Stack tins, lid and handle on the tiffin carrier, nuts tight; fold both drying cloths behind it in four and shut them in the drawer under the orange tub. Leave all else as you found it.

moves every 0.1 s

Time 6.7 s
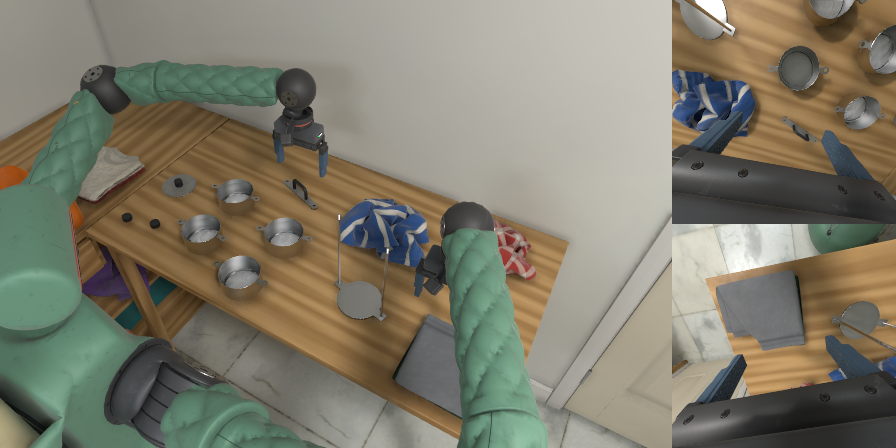C546 R554705392500600500412500547110e535649267 L478698490500600500412500547110e357660521

R499498499 L498499499
L498499499500501500500
L497500497500504500491
L495502494500508500500
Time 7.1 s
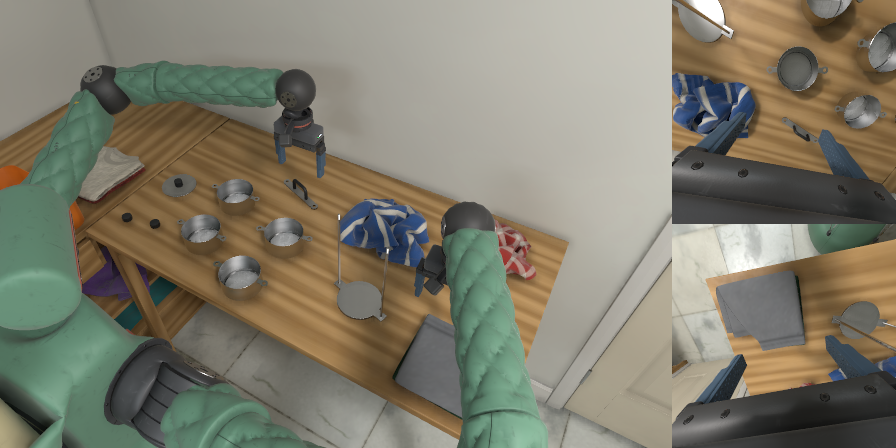C546 R554705392500600500412500547110e535649267 L478698489500600500413500550101e357660521

L493504490500513500493
L492506488500516500500
L491507487500517500493
L490507487500518500500
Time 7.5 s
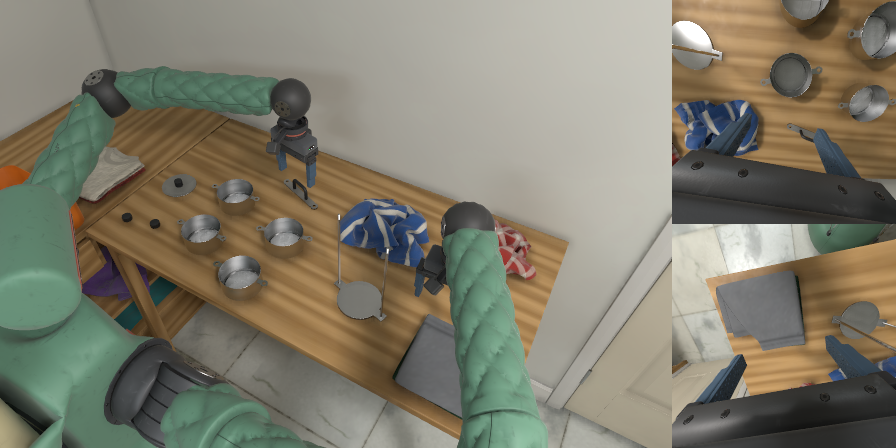C546 R554705392500600500412500547110e535649267 L475701484500600500427500568087e356664522

L490506487500518500492
L491507486500518500500e502508502
L491507487500518500493
L490506486500518500500
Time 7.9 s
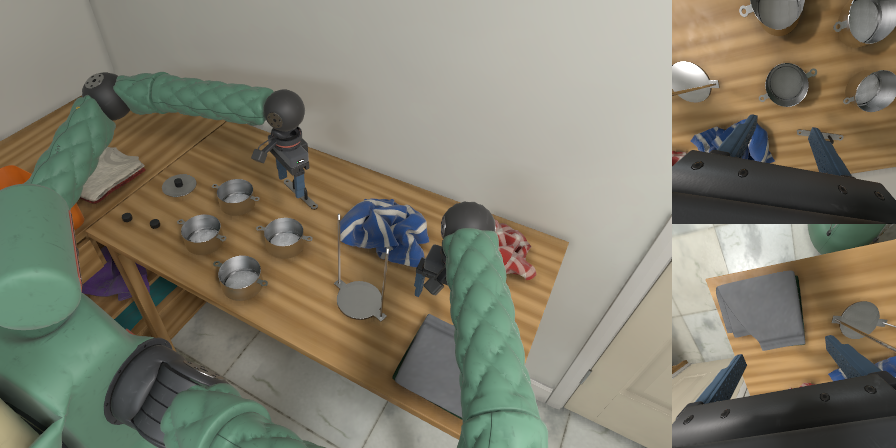C546 R554705392500600500412500547110e535648267 L472705479500600500448499585072e355666523

L490506487499518500493
L491507487499517500500
L491508487500518500493
L491507486500518500500
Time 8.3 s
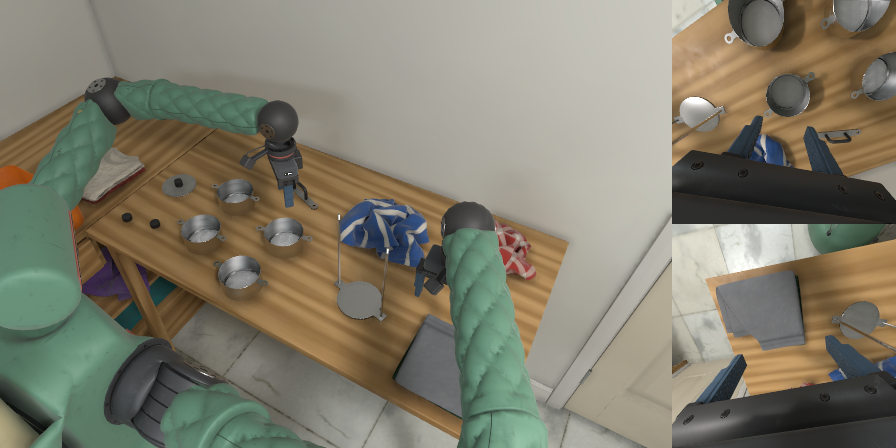C546 R554705392500600500412500547110e535649267 L468708474500600500471500596058e355670524

L490506486500518500492
L490507487500518500500e503508501
L491507487500518500493
L491508486500518500500
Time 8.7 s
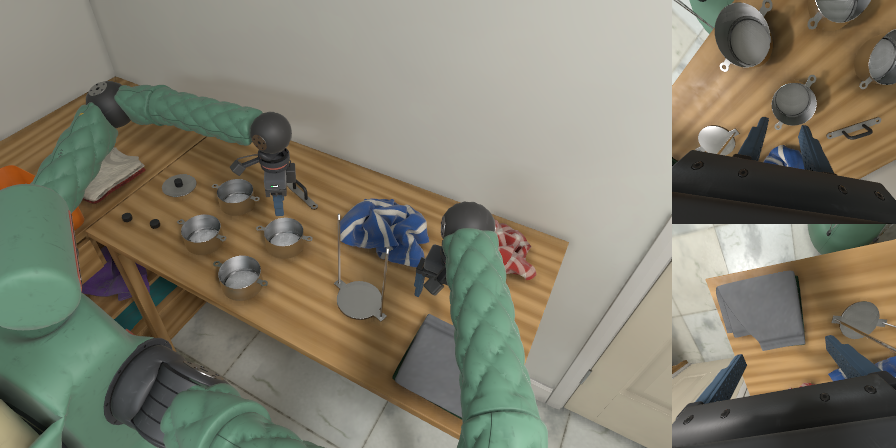C546 R554705392500600500412500547110e535649267 L465711468500600500497500600043e354673525

L491509487500517500493
L490513487500518500500
L491517487499518500500
L492525489499515500500
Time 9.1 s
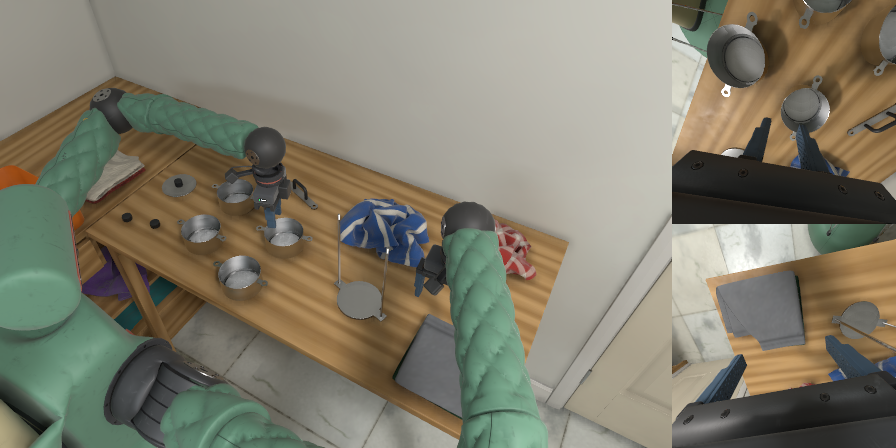C546 R554705392500600500412500547110e535649267 L462718463500600500522500597036e354679526

L495533493500509500500
L496533496500504500500e503519502
L498523498500501500497
L499510499500500499497
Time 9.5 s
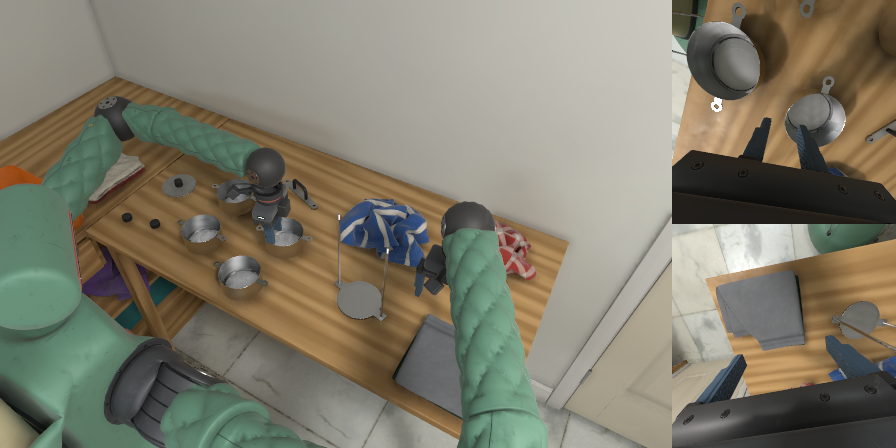C546 R554705392500600500412500547110e535648267 L461730462500600500528500596036e354686527

L499504499500500499497
hold
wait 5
L498497500
hold
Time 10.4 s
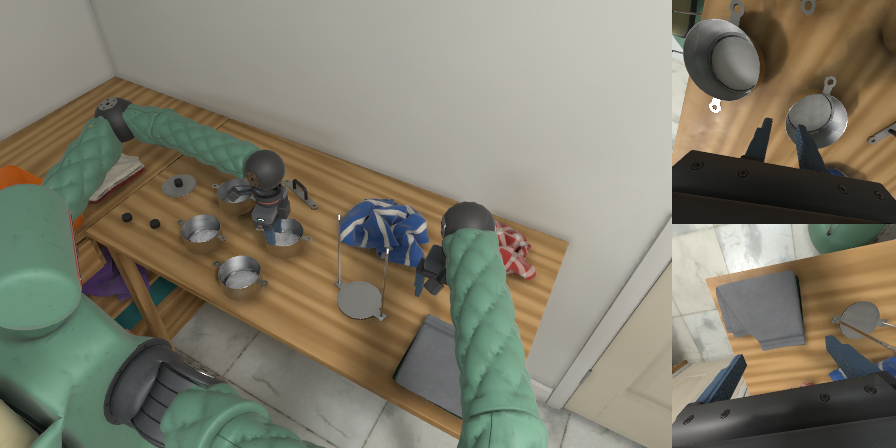C546 R554705392500600500412500547110e535648267 L461730462500600500528500596033e354687527

hold
L498498499
hold
hold
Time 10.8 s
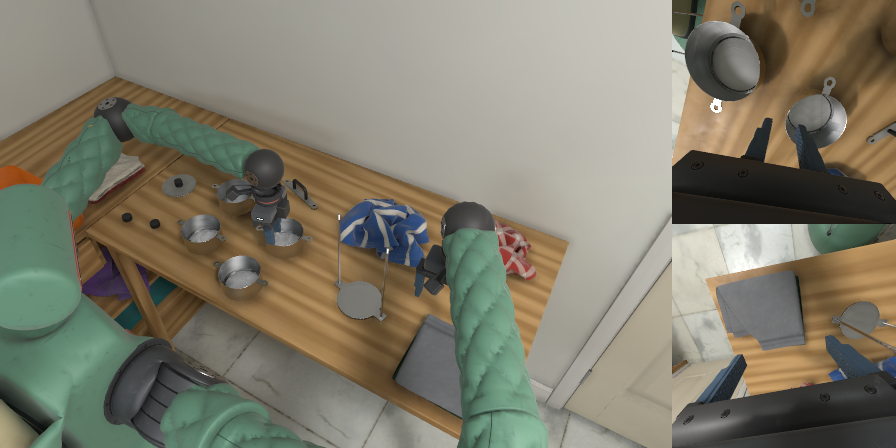C546 R554705392500600500412500547110e535648267 L461730461500600500528500596033e354686528

L499501500
L499505500
L499513500
L499520500
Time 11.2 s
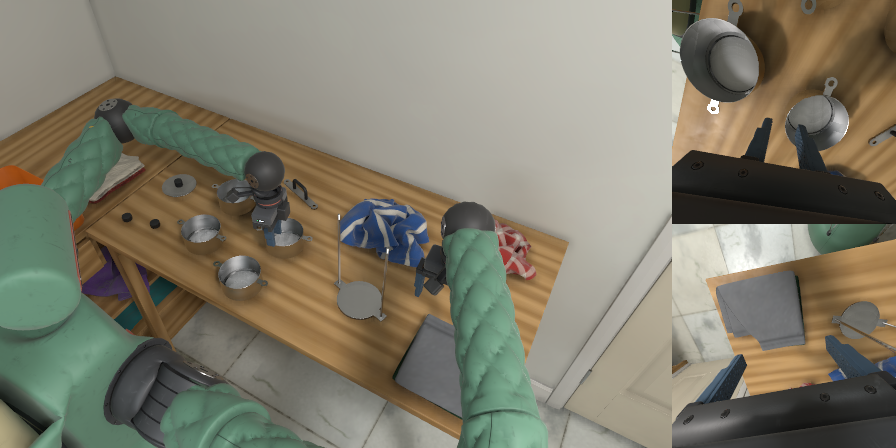C546 R554705392500600500412500547110e535648267 L461732462500600500528500596033e354688528

L499525501
L499526501
L499522500
L499515500
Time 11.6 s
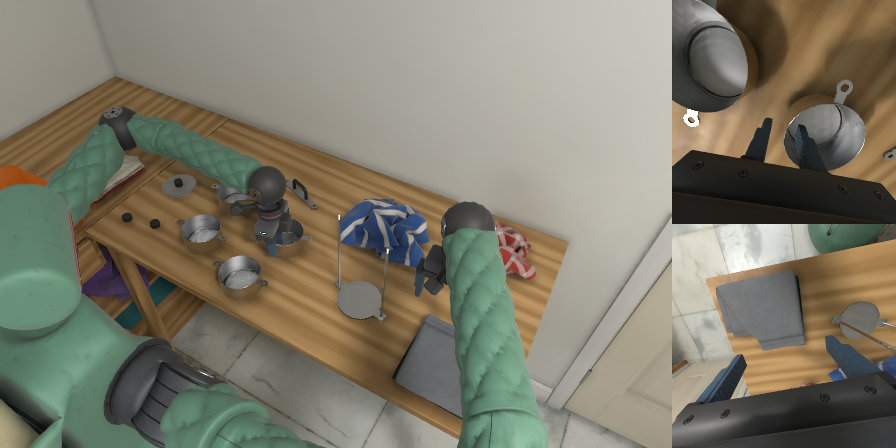C546 R554705392500600500412500547110e535649267 L461743462500600500528500596033e354695528

L499507500
hold
hold
L499498499500500500467
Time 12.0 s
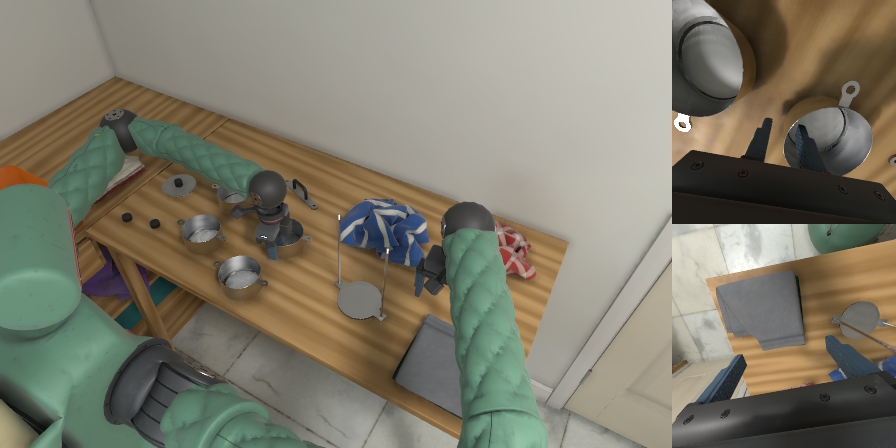C546 R554705392500600500412500547110e535648267 L461746462500600500528500596033e354696528

hold
hold
L499499500
hold
hold
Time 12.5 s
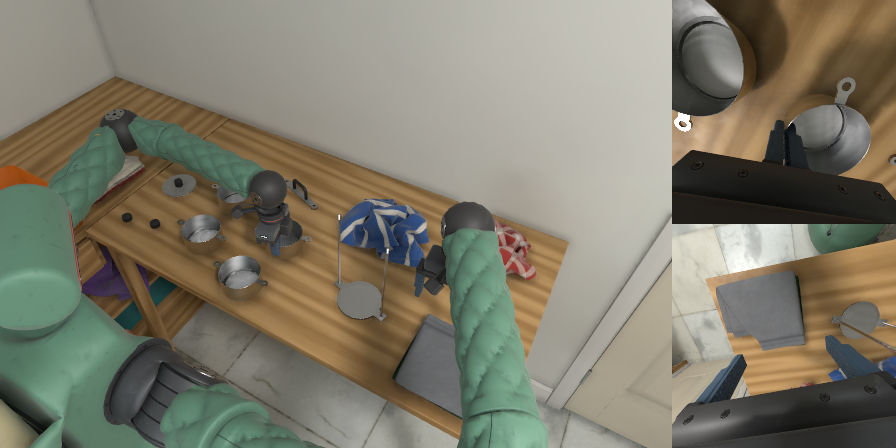C546 R554705392500600500412500547110e535648267 L461745462500600500528500596004e354696528

L499494500
L499487500
L499475500e503484498
L499465499e504478497
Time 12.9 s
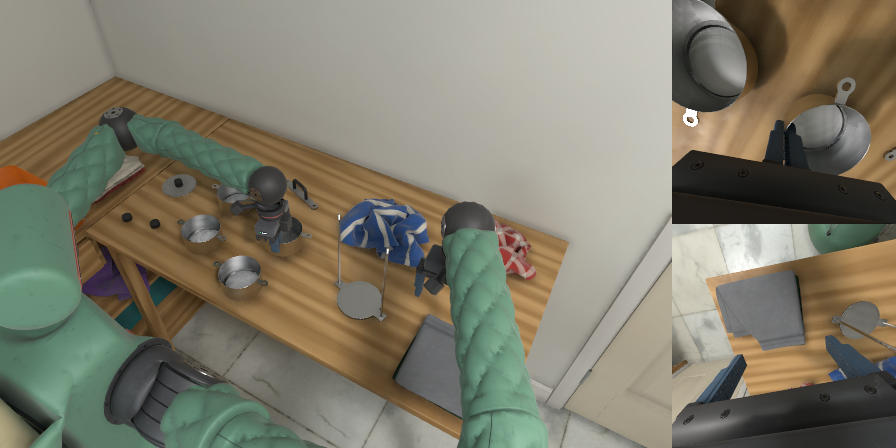C546 R554705392500600500412500547110e535649267 L461741462500600499528501596004e354693528

R498498499 L499458498501501500500e505479497
L500457497e505479497
L501455496500502500500
L502455495500503500500
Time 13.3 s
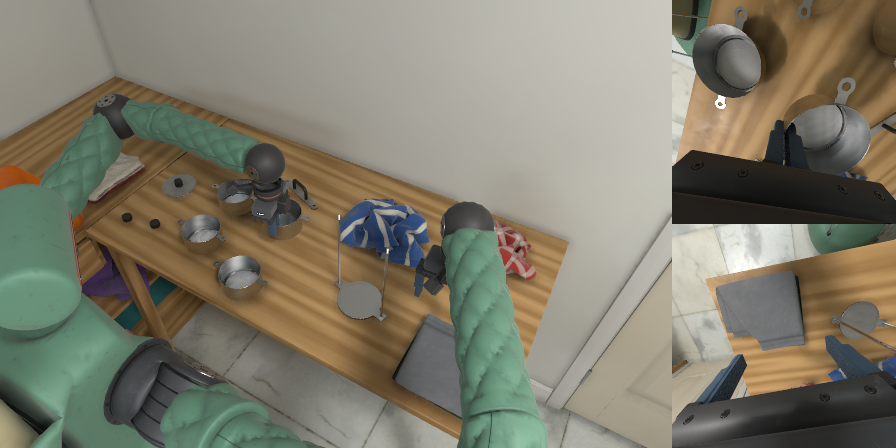C546 R554705392500600500412500547110e535648267 L461724461500600500529500596004e355683527

L503454493500504500500
L504454491500504500500
L504452490500504500500
L504453490501504500500e512471490
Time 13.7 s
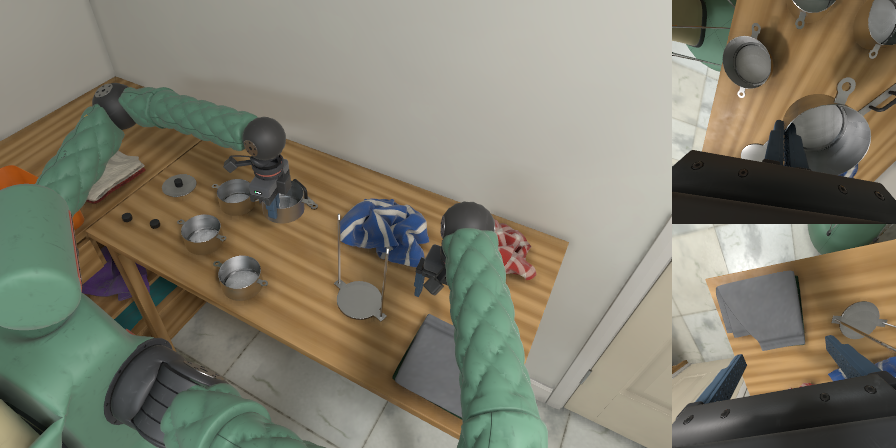C546 R554705392500600500412500547110e535649267 L463705458500600499535501594004e359673524

L504454491501504499500e505455486
L504453490500505499500e504455485
L506454488500505500500e511468486
L510457486500506500500e518475485
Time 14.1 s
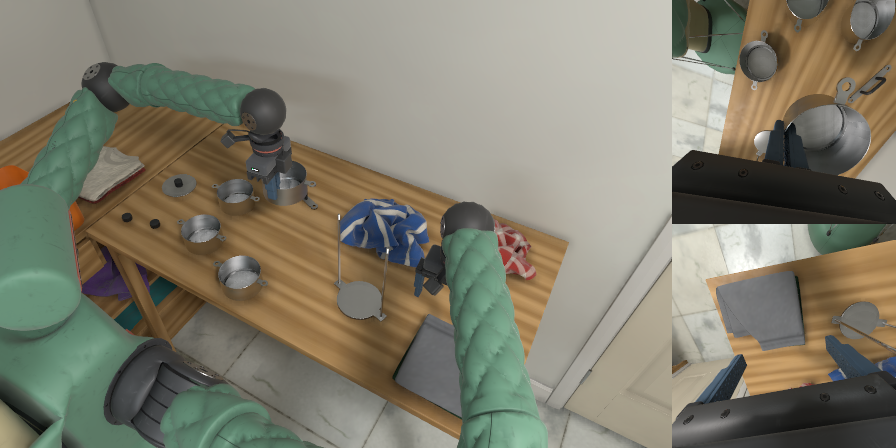C546 R554705391500600500412500547110e535649267 L466686454500600500541500591004e360656518

L517461481500507500500e519464479
L522468477500508500500e524465477
L527477472501509499500e535478477
L531488471501509499500e542494480
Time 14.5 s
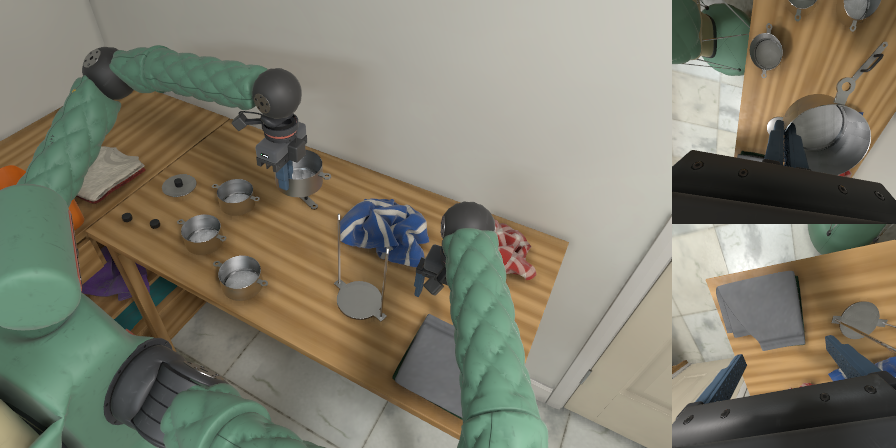C546 R554705391500600500412500547110e535648267 L475673445500600500551500586004e370643510

L533495471500510499500e544499480
L533498471500510500500
L533500469500509500500
L534501469500509499500
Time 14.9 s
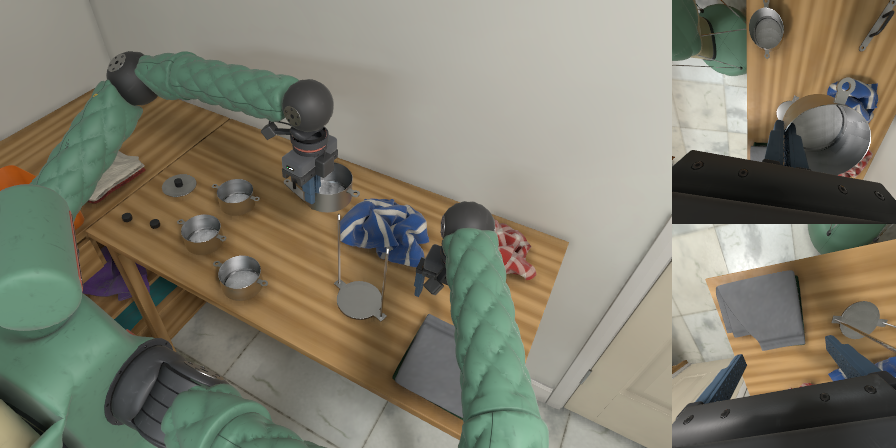C546 R554705392500600500412500547110e535648267 L488673434499600500561501579004e387642501

L533502470500509499500e540504477
L529506473500509499500e537505478
L522514479500506499500e529509484
L514522487500504499500
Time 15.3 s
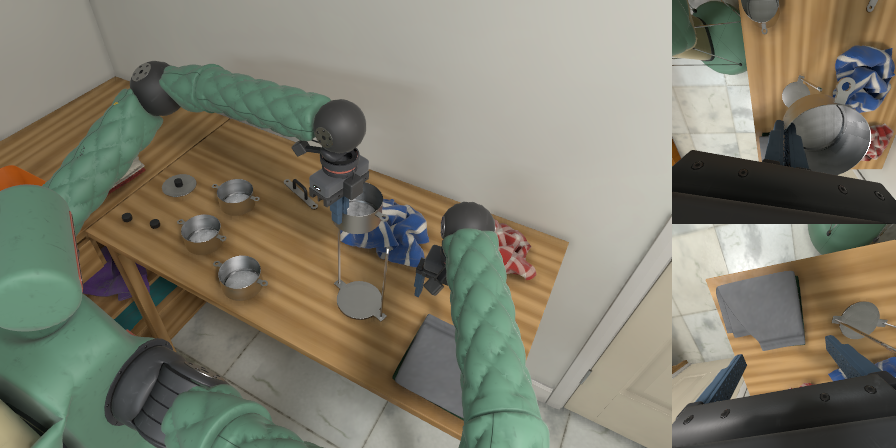C546 R554705391500600500412500547110e535648267 L502676421499600500571501570004e401644493

L505525495
L500524498
L498517500
L498511499
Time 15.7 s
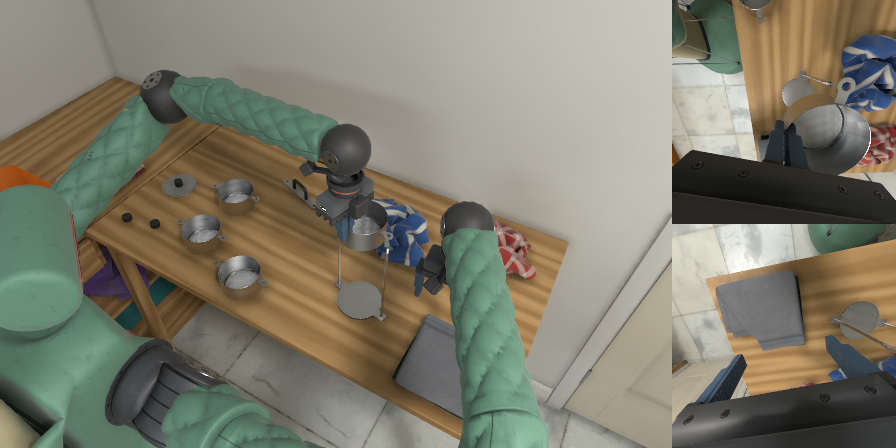C546 R554705392500600500412500547110e535648267 L504687420500600500572500569004e403649494

hold
L499500499
hold
hold
L498499500
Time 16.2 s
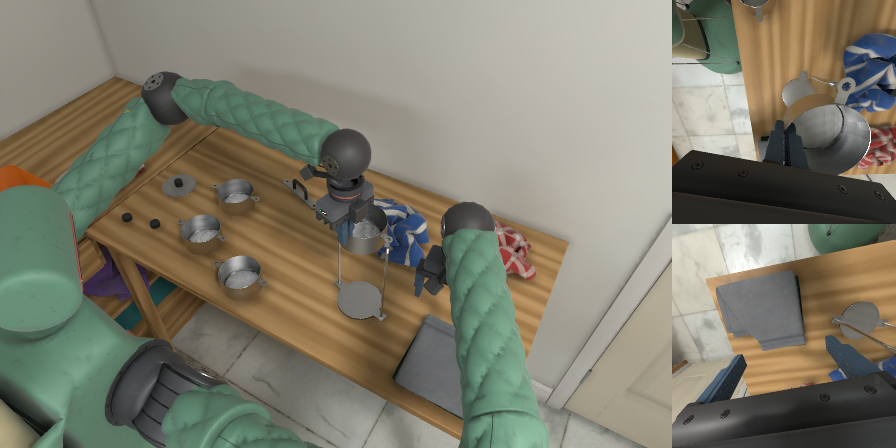C546 R554705392500600500412500547110e535648267 L504688420500600500572500569004e403650494

L498501499
L499505499501501500500
L499507499
L499508499e505505499
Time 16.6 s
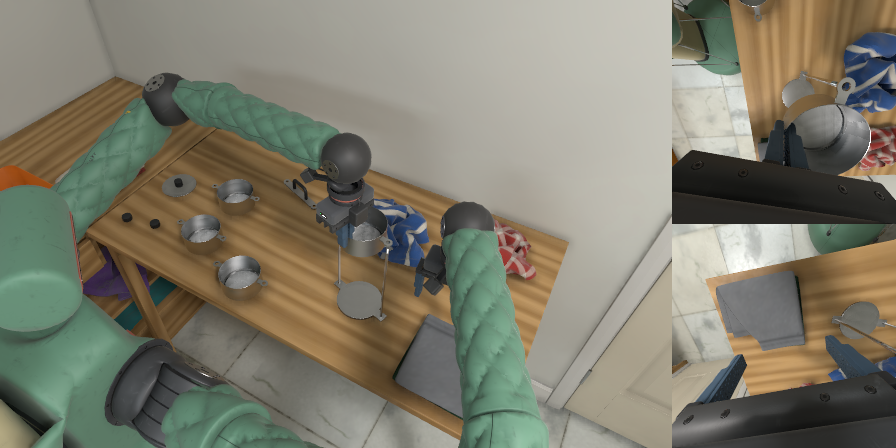C546 R554705392500600500412500547110e535648267 L504690420500600500573500568004e404651494

L499507499e504505500
L499506499e504506500
L499506499e505508500
L498505500e504506500
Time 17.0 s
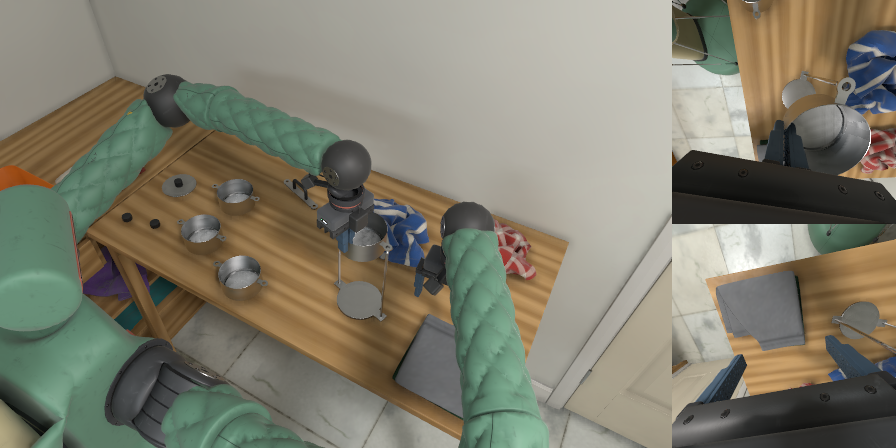C546 R554705392500600500412500547110e535648267 L504694420500600500573500568004e404652495

L498504500e503505500
L498502499e504505499
L499501499e504505499
Le504503498
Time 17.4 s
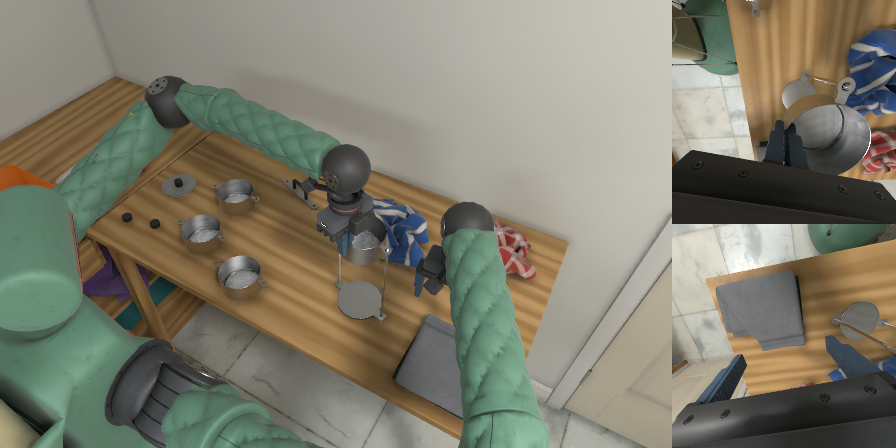C546 R554705392500600500412500547110e535648267 L504696420500600500573500568004e404653495

hold
hold
hold
L498502499
L498507499
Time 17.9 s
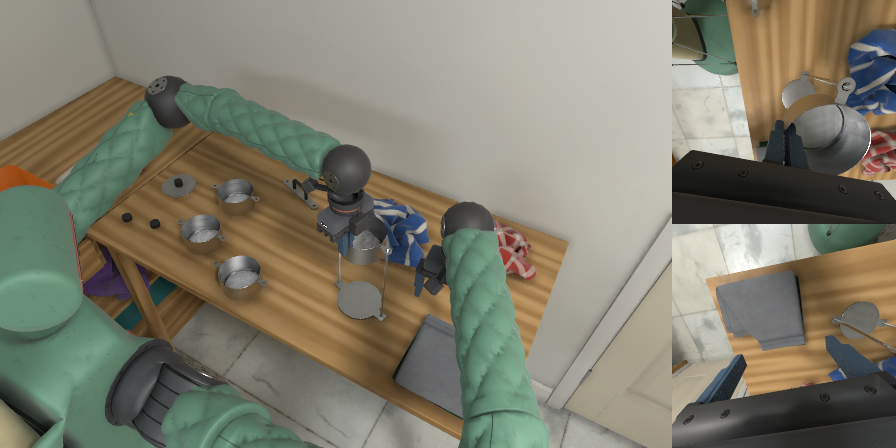C546 R554705392500600500412500547110e535649267 L504696420500600500573500568004e404653495

L499516500
L499524500
L499530500e506518504
L498530499e505517504
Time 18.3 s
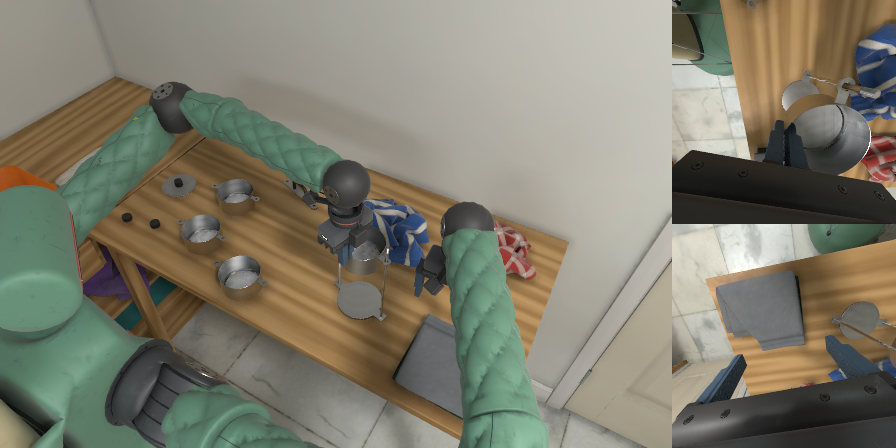C546 R554705392500600500412500547110e535648267 L504706420500600500573500568004e405658497

L498531500e506518503
L499531499e506520503
L499531499e506520503
L498531499e506518502
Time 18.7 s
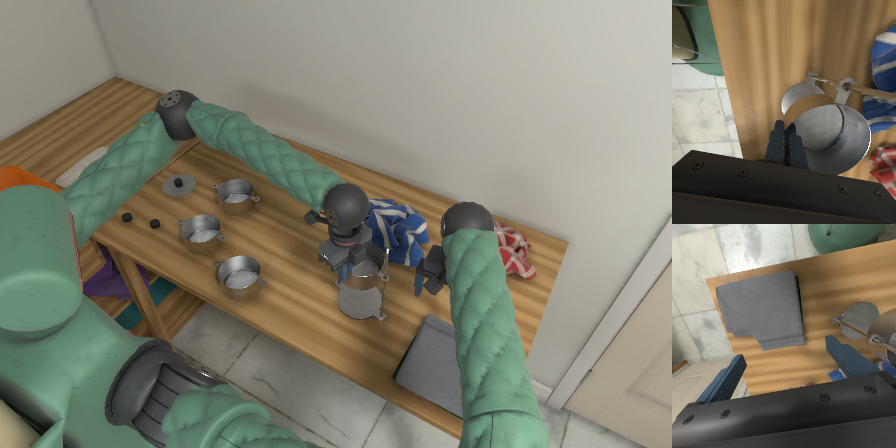C546 R554705392500600500412500547110e535648267 L504720420500600500573500568004e406665499

L499531500e506519502
L499530500e505518502
L499530499e507521501
L498528500e506519501
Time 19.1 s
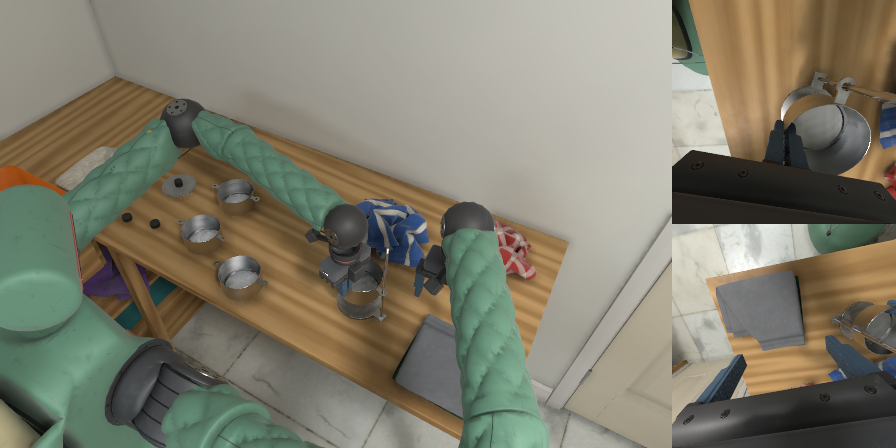C546 R554705392500600500412500547110e535648267 L504734420500600500573500568004e408672500

L498522500e505514500
L499516500
L499510499
L499508499
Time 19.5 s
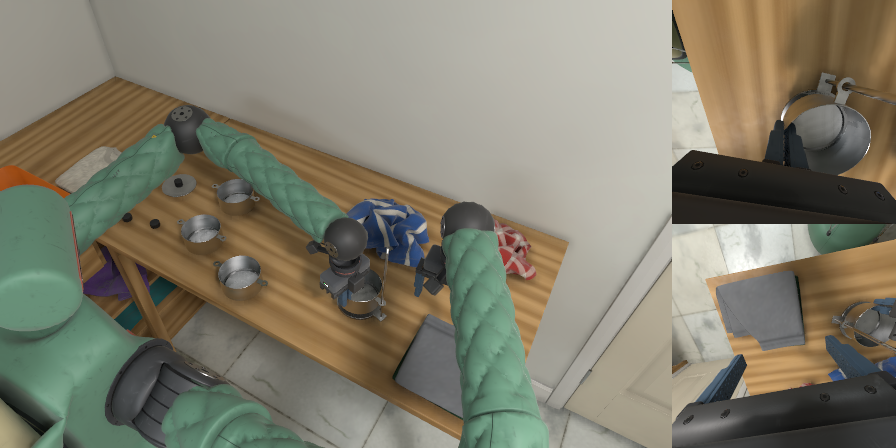C546 R554705392500600500412500547110e535648267 L504742420500600500573500568004e408676501

L499505500
L499503500
hold
hold
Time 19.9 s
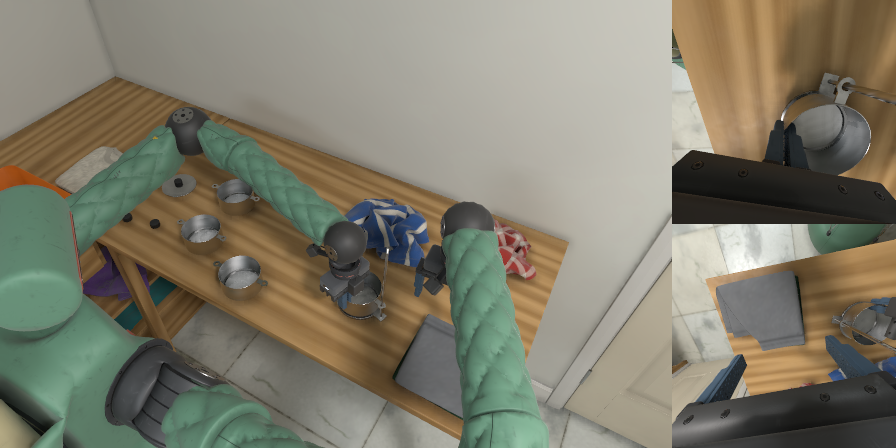C546 R554705392500600500412500547110e535648267 L504744420500600500573500568004e408677501

L499500500500501500528
hold
L499500500500500500500
hold
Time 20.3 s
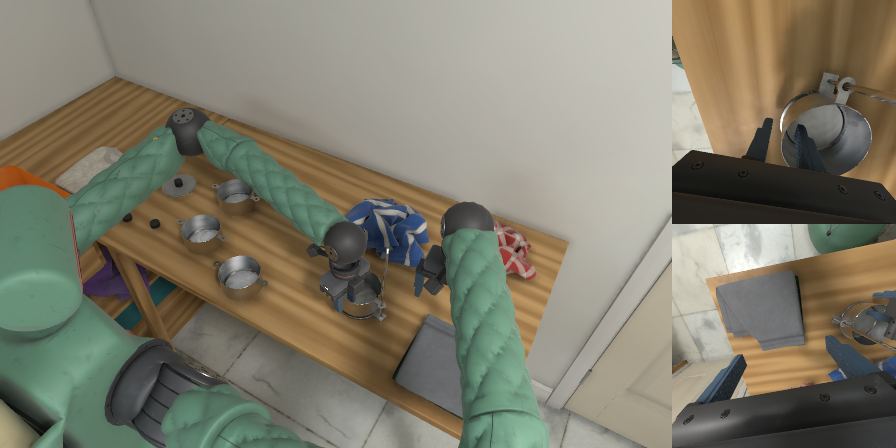C546 R554705392500600500412500547110e535648267 L504744420500600500573500568032e408677501

hold
hold
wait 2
L498494499
L498488499
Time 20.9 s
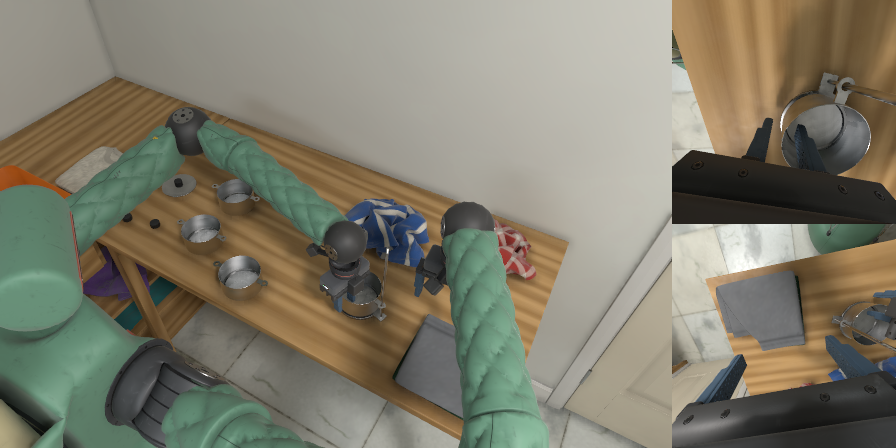C546 R554705392500600500412500547110e535648267 L504743420500600500573500568032e408677501

L499479500
L499472500
L498466499e500485496
L494466497500499500500e499483496
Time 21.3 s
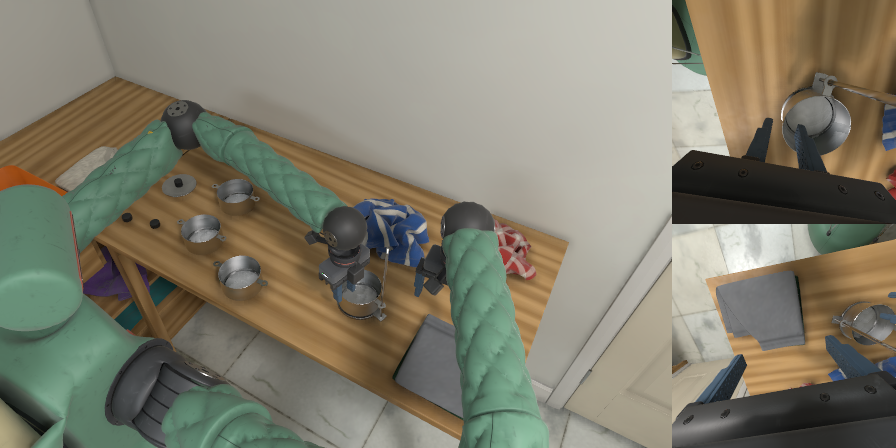C546 R554705392500600500412500547110e535648267 L504732420500600500573500568032e407672500

L483471492500498500500e495485499
L471479487500496500500e491489503
L462487484500495500500e488492506
L458491484500495500500e487493507
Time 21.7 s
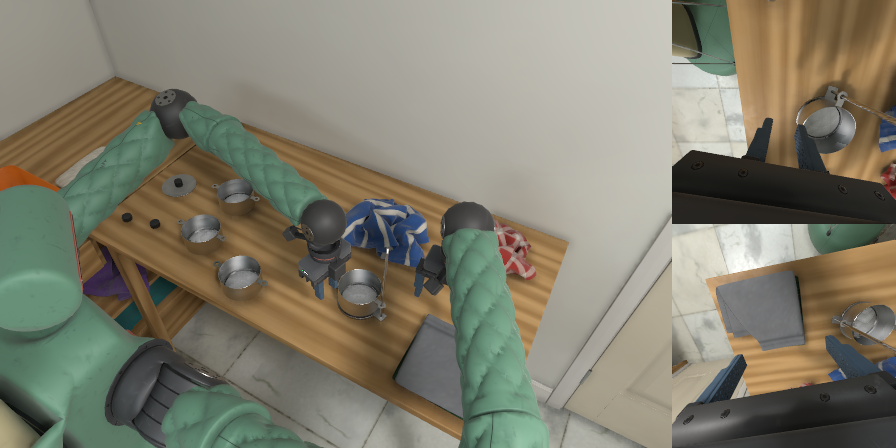C546 R554705392500600500412500547110e535648267 L492724414500600500569500572032e402665502

L457495488500494500500e484494509
L455496494500493500500e480495511
L455497503499494501500e474498515
L454498510499494501500
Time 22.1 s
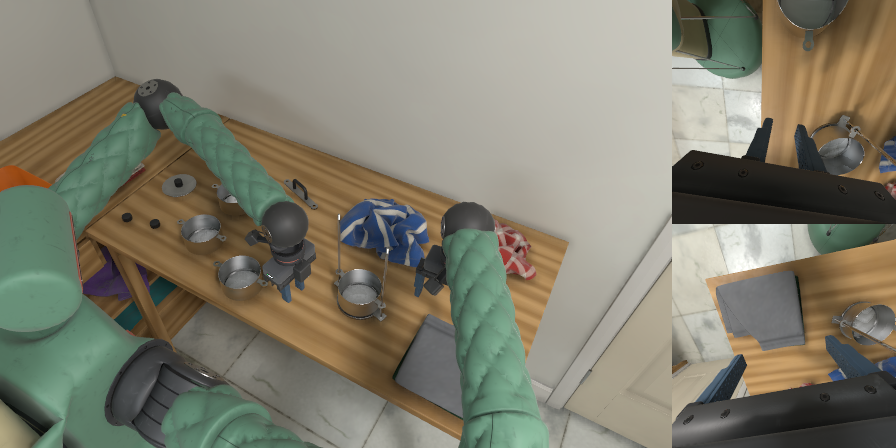C546 R554705392500600500412500547110e535649267 L474723413500600500562500578032e392662507

L457498515500494500500
L456498517500493500500
L457499517500493501500
L457499517500494501500e462500516
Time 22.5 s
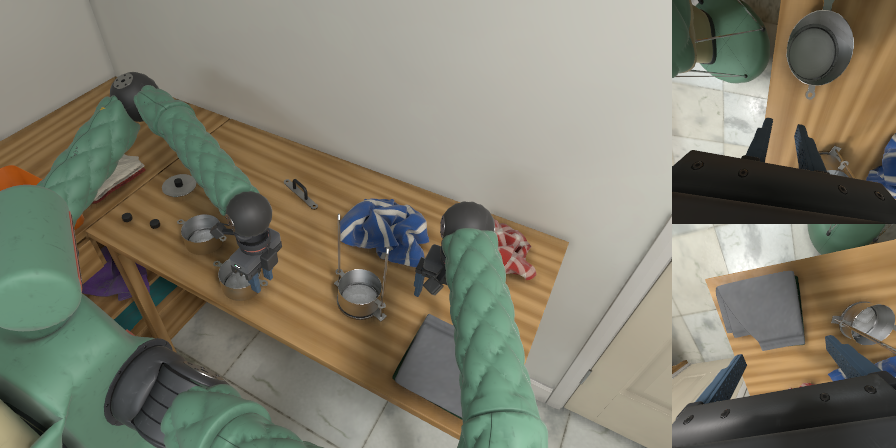C546 R554705392500600500412500547110e535649267 L456723420500600500555500584032e376662515

L458499517500494500500e459499515
L457499517500494500500
L459505516500494501500
L465510514500495501500
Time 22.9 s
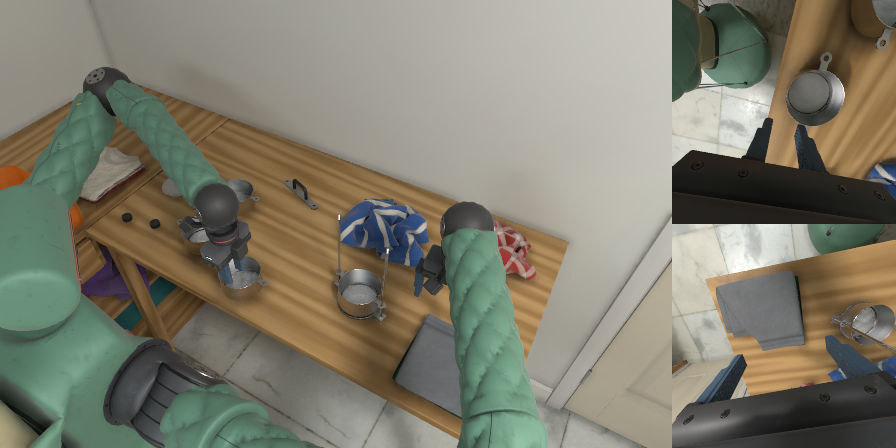C546 R554705392500600500412500547110e535649267 L439725427500600500547500588032e358661521

L475519510500496500500
L486525505500498500500
L494528501
L498527500e507516502
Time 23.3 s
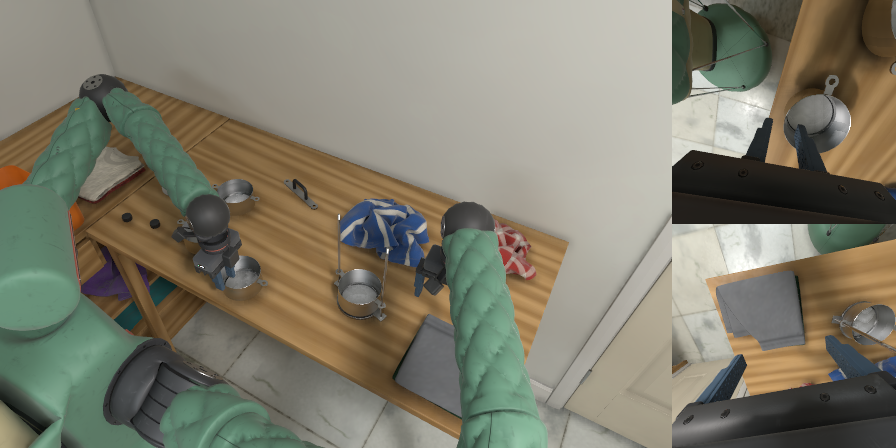C546 R554705392500600500412500547110e535649267 L434734429500600500545500589032e353668524

L499526500e507515502
L499524499
L499517499
L499510500
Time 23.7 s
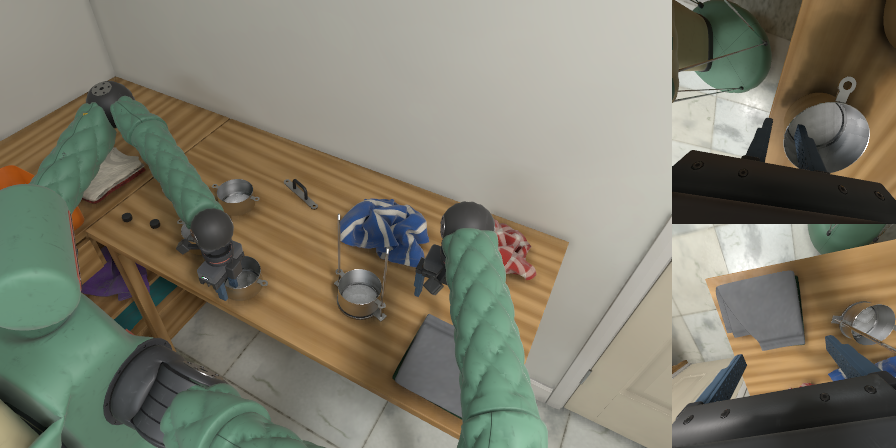C546 R554705392500600500412500547110e535649267 L434744429500600500545500589032e355673525

hold
L498501499
hold
L499499500
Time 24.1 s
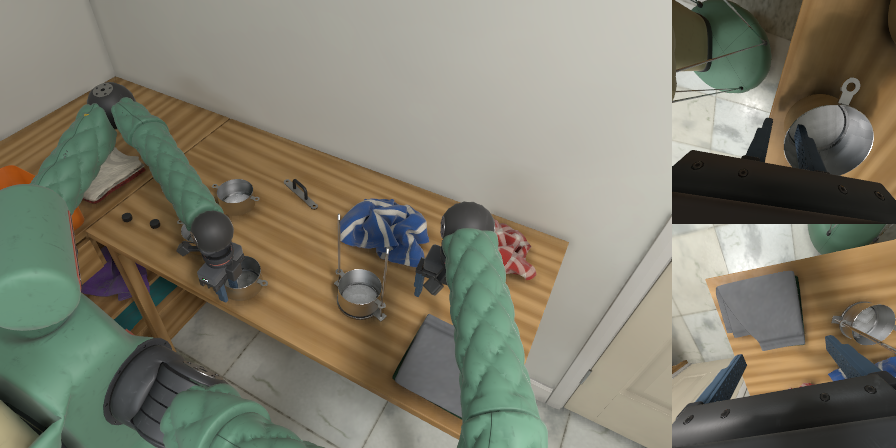C546 R554705392500600500412500547110e535649267 L434746429500600500545500589032e355674525

hold
hold
L499499499500500500468
hold
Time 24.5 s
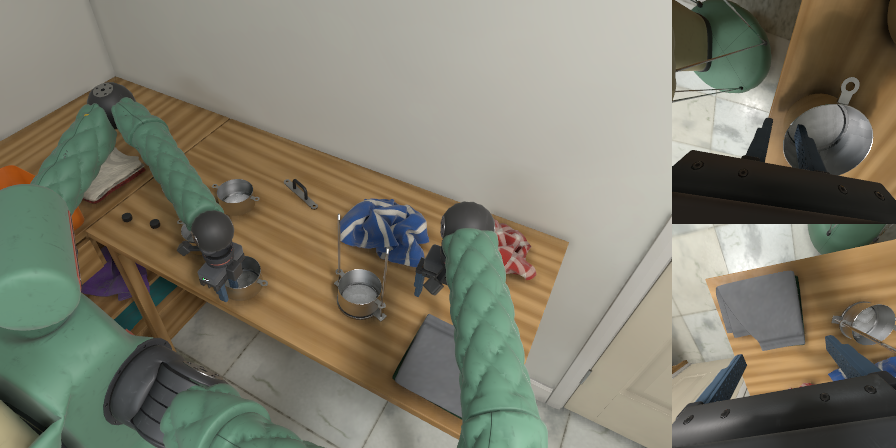C546 R554705392500600500412500547110e535649267 L434746429500600500545500589030e355674525

hold
hold
hold
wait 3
L499493500
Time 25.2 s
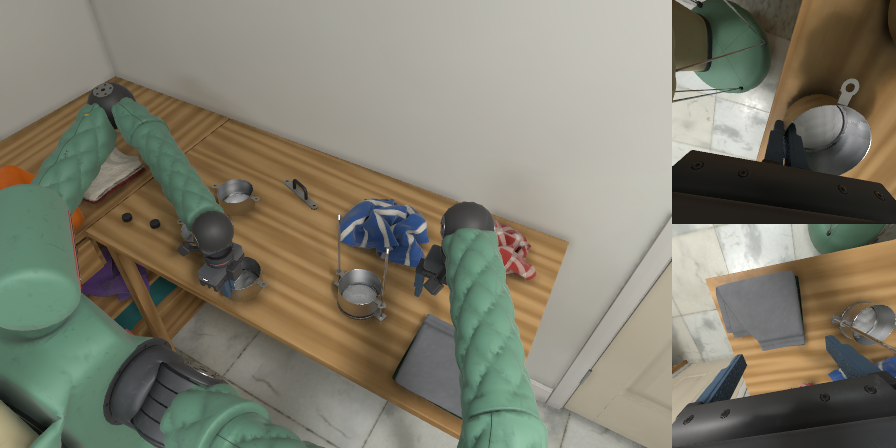C546 R554705392500600500412500547110e535649267 L434746429500600500545500589004e355674525

L499487500
L499476500
L499468499
L499461499
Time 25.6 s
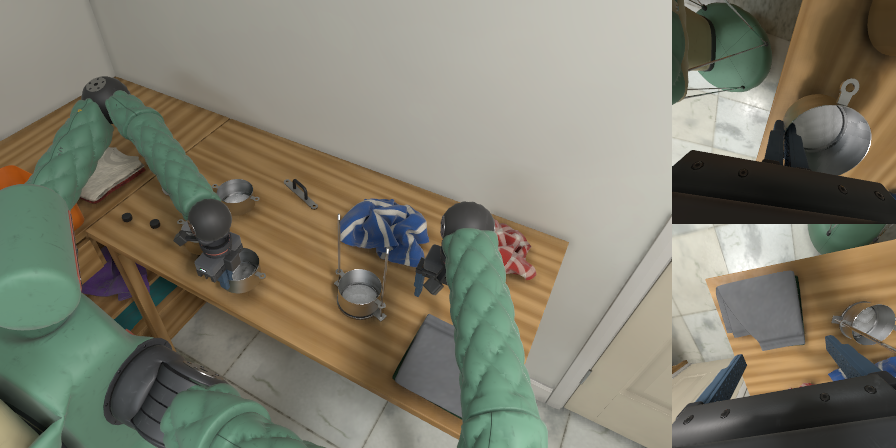C546 R554705392500600500412500547110e535649267 L434735429500600500545500589004e353670524

L500459499e495476494
L504458499500501500500
L508457498
L512458498500502500500
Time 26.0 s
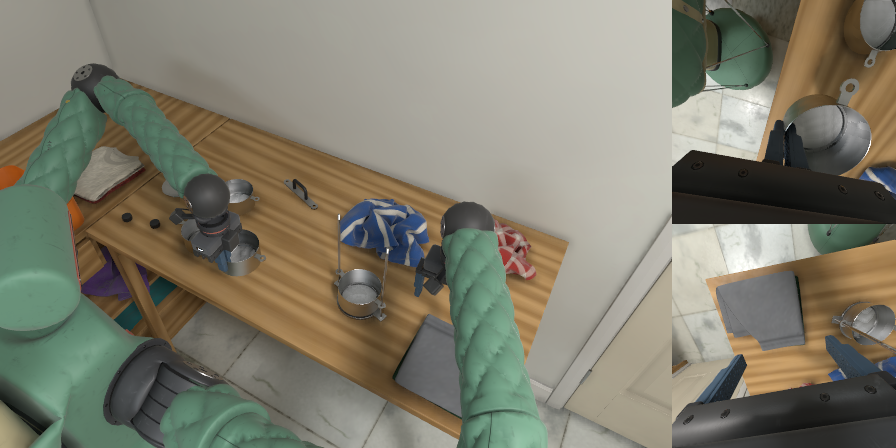C546 R554705392500600500412500547110e535649267 L437718429500600500546501589004e352660522

L515459498501503500500
L517459497501504500500
L518458497500504499500e513482490
L517459497500503499500e512483490
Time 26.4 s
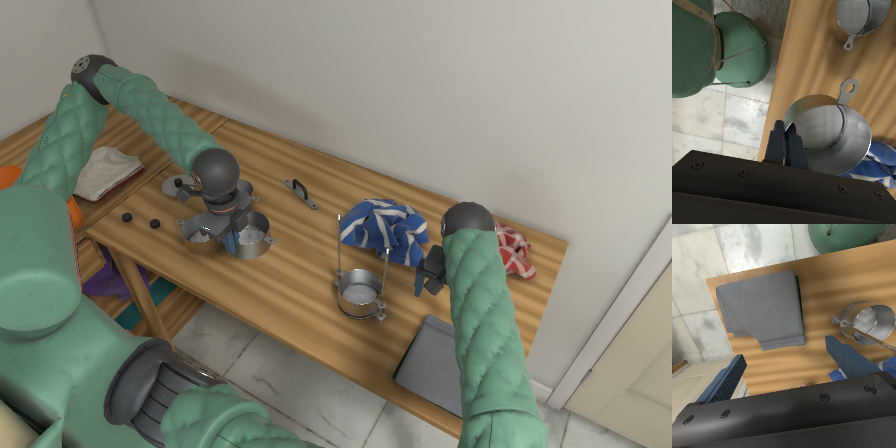C546 R554705392500600500412500547110e535649267 L445701428500600500551500586004e356652518

L518457497500503499500e514482488
L518459497500503500500
L520459496500504500500
L523462496501504500500
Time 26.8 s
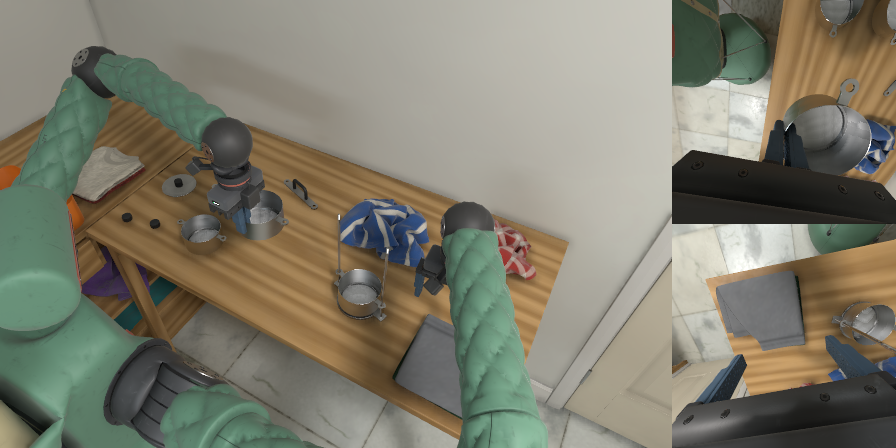C546 R554705392500600500412500547110e535649267 L453684427500600499555501584004e361644513

L528465495501504499500
L533474495500504499500e529491485
L538479494500505499500
L541487493500504500500
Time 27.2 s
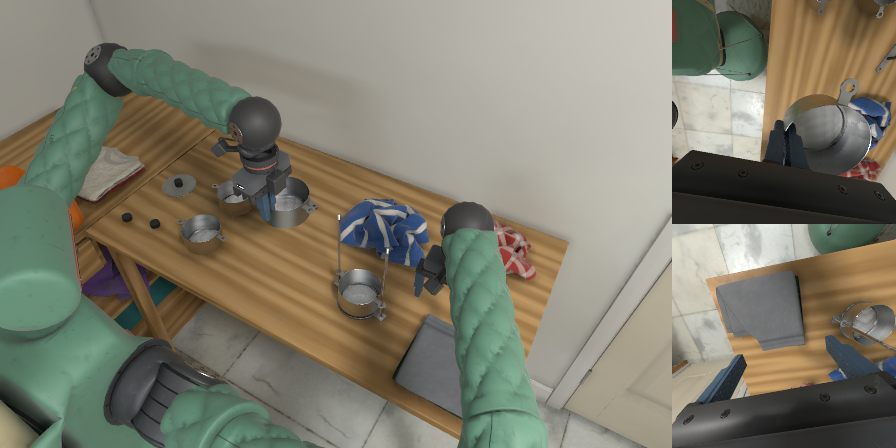C546 R554705392500600500412500547110e535648267 L468675425500600500560501580004e372639507

L542493493501504500500
L543497493501504499500e539503482
L542499493500504499500e537503482
L542500493500504499500e537505481
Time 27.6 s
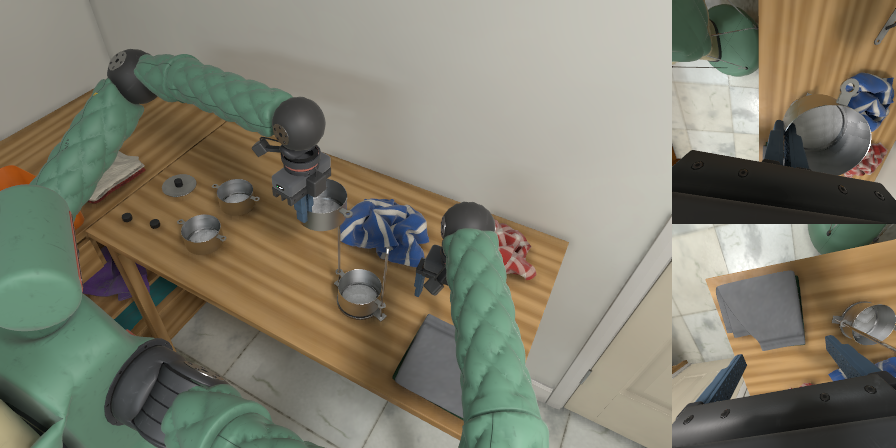C546 R554705392500600500412500547110e535648267 L487674422499600499564501576004e387639499

L543501494500504499500e538507480
L540505494501504499500e536509481
L535510495501503499500e533511483
L523518496500502499500e524514490
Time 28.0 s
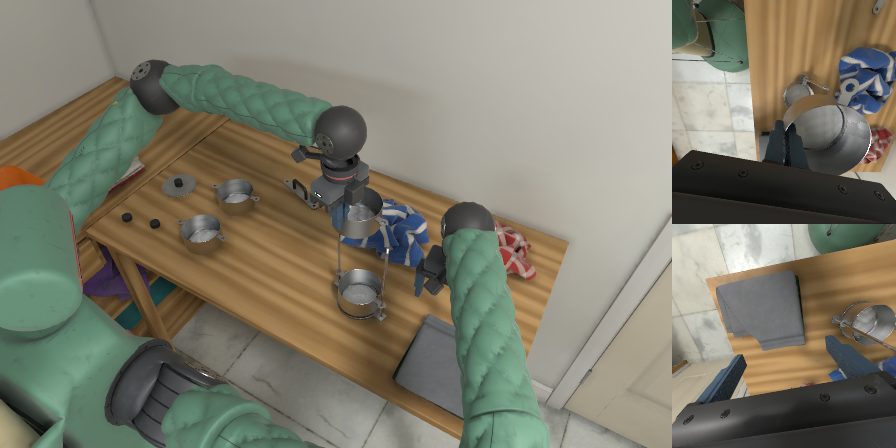C546 R554705392500600500412500547110e535648267 L503677419499600500568500573004e400642492

L511525498500501499500e515516498
L503526500e510516502
L499523499e507514503
L498516499e506511501
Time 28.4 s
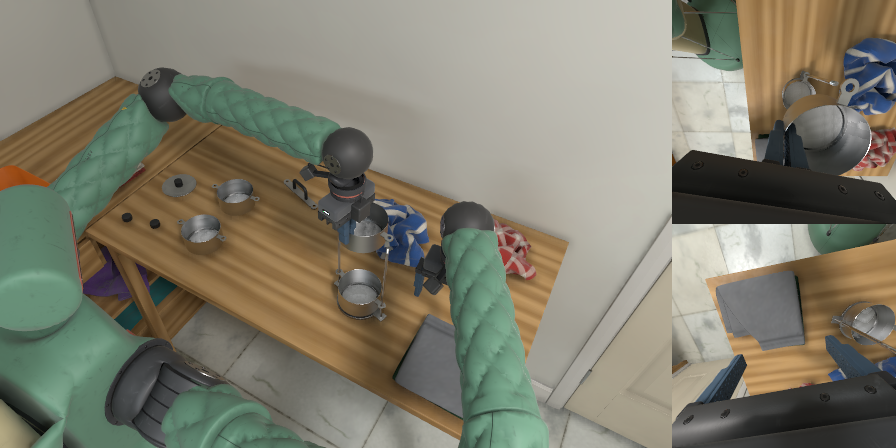C546 R554705392500600500412500547110e535648267 L505688419500600500569500573004e403647493

L499511499e506509500
L499504499e505506499
hold
hold
hold
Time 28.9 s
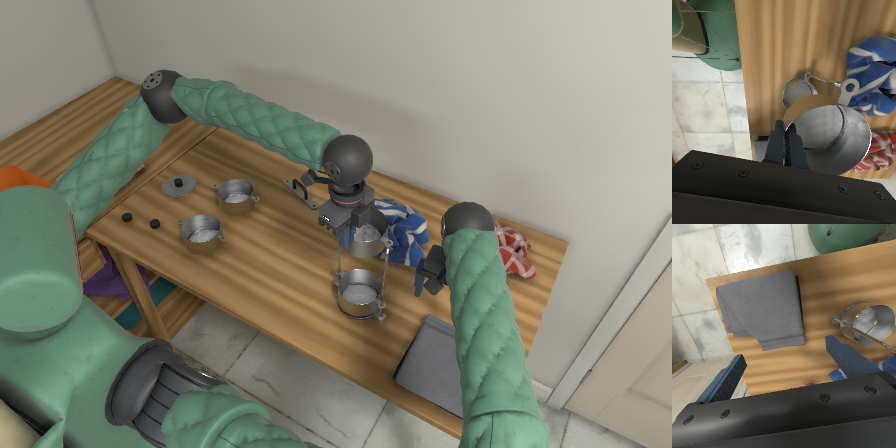C546 R554705392500600500412500547110e535649267 L505690419500600500569500573004e403648493

hold
L498499500
L498501500
L498504500
L498506499500501500500
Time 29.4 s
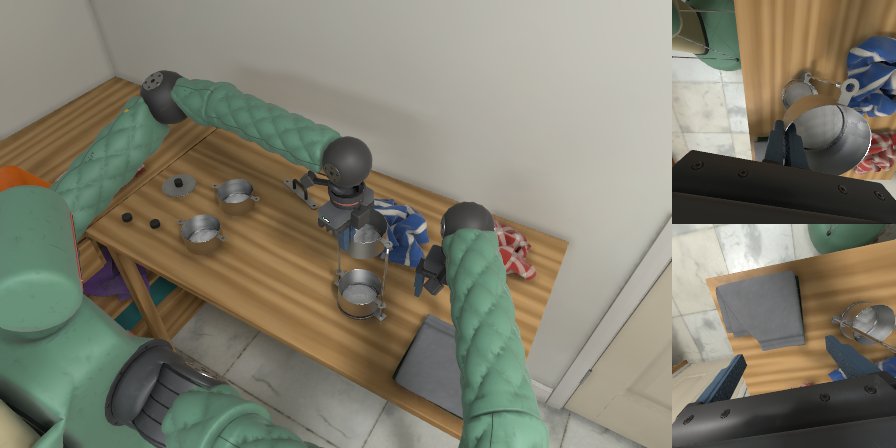C546 R554705392500600500412500547110e535649267 L505692419500600500569500573004e403649494

L499506499
L499506499
L498507500
L498511500
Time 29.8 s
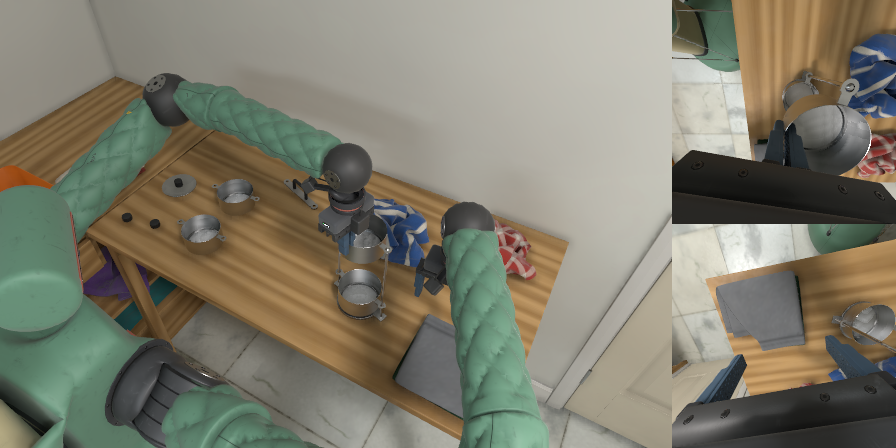C546 R554705392500600500412500547110e535649267 L505696419500600500569500572004e404651494

L499519500
L499527499e507514502
L499530499e506515503
L498530500e506517503
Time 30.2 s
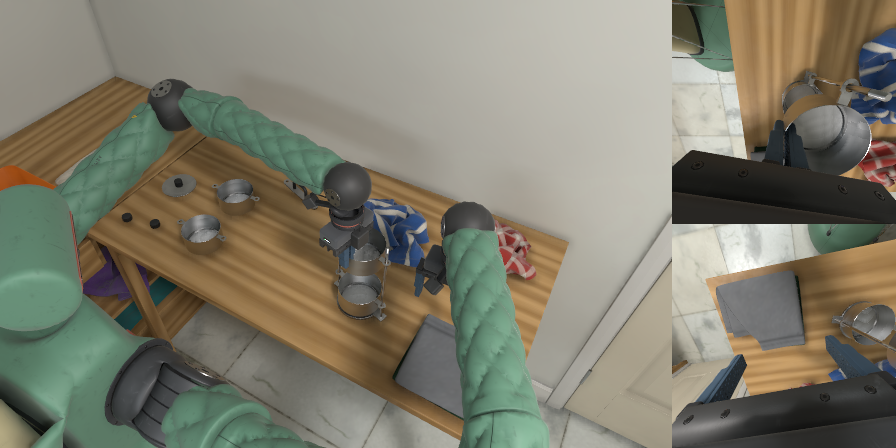C546 R554705392500600500412500547110e535648267 L505706419500600500569500572004e405656496

L498531499e507519503
L498531500e507519503
L499531500e507520503
L498530499e507519502
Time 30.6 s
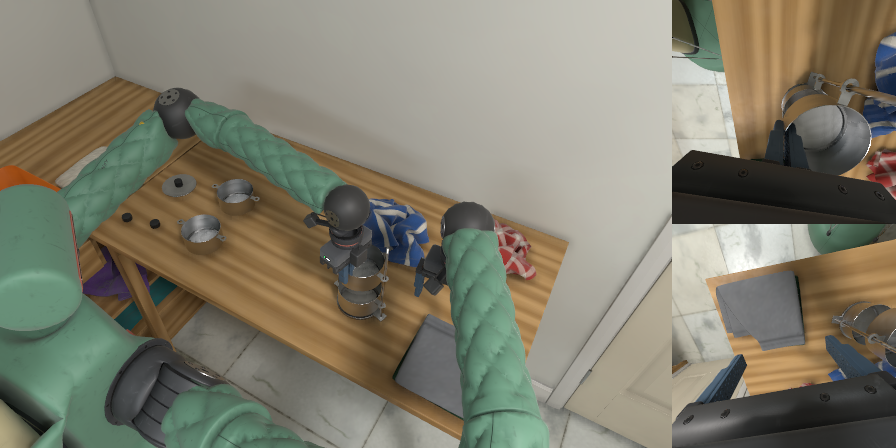C546 R554705392500600500412500547110e535648267 L505721419500600500569501572004e406662498

L499527499e507518501
L499522499e506514500
L499515500
L499508500
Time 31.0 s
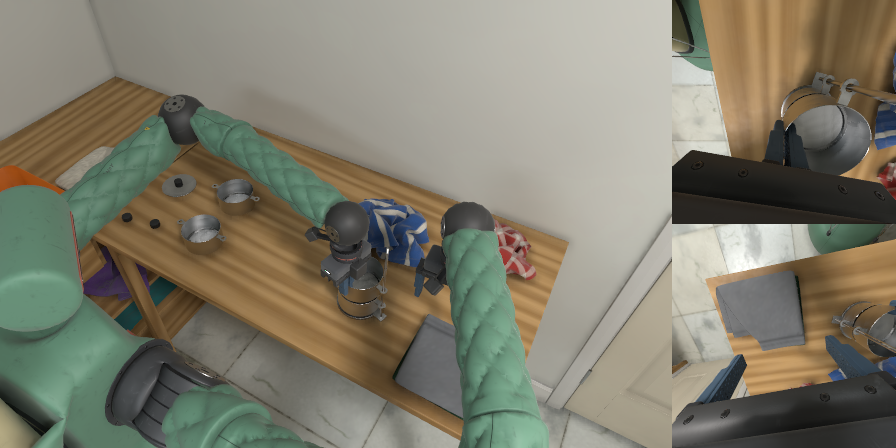C546 R554705392500600500412500547110e535649267 L505730419500600500569500572004e407667499

L498503500
L498502500
hold
hold
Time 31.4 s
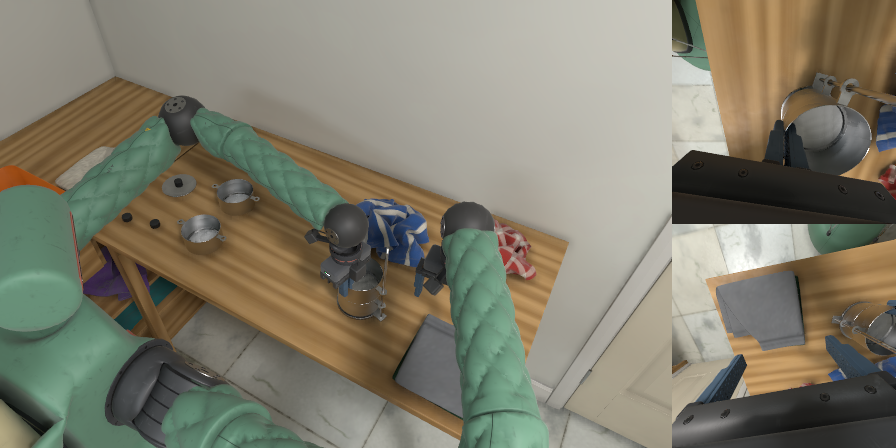C546 R554705392500600500412500547110e535648267 L505732419500600500569500572004e407668499

L499498499
hold
L499499499500500500528
hold
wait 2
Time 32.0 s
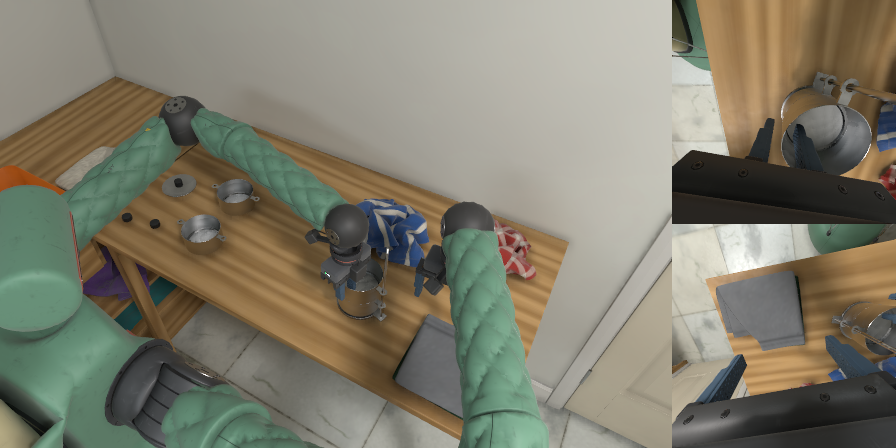C546 R554705392500600500412500547110e535648267 L505732419500600500569500572032e407668499

L498498500
hold
hold
hold
L499494500
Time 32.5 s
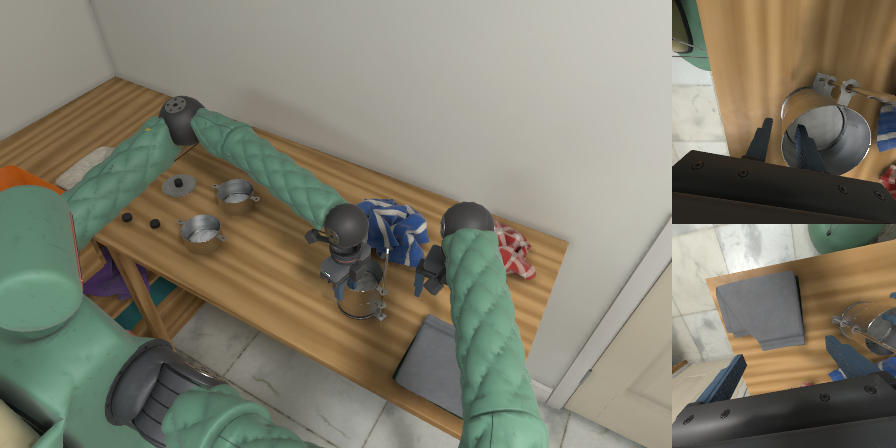C546 R554705392500600500412500547110e535648267 L505732419500600500569500572032e407668499

L499488500
L499478499
L499470499
L497464499e499484495
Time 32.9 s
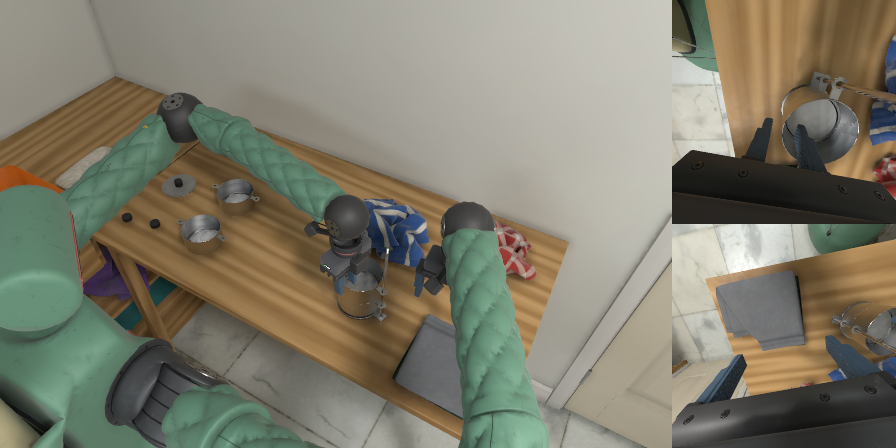C546 R554705392500600500412500547110e535648267 L505724419500600500569500572032e407665499

L493465498
L480473493500499500500
L467481489500498500500
L458490488500497500500
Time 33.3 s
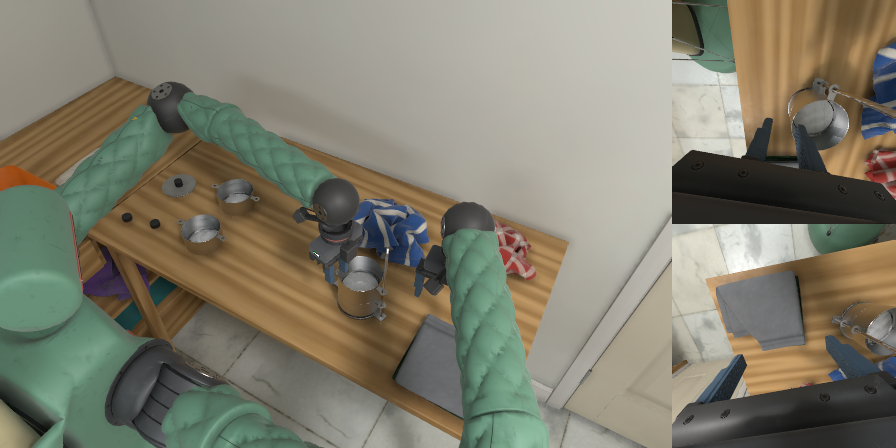C546 R554705392500600500412500547110e535648267 L498713417500600500568500573032e402658499

L454495490500496500500e480493511
L452498497500496500500e475495514
L453500506500497500500e471500518
L456503516500497500500e467504521
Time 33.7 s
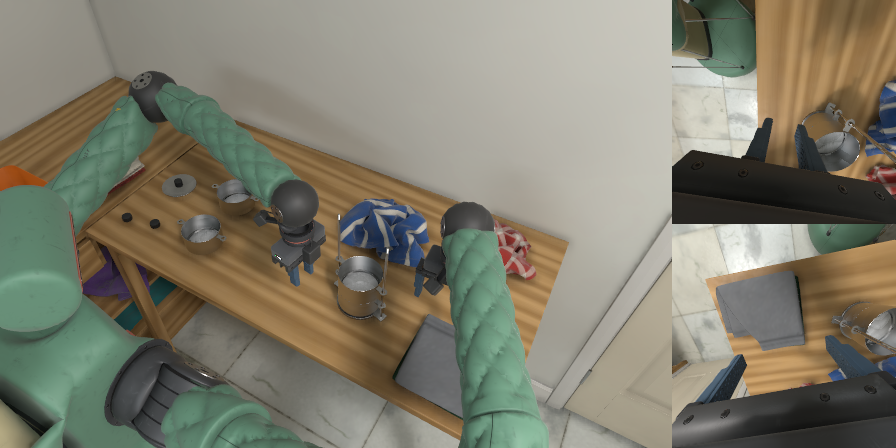C546 R554705391500600500412500547110e535649267 L479712416500600500565499576032e390655506

L459504523500496501500e464506522
L460505527500496501500e461508522
L460505526500496501500e459508521
L460504527500496500500e457508519
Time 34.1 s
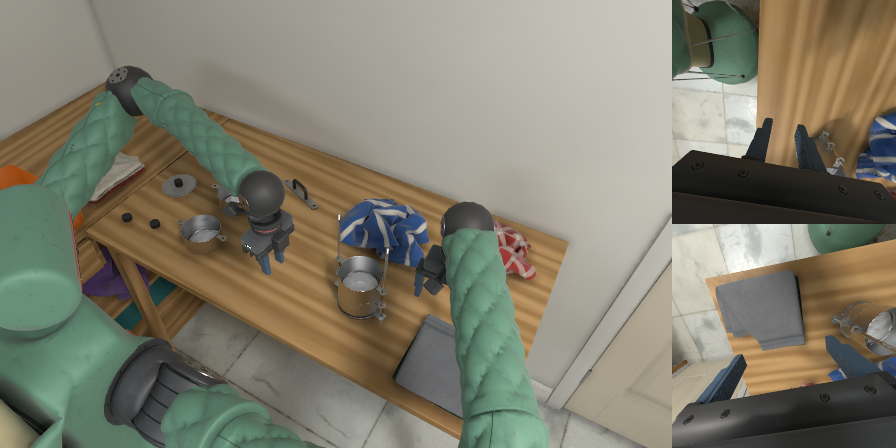C546 R554705392500600500412500547110e535649267 L463715426500600500560500580032e373657515

L460504526500497500500e456509518
L460504526500497500500e456510516
L461504526500497501500e455510515
L461505526500496501500e454511513
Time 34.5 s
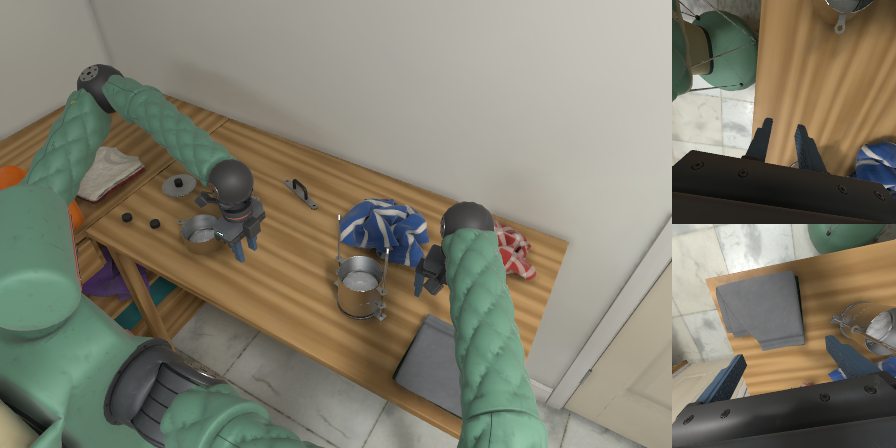C546 R554705392500600500412500547110e535649267 L448717436501600500557500582032e353660522

L461505526500496500500e452512511
L459504527500496500500e449512509
L460504526500497500500e449512507
L460505526500497501500
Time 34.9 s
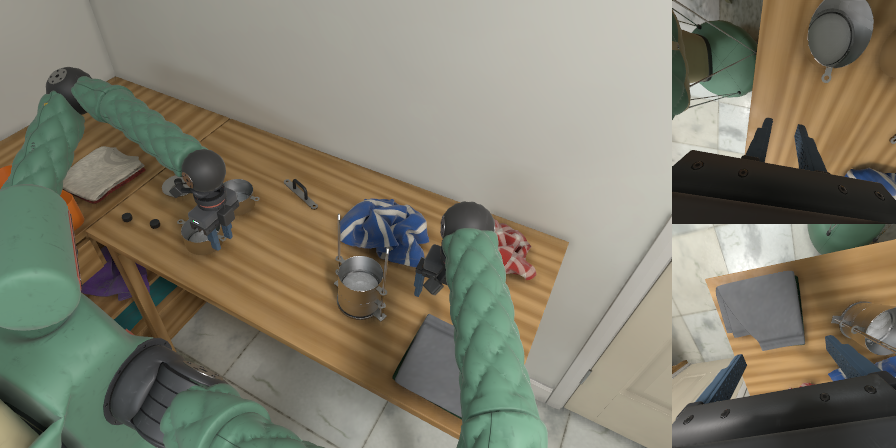C546 R554705392500600500412500547110e535649267 L430719448500600500552500586032e330664526

L461505526500496501500
L461504526500496500500
L461504526500496500500
L463508524501497500500e450515496
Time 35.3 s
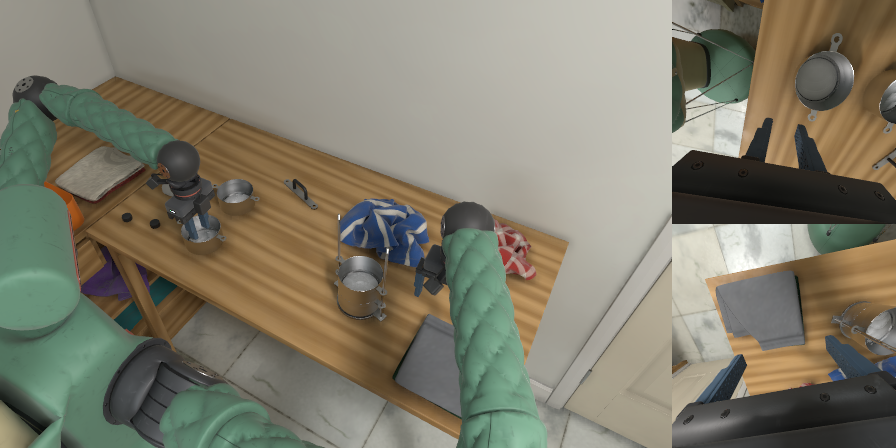C546 R554705392500600500412500547110e535649267 L414722460500600499547500588032e307671526

L466513522501497500500e455515494
L476520515e469518497
L485527509500499501500e485520500
L494529504e497518503
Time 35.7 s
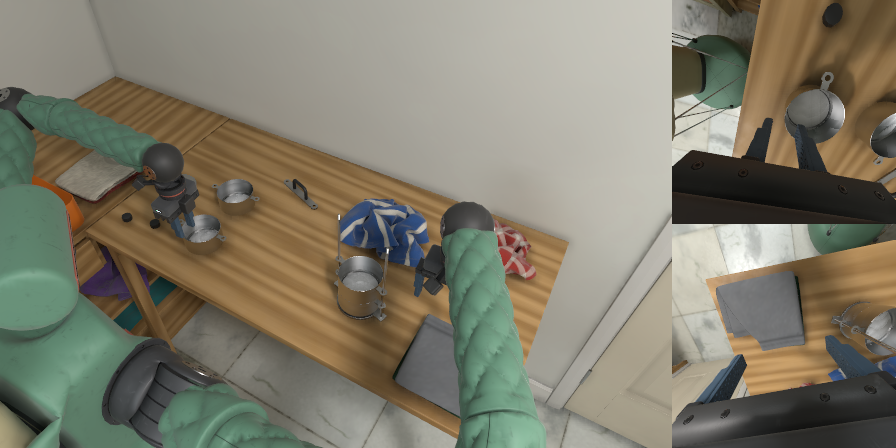C546 R554705391500600500412500547110e535649267 L404730466500600500545500589032e292677524

L498529501e501518504
L499527499e503517504
L498526499e504516503
L498518500
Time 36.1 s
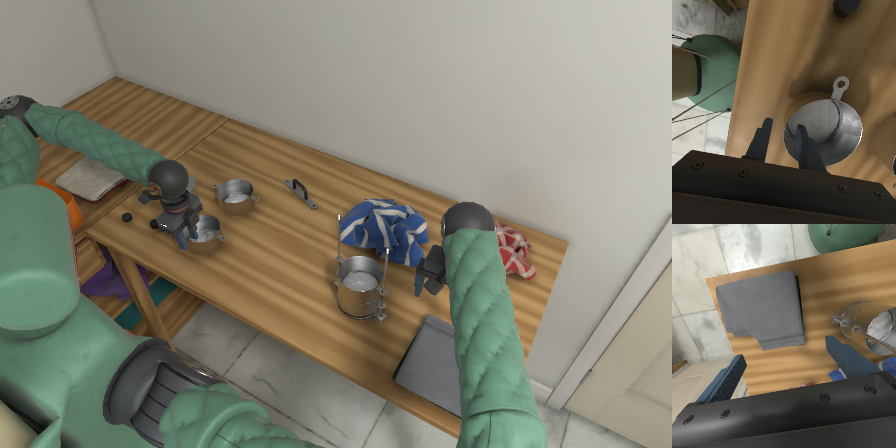C546 R554705392500600500412500547110e535649267 L404742467499600500545500590032e293684525

L499511500
L499505499
hold
hold
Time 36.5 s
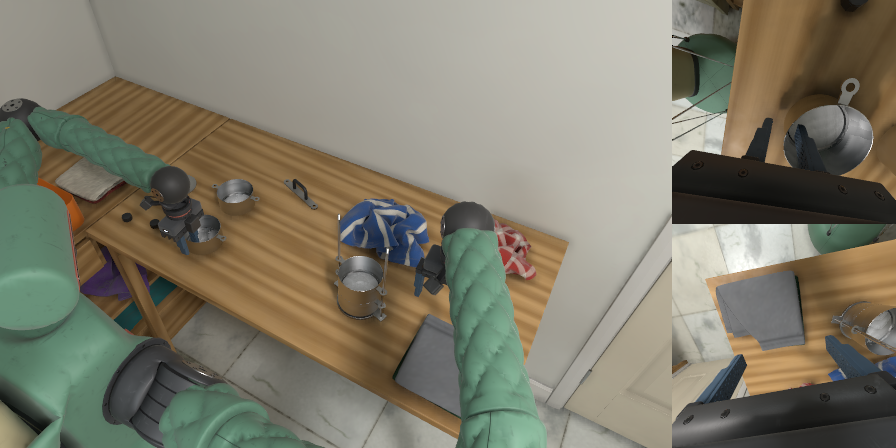C546 R554705392500600500412500547110e535649267 L403745467500600500545500589032e293686526

hold
L499499500500500500468
hold
hold
hold
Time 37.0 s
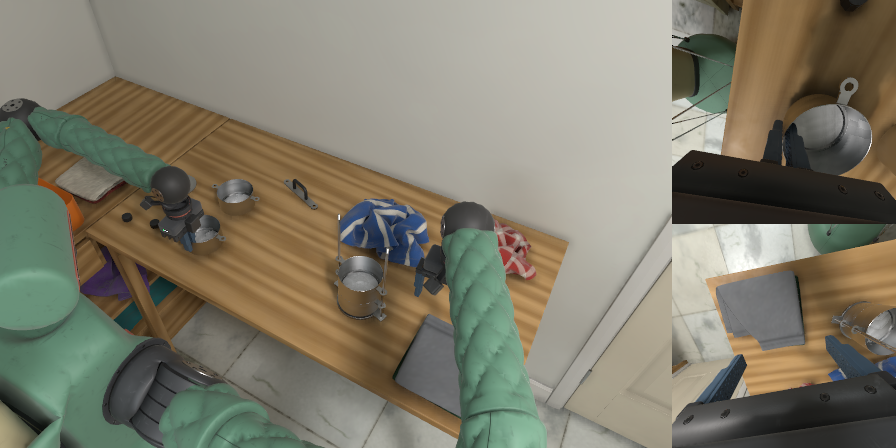C546 R554705392500600500412500547110e535649267 L404746467499600500545500589004e293686526

hold
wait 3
L499493500
L499486500
L499475500
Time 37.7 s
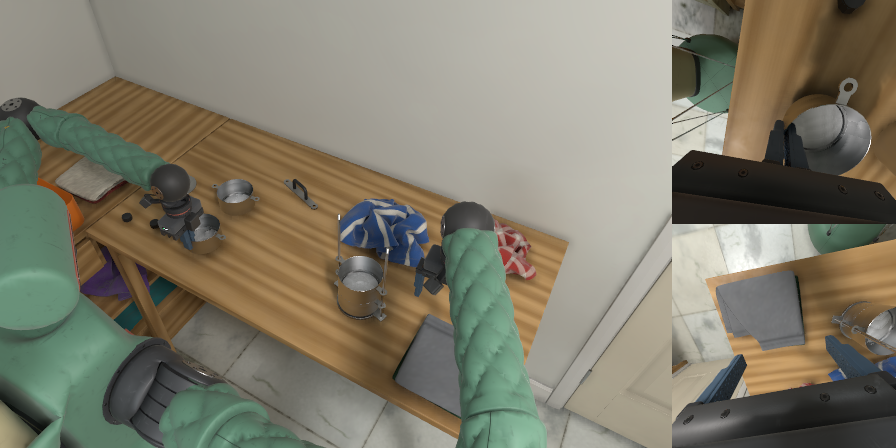C546 R554705392500600500412500547110e535649267 L404743467499600500545500590004e293685526

L499465499
L501459498e502478497
L504459497e505477498
L511459494e516475499
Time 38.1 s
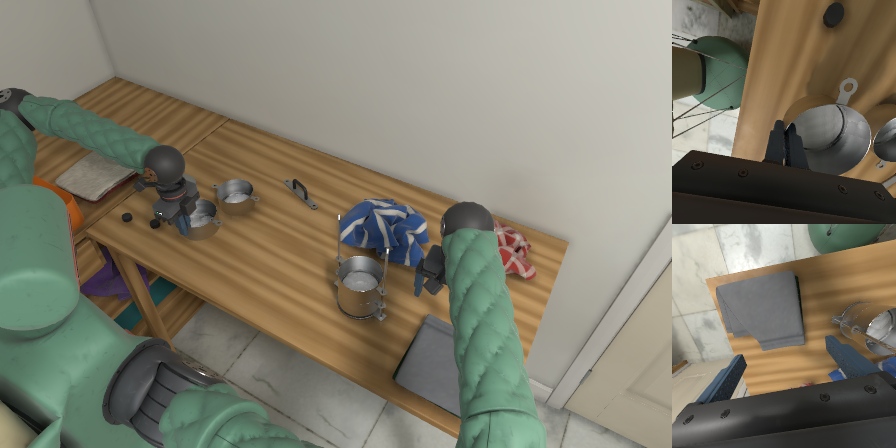C546 R554705392500600500412500547110e535649267 L404728466500600500545500589004e293676524

L518461491500501500500
L526464488500502500500
L531467485500503499500
L533469484500503499500
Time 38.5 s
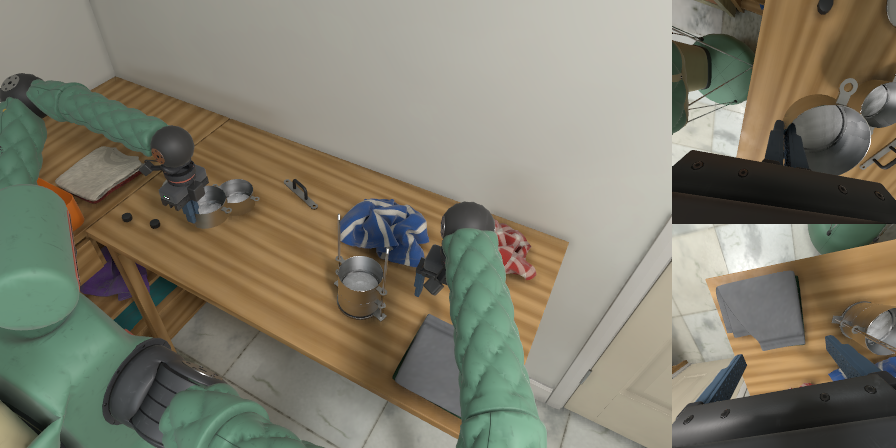C546 R554705392500600500412500547110e535649267 L415714462499600500547500588004e306666524

L532470483500503499500e544478498
L532470484500503500500e543477496
L533469484e544478495
L533470484500502499500e542481494
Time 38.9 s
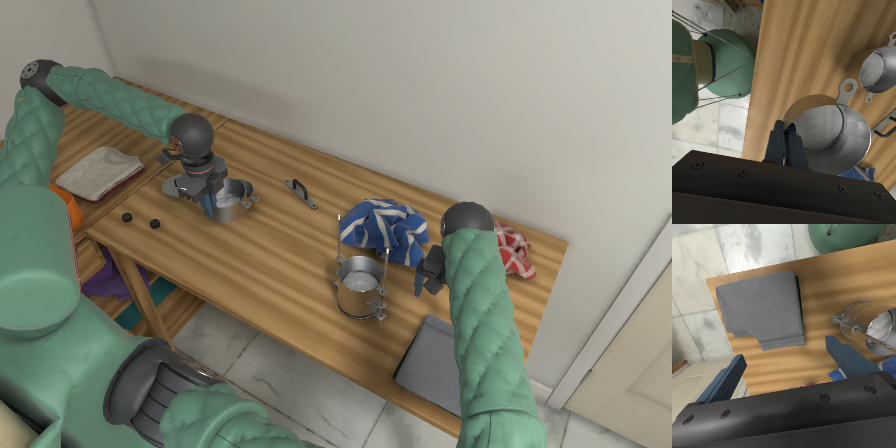C546 R554705392500600500412500547110e535649267 L429702455499600500550501586004e324656523

L533469483500503499500
L532470484501503499500
L532469484501503499500
L532470484500503500500
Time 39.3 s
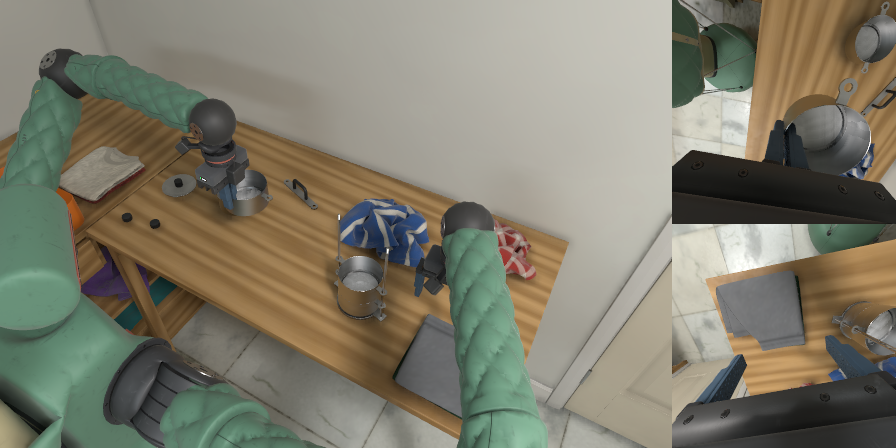C546 R554705392500600500412500547110e535648267 L443689448500600500554500584004e340648519

L533470484500503500500e539483486
L534473483500503499500e539483484
L535476482500503499500e540486484
L537479481500503499500
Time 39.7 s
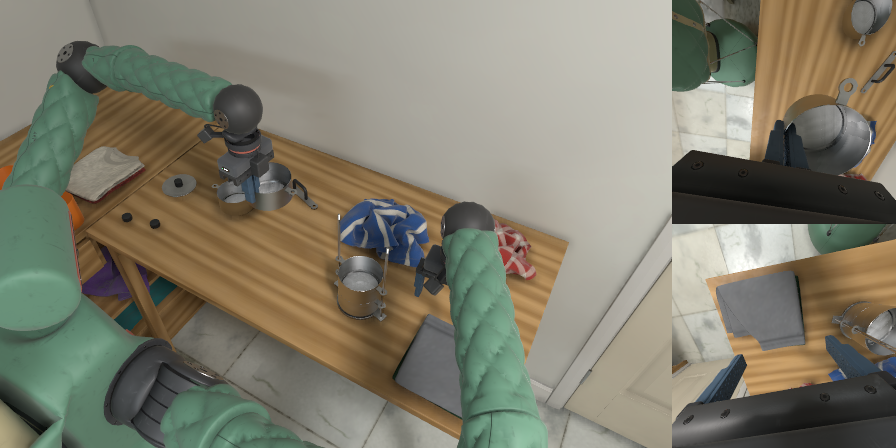C546 R554705392500600500412500547110e535649267 L458678442499600500557501582004e355641513

L539484481500504499500
L540489480501504499500
L540493480501504500500e546496480
L541496480500504500500e545497479
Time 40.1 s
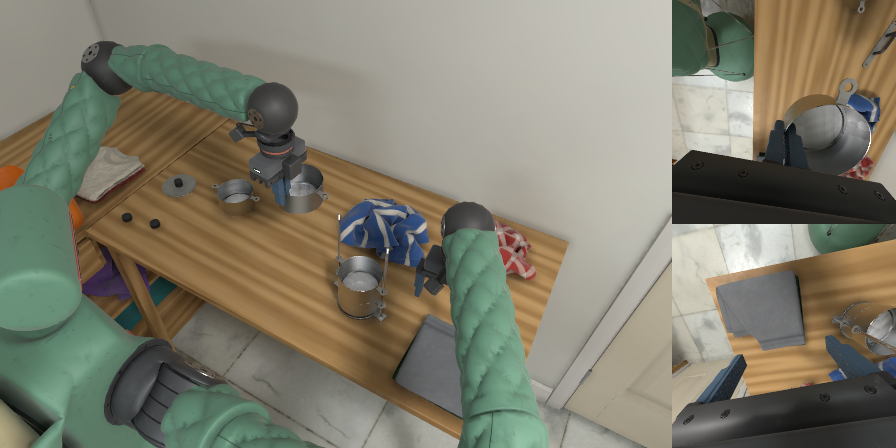C546 R554705392500600500412500547110e535649267 L475674434499600500562500578004e373638505

L542498479500505499500e545501479
L541500479500505499500e545503478
L541501479500505499500e544504477
L539503481500504499500e541505477
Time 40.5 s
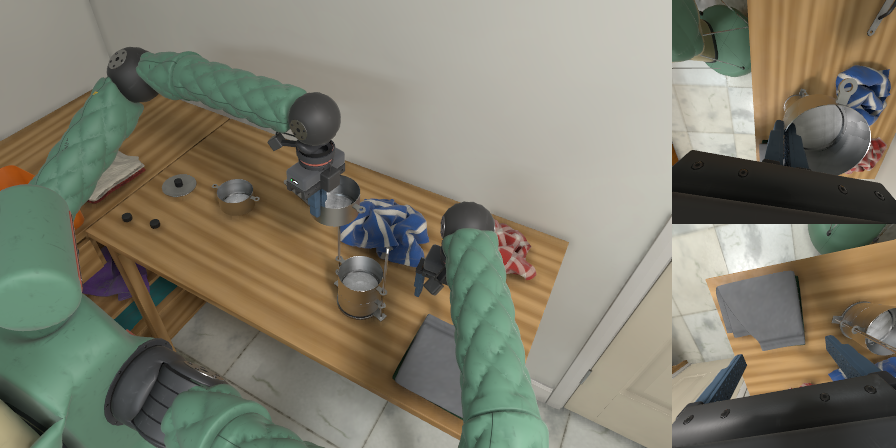C546 R554705392500600500412500547110e535648267 L493674425499600500567501574004e390637496

L535507483501504499500
L524516488
L513524493500501499500
L504527498
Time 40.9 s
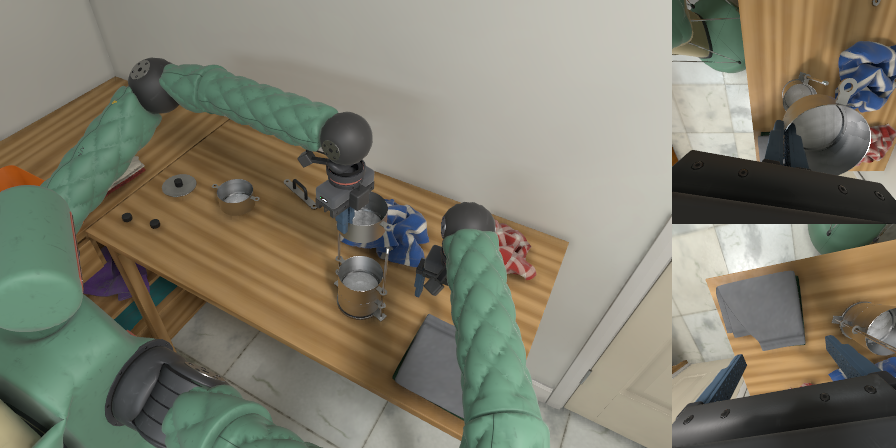C546 R554705391500600500412500547110e535648267 L505681420499600500570500571004e401641491

L500526499e509514502
L499518499
L498511498
L498504498
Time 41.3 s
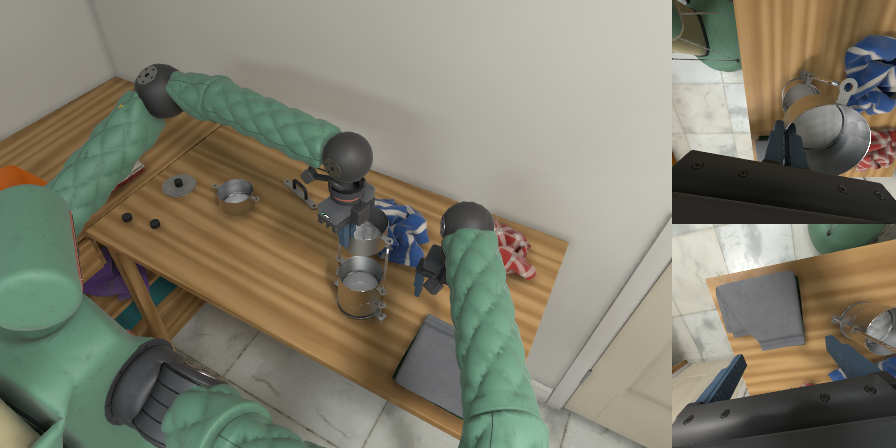C546 R554705392500600500412500547110e535648267 L505690419500600500570500571004e402645492

L499500500
hold
hold
L498499499
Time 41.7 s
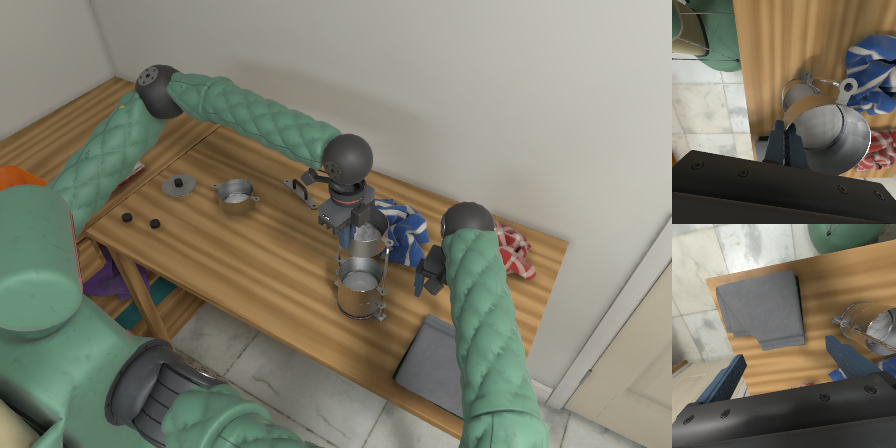C546 R554705392500600500412500547110e535648267 L505690420500600500570500571004e402645493

L497501499501501500500
L497504499
L498505500
L499506500
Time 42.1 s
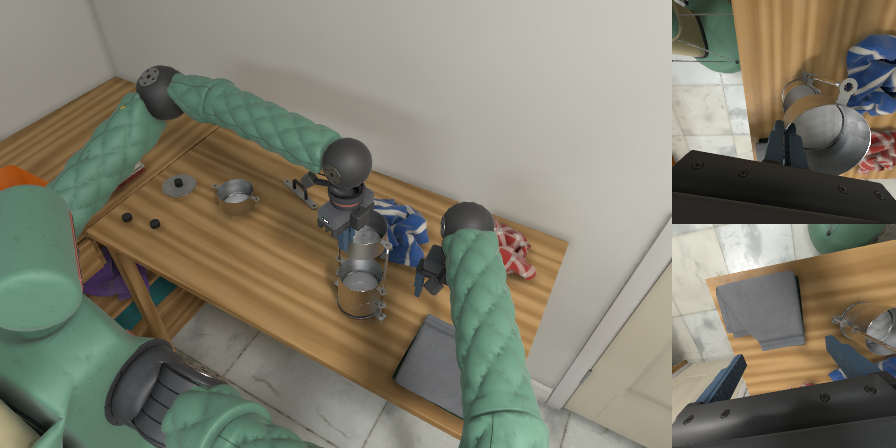C546 R554705392500600500412500547110e535648267 L505692419499600500571500571004e402646493

L498507500
L498509499
L498512499
L499520499e506512502
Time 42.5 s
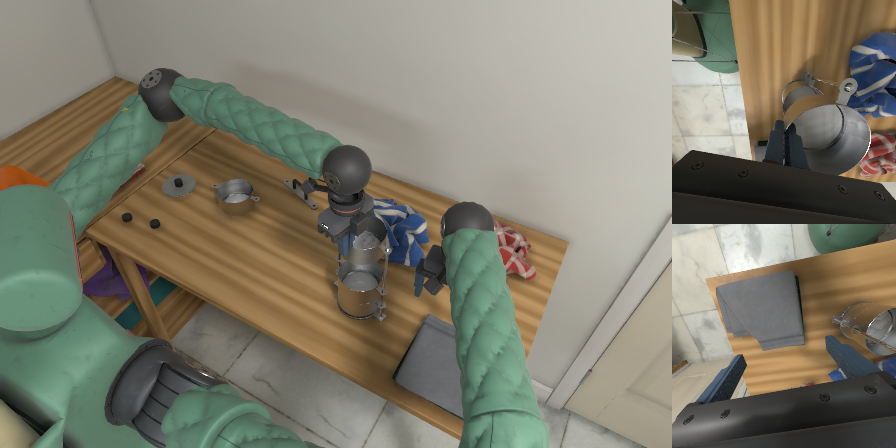C546 R554705392500600500412500547110e535648267 L505697419500600500571500571004e403648494

L499528500e506515503
L499531500e507518504
L498531500e507519504
L498528499e507517503
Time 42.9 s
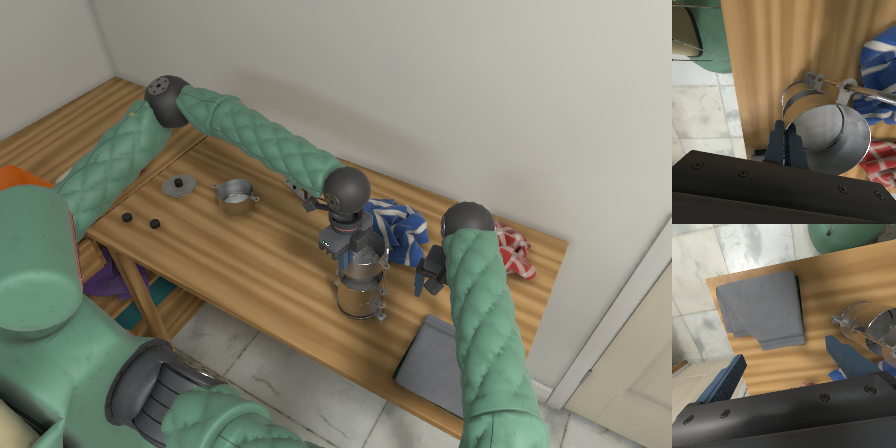C546 R554705392500600500412500547110e535648267 L505710419499600500571500571004e404654496

L499523499e506515502
L499516499e506510500
L498509499
L498504500
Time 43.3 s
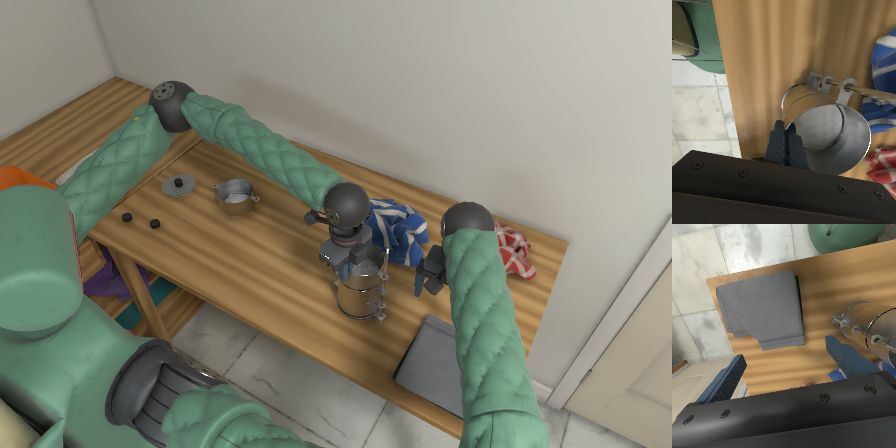C546 R554705392500600500412500547110e535648267 L505718419499600500571500571004e405657497

L499502500
hold
hold
hold
L498499499500500500528
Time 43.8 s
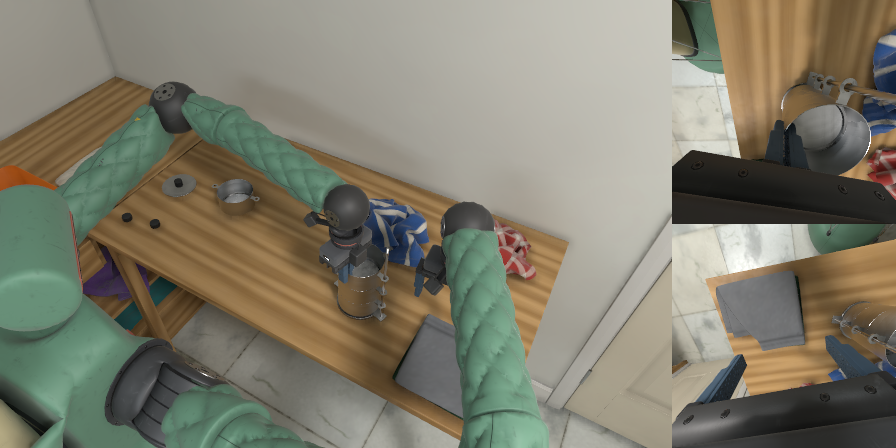C546 R554705392500600500412500547110e535648267 L505719419500600500571500571004e405658497

hold
L499499500
hold
hold
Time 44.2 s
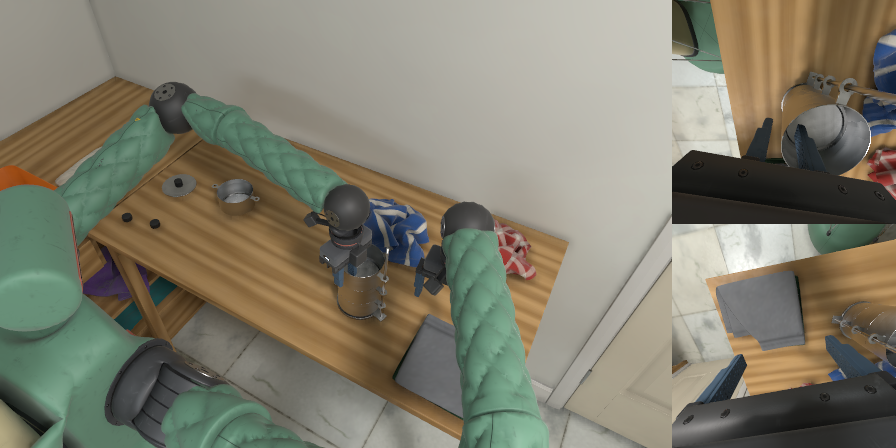C546 R554705392500600500412500547110e535648267 L505719419499600500571500571032e405658497

hold
L498493499
L498488499
L498479500
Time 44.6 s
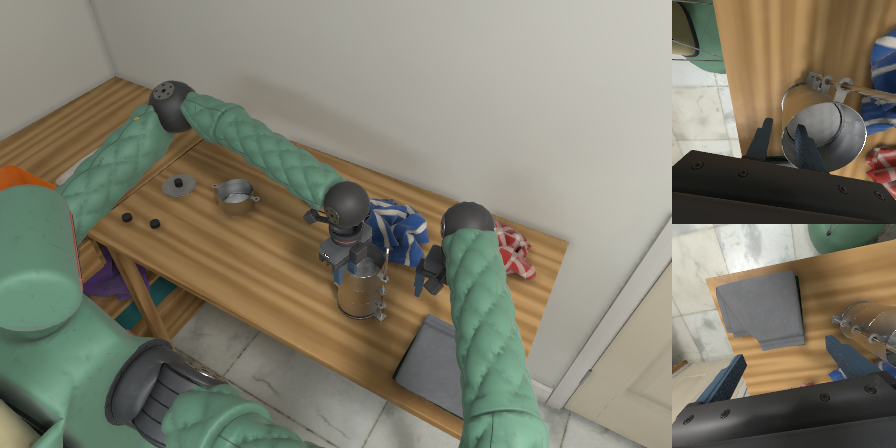C546 R554705392500600500412500547110e535648267 L505716419499600500571500571032e405657497

L499471500
L498466500e500487494
L495466500e497486495
L485469506e489488502
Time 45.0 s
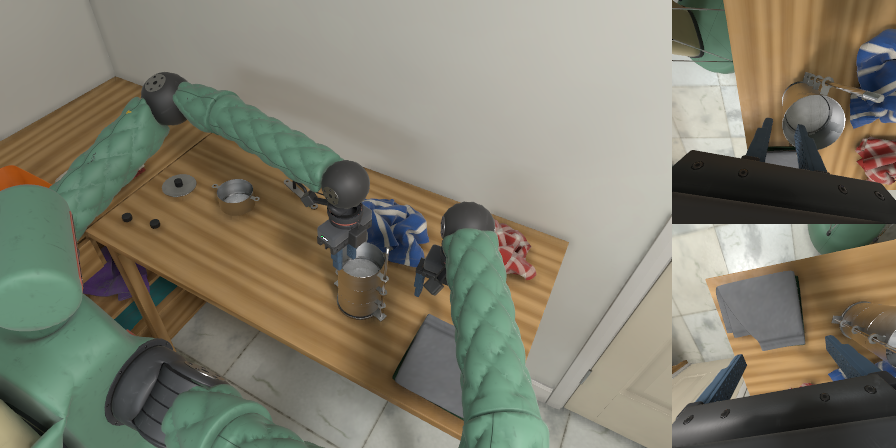C546 R554705392500600500412500547110e535648267 L504703420500600500571500571032e403651495

L474476511500498500500e480493511
L464485517500497499500e472497518
L458494518500497500500e468500520
L457498520500497500500e465501521
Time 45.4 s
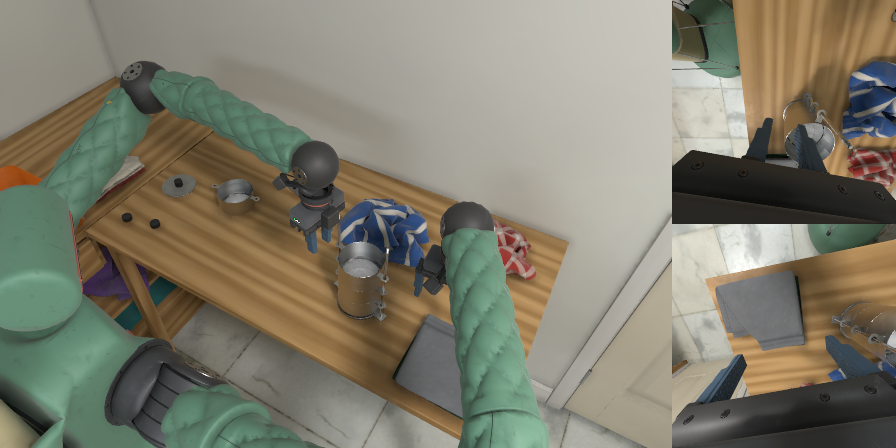C546 R554705392500600500412500547110e535648267 L489698427500600500568500573032e390648502

L459499521500497500500e466503520
L461501524500496501500e465506521
L462505528499496501500e464509520
L466508531500496500500
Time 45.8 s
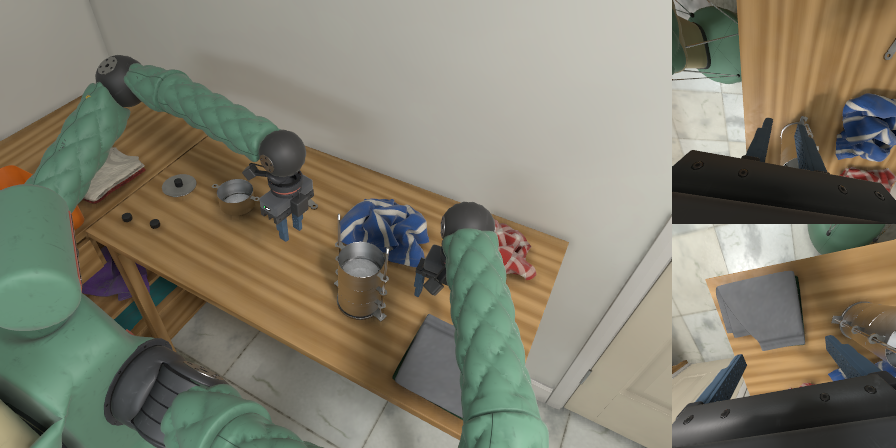C546 R554705392500600500412500547110e535648267 L473700438500600500564500577032e373649511

L469509534500496500500
L470510535500496500500
L471511535500496501500e464514516
L472511534500495501500e465512513
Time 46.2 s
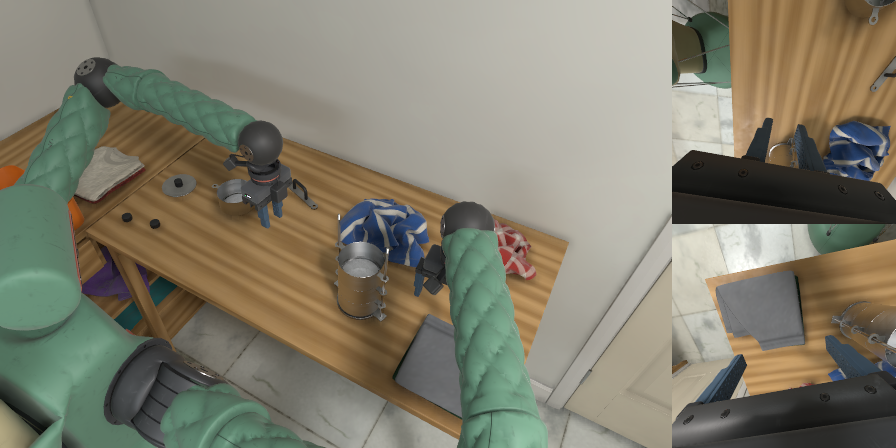C546 R554705392500600500412500547110e535649267 L461705452500600500559500581032e357654519

L472511535500495500500e464513512
L472511535500496500500
L471512536501496500500
L470512536501496500500
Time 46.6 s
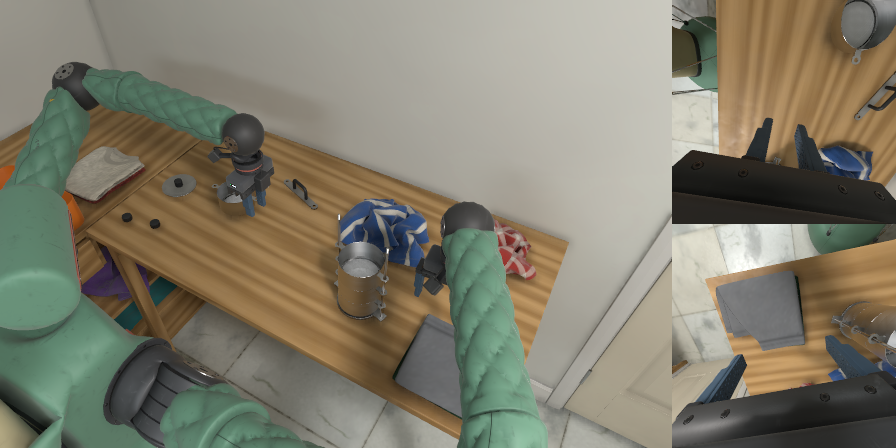C546 R554705392500600500412500547110e535649267 L450710467500600500554500584032e339659523

L471511535500496500500e462515507
L472511534500496500500e464514505
L472511534500495500500e464515504
L471511535500495500500e464516503
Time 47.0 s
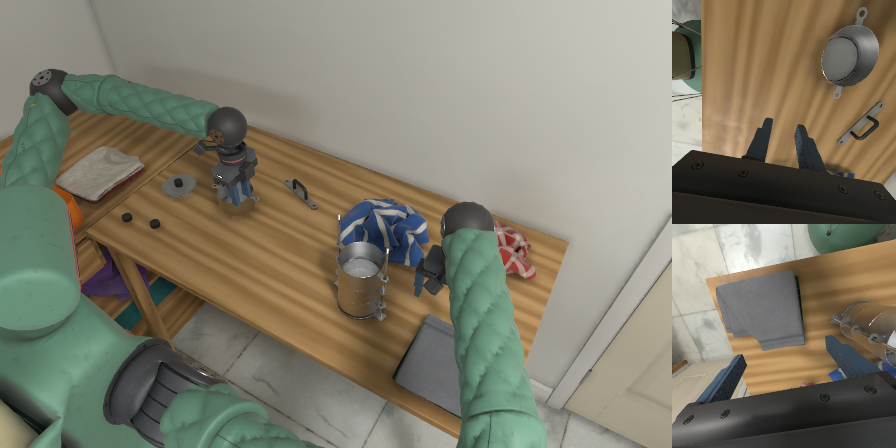C546 R554705392500600500412500547110e535649267 L438715482500600500548500588032e322665526

L471512536500496500500e465514501
L472511535501496500500
L472512535501496500500
L474515531500496501500
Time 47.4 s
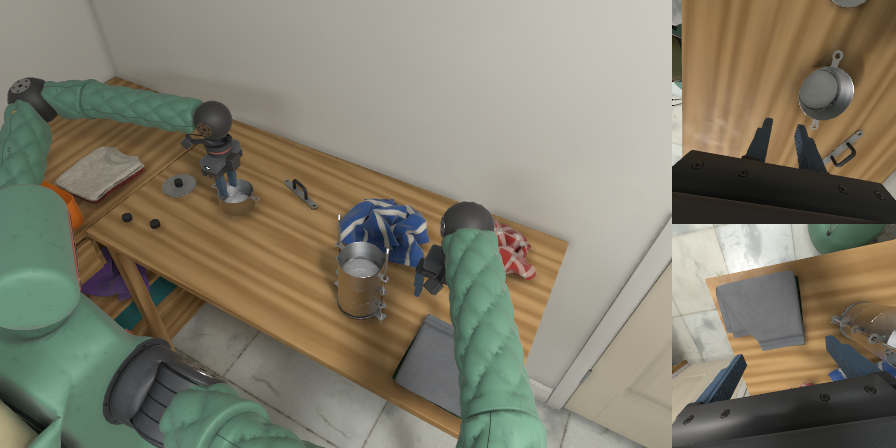C546 R554705392500600500412500547110e535649267 L429720495500600500544500590032e306671526

L477520528500496501500
L485524519
L491528510e492516502
L496529503e498515503
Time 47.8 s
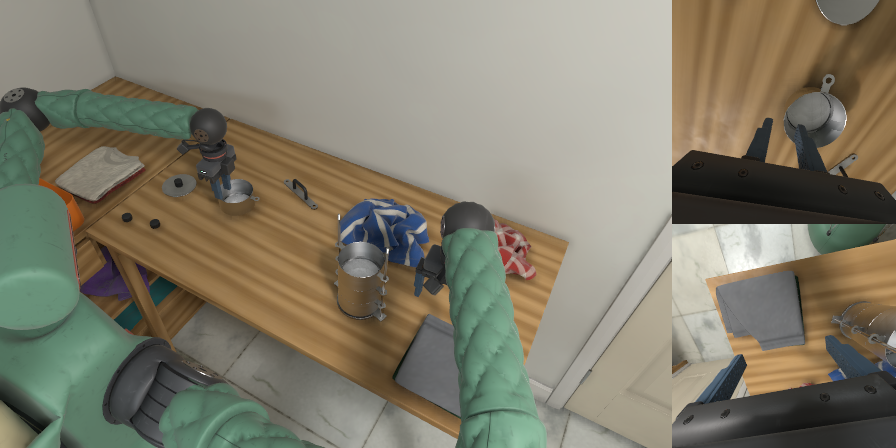C546 R554705392500600500412500547110e535649267 L422732504499600500541501591032e298678526

L498528500e502513503
L499527499e503512503
L498525500
L499518500
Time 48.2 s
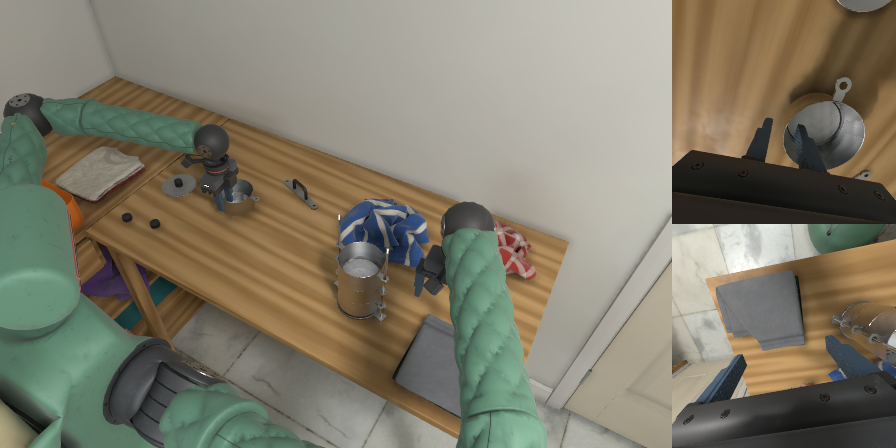C546 R554705392500600500412500547110e535649267 L422743504499600500541500591032e298683526

L499511500500499499500
L499505499
L498501499500500500500
L499498500
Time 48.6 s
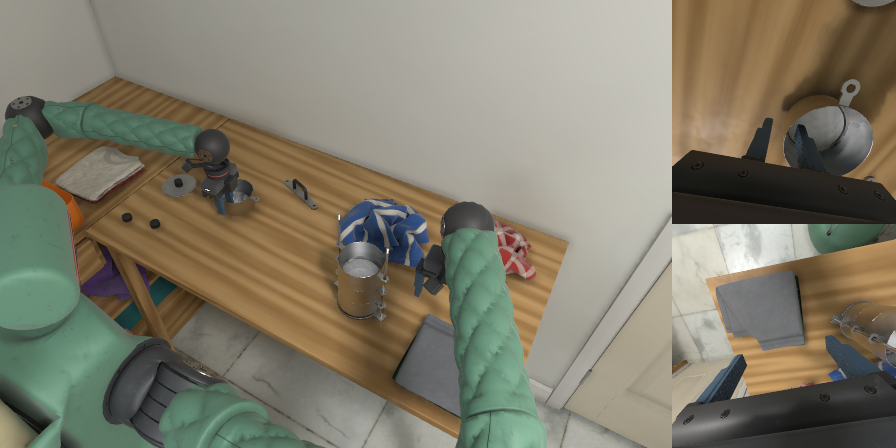C546 R554705392500600500412500547110e535649267 L422746504500600500540500592032e298685527

hold
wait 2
L499499499500500500468
hold
hold
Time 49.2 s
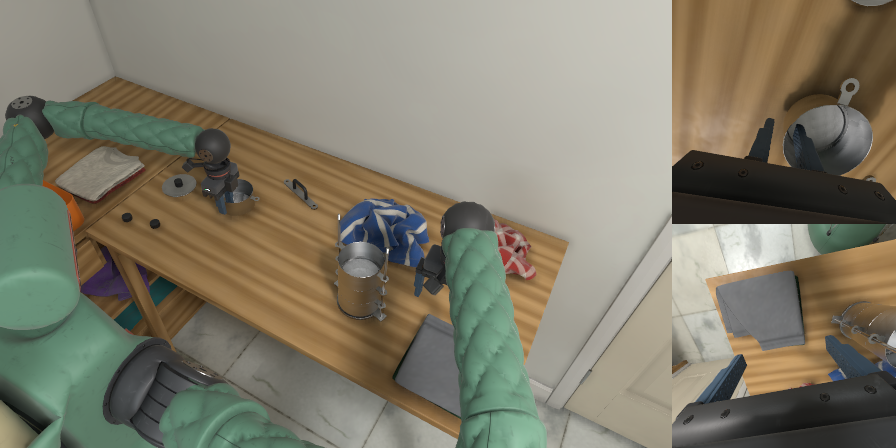C546 R554705392500600500412500547110e535649267 L422746504500600500540500592017e298685527

hold
hold
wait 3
L499493500
L499487500
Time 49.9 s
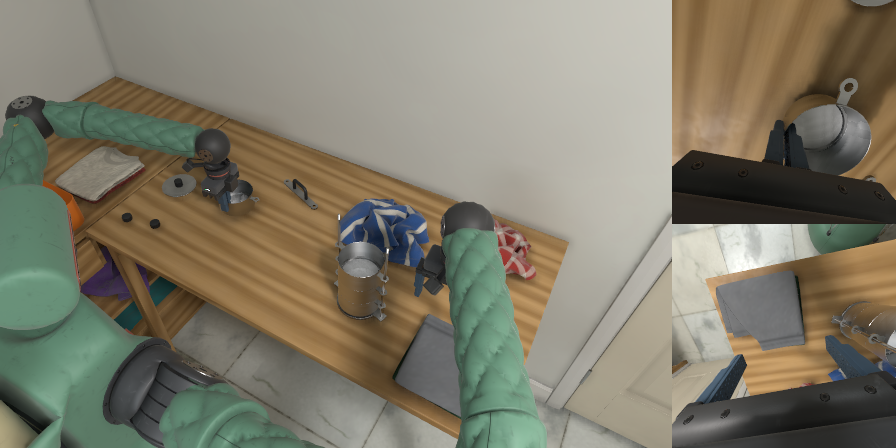C546 R554705392500600500412500547110e535649267 L422745504499600500540500592004e298684527

L499476500
L499466499
L500460498e503482498
L502458496e506480498
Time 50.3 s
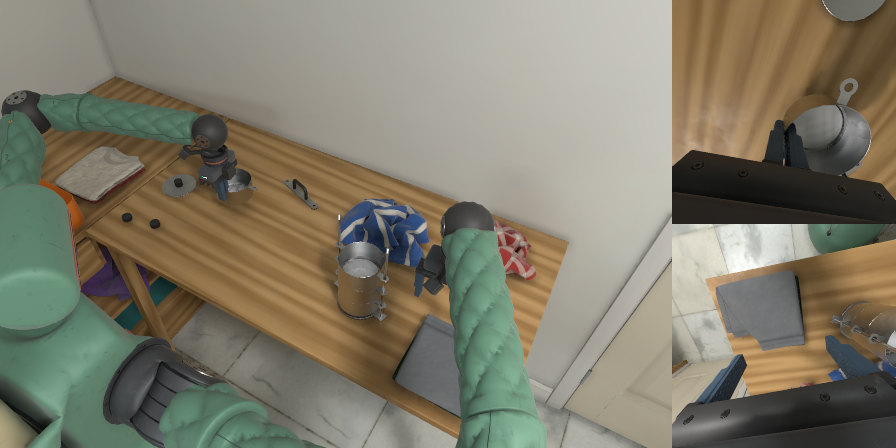C546 R554705392500600500412500547110e535649267 L422733504500600500540500592004e298679526

L507460491500501499500e514480498
L513462485500502500500
L520465479501502500500
L524468475501503500500
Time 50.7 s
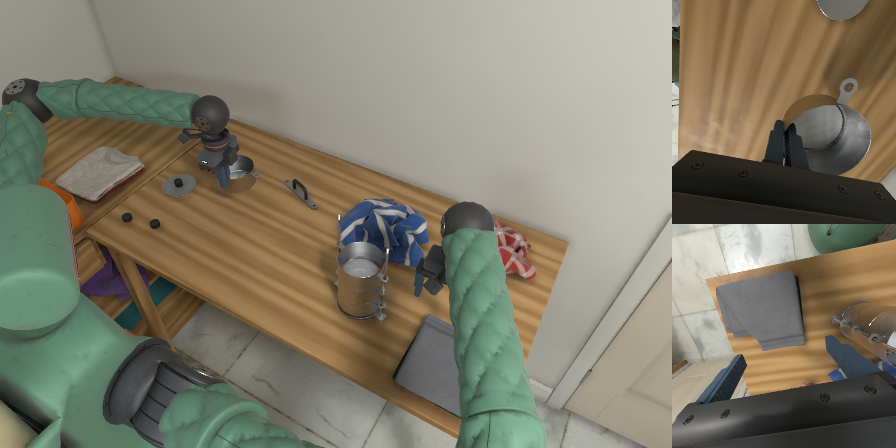C546 R554705392500600500412500547110e535649267 L427718498500600500542500591004e305670525

L525471473500503499500e535482500
L525472473500503499500e535482499
L525472473500503499500e537483498
L525472473500503500500e538481496
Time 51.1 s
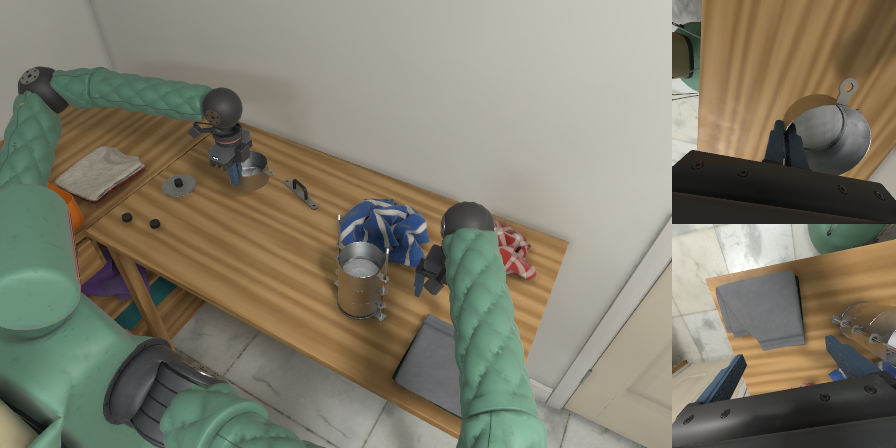C546 R554705392500600500412500547110e535649267 L438706487500600500546500589004e318662525

L525472472500503500500
L526471472500503500500
L526471472500503499500
L525473473500502499500
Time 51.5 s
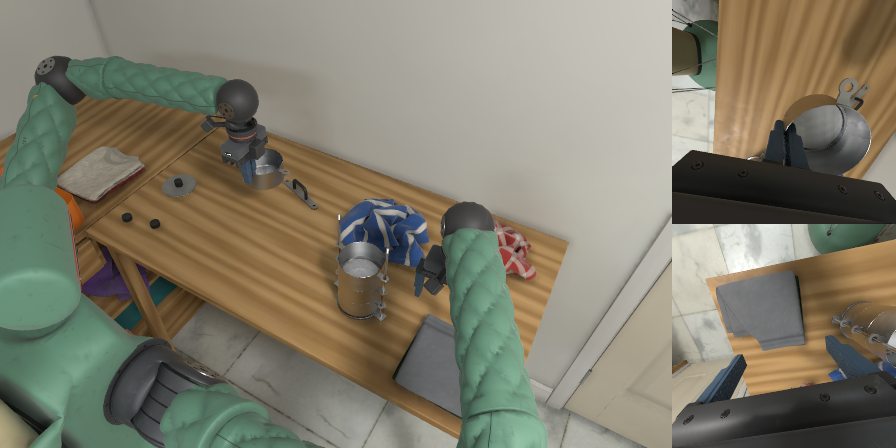C546 R554705392500600500412500547110e535649267 L448696477499600500550500587004e333654522

L524472473500502499500e536481489
L524472473500503500500e536480488
L525472472500503500500e538482487
L526473472500503500500e539485486
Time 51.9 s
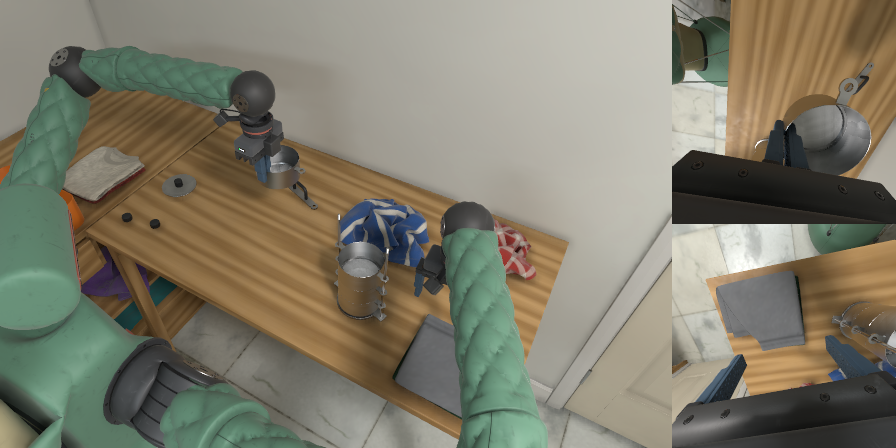C546 R554705392500600500412500547110e535648267 L460684464499600500553501585004e347646517

L527475471500503499500e539487485
L528478470500504499500e540487483
L529482469501504499500e542489482
L529487468501504500500e542492482
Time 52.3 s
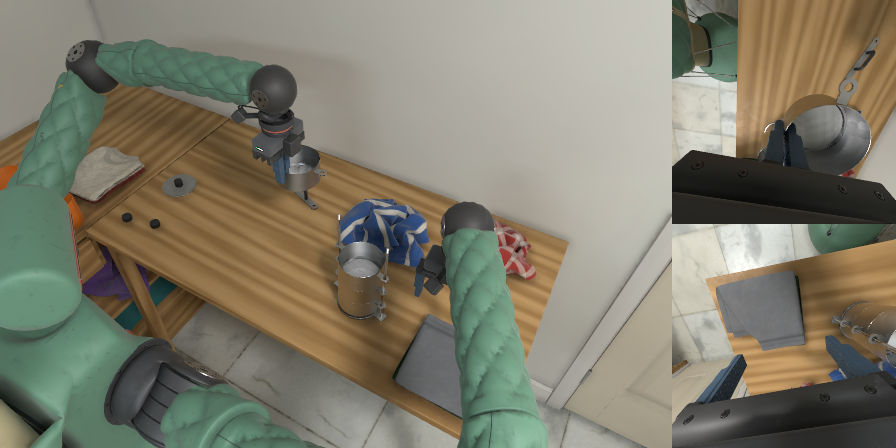C546 R554705392500600500412500547110e535649267 L473676452500600500557500582004e362639510

L530492467500505500500e543495482
L531495467500505499500e543496481
L530497468500505499500e542498480
L531498467500505499500e543500478
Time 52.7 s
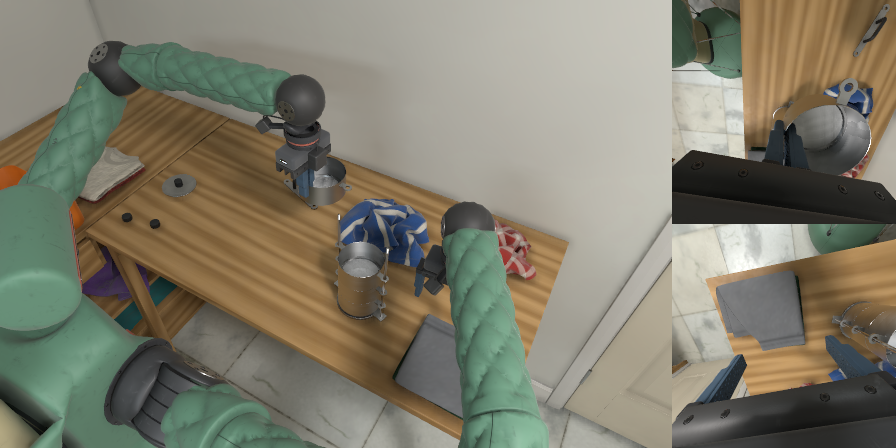C546 R554705392500600500412500547110e535648267 L486674439499600500563500578004e378636502

L531500466500505499500e543501477
L531500466500505499500e542502476
L529504468500505500500e540504477
L526509472500505500500e537507479
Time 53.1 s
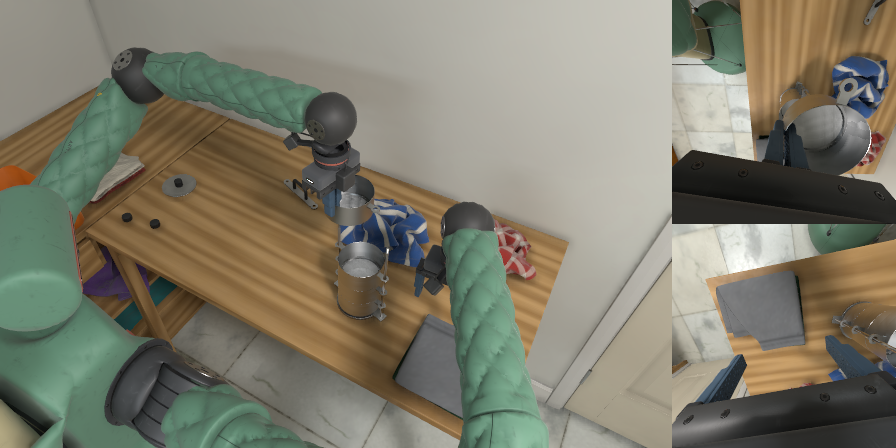C546 R554705391500600500412500547110e535649267 L499675425499600500569501573004e394636493

L517517481e527511488
L509524489500502499500e518514496
L502526496
L499524499
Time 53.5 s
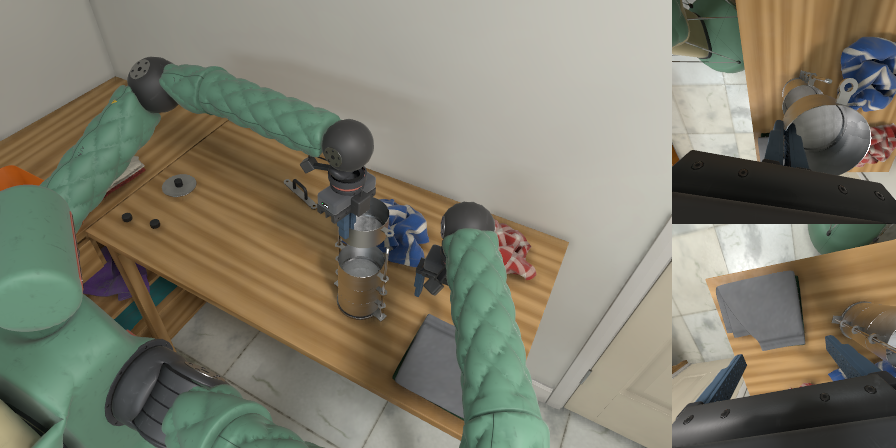C546 R554705392500600500412500547110e535648267 L505683420499600500571501570004e401640491

L498517499
L498510499
L499504499
hold
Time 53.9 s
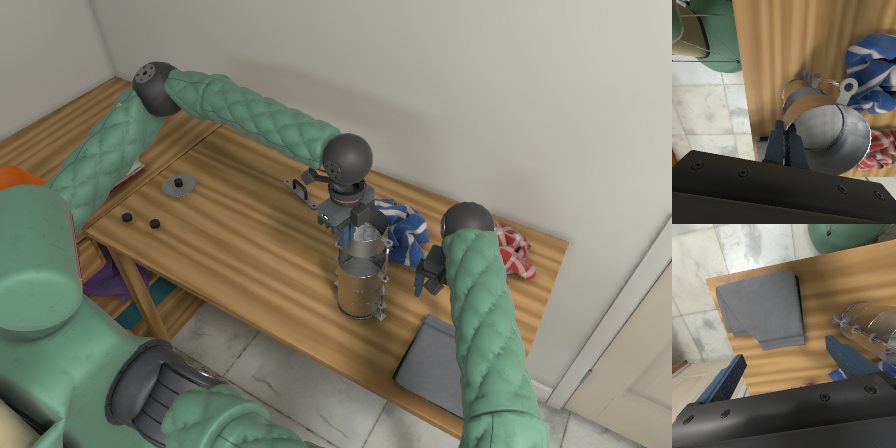C546 R554705391500600500412500547110e535648267 L505690419500600500571501570004e401643492

hold
L498498500
hold
hold
L499499499
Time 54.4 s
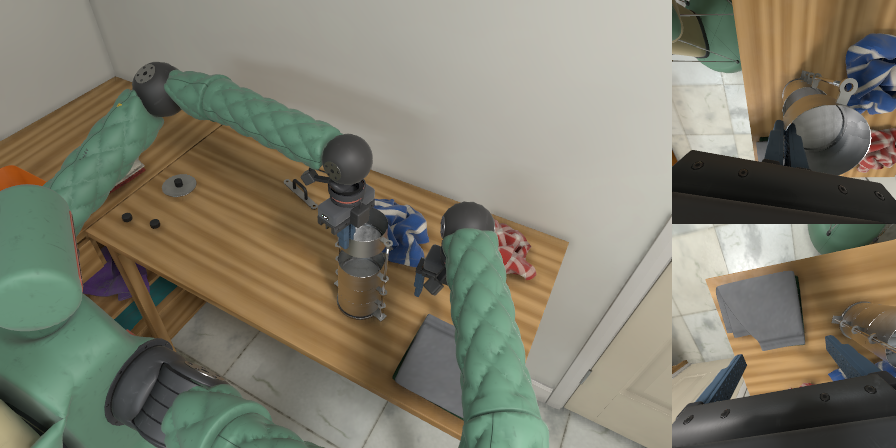C546 R554705392500600500412500547110e535648267 L505690419500600500571501570004e401643492

L498501499
L498504499
L498506500
L498507500
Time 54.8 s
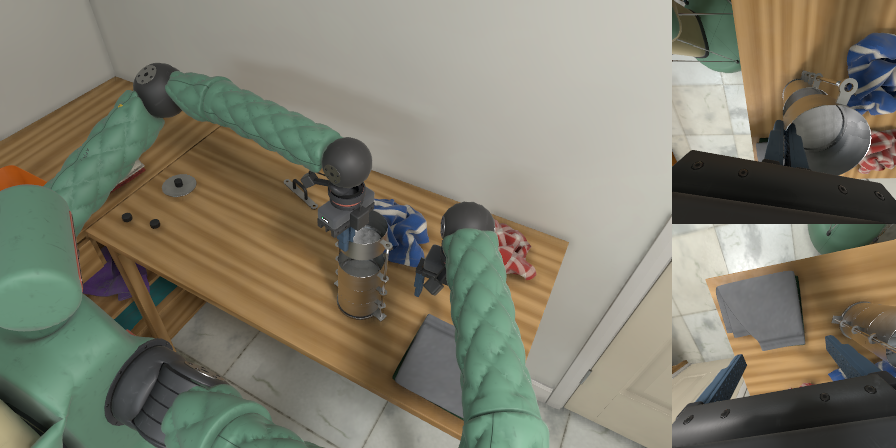C546 R554705392500600500412500547110e535648267 L505693419500600500571500570004e402644492

L498507500e504504499
L499510499
L499514499
L498519499
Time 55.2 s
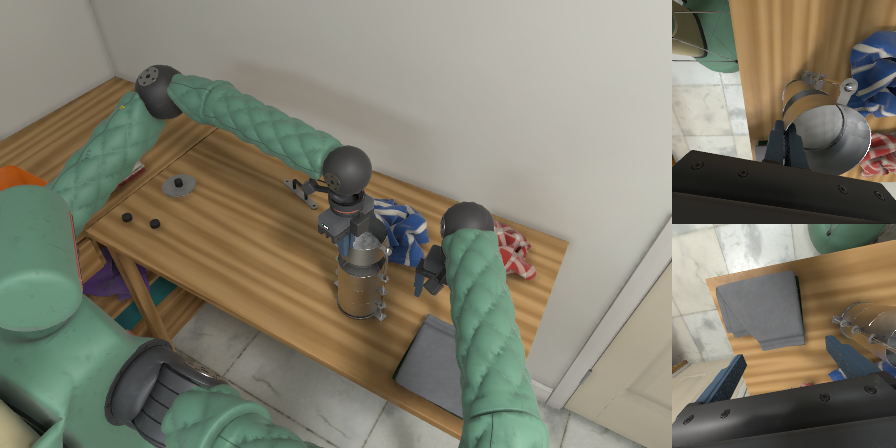C546 R554705392500600500412500547110e535648267 L505697419500600500571501570004e402646493

L498521500
L498520500501499501500
L499515500
L499505499
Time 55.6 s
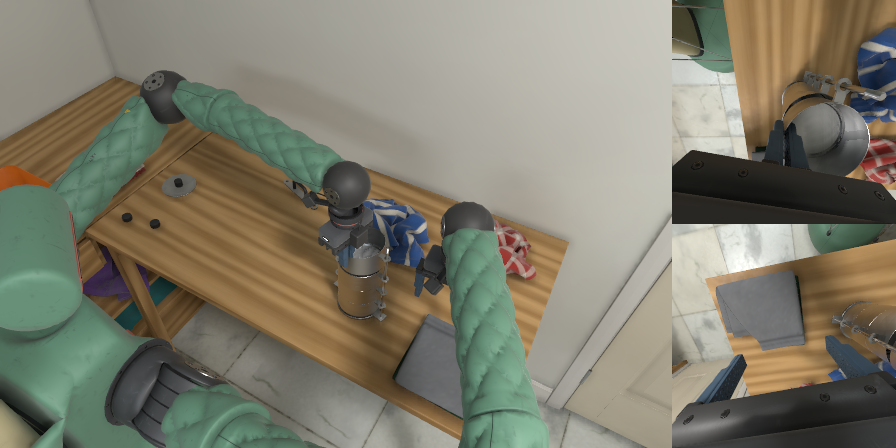C546 R555705392500600500412500547110e535649267 L505706419500600500570500571004e403650494

L498501499
hold
hold
hold
hold
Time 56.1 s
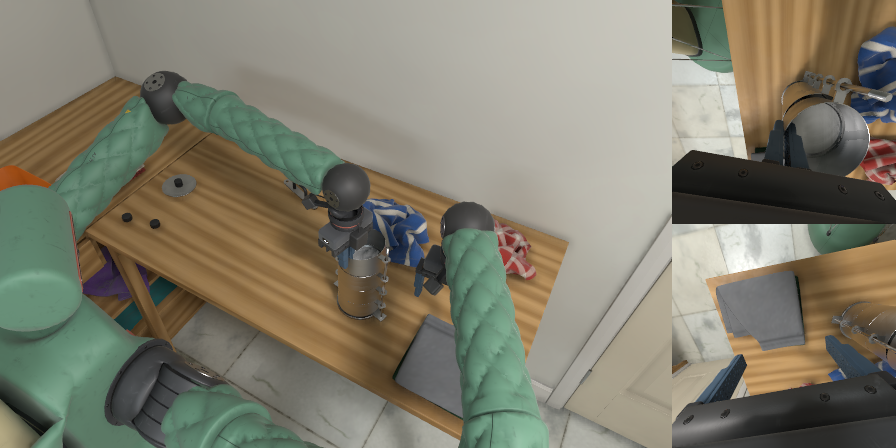C546 R554705392500600500412500547110e535648267 L505706419500600501570500571004e403650494

L498498500
L498496500e504500497
L498493500e504498496
L498493500502500501500
L498494500503500503500
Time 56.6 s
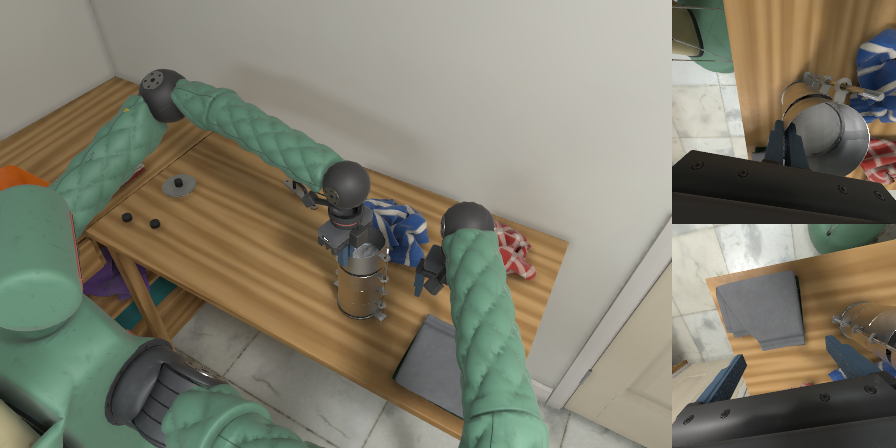C546 R554705392500600500412500547110e535648267 L504705420499600501570500571004e403648494

L498496500504500504500
L498497500504500504500
L498498501504500504500
L498498501504500503500
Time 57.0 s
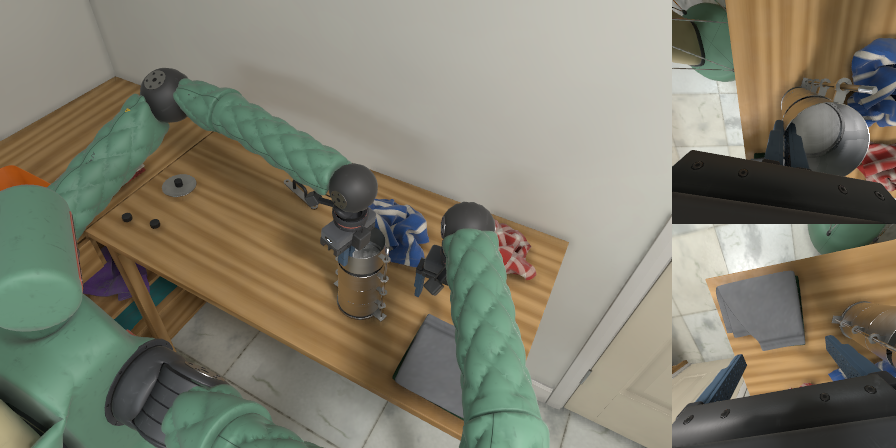C546 R554705392500600500412500547110e535648267 L504704420493600506570501571004e405646490

L498498500503501502500
L498498500502501501500
hold
hold
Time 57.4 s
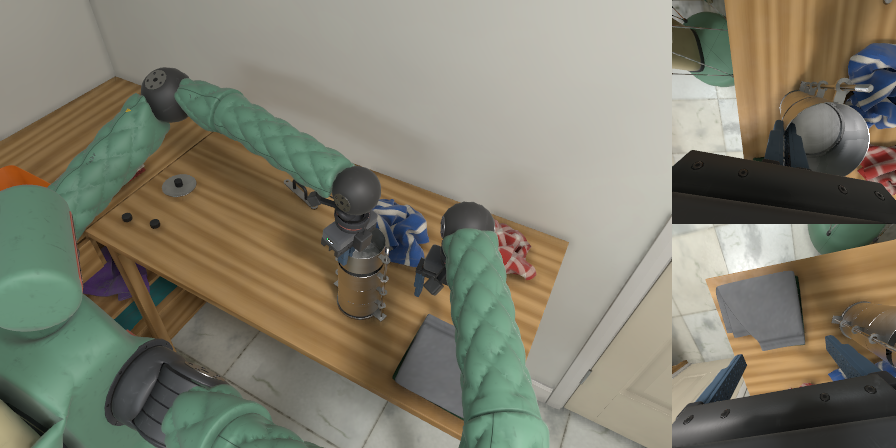C546 R554705392500600500412500547110e535648267 L504704420491599509571500570004e406645489

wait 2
L499499499
L499500499
L498502499
L498502500
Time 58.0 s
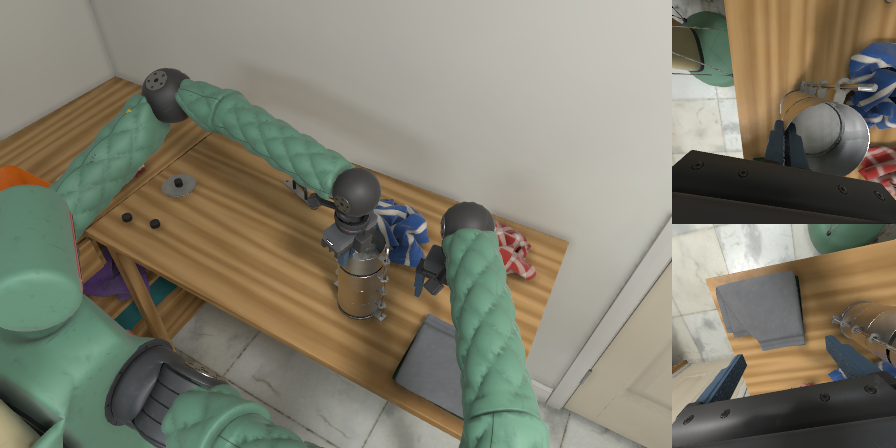C546 R554705392500600500412500547110e535648267 L504705420491599509571500570004e407645489

L499502500
L499502500
L499502499
L498501499
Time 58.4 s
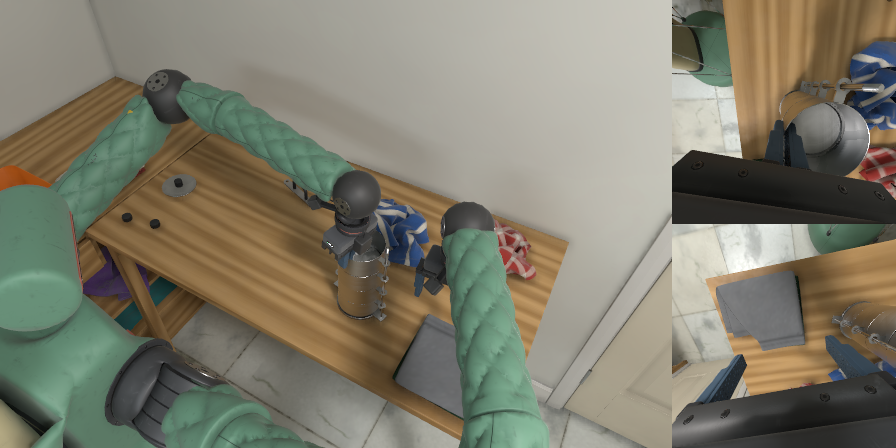C546 R554705392500600500412500547110e535648267 L504707420491599509571500570004e407646489

hold
hold
hold
L499500500499499500528
hold
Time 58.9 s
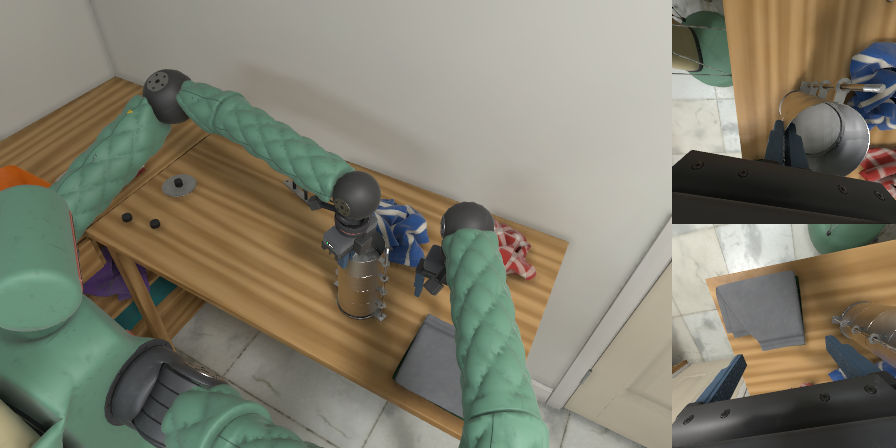C546 R554705392500600500412500547110e535648267 L504707420491599510571500571008e407646489

hold
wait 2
L498498499
hold
hold
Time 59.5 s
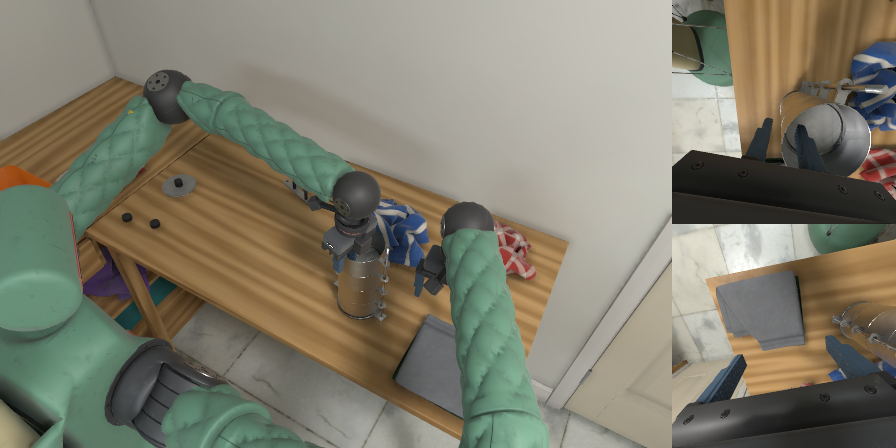C546 R554705392500600500412500547110e535648267 L504707420491599509571500571032e407646489

hold
L499494500
L499487499e502496496
L499477499499500499500e500492495
L499470499499500498500
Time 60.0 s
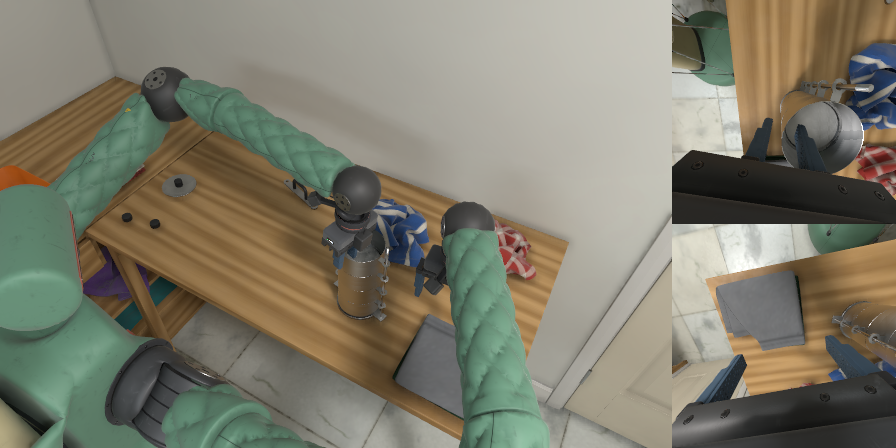C546 R554705392500600500412500547110e535648267 L504703420491599508571500571032e406644489

L499465500499500498500
L497464500498500498500
L491467504498500498500e491492502
L483470510498499498500e483492508
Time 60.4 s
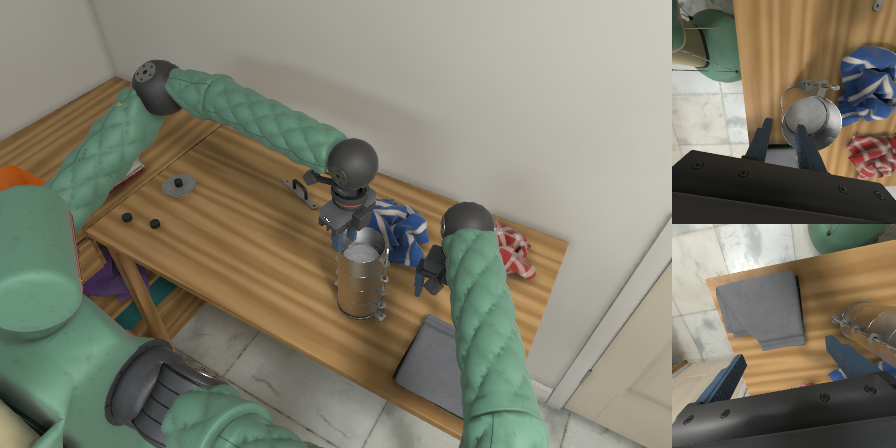C546 R554705392500600500412500547110e535648267 L503689420494600506571500571032e402639489

L471480517498498498500e474497517
L463491522498498498500e468504525
L460496525498497498500e464507528
L459497526498497498500e462507527
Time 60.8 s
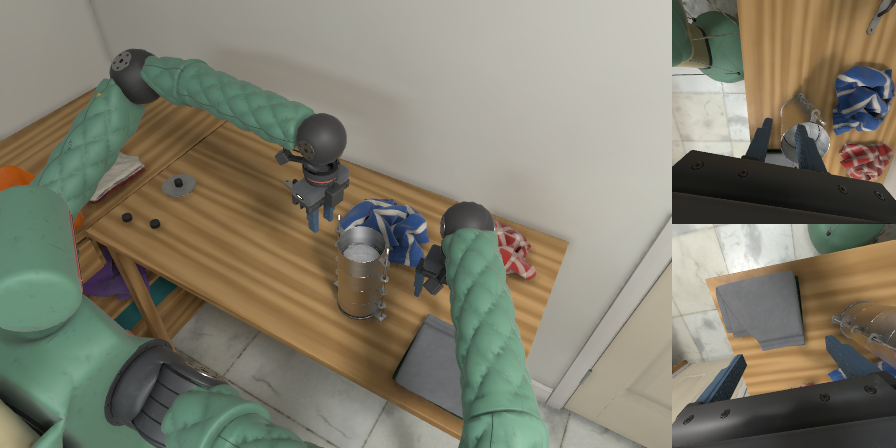C546 R554705392500600500412500547110e535648267 L490684429497600503568500573032e387638498

L460499525498497498500e461508525
L461501526498498498500e462510523
L462504528499498499500e462513523
L464507529499498500500e463514521
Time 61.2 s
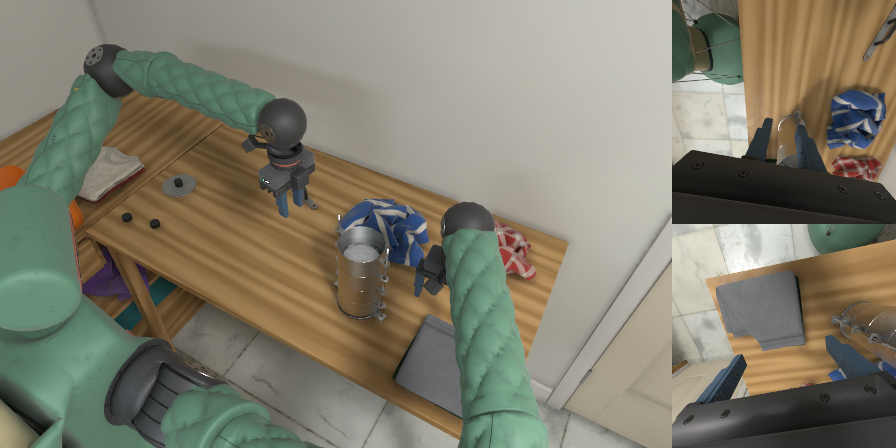C546 R554705391500600500412500547110e535649267 L474685440500600501566500575032e369641509

L465510530499498500500e464515519
L466511531500498500503e464515518
L466513532500497500500e463517517
L467513531500497500500e464517515
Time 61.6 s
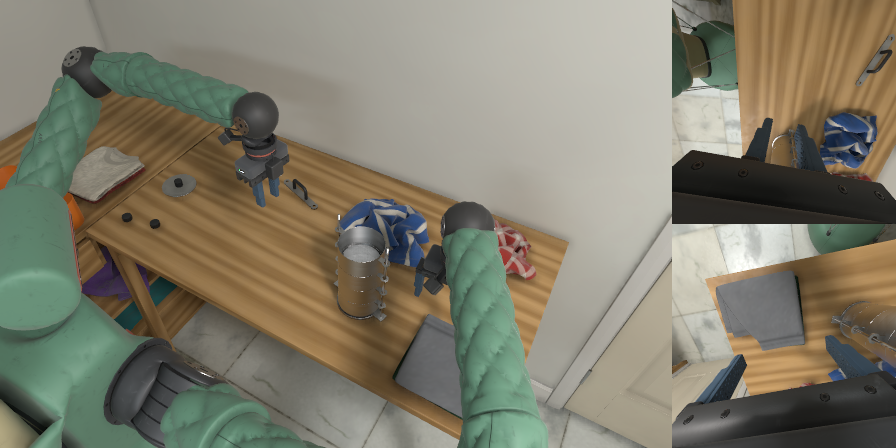C546 R554705392500600500412500547110e535648267 L460690453500600500563500578035e351647517

L467514532e463519514
L467513532500498500500e463518512
L467514532500498501500e463517510
L466513532500497501500
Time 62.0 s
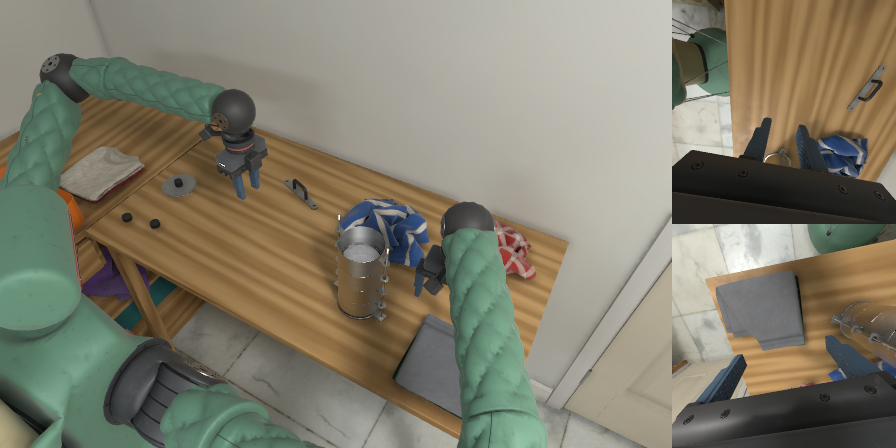C546 R554705392500600500412500547110e535649267 L447696467500600500560500580035e334654522

L467512530501498500503
L467513531501498500500
L467514532500498500500e461518504
L467514532500497500500
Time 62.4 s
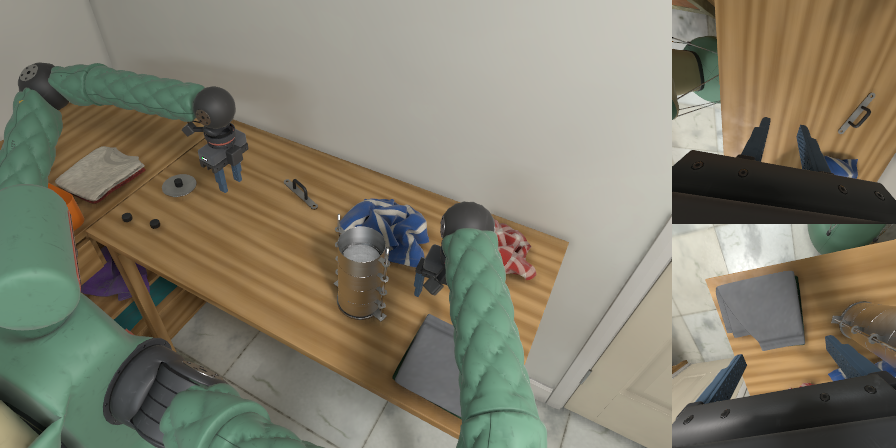C546 R554705392500600500412500547110e535649267 L435701478500600500558500581038e316661524

L466513533
L467513531500498500500
L467514532500498500500e463518498
L467513532500498500503e463516496
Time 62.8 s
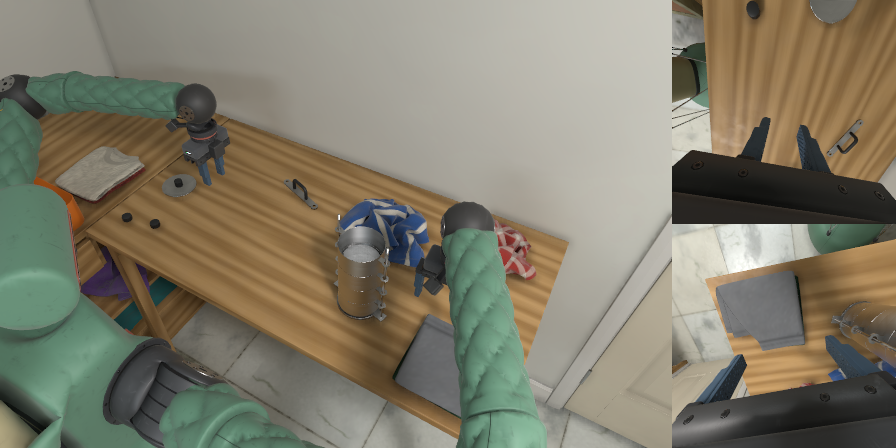C546 R554705392500600500412500547110e535649267 L420708494500600500555500583038e298668524

L467513531500498501500e466515495
L467513531500497501504
L468513531501497500500
L467513532
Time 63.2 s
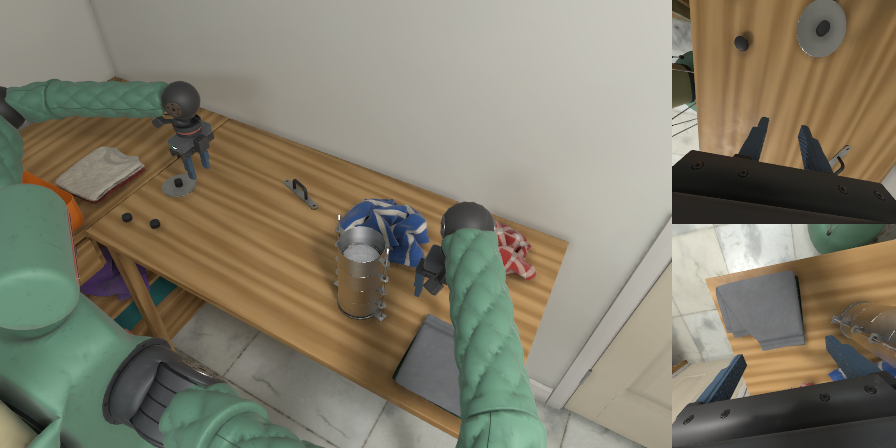C546 R554705392500600500412500547110e535649267 L407714507500600500552500585042e283675521

L467513532500498500500e469515491
L467514532500498500500e470514490
L467514532501497500500e471512489
L467514531501498500503
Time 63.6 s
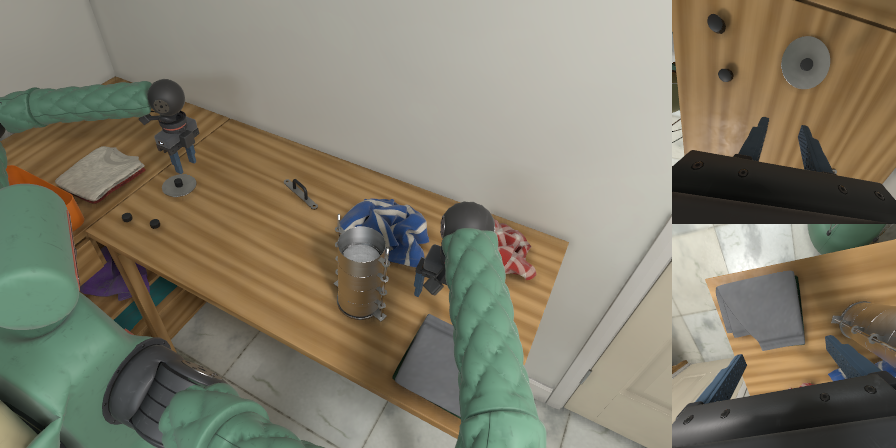C546 R554705392500600500412500547110e535649267 L394721520500600500550500587042e269681516

L467514531500498500500
L469515529500498500500
L475521524500498500500
L483525516
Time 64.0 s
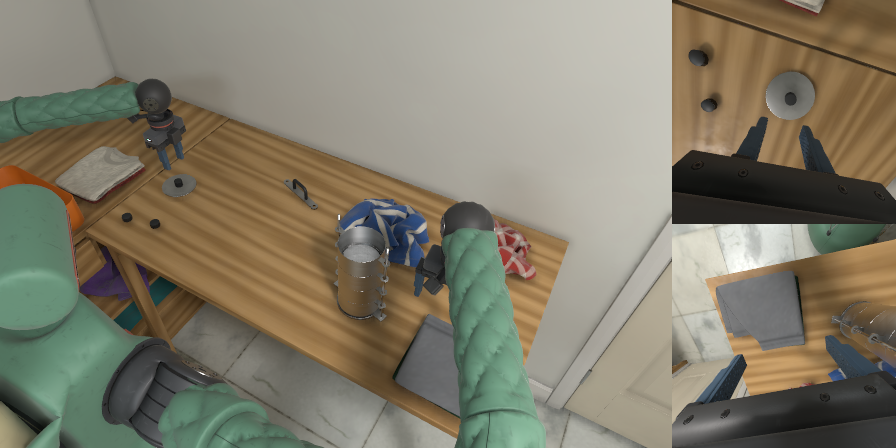C546 R554705392500600500412500547110e535649267 L382728532500600500547500588045e258687511

L490527509e495509498
L495525503
L499518499
L500512499
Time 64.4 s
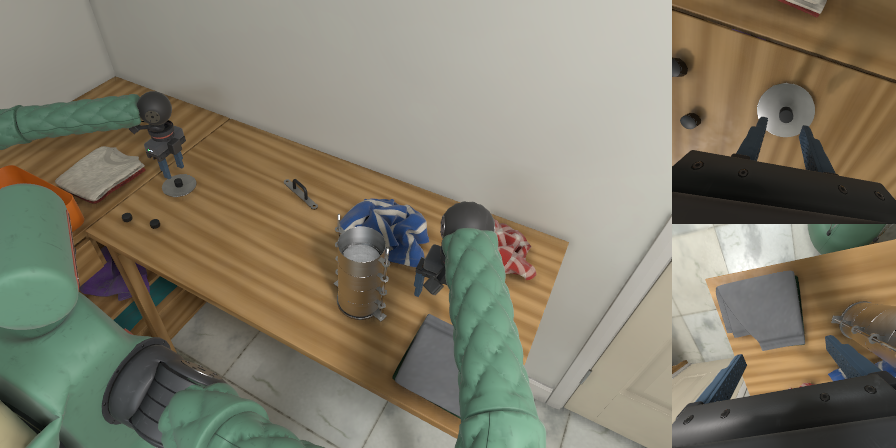C546 R554705392500600500412500547110e535649267 L379738535500600500547500588045e256690510

L499505499
hold
hold
hold
L499501500
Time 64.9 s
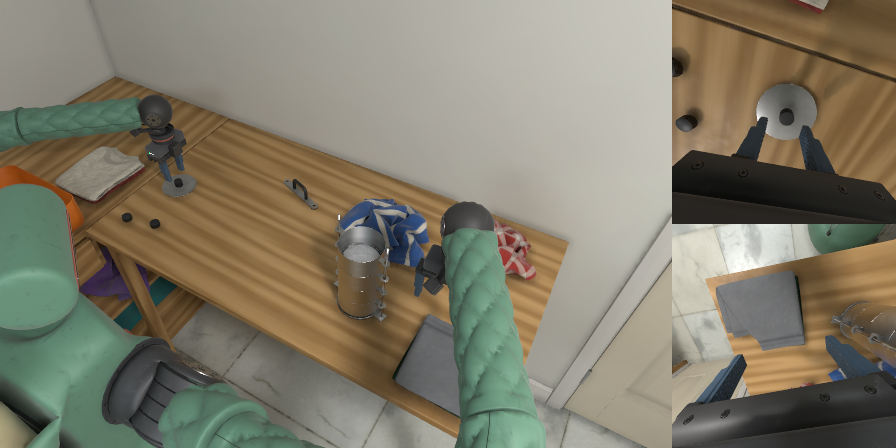C546 R554705392500600500412500547110e535649267 L379740535500600500547500588045e256691510

L499505500
L499510501
L499515501
L499517501
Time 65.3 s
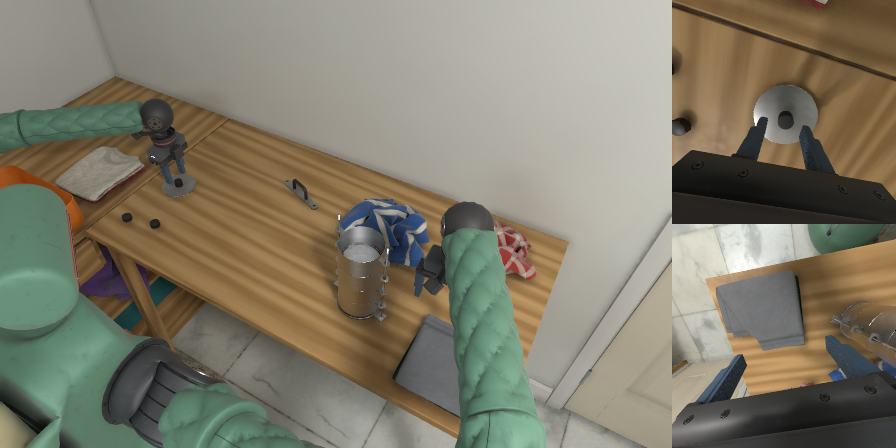C546 R554705392500600500412500547110e535649267 L380744535500600500547500588045e256693511

L499517500
L499512500
L499508500
hold
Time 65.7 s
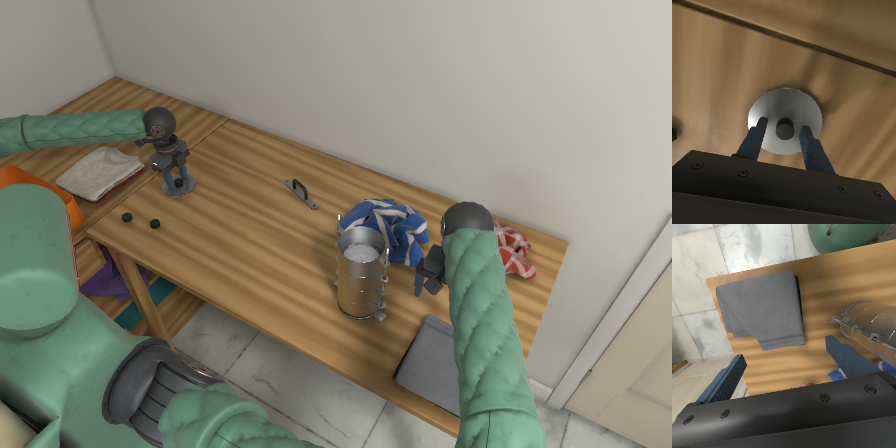C546 R554705392500600500412500547110e535649267 L380750535500600500547500588045e256695511

L499500500
hold
hold
L499499499500500500493
hold
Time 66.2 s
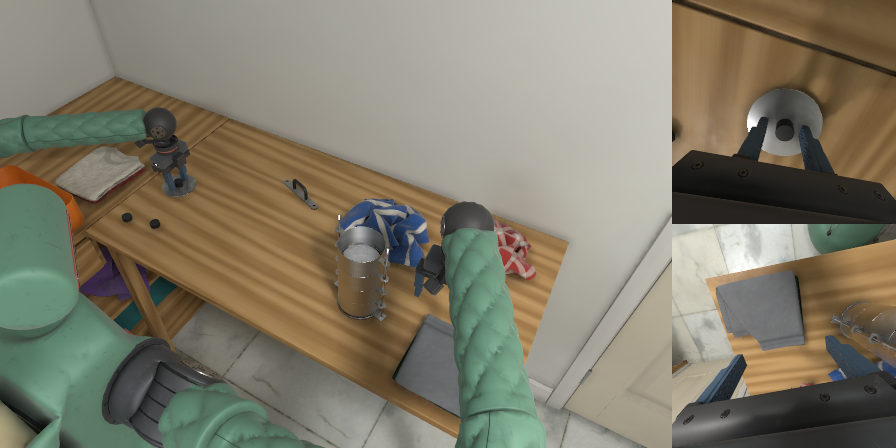C546 R554705392500600500412500547110e535649267 L380750535500600500547500588038e256695511

hold
L499499500500500500493
hold
L499499500500500500493
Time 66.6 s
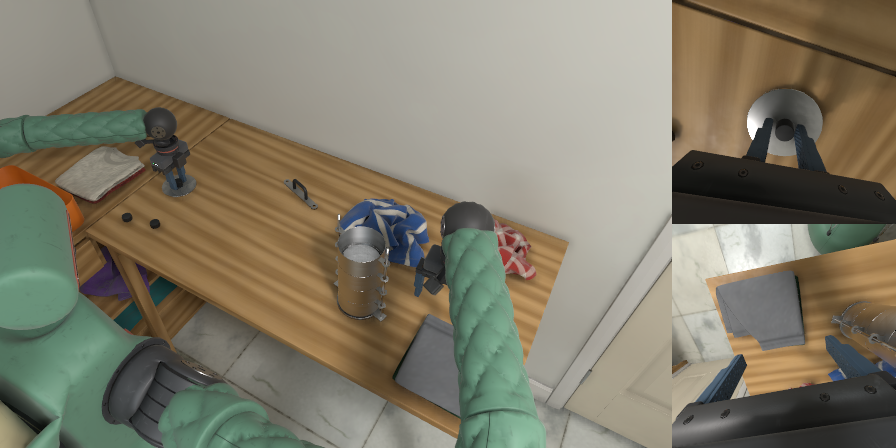C546 R554705392500600500412500547110e535649267 L380750536500600500547500588024e256695511

hold
L499498499500500500493
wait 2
L499499500
L499499500500500500493
L499499500500500500504
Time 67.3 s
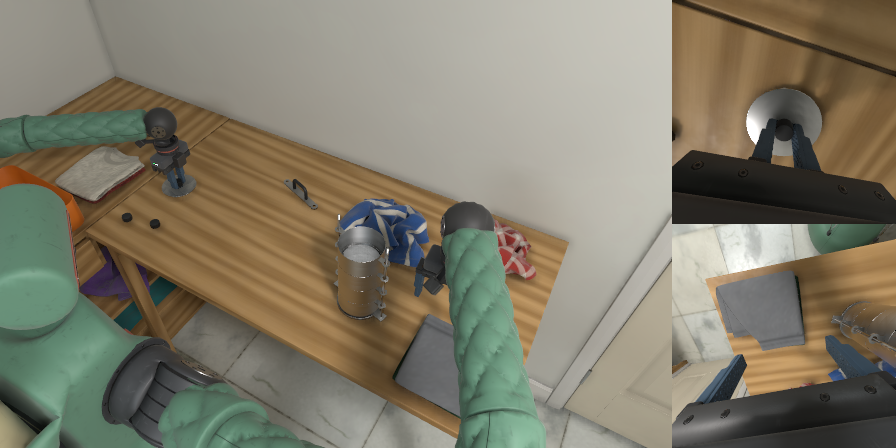C546 R554705392500600500412500547110e535649267 L380750535500600500547501588023e256695511

hold
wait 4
L498493499
L498486499e503493501
L499475500
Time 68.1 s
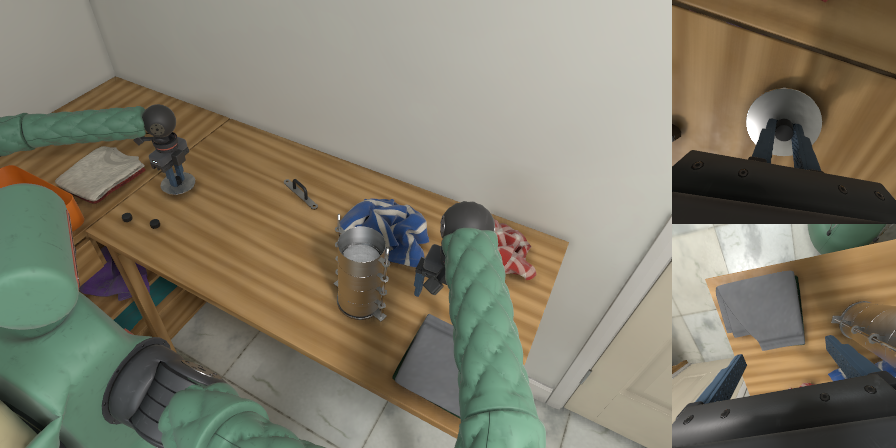C546 R554705392500600500412500547110e535649267 L379747535500600499547501588023e256694511

L500466499
L503459496
L508460492
L517464486500501500500e518485509
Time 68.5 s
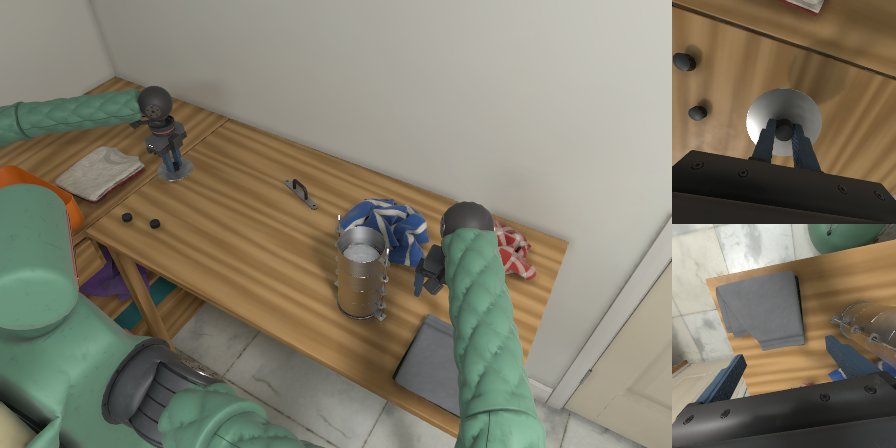C546 R554705392500600500412500547110e535649267 L382731533500600500547500588023e258689511

L525471479500502500500e525483512
L531476475500502500500e530484514
L533479473500502500500e533487515
L532480472500502499500e533487513
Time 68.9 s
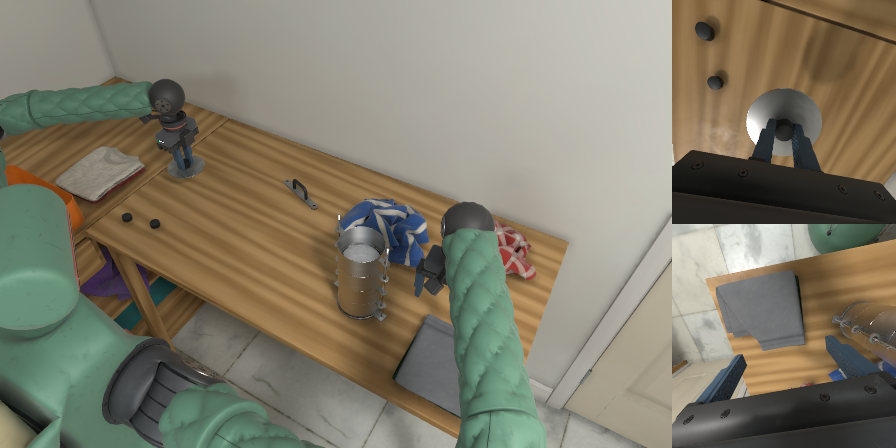C546 R554705392500600500412500547110e535649267 L395722523499600500550500587023e269682516

L532480472500503499500
L533480471
L533481472500502500500
L533481472500503500500e540483510
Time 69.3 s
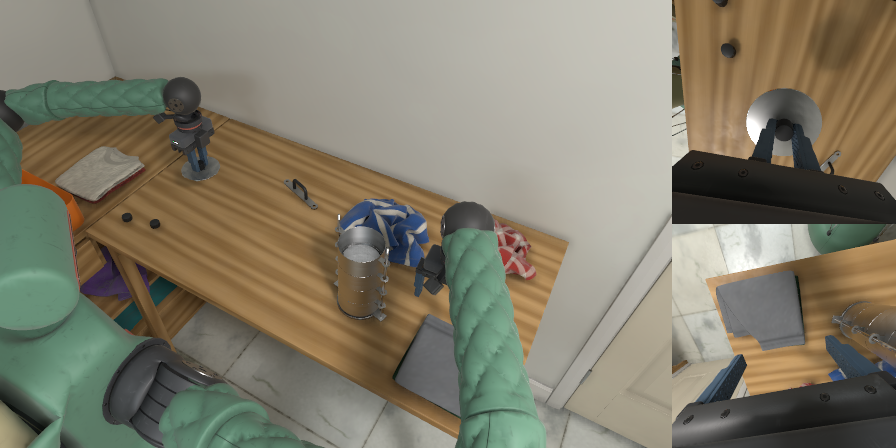C546 R554705392500600500412500547110e535649267 L409714512500600500553500585023e283676521

L533481472
L533480472500502500500
L532480473500502499500
L533480472499503499500e542485505
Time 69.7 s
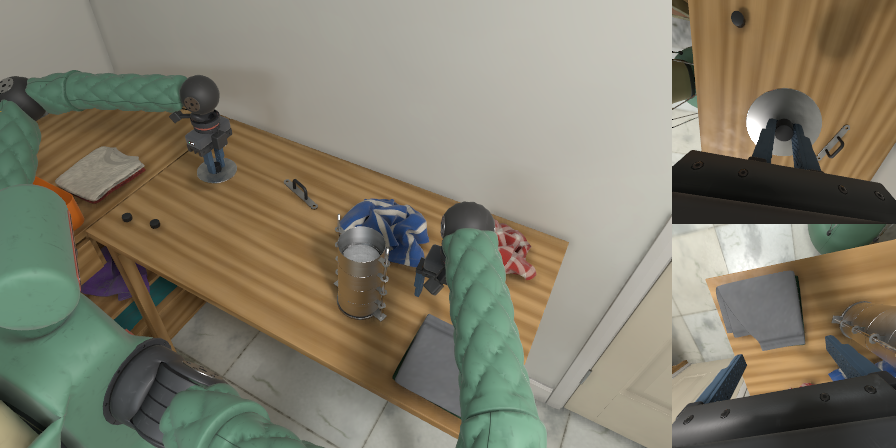C546 R554705392500600500412500547110e535649267 L424707500500600500555500583023e299669524

L532480472e543484503
L533480472500503500500e544483502
L533480472e545484500
L533481472500503500500e545486499
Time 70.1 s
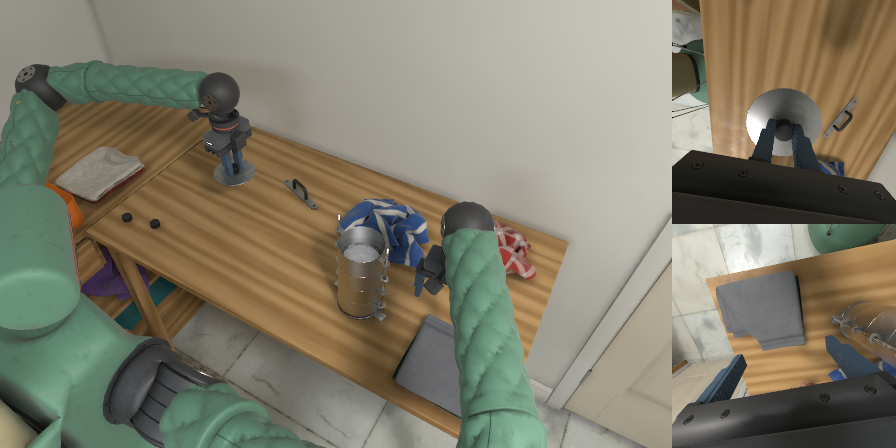C546 R554705392500600500412500547110e535649267 L438699489499600500558500581023e316661524

L532481473e543486497
L533480473500502499500e544485495
L532480472500502499500e543486494
L532480472500503500500e544485492
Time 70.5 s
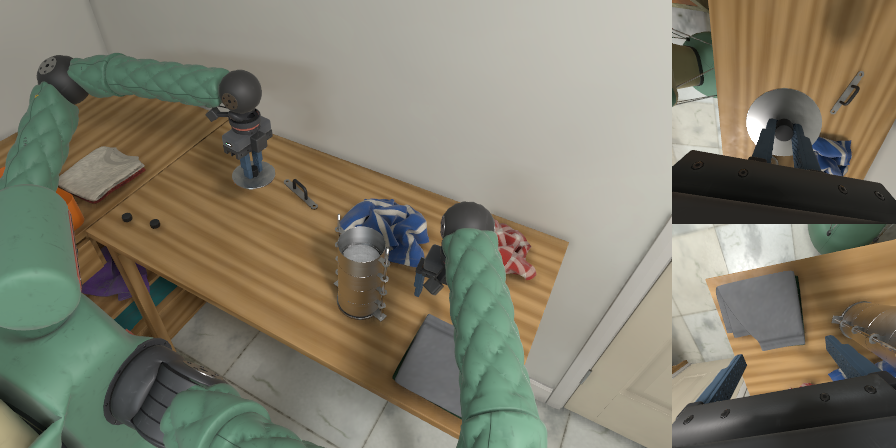C546 R554705392500600500412500547110e535649267 L452691477500600500561500579023e333654522

L532480473500503500500
L533481472
L533481472500502499500
L533482471500503499500e544488486
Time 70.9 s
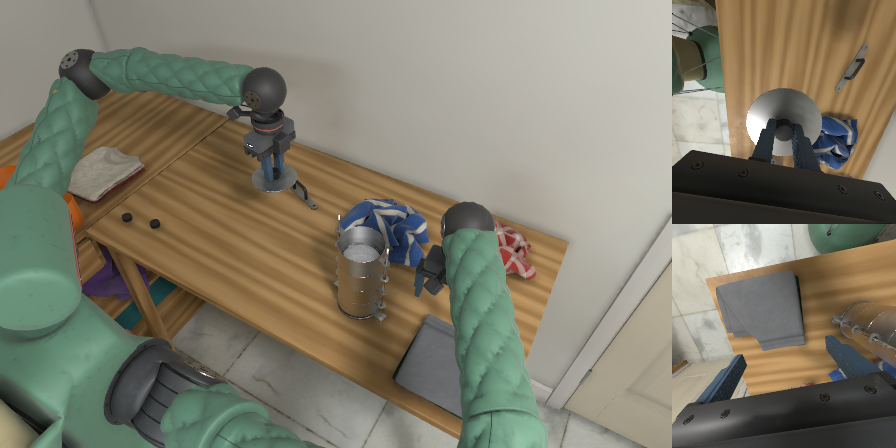C546 R554705392500600500412500547110e535649267 L466684466500600500564500577023e350648517

L533484471e544488484
L534487471500502500500e544490483
L535490471500502500500e545493482
L535493471500502499500e545496481
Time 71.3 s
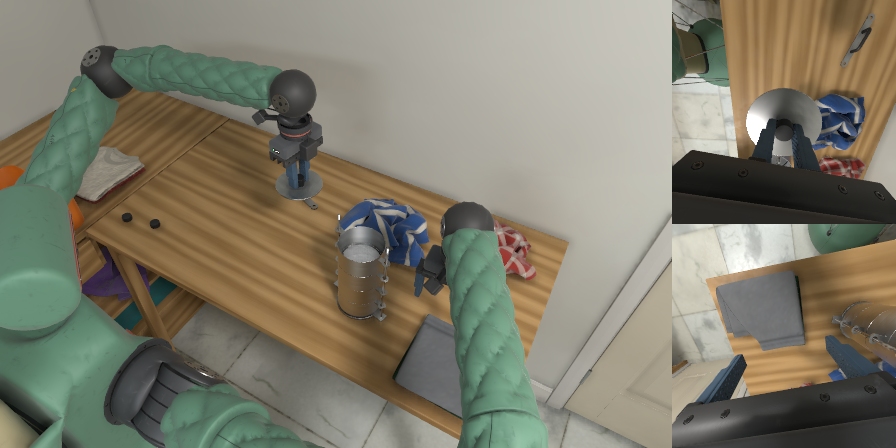C546 R554705392500600500412500547110e535648267 L481679454499600500566501575023e368643510

L535495471500502499500e544497480
L535497470500503499500e545499479
L535498470e544500478
L534500470500502500500e544501476
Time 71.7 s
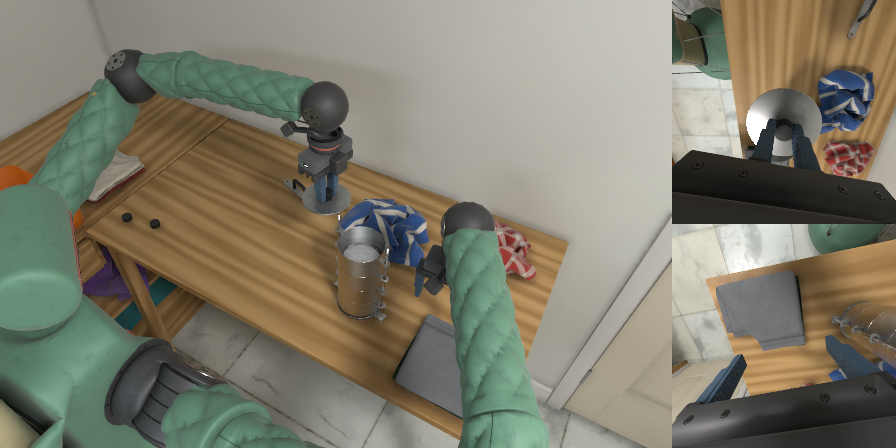C546 R554705392500600500412500547110e535648267 L497679442500600500568500573023e384641502

L535500470500502500500e544502474
L535503471500502499500e542504475
L532507473500502499500e539506476
L522516481
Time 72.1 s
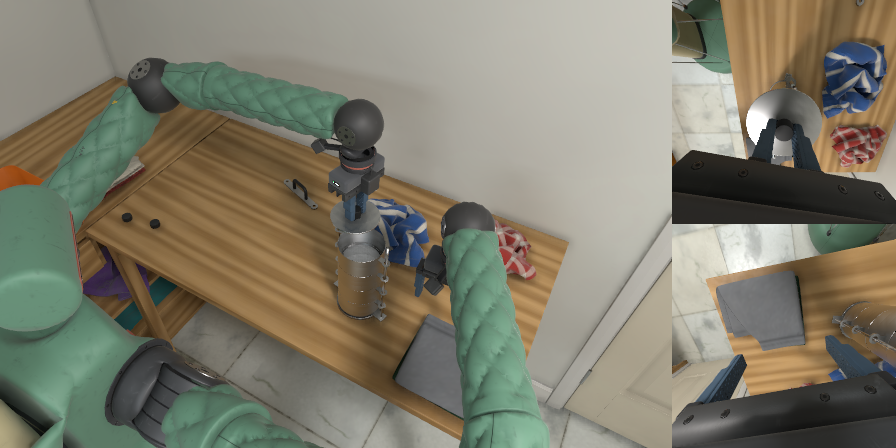C546 R554705391500600500412500547110e535648267 L511682430499600500571501571023e399641492

L512524489
L504527496
L499525499
L498518500
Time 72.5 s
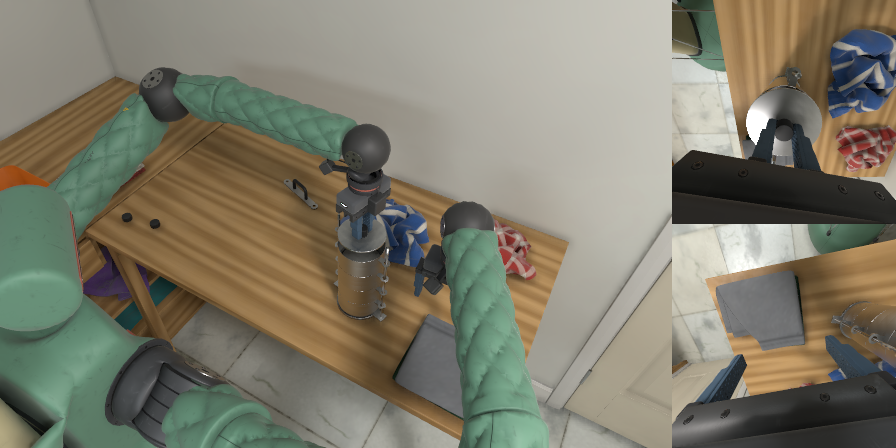C546 R554705392500600500412500547110e535648267 L513693429500600500571500571023e404646492

L498511499e505507500
L499504499
hold
hold
L498498500
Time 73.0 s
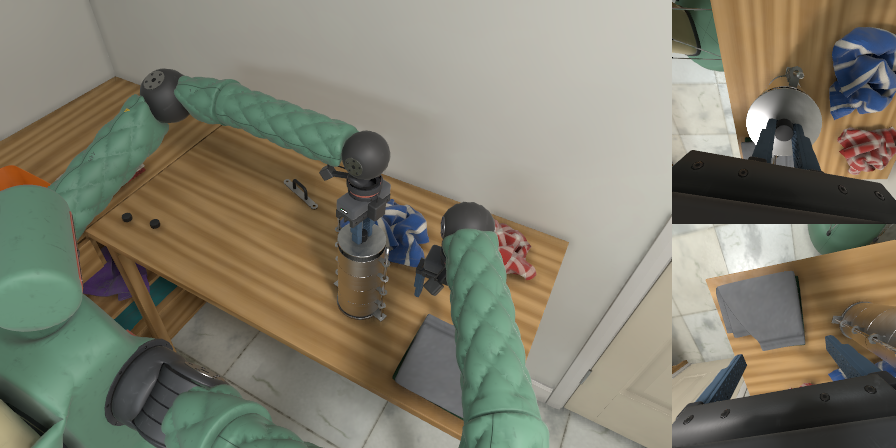C546 R554705391500600500412500547110e535648267 L513695428500600500571500571023e404647492

hold
hold
L499499499
L499500499
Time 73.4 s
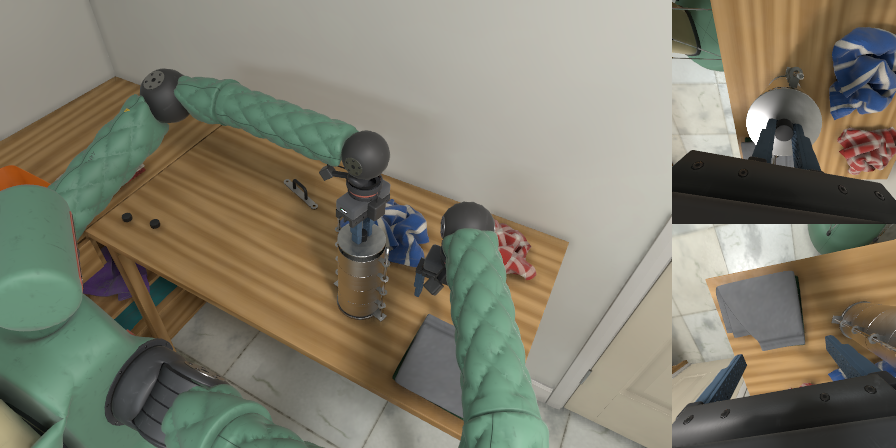C546 R554705392500600500412500547110e535648267 L513695428500600500571500571023e404647492

L499502500
L498503500
L498503500
L498503499
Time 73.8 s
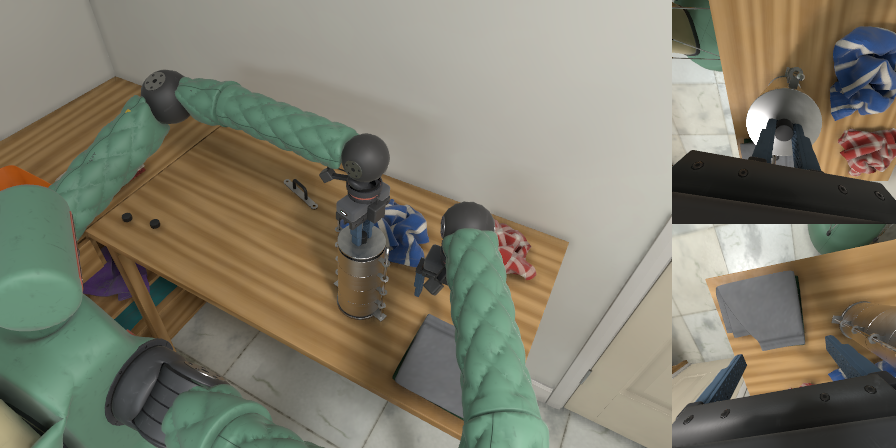C546 R554705392500600500412500547110e535648267 L513697429500600500571500571023e404648493

L499503499
L499503499
L499502500
L498501500
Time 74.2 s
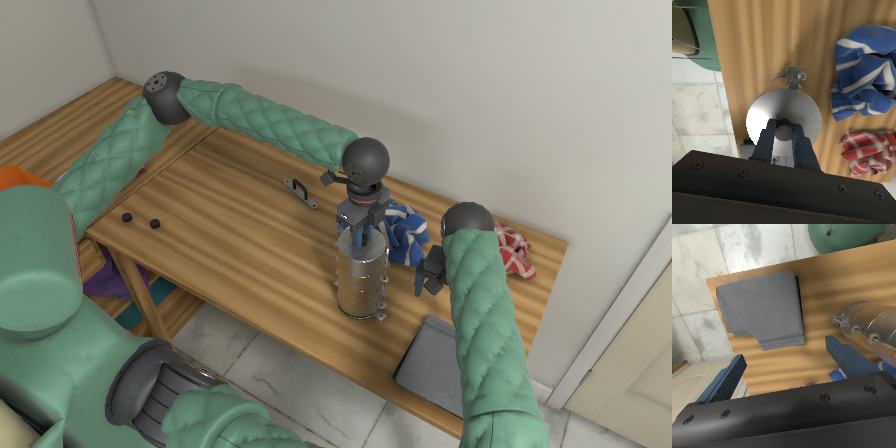C546 R554705392500600500412500547110e535648267 L514699429500600500571500571023e405649493

hold
hold
hold
L499500499500500500519
hold
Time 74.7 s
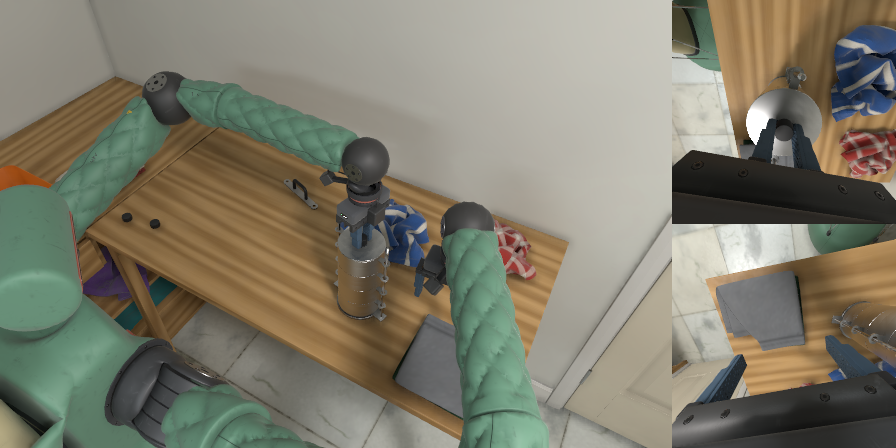C546 R554705392500600500412500547110e535648267 L514699428500600500571500571033e405649493

hold
L498498500
hold
hold
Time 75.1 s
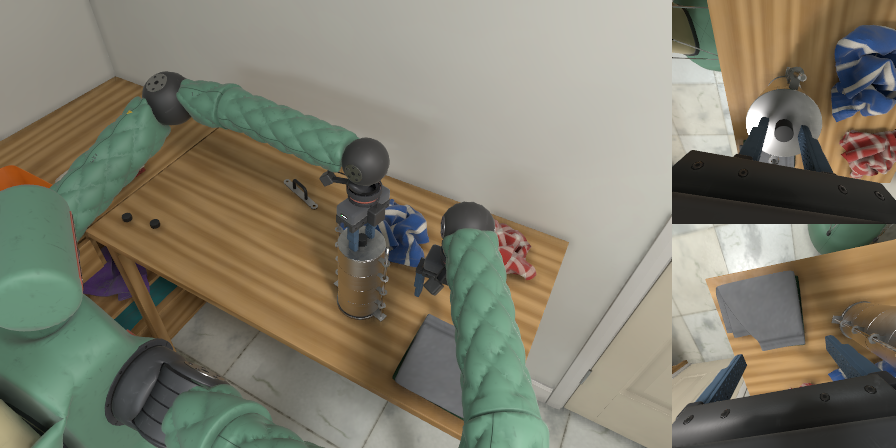C546 R554705392500600500412500547110e535648267 L513699429500600500571500571042e405649493

hold
L499494499
L499488499
L499478500e503492493
L498471500
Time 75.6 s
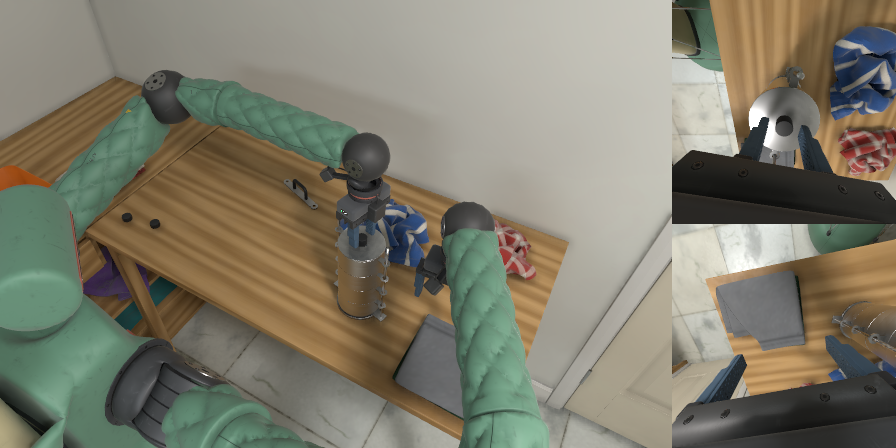C546 R554705392500600500412500547110e535648267 L514695428500600500571500571042e404647492

L497465502
L495466507
L490473519e491493503
L484485531
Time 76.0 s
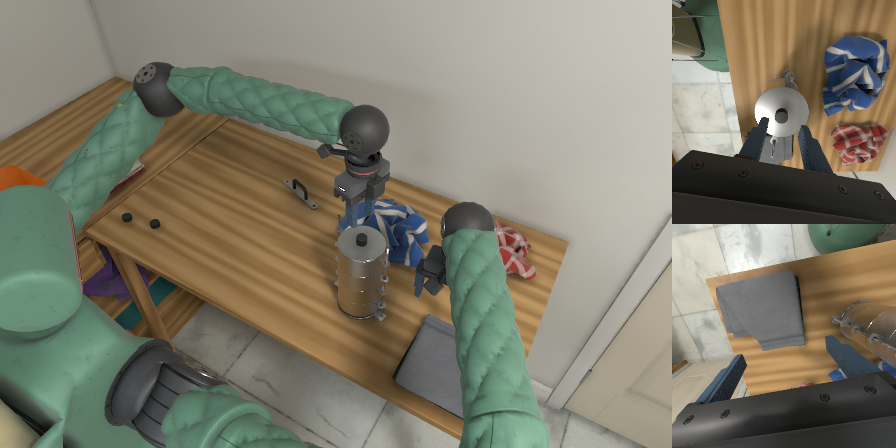C546 R554705391500600500412500547110e535648267 L512682432500600500571500571042e401642492

L480492539
L479498541
L479500542e478508519
L479501541e478507517
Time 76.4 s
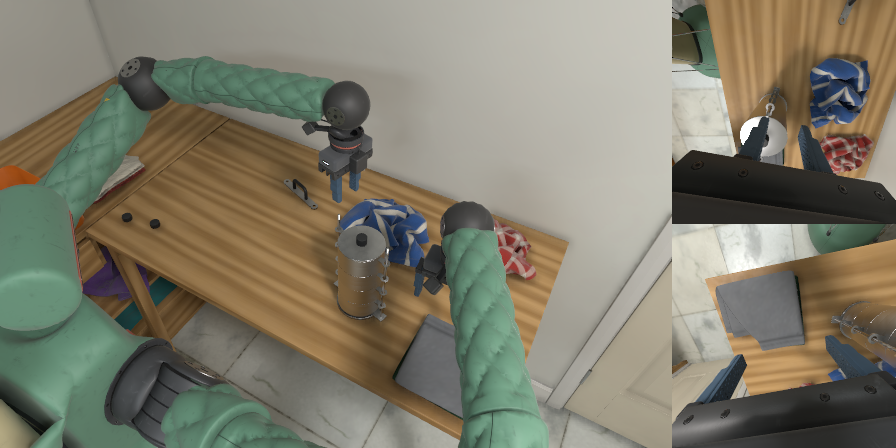C546 R554705392500600500412500547110e535648267 L504681449500600499571500571042e390644501

L480502541e478509517
L480505541e479513517
L480508542501501500500e479514517
L481513539501502500497e481516516
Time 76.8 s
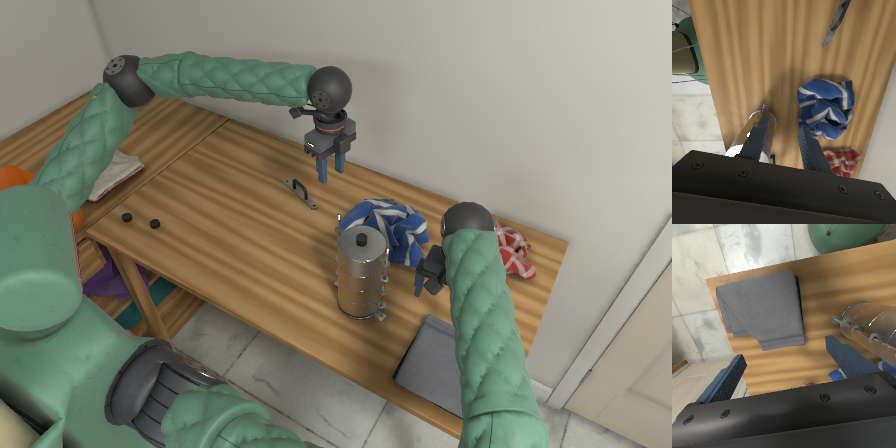C546 R554705392500600500412500547110e535649267 L496684466500600500571500570042e378647508

L482518539500502500500e482519517
L484522537e484519515
L485523536500502500500
L484525535
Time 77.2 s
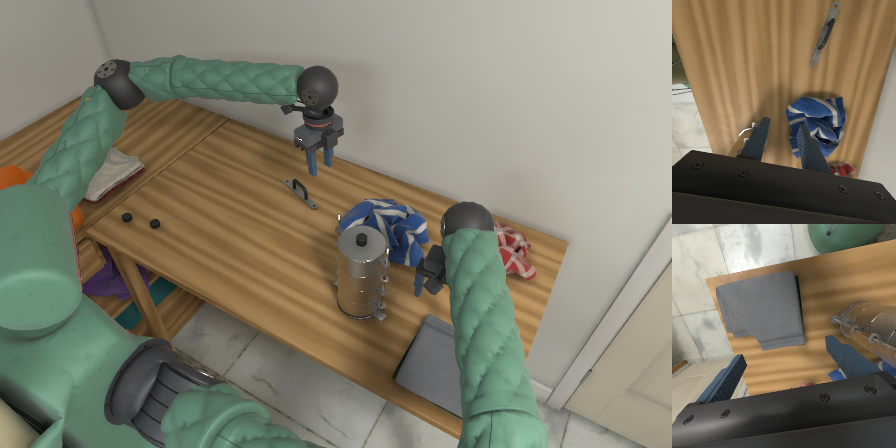C546 R554705392500600500412500547110e535649267 L490693482500600500573500569039e369654515

L484525536500502500500
L484525535500502500497
L485524535501502500500e486518510
L485525534501502500500e486517509
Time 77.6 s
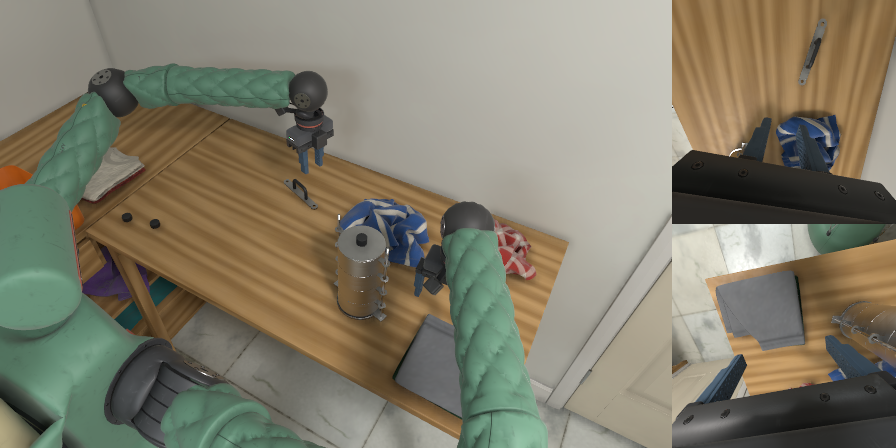C546 R554705392500600500412500547110e535649267 L484704497500600500575501566036e360663521

L485524535500502500500e486519509
L484525536500502500500e486521509
L484525536500502500500e488520508
L485526534500502500497
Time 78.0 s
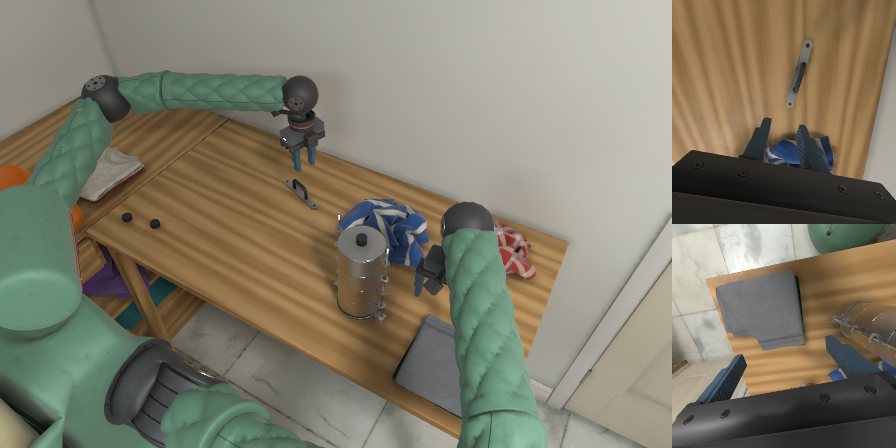C546 R554705392500600500412500547110e535649267 L478715512500600500577501564036e352670525

L487527530500502500500
L488528527501502499500
L491530520
L493531512e498518504
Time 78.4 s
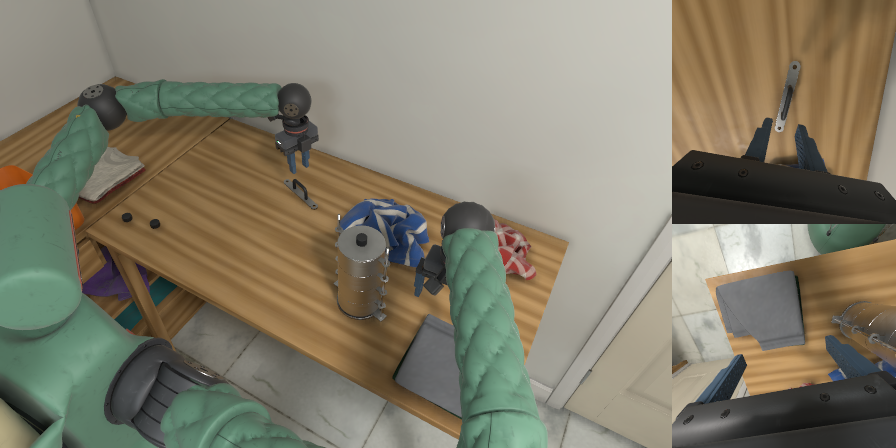C546 R554705392500600500412500547110e535649266 L473727524500600500578500562033e347678527

L496530505e504514502
L498528502
L499527500
L499524499
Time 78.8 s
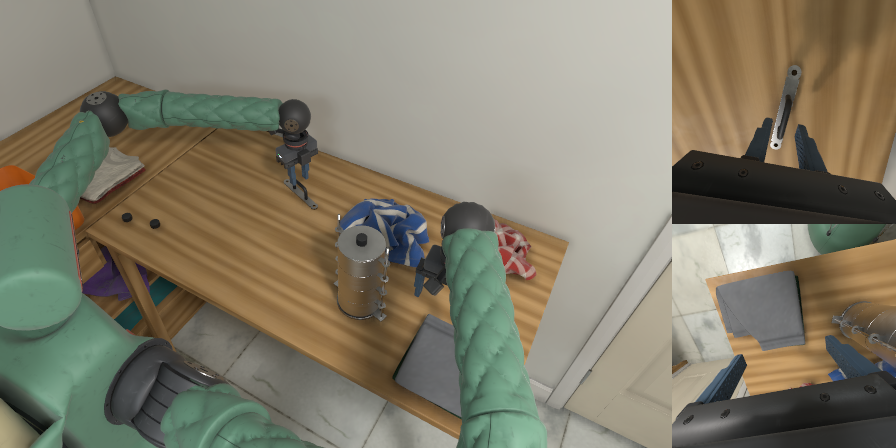C546 R554705392500600500412500547110e535649266 L473740525500600500578500562033e346683528

L498519499
L499512499
hold
L499500499
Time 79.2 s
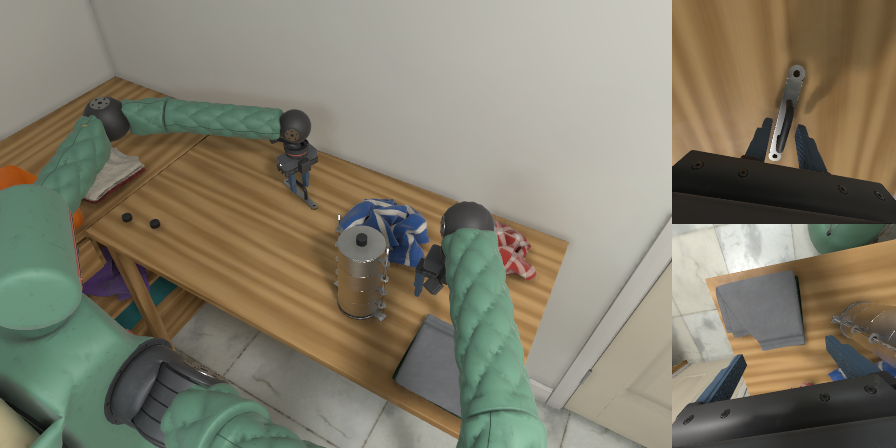C546 R554705392500600500412500547110e535649266 L473746525500600500578500562033e346687529

hold
hold
L499499500500500500467
hold
hold
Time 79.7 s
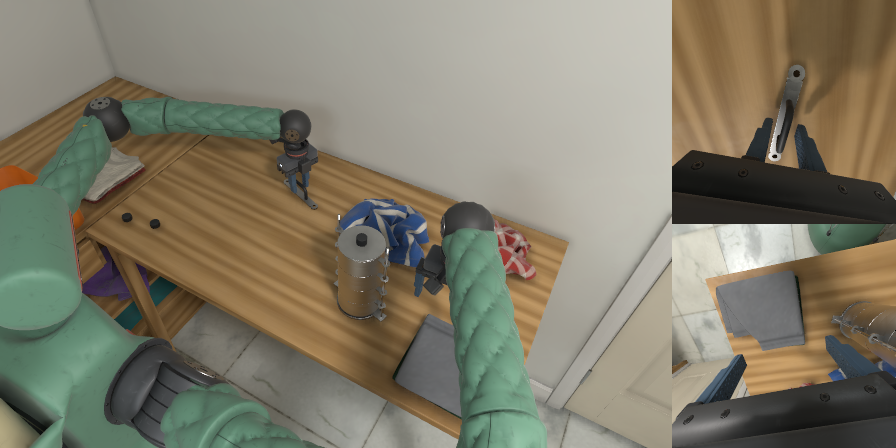C546 R554705392500600500412500547110e535649266 L473746525500600500578500562022e346687529

hold
hold
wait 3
L499493499
L499486499
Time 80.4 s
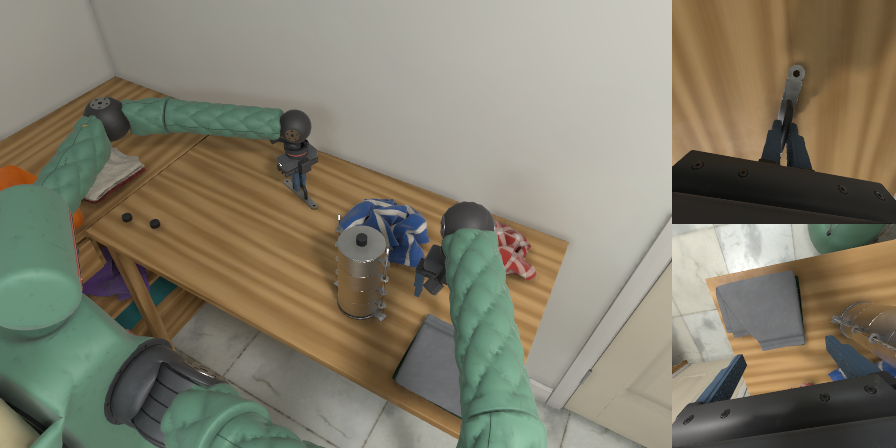C546 R554705392500600500412500547110e535649266 L473746525500600500578500562009e346687529

L499475500e506489498
L499466499e506484497
L500460496e508481496
L501460492
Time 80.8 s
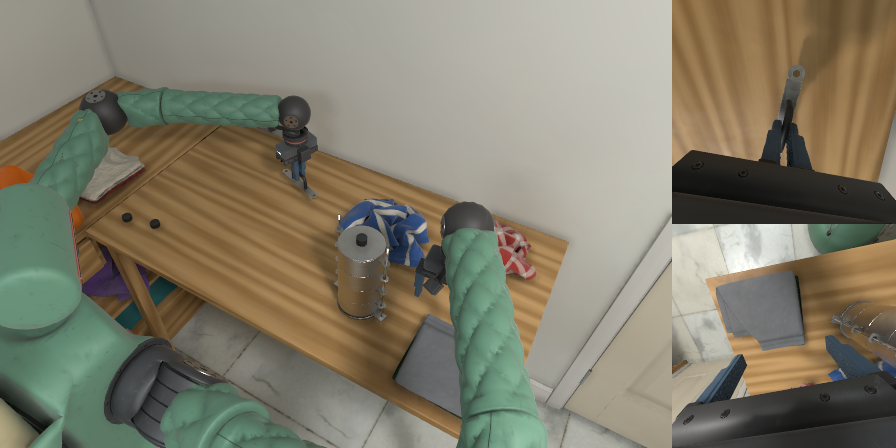C546 R554705392500600500412500547110e535649266 L473734525500600500578500562009e346680528

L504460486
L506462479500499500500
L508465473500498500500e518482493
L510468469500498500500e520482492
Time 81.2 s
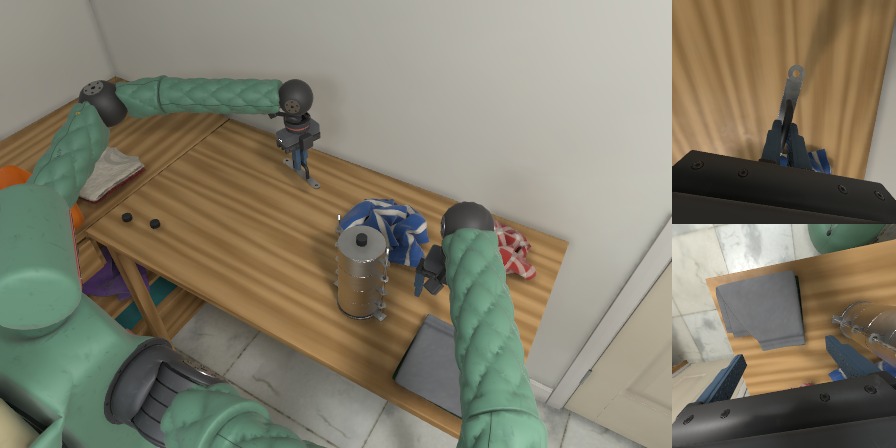C546 R554705392500600500412500547110e535649266 L476719517500600500577500563009e350672526

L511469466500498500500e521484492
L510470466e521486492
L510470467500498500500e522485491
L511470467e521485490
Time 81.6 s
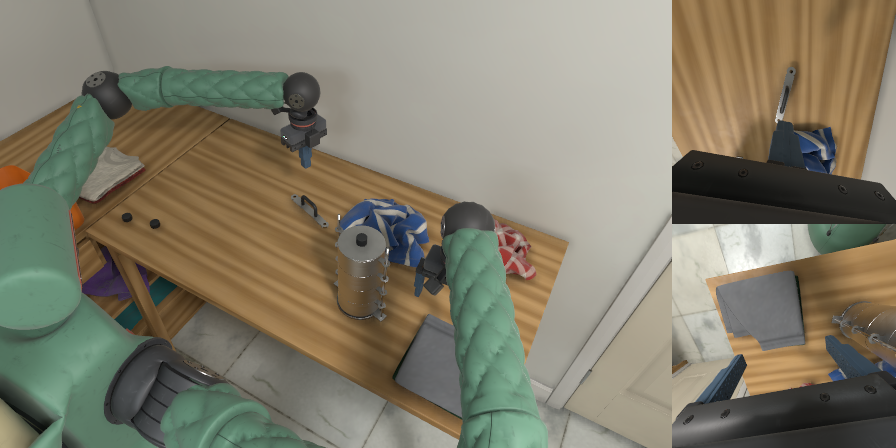C546 R554705392500600500412500547110e535648267 L481706503500600501576500565000e356664522

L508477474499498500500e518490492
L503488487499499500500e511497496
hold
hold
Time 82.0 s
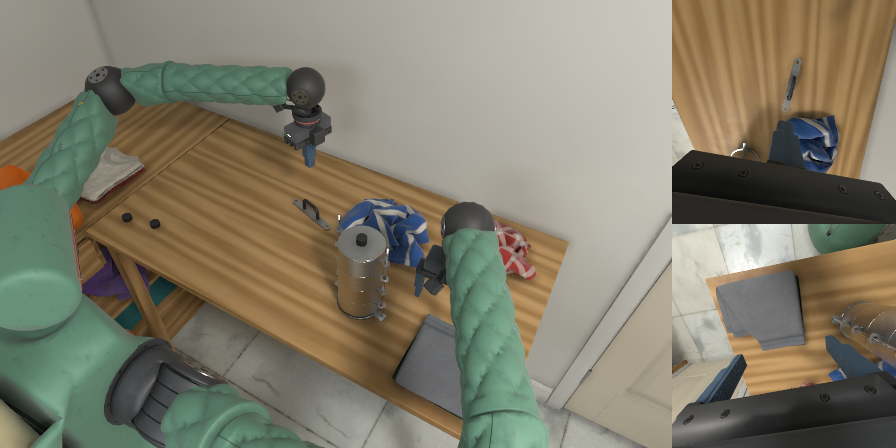C546 R554705392500600500412500547110e535648267 L483701496500600500575500566000e360661520

L497504502500500500510
L496511504500500500512
L495523508
L493533513500500500522
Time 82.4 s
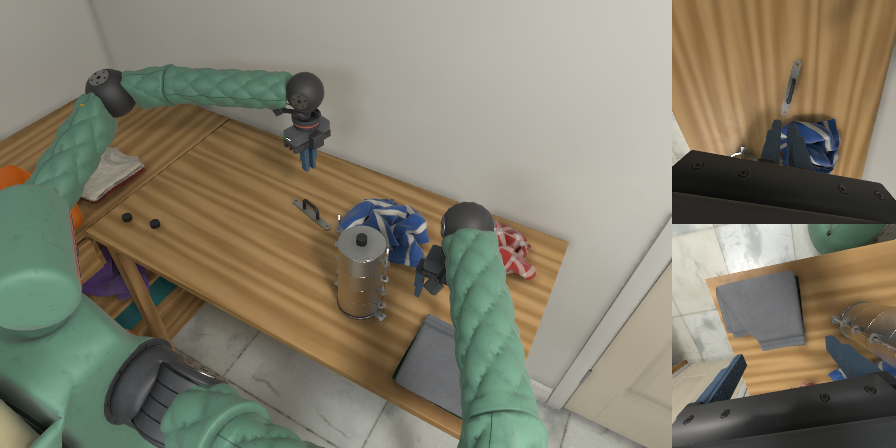C546 R554705391500600500412500547110e535649267 L482706498500600500575500566012e359664522

L491539516e494523508
L491541516500500500507e494522507
L492540513e495524507
L493540512501500500503e497524506
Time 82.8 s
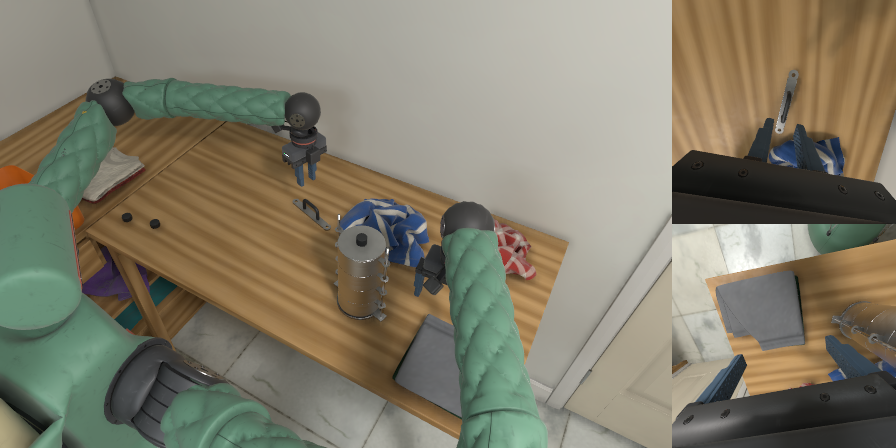C546 R554705392500600500412500547110e535649266 L479723505499600500575501566029e355673525

L494537509e499522505
L496536506e501522504
L498532502e503520503
L498530501e505519502
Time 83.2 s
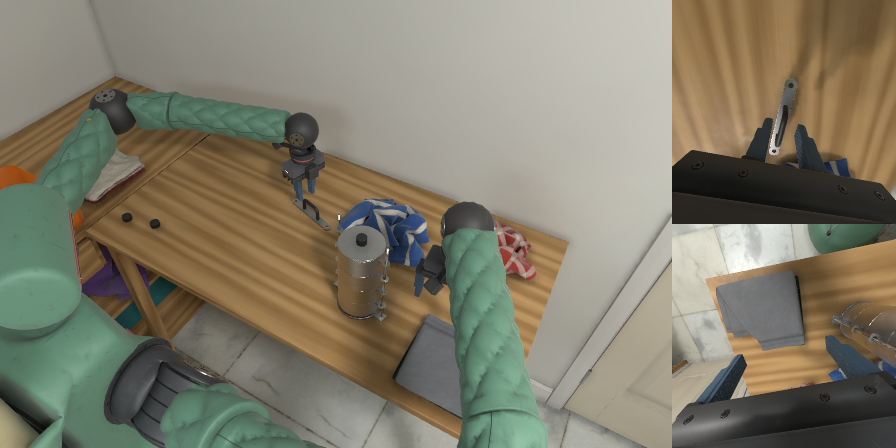C546 R554705392500600500412500547110e535649266 L478739507499600500575500566032e353681527

L498526500e504518502
L499524499e506516501
L499519499e504513501
L499511500e505509500
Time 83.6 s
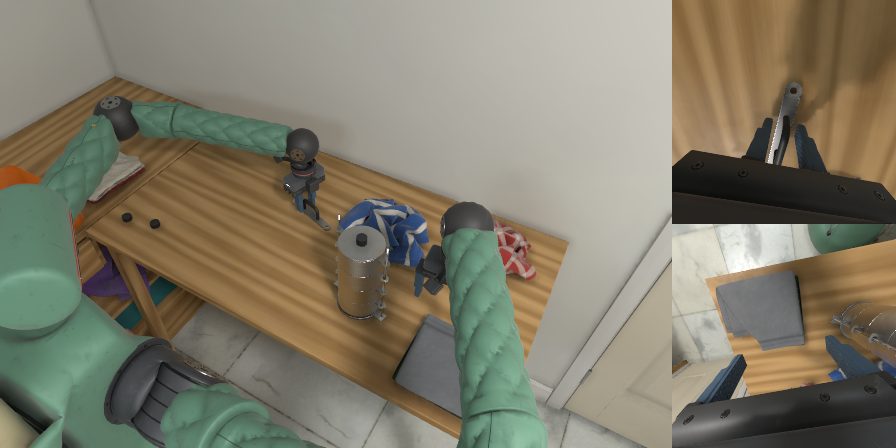C546 R554705392500600500412500547110e535649266 L478749507499600500575500566032e353686528

L499504500e503505500
hold
hold
hold
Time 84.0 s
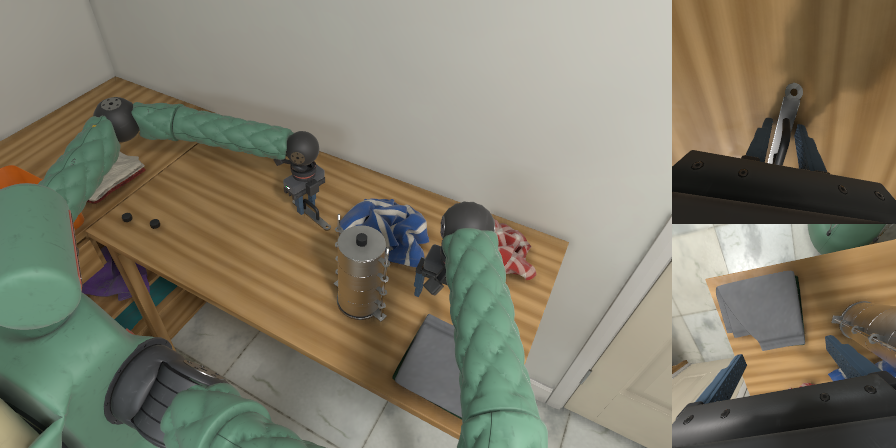C546 R554705392500600500412500547110e535648266 L478751508500600500575500566032e353686528

L499499500500500500468
hold
hold
L499498499
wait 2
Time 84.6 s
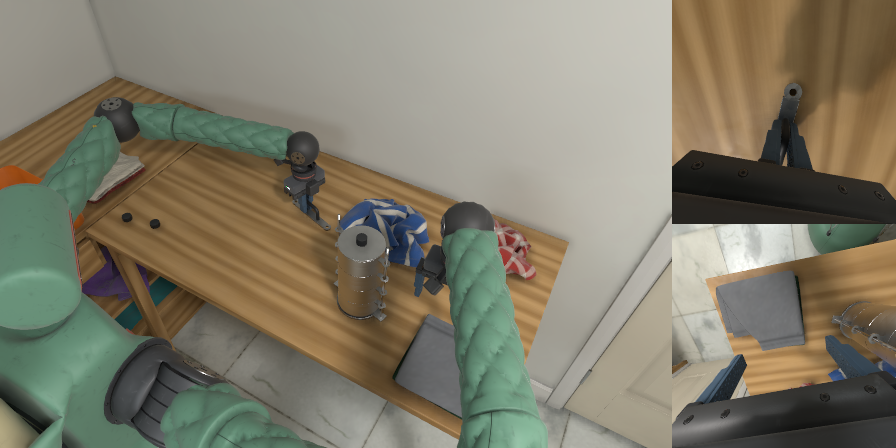C546 R554705392500600500412500547110e535648266 L478751507499600500575500566009e354686528

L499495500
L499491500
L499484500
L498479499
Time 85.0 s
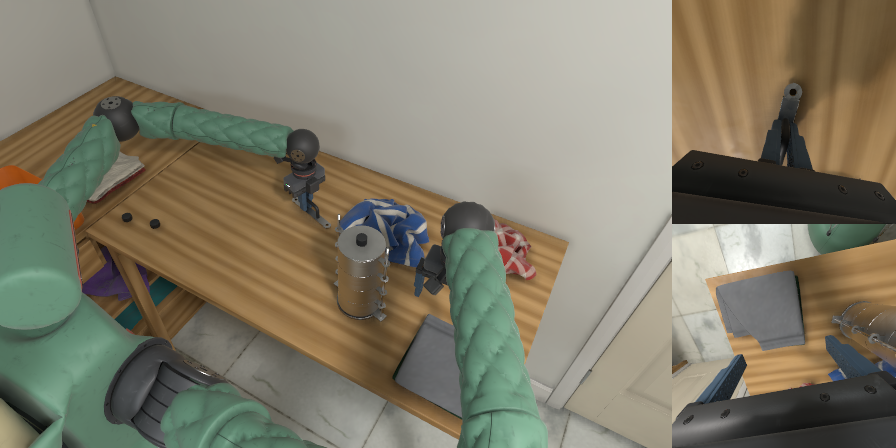C546 R554705392500600500412500547110e535648266 L478748508499600500575500566009e353685527

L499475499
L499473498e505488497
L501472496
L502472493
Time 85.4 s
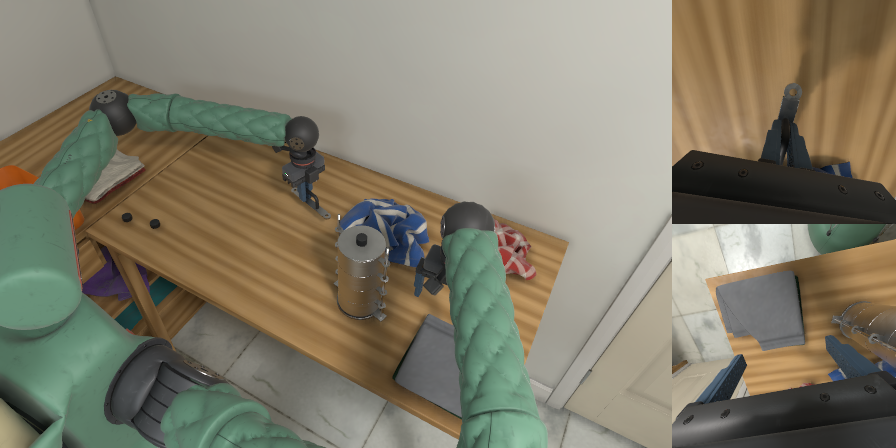C546 R554705392500600500412500547110e535649266 L478738507499600500575500566009e353680527

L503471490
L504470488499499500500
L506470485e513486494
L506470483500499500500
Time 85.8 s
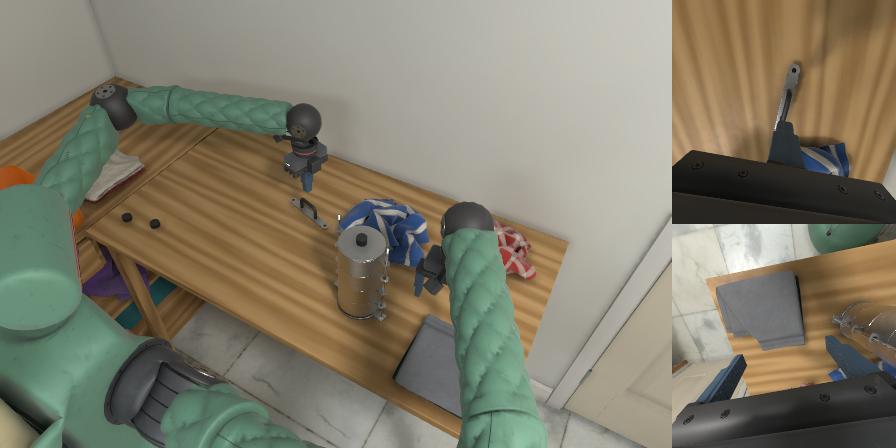C546 R554705392500600500412500547110e535649266 L481726502499600499574501567000e356674525

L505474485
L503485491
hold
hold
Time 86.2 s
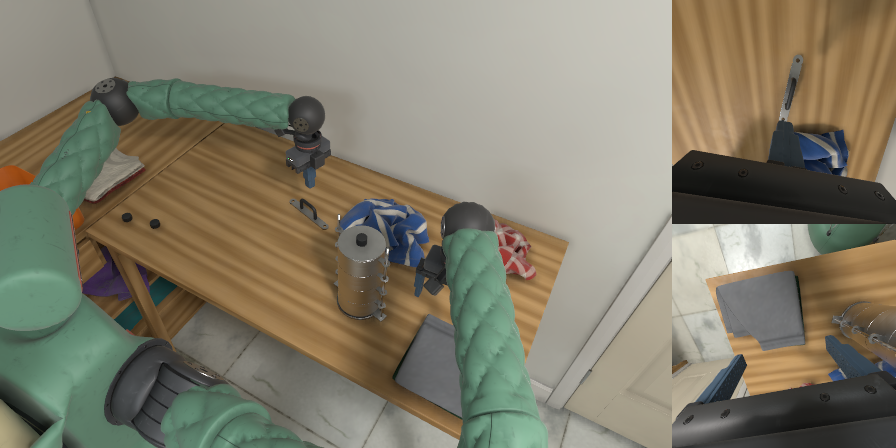C546 R554705392500600500412500547110e535649267 L482720498499600500574500567000e359670523

L497502502500500500510
L495505504500500500514
L492512509
L489518514500500500511
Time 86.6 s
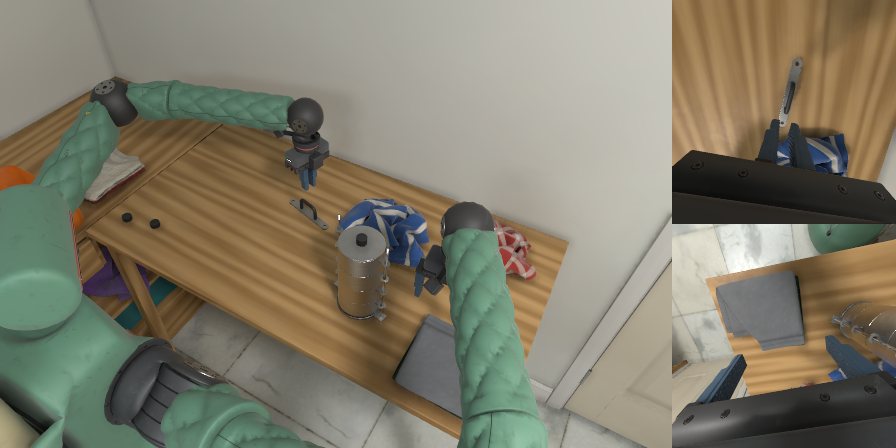C546 R554705392500600500412500547110e535649267 L481722500499600500574501567014e357672524

L487522516
L488524516500500500506
L490526514e494515504
L492527510e497514503
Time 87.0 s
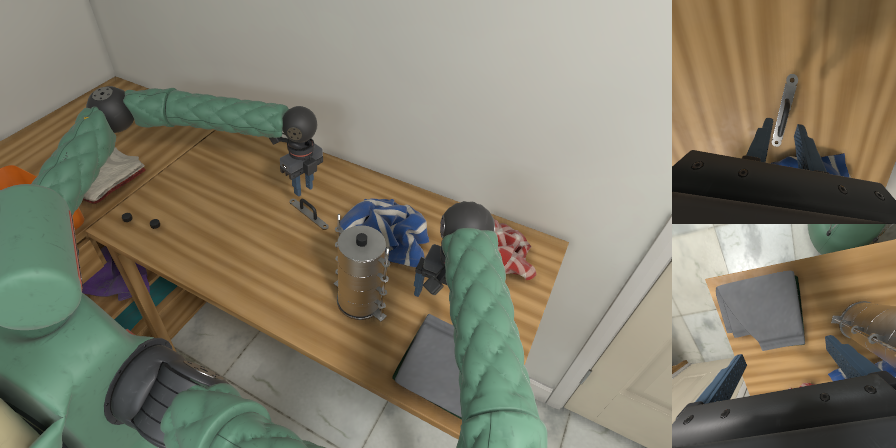C546 R554705392500600500412500547110e535649267 L477732506499600500574501567031e352678526

L495526505e500516503
L496527503e501518503
L498525501e503517502
L499523500e505515501
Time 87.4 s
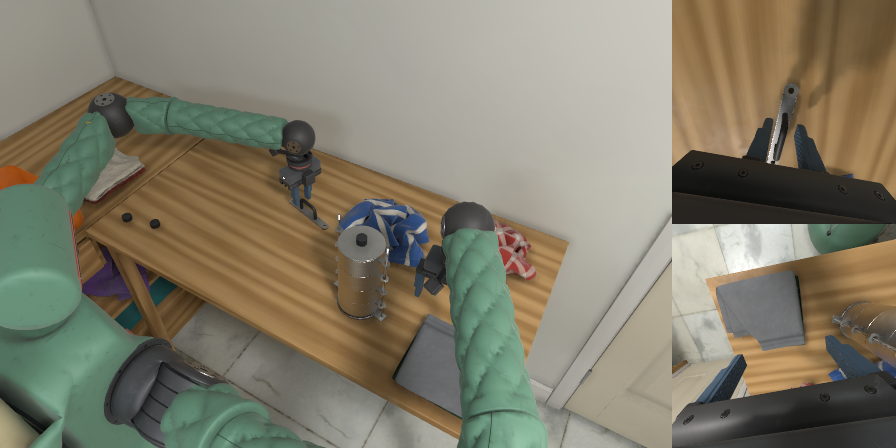C546 R554705392500600500412500547110e535649266 L475745509499600500574501567031e351684528

L499517499
L499510499
L499504499
hold
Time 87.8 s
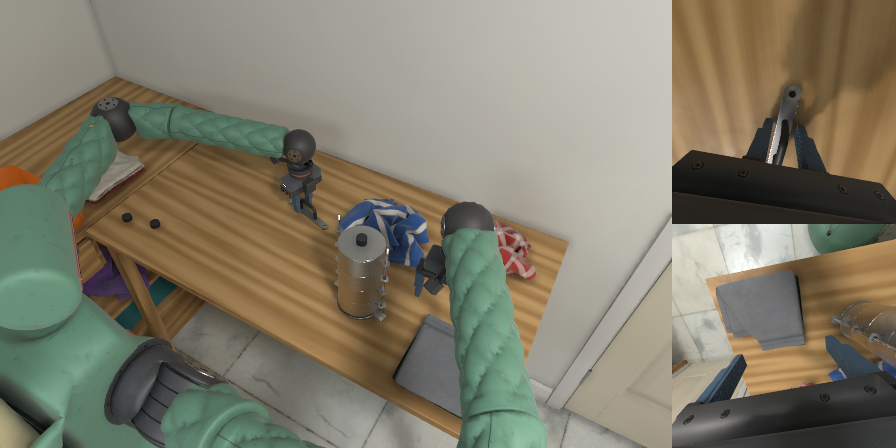C546 R554705392500600500412500547110e535649266 L476750509499600500574501567031e351687528

hold
hold
L499498500500500499469
hold
hold
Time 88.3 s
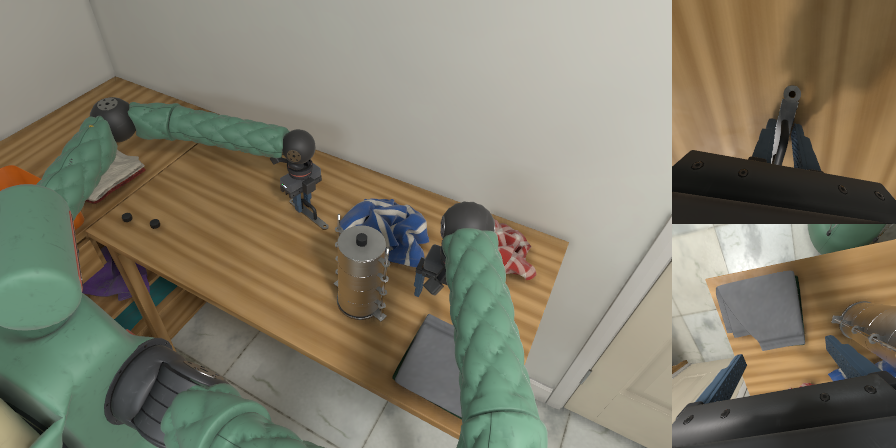C546 R554705392500600500412500547110e535649267 L476750509500600500574500567012e351687528

hold
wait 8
L498496499
L498494499
L499492500
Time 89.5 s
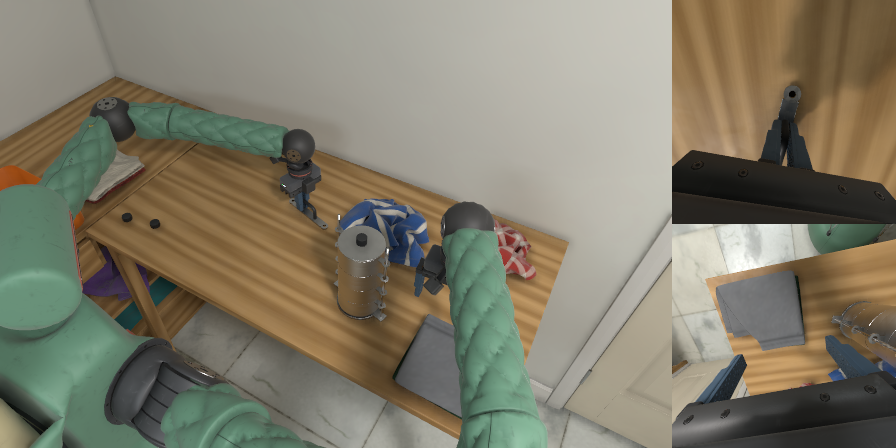C546 R554705392500600500412500547110e535649266 L475749508500600500574500567009e351686528

L499492500
hold
L499496499
hold
hold
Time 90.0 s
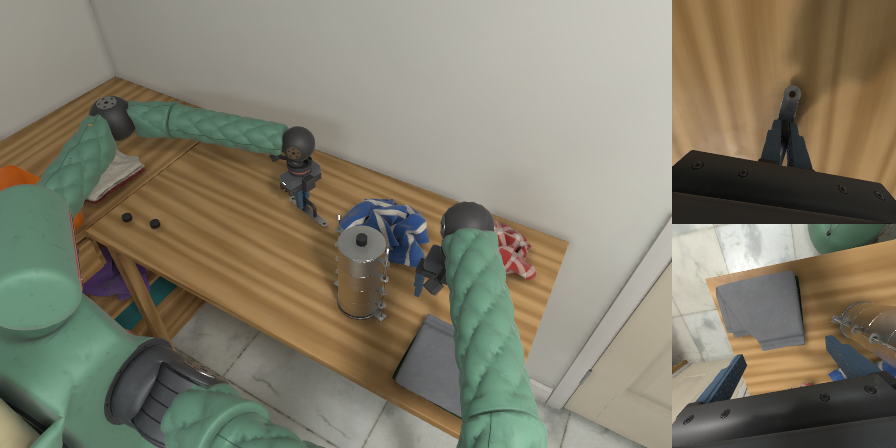C546 R554705392500600500412500547110e535649266 L475748508500600500574500567009e351686528

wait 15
L499498496
L498498491
L498497483
L499496476e509498498
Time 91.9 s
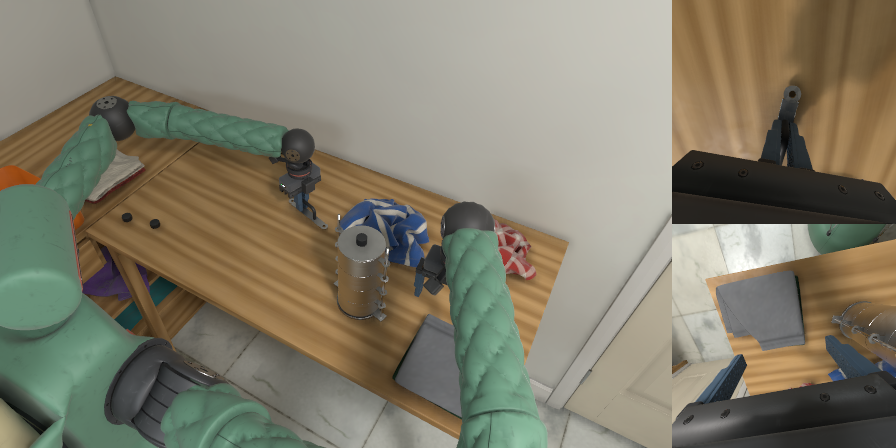C546 R554705392500600500412500547110e535649266 L475748506500600500574500567009e351686528

L499495471e512495497
L498495470
L498496470
L498496470
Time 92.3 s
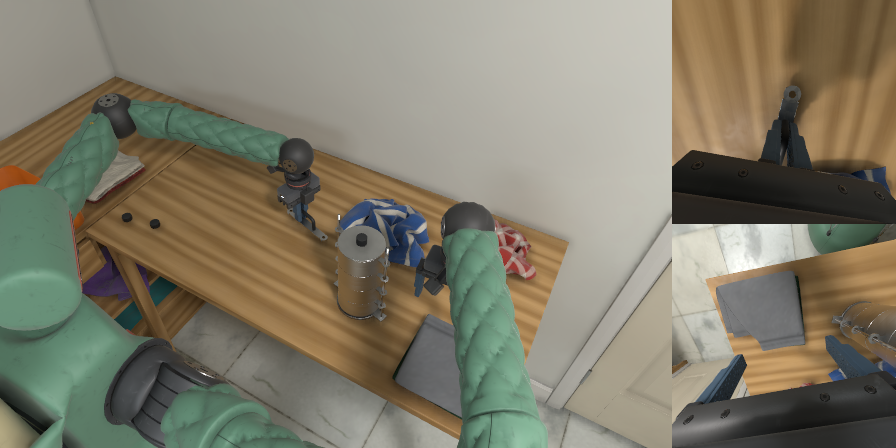C546 R554705391500600500412500547110e535649266 L475747494500600500574500567009e354683527

L499495470
L499493470
L499489470
L499483473e513490495
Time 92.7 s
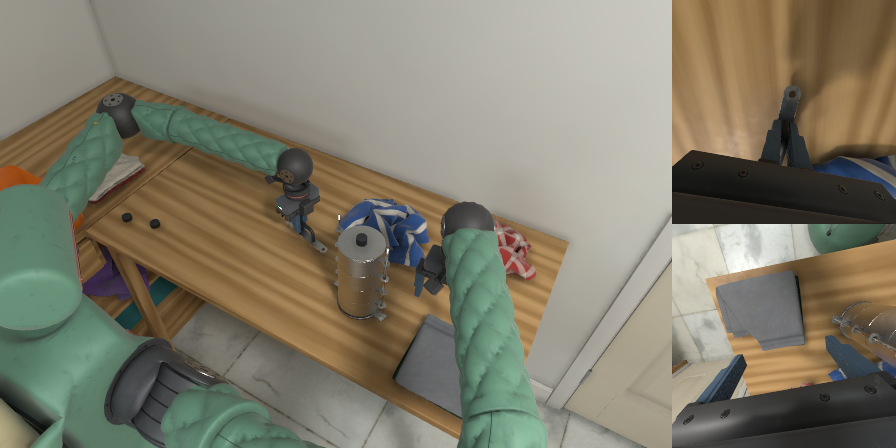C546 R554705392500600500412500547110e535649267 L475744481500600500574500567009e357682526

L500475479500499500500
L501469485
L501465490
L502464493
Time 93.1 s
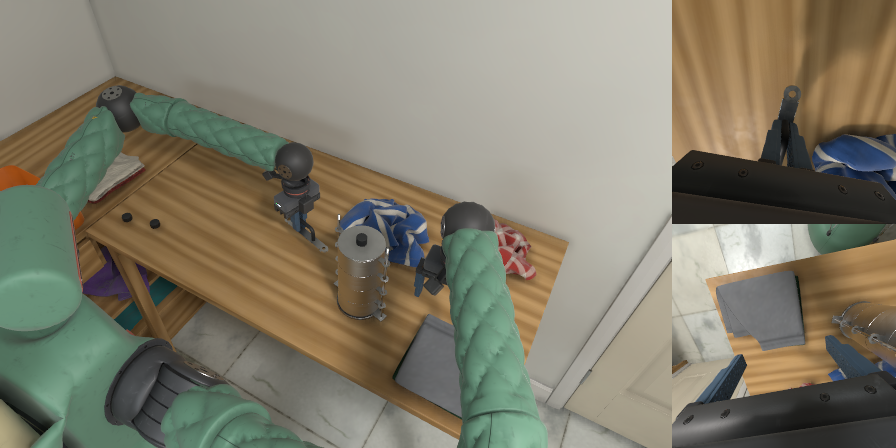C546 R554705392500600500412500547110e535649267 L476733474500600500573500568009e360675524

L502463494500499500500e507482494
L502463493e507481494
L502463493e507483494
L502463493e507485494
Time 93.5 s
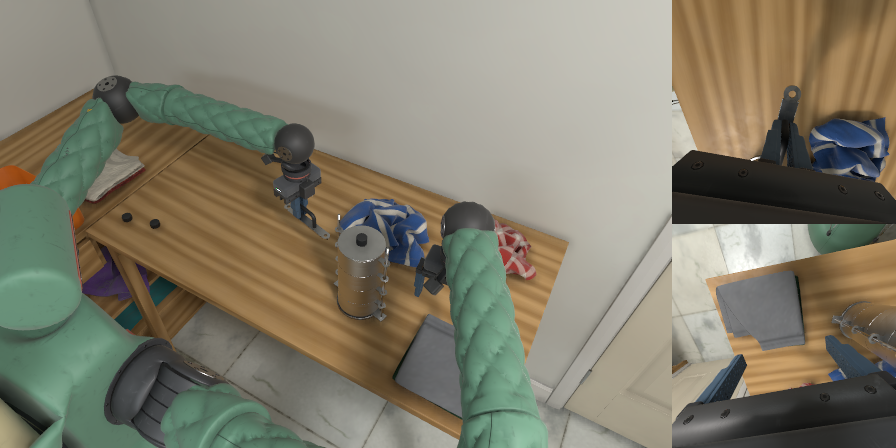C546 R554705392500600500412500547110e535649267 L477719471499600500573500569009e362667522

L501463494500499500500e507484493
L501464494e507484493
L502463494e507485493
L502463493500499499500e508485492
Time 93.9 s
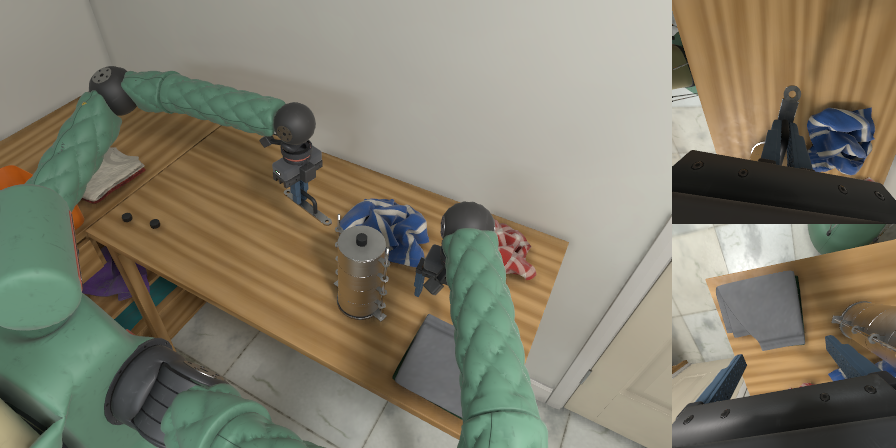C546 R554705392500600500412500547110e535649267 L478704469499600500572500569009e363659519

L502463493e508485492
L501462493e509484491
L503464492e511484490
L505465490500499500500e513485489
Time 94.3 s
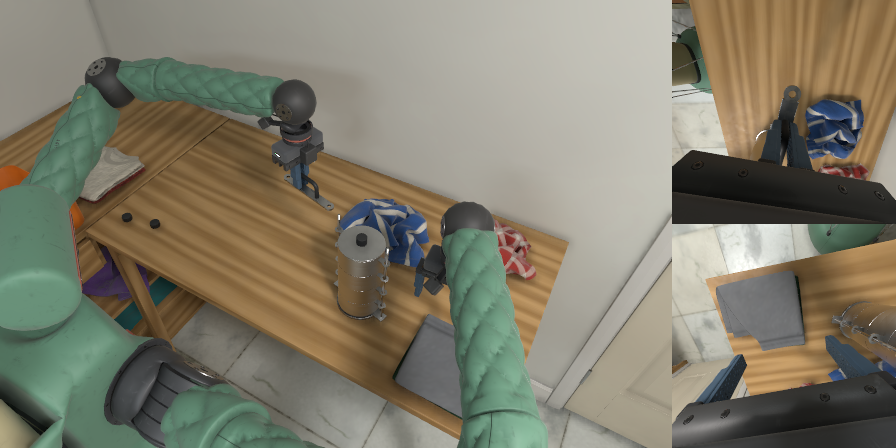C546 R554705392500600500412500547110e535649267 L480689466500600500571500570009e365652515

L509470485e519486487
L514476480e524488486
L519486476e530492485
L522493474e532496485
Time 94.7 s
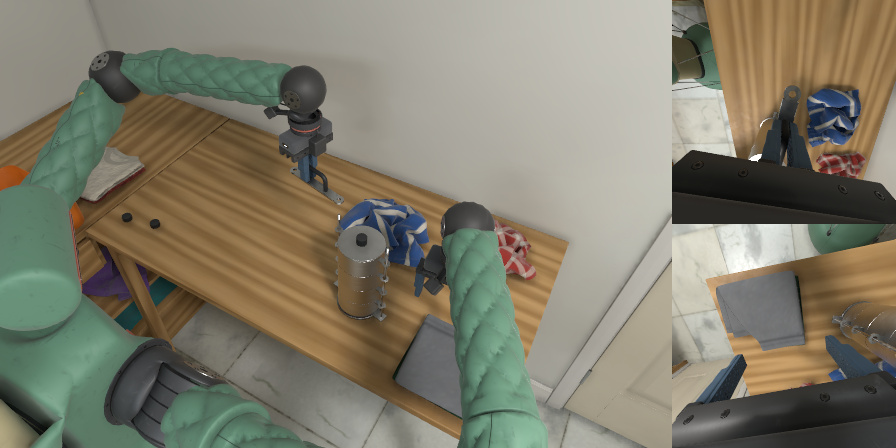C546 R554705392500600500412500547110e535649267 L486680459500600500571500571009e372645510

L523497474e533498484
L522497474e532499484
L522498473e533499483
L522499473e533499482
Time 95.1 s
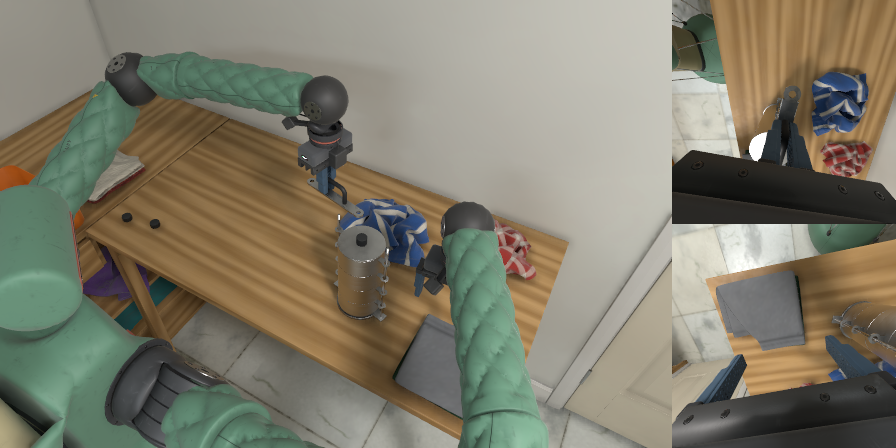C546 R554705392500600500412500547110e535649267 L496679448499600500571500571009e384643503

L522499473e532500481
L522499474e532501481
L522500474e531502481
L519502477e528503483
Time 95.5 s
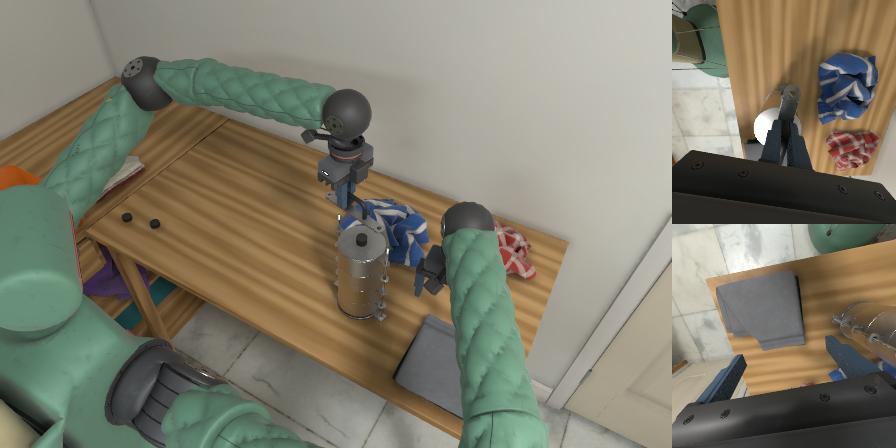C546 R554705392500600500412500547110e535648267 L505680438499600500571500571009e395642496

L512508485e520507489
L504511493e512509496
L500511498e507509500
L498506500
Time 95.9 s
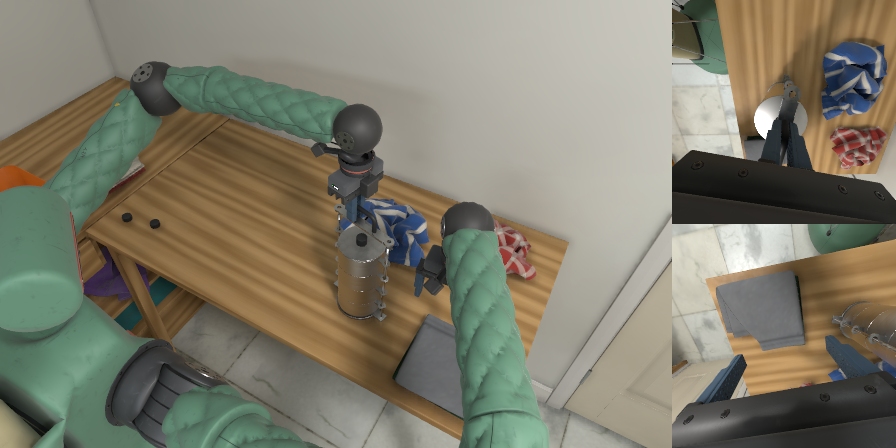C546 R554705392500600500412500547110e535649267 L510684433500600500571500571009e399644494

hold
hold
L499498499
hold
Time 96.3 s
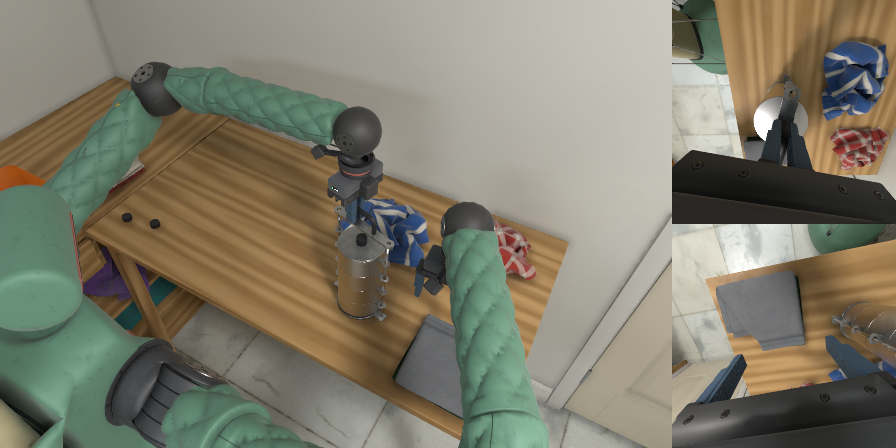C546 R554705391500600500412500547110e535649267 L510685433500600500571500571009e400644494

hold
L498499500
L498500499
L498502499
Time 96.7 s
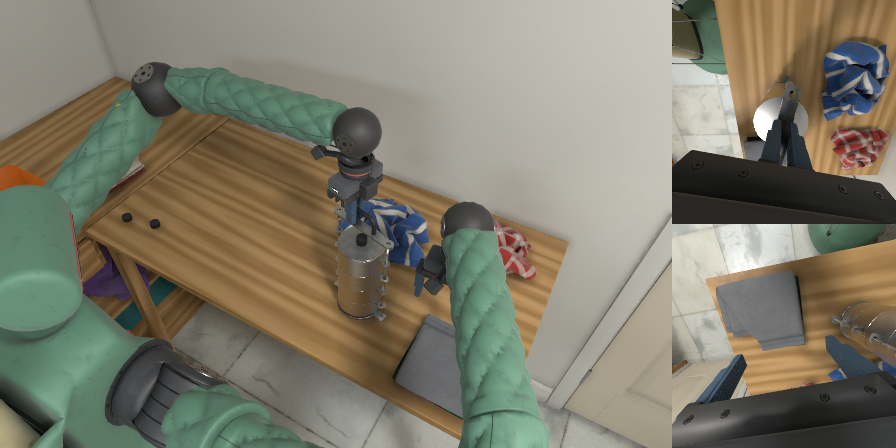C546 R554705392500600500412500547110e535649267 L509686433500600500571500571009e400644494

L498503499
L498504499
L498504500
L499504500500501500500
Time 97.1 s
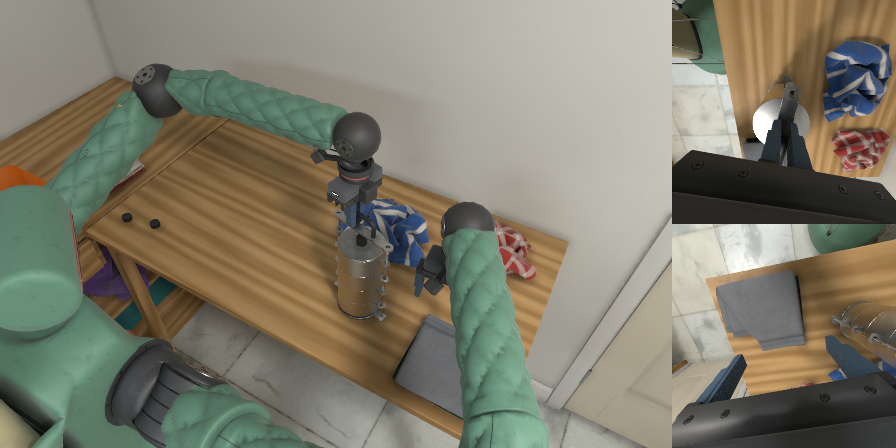C546 R554705392500600500412500547110e535649267 L509688433500600500571500571009e400645495

L499503499
L498503499
L498503499
L498503500
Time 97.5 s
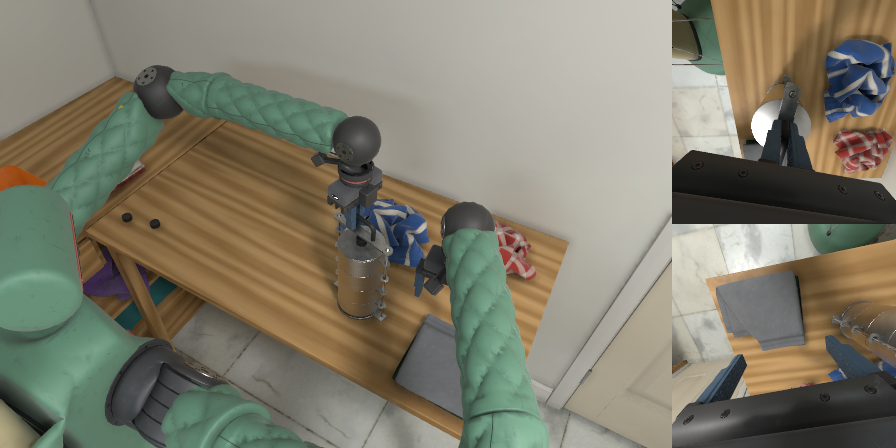C546 R554705392500600500412500547110e535649267 L509690433500600500571500570009e400647495

L498503499
L499503499
L499503499
hold
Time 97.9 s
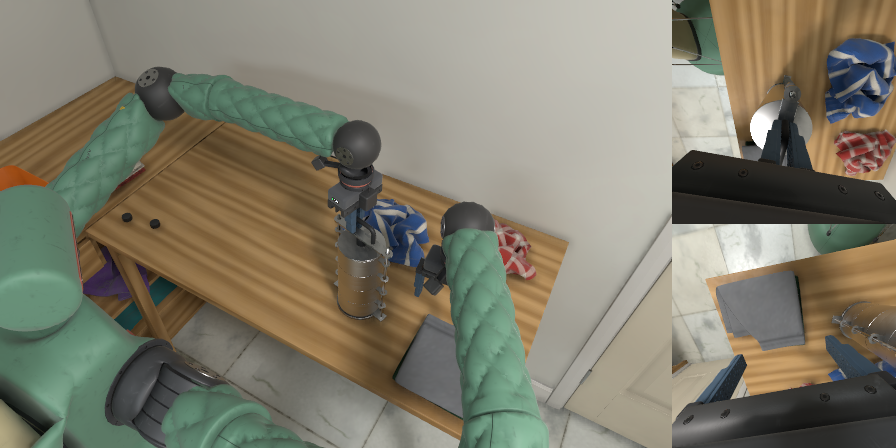C546 R554705392500600500412500547110e535649267 L509692432500600500571500570009e400648495

L498500500
hold
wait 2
L499498499500500500521
hold
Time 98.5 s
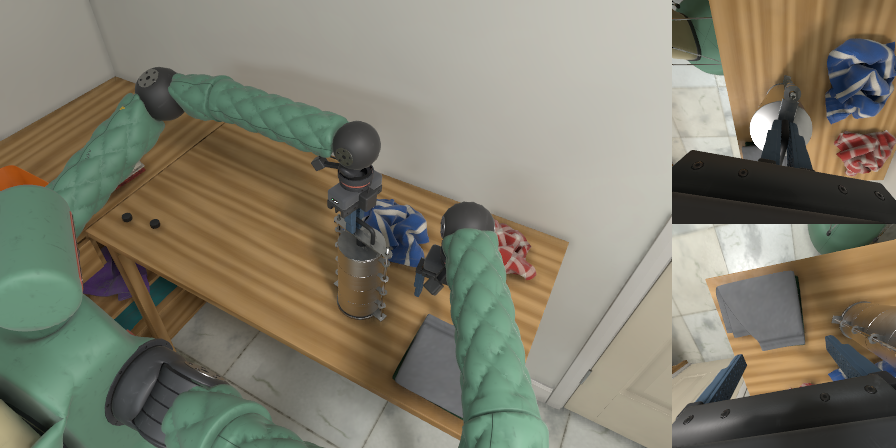C546 R554705392500600500412500547110e535649267 L509693433499600500571500570009e400648496

hold
hold
hold
hold
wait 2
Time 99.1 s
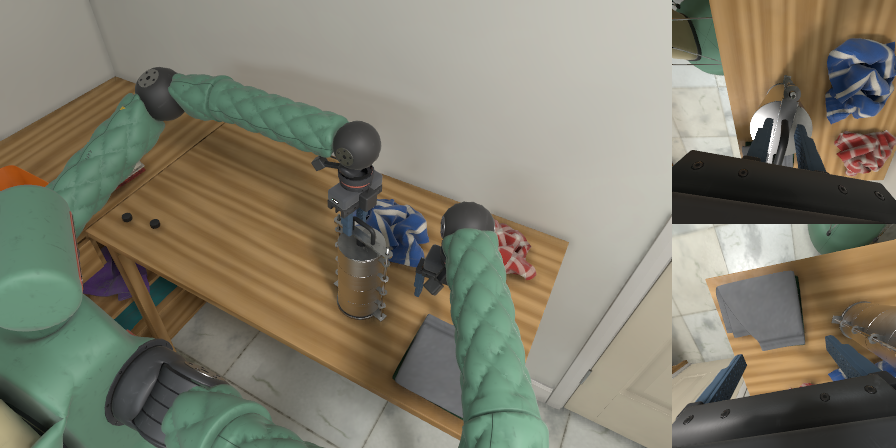C546 R554705392500600500412500547110e535649267 L509693433499600500571500570030e400648496

L498495500
L498489500
L498481499e503493494
L498475499e503490492
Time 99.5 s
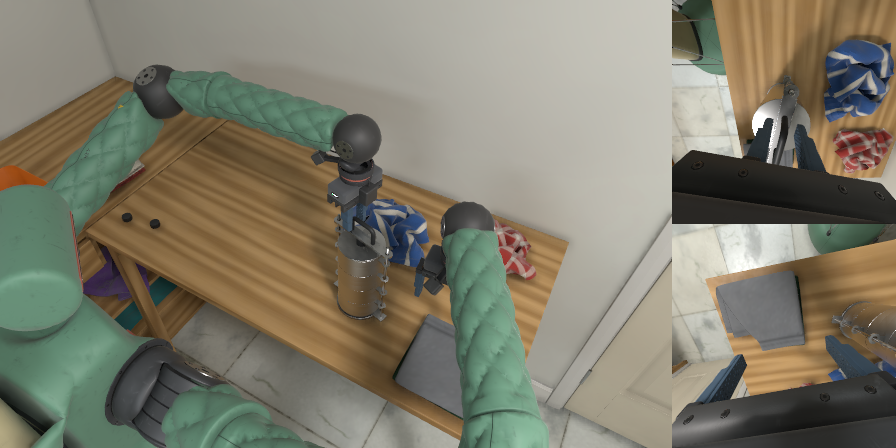C546 R554705392500600500412500547110e535648267 L509688433499600500571500570030e400646495

L497470500500499500500e501489492
L493469503500497500500e498490495
L480476509500492499500e486491504
L468486516500488499500e474492513
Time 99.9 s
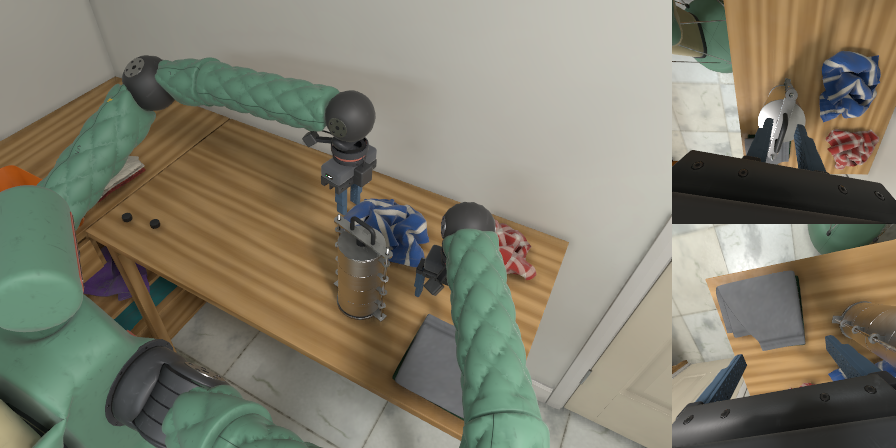C546 R554705391500600500412500547110e535649267 L506678434500600500568500574030e396640494

L458494521500484500500e466495519
L456498522500483500500e464496519
L456500522500482500500e462498519
L457501521500483500500e462499517
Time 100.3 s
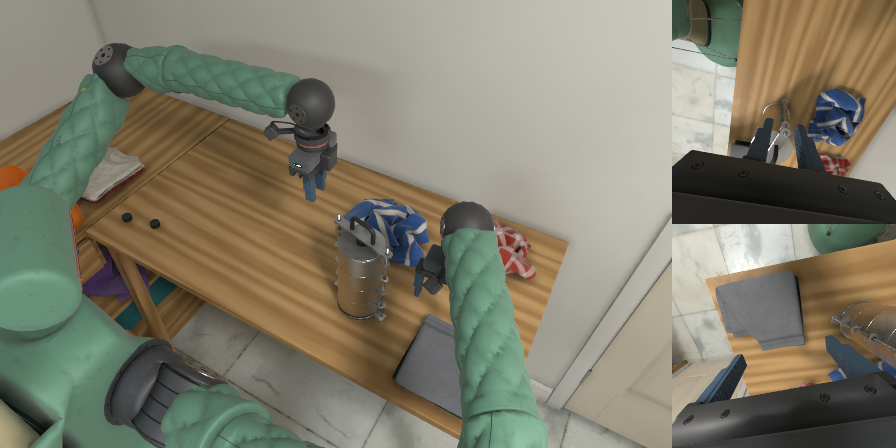C546 R554705392500600500412500547110e535649267 L487677444501600500546499589030e378638503

L456503520500482501500e461499516
L456506519500482501500e460500515
L457510519500483500500e461503515
L457513518500483500503e461505514
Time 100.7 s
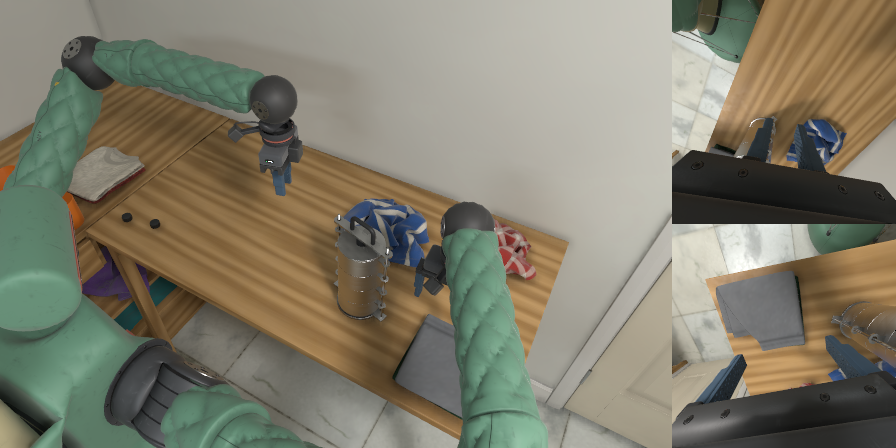C546 R554705392500600500412500547110e535649267 L469681452500600501522499598030e360637509

L458516517500483500500e461505512
L458517516500483500500e461506511
L459517515500483500500e461507510
L459517516499483501500e461508509
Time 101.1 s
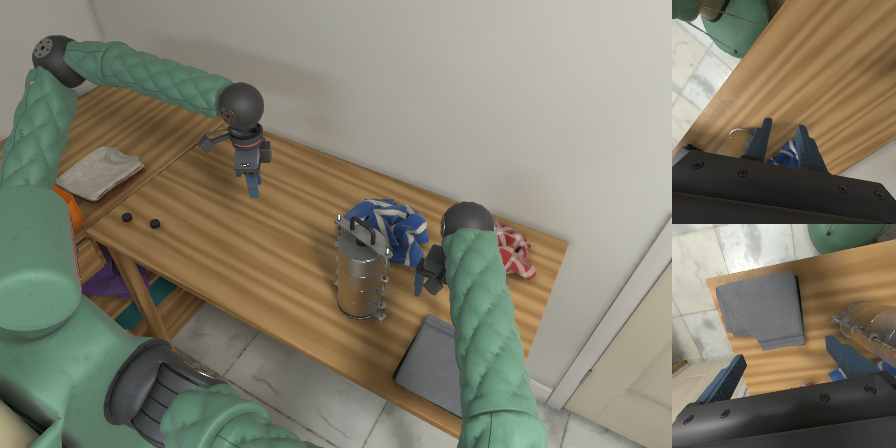C546 R554705392500600500412500547110e535649267 L452689459500600501497499600033e341638514

L458518516499482501500e459508507
L458518516500483500503
L458518515501483500500
L458518516500483500500
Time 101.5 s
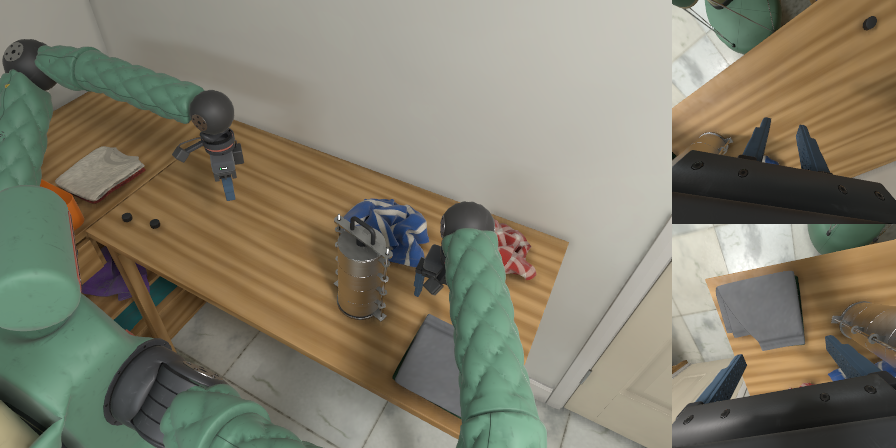C546 R554705392500600500412500547110e535649267 L435697466500600501472500596036e322641516

L458518516500483500500e457511502
L458519517500483500503e457511500
L458518516500482501500e458512499
L458518516500483501500e458515498
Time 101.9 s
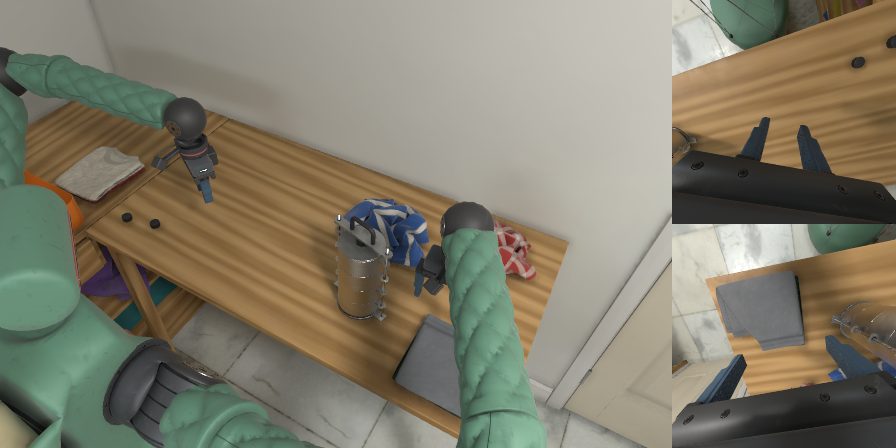C546 R554705392500600500412500547110e535649267 L418705473500600500449500586039e302646516

L459518516500483500500e456515496
L459518515500483500500
L458518516500482500500
L459518516500483500504
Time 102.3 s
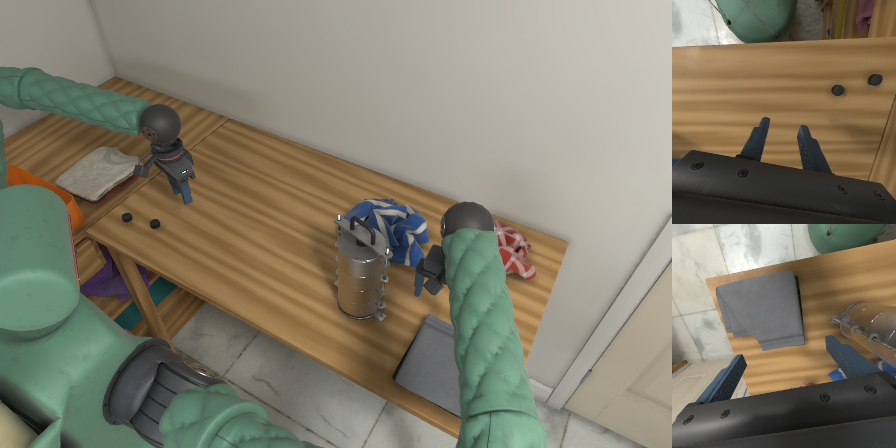C546 R554705392500600500412500547110e535649267 L401713480500600500429500570039e282653514

L459518516500483500500
L459518516500483500505e457520487
L458518516500483500500
L459518515500483500500
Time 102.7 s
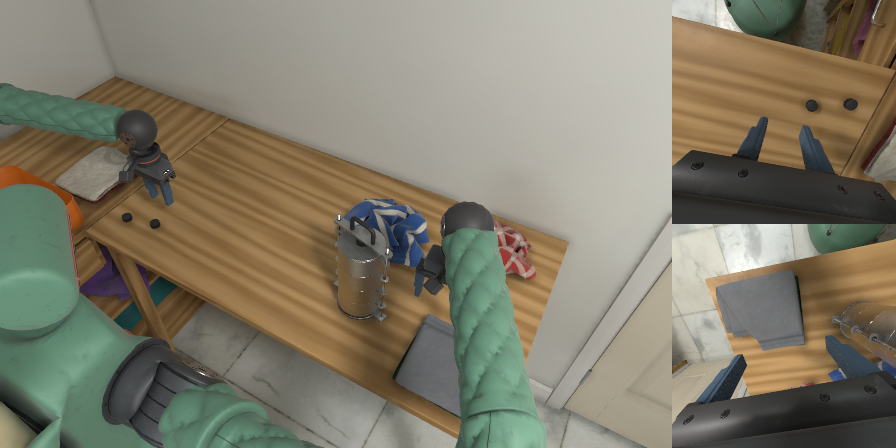C546 R554705392500600500412500547110e535649267 L385721487501600500414501551044e262663508

L462521514500484501500
L466524513501486501500
L476528510501490500500e478520490
L486529505500494500500e488516496
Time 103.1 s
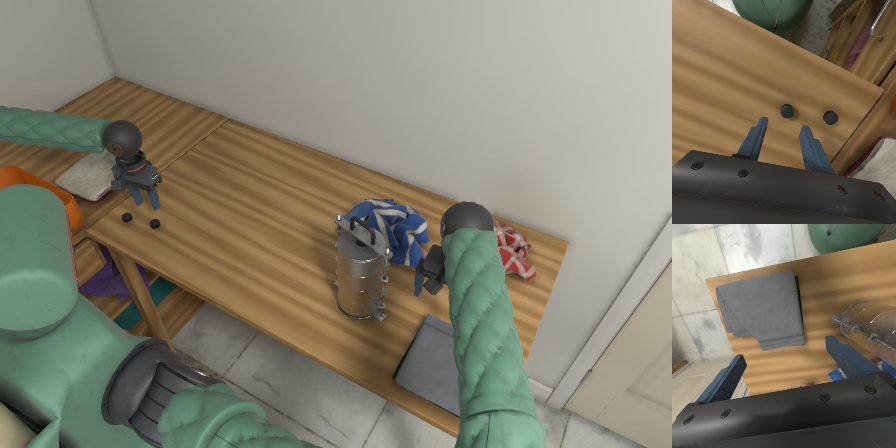C546 R554705392500600500412500547110e535649267 L373732492500600500406500535044e248673502

L493528501e497512501
L497526500e501509503
L499519500
L499512500
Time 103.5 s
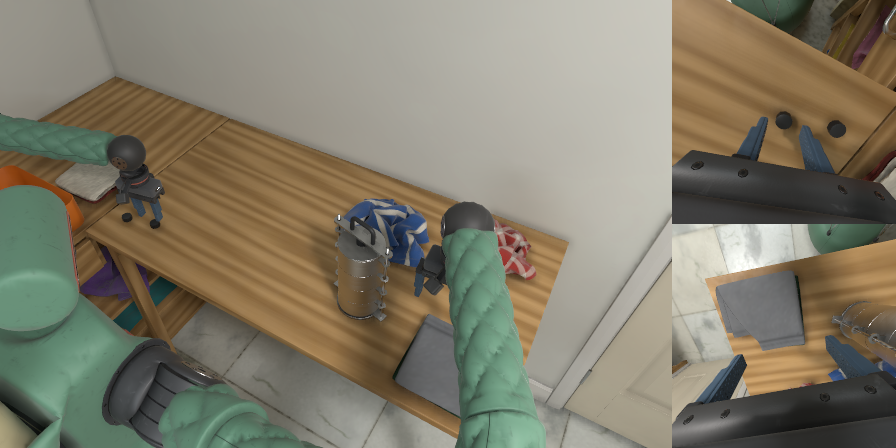C546 R554705392500600500412500547110e535649267 L372742492500600500406500534044e247677502

hold
hold
hold
L499501500
L499504500
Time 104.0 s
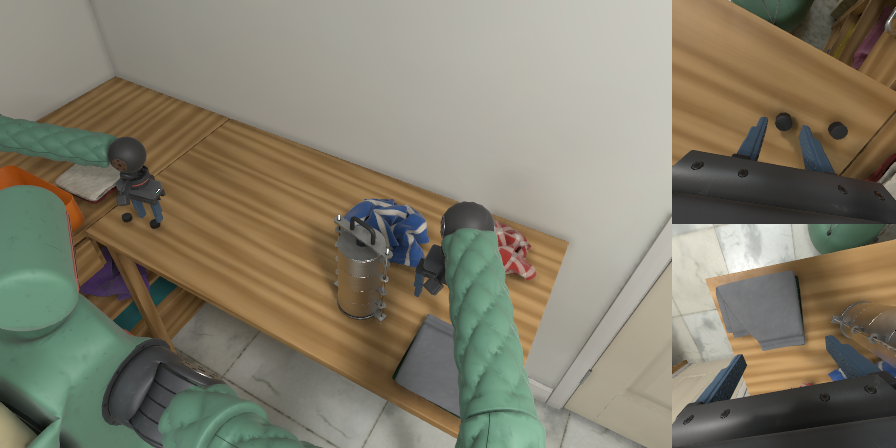C546 R554705392500600500412500547110e535649267 L372743492500600500406500534044e247678502

L499509501500499500500
L499513501
L499515501500498500500
L499514501
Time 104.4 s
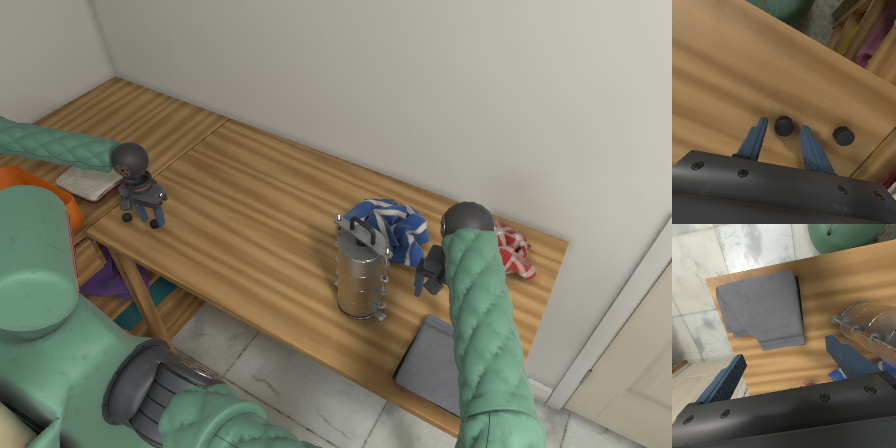C546 R554705392500600500412500547110e535649267 L372748493499600500405500532044e247680503

L499511501
L499507500
hold
hold
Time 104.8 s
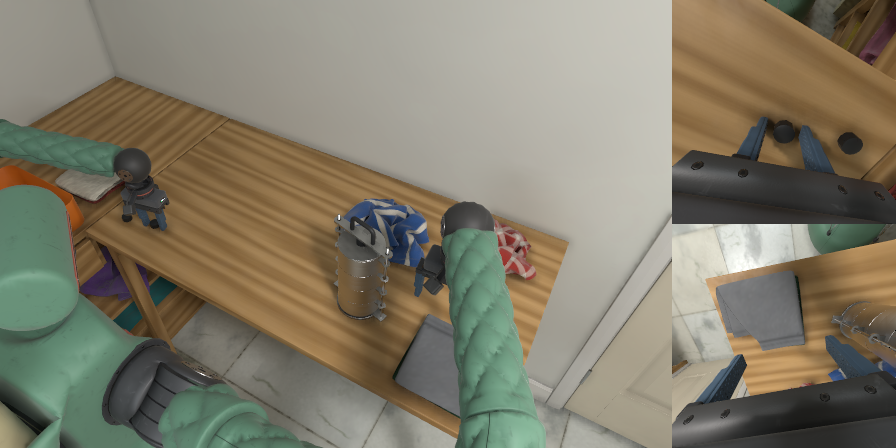C546 R554705392500600500412500547110e535649267 L372752493499600500405499532044e248681503

hold
L499499500500499499460
L499499500500499499460
L499499500500500500460
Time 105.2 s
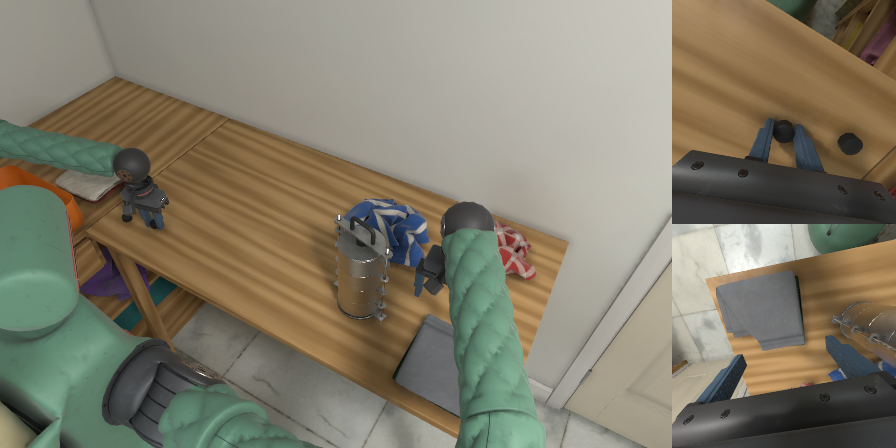C546 R554705392500600500412500547110e535649267 L372752493500600500405500531027e247682503

L499499499500500500472
hold
hold
L499499500
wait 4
R500499501501499499500
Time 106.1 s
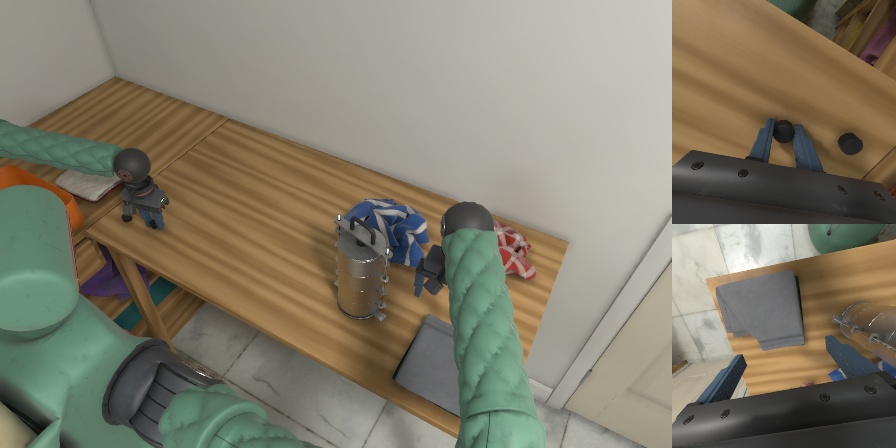C546 R554705392500600500412500547110e535649267 L372752493500600500405500531027e247682503

R502500504502498499500e504500505
R503501507503497498500e505500507
R505502510504495497500e505499508
R508503514505493496500e506500509
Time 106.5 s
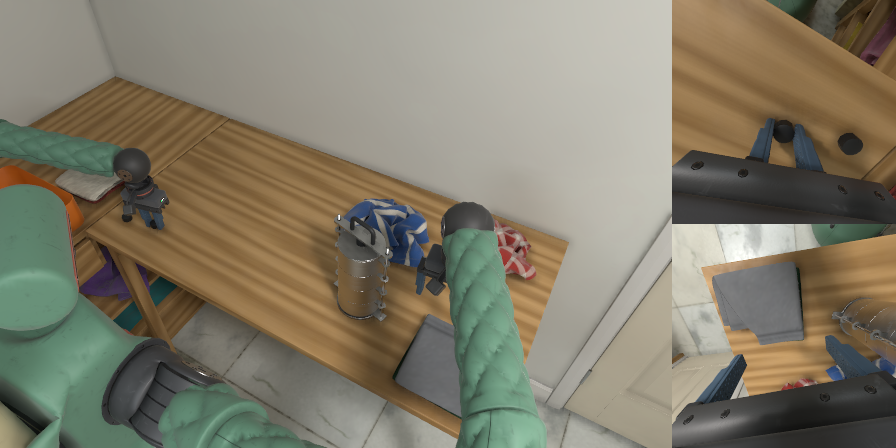C546 R556706395502600504410501543110e536649268 L372752493500600500405500531027e247681503

R511504518506491495500e506498511
R512504521507490494500e507499511
R513504524508488492500e508500512
R515504527509486491500e508500512
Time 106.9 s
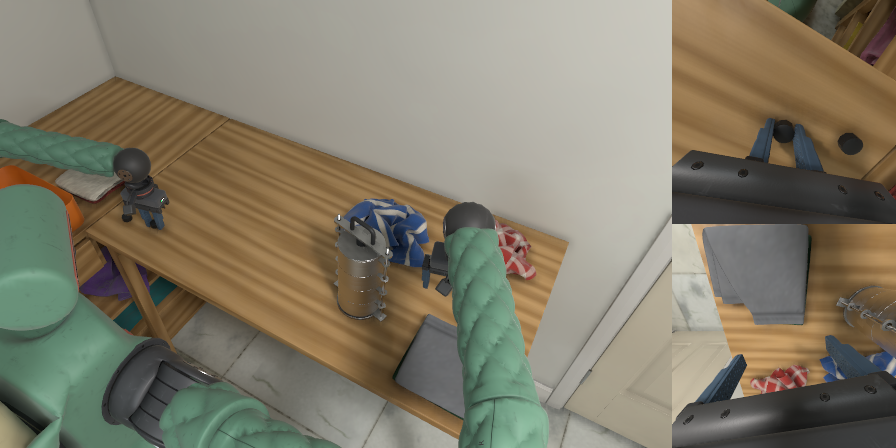C546 R562708403509599514405505529110e538648271 L372752493500600500405500531027e247681503

R516505529510485490500e508500513
R517504532510483489500e509500514
R517502535511481487500e509500515
R517502537511480485500e510501516
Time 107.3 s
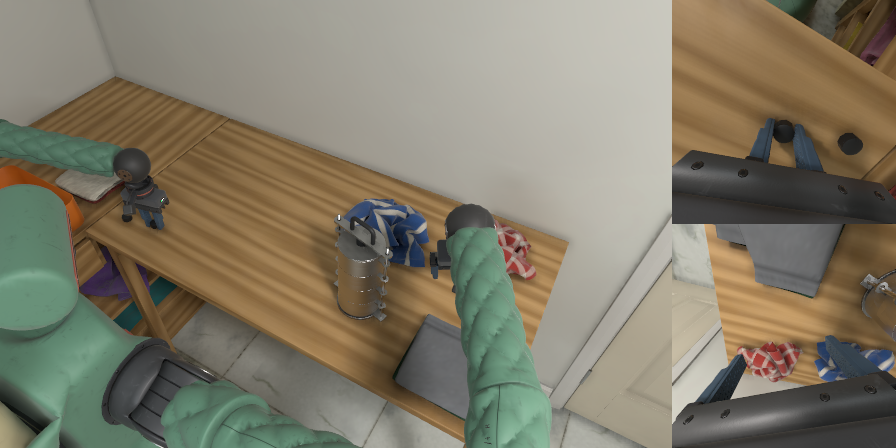C546 R569711417519593531402518507110e541648276 L372752493500600500405500531027e247681503

R516501538511478483500e510502516
R515500541511476482500e511502518
R513498542511474480500e511502518
R511497543512473478500e511503519
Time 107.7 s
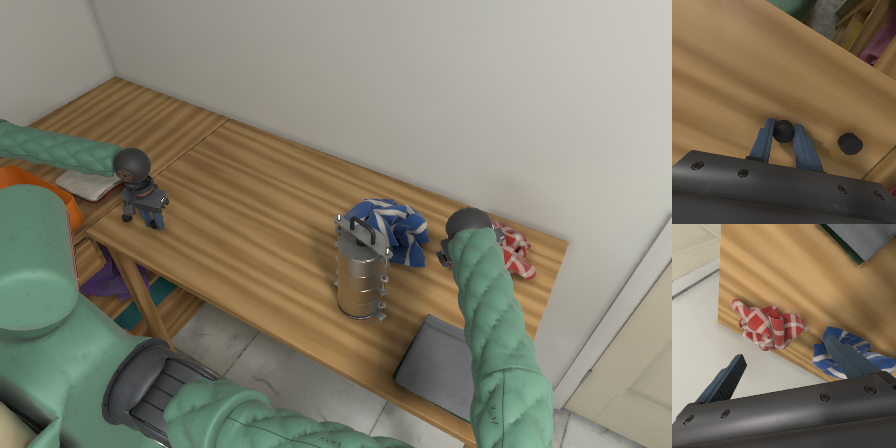C546 R576712434527582551412542479110e544648281 L372752493500600500405500531027e247681503

R508496542512473477500e511503519
R504495540512472476500e511505519
R500493540512471474500e511505518
R496492538513472473500e511507519
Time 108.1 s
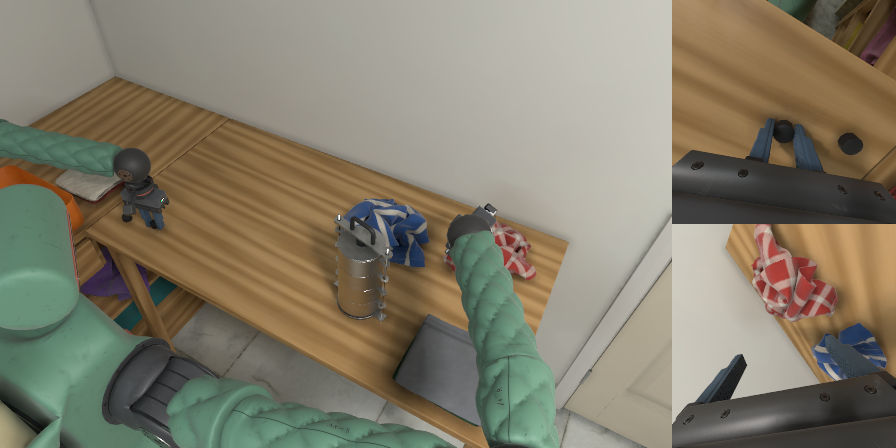C546 R578711451526562574444572459110e548650288 L372752493500600500405500531027e247681503

R493489535514472472500e511508518
R490487530515473472500e511509516
R486485526515473472500e511511515
R483484521516474472500e510511514
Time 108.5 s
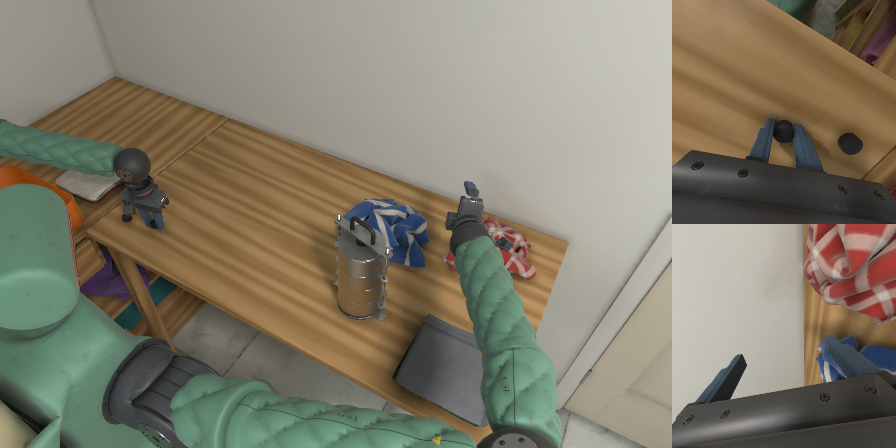C546 R575706465512538592494593463110e551652293 L372752493500600500405500531027e247681503

R482484515517475474500e509511513
R479484510518475474500e508509512
R476487504517476475500e508509511
R475490499517477475500e508510511
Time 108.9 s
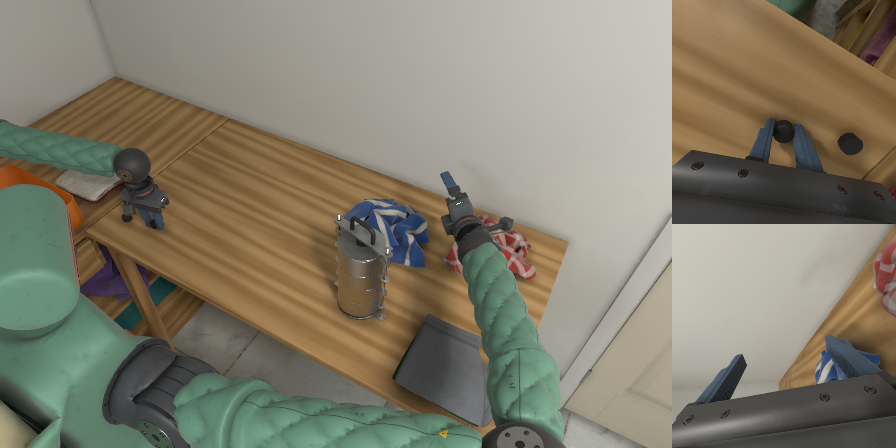C546 R567701470488514598538592492110e554656296 L372752493500600500405500531027e247681503

R473493494517477476500e507509511
R472498489517477477500e507509511
R472501485516477479500e507509512
R472503481516477480500e506507510
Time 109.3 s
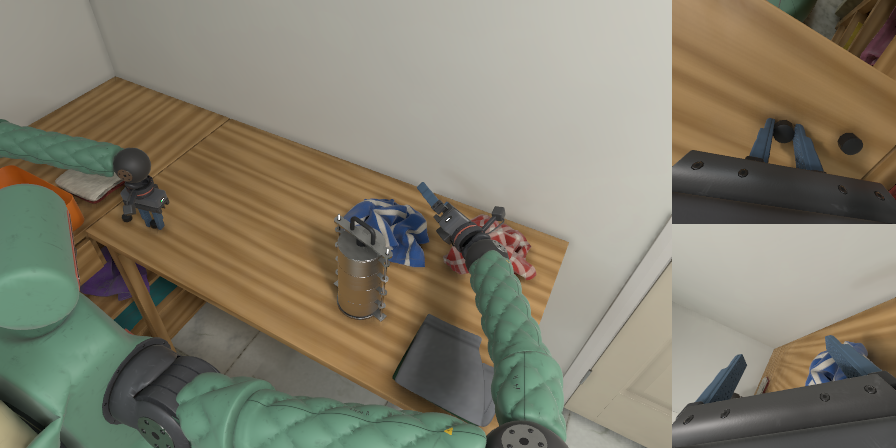C546 R556700466458500591563572529110e556660298 L372752493500600500405500531027e247681503

R474507477516478481500e506507511
R476508474515478483500e506507511
R478510472514478485500e506507511
R481512470514479486500e505506511
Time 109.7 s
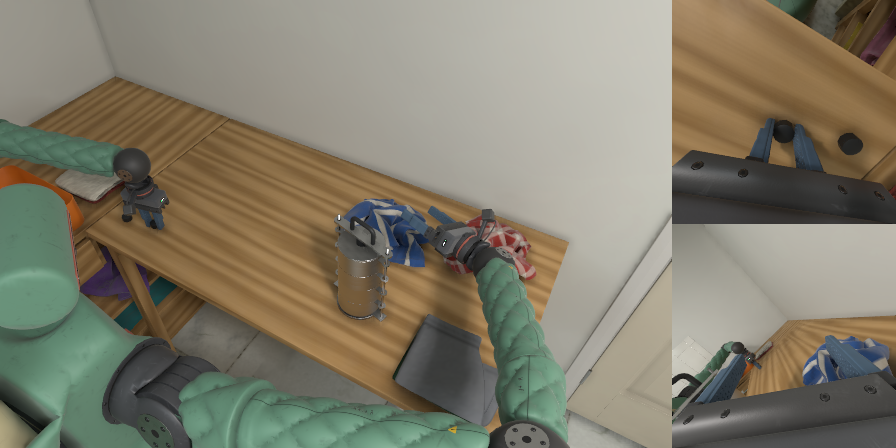C546 R546705456431496573563545563110e558664300 L372752493500600500405500531027e247681503

R484513470513481488500e504504510
R485513469513481490500e504504509
R488512469511482491500e504504510
R491513469510483492500e504504510
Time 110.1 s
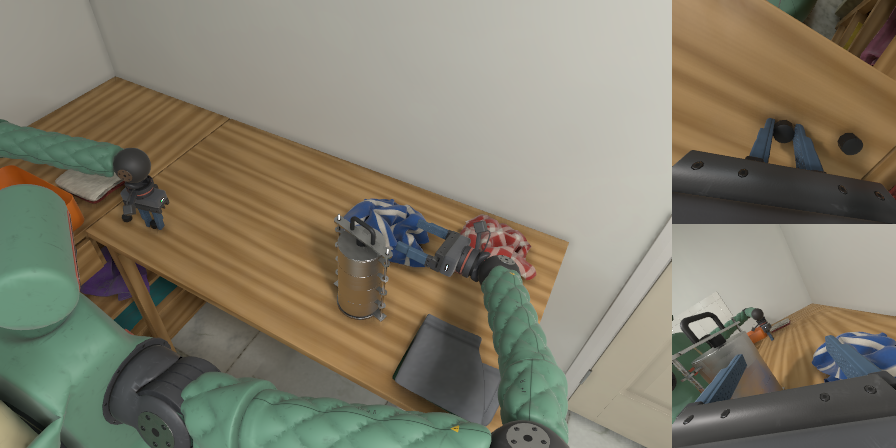C546 R541711444414496551549523584110e559667301 L372752493500600500405500531027e247682503

R493512471509484494500e504503510
R494510473508486495500e504503511
R496510475507487496500e503501509
R497508478506489497500e503501510
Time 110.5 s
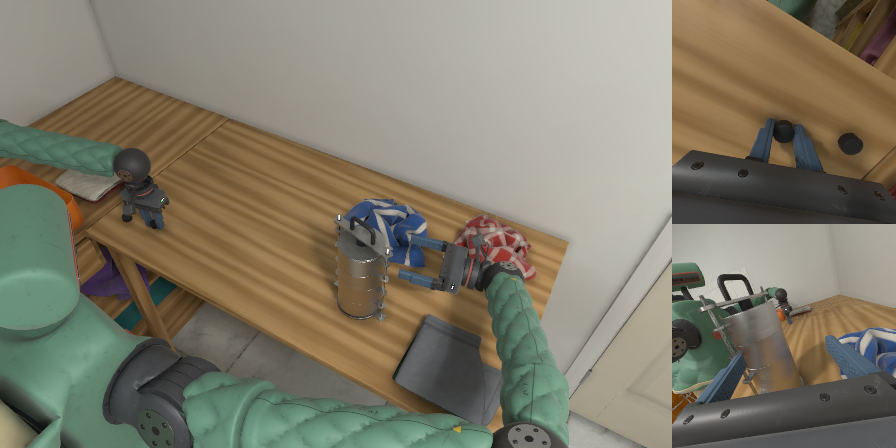C546 R539716432405498532532509594110e560669301 L372752493500600500405500531027e247682503

R498506481505490497500e503500510
R498505483504492498500e502498509
R499503486503493498500e502498508
R499502490503495499500e502499508
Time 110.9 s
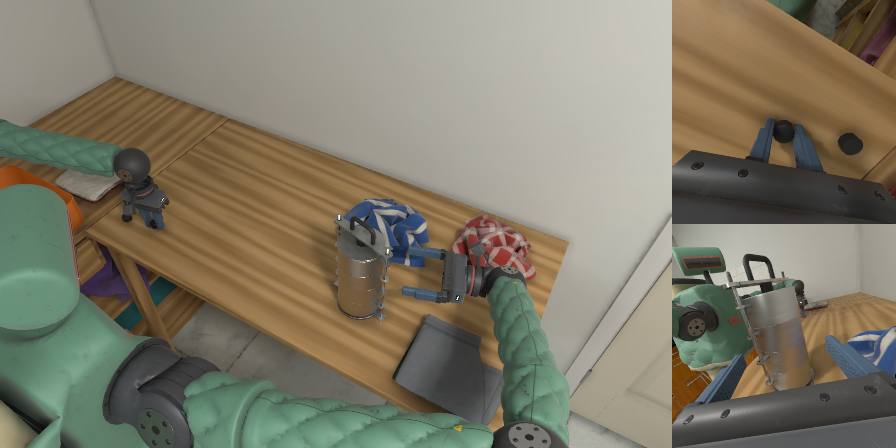C546 R539719426402500520520502598110e560670302 L372752493500600500405500531027e247681503

R499500493502497499500
R499500496
hold
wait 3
R498497499
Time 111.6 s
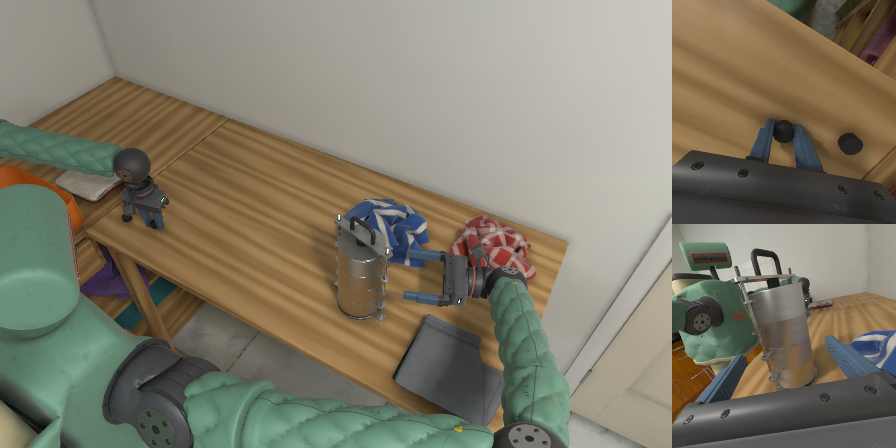C546 R539720424402500517517500598110e560671302 L372752493500600500405500531027e247681503

R497496499
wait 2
R499498499
hold
L499497500
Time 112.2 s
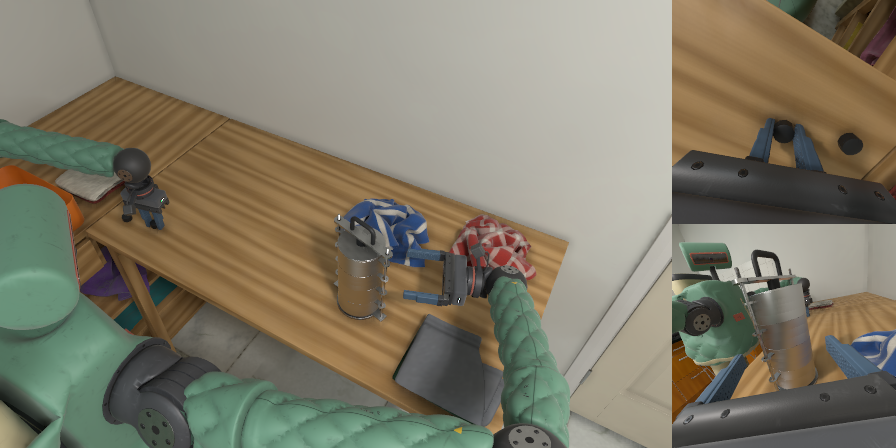C546 R538719424402500517517500598110e560671302 L372752493500600500405500531027e247681503

R498498499 L499492500
R497498499 L499484499
R496498499 L499474499e502490499
R495498500 L501466499e504484499
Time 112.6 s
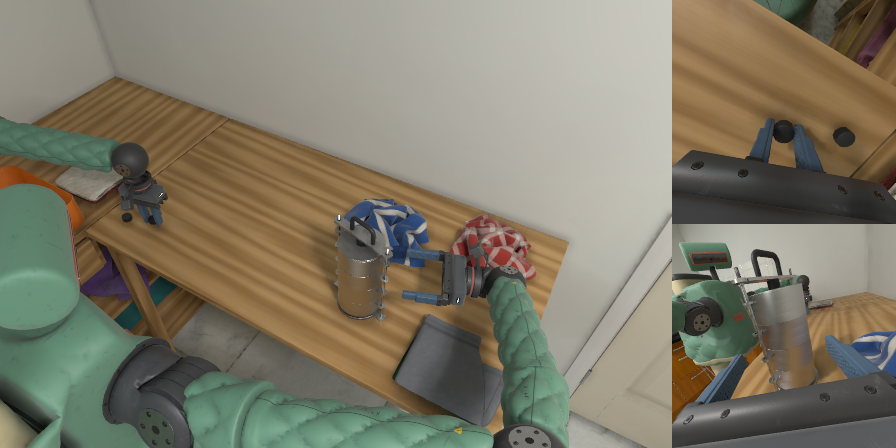C546 R538719424402500517517500598110e560671301 L372748493500600500405500531027e247679502

R494498500 L507462497500498500500
R493498500 L515462494500496500500
R493498500 L524467490500493500500
R493499500 L531473487500491500500e539470516
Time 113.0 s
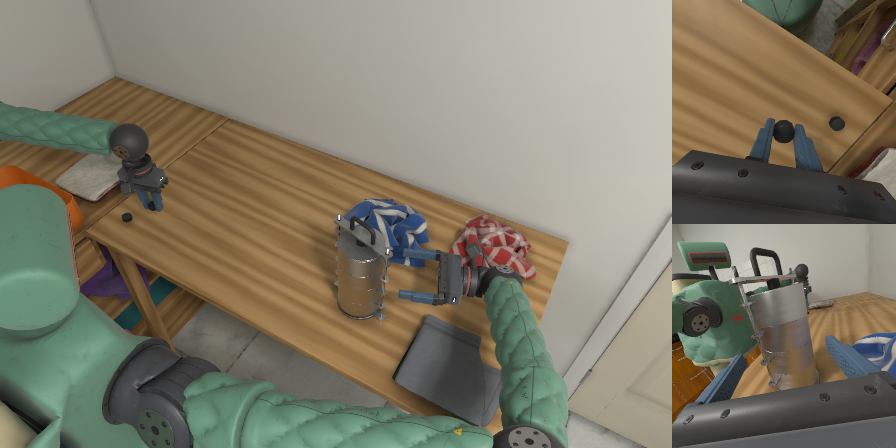C546 R536719424402500517517500598110e560671301 L378731491500600500403500525027e253671505

R492498500 L536475486500490500500
R492498500 L536476485500489500500
R491498500 L536476484500489500500
R491498500 L536476485500489499500
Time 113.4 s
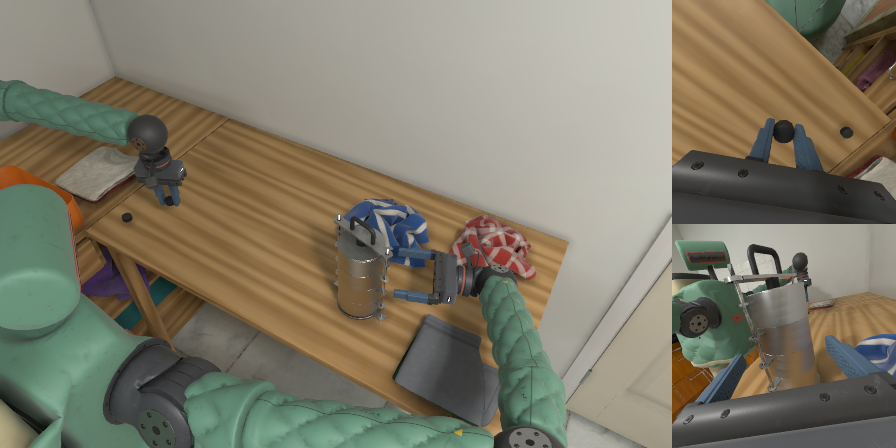C546 R533720425402500517517500598110e560671301 L394722485499600500401499510027e271658510

R492498500 L536477486500490499500e545473508
R492498500 L536478486500490499500e546472505
R492498500 L537476485500490500500
R492498500e501493510 L536476485500489500500
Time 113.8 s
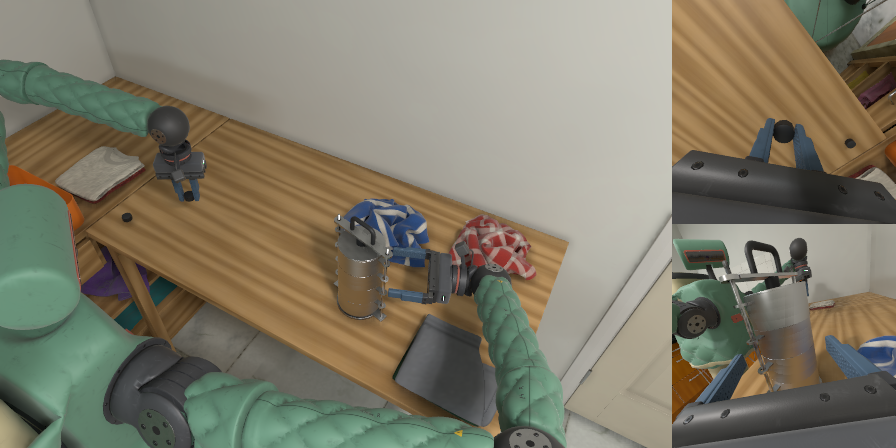C546 R530719425402500517517500598110e560671301 L407714480499600500400499497027e289646512

R491498501 L536477485500489499500
R491498501 L536477485500489499500
R491498500 L536477485500490499500
R492498500 L535477485500490499500e542478494
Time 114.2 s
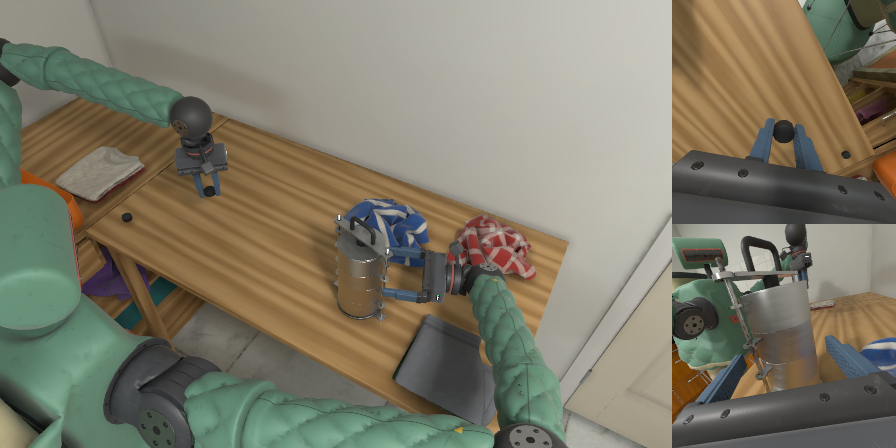C546 R527720426402500517517500598110e560670301 L425703473499600500402499480027e306636512

R492498500 L536477485500490499500e542477492
R492497500 L536476485500489500500e543478490
R492498500 L536477486500489500500e543481490
R492498501 L536476486500490499500e542482489
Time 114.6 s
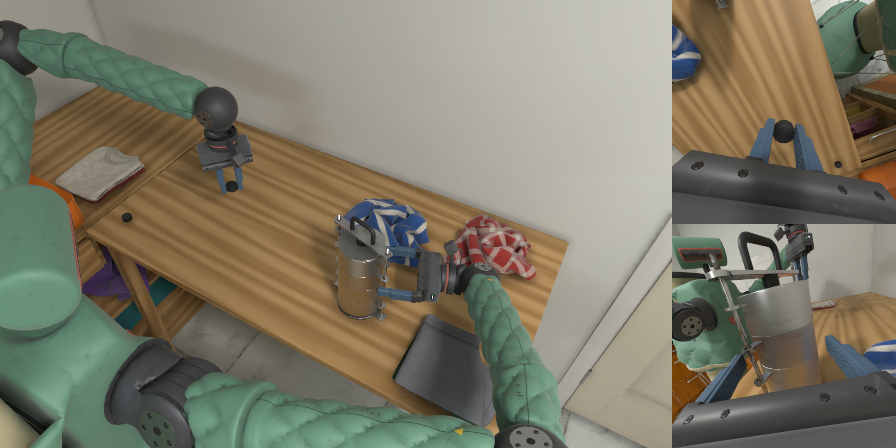C546 R524720426402500517517500598110e560670301 L441694467499600500406499465027e322626507

R492498501 L536476485500490499500
R491498500 L536477485500490499500
R491498500 L536477485500489500500
R492498500 L537477485500490500500e542484482
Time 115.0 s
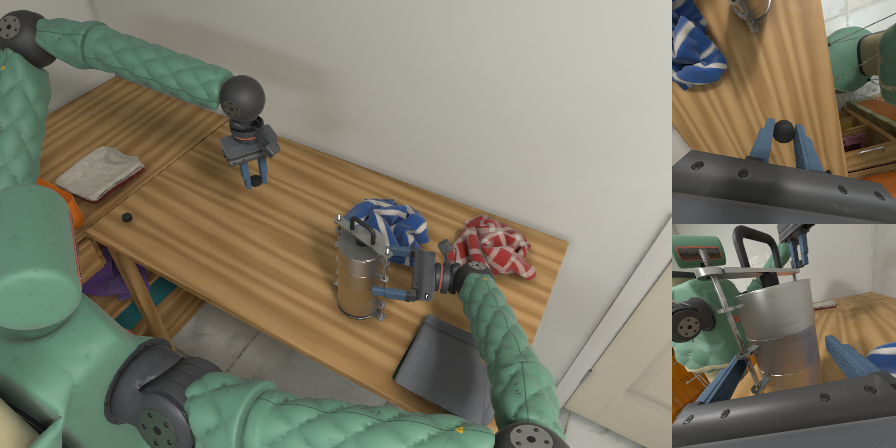C546 R521719427402500517517500598110e560669302 L457684461499600500413499451027e337618501

R493498500 L535480485500491499500
R492498500 L535483485501492499500
R491498500 L534485484500494499500
R492499500 L533489484500495500500
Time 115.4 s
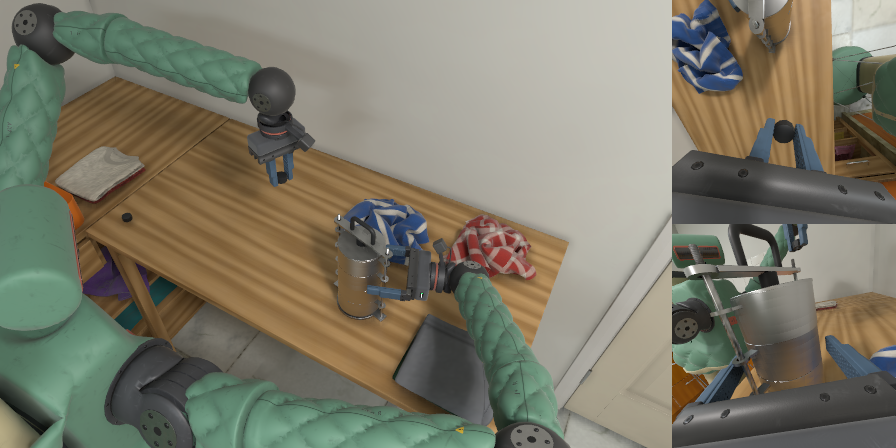C546 R518719427402500517517500598110e560669302 L472677454500600500419500441027e352613494

R491498501 L533492484500496500500e541497485
R492498501 L533494484e540498484
R492498500 L531496484500499499500
R492498500 L530498484
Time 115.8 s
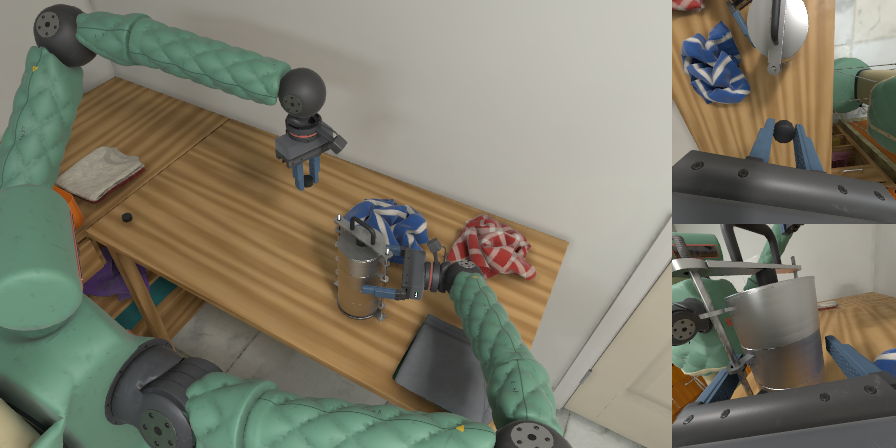C546 R516720428402500517517500598110e560669302 L486675448499600500421499438027e366611487

R491498500 L530498484
R492498500e501495510 L528499485
R493498500 L526502486
R493497500 L521506488e530506489
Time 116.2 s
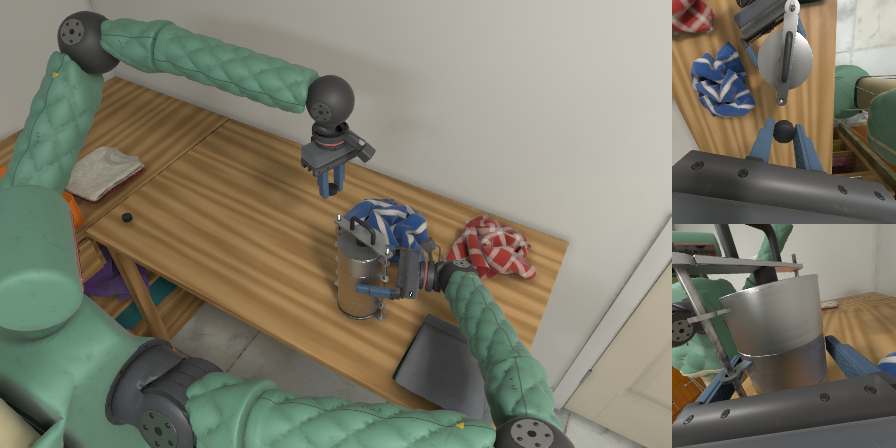C546 R513719428402500517517500598110e560667303 L499676442500600500421500438027e378612482

R494498500 L511510493
R495498500 L503511497
L499509500
R497498500 L499505500
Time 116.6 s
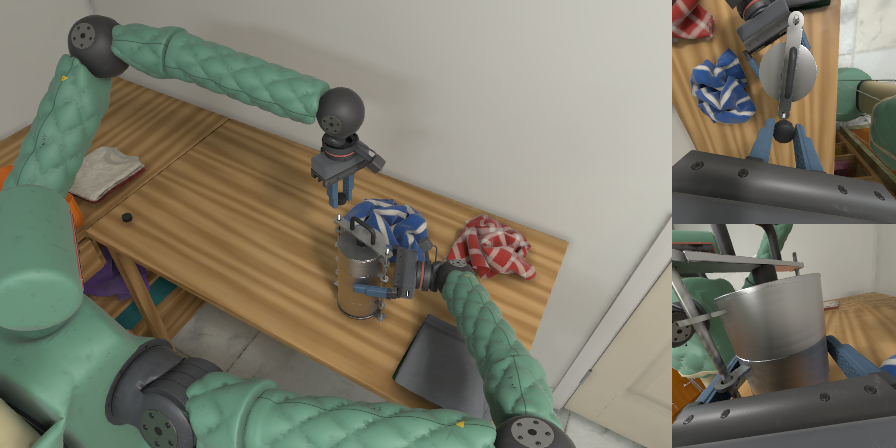C546 R511719429402500517517500598110e560667303 L502680440500600500421500438027e382613481

hold
hold
hold
hold
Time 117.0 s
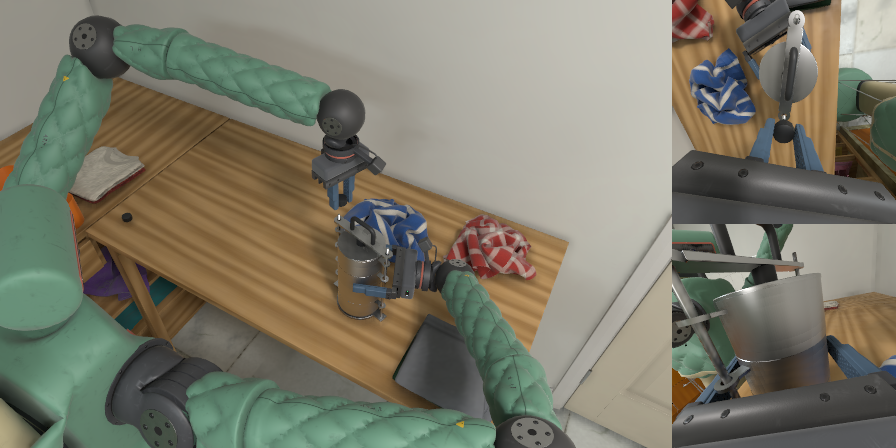C546 R511719429402500518518500598110e560667303 L502681440500600500421500438027e383614481

hold
L498499500
L497499500
hold
hold
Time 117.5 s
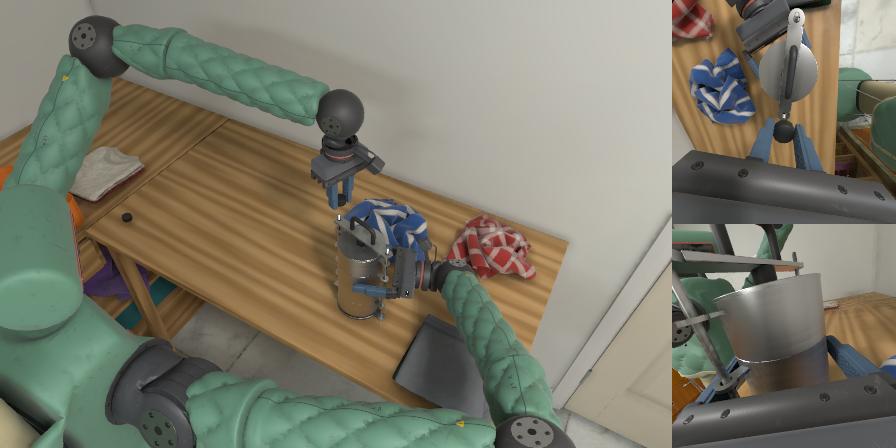C546 R511719429402500517517500598110e560667303 L502681440500600500421500438027e382614481

hold
R499498499500500500492
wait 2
R498499499500500500492
hold
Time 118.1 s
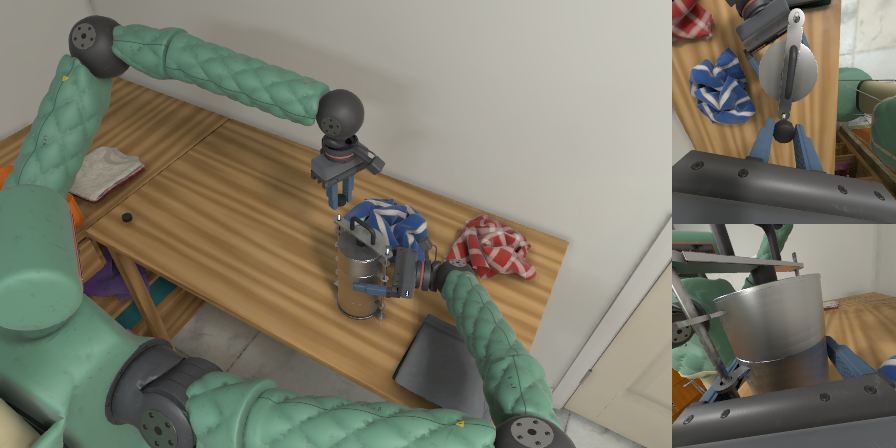C546 R511719429402500518518500598103e560667303 L502681440500600500421500438027e382614481

R498499499500500500492
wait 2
L499500500
L499501499
L498504499
L498507499
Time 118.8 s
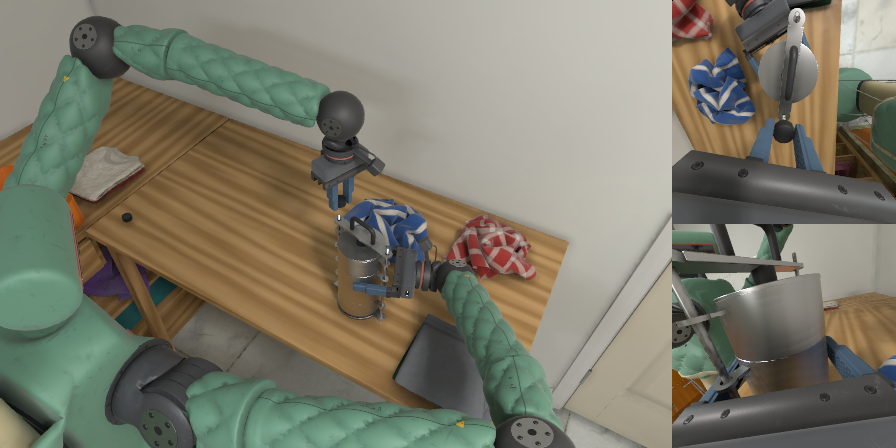C546 R511719429402500518518500598102e560667303 L502682440500600500421500438027e382614482

L498509500
L498509500
L498508499
L499508499
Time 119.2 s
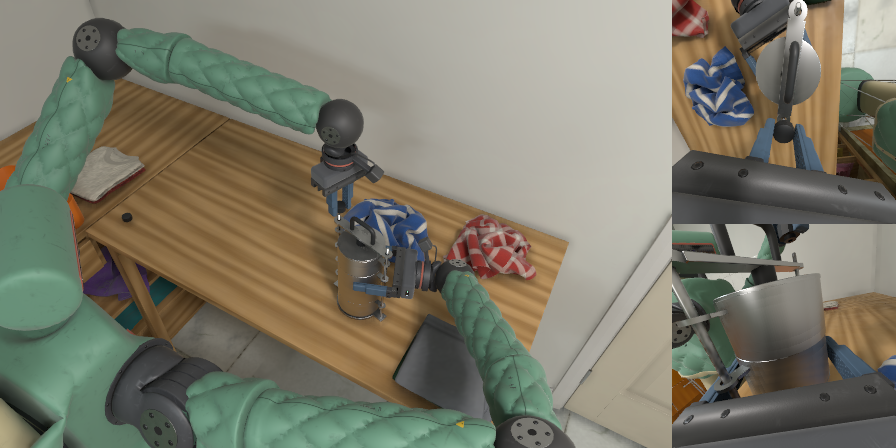C546 R511719429402500518518500598102e560667303 L502687440500600500421500438027e383616483

L499507499
L499504500
L498503500
L498502499
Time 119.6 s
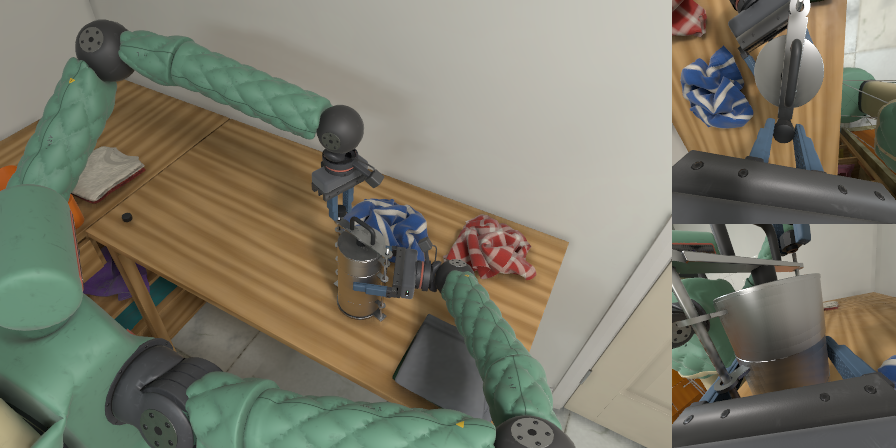C546 R511719429402500518518500598102e560667303 L502689440500600500421500438027e384617484

L498501499
L498501499
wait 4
L498501500
Le506503498
L497500500
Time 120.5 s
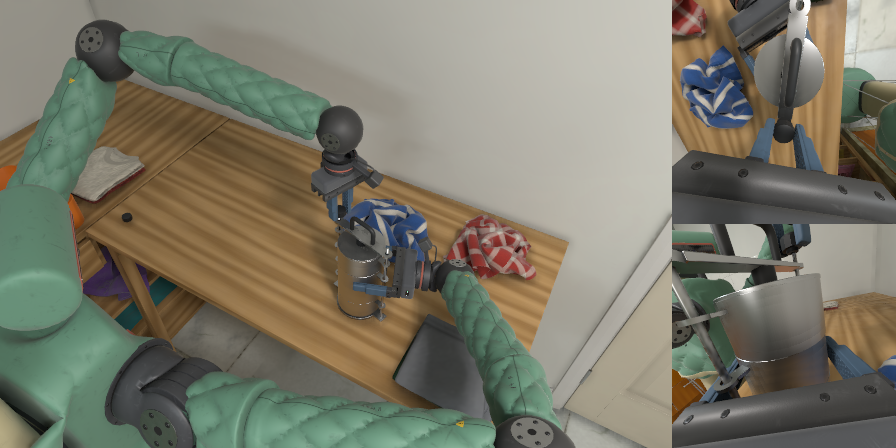C546 R511719429402500518518500598102e560667303 L502690440500600500421500438027e383616483

hold
hold
hold
L498500501
L498499501
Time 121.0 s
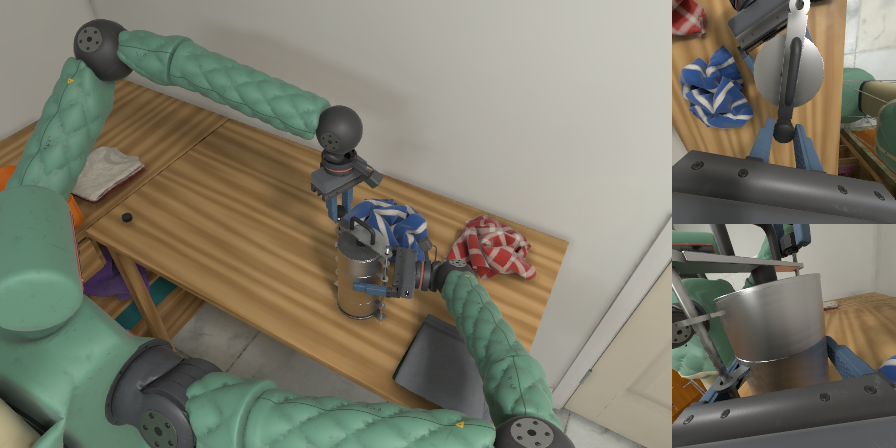C546 R511719429402500518518500598102e560667303 L502690440500600500421500438027e383616483

L498498501
L498496500
hold
hold
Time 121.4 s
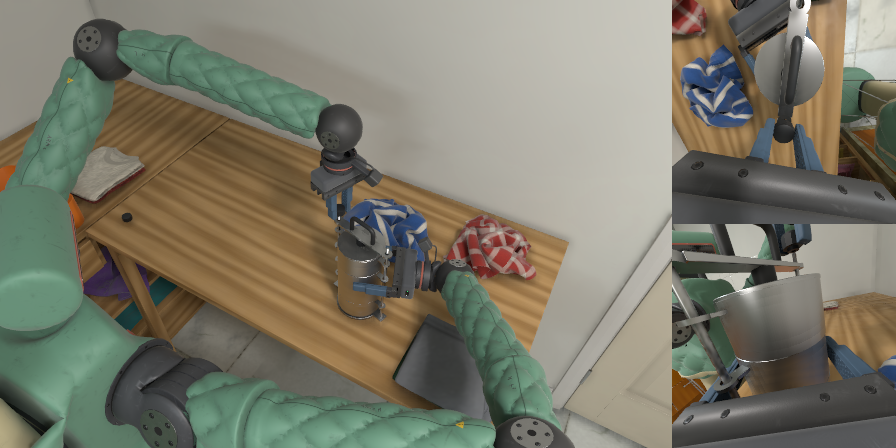C546 R511719429402500518518500598102e560668303 L501689441500600500421500438027e383616483

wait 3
L499500499
L499501499
L498501500
L498501500
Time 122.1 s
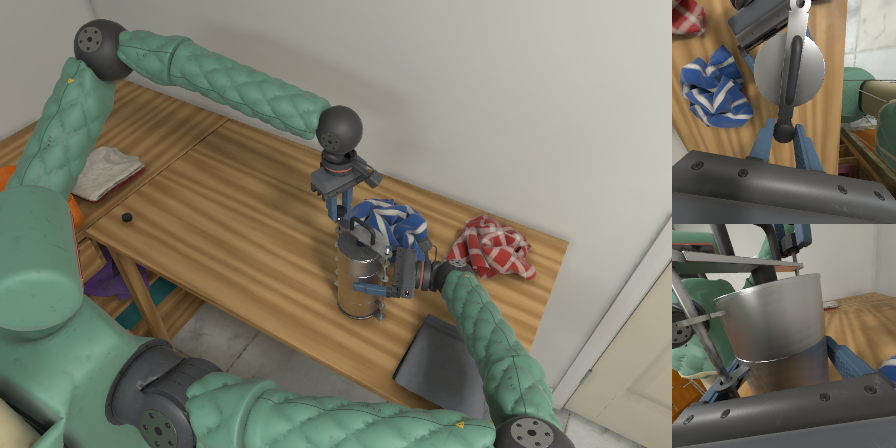C546 R511719429402500518518500598102e560668303 L501690441500600500421500438027e383616483

hold
L499500499
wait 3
L498499500
L498500500
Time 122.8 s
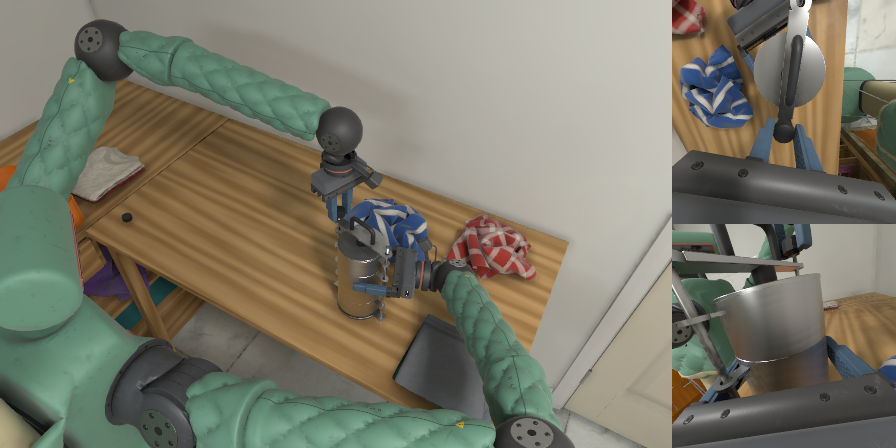C546 R511719429402500518518500598102e560668303 L502690440500600500421500438027e383616483

hold
L499500499
L499500499
hold
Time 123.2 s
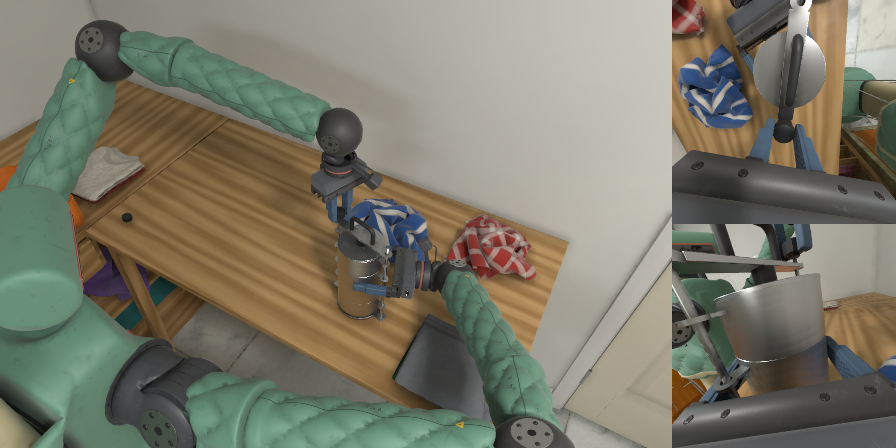C546 R511719429402500518518500598102e560668303 L502691440500600500421500438027e383617483

L498500500
hold
hold
L499498499
hold
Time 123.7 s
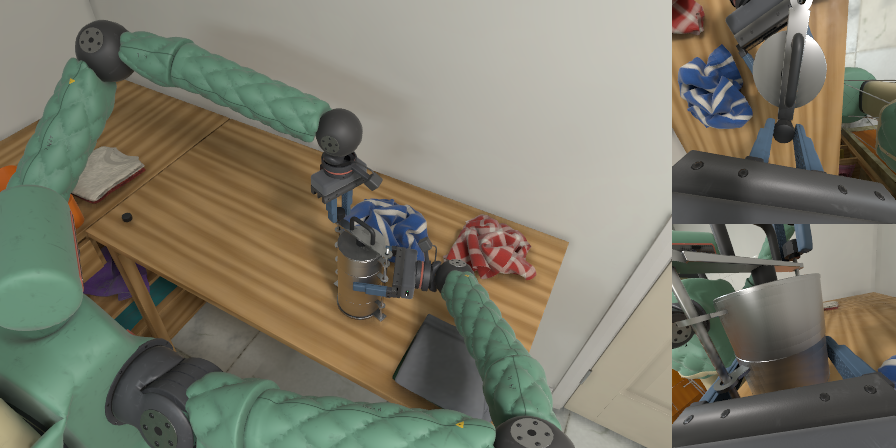C546 R511719429402500518518500598102e560668303 L502691440500600500421500438027e383617484

hold
hold
L499498499
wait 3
L499499499
L499500499
L499501499
L499502499
hold
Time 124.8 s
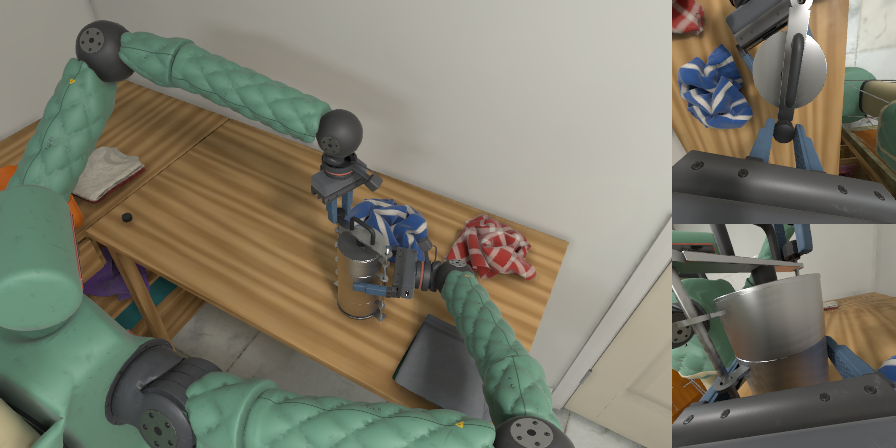C546 R511719429402500517517500598102e560668303 L502692440500600500421500438027e384617484

L499501499
hold
hold
L499500499500507500500
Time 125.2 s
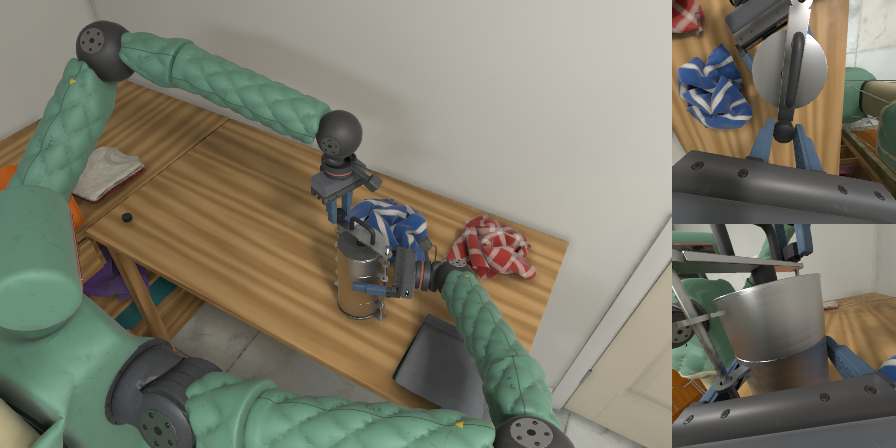C546 R511719429402500517517500598102e560668303 L501692441500600500421500439027e384617484

L499500499500515500500
L499500499500519500500
L499500499500519500500e509513506
R499499499 L499500499500519500500
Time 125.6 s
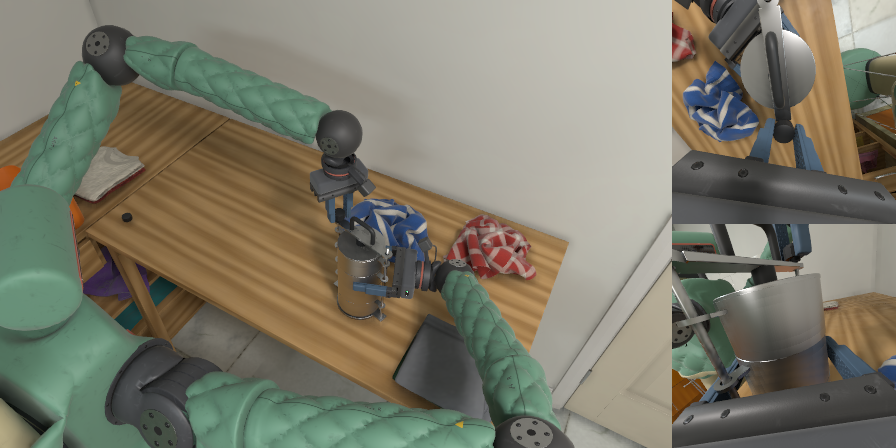C546 R511719429402500517517500598102e560668303 L501692441500600500408500461027e384621487

L499500499500519500500
L500500499500519500500
L499500499500518500500
L499500499500519500500
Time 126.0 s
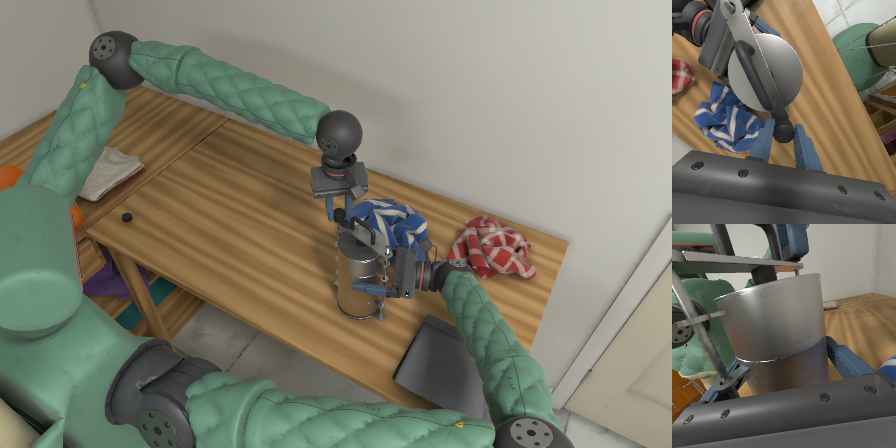C546 R511719429402500518518500598102e560668303 L501692440500600500401500486027e385625490

L499500499500519500500e509513505
L500500499500519500500
L500500499500519500500
L499500499500519500500
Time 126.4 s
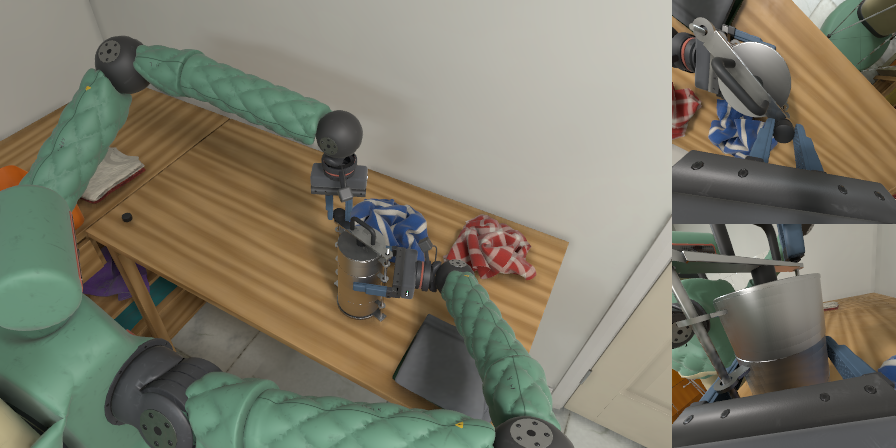C546 R511719429402499518518500598102e560668303 L501692440500600500401500513027e386629492

L499500499500519500500
L499500499500519500500
L500500499500519500500e508513504
L500500499500519500500
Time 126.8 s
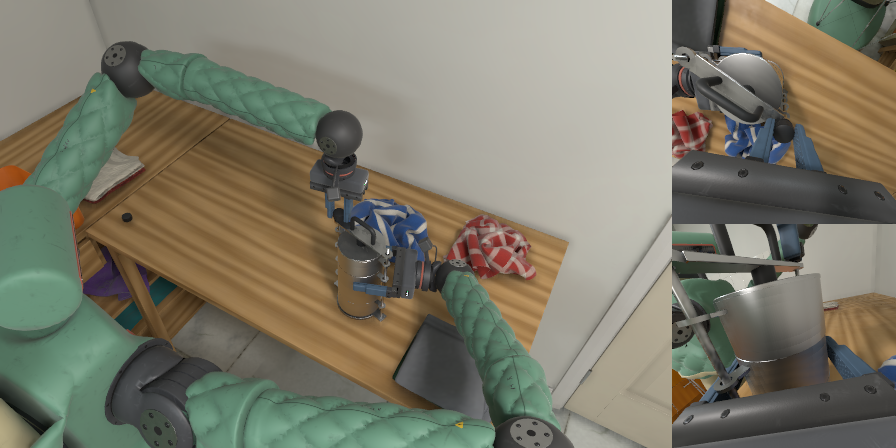C546 R511719429402499518518500598102e560668303 L501692440500600500408500539027e387633495

L499500499500519500500
L499500499500519500500
L499500499500519500500
L500500499500519500500e508512503
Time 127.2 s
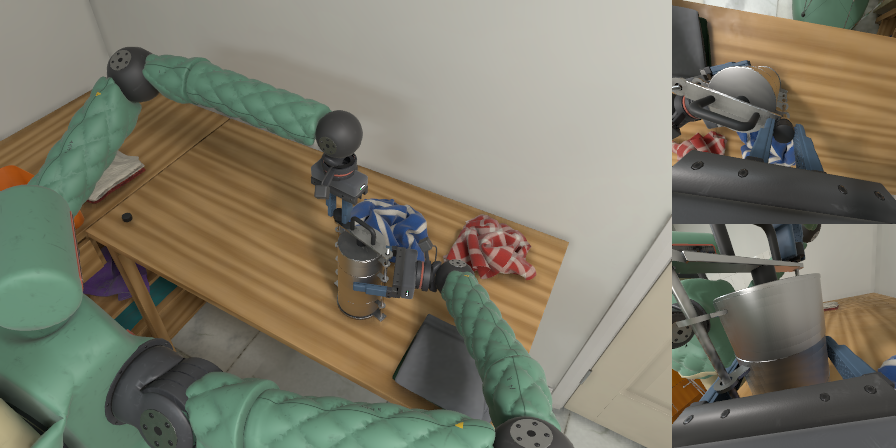C546 R511719429402499518518500598102e560668303 L501692440500600500421500562027e388637497

L500500499500519500500
L499500499500519500500
L499500499500518500500
L499500499500511500500
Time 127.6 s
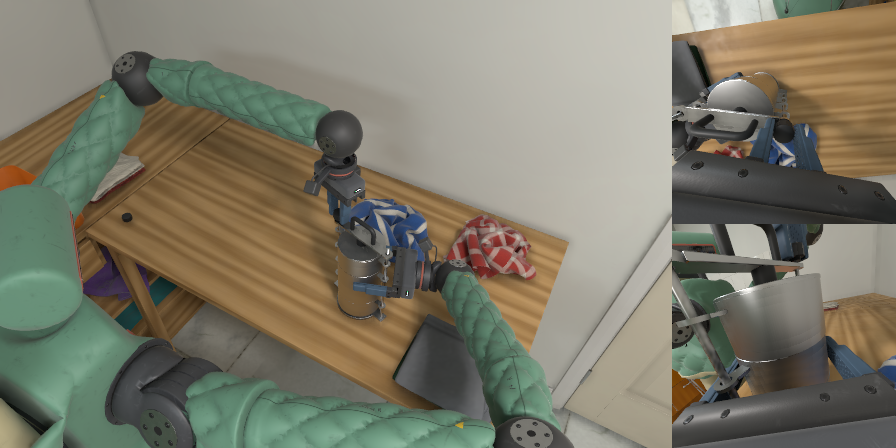C546 R511719429402499518518500598102e560668303 L501692441499600500439499579027e389640498

hold
hold
L500500498500508500500
L500500499500516500500
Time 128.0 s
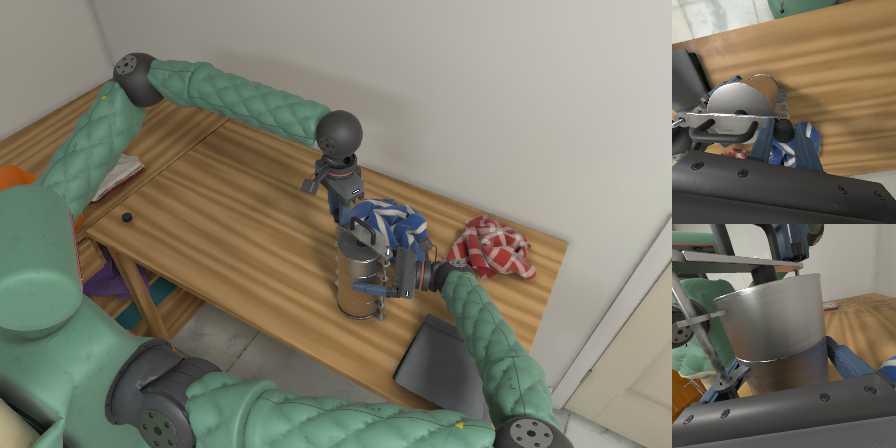C546 R511719429402499518518500598102e560668303 L501692440499600500443499582027e390641499

L499501499500520500500e507513503
L499501499500520499500
L499501498500520499500
L500500498500520500500
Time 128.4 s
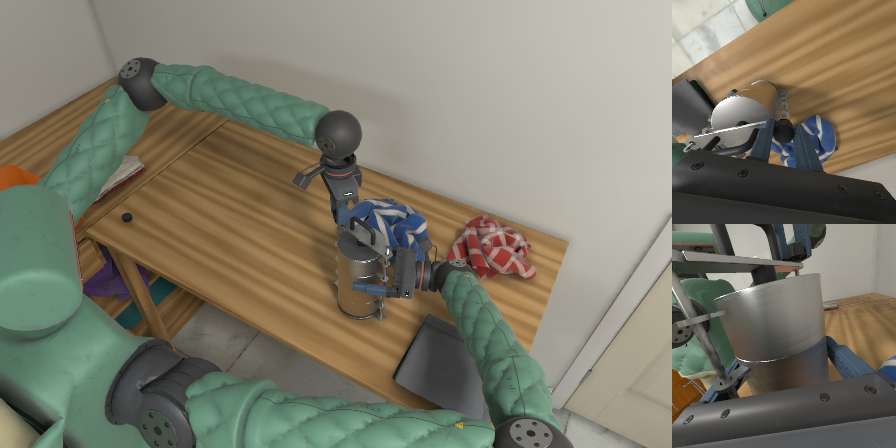C546 R511719429402499517517500598102e560668303 L501692441500600500471500596027e390645500

L500500498500520500500
L500500498500520500500e508512502
L499501498499520500500
L499501498499521500500
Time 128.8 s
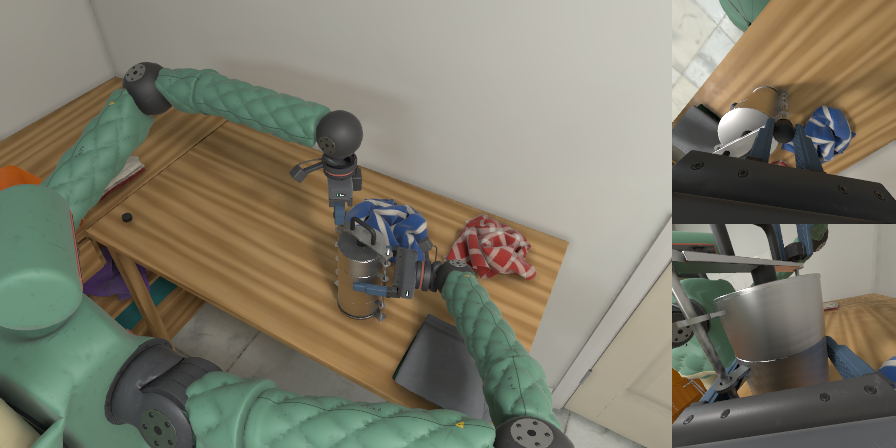C546 R511719429402499517517500598102e560668303 L501692440499600500495500600027e392648501

L500501499500520499500
L500501498500520500500e507511501
L500501498500520500500
L500501498500520499500
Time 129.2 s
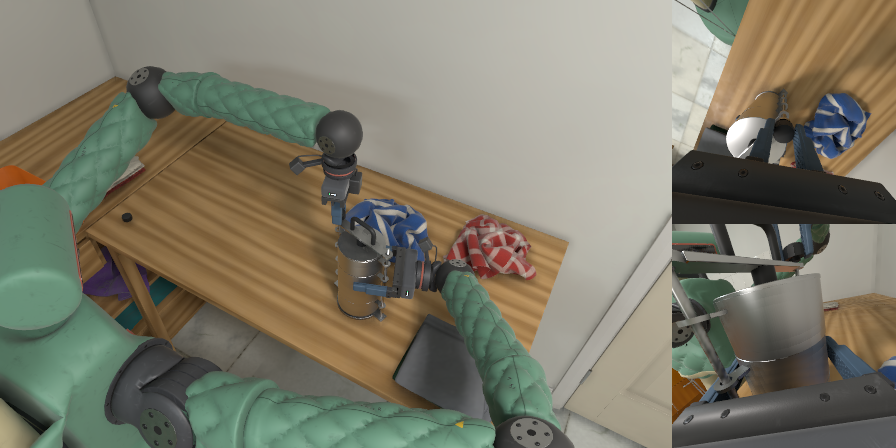C546 R511719429402499517517500598102e560668303 L501692441499600501527500596027e393651502

L499501498499520500500
L499501498499520500500
L500501498500520499500
L500501498500520500500e507510500
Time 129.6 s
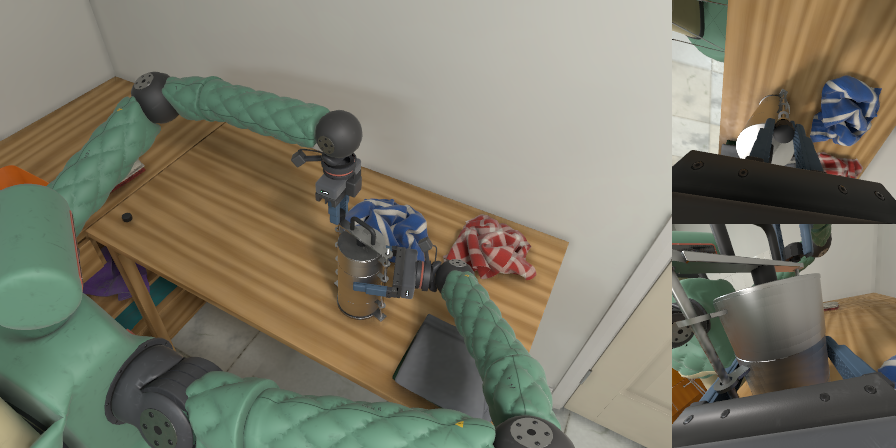C546 R511719429402499517517500598102e560668303 L501692441500600500552500585027e394655504

L500501498500520500500
L500501498500520500500
L499501498499520500500
L499501498499518499500
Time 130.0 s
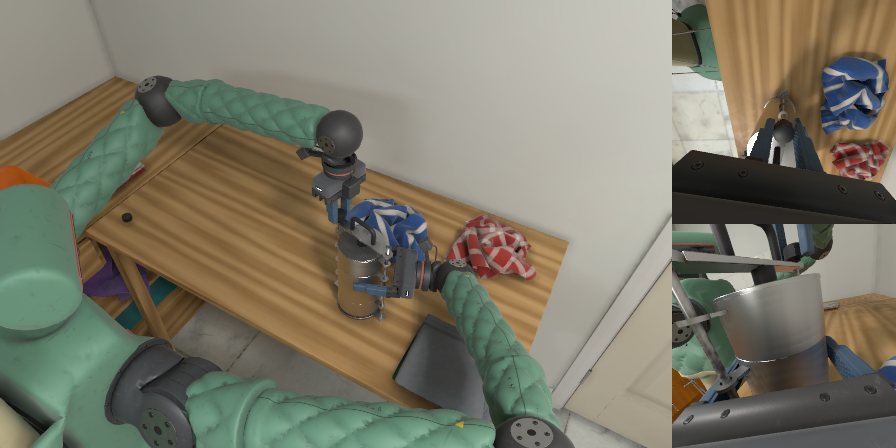C546 R511719429402499517517500598102e560668303 L501692441499600500574500568027e395658504

L499501498500512499500
hold
L500500497
hold
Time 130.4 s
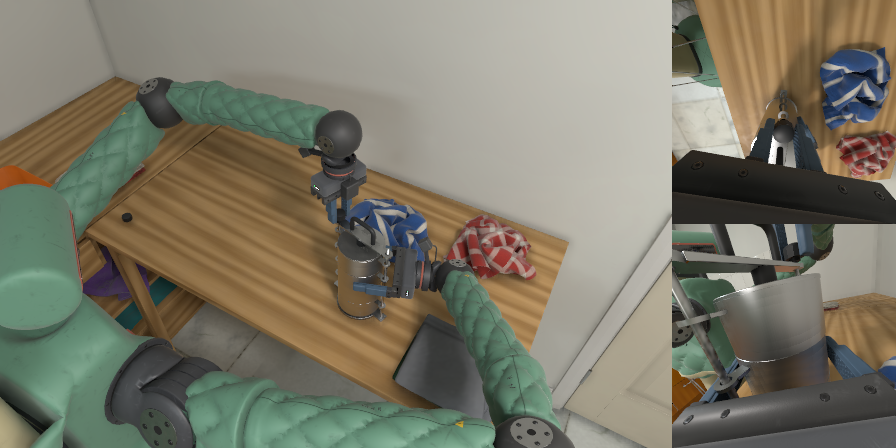C546 R511719429402499517517500598102e560668303 L501692441500600501578500562027e395659504

L500501498500502500500
L499501498499508500500
L499501498499515500500
L499501498500519500500e505509500
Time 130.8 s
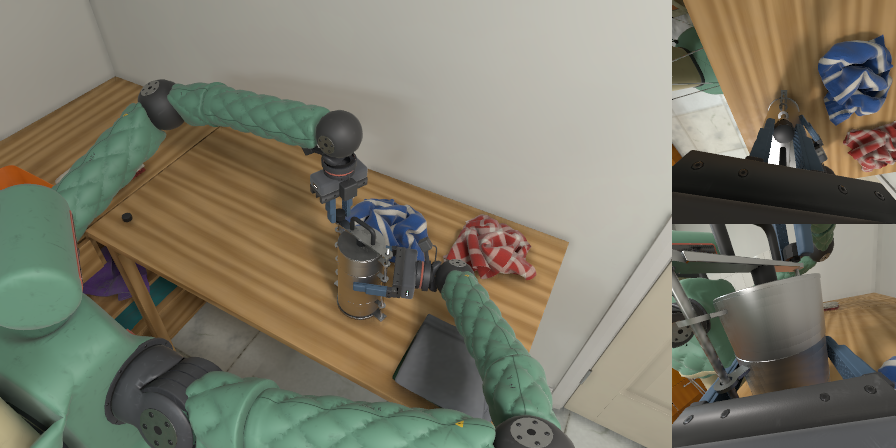C546 R511719429401499517517500599102e560668303 L501692441499600500586500551027e396661505

L499501498500520500500
L499501498499520500500
L499501498499520500500e502499498
L499501498500520500500e499489496
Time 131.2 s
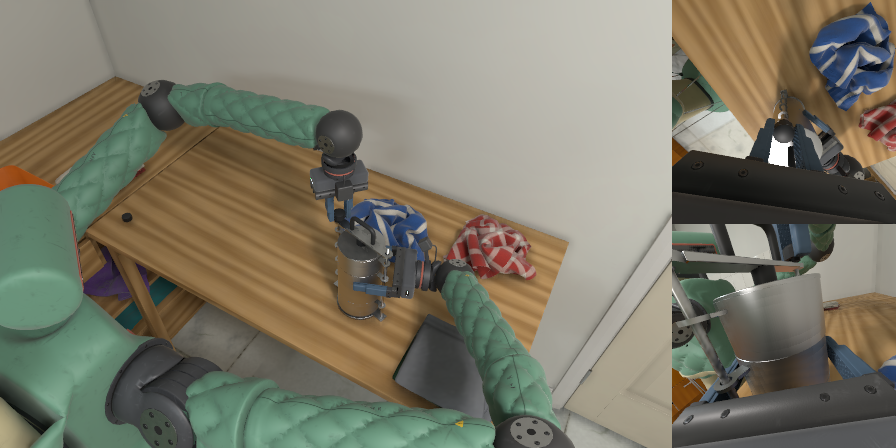C546 R511719429401499517517500599102e560668303 L501692441500600500596500528027e396661505

L499500498500520500500
L499500498500520500500
L499501498499520500500e507510500
L499501498499520500500
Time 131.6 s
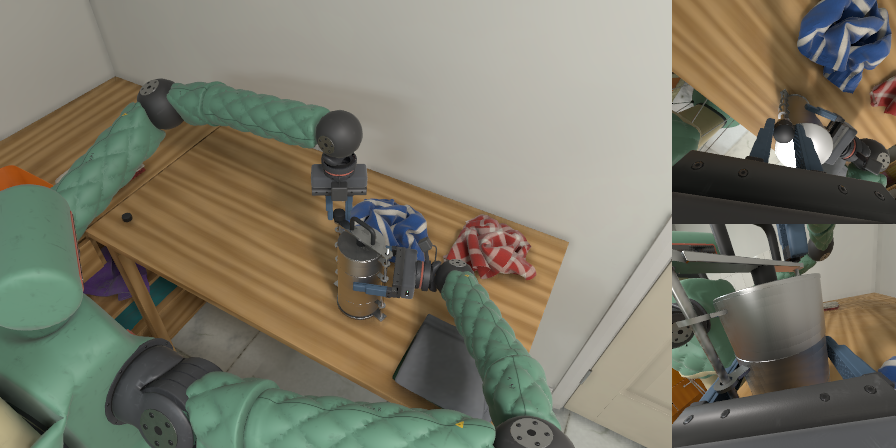C546 R511719429401500517517500599102e560668303 L501692441500600500600500497027e395660505

L499500498500520500500
L499500498500520500500
L499500498500520500500e503500498
L499500498499520500500e499490497
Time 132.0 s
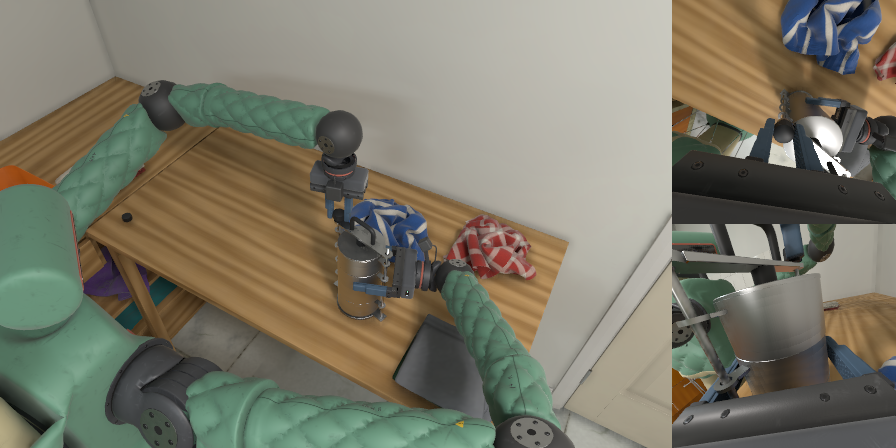C546 R511719429401500517517500599102e560668303 L501692441500600500595500469027e396661505

L499500498499520500500
L499500498500520500500
L499500498500520500500e506510500
L499500498500520500500
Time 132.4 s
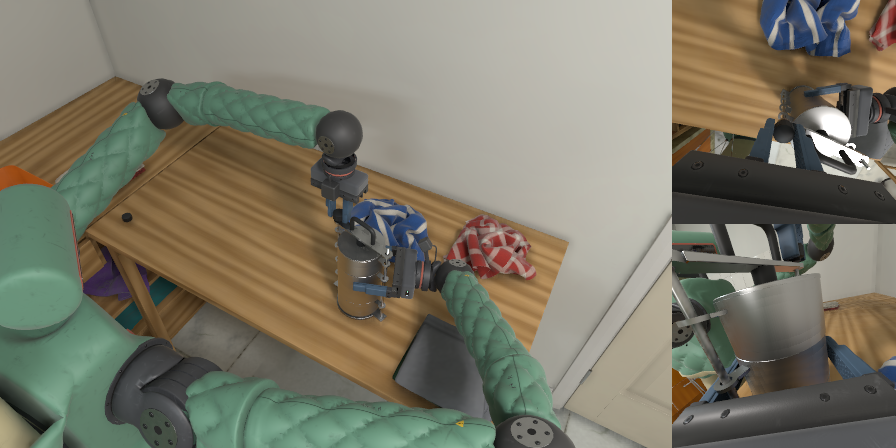C546 R511719429401499517517500599102e560668303 L501692441500600501583500444027e395660505

L499500498500518500500
L499500499500512500500
hold
hold
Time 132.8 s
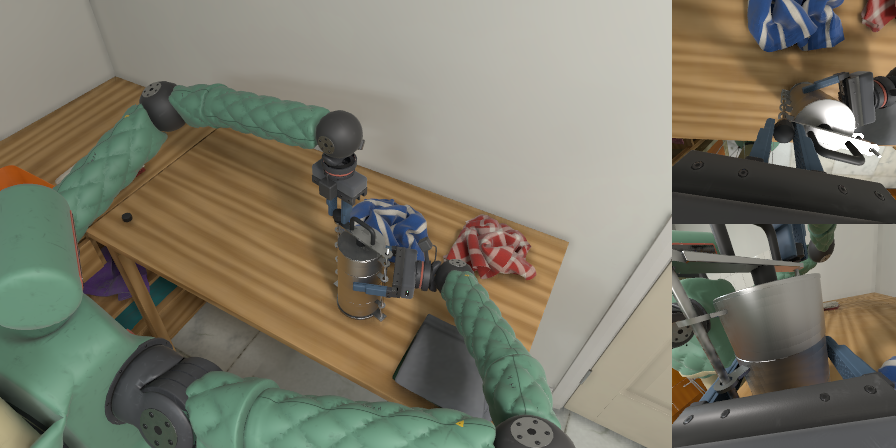C546 R511719429401500517517500599102e560667303 L501692441500600500575500433027e396662505

hold
L499500498500508500500
L499500498500516500500e505506499
L499500498500520500500e502499498
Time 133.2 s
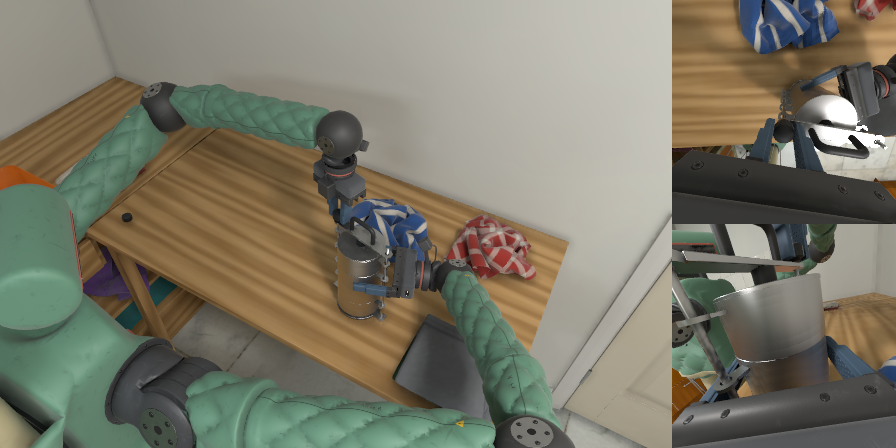C546 R511719429401500517517500599102e560667303 L501692441500600501564501424027e396663505

L499500499499519500500e498490497
L499500499500519500500
L499500498500520500500
L499500498500520500500e506510500
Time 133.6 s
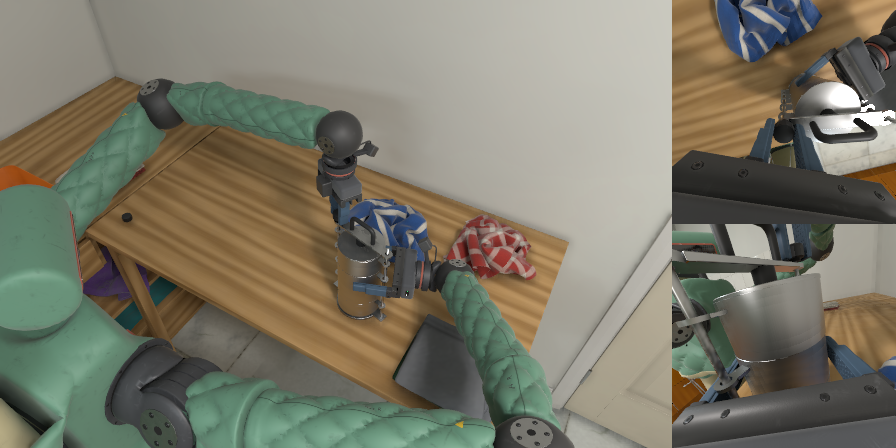C546 R511719429402499517517500599102e560668303 L502692441500600500541501409027e395660504

L499500499500520500500
L498500499500520500500
L499500499500520500500
L499500499500519500500e506510500
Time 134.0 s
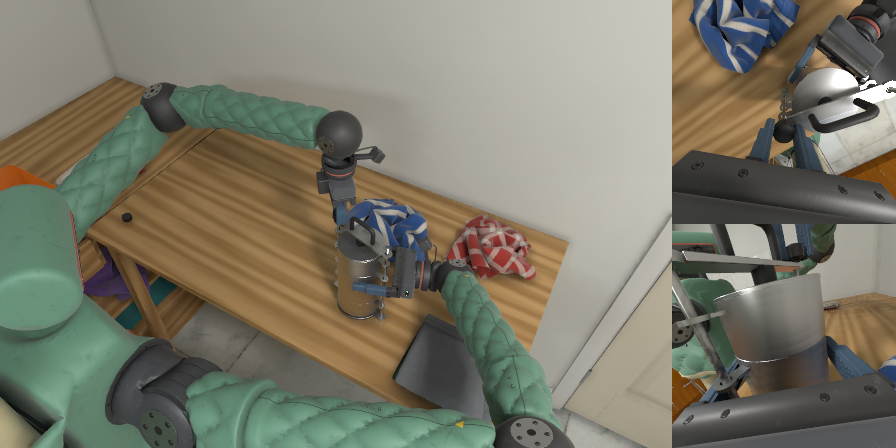C546 R511719429402500517517500598102e560668303 L502692441500600500514500401027e396663505

L499500499500519500500
L499500499500519500500
L499500499500520500500
L499500499500520500500e505510500
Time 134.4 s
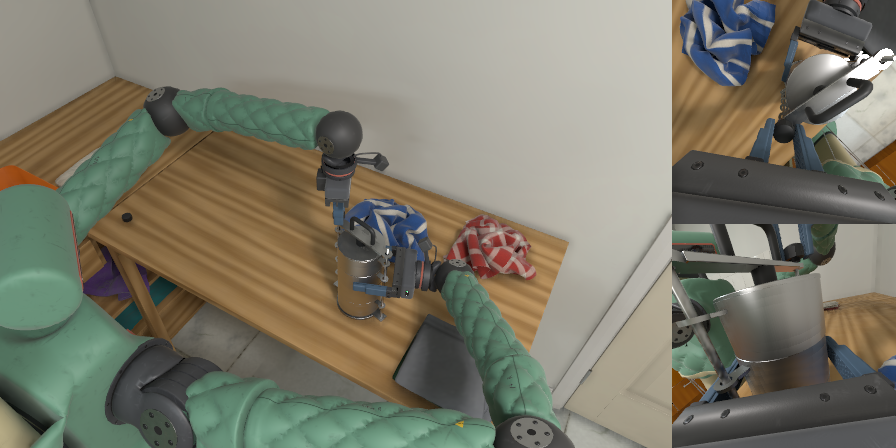C546 R511719429402500517517500598102e560668303 L501692441500600500487500401027e397666505

L499500499500519500500
L499500499500519500500
L499500499500519500500
L499500499500512500500
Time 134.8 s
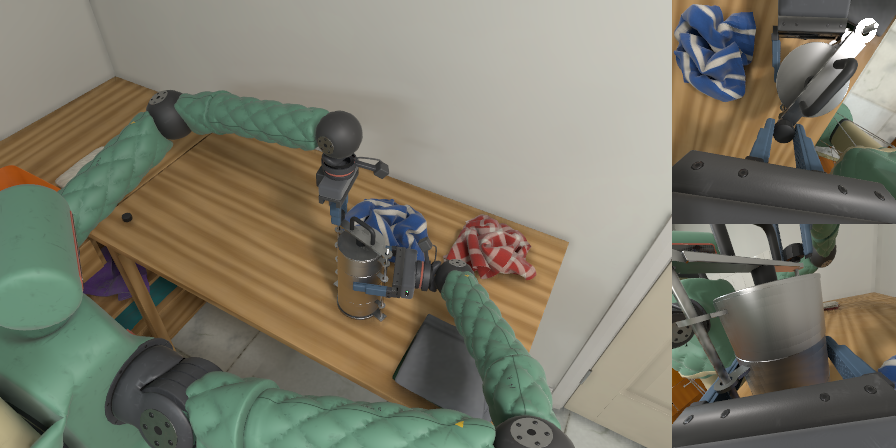C546 R511719429402500517517500598102e560668303 L501692441500600500461500408027e398668506

hold
L499500499500501500500
hold
L499500499500500500510
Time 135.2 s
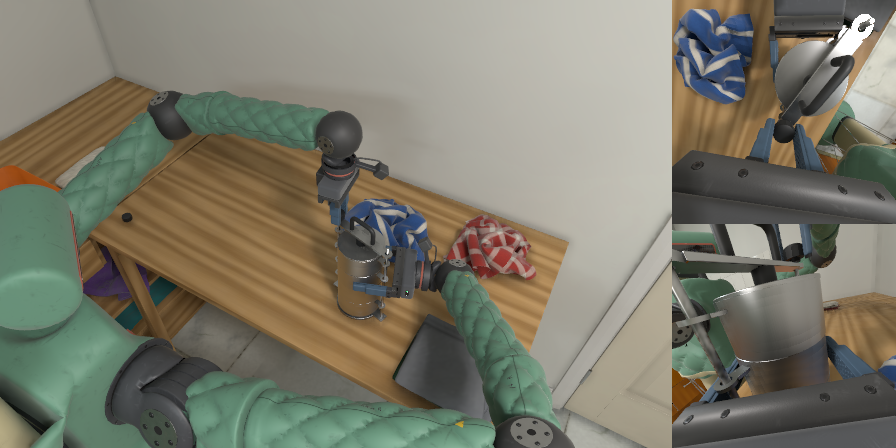C546 R511719429402500517517500598102e560668303 L501692441500600500460500408027e398669506

L499500499500500500508
hold
hold
L498498500
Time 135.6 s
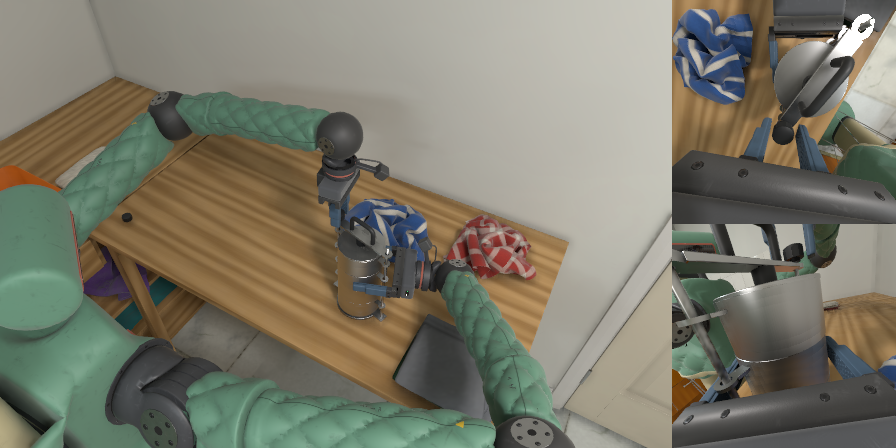C546 R511719429402500517517500598102e560668303 L502693440500600500460500408035e399669506

L498493500e502497498
L498488500
L498484500
L499484500500497500500
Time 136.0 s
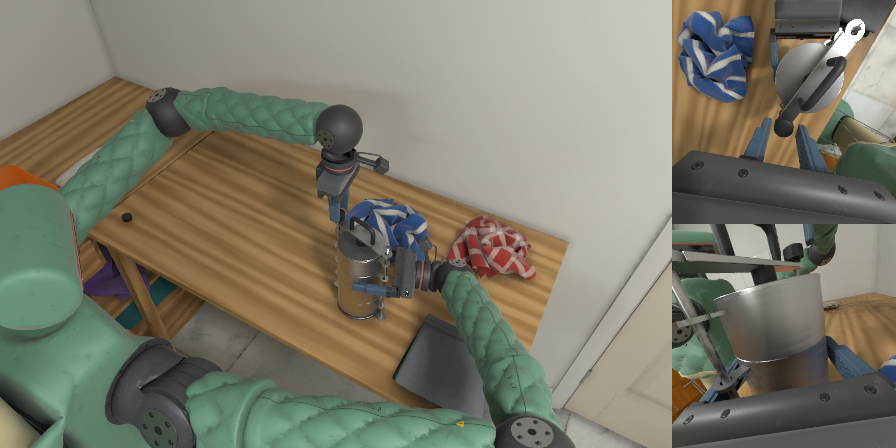C546 R511719429402500517517500598102e560667303 L501688441500600500460500408035e398666505

L499489499500479500500
L499495499500460500500e499488496
L498498500500450500500e496484496
L498498500500447499500
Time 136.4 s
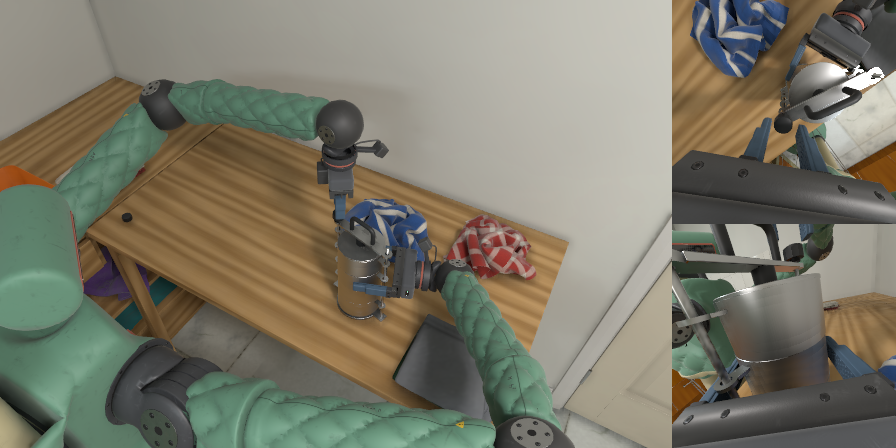C546 R511719429402500517517500598102e560668303 L502687440499600500506500400035e397660504

L498498500500448499500e498484495
L499498500500448500500
L499498499500448500500e498482493
L499499499500447500500
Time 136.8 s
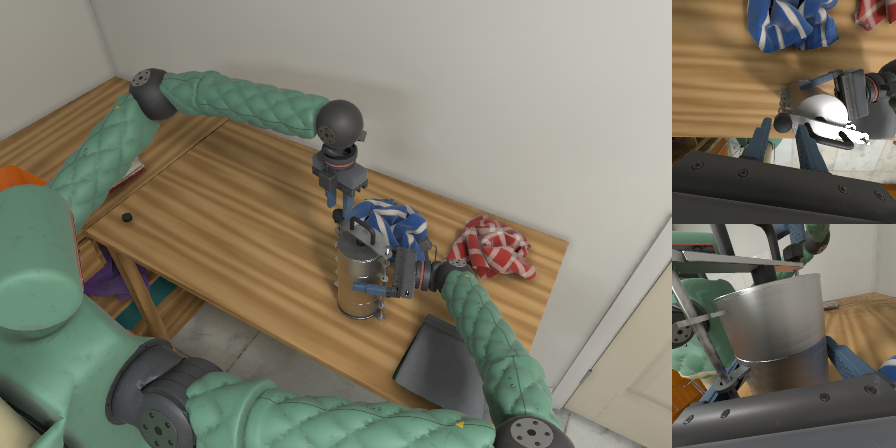C546 R511719429402500517517500598102e560668303 L502687441500600500573500431035e393652502

L498498499500448500500e498481492
L498498500500447500500
L498498500501447500500e497479490
L499499500501448500500
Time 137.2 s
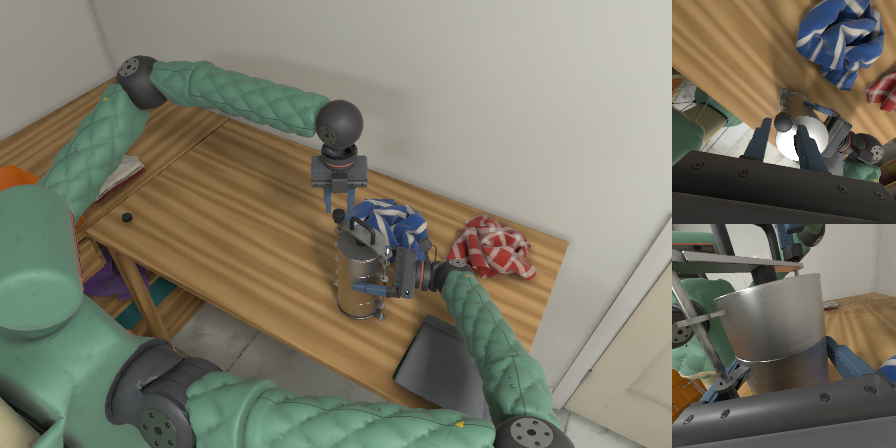C546 R511719429402500517517500598102e560668303 L501687441499600500600501510035e390643499

L499498499500447500500e498479489
L499498499500448499500
L498498500500448499500e497477487
L498499500500448500500
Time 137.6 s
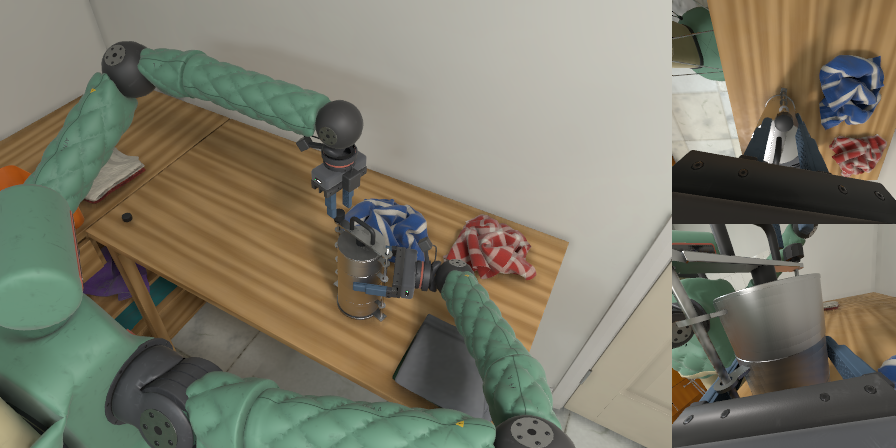C546 R511719429402500517517500598102e560667303 L502687441500600500566500575035e387633495

L498498500500448500500e499478484
L499498499500448500500
L499498499500447499500e499476480
L498499500500448500500
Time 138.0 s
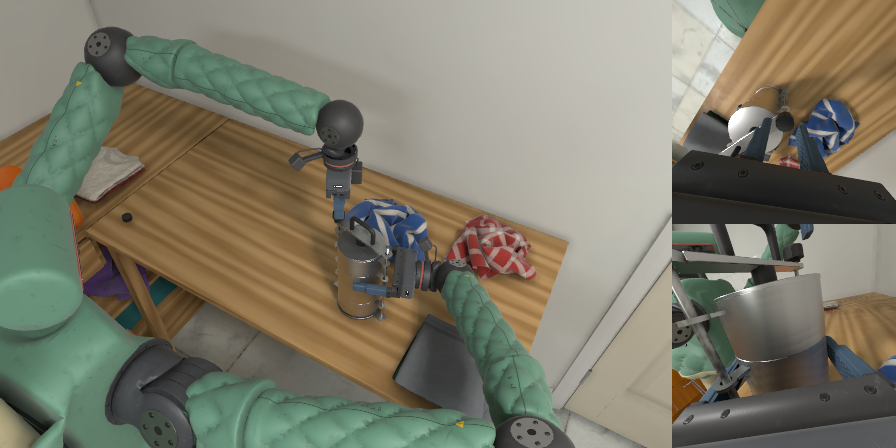C546 R511719429402500517517500598102e560667303 L502687440500600500507500600035e384622488

L498498500500447500500e500476477
L499499500500448500500
L499498499501448499500e502476474
L498499499500448500500e502476472
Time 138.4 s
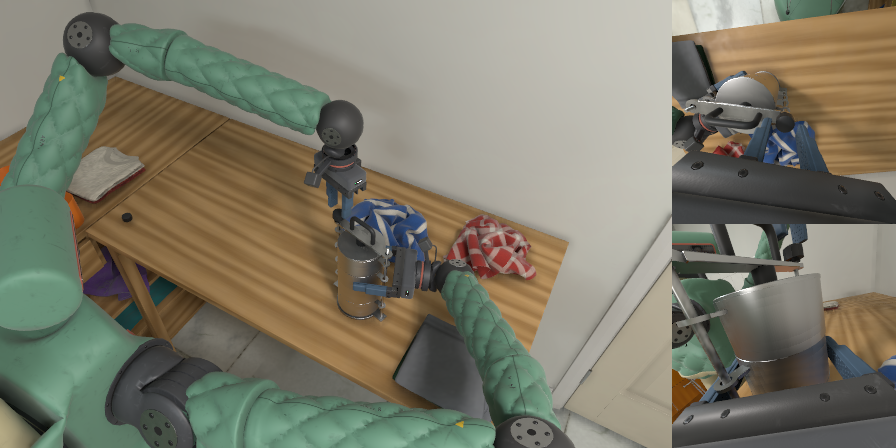C546 R511719429402500517517500598102e560668303 L502687440500600500429500570035e382611478

L498497499500448500500
L498498500500448500500e504479469
L499499500500448499500
L499499499501448499500e506480464
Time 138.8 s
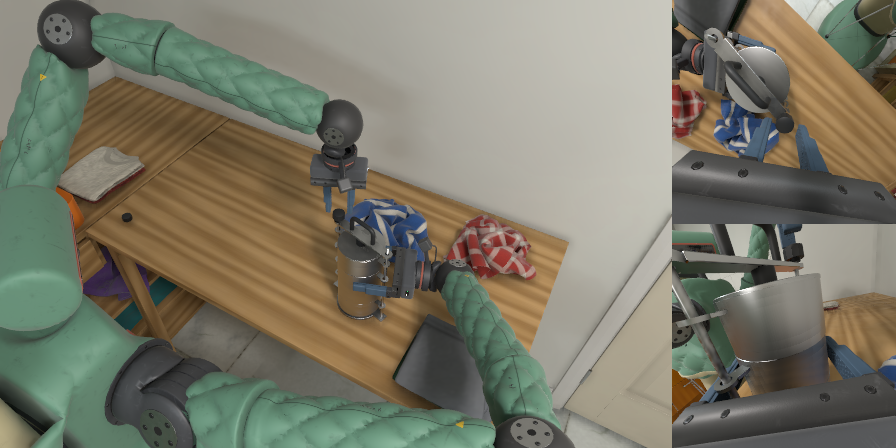C546 R511719429402500518518500598102e560667303 L502687440500600500400500503035e381599465

L498498500500449500500e508482463
L498498500500451500500e509486469
L499498500500468500500
L499500500e508504499
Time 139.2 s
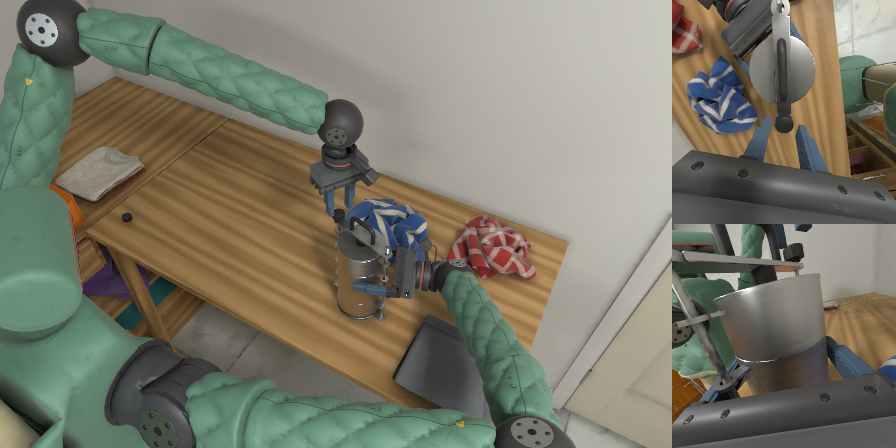C546 R511719429402500518518500598102e560667304 L502686440499600500414499449035e381592452

L498505500e509512513
L498510500e510517522
L499512500e511518522
L499511499e511516518
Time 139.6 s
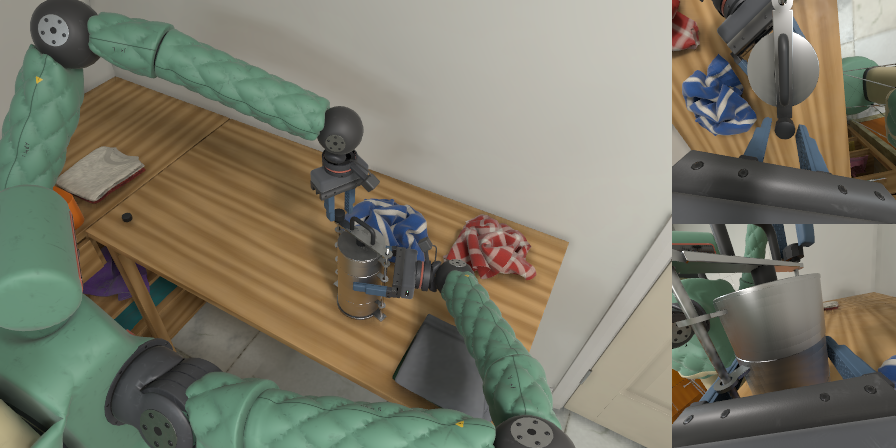C546 R511719429402500517517500598102e560667304 L502691441499600500414499450035e382596459

L498507499e509512511
Le507507505
hold
hold
L499498499500500500465
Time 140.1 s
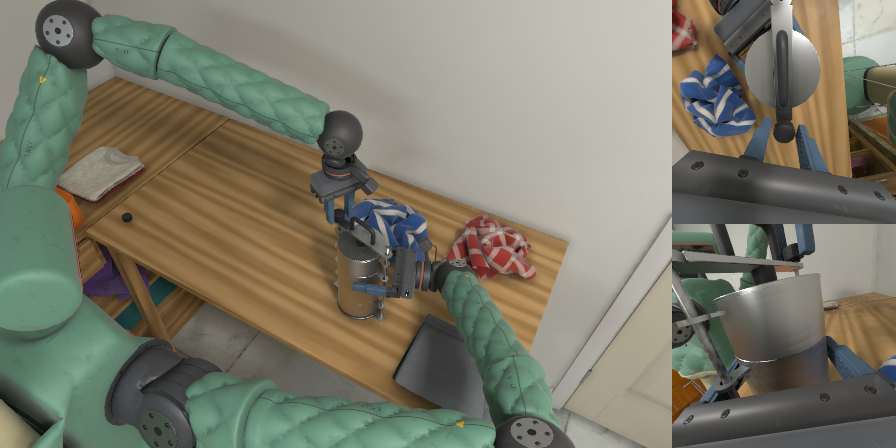C546 R511719429402500517517500598102e560667304 L501692440500600500414500450035e382598461

hold
hold
hold
hold
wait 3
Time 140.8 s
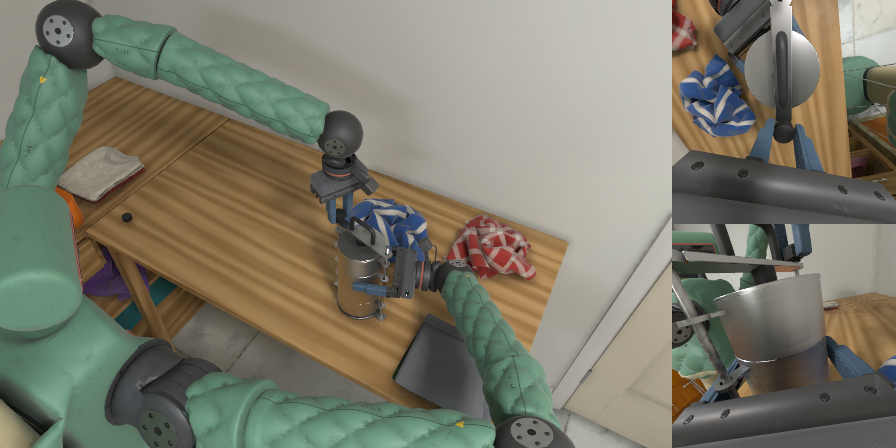C546 R511719429402500518518500598102e560667304 L501692440499600500414499450027e382598461

L499499500500507499500e507515516
L499499500500514499500e507524529
L499499501500518500500
L499499500500519500500
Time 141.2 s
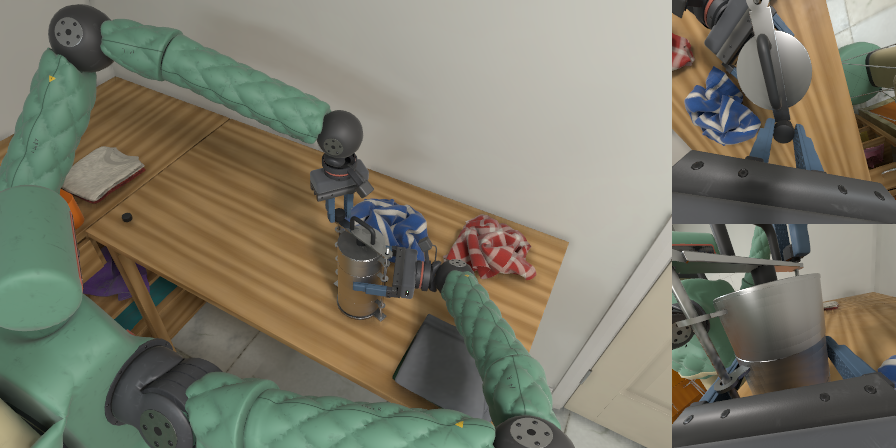C546 R511719429402500518518500598102e560667303 L502692440499600500405499467027e382603469

L499499499500519499500
L499499499500519499500
L499499500500519500500
L499499500500519500500
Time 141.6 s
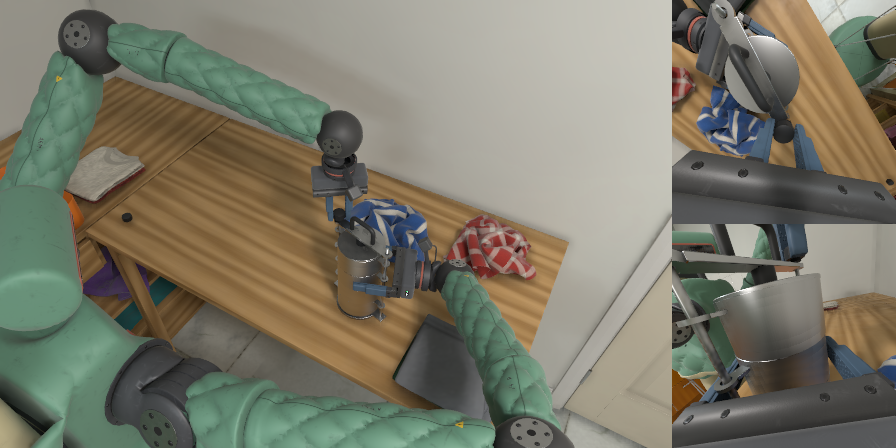C546 R511719429402500518518500598102e560668303 L501692440499600500401499490027e382608474

L499499499500519499500e508513510
L499499499500519499500
L499499499500519500500
L500499500500519500500
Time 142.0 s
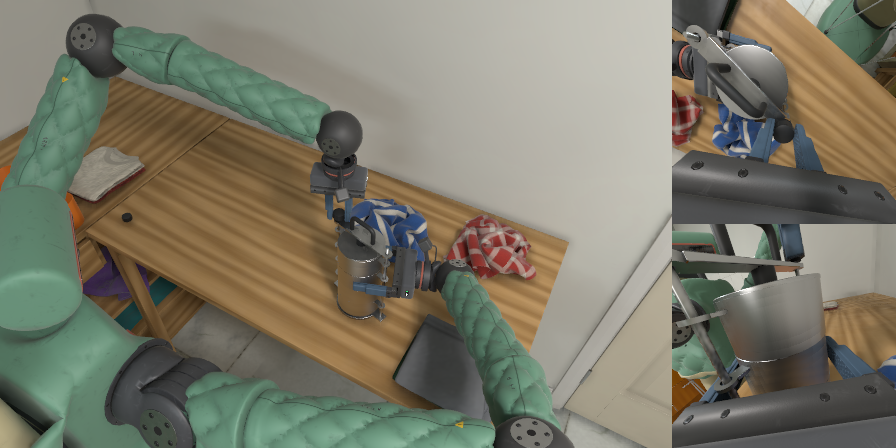C546 R511719429402499518518500598102e560668303 L501692440499600500402499520027e383612479

L499500500500518500500
L499500499500519499500e508514509
L499500499500519499500
L500500499500519500500
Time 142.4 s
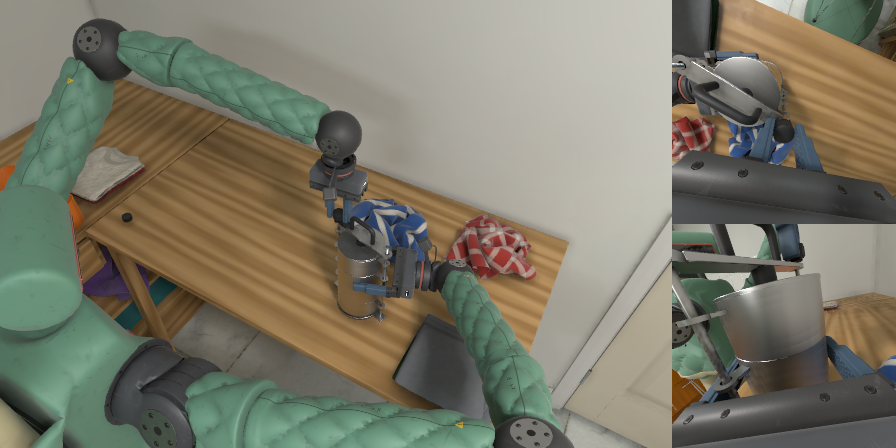C546 R511719429402500518518500598102e560668303 L501692441500600500409500542027e383616482

L500500499500519500500
L500500499500519500500e508514508
L499500499500519499500
L500500499500519499500
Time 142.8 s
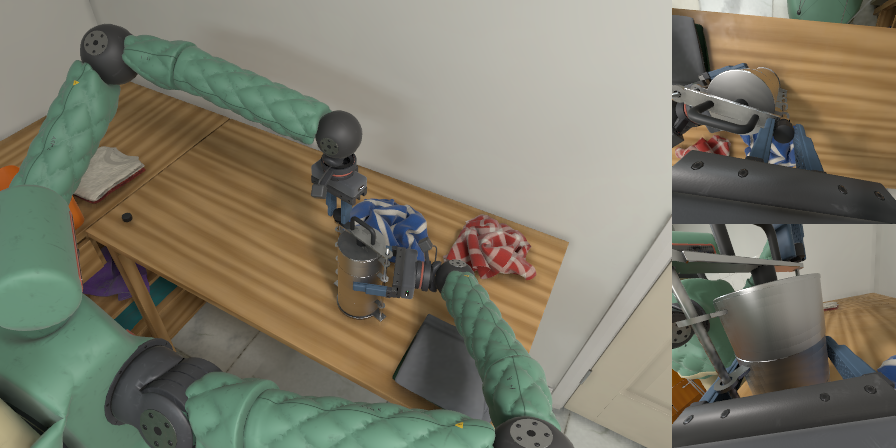C546 R511719429402499518518500598102e560668303 L501692441500600501426499567027e384620486

L500500499499519500500
L500500499499519500500e509514507
L500500498500519499500
L499501498500519499500
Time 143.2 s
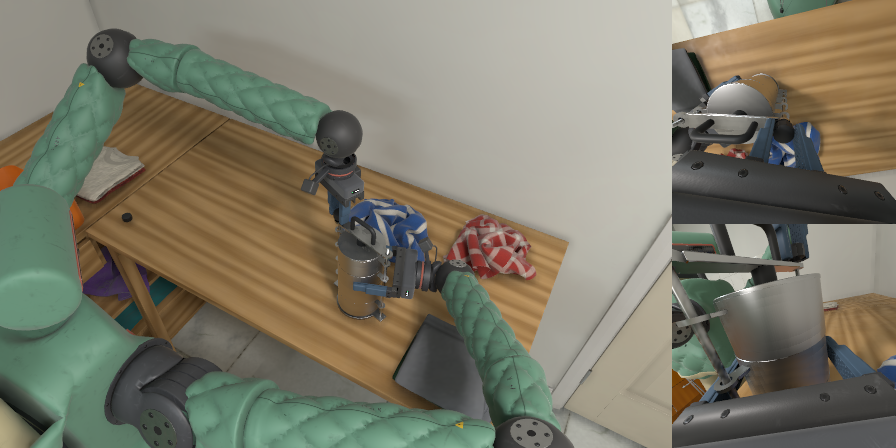C546 R511719429402499518518500598102e560668303 L501692441500600501446499584027e385623489

L499501499500519500500
L500501499499519500500
L500501498499519500500
L500501498500519500500e508514505
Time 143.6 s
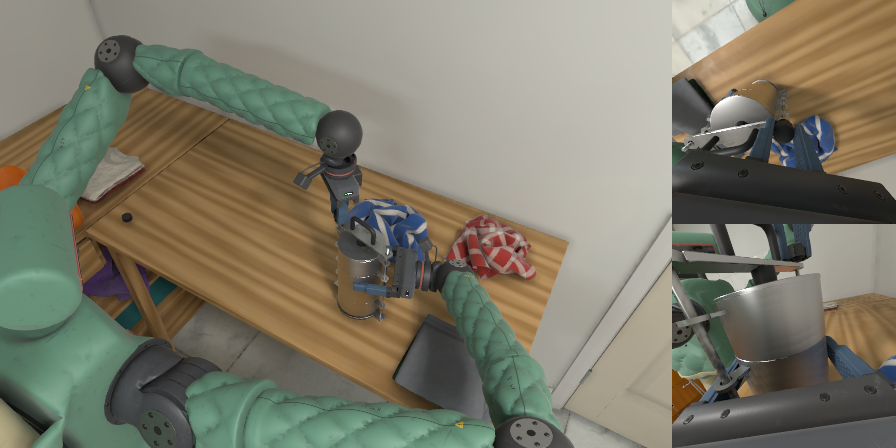C546 R511719429402499518518500598102e560668303 L501692441499600501470499595027e386628492

L500501498500519499500
L500501498499518500500
R498499499 L500501498499512500500
hold
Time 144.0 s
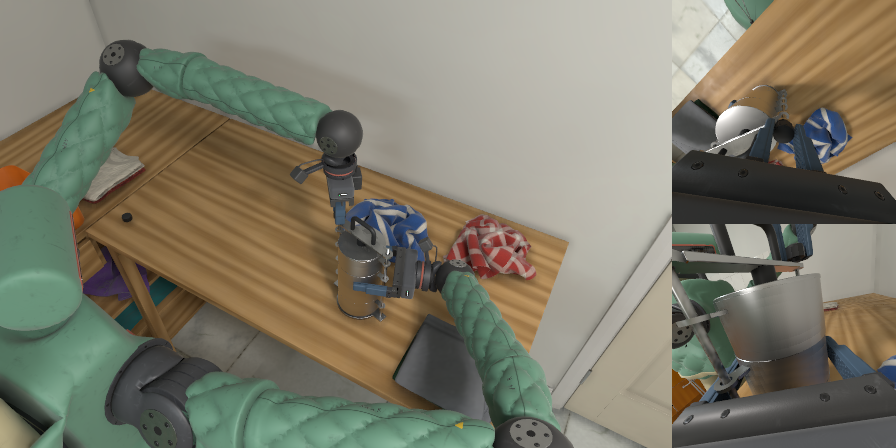C546 R511719429402499518518500598102e560668303 L501692441499600501489499599027e387632494

hold
L500501498500507499500
L500501498499514499500e507511504
L500501498499517500500
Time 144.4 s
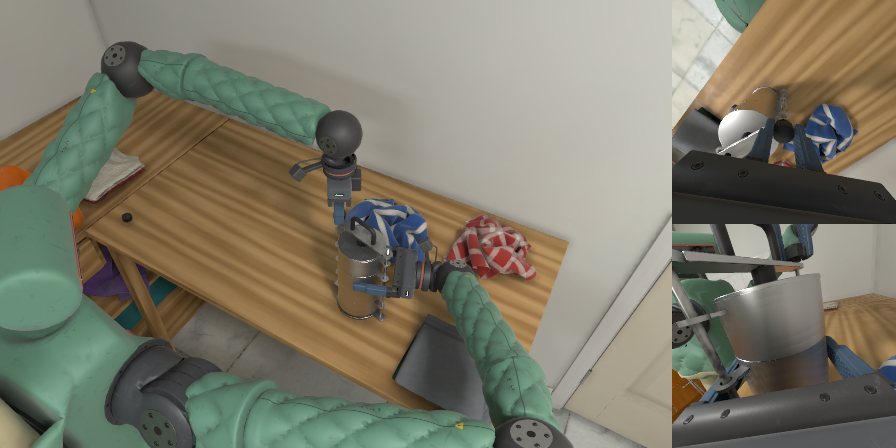C546 R511719429402499518518500598102e560668303 L501692441499600501502499600027e387633495

L500501498499518500500
L499501498499518499500
L499501498499517499500
L500501498499518500500e508513504
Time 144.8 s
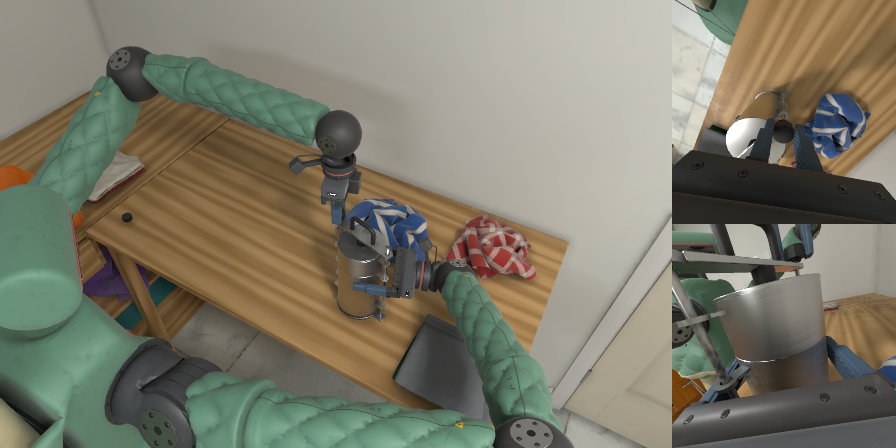C546 R511719429402499518518500598102e560668303 L501692441500600501526500596027e388637497

L500501498499518500500
L500501497500518500500
L499501498499518500500
L500501498499518500500
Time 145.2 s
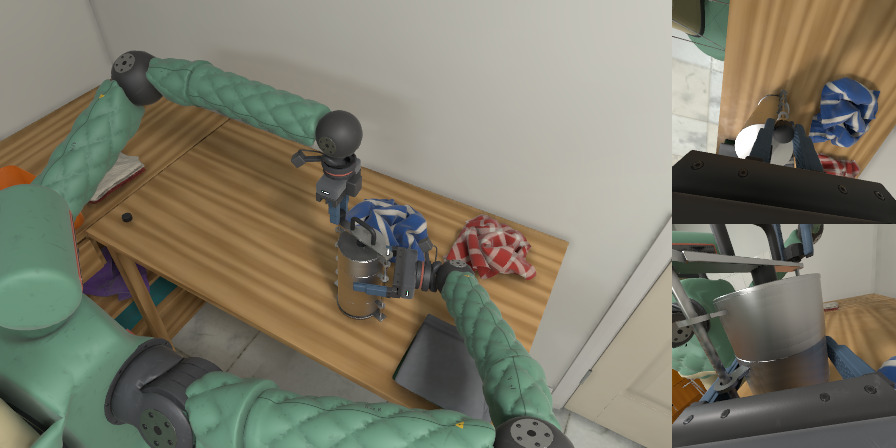C546 R511719429402499518518500598102e560668303 L501692441499600501550500587027e389640498

L499502498499517500500e507513503
L499501497499517500500
L500501497499518500500
L500501498499518500500
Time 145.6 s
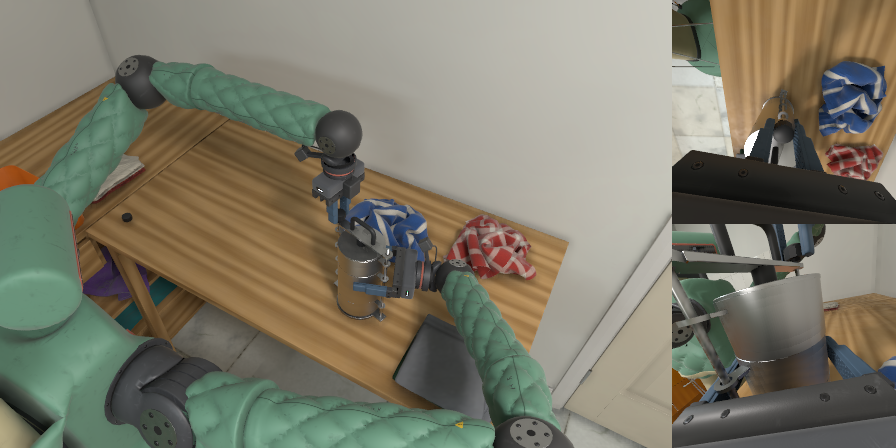C546 R511719429402499517517500598102e560668303 L501692441500600501570500572027e390643500

L499501498499517500500
L499501498499511500500
hold
hold
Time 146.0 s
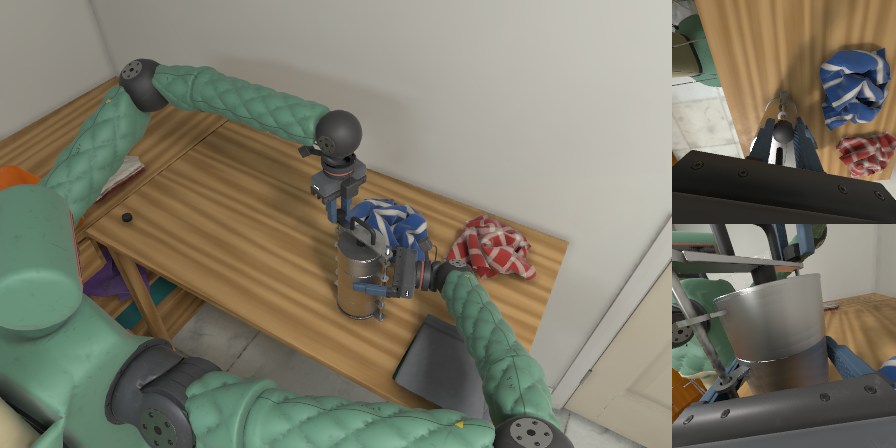C546 R511719429402499517517500598102e560668303 L501692441500600500578500563027e391646501

L499501498500508500500e506506500
L499501499500516500500
L499501499499520500500
L499501499499520500500
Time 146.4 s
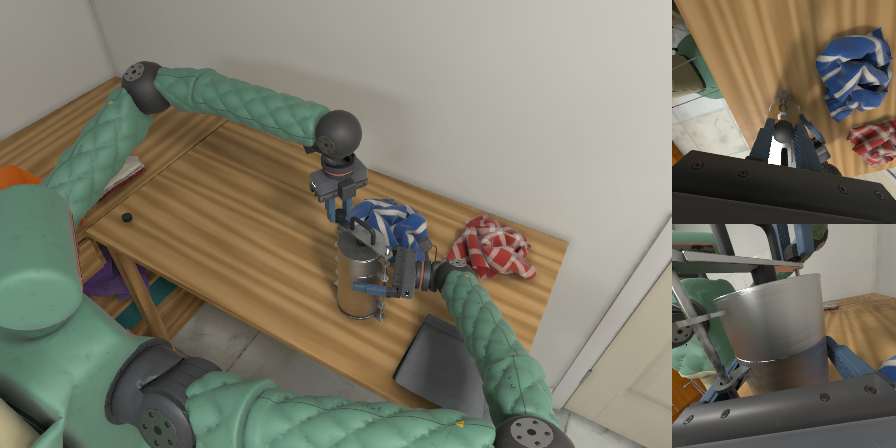C546 R511719429402499517517500598102e560668303 L501692441500600500589500545027e391648502

L499501498500520500500e507511501
L500501498500520500500
L500501498500520500500
L499501498500520500500
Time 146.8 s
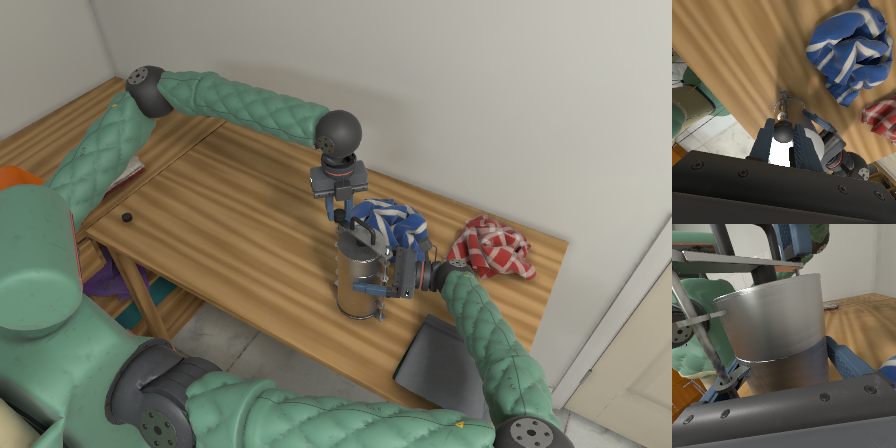C546 R511719429402499517517500598102e560668303 L501692441500600501598500522027e392651503

L499501498500520500500
L499501498500519500500e508511500
L499501498500520501500
L499500498500520501500
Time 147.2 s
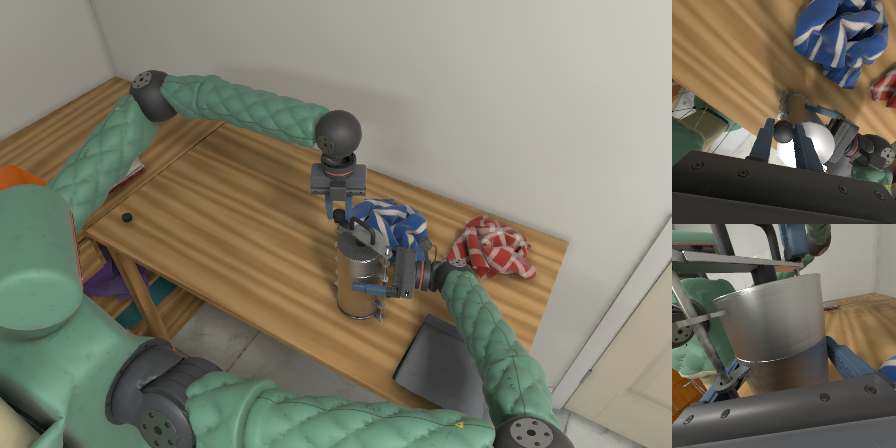C546 R511719429402500517517500598102e560668303 L501692441500600501600500490027e393654504

L499500498500520501500
L499501498500520500500e507510500
L499501498500520500500
L499500498500520500500
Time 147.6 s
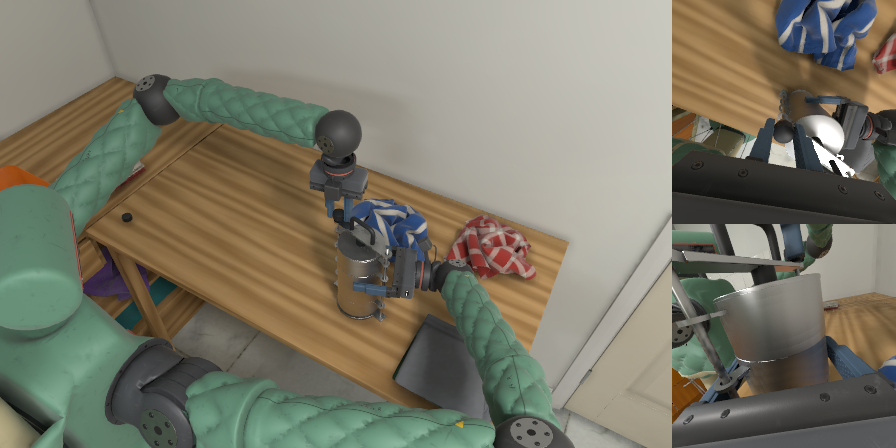C546 R511719429402500517517500598102e560668303 L501692441500600500593500463027e394657504

L499500498500520501500
L499500498500520501500
L499500498500520500500
L499500498500518500500e507508499
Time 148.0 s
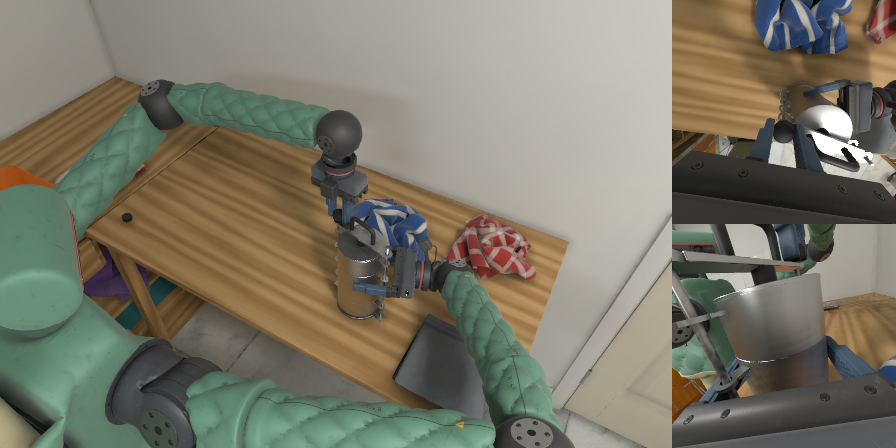C546 R511719429402500517517500598102e560668303 L502692441500600500579500439027e395661505

L499500498500512500500
hold
hold
L499500498500508500500
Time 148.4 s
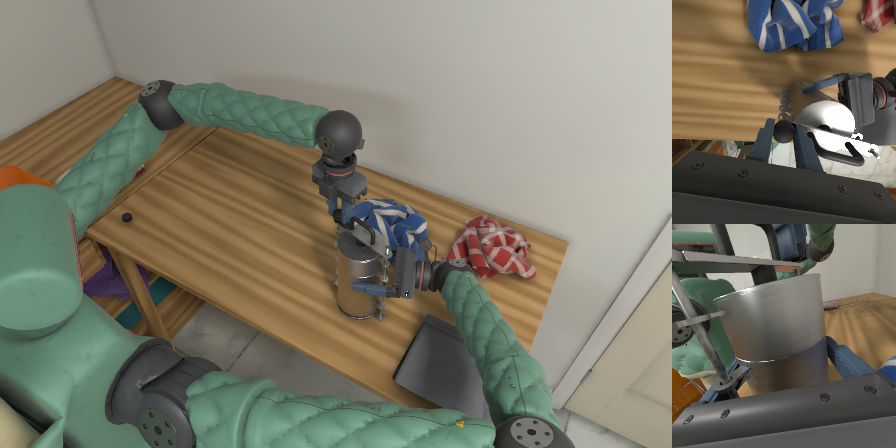C546 R511719429402500517517500598102e560668303 L502692441500600500574500433027e395661505

L499500498500515500500
L499500498500519500500e504499497
L499500498500520500500e501489495
L499500498500520500500
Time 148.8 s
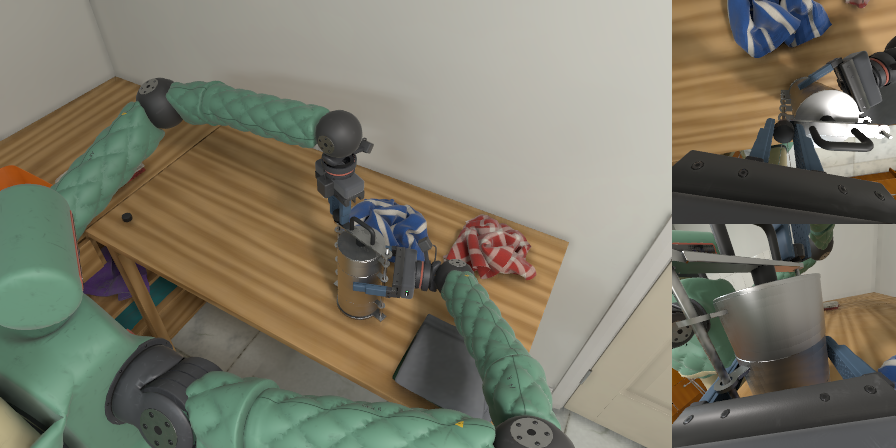C546 R511719429402500517517500598102e560668303 L502692441500600500554500416027e395660505

L499500498500520500500e505504498
L499500499500520501500
L499500498500520500500
L499500498500520500500
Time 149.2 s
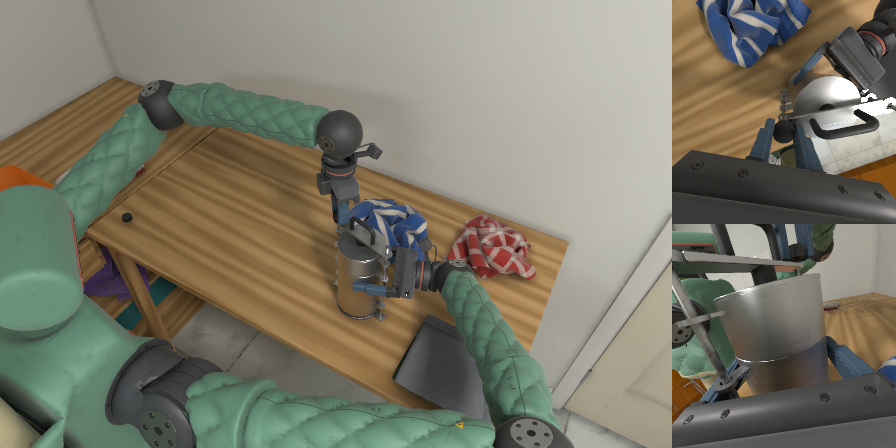C546 R511719429402500517517500598102e560668303 L502692441500600500529500404027e396661505

L499500498500519500500
L499500498500520500500e507508499
L499500498500520500500
L499500498500520500500
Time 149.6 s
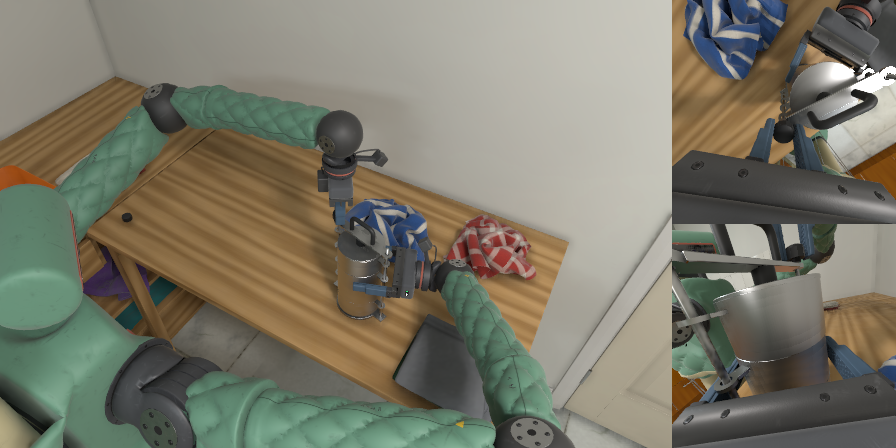C546 R511719429402500517517500598102e560668303 L502692441500600500504500400027e397663505

L499500499500519500500
L499500499500520500500
L499500498500520500500
L499500498500520500500e506506498
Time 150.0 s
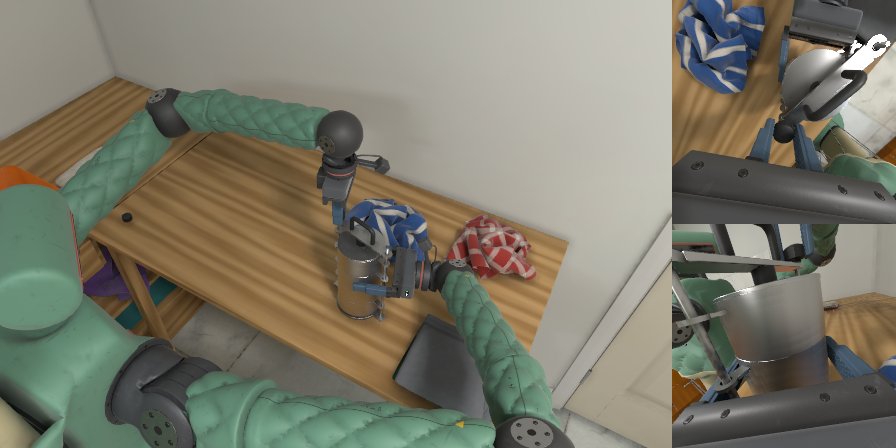C546 R511719429402500517517500598102e560668303 L502692441500600500474500403027e398667505

L499500499500518500500
L499500499500512500500
hold
hold
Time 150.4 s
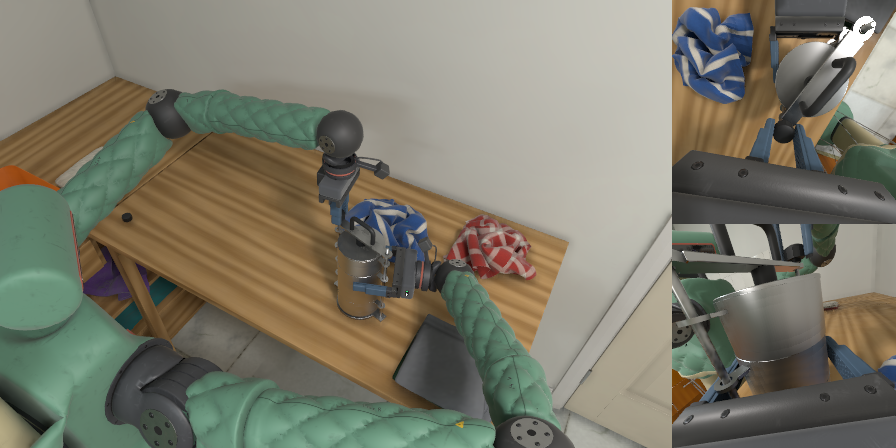C546 R511719429402500518518500598102e560668303 L502692441500600499461499408027e398668505

hold
L499499499
hold
L499498499
L499497499
L499496499
L498496499501501499500
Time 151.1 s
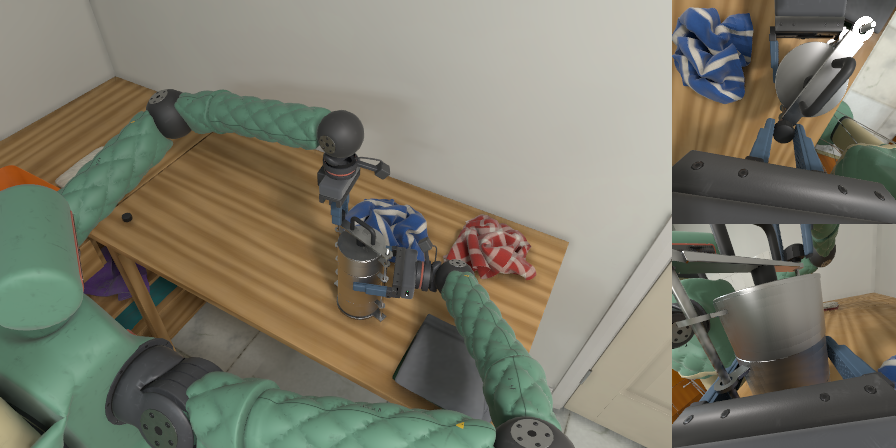C546 R511719429402499518518500598102e560668303 L502692441499600500461499408027e398668505

L498496499
hold
hold
L498497500
L498498500
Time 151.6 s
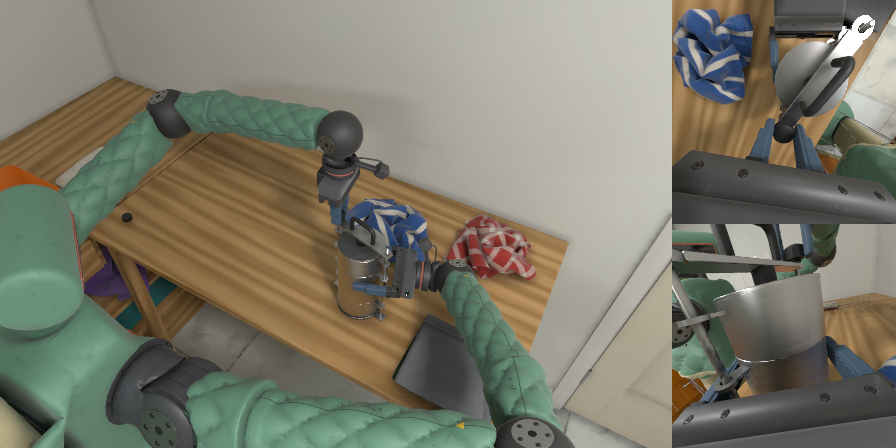C546 R511719429402500517517500598102e560668303 L502692441500600500460500408027e398668506

hold
L498498499
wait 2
L498498500501500500510
L498498500501500500508
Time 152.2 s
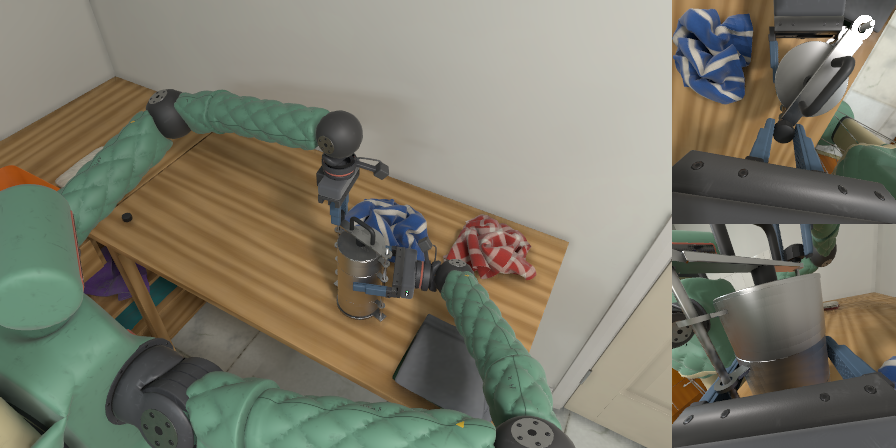C546 R511719429401500517517500599102e560668303 L502692441500600500460500408027e398668506

hold
hold
L499498499
L499494499
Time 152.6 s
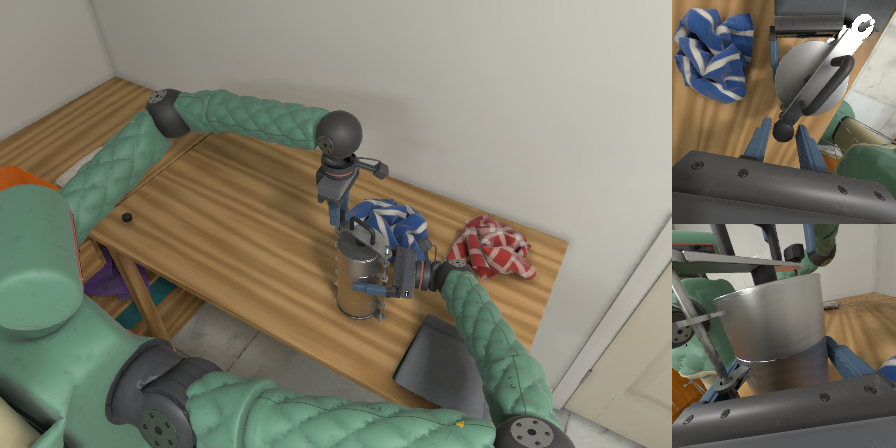C546 R511719429402500517517500598102e560667303 L501692441500600500460500408035e398667505

L499489500
L499485500
L499485499500496500500
L498490499500479500500
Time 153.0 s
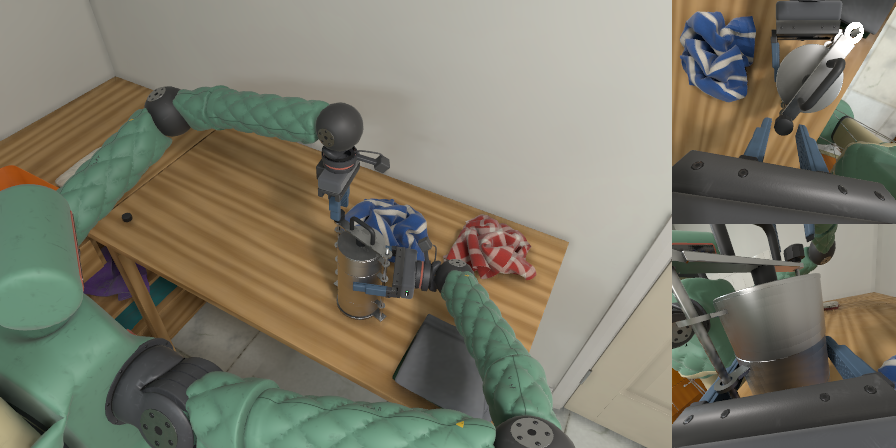C546 R511719429402500517517500598102e560668303 L502688441500600501461500408035e398665504

L498495499500460500500e498488497
L498498500500450499500e497484496
L499498500500448499500
L499499500500448500500e497485495
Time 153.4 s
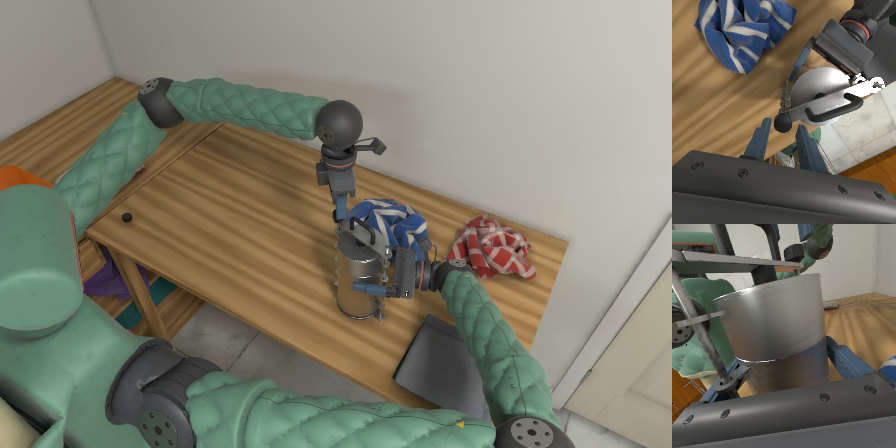C546 R511719429402500517517500598102e560668303 L502687440500600500525500403035e396658504

L499499500500447500500
L498498499500447499500e496481494
L498498499500447499500
L498498499500447500500e497480492
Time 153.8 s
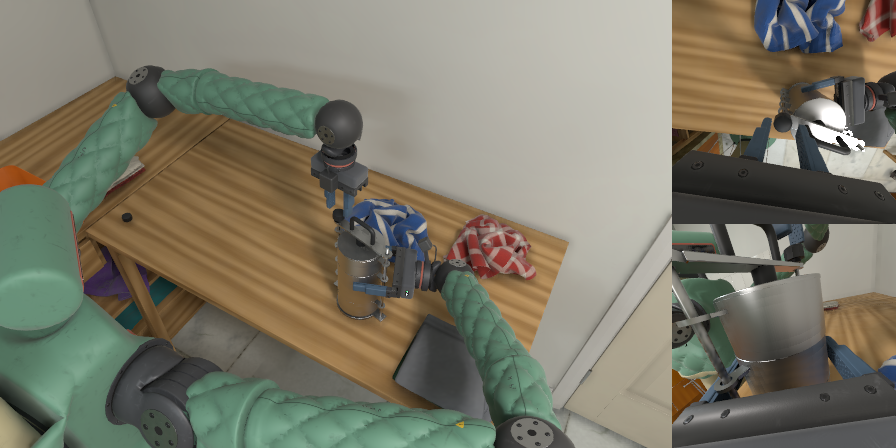C546 R511719429402500517517500598102e560668303 L501686441500600500585500447035e392650502

L499499499500448500500
L499498500500448500500e498480490
L499498500500447500500
L498498500500447500500e498480489
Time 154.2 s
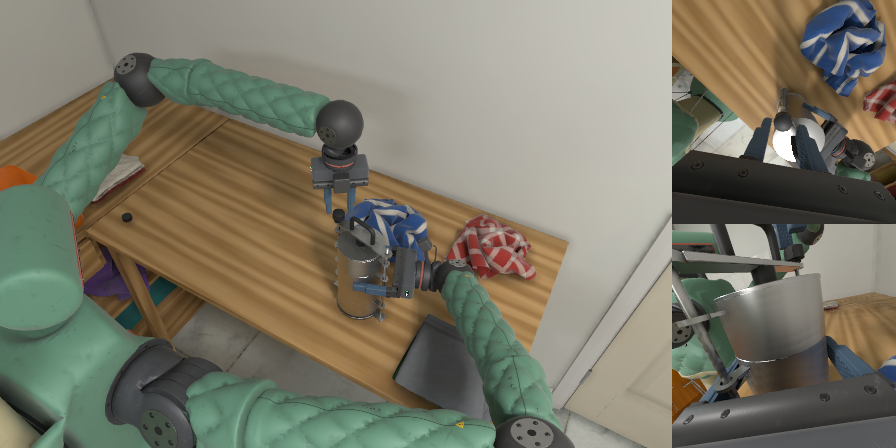C546 R511719429402500517517500598102e560668303 L502687441500600500598500519035e389640498

L498498499500448500500
L498498500500448499500e498477486
L499498500500447499500
L498498500500447500500e499476483
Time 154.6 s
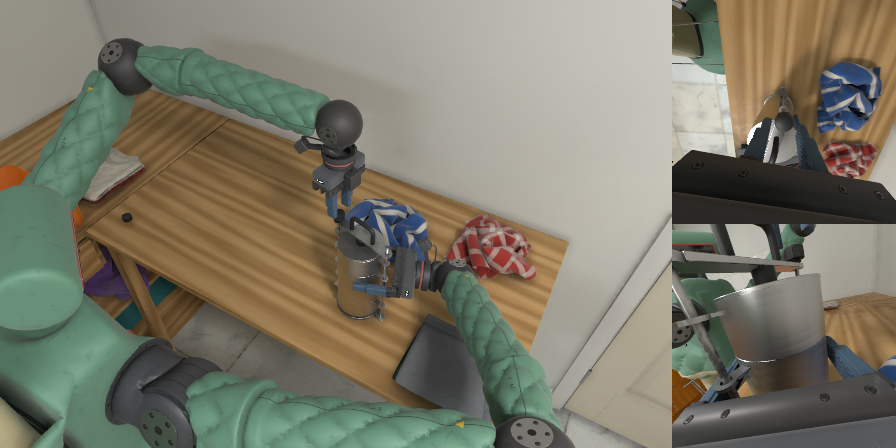C546 R511719429402500517517500598102e560668303 L502686441500600500558500582035e386629493

L498499499500449500500
L499498499500448500500e500477480
L499498499500447500500
L499498500500447500500e501476477
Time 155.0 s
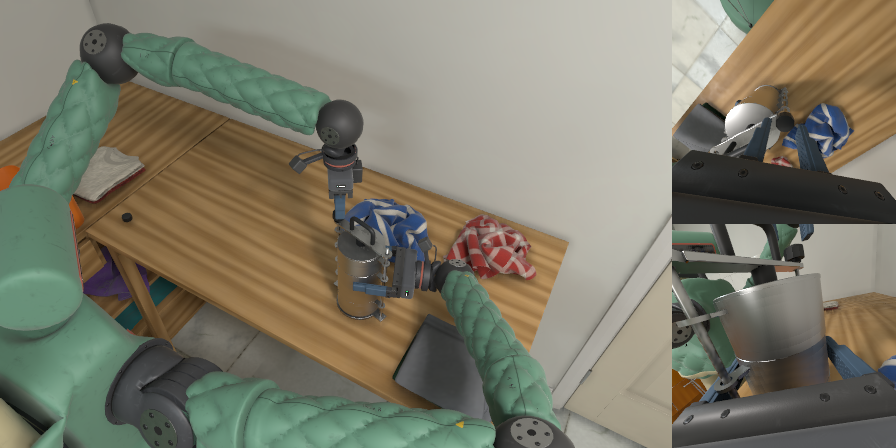C546 R511719429402500517517500598102e560668303 L502687440500600500486500599035e383618485

L498498500501449500500
L498498500501447500500e502476473
L498499499500447499500e502477471
L499498500500448499500
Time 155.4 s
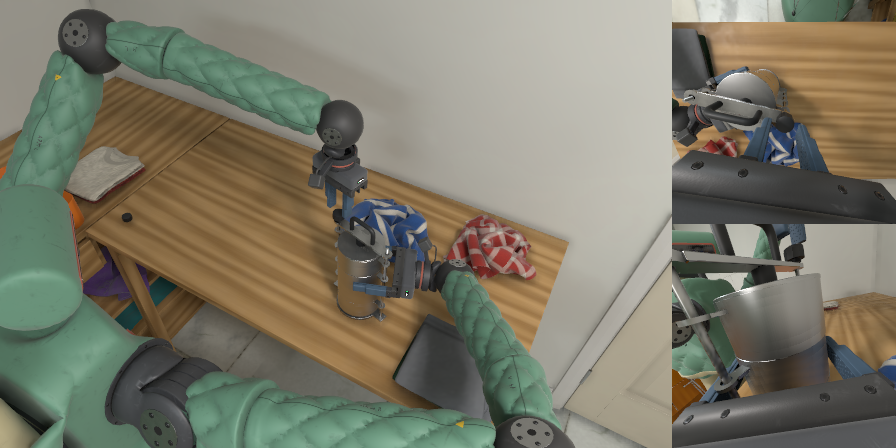C546 R511719429402500517517500598102e560668303 L501687441499600500429499570035e381607474

L499498500500448500500e505480469
L499499500500447500500
L498498499500448500500e507480464
L498498500500449499500
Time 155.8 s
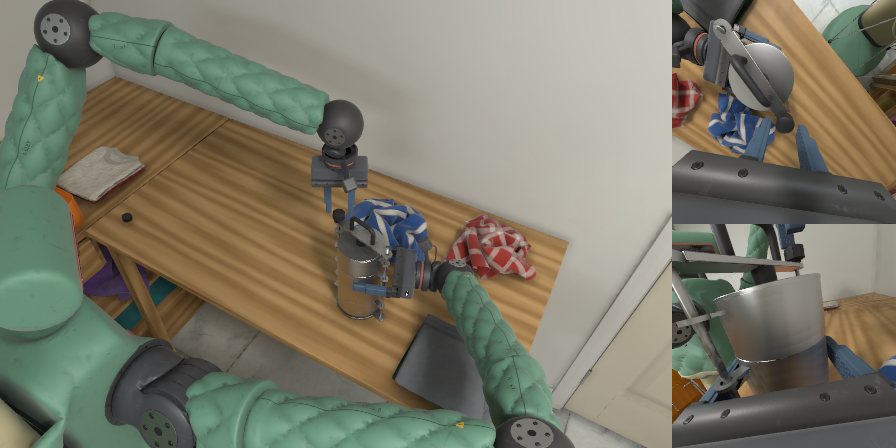C546 R511719429402500518518500598102e560667303 L502687441499600500400499493035e381597460

L498498499501452499500e508491477
L498499500501468500500
Le509506503
L499504500500498500500e509512515
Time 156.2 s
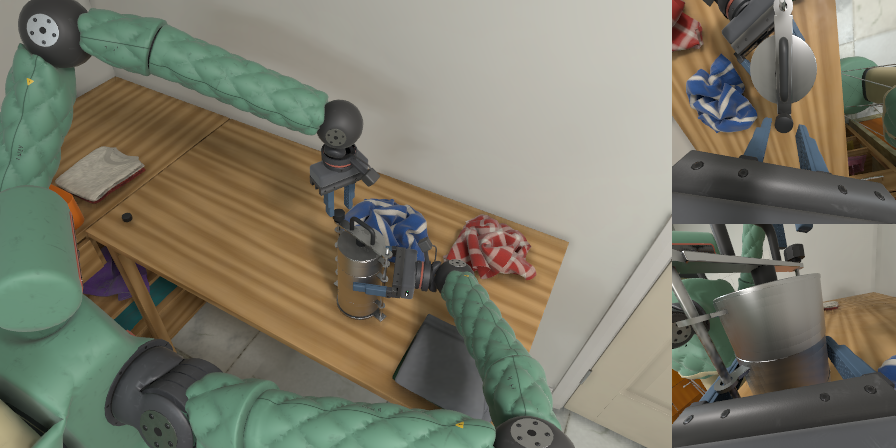C546 R511719428402500518518500598102e560667304 L501687441500600500414500449035e380593454

L499510500e510518523
L498513500e511519522
L498511499e510517518
L498506498
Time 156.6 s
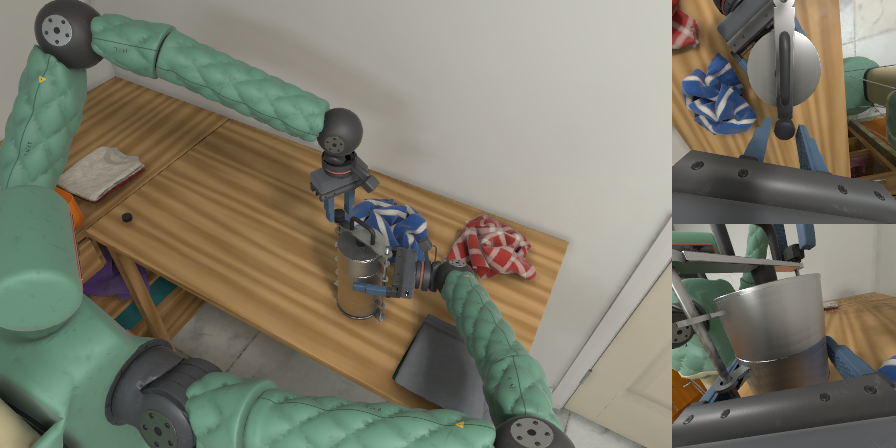C546 R511719429402500517517500598102e560667303 L502691441500600500414500449035e382598462

hold
hold
hold
L499499500500500500465
hold
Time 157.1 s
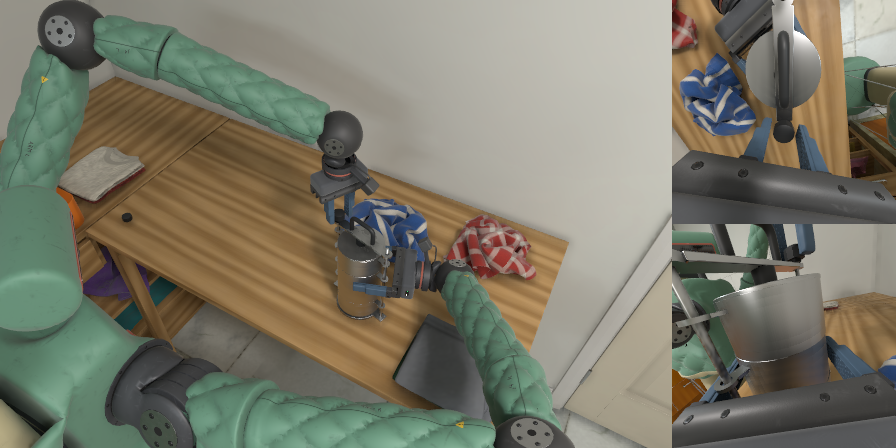C546 R511719429402500517517500598102e560667303 L502692440499600500414500449035e382599462

hold
hold
hold
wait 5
L499498500500507500500
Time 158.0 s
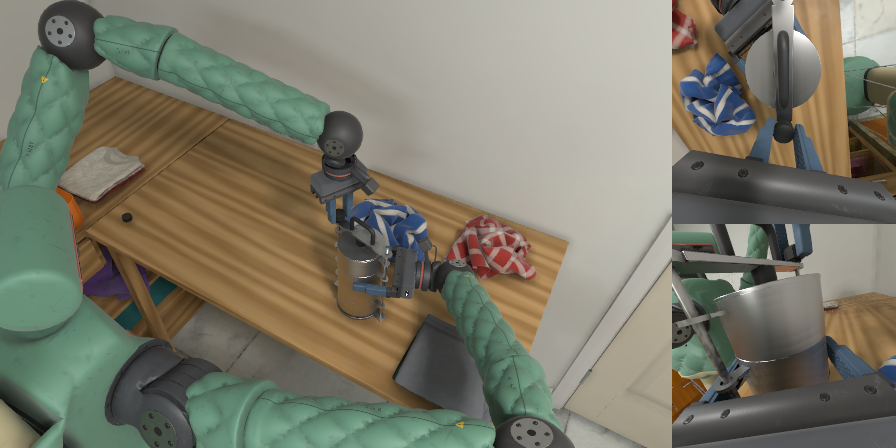C546 R511719429402500518518500598102e560667303 L501692440499600500414500450027e382599463

L499498500500515500500
L499498500500519499500
L499498500500519499500e507513514
L499498500500519500500
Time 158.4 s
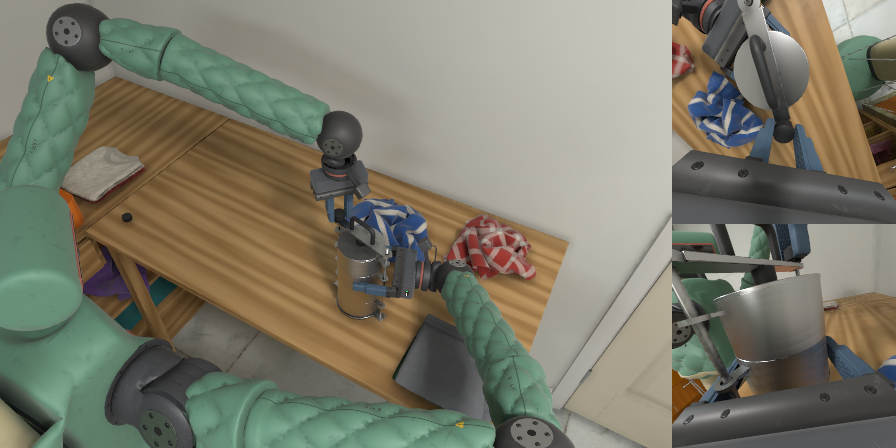C546 R511719429402500518518500598102e560667303 L501692441500600500404500474027e382602468

L499498500500519500500
L499499500500519500500
L499499500500519500500e507514511
L499499499500519500500
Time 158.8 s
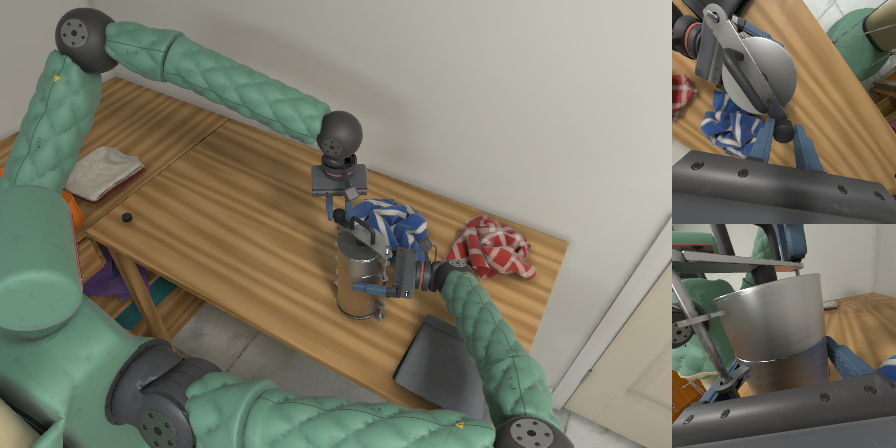C546 R511719429402500518518500598102e560668303 L501692441500600500400500497027e382606473

L499499499500519500500
L499499500500519500500
L499499500499519500500e508514511
L499499500500519500500
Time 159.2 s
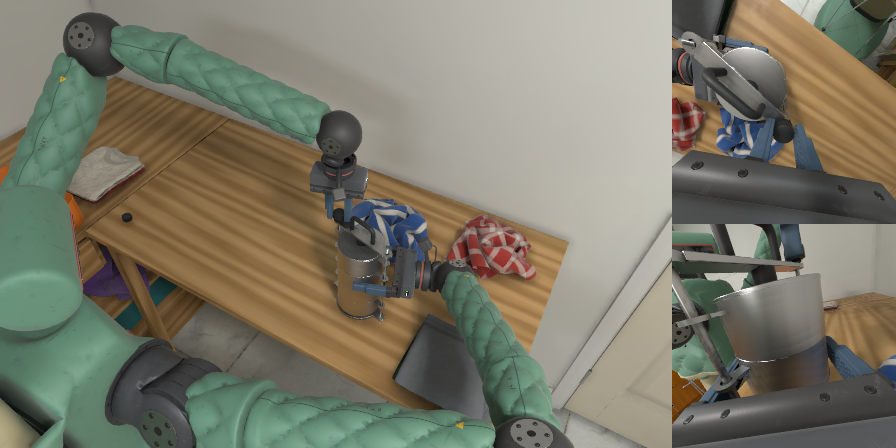C546 R511719429402500518518500598102e560668303 L501692441500600500404500527027e383610477

L499499499500519500500
L500499499500519500500
L500499500500519500500
L499499499500519500500e508515510
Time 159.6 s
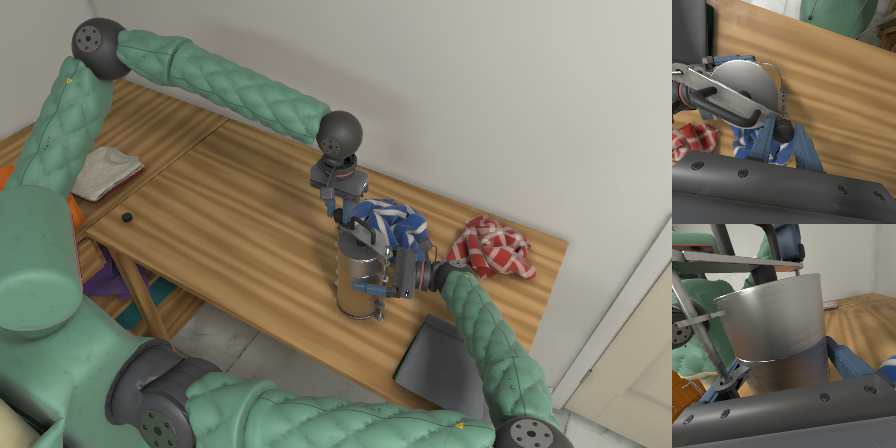C546 R511719429402499518518500598102e560668303 L501692441499600500412499548027e383615481

L499499499500519500500
L499499499500519500500
L500499499500519500500e509514508
L500499499500520500500
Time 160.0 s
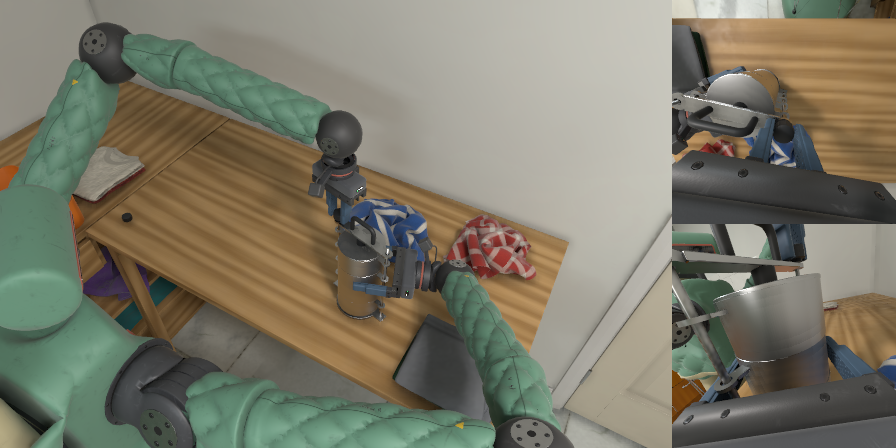C546 R511719429402499518518500598102e560668303 L501692441500600500431499572027e384619485

L500499499500519500500
R498499499500499499500 L499500499500519500500e508515508
L499500499499519500500
L500500499500519500500
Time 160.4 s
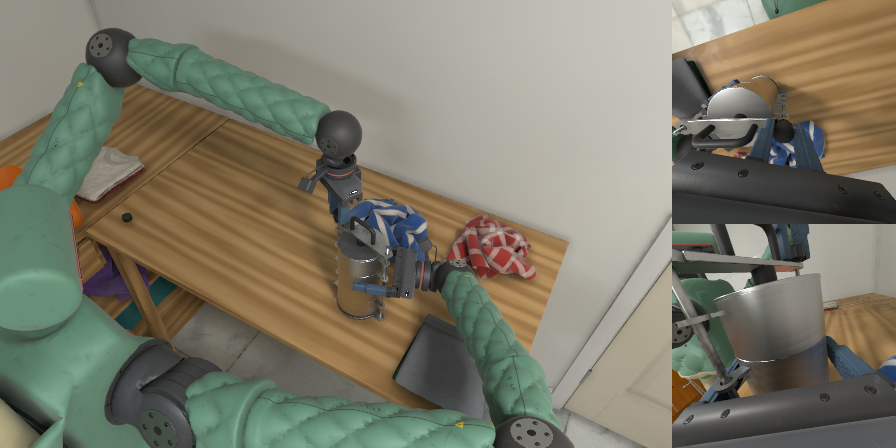C546 R511719429402499518518500598102e560668303 L501692441499600500452500588027e385623489

L500499499500519500500e509514506
L500500499500520500500
L500500499500519499500
L500500499500519499500e508514506
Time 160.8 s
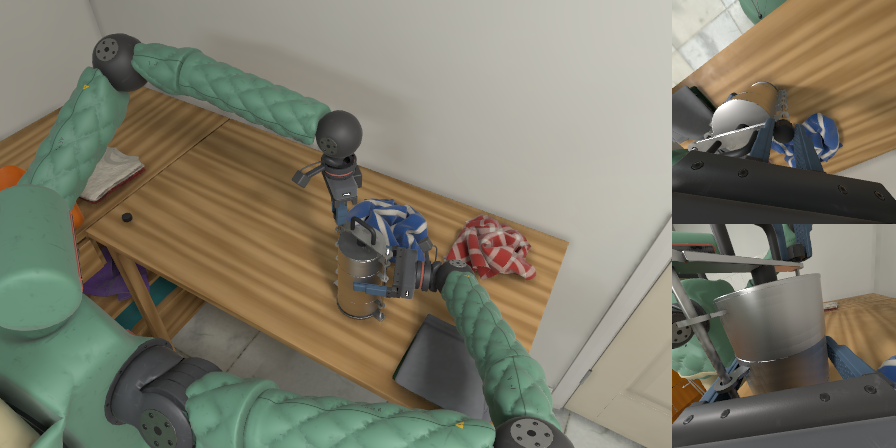C546 R511719429402499518518500598102e560668303 L501692441500600500478499597027e386627491

L500500499500519500500
L500500498500519500500
L500500498500519500500
R498499499 L500500499499520499500e508514505
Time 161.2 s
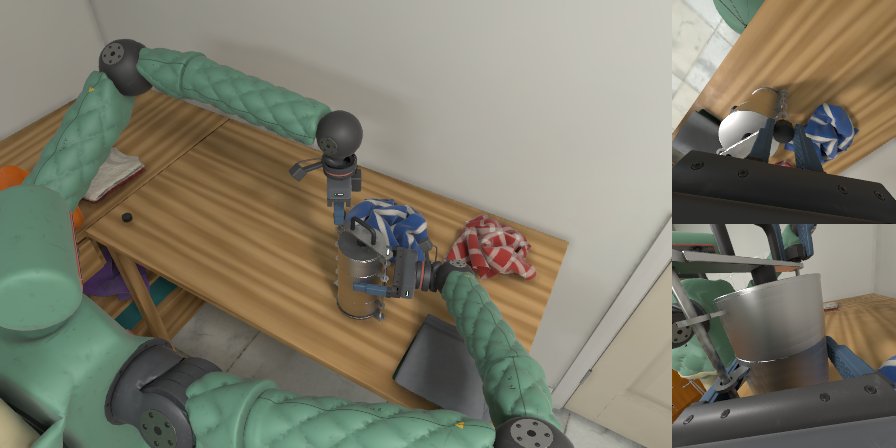C546 R511719429402499518518500598102e560668303 L501692441499600501504499600027e387631494

L500500499499519499500
L500500498500519500500
L500500498500519500500
L500500498500519499500
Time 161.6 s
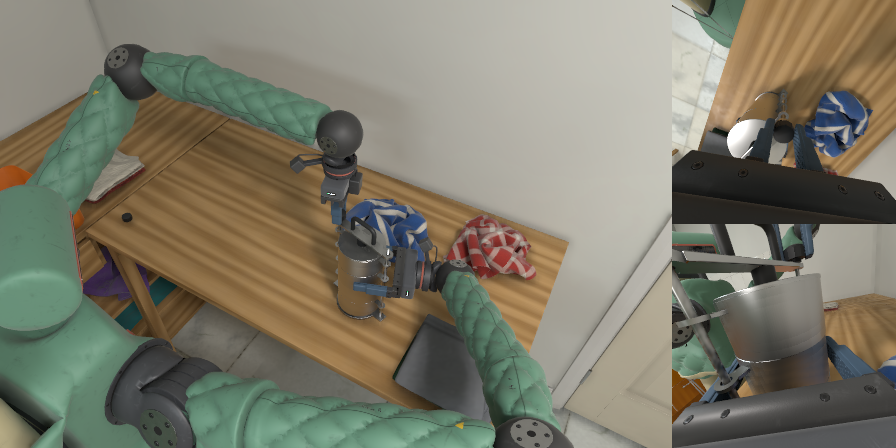C546 R511719429402499518518500598102e560668303 L501692441499600501531500595027e388635496

L499500498499519499500
L499500498499519500500e508513504
L500500498500519500500
L500500498500519500500
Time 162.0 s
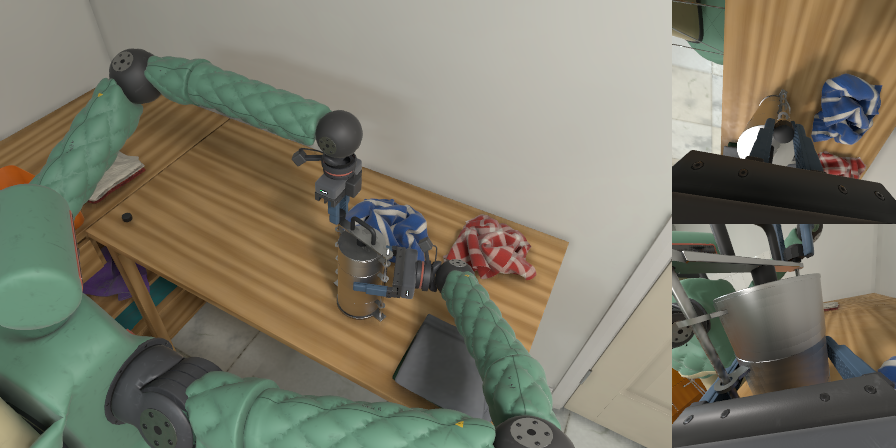C546 R511719429402499517517500598102e560668303 L501692441499600501555500584027e389638498

L500500498499518500500
L499501498499512499500
hold
hold
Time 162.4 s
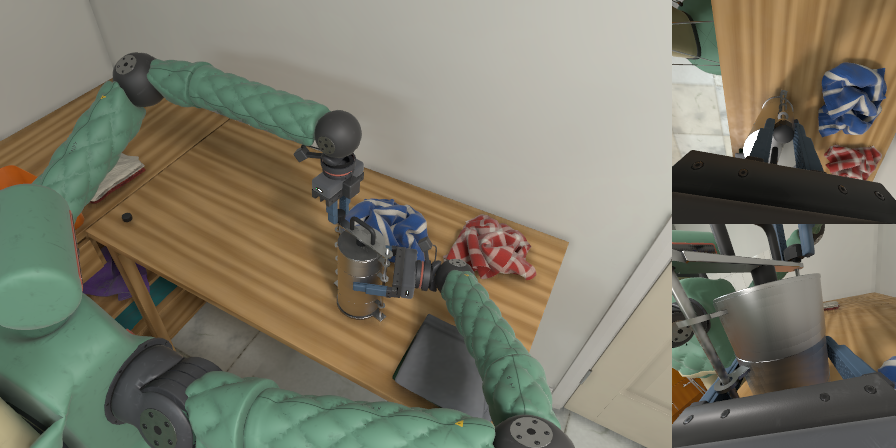C546 R511719429401500517517500599102e560668303 L501692441500600500566500575027e389641499

hold
L500500498500508500500e507506499
L500500498500516500500
L500500498499519500500
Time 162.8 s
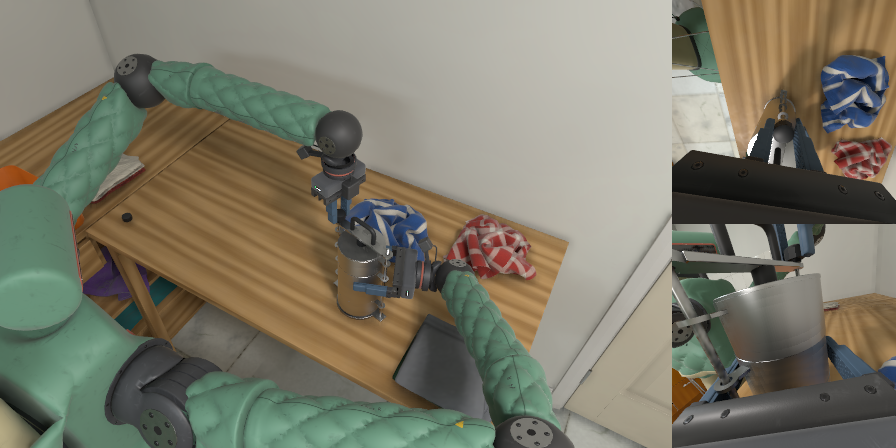C546 R511719429401499517517500599102e560668303 L501692441500600501576500565027e390642499

L500500498499519500500
L499500498499519500500e507512502
L499500497500519500500
L499500497500519500500
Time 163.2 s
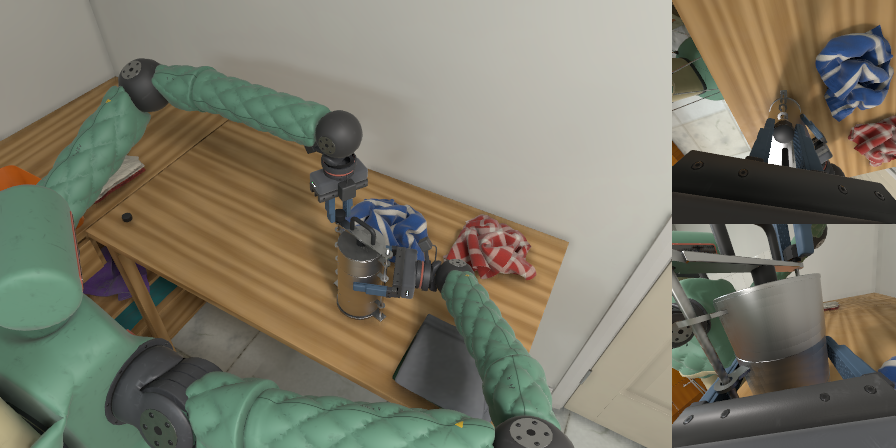C546 R511719428401500517517500599102e560668303 L501692441500600501590500543027e391645501

L500500498499519500500
L499501498499519500500
L499500498499519500500e507511502
L499500497500519500500
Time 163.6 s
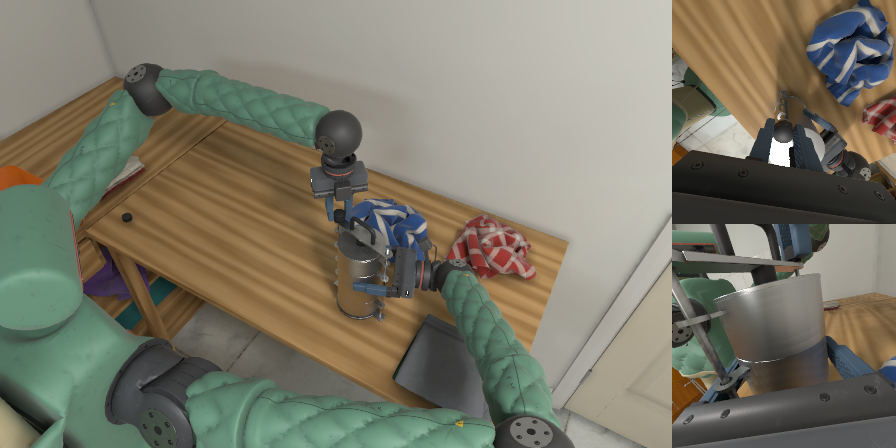C546 R511719429401500517517500599102e560668303 L501692441500600500598500518027e392649502

L499500497500519500500
L499500498500519500500
L499500498499520500500
L499500498499519500500
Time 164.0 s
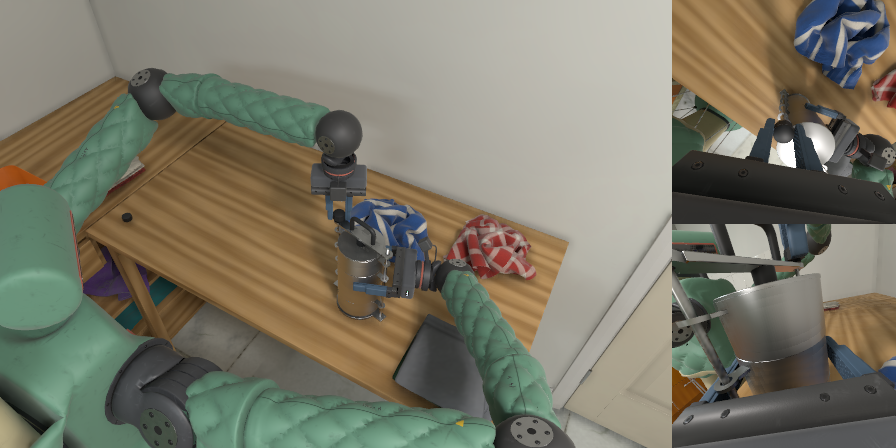C546 R511719429401500517517500599102e560667304 L501692441500600500600500491027e393653503

L499500498500519500500e507510500
L499500497500519500500
L499500497500519500500
L499500498500520500500
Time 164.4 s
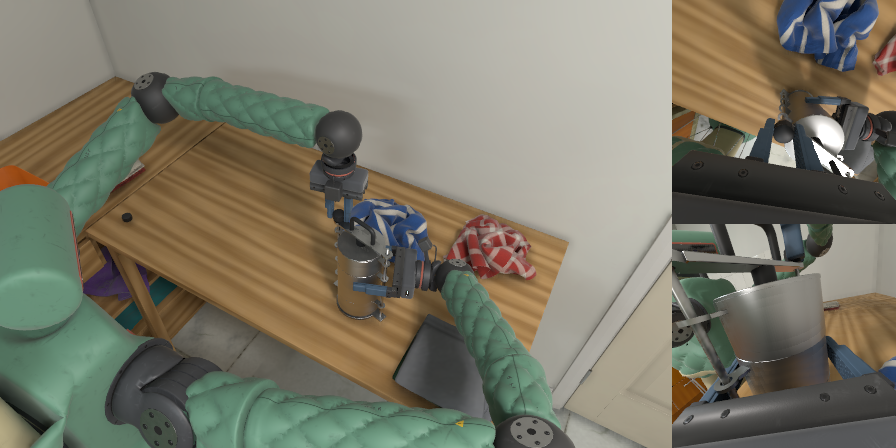C546 R511719428401500517517500599102e560668303 L501692441500600501594500465027e394656504

L499500498500519500500
L499500498500519500500e507509499
L499500498500519500500
L499500498500519500500
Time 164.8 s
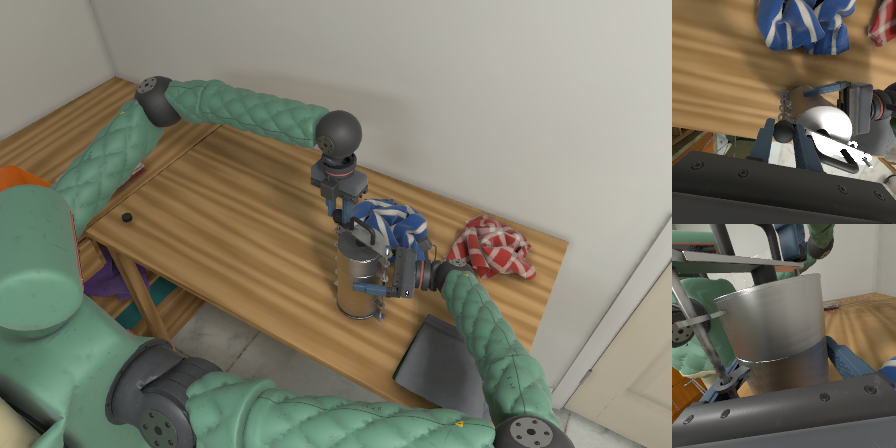C546 R511719429401500517517500599102e560668303 L501692441500600500583500444027e394658504

L499500498500519500500
L499500498500519500500
L499500498500519500500e507508499
L499500498500520500500
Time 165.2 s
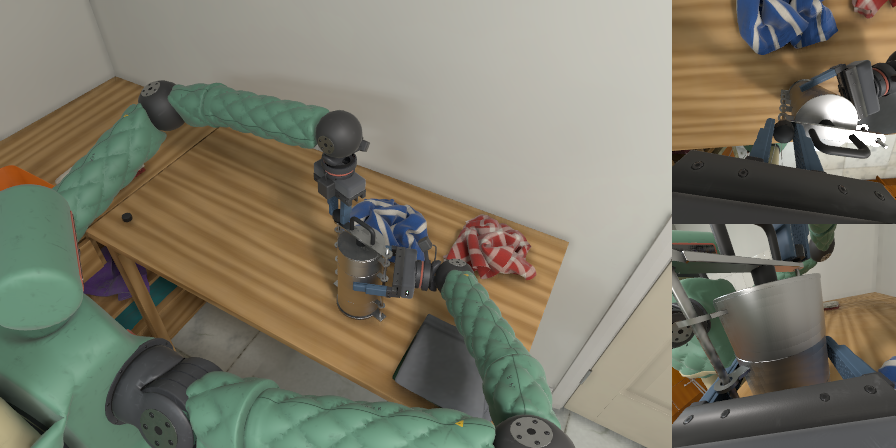C546 R511719429401500517517500599102e560668303 L502692441500600500563500422027e395662505

L498500498500520500500
L498500498500519500500e503500498
L499500498500519500500e500490496
L499499498500519500500
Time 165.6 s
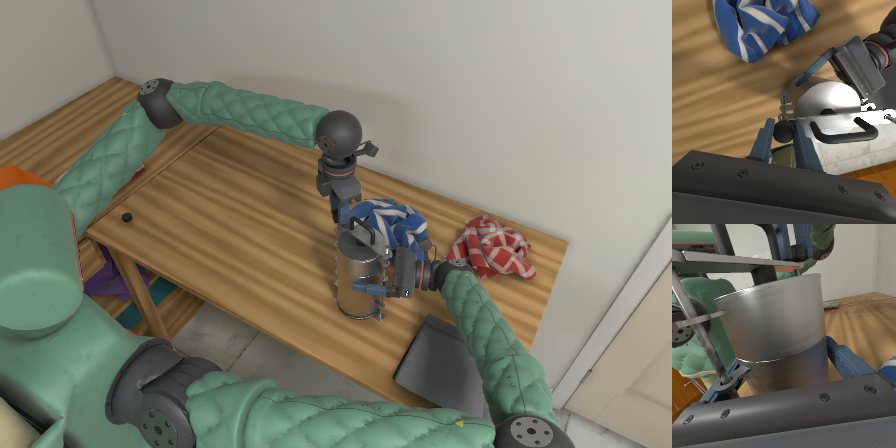C546 R511719429401500517517500599102e560667303 L502693441500600500539500408027e395660505

L499499498500519500500e505503498
L498500498500519500500
L498500498500520500500
L498499498500520500500
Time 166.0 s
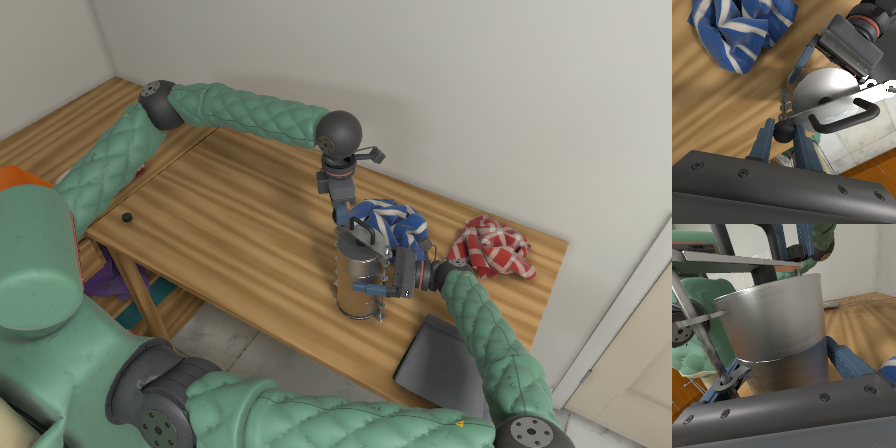C546 R511719429401500517517500599102e560667303 L502693441500600500513500401027e395661505

L499499498500519500500
L498499498500519500500e506507499
L498500499500519500500
L498500499500519500500
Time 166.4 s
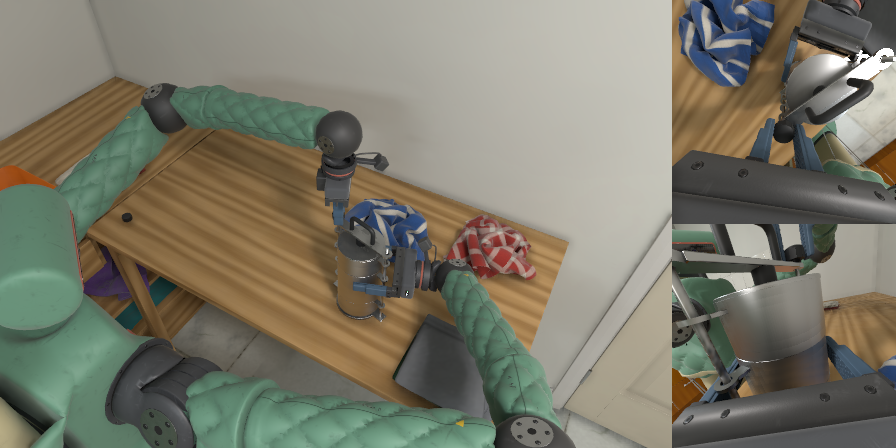C546 R511719429401500517517500599102e560667303 L502693441500600500486500401027e396664505

L499499499500519500500
L499499499500519500500
L499499499500518500500
L499499499501511500500
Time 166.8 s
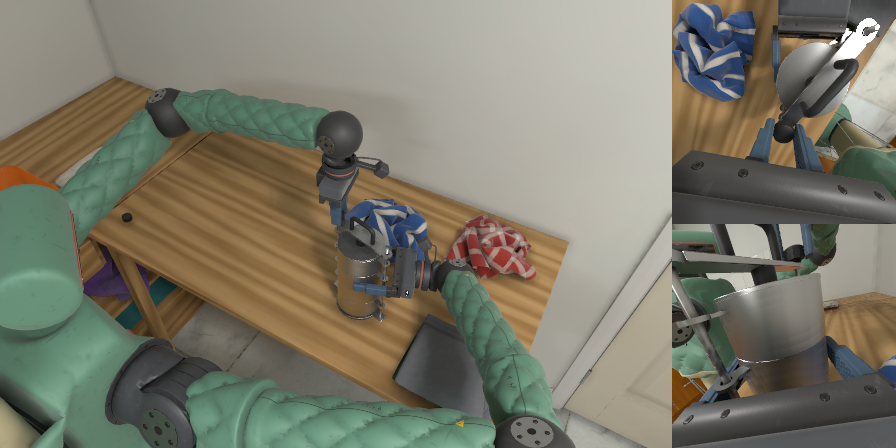C546 R511719429401500517517500599102e560667303 L502693441500600500462500408027e398667506

hold
hold
L498499499500500500510
L498499499500500499508
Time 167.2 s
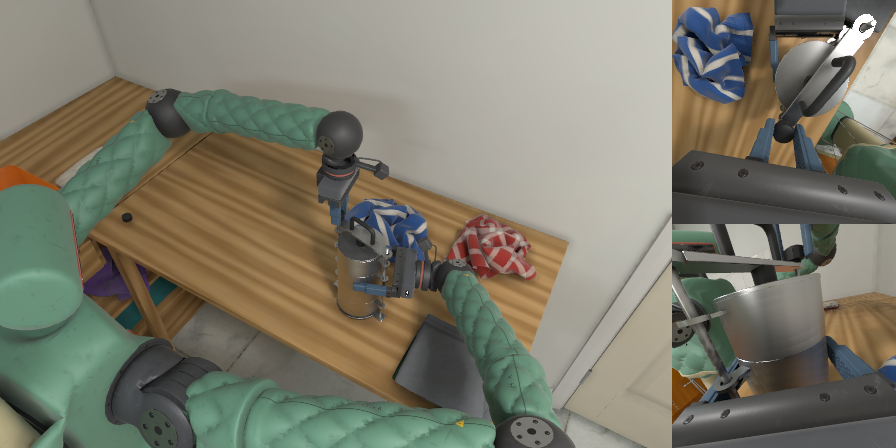C546 R511719429401500517517500599102e560667303 L501693441499600500461499408027e398667506

hold
L499499500
L499498500
L499493500e504496496
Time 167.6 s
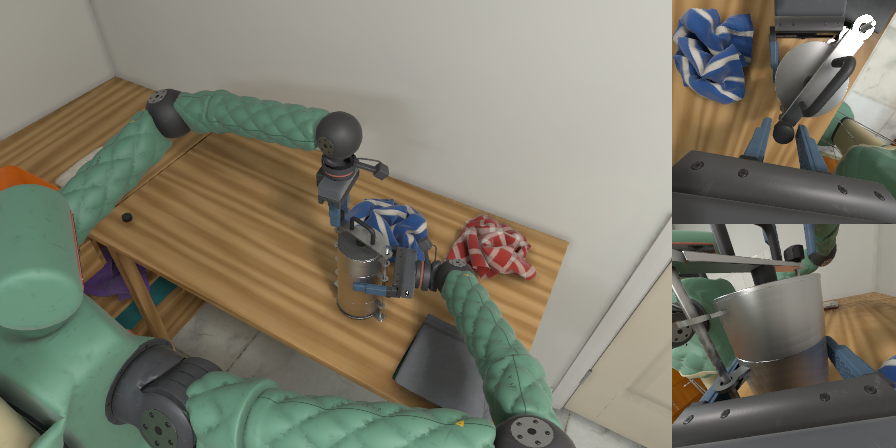C546 R511719429401500517517500599102e560667303 L502693441500600500461500408035e398667506

L498488499
L498484499
L498484499500497500500
L499489500500480500500
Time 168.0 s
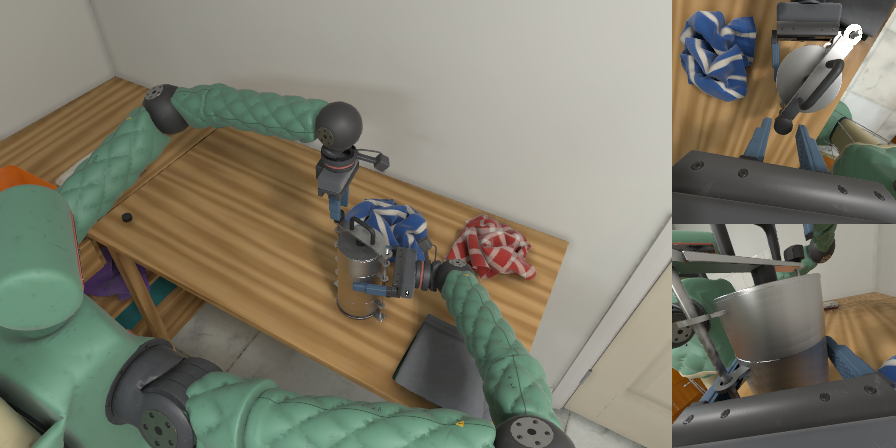C546 R511719429401500517517500599102e560667303 L502687440500600500465500406035e397664505

L499495500500460500500e500486495
L498498500500450500500e497482495
L498498499500447500500
L498499500500448500500e498485495
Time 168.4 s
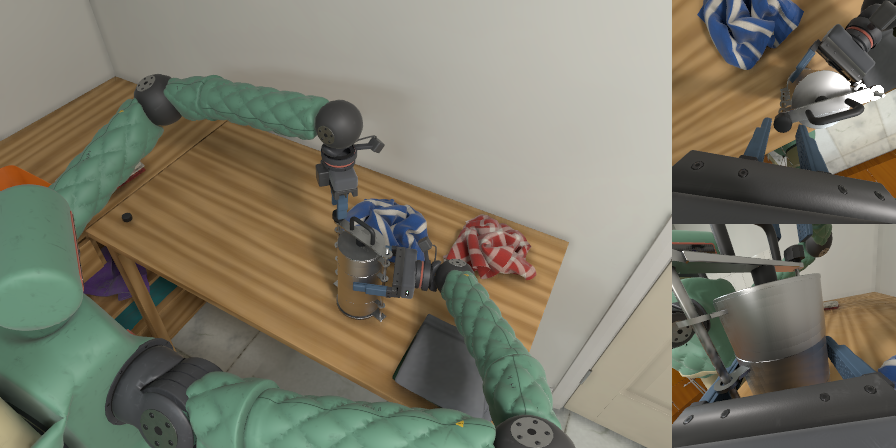C546 R511719429401500517517500599102e560667303 L502687440500600500535500406035e395657503

L499499500500447500500
L499498499500448500500e498482493
L499498499500447500500
L498497499501447500500e497480491
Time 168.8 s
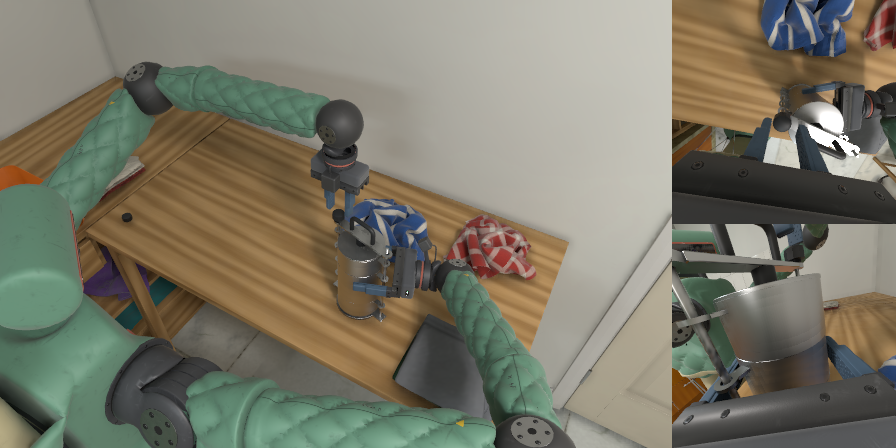C546 R511719429401500517517500599102e560667304 L502687441500600500589500455035e392648501

L498499500501448500500
L499498500500447499500e497480490
L499499500500447499500
L498498500500448500500e498478487
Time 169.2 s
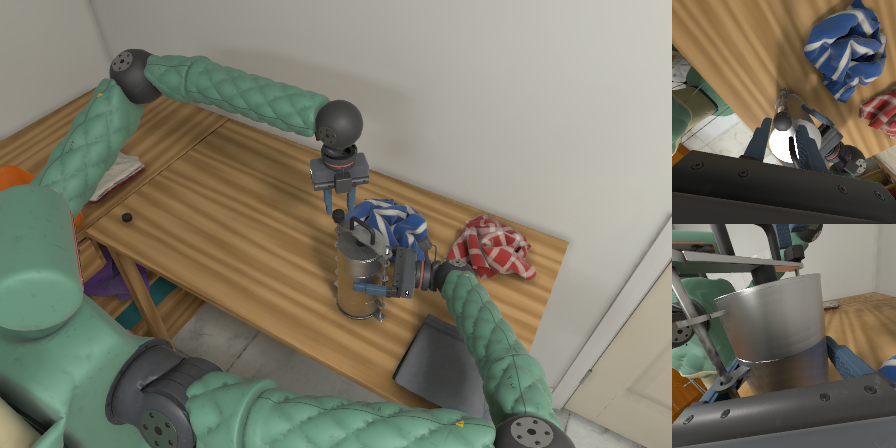C546 R511719429401500517517500599102e560667303 L502687441500600500596500529035e389638498

L498499499500448500500
L498498499500448500500e498477485
L498498499500447500500
L499497500500448499500e499478483
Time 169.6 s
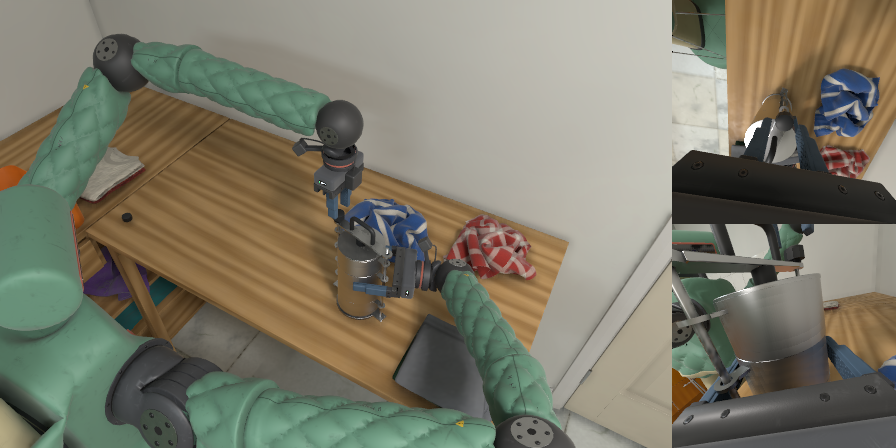C546 R511719429401500517517500599102e560667304 L501687440499600500550500587035e386627492

L499498500500448499500
L498498500500448500500e500477480
L498499499500449500500
L499498499500448500500e502475475
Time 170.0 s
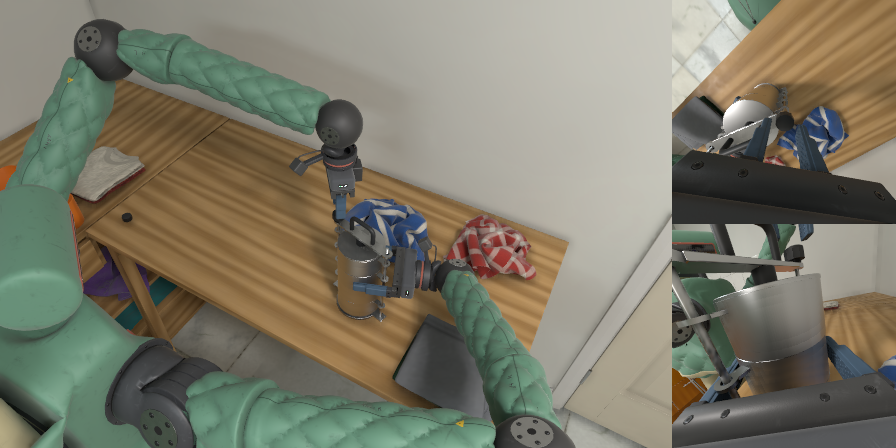C546 R511719429401500517517500599102e560667304 L501687441500600500487500599035e383616484

L499499499500447500500
L499498500500447500500e503476471
L498499500500447500500
L498498500501449499500e504479469
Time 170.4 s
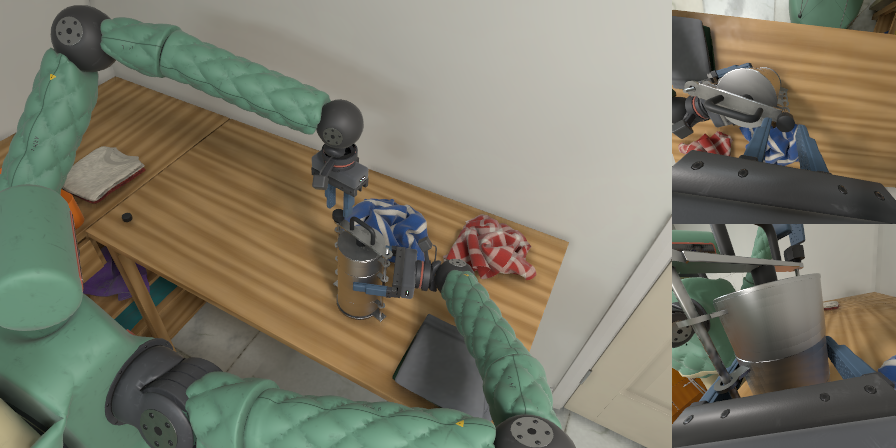C546 R511719429401500517517500599102e560667304 L502687441500600500417500555035e381605472

L498498500501448500500e505479466
L499498499500448500500e507480464
L499498499500448499500
L498499500500448499500e508488472
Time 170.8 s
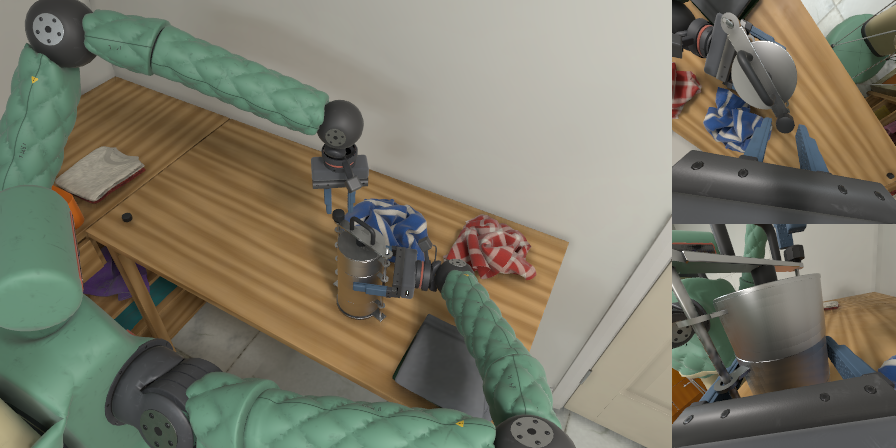C546 R511719429401500517517500599102e560667304 L502687440500600500401500484035e381595457

L498498500500452500500e508494481
L498499500500468500500
hold
L498504499e509510512
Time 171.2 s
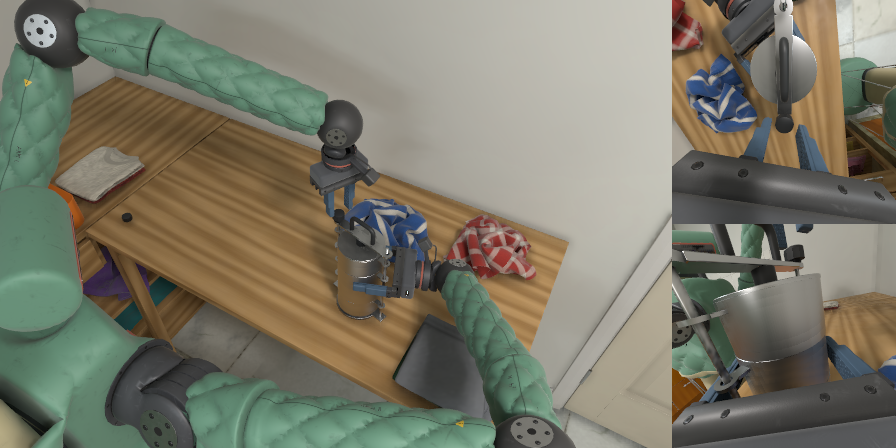C546 R511719429401500517517500599102e560667304 L501687441500600500414500449035e381592451

L498510500e510517523
L498513501e511519524
L498512500e511516518
L498506499e510512511
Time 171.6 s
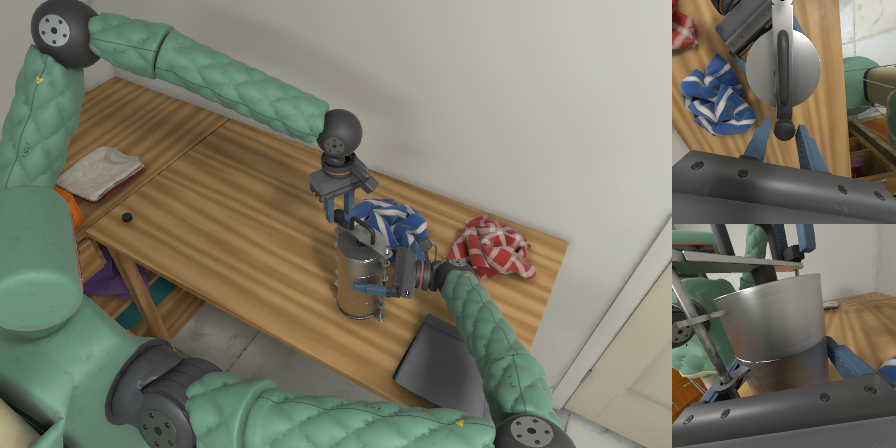C546 R511719429401500517517500599102e560667304 L501692441500600500414500449035e382596459

hold
hold
L499498499
L499499499500500500465
hold
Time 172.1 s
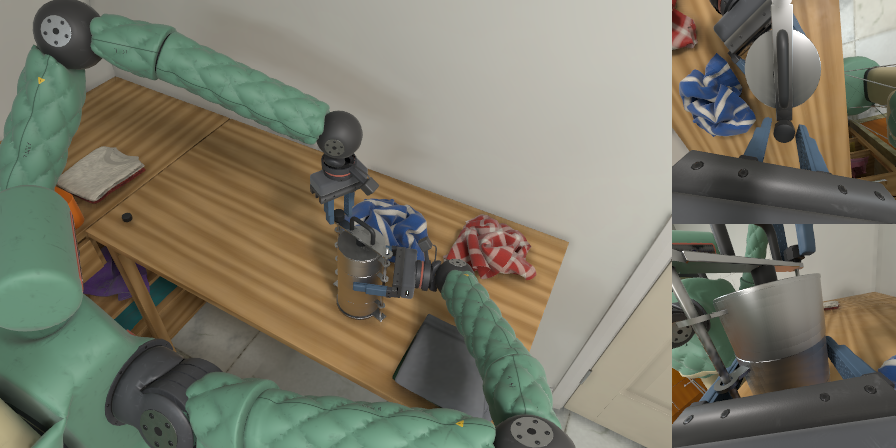C546 R511719429401500517517500599102e560667304 L501693441500600500414500449035e382597460

hold
L498498500
hold
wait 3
L499498500500507500500e508514516
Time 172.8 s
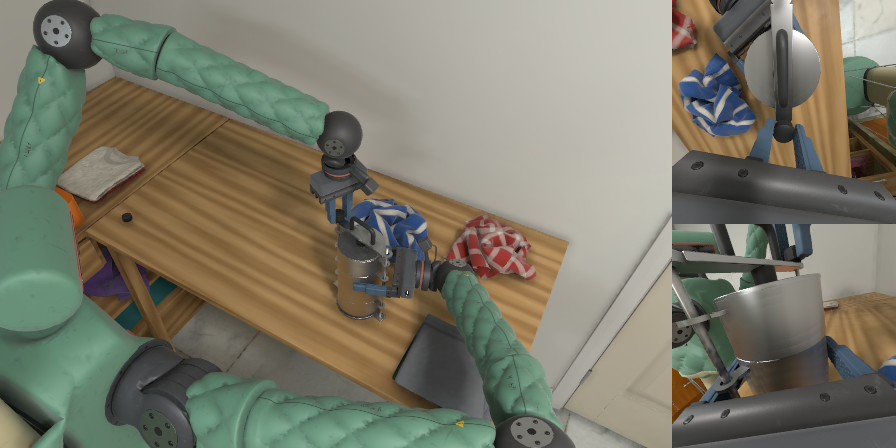C546 R511719429401500517517500599102e560667304 L501693441500600500414500449027e382597460

L499498500500515500500e508523530
L499498501500519499500
L499498500500520499500
L499498499500520500500
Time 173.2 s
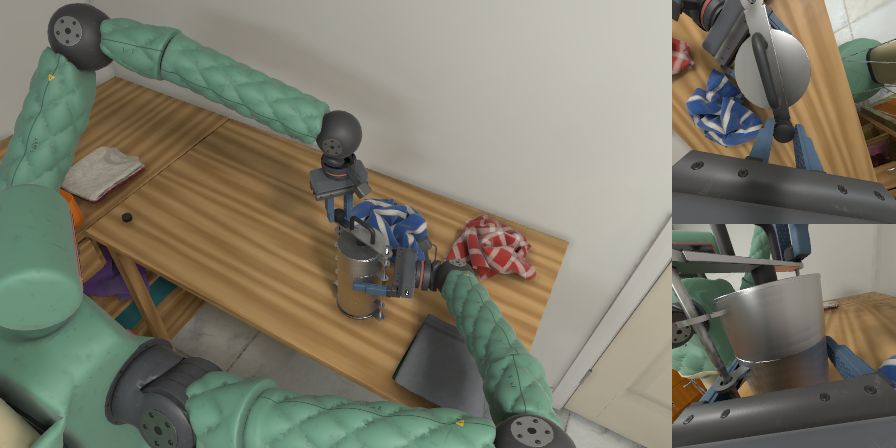C546 R511719429402500518518500598102e560667304 L501693441500600500404500471027e382603470

L499498499500519500500
L499498499500519500500
L498498499500520500500e508515511
L499498499500520499500
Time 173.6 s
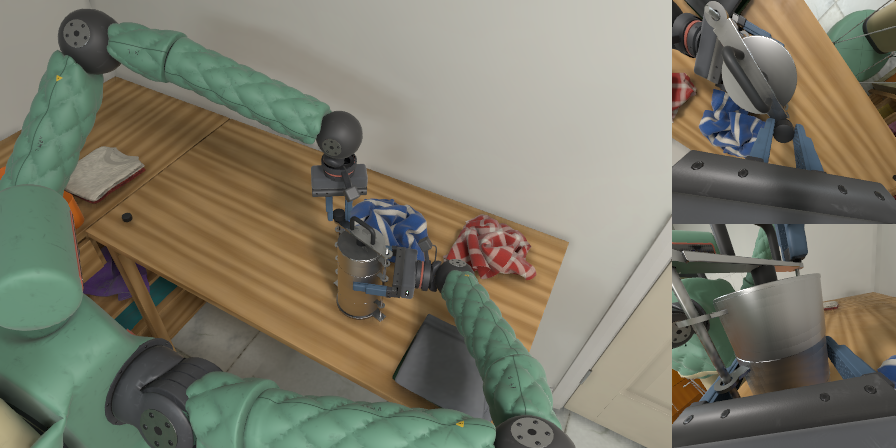C546 R511719429402500518518500598102e560667303 L501693441499600500400499495027e382608475

L499498499500519500500
L499498500500519500500
L499499500500520500500e508514511
L499499500499520500500
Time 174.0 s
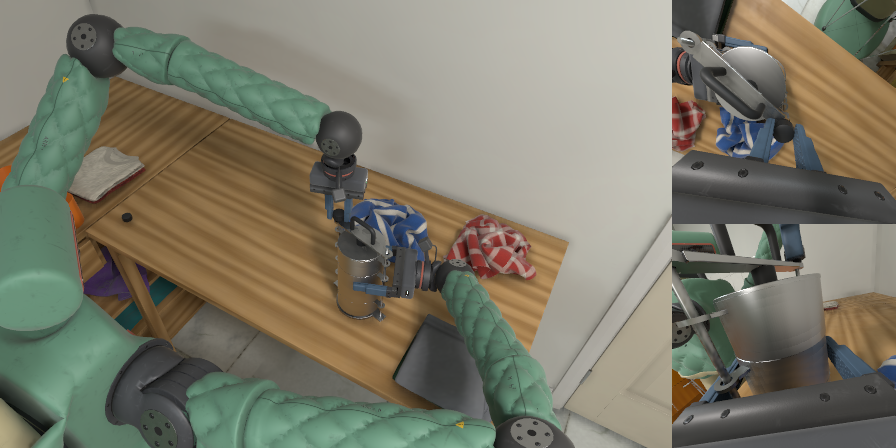C546 R511719429402500518518500598102e560667303 L501693441499600500404499527027e383612479

L499499499500519500500
L499499499500519500500
L499499499500519500500e508515509
L499499499500519500500
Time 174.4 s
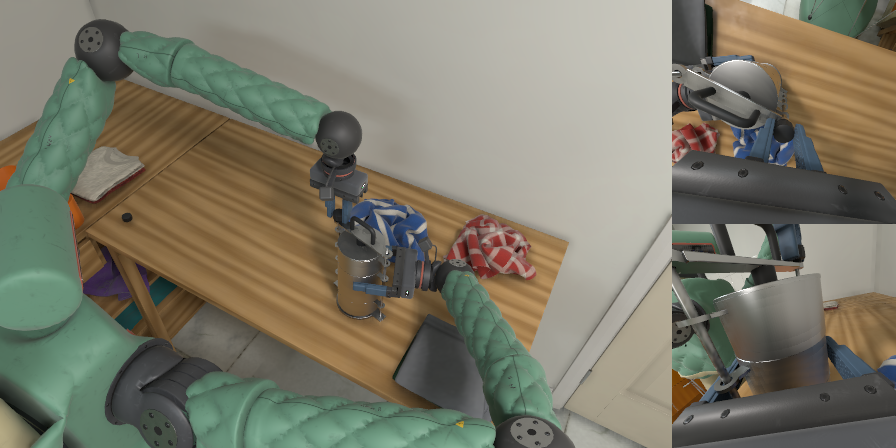C546 R511719429402500518518500598102e560667303 L501693441500600500415499552027e383617484

L499499499500520500500
L499499499499520500500e509515508
L499499499499519500500
L499499499500519500500
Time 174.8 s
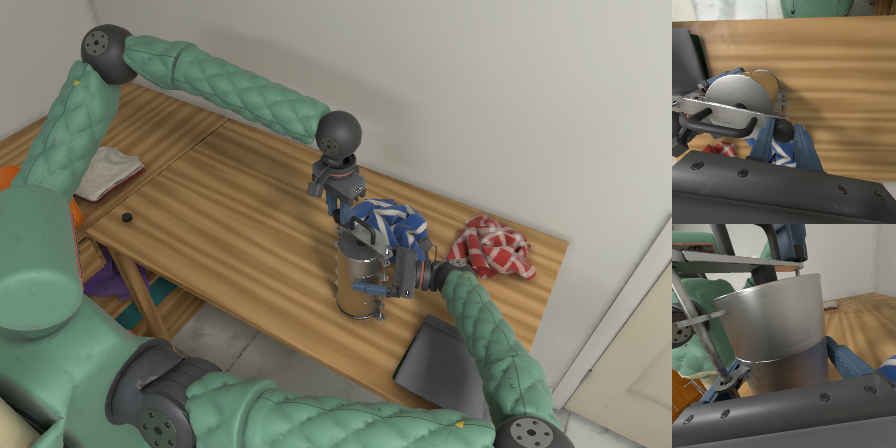C546 R511719429402500518518500598102e560668303 L501693441500600500433500574027e384621487

L500499499500519500500
L500499499500520500500
L499499499500520500500e509514507
L499499499499519499500
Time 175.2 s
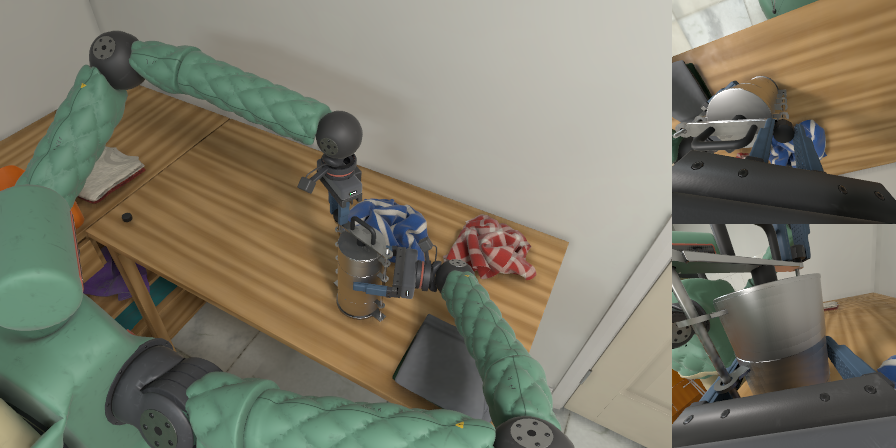C546 R511719429402500518518500598102e560668303 L501692441499600501455499589027e385625490

L499499499499520500500
L499499499500520500500e509514505
L500499499500518500500
L500499498500511500500
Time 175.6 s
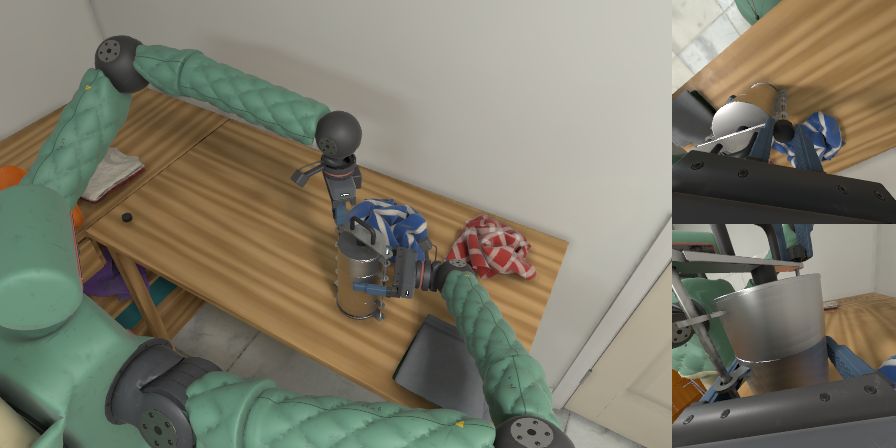C546 R511719429402500518518500598102e560668303 L501693441500600501482499598027e386629493

hold
hold
L499500499499508499500
L499500499499516499500
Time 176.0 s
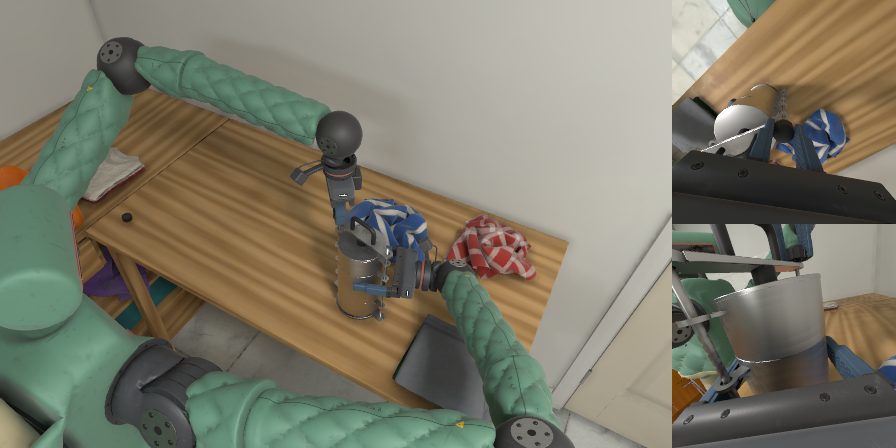C546 R511719429402499518518500598102e560668303 L501692441500600501489499599027e386630494

L499500499500519500500e508514505
L500499498500520500500
L500499498500520500500
L499500499499520500500e508514504
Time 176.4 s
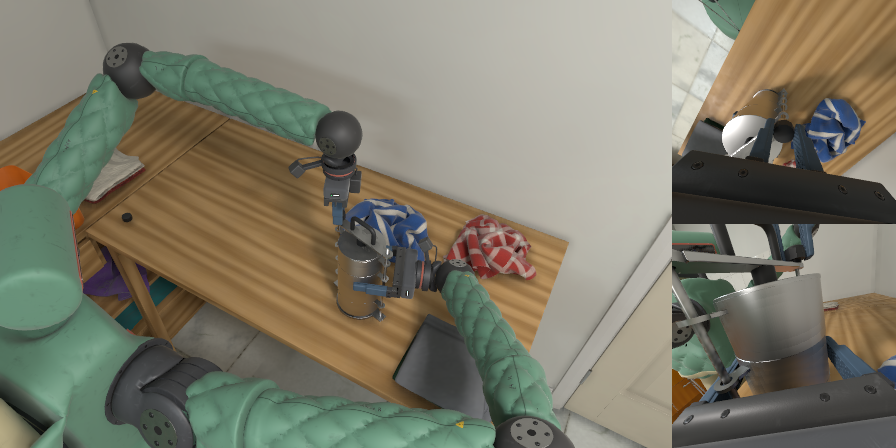C546 R511719429402499518518500598102e560668303 L501692441499600501517499599027e387635496

L499500499499520500500
L499500498500519500500
L500499498500519500500
L499499498499519500500
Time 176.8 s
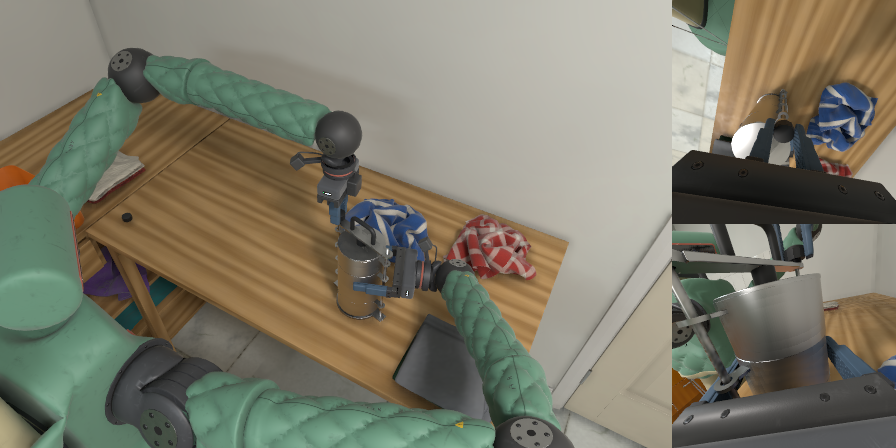C546 R511719429402500517517500598102e560668303 L501692441500600501540499592027e388638498

L499500498499519500500e508513504
L499500498499520500500
L499500498500520500500
L499500498500518500500
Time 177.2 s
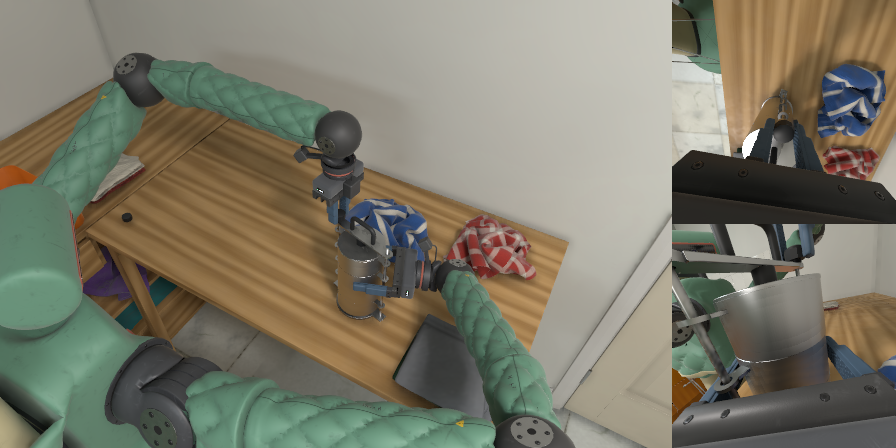C546 R511719429402500517517500598102e560667303 L501693441500600501567500575027e389642500

L499500498499512500500
hold
hold
hold
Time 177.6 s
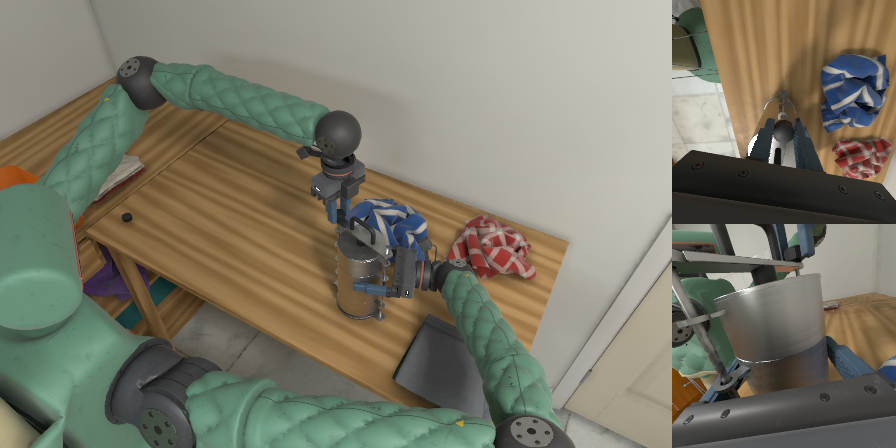C546 R511719429401500517517500599102e560667303 L501693441500600500574500567027e390644500

L500499498500507500500
L500499498500515500500e508509500
L499500498500519500500
L499500498499520500500
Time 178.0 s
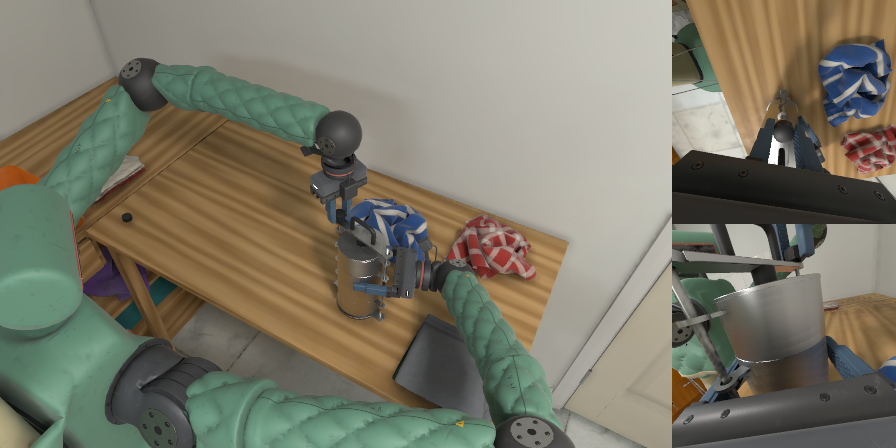C546 R511719429401500517517500599102e560668303 L501692441500600501584500554027e390646501

L499500498499520500500
L499500498500519500500e507511501
L499500498500519500500
L499499497500519500500
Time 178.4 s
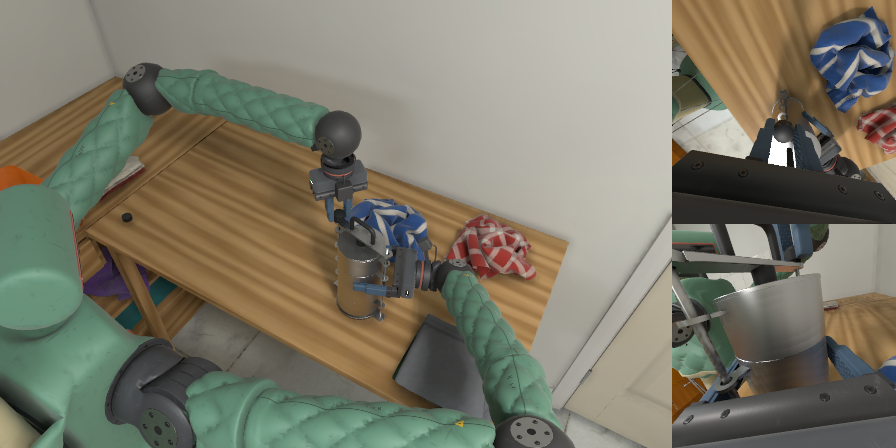C546 R511719429401500517517500599102e560668303 L501693441500600500596500528027e391649502

L499499498500520500500
L499500498500519500500e508511500
L499500498500512500500
hold
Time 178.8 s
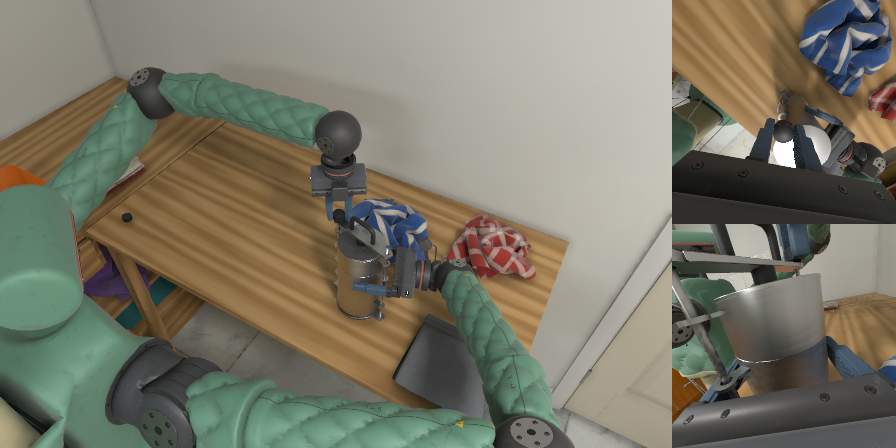C546 R511719429401500517517500599102e560668303 L501693441500600500600500504027e392652503

hold
L499499498500508501500
L499499498500515501500
L499500498500519500500
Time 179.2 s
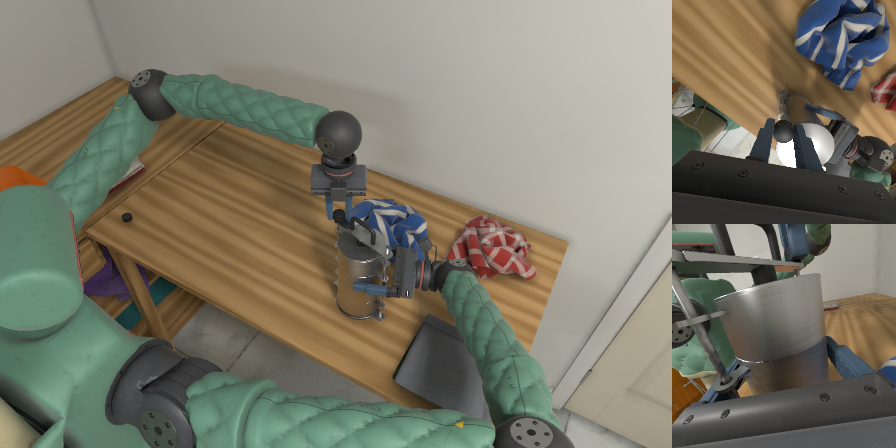C546 R511719429401500517517500599102e560668303 L501693441500600500600500497027e393654503

L498500498500520500500e507511501
L498500498500520501500
L499499498500519501500
L499499498500519501500
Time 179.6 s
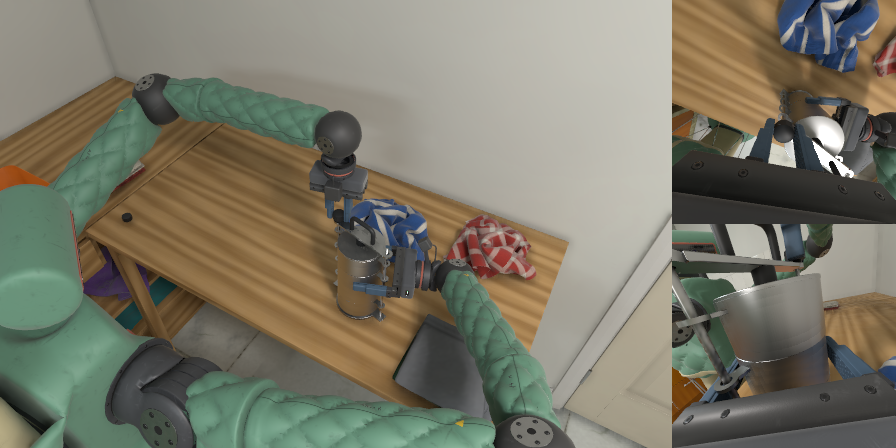C546 R511719429401500517517500599102e560667303 L501693441500600500594500466027e394657504

L498499498500520500500e507509499
L498499498500520500500
L498499498500518501500
L499499498500512501500
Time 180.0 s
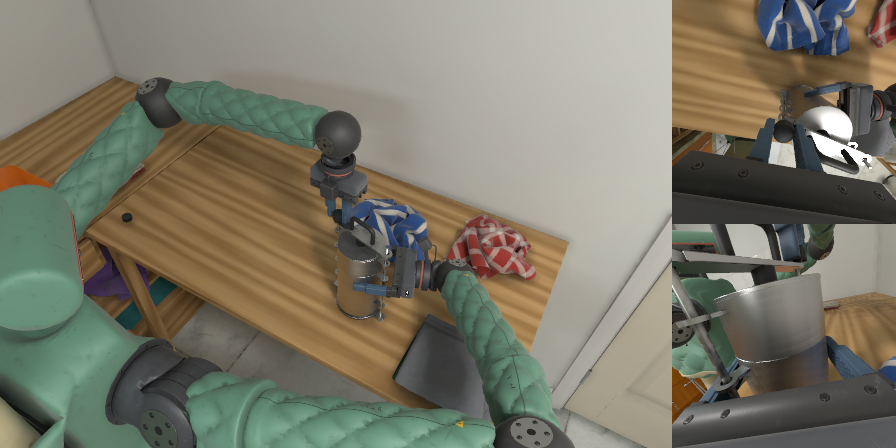C546 R511719429401500517517500599102e560668303 L501693441500600500582500442027e395660505

hold
hold
L498499498500508500500
L498499498500515500500
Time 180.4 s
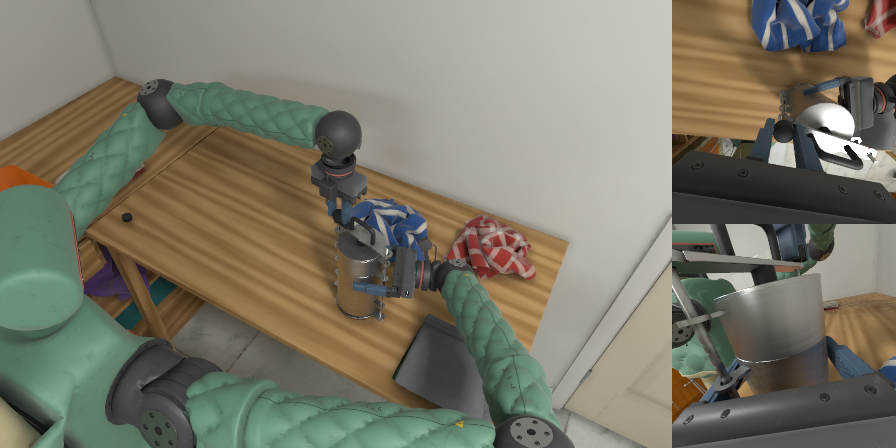C546 R511719429401500517517500599102e560668303 L501693441500600500576500436027e395661505

L498499498500519501500e508507498
L499499498500520501500
L499499498500520500500e504497497
L498499498500519500500e500489496
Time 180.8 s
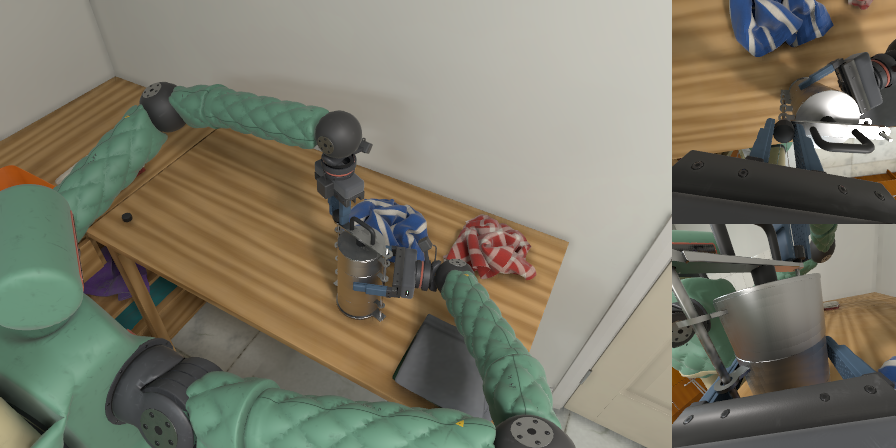C546 R511719429401500517517500599102e560667303 L501693441500600500556500417027e395662505

L498499498500519500500
L498499498500520501500e505504498
L499499499500520501500
L499499499500518500500
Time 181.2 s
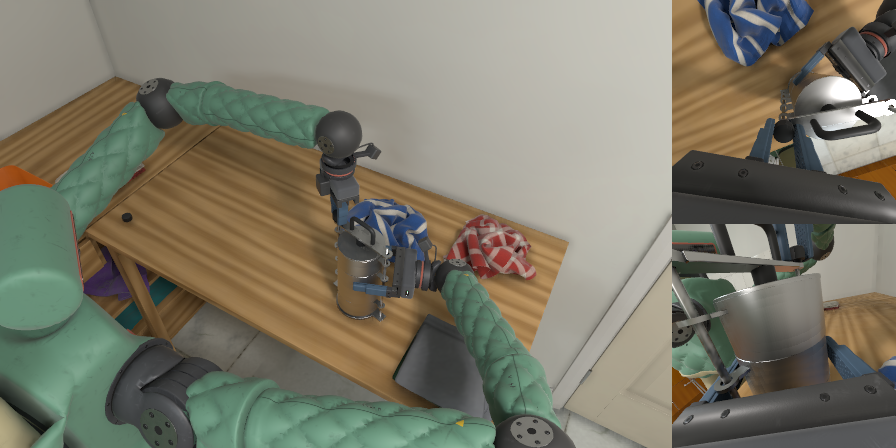C546 R511719429401500517517500599102e560667304 L501693441500600500531500405027e395660505

L498499498501512500500
hold
hold
hold
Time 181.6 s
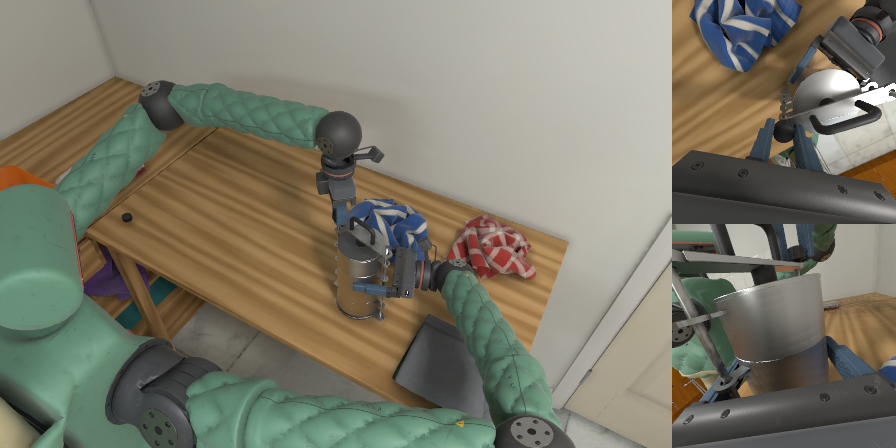C546 R511719429401500517517500599102e560667303 L501693441500600500520500402027e395662505

L499499499500506500500
L499499499500513500500
L499499499500517500500
L498499499500517500500e505506499
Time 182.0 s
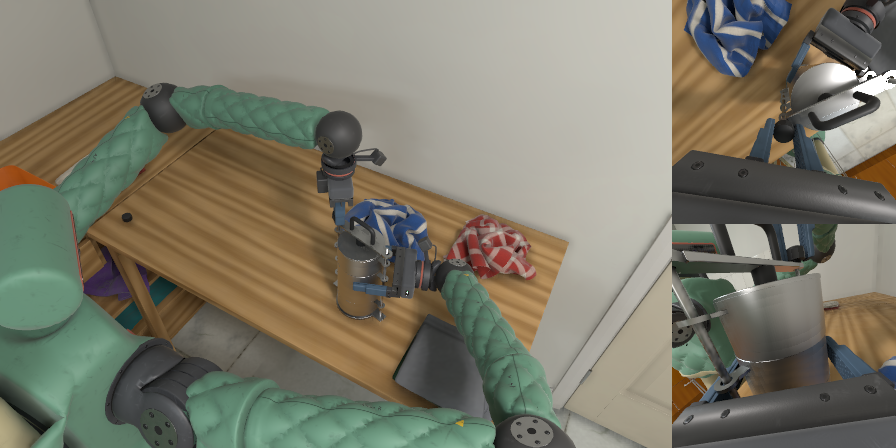C546 R511719429401500517517500599102e560667304 L501693441500600500506500400027e396664505

L498499499501516500500
L499499499501516500500
L499499499500517500500
L498499499500517500500
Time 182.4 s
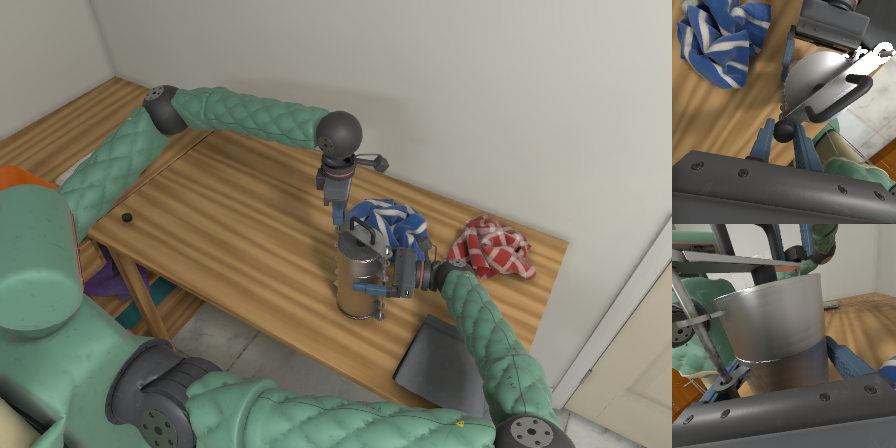C546 R511719429401500517517500599102e560667303 L501693441500600500485500401027e397665506

L498499499500517500500
L499499499501515500500
L499499499501509500500
L499499499500504500500
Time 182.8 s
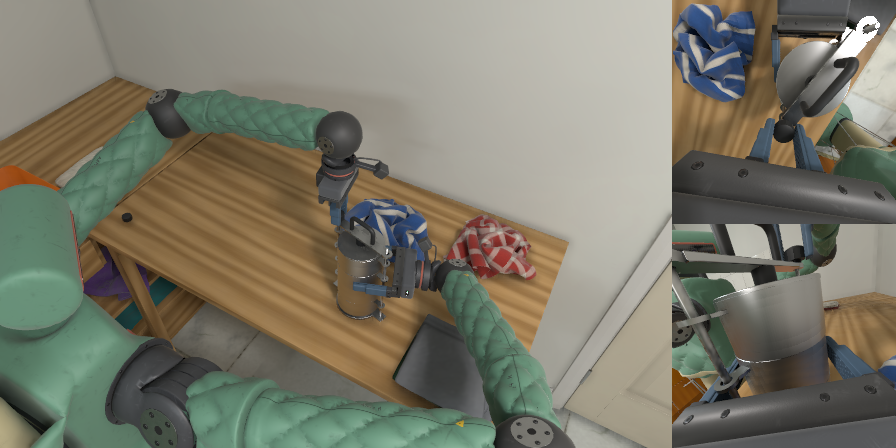C546 R511719429401500517517500599102e560667303 L501693441500600500463500407027e398668506

hold
hold
L498499499501500500510
L498499499501500500508
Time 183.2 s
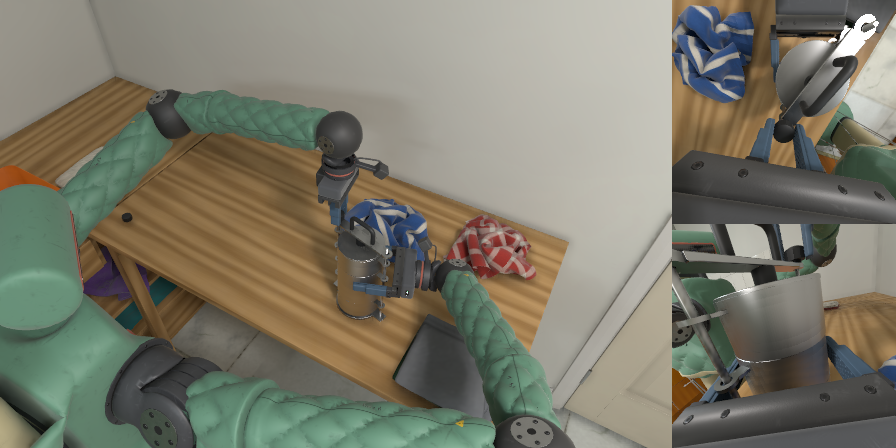C546 R511719429401500517517500599102e560667303 L501693441499600500462500408027e398668506

hold
L499498500
L499497500
L499493500
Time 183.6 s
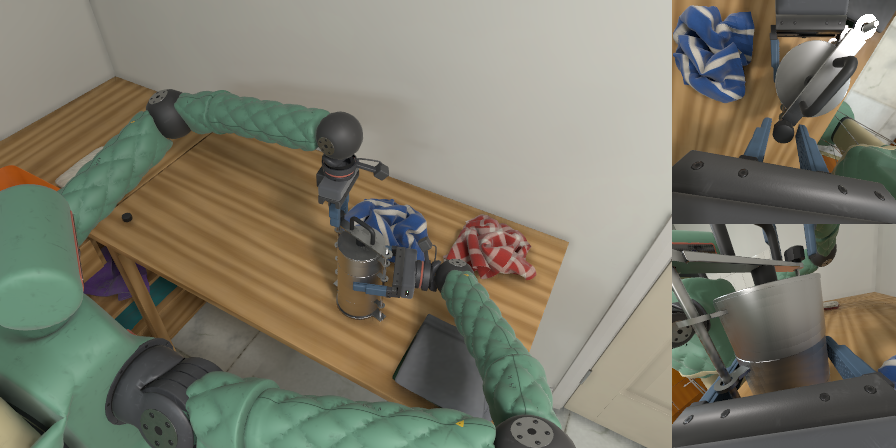C546 R511719429401500517517500599102e560667303 L501693441499600500462500408035e398668506

L498488500e502495497
L498484499e502493496
L498484499500496499500e503493496
L499490499500479499500e502492496
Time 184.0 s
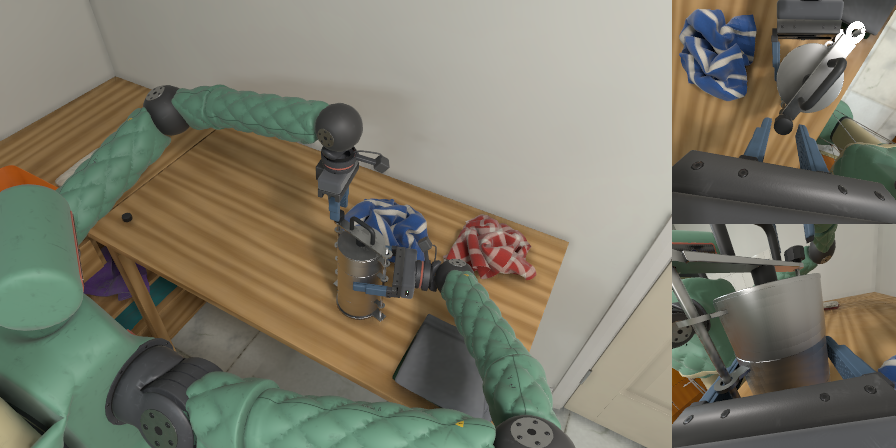C546 R511719429401500517517500599102e560667303 L501688441500600500463500407035e398664505

L499495500500460500500e499488496
L498498500500450500500e498486496
L498498500500447500500
L498498499500447499500e497484495
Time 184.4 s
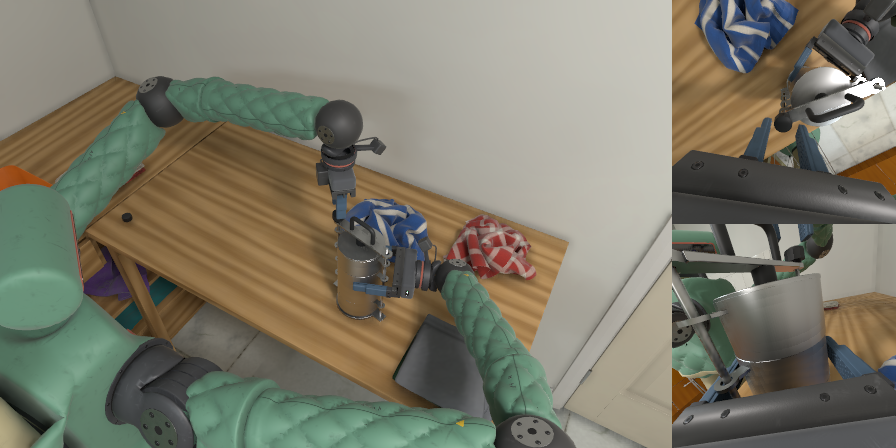C546 R511719429401500517517500599102e560667304 L501687441499600500526500404035e395657504

L499499499500447499500
L499498499500449500500e497482493
L499499500500449500500
L498498500500448500500e497481492
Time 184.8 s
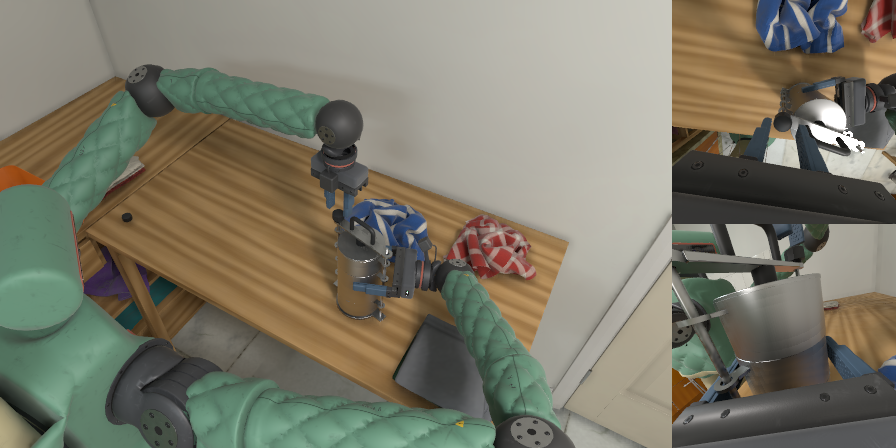C546 R511719429401500517517500599102e560667303 L501687441500600500585500448035e392649501

L498499500500448500500
L498498499500448500500e498480490
L499498499500448500500
L499498500501448499500e498478488
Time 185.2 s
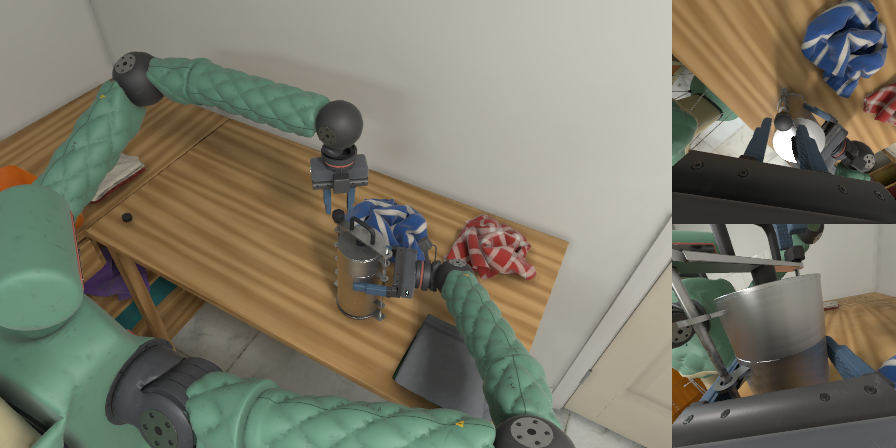C546 R511719429401500517517500599102e560667303 L501687441499600500598501520035e389639498

L499499500500447499500
L498498500500448500500e498478486
L498498500500448500500
L498497499500447500500e499476482
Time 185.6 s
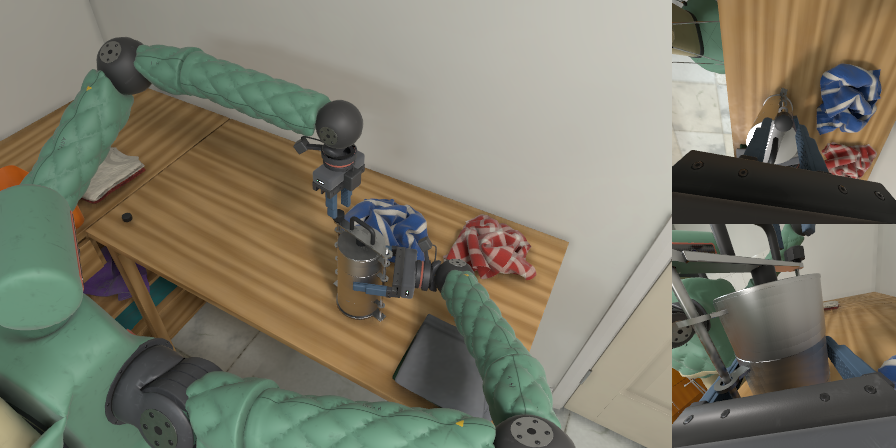C546 R511719429401500517517500599102e560667303 L501687441500600500557500582035e386629492

L498499499500448500500
L499498500500447500500e500476479
L499499500500449499500
L499497499501448499500e501476476
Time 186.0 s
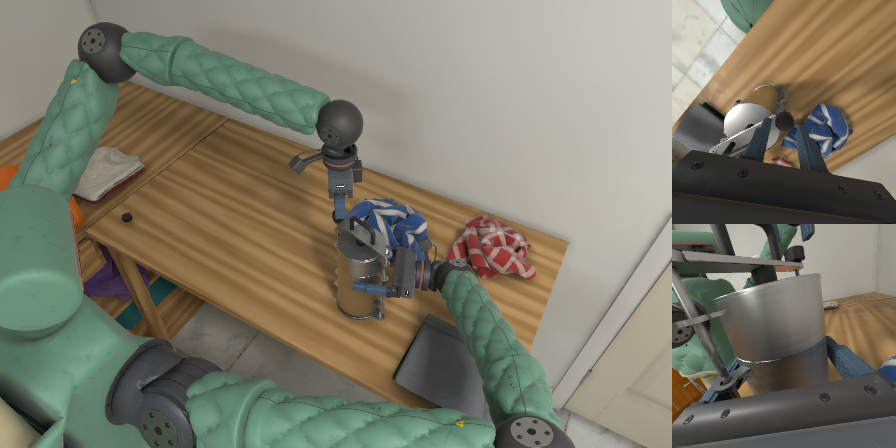C546 R511719429401500517517500599102e560667304 L501687441500600500486500599035e383617485

L498498499500447500500e502476474
L498498499500448500500
L498499500500447500500e503478472
L499498500500449499500
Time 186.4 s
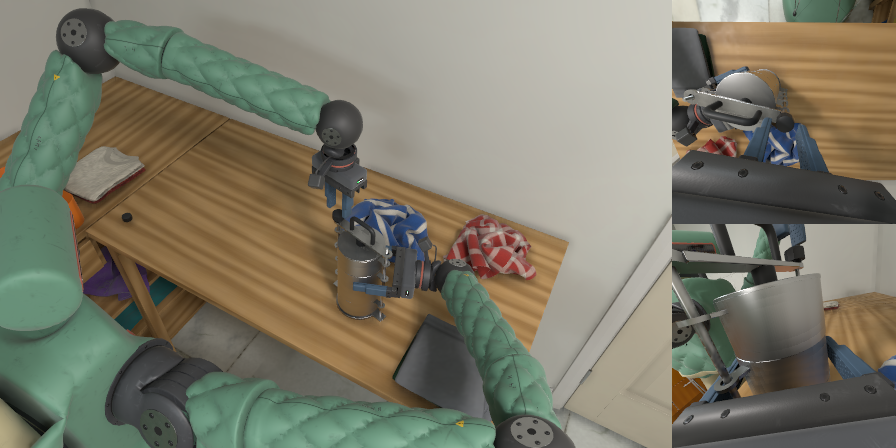C546 R511719429401500517517500599102e560667304 L501687441499600500422499562035e381606473

L499498499500448499500e505478466
L498499499500448500500
L498498499500448500500e508480463
L499498500500449500500
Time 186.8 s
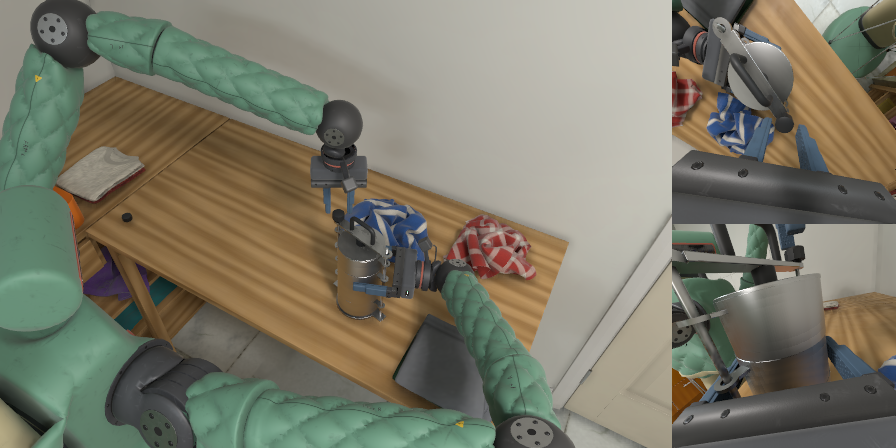C546 R511719429401500517517500599102e560667304 L501687441500600500400500492035e380596459

L499498500501452500500e509493480
L498499500501468500500
L498499501500487499500
L498504500e509511512
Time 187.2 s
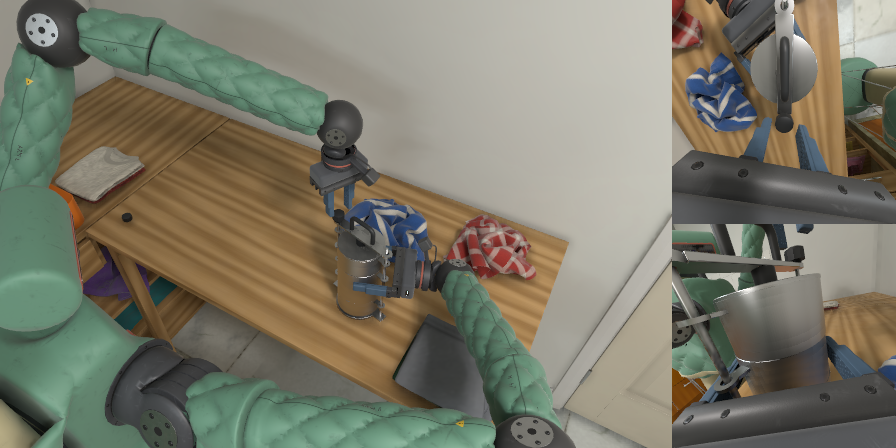C546 R511719429401500517517500599102e560667304 L501687441500600500415500447035e380592453

L498510499500500500500e511518523
L499513500e512520524
L499511499e511517518
L498507499
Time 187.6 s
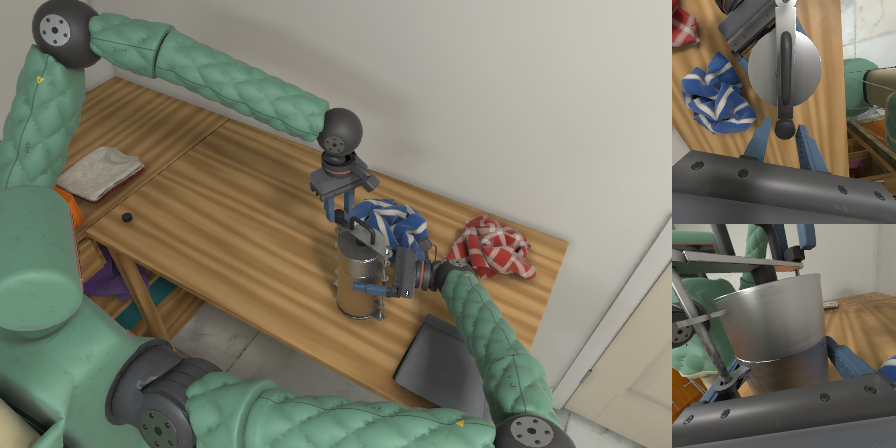C546 R511719429401500517517500599102e560667304 L501692441500600500415500447035e382597460

hold
hold
L499498500500500500465
hold
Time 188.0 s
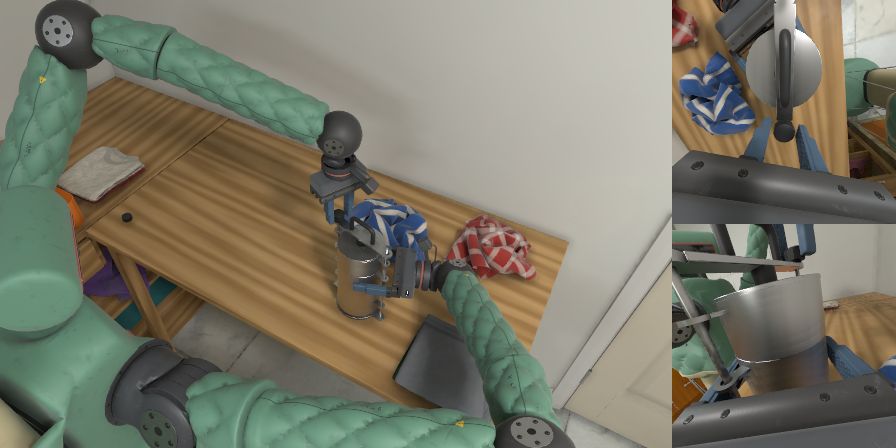C546 R511719429401500517517500599102e560667304 L501693441500600500415500447035e382598461

hold
hold
hold
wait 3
L499498499500508500500e508515517
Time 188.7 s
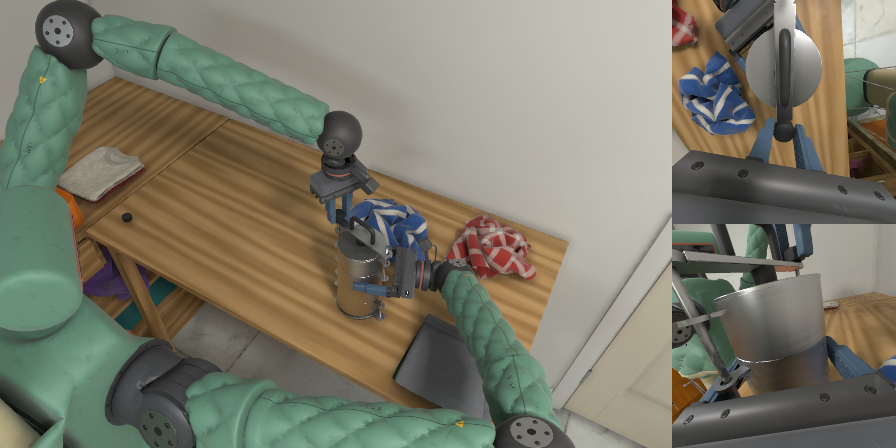C546 R511719429402500517517500598102e560667304 L501693441500600500415500447027e382598461

L499498499500516500500e508524530
L499499500500520500500
L498499500499520499500
L499499499500519499500
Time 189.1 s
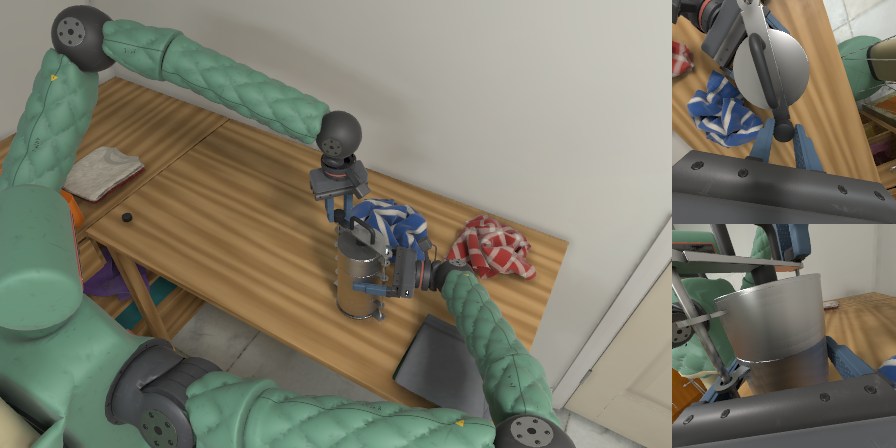C546 R511719429402500517517500598102e560667304 L501693441500600500404500473027e382604471

L499498499500519500500
L499499499500520500500
L499499500500520500500e508515512
L499499499500519500500
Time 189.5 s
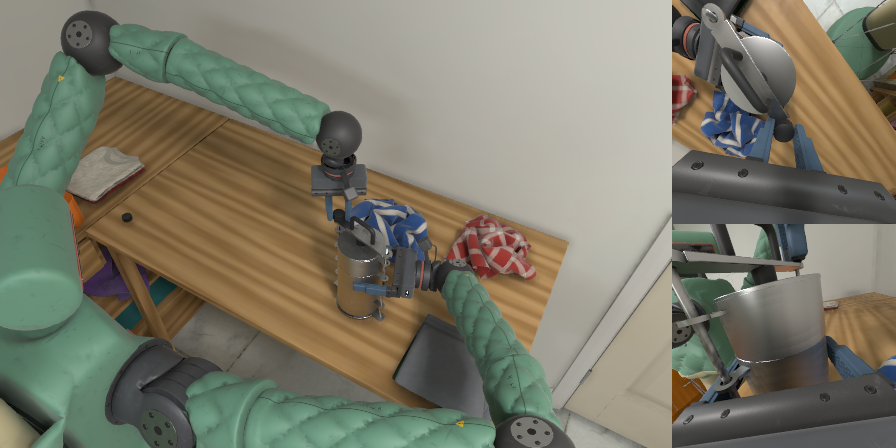C546 R511719429402500518518500598102e560667304 L501693441500600500400500501027e382609476

L499499499500519500500
L499499499500520500500
L499499500499520500500e508515511
L499499500499520500500
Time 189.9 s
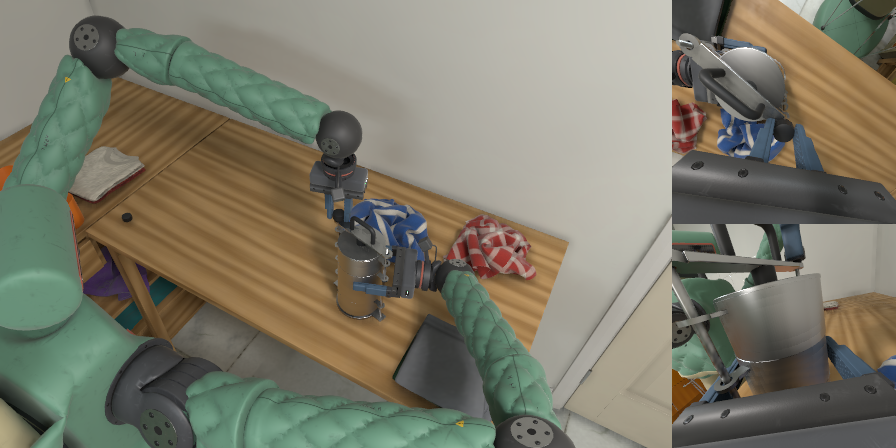C546 R511719429402500518518500598102e560667303 L501693441500600500404500529027e383613481

L499499499500519500500
L499499499500519500500
L499499499500520500500
L499499499500520500500e508515508
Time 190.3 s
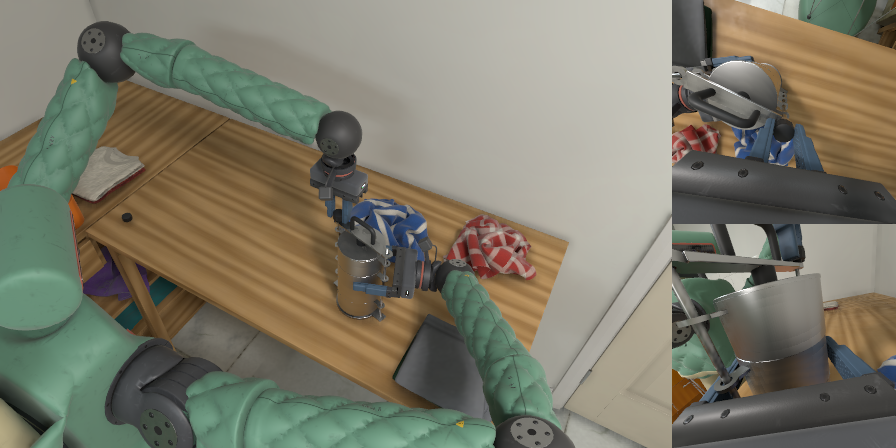C546 R511719429402500518518500598102e560667303 L501693441500600500416499554027e384618485

L499499499500520500500
L499499499500519500500
L499499499500519500500
L499499499500520500500e509514507
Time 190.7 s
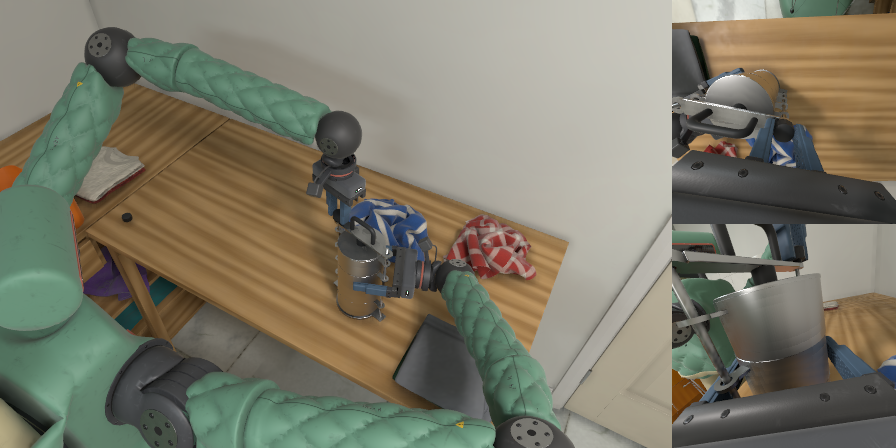C546 R511719429402500518518500598102e560668303 L501693441500600500433500575027e384622488

L499499499500520500500
L499499499500520500500
L499500499500519500500
L499500499500520500500e509514506
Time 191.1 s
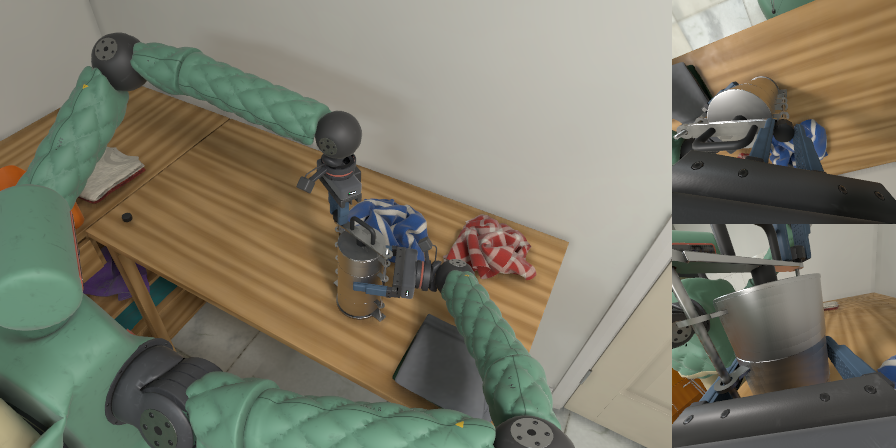C546 R511719429402500517517500598102e560668303 L501692441500600501457499590027e385627491

L499500499500520500500
L499500499500519500500
L500500499500518500500
L500500499500512500500
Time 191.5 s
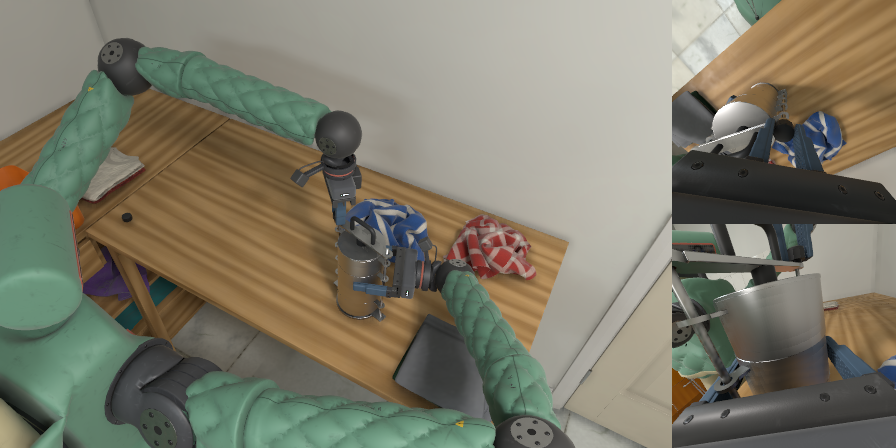C546 R511719429402500517517500598102e560668303 L501692441500600500482500598027e386631494

hold
hold
L499500499500508500500e506506500
L499500499500516500500
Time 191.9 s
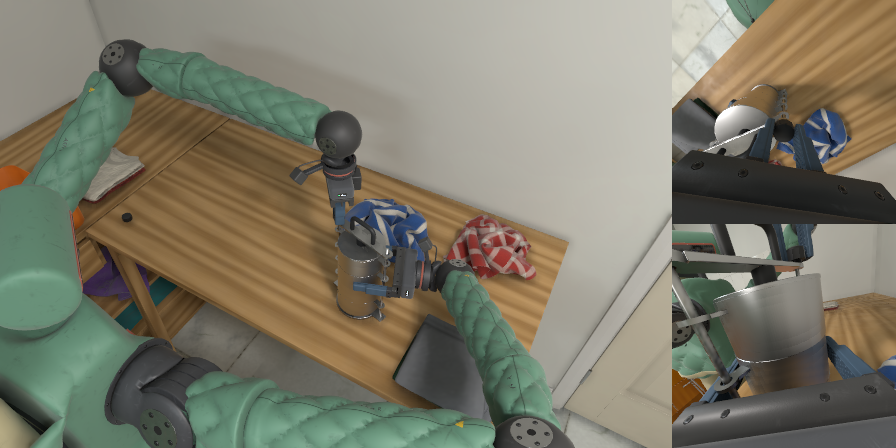C546 R511719429402500518518500598102e560668303 L501693441500600500491500600027e387632494

L499500499500519500500
L499500499500519500500
L499500499500520500500
L499500498500520500500e508512503
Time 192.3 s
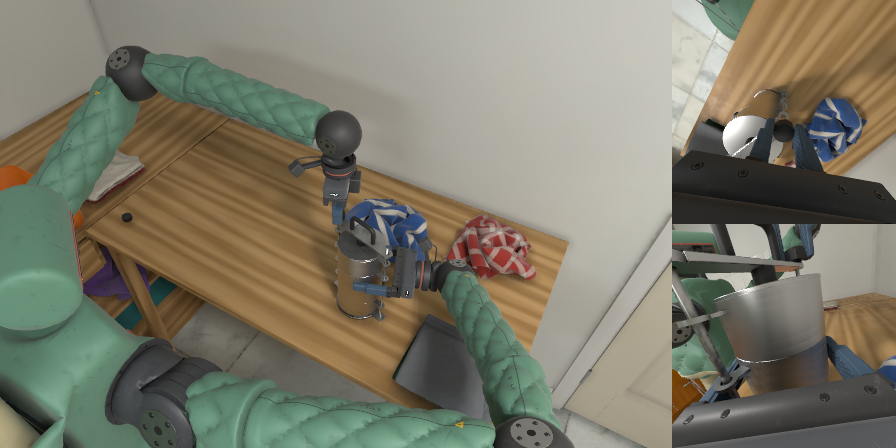C546 R511719429402500518518500598102e560668303 L501693441500600500518500598027e388636497

L499500498500520500500
L499500498500520500500
L499500499500520500500
L499500498500519500500
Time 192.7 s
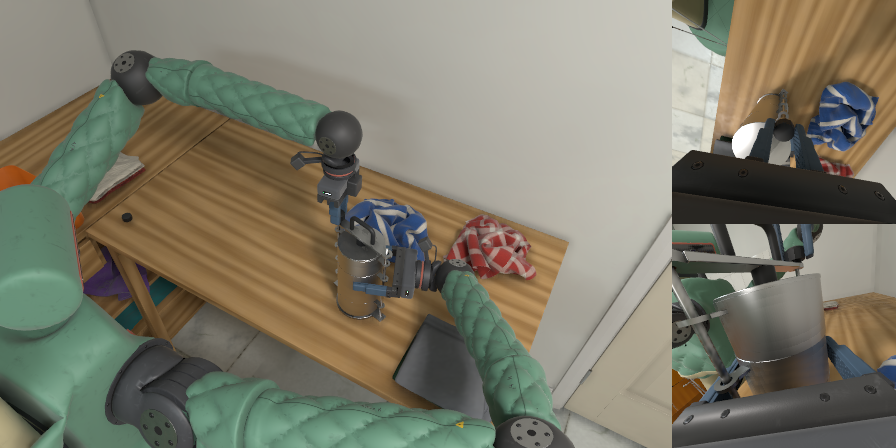C546 R511719429402500518518500598102e560668303 L501693441500600500544500590027e389640498

L499499498500513500500
hold
hold
hold
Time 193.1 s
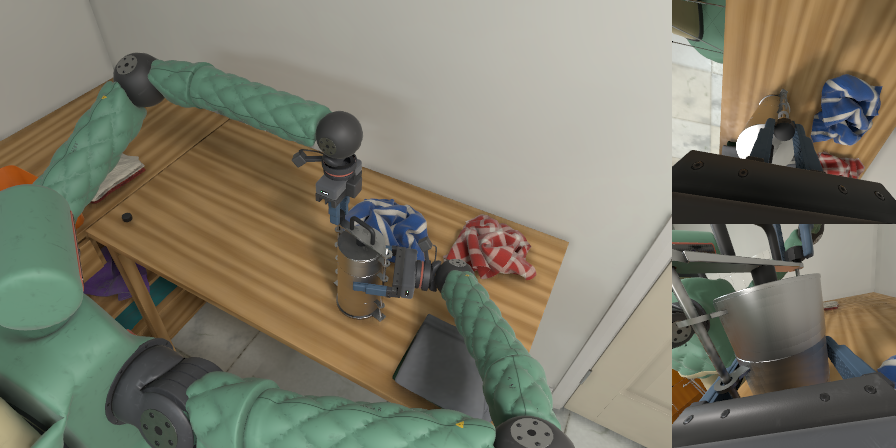C546 R511719429402500518518500598102e560668303 L501693441500600501551500586026e389641499

L498499499499508500500e505505500
L498499499499516500500
L498499499500520500500
L498499499500521500500
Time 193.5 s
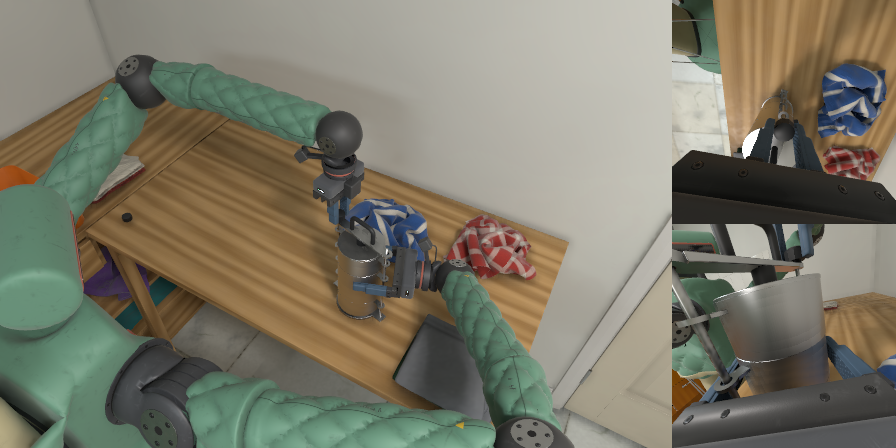C546 R511719429402500518518500598102e560668303 L501693441500600501567500575026e390643500

L498499498500521500500
L498499498500522500500
L498499498500522500500e508513502
L498499499499520500500
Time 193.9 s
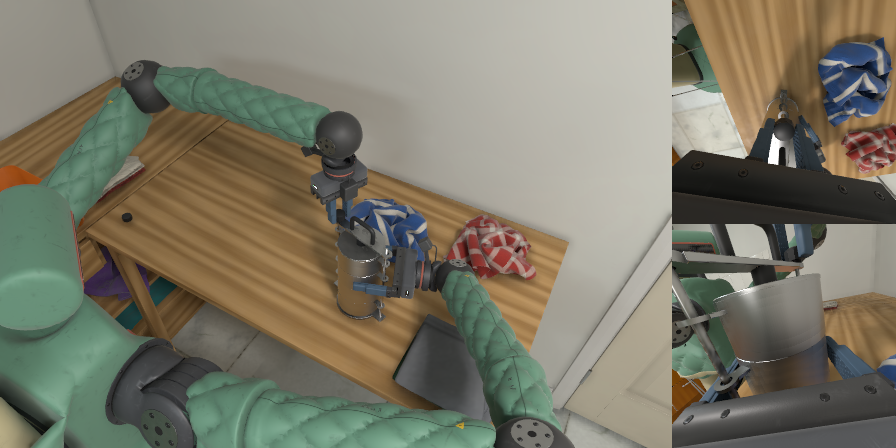C546 R511719429402500518518500598102e560668303 L501693441500600501585500553027e391647501

L498499499499513500500
hold
hold
L498499498500509500500
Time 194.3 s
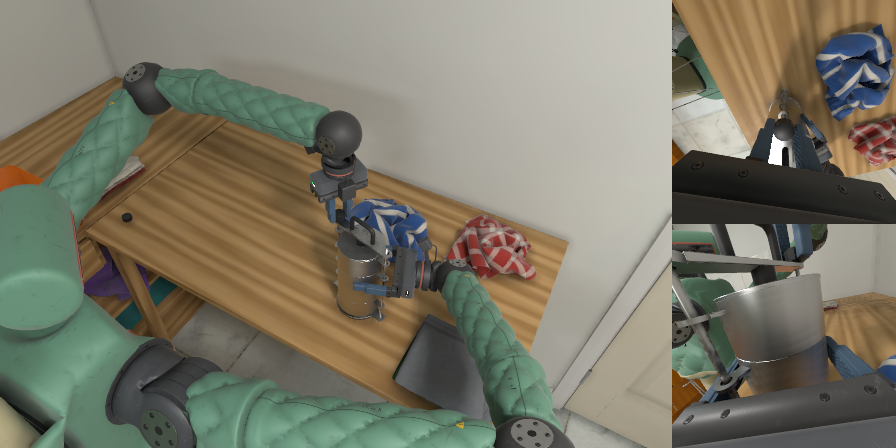C546 R511719429402500518518500598102e560668303 L501693441500600500589500545026e391648502

L498499498500517500500
L498499499500520500500e508510500
L498500500500519500500
L498499499500521500500
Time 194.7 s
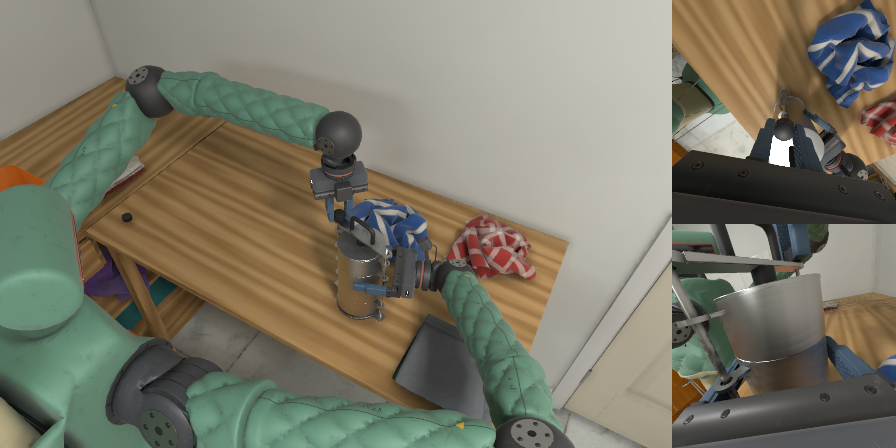C546 R511719429402500518518500598102e560668303 L501693441500600500598500522026e392651503

L498499499500522500500
L498499499500522500500
L498499499500520500500e508510500
L498499499500513500500
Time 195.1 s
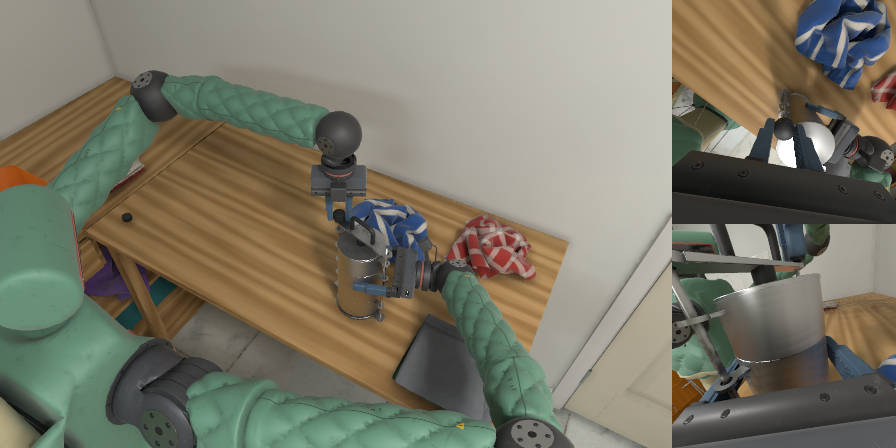C546 R511719429402500518518500598102e560668303 L501693441500600500600500494027e393654504

L498499499500506500500
hold
hold
L498499500500508500500
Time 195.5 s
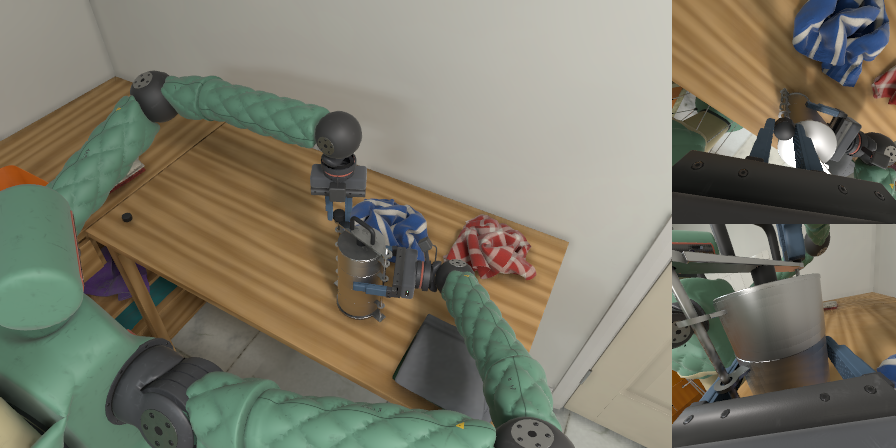C546 R511719429402500518518500598102e560668303 L501693441500600500600500491027e393655504

L498499500500516500500
L499499499500520500500
L499499499500520500500
L498499499500521500500e507509499
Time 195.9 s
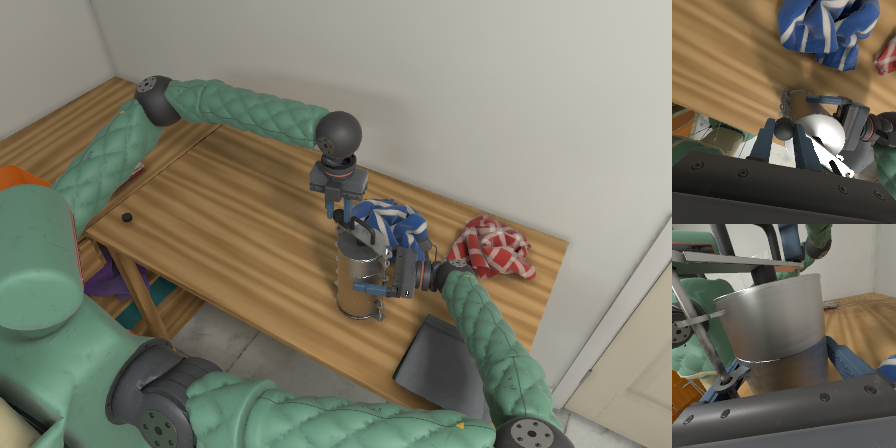C546 R511719429402500518518500598102e560668303 L501693441500600500594500466026e394658504

L499499499500521500500
L499499499500521500500
L499499499500520500500
L499499499500514500500
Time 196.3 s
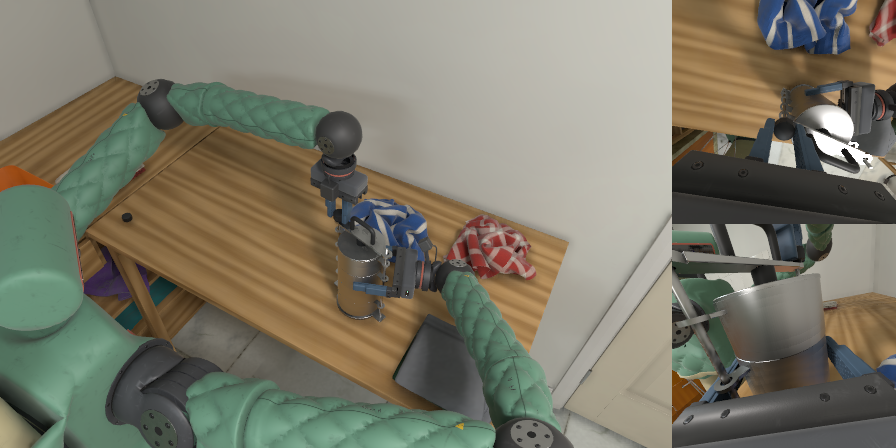C546 R511719429402500518518500598102e560668303 L501693441499600500581501442027e395661505

hold
hold
L499499499500509499500
L499499499500517499500
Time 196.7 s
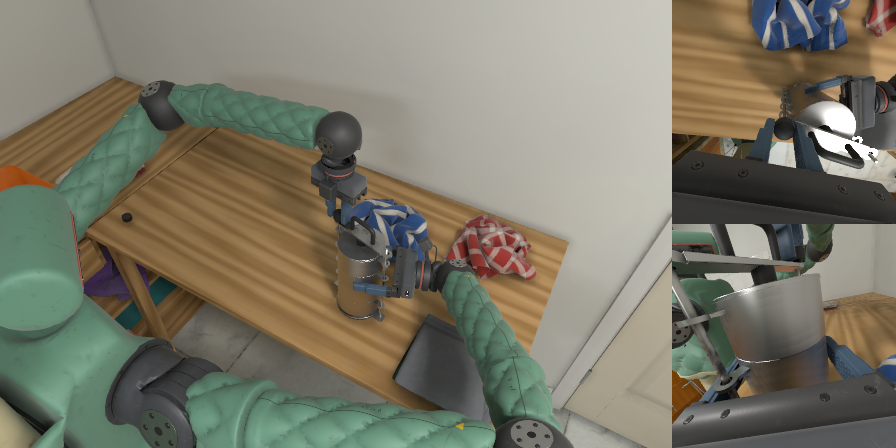C546 R511719429402500518518500598102e560668303 L501693441500600500576500435027e395662505

L499499499500520500500e506507499
L500499499500520500500e503497497
L500499499500520500500e500490496
L499499499500520500500e500495498
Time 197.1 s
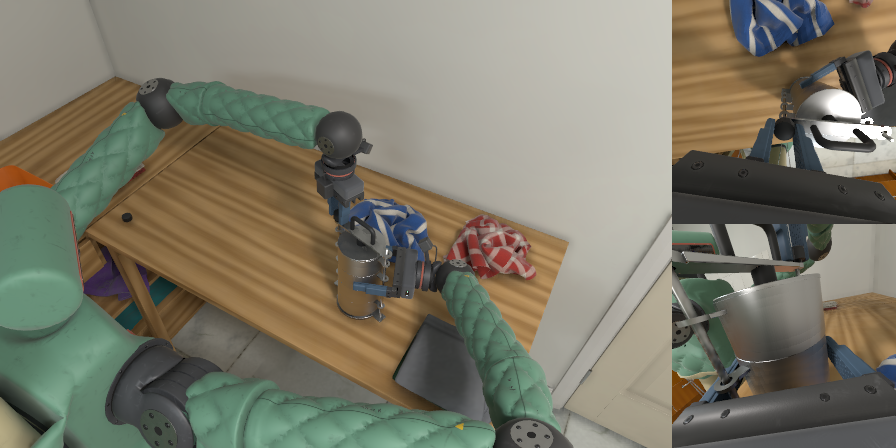C546 R511719429402500518518500598102e560668303 L501693441499600500555501417026e395660505

L499499499500521500500
L500499499500520499500
L500499499499514499500
L499499498
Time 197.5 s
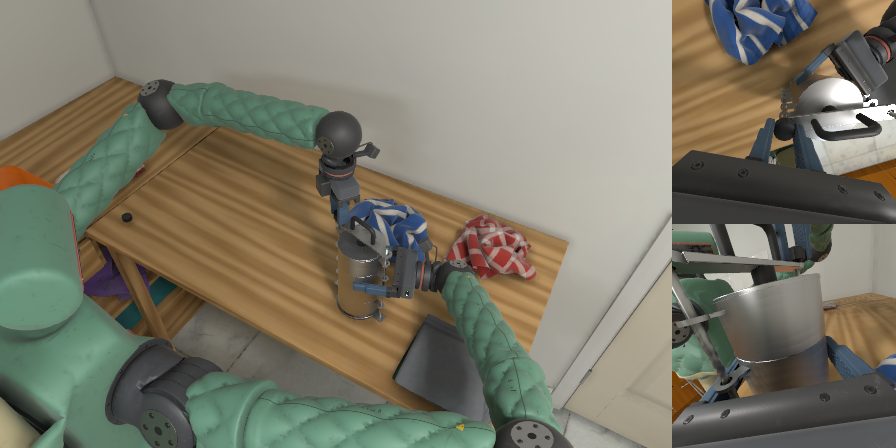C546 R511719429402500519519500598102e560668302 L501693441500600500537500407027e395661505

L499499498500503500500
hold
hold
hold
L499499498500509500500
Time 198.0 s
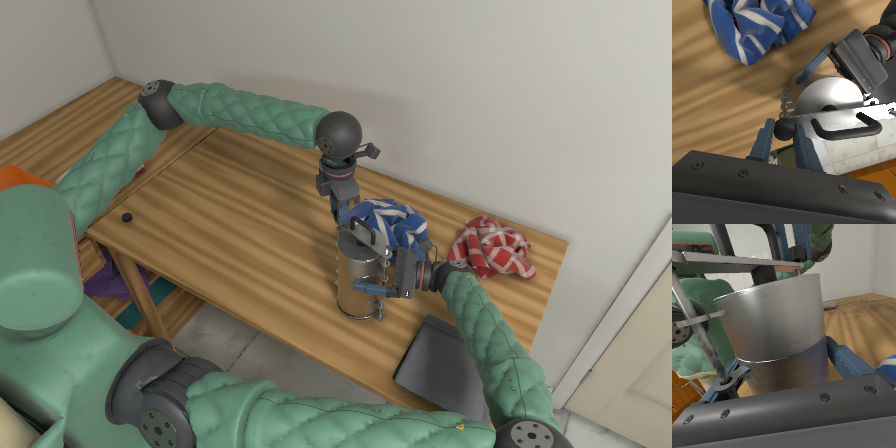C546 R511719429402500519519500598102e560668303 L501693441500600501536501407027e395661505

L499499498500517500500e506508499
L499499498499520500500
L499499499499521500500
L499499499500520499500
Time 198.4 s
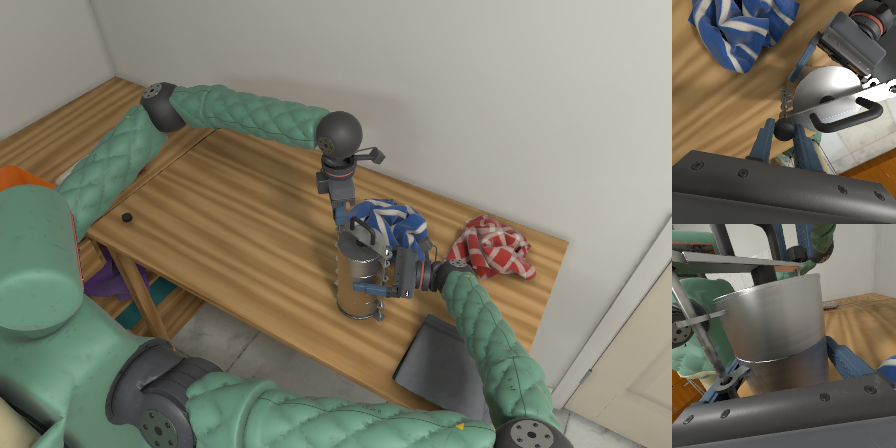C546 R511719429402500518518500598102e560668303 L501693441499600500513500401027e396663505

L499499499500519499500e507509499
L499499498500513500500
hold
hold
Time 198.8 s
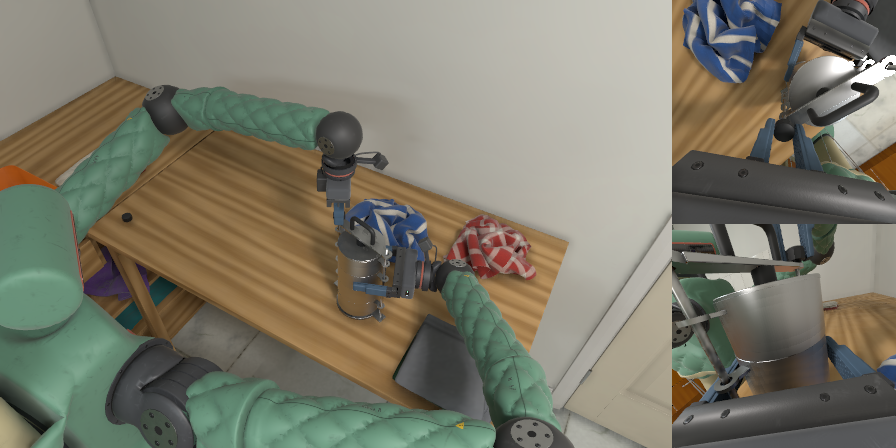C546 R511719429402500518518500598102e560668303 L501693441500600501496501400026e397665505

hold
L498499498499508500500
L498499498499514500500
L499499498499517500500
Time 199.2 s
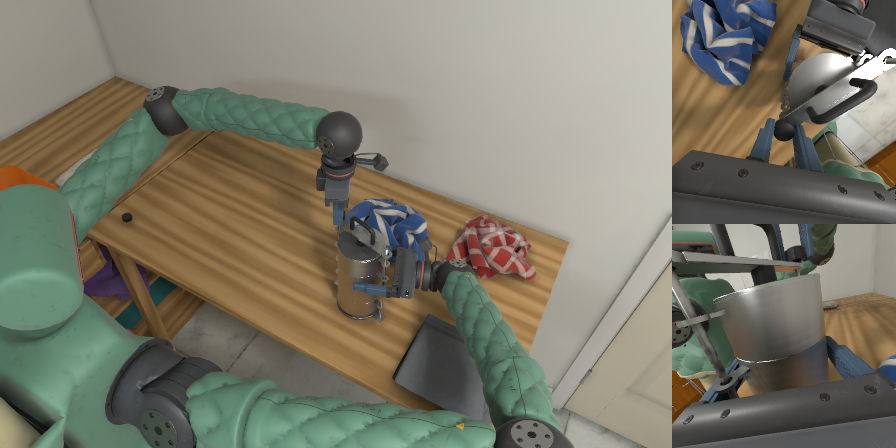C546 R511719429402500518518500598102e560668303 L501693441499600501488500401026e397666505

L499499498500517500500e505507499
L499499498500517499500
L498499498500516499500
L498499499499511500500
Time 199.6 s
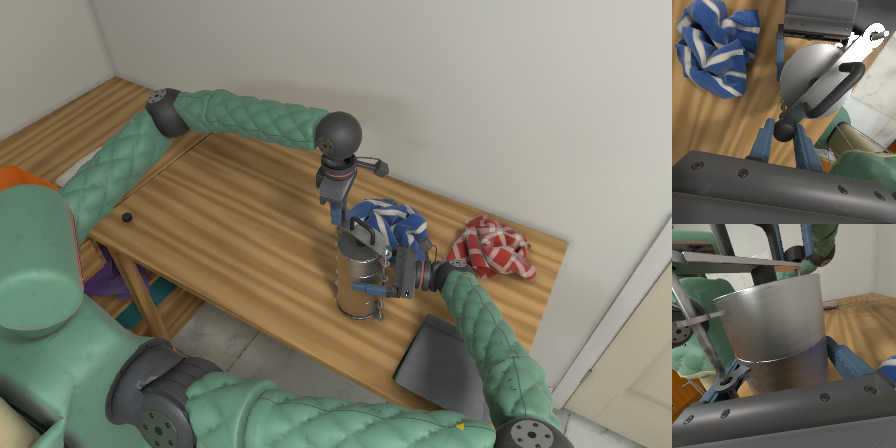C546 R511719429402500518518500598102e560668303 L501693441500600501469501405027e398667506

hold
hold
hold
L498499498500504500500
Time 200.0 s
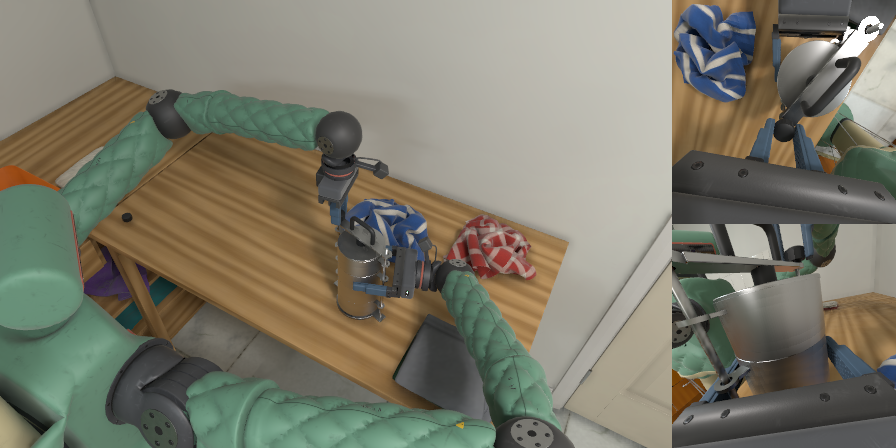C546 R511719429402500518518500598102e560668303 L501693441500600500463500407027e398668506

L498499498500507500500
L499499498500509500500
L499499499500508500500
L498499499499505500500
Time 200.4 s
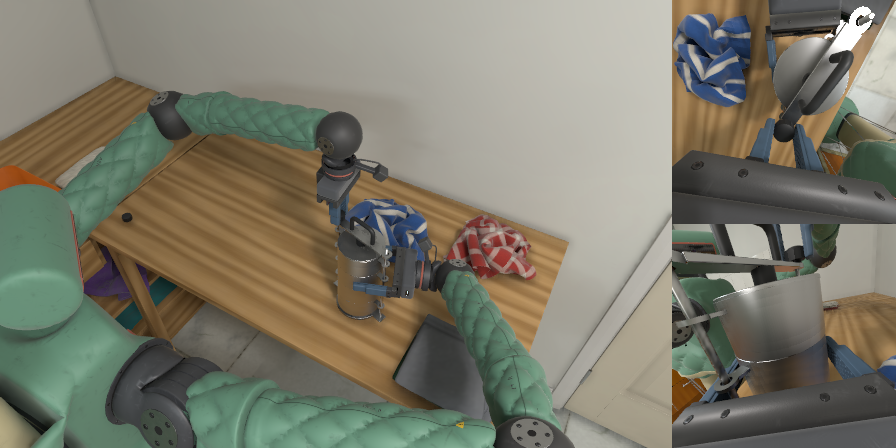C546 R511719429402500518518500598102e560668303 L501693441500600501454500411026e398669506

hold
hold
L498499498500501500500
hold
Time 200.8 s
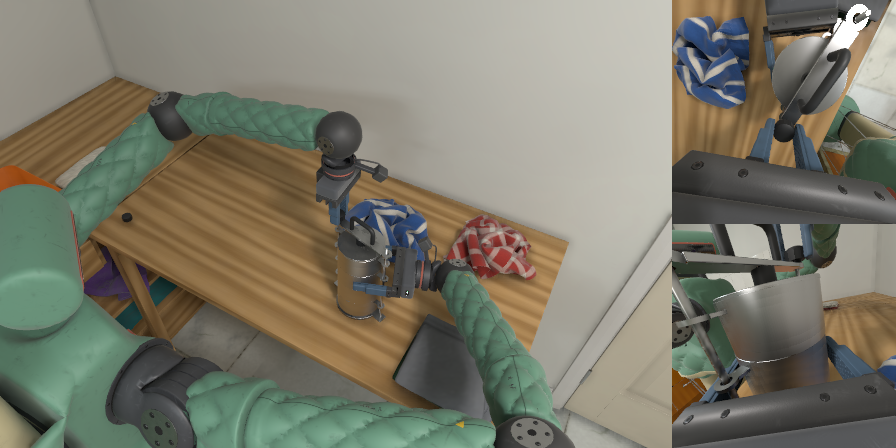C546 R511719429402500517517500598102e560668303 L501693441500600500452500412026e398669506

L499499499500500500510
L499499499500500500508
hold
hold
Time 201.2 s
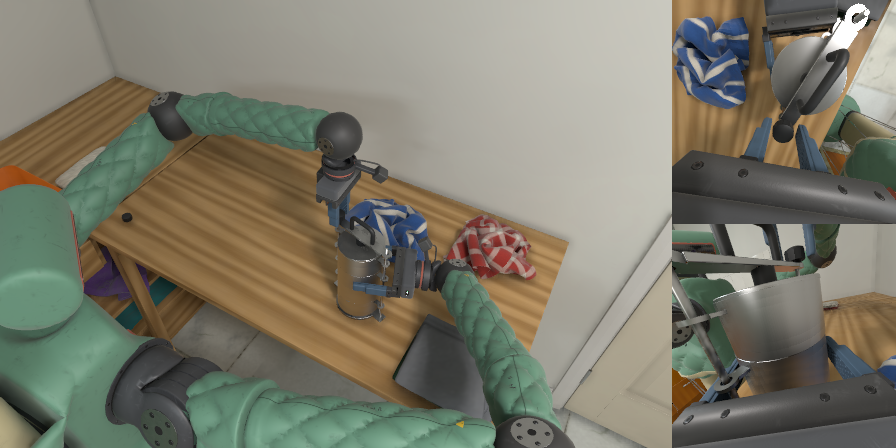C546 R511719429402500517517500598102e560668303 L501693441500600501452500412034e398669506

L498498499499499500500
L499498500500493500500
L499498500500484500500e501496498
L499498500500472500500
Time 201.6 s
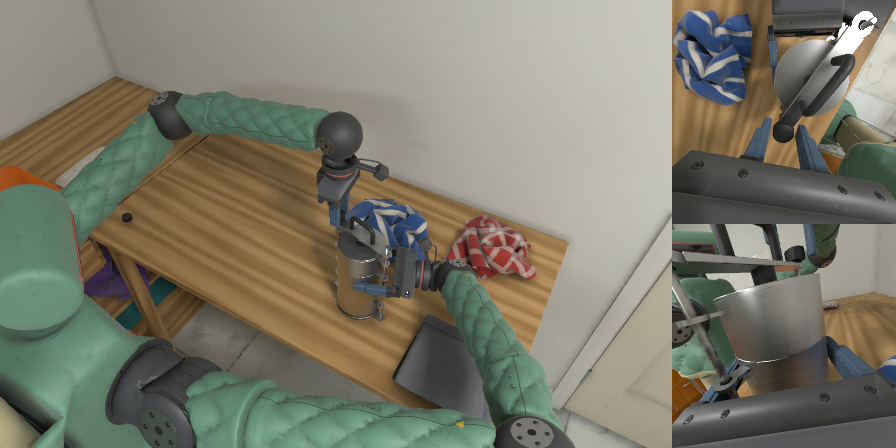C546 R511719429402500518518500598102e560668303 L502693441499600500462500408034e398668506

L498498500500462499500e500490497
L499498500500457499500
L498498499500459500500e499489497
L498499499500474500500
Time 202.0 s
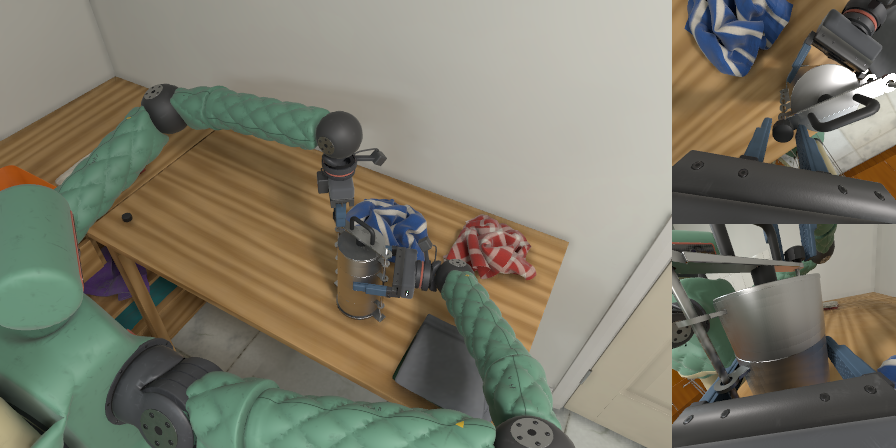C546 R511719429402500518518500598102e560667303 L501693441500600500517500401034e396663505

L499498499500490500500
hold
L499499500
hold
hold
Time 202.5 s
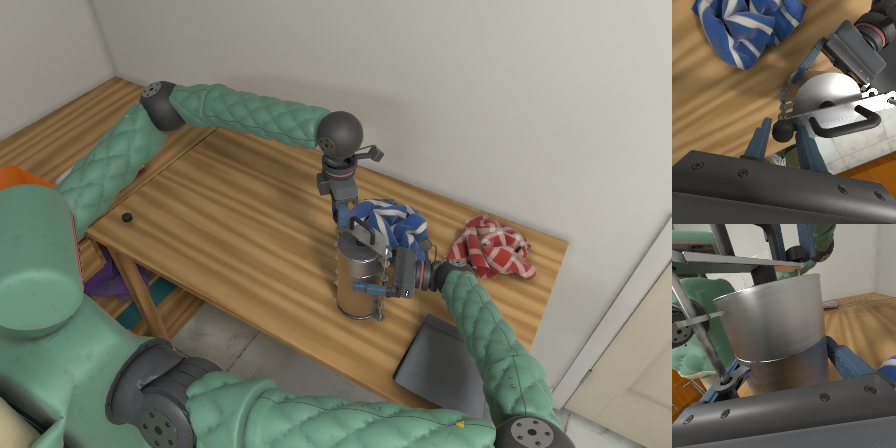C546 R511719429402500518518500598102e560667303 L502693441499600500526500403034e396662505

L498498499501500499466
hold
L499498499500500500500
L499499499
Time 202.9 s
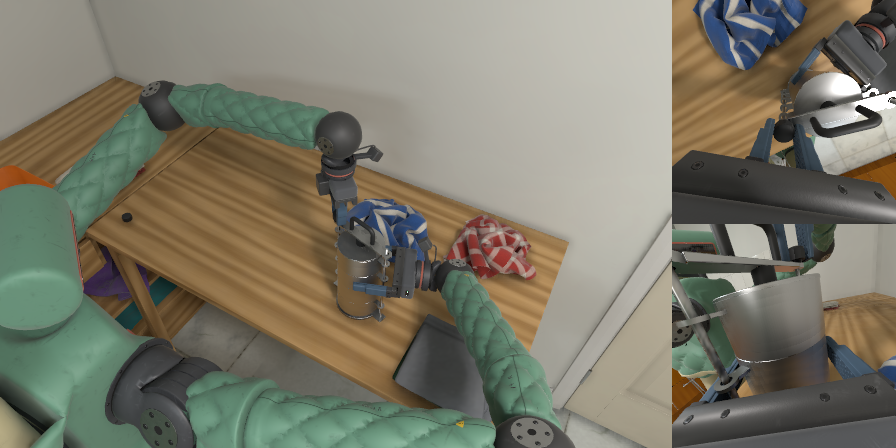C546 R511719429401500517517500599102e560667303 L501693441500600500526500403027e396662505

hold
hold
hold
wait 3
L499499499500504500500
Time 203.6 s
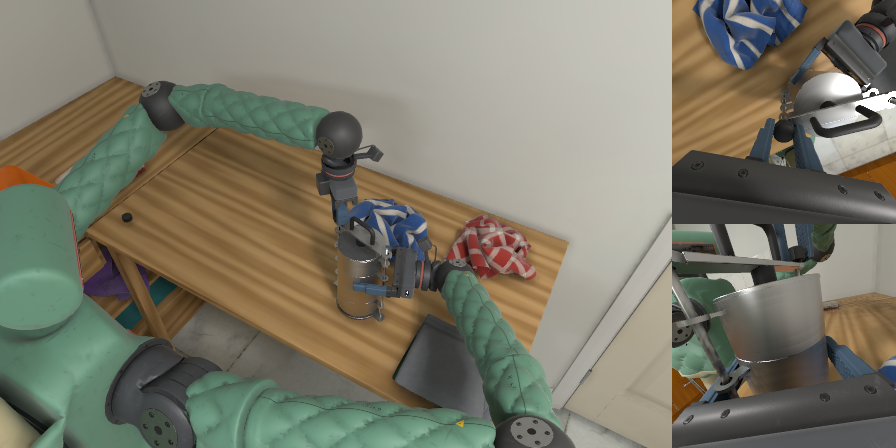C546 R511719429401500517517500599102e560667303 L501693441500600500526500403027e396662505

L499499499500509500500
L499499499500511500500
L499499499500511500500
L499499499500508500500
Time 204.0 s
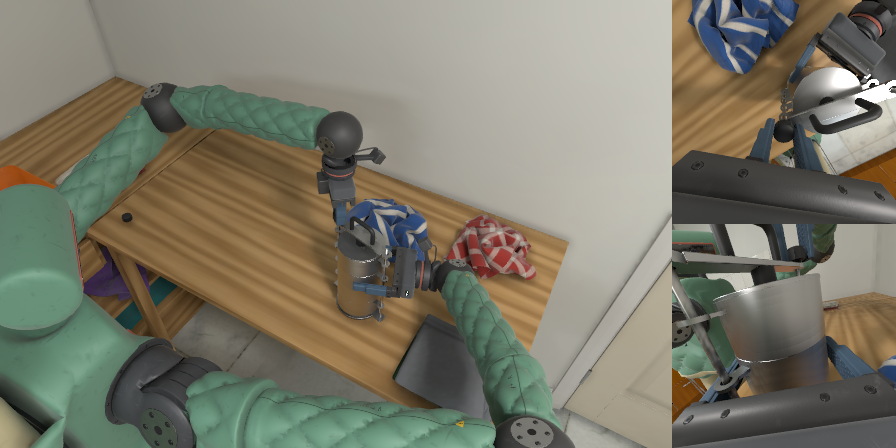C546 R511719429402500517517500598102e560667303 L501693441499600500514500401026e396663505

hold
hold
L499498498500505499500
L499498498500509499500
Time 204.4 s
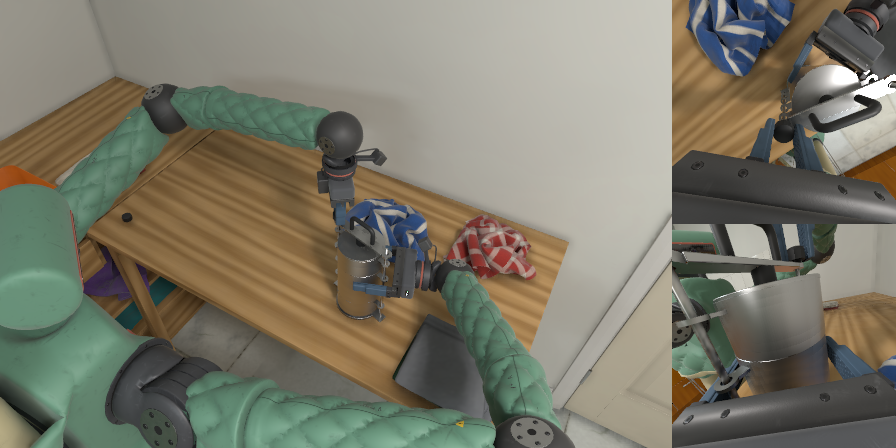C546 R511719429402500517517500598102e560667303 L502693441500600500510500400026e397664505

L498499499500511500500e504505499
L498499499500510500500
L498499499500508500500
hold
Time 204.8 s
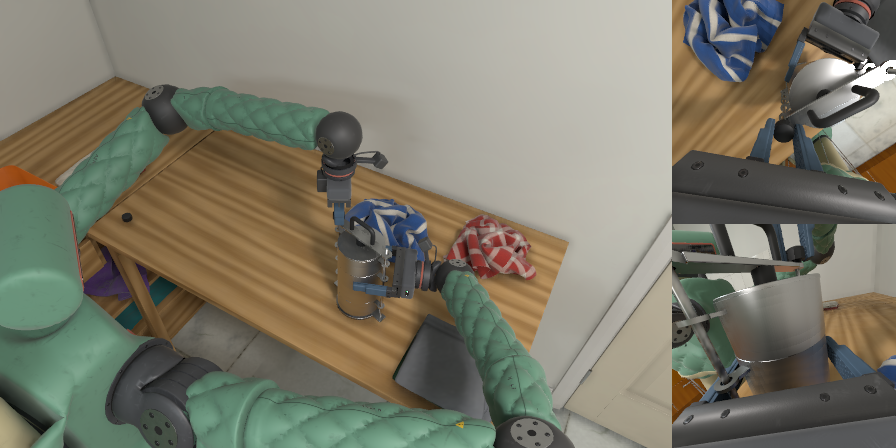C546 R511719429402500518518500598102e560668303 L501693441500600501498501400026e397665505

hold
L499498499500509500500
L499498498500517500500
L499499498499521500500
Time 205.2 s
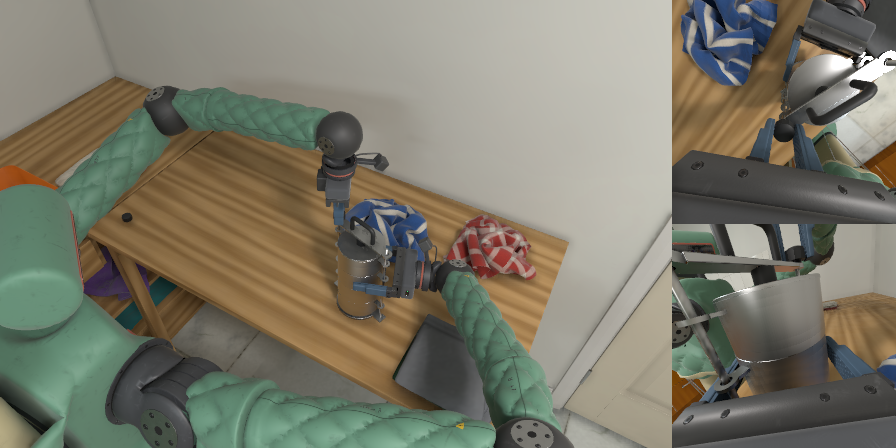C546 R511719429402500518518500598102e560668303 L502693441500600501488501401026e397666505

L498499499499522500500e507510499
L498499499500522500500
L498499498500521500500
L499498498500514500500
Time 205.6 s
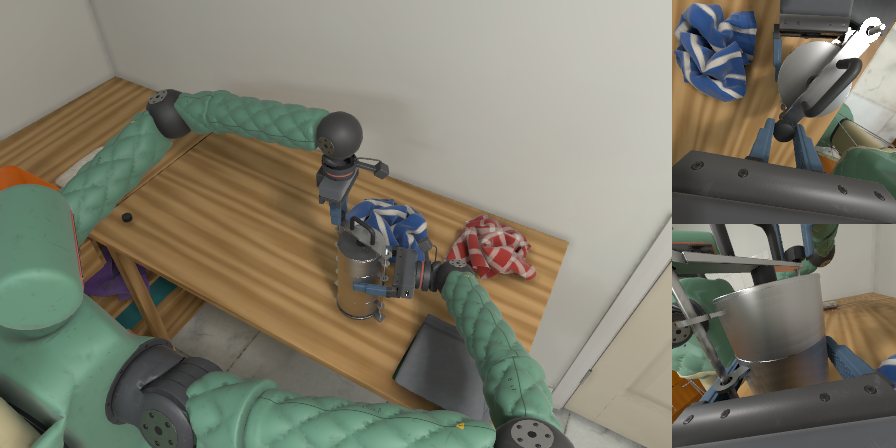C546 R511719429402500518518500598102e560668303 L501693441500600501461500408027e398668506

hold
hold
hold
L498498499500501499510
hold
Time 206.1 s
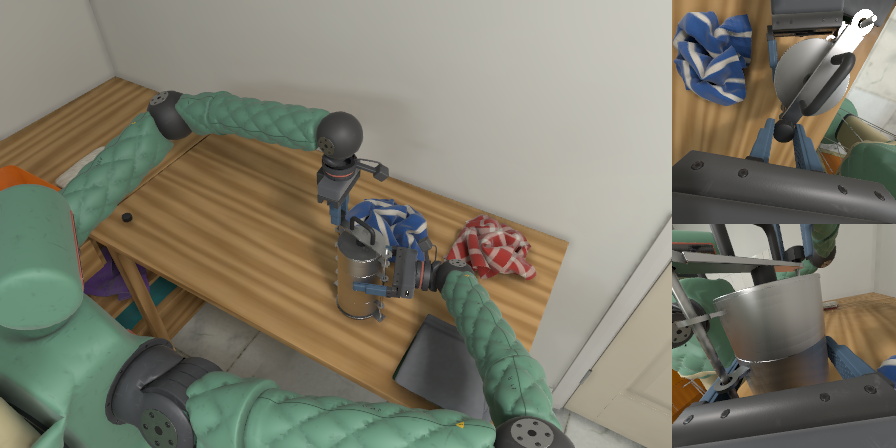C546 R511719429402500518518500598102e560668303 L502693441500600501457500410026e398669506

hold
L499499499
hold
hold
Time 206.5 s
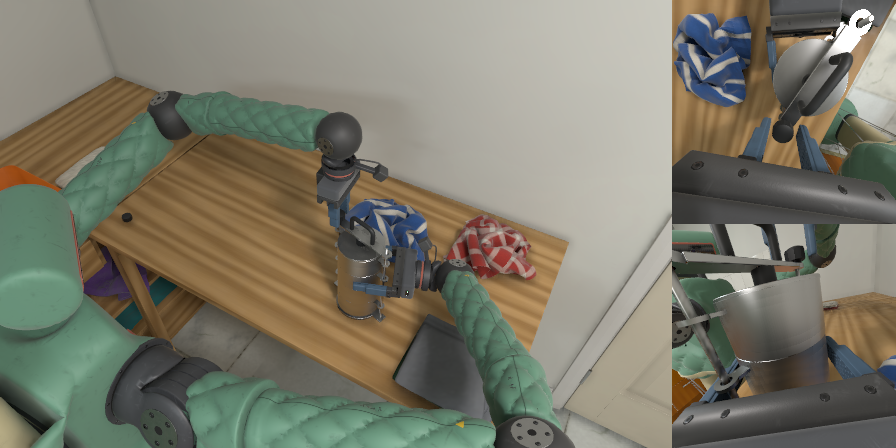C546 R511719429402500518518500598102e560667303 L502693441500600501456501410036e398669506

hold
L498494500
L498489500500499500500
L499481499500497500500
L499475499500495500500e504487493
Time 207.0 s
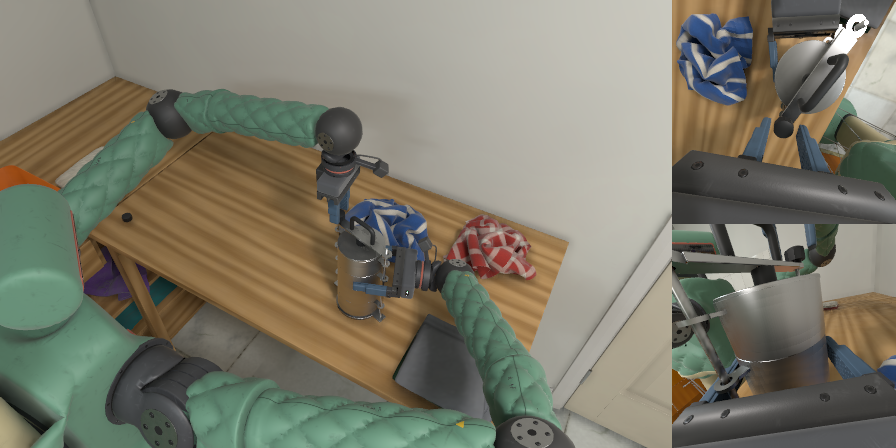C546 R511719429402500518518500598102e560667303 L502689441500600500458500409036e398667505

L496469500500494500500e501483493
L492470502500492500500e493473494
L481478507500488500500e480469500
L469487511500483500500e469477509
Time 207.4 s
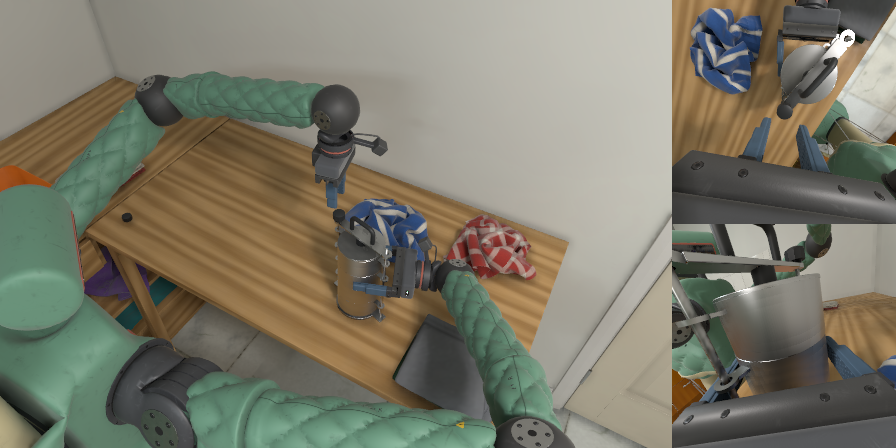C546 R511719429402500518518500598102e560668303 L500679442500600500467500406036e393655504

L461497514500481500500e466493516
L458501516500480500500e465499518
L457502516500480500500e463501518
L458503515500480500500e463501516
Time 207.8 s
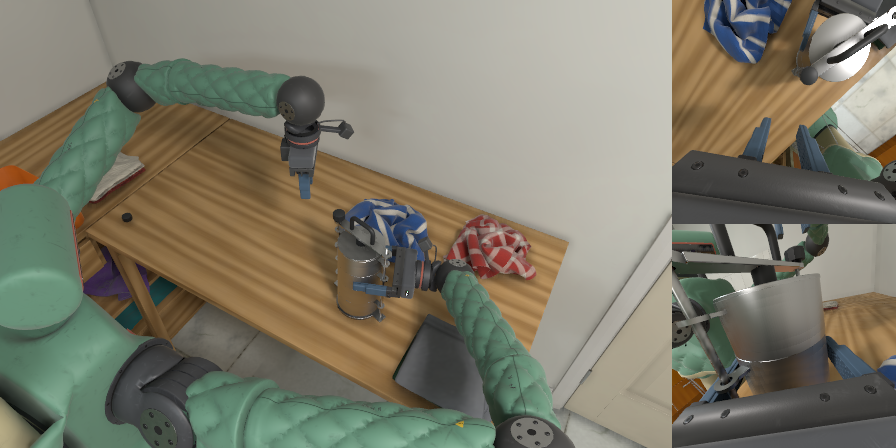C546 R511719429402500518518500598102e560667303 L482679449500600500497500400036e376652511

L459505515500480500500e463502515
L459506515500480500500e461502514
L460507515500481500500e462504513
L461509514500481500500e463504511
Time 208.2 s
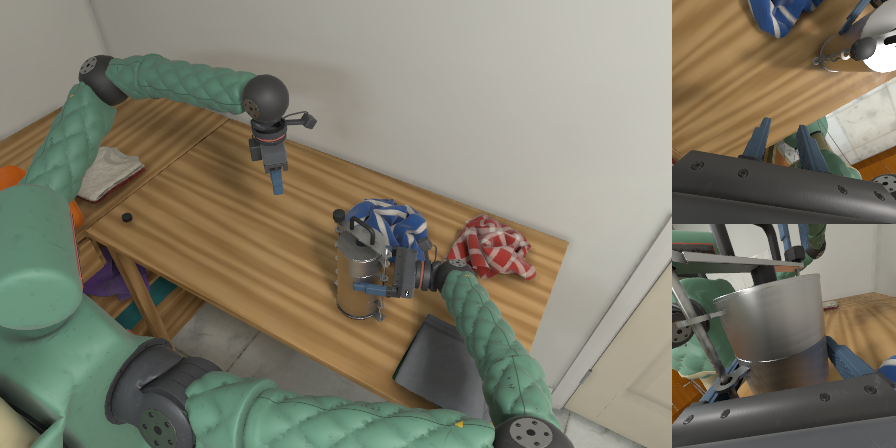C546 R511719429402500518518500598102e560668303 L467681454500600501522500402036e359652517

L461511514500480501500e462505511
L462513513499480501500e463506509
L462514514500480500500e462507508
L463514513500480500503e462507507
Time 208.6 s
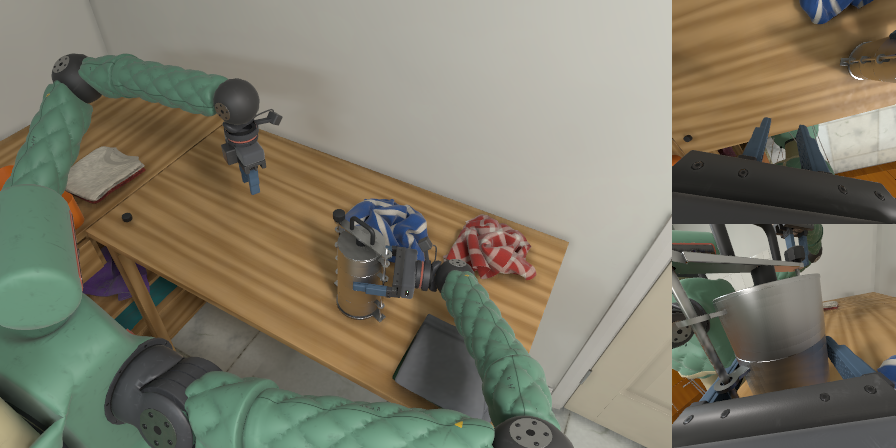C546 R511719429402500518518500598102e560668303 L450688461500600500552500415036e341653521

L463514513500480500500e462508506
L462514513500480500500e461509505
L463513513500481500500e461508503
L463513514500481500500e460508502
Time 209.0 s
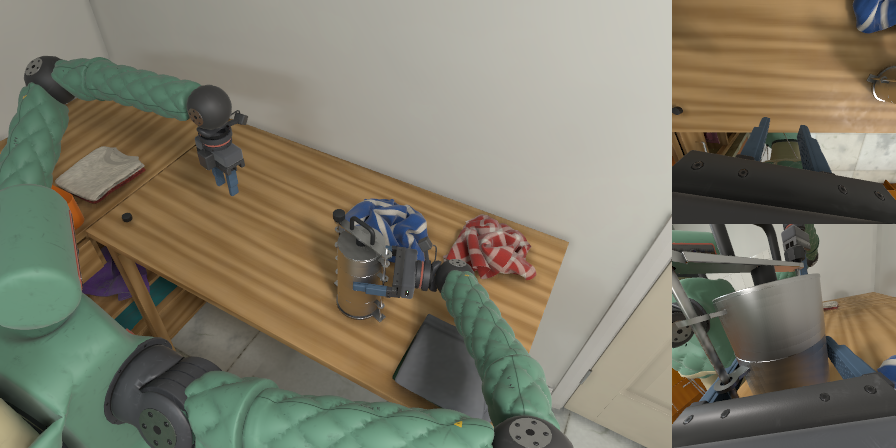C546 R511719429402500518518500598102e560668303 L435694467500600500574500433039e323655522

L463513513500481500500e460510501
L462514513500480500500e460510499
L462515513500480501500e460511498
L463514514500480501500e460511497
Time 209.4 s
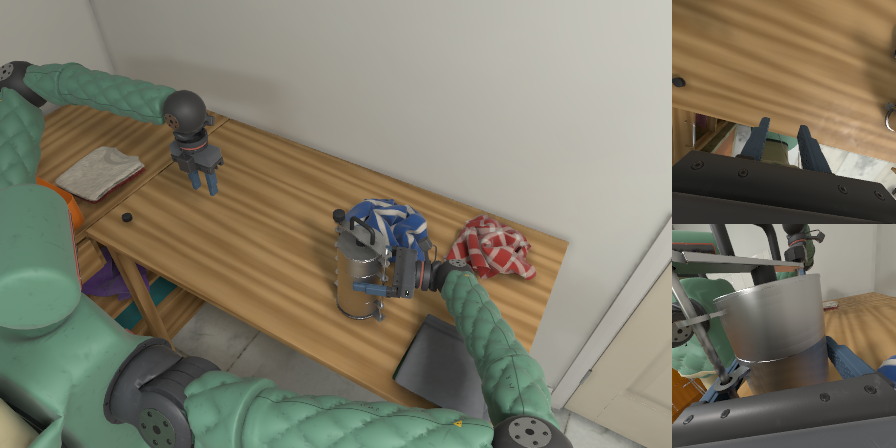C546 R511719429402500518518500598102e560668303 L420700472500600500590500457039e305658522

L462514514500480500500e458513495
L463513513500481500503e459513494
L462515513500480500500e458515492
L463515513500480500500e459515491
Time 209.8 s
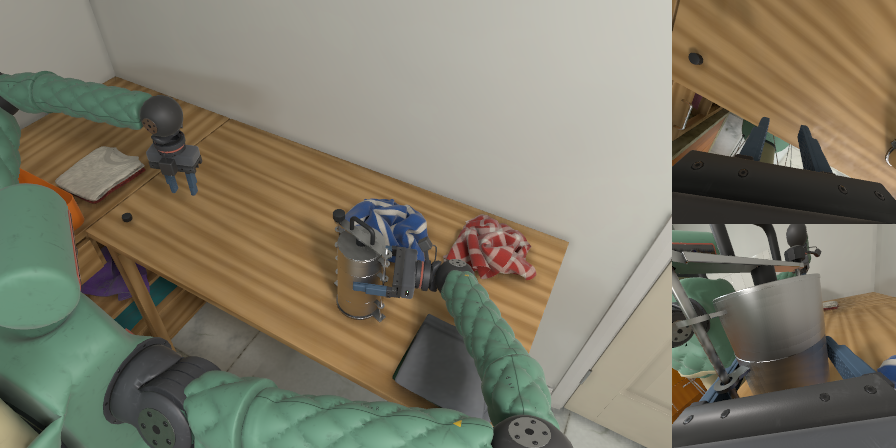C546 R511719429402500518518500598102e560668303 L404707478500600500599500484042e285663518

L463514513500480500500e460516489
L463514514500480500500e460515487
L462514514500480500500
L462514514500480500500
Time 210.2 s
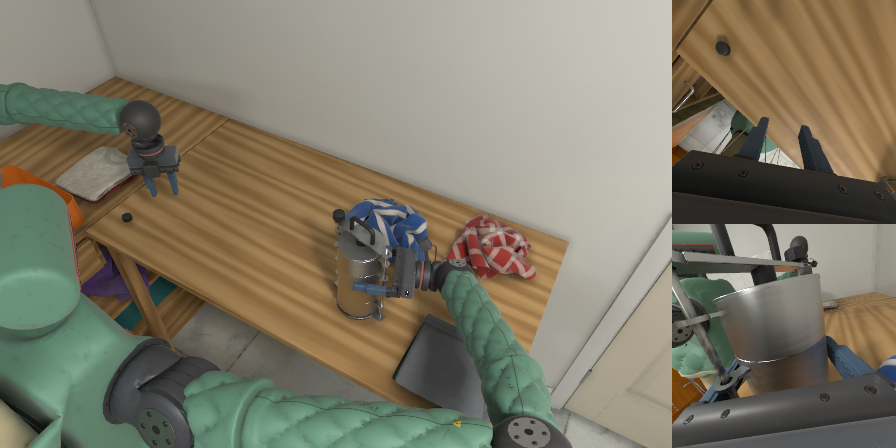C546 R511719429402500518518500598102e560668303 L389713484500600500599500513042e267669512

L462515513500480501500
L463514513500480501503
L463514513500480500500
L462514514501480500500e462518477
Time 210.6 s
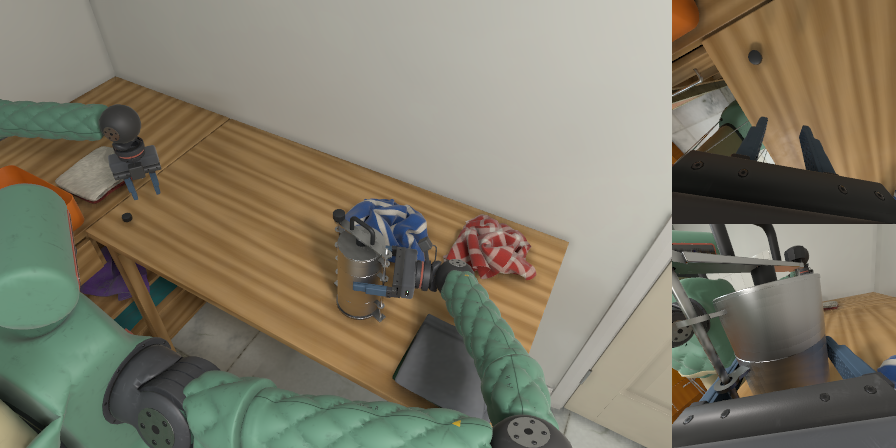C546 R511719429402500518518500598102e560668303 L374720490500600500591500541045e250678504

L462514514501481500500e463517475
L462514514500480500500
L463516513500480500500
L465518512500482500500
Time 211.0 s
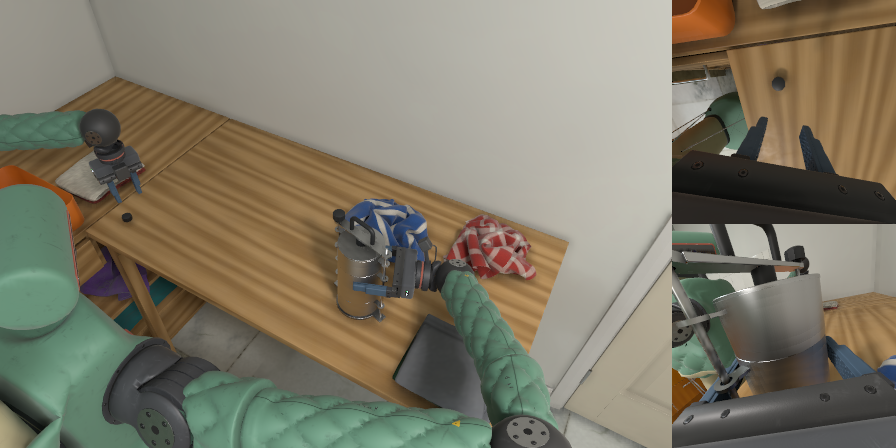C546 R511719429402500518518500598102e560668303 L359726496500600500576500565045e234686493

L472522510500485501500
L479526507500489501500
L489528504
L496526501501498500500
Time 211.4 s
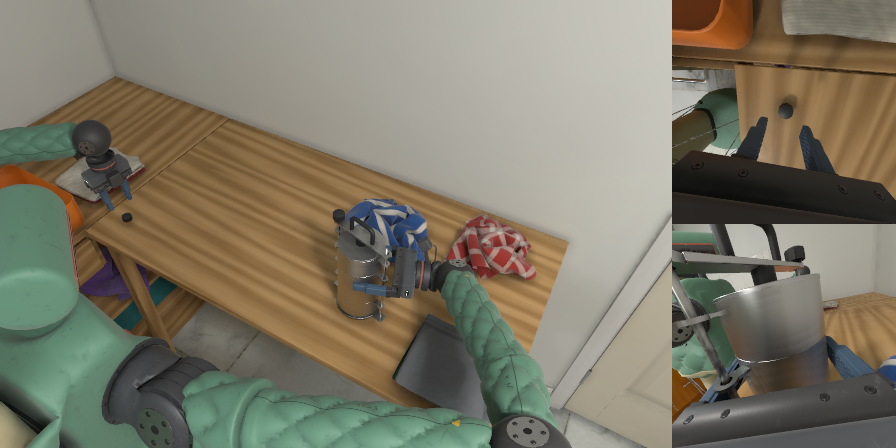C546 R511719429402500518518500598102e560668303 L350737499500600500564500577045e226693485

L499519499
L499512499
hold
L500501500
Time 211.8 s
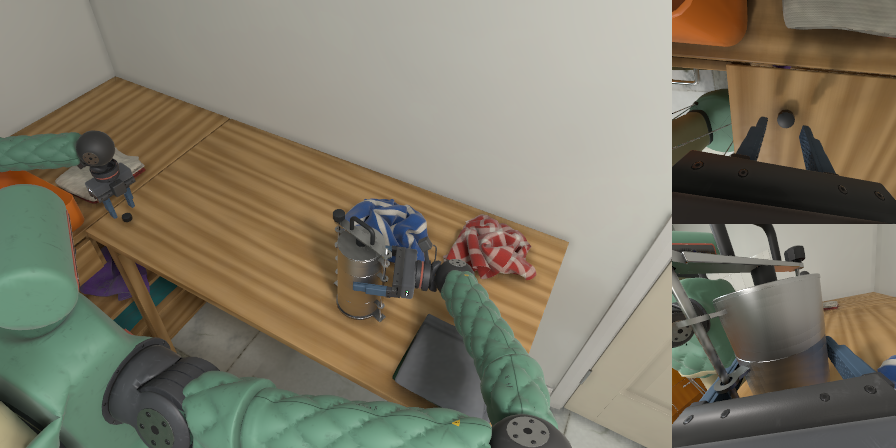C546 R511719429402500518518500598102e560668303 L350743499500600500564500577045e225695485

hold
L499499499
L499499499
L499501499
L499504500
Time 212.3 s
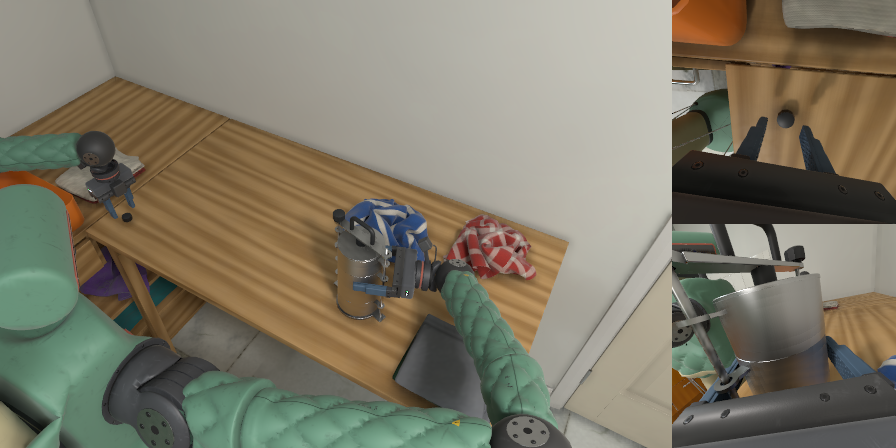C546 R511719429402500518518500598102e560668303 L350743499500600501564500577045e225695485

L499508500
L500513500
L500515500e503499503
L500514500
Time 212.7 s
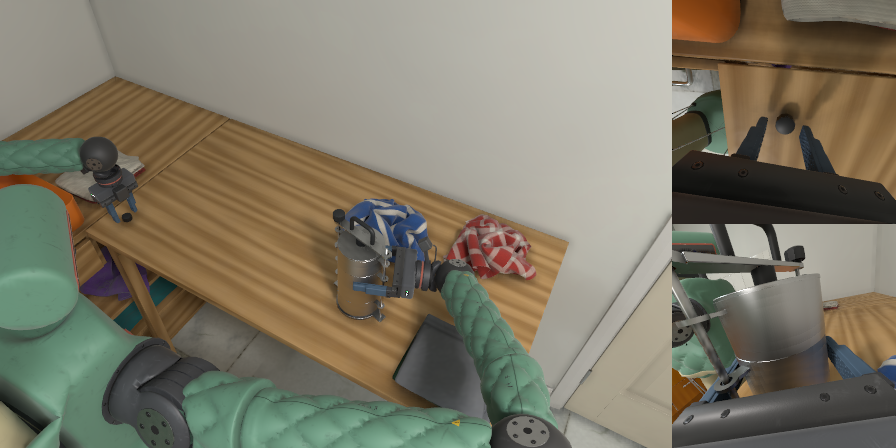C546 R511719429402500518518500598102e560668303 L350749499499600500564500577045e225696485

L500510500500501499500
L500506500
L499503500500500500500
hold
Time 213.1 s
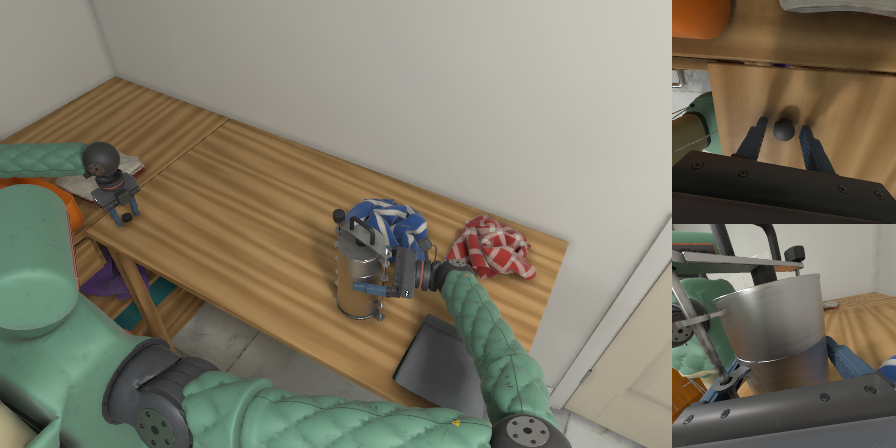C546 R511719429402500518518500598102e560668303 L351752500500600500564500577045e225696485

L499499499
hold
L500499499500500500460
L500499499500500500460
L499499500500500500460
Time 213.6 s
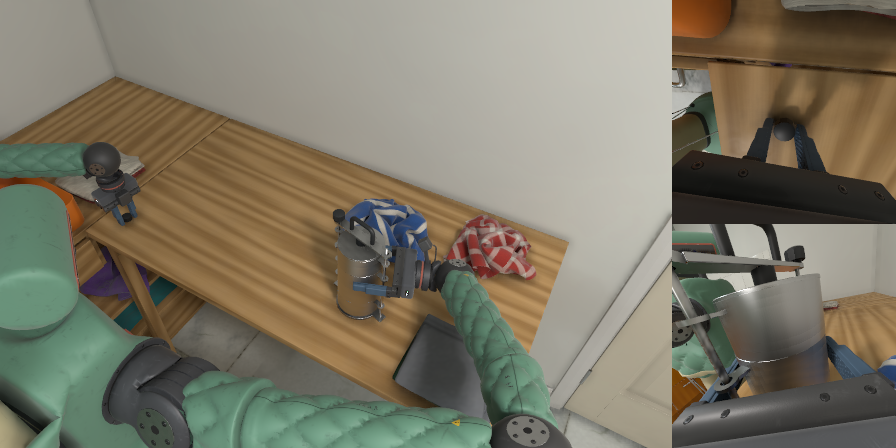C546 R511719429402500518518500598102e560668303 L351752500500600500564500577027e226696485

L499499500500500500469
hold
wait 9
L499494499500498500500
L499486499500496500500
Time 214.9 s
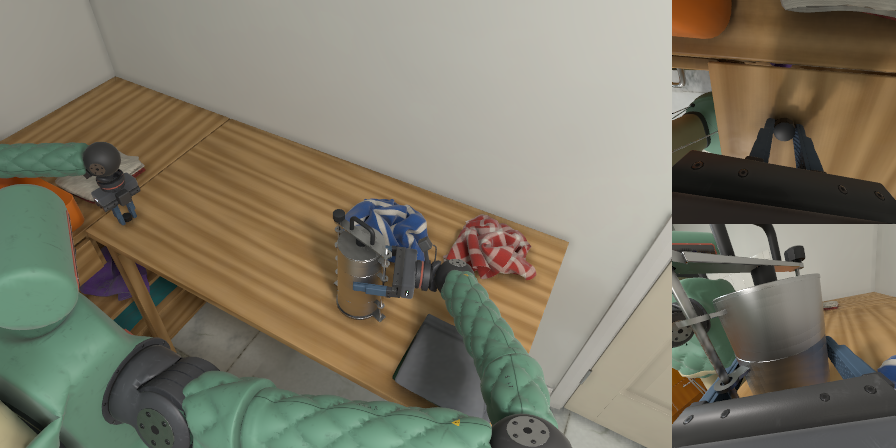C546 R511719429402500518518500598102e560668303 L351751500499600500563500577027e226696485

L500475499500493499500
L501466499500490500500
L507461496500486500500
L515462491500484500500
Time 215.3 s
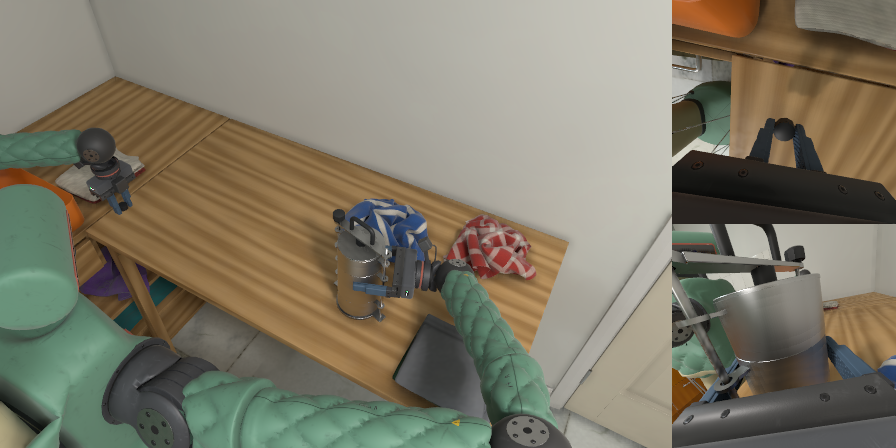C546 R511719429402500518518500598102e560668303 L352739499500600500552500585027e227693487

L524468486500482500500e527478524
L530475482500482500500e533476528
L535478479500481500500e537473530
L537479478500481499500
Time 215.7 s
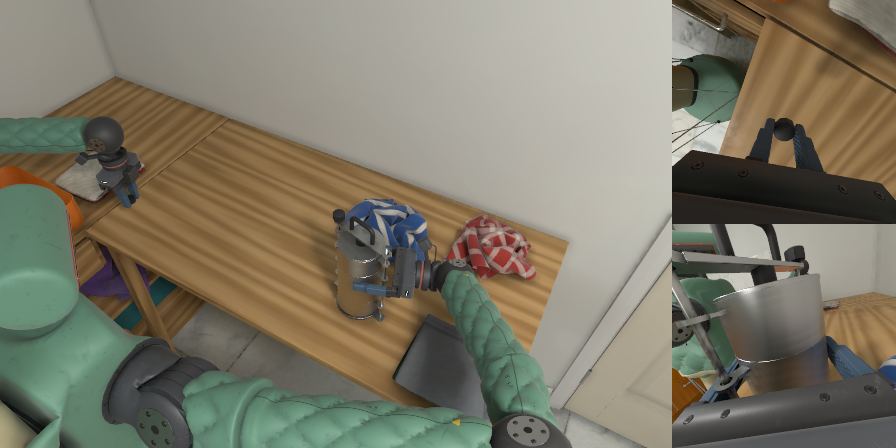C546 R511719429402500517517500598102e560668304 L364728492499600501528500596027e239683497

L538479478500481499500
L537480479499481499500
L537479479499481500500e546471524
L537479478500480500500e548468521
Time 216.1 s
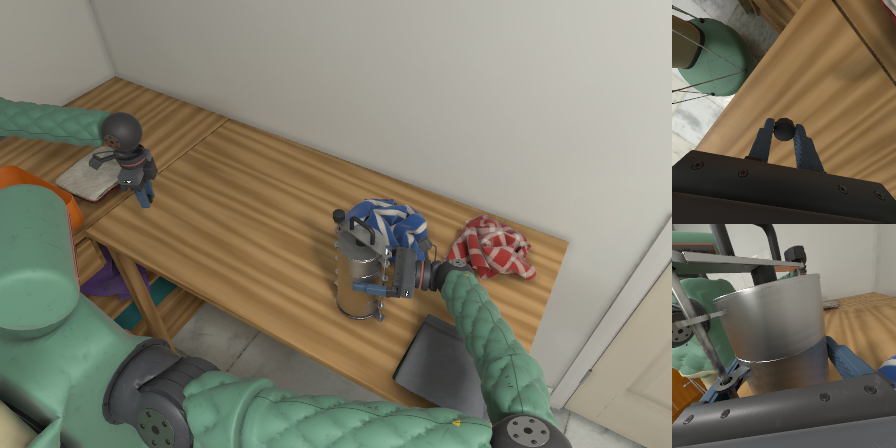C546 R511719429402500517517500598102e560668303 L380720484500600500501500600027e257672507

L537479478500480500500e548468518
L537480478500481499500e549470514
L536480479500481499500e547471511
L536480478500481499500e548472509
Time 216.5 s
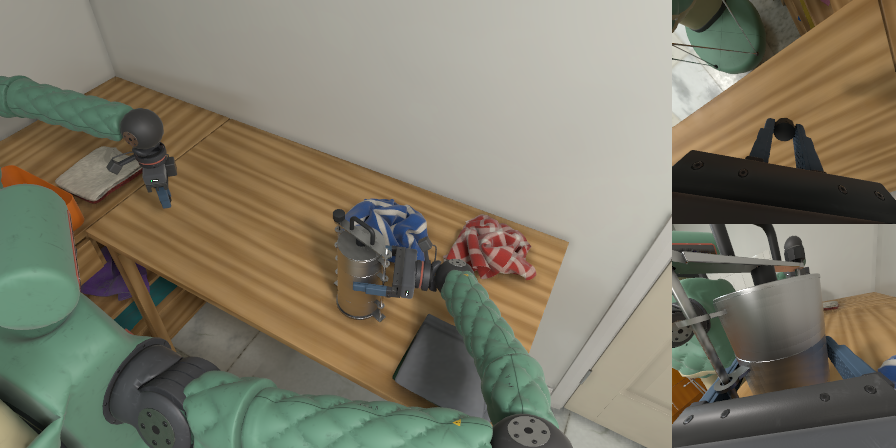C546 R511719429402500517517500598102e560668303 L396711475499600501473499596027e277658513

L536479478500481499500e548471506
L537479479500481499500e548470503
L537479478500481500500e549469500
L537479478500481500500e548469497
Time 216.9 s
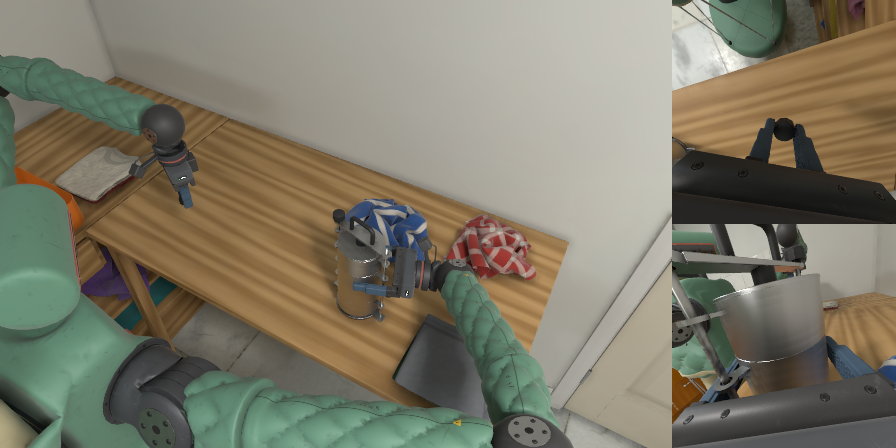C546 R511719429402500517517500598102e560668303 L412703466499600501447499585027e296644514

L537479478500481499500e546471494
L537479478500481499500e545472492
L536480479500481499500e544473490
L537480479500480499500e544473488
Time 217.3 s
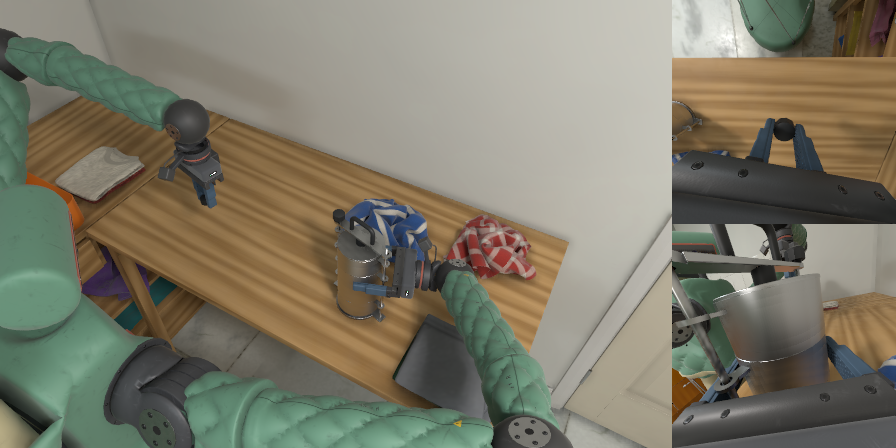C546 R511719429402500517517500598102e560668303 L428695457499600501426499567027e314631510

L536479479500481499500e543474486
L535480479500481500500e542475484
L536479478500481499500e542475481
L537480478500481499500e541477479
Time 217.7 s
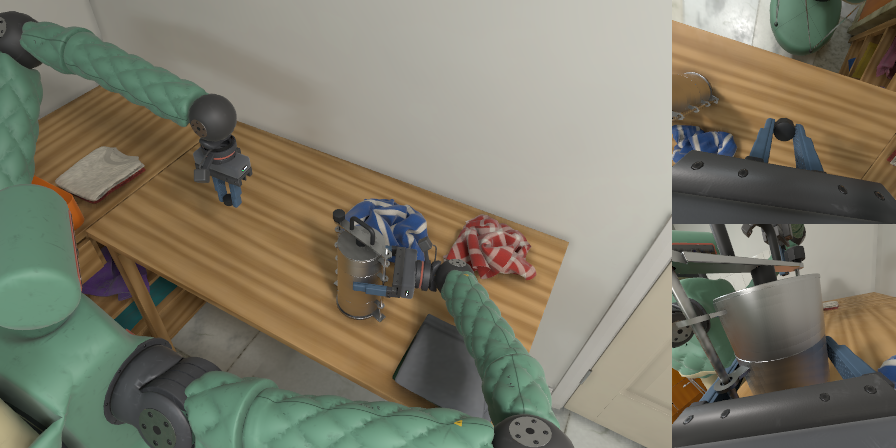C546 R511719429402500517517500598102e560668303 L444687448499600501410499544027e331619502

L537479478500481499500e540478478
L536480479500481500500e539479477
L537479479500481499500e540479475
L536480479500481499500e538481474
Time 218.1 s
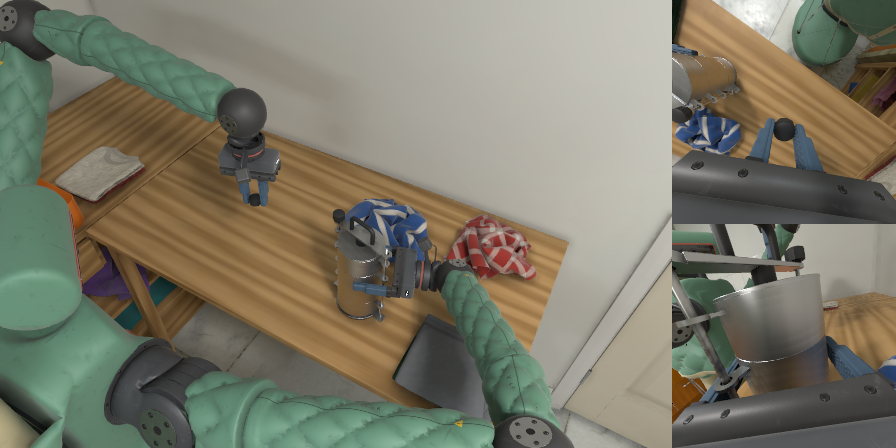C546 R511719429402500517517500598102e560668304 L460679439499600500402499518027e346609491

L536481479500481499500e539484473
L536484480500482500500e539486473
L536488482500483500500e539489474
L537490484500483499500e539491474
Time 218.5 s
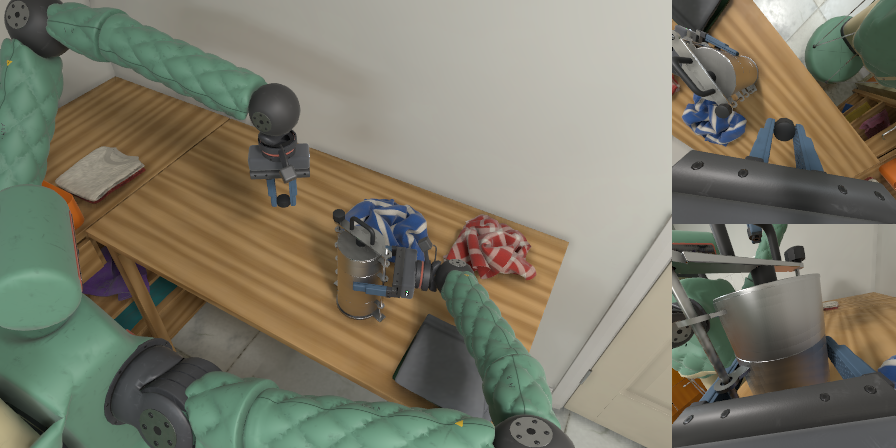C546 R511719429402500517517500598102e560667304 L475673431499600500400499491027e360601479

L536493485500483499500e538495475
L535495487500484499500e537497476
L534498488500485499500e538500477
L534500489500486499500e537501478
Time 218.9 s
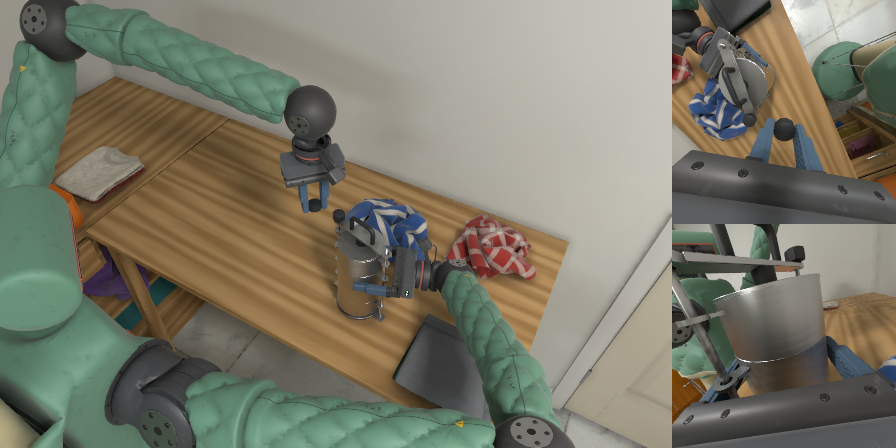C546 R511719429402500517517500598102e560667304 L491671426499600500405499468027e373598469

L533500488500486499500
L533500489500486500500
L532501489500486500500
L533501489500486499500e537507476
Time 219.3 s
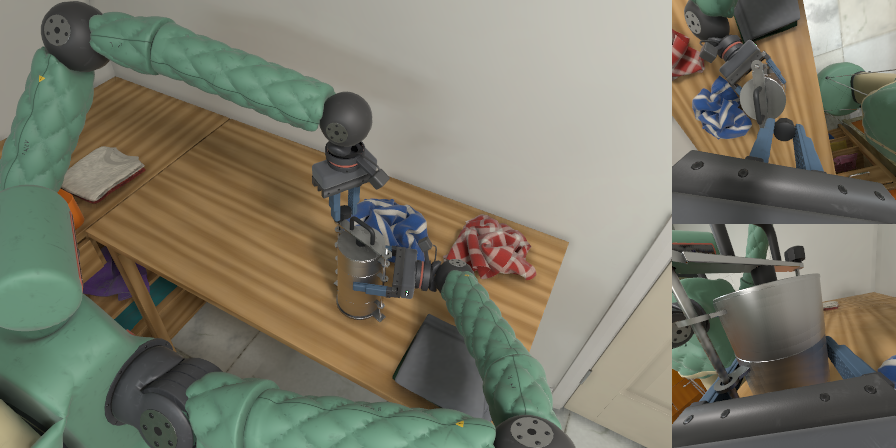C546 R511719429402500517517500598102e560667304 L505672421499600500414499450027e386599460

L532500490501486499500e535507474
L531500490501486499500e536509476
L531502490500487499500e537515483
L529505491500488499500e537523494
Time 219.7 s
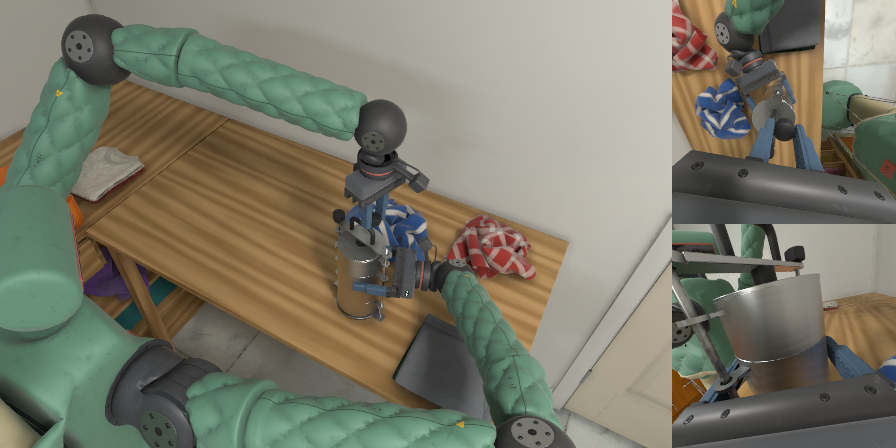C546 R511719429402500518518500598102e560667304 L518672418500600500424500435027e397601450

L520511493500491500500e532525502
L510516496500495500500e525524509
L502516499e517523515
L499516499e514520513
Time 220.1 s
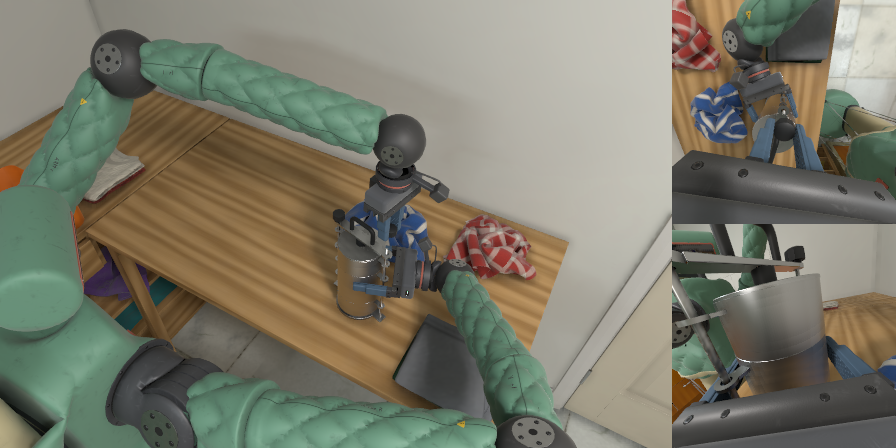C546 R511719429402500517517500598102e560667304 L526679415499600500431500427027e405608454

L499510499
L499506499
hold
L498500500
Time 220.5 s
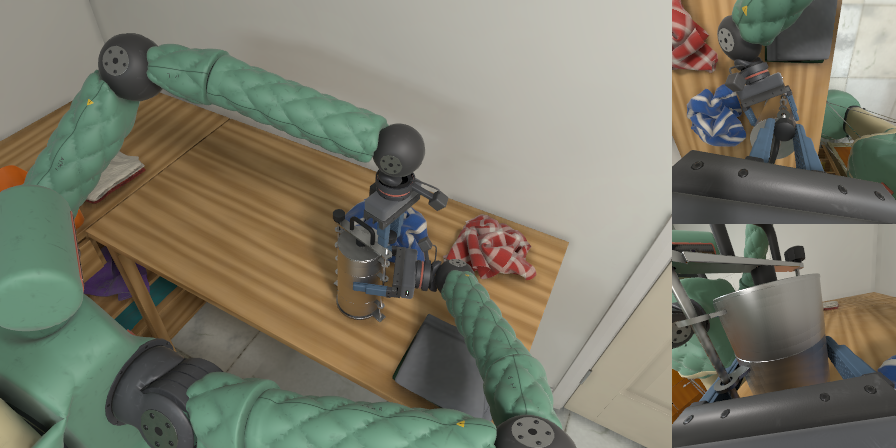C546 R511719429402500517517500598102e560667304 L526683415500600500431500427027e406610455

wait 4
L498498499
hold
hold
L498498500
hold
hold
L498500499
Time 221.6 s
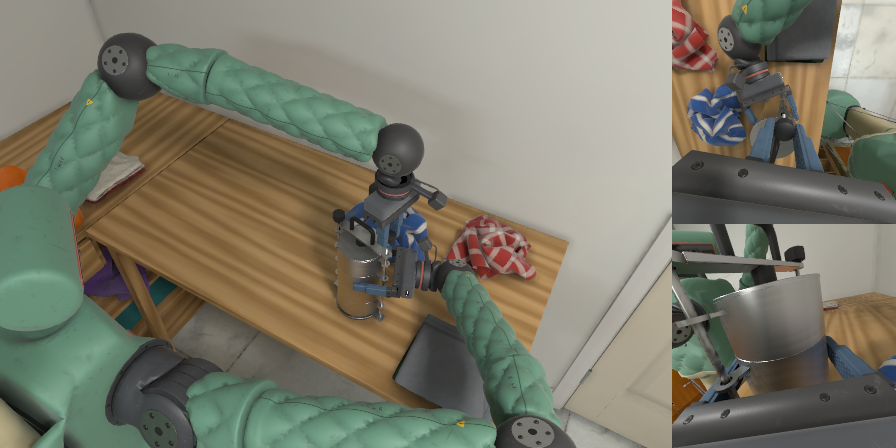C546 R511719429402500517517500598102e560667304 L526682415500600500431500427027e406610455

L498502499
L498504500
L498506500
L498508500
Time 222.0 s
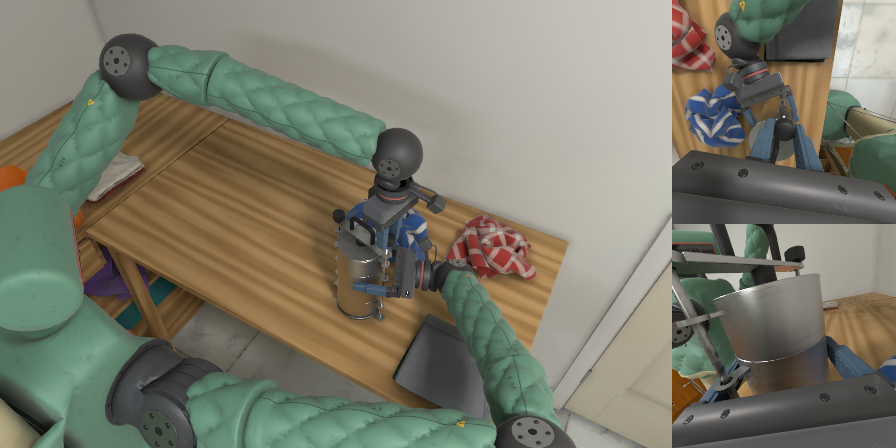C546 R511719429402500517517500598102e560667304 L525685415500600500431500427027e406611456

L498509499
L498508499
L498506499
L499504500
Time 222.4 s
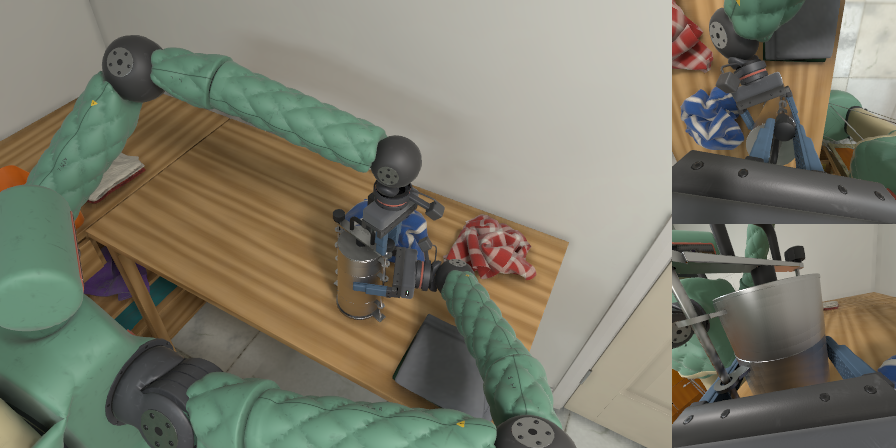C546 R511719429402500517517500598102e560667304 L525689415500600500431500427027e407612457

L499503500
L498503500
L498502499
L498502500
L498503500
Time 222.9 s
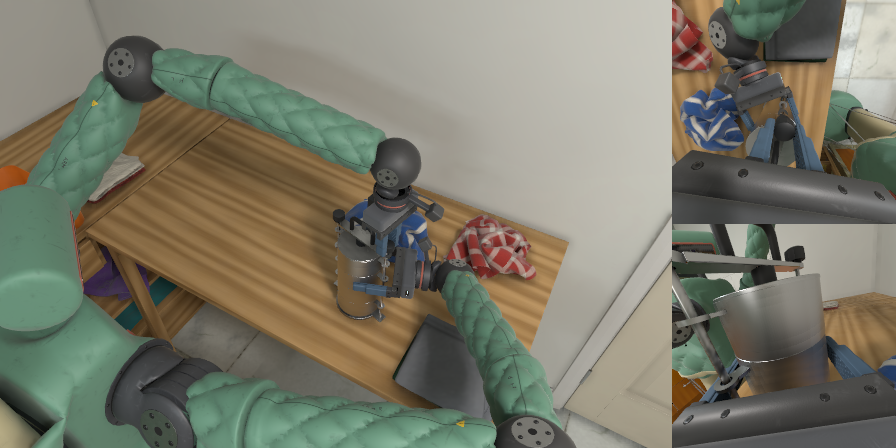C546 R511719429402500517517500598102e560667304 L525690415500600500431500427027e407612457

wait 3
L498502500
L498500500
L498499500
L498497500
L498496500
L498496501
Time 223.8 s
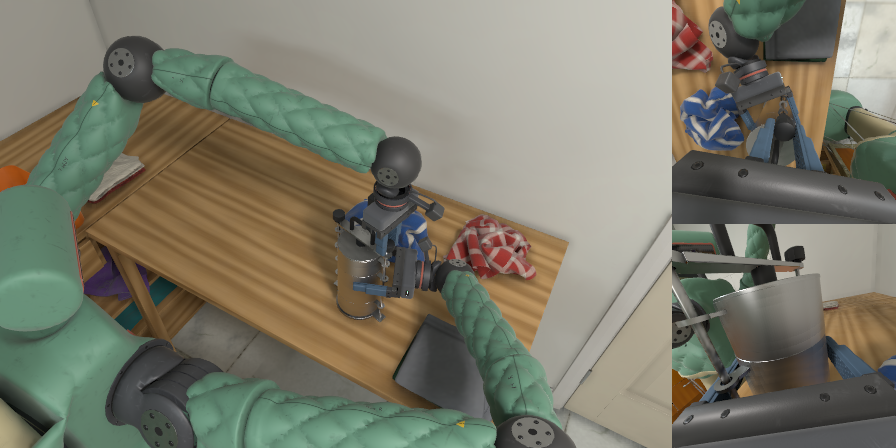C546 R511719429402500517517500598102e560667304 L525689416500600500431500427027e407613457

L497497501
hold
L498499500
L499501500
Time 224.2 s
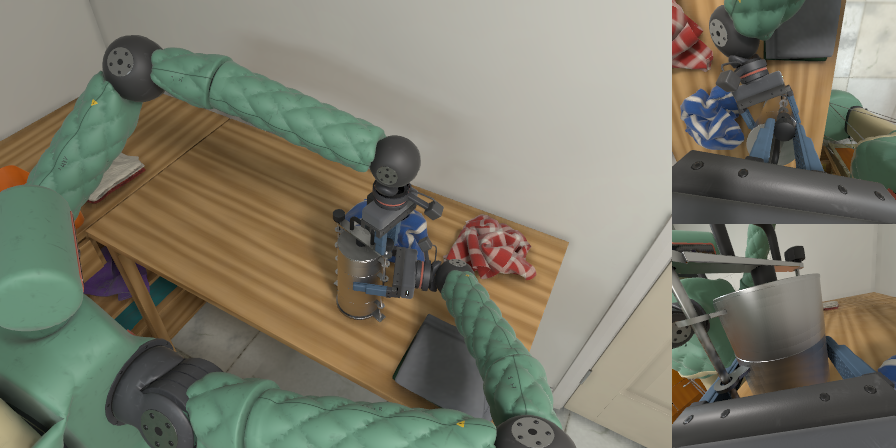C546 R511719429402500517517500598102e560667304 L525689416500600500431500427027e406612458

L499502500e508505496
L498502500e507505496
L498501499e508506498
hold
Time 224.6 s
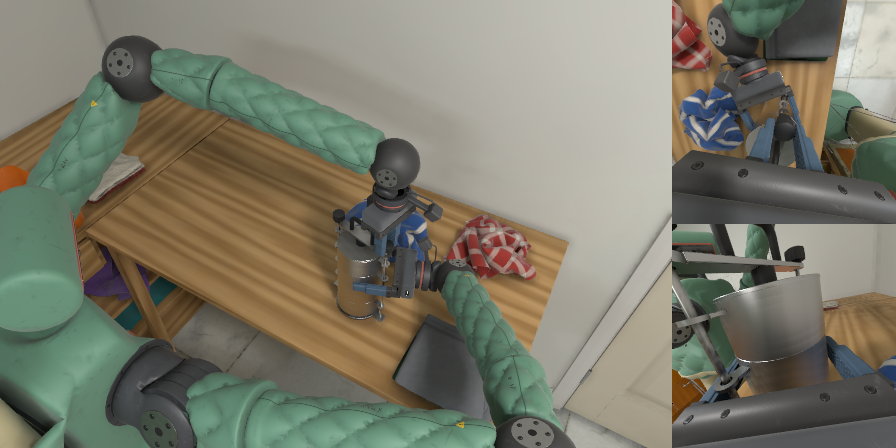C546 R511719429402500517517500598102e560667304 L525690416500600500431500427027e406612457

hold
L498499500
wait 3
L499499500
L499500499
L499501499
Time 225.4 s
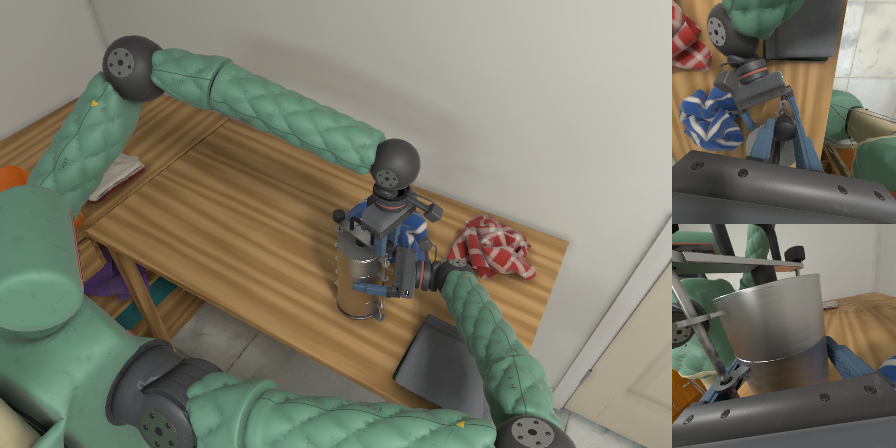C546 R511719429402500517517500598102e560667304 L525691416500600500431500427027e407612457

L498501499
L498502500
L498502500
hold
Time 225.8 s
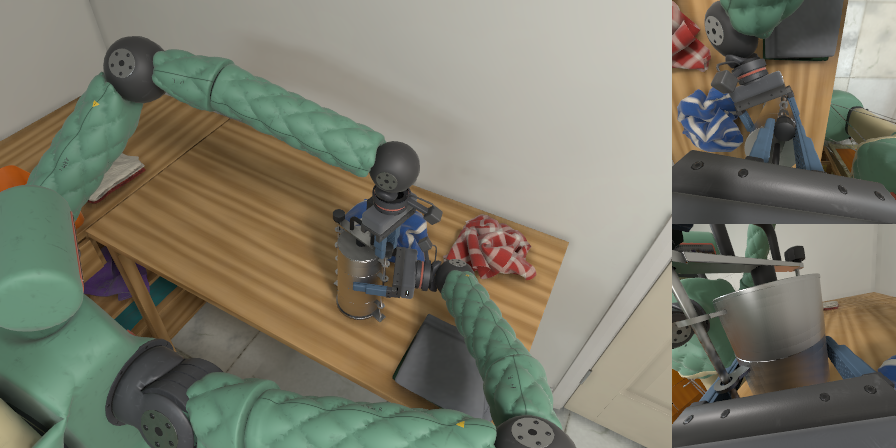C546 R511719429402500517517500598102e560667304 L525692416500600500431500427027e407613458

hold
L499500500
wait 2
L499500500500507500500
L498500500500515500500
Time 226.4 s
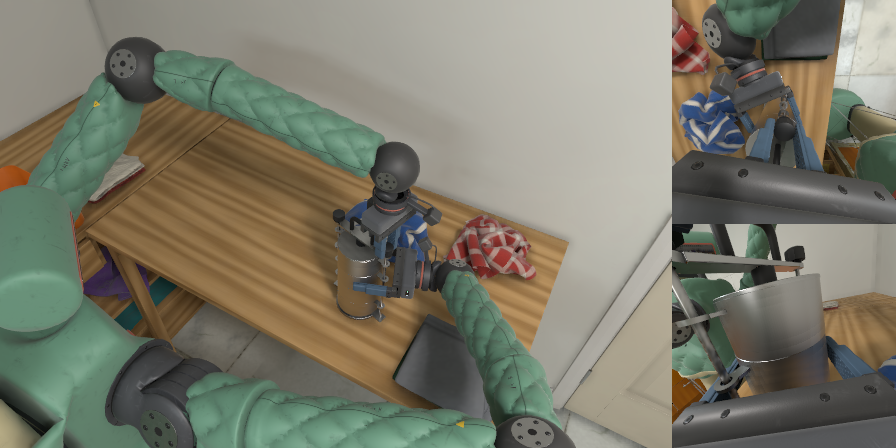C546 R511719429402500517517500598102e560667304 L525692416500600500427500432027e407613458

L498500500500520500500
L499500500500521500500e510514507
L499500499500520500500
L499500499500520500500
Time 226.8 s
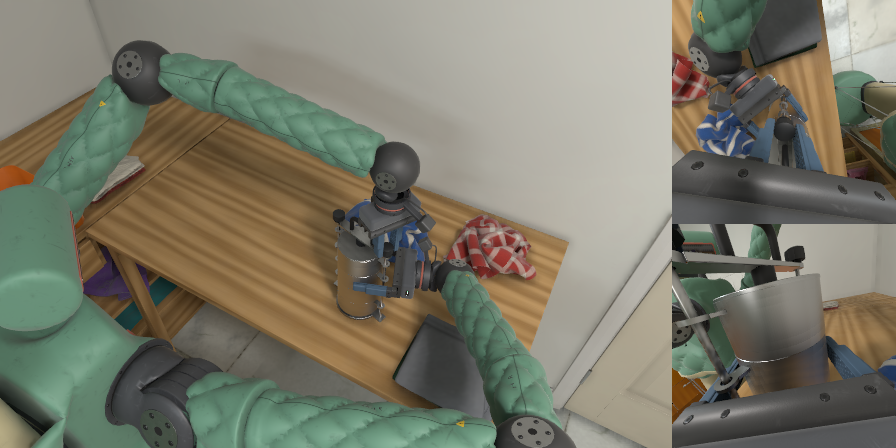C546 R511719429402500517517500598102e560667304 L525692416500600500410500455027e408617462

L499500500500520500500
L499500500500520500500
L499500499500520500500
L499500499500520500500e509515505
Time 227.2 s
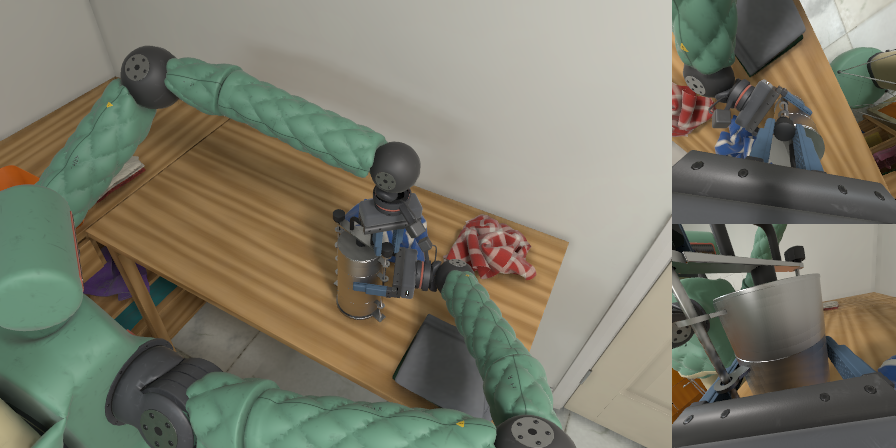C546 R511719429402500517517500598102e560667304 L525692416500600500402500482027e409621466

L499500499500520500500
L499500499500520500500
L499500499500521500500
L499500499500520500500e509515505
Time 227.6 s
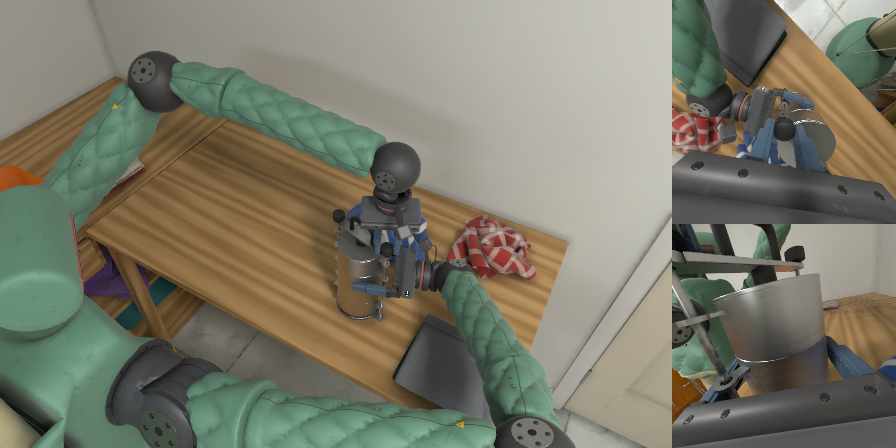C546 R511719429402500517517500598102e560667304 L525692416500600500401500511027e410625469

L499500499500520500500
L499500499500520500500
L499500499500520500500
L499500499500520500500e509514504
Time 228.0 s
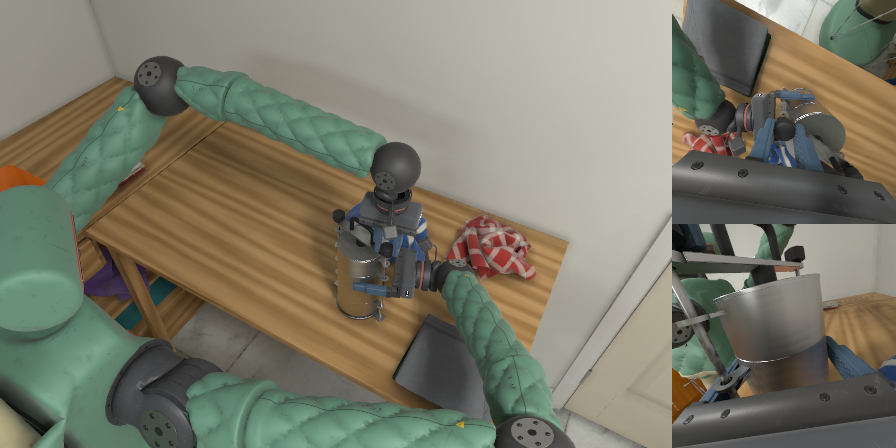C546 R511719429402500517517500598102e560667304 L526692416500600500407500538027e412629471

L499500499500521500500
L499500499500520500500
L499500499500520500500
L499500499500520500500e509514502
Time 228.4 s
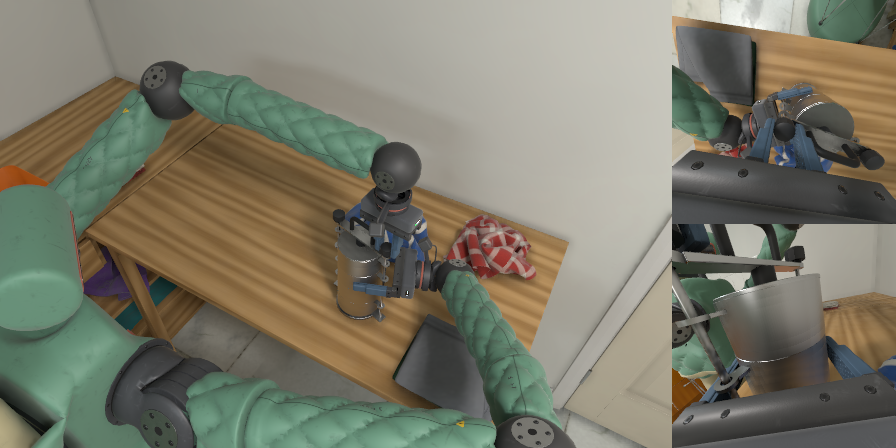C546 R511719429402500517517500598102e560667304 L526692416500600500422500563027e413633474

L499500499500520500500
L499500499500520500500
L499500499500520500500
L499500498500521500500e509513501
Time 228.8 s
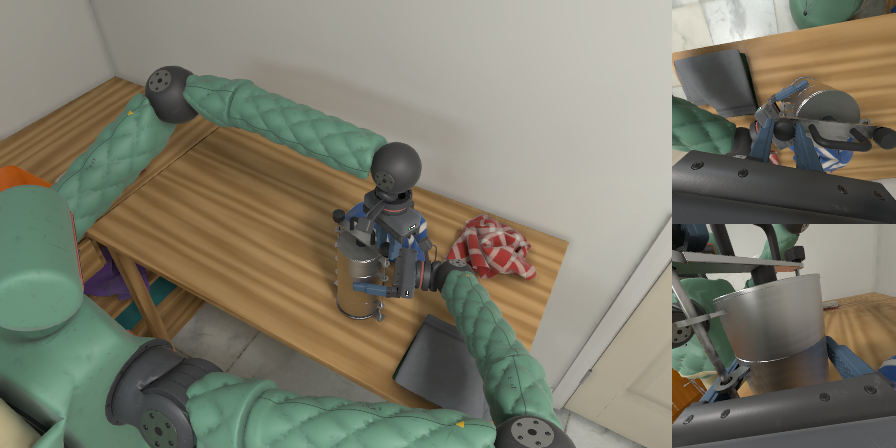C546 R511719429402500517517500598102e560667304 L526692416500600500443500582027e414637476

L499500498500521500500
L499500498500520500500
L499500499500520500500
L499500499500520500500e508513501
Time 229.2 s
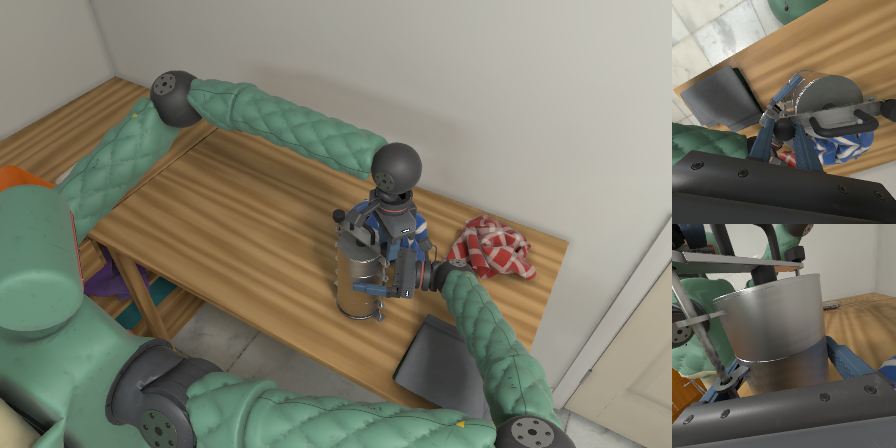C546 R511719429402500517517500598102e560667304 L526692416500600500468500595027e415640477

L499500498500520500500
L499500498500520500500
L499500498500520500500
L499500499500521500500e508513500
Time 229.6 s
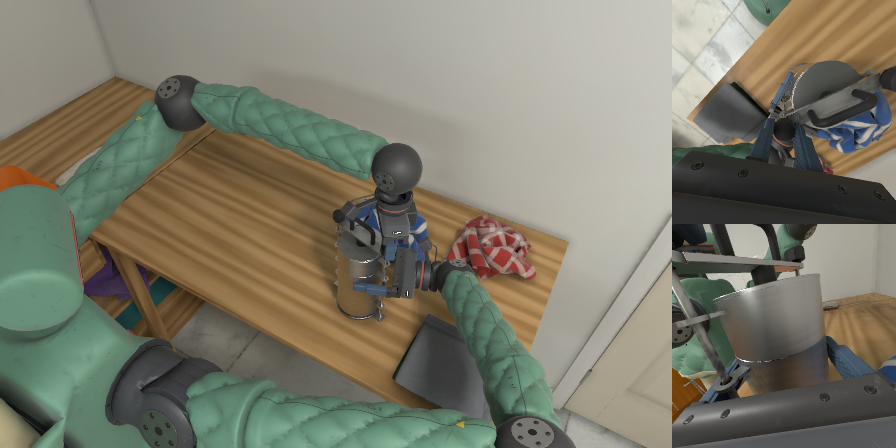C546 R511719429401500517517500599102e560667304 L526692415500600501496499600027e416643478

L498500499500520500500
L498500498500520500500
L499500498500520500500
L499500498500520500500e508512499
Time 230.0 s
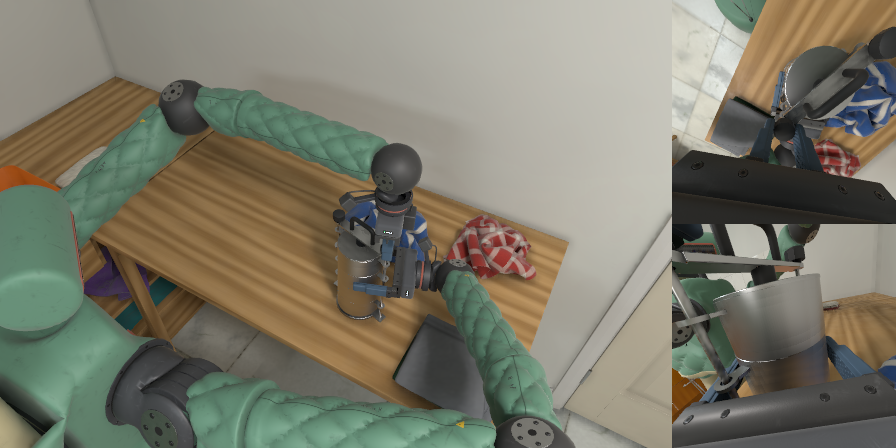C546 R511719429401500517517500599102e560667303 L526692415500600500524500597027e417647479

L498500498500520500500
L498500498500519500500
L499500499500512500500
hold
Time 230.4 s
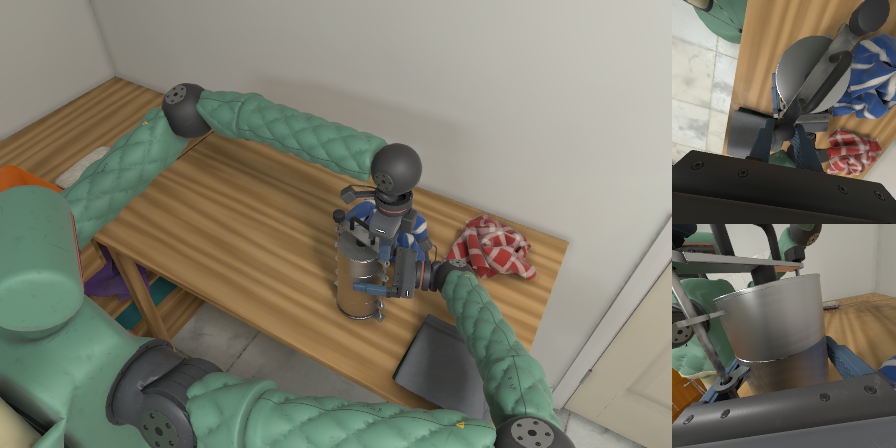C546 R511719429402500517517500599102e560668303 L526692415500600500544500590027e418649480

hold
L498500498500509500500
L498500498500517500500e507509499
L498500498500520500500
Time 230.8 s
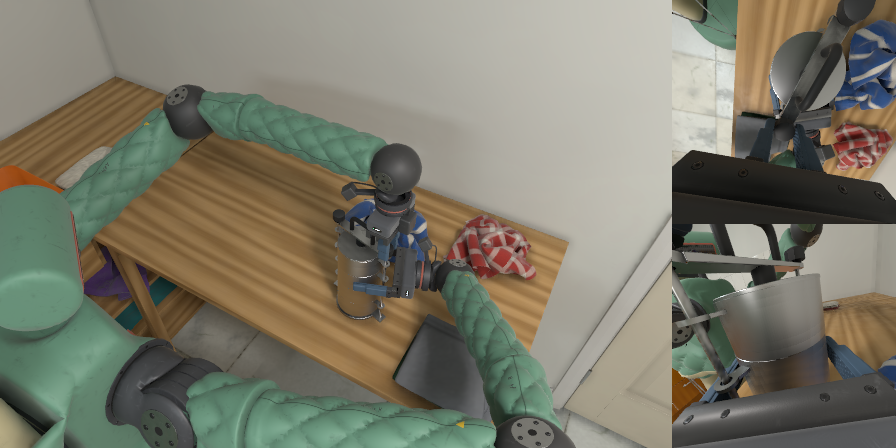C546 R511719429401500517517500599102e560667304 L526692415500600500557500582027e418650481

L498500498500520500500
L498500498500520500500
L498500498500520500500
L498500498500521500500e507510498
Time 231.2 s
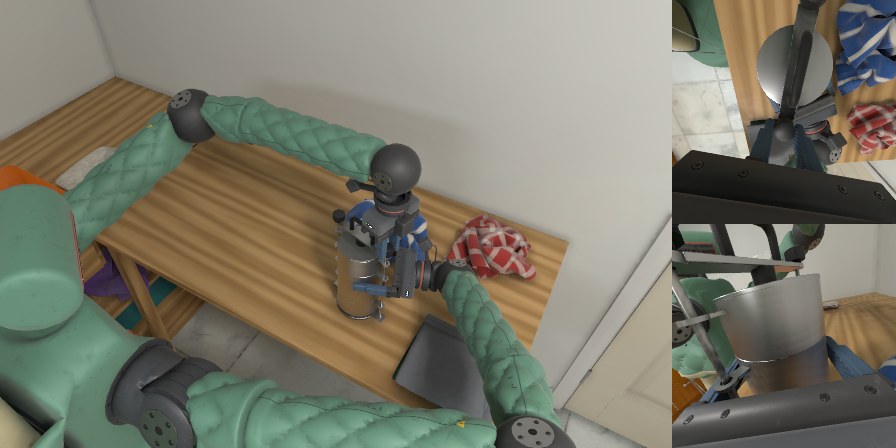C546 R511719429402500517517500598102e560667304 L526692415500600500577500563027e419653482

L498500498500520500500
L498500498500521500500
L498500498500520500500
L498500498500520500500
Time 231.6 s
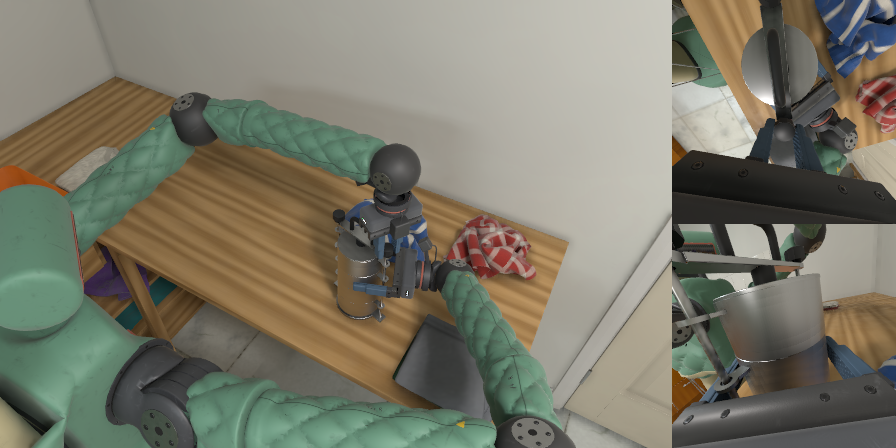C546 R511719429402500517517500598102e560667303 L526692415500600500592500539027e420656482

L498500498500520500500e506509498
L498500498500521500500e504501496
L498500498500521500500e501491494
L498500498500520500500
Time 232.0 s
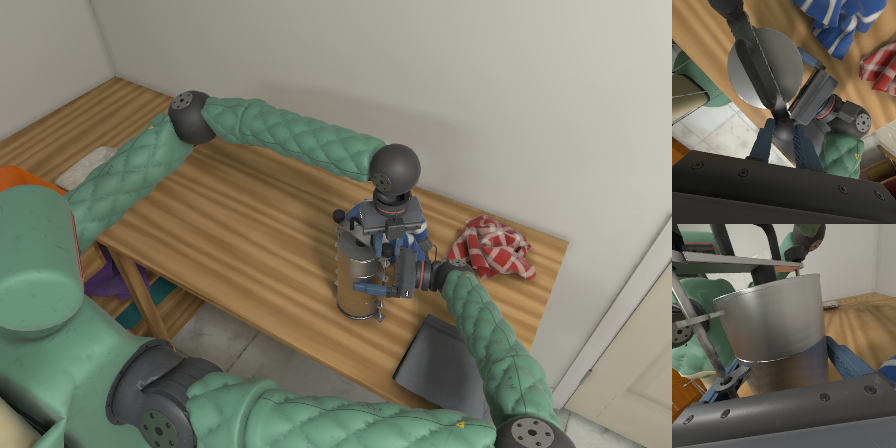C546 R511719429402500517517500598102e560667303 L525692415500600500599500515027e420655482

L498500499500520500500e504503497
L498500499500520500500
L498500499500520500500
L498500499500521500500
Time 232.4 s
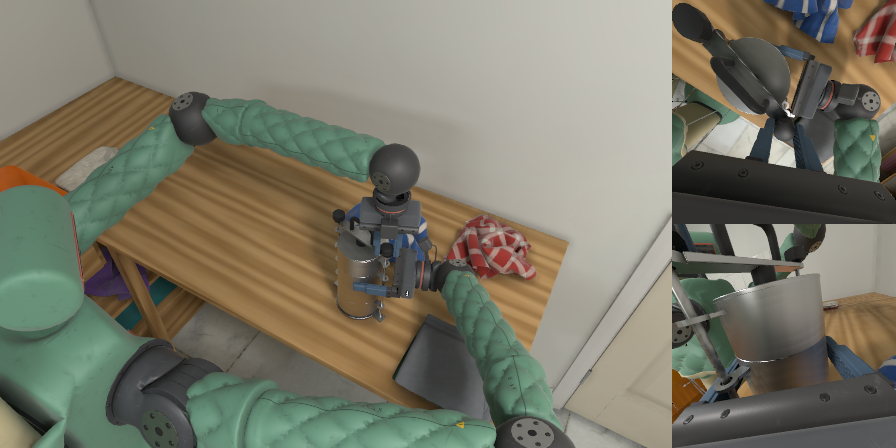C546 R511719429402500517517500598102e560668303 L525692415500600500599500483027e420656482

L497500499500521500500e508510498
L497500499500520500500
L497500499500520500500e503498496
L498500499500520501500e500490494
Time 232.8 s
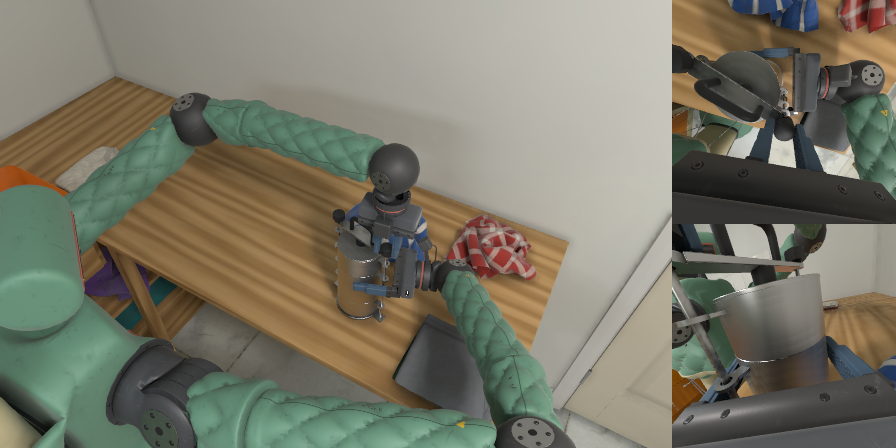C546 R511719429402500517517500598102e560667303 L525692415500600500590500456027e420656483

L497500499500520500500
L498500499500520500500
L498500499500520501500e506509498
L498500499500521501500
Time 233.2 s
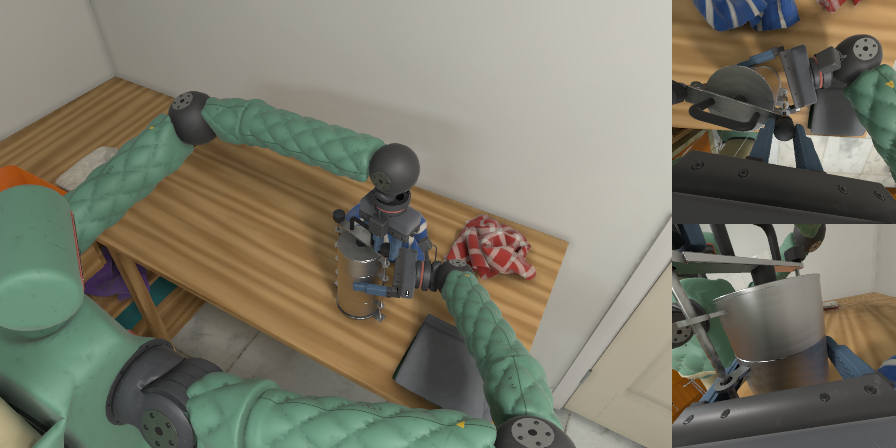C546 R511719429402500517517500598102e560667303 L525692415500600500574500433027e419655482

L497500499500520500500
L497500499500520500500
L497500499500520500500e506506497
L498500499500520500500e501493495
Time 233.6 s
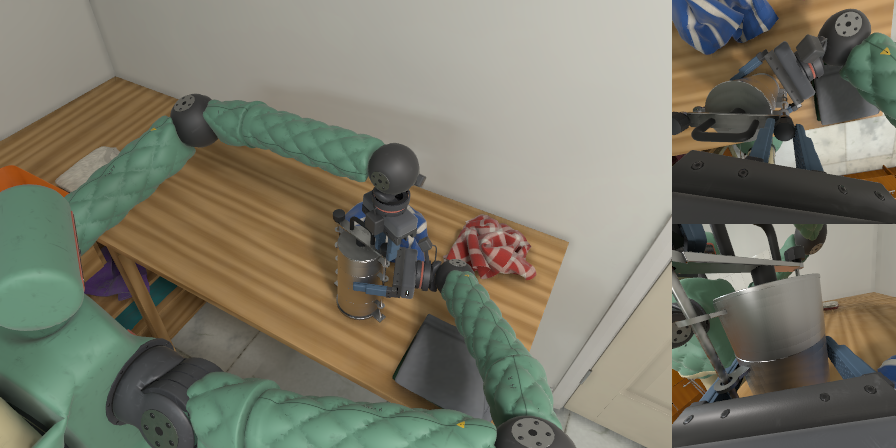C546 R511719429402500517517500598102e560667303 L525692415500600500552500415027e420657483

L498500499500520500500e501491494
L498500499500521500500
L498500500500521500500
L498500500500520500500
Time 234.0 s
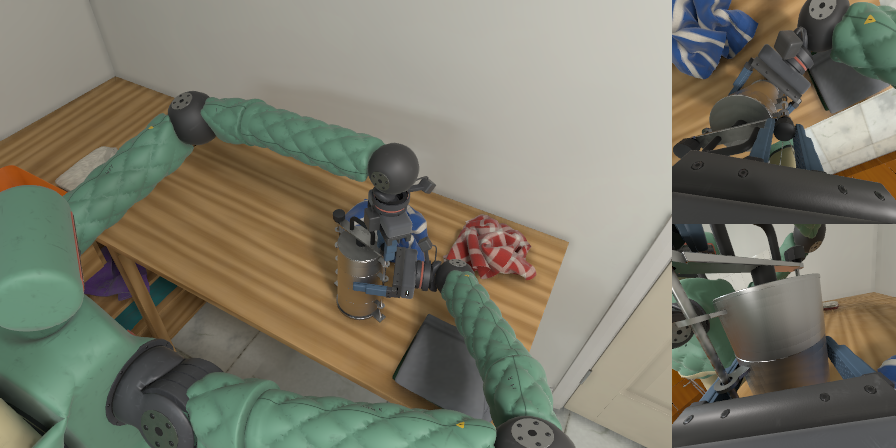C546 R511719429402500517517500598102e560667303 L525692415500600500529500404027e419655483

L498500500500520500500e507509498
L498500500500520500500
L498500500500520500500
L498500500500520500500
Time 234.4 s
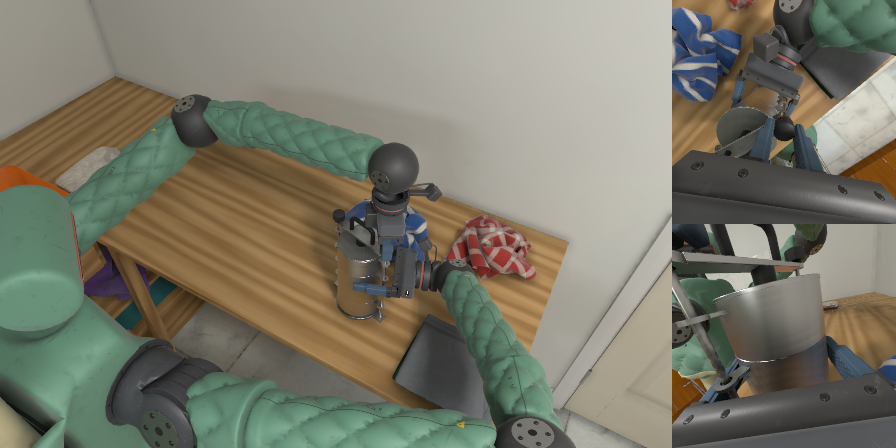C546 R511719429402500518518500598102e560667303 L525692416500600500498500400027e420658483

L498500500501519500500
L498500500501513500500e505505497
hold
hold
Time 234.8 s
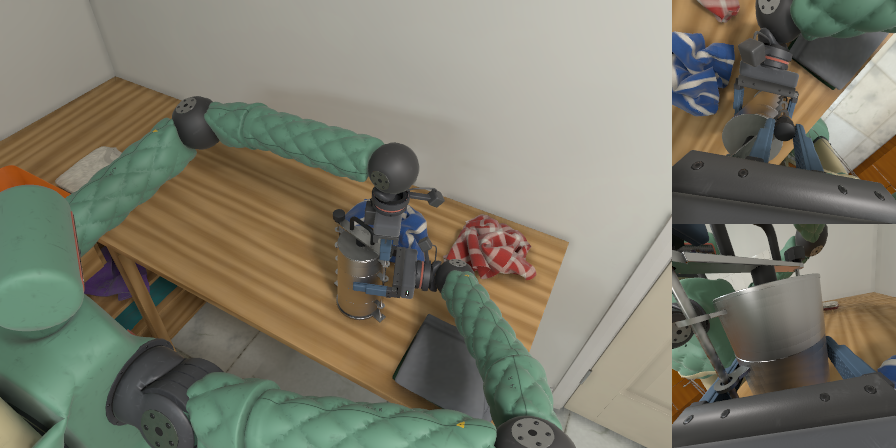C546 R511719429402500518518500598102e560667303 L525692416500600500483500401027e420659484

hold
L498500499500500500510
L498500499500500500508
hold
hold
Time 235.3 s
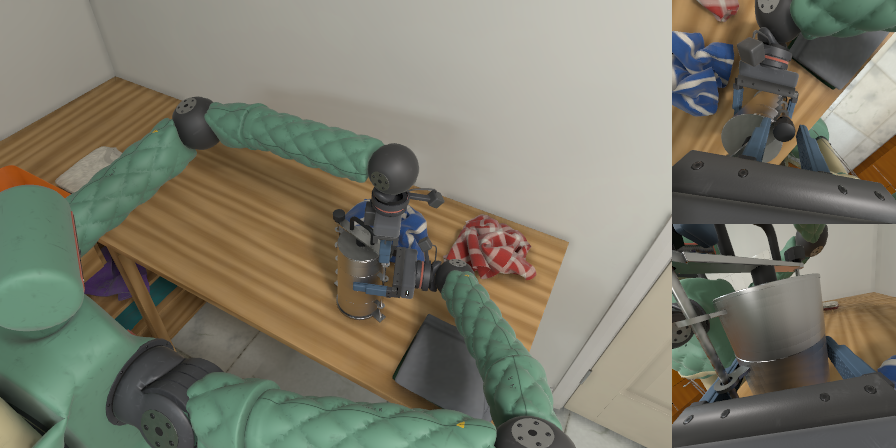C546 R511719429402500517517500598102e560667303 L525693416500600500483500401035e420660484

L498495500
L498490500
L498486500
L499484499
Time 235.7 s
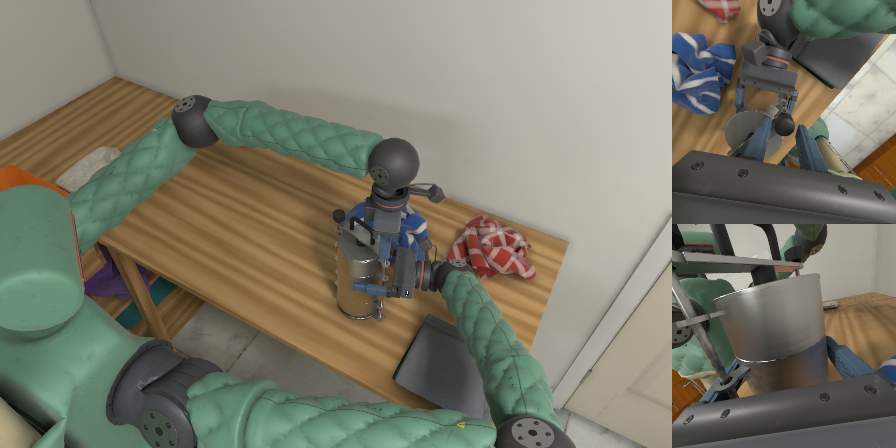C546 R511719429402500517517500598102e560667303 L525689416500600500483500401035e420658483

L499486499500489500500
L499492499500469500500e501489493
L498497500500453500500e499485493
L498498500501447500500
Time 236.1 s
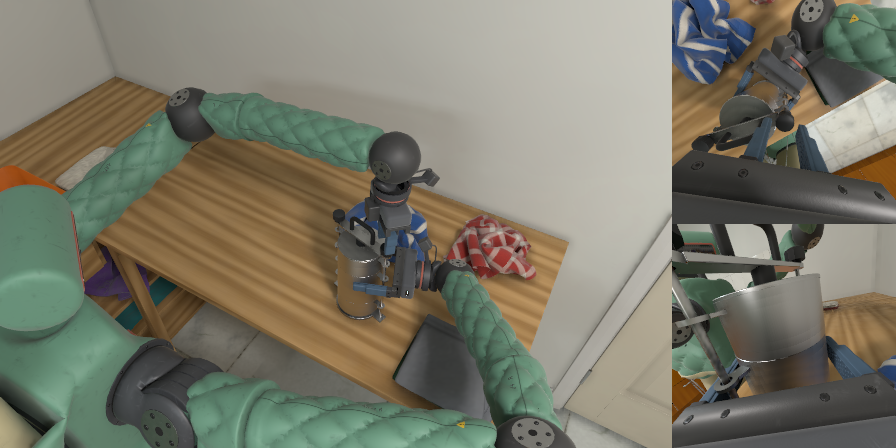C546 R511719429402500517517500598102e560667303 L525687416500600500530500404035e419653482

L498498499500448500500e499487493
L499498499500447500500
L498498500500448500500e498485492
L498499500501448500500
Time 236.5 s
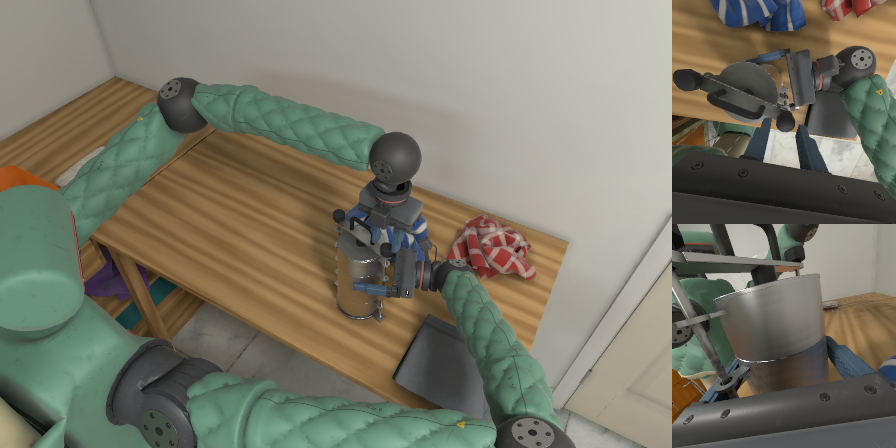C546 R511719429402500517517500598102e560667303 L525687416499600500587501450035e416645479

L498498500501448499500e498483490
L499498499500447499500
L499498500500448499500e499483488
L498499500500448500500
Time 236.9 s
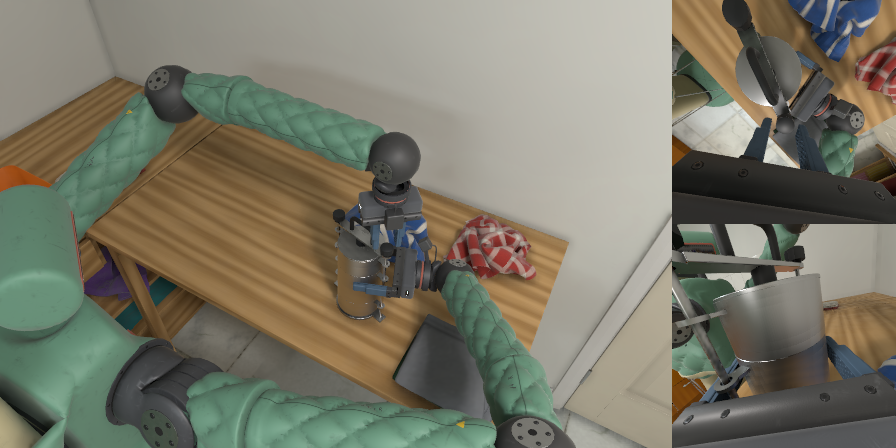C546 R511719429402500517517500598102e560667303 L525687416500600500597500524035e413637476

L498498499500448500500e499482485
L499499499500447500500e499481484
L499498499500448500500
L498498500500448500500e499482482
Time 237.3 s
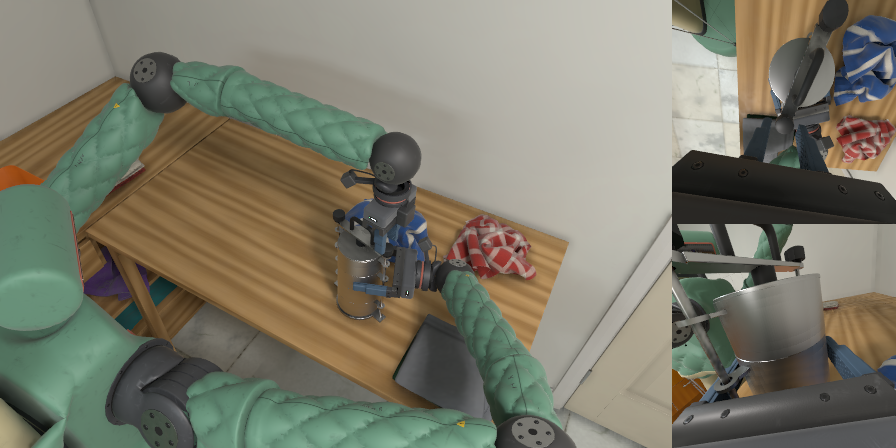C546 R511719429402500517517500598102e560667304 L525687415500600500555500584035e411627471

L498498500500449499500
L498498499500447499500e499480478
L498498499500448500500
L499498500500448500500e501482475
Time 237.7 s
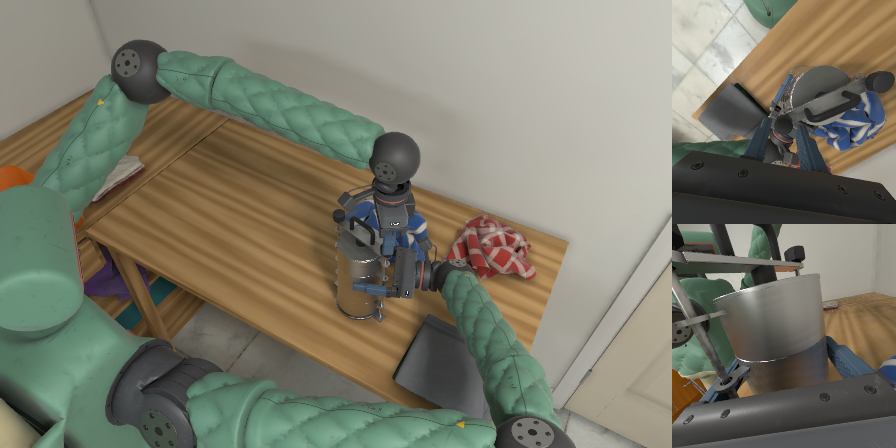C546 R511719429402500517517500598102e560667304 L525687415500600500482500598035e407617463

L499499500500448500500
L498498500500448500500e502482472
L498498500500449500500
L498498500501448499500e505493483
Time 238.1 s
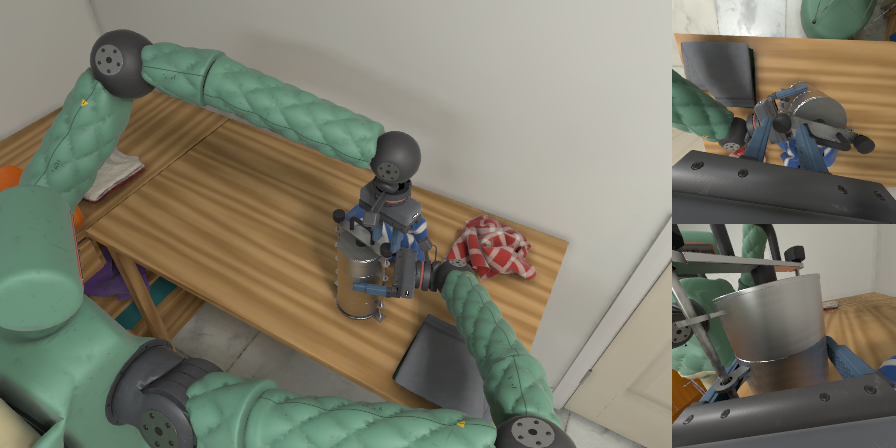C546 R511719429402500518518500598102e560667304 L525686416499600500420500560035e405607452

L498499499500450499500e507504496
L499499500500450499500e508507500
L499498500500450500500e509507500
L498498499500450500500e509509502
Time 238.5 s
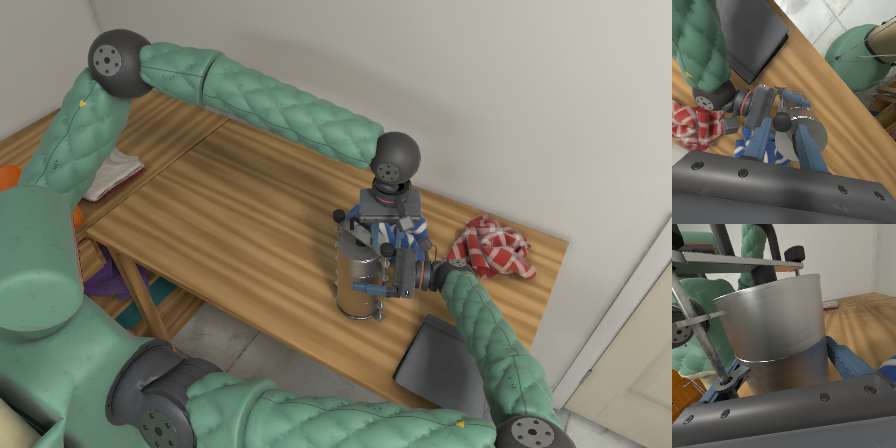C546 R511719429402500517517500598102e560667304 L525687416500600500400500493035e405606451

L498498499500449500500e509508502
L498499500500450500500e508507500
L499499500500455500500e508504497
L499499499500472500500
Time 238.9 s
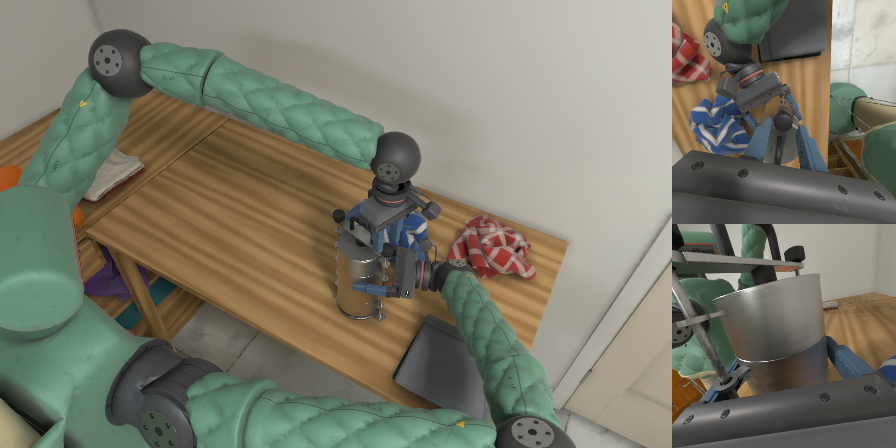C546 R511719429402500517517500598102e560667304 L525687416499600500426499433035e405607451

L499499499500490499500e508507500
L499505499e511514508
L499510500500500500500e513516509
L500513499
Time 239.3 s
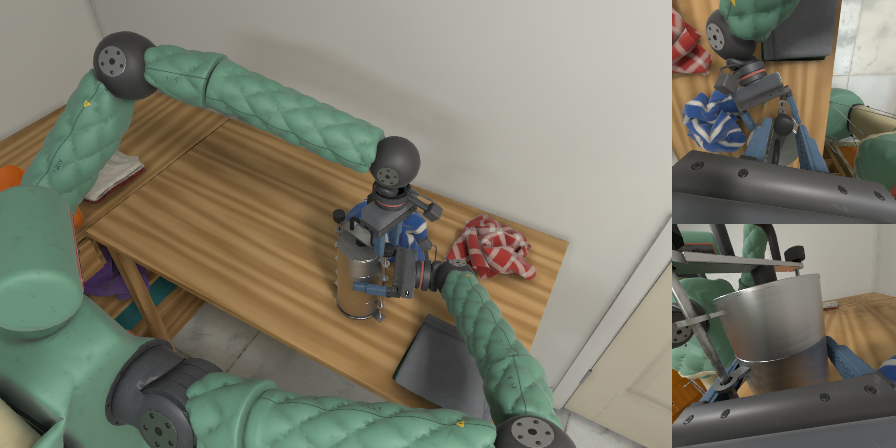C546 R511719429402500517517500598102e560667304 L525690416500600500428500430035e405608453

L500511499
L499505499
hold
hold
L498498500500500500465
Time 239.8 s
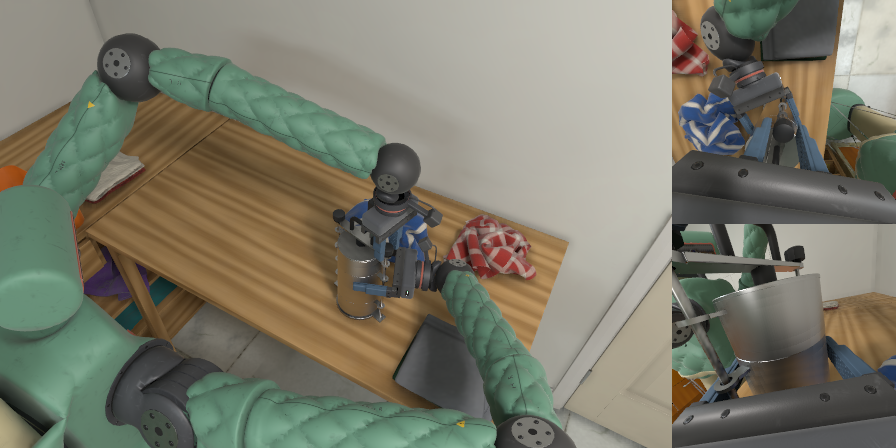C546 R511719429402500517517500598102e560667304 L525692415500600500428500430035e407610453

hold
hold
hold
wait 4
L499499499500508500500
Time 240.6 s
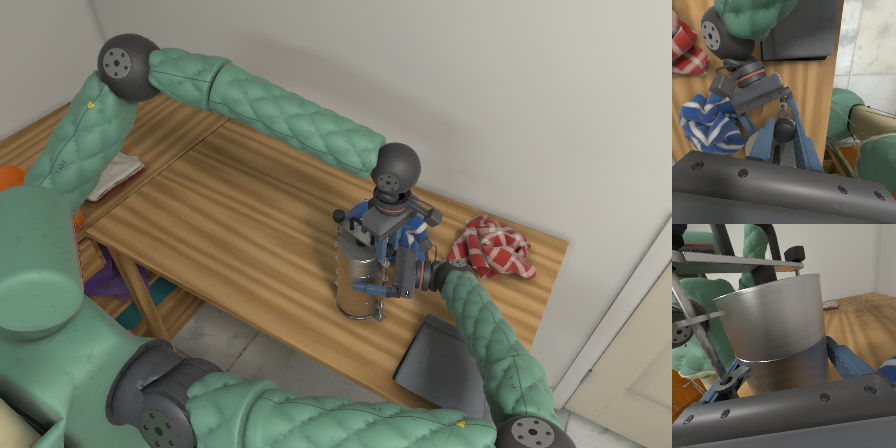C546 R511719429402500517517500598102e560667304 L525692415499600500428499430027e407610453

L499499499500518500500
L498499500500529500500e510519514
L498499500500537499500
L498499499500540499500
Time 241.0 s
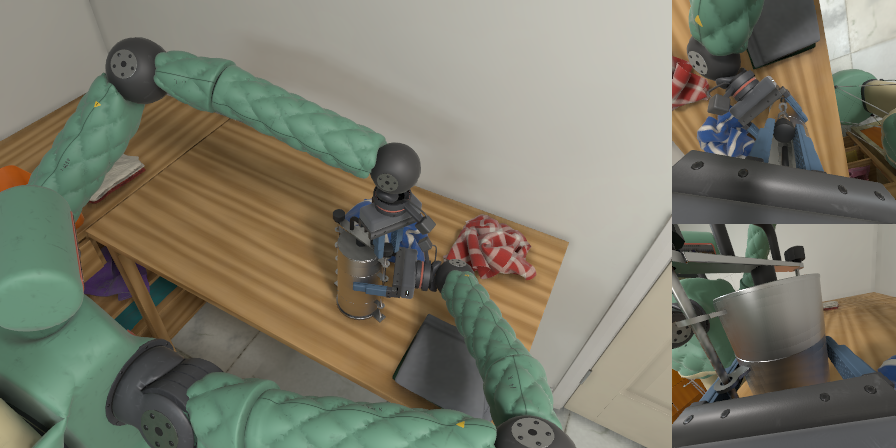C546 R511719429402500517517500598102e560667304 L525692415500600500411499454027e408614459

L499499499500542500500e512525518
L499499499500541500500
L499499499500541500500
L498499499500541500500e511526514
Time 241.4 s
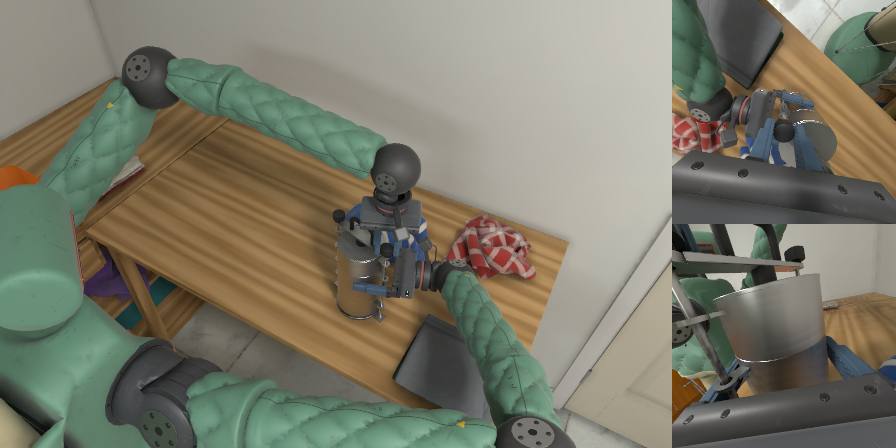C546 R511719429402500517517500598102e560667304 L525692415499600501402499520027e410623467

L498499499499541500500
L498499499499541500500e511524512
L499499499500542500500
L498499499500542500500
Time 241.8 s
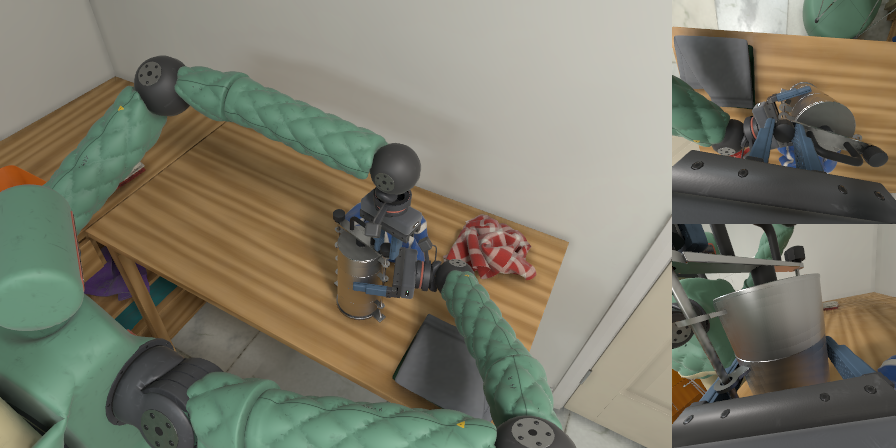C546 R511719429402500517517500598102e560667304 L525692415500600501430499571027e412630472

L498499499499542500500e512525509
L499499499499541500500
L498499499500541500500
L498499499500541500500e512524506
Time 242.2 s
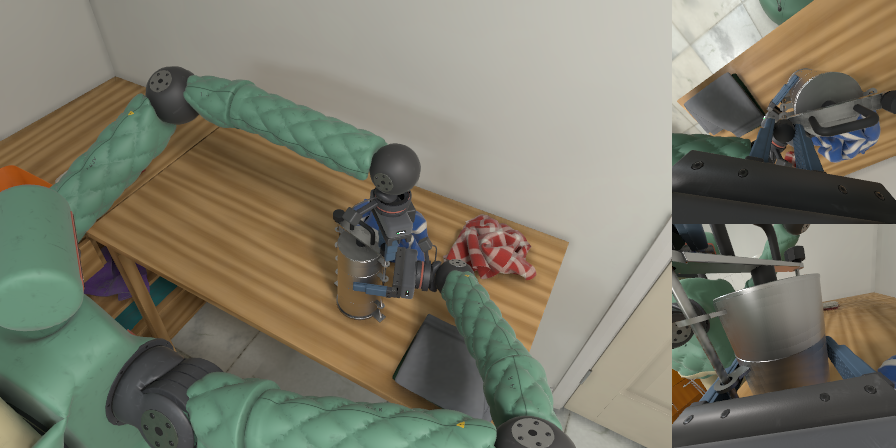C546 R511719429402500518518500598102e560667303 L525692415500600501482499598027e414638477

L498498499499542500500
L498498499500541501500e511521503
L498498499500541500500
L498498499500541500500e510520503
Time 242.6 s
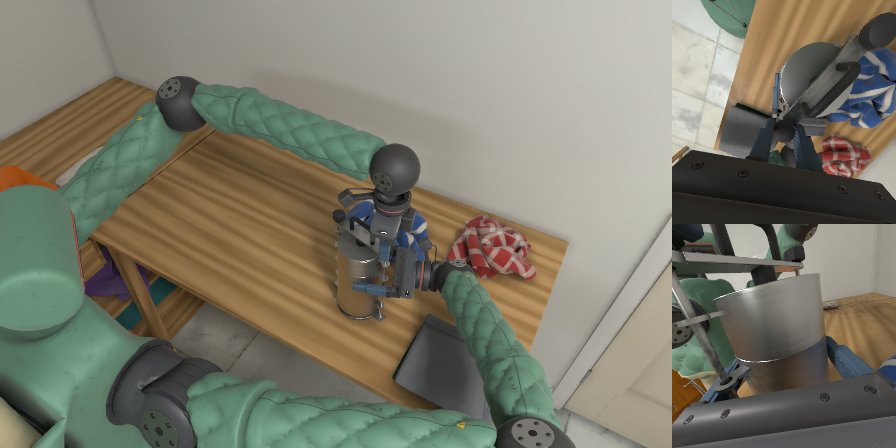C546 R511719429402500518518500598102e560667303 L525692415500600501540499592027e416645480

L498498499500541501500
L499498499500541501500e509518501
L498498499500542500500
L498498499499541500500
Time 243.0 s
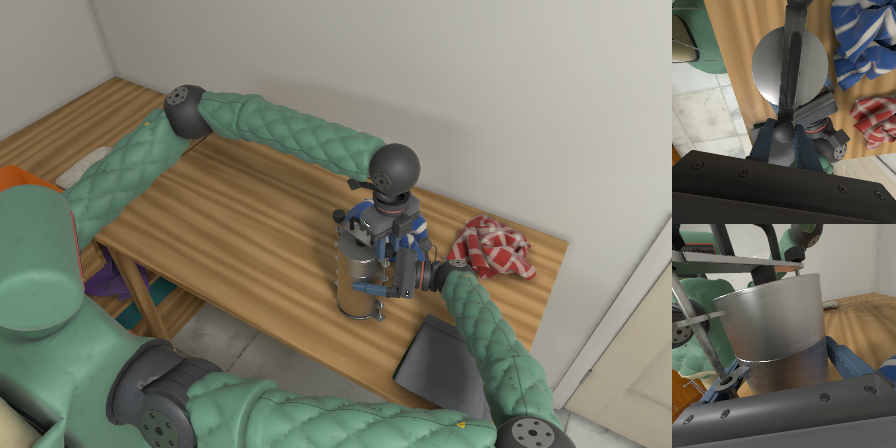C546 R511719429402500518518500598102e560667303 L525692415500600501585499553027e418652482

L498498499500540501500e510518499
L499498499500541501500
L498498499500542501500e507511498
L498498499500542501500e503497495
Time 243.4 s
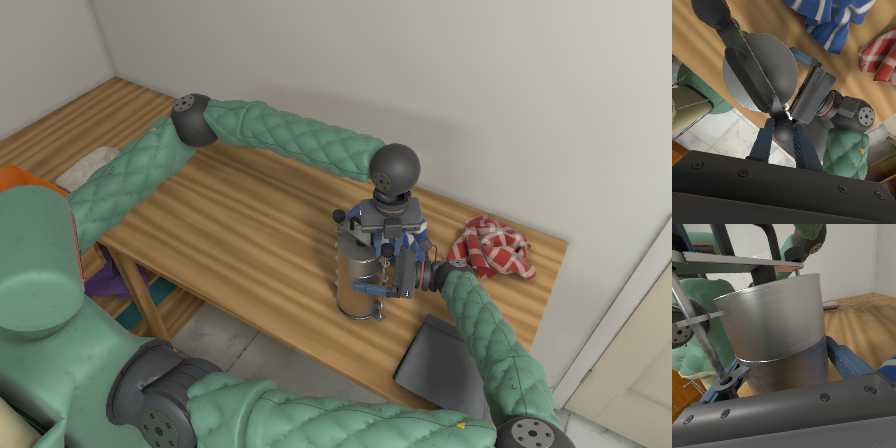C546 R511719429402500517517500598102e560667303 L525692415500600500600500497027e420657483

L498498499500542500500e503496495
L498498499500541501500
L498498500500541501500e509512497
L499498500500541501500e504499495
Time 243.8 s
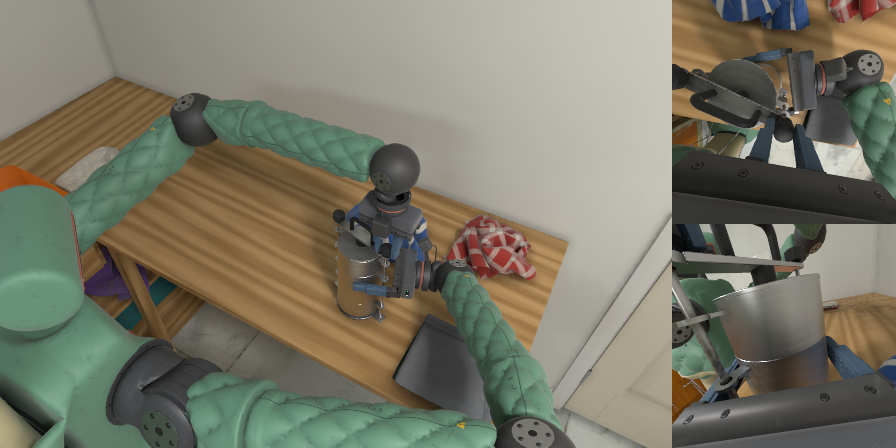C546 R511719429402500518518500598102e560667303 L525692415500600500581500441027e420657483

L498498499500541500500e504498495
L498498499500541500500
L498498500500541501500e508511497
L499498500500541501500e504497494
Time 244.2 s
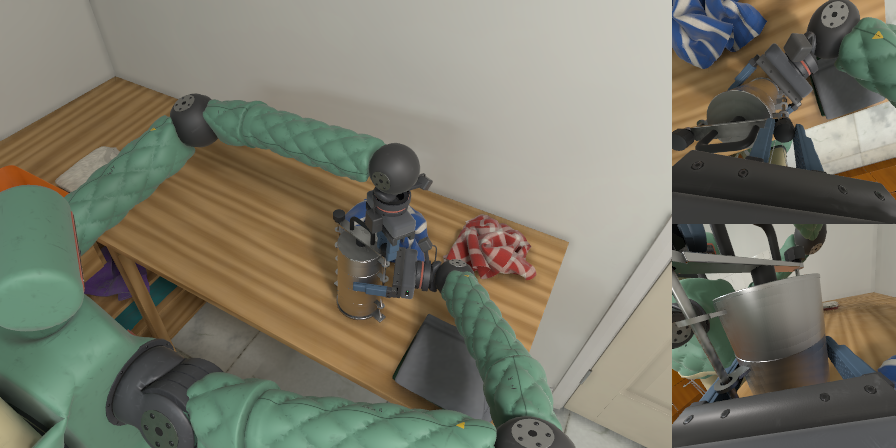C546 R511719429402500518518500598102e560667303 L525693415500600500534500406027e420657483

L498498499501540500500e503496495
L498498499501533500500
L499498500500524500500
L499498500500513500500
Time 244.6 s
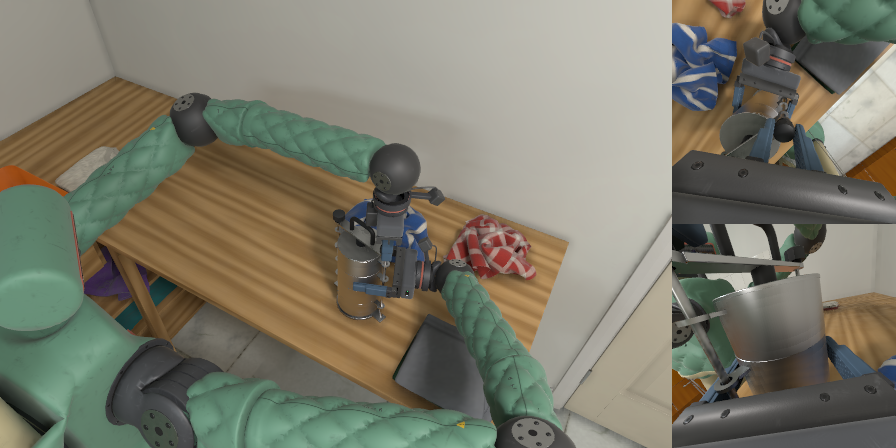C546 R511719429402500518518500598102e560667303 L525693415500600500490500400027e420657483

hold
hold
L498498499500500500510
L498498499500500500508
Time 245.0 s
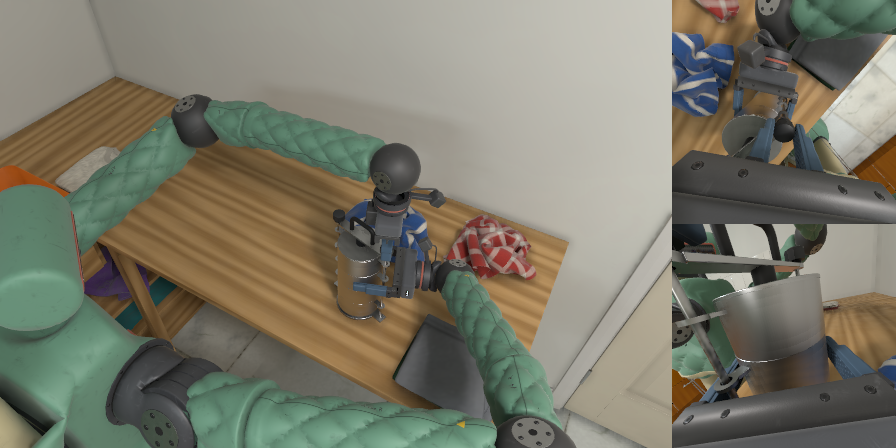C546 R511719429402500517517500598102e560667304 L525693415500600500483500401027e420658483

hold
hold
hold
L499494500e504499495
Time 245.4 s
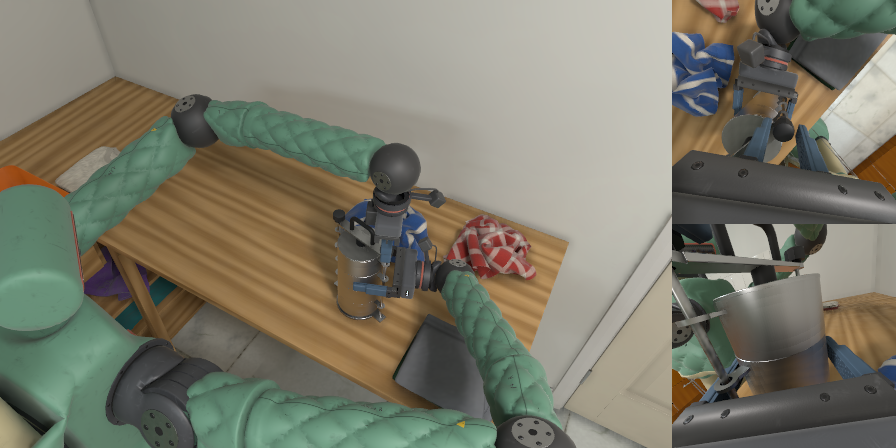C546 R511719429402500517517500598102e560667304 L525692415500600500483500401035e420658483

L499489500e503495494
L498484499
L498485499500497500500
L499490500501479500500
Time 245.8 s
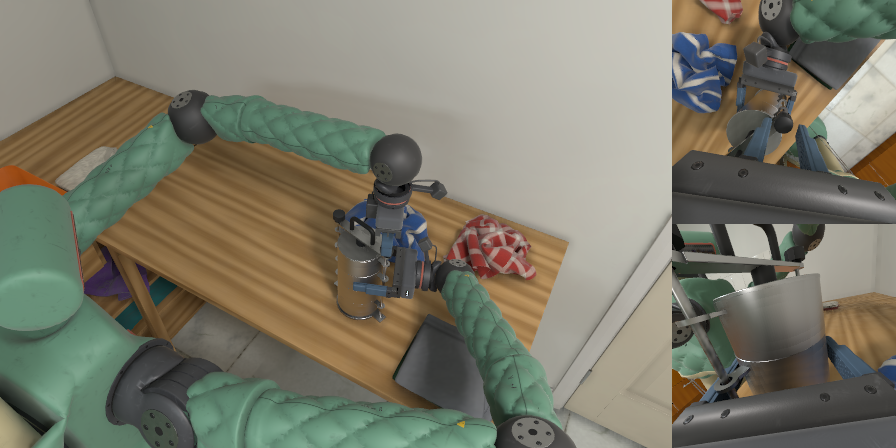C546 R511719429402500517517500598102e560667304 L525687415500600500488500401035e420654482

L499495500501460500500e500489493
L498498499500450499500e498486493
L498498500500447499500
L498499500500447500500e499486492
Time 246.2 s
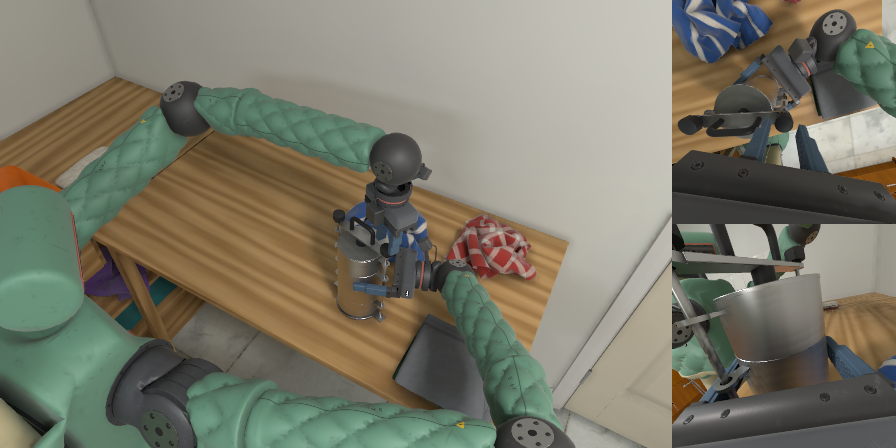C546 R511719429402500517517500598102e560667303 L525687415500600500555500417035e417648480

L499498500500448500500
L499498499500448500500e499483489
L498498500500447500500
L498498500500447499500e498483488
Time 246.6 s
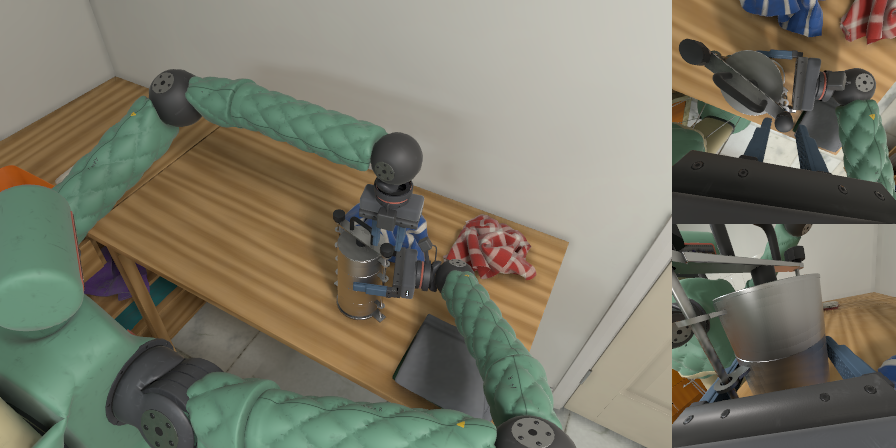C546 R511719429402500517517500598102e560667304 L525687415500600500597500476035e415639477

L498499500500447499500
L498498499500447500500e499481485
L499498499500448500500
L499498499500447500500e500480482
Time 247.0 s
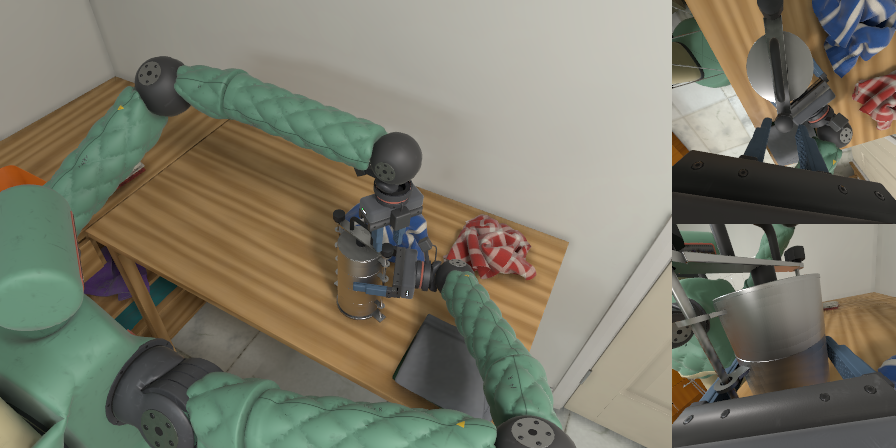C546 R511719429402500517517500598102e560667304 L525687415500600500587500550035e412630472

L498499500500448500500
L498498500500448500500e500481480
L499498500500447500500
L499497499500448500500e501482476
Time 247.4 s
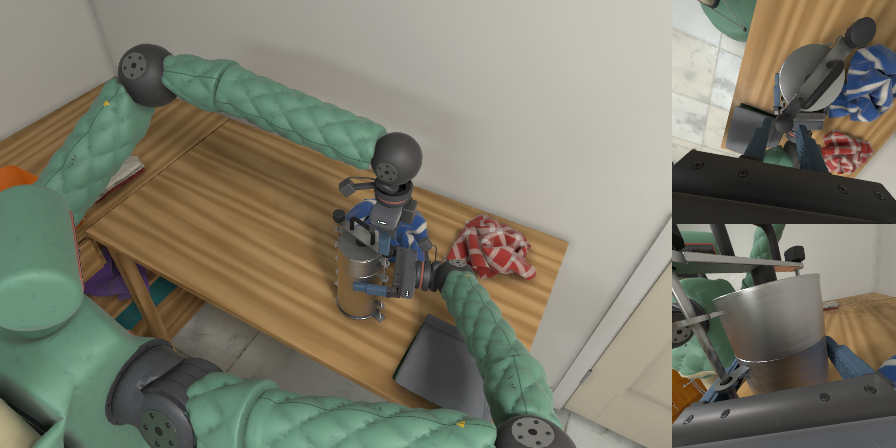C546 R511719429402500517517500598102e560667304 L525687415500600500529500596035e409620465

L498498500500448500500
L498498500501448499500e501482474
L498499500501448500500e502482472
L498498499500448500500
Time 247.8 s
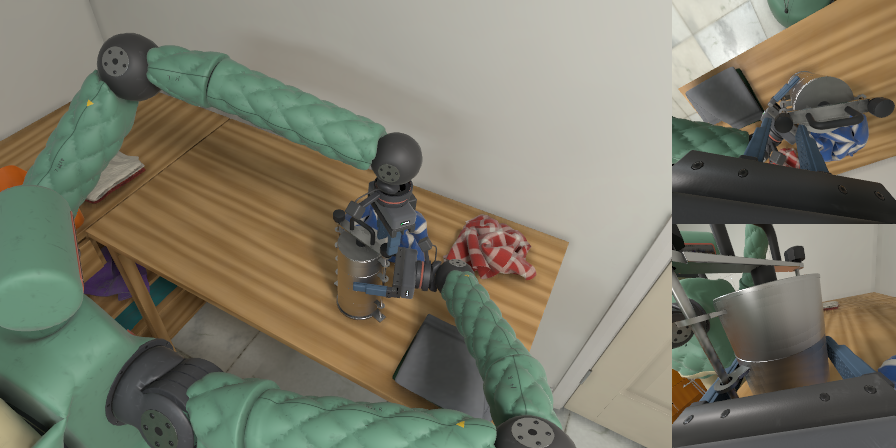C546 R511719429402500517517500598102e560667304 L525687415499600500456499590035e406610455

L499498499500449499500e505496486
L499498500500450499500e507506498
L498499500500451500500e509509502
L498499500500450500500e509507500
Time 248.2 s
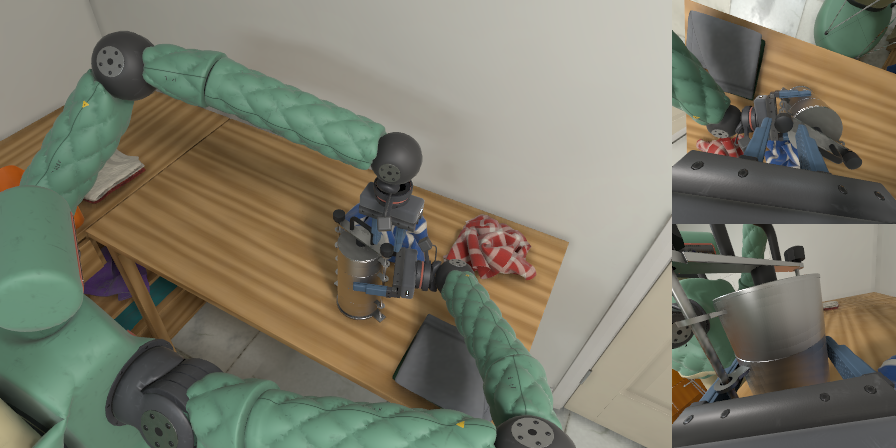C546 R511719429402500517517500598102e560667304 L525687415499600500407499538035e405608452

L498499499500451500500e509507501
L499498499500451499500e508509503
L499498500500451499500e507505498
L498498500500449500500e508505497
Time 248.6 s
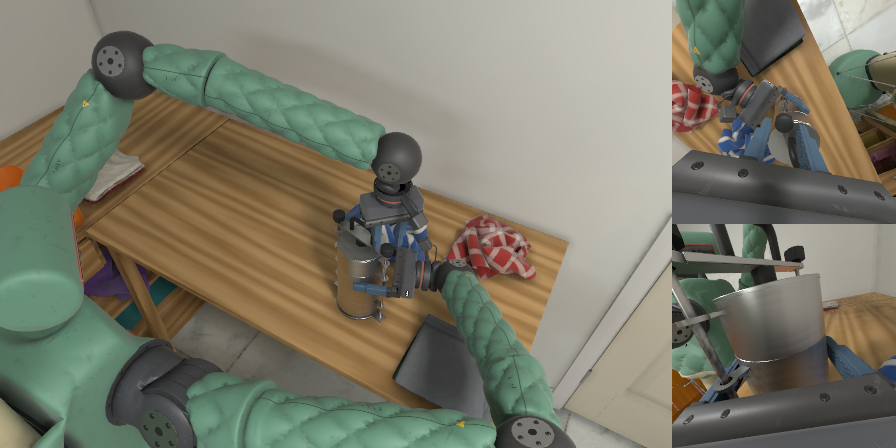C546 R511719429402500517517500598102e560667304 L525687415500600500405500469035e405608452

L498498499500450500500e508504496
L499499499500460500500
L498499500500480500500e508505496
L498501500e509511505
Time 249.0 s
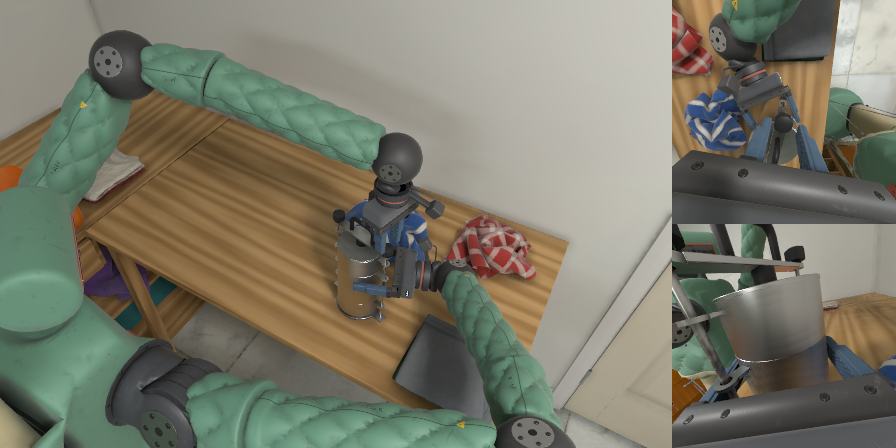C546 R511719429402500517517500598102e560667304 L525687415499600500428500430035e405607450

L498507500e511515511
L499512500e512514508
L499513499e511512503
L498508499e510510501
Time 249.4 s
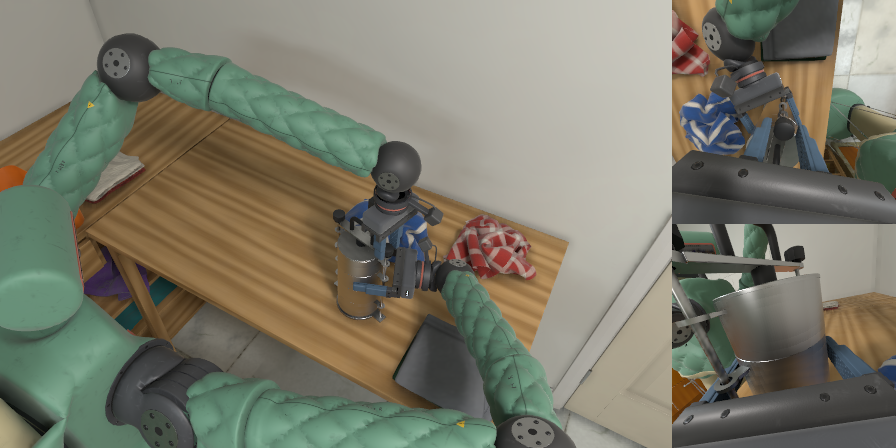C546 R511719429402500517517500598102e560667304 L525692415499600500428499430035e407610453

L498502499
hold
hold
L498499500500500500465
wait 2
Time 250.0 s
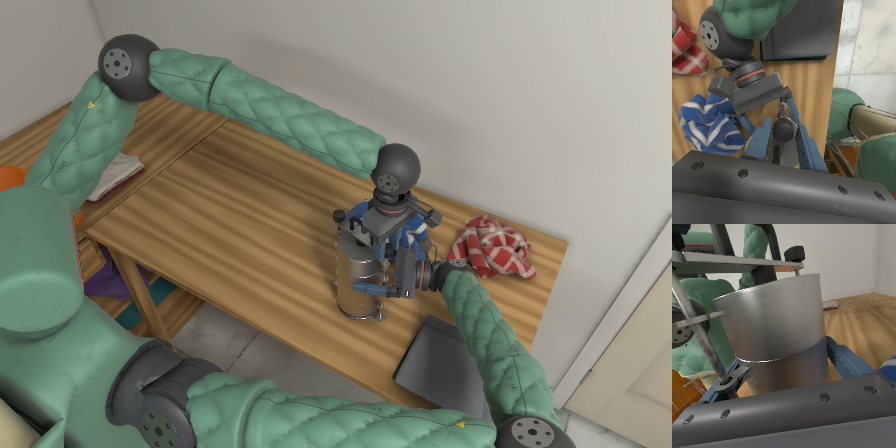C546 R511719429402500517517500598102e560667304 L525693415499600500428499430027e407610454

hold
hold
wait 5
L499498499500508499500
L499498499500518499500
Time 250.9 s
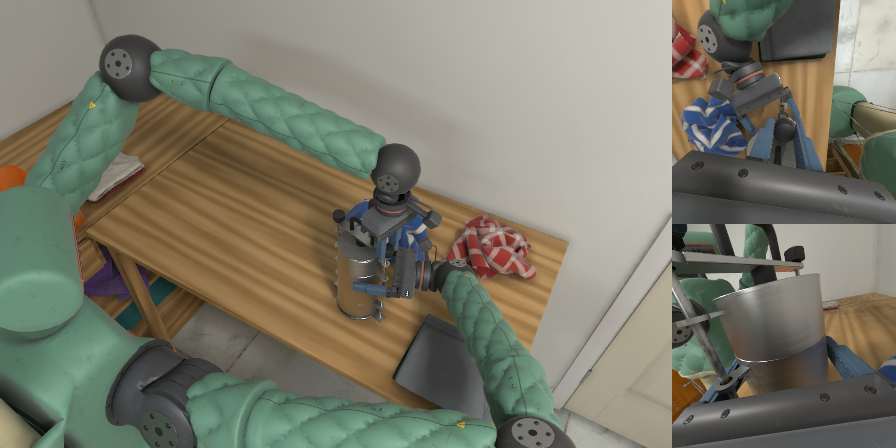C546 R511719429402500517517500598102e560667304 L525693415500600500423500436027e407610454

L499498500500528500500e511519514
L499498499500537500500
L498498499500541499500e511524518
L498498499500542499500
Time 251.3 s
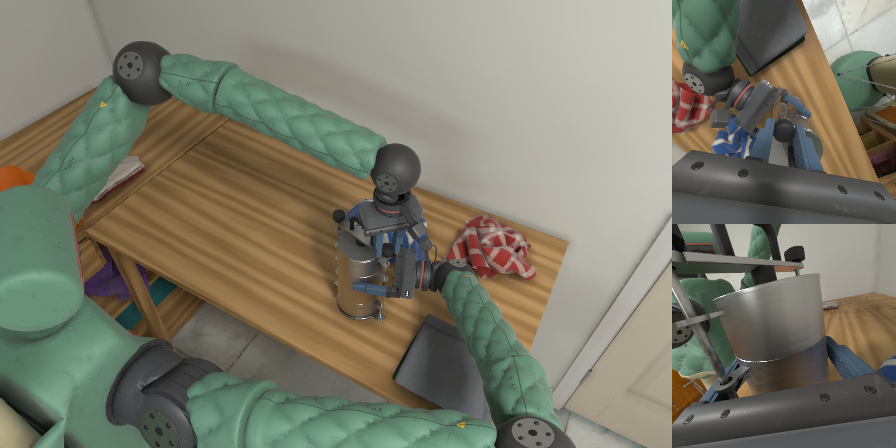C546 R511719429402500517517500598102e560667304 L525693415500600500402500483027e408617461

L498498499500542500500e512525516
L499498499500541500500
L499498499499541500500e512525514
L498498499499541500500
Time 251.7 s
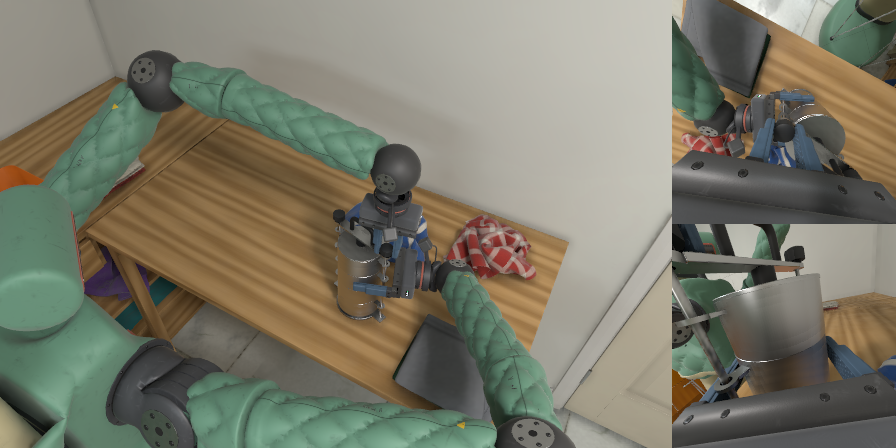C546 R511719429402500518518500598102e560667303 L525693415499600500409499542027e410625468

L498498499500541500500
L498498499500541500500e512525511
L498498499499541500500
L498498499499541500500e511523508
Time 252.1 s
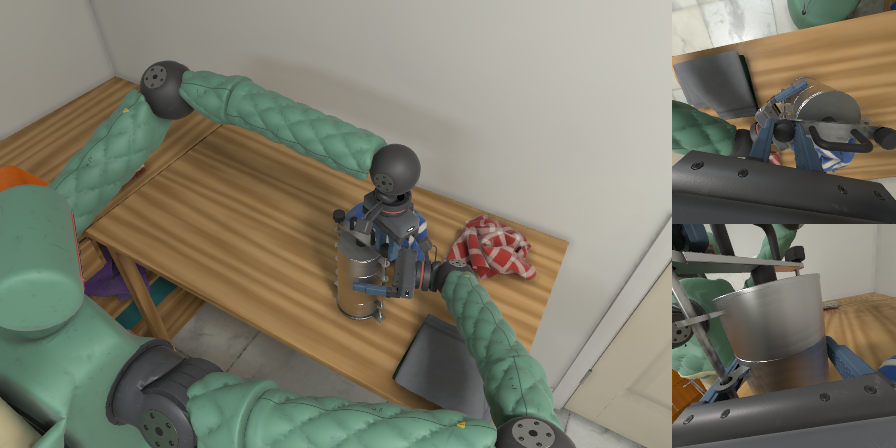C546 R511719429402500518518500598102e560667303 L525693415500600500447500585027e413633474

L498498499500541500500
L498498499500541500500
L498498499499542500500e512524506
L498498500499542501500
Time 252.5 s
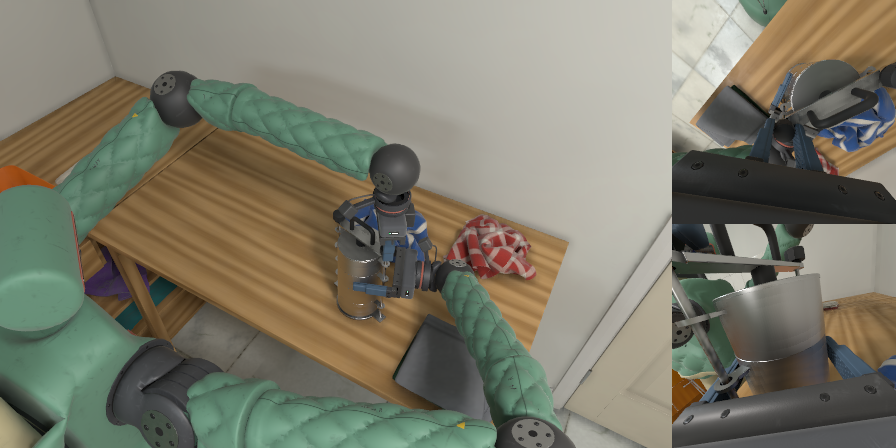C546 R511719429402500518518500598102e560667303 L525693415500600500504500600027e415641478

L498498499500541500500
L498498499500541500500e511521503
L498498499500541501500
L498498499500542501500e511519501
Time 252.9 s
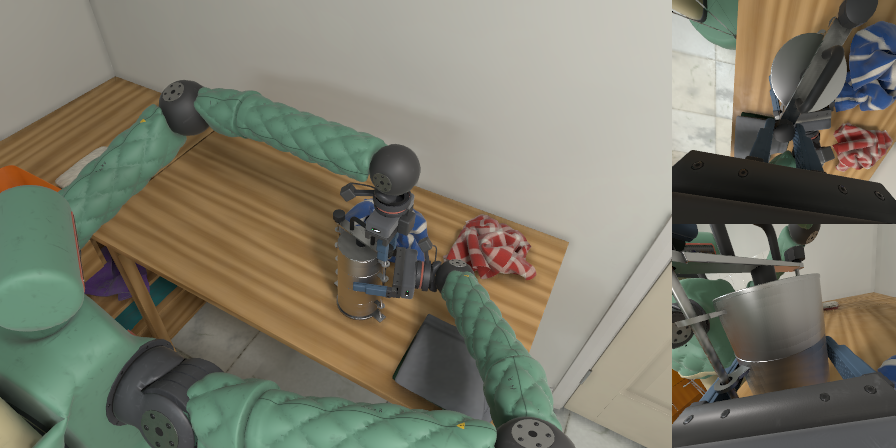C546 R511719429402500518518500598102e560668303 L525693415500600501559500581027e417647480

L498498500500541500500
L498498500500542500500e510518501
L498498500500541501500
L498498499500542501500
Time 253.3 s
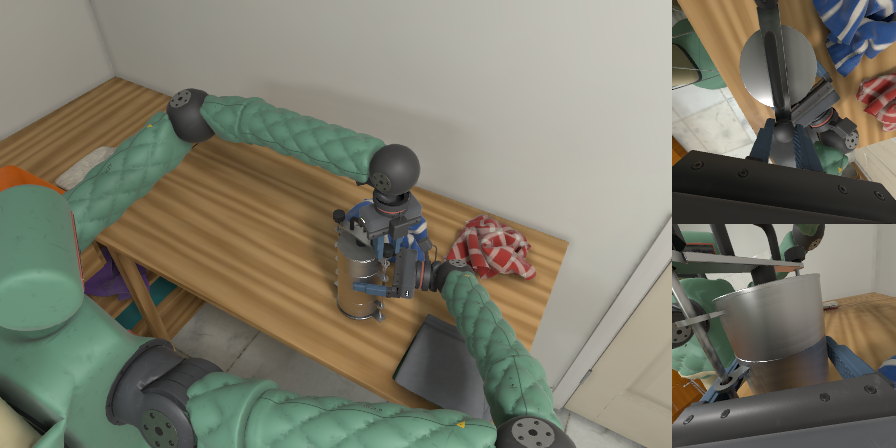C546 R511719429402500517517500598102e560667303 L525693415500600500592500540027e419654482

L498498499500541501500e509517499
L498498500500541501500e507510497
L498498500500541500500e503497495
L498498500500542500500e504498495
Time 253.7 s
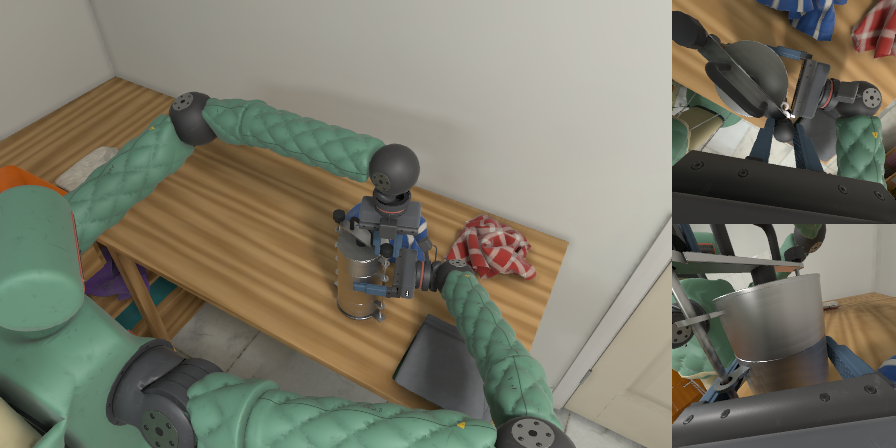C546 R511719429402500517517500598102e560667303 L525693415500600500597499474027e419656483

L498498500500541501500
L498498500500541501500e508510497
L498498500500542501500e504497494
L498498499501541500500e504497494
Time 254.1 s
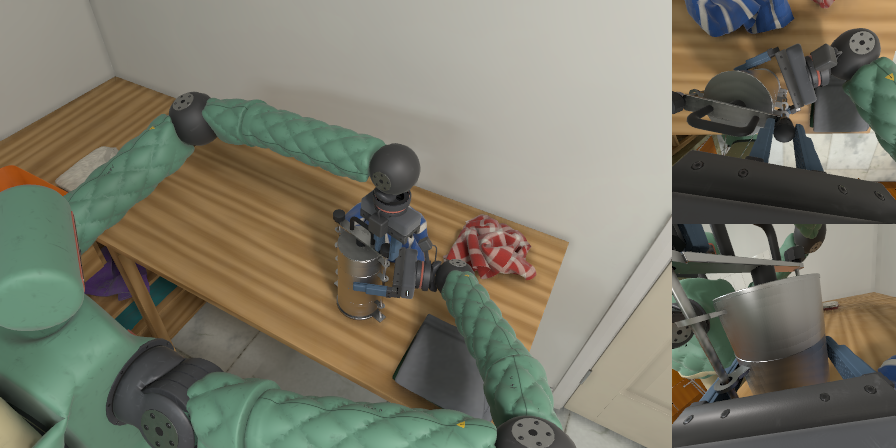C546 R511719429402500517517500598102e560667303 L525693415500600500565500424027e419656483

L498498499501541500500
L498497500500541500500e508510497
L499498500500542500500e504495494
L498498499501539500500e503494494
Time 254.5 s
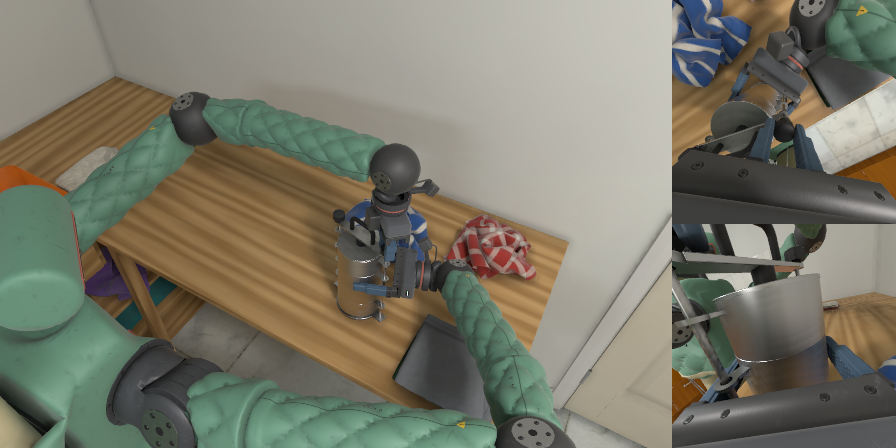C546 R511719429401500517517500599102e560667303 L525693415500600500513500401027e419656483

L498497499501533500500
L498497500500525500500
L499498500500514500500
hold
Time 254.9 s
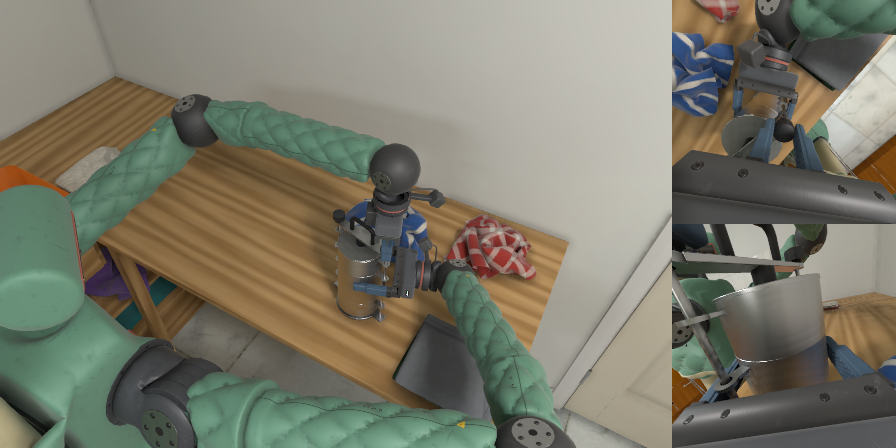C546 R511719429402500517517500598102e560667303 L525693415500600500483500402027e420658483

hold
L498497499500500500510
L498497499501500500508
hold
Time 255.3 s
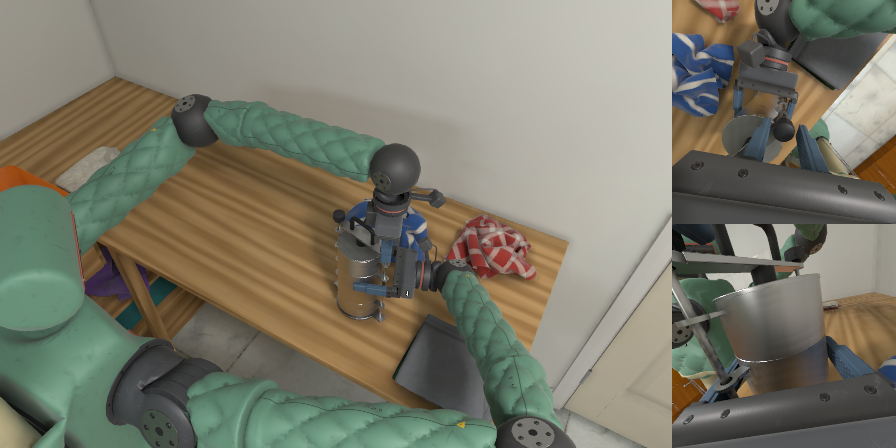C546 R511719429402500517517500598102e560667303 L525692415500600500482500402035e420657483

hold
hold
L499494500
L499489500
L498485499e503495494
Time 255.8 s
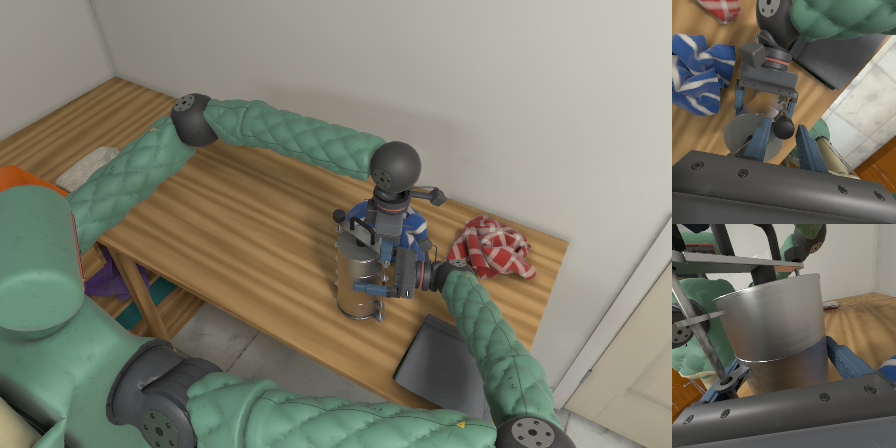C546 R511719429402500517517500598102e560667303 L525691415500600501483501402035e420656482

L498485499500496500500e503494493
L498489500500479500500e502492493
L499495500500460500500e501490493
L499498500500450499500e500487493
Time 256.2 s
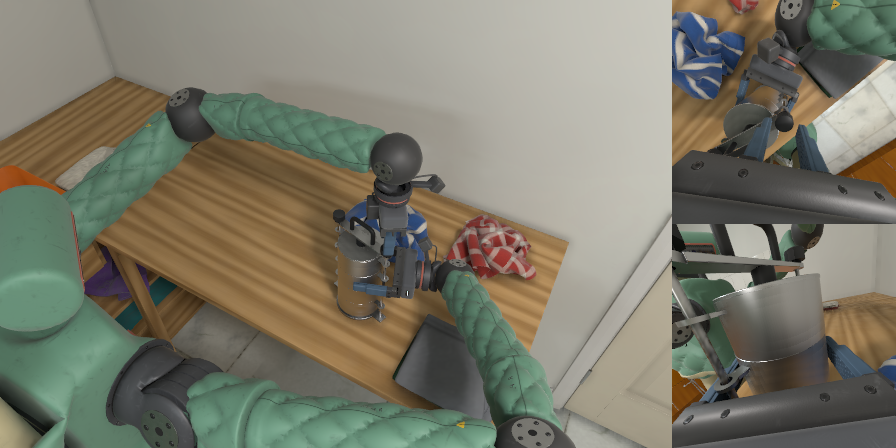C546 R511719429402500517517500598102e560667303 L525687415499600500511500401035e419651481

L498498499500447499500e500486492
L498499499500448500500e499486492
L498498500500447500500
L499498500500448500500e499485490
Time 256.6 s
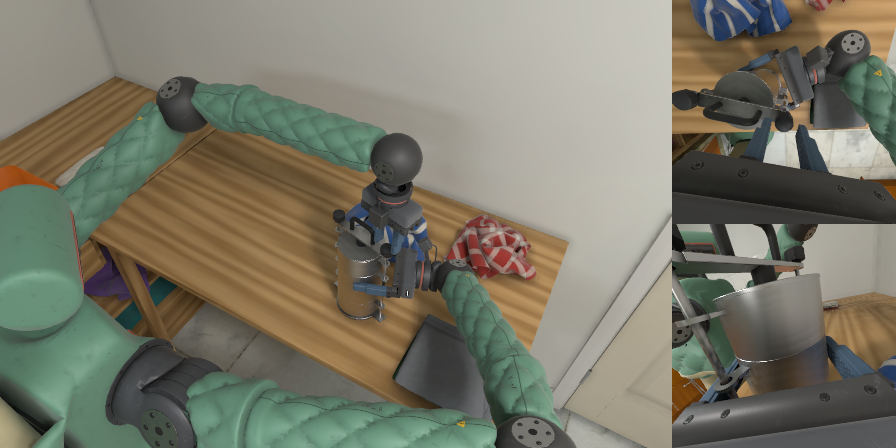C546 R511719429402500517517500598102e560667304 L525687415500600500576500435035e416644479

L498498500500447500500
L499498499500447499500e498482487
L499499500500448499500
L498498500500447500500e499481485
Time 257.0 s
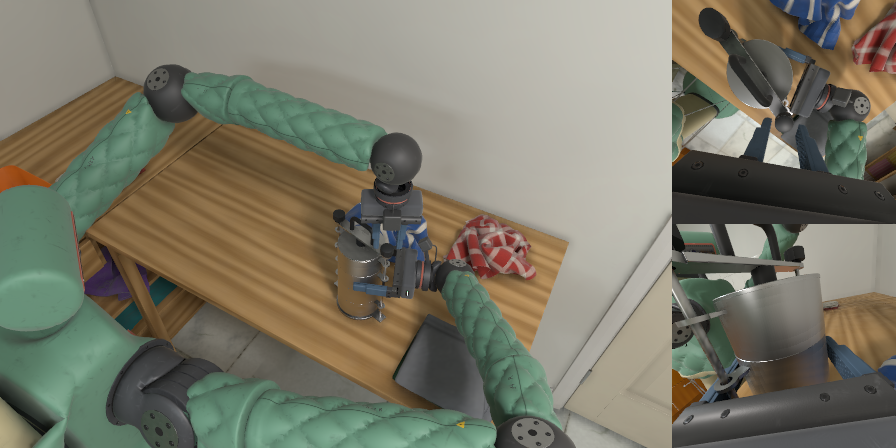C546 R511719429402500517517500598102e560667303 L525687415500600500600500505035e413635475

L498498500500448500500
L498498499500448500500e500481482
L498499499500448500500
L499498499500448500500e500481480
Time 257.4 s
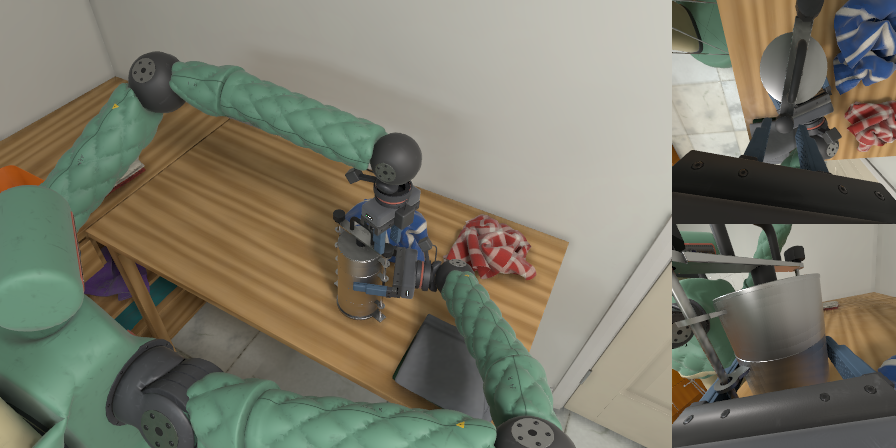C546 R511719429402500517517500598102e560667304 L525687415500600500576500565035e410625469

L499498500500448500500
L498498500501447500500e501481477
L498498500500448500500e501482475
L499497499500448499500
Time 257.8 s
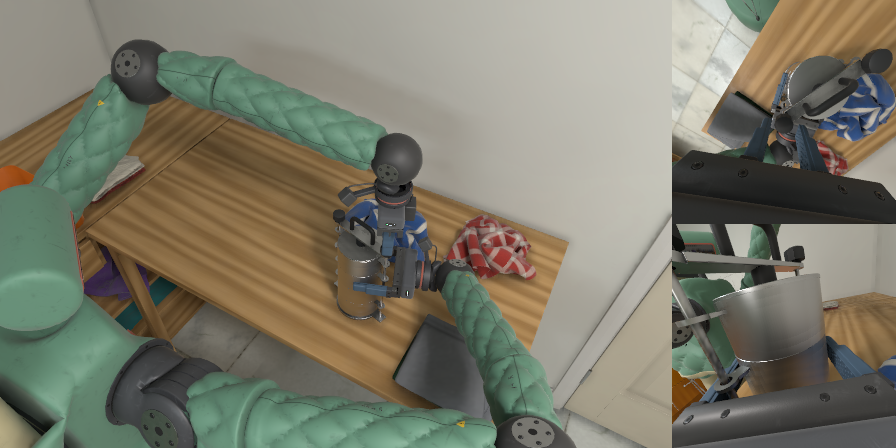C546 R511719429402500517517500598102e560667304 L525687415499600500501500600035e407615460

L499498500500448499500e502484473
L498499500500450500500
L498498499500449500500e506495485
L498499500500450500500e508506499
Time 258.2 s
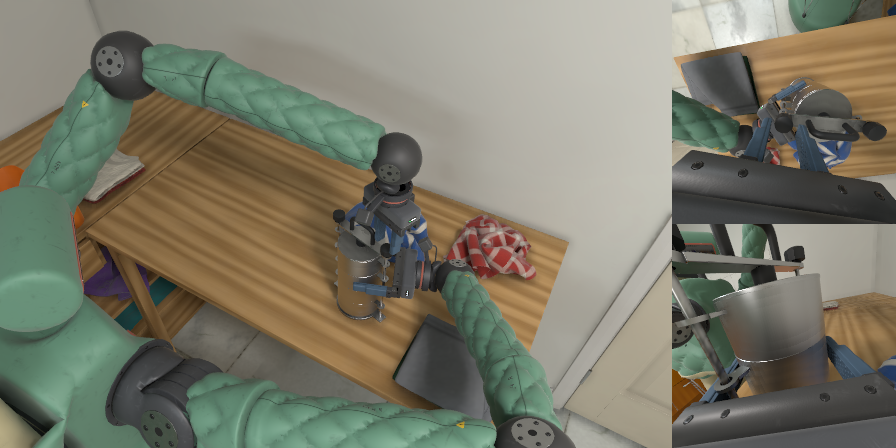C546 R511719429402500518518500598102e560667304 L525687415500600500433500575035e405607451

L499499501500450500500e509508502
L498499500500451500500e508507500
L498498499500450500500e508508501
L498498499501450500500e508505497
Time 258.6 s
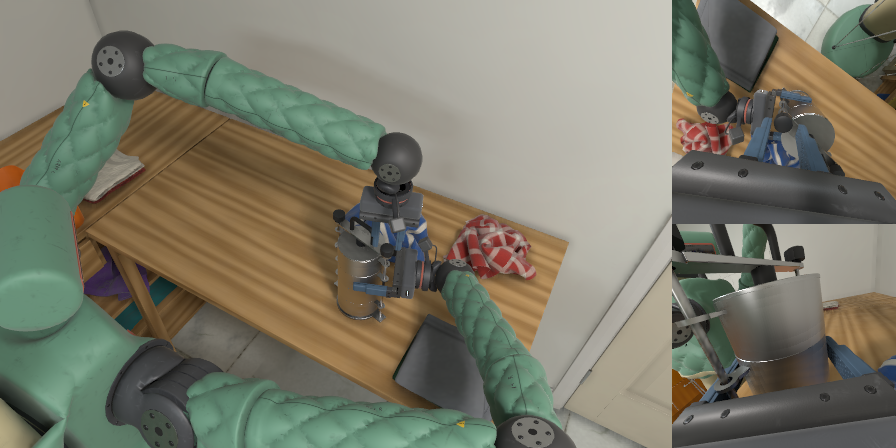C546 R511719429402500517517500598102e560667304 L525687415499600500401500512035e405608452

L499498500501450500500e508505497
L499498499500450499500e508507500
L498499499500450499500e507507500
L498498500500461500500
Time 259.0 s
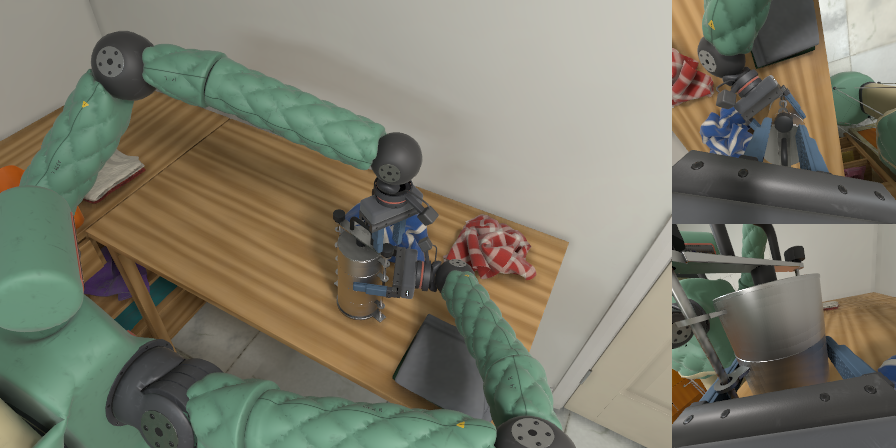C546 R511719429402500517517500598102e560667304 L525687415500600500417500444035e405608451

L499498499500480500500
L499502499e510510505
L498508500e511516512
L498512501e512516509
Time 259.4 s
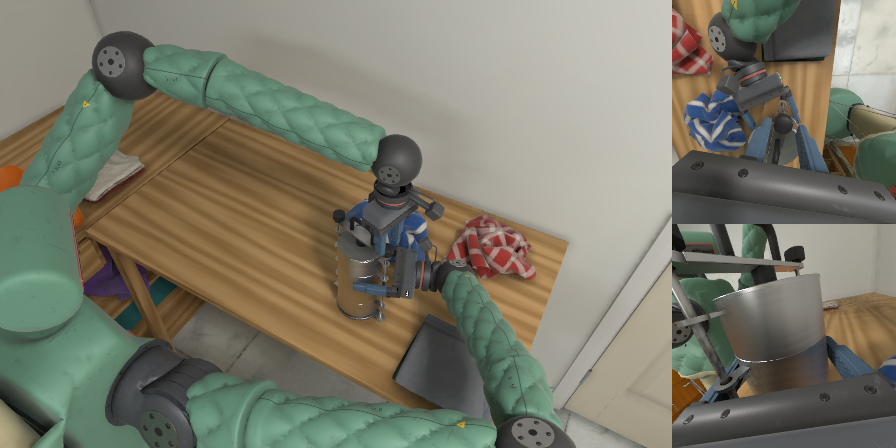C546 R511719429402500518518500598102e560667304 L525688415500600500428500430035e406608452

L498512500e511512503
L498508499e510509501
hold
hold
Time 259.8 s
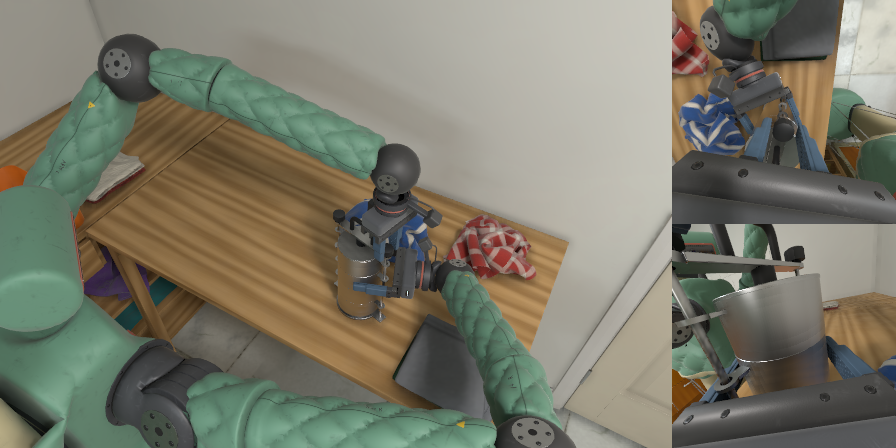C546 R511719429402500517517500598102e560667304 L525693415500600500428500431035e407610454

hold
L499498499500500500465
hold
hold
hold
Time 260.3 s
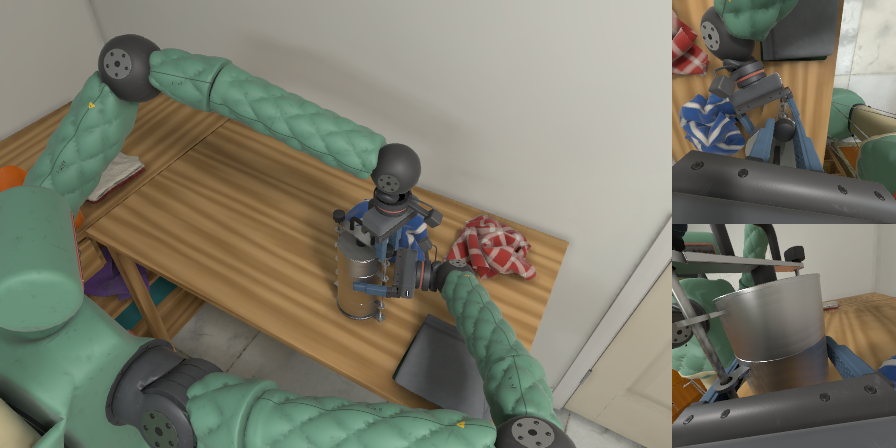C546 R511719429402500517517500598102e560667304 L525693415500600500428500431027e407610453

hold
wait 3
L498499500500508500500
L498499500500518500500
L498499500500528500500
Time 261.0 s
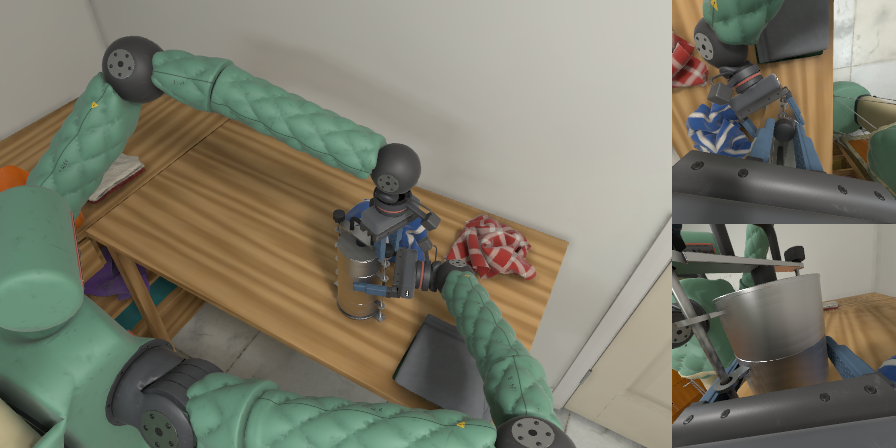C546 R511719429402500517517500598102e560667304 L525693415500600500420500439027e407612456

L498499499500536500500e511522517
L498499499500540500500
L498499499500542500500e512525517
L498499500500542500500
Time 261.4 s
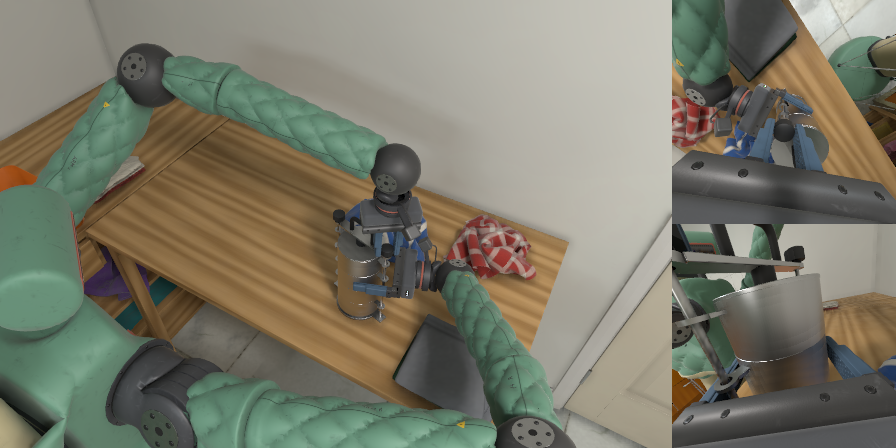C546 R511719429402500517517500598102e560667304 L525693415500600500400500490027e409619463

L498499499500541500500e512525515
L498499499500541500500
L498499499500541500500e512525512
L498499500499542500500
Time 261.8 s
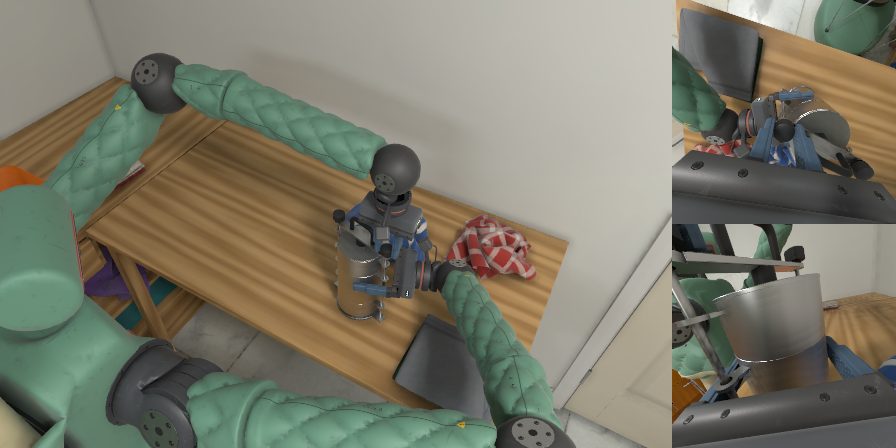C546 R511719429402500517517500598102e560667303 L525693415500600500416500554027e411627470

L498499499500541500500e512524510
L498499499500542500500
L498499499500541500500e512523507
L498499500499541500500
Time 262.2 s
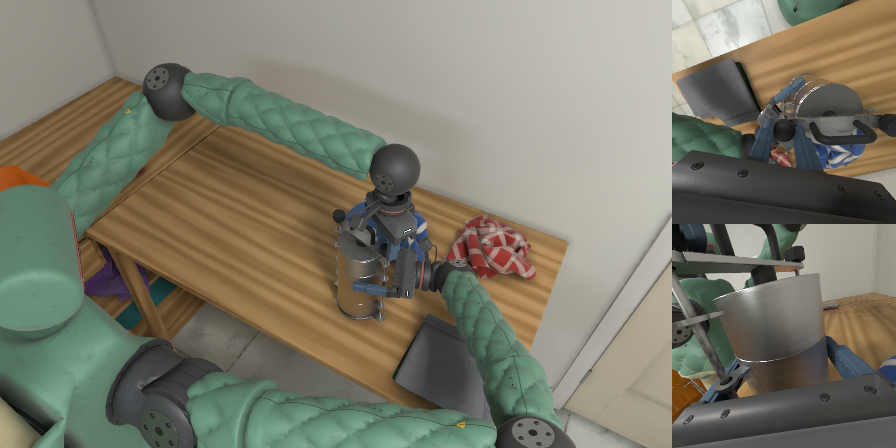C546 R511719429402500517517500598102e560667303 L525693415500600500461500592027e413635475

L498499499500542501500e512523505
L498499499500541501500
L498499499500541500500e511522505
L498499500499541500500
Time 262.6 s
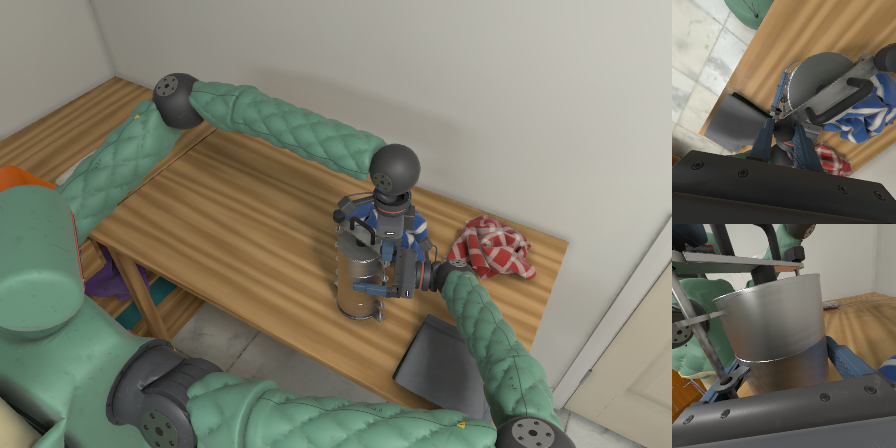C546 R511719429402500517517500598102e560667303 L525693415500600500519500598027e415642479

L498499499500541501500e510521503
L498499499500541501500
L498499499500542501500e510520502
L498499500500542500500
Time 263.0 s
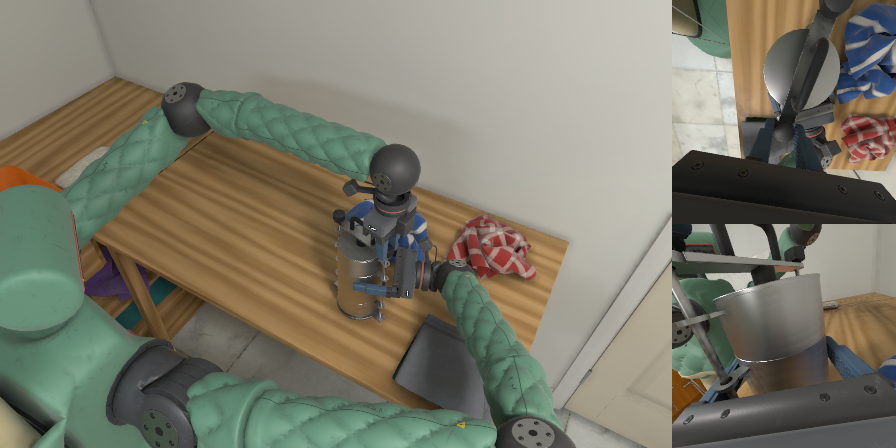C546 R511719429402500518518500598102e560667303 L525693415500600500571500571027e417649481

L498498499500541500500e510519501
L498498500500541501500
L498499499500541501500e509517499
L498498499500542500500
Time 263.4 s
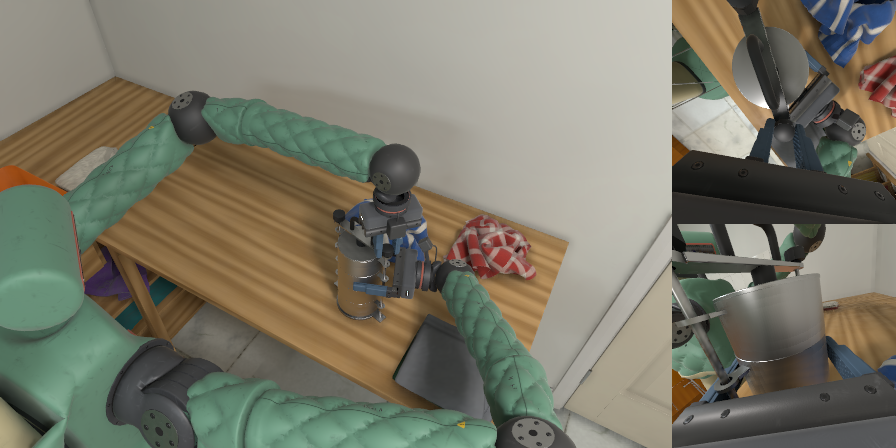C546 R511719429402500517517500598102e560667303 L525693415500600500597500526027e419655483

L498498499500541500500e508512498
L498498500500541501500e504498495
L498498499500541501500e503497495
L498498499500542500500
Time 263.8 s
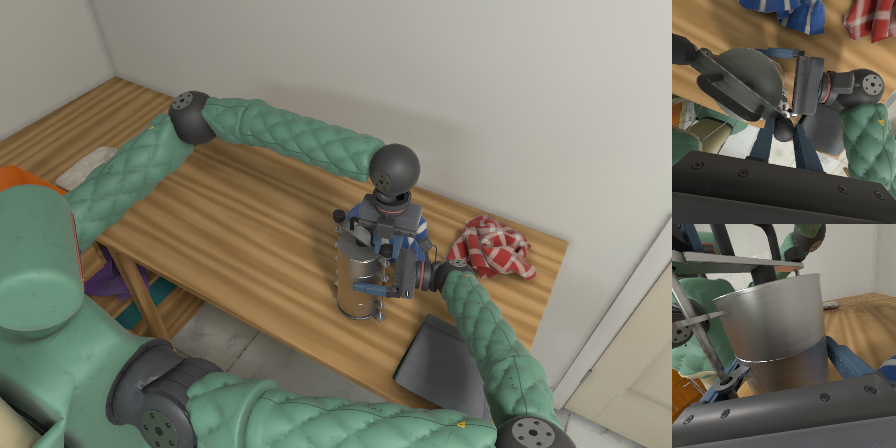C546 R511719429402500517517500598102e560667303 L525693415500600500592500461027e419655483

L498498500500541501500e508511497
L498498500500541501500e504497494
L498498499501542500500e503497495
L498498499501542500500
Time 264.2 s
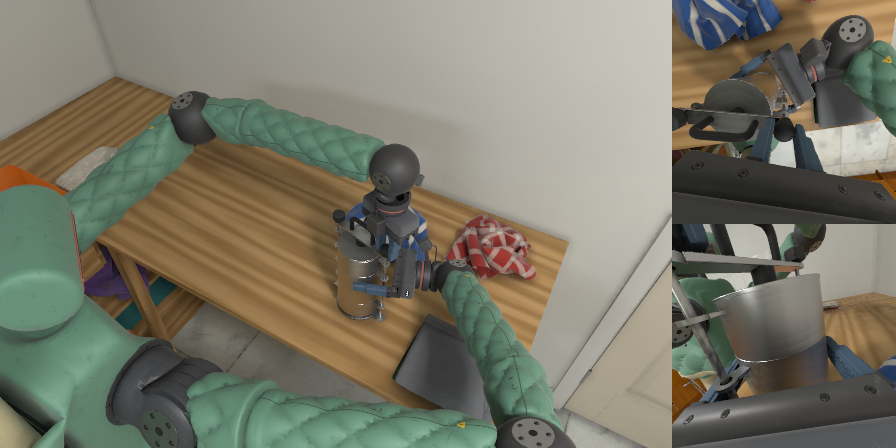C546 R511719429402500517517500598102e560667303 L525693415500600500554500416027e419655483

L498498500500541501500e508511497
L498498500500541501500e503496494
L498498499501540500500e503495494
L498498499500533500500
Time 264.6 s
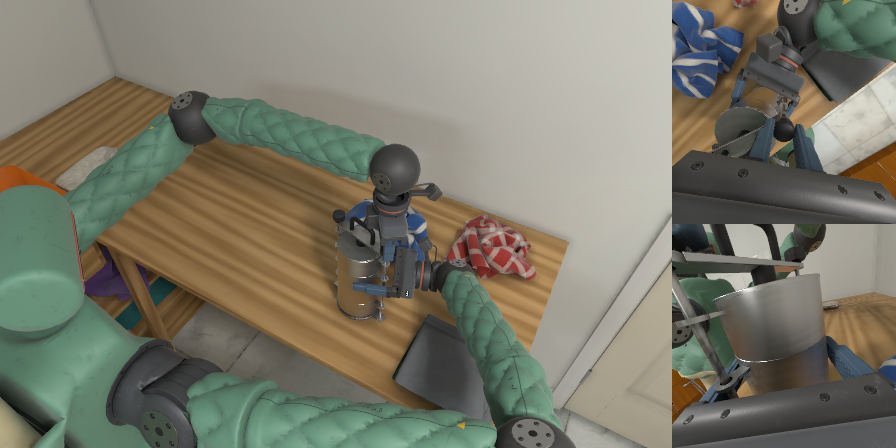C546 R511719429402500517517500598102e560667303 L525693415500600500499500400027e419655482

L498498500500525500500
L498498500500513500500
hold
hold
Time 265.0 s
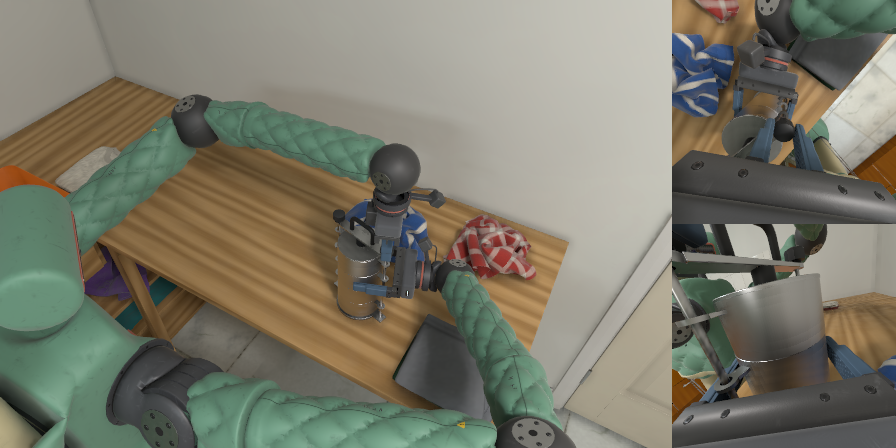C546 R511719429402500517517500598102e560667303 L525693415500600500483500402027e420658483

L498498499500500500510
L498498499500500500508
hold
hold
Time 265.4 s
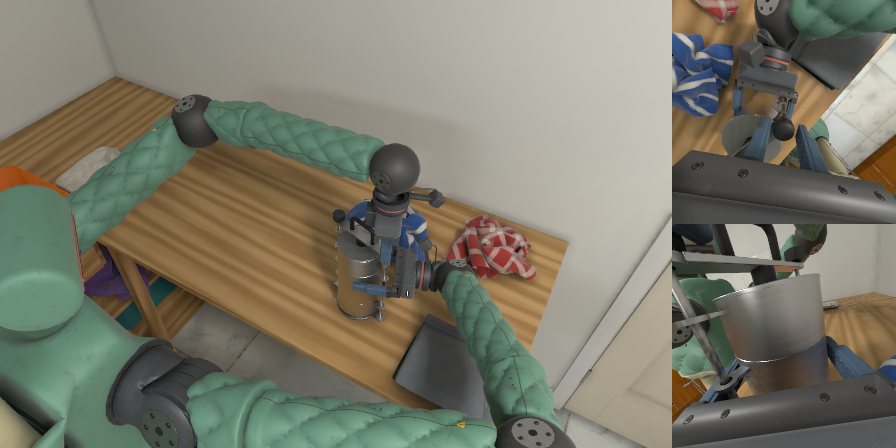C546 R511719429402500517517500598102e560667303 L525693415500600500483500402035e420658483

L499498500
L499494500e505498494
L499489500
L498486499
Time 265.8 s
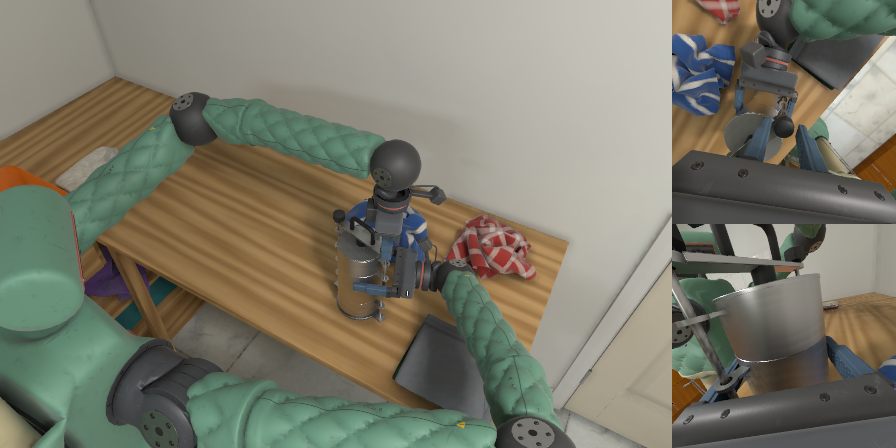C546 R511719429402500517517500598102e560667303 L525690415500600500483500402035e420656482

L498486499500496500500
L499490499501479500500
L499495500501460500500e501488492
L498498500500450500500e498485493
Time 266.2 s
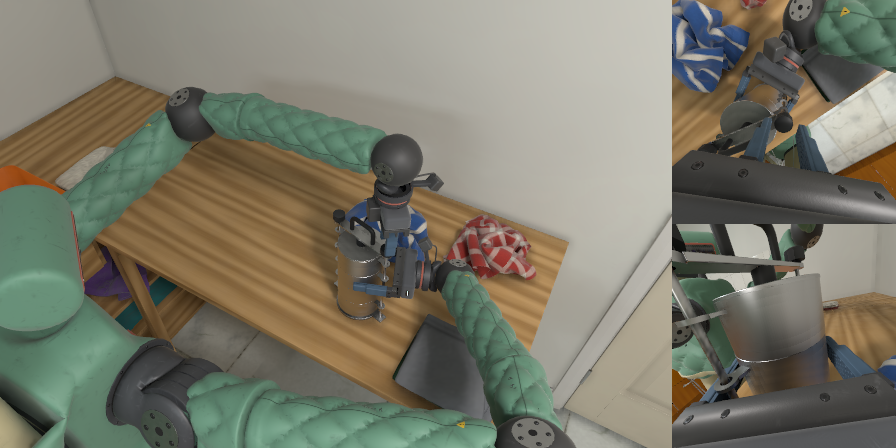C546 R511719429402500517517500598102e560667303 L525687415499600500521500402035e419652481

L498498500500448499500
L498499499500448499500e499486492
L498498500500447500500
L498498500500447500500e499483489
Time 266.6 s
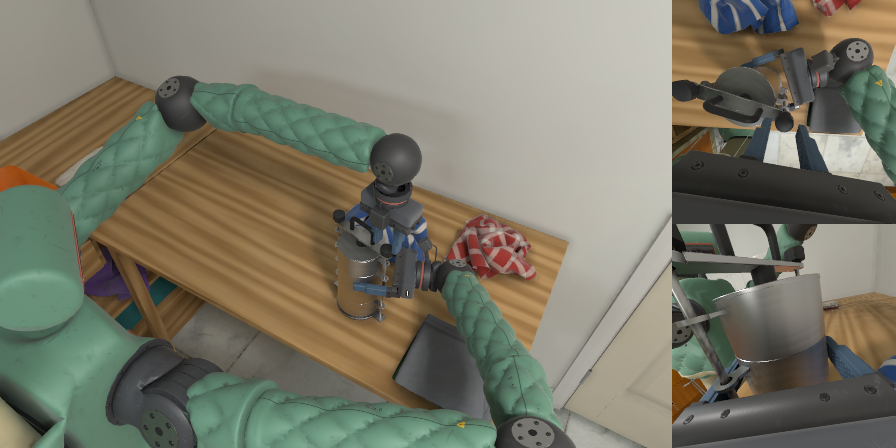C546 R511719429402500517517500598102e560667303 L525687415500600500582500443035e416644479

L499498500500447500500
L499498499500448500500e499483488
L499498500500447500500
L498498500500448500500e499481485
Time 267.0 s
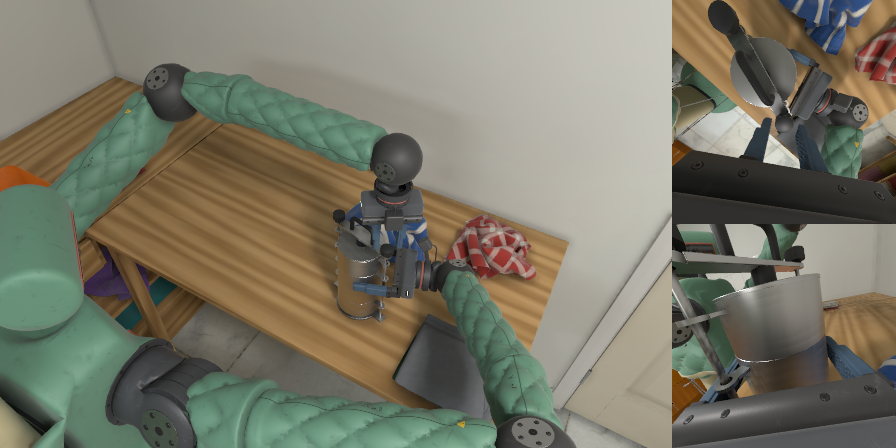C546 R511719429402500517517500598102e560667304 L525687415499600500599501514035e413635475

L498499499500447499500
L498498499501447499500e499481483
L498498500500447500500e500482482
L499498499500448500500e500481479
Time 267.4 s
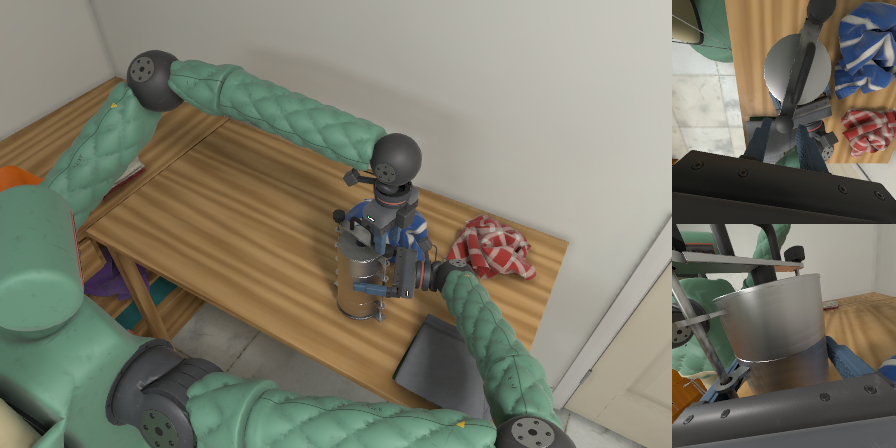C546 R511719429402500517517500598102e560667304 L525687415500600500562500578035e410625469

L499498500500448500500
L498498499500447500500e501482478
L498499500500448500500e500481476
L498498500500447499500
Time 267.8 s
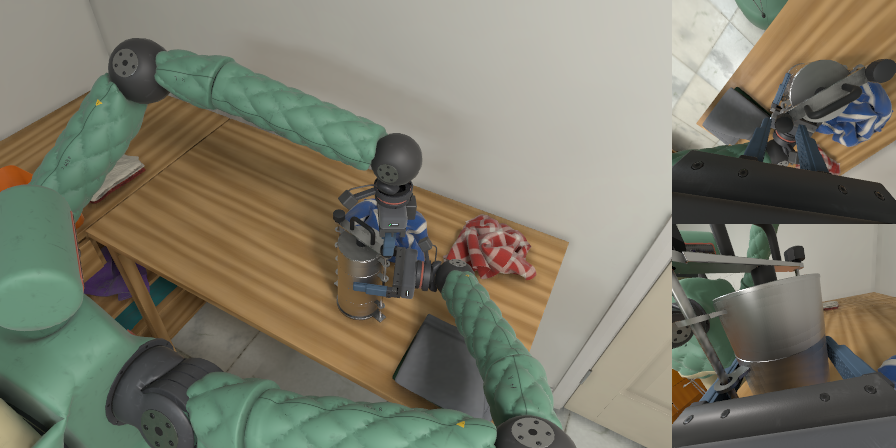C546 R511719429402500517517500598102e560667304 L525687415499600500492500600035e407615460

L499498500500448500500e502484473
L499498500500449500500
L499498499501450500500e506496484
L498499500501450500500e508506499
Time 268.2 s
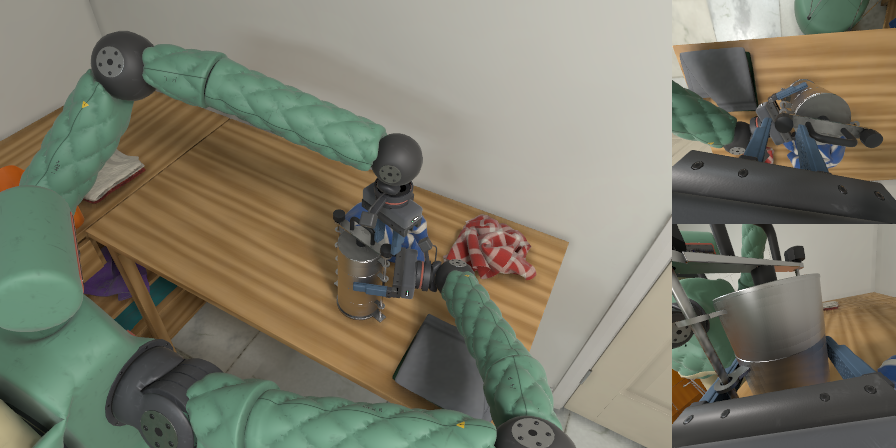C546 R511719429402500518518500598102e560667304 L525687415499600501427499569035e405607451

L498499500500450499500e508509503
L498498500500449499500e507506499
L498498499500450500500e508506498
L499498499500451500500e508505497
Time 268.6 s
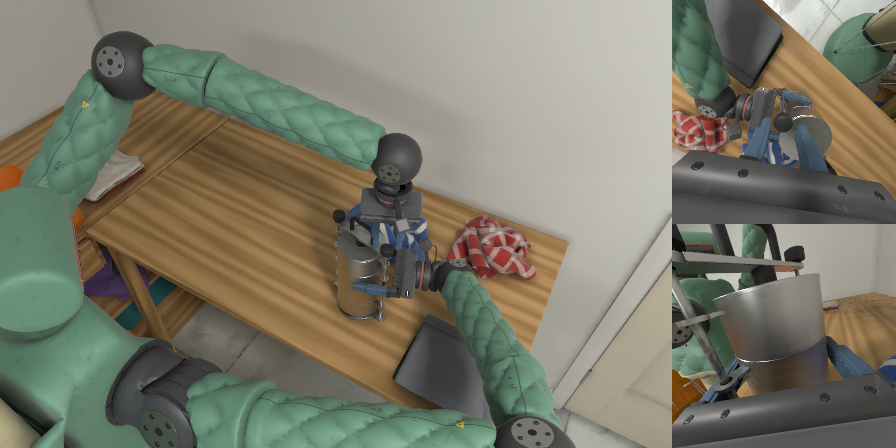C546 R511719429402500517517500598102e560667304 L525687415499600500400499504035e405608451

L499499499500450500500e508506499
L498499500500450499500e508508502
L498498500500450499500e508507501
L498498500500461500500
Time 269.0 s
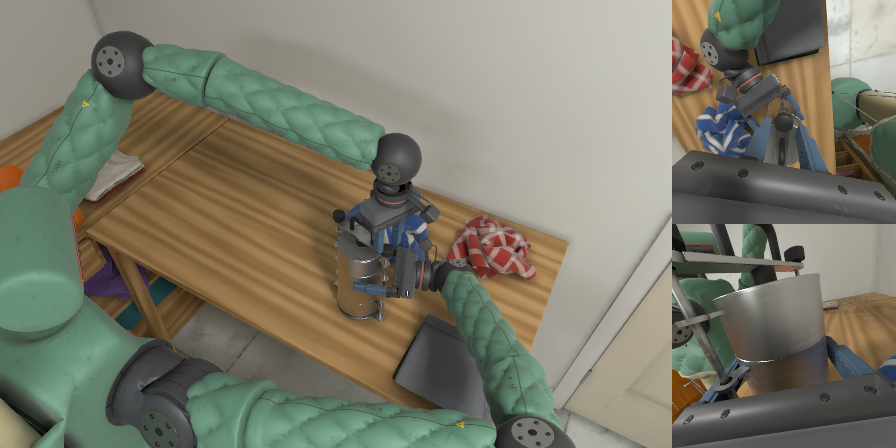C546 R511719429402500517517500598102e560667304 L525687416500600500421500438035e405608452

L499498499500479500500
L499502499e510510504
L498508500e512516512
L498512500
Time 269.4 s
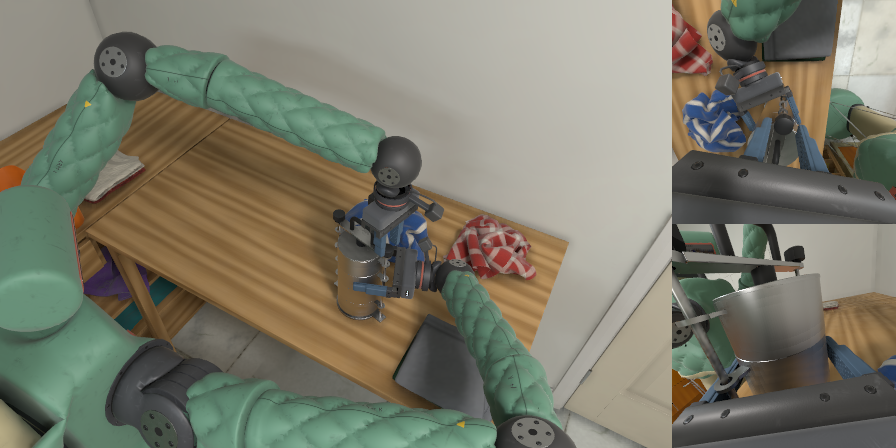C546 R511719429402500517517500598102e560667304 L525690415500600500429500430035e406609453

L498512499
L498508499
hold
hold
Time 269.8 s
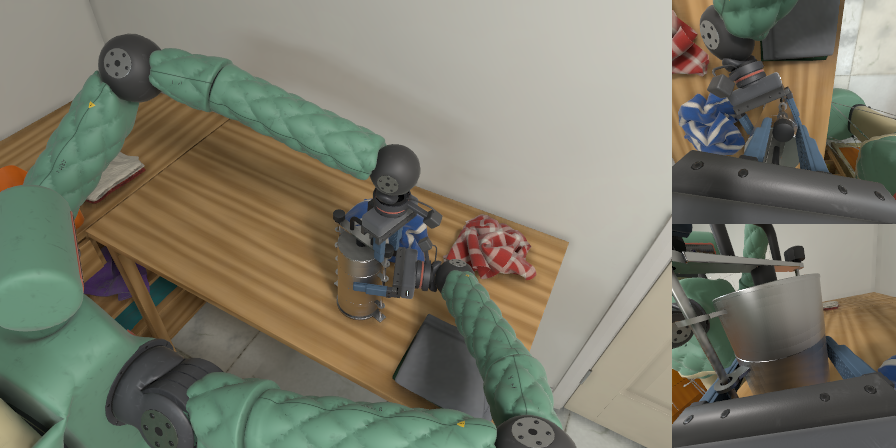C546 R511719429402500517517500598102e560667304 L525693415500600500428500430035e407610454

hold
L499499500500500500465
hold
hold
L498498499
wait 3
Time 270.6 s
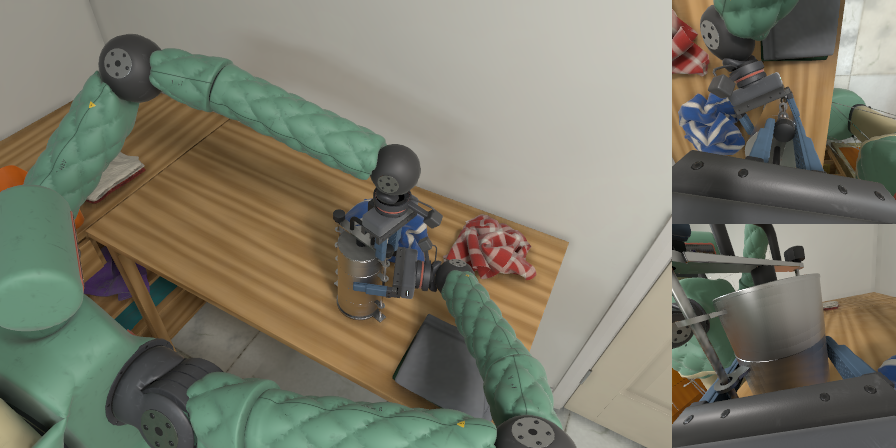C546 R511719429402500517517500598102e560667304 L525693415500600500428500430027e407610454

hold
L498498499500507500500
L498498499500515500500
L498498499500524500500
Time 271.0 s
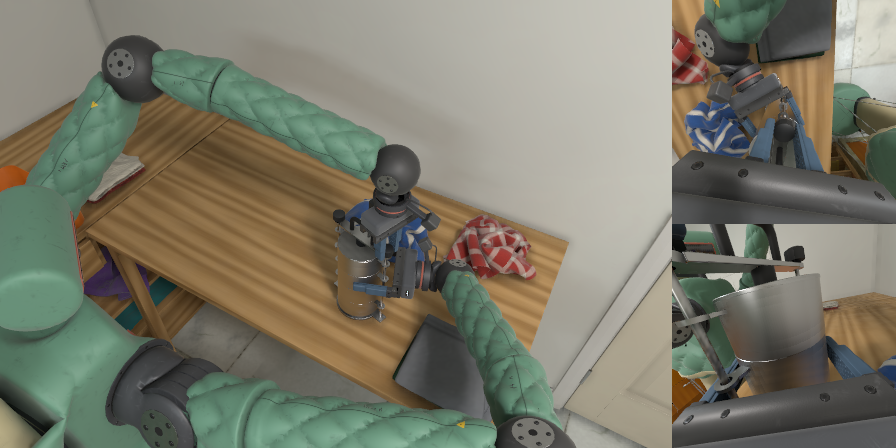C546 R511719429402500517517500598102e560667304 L525693415500600500419500441027e407611456

L498498499500530500500e511520514
L499498499500533500500
L498498499500534500500e511521513
L498498499500534500500
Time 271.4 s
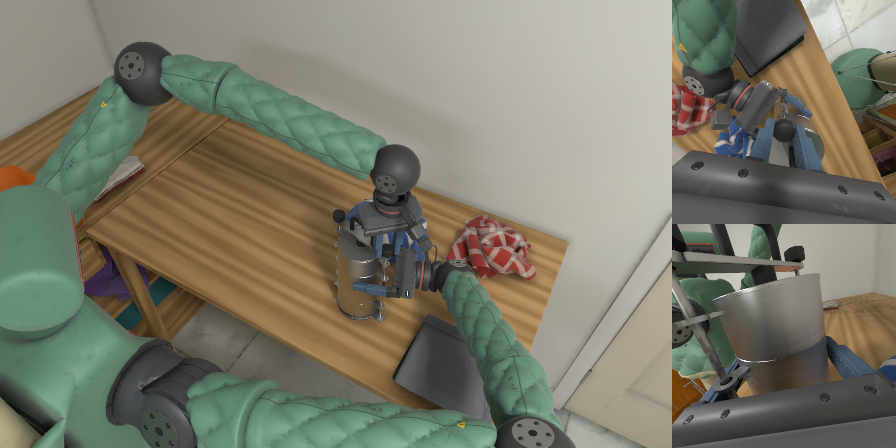C546 R511719429402500518518500598102e560667303 L525693415500600500401500483027e408617462

L498498499500535500500
L498498499500535500500e512523513
L498498500500534500500
L498498499500534500500e511521510
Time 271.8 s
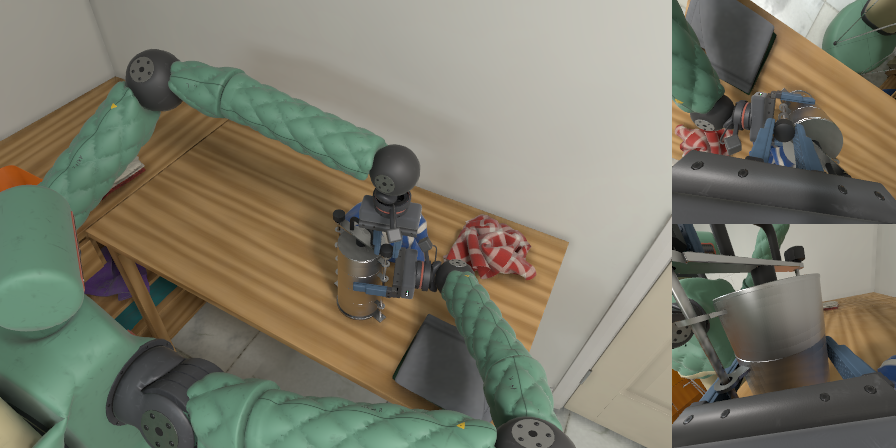C546 R511719429402500518518500598102e560667303 L525693415500600500405500532027e410624468

L498498499500535500500
L498498499500534500500e512521508
L498498499500535501500
L498498499500534501500e512521506
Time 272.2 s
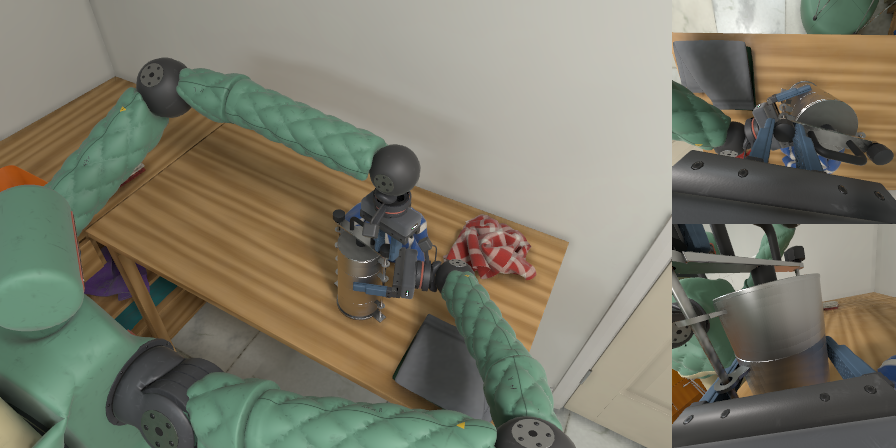C546 R511719429402500518518500598102e560667303 L525693415500600500432500573027e412631473

L498498499500534500500
L498498499500533500500e511520506
L498498499500533501500
L498498499500527501500
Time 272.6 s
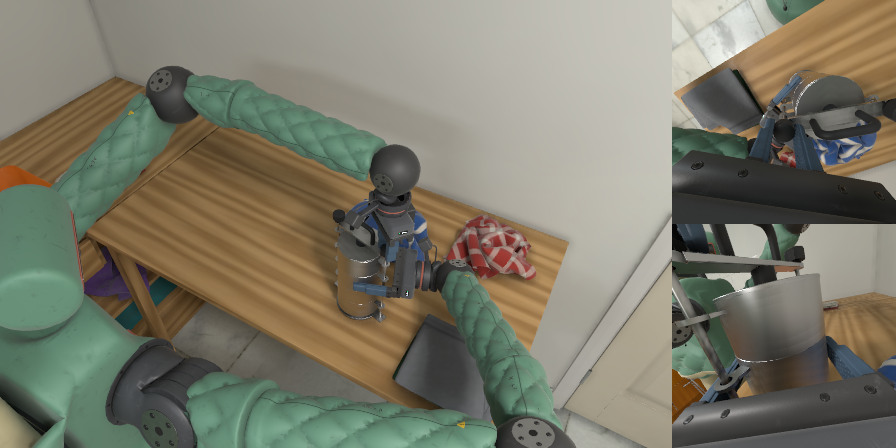C546 R511719429402500518518500598102e560667303 L525693415500600500467500595027e414637476

L498498499500520500500e508513501
L498498499500511500500
hold
hold
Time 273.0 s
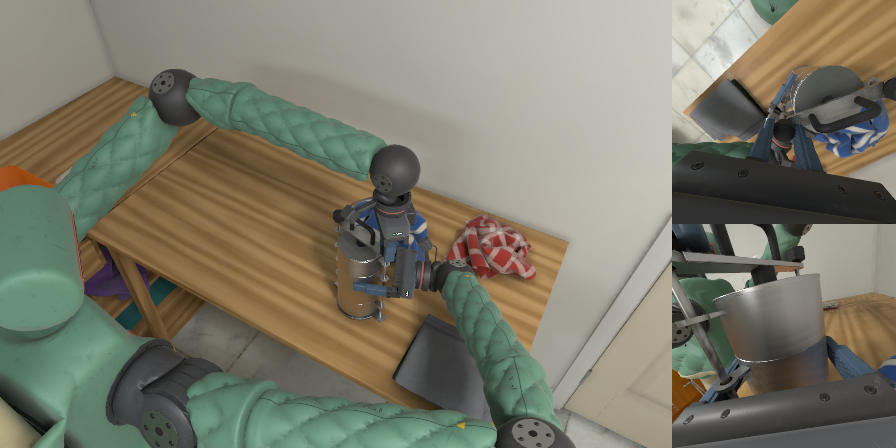C546 R511719429402500518518500598102e560667303 L526693415500600500486500599027e414639477

L498498500500504500500
L498498500500510500500
L498498500500516500500
L498498499500519501500
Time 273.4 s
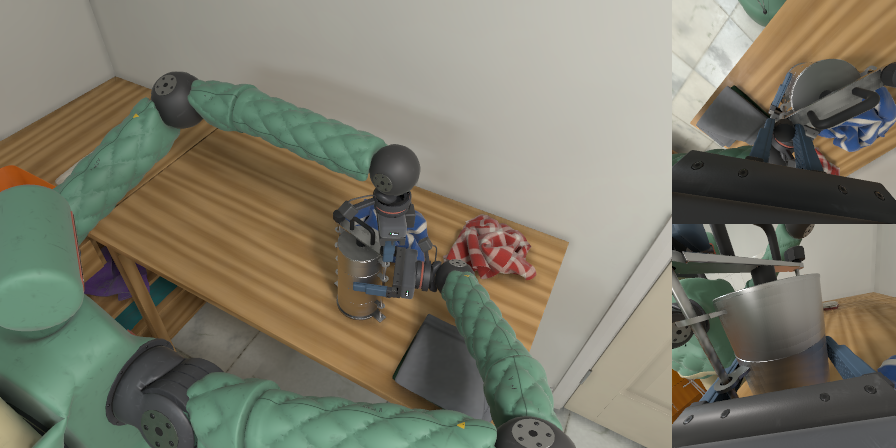C546 R511719429402500518518500598102e560667303 L526693415500600500501500600027e415641478

L498498499500521501500e508512499
L498498499500522500500
L498498500500518500500
L498498500500513500500
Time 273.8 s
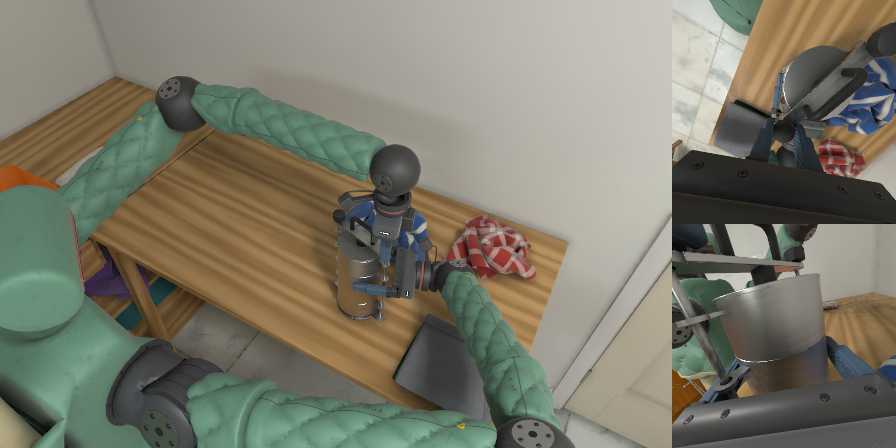C546 R511719429402500518518500598102e560668303 L525693415500600500528500596027e416644479

L498498500500508500500
hold
hold
L499498499500504500500
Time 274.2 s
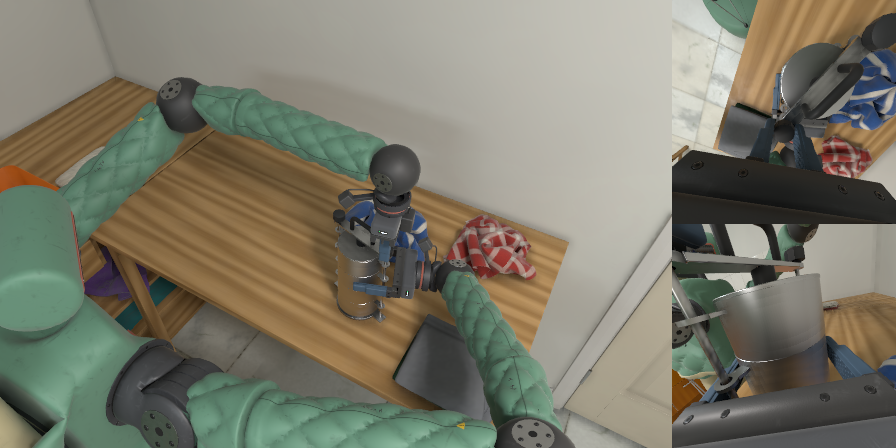C546 R511719429402500518518500598102e560668303 L525693415500600500532500595026e416645480

L499498499500510500500
L498498499500516500500e507508498
L498498500500520500500
L498498500500522500500
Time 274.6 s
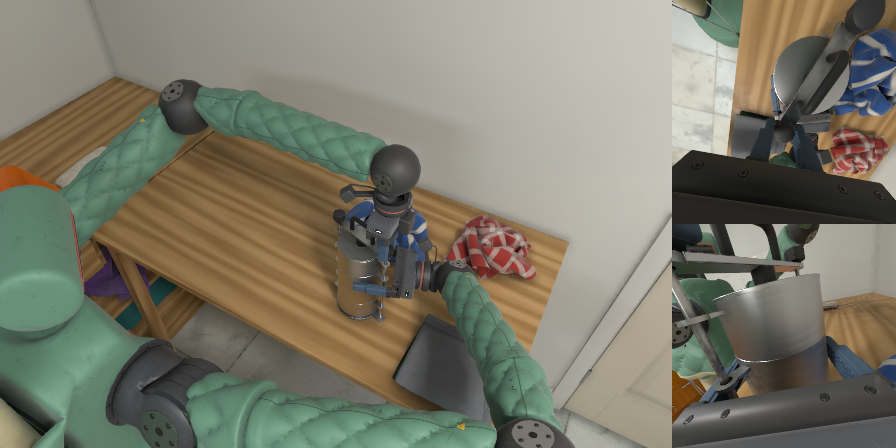C546 R511719429402500518518500598102e560668303 L525693415499600500552500586026e417647480

L499498500500523499500
L499498499500520499500
L499498500500514500500
L498498500500508500500
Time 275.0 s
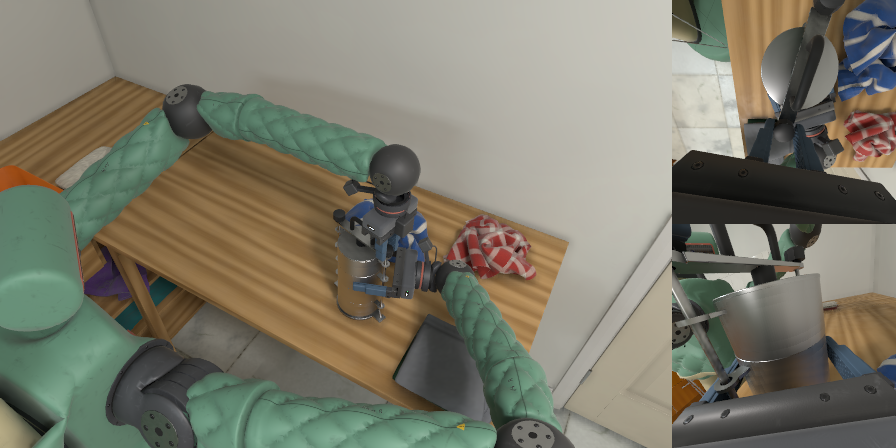C546 R511719429402500518518500598102e560668303 L525693415500600500570500571027e418650481

L498498500500504500500
hold
hold
L498499500500505500500e505502496
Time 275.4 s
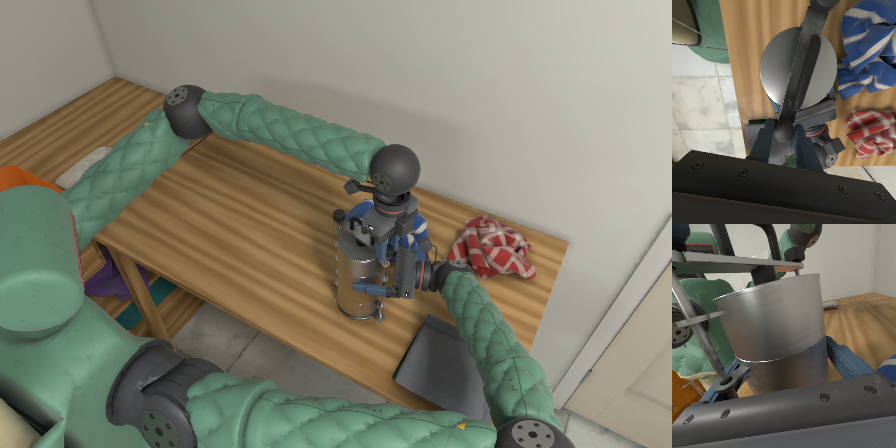C546 R511719429402500518518500598102e560668303 L525693415500600500571500570027e418651482

L498499500500510500500
L498498500500516500500
L499498499500519500500
L499498499500517500500
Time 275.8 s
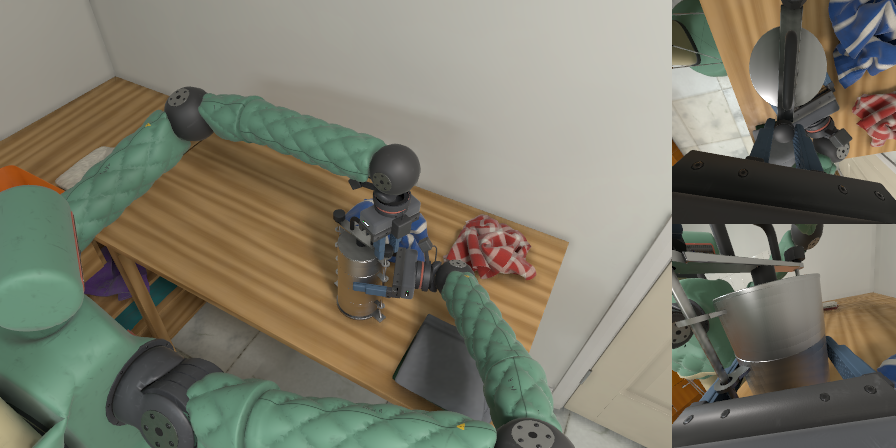C546 R511719429402500518518500598102e560668303 L525693415500600500585500553026e418652482

L499499499500512500500
L498499500500507500500
hold
hold
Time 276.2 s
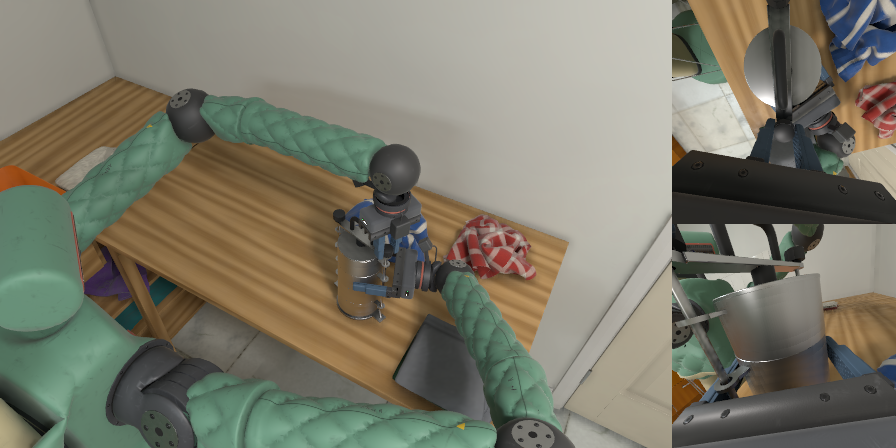C546 R511719429402500518518500598102e560668303 L525693415500600500589500546026e419654482

R498498499500499500510 L498499499500501500512
hold
hold
L499498500
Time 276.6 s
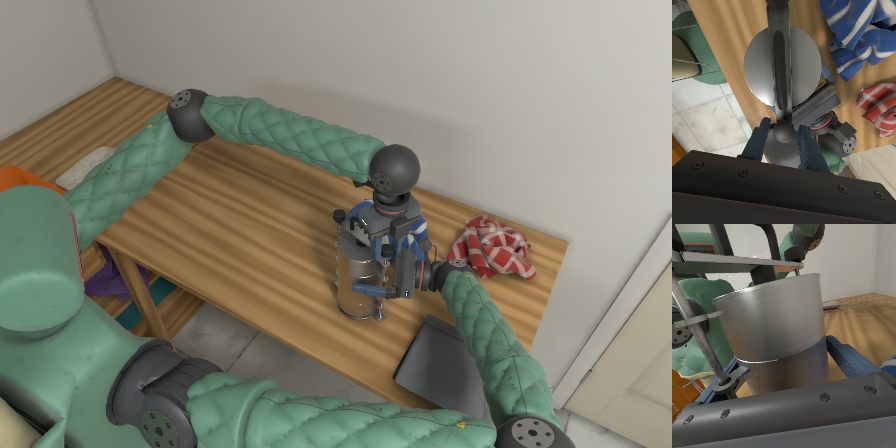C546 R511719429402500517517500598110e560667303 L525693415500600500589500546038e419654482

hold
hold
R499499499
hold
hold
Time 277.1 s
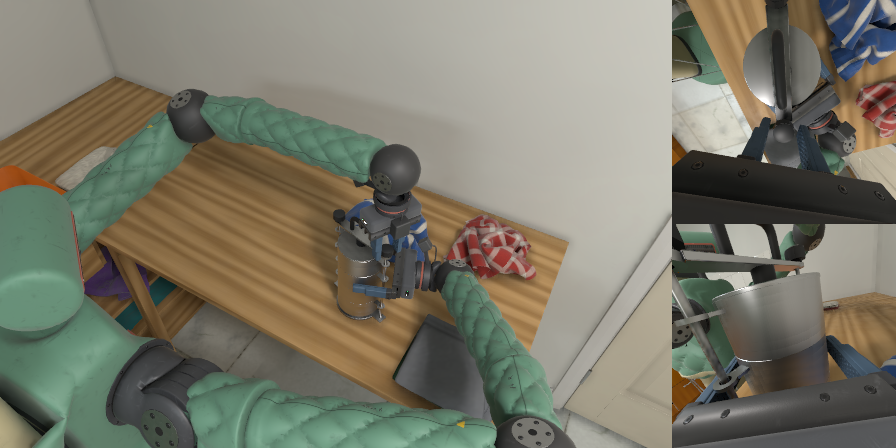C546 R511720429401500517517500599110e560667304 L525693415500600500589500546038e419654482

R501498499 L498497499
R504498498 L498495499
R508498497 L498492499
R512498497 L499490500
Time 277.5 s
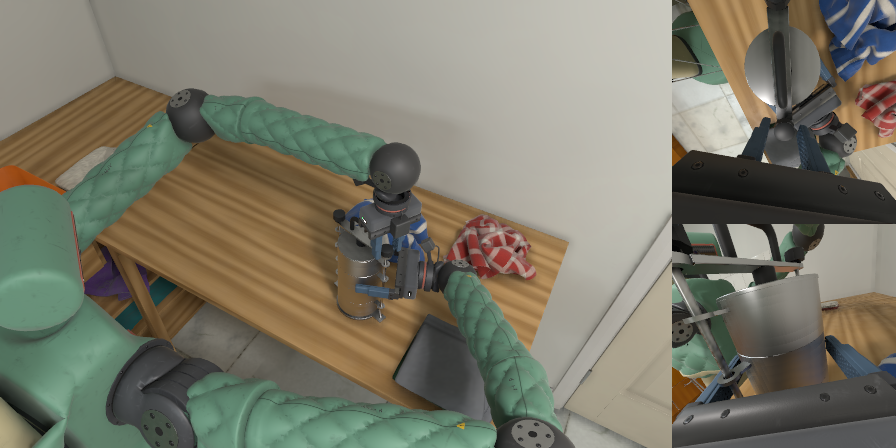C546 R513719428402500517517500598110e560668303 L525692415500600500589500546038e419653482

R515498496 L499487500
R515498496e501499505 L499485500e504494493
R516497496 L498483499
R515497496 L498482499
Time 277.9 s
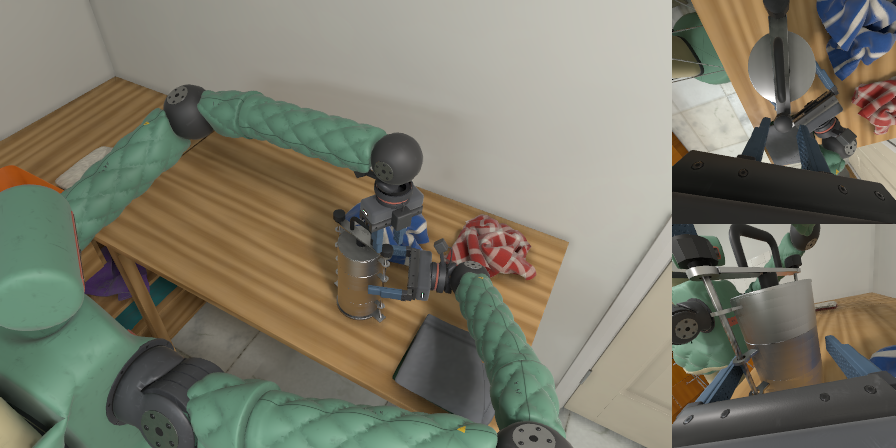C546 R520719427402500517517500599110e560668302 L525686415500600500589500546038e418650480

R515499496 L498482499
R516498496 L499482500
R516498496 L499481502500499500500e500486490
R516498496 L500481505500498500500e497477487
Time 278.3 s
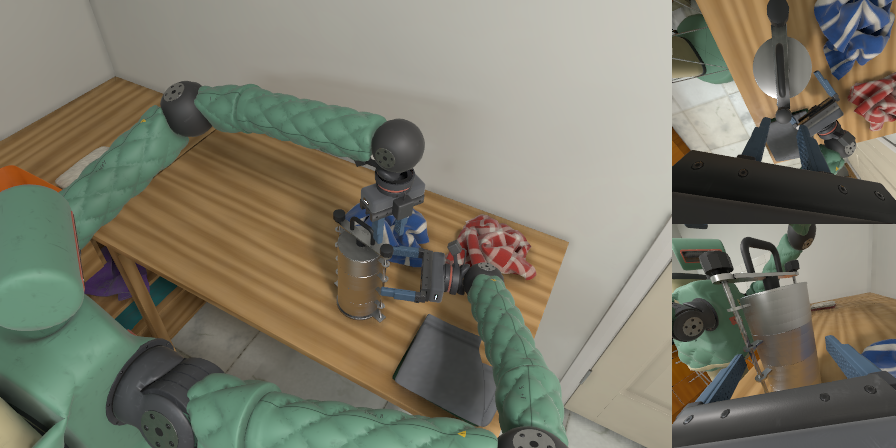C546 R527719426402500517517500599110e560670301 L526680416499600500589501546038e418646478

R516497496500500499500 L501482511501495499500e498482490
R519496496500500497493 L503486516500493500500e501494494
R525494497499500493500e499487509 L505491521500492500500
R532491497498500489484 L506494524500490500500
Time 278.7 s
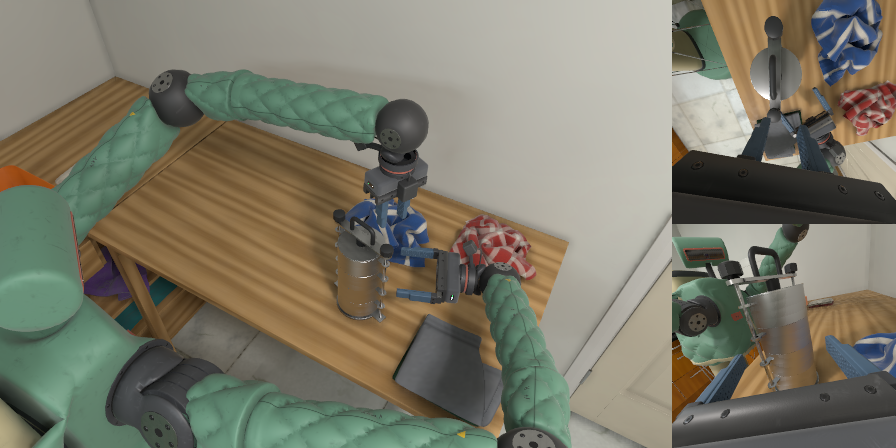C546 R536719424402504517517500598103e560668301 L528674422499600500584500554038e415639477

R535488498497500485500 L505496524500490500500
R537488497497500482492e496475514 L505497525500490499500
R536487498497500482500e495471517 L506498524501490499500
R537487498497500482494e495472519 L506498525501490500500
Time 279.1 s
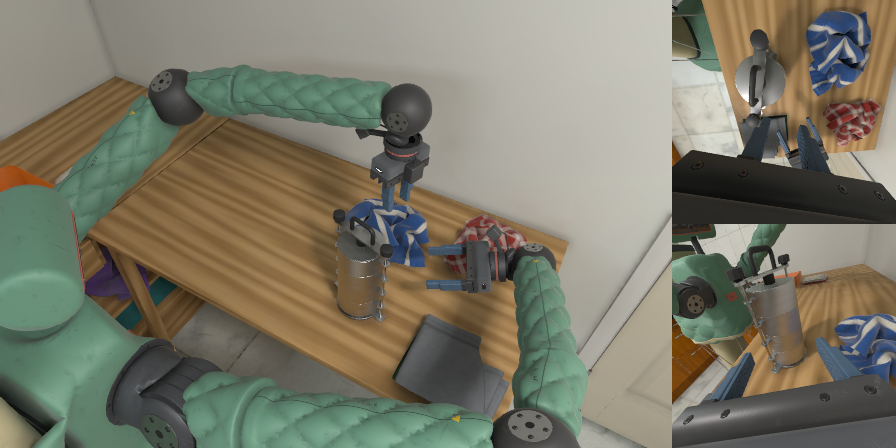C546 R552714424405527517518500598086e557658303 L531673433500600500575500566038e414640478

R535488500497500482500e495474521 L506499524500491500500
R533489502497500482494e495475522 L507500524500492500500
R530489504497501482500e495476523 L507501524500492500500
R530489505496502482495 L507502524500493500500
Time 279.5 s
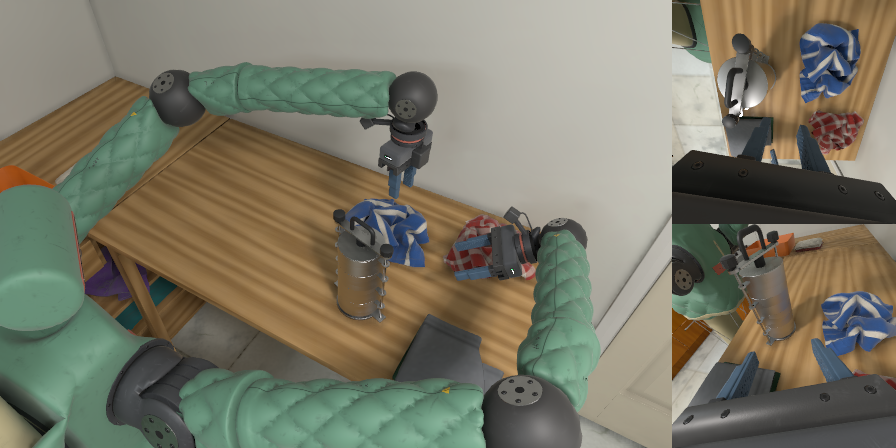C546 R567710425415551516518500598074e554647309 L534674443499600500567501574038e414641479

R528490506496502482500 L507504524500494499500
R527490508496502482496 L507504524501494499500e510509497
R526490508497502482500 L507505524501495500500e511509495
R526490508497502482495 L507505522500496500500e512511495
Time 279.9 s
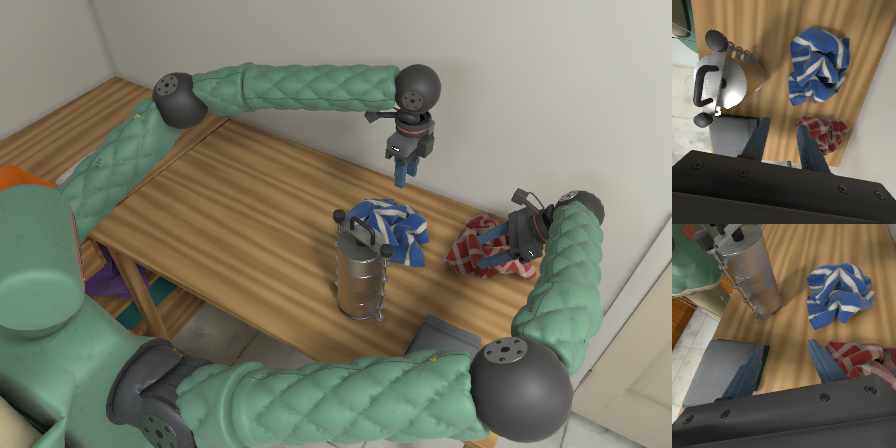C546 R579707428432572515521500598065e550636315 L538676453500600500560500580038e415643479

R527490507496502482500 L507507522500496500500e512513495
R527490508496503482495 L507506523500496499500
R527490508496503483500 L507506523501496499500
R527489507495502483495 L507506524501496500500
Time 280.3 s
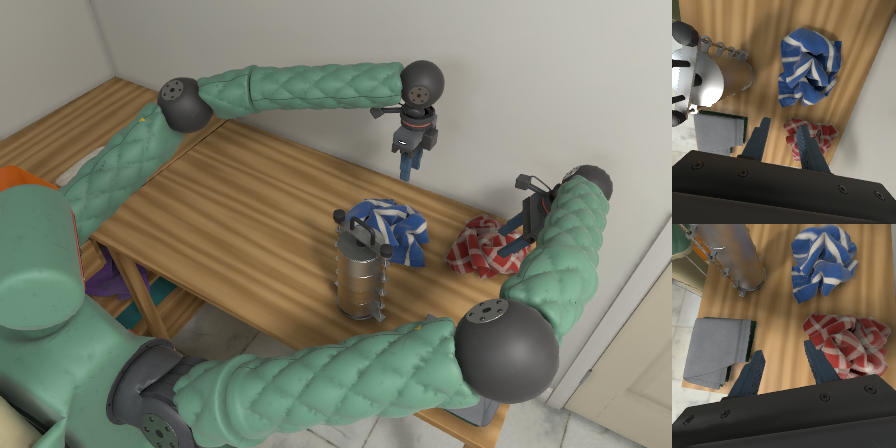C546 R591703431452587512525500597055e545627323 L541680463500600500555500583038e417646480

R529488507495502482500e491483534 L507507523500496500500
R528488507495502482496e491485532 L507507523500496500500
R527488508495502482500e496493527 L506506522500496500500
R528488507495502482495e502500522 L506504521501496500500
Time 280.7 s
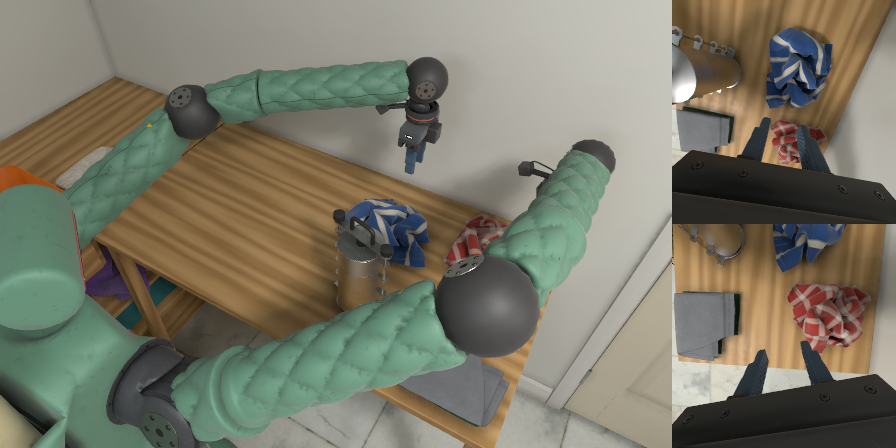C546 R604699435475597507528501596046e540619332 L545683473499600500550501586038e420650479

R528489506495502483500e505505520 L505504517501496499500
R526488506496503484500e506507519 L504503514
R517491505497502488500e506508516 L502502509500498500500
R510493502498501492500e507509513 L500500506
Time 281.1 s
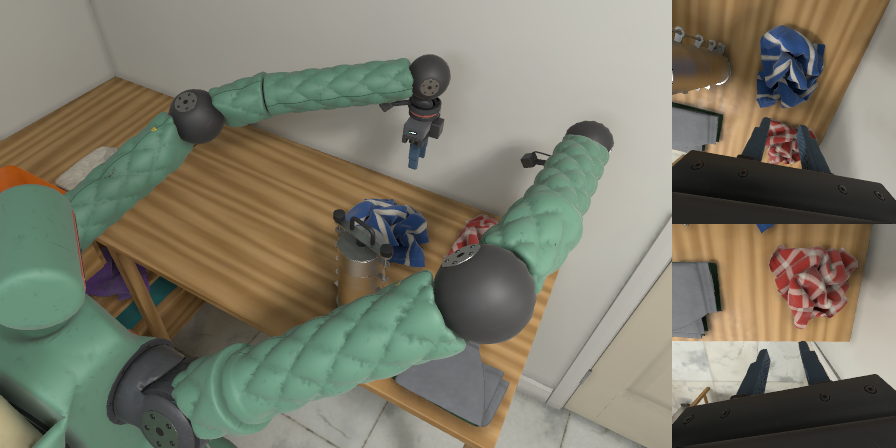C546 R615696438497600501531500595041e540619335 L548685479500600500547500588038e422652478

R504496500e507508511
Re506507510
hold
R498497500
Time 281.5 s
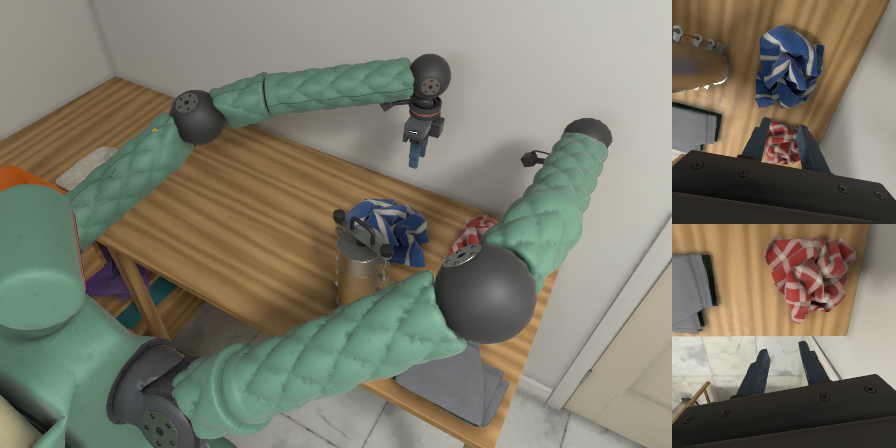C546 R616695438500600500531500595041e541619335 L548685480499600500546500589038e422652478

R498498500
hold
Re507505510 L498499499e510504494
R499498499e507502510 Le509502495
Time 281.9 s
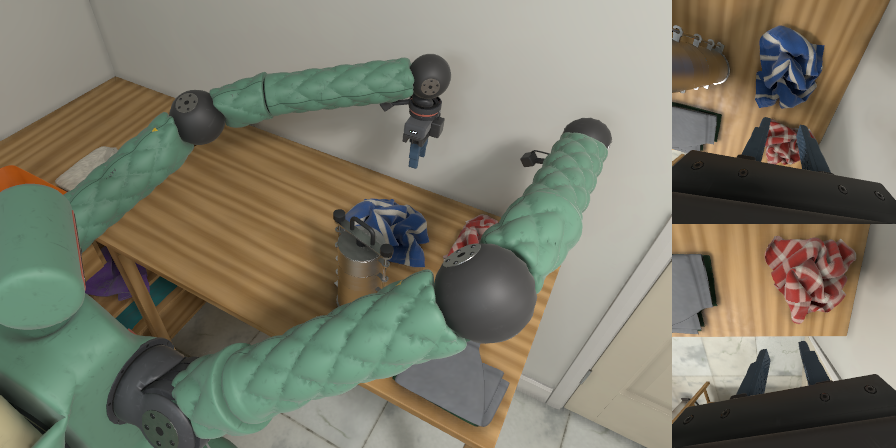C546 R616695438500600500531500595041e541619336 L548685480499600500546500589038e422651478

Re508499511 L498499499e509501497
Re508498511 Le509501498
Re509496511 Le509500499
Re509494511 Le509498499
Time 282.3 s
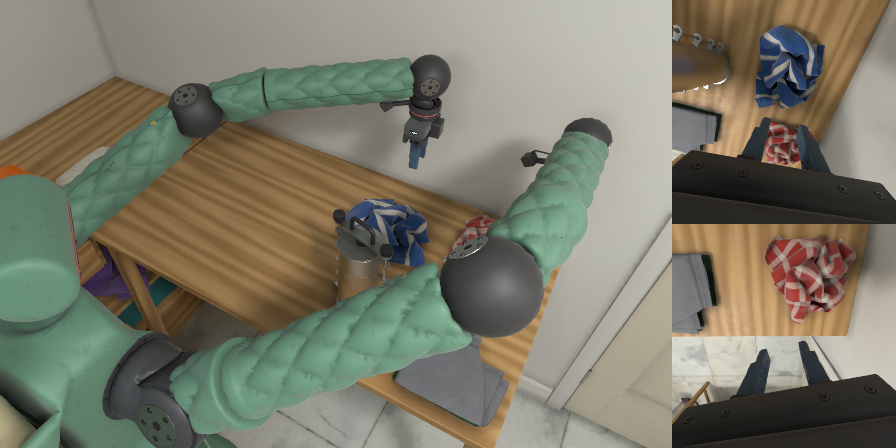C546 R616695438500600500531500595041e542615336 L548685480500600500546500589038e421648480

Re510493511 Le509497499
R498499499e510492511 Le509496500
Re510492512 Le509497500
Re510492512 Le509496499
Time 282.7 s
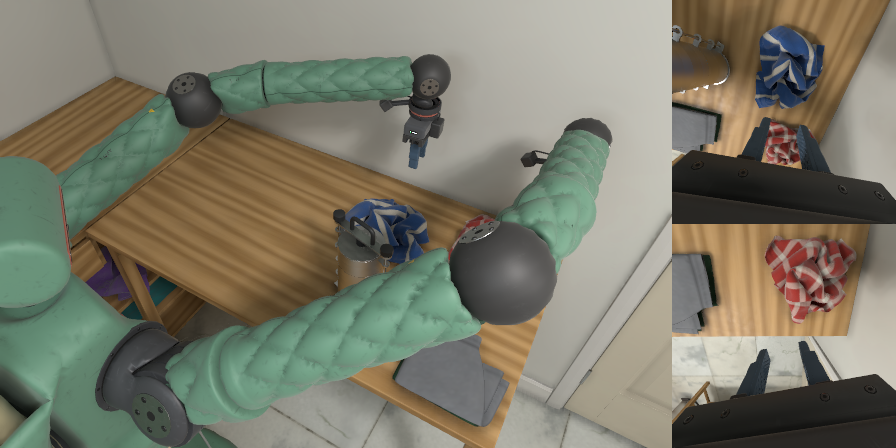C546 R616695438500600500531500595041e544609336 L548685480499600500546500589038e421643483

Re510492512 Le509495499
Re510492512 Le509496499
Re510493513 Le509497499
Re510493513 Le509496498
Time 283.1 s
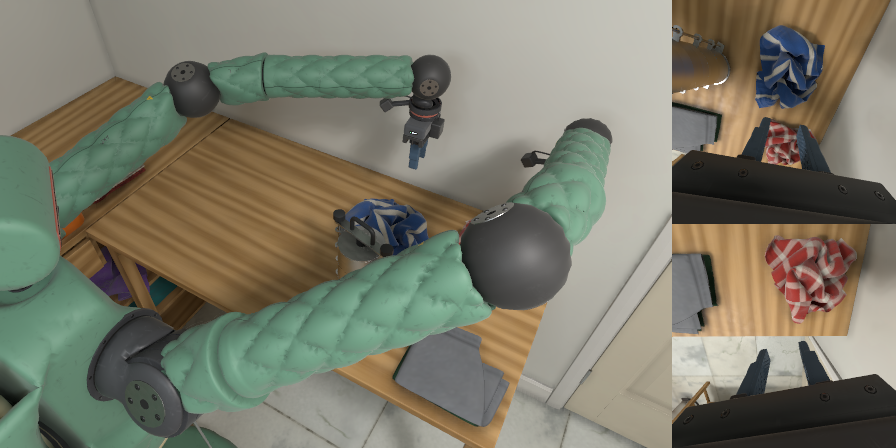C546 R616695438500600500531500595041e546603336 L548685480499600500546500589038e420638485

Re509494513 Le509497498
R498497500e509495513 Le510498497
Re508497513 Le510500496
R498497499e508499512 L499497500e510501496
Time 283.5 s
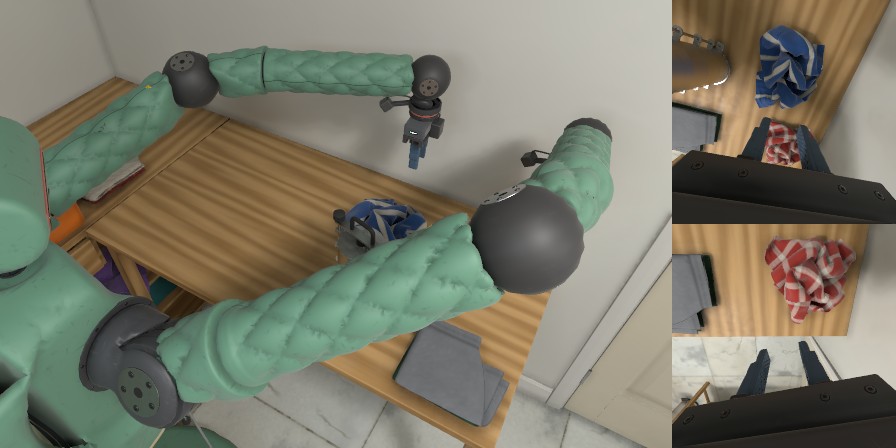C546 R616695438500600500531500595041e547597338 L548686480499600500546500589038e420634487

Re507501512 Le510502495
hold
Re506505512 Le509506494
hold
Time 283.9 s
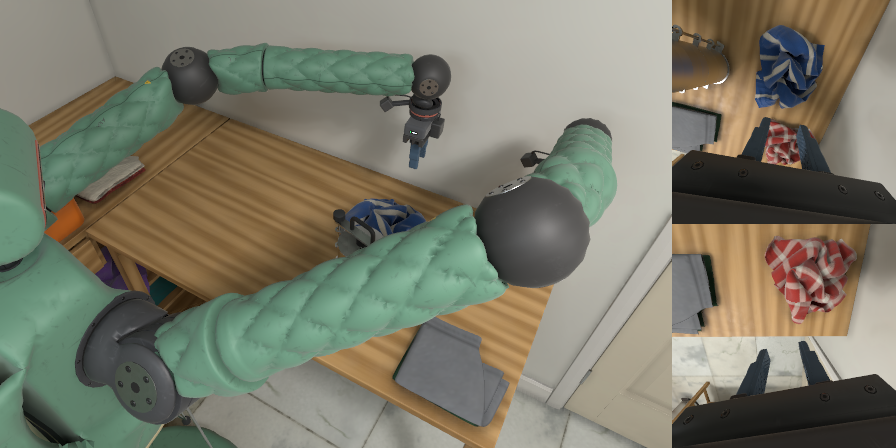C546 R616695438500600500531500595041e548595338 L548685480500600500546500589038e420632487

hold
hold
hold
hold
R493499501 L496501502500502500500
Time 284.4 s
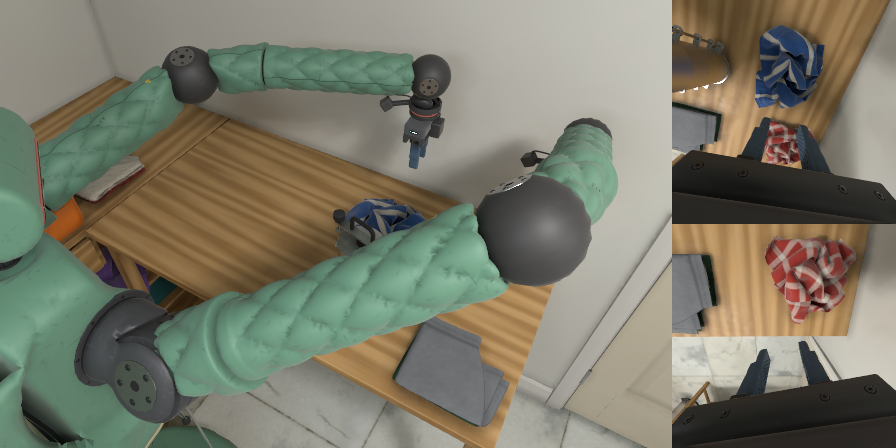C546 R616695438500600500531500595041e548595338 L548685480500600500546500589038e420632487

R486503504 L493505505500504500500
R475508508 L489512511500507500500
R466512511 L486518516500510499500
R461514513 L483523520500512499500
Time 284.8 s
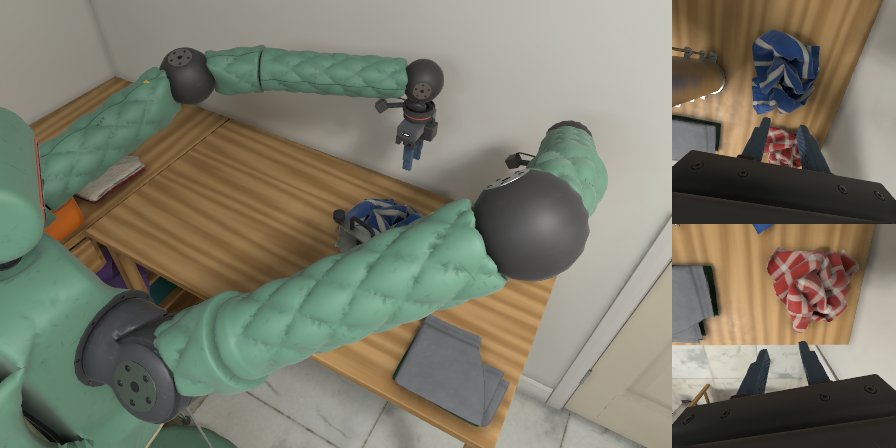C546 R608699441500600500531500595041e547593339 L544690484500600500555500584038e416635492

R458516513 L481525522500513500500e493519512
R459516513 L482525522500514500500
R459516512500500500503e503505519 L482525521500514500500
R459516513e505508518 L481527521500514500500
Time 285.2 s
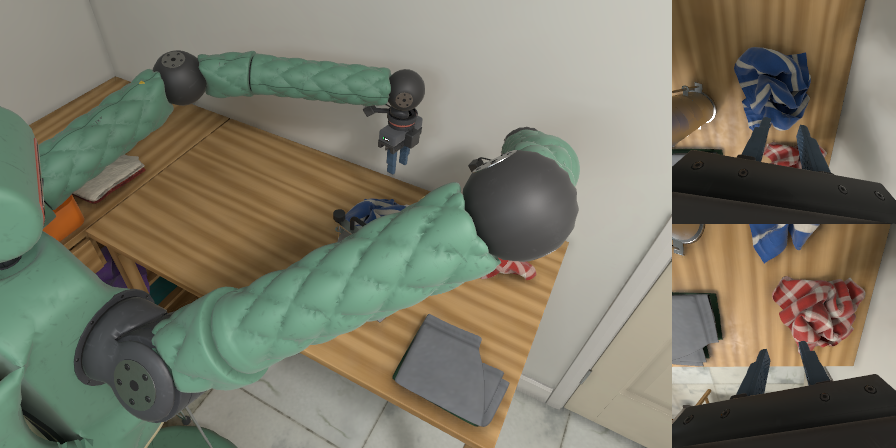C546 R591707447500600500531500595041e545590343 L537702494500600500570500571038e410641500

R458517514e511517513 L481526522500514500500
R459518513500502500500e510516516 L481526523500514500500
R460518512500504500500e509515517 L482526521500514500500
R461519511500509500500e508515519 L482525521500514500500
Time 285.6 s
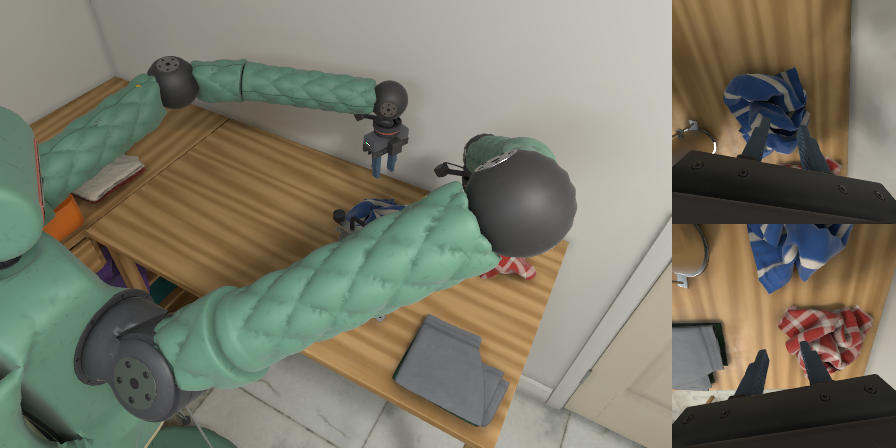C546 R574715452500600500534500594044e547593346 L530714503500600500583500555038e403647506

R464521509501513500500e510518518 L481526522500514500500
R470519507501516500500e509518517 L482526521500513500500
R475518505500518501500e507514518 L483527520500513500500
R479517503500518501500e506514519 L487528515500511500500
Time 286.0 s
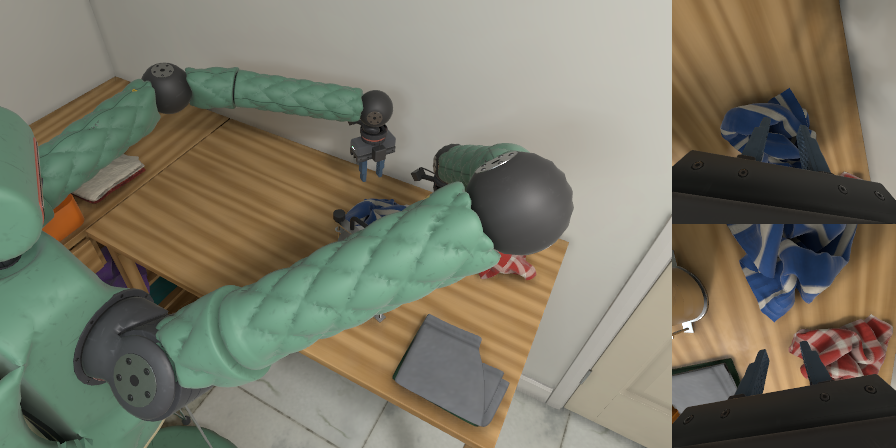C546 R562724456500600500554500584044e549597350 L523726512500600500592500538038e396654511

R481516503500517500500e507515516 L491526511500508500500
R482520502500517500500e506514520 L494526506501505500500
R484524502500516500500e508518521 L497524504
R488526501500512500500e512525517 L499522501500501500500
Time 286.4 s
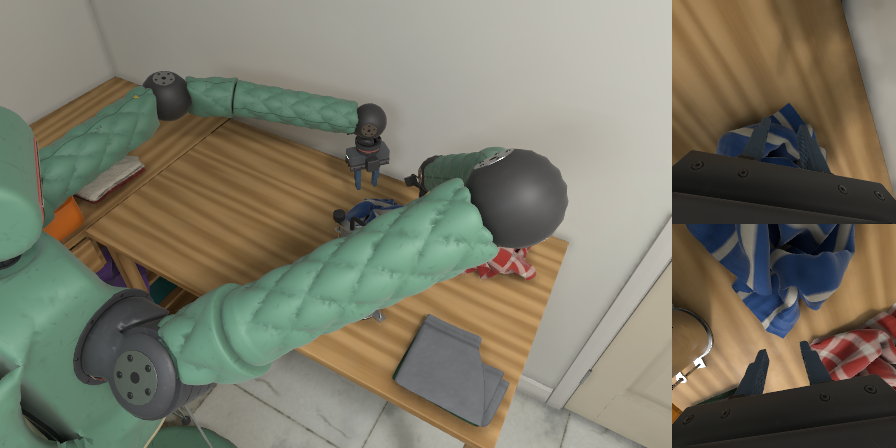C546 R555733457500600500572500569044e550600355 L521737516500600500595500530038e395660512

R493528500500507500500e512527516 L500522499
R497525500 L501519498
R498524500 L501519498
R499521500 L500518499
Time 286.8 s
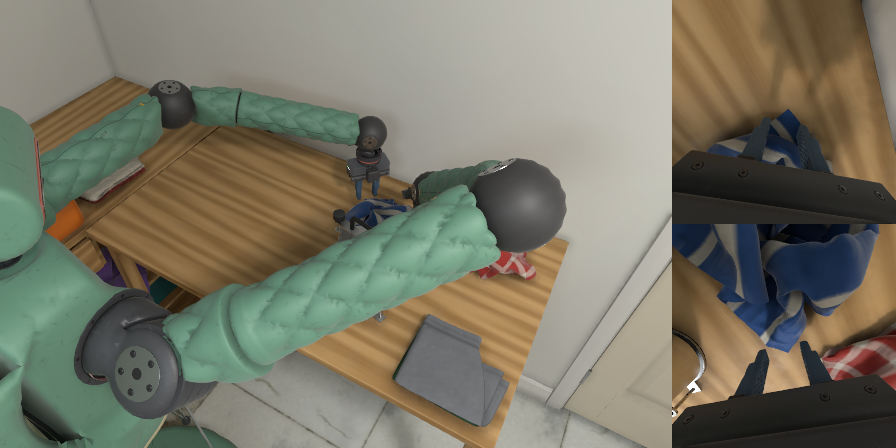C546 R553745458499600499576501564044e553607360 L522746515499600500595501530038e397666512

R499521499 L500517498
R499515499 L500511499
R498509499 L499507499
R498502499 L499501499
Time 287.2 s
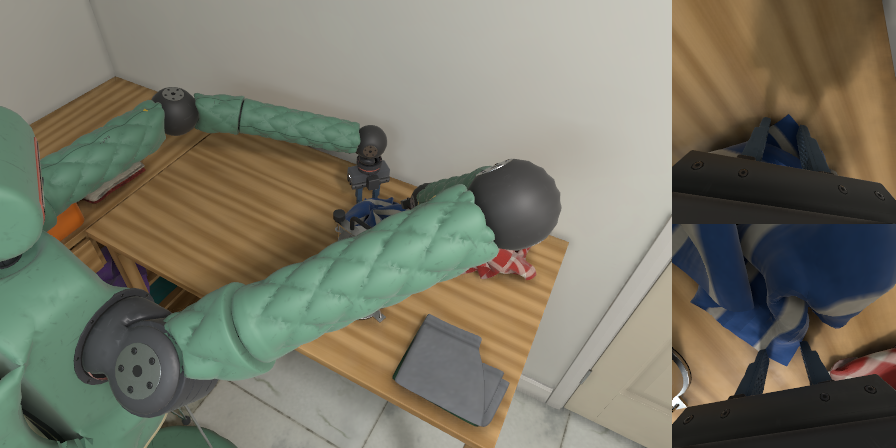C546 R553752457500600499576501565044e554610363 L522752515499600500595501530038e398670511

L499499499500500499503
hold
hold
hold
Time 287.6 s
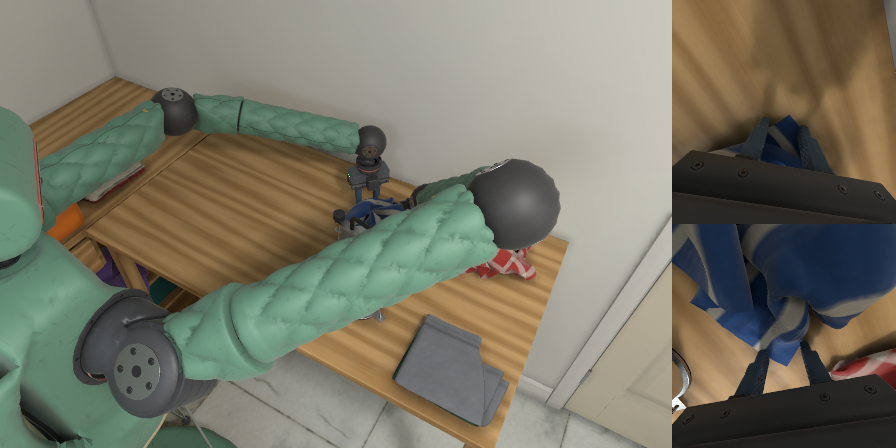C546 R553752457500600500576500565044e554610363 L522752515500600500595500530040e397670511

L498499500501500500497
hold
L499499500500500500500
Le511504494
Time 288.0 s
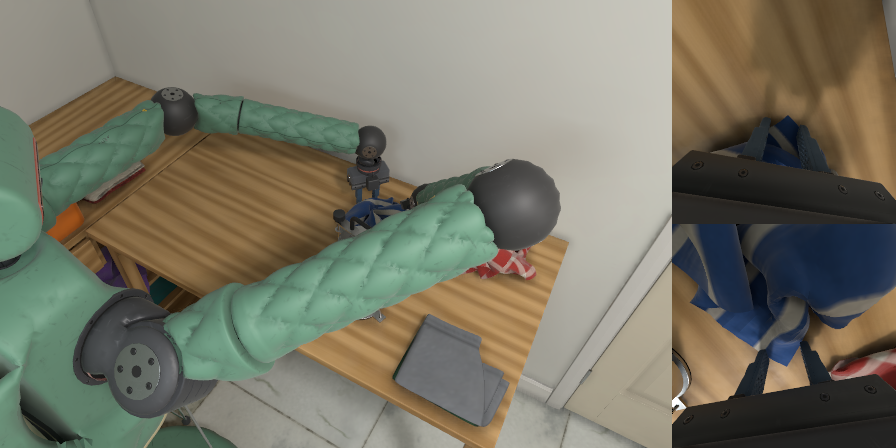C546 R553752457500600500576500565044e554610363 L522752515500600500595500530037e397670511

hold
hold
hold
R499500500500500500493 L498499499500500500497
hold
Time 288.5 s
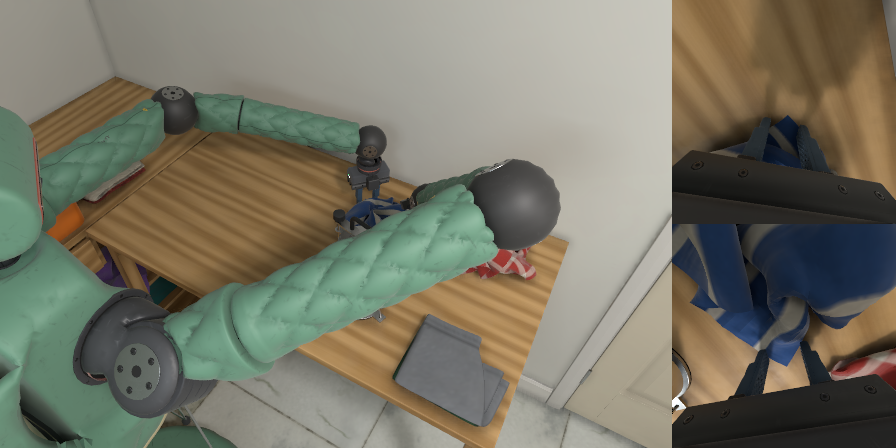C546 R553752457500600500576500565044e554610363 L522752515500600500595500530037e398669511

R499500499500500500493
hold
R499500499500500499495 L499499499500500500495
hold
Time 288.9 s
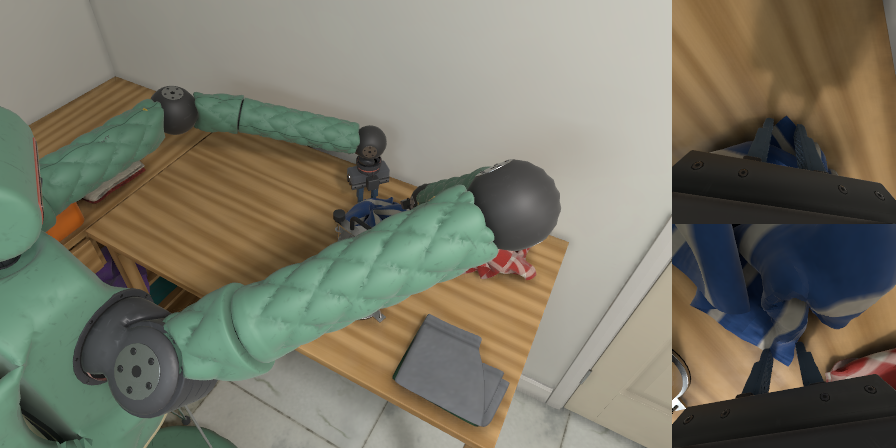C546 R553752458500600500576500565032e554610363 L522752515500600500595500530030e398669511

hold
hold
R499500499500500500495 L499499499500500500496
hold
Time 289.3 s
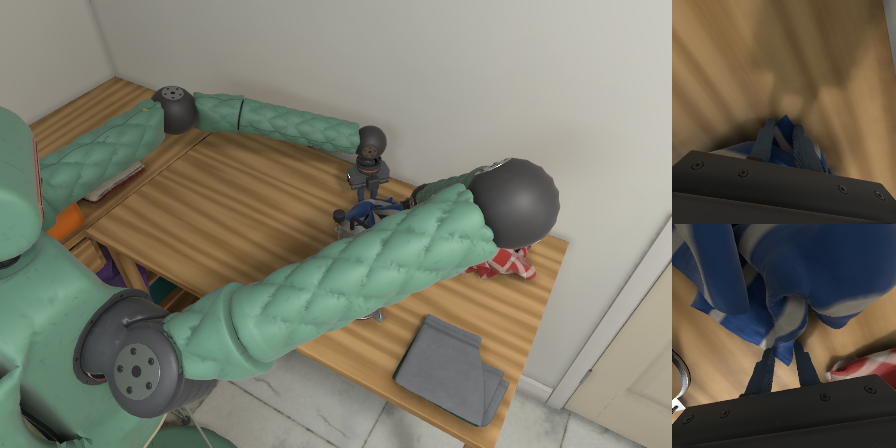C546 R553752458500600500576500565027e554610364 L522752515500600500595500530026e398669511

hold
hold
R499500499500500500495 L499499499500500500495
hold
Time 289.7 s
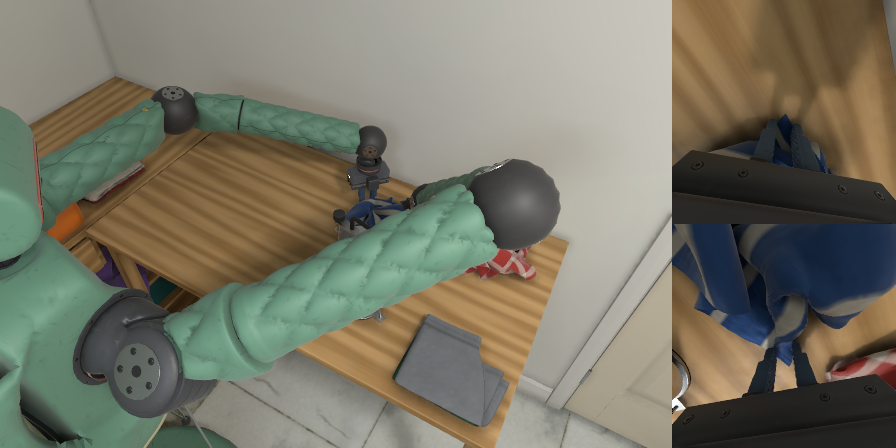C546 R553752458500600500576500565023e554610363 L522752515500600500595500530021e398669511

hold
hold
R499500499500500500494 L499499499500500500496
hold
hold
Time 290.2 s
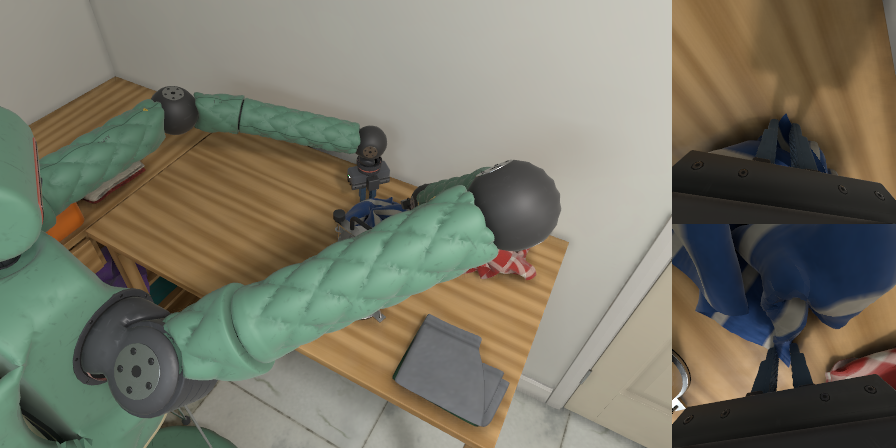C546 R553752458499600500576500565017e554610363 L522752515500600500595500530017e398669511

hold
R498500499500500499495 L498499500500500500495
hold
hold
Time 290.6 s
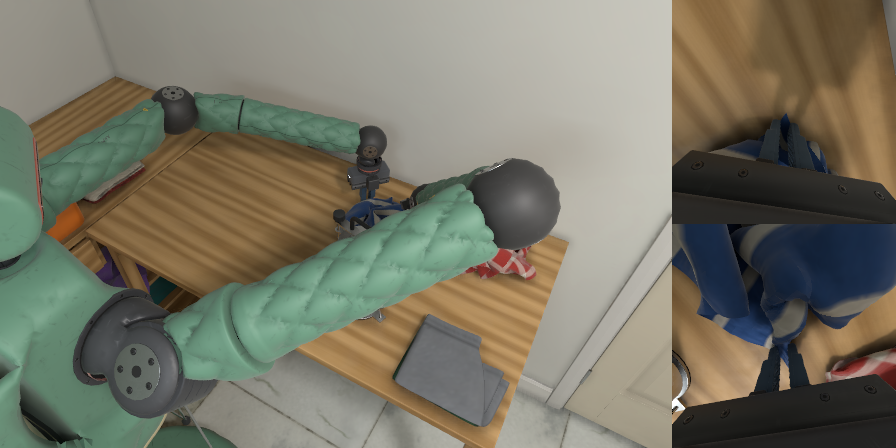C546 R553752458500600500576500564012e554610363 L522752515500600500595500530012e398669511

L499500499
R499500499500500500494 L499500499500500500494
R499500499500500500494 L499499499500500500494
R499500499500500500495 L499500499500500500495
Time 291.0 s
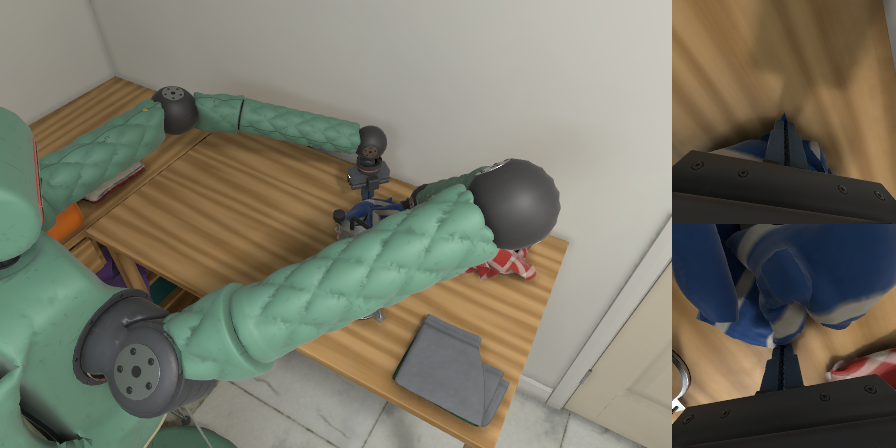C546 R553752458500600500577500564002e554610363 L522752515499600500595500530003e398669511

hold
hold
hold
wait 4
R499497499 L497498500
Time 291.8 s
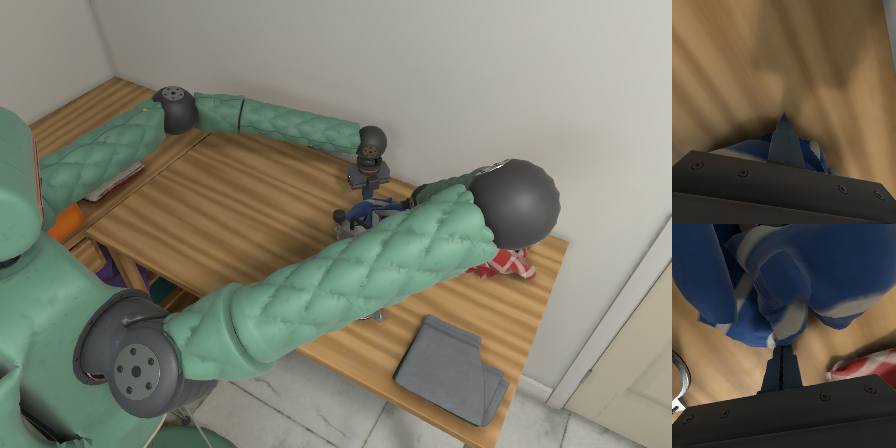C546 R553752458500600500577500564002e554610363 L522752515499600500595501530000e398669511

R499494499 L496495502
R500489499 L494491503
R500484498 L492486504
R500481498 L490484505
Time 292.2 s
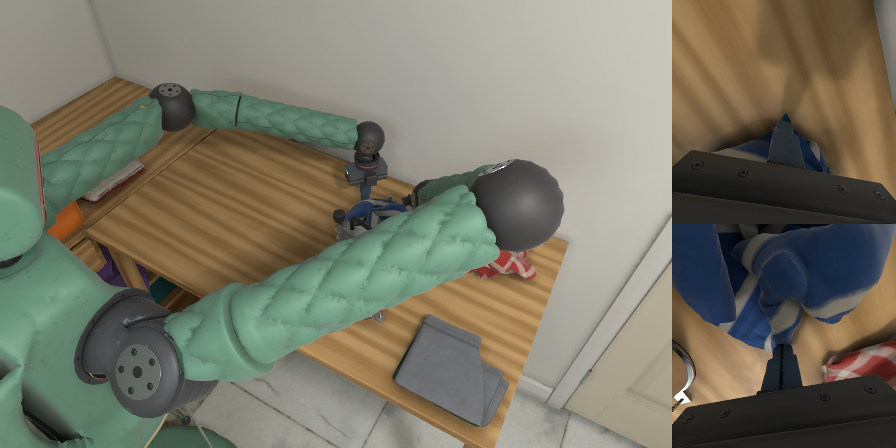C546 R554748457500600500576500564002e554609361 L520749517499600500595500530000e396667512

R500481498 L490484506
R500481499 L491485506
R500483499 L492486505
R500487499 L493490504
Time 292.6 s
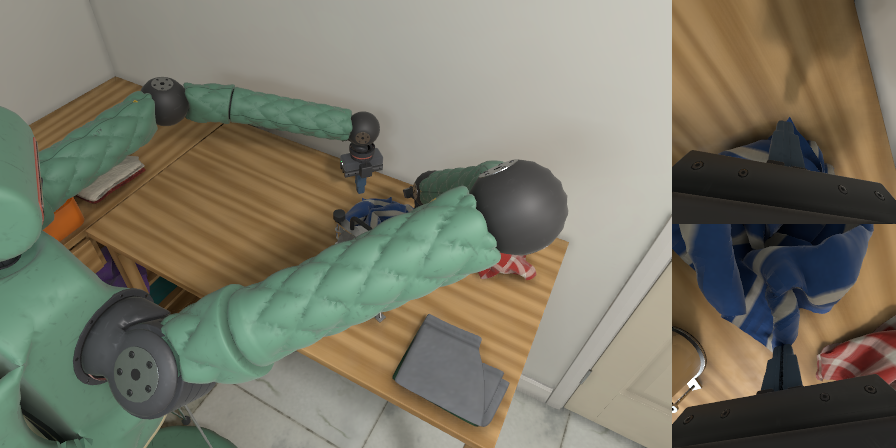C546 R554741457500600500577500564002e553606357 L517743519499600500595500530000e392665514

R500491499 L495493502
L497496501
R499497499 L498497500
hold
hold
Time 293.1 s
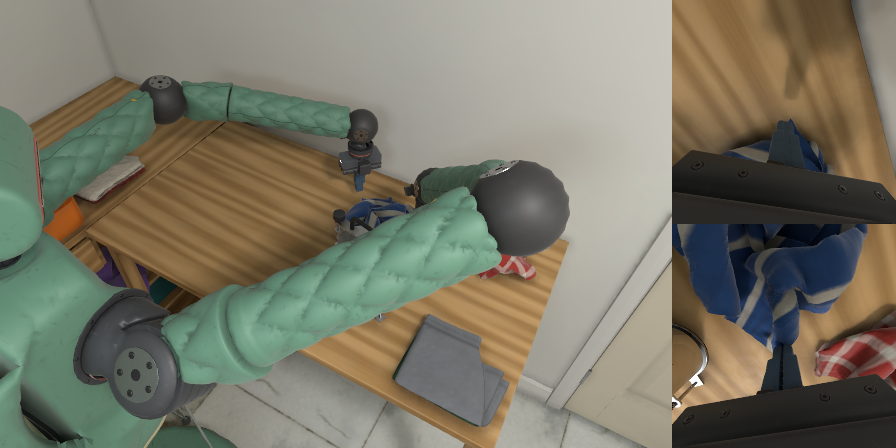C546 R554740457500600500577500564002e553605356 L516742520499600500595501530000e391664515

hold
L500499498500501499510
L502499496500502499531e512503494
L504500493500504500500e515504492
L507501490500505500534
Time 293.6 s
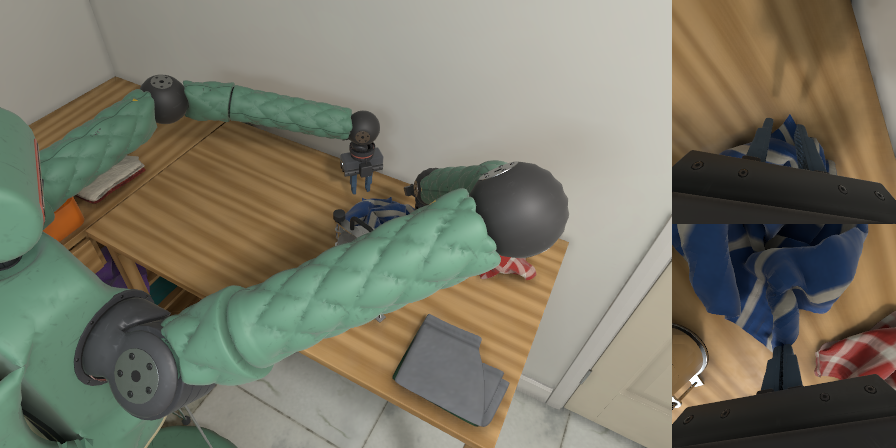C546 R554740457500600500577500564002e553606356 L518743518500600500597500526041e392663514

R499498500 L507505489500506500500
L507508490500505500503
L504511492500504500500
L502513494
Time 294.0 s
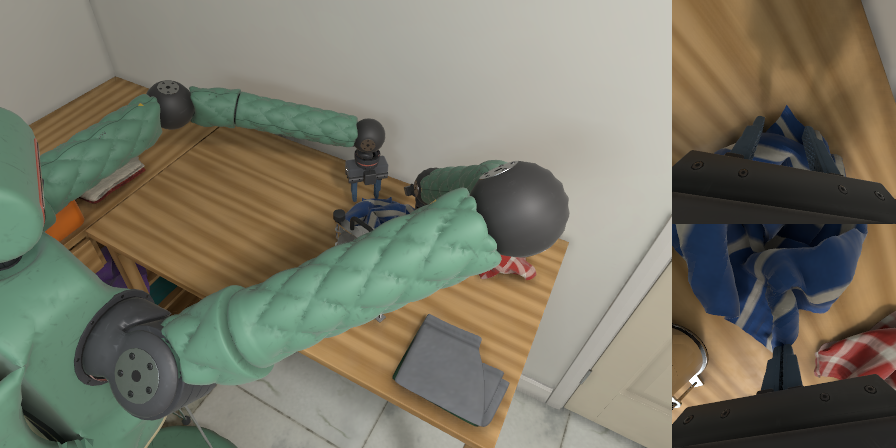C546 R554740457500600500577500564002e553605356 L521747514500600500598500520054e396666512

L500514497
L500512498
L499508499
L499505499
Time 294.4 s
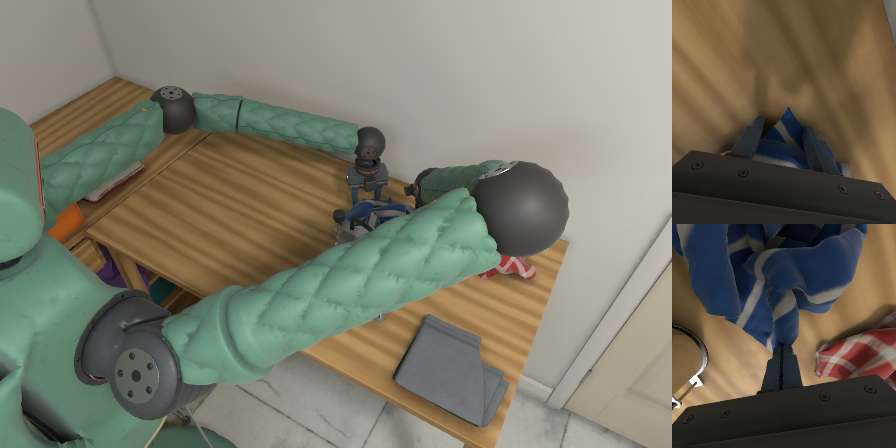C546 R554740457500600500577500564002e553605356 L521752513500600500598500519053e397669512

hold
hold
hold
L499501499500500500496
hold
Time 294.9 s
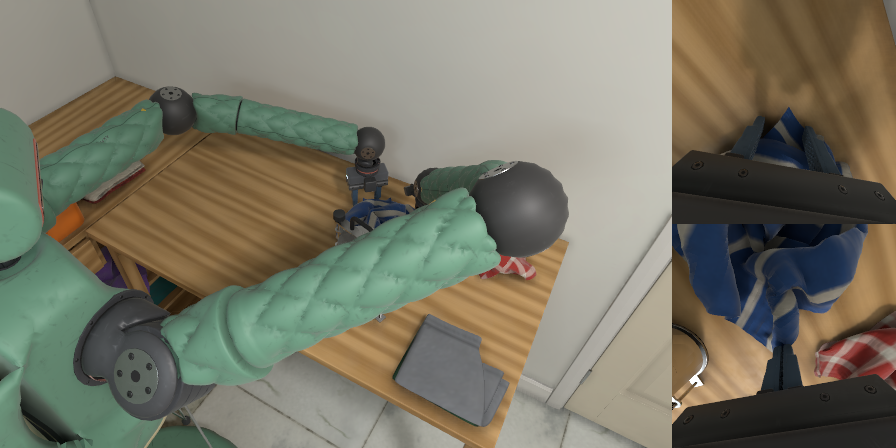C546 R554740457500600500577500564002e553605356 L521752513500600500598500520050e396670512

L498501499500500501495
hold
L498501499500500501493
hold
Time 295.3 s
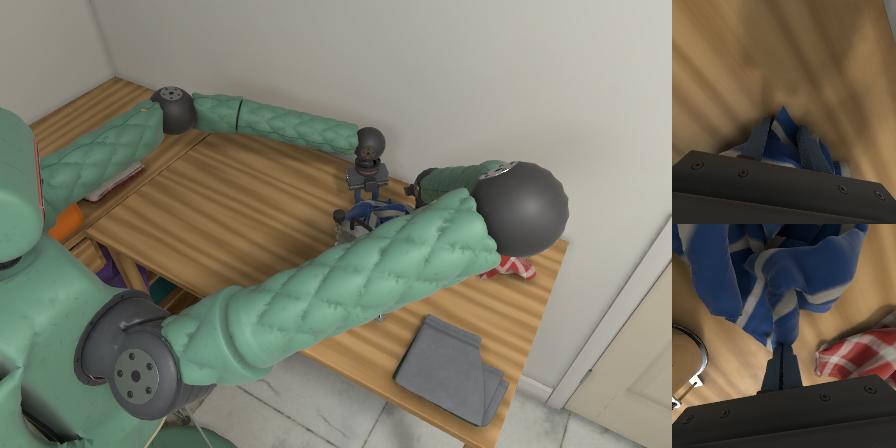C546 R554740457500600500577500564002e553605356 L522752513500600500598500520038e397670512

hold
hold
L498501500500500500497
hold
hold
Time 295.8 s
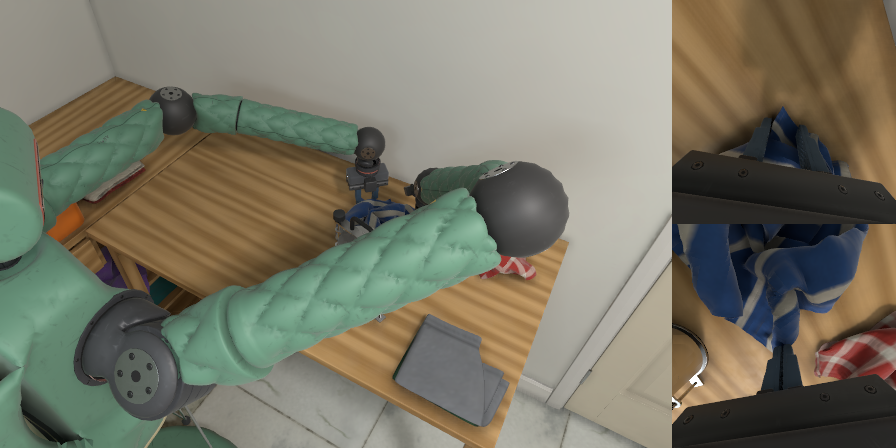C546 R554740457500600500577500564002e553605356 L522752513501600500598499520035e396670512

hold
L497501500500500501495
hold
hold
hold
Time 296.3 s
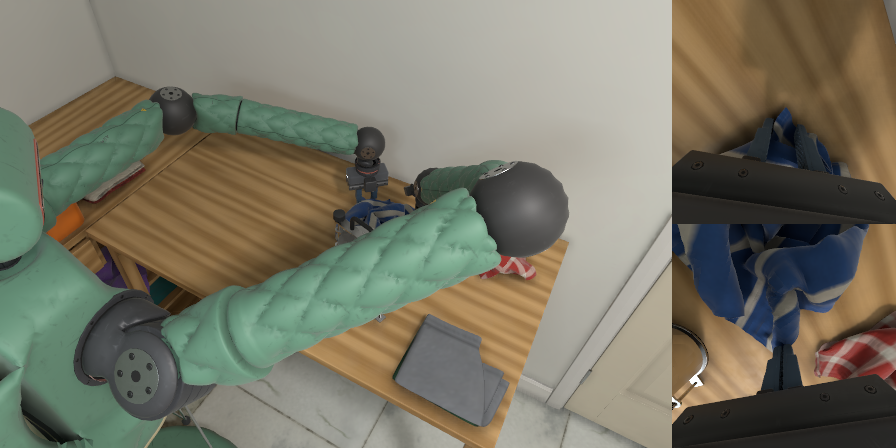C546 R554740457500600500577500564002e553605356 L521752513500600500598500520031e396670512

L498501499500500500495
hold
hold
hold
R499498499 L498501500501500501496
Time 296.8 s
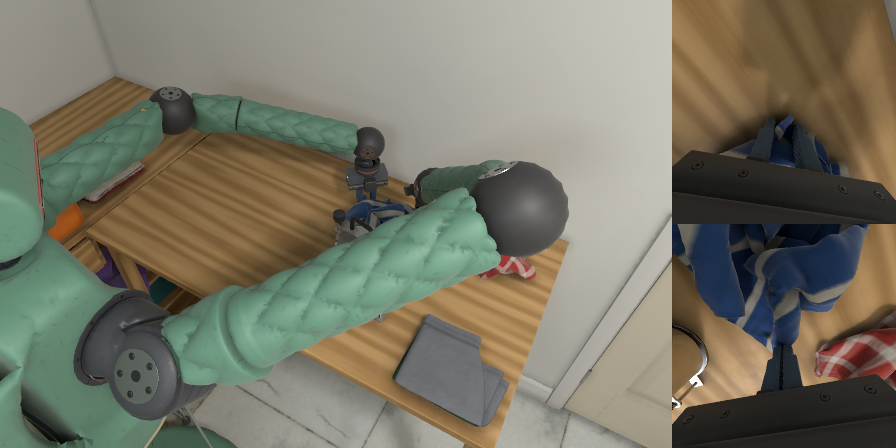C546 R554740457500600500577500564002e553605356 L521752513501600500598499520026e396670512

hold
hold
hold
L498502500500500500495
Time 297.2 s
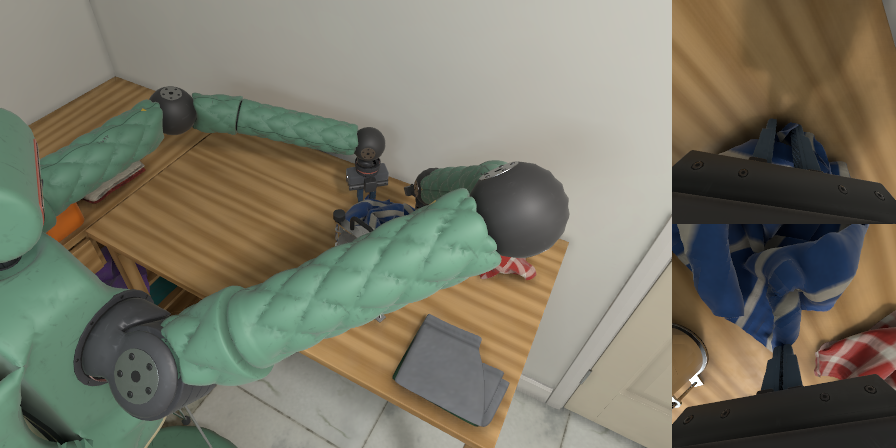C546 R554740457500600500577500564002e553605356 L521752513500600500598500520022e396670512

hold
hold
L498501499500500501500
L498501499500500501495
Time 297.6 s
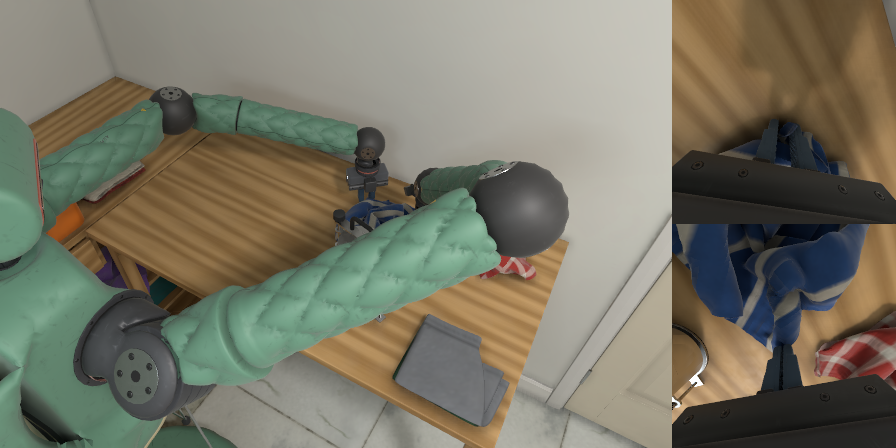C546 R554740457500600500577500564002e553605356 L521752513500600500598500520013e396670512

hold
hold
hold
L498501500500500500494
L498502500500500500494
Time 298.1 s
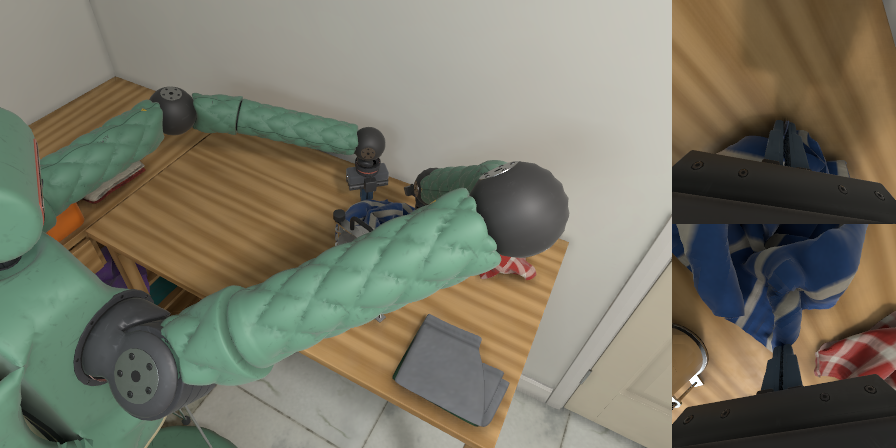C546 R554740457500600500577500564002e553605356 L522752513500600500598499520004e396670512

L498502500500500501495e508505494
hold
hold
L498501499500500500500
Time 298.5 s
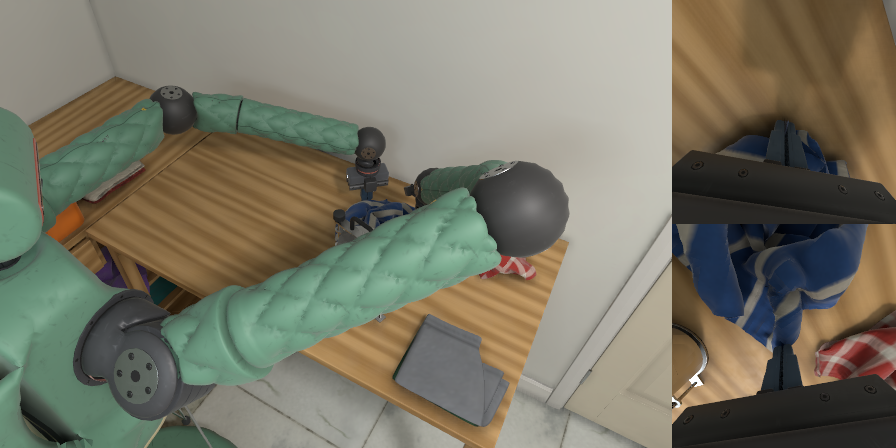C546 R554740457500600500577500564002e553605356 L522752513500600500598500520002e397669512

hold
hold
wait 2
L497500500
L495497501
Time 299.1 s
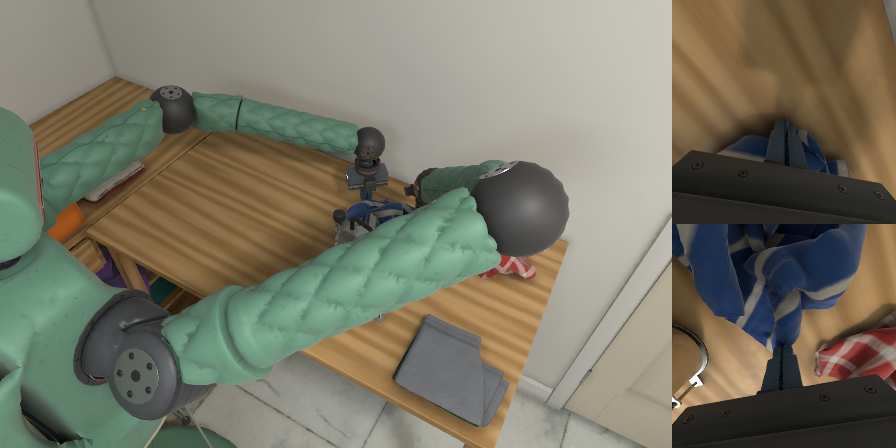C546 R554740457500600500577500564002e553605356 L521752513500600500598500519002e397669512

L493493503
L491488505
L491485506
L490484506
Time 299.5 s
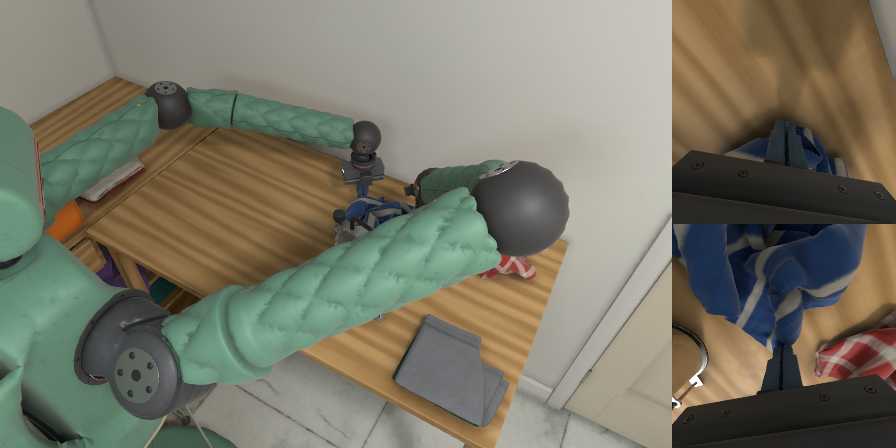C546 R554740457500600500577500564002e553605356 L518748516500600500598500519002e393667514

L491484505
L491486505
L493489503e503498499
Re503507509 L495493502
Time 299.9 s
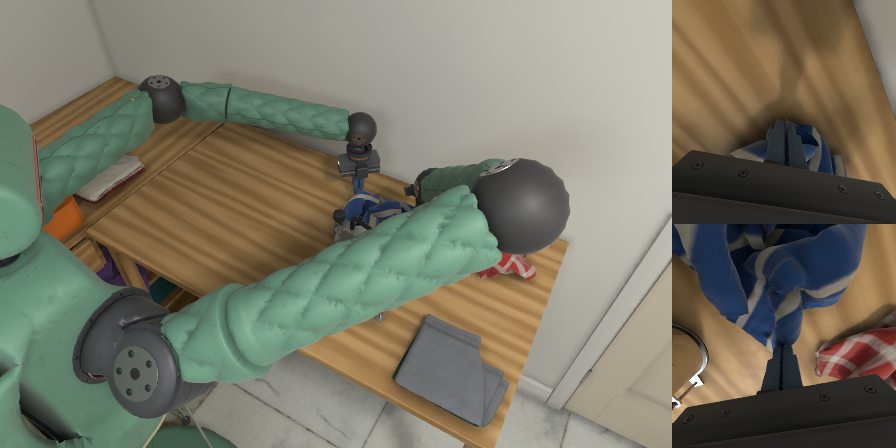C546 R554739457500600500577500564002e553605357 L515743518500600500598500519002e390664516

hold
hold
hold
hold
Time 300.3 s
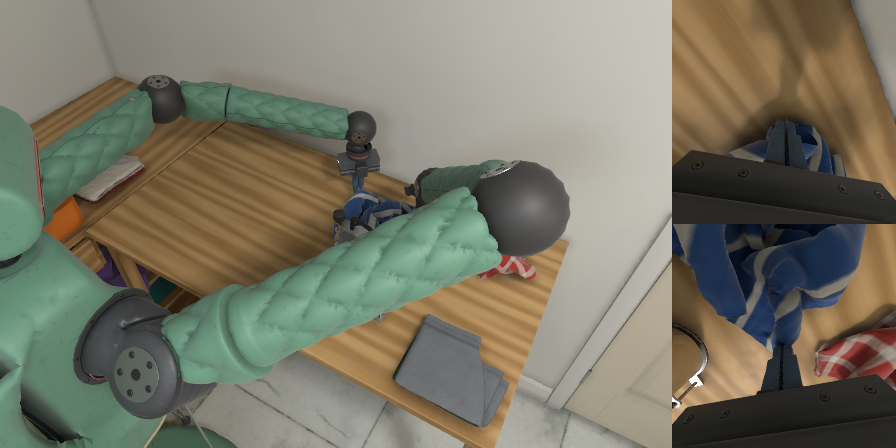C546 R554740457500600500577500564002e553605356 L515743518500600500598500519002e390664516

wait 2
L499498500
hold
R499497500 L498497499
R498494501 L496493500e506500497
R497488503 L493487501
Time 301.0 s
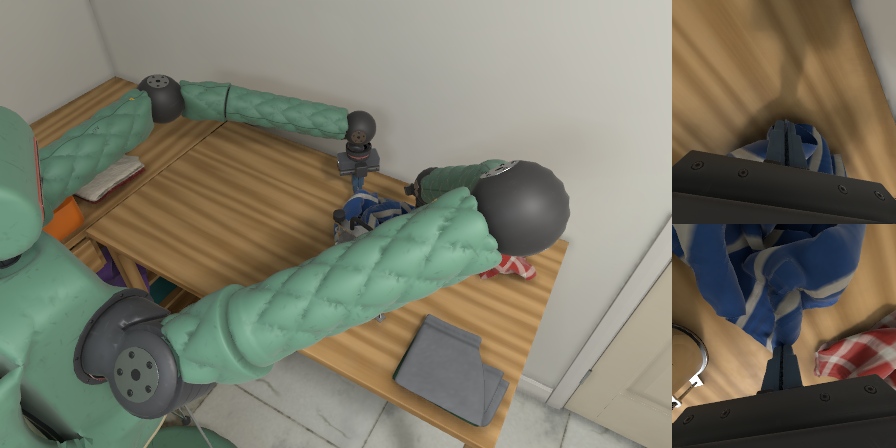C546 R554739457500600500577500564002e553605356 L515742518500600500598500519002e389663516

R496478506 L488477503
R496470509 L483469504
R495465512 L480463505e490484504
R495464512 L479462505
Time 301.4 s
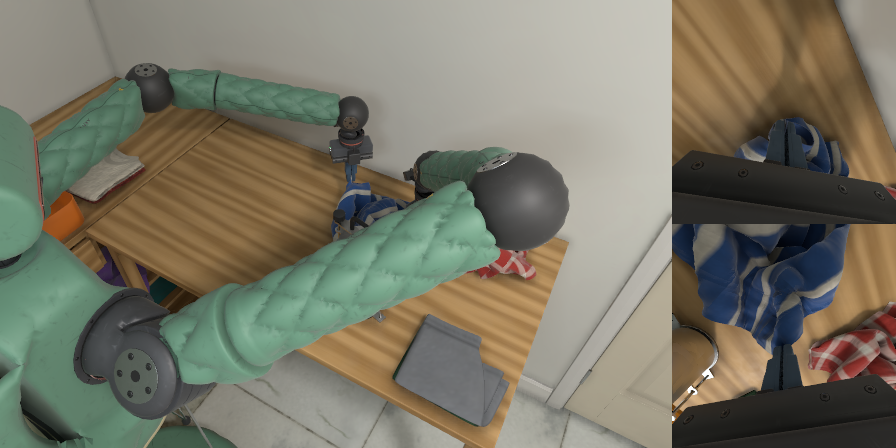C546 R553729461500600500576500564002e551601355 L509731520500600500598500520002e383656519

R495463512 L480462505
R494463513 L479463506
R491463514499499500500e498498510 L477463507500498500500e486486504
R489464515e504507507 L475464508500497500500e484485504
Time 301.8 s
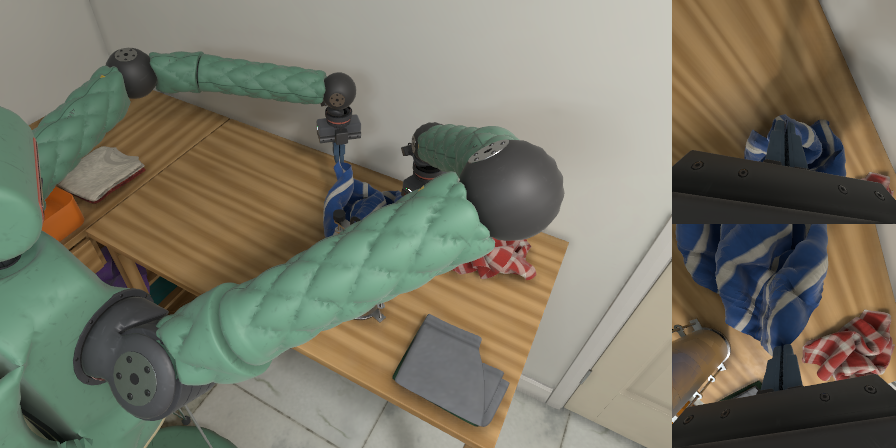C546 R551714467500600500576500565002e548596355 L501716522500600500598500521002e373648521

R486467516500498500500e503507509 L473467508500496501500e483487504
R484469516 L471469509500495501500e481489504
R480470518500497500500e496498519 L470471510500493500500e479490504
R477471519500496500500e501507518 L467472512499492500500e476491505
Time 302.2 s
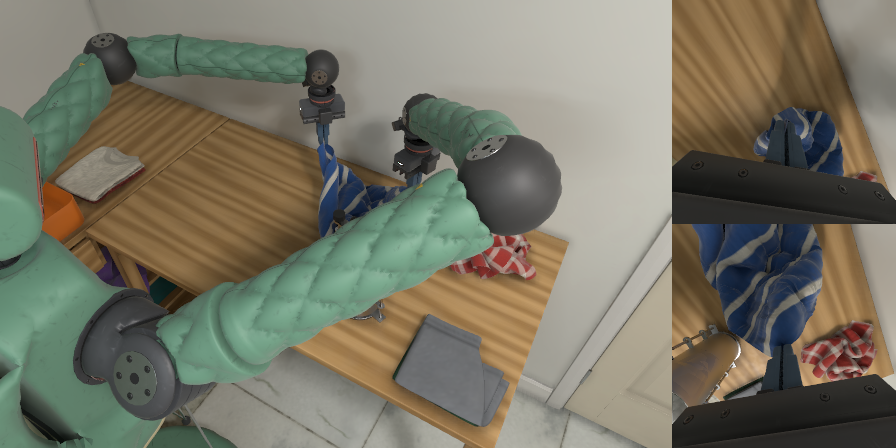C546 R545701474500600500574500567002e547595356 L490703526500600501596500527002e362640524

R474475519500496500500e501507520 L466475512499491500500e475493504
R474477519500496500500e497502523 L466476512500490500500e475493504
R473478519500495500500e500506523 L465477512500489500500e475493503
R473479518500495500500e501509523 L465478512500489500500e475494503
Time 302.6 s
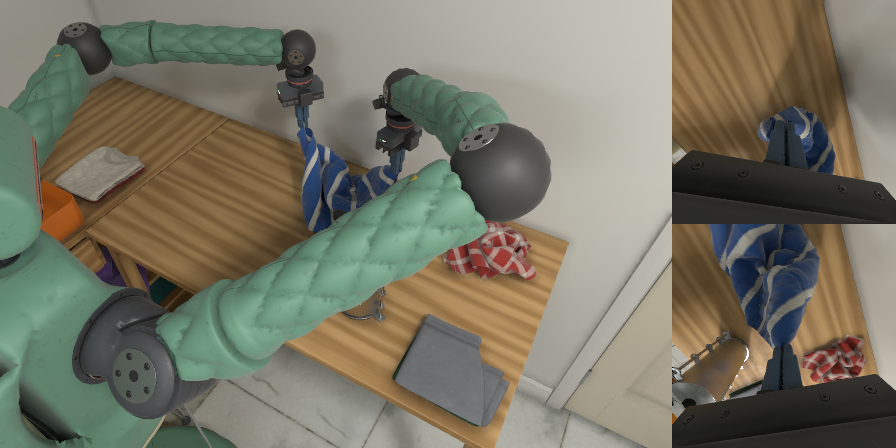C546 R534692482500600499570500572002e547596361 L476694531500600500591500540002e349635525

R473479518501496500500e496503525 L465478513500489500500e475494502
R472478519501496500500e490495528 L465477512500490500500e476494501
R472477519500495500500e491498528 L464477513500490500500e475495501
R472477519500495500500e497508528 L464477513500490500500e476495500
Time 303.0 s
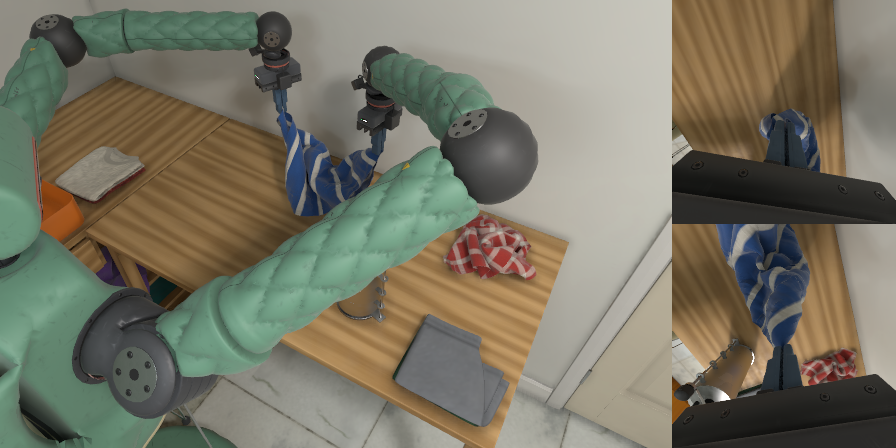C546 R525685489500600500566500575002e544594368 L464686536500600500585500552002e335631526

R473479519500495500500e497509528 L465477513500490500500e477495500
R473479519500496500500e492501529 L466477512500489501500e477496499
R473479519500496500500 L466477512500490501500e479497499
R472478519500495500500 L465478512500490500500e477496498
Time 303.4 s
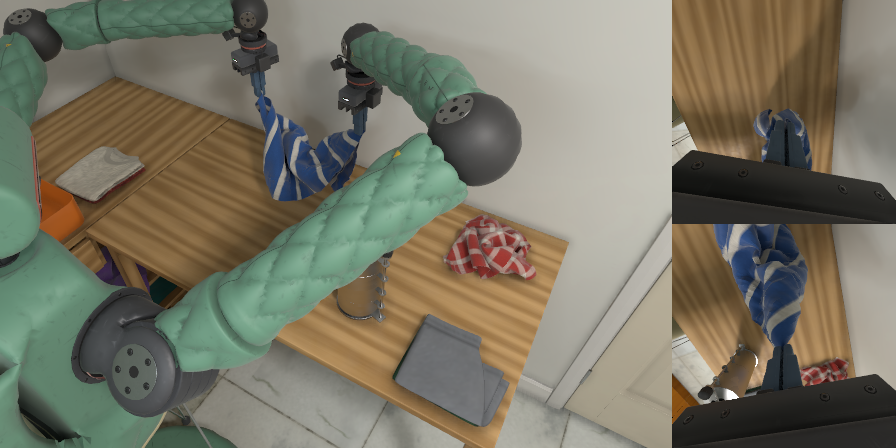C546 R513675498500600500560500580002e541593376 L448676542500600500576500565002e322627525

R472478519500495500500e493507530 L464478513500489500500e476496497
R472477519501495500500e495511530 L464477513500489500500e477496497
R474479518501496500500e494511530 L466478512500490500500e479498497
R474479518500496500500e498519533 L467477512500490500500e480498496
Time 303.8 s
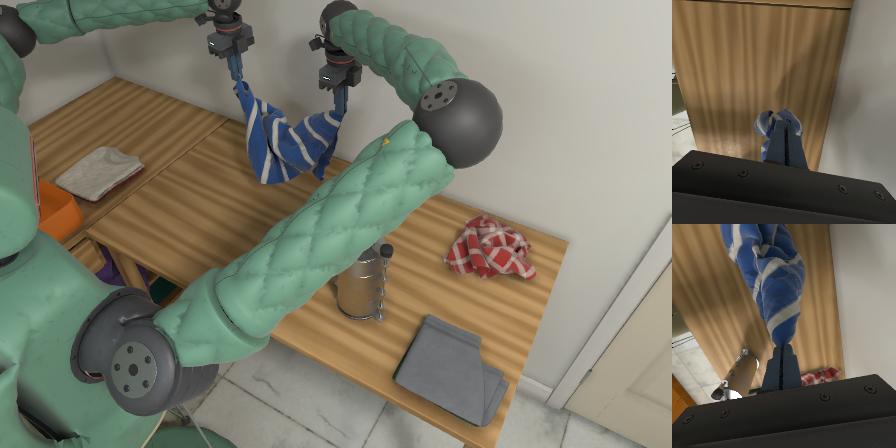C546 R502667506500600500555500584002e538594385 L433668548500600500565500576002e309624523

R472479519500495500500e506536537 L465476512500489500500e479497496
R474480518500495500500e512552541 L467478511500490500500e481498496
R479483515500496500500e514563541 L471481510500492500500e486498497
R487488509500498501500e512562535 L476484508500493500500
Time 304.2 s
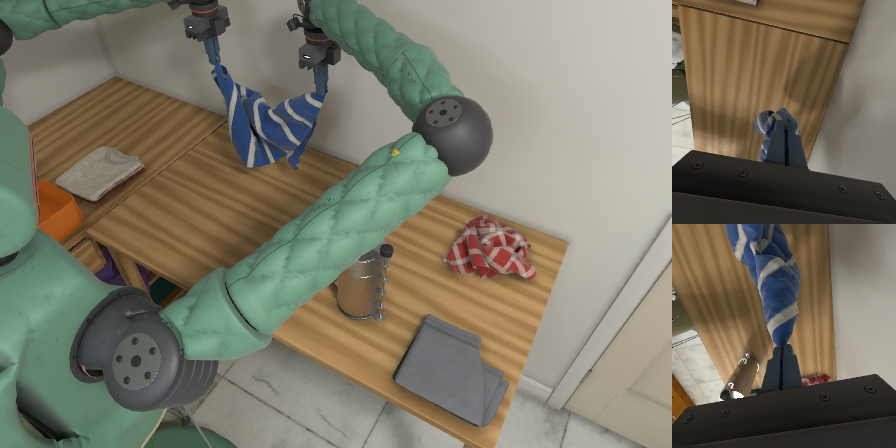C546 R490659514501600500549500587002e542611398 L420659553500600500554500584002e298622520

R495494503e506541523 L481486506500494500500
Re501518512 L489491502500496501500
hold
hold
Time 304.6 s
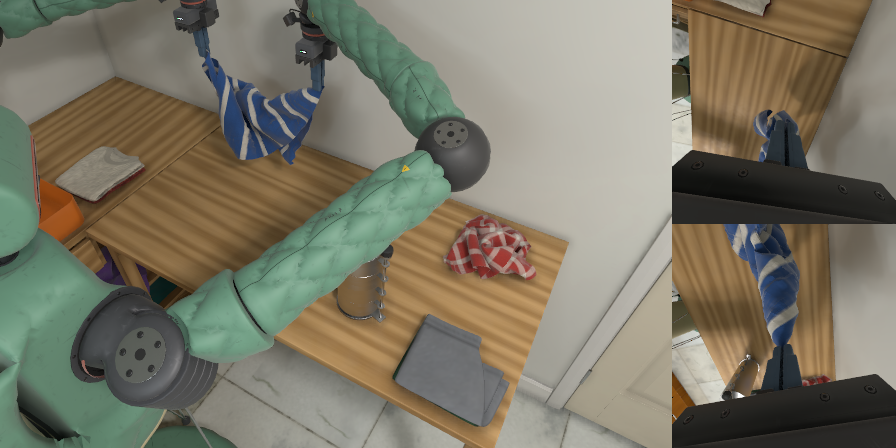C546 R489657515500600500549500587002e544621402 L414656555500600500549500587002e295621519

hold
hold
hold
R501499498 L501498498
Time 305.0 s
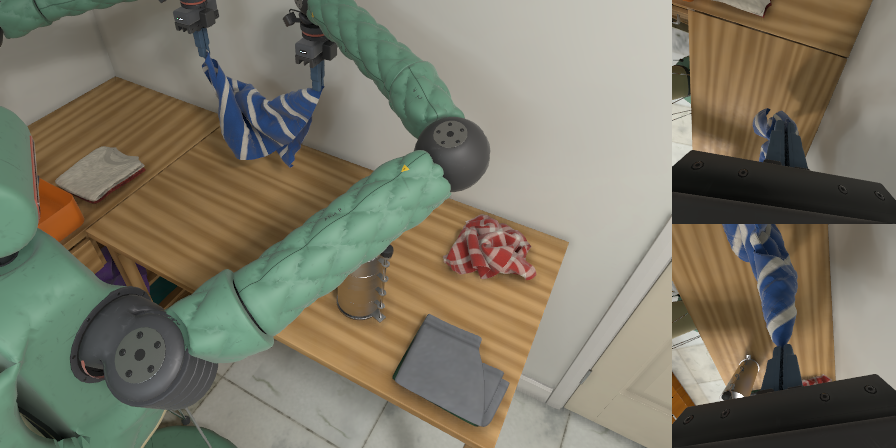C546 R489657516500600500549500587002e544621402 L414656556500600500549500587002e295621519

R501499497 L502498498
L502498498
R501499498
hold
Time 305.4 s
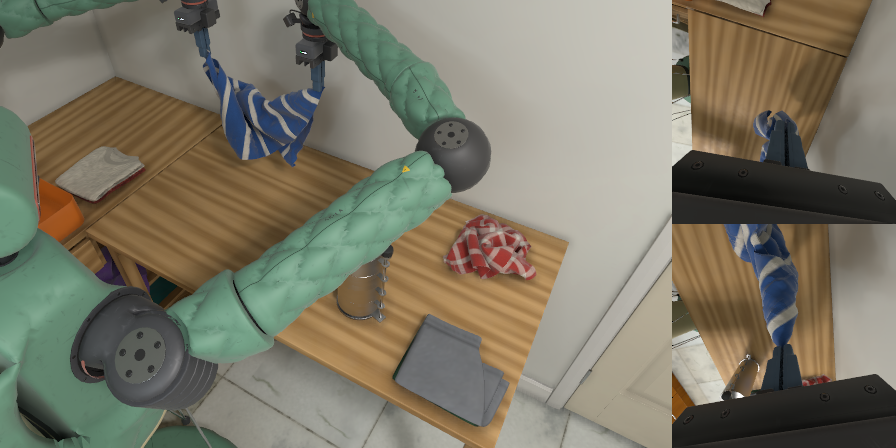C546 R490658515500600500549500587002e545621402 L415656555500600500549500587002e295621519

hold
hold
hold
hold
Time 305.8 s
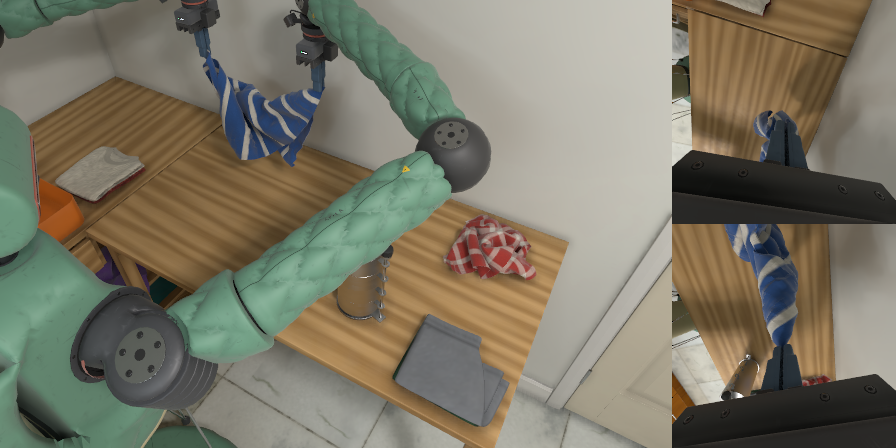C546 R490658515500600500549500587002e545621402 L415656555500600500549500587002e295621519

hold
hold
hold
hold
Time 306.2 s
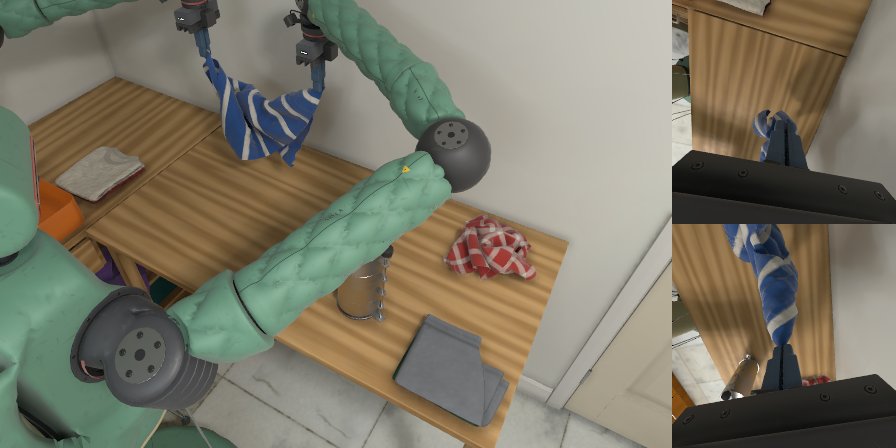C546 R490658515500600500549500587002e545621402 L415656555500600500549500587002e295621519

hold
hold
hold
hold
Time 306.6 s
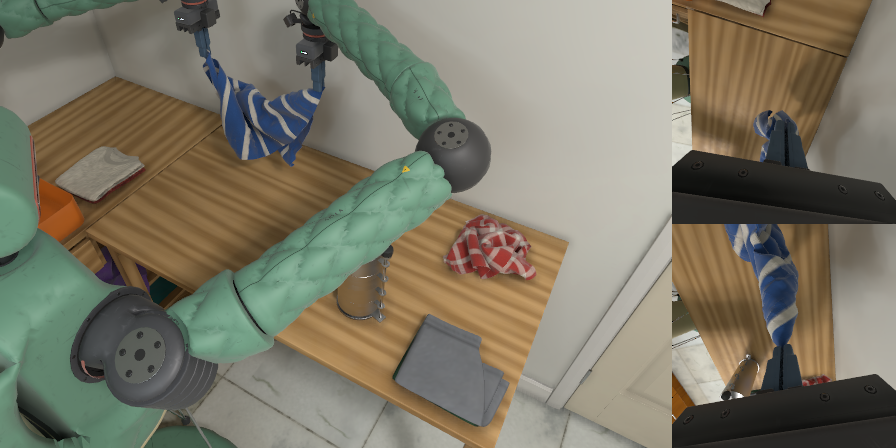C546 R490658515500600500549500587002e545621402 L415656555500600500549500587002e295621519

hold
hold
hold
R502502498e497500505 L499502501
R504506498e498498502 L497507503
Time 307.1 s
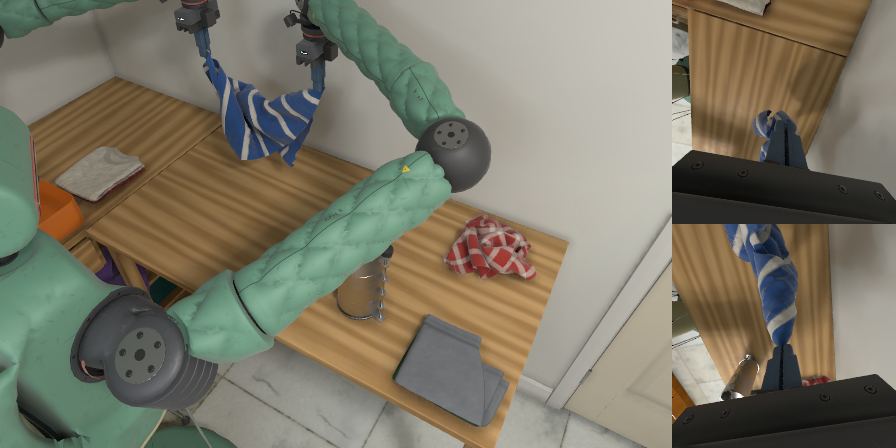C546 R490658515500600500549500587002e545620401 L415656556500600500549500587002e295621519

R509511498e499496499 L493515508
R513517498e499494497 L490521512
R516522497e498490495 L488526515
R517524497e496486495 L488528515
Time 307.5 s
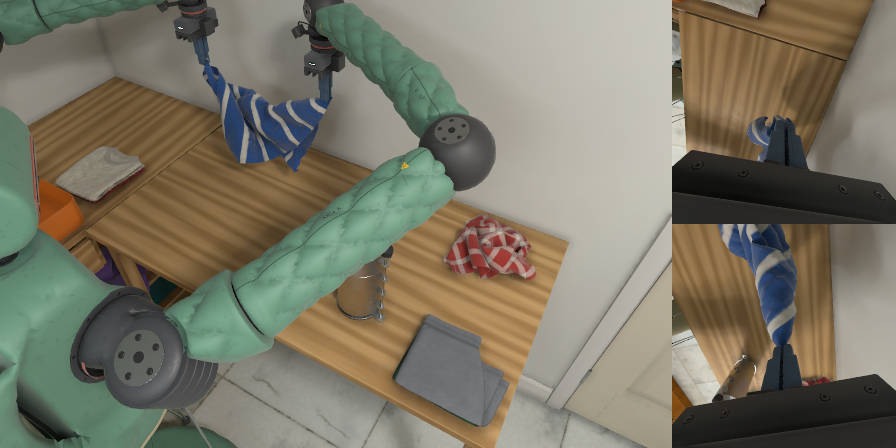C546 R495665515499600500549500587002e545616398 L411665561500600500549500587002e292626520

R517524497e494485497 L488528515
R517524497e497494500 L488528513
R514524496 L489528510
R512527496 L490528508
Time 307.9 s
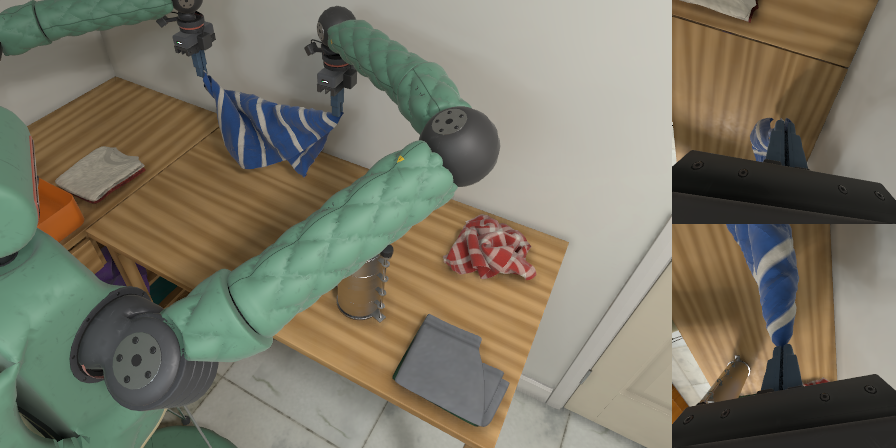C546 R501676514500600500549500587002e545612394 L406677567500600500549500587002e288632521

R508527495 L492529503
R505526495 L493529499e499514503
R501525494 L493528496e499514503
R498524494 L494526494e499514503
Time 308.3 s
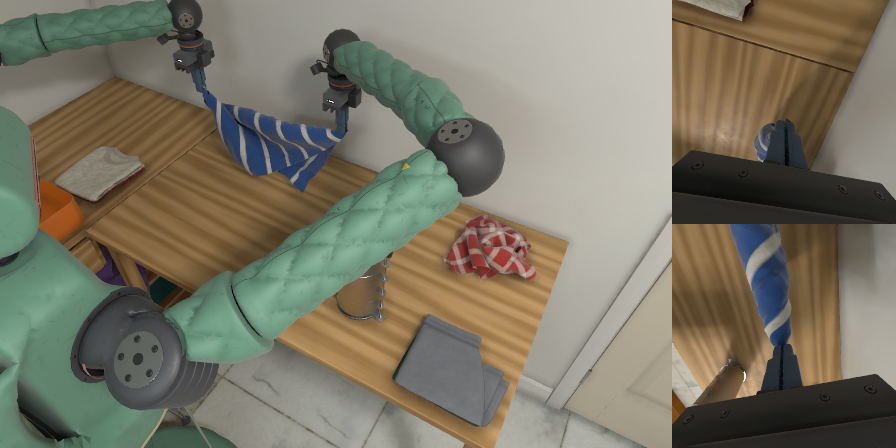C546 R503688513500600500549500587002e547616393 L403690568500600500549500587002e285638521

R496523494 L494525492e499514503
R495524493e499507508 L493525491e498512502
R494523491e496498506 L492525488
R494521490 L492523486
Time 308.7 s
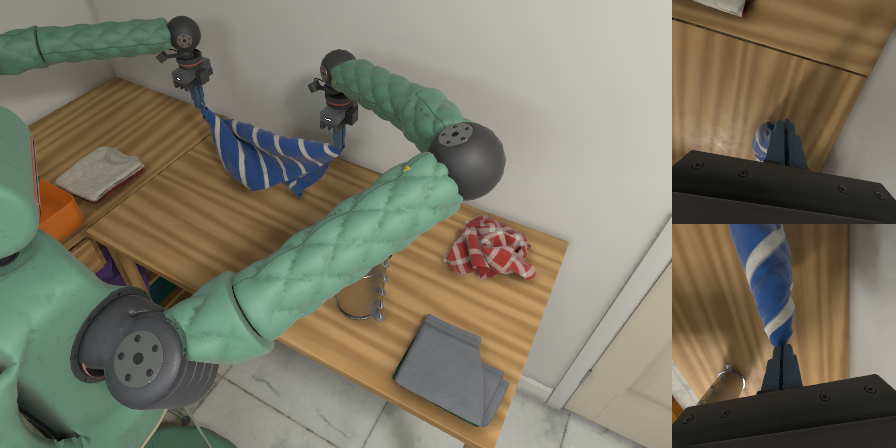C546 R502698510500600500549500587002e547617393 L400702564500600500549500587002e281642520

R493520488 L491521484
R493521487 L491521483
R492520486 L492521482
R492520485 L491521481
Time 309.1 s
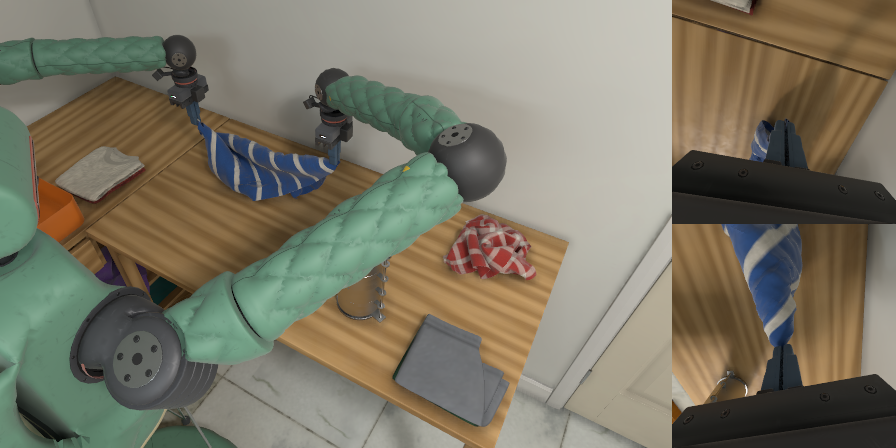C546 R498708505500600500549500587002e548618393 L396712558500600500549500587002e276647519

R492517484 L490519481e494509499
R491517483 L490519480e495508499
R490517482 L491518479e495508499
R490517482 L490519479e495509499
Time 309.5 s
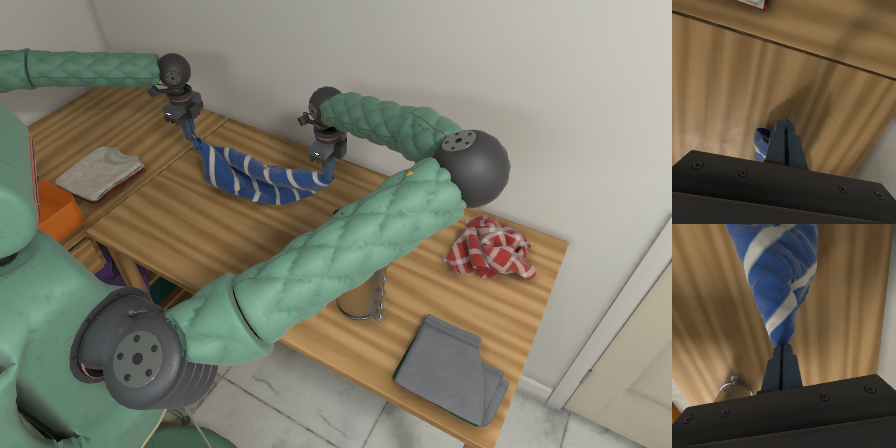C546 R494715499500600500549500587002e549620391 L392720550500600500549500587002e271649518

R491515482e504511502 L490518479
R490515482e503511503 L490517479
R490515482e502509503 L490517479
R490515481e502508502 L489517478
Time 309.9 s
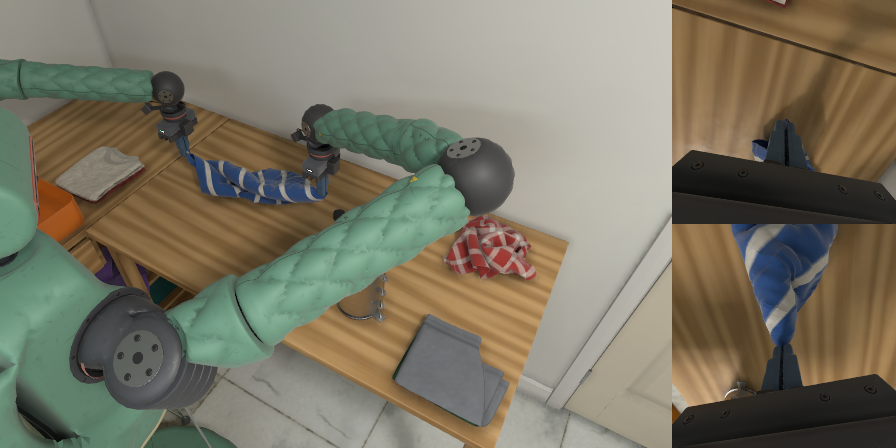C546 R490723492500600500549500587002e551622390 L388728542500600500549500587002e266653516

R489513481e502508502 L489516478
R489514480e502508502 L489516477
R489513480e502508502 L489515477
R489513479e502507502 L489514477
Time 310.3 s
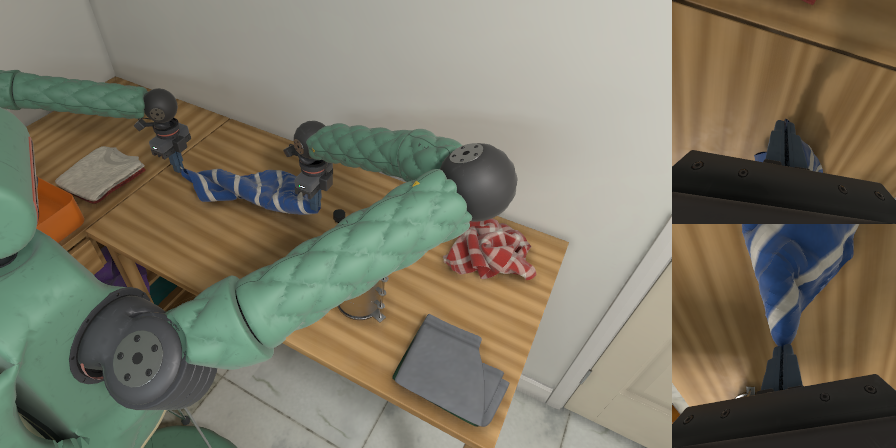C546 R485729484500600500549500587002e552624388 L383736533500600500549500587002e261656513

R489511481e501508504 L489514478
R490510483 L490513480
R493507487 L493510484
R496504492 L496506489
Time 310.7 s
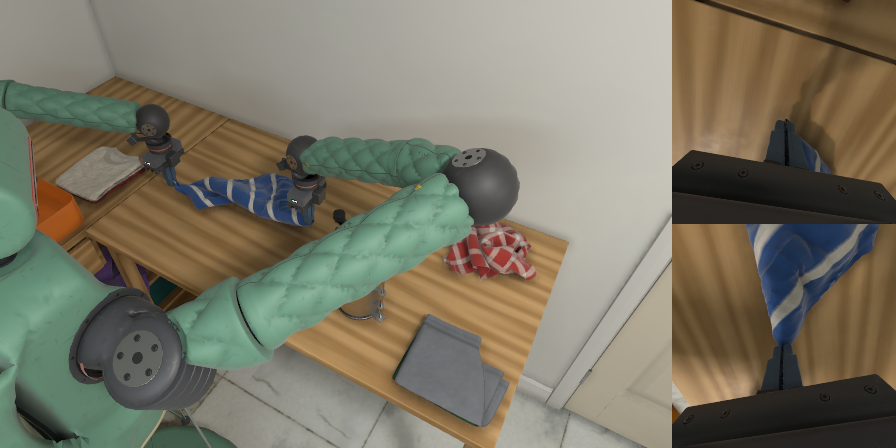C546 R481733478500600500549500587002e553625387 L379742525500600500549500587002e257659511

R499501495 L498502495
R500500497
hold
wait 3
L500497498
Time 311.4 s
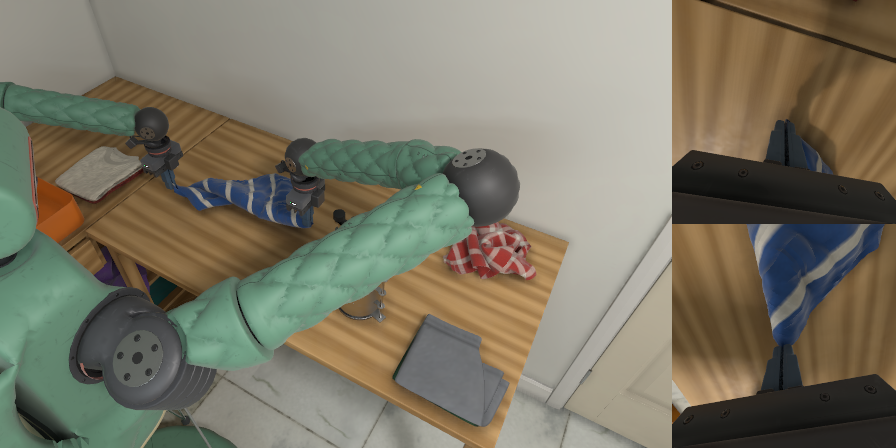C546 R481734477500600500549500587002e553625387 L378743524500600500549500587002e256659511

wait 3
R500499499500500500540
R500499499500500500540
R500499499500499500540
R501499499500499500540
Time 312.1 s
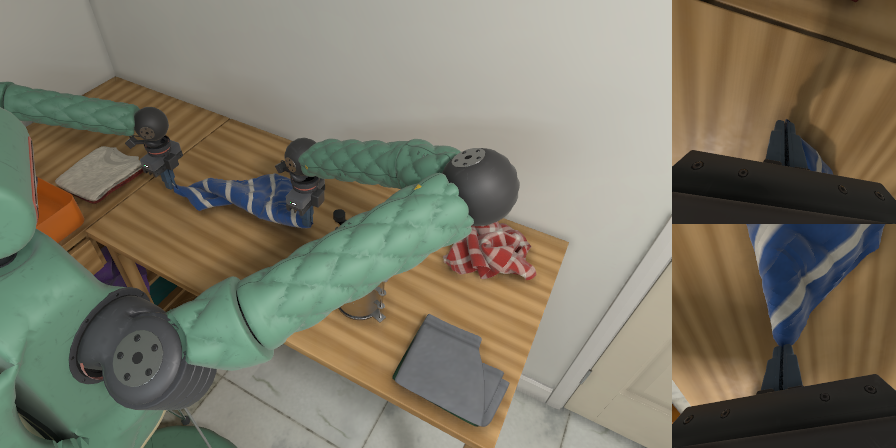C546 R481734477500600500548500587002e553625388 L378742524500600500549500587002e256659511

R501498499501500500540
R500498498501500500540
R500499498500500500522
hold
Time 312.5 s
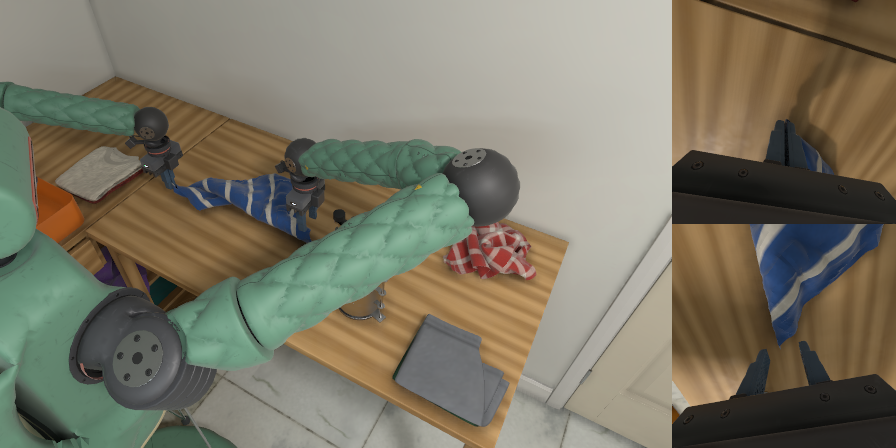C546 R481734477500600500549500587042e553625387 L378742524500600500549500587002e256659511

hold
hold
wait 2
R501495499
R502490499
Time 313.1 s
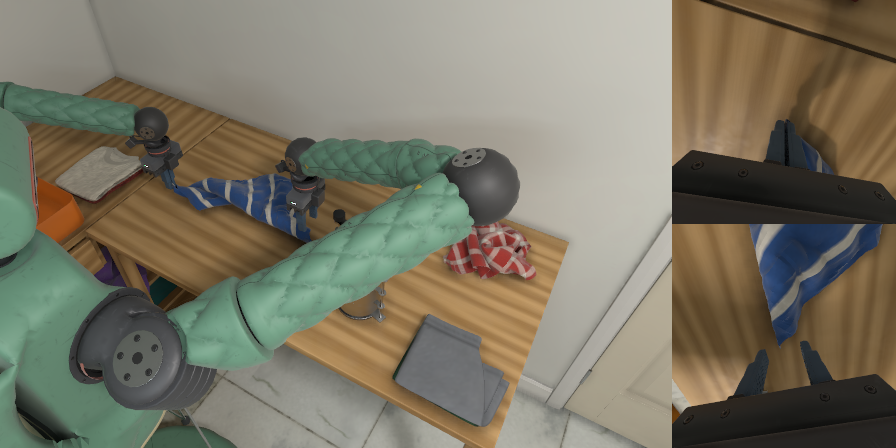C546 R481733477500600500549500587045e553625387 L378742524500600500549500587002e256659511

R504482499
R505476498e501494493
R508471501e501494492
R510468505500500500503e500494494
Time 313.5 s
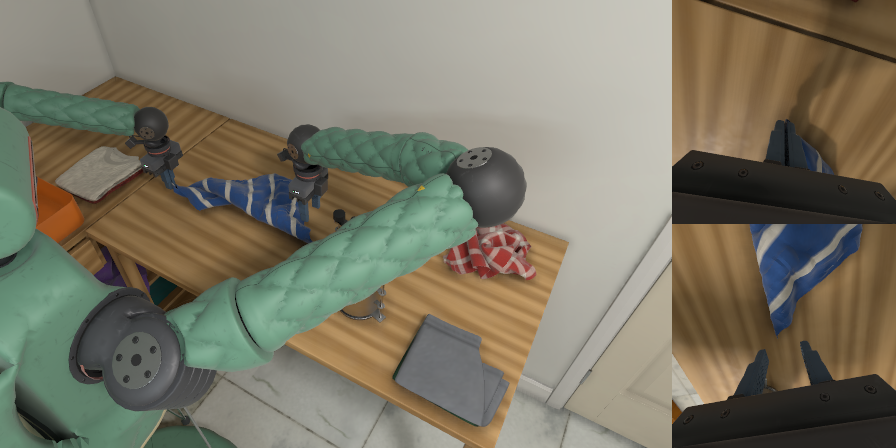C546 R484723478500600500549500587045e553621383 L378742524500600500549500587002e256659511

R513467512e498493498
R516469516500500500505e497494502
R518470520e496495505
R519471523e496496507
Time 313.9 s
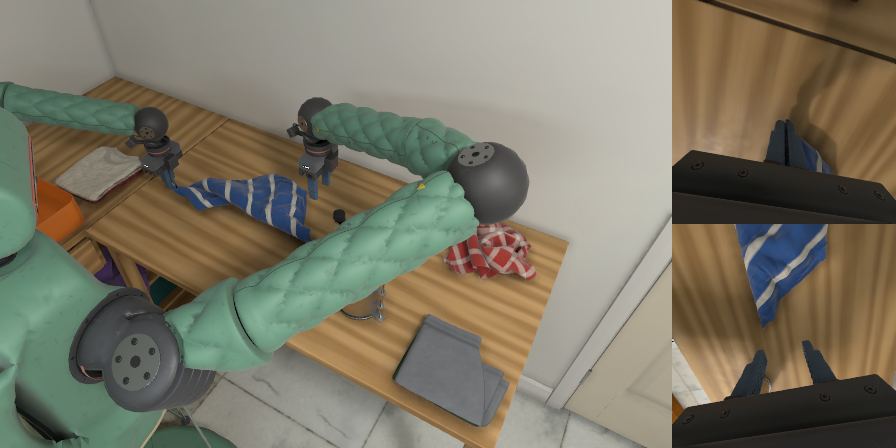C546 R490710485500600500549500587050e553617381 L378742524500600500549500587002e256659511

R519472523e495497510
R520471523500500500504e495496510
R519471522e494496511
R517475519e494498512
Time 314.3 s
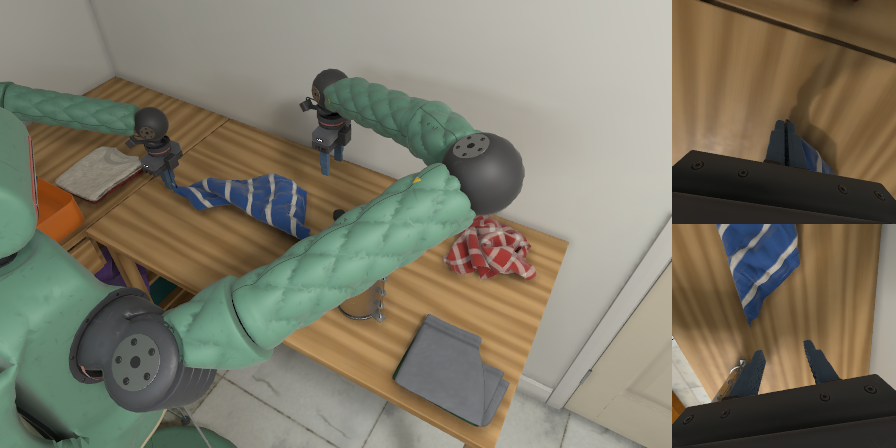C546 R498699495499600500549501587054e551615383 L378742524500600500549500587002e256659511

R513481514e495500512
R508488508
R504494503
hold
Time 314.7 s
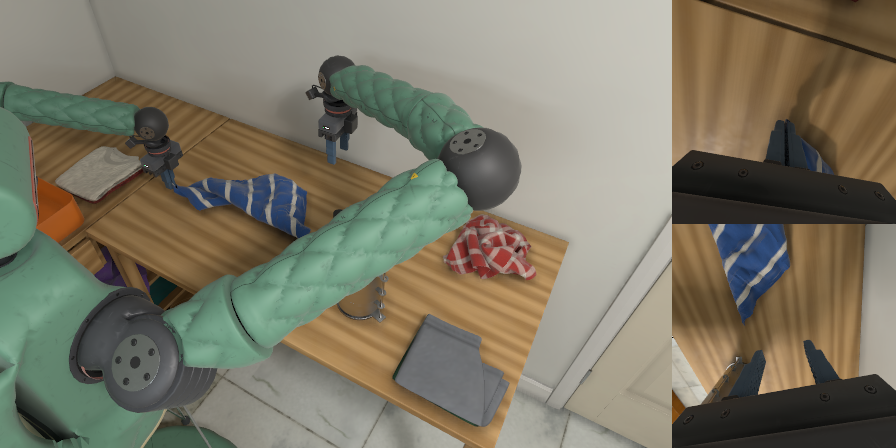C546 R501695499499600500549501587054e550613384 L378742524500600500549500587002e256659511

hold
hold
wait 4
R501498497501501500500
R502498496
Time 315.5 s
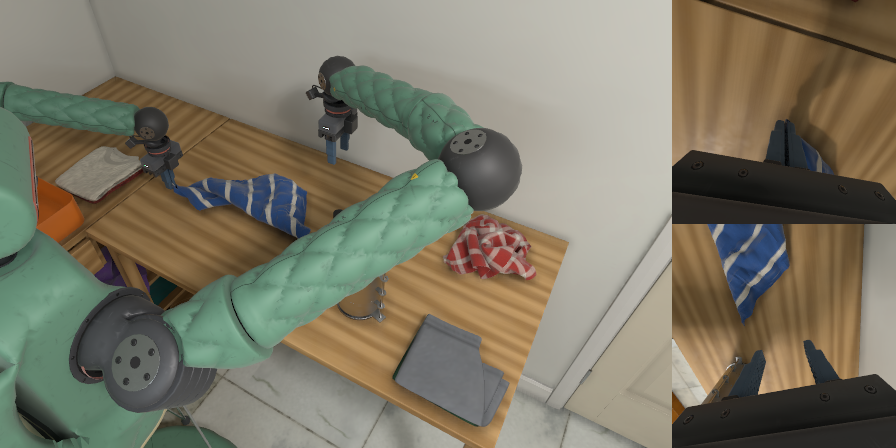C546 R501695499500600500549500587054e550613384 L378742524500600500549500587002e256659511

R503498495501502501500
R504498494501502502500e500500500
R505498493501503502500e500499498
R505497492501503502500e501499497
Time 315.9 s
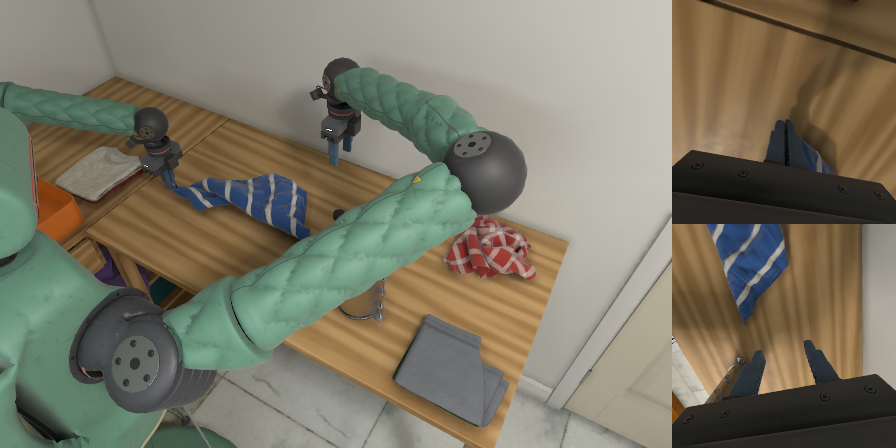C546 R503695497497600502552500585054e551612381 L378742524500600500549500587002e256659511

R505497492501504503500e502501496
R506497491501504503500e502500494
R507498489501504503500e502500493
R507496489502505503500e502499491
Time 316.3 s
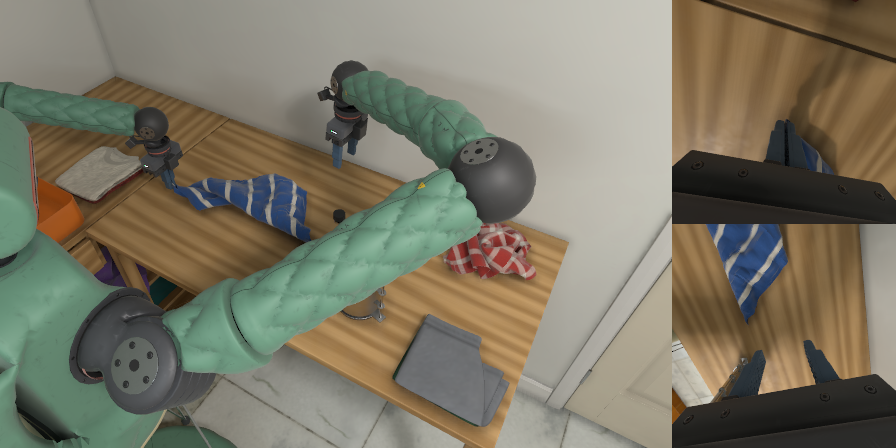C546 R505694493493600504557501582054e552611375 L378742524500600500549500587002e256659511

R507496488502506504500e503499489
R507497487502506505500e503500489
R507496487502506505500e503499488
R508497486502507505500e503499486
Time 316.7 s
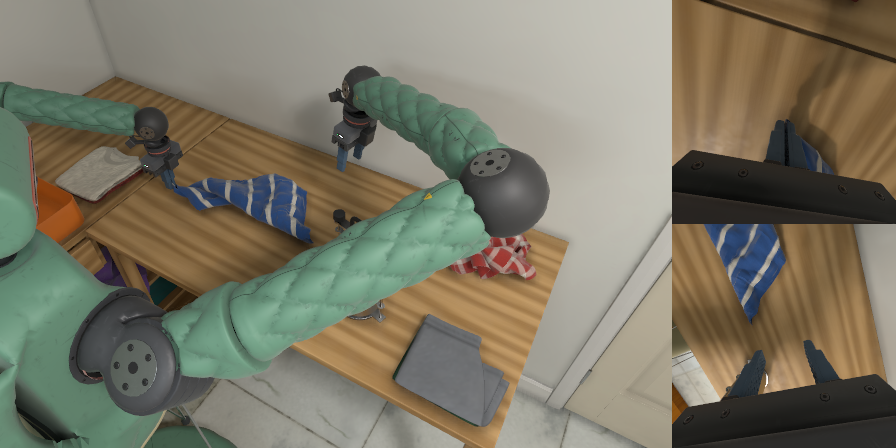C546 R508693488487599507564503577054e553610367 L378742524500600500549500587002e256659511

R507496486502508505500e503499485
R507496485503508506500e503500483
R507496484503509507500e503500481
R507496483503509507500e503501481
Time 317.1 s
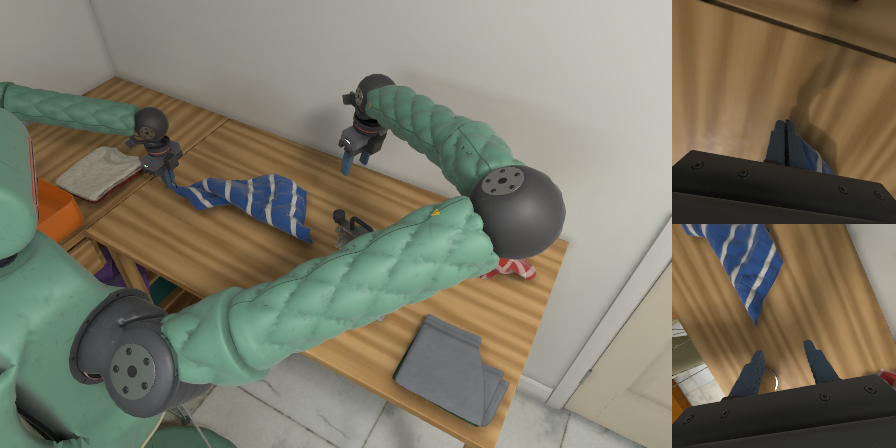C546 R511692482480597513573506568054e555609357 L378742524500600500549500587002e256659511

R507496483503510507500e504502480
R506496484503510508500e504502479
R506496483503510509500e503503478
R506496483503511510500e503504476
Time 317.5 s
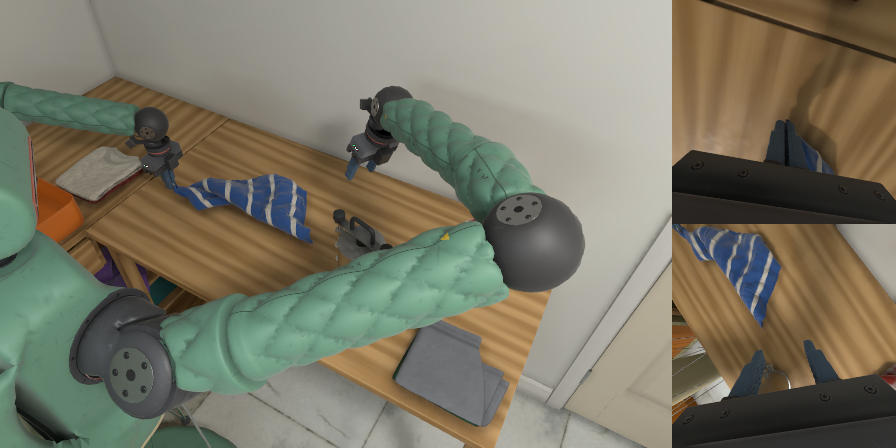C546 R513691477472594520580511559054e556609345 L378742524500600500549500587002e256659511

R504496483504511510500e503506476
R503496483504511510500e503506475
R503495483504512511500e503508474
R502495483504512512500e503509474
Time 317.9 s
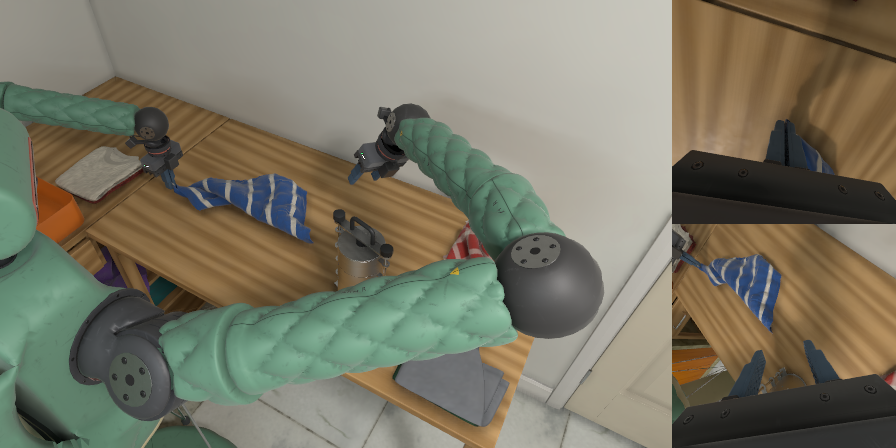C546 R515690469461586532587523544054e557612331 L379742524500600500549500587002e256659511

R502495484504513513500e503512474
R501495484504513513500e502513474
R500496485504514514500e502514474
R498495486504514515500e502515474
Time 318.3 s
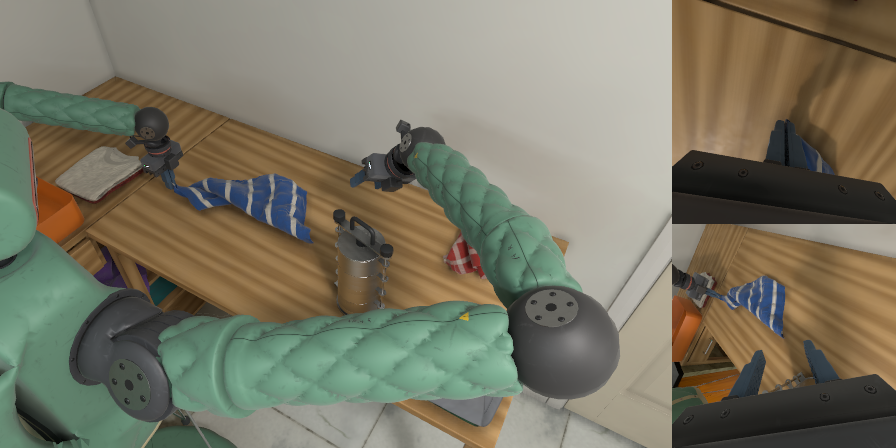C546 R516688464454577544588536530054e558617317 L379742524500600500549500587002e256659511

R497495486504513515500e502518475
R497495487504514516500e502521474
R496495488504514517500e501521476
R495495489504514518500e501523477
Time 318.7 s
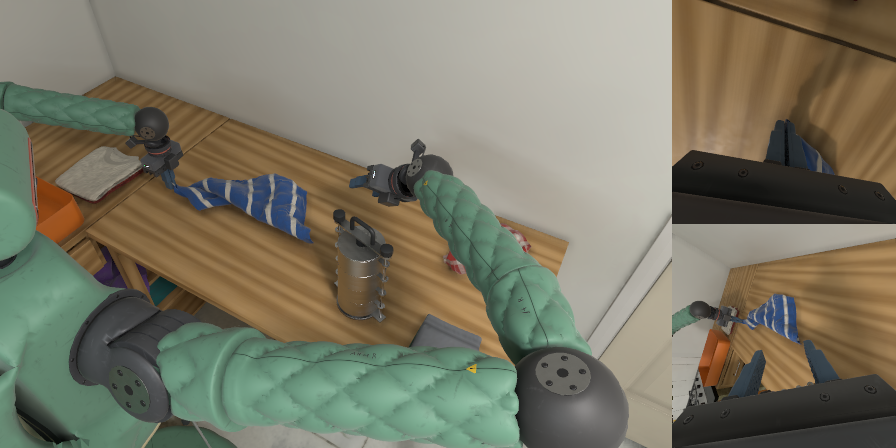C546 R515687458447560560581557514054e558626304 L379742524500600500549500587002e256659511

R494495490504513518500e501525479
R493495491504513519500e502529478
R492495491503513520500e501530482
R491495491503513521500e501534481
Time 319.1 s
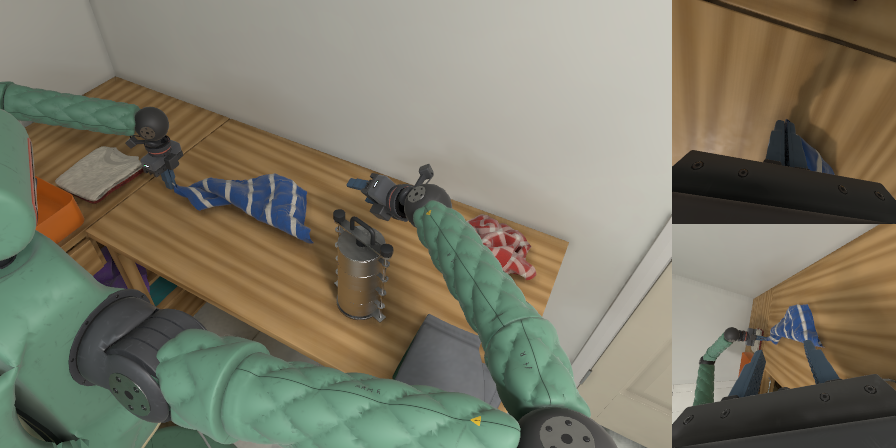C546 R512685455445542573563577503054e558638293 L379742524500600500549500587002e256659511

R490495492502513522500e500534483
R489495492499512525500e500534487
R488494492495511531500e500535490
R488491493491509537500e501535492
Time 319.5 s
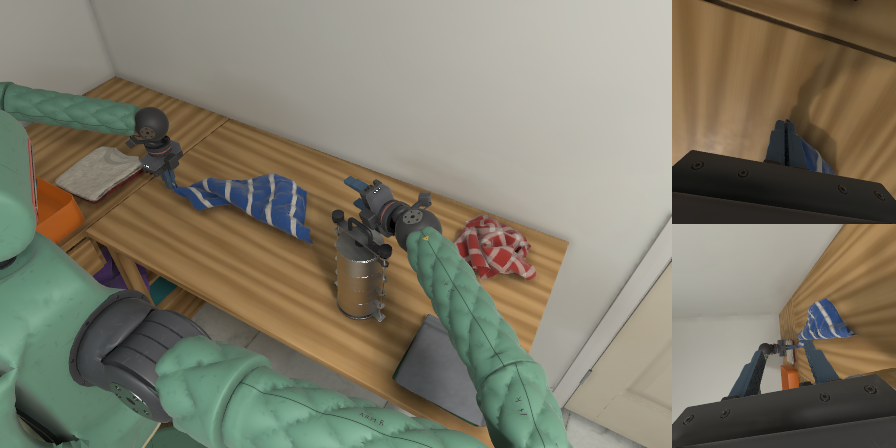C546 R508684453446522581527596492054e558653285 L379742524500600500549500587002e256659511

R486490493486506542500e502532495
R486488493484504545500e501530498 Le505497503
R488486492483501545500e501529498
R488485493482499546500
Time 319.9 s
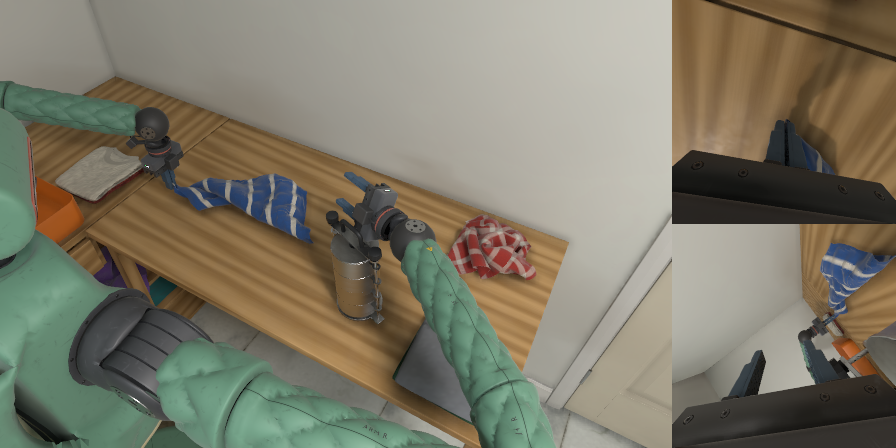C546 R503679452440505580465588469054e558664284 L379742524499600500549500587002e257658511

R492483496484498543500
R499485501489501535500
R507489507495505522500
R512493512499508513500e501534508
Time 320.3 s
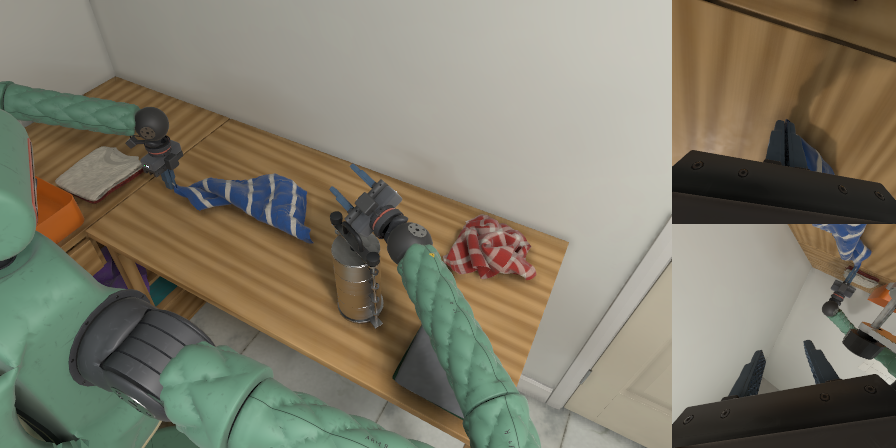C546 R504674454443489582431560460054e558678285 L379742524499600500549500587002e256659511

R513496516500509508500e502530514
R512497517500509507500e503525514
R510499518500508507500e503526518
R508500518499508507500e503525519
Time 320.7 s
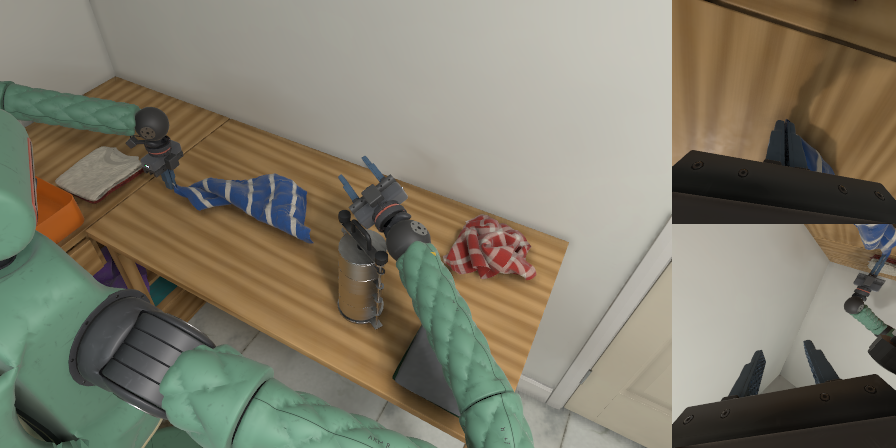C546 R510674462453485587421551466054e559686289 L379742524499600500549500587002e256659511

R507501520498508507500e504524521
R505502520498507506500e504523522
R503504520497506506500e504520523
R501508522495505506500
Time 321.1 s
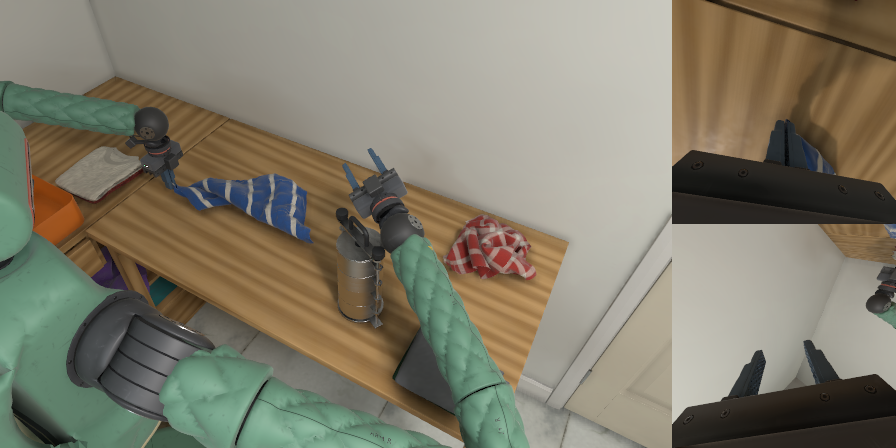C546 R512673468462483591414543472054e560693296 L379742523500600500549500587002e257658511

R499511524494504506500
R497507523494504506500
R494506522494503505500
R491505519493502504500e505507527
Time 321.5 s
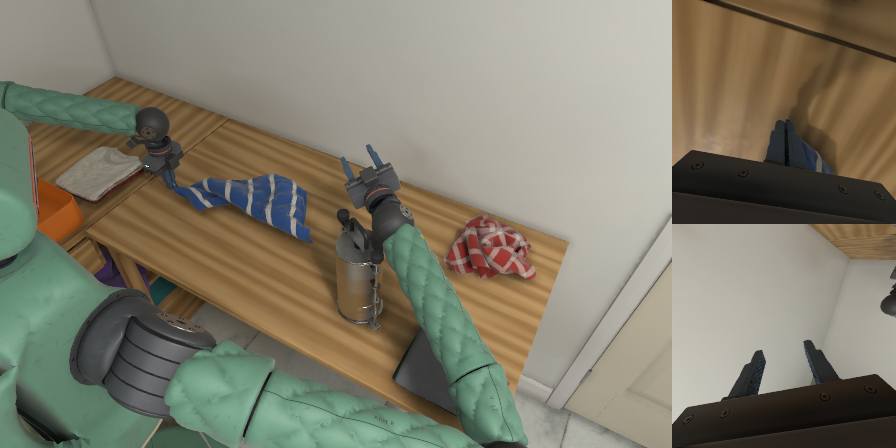C546 R511678480468489594409532473054e562699306 L379742524499600500549500587002e256659511

R489506519493502504500e505505529
R487508520492501503500e505504532
R486508521492500502500
R485508520491499502500
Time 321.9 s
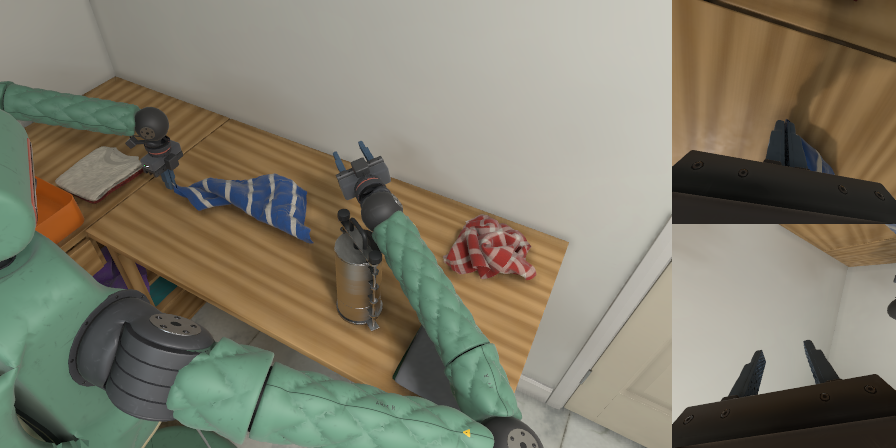C546 R507682489469498595408525471054e564700317 L379742524499600500549500587002e256659511

R482508519491499501500
R480508518491499501500
R479509517491499500500
R478508516491498499500
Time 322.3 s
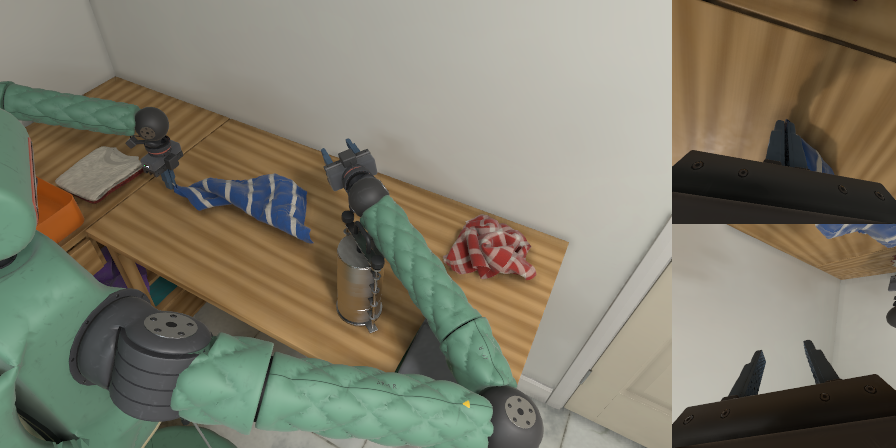C546 R499686497468510594408520466054e566699329 L379742524499600500549500587002e256659511

R478508514490497499500
R478508512490497499500
R477508511490497498500e503488531
R477508510490496497500e503484531
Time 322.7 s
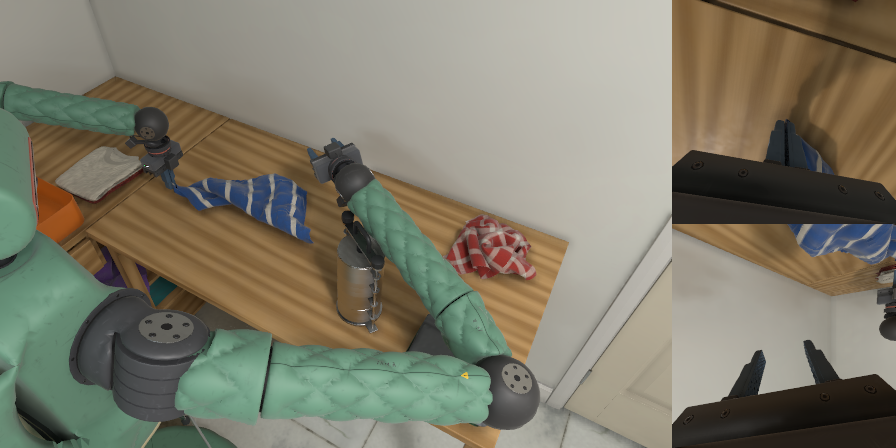C546 R490690502464524590410517460054e567695340 L379742524499600500549500587002e256659511

R477508508490496496500e502483531
R477509507490496496500e501484530
R478508505490496496500e500482530
R479508504490496495500e500481529
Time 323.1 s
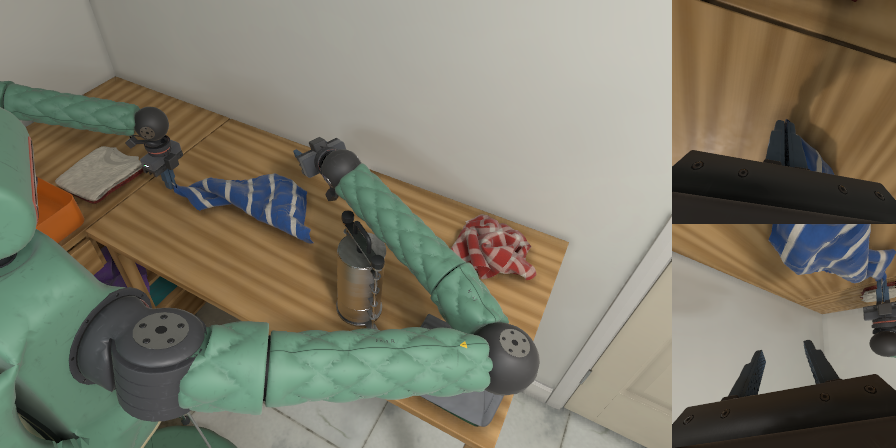C546 R481694505461539583414515452054e568688351 L379742524500600500549500587002e256658511

R480509502490495494500e499482528
R482508501490495494500e499481526
R483507499489496494500e499478525
R483508498490496494500e497479526
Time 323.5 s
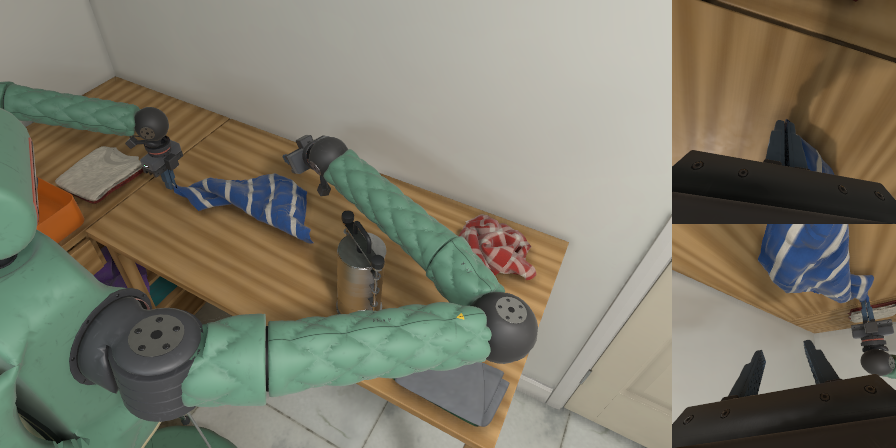C546 R474698506460552575417515445054e567679361 L378742524500600500549500587002e256659511

R485506497490496494500e497476524
R487507496490496494500e497477522
R489506495490496493500e496477522
R490506494491496493500e495477521 Le505499503
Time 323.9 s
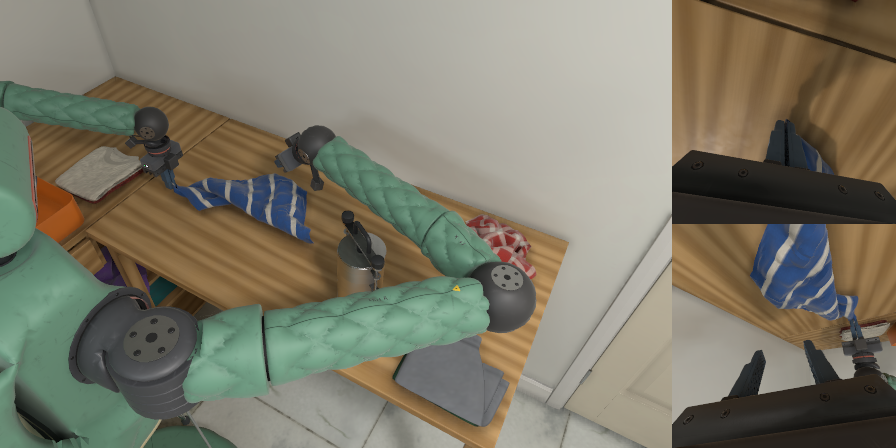C546 R468701505461567563423514438054e566669369 L378742524500600500549500587002e256658511

R491505493491496493500e494477521
R493505492490496493500e495477518
R495503491491496493500e494476517
R497504490491497493500e494476515
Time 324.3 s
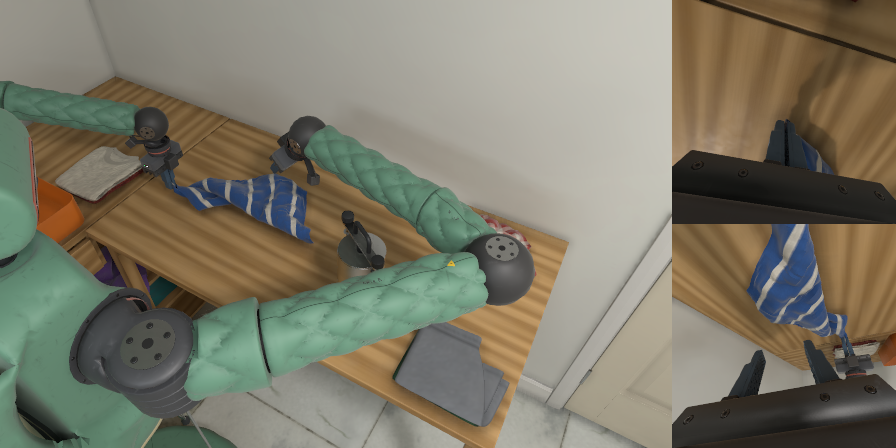C546 R466704502465578552428513432054e564658375 L378742524500600500549500587002e256658511

R497503490491497493500e494477515
R498502491491497493500e493479516
R500501490492497493500e493477513
R501501490492497494500e492478513
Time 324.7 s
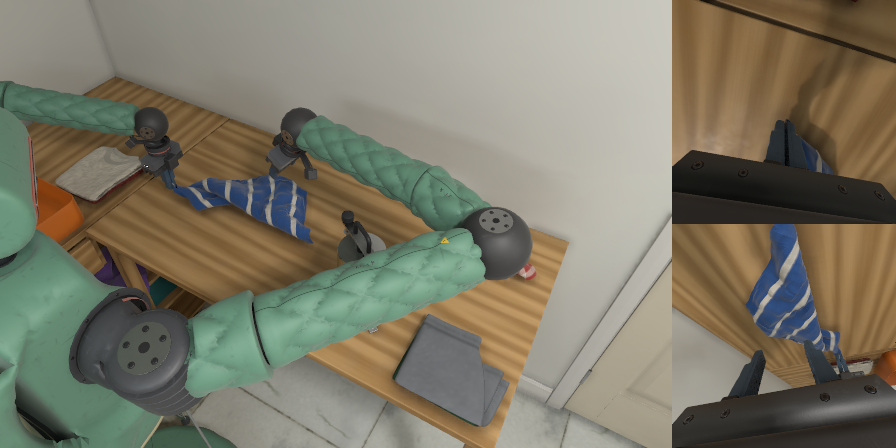C546 R465705498471587540432511428054e562648379 L378742524500600500549500587002e256658511

R502499490492498494500e493479511
R503499490492498494500e492478511
R503499489493498494500e492479510
R504498489493498494500e492480509
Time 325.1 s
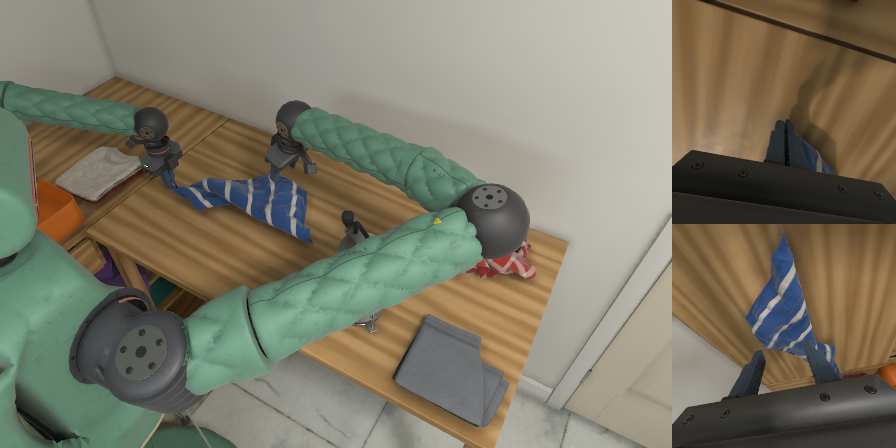C546 R466706495478593530435509425054e559638382 L378742524500600500549500587002e256658511

R505497489493498494500e492481509
R505497490493499494500e492482509
R505497490494499495500e492483508
R506497489494499495500e492484507
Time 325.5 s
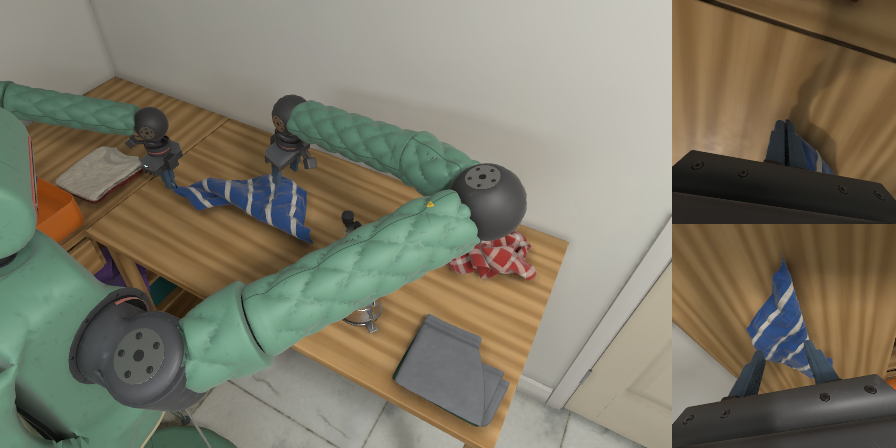C546 R468705491484597521437506423054e556629384 L378742524500600500549500587002e256658511

R506495490494499495500e493484506
R506496490494499496500e492485507
R505496491495499496500e493487506
R506495492495500496500e493488506
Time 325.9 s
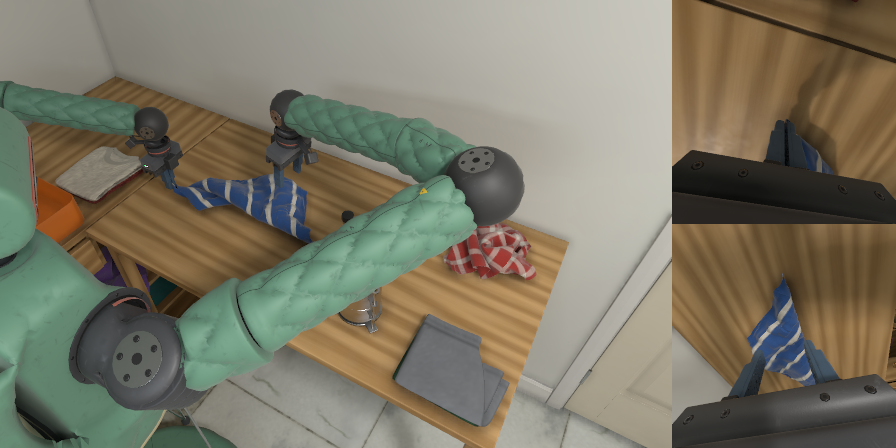C546 R470704487490599513438504421054e553622384 L378742524500600500549500587002e256658511

R506495492496500496500e493489506
R506495492496500497500e493489505
R505495492496500497500e494490505
R505495493496500497500e494491506
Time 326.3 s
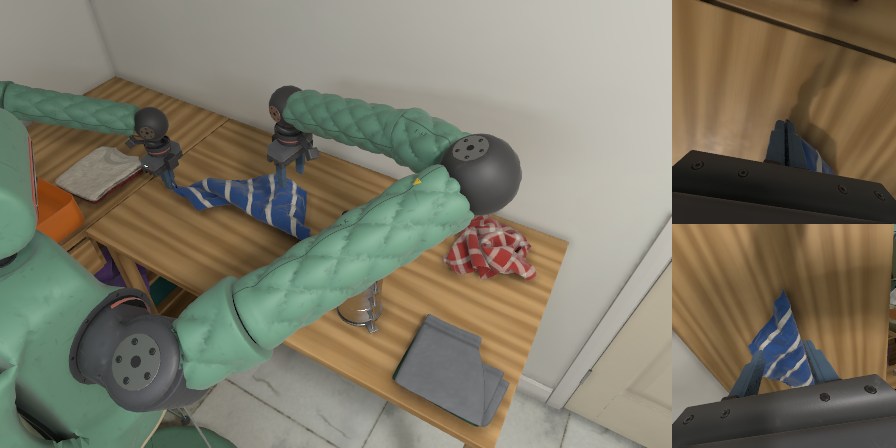C546 R472702485495600507438502421054e551616384 L378742524500600500549500587002e256658511

R504496494497500497500e495492506
R504496494497500498500e495494505
R504496494497500498500e495495505
R503496494e496496504
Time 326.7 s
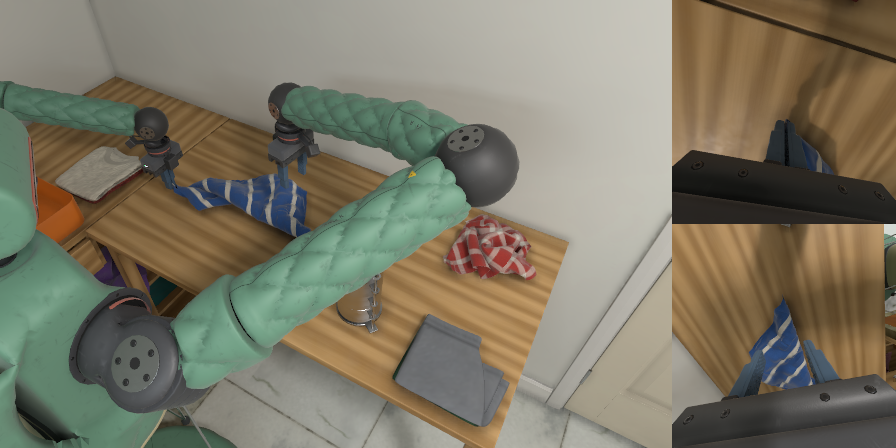C546 R474701483498600502438501421054e549612384 L378742524500600500549500587002e256658511

R503496495498500499500e497497505
R503497496498500499500e497497506
R502498497
R501498497499500499500
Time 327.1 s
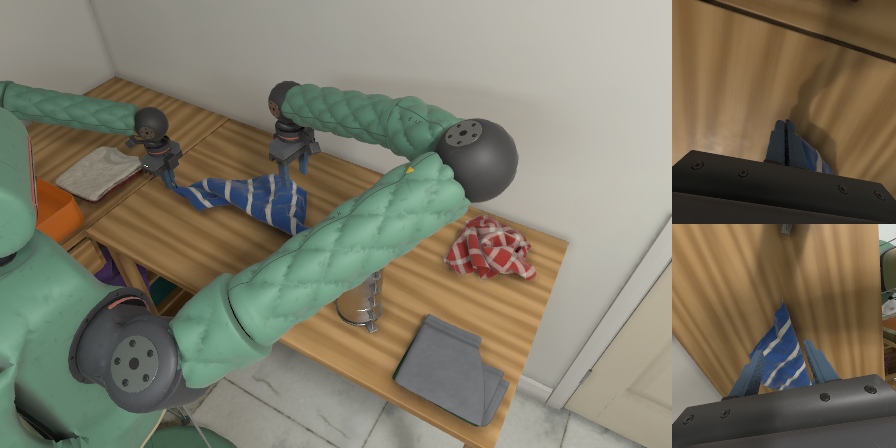C546 R475700482499600500438500421054e548610384 L378742524500600500549500587002e256658511

R501498497
hold
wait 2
L500498499500500500540
L500498499500500500540
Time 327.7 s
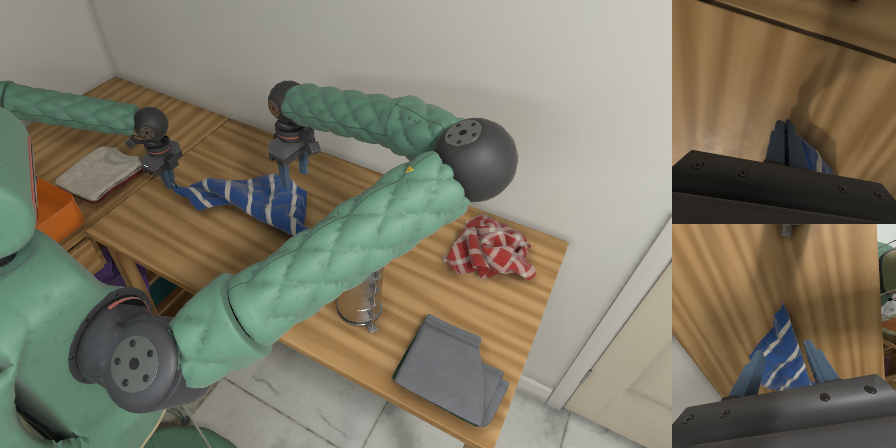C546 R475700482500600500438500421054e548610384 L378742524500600500549500587003e256658511

L501499499500500500540
L501499499500500500540
L500498498500500500521
L500498498
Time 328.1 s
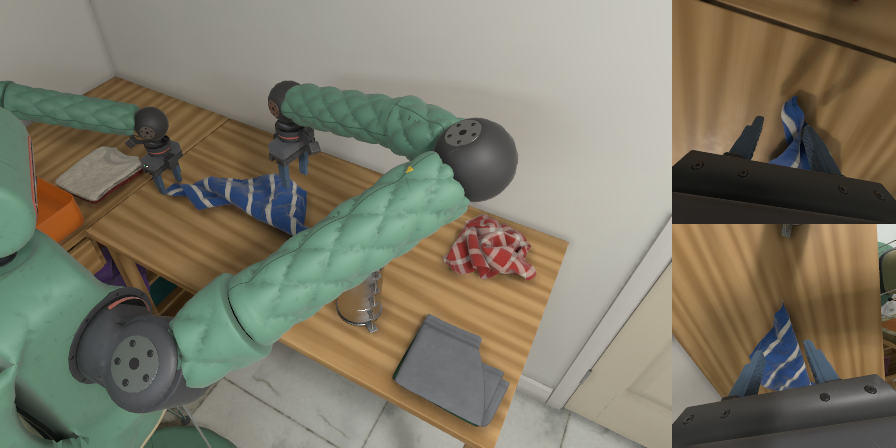C546 R475700482500600500438500421054e548610384 L378742524500600500549500587055e256658511

hold
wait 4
L499494499
L498488498
L496478497
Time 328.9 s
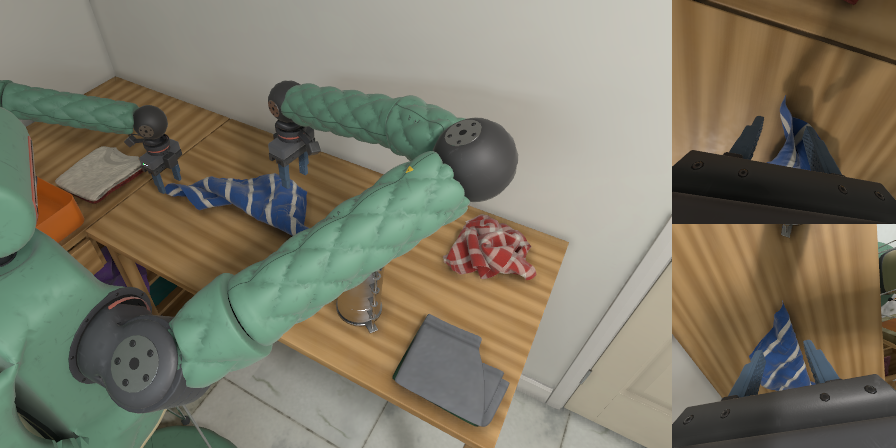C546 R475700482500600500438500421054e548610384 L378740524500600500549500587055e255658510

L496471496
L501467494
L509470491
L520478488
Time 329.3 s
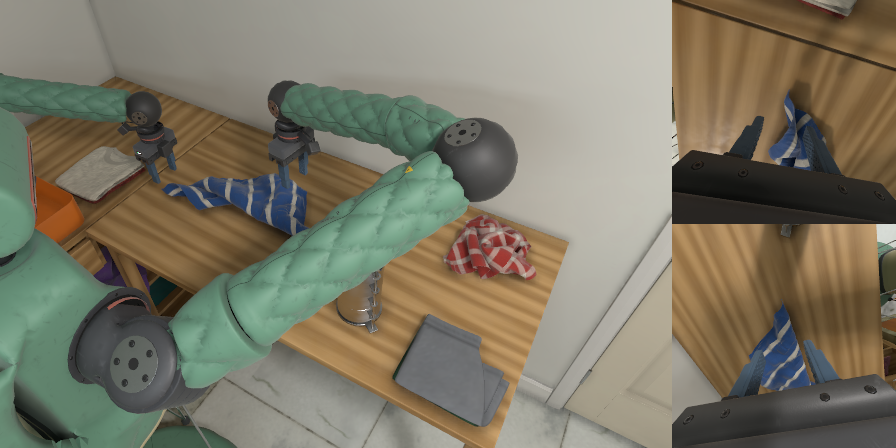C546 R475700481500600500438500421054e548610384 L378729522500600500549500587055e254654509

L528485487
L532490486e533490518
L532492485
L532492485
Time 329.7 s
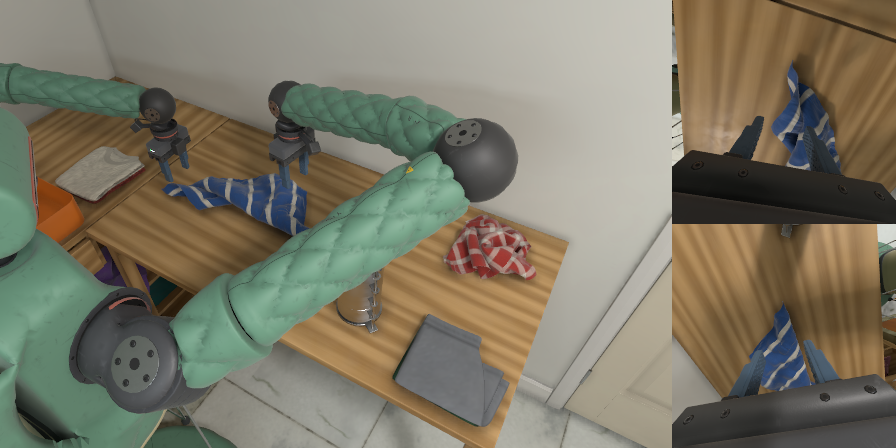C546 R475700482500600500438500421054e548610384 L391724516500600500549500587055e266650515

L528493486
L521495490
L514496493
L507497496
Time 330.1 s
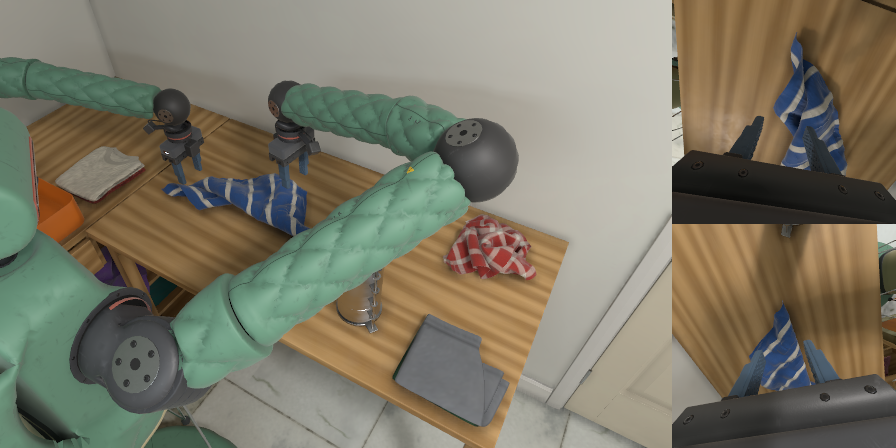C546 R475700482500600500438500421054e548610384 L400722512499600500549500587055e275649520

hold
hold
hold
R500500502500497500500 L499499500
R499503507500494500500 L498499501
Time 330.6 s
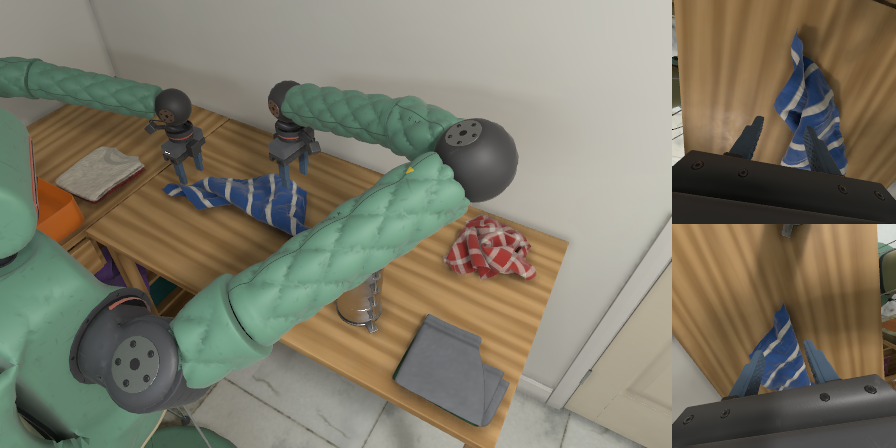C546 R475700482500600500439500420054e548610385 L400722512500600500549500587055e276649520

R497507515500490500500 L495500502
R496510521500487500500e493509527 L492500504
R495511525501484500500e491511530 L489501506
R495512527501483500500e491514531 L487501507e491501496
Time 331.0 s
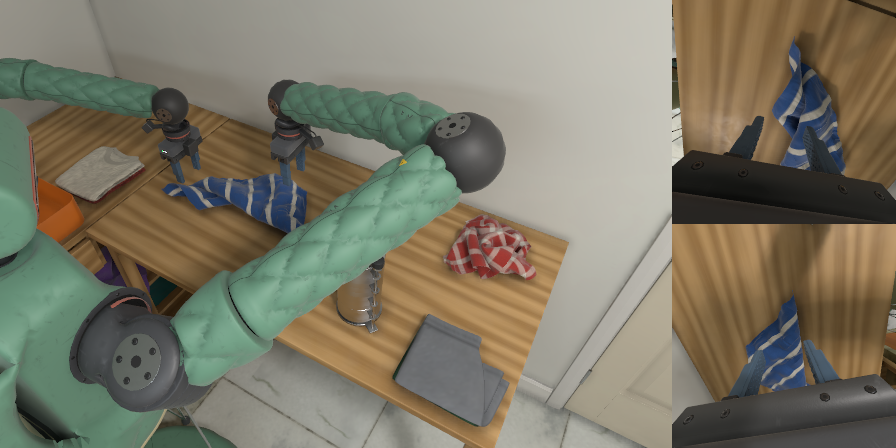C546 R473704491500600500455500411054e545613393 L397723514500600500549500587055e273650518

R495512526501482500500 L485501508
R495512527500482500500 L484500508
R495512527500482500500 L484501508
R495514527501482500500e489517531 L484502509
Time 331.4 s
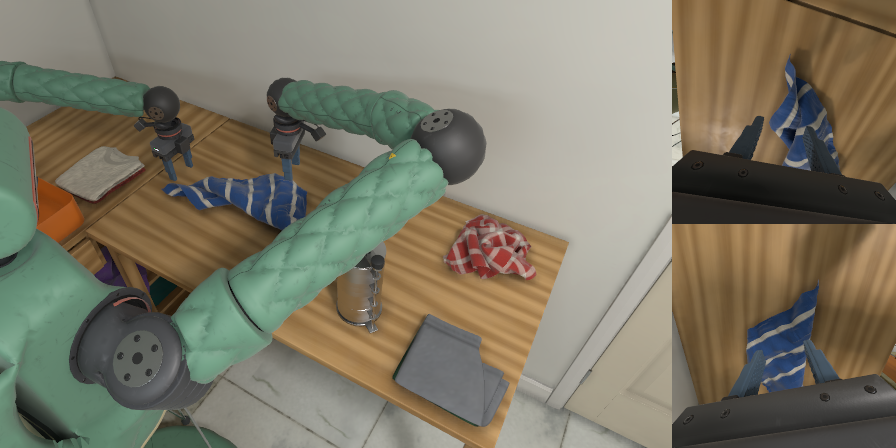C546 R471710502500600499479499402054e542619404 L391724518500600500549500587055e266651515

R495513527501482500500 L485502509
R496512527501482500500 L484501509
R495513527501483500500 L484501508
R496513527501483500500e487519528 L484501509
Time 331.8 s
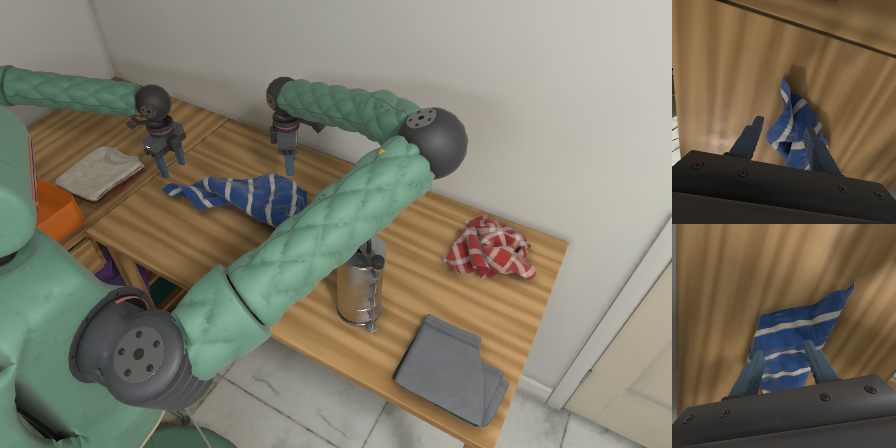C546 R469716514500600500505500400054e538624414 L384725522500600500549500587055e260653512

R495513527500482500500e485519529 L485501509
R495512526500482500500e485519528 L485501508
R495512527501482500500e485522528 L485501508
R496512527501483500500e485521526 L486500507
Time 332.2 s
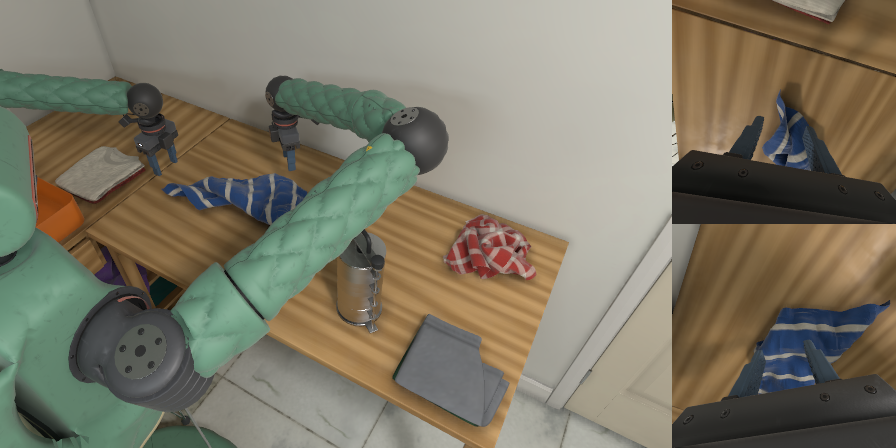C546 R467722526500600499531499405054e533630424 L378727527500600500549500587055e254654509

R496512526501483500500e484522526 L488500506
R496511523501485500500e484519524 L491500505
R497508518501488500500 L494500503
R498504511500492500500 L497499501
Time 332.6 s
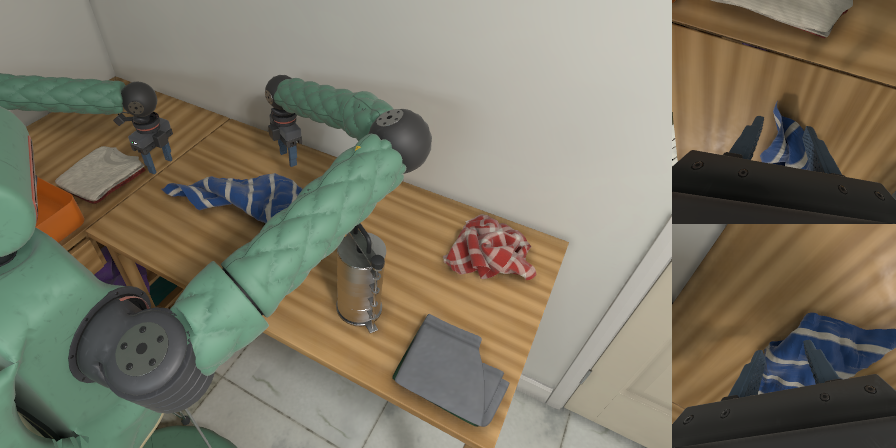C546 R465727536500600500550500414054e528636431 L373727529500600500549500587055e250655507

hold
hold
hold
hold
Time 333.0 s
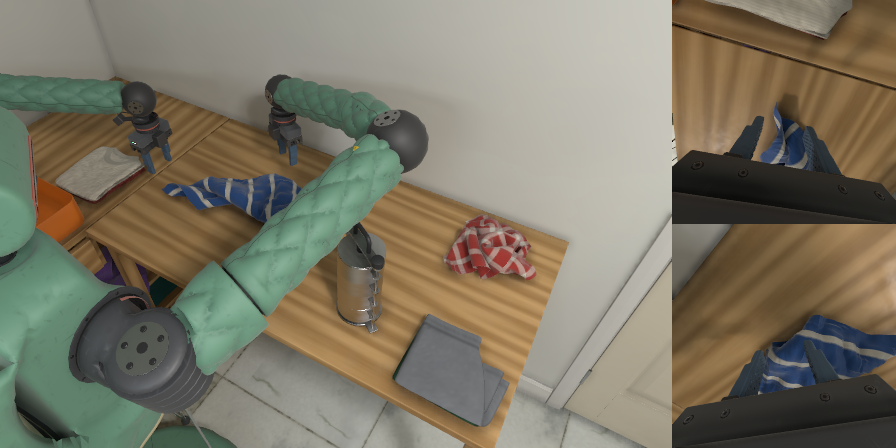C546 R465728538500600500553500415054e527637432 L373727529500600500549500587055e250655506

hold
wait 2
L500501498
L501506497501500500496
L501513496
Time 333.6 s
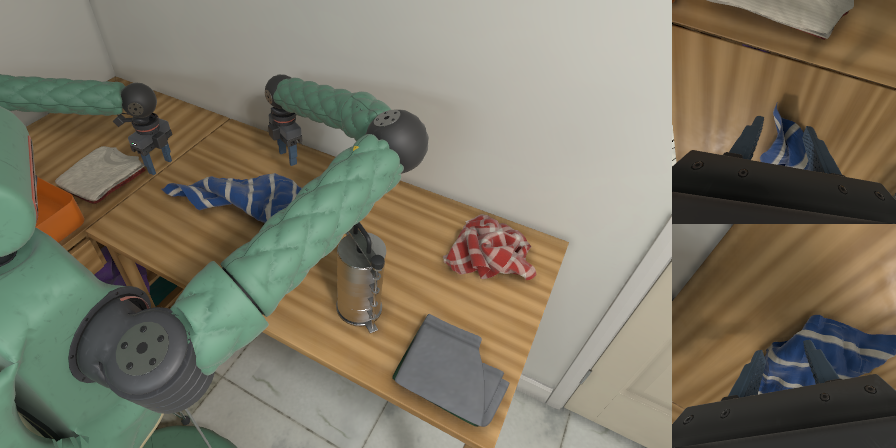C546 R465728538500600500553500415054e527637432 L373729529500600500549500587055e250656507

L501518495500500500493e507504505
L501523493
L502525493500500500497
L502526493
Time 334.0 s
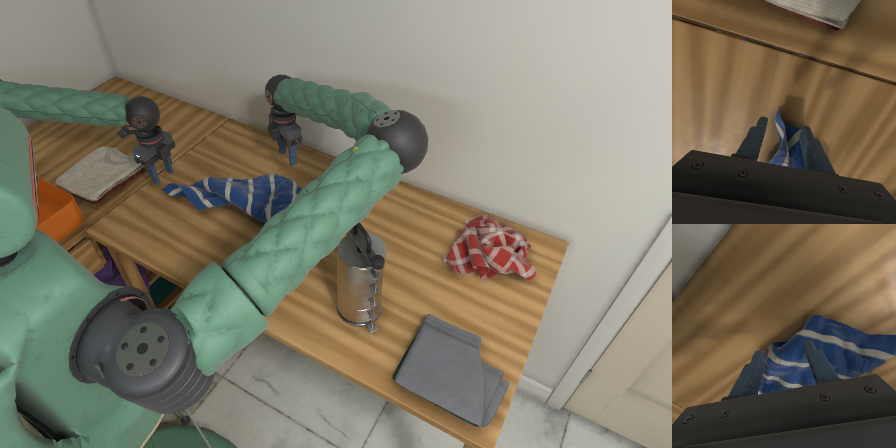C546 R465728538500600500553500415054e527637432 L373738527500600500549500587045e251658508

L502524493
L502523493
L502521494500500500497
L502516495e509505506
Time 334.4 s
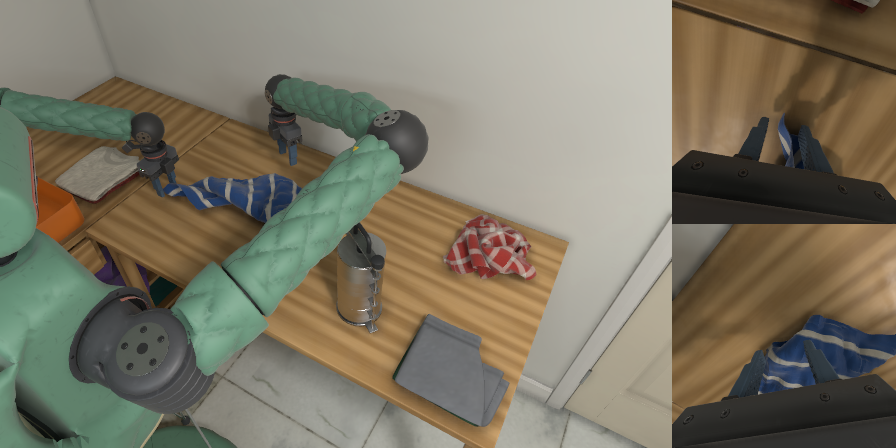C546 R465728538500600500553500415054e527637432 L374749525500600500549500587042e253662509

L501509496
L500503498
hold
hold
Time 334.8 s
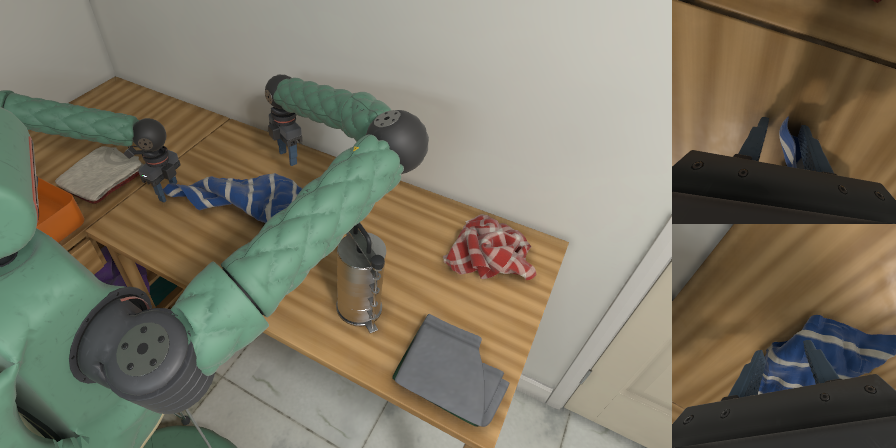C546 R465727538500600500553500415054e527637432 L374752525500600500549500587042e254662509

hold
L501498499500500500460
L501498499500500500460
L500498498501500500460
L500498498501500500466
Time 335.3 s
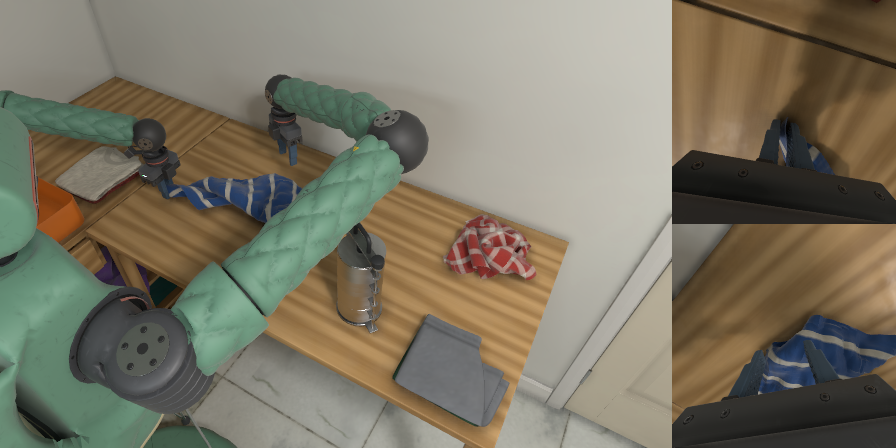C546 R465728538500600500553500415054e527637432 L374751525500600500549500587003e254662509

hold
hold
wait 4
R500497496501502500500 L499498500
R499497492501505500500 L498497501
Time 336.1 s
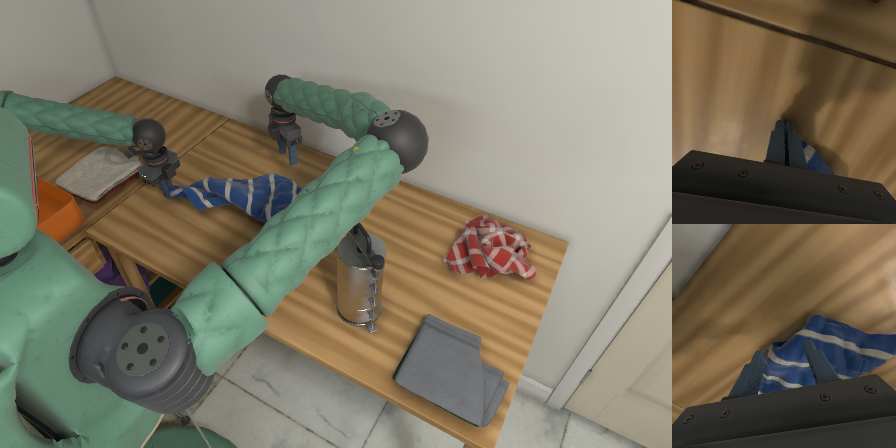C546 R465727537500600500552500415054e527637432 L374751525500600500549500587002e253662509

R499496486500509500500 L496496503
R498495481500513500500 L493495505
R497494478500516500500e503494495 L491494507
R496495477500517500500e503493495 L490493508500500500500
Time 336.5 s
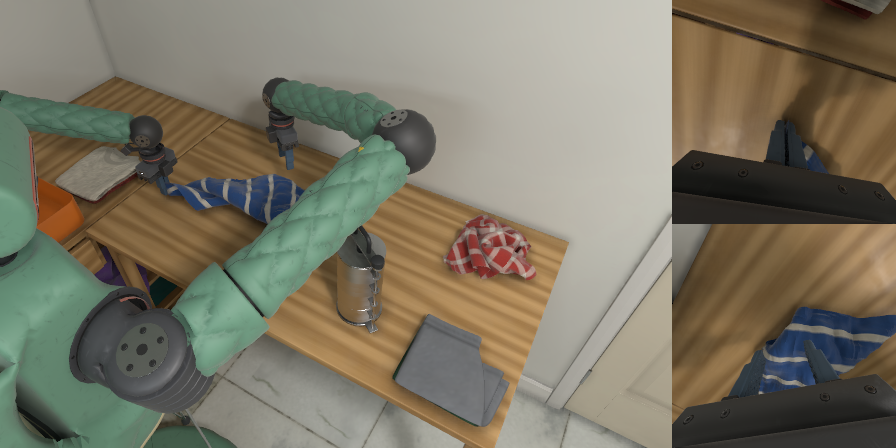C546 R464726531500600500537500407054e530634428 L372750527500600500549500587002e251662508

R496494477500517500500e503494495 L489493508
R497494476500517500500e504496494 L488494509
R497495476499517500500e504495493 L488495509
R497494476499517501500e503494494 L488495510
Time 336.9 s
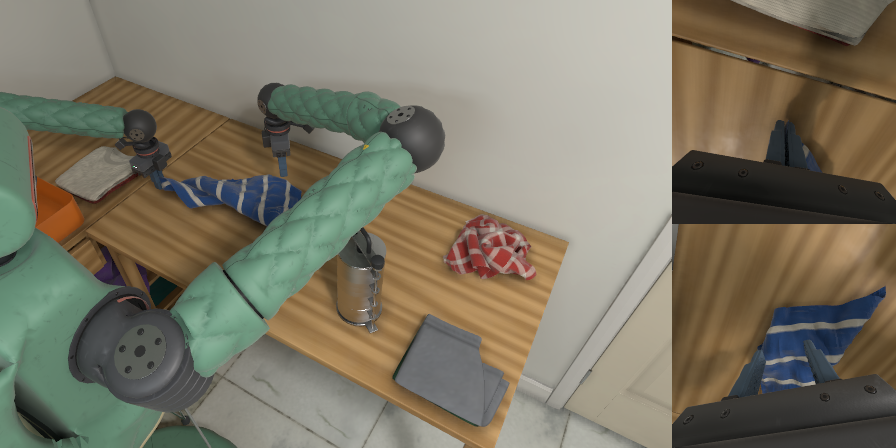C546 R462724521500600500513500401054e533629423 L367748531500600500549500587002e247662505

R497494477500517501500 L488496509
R497494477500517500500 L489496509
R497494476500518500500 L489497510
R497494476500517500500e502493493 L488498510
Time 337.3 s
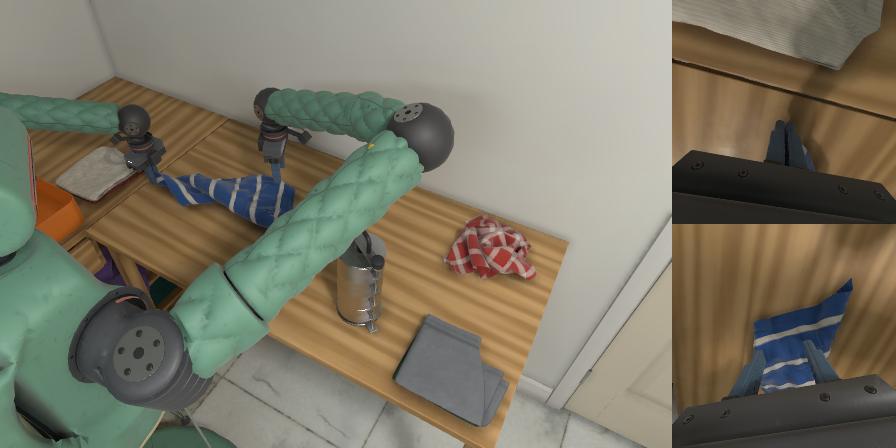C546 R461722512500600500488500401054e535625418 L362747536500600500549500587002e243662502

R497495476500517500500e501492494 L488499510
R496494477500517500500e501492494 L489498509
R496495478500516500500 L491498508
R497495480499515500500 L492499507
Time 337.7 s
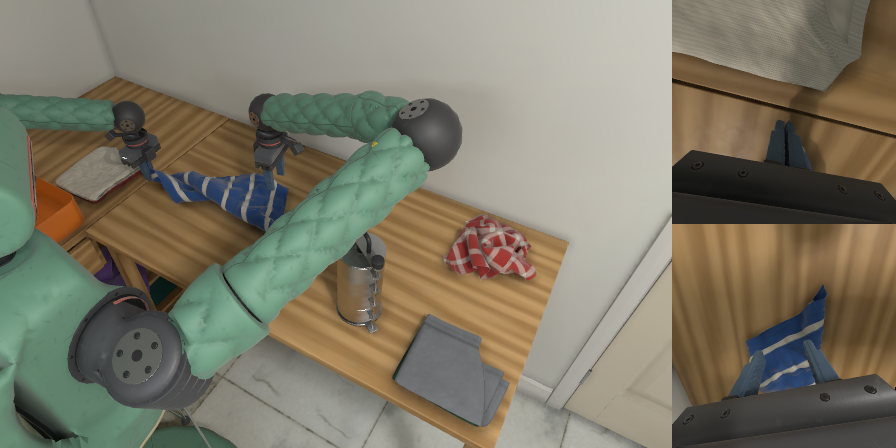C546 R459721503500600501464501407054e537620413 L357747540500600500549500587002e241663500

R499496484499511500500 L494498505
R500497489500507500500 L497498502
R500498494 L499498500
hold
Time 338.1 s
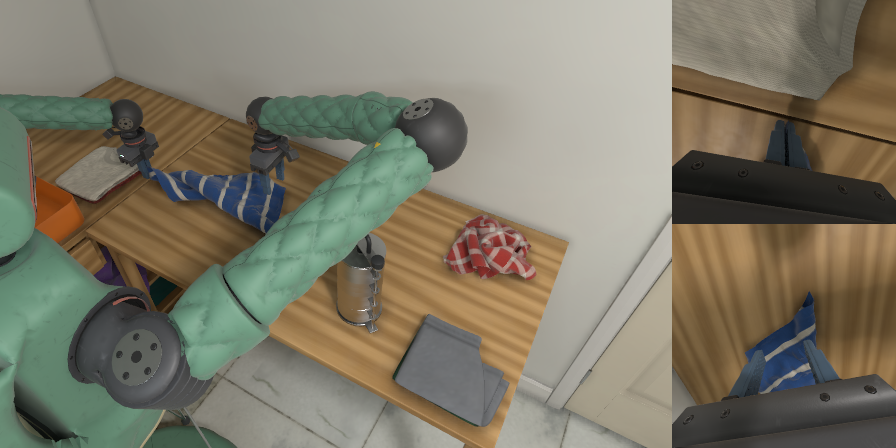C546 R459720499500600500453500412054e538618411 L355747542500600500549500587002e240663499

hold
R500502496
R500505492
R500512486e502507502
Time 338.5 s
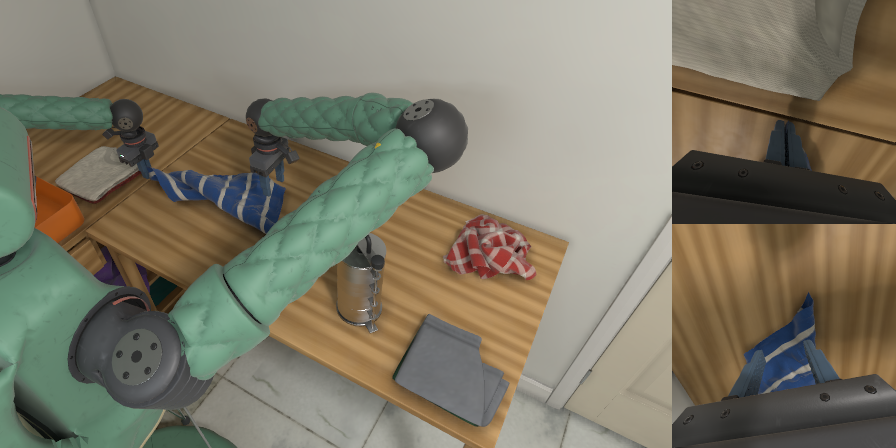C546 R459721497500600500453500412054e538619411 L355747542500600500549500587002e240663499

R500517480e503508501
R500521477e505510500
R500522475e506512499
R500523476e505513500
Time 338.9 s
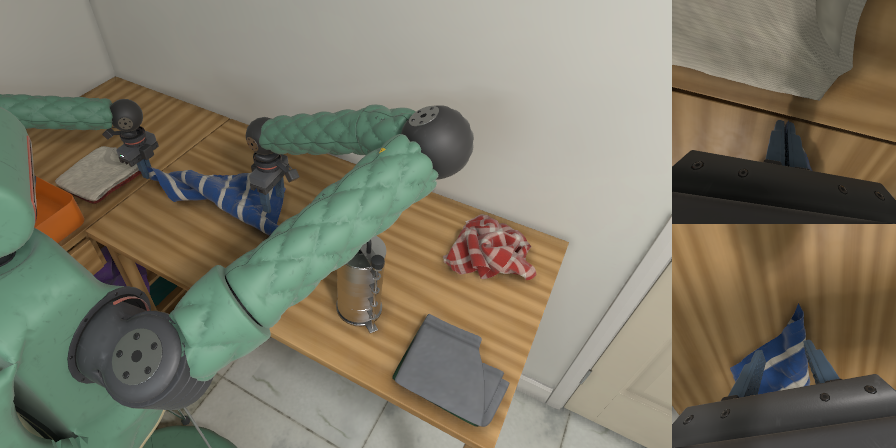C546 R458730489500600500453500412054e540621409 L355747542500600500549500587002e240663499

R499523477e505514501
R499524482e503514505
R500525486e502515507
R500525491e500517510
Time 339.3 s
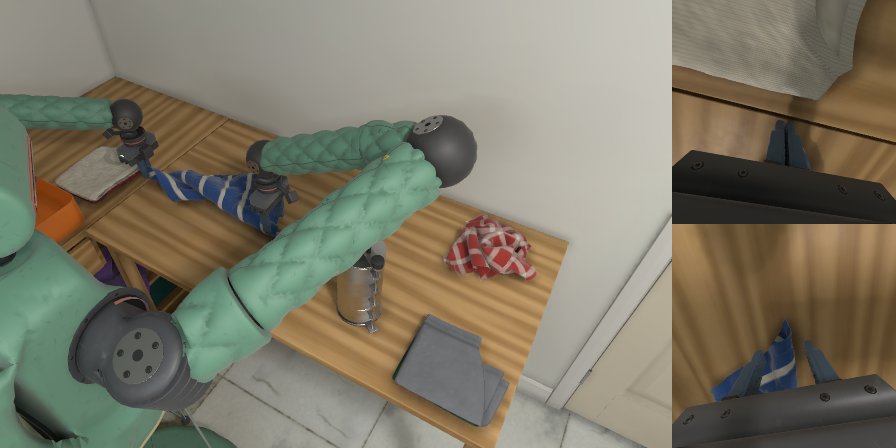C546 R458740482500600500453500412054e542625409 L355747542500600500549500587002e240663499

R500525495e500518511
R501522498e498517512
R501520499e498515511
R500514499e498512509
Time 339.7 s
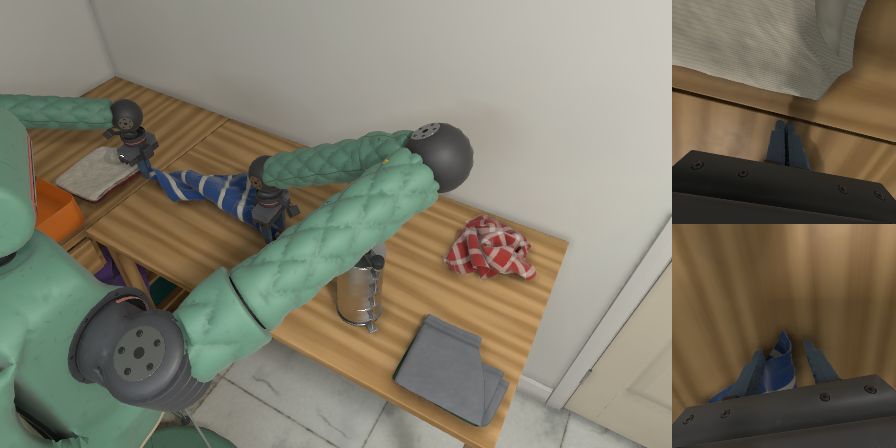C546 R458750481500600500453500412054e542631412 L355747542500600500549500587002e240663499

R500509498e498509507
hold
R500502498
hold
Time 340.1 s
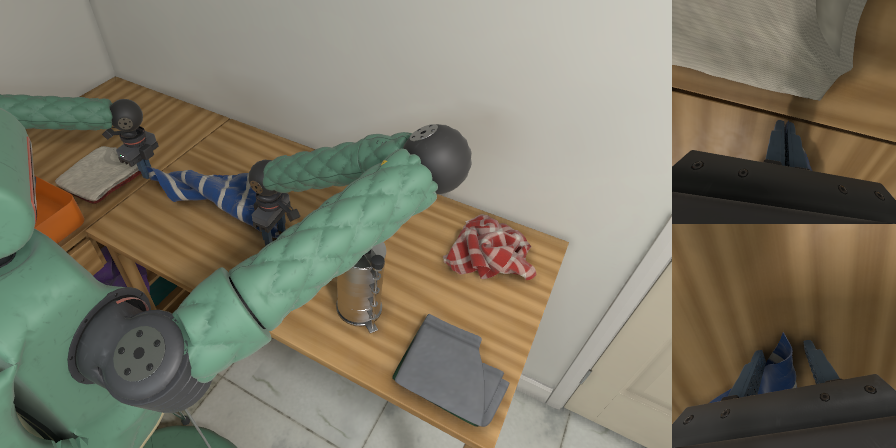C546 R458752481501600501453501412054e542631412 L355747542500600500549500587002e240663499

hold
R500502498499500501496
hold
hold
R500502498499500500500
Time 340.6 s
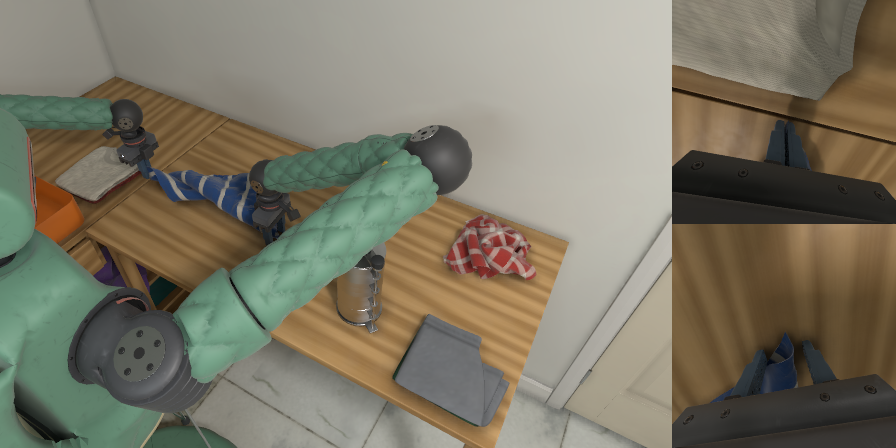C546 R458752481500600501453501412050e542632412 L355747542500600500549500587002e240663499

R500502498499500500494
hold
hold
hold
R500502497499500500495
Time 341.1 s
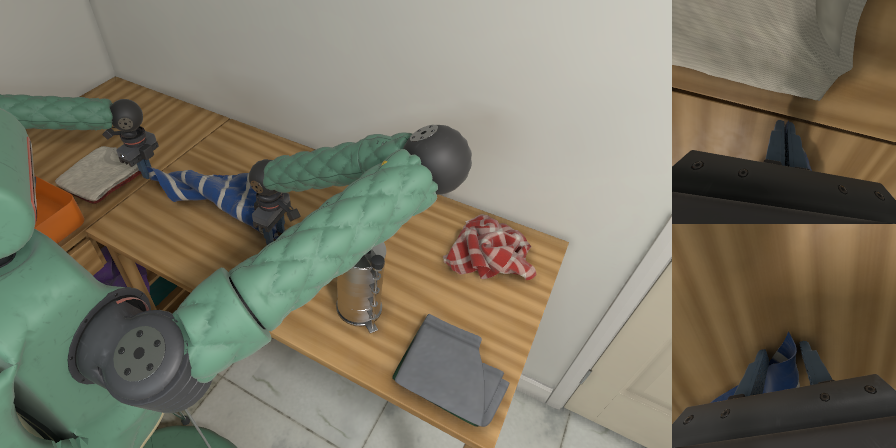C546 R458752481500600501453501412044e542632412 L355747542500600500549500587002e240663499

hold
R500502497499500500495
hold
R500502498499500501491
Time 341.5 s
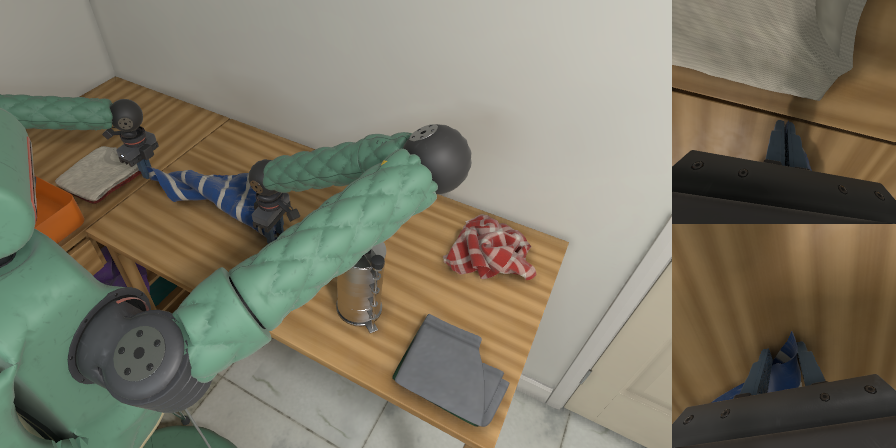C546 R458752481501600501453501412035e542631412 L355747542500600500549500587002e240663499

hold
R500502497499500500503
hold
R500502498499500500497
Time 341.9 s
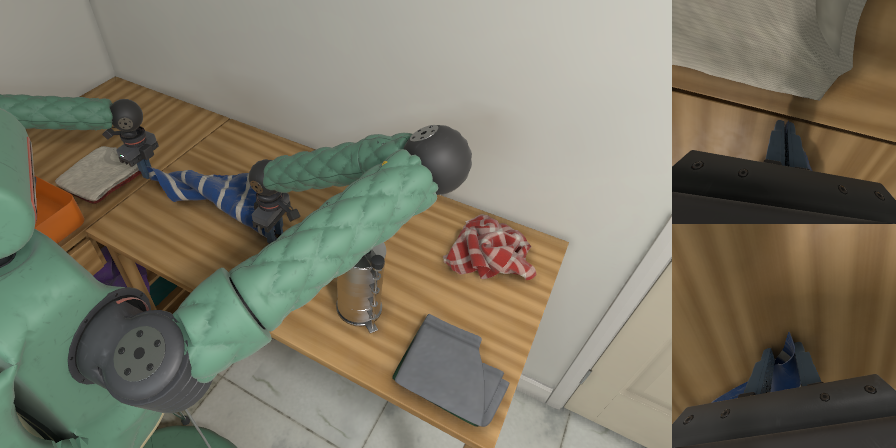C546 R458752481500600501453501412029e542632412 L355747542500600500549500587002e240663499

R501502498
hold
hold
hold
hold
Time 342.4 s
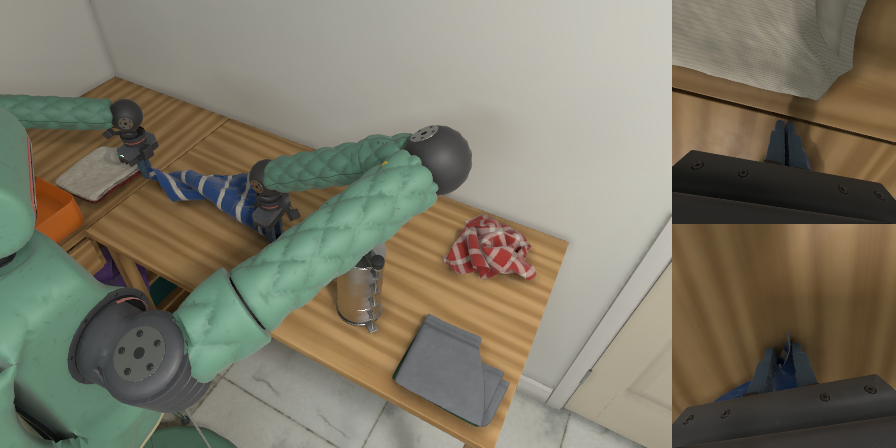C546 R458752481500600500453500412023e542632412 L355747542500600500549500587002e240663499

R500502498499500500494
hold
hold
hold
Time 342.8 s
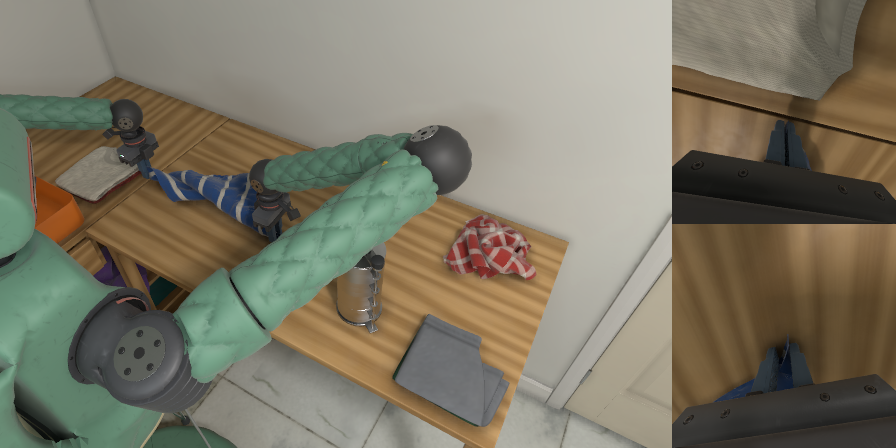C546 R458752481500600500453500412017e542632412 L355747542500600500549500587002e240663499

R500502497500500500495
hold
hold
hold
R500502498499500500493
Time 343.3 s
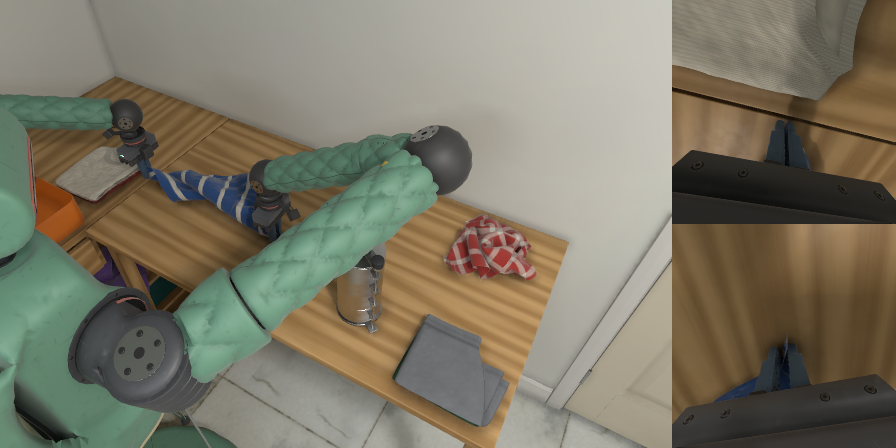C546 R458752481500600501453501412013e542632412 L355747542500600500549500587002e240663499

R500502498499500500493
hold
hold
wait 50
R501497499 L501494499
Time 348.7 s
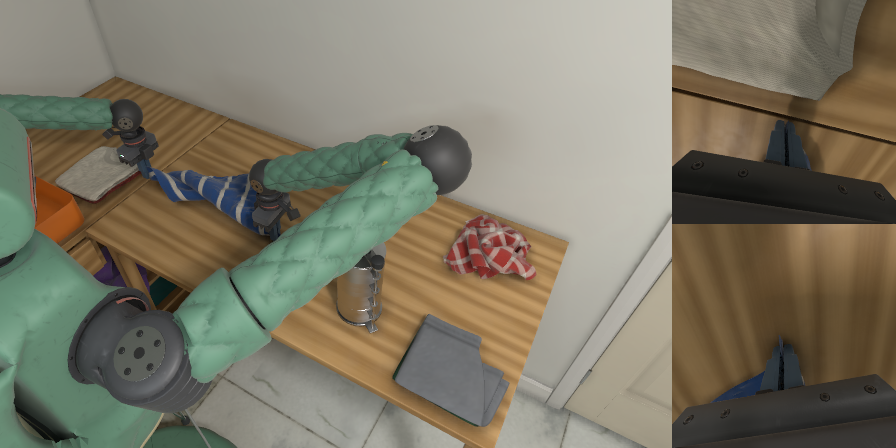C546 R458752481500600500453500412003e542632412 L355747542500600500549500587002e240663499

R502490501 L502487500
R503478504500500500495 L504477501
R503467507e498486496 L505468501e506489505
R503460509e497482495 L507462501
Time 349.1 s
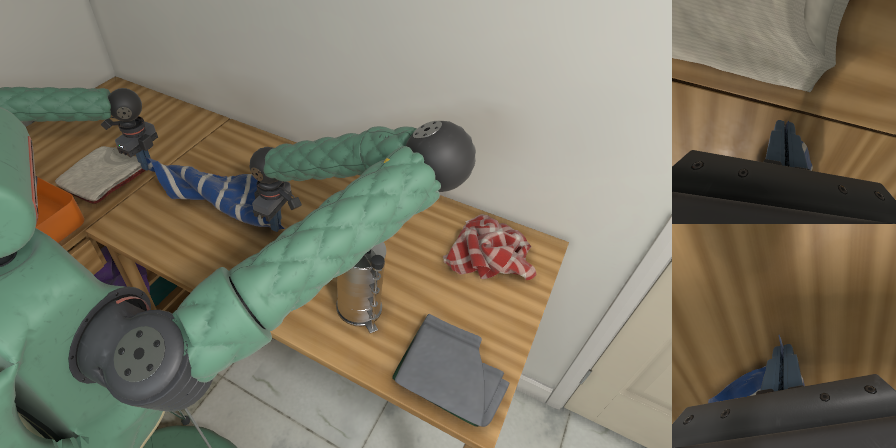C546 R459742484500600500453500412002e542628410 L357737543500600500549500587002e240661499

R503458510e497483495 L507460501
R504459510e498485494 L508461503
R505459511e497487496 L508461505
R506460513e497488497 L510462509
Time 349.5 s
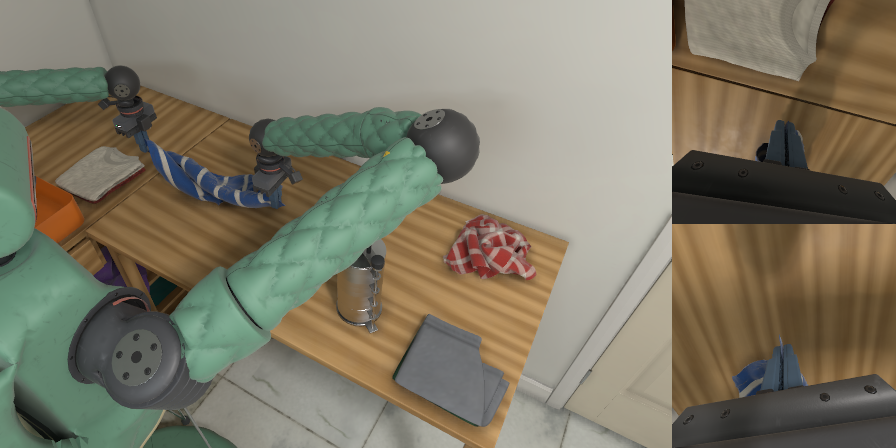C546 R461726488500600500453500412002e542620406 L360722545500600500549500587002e242656500

R507461515e497490498 L511462513
R509464518e496492500 L512466516
R511466520e495494503 L513468519
R513467523e494495505 L514471522
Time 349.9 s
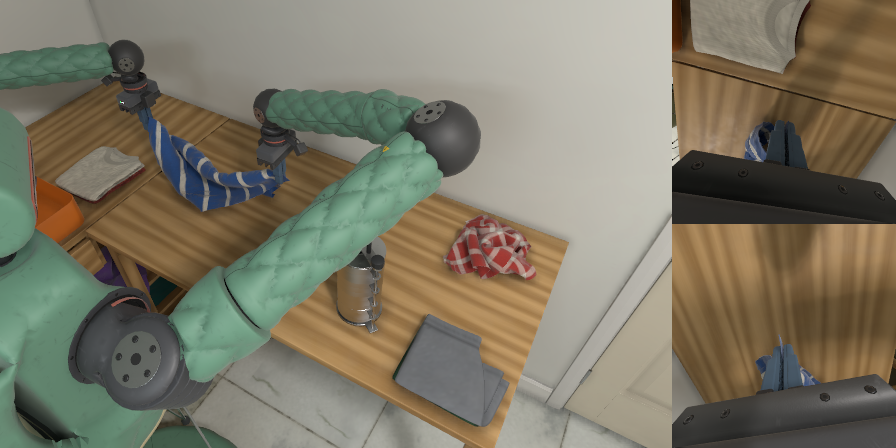C546 R465711497500600500453500412002e541615404 L365708552500600500549500587002e247651504

R514470525e494497508 L514473524
R515473526e493499510 L514474525
R515472527e492499512 L515473526
R516473528e491500513 L515474526
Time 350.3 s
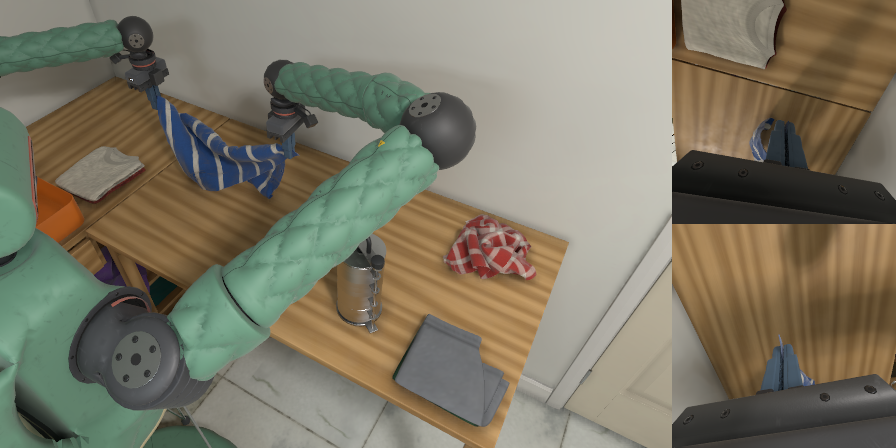C546 R471700508500600500453499412002e538612405 L371698563500600500549500587002e255646508

R515473528e491501515 L515474525
R515474527e490501516 L514475526
R515474526e489500516 L515474526
R516474527 L515474525
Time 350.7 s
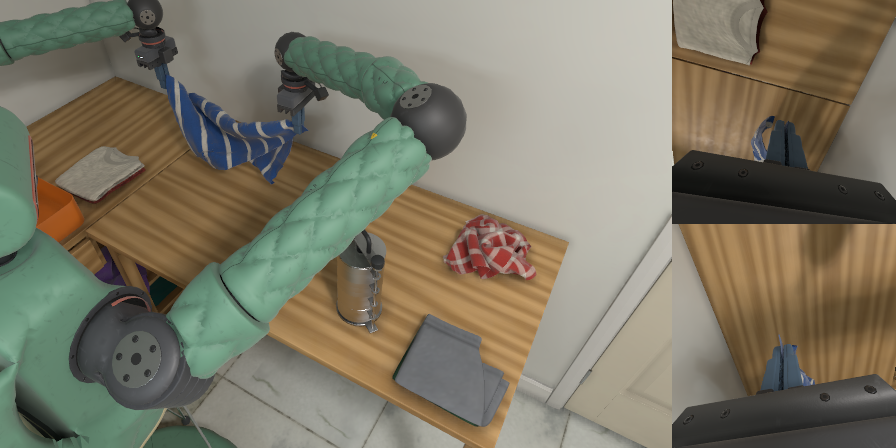C546 R476691519500600500453499412002e535610409 L376689574500600500549500587002e265641513

R516473527 L514474525
R516473527 L514474526
R515473528e484502522 L515475525e534490512
R515475526e483501522 L514476524e534490511
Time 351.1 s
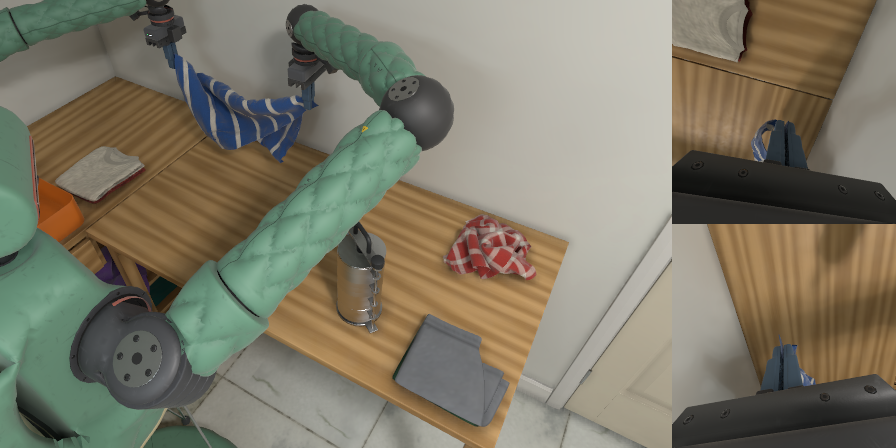C546 R483679533500600500453499412002e531610414 L383678586500600500549500587002e275636517

R514475524e483502522 L513477522e533491511
R511481518 L510482516
R507488511 L506488509
R503494504 L503493504
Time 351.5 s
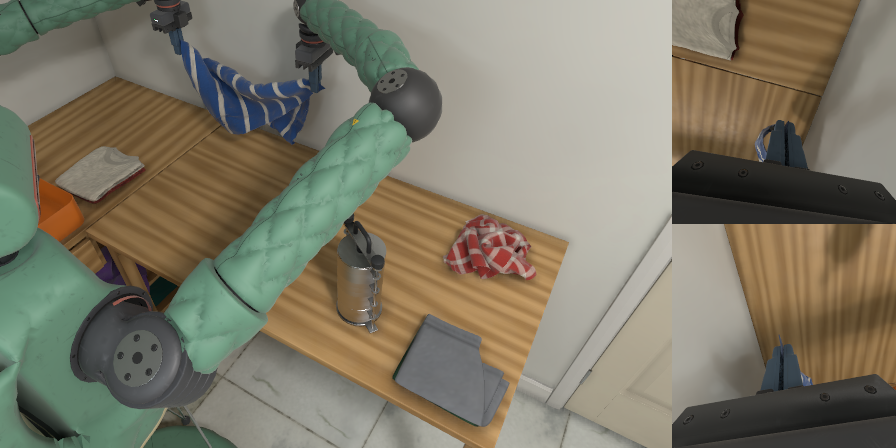C546 R487673540500600500453500412002e527609418 L386673593500600500549500587002e283633519

R501496500
hold
hold
hold
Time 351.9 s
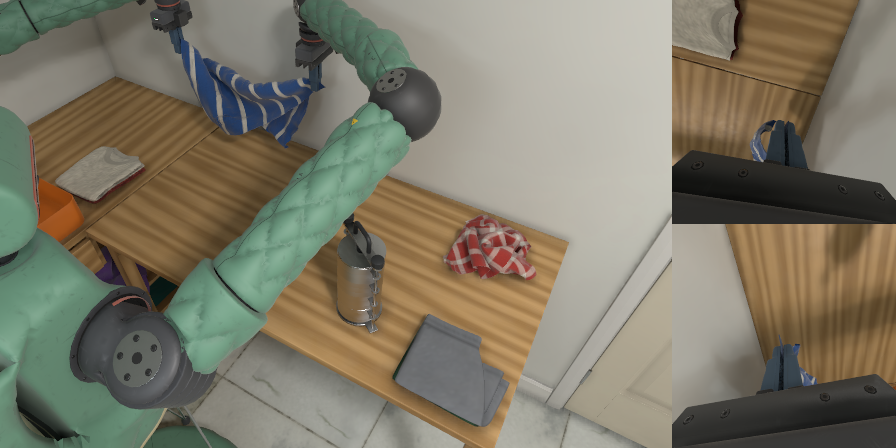C546 R487672540500600500453500412002e527609418 L387672593500600500549500587002e284633519

hold
hold
hold
hold
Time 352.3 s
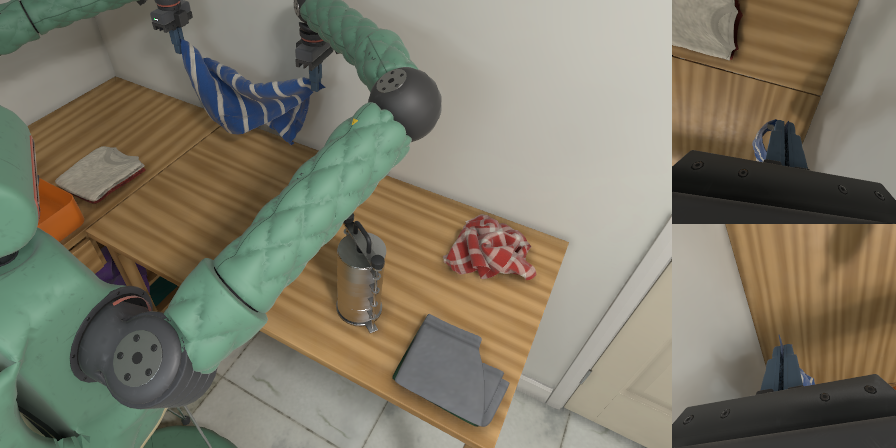C546 R487672540500600500453500412002e527609418 L387672593500600500549500587002e284633519

hold
hold
hold
hold
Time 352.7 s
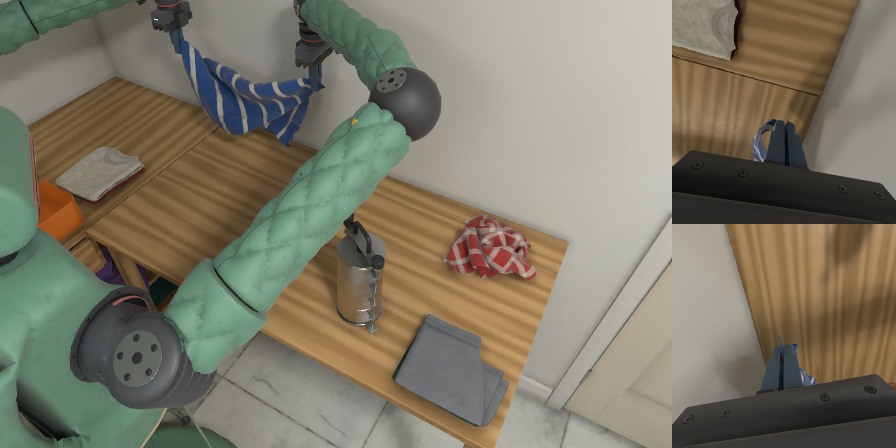C546 R487672540500600500453500412002e527609418 L387672593500600500549500587002e284633519

hold
hold
hold
hold
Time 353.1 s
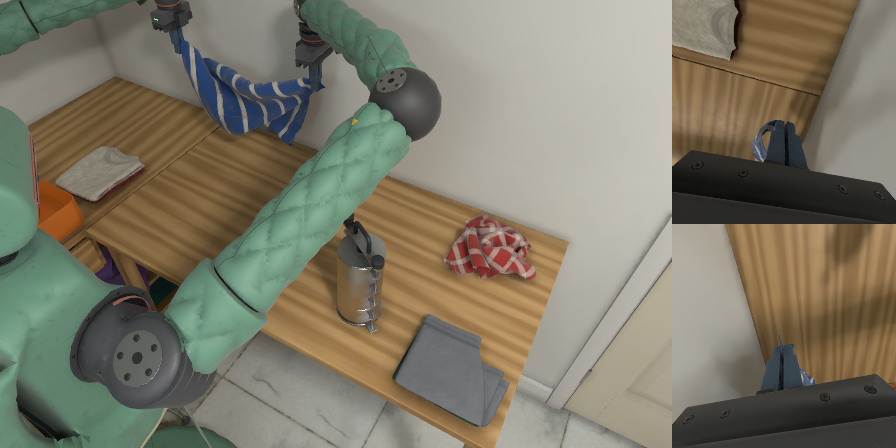C546 R487672540500600500453500412002e527609418 L387672593500600500549500587002e284633519

hold
hold
hold
hold
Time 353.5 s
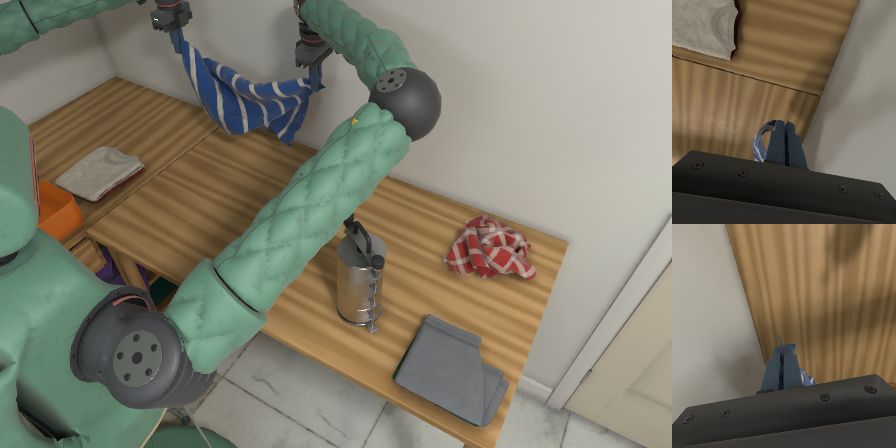C546 R487672540500600500453500412002e527609418 L387672593500600500549500587002e284633519

hold
hold
hold
hold
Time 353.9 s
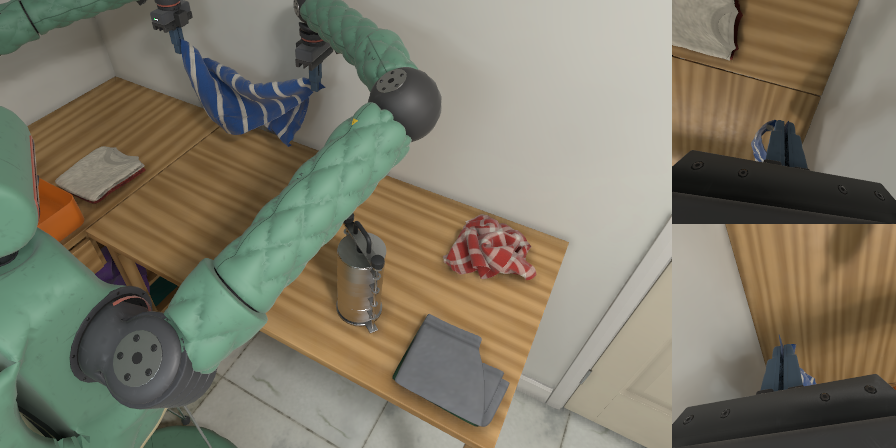C546 R487672540500600500453500412002e527609418 L387672593500600500549500587002e284633519

hold
hold
hold
hold
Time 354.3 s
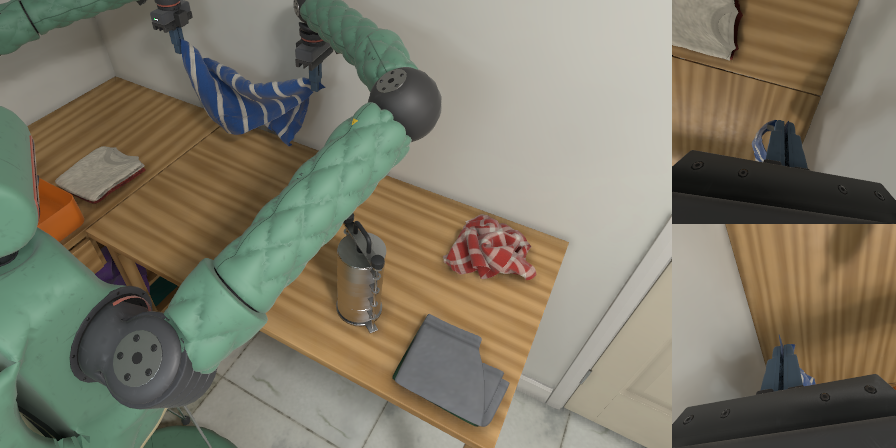C546 R487672540500600500453500412002e527609418 L387672593500600500549500587002e284633519

hold
hold
hold
hold
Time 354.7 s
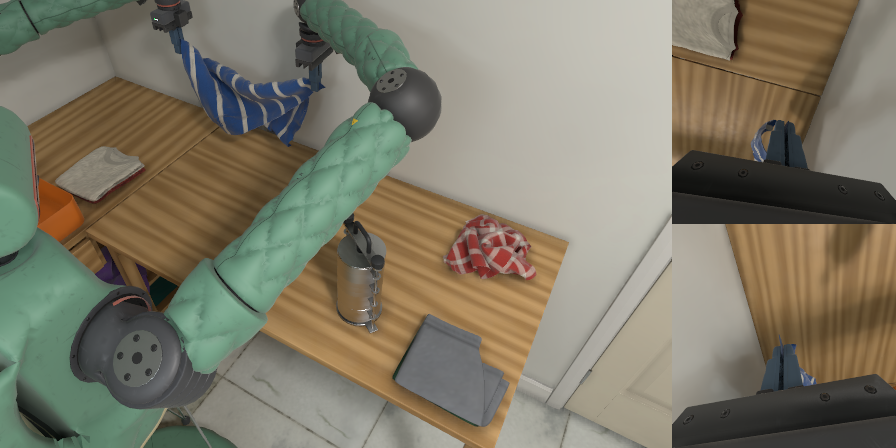C546 R487672540500600500453500412002e527609418 L387672593500600500549500587002e284633519

hold
hold
hold
hold
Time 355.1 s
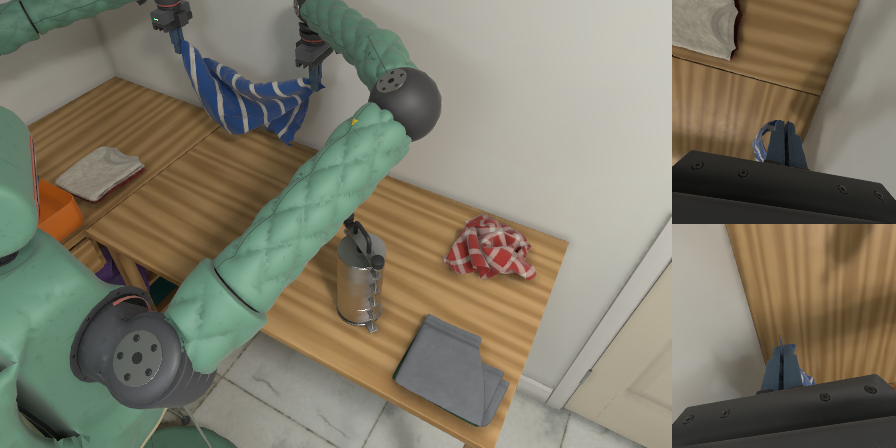C546 R487672540500600500453500412002e527609418 L387672593500600500549500587002e284633519

hold
hold
hold
hold
R498500494 L498499494
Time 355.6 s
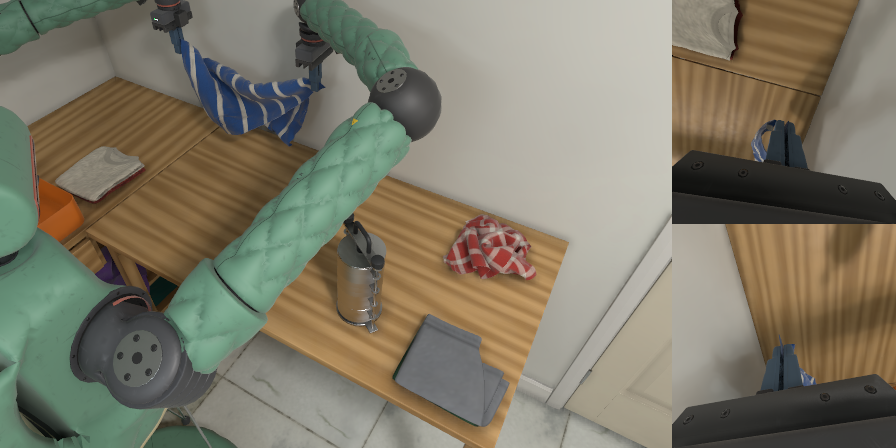C546 R487672540500600500453500412002e527609418 L387672593500600500549500587002e284633519

R496503489 L496501489
R492506481 L492505481
R488508474e505502495 L489508474
R486510470e507501493 L487510469e483507495
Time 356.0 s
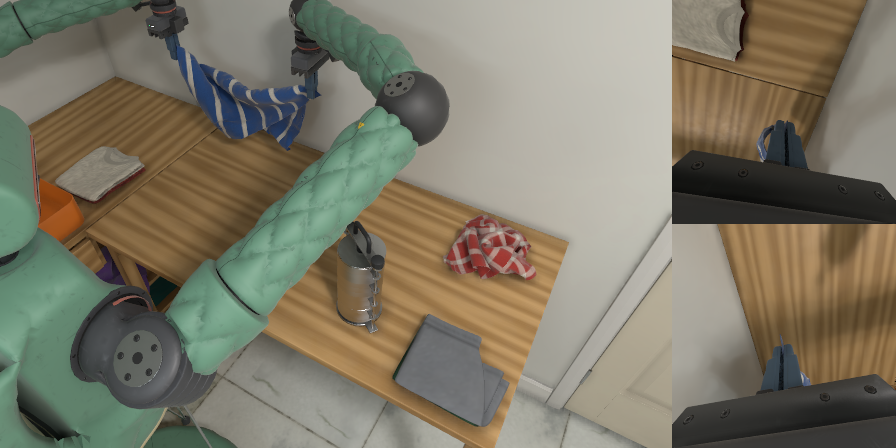C546 R484675533500600500453500412002e530608414 L384675587500600501549500587002e277635517

R486510469e507502493 L487511468
R487514469e508505494 L487512468
R488516470e508507494 L488516470
R487517471e507507496 L488517472
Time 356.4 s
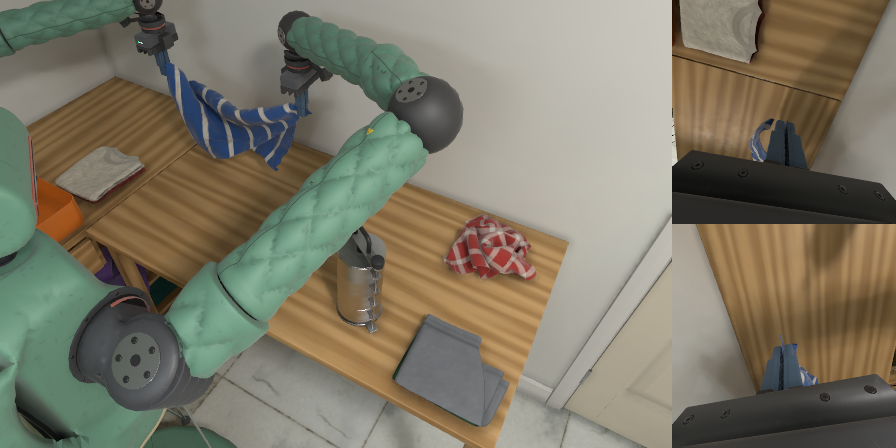C546 R479680523500600500453500412002e534607408 L379680575500600501549499587002e267637513

R487518472e506507497 L488519472
R487519472e506507498 L488518472
R487520472e506508498 L488519472
R488519473e505508499 L489519472
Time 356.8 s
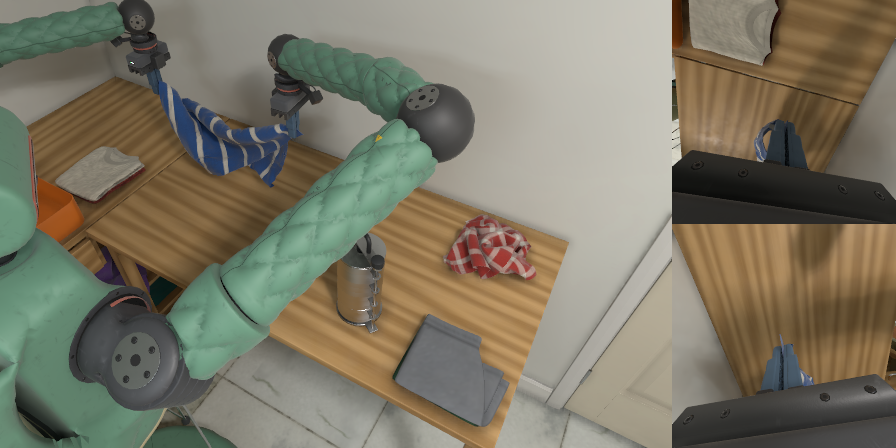C546 R473690510500600500453500412002e537608404 L373689563500600501549500587002e258642509

R489521473e505509500 L489520472
R489521474e505508500 L489520473
R489521474e504509501 L489521474
R488522474e504510502 L489522474
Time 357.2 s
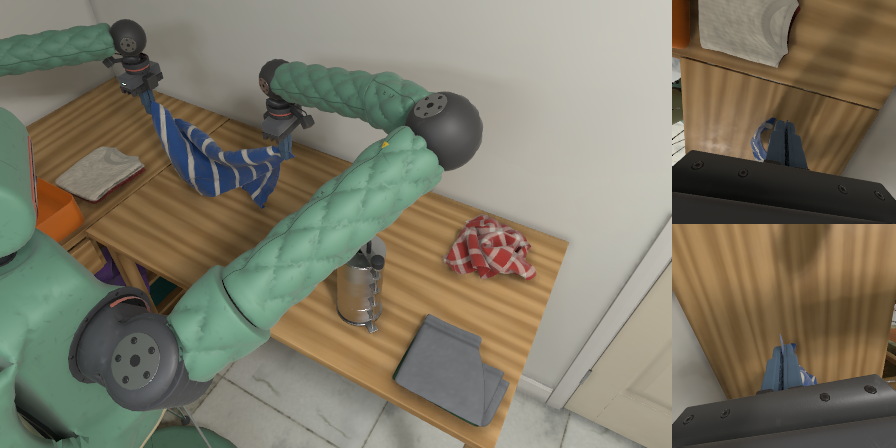C546 R468698501500600500453500412002e540610401 L369697553500600501549500587002e250646505

R488522475e503509503 L490522475
R489522475 L490522475
R489523475 L490522475
R489523476 L489522475
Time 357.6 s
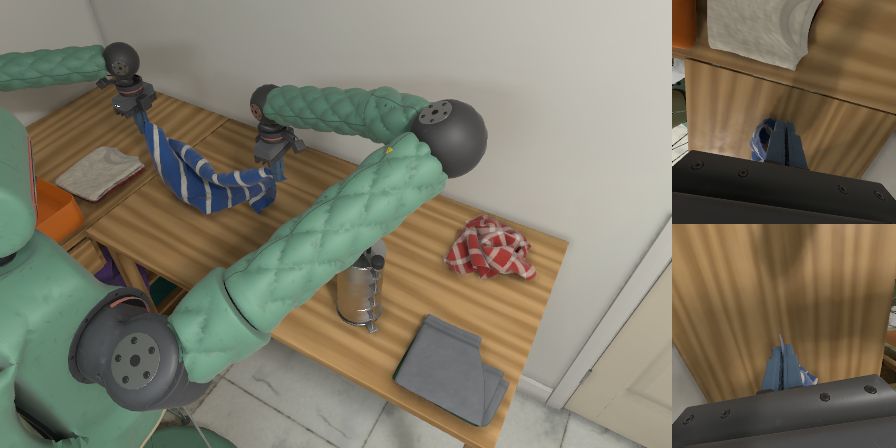C546 R463709490500600500453500412002e542612400 L364709542500600500549500587002e244651501

R489523475e501509506 L489523475
R490522476e500507506 L490522476
R489523475 L490523475
R489522476 L490522476
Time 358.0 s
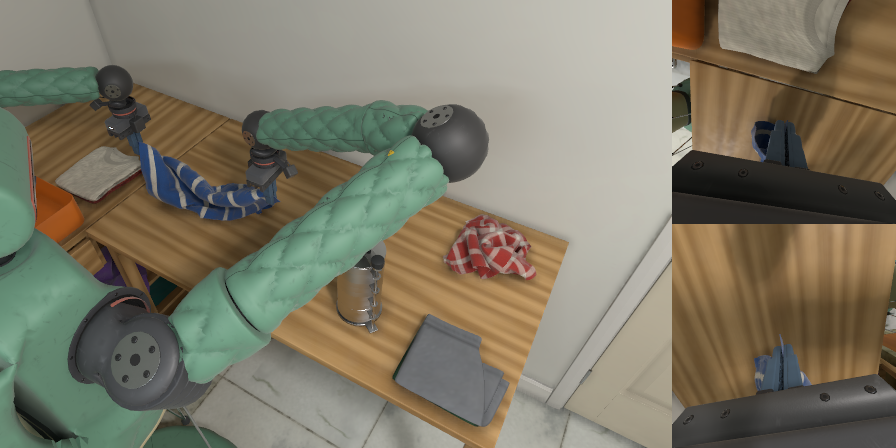C546 R458719480500600500453500412002e543615400 L359719532500600500549500587002e238656497

R490522477 L491521477
R491521478e499508508 L491521478
R490521478e498507509 L491520478
R490520478e499510509 L491519478
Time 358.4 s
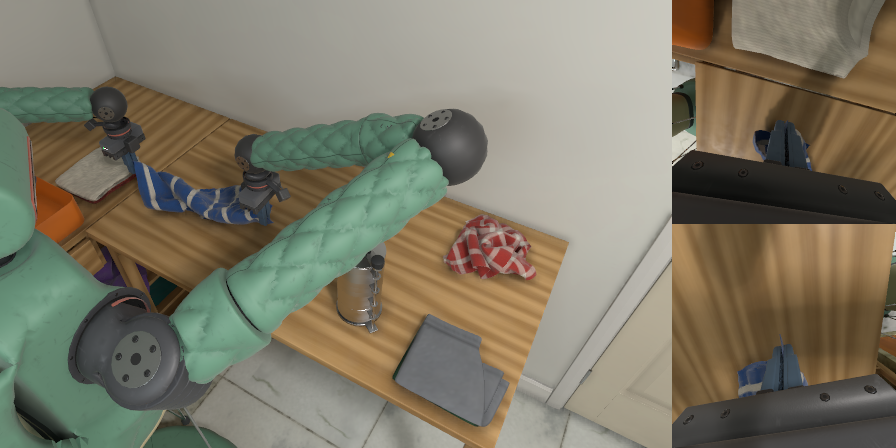C546 R454729471500600500453500412002e543617402 L355729523500600500549500587002e233660493

R491519479 L491519478
R491519479 L491519478
R490519479 L491519479e493504494
R491519480 L492518480
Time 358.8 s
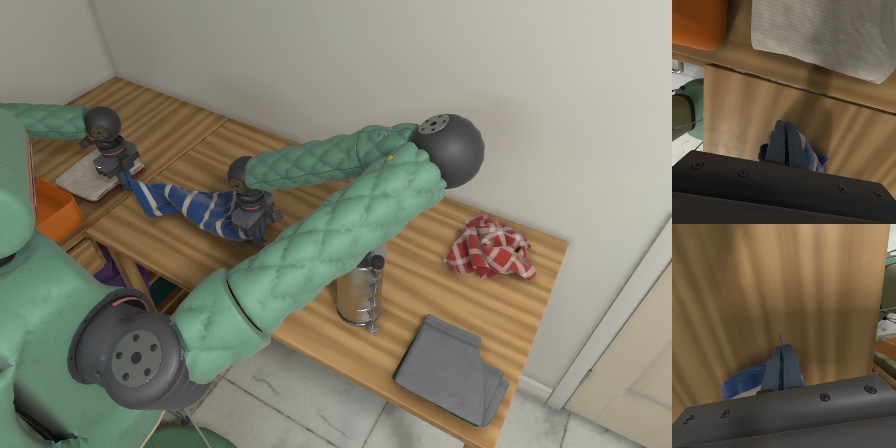C546 R450737463500600500453500412002e543621404 L351737515500600500549500587002e229663489

R492517481 L493516481
R494513486 L494513485
R496507490 L496507490
R498503495 L498502495
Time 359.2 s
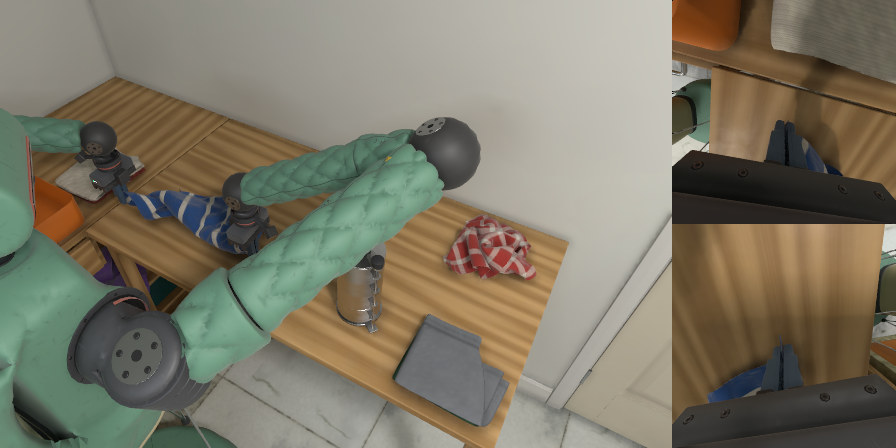C546 R447743457500600500453500412002e543624407 L349743509500600500549500587002e227665487

hold
hold
hold
hold
R501499498500500500540
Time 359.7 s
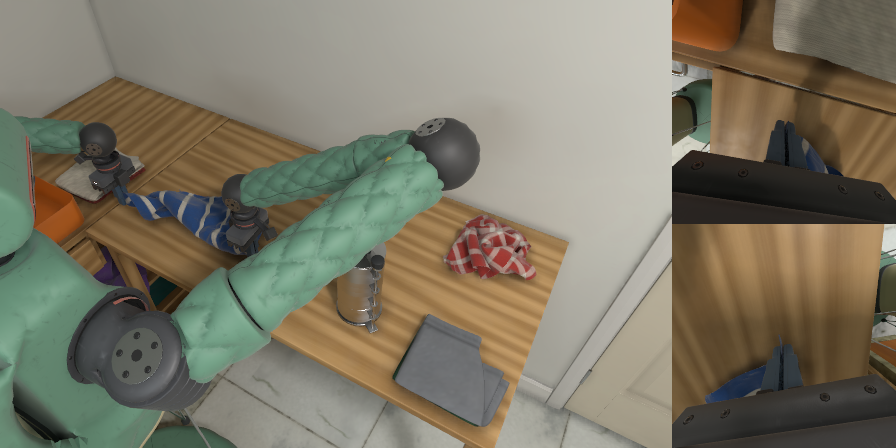C546 R447744457500600500453500412002e543625407 L348743509500600500549500587002e226665487

R501499498500500500540
R500499499500500500540
R500498499500500500531
hold
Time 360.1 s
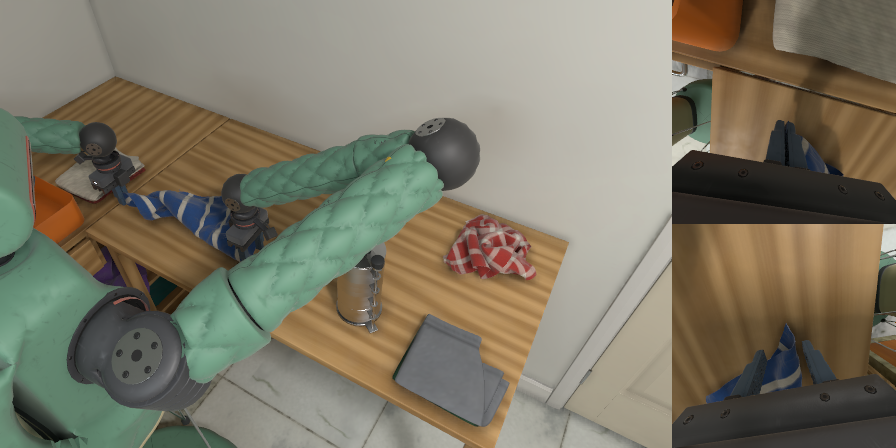C546 R447743457500600500453500412050e543625407 L348743509500600500549500587002e226665487

hold
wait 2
R501495499
R501490498e499494497
R502481497e500489492
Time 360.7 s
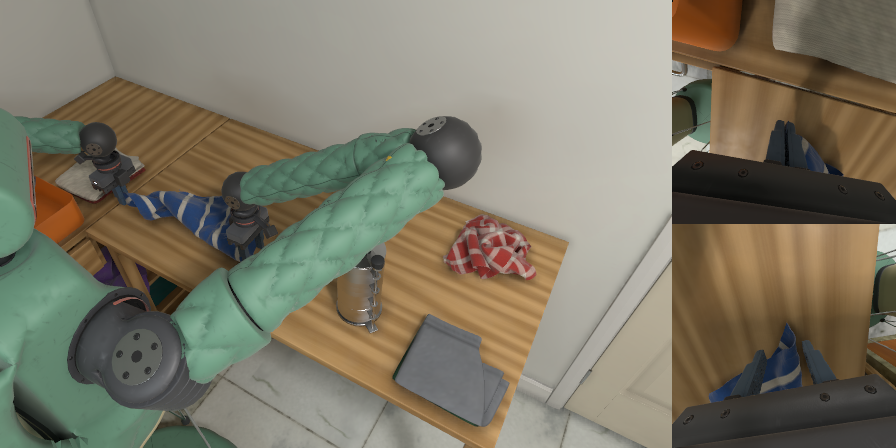C546 R447741457500600500453500412050e543623406 L348743509500600500549500587002e226665487

R503473498e501486488
R504469505500499500500e501486489
R504470513500498500500e499488494
R503476523500498500500e495493503
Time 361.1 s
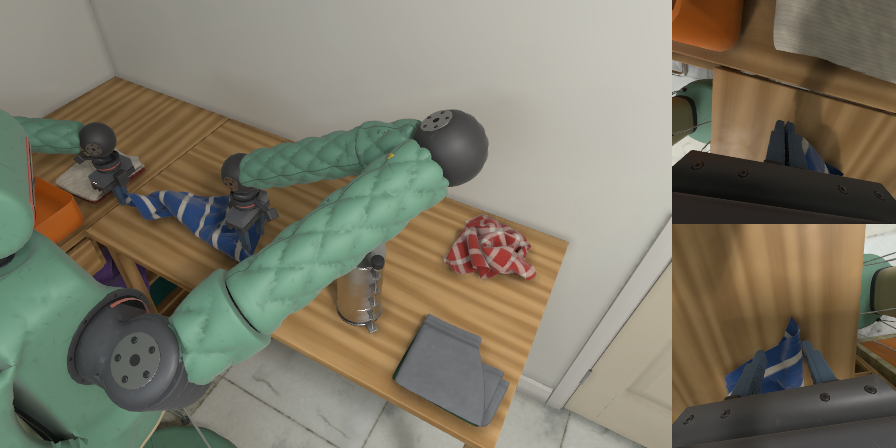C546 R448729460500600500455500411050e543617401 L348743508500600500549500587002e226665486

R502483532500498500500e493498511
R501490536500497500500e491503517
R500492537500497500503e490504520
R500492537501497500500e489504521
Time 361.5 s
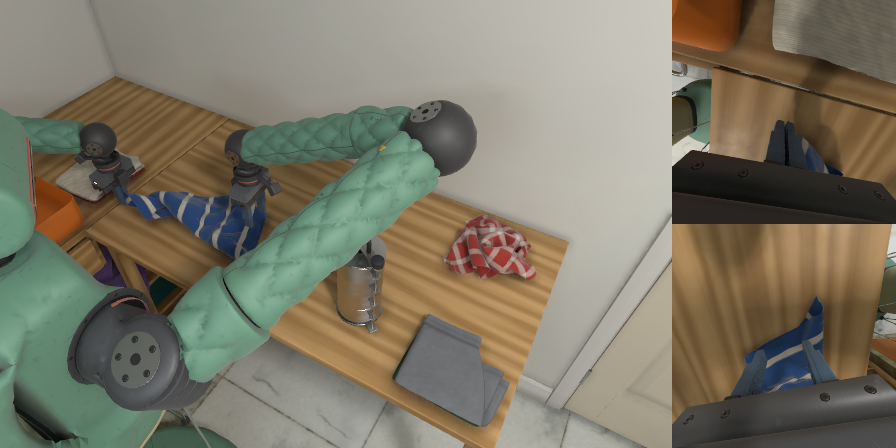C546 R449725476500600499458499409050e540616406 L348743509500600500549500587002e226665487

R501491537501497500500e489506521
R501491538501496500500e488506521
R501492538500497500500e487507522
R500492538500497500500e487507523
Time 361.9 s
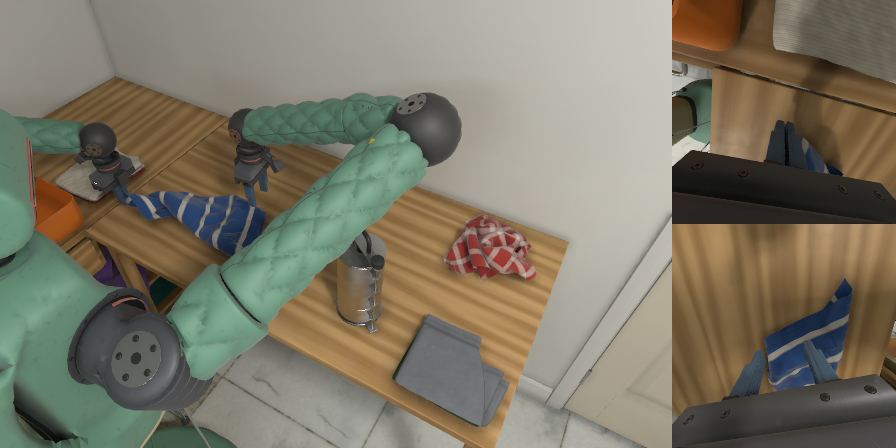C546 R449722492500600499462499407053e535617413 L348743509500600500549500587002e226665487

R500492538501497500500e487508523
R500492537501497500500e486508522
R501492536501497500500e486509522
R500492535501497500500e486509522
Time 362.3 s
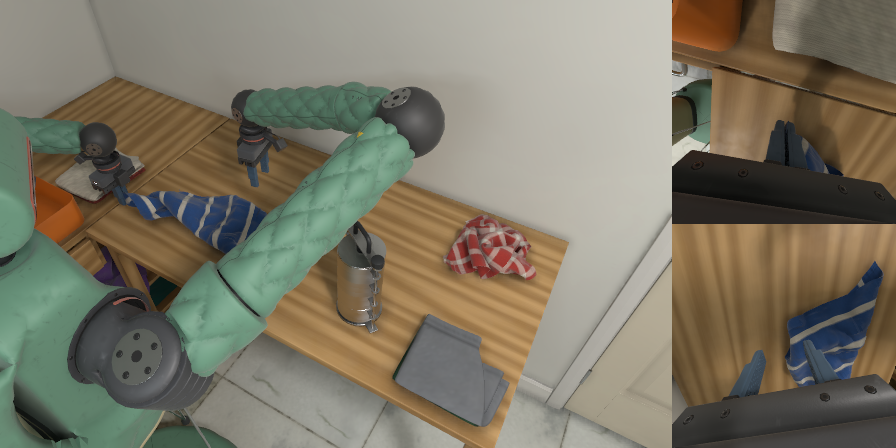C546 R449719508500600500467500406053e530619421 L348743509500600500549500587002e226665487

R501492533501497500500e486509521
R500494524
R501495515500499500500
hold
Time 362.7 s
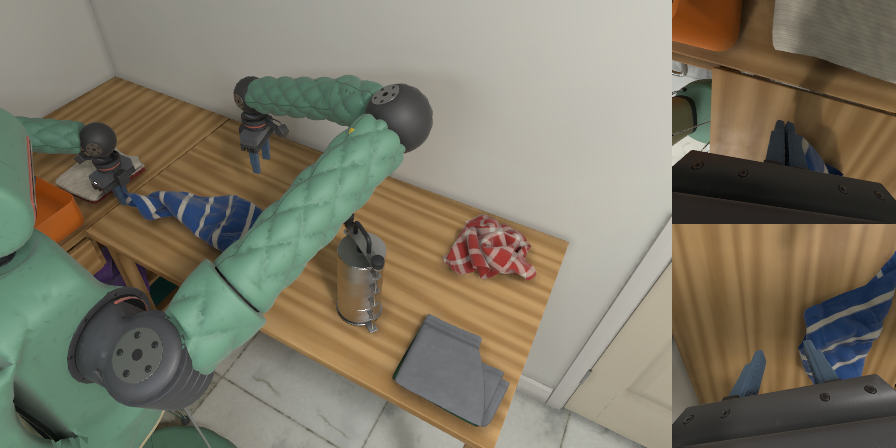C546 R449717518500600499469499405053e526620426 L348743509500600500549500587002e226665487

hold
R500499498
R500499499
hold
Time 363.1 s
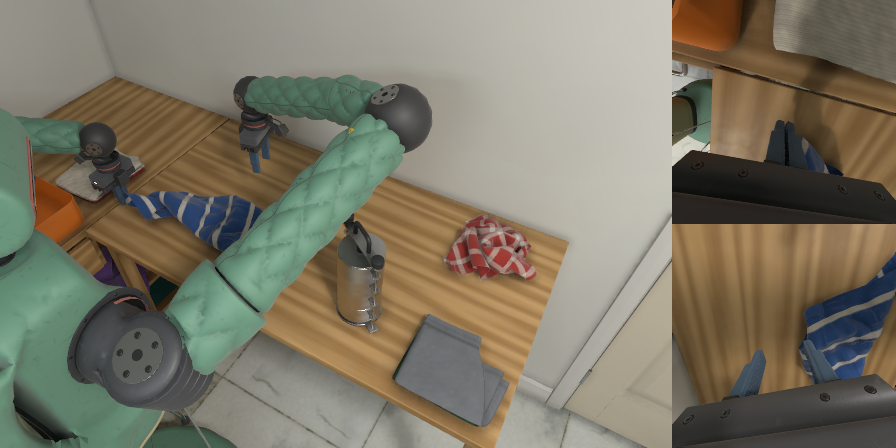C546 R449717518500600500469500405053e526620426 L348743509500600500549500587002e226665486

hold
L502499496
L504499492
L506499487
L508499483
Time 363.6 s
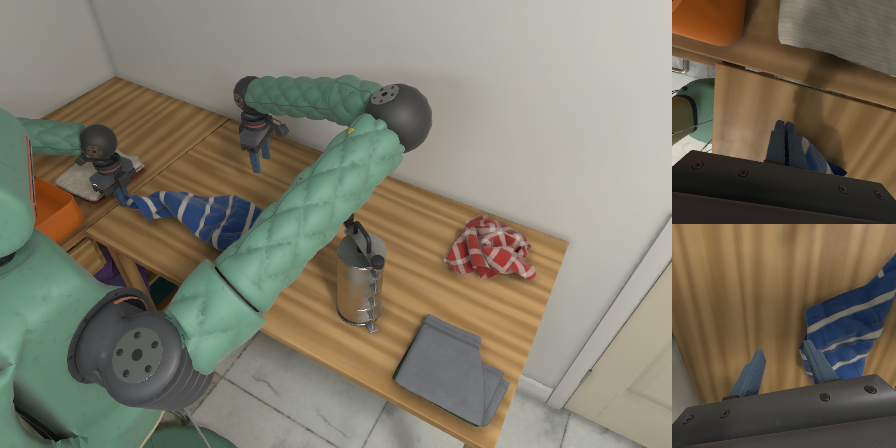C546 R449717518500600500469500405053e526621426 L350744506500600500549500587002e227665487

L509500480
L510500479
L510500478e510496511
L510500478
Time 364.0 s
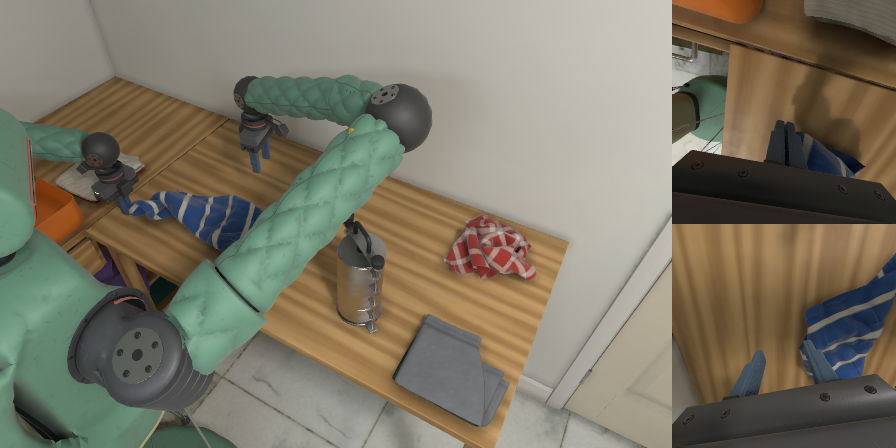C546 R449717518500600500469500405053e526621426 L353744498500600500549500587002e230665491

L510499479
L509500480
L507500485
L505499490
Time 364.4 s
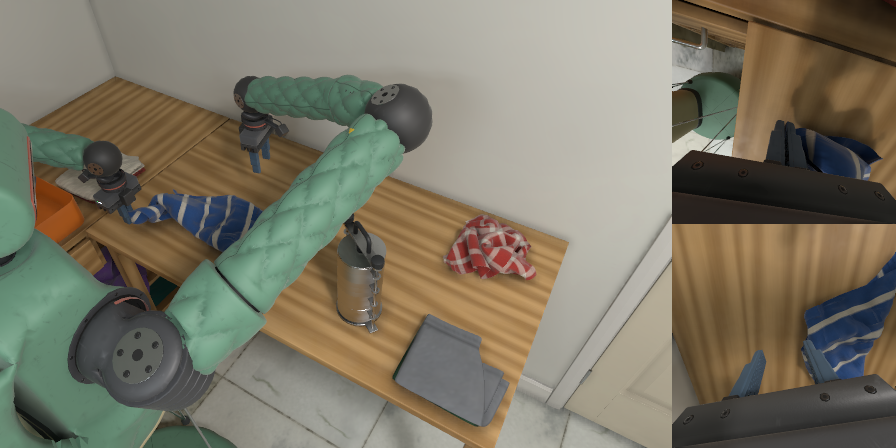C546 R449717518500600500469500405053e526621426 L357745490500600500549500587002e234664494

hold
hold
hold
L500499499500500500540
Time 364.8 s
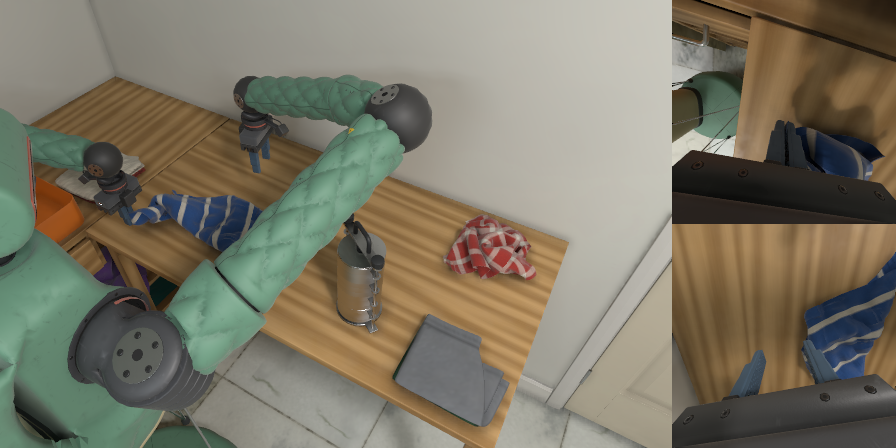C546 R449717518500600500469500405053e526621426 L357745490500600500549500587002e235664495

L501499499500500500540
L501499498500500500540
L500498498500500500538
hold
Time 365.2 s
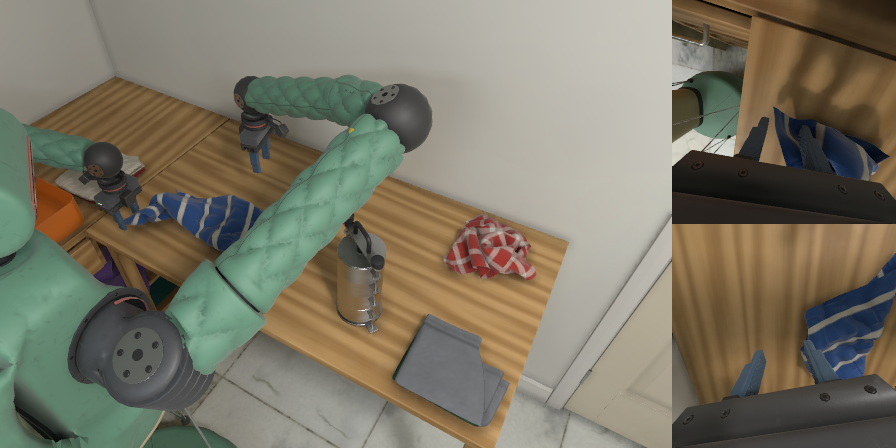C546 R449717518500600500469500405053e526621426 L357745490500600500549500587043e235664495

hold
L501499499
hold
hold
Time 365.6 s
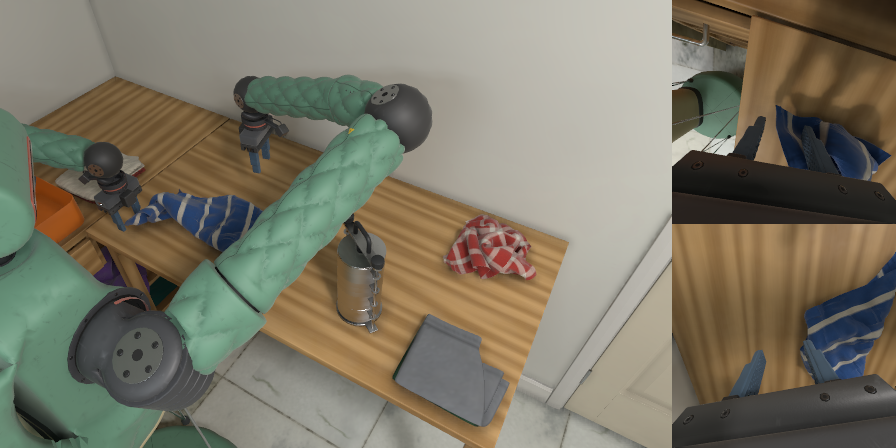C546 R449717518500600500469500405053e526621426 L358745490500600500549500587050e235664495

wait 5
R500499494 L500494499
R499500488500502500500 L501489499
R499501477501504500500e504498495 L501480500
R498502469501505500500e506496491 L502473502
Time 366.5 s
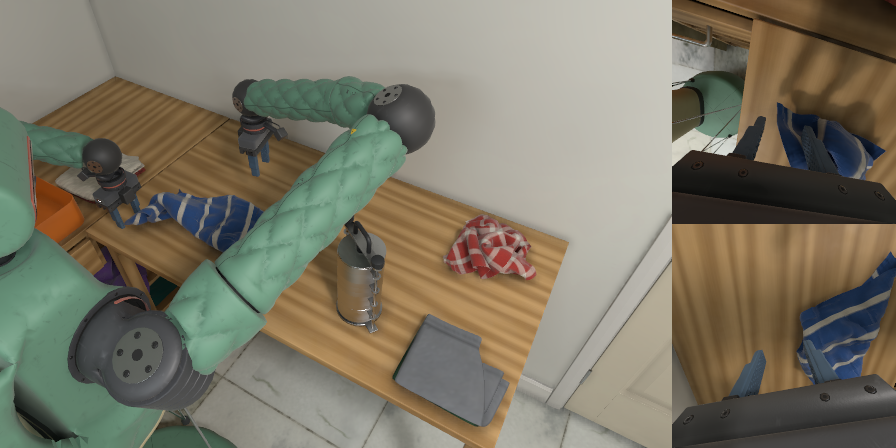C546 R449718515500600500467500406053e528619424 L358742490500600500549500587050e234663494

R497502463500506500500e508496489 L505469505500503500500
R497503462500506500500e508498489 L508472510500507500500
R497504462500506500500e508497489 L513480518500511500500
R496504461499506500500e508498489 L517488524500514500500
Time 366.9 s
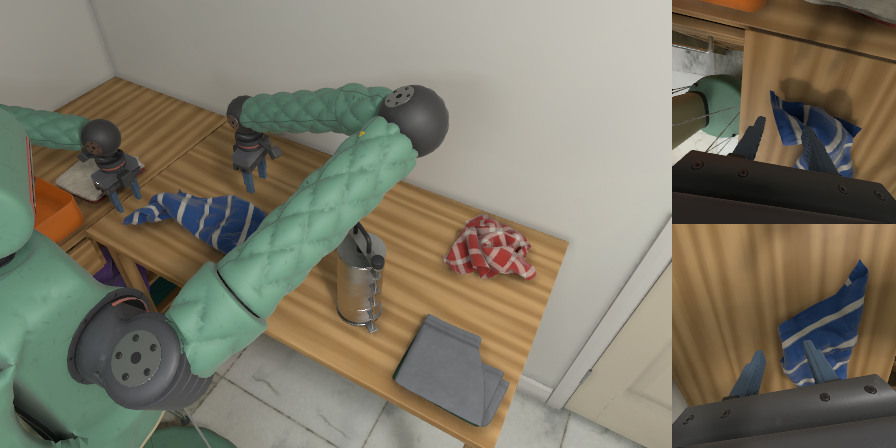C546 R447720498500600501458501409053e532616417 L361730495500600500556500583050e236659496

R496503461499507500500e507497489 L520493526500516500500
R496504460500507500500e508497488 L520496526500517500500
R497503460500506500500e508498488 L520496526501518500500
R497503460500506500500e507498489 L519496525501518500500
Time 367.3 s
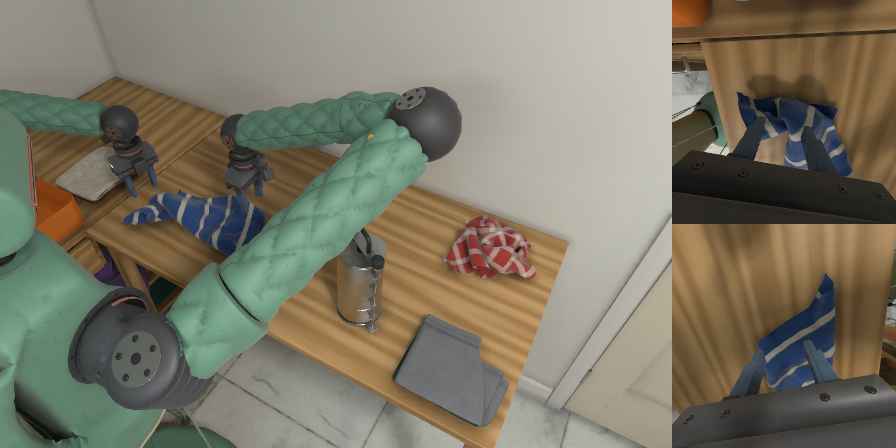C546 R445722482500600500450501413053e535613411 L369729506500600500575500566050e244656502

R497503461500506500500e507498489 L519496525501517500500
R496503461499506501500e506499490 L519497526500517500500
R496504462499506501500 L519497525500516500500
R497503466500506500500 L517497523501515500500
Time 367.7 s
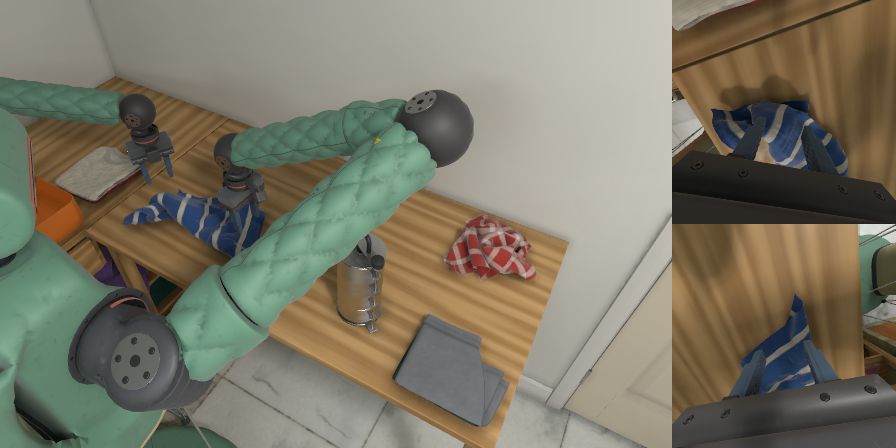C546 R444724466500600500442500418053e538611405 L377728517500600499589500546050e253655508

R498502474500505500500 L512497516501511500500e516496510
R498500483 L508497510500507500500
R499500491 L504497504
hold
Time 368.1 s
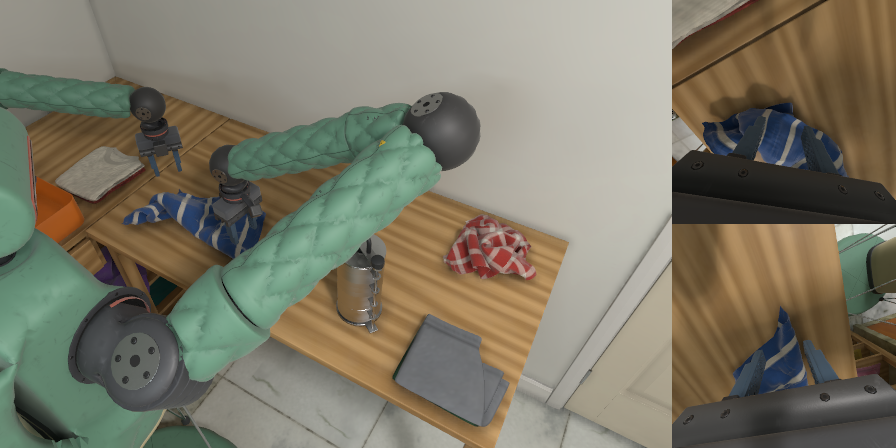C546 R443725459500600500439500421053e539611403 L381727523500600499594500535050e257653511

L500499499501500500500
hold
hold
L500499499500498500500
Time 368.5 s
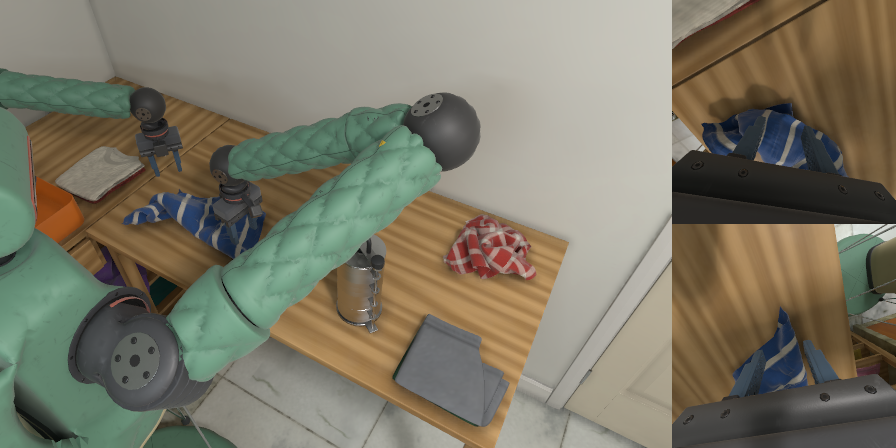C546 R443725459500600500439500421053e539611403 L381727523500600500594500535050e257653511

R501500498 L500499500500495500500
R501502498 L500501501500490500500
R502504498 L501502501500486500500
R502506498 L501504502500483500500
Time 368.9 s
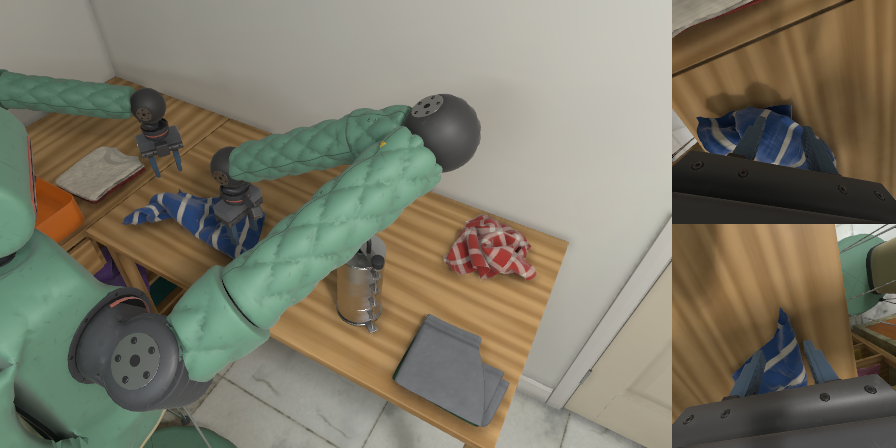C546 R443726458500600500439500421053e540612403 L381728523500600500588500547050e257654511

R503508497 L501504502500482500500
R504510496 L501504502500482500500e504500503
R504511496e500507505 L501503501501482500500
R504512496 L501503501501482500500
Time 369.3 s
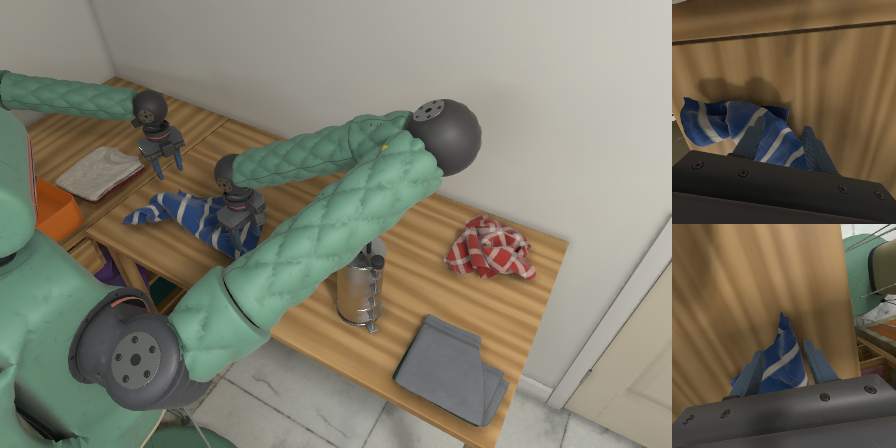C546 R445731458500600500439500421053e540614403 L381731525500600500573500568050e257654511

R504513497 L501503502500482500500
R504515496 L500504503500482500500
R504514497 L501503502500482500500
R504512497 L501503502500482500500
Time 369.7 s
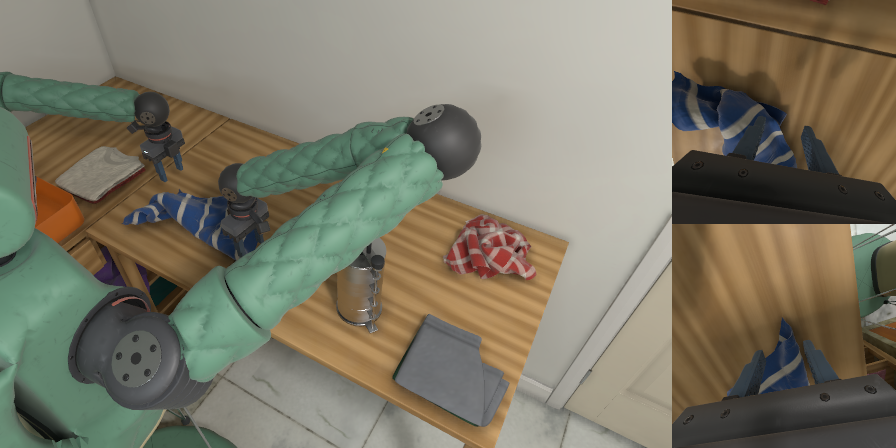C546 R446736457500600500439500421053e541617405 L381732526500600500556500583050e258655511

R503511497 L501503502500482500500
R502511497 L500504502500482500500e505500503
R502510497 L500504502500483500500
R501509498e498506507 L501504502501482500500
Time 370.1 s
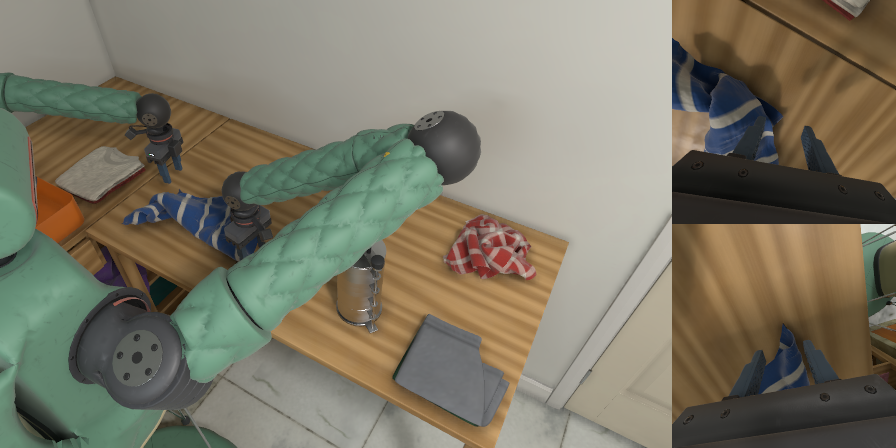C546 R447741456500600500439500421053e542621406 L381735527500600500532500595050e258655512

R501507499e498505507 L501504501500482500500
R500507499 L501505502500482500500
R500506499 L501507502500482500500
R500505499 L501509502501482500500
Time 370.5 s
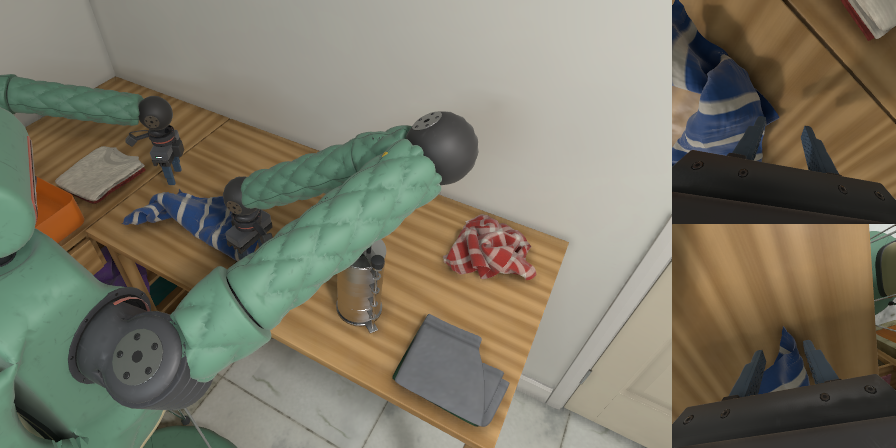C546 R447745456500600500439500421053e542622408 L381738529500600500504500600050e259657512

R500504499 L501512502500483500500
R500503498e502511503 L501516501500489500500
R500502499e506516501 L500518500500494500500
R501501499e508519499 L500514499
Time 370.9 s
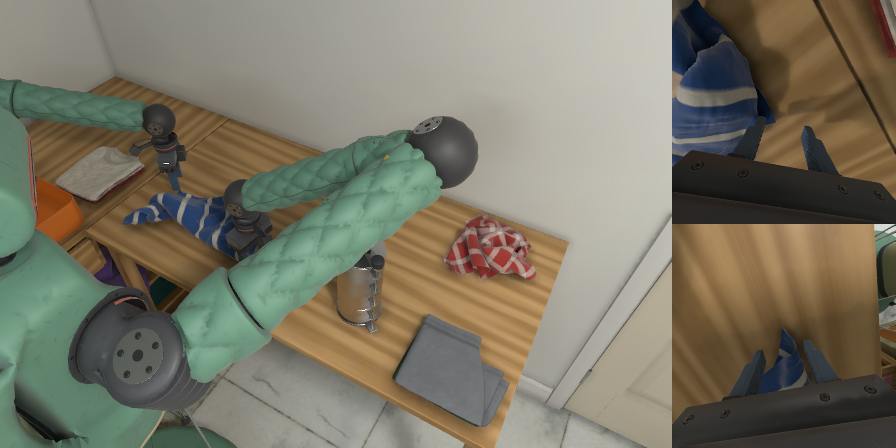C546 R447747456500600500439500421053e543625408 L382745530500600500486500599050e260659513

R501500499e507518499 L500508498
Re504513500 L501503498
hold
hold
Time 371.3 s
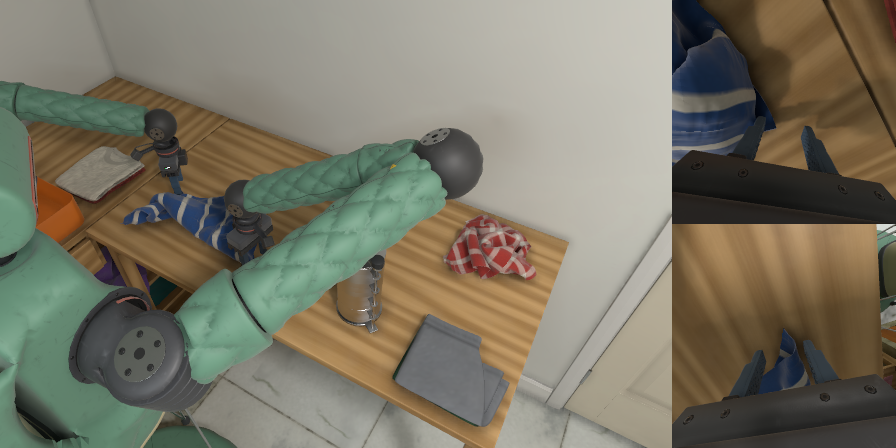C546 R447747456500600500439500421053e545629407 L382747530500600500485500599050e260660514

hold
R500500499 L500499498
R500501498 L501499497
R500502498 L501500494
R500503499 L501501492
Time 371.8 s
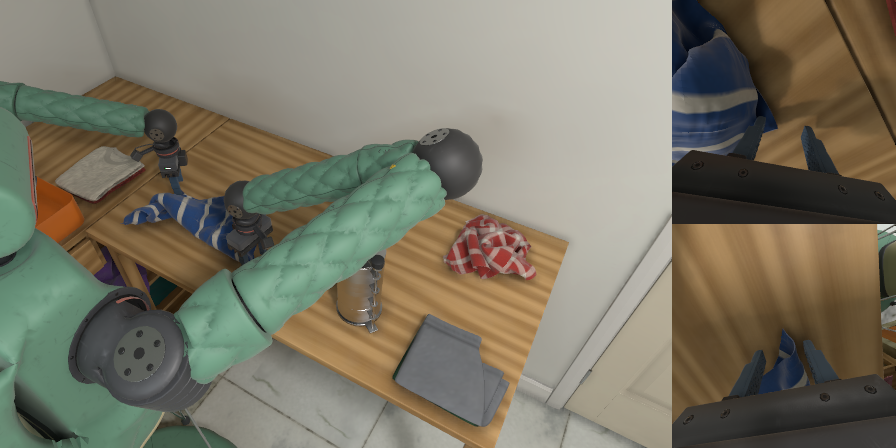C546 R447748456500600500439500421053e545630407 L382748529500600500486500599050e261660514

R500504499 L501502491
R500505499 L501503491
R500506499 L502504490
R500506499 L502505491
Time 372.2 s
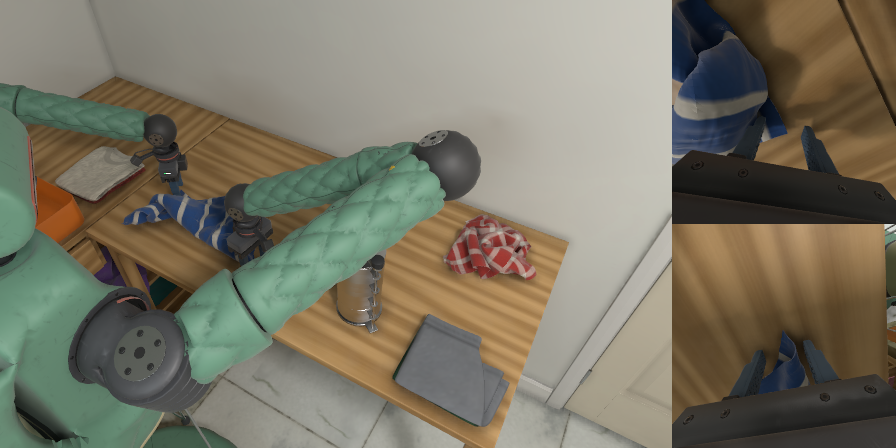C546 R447750456500600500439500421053e545632408 L382749525500600500485500599050e261661514

R500505499 L501506494
R500504499 L500506496
R500503499 L500504498
L500502499
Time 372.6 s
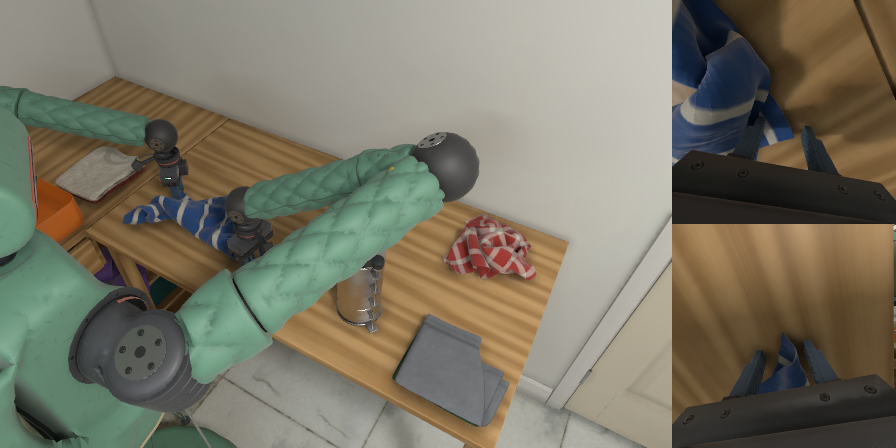C546 R447752456500600500439500421053e545633409 L383752524500600500486500599050e261662514

L500502499
hold
hold
hold
R501501499500500500497 L500501499501500500495
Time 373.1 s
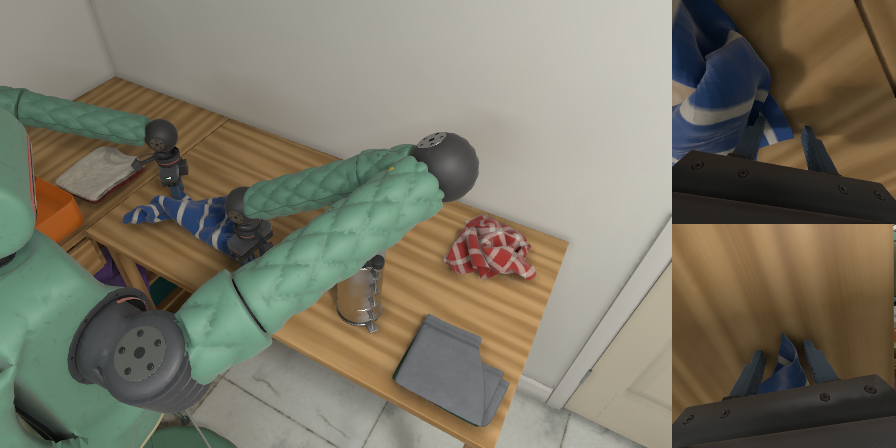C546 R447752456500600500439500421053e545633410 L383752524500600499486501599050e261663514

hold
hold
R500501499500500500494 L500501500501500501496
hold
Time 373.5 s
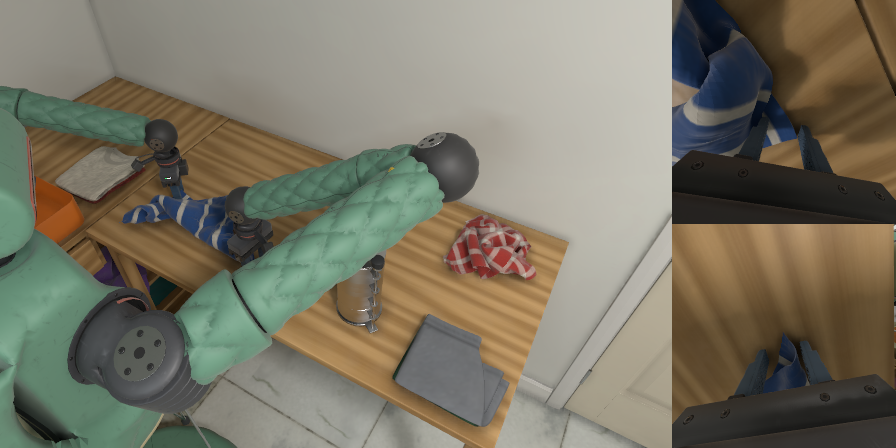C546 R447752456500600500439500421044e545633409 L383752524500600499486501599042e261663514

R500501498500500500495 L500501500501500500492
hold
hold
hold
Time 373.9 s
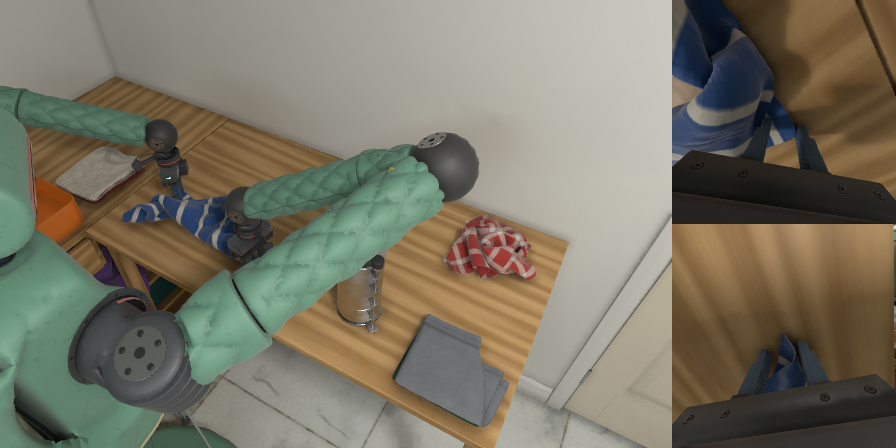C546 R447752456500600500439500421039e545633409 L383752524500600499486501599034e261663514

R500501499500500500495 L499501499501500501497
hold
R500501499500500500495 L500501500501500500494
Le506497503
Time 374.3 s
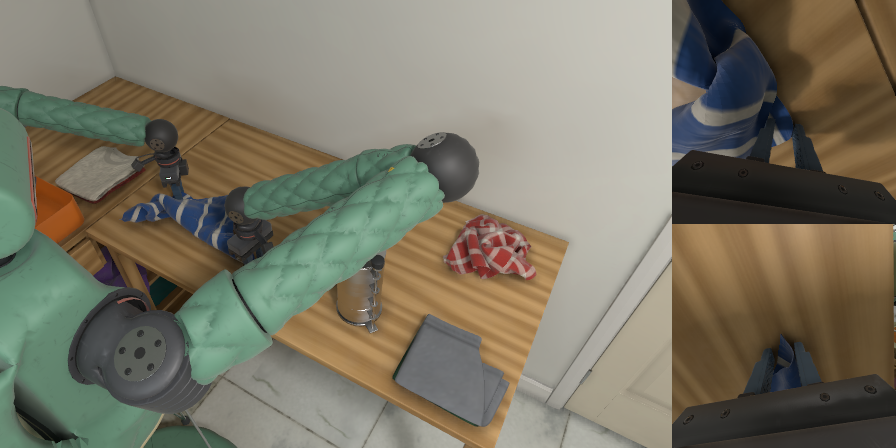C546 R447752456500600500439500421029e545633410 L383752524500600499486501599026e261663514

R501501499500500500495 L500501500501500500496
hold
R500501499500500500491 L500501499501500501497
L500502499501499501495
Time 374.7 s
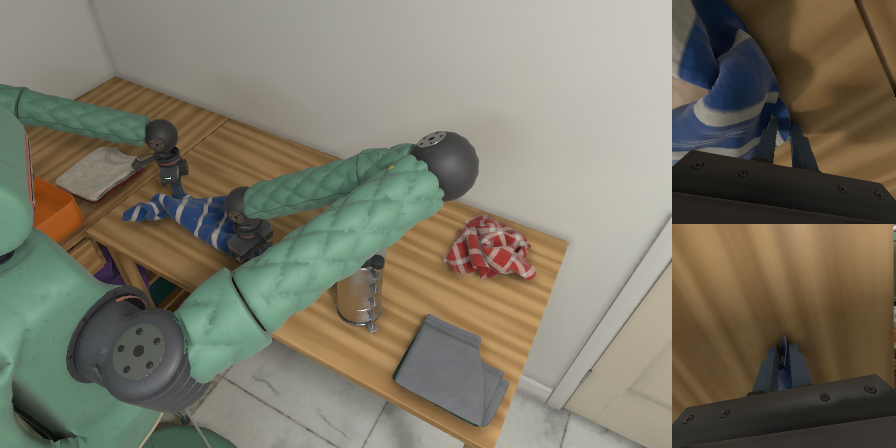C546 R447752456500600500439500421016e545633410 L383752524500600499486501599019e262661514

R500501499500500500503
L499501500501500500500
L500502500501500500497
R500501499500500500493 L500502500501500500495
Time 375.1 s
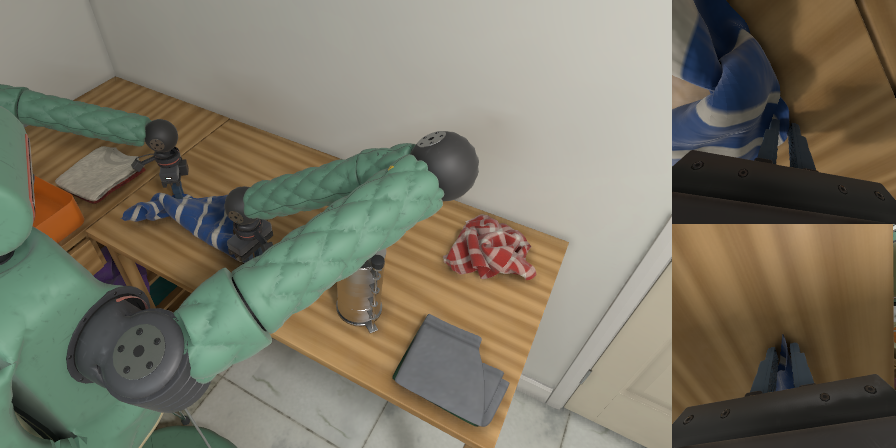C546 R447752456500600500439500421019e544633410 L383752524500600499485501599013e262661514

hold
hold
R500501499500500500488 L500502500501500500487
hold
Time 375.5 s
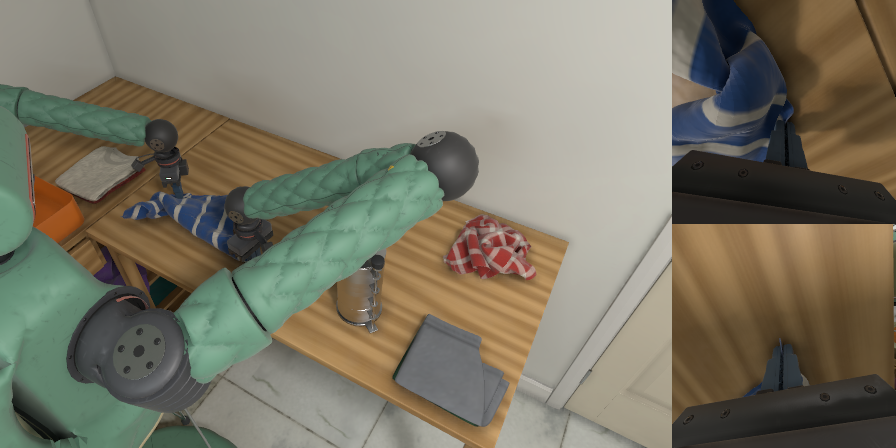C546 R447752456500600500439500421002e544633410 L383752524500600499485501599002e262661514

hold
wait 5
R500499500 L500493500501501500500
R499497501500499500500 L501483500501503500500
R498493503 L504470499501505500500
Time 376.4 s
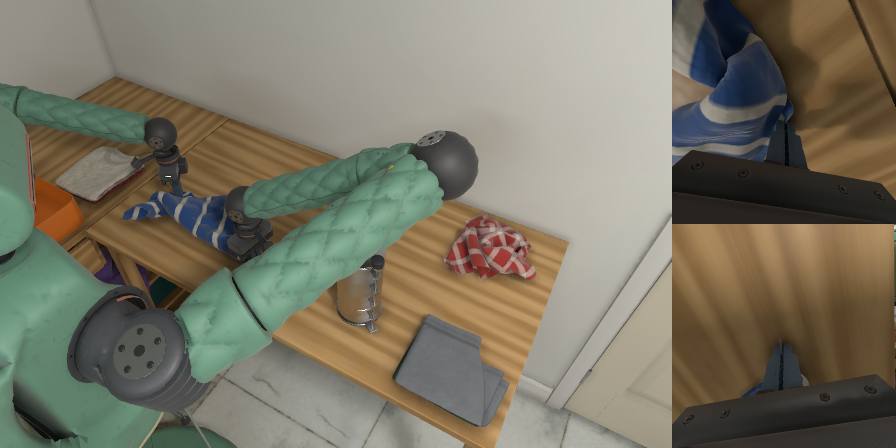C546 R447752457500600500439500421002e544633410 L383749524500600500487500599002e261661514

R498490503500498500500 L505462498500506501500
R498489504 L507457498500506501500e508483503
R499490505501498500500 L508457498500507500500e506481502
R500490507 L508457499500507500500
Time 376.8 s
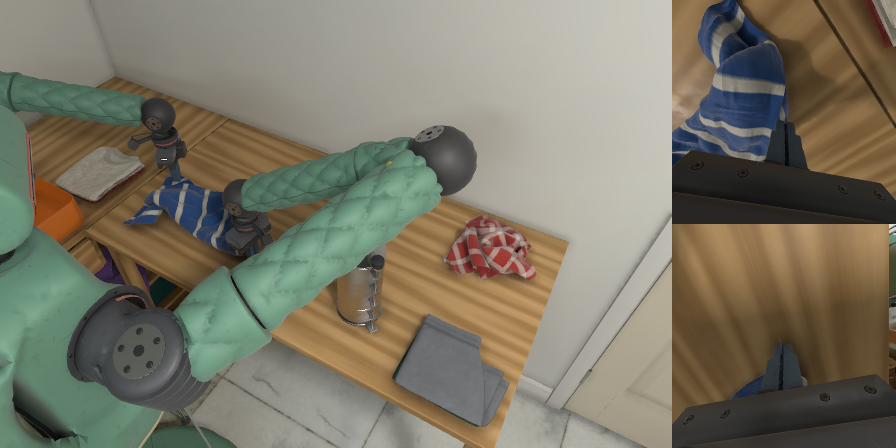C546 R446748459500600500441500419002e543630410 L385733524500600500496500600002e262654514

R501490508500498500500 L508458499500507500500
R501489508 L509458500500508500500
R502489508500498500500 L510458500500508500500
R503489509 L511458499500508500500e513483504
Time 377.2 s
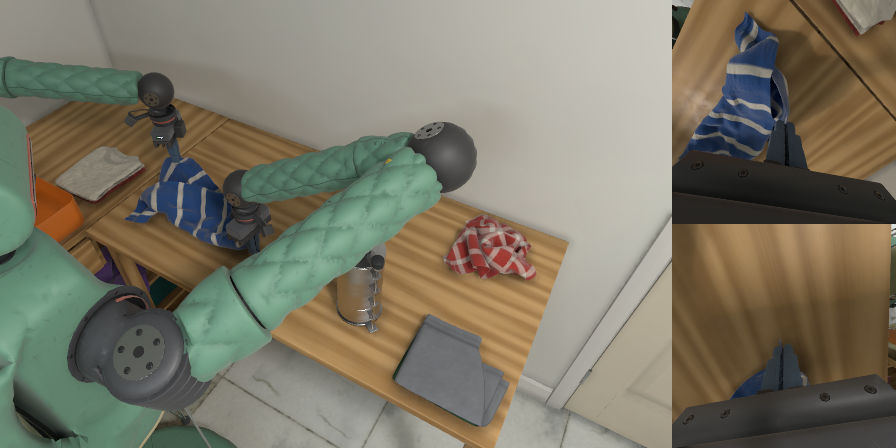C546 R447744463500600500443500418002e543628410 L389716524500600500507500600002e264648514

R505490510500498501500 L511459499500508500500e514482504
R506490512 L512459499500508500500
R506489514501499500500 L513459500500509501500
R506489514501499500500e497497502 L513460500500509500500
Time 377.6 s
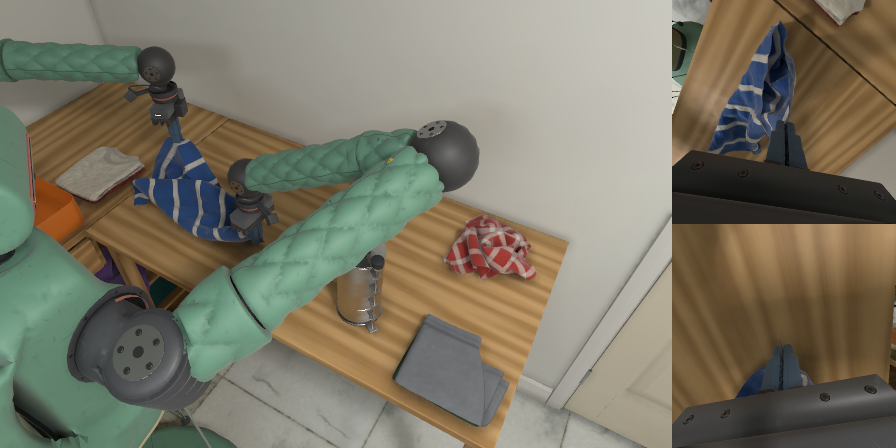C546 R449740468500600500445500417002e543627409 L394700525500600500519500598002e268641515

R508489516500498500500 L514459500500509500500
R509489517 L515459500500509500500e520483505
R509489517500499500500 L516461500500508500500e521483505
R508491514501499500500 L513467500500507500500e518487504
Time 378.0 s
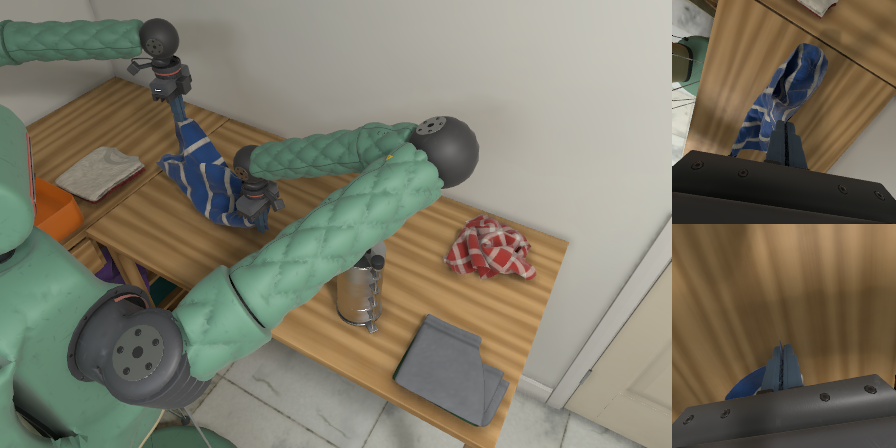C546 R452736475500600499446499416002e543625408 L399683525500600500531500595002e274633516

R506493510 L510476499501505500500
R503496505 L505488499501503500500
R501497501500499500500
R500499499 L500498499
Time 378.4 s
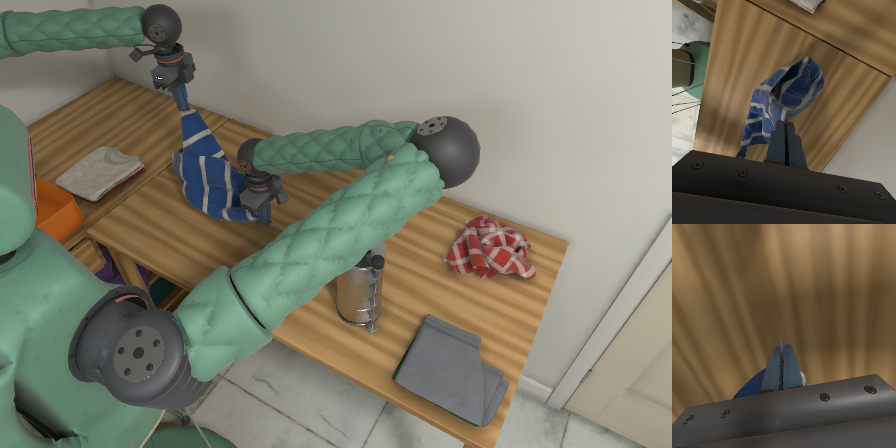C546 R454735479500600500447500415002e543624408 L402677526500600500535500593002e276631516

hold
hold
hold
hold
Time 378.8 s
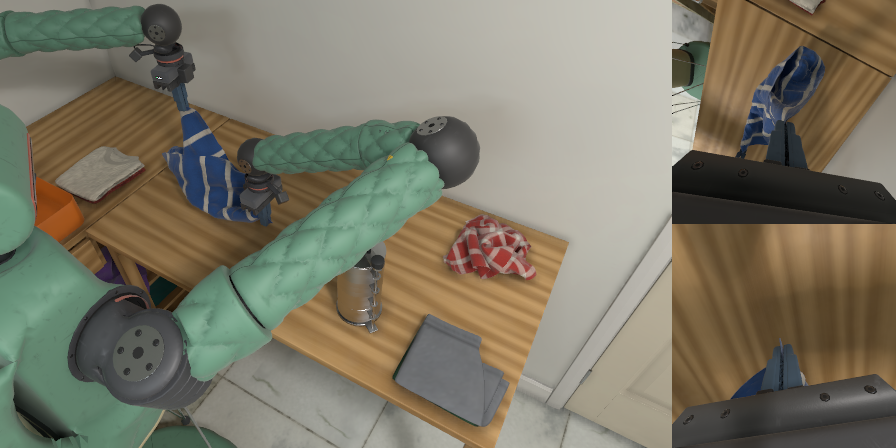C546 R454735479500600500447500415002e543624408 L402677526500600500535500594002e276631516

R501500499 L501499498
hold
hold
hold
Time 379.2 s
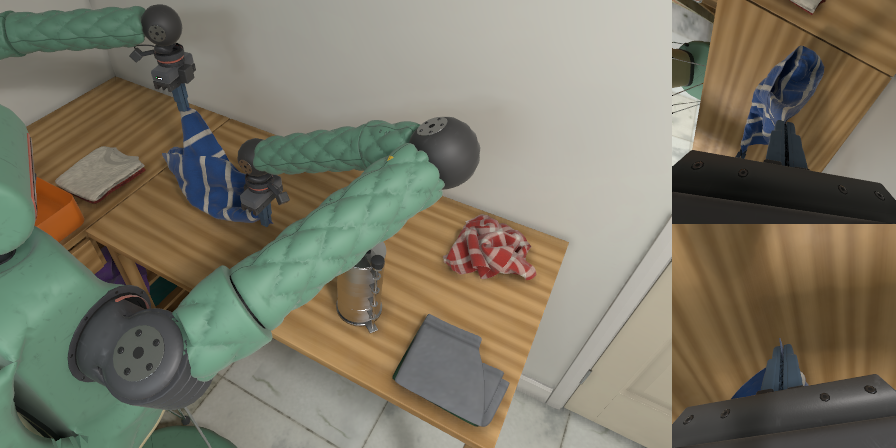C546 R454735479500600500447500415002e543625408 L402677526500600500535500594002e277631516

L500498498
hold
hold
hold
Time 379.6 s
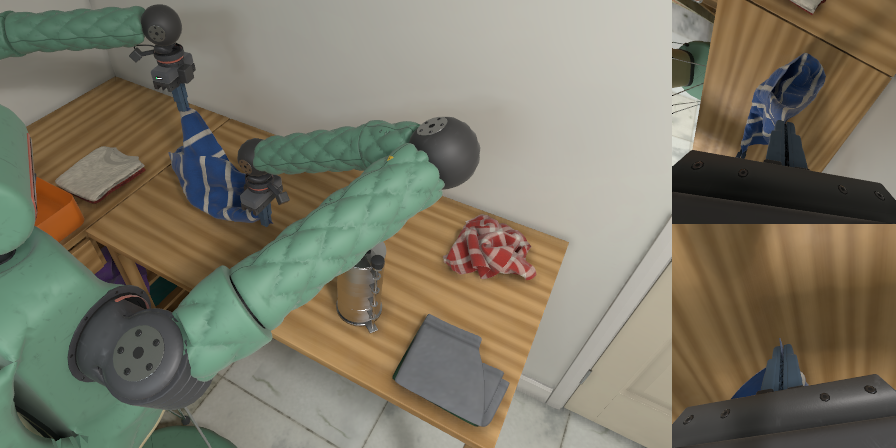C546 R454735479500600500447500415002e543625408 L402677525500600500535500594002e276631516

hold
hold
hold
hold
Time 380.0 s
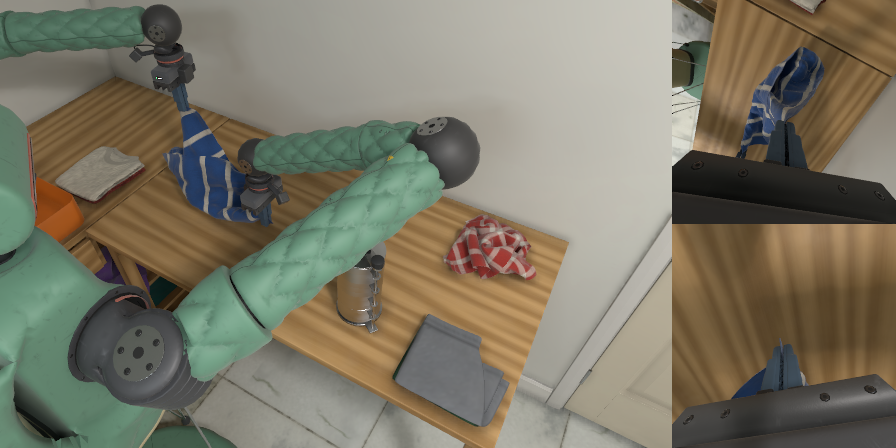C546 R454735479500600500447500415002e543625408 L402677525500600500535500594002e276631516

hold
hold
hold
hold
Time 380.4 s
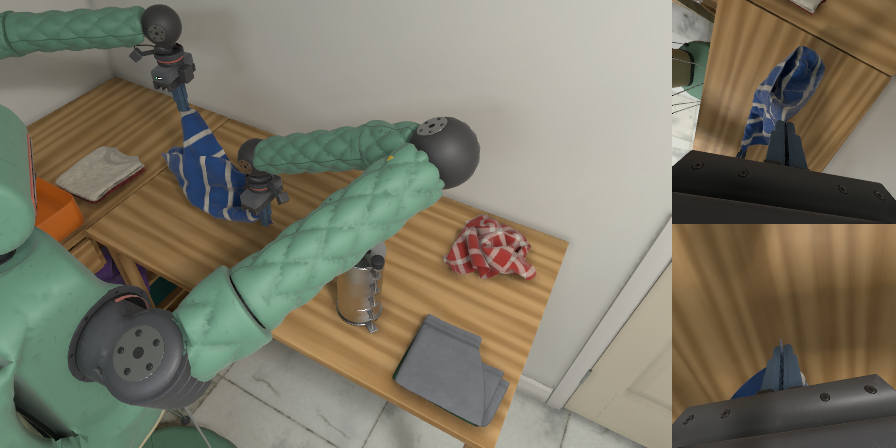C546 R454735479500600500447500415002e543625408 L402677525500600500535500594002e276631516

hold
hold
hold
hold
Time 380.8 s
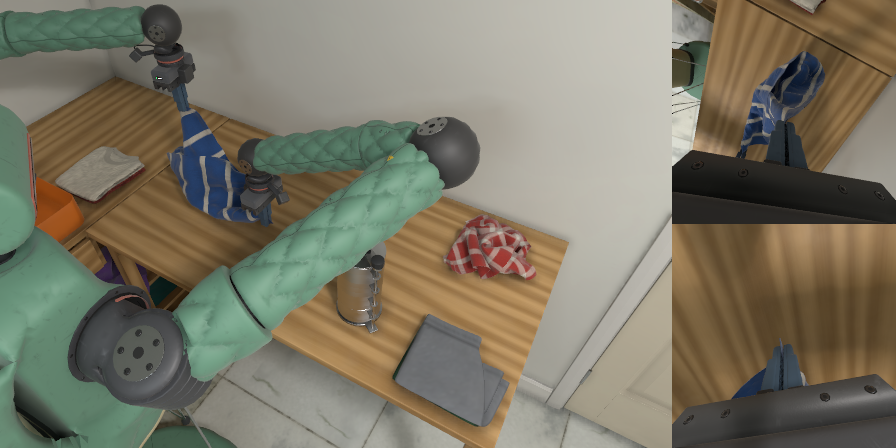C546 R454735479500600500447500415002e543625408 L402677525500600500535500594002e276631516

hold
hold
hold
hold
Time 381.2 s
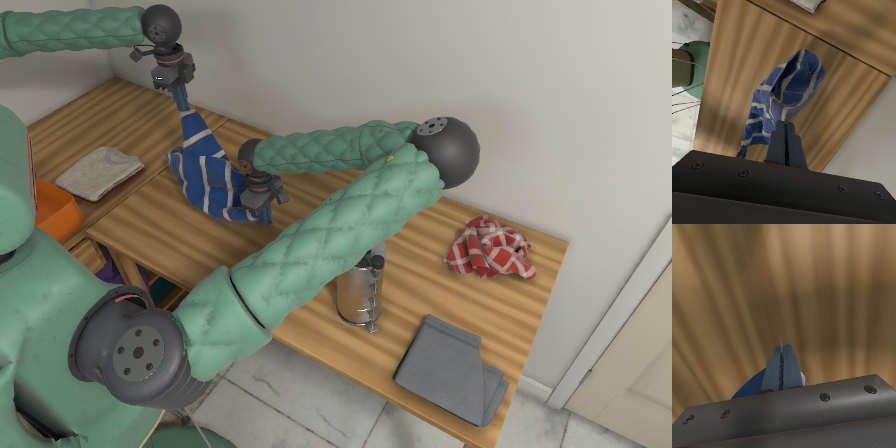C546 R454735479500600500447500415002e543625408 L402677525500600500535500594002e276631516

hold
hold
hold
hold
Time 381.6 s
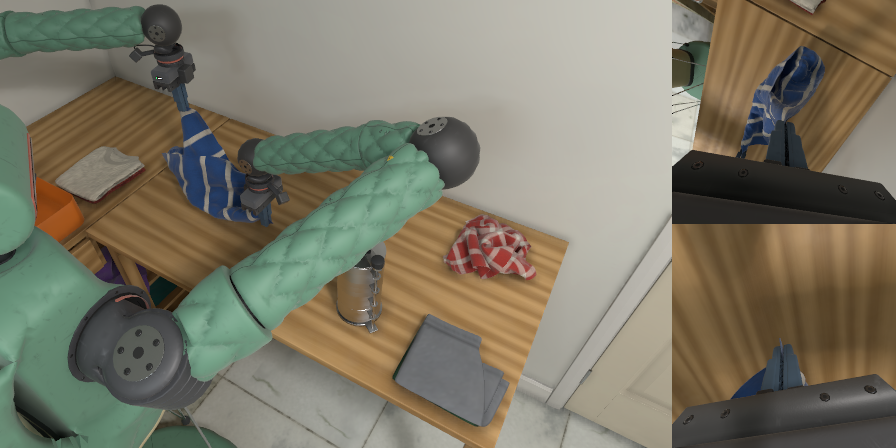C546 R454735479500600500447500415002e543625408 L402677525500600500535500594002e276631516

hold
hold
hold
hold
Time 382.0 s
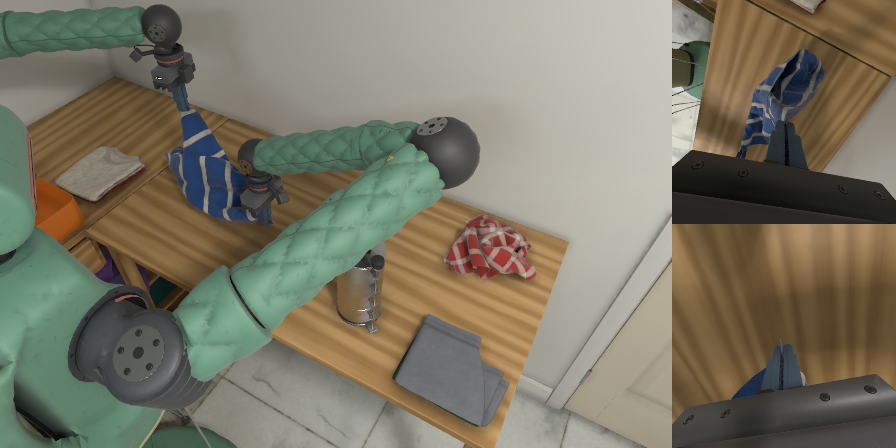C546 R454735479500600500447500415002e543625408 L402677525500600500535500594002e276631516

hold
hold
hold
R503493502 L502491500500501500500
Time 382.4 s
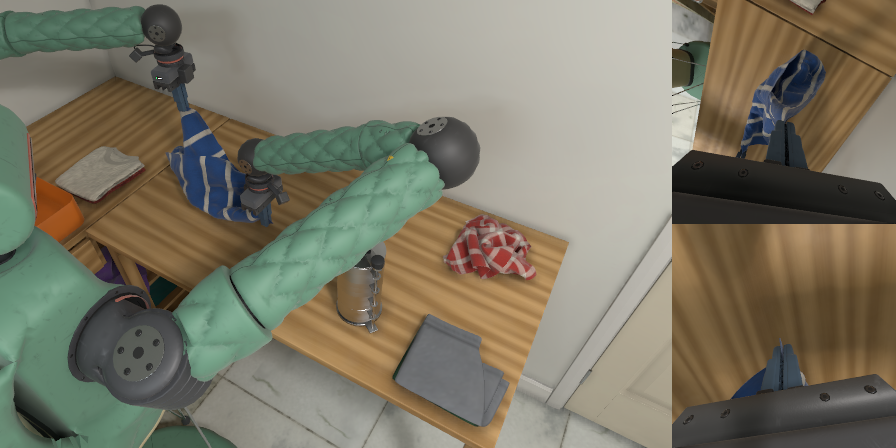C546 R454735479500600500447500415002e543625408 L402677525500600500536500593002e276631516

R506486507 L504483503
R509478513500499500500 L506472505500502500500
R512473516500498500500e498492498 L507466507500503500500e514488502
R513470519500498500500 L508462508500503500500e516485501
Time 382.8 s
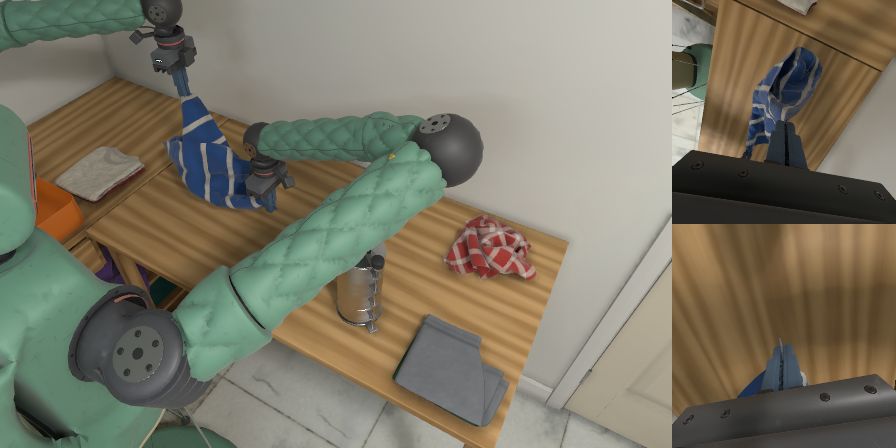C546 R458726485500600500449500414002e543622406 L405666529500600500538500592002e279627516

R513469519500498500500 L508462508500503500500e517487502
R513470519500498500500 L507462508500503500500e518488502
R513469520 L508462508500503500500e518487502
R513470519501498499500 L508464507501503501500e519487502
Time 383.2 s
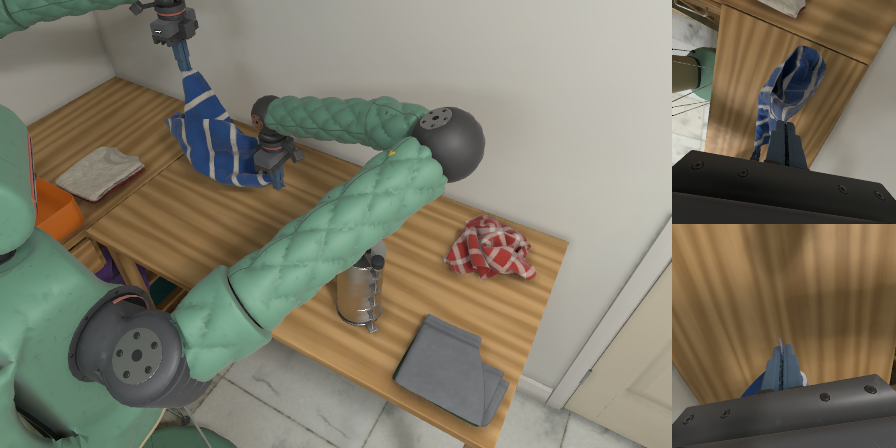C546 R463714494500600500450499413002e542618404 L408651533500600500542500591002e284621516

R513469519501498499500 L508462508501503500500e520488502
R513470518500498500500 L508462508500503500500e520488501
R512472518 L507464507500502500500e520488501
R511475515500499500500 L506470506501502500500e518490501
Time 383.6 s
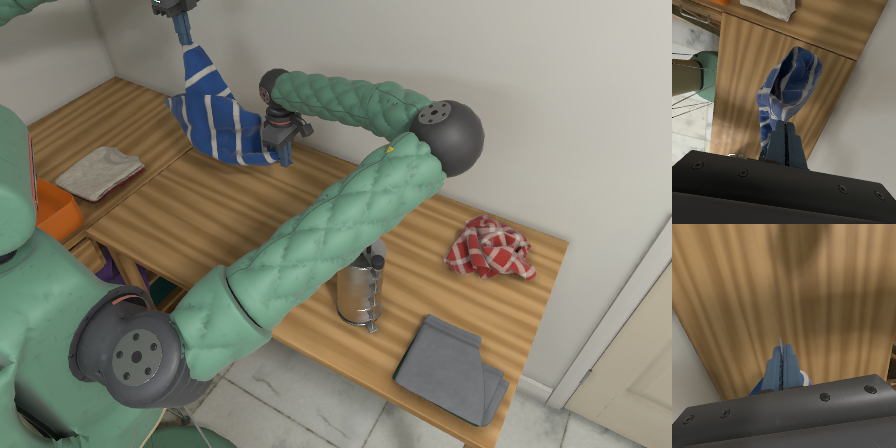C546 R468703501500600500452499412002e541614403 L410638536500600500545500589002e290615515

R508481511 L505478504501502500500e515494502
R504491504501499500500 L502488501
L501494499
R501499498
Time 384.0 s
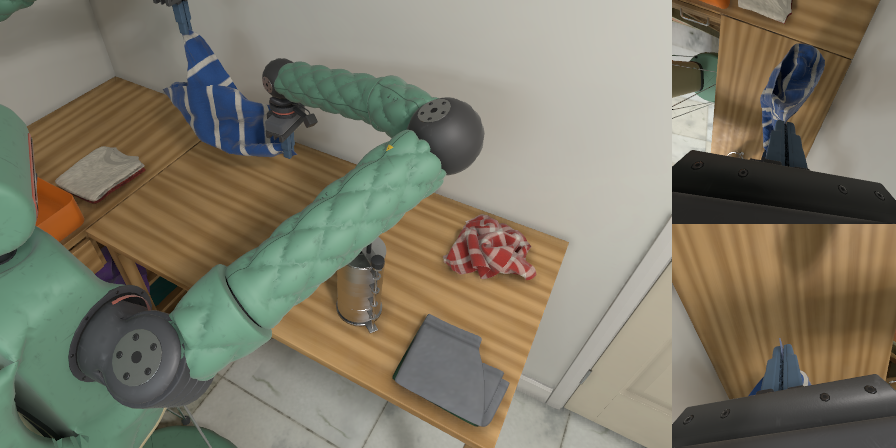C546 R470699504500600500453500412002e541613403 L411632538500600500546500589002e292612515

hold
hold
R500499499
hold
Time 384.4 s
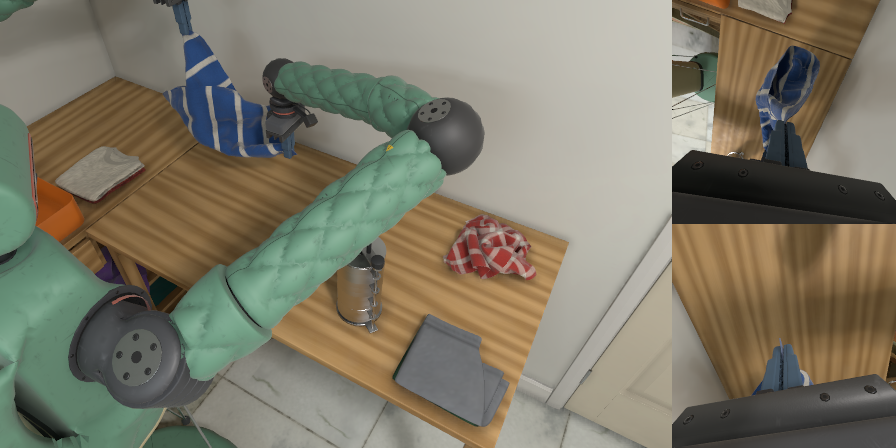C546 R470699504500600500453500412002e541613403 L411632538500600500546500589002e292612515

hold
hold
hold
hold
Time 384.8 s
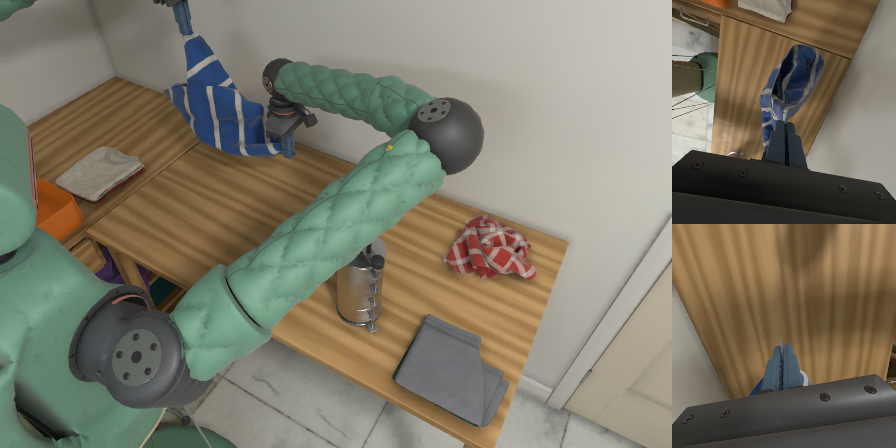C546 R470699504500600500453500412002e541613403 L411632538500600500546500589002e292612515

hold
hold
hold
hold
R503498500500499500500 L501501491500499500500
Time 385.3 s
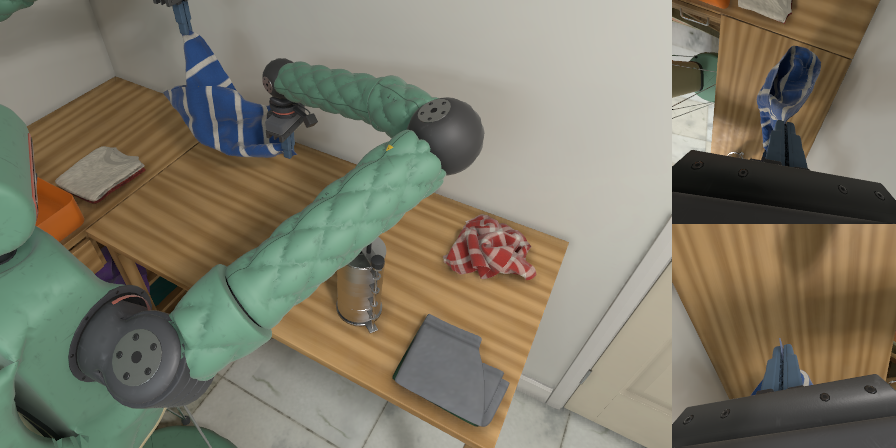C546 R470699504500600500453500412002e541613403 L411632538500600500546500589002e292612515

R507499502500498500500 L501505483500497500500
R511500504500497500500 L501510474500495500500
R513500505500496500500 L502514468500494500500e500502501
R514501507500496500500 L502517464500493500500e500502501
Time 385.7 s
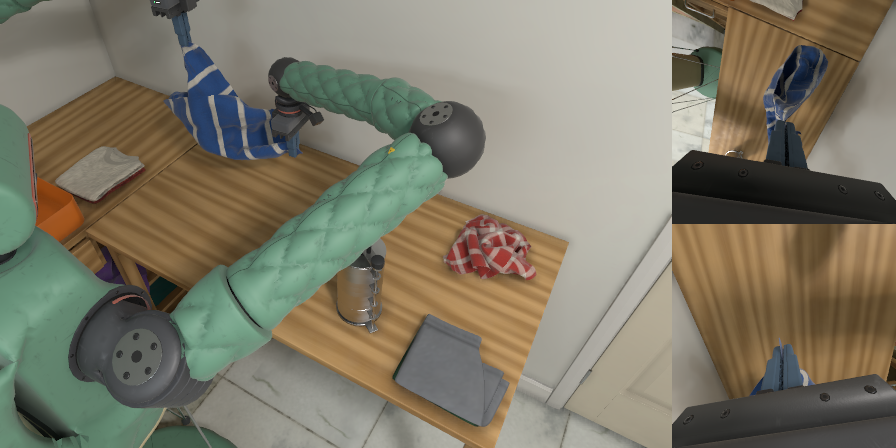C546 R474699506500600500457500410002e542615403 L412637529500600501541499591002e290613514

R513502507500495500500 L501518465499492500500e500504502
R512504508500495500500 L500520467499492500500e500505502
R512505509501495500500 L500522468500491500500
R511507508501496500500 L500523469500491500500
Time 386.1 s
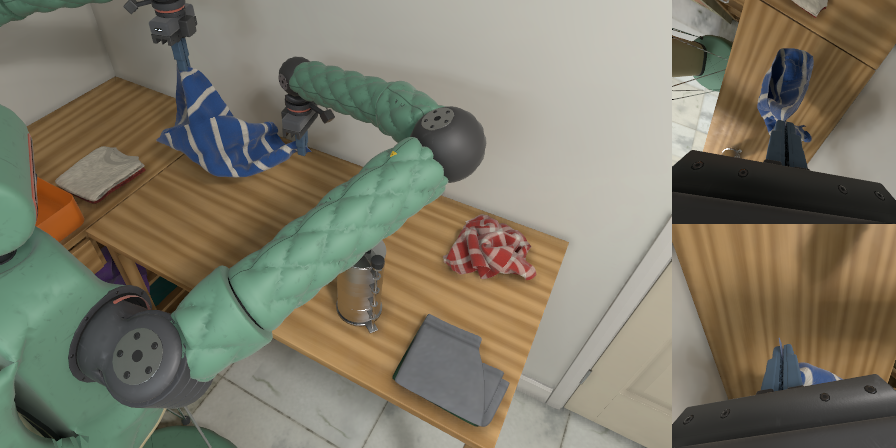C546 R479701510500600500463500407002e543618404 L412646515500600501530499596002e288613514

R511507508501496500500 L500524469499491500500
R510508509500495500500 L499526470499490500500
R509509509500495499500e497510513 L498527473500490500500e501505503
R508510510500495499500e496510513 L496530476500490500500e500506503
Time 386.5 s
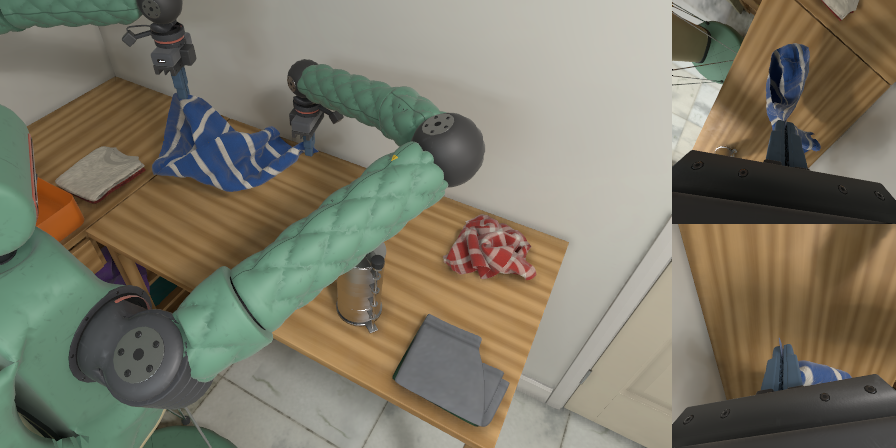C546 R483705514500600500469500405002e543621406 L412657503500600500516500599002e287615514

R507510509500495500500e497512513 L495530478500490500500e500508503
R507512509500496500500e497515513 L494531481500489500500e500511504
R506514510501496500500e497515514 L494533483500488500500e500512505
R504516510501496500500e496516515 L494534486500489500500e500513506
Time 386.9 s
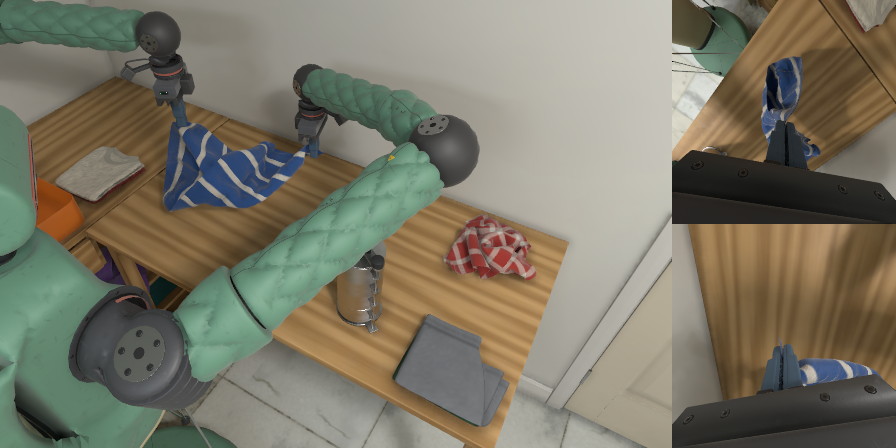C546 R486711518500600500475500403002e542624409 L409671496500600500500500600002e285618515

R503518510500496500500e495517516 L494535487500489500500e500514506
R501522510500496500500e494519518 L493535489500489500500e500515506
R499524510500496500500e494519519 L493534491500489500500e500516506
R497526510501496500500e493520519 L493536493500489500500e499517507
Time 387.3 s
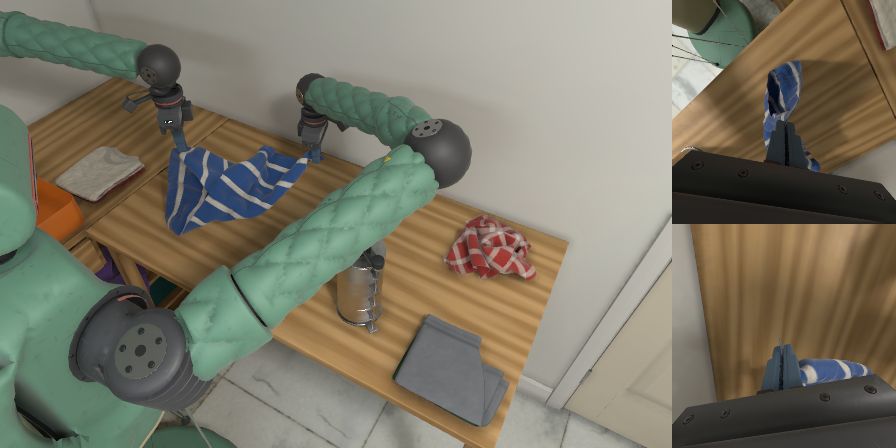C546 R486720523500600500480500402002e541630414 L406686492500600500485500599002e283623516

R496526508501497500500e493520519 L493534495500490500500e500517506
R497521507501497500500 L494529496500492500500e500515505
R498514505500498500500 L496520497500494500500e501511504
R499506502 L498509498
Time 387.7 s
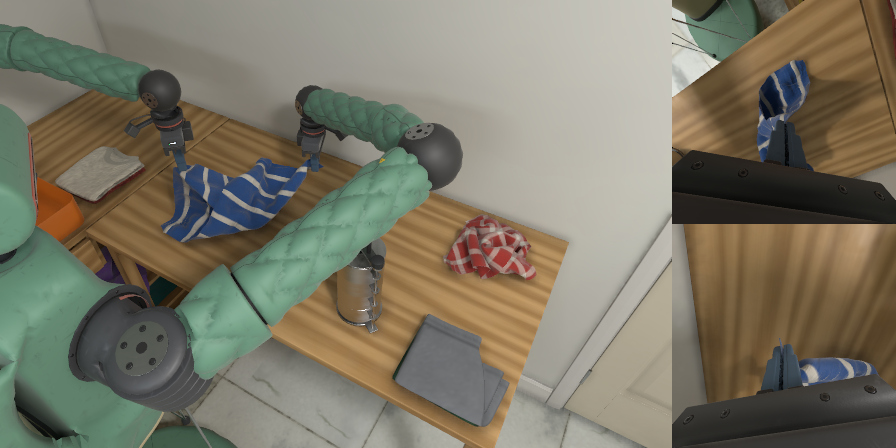C546 R485729526500600500484500401002e539635418 L404698491500600500474500597002e282627517

L500502498
hold
hold
L500498499500499500500
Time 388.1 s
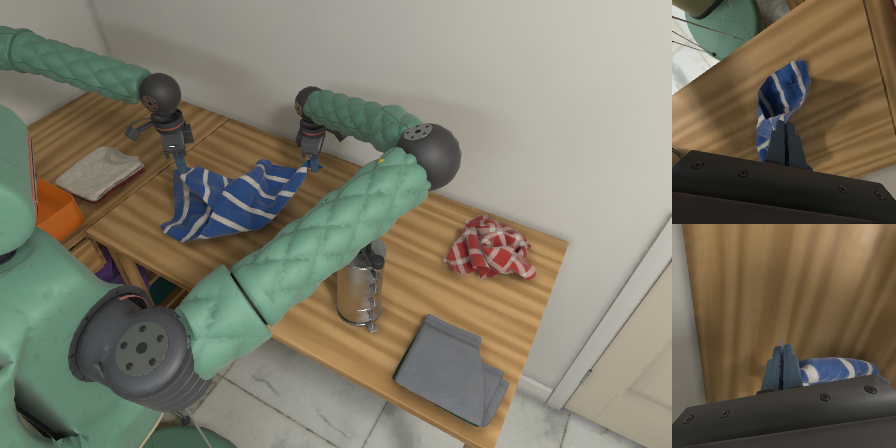C546 R485730527500600500484500401002e539635419 L404700491500600500472500596002e282628517

hold
hold
hold
R500499499 L500499499
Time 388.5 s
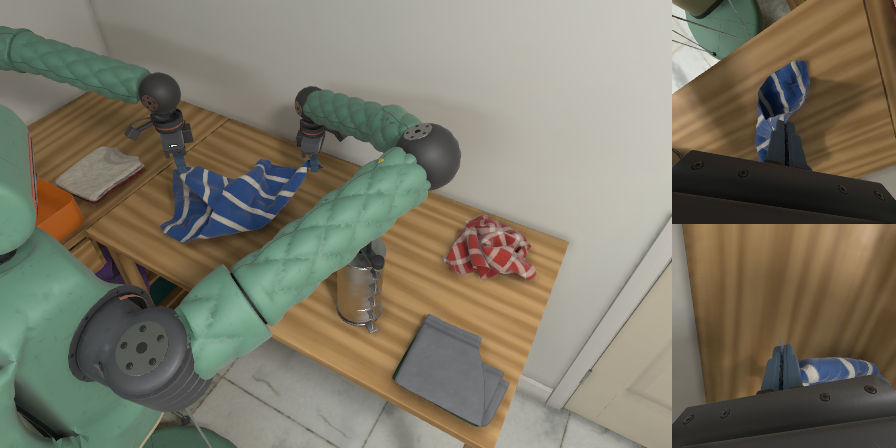C546 R485730527500600500484500401002e539635419 L404700491500600500472500596002e282628517

R498501501 L498502504500498500500
R496504504 L495507510500497500500
R492508508 L491512517500495500500
R490510511 L488516522500493500500
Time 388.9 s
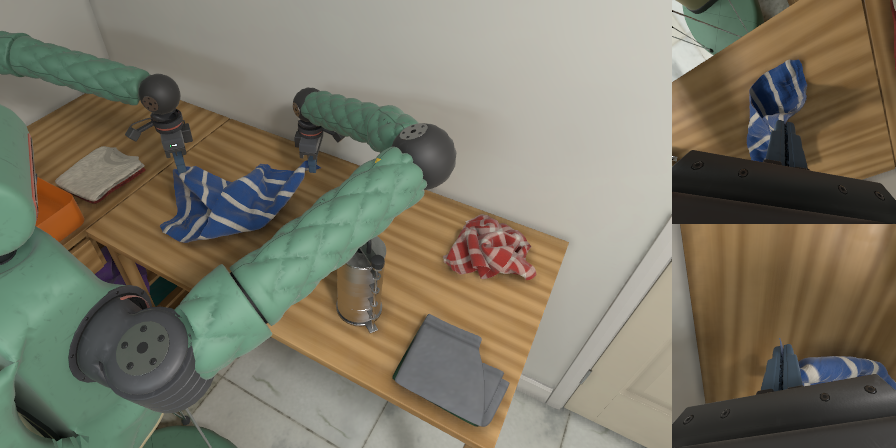C546 R483733530500600500484500401002e537637422 L401704496500600500467500594002e279631517

R488510511 L486517524500493500500
R489509511 L486517524501493500500e487513498
R488509511 L487517523501494500500e489511498
R489509510 L487516523501494500500
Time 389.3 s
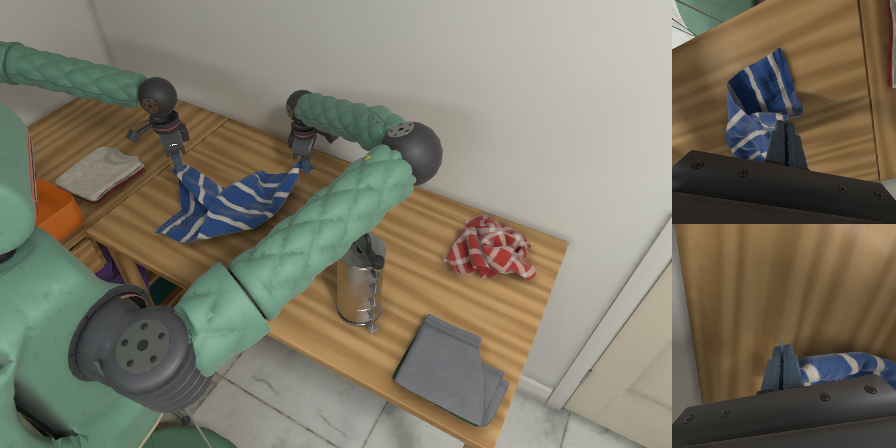C546 R478737535500600500484500401002e533640427 L395712507500600500458500591002e272636516

R489508510e485510519 L486517523500495500500
R488507510 L485517525500495500500
R487506510 L485517525500496500500
R486506509 L485516524501496500500
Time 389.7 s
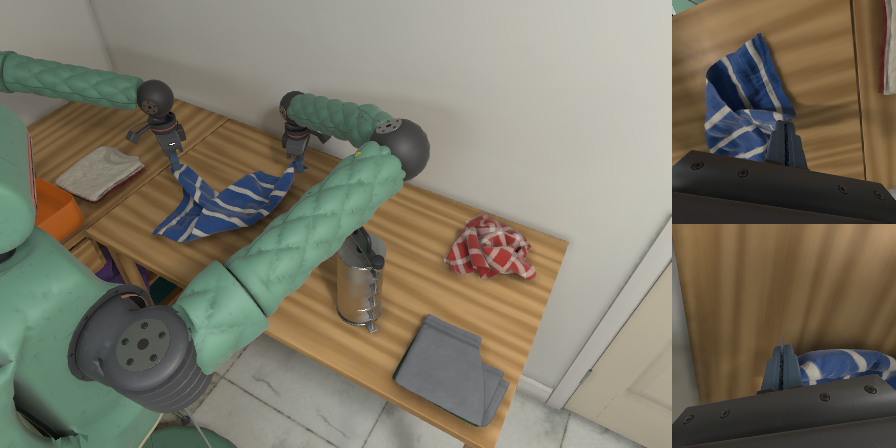C546 R472741540500600500484500401002e529642433 L389720518500600499452501588002e265642514

R486506509 L486516524501496500500
R487505509 L486516524501496500500
R488504509e484510517 L485515524500497500500e494509498
R487504508e484509517 L485515523500497500500e496507498
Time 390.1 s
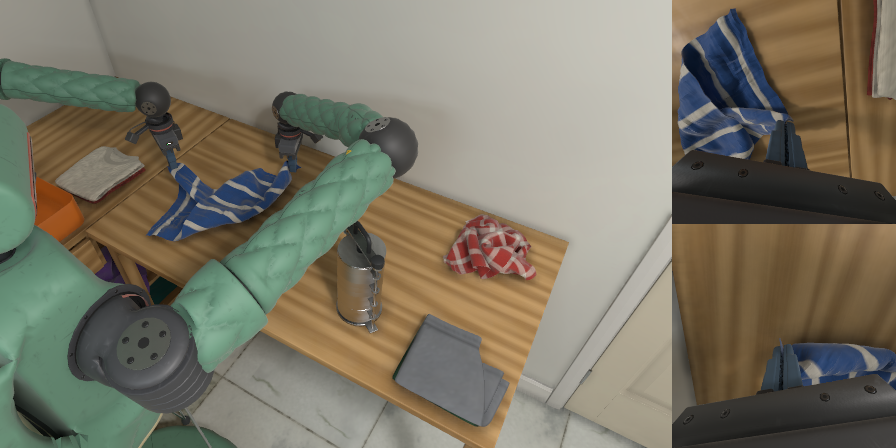C546 R467744544500600500484500401002e524645438 L383727528500600499448501585002e260646512

R486503508 L484515524501497500500
R486503508 L484515524501497501500
R485503508 L484515524
R485503508 L485515523500499500500
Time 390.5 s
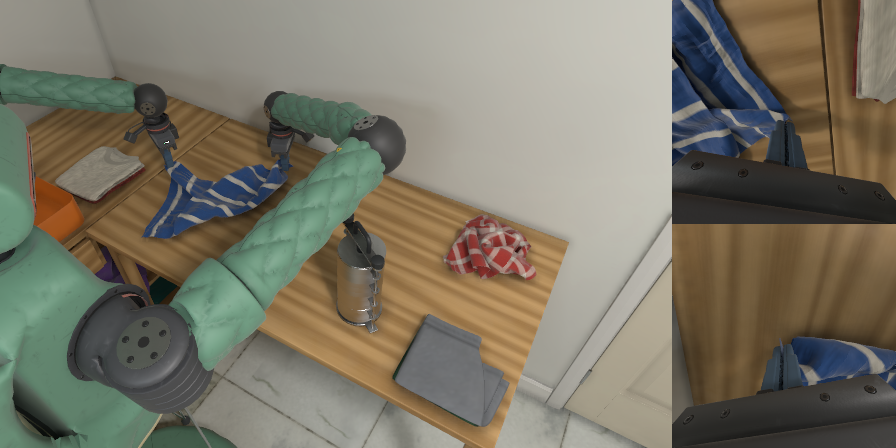C546 R461746548500600500484500401002e519647443 L376734539500600500445500584002e257650510

R489502506 L487511519
R491500504 L490507513501499500500
Re490506509 L495503506
hold
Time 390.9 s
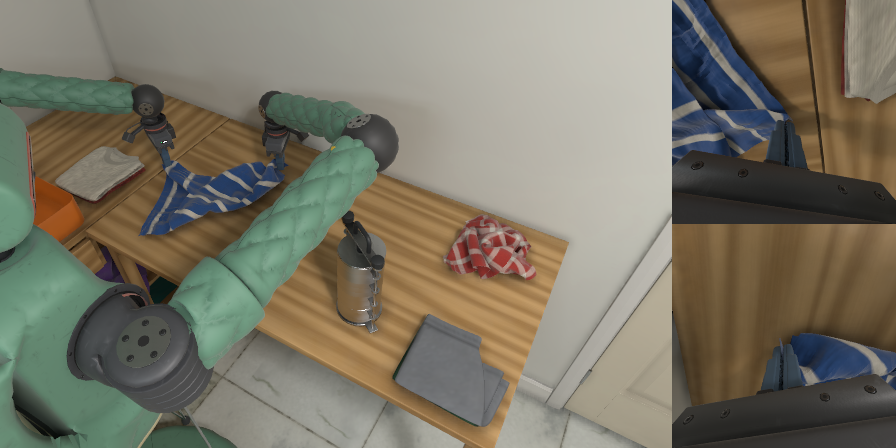C546 R458746550500600500484500401002e516648445 L372737544500600500445500583002e254652509

hold
hold
hold
hold
R499498499 L500498499
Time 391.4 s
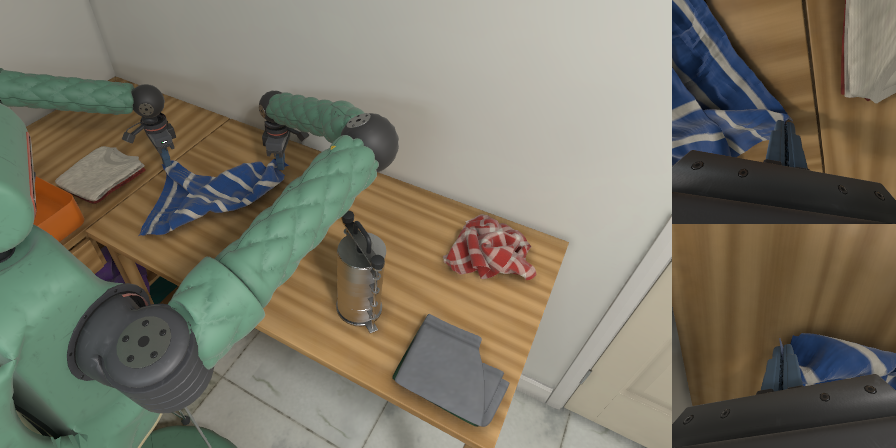C546 R458746550500600500484500401002e516647445 L372737544500600500445500583002e254652509

L500498500
hold
R501498499 L500498499
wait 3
R500498498500500500538
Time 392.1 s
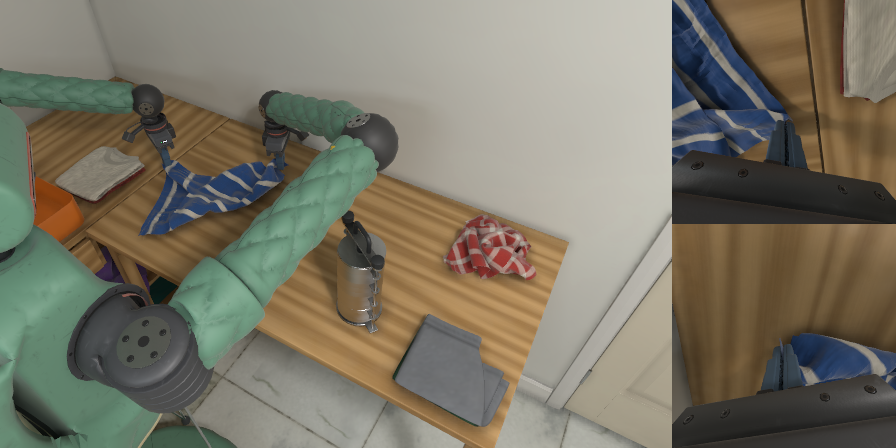C546 R458746550500600500484500401002e516647445 L372737544500600500445500583002e254652509

hold
hold
hold
hold
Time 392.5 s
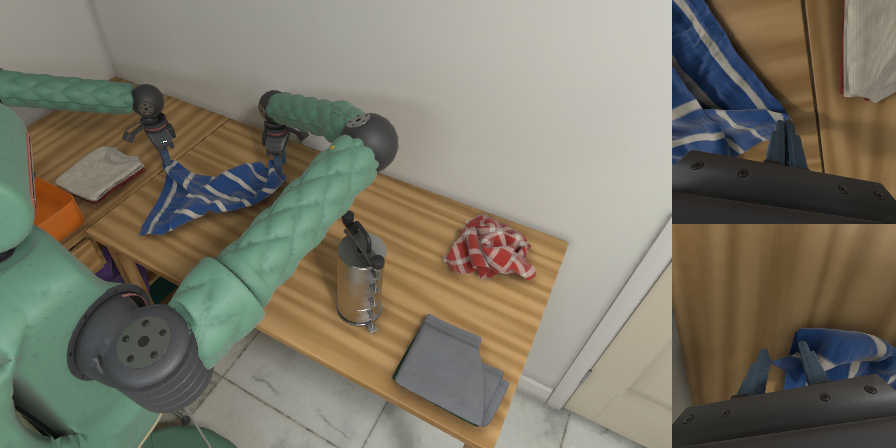C546 R457746550500600500484500401040e516647445 L372737544500600500445500583002e254652509

hold
hold
hold
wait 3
R500498499500500500503
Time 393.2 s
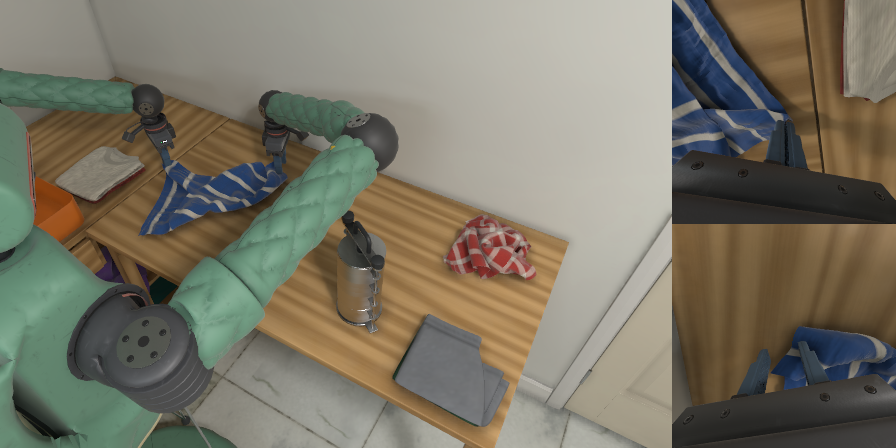C546 R457746550500600500484500401040e516647445 L372737544500600500445500583002e254652509

R500493499
R500485499500500500508
R501473499
R500463498500500500506e496487500
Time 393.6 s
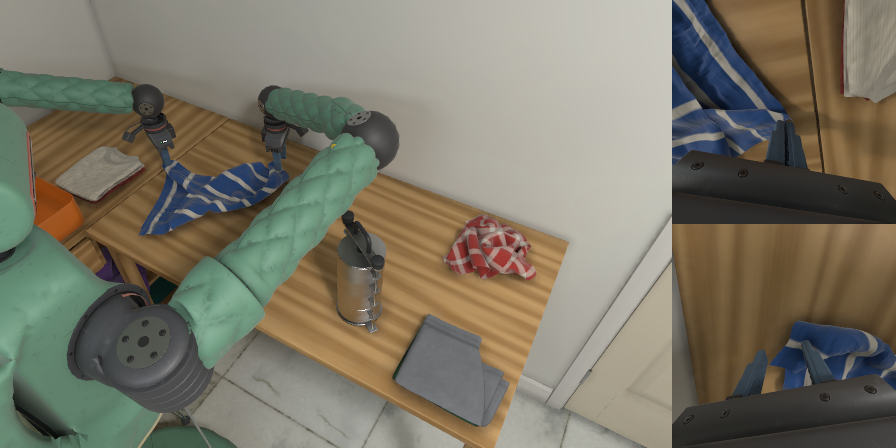C546 R457741550500600500484500401048e516645445 L372737544500600500445500583002e254652509

R496458494500502500500e496483499
R490458489500506500500e496481498
R482467482500511500500e496483498
R476476477500514500500e495484499
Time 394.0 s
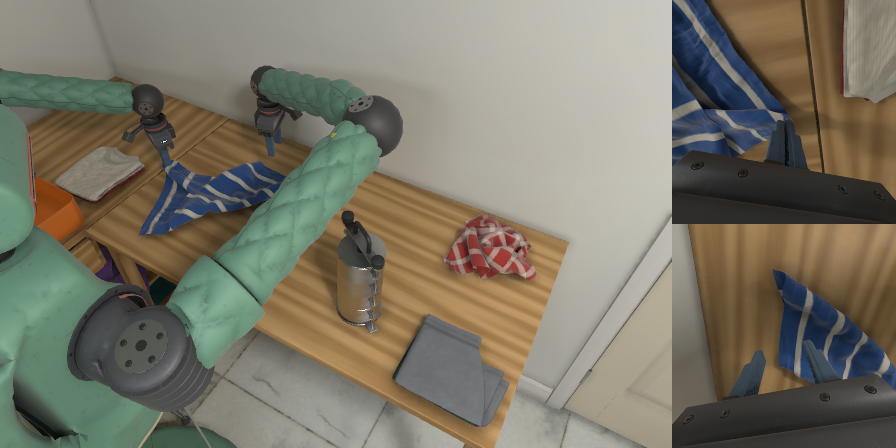C546 R454725546500600500476500403054e517634441 L372737544500600500445500583002e254652509

R472483472500517500500e494486500
R471487471500517500500e494488500 Le506498504
R471489471500517500500e493489501
R470489471500518501500e492488502
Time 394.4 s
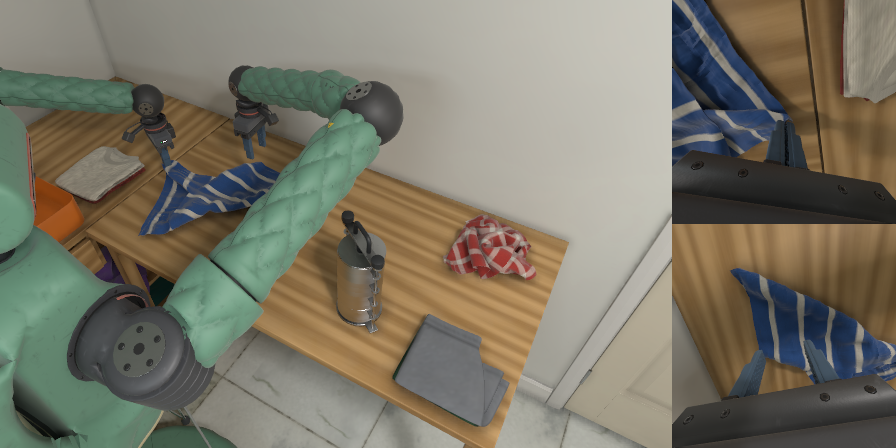C546 R441720535501600500453500411054e515626439 L372737544500600500445500583002e254651509

R470489471500518501500e491487502
R470489471500518500500e489487503
R471489471499517500500e488487503
R470489471499517500500e488487503
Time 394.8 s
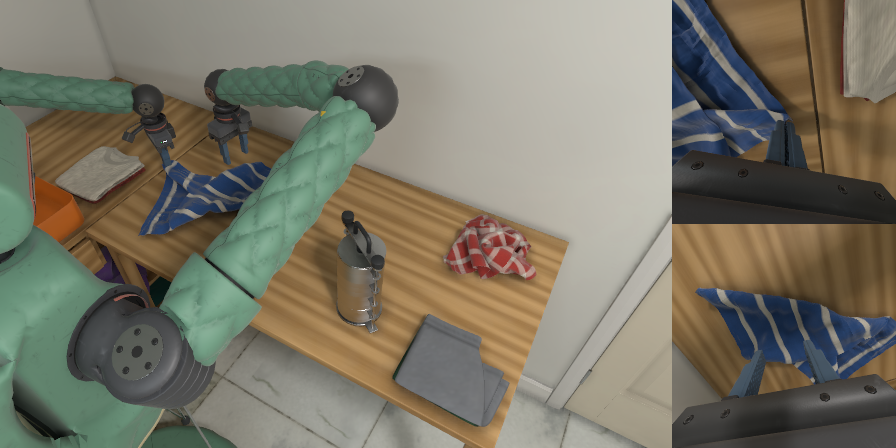C546 R429716524500600500432500427054e512617438 L372737544500600500445500583002e254651509

R471491472500517501500e487489504
R471494473500518500500e485490506
R470498473500518500500e483491508
R469502475500517501500e480492510
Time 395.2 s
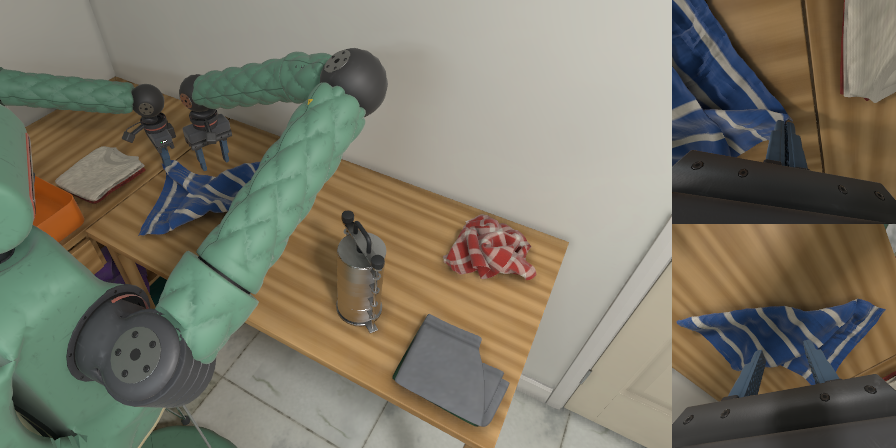C546 R416714513501600500416501446054e507610438 L372737544500600500445500583002e254651509

R470505476500517501500
R470507476500518500500
R470508476500518500500
R469508476500517500500e474496513
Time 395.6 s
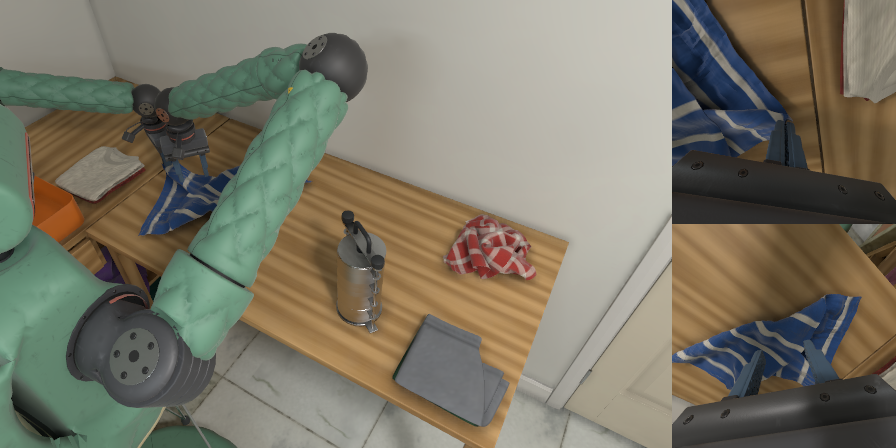C546 R403717503500600500405501470054e498605441 L372737544500600500445500583002e255651509

R469508476499517501500e473495512
R469508476500518501500
R469508477500517500500
R469508476500517500500
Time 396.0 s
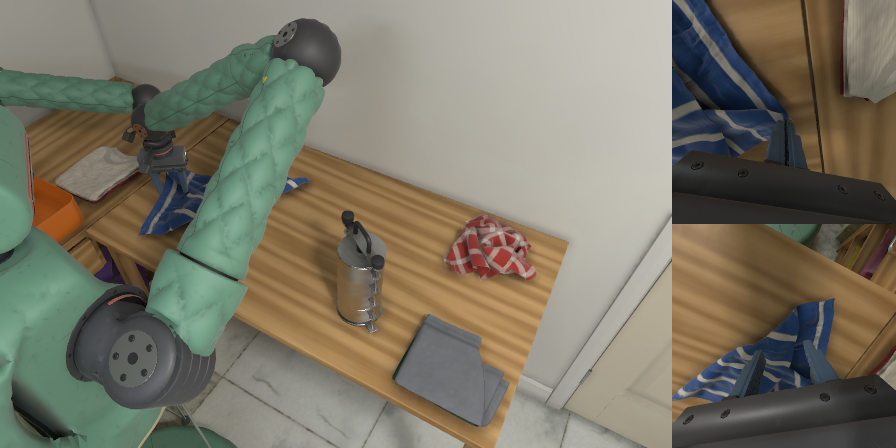C546 R390721494500600500400500494054e486600445 L372737544500600500445500583002e255651509

R471507477500517500500e469495511
R474506479500515500500e471495510
R480505484500511500500e477499509
R487503489500508501500e486503507
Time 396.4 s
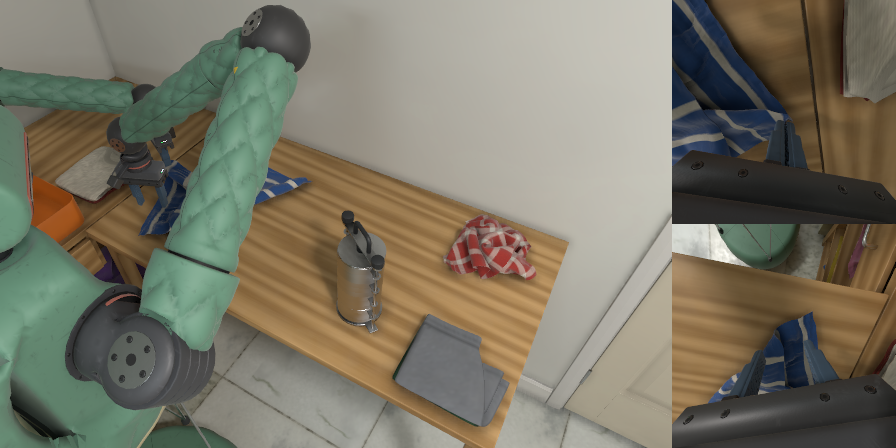C546 R379725486501600500401501515054e474596447 L372737544500600500445500583002e255651509

R495500494
R499499497
hold
hold
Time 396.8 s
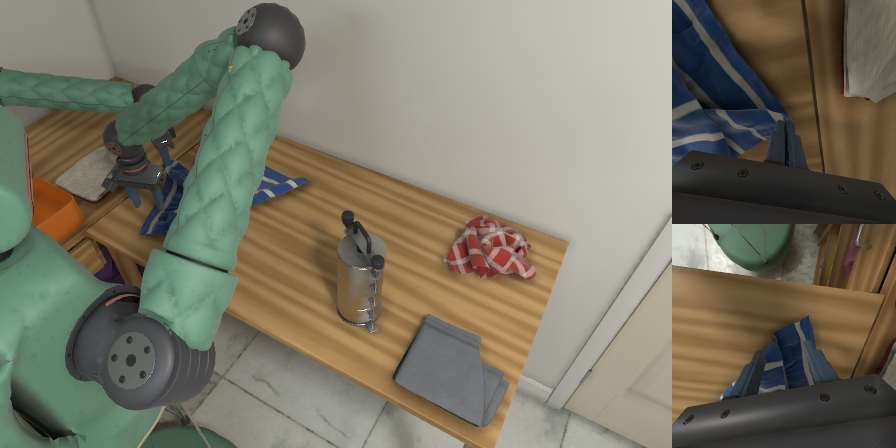C546 R378725485500600500402500519054e473595447 L372737544500600500445500583002e255651509

R497504500
R494511502500499500500
R489522504500497500500
R486530507500496500500
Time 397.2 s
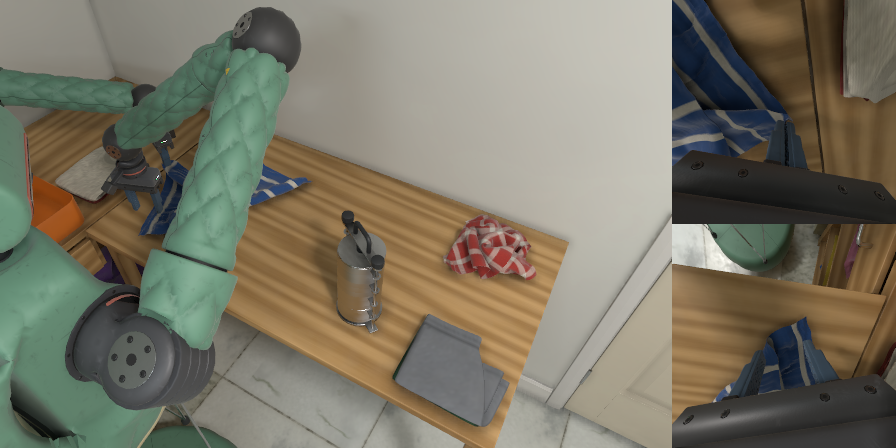C546 R375730486500600500401500517054e470599451 L372737544500600500445500583002e255651509

R485535507500496500500e477530523
R485535507501496500500
R489530505501497500500
R492526502501498500500
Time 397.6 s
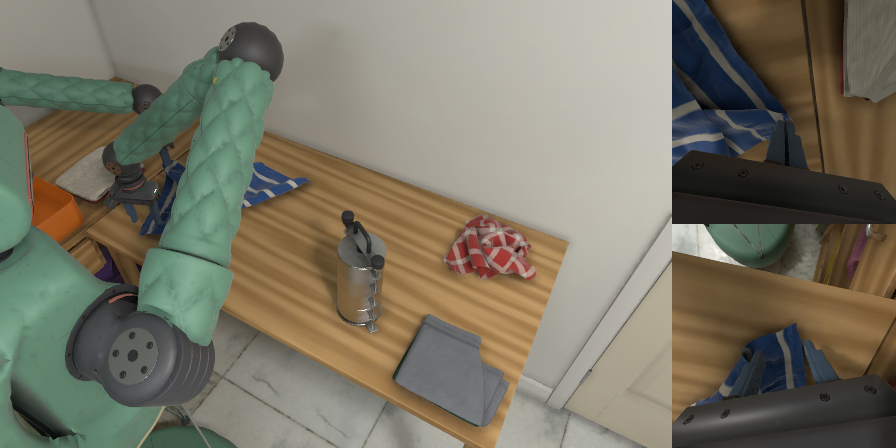C546 R369745489500600499401500512054e461609458 L372737544500600500445500583002e255651509

R497520500e500529513
R499515499e510534512
R501510499
R501506499
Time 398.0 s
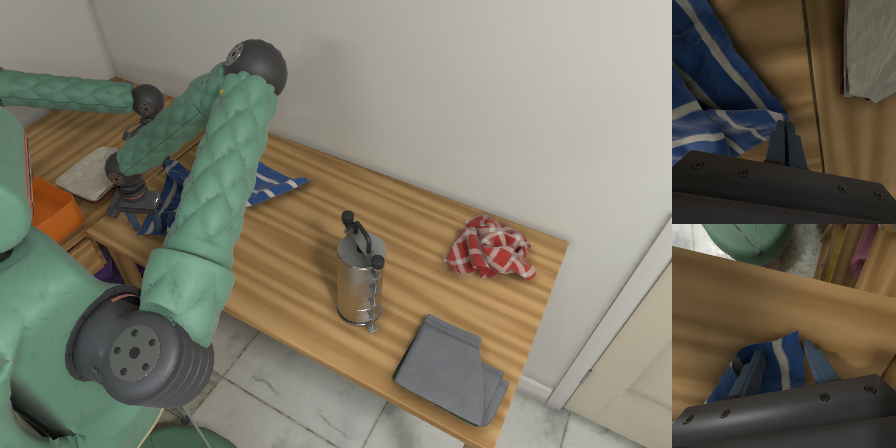C546 R368752490500600500401500511054e463618462 L372737544500600500445500583002e255651509

R500502498500500500500
hold
hold
hold
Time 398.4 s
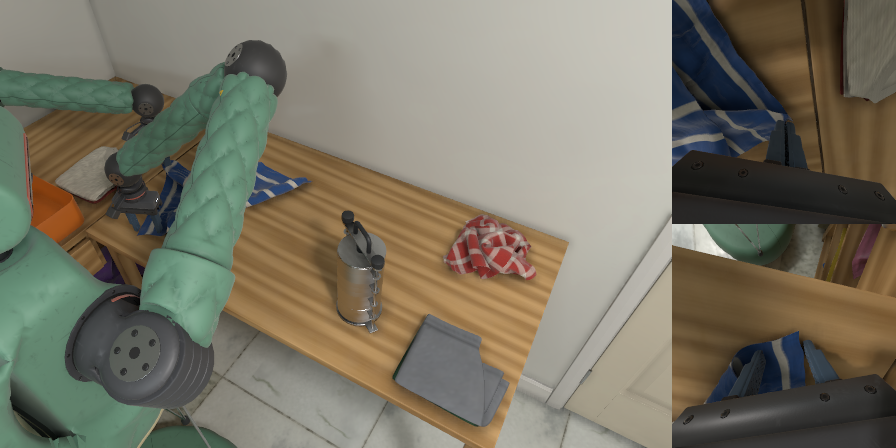C546 R368752490501600500401501511054e463618462 L372737544500600500445500583002e255651509

R500502498500500501496
hold
hold
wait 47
R500502499500500501492
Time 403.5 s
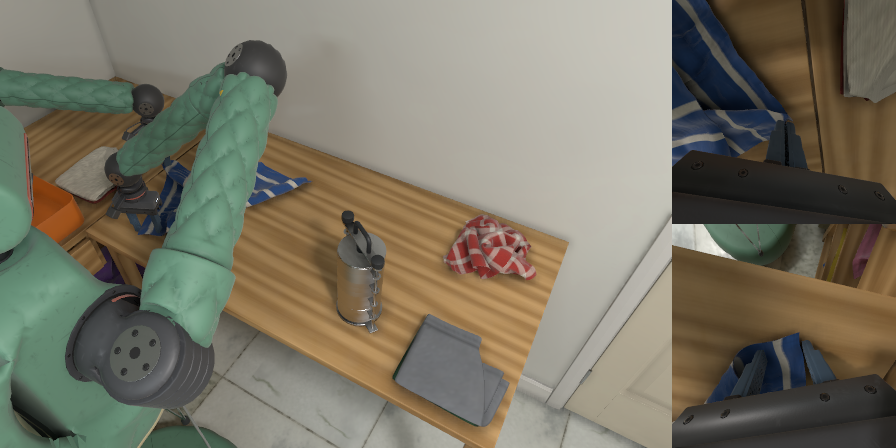C546 R368752490501600500401501511050e462618462 L372737544500600500445500583002e255651509

hold
hold
hold
R499502498501500502496
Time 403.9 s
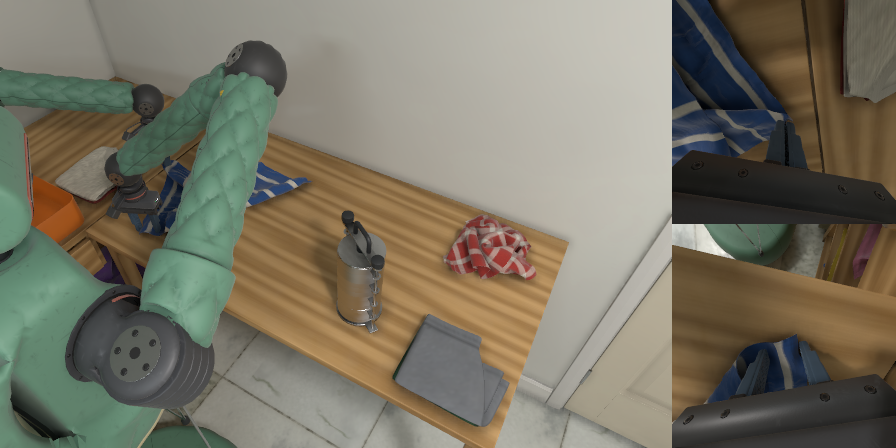C546 R369752490501600500401501511039e462618462 L372737544500600500445500583002e255651509

hold
R500502498500500501494
hold
R499502498500500501495
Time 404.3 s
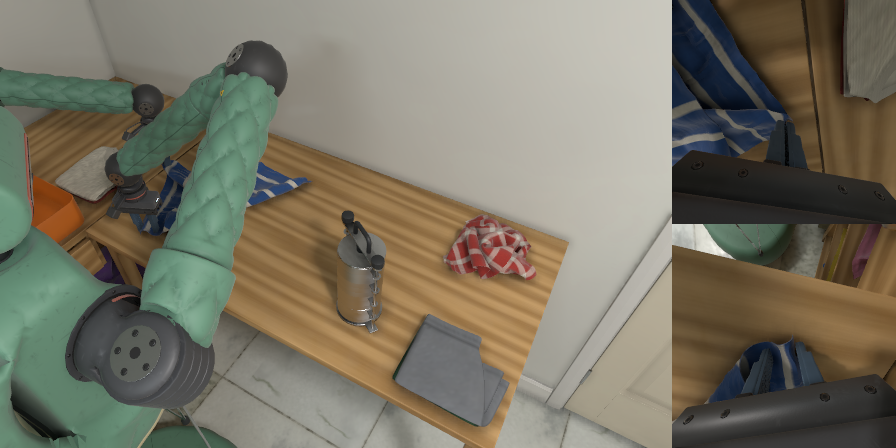C546 R369752490501600500401501511028e463618462 L372737544500600500445500583002e255651509

hold
R500502498500500501494
hold
R500502499500500501495
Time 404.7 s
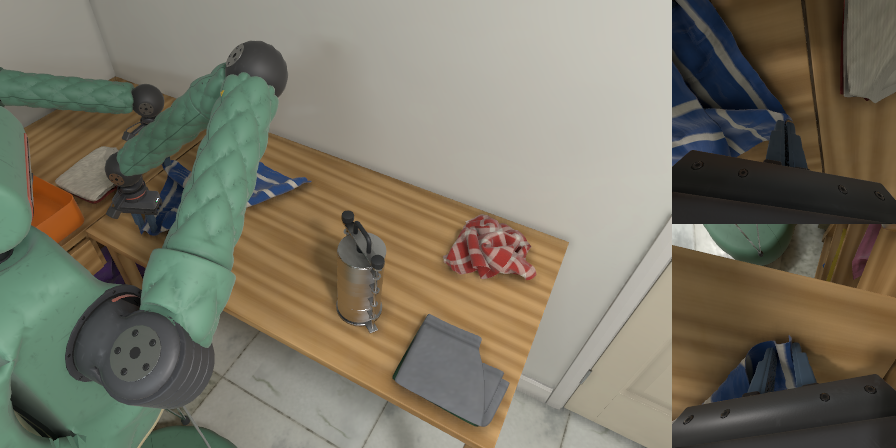C546 R369752490501600500401501511018e463618462 L372737544500600500445500583002e255651509

hold
R499502498500500501494
hold
R500502498501500501493
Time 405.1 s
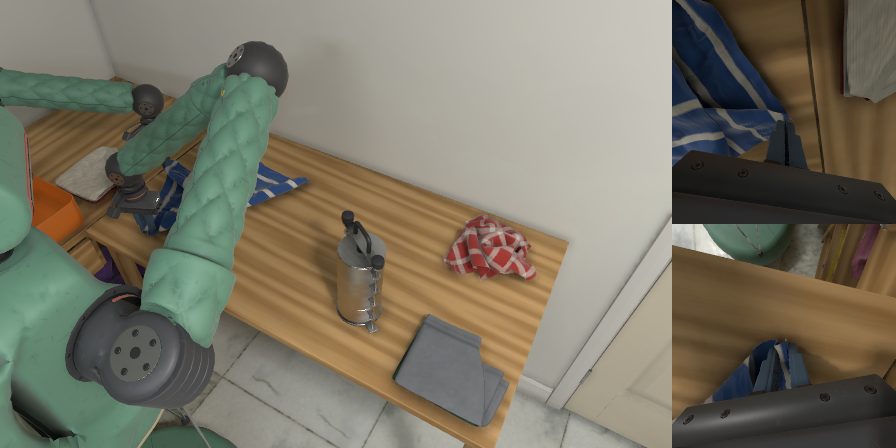C546 R368752490501600500401501511006e463618462 L372737544500600500445500583002e255651509

R500502498501500501493
R500502499500500500495
hold
hold
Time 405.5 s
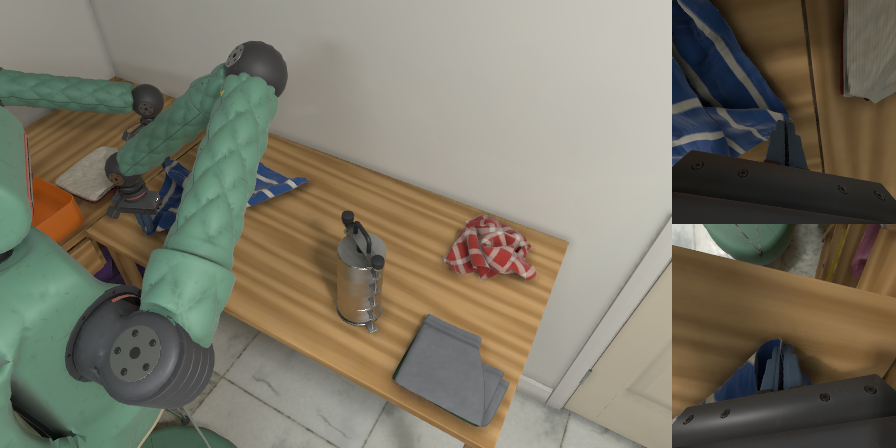C546 R368752490501600500401501511002e463618462 L372737544500600500445500583002e255651509

hold
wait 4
R507496498500498501500 L501494498500497500500
R514488497500495501500 L503488498500494500500
R523477496500491500500 L505481498500490500500
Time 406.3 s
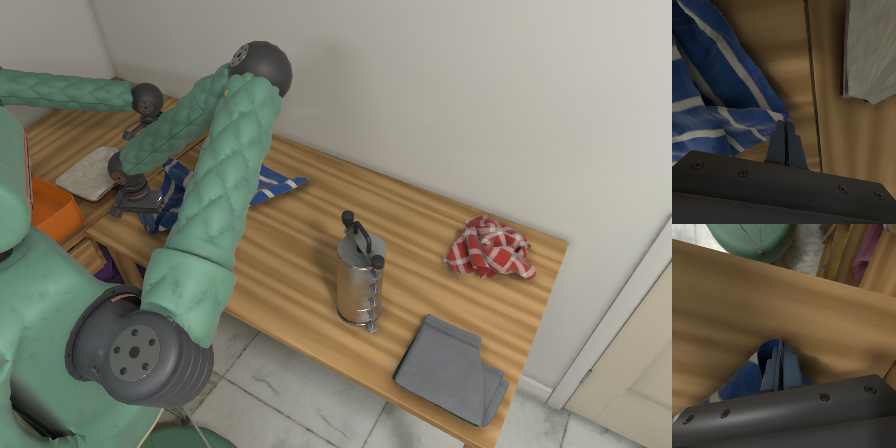C546 R371750490500600500400500507002e467618461 L372736544500600500442500581002e255651509

R529468495501488500500e531488486 L506477497500488500500
R532464496501488500500e534487483 L506474497500486500500
R531465497500488500500e535490482 L506474497500486500500
R531466498499488500500e535491481 L506474498500486500500
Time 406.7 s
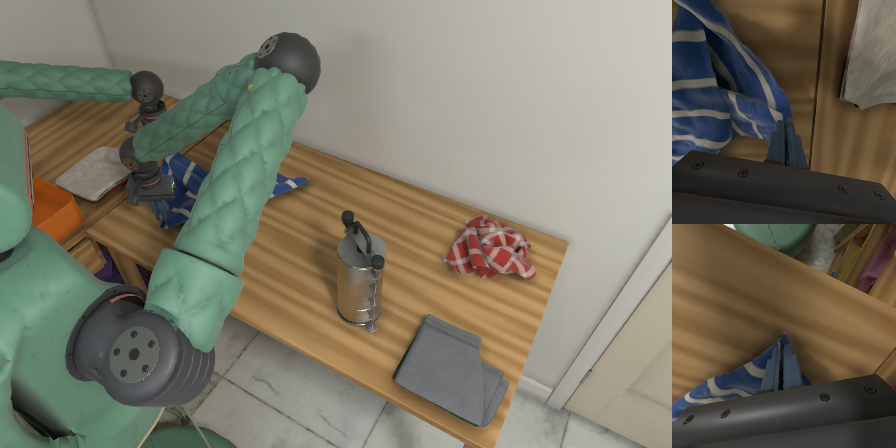C546 R383737488500600500400500491002e481610453 L375726543500600500428500569002e256648509

R530465499500488500500e533493481 L506473498500486500500
R529465499500488500500e533495481 L506472498500487500500
R530464500500488499500e532495480 L507472498500486500500
R530463501500488500500e531495479 L507470498500486500500
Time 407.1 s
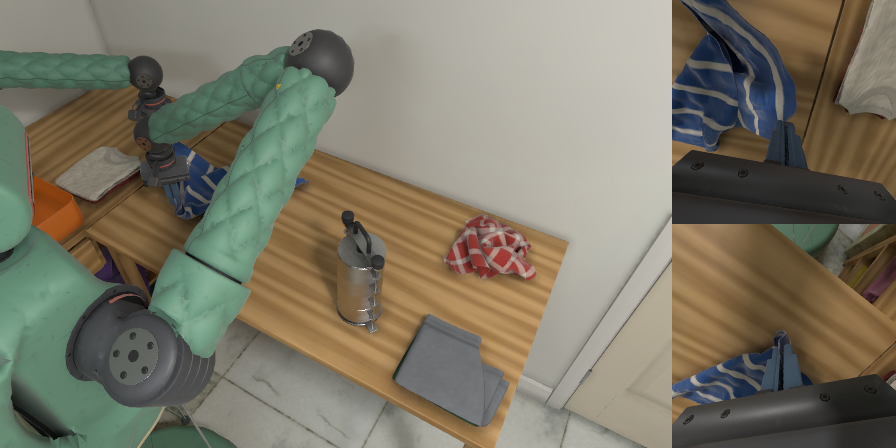C546 R396723489500600500404500473002e495604443 L377715543500600500415500553002e257643509

R528464501500489500500e528496480 L507471497500486500500
R527463503500489500500e526497480 L507470498500486500500
R526463504500489499500e523498481 L507469498500486500500
R527463504500489499500e522499481 L507468498500486500500
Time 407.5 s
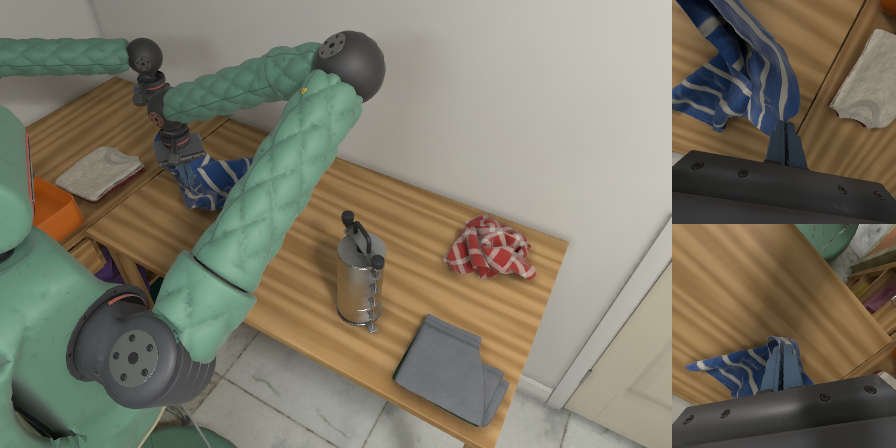C546 R407708490500600500409500458002e507601432 L380703543500600500406500535002e259638509

R526463504500489500500e521499482 L508467498500486500500
R526461506500489500500e520499483 L508466498500486500500
R526461506500490500500e518500484 L508466498500485500500
R526462507500490500500e516501485 L508466498500485501500
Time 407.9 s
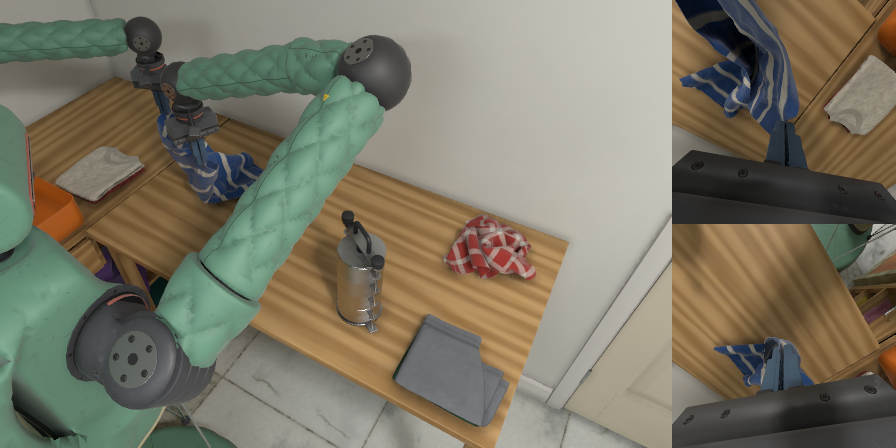C546 R418692493500600500417500445002e516598423 L383690543500600500401500515002e261632509

R525463507500490500500e514502486 L508466498500486500500
R525462508500490500500e512501488 L508465498500486500500
R524462507500490500500e511501489 L508465498500486500500
R525460509500490499500e509501491 L509463498500486500500
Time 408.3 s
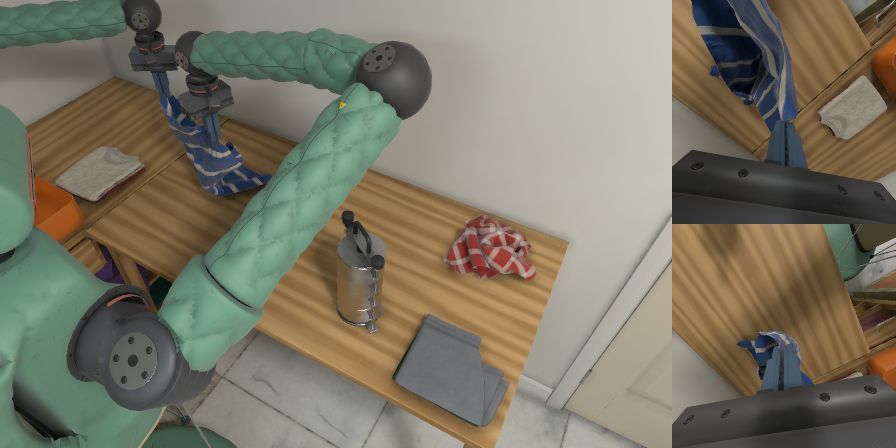C546 R428677496499600500425500434002e522597415 L387676542500600500400500495002e265626509

R525462509500491499500e507502493 L509464498500486500500
R524462510500491500500e506501494 L509463498501486500500
R523462510500491500500e505501495 L508463499501487500500
R523461511500491500500e503501497 L508462499500486500500
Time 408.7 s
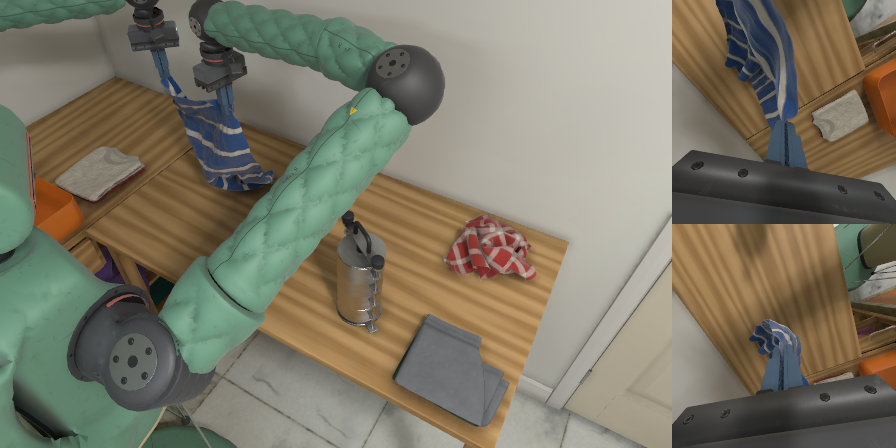C546 R438662501500600499435500424002e525596410 L390661542500600500403500476002e269619508

R522461511501491500500e501500498 L509462498500486500500
R522461512501491500500 L509461498500486500500
R521461512500492500500 L509461498500487500500e518480499
R521462513500492500500 L509461498500487500500
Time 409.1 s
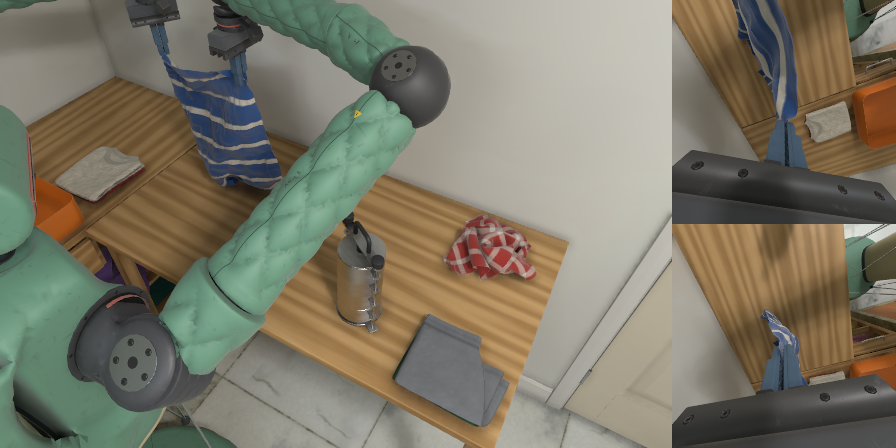C546 R447646507499600500445499417002e526594407 L394646542500600500410500457002e274610507

R519464513500492499500e494498506 L509462499501487500500
R516469511500494499500e493498507 L507468499500489500500
R511476508501496500500e494499507 L505476498500492500500
R506488503501498500500 L503487498
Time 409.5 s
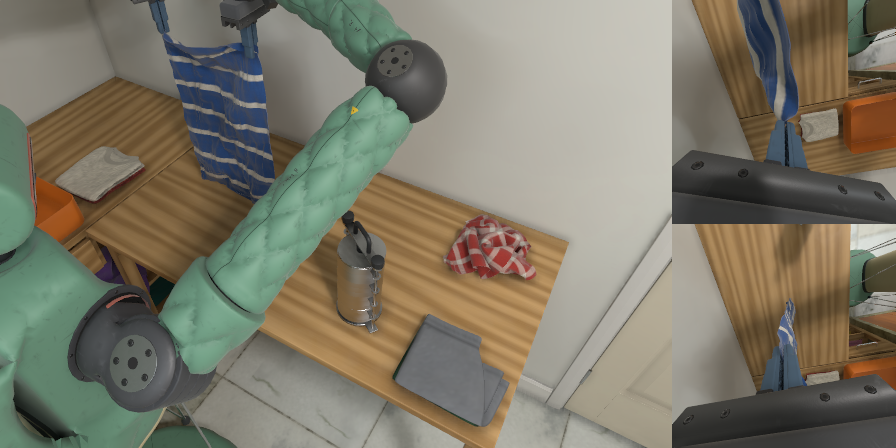C546 R454633512500600500452500412002e524592407 L397633543500600500418500443002e278604505

R502495500
hold
R500499498500499500500 L500499499500499500500
R501499498
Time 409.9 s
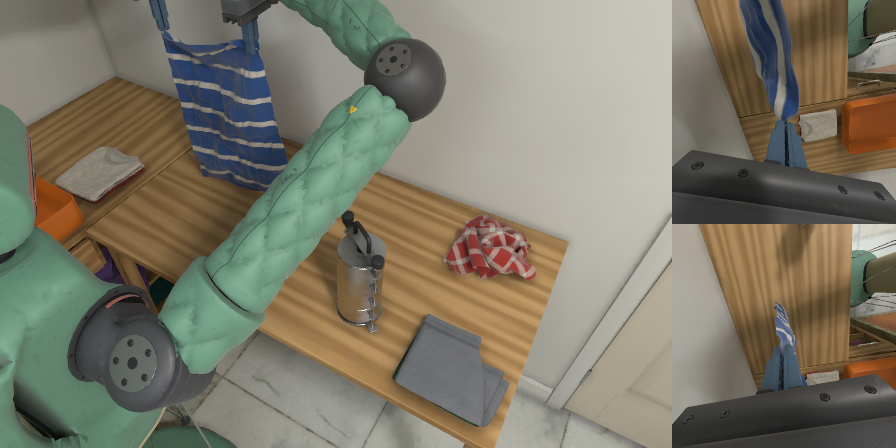C546 R454632512500600500453500412002e524592407 L397632543500600500418500442002e279603505

hold
hold
hold
L501498497
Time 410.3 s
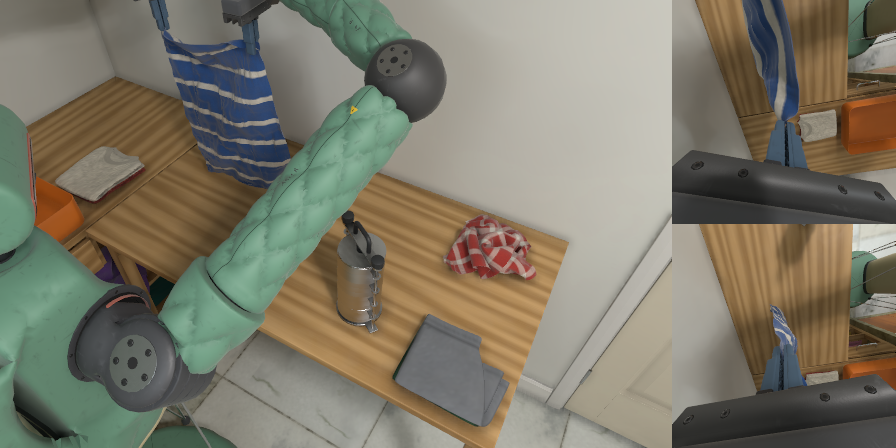C546 R454632512500600500453500412002e524592407 L397632543500600500418500442002e279603505

R500499497
hold
hold
hold
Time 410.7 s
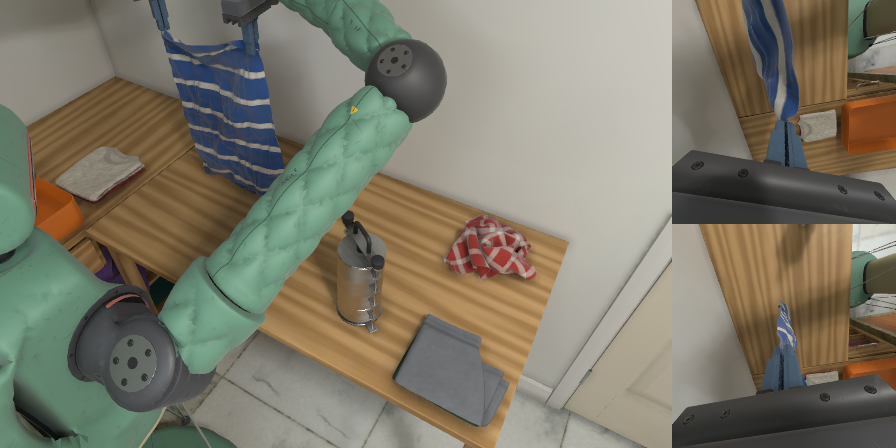C546 R454633512500600500453500412002e524592407 L397632542500600500418500442002e279603505

hold
hold
hold
hold
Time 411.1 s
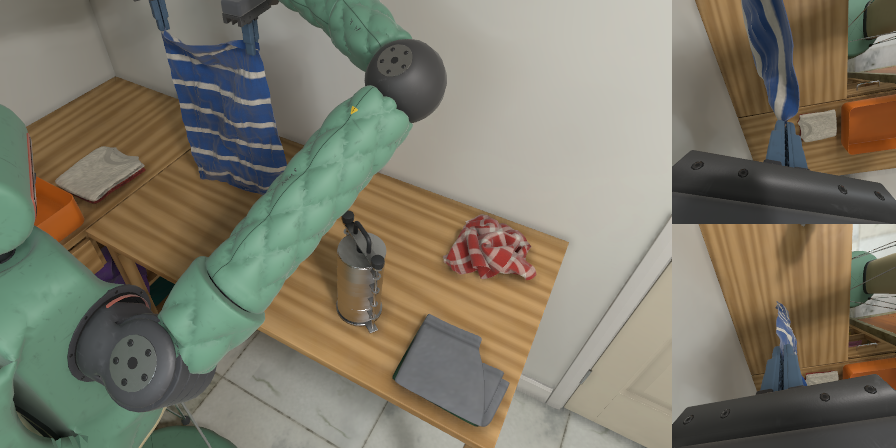C546 R454633512500600500453500412002e524592407 L397632542500600500418500442002e279603505

hold
hold
hold
hold
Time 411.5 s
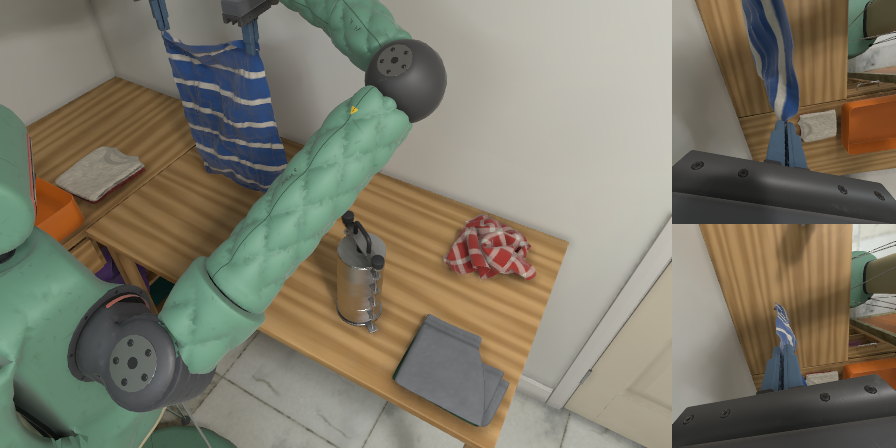C546 R454633512500600500453500412002e524592407 L397632542500600500418500442002e279603505

hold
hold
hold
hold
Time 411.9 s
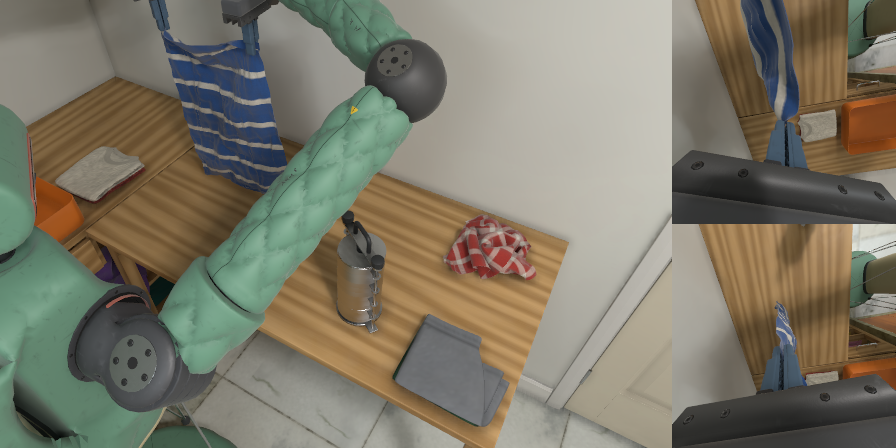C546 R454633512500600500453500412002e524592407 L397632542500600500418500442002e279603505

hold
hold
hold
hold
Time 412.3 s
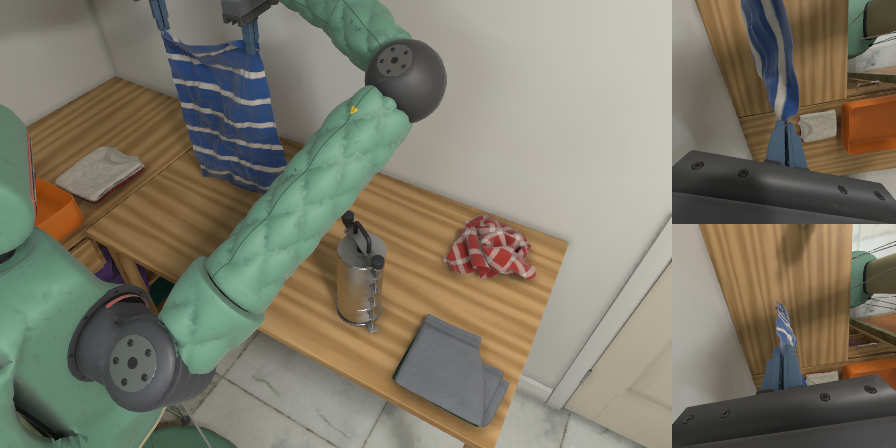C546 R454633512500600500453500412002e524592407 L397632542500600500418500442002e279603505

hold
hold
hold
hold
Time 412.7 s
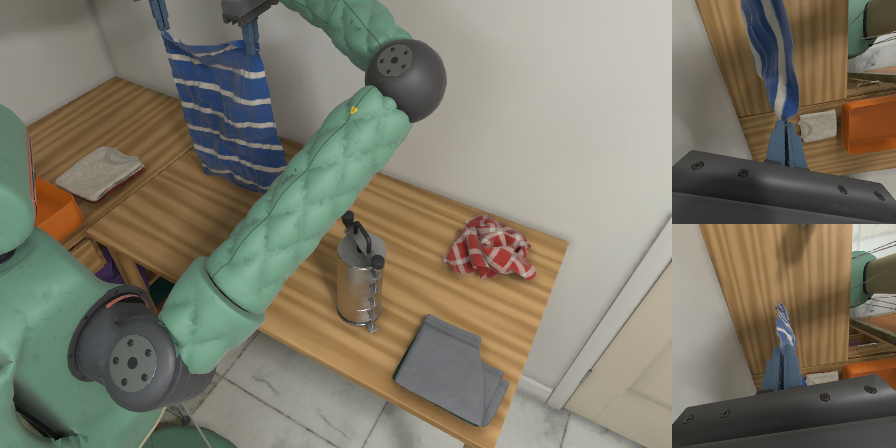C546 R454633512500600500453500412002e524592407 L397632542500600500418500442002e279603505

hold
hold
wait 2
R501498505 L500498504
R501498512 L500498511500498500500
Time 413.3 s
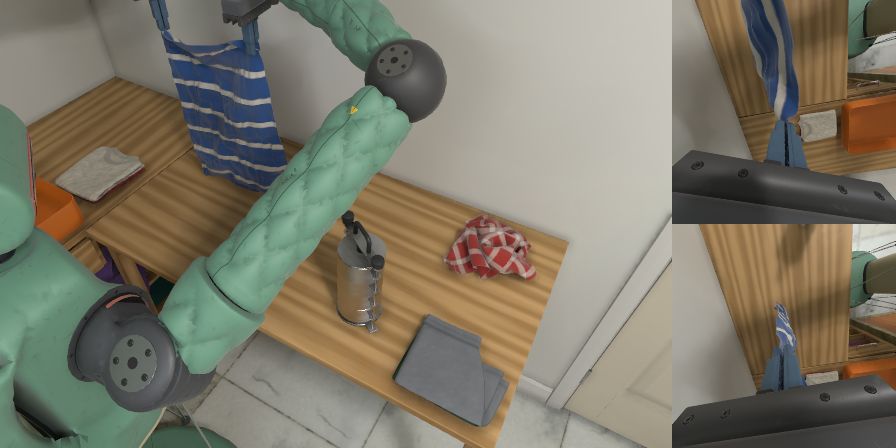C546 R454632513500600500453500412002e524592408 L397632543500600500418500442002e279603505

R501499520 L500499521500497500500
R500500526e484507525 L500500527501496500500
R498500529e481506528 L498500530501496500500
R496499529e480507528 L496499529501496500500
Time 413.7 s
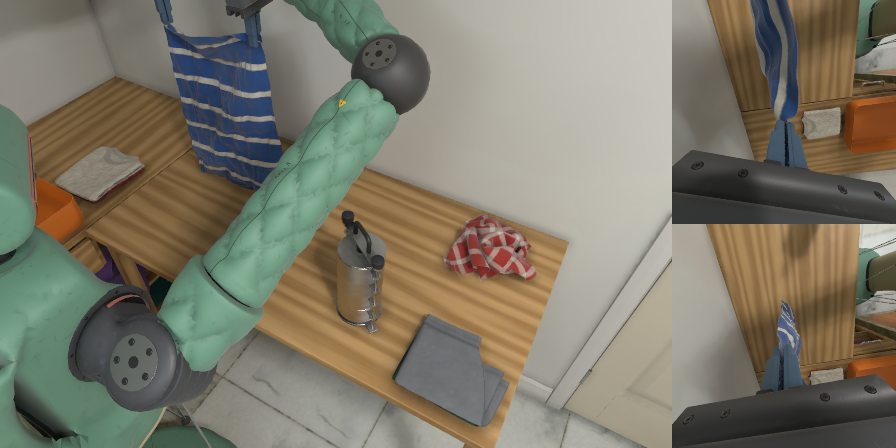C546 R454633523500600499453499412002e519593415 L396633554500600500421500438002e281604507

R493499526e479508529 L492499526501496500500
R489502523e479509528 L488502523500496501500
R485509514e484509523 L484508514
R483516503 L483515503
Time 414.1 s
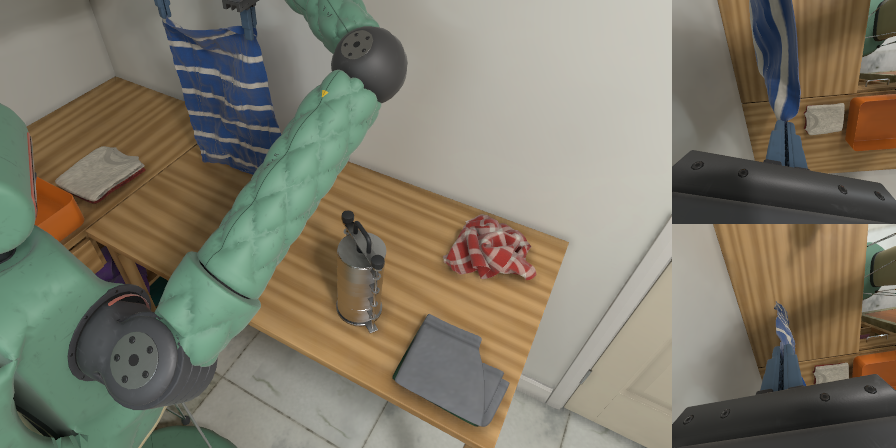C546 R450635533500600500453500412002e512595423 L392635564500600499424499435002e281606508

R485519491 L485519491501500500500
R488518482 L488518482e486511499
R489517476 L490516476e486509498
R490514474 L489513475e486510498
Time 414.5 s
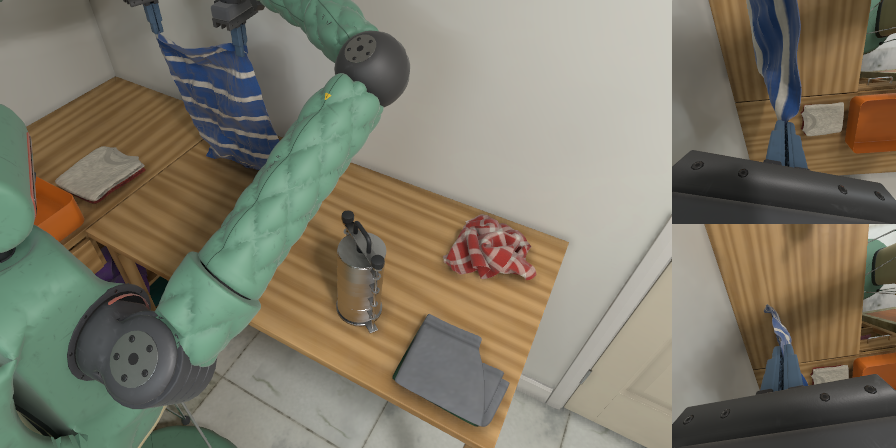C546 R444643528500600500453500412002e515596422 L386643559500600501424500435002e272610506

R488513474 L488514474e485511498
R487513475 L487514475e484511497
R487513476 L487513475
R488515475e505504499 L488514475
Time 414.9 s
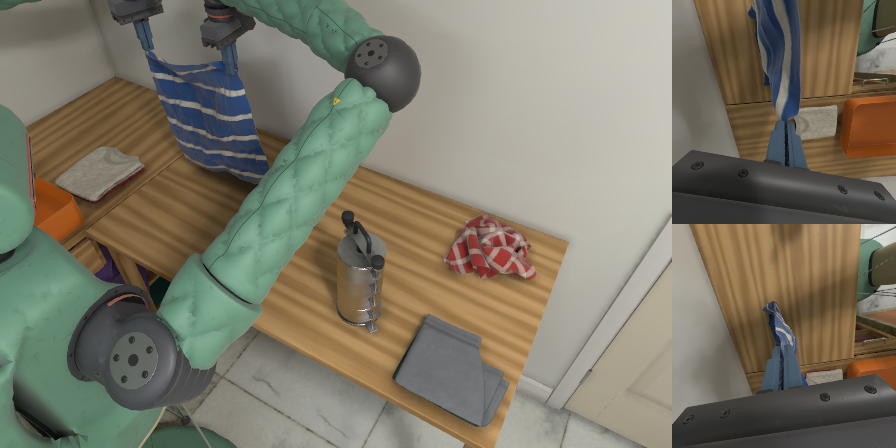C546 R438649518500600500453500412002e518597419 L380649549500600501424500435002e264614503

R489516475e504504499 L489515476
R489517476e504505500 L490517476
R490517477 L490517477
R490518477 L490518477
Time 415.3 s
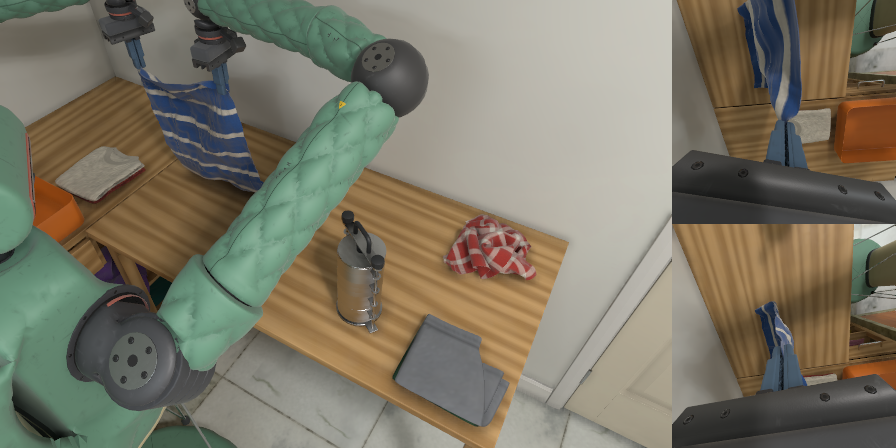C546 R434657509500600500453500412002e520597417 L376657539500600501424500435002e257618501

R490519477 L489519478
R490519478e502506503 L489518478
R489520478 L489519478
R489519478 L490519478
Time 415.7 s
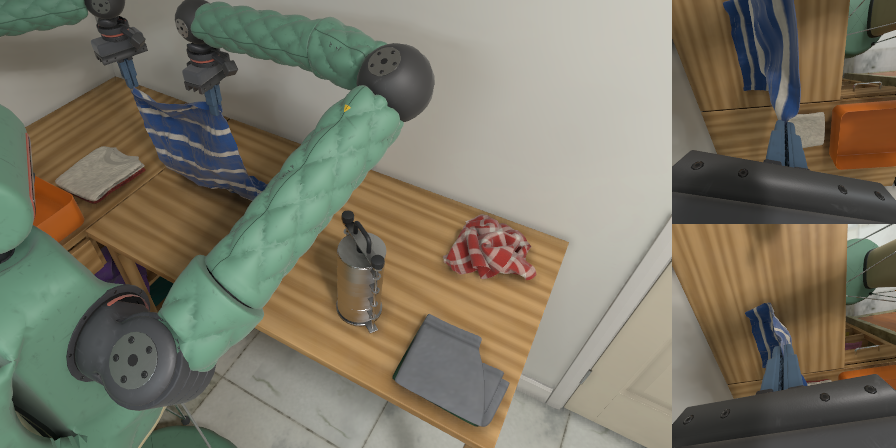C546 R429666500500600500453500412002e522598415 L371665531500600501424500435002e250624499

R490519479 L490519478e489511496
R491520479 L490520478e489510495
R490520478 L490520478
R490519478e499505506 L490519479
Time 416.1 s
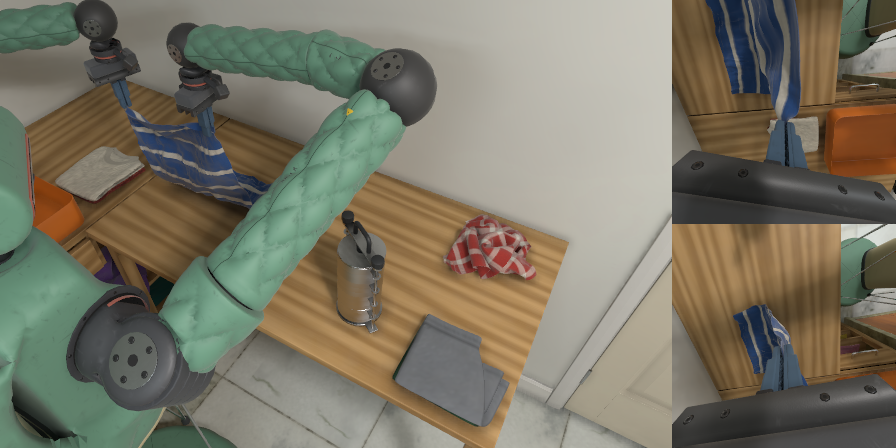C546 R425675492500600500453500412002e524600415 L367674522500600500424500435002e244629496

R490519479e499504506 L490519479
R490520479e499506507 L490519479
R490521478e499508507 L490520478
R490519479 L491520479
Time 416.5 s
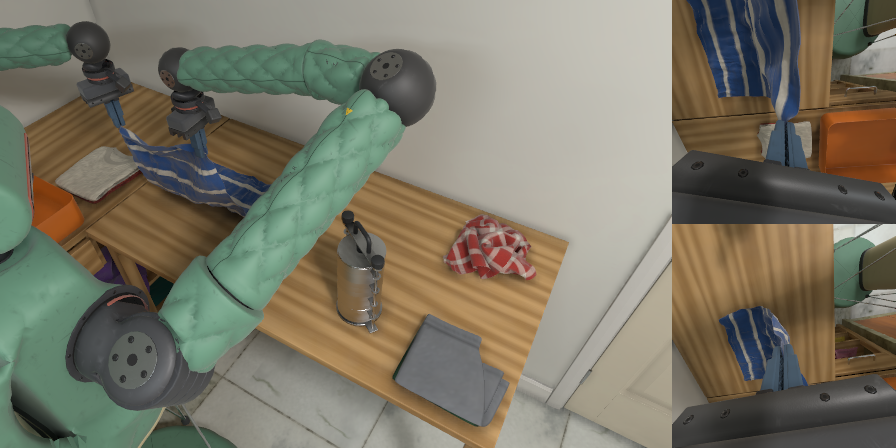C546 R420684483500600500453500412002e524601416 L362683514500600500424500435002e238634493

R490519479 L491520479
R490520479 L490520479
R490521479 L490520479
R490521478e496506510 L490520479
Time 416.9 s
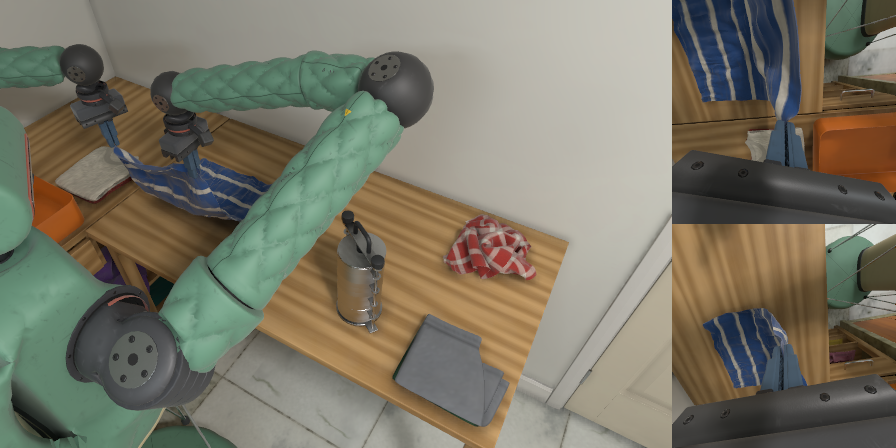C546 R416692475500600500453500412002e523603419 L358692506500600500424500435002e233640490

R490521479e495505510 L490520479
R490521479 L490521479
R490521479 L490521479
R491520481 L491520480
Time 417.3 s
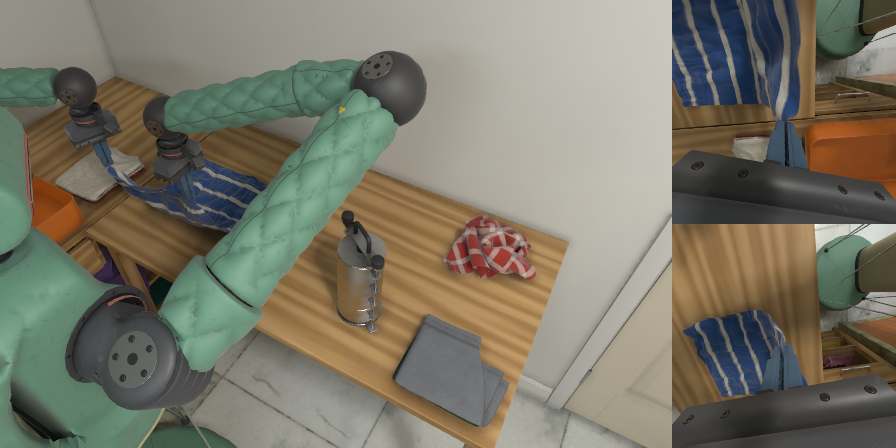C546 R412702467500600500453500412002e521604422 L353701498500600500424500435002e229646487

R493517484 L493516484
R495512488 L495511488
R498505492 L498505493
hold
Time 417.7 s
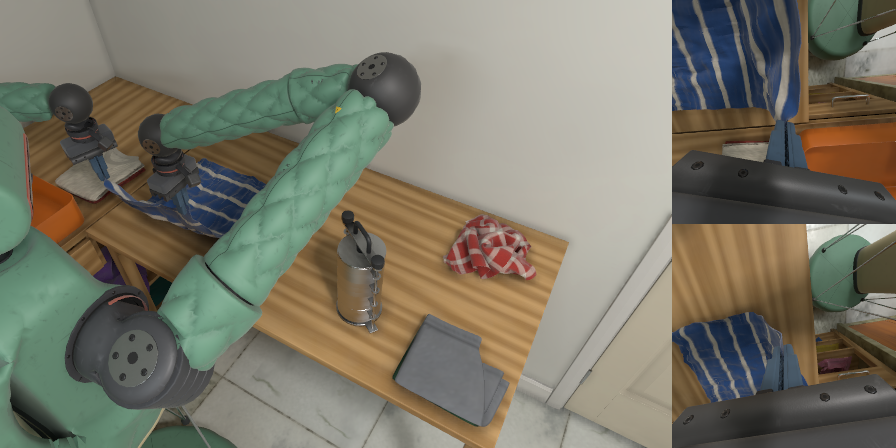C546 R409707462500600500453500412002e520606424 L351707493500600500424500435002e226650485

L500499498
R500499499
hold
hold
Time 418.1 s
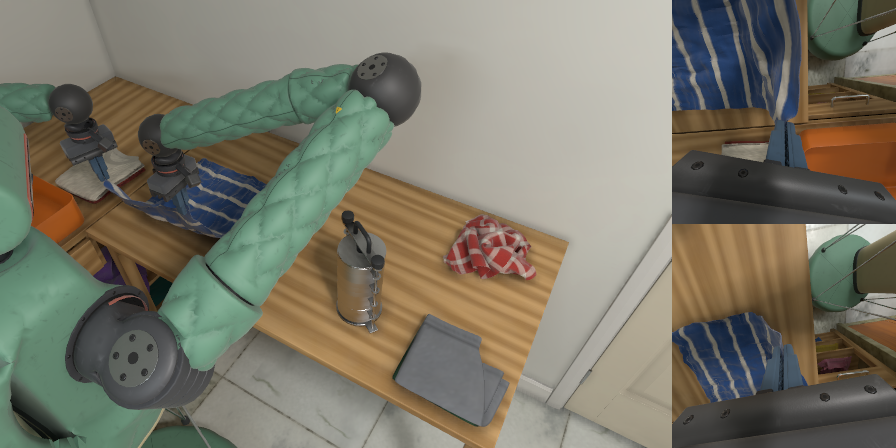C546 R409707462500600500453500412002e520606425 L351707493500600500424500435002e226650485

R500499499 L500498500
Re497501503
hold
R500498499
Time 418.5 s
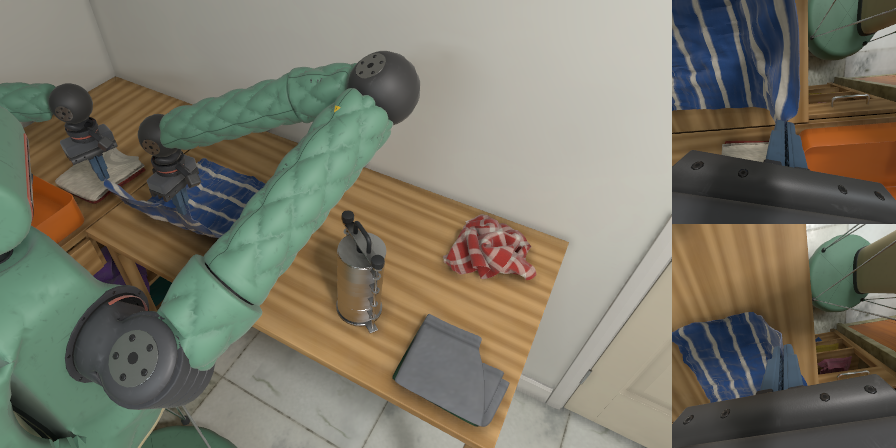C546 R409708462500600500453500412002e519605425 L351707493500600500424500435002e226650485

hold
hold
hold
R504498504499500500500 L503497504499499500500e506493504
R508496509499500501500 L507496510499499501500
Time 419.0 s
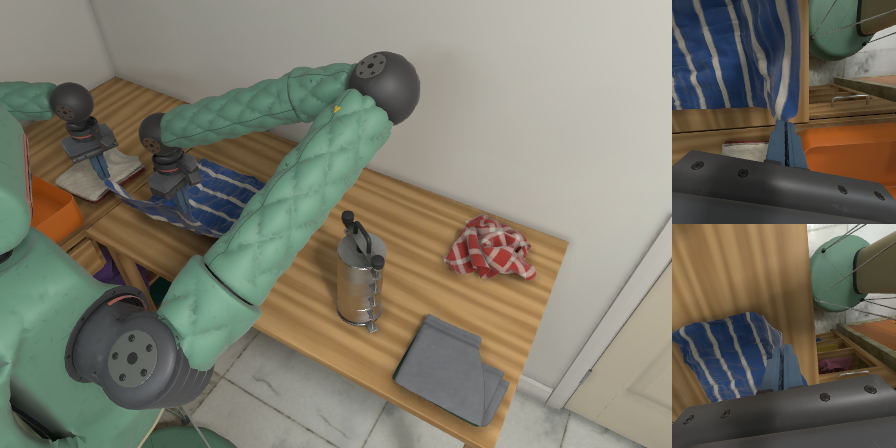C546 R410707464500600499453499412002e520605424 L351707495500600499425499434002e226649485

R513495516498500502500 L511494517499499502500
R516494520497500502500 L514494521498499503500
R518495523496500502500e508514500 L516494524497499503500
R517496522496500502500e507512500 L515495523497498503500
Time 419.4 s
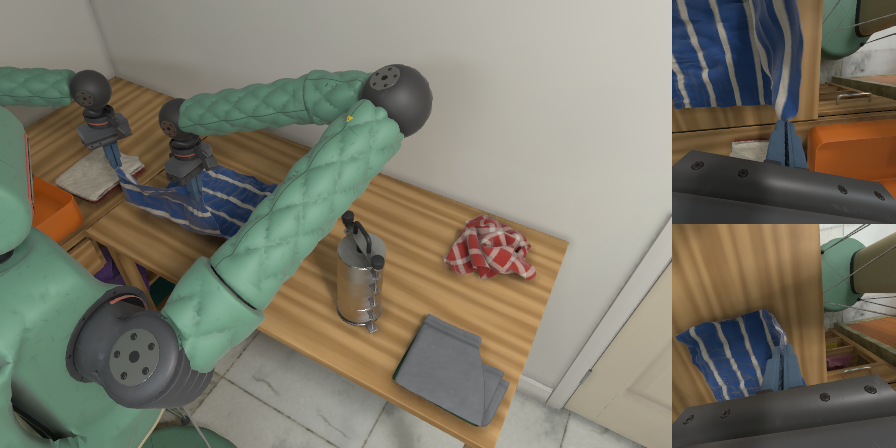C546 R416706473497600494453493412002e524610422 L357705504495600495426494433002e234643491

R516497522496500502500e507514502 L514496523498498504500
R516497522496500502500e506516504 L514497523497498504500
R517497523496500502500e506517505 L515498524497498504500
R517499523496500503500e505518505 L515499524496498504500
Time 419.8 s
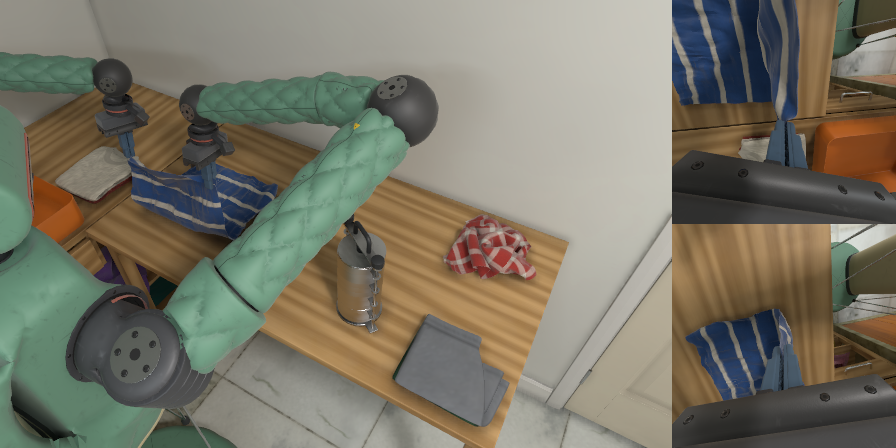C546 R423705483494599488453486413002e527614422 L363705514490599491428486432002e244638498

R517501523495500503500e503519507 L516500524496497504500
R516503522495500503500e502520509 L515502523496497504500
R515505522495500503500e501521511 L514505522496497505500
R515507521494500503500e500520511 L514507521496497505500
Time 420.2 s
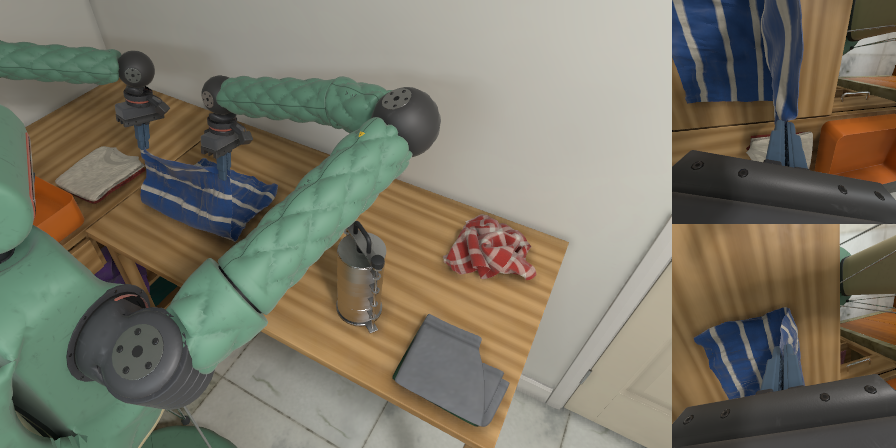C546 R430707493489597480454478414002e529621424 L369707524484597483432477430002e254634505

R515509521494500503500 L514509521496497505500
R515511521494500503500 L514510521496496504500
R514512520495500503500 L514511521495496504500
R514513519495499503500 L513513521495496504500e533500517
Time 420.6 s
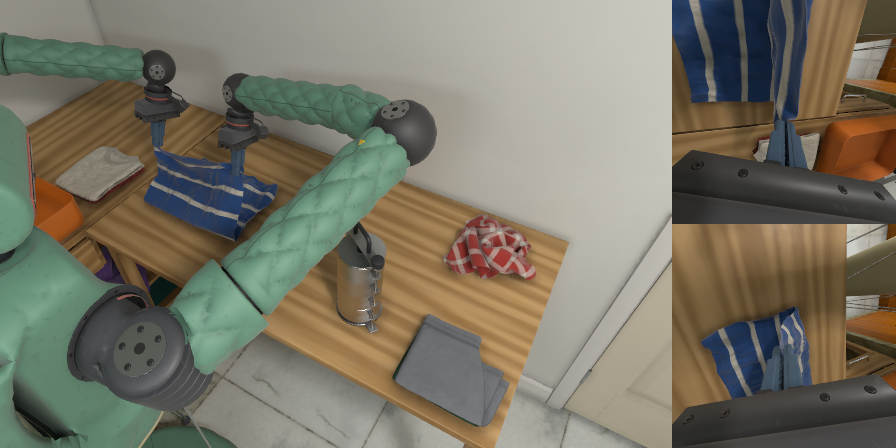C546 R436712502485595472455468416002e529629428 L375712534479595475438468429002e266633512

R513513518495499503500 L513513519496496505500
R513515518494500503500e492522516 L512514518496496505500
R512516517494500503500 L512515518495496504500
R511517516494500503500 L511517518495496504500
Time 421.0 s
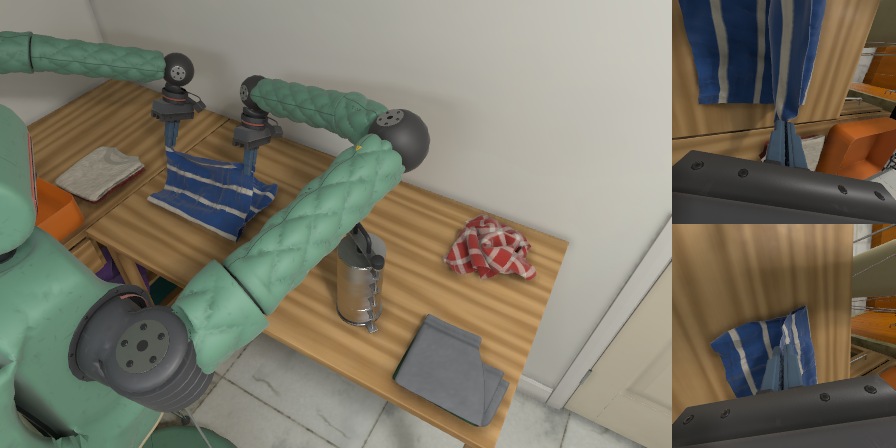C546 R441719510481591464458459419002e528636432 L380719542475591467444459428002e277634517

R510519515495500503500 L511518517496496504500
R510520515496500502500 L511519515496496503500
R510520514497500502500e489523516 L511519515497497502500
R510520514498500501500e489519514 L511520516498498502500
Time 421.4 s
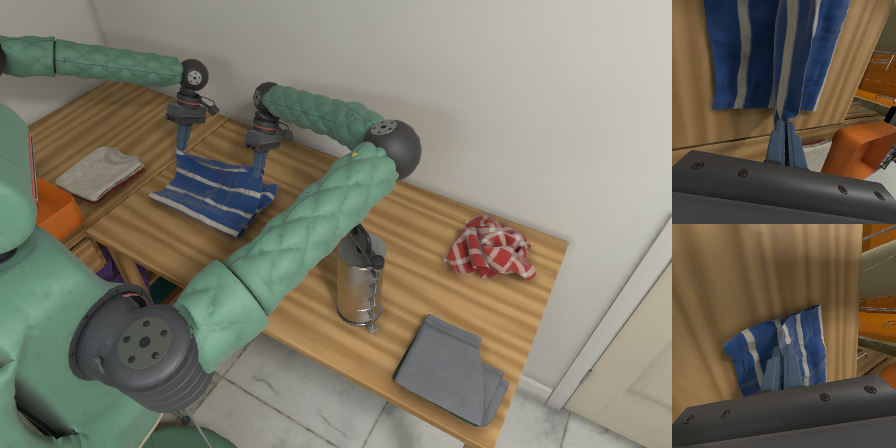C546 R445728517478588458459453422002e525645437 L385728550473588461450453428002e287638522

R511521515 L511521516
R510521515 L511521516
R509522514 L510522515e527514509
R509523513 L510522515
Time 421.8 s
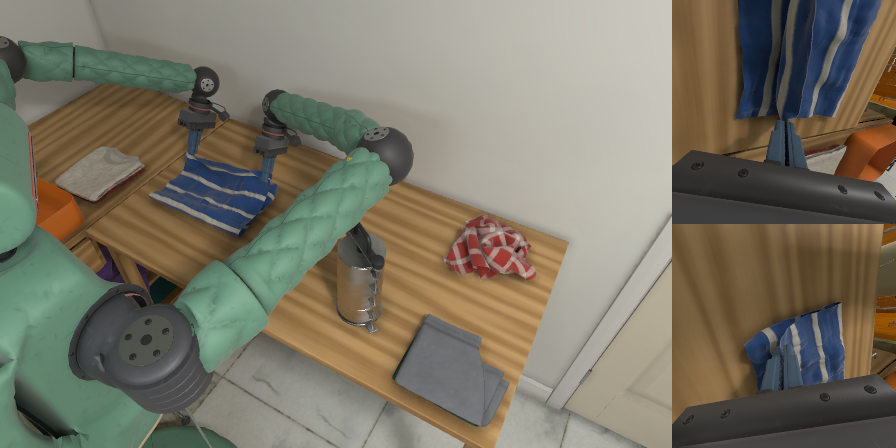C546 R449738523478588458459452422002e523652440 L389737557472588460450452428002e296643525

R509523513e487523514 L508523514
R508523511e487521513 L508523513
R505520509e488519511 L506520509
R504515506e490517509 L504514506
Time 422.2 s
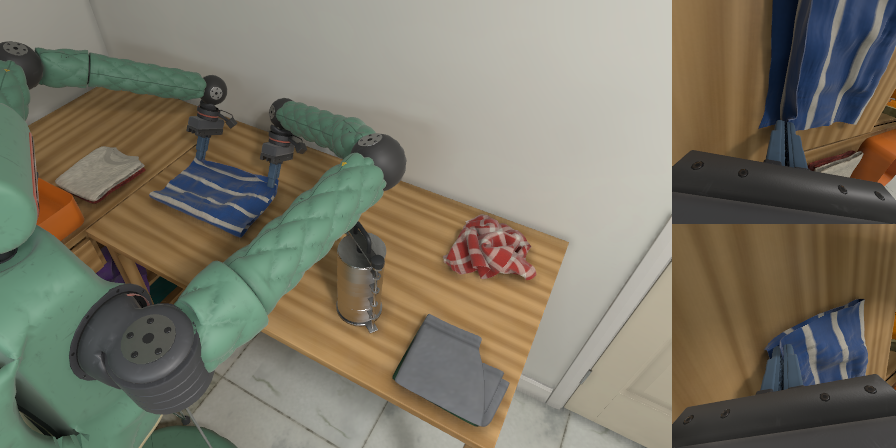C546 R452747528478588458459452422002e520658443 L392747562472588460450452428002e303648528

L502506502
R501501499
hold
hold
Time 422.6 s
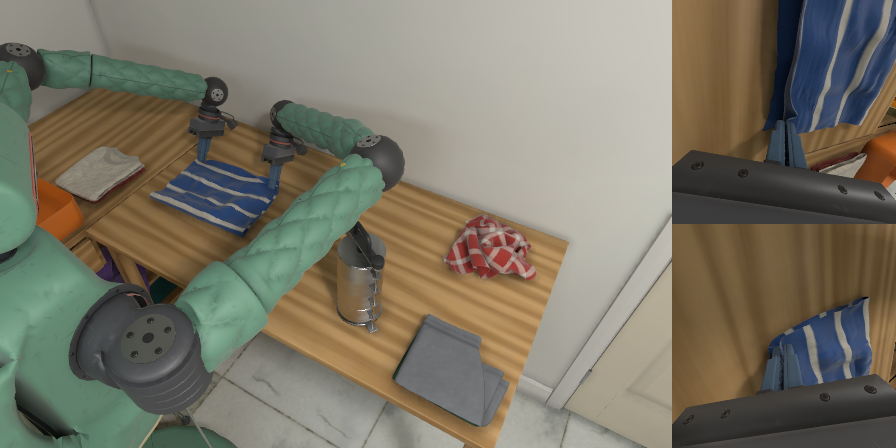C546 R452748529478588458459453422002e519659444 L392748562473588461450452428002e304649528

hold
R500499495
R499499492499500500528 L500498499500500500528
hold
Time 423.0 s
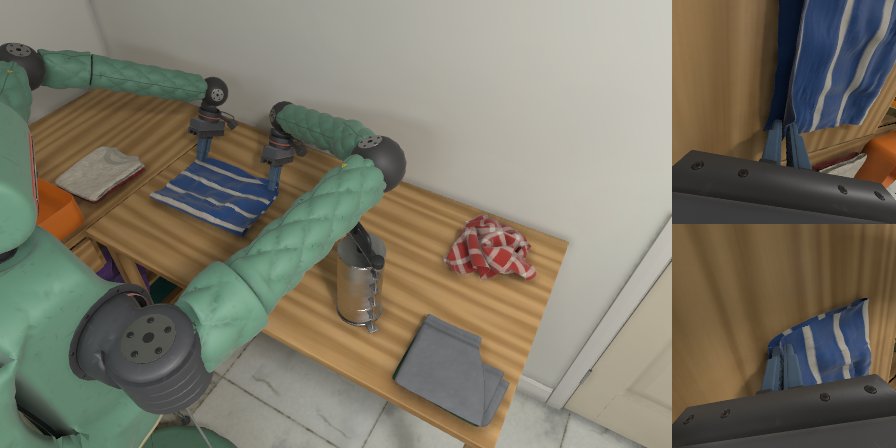C546 R452749527478588457459452422002e520659443 L392748563473588461450452428019e304649528

hold
hold
hold
R500499498
hold
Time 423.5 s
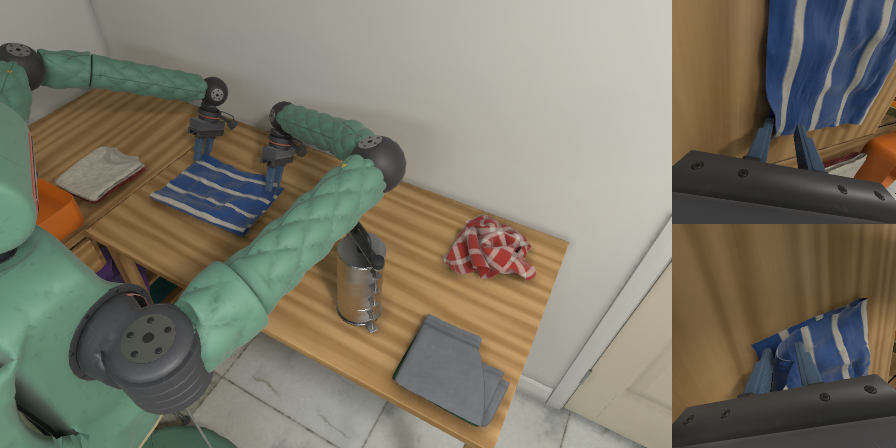C546 R452749527478588457459452423030e520659443 L392748563473588461450452428030e304649528

hold
hold
hold
R504494505 L503495505
R507489511 L505489510
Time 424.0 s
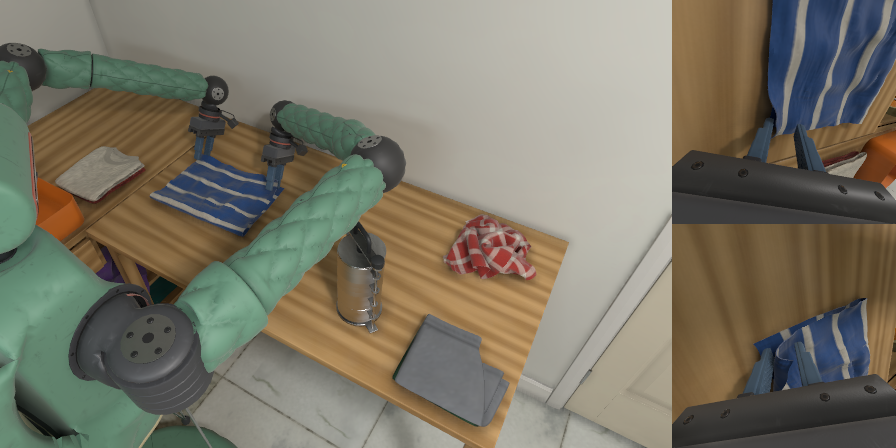C546 R453747528478588457459452423030e520659444 L393747564473588461450452428030e304649528

R509479515501500500500e489498508 L506480511500501500500
R509471515502499500506e488492509 L506472508501502499507
R508463511504495499500e490487507 L506464501503505498500
R507462505505492498512e492485505 L505461494505509496513
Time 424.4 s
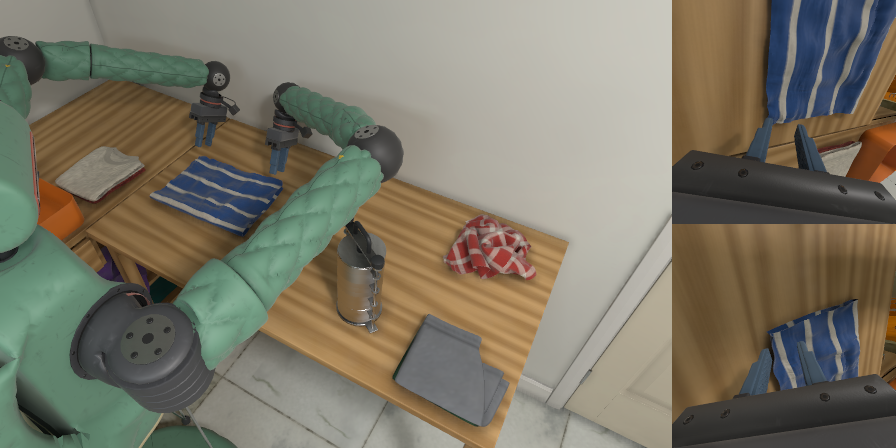C546 R456736534481589459462455419042e518653444 L395736567472589464446455429041e305645528

R506464502507489497500e494482502 L505463489506512495500
R506469501508488497503 L505468488506513495503
R505479501508487497500 L507479486506514495500
R506488501507486498500 L509488484505515495500
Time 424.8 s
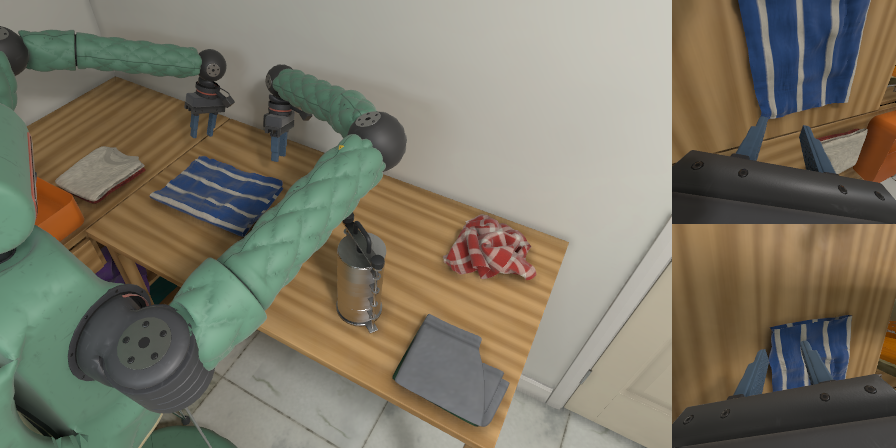C546 R458725535491594467476466409045e519644442 L397725562474594478429466438046e300637525

R504496500506485499500 L509495482504515495500e503498500
R503498500506485499504 L509498481504515495503e502498500
R502499499506485499500 L510498478504515495500
R501498498506485500500e498501502 L510498477503514495500
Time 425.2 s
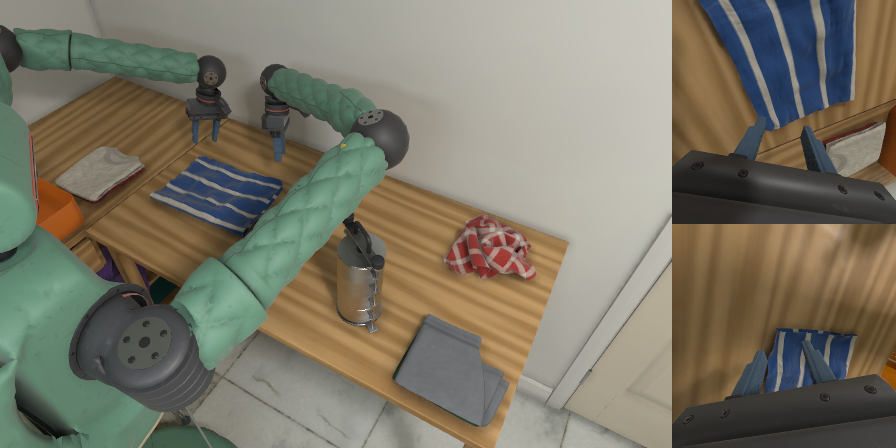C546 R460725536499596474496474404049e520642441 L401724554477597488415474454049e298635524

R501499498507485501500 L511499476503514495500
R501498499506485501500 L512499476503514495503
R501500499506485501500 L513499474502515495500
R500500499505485502503 L513500473502515495500
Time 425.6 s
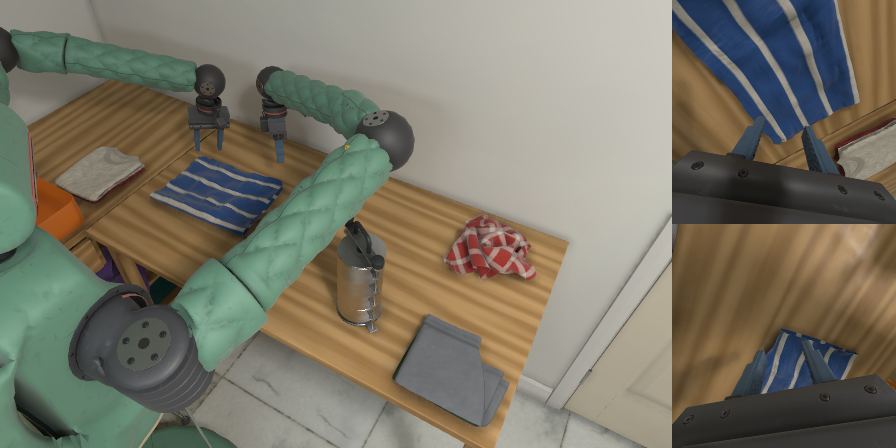C546 R460725536502598482518482403049e522641439 L406725544483598496406482472052e296635524

R501500498505485502500e502507499 L513500472502514495500e506501502
R500499497505485502504 L513499472502514496500
R499498496504485503500 L513498471502514496500
R498500496503485503500 L515499469502514496503
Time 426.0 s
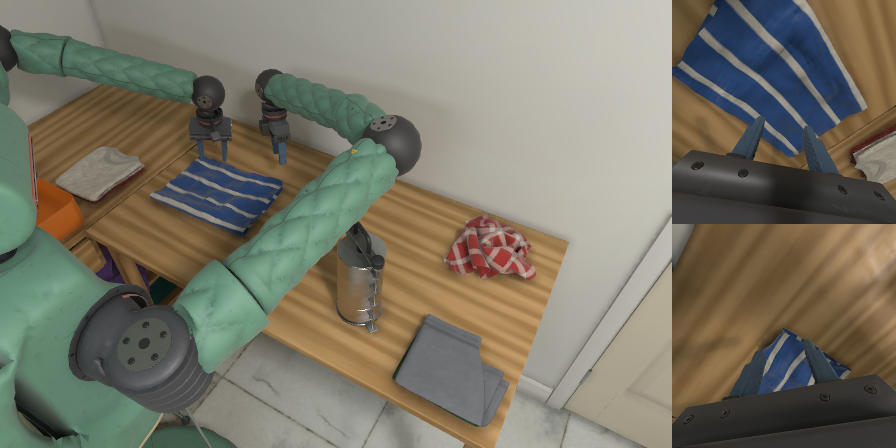C546 R459725535501599488539489409053e525642437 L412725533489599503401489491052e296634524

R499500496503485503500 L514500469501513496500
R499500496503484503500e503508499 L515500467501514496500e512502503
R498500495503484503500e503508499 L515500466501514496500
R497499494502484503500e502509500 L516500465501514497500
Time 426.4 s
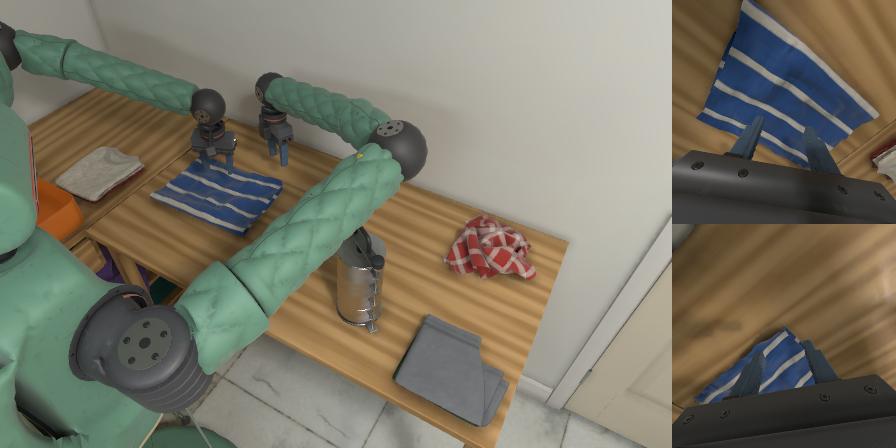C546 R459726533499600493559495420053e528644434 L418726519495600506401495511055e299633524

R497500493501485503500e502512501 L516500465501513497500
R497501493501485503500e502513501 L516500465501513497500
R497501493501485503500e502510500 L516501463501513497500
R496500492500484503500 L517501462501513498500
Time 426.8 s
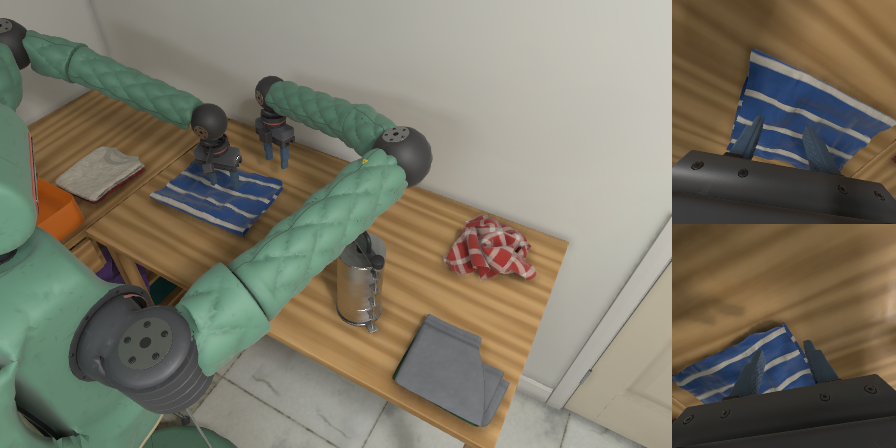C546 R457727531497600493576498435053e530646433 L424727505501600508405498530055e306633525

R496500491499484503500 L517500463501513498500
R496500491499485502500 L516500465501512498500
R497500492500488502500 L513501470500510499500
R497500494500492501500 L510500477500507499500
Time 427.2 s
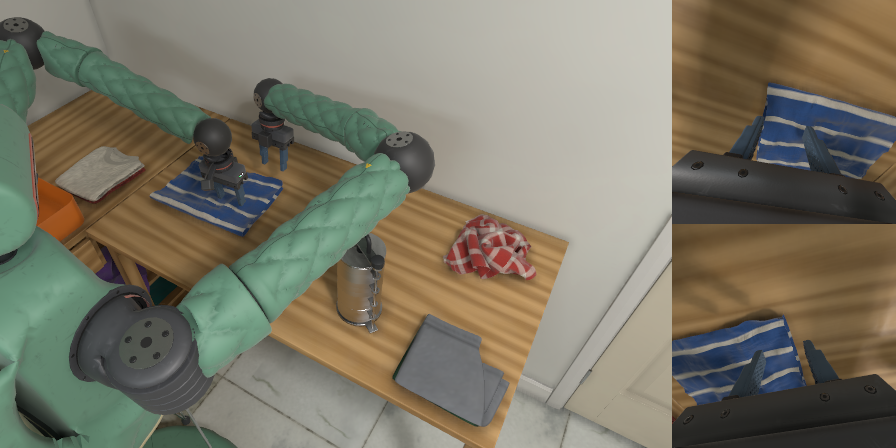C546 R456727528495600492587500451053e531648432 L430727492504600509411499545055e315633526

R499500496500496501500 L505499487e511501501
hold
R500498498500500500500 L500499499
R500498499 L500499500500501500500
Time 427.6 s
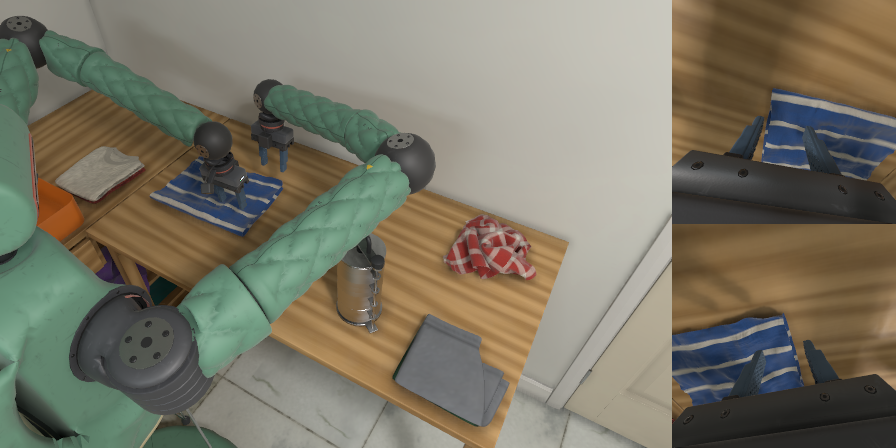C546 R455727527495600491588500453053e531649432 L431727490504600509411500546055e317632526

hold
hold
R499504498 L502504499
R499511498500500501500e497510505 L503511499501499501500
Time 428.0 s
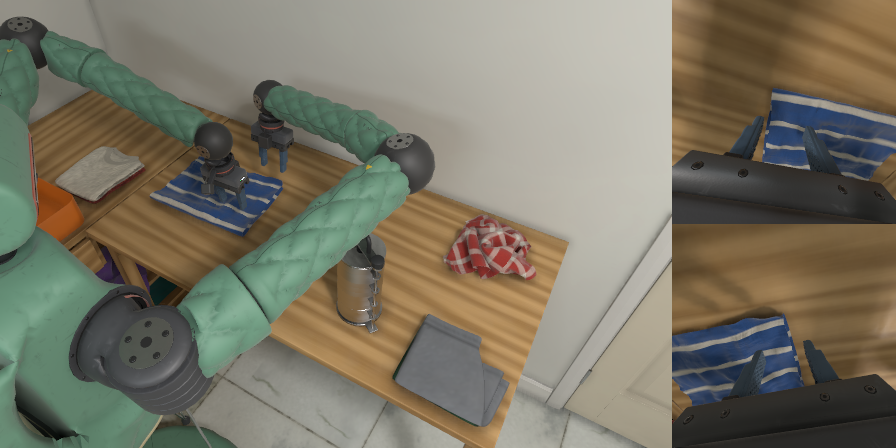C546 R455729527495600491588500453053e531649432 L432729490505600509412500547055e317633526

R498519498501500502500e498516505 L505519500501499502500
R497523498502500502500e499518504 L506524500501500503500
R496527497502500502500e500522503 L507527500502500503500
R497526497501500502500e499523504 L507526500
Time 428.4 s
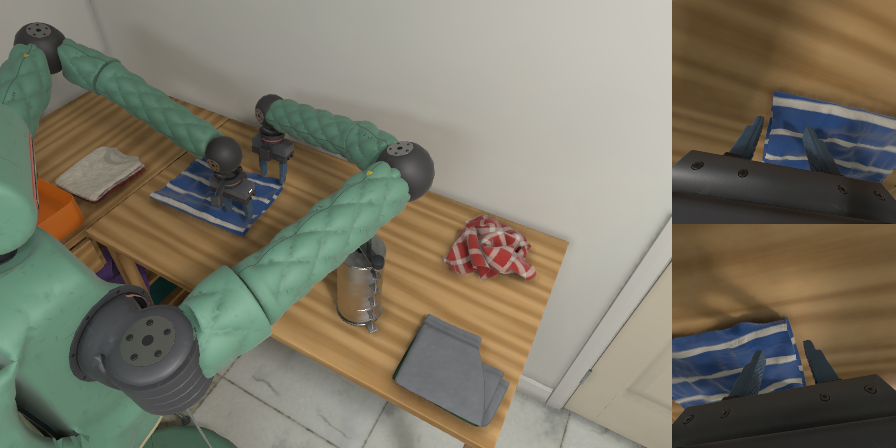C546 R454739527492599493588504453053e532654432 L434739491501599511411496546055e324637528

R497524497501500502500e499520503 L506524500501500501500
R498520498501501502500 L504520500501500501500
R498516499 L502516499
R500514499 L500514499
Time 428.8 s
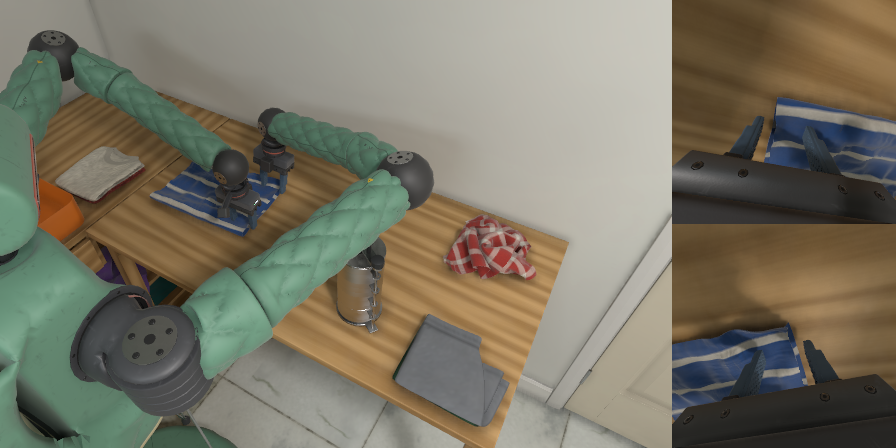C546 R453748527490599494588506452053e532660432 L436748491499599512411494546055e329642529

R500512499 L499512499
R500510499 L500510499
R499507499 L500507499
R500504499 L500504499
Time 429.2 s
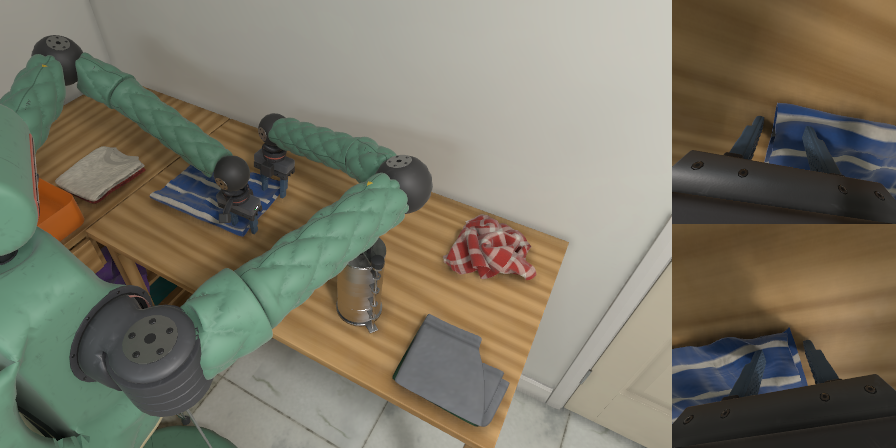C546 R453752527490599494588506452054e532663433 L436752491500599512411494546055e330645529

L500502499
hold
L500502499500500501500
hold
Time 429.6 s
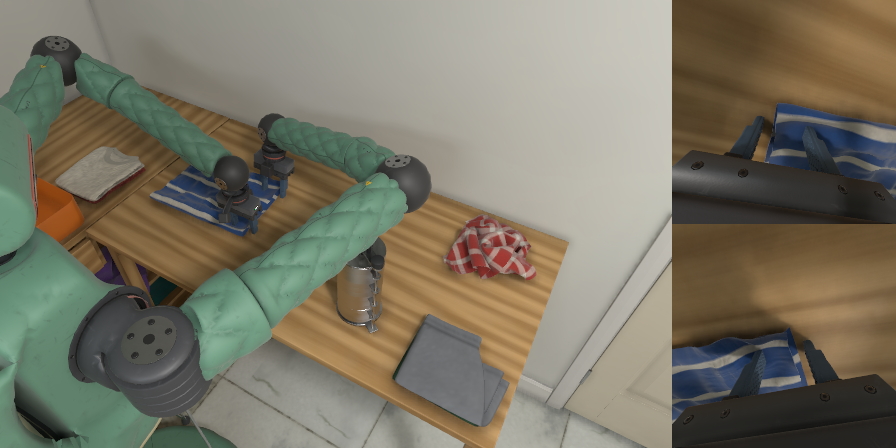C546 R453752527491599494588505452053e532663433 L436752491500599511411495546054e330646529

R500502499500500501496 L500502499500500501495
Le506501500
hold
hold
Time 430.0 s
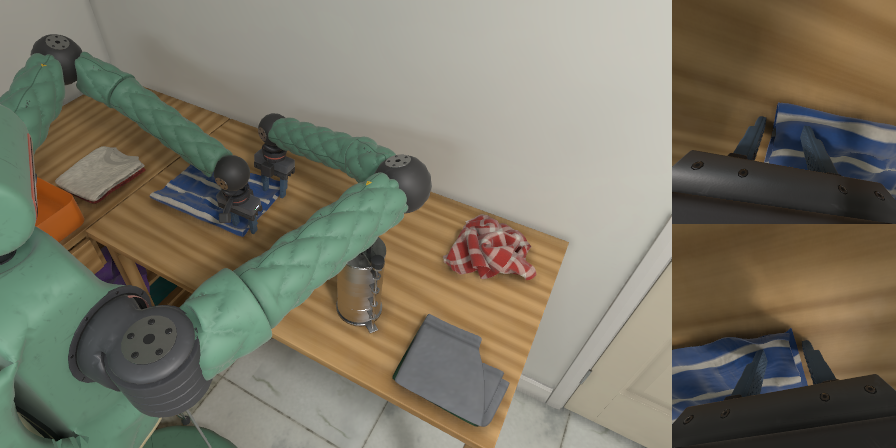C546 R453752527491599493588505452050e532663433 L436752491500599511411495546049e330645529

R499502499501499501495 L499501500501500501496
hold
R499502500501500501494 L499501500501500501494
R499502500500500501500
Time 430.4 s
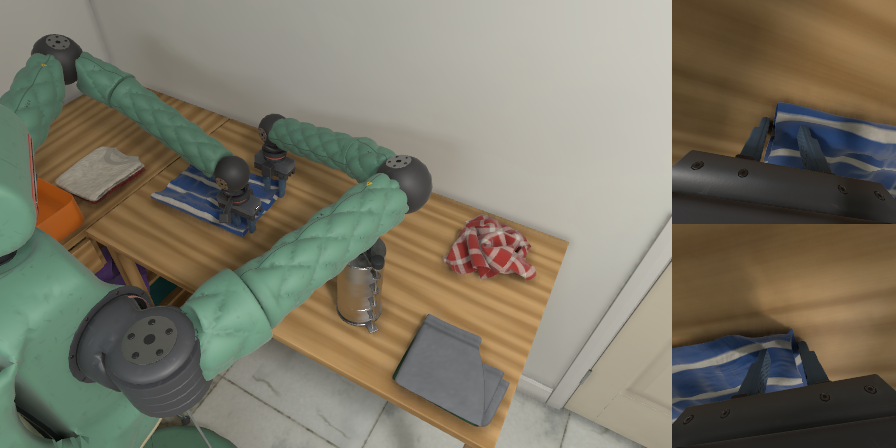C546 R454752527491599494588505452040e532663433 L436752491500599511412495546040e331645529

R498502500500500501492 L499501500501500501495
hold
R499502499
R499502499500500501496 L499501500500500500492
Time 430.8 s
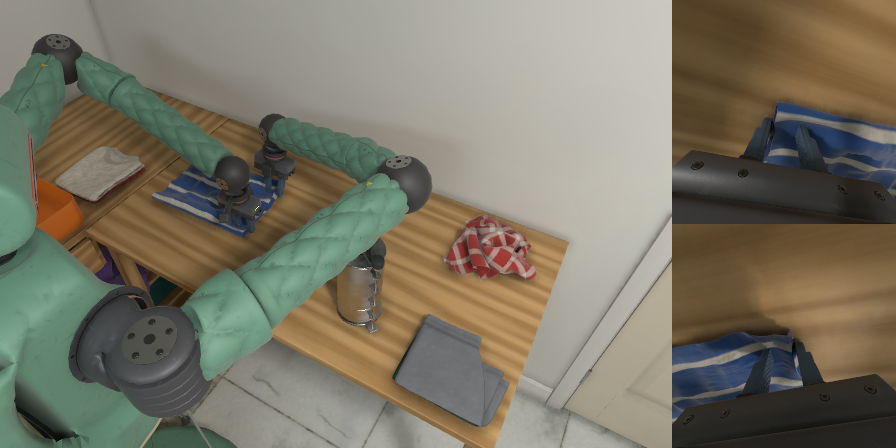C546 R454752527490599494588506452029e532663433 L436752491500599511412494546027e331644529

hold
hold
hold
R498502499501500500493 L499501500501499501495
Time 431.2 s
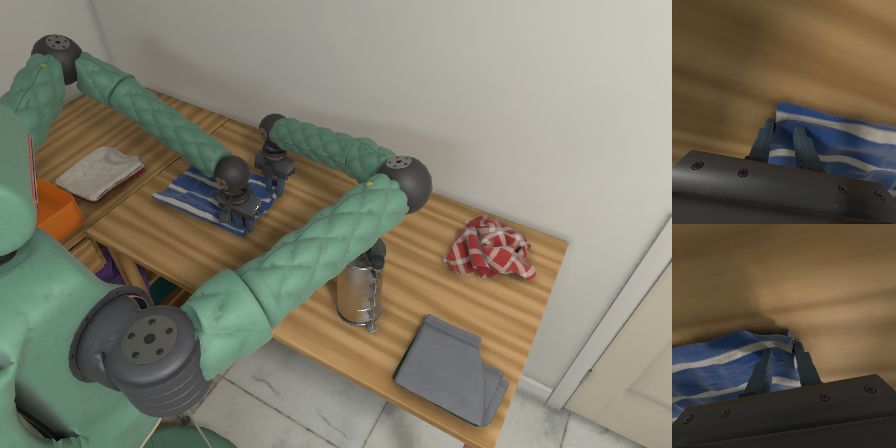C546 R453752527490599494588506452022e532663433 L436752491500599511412495546023e330645529

hold
hold
hold
R500502499499499500496 L499501499501500500495
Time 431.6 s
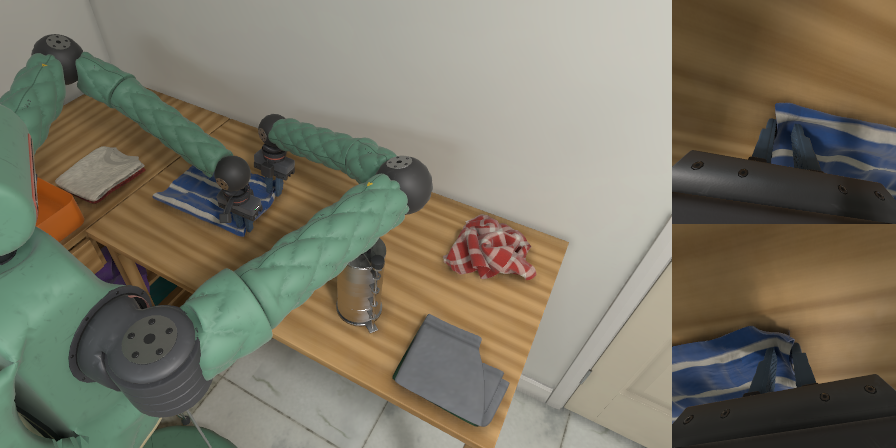C546 R453752527490599495588506452018e532663433 L436752491499599511411494546018e331645529

hold
hold
L500501499
R500502498500500500494 L500501499500500500494
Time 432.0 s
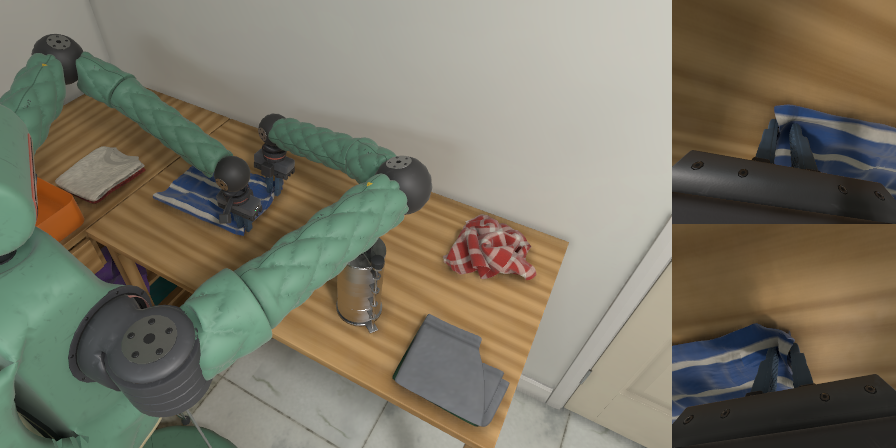C546 R453752527490599494588506453012e532663433 L435752491499599512411494546013e331644529

hold
hold
hold
R501502498499500499494 L500501499500500500494
R501502498499500499494 L500501499500500500494
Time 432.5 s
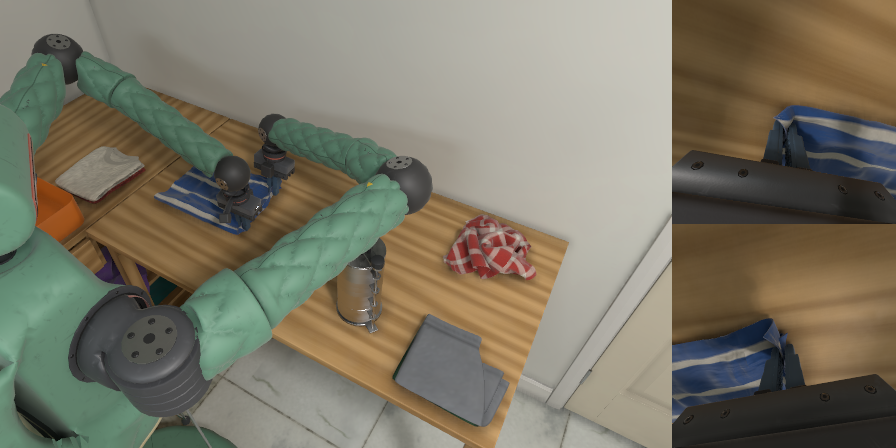C546 R453752527490599495588507453006e532663433 L435752491499599512411493546006e331644529

hold
R500502499
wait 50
R500497499 L500496499
R500490500e497499503 L499489499
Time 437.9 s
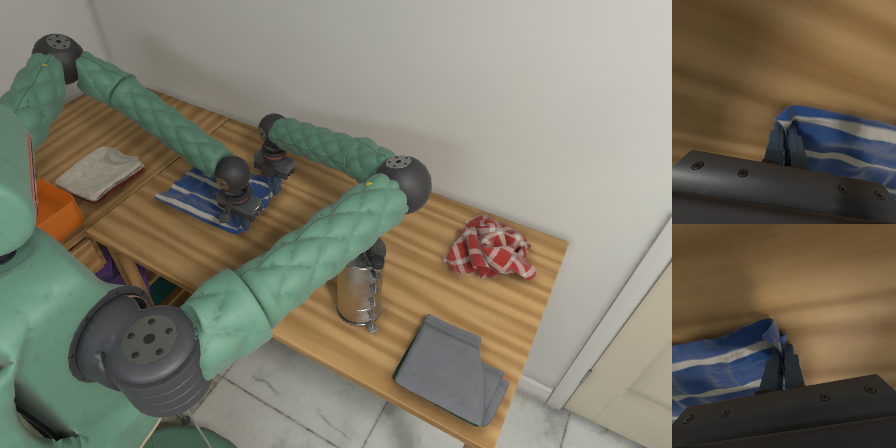C546 R453751527490599494588506453004e532663433 L435751491498599512411493546004e331644529

R499481501e496494504 L497480500500500499500
R497473501500500500495e496488503 L495474501500501499495
R495471501500500499500e494488505 L492471502499501499500
R493472502499500498500 L490473503499500498500
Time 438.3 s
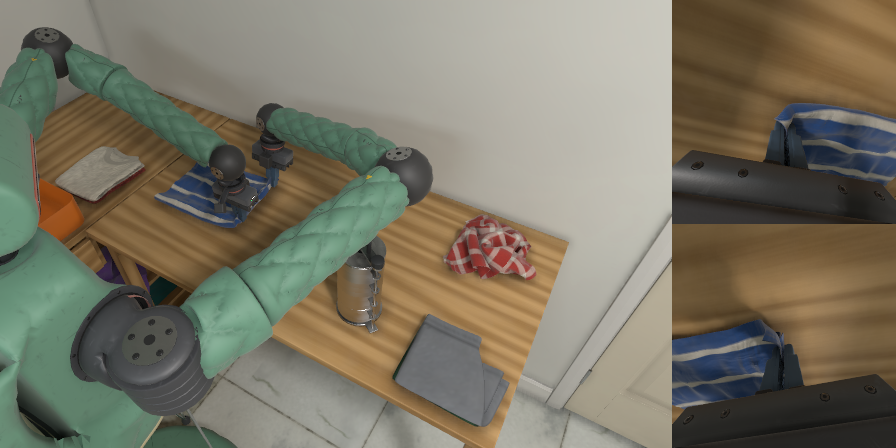C546 R452743528491599494588505453004e531657433 L433743492500599511412495546003e325639528

R490473505499500497500 L489474505499500497500
R487477506498500497500 L487477506498500497500
R485479508498500496500 L485479507498500496500
R483481508497499495500 L484481508497500495500e466500496
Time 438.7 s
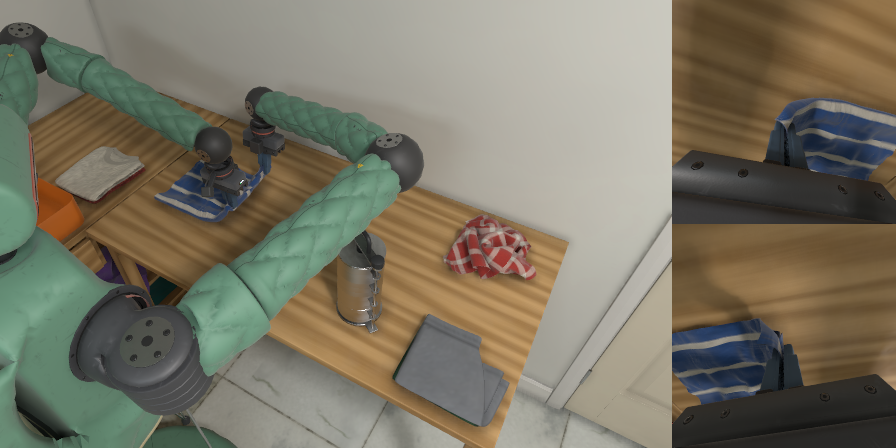C546 R447733530495599491588500453003e526652437 L428733495505599509411500546003e313636527

R481483509497499494500 L482483508497501495500
R480484509497499493500e469490524 L480485509497501494500
R480488509497499493500e467491524 L479488509497501494500
R480489510497499493500 L479490509496501493500
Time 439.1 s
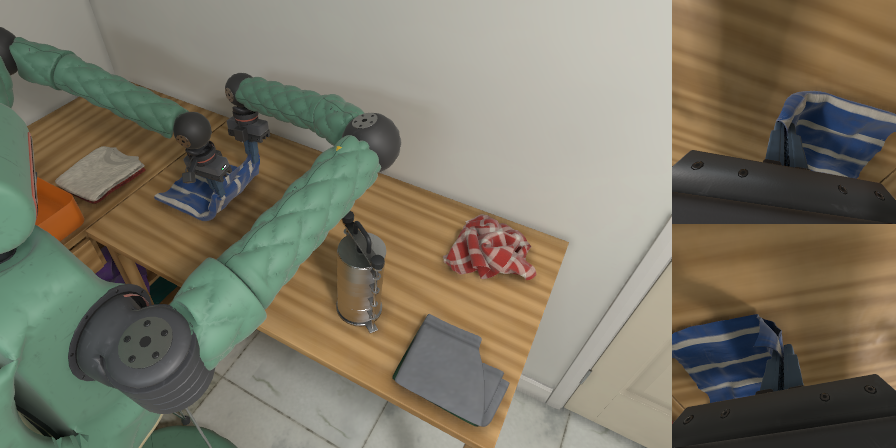C546 R439727535504599486588490454003e515646446 L420727499513599505412510547003e295637524

R479491510496500493500 L479492510496501493500
R478491511496500492500 L479492511496501492500
R478495511496499492500 L478494510496501492500
R478497510497498492500e458501524 L478497510496501492500e460516486
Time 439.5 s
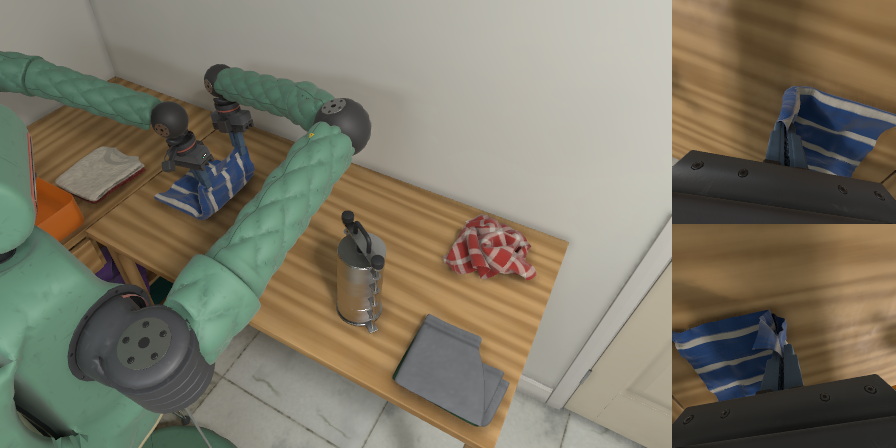C546 R431725539513597481587479456003e501644455 L412724504523597499414520548003e276643519

R479500510497499492500e457503523 L478500509496501493500
R479502510496499492500e454506523 L479502510495501492500
R479505510496499492500e454511522 L479505510495501492500
R479507511497499492500e455514520 L479507510496501492500
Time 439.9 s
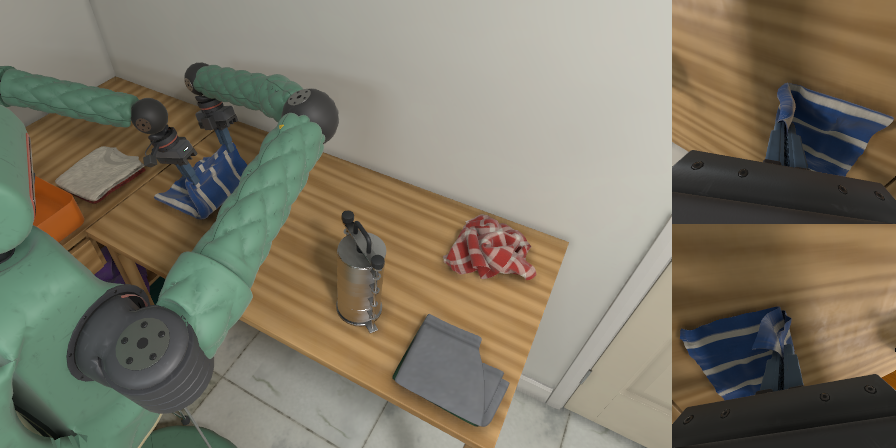C546 R422725544524594476585467459003e485643462 L403725508533594493418533547003e259649512

R480509510497499492500e454515519 L479509509497501493500
R481511509497499493500e455519518 L480511509497500494500
R481512509498499495500e457519516 L481513509497500495500
R483515508498499496500 L482515508498501496500
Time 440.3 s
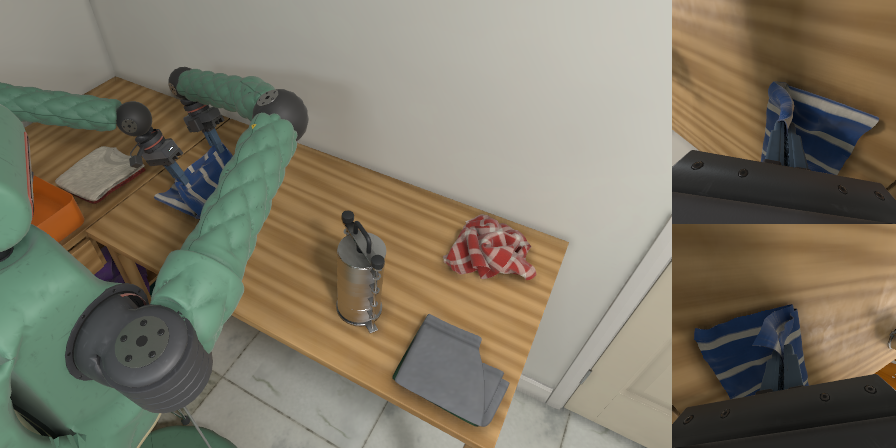C546 R412731549535589471581456462003e469647468 L393731513543589488422544545003e247656505

R485517507499500497500 L484517507498501497500
R486519506499500497500 L486519506498500498500
R489516505 L489517504
R492512503 L492512502500500499500
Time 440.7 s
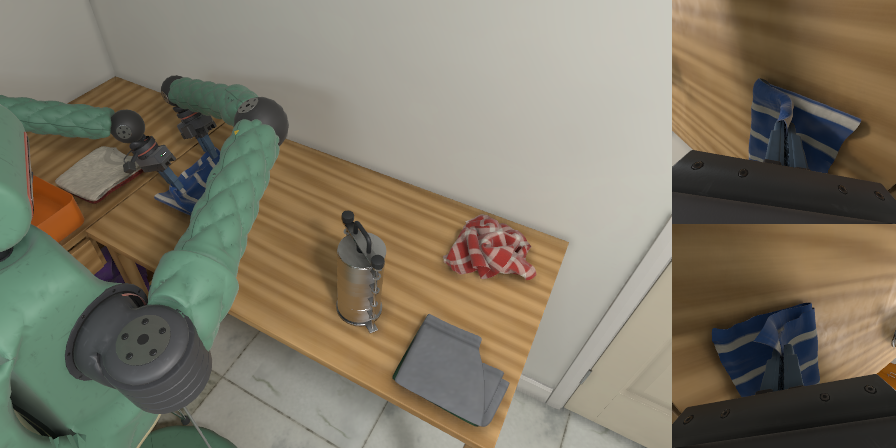C546 R406739552538587470580452463003e459654472 L387739517546588485424547545003e242661501

R497505501 L497505500
hold
R501498499
hold
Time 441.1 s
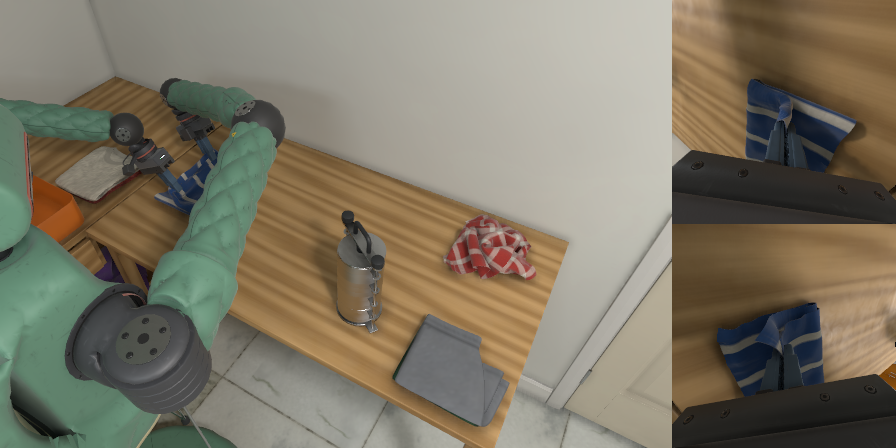C546 R405740553538587470580453463003e458656472 L386740517546587486424548545003e241661500

hold
R497500501500500499500 L496500500
R494502502 L493502502499500499500
R489504504499499498500e469515506 L489504504499501498500
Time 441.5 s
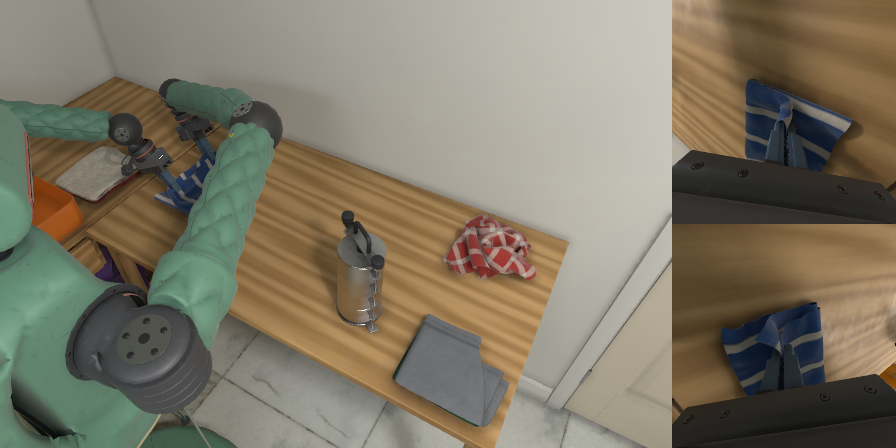C546 R404741554538587470579452463003e456657472 L385741517546587486424548545003e239662499

R487506506498499497500e461517506 L487506505499501497500
R486508506498499495500 L486509505498501496500
R489509505498499495500 L487510505497500495500
R492508504499499496500 L491508504497500496500
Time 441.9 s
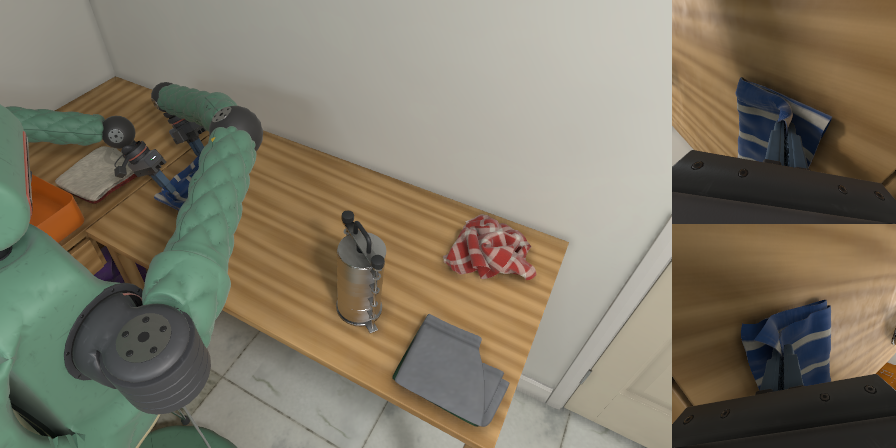C546 R398745557544584467577446465003e444661474 L379745521551584483428553544003e235665495

R495506502499500497500 L495506502498500497500
R498503500 L498502500
hold
R501498498500499499500 L500498498
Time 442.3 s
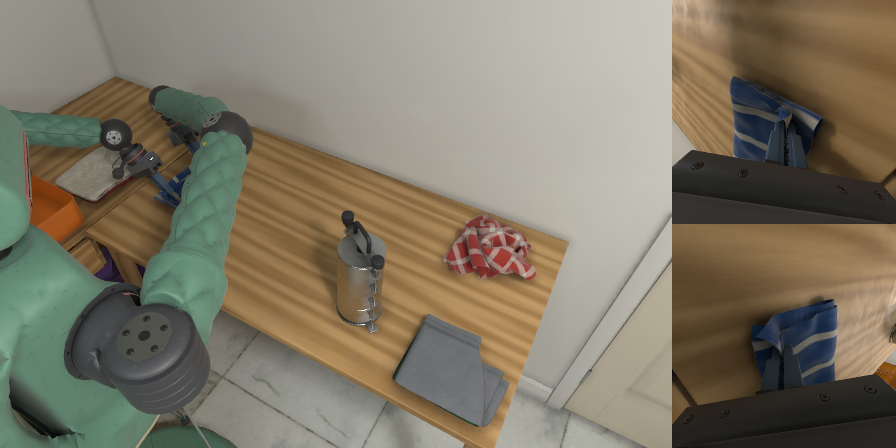C546 R396747558546582466576444466003e439664474 L377747522554582481429556543003e233666493

hold
hold
hold
hold
R501497499500500500523 L501497498500501500523
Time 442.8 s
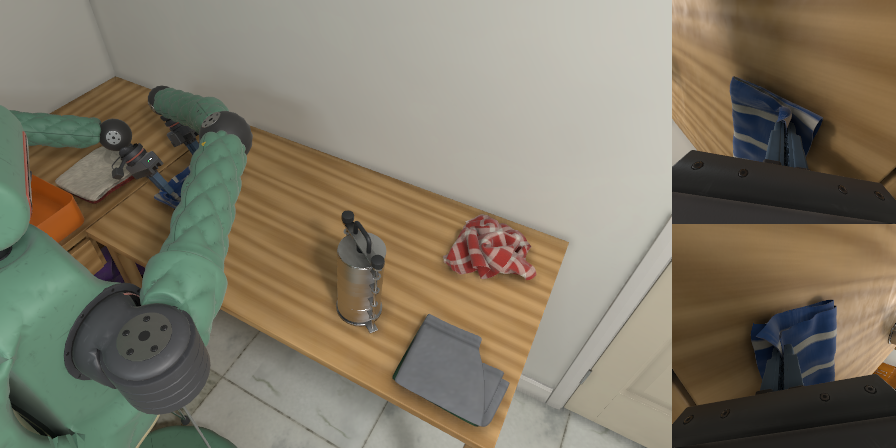C546 R396747557546582466575444467003e439664474 L377747522554582481429556543003e233666493

R501496499 L501496498
hold
hold
L500498499
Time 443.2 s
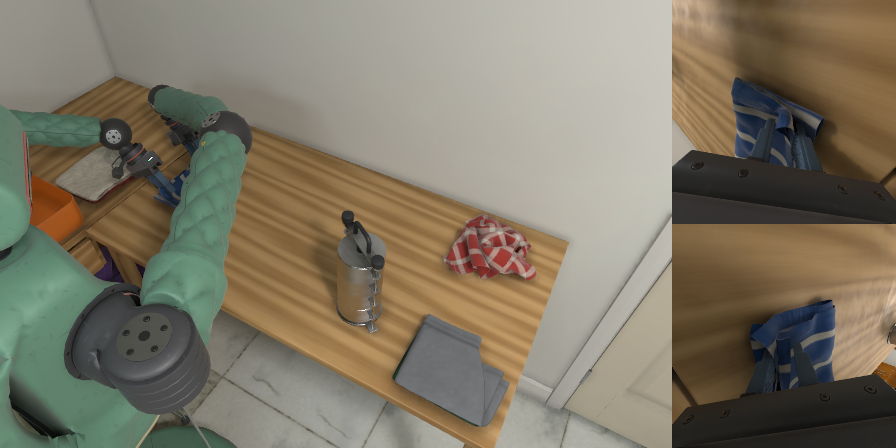C546 R396746558546582466575443467026e439664474 L377746521554582481430556543026e233666493

hold
R501498498
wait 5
R501498498
hold
hold
hold
R494496501501500501500 L494496502
R487493504501500502504e485539500 L488493505501500501504e498502497
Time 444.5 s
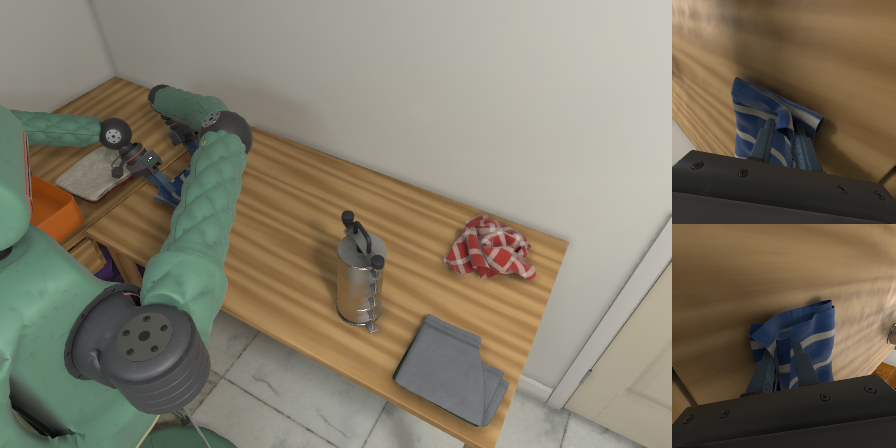C546 R396746558546582466576444466026e439664474 L377746522553582481429556543026e232666493

R482486507502501505500e486539500 L482486508503499504500e492496494
R484482507504502508509e490522500 L482479508505499508510
R488471506507502511500 L486471507507498512500
R493469501508502514505 L493469502507498514505
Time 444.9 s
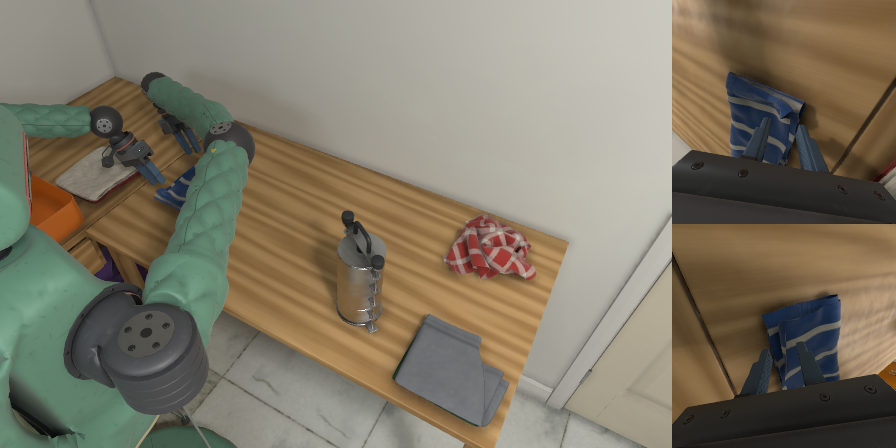C546 R389738562537588471580454462035e442670474 L369738526545588487424546545036e229663490

R501467499508503515500 L498467499507499516500
R505468498508504514505 L500467498507499516504
R510470496509506513500 L500469495506499515500
R515472495510508511500e541494492 L501471493504499514503e519482516
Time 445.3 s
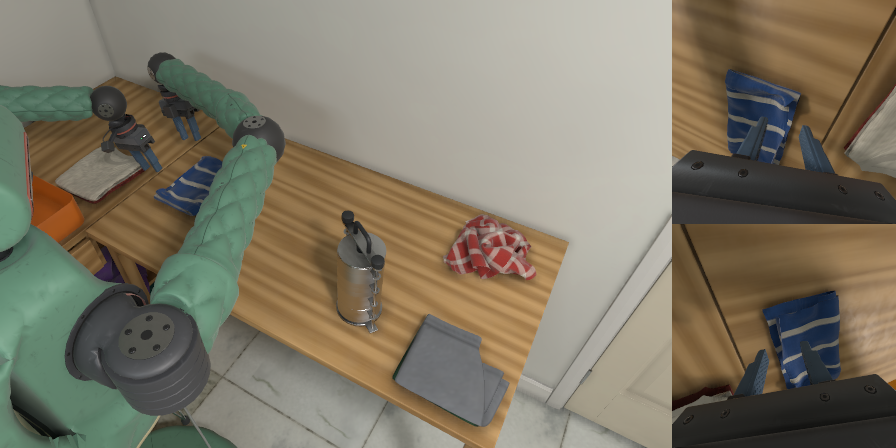C546 R390727562519596479585473455045e460665472 L369727526527596496416526547045e234657494

R521474493510509509500e542494490 L504474491503499513500e523481518
R525476492509509508504e541496489 L506476489502499512500e525481518
R527479491508509507500 L507480487501499511500
R528481491508509505500 L508482487501500510500
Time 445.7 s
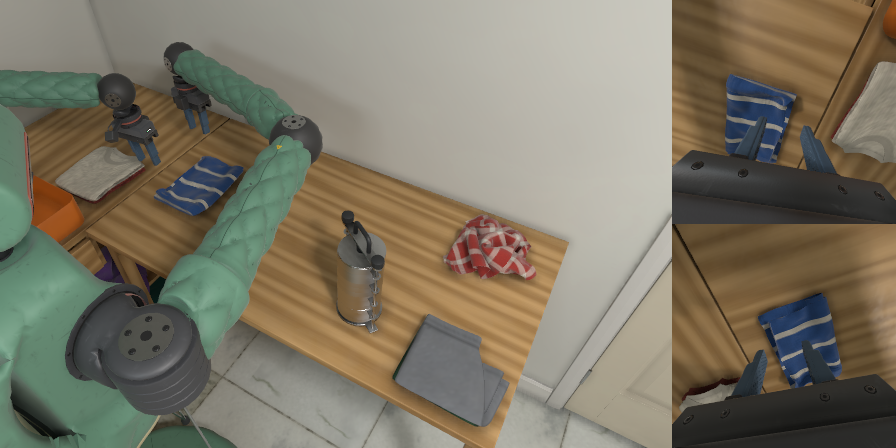C546 R400716559504600493580493440049e481662466 L370716522508600500412507546048e243649500

R524486492506508503500 L507486489500500508500
R517491493504506502500 L505490492500500505503
R509495495502503501500 L502494495
hold
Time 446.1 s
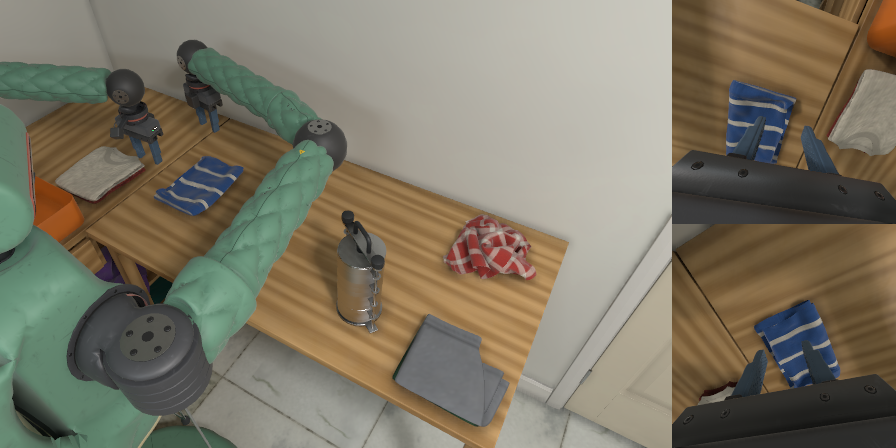C546 R407713557500600500575500433049e491661462 L373712518500600500411500546051e248645504

R500498499
hold
hold
hold
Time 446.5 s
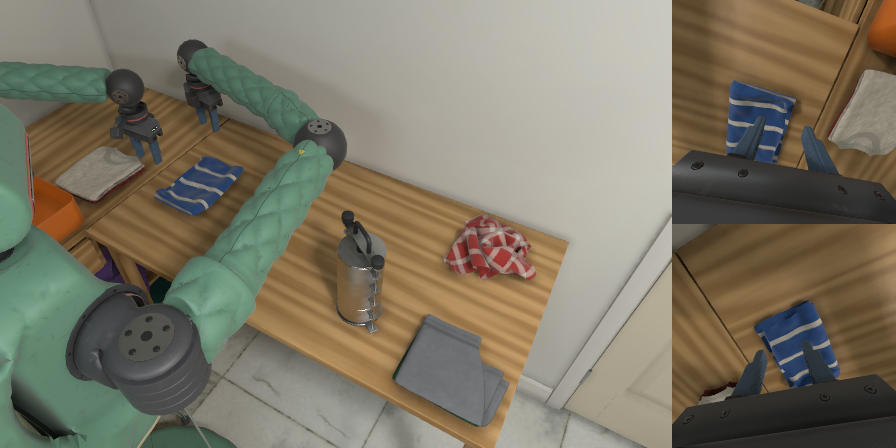C546 R407712557500600500575500433049e491661462 L373712518500600500411500547051e248645504

hold
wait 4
R500498499
hold
hold
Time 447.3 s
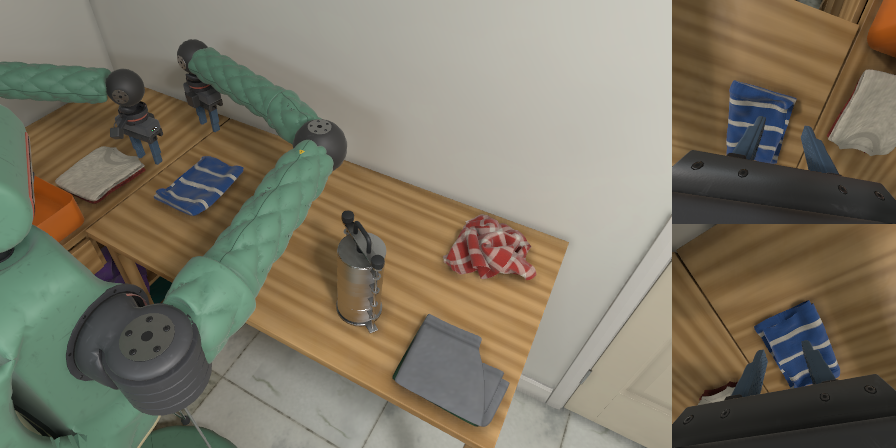C546 R407712557500600500575500433049e491661462 L373712518500600500411500547051e248645504

hold
R500496498 L500497499
R500491498e493494503 L500491499e503493502
R500483499e493486503 L500483499e503485503
R501475499e493480503 L501475498e503478503
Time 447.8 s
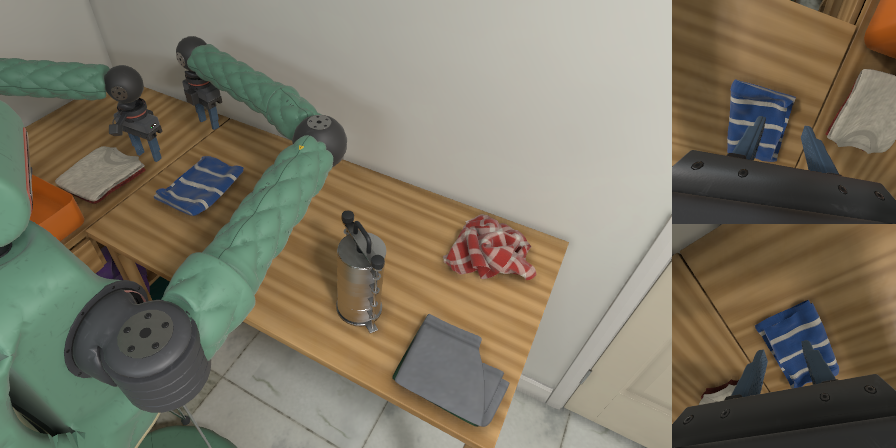C546 R407710557500600500575500433049e491657462 L373710519500600500411500547051e248642504

R501471498e493479503 L501471497e503477502
R501471498e493480503 L501471498e503478502
R500473498e493482504 L500474499e503479502
R500475499e493481504 L500475499e503479502
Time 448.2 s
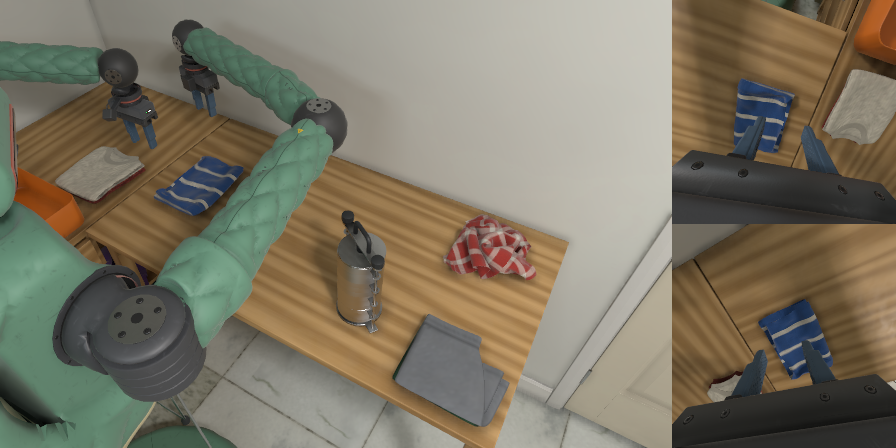C546 R407698557500600500575500433049e491647462 L373698518500600500411500547051e248632504

R500476499e493481504 L500476499e503479503
R500476498e493482503 L501476498e503479503
R500478498e493482503 L501478498e503479503
R501484498e493487503 L500485498e503483503
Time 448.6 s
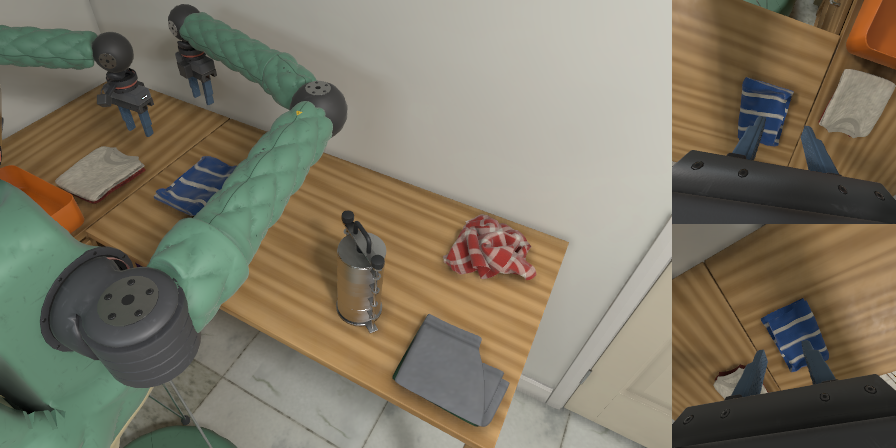C546 R407689557500600500575500433049e491638462 L373689518500600500411500547051e248622504

L500492499
hold
L501499499
hold
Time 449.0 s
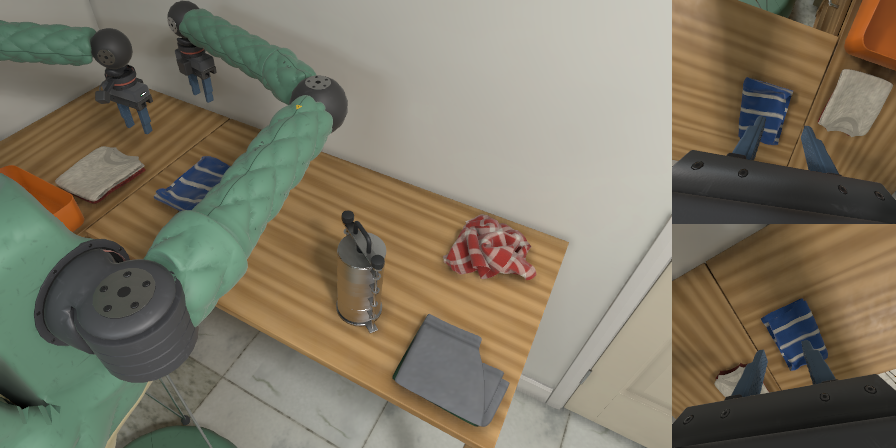C546 R407688557500600500575500433049e491636462 L373688519500600500411500547051e248620504

hold
R509497493500503500500
R520498489500506500500
R534498484500510500500
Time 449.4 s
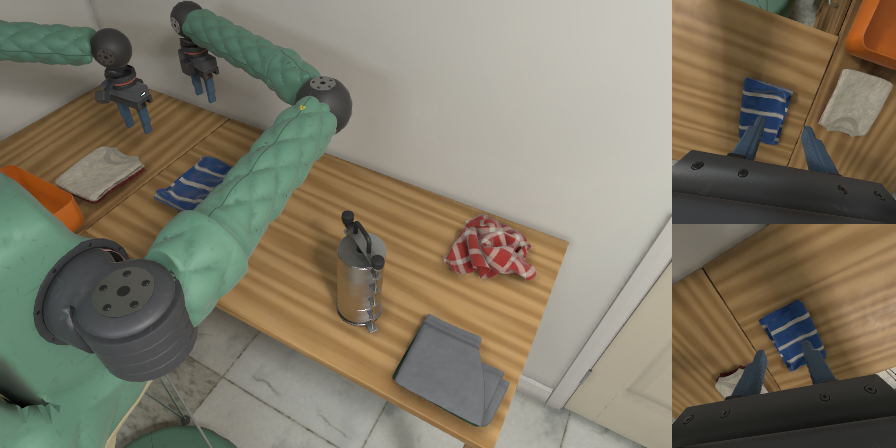C546 R411687555500600500572500430049e495636460 L373687518500600500411500547051e248620504

R542499480500512500497e531504483
R545499478500513500500e533501480
R546498478500514500500e533502479 Le503503502
R544498478500514500500e530505480
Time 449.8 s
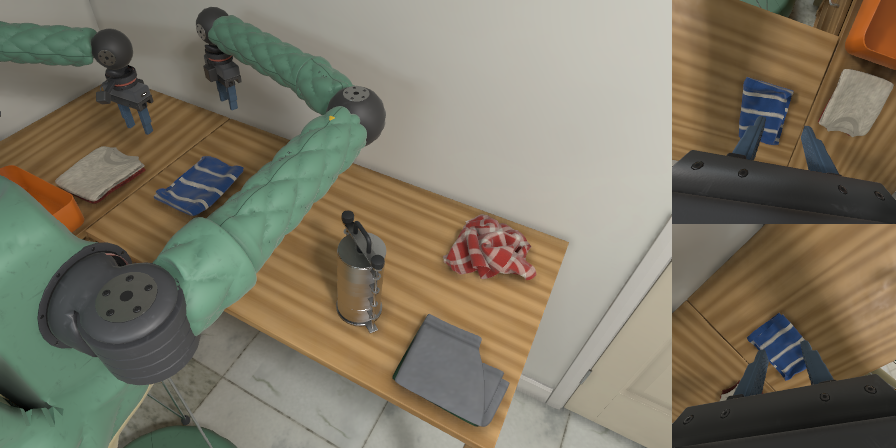C546 R429688547500600500558500418046e511636450 L373688518500600500411500547051e248621504

R544497478500514500500e532503476
R544502476499513500500e530506476
R545499477499513500496e529505475
R546499476500514500500e529503473
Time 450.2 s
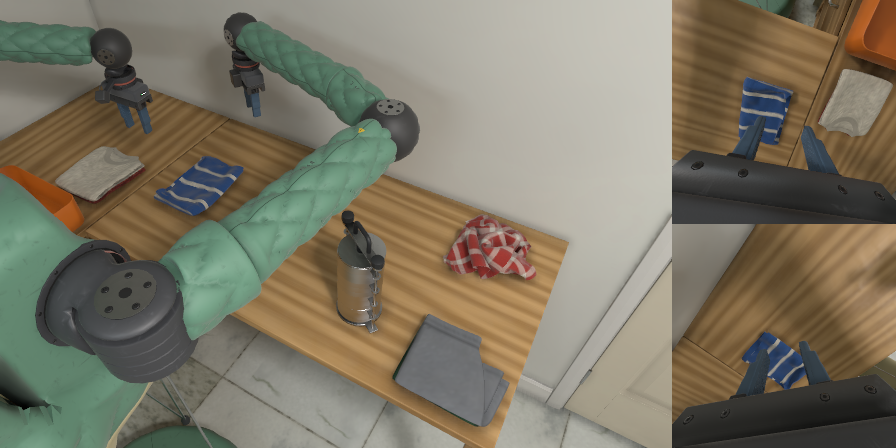C546 R447688538500600500541500409042e526636438 L373687518500600500411500547051e248620504

R545500476500514500500 Le505500503
R544499476500514500500
R544498476500514500500
R543502476499514500500
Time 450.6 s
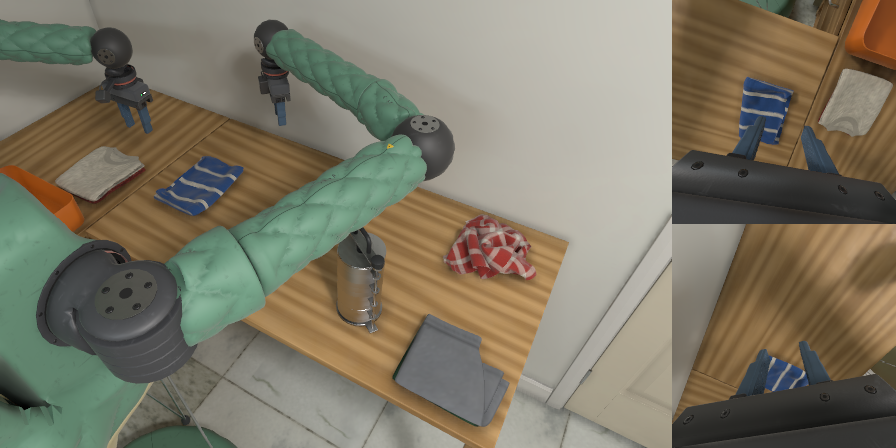C546 R466688528500600501521501402042e539636424 L373687518500600500411500547051e248620504

R544500477499514500500
R545500476500514500500 L500498499
R544501476500514500500
R545501475500514500500e519502469
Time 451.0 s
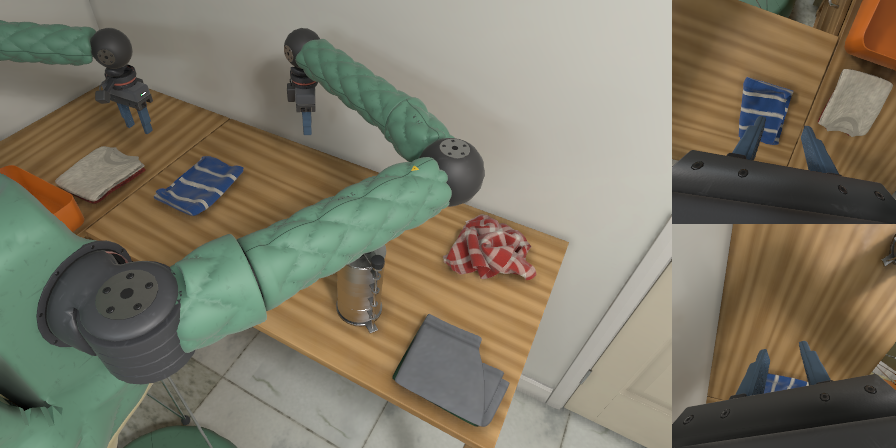C546 R484689519500600500501500400042e550638410 L373687518500600500411500547051e248620503

R545500475500514500500
R545500475500515500500
R544500475500515500500
R542503475499514500500e513504472
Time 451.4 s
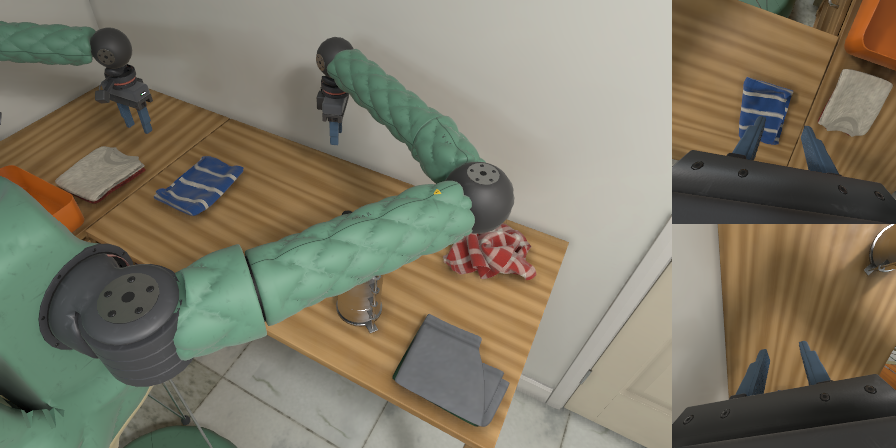C546 R503690509500600500480500402042e558639394 L373687518500600500411500547051e247621503

R543504474499513500500e513502469
R543505473500513500500e512504469
R543506472500514500500e511505468
R542505472500514500500
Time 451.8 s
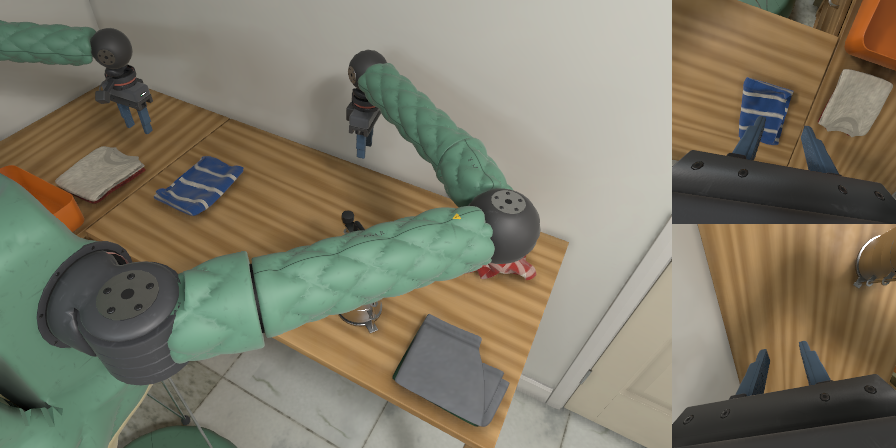C546 R520693498499600500461500408042e564639379 L373687518500600500411500547051e247620503

R540506472500514499500
R541508471500514499500
R541509470500514500500
R539510470500513500500e506504469
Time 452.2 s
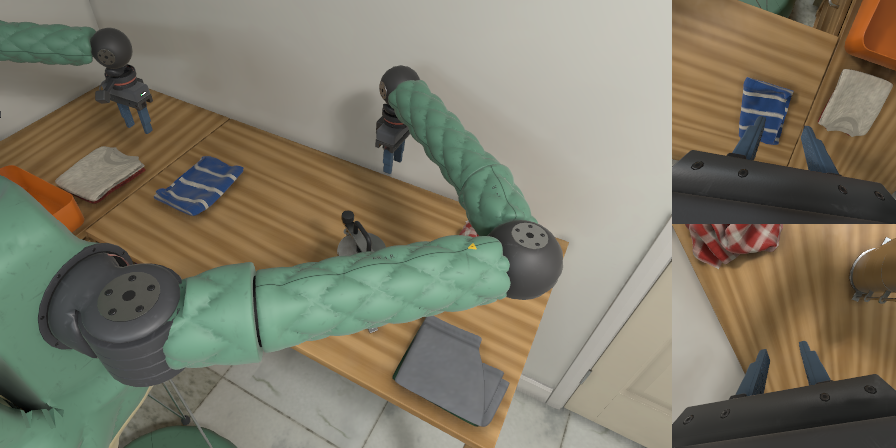C546 R537696487500600500444500417042e567642364 L373687518500600500411500547051e247621503

R538512469500514500500
R536513470500514500500
R536515470500514500500
R536515470500515500500
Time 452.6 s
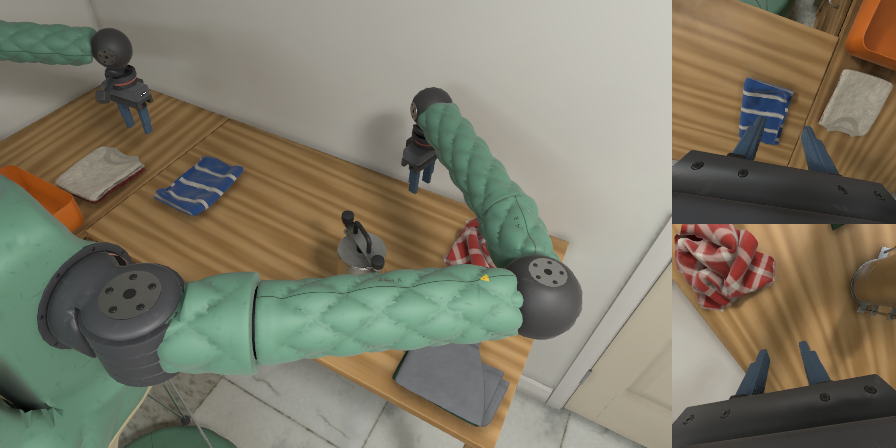C546 R553702474500600500428500430042e569644348 L373687518500600500411500547051e248620503

R535517469500515500500e501506476
R531521469500515500500e500505478
R528526469500515499500e500506478 Le506500504
R522532471500514499500e499509481
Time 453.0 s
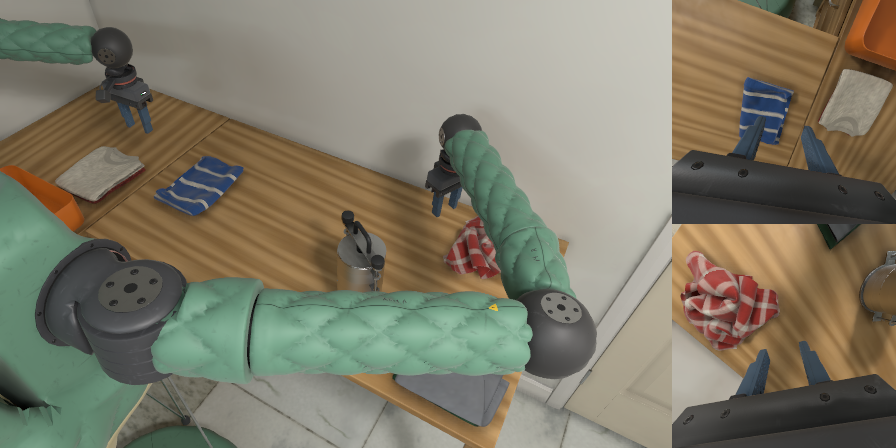C546 R566711462500600500415500448042e570645335 L373687518500600500411500547051e248619504

R517534473500512500500e499511485 Le505505503
R512527479500510500500
R508521484500507500500
R503508492
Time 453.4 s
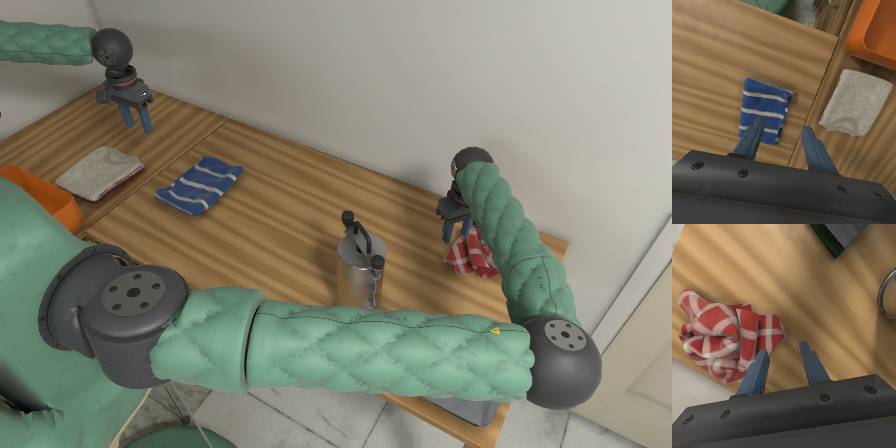C546 R572724453500600500408500461042e569648328 L373687518500600500411500546051e248621503

hold
hold
hold
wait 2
R498498501
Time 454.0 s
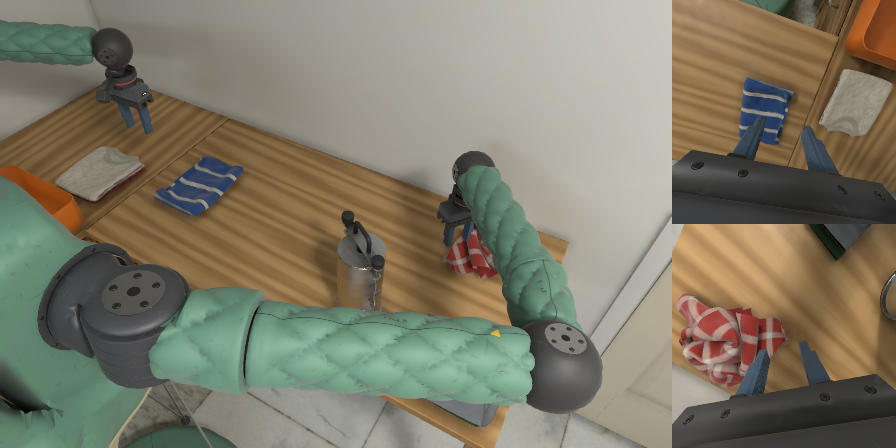C546 R573725452500600500408500462042e569649327 L373687518500600500411500547051e248620503

hold
hold
hold
R499504499500500500497
R500513499
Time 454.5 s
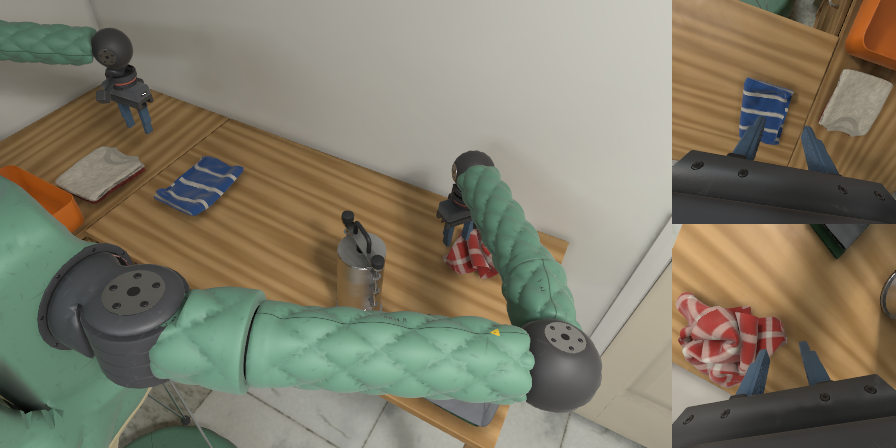C546 R573726452500600500408500461042e569649327 L373687518500600500411500547051e248620503

R501525498
R501535498500500499497
R501538498
R500535499500500500500
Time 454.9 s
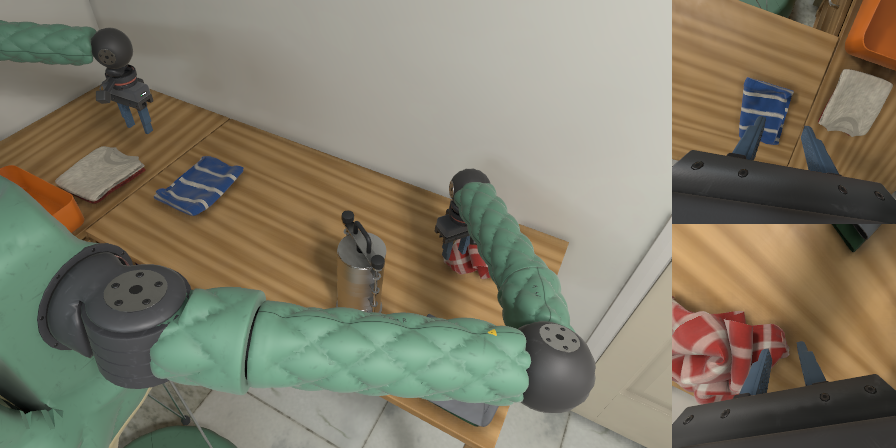C546 R573739452500600500408500461036e569653329 L373687518500600500411500547051e248620503

R500527499e500508513
R499521499
R499512499
R499507499
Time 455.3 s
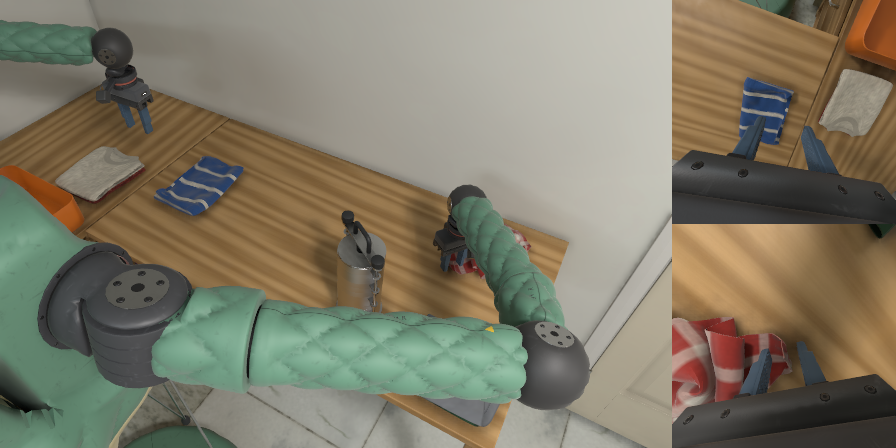C546 R574749452500600500408500461036e569655331 L373687518500600500411500547051e248620503

R499502500
hold
hold
R499498499
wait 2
R499498500500500500493
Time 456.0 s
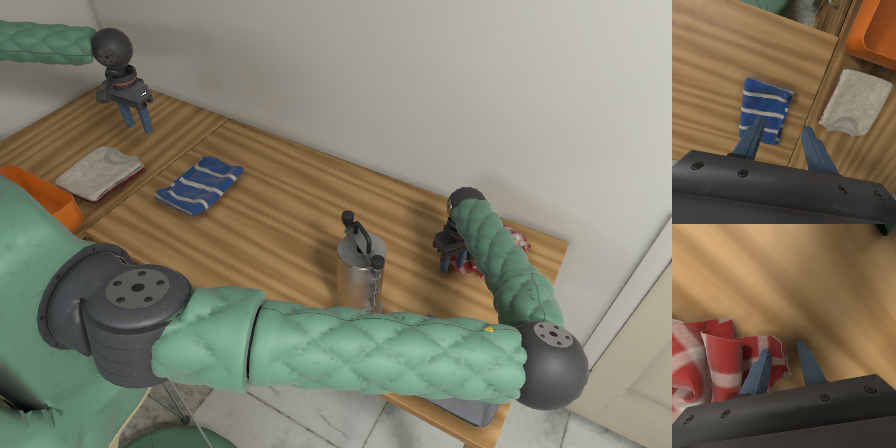C546 R574750452500600500408500461036e569656331 L373687518500600500411500547051e248620503

hold
hold
hold
R499498499500500500492
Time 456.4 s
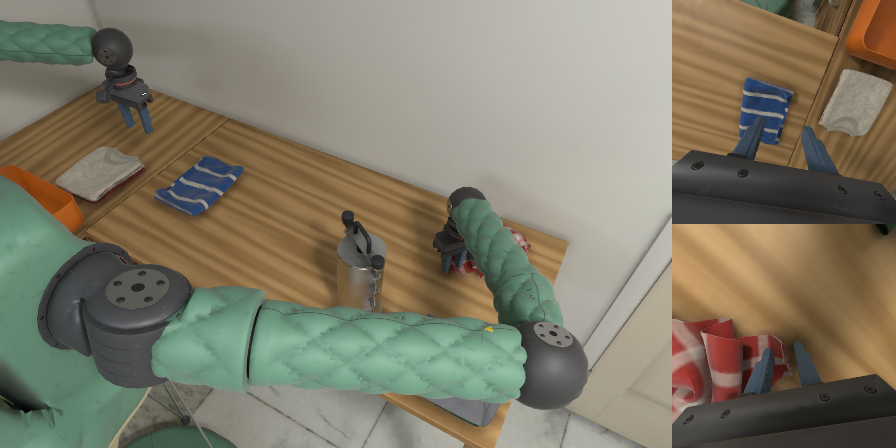C546 R574750452500600500408500461021e569656331 L373687518500600500411500547051e248620503

hold
hold
hold
R499498500500500500493
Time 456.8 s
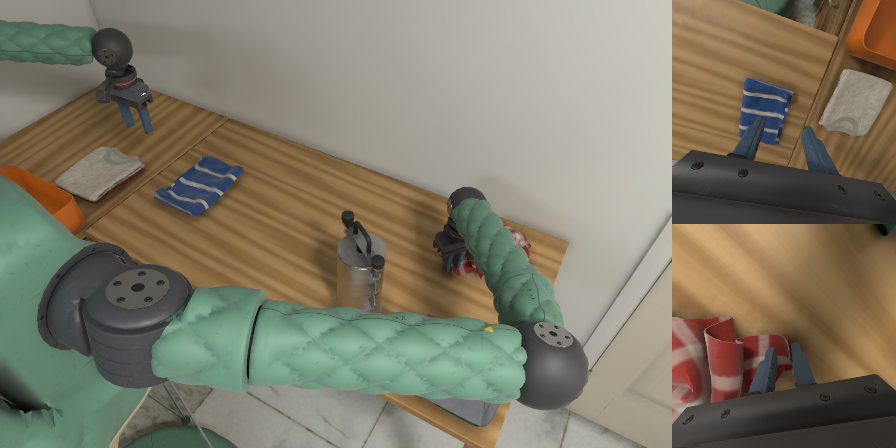C546 R574750452500600500408500461014e569656331 L373687518500600500411500547051e248620503

hold
hold
hold
R498499499500500499486
hold
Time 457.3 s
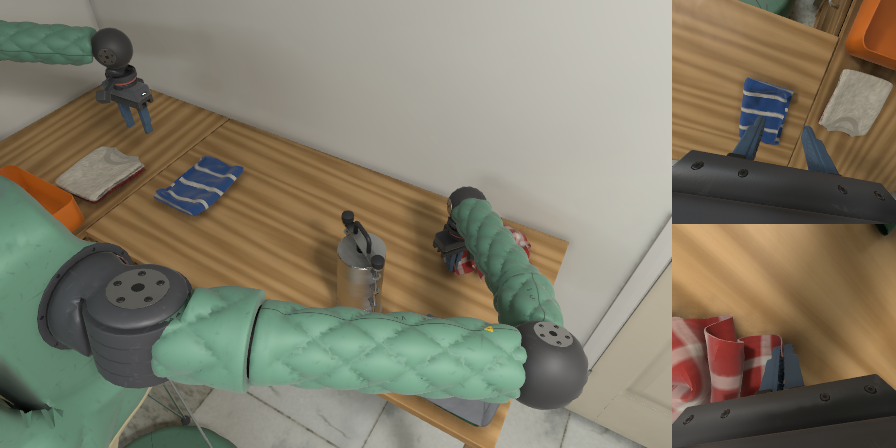C546 R574750452500600500408500462002e569656331 L373687518500600500411500547051e248620503

R499498499
hold
hold
hold
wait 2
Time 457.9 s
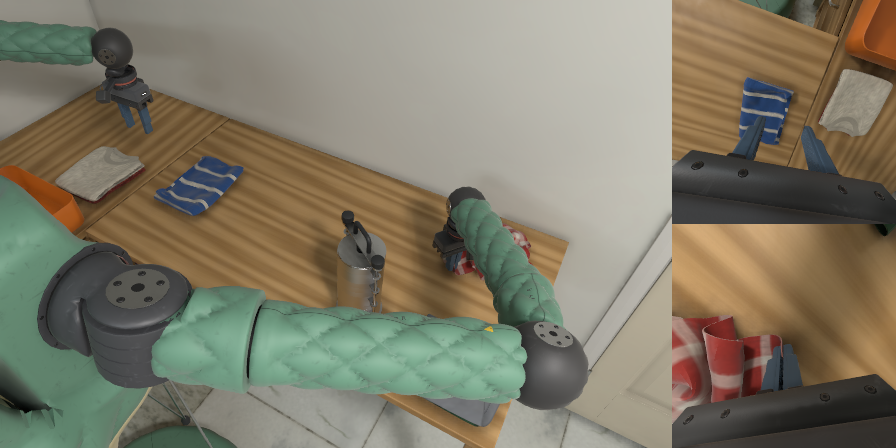C546 R574750452500600500408500461002e569656331 L373687518500600500411500547051e248620503

R501489501
R504479502
R507466504500499500500
R509457506
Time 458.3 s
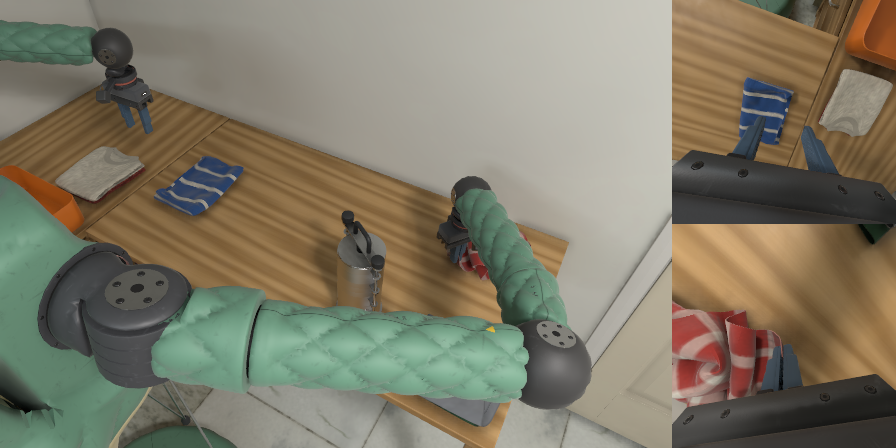C546 R576741453500600500408500461002e569654331 L373687518500600500411500547051e248620503

R509452507500499500500e501488506
R508452506500498500500e501488507
R506452506500498500500e501488508
R506452507500498500500e501490509
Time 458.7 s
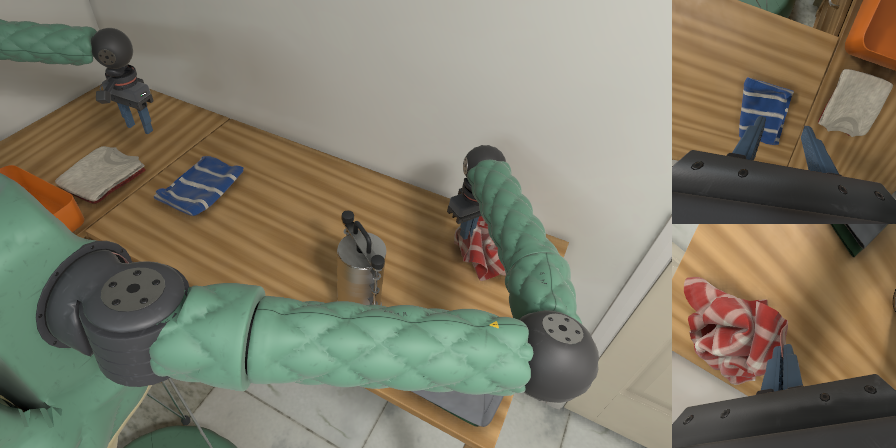C546 R579724456500600500409500459002e569649331 L373687518500600500411500547051e248620504

R505451507500498500500e501490510
R504451507500497500500e501489512 Le506501503
R503451506500497500500e501488512
R502452506500497500500e501489514
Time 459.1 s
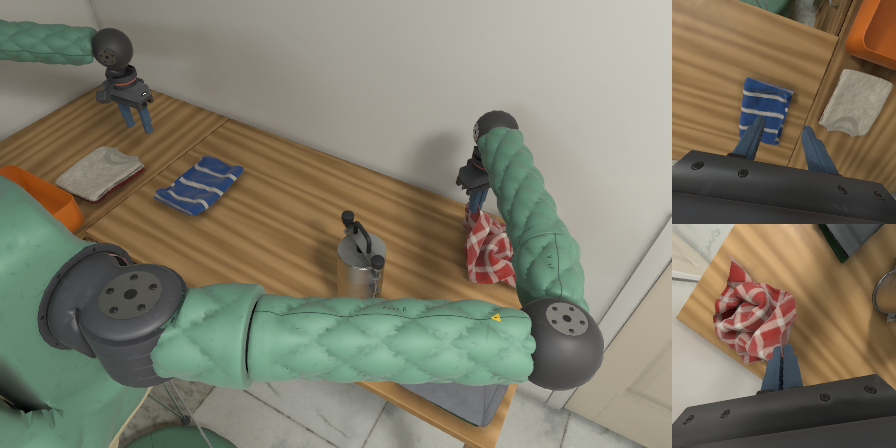C546 R582702459500600500411500455002e569644332 L373687518500600500411500547051e248620503

R502451507500497500500e500487515
R500452507500497500500
R499452507500497499500
R498452508500497499500
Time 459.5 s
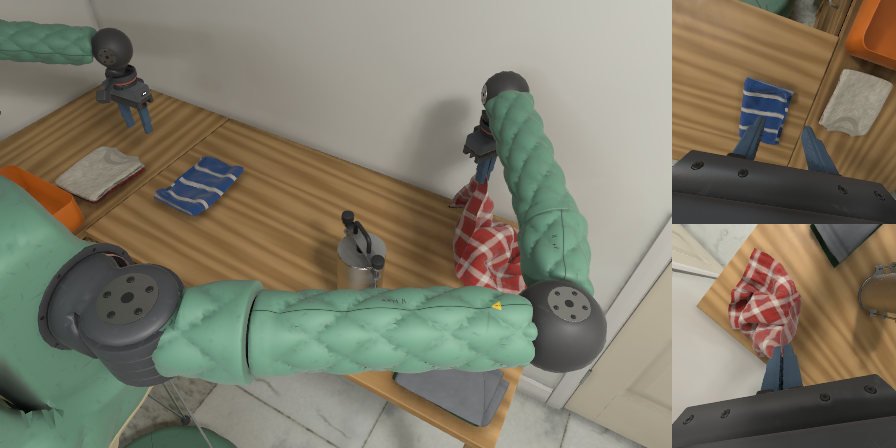C546 R582682462500600500413500452002e570638335 L373687518500600500411500547051e248620503

R497453508500496500500
R496452508500496500500
R495451508500496500500e499484523
R494453508500495500500e498482521
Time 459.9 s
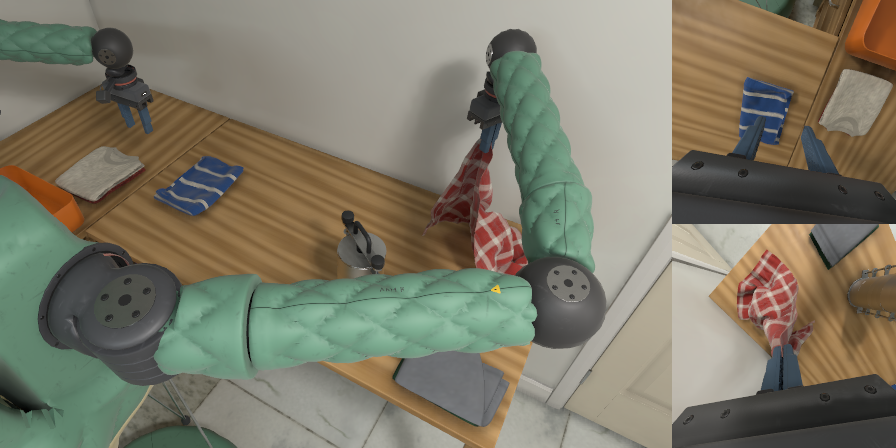C546 R581663466500600500415500447002e569633341 L373687518500600500411500547051e248620503

R492452508500495500500
R491453508500495500500
R489452508500494500500
R486454509500494499500
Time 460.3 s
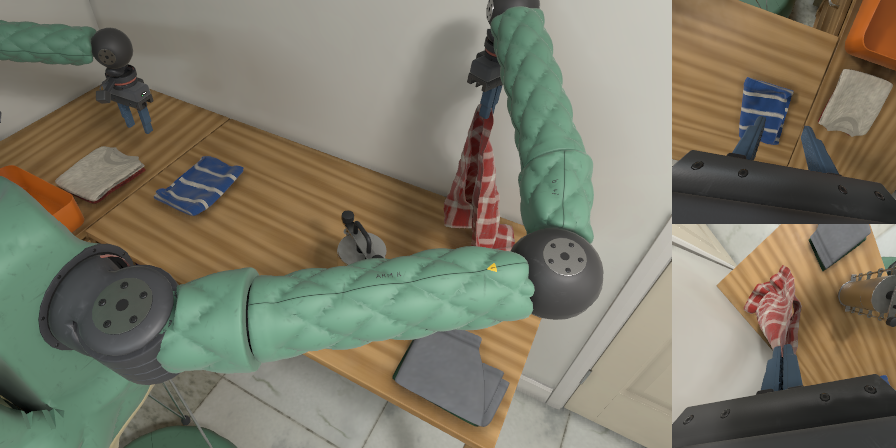C546 R578644469500600500420500440002e568626347 L373687518500600500411500547051e248620503

R482456509500494499500
R476458511500493500500e495480526
R472463512500493500500e493471523
R468466514500493500500e491465521
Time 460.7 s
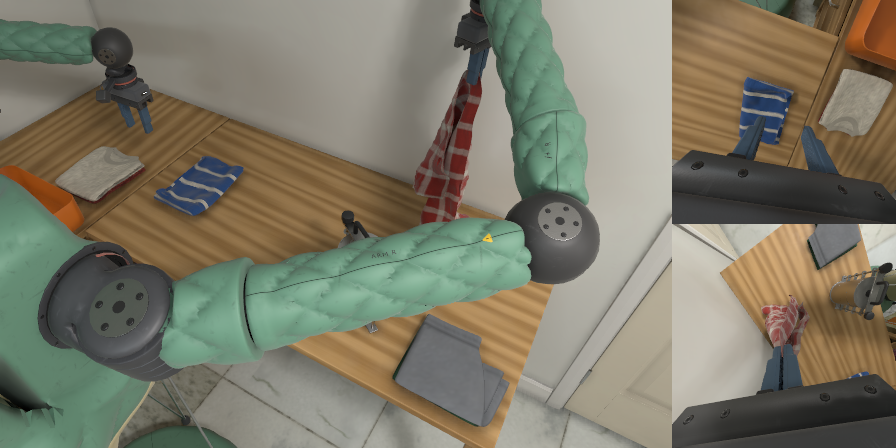C546 R568629474500600500426500433002e567617354 L373687518500600500411500547051e248620503

R465469514500494500500e490468522
R463471515500494500500e489469523
R463476516500494500500e488471523
R460477517500493500500e488476527
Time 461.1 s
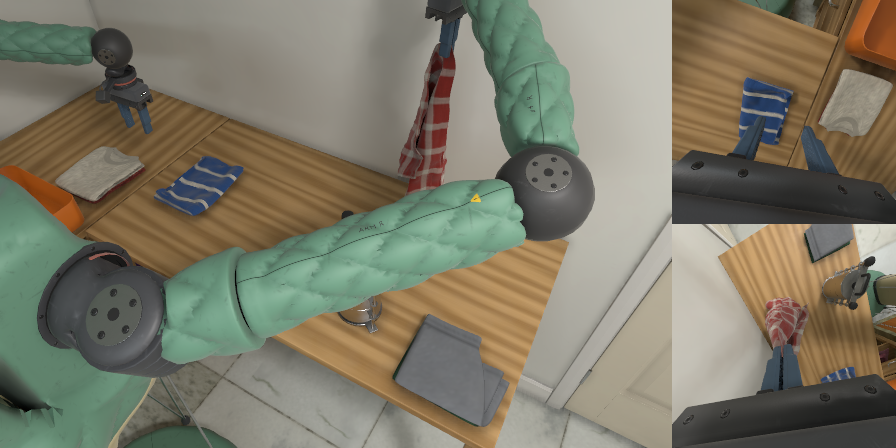C546 R553618481500600500432500427002e562604360 L373687518500600500411500547051e248620503

R459481517500493500500e489484529
R458485517500494501500e490489530
R458490517500495501500e490492530
R456493517501494500500e490494531
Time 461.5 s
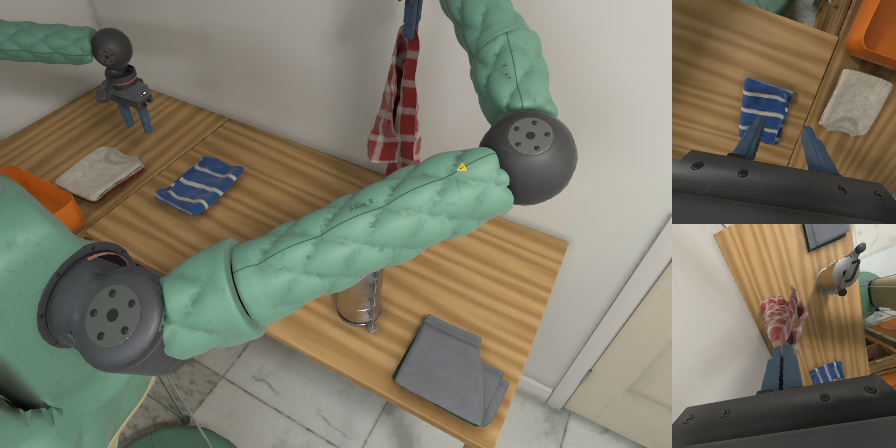C546 R536613489500600500438500421002e558597370 L373687518500600500411500547051e248620503

R457497516501494500500e490496530
R455498515500495500500e488493531
R456499514500495500500
R455499514500495501500
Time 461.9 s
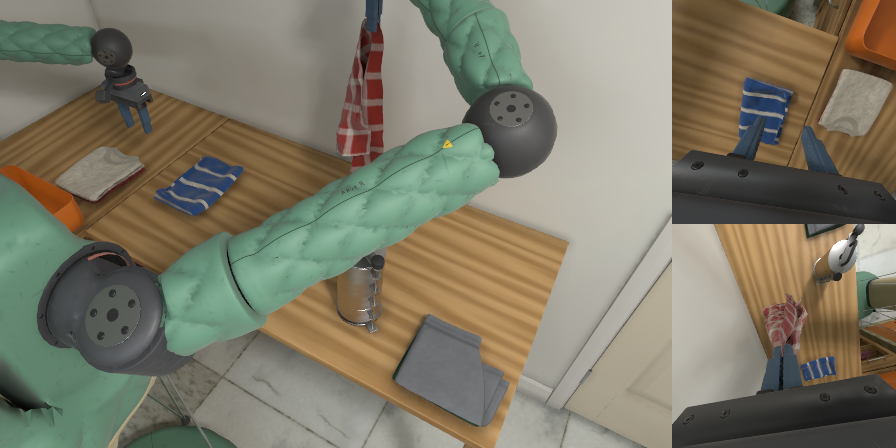C546 R517612496501600500445500417002e554594379 L373687518500600500411500547051e248620503

R455499513500495501500e487496531
R455499513500496500500e485494531
R455498512501496500500e484494531
R455498511501497501500e484496531
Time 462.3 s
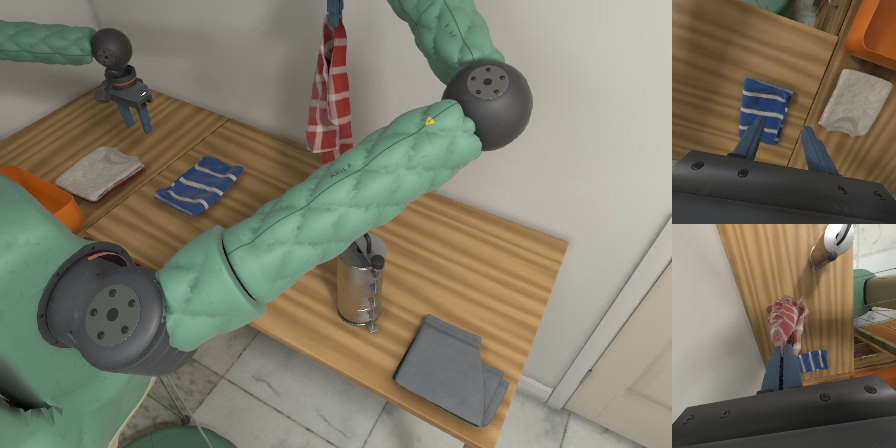C546 R501612502500600500449500414002e549591390 L373687518500600500411500547051e248620503

R455498510500497501500e483495531
R457499510500497500500e482495531
R465499508500497500500
R475499505
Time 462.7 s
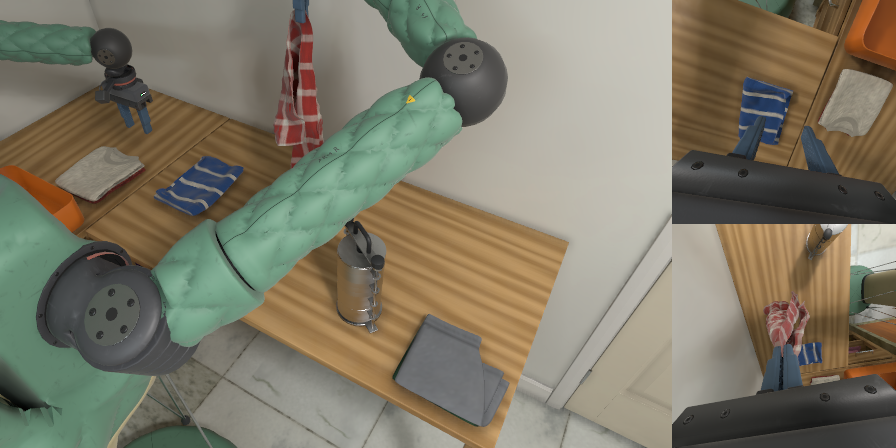C546 R482612507500600500453500412002e543588399 L373687518500600500411500547051e248620503

R487499502
R496498499
hold
hold
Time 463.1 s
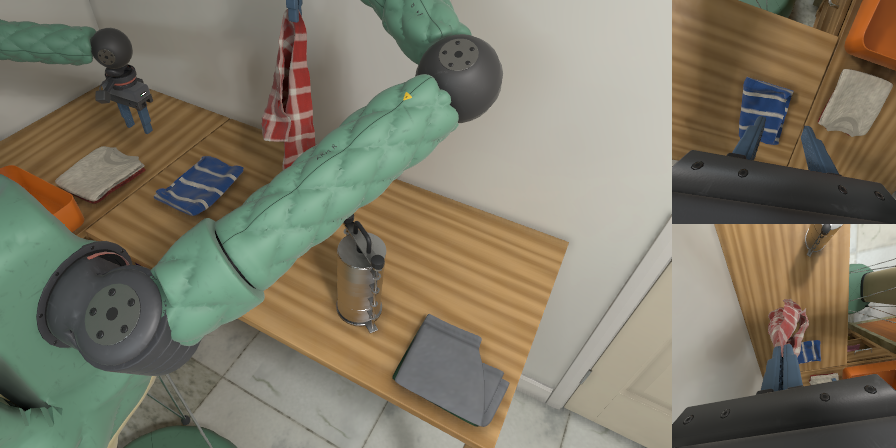C546 R480612507500600500453500412002e542588401 L373687518500600500411500547051e248620503

hold
hold
R501499498
R502499497
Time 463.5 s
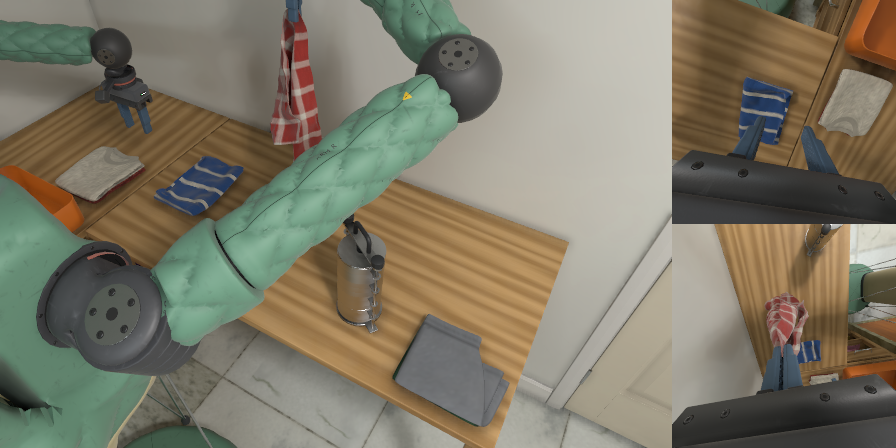C546 R480612507500600500453500412002e542588401 L373687518500600500411500546051e248620503

hold
hold
hold
R500499498
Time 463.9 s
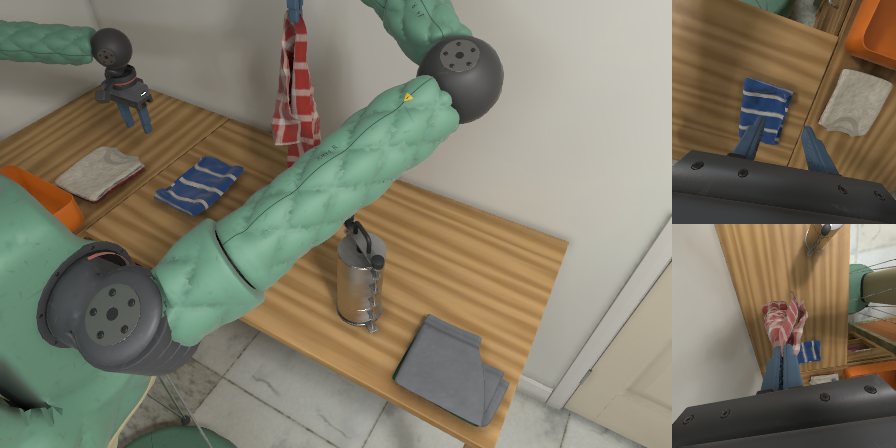C546 R480612507500600500453500412002e542588401 L373687518500600500411500547051e248620503

hold
hold
hold
hold
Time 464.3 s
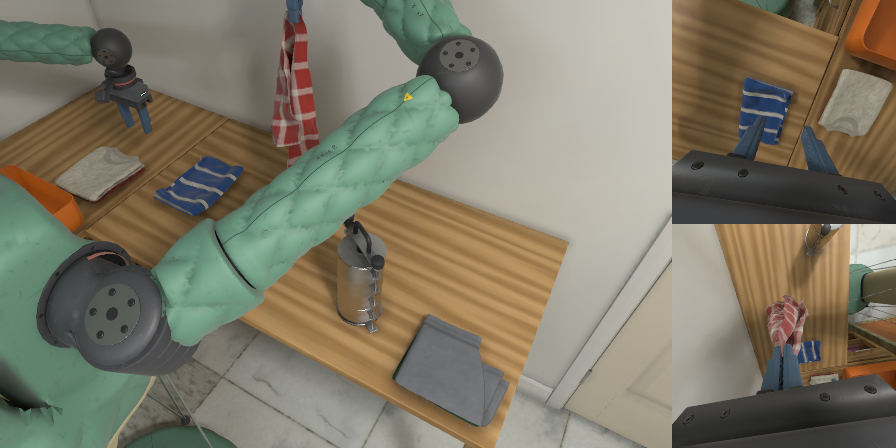C546 R480612507500600500453500412002e542588401 L373687518500600500411500547051e248620503

hold
hold
hold
hold
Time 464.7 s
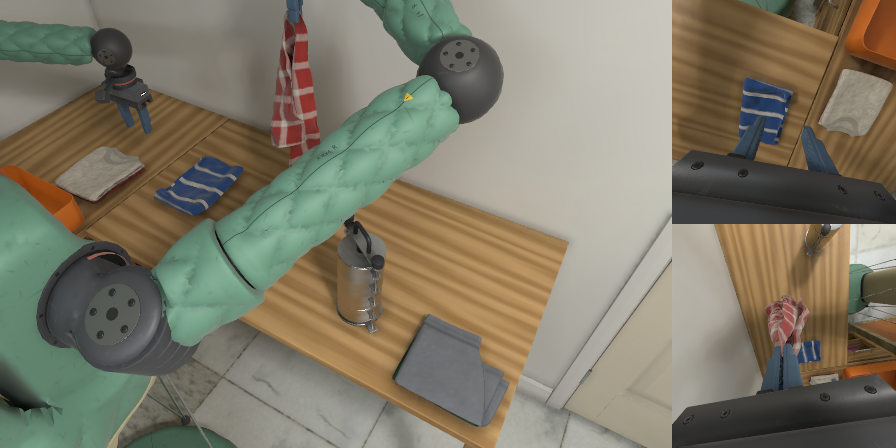C546 R480612507500600500453500412002e542588401 L373687518500600500411500547051e248620503

hold
hold
hold
hold
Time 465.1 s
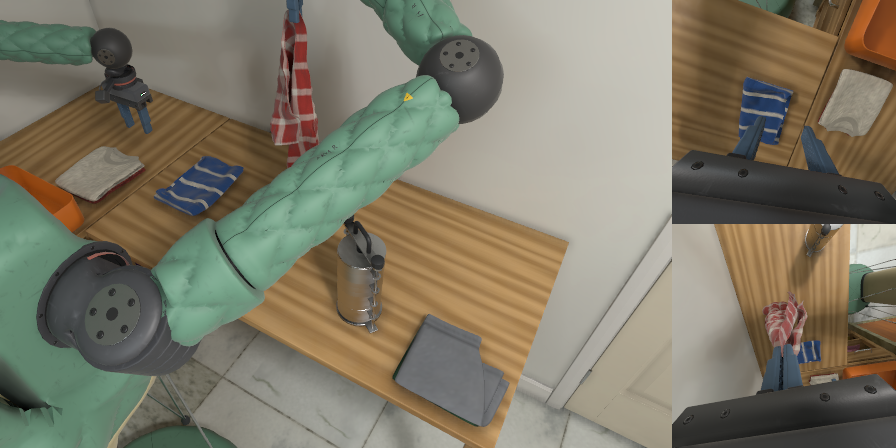C546 R480612507500600500453500412002e542588401 L373687518500600500411500547051e248620503

hold
hold
hold
hold
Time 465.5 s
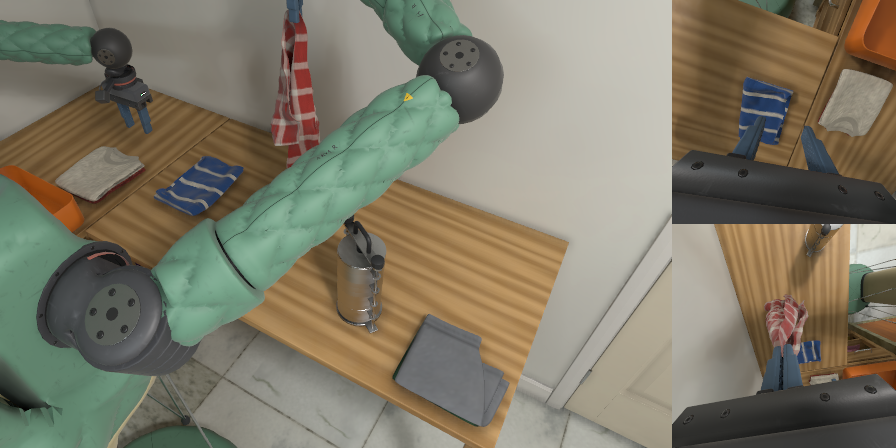C546 R480612507500600500453500412002e542588401 L373687518500600500411500547051e248620503

hold
hold
hold
hold
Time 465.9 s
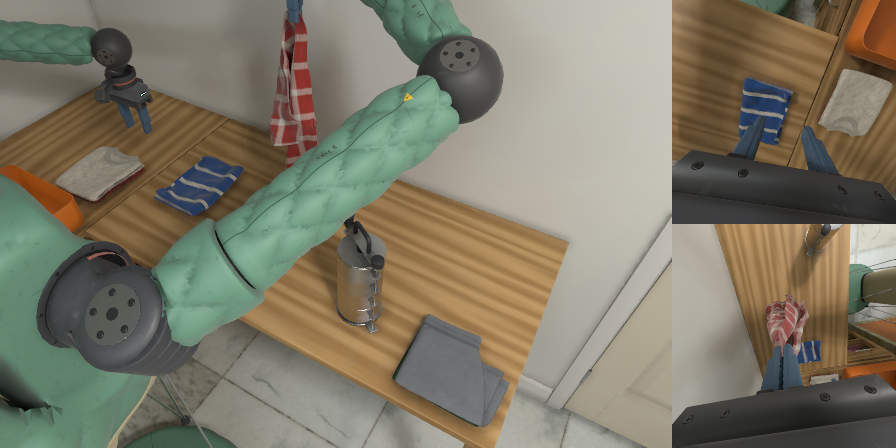C546 R480612507500600500453500412002e542588401 L373687518500600500411500547051e248620503

hold
hold
hold
hold
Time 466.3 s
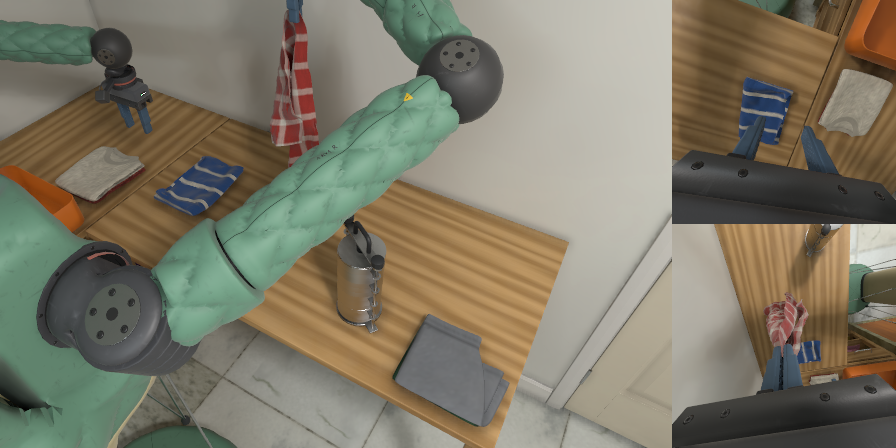C546 R480612507500600500453500412002e542588401 L373687518500600500411500547051e248620503

hold
hold
hold
hold
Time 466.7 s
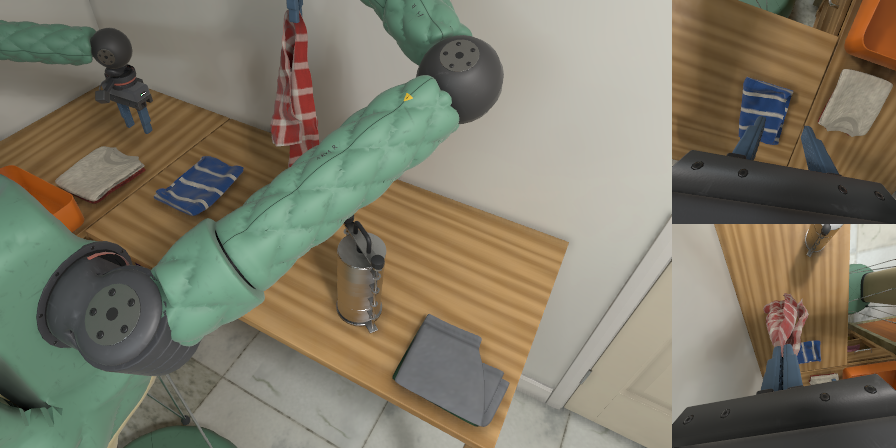C546 R480612507500600500453500412002e542588401 L373687518500600500411500547051e248620503

hold
hold
hold
hold
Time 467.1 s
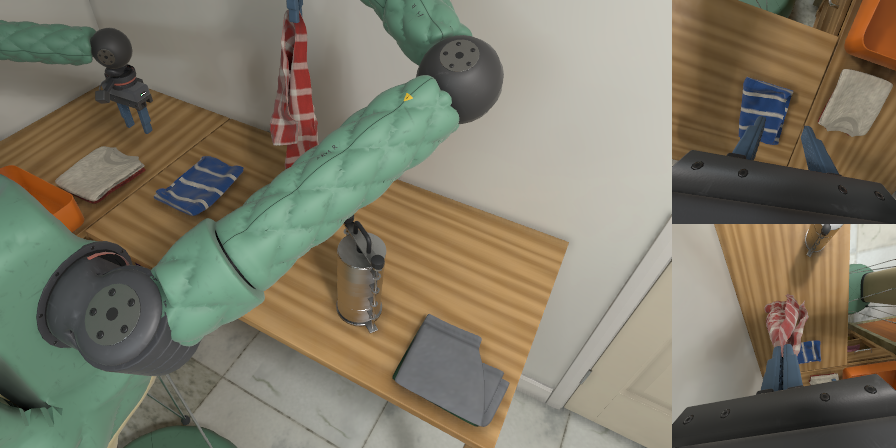C546 R480612507500600500453500412002e542588401 L373687518500600500411500547051e248620503

hold
R500498498500503500500 L504498498502501499500
R500498498500507500500 L508497497505502498500
R501498498500511500500 L513496496508503496500
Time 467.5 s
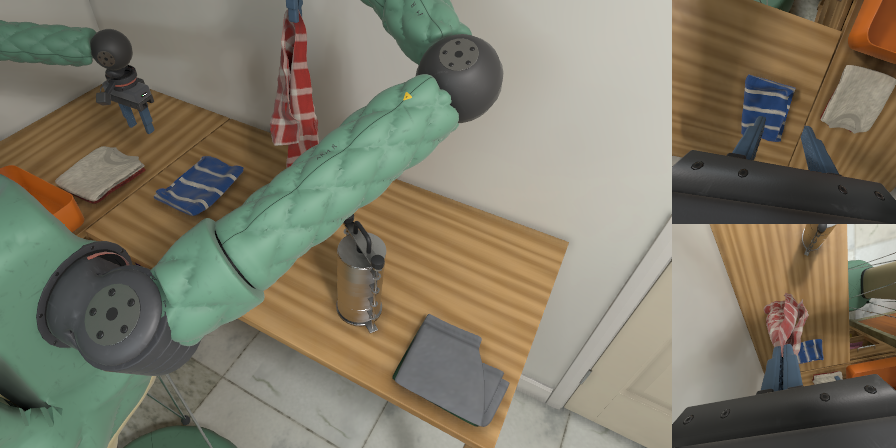C546 R480612507500600500447500415002e542588401 L375687518502600505412500548051e248620504

R501499498500514500500e497497503 L517495495509504495500
R501499498501516500500 L519495495510504494500
R500498498501517500500 L520494495511504494500
R500498498500517500500 L519495495511505493500
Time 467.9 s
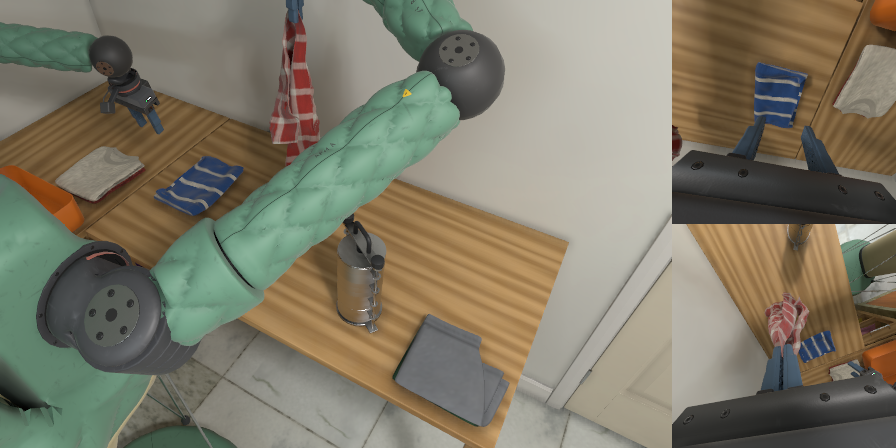C546 R480612507500600500429500430002e542586400 L382685517511598519415499553051e251619505

R500498498500517500500 L520494495510505493500
R501499498500516500500 L518495495510504493500
R501499498500517500500e496496503 L519494494510504493497
R501499498500517500500 L519494494510504493500
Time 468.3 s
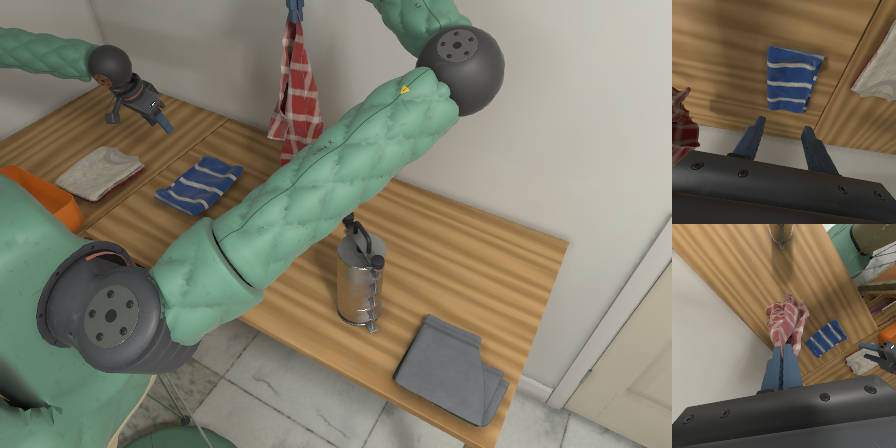C546 R480613507500600500414500449002e541584399 L390684515522592531419500558050e253619507

R500498498500517500500 L520494494510505493500
R500498498500516500500 L520494495510505492500
R500498498500516500500 L519494495509504492500
R500498498500517500500e496497503 L519494494509504492500e510501507
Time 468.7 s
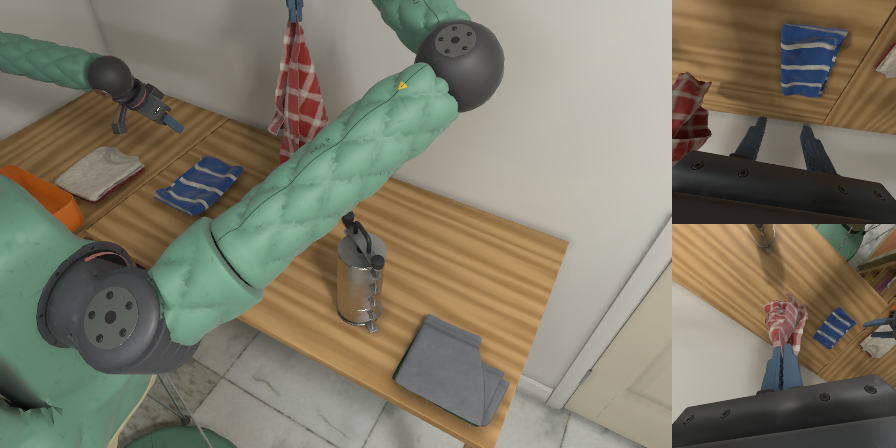C546 R480612507500600500405500470002e540582399 L398682514534584542423500563048e256620509

R501499498501517500500 L519494494509504492500
R501499498501517500500 L520494494510505492500
R501499498500516500500 L519493494510505492500
R500498499500516500500e495496505 L519493494509504492500
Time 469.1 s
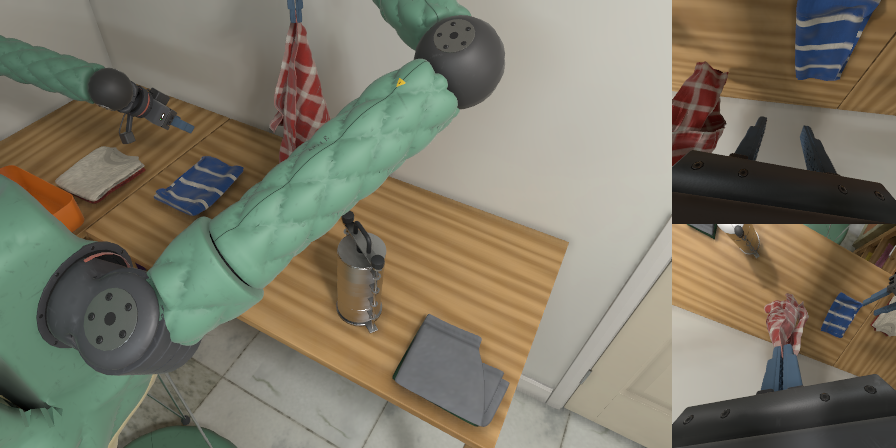C546 R480613507500600500400500494002e540580397 L406680512546574550427500568048e259621511

R500498499500517500500 L519493493509504491500
R500498498500517500500 L519494493509505491500
R500499498500516500500 L519494494509505491500
R500498498501517500500 L520493493508504491500e514507508
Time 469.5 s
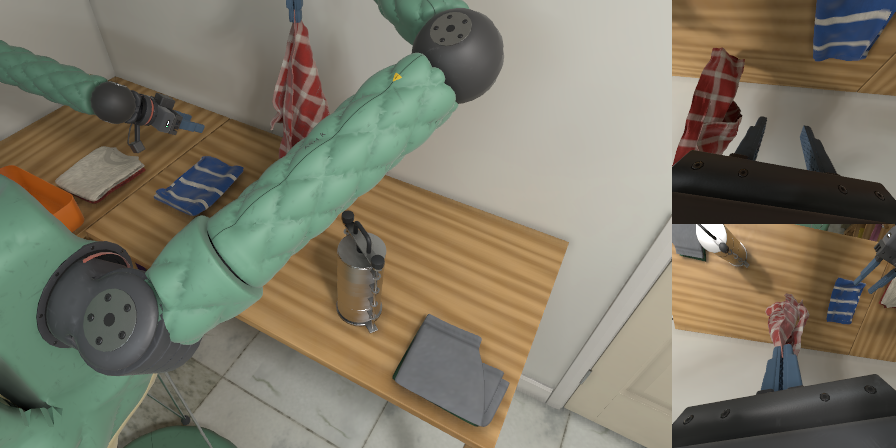C546 R480612507500600500402500517002e538577397 L414678510558561555431500573048e262624514

R501498498501517500500 L520493493508504491500
R501498497500517501500e496496503 L520493493508505491500
R501499498500516501500 L519493493508505491497
R500498498500516500500 L519492493508504491500
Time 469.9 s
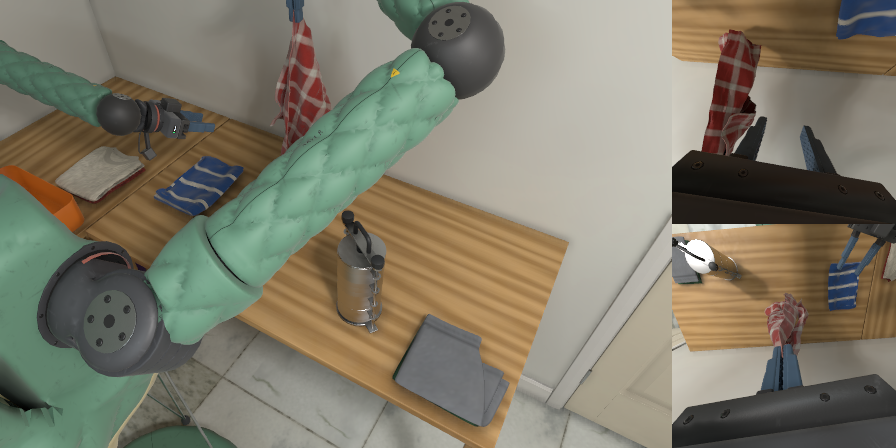C546 R480612507500600500409500541002e538575395 L422675507568546557436500577048e267628516

R500499498500517500500 L519493493508504490497
R500498498500517500500 L518493492508504490500
R500499498500517500500e495496504 L518493492508505490500
R500498498500516500500 L518492491508505490500e514515506
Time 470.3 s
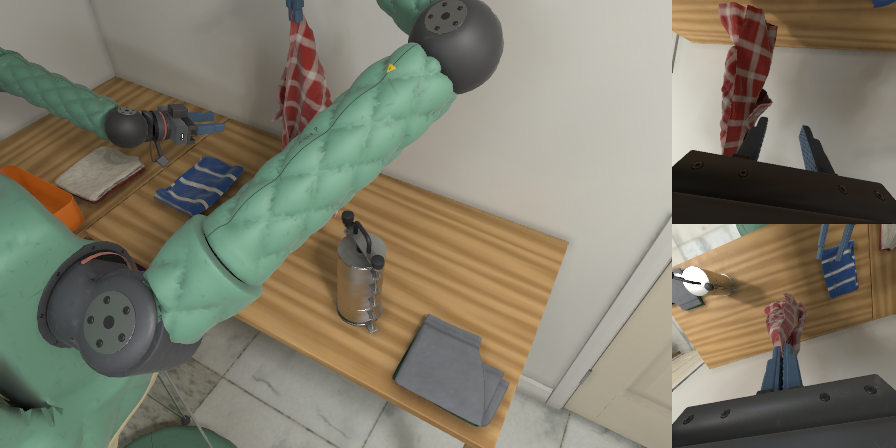C546 R480612507500600500421500561002e537573395 L429673505577530556441500581045e272635519

R500498498500515500500 L517493492507504491500
R501498498501513500500 L515494493506503492500
R501498498501510500500 L511495495504503494500
R501499498 L506497496
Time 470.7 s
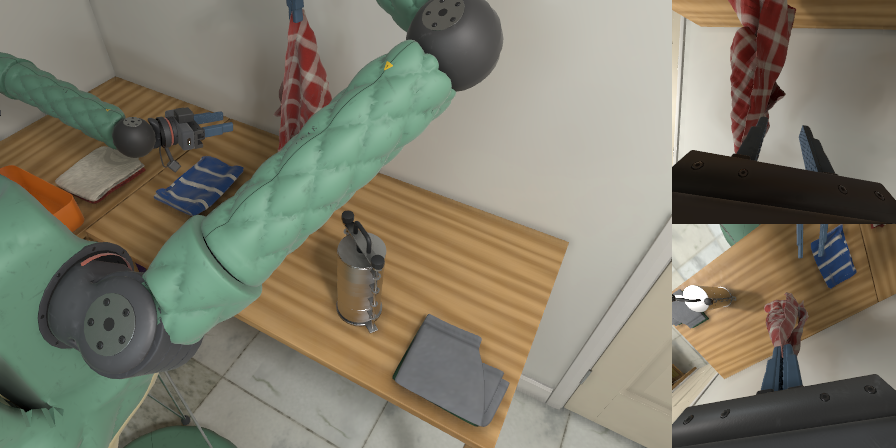C546 R480612507500600500432500573002e536571394 L435671503582518555444500583045e276640521

R500499498500502500500
hold
hold
hold
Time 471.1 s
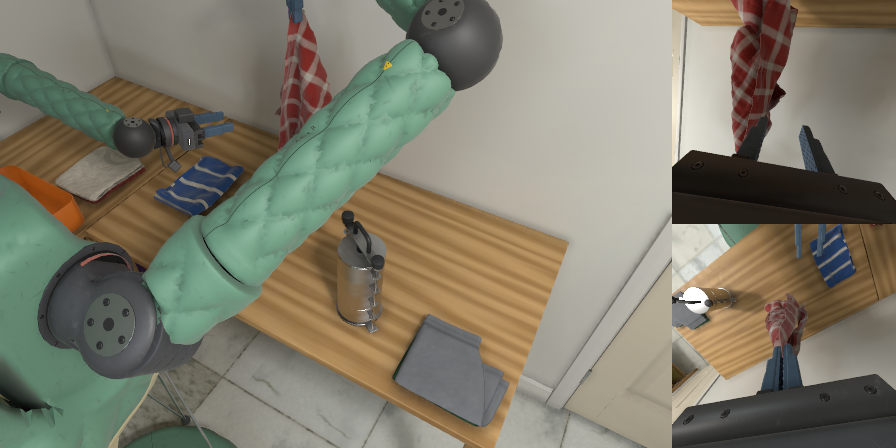C546 R480612507500600500433500574002e536571394 L435671503582518554445500583045e276640521

hold
hold
hold
hold
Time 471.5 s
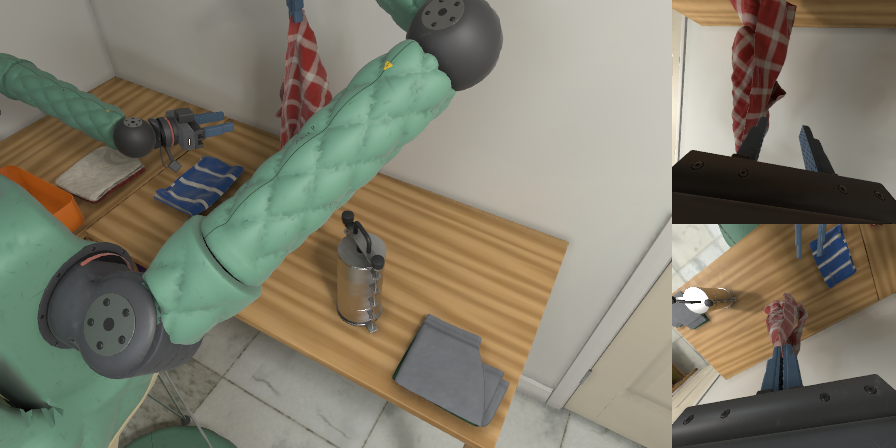C546 R480612507500600500433500574002e536571394 L435671503582518554445500583045e276640521

hold
hold
hold
hold
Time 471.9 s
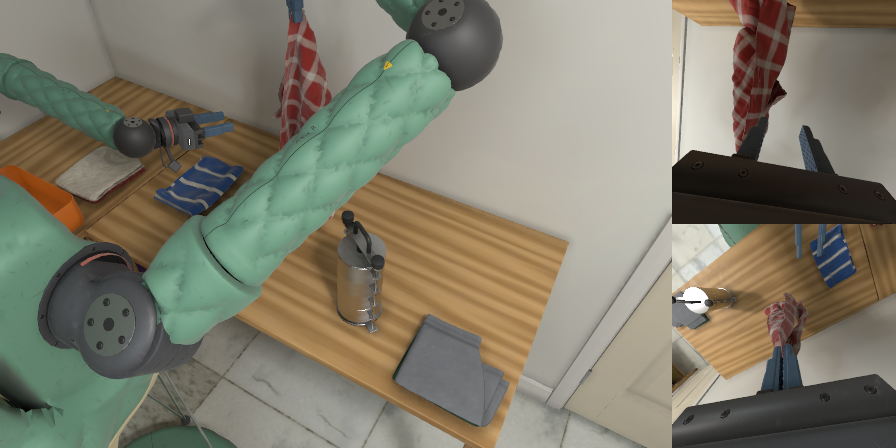C546 R480612507500600500433500574002e536571394 L435671503582518554445500583045e276640521

hold
hold
hold
hold
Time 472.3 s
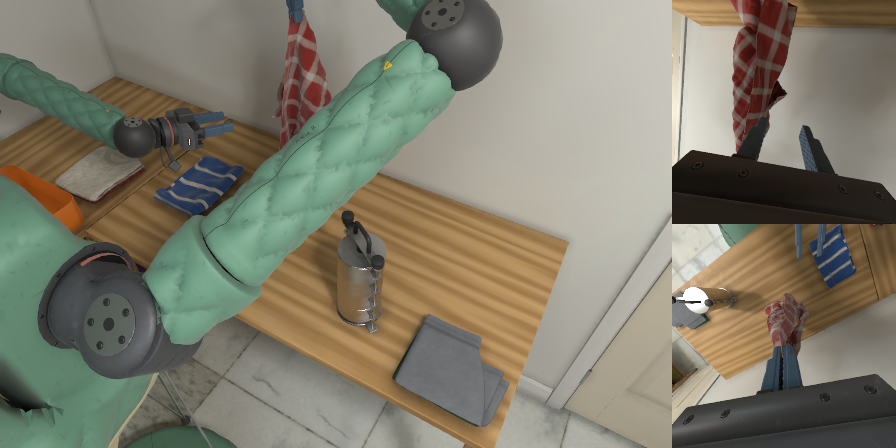C546 R480612507500600500433500574002e536571394 L435671503582518554445500583045e276640521

hold
hold
hold
hold
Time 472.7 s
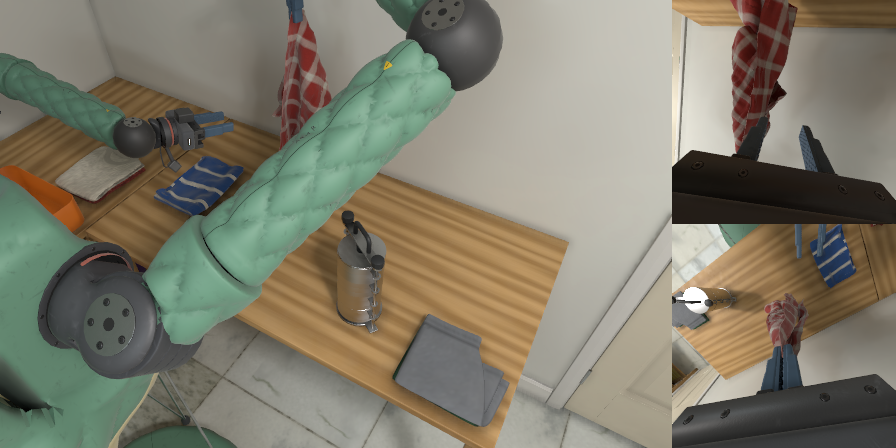C546 R480612507500600500433500574002e536571394 L435671503582518554445500583045e276640521

hold
hold
hold
L506499501
L513499504501500500496
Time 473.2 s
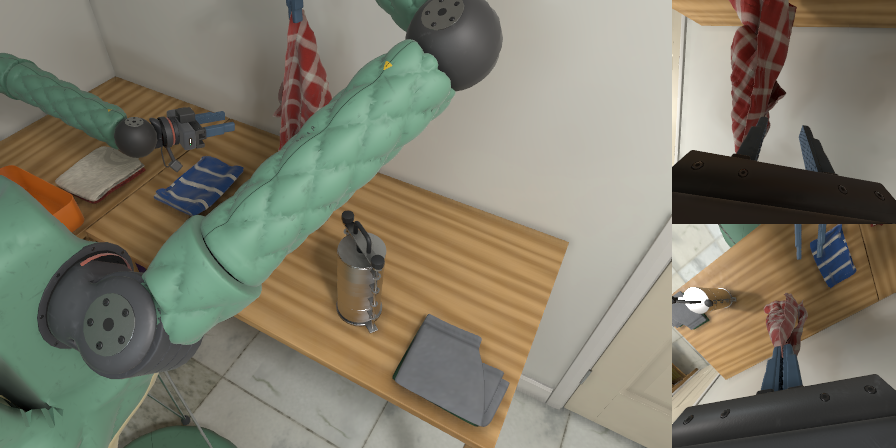C546 R480612507500600500433500574002e536571394 L436671503582517554445500583045e277640522

L521500508
L526501510500500500493e527499509
L529501512e529500510
L529501511e529502508
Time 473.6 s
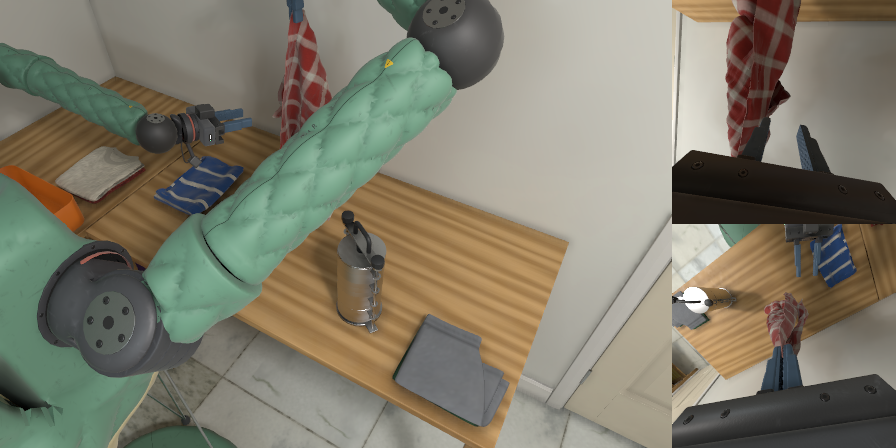C546 R480612507500600500433500574002e536570394 L447672509582517554445500583038e286640525

L529501511e529504508
L528501511500500500496e529502507
L523499509e522500506
L516501506e516501504
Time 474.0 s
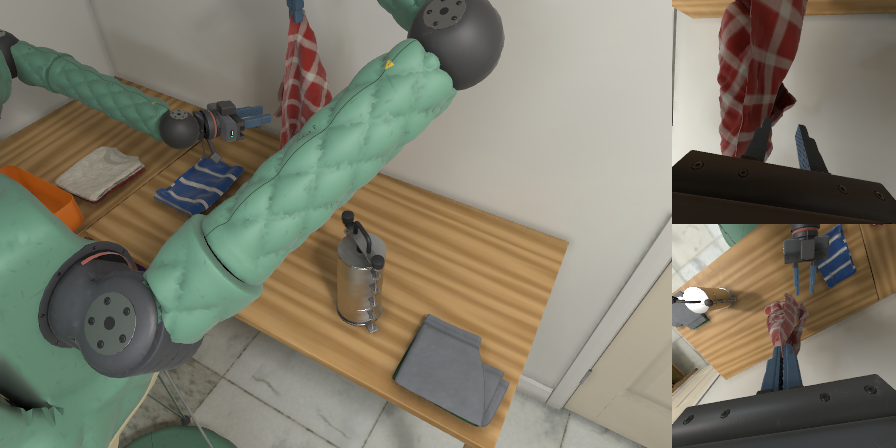C546 R480612507500600500433500574002e536571394 L458673513582517554445500583034e297640528

L508499502
hold
hold
hold
hold
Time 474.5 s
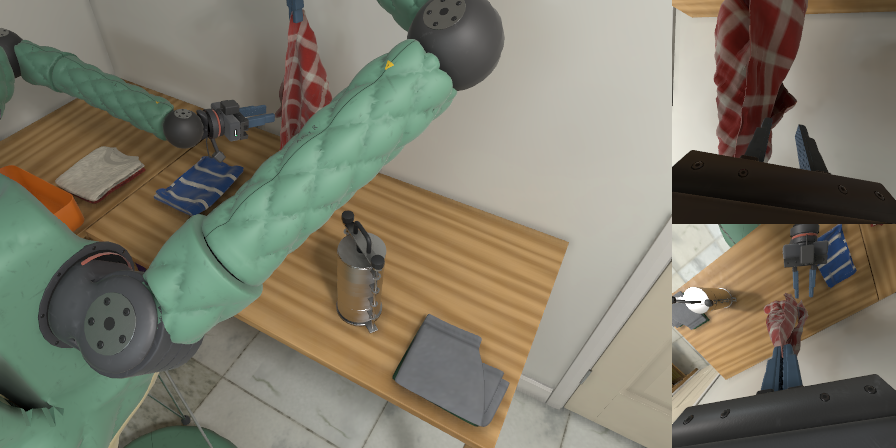C546 R480612507500600500433500574002e536571393 L459673514582517554445500583034e299640528

hold
hold
hold
hold
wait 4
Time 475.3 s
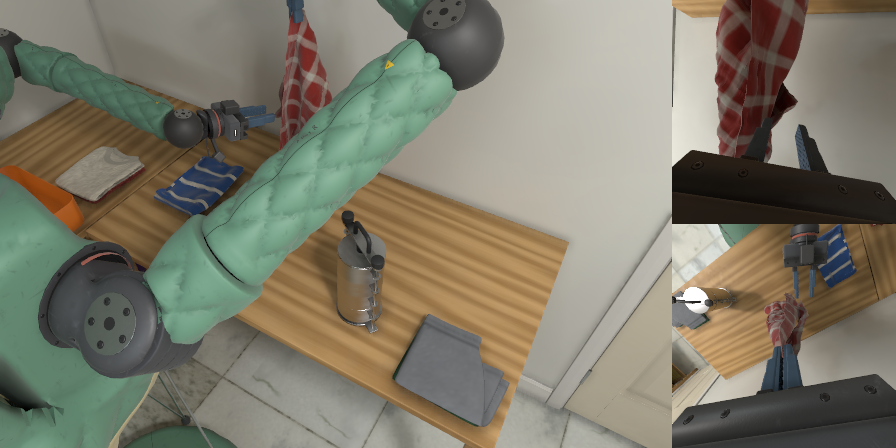C546 R480612507500600500433500574002e536571393 L459673514582517554445500583034e299640528

L503500498
L507501497
L512502498
L515503501
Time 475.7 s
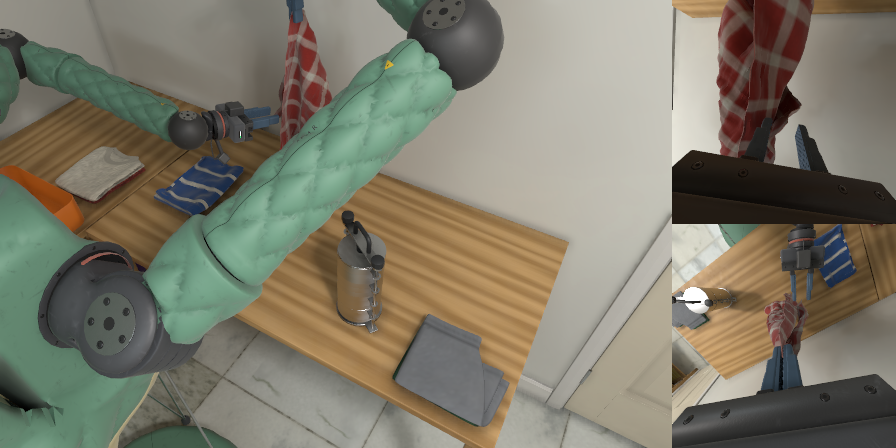C546 R480612507500600500433500574002e536571393 L462674513582517554445500583034e302641529

L516502505e517504503
L514501508e514501503
L510500507e511501502
L506500506e506503501
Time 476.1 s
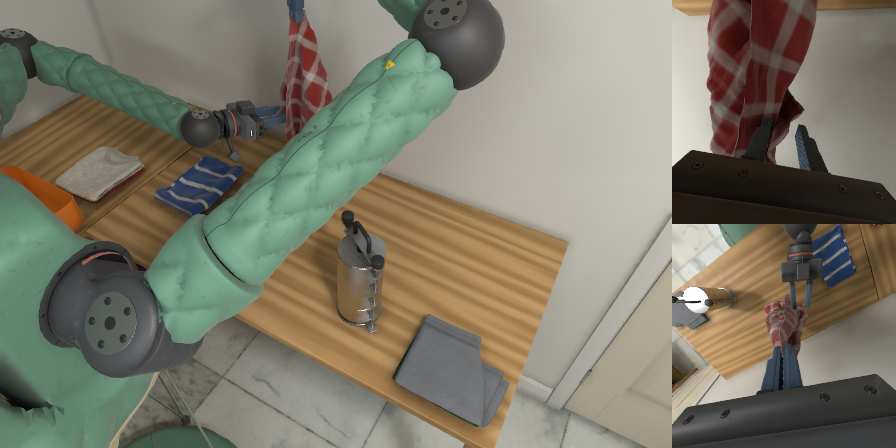C546 R480613507500600500433500574002e536570393 L468675517582517554445500583034e307641530

L503499503e504503501
Le503502501
hold
hold
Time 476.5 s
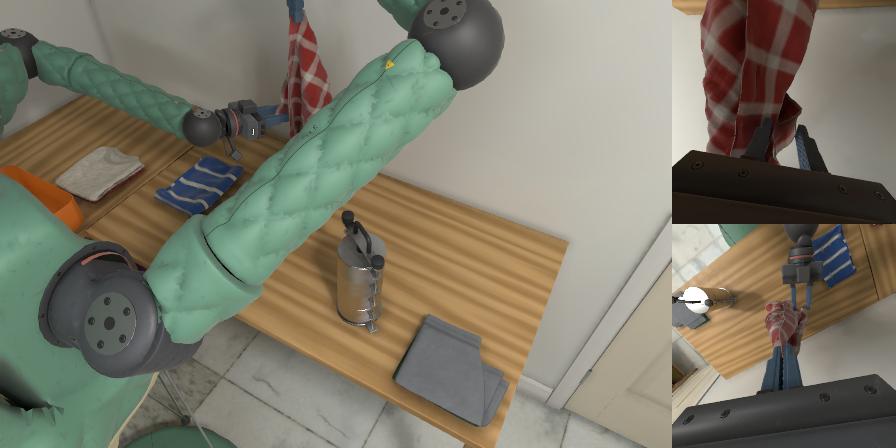C546 R480612507500600500433500574002e536571393 L468675518582517554445500583034e307641530

hold
hold
hold
hold
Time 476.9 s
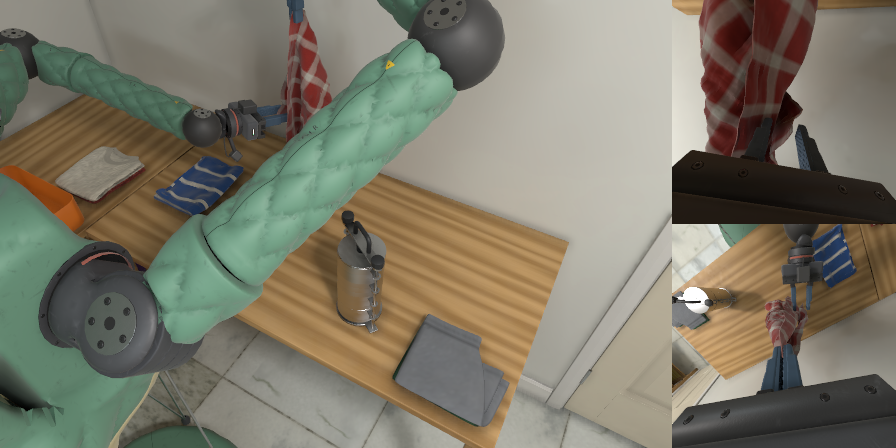C546 R480612507500600500433500574002e536571393 L468675518582517554445500583034e307641530

hold
hold
hold
hold
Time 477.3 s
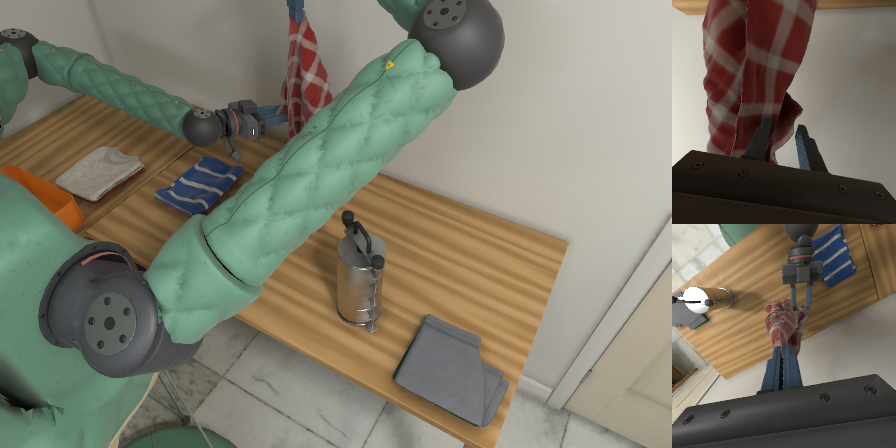C546 R480612507500600500433500574002e536571393 L468675518582517554445500583034e307641530

hold
hold
hold
hold
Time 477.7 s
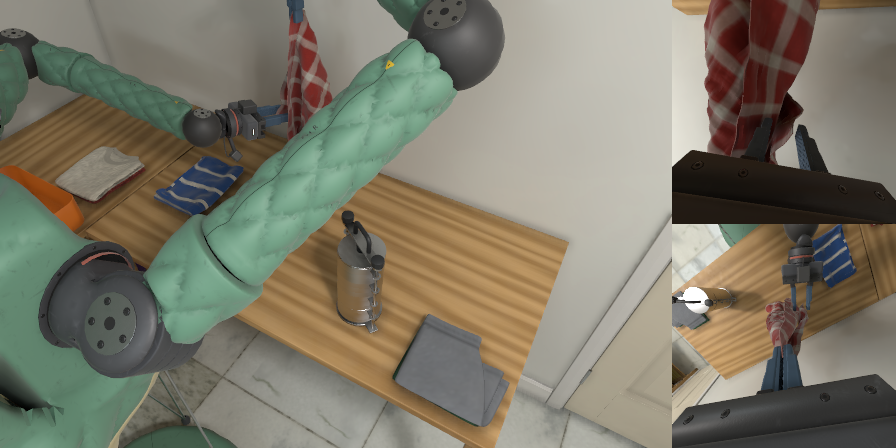C546 R480612507500600500433500574002e536571393 L468675518582517554445500583034e307641530

hold
hold
hold
hold
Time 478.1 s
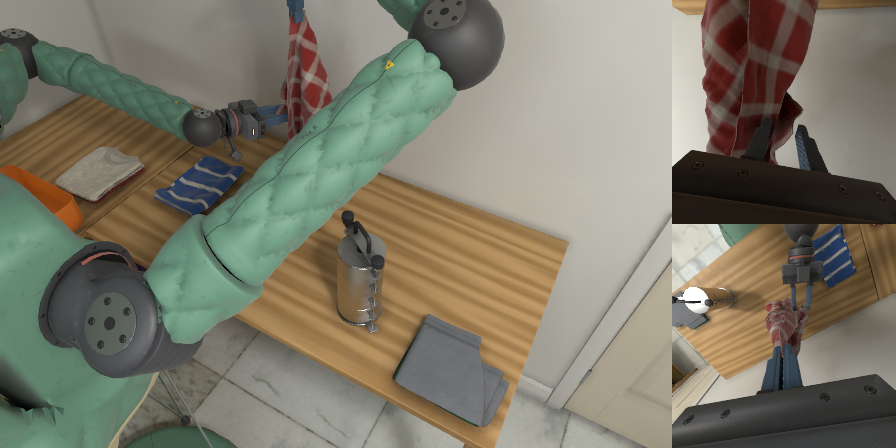C546 R480612507500600500433500574002e536571393 L468675518582517554445500583034e307641530

hold
hold
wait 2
L498498500500500500492
L498498502500500500484
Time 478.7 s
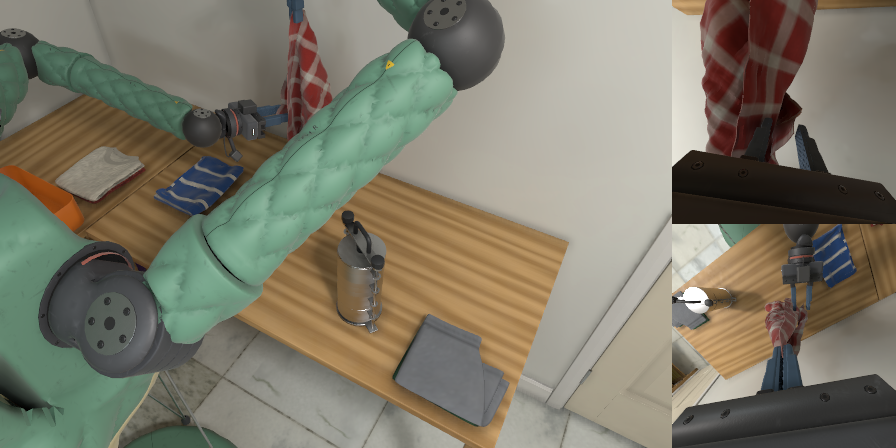C546 R480612507500600500433500574002e536571393 L468675518582518554445500583034e307641530

L499499503
L500499503500500500488
L502500503
L504499502501500500493
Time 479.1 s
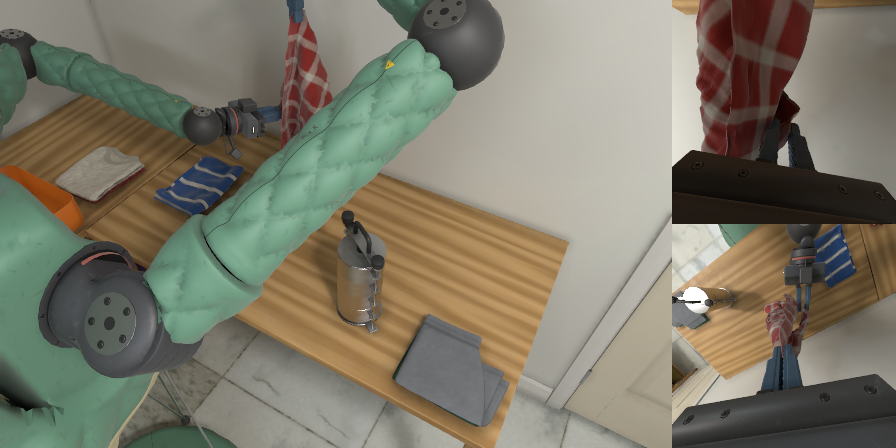C546 R480612507500600500433500574002e536571393 L468676520582518554445500583013e306641530

L503499501501500500493
L501499499500500499495
L500499499
L500499499500500500500
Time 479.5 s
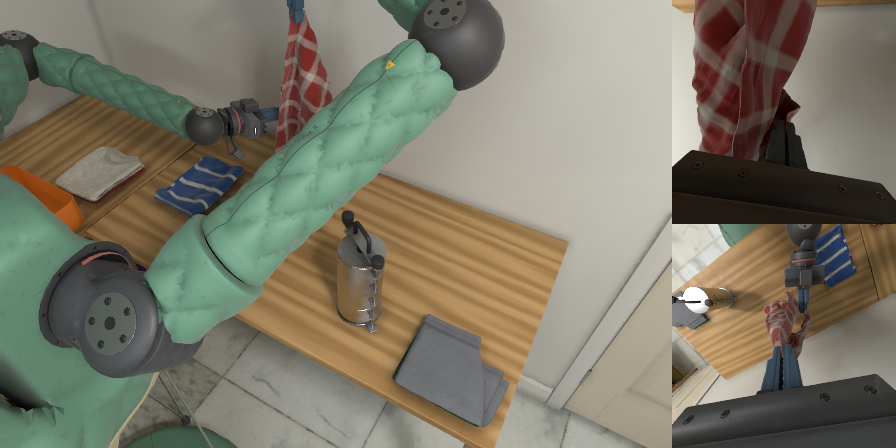C546 R480613507500600500433500574002e536571393 L469676520582517554445500583002e307642530

hold
hold
hold
hold
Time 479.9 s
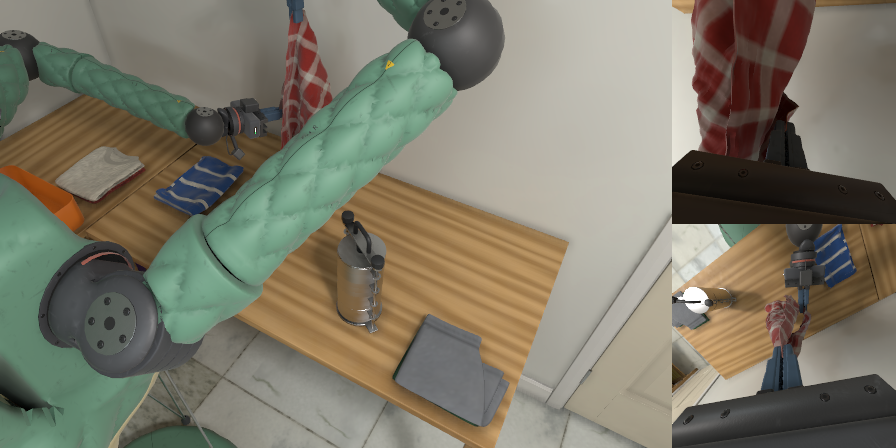C546 R480612507500600500433500574002e536571393 L469676520582517554445500583002e307642530

hold
hold
hold
hold
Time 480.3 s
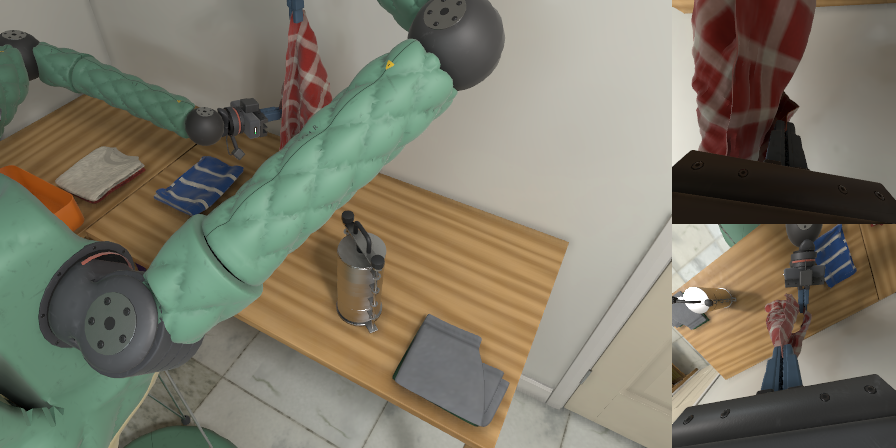C546 R480612507500600500433500574002e536571393 L469676520582517554445500583002e307642530

hold
hold
hold
hold
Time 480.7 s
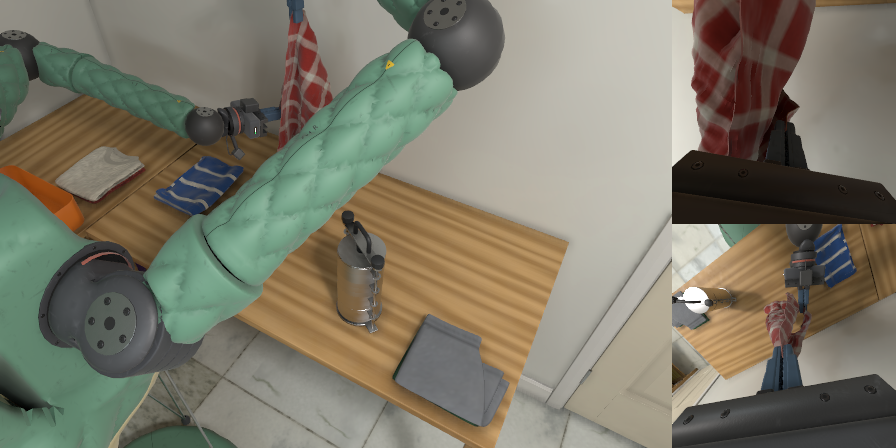C546 R480612507500600500433500574002e536571393 L469676520582517554445500583002e307642530

hold
hold
hold
hold
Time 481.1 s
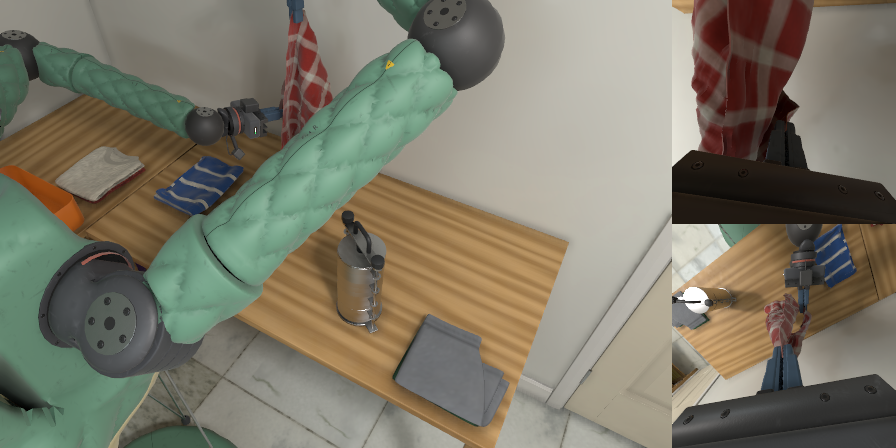C546 R480612507500600500433500574002e536571393 L469676520582517554445500583002e307642530

hold
hold
hold
hold
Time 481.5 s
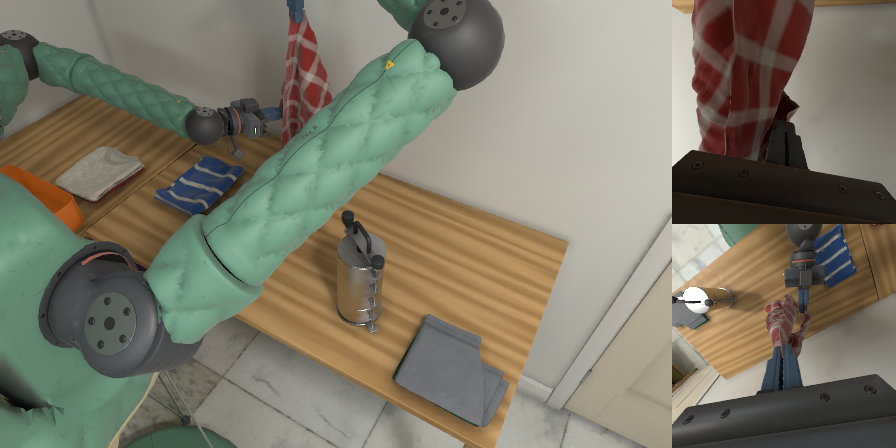C546 R480612507500600500433500574002e536571393 L469676520582517554445500583002e307642530

hold
hold
hold
hold
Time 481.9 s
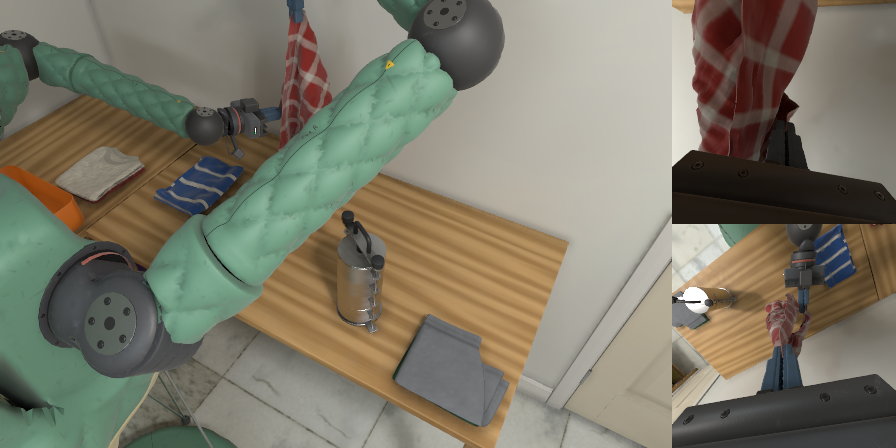C546 R480612507500600500433500574002e536571393 L469676520582517554445500583002e307642530

hold
hold
hold
hold
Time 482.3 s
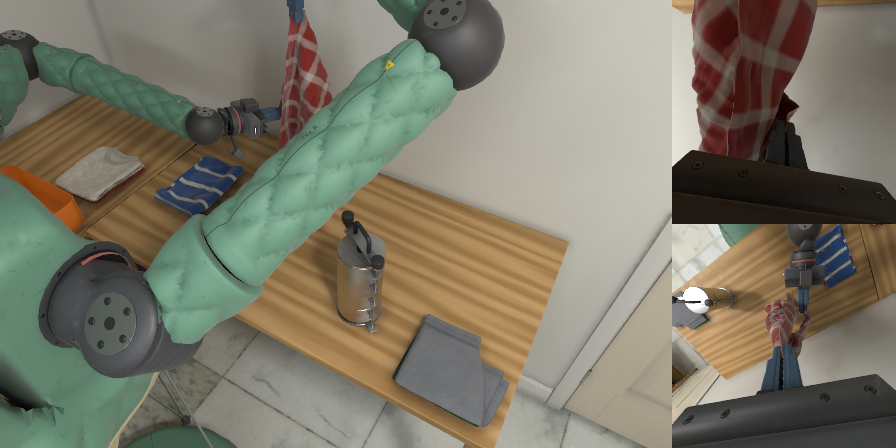C546 R480612507500600500433500574002e536571393 L469676520582517554445500583002e307642530

hold
hold
hold
hold
hold
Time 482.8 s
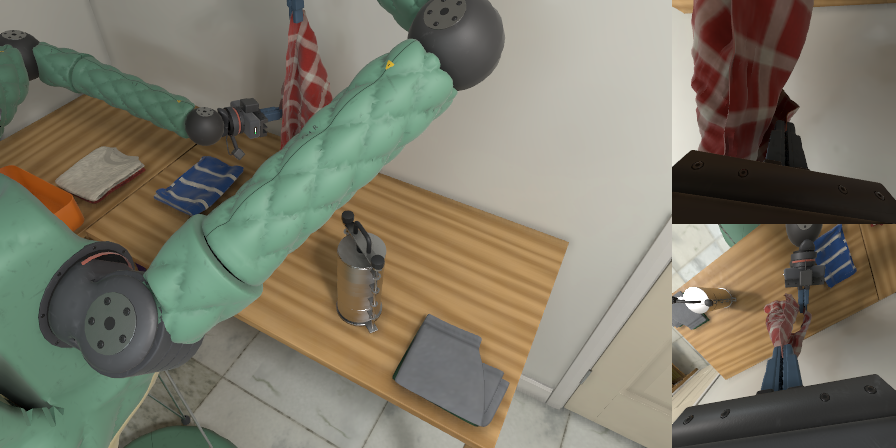C546 R480612507500600500433500574002e536571393 L469676520582517554445500583002e307642530

R500499499500497500500 L495497501499503501500
R501500500500493500500 L491496503498506503500e484489497
R502501501500489500500 L484494506498510505500e474480494
R502501501500487500500e500509511 L481492508497512506500e468475492
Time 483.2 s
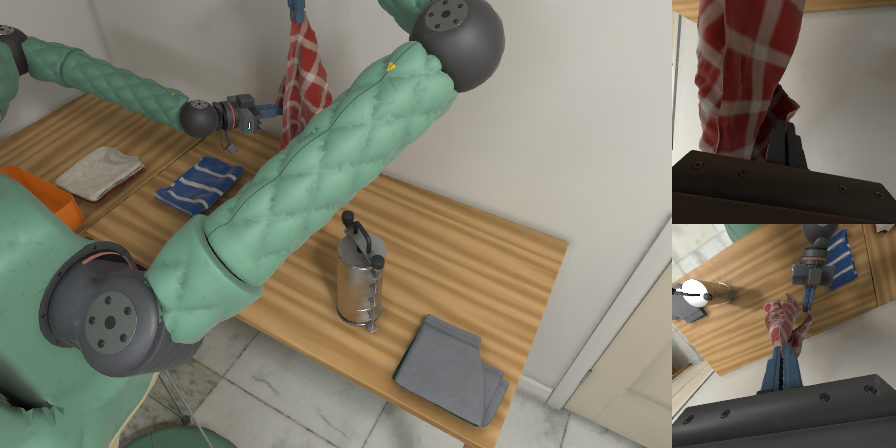C546 R481613508500600500426500568002e536572394 L466675522585521548451499587002e300637528

R503502501500485500500 L479491509497513507500e465471491
R504501501500484500500 L479489509497514507500e472463489
R504504501500485500500 L481491508497513508500e478459489
R505504501500485500500 L482491509497513508500e484454488
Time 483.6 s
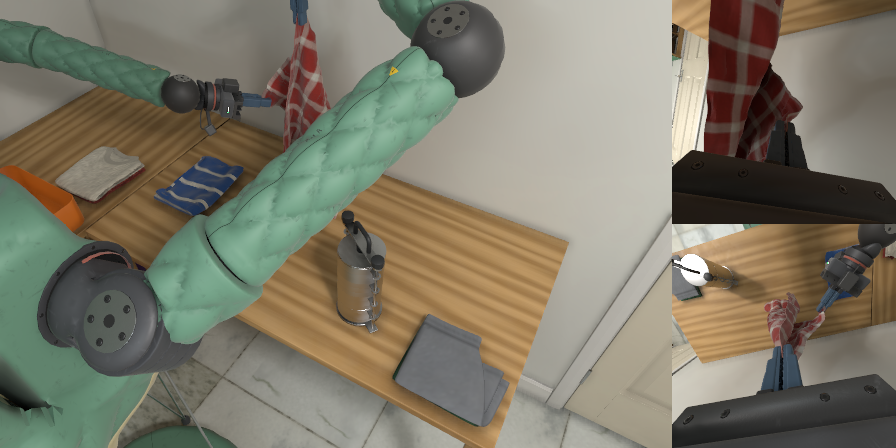C546 R482615509500600500414500550002e538575395 L457672526590532530469500595002e286623524

R505502501500485500500 L484490507498512508500e492452488
R505502500500486500500 L485491507498511508500e500447487
R504501500501488500500 L488491505498509508500e510438485
R504501500501488500500 L489490504499509508500
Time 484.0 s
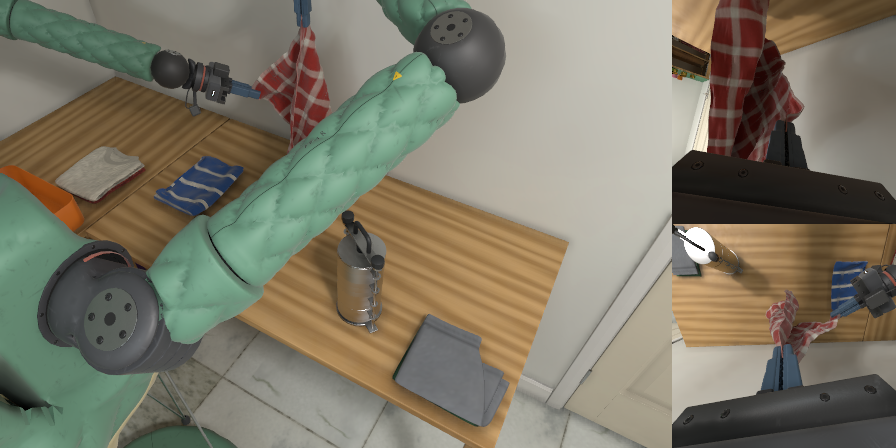C546 R484616510500600500405500532002e539577396 L451669529590542514484500599002e283601517

R505502499500488500500 L490490504500509508500
R505502499500488500500 L491491505500508508500
R504502500500489500500 L492491505500507507500e531445481
R503502500500490500500 L492491504500506507500e525460485
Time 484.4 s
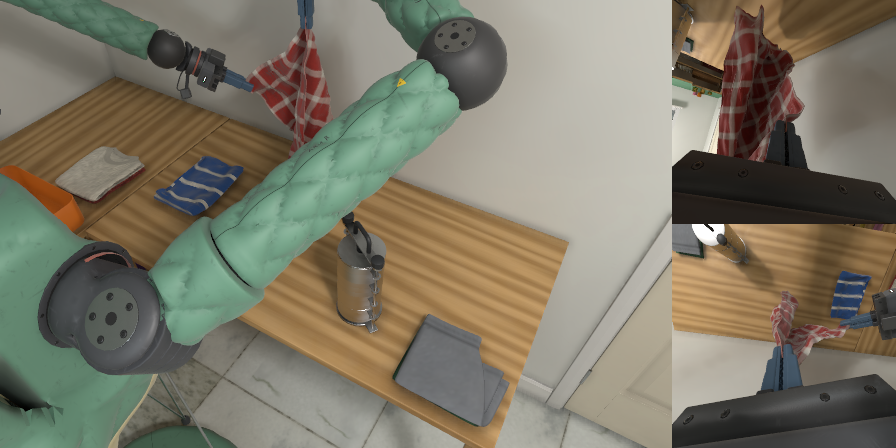C546 R485618510500600500401500516002e540580397 L447665532586551504496500600002e290575508

R503502500500489500500 L492491503500507508500e519476490
R503502500500487500500 L491491503500508509500e515485494
R504502501500486500500 L492490504500508510500e514489497
R505503501500485500500 L494489503500508511500e515490498
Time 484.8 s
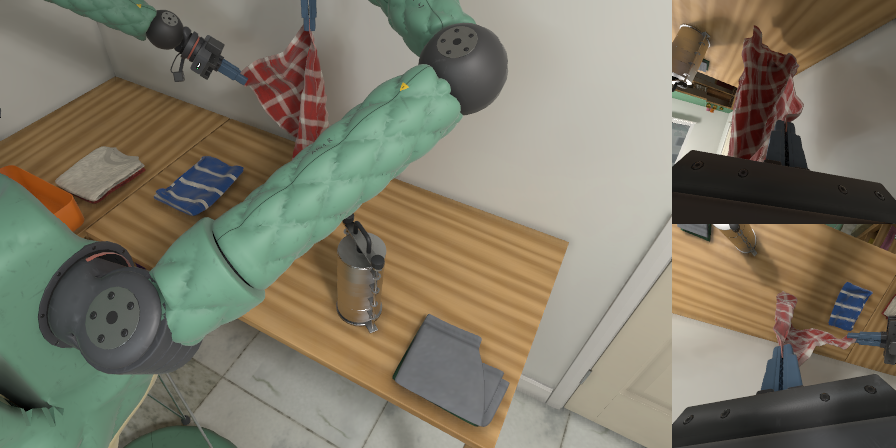C546 R487619511500600500400500498002e541582398 L443662534579561495506500600002e294565502

R505504500500485500500 L496487503501508511500e518490498
R505504500501485500500 L497486502502508511500e519490498
R505503500501484500500 L497485502502508511500e521490498
R506503500500484500500 L497485502502508512500e524490498
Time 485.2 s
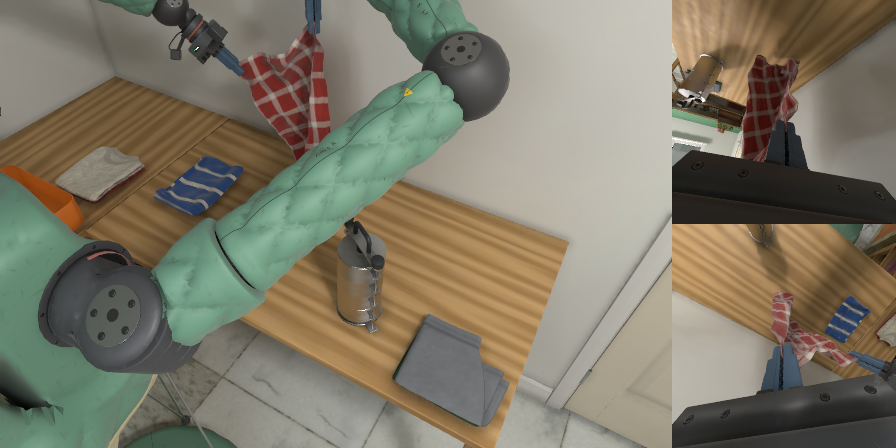C546 R489621512500600500403500476002e542586398 L442657536568573488518500598002e299558499

R506503500500484500500 L497485503503507512500e525491498
R505504500500484500500 L498483504503507512500e525493499
R505504500500484500500 L498483504504507513500e523496501
R505503500500485500500 L497483504504507513500e522499504
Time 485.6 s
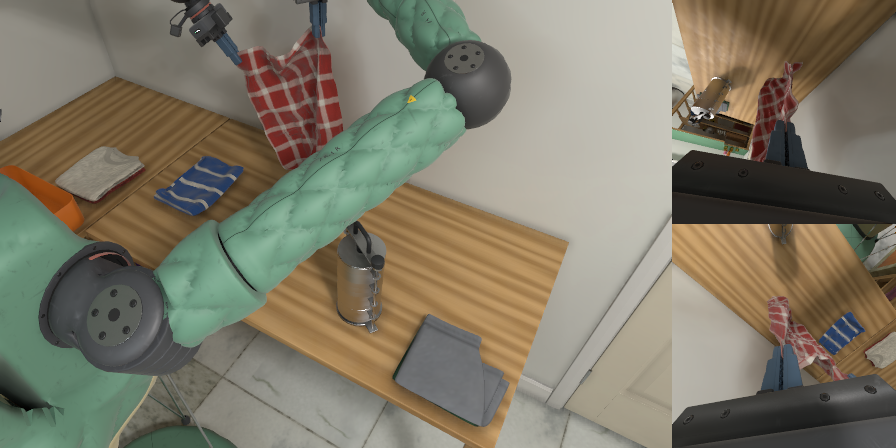C546 R492623512500600500411500455002e544589399 L441651538552584485527500596002e306553495

R506504500500484500500 L497482504504507513500e522501505
R506505500500484499500 L497482505504506513500e522502506
R506505500500484500500 L498481505505506513500e523503506
R506503500501485500500 L498481505505506513500e524503506
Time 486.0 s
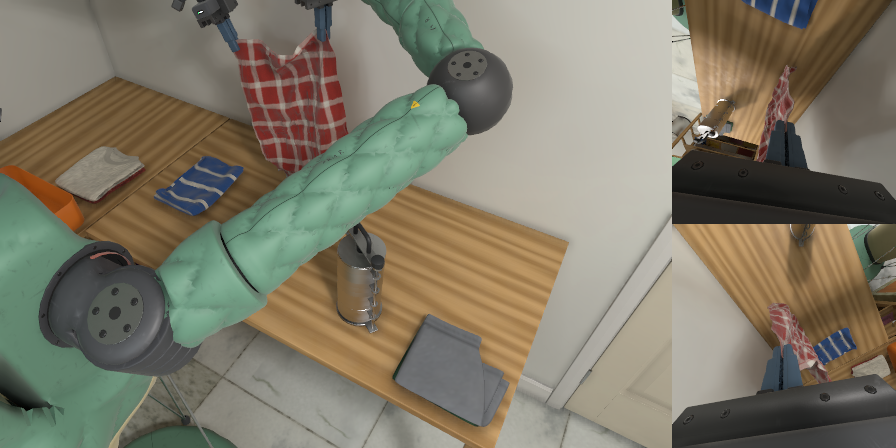C546 R494626513500600499423500436002e545592399 L440644540534593487536500593002e311551495

R506504500501485500500 L498480505506506514500e525504506
R506504500500484500500 L498479506506505514500e525504507
R506505500500484500500 L498479506507504514500e526505507
R506504500500485500500 L498479506507504514500e527505507
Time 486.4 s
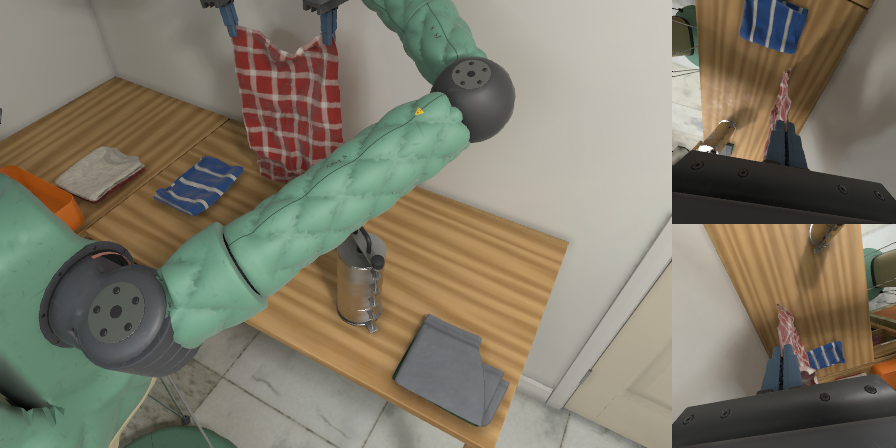C546 R497628514500600500440500420002e546595399 L439636543514599493543500590002e318550495

R505503499500487500500 L498482506506504512500e525506507
R503502499500490500500 L499485505505503509500e522506507
R501502499500493500500 L498490502503501506500e518507506
hold
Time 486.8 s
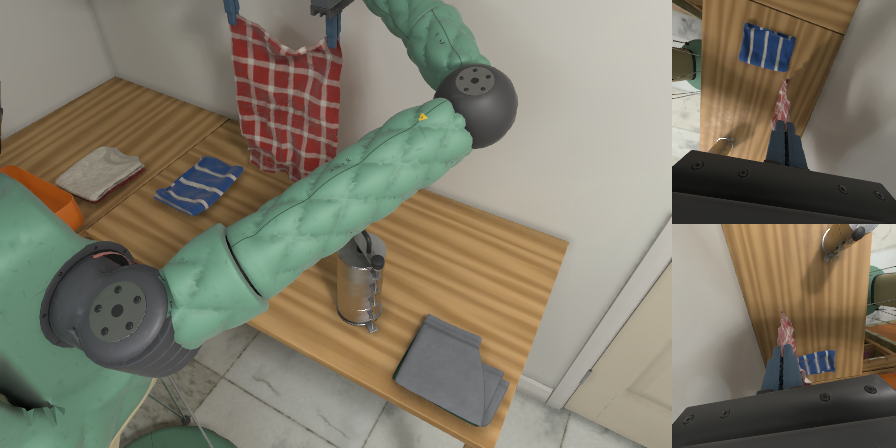C546 R499630514500600500453500412002e547597398 L439630546500600500546500589002e323550495

L498497499
hold
hold
hold
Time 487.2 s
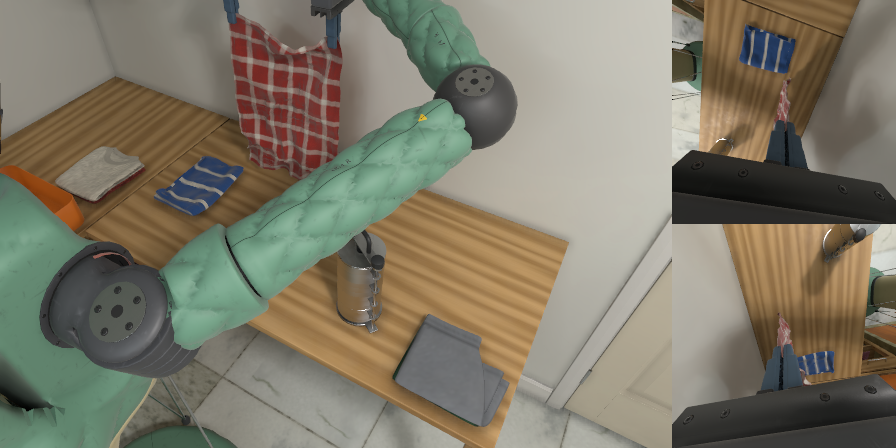C546 R499630514500600500453500412002e547597398 L439630546500600500546500589002e324550495

L499499499500501500500
R498498500 L498500500
hold
L497499499
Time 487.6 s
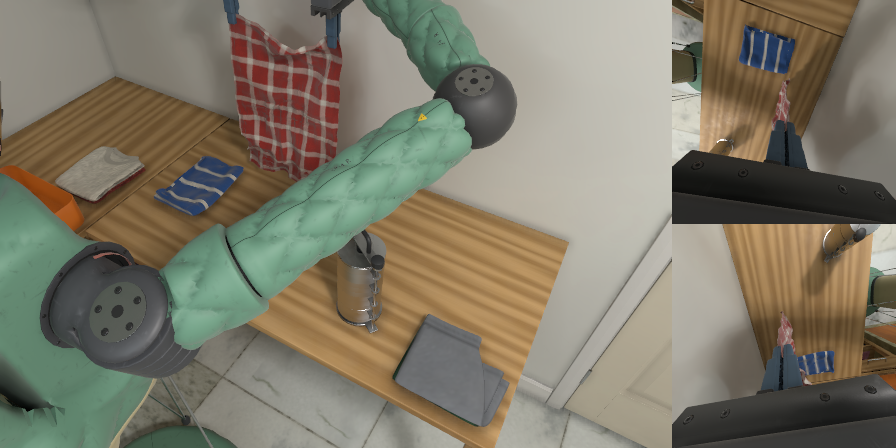C546 R499630514500600500453500412002e547597399 L439630546500600500547500589002e324550495

hold
hold
hold
hold
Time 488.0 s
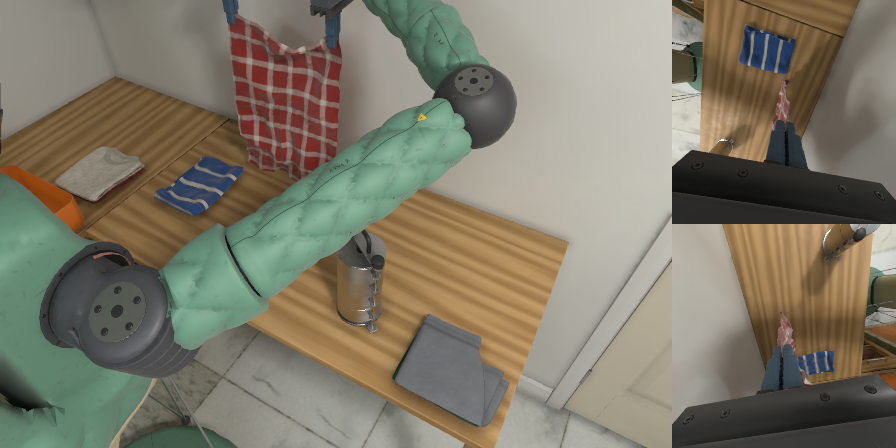C546 R499630514500600500453500412002e547597399 L439630546500600500546500589002e323550495

hold
hold
hold
hold
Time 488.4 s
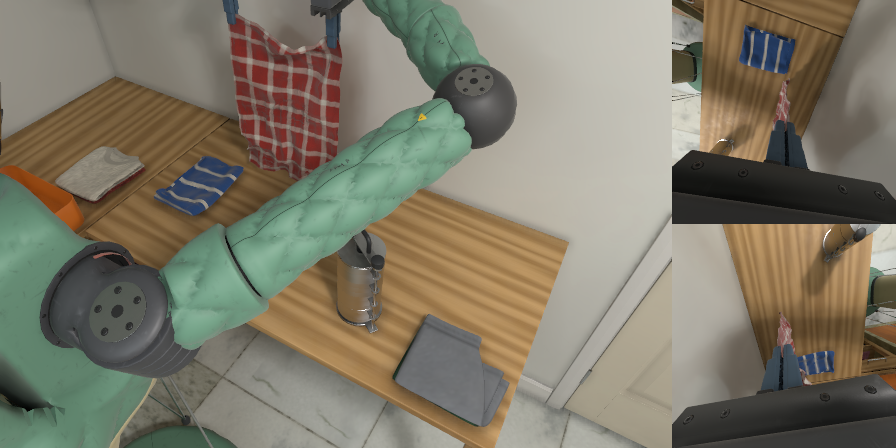C546 R499630514500600500453500412002e547597399 L439630546500600500546500589002e323550495

hold
hold
hold
hold
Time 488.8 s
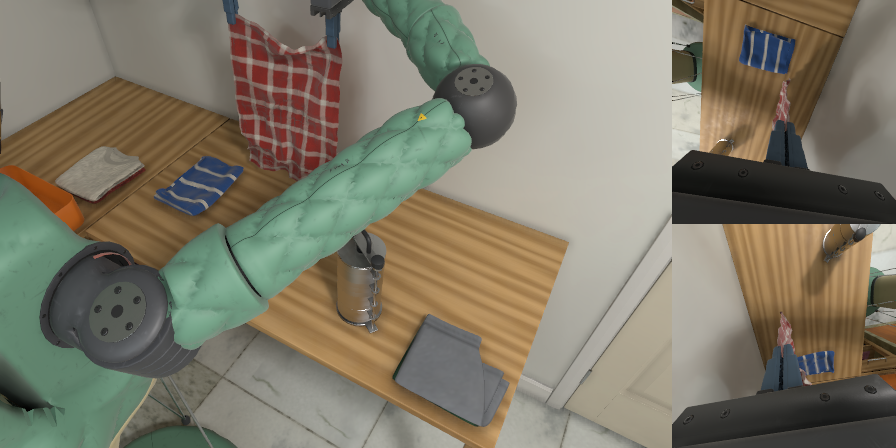C546 R499630514500600500453500412002e547597399 L439630546500600500546500589002e323550495

hold
hold
hold
hold
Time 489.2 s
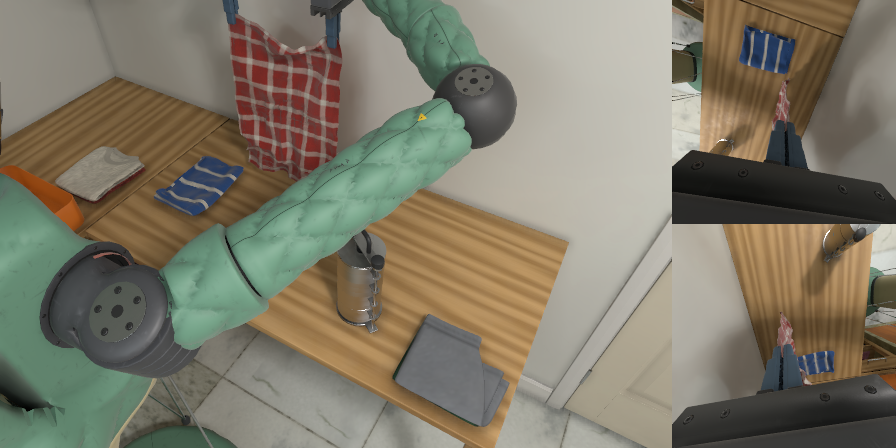C546 R499630514500600500453500412002e547597399 L439630546500600500546500589002e323550495

hold
hold
R503499504 L503498504e512511511
R507500508 L507499509e515518517
R514502514 L513502515500502500500e519526523
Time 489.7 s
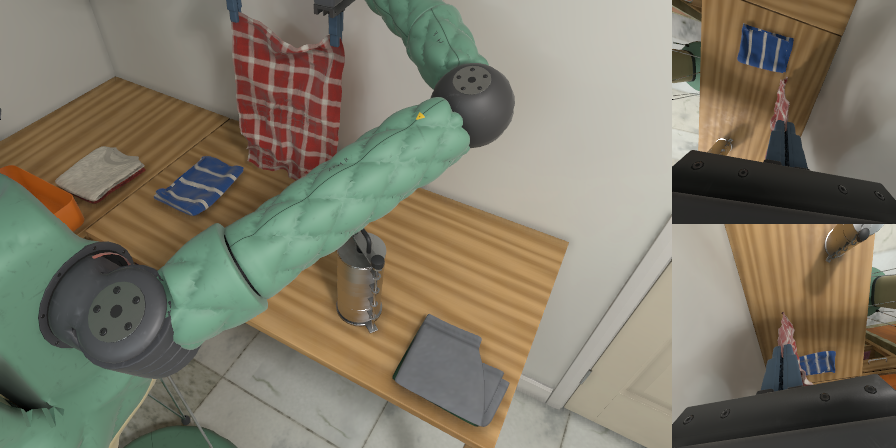C546 R501630516499600500453499412002e547597400 L441630548500600500547500588002e325552497

R517505515 L514507517500503500500e520532526
R513513507 L511514509500503500500e514532525
R505520496 L503521497500503500500e506525519
R496522486 L495521486501504499500
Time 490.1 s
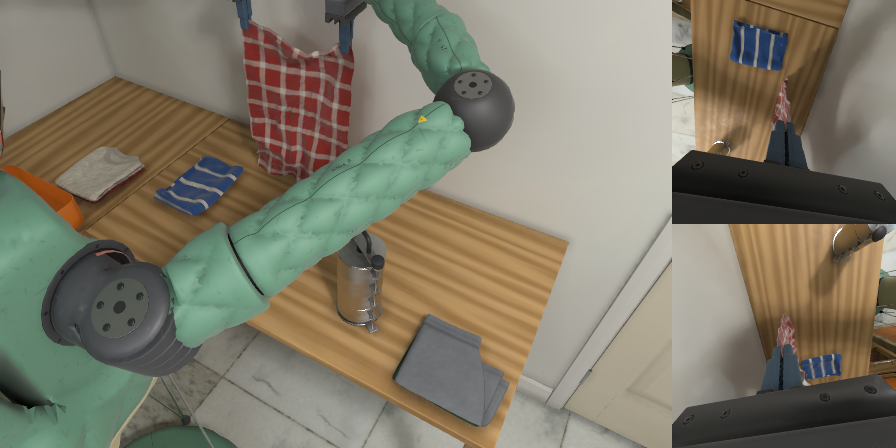C546 R506637519500600500453499412002e548600400 L445637551499600500550501586002e327561505

R490518480 L490518479501504499500
R487515477 L488515476500503500500
R487513477e505507494 L487514477500502500500
R487514477 L487514478500502500500
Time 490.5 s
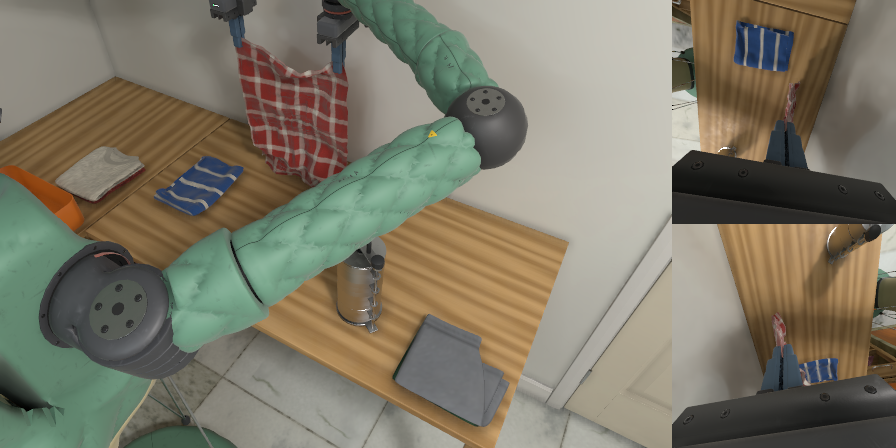C546 R502643511500600500453500412002e551603395 L441643543500600501554499584002e321562505

R487513477 L487514477499502500500
R487513478 L487514477499502500500
R488514478 L487515478500502500500
R488516477 L487516478500502500500
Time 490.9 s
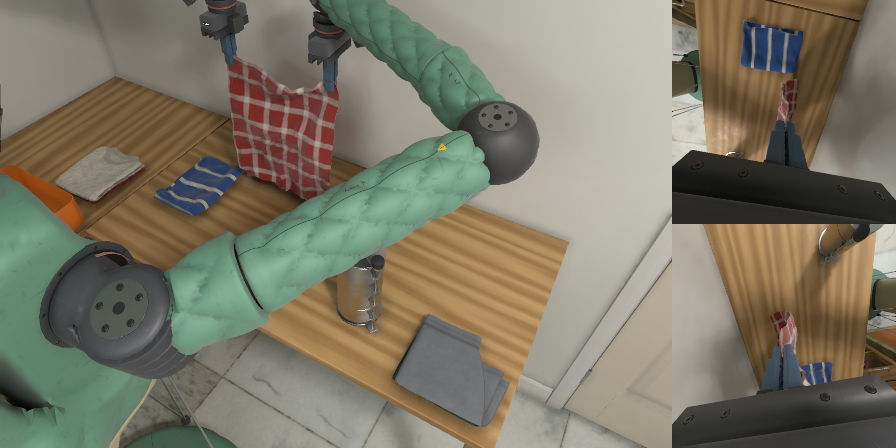C546 R497651500500600500453500412002e555606389 L435651533500600501556500583002e316562505

R487517478e505508494 L488517478500502500500
R488518479 L488517479
R488518480 L488518480500502500500
R489519481 L489518481e501506504
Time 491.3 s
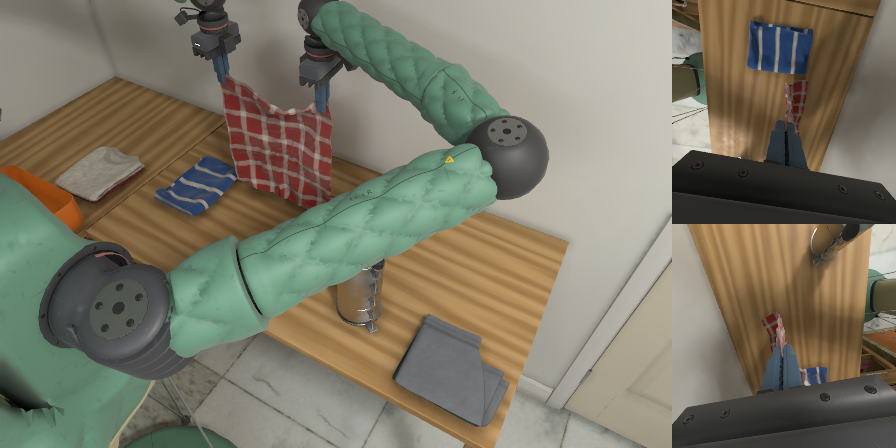C546 R492659492500600500453500412002e557608384 L431659524500600501558500581002e312563505

R489519481 L489519480499502500500e502505504
R489518480 L489519480e502506505
R489518480 L489519481500502500500
R489519480 L488519481
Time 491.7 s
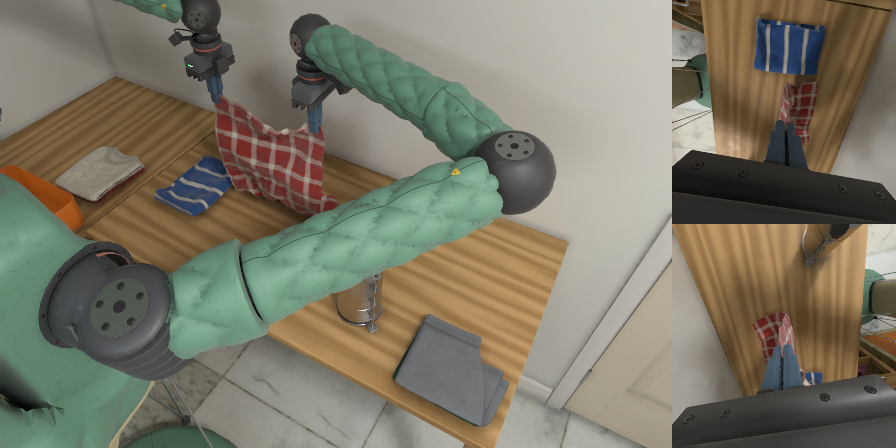C546 R489666485500600500453500412002e560612380 L427666517500600500560500580002e310563505

R489519481 L489518481500502500500
R488519480 L489519480
R488519480e502508497 L489520480500502500500e499517511
R489519480 L488519480500502500500e494526516
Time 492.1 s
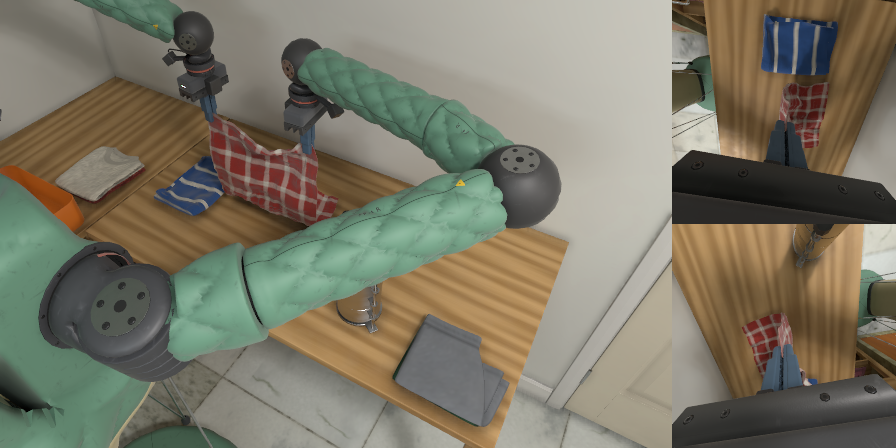C546 R484676476500600500453500412002e561616377 L423676508500600501562500579002e308565506

R488518481 L488519480500502500500
R488518481 L489518481500502500500
R489519480 L489520480500503500500
R490519480 L489520480500503500500
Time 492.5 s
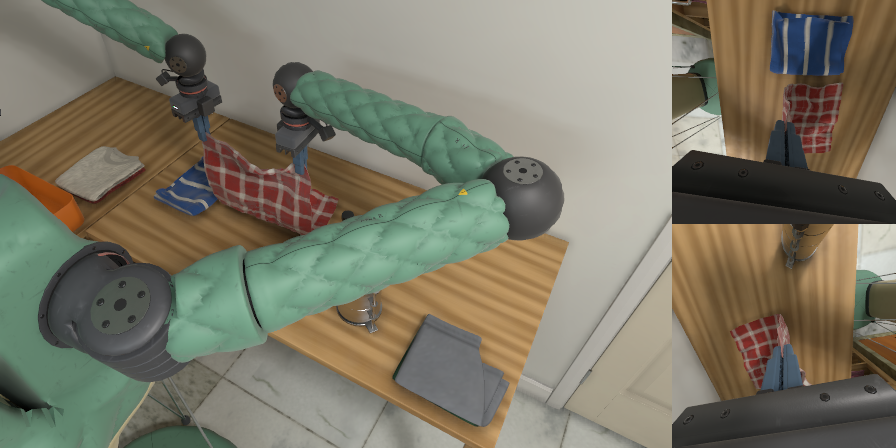C546 R480684468500600500453500412002e563619375 L418685500500600501564500577002e306571509

R489519480 L489519480500503500500
R489518481 L489518481
R488519480e501509500 L488519480499503500500
R489519481e501508500 L489519481499503500500
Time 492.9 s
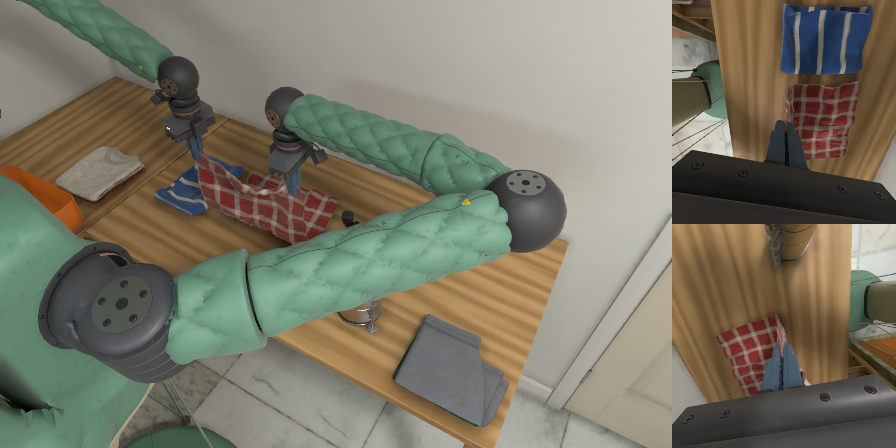C546 R476693460500600500453500412002e564623372 L414693492499600500567500574002e307573511

R489518481 L489519481500503500500e503518511
R491515484 L491515484e499524513
R493510489 L493510489500502500500e498522511
R496505494 L495505494e500514507
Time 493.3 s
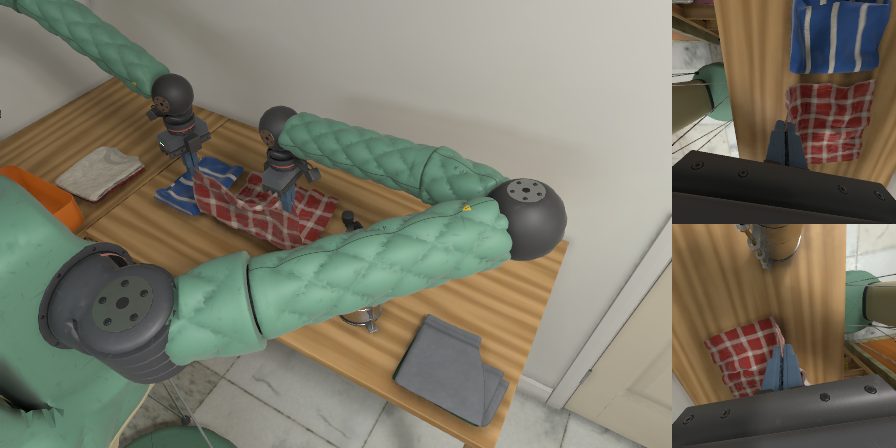C546 R473699455500600500453500412002e565626371 L411699487499600500569500572002e306579514

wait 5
L499499499
hold
hold
hold
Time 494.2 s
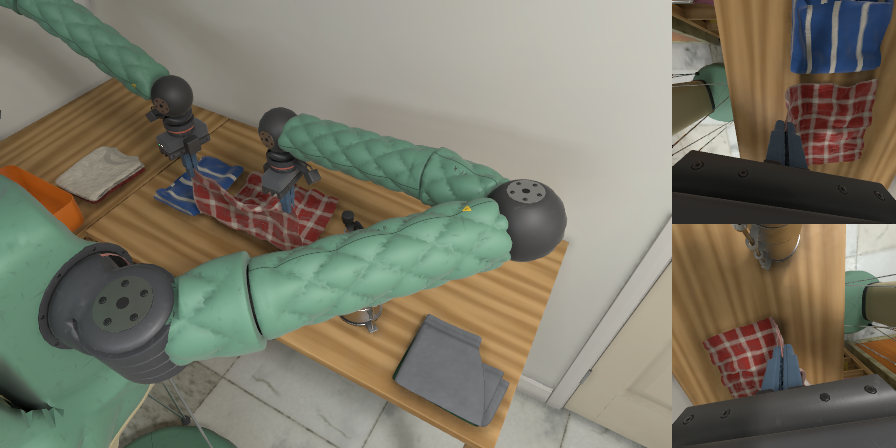C546 R473699454500600500453500412002e565626371 L411699487499600500569500572002e306580514

R501499505 L501499505
R504499511499500500500 L504499512499499501500
R507500519497500501500 L507501520498499502500
R510501524497500502500 L509502525497499502500
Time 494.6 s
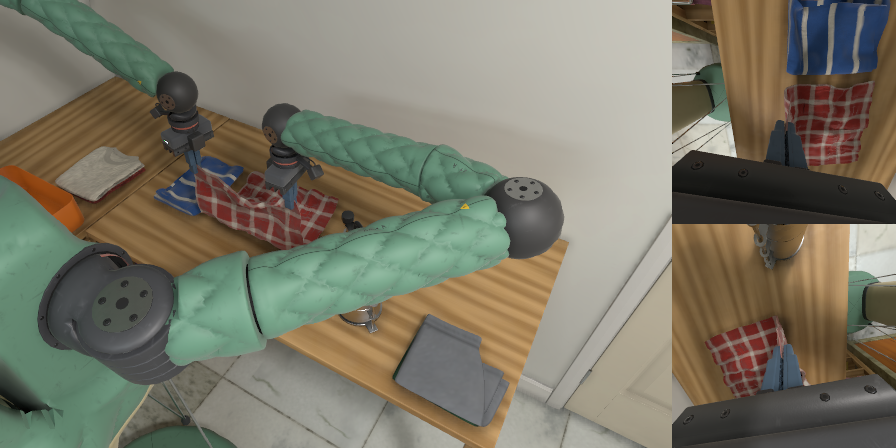C546 R474699459499600498453498412002e564626373 L413699491498600499568502573002e307581515

R512503526496499502500e495503518 L510503527497498502500
R511504525496499502500e495501518 L509503526497498503500
R511504525496500502500e494504520 L509504526497498503500
R511505525496500502500 L509505525496498503500
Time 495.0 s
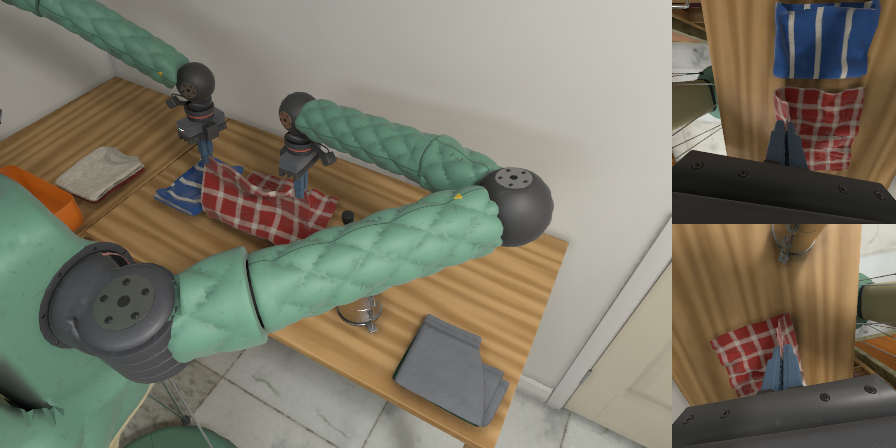C546 R480702470495600492454491412002e563627379 L418702503494600494566509575002e310586518

R511505525495500502500 L509506525495497504500
R510508524495500503500 L509508525495497504500
R509511523494500503500 L509511524495497505500
R510513522494500503500 L509513523495496505500e526517509
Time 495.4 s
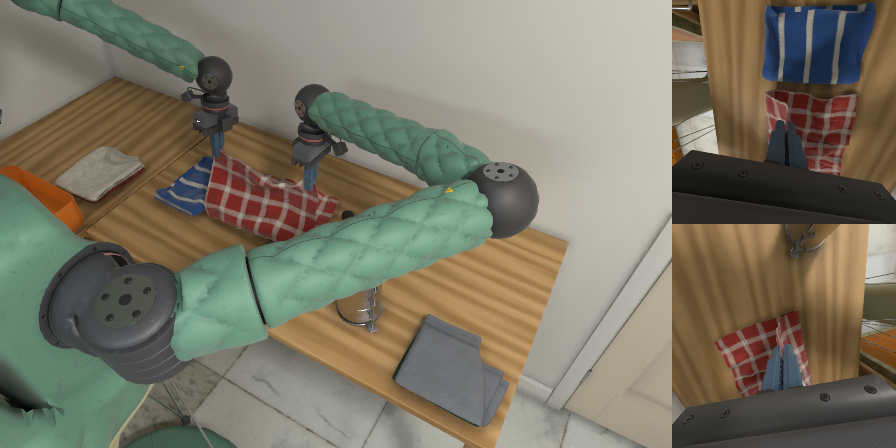C546 R485705480491598484454481413002e560630387 L422705514488598486562519576002e316591521

R509514521494500503500 L508514521495496504500e521525511
R509515520494500503500 L508515521495496504500e514538514
R508516521494500503500 L507517521495496504500e514541514
R508517521495500503500 L507517521495496503500e519531510
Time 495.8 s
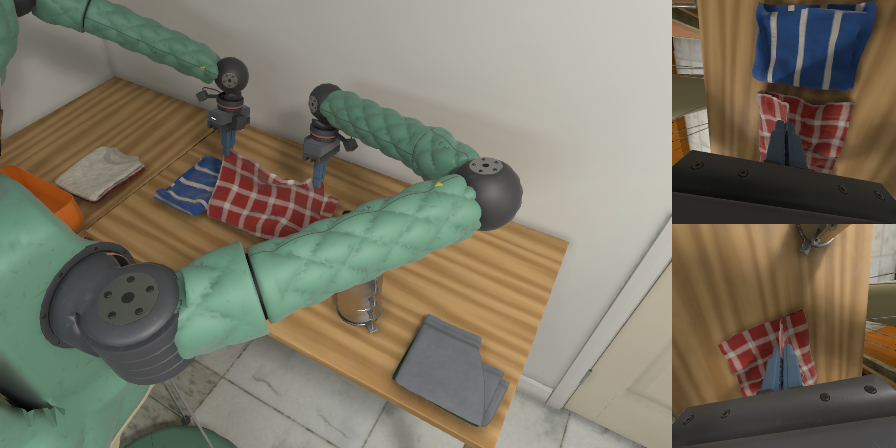C546 R489712489487596475455471415002e557635395 L426712523483596477556528578002e321603525

R508517520496500502500 L508517519496496502500e522526508
R509518518496500502500 L507518518496496503500e522525507
R509519518496500502500 L507520517496496503500
R508520518497500502500 L507520517497496502500
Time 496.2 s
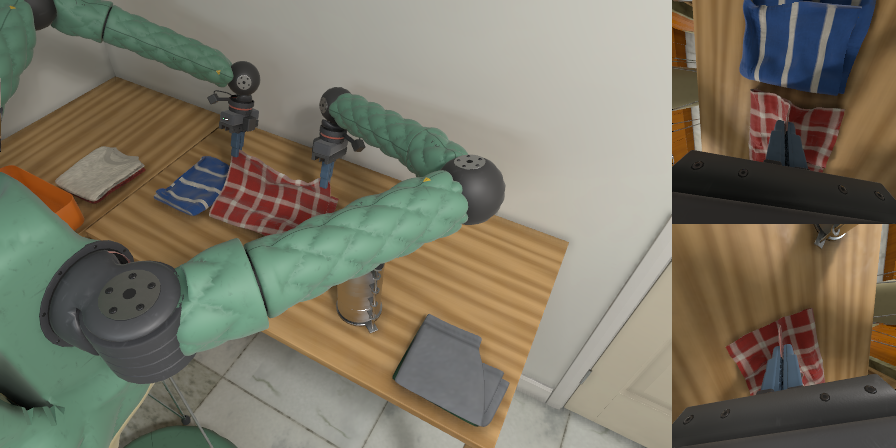C546 R493721498483593469456464417002e554640403 L429720531481593470550536579002e328610528

R507521517497500501500e486515525 L506521516498496501500
R507521516 L506521515498496501500
R507521517499500500500 L506523515499497501500
R507523516 L506523515500498500500
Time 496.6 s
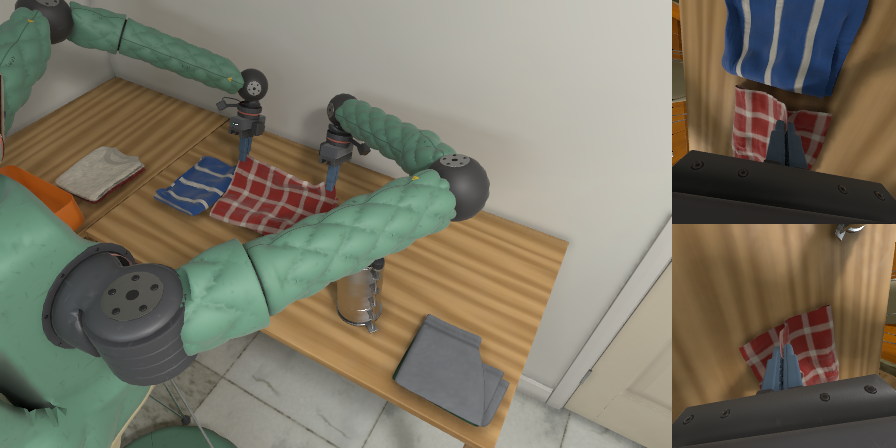C546 R496729504482592466457461419002e550645409 L432729537481592466546539580002e333619529

R506526515 L506525514500498500500e522525503
R505526514 L505525513500498500500e523523502
R506524513 L505525511501498500500e521524501
R505526511 L504527509
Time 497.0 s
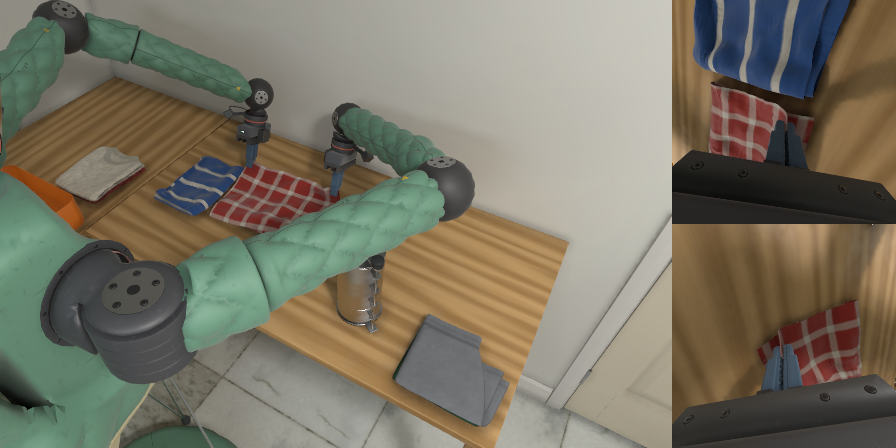C546 R499741512482592465457461419002e546651415 L435741544481592465543539581002e339626530

R504520508 L504520507
R502515505 L502514505
R501506502 L501506502
hold
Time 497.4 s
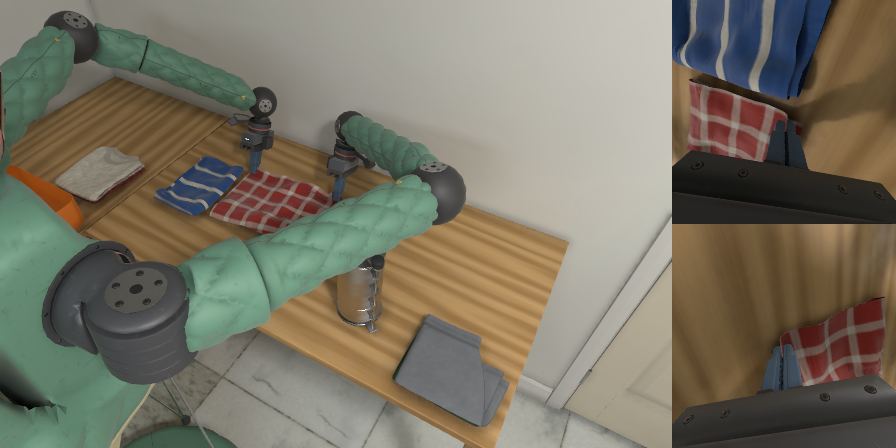C546 R501748515482592466457461419002e544655417 L436748546482592466543539582002e342631530

R499498499
hold
hold
hold
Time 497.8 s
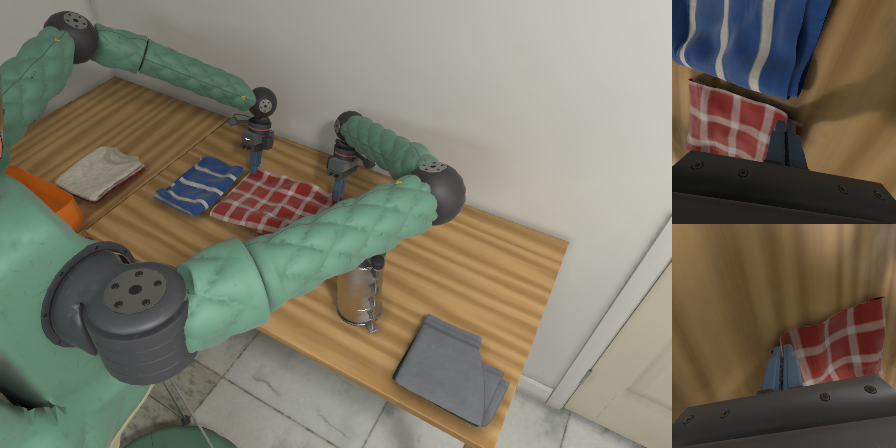C546 R500748515482592466457461419002e544655418 L436748546482592466543539582002e342631530

R497499496 L499500497
R494500493500500500528 L498500494500500500528
R495499493e495504507
hold
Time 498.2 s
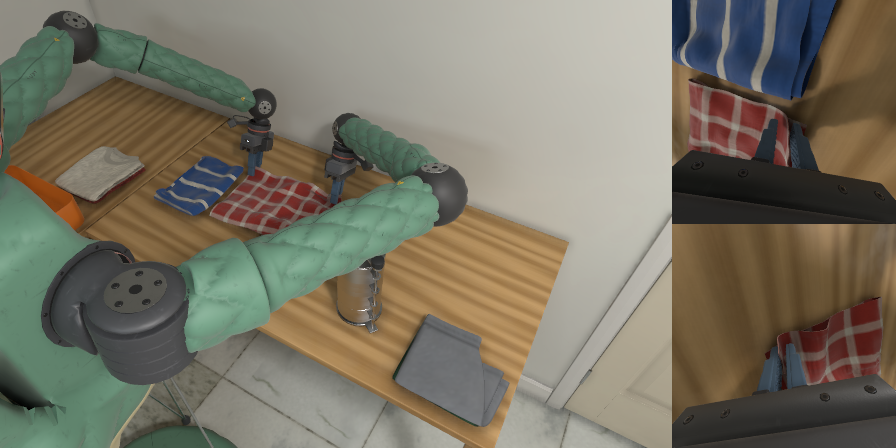C546 R499749513482592466457461419019e544655417 L436749545482592466543539582029e342631530

hold
hold
hold
hold
hold
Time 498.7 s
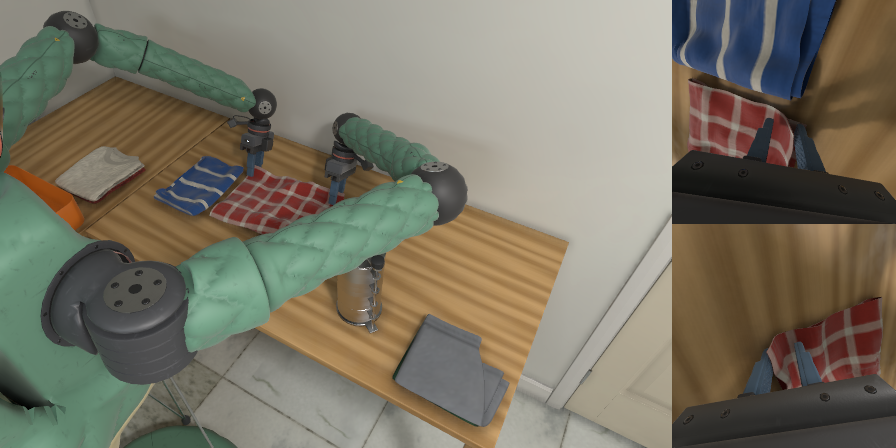C546 R499749513482592466457461419030e544654417 L436749545482592466543539582030e342631530

hold
hold
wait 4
R503494505 L502494505
R506488510 L505488511
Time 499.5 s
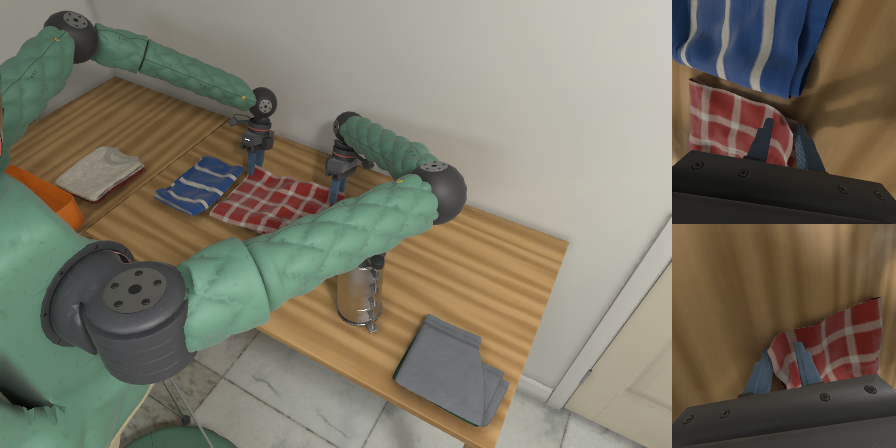C546 R500747514482592466457461419030e544654417 L437748547482592466543539582030e342631530

R507478512 L506478512
R506469511501498500506e493491510 L506470508501502499506
R505461506504495498500e497482506 L504464501503506498500
R503459501506492497511 L502463493505510497512
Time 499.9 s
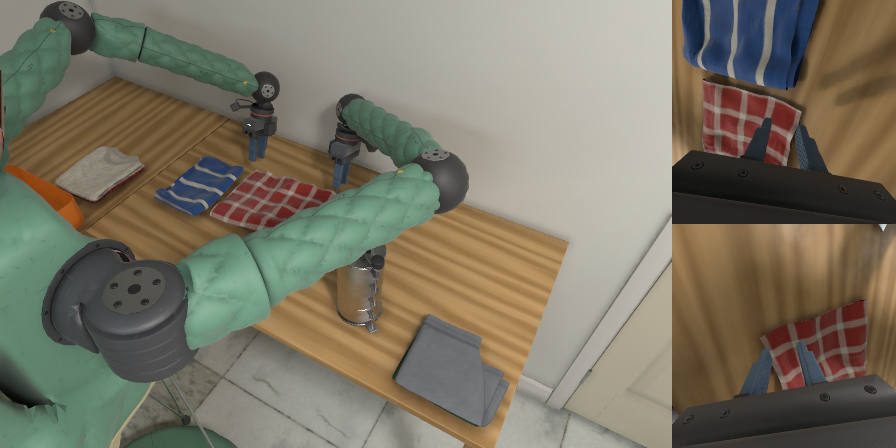C546 R503735518485594468460465415042e544648418 L439736549482593469548536580042e342625529

R502461499507490497500 L502466487506512496500
R501467499507489497503 L504471485506514496504
R501476500506488498500 L505479484506515496500
R501486500505487498500e498494502 L506488483505515496500
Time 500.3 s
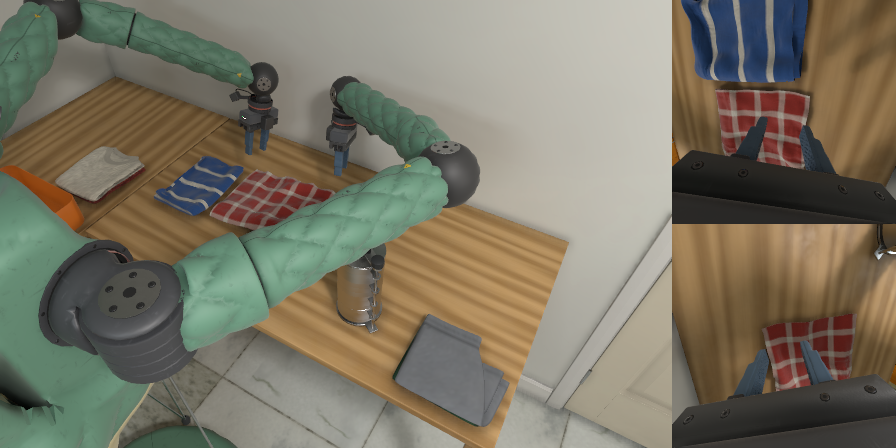C546 R503723518493597475474474407045e547641414 L441725543482597481565526571046e339615528

R500493500505486499500e498498503 L507494481504515496500
R499496499505486499503e498501503 L508497479503516496503
R499499498505486500500e499502501 L509498477503516496500
R499499498505486500500 L508499477503515497500e511503499
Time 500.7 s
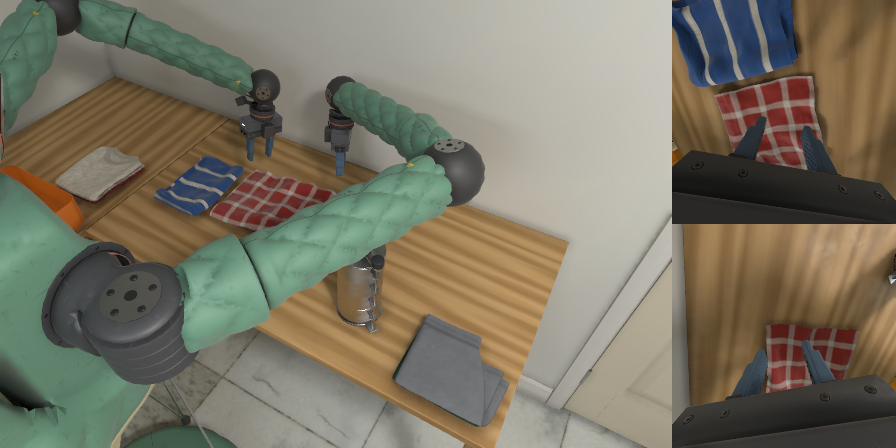C546 R503723518497598480490480402048e548638413 L444725536484598489579520558049e340612527

R499497499505485500500 L510498476503516496500e514500499
R498498498505485500503 L510498476503516496500
R498501498504485501500 L511501474503516497500
R498500498504485502500 L512499475502516497503
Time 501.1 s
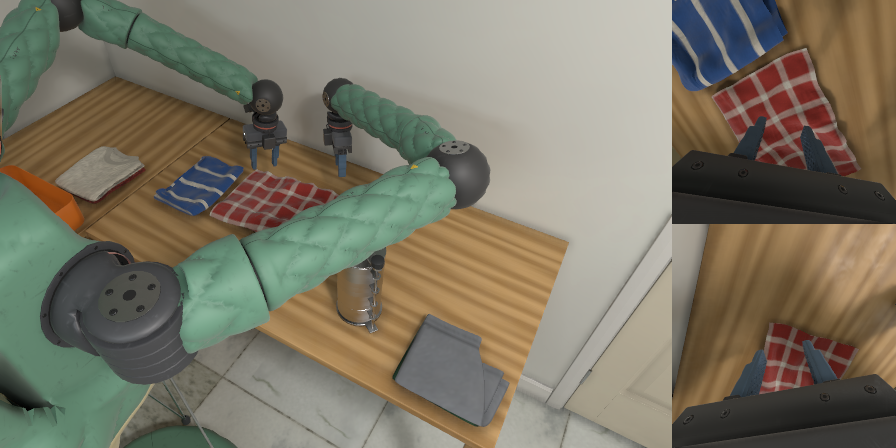C546 R503723518500599488515488402051e549638410 L449725524488599497592513536049e343610526

R497500498504484502500 L513499474502515496500
R498500498503484502500 L513500473502515496504
R498499498503484502500 L513499472502515497500
R497499497503485502503 L514499472502516497500
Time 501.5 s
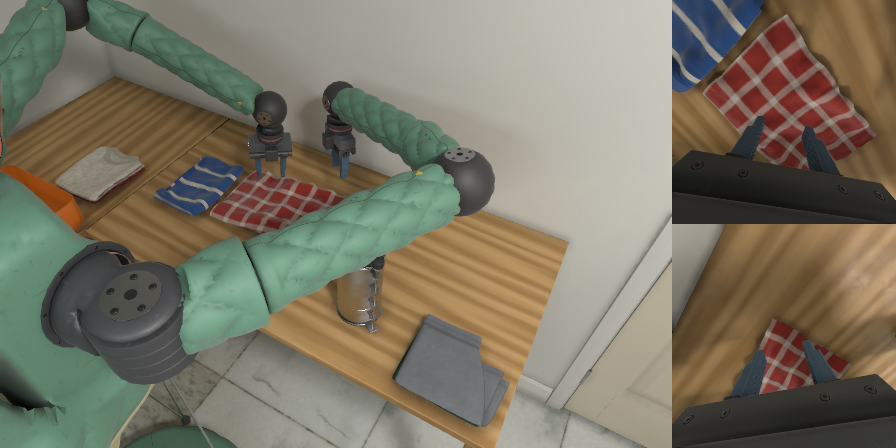C546 R503723517500600492538493408051e551639407 L455725513492600502599507515053e348609525

R496500497502485502500 L515500471501516497500
R496501497502484502500 L515500471501515497500
R496502497502484502500 L515500470501515497500e522505497
R497501496501484503500 L515500469501515498500
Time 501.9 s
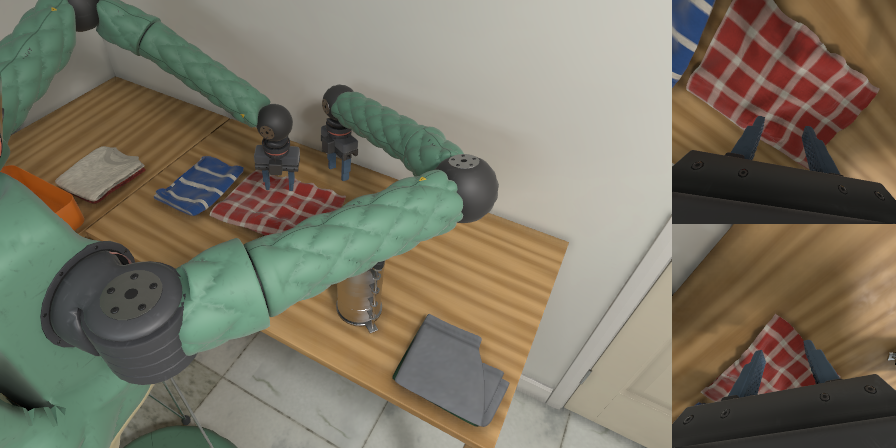C546 R502724516498600495558497418054e552641405 L462726501497600505600503493053e355609524

R497501496500484503500 L516500469502514498500
R497502496500484502500e497505506 L516501469501514498503
R496502496500484502500 L517501469501515498500
R496501496500484502500 L516501469501514498500e526507494
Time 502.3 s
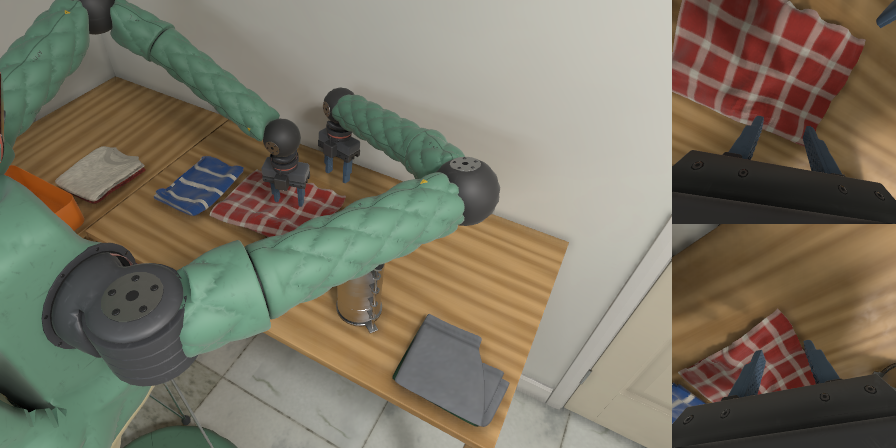C546 R501726514495600494575499434054e553642404 L470727489501600508596501472056e364609522

R497502496499484502500 L517500468501514498500
R497503496499484501500 L517500469501513498500
R497503496499487501500 L514501474501511499500
R497501497499491500500 L510500481501508499500
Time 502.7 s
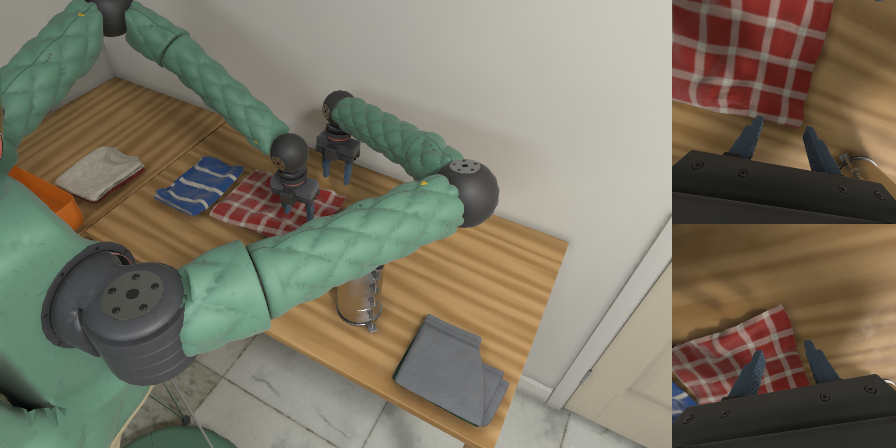C546 R500727513495600492587500451054e553643405 L476728477504600509590500456056e374609519

R498500498500496500500 L504499490
R498499499500498500500 L500498496500502500500
hold
hold
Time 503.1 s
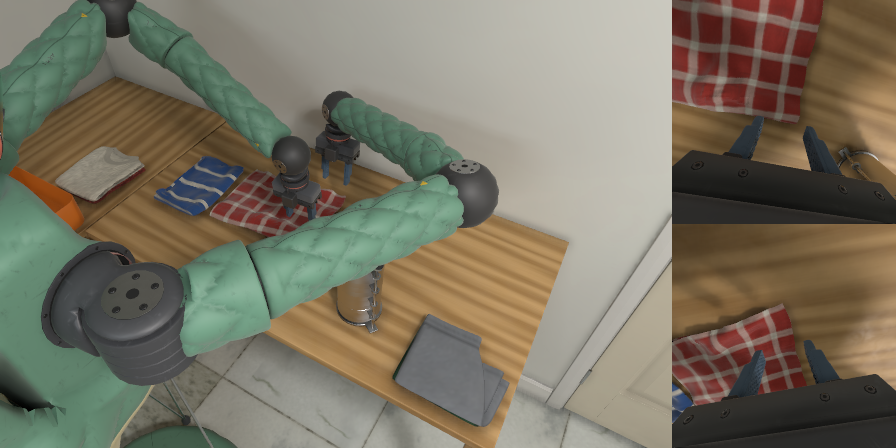C546 R500727513495599491589500454054e553643405 L477728475504600509588501453056e376609518

R499504499 L500505500
R498511499501501501500 L502511499501499501500
R497519499501501502500 L504519499
R498523499501500502500e496517505 L505524499501500502500e519519496
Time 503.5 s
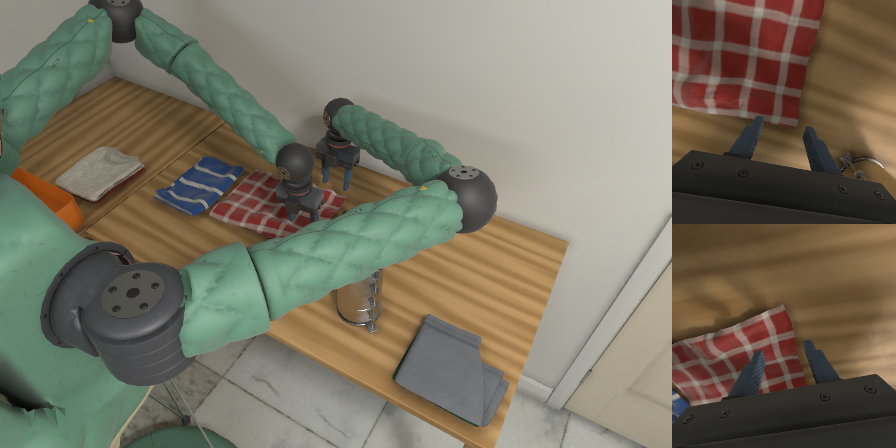C546 R500733512493599492588502453054e553646404 L479734475503600510589502454056e379612517

R497526499501500502500e496518505 L504527499501500502500
R496525500502500502500e496518505 L505525499502500502500
R497524499 L504523499
R498520499501500501500 L502520499501500501500
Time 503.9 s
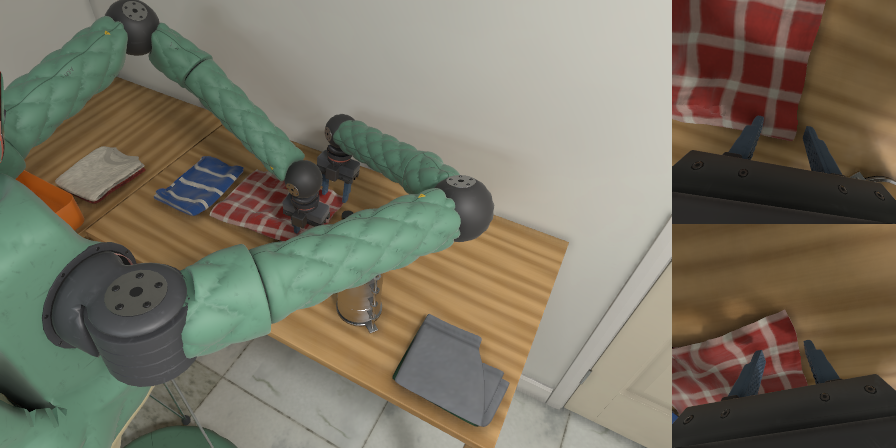C546 R499744512491599494588505453054e552652405 L481744475500599511589505454056e386619515

R498516499 L500516500
R498514500 L499515499
R498512500 L499513499
R499510500 L499510499
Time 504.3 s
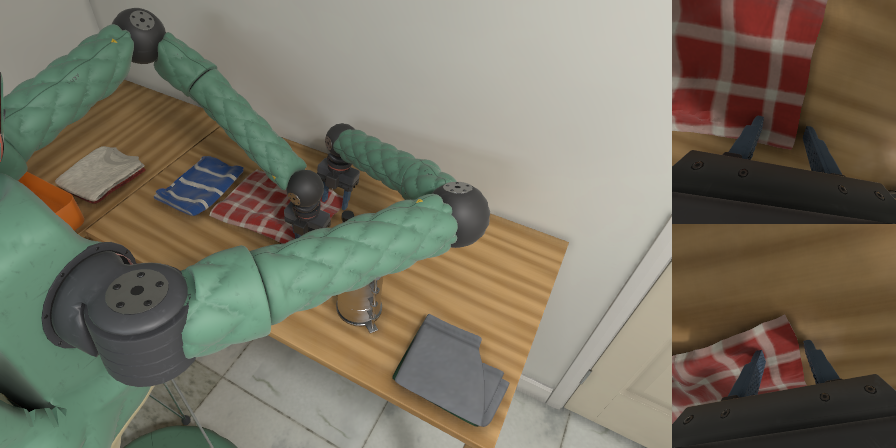C546 R499751512490599494588506453054e552656405 L481751475499599512589506454056e388624515

R499506500 L499506500
R499503499 L498504499
R498502499
hold
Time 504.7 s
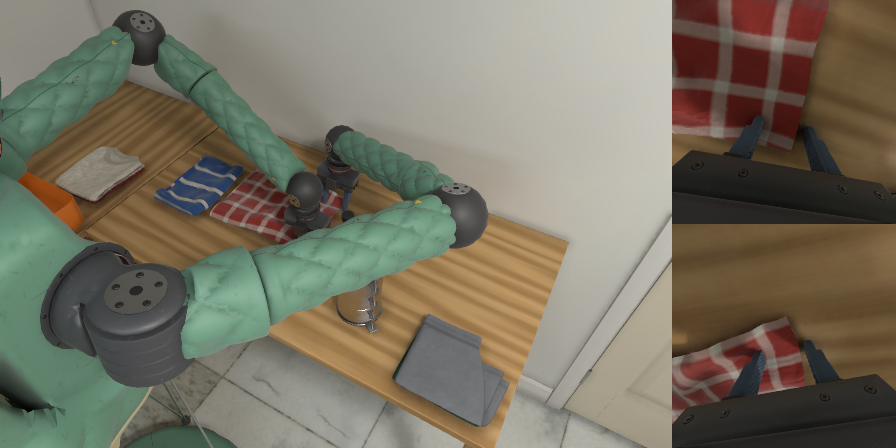C546 R499752512491599494588505453054e551657405 L481752475500599512589505454056e388625515

L498503499500500501500
hold
R499502499500500501495 L498503500500500501494
hold
L498502500
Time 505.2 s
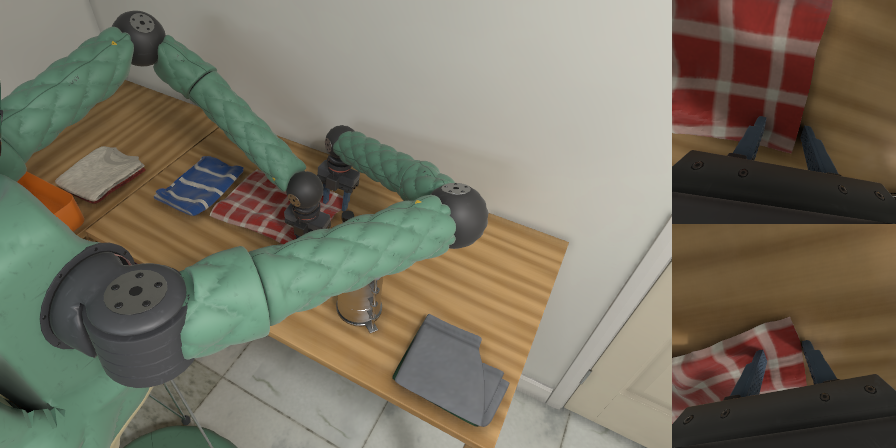C546 R499752512491599494588505453050e551657405 L481752475500599511589505454050e388625515

L498502500501500501500
R497502500500500501495 L498502500501500501495
hold
R497502500500500501491 L498502500501500501495
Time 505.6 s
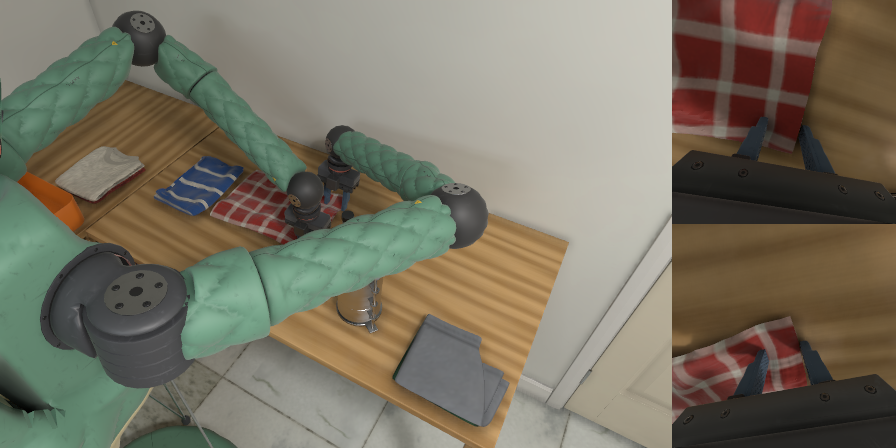C546 R499752512491599494588505453045e551657405 L482752475500599511589505454044e388625515

hold
R497502499500500501497 L498502500501500501492
hold
R497502499500500501492 L497502500500500501496
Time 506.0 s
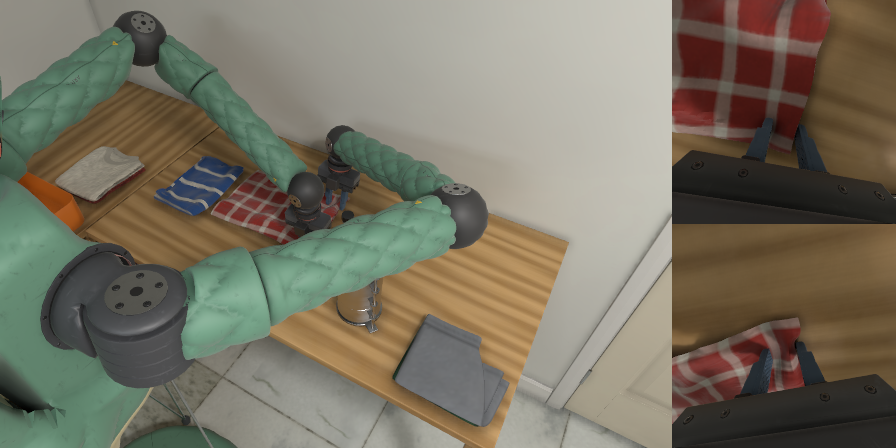C546 R499752512491599494588505453034e551657405 L482752475500599512589506454032e389625515

hold
R498502499500500500497 L497502500501500501493
R498502499500500500500
R499502499500500500493 L498502500500500500495
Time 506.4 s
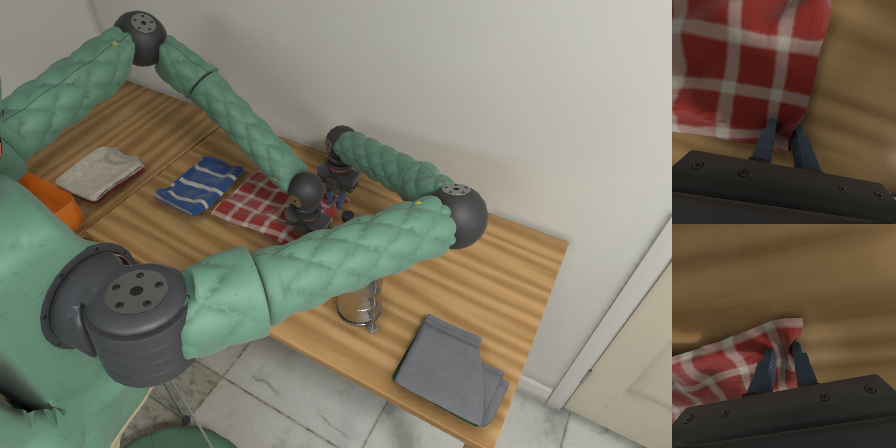C546 R499752513490599494588506453024e551657405 L482752475499599512589506454022e389625515

L498502500500500500500
R499502499499500500495 L498502500500500500492
hold
hold
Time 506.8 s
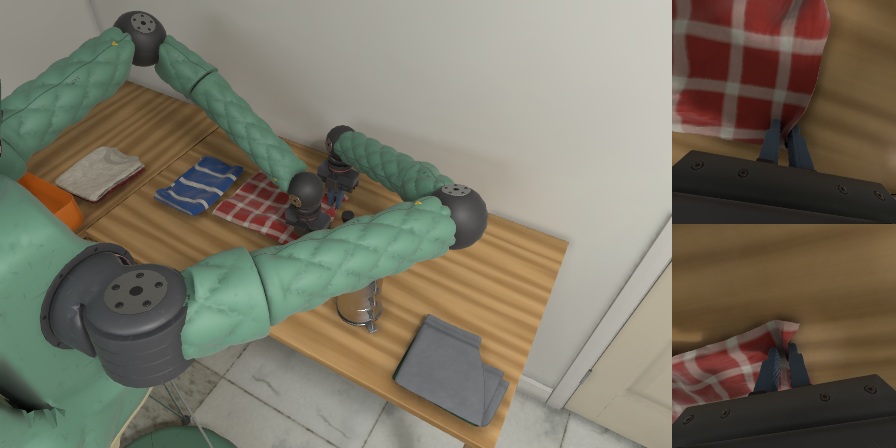C546 R499752513489599494588506453014e551657405 L482752475499599512589506454012e389625515

R500502498500500499493 L498502500500500500494
R500502498500500499493e497503504 L498502500500500500494
R499502499e496503506
Re496503506
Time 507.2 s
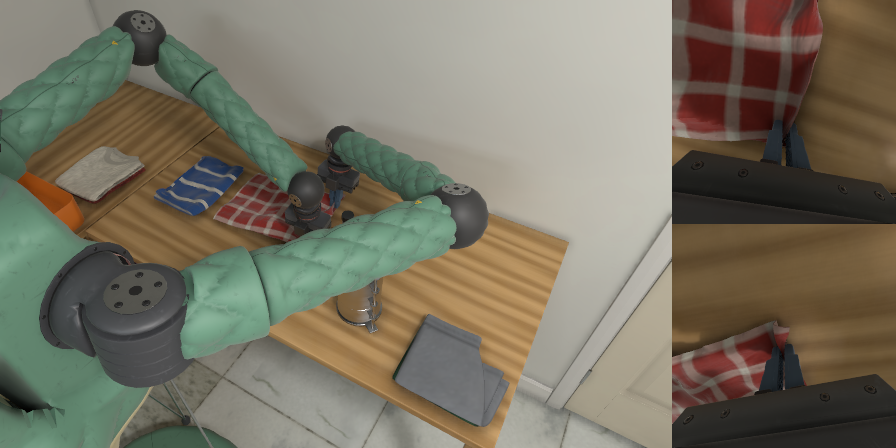C546 R499752512490599495588506453005e551657405 L481751475499599512589506454007e389625515

hold
hold
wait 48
R499497499 L498498500
R499490499 L497492500
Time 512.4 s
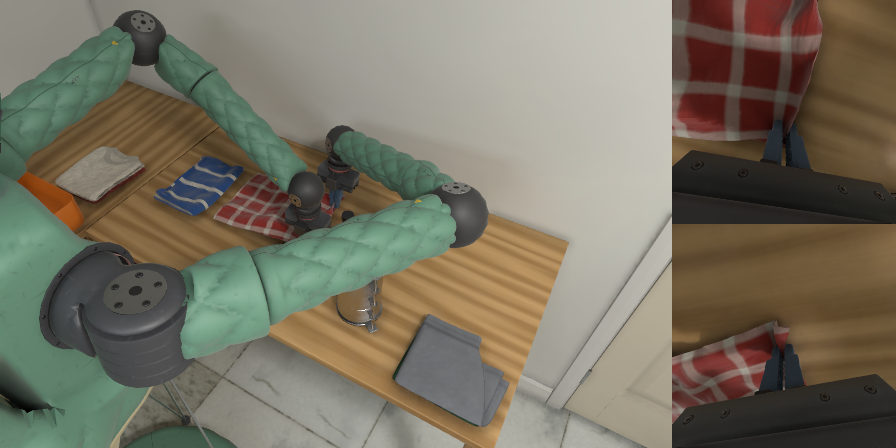C546 R499752512490599494588506453005e551656405 L481751475499599512588506454007e389625515

R498481500500500500495 L496483501
R496473500 L494475501500500499500
R495470500499500499500 L492471502500500498495e489486503
R493471501499500498500 L490471503e486486504
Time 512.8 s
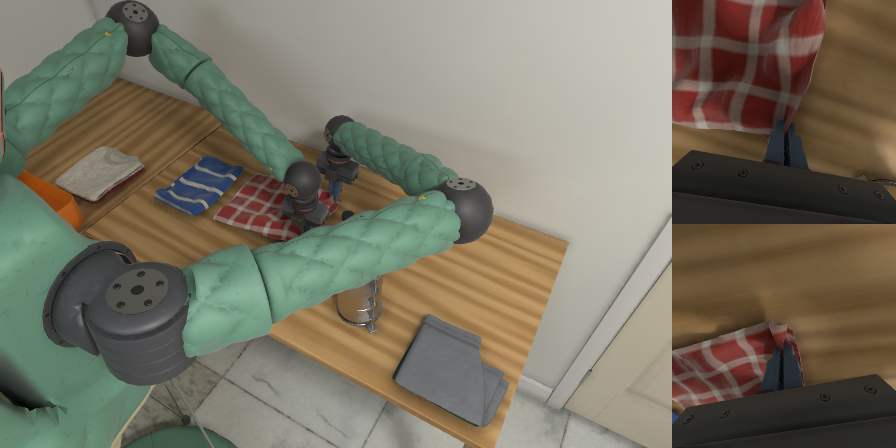C546 R498743513490599494588506453002e552652405 L480743476500599512589505454003e384618516

R490474503498500497500e493488514 L488474504499500498500e482490506
R487477505498499497500e490489518 L487477506498500497500e476493509
R483479507497499496500 L484478507497500496500e473495510
R481481507497499495500 L482481507497501495500e470497511
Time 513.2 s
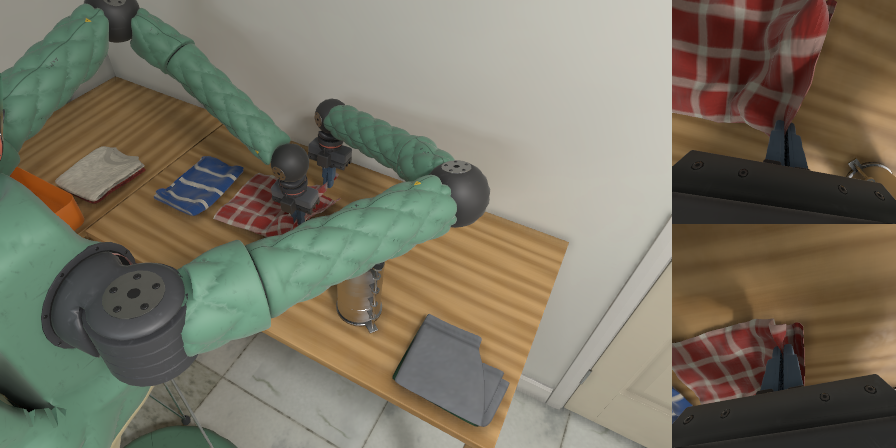C546 R493733515495599491588501453002e550646410 L475733478504599509589501454002e375612519

R480483508497500494500 L480484507497501494500
R478485509497499493500 L479486507497501494500
R477489508497499493500 L478488508497501494500
R477490509496499493500 L477490509496501493500
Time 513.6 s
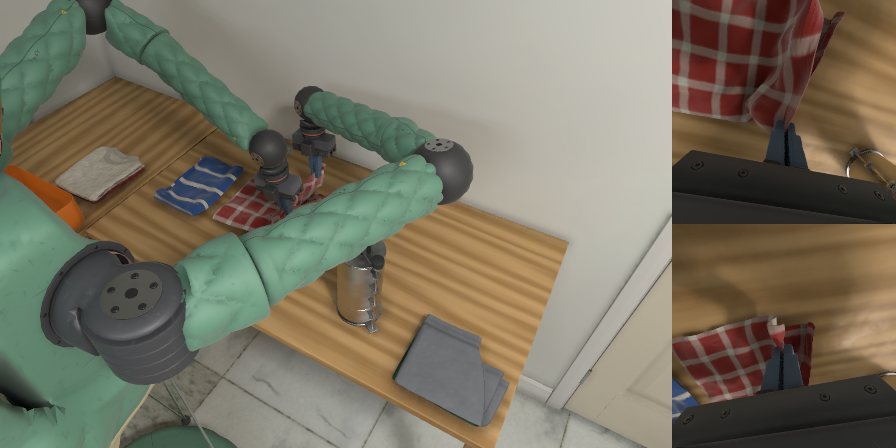C546 R486728518503599487589492454002e544641419 L468728481511599506588493453002e359610523

R477491509496500492500 L476492509496500492500
R476493510496499492500e472495533 L476493509496501492500e455510510
R476495509496499492500e471495533 L476495509496501492500e456509508
R476496509496499492500 L476497509495501492500
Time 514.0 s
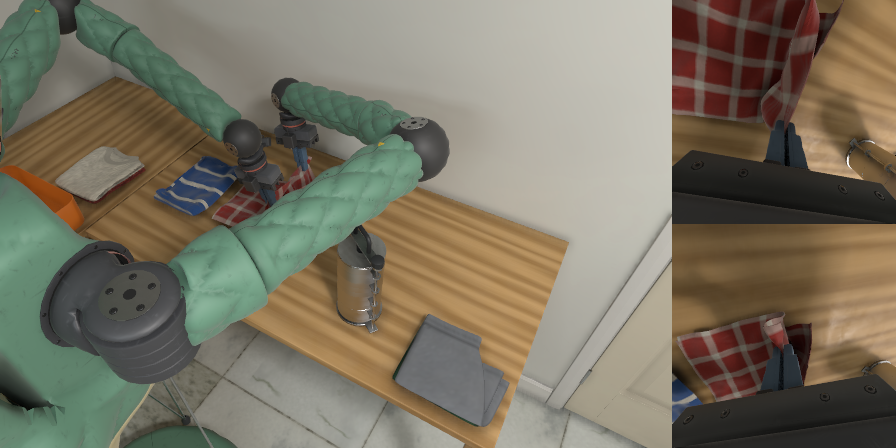C546 R476725523515597481587478456002e534638430 L457725486524597499585479453002e340612527

R476499509496499492500 L476500509495501492500
R477503509496499492500 L477503509496501492500
R478506509496499492500 L478506509496501492500
R479507508496499492500 L479508508496501492500e461520502
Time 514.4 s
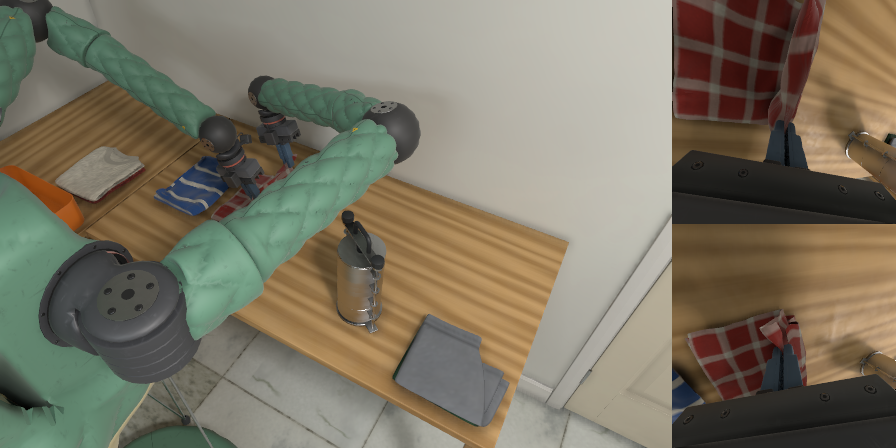C546 R466726527526593476585466459002e522637442 L447726490535593492581466453002e321618529

R479509507496499493500 L479509508496500493500e465518500
R479510507497499493500 L480510507497500494500
R481512507498499495500e469511522 L481513506498501495500
R482513507498500496500e470511520 L482515506498501496500
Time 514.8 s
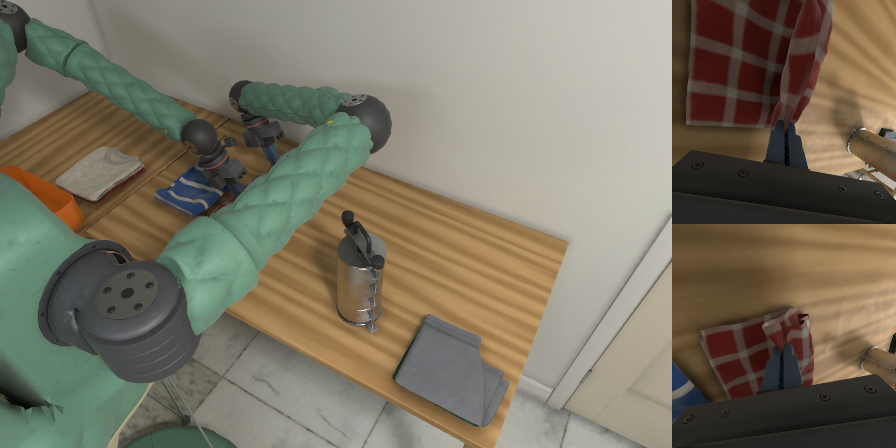C546 R457731531535589471581456462002e511639451 L438731494543589488578457454002e306624528

R483517506499500497500 L482517506498500497500
R484519505499500497500 L484518505499500498500
R489516504 L489515503499500498500
R492511502 L493512502
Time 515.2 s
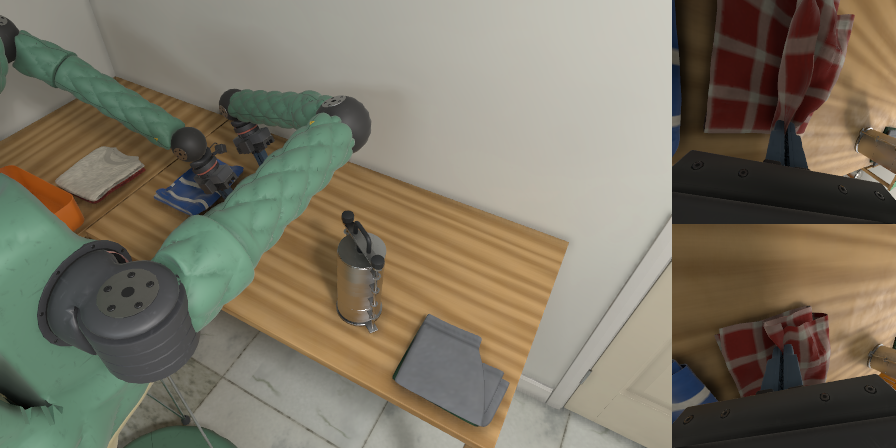C546 R450739534538587469580452463002e502644456 L432738497546587486576453455002e298631528

R497505500 L496506499
L499501498
hold
hold
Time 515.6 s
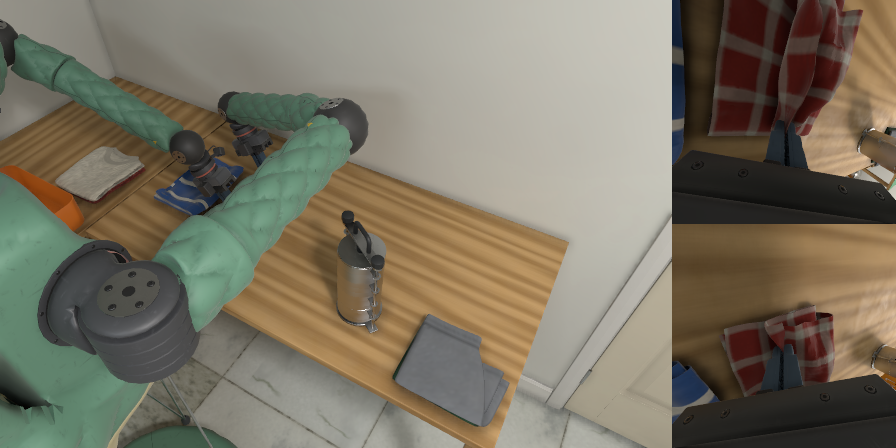C546 R450740534538587470580452463002e501645457 L431740497547587486576452455002e297632527

hold
hold
L501498498
L502498498
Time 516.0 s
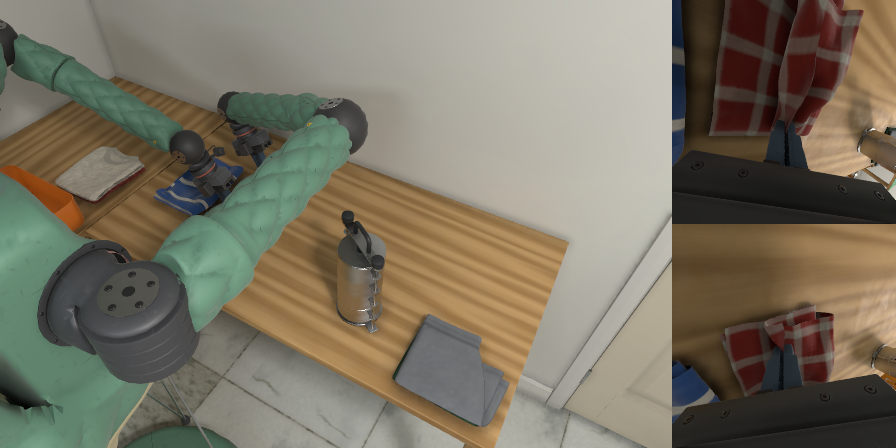C546 R449740534538587470580452463002e501645457 L431740497547587485576452456002e297632527

Le507500501
hold
hold
hold
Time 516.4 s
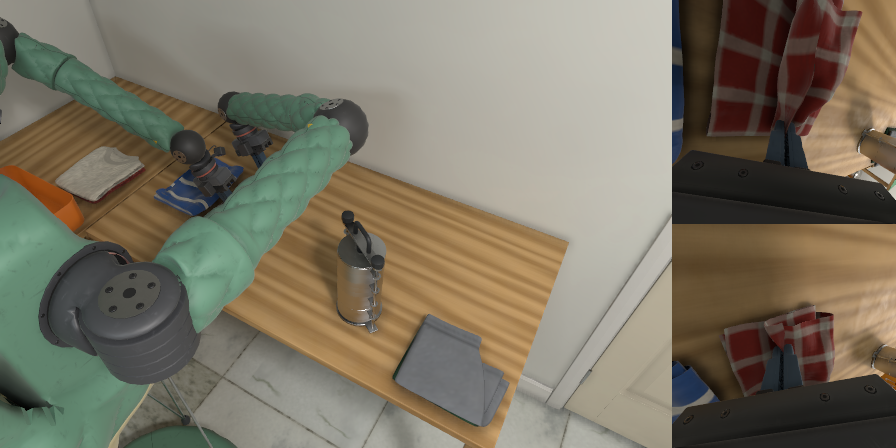C546 R450740534538587470580452463002e501646457 L431740497546587486576452455002e297631527

hold
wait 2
R499499500 L498500499
R496501502499499499500 L495501501500501499500
R493503503 L491503504
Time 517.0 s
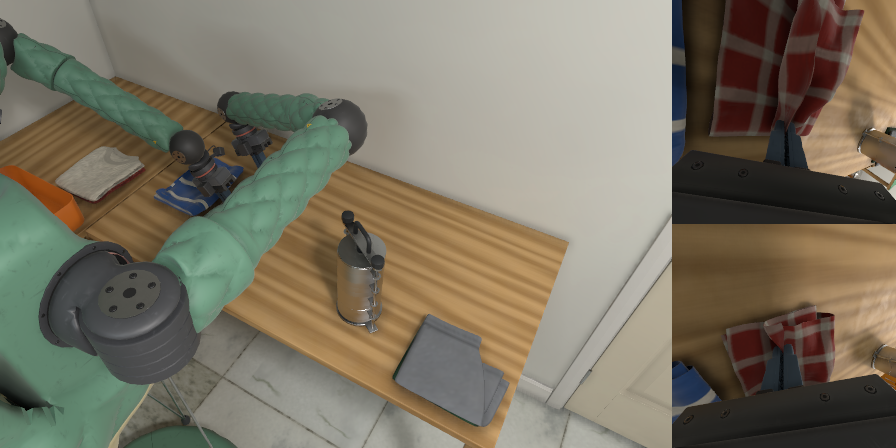C546 R449740534538587470580452463002e500646457 L431741497547587485576452455002e296632527

R491504504499500498500 L488504506499500498500
R492504505499500497500 L488505506499500497500
R491505504499500497500 L488506505499500497500e483517496
R493507503499500496500 L489507505498500497500e479524495
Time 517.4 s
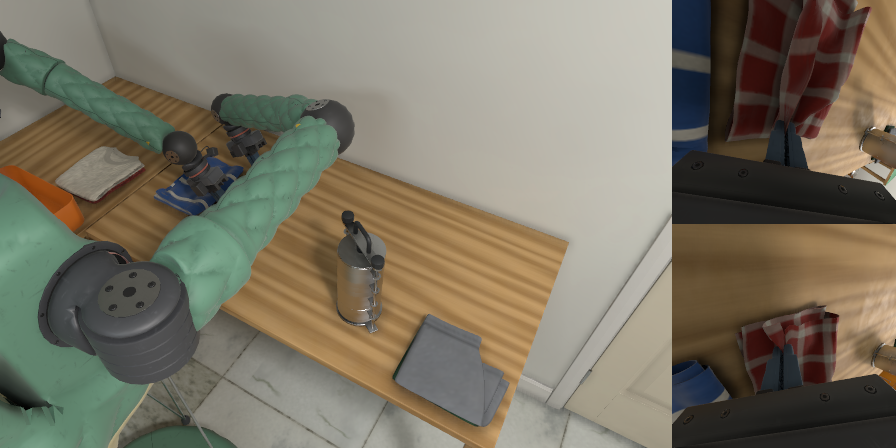C546 R445743537542585468578449464002e494648460 L425743501550585484573449455002e288635525

R493508503498499496500 L490508504498500496500e481524495
R494507502498499497500 L492507503498501496500
R496504501499500498500 L494505502
R498502499500500498500 L498503499500500499500
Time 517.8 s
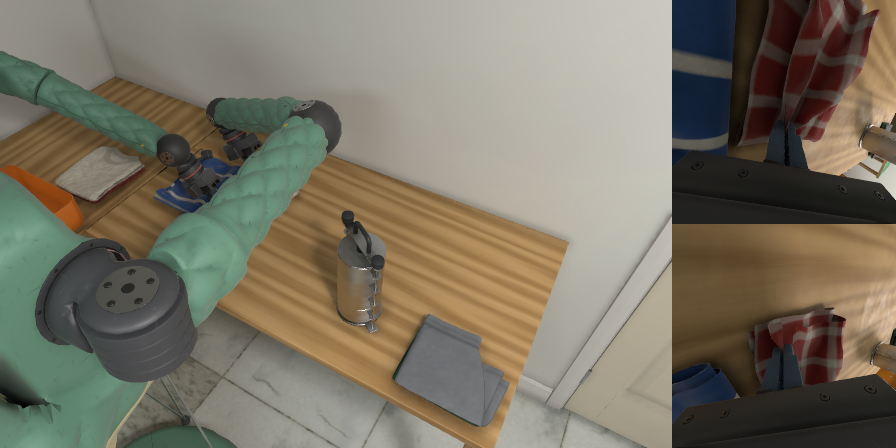C546 R442747538545582466576444466002e488651463 L421747503553582481571444456002e282642523

R500499499
hold
hold
hold
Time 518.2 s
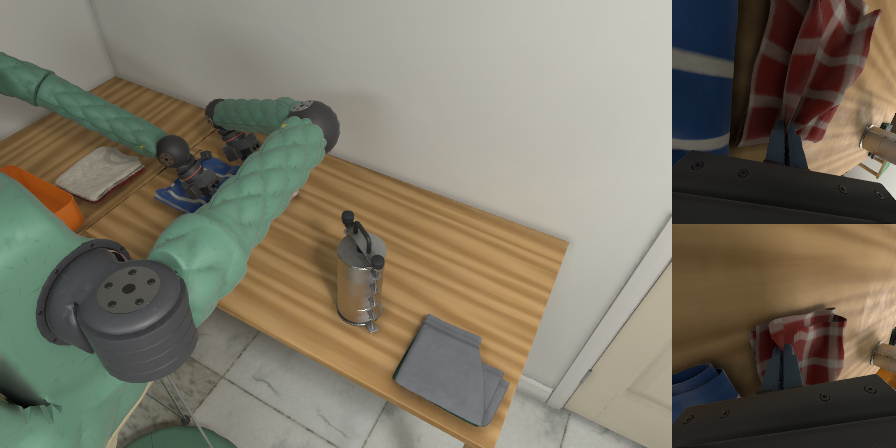C546 R442747538546582466575444466002e487651463 L421747503554582482571444457002e281642523

hold
R501499498
hold
hold
hold
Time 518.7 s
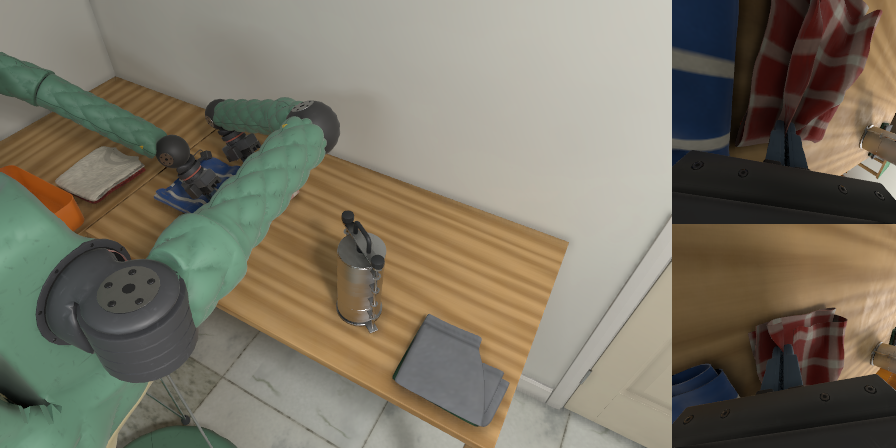C546 R442747538546582466575444466002e487651463 L421747503554582482571444457002e281642523

R501497499500500500520 L500498498500500500520
R501496499 L500497498
hold
R500498498
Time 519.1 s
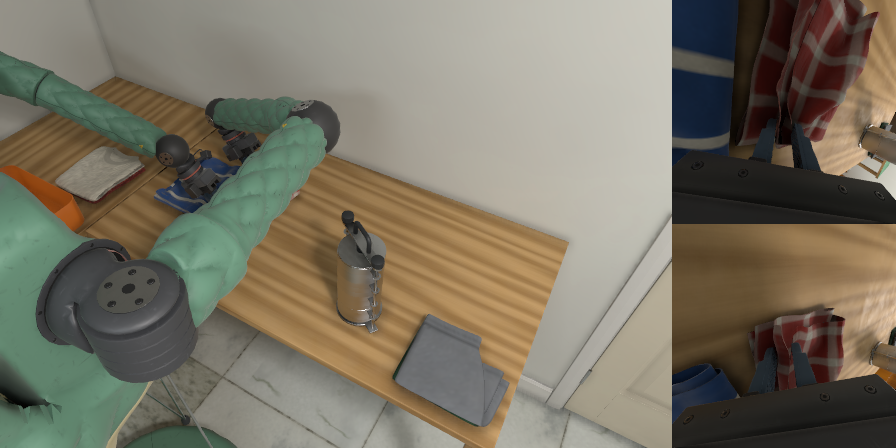C546 R443746538546582466575444466022e487651463 L421746503554582481571444457022e281642523

hold
hold
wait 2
R495498501501500502500 L495498501501500501500
R489496504502500504500 L490497504501500503500
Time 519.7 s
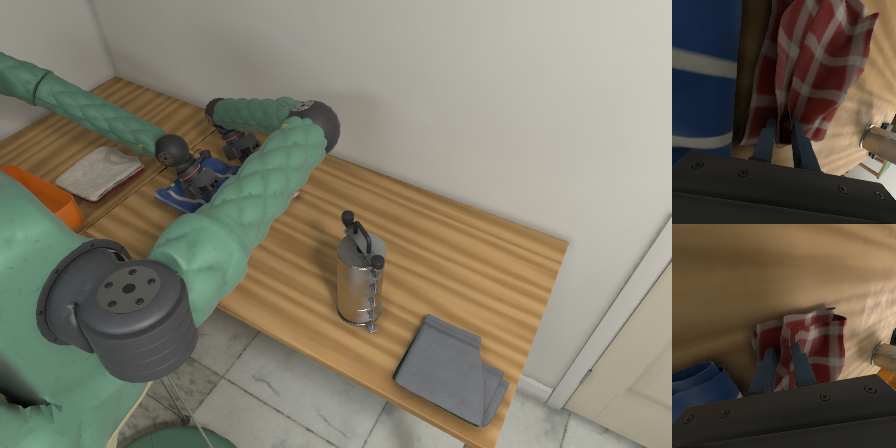C546 R442746539546582467576444466022e487651463 L421746503553583482571444456022e280641523

R483493508503501506500 L484493507503499506500
R480488509504501508504e491502503 L481489508505499509504
R482482508505501510500 L484483507506499510500
R488476505506501511506 L489477505506499511506
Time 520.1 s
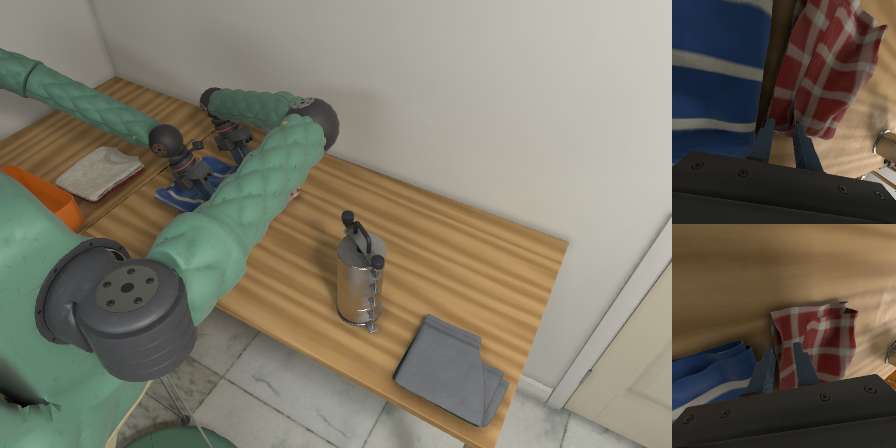C546 R434741543534589471582457462031e487649463 L413741507543589488578457454031e277636522

R493475503506502512500 L494474502506499512500e514475503
R497475501506502512505e517497492 L497473500506499512505e518474504
R501476498506501512500 L498472498506499512500e520474504
R505475497506501511503 L498472496506498512503e522475504
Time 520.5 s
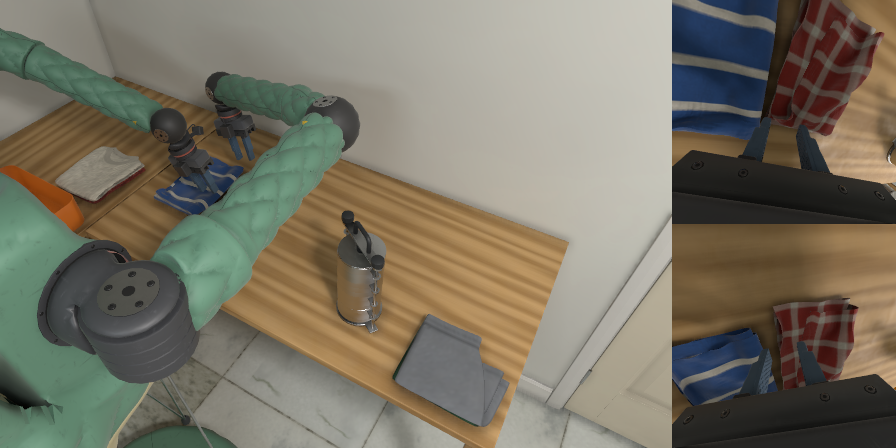C546 R433731544518596479587474457039e497646459 L412730507528596497584474453039e282625522

R510479495506501511500 L500475493506499511500e523477505
R515480493506501510503 L501476492505499510503e524478504
R518482492505501509500 L503477491504499509500
R519486490504501508500 L504480489504499509500
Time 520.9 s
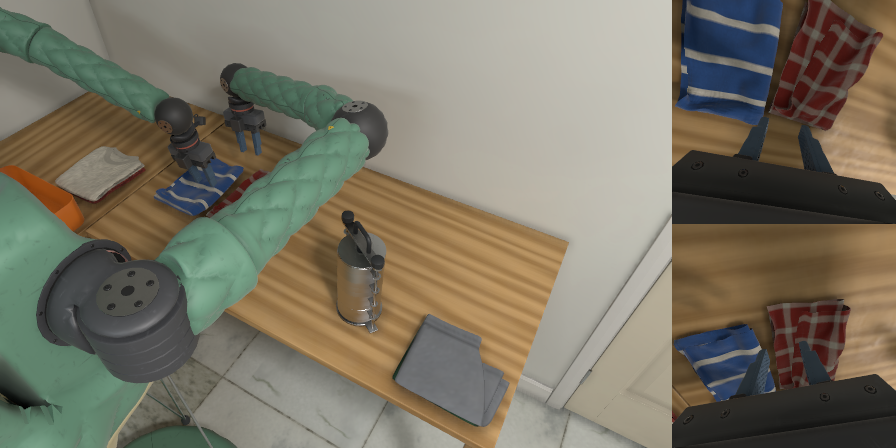C546 R438725541506599486588488455042e511644451 L412722505516599503587488453042e291614523

R521487490503501507500 L505482489504499508500
R522488490503501507500 L505484489504499507500
R517491492503501505500 L504487490503500505500
R512494493502501503503 L503490492502500503503
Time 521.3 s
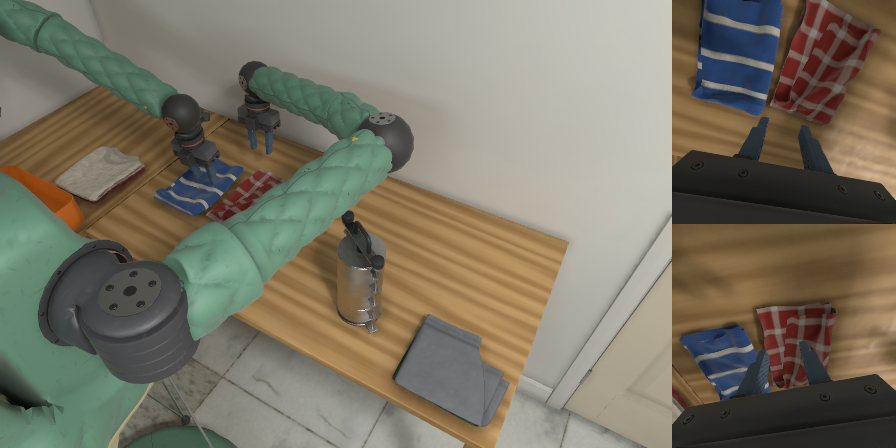C546 R447720538496600491588499453042e522644442 L414715501506599509588499453042e300607524

R506496496
R503497498500500501500
hold
R500499499
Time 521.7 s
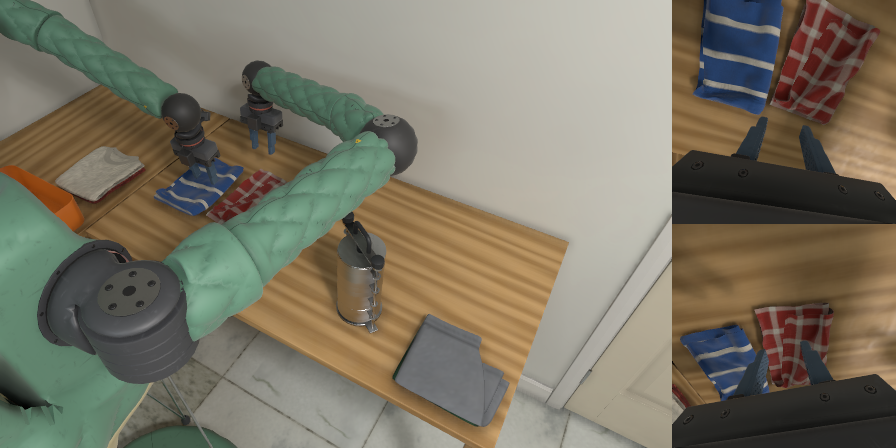C546 R448720537495599491588500453045e524645441 L414715500505599509589500453045e301607524

hold
hold
hold
hold
R500498498500503500500
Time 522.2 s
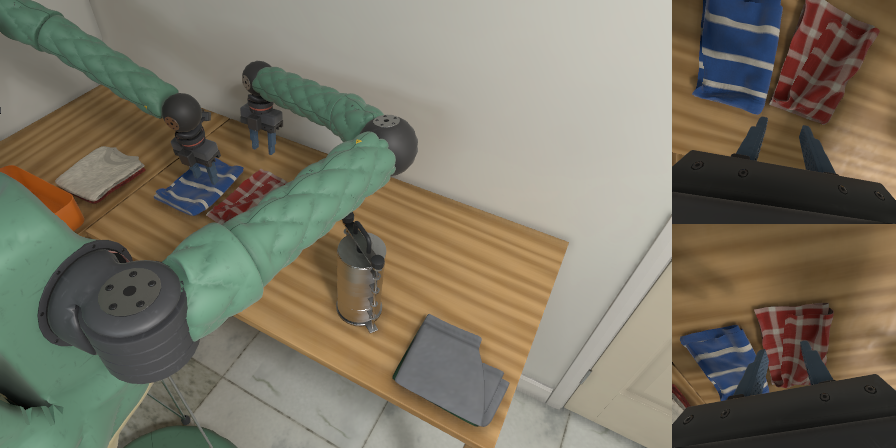C546 R448720537495599491588500453045e524645440 L414715500505599509588500453045e301607524

R500499498501507499505 L500498498
R500499498501512499500e498501501 L500497498
R500500498502515499504 L499496498
R500500498502517499500 L498497498
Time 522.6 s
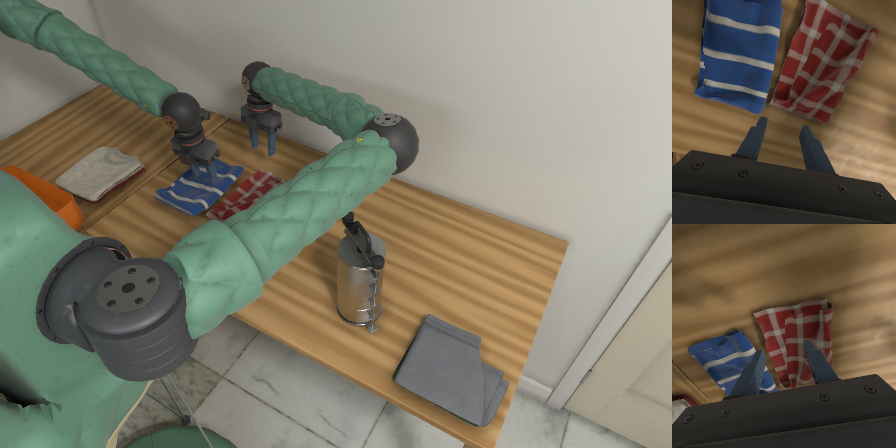C546 R448720537495600493580500440053e525644440 L414714500505599509589500453045e301605524

R500502497501517499503 L497498497
R500501497501517499500 L497497498
R499502497501517499503e497503503 L496497497
R499503496501516499500 L495497497500500501500
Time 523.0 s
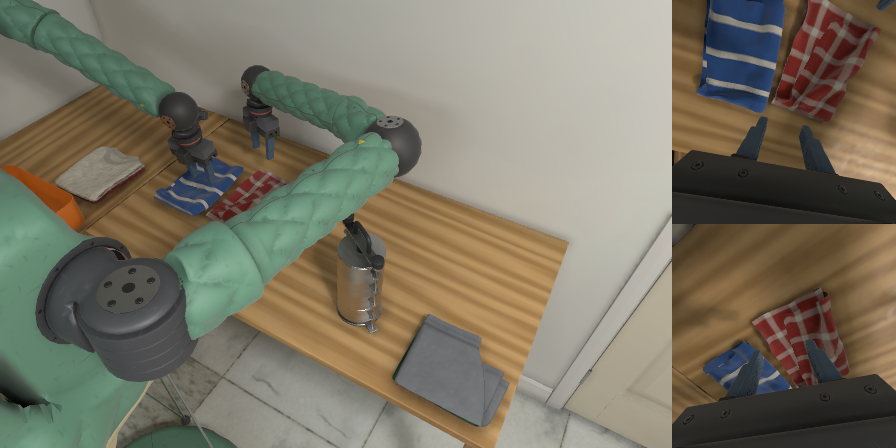C546 R447722537495600496563500422059e525644439 L412714500505599509589500454045e299606524

R500503496501516499500 L495497497e499501499
R501503496501517499500 L496496497
R500505495501517499505 L495498496
R499505494501517499500 L493498496
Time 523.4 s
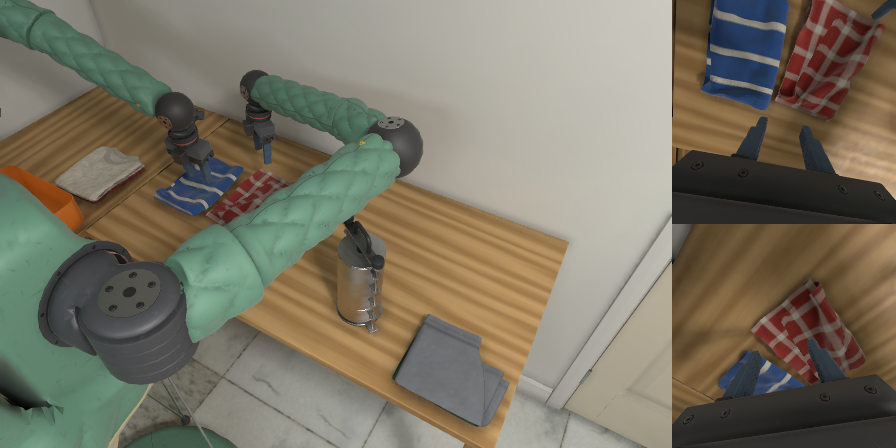C546 R447724535496600498543500409064e526645438 L410713499504599509588500453045e297605523

R499505495500517498500e497504502 L493498497
R500506495500517498500e497504502 L493498496
R500506495500517499503e497505503 L493498496
R500508494500516499500 L493498496
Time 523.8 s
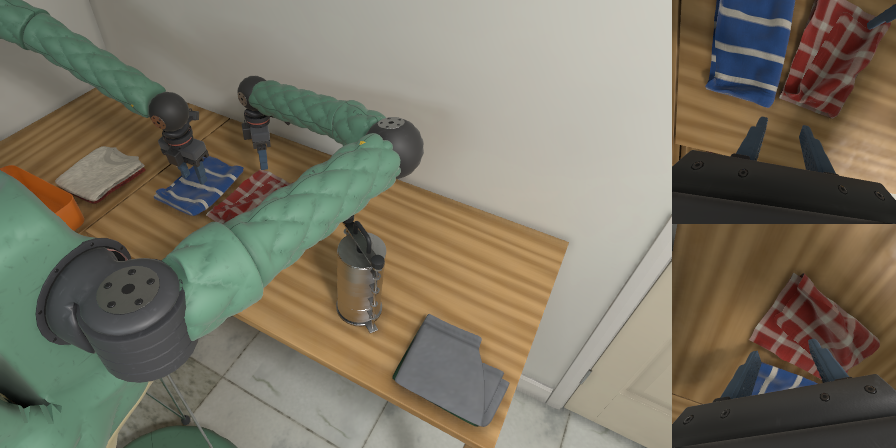C546 R447727534498600499519500402067e527645438 L407713498504599509589500454045e294605522

R500507494500517499500 L493497496
R499505494500517500500 L493496496e495500501
R499508493500517500500 L491499495e495501501
R499508494501516499500 L492498496e494502500
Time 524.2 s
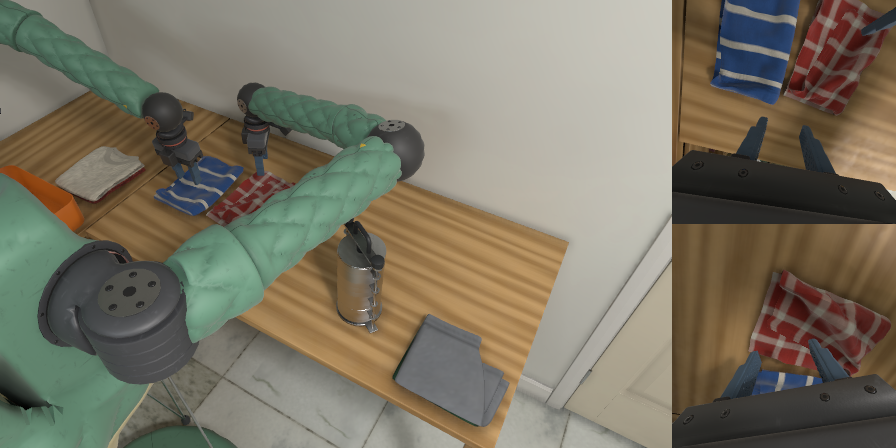C546 R447730532499600500494500400067e527646438 L403712497504599509589500454045e290605521

R499509493500516499503 L492499496e494503499
R499508493500517500500 L491498496
R499508494500517500500 L491498496
R499510493500517500500 L491498496
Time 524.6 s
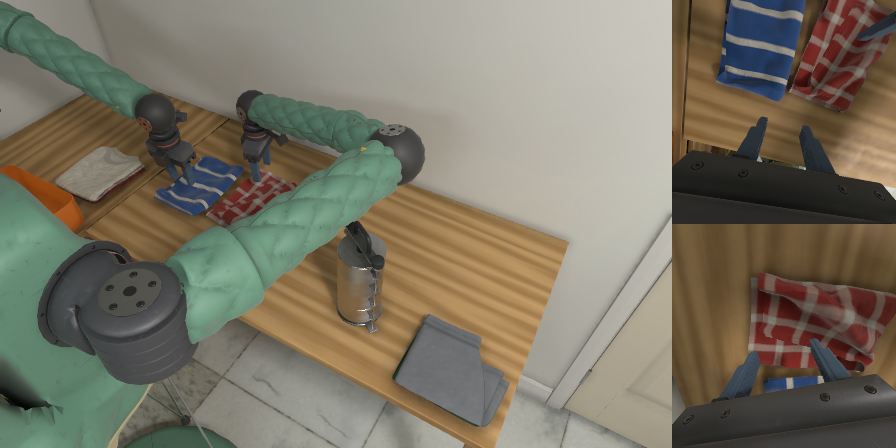C546 R446734530500600500470500404070e527648437 L400712496504599509589500454045e286606520

R499510493500517500500 L491499495
R499511493500517500500 L490499495e491509499
R499512493500517500500 L489499495e485515500
R498515491500517500500 L488499495e484518499
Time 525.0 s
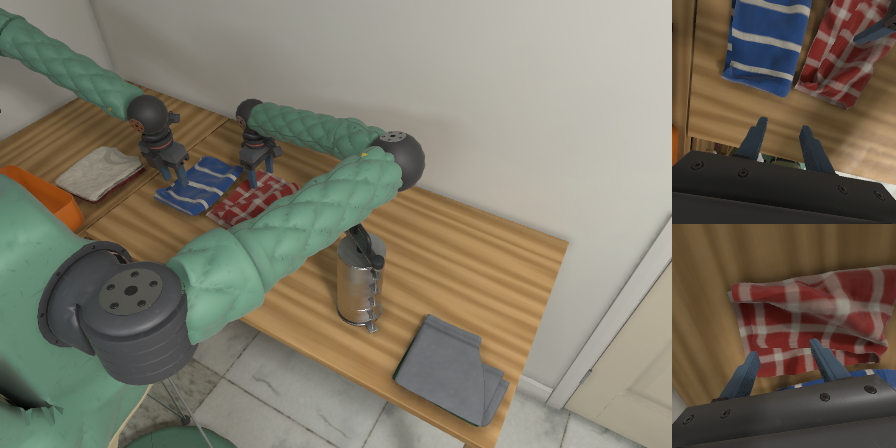C546 R446740527500600500448500415070e528652436 L395712494504599509589500454045e281608519

R498517491500516500500 L487499494e484517498
R499516492500513500500 L489499494
R500510495500510500500 L492498496
R500509496
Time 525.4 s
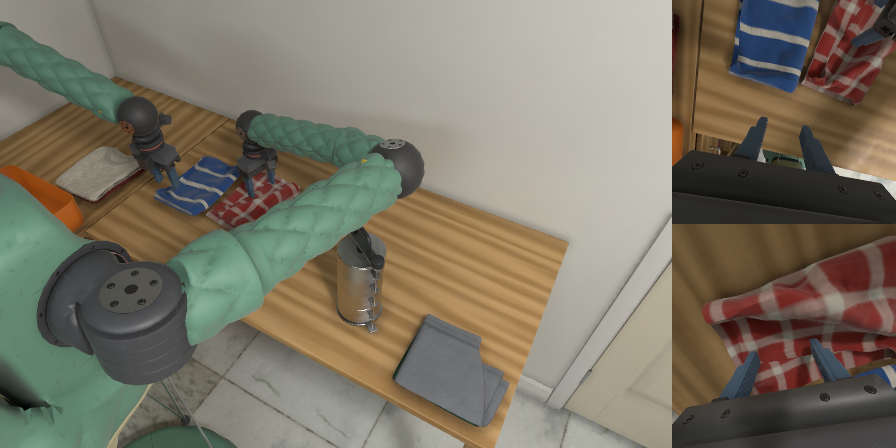C546 R445746525500600500433500425070e528656436 L391712493504599509589500454045e275613517

R500510497
R500508499
R500505500
R500503499
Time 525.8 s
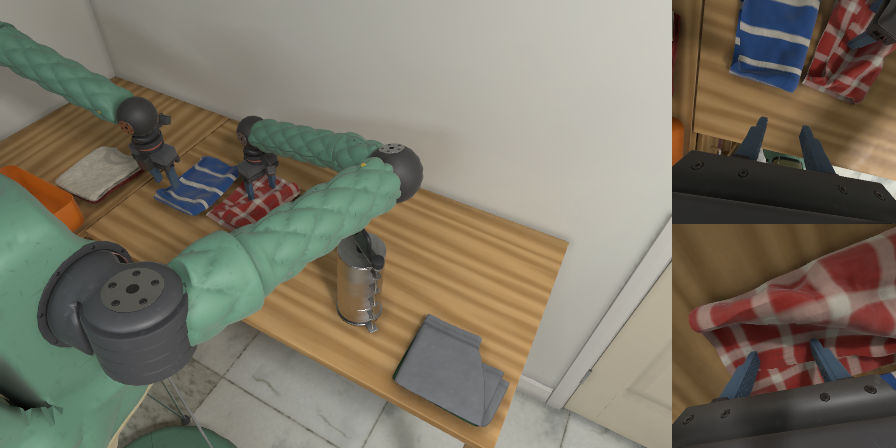C546 R445750524500600500431500427070e528658436 L391712493504600509589500453045e275613517

R500502498
hold
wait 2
R501499499
R500500499
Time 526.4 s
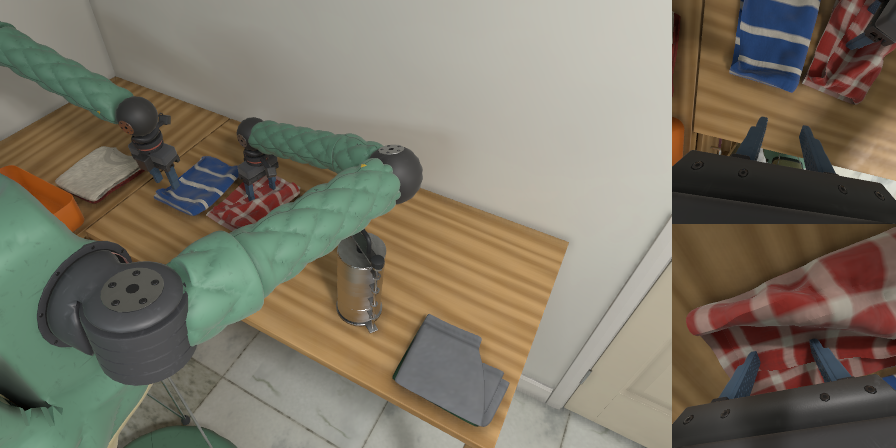C546 R445751524500600500432500427070e528659436 L391712493504599509589500453045e275613517

R499500501e494502505
R497499502
R496499503
R496500503 L500499499
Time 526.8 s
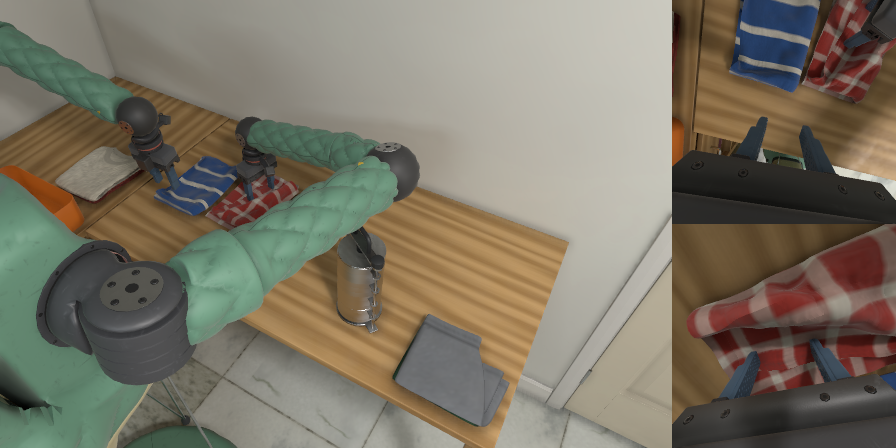C546 R444751526500600500432500427070e526658437 L391713493504600509589500453045e275612517

R497499504
R497499503
R498499502
hold
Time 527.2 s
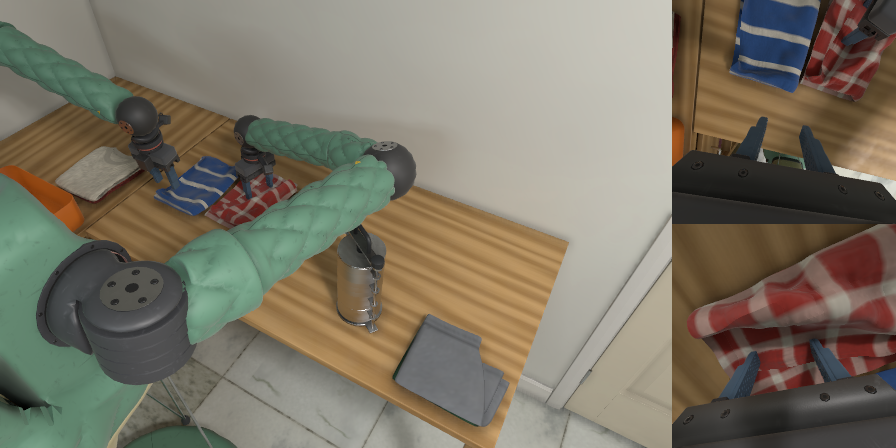C546 R443751527500600500432500427070e525659438 L390712493504599509589500453045e275612517

hold
hold
R501492499500501500500
R501485500500503500500
R502479503500506500500
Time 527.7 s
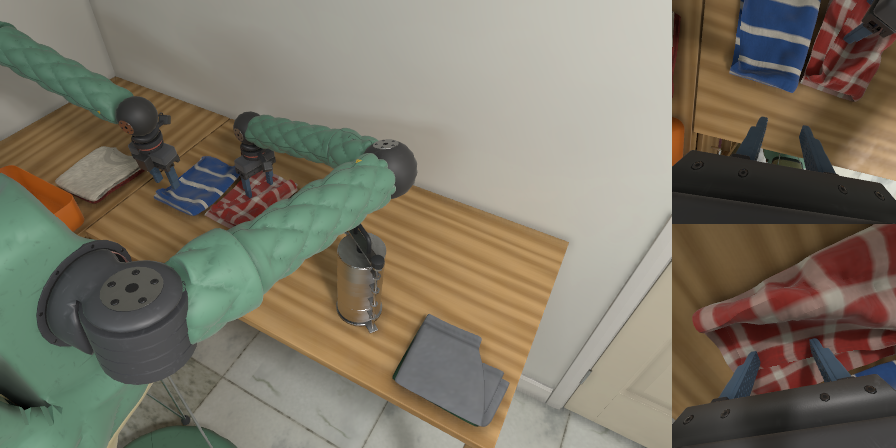C546 R443749527500600500430500428070e525658438 L390712493504600509589500453045e275612517

R504478506500510500497
R506483508500514500500e497496503
R507491507501516500500e496498504
R507495507501516500496
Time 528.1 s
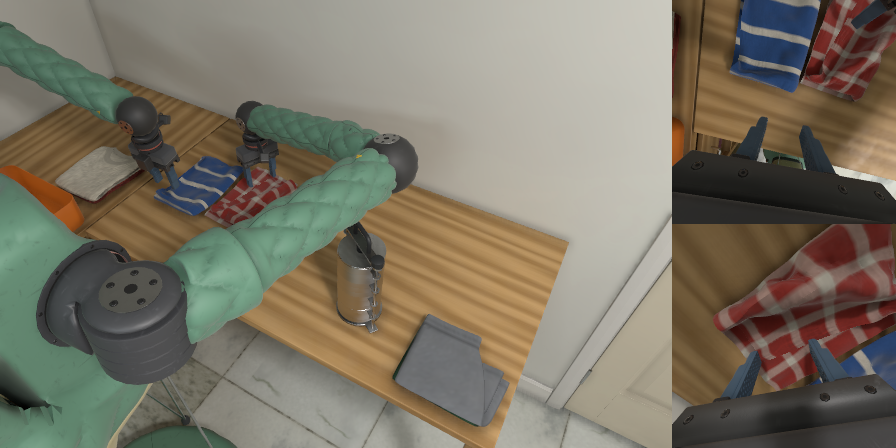C546 R445742531500600500417500445063e525654438 L390712493504599509589500453045e275612517

R507496506500517500492
R507496506500517500500
R507497506500517500495
R507497505500517500500
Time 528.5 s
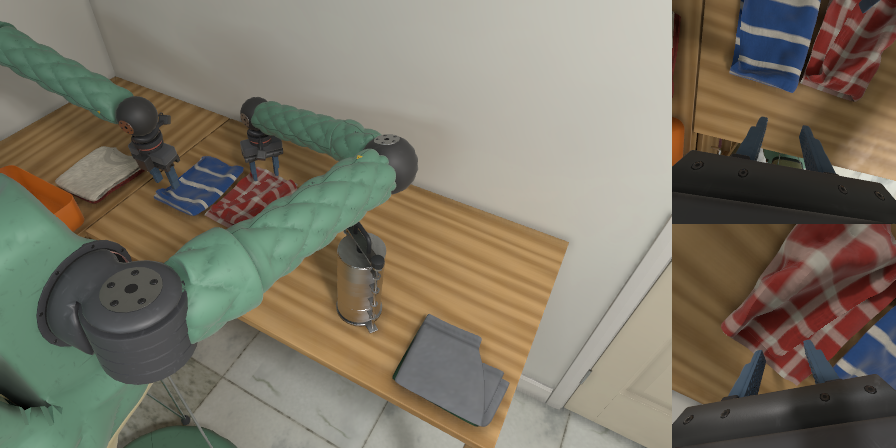C546 R448741534500600500406500467054e525655439 L390712493504599509589500453045e275612517

R508498505500517500496
R508498505500517500500e496503503
R507498504500516500495e496503503
R507498504500516500500e495505504
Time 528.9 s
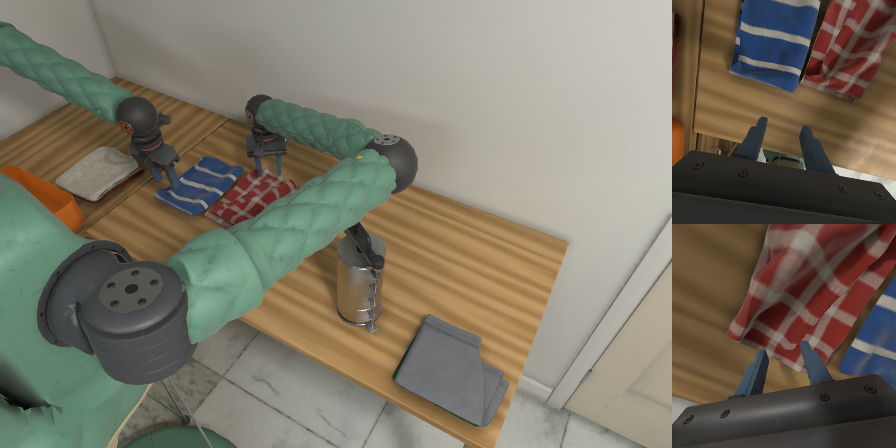C546 R451741536500600500400500490045e525655439 L390712493504599509589500453045e275612517

R508498504500517500495e496504503
R508498504501517500500
R507498504501516500497
R506499503500514500500
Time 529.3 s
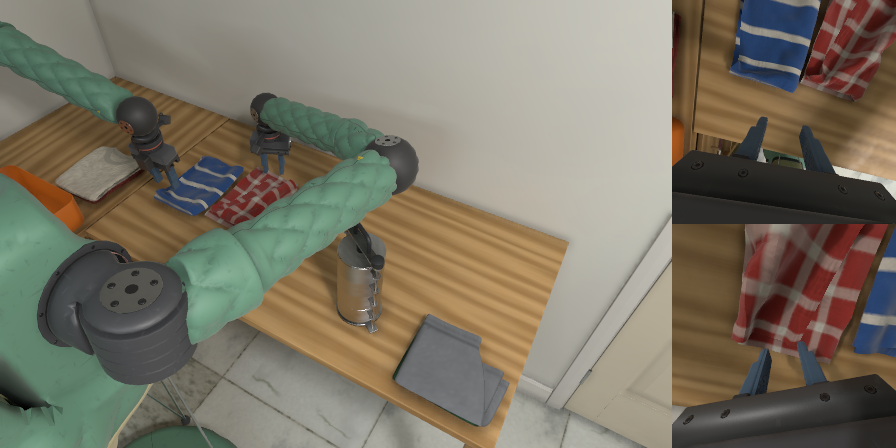C546 R454741538500600500401500511037e525655438 L390712493504599509589500453045e275613517

R504499502500510500500
R502499501500505500500
hold
hold
R501498498
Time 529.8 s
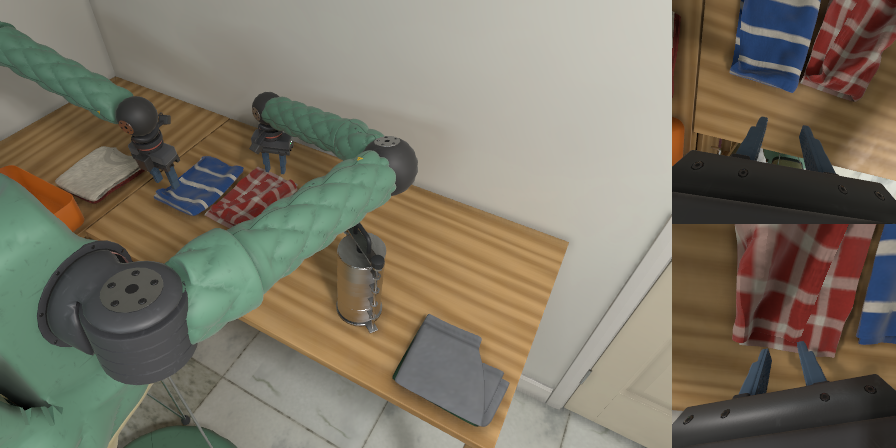C546 R455741540500600500402500521037e525656438 L390712493504599509589500453045e275613517

hold
hold
R504506494501502502512
R507513490501504505500
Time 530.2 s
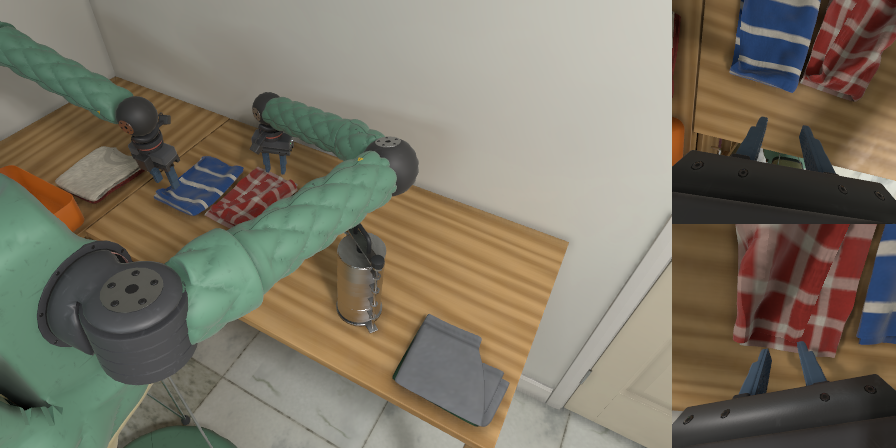C546 R455742539499600500402499521037e526656437 L390712493504599509589500453045e275612517

R507517491501504504500
R502514497
R499513499
R499509499e493508505
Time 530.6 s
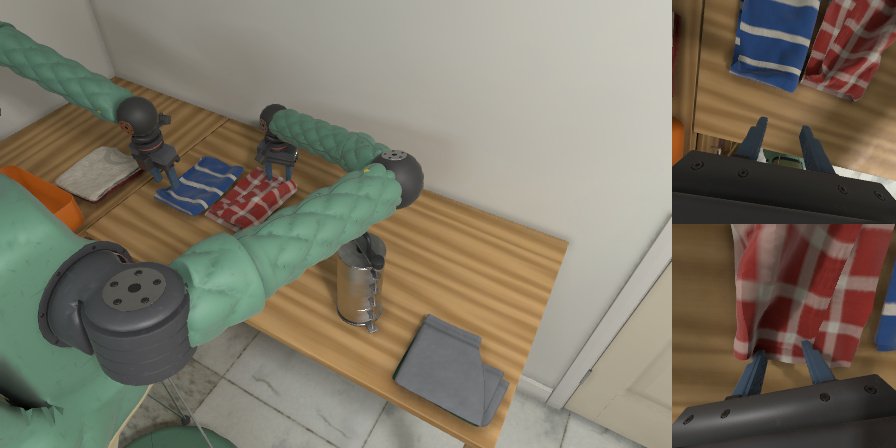C546 R457749537495600501403495525049e528662435 L391712493504599509589500453045e274613517

R500506499e495505503
R501503499
R501502498
R500502498
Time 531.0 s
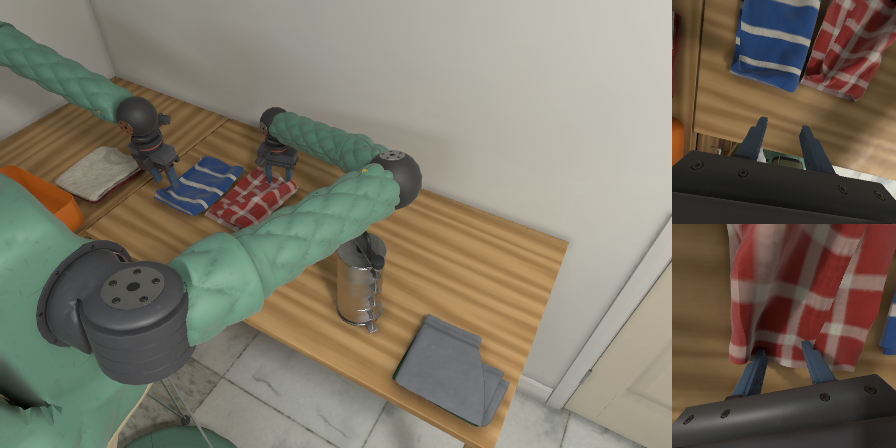C546 R457751537496600501403495525049e528662435 L390712493504599509589500453045e275612517

hold
hold
hold
R499502499500500501505
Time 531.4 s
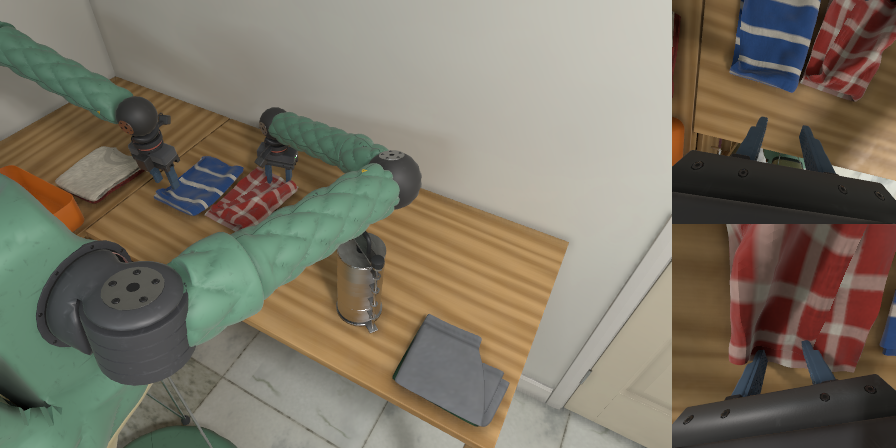C546 R457751537496600501403496525049e527662435 L390712493504599509589500453045e275612517

R498502499500500501510
R498502499
R498502499500500500505
R497502499
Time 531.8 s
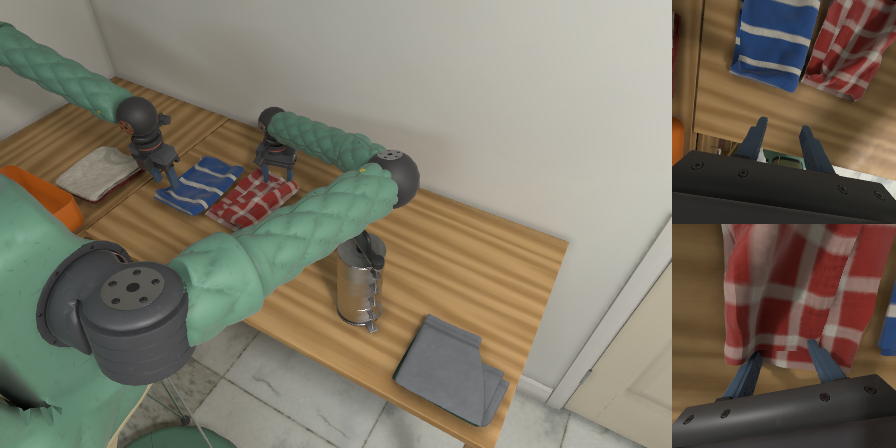C546 R456751537496600501403496525064e527662436 L390712493504599509589500453045e275612517

R497502499500500500505
R496502499
R497502499
hold
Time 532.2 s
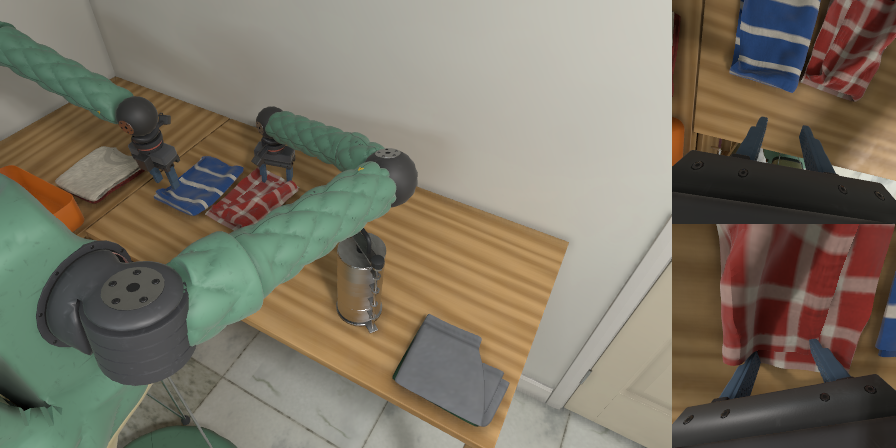C546 R455751538497600500403497525069e526662437 L391712493504599509589500453045e275612517

R498501498
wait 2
R498501499501500501506
R497501500501501501512
R496502500
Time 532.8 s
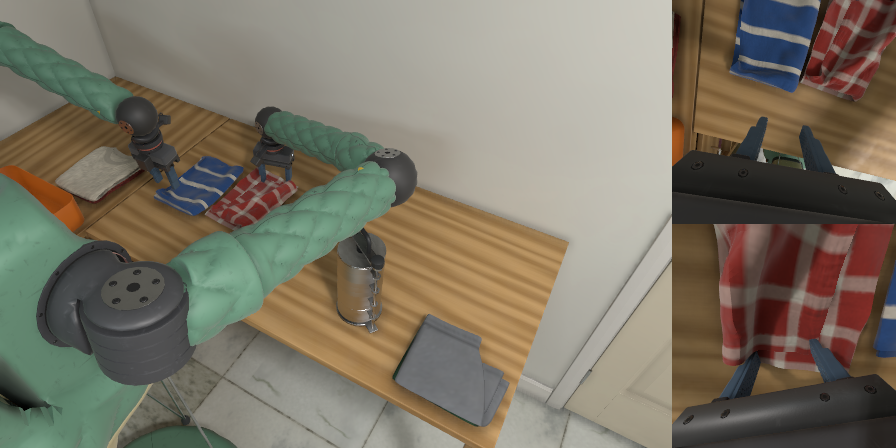C546 R454751538497600501403497525070e525662437 L390712493504599509589500453045e275612517

R496502500500502501516
R497502500500503501500
R497502500500503501506
R496502501501503501500
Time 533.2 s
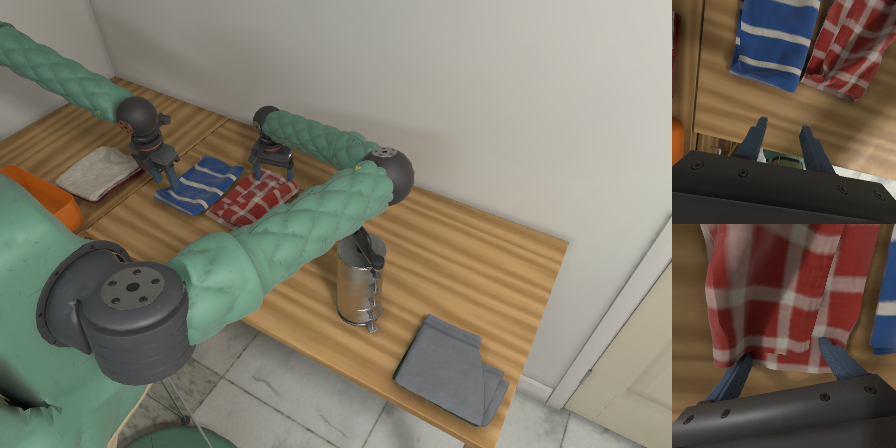C546 R453751539498600500404498529093e524662438 L390712493504599509589500453045e275612517

R496502501501503500505
R496501500
R497501500500501501504
R497501500500502502500
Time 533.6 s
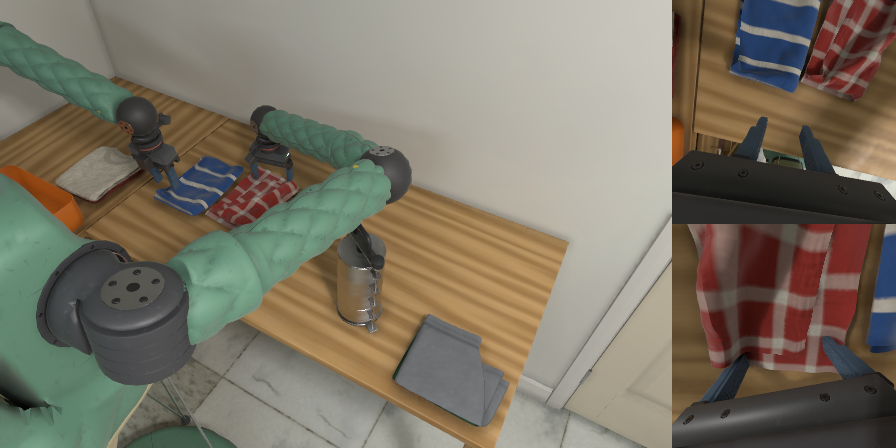C546 R451751539499600500405499531102e523662439 L390712493504599509589500453045e275612517

R498501500
R499501499501501501500
hold
hold
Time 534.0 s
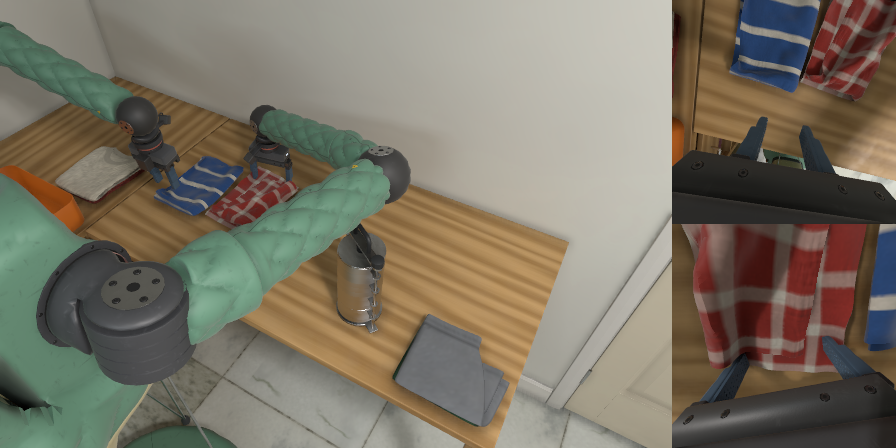C546 R451751540499600501406499533102e522662440 L391712493504599509589500453045e275612517

R499495499
R499488499500500501490e498497502
R502483499500500501490e499494502
R505481499501500501475
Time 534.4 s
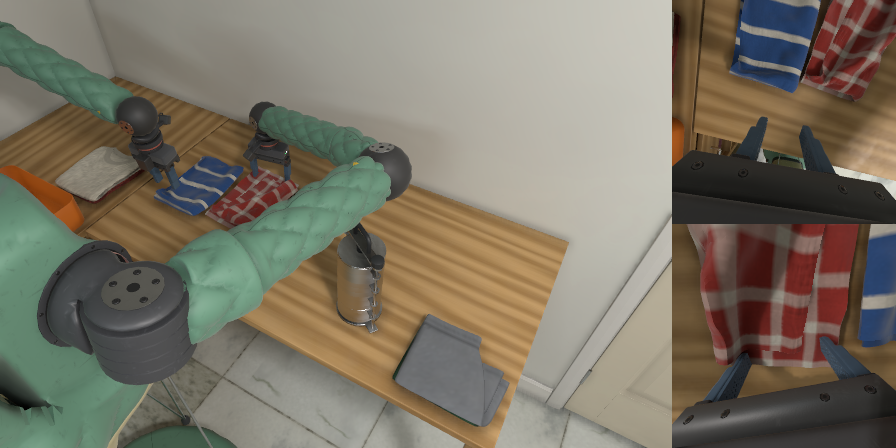C546 R451748540498600500406498533092e523660440 L390713493504600509589500453045e275613517

R508488497501498502500
R511495495501495503481
R513498495501494503500
R513498495501494503485
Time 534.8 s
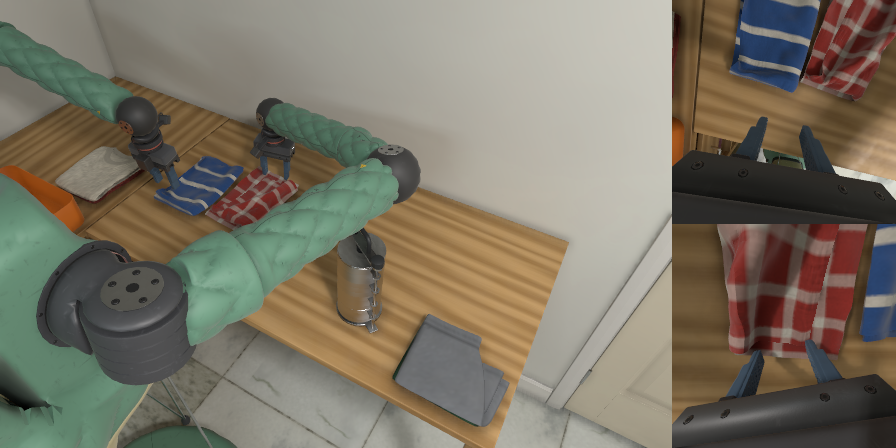C546 R455745539495600502404494528058e527660436 L391712493504599509589500453045e275612517

R512499495501494503500
R510499495501494503500
R507499496
hold
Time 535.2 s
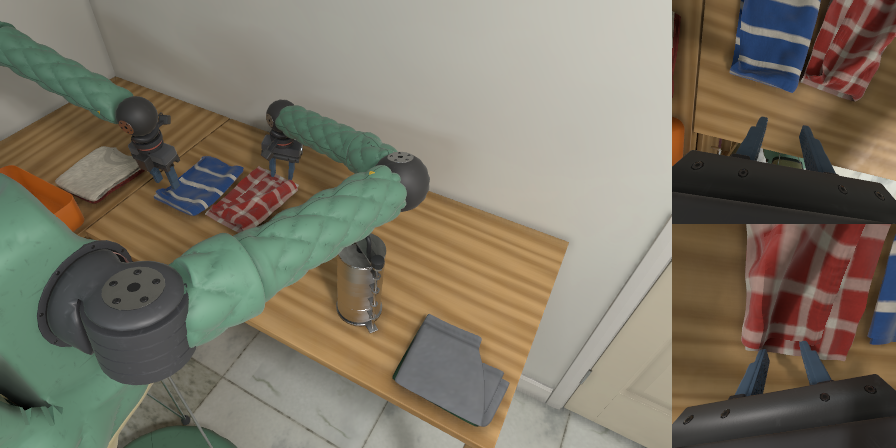C546 R459745537491600502403491520043e531661432 L390712493504599509589500454045e274612517

R500504499
R500509499
R500511498e493507506
R500509499
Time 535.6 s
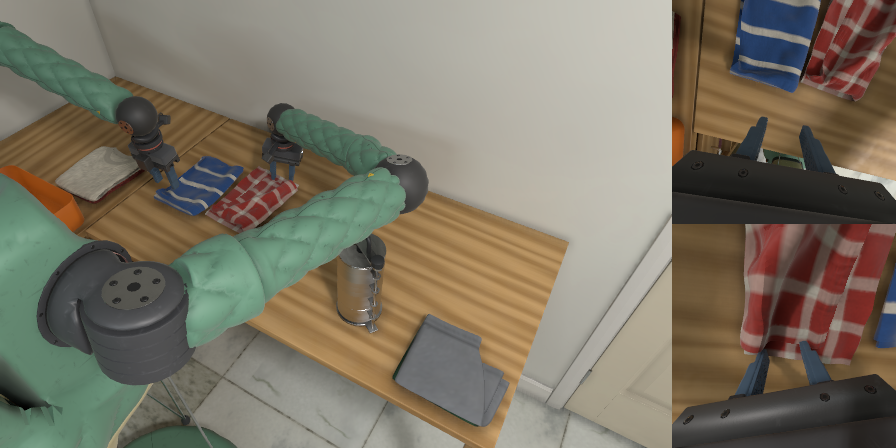C546 R459748537491600502403491520043e530662432 L390712493504600509589500453045e274613517

R500507499
R500504499
R500502498
R500501499
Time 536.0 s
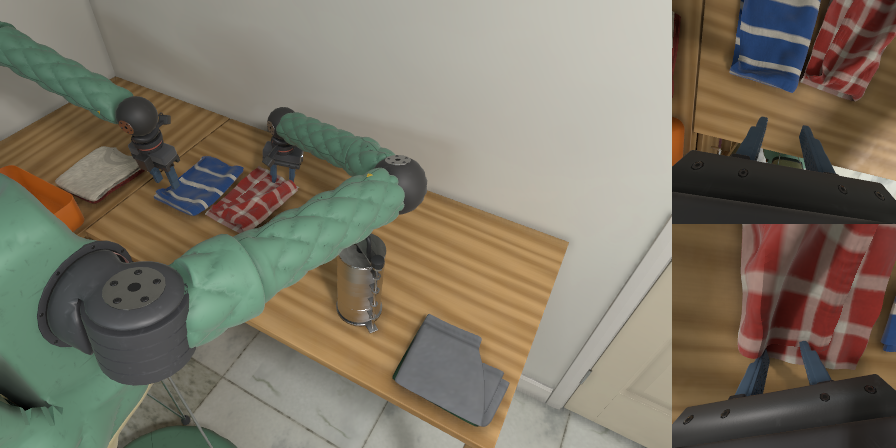C546 R459751537491600502403491520043e530663433 L390712493504599509589500453045e274612517

hold
hold
hold
R499501499500500500505
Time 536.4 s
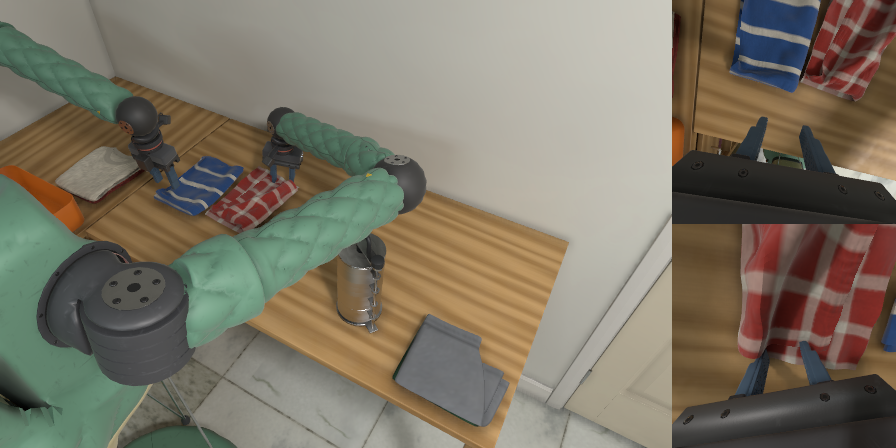C546 R459751538491600502403491521043e530663433 L390712493504599509589500453045e274613517

R498501499500500500510
R497501499500500499500
R497500499500500499515
R497501499
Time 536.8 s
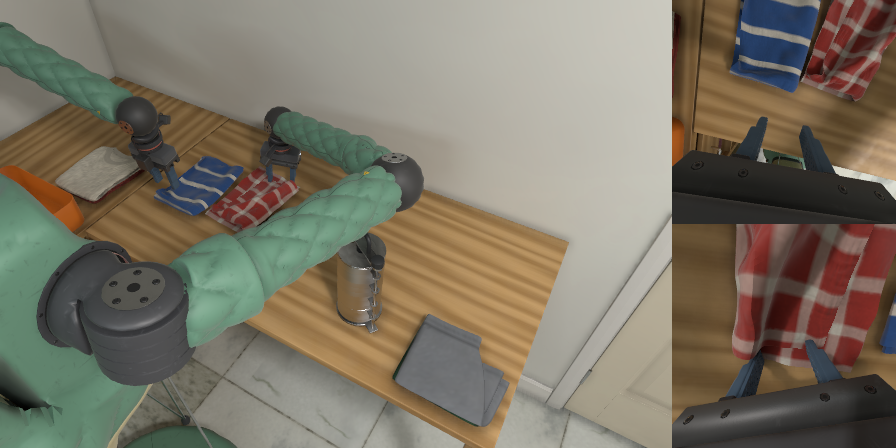C546 R458751538493600501402493521058e528663434 L390712493504599509589500453045e274613517

R497501499500500500505
R497501499
R498501499500500500497
hold
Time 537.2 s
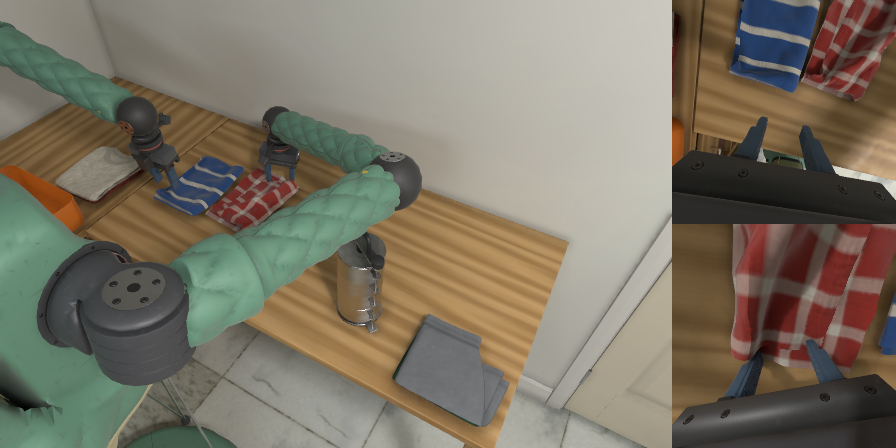C546 R457751538494600501402494521061e528663435 L391712493504599509589500453045e275613517

hold
R499500498
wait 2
R499500499501500501503
hold
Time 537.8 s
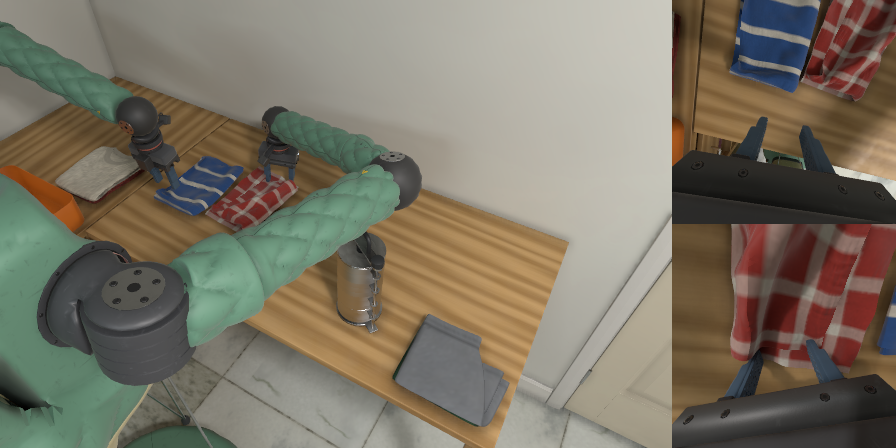C546 R457751538494600501402494520062e527663435 L390712493504599509589500453045e274613517

hold
R500501498500500500497
hold
R501500498500500501490
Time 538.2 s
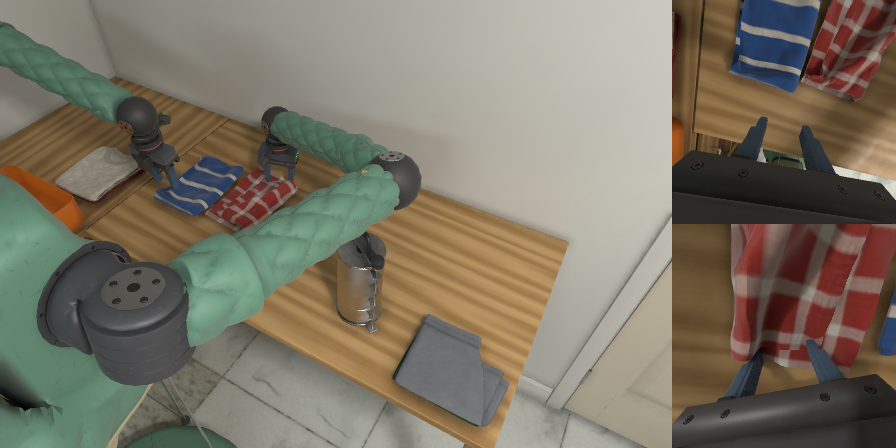C546 R457751538494600501402494520054e527663435 L390712493504599509589500453045e274613517

R503500498501500503500
R505499497502500505490
R506499497501500505500
R506500497501500504497
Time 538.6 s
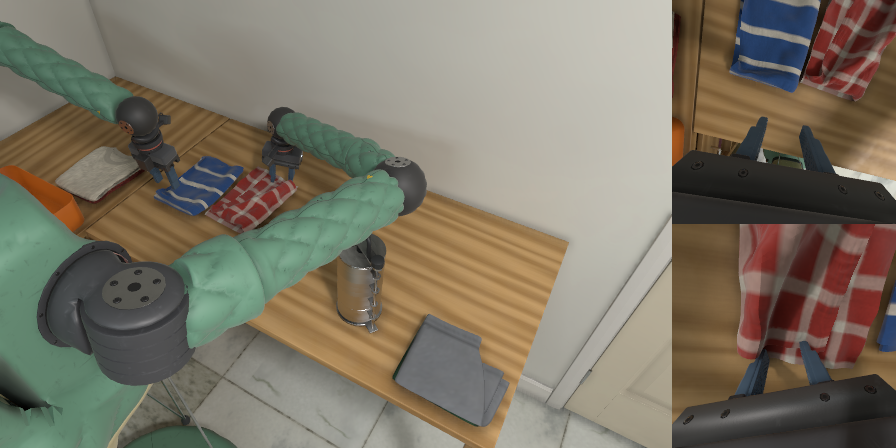C546 R459751538489599502403488520040e530664432 L391712493504599509589500454045e275613517

R504501498500500499500
R502502498499500495503
R499503499499500494500
R499503499499500495508
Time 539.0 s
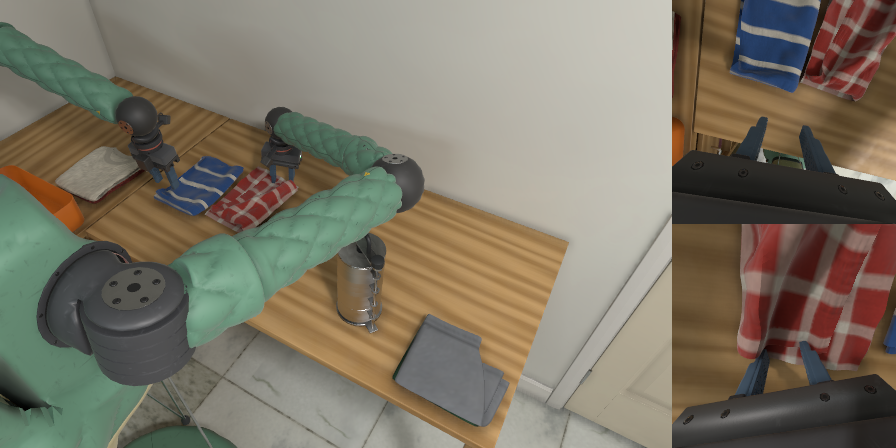C546 R459751538495600501402494520048e529663434 L390712493504599509589500453045e274613517

hold
R499502498500500499505
R498502498
R498502499500500500505
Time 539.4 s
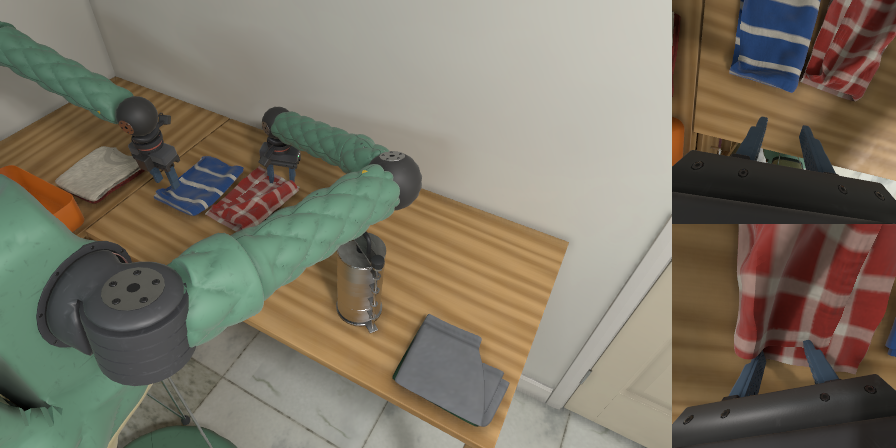C546 R458751538497600501402497520057e527662435 L391712493504599509589500453045e275613517

R497502499
R497502499500500500505
R496502499
R496502499501500500505
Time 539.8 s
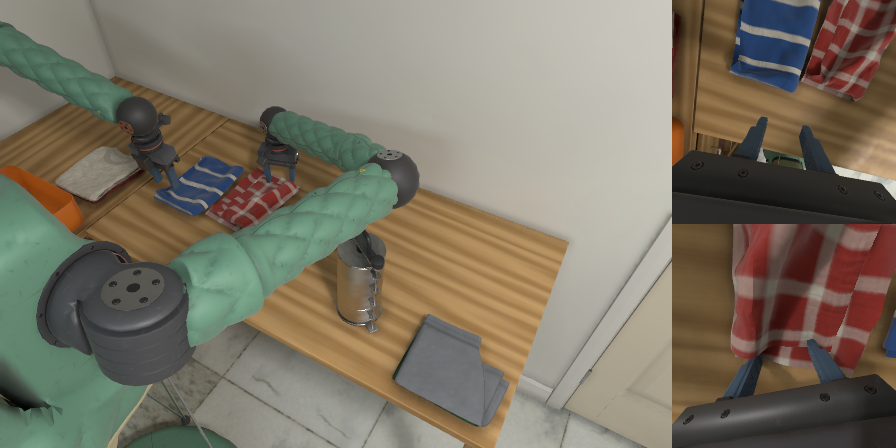C546 R457751538498600500402498520068e526662436 L390712493504599509589500453045e275613517

R496501499
hold
R498501499500500501500
hold
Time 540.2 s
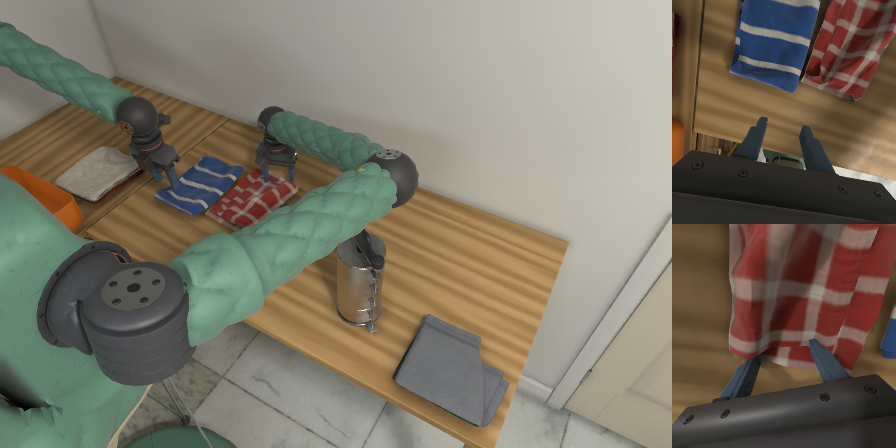C546 R456751538498600500402498520068e526662437 L391712493504599509589500453045e275613517

hold
R500501498
R500501498500500501505
R499502498
R498502499501501500510
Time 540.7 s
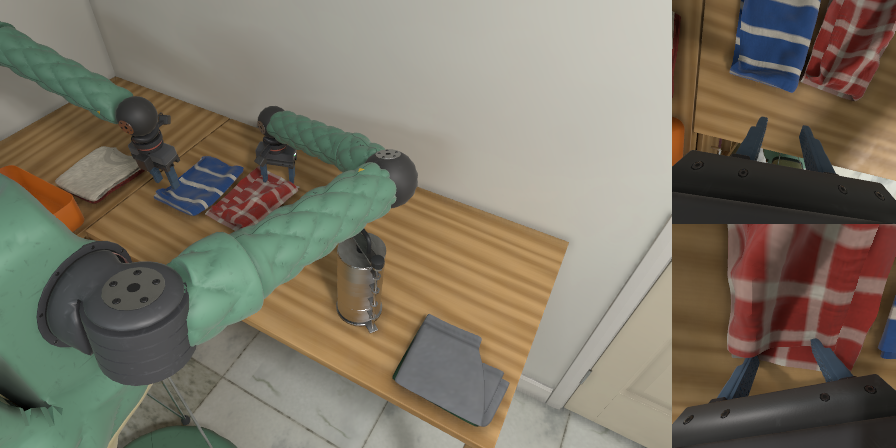C546 R456751538498600500402498520078e526663437 L390712493504599509589500454045e274613517

R497501499e494503505
R497501499500502500505e493502506
R497501500
R498501500500501501505
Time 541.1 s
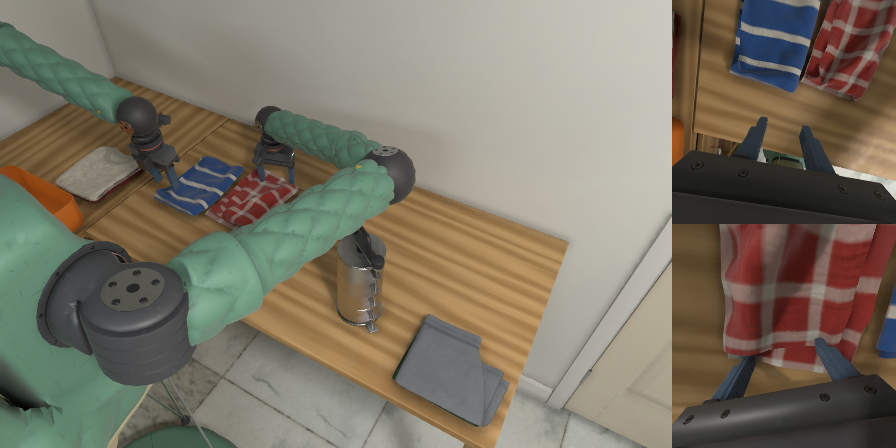C546 R455751539499600500403499522088e525661438 L390712493504599509589500453045e275613517

R497501500501501501500
R497501500501501501505
R496501500
R497501500500501501505
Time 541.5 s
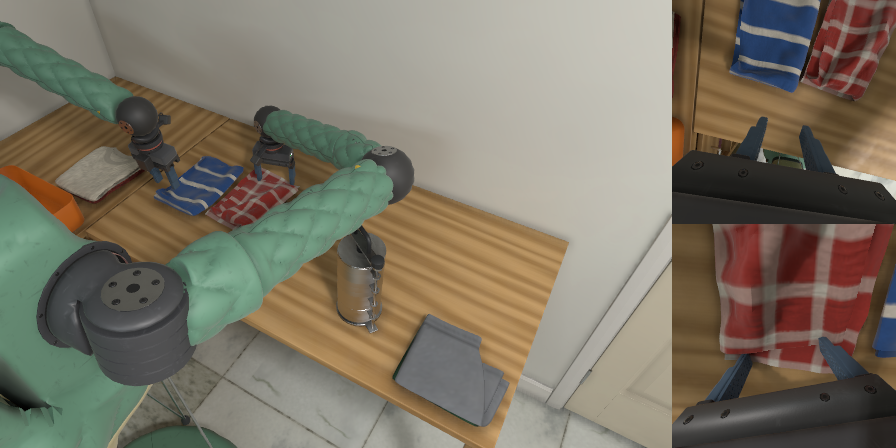C546 R454751539498600500403498523098e524662438 L391712493504599509589500453045e275613517

R497501500
R497501500500502500500
hold
R499501499501500501500
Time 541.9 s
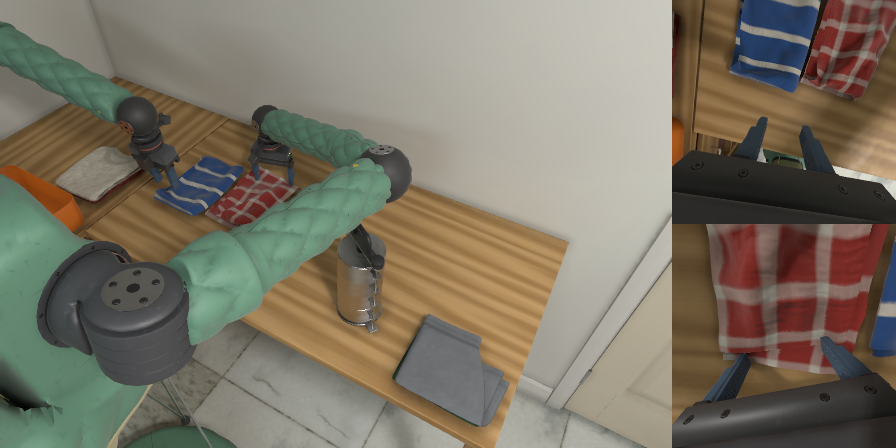C546 R453751540499600500403499525098e523662439 L390712493504599509589500453045e275613517

hold
hold
R500494499500500500500
R500487499500500499497
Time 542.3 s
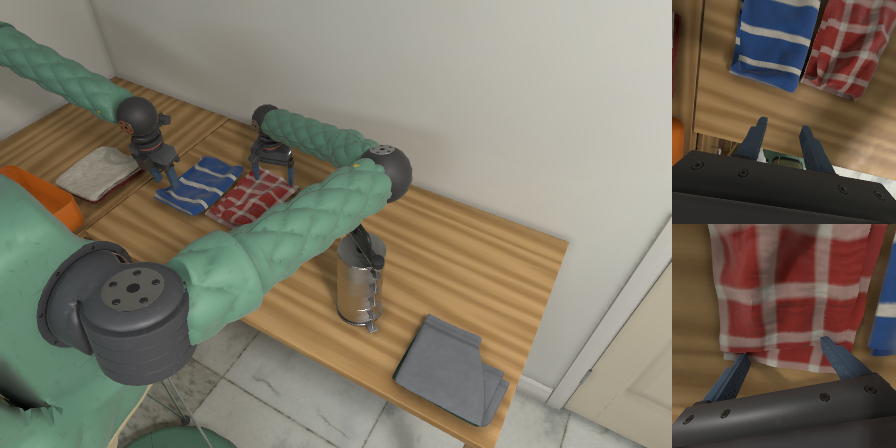C546 R453750540499600500403499525098e523662439 L390712493504600509589500453045e275613517

R498479498500497499500
R495475497500493498490
R490481497500488499496e493491507
R487489497500485499500
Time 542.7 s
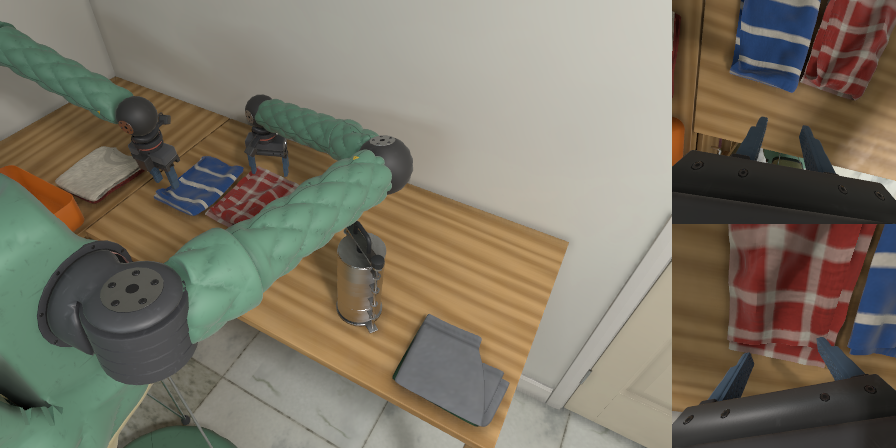C546 R450743539501600500401501512091e523657440 L390712493504599509589500453045e274612517

R487495497500484499500
R487497497500483499491
R486497498500483500500
R486497497500483500487
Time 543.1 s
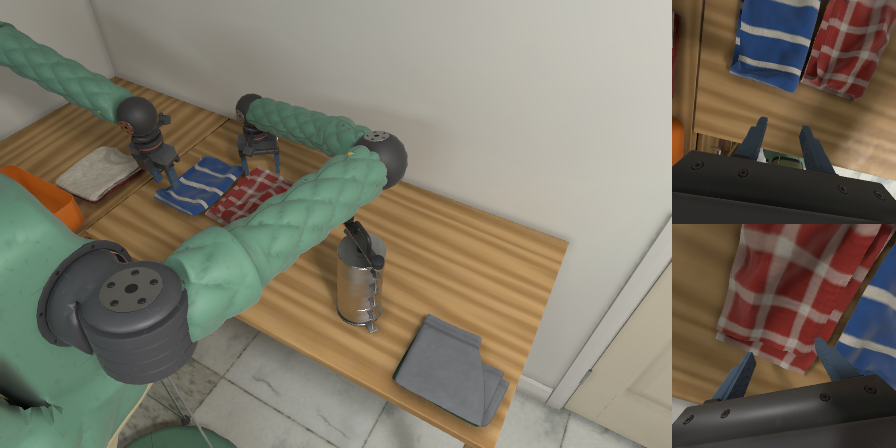C546 R444742539502600500401502488078e521656442 L390712493504600509589500453045e275612517

R486497497500483500500
R486497497500483500495e489500509
R486498497500483500500
R486498497500483500496
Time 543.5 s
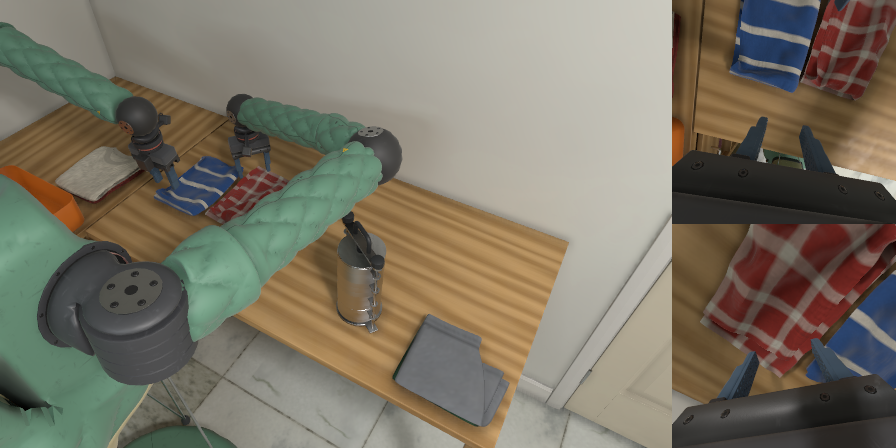C546 R438741538502600500407502464069e518654445 L390712493504599509589500453045e275613517

R486498498500483500500
R486498498500483500495
R486498497500484500500
R487498497501484500500
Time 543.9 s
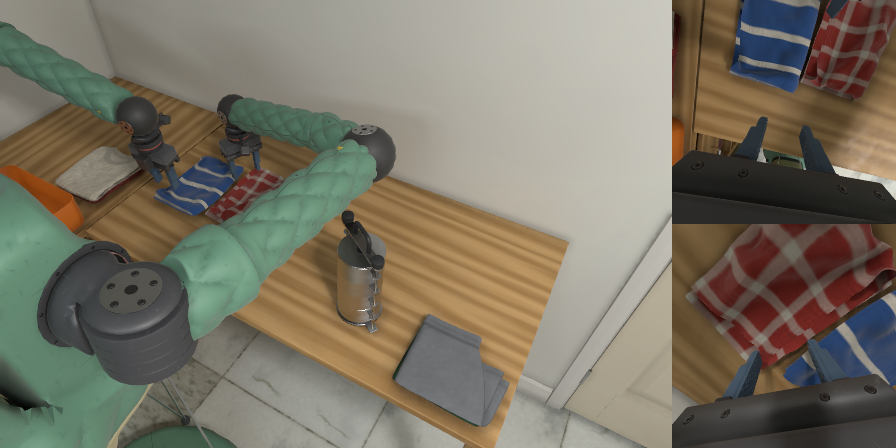C546 R433741537502600501417502445064e515655447 L390712493504599509589500453045e275613517

R489498497501487500500e491502506
R492498498500490500500e491501506
R496498498
R499499498500498500497
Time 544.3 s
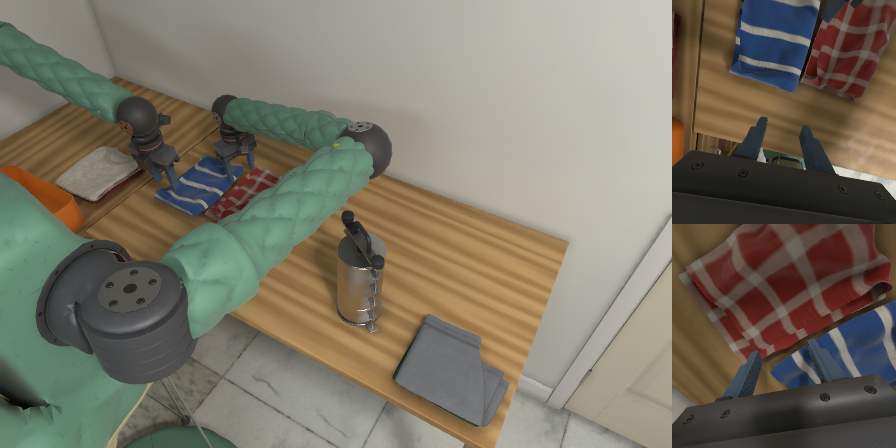C546 R429741537502600501426502433064e513654448 L390712493504600509589500453045e275612517

R501499499500500501497
hold
hold
hold
R500505497
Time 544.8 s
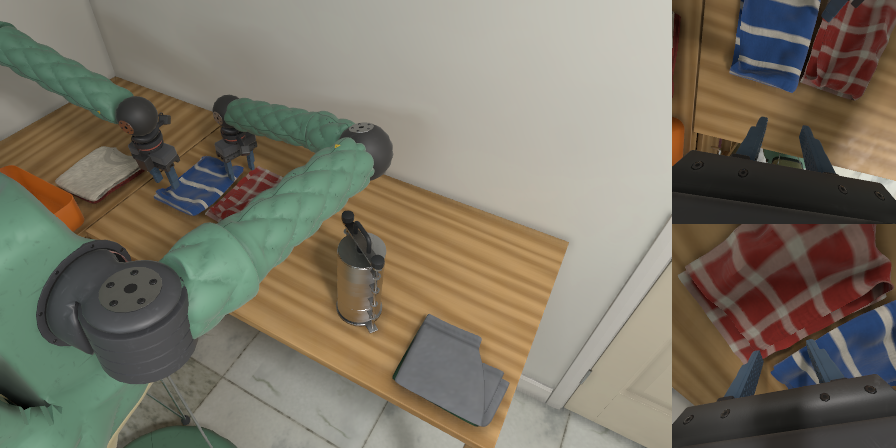C546 R429741537501600501426502433061e514654448 L390712493504599509589500453045e275612517

R500513496
R500516497
R500514498
R501511499
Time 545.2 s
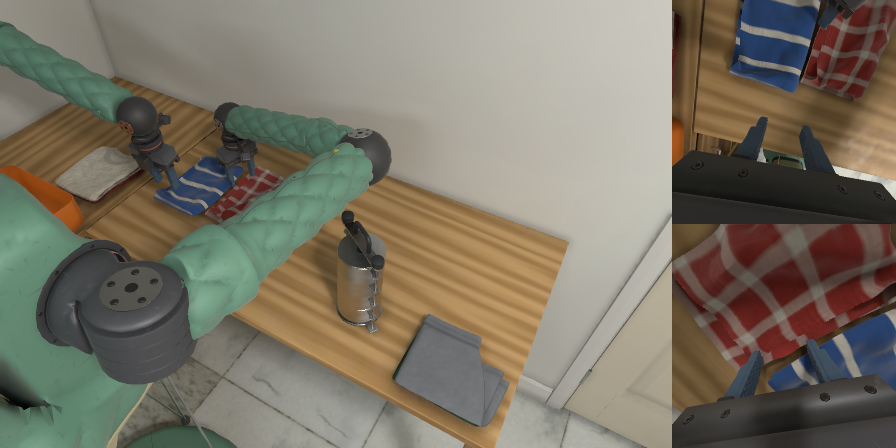C546 R429747536501600501426501433061e513658448 L390712493504599509589500453045e275612517

R501509499
R500507499
R500505498
R501503499500500500497
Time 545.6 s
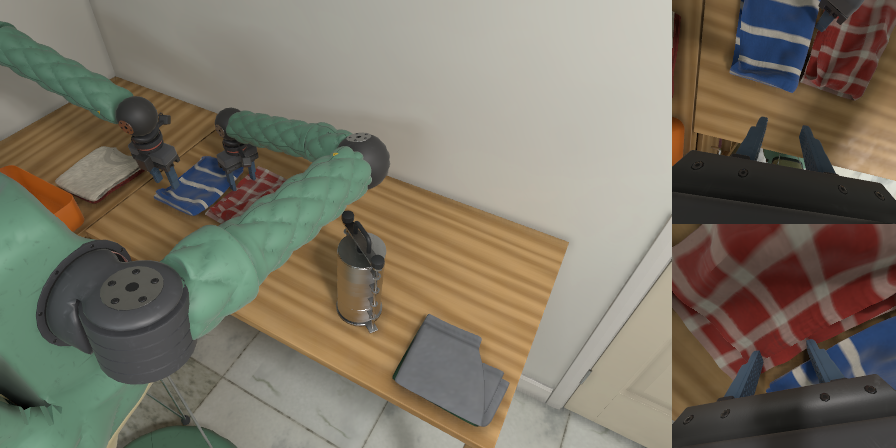C546 R429751536501600501426501433061e513660448 L390712493504599509589500453045e275612517

R501502499500500500510
R501502499500500500504
R502501500500499500505e495503503
R503501501e495503503
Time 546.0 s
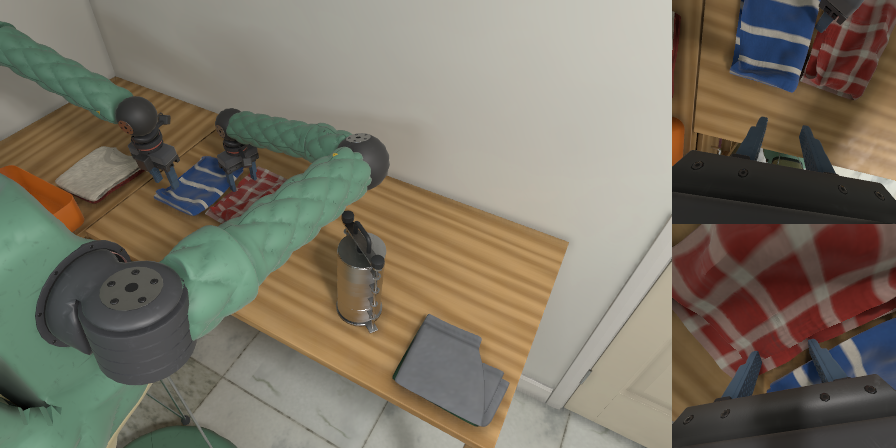C546 R429751537501600501426502433065e512660448 L390712493504599509589500453045e275612517

R503501501500499500510e495504503
R502501501
R502501501500499500505
R503501501
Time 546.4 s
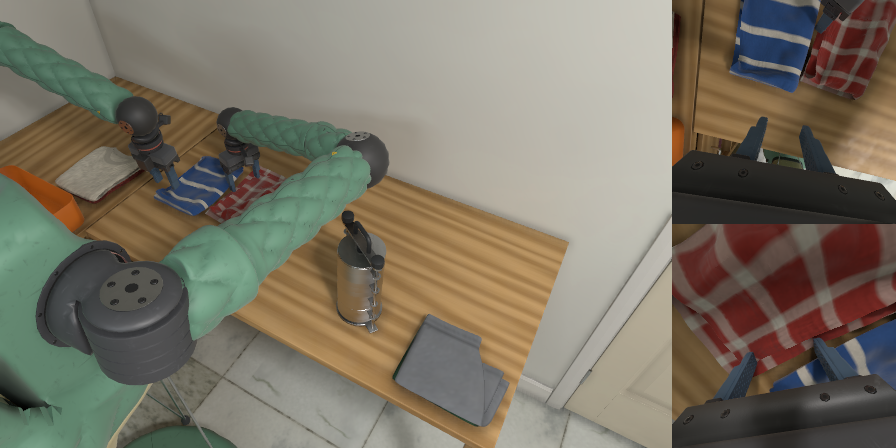C546 R430751538501600501427502432079e512660448 L390712493504599509589500453045e275612517

R502501501500499500505
R503501501
R502501501500499501505
R503501501
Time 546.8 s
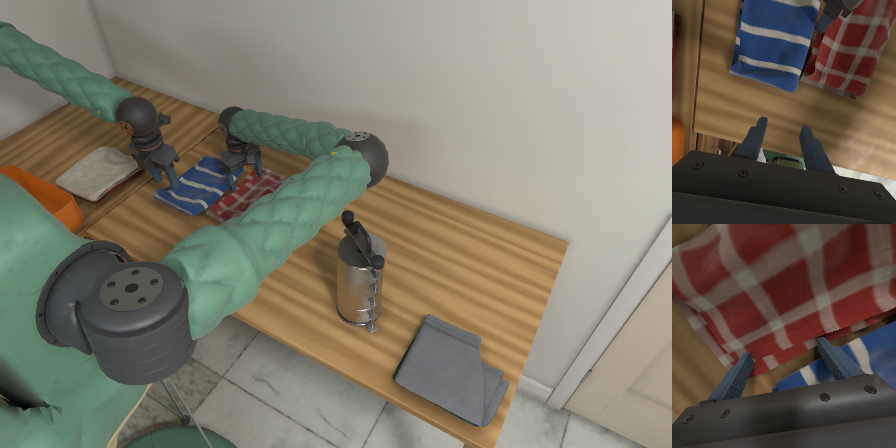C546 R431751539501600501428501431089e512660448 L390712493504599509589500453045e275612517

R503501501500499500506
R503501501
R502501501
hold
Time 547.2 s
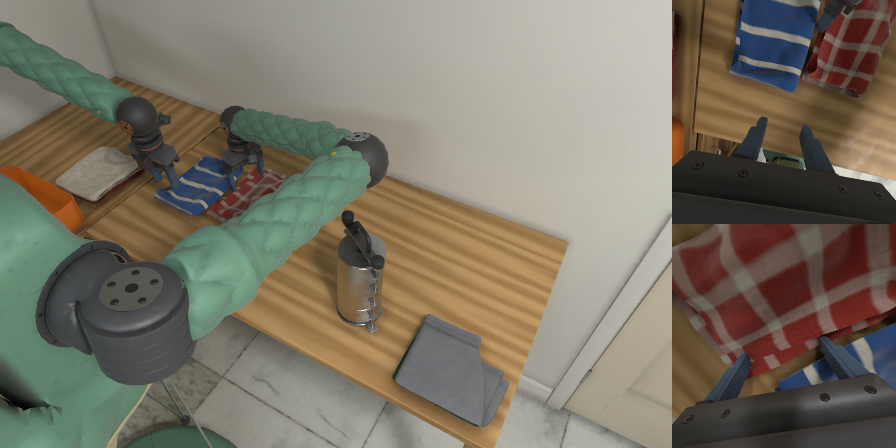C546 R432751539501600501428501430095e512660448 L390712493504599509589500453045e275612517

hold
hold
R500493499
R500483499500500501497
R501470499e500489502
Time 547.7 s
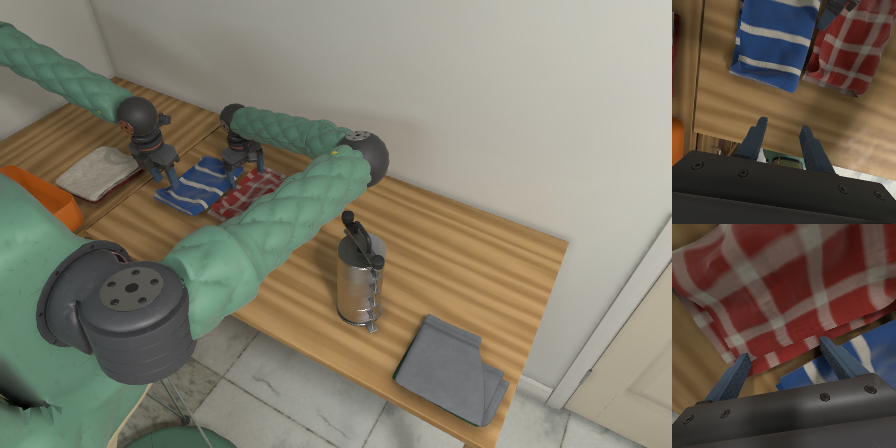C546 R432749540501600500428501430095e513659448 L391713493504600509589500453045e275612517

R501461497500499501494e502483501
R502457493500497500500e505482498
R504459488500495500490e508483496
R506461483499493500500e511481493
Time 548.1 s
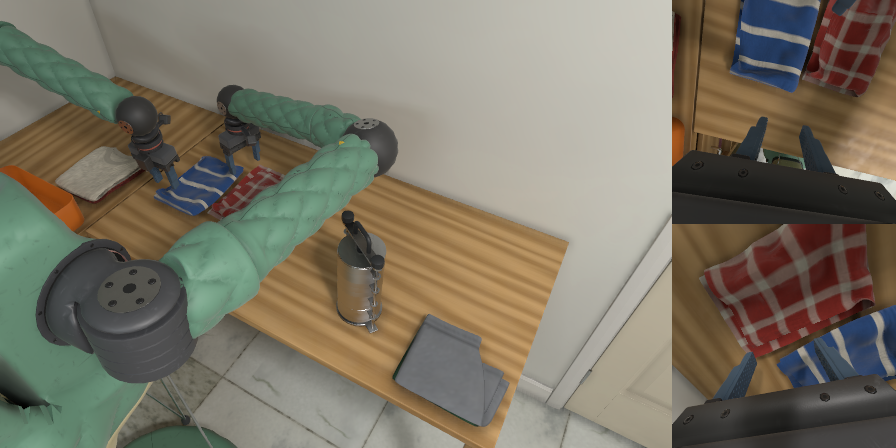C546 R433733538500600501431501428079e517650446 L390712493504599509589500453045e275612517

R508465478499492500488
R509465476500490500500
R510470474500489500493
R508475476500490500500
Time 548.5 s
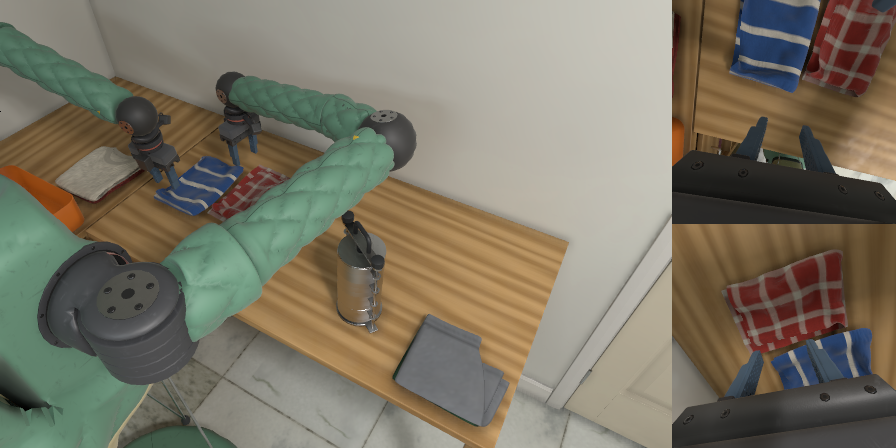C546 R436719528500600500442501419060e524642440 L391712493504599509589500453045e275613517

R506482481499493500500
R503491489
R501497496
hold
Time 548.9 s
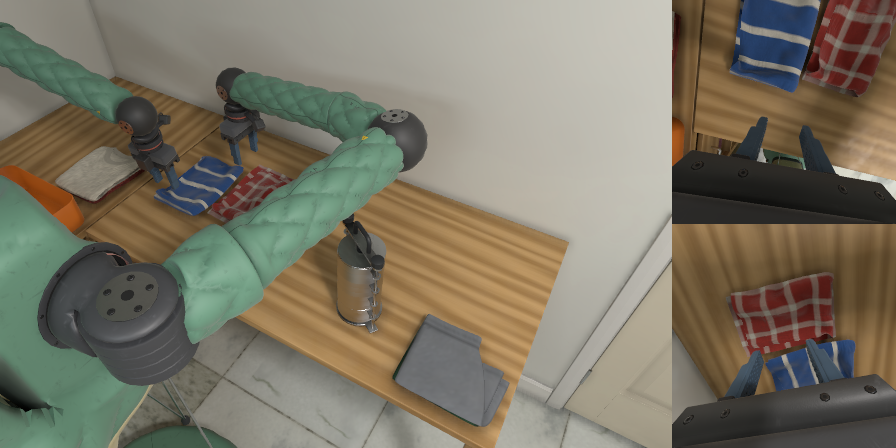C546 R438715524500600500447500415060e528640437 L390712493504599509589500453045e274613517

hold
B499500500
B493500500
B481500500
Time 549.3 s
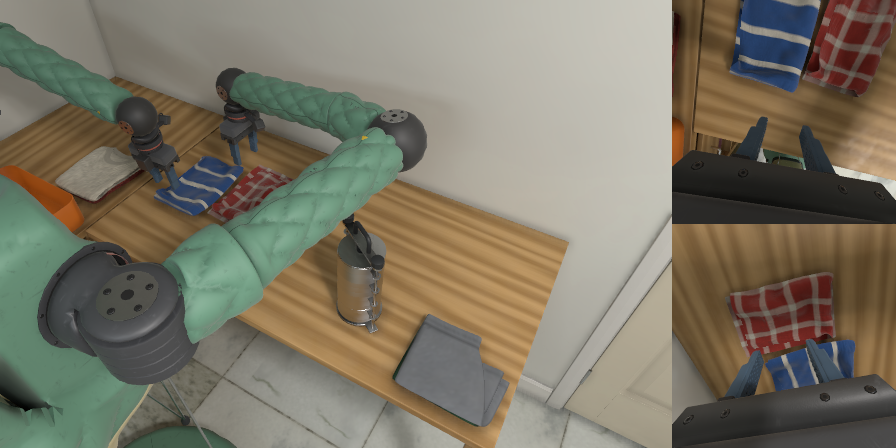C546 R438715523500600499447500415060e527640436 L390713493504600509589500454045e274613516

B466500500
R498495495501499500500 B454500500
B444501499
B438502498
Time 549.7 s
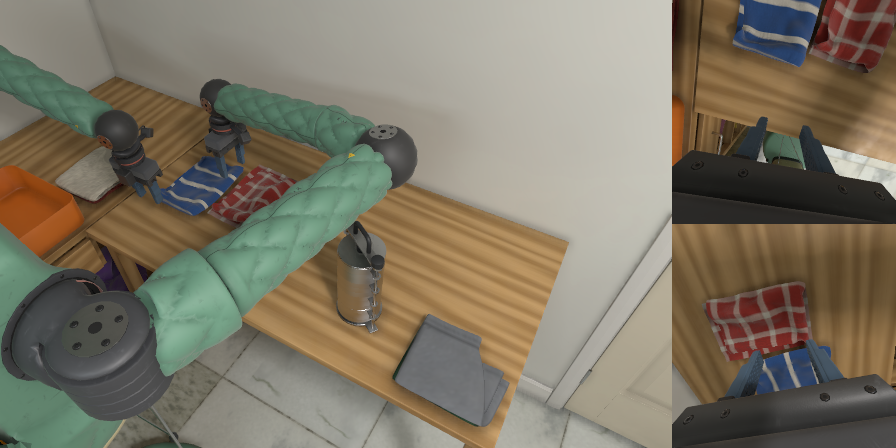C546 R429715507500600500448500415060e519639420 L382712476504599509589500453045e265612500

B436500501
B437499502
B444500501
B451500501
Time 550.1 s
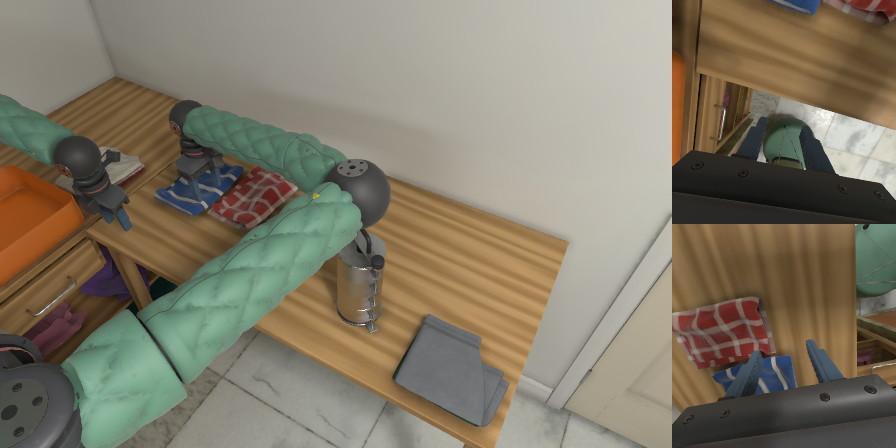C546 R417714484500600500447500415060e507640398 L369712454504599509589500454045e254613478

B461499501
B474499500
hold
hold
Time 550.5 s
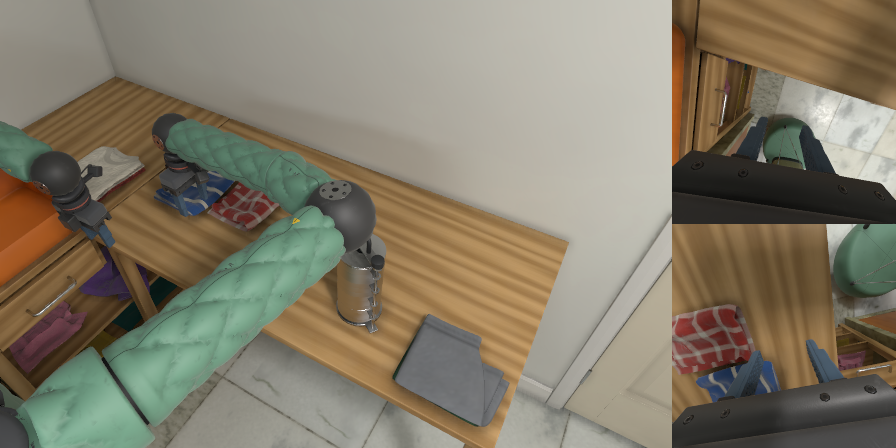C546 R411715474500600500447500415060e501640388 L364712443504599509589500454045e249613468

hold
hold
hold
hold
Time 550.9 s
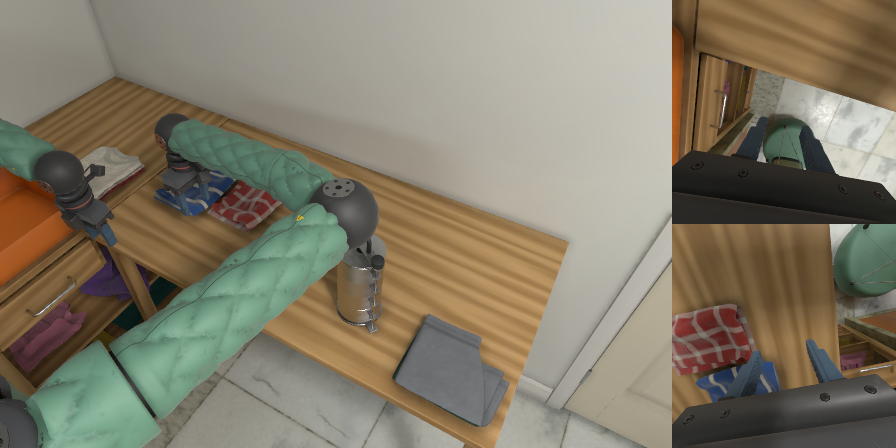C546 R412715475500600500447500415060e502640388 L365713444504600509589500454045e248613468

hold
hold
R501500500
hold
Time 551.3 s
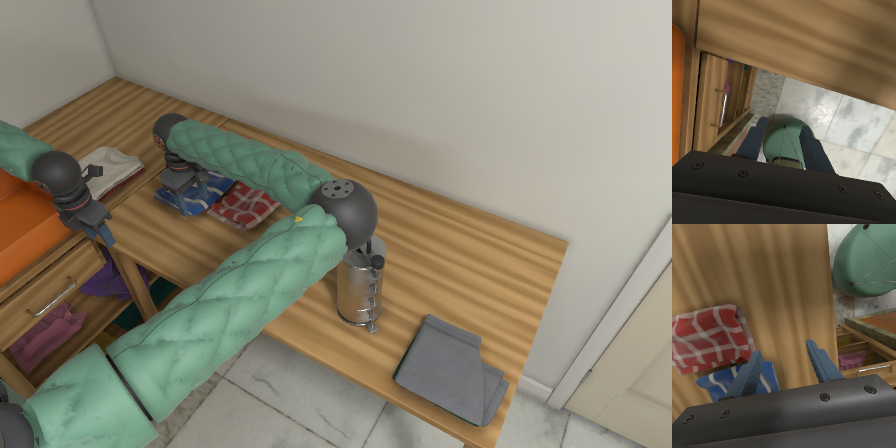C546 R412715475500600500447500415060e502640388 L364712444504599509589500454045e248613468

hold
L496502497501500503500
L491506495503500506497
L485512494504500511500
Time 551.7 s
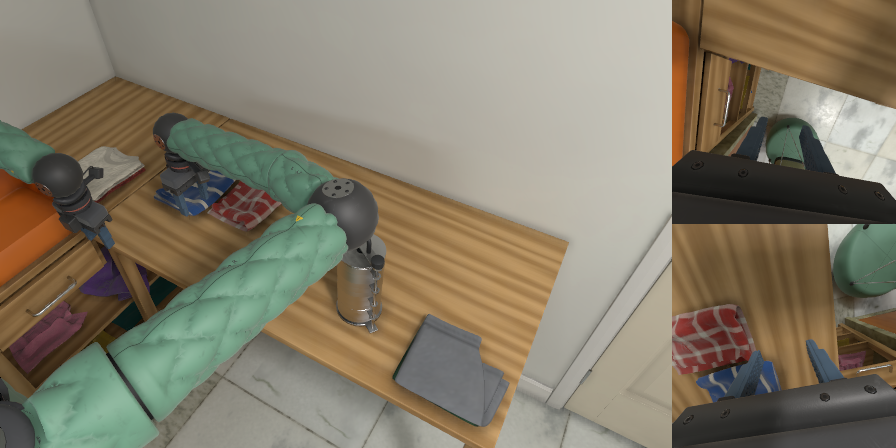C546 R412715475500600500448500415060e502640388 L363714443500599511588505454043e250613468

L481517493505500514500e522507511
L479520493505500515500e522516512
L477522493505501515500e517526512
L476521494505501515500e518523511
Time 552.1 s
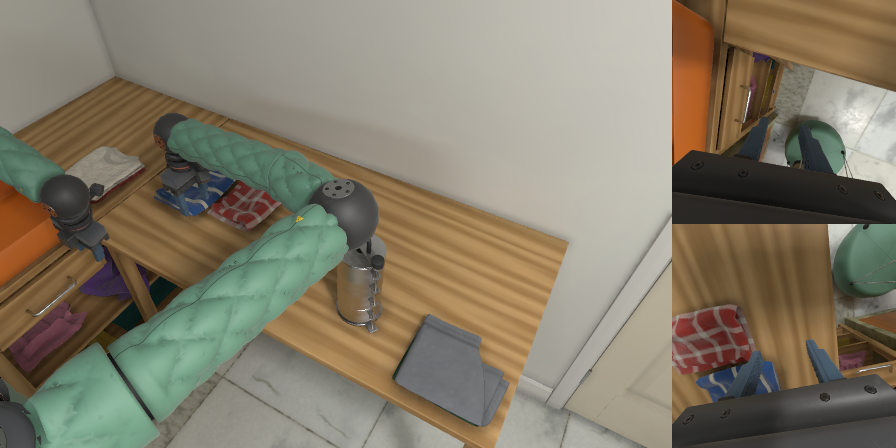C546 R412715475500600500448500415060e502640388 L354722441481597517585525454042e258618472

L475523494506501515497e521527510
L476524494506501515500
L474527495506501515500
L474526497506501514500
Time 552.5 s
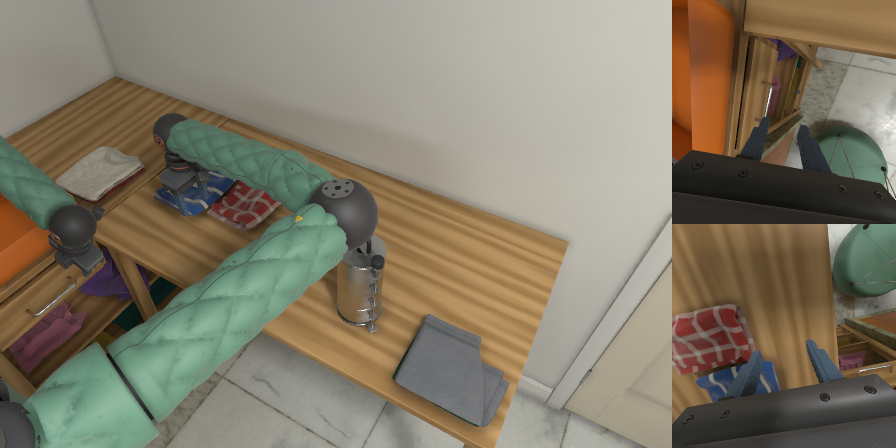C546 R412715475500600500448500415060e502640388 L343733439461588525577547456039e266626476

L474528497506500513497
L474529498505500511500
L475529500505501510500e515519505
L475529502504501508500e512517503
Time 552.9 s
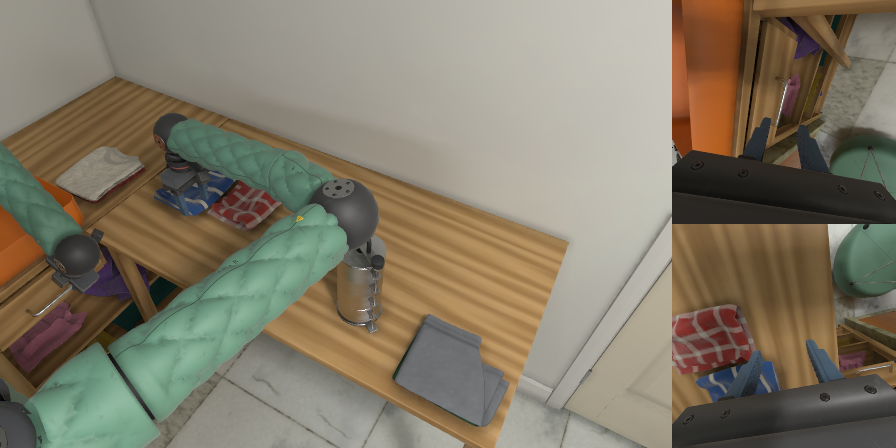C546 R412715475500600500448500415060e502640388 L332746439447579532567562459036e273635479

L477529503504500506497
L477530503503500505500
L478531504503500505500
L479530506503500504500e486531497
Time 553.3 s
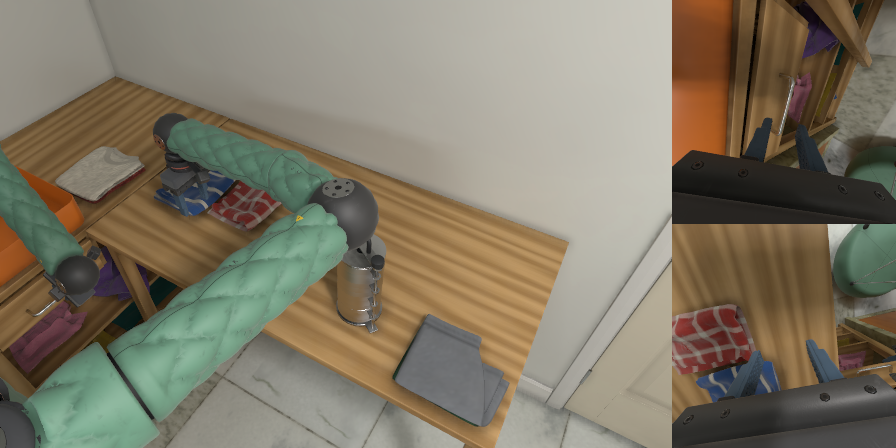C546 R412715475500600500448500415060e502640388 L323759441441572536562569462033e274643479

L479530506502500503500e476539492
L482524505501500502500e478529493
L487516504501500501500e490515496
L494509501
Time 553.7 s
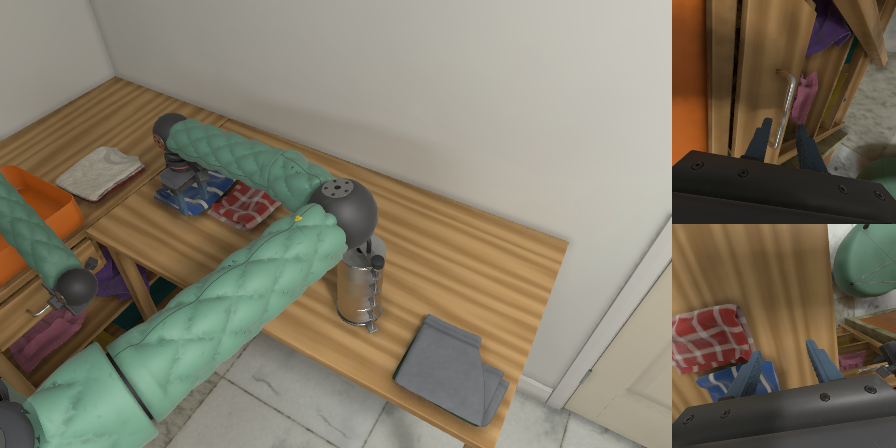C546 R411715475500600500447500415060e502640388 L315770444438569537559572464033e266654477

L500501500
hold
hold
hold
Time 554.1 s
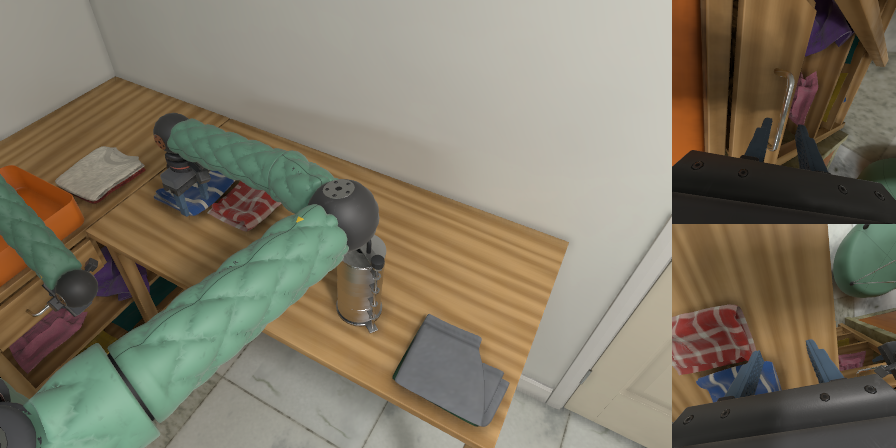C546 R412715475500600500447500415060e502640388 L315770444438569537559572464033e266655477

Le511491504
Le523483507
Le530479508
hold
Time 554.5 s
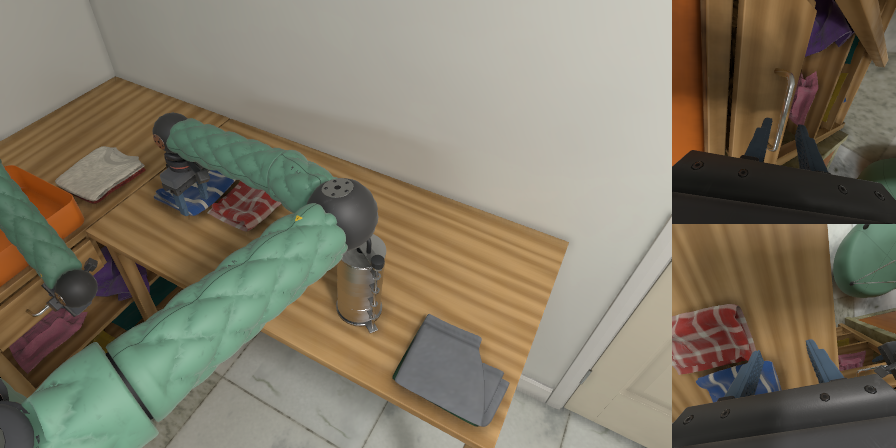C546 R412715475500600500448500415060e502640388 L315770444439570537559572464033e273649479

hold
Le504498501
hold
hold
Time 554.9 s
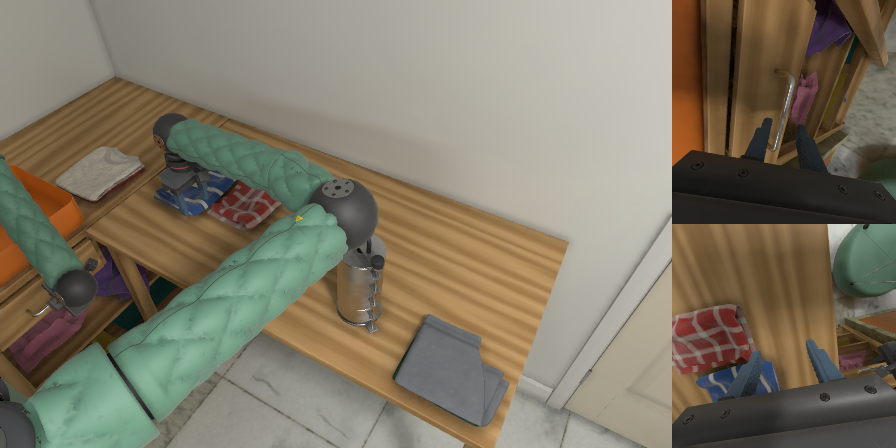C546 R412715475500600500448500415060e502640388 L315770444439570537560572464033e275647479

hold
L498501500e495507498
L494505502e486512496
L490509504e478516494
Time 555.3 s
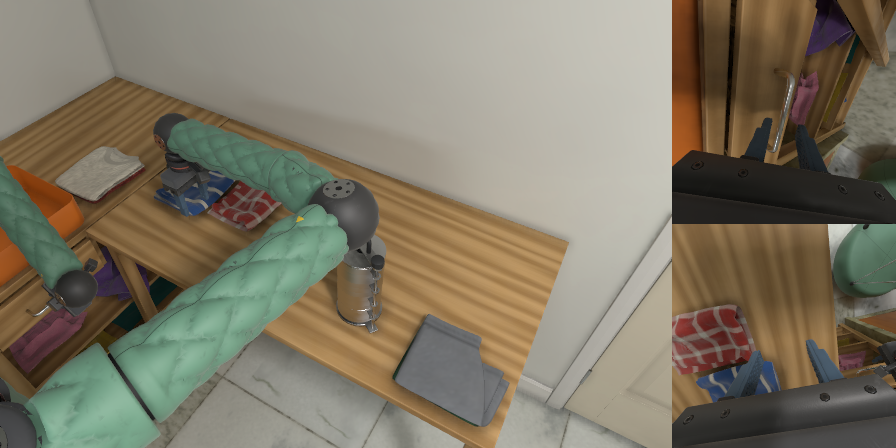C546 R412715475500600500448500415060e502640388 L314771445438569537559572464033e272649479

L488510506e472520491
L487512506e469521490
L488511506e473521489
L491509505e479517491
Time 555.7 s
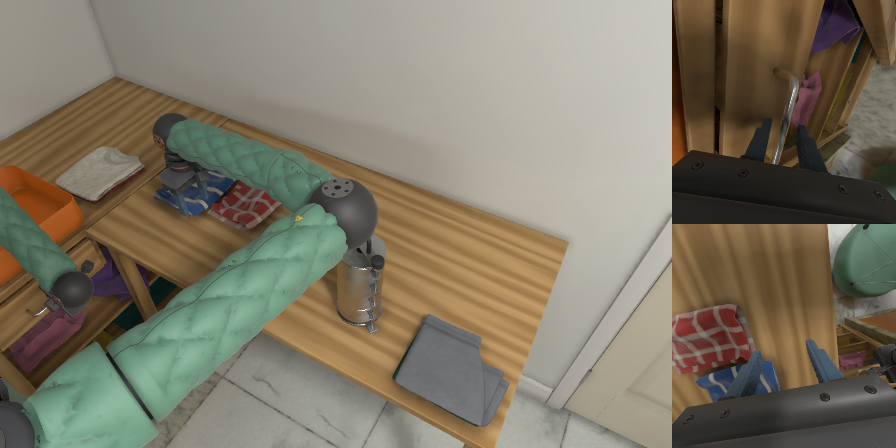C546 R412715475500600500448500415060e502640388 L309777448438570537559572464033e259657475

L493506504e485512493
Le492507496
L499500500
hold
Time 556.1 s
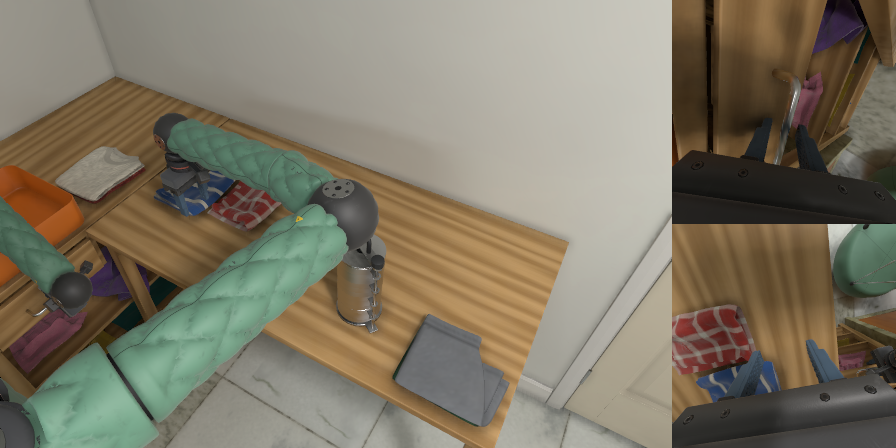C546 R412715475500600500447500415060e502640388 L307778449438569537559572464033e254661472

hold
L499499499500500500467
hold
hold
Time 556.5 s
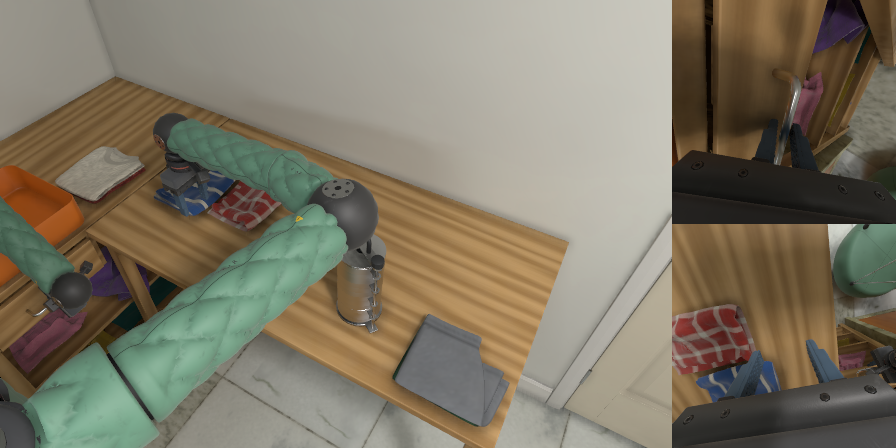C546 R412715475500600500448500415060e502640388 L307778449438569537559572464010e254661472

L500499499
hold
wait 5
L504499496
L508498494
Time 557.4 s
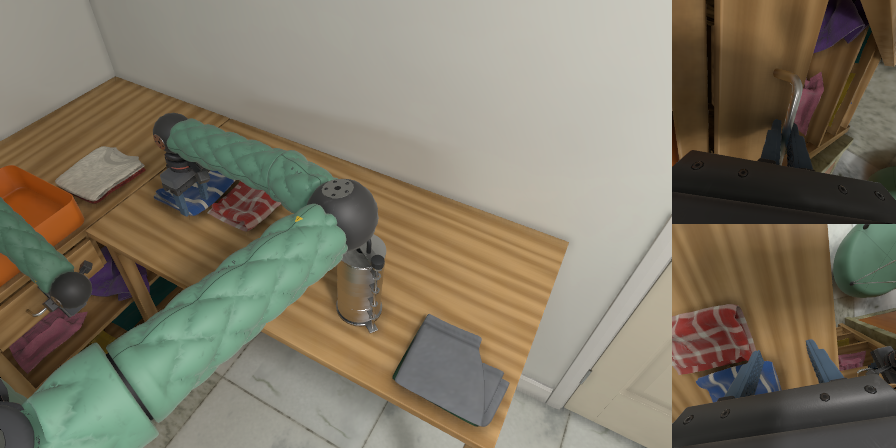C546 R412715475500600500448500415060e502640388 L307778449438569537559572464010e254660472

L512498492
L513498491
L514498491
L514498491
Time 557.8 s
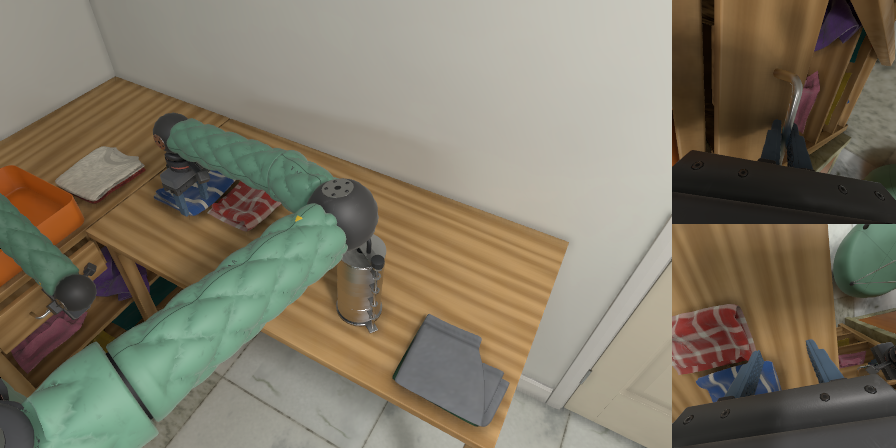C546 R412715475500600500448500415060e502640388 L310778447438569537559572464010e258662474

L514498491
L514498491
L514498491e517503505
L513498491
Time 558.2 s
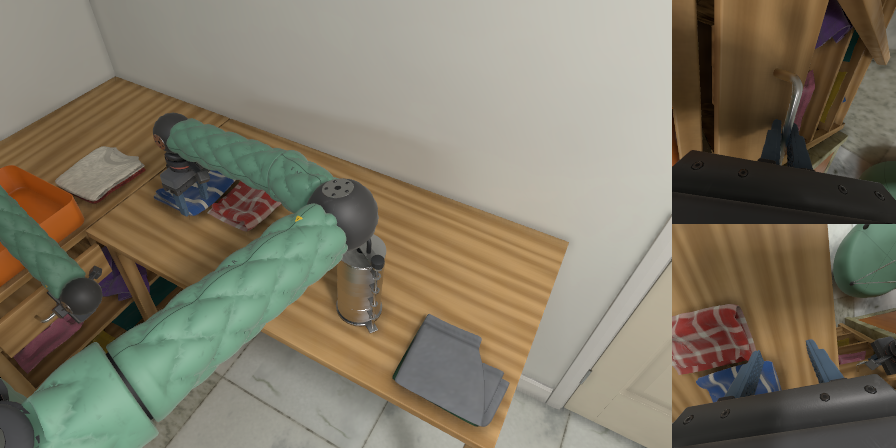C546 R412715475500600500448500415060e502640388 L315778444438569537559572464010e263664475

L510498493
hold
L503498497
hold
L504498497
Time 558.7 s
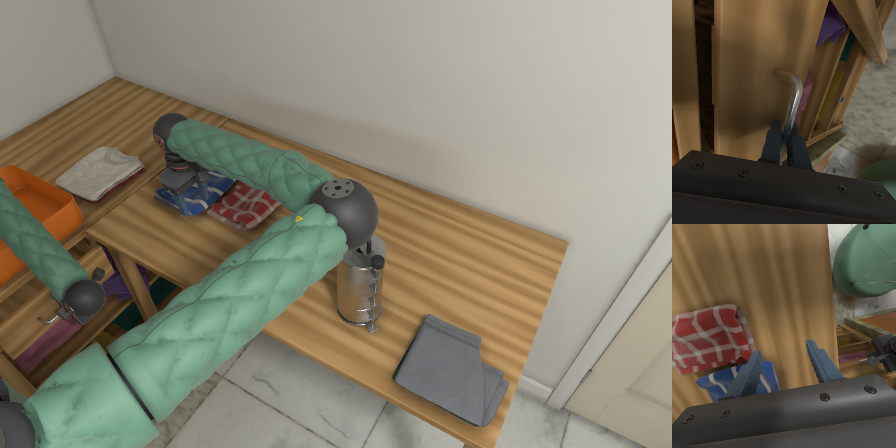C546 R412715475500600500448500415060e502640388 L317778443438569537559572464010e265665475

L513498491
L523498485
L530498481
L530499481
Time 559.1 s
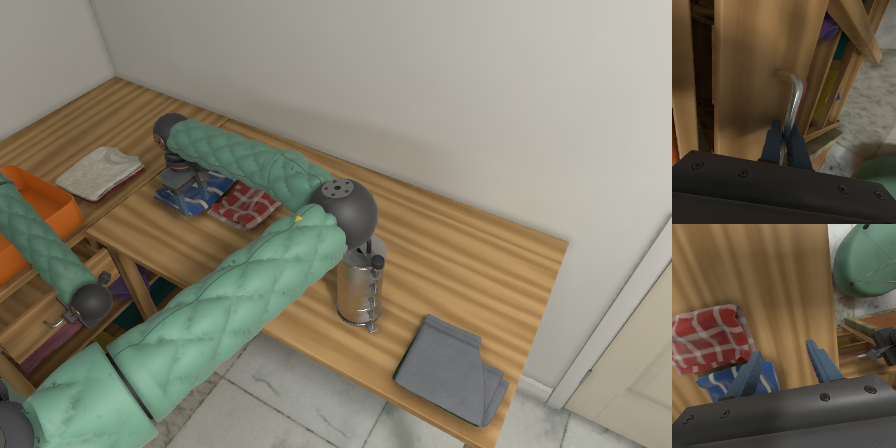C546 R412715475500600500447500415060e502640388 L323778439438569537559572464010e272668476

L530499481e534512504
L529499482
L529499482
L529499481
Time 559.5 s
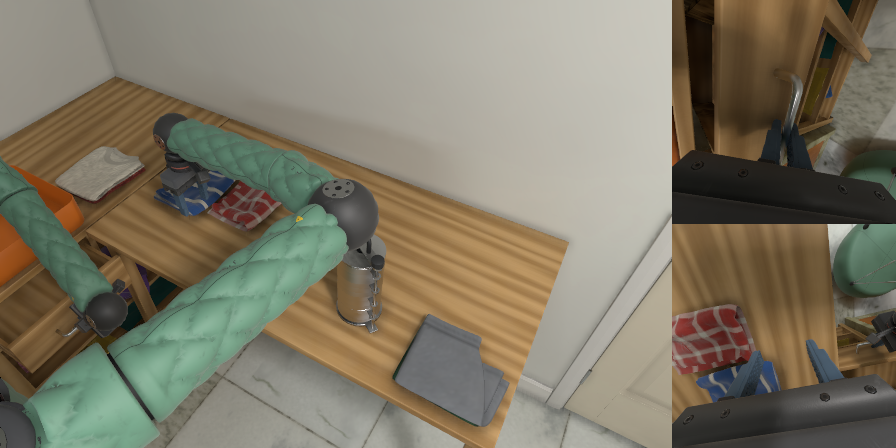C546 R412715475500600500448500415060e502640388 L334778433437569537559572464010e284674477

L530499481
L530499481
L530499481
L528499482e531510498
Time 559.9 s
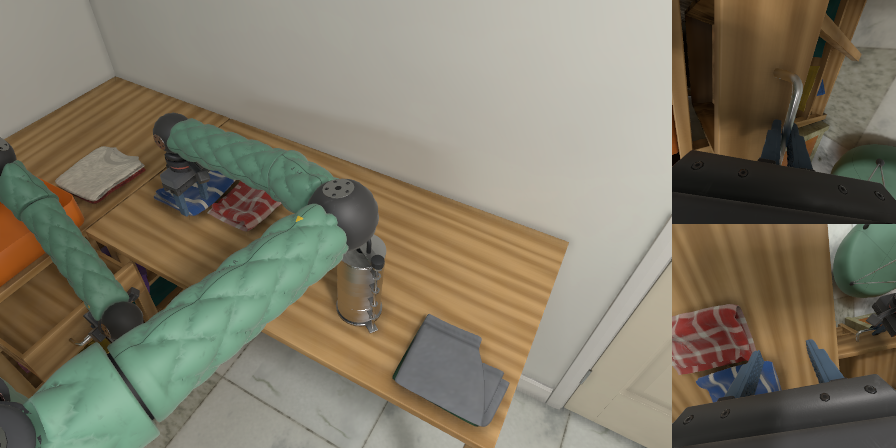C546 R412715475500600500448500415060e502640388 L345778426437569537559572464010e296679477

L519499488
hold
hold
hold
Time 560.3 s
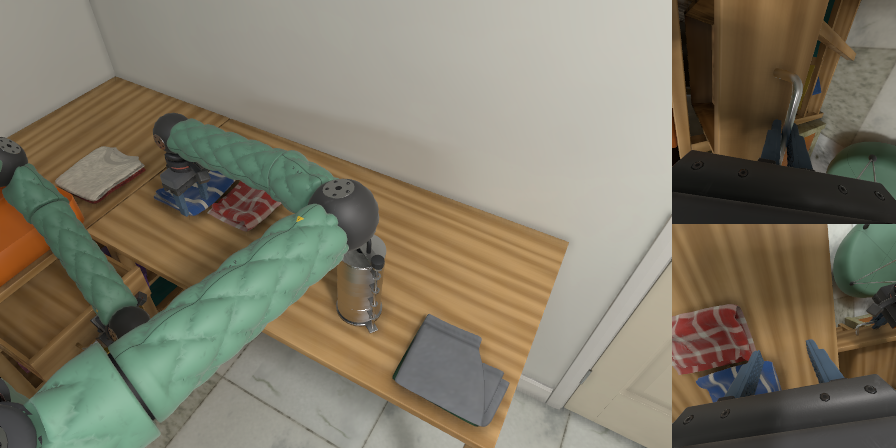C546 R412715475500600500448500415060e501640388 L349778424438569537559572464010e301681477

L510499493
L517499489e527497500
L521499486e539491501
L522499486e537494499
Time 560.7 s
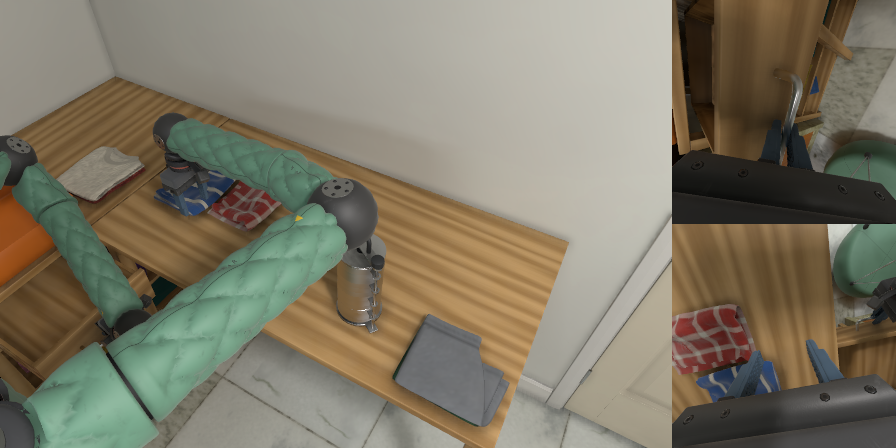C546 R412715475500600500447500415060e502640388 L353778421438569537559572464010e309679477

L522500486
L521500486
L521500486e532498496
L520500487e538489497
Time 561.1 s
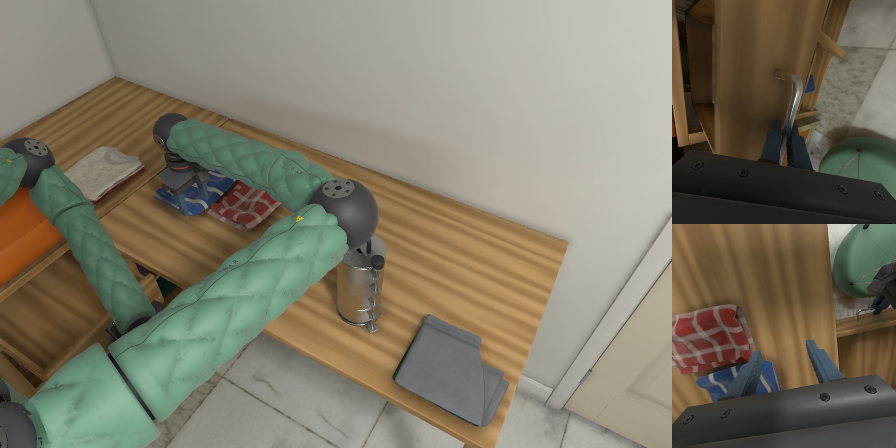C546 R412715475500600500448500415060e501640388 L361778417437569537559572464010e320680475

L514500490e527491498
hold
hold
hold
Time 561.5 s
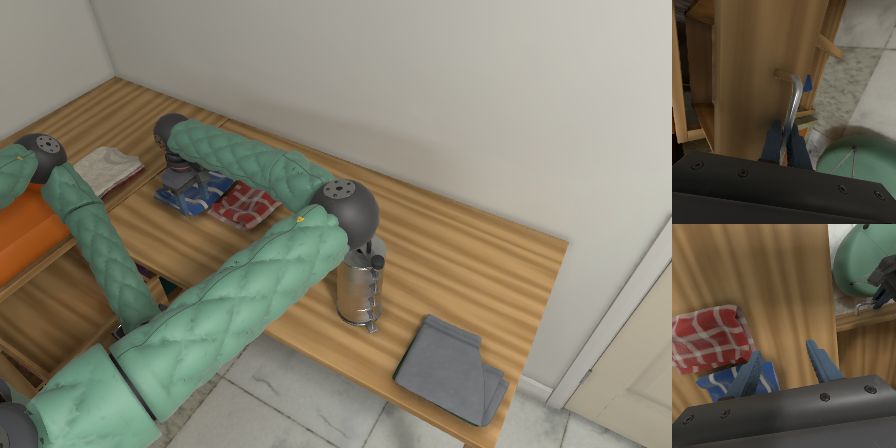C546 R412715475500600500448500415060e501640388 L364778415438569537559572464010e326677475

L508500494
L513500491
L513500491
hold
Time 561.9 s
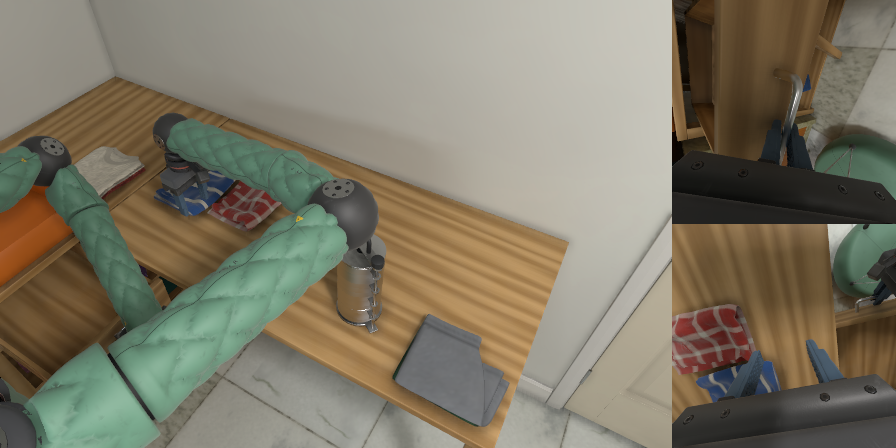C546 R412715475500600500448500415060e501640388 L367778413438569537559572464010e329679474

hold
hold
L508500494
L513500491
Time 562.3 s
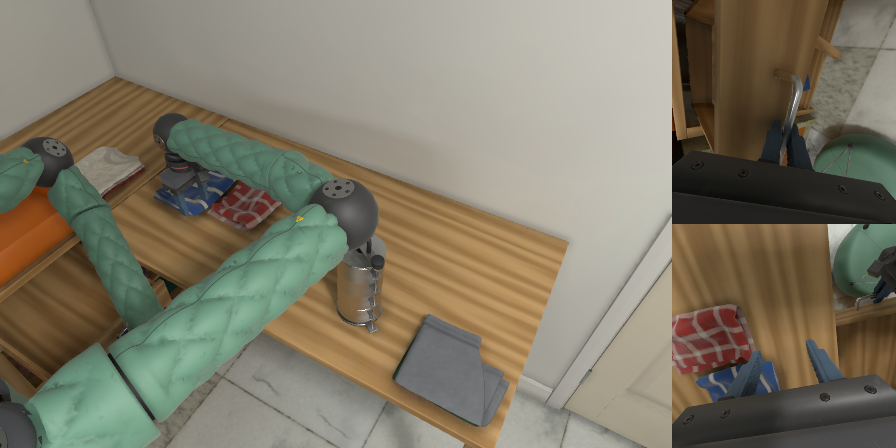C546 R412715475500600500448500415060e501640388 L368778412438569537559572464010e330679474

L512500491
hold
L503500497
hold
L503500497
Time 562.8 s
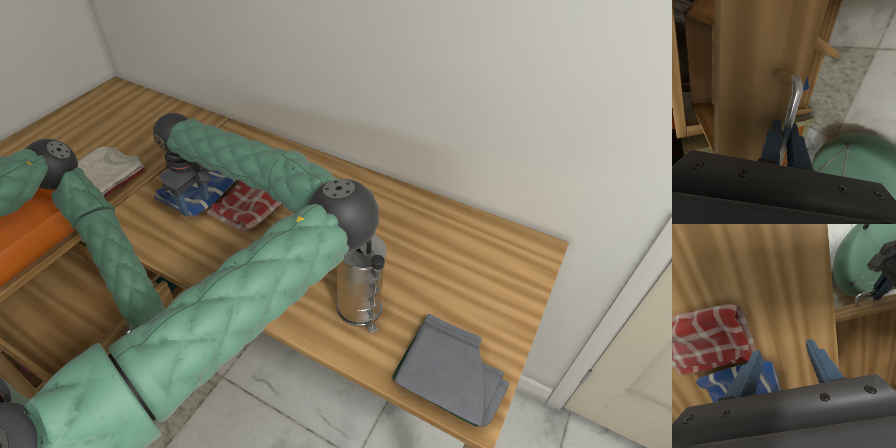C546 R412715475500600500448500415060e501640388 L370778411438569537559572464010e333680473

L509500494e518492497
L514500490e530485496
L513500491e525489496
Le511496498
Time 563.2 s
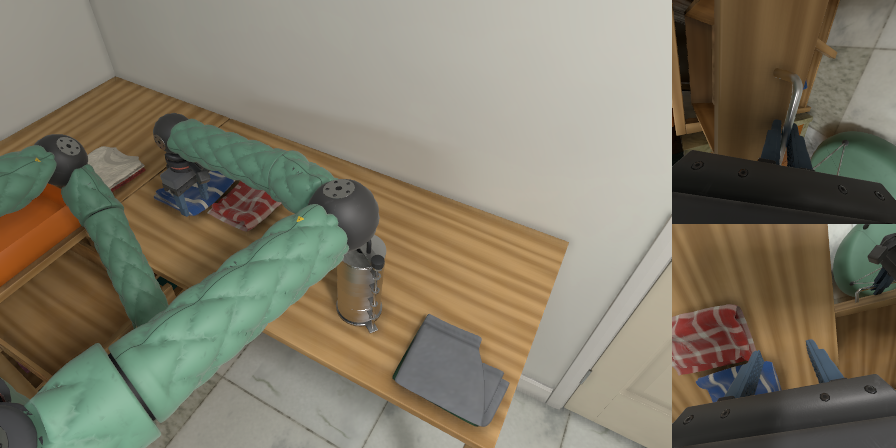C546 R412715475500600500448500415060e501640388 L374778409438569537559572464010e340676472

hold
hold
L508500494
L513500491
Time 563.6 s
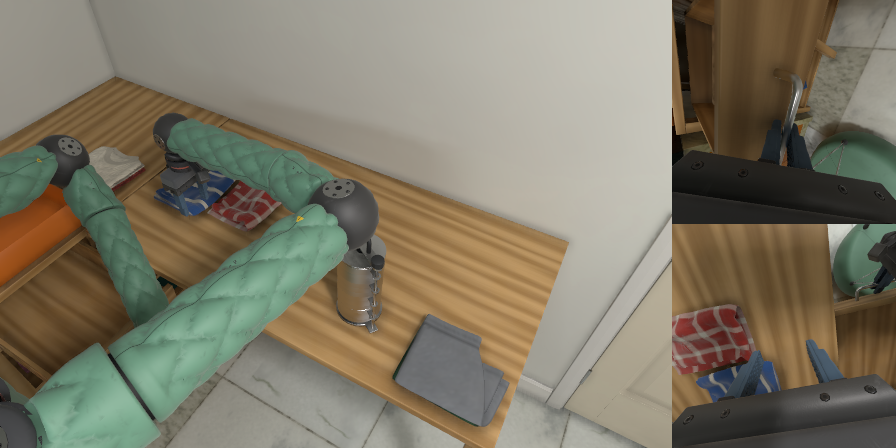C546 R412715475500600500448500415060e501640388 L375778408438569537559572464010e341676471

L512500492
L506500495
hold
hold
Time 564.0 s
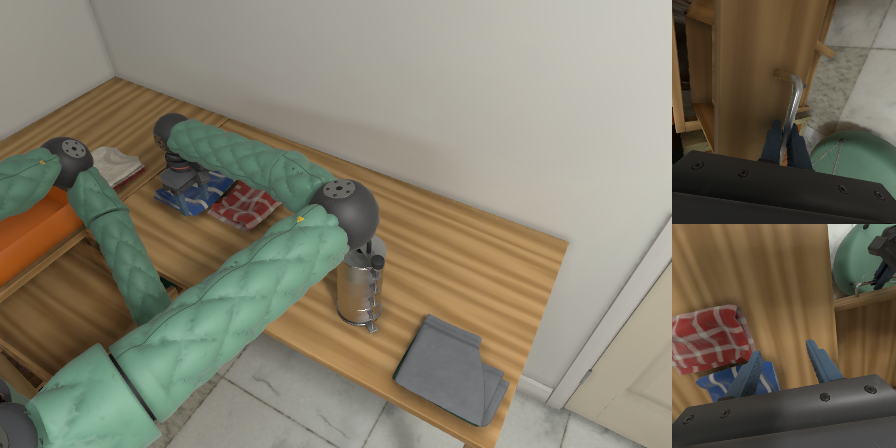C546 R412715475500600500448500415060e501640388 L377778407438569537559572464010e344677471

L507500494
L512500492
L511500492
hold
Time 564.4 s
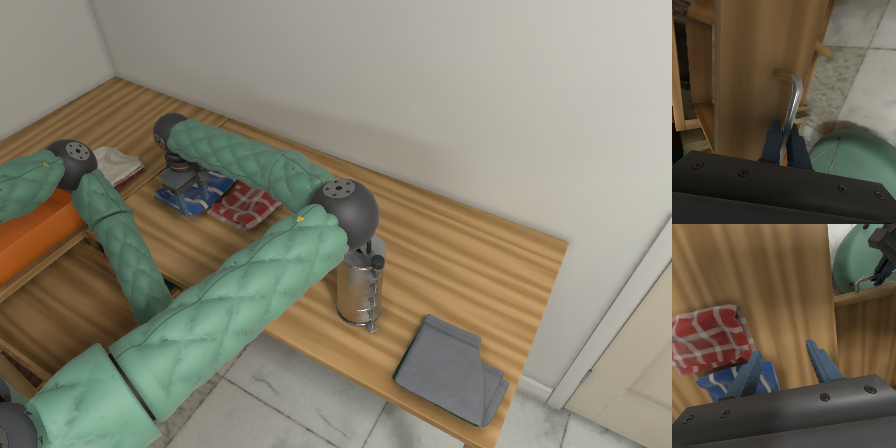C546 R412715475500600500448500415060e501640388 L379778405438569537559572464010e346678469

hold
hold
L507500495
L511500492
L510500492
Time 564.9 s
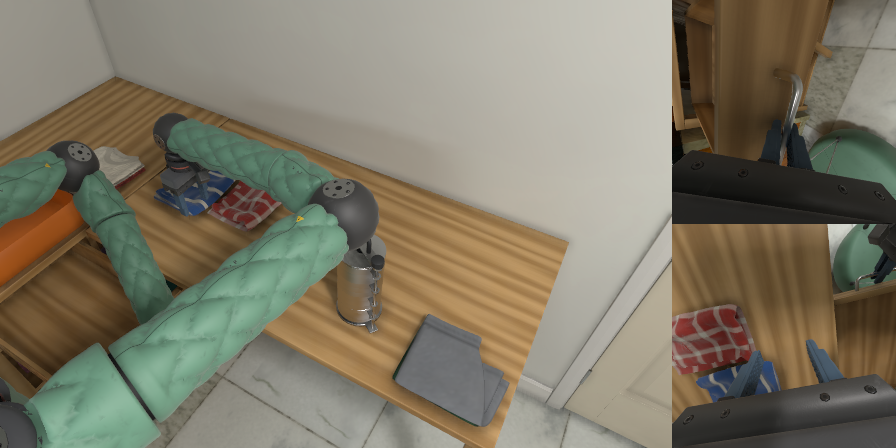C546 R412715475500600500448500415060e501640388 L381778404438569537559572464010e348678469

hold
L503500497
hold
L502500498501500499524
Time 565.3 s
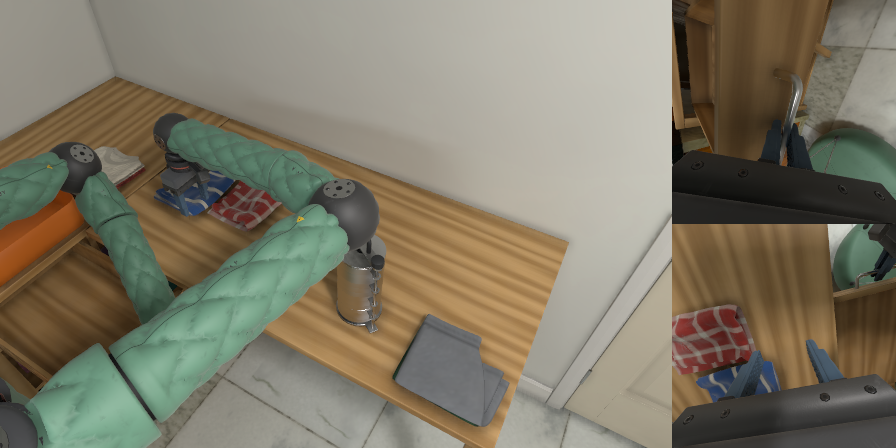C546 R412715475500600500448500415060e501640388 L382778404438569537559572464010e349679468

hold
hold
hold
hold
L499499499
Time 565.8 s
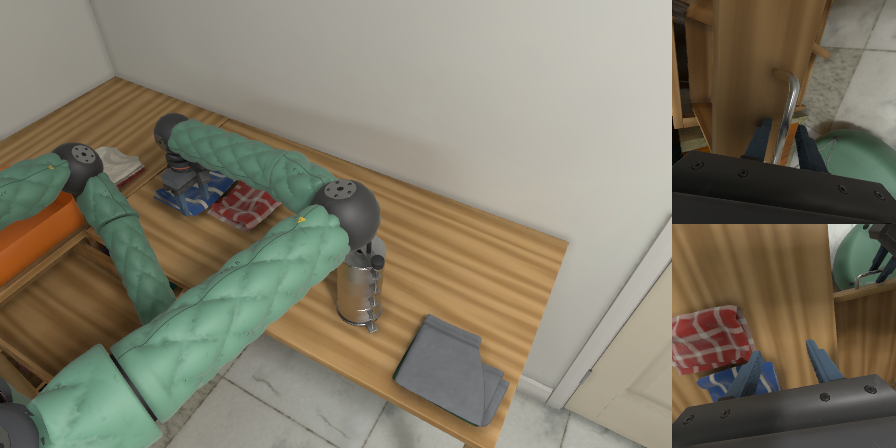C546 R412715474500600500447500415060e502640388 L383779403438569537559572465034e349679468

hold
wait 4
L498499500
hold
hold
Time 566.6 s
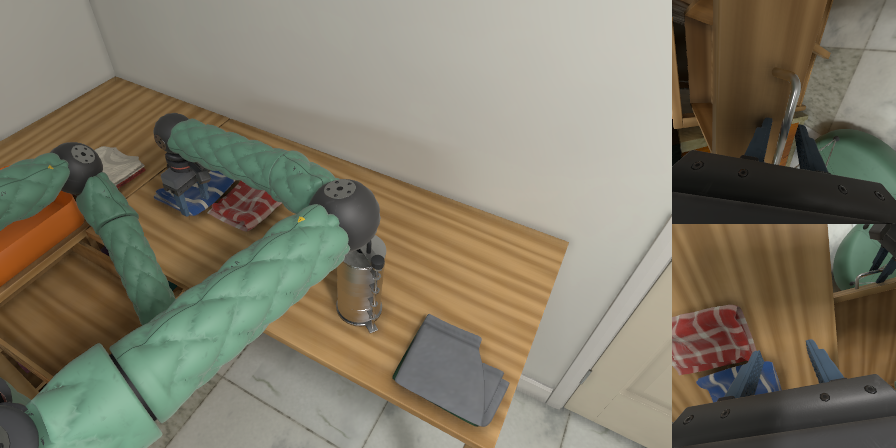C546 R412715474500600500448500415060e501640388 L383779403438569537559572465034e349679468

hold
L506494496
L513487491e520485496
L518476488e531469495
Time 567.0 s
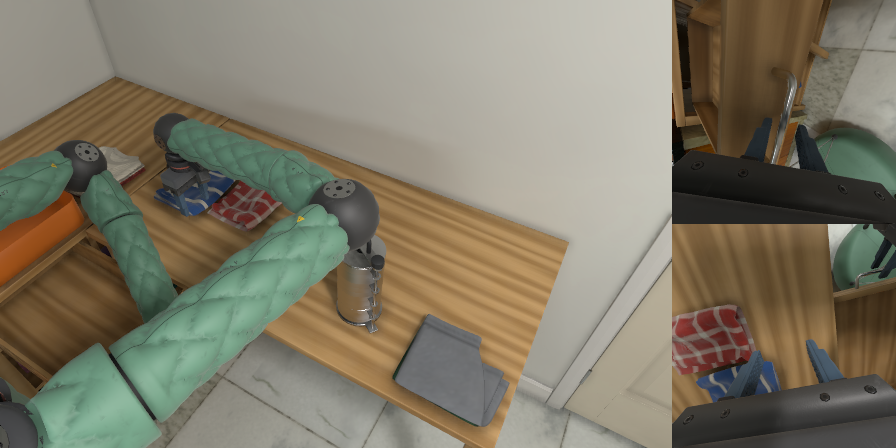C546 R412715475500600500447500415060e502640388 L386775401438569537559572464034e353677467

L518467489e527464497
R500499500 L510460495499500498500e517451502
L499457502497500496503e499448509
R499498502 L491455508496500494500
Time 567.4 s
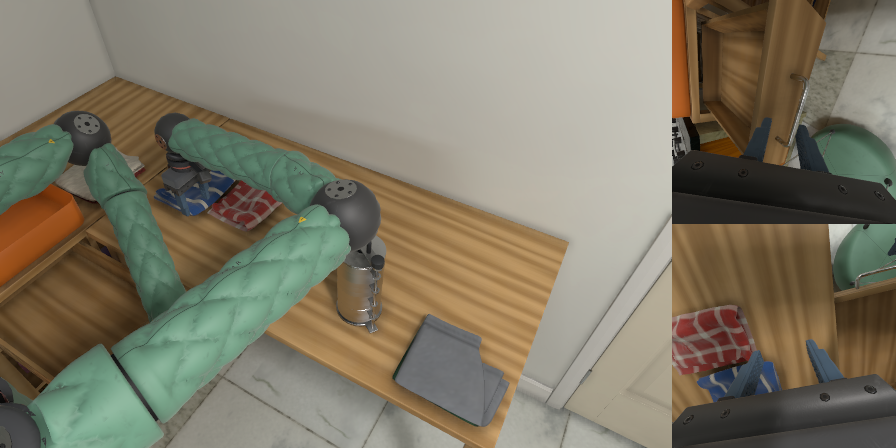C546 R412715475500600500448500415060e501640388 L389759400441572536562569463037e361658467

R498499503 L487457511495500493503
R499499504 L486458513495500492500
R500499504 L486459514495500492500
R501498504 L486461514495500492500
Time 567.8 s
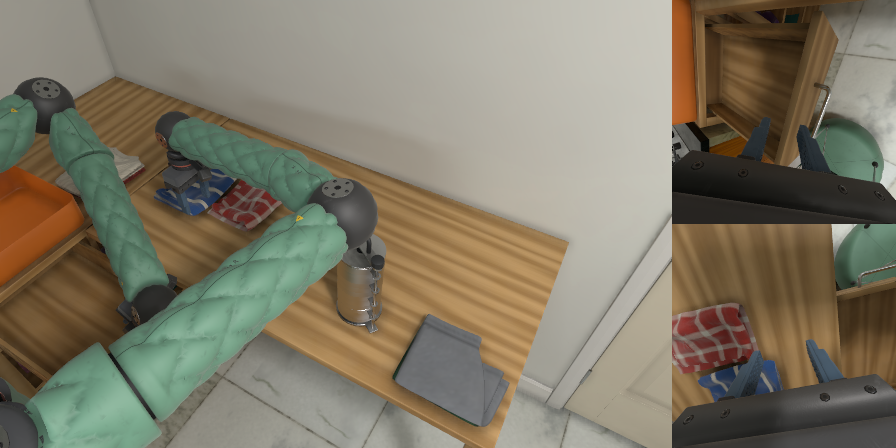C546 R412715476500600500448500415060e501640389 L384744405449580531568560458038e344643475

R500498504 L485462516495500492500
R500498504 L483461518495499492500
R499499504 L481464518495500492500
R500499505 L479466519496500493500e436474506
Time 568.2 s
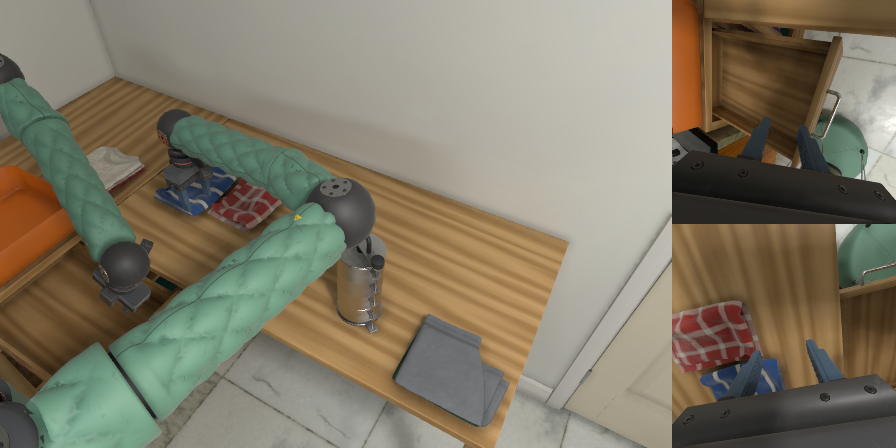C546 R413715479500600500448500415060e500640390 L377727413460589524576546454038e320630480

R500499505 L478467521497500494500e435474503
R500499505500499500500 L477468523497500494500e431478499
R499499505 L476471523496500494500e429484495
R498500506 L474473523496500495500
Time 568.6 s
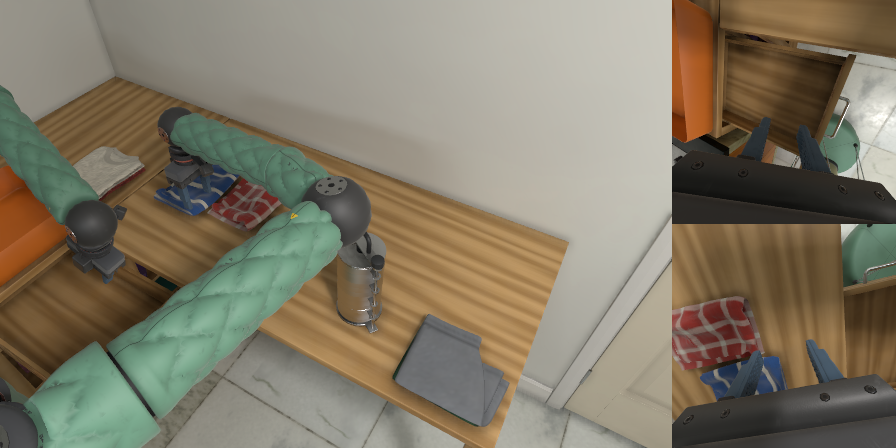C546 R412715481500600499448500414060e499641391 L367715423469593519579537452038e292620480

R498499506501500500503 L474474524497500495500
R499500506500499500500 L473475525498500495500
R499499506500499500500 L473476525498499496500
R499500506 L473477525497500496500e434499479
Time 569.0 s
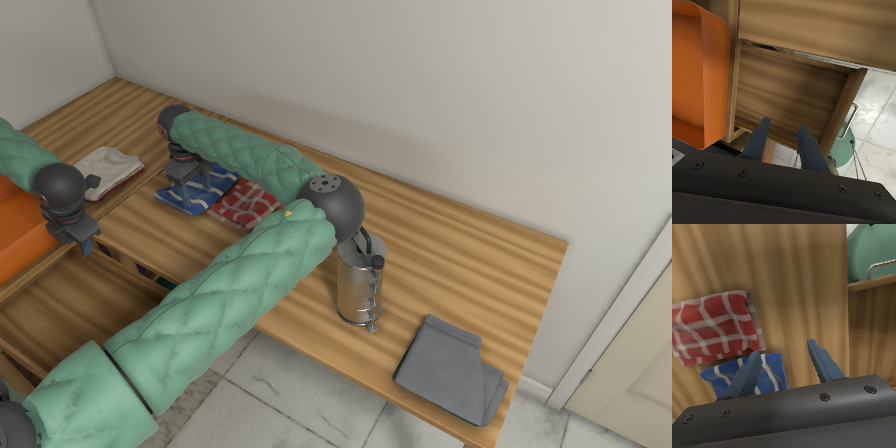C546 R411716484500600499449500414063e496641393 L357706433475595516582530451038e262617474

R499500506 L475479524497500496500e441499477
R499499503500499500500 L484486515e464500485
L494494505e489502495
Le500503501
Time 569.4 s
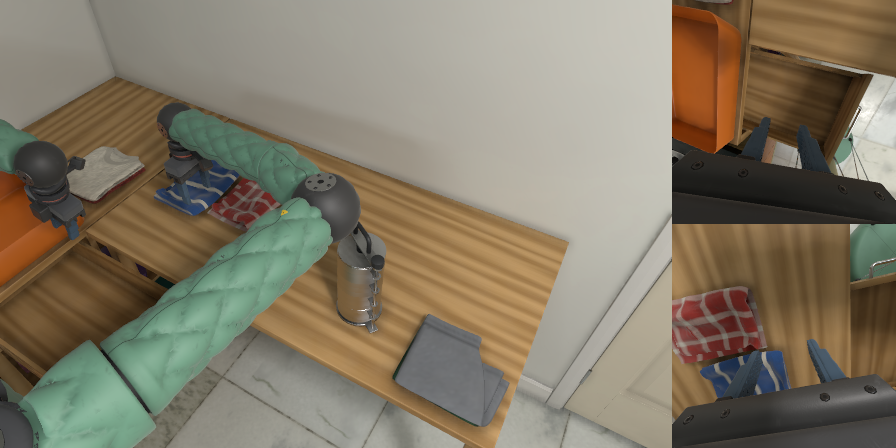C546 R411716486500600499450500414063e495642394 L349701440478597513583525450038e245616467

hold
R500499500 L499498500
R498499502 L489491510499500498500
R496500505 L478484521498500496500
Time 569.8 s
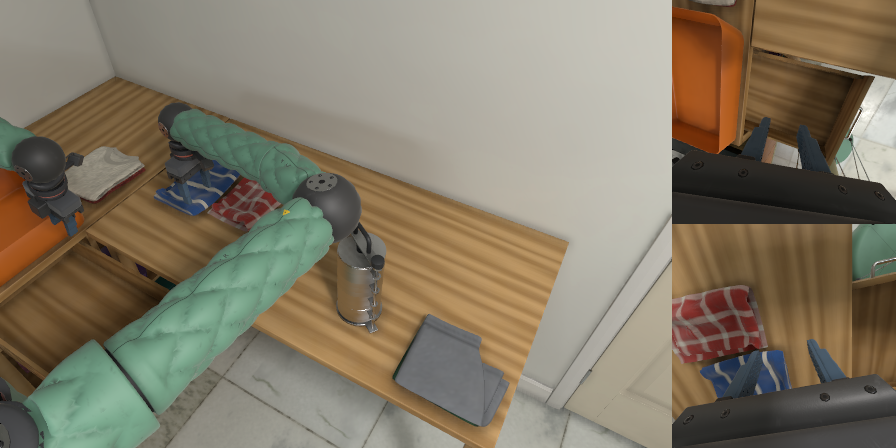C546 R411716487500600499450499413063e495642394 L347699443480597512583524450038e241617465

R495500507501499500500 L471480528498500495500
R496500508 L471480529498500496500e453508472
R497501508 L473481530498500497500
R497502508 L476482531498500497500
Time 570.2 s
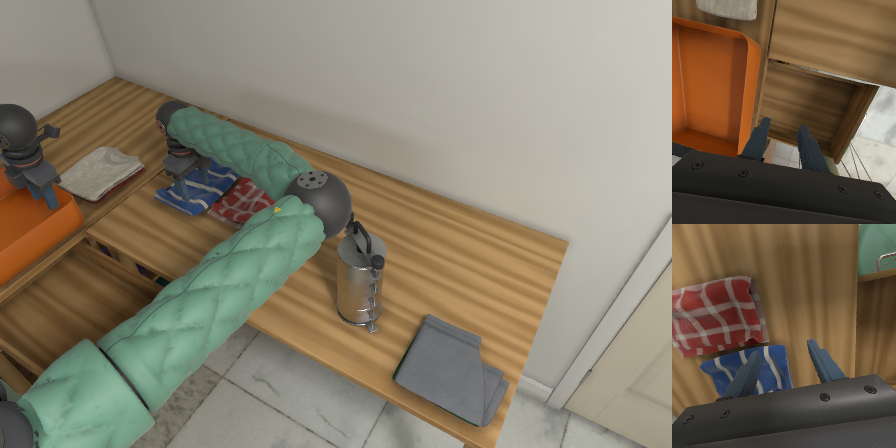C546 R409717491500600500451500413063e492643396 L335691456486599509584517449038e220621453

R495503509500499500500 L477483532498500497500
R493502510 L476483534498500497500
R490503512e480503515 L476484535498500496500
R488504512e479505515 L477485535499500497500e485506486
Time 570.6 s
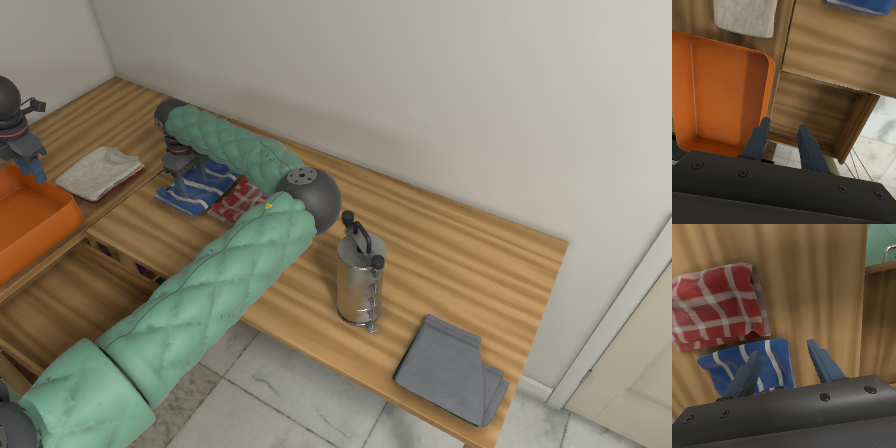C546 R405719496500600500452500413063e487643400 L325685471491599505585510448038e207627443

R487504513 L479485536499500497500e490501490
R486504513500499500500 L481483537499500497500
R485508514 L482487538498500497500
R484507515 L482488538499500498500
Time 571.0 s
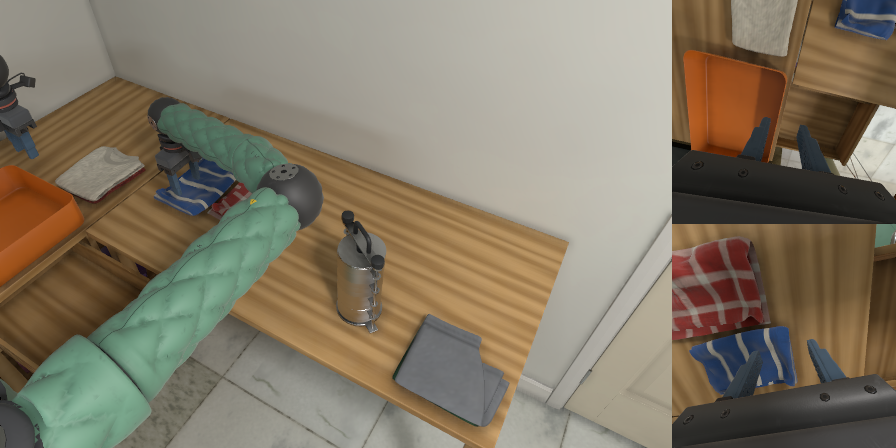C546 R399722502500600499452499412063e480646405 L316680487495600502585505448038e202628438

R482506516 L482488540499500498500
R481507515 L483489540499500498500
R481507515e469510515 L484489539499500498500
R482507515e468509515 L485490538500500498500
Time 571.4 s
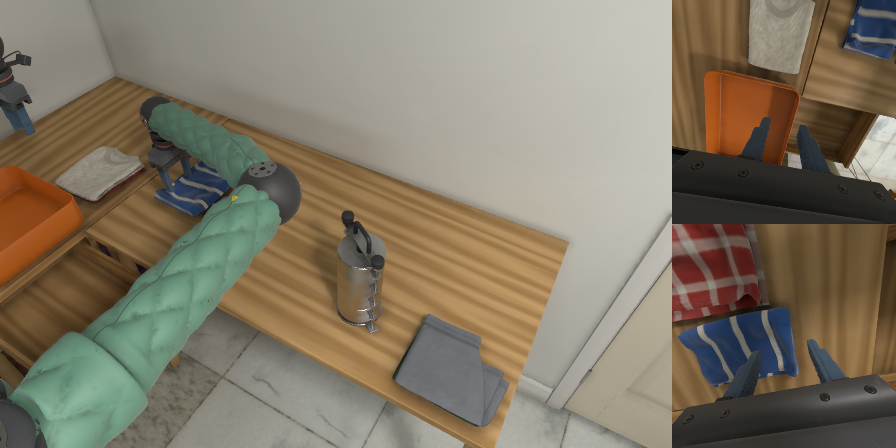C546 R392725509500600499452499412063e470649410 L310677502498600500585502448038e202628438

R485504513501499500500 L488492531
R489504509 L492495523
L497495511500500500500
R499499500
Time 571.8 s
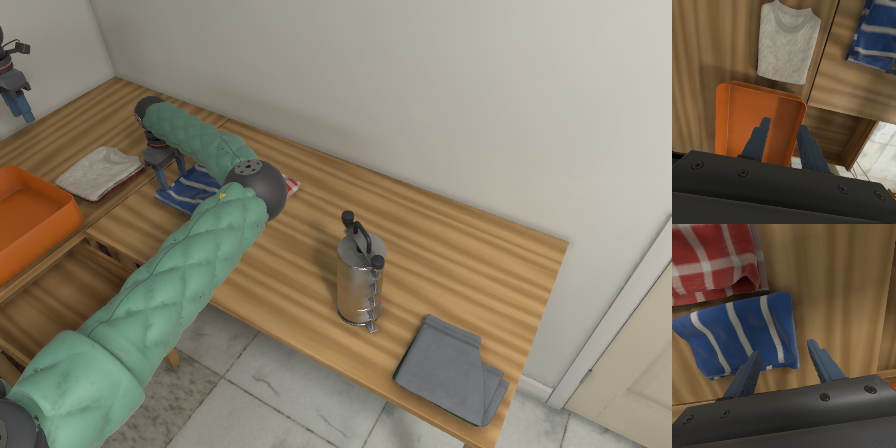C546 R387728513500600500453500412063e464650413 L306675513500600500585500448038e203628439

hold
hold
hold
L500499499
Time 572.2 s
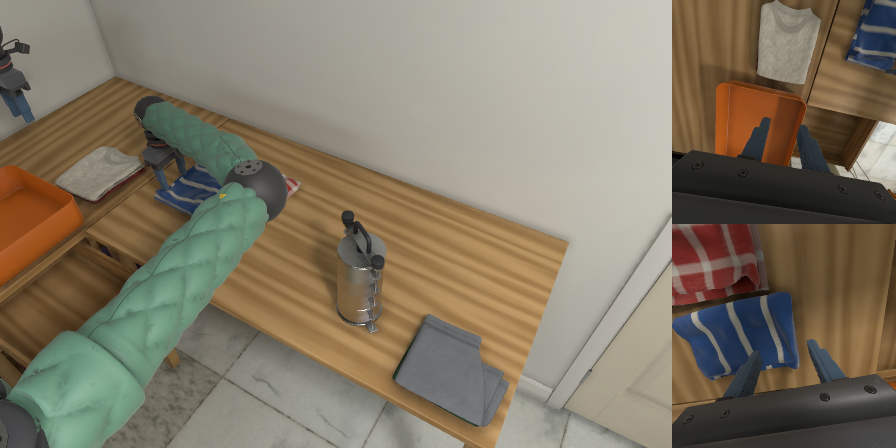C546 R387727513500600500453500412063e463650413 L306675513500600500585500448038e203628439

L501499499
hold
hold
hold
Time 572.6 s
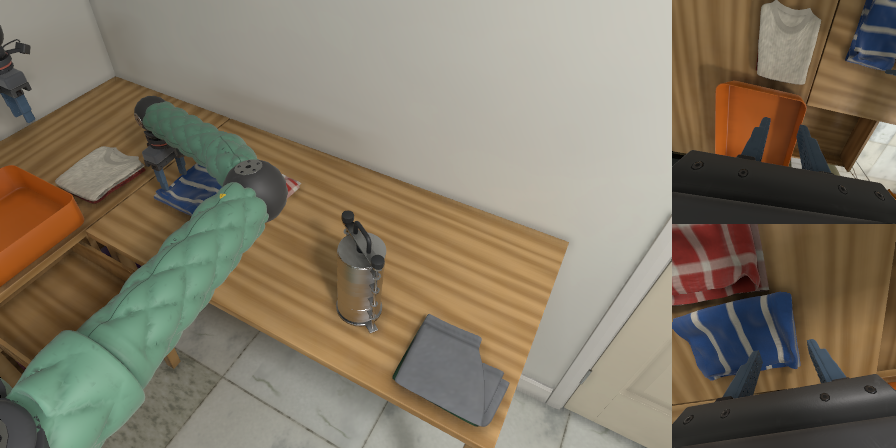C546 R387728513500600500453500412063e463650413 L306675513499600500585500448038e203628439

R497508499503503499497
R495518499506505497500
R495528499505504497500
R499531499e486520504
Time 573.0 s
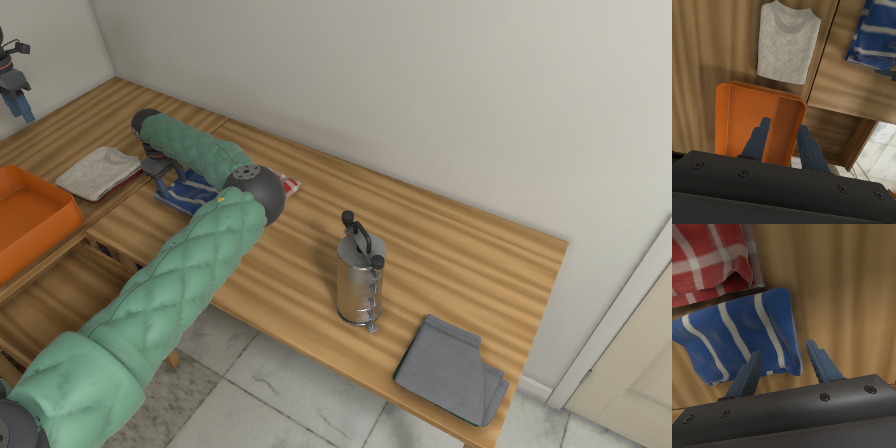C546 R385737513503600505449506414060e462653414 L306675513500600500585500448038e203628439

R500531499e485521504 L501498498
R501527499e487519503
R500521498 Le504498504
R501516498
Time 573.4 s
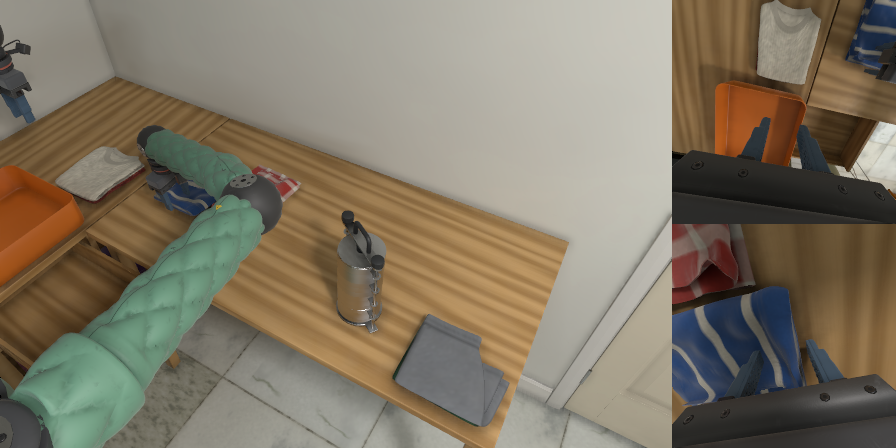C546 R385748514503600505449506414060e460659414 L306675513500600500585500448038e203628439

R501511499
R501511498
R500507498
R500504498
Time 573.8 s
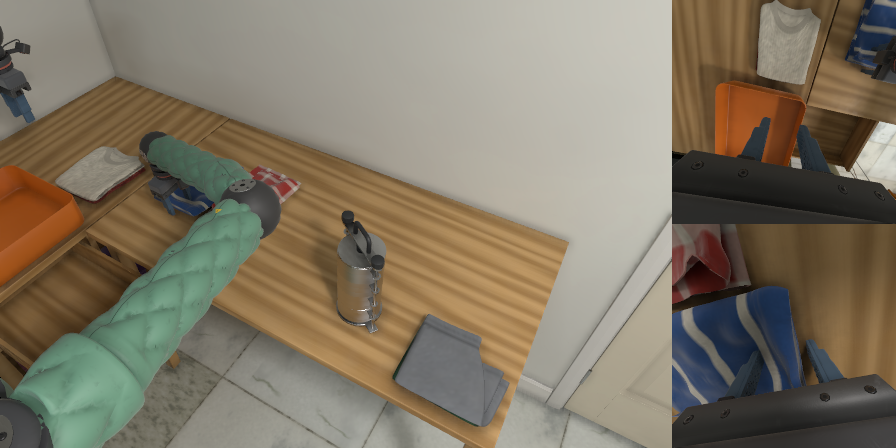C546 R386752513503600505449506414060e459662414 L306675513500600500585500448038e203627439

hold
hold
hold
R500501499500500500495
hold
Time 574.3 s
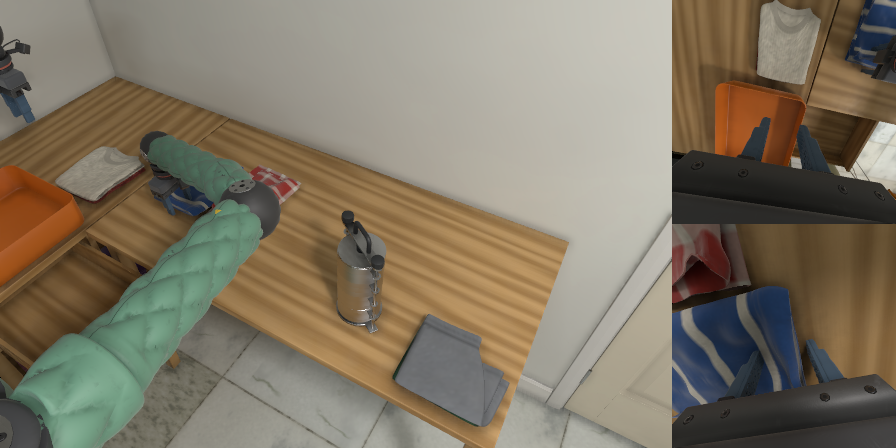C546 R386752513503600504449505414060e459662414 L306675513500600500585500448038e203627439

hold
hold
R500501499501500500494
hold
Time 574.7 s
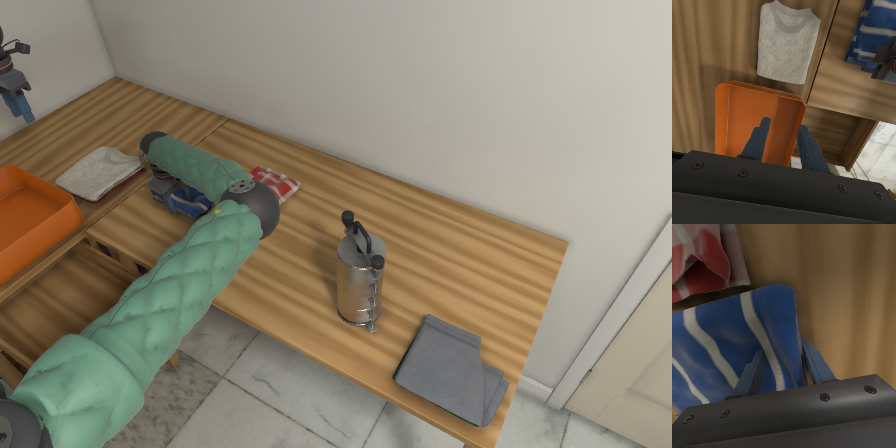C546 R386752513503600505449506414050e459662414 L306675513500600500585500448038e203627439

hold
hold
R500501499501500500495
hold
R500501499500501500492
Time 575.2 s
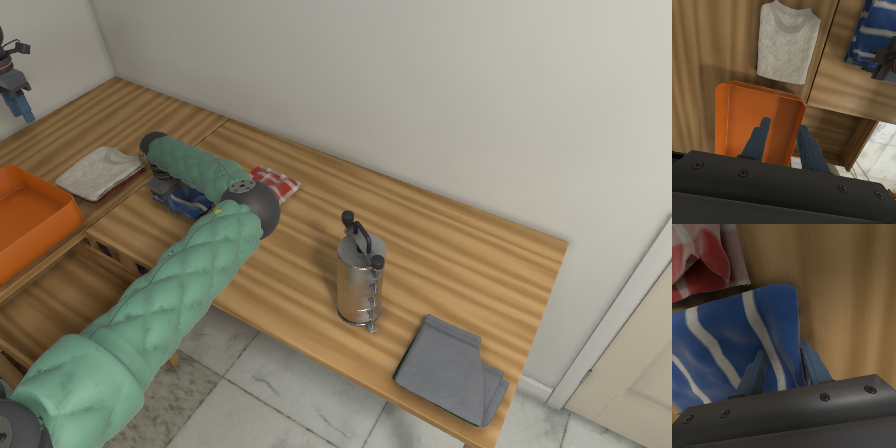C546 R386752514503600505449506414045e459662414 L306675513500600500585500448038e203627439

hold
R500501498500500500500
hold
R501501498500500500495
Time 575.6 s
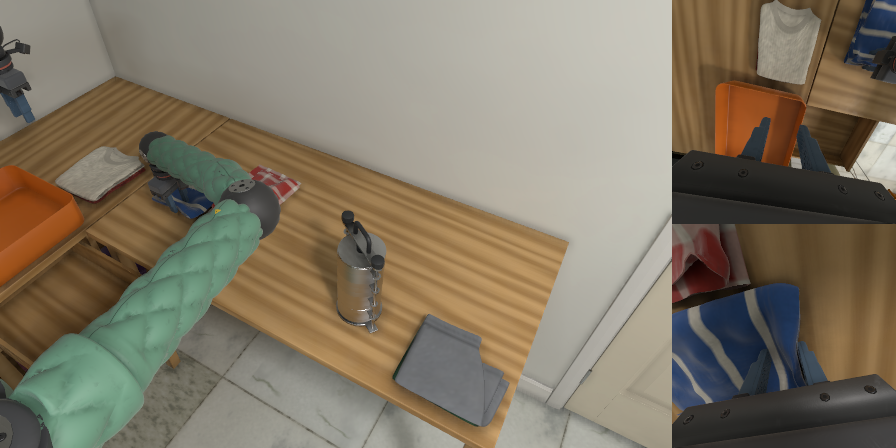C546 R385752514504600505449507414038e459662414 L306675513500600500585500448038e203627439

hold
hold
hold
R500501498500500500494
hold
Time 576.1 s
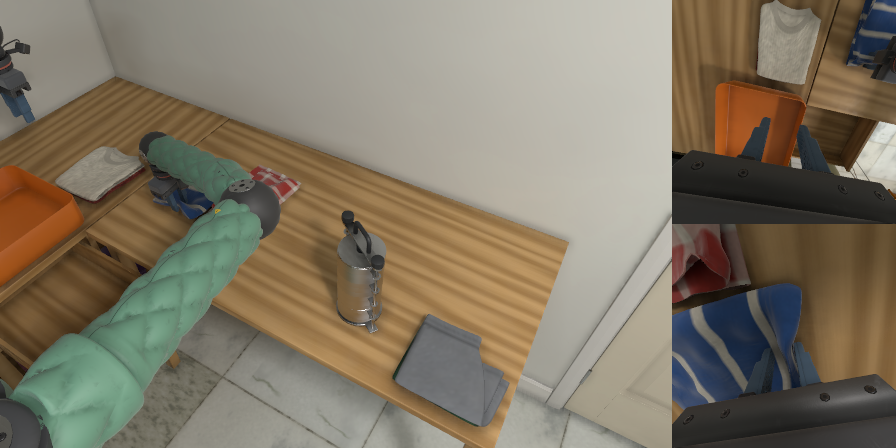C546 R386752514504600506448507415028e459662414 L306675513500600500585500448038e203627439

hold
hold
R500501498499500501494
hold
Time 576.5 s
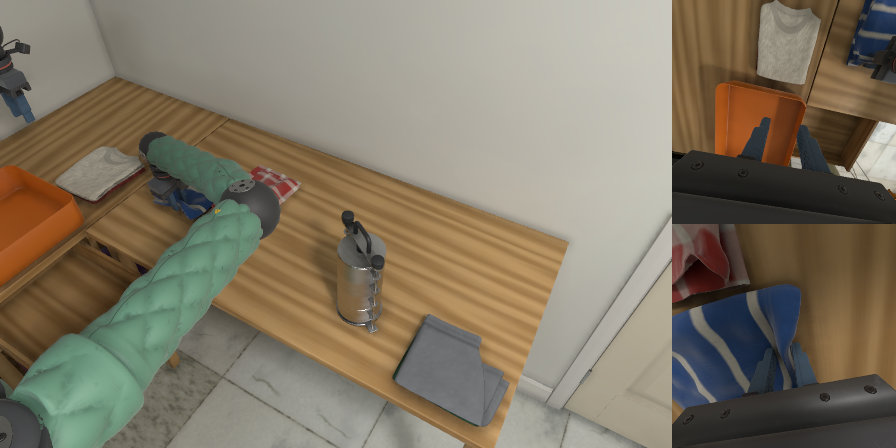C546 R385752514503600506448507415023e459662414 L306675513500600500585500448038e203627439

hold
hold
R501501498500499500494
hold
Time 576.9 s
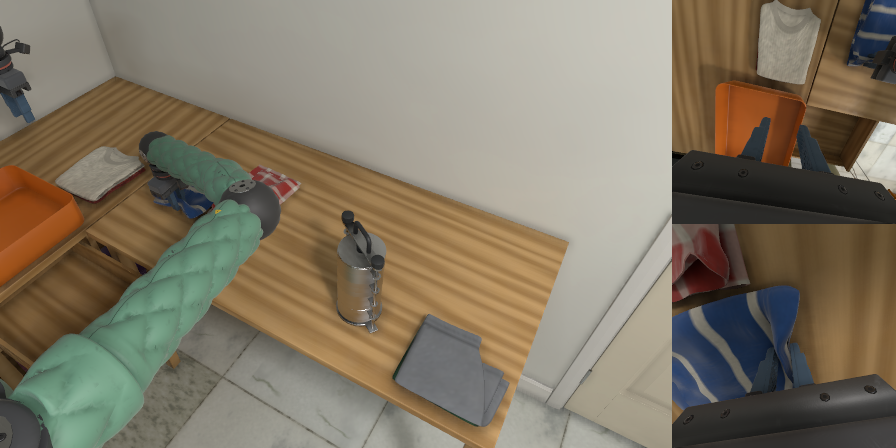C546 R385752514503600506449507414018e459662414 L306675513500600500585500448038e203627439

hold
hold
R501502499500501500493
hold
hold
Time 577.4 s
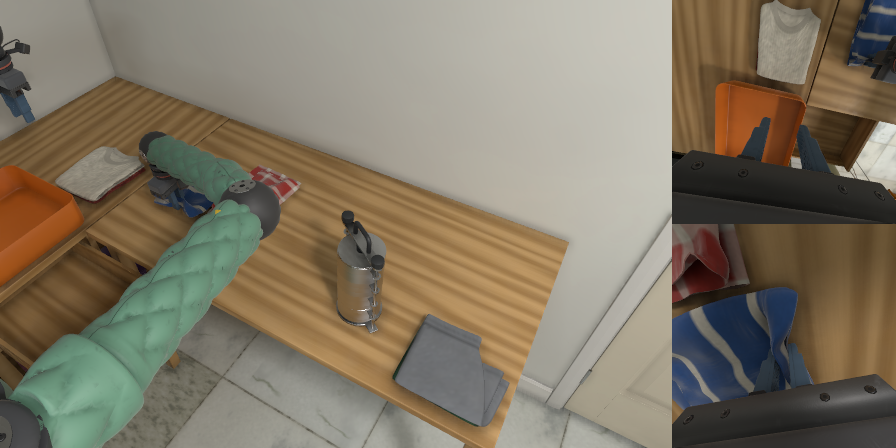C546 R385752514503600506448507415013e459662414 L306675513500600500585500448038e203627439

hold
R501502498500499500493
R501502498500499500493
hold
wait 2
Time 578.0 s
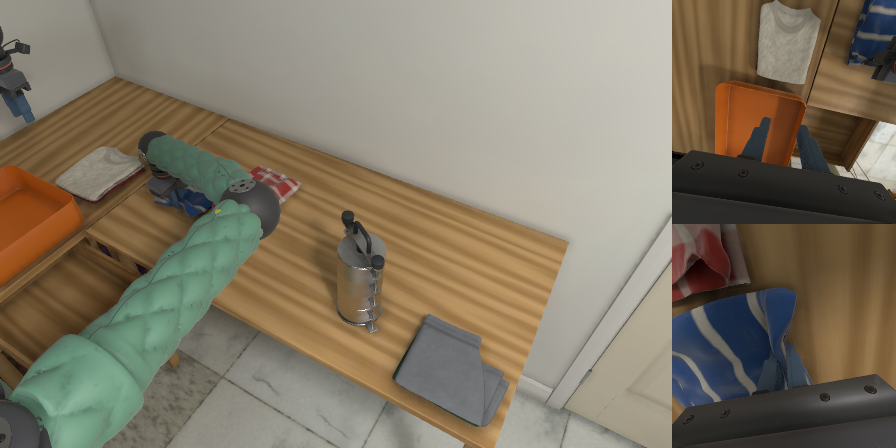C546 R385751514503600506449507414009e460662414 L306675513500600500585500448038e204627439

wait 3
R499499497498501500500
R496493495497500501500
R490485492496500502500
R485479489496500503500
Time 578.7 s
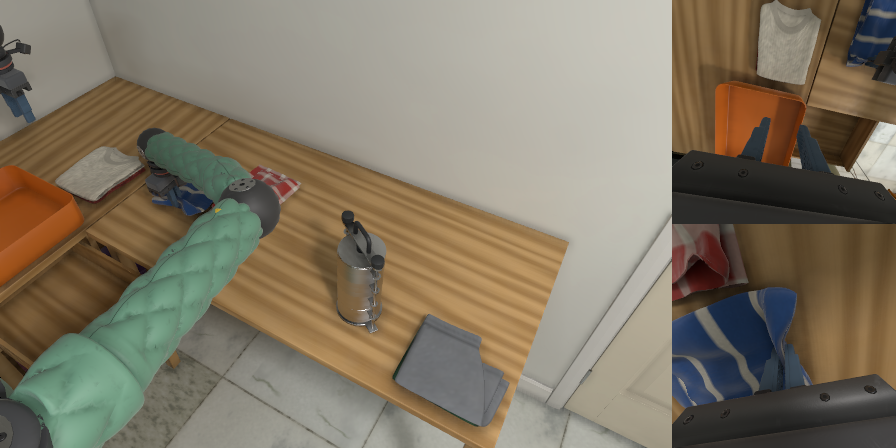C546 R384749513502600504449504414005e459661414 L306675513499600500585500448038e204627439

R480477486497501502495
R478481485e487495506
R476486484499502500500e486495506
R475489485500504500500
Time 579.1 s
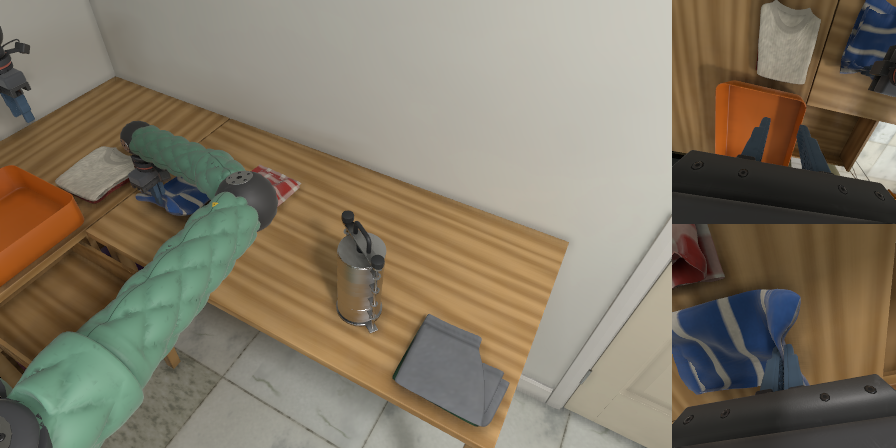C546 R374741507500600500447500415003e458657415 L306675513500600500585500448038e203627439

R475492485500505500500
R475492484500504501500
R475493482500504501500
R477494481500503500500
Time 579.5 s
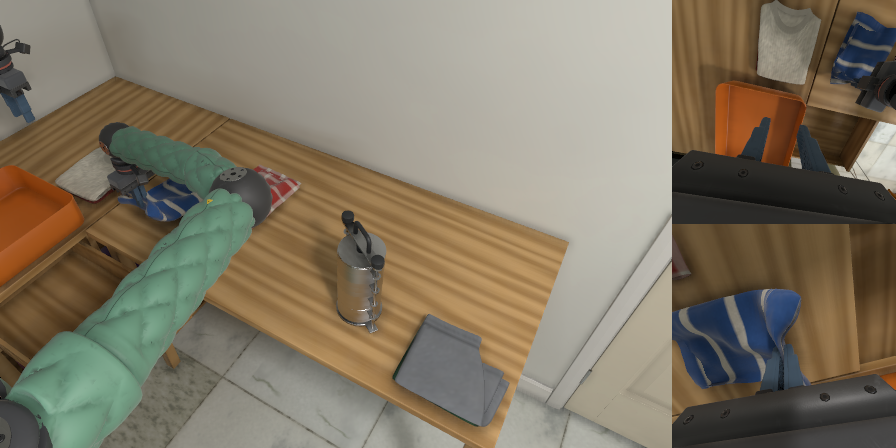C546 R364739501500600500442500419003e455657416 L306675513499600500585500448038e203628439

R477494479500502500500e486501505
R478493477e489498504
R480494477500500500500
R481495476500499500500
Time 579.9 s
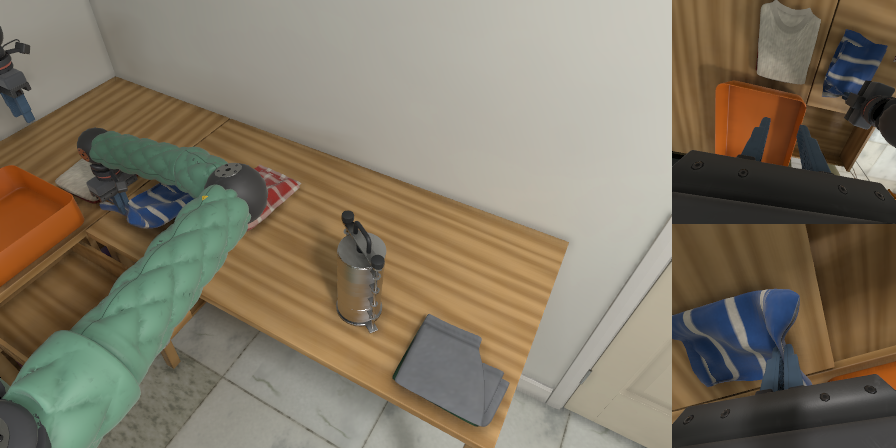C546 R354737492500600500441500420003e454655417 L306675513500600500585500448038e203627439

R482495477500497500500
R482495476500496500500
R482496475500496500500e489501504
R483496475500496500500
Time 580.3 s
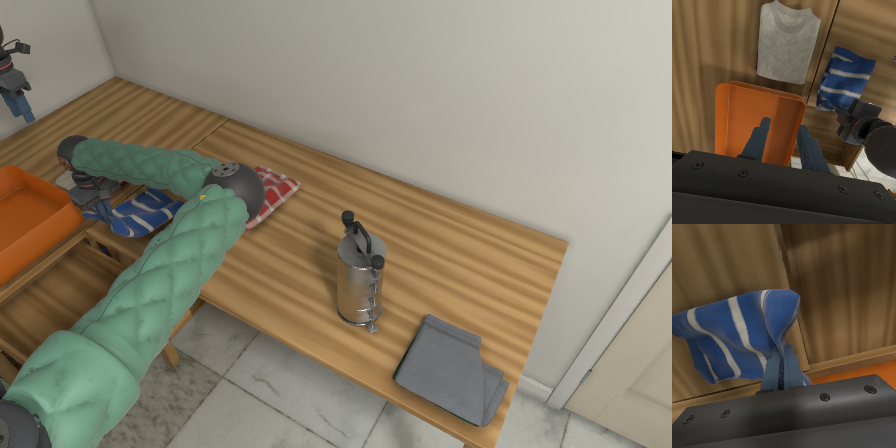C546 R347736483500600500445500417003e452654418 L306675513499600500585500448038e203628439

R487496478500496500500
R491497483500497500500
R496498491500498500500
R499499496
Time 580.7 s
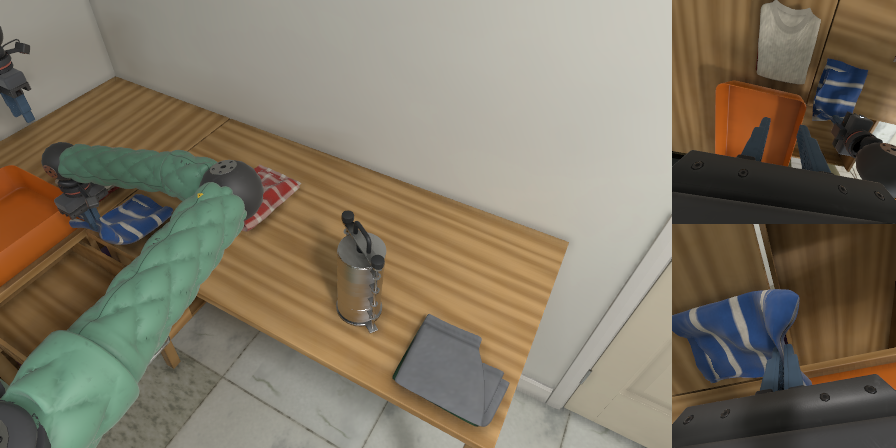C546 R342735476500600500448500414003e452654418 L306675513500600500585500448038e204628439

hold
hold
hold
hold
R497499495
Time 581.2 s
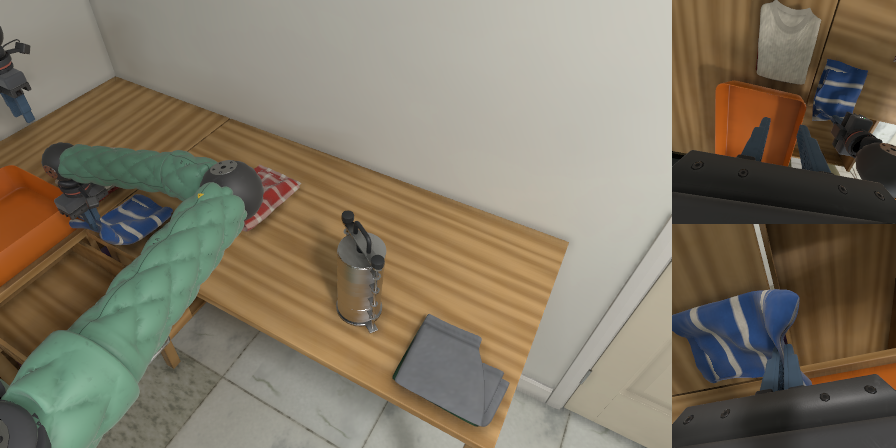C546 R342735476500600500449500414003e452654418 L306675513500600500585500448038e204628439

R494501490
R490503484501500500500
R488505481501500499500
R487506479501500499500e489503503
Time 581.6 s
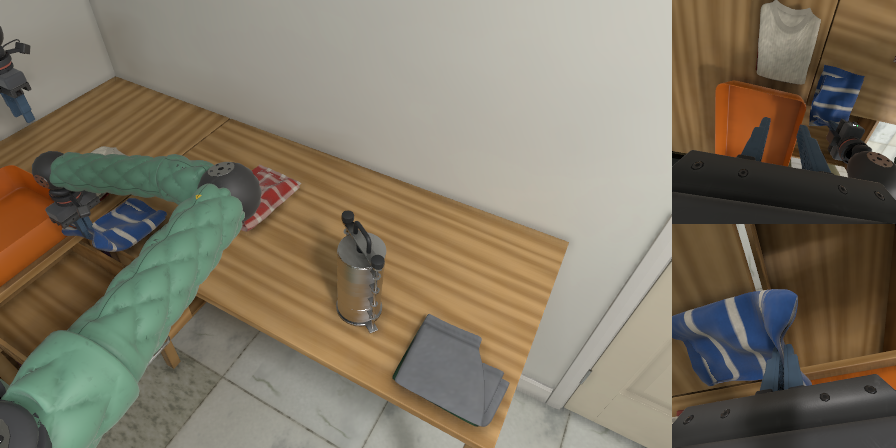C546 R338737470501600501448501414003e451655418 L306675513499600500585500448038e204628439

R487507479502500499500e489503503
R488507479
R489509479502500499500
R489509480
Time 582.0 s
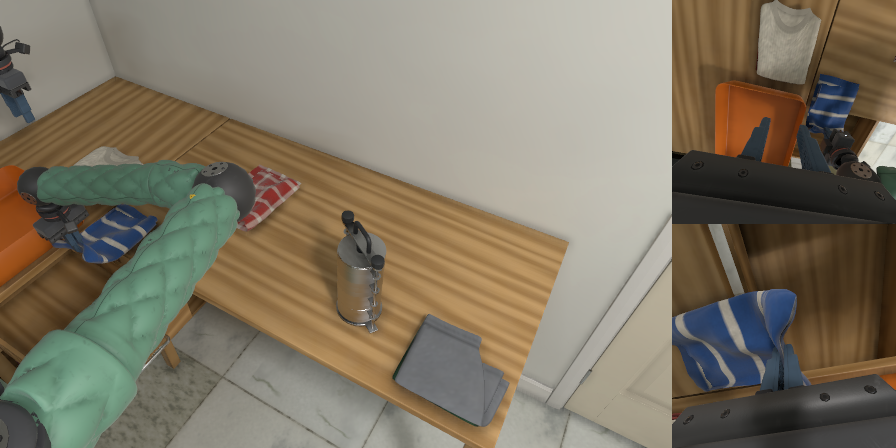C546 R333741462502600504449504414003e448656419 L306675513500600500585500448038e204627439

R489510479502500499500
R489511479502500499500
R491512481502500499500
R491513481502500498500
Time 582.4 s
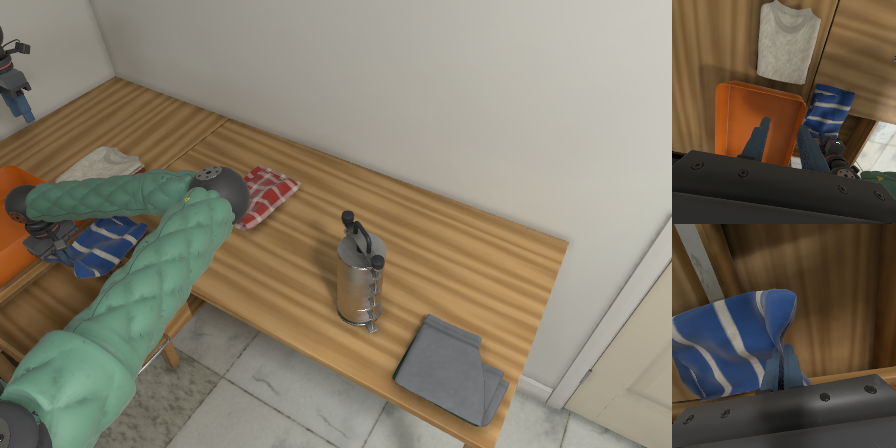C546 R329747454504600506449507415003e445659419 L306675513500600500585500448038e204627439

R492513482503500498500e486506503
R491513482503500498500
R492514482503500499500
R492515482503500499500
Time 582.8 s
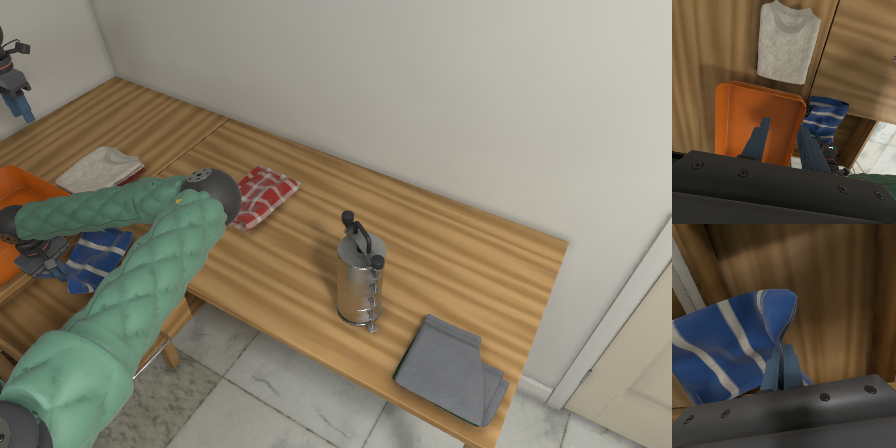C546 R325753447506599510449512415003e441661420 L306675513500600500585500448038e204627439

R493515483503500498500
R491514482503500498500
R491514482503500498500
R491515483503500498500
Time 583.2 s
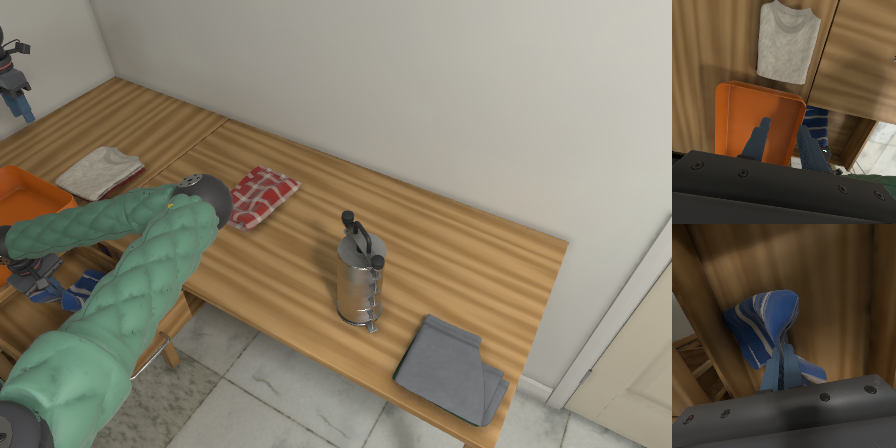C546 R321760440509599514449517416003e436664421 L306675513500600500585500448038e204627439

R492515483503500499500e485510501
R492515483503500499500e484509501
R492515483503500498500e485513500
R491516483503500498500e487525497
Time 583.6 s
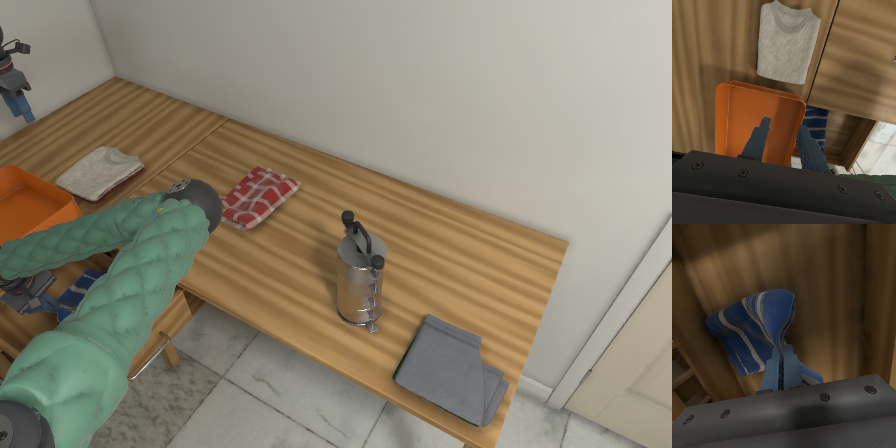C546 R318767434511598518449521416003e430668421 L306675513500600500585500448038e204627440

R491515484503500498500e491534494
R493512487503500499500e494533493
R496508491502500499500e496525494
R498504495e497516496
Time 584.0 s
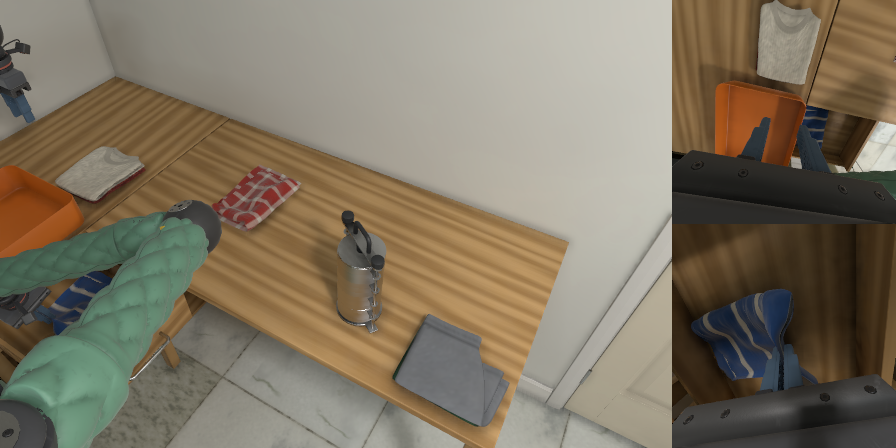C546 R315772429513597521450524417003e428679419 L306675513499600500585500448038e204627440

hold
hold
R500498499
hold
R498501497
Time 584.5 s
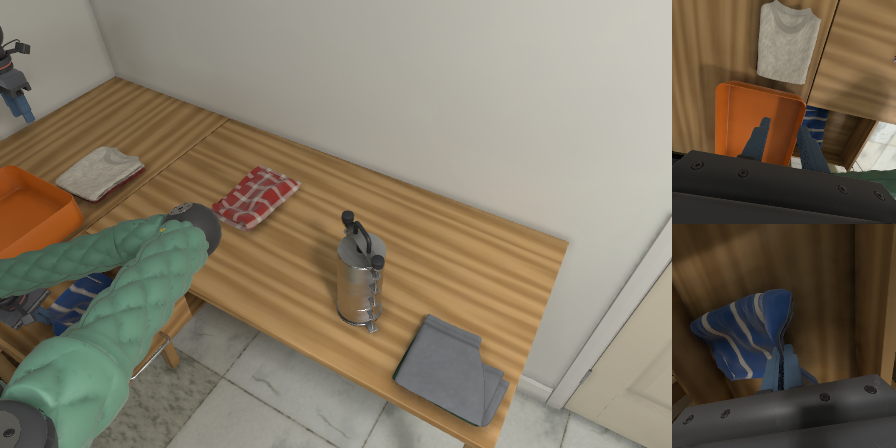C546 R315772429513597521450524417003e428681418 L306675513500600500585500448038e204627440

R496504495
R493508493e494521494
R492511492e495533489
R492513491e493530490
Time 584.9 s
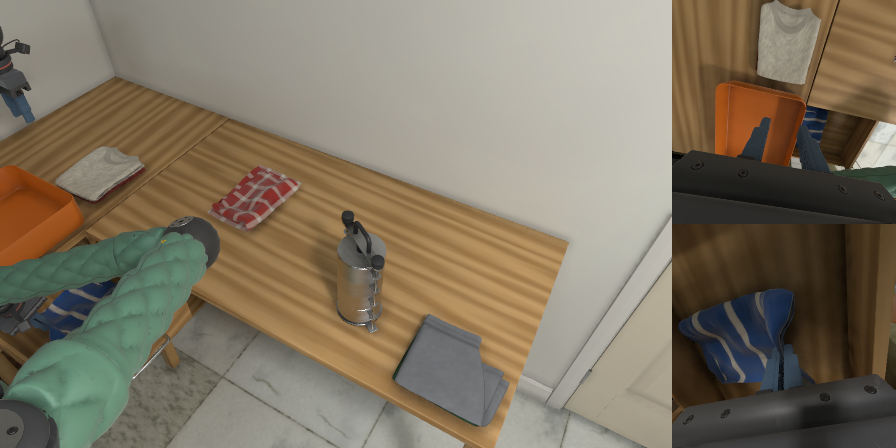C546 R312776427513597520450524417003e426688416 L306675513500600500585500448038e204627440

R492512491e490519494
R492509492e491516495
R494506494e494517494
Re497512495
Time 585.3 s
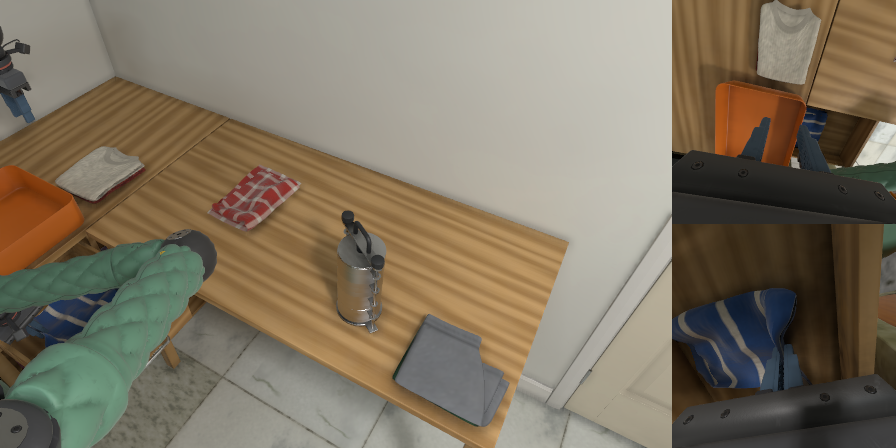C546 R309781424513597521450524417003e424695414 L306675513500600500585500448038e204627440

R500500499
hold
hold
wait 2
R500499499501500500523
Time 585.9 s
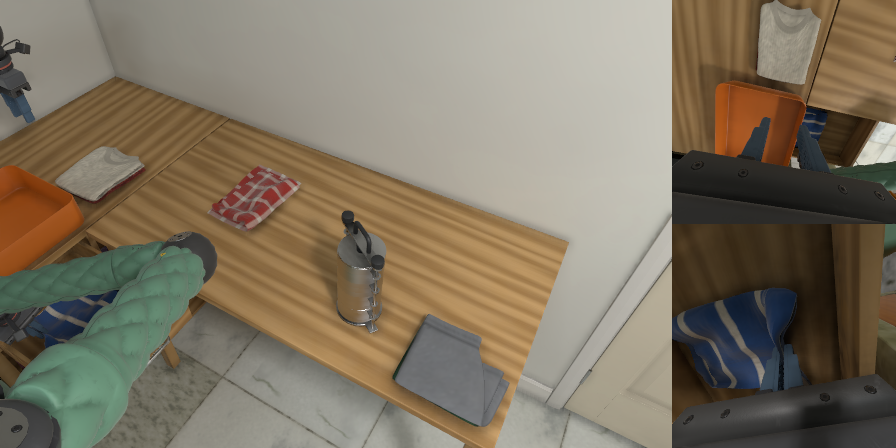C546 R309781424513597521450524417003e424696413 L306675513500600500585500448038e204627440

hold
R500498498500500500500
hold
R501499499
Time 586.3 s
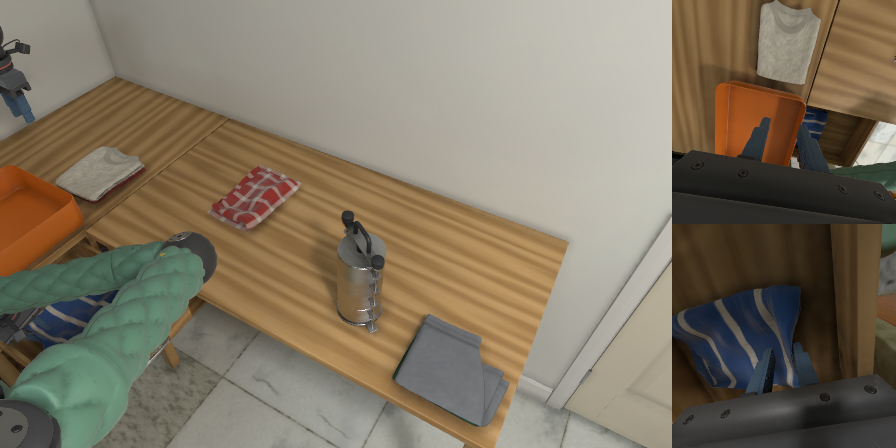C546 R309781424513597521450524417026e424696413 L306675513500600500585500448038e204627440

hold
hold
R500498499
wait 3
R498495495499500501500
R496490490498500501500
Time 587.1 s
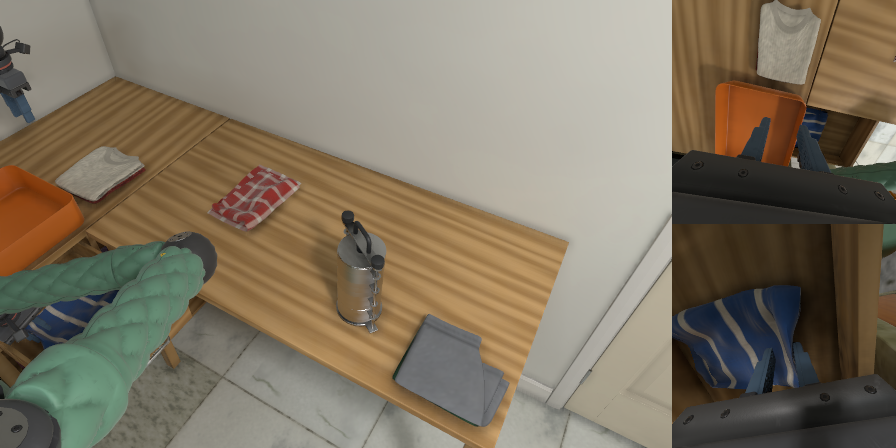C546 R309780424512597520450524417026e424697413 L306675513500600500585500448038e204627440

R495482487497500502500
R495476488496500503500
R497471490495500503500
R499471493495500503500
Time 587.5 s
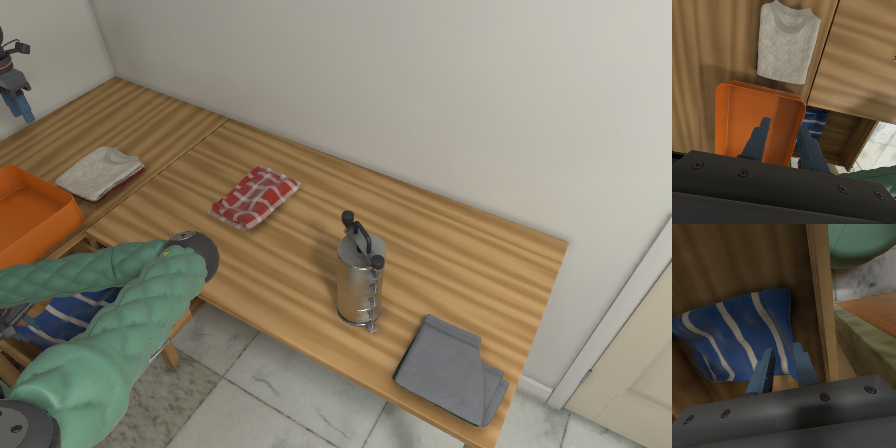C546 R307772419509598515449517416026e425696413 L306675513500600500585500448038e204627440

R502470496495500503500
R506471500496500502504e511490503
R510472503497500502500e513488503
R511473505497500502507e514489502
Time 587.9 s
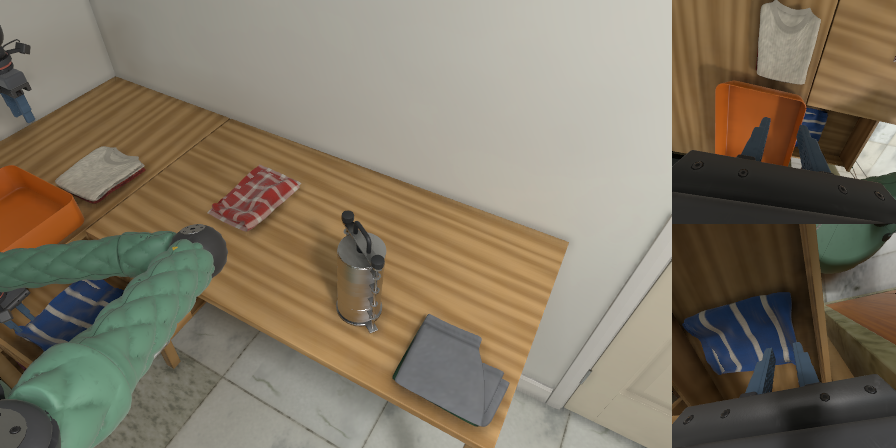C546 R308761419506599510449511415026e430692414 L306675513499600500585500448038e204627440

R512473505497500502500
R513473507497500501503
R514474508498500501500
R514475508498500501503
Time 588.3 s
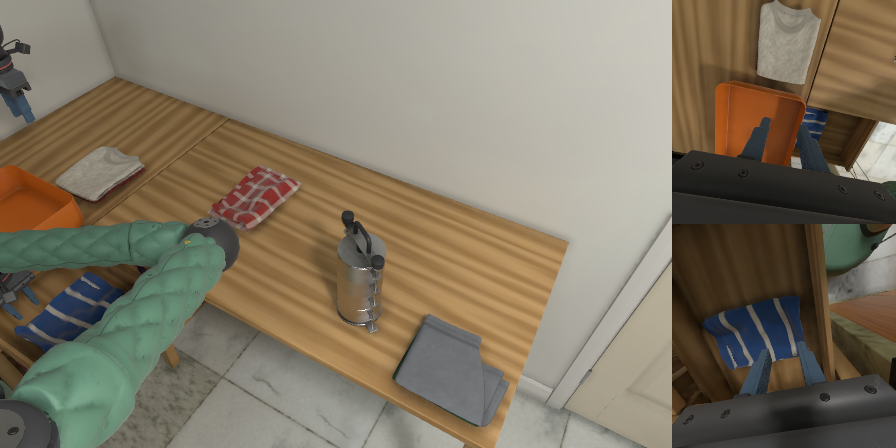C546 R314749422503600505449506414036e437687415 L306675513500600500585500448038e204627440

R514476508498500501500
R514476510498500501503
R515476511498500501500
R516478512499500501503
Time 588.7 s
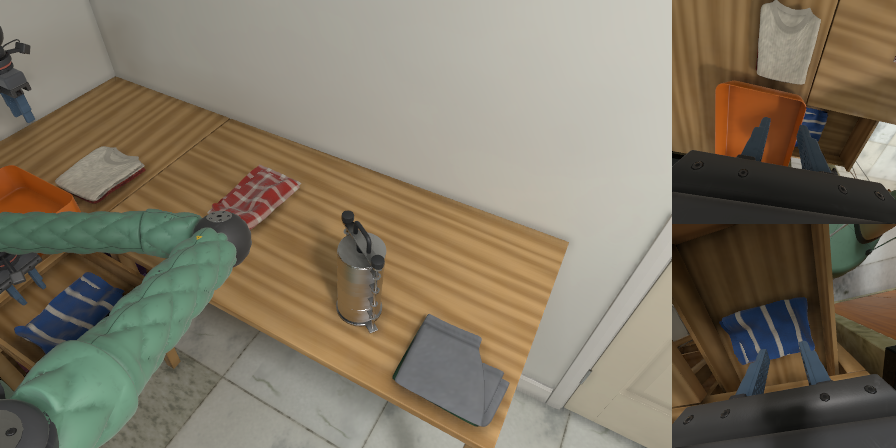C546 R320740427501600502448502414042e444683414 L306675513500600500585500448038e204627440

R516479512499500501500
R516479513499500501503
R517481514
R517482514499500500500
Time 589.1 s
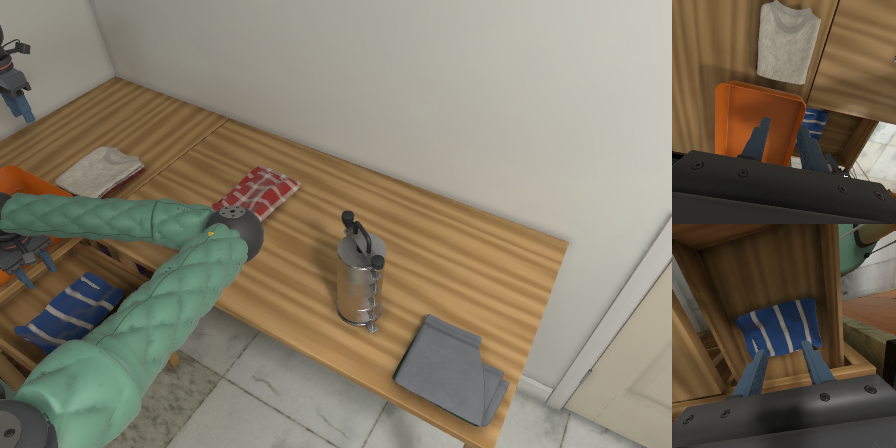C546 R326732433500600501448501414048e450678414 L306675513499600500585500448038e204627439

R514485512
R510489508
R505493504
R502497500500500500503
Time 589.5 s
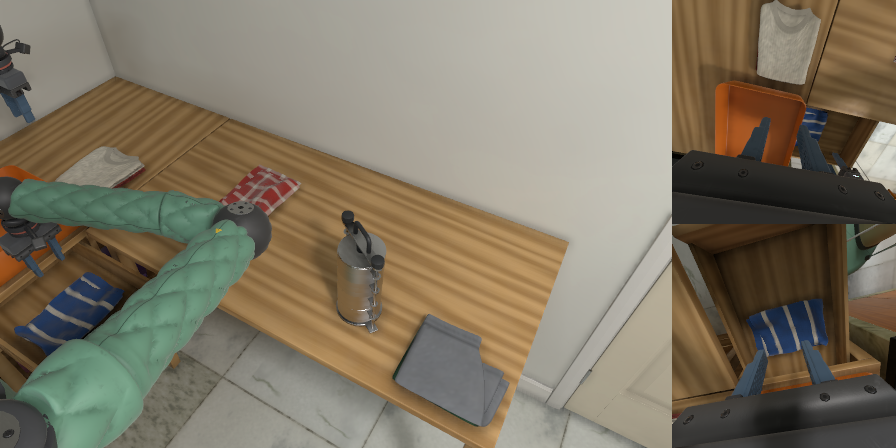C546 R331727437500600500448500414048e454675413 L306675513499600500585500448038e204627439

hold
hold
hold
hold
R508496503e506496499
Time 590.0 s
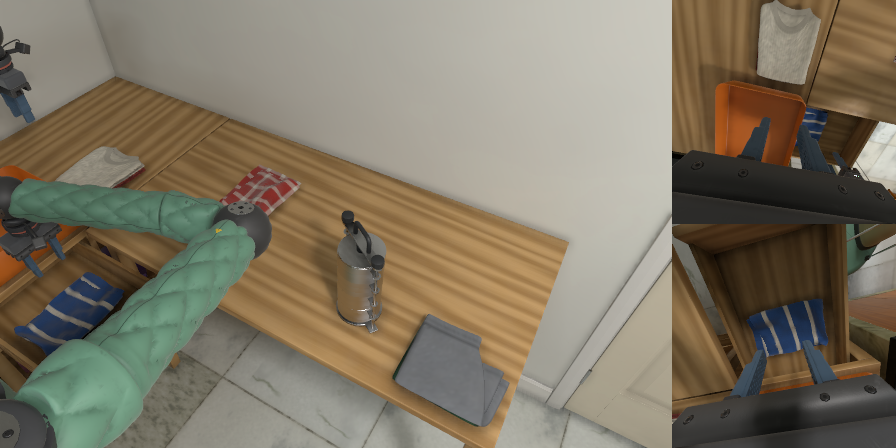C546 R331727437500600500448500414051e454675413 L306675513500600500585500448038e204627439

R517492508
R528488515
R535486519500501500503
R540486521
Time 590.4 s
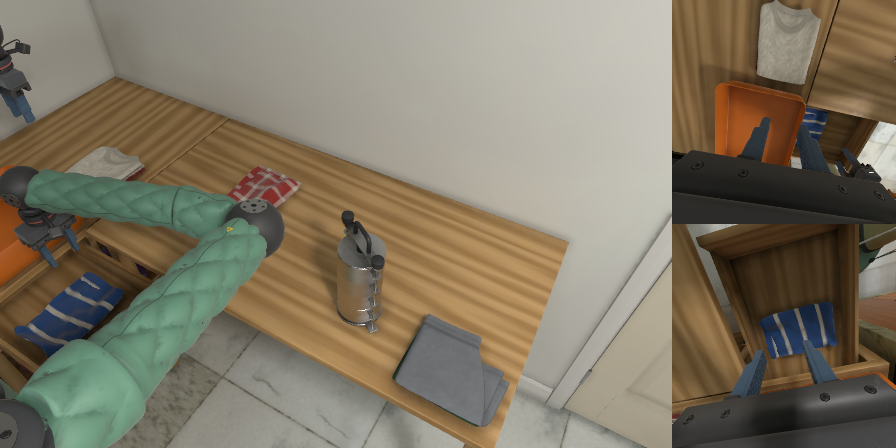C546 R341724443500600500448500415054e463672411 L306675513500600500585500448038e204627439

R540488521500501500503
R539490522
R538490522
R539491522
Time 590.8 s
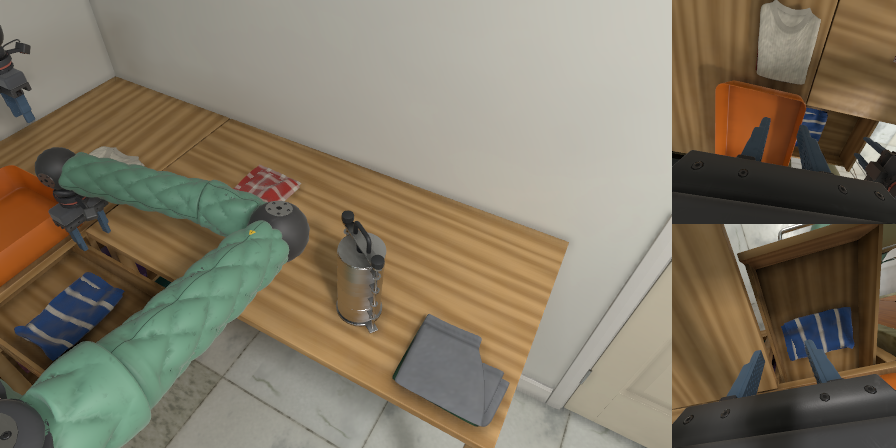C546 R357720452500600499447499415057e474668406 L306675513500600500585500448038e203627439

R539493522e520492490
R541495524e519492490
R539496523501501500504
R538497523
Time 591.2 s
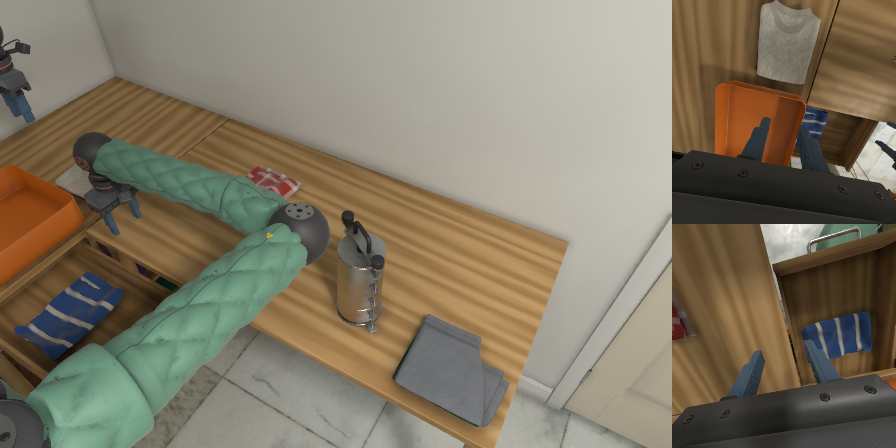C546 R374718463500600500447500415061e484665400 L306675513499600500585500448038e203628439

R539498523
R539499524
R539501525
R538503524501500499500e507498495
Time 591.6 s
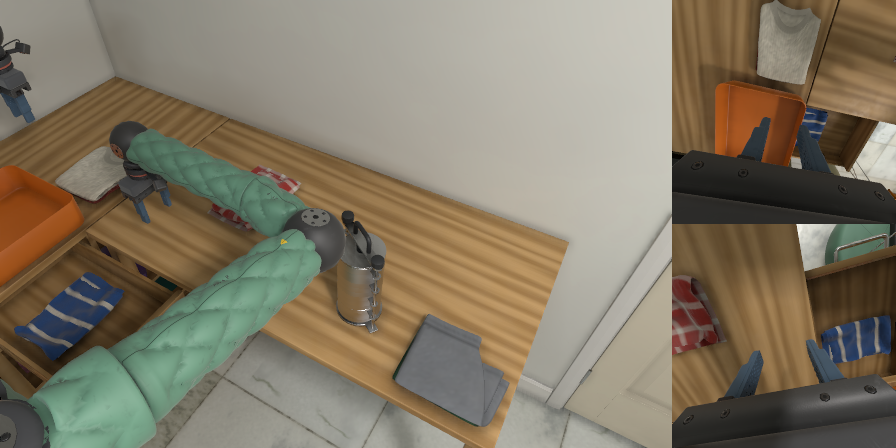C546 R390718473500600500447500415061e490664396 L306675513500600500585500448038e203628439

R539505525502500499503e506497496
R537507524
R537509524502500499500
R537510524
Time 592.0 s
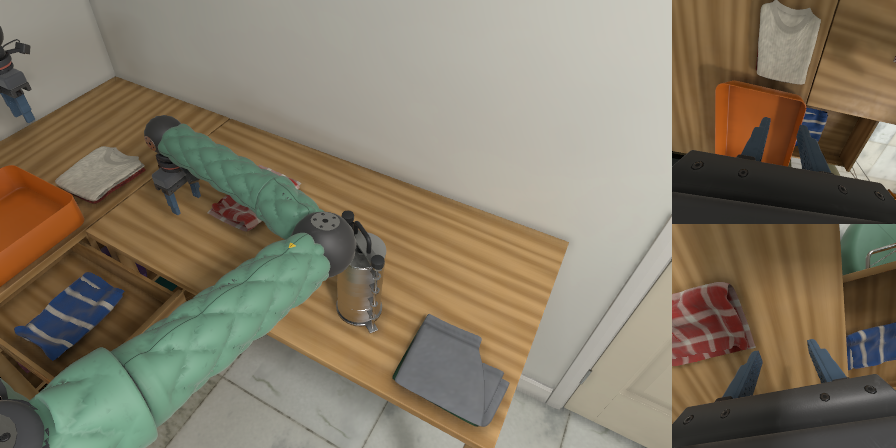C546 R406722484501600502447502415064e494663393 L306675513499600500585500448038e203628439

R537511525502500498500
R535513524502500498500
R534513524503500499500e496503503
R528511519
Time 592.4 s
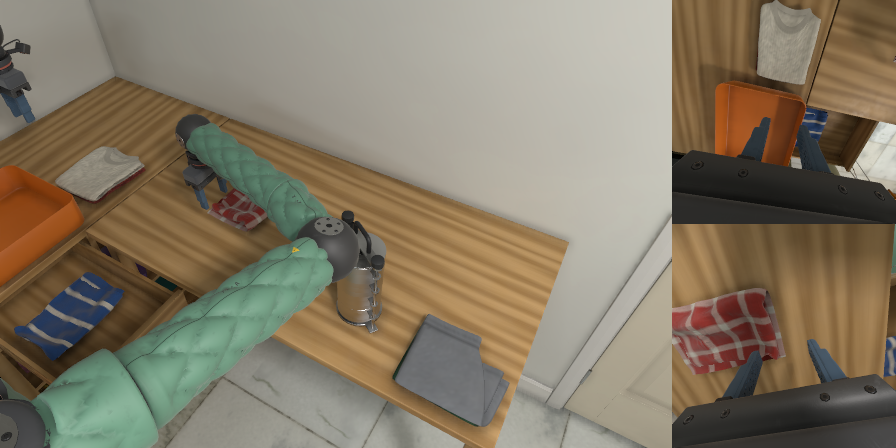C546 R420727495503600504447505415064e496665391 L306675513500600500585500448038e203628439

R521508514502500499500
R511504506
hold
hold
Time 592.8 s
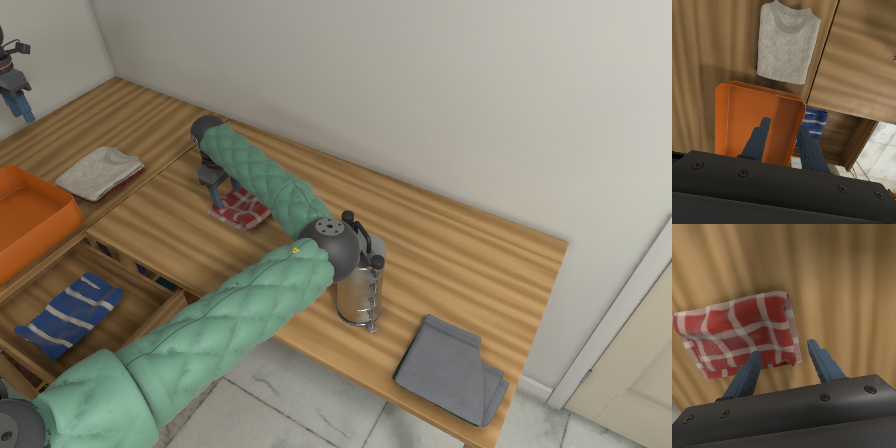C546 R426730499503600505447506415064e496665391 L306675513500600500585500448038e203628439

hold
R501505499
R501514500
R501522500
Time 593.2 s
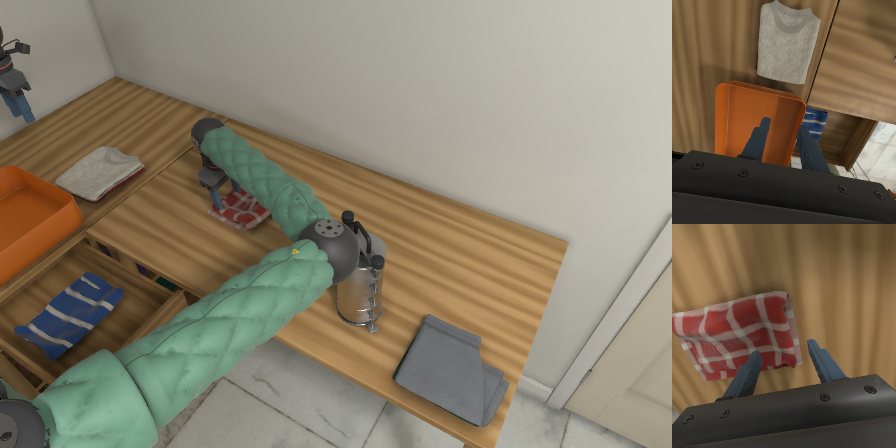C546 R426733499504600505447506416064e495666391 L306675513500600500585500448038e203628439

R501526500
R502528499
R502526499
R501522499e490512505
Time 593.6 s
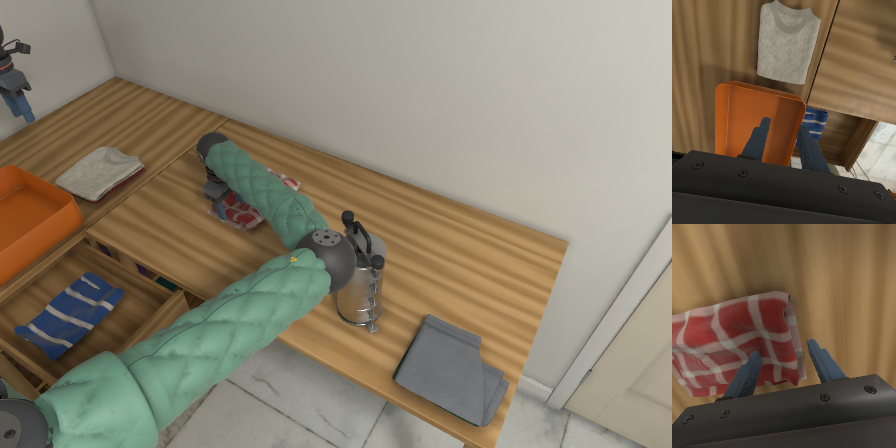C546 R427743499504600505447506416064e494673391 L306675513499600500585500448038e203628439

R500517499
R500512500
R501510499
R501507499
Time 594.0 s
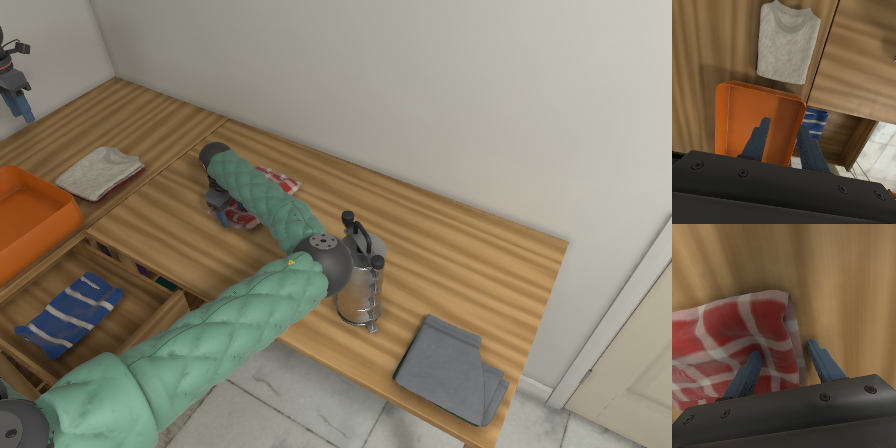C546 R427751500504600505447506416064e493675391 L306675513500600500585500448038e203628439

R501504498
R500501498
hold
hold
R500501499500500500496
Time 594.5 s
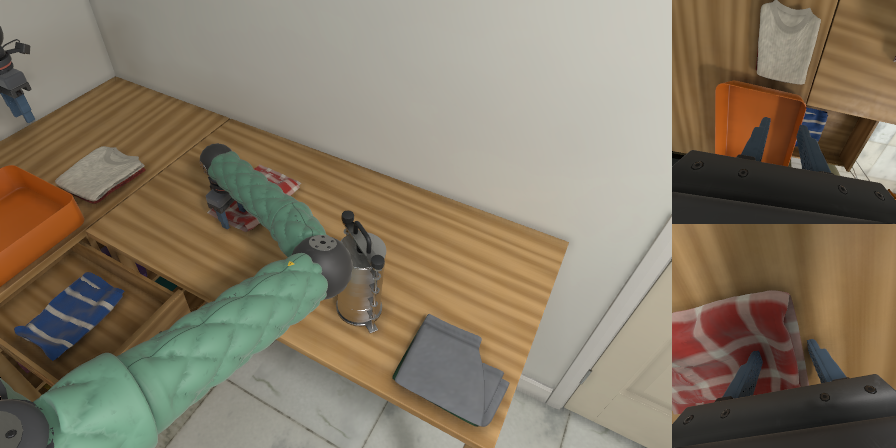C546 R427752500503600505447506415063e493676391 L306675513500600500585500448038e203628439

hold
R500501498501500500495
hold
R500501498500500500492
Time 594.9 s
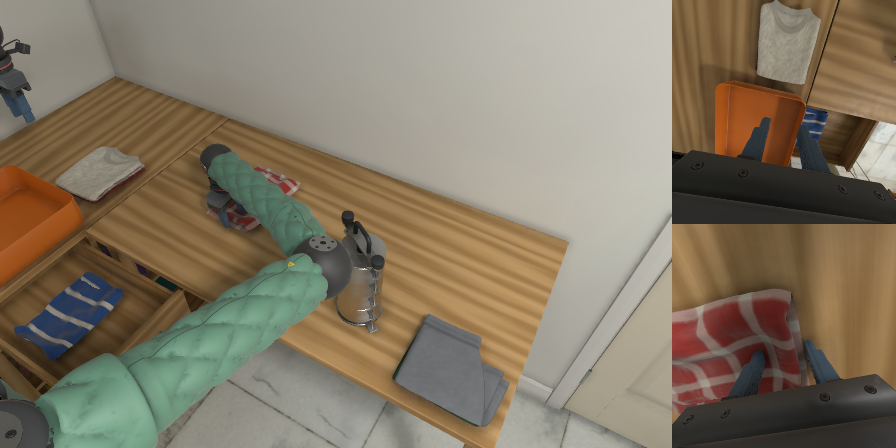C546 R427752499503600505447506415048e493676391 L306675513500600500585500448038e203628439

hold
R501501499
hold
R501501499501500500496
hold
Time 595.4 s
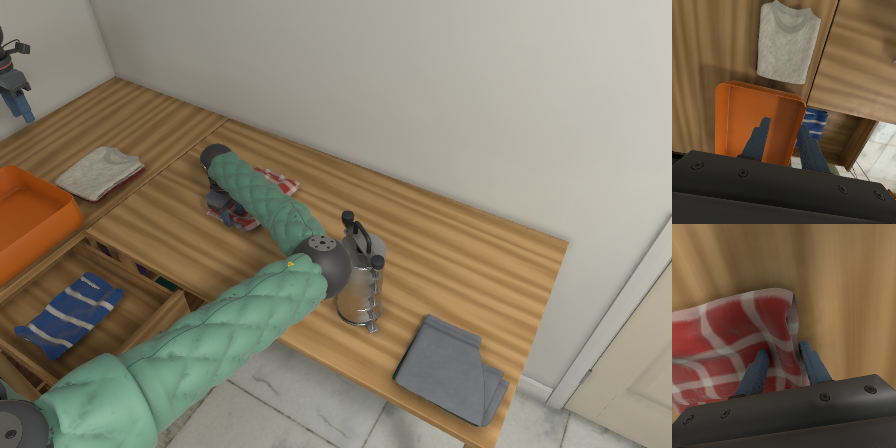C546 R427752500503600505447506415044e493676391 L306675513500600500585500448038e203628439

R500501498500500500500
hold
R500501498500500500493
hold
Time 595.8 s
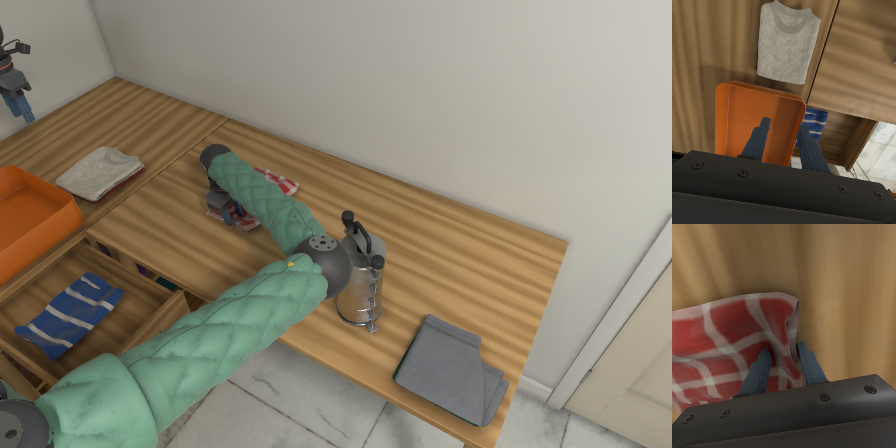C546 R427752500504600506447507415038e493676391 L306675513500600500585500448038e203628439

hold
hold
R500501498499500500495
hold
hold
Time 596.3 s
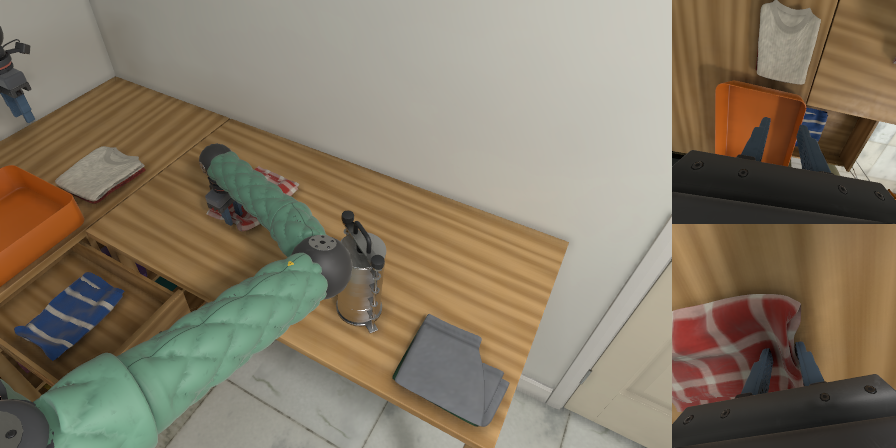C546 R427752500504600506447507415033e492676391 L306675513500600500585500448038e203628439

hold
hold
R500498499500500500500
hold
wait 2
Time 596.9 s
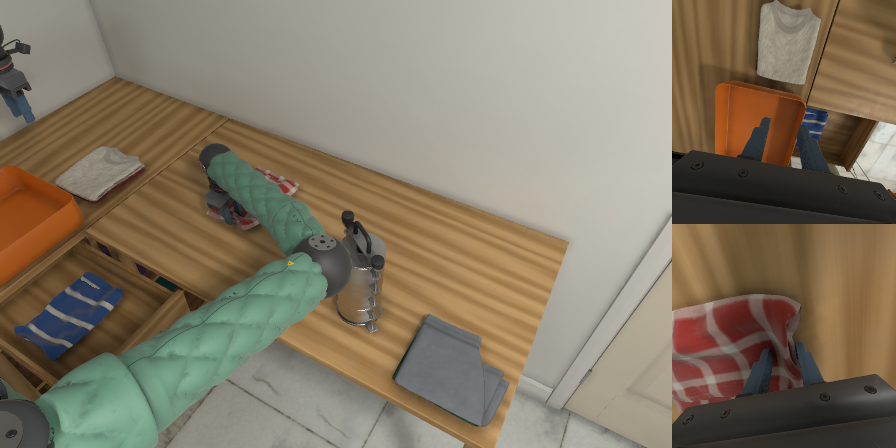C546 R427751500504600506447507415033e492676391 L306675513499600500585500448038e203628439

R501499498
R501499498500500500493
R500501498
R500502498500500501490
hold
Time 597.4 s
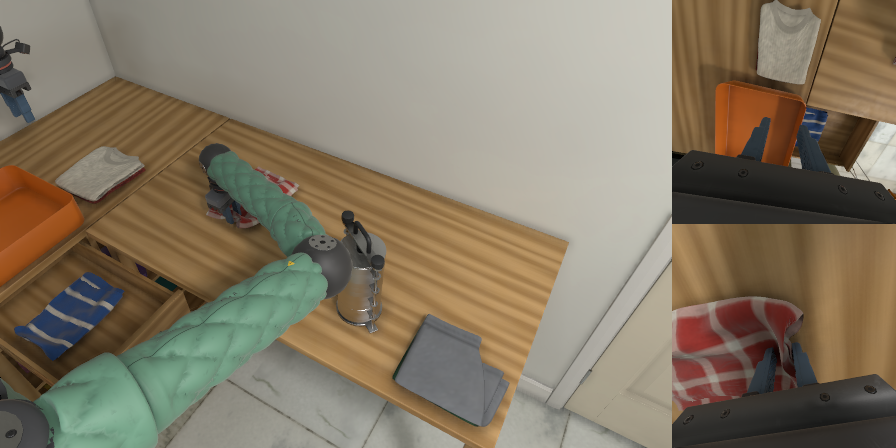C546 R427752500504600506447507415023e493676391 L306675513500600500585500448038e203628439

hold
R500503498499500500492
hold
R500503497499500500495
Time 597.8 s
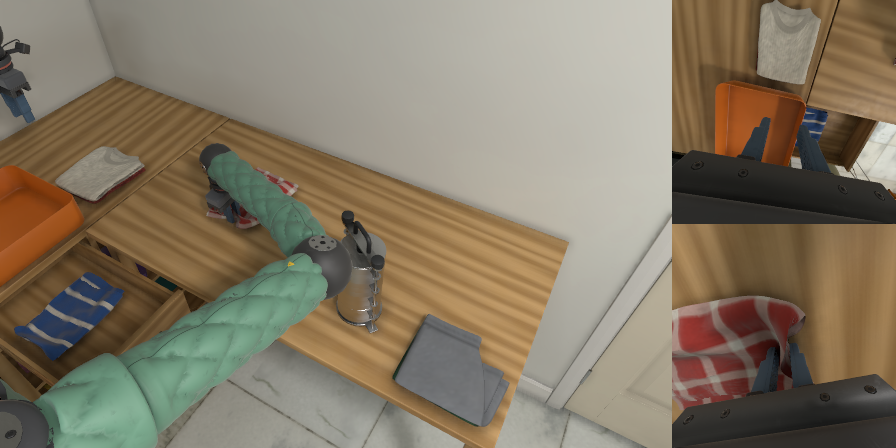C546 R427751500504600506447507415017e492676391 L306675513500600500585500448038e203628439

hold
R501503498500500500493
R501503498500500500493
R501505497499500501495
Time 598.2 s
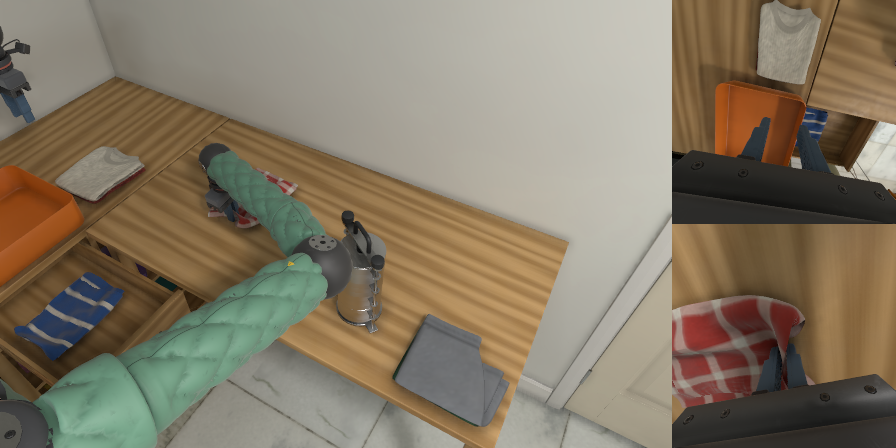C546 R427751500504600507447508415009e493676391 L306675513500600500585500448038e203627439

R501505497499501501495
hold
R501505497499500500500
hold
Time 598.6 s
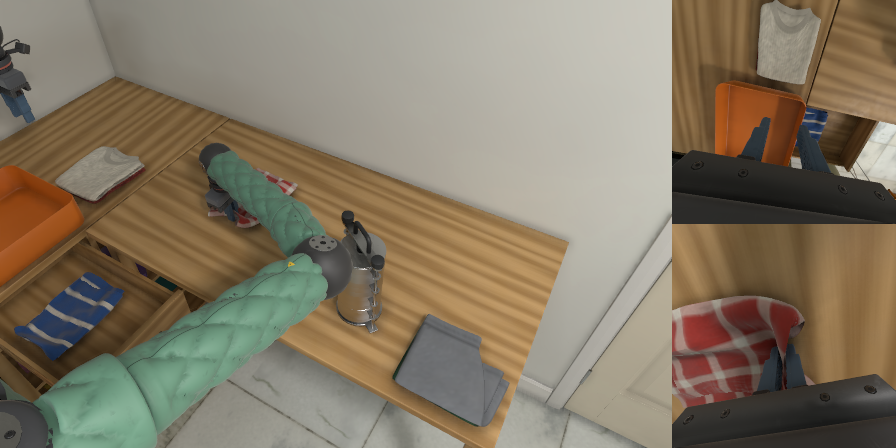C546 R427751500504600506447507416008e493676391 L306675513500600500585500448038e203627439

hold
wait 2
R499500497
R497494496
R494486495498500501500
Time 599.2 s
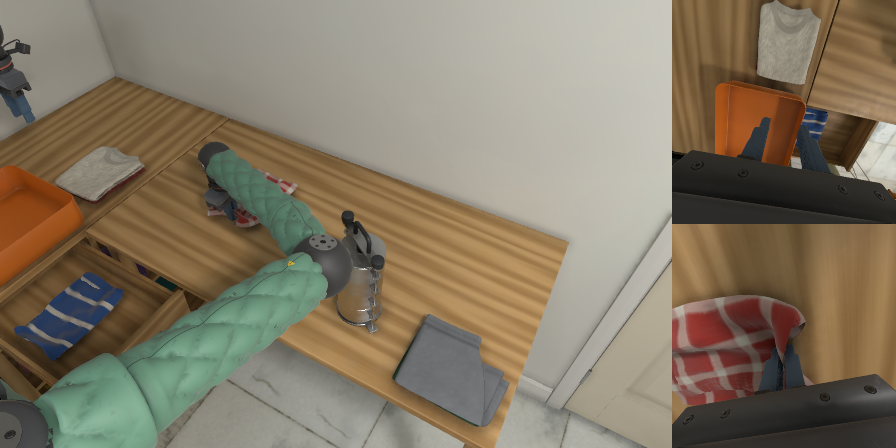C546 R427750500504600506447507415005e493675391 L306675513499600500585500448038e203628439

R490479495
R483478494499501501500
R478480493499502501500
R476485493499502501500e487497511
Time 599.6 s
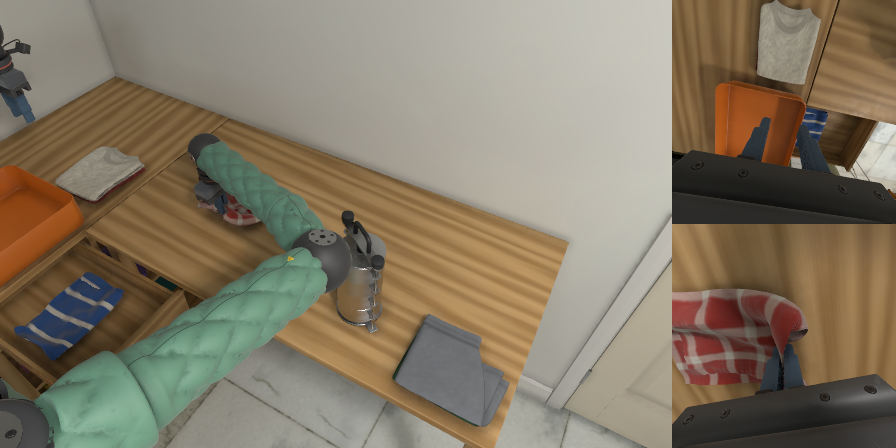C546 R420742498503600504446505416004e492673392 L306675513500600500585500448038e203628439

R475488494499502501490e485496513
R474491493499502501500e485501511
R474492492499502501500e485504510
R474493490e486504509
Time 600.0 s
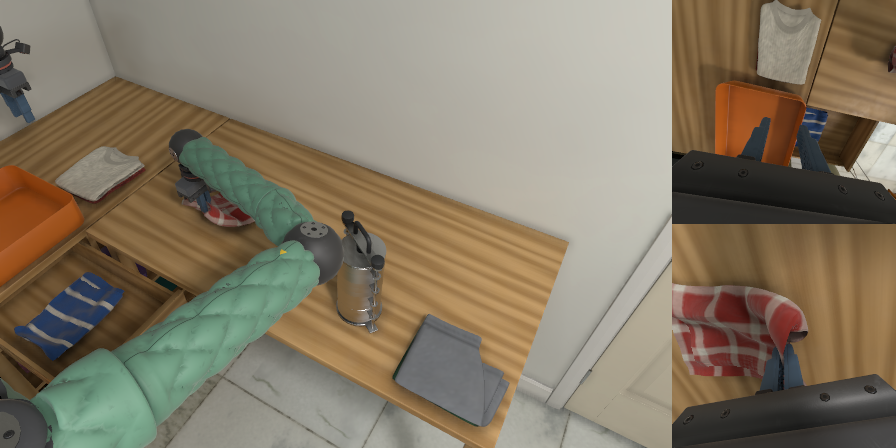C546 R409739495502600502443503418003e488672395 L306675513500600500585500448038e203628439

R475493488e486502510
R475494486
R476494486499501501500
R476494485
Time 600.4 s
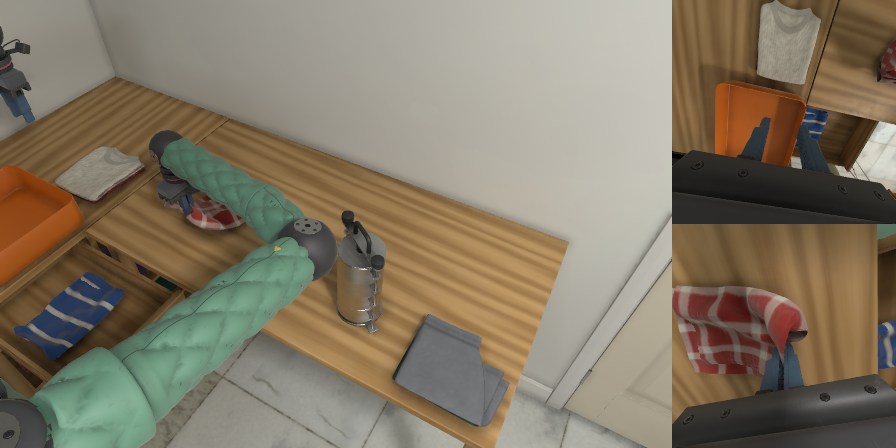C546 R399736490501600502443502418003e485672397 L306675513500600500585500448038e203628439

R476495484499500501500
R477496483
R479496483499500501500
R483497485
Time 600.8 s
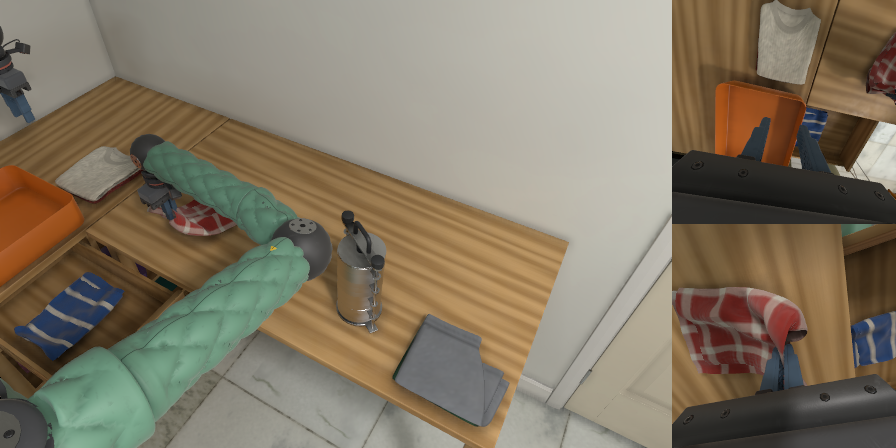C546 R389735484500600501443501418003e483673399 L306675513500600500585500448038e203627439

R487498488
R493498493
R498498497
hold
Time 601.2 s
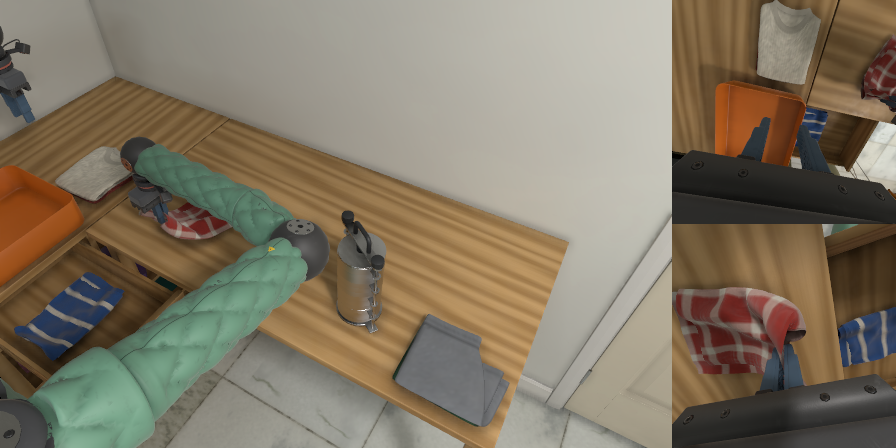C546 R386735481500600500443500418003e482674399 L306675513500600500585500448038e203627439

hold
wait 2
R496498495e494500504
R491498490500499500500e493500505
R486498485500498500500e492502505
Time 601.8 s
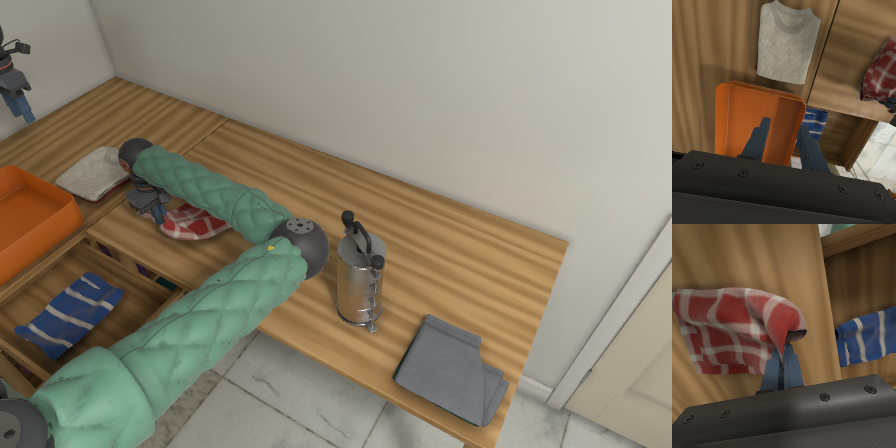C546 R384735480500600500443500418003e482673399 L306675513499600500585500448038e203628439

R483499481500498500500
R480498478500498500500
R481499477
R483498477500498500500
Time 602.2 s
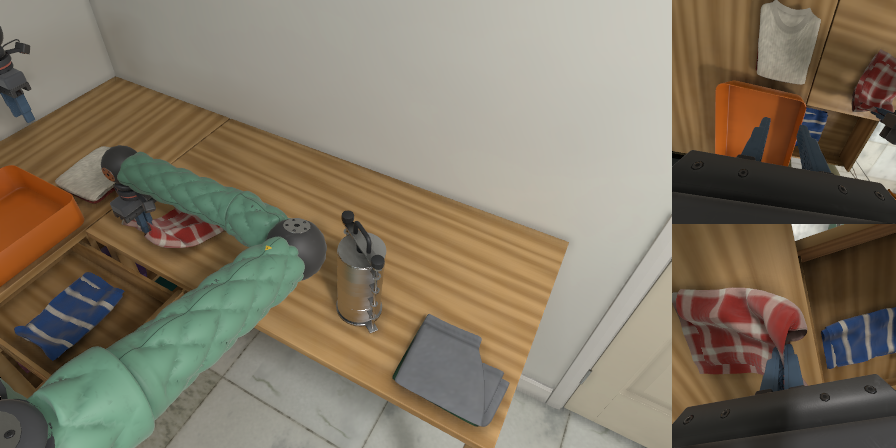C546 R376735472500600500445500417003e481674400 L306675513500600500585500448038e203628439

R484499475
R485499475
R486500474499499500500e495504502
R487502474500498500500
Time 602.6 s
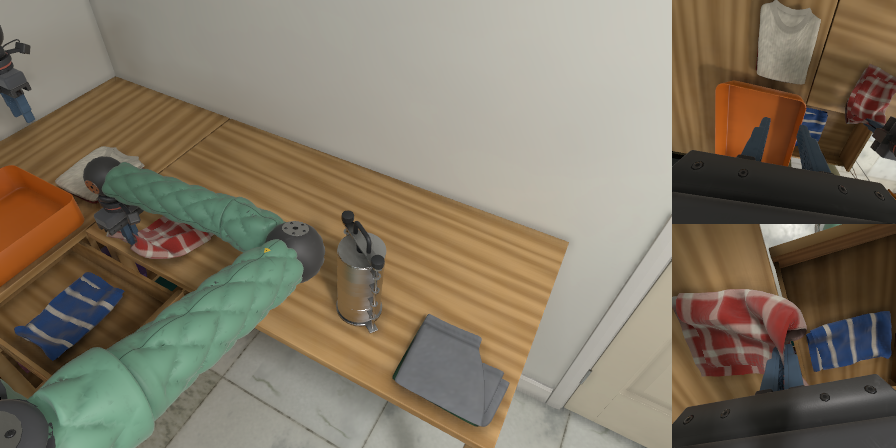C546 R370735462500600500447500415003e480676400 L306675513499600500585500448038e203628439

R488504474
R489506475501499500500
R491507475501499499500
R492509475502499499500
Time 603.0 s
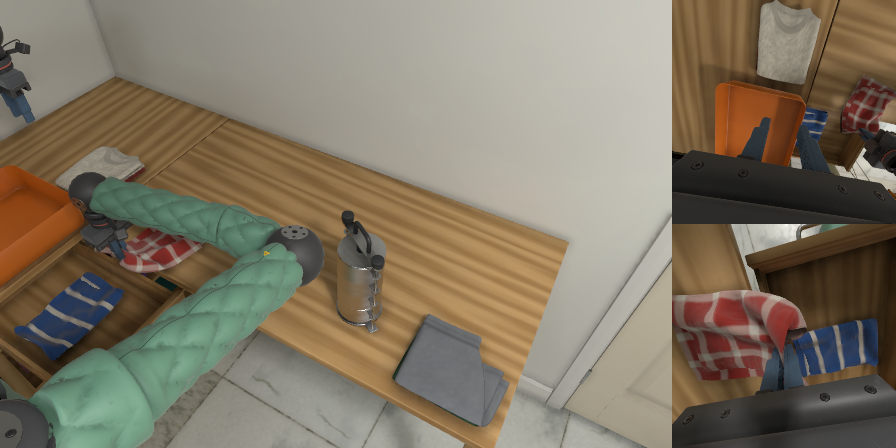C546 R365738452501600501448502414003e480679399 L306675513500600500585500448038e203628439

R493510475502500499500
R494508479502500499500
R497506484
R499503492
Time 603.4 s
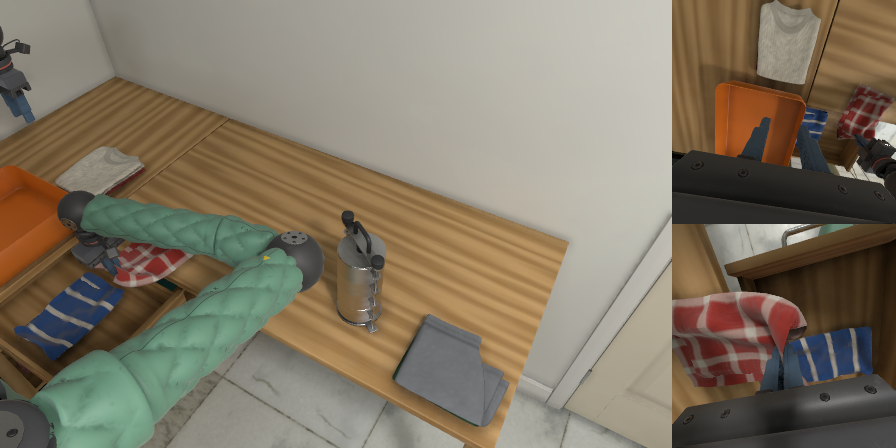C546 R363742444502600504448505414003e480681398 L306675513500600500585500448038e203627439

R500500497
hold
hold
R498501495501500499500
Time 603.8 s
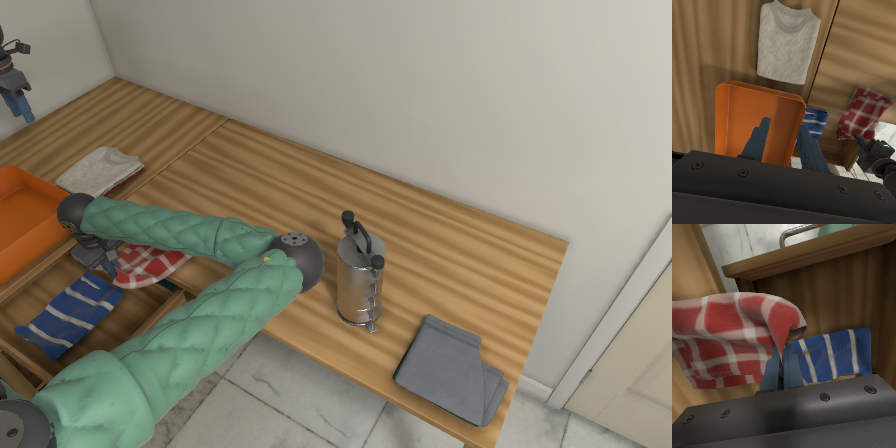C546 R363743443502600504448505415003e480682398 L306675513499600500585500448038e203627439

R496505490
R494509485502500499500e495506501
R493511483502500499500e495506501
R492513482503500499500
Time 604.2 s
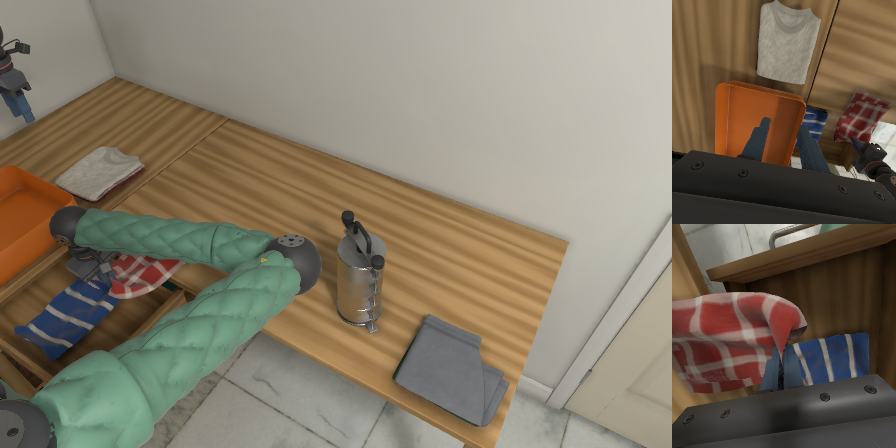C546 R360747437504600507448508415003e478683398 L306675513500600500585500448038e203627439

R492514481503500499500
R493514480503500498500
R493513481502500498500
R492514481502500498500
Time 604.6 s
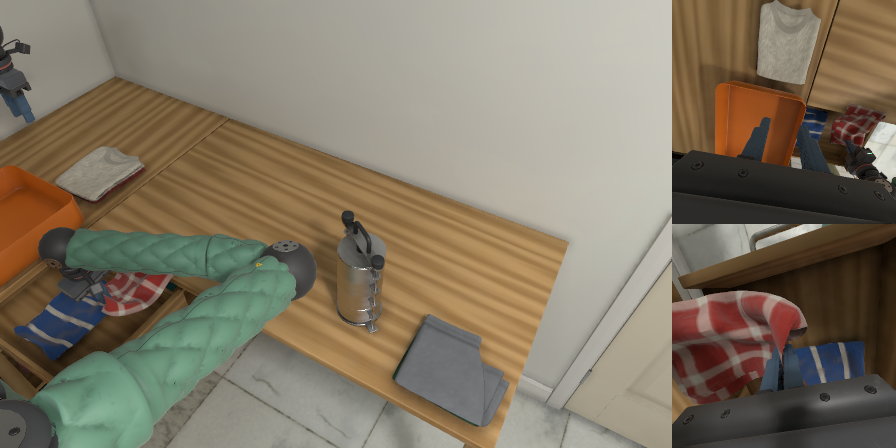C546 R357753430506599510449512415003e476688398 L306675513500600500585500448038e203627439

R493514482503500499500
R493514482503500499500
R493514482503499498500
R493515482503499498500
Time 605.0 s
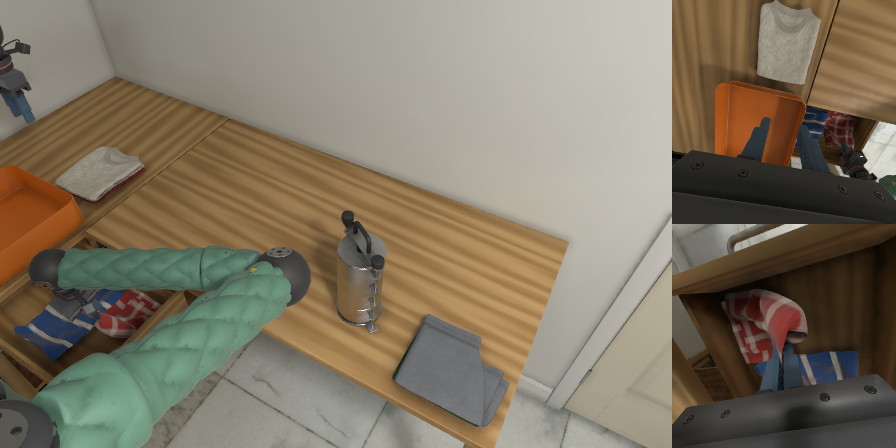C546 R353760423509599514450517415003e473692398 L306675513499600500585500448038e204627439

R493515482503500498500
R494515482
R494515482503500498500e490510501
R494516482503500498500e490510501
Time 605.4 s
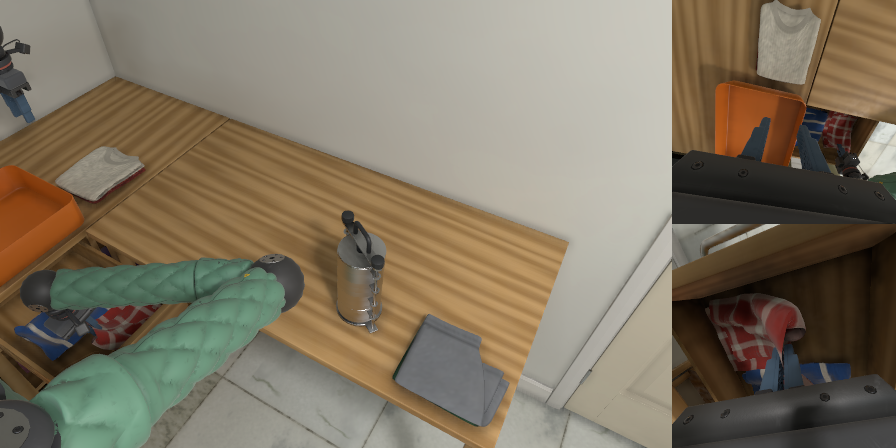C546 R351767416511598518450521416003e469697398 L306675513499600500585500448038e204627439

R494516483503500498500e489510501
R495513486503500499500
R497509489502500499500
R499503494
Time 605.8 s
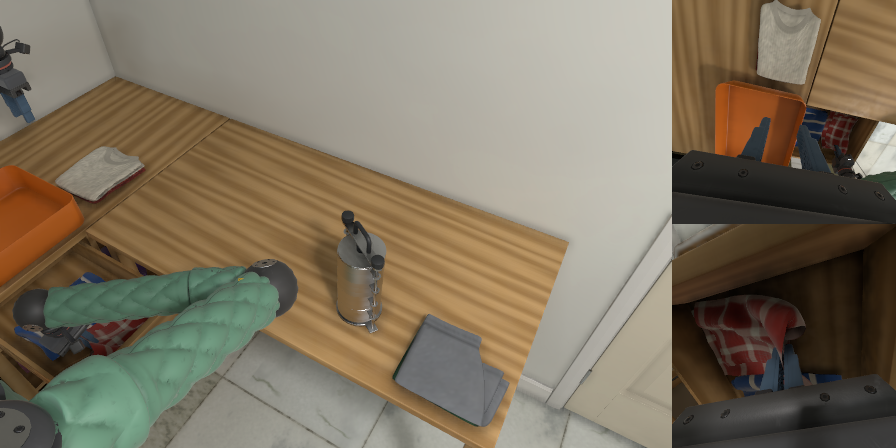C546 R349772411513597521450524417003e466701398 L306675513500600500585500448038e204627439

hold
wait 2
R499502496
R498505493
R497509489
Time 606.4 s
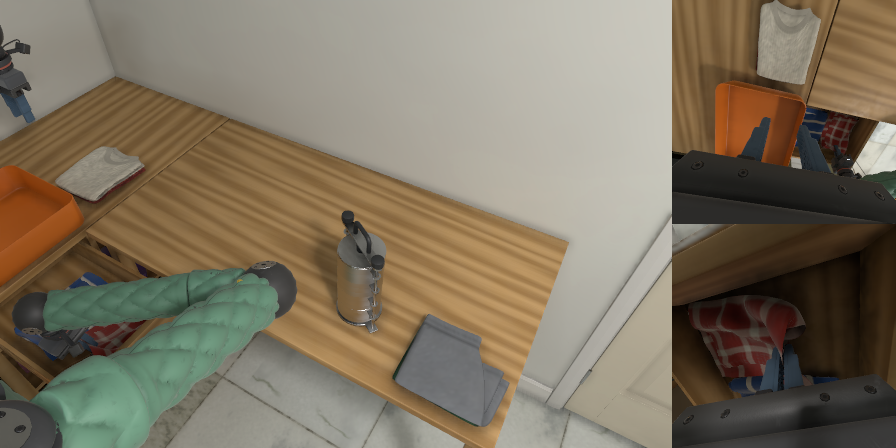C546 R348774410513597521450524417003e465702397 L306675513500600500585500448038e204627439

R496511487
R496512484
R496511485
R496509487
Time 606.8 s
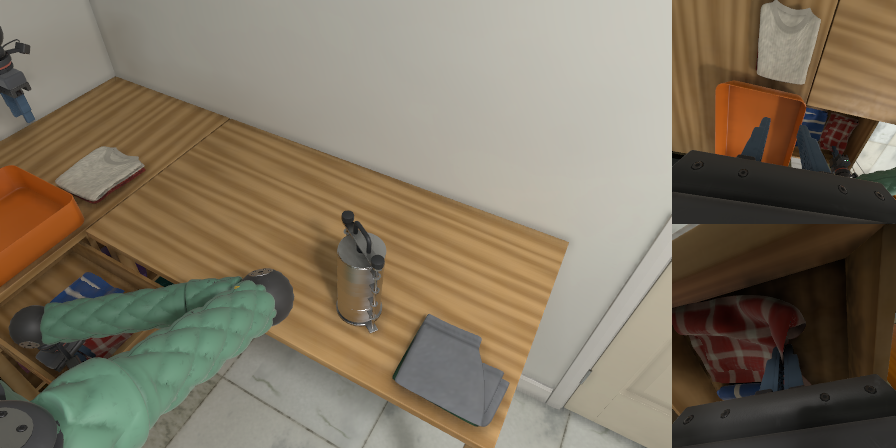C546 R347779404513597521450524417003e464706396 L306675513500600500585500448038e204627439

R497507490
hold
R500500498
hold
hold
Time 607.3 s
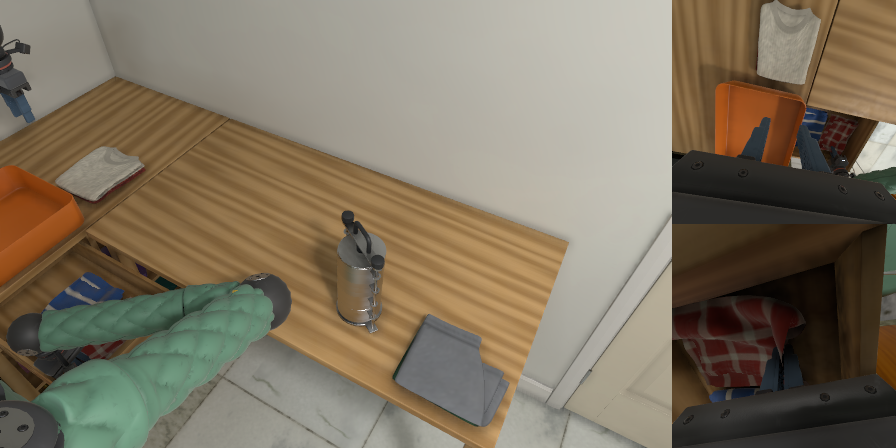C546 R346781402513597521450524417003e462708395 L306675513500600500585500448038e204627439

R500499499501500500522
hold
R501499499500500500500
hold
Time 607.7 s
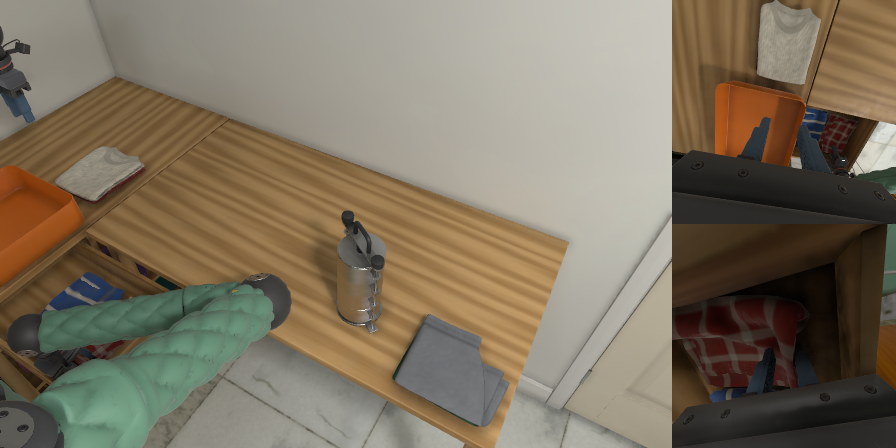C546 R346781402513597521450525417025e462709395 L306675513500600500585500448038e204627439

hold
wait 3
R498495496
R496490491
R494479488e494494507
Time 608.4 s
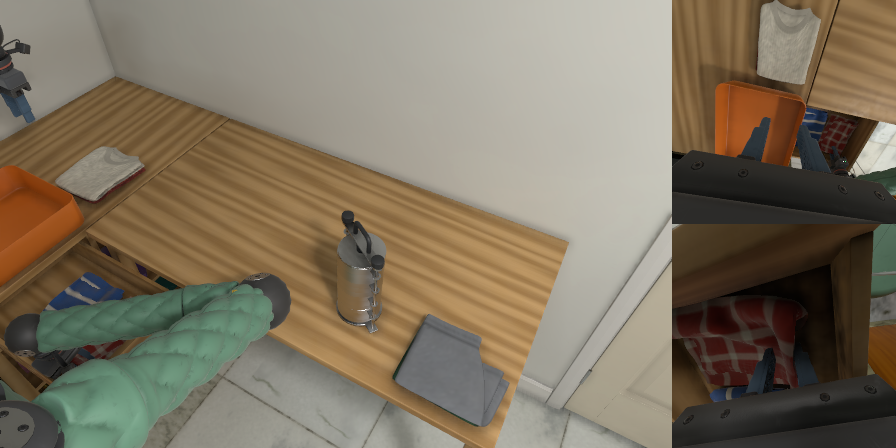C546 R345779401513597521450524417025e462709395 L306675513499600500585500448038e204627439

R494467488e494489510
R496467491
R498482494
hold
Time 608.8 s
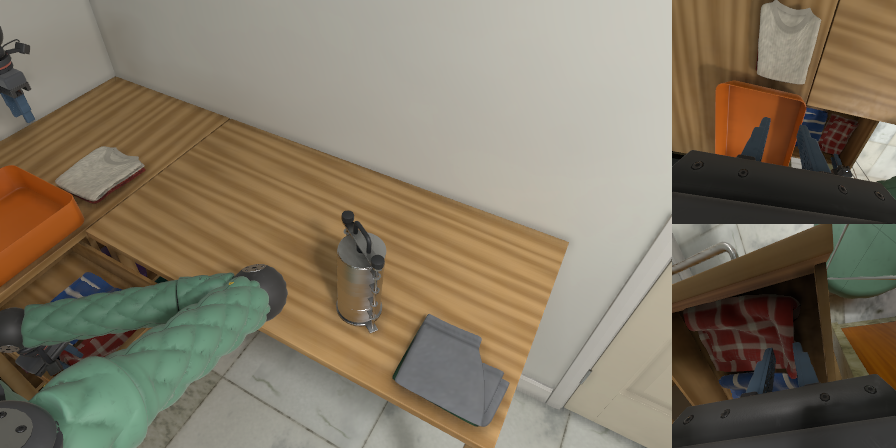C546 R343769397513597521450525417025e460705398 L306675513500600500585500448038e204627440

hold
hold
R501492499
R502484499499500501500
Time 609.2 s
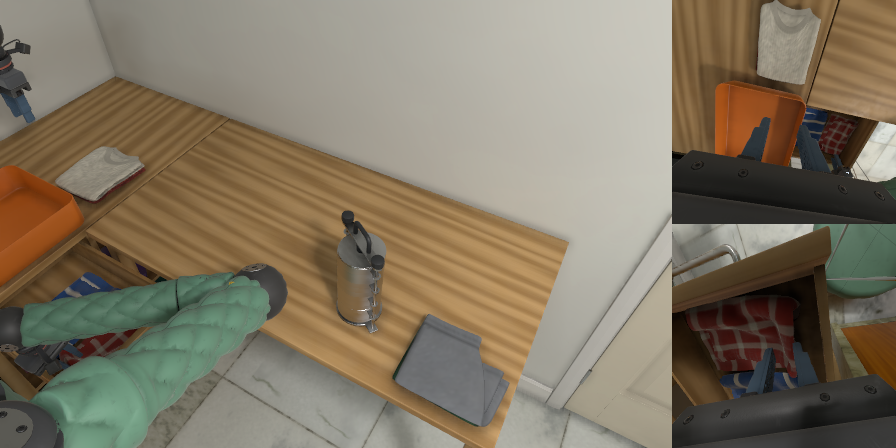C546 R343767397513597521450524417025e460705398 L306675513499600500585500448038e204627440

R504474500498500501500
R506469501497500501500
R508466503497500502500
R510467503496500503500
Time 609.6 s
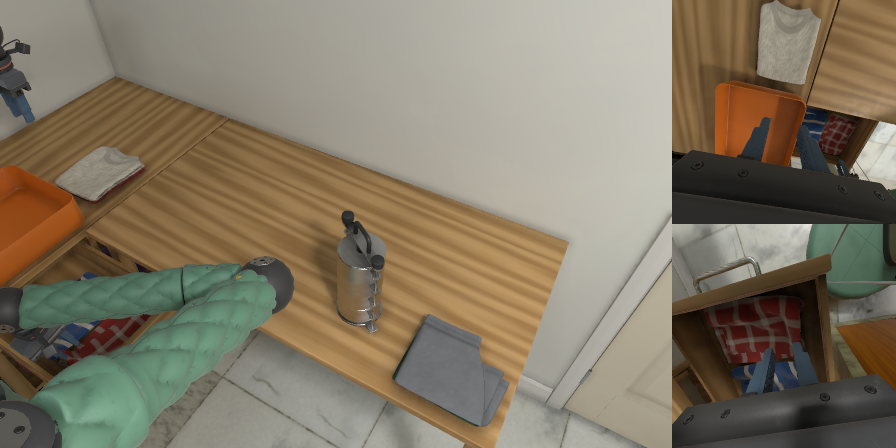C546 R346754398510598517449519416025e464700399 L306675513500600500585500448038e204627440

R512468505496500503500
R514469506495500503500e519482498
R516471508495500503500
R517472510494500503500
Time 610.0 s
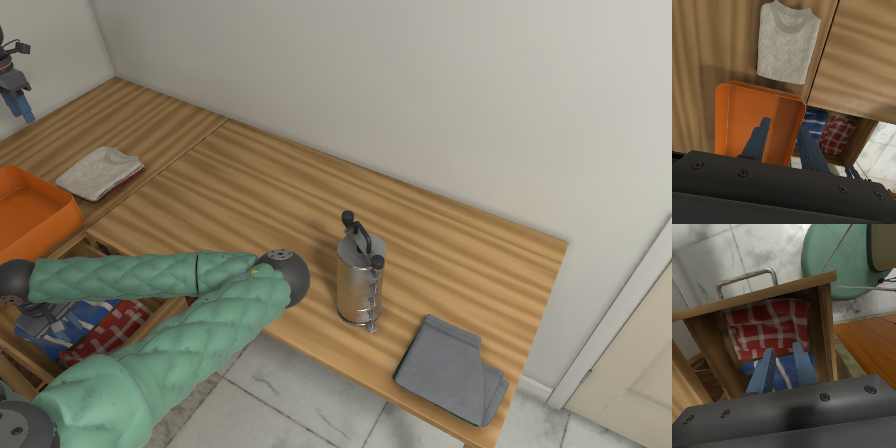C546 R352742402505599509449511415025e473693398 L306675513500600500585500448038e204627439

R519474511494500504500
R520476512494500504500
R517481510495500503500
R512487506496500502500
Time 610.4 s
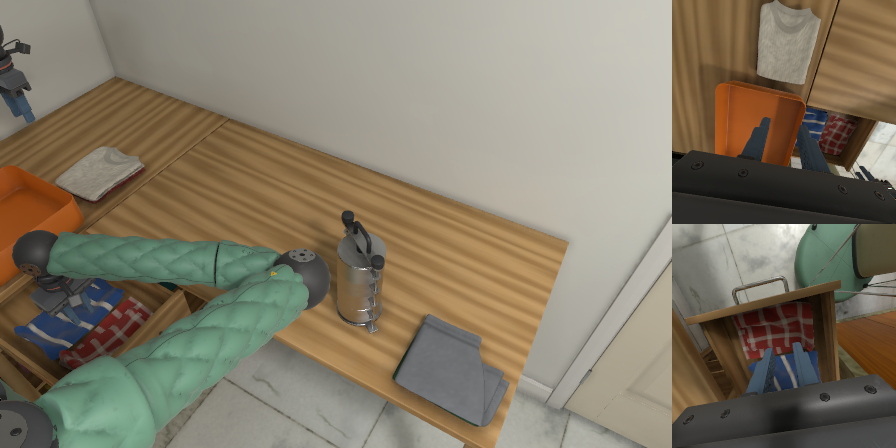C546 R359733406500600501449501414025e482688394 L306675513499600500585501448038e204628439

R507493503
hold
hold
hold
hold
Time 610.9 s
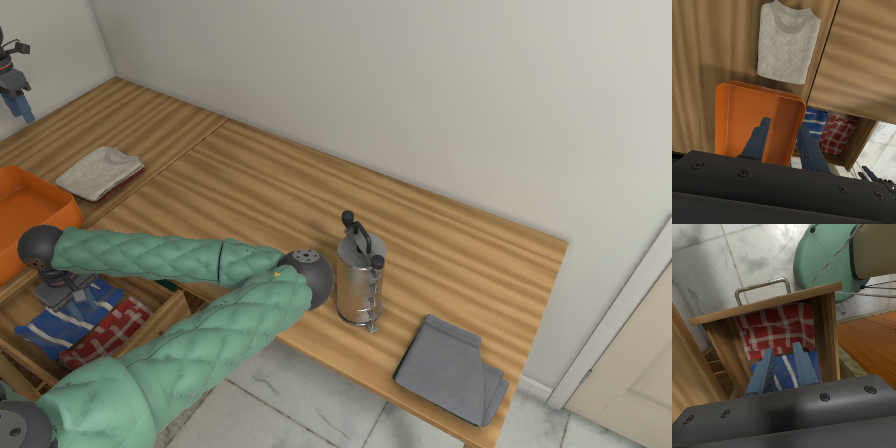C546 R360732407500600500448500414025e484688393 L306675513500600500585500448038e203628439

R496505498500500500497
R491512497500500500494
R485521496
R482527495500500500496
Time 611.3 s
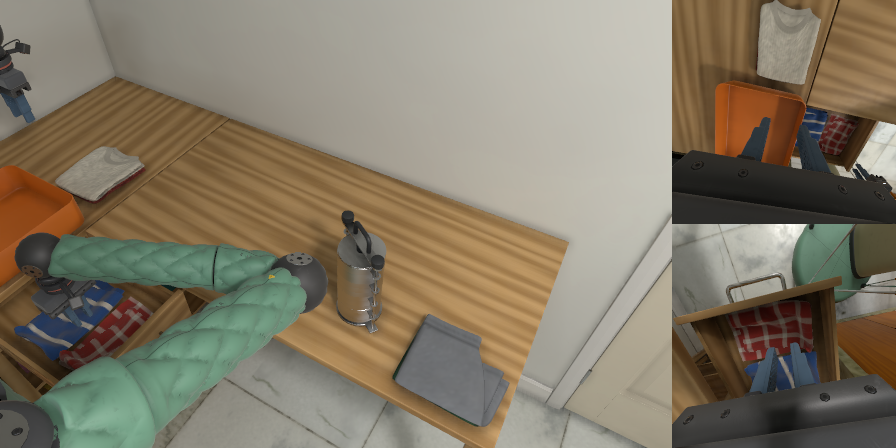C546 R356739406500600500448500414015e481691394 L306675513499600500585500448038e204628439

R481530494
R482530495
R483531495
R485533494
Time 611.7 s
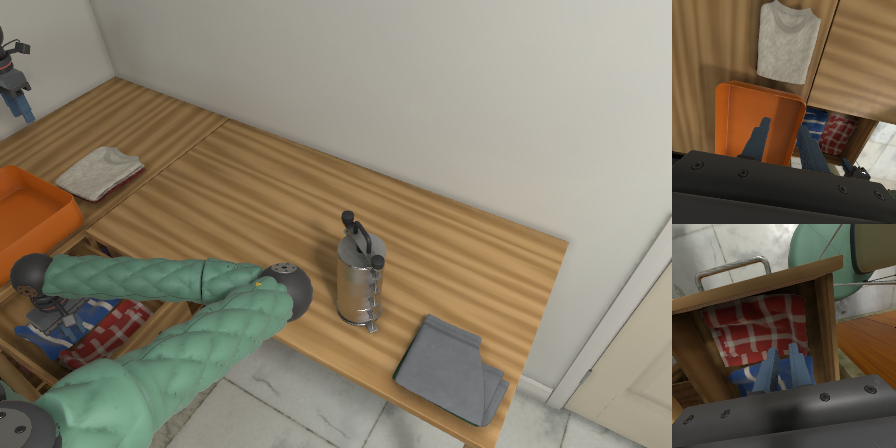C546 R348753405500600500448500414015e474699394 L306675513500600500585500448038e204628439

R487532493
R487533492501500500497
R488533493
R490533493
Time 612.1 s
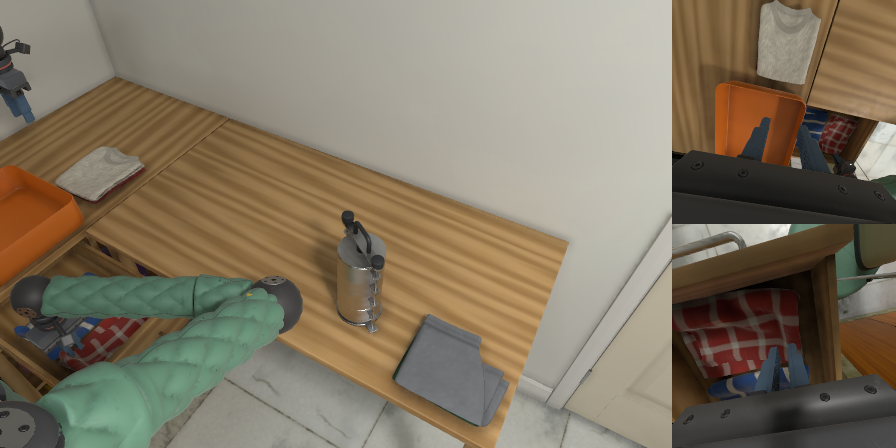C546 R343767402500600500448500414012e468708393 L306675513500600500585500448038e204627439

R493527494e493512496
R495521495
R497516496
R498514495
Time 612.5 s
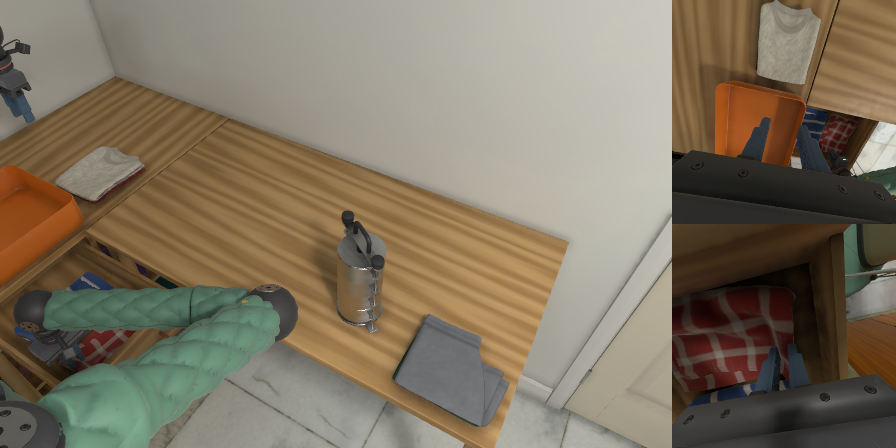C546 R341776401500600500448500414012e466712391 L306675513500600500585500448038e204627439

R498514494
R497514492
R497512493
R497509495
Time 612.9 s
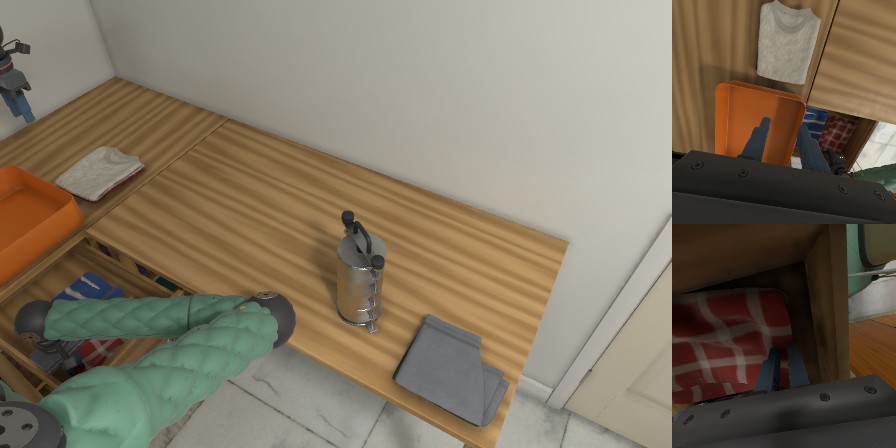C546 R340782398500600500448500414012e464716389 L306675513500600500585500448038e204627439

R498506496
R499503496
hold
hold
hold
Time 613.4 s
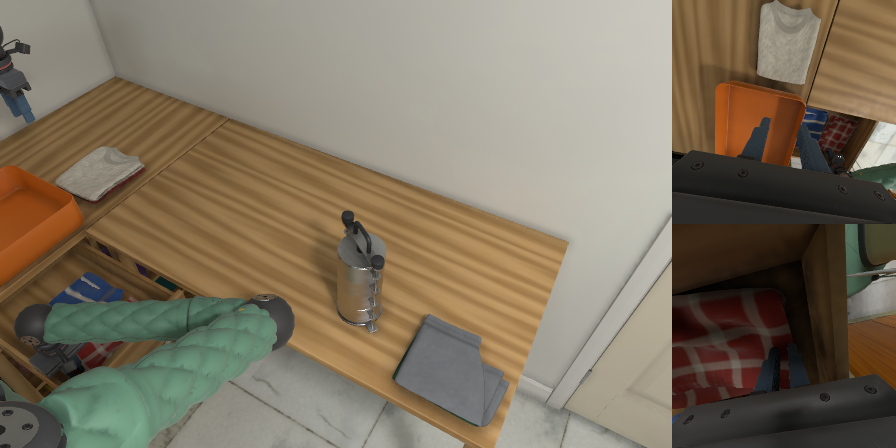C546 R339783397500600500448500414012e464717388 L306675513500600500585500448038e204627439

R500493499
R501485499
R501476499
R502470499
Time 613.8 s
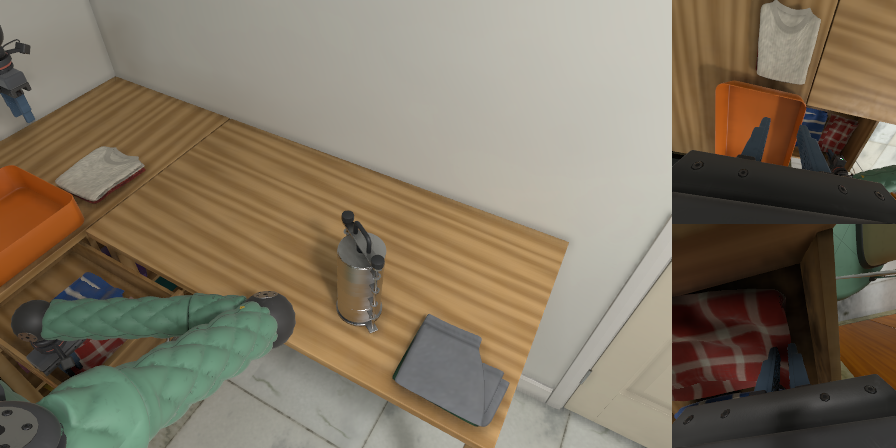C546 R340780397500600500449500414012e464715389 L306675513500600500585500448038e204627439

R503465500e503484510
R505466500e505483509
R508467501e507483507
R511468501e510484505
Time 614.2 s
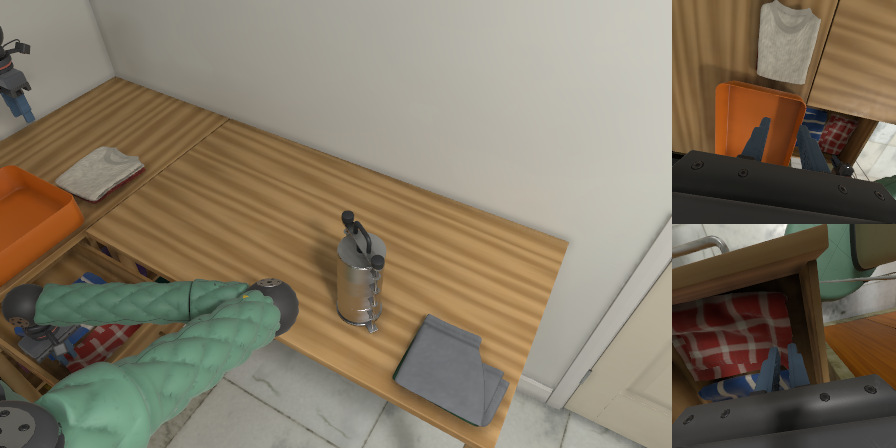C546 R342764398500600500448500414012e467709393 L306675513500600500585500448038e204627439

R514469502e513484503
R517471503e516483501
R520472503
R520475503
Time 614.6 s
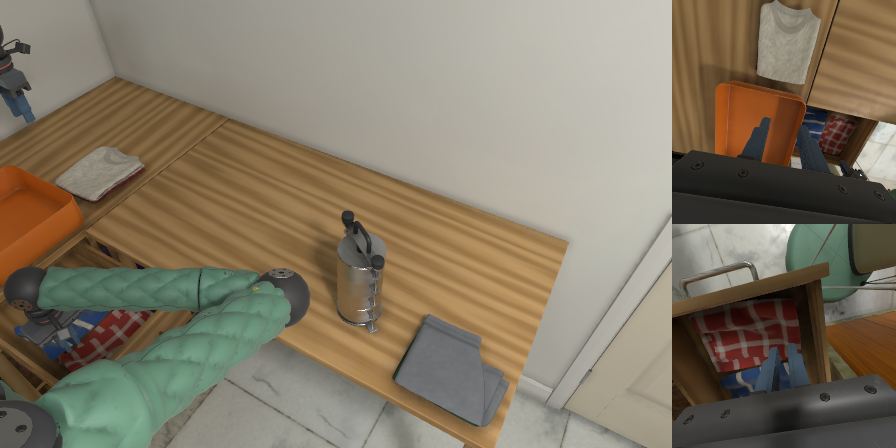C546 R348752399500600500448500414012e473702393 L306675513500600500585500448038e204627439

R517480502
R513485502
R507491500
hold
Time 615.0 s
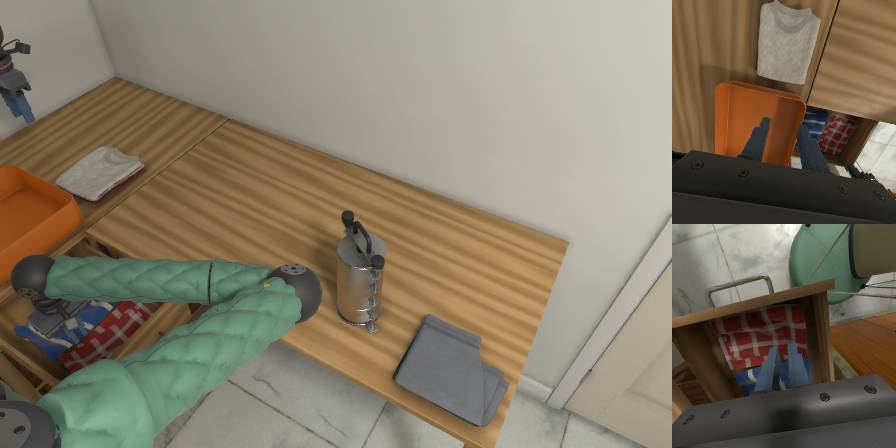C546 R354746400500600500449500414012e478697392 L306675513499600500585500448038e204627439

R501499499
hold
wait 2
R507499498500500501500
R514499498501500503500
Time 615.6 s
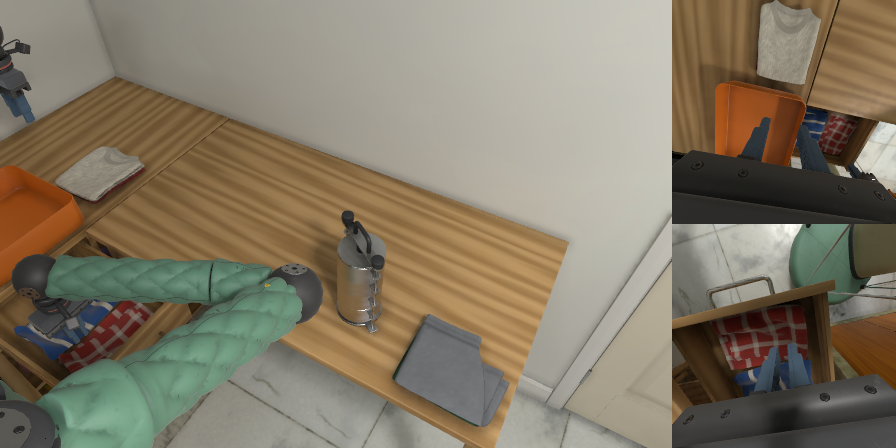C546 R355746400500600500448500414012e480697391 L306675513500600500585500448038e204627439

R523499497502500504500
R529499496503500505500
R532499496504500507500
R532499497505500508500
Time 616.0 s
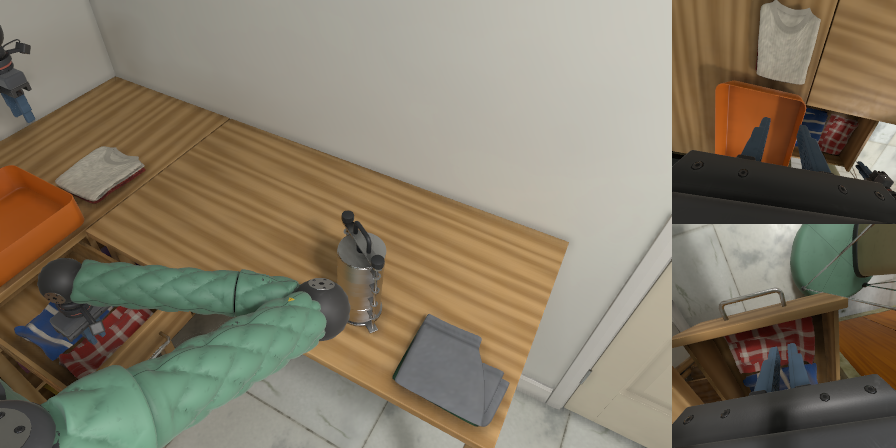C546 R366746400492600504449500414012e494696380 L306675513500600500585500448038e204627439

R531499498506500510500
R529499499507500511500
R527503500508500512500
R522507500508500513500
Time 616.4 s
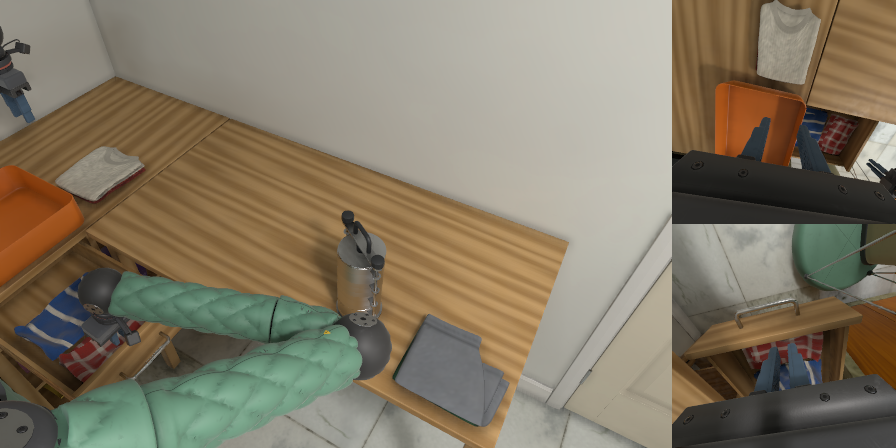C546 R378747399477596514449500414012e511697359 L306675513500600500585500448038e203627439

R517514500508500513500e528507448
R515519501508501513500
R512524501508501512500
R508527502507500511500
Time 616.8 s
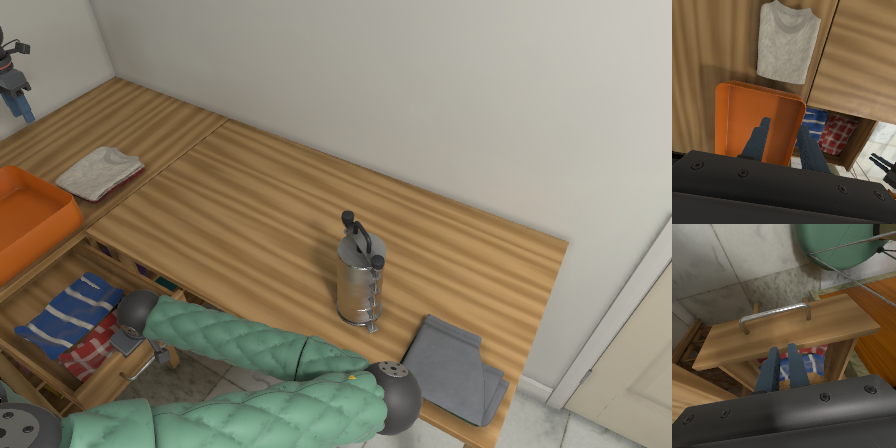C546 R384754400461589524448500415012e521701338 L306675513500600500585500448038e203628439

R502531503505500509500
R498530504504500506500
R495524504502500504500
R495517503501500502500
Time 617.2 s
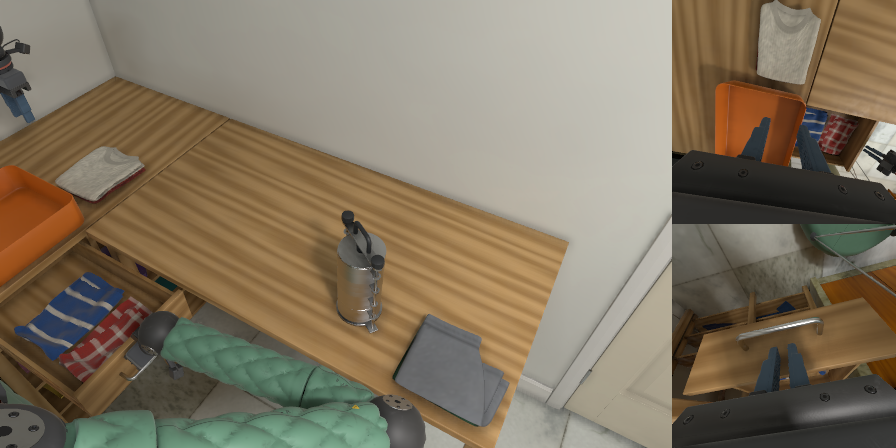C546 R384766402452583529448500414012e521707328 L306675513500600500585500448038e203628439

R497509502
hold
hold
R500498498
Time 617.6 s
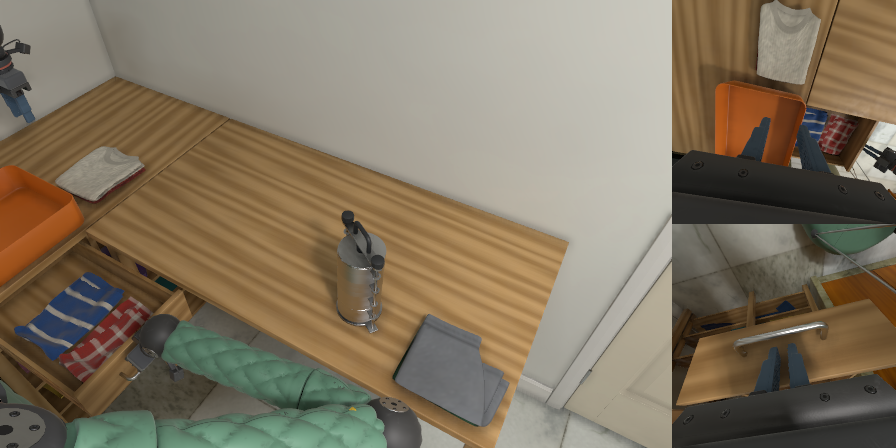C546 R383769403452583529448500414012e520709328 L306675513500600500585500448038e203628439

hold
hold
R496499501
R493499504
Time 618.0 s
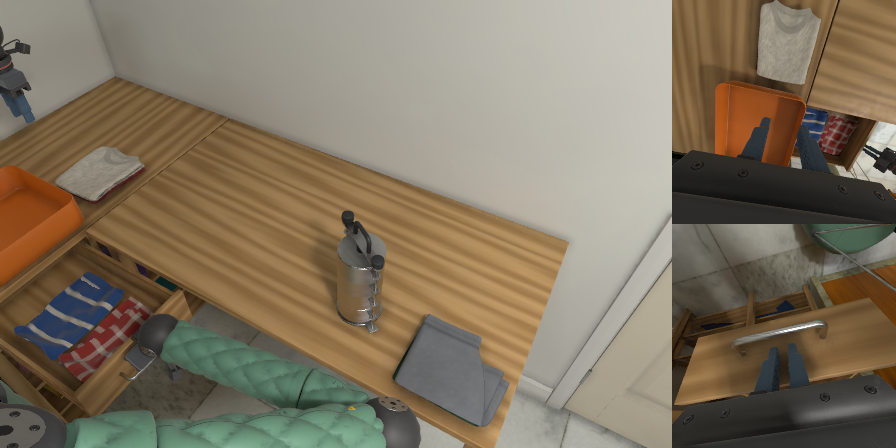C546 R382769403452583529448500414012e520709329 L306675513499600500585500448038e203628439

R491499505
R490499505
R489499505e492503515
R487499506e491503517
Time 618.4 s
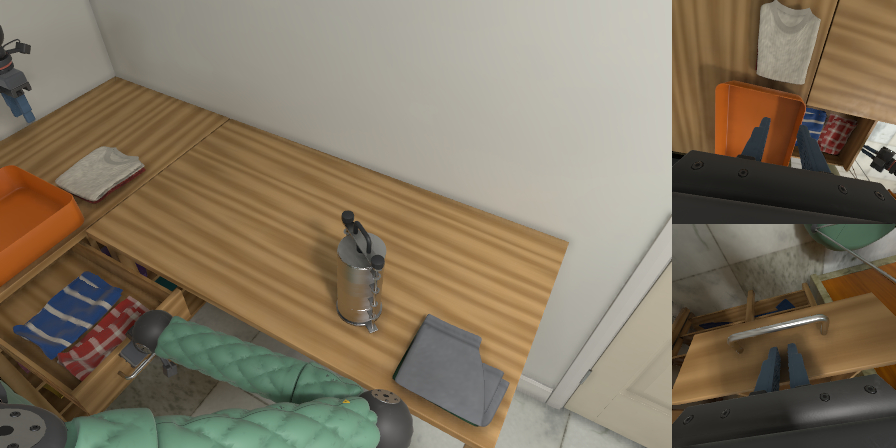C546 R379769405452583529448500414012e517711333 L306675513499600500585501448038e204628439

R484499508
R481499510
R479499511
R478499512
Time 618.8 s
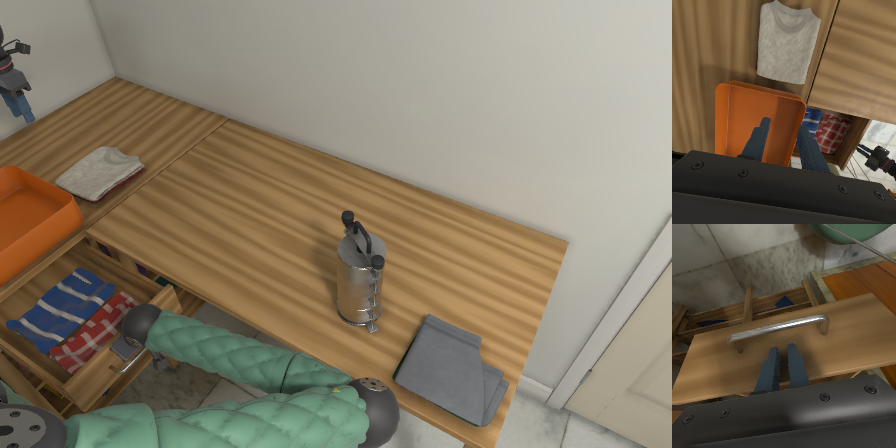C546 R372769410452583529448500414012e512714340 L306675513500600500585500448038e203628439

R477499513
R475499513
R473499515
R472498515
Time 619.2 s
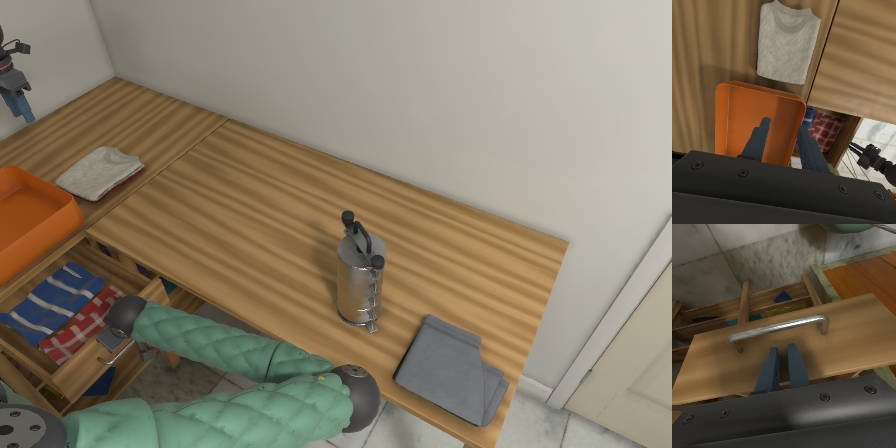C546 R362769415452583528448500414012e505718348 L306675513499600500585500448038e203628439

R472498516e477507526
R471498516e476507526
R472498516e476507524
R471498516e475508523
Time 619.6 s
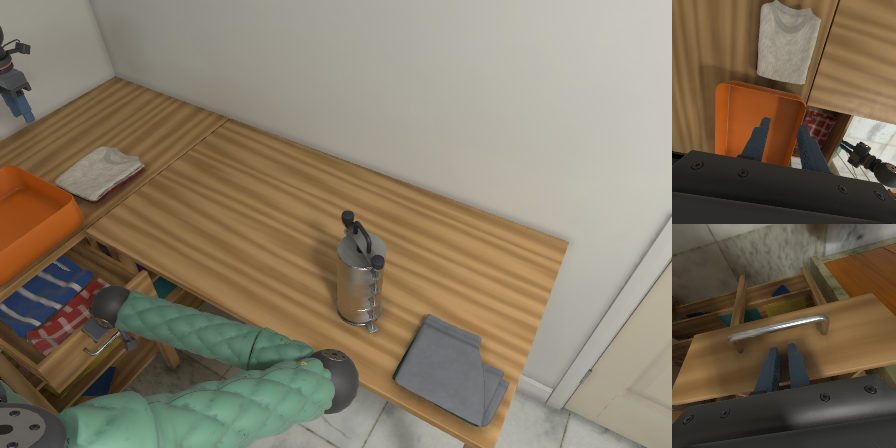C546 R352769422452583528448500414013e495721358 L306675513499600500585500448038e203628439

R472498516e475507522
R473498515e476506521
R482498510e484504514
Re493502506
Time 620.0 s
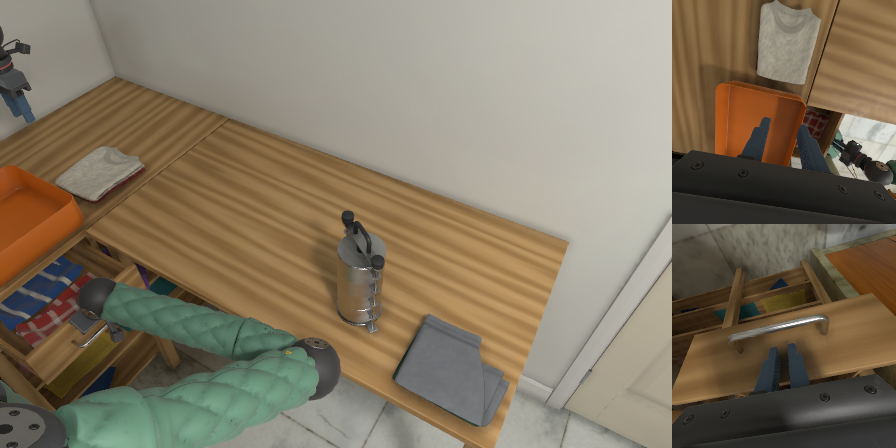C546 R344769427452583528448500414013e487723366 L306675513500600500585500448038e204628439

R498498500
hold
R497498500
R493498503
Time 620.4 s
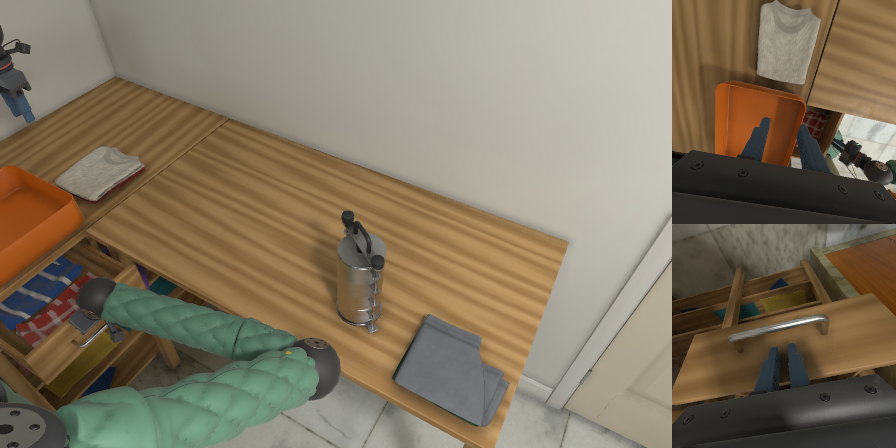C546 R343769427452583528448500414012e487723366 L306675513499600500585501448038e204628439

R487498507
R480498511
R476498513
R474498514
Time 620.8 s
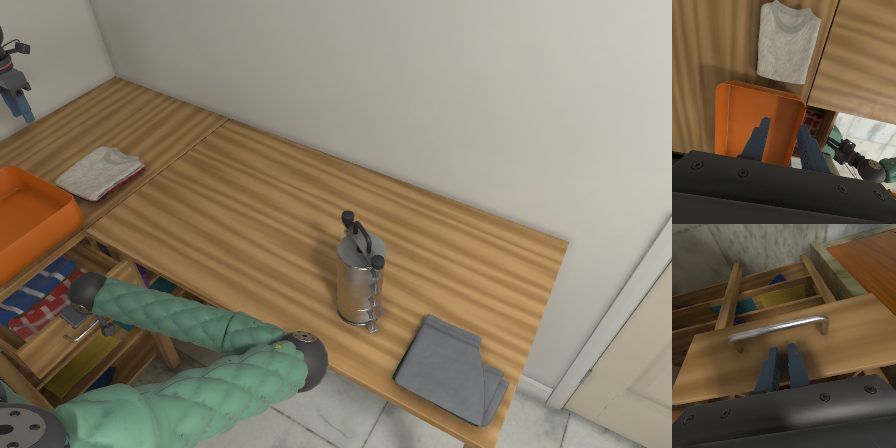C546 R336769431452583528448500414012e481724371 L306675513500600500585500448038e203628439

R473498515
R472498516e473502519
R471498516e472501519
R471498516e472501518
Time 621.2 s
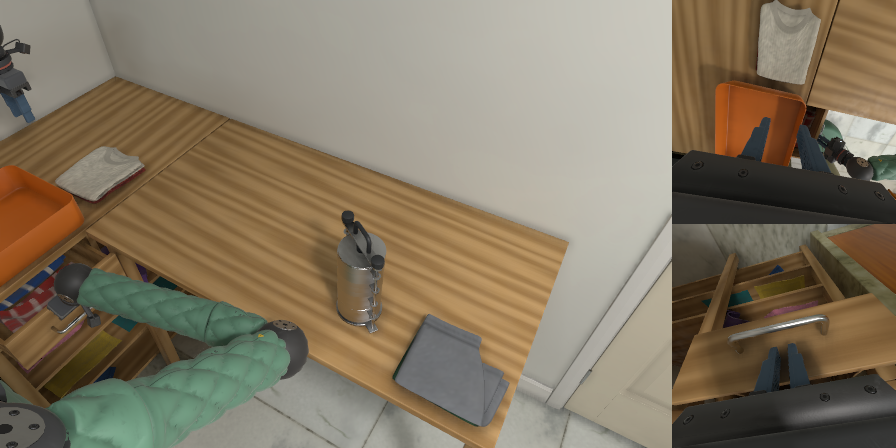C546 R327769437452583528448500414013e471725378 L306675513499600500585500448038e204627439

R472498515e472502516
R473498515e473502515
R474498514e473502514
R476498513e475501513
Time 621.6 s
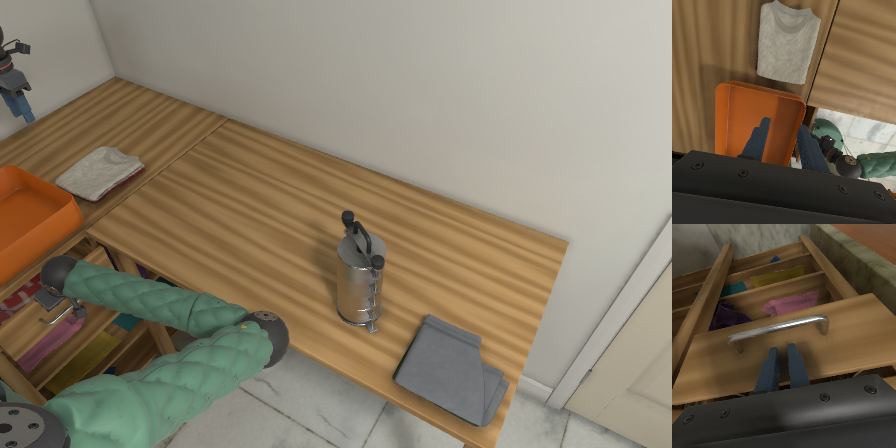C546 R317769443452583528448500414013e461725384 L306675513499600500585500448038e204627439

R478498512e477500512
R481498510
R483498509
R486498507
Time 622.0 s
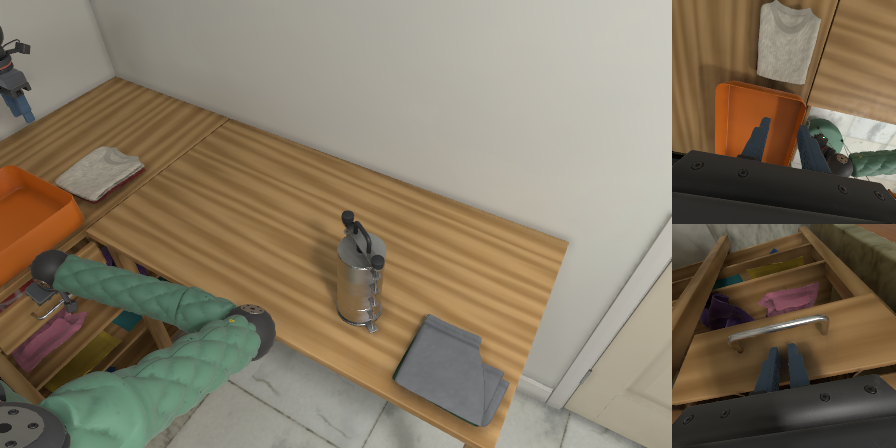C546 R309769448452583528448500414013e453725388 L306675513499600500585500448038e204627439

R487498506
R490498505
R491498504
hold
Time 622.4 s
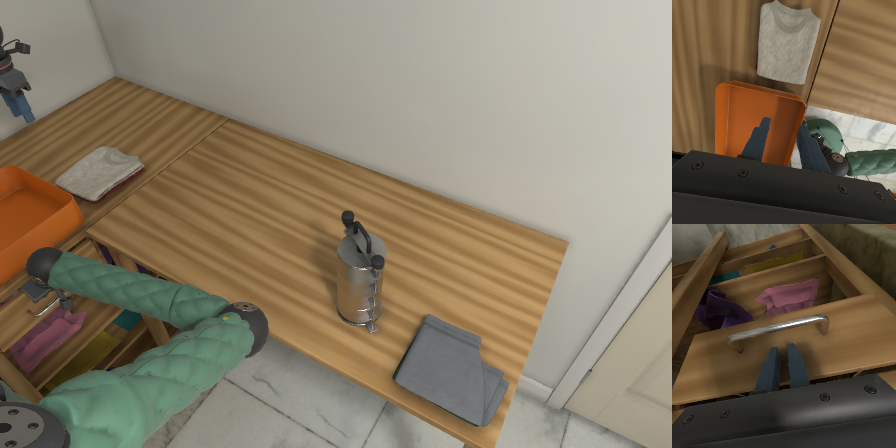C546 R305769450452583528448500414013e450725389 L306675513499600500585500448038e204627439

R496498501
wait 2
R497498501
R495498502
R495498502
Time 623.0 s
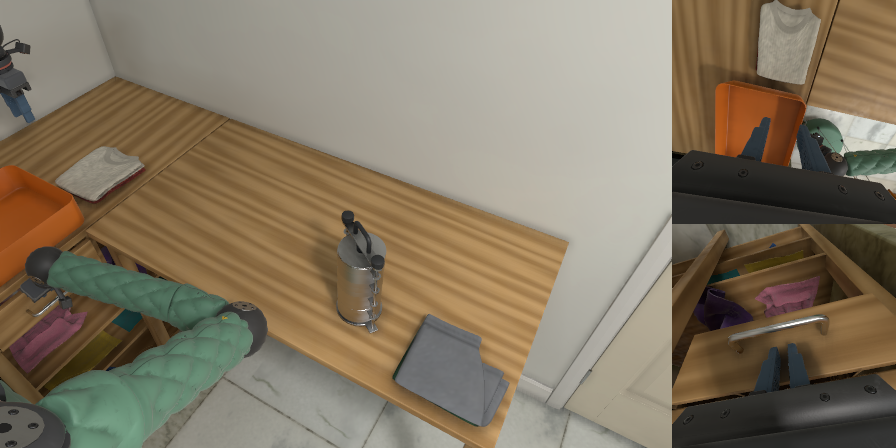C546 R305769450452583528448500414012e449725390 L306675513499600500585500448038e204627439

R495498502
R494498502
hold
hold
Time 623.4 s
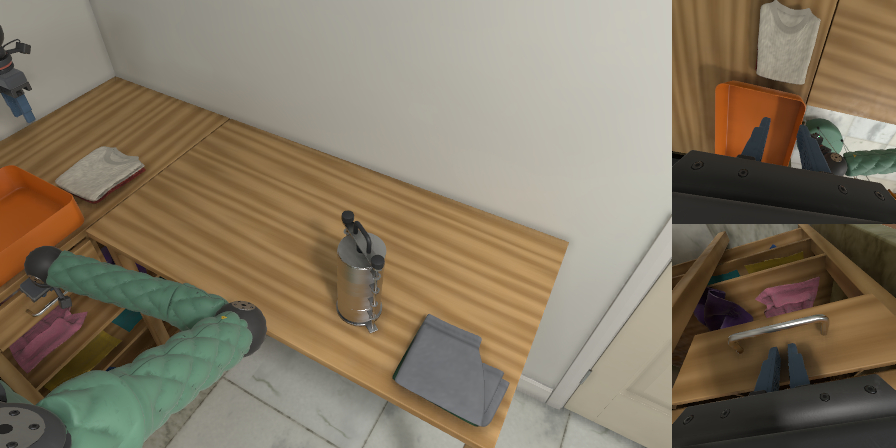C546 R305769450453584528448500414012e448725390 L306675513499600500585501448038e204627439

R501497499
R507495494502500502505
R518494487
R526492481501500501509
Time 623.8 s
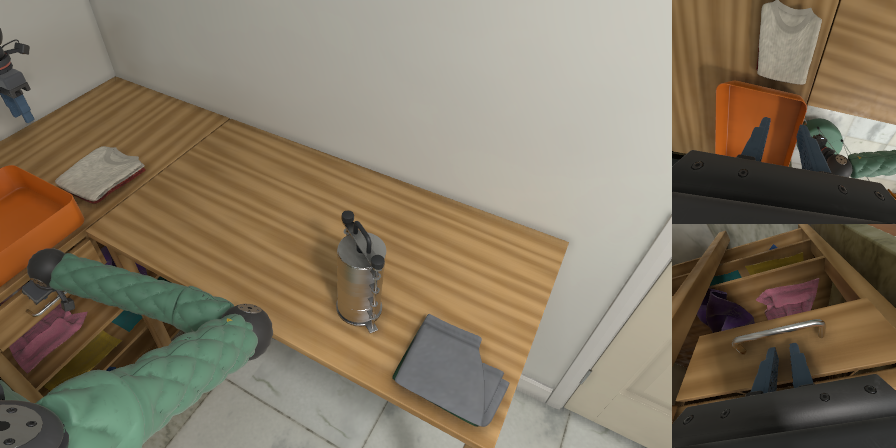C546 R309768447452583529449500414023e452725388 L305675513500600500586500448038e203627439

R529489479e528496490
R527488478500500500507
R524487477
R522487477499500500508
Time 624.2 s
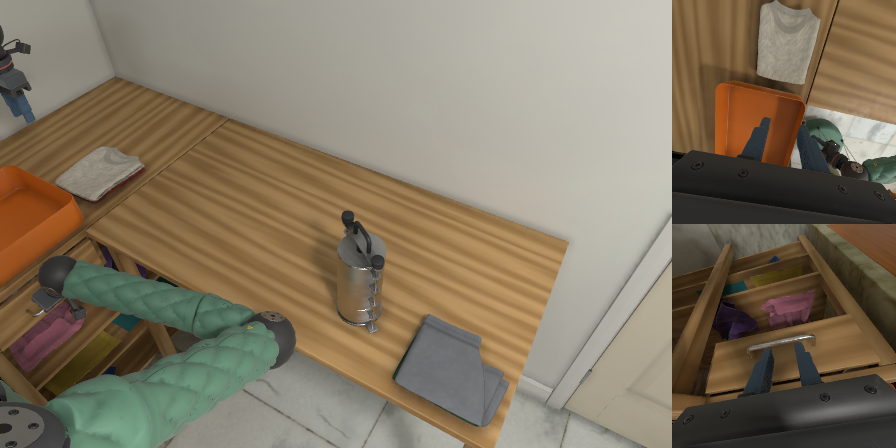C546 R319764439452582529448500414030e464724383 L306675513499600500585501448038e204627440

R521485476
R520483475499500499509
R519482475
R518482475500500499509
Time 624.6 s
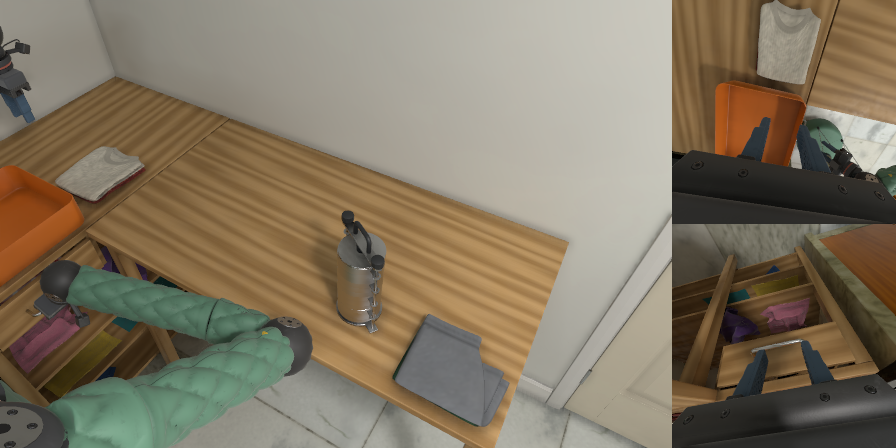C546 R328757428453583529448500415055e473723378 L306675513500600500585500448038e204627439

R517481475500500499500e517490495
R517480476499500499510
R516478476
R515478476499500499509
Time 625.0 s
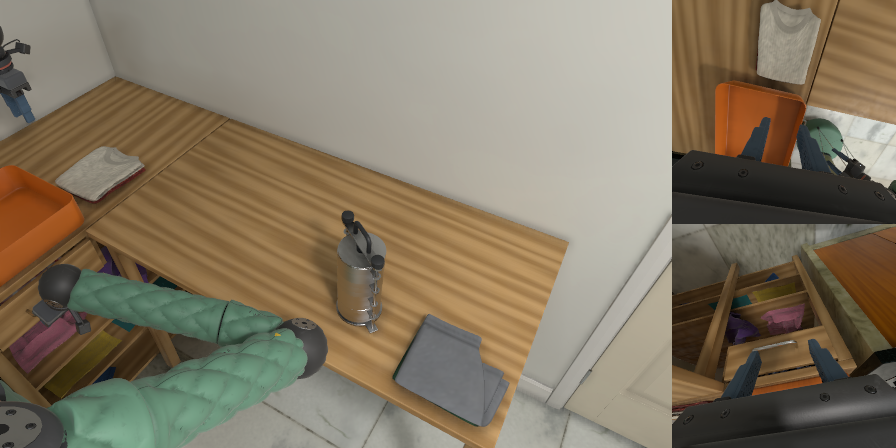C546 R335748419453584528448500415074e481719375 L306675513500600500585500448038e204627439

R514477477
R513477477499499498505
R510480481
R506484486
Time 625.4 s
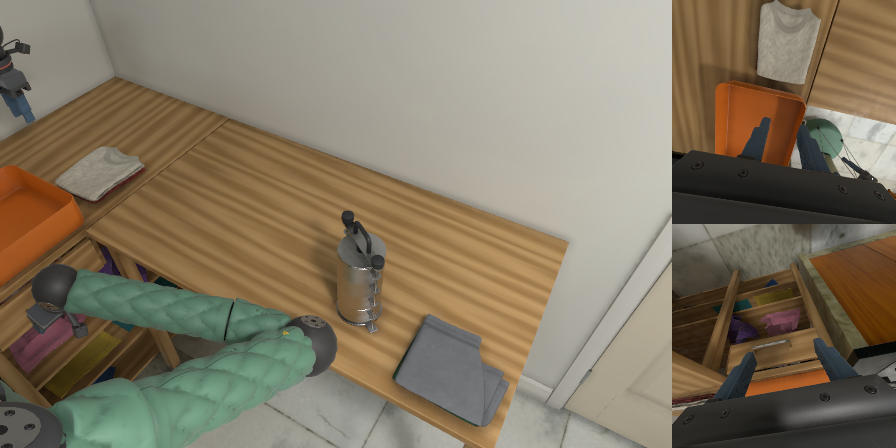C546 R339741411455585527449500414080e485715374 L306675513500600500585500448038e204627439

R503491492
hold
hold
hold
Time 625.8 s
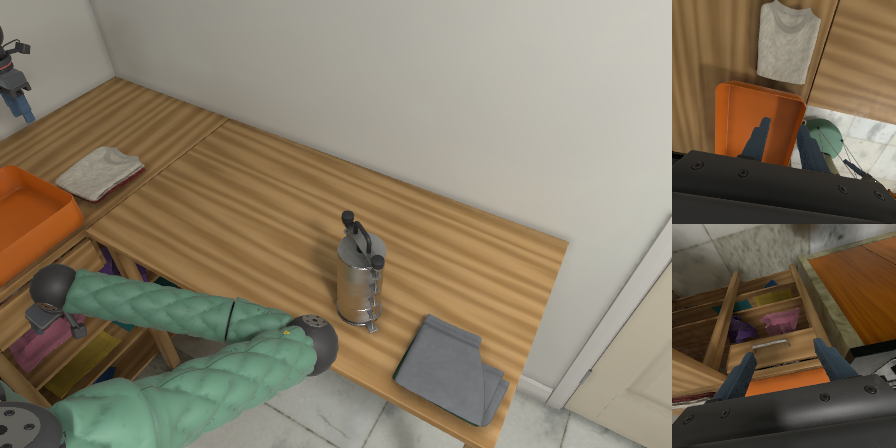C546 R340739409455585527449500414080e486715374 L306675513500600500585500448038e204627439

hold
hold
hold
hold
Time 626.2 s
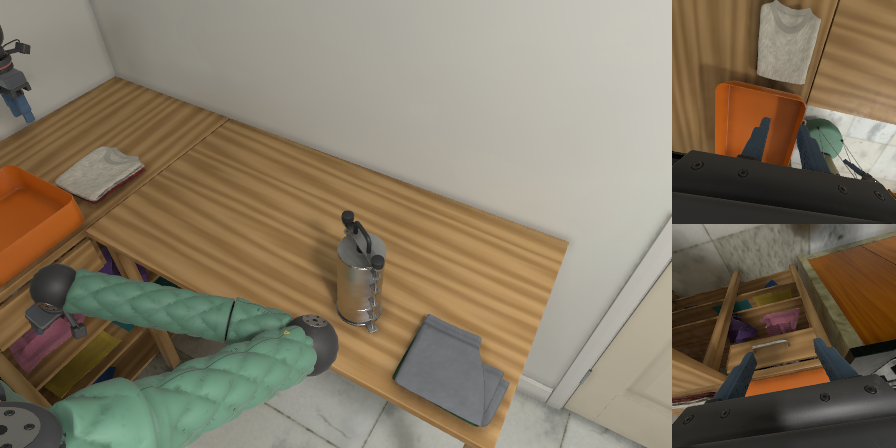C546 R340739409455585527449500414080e486715374 L306675513500600500585500448038e204627439

done
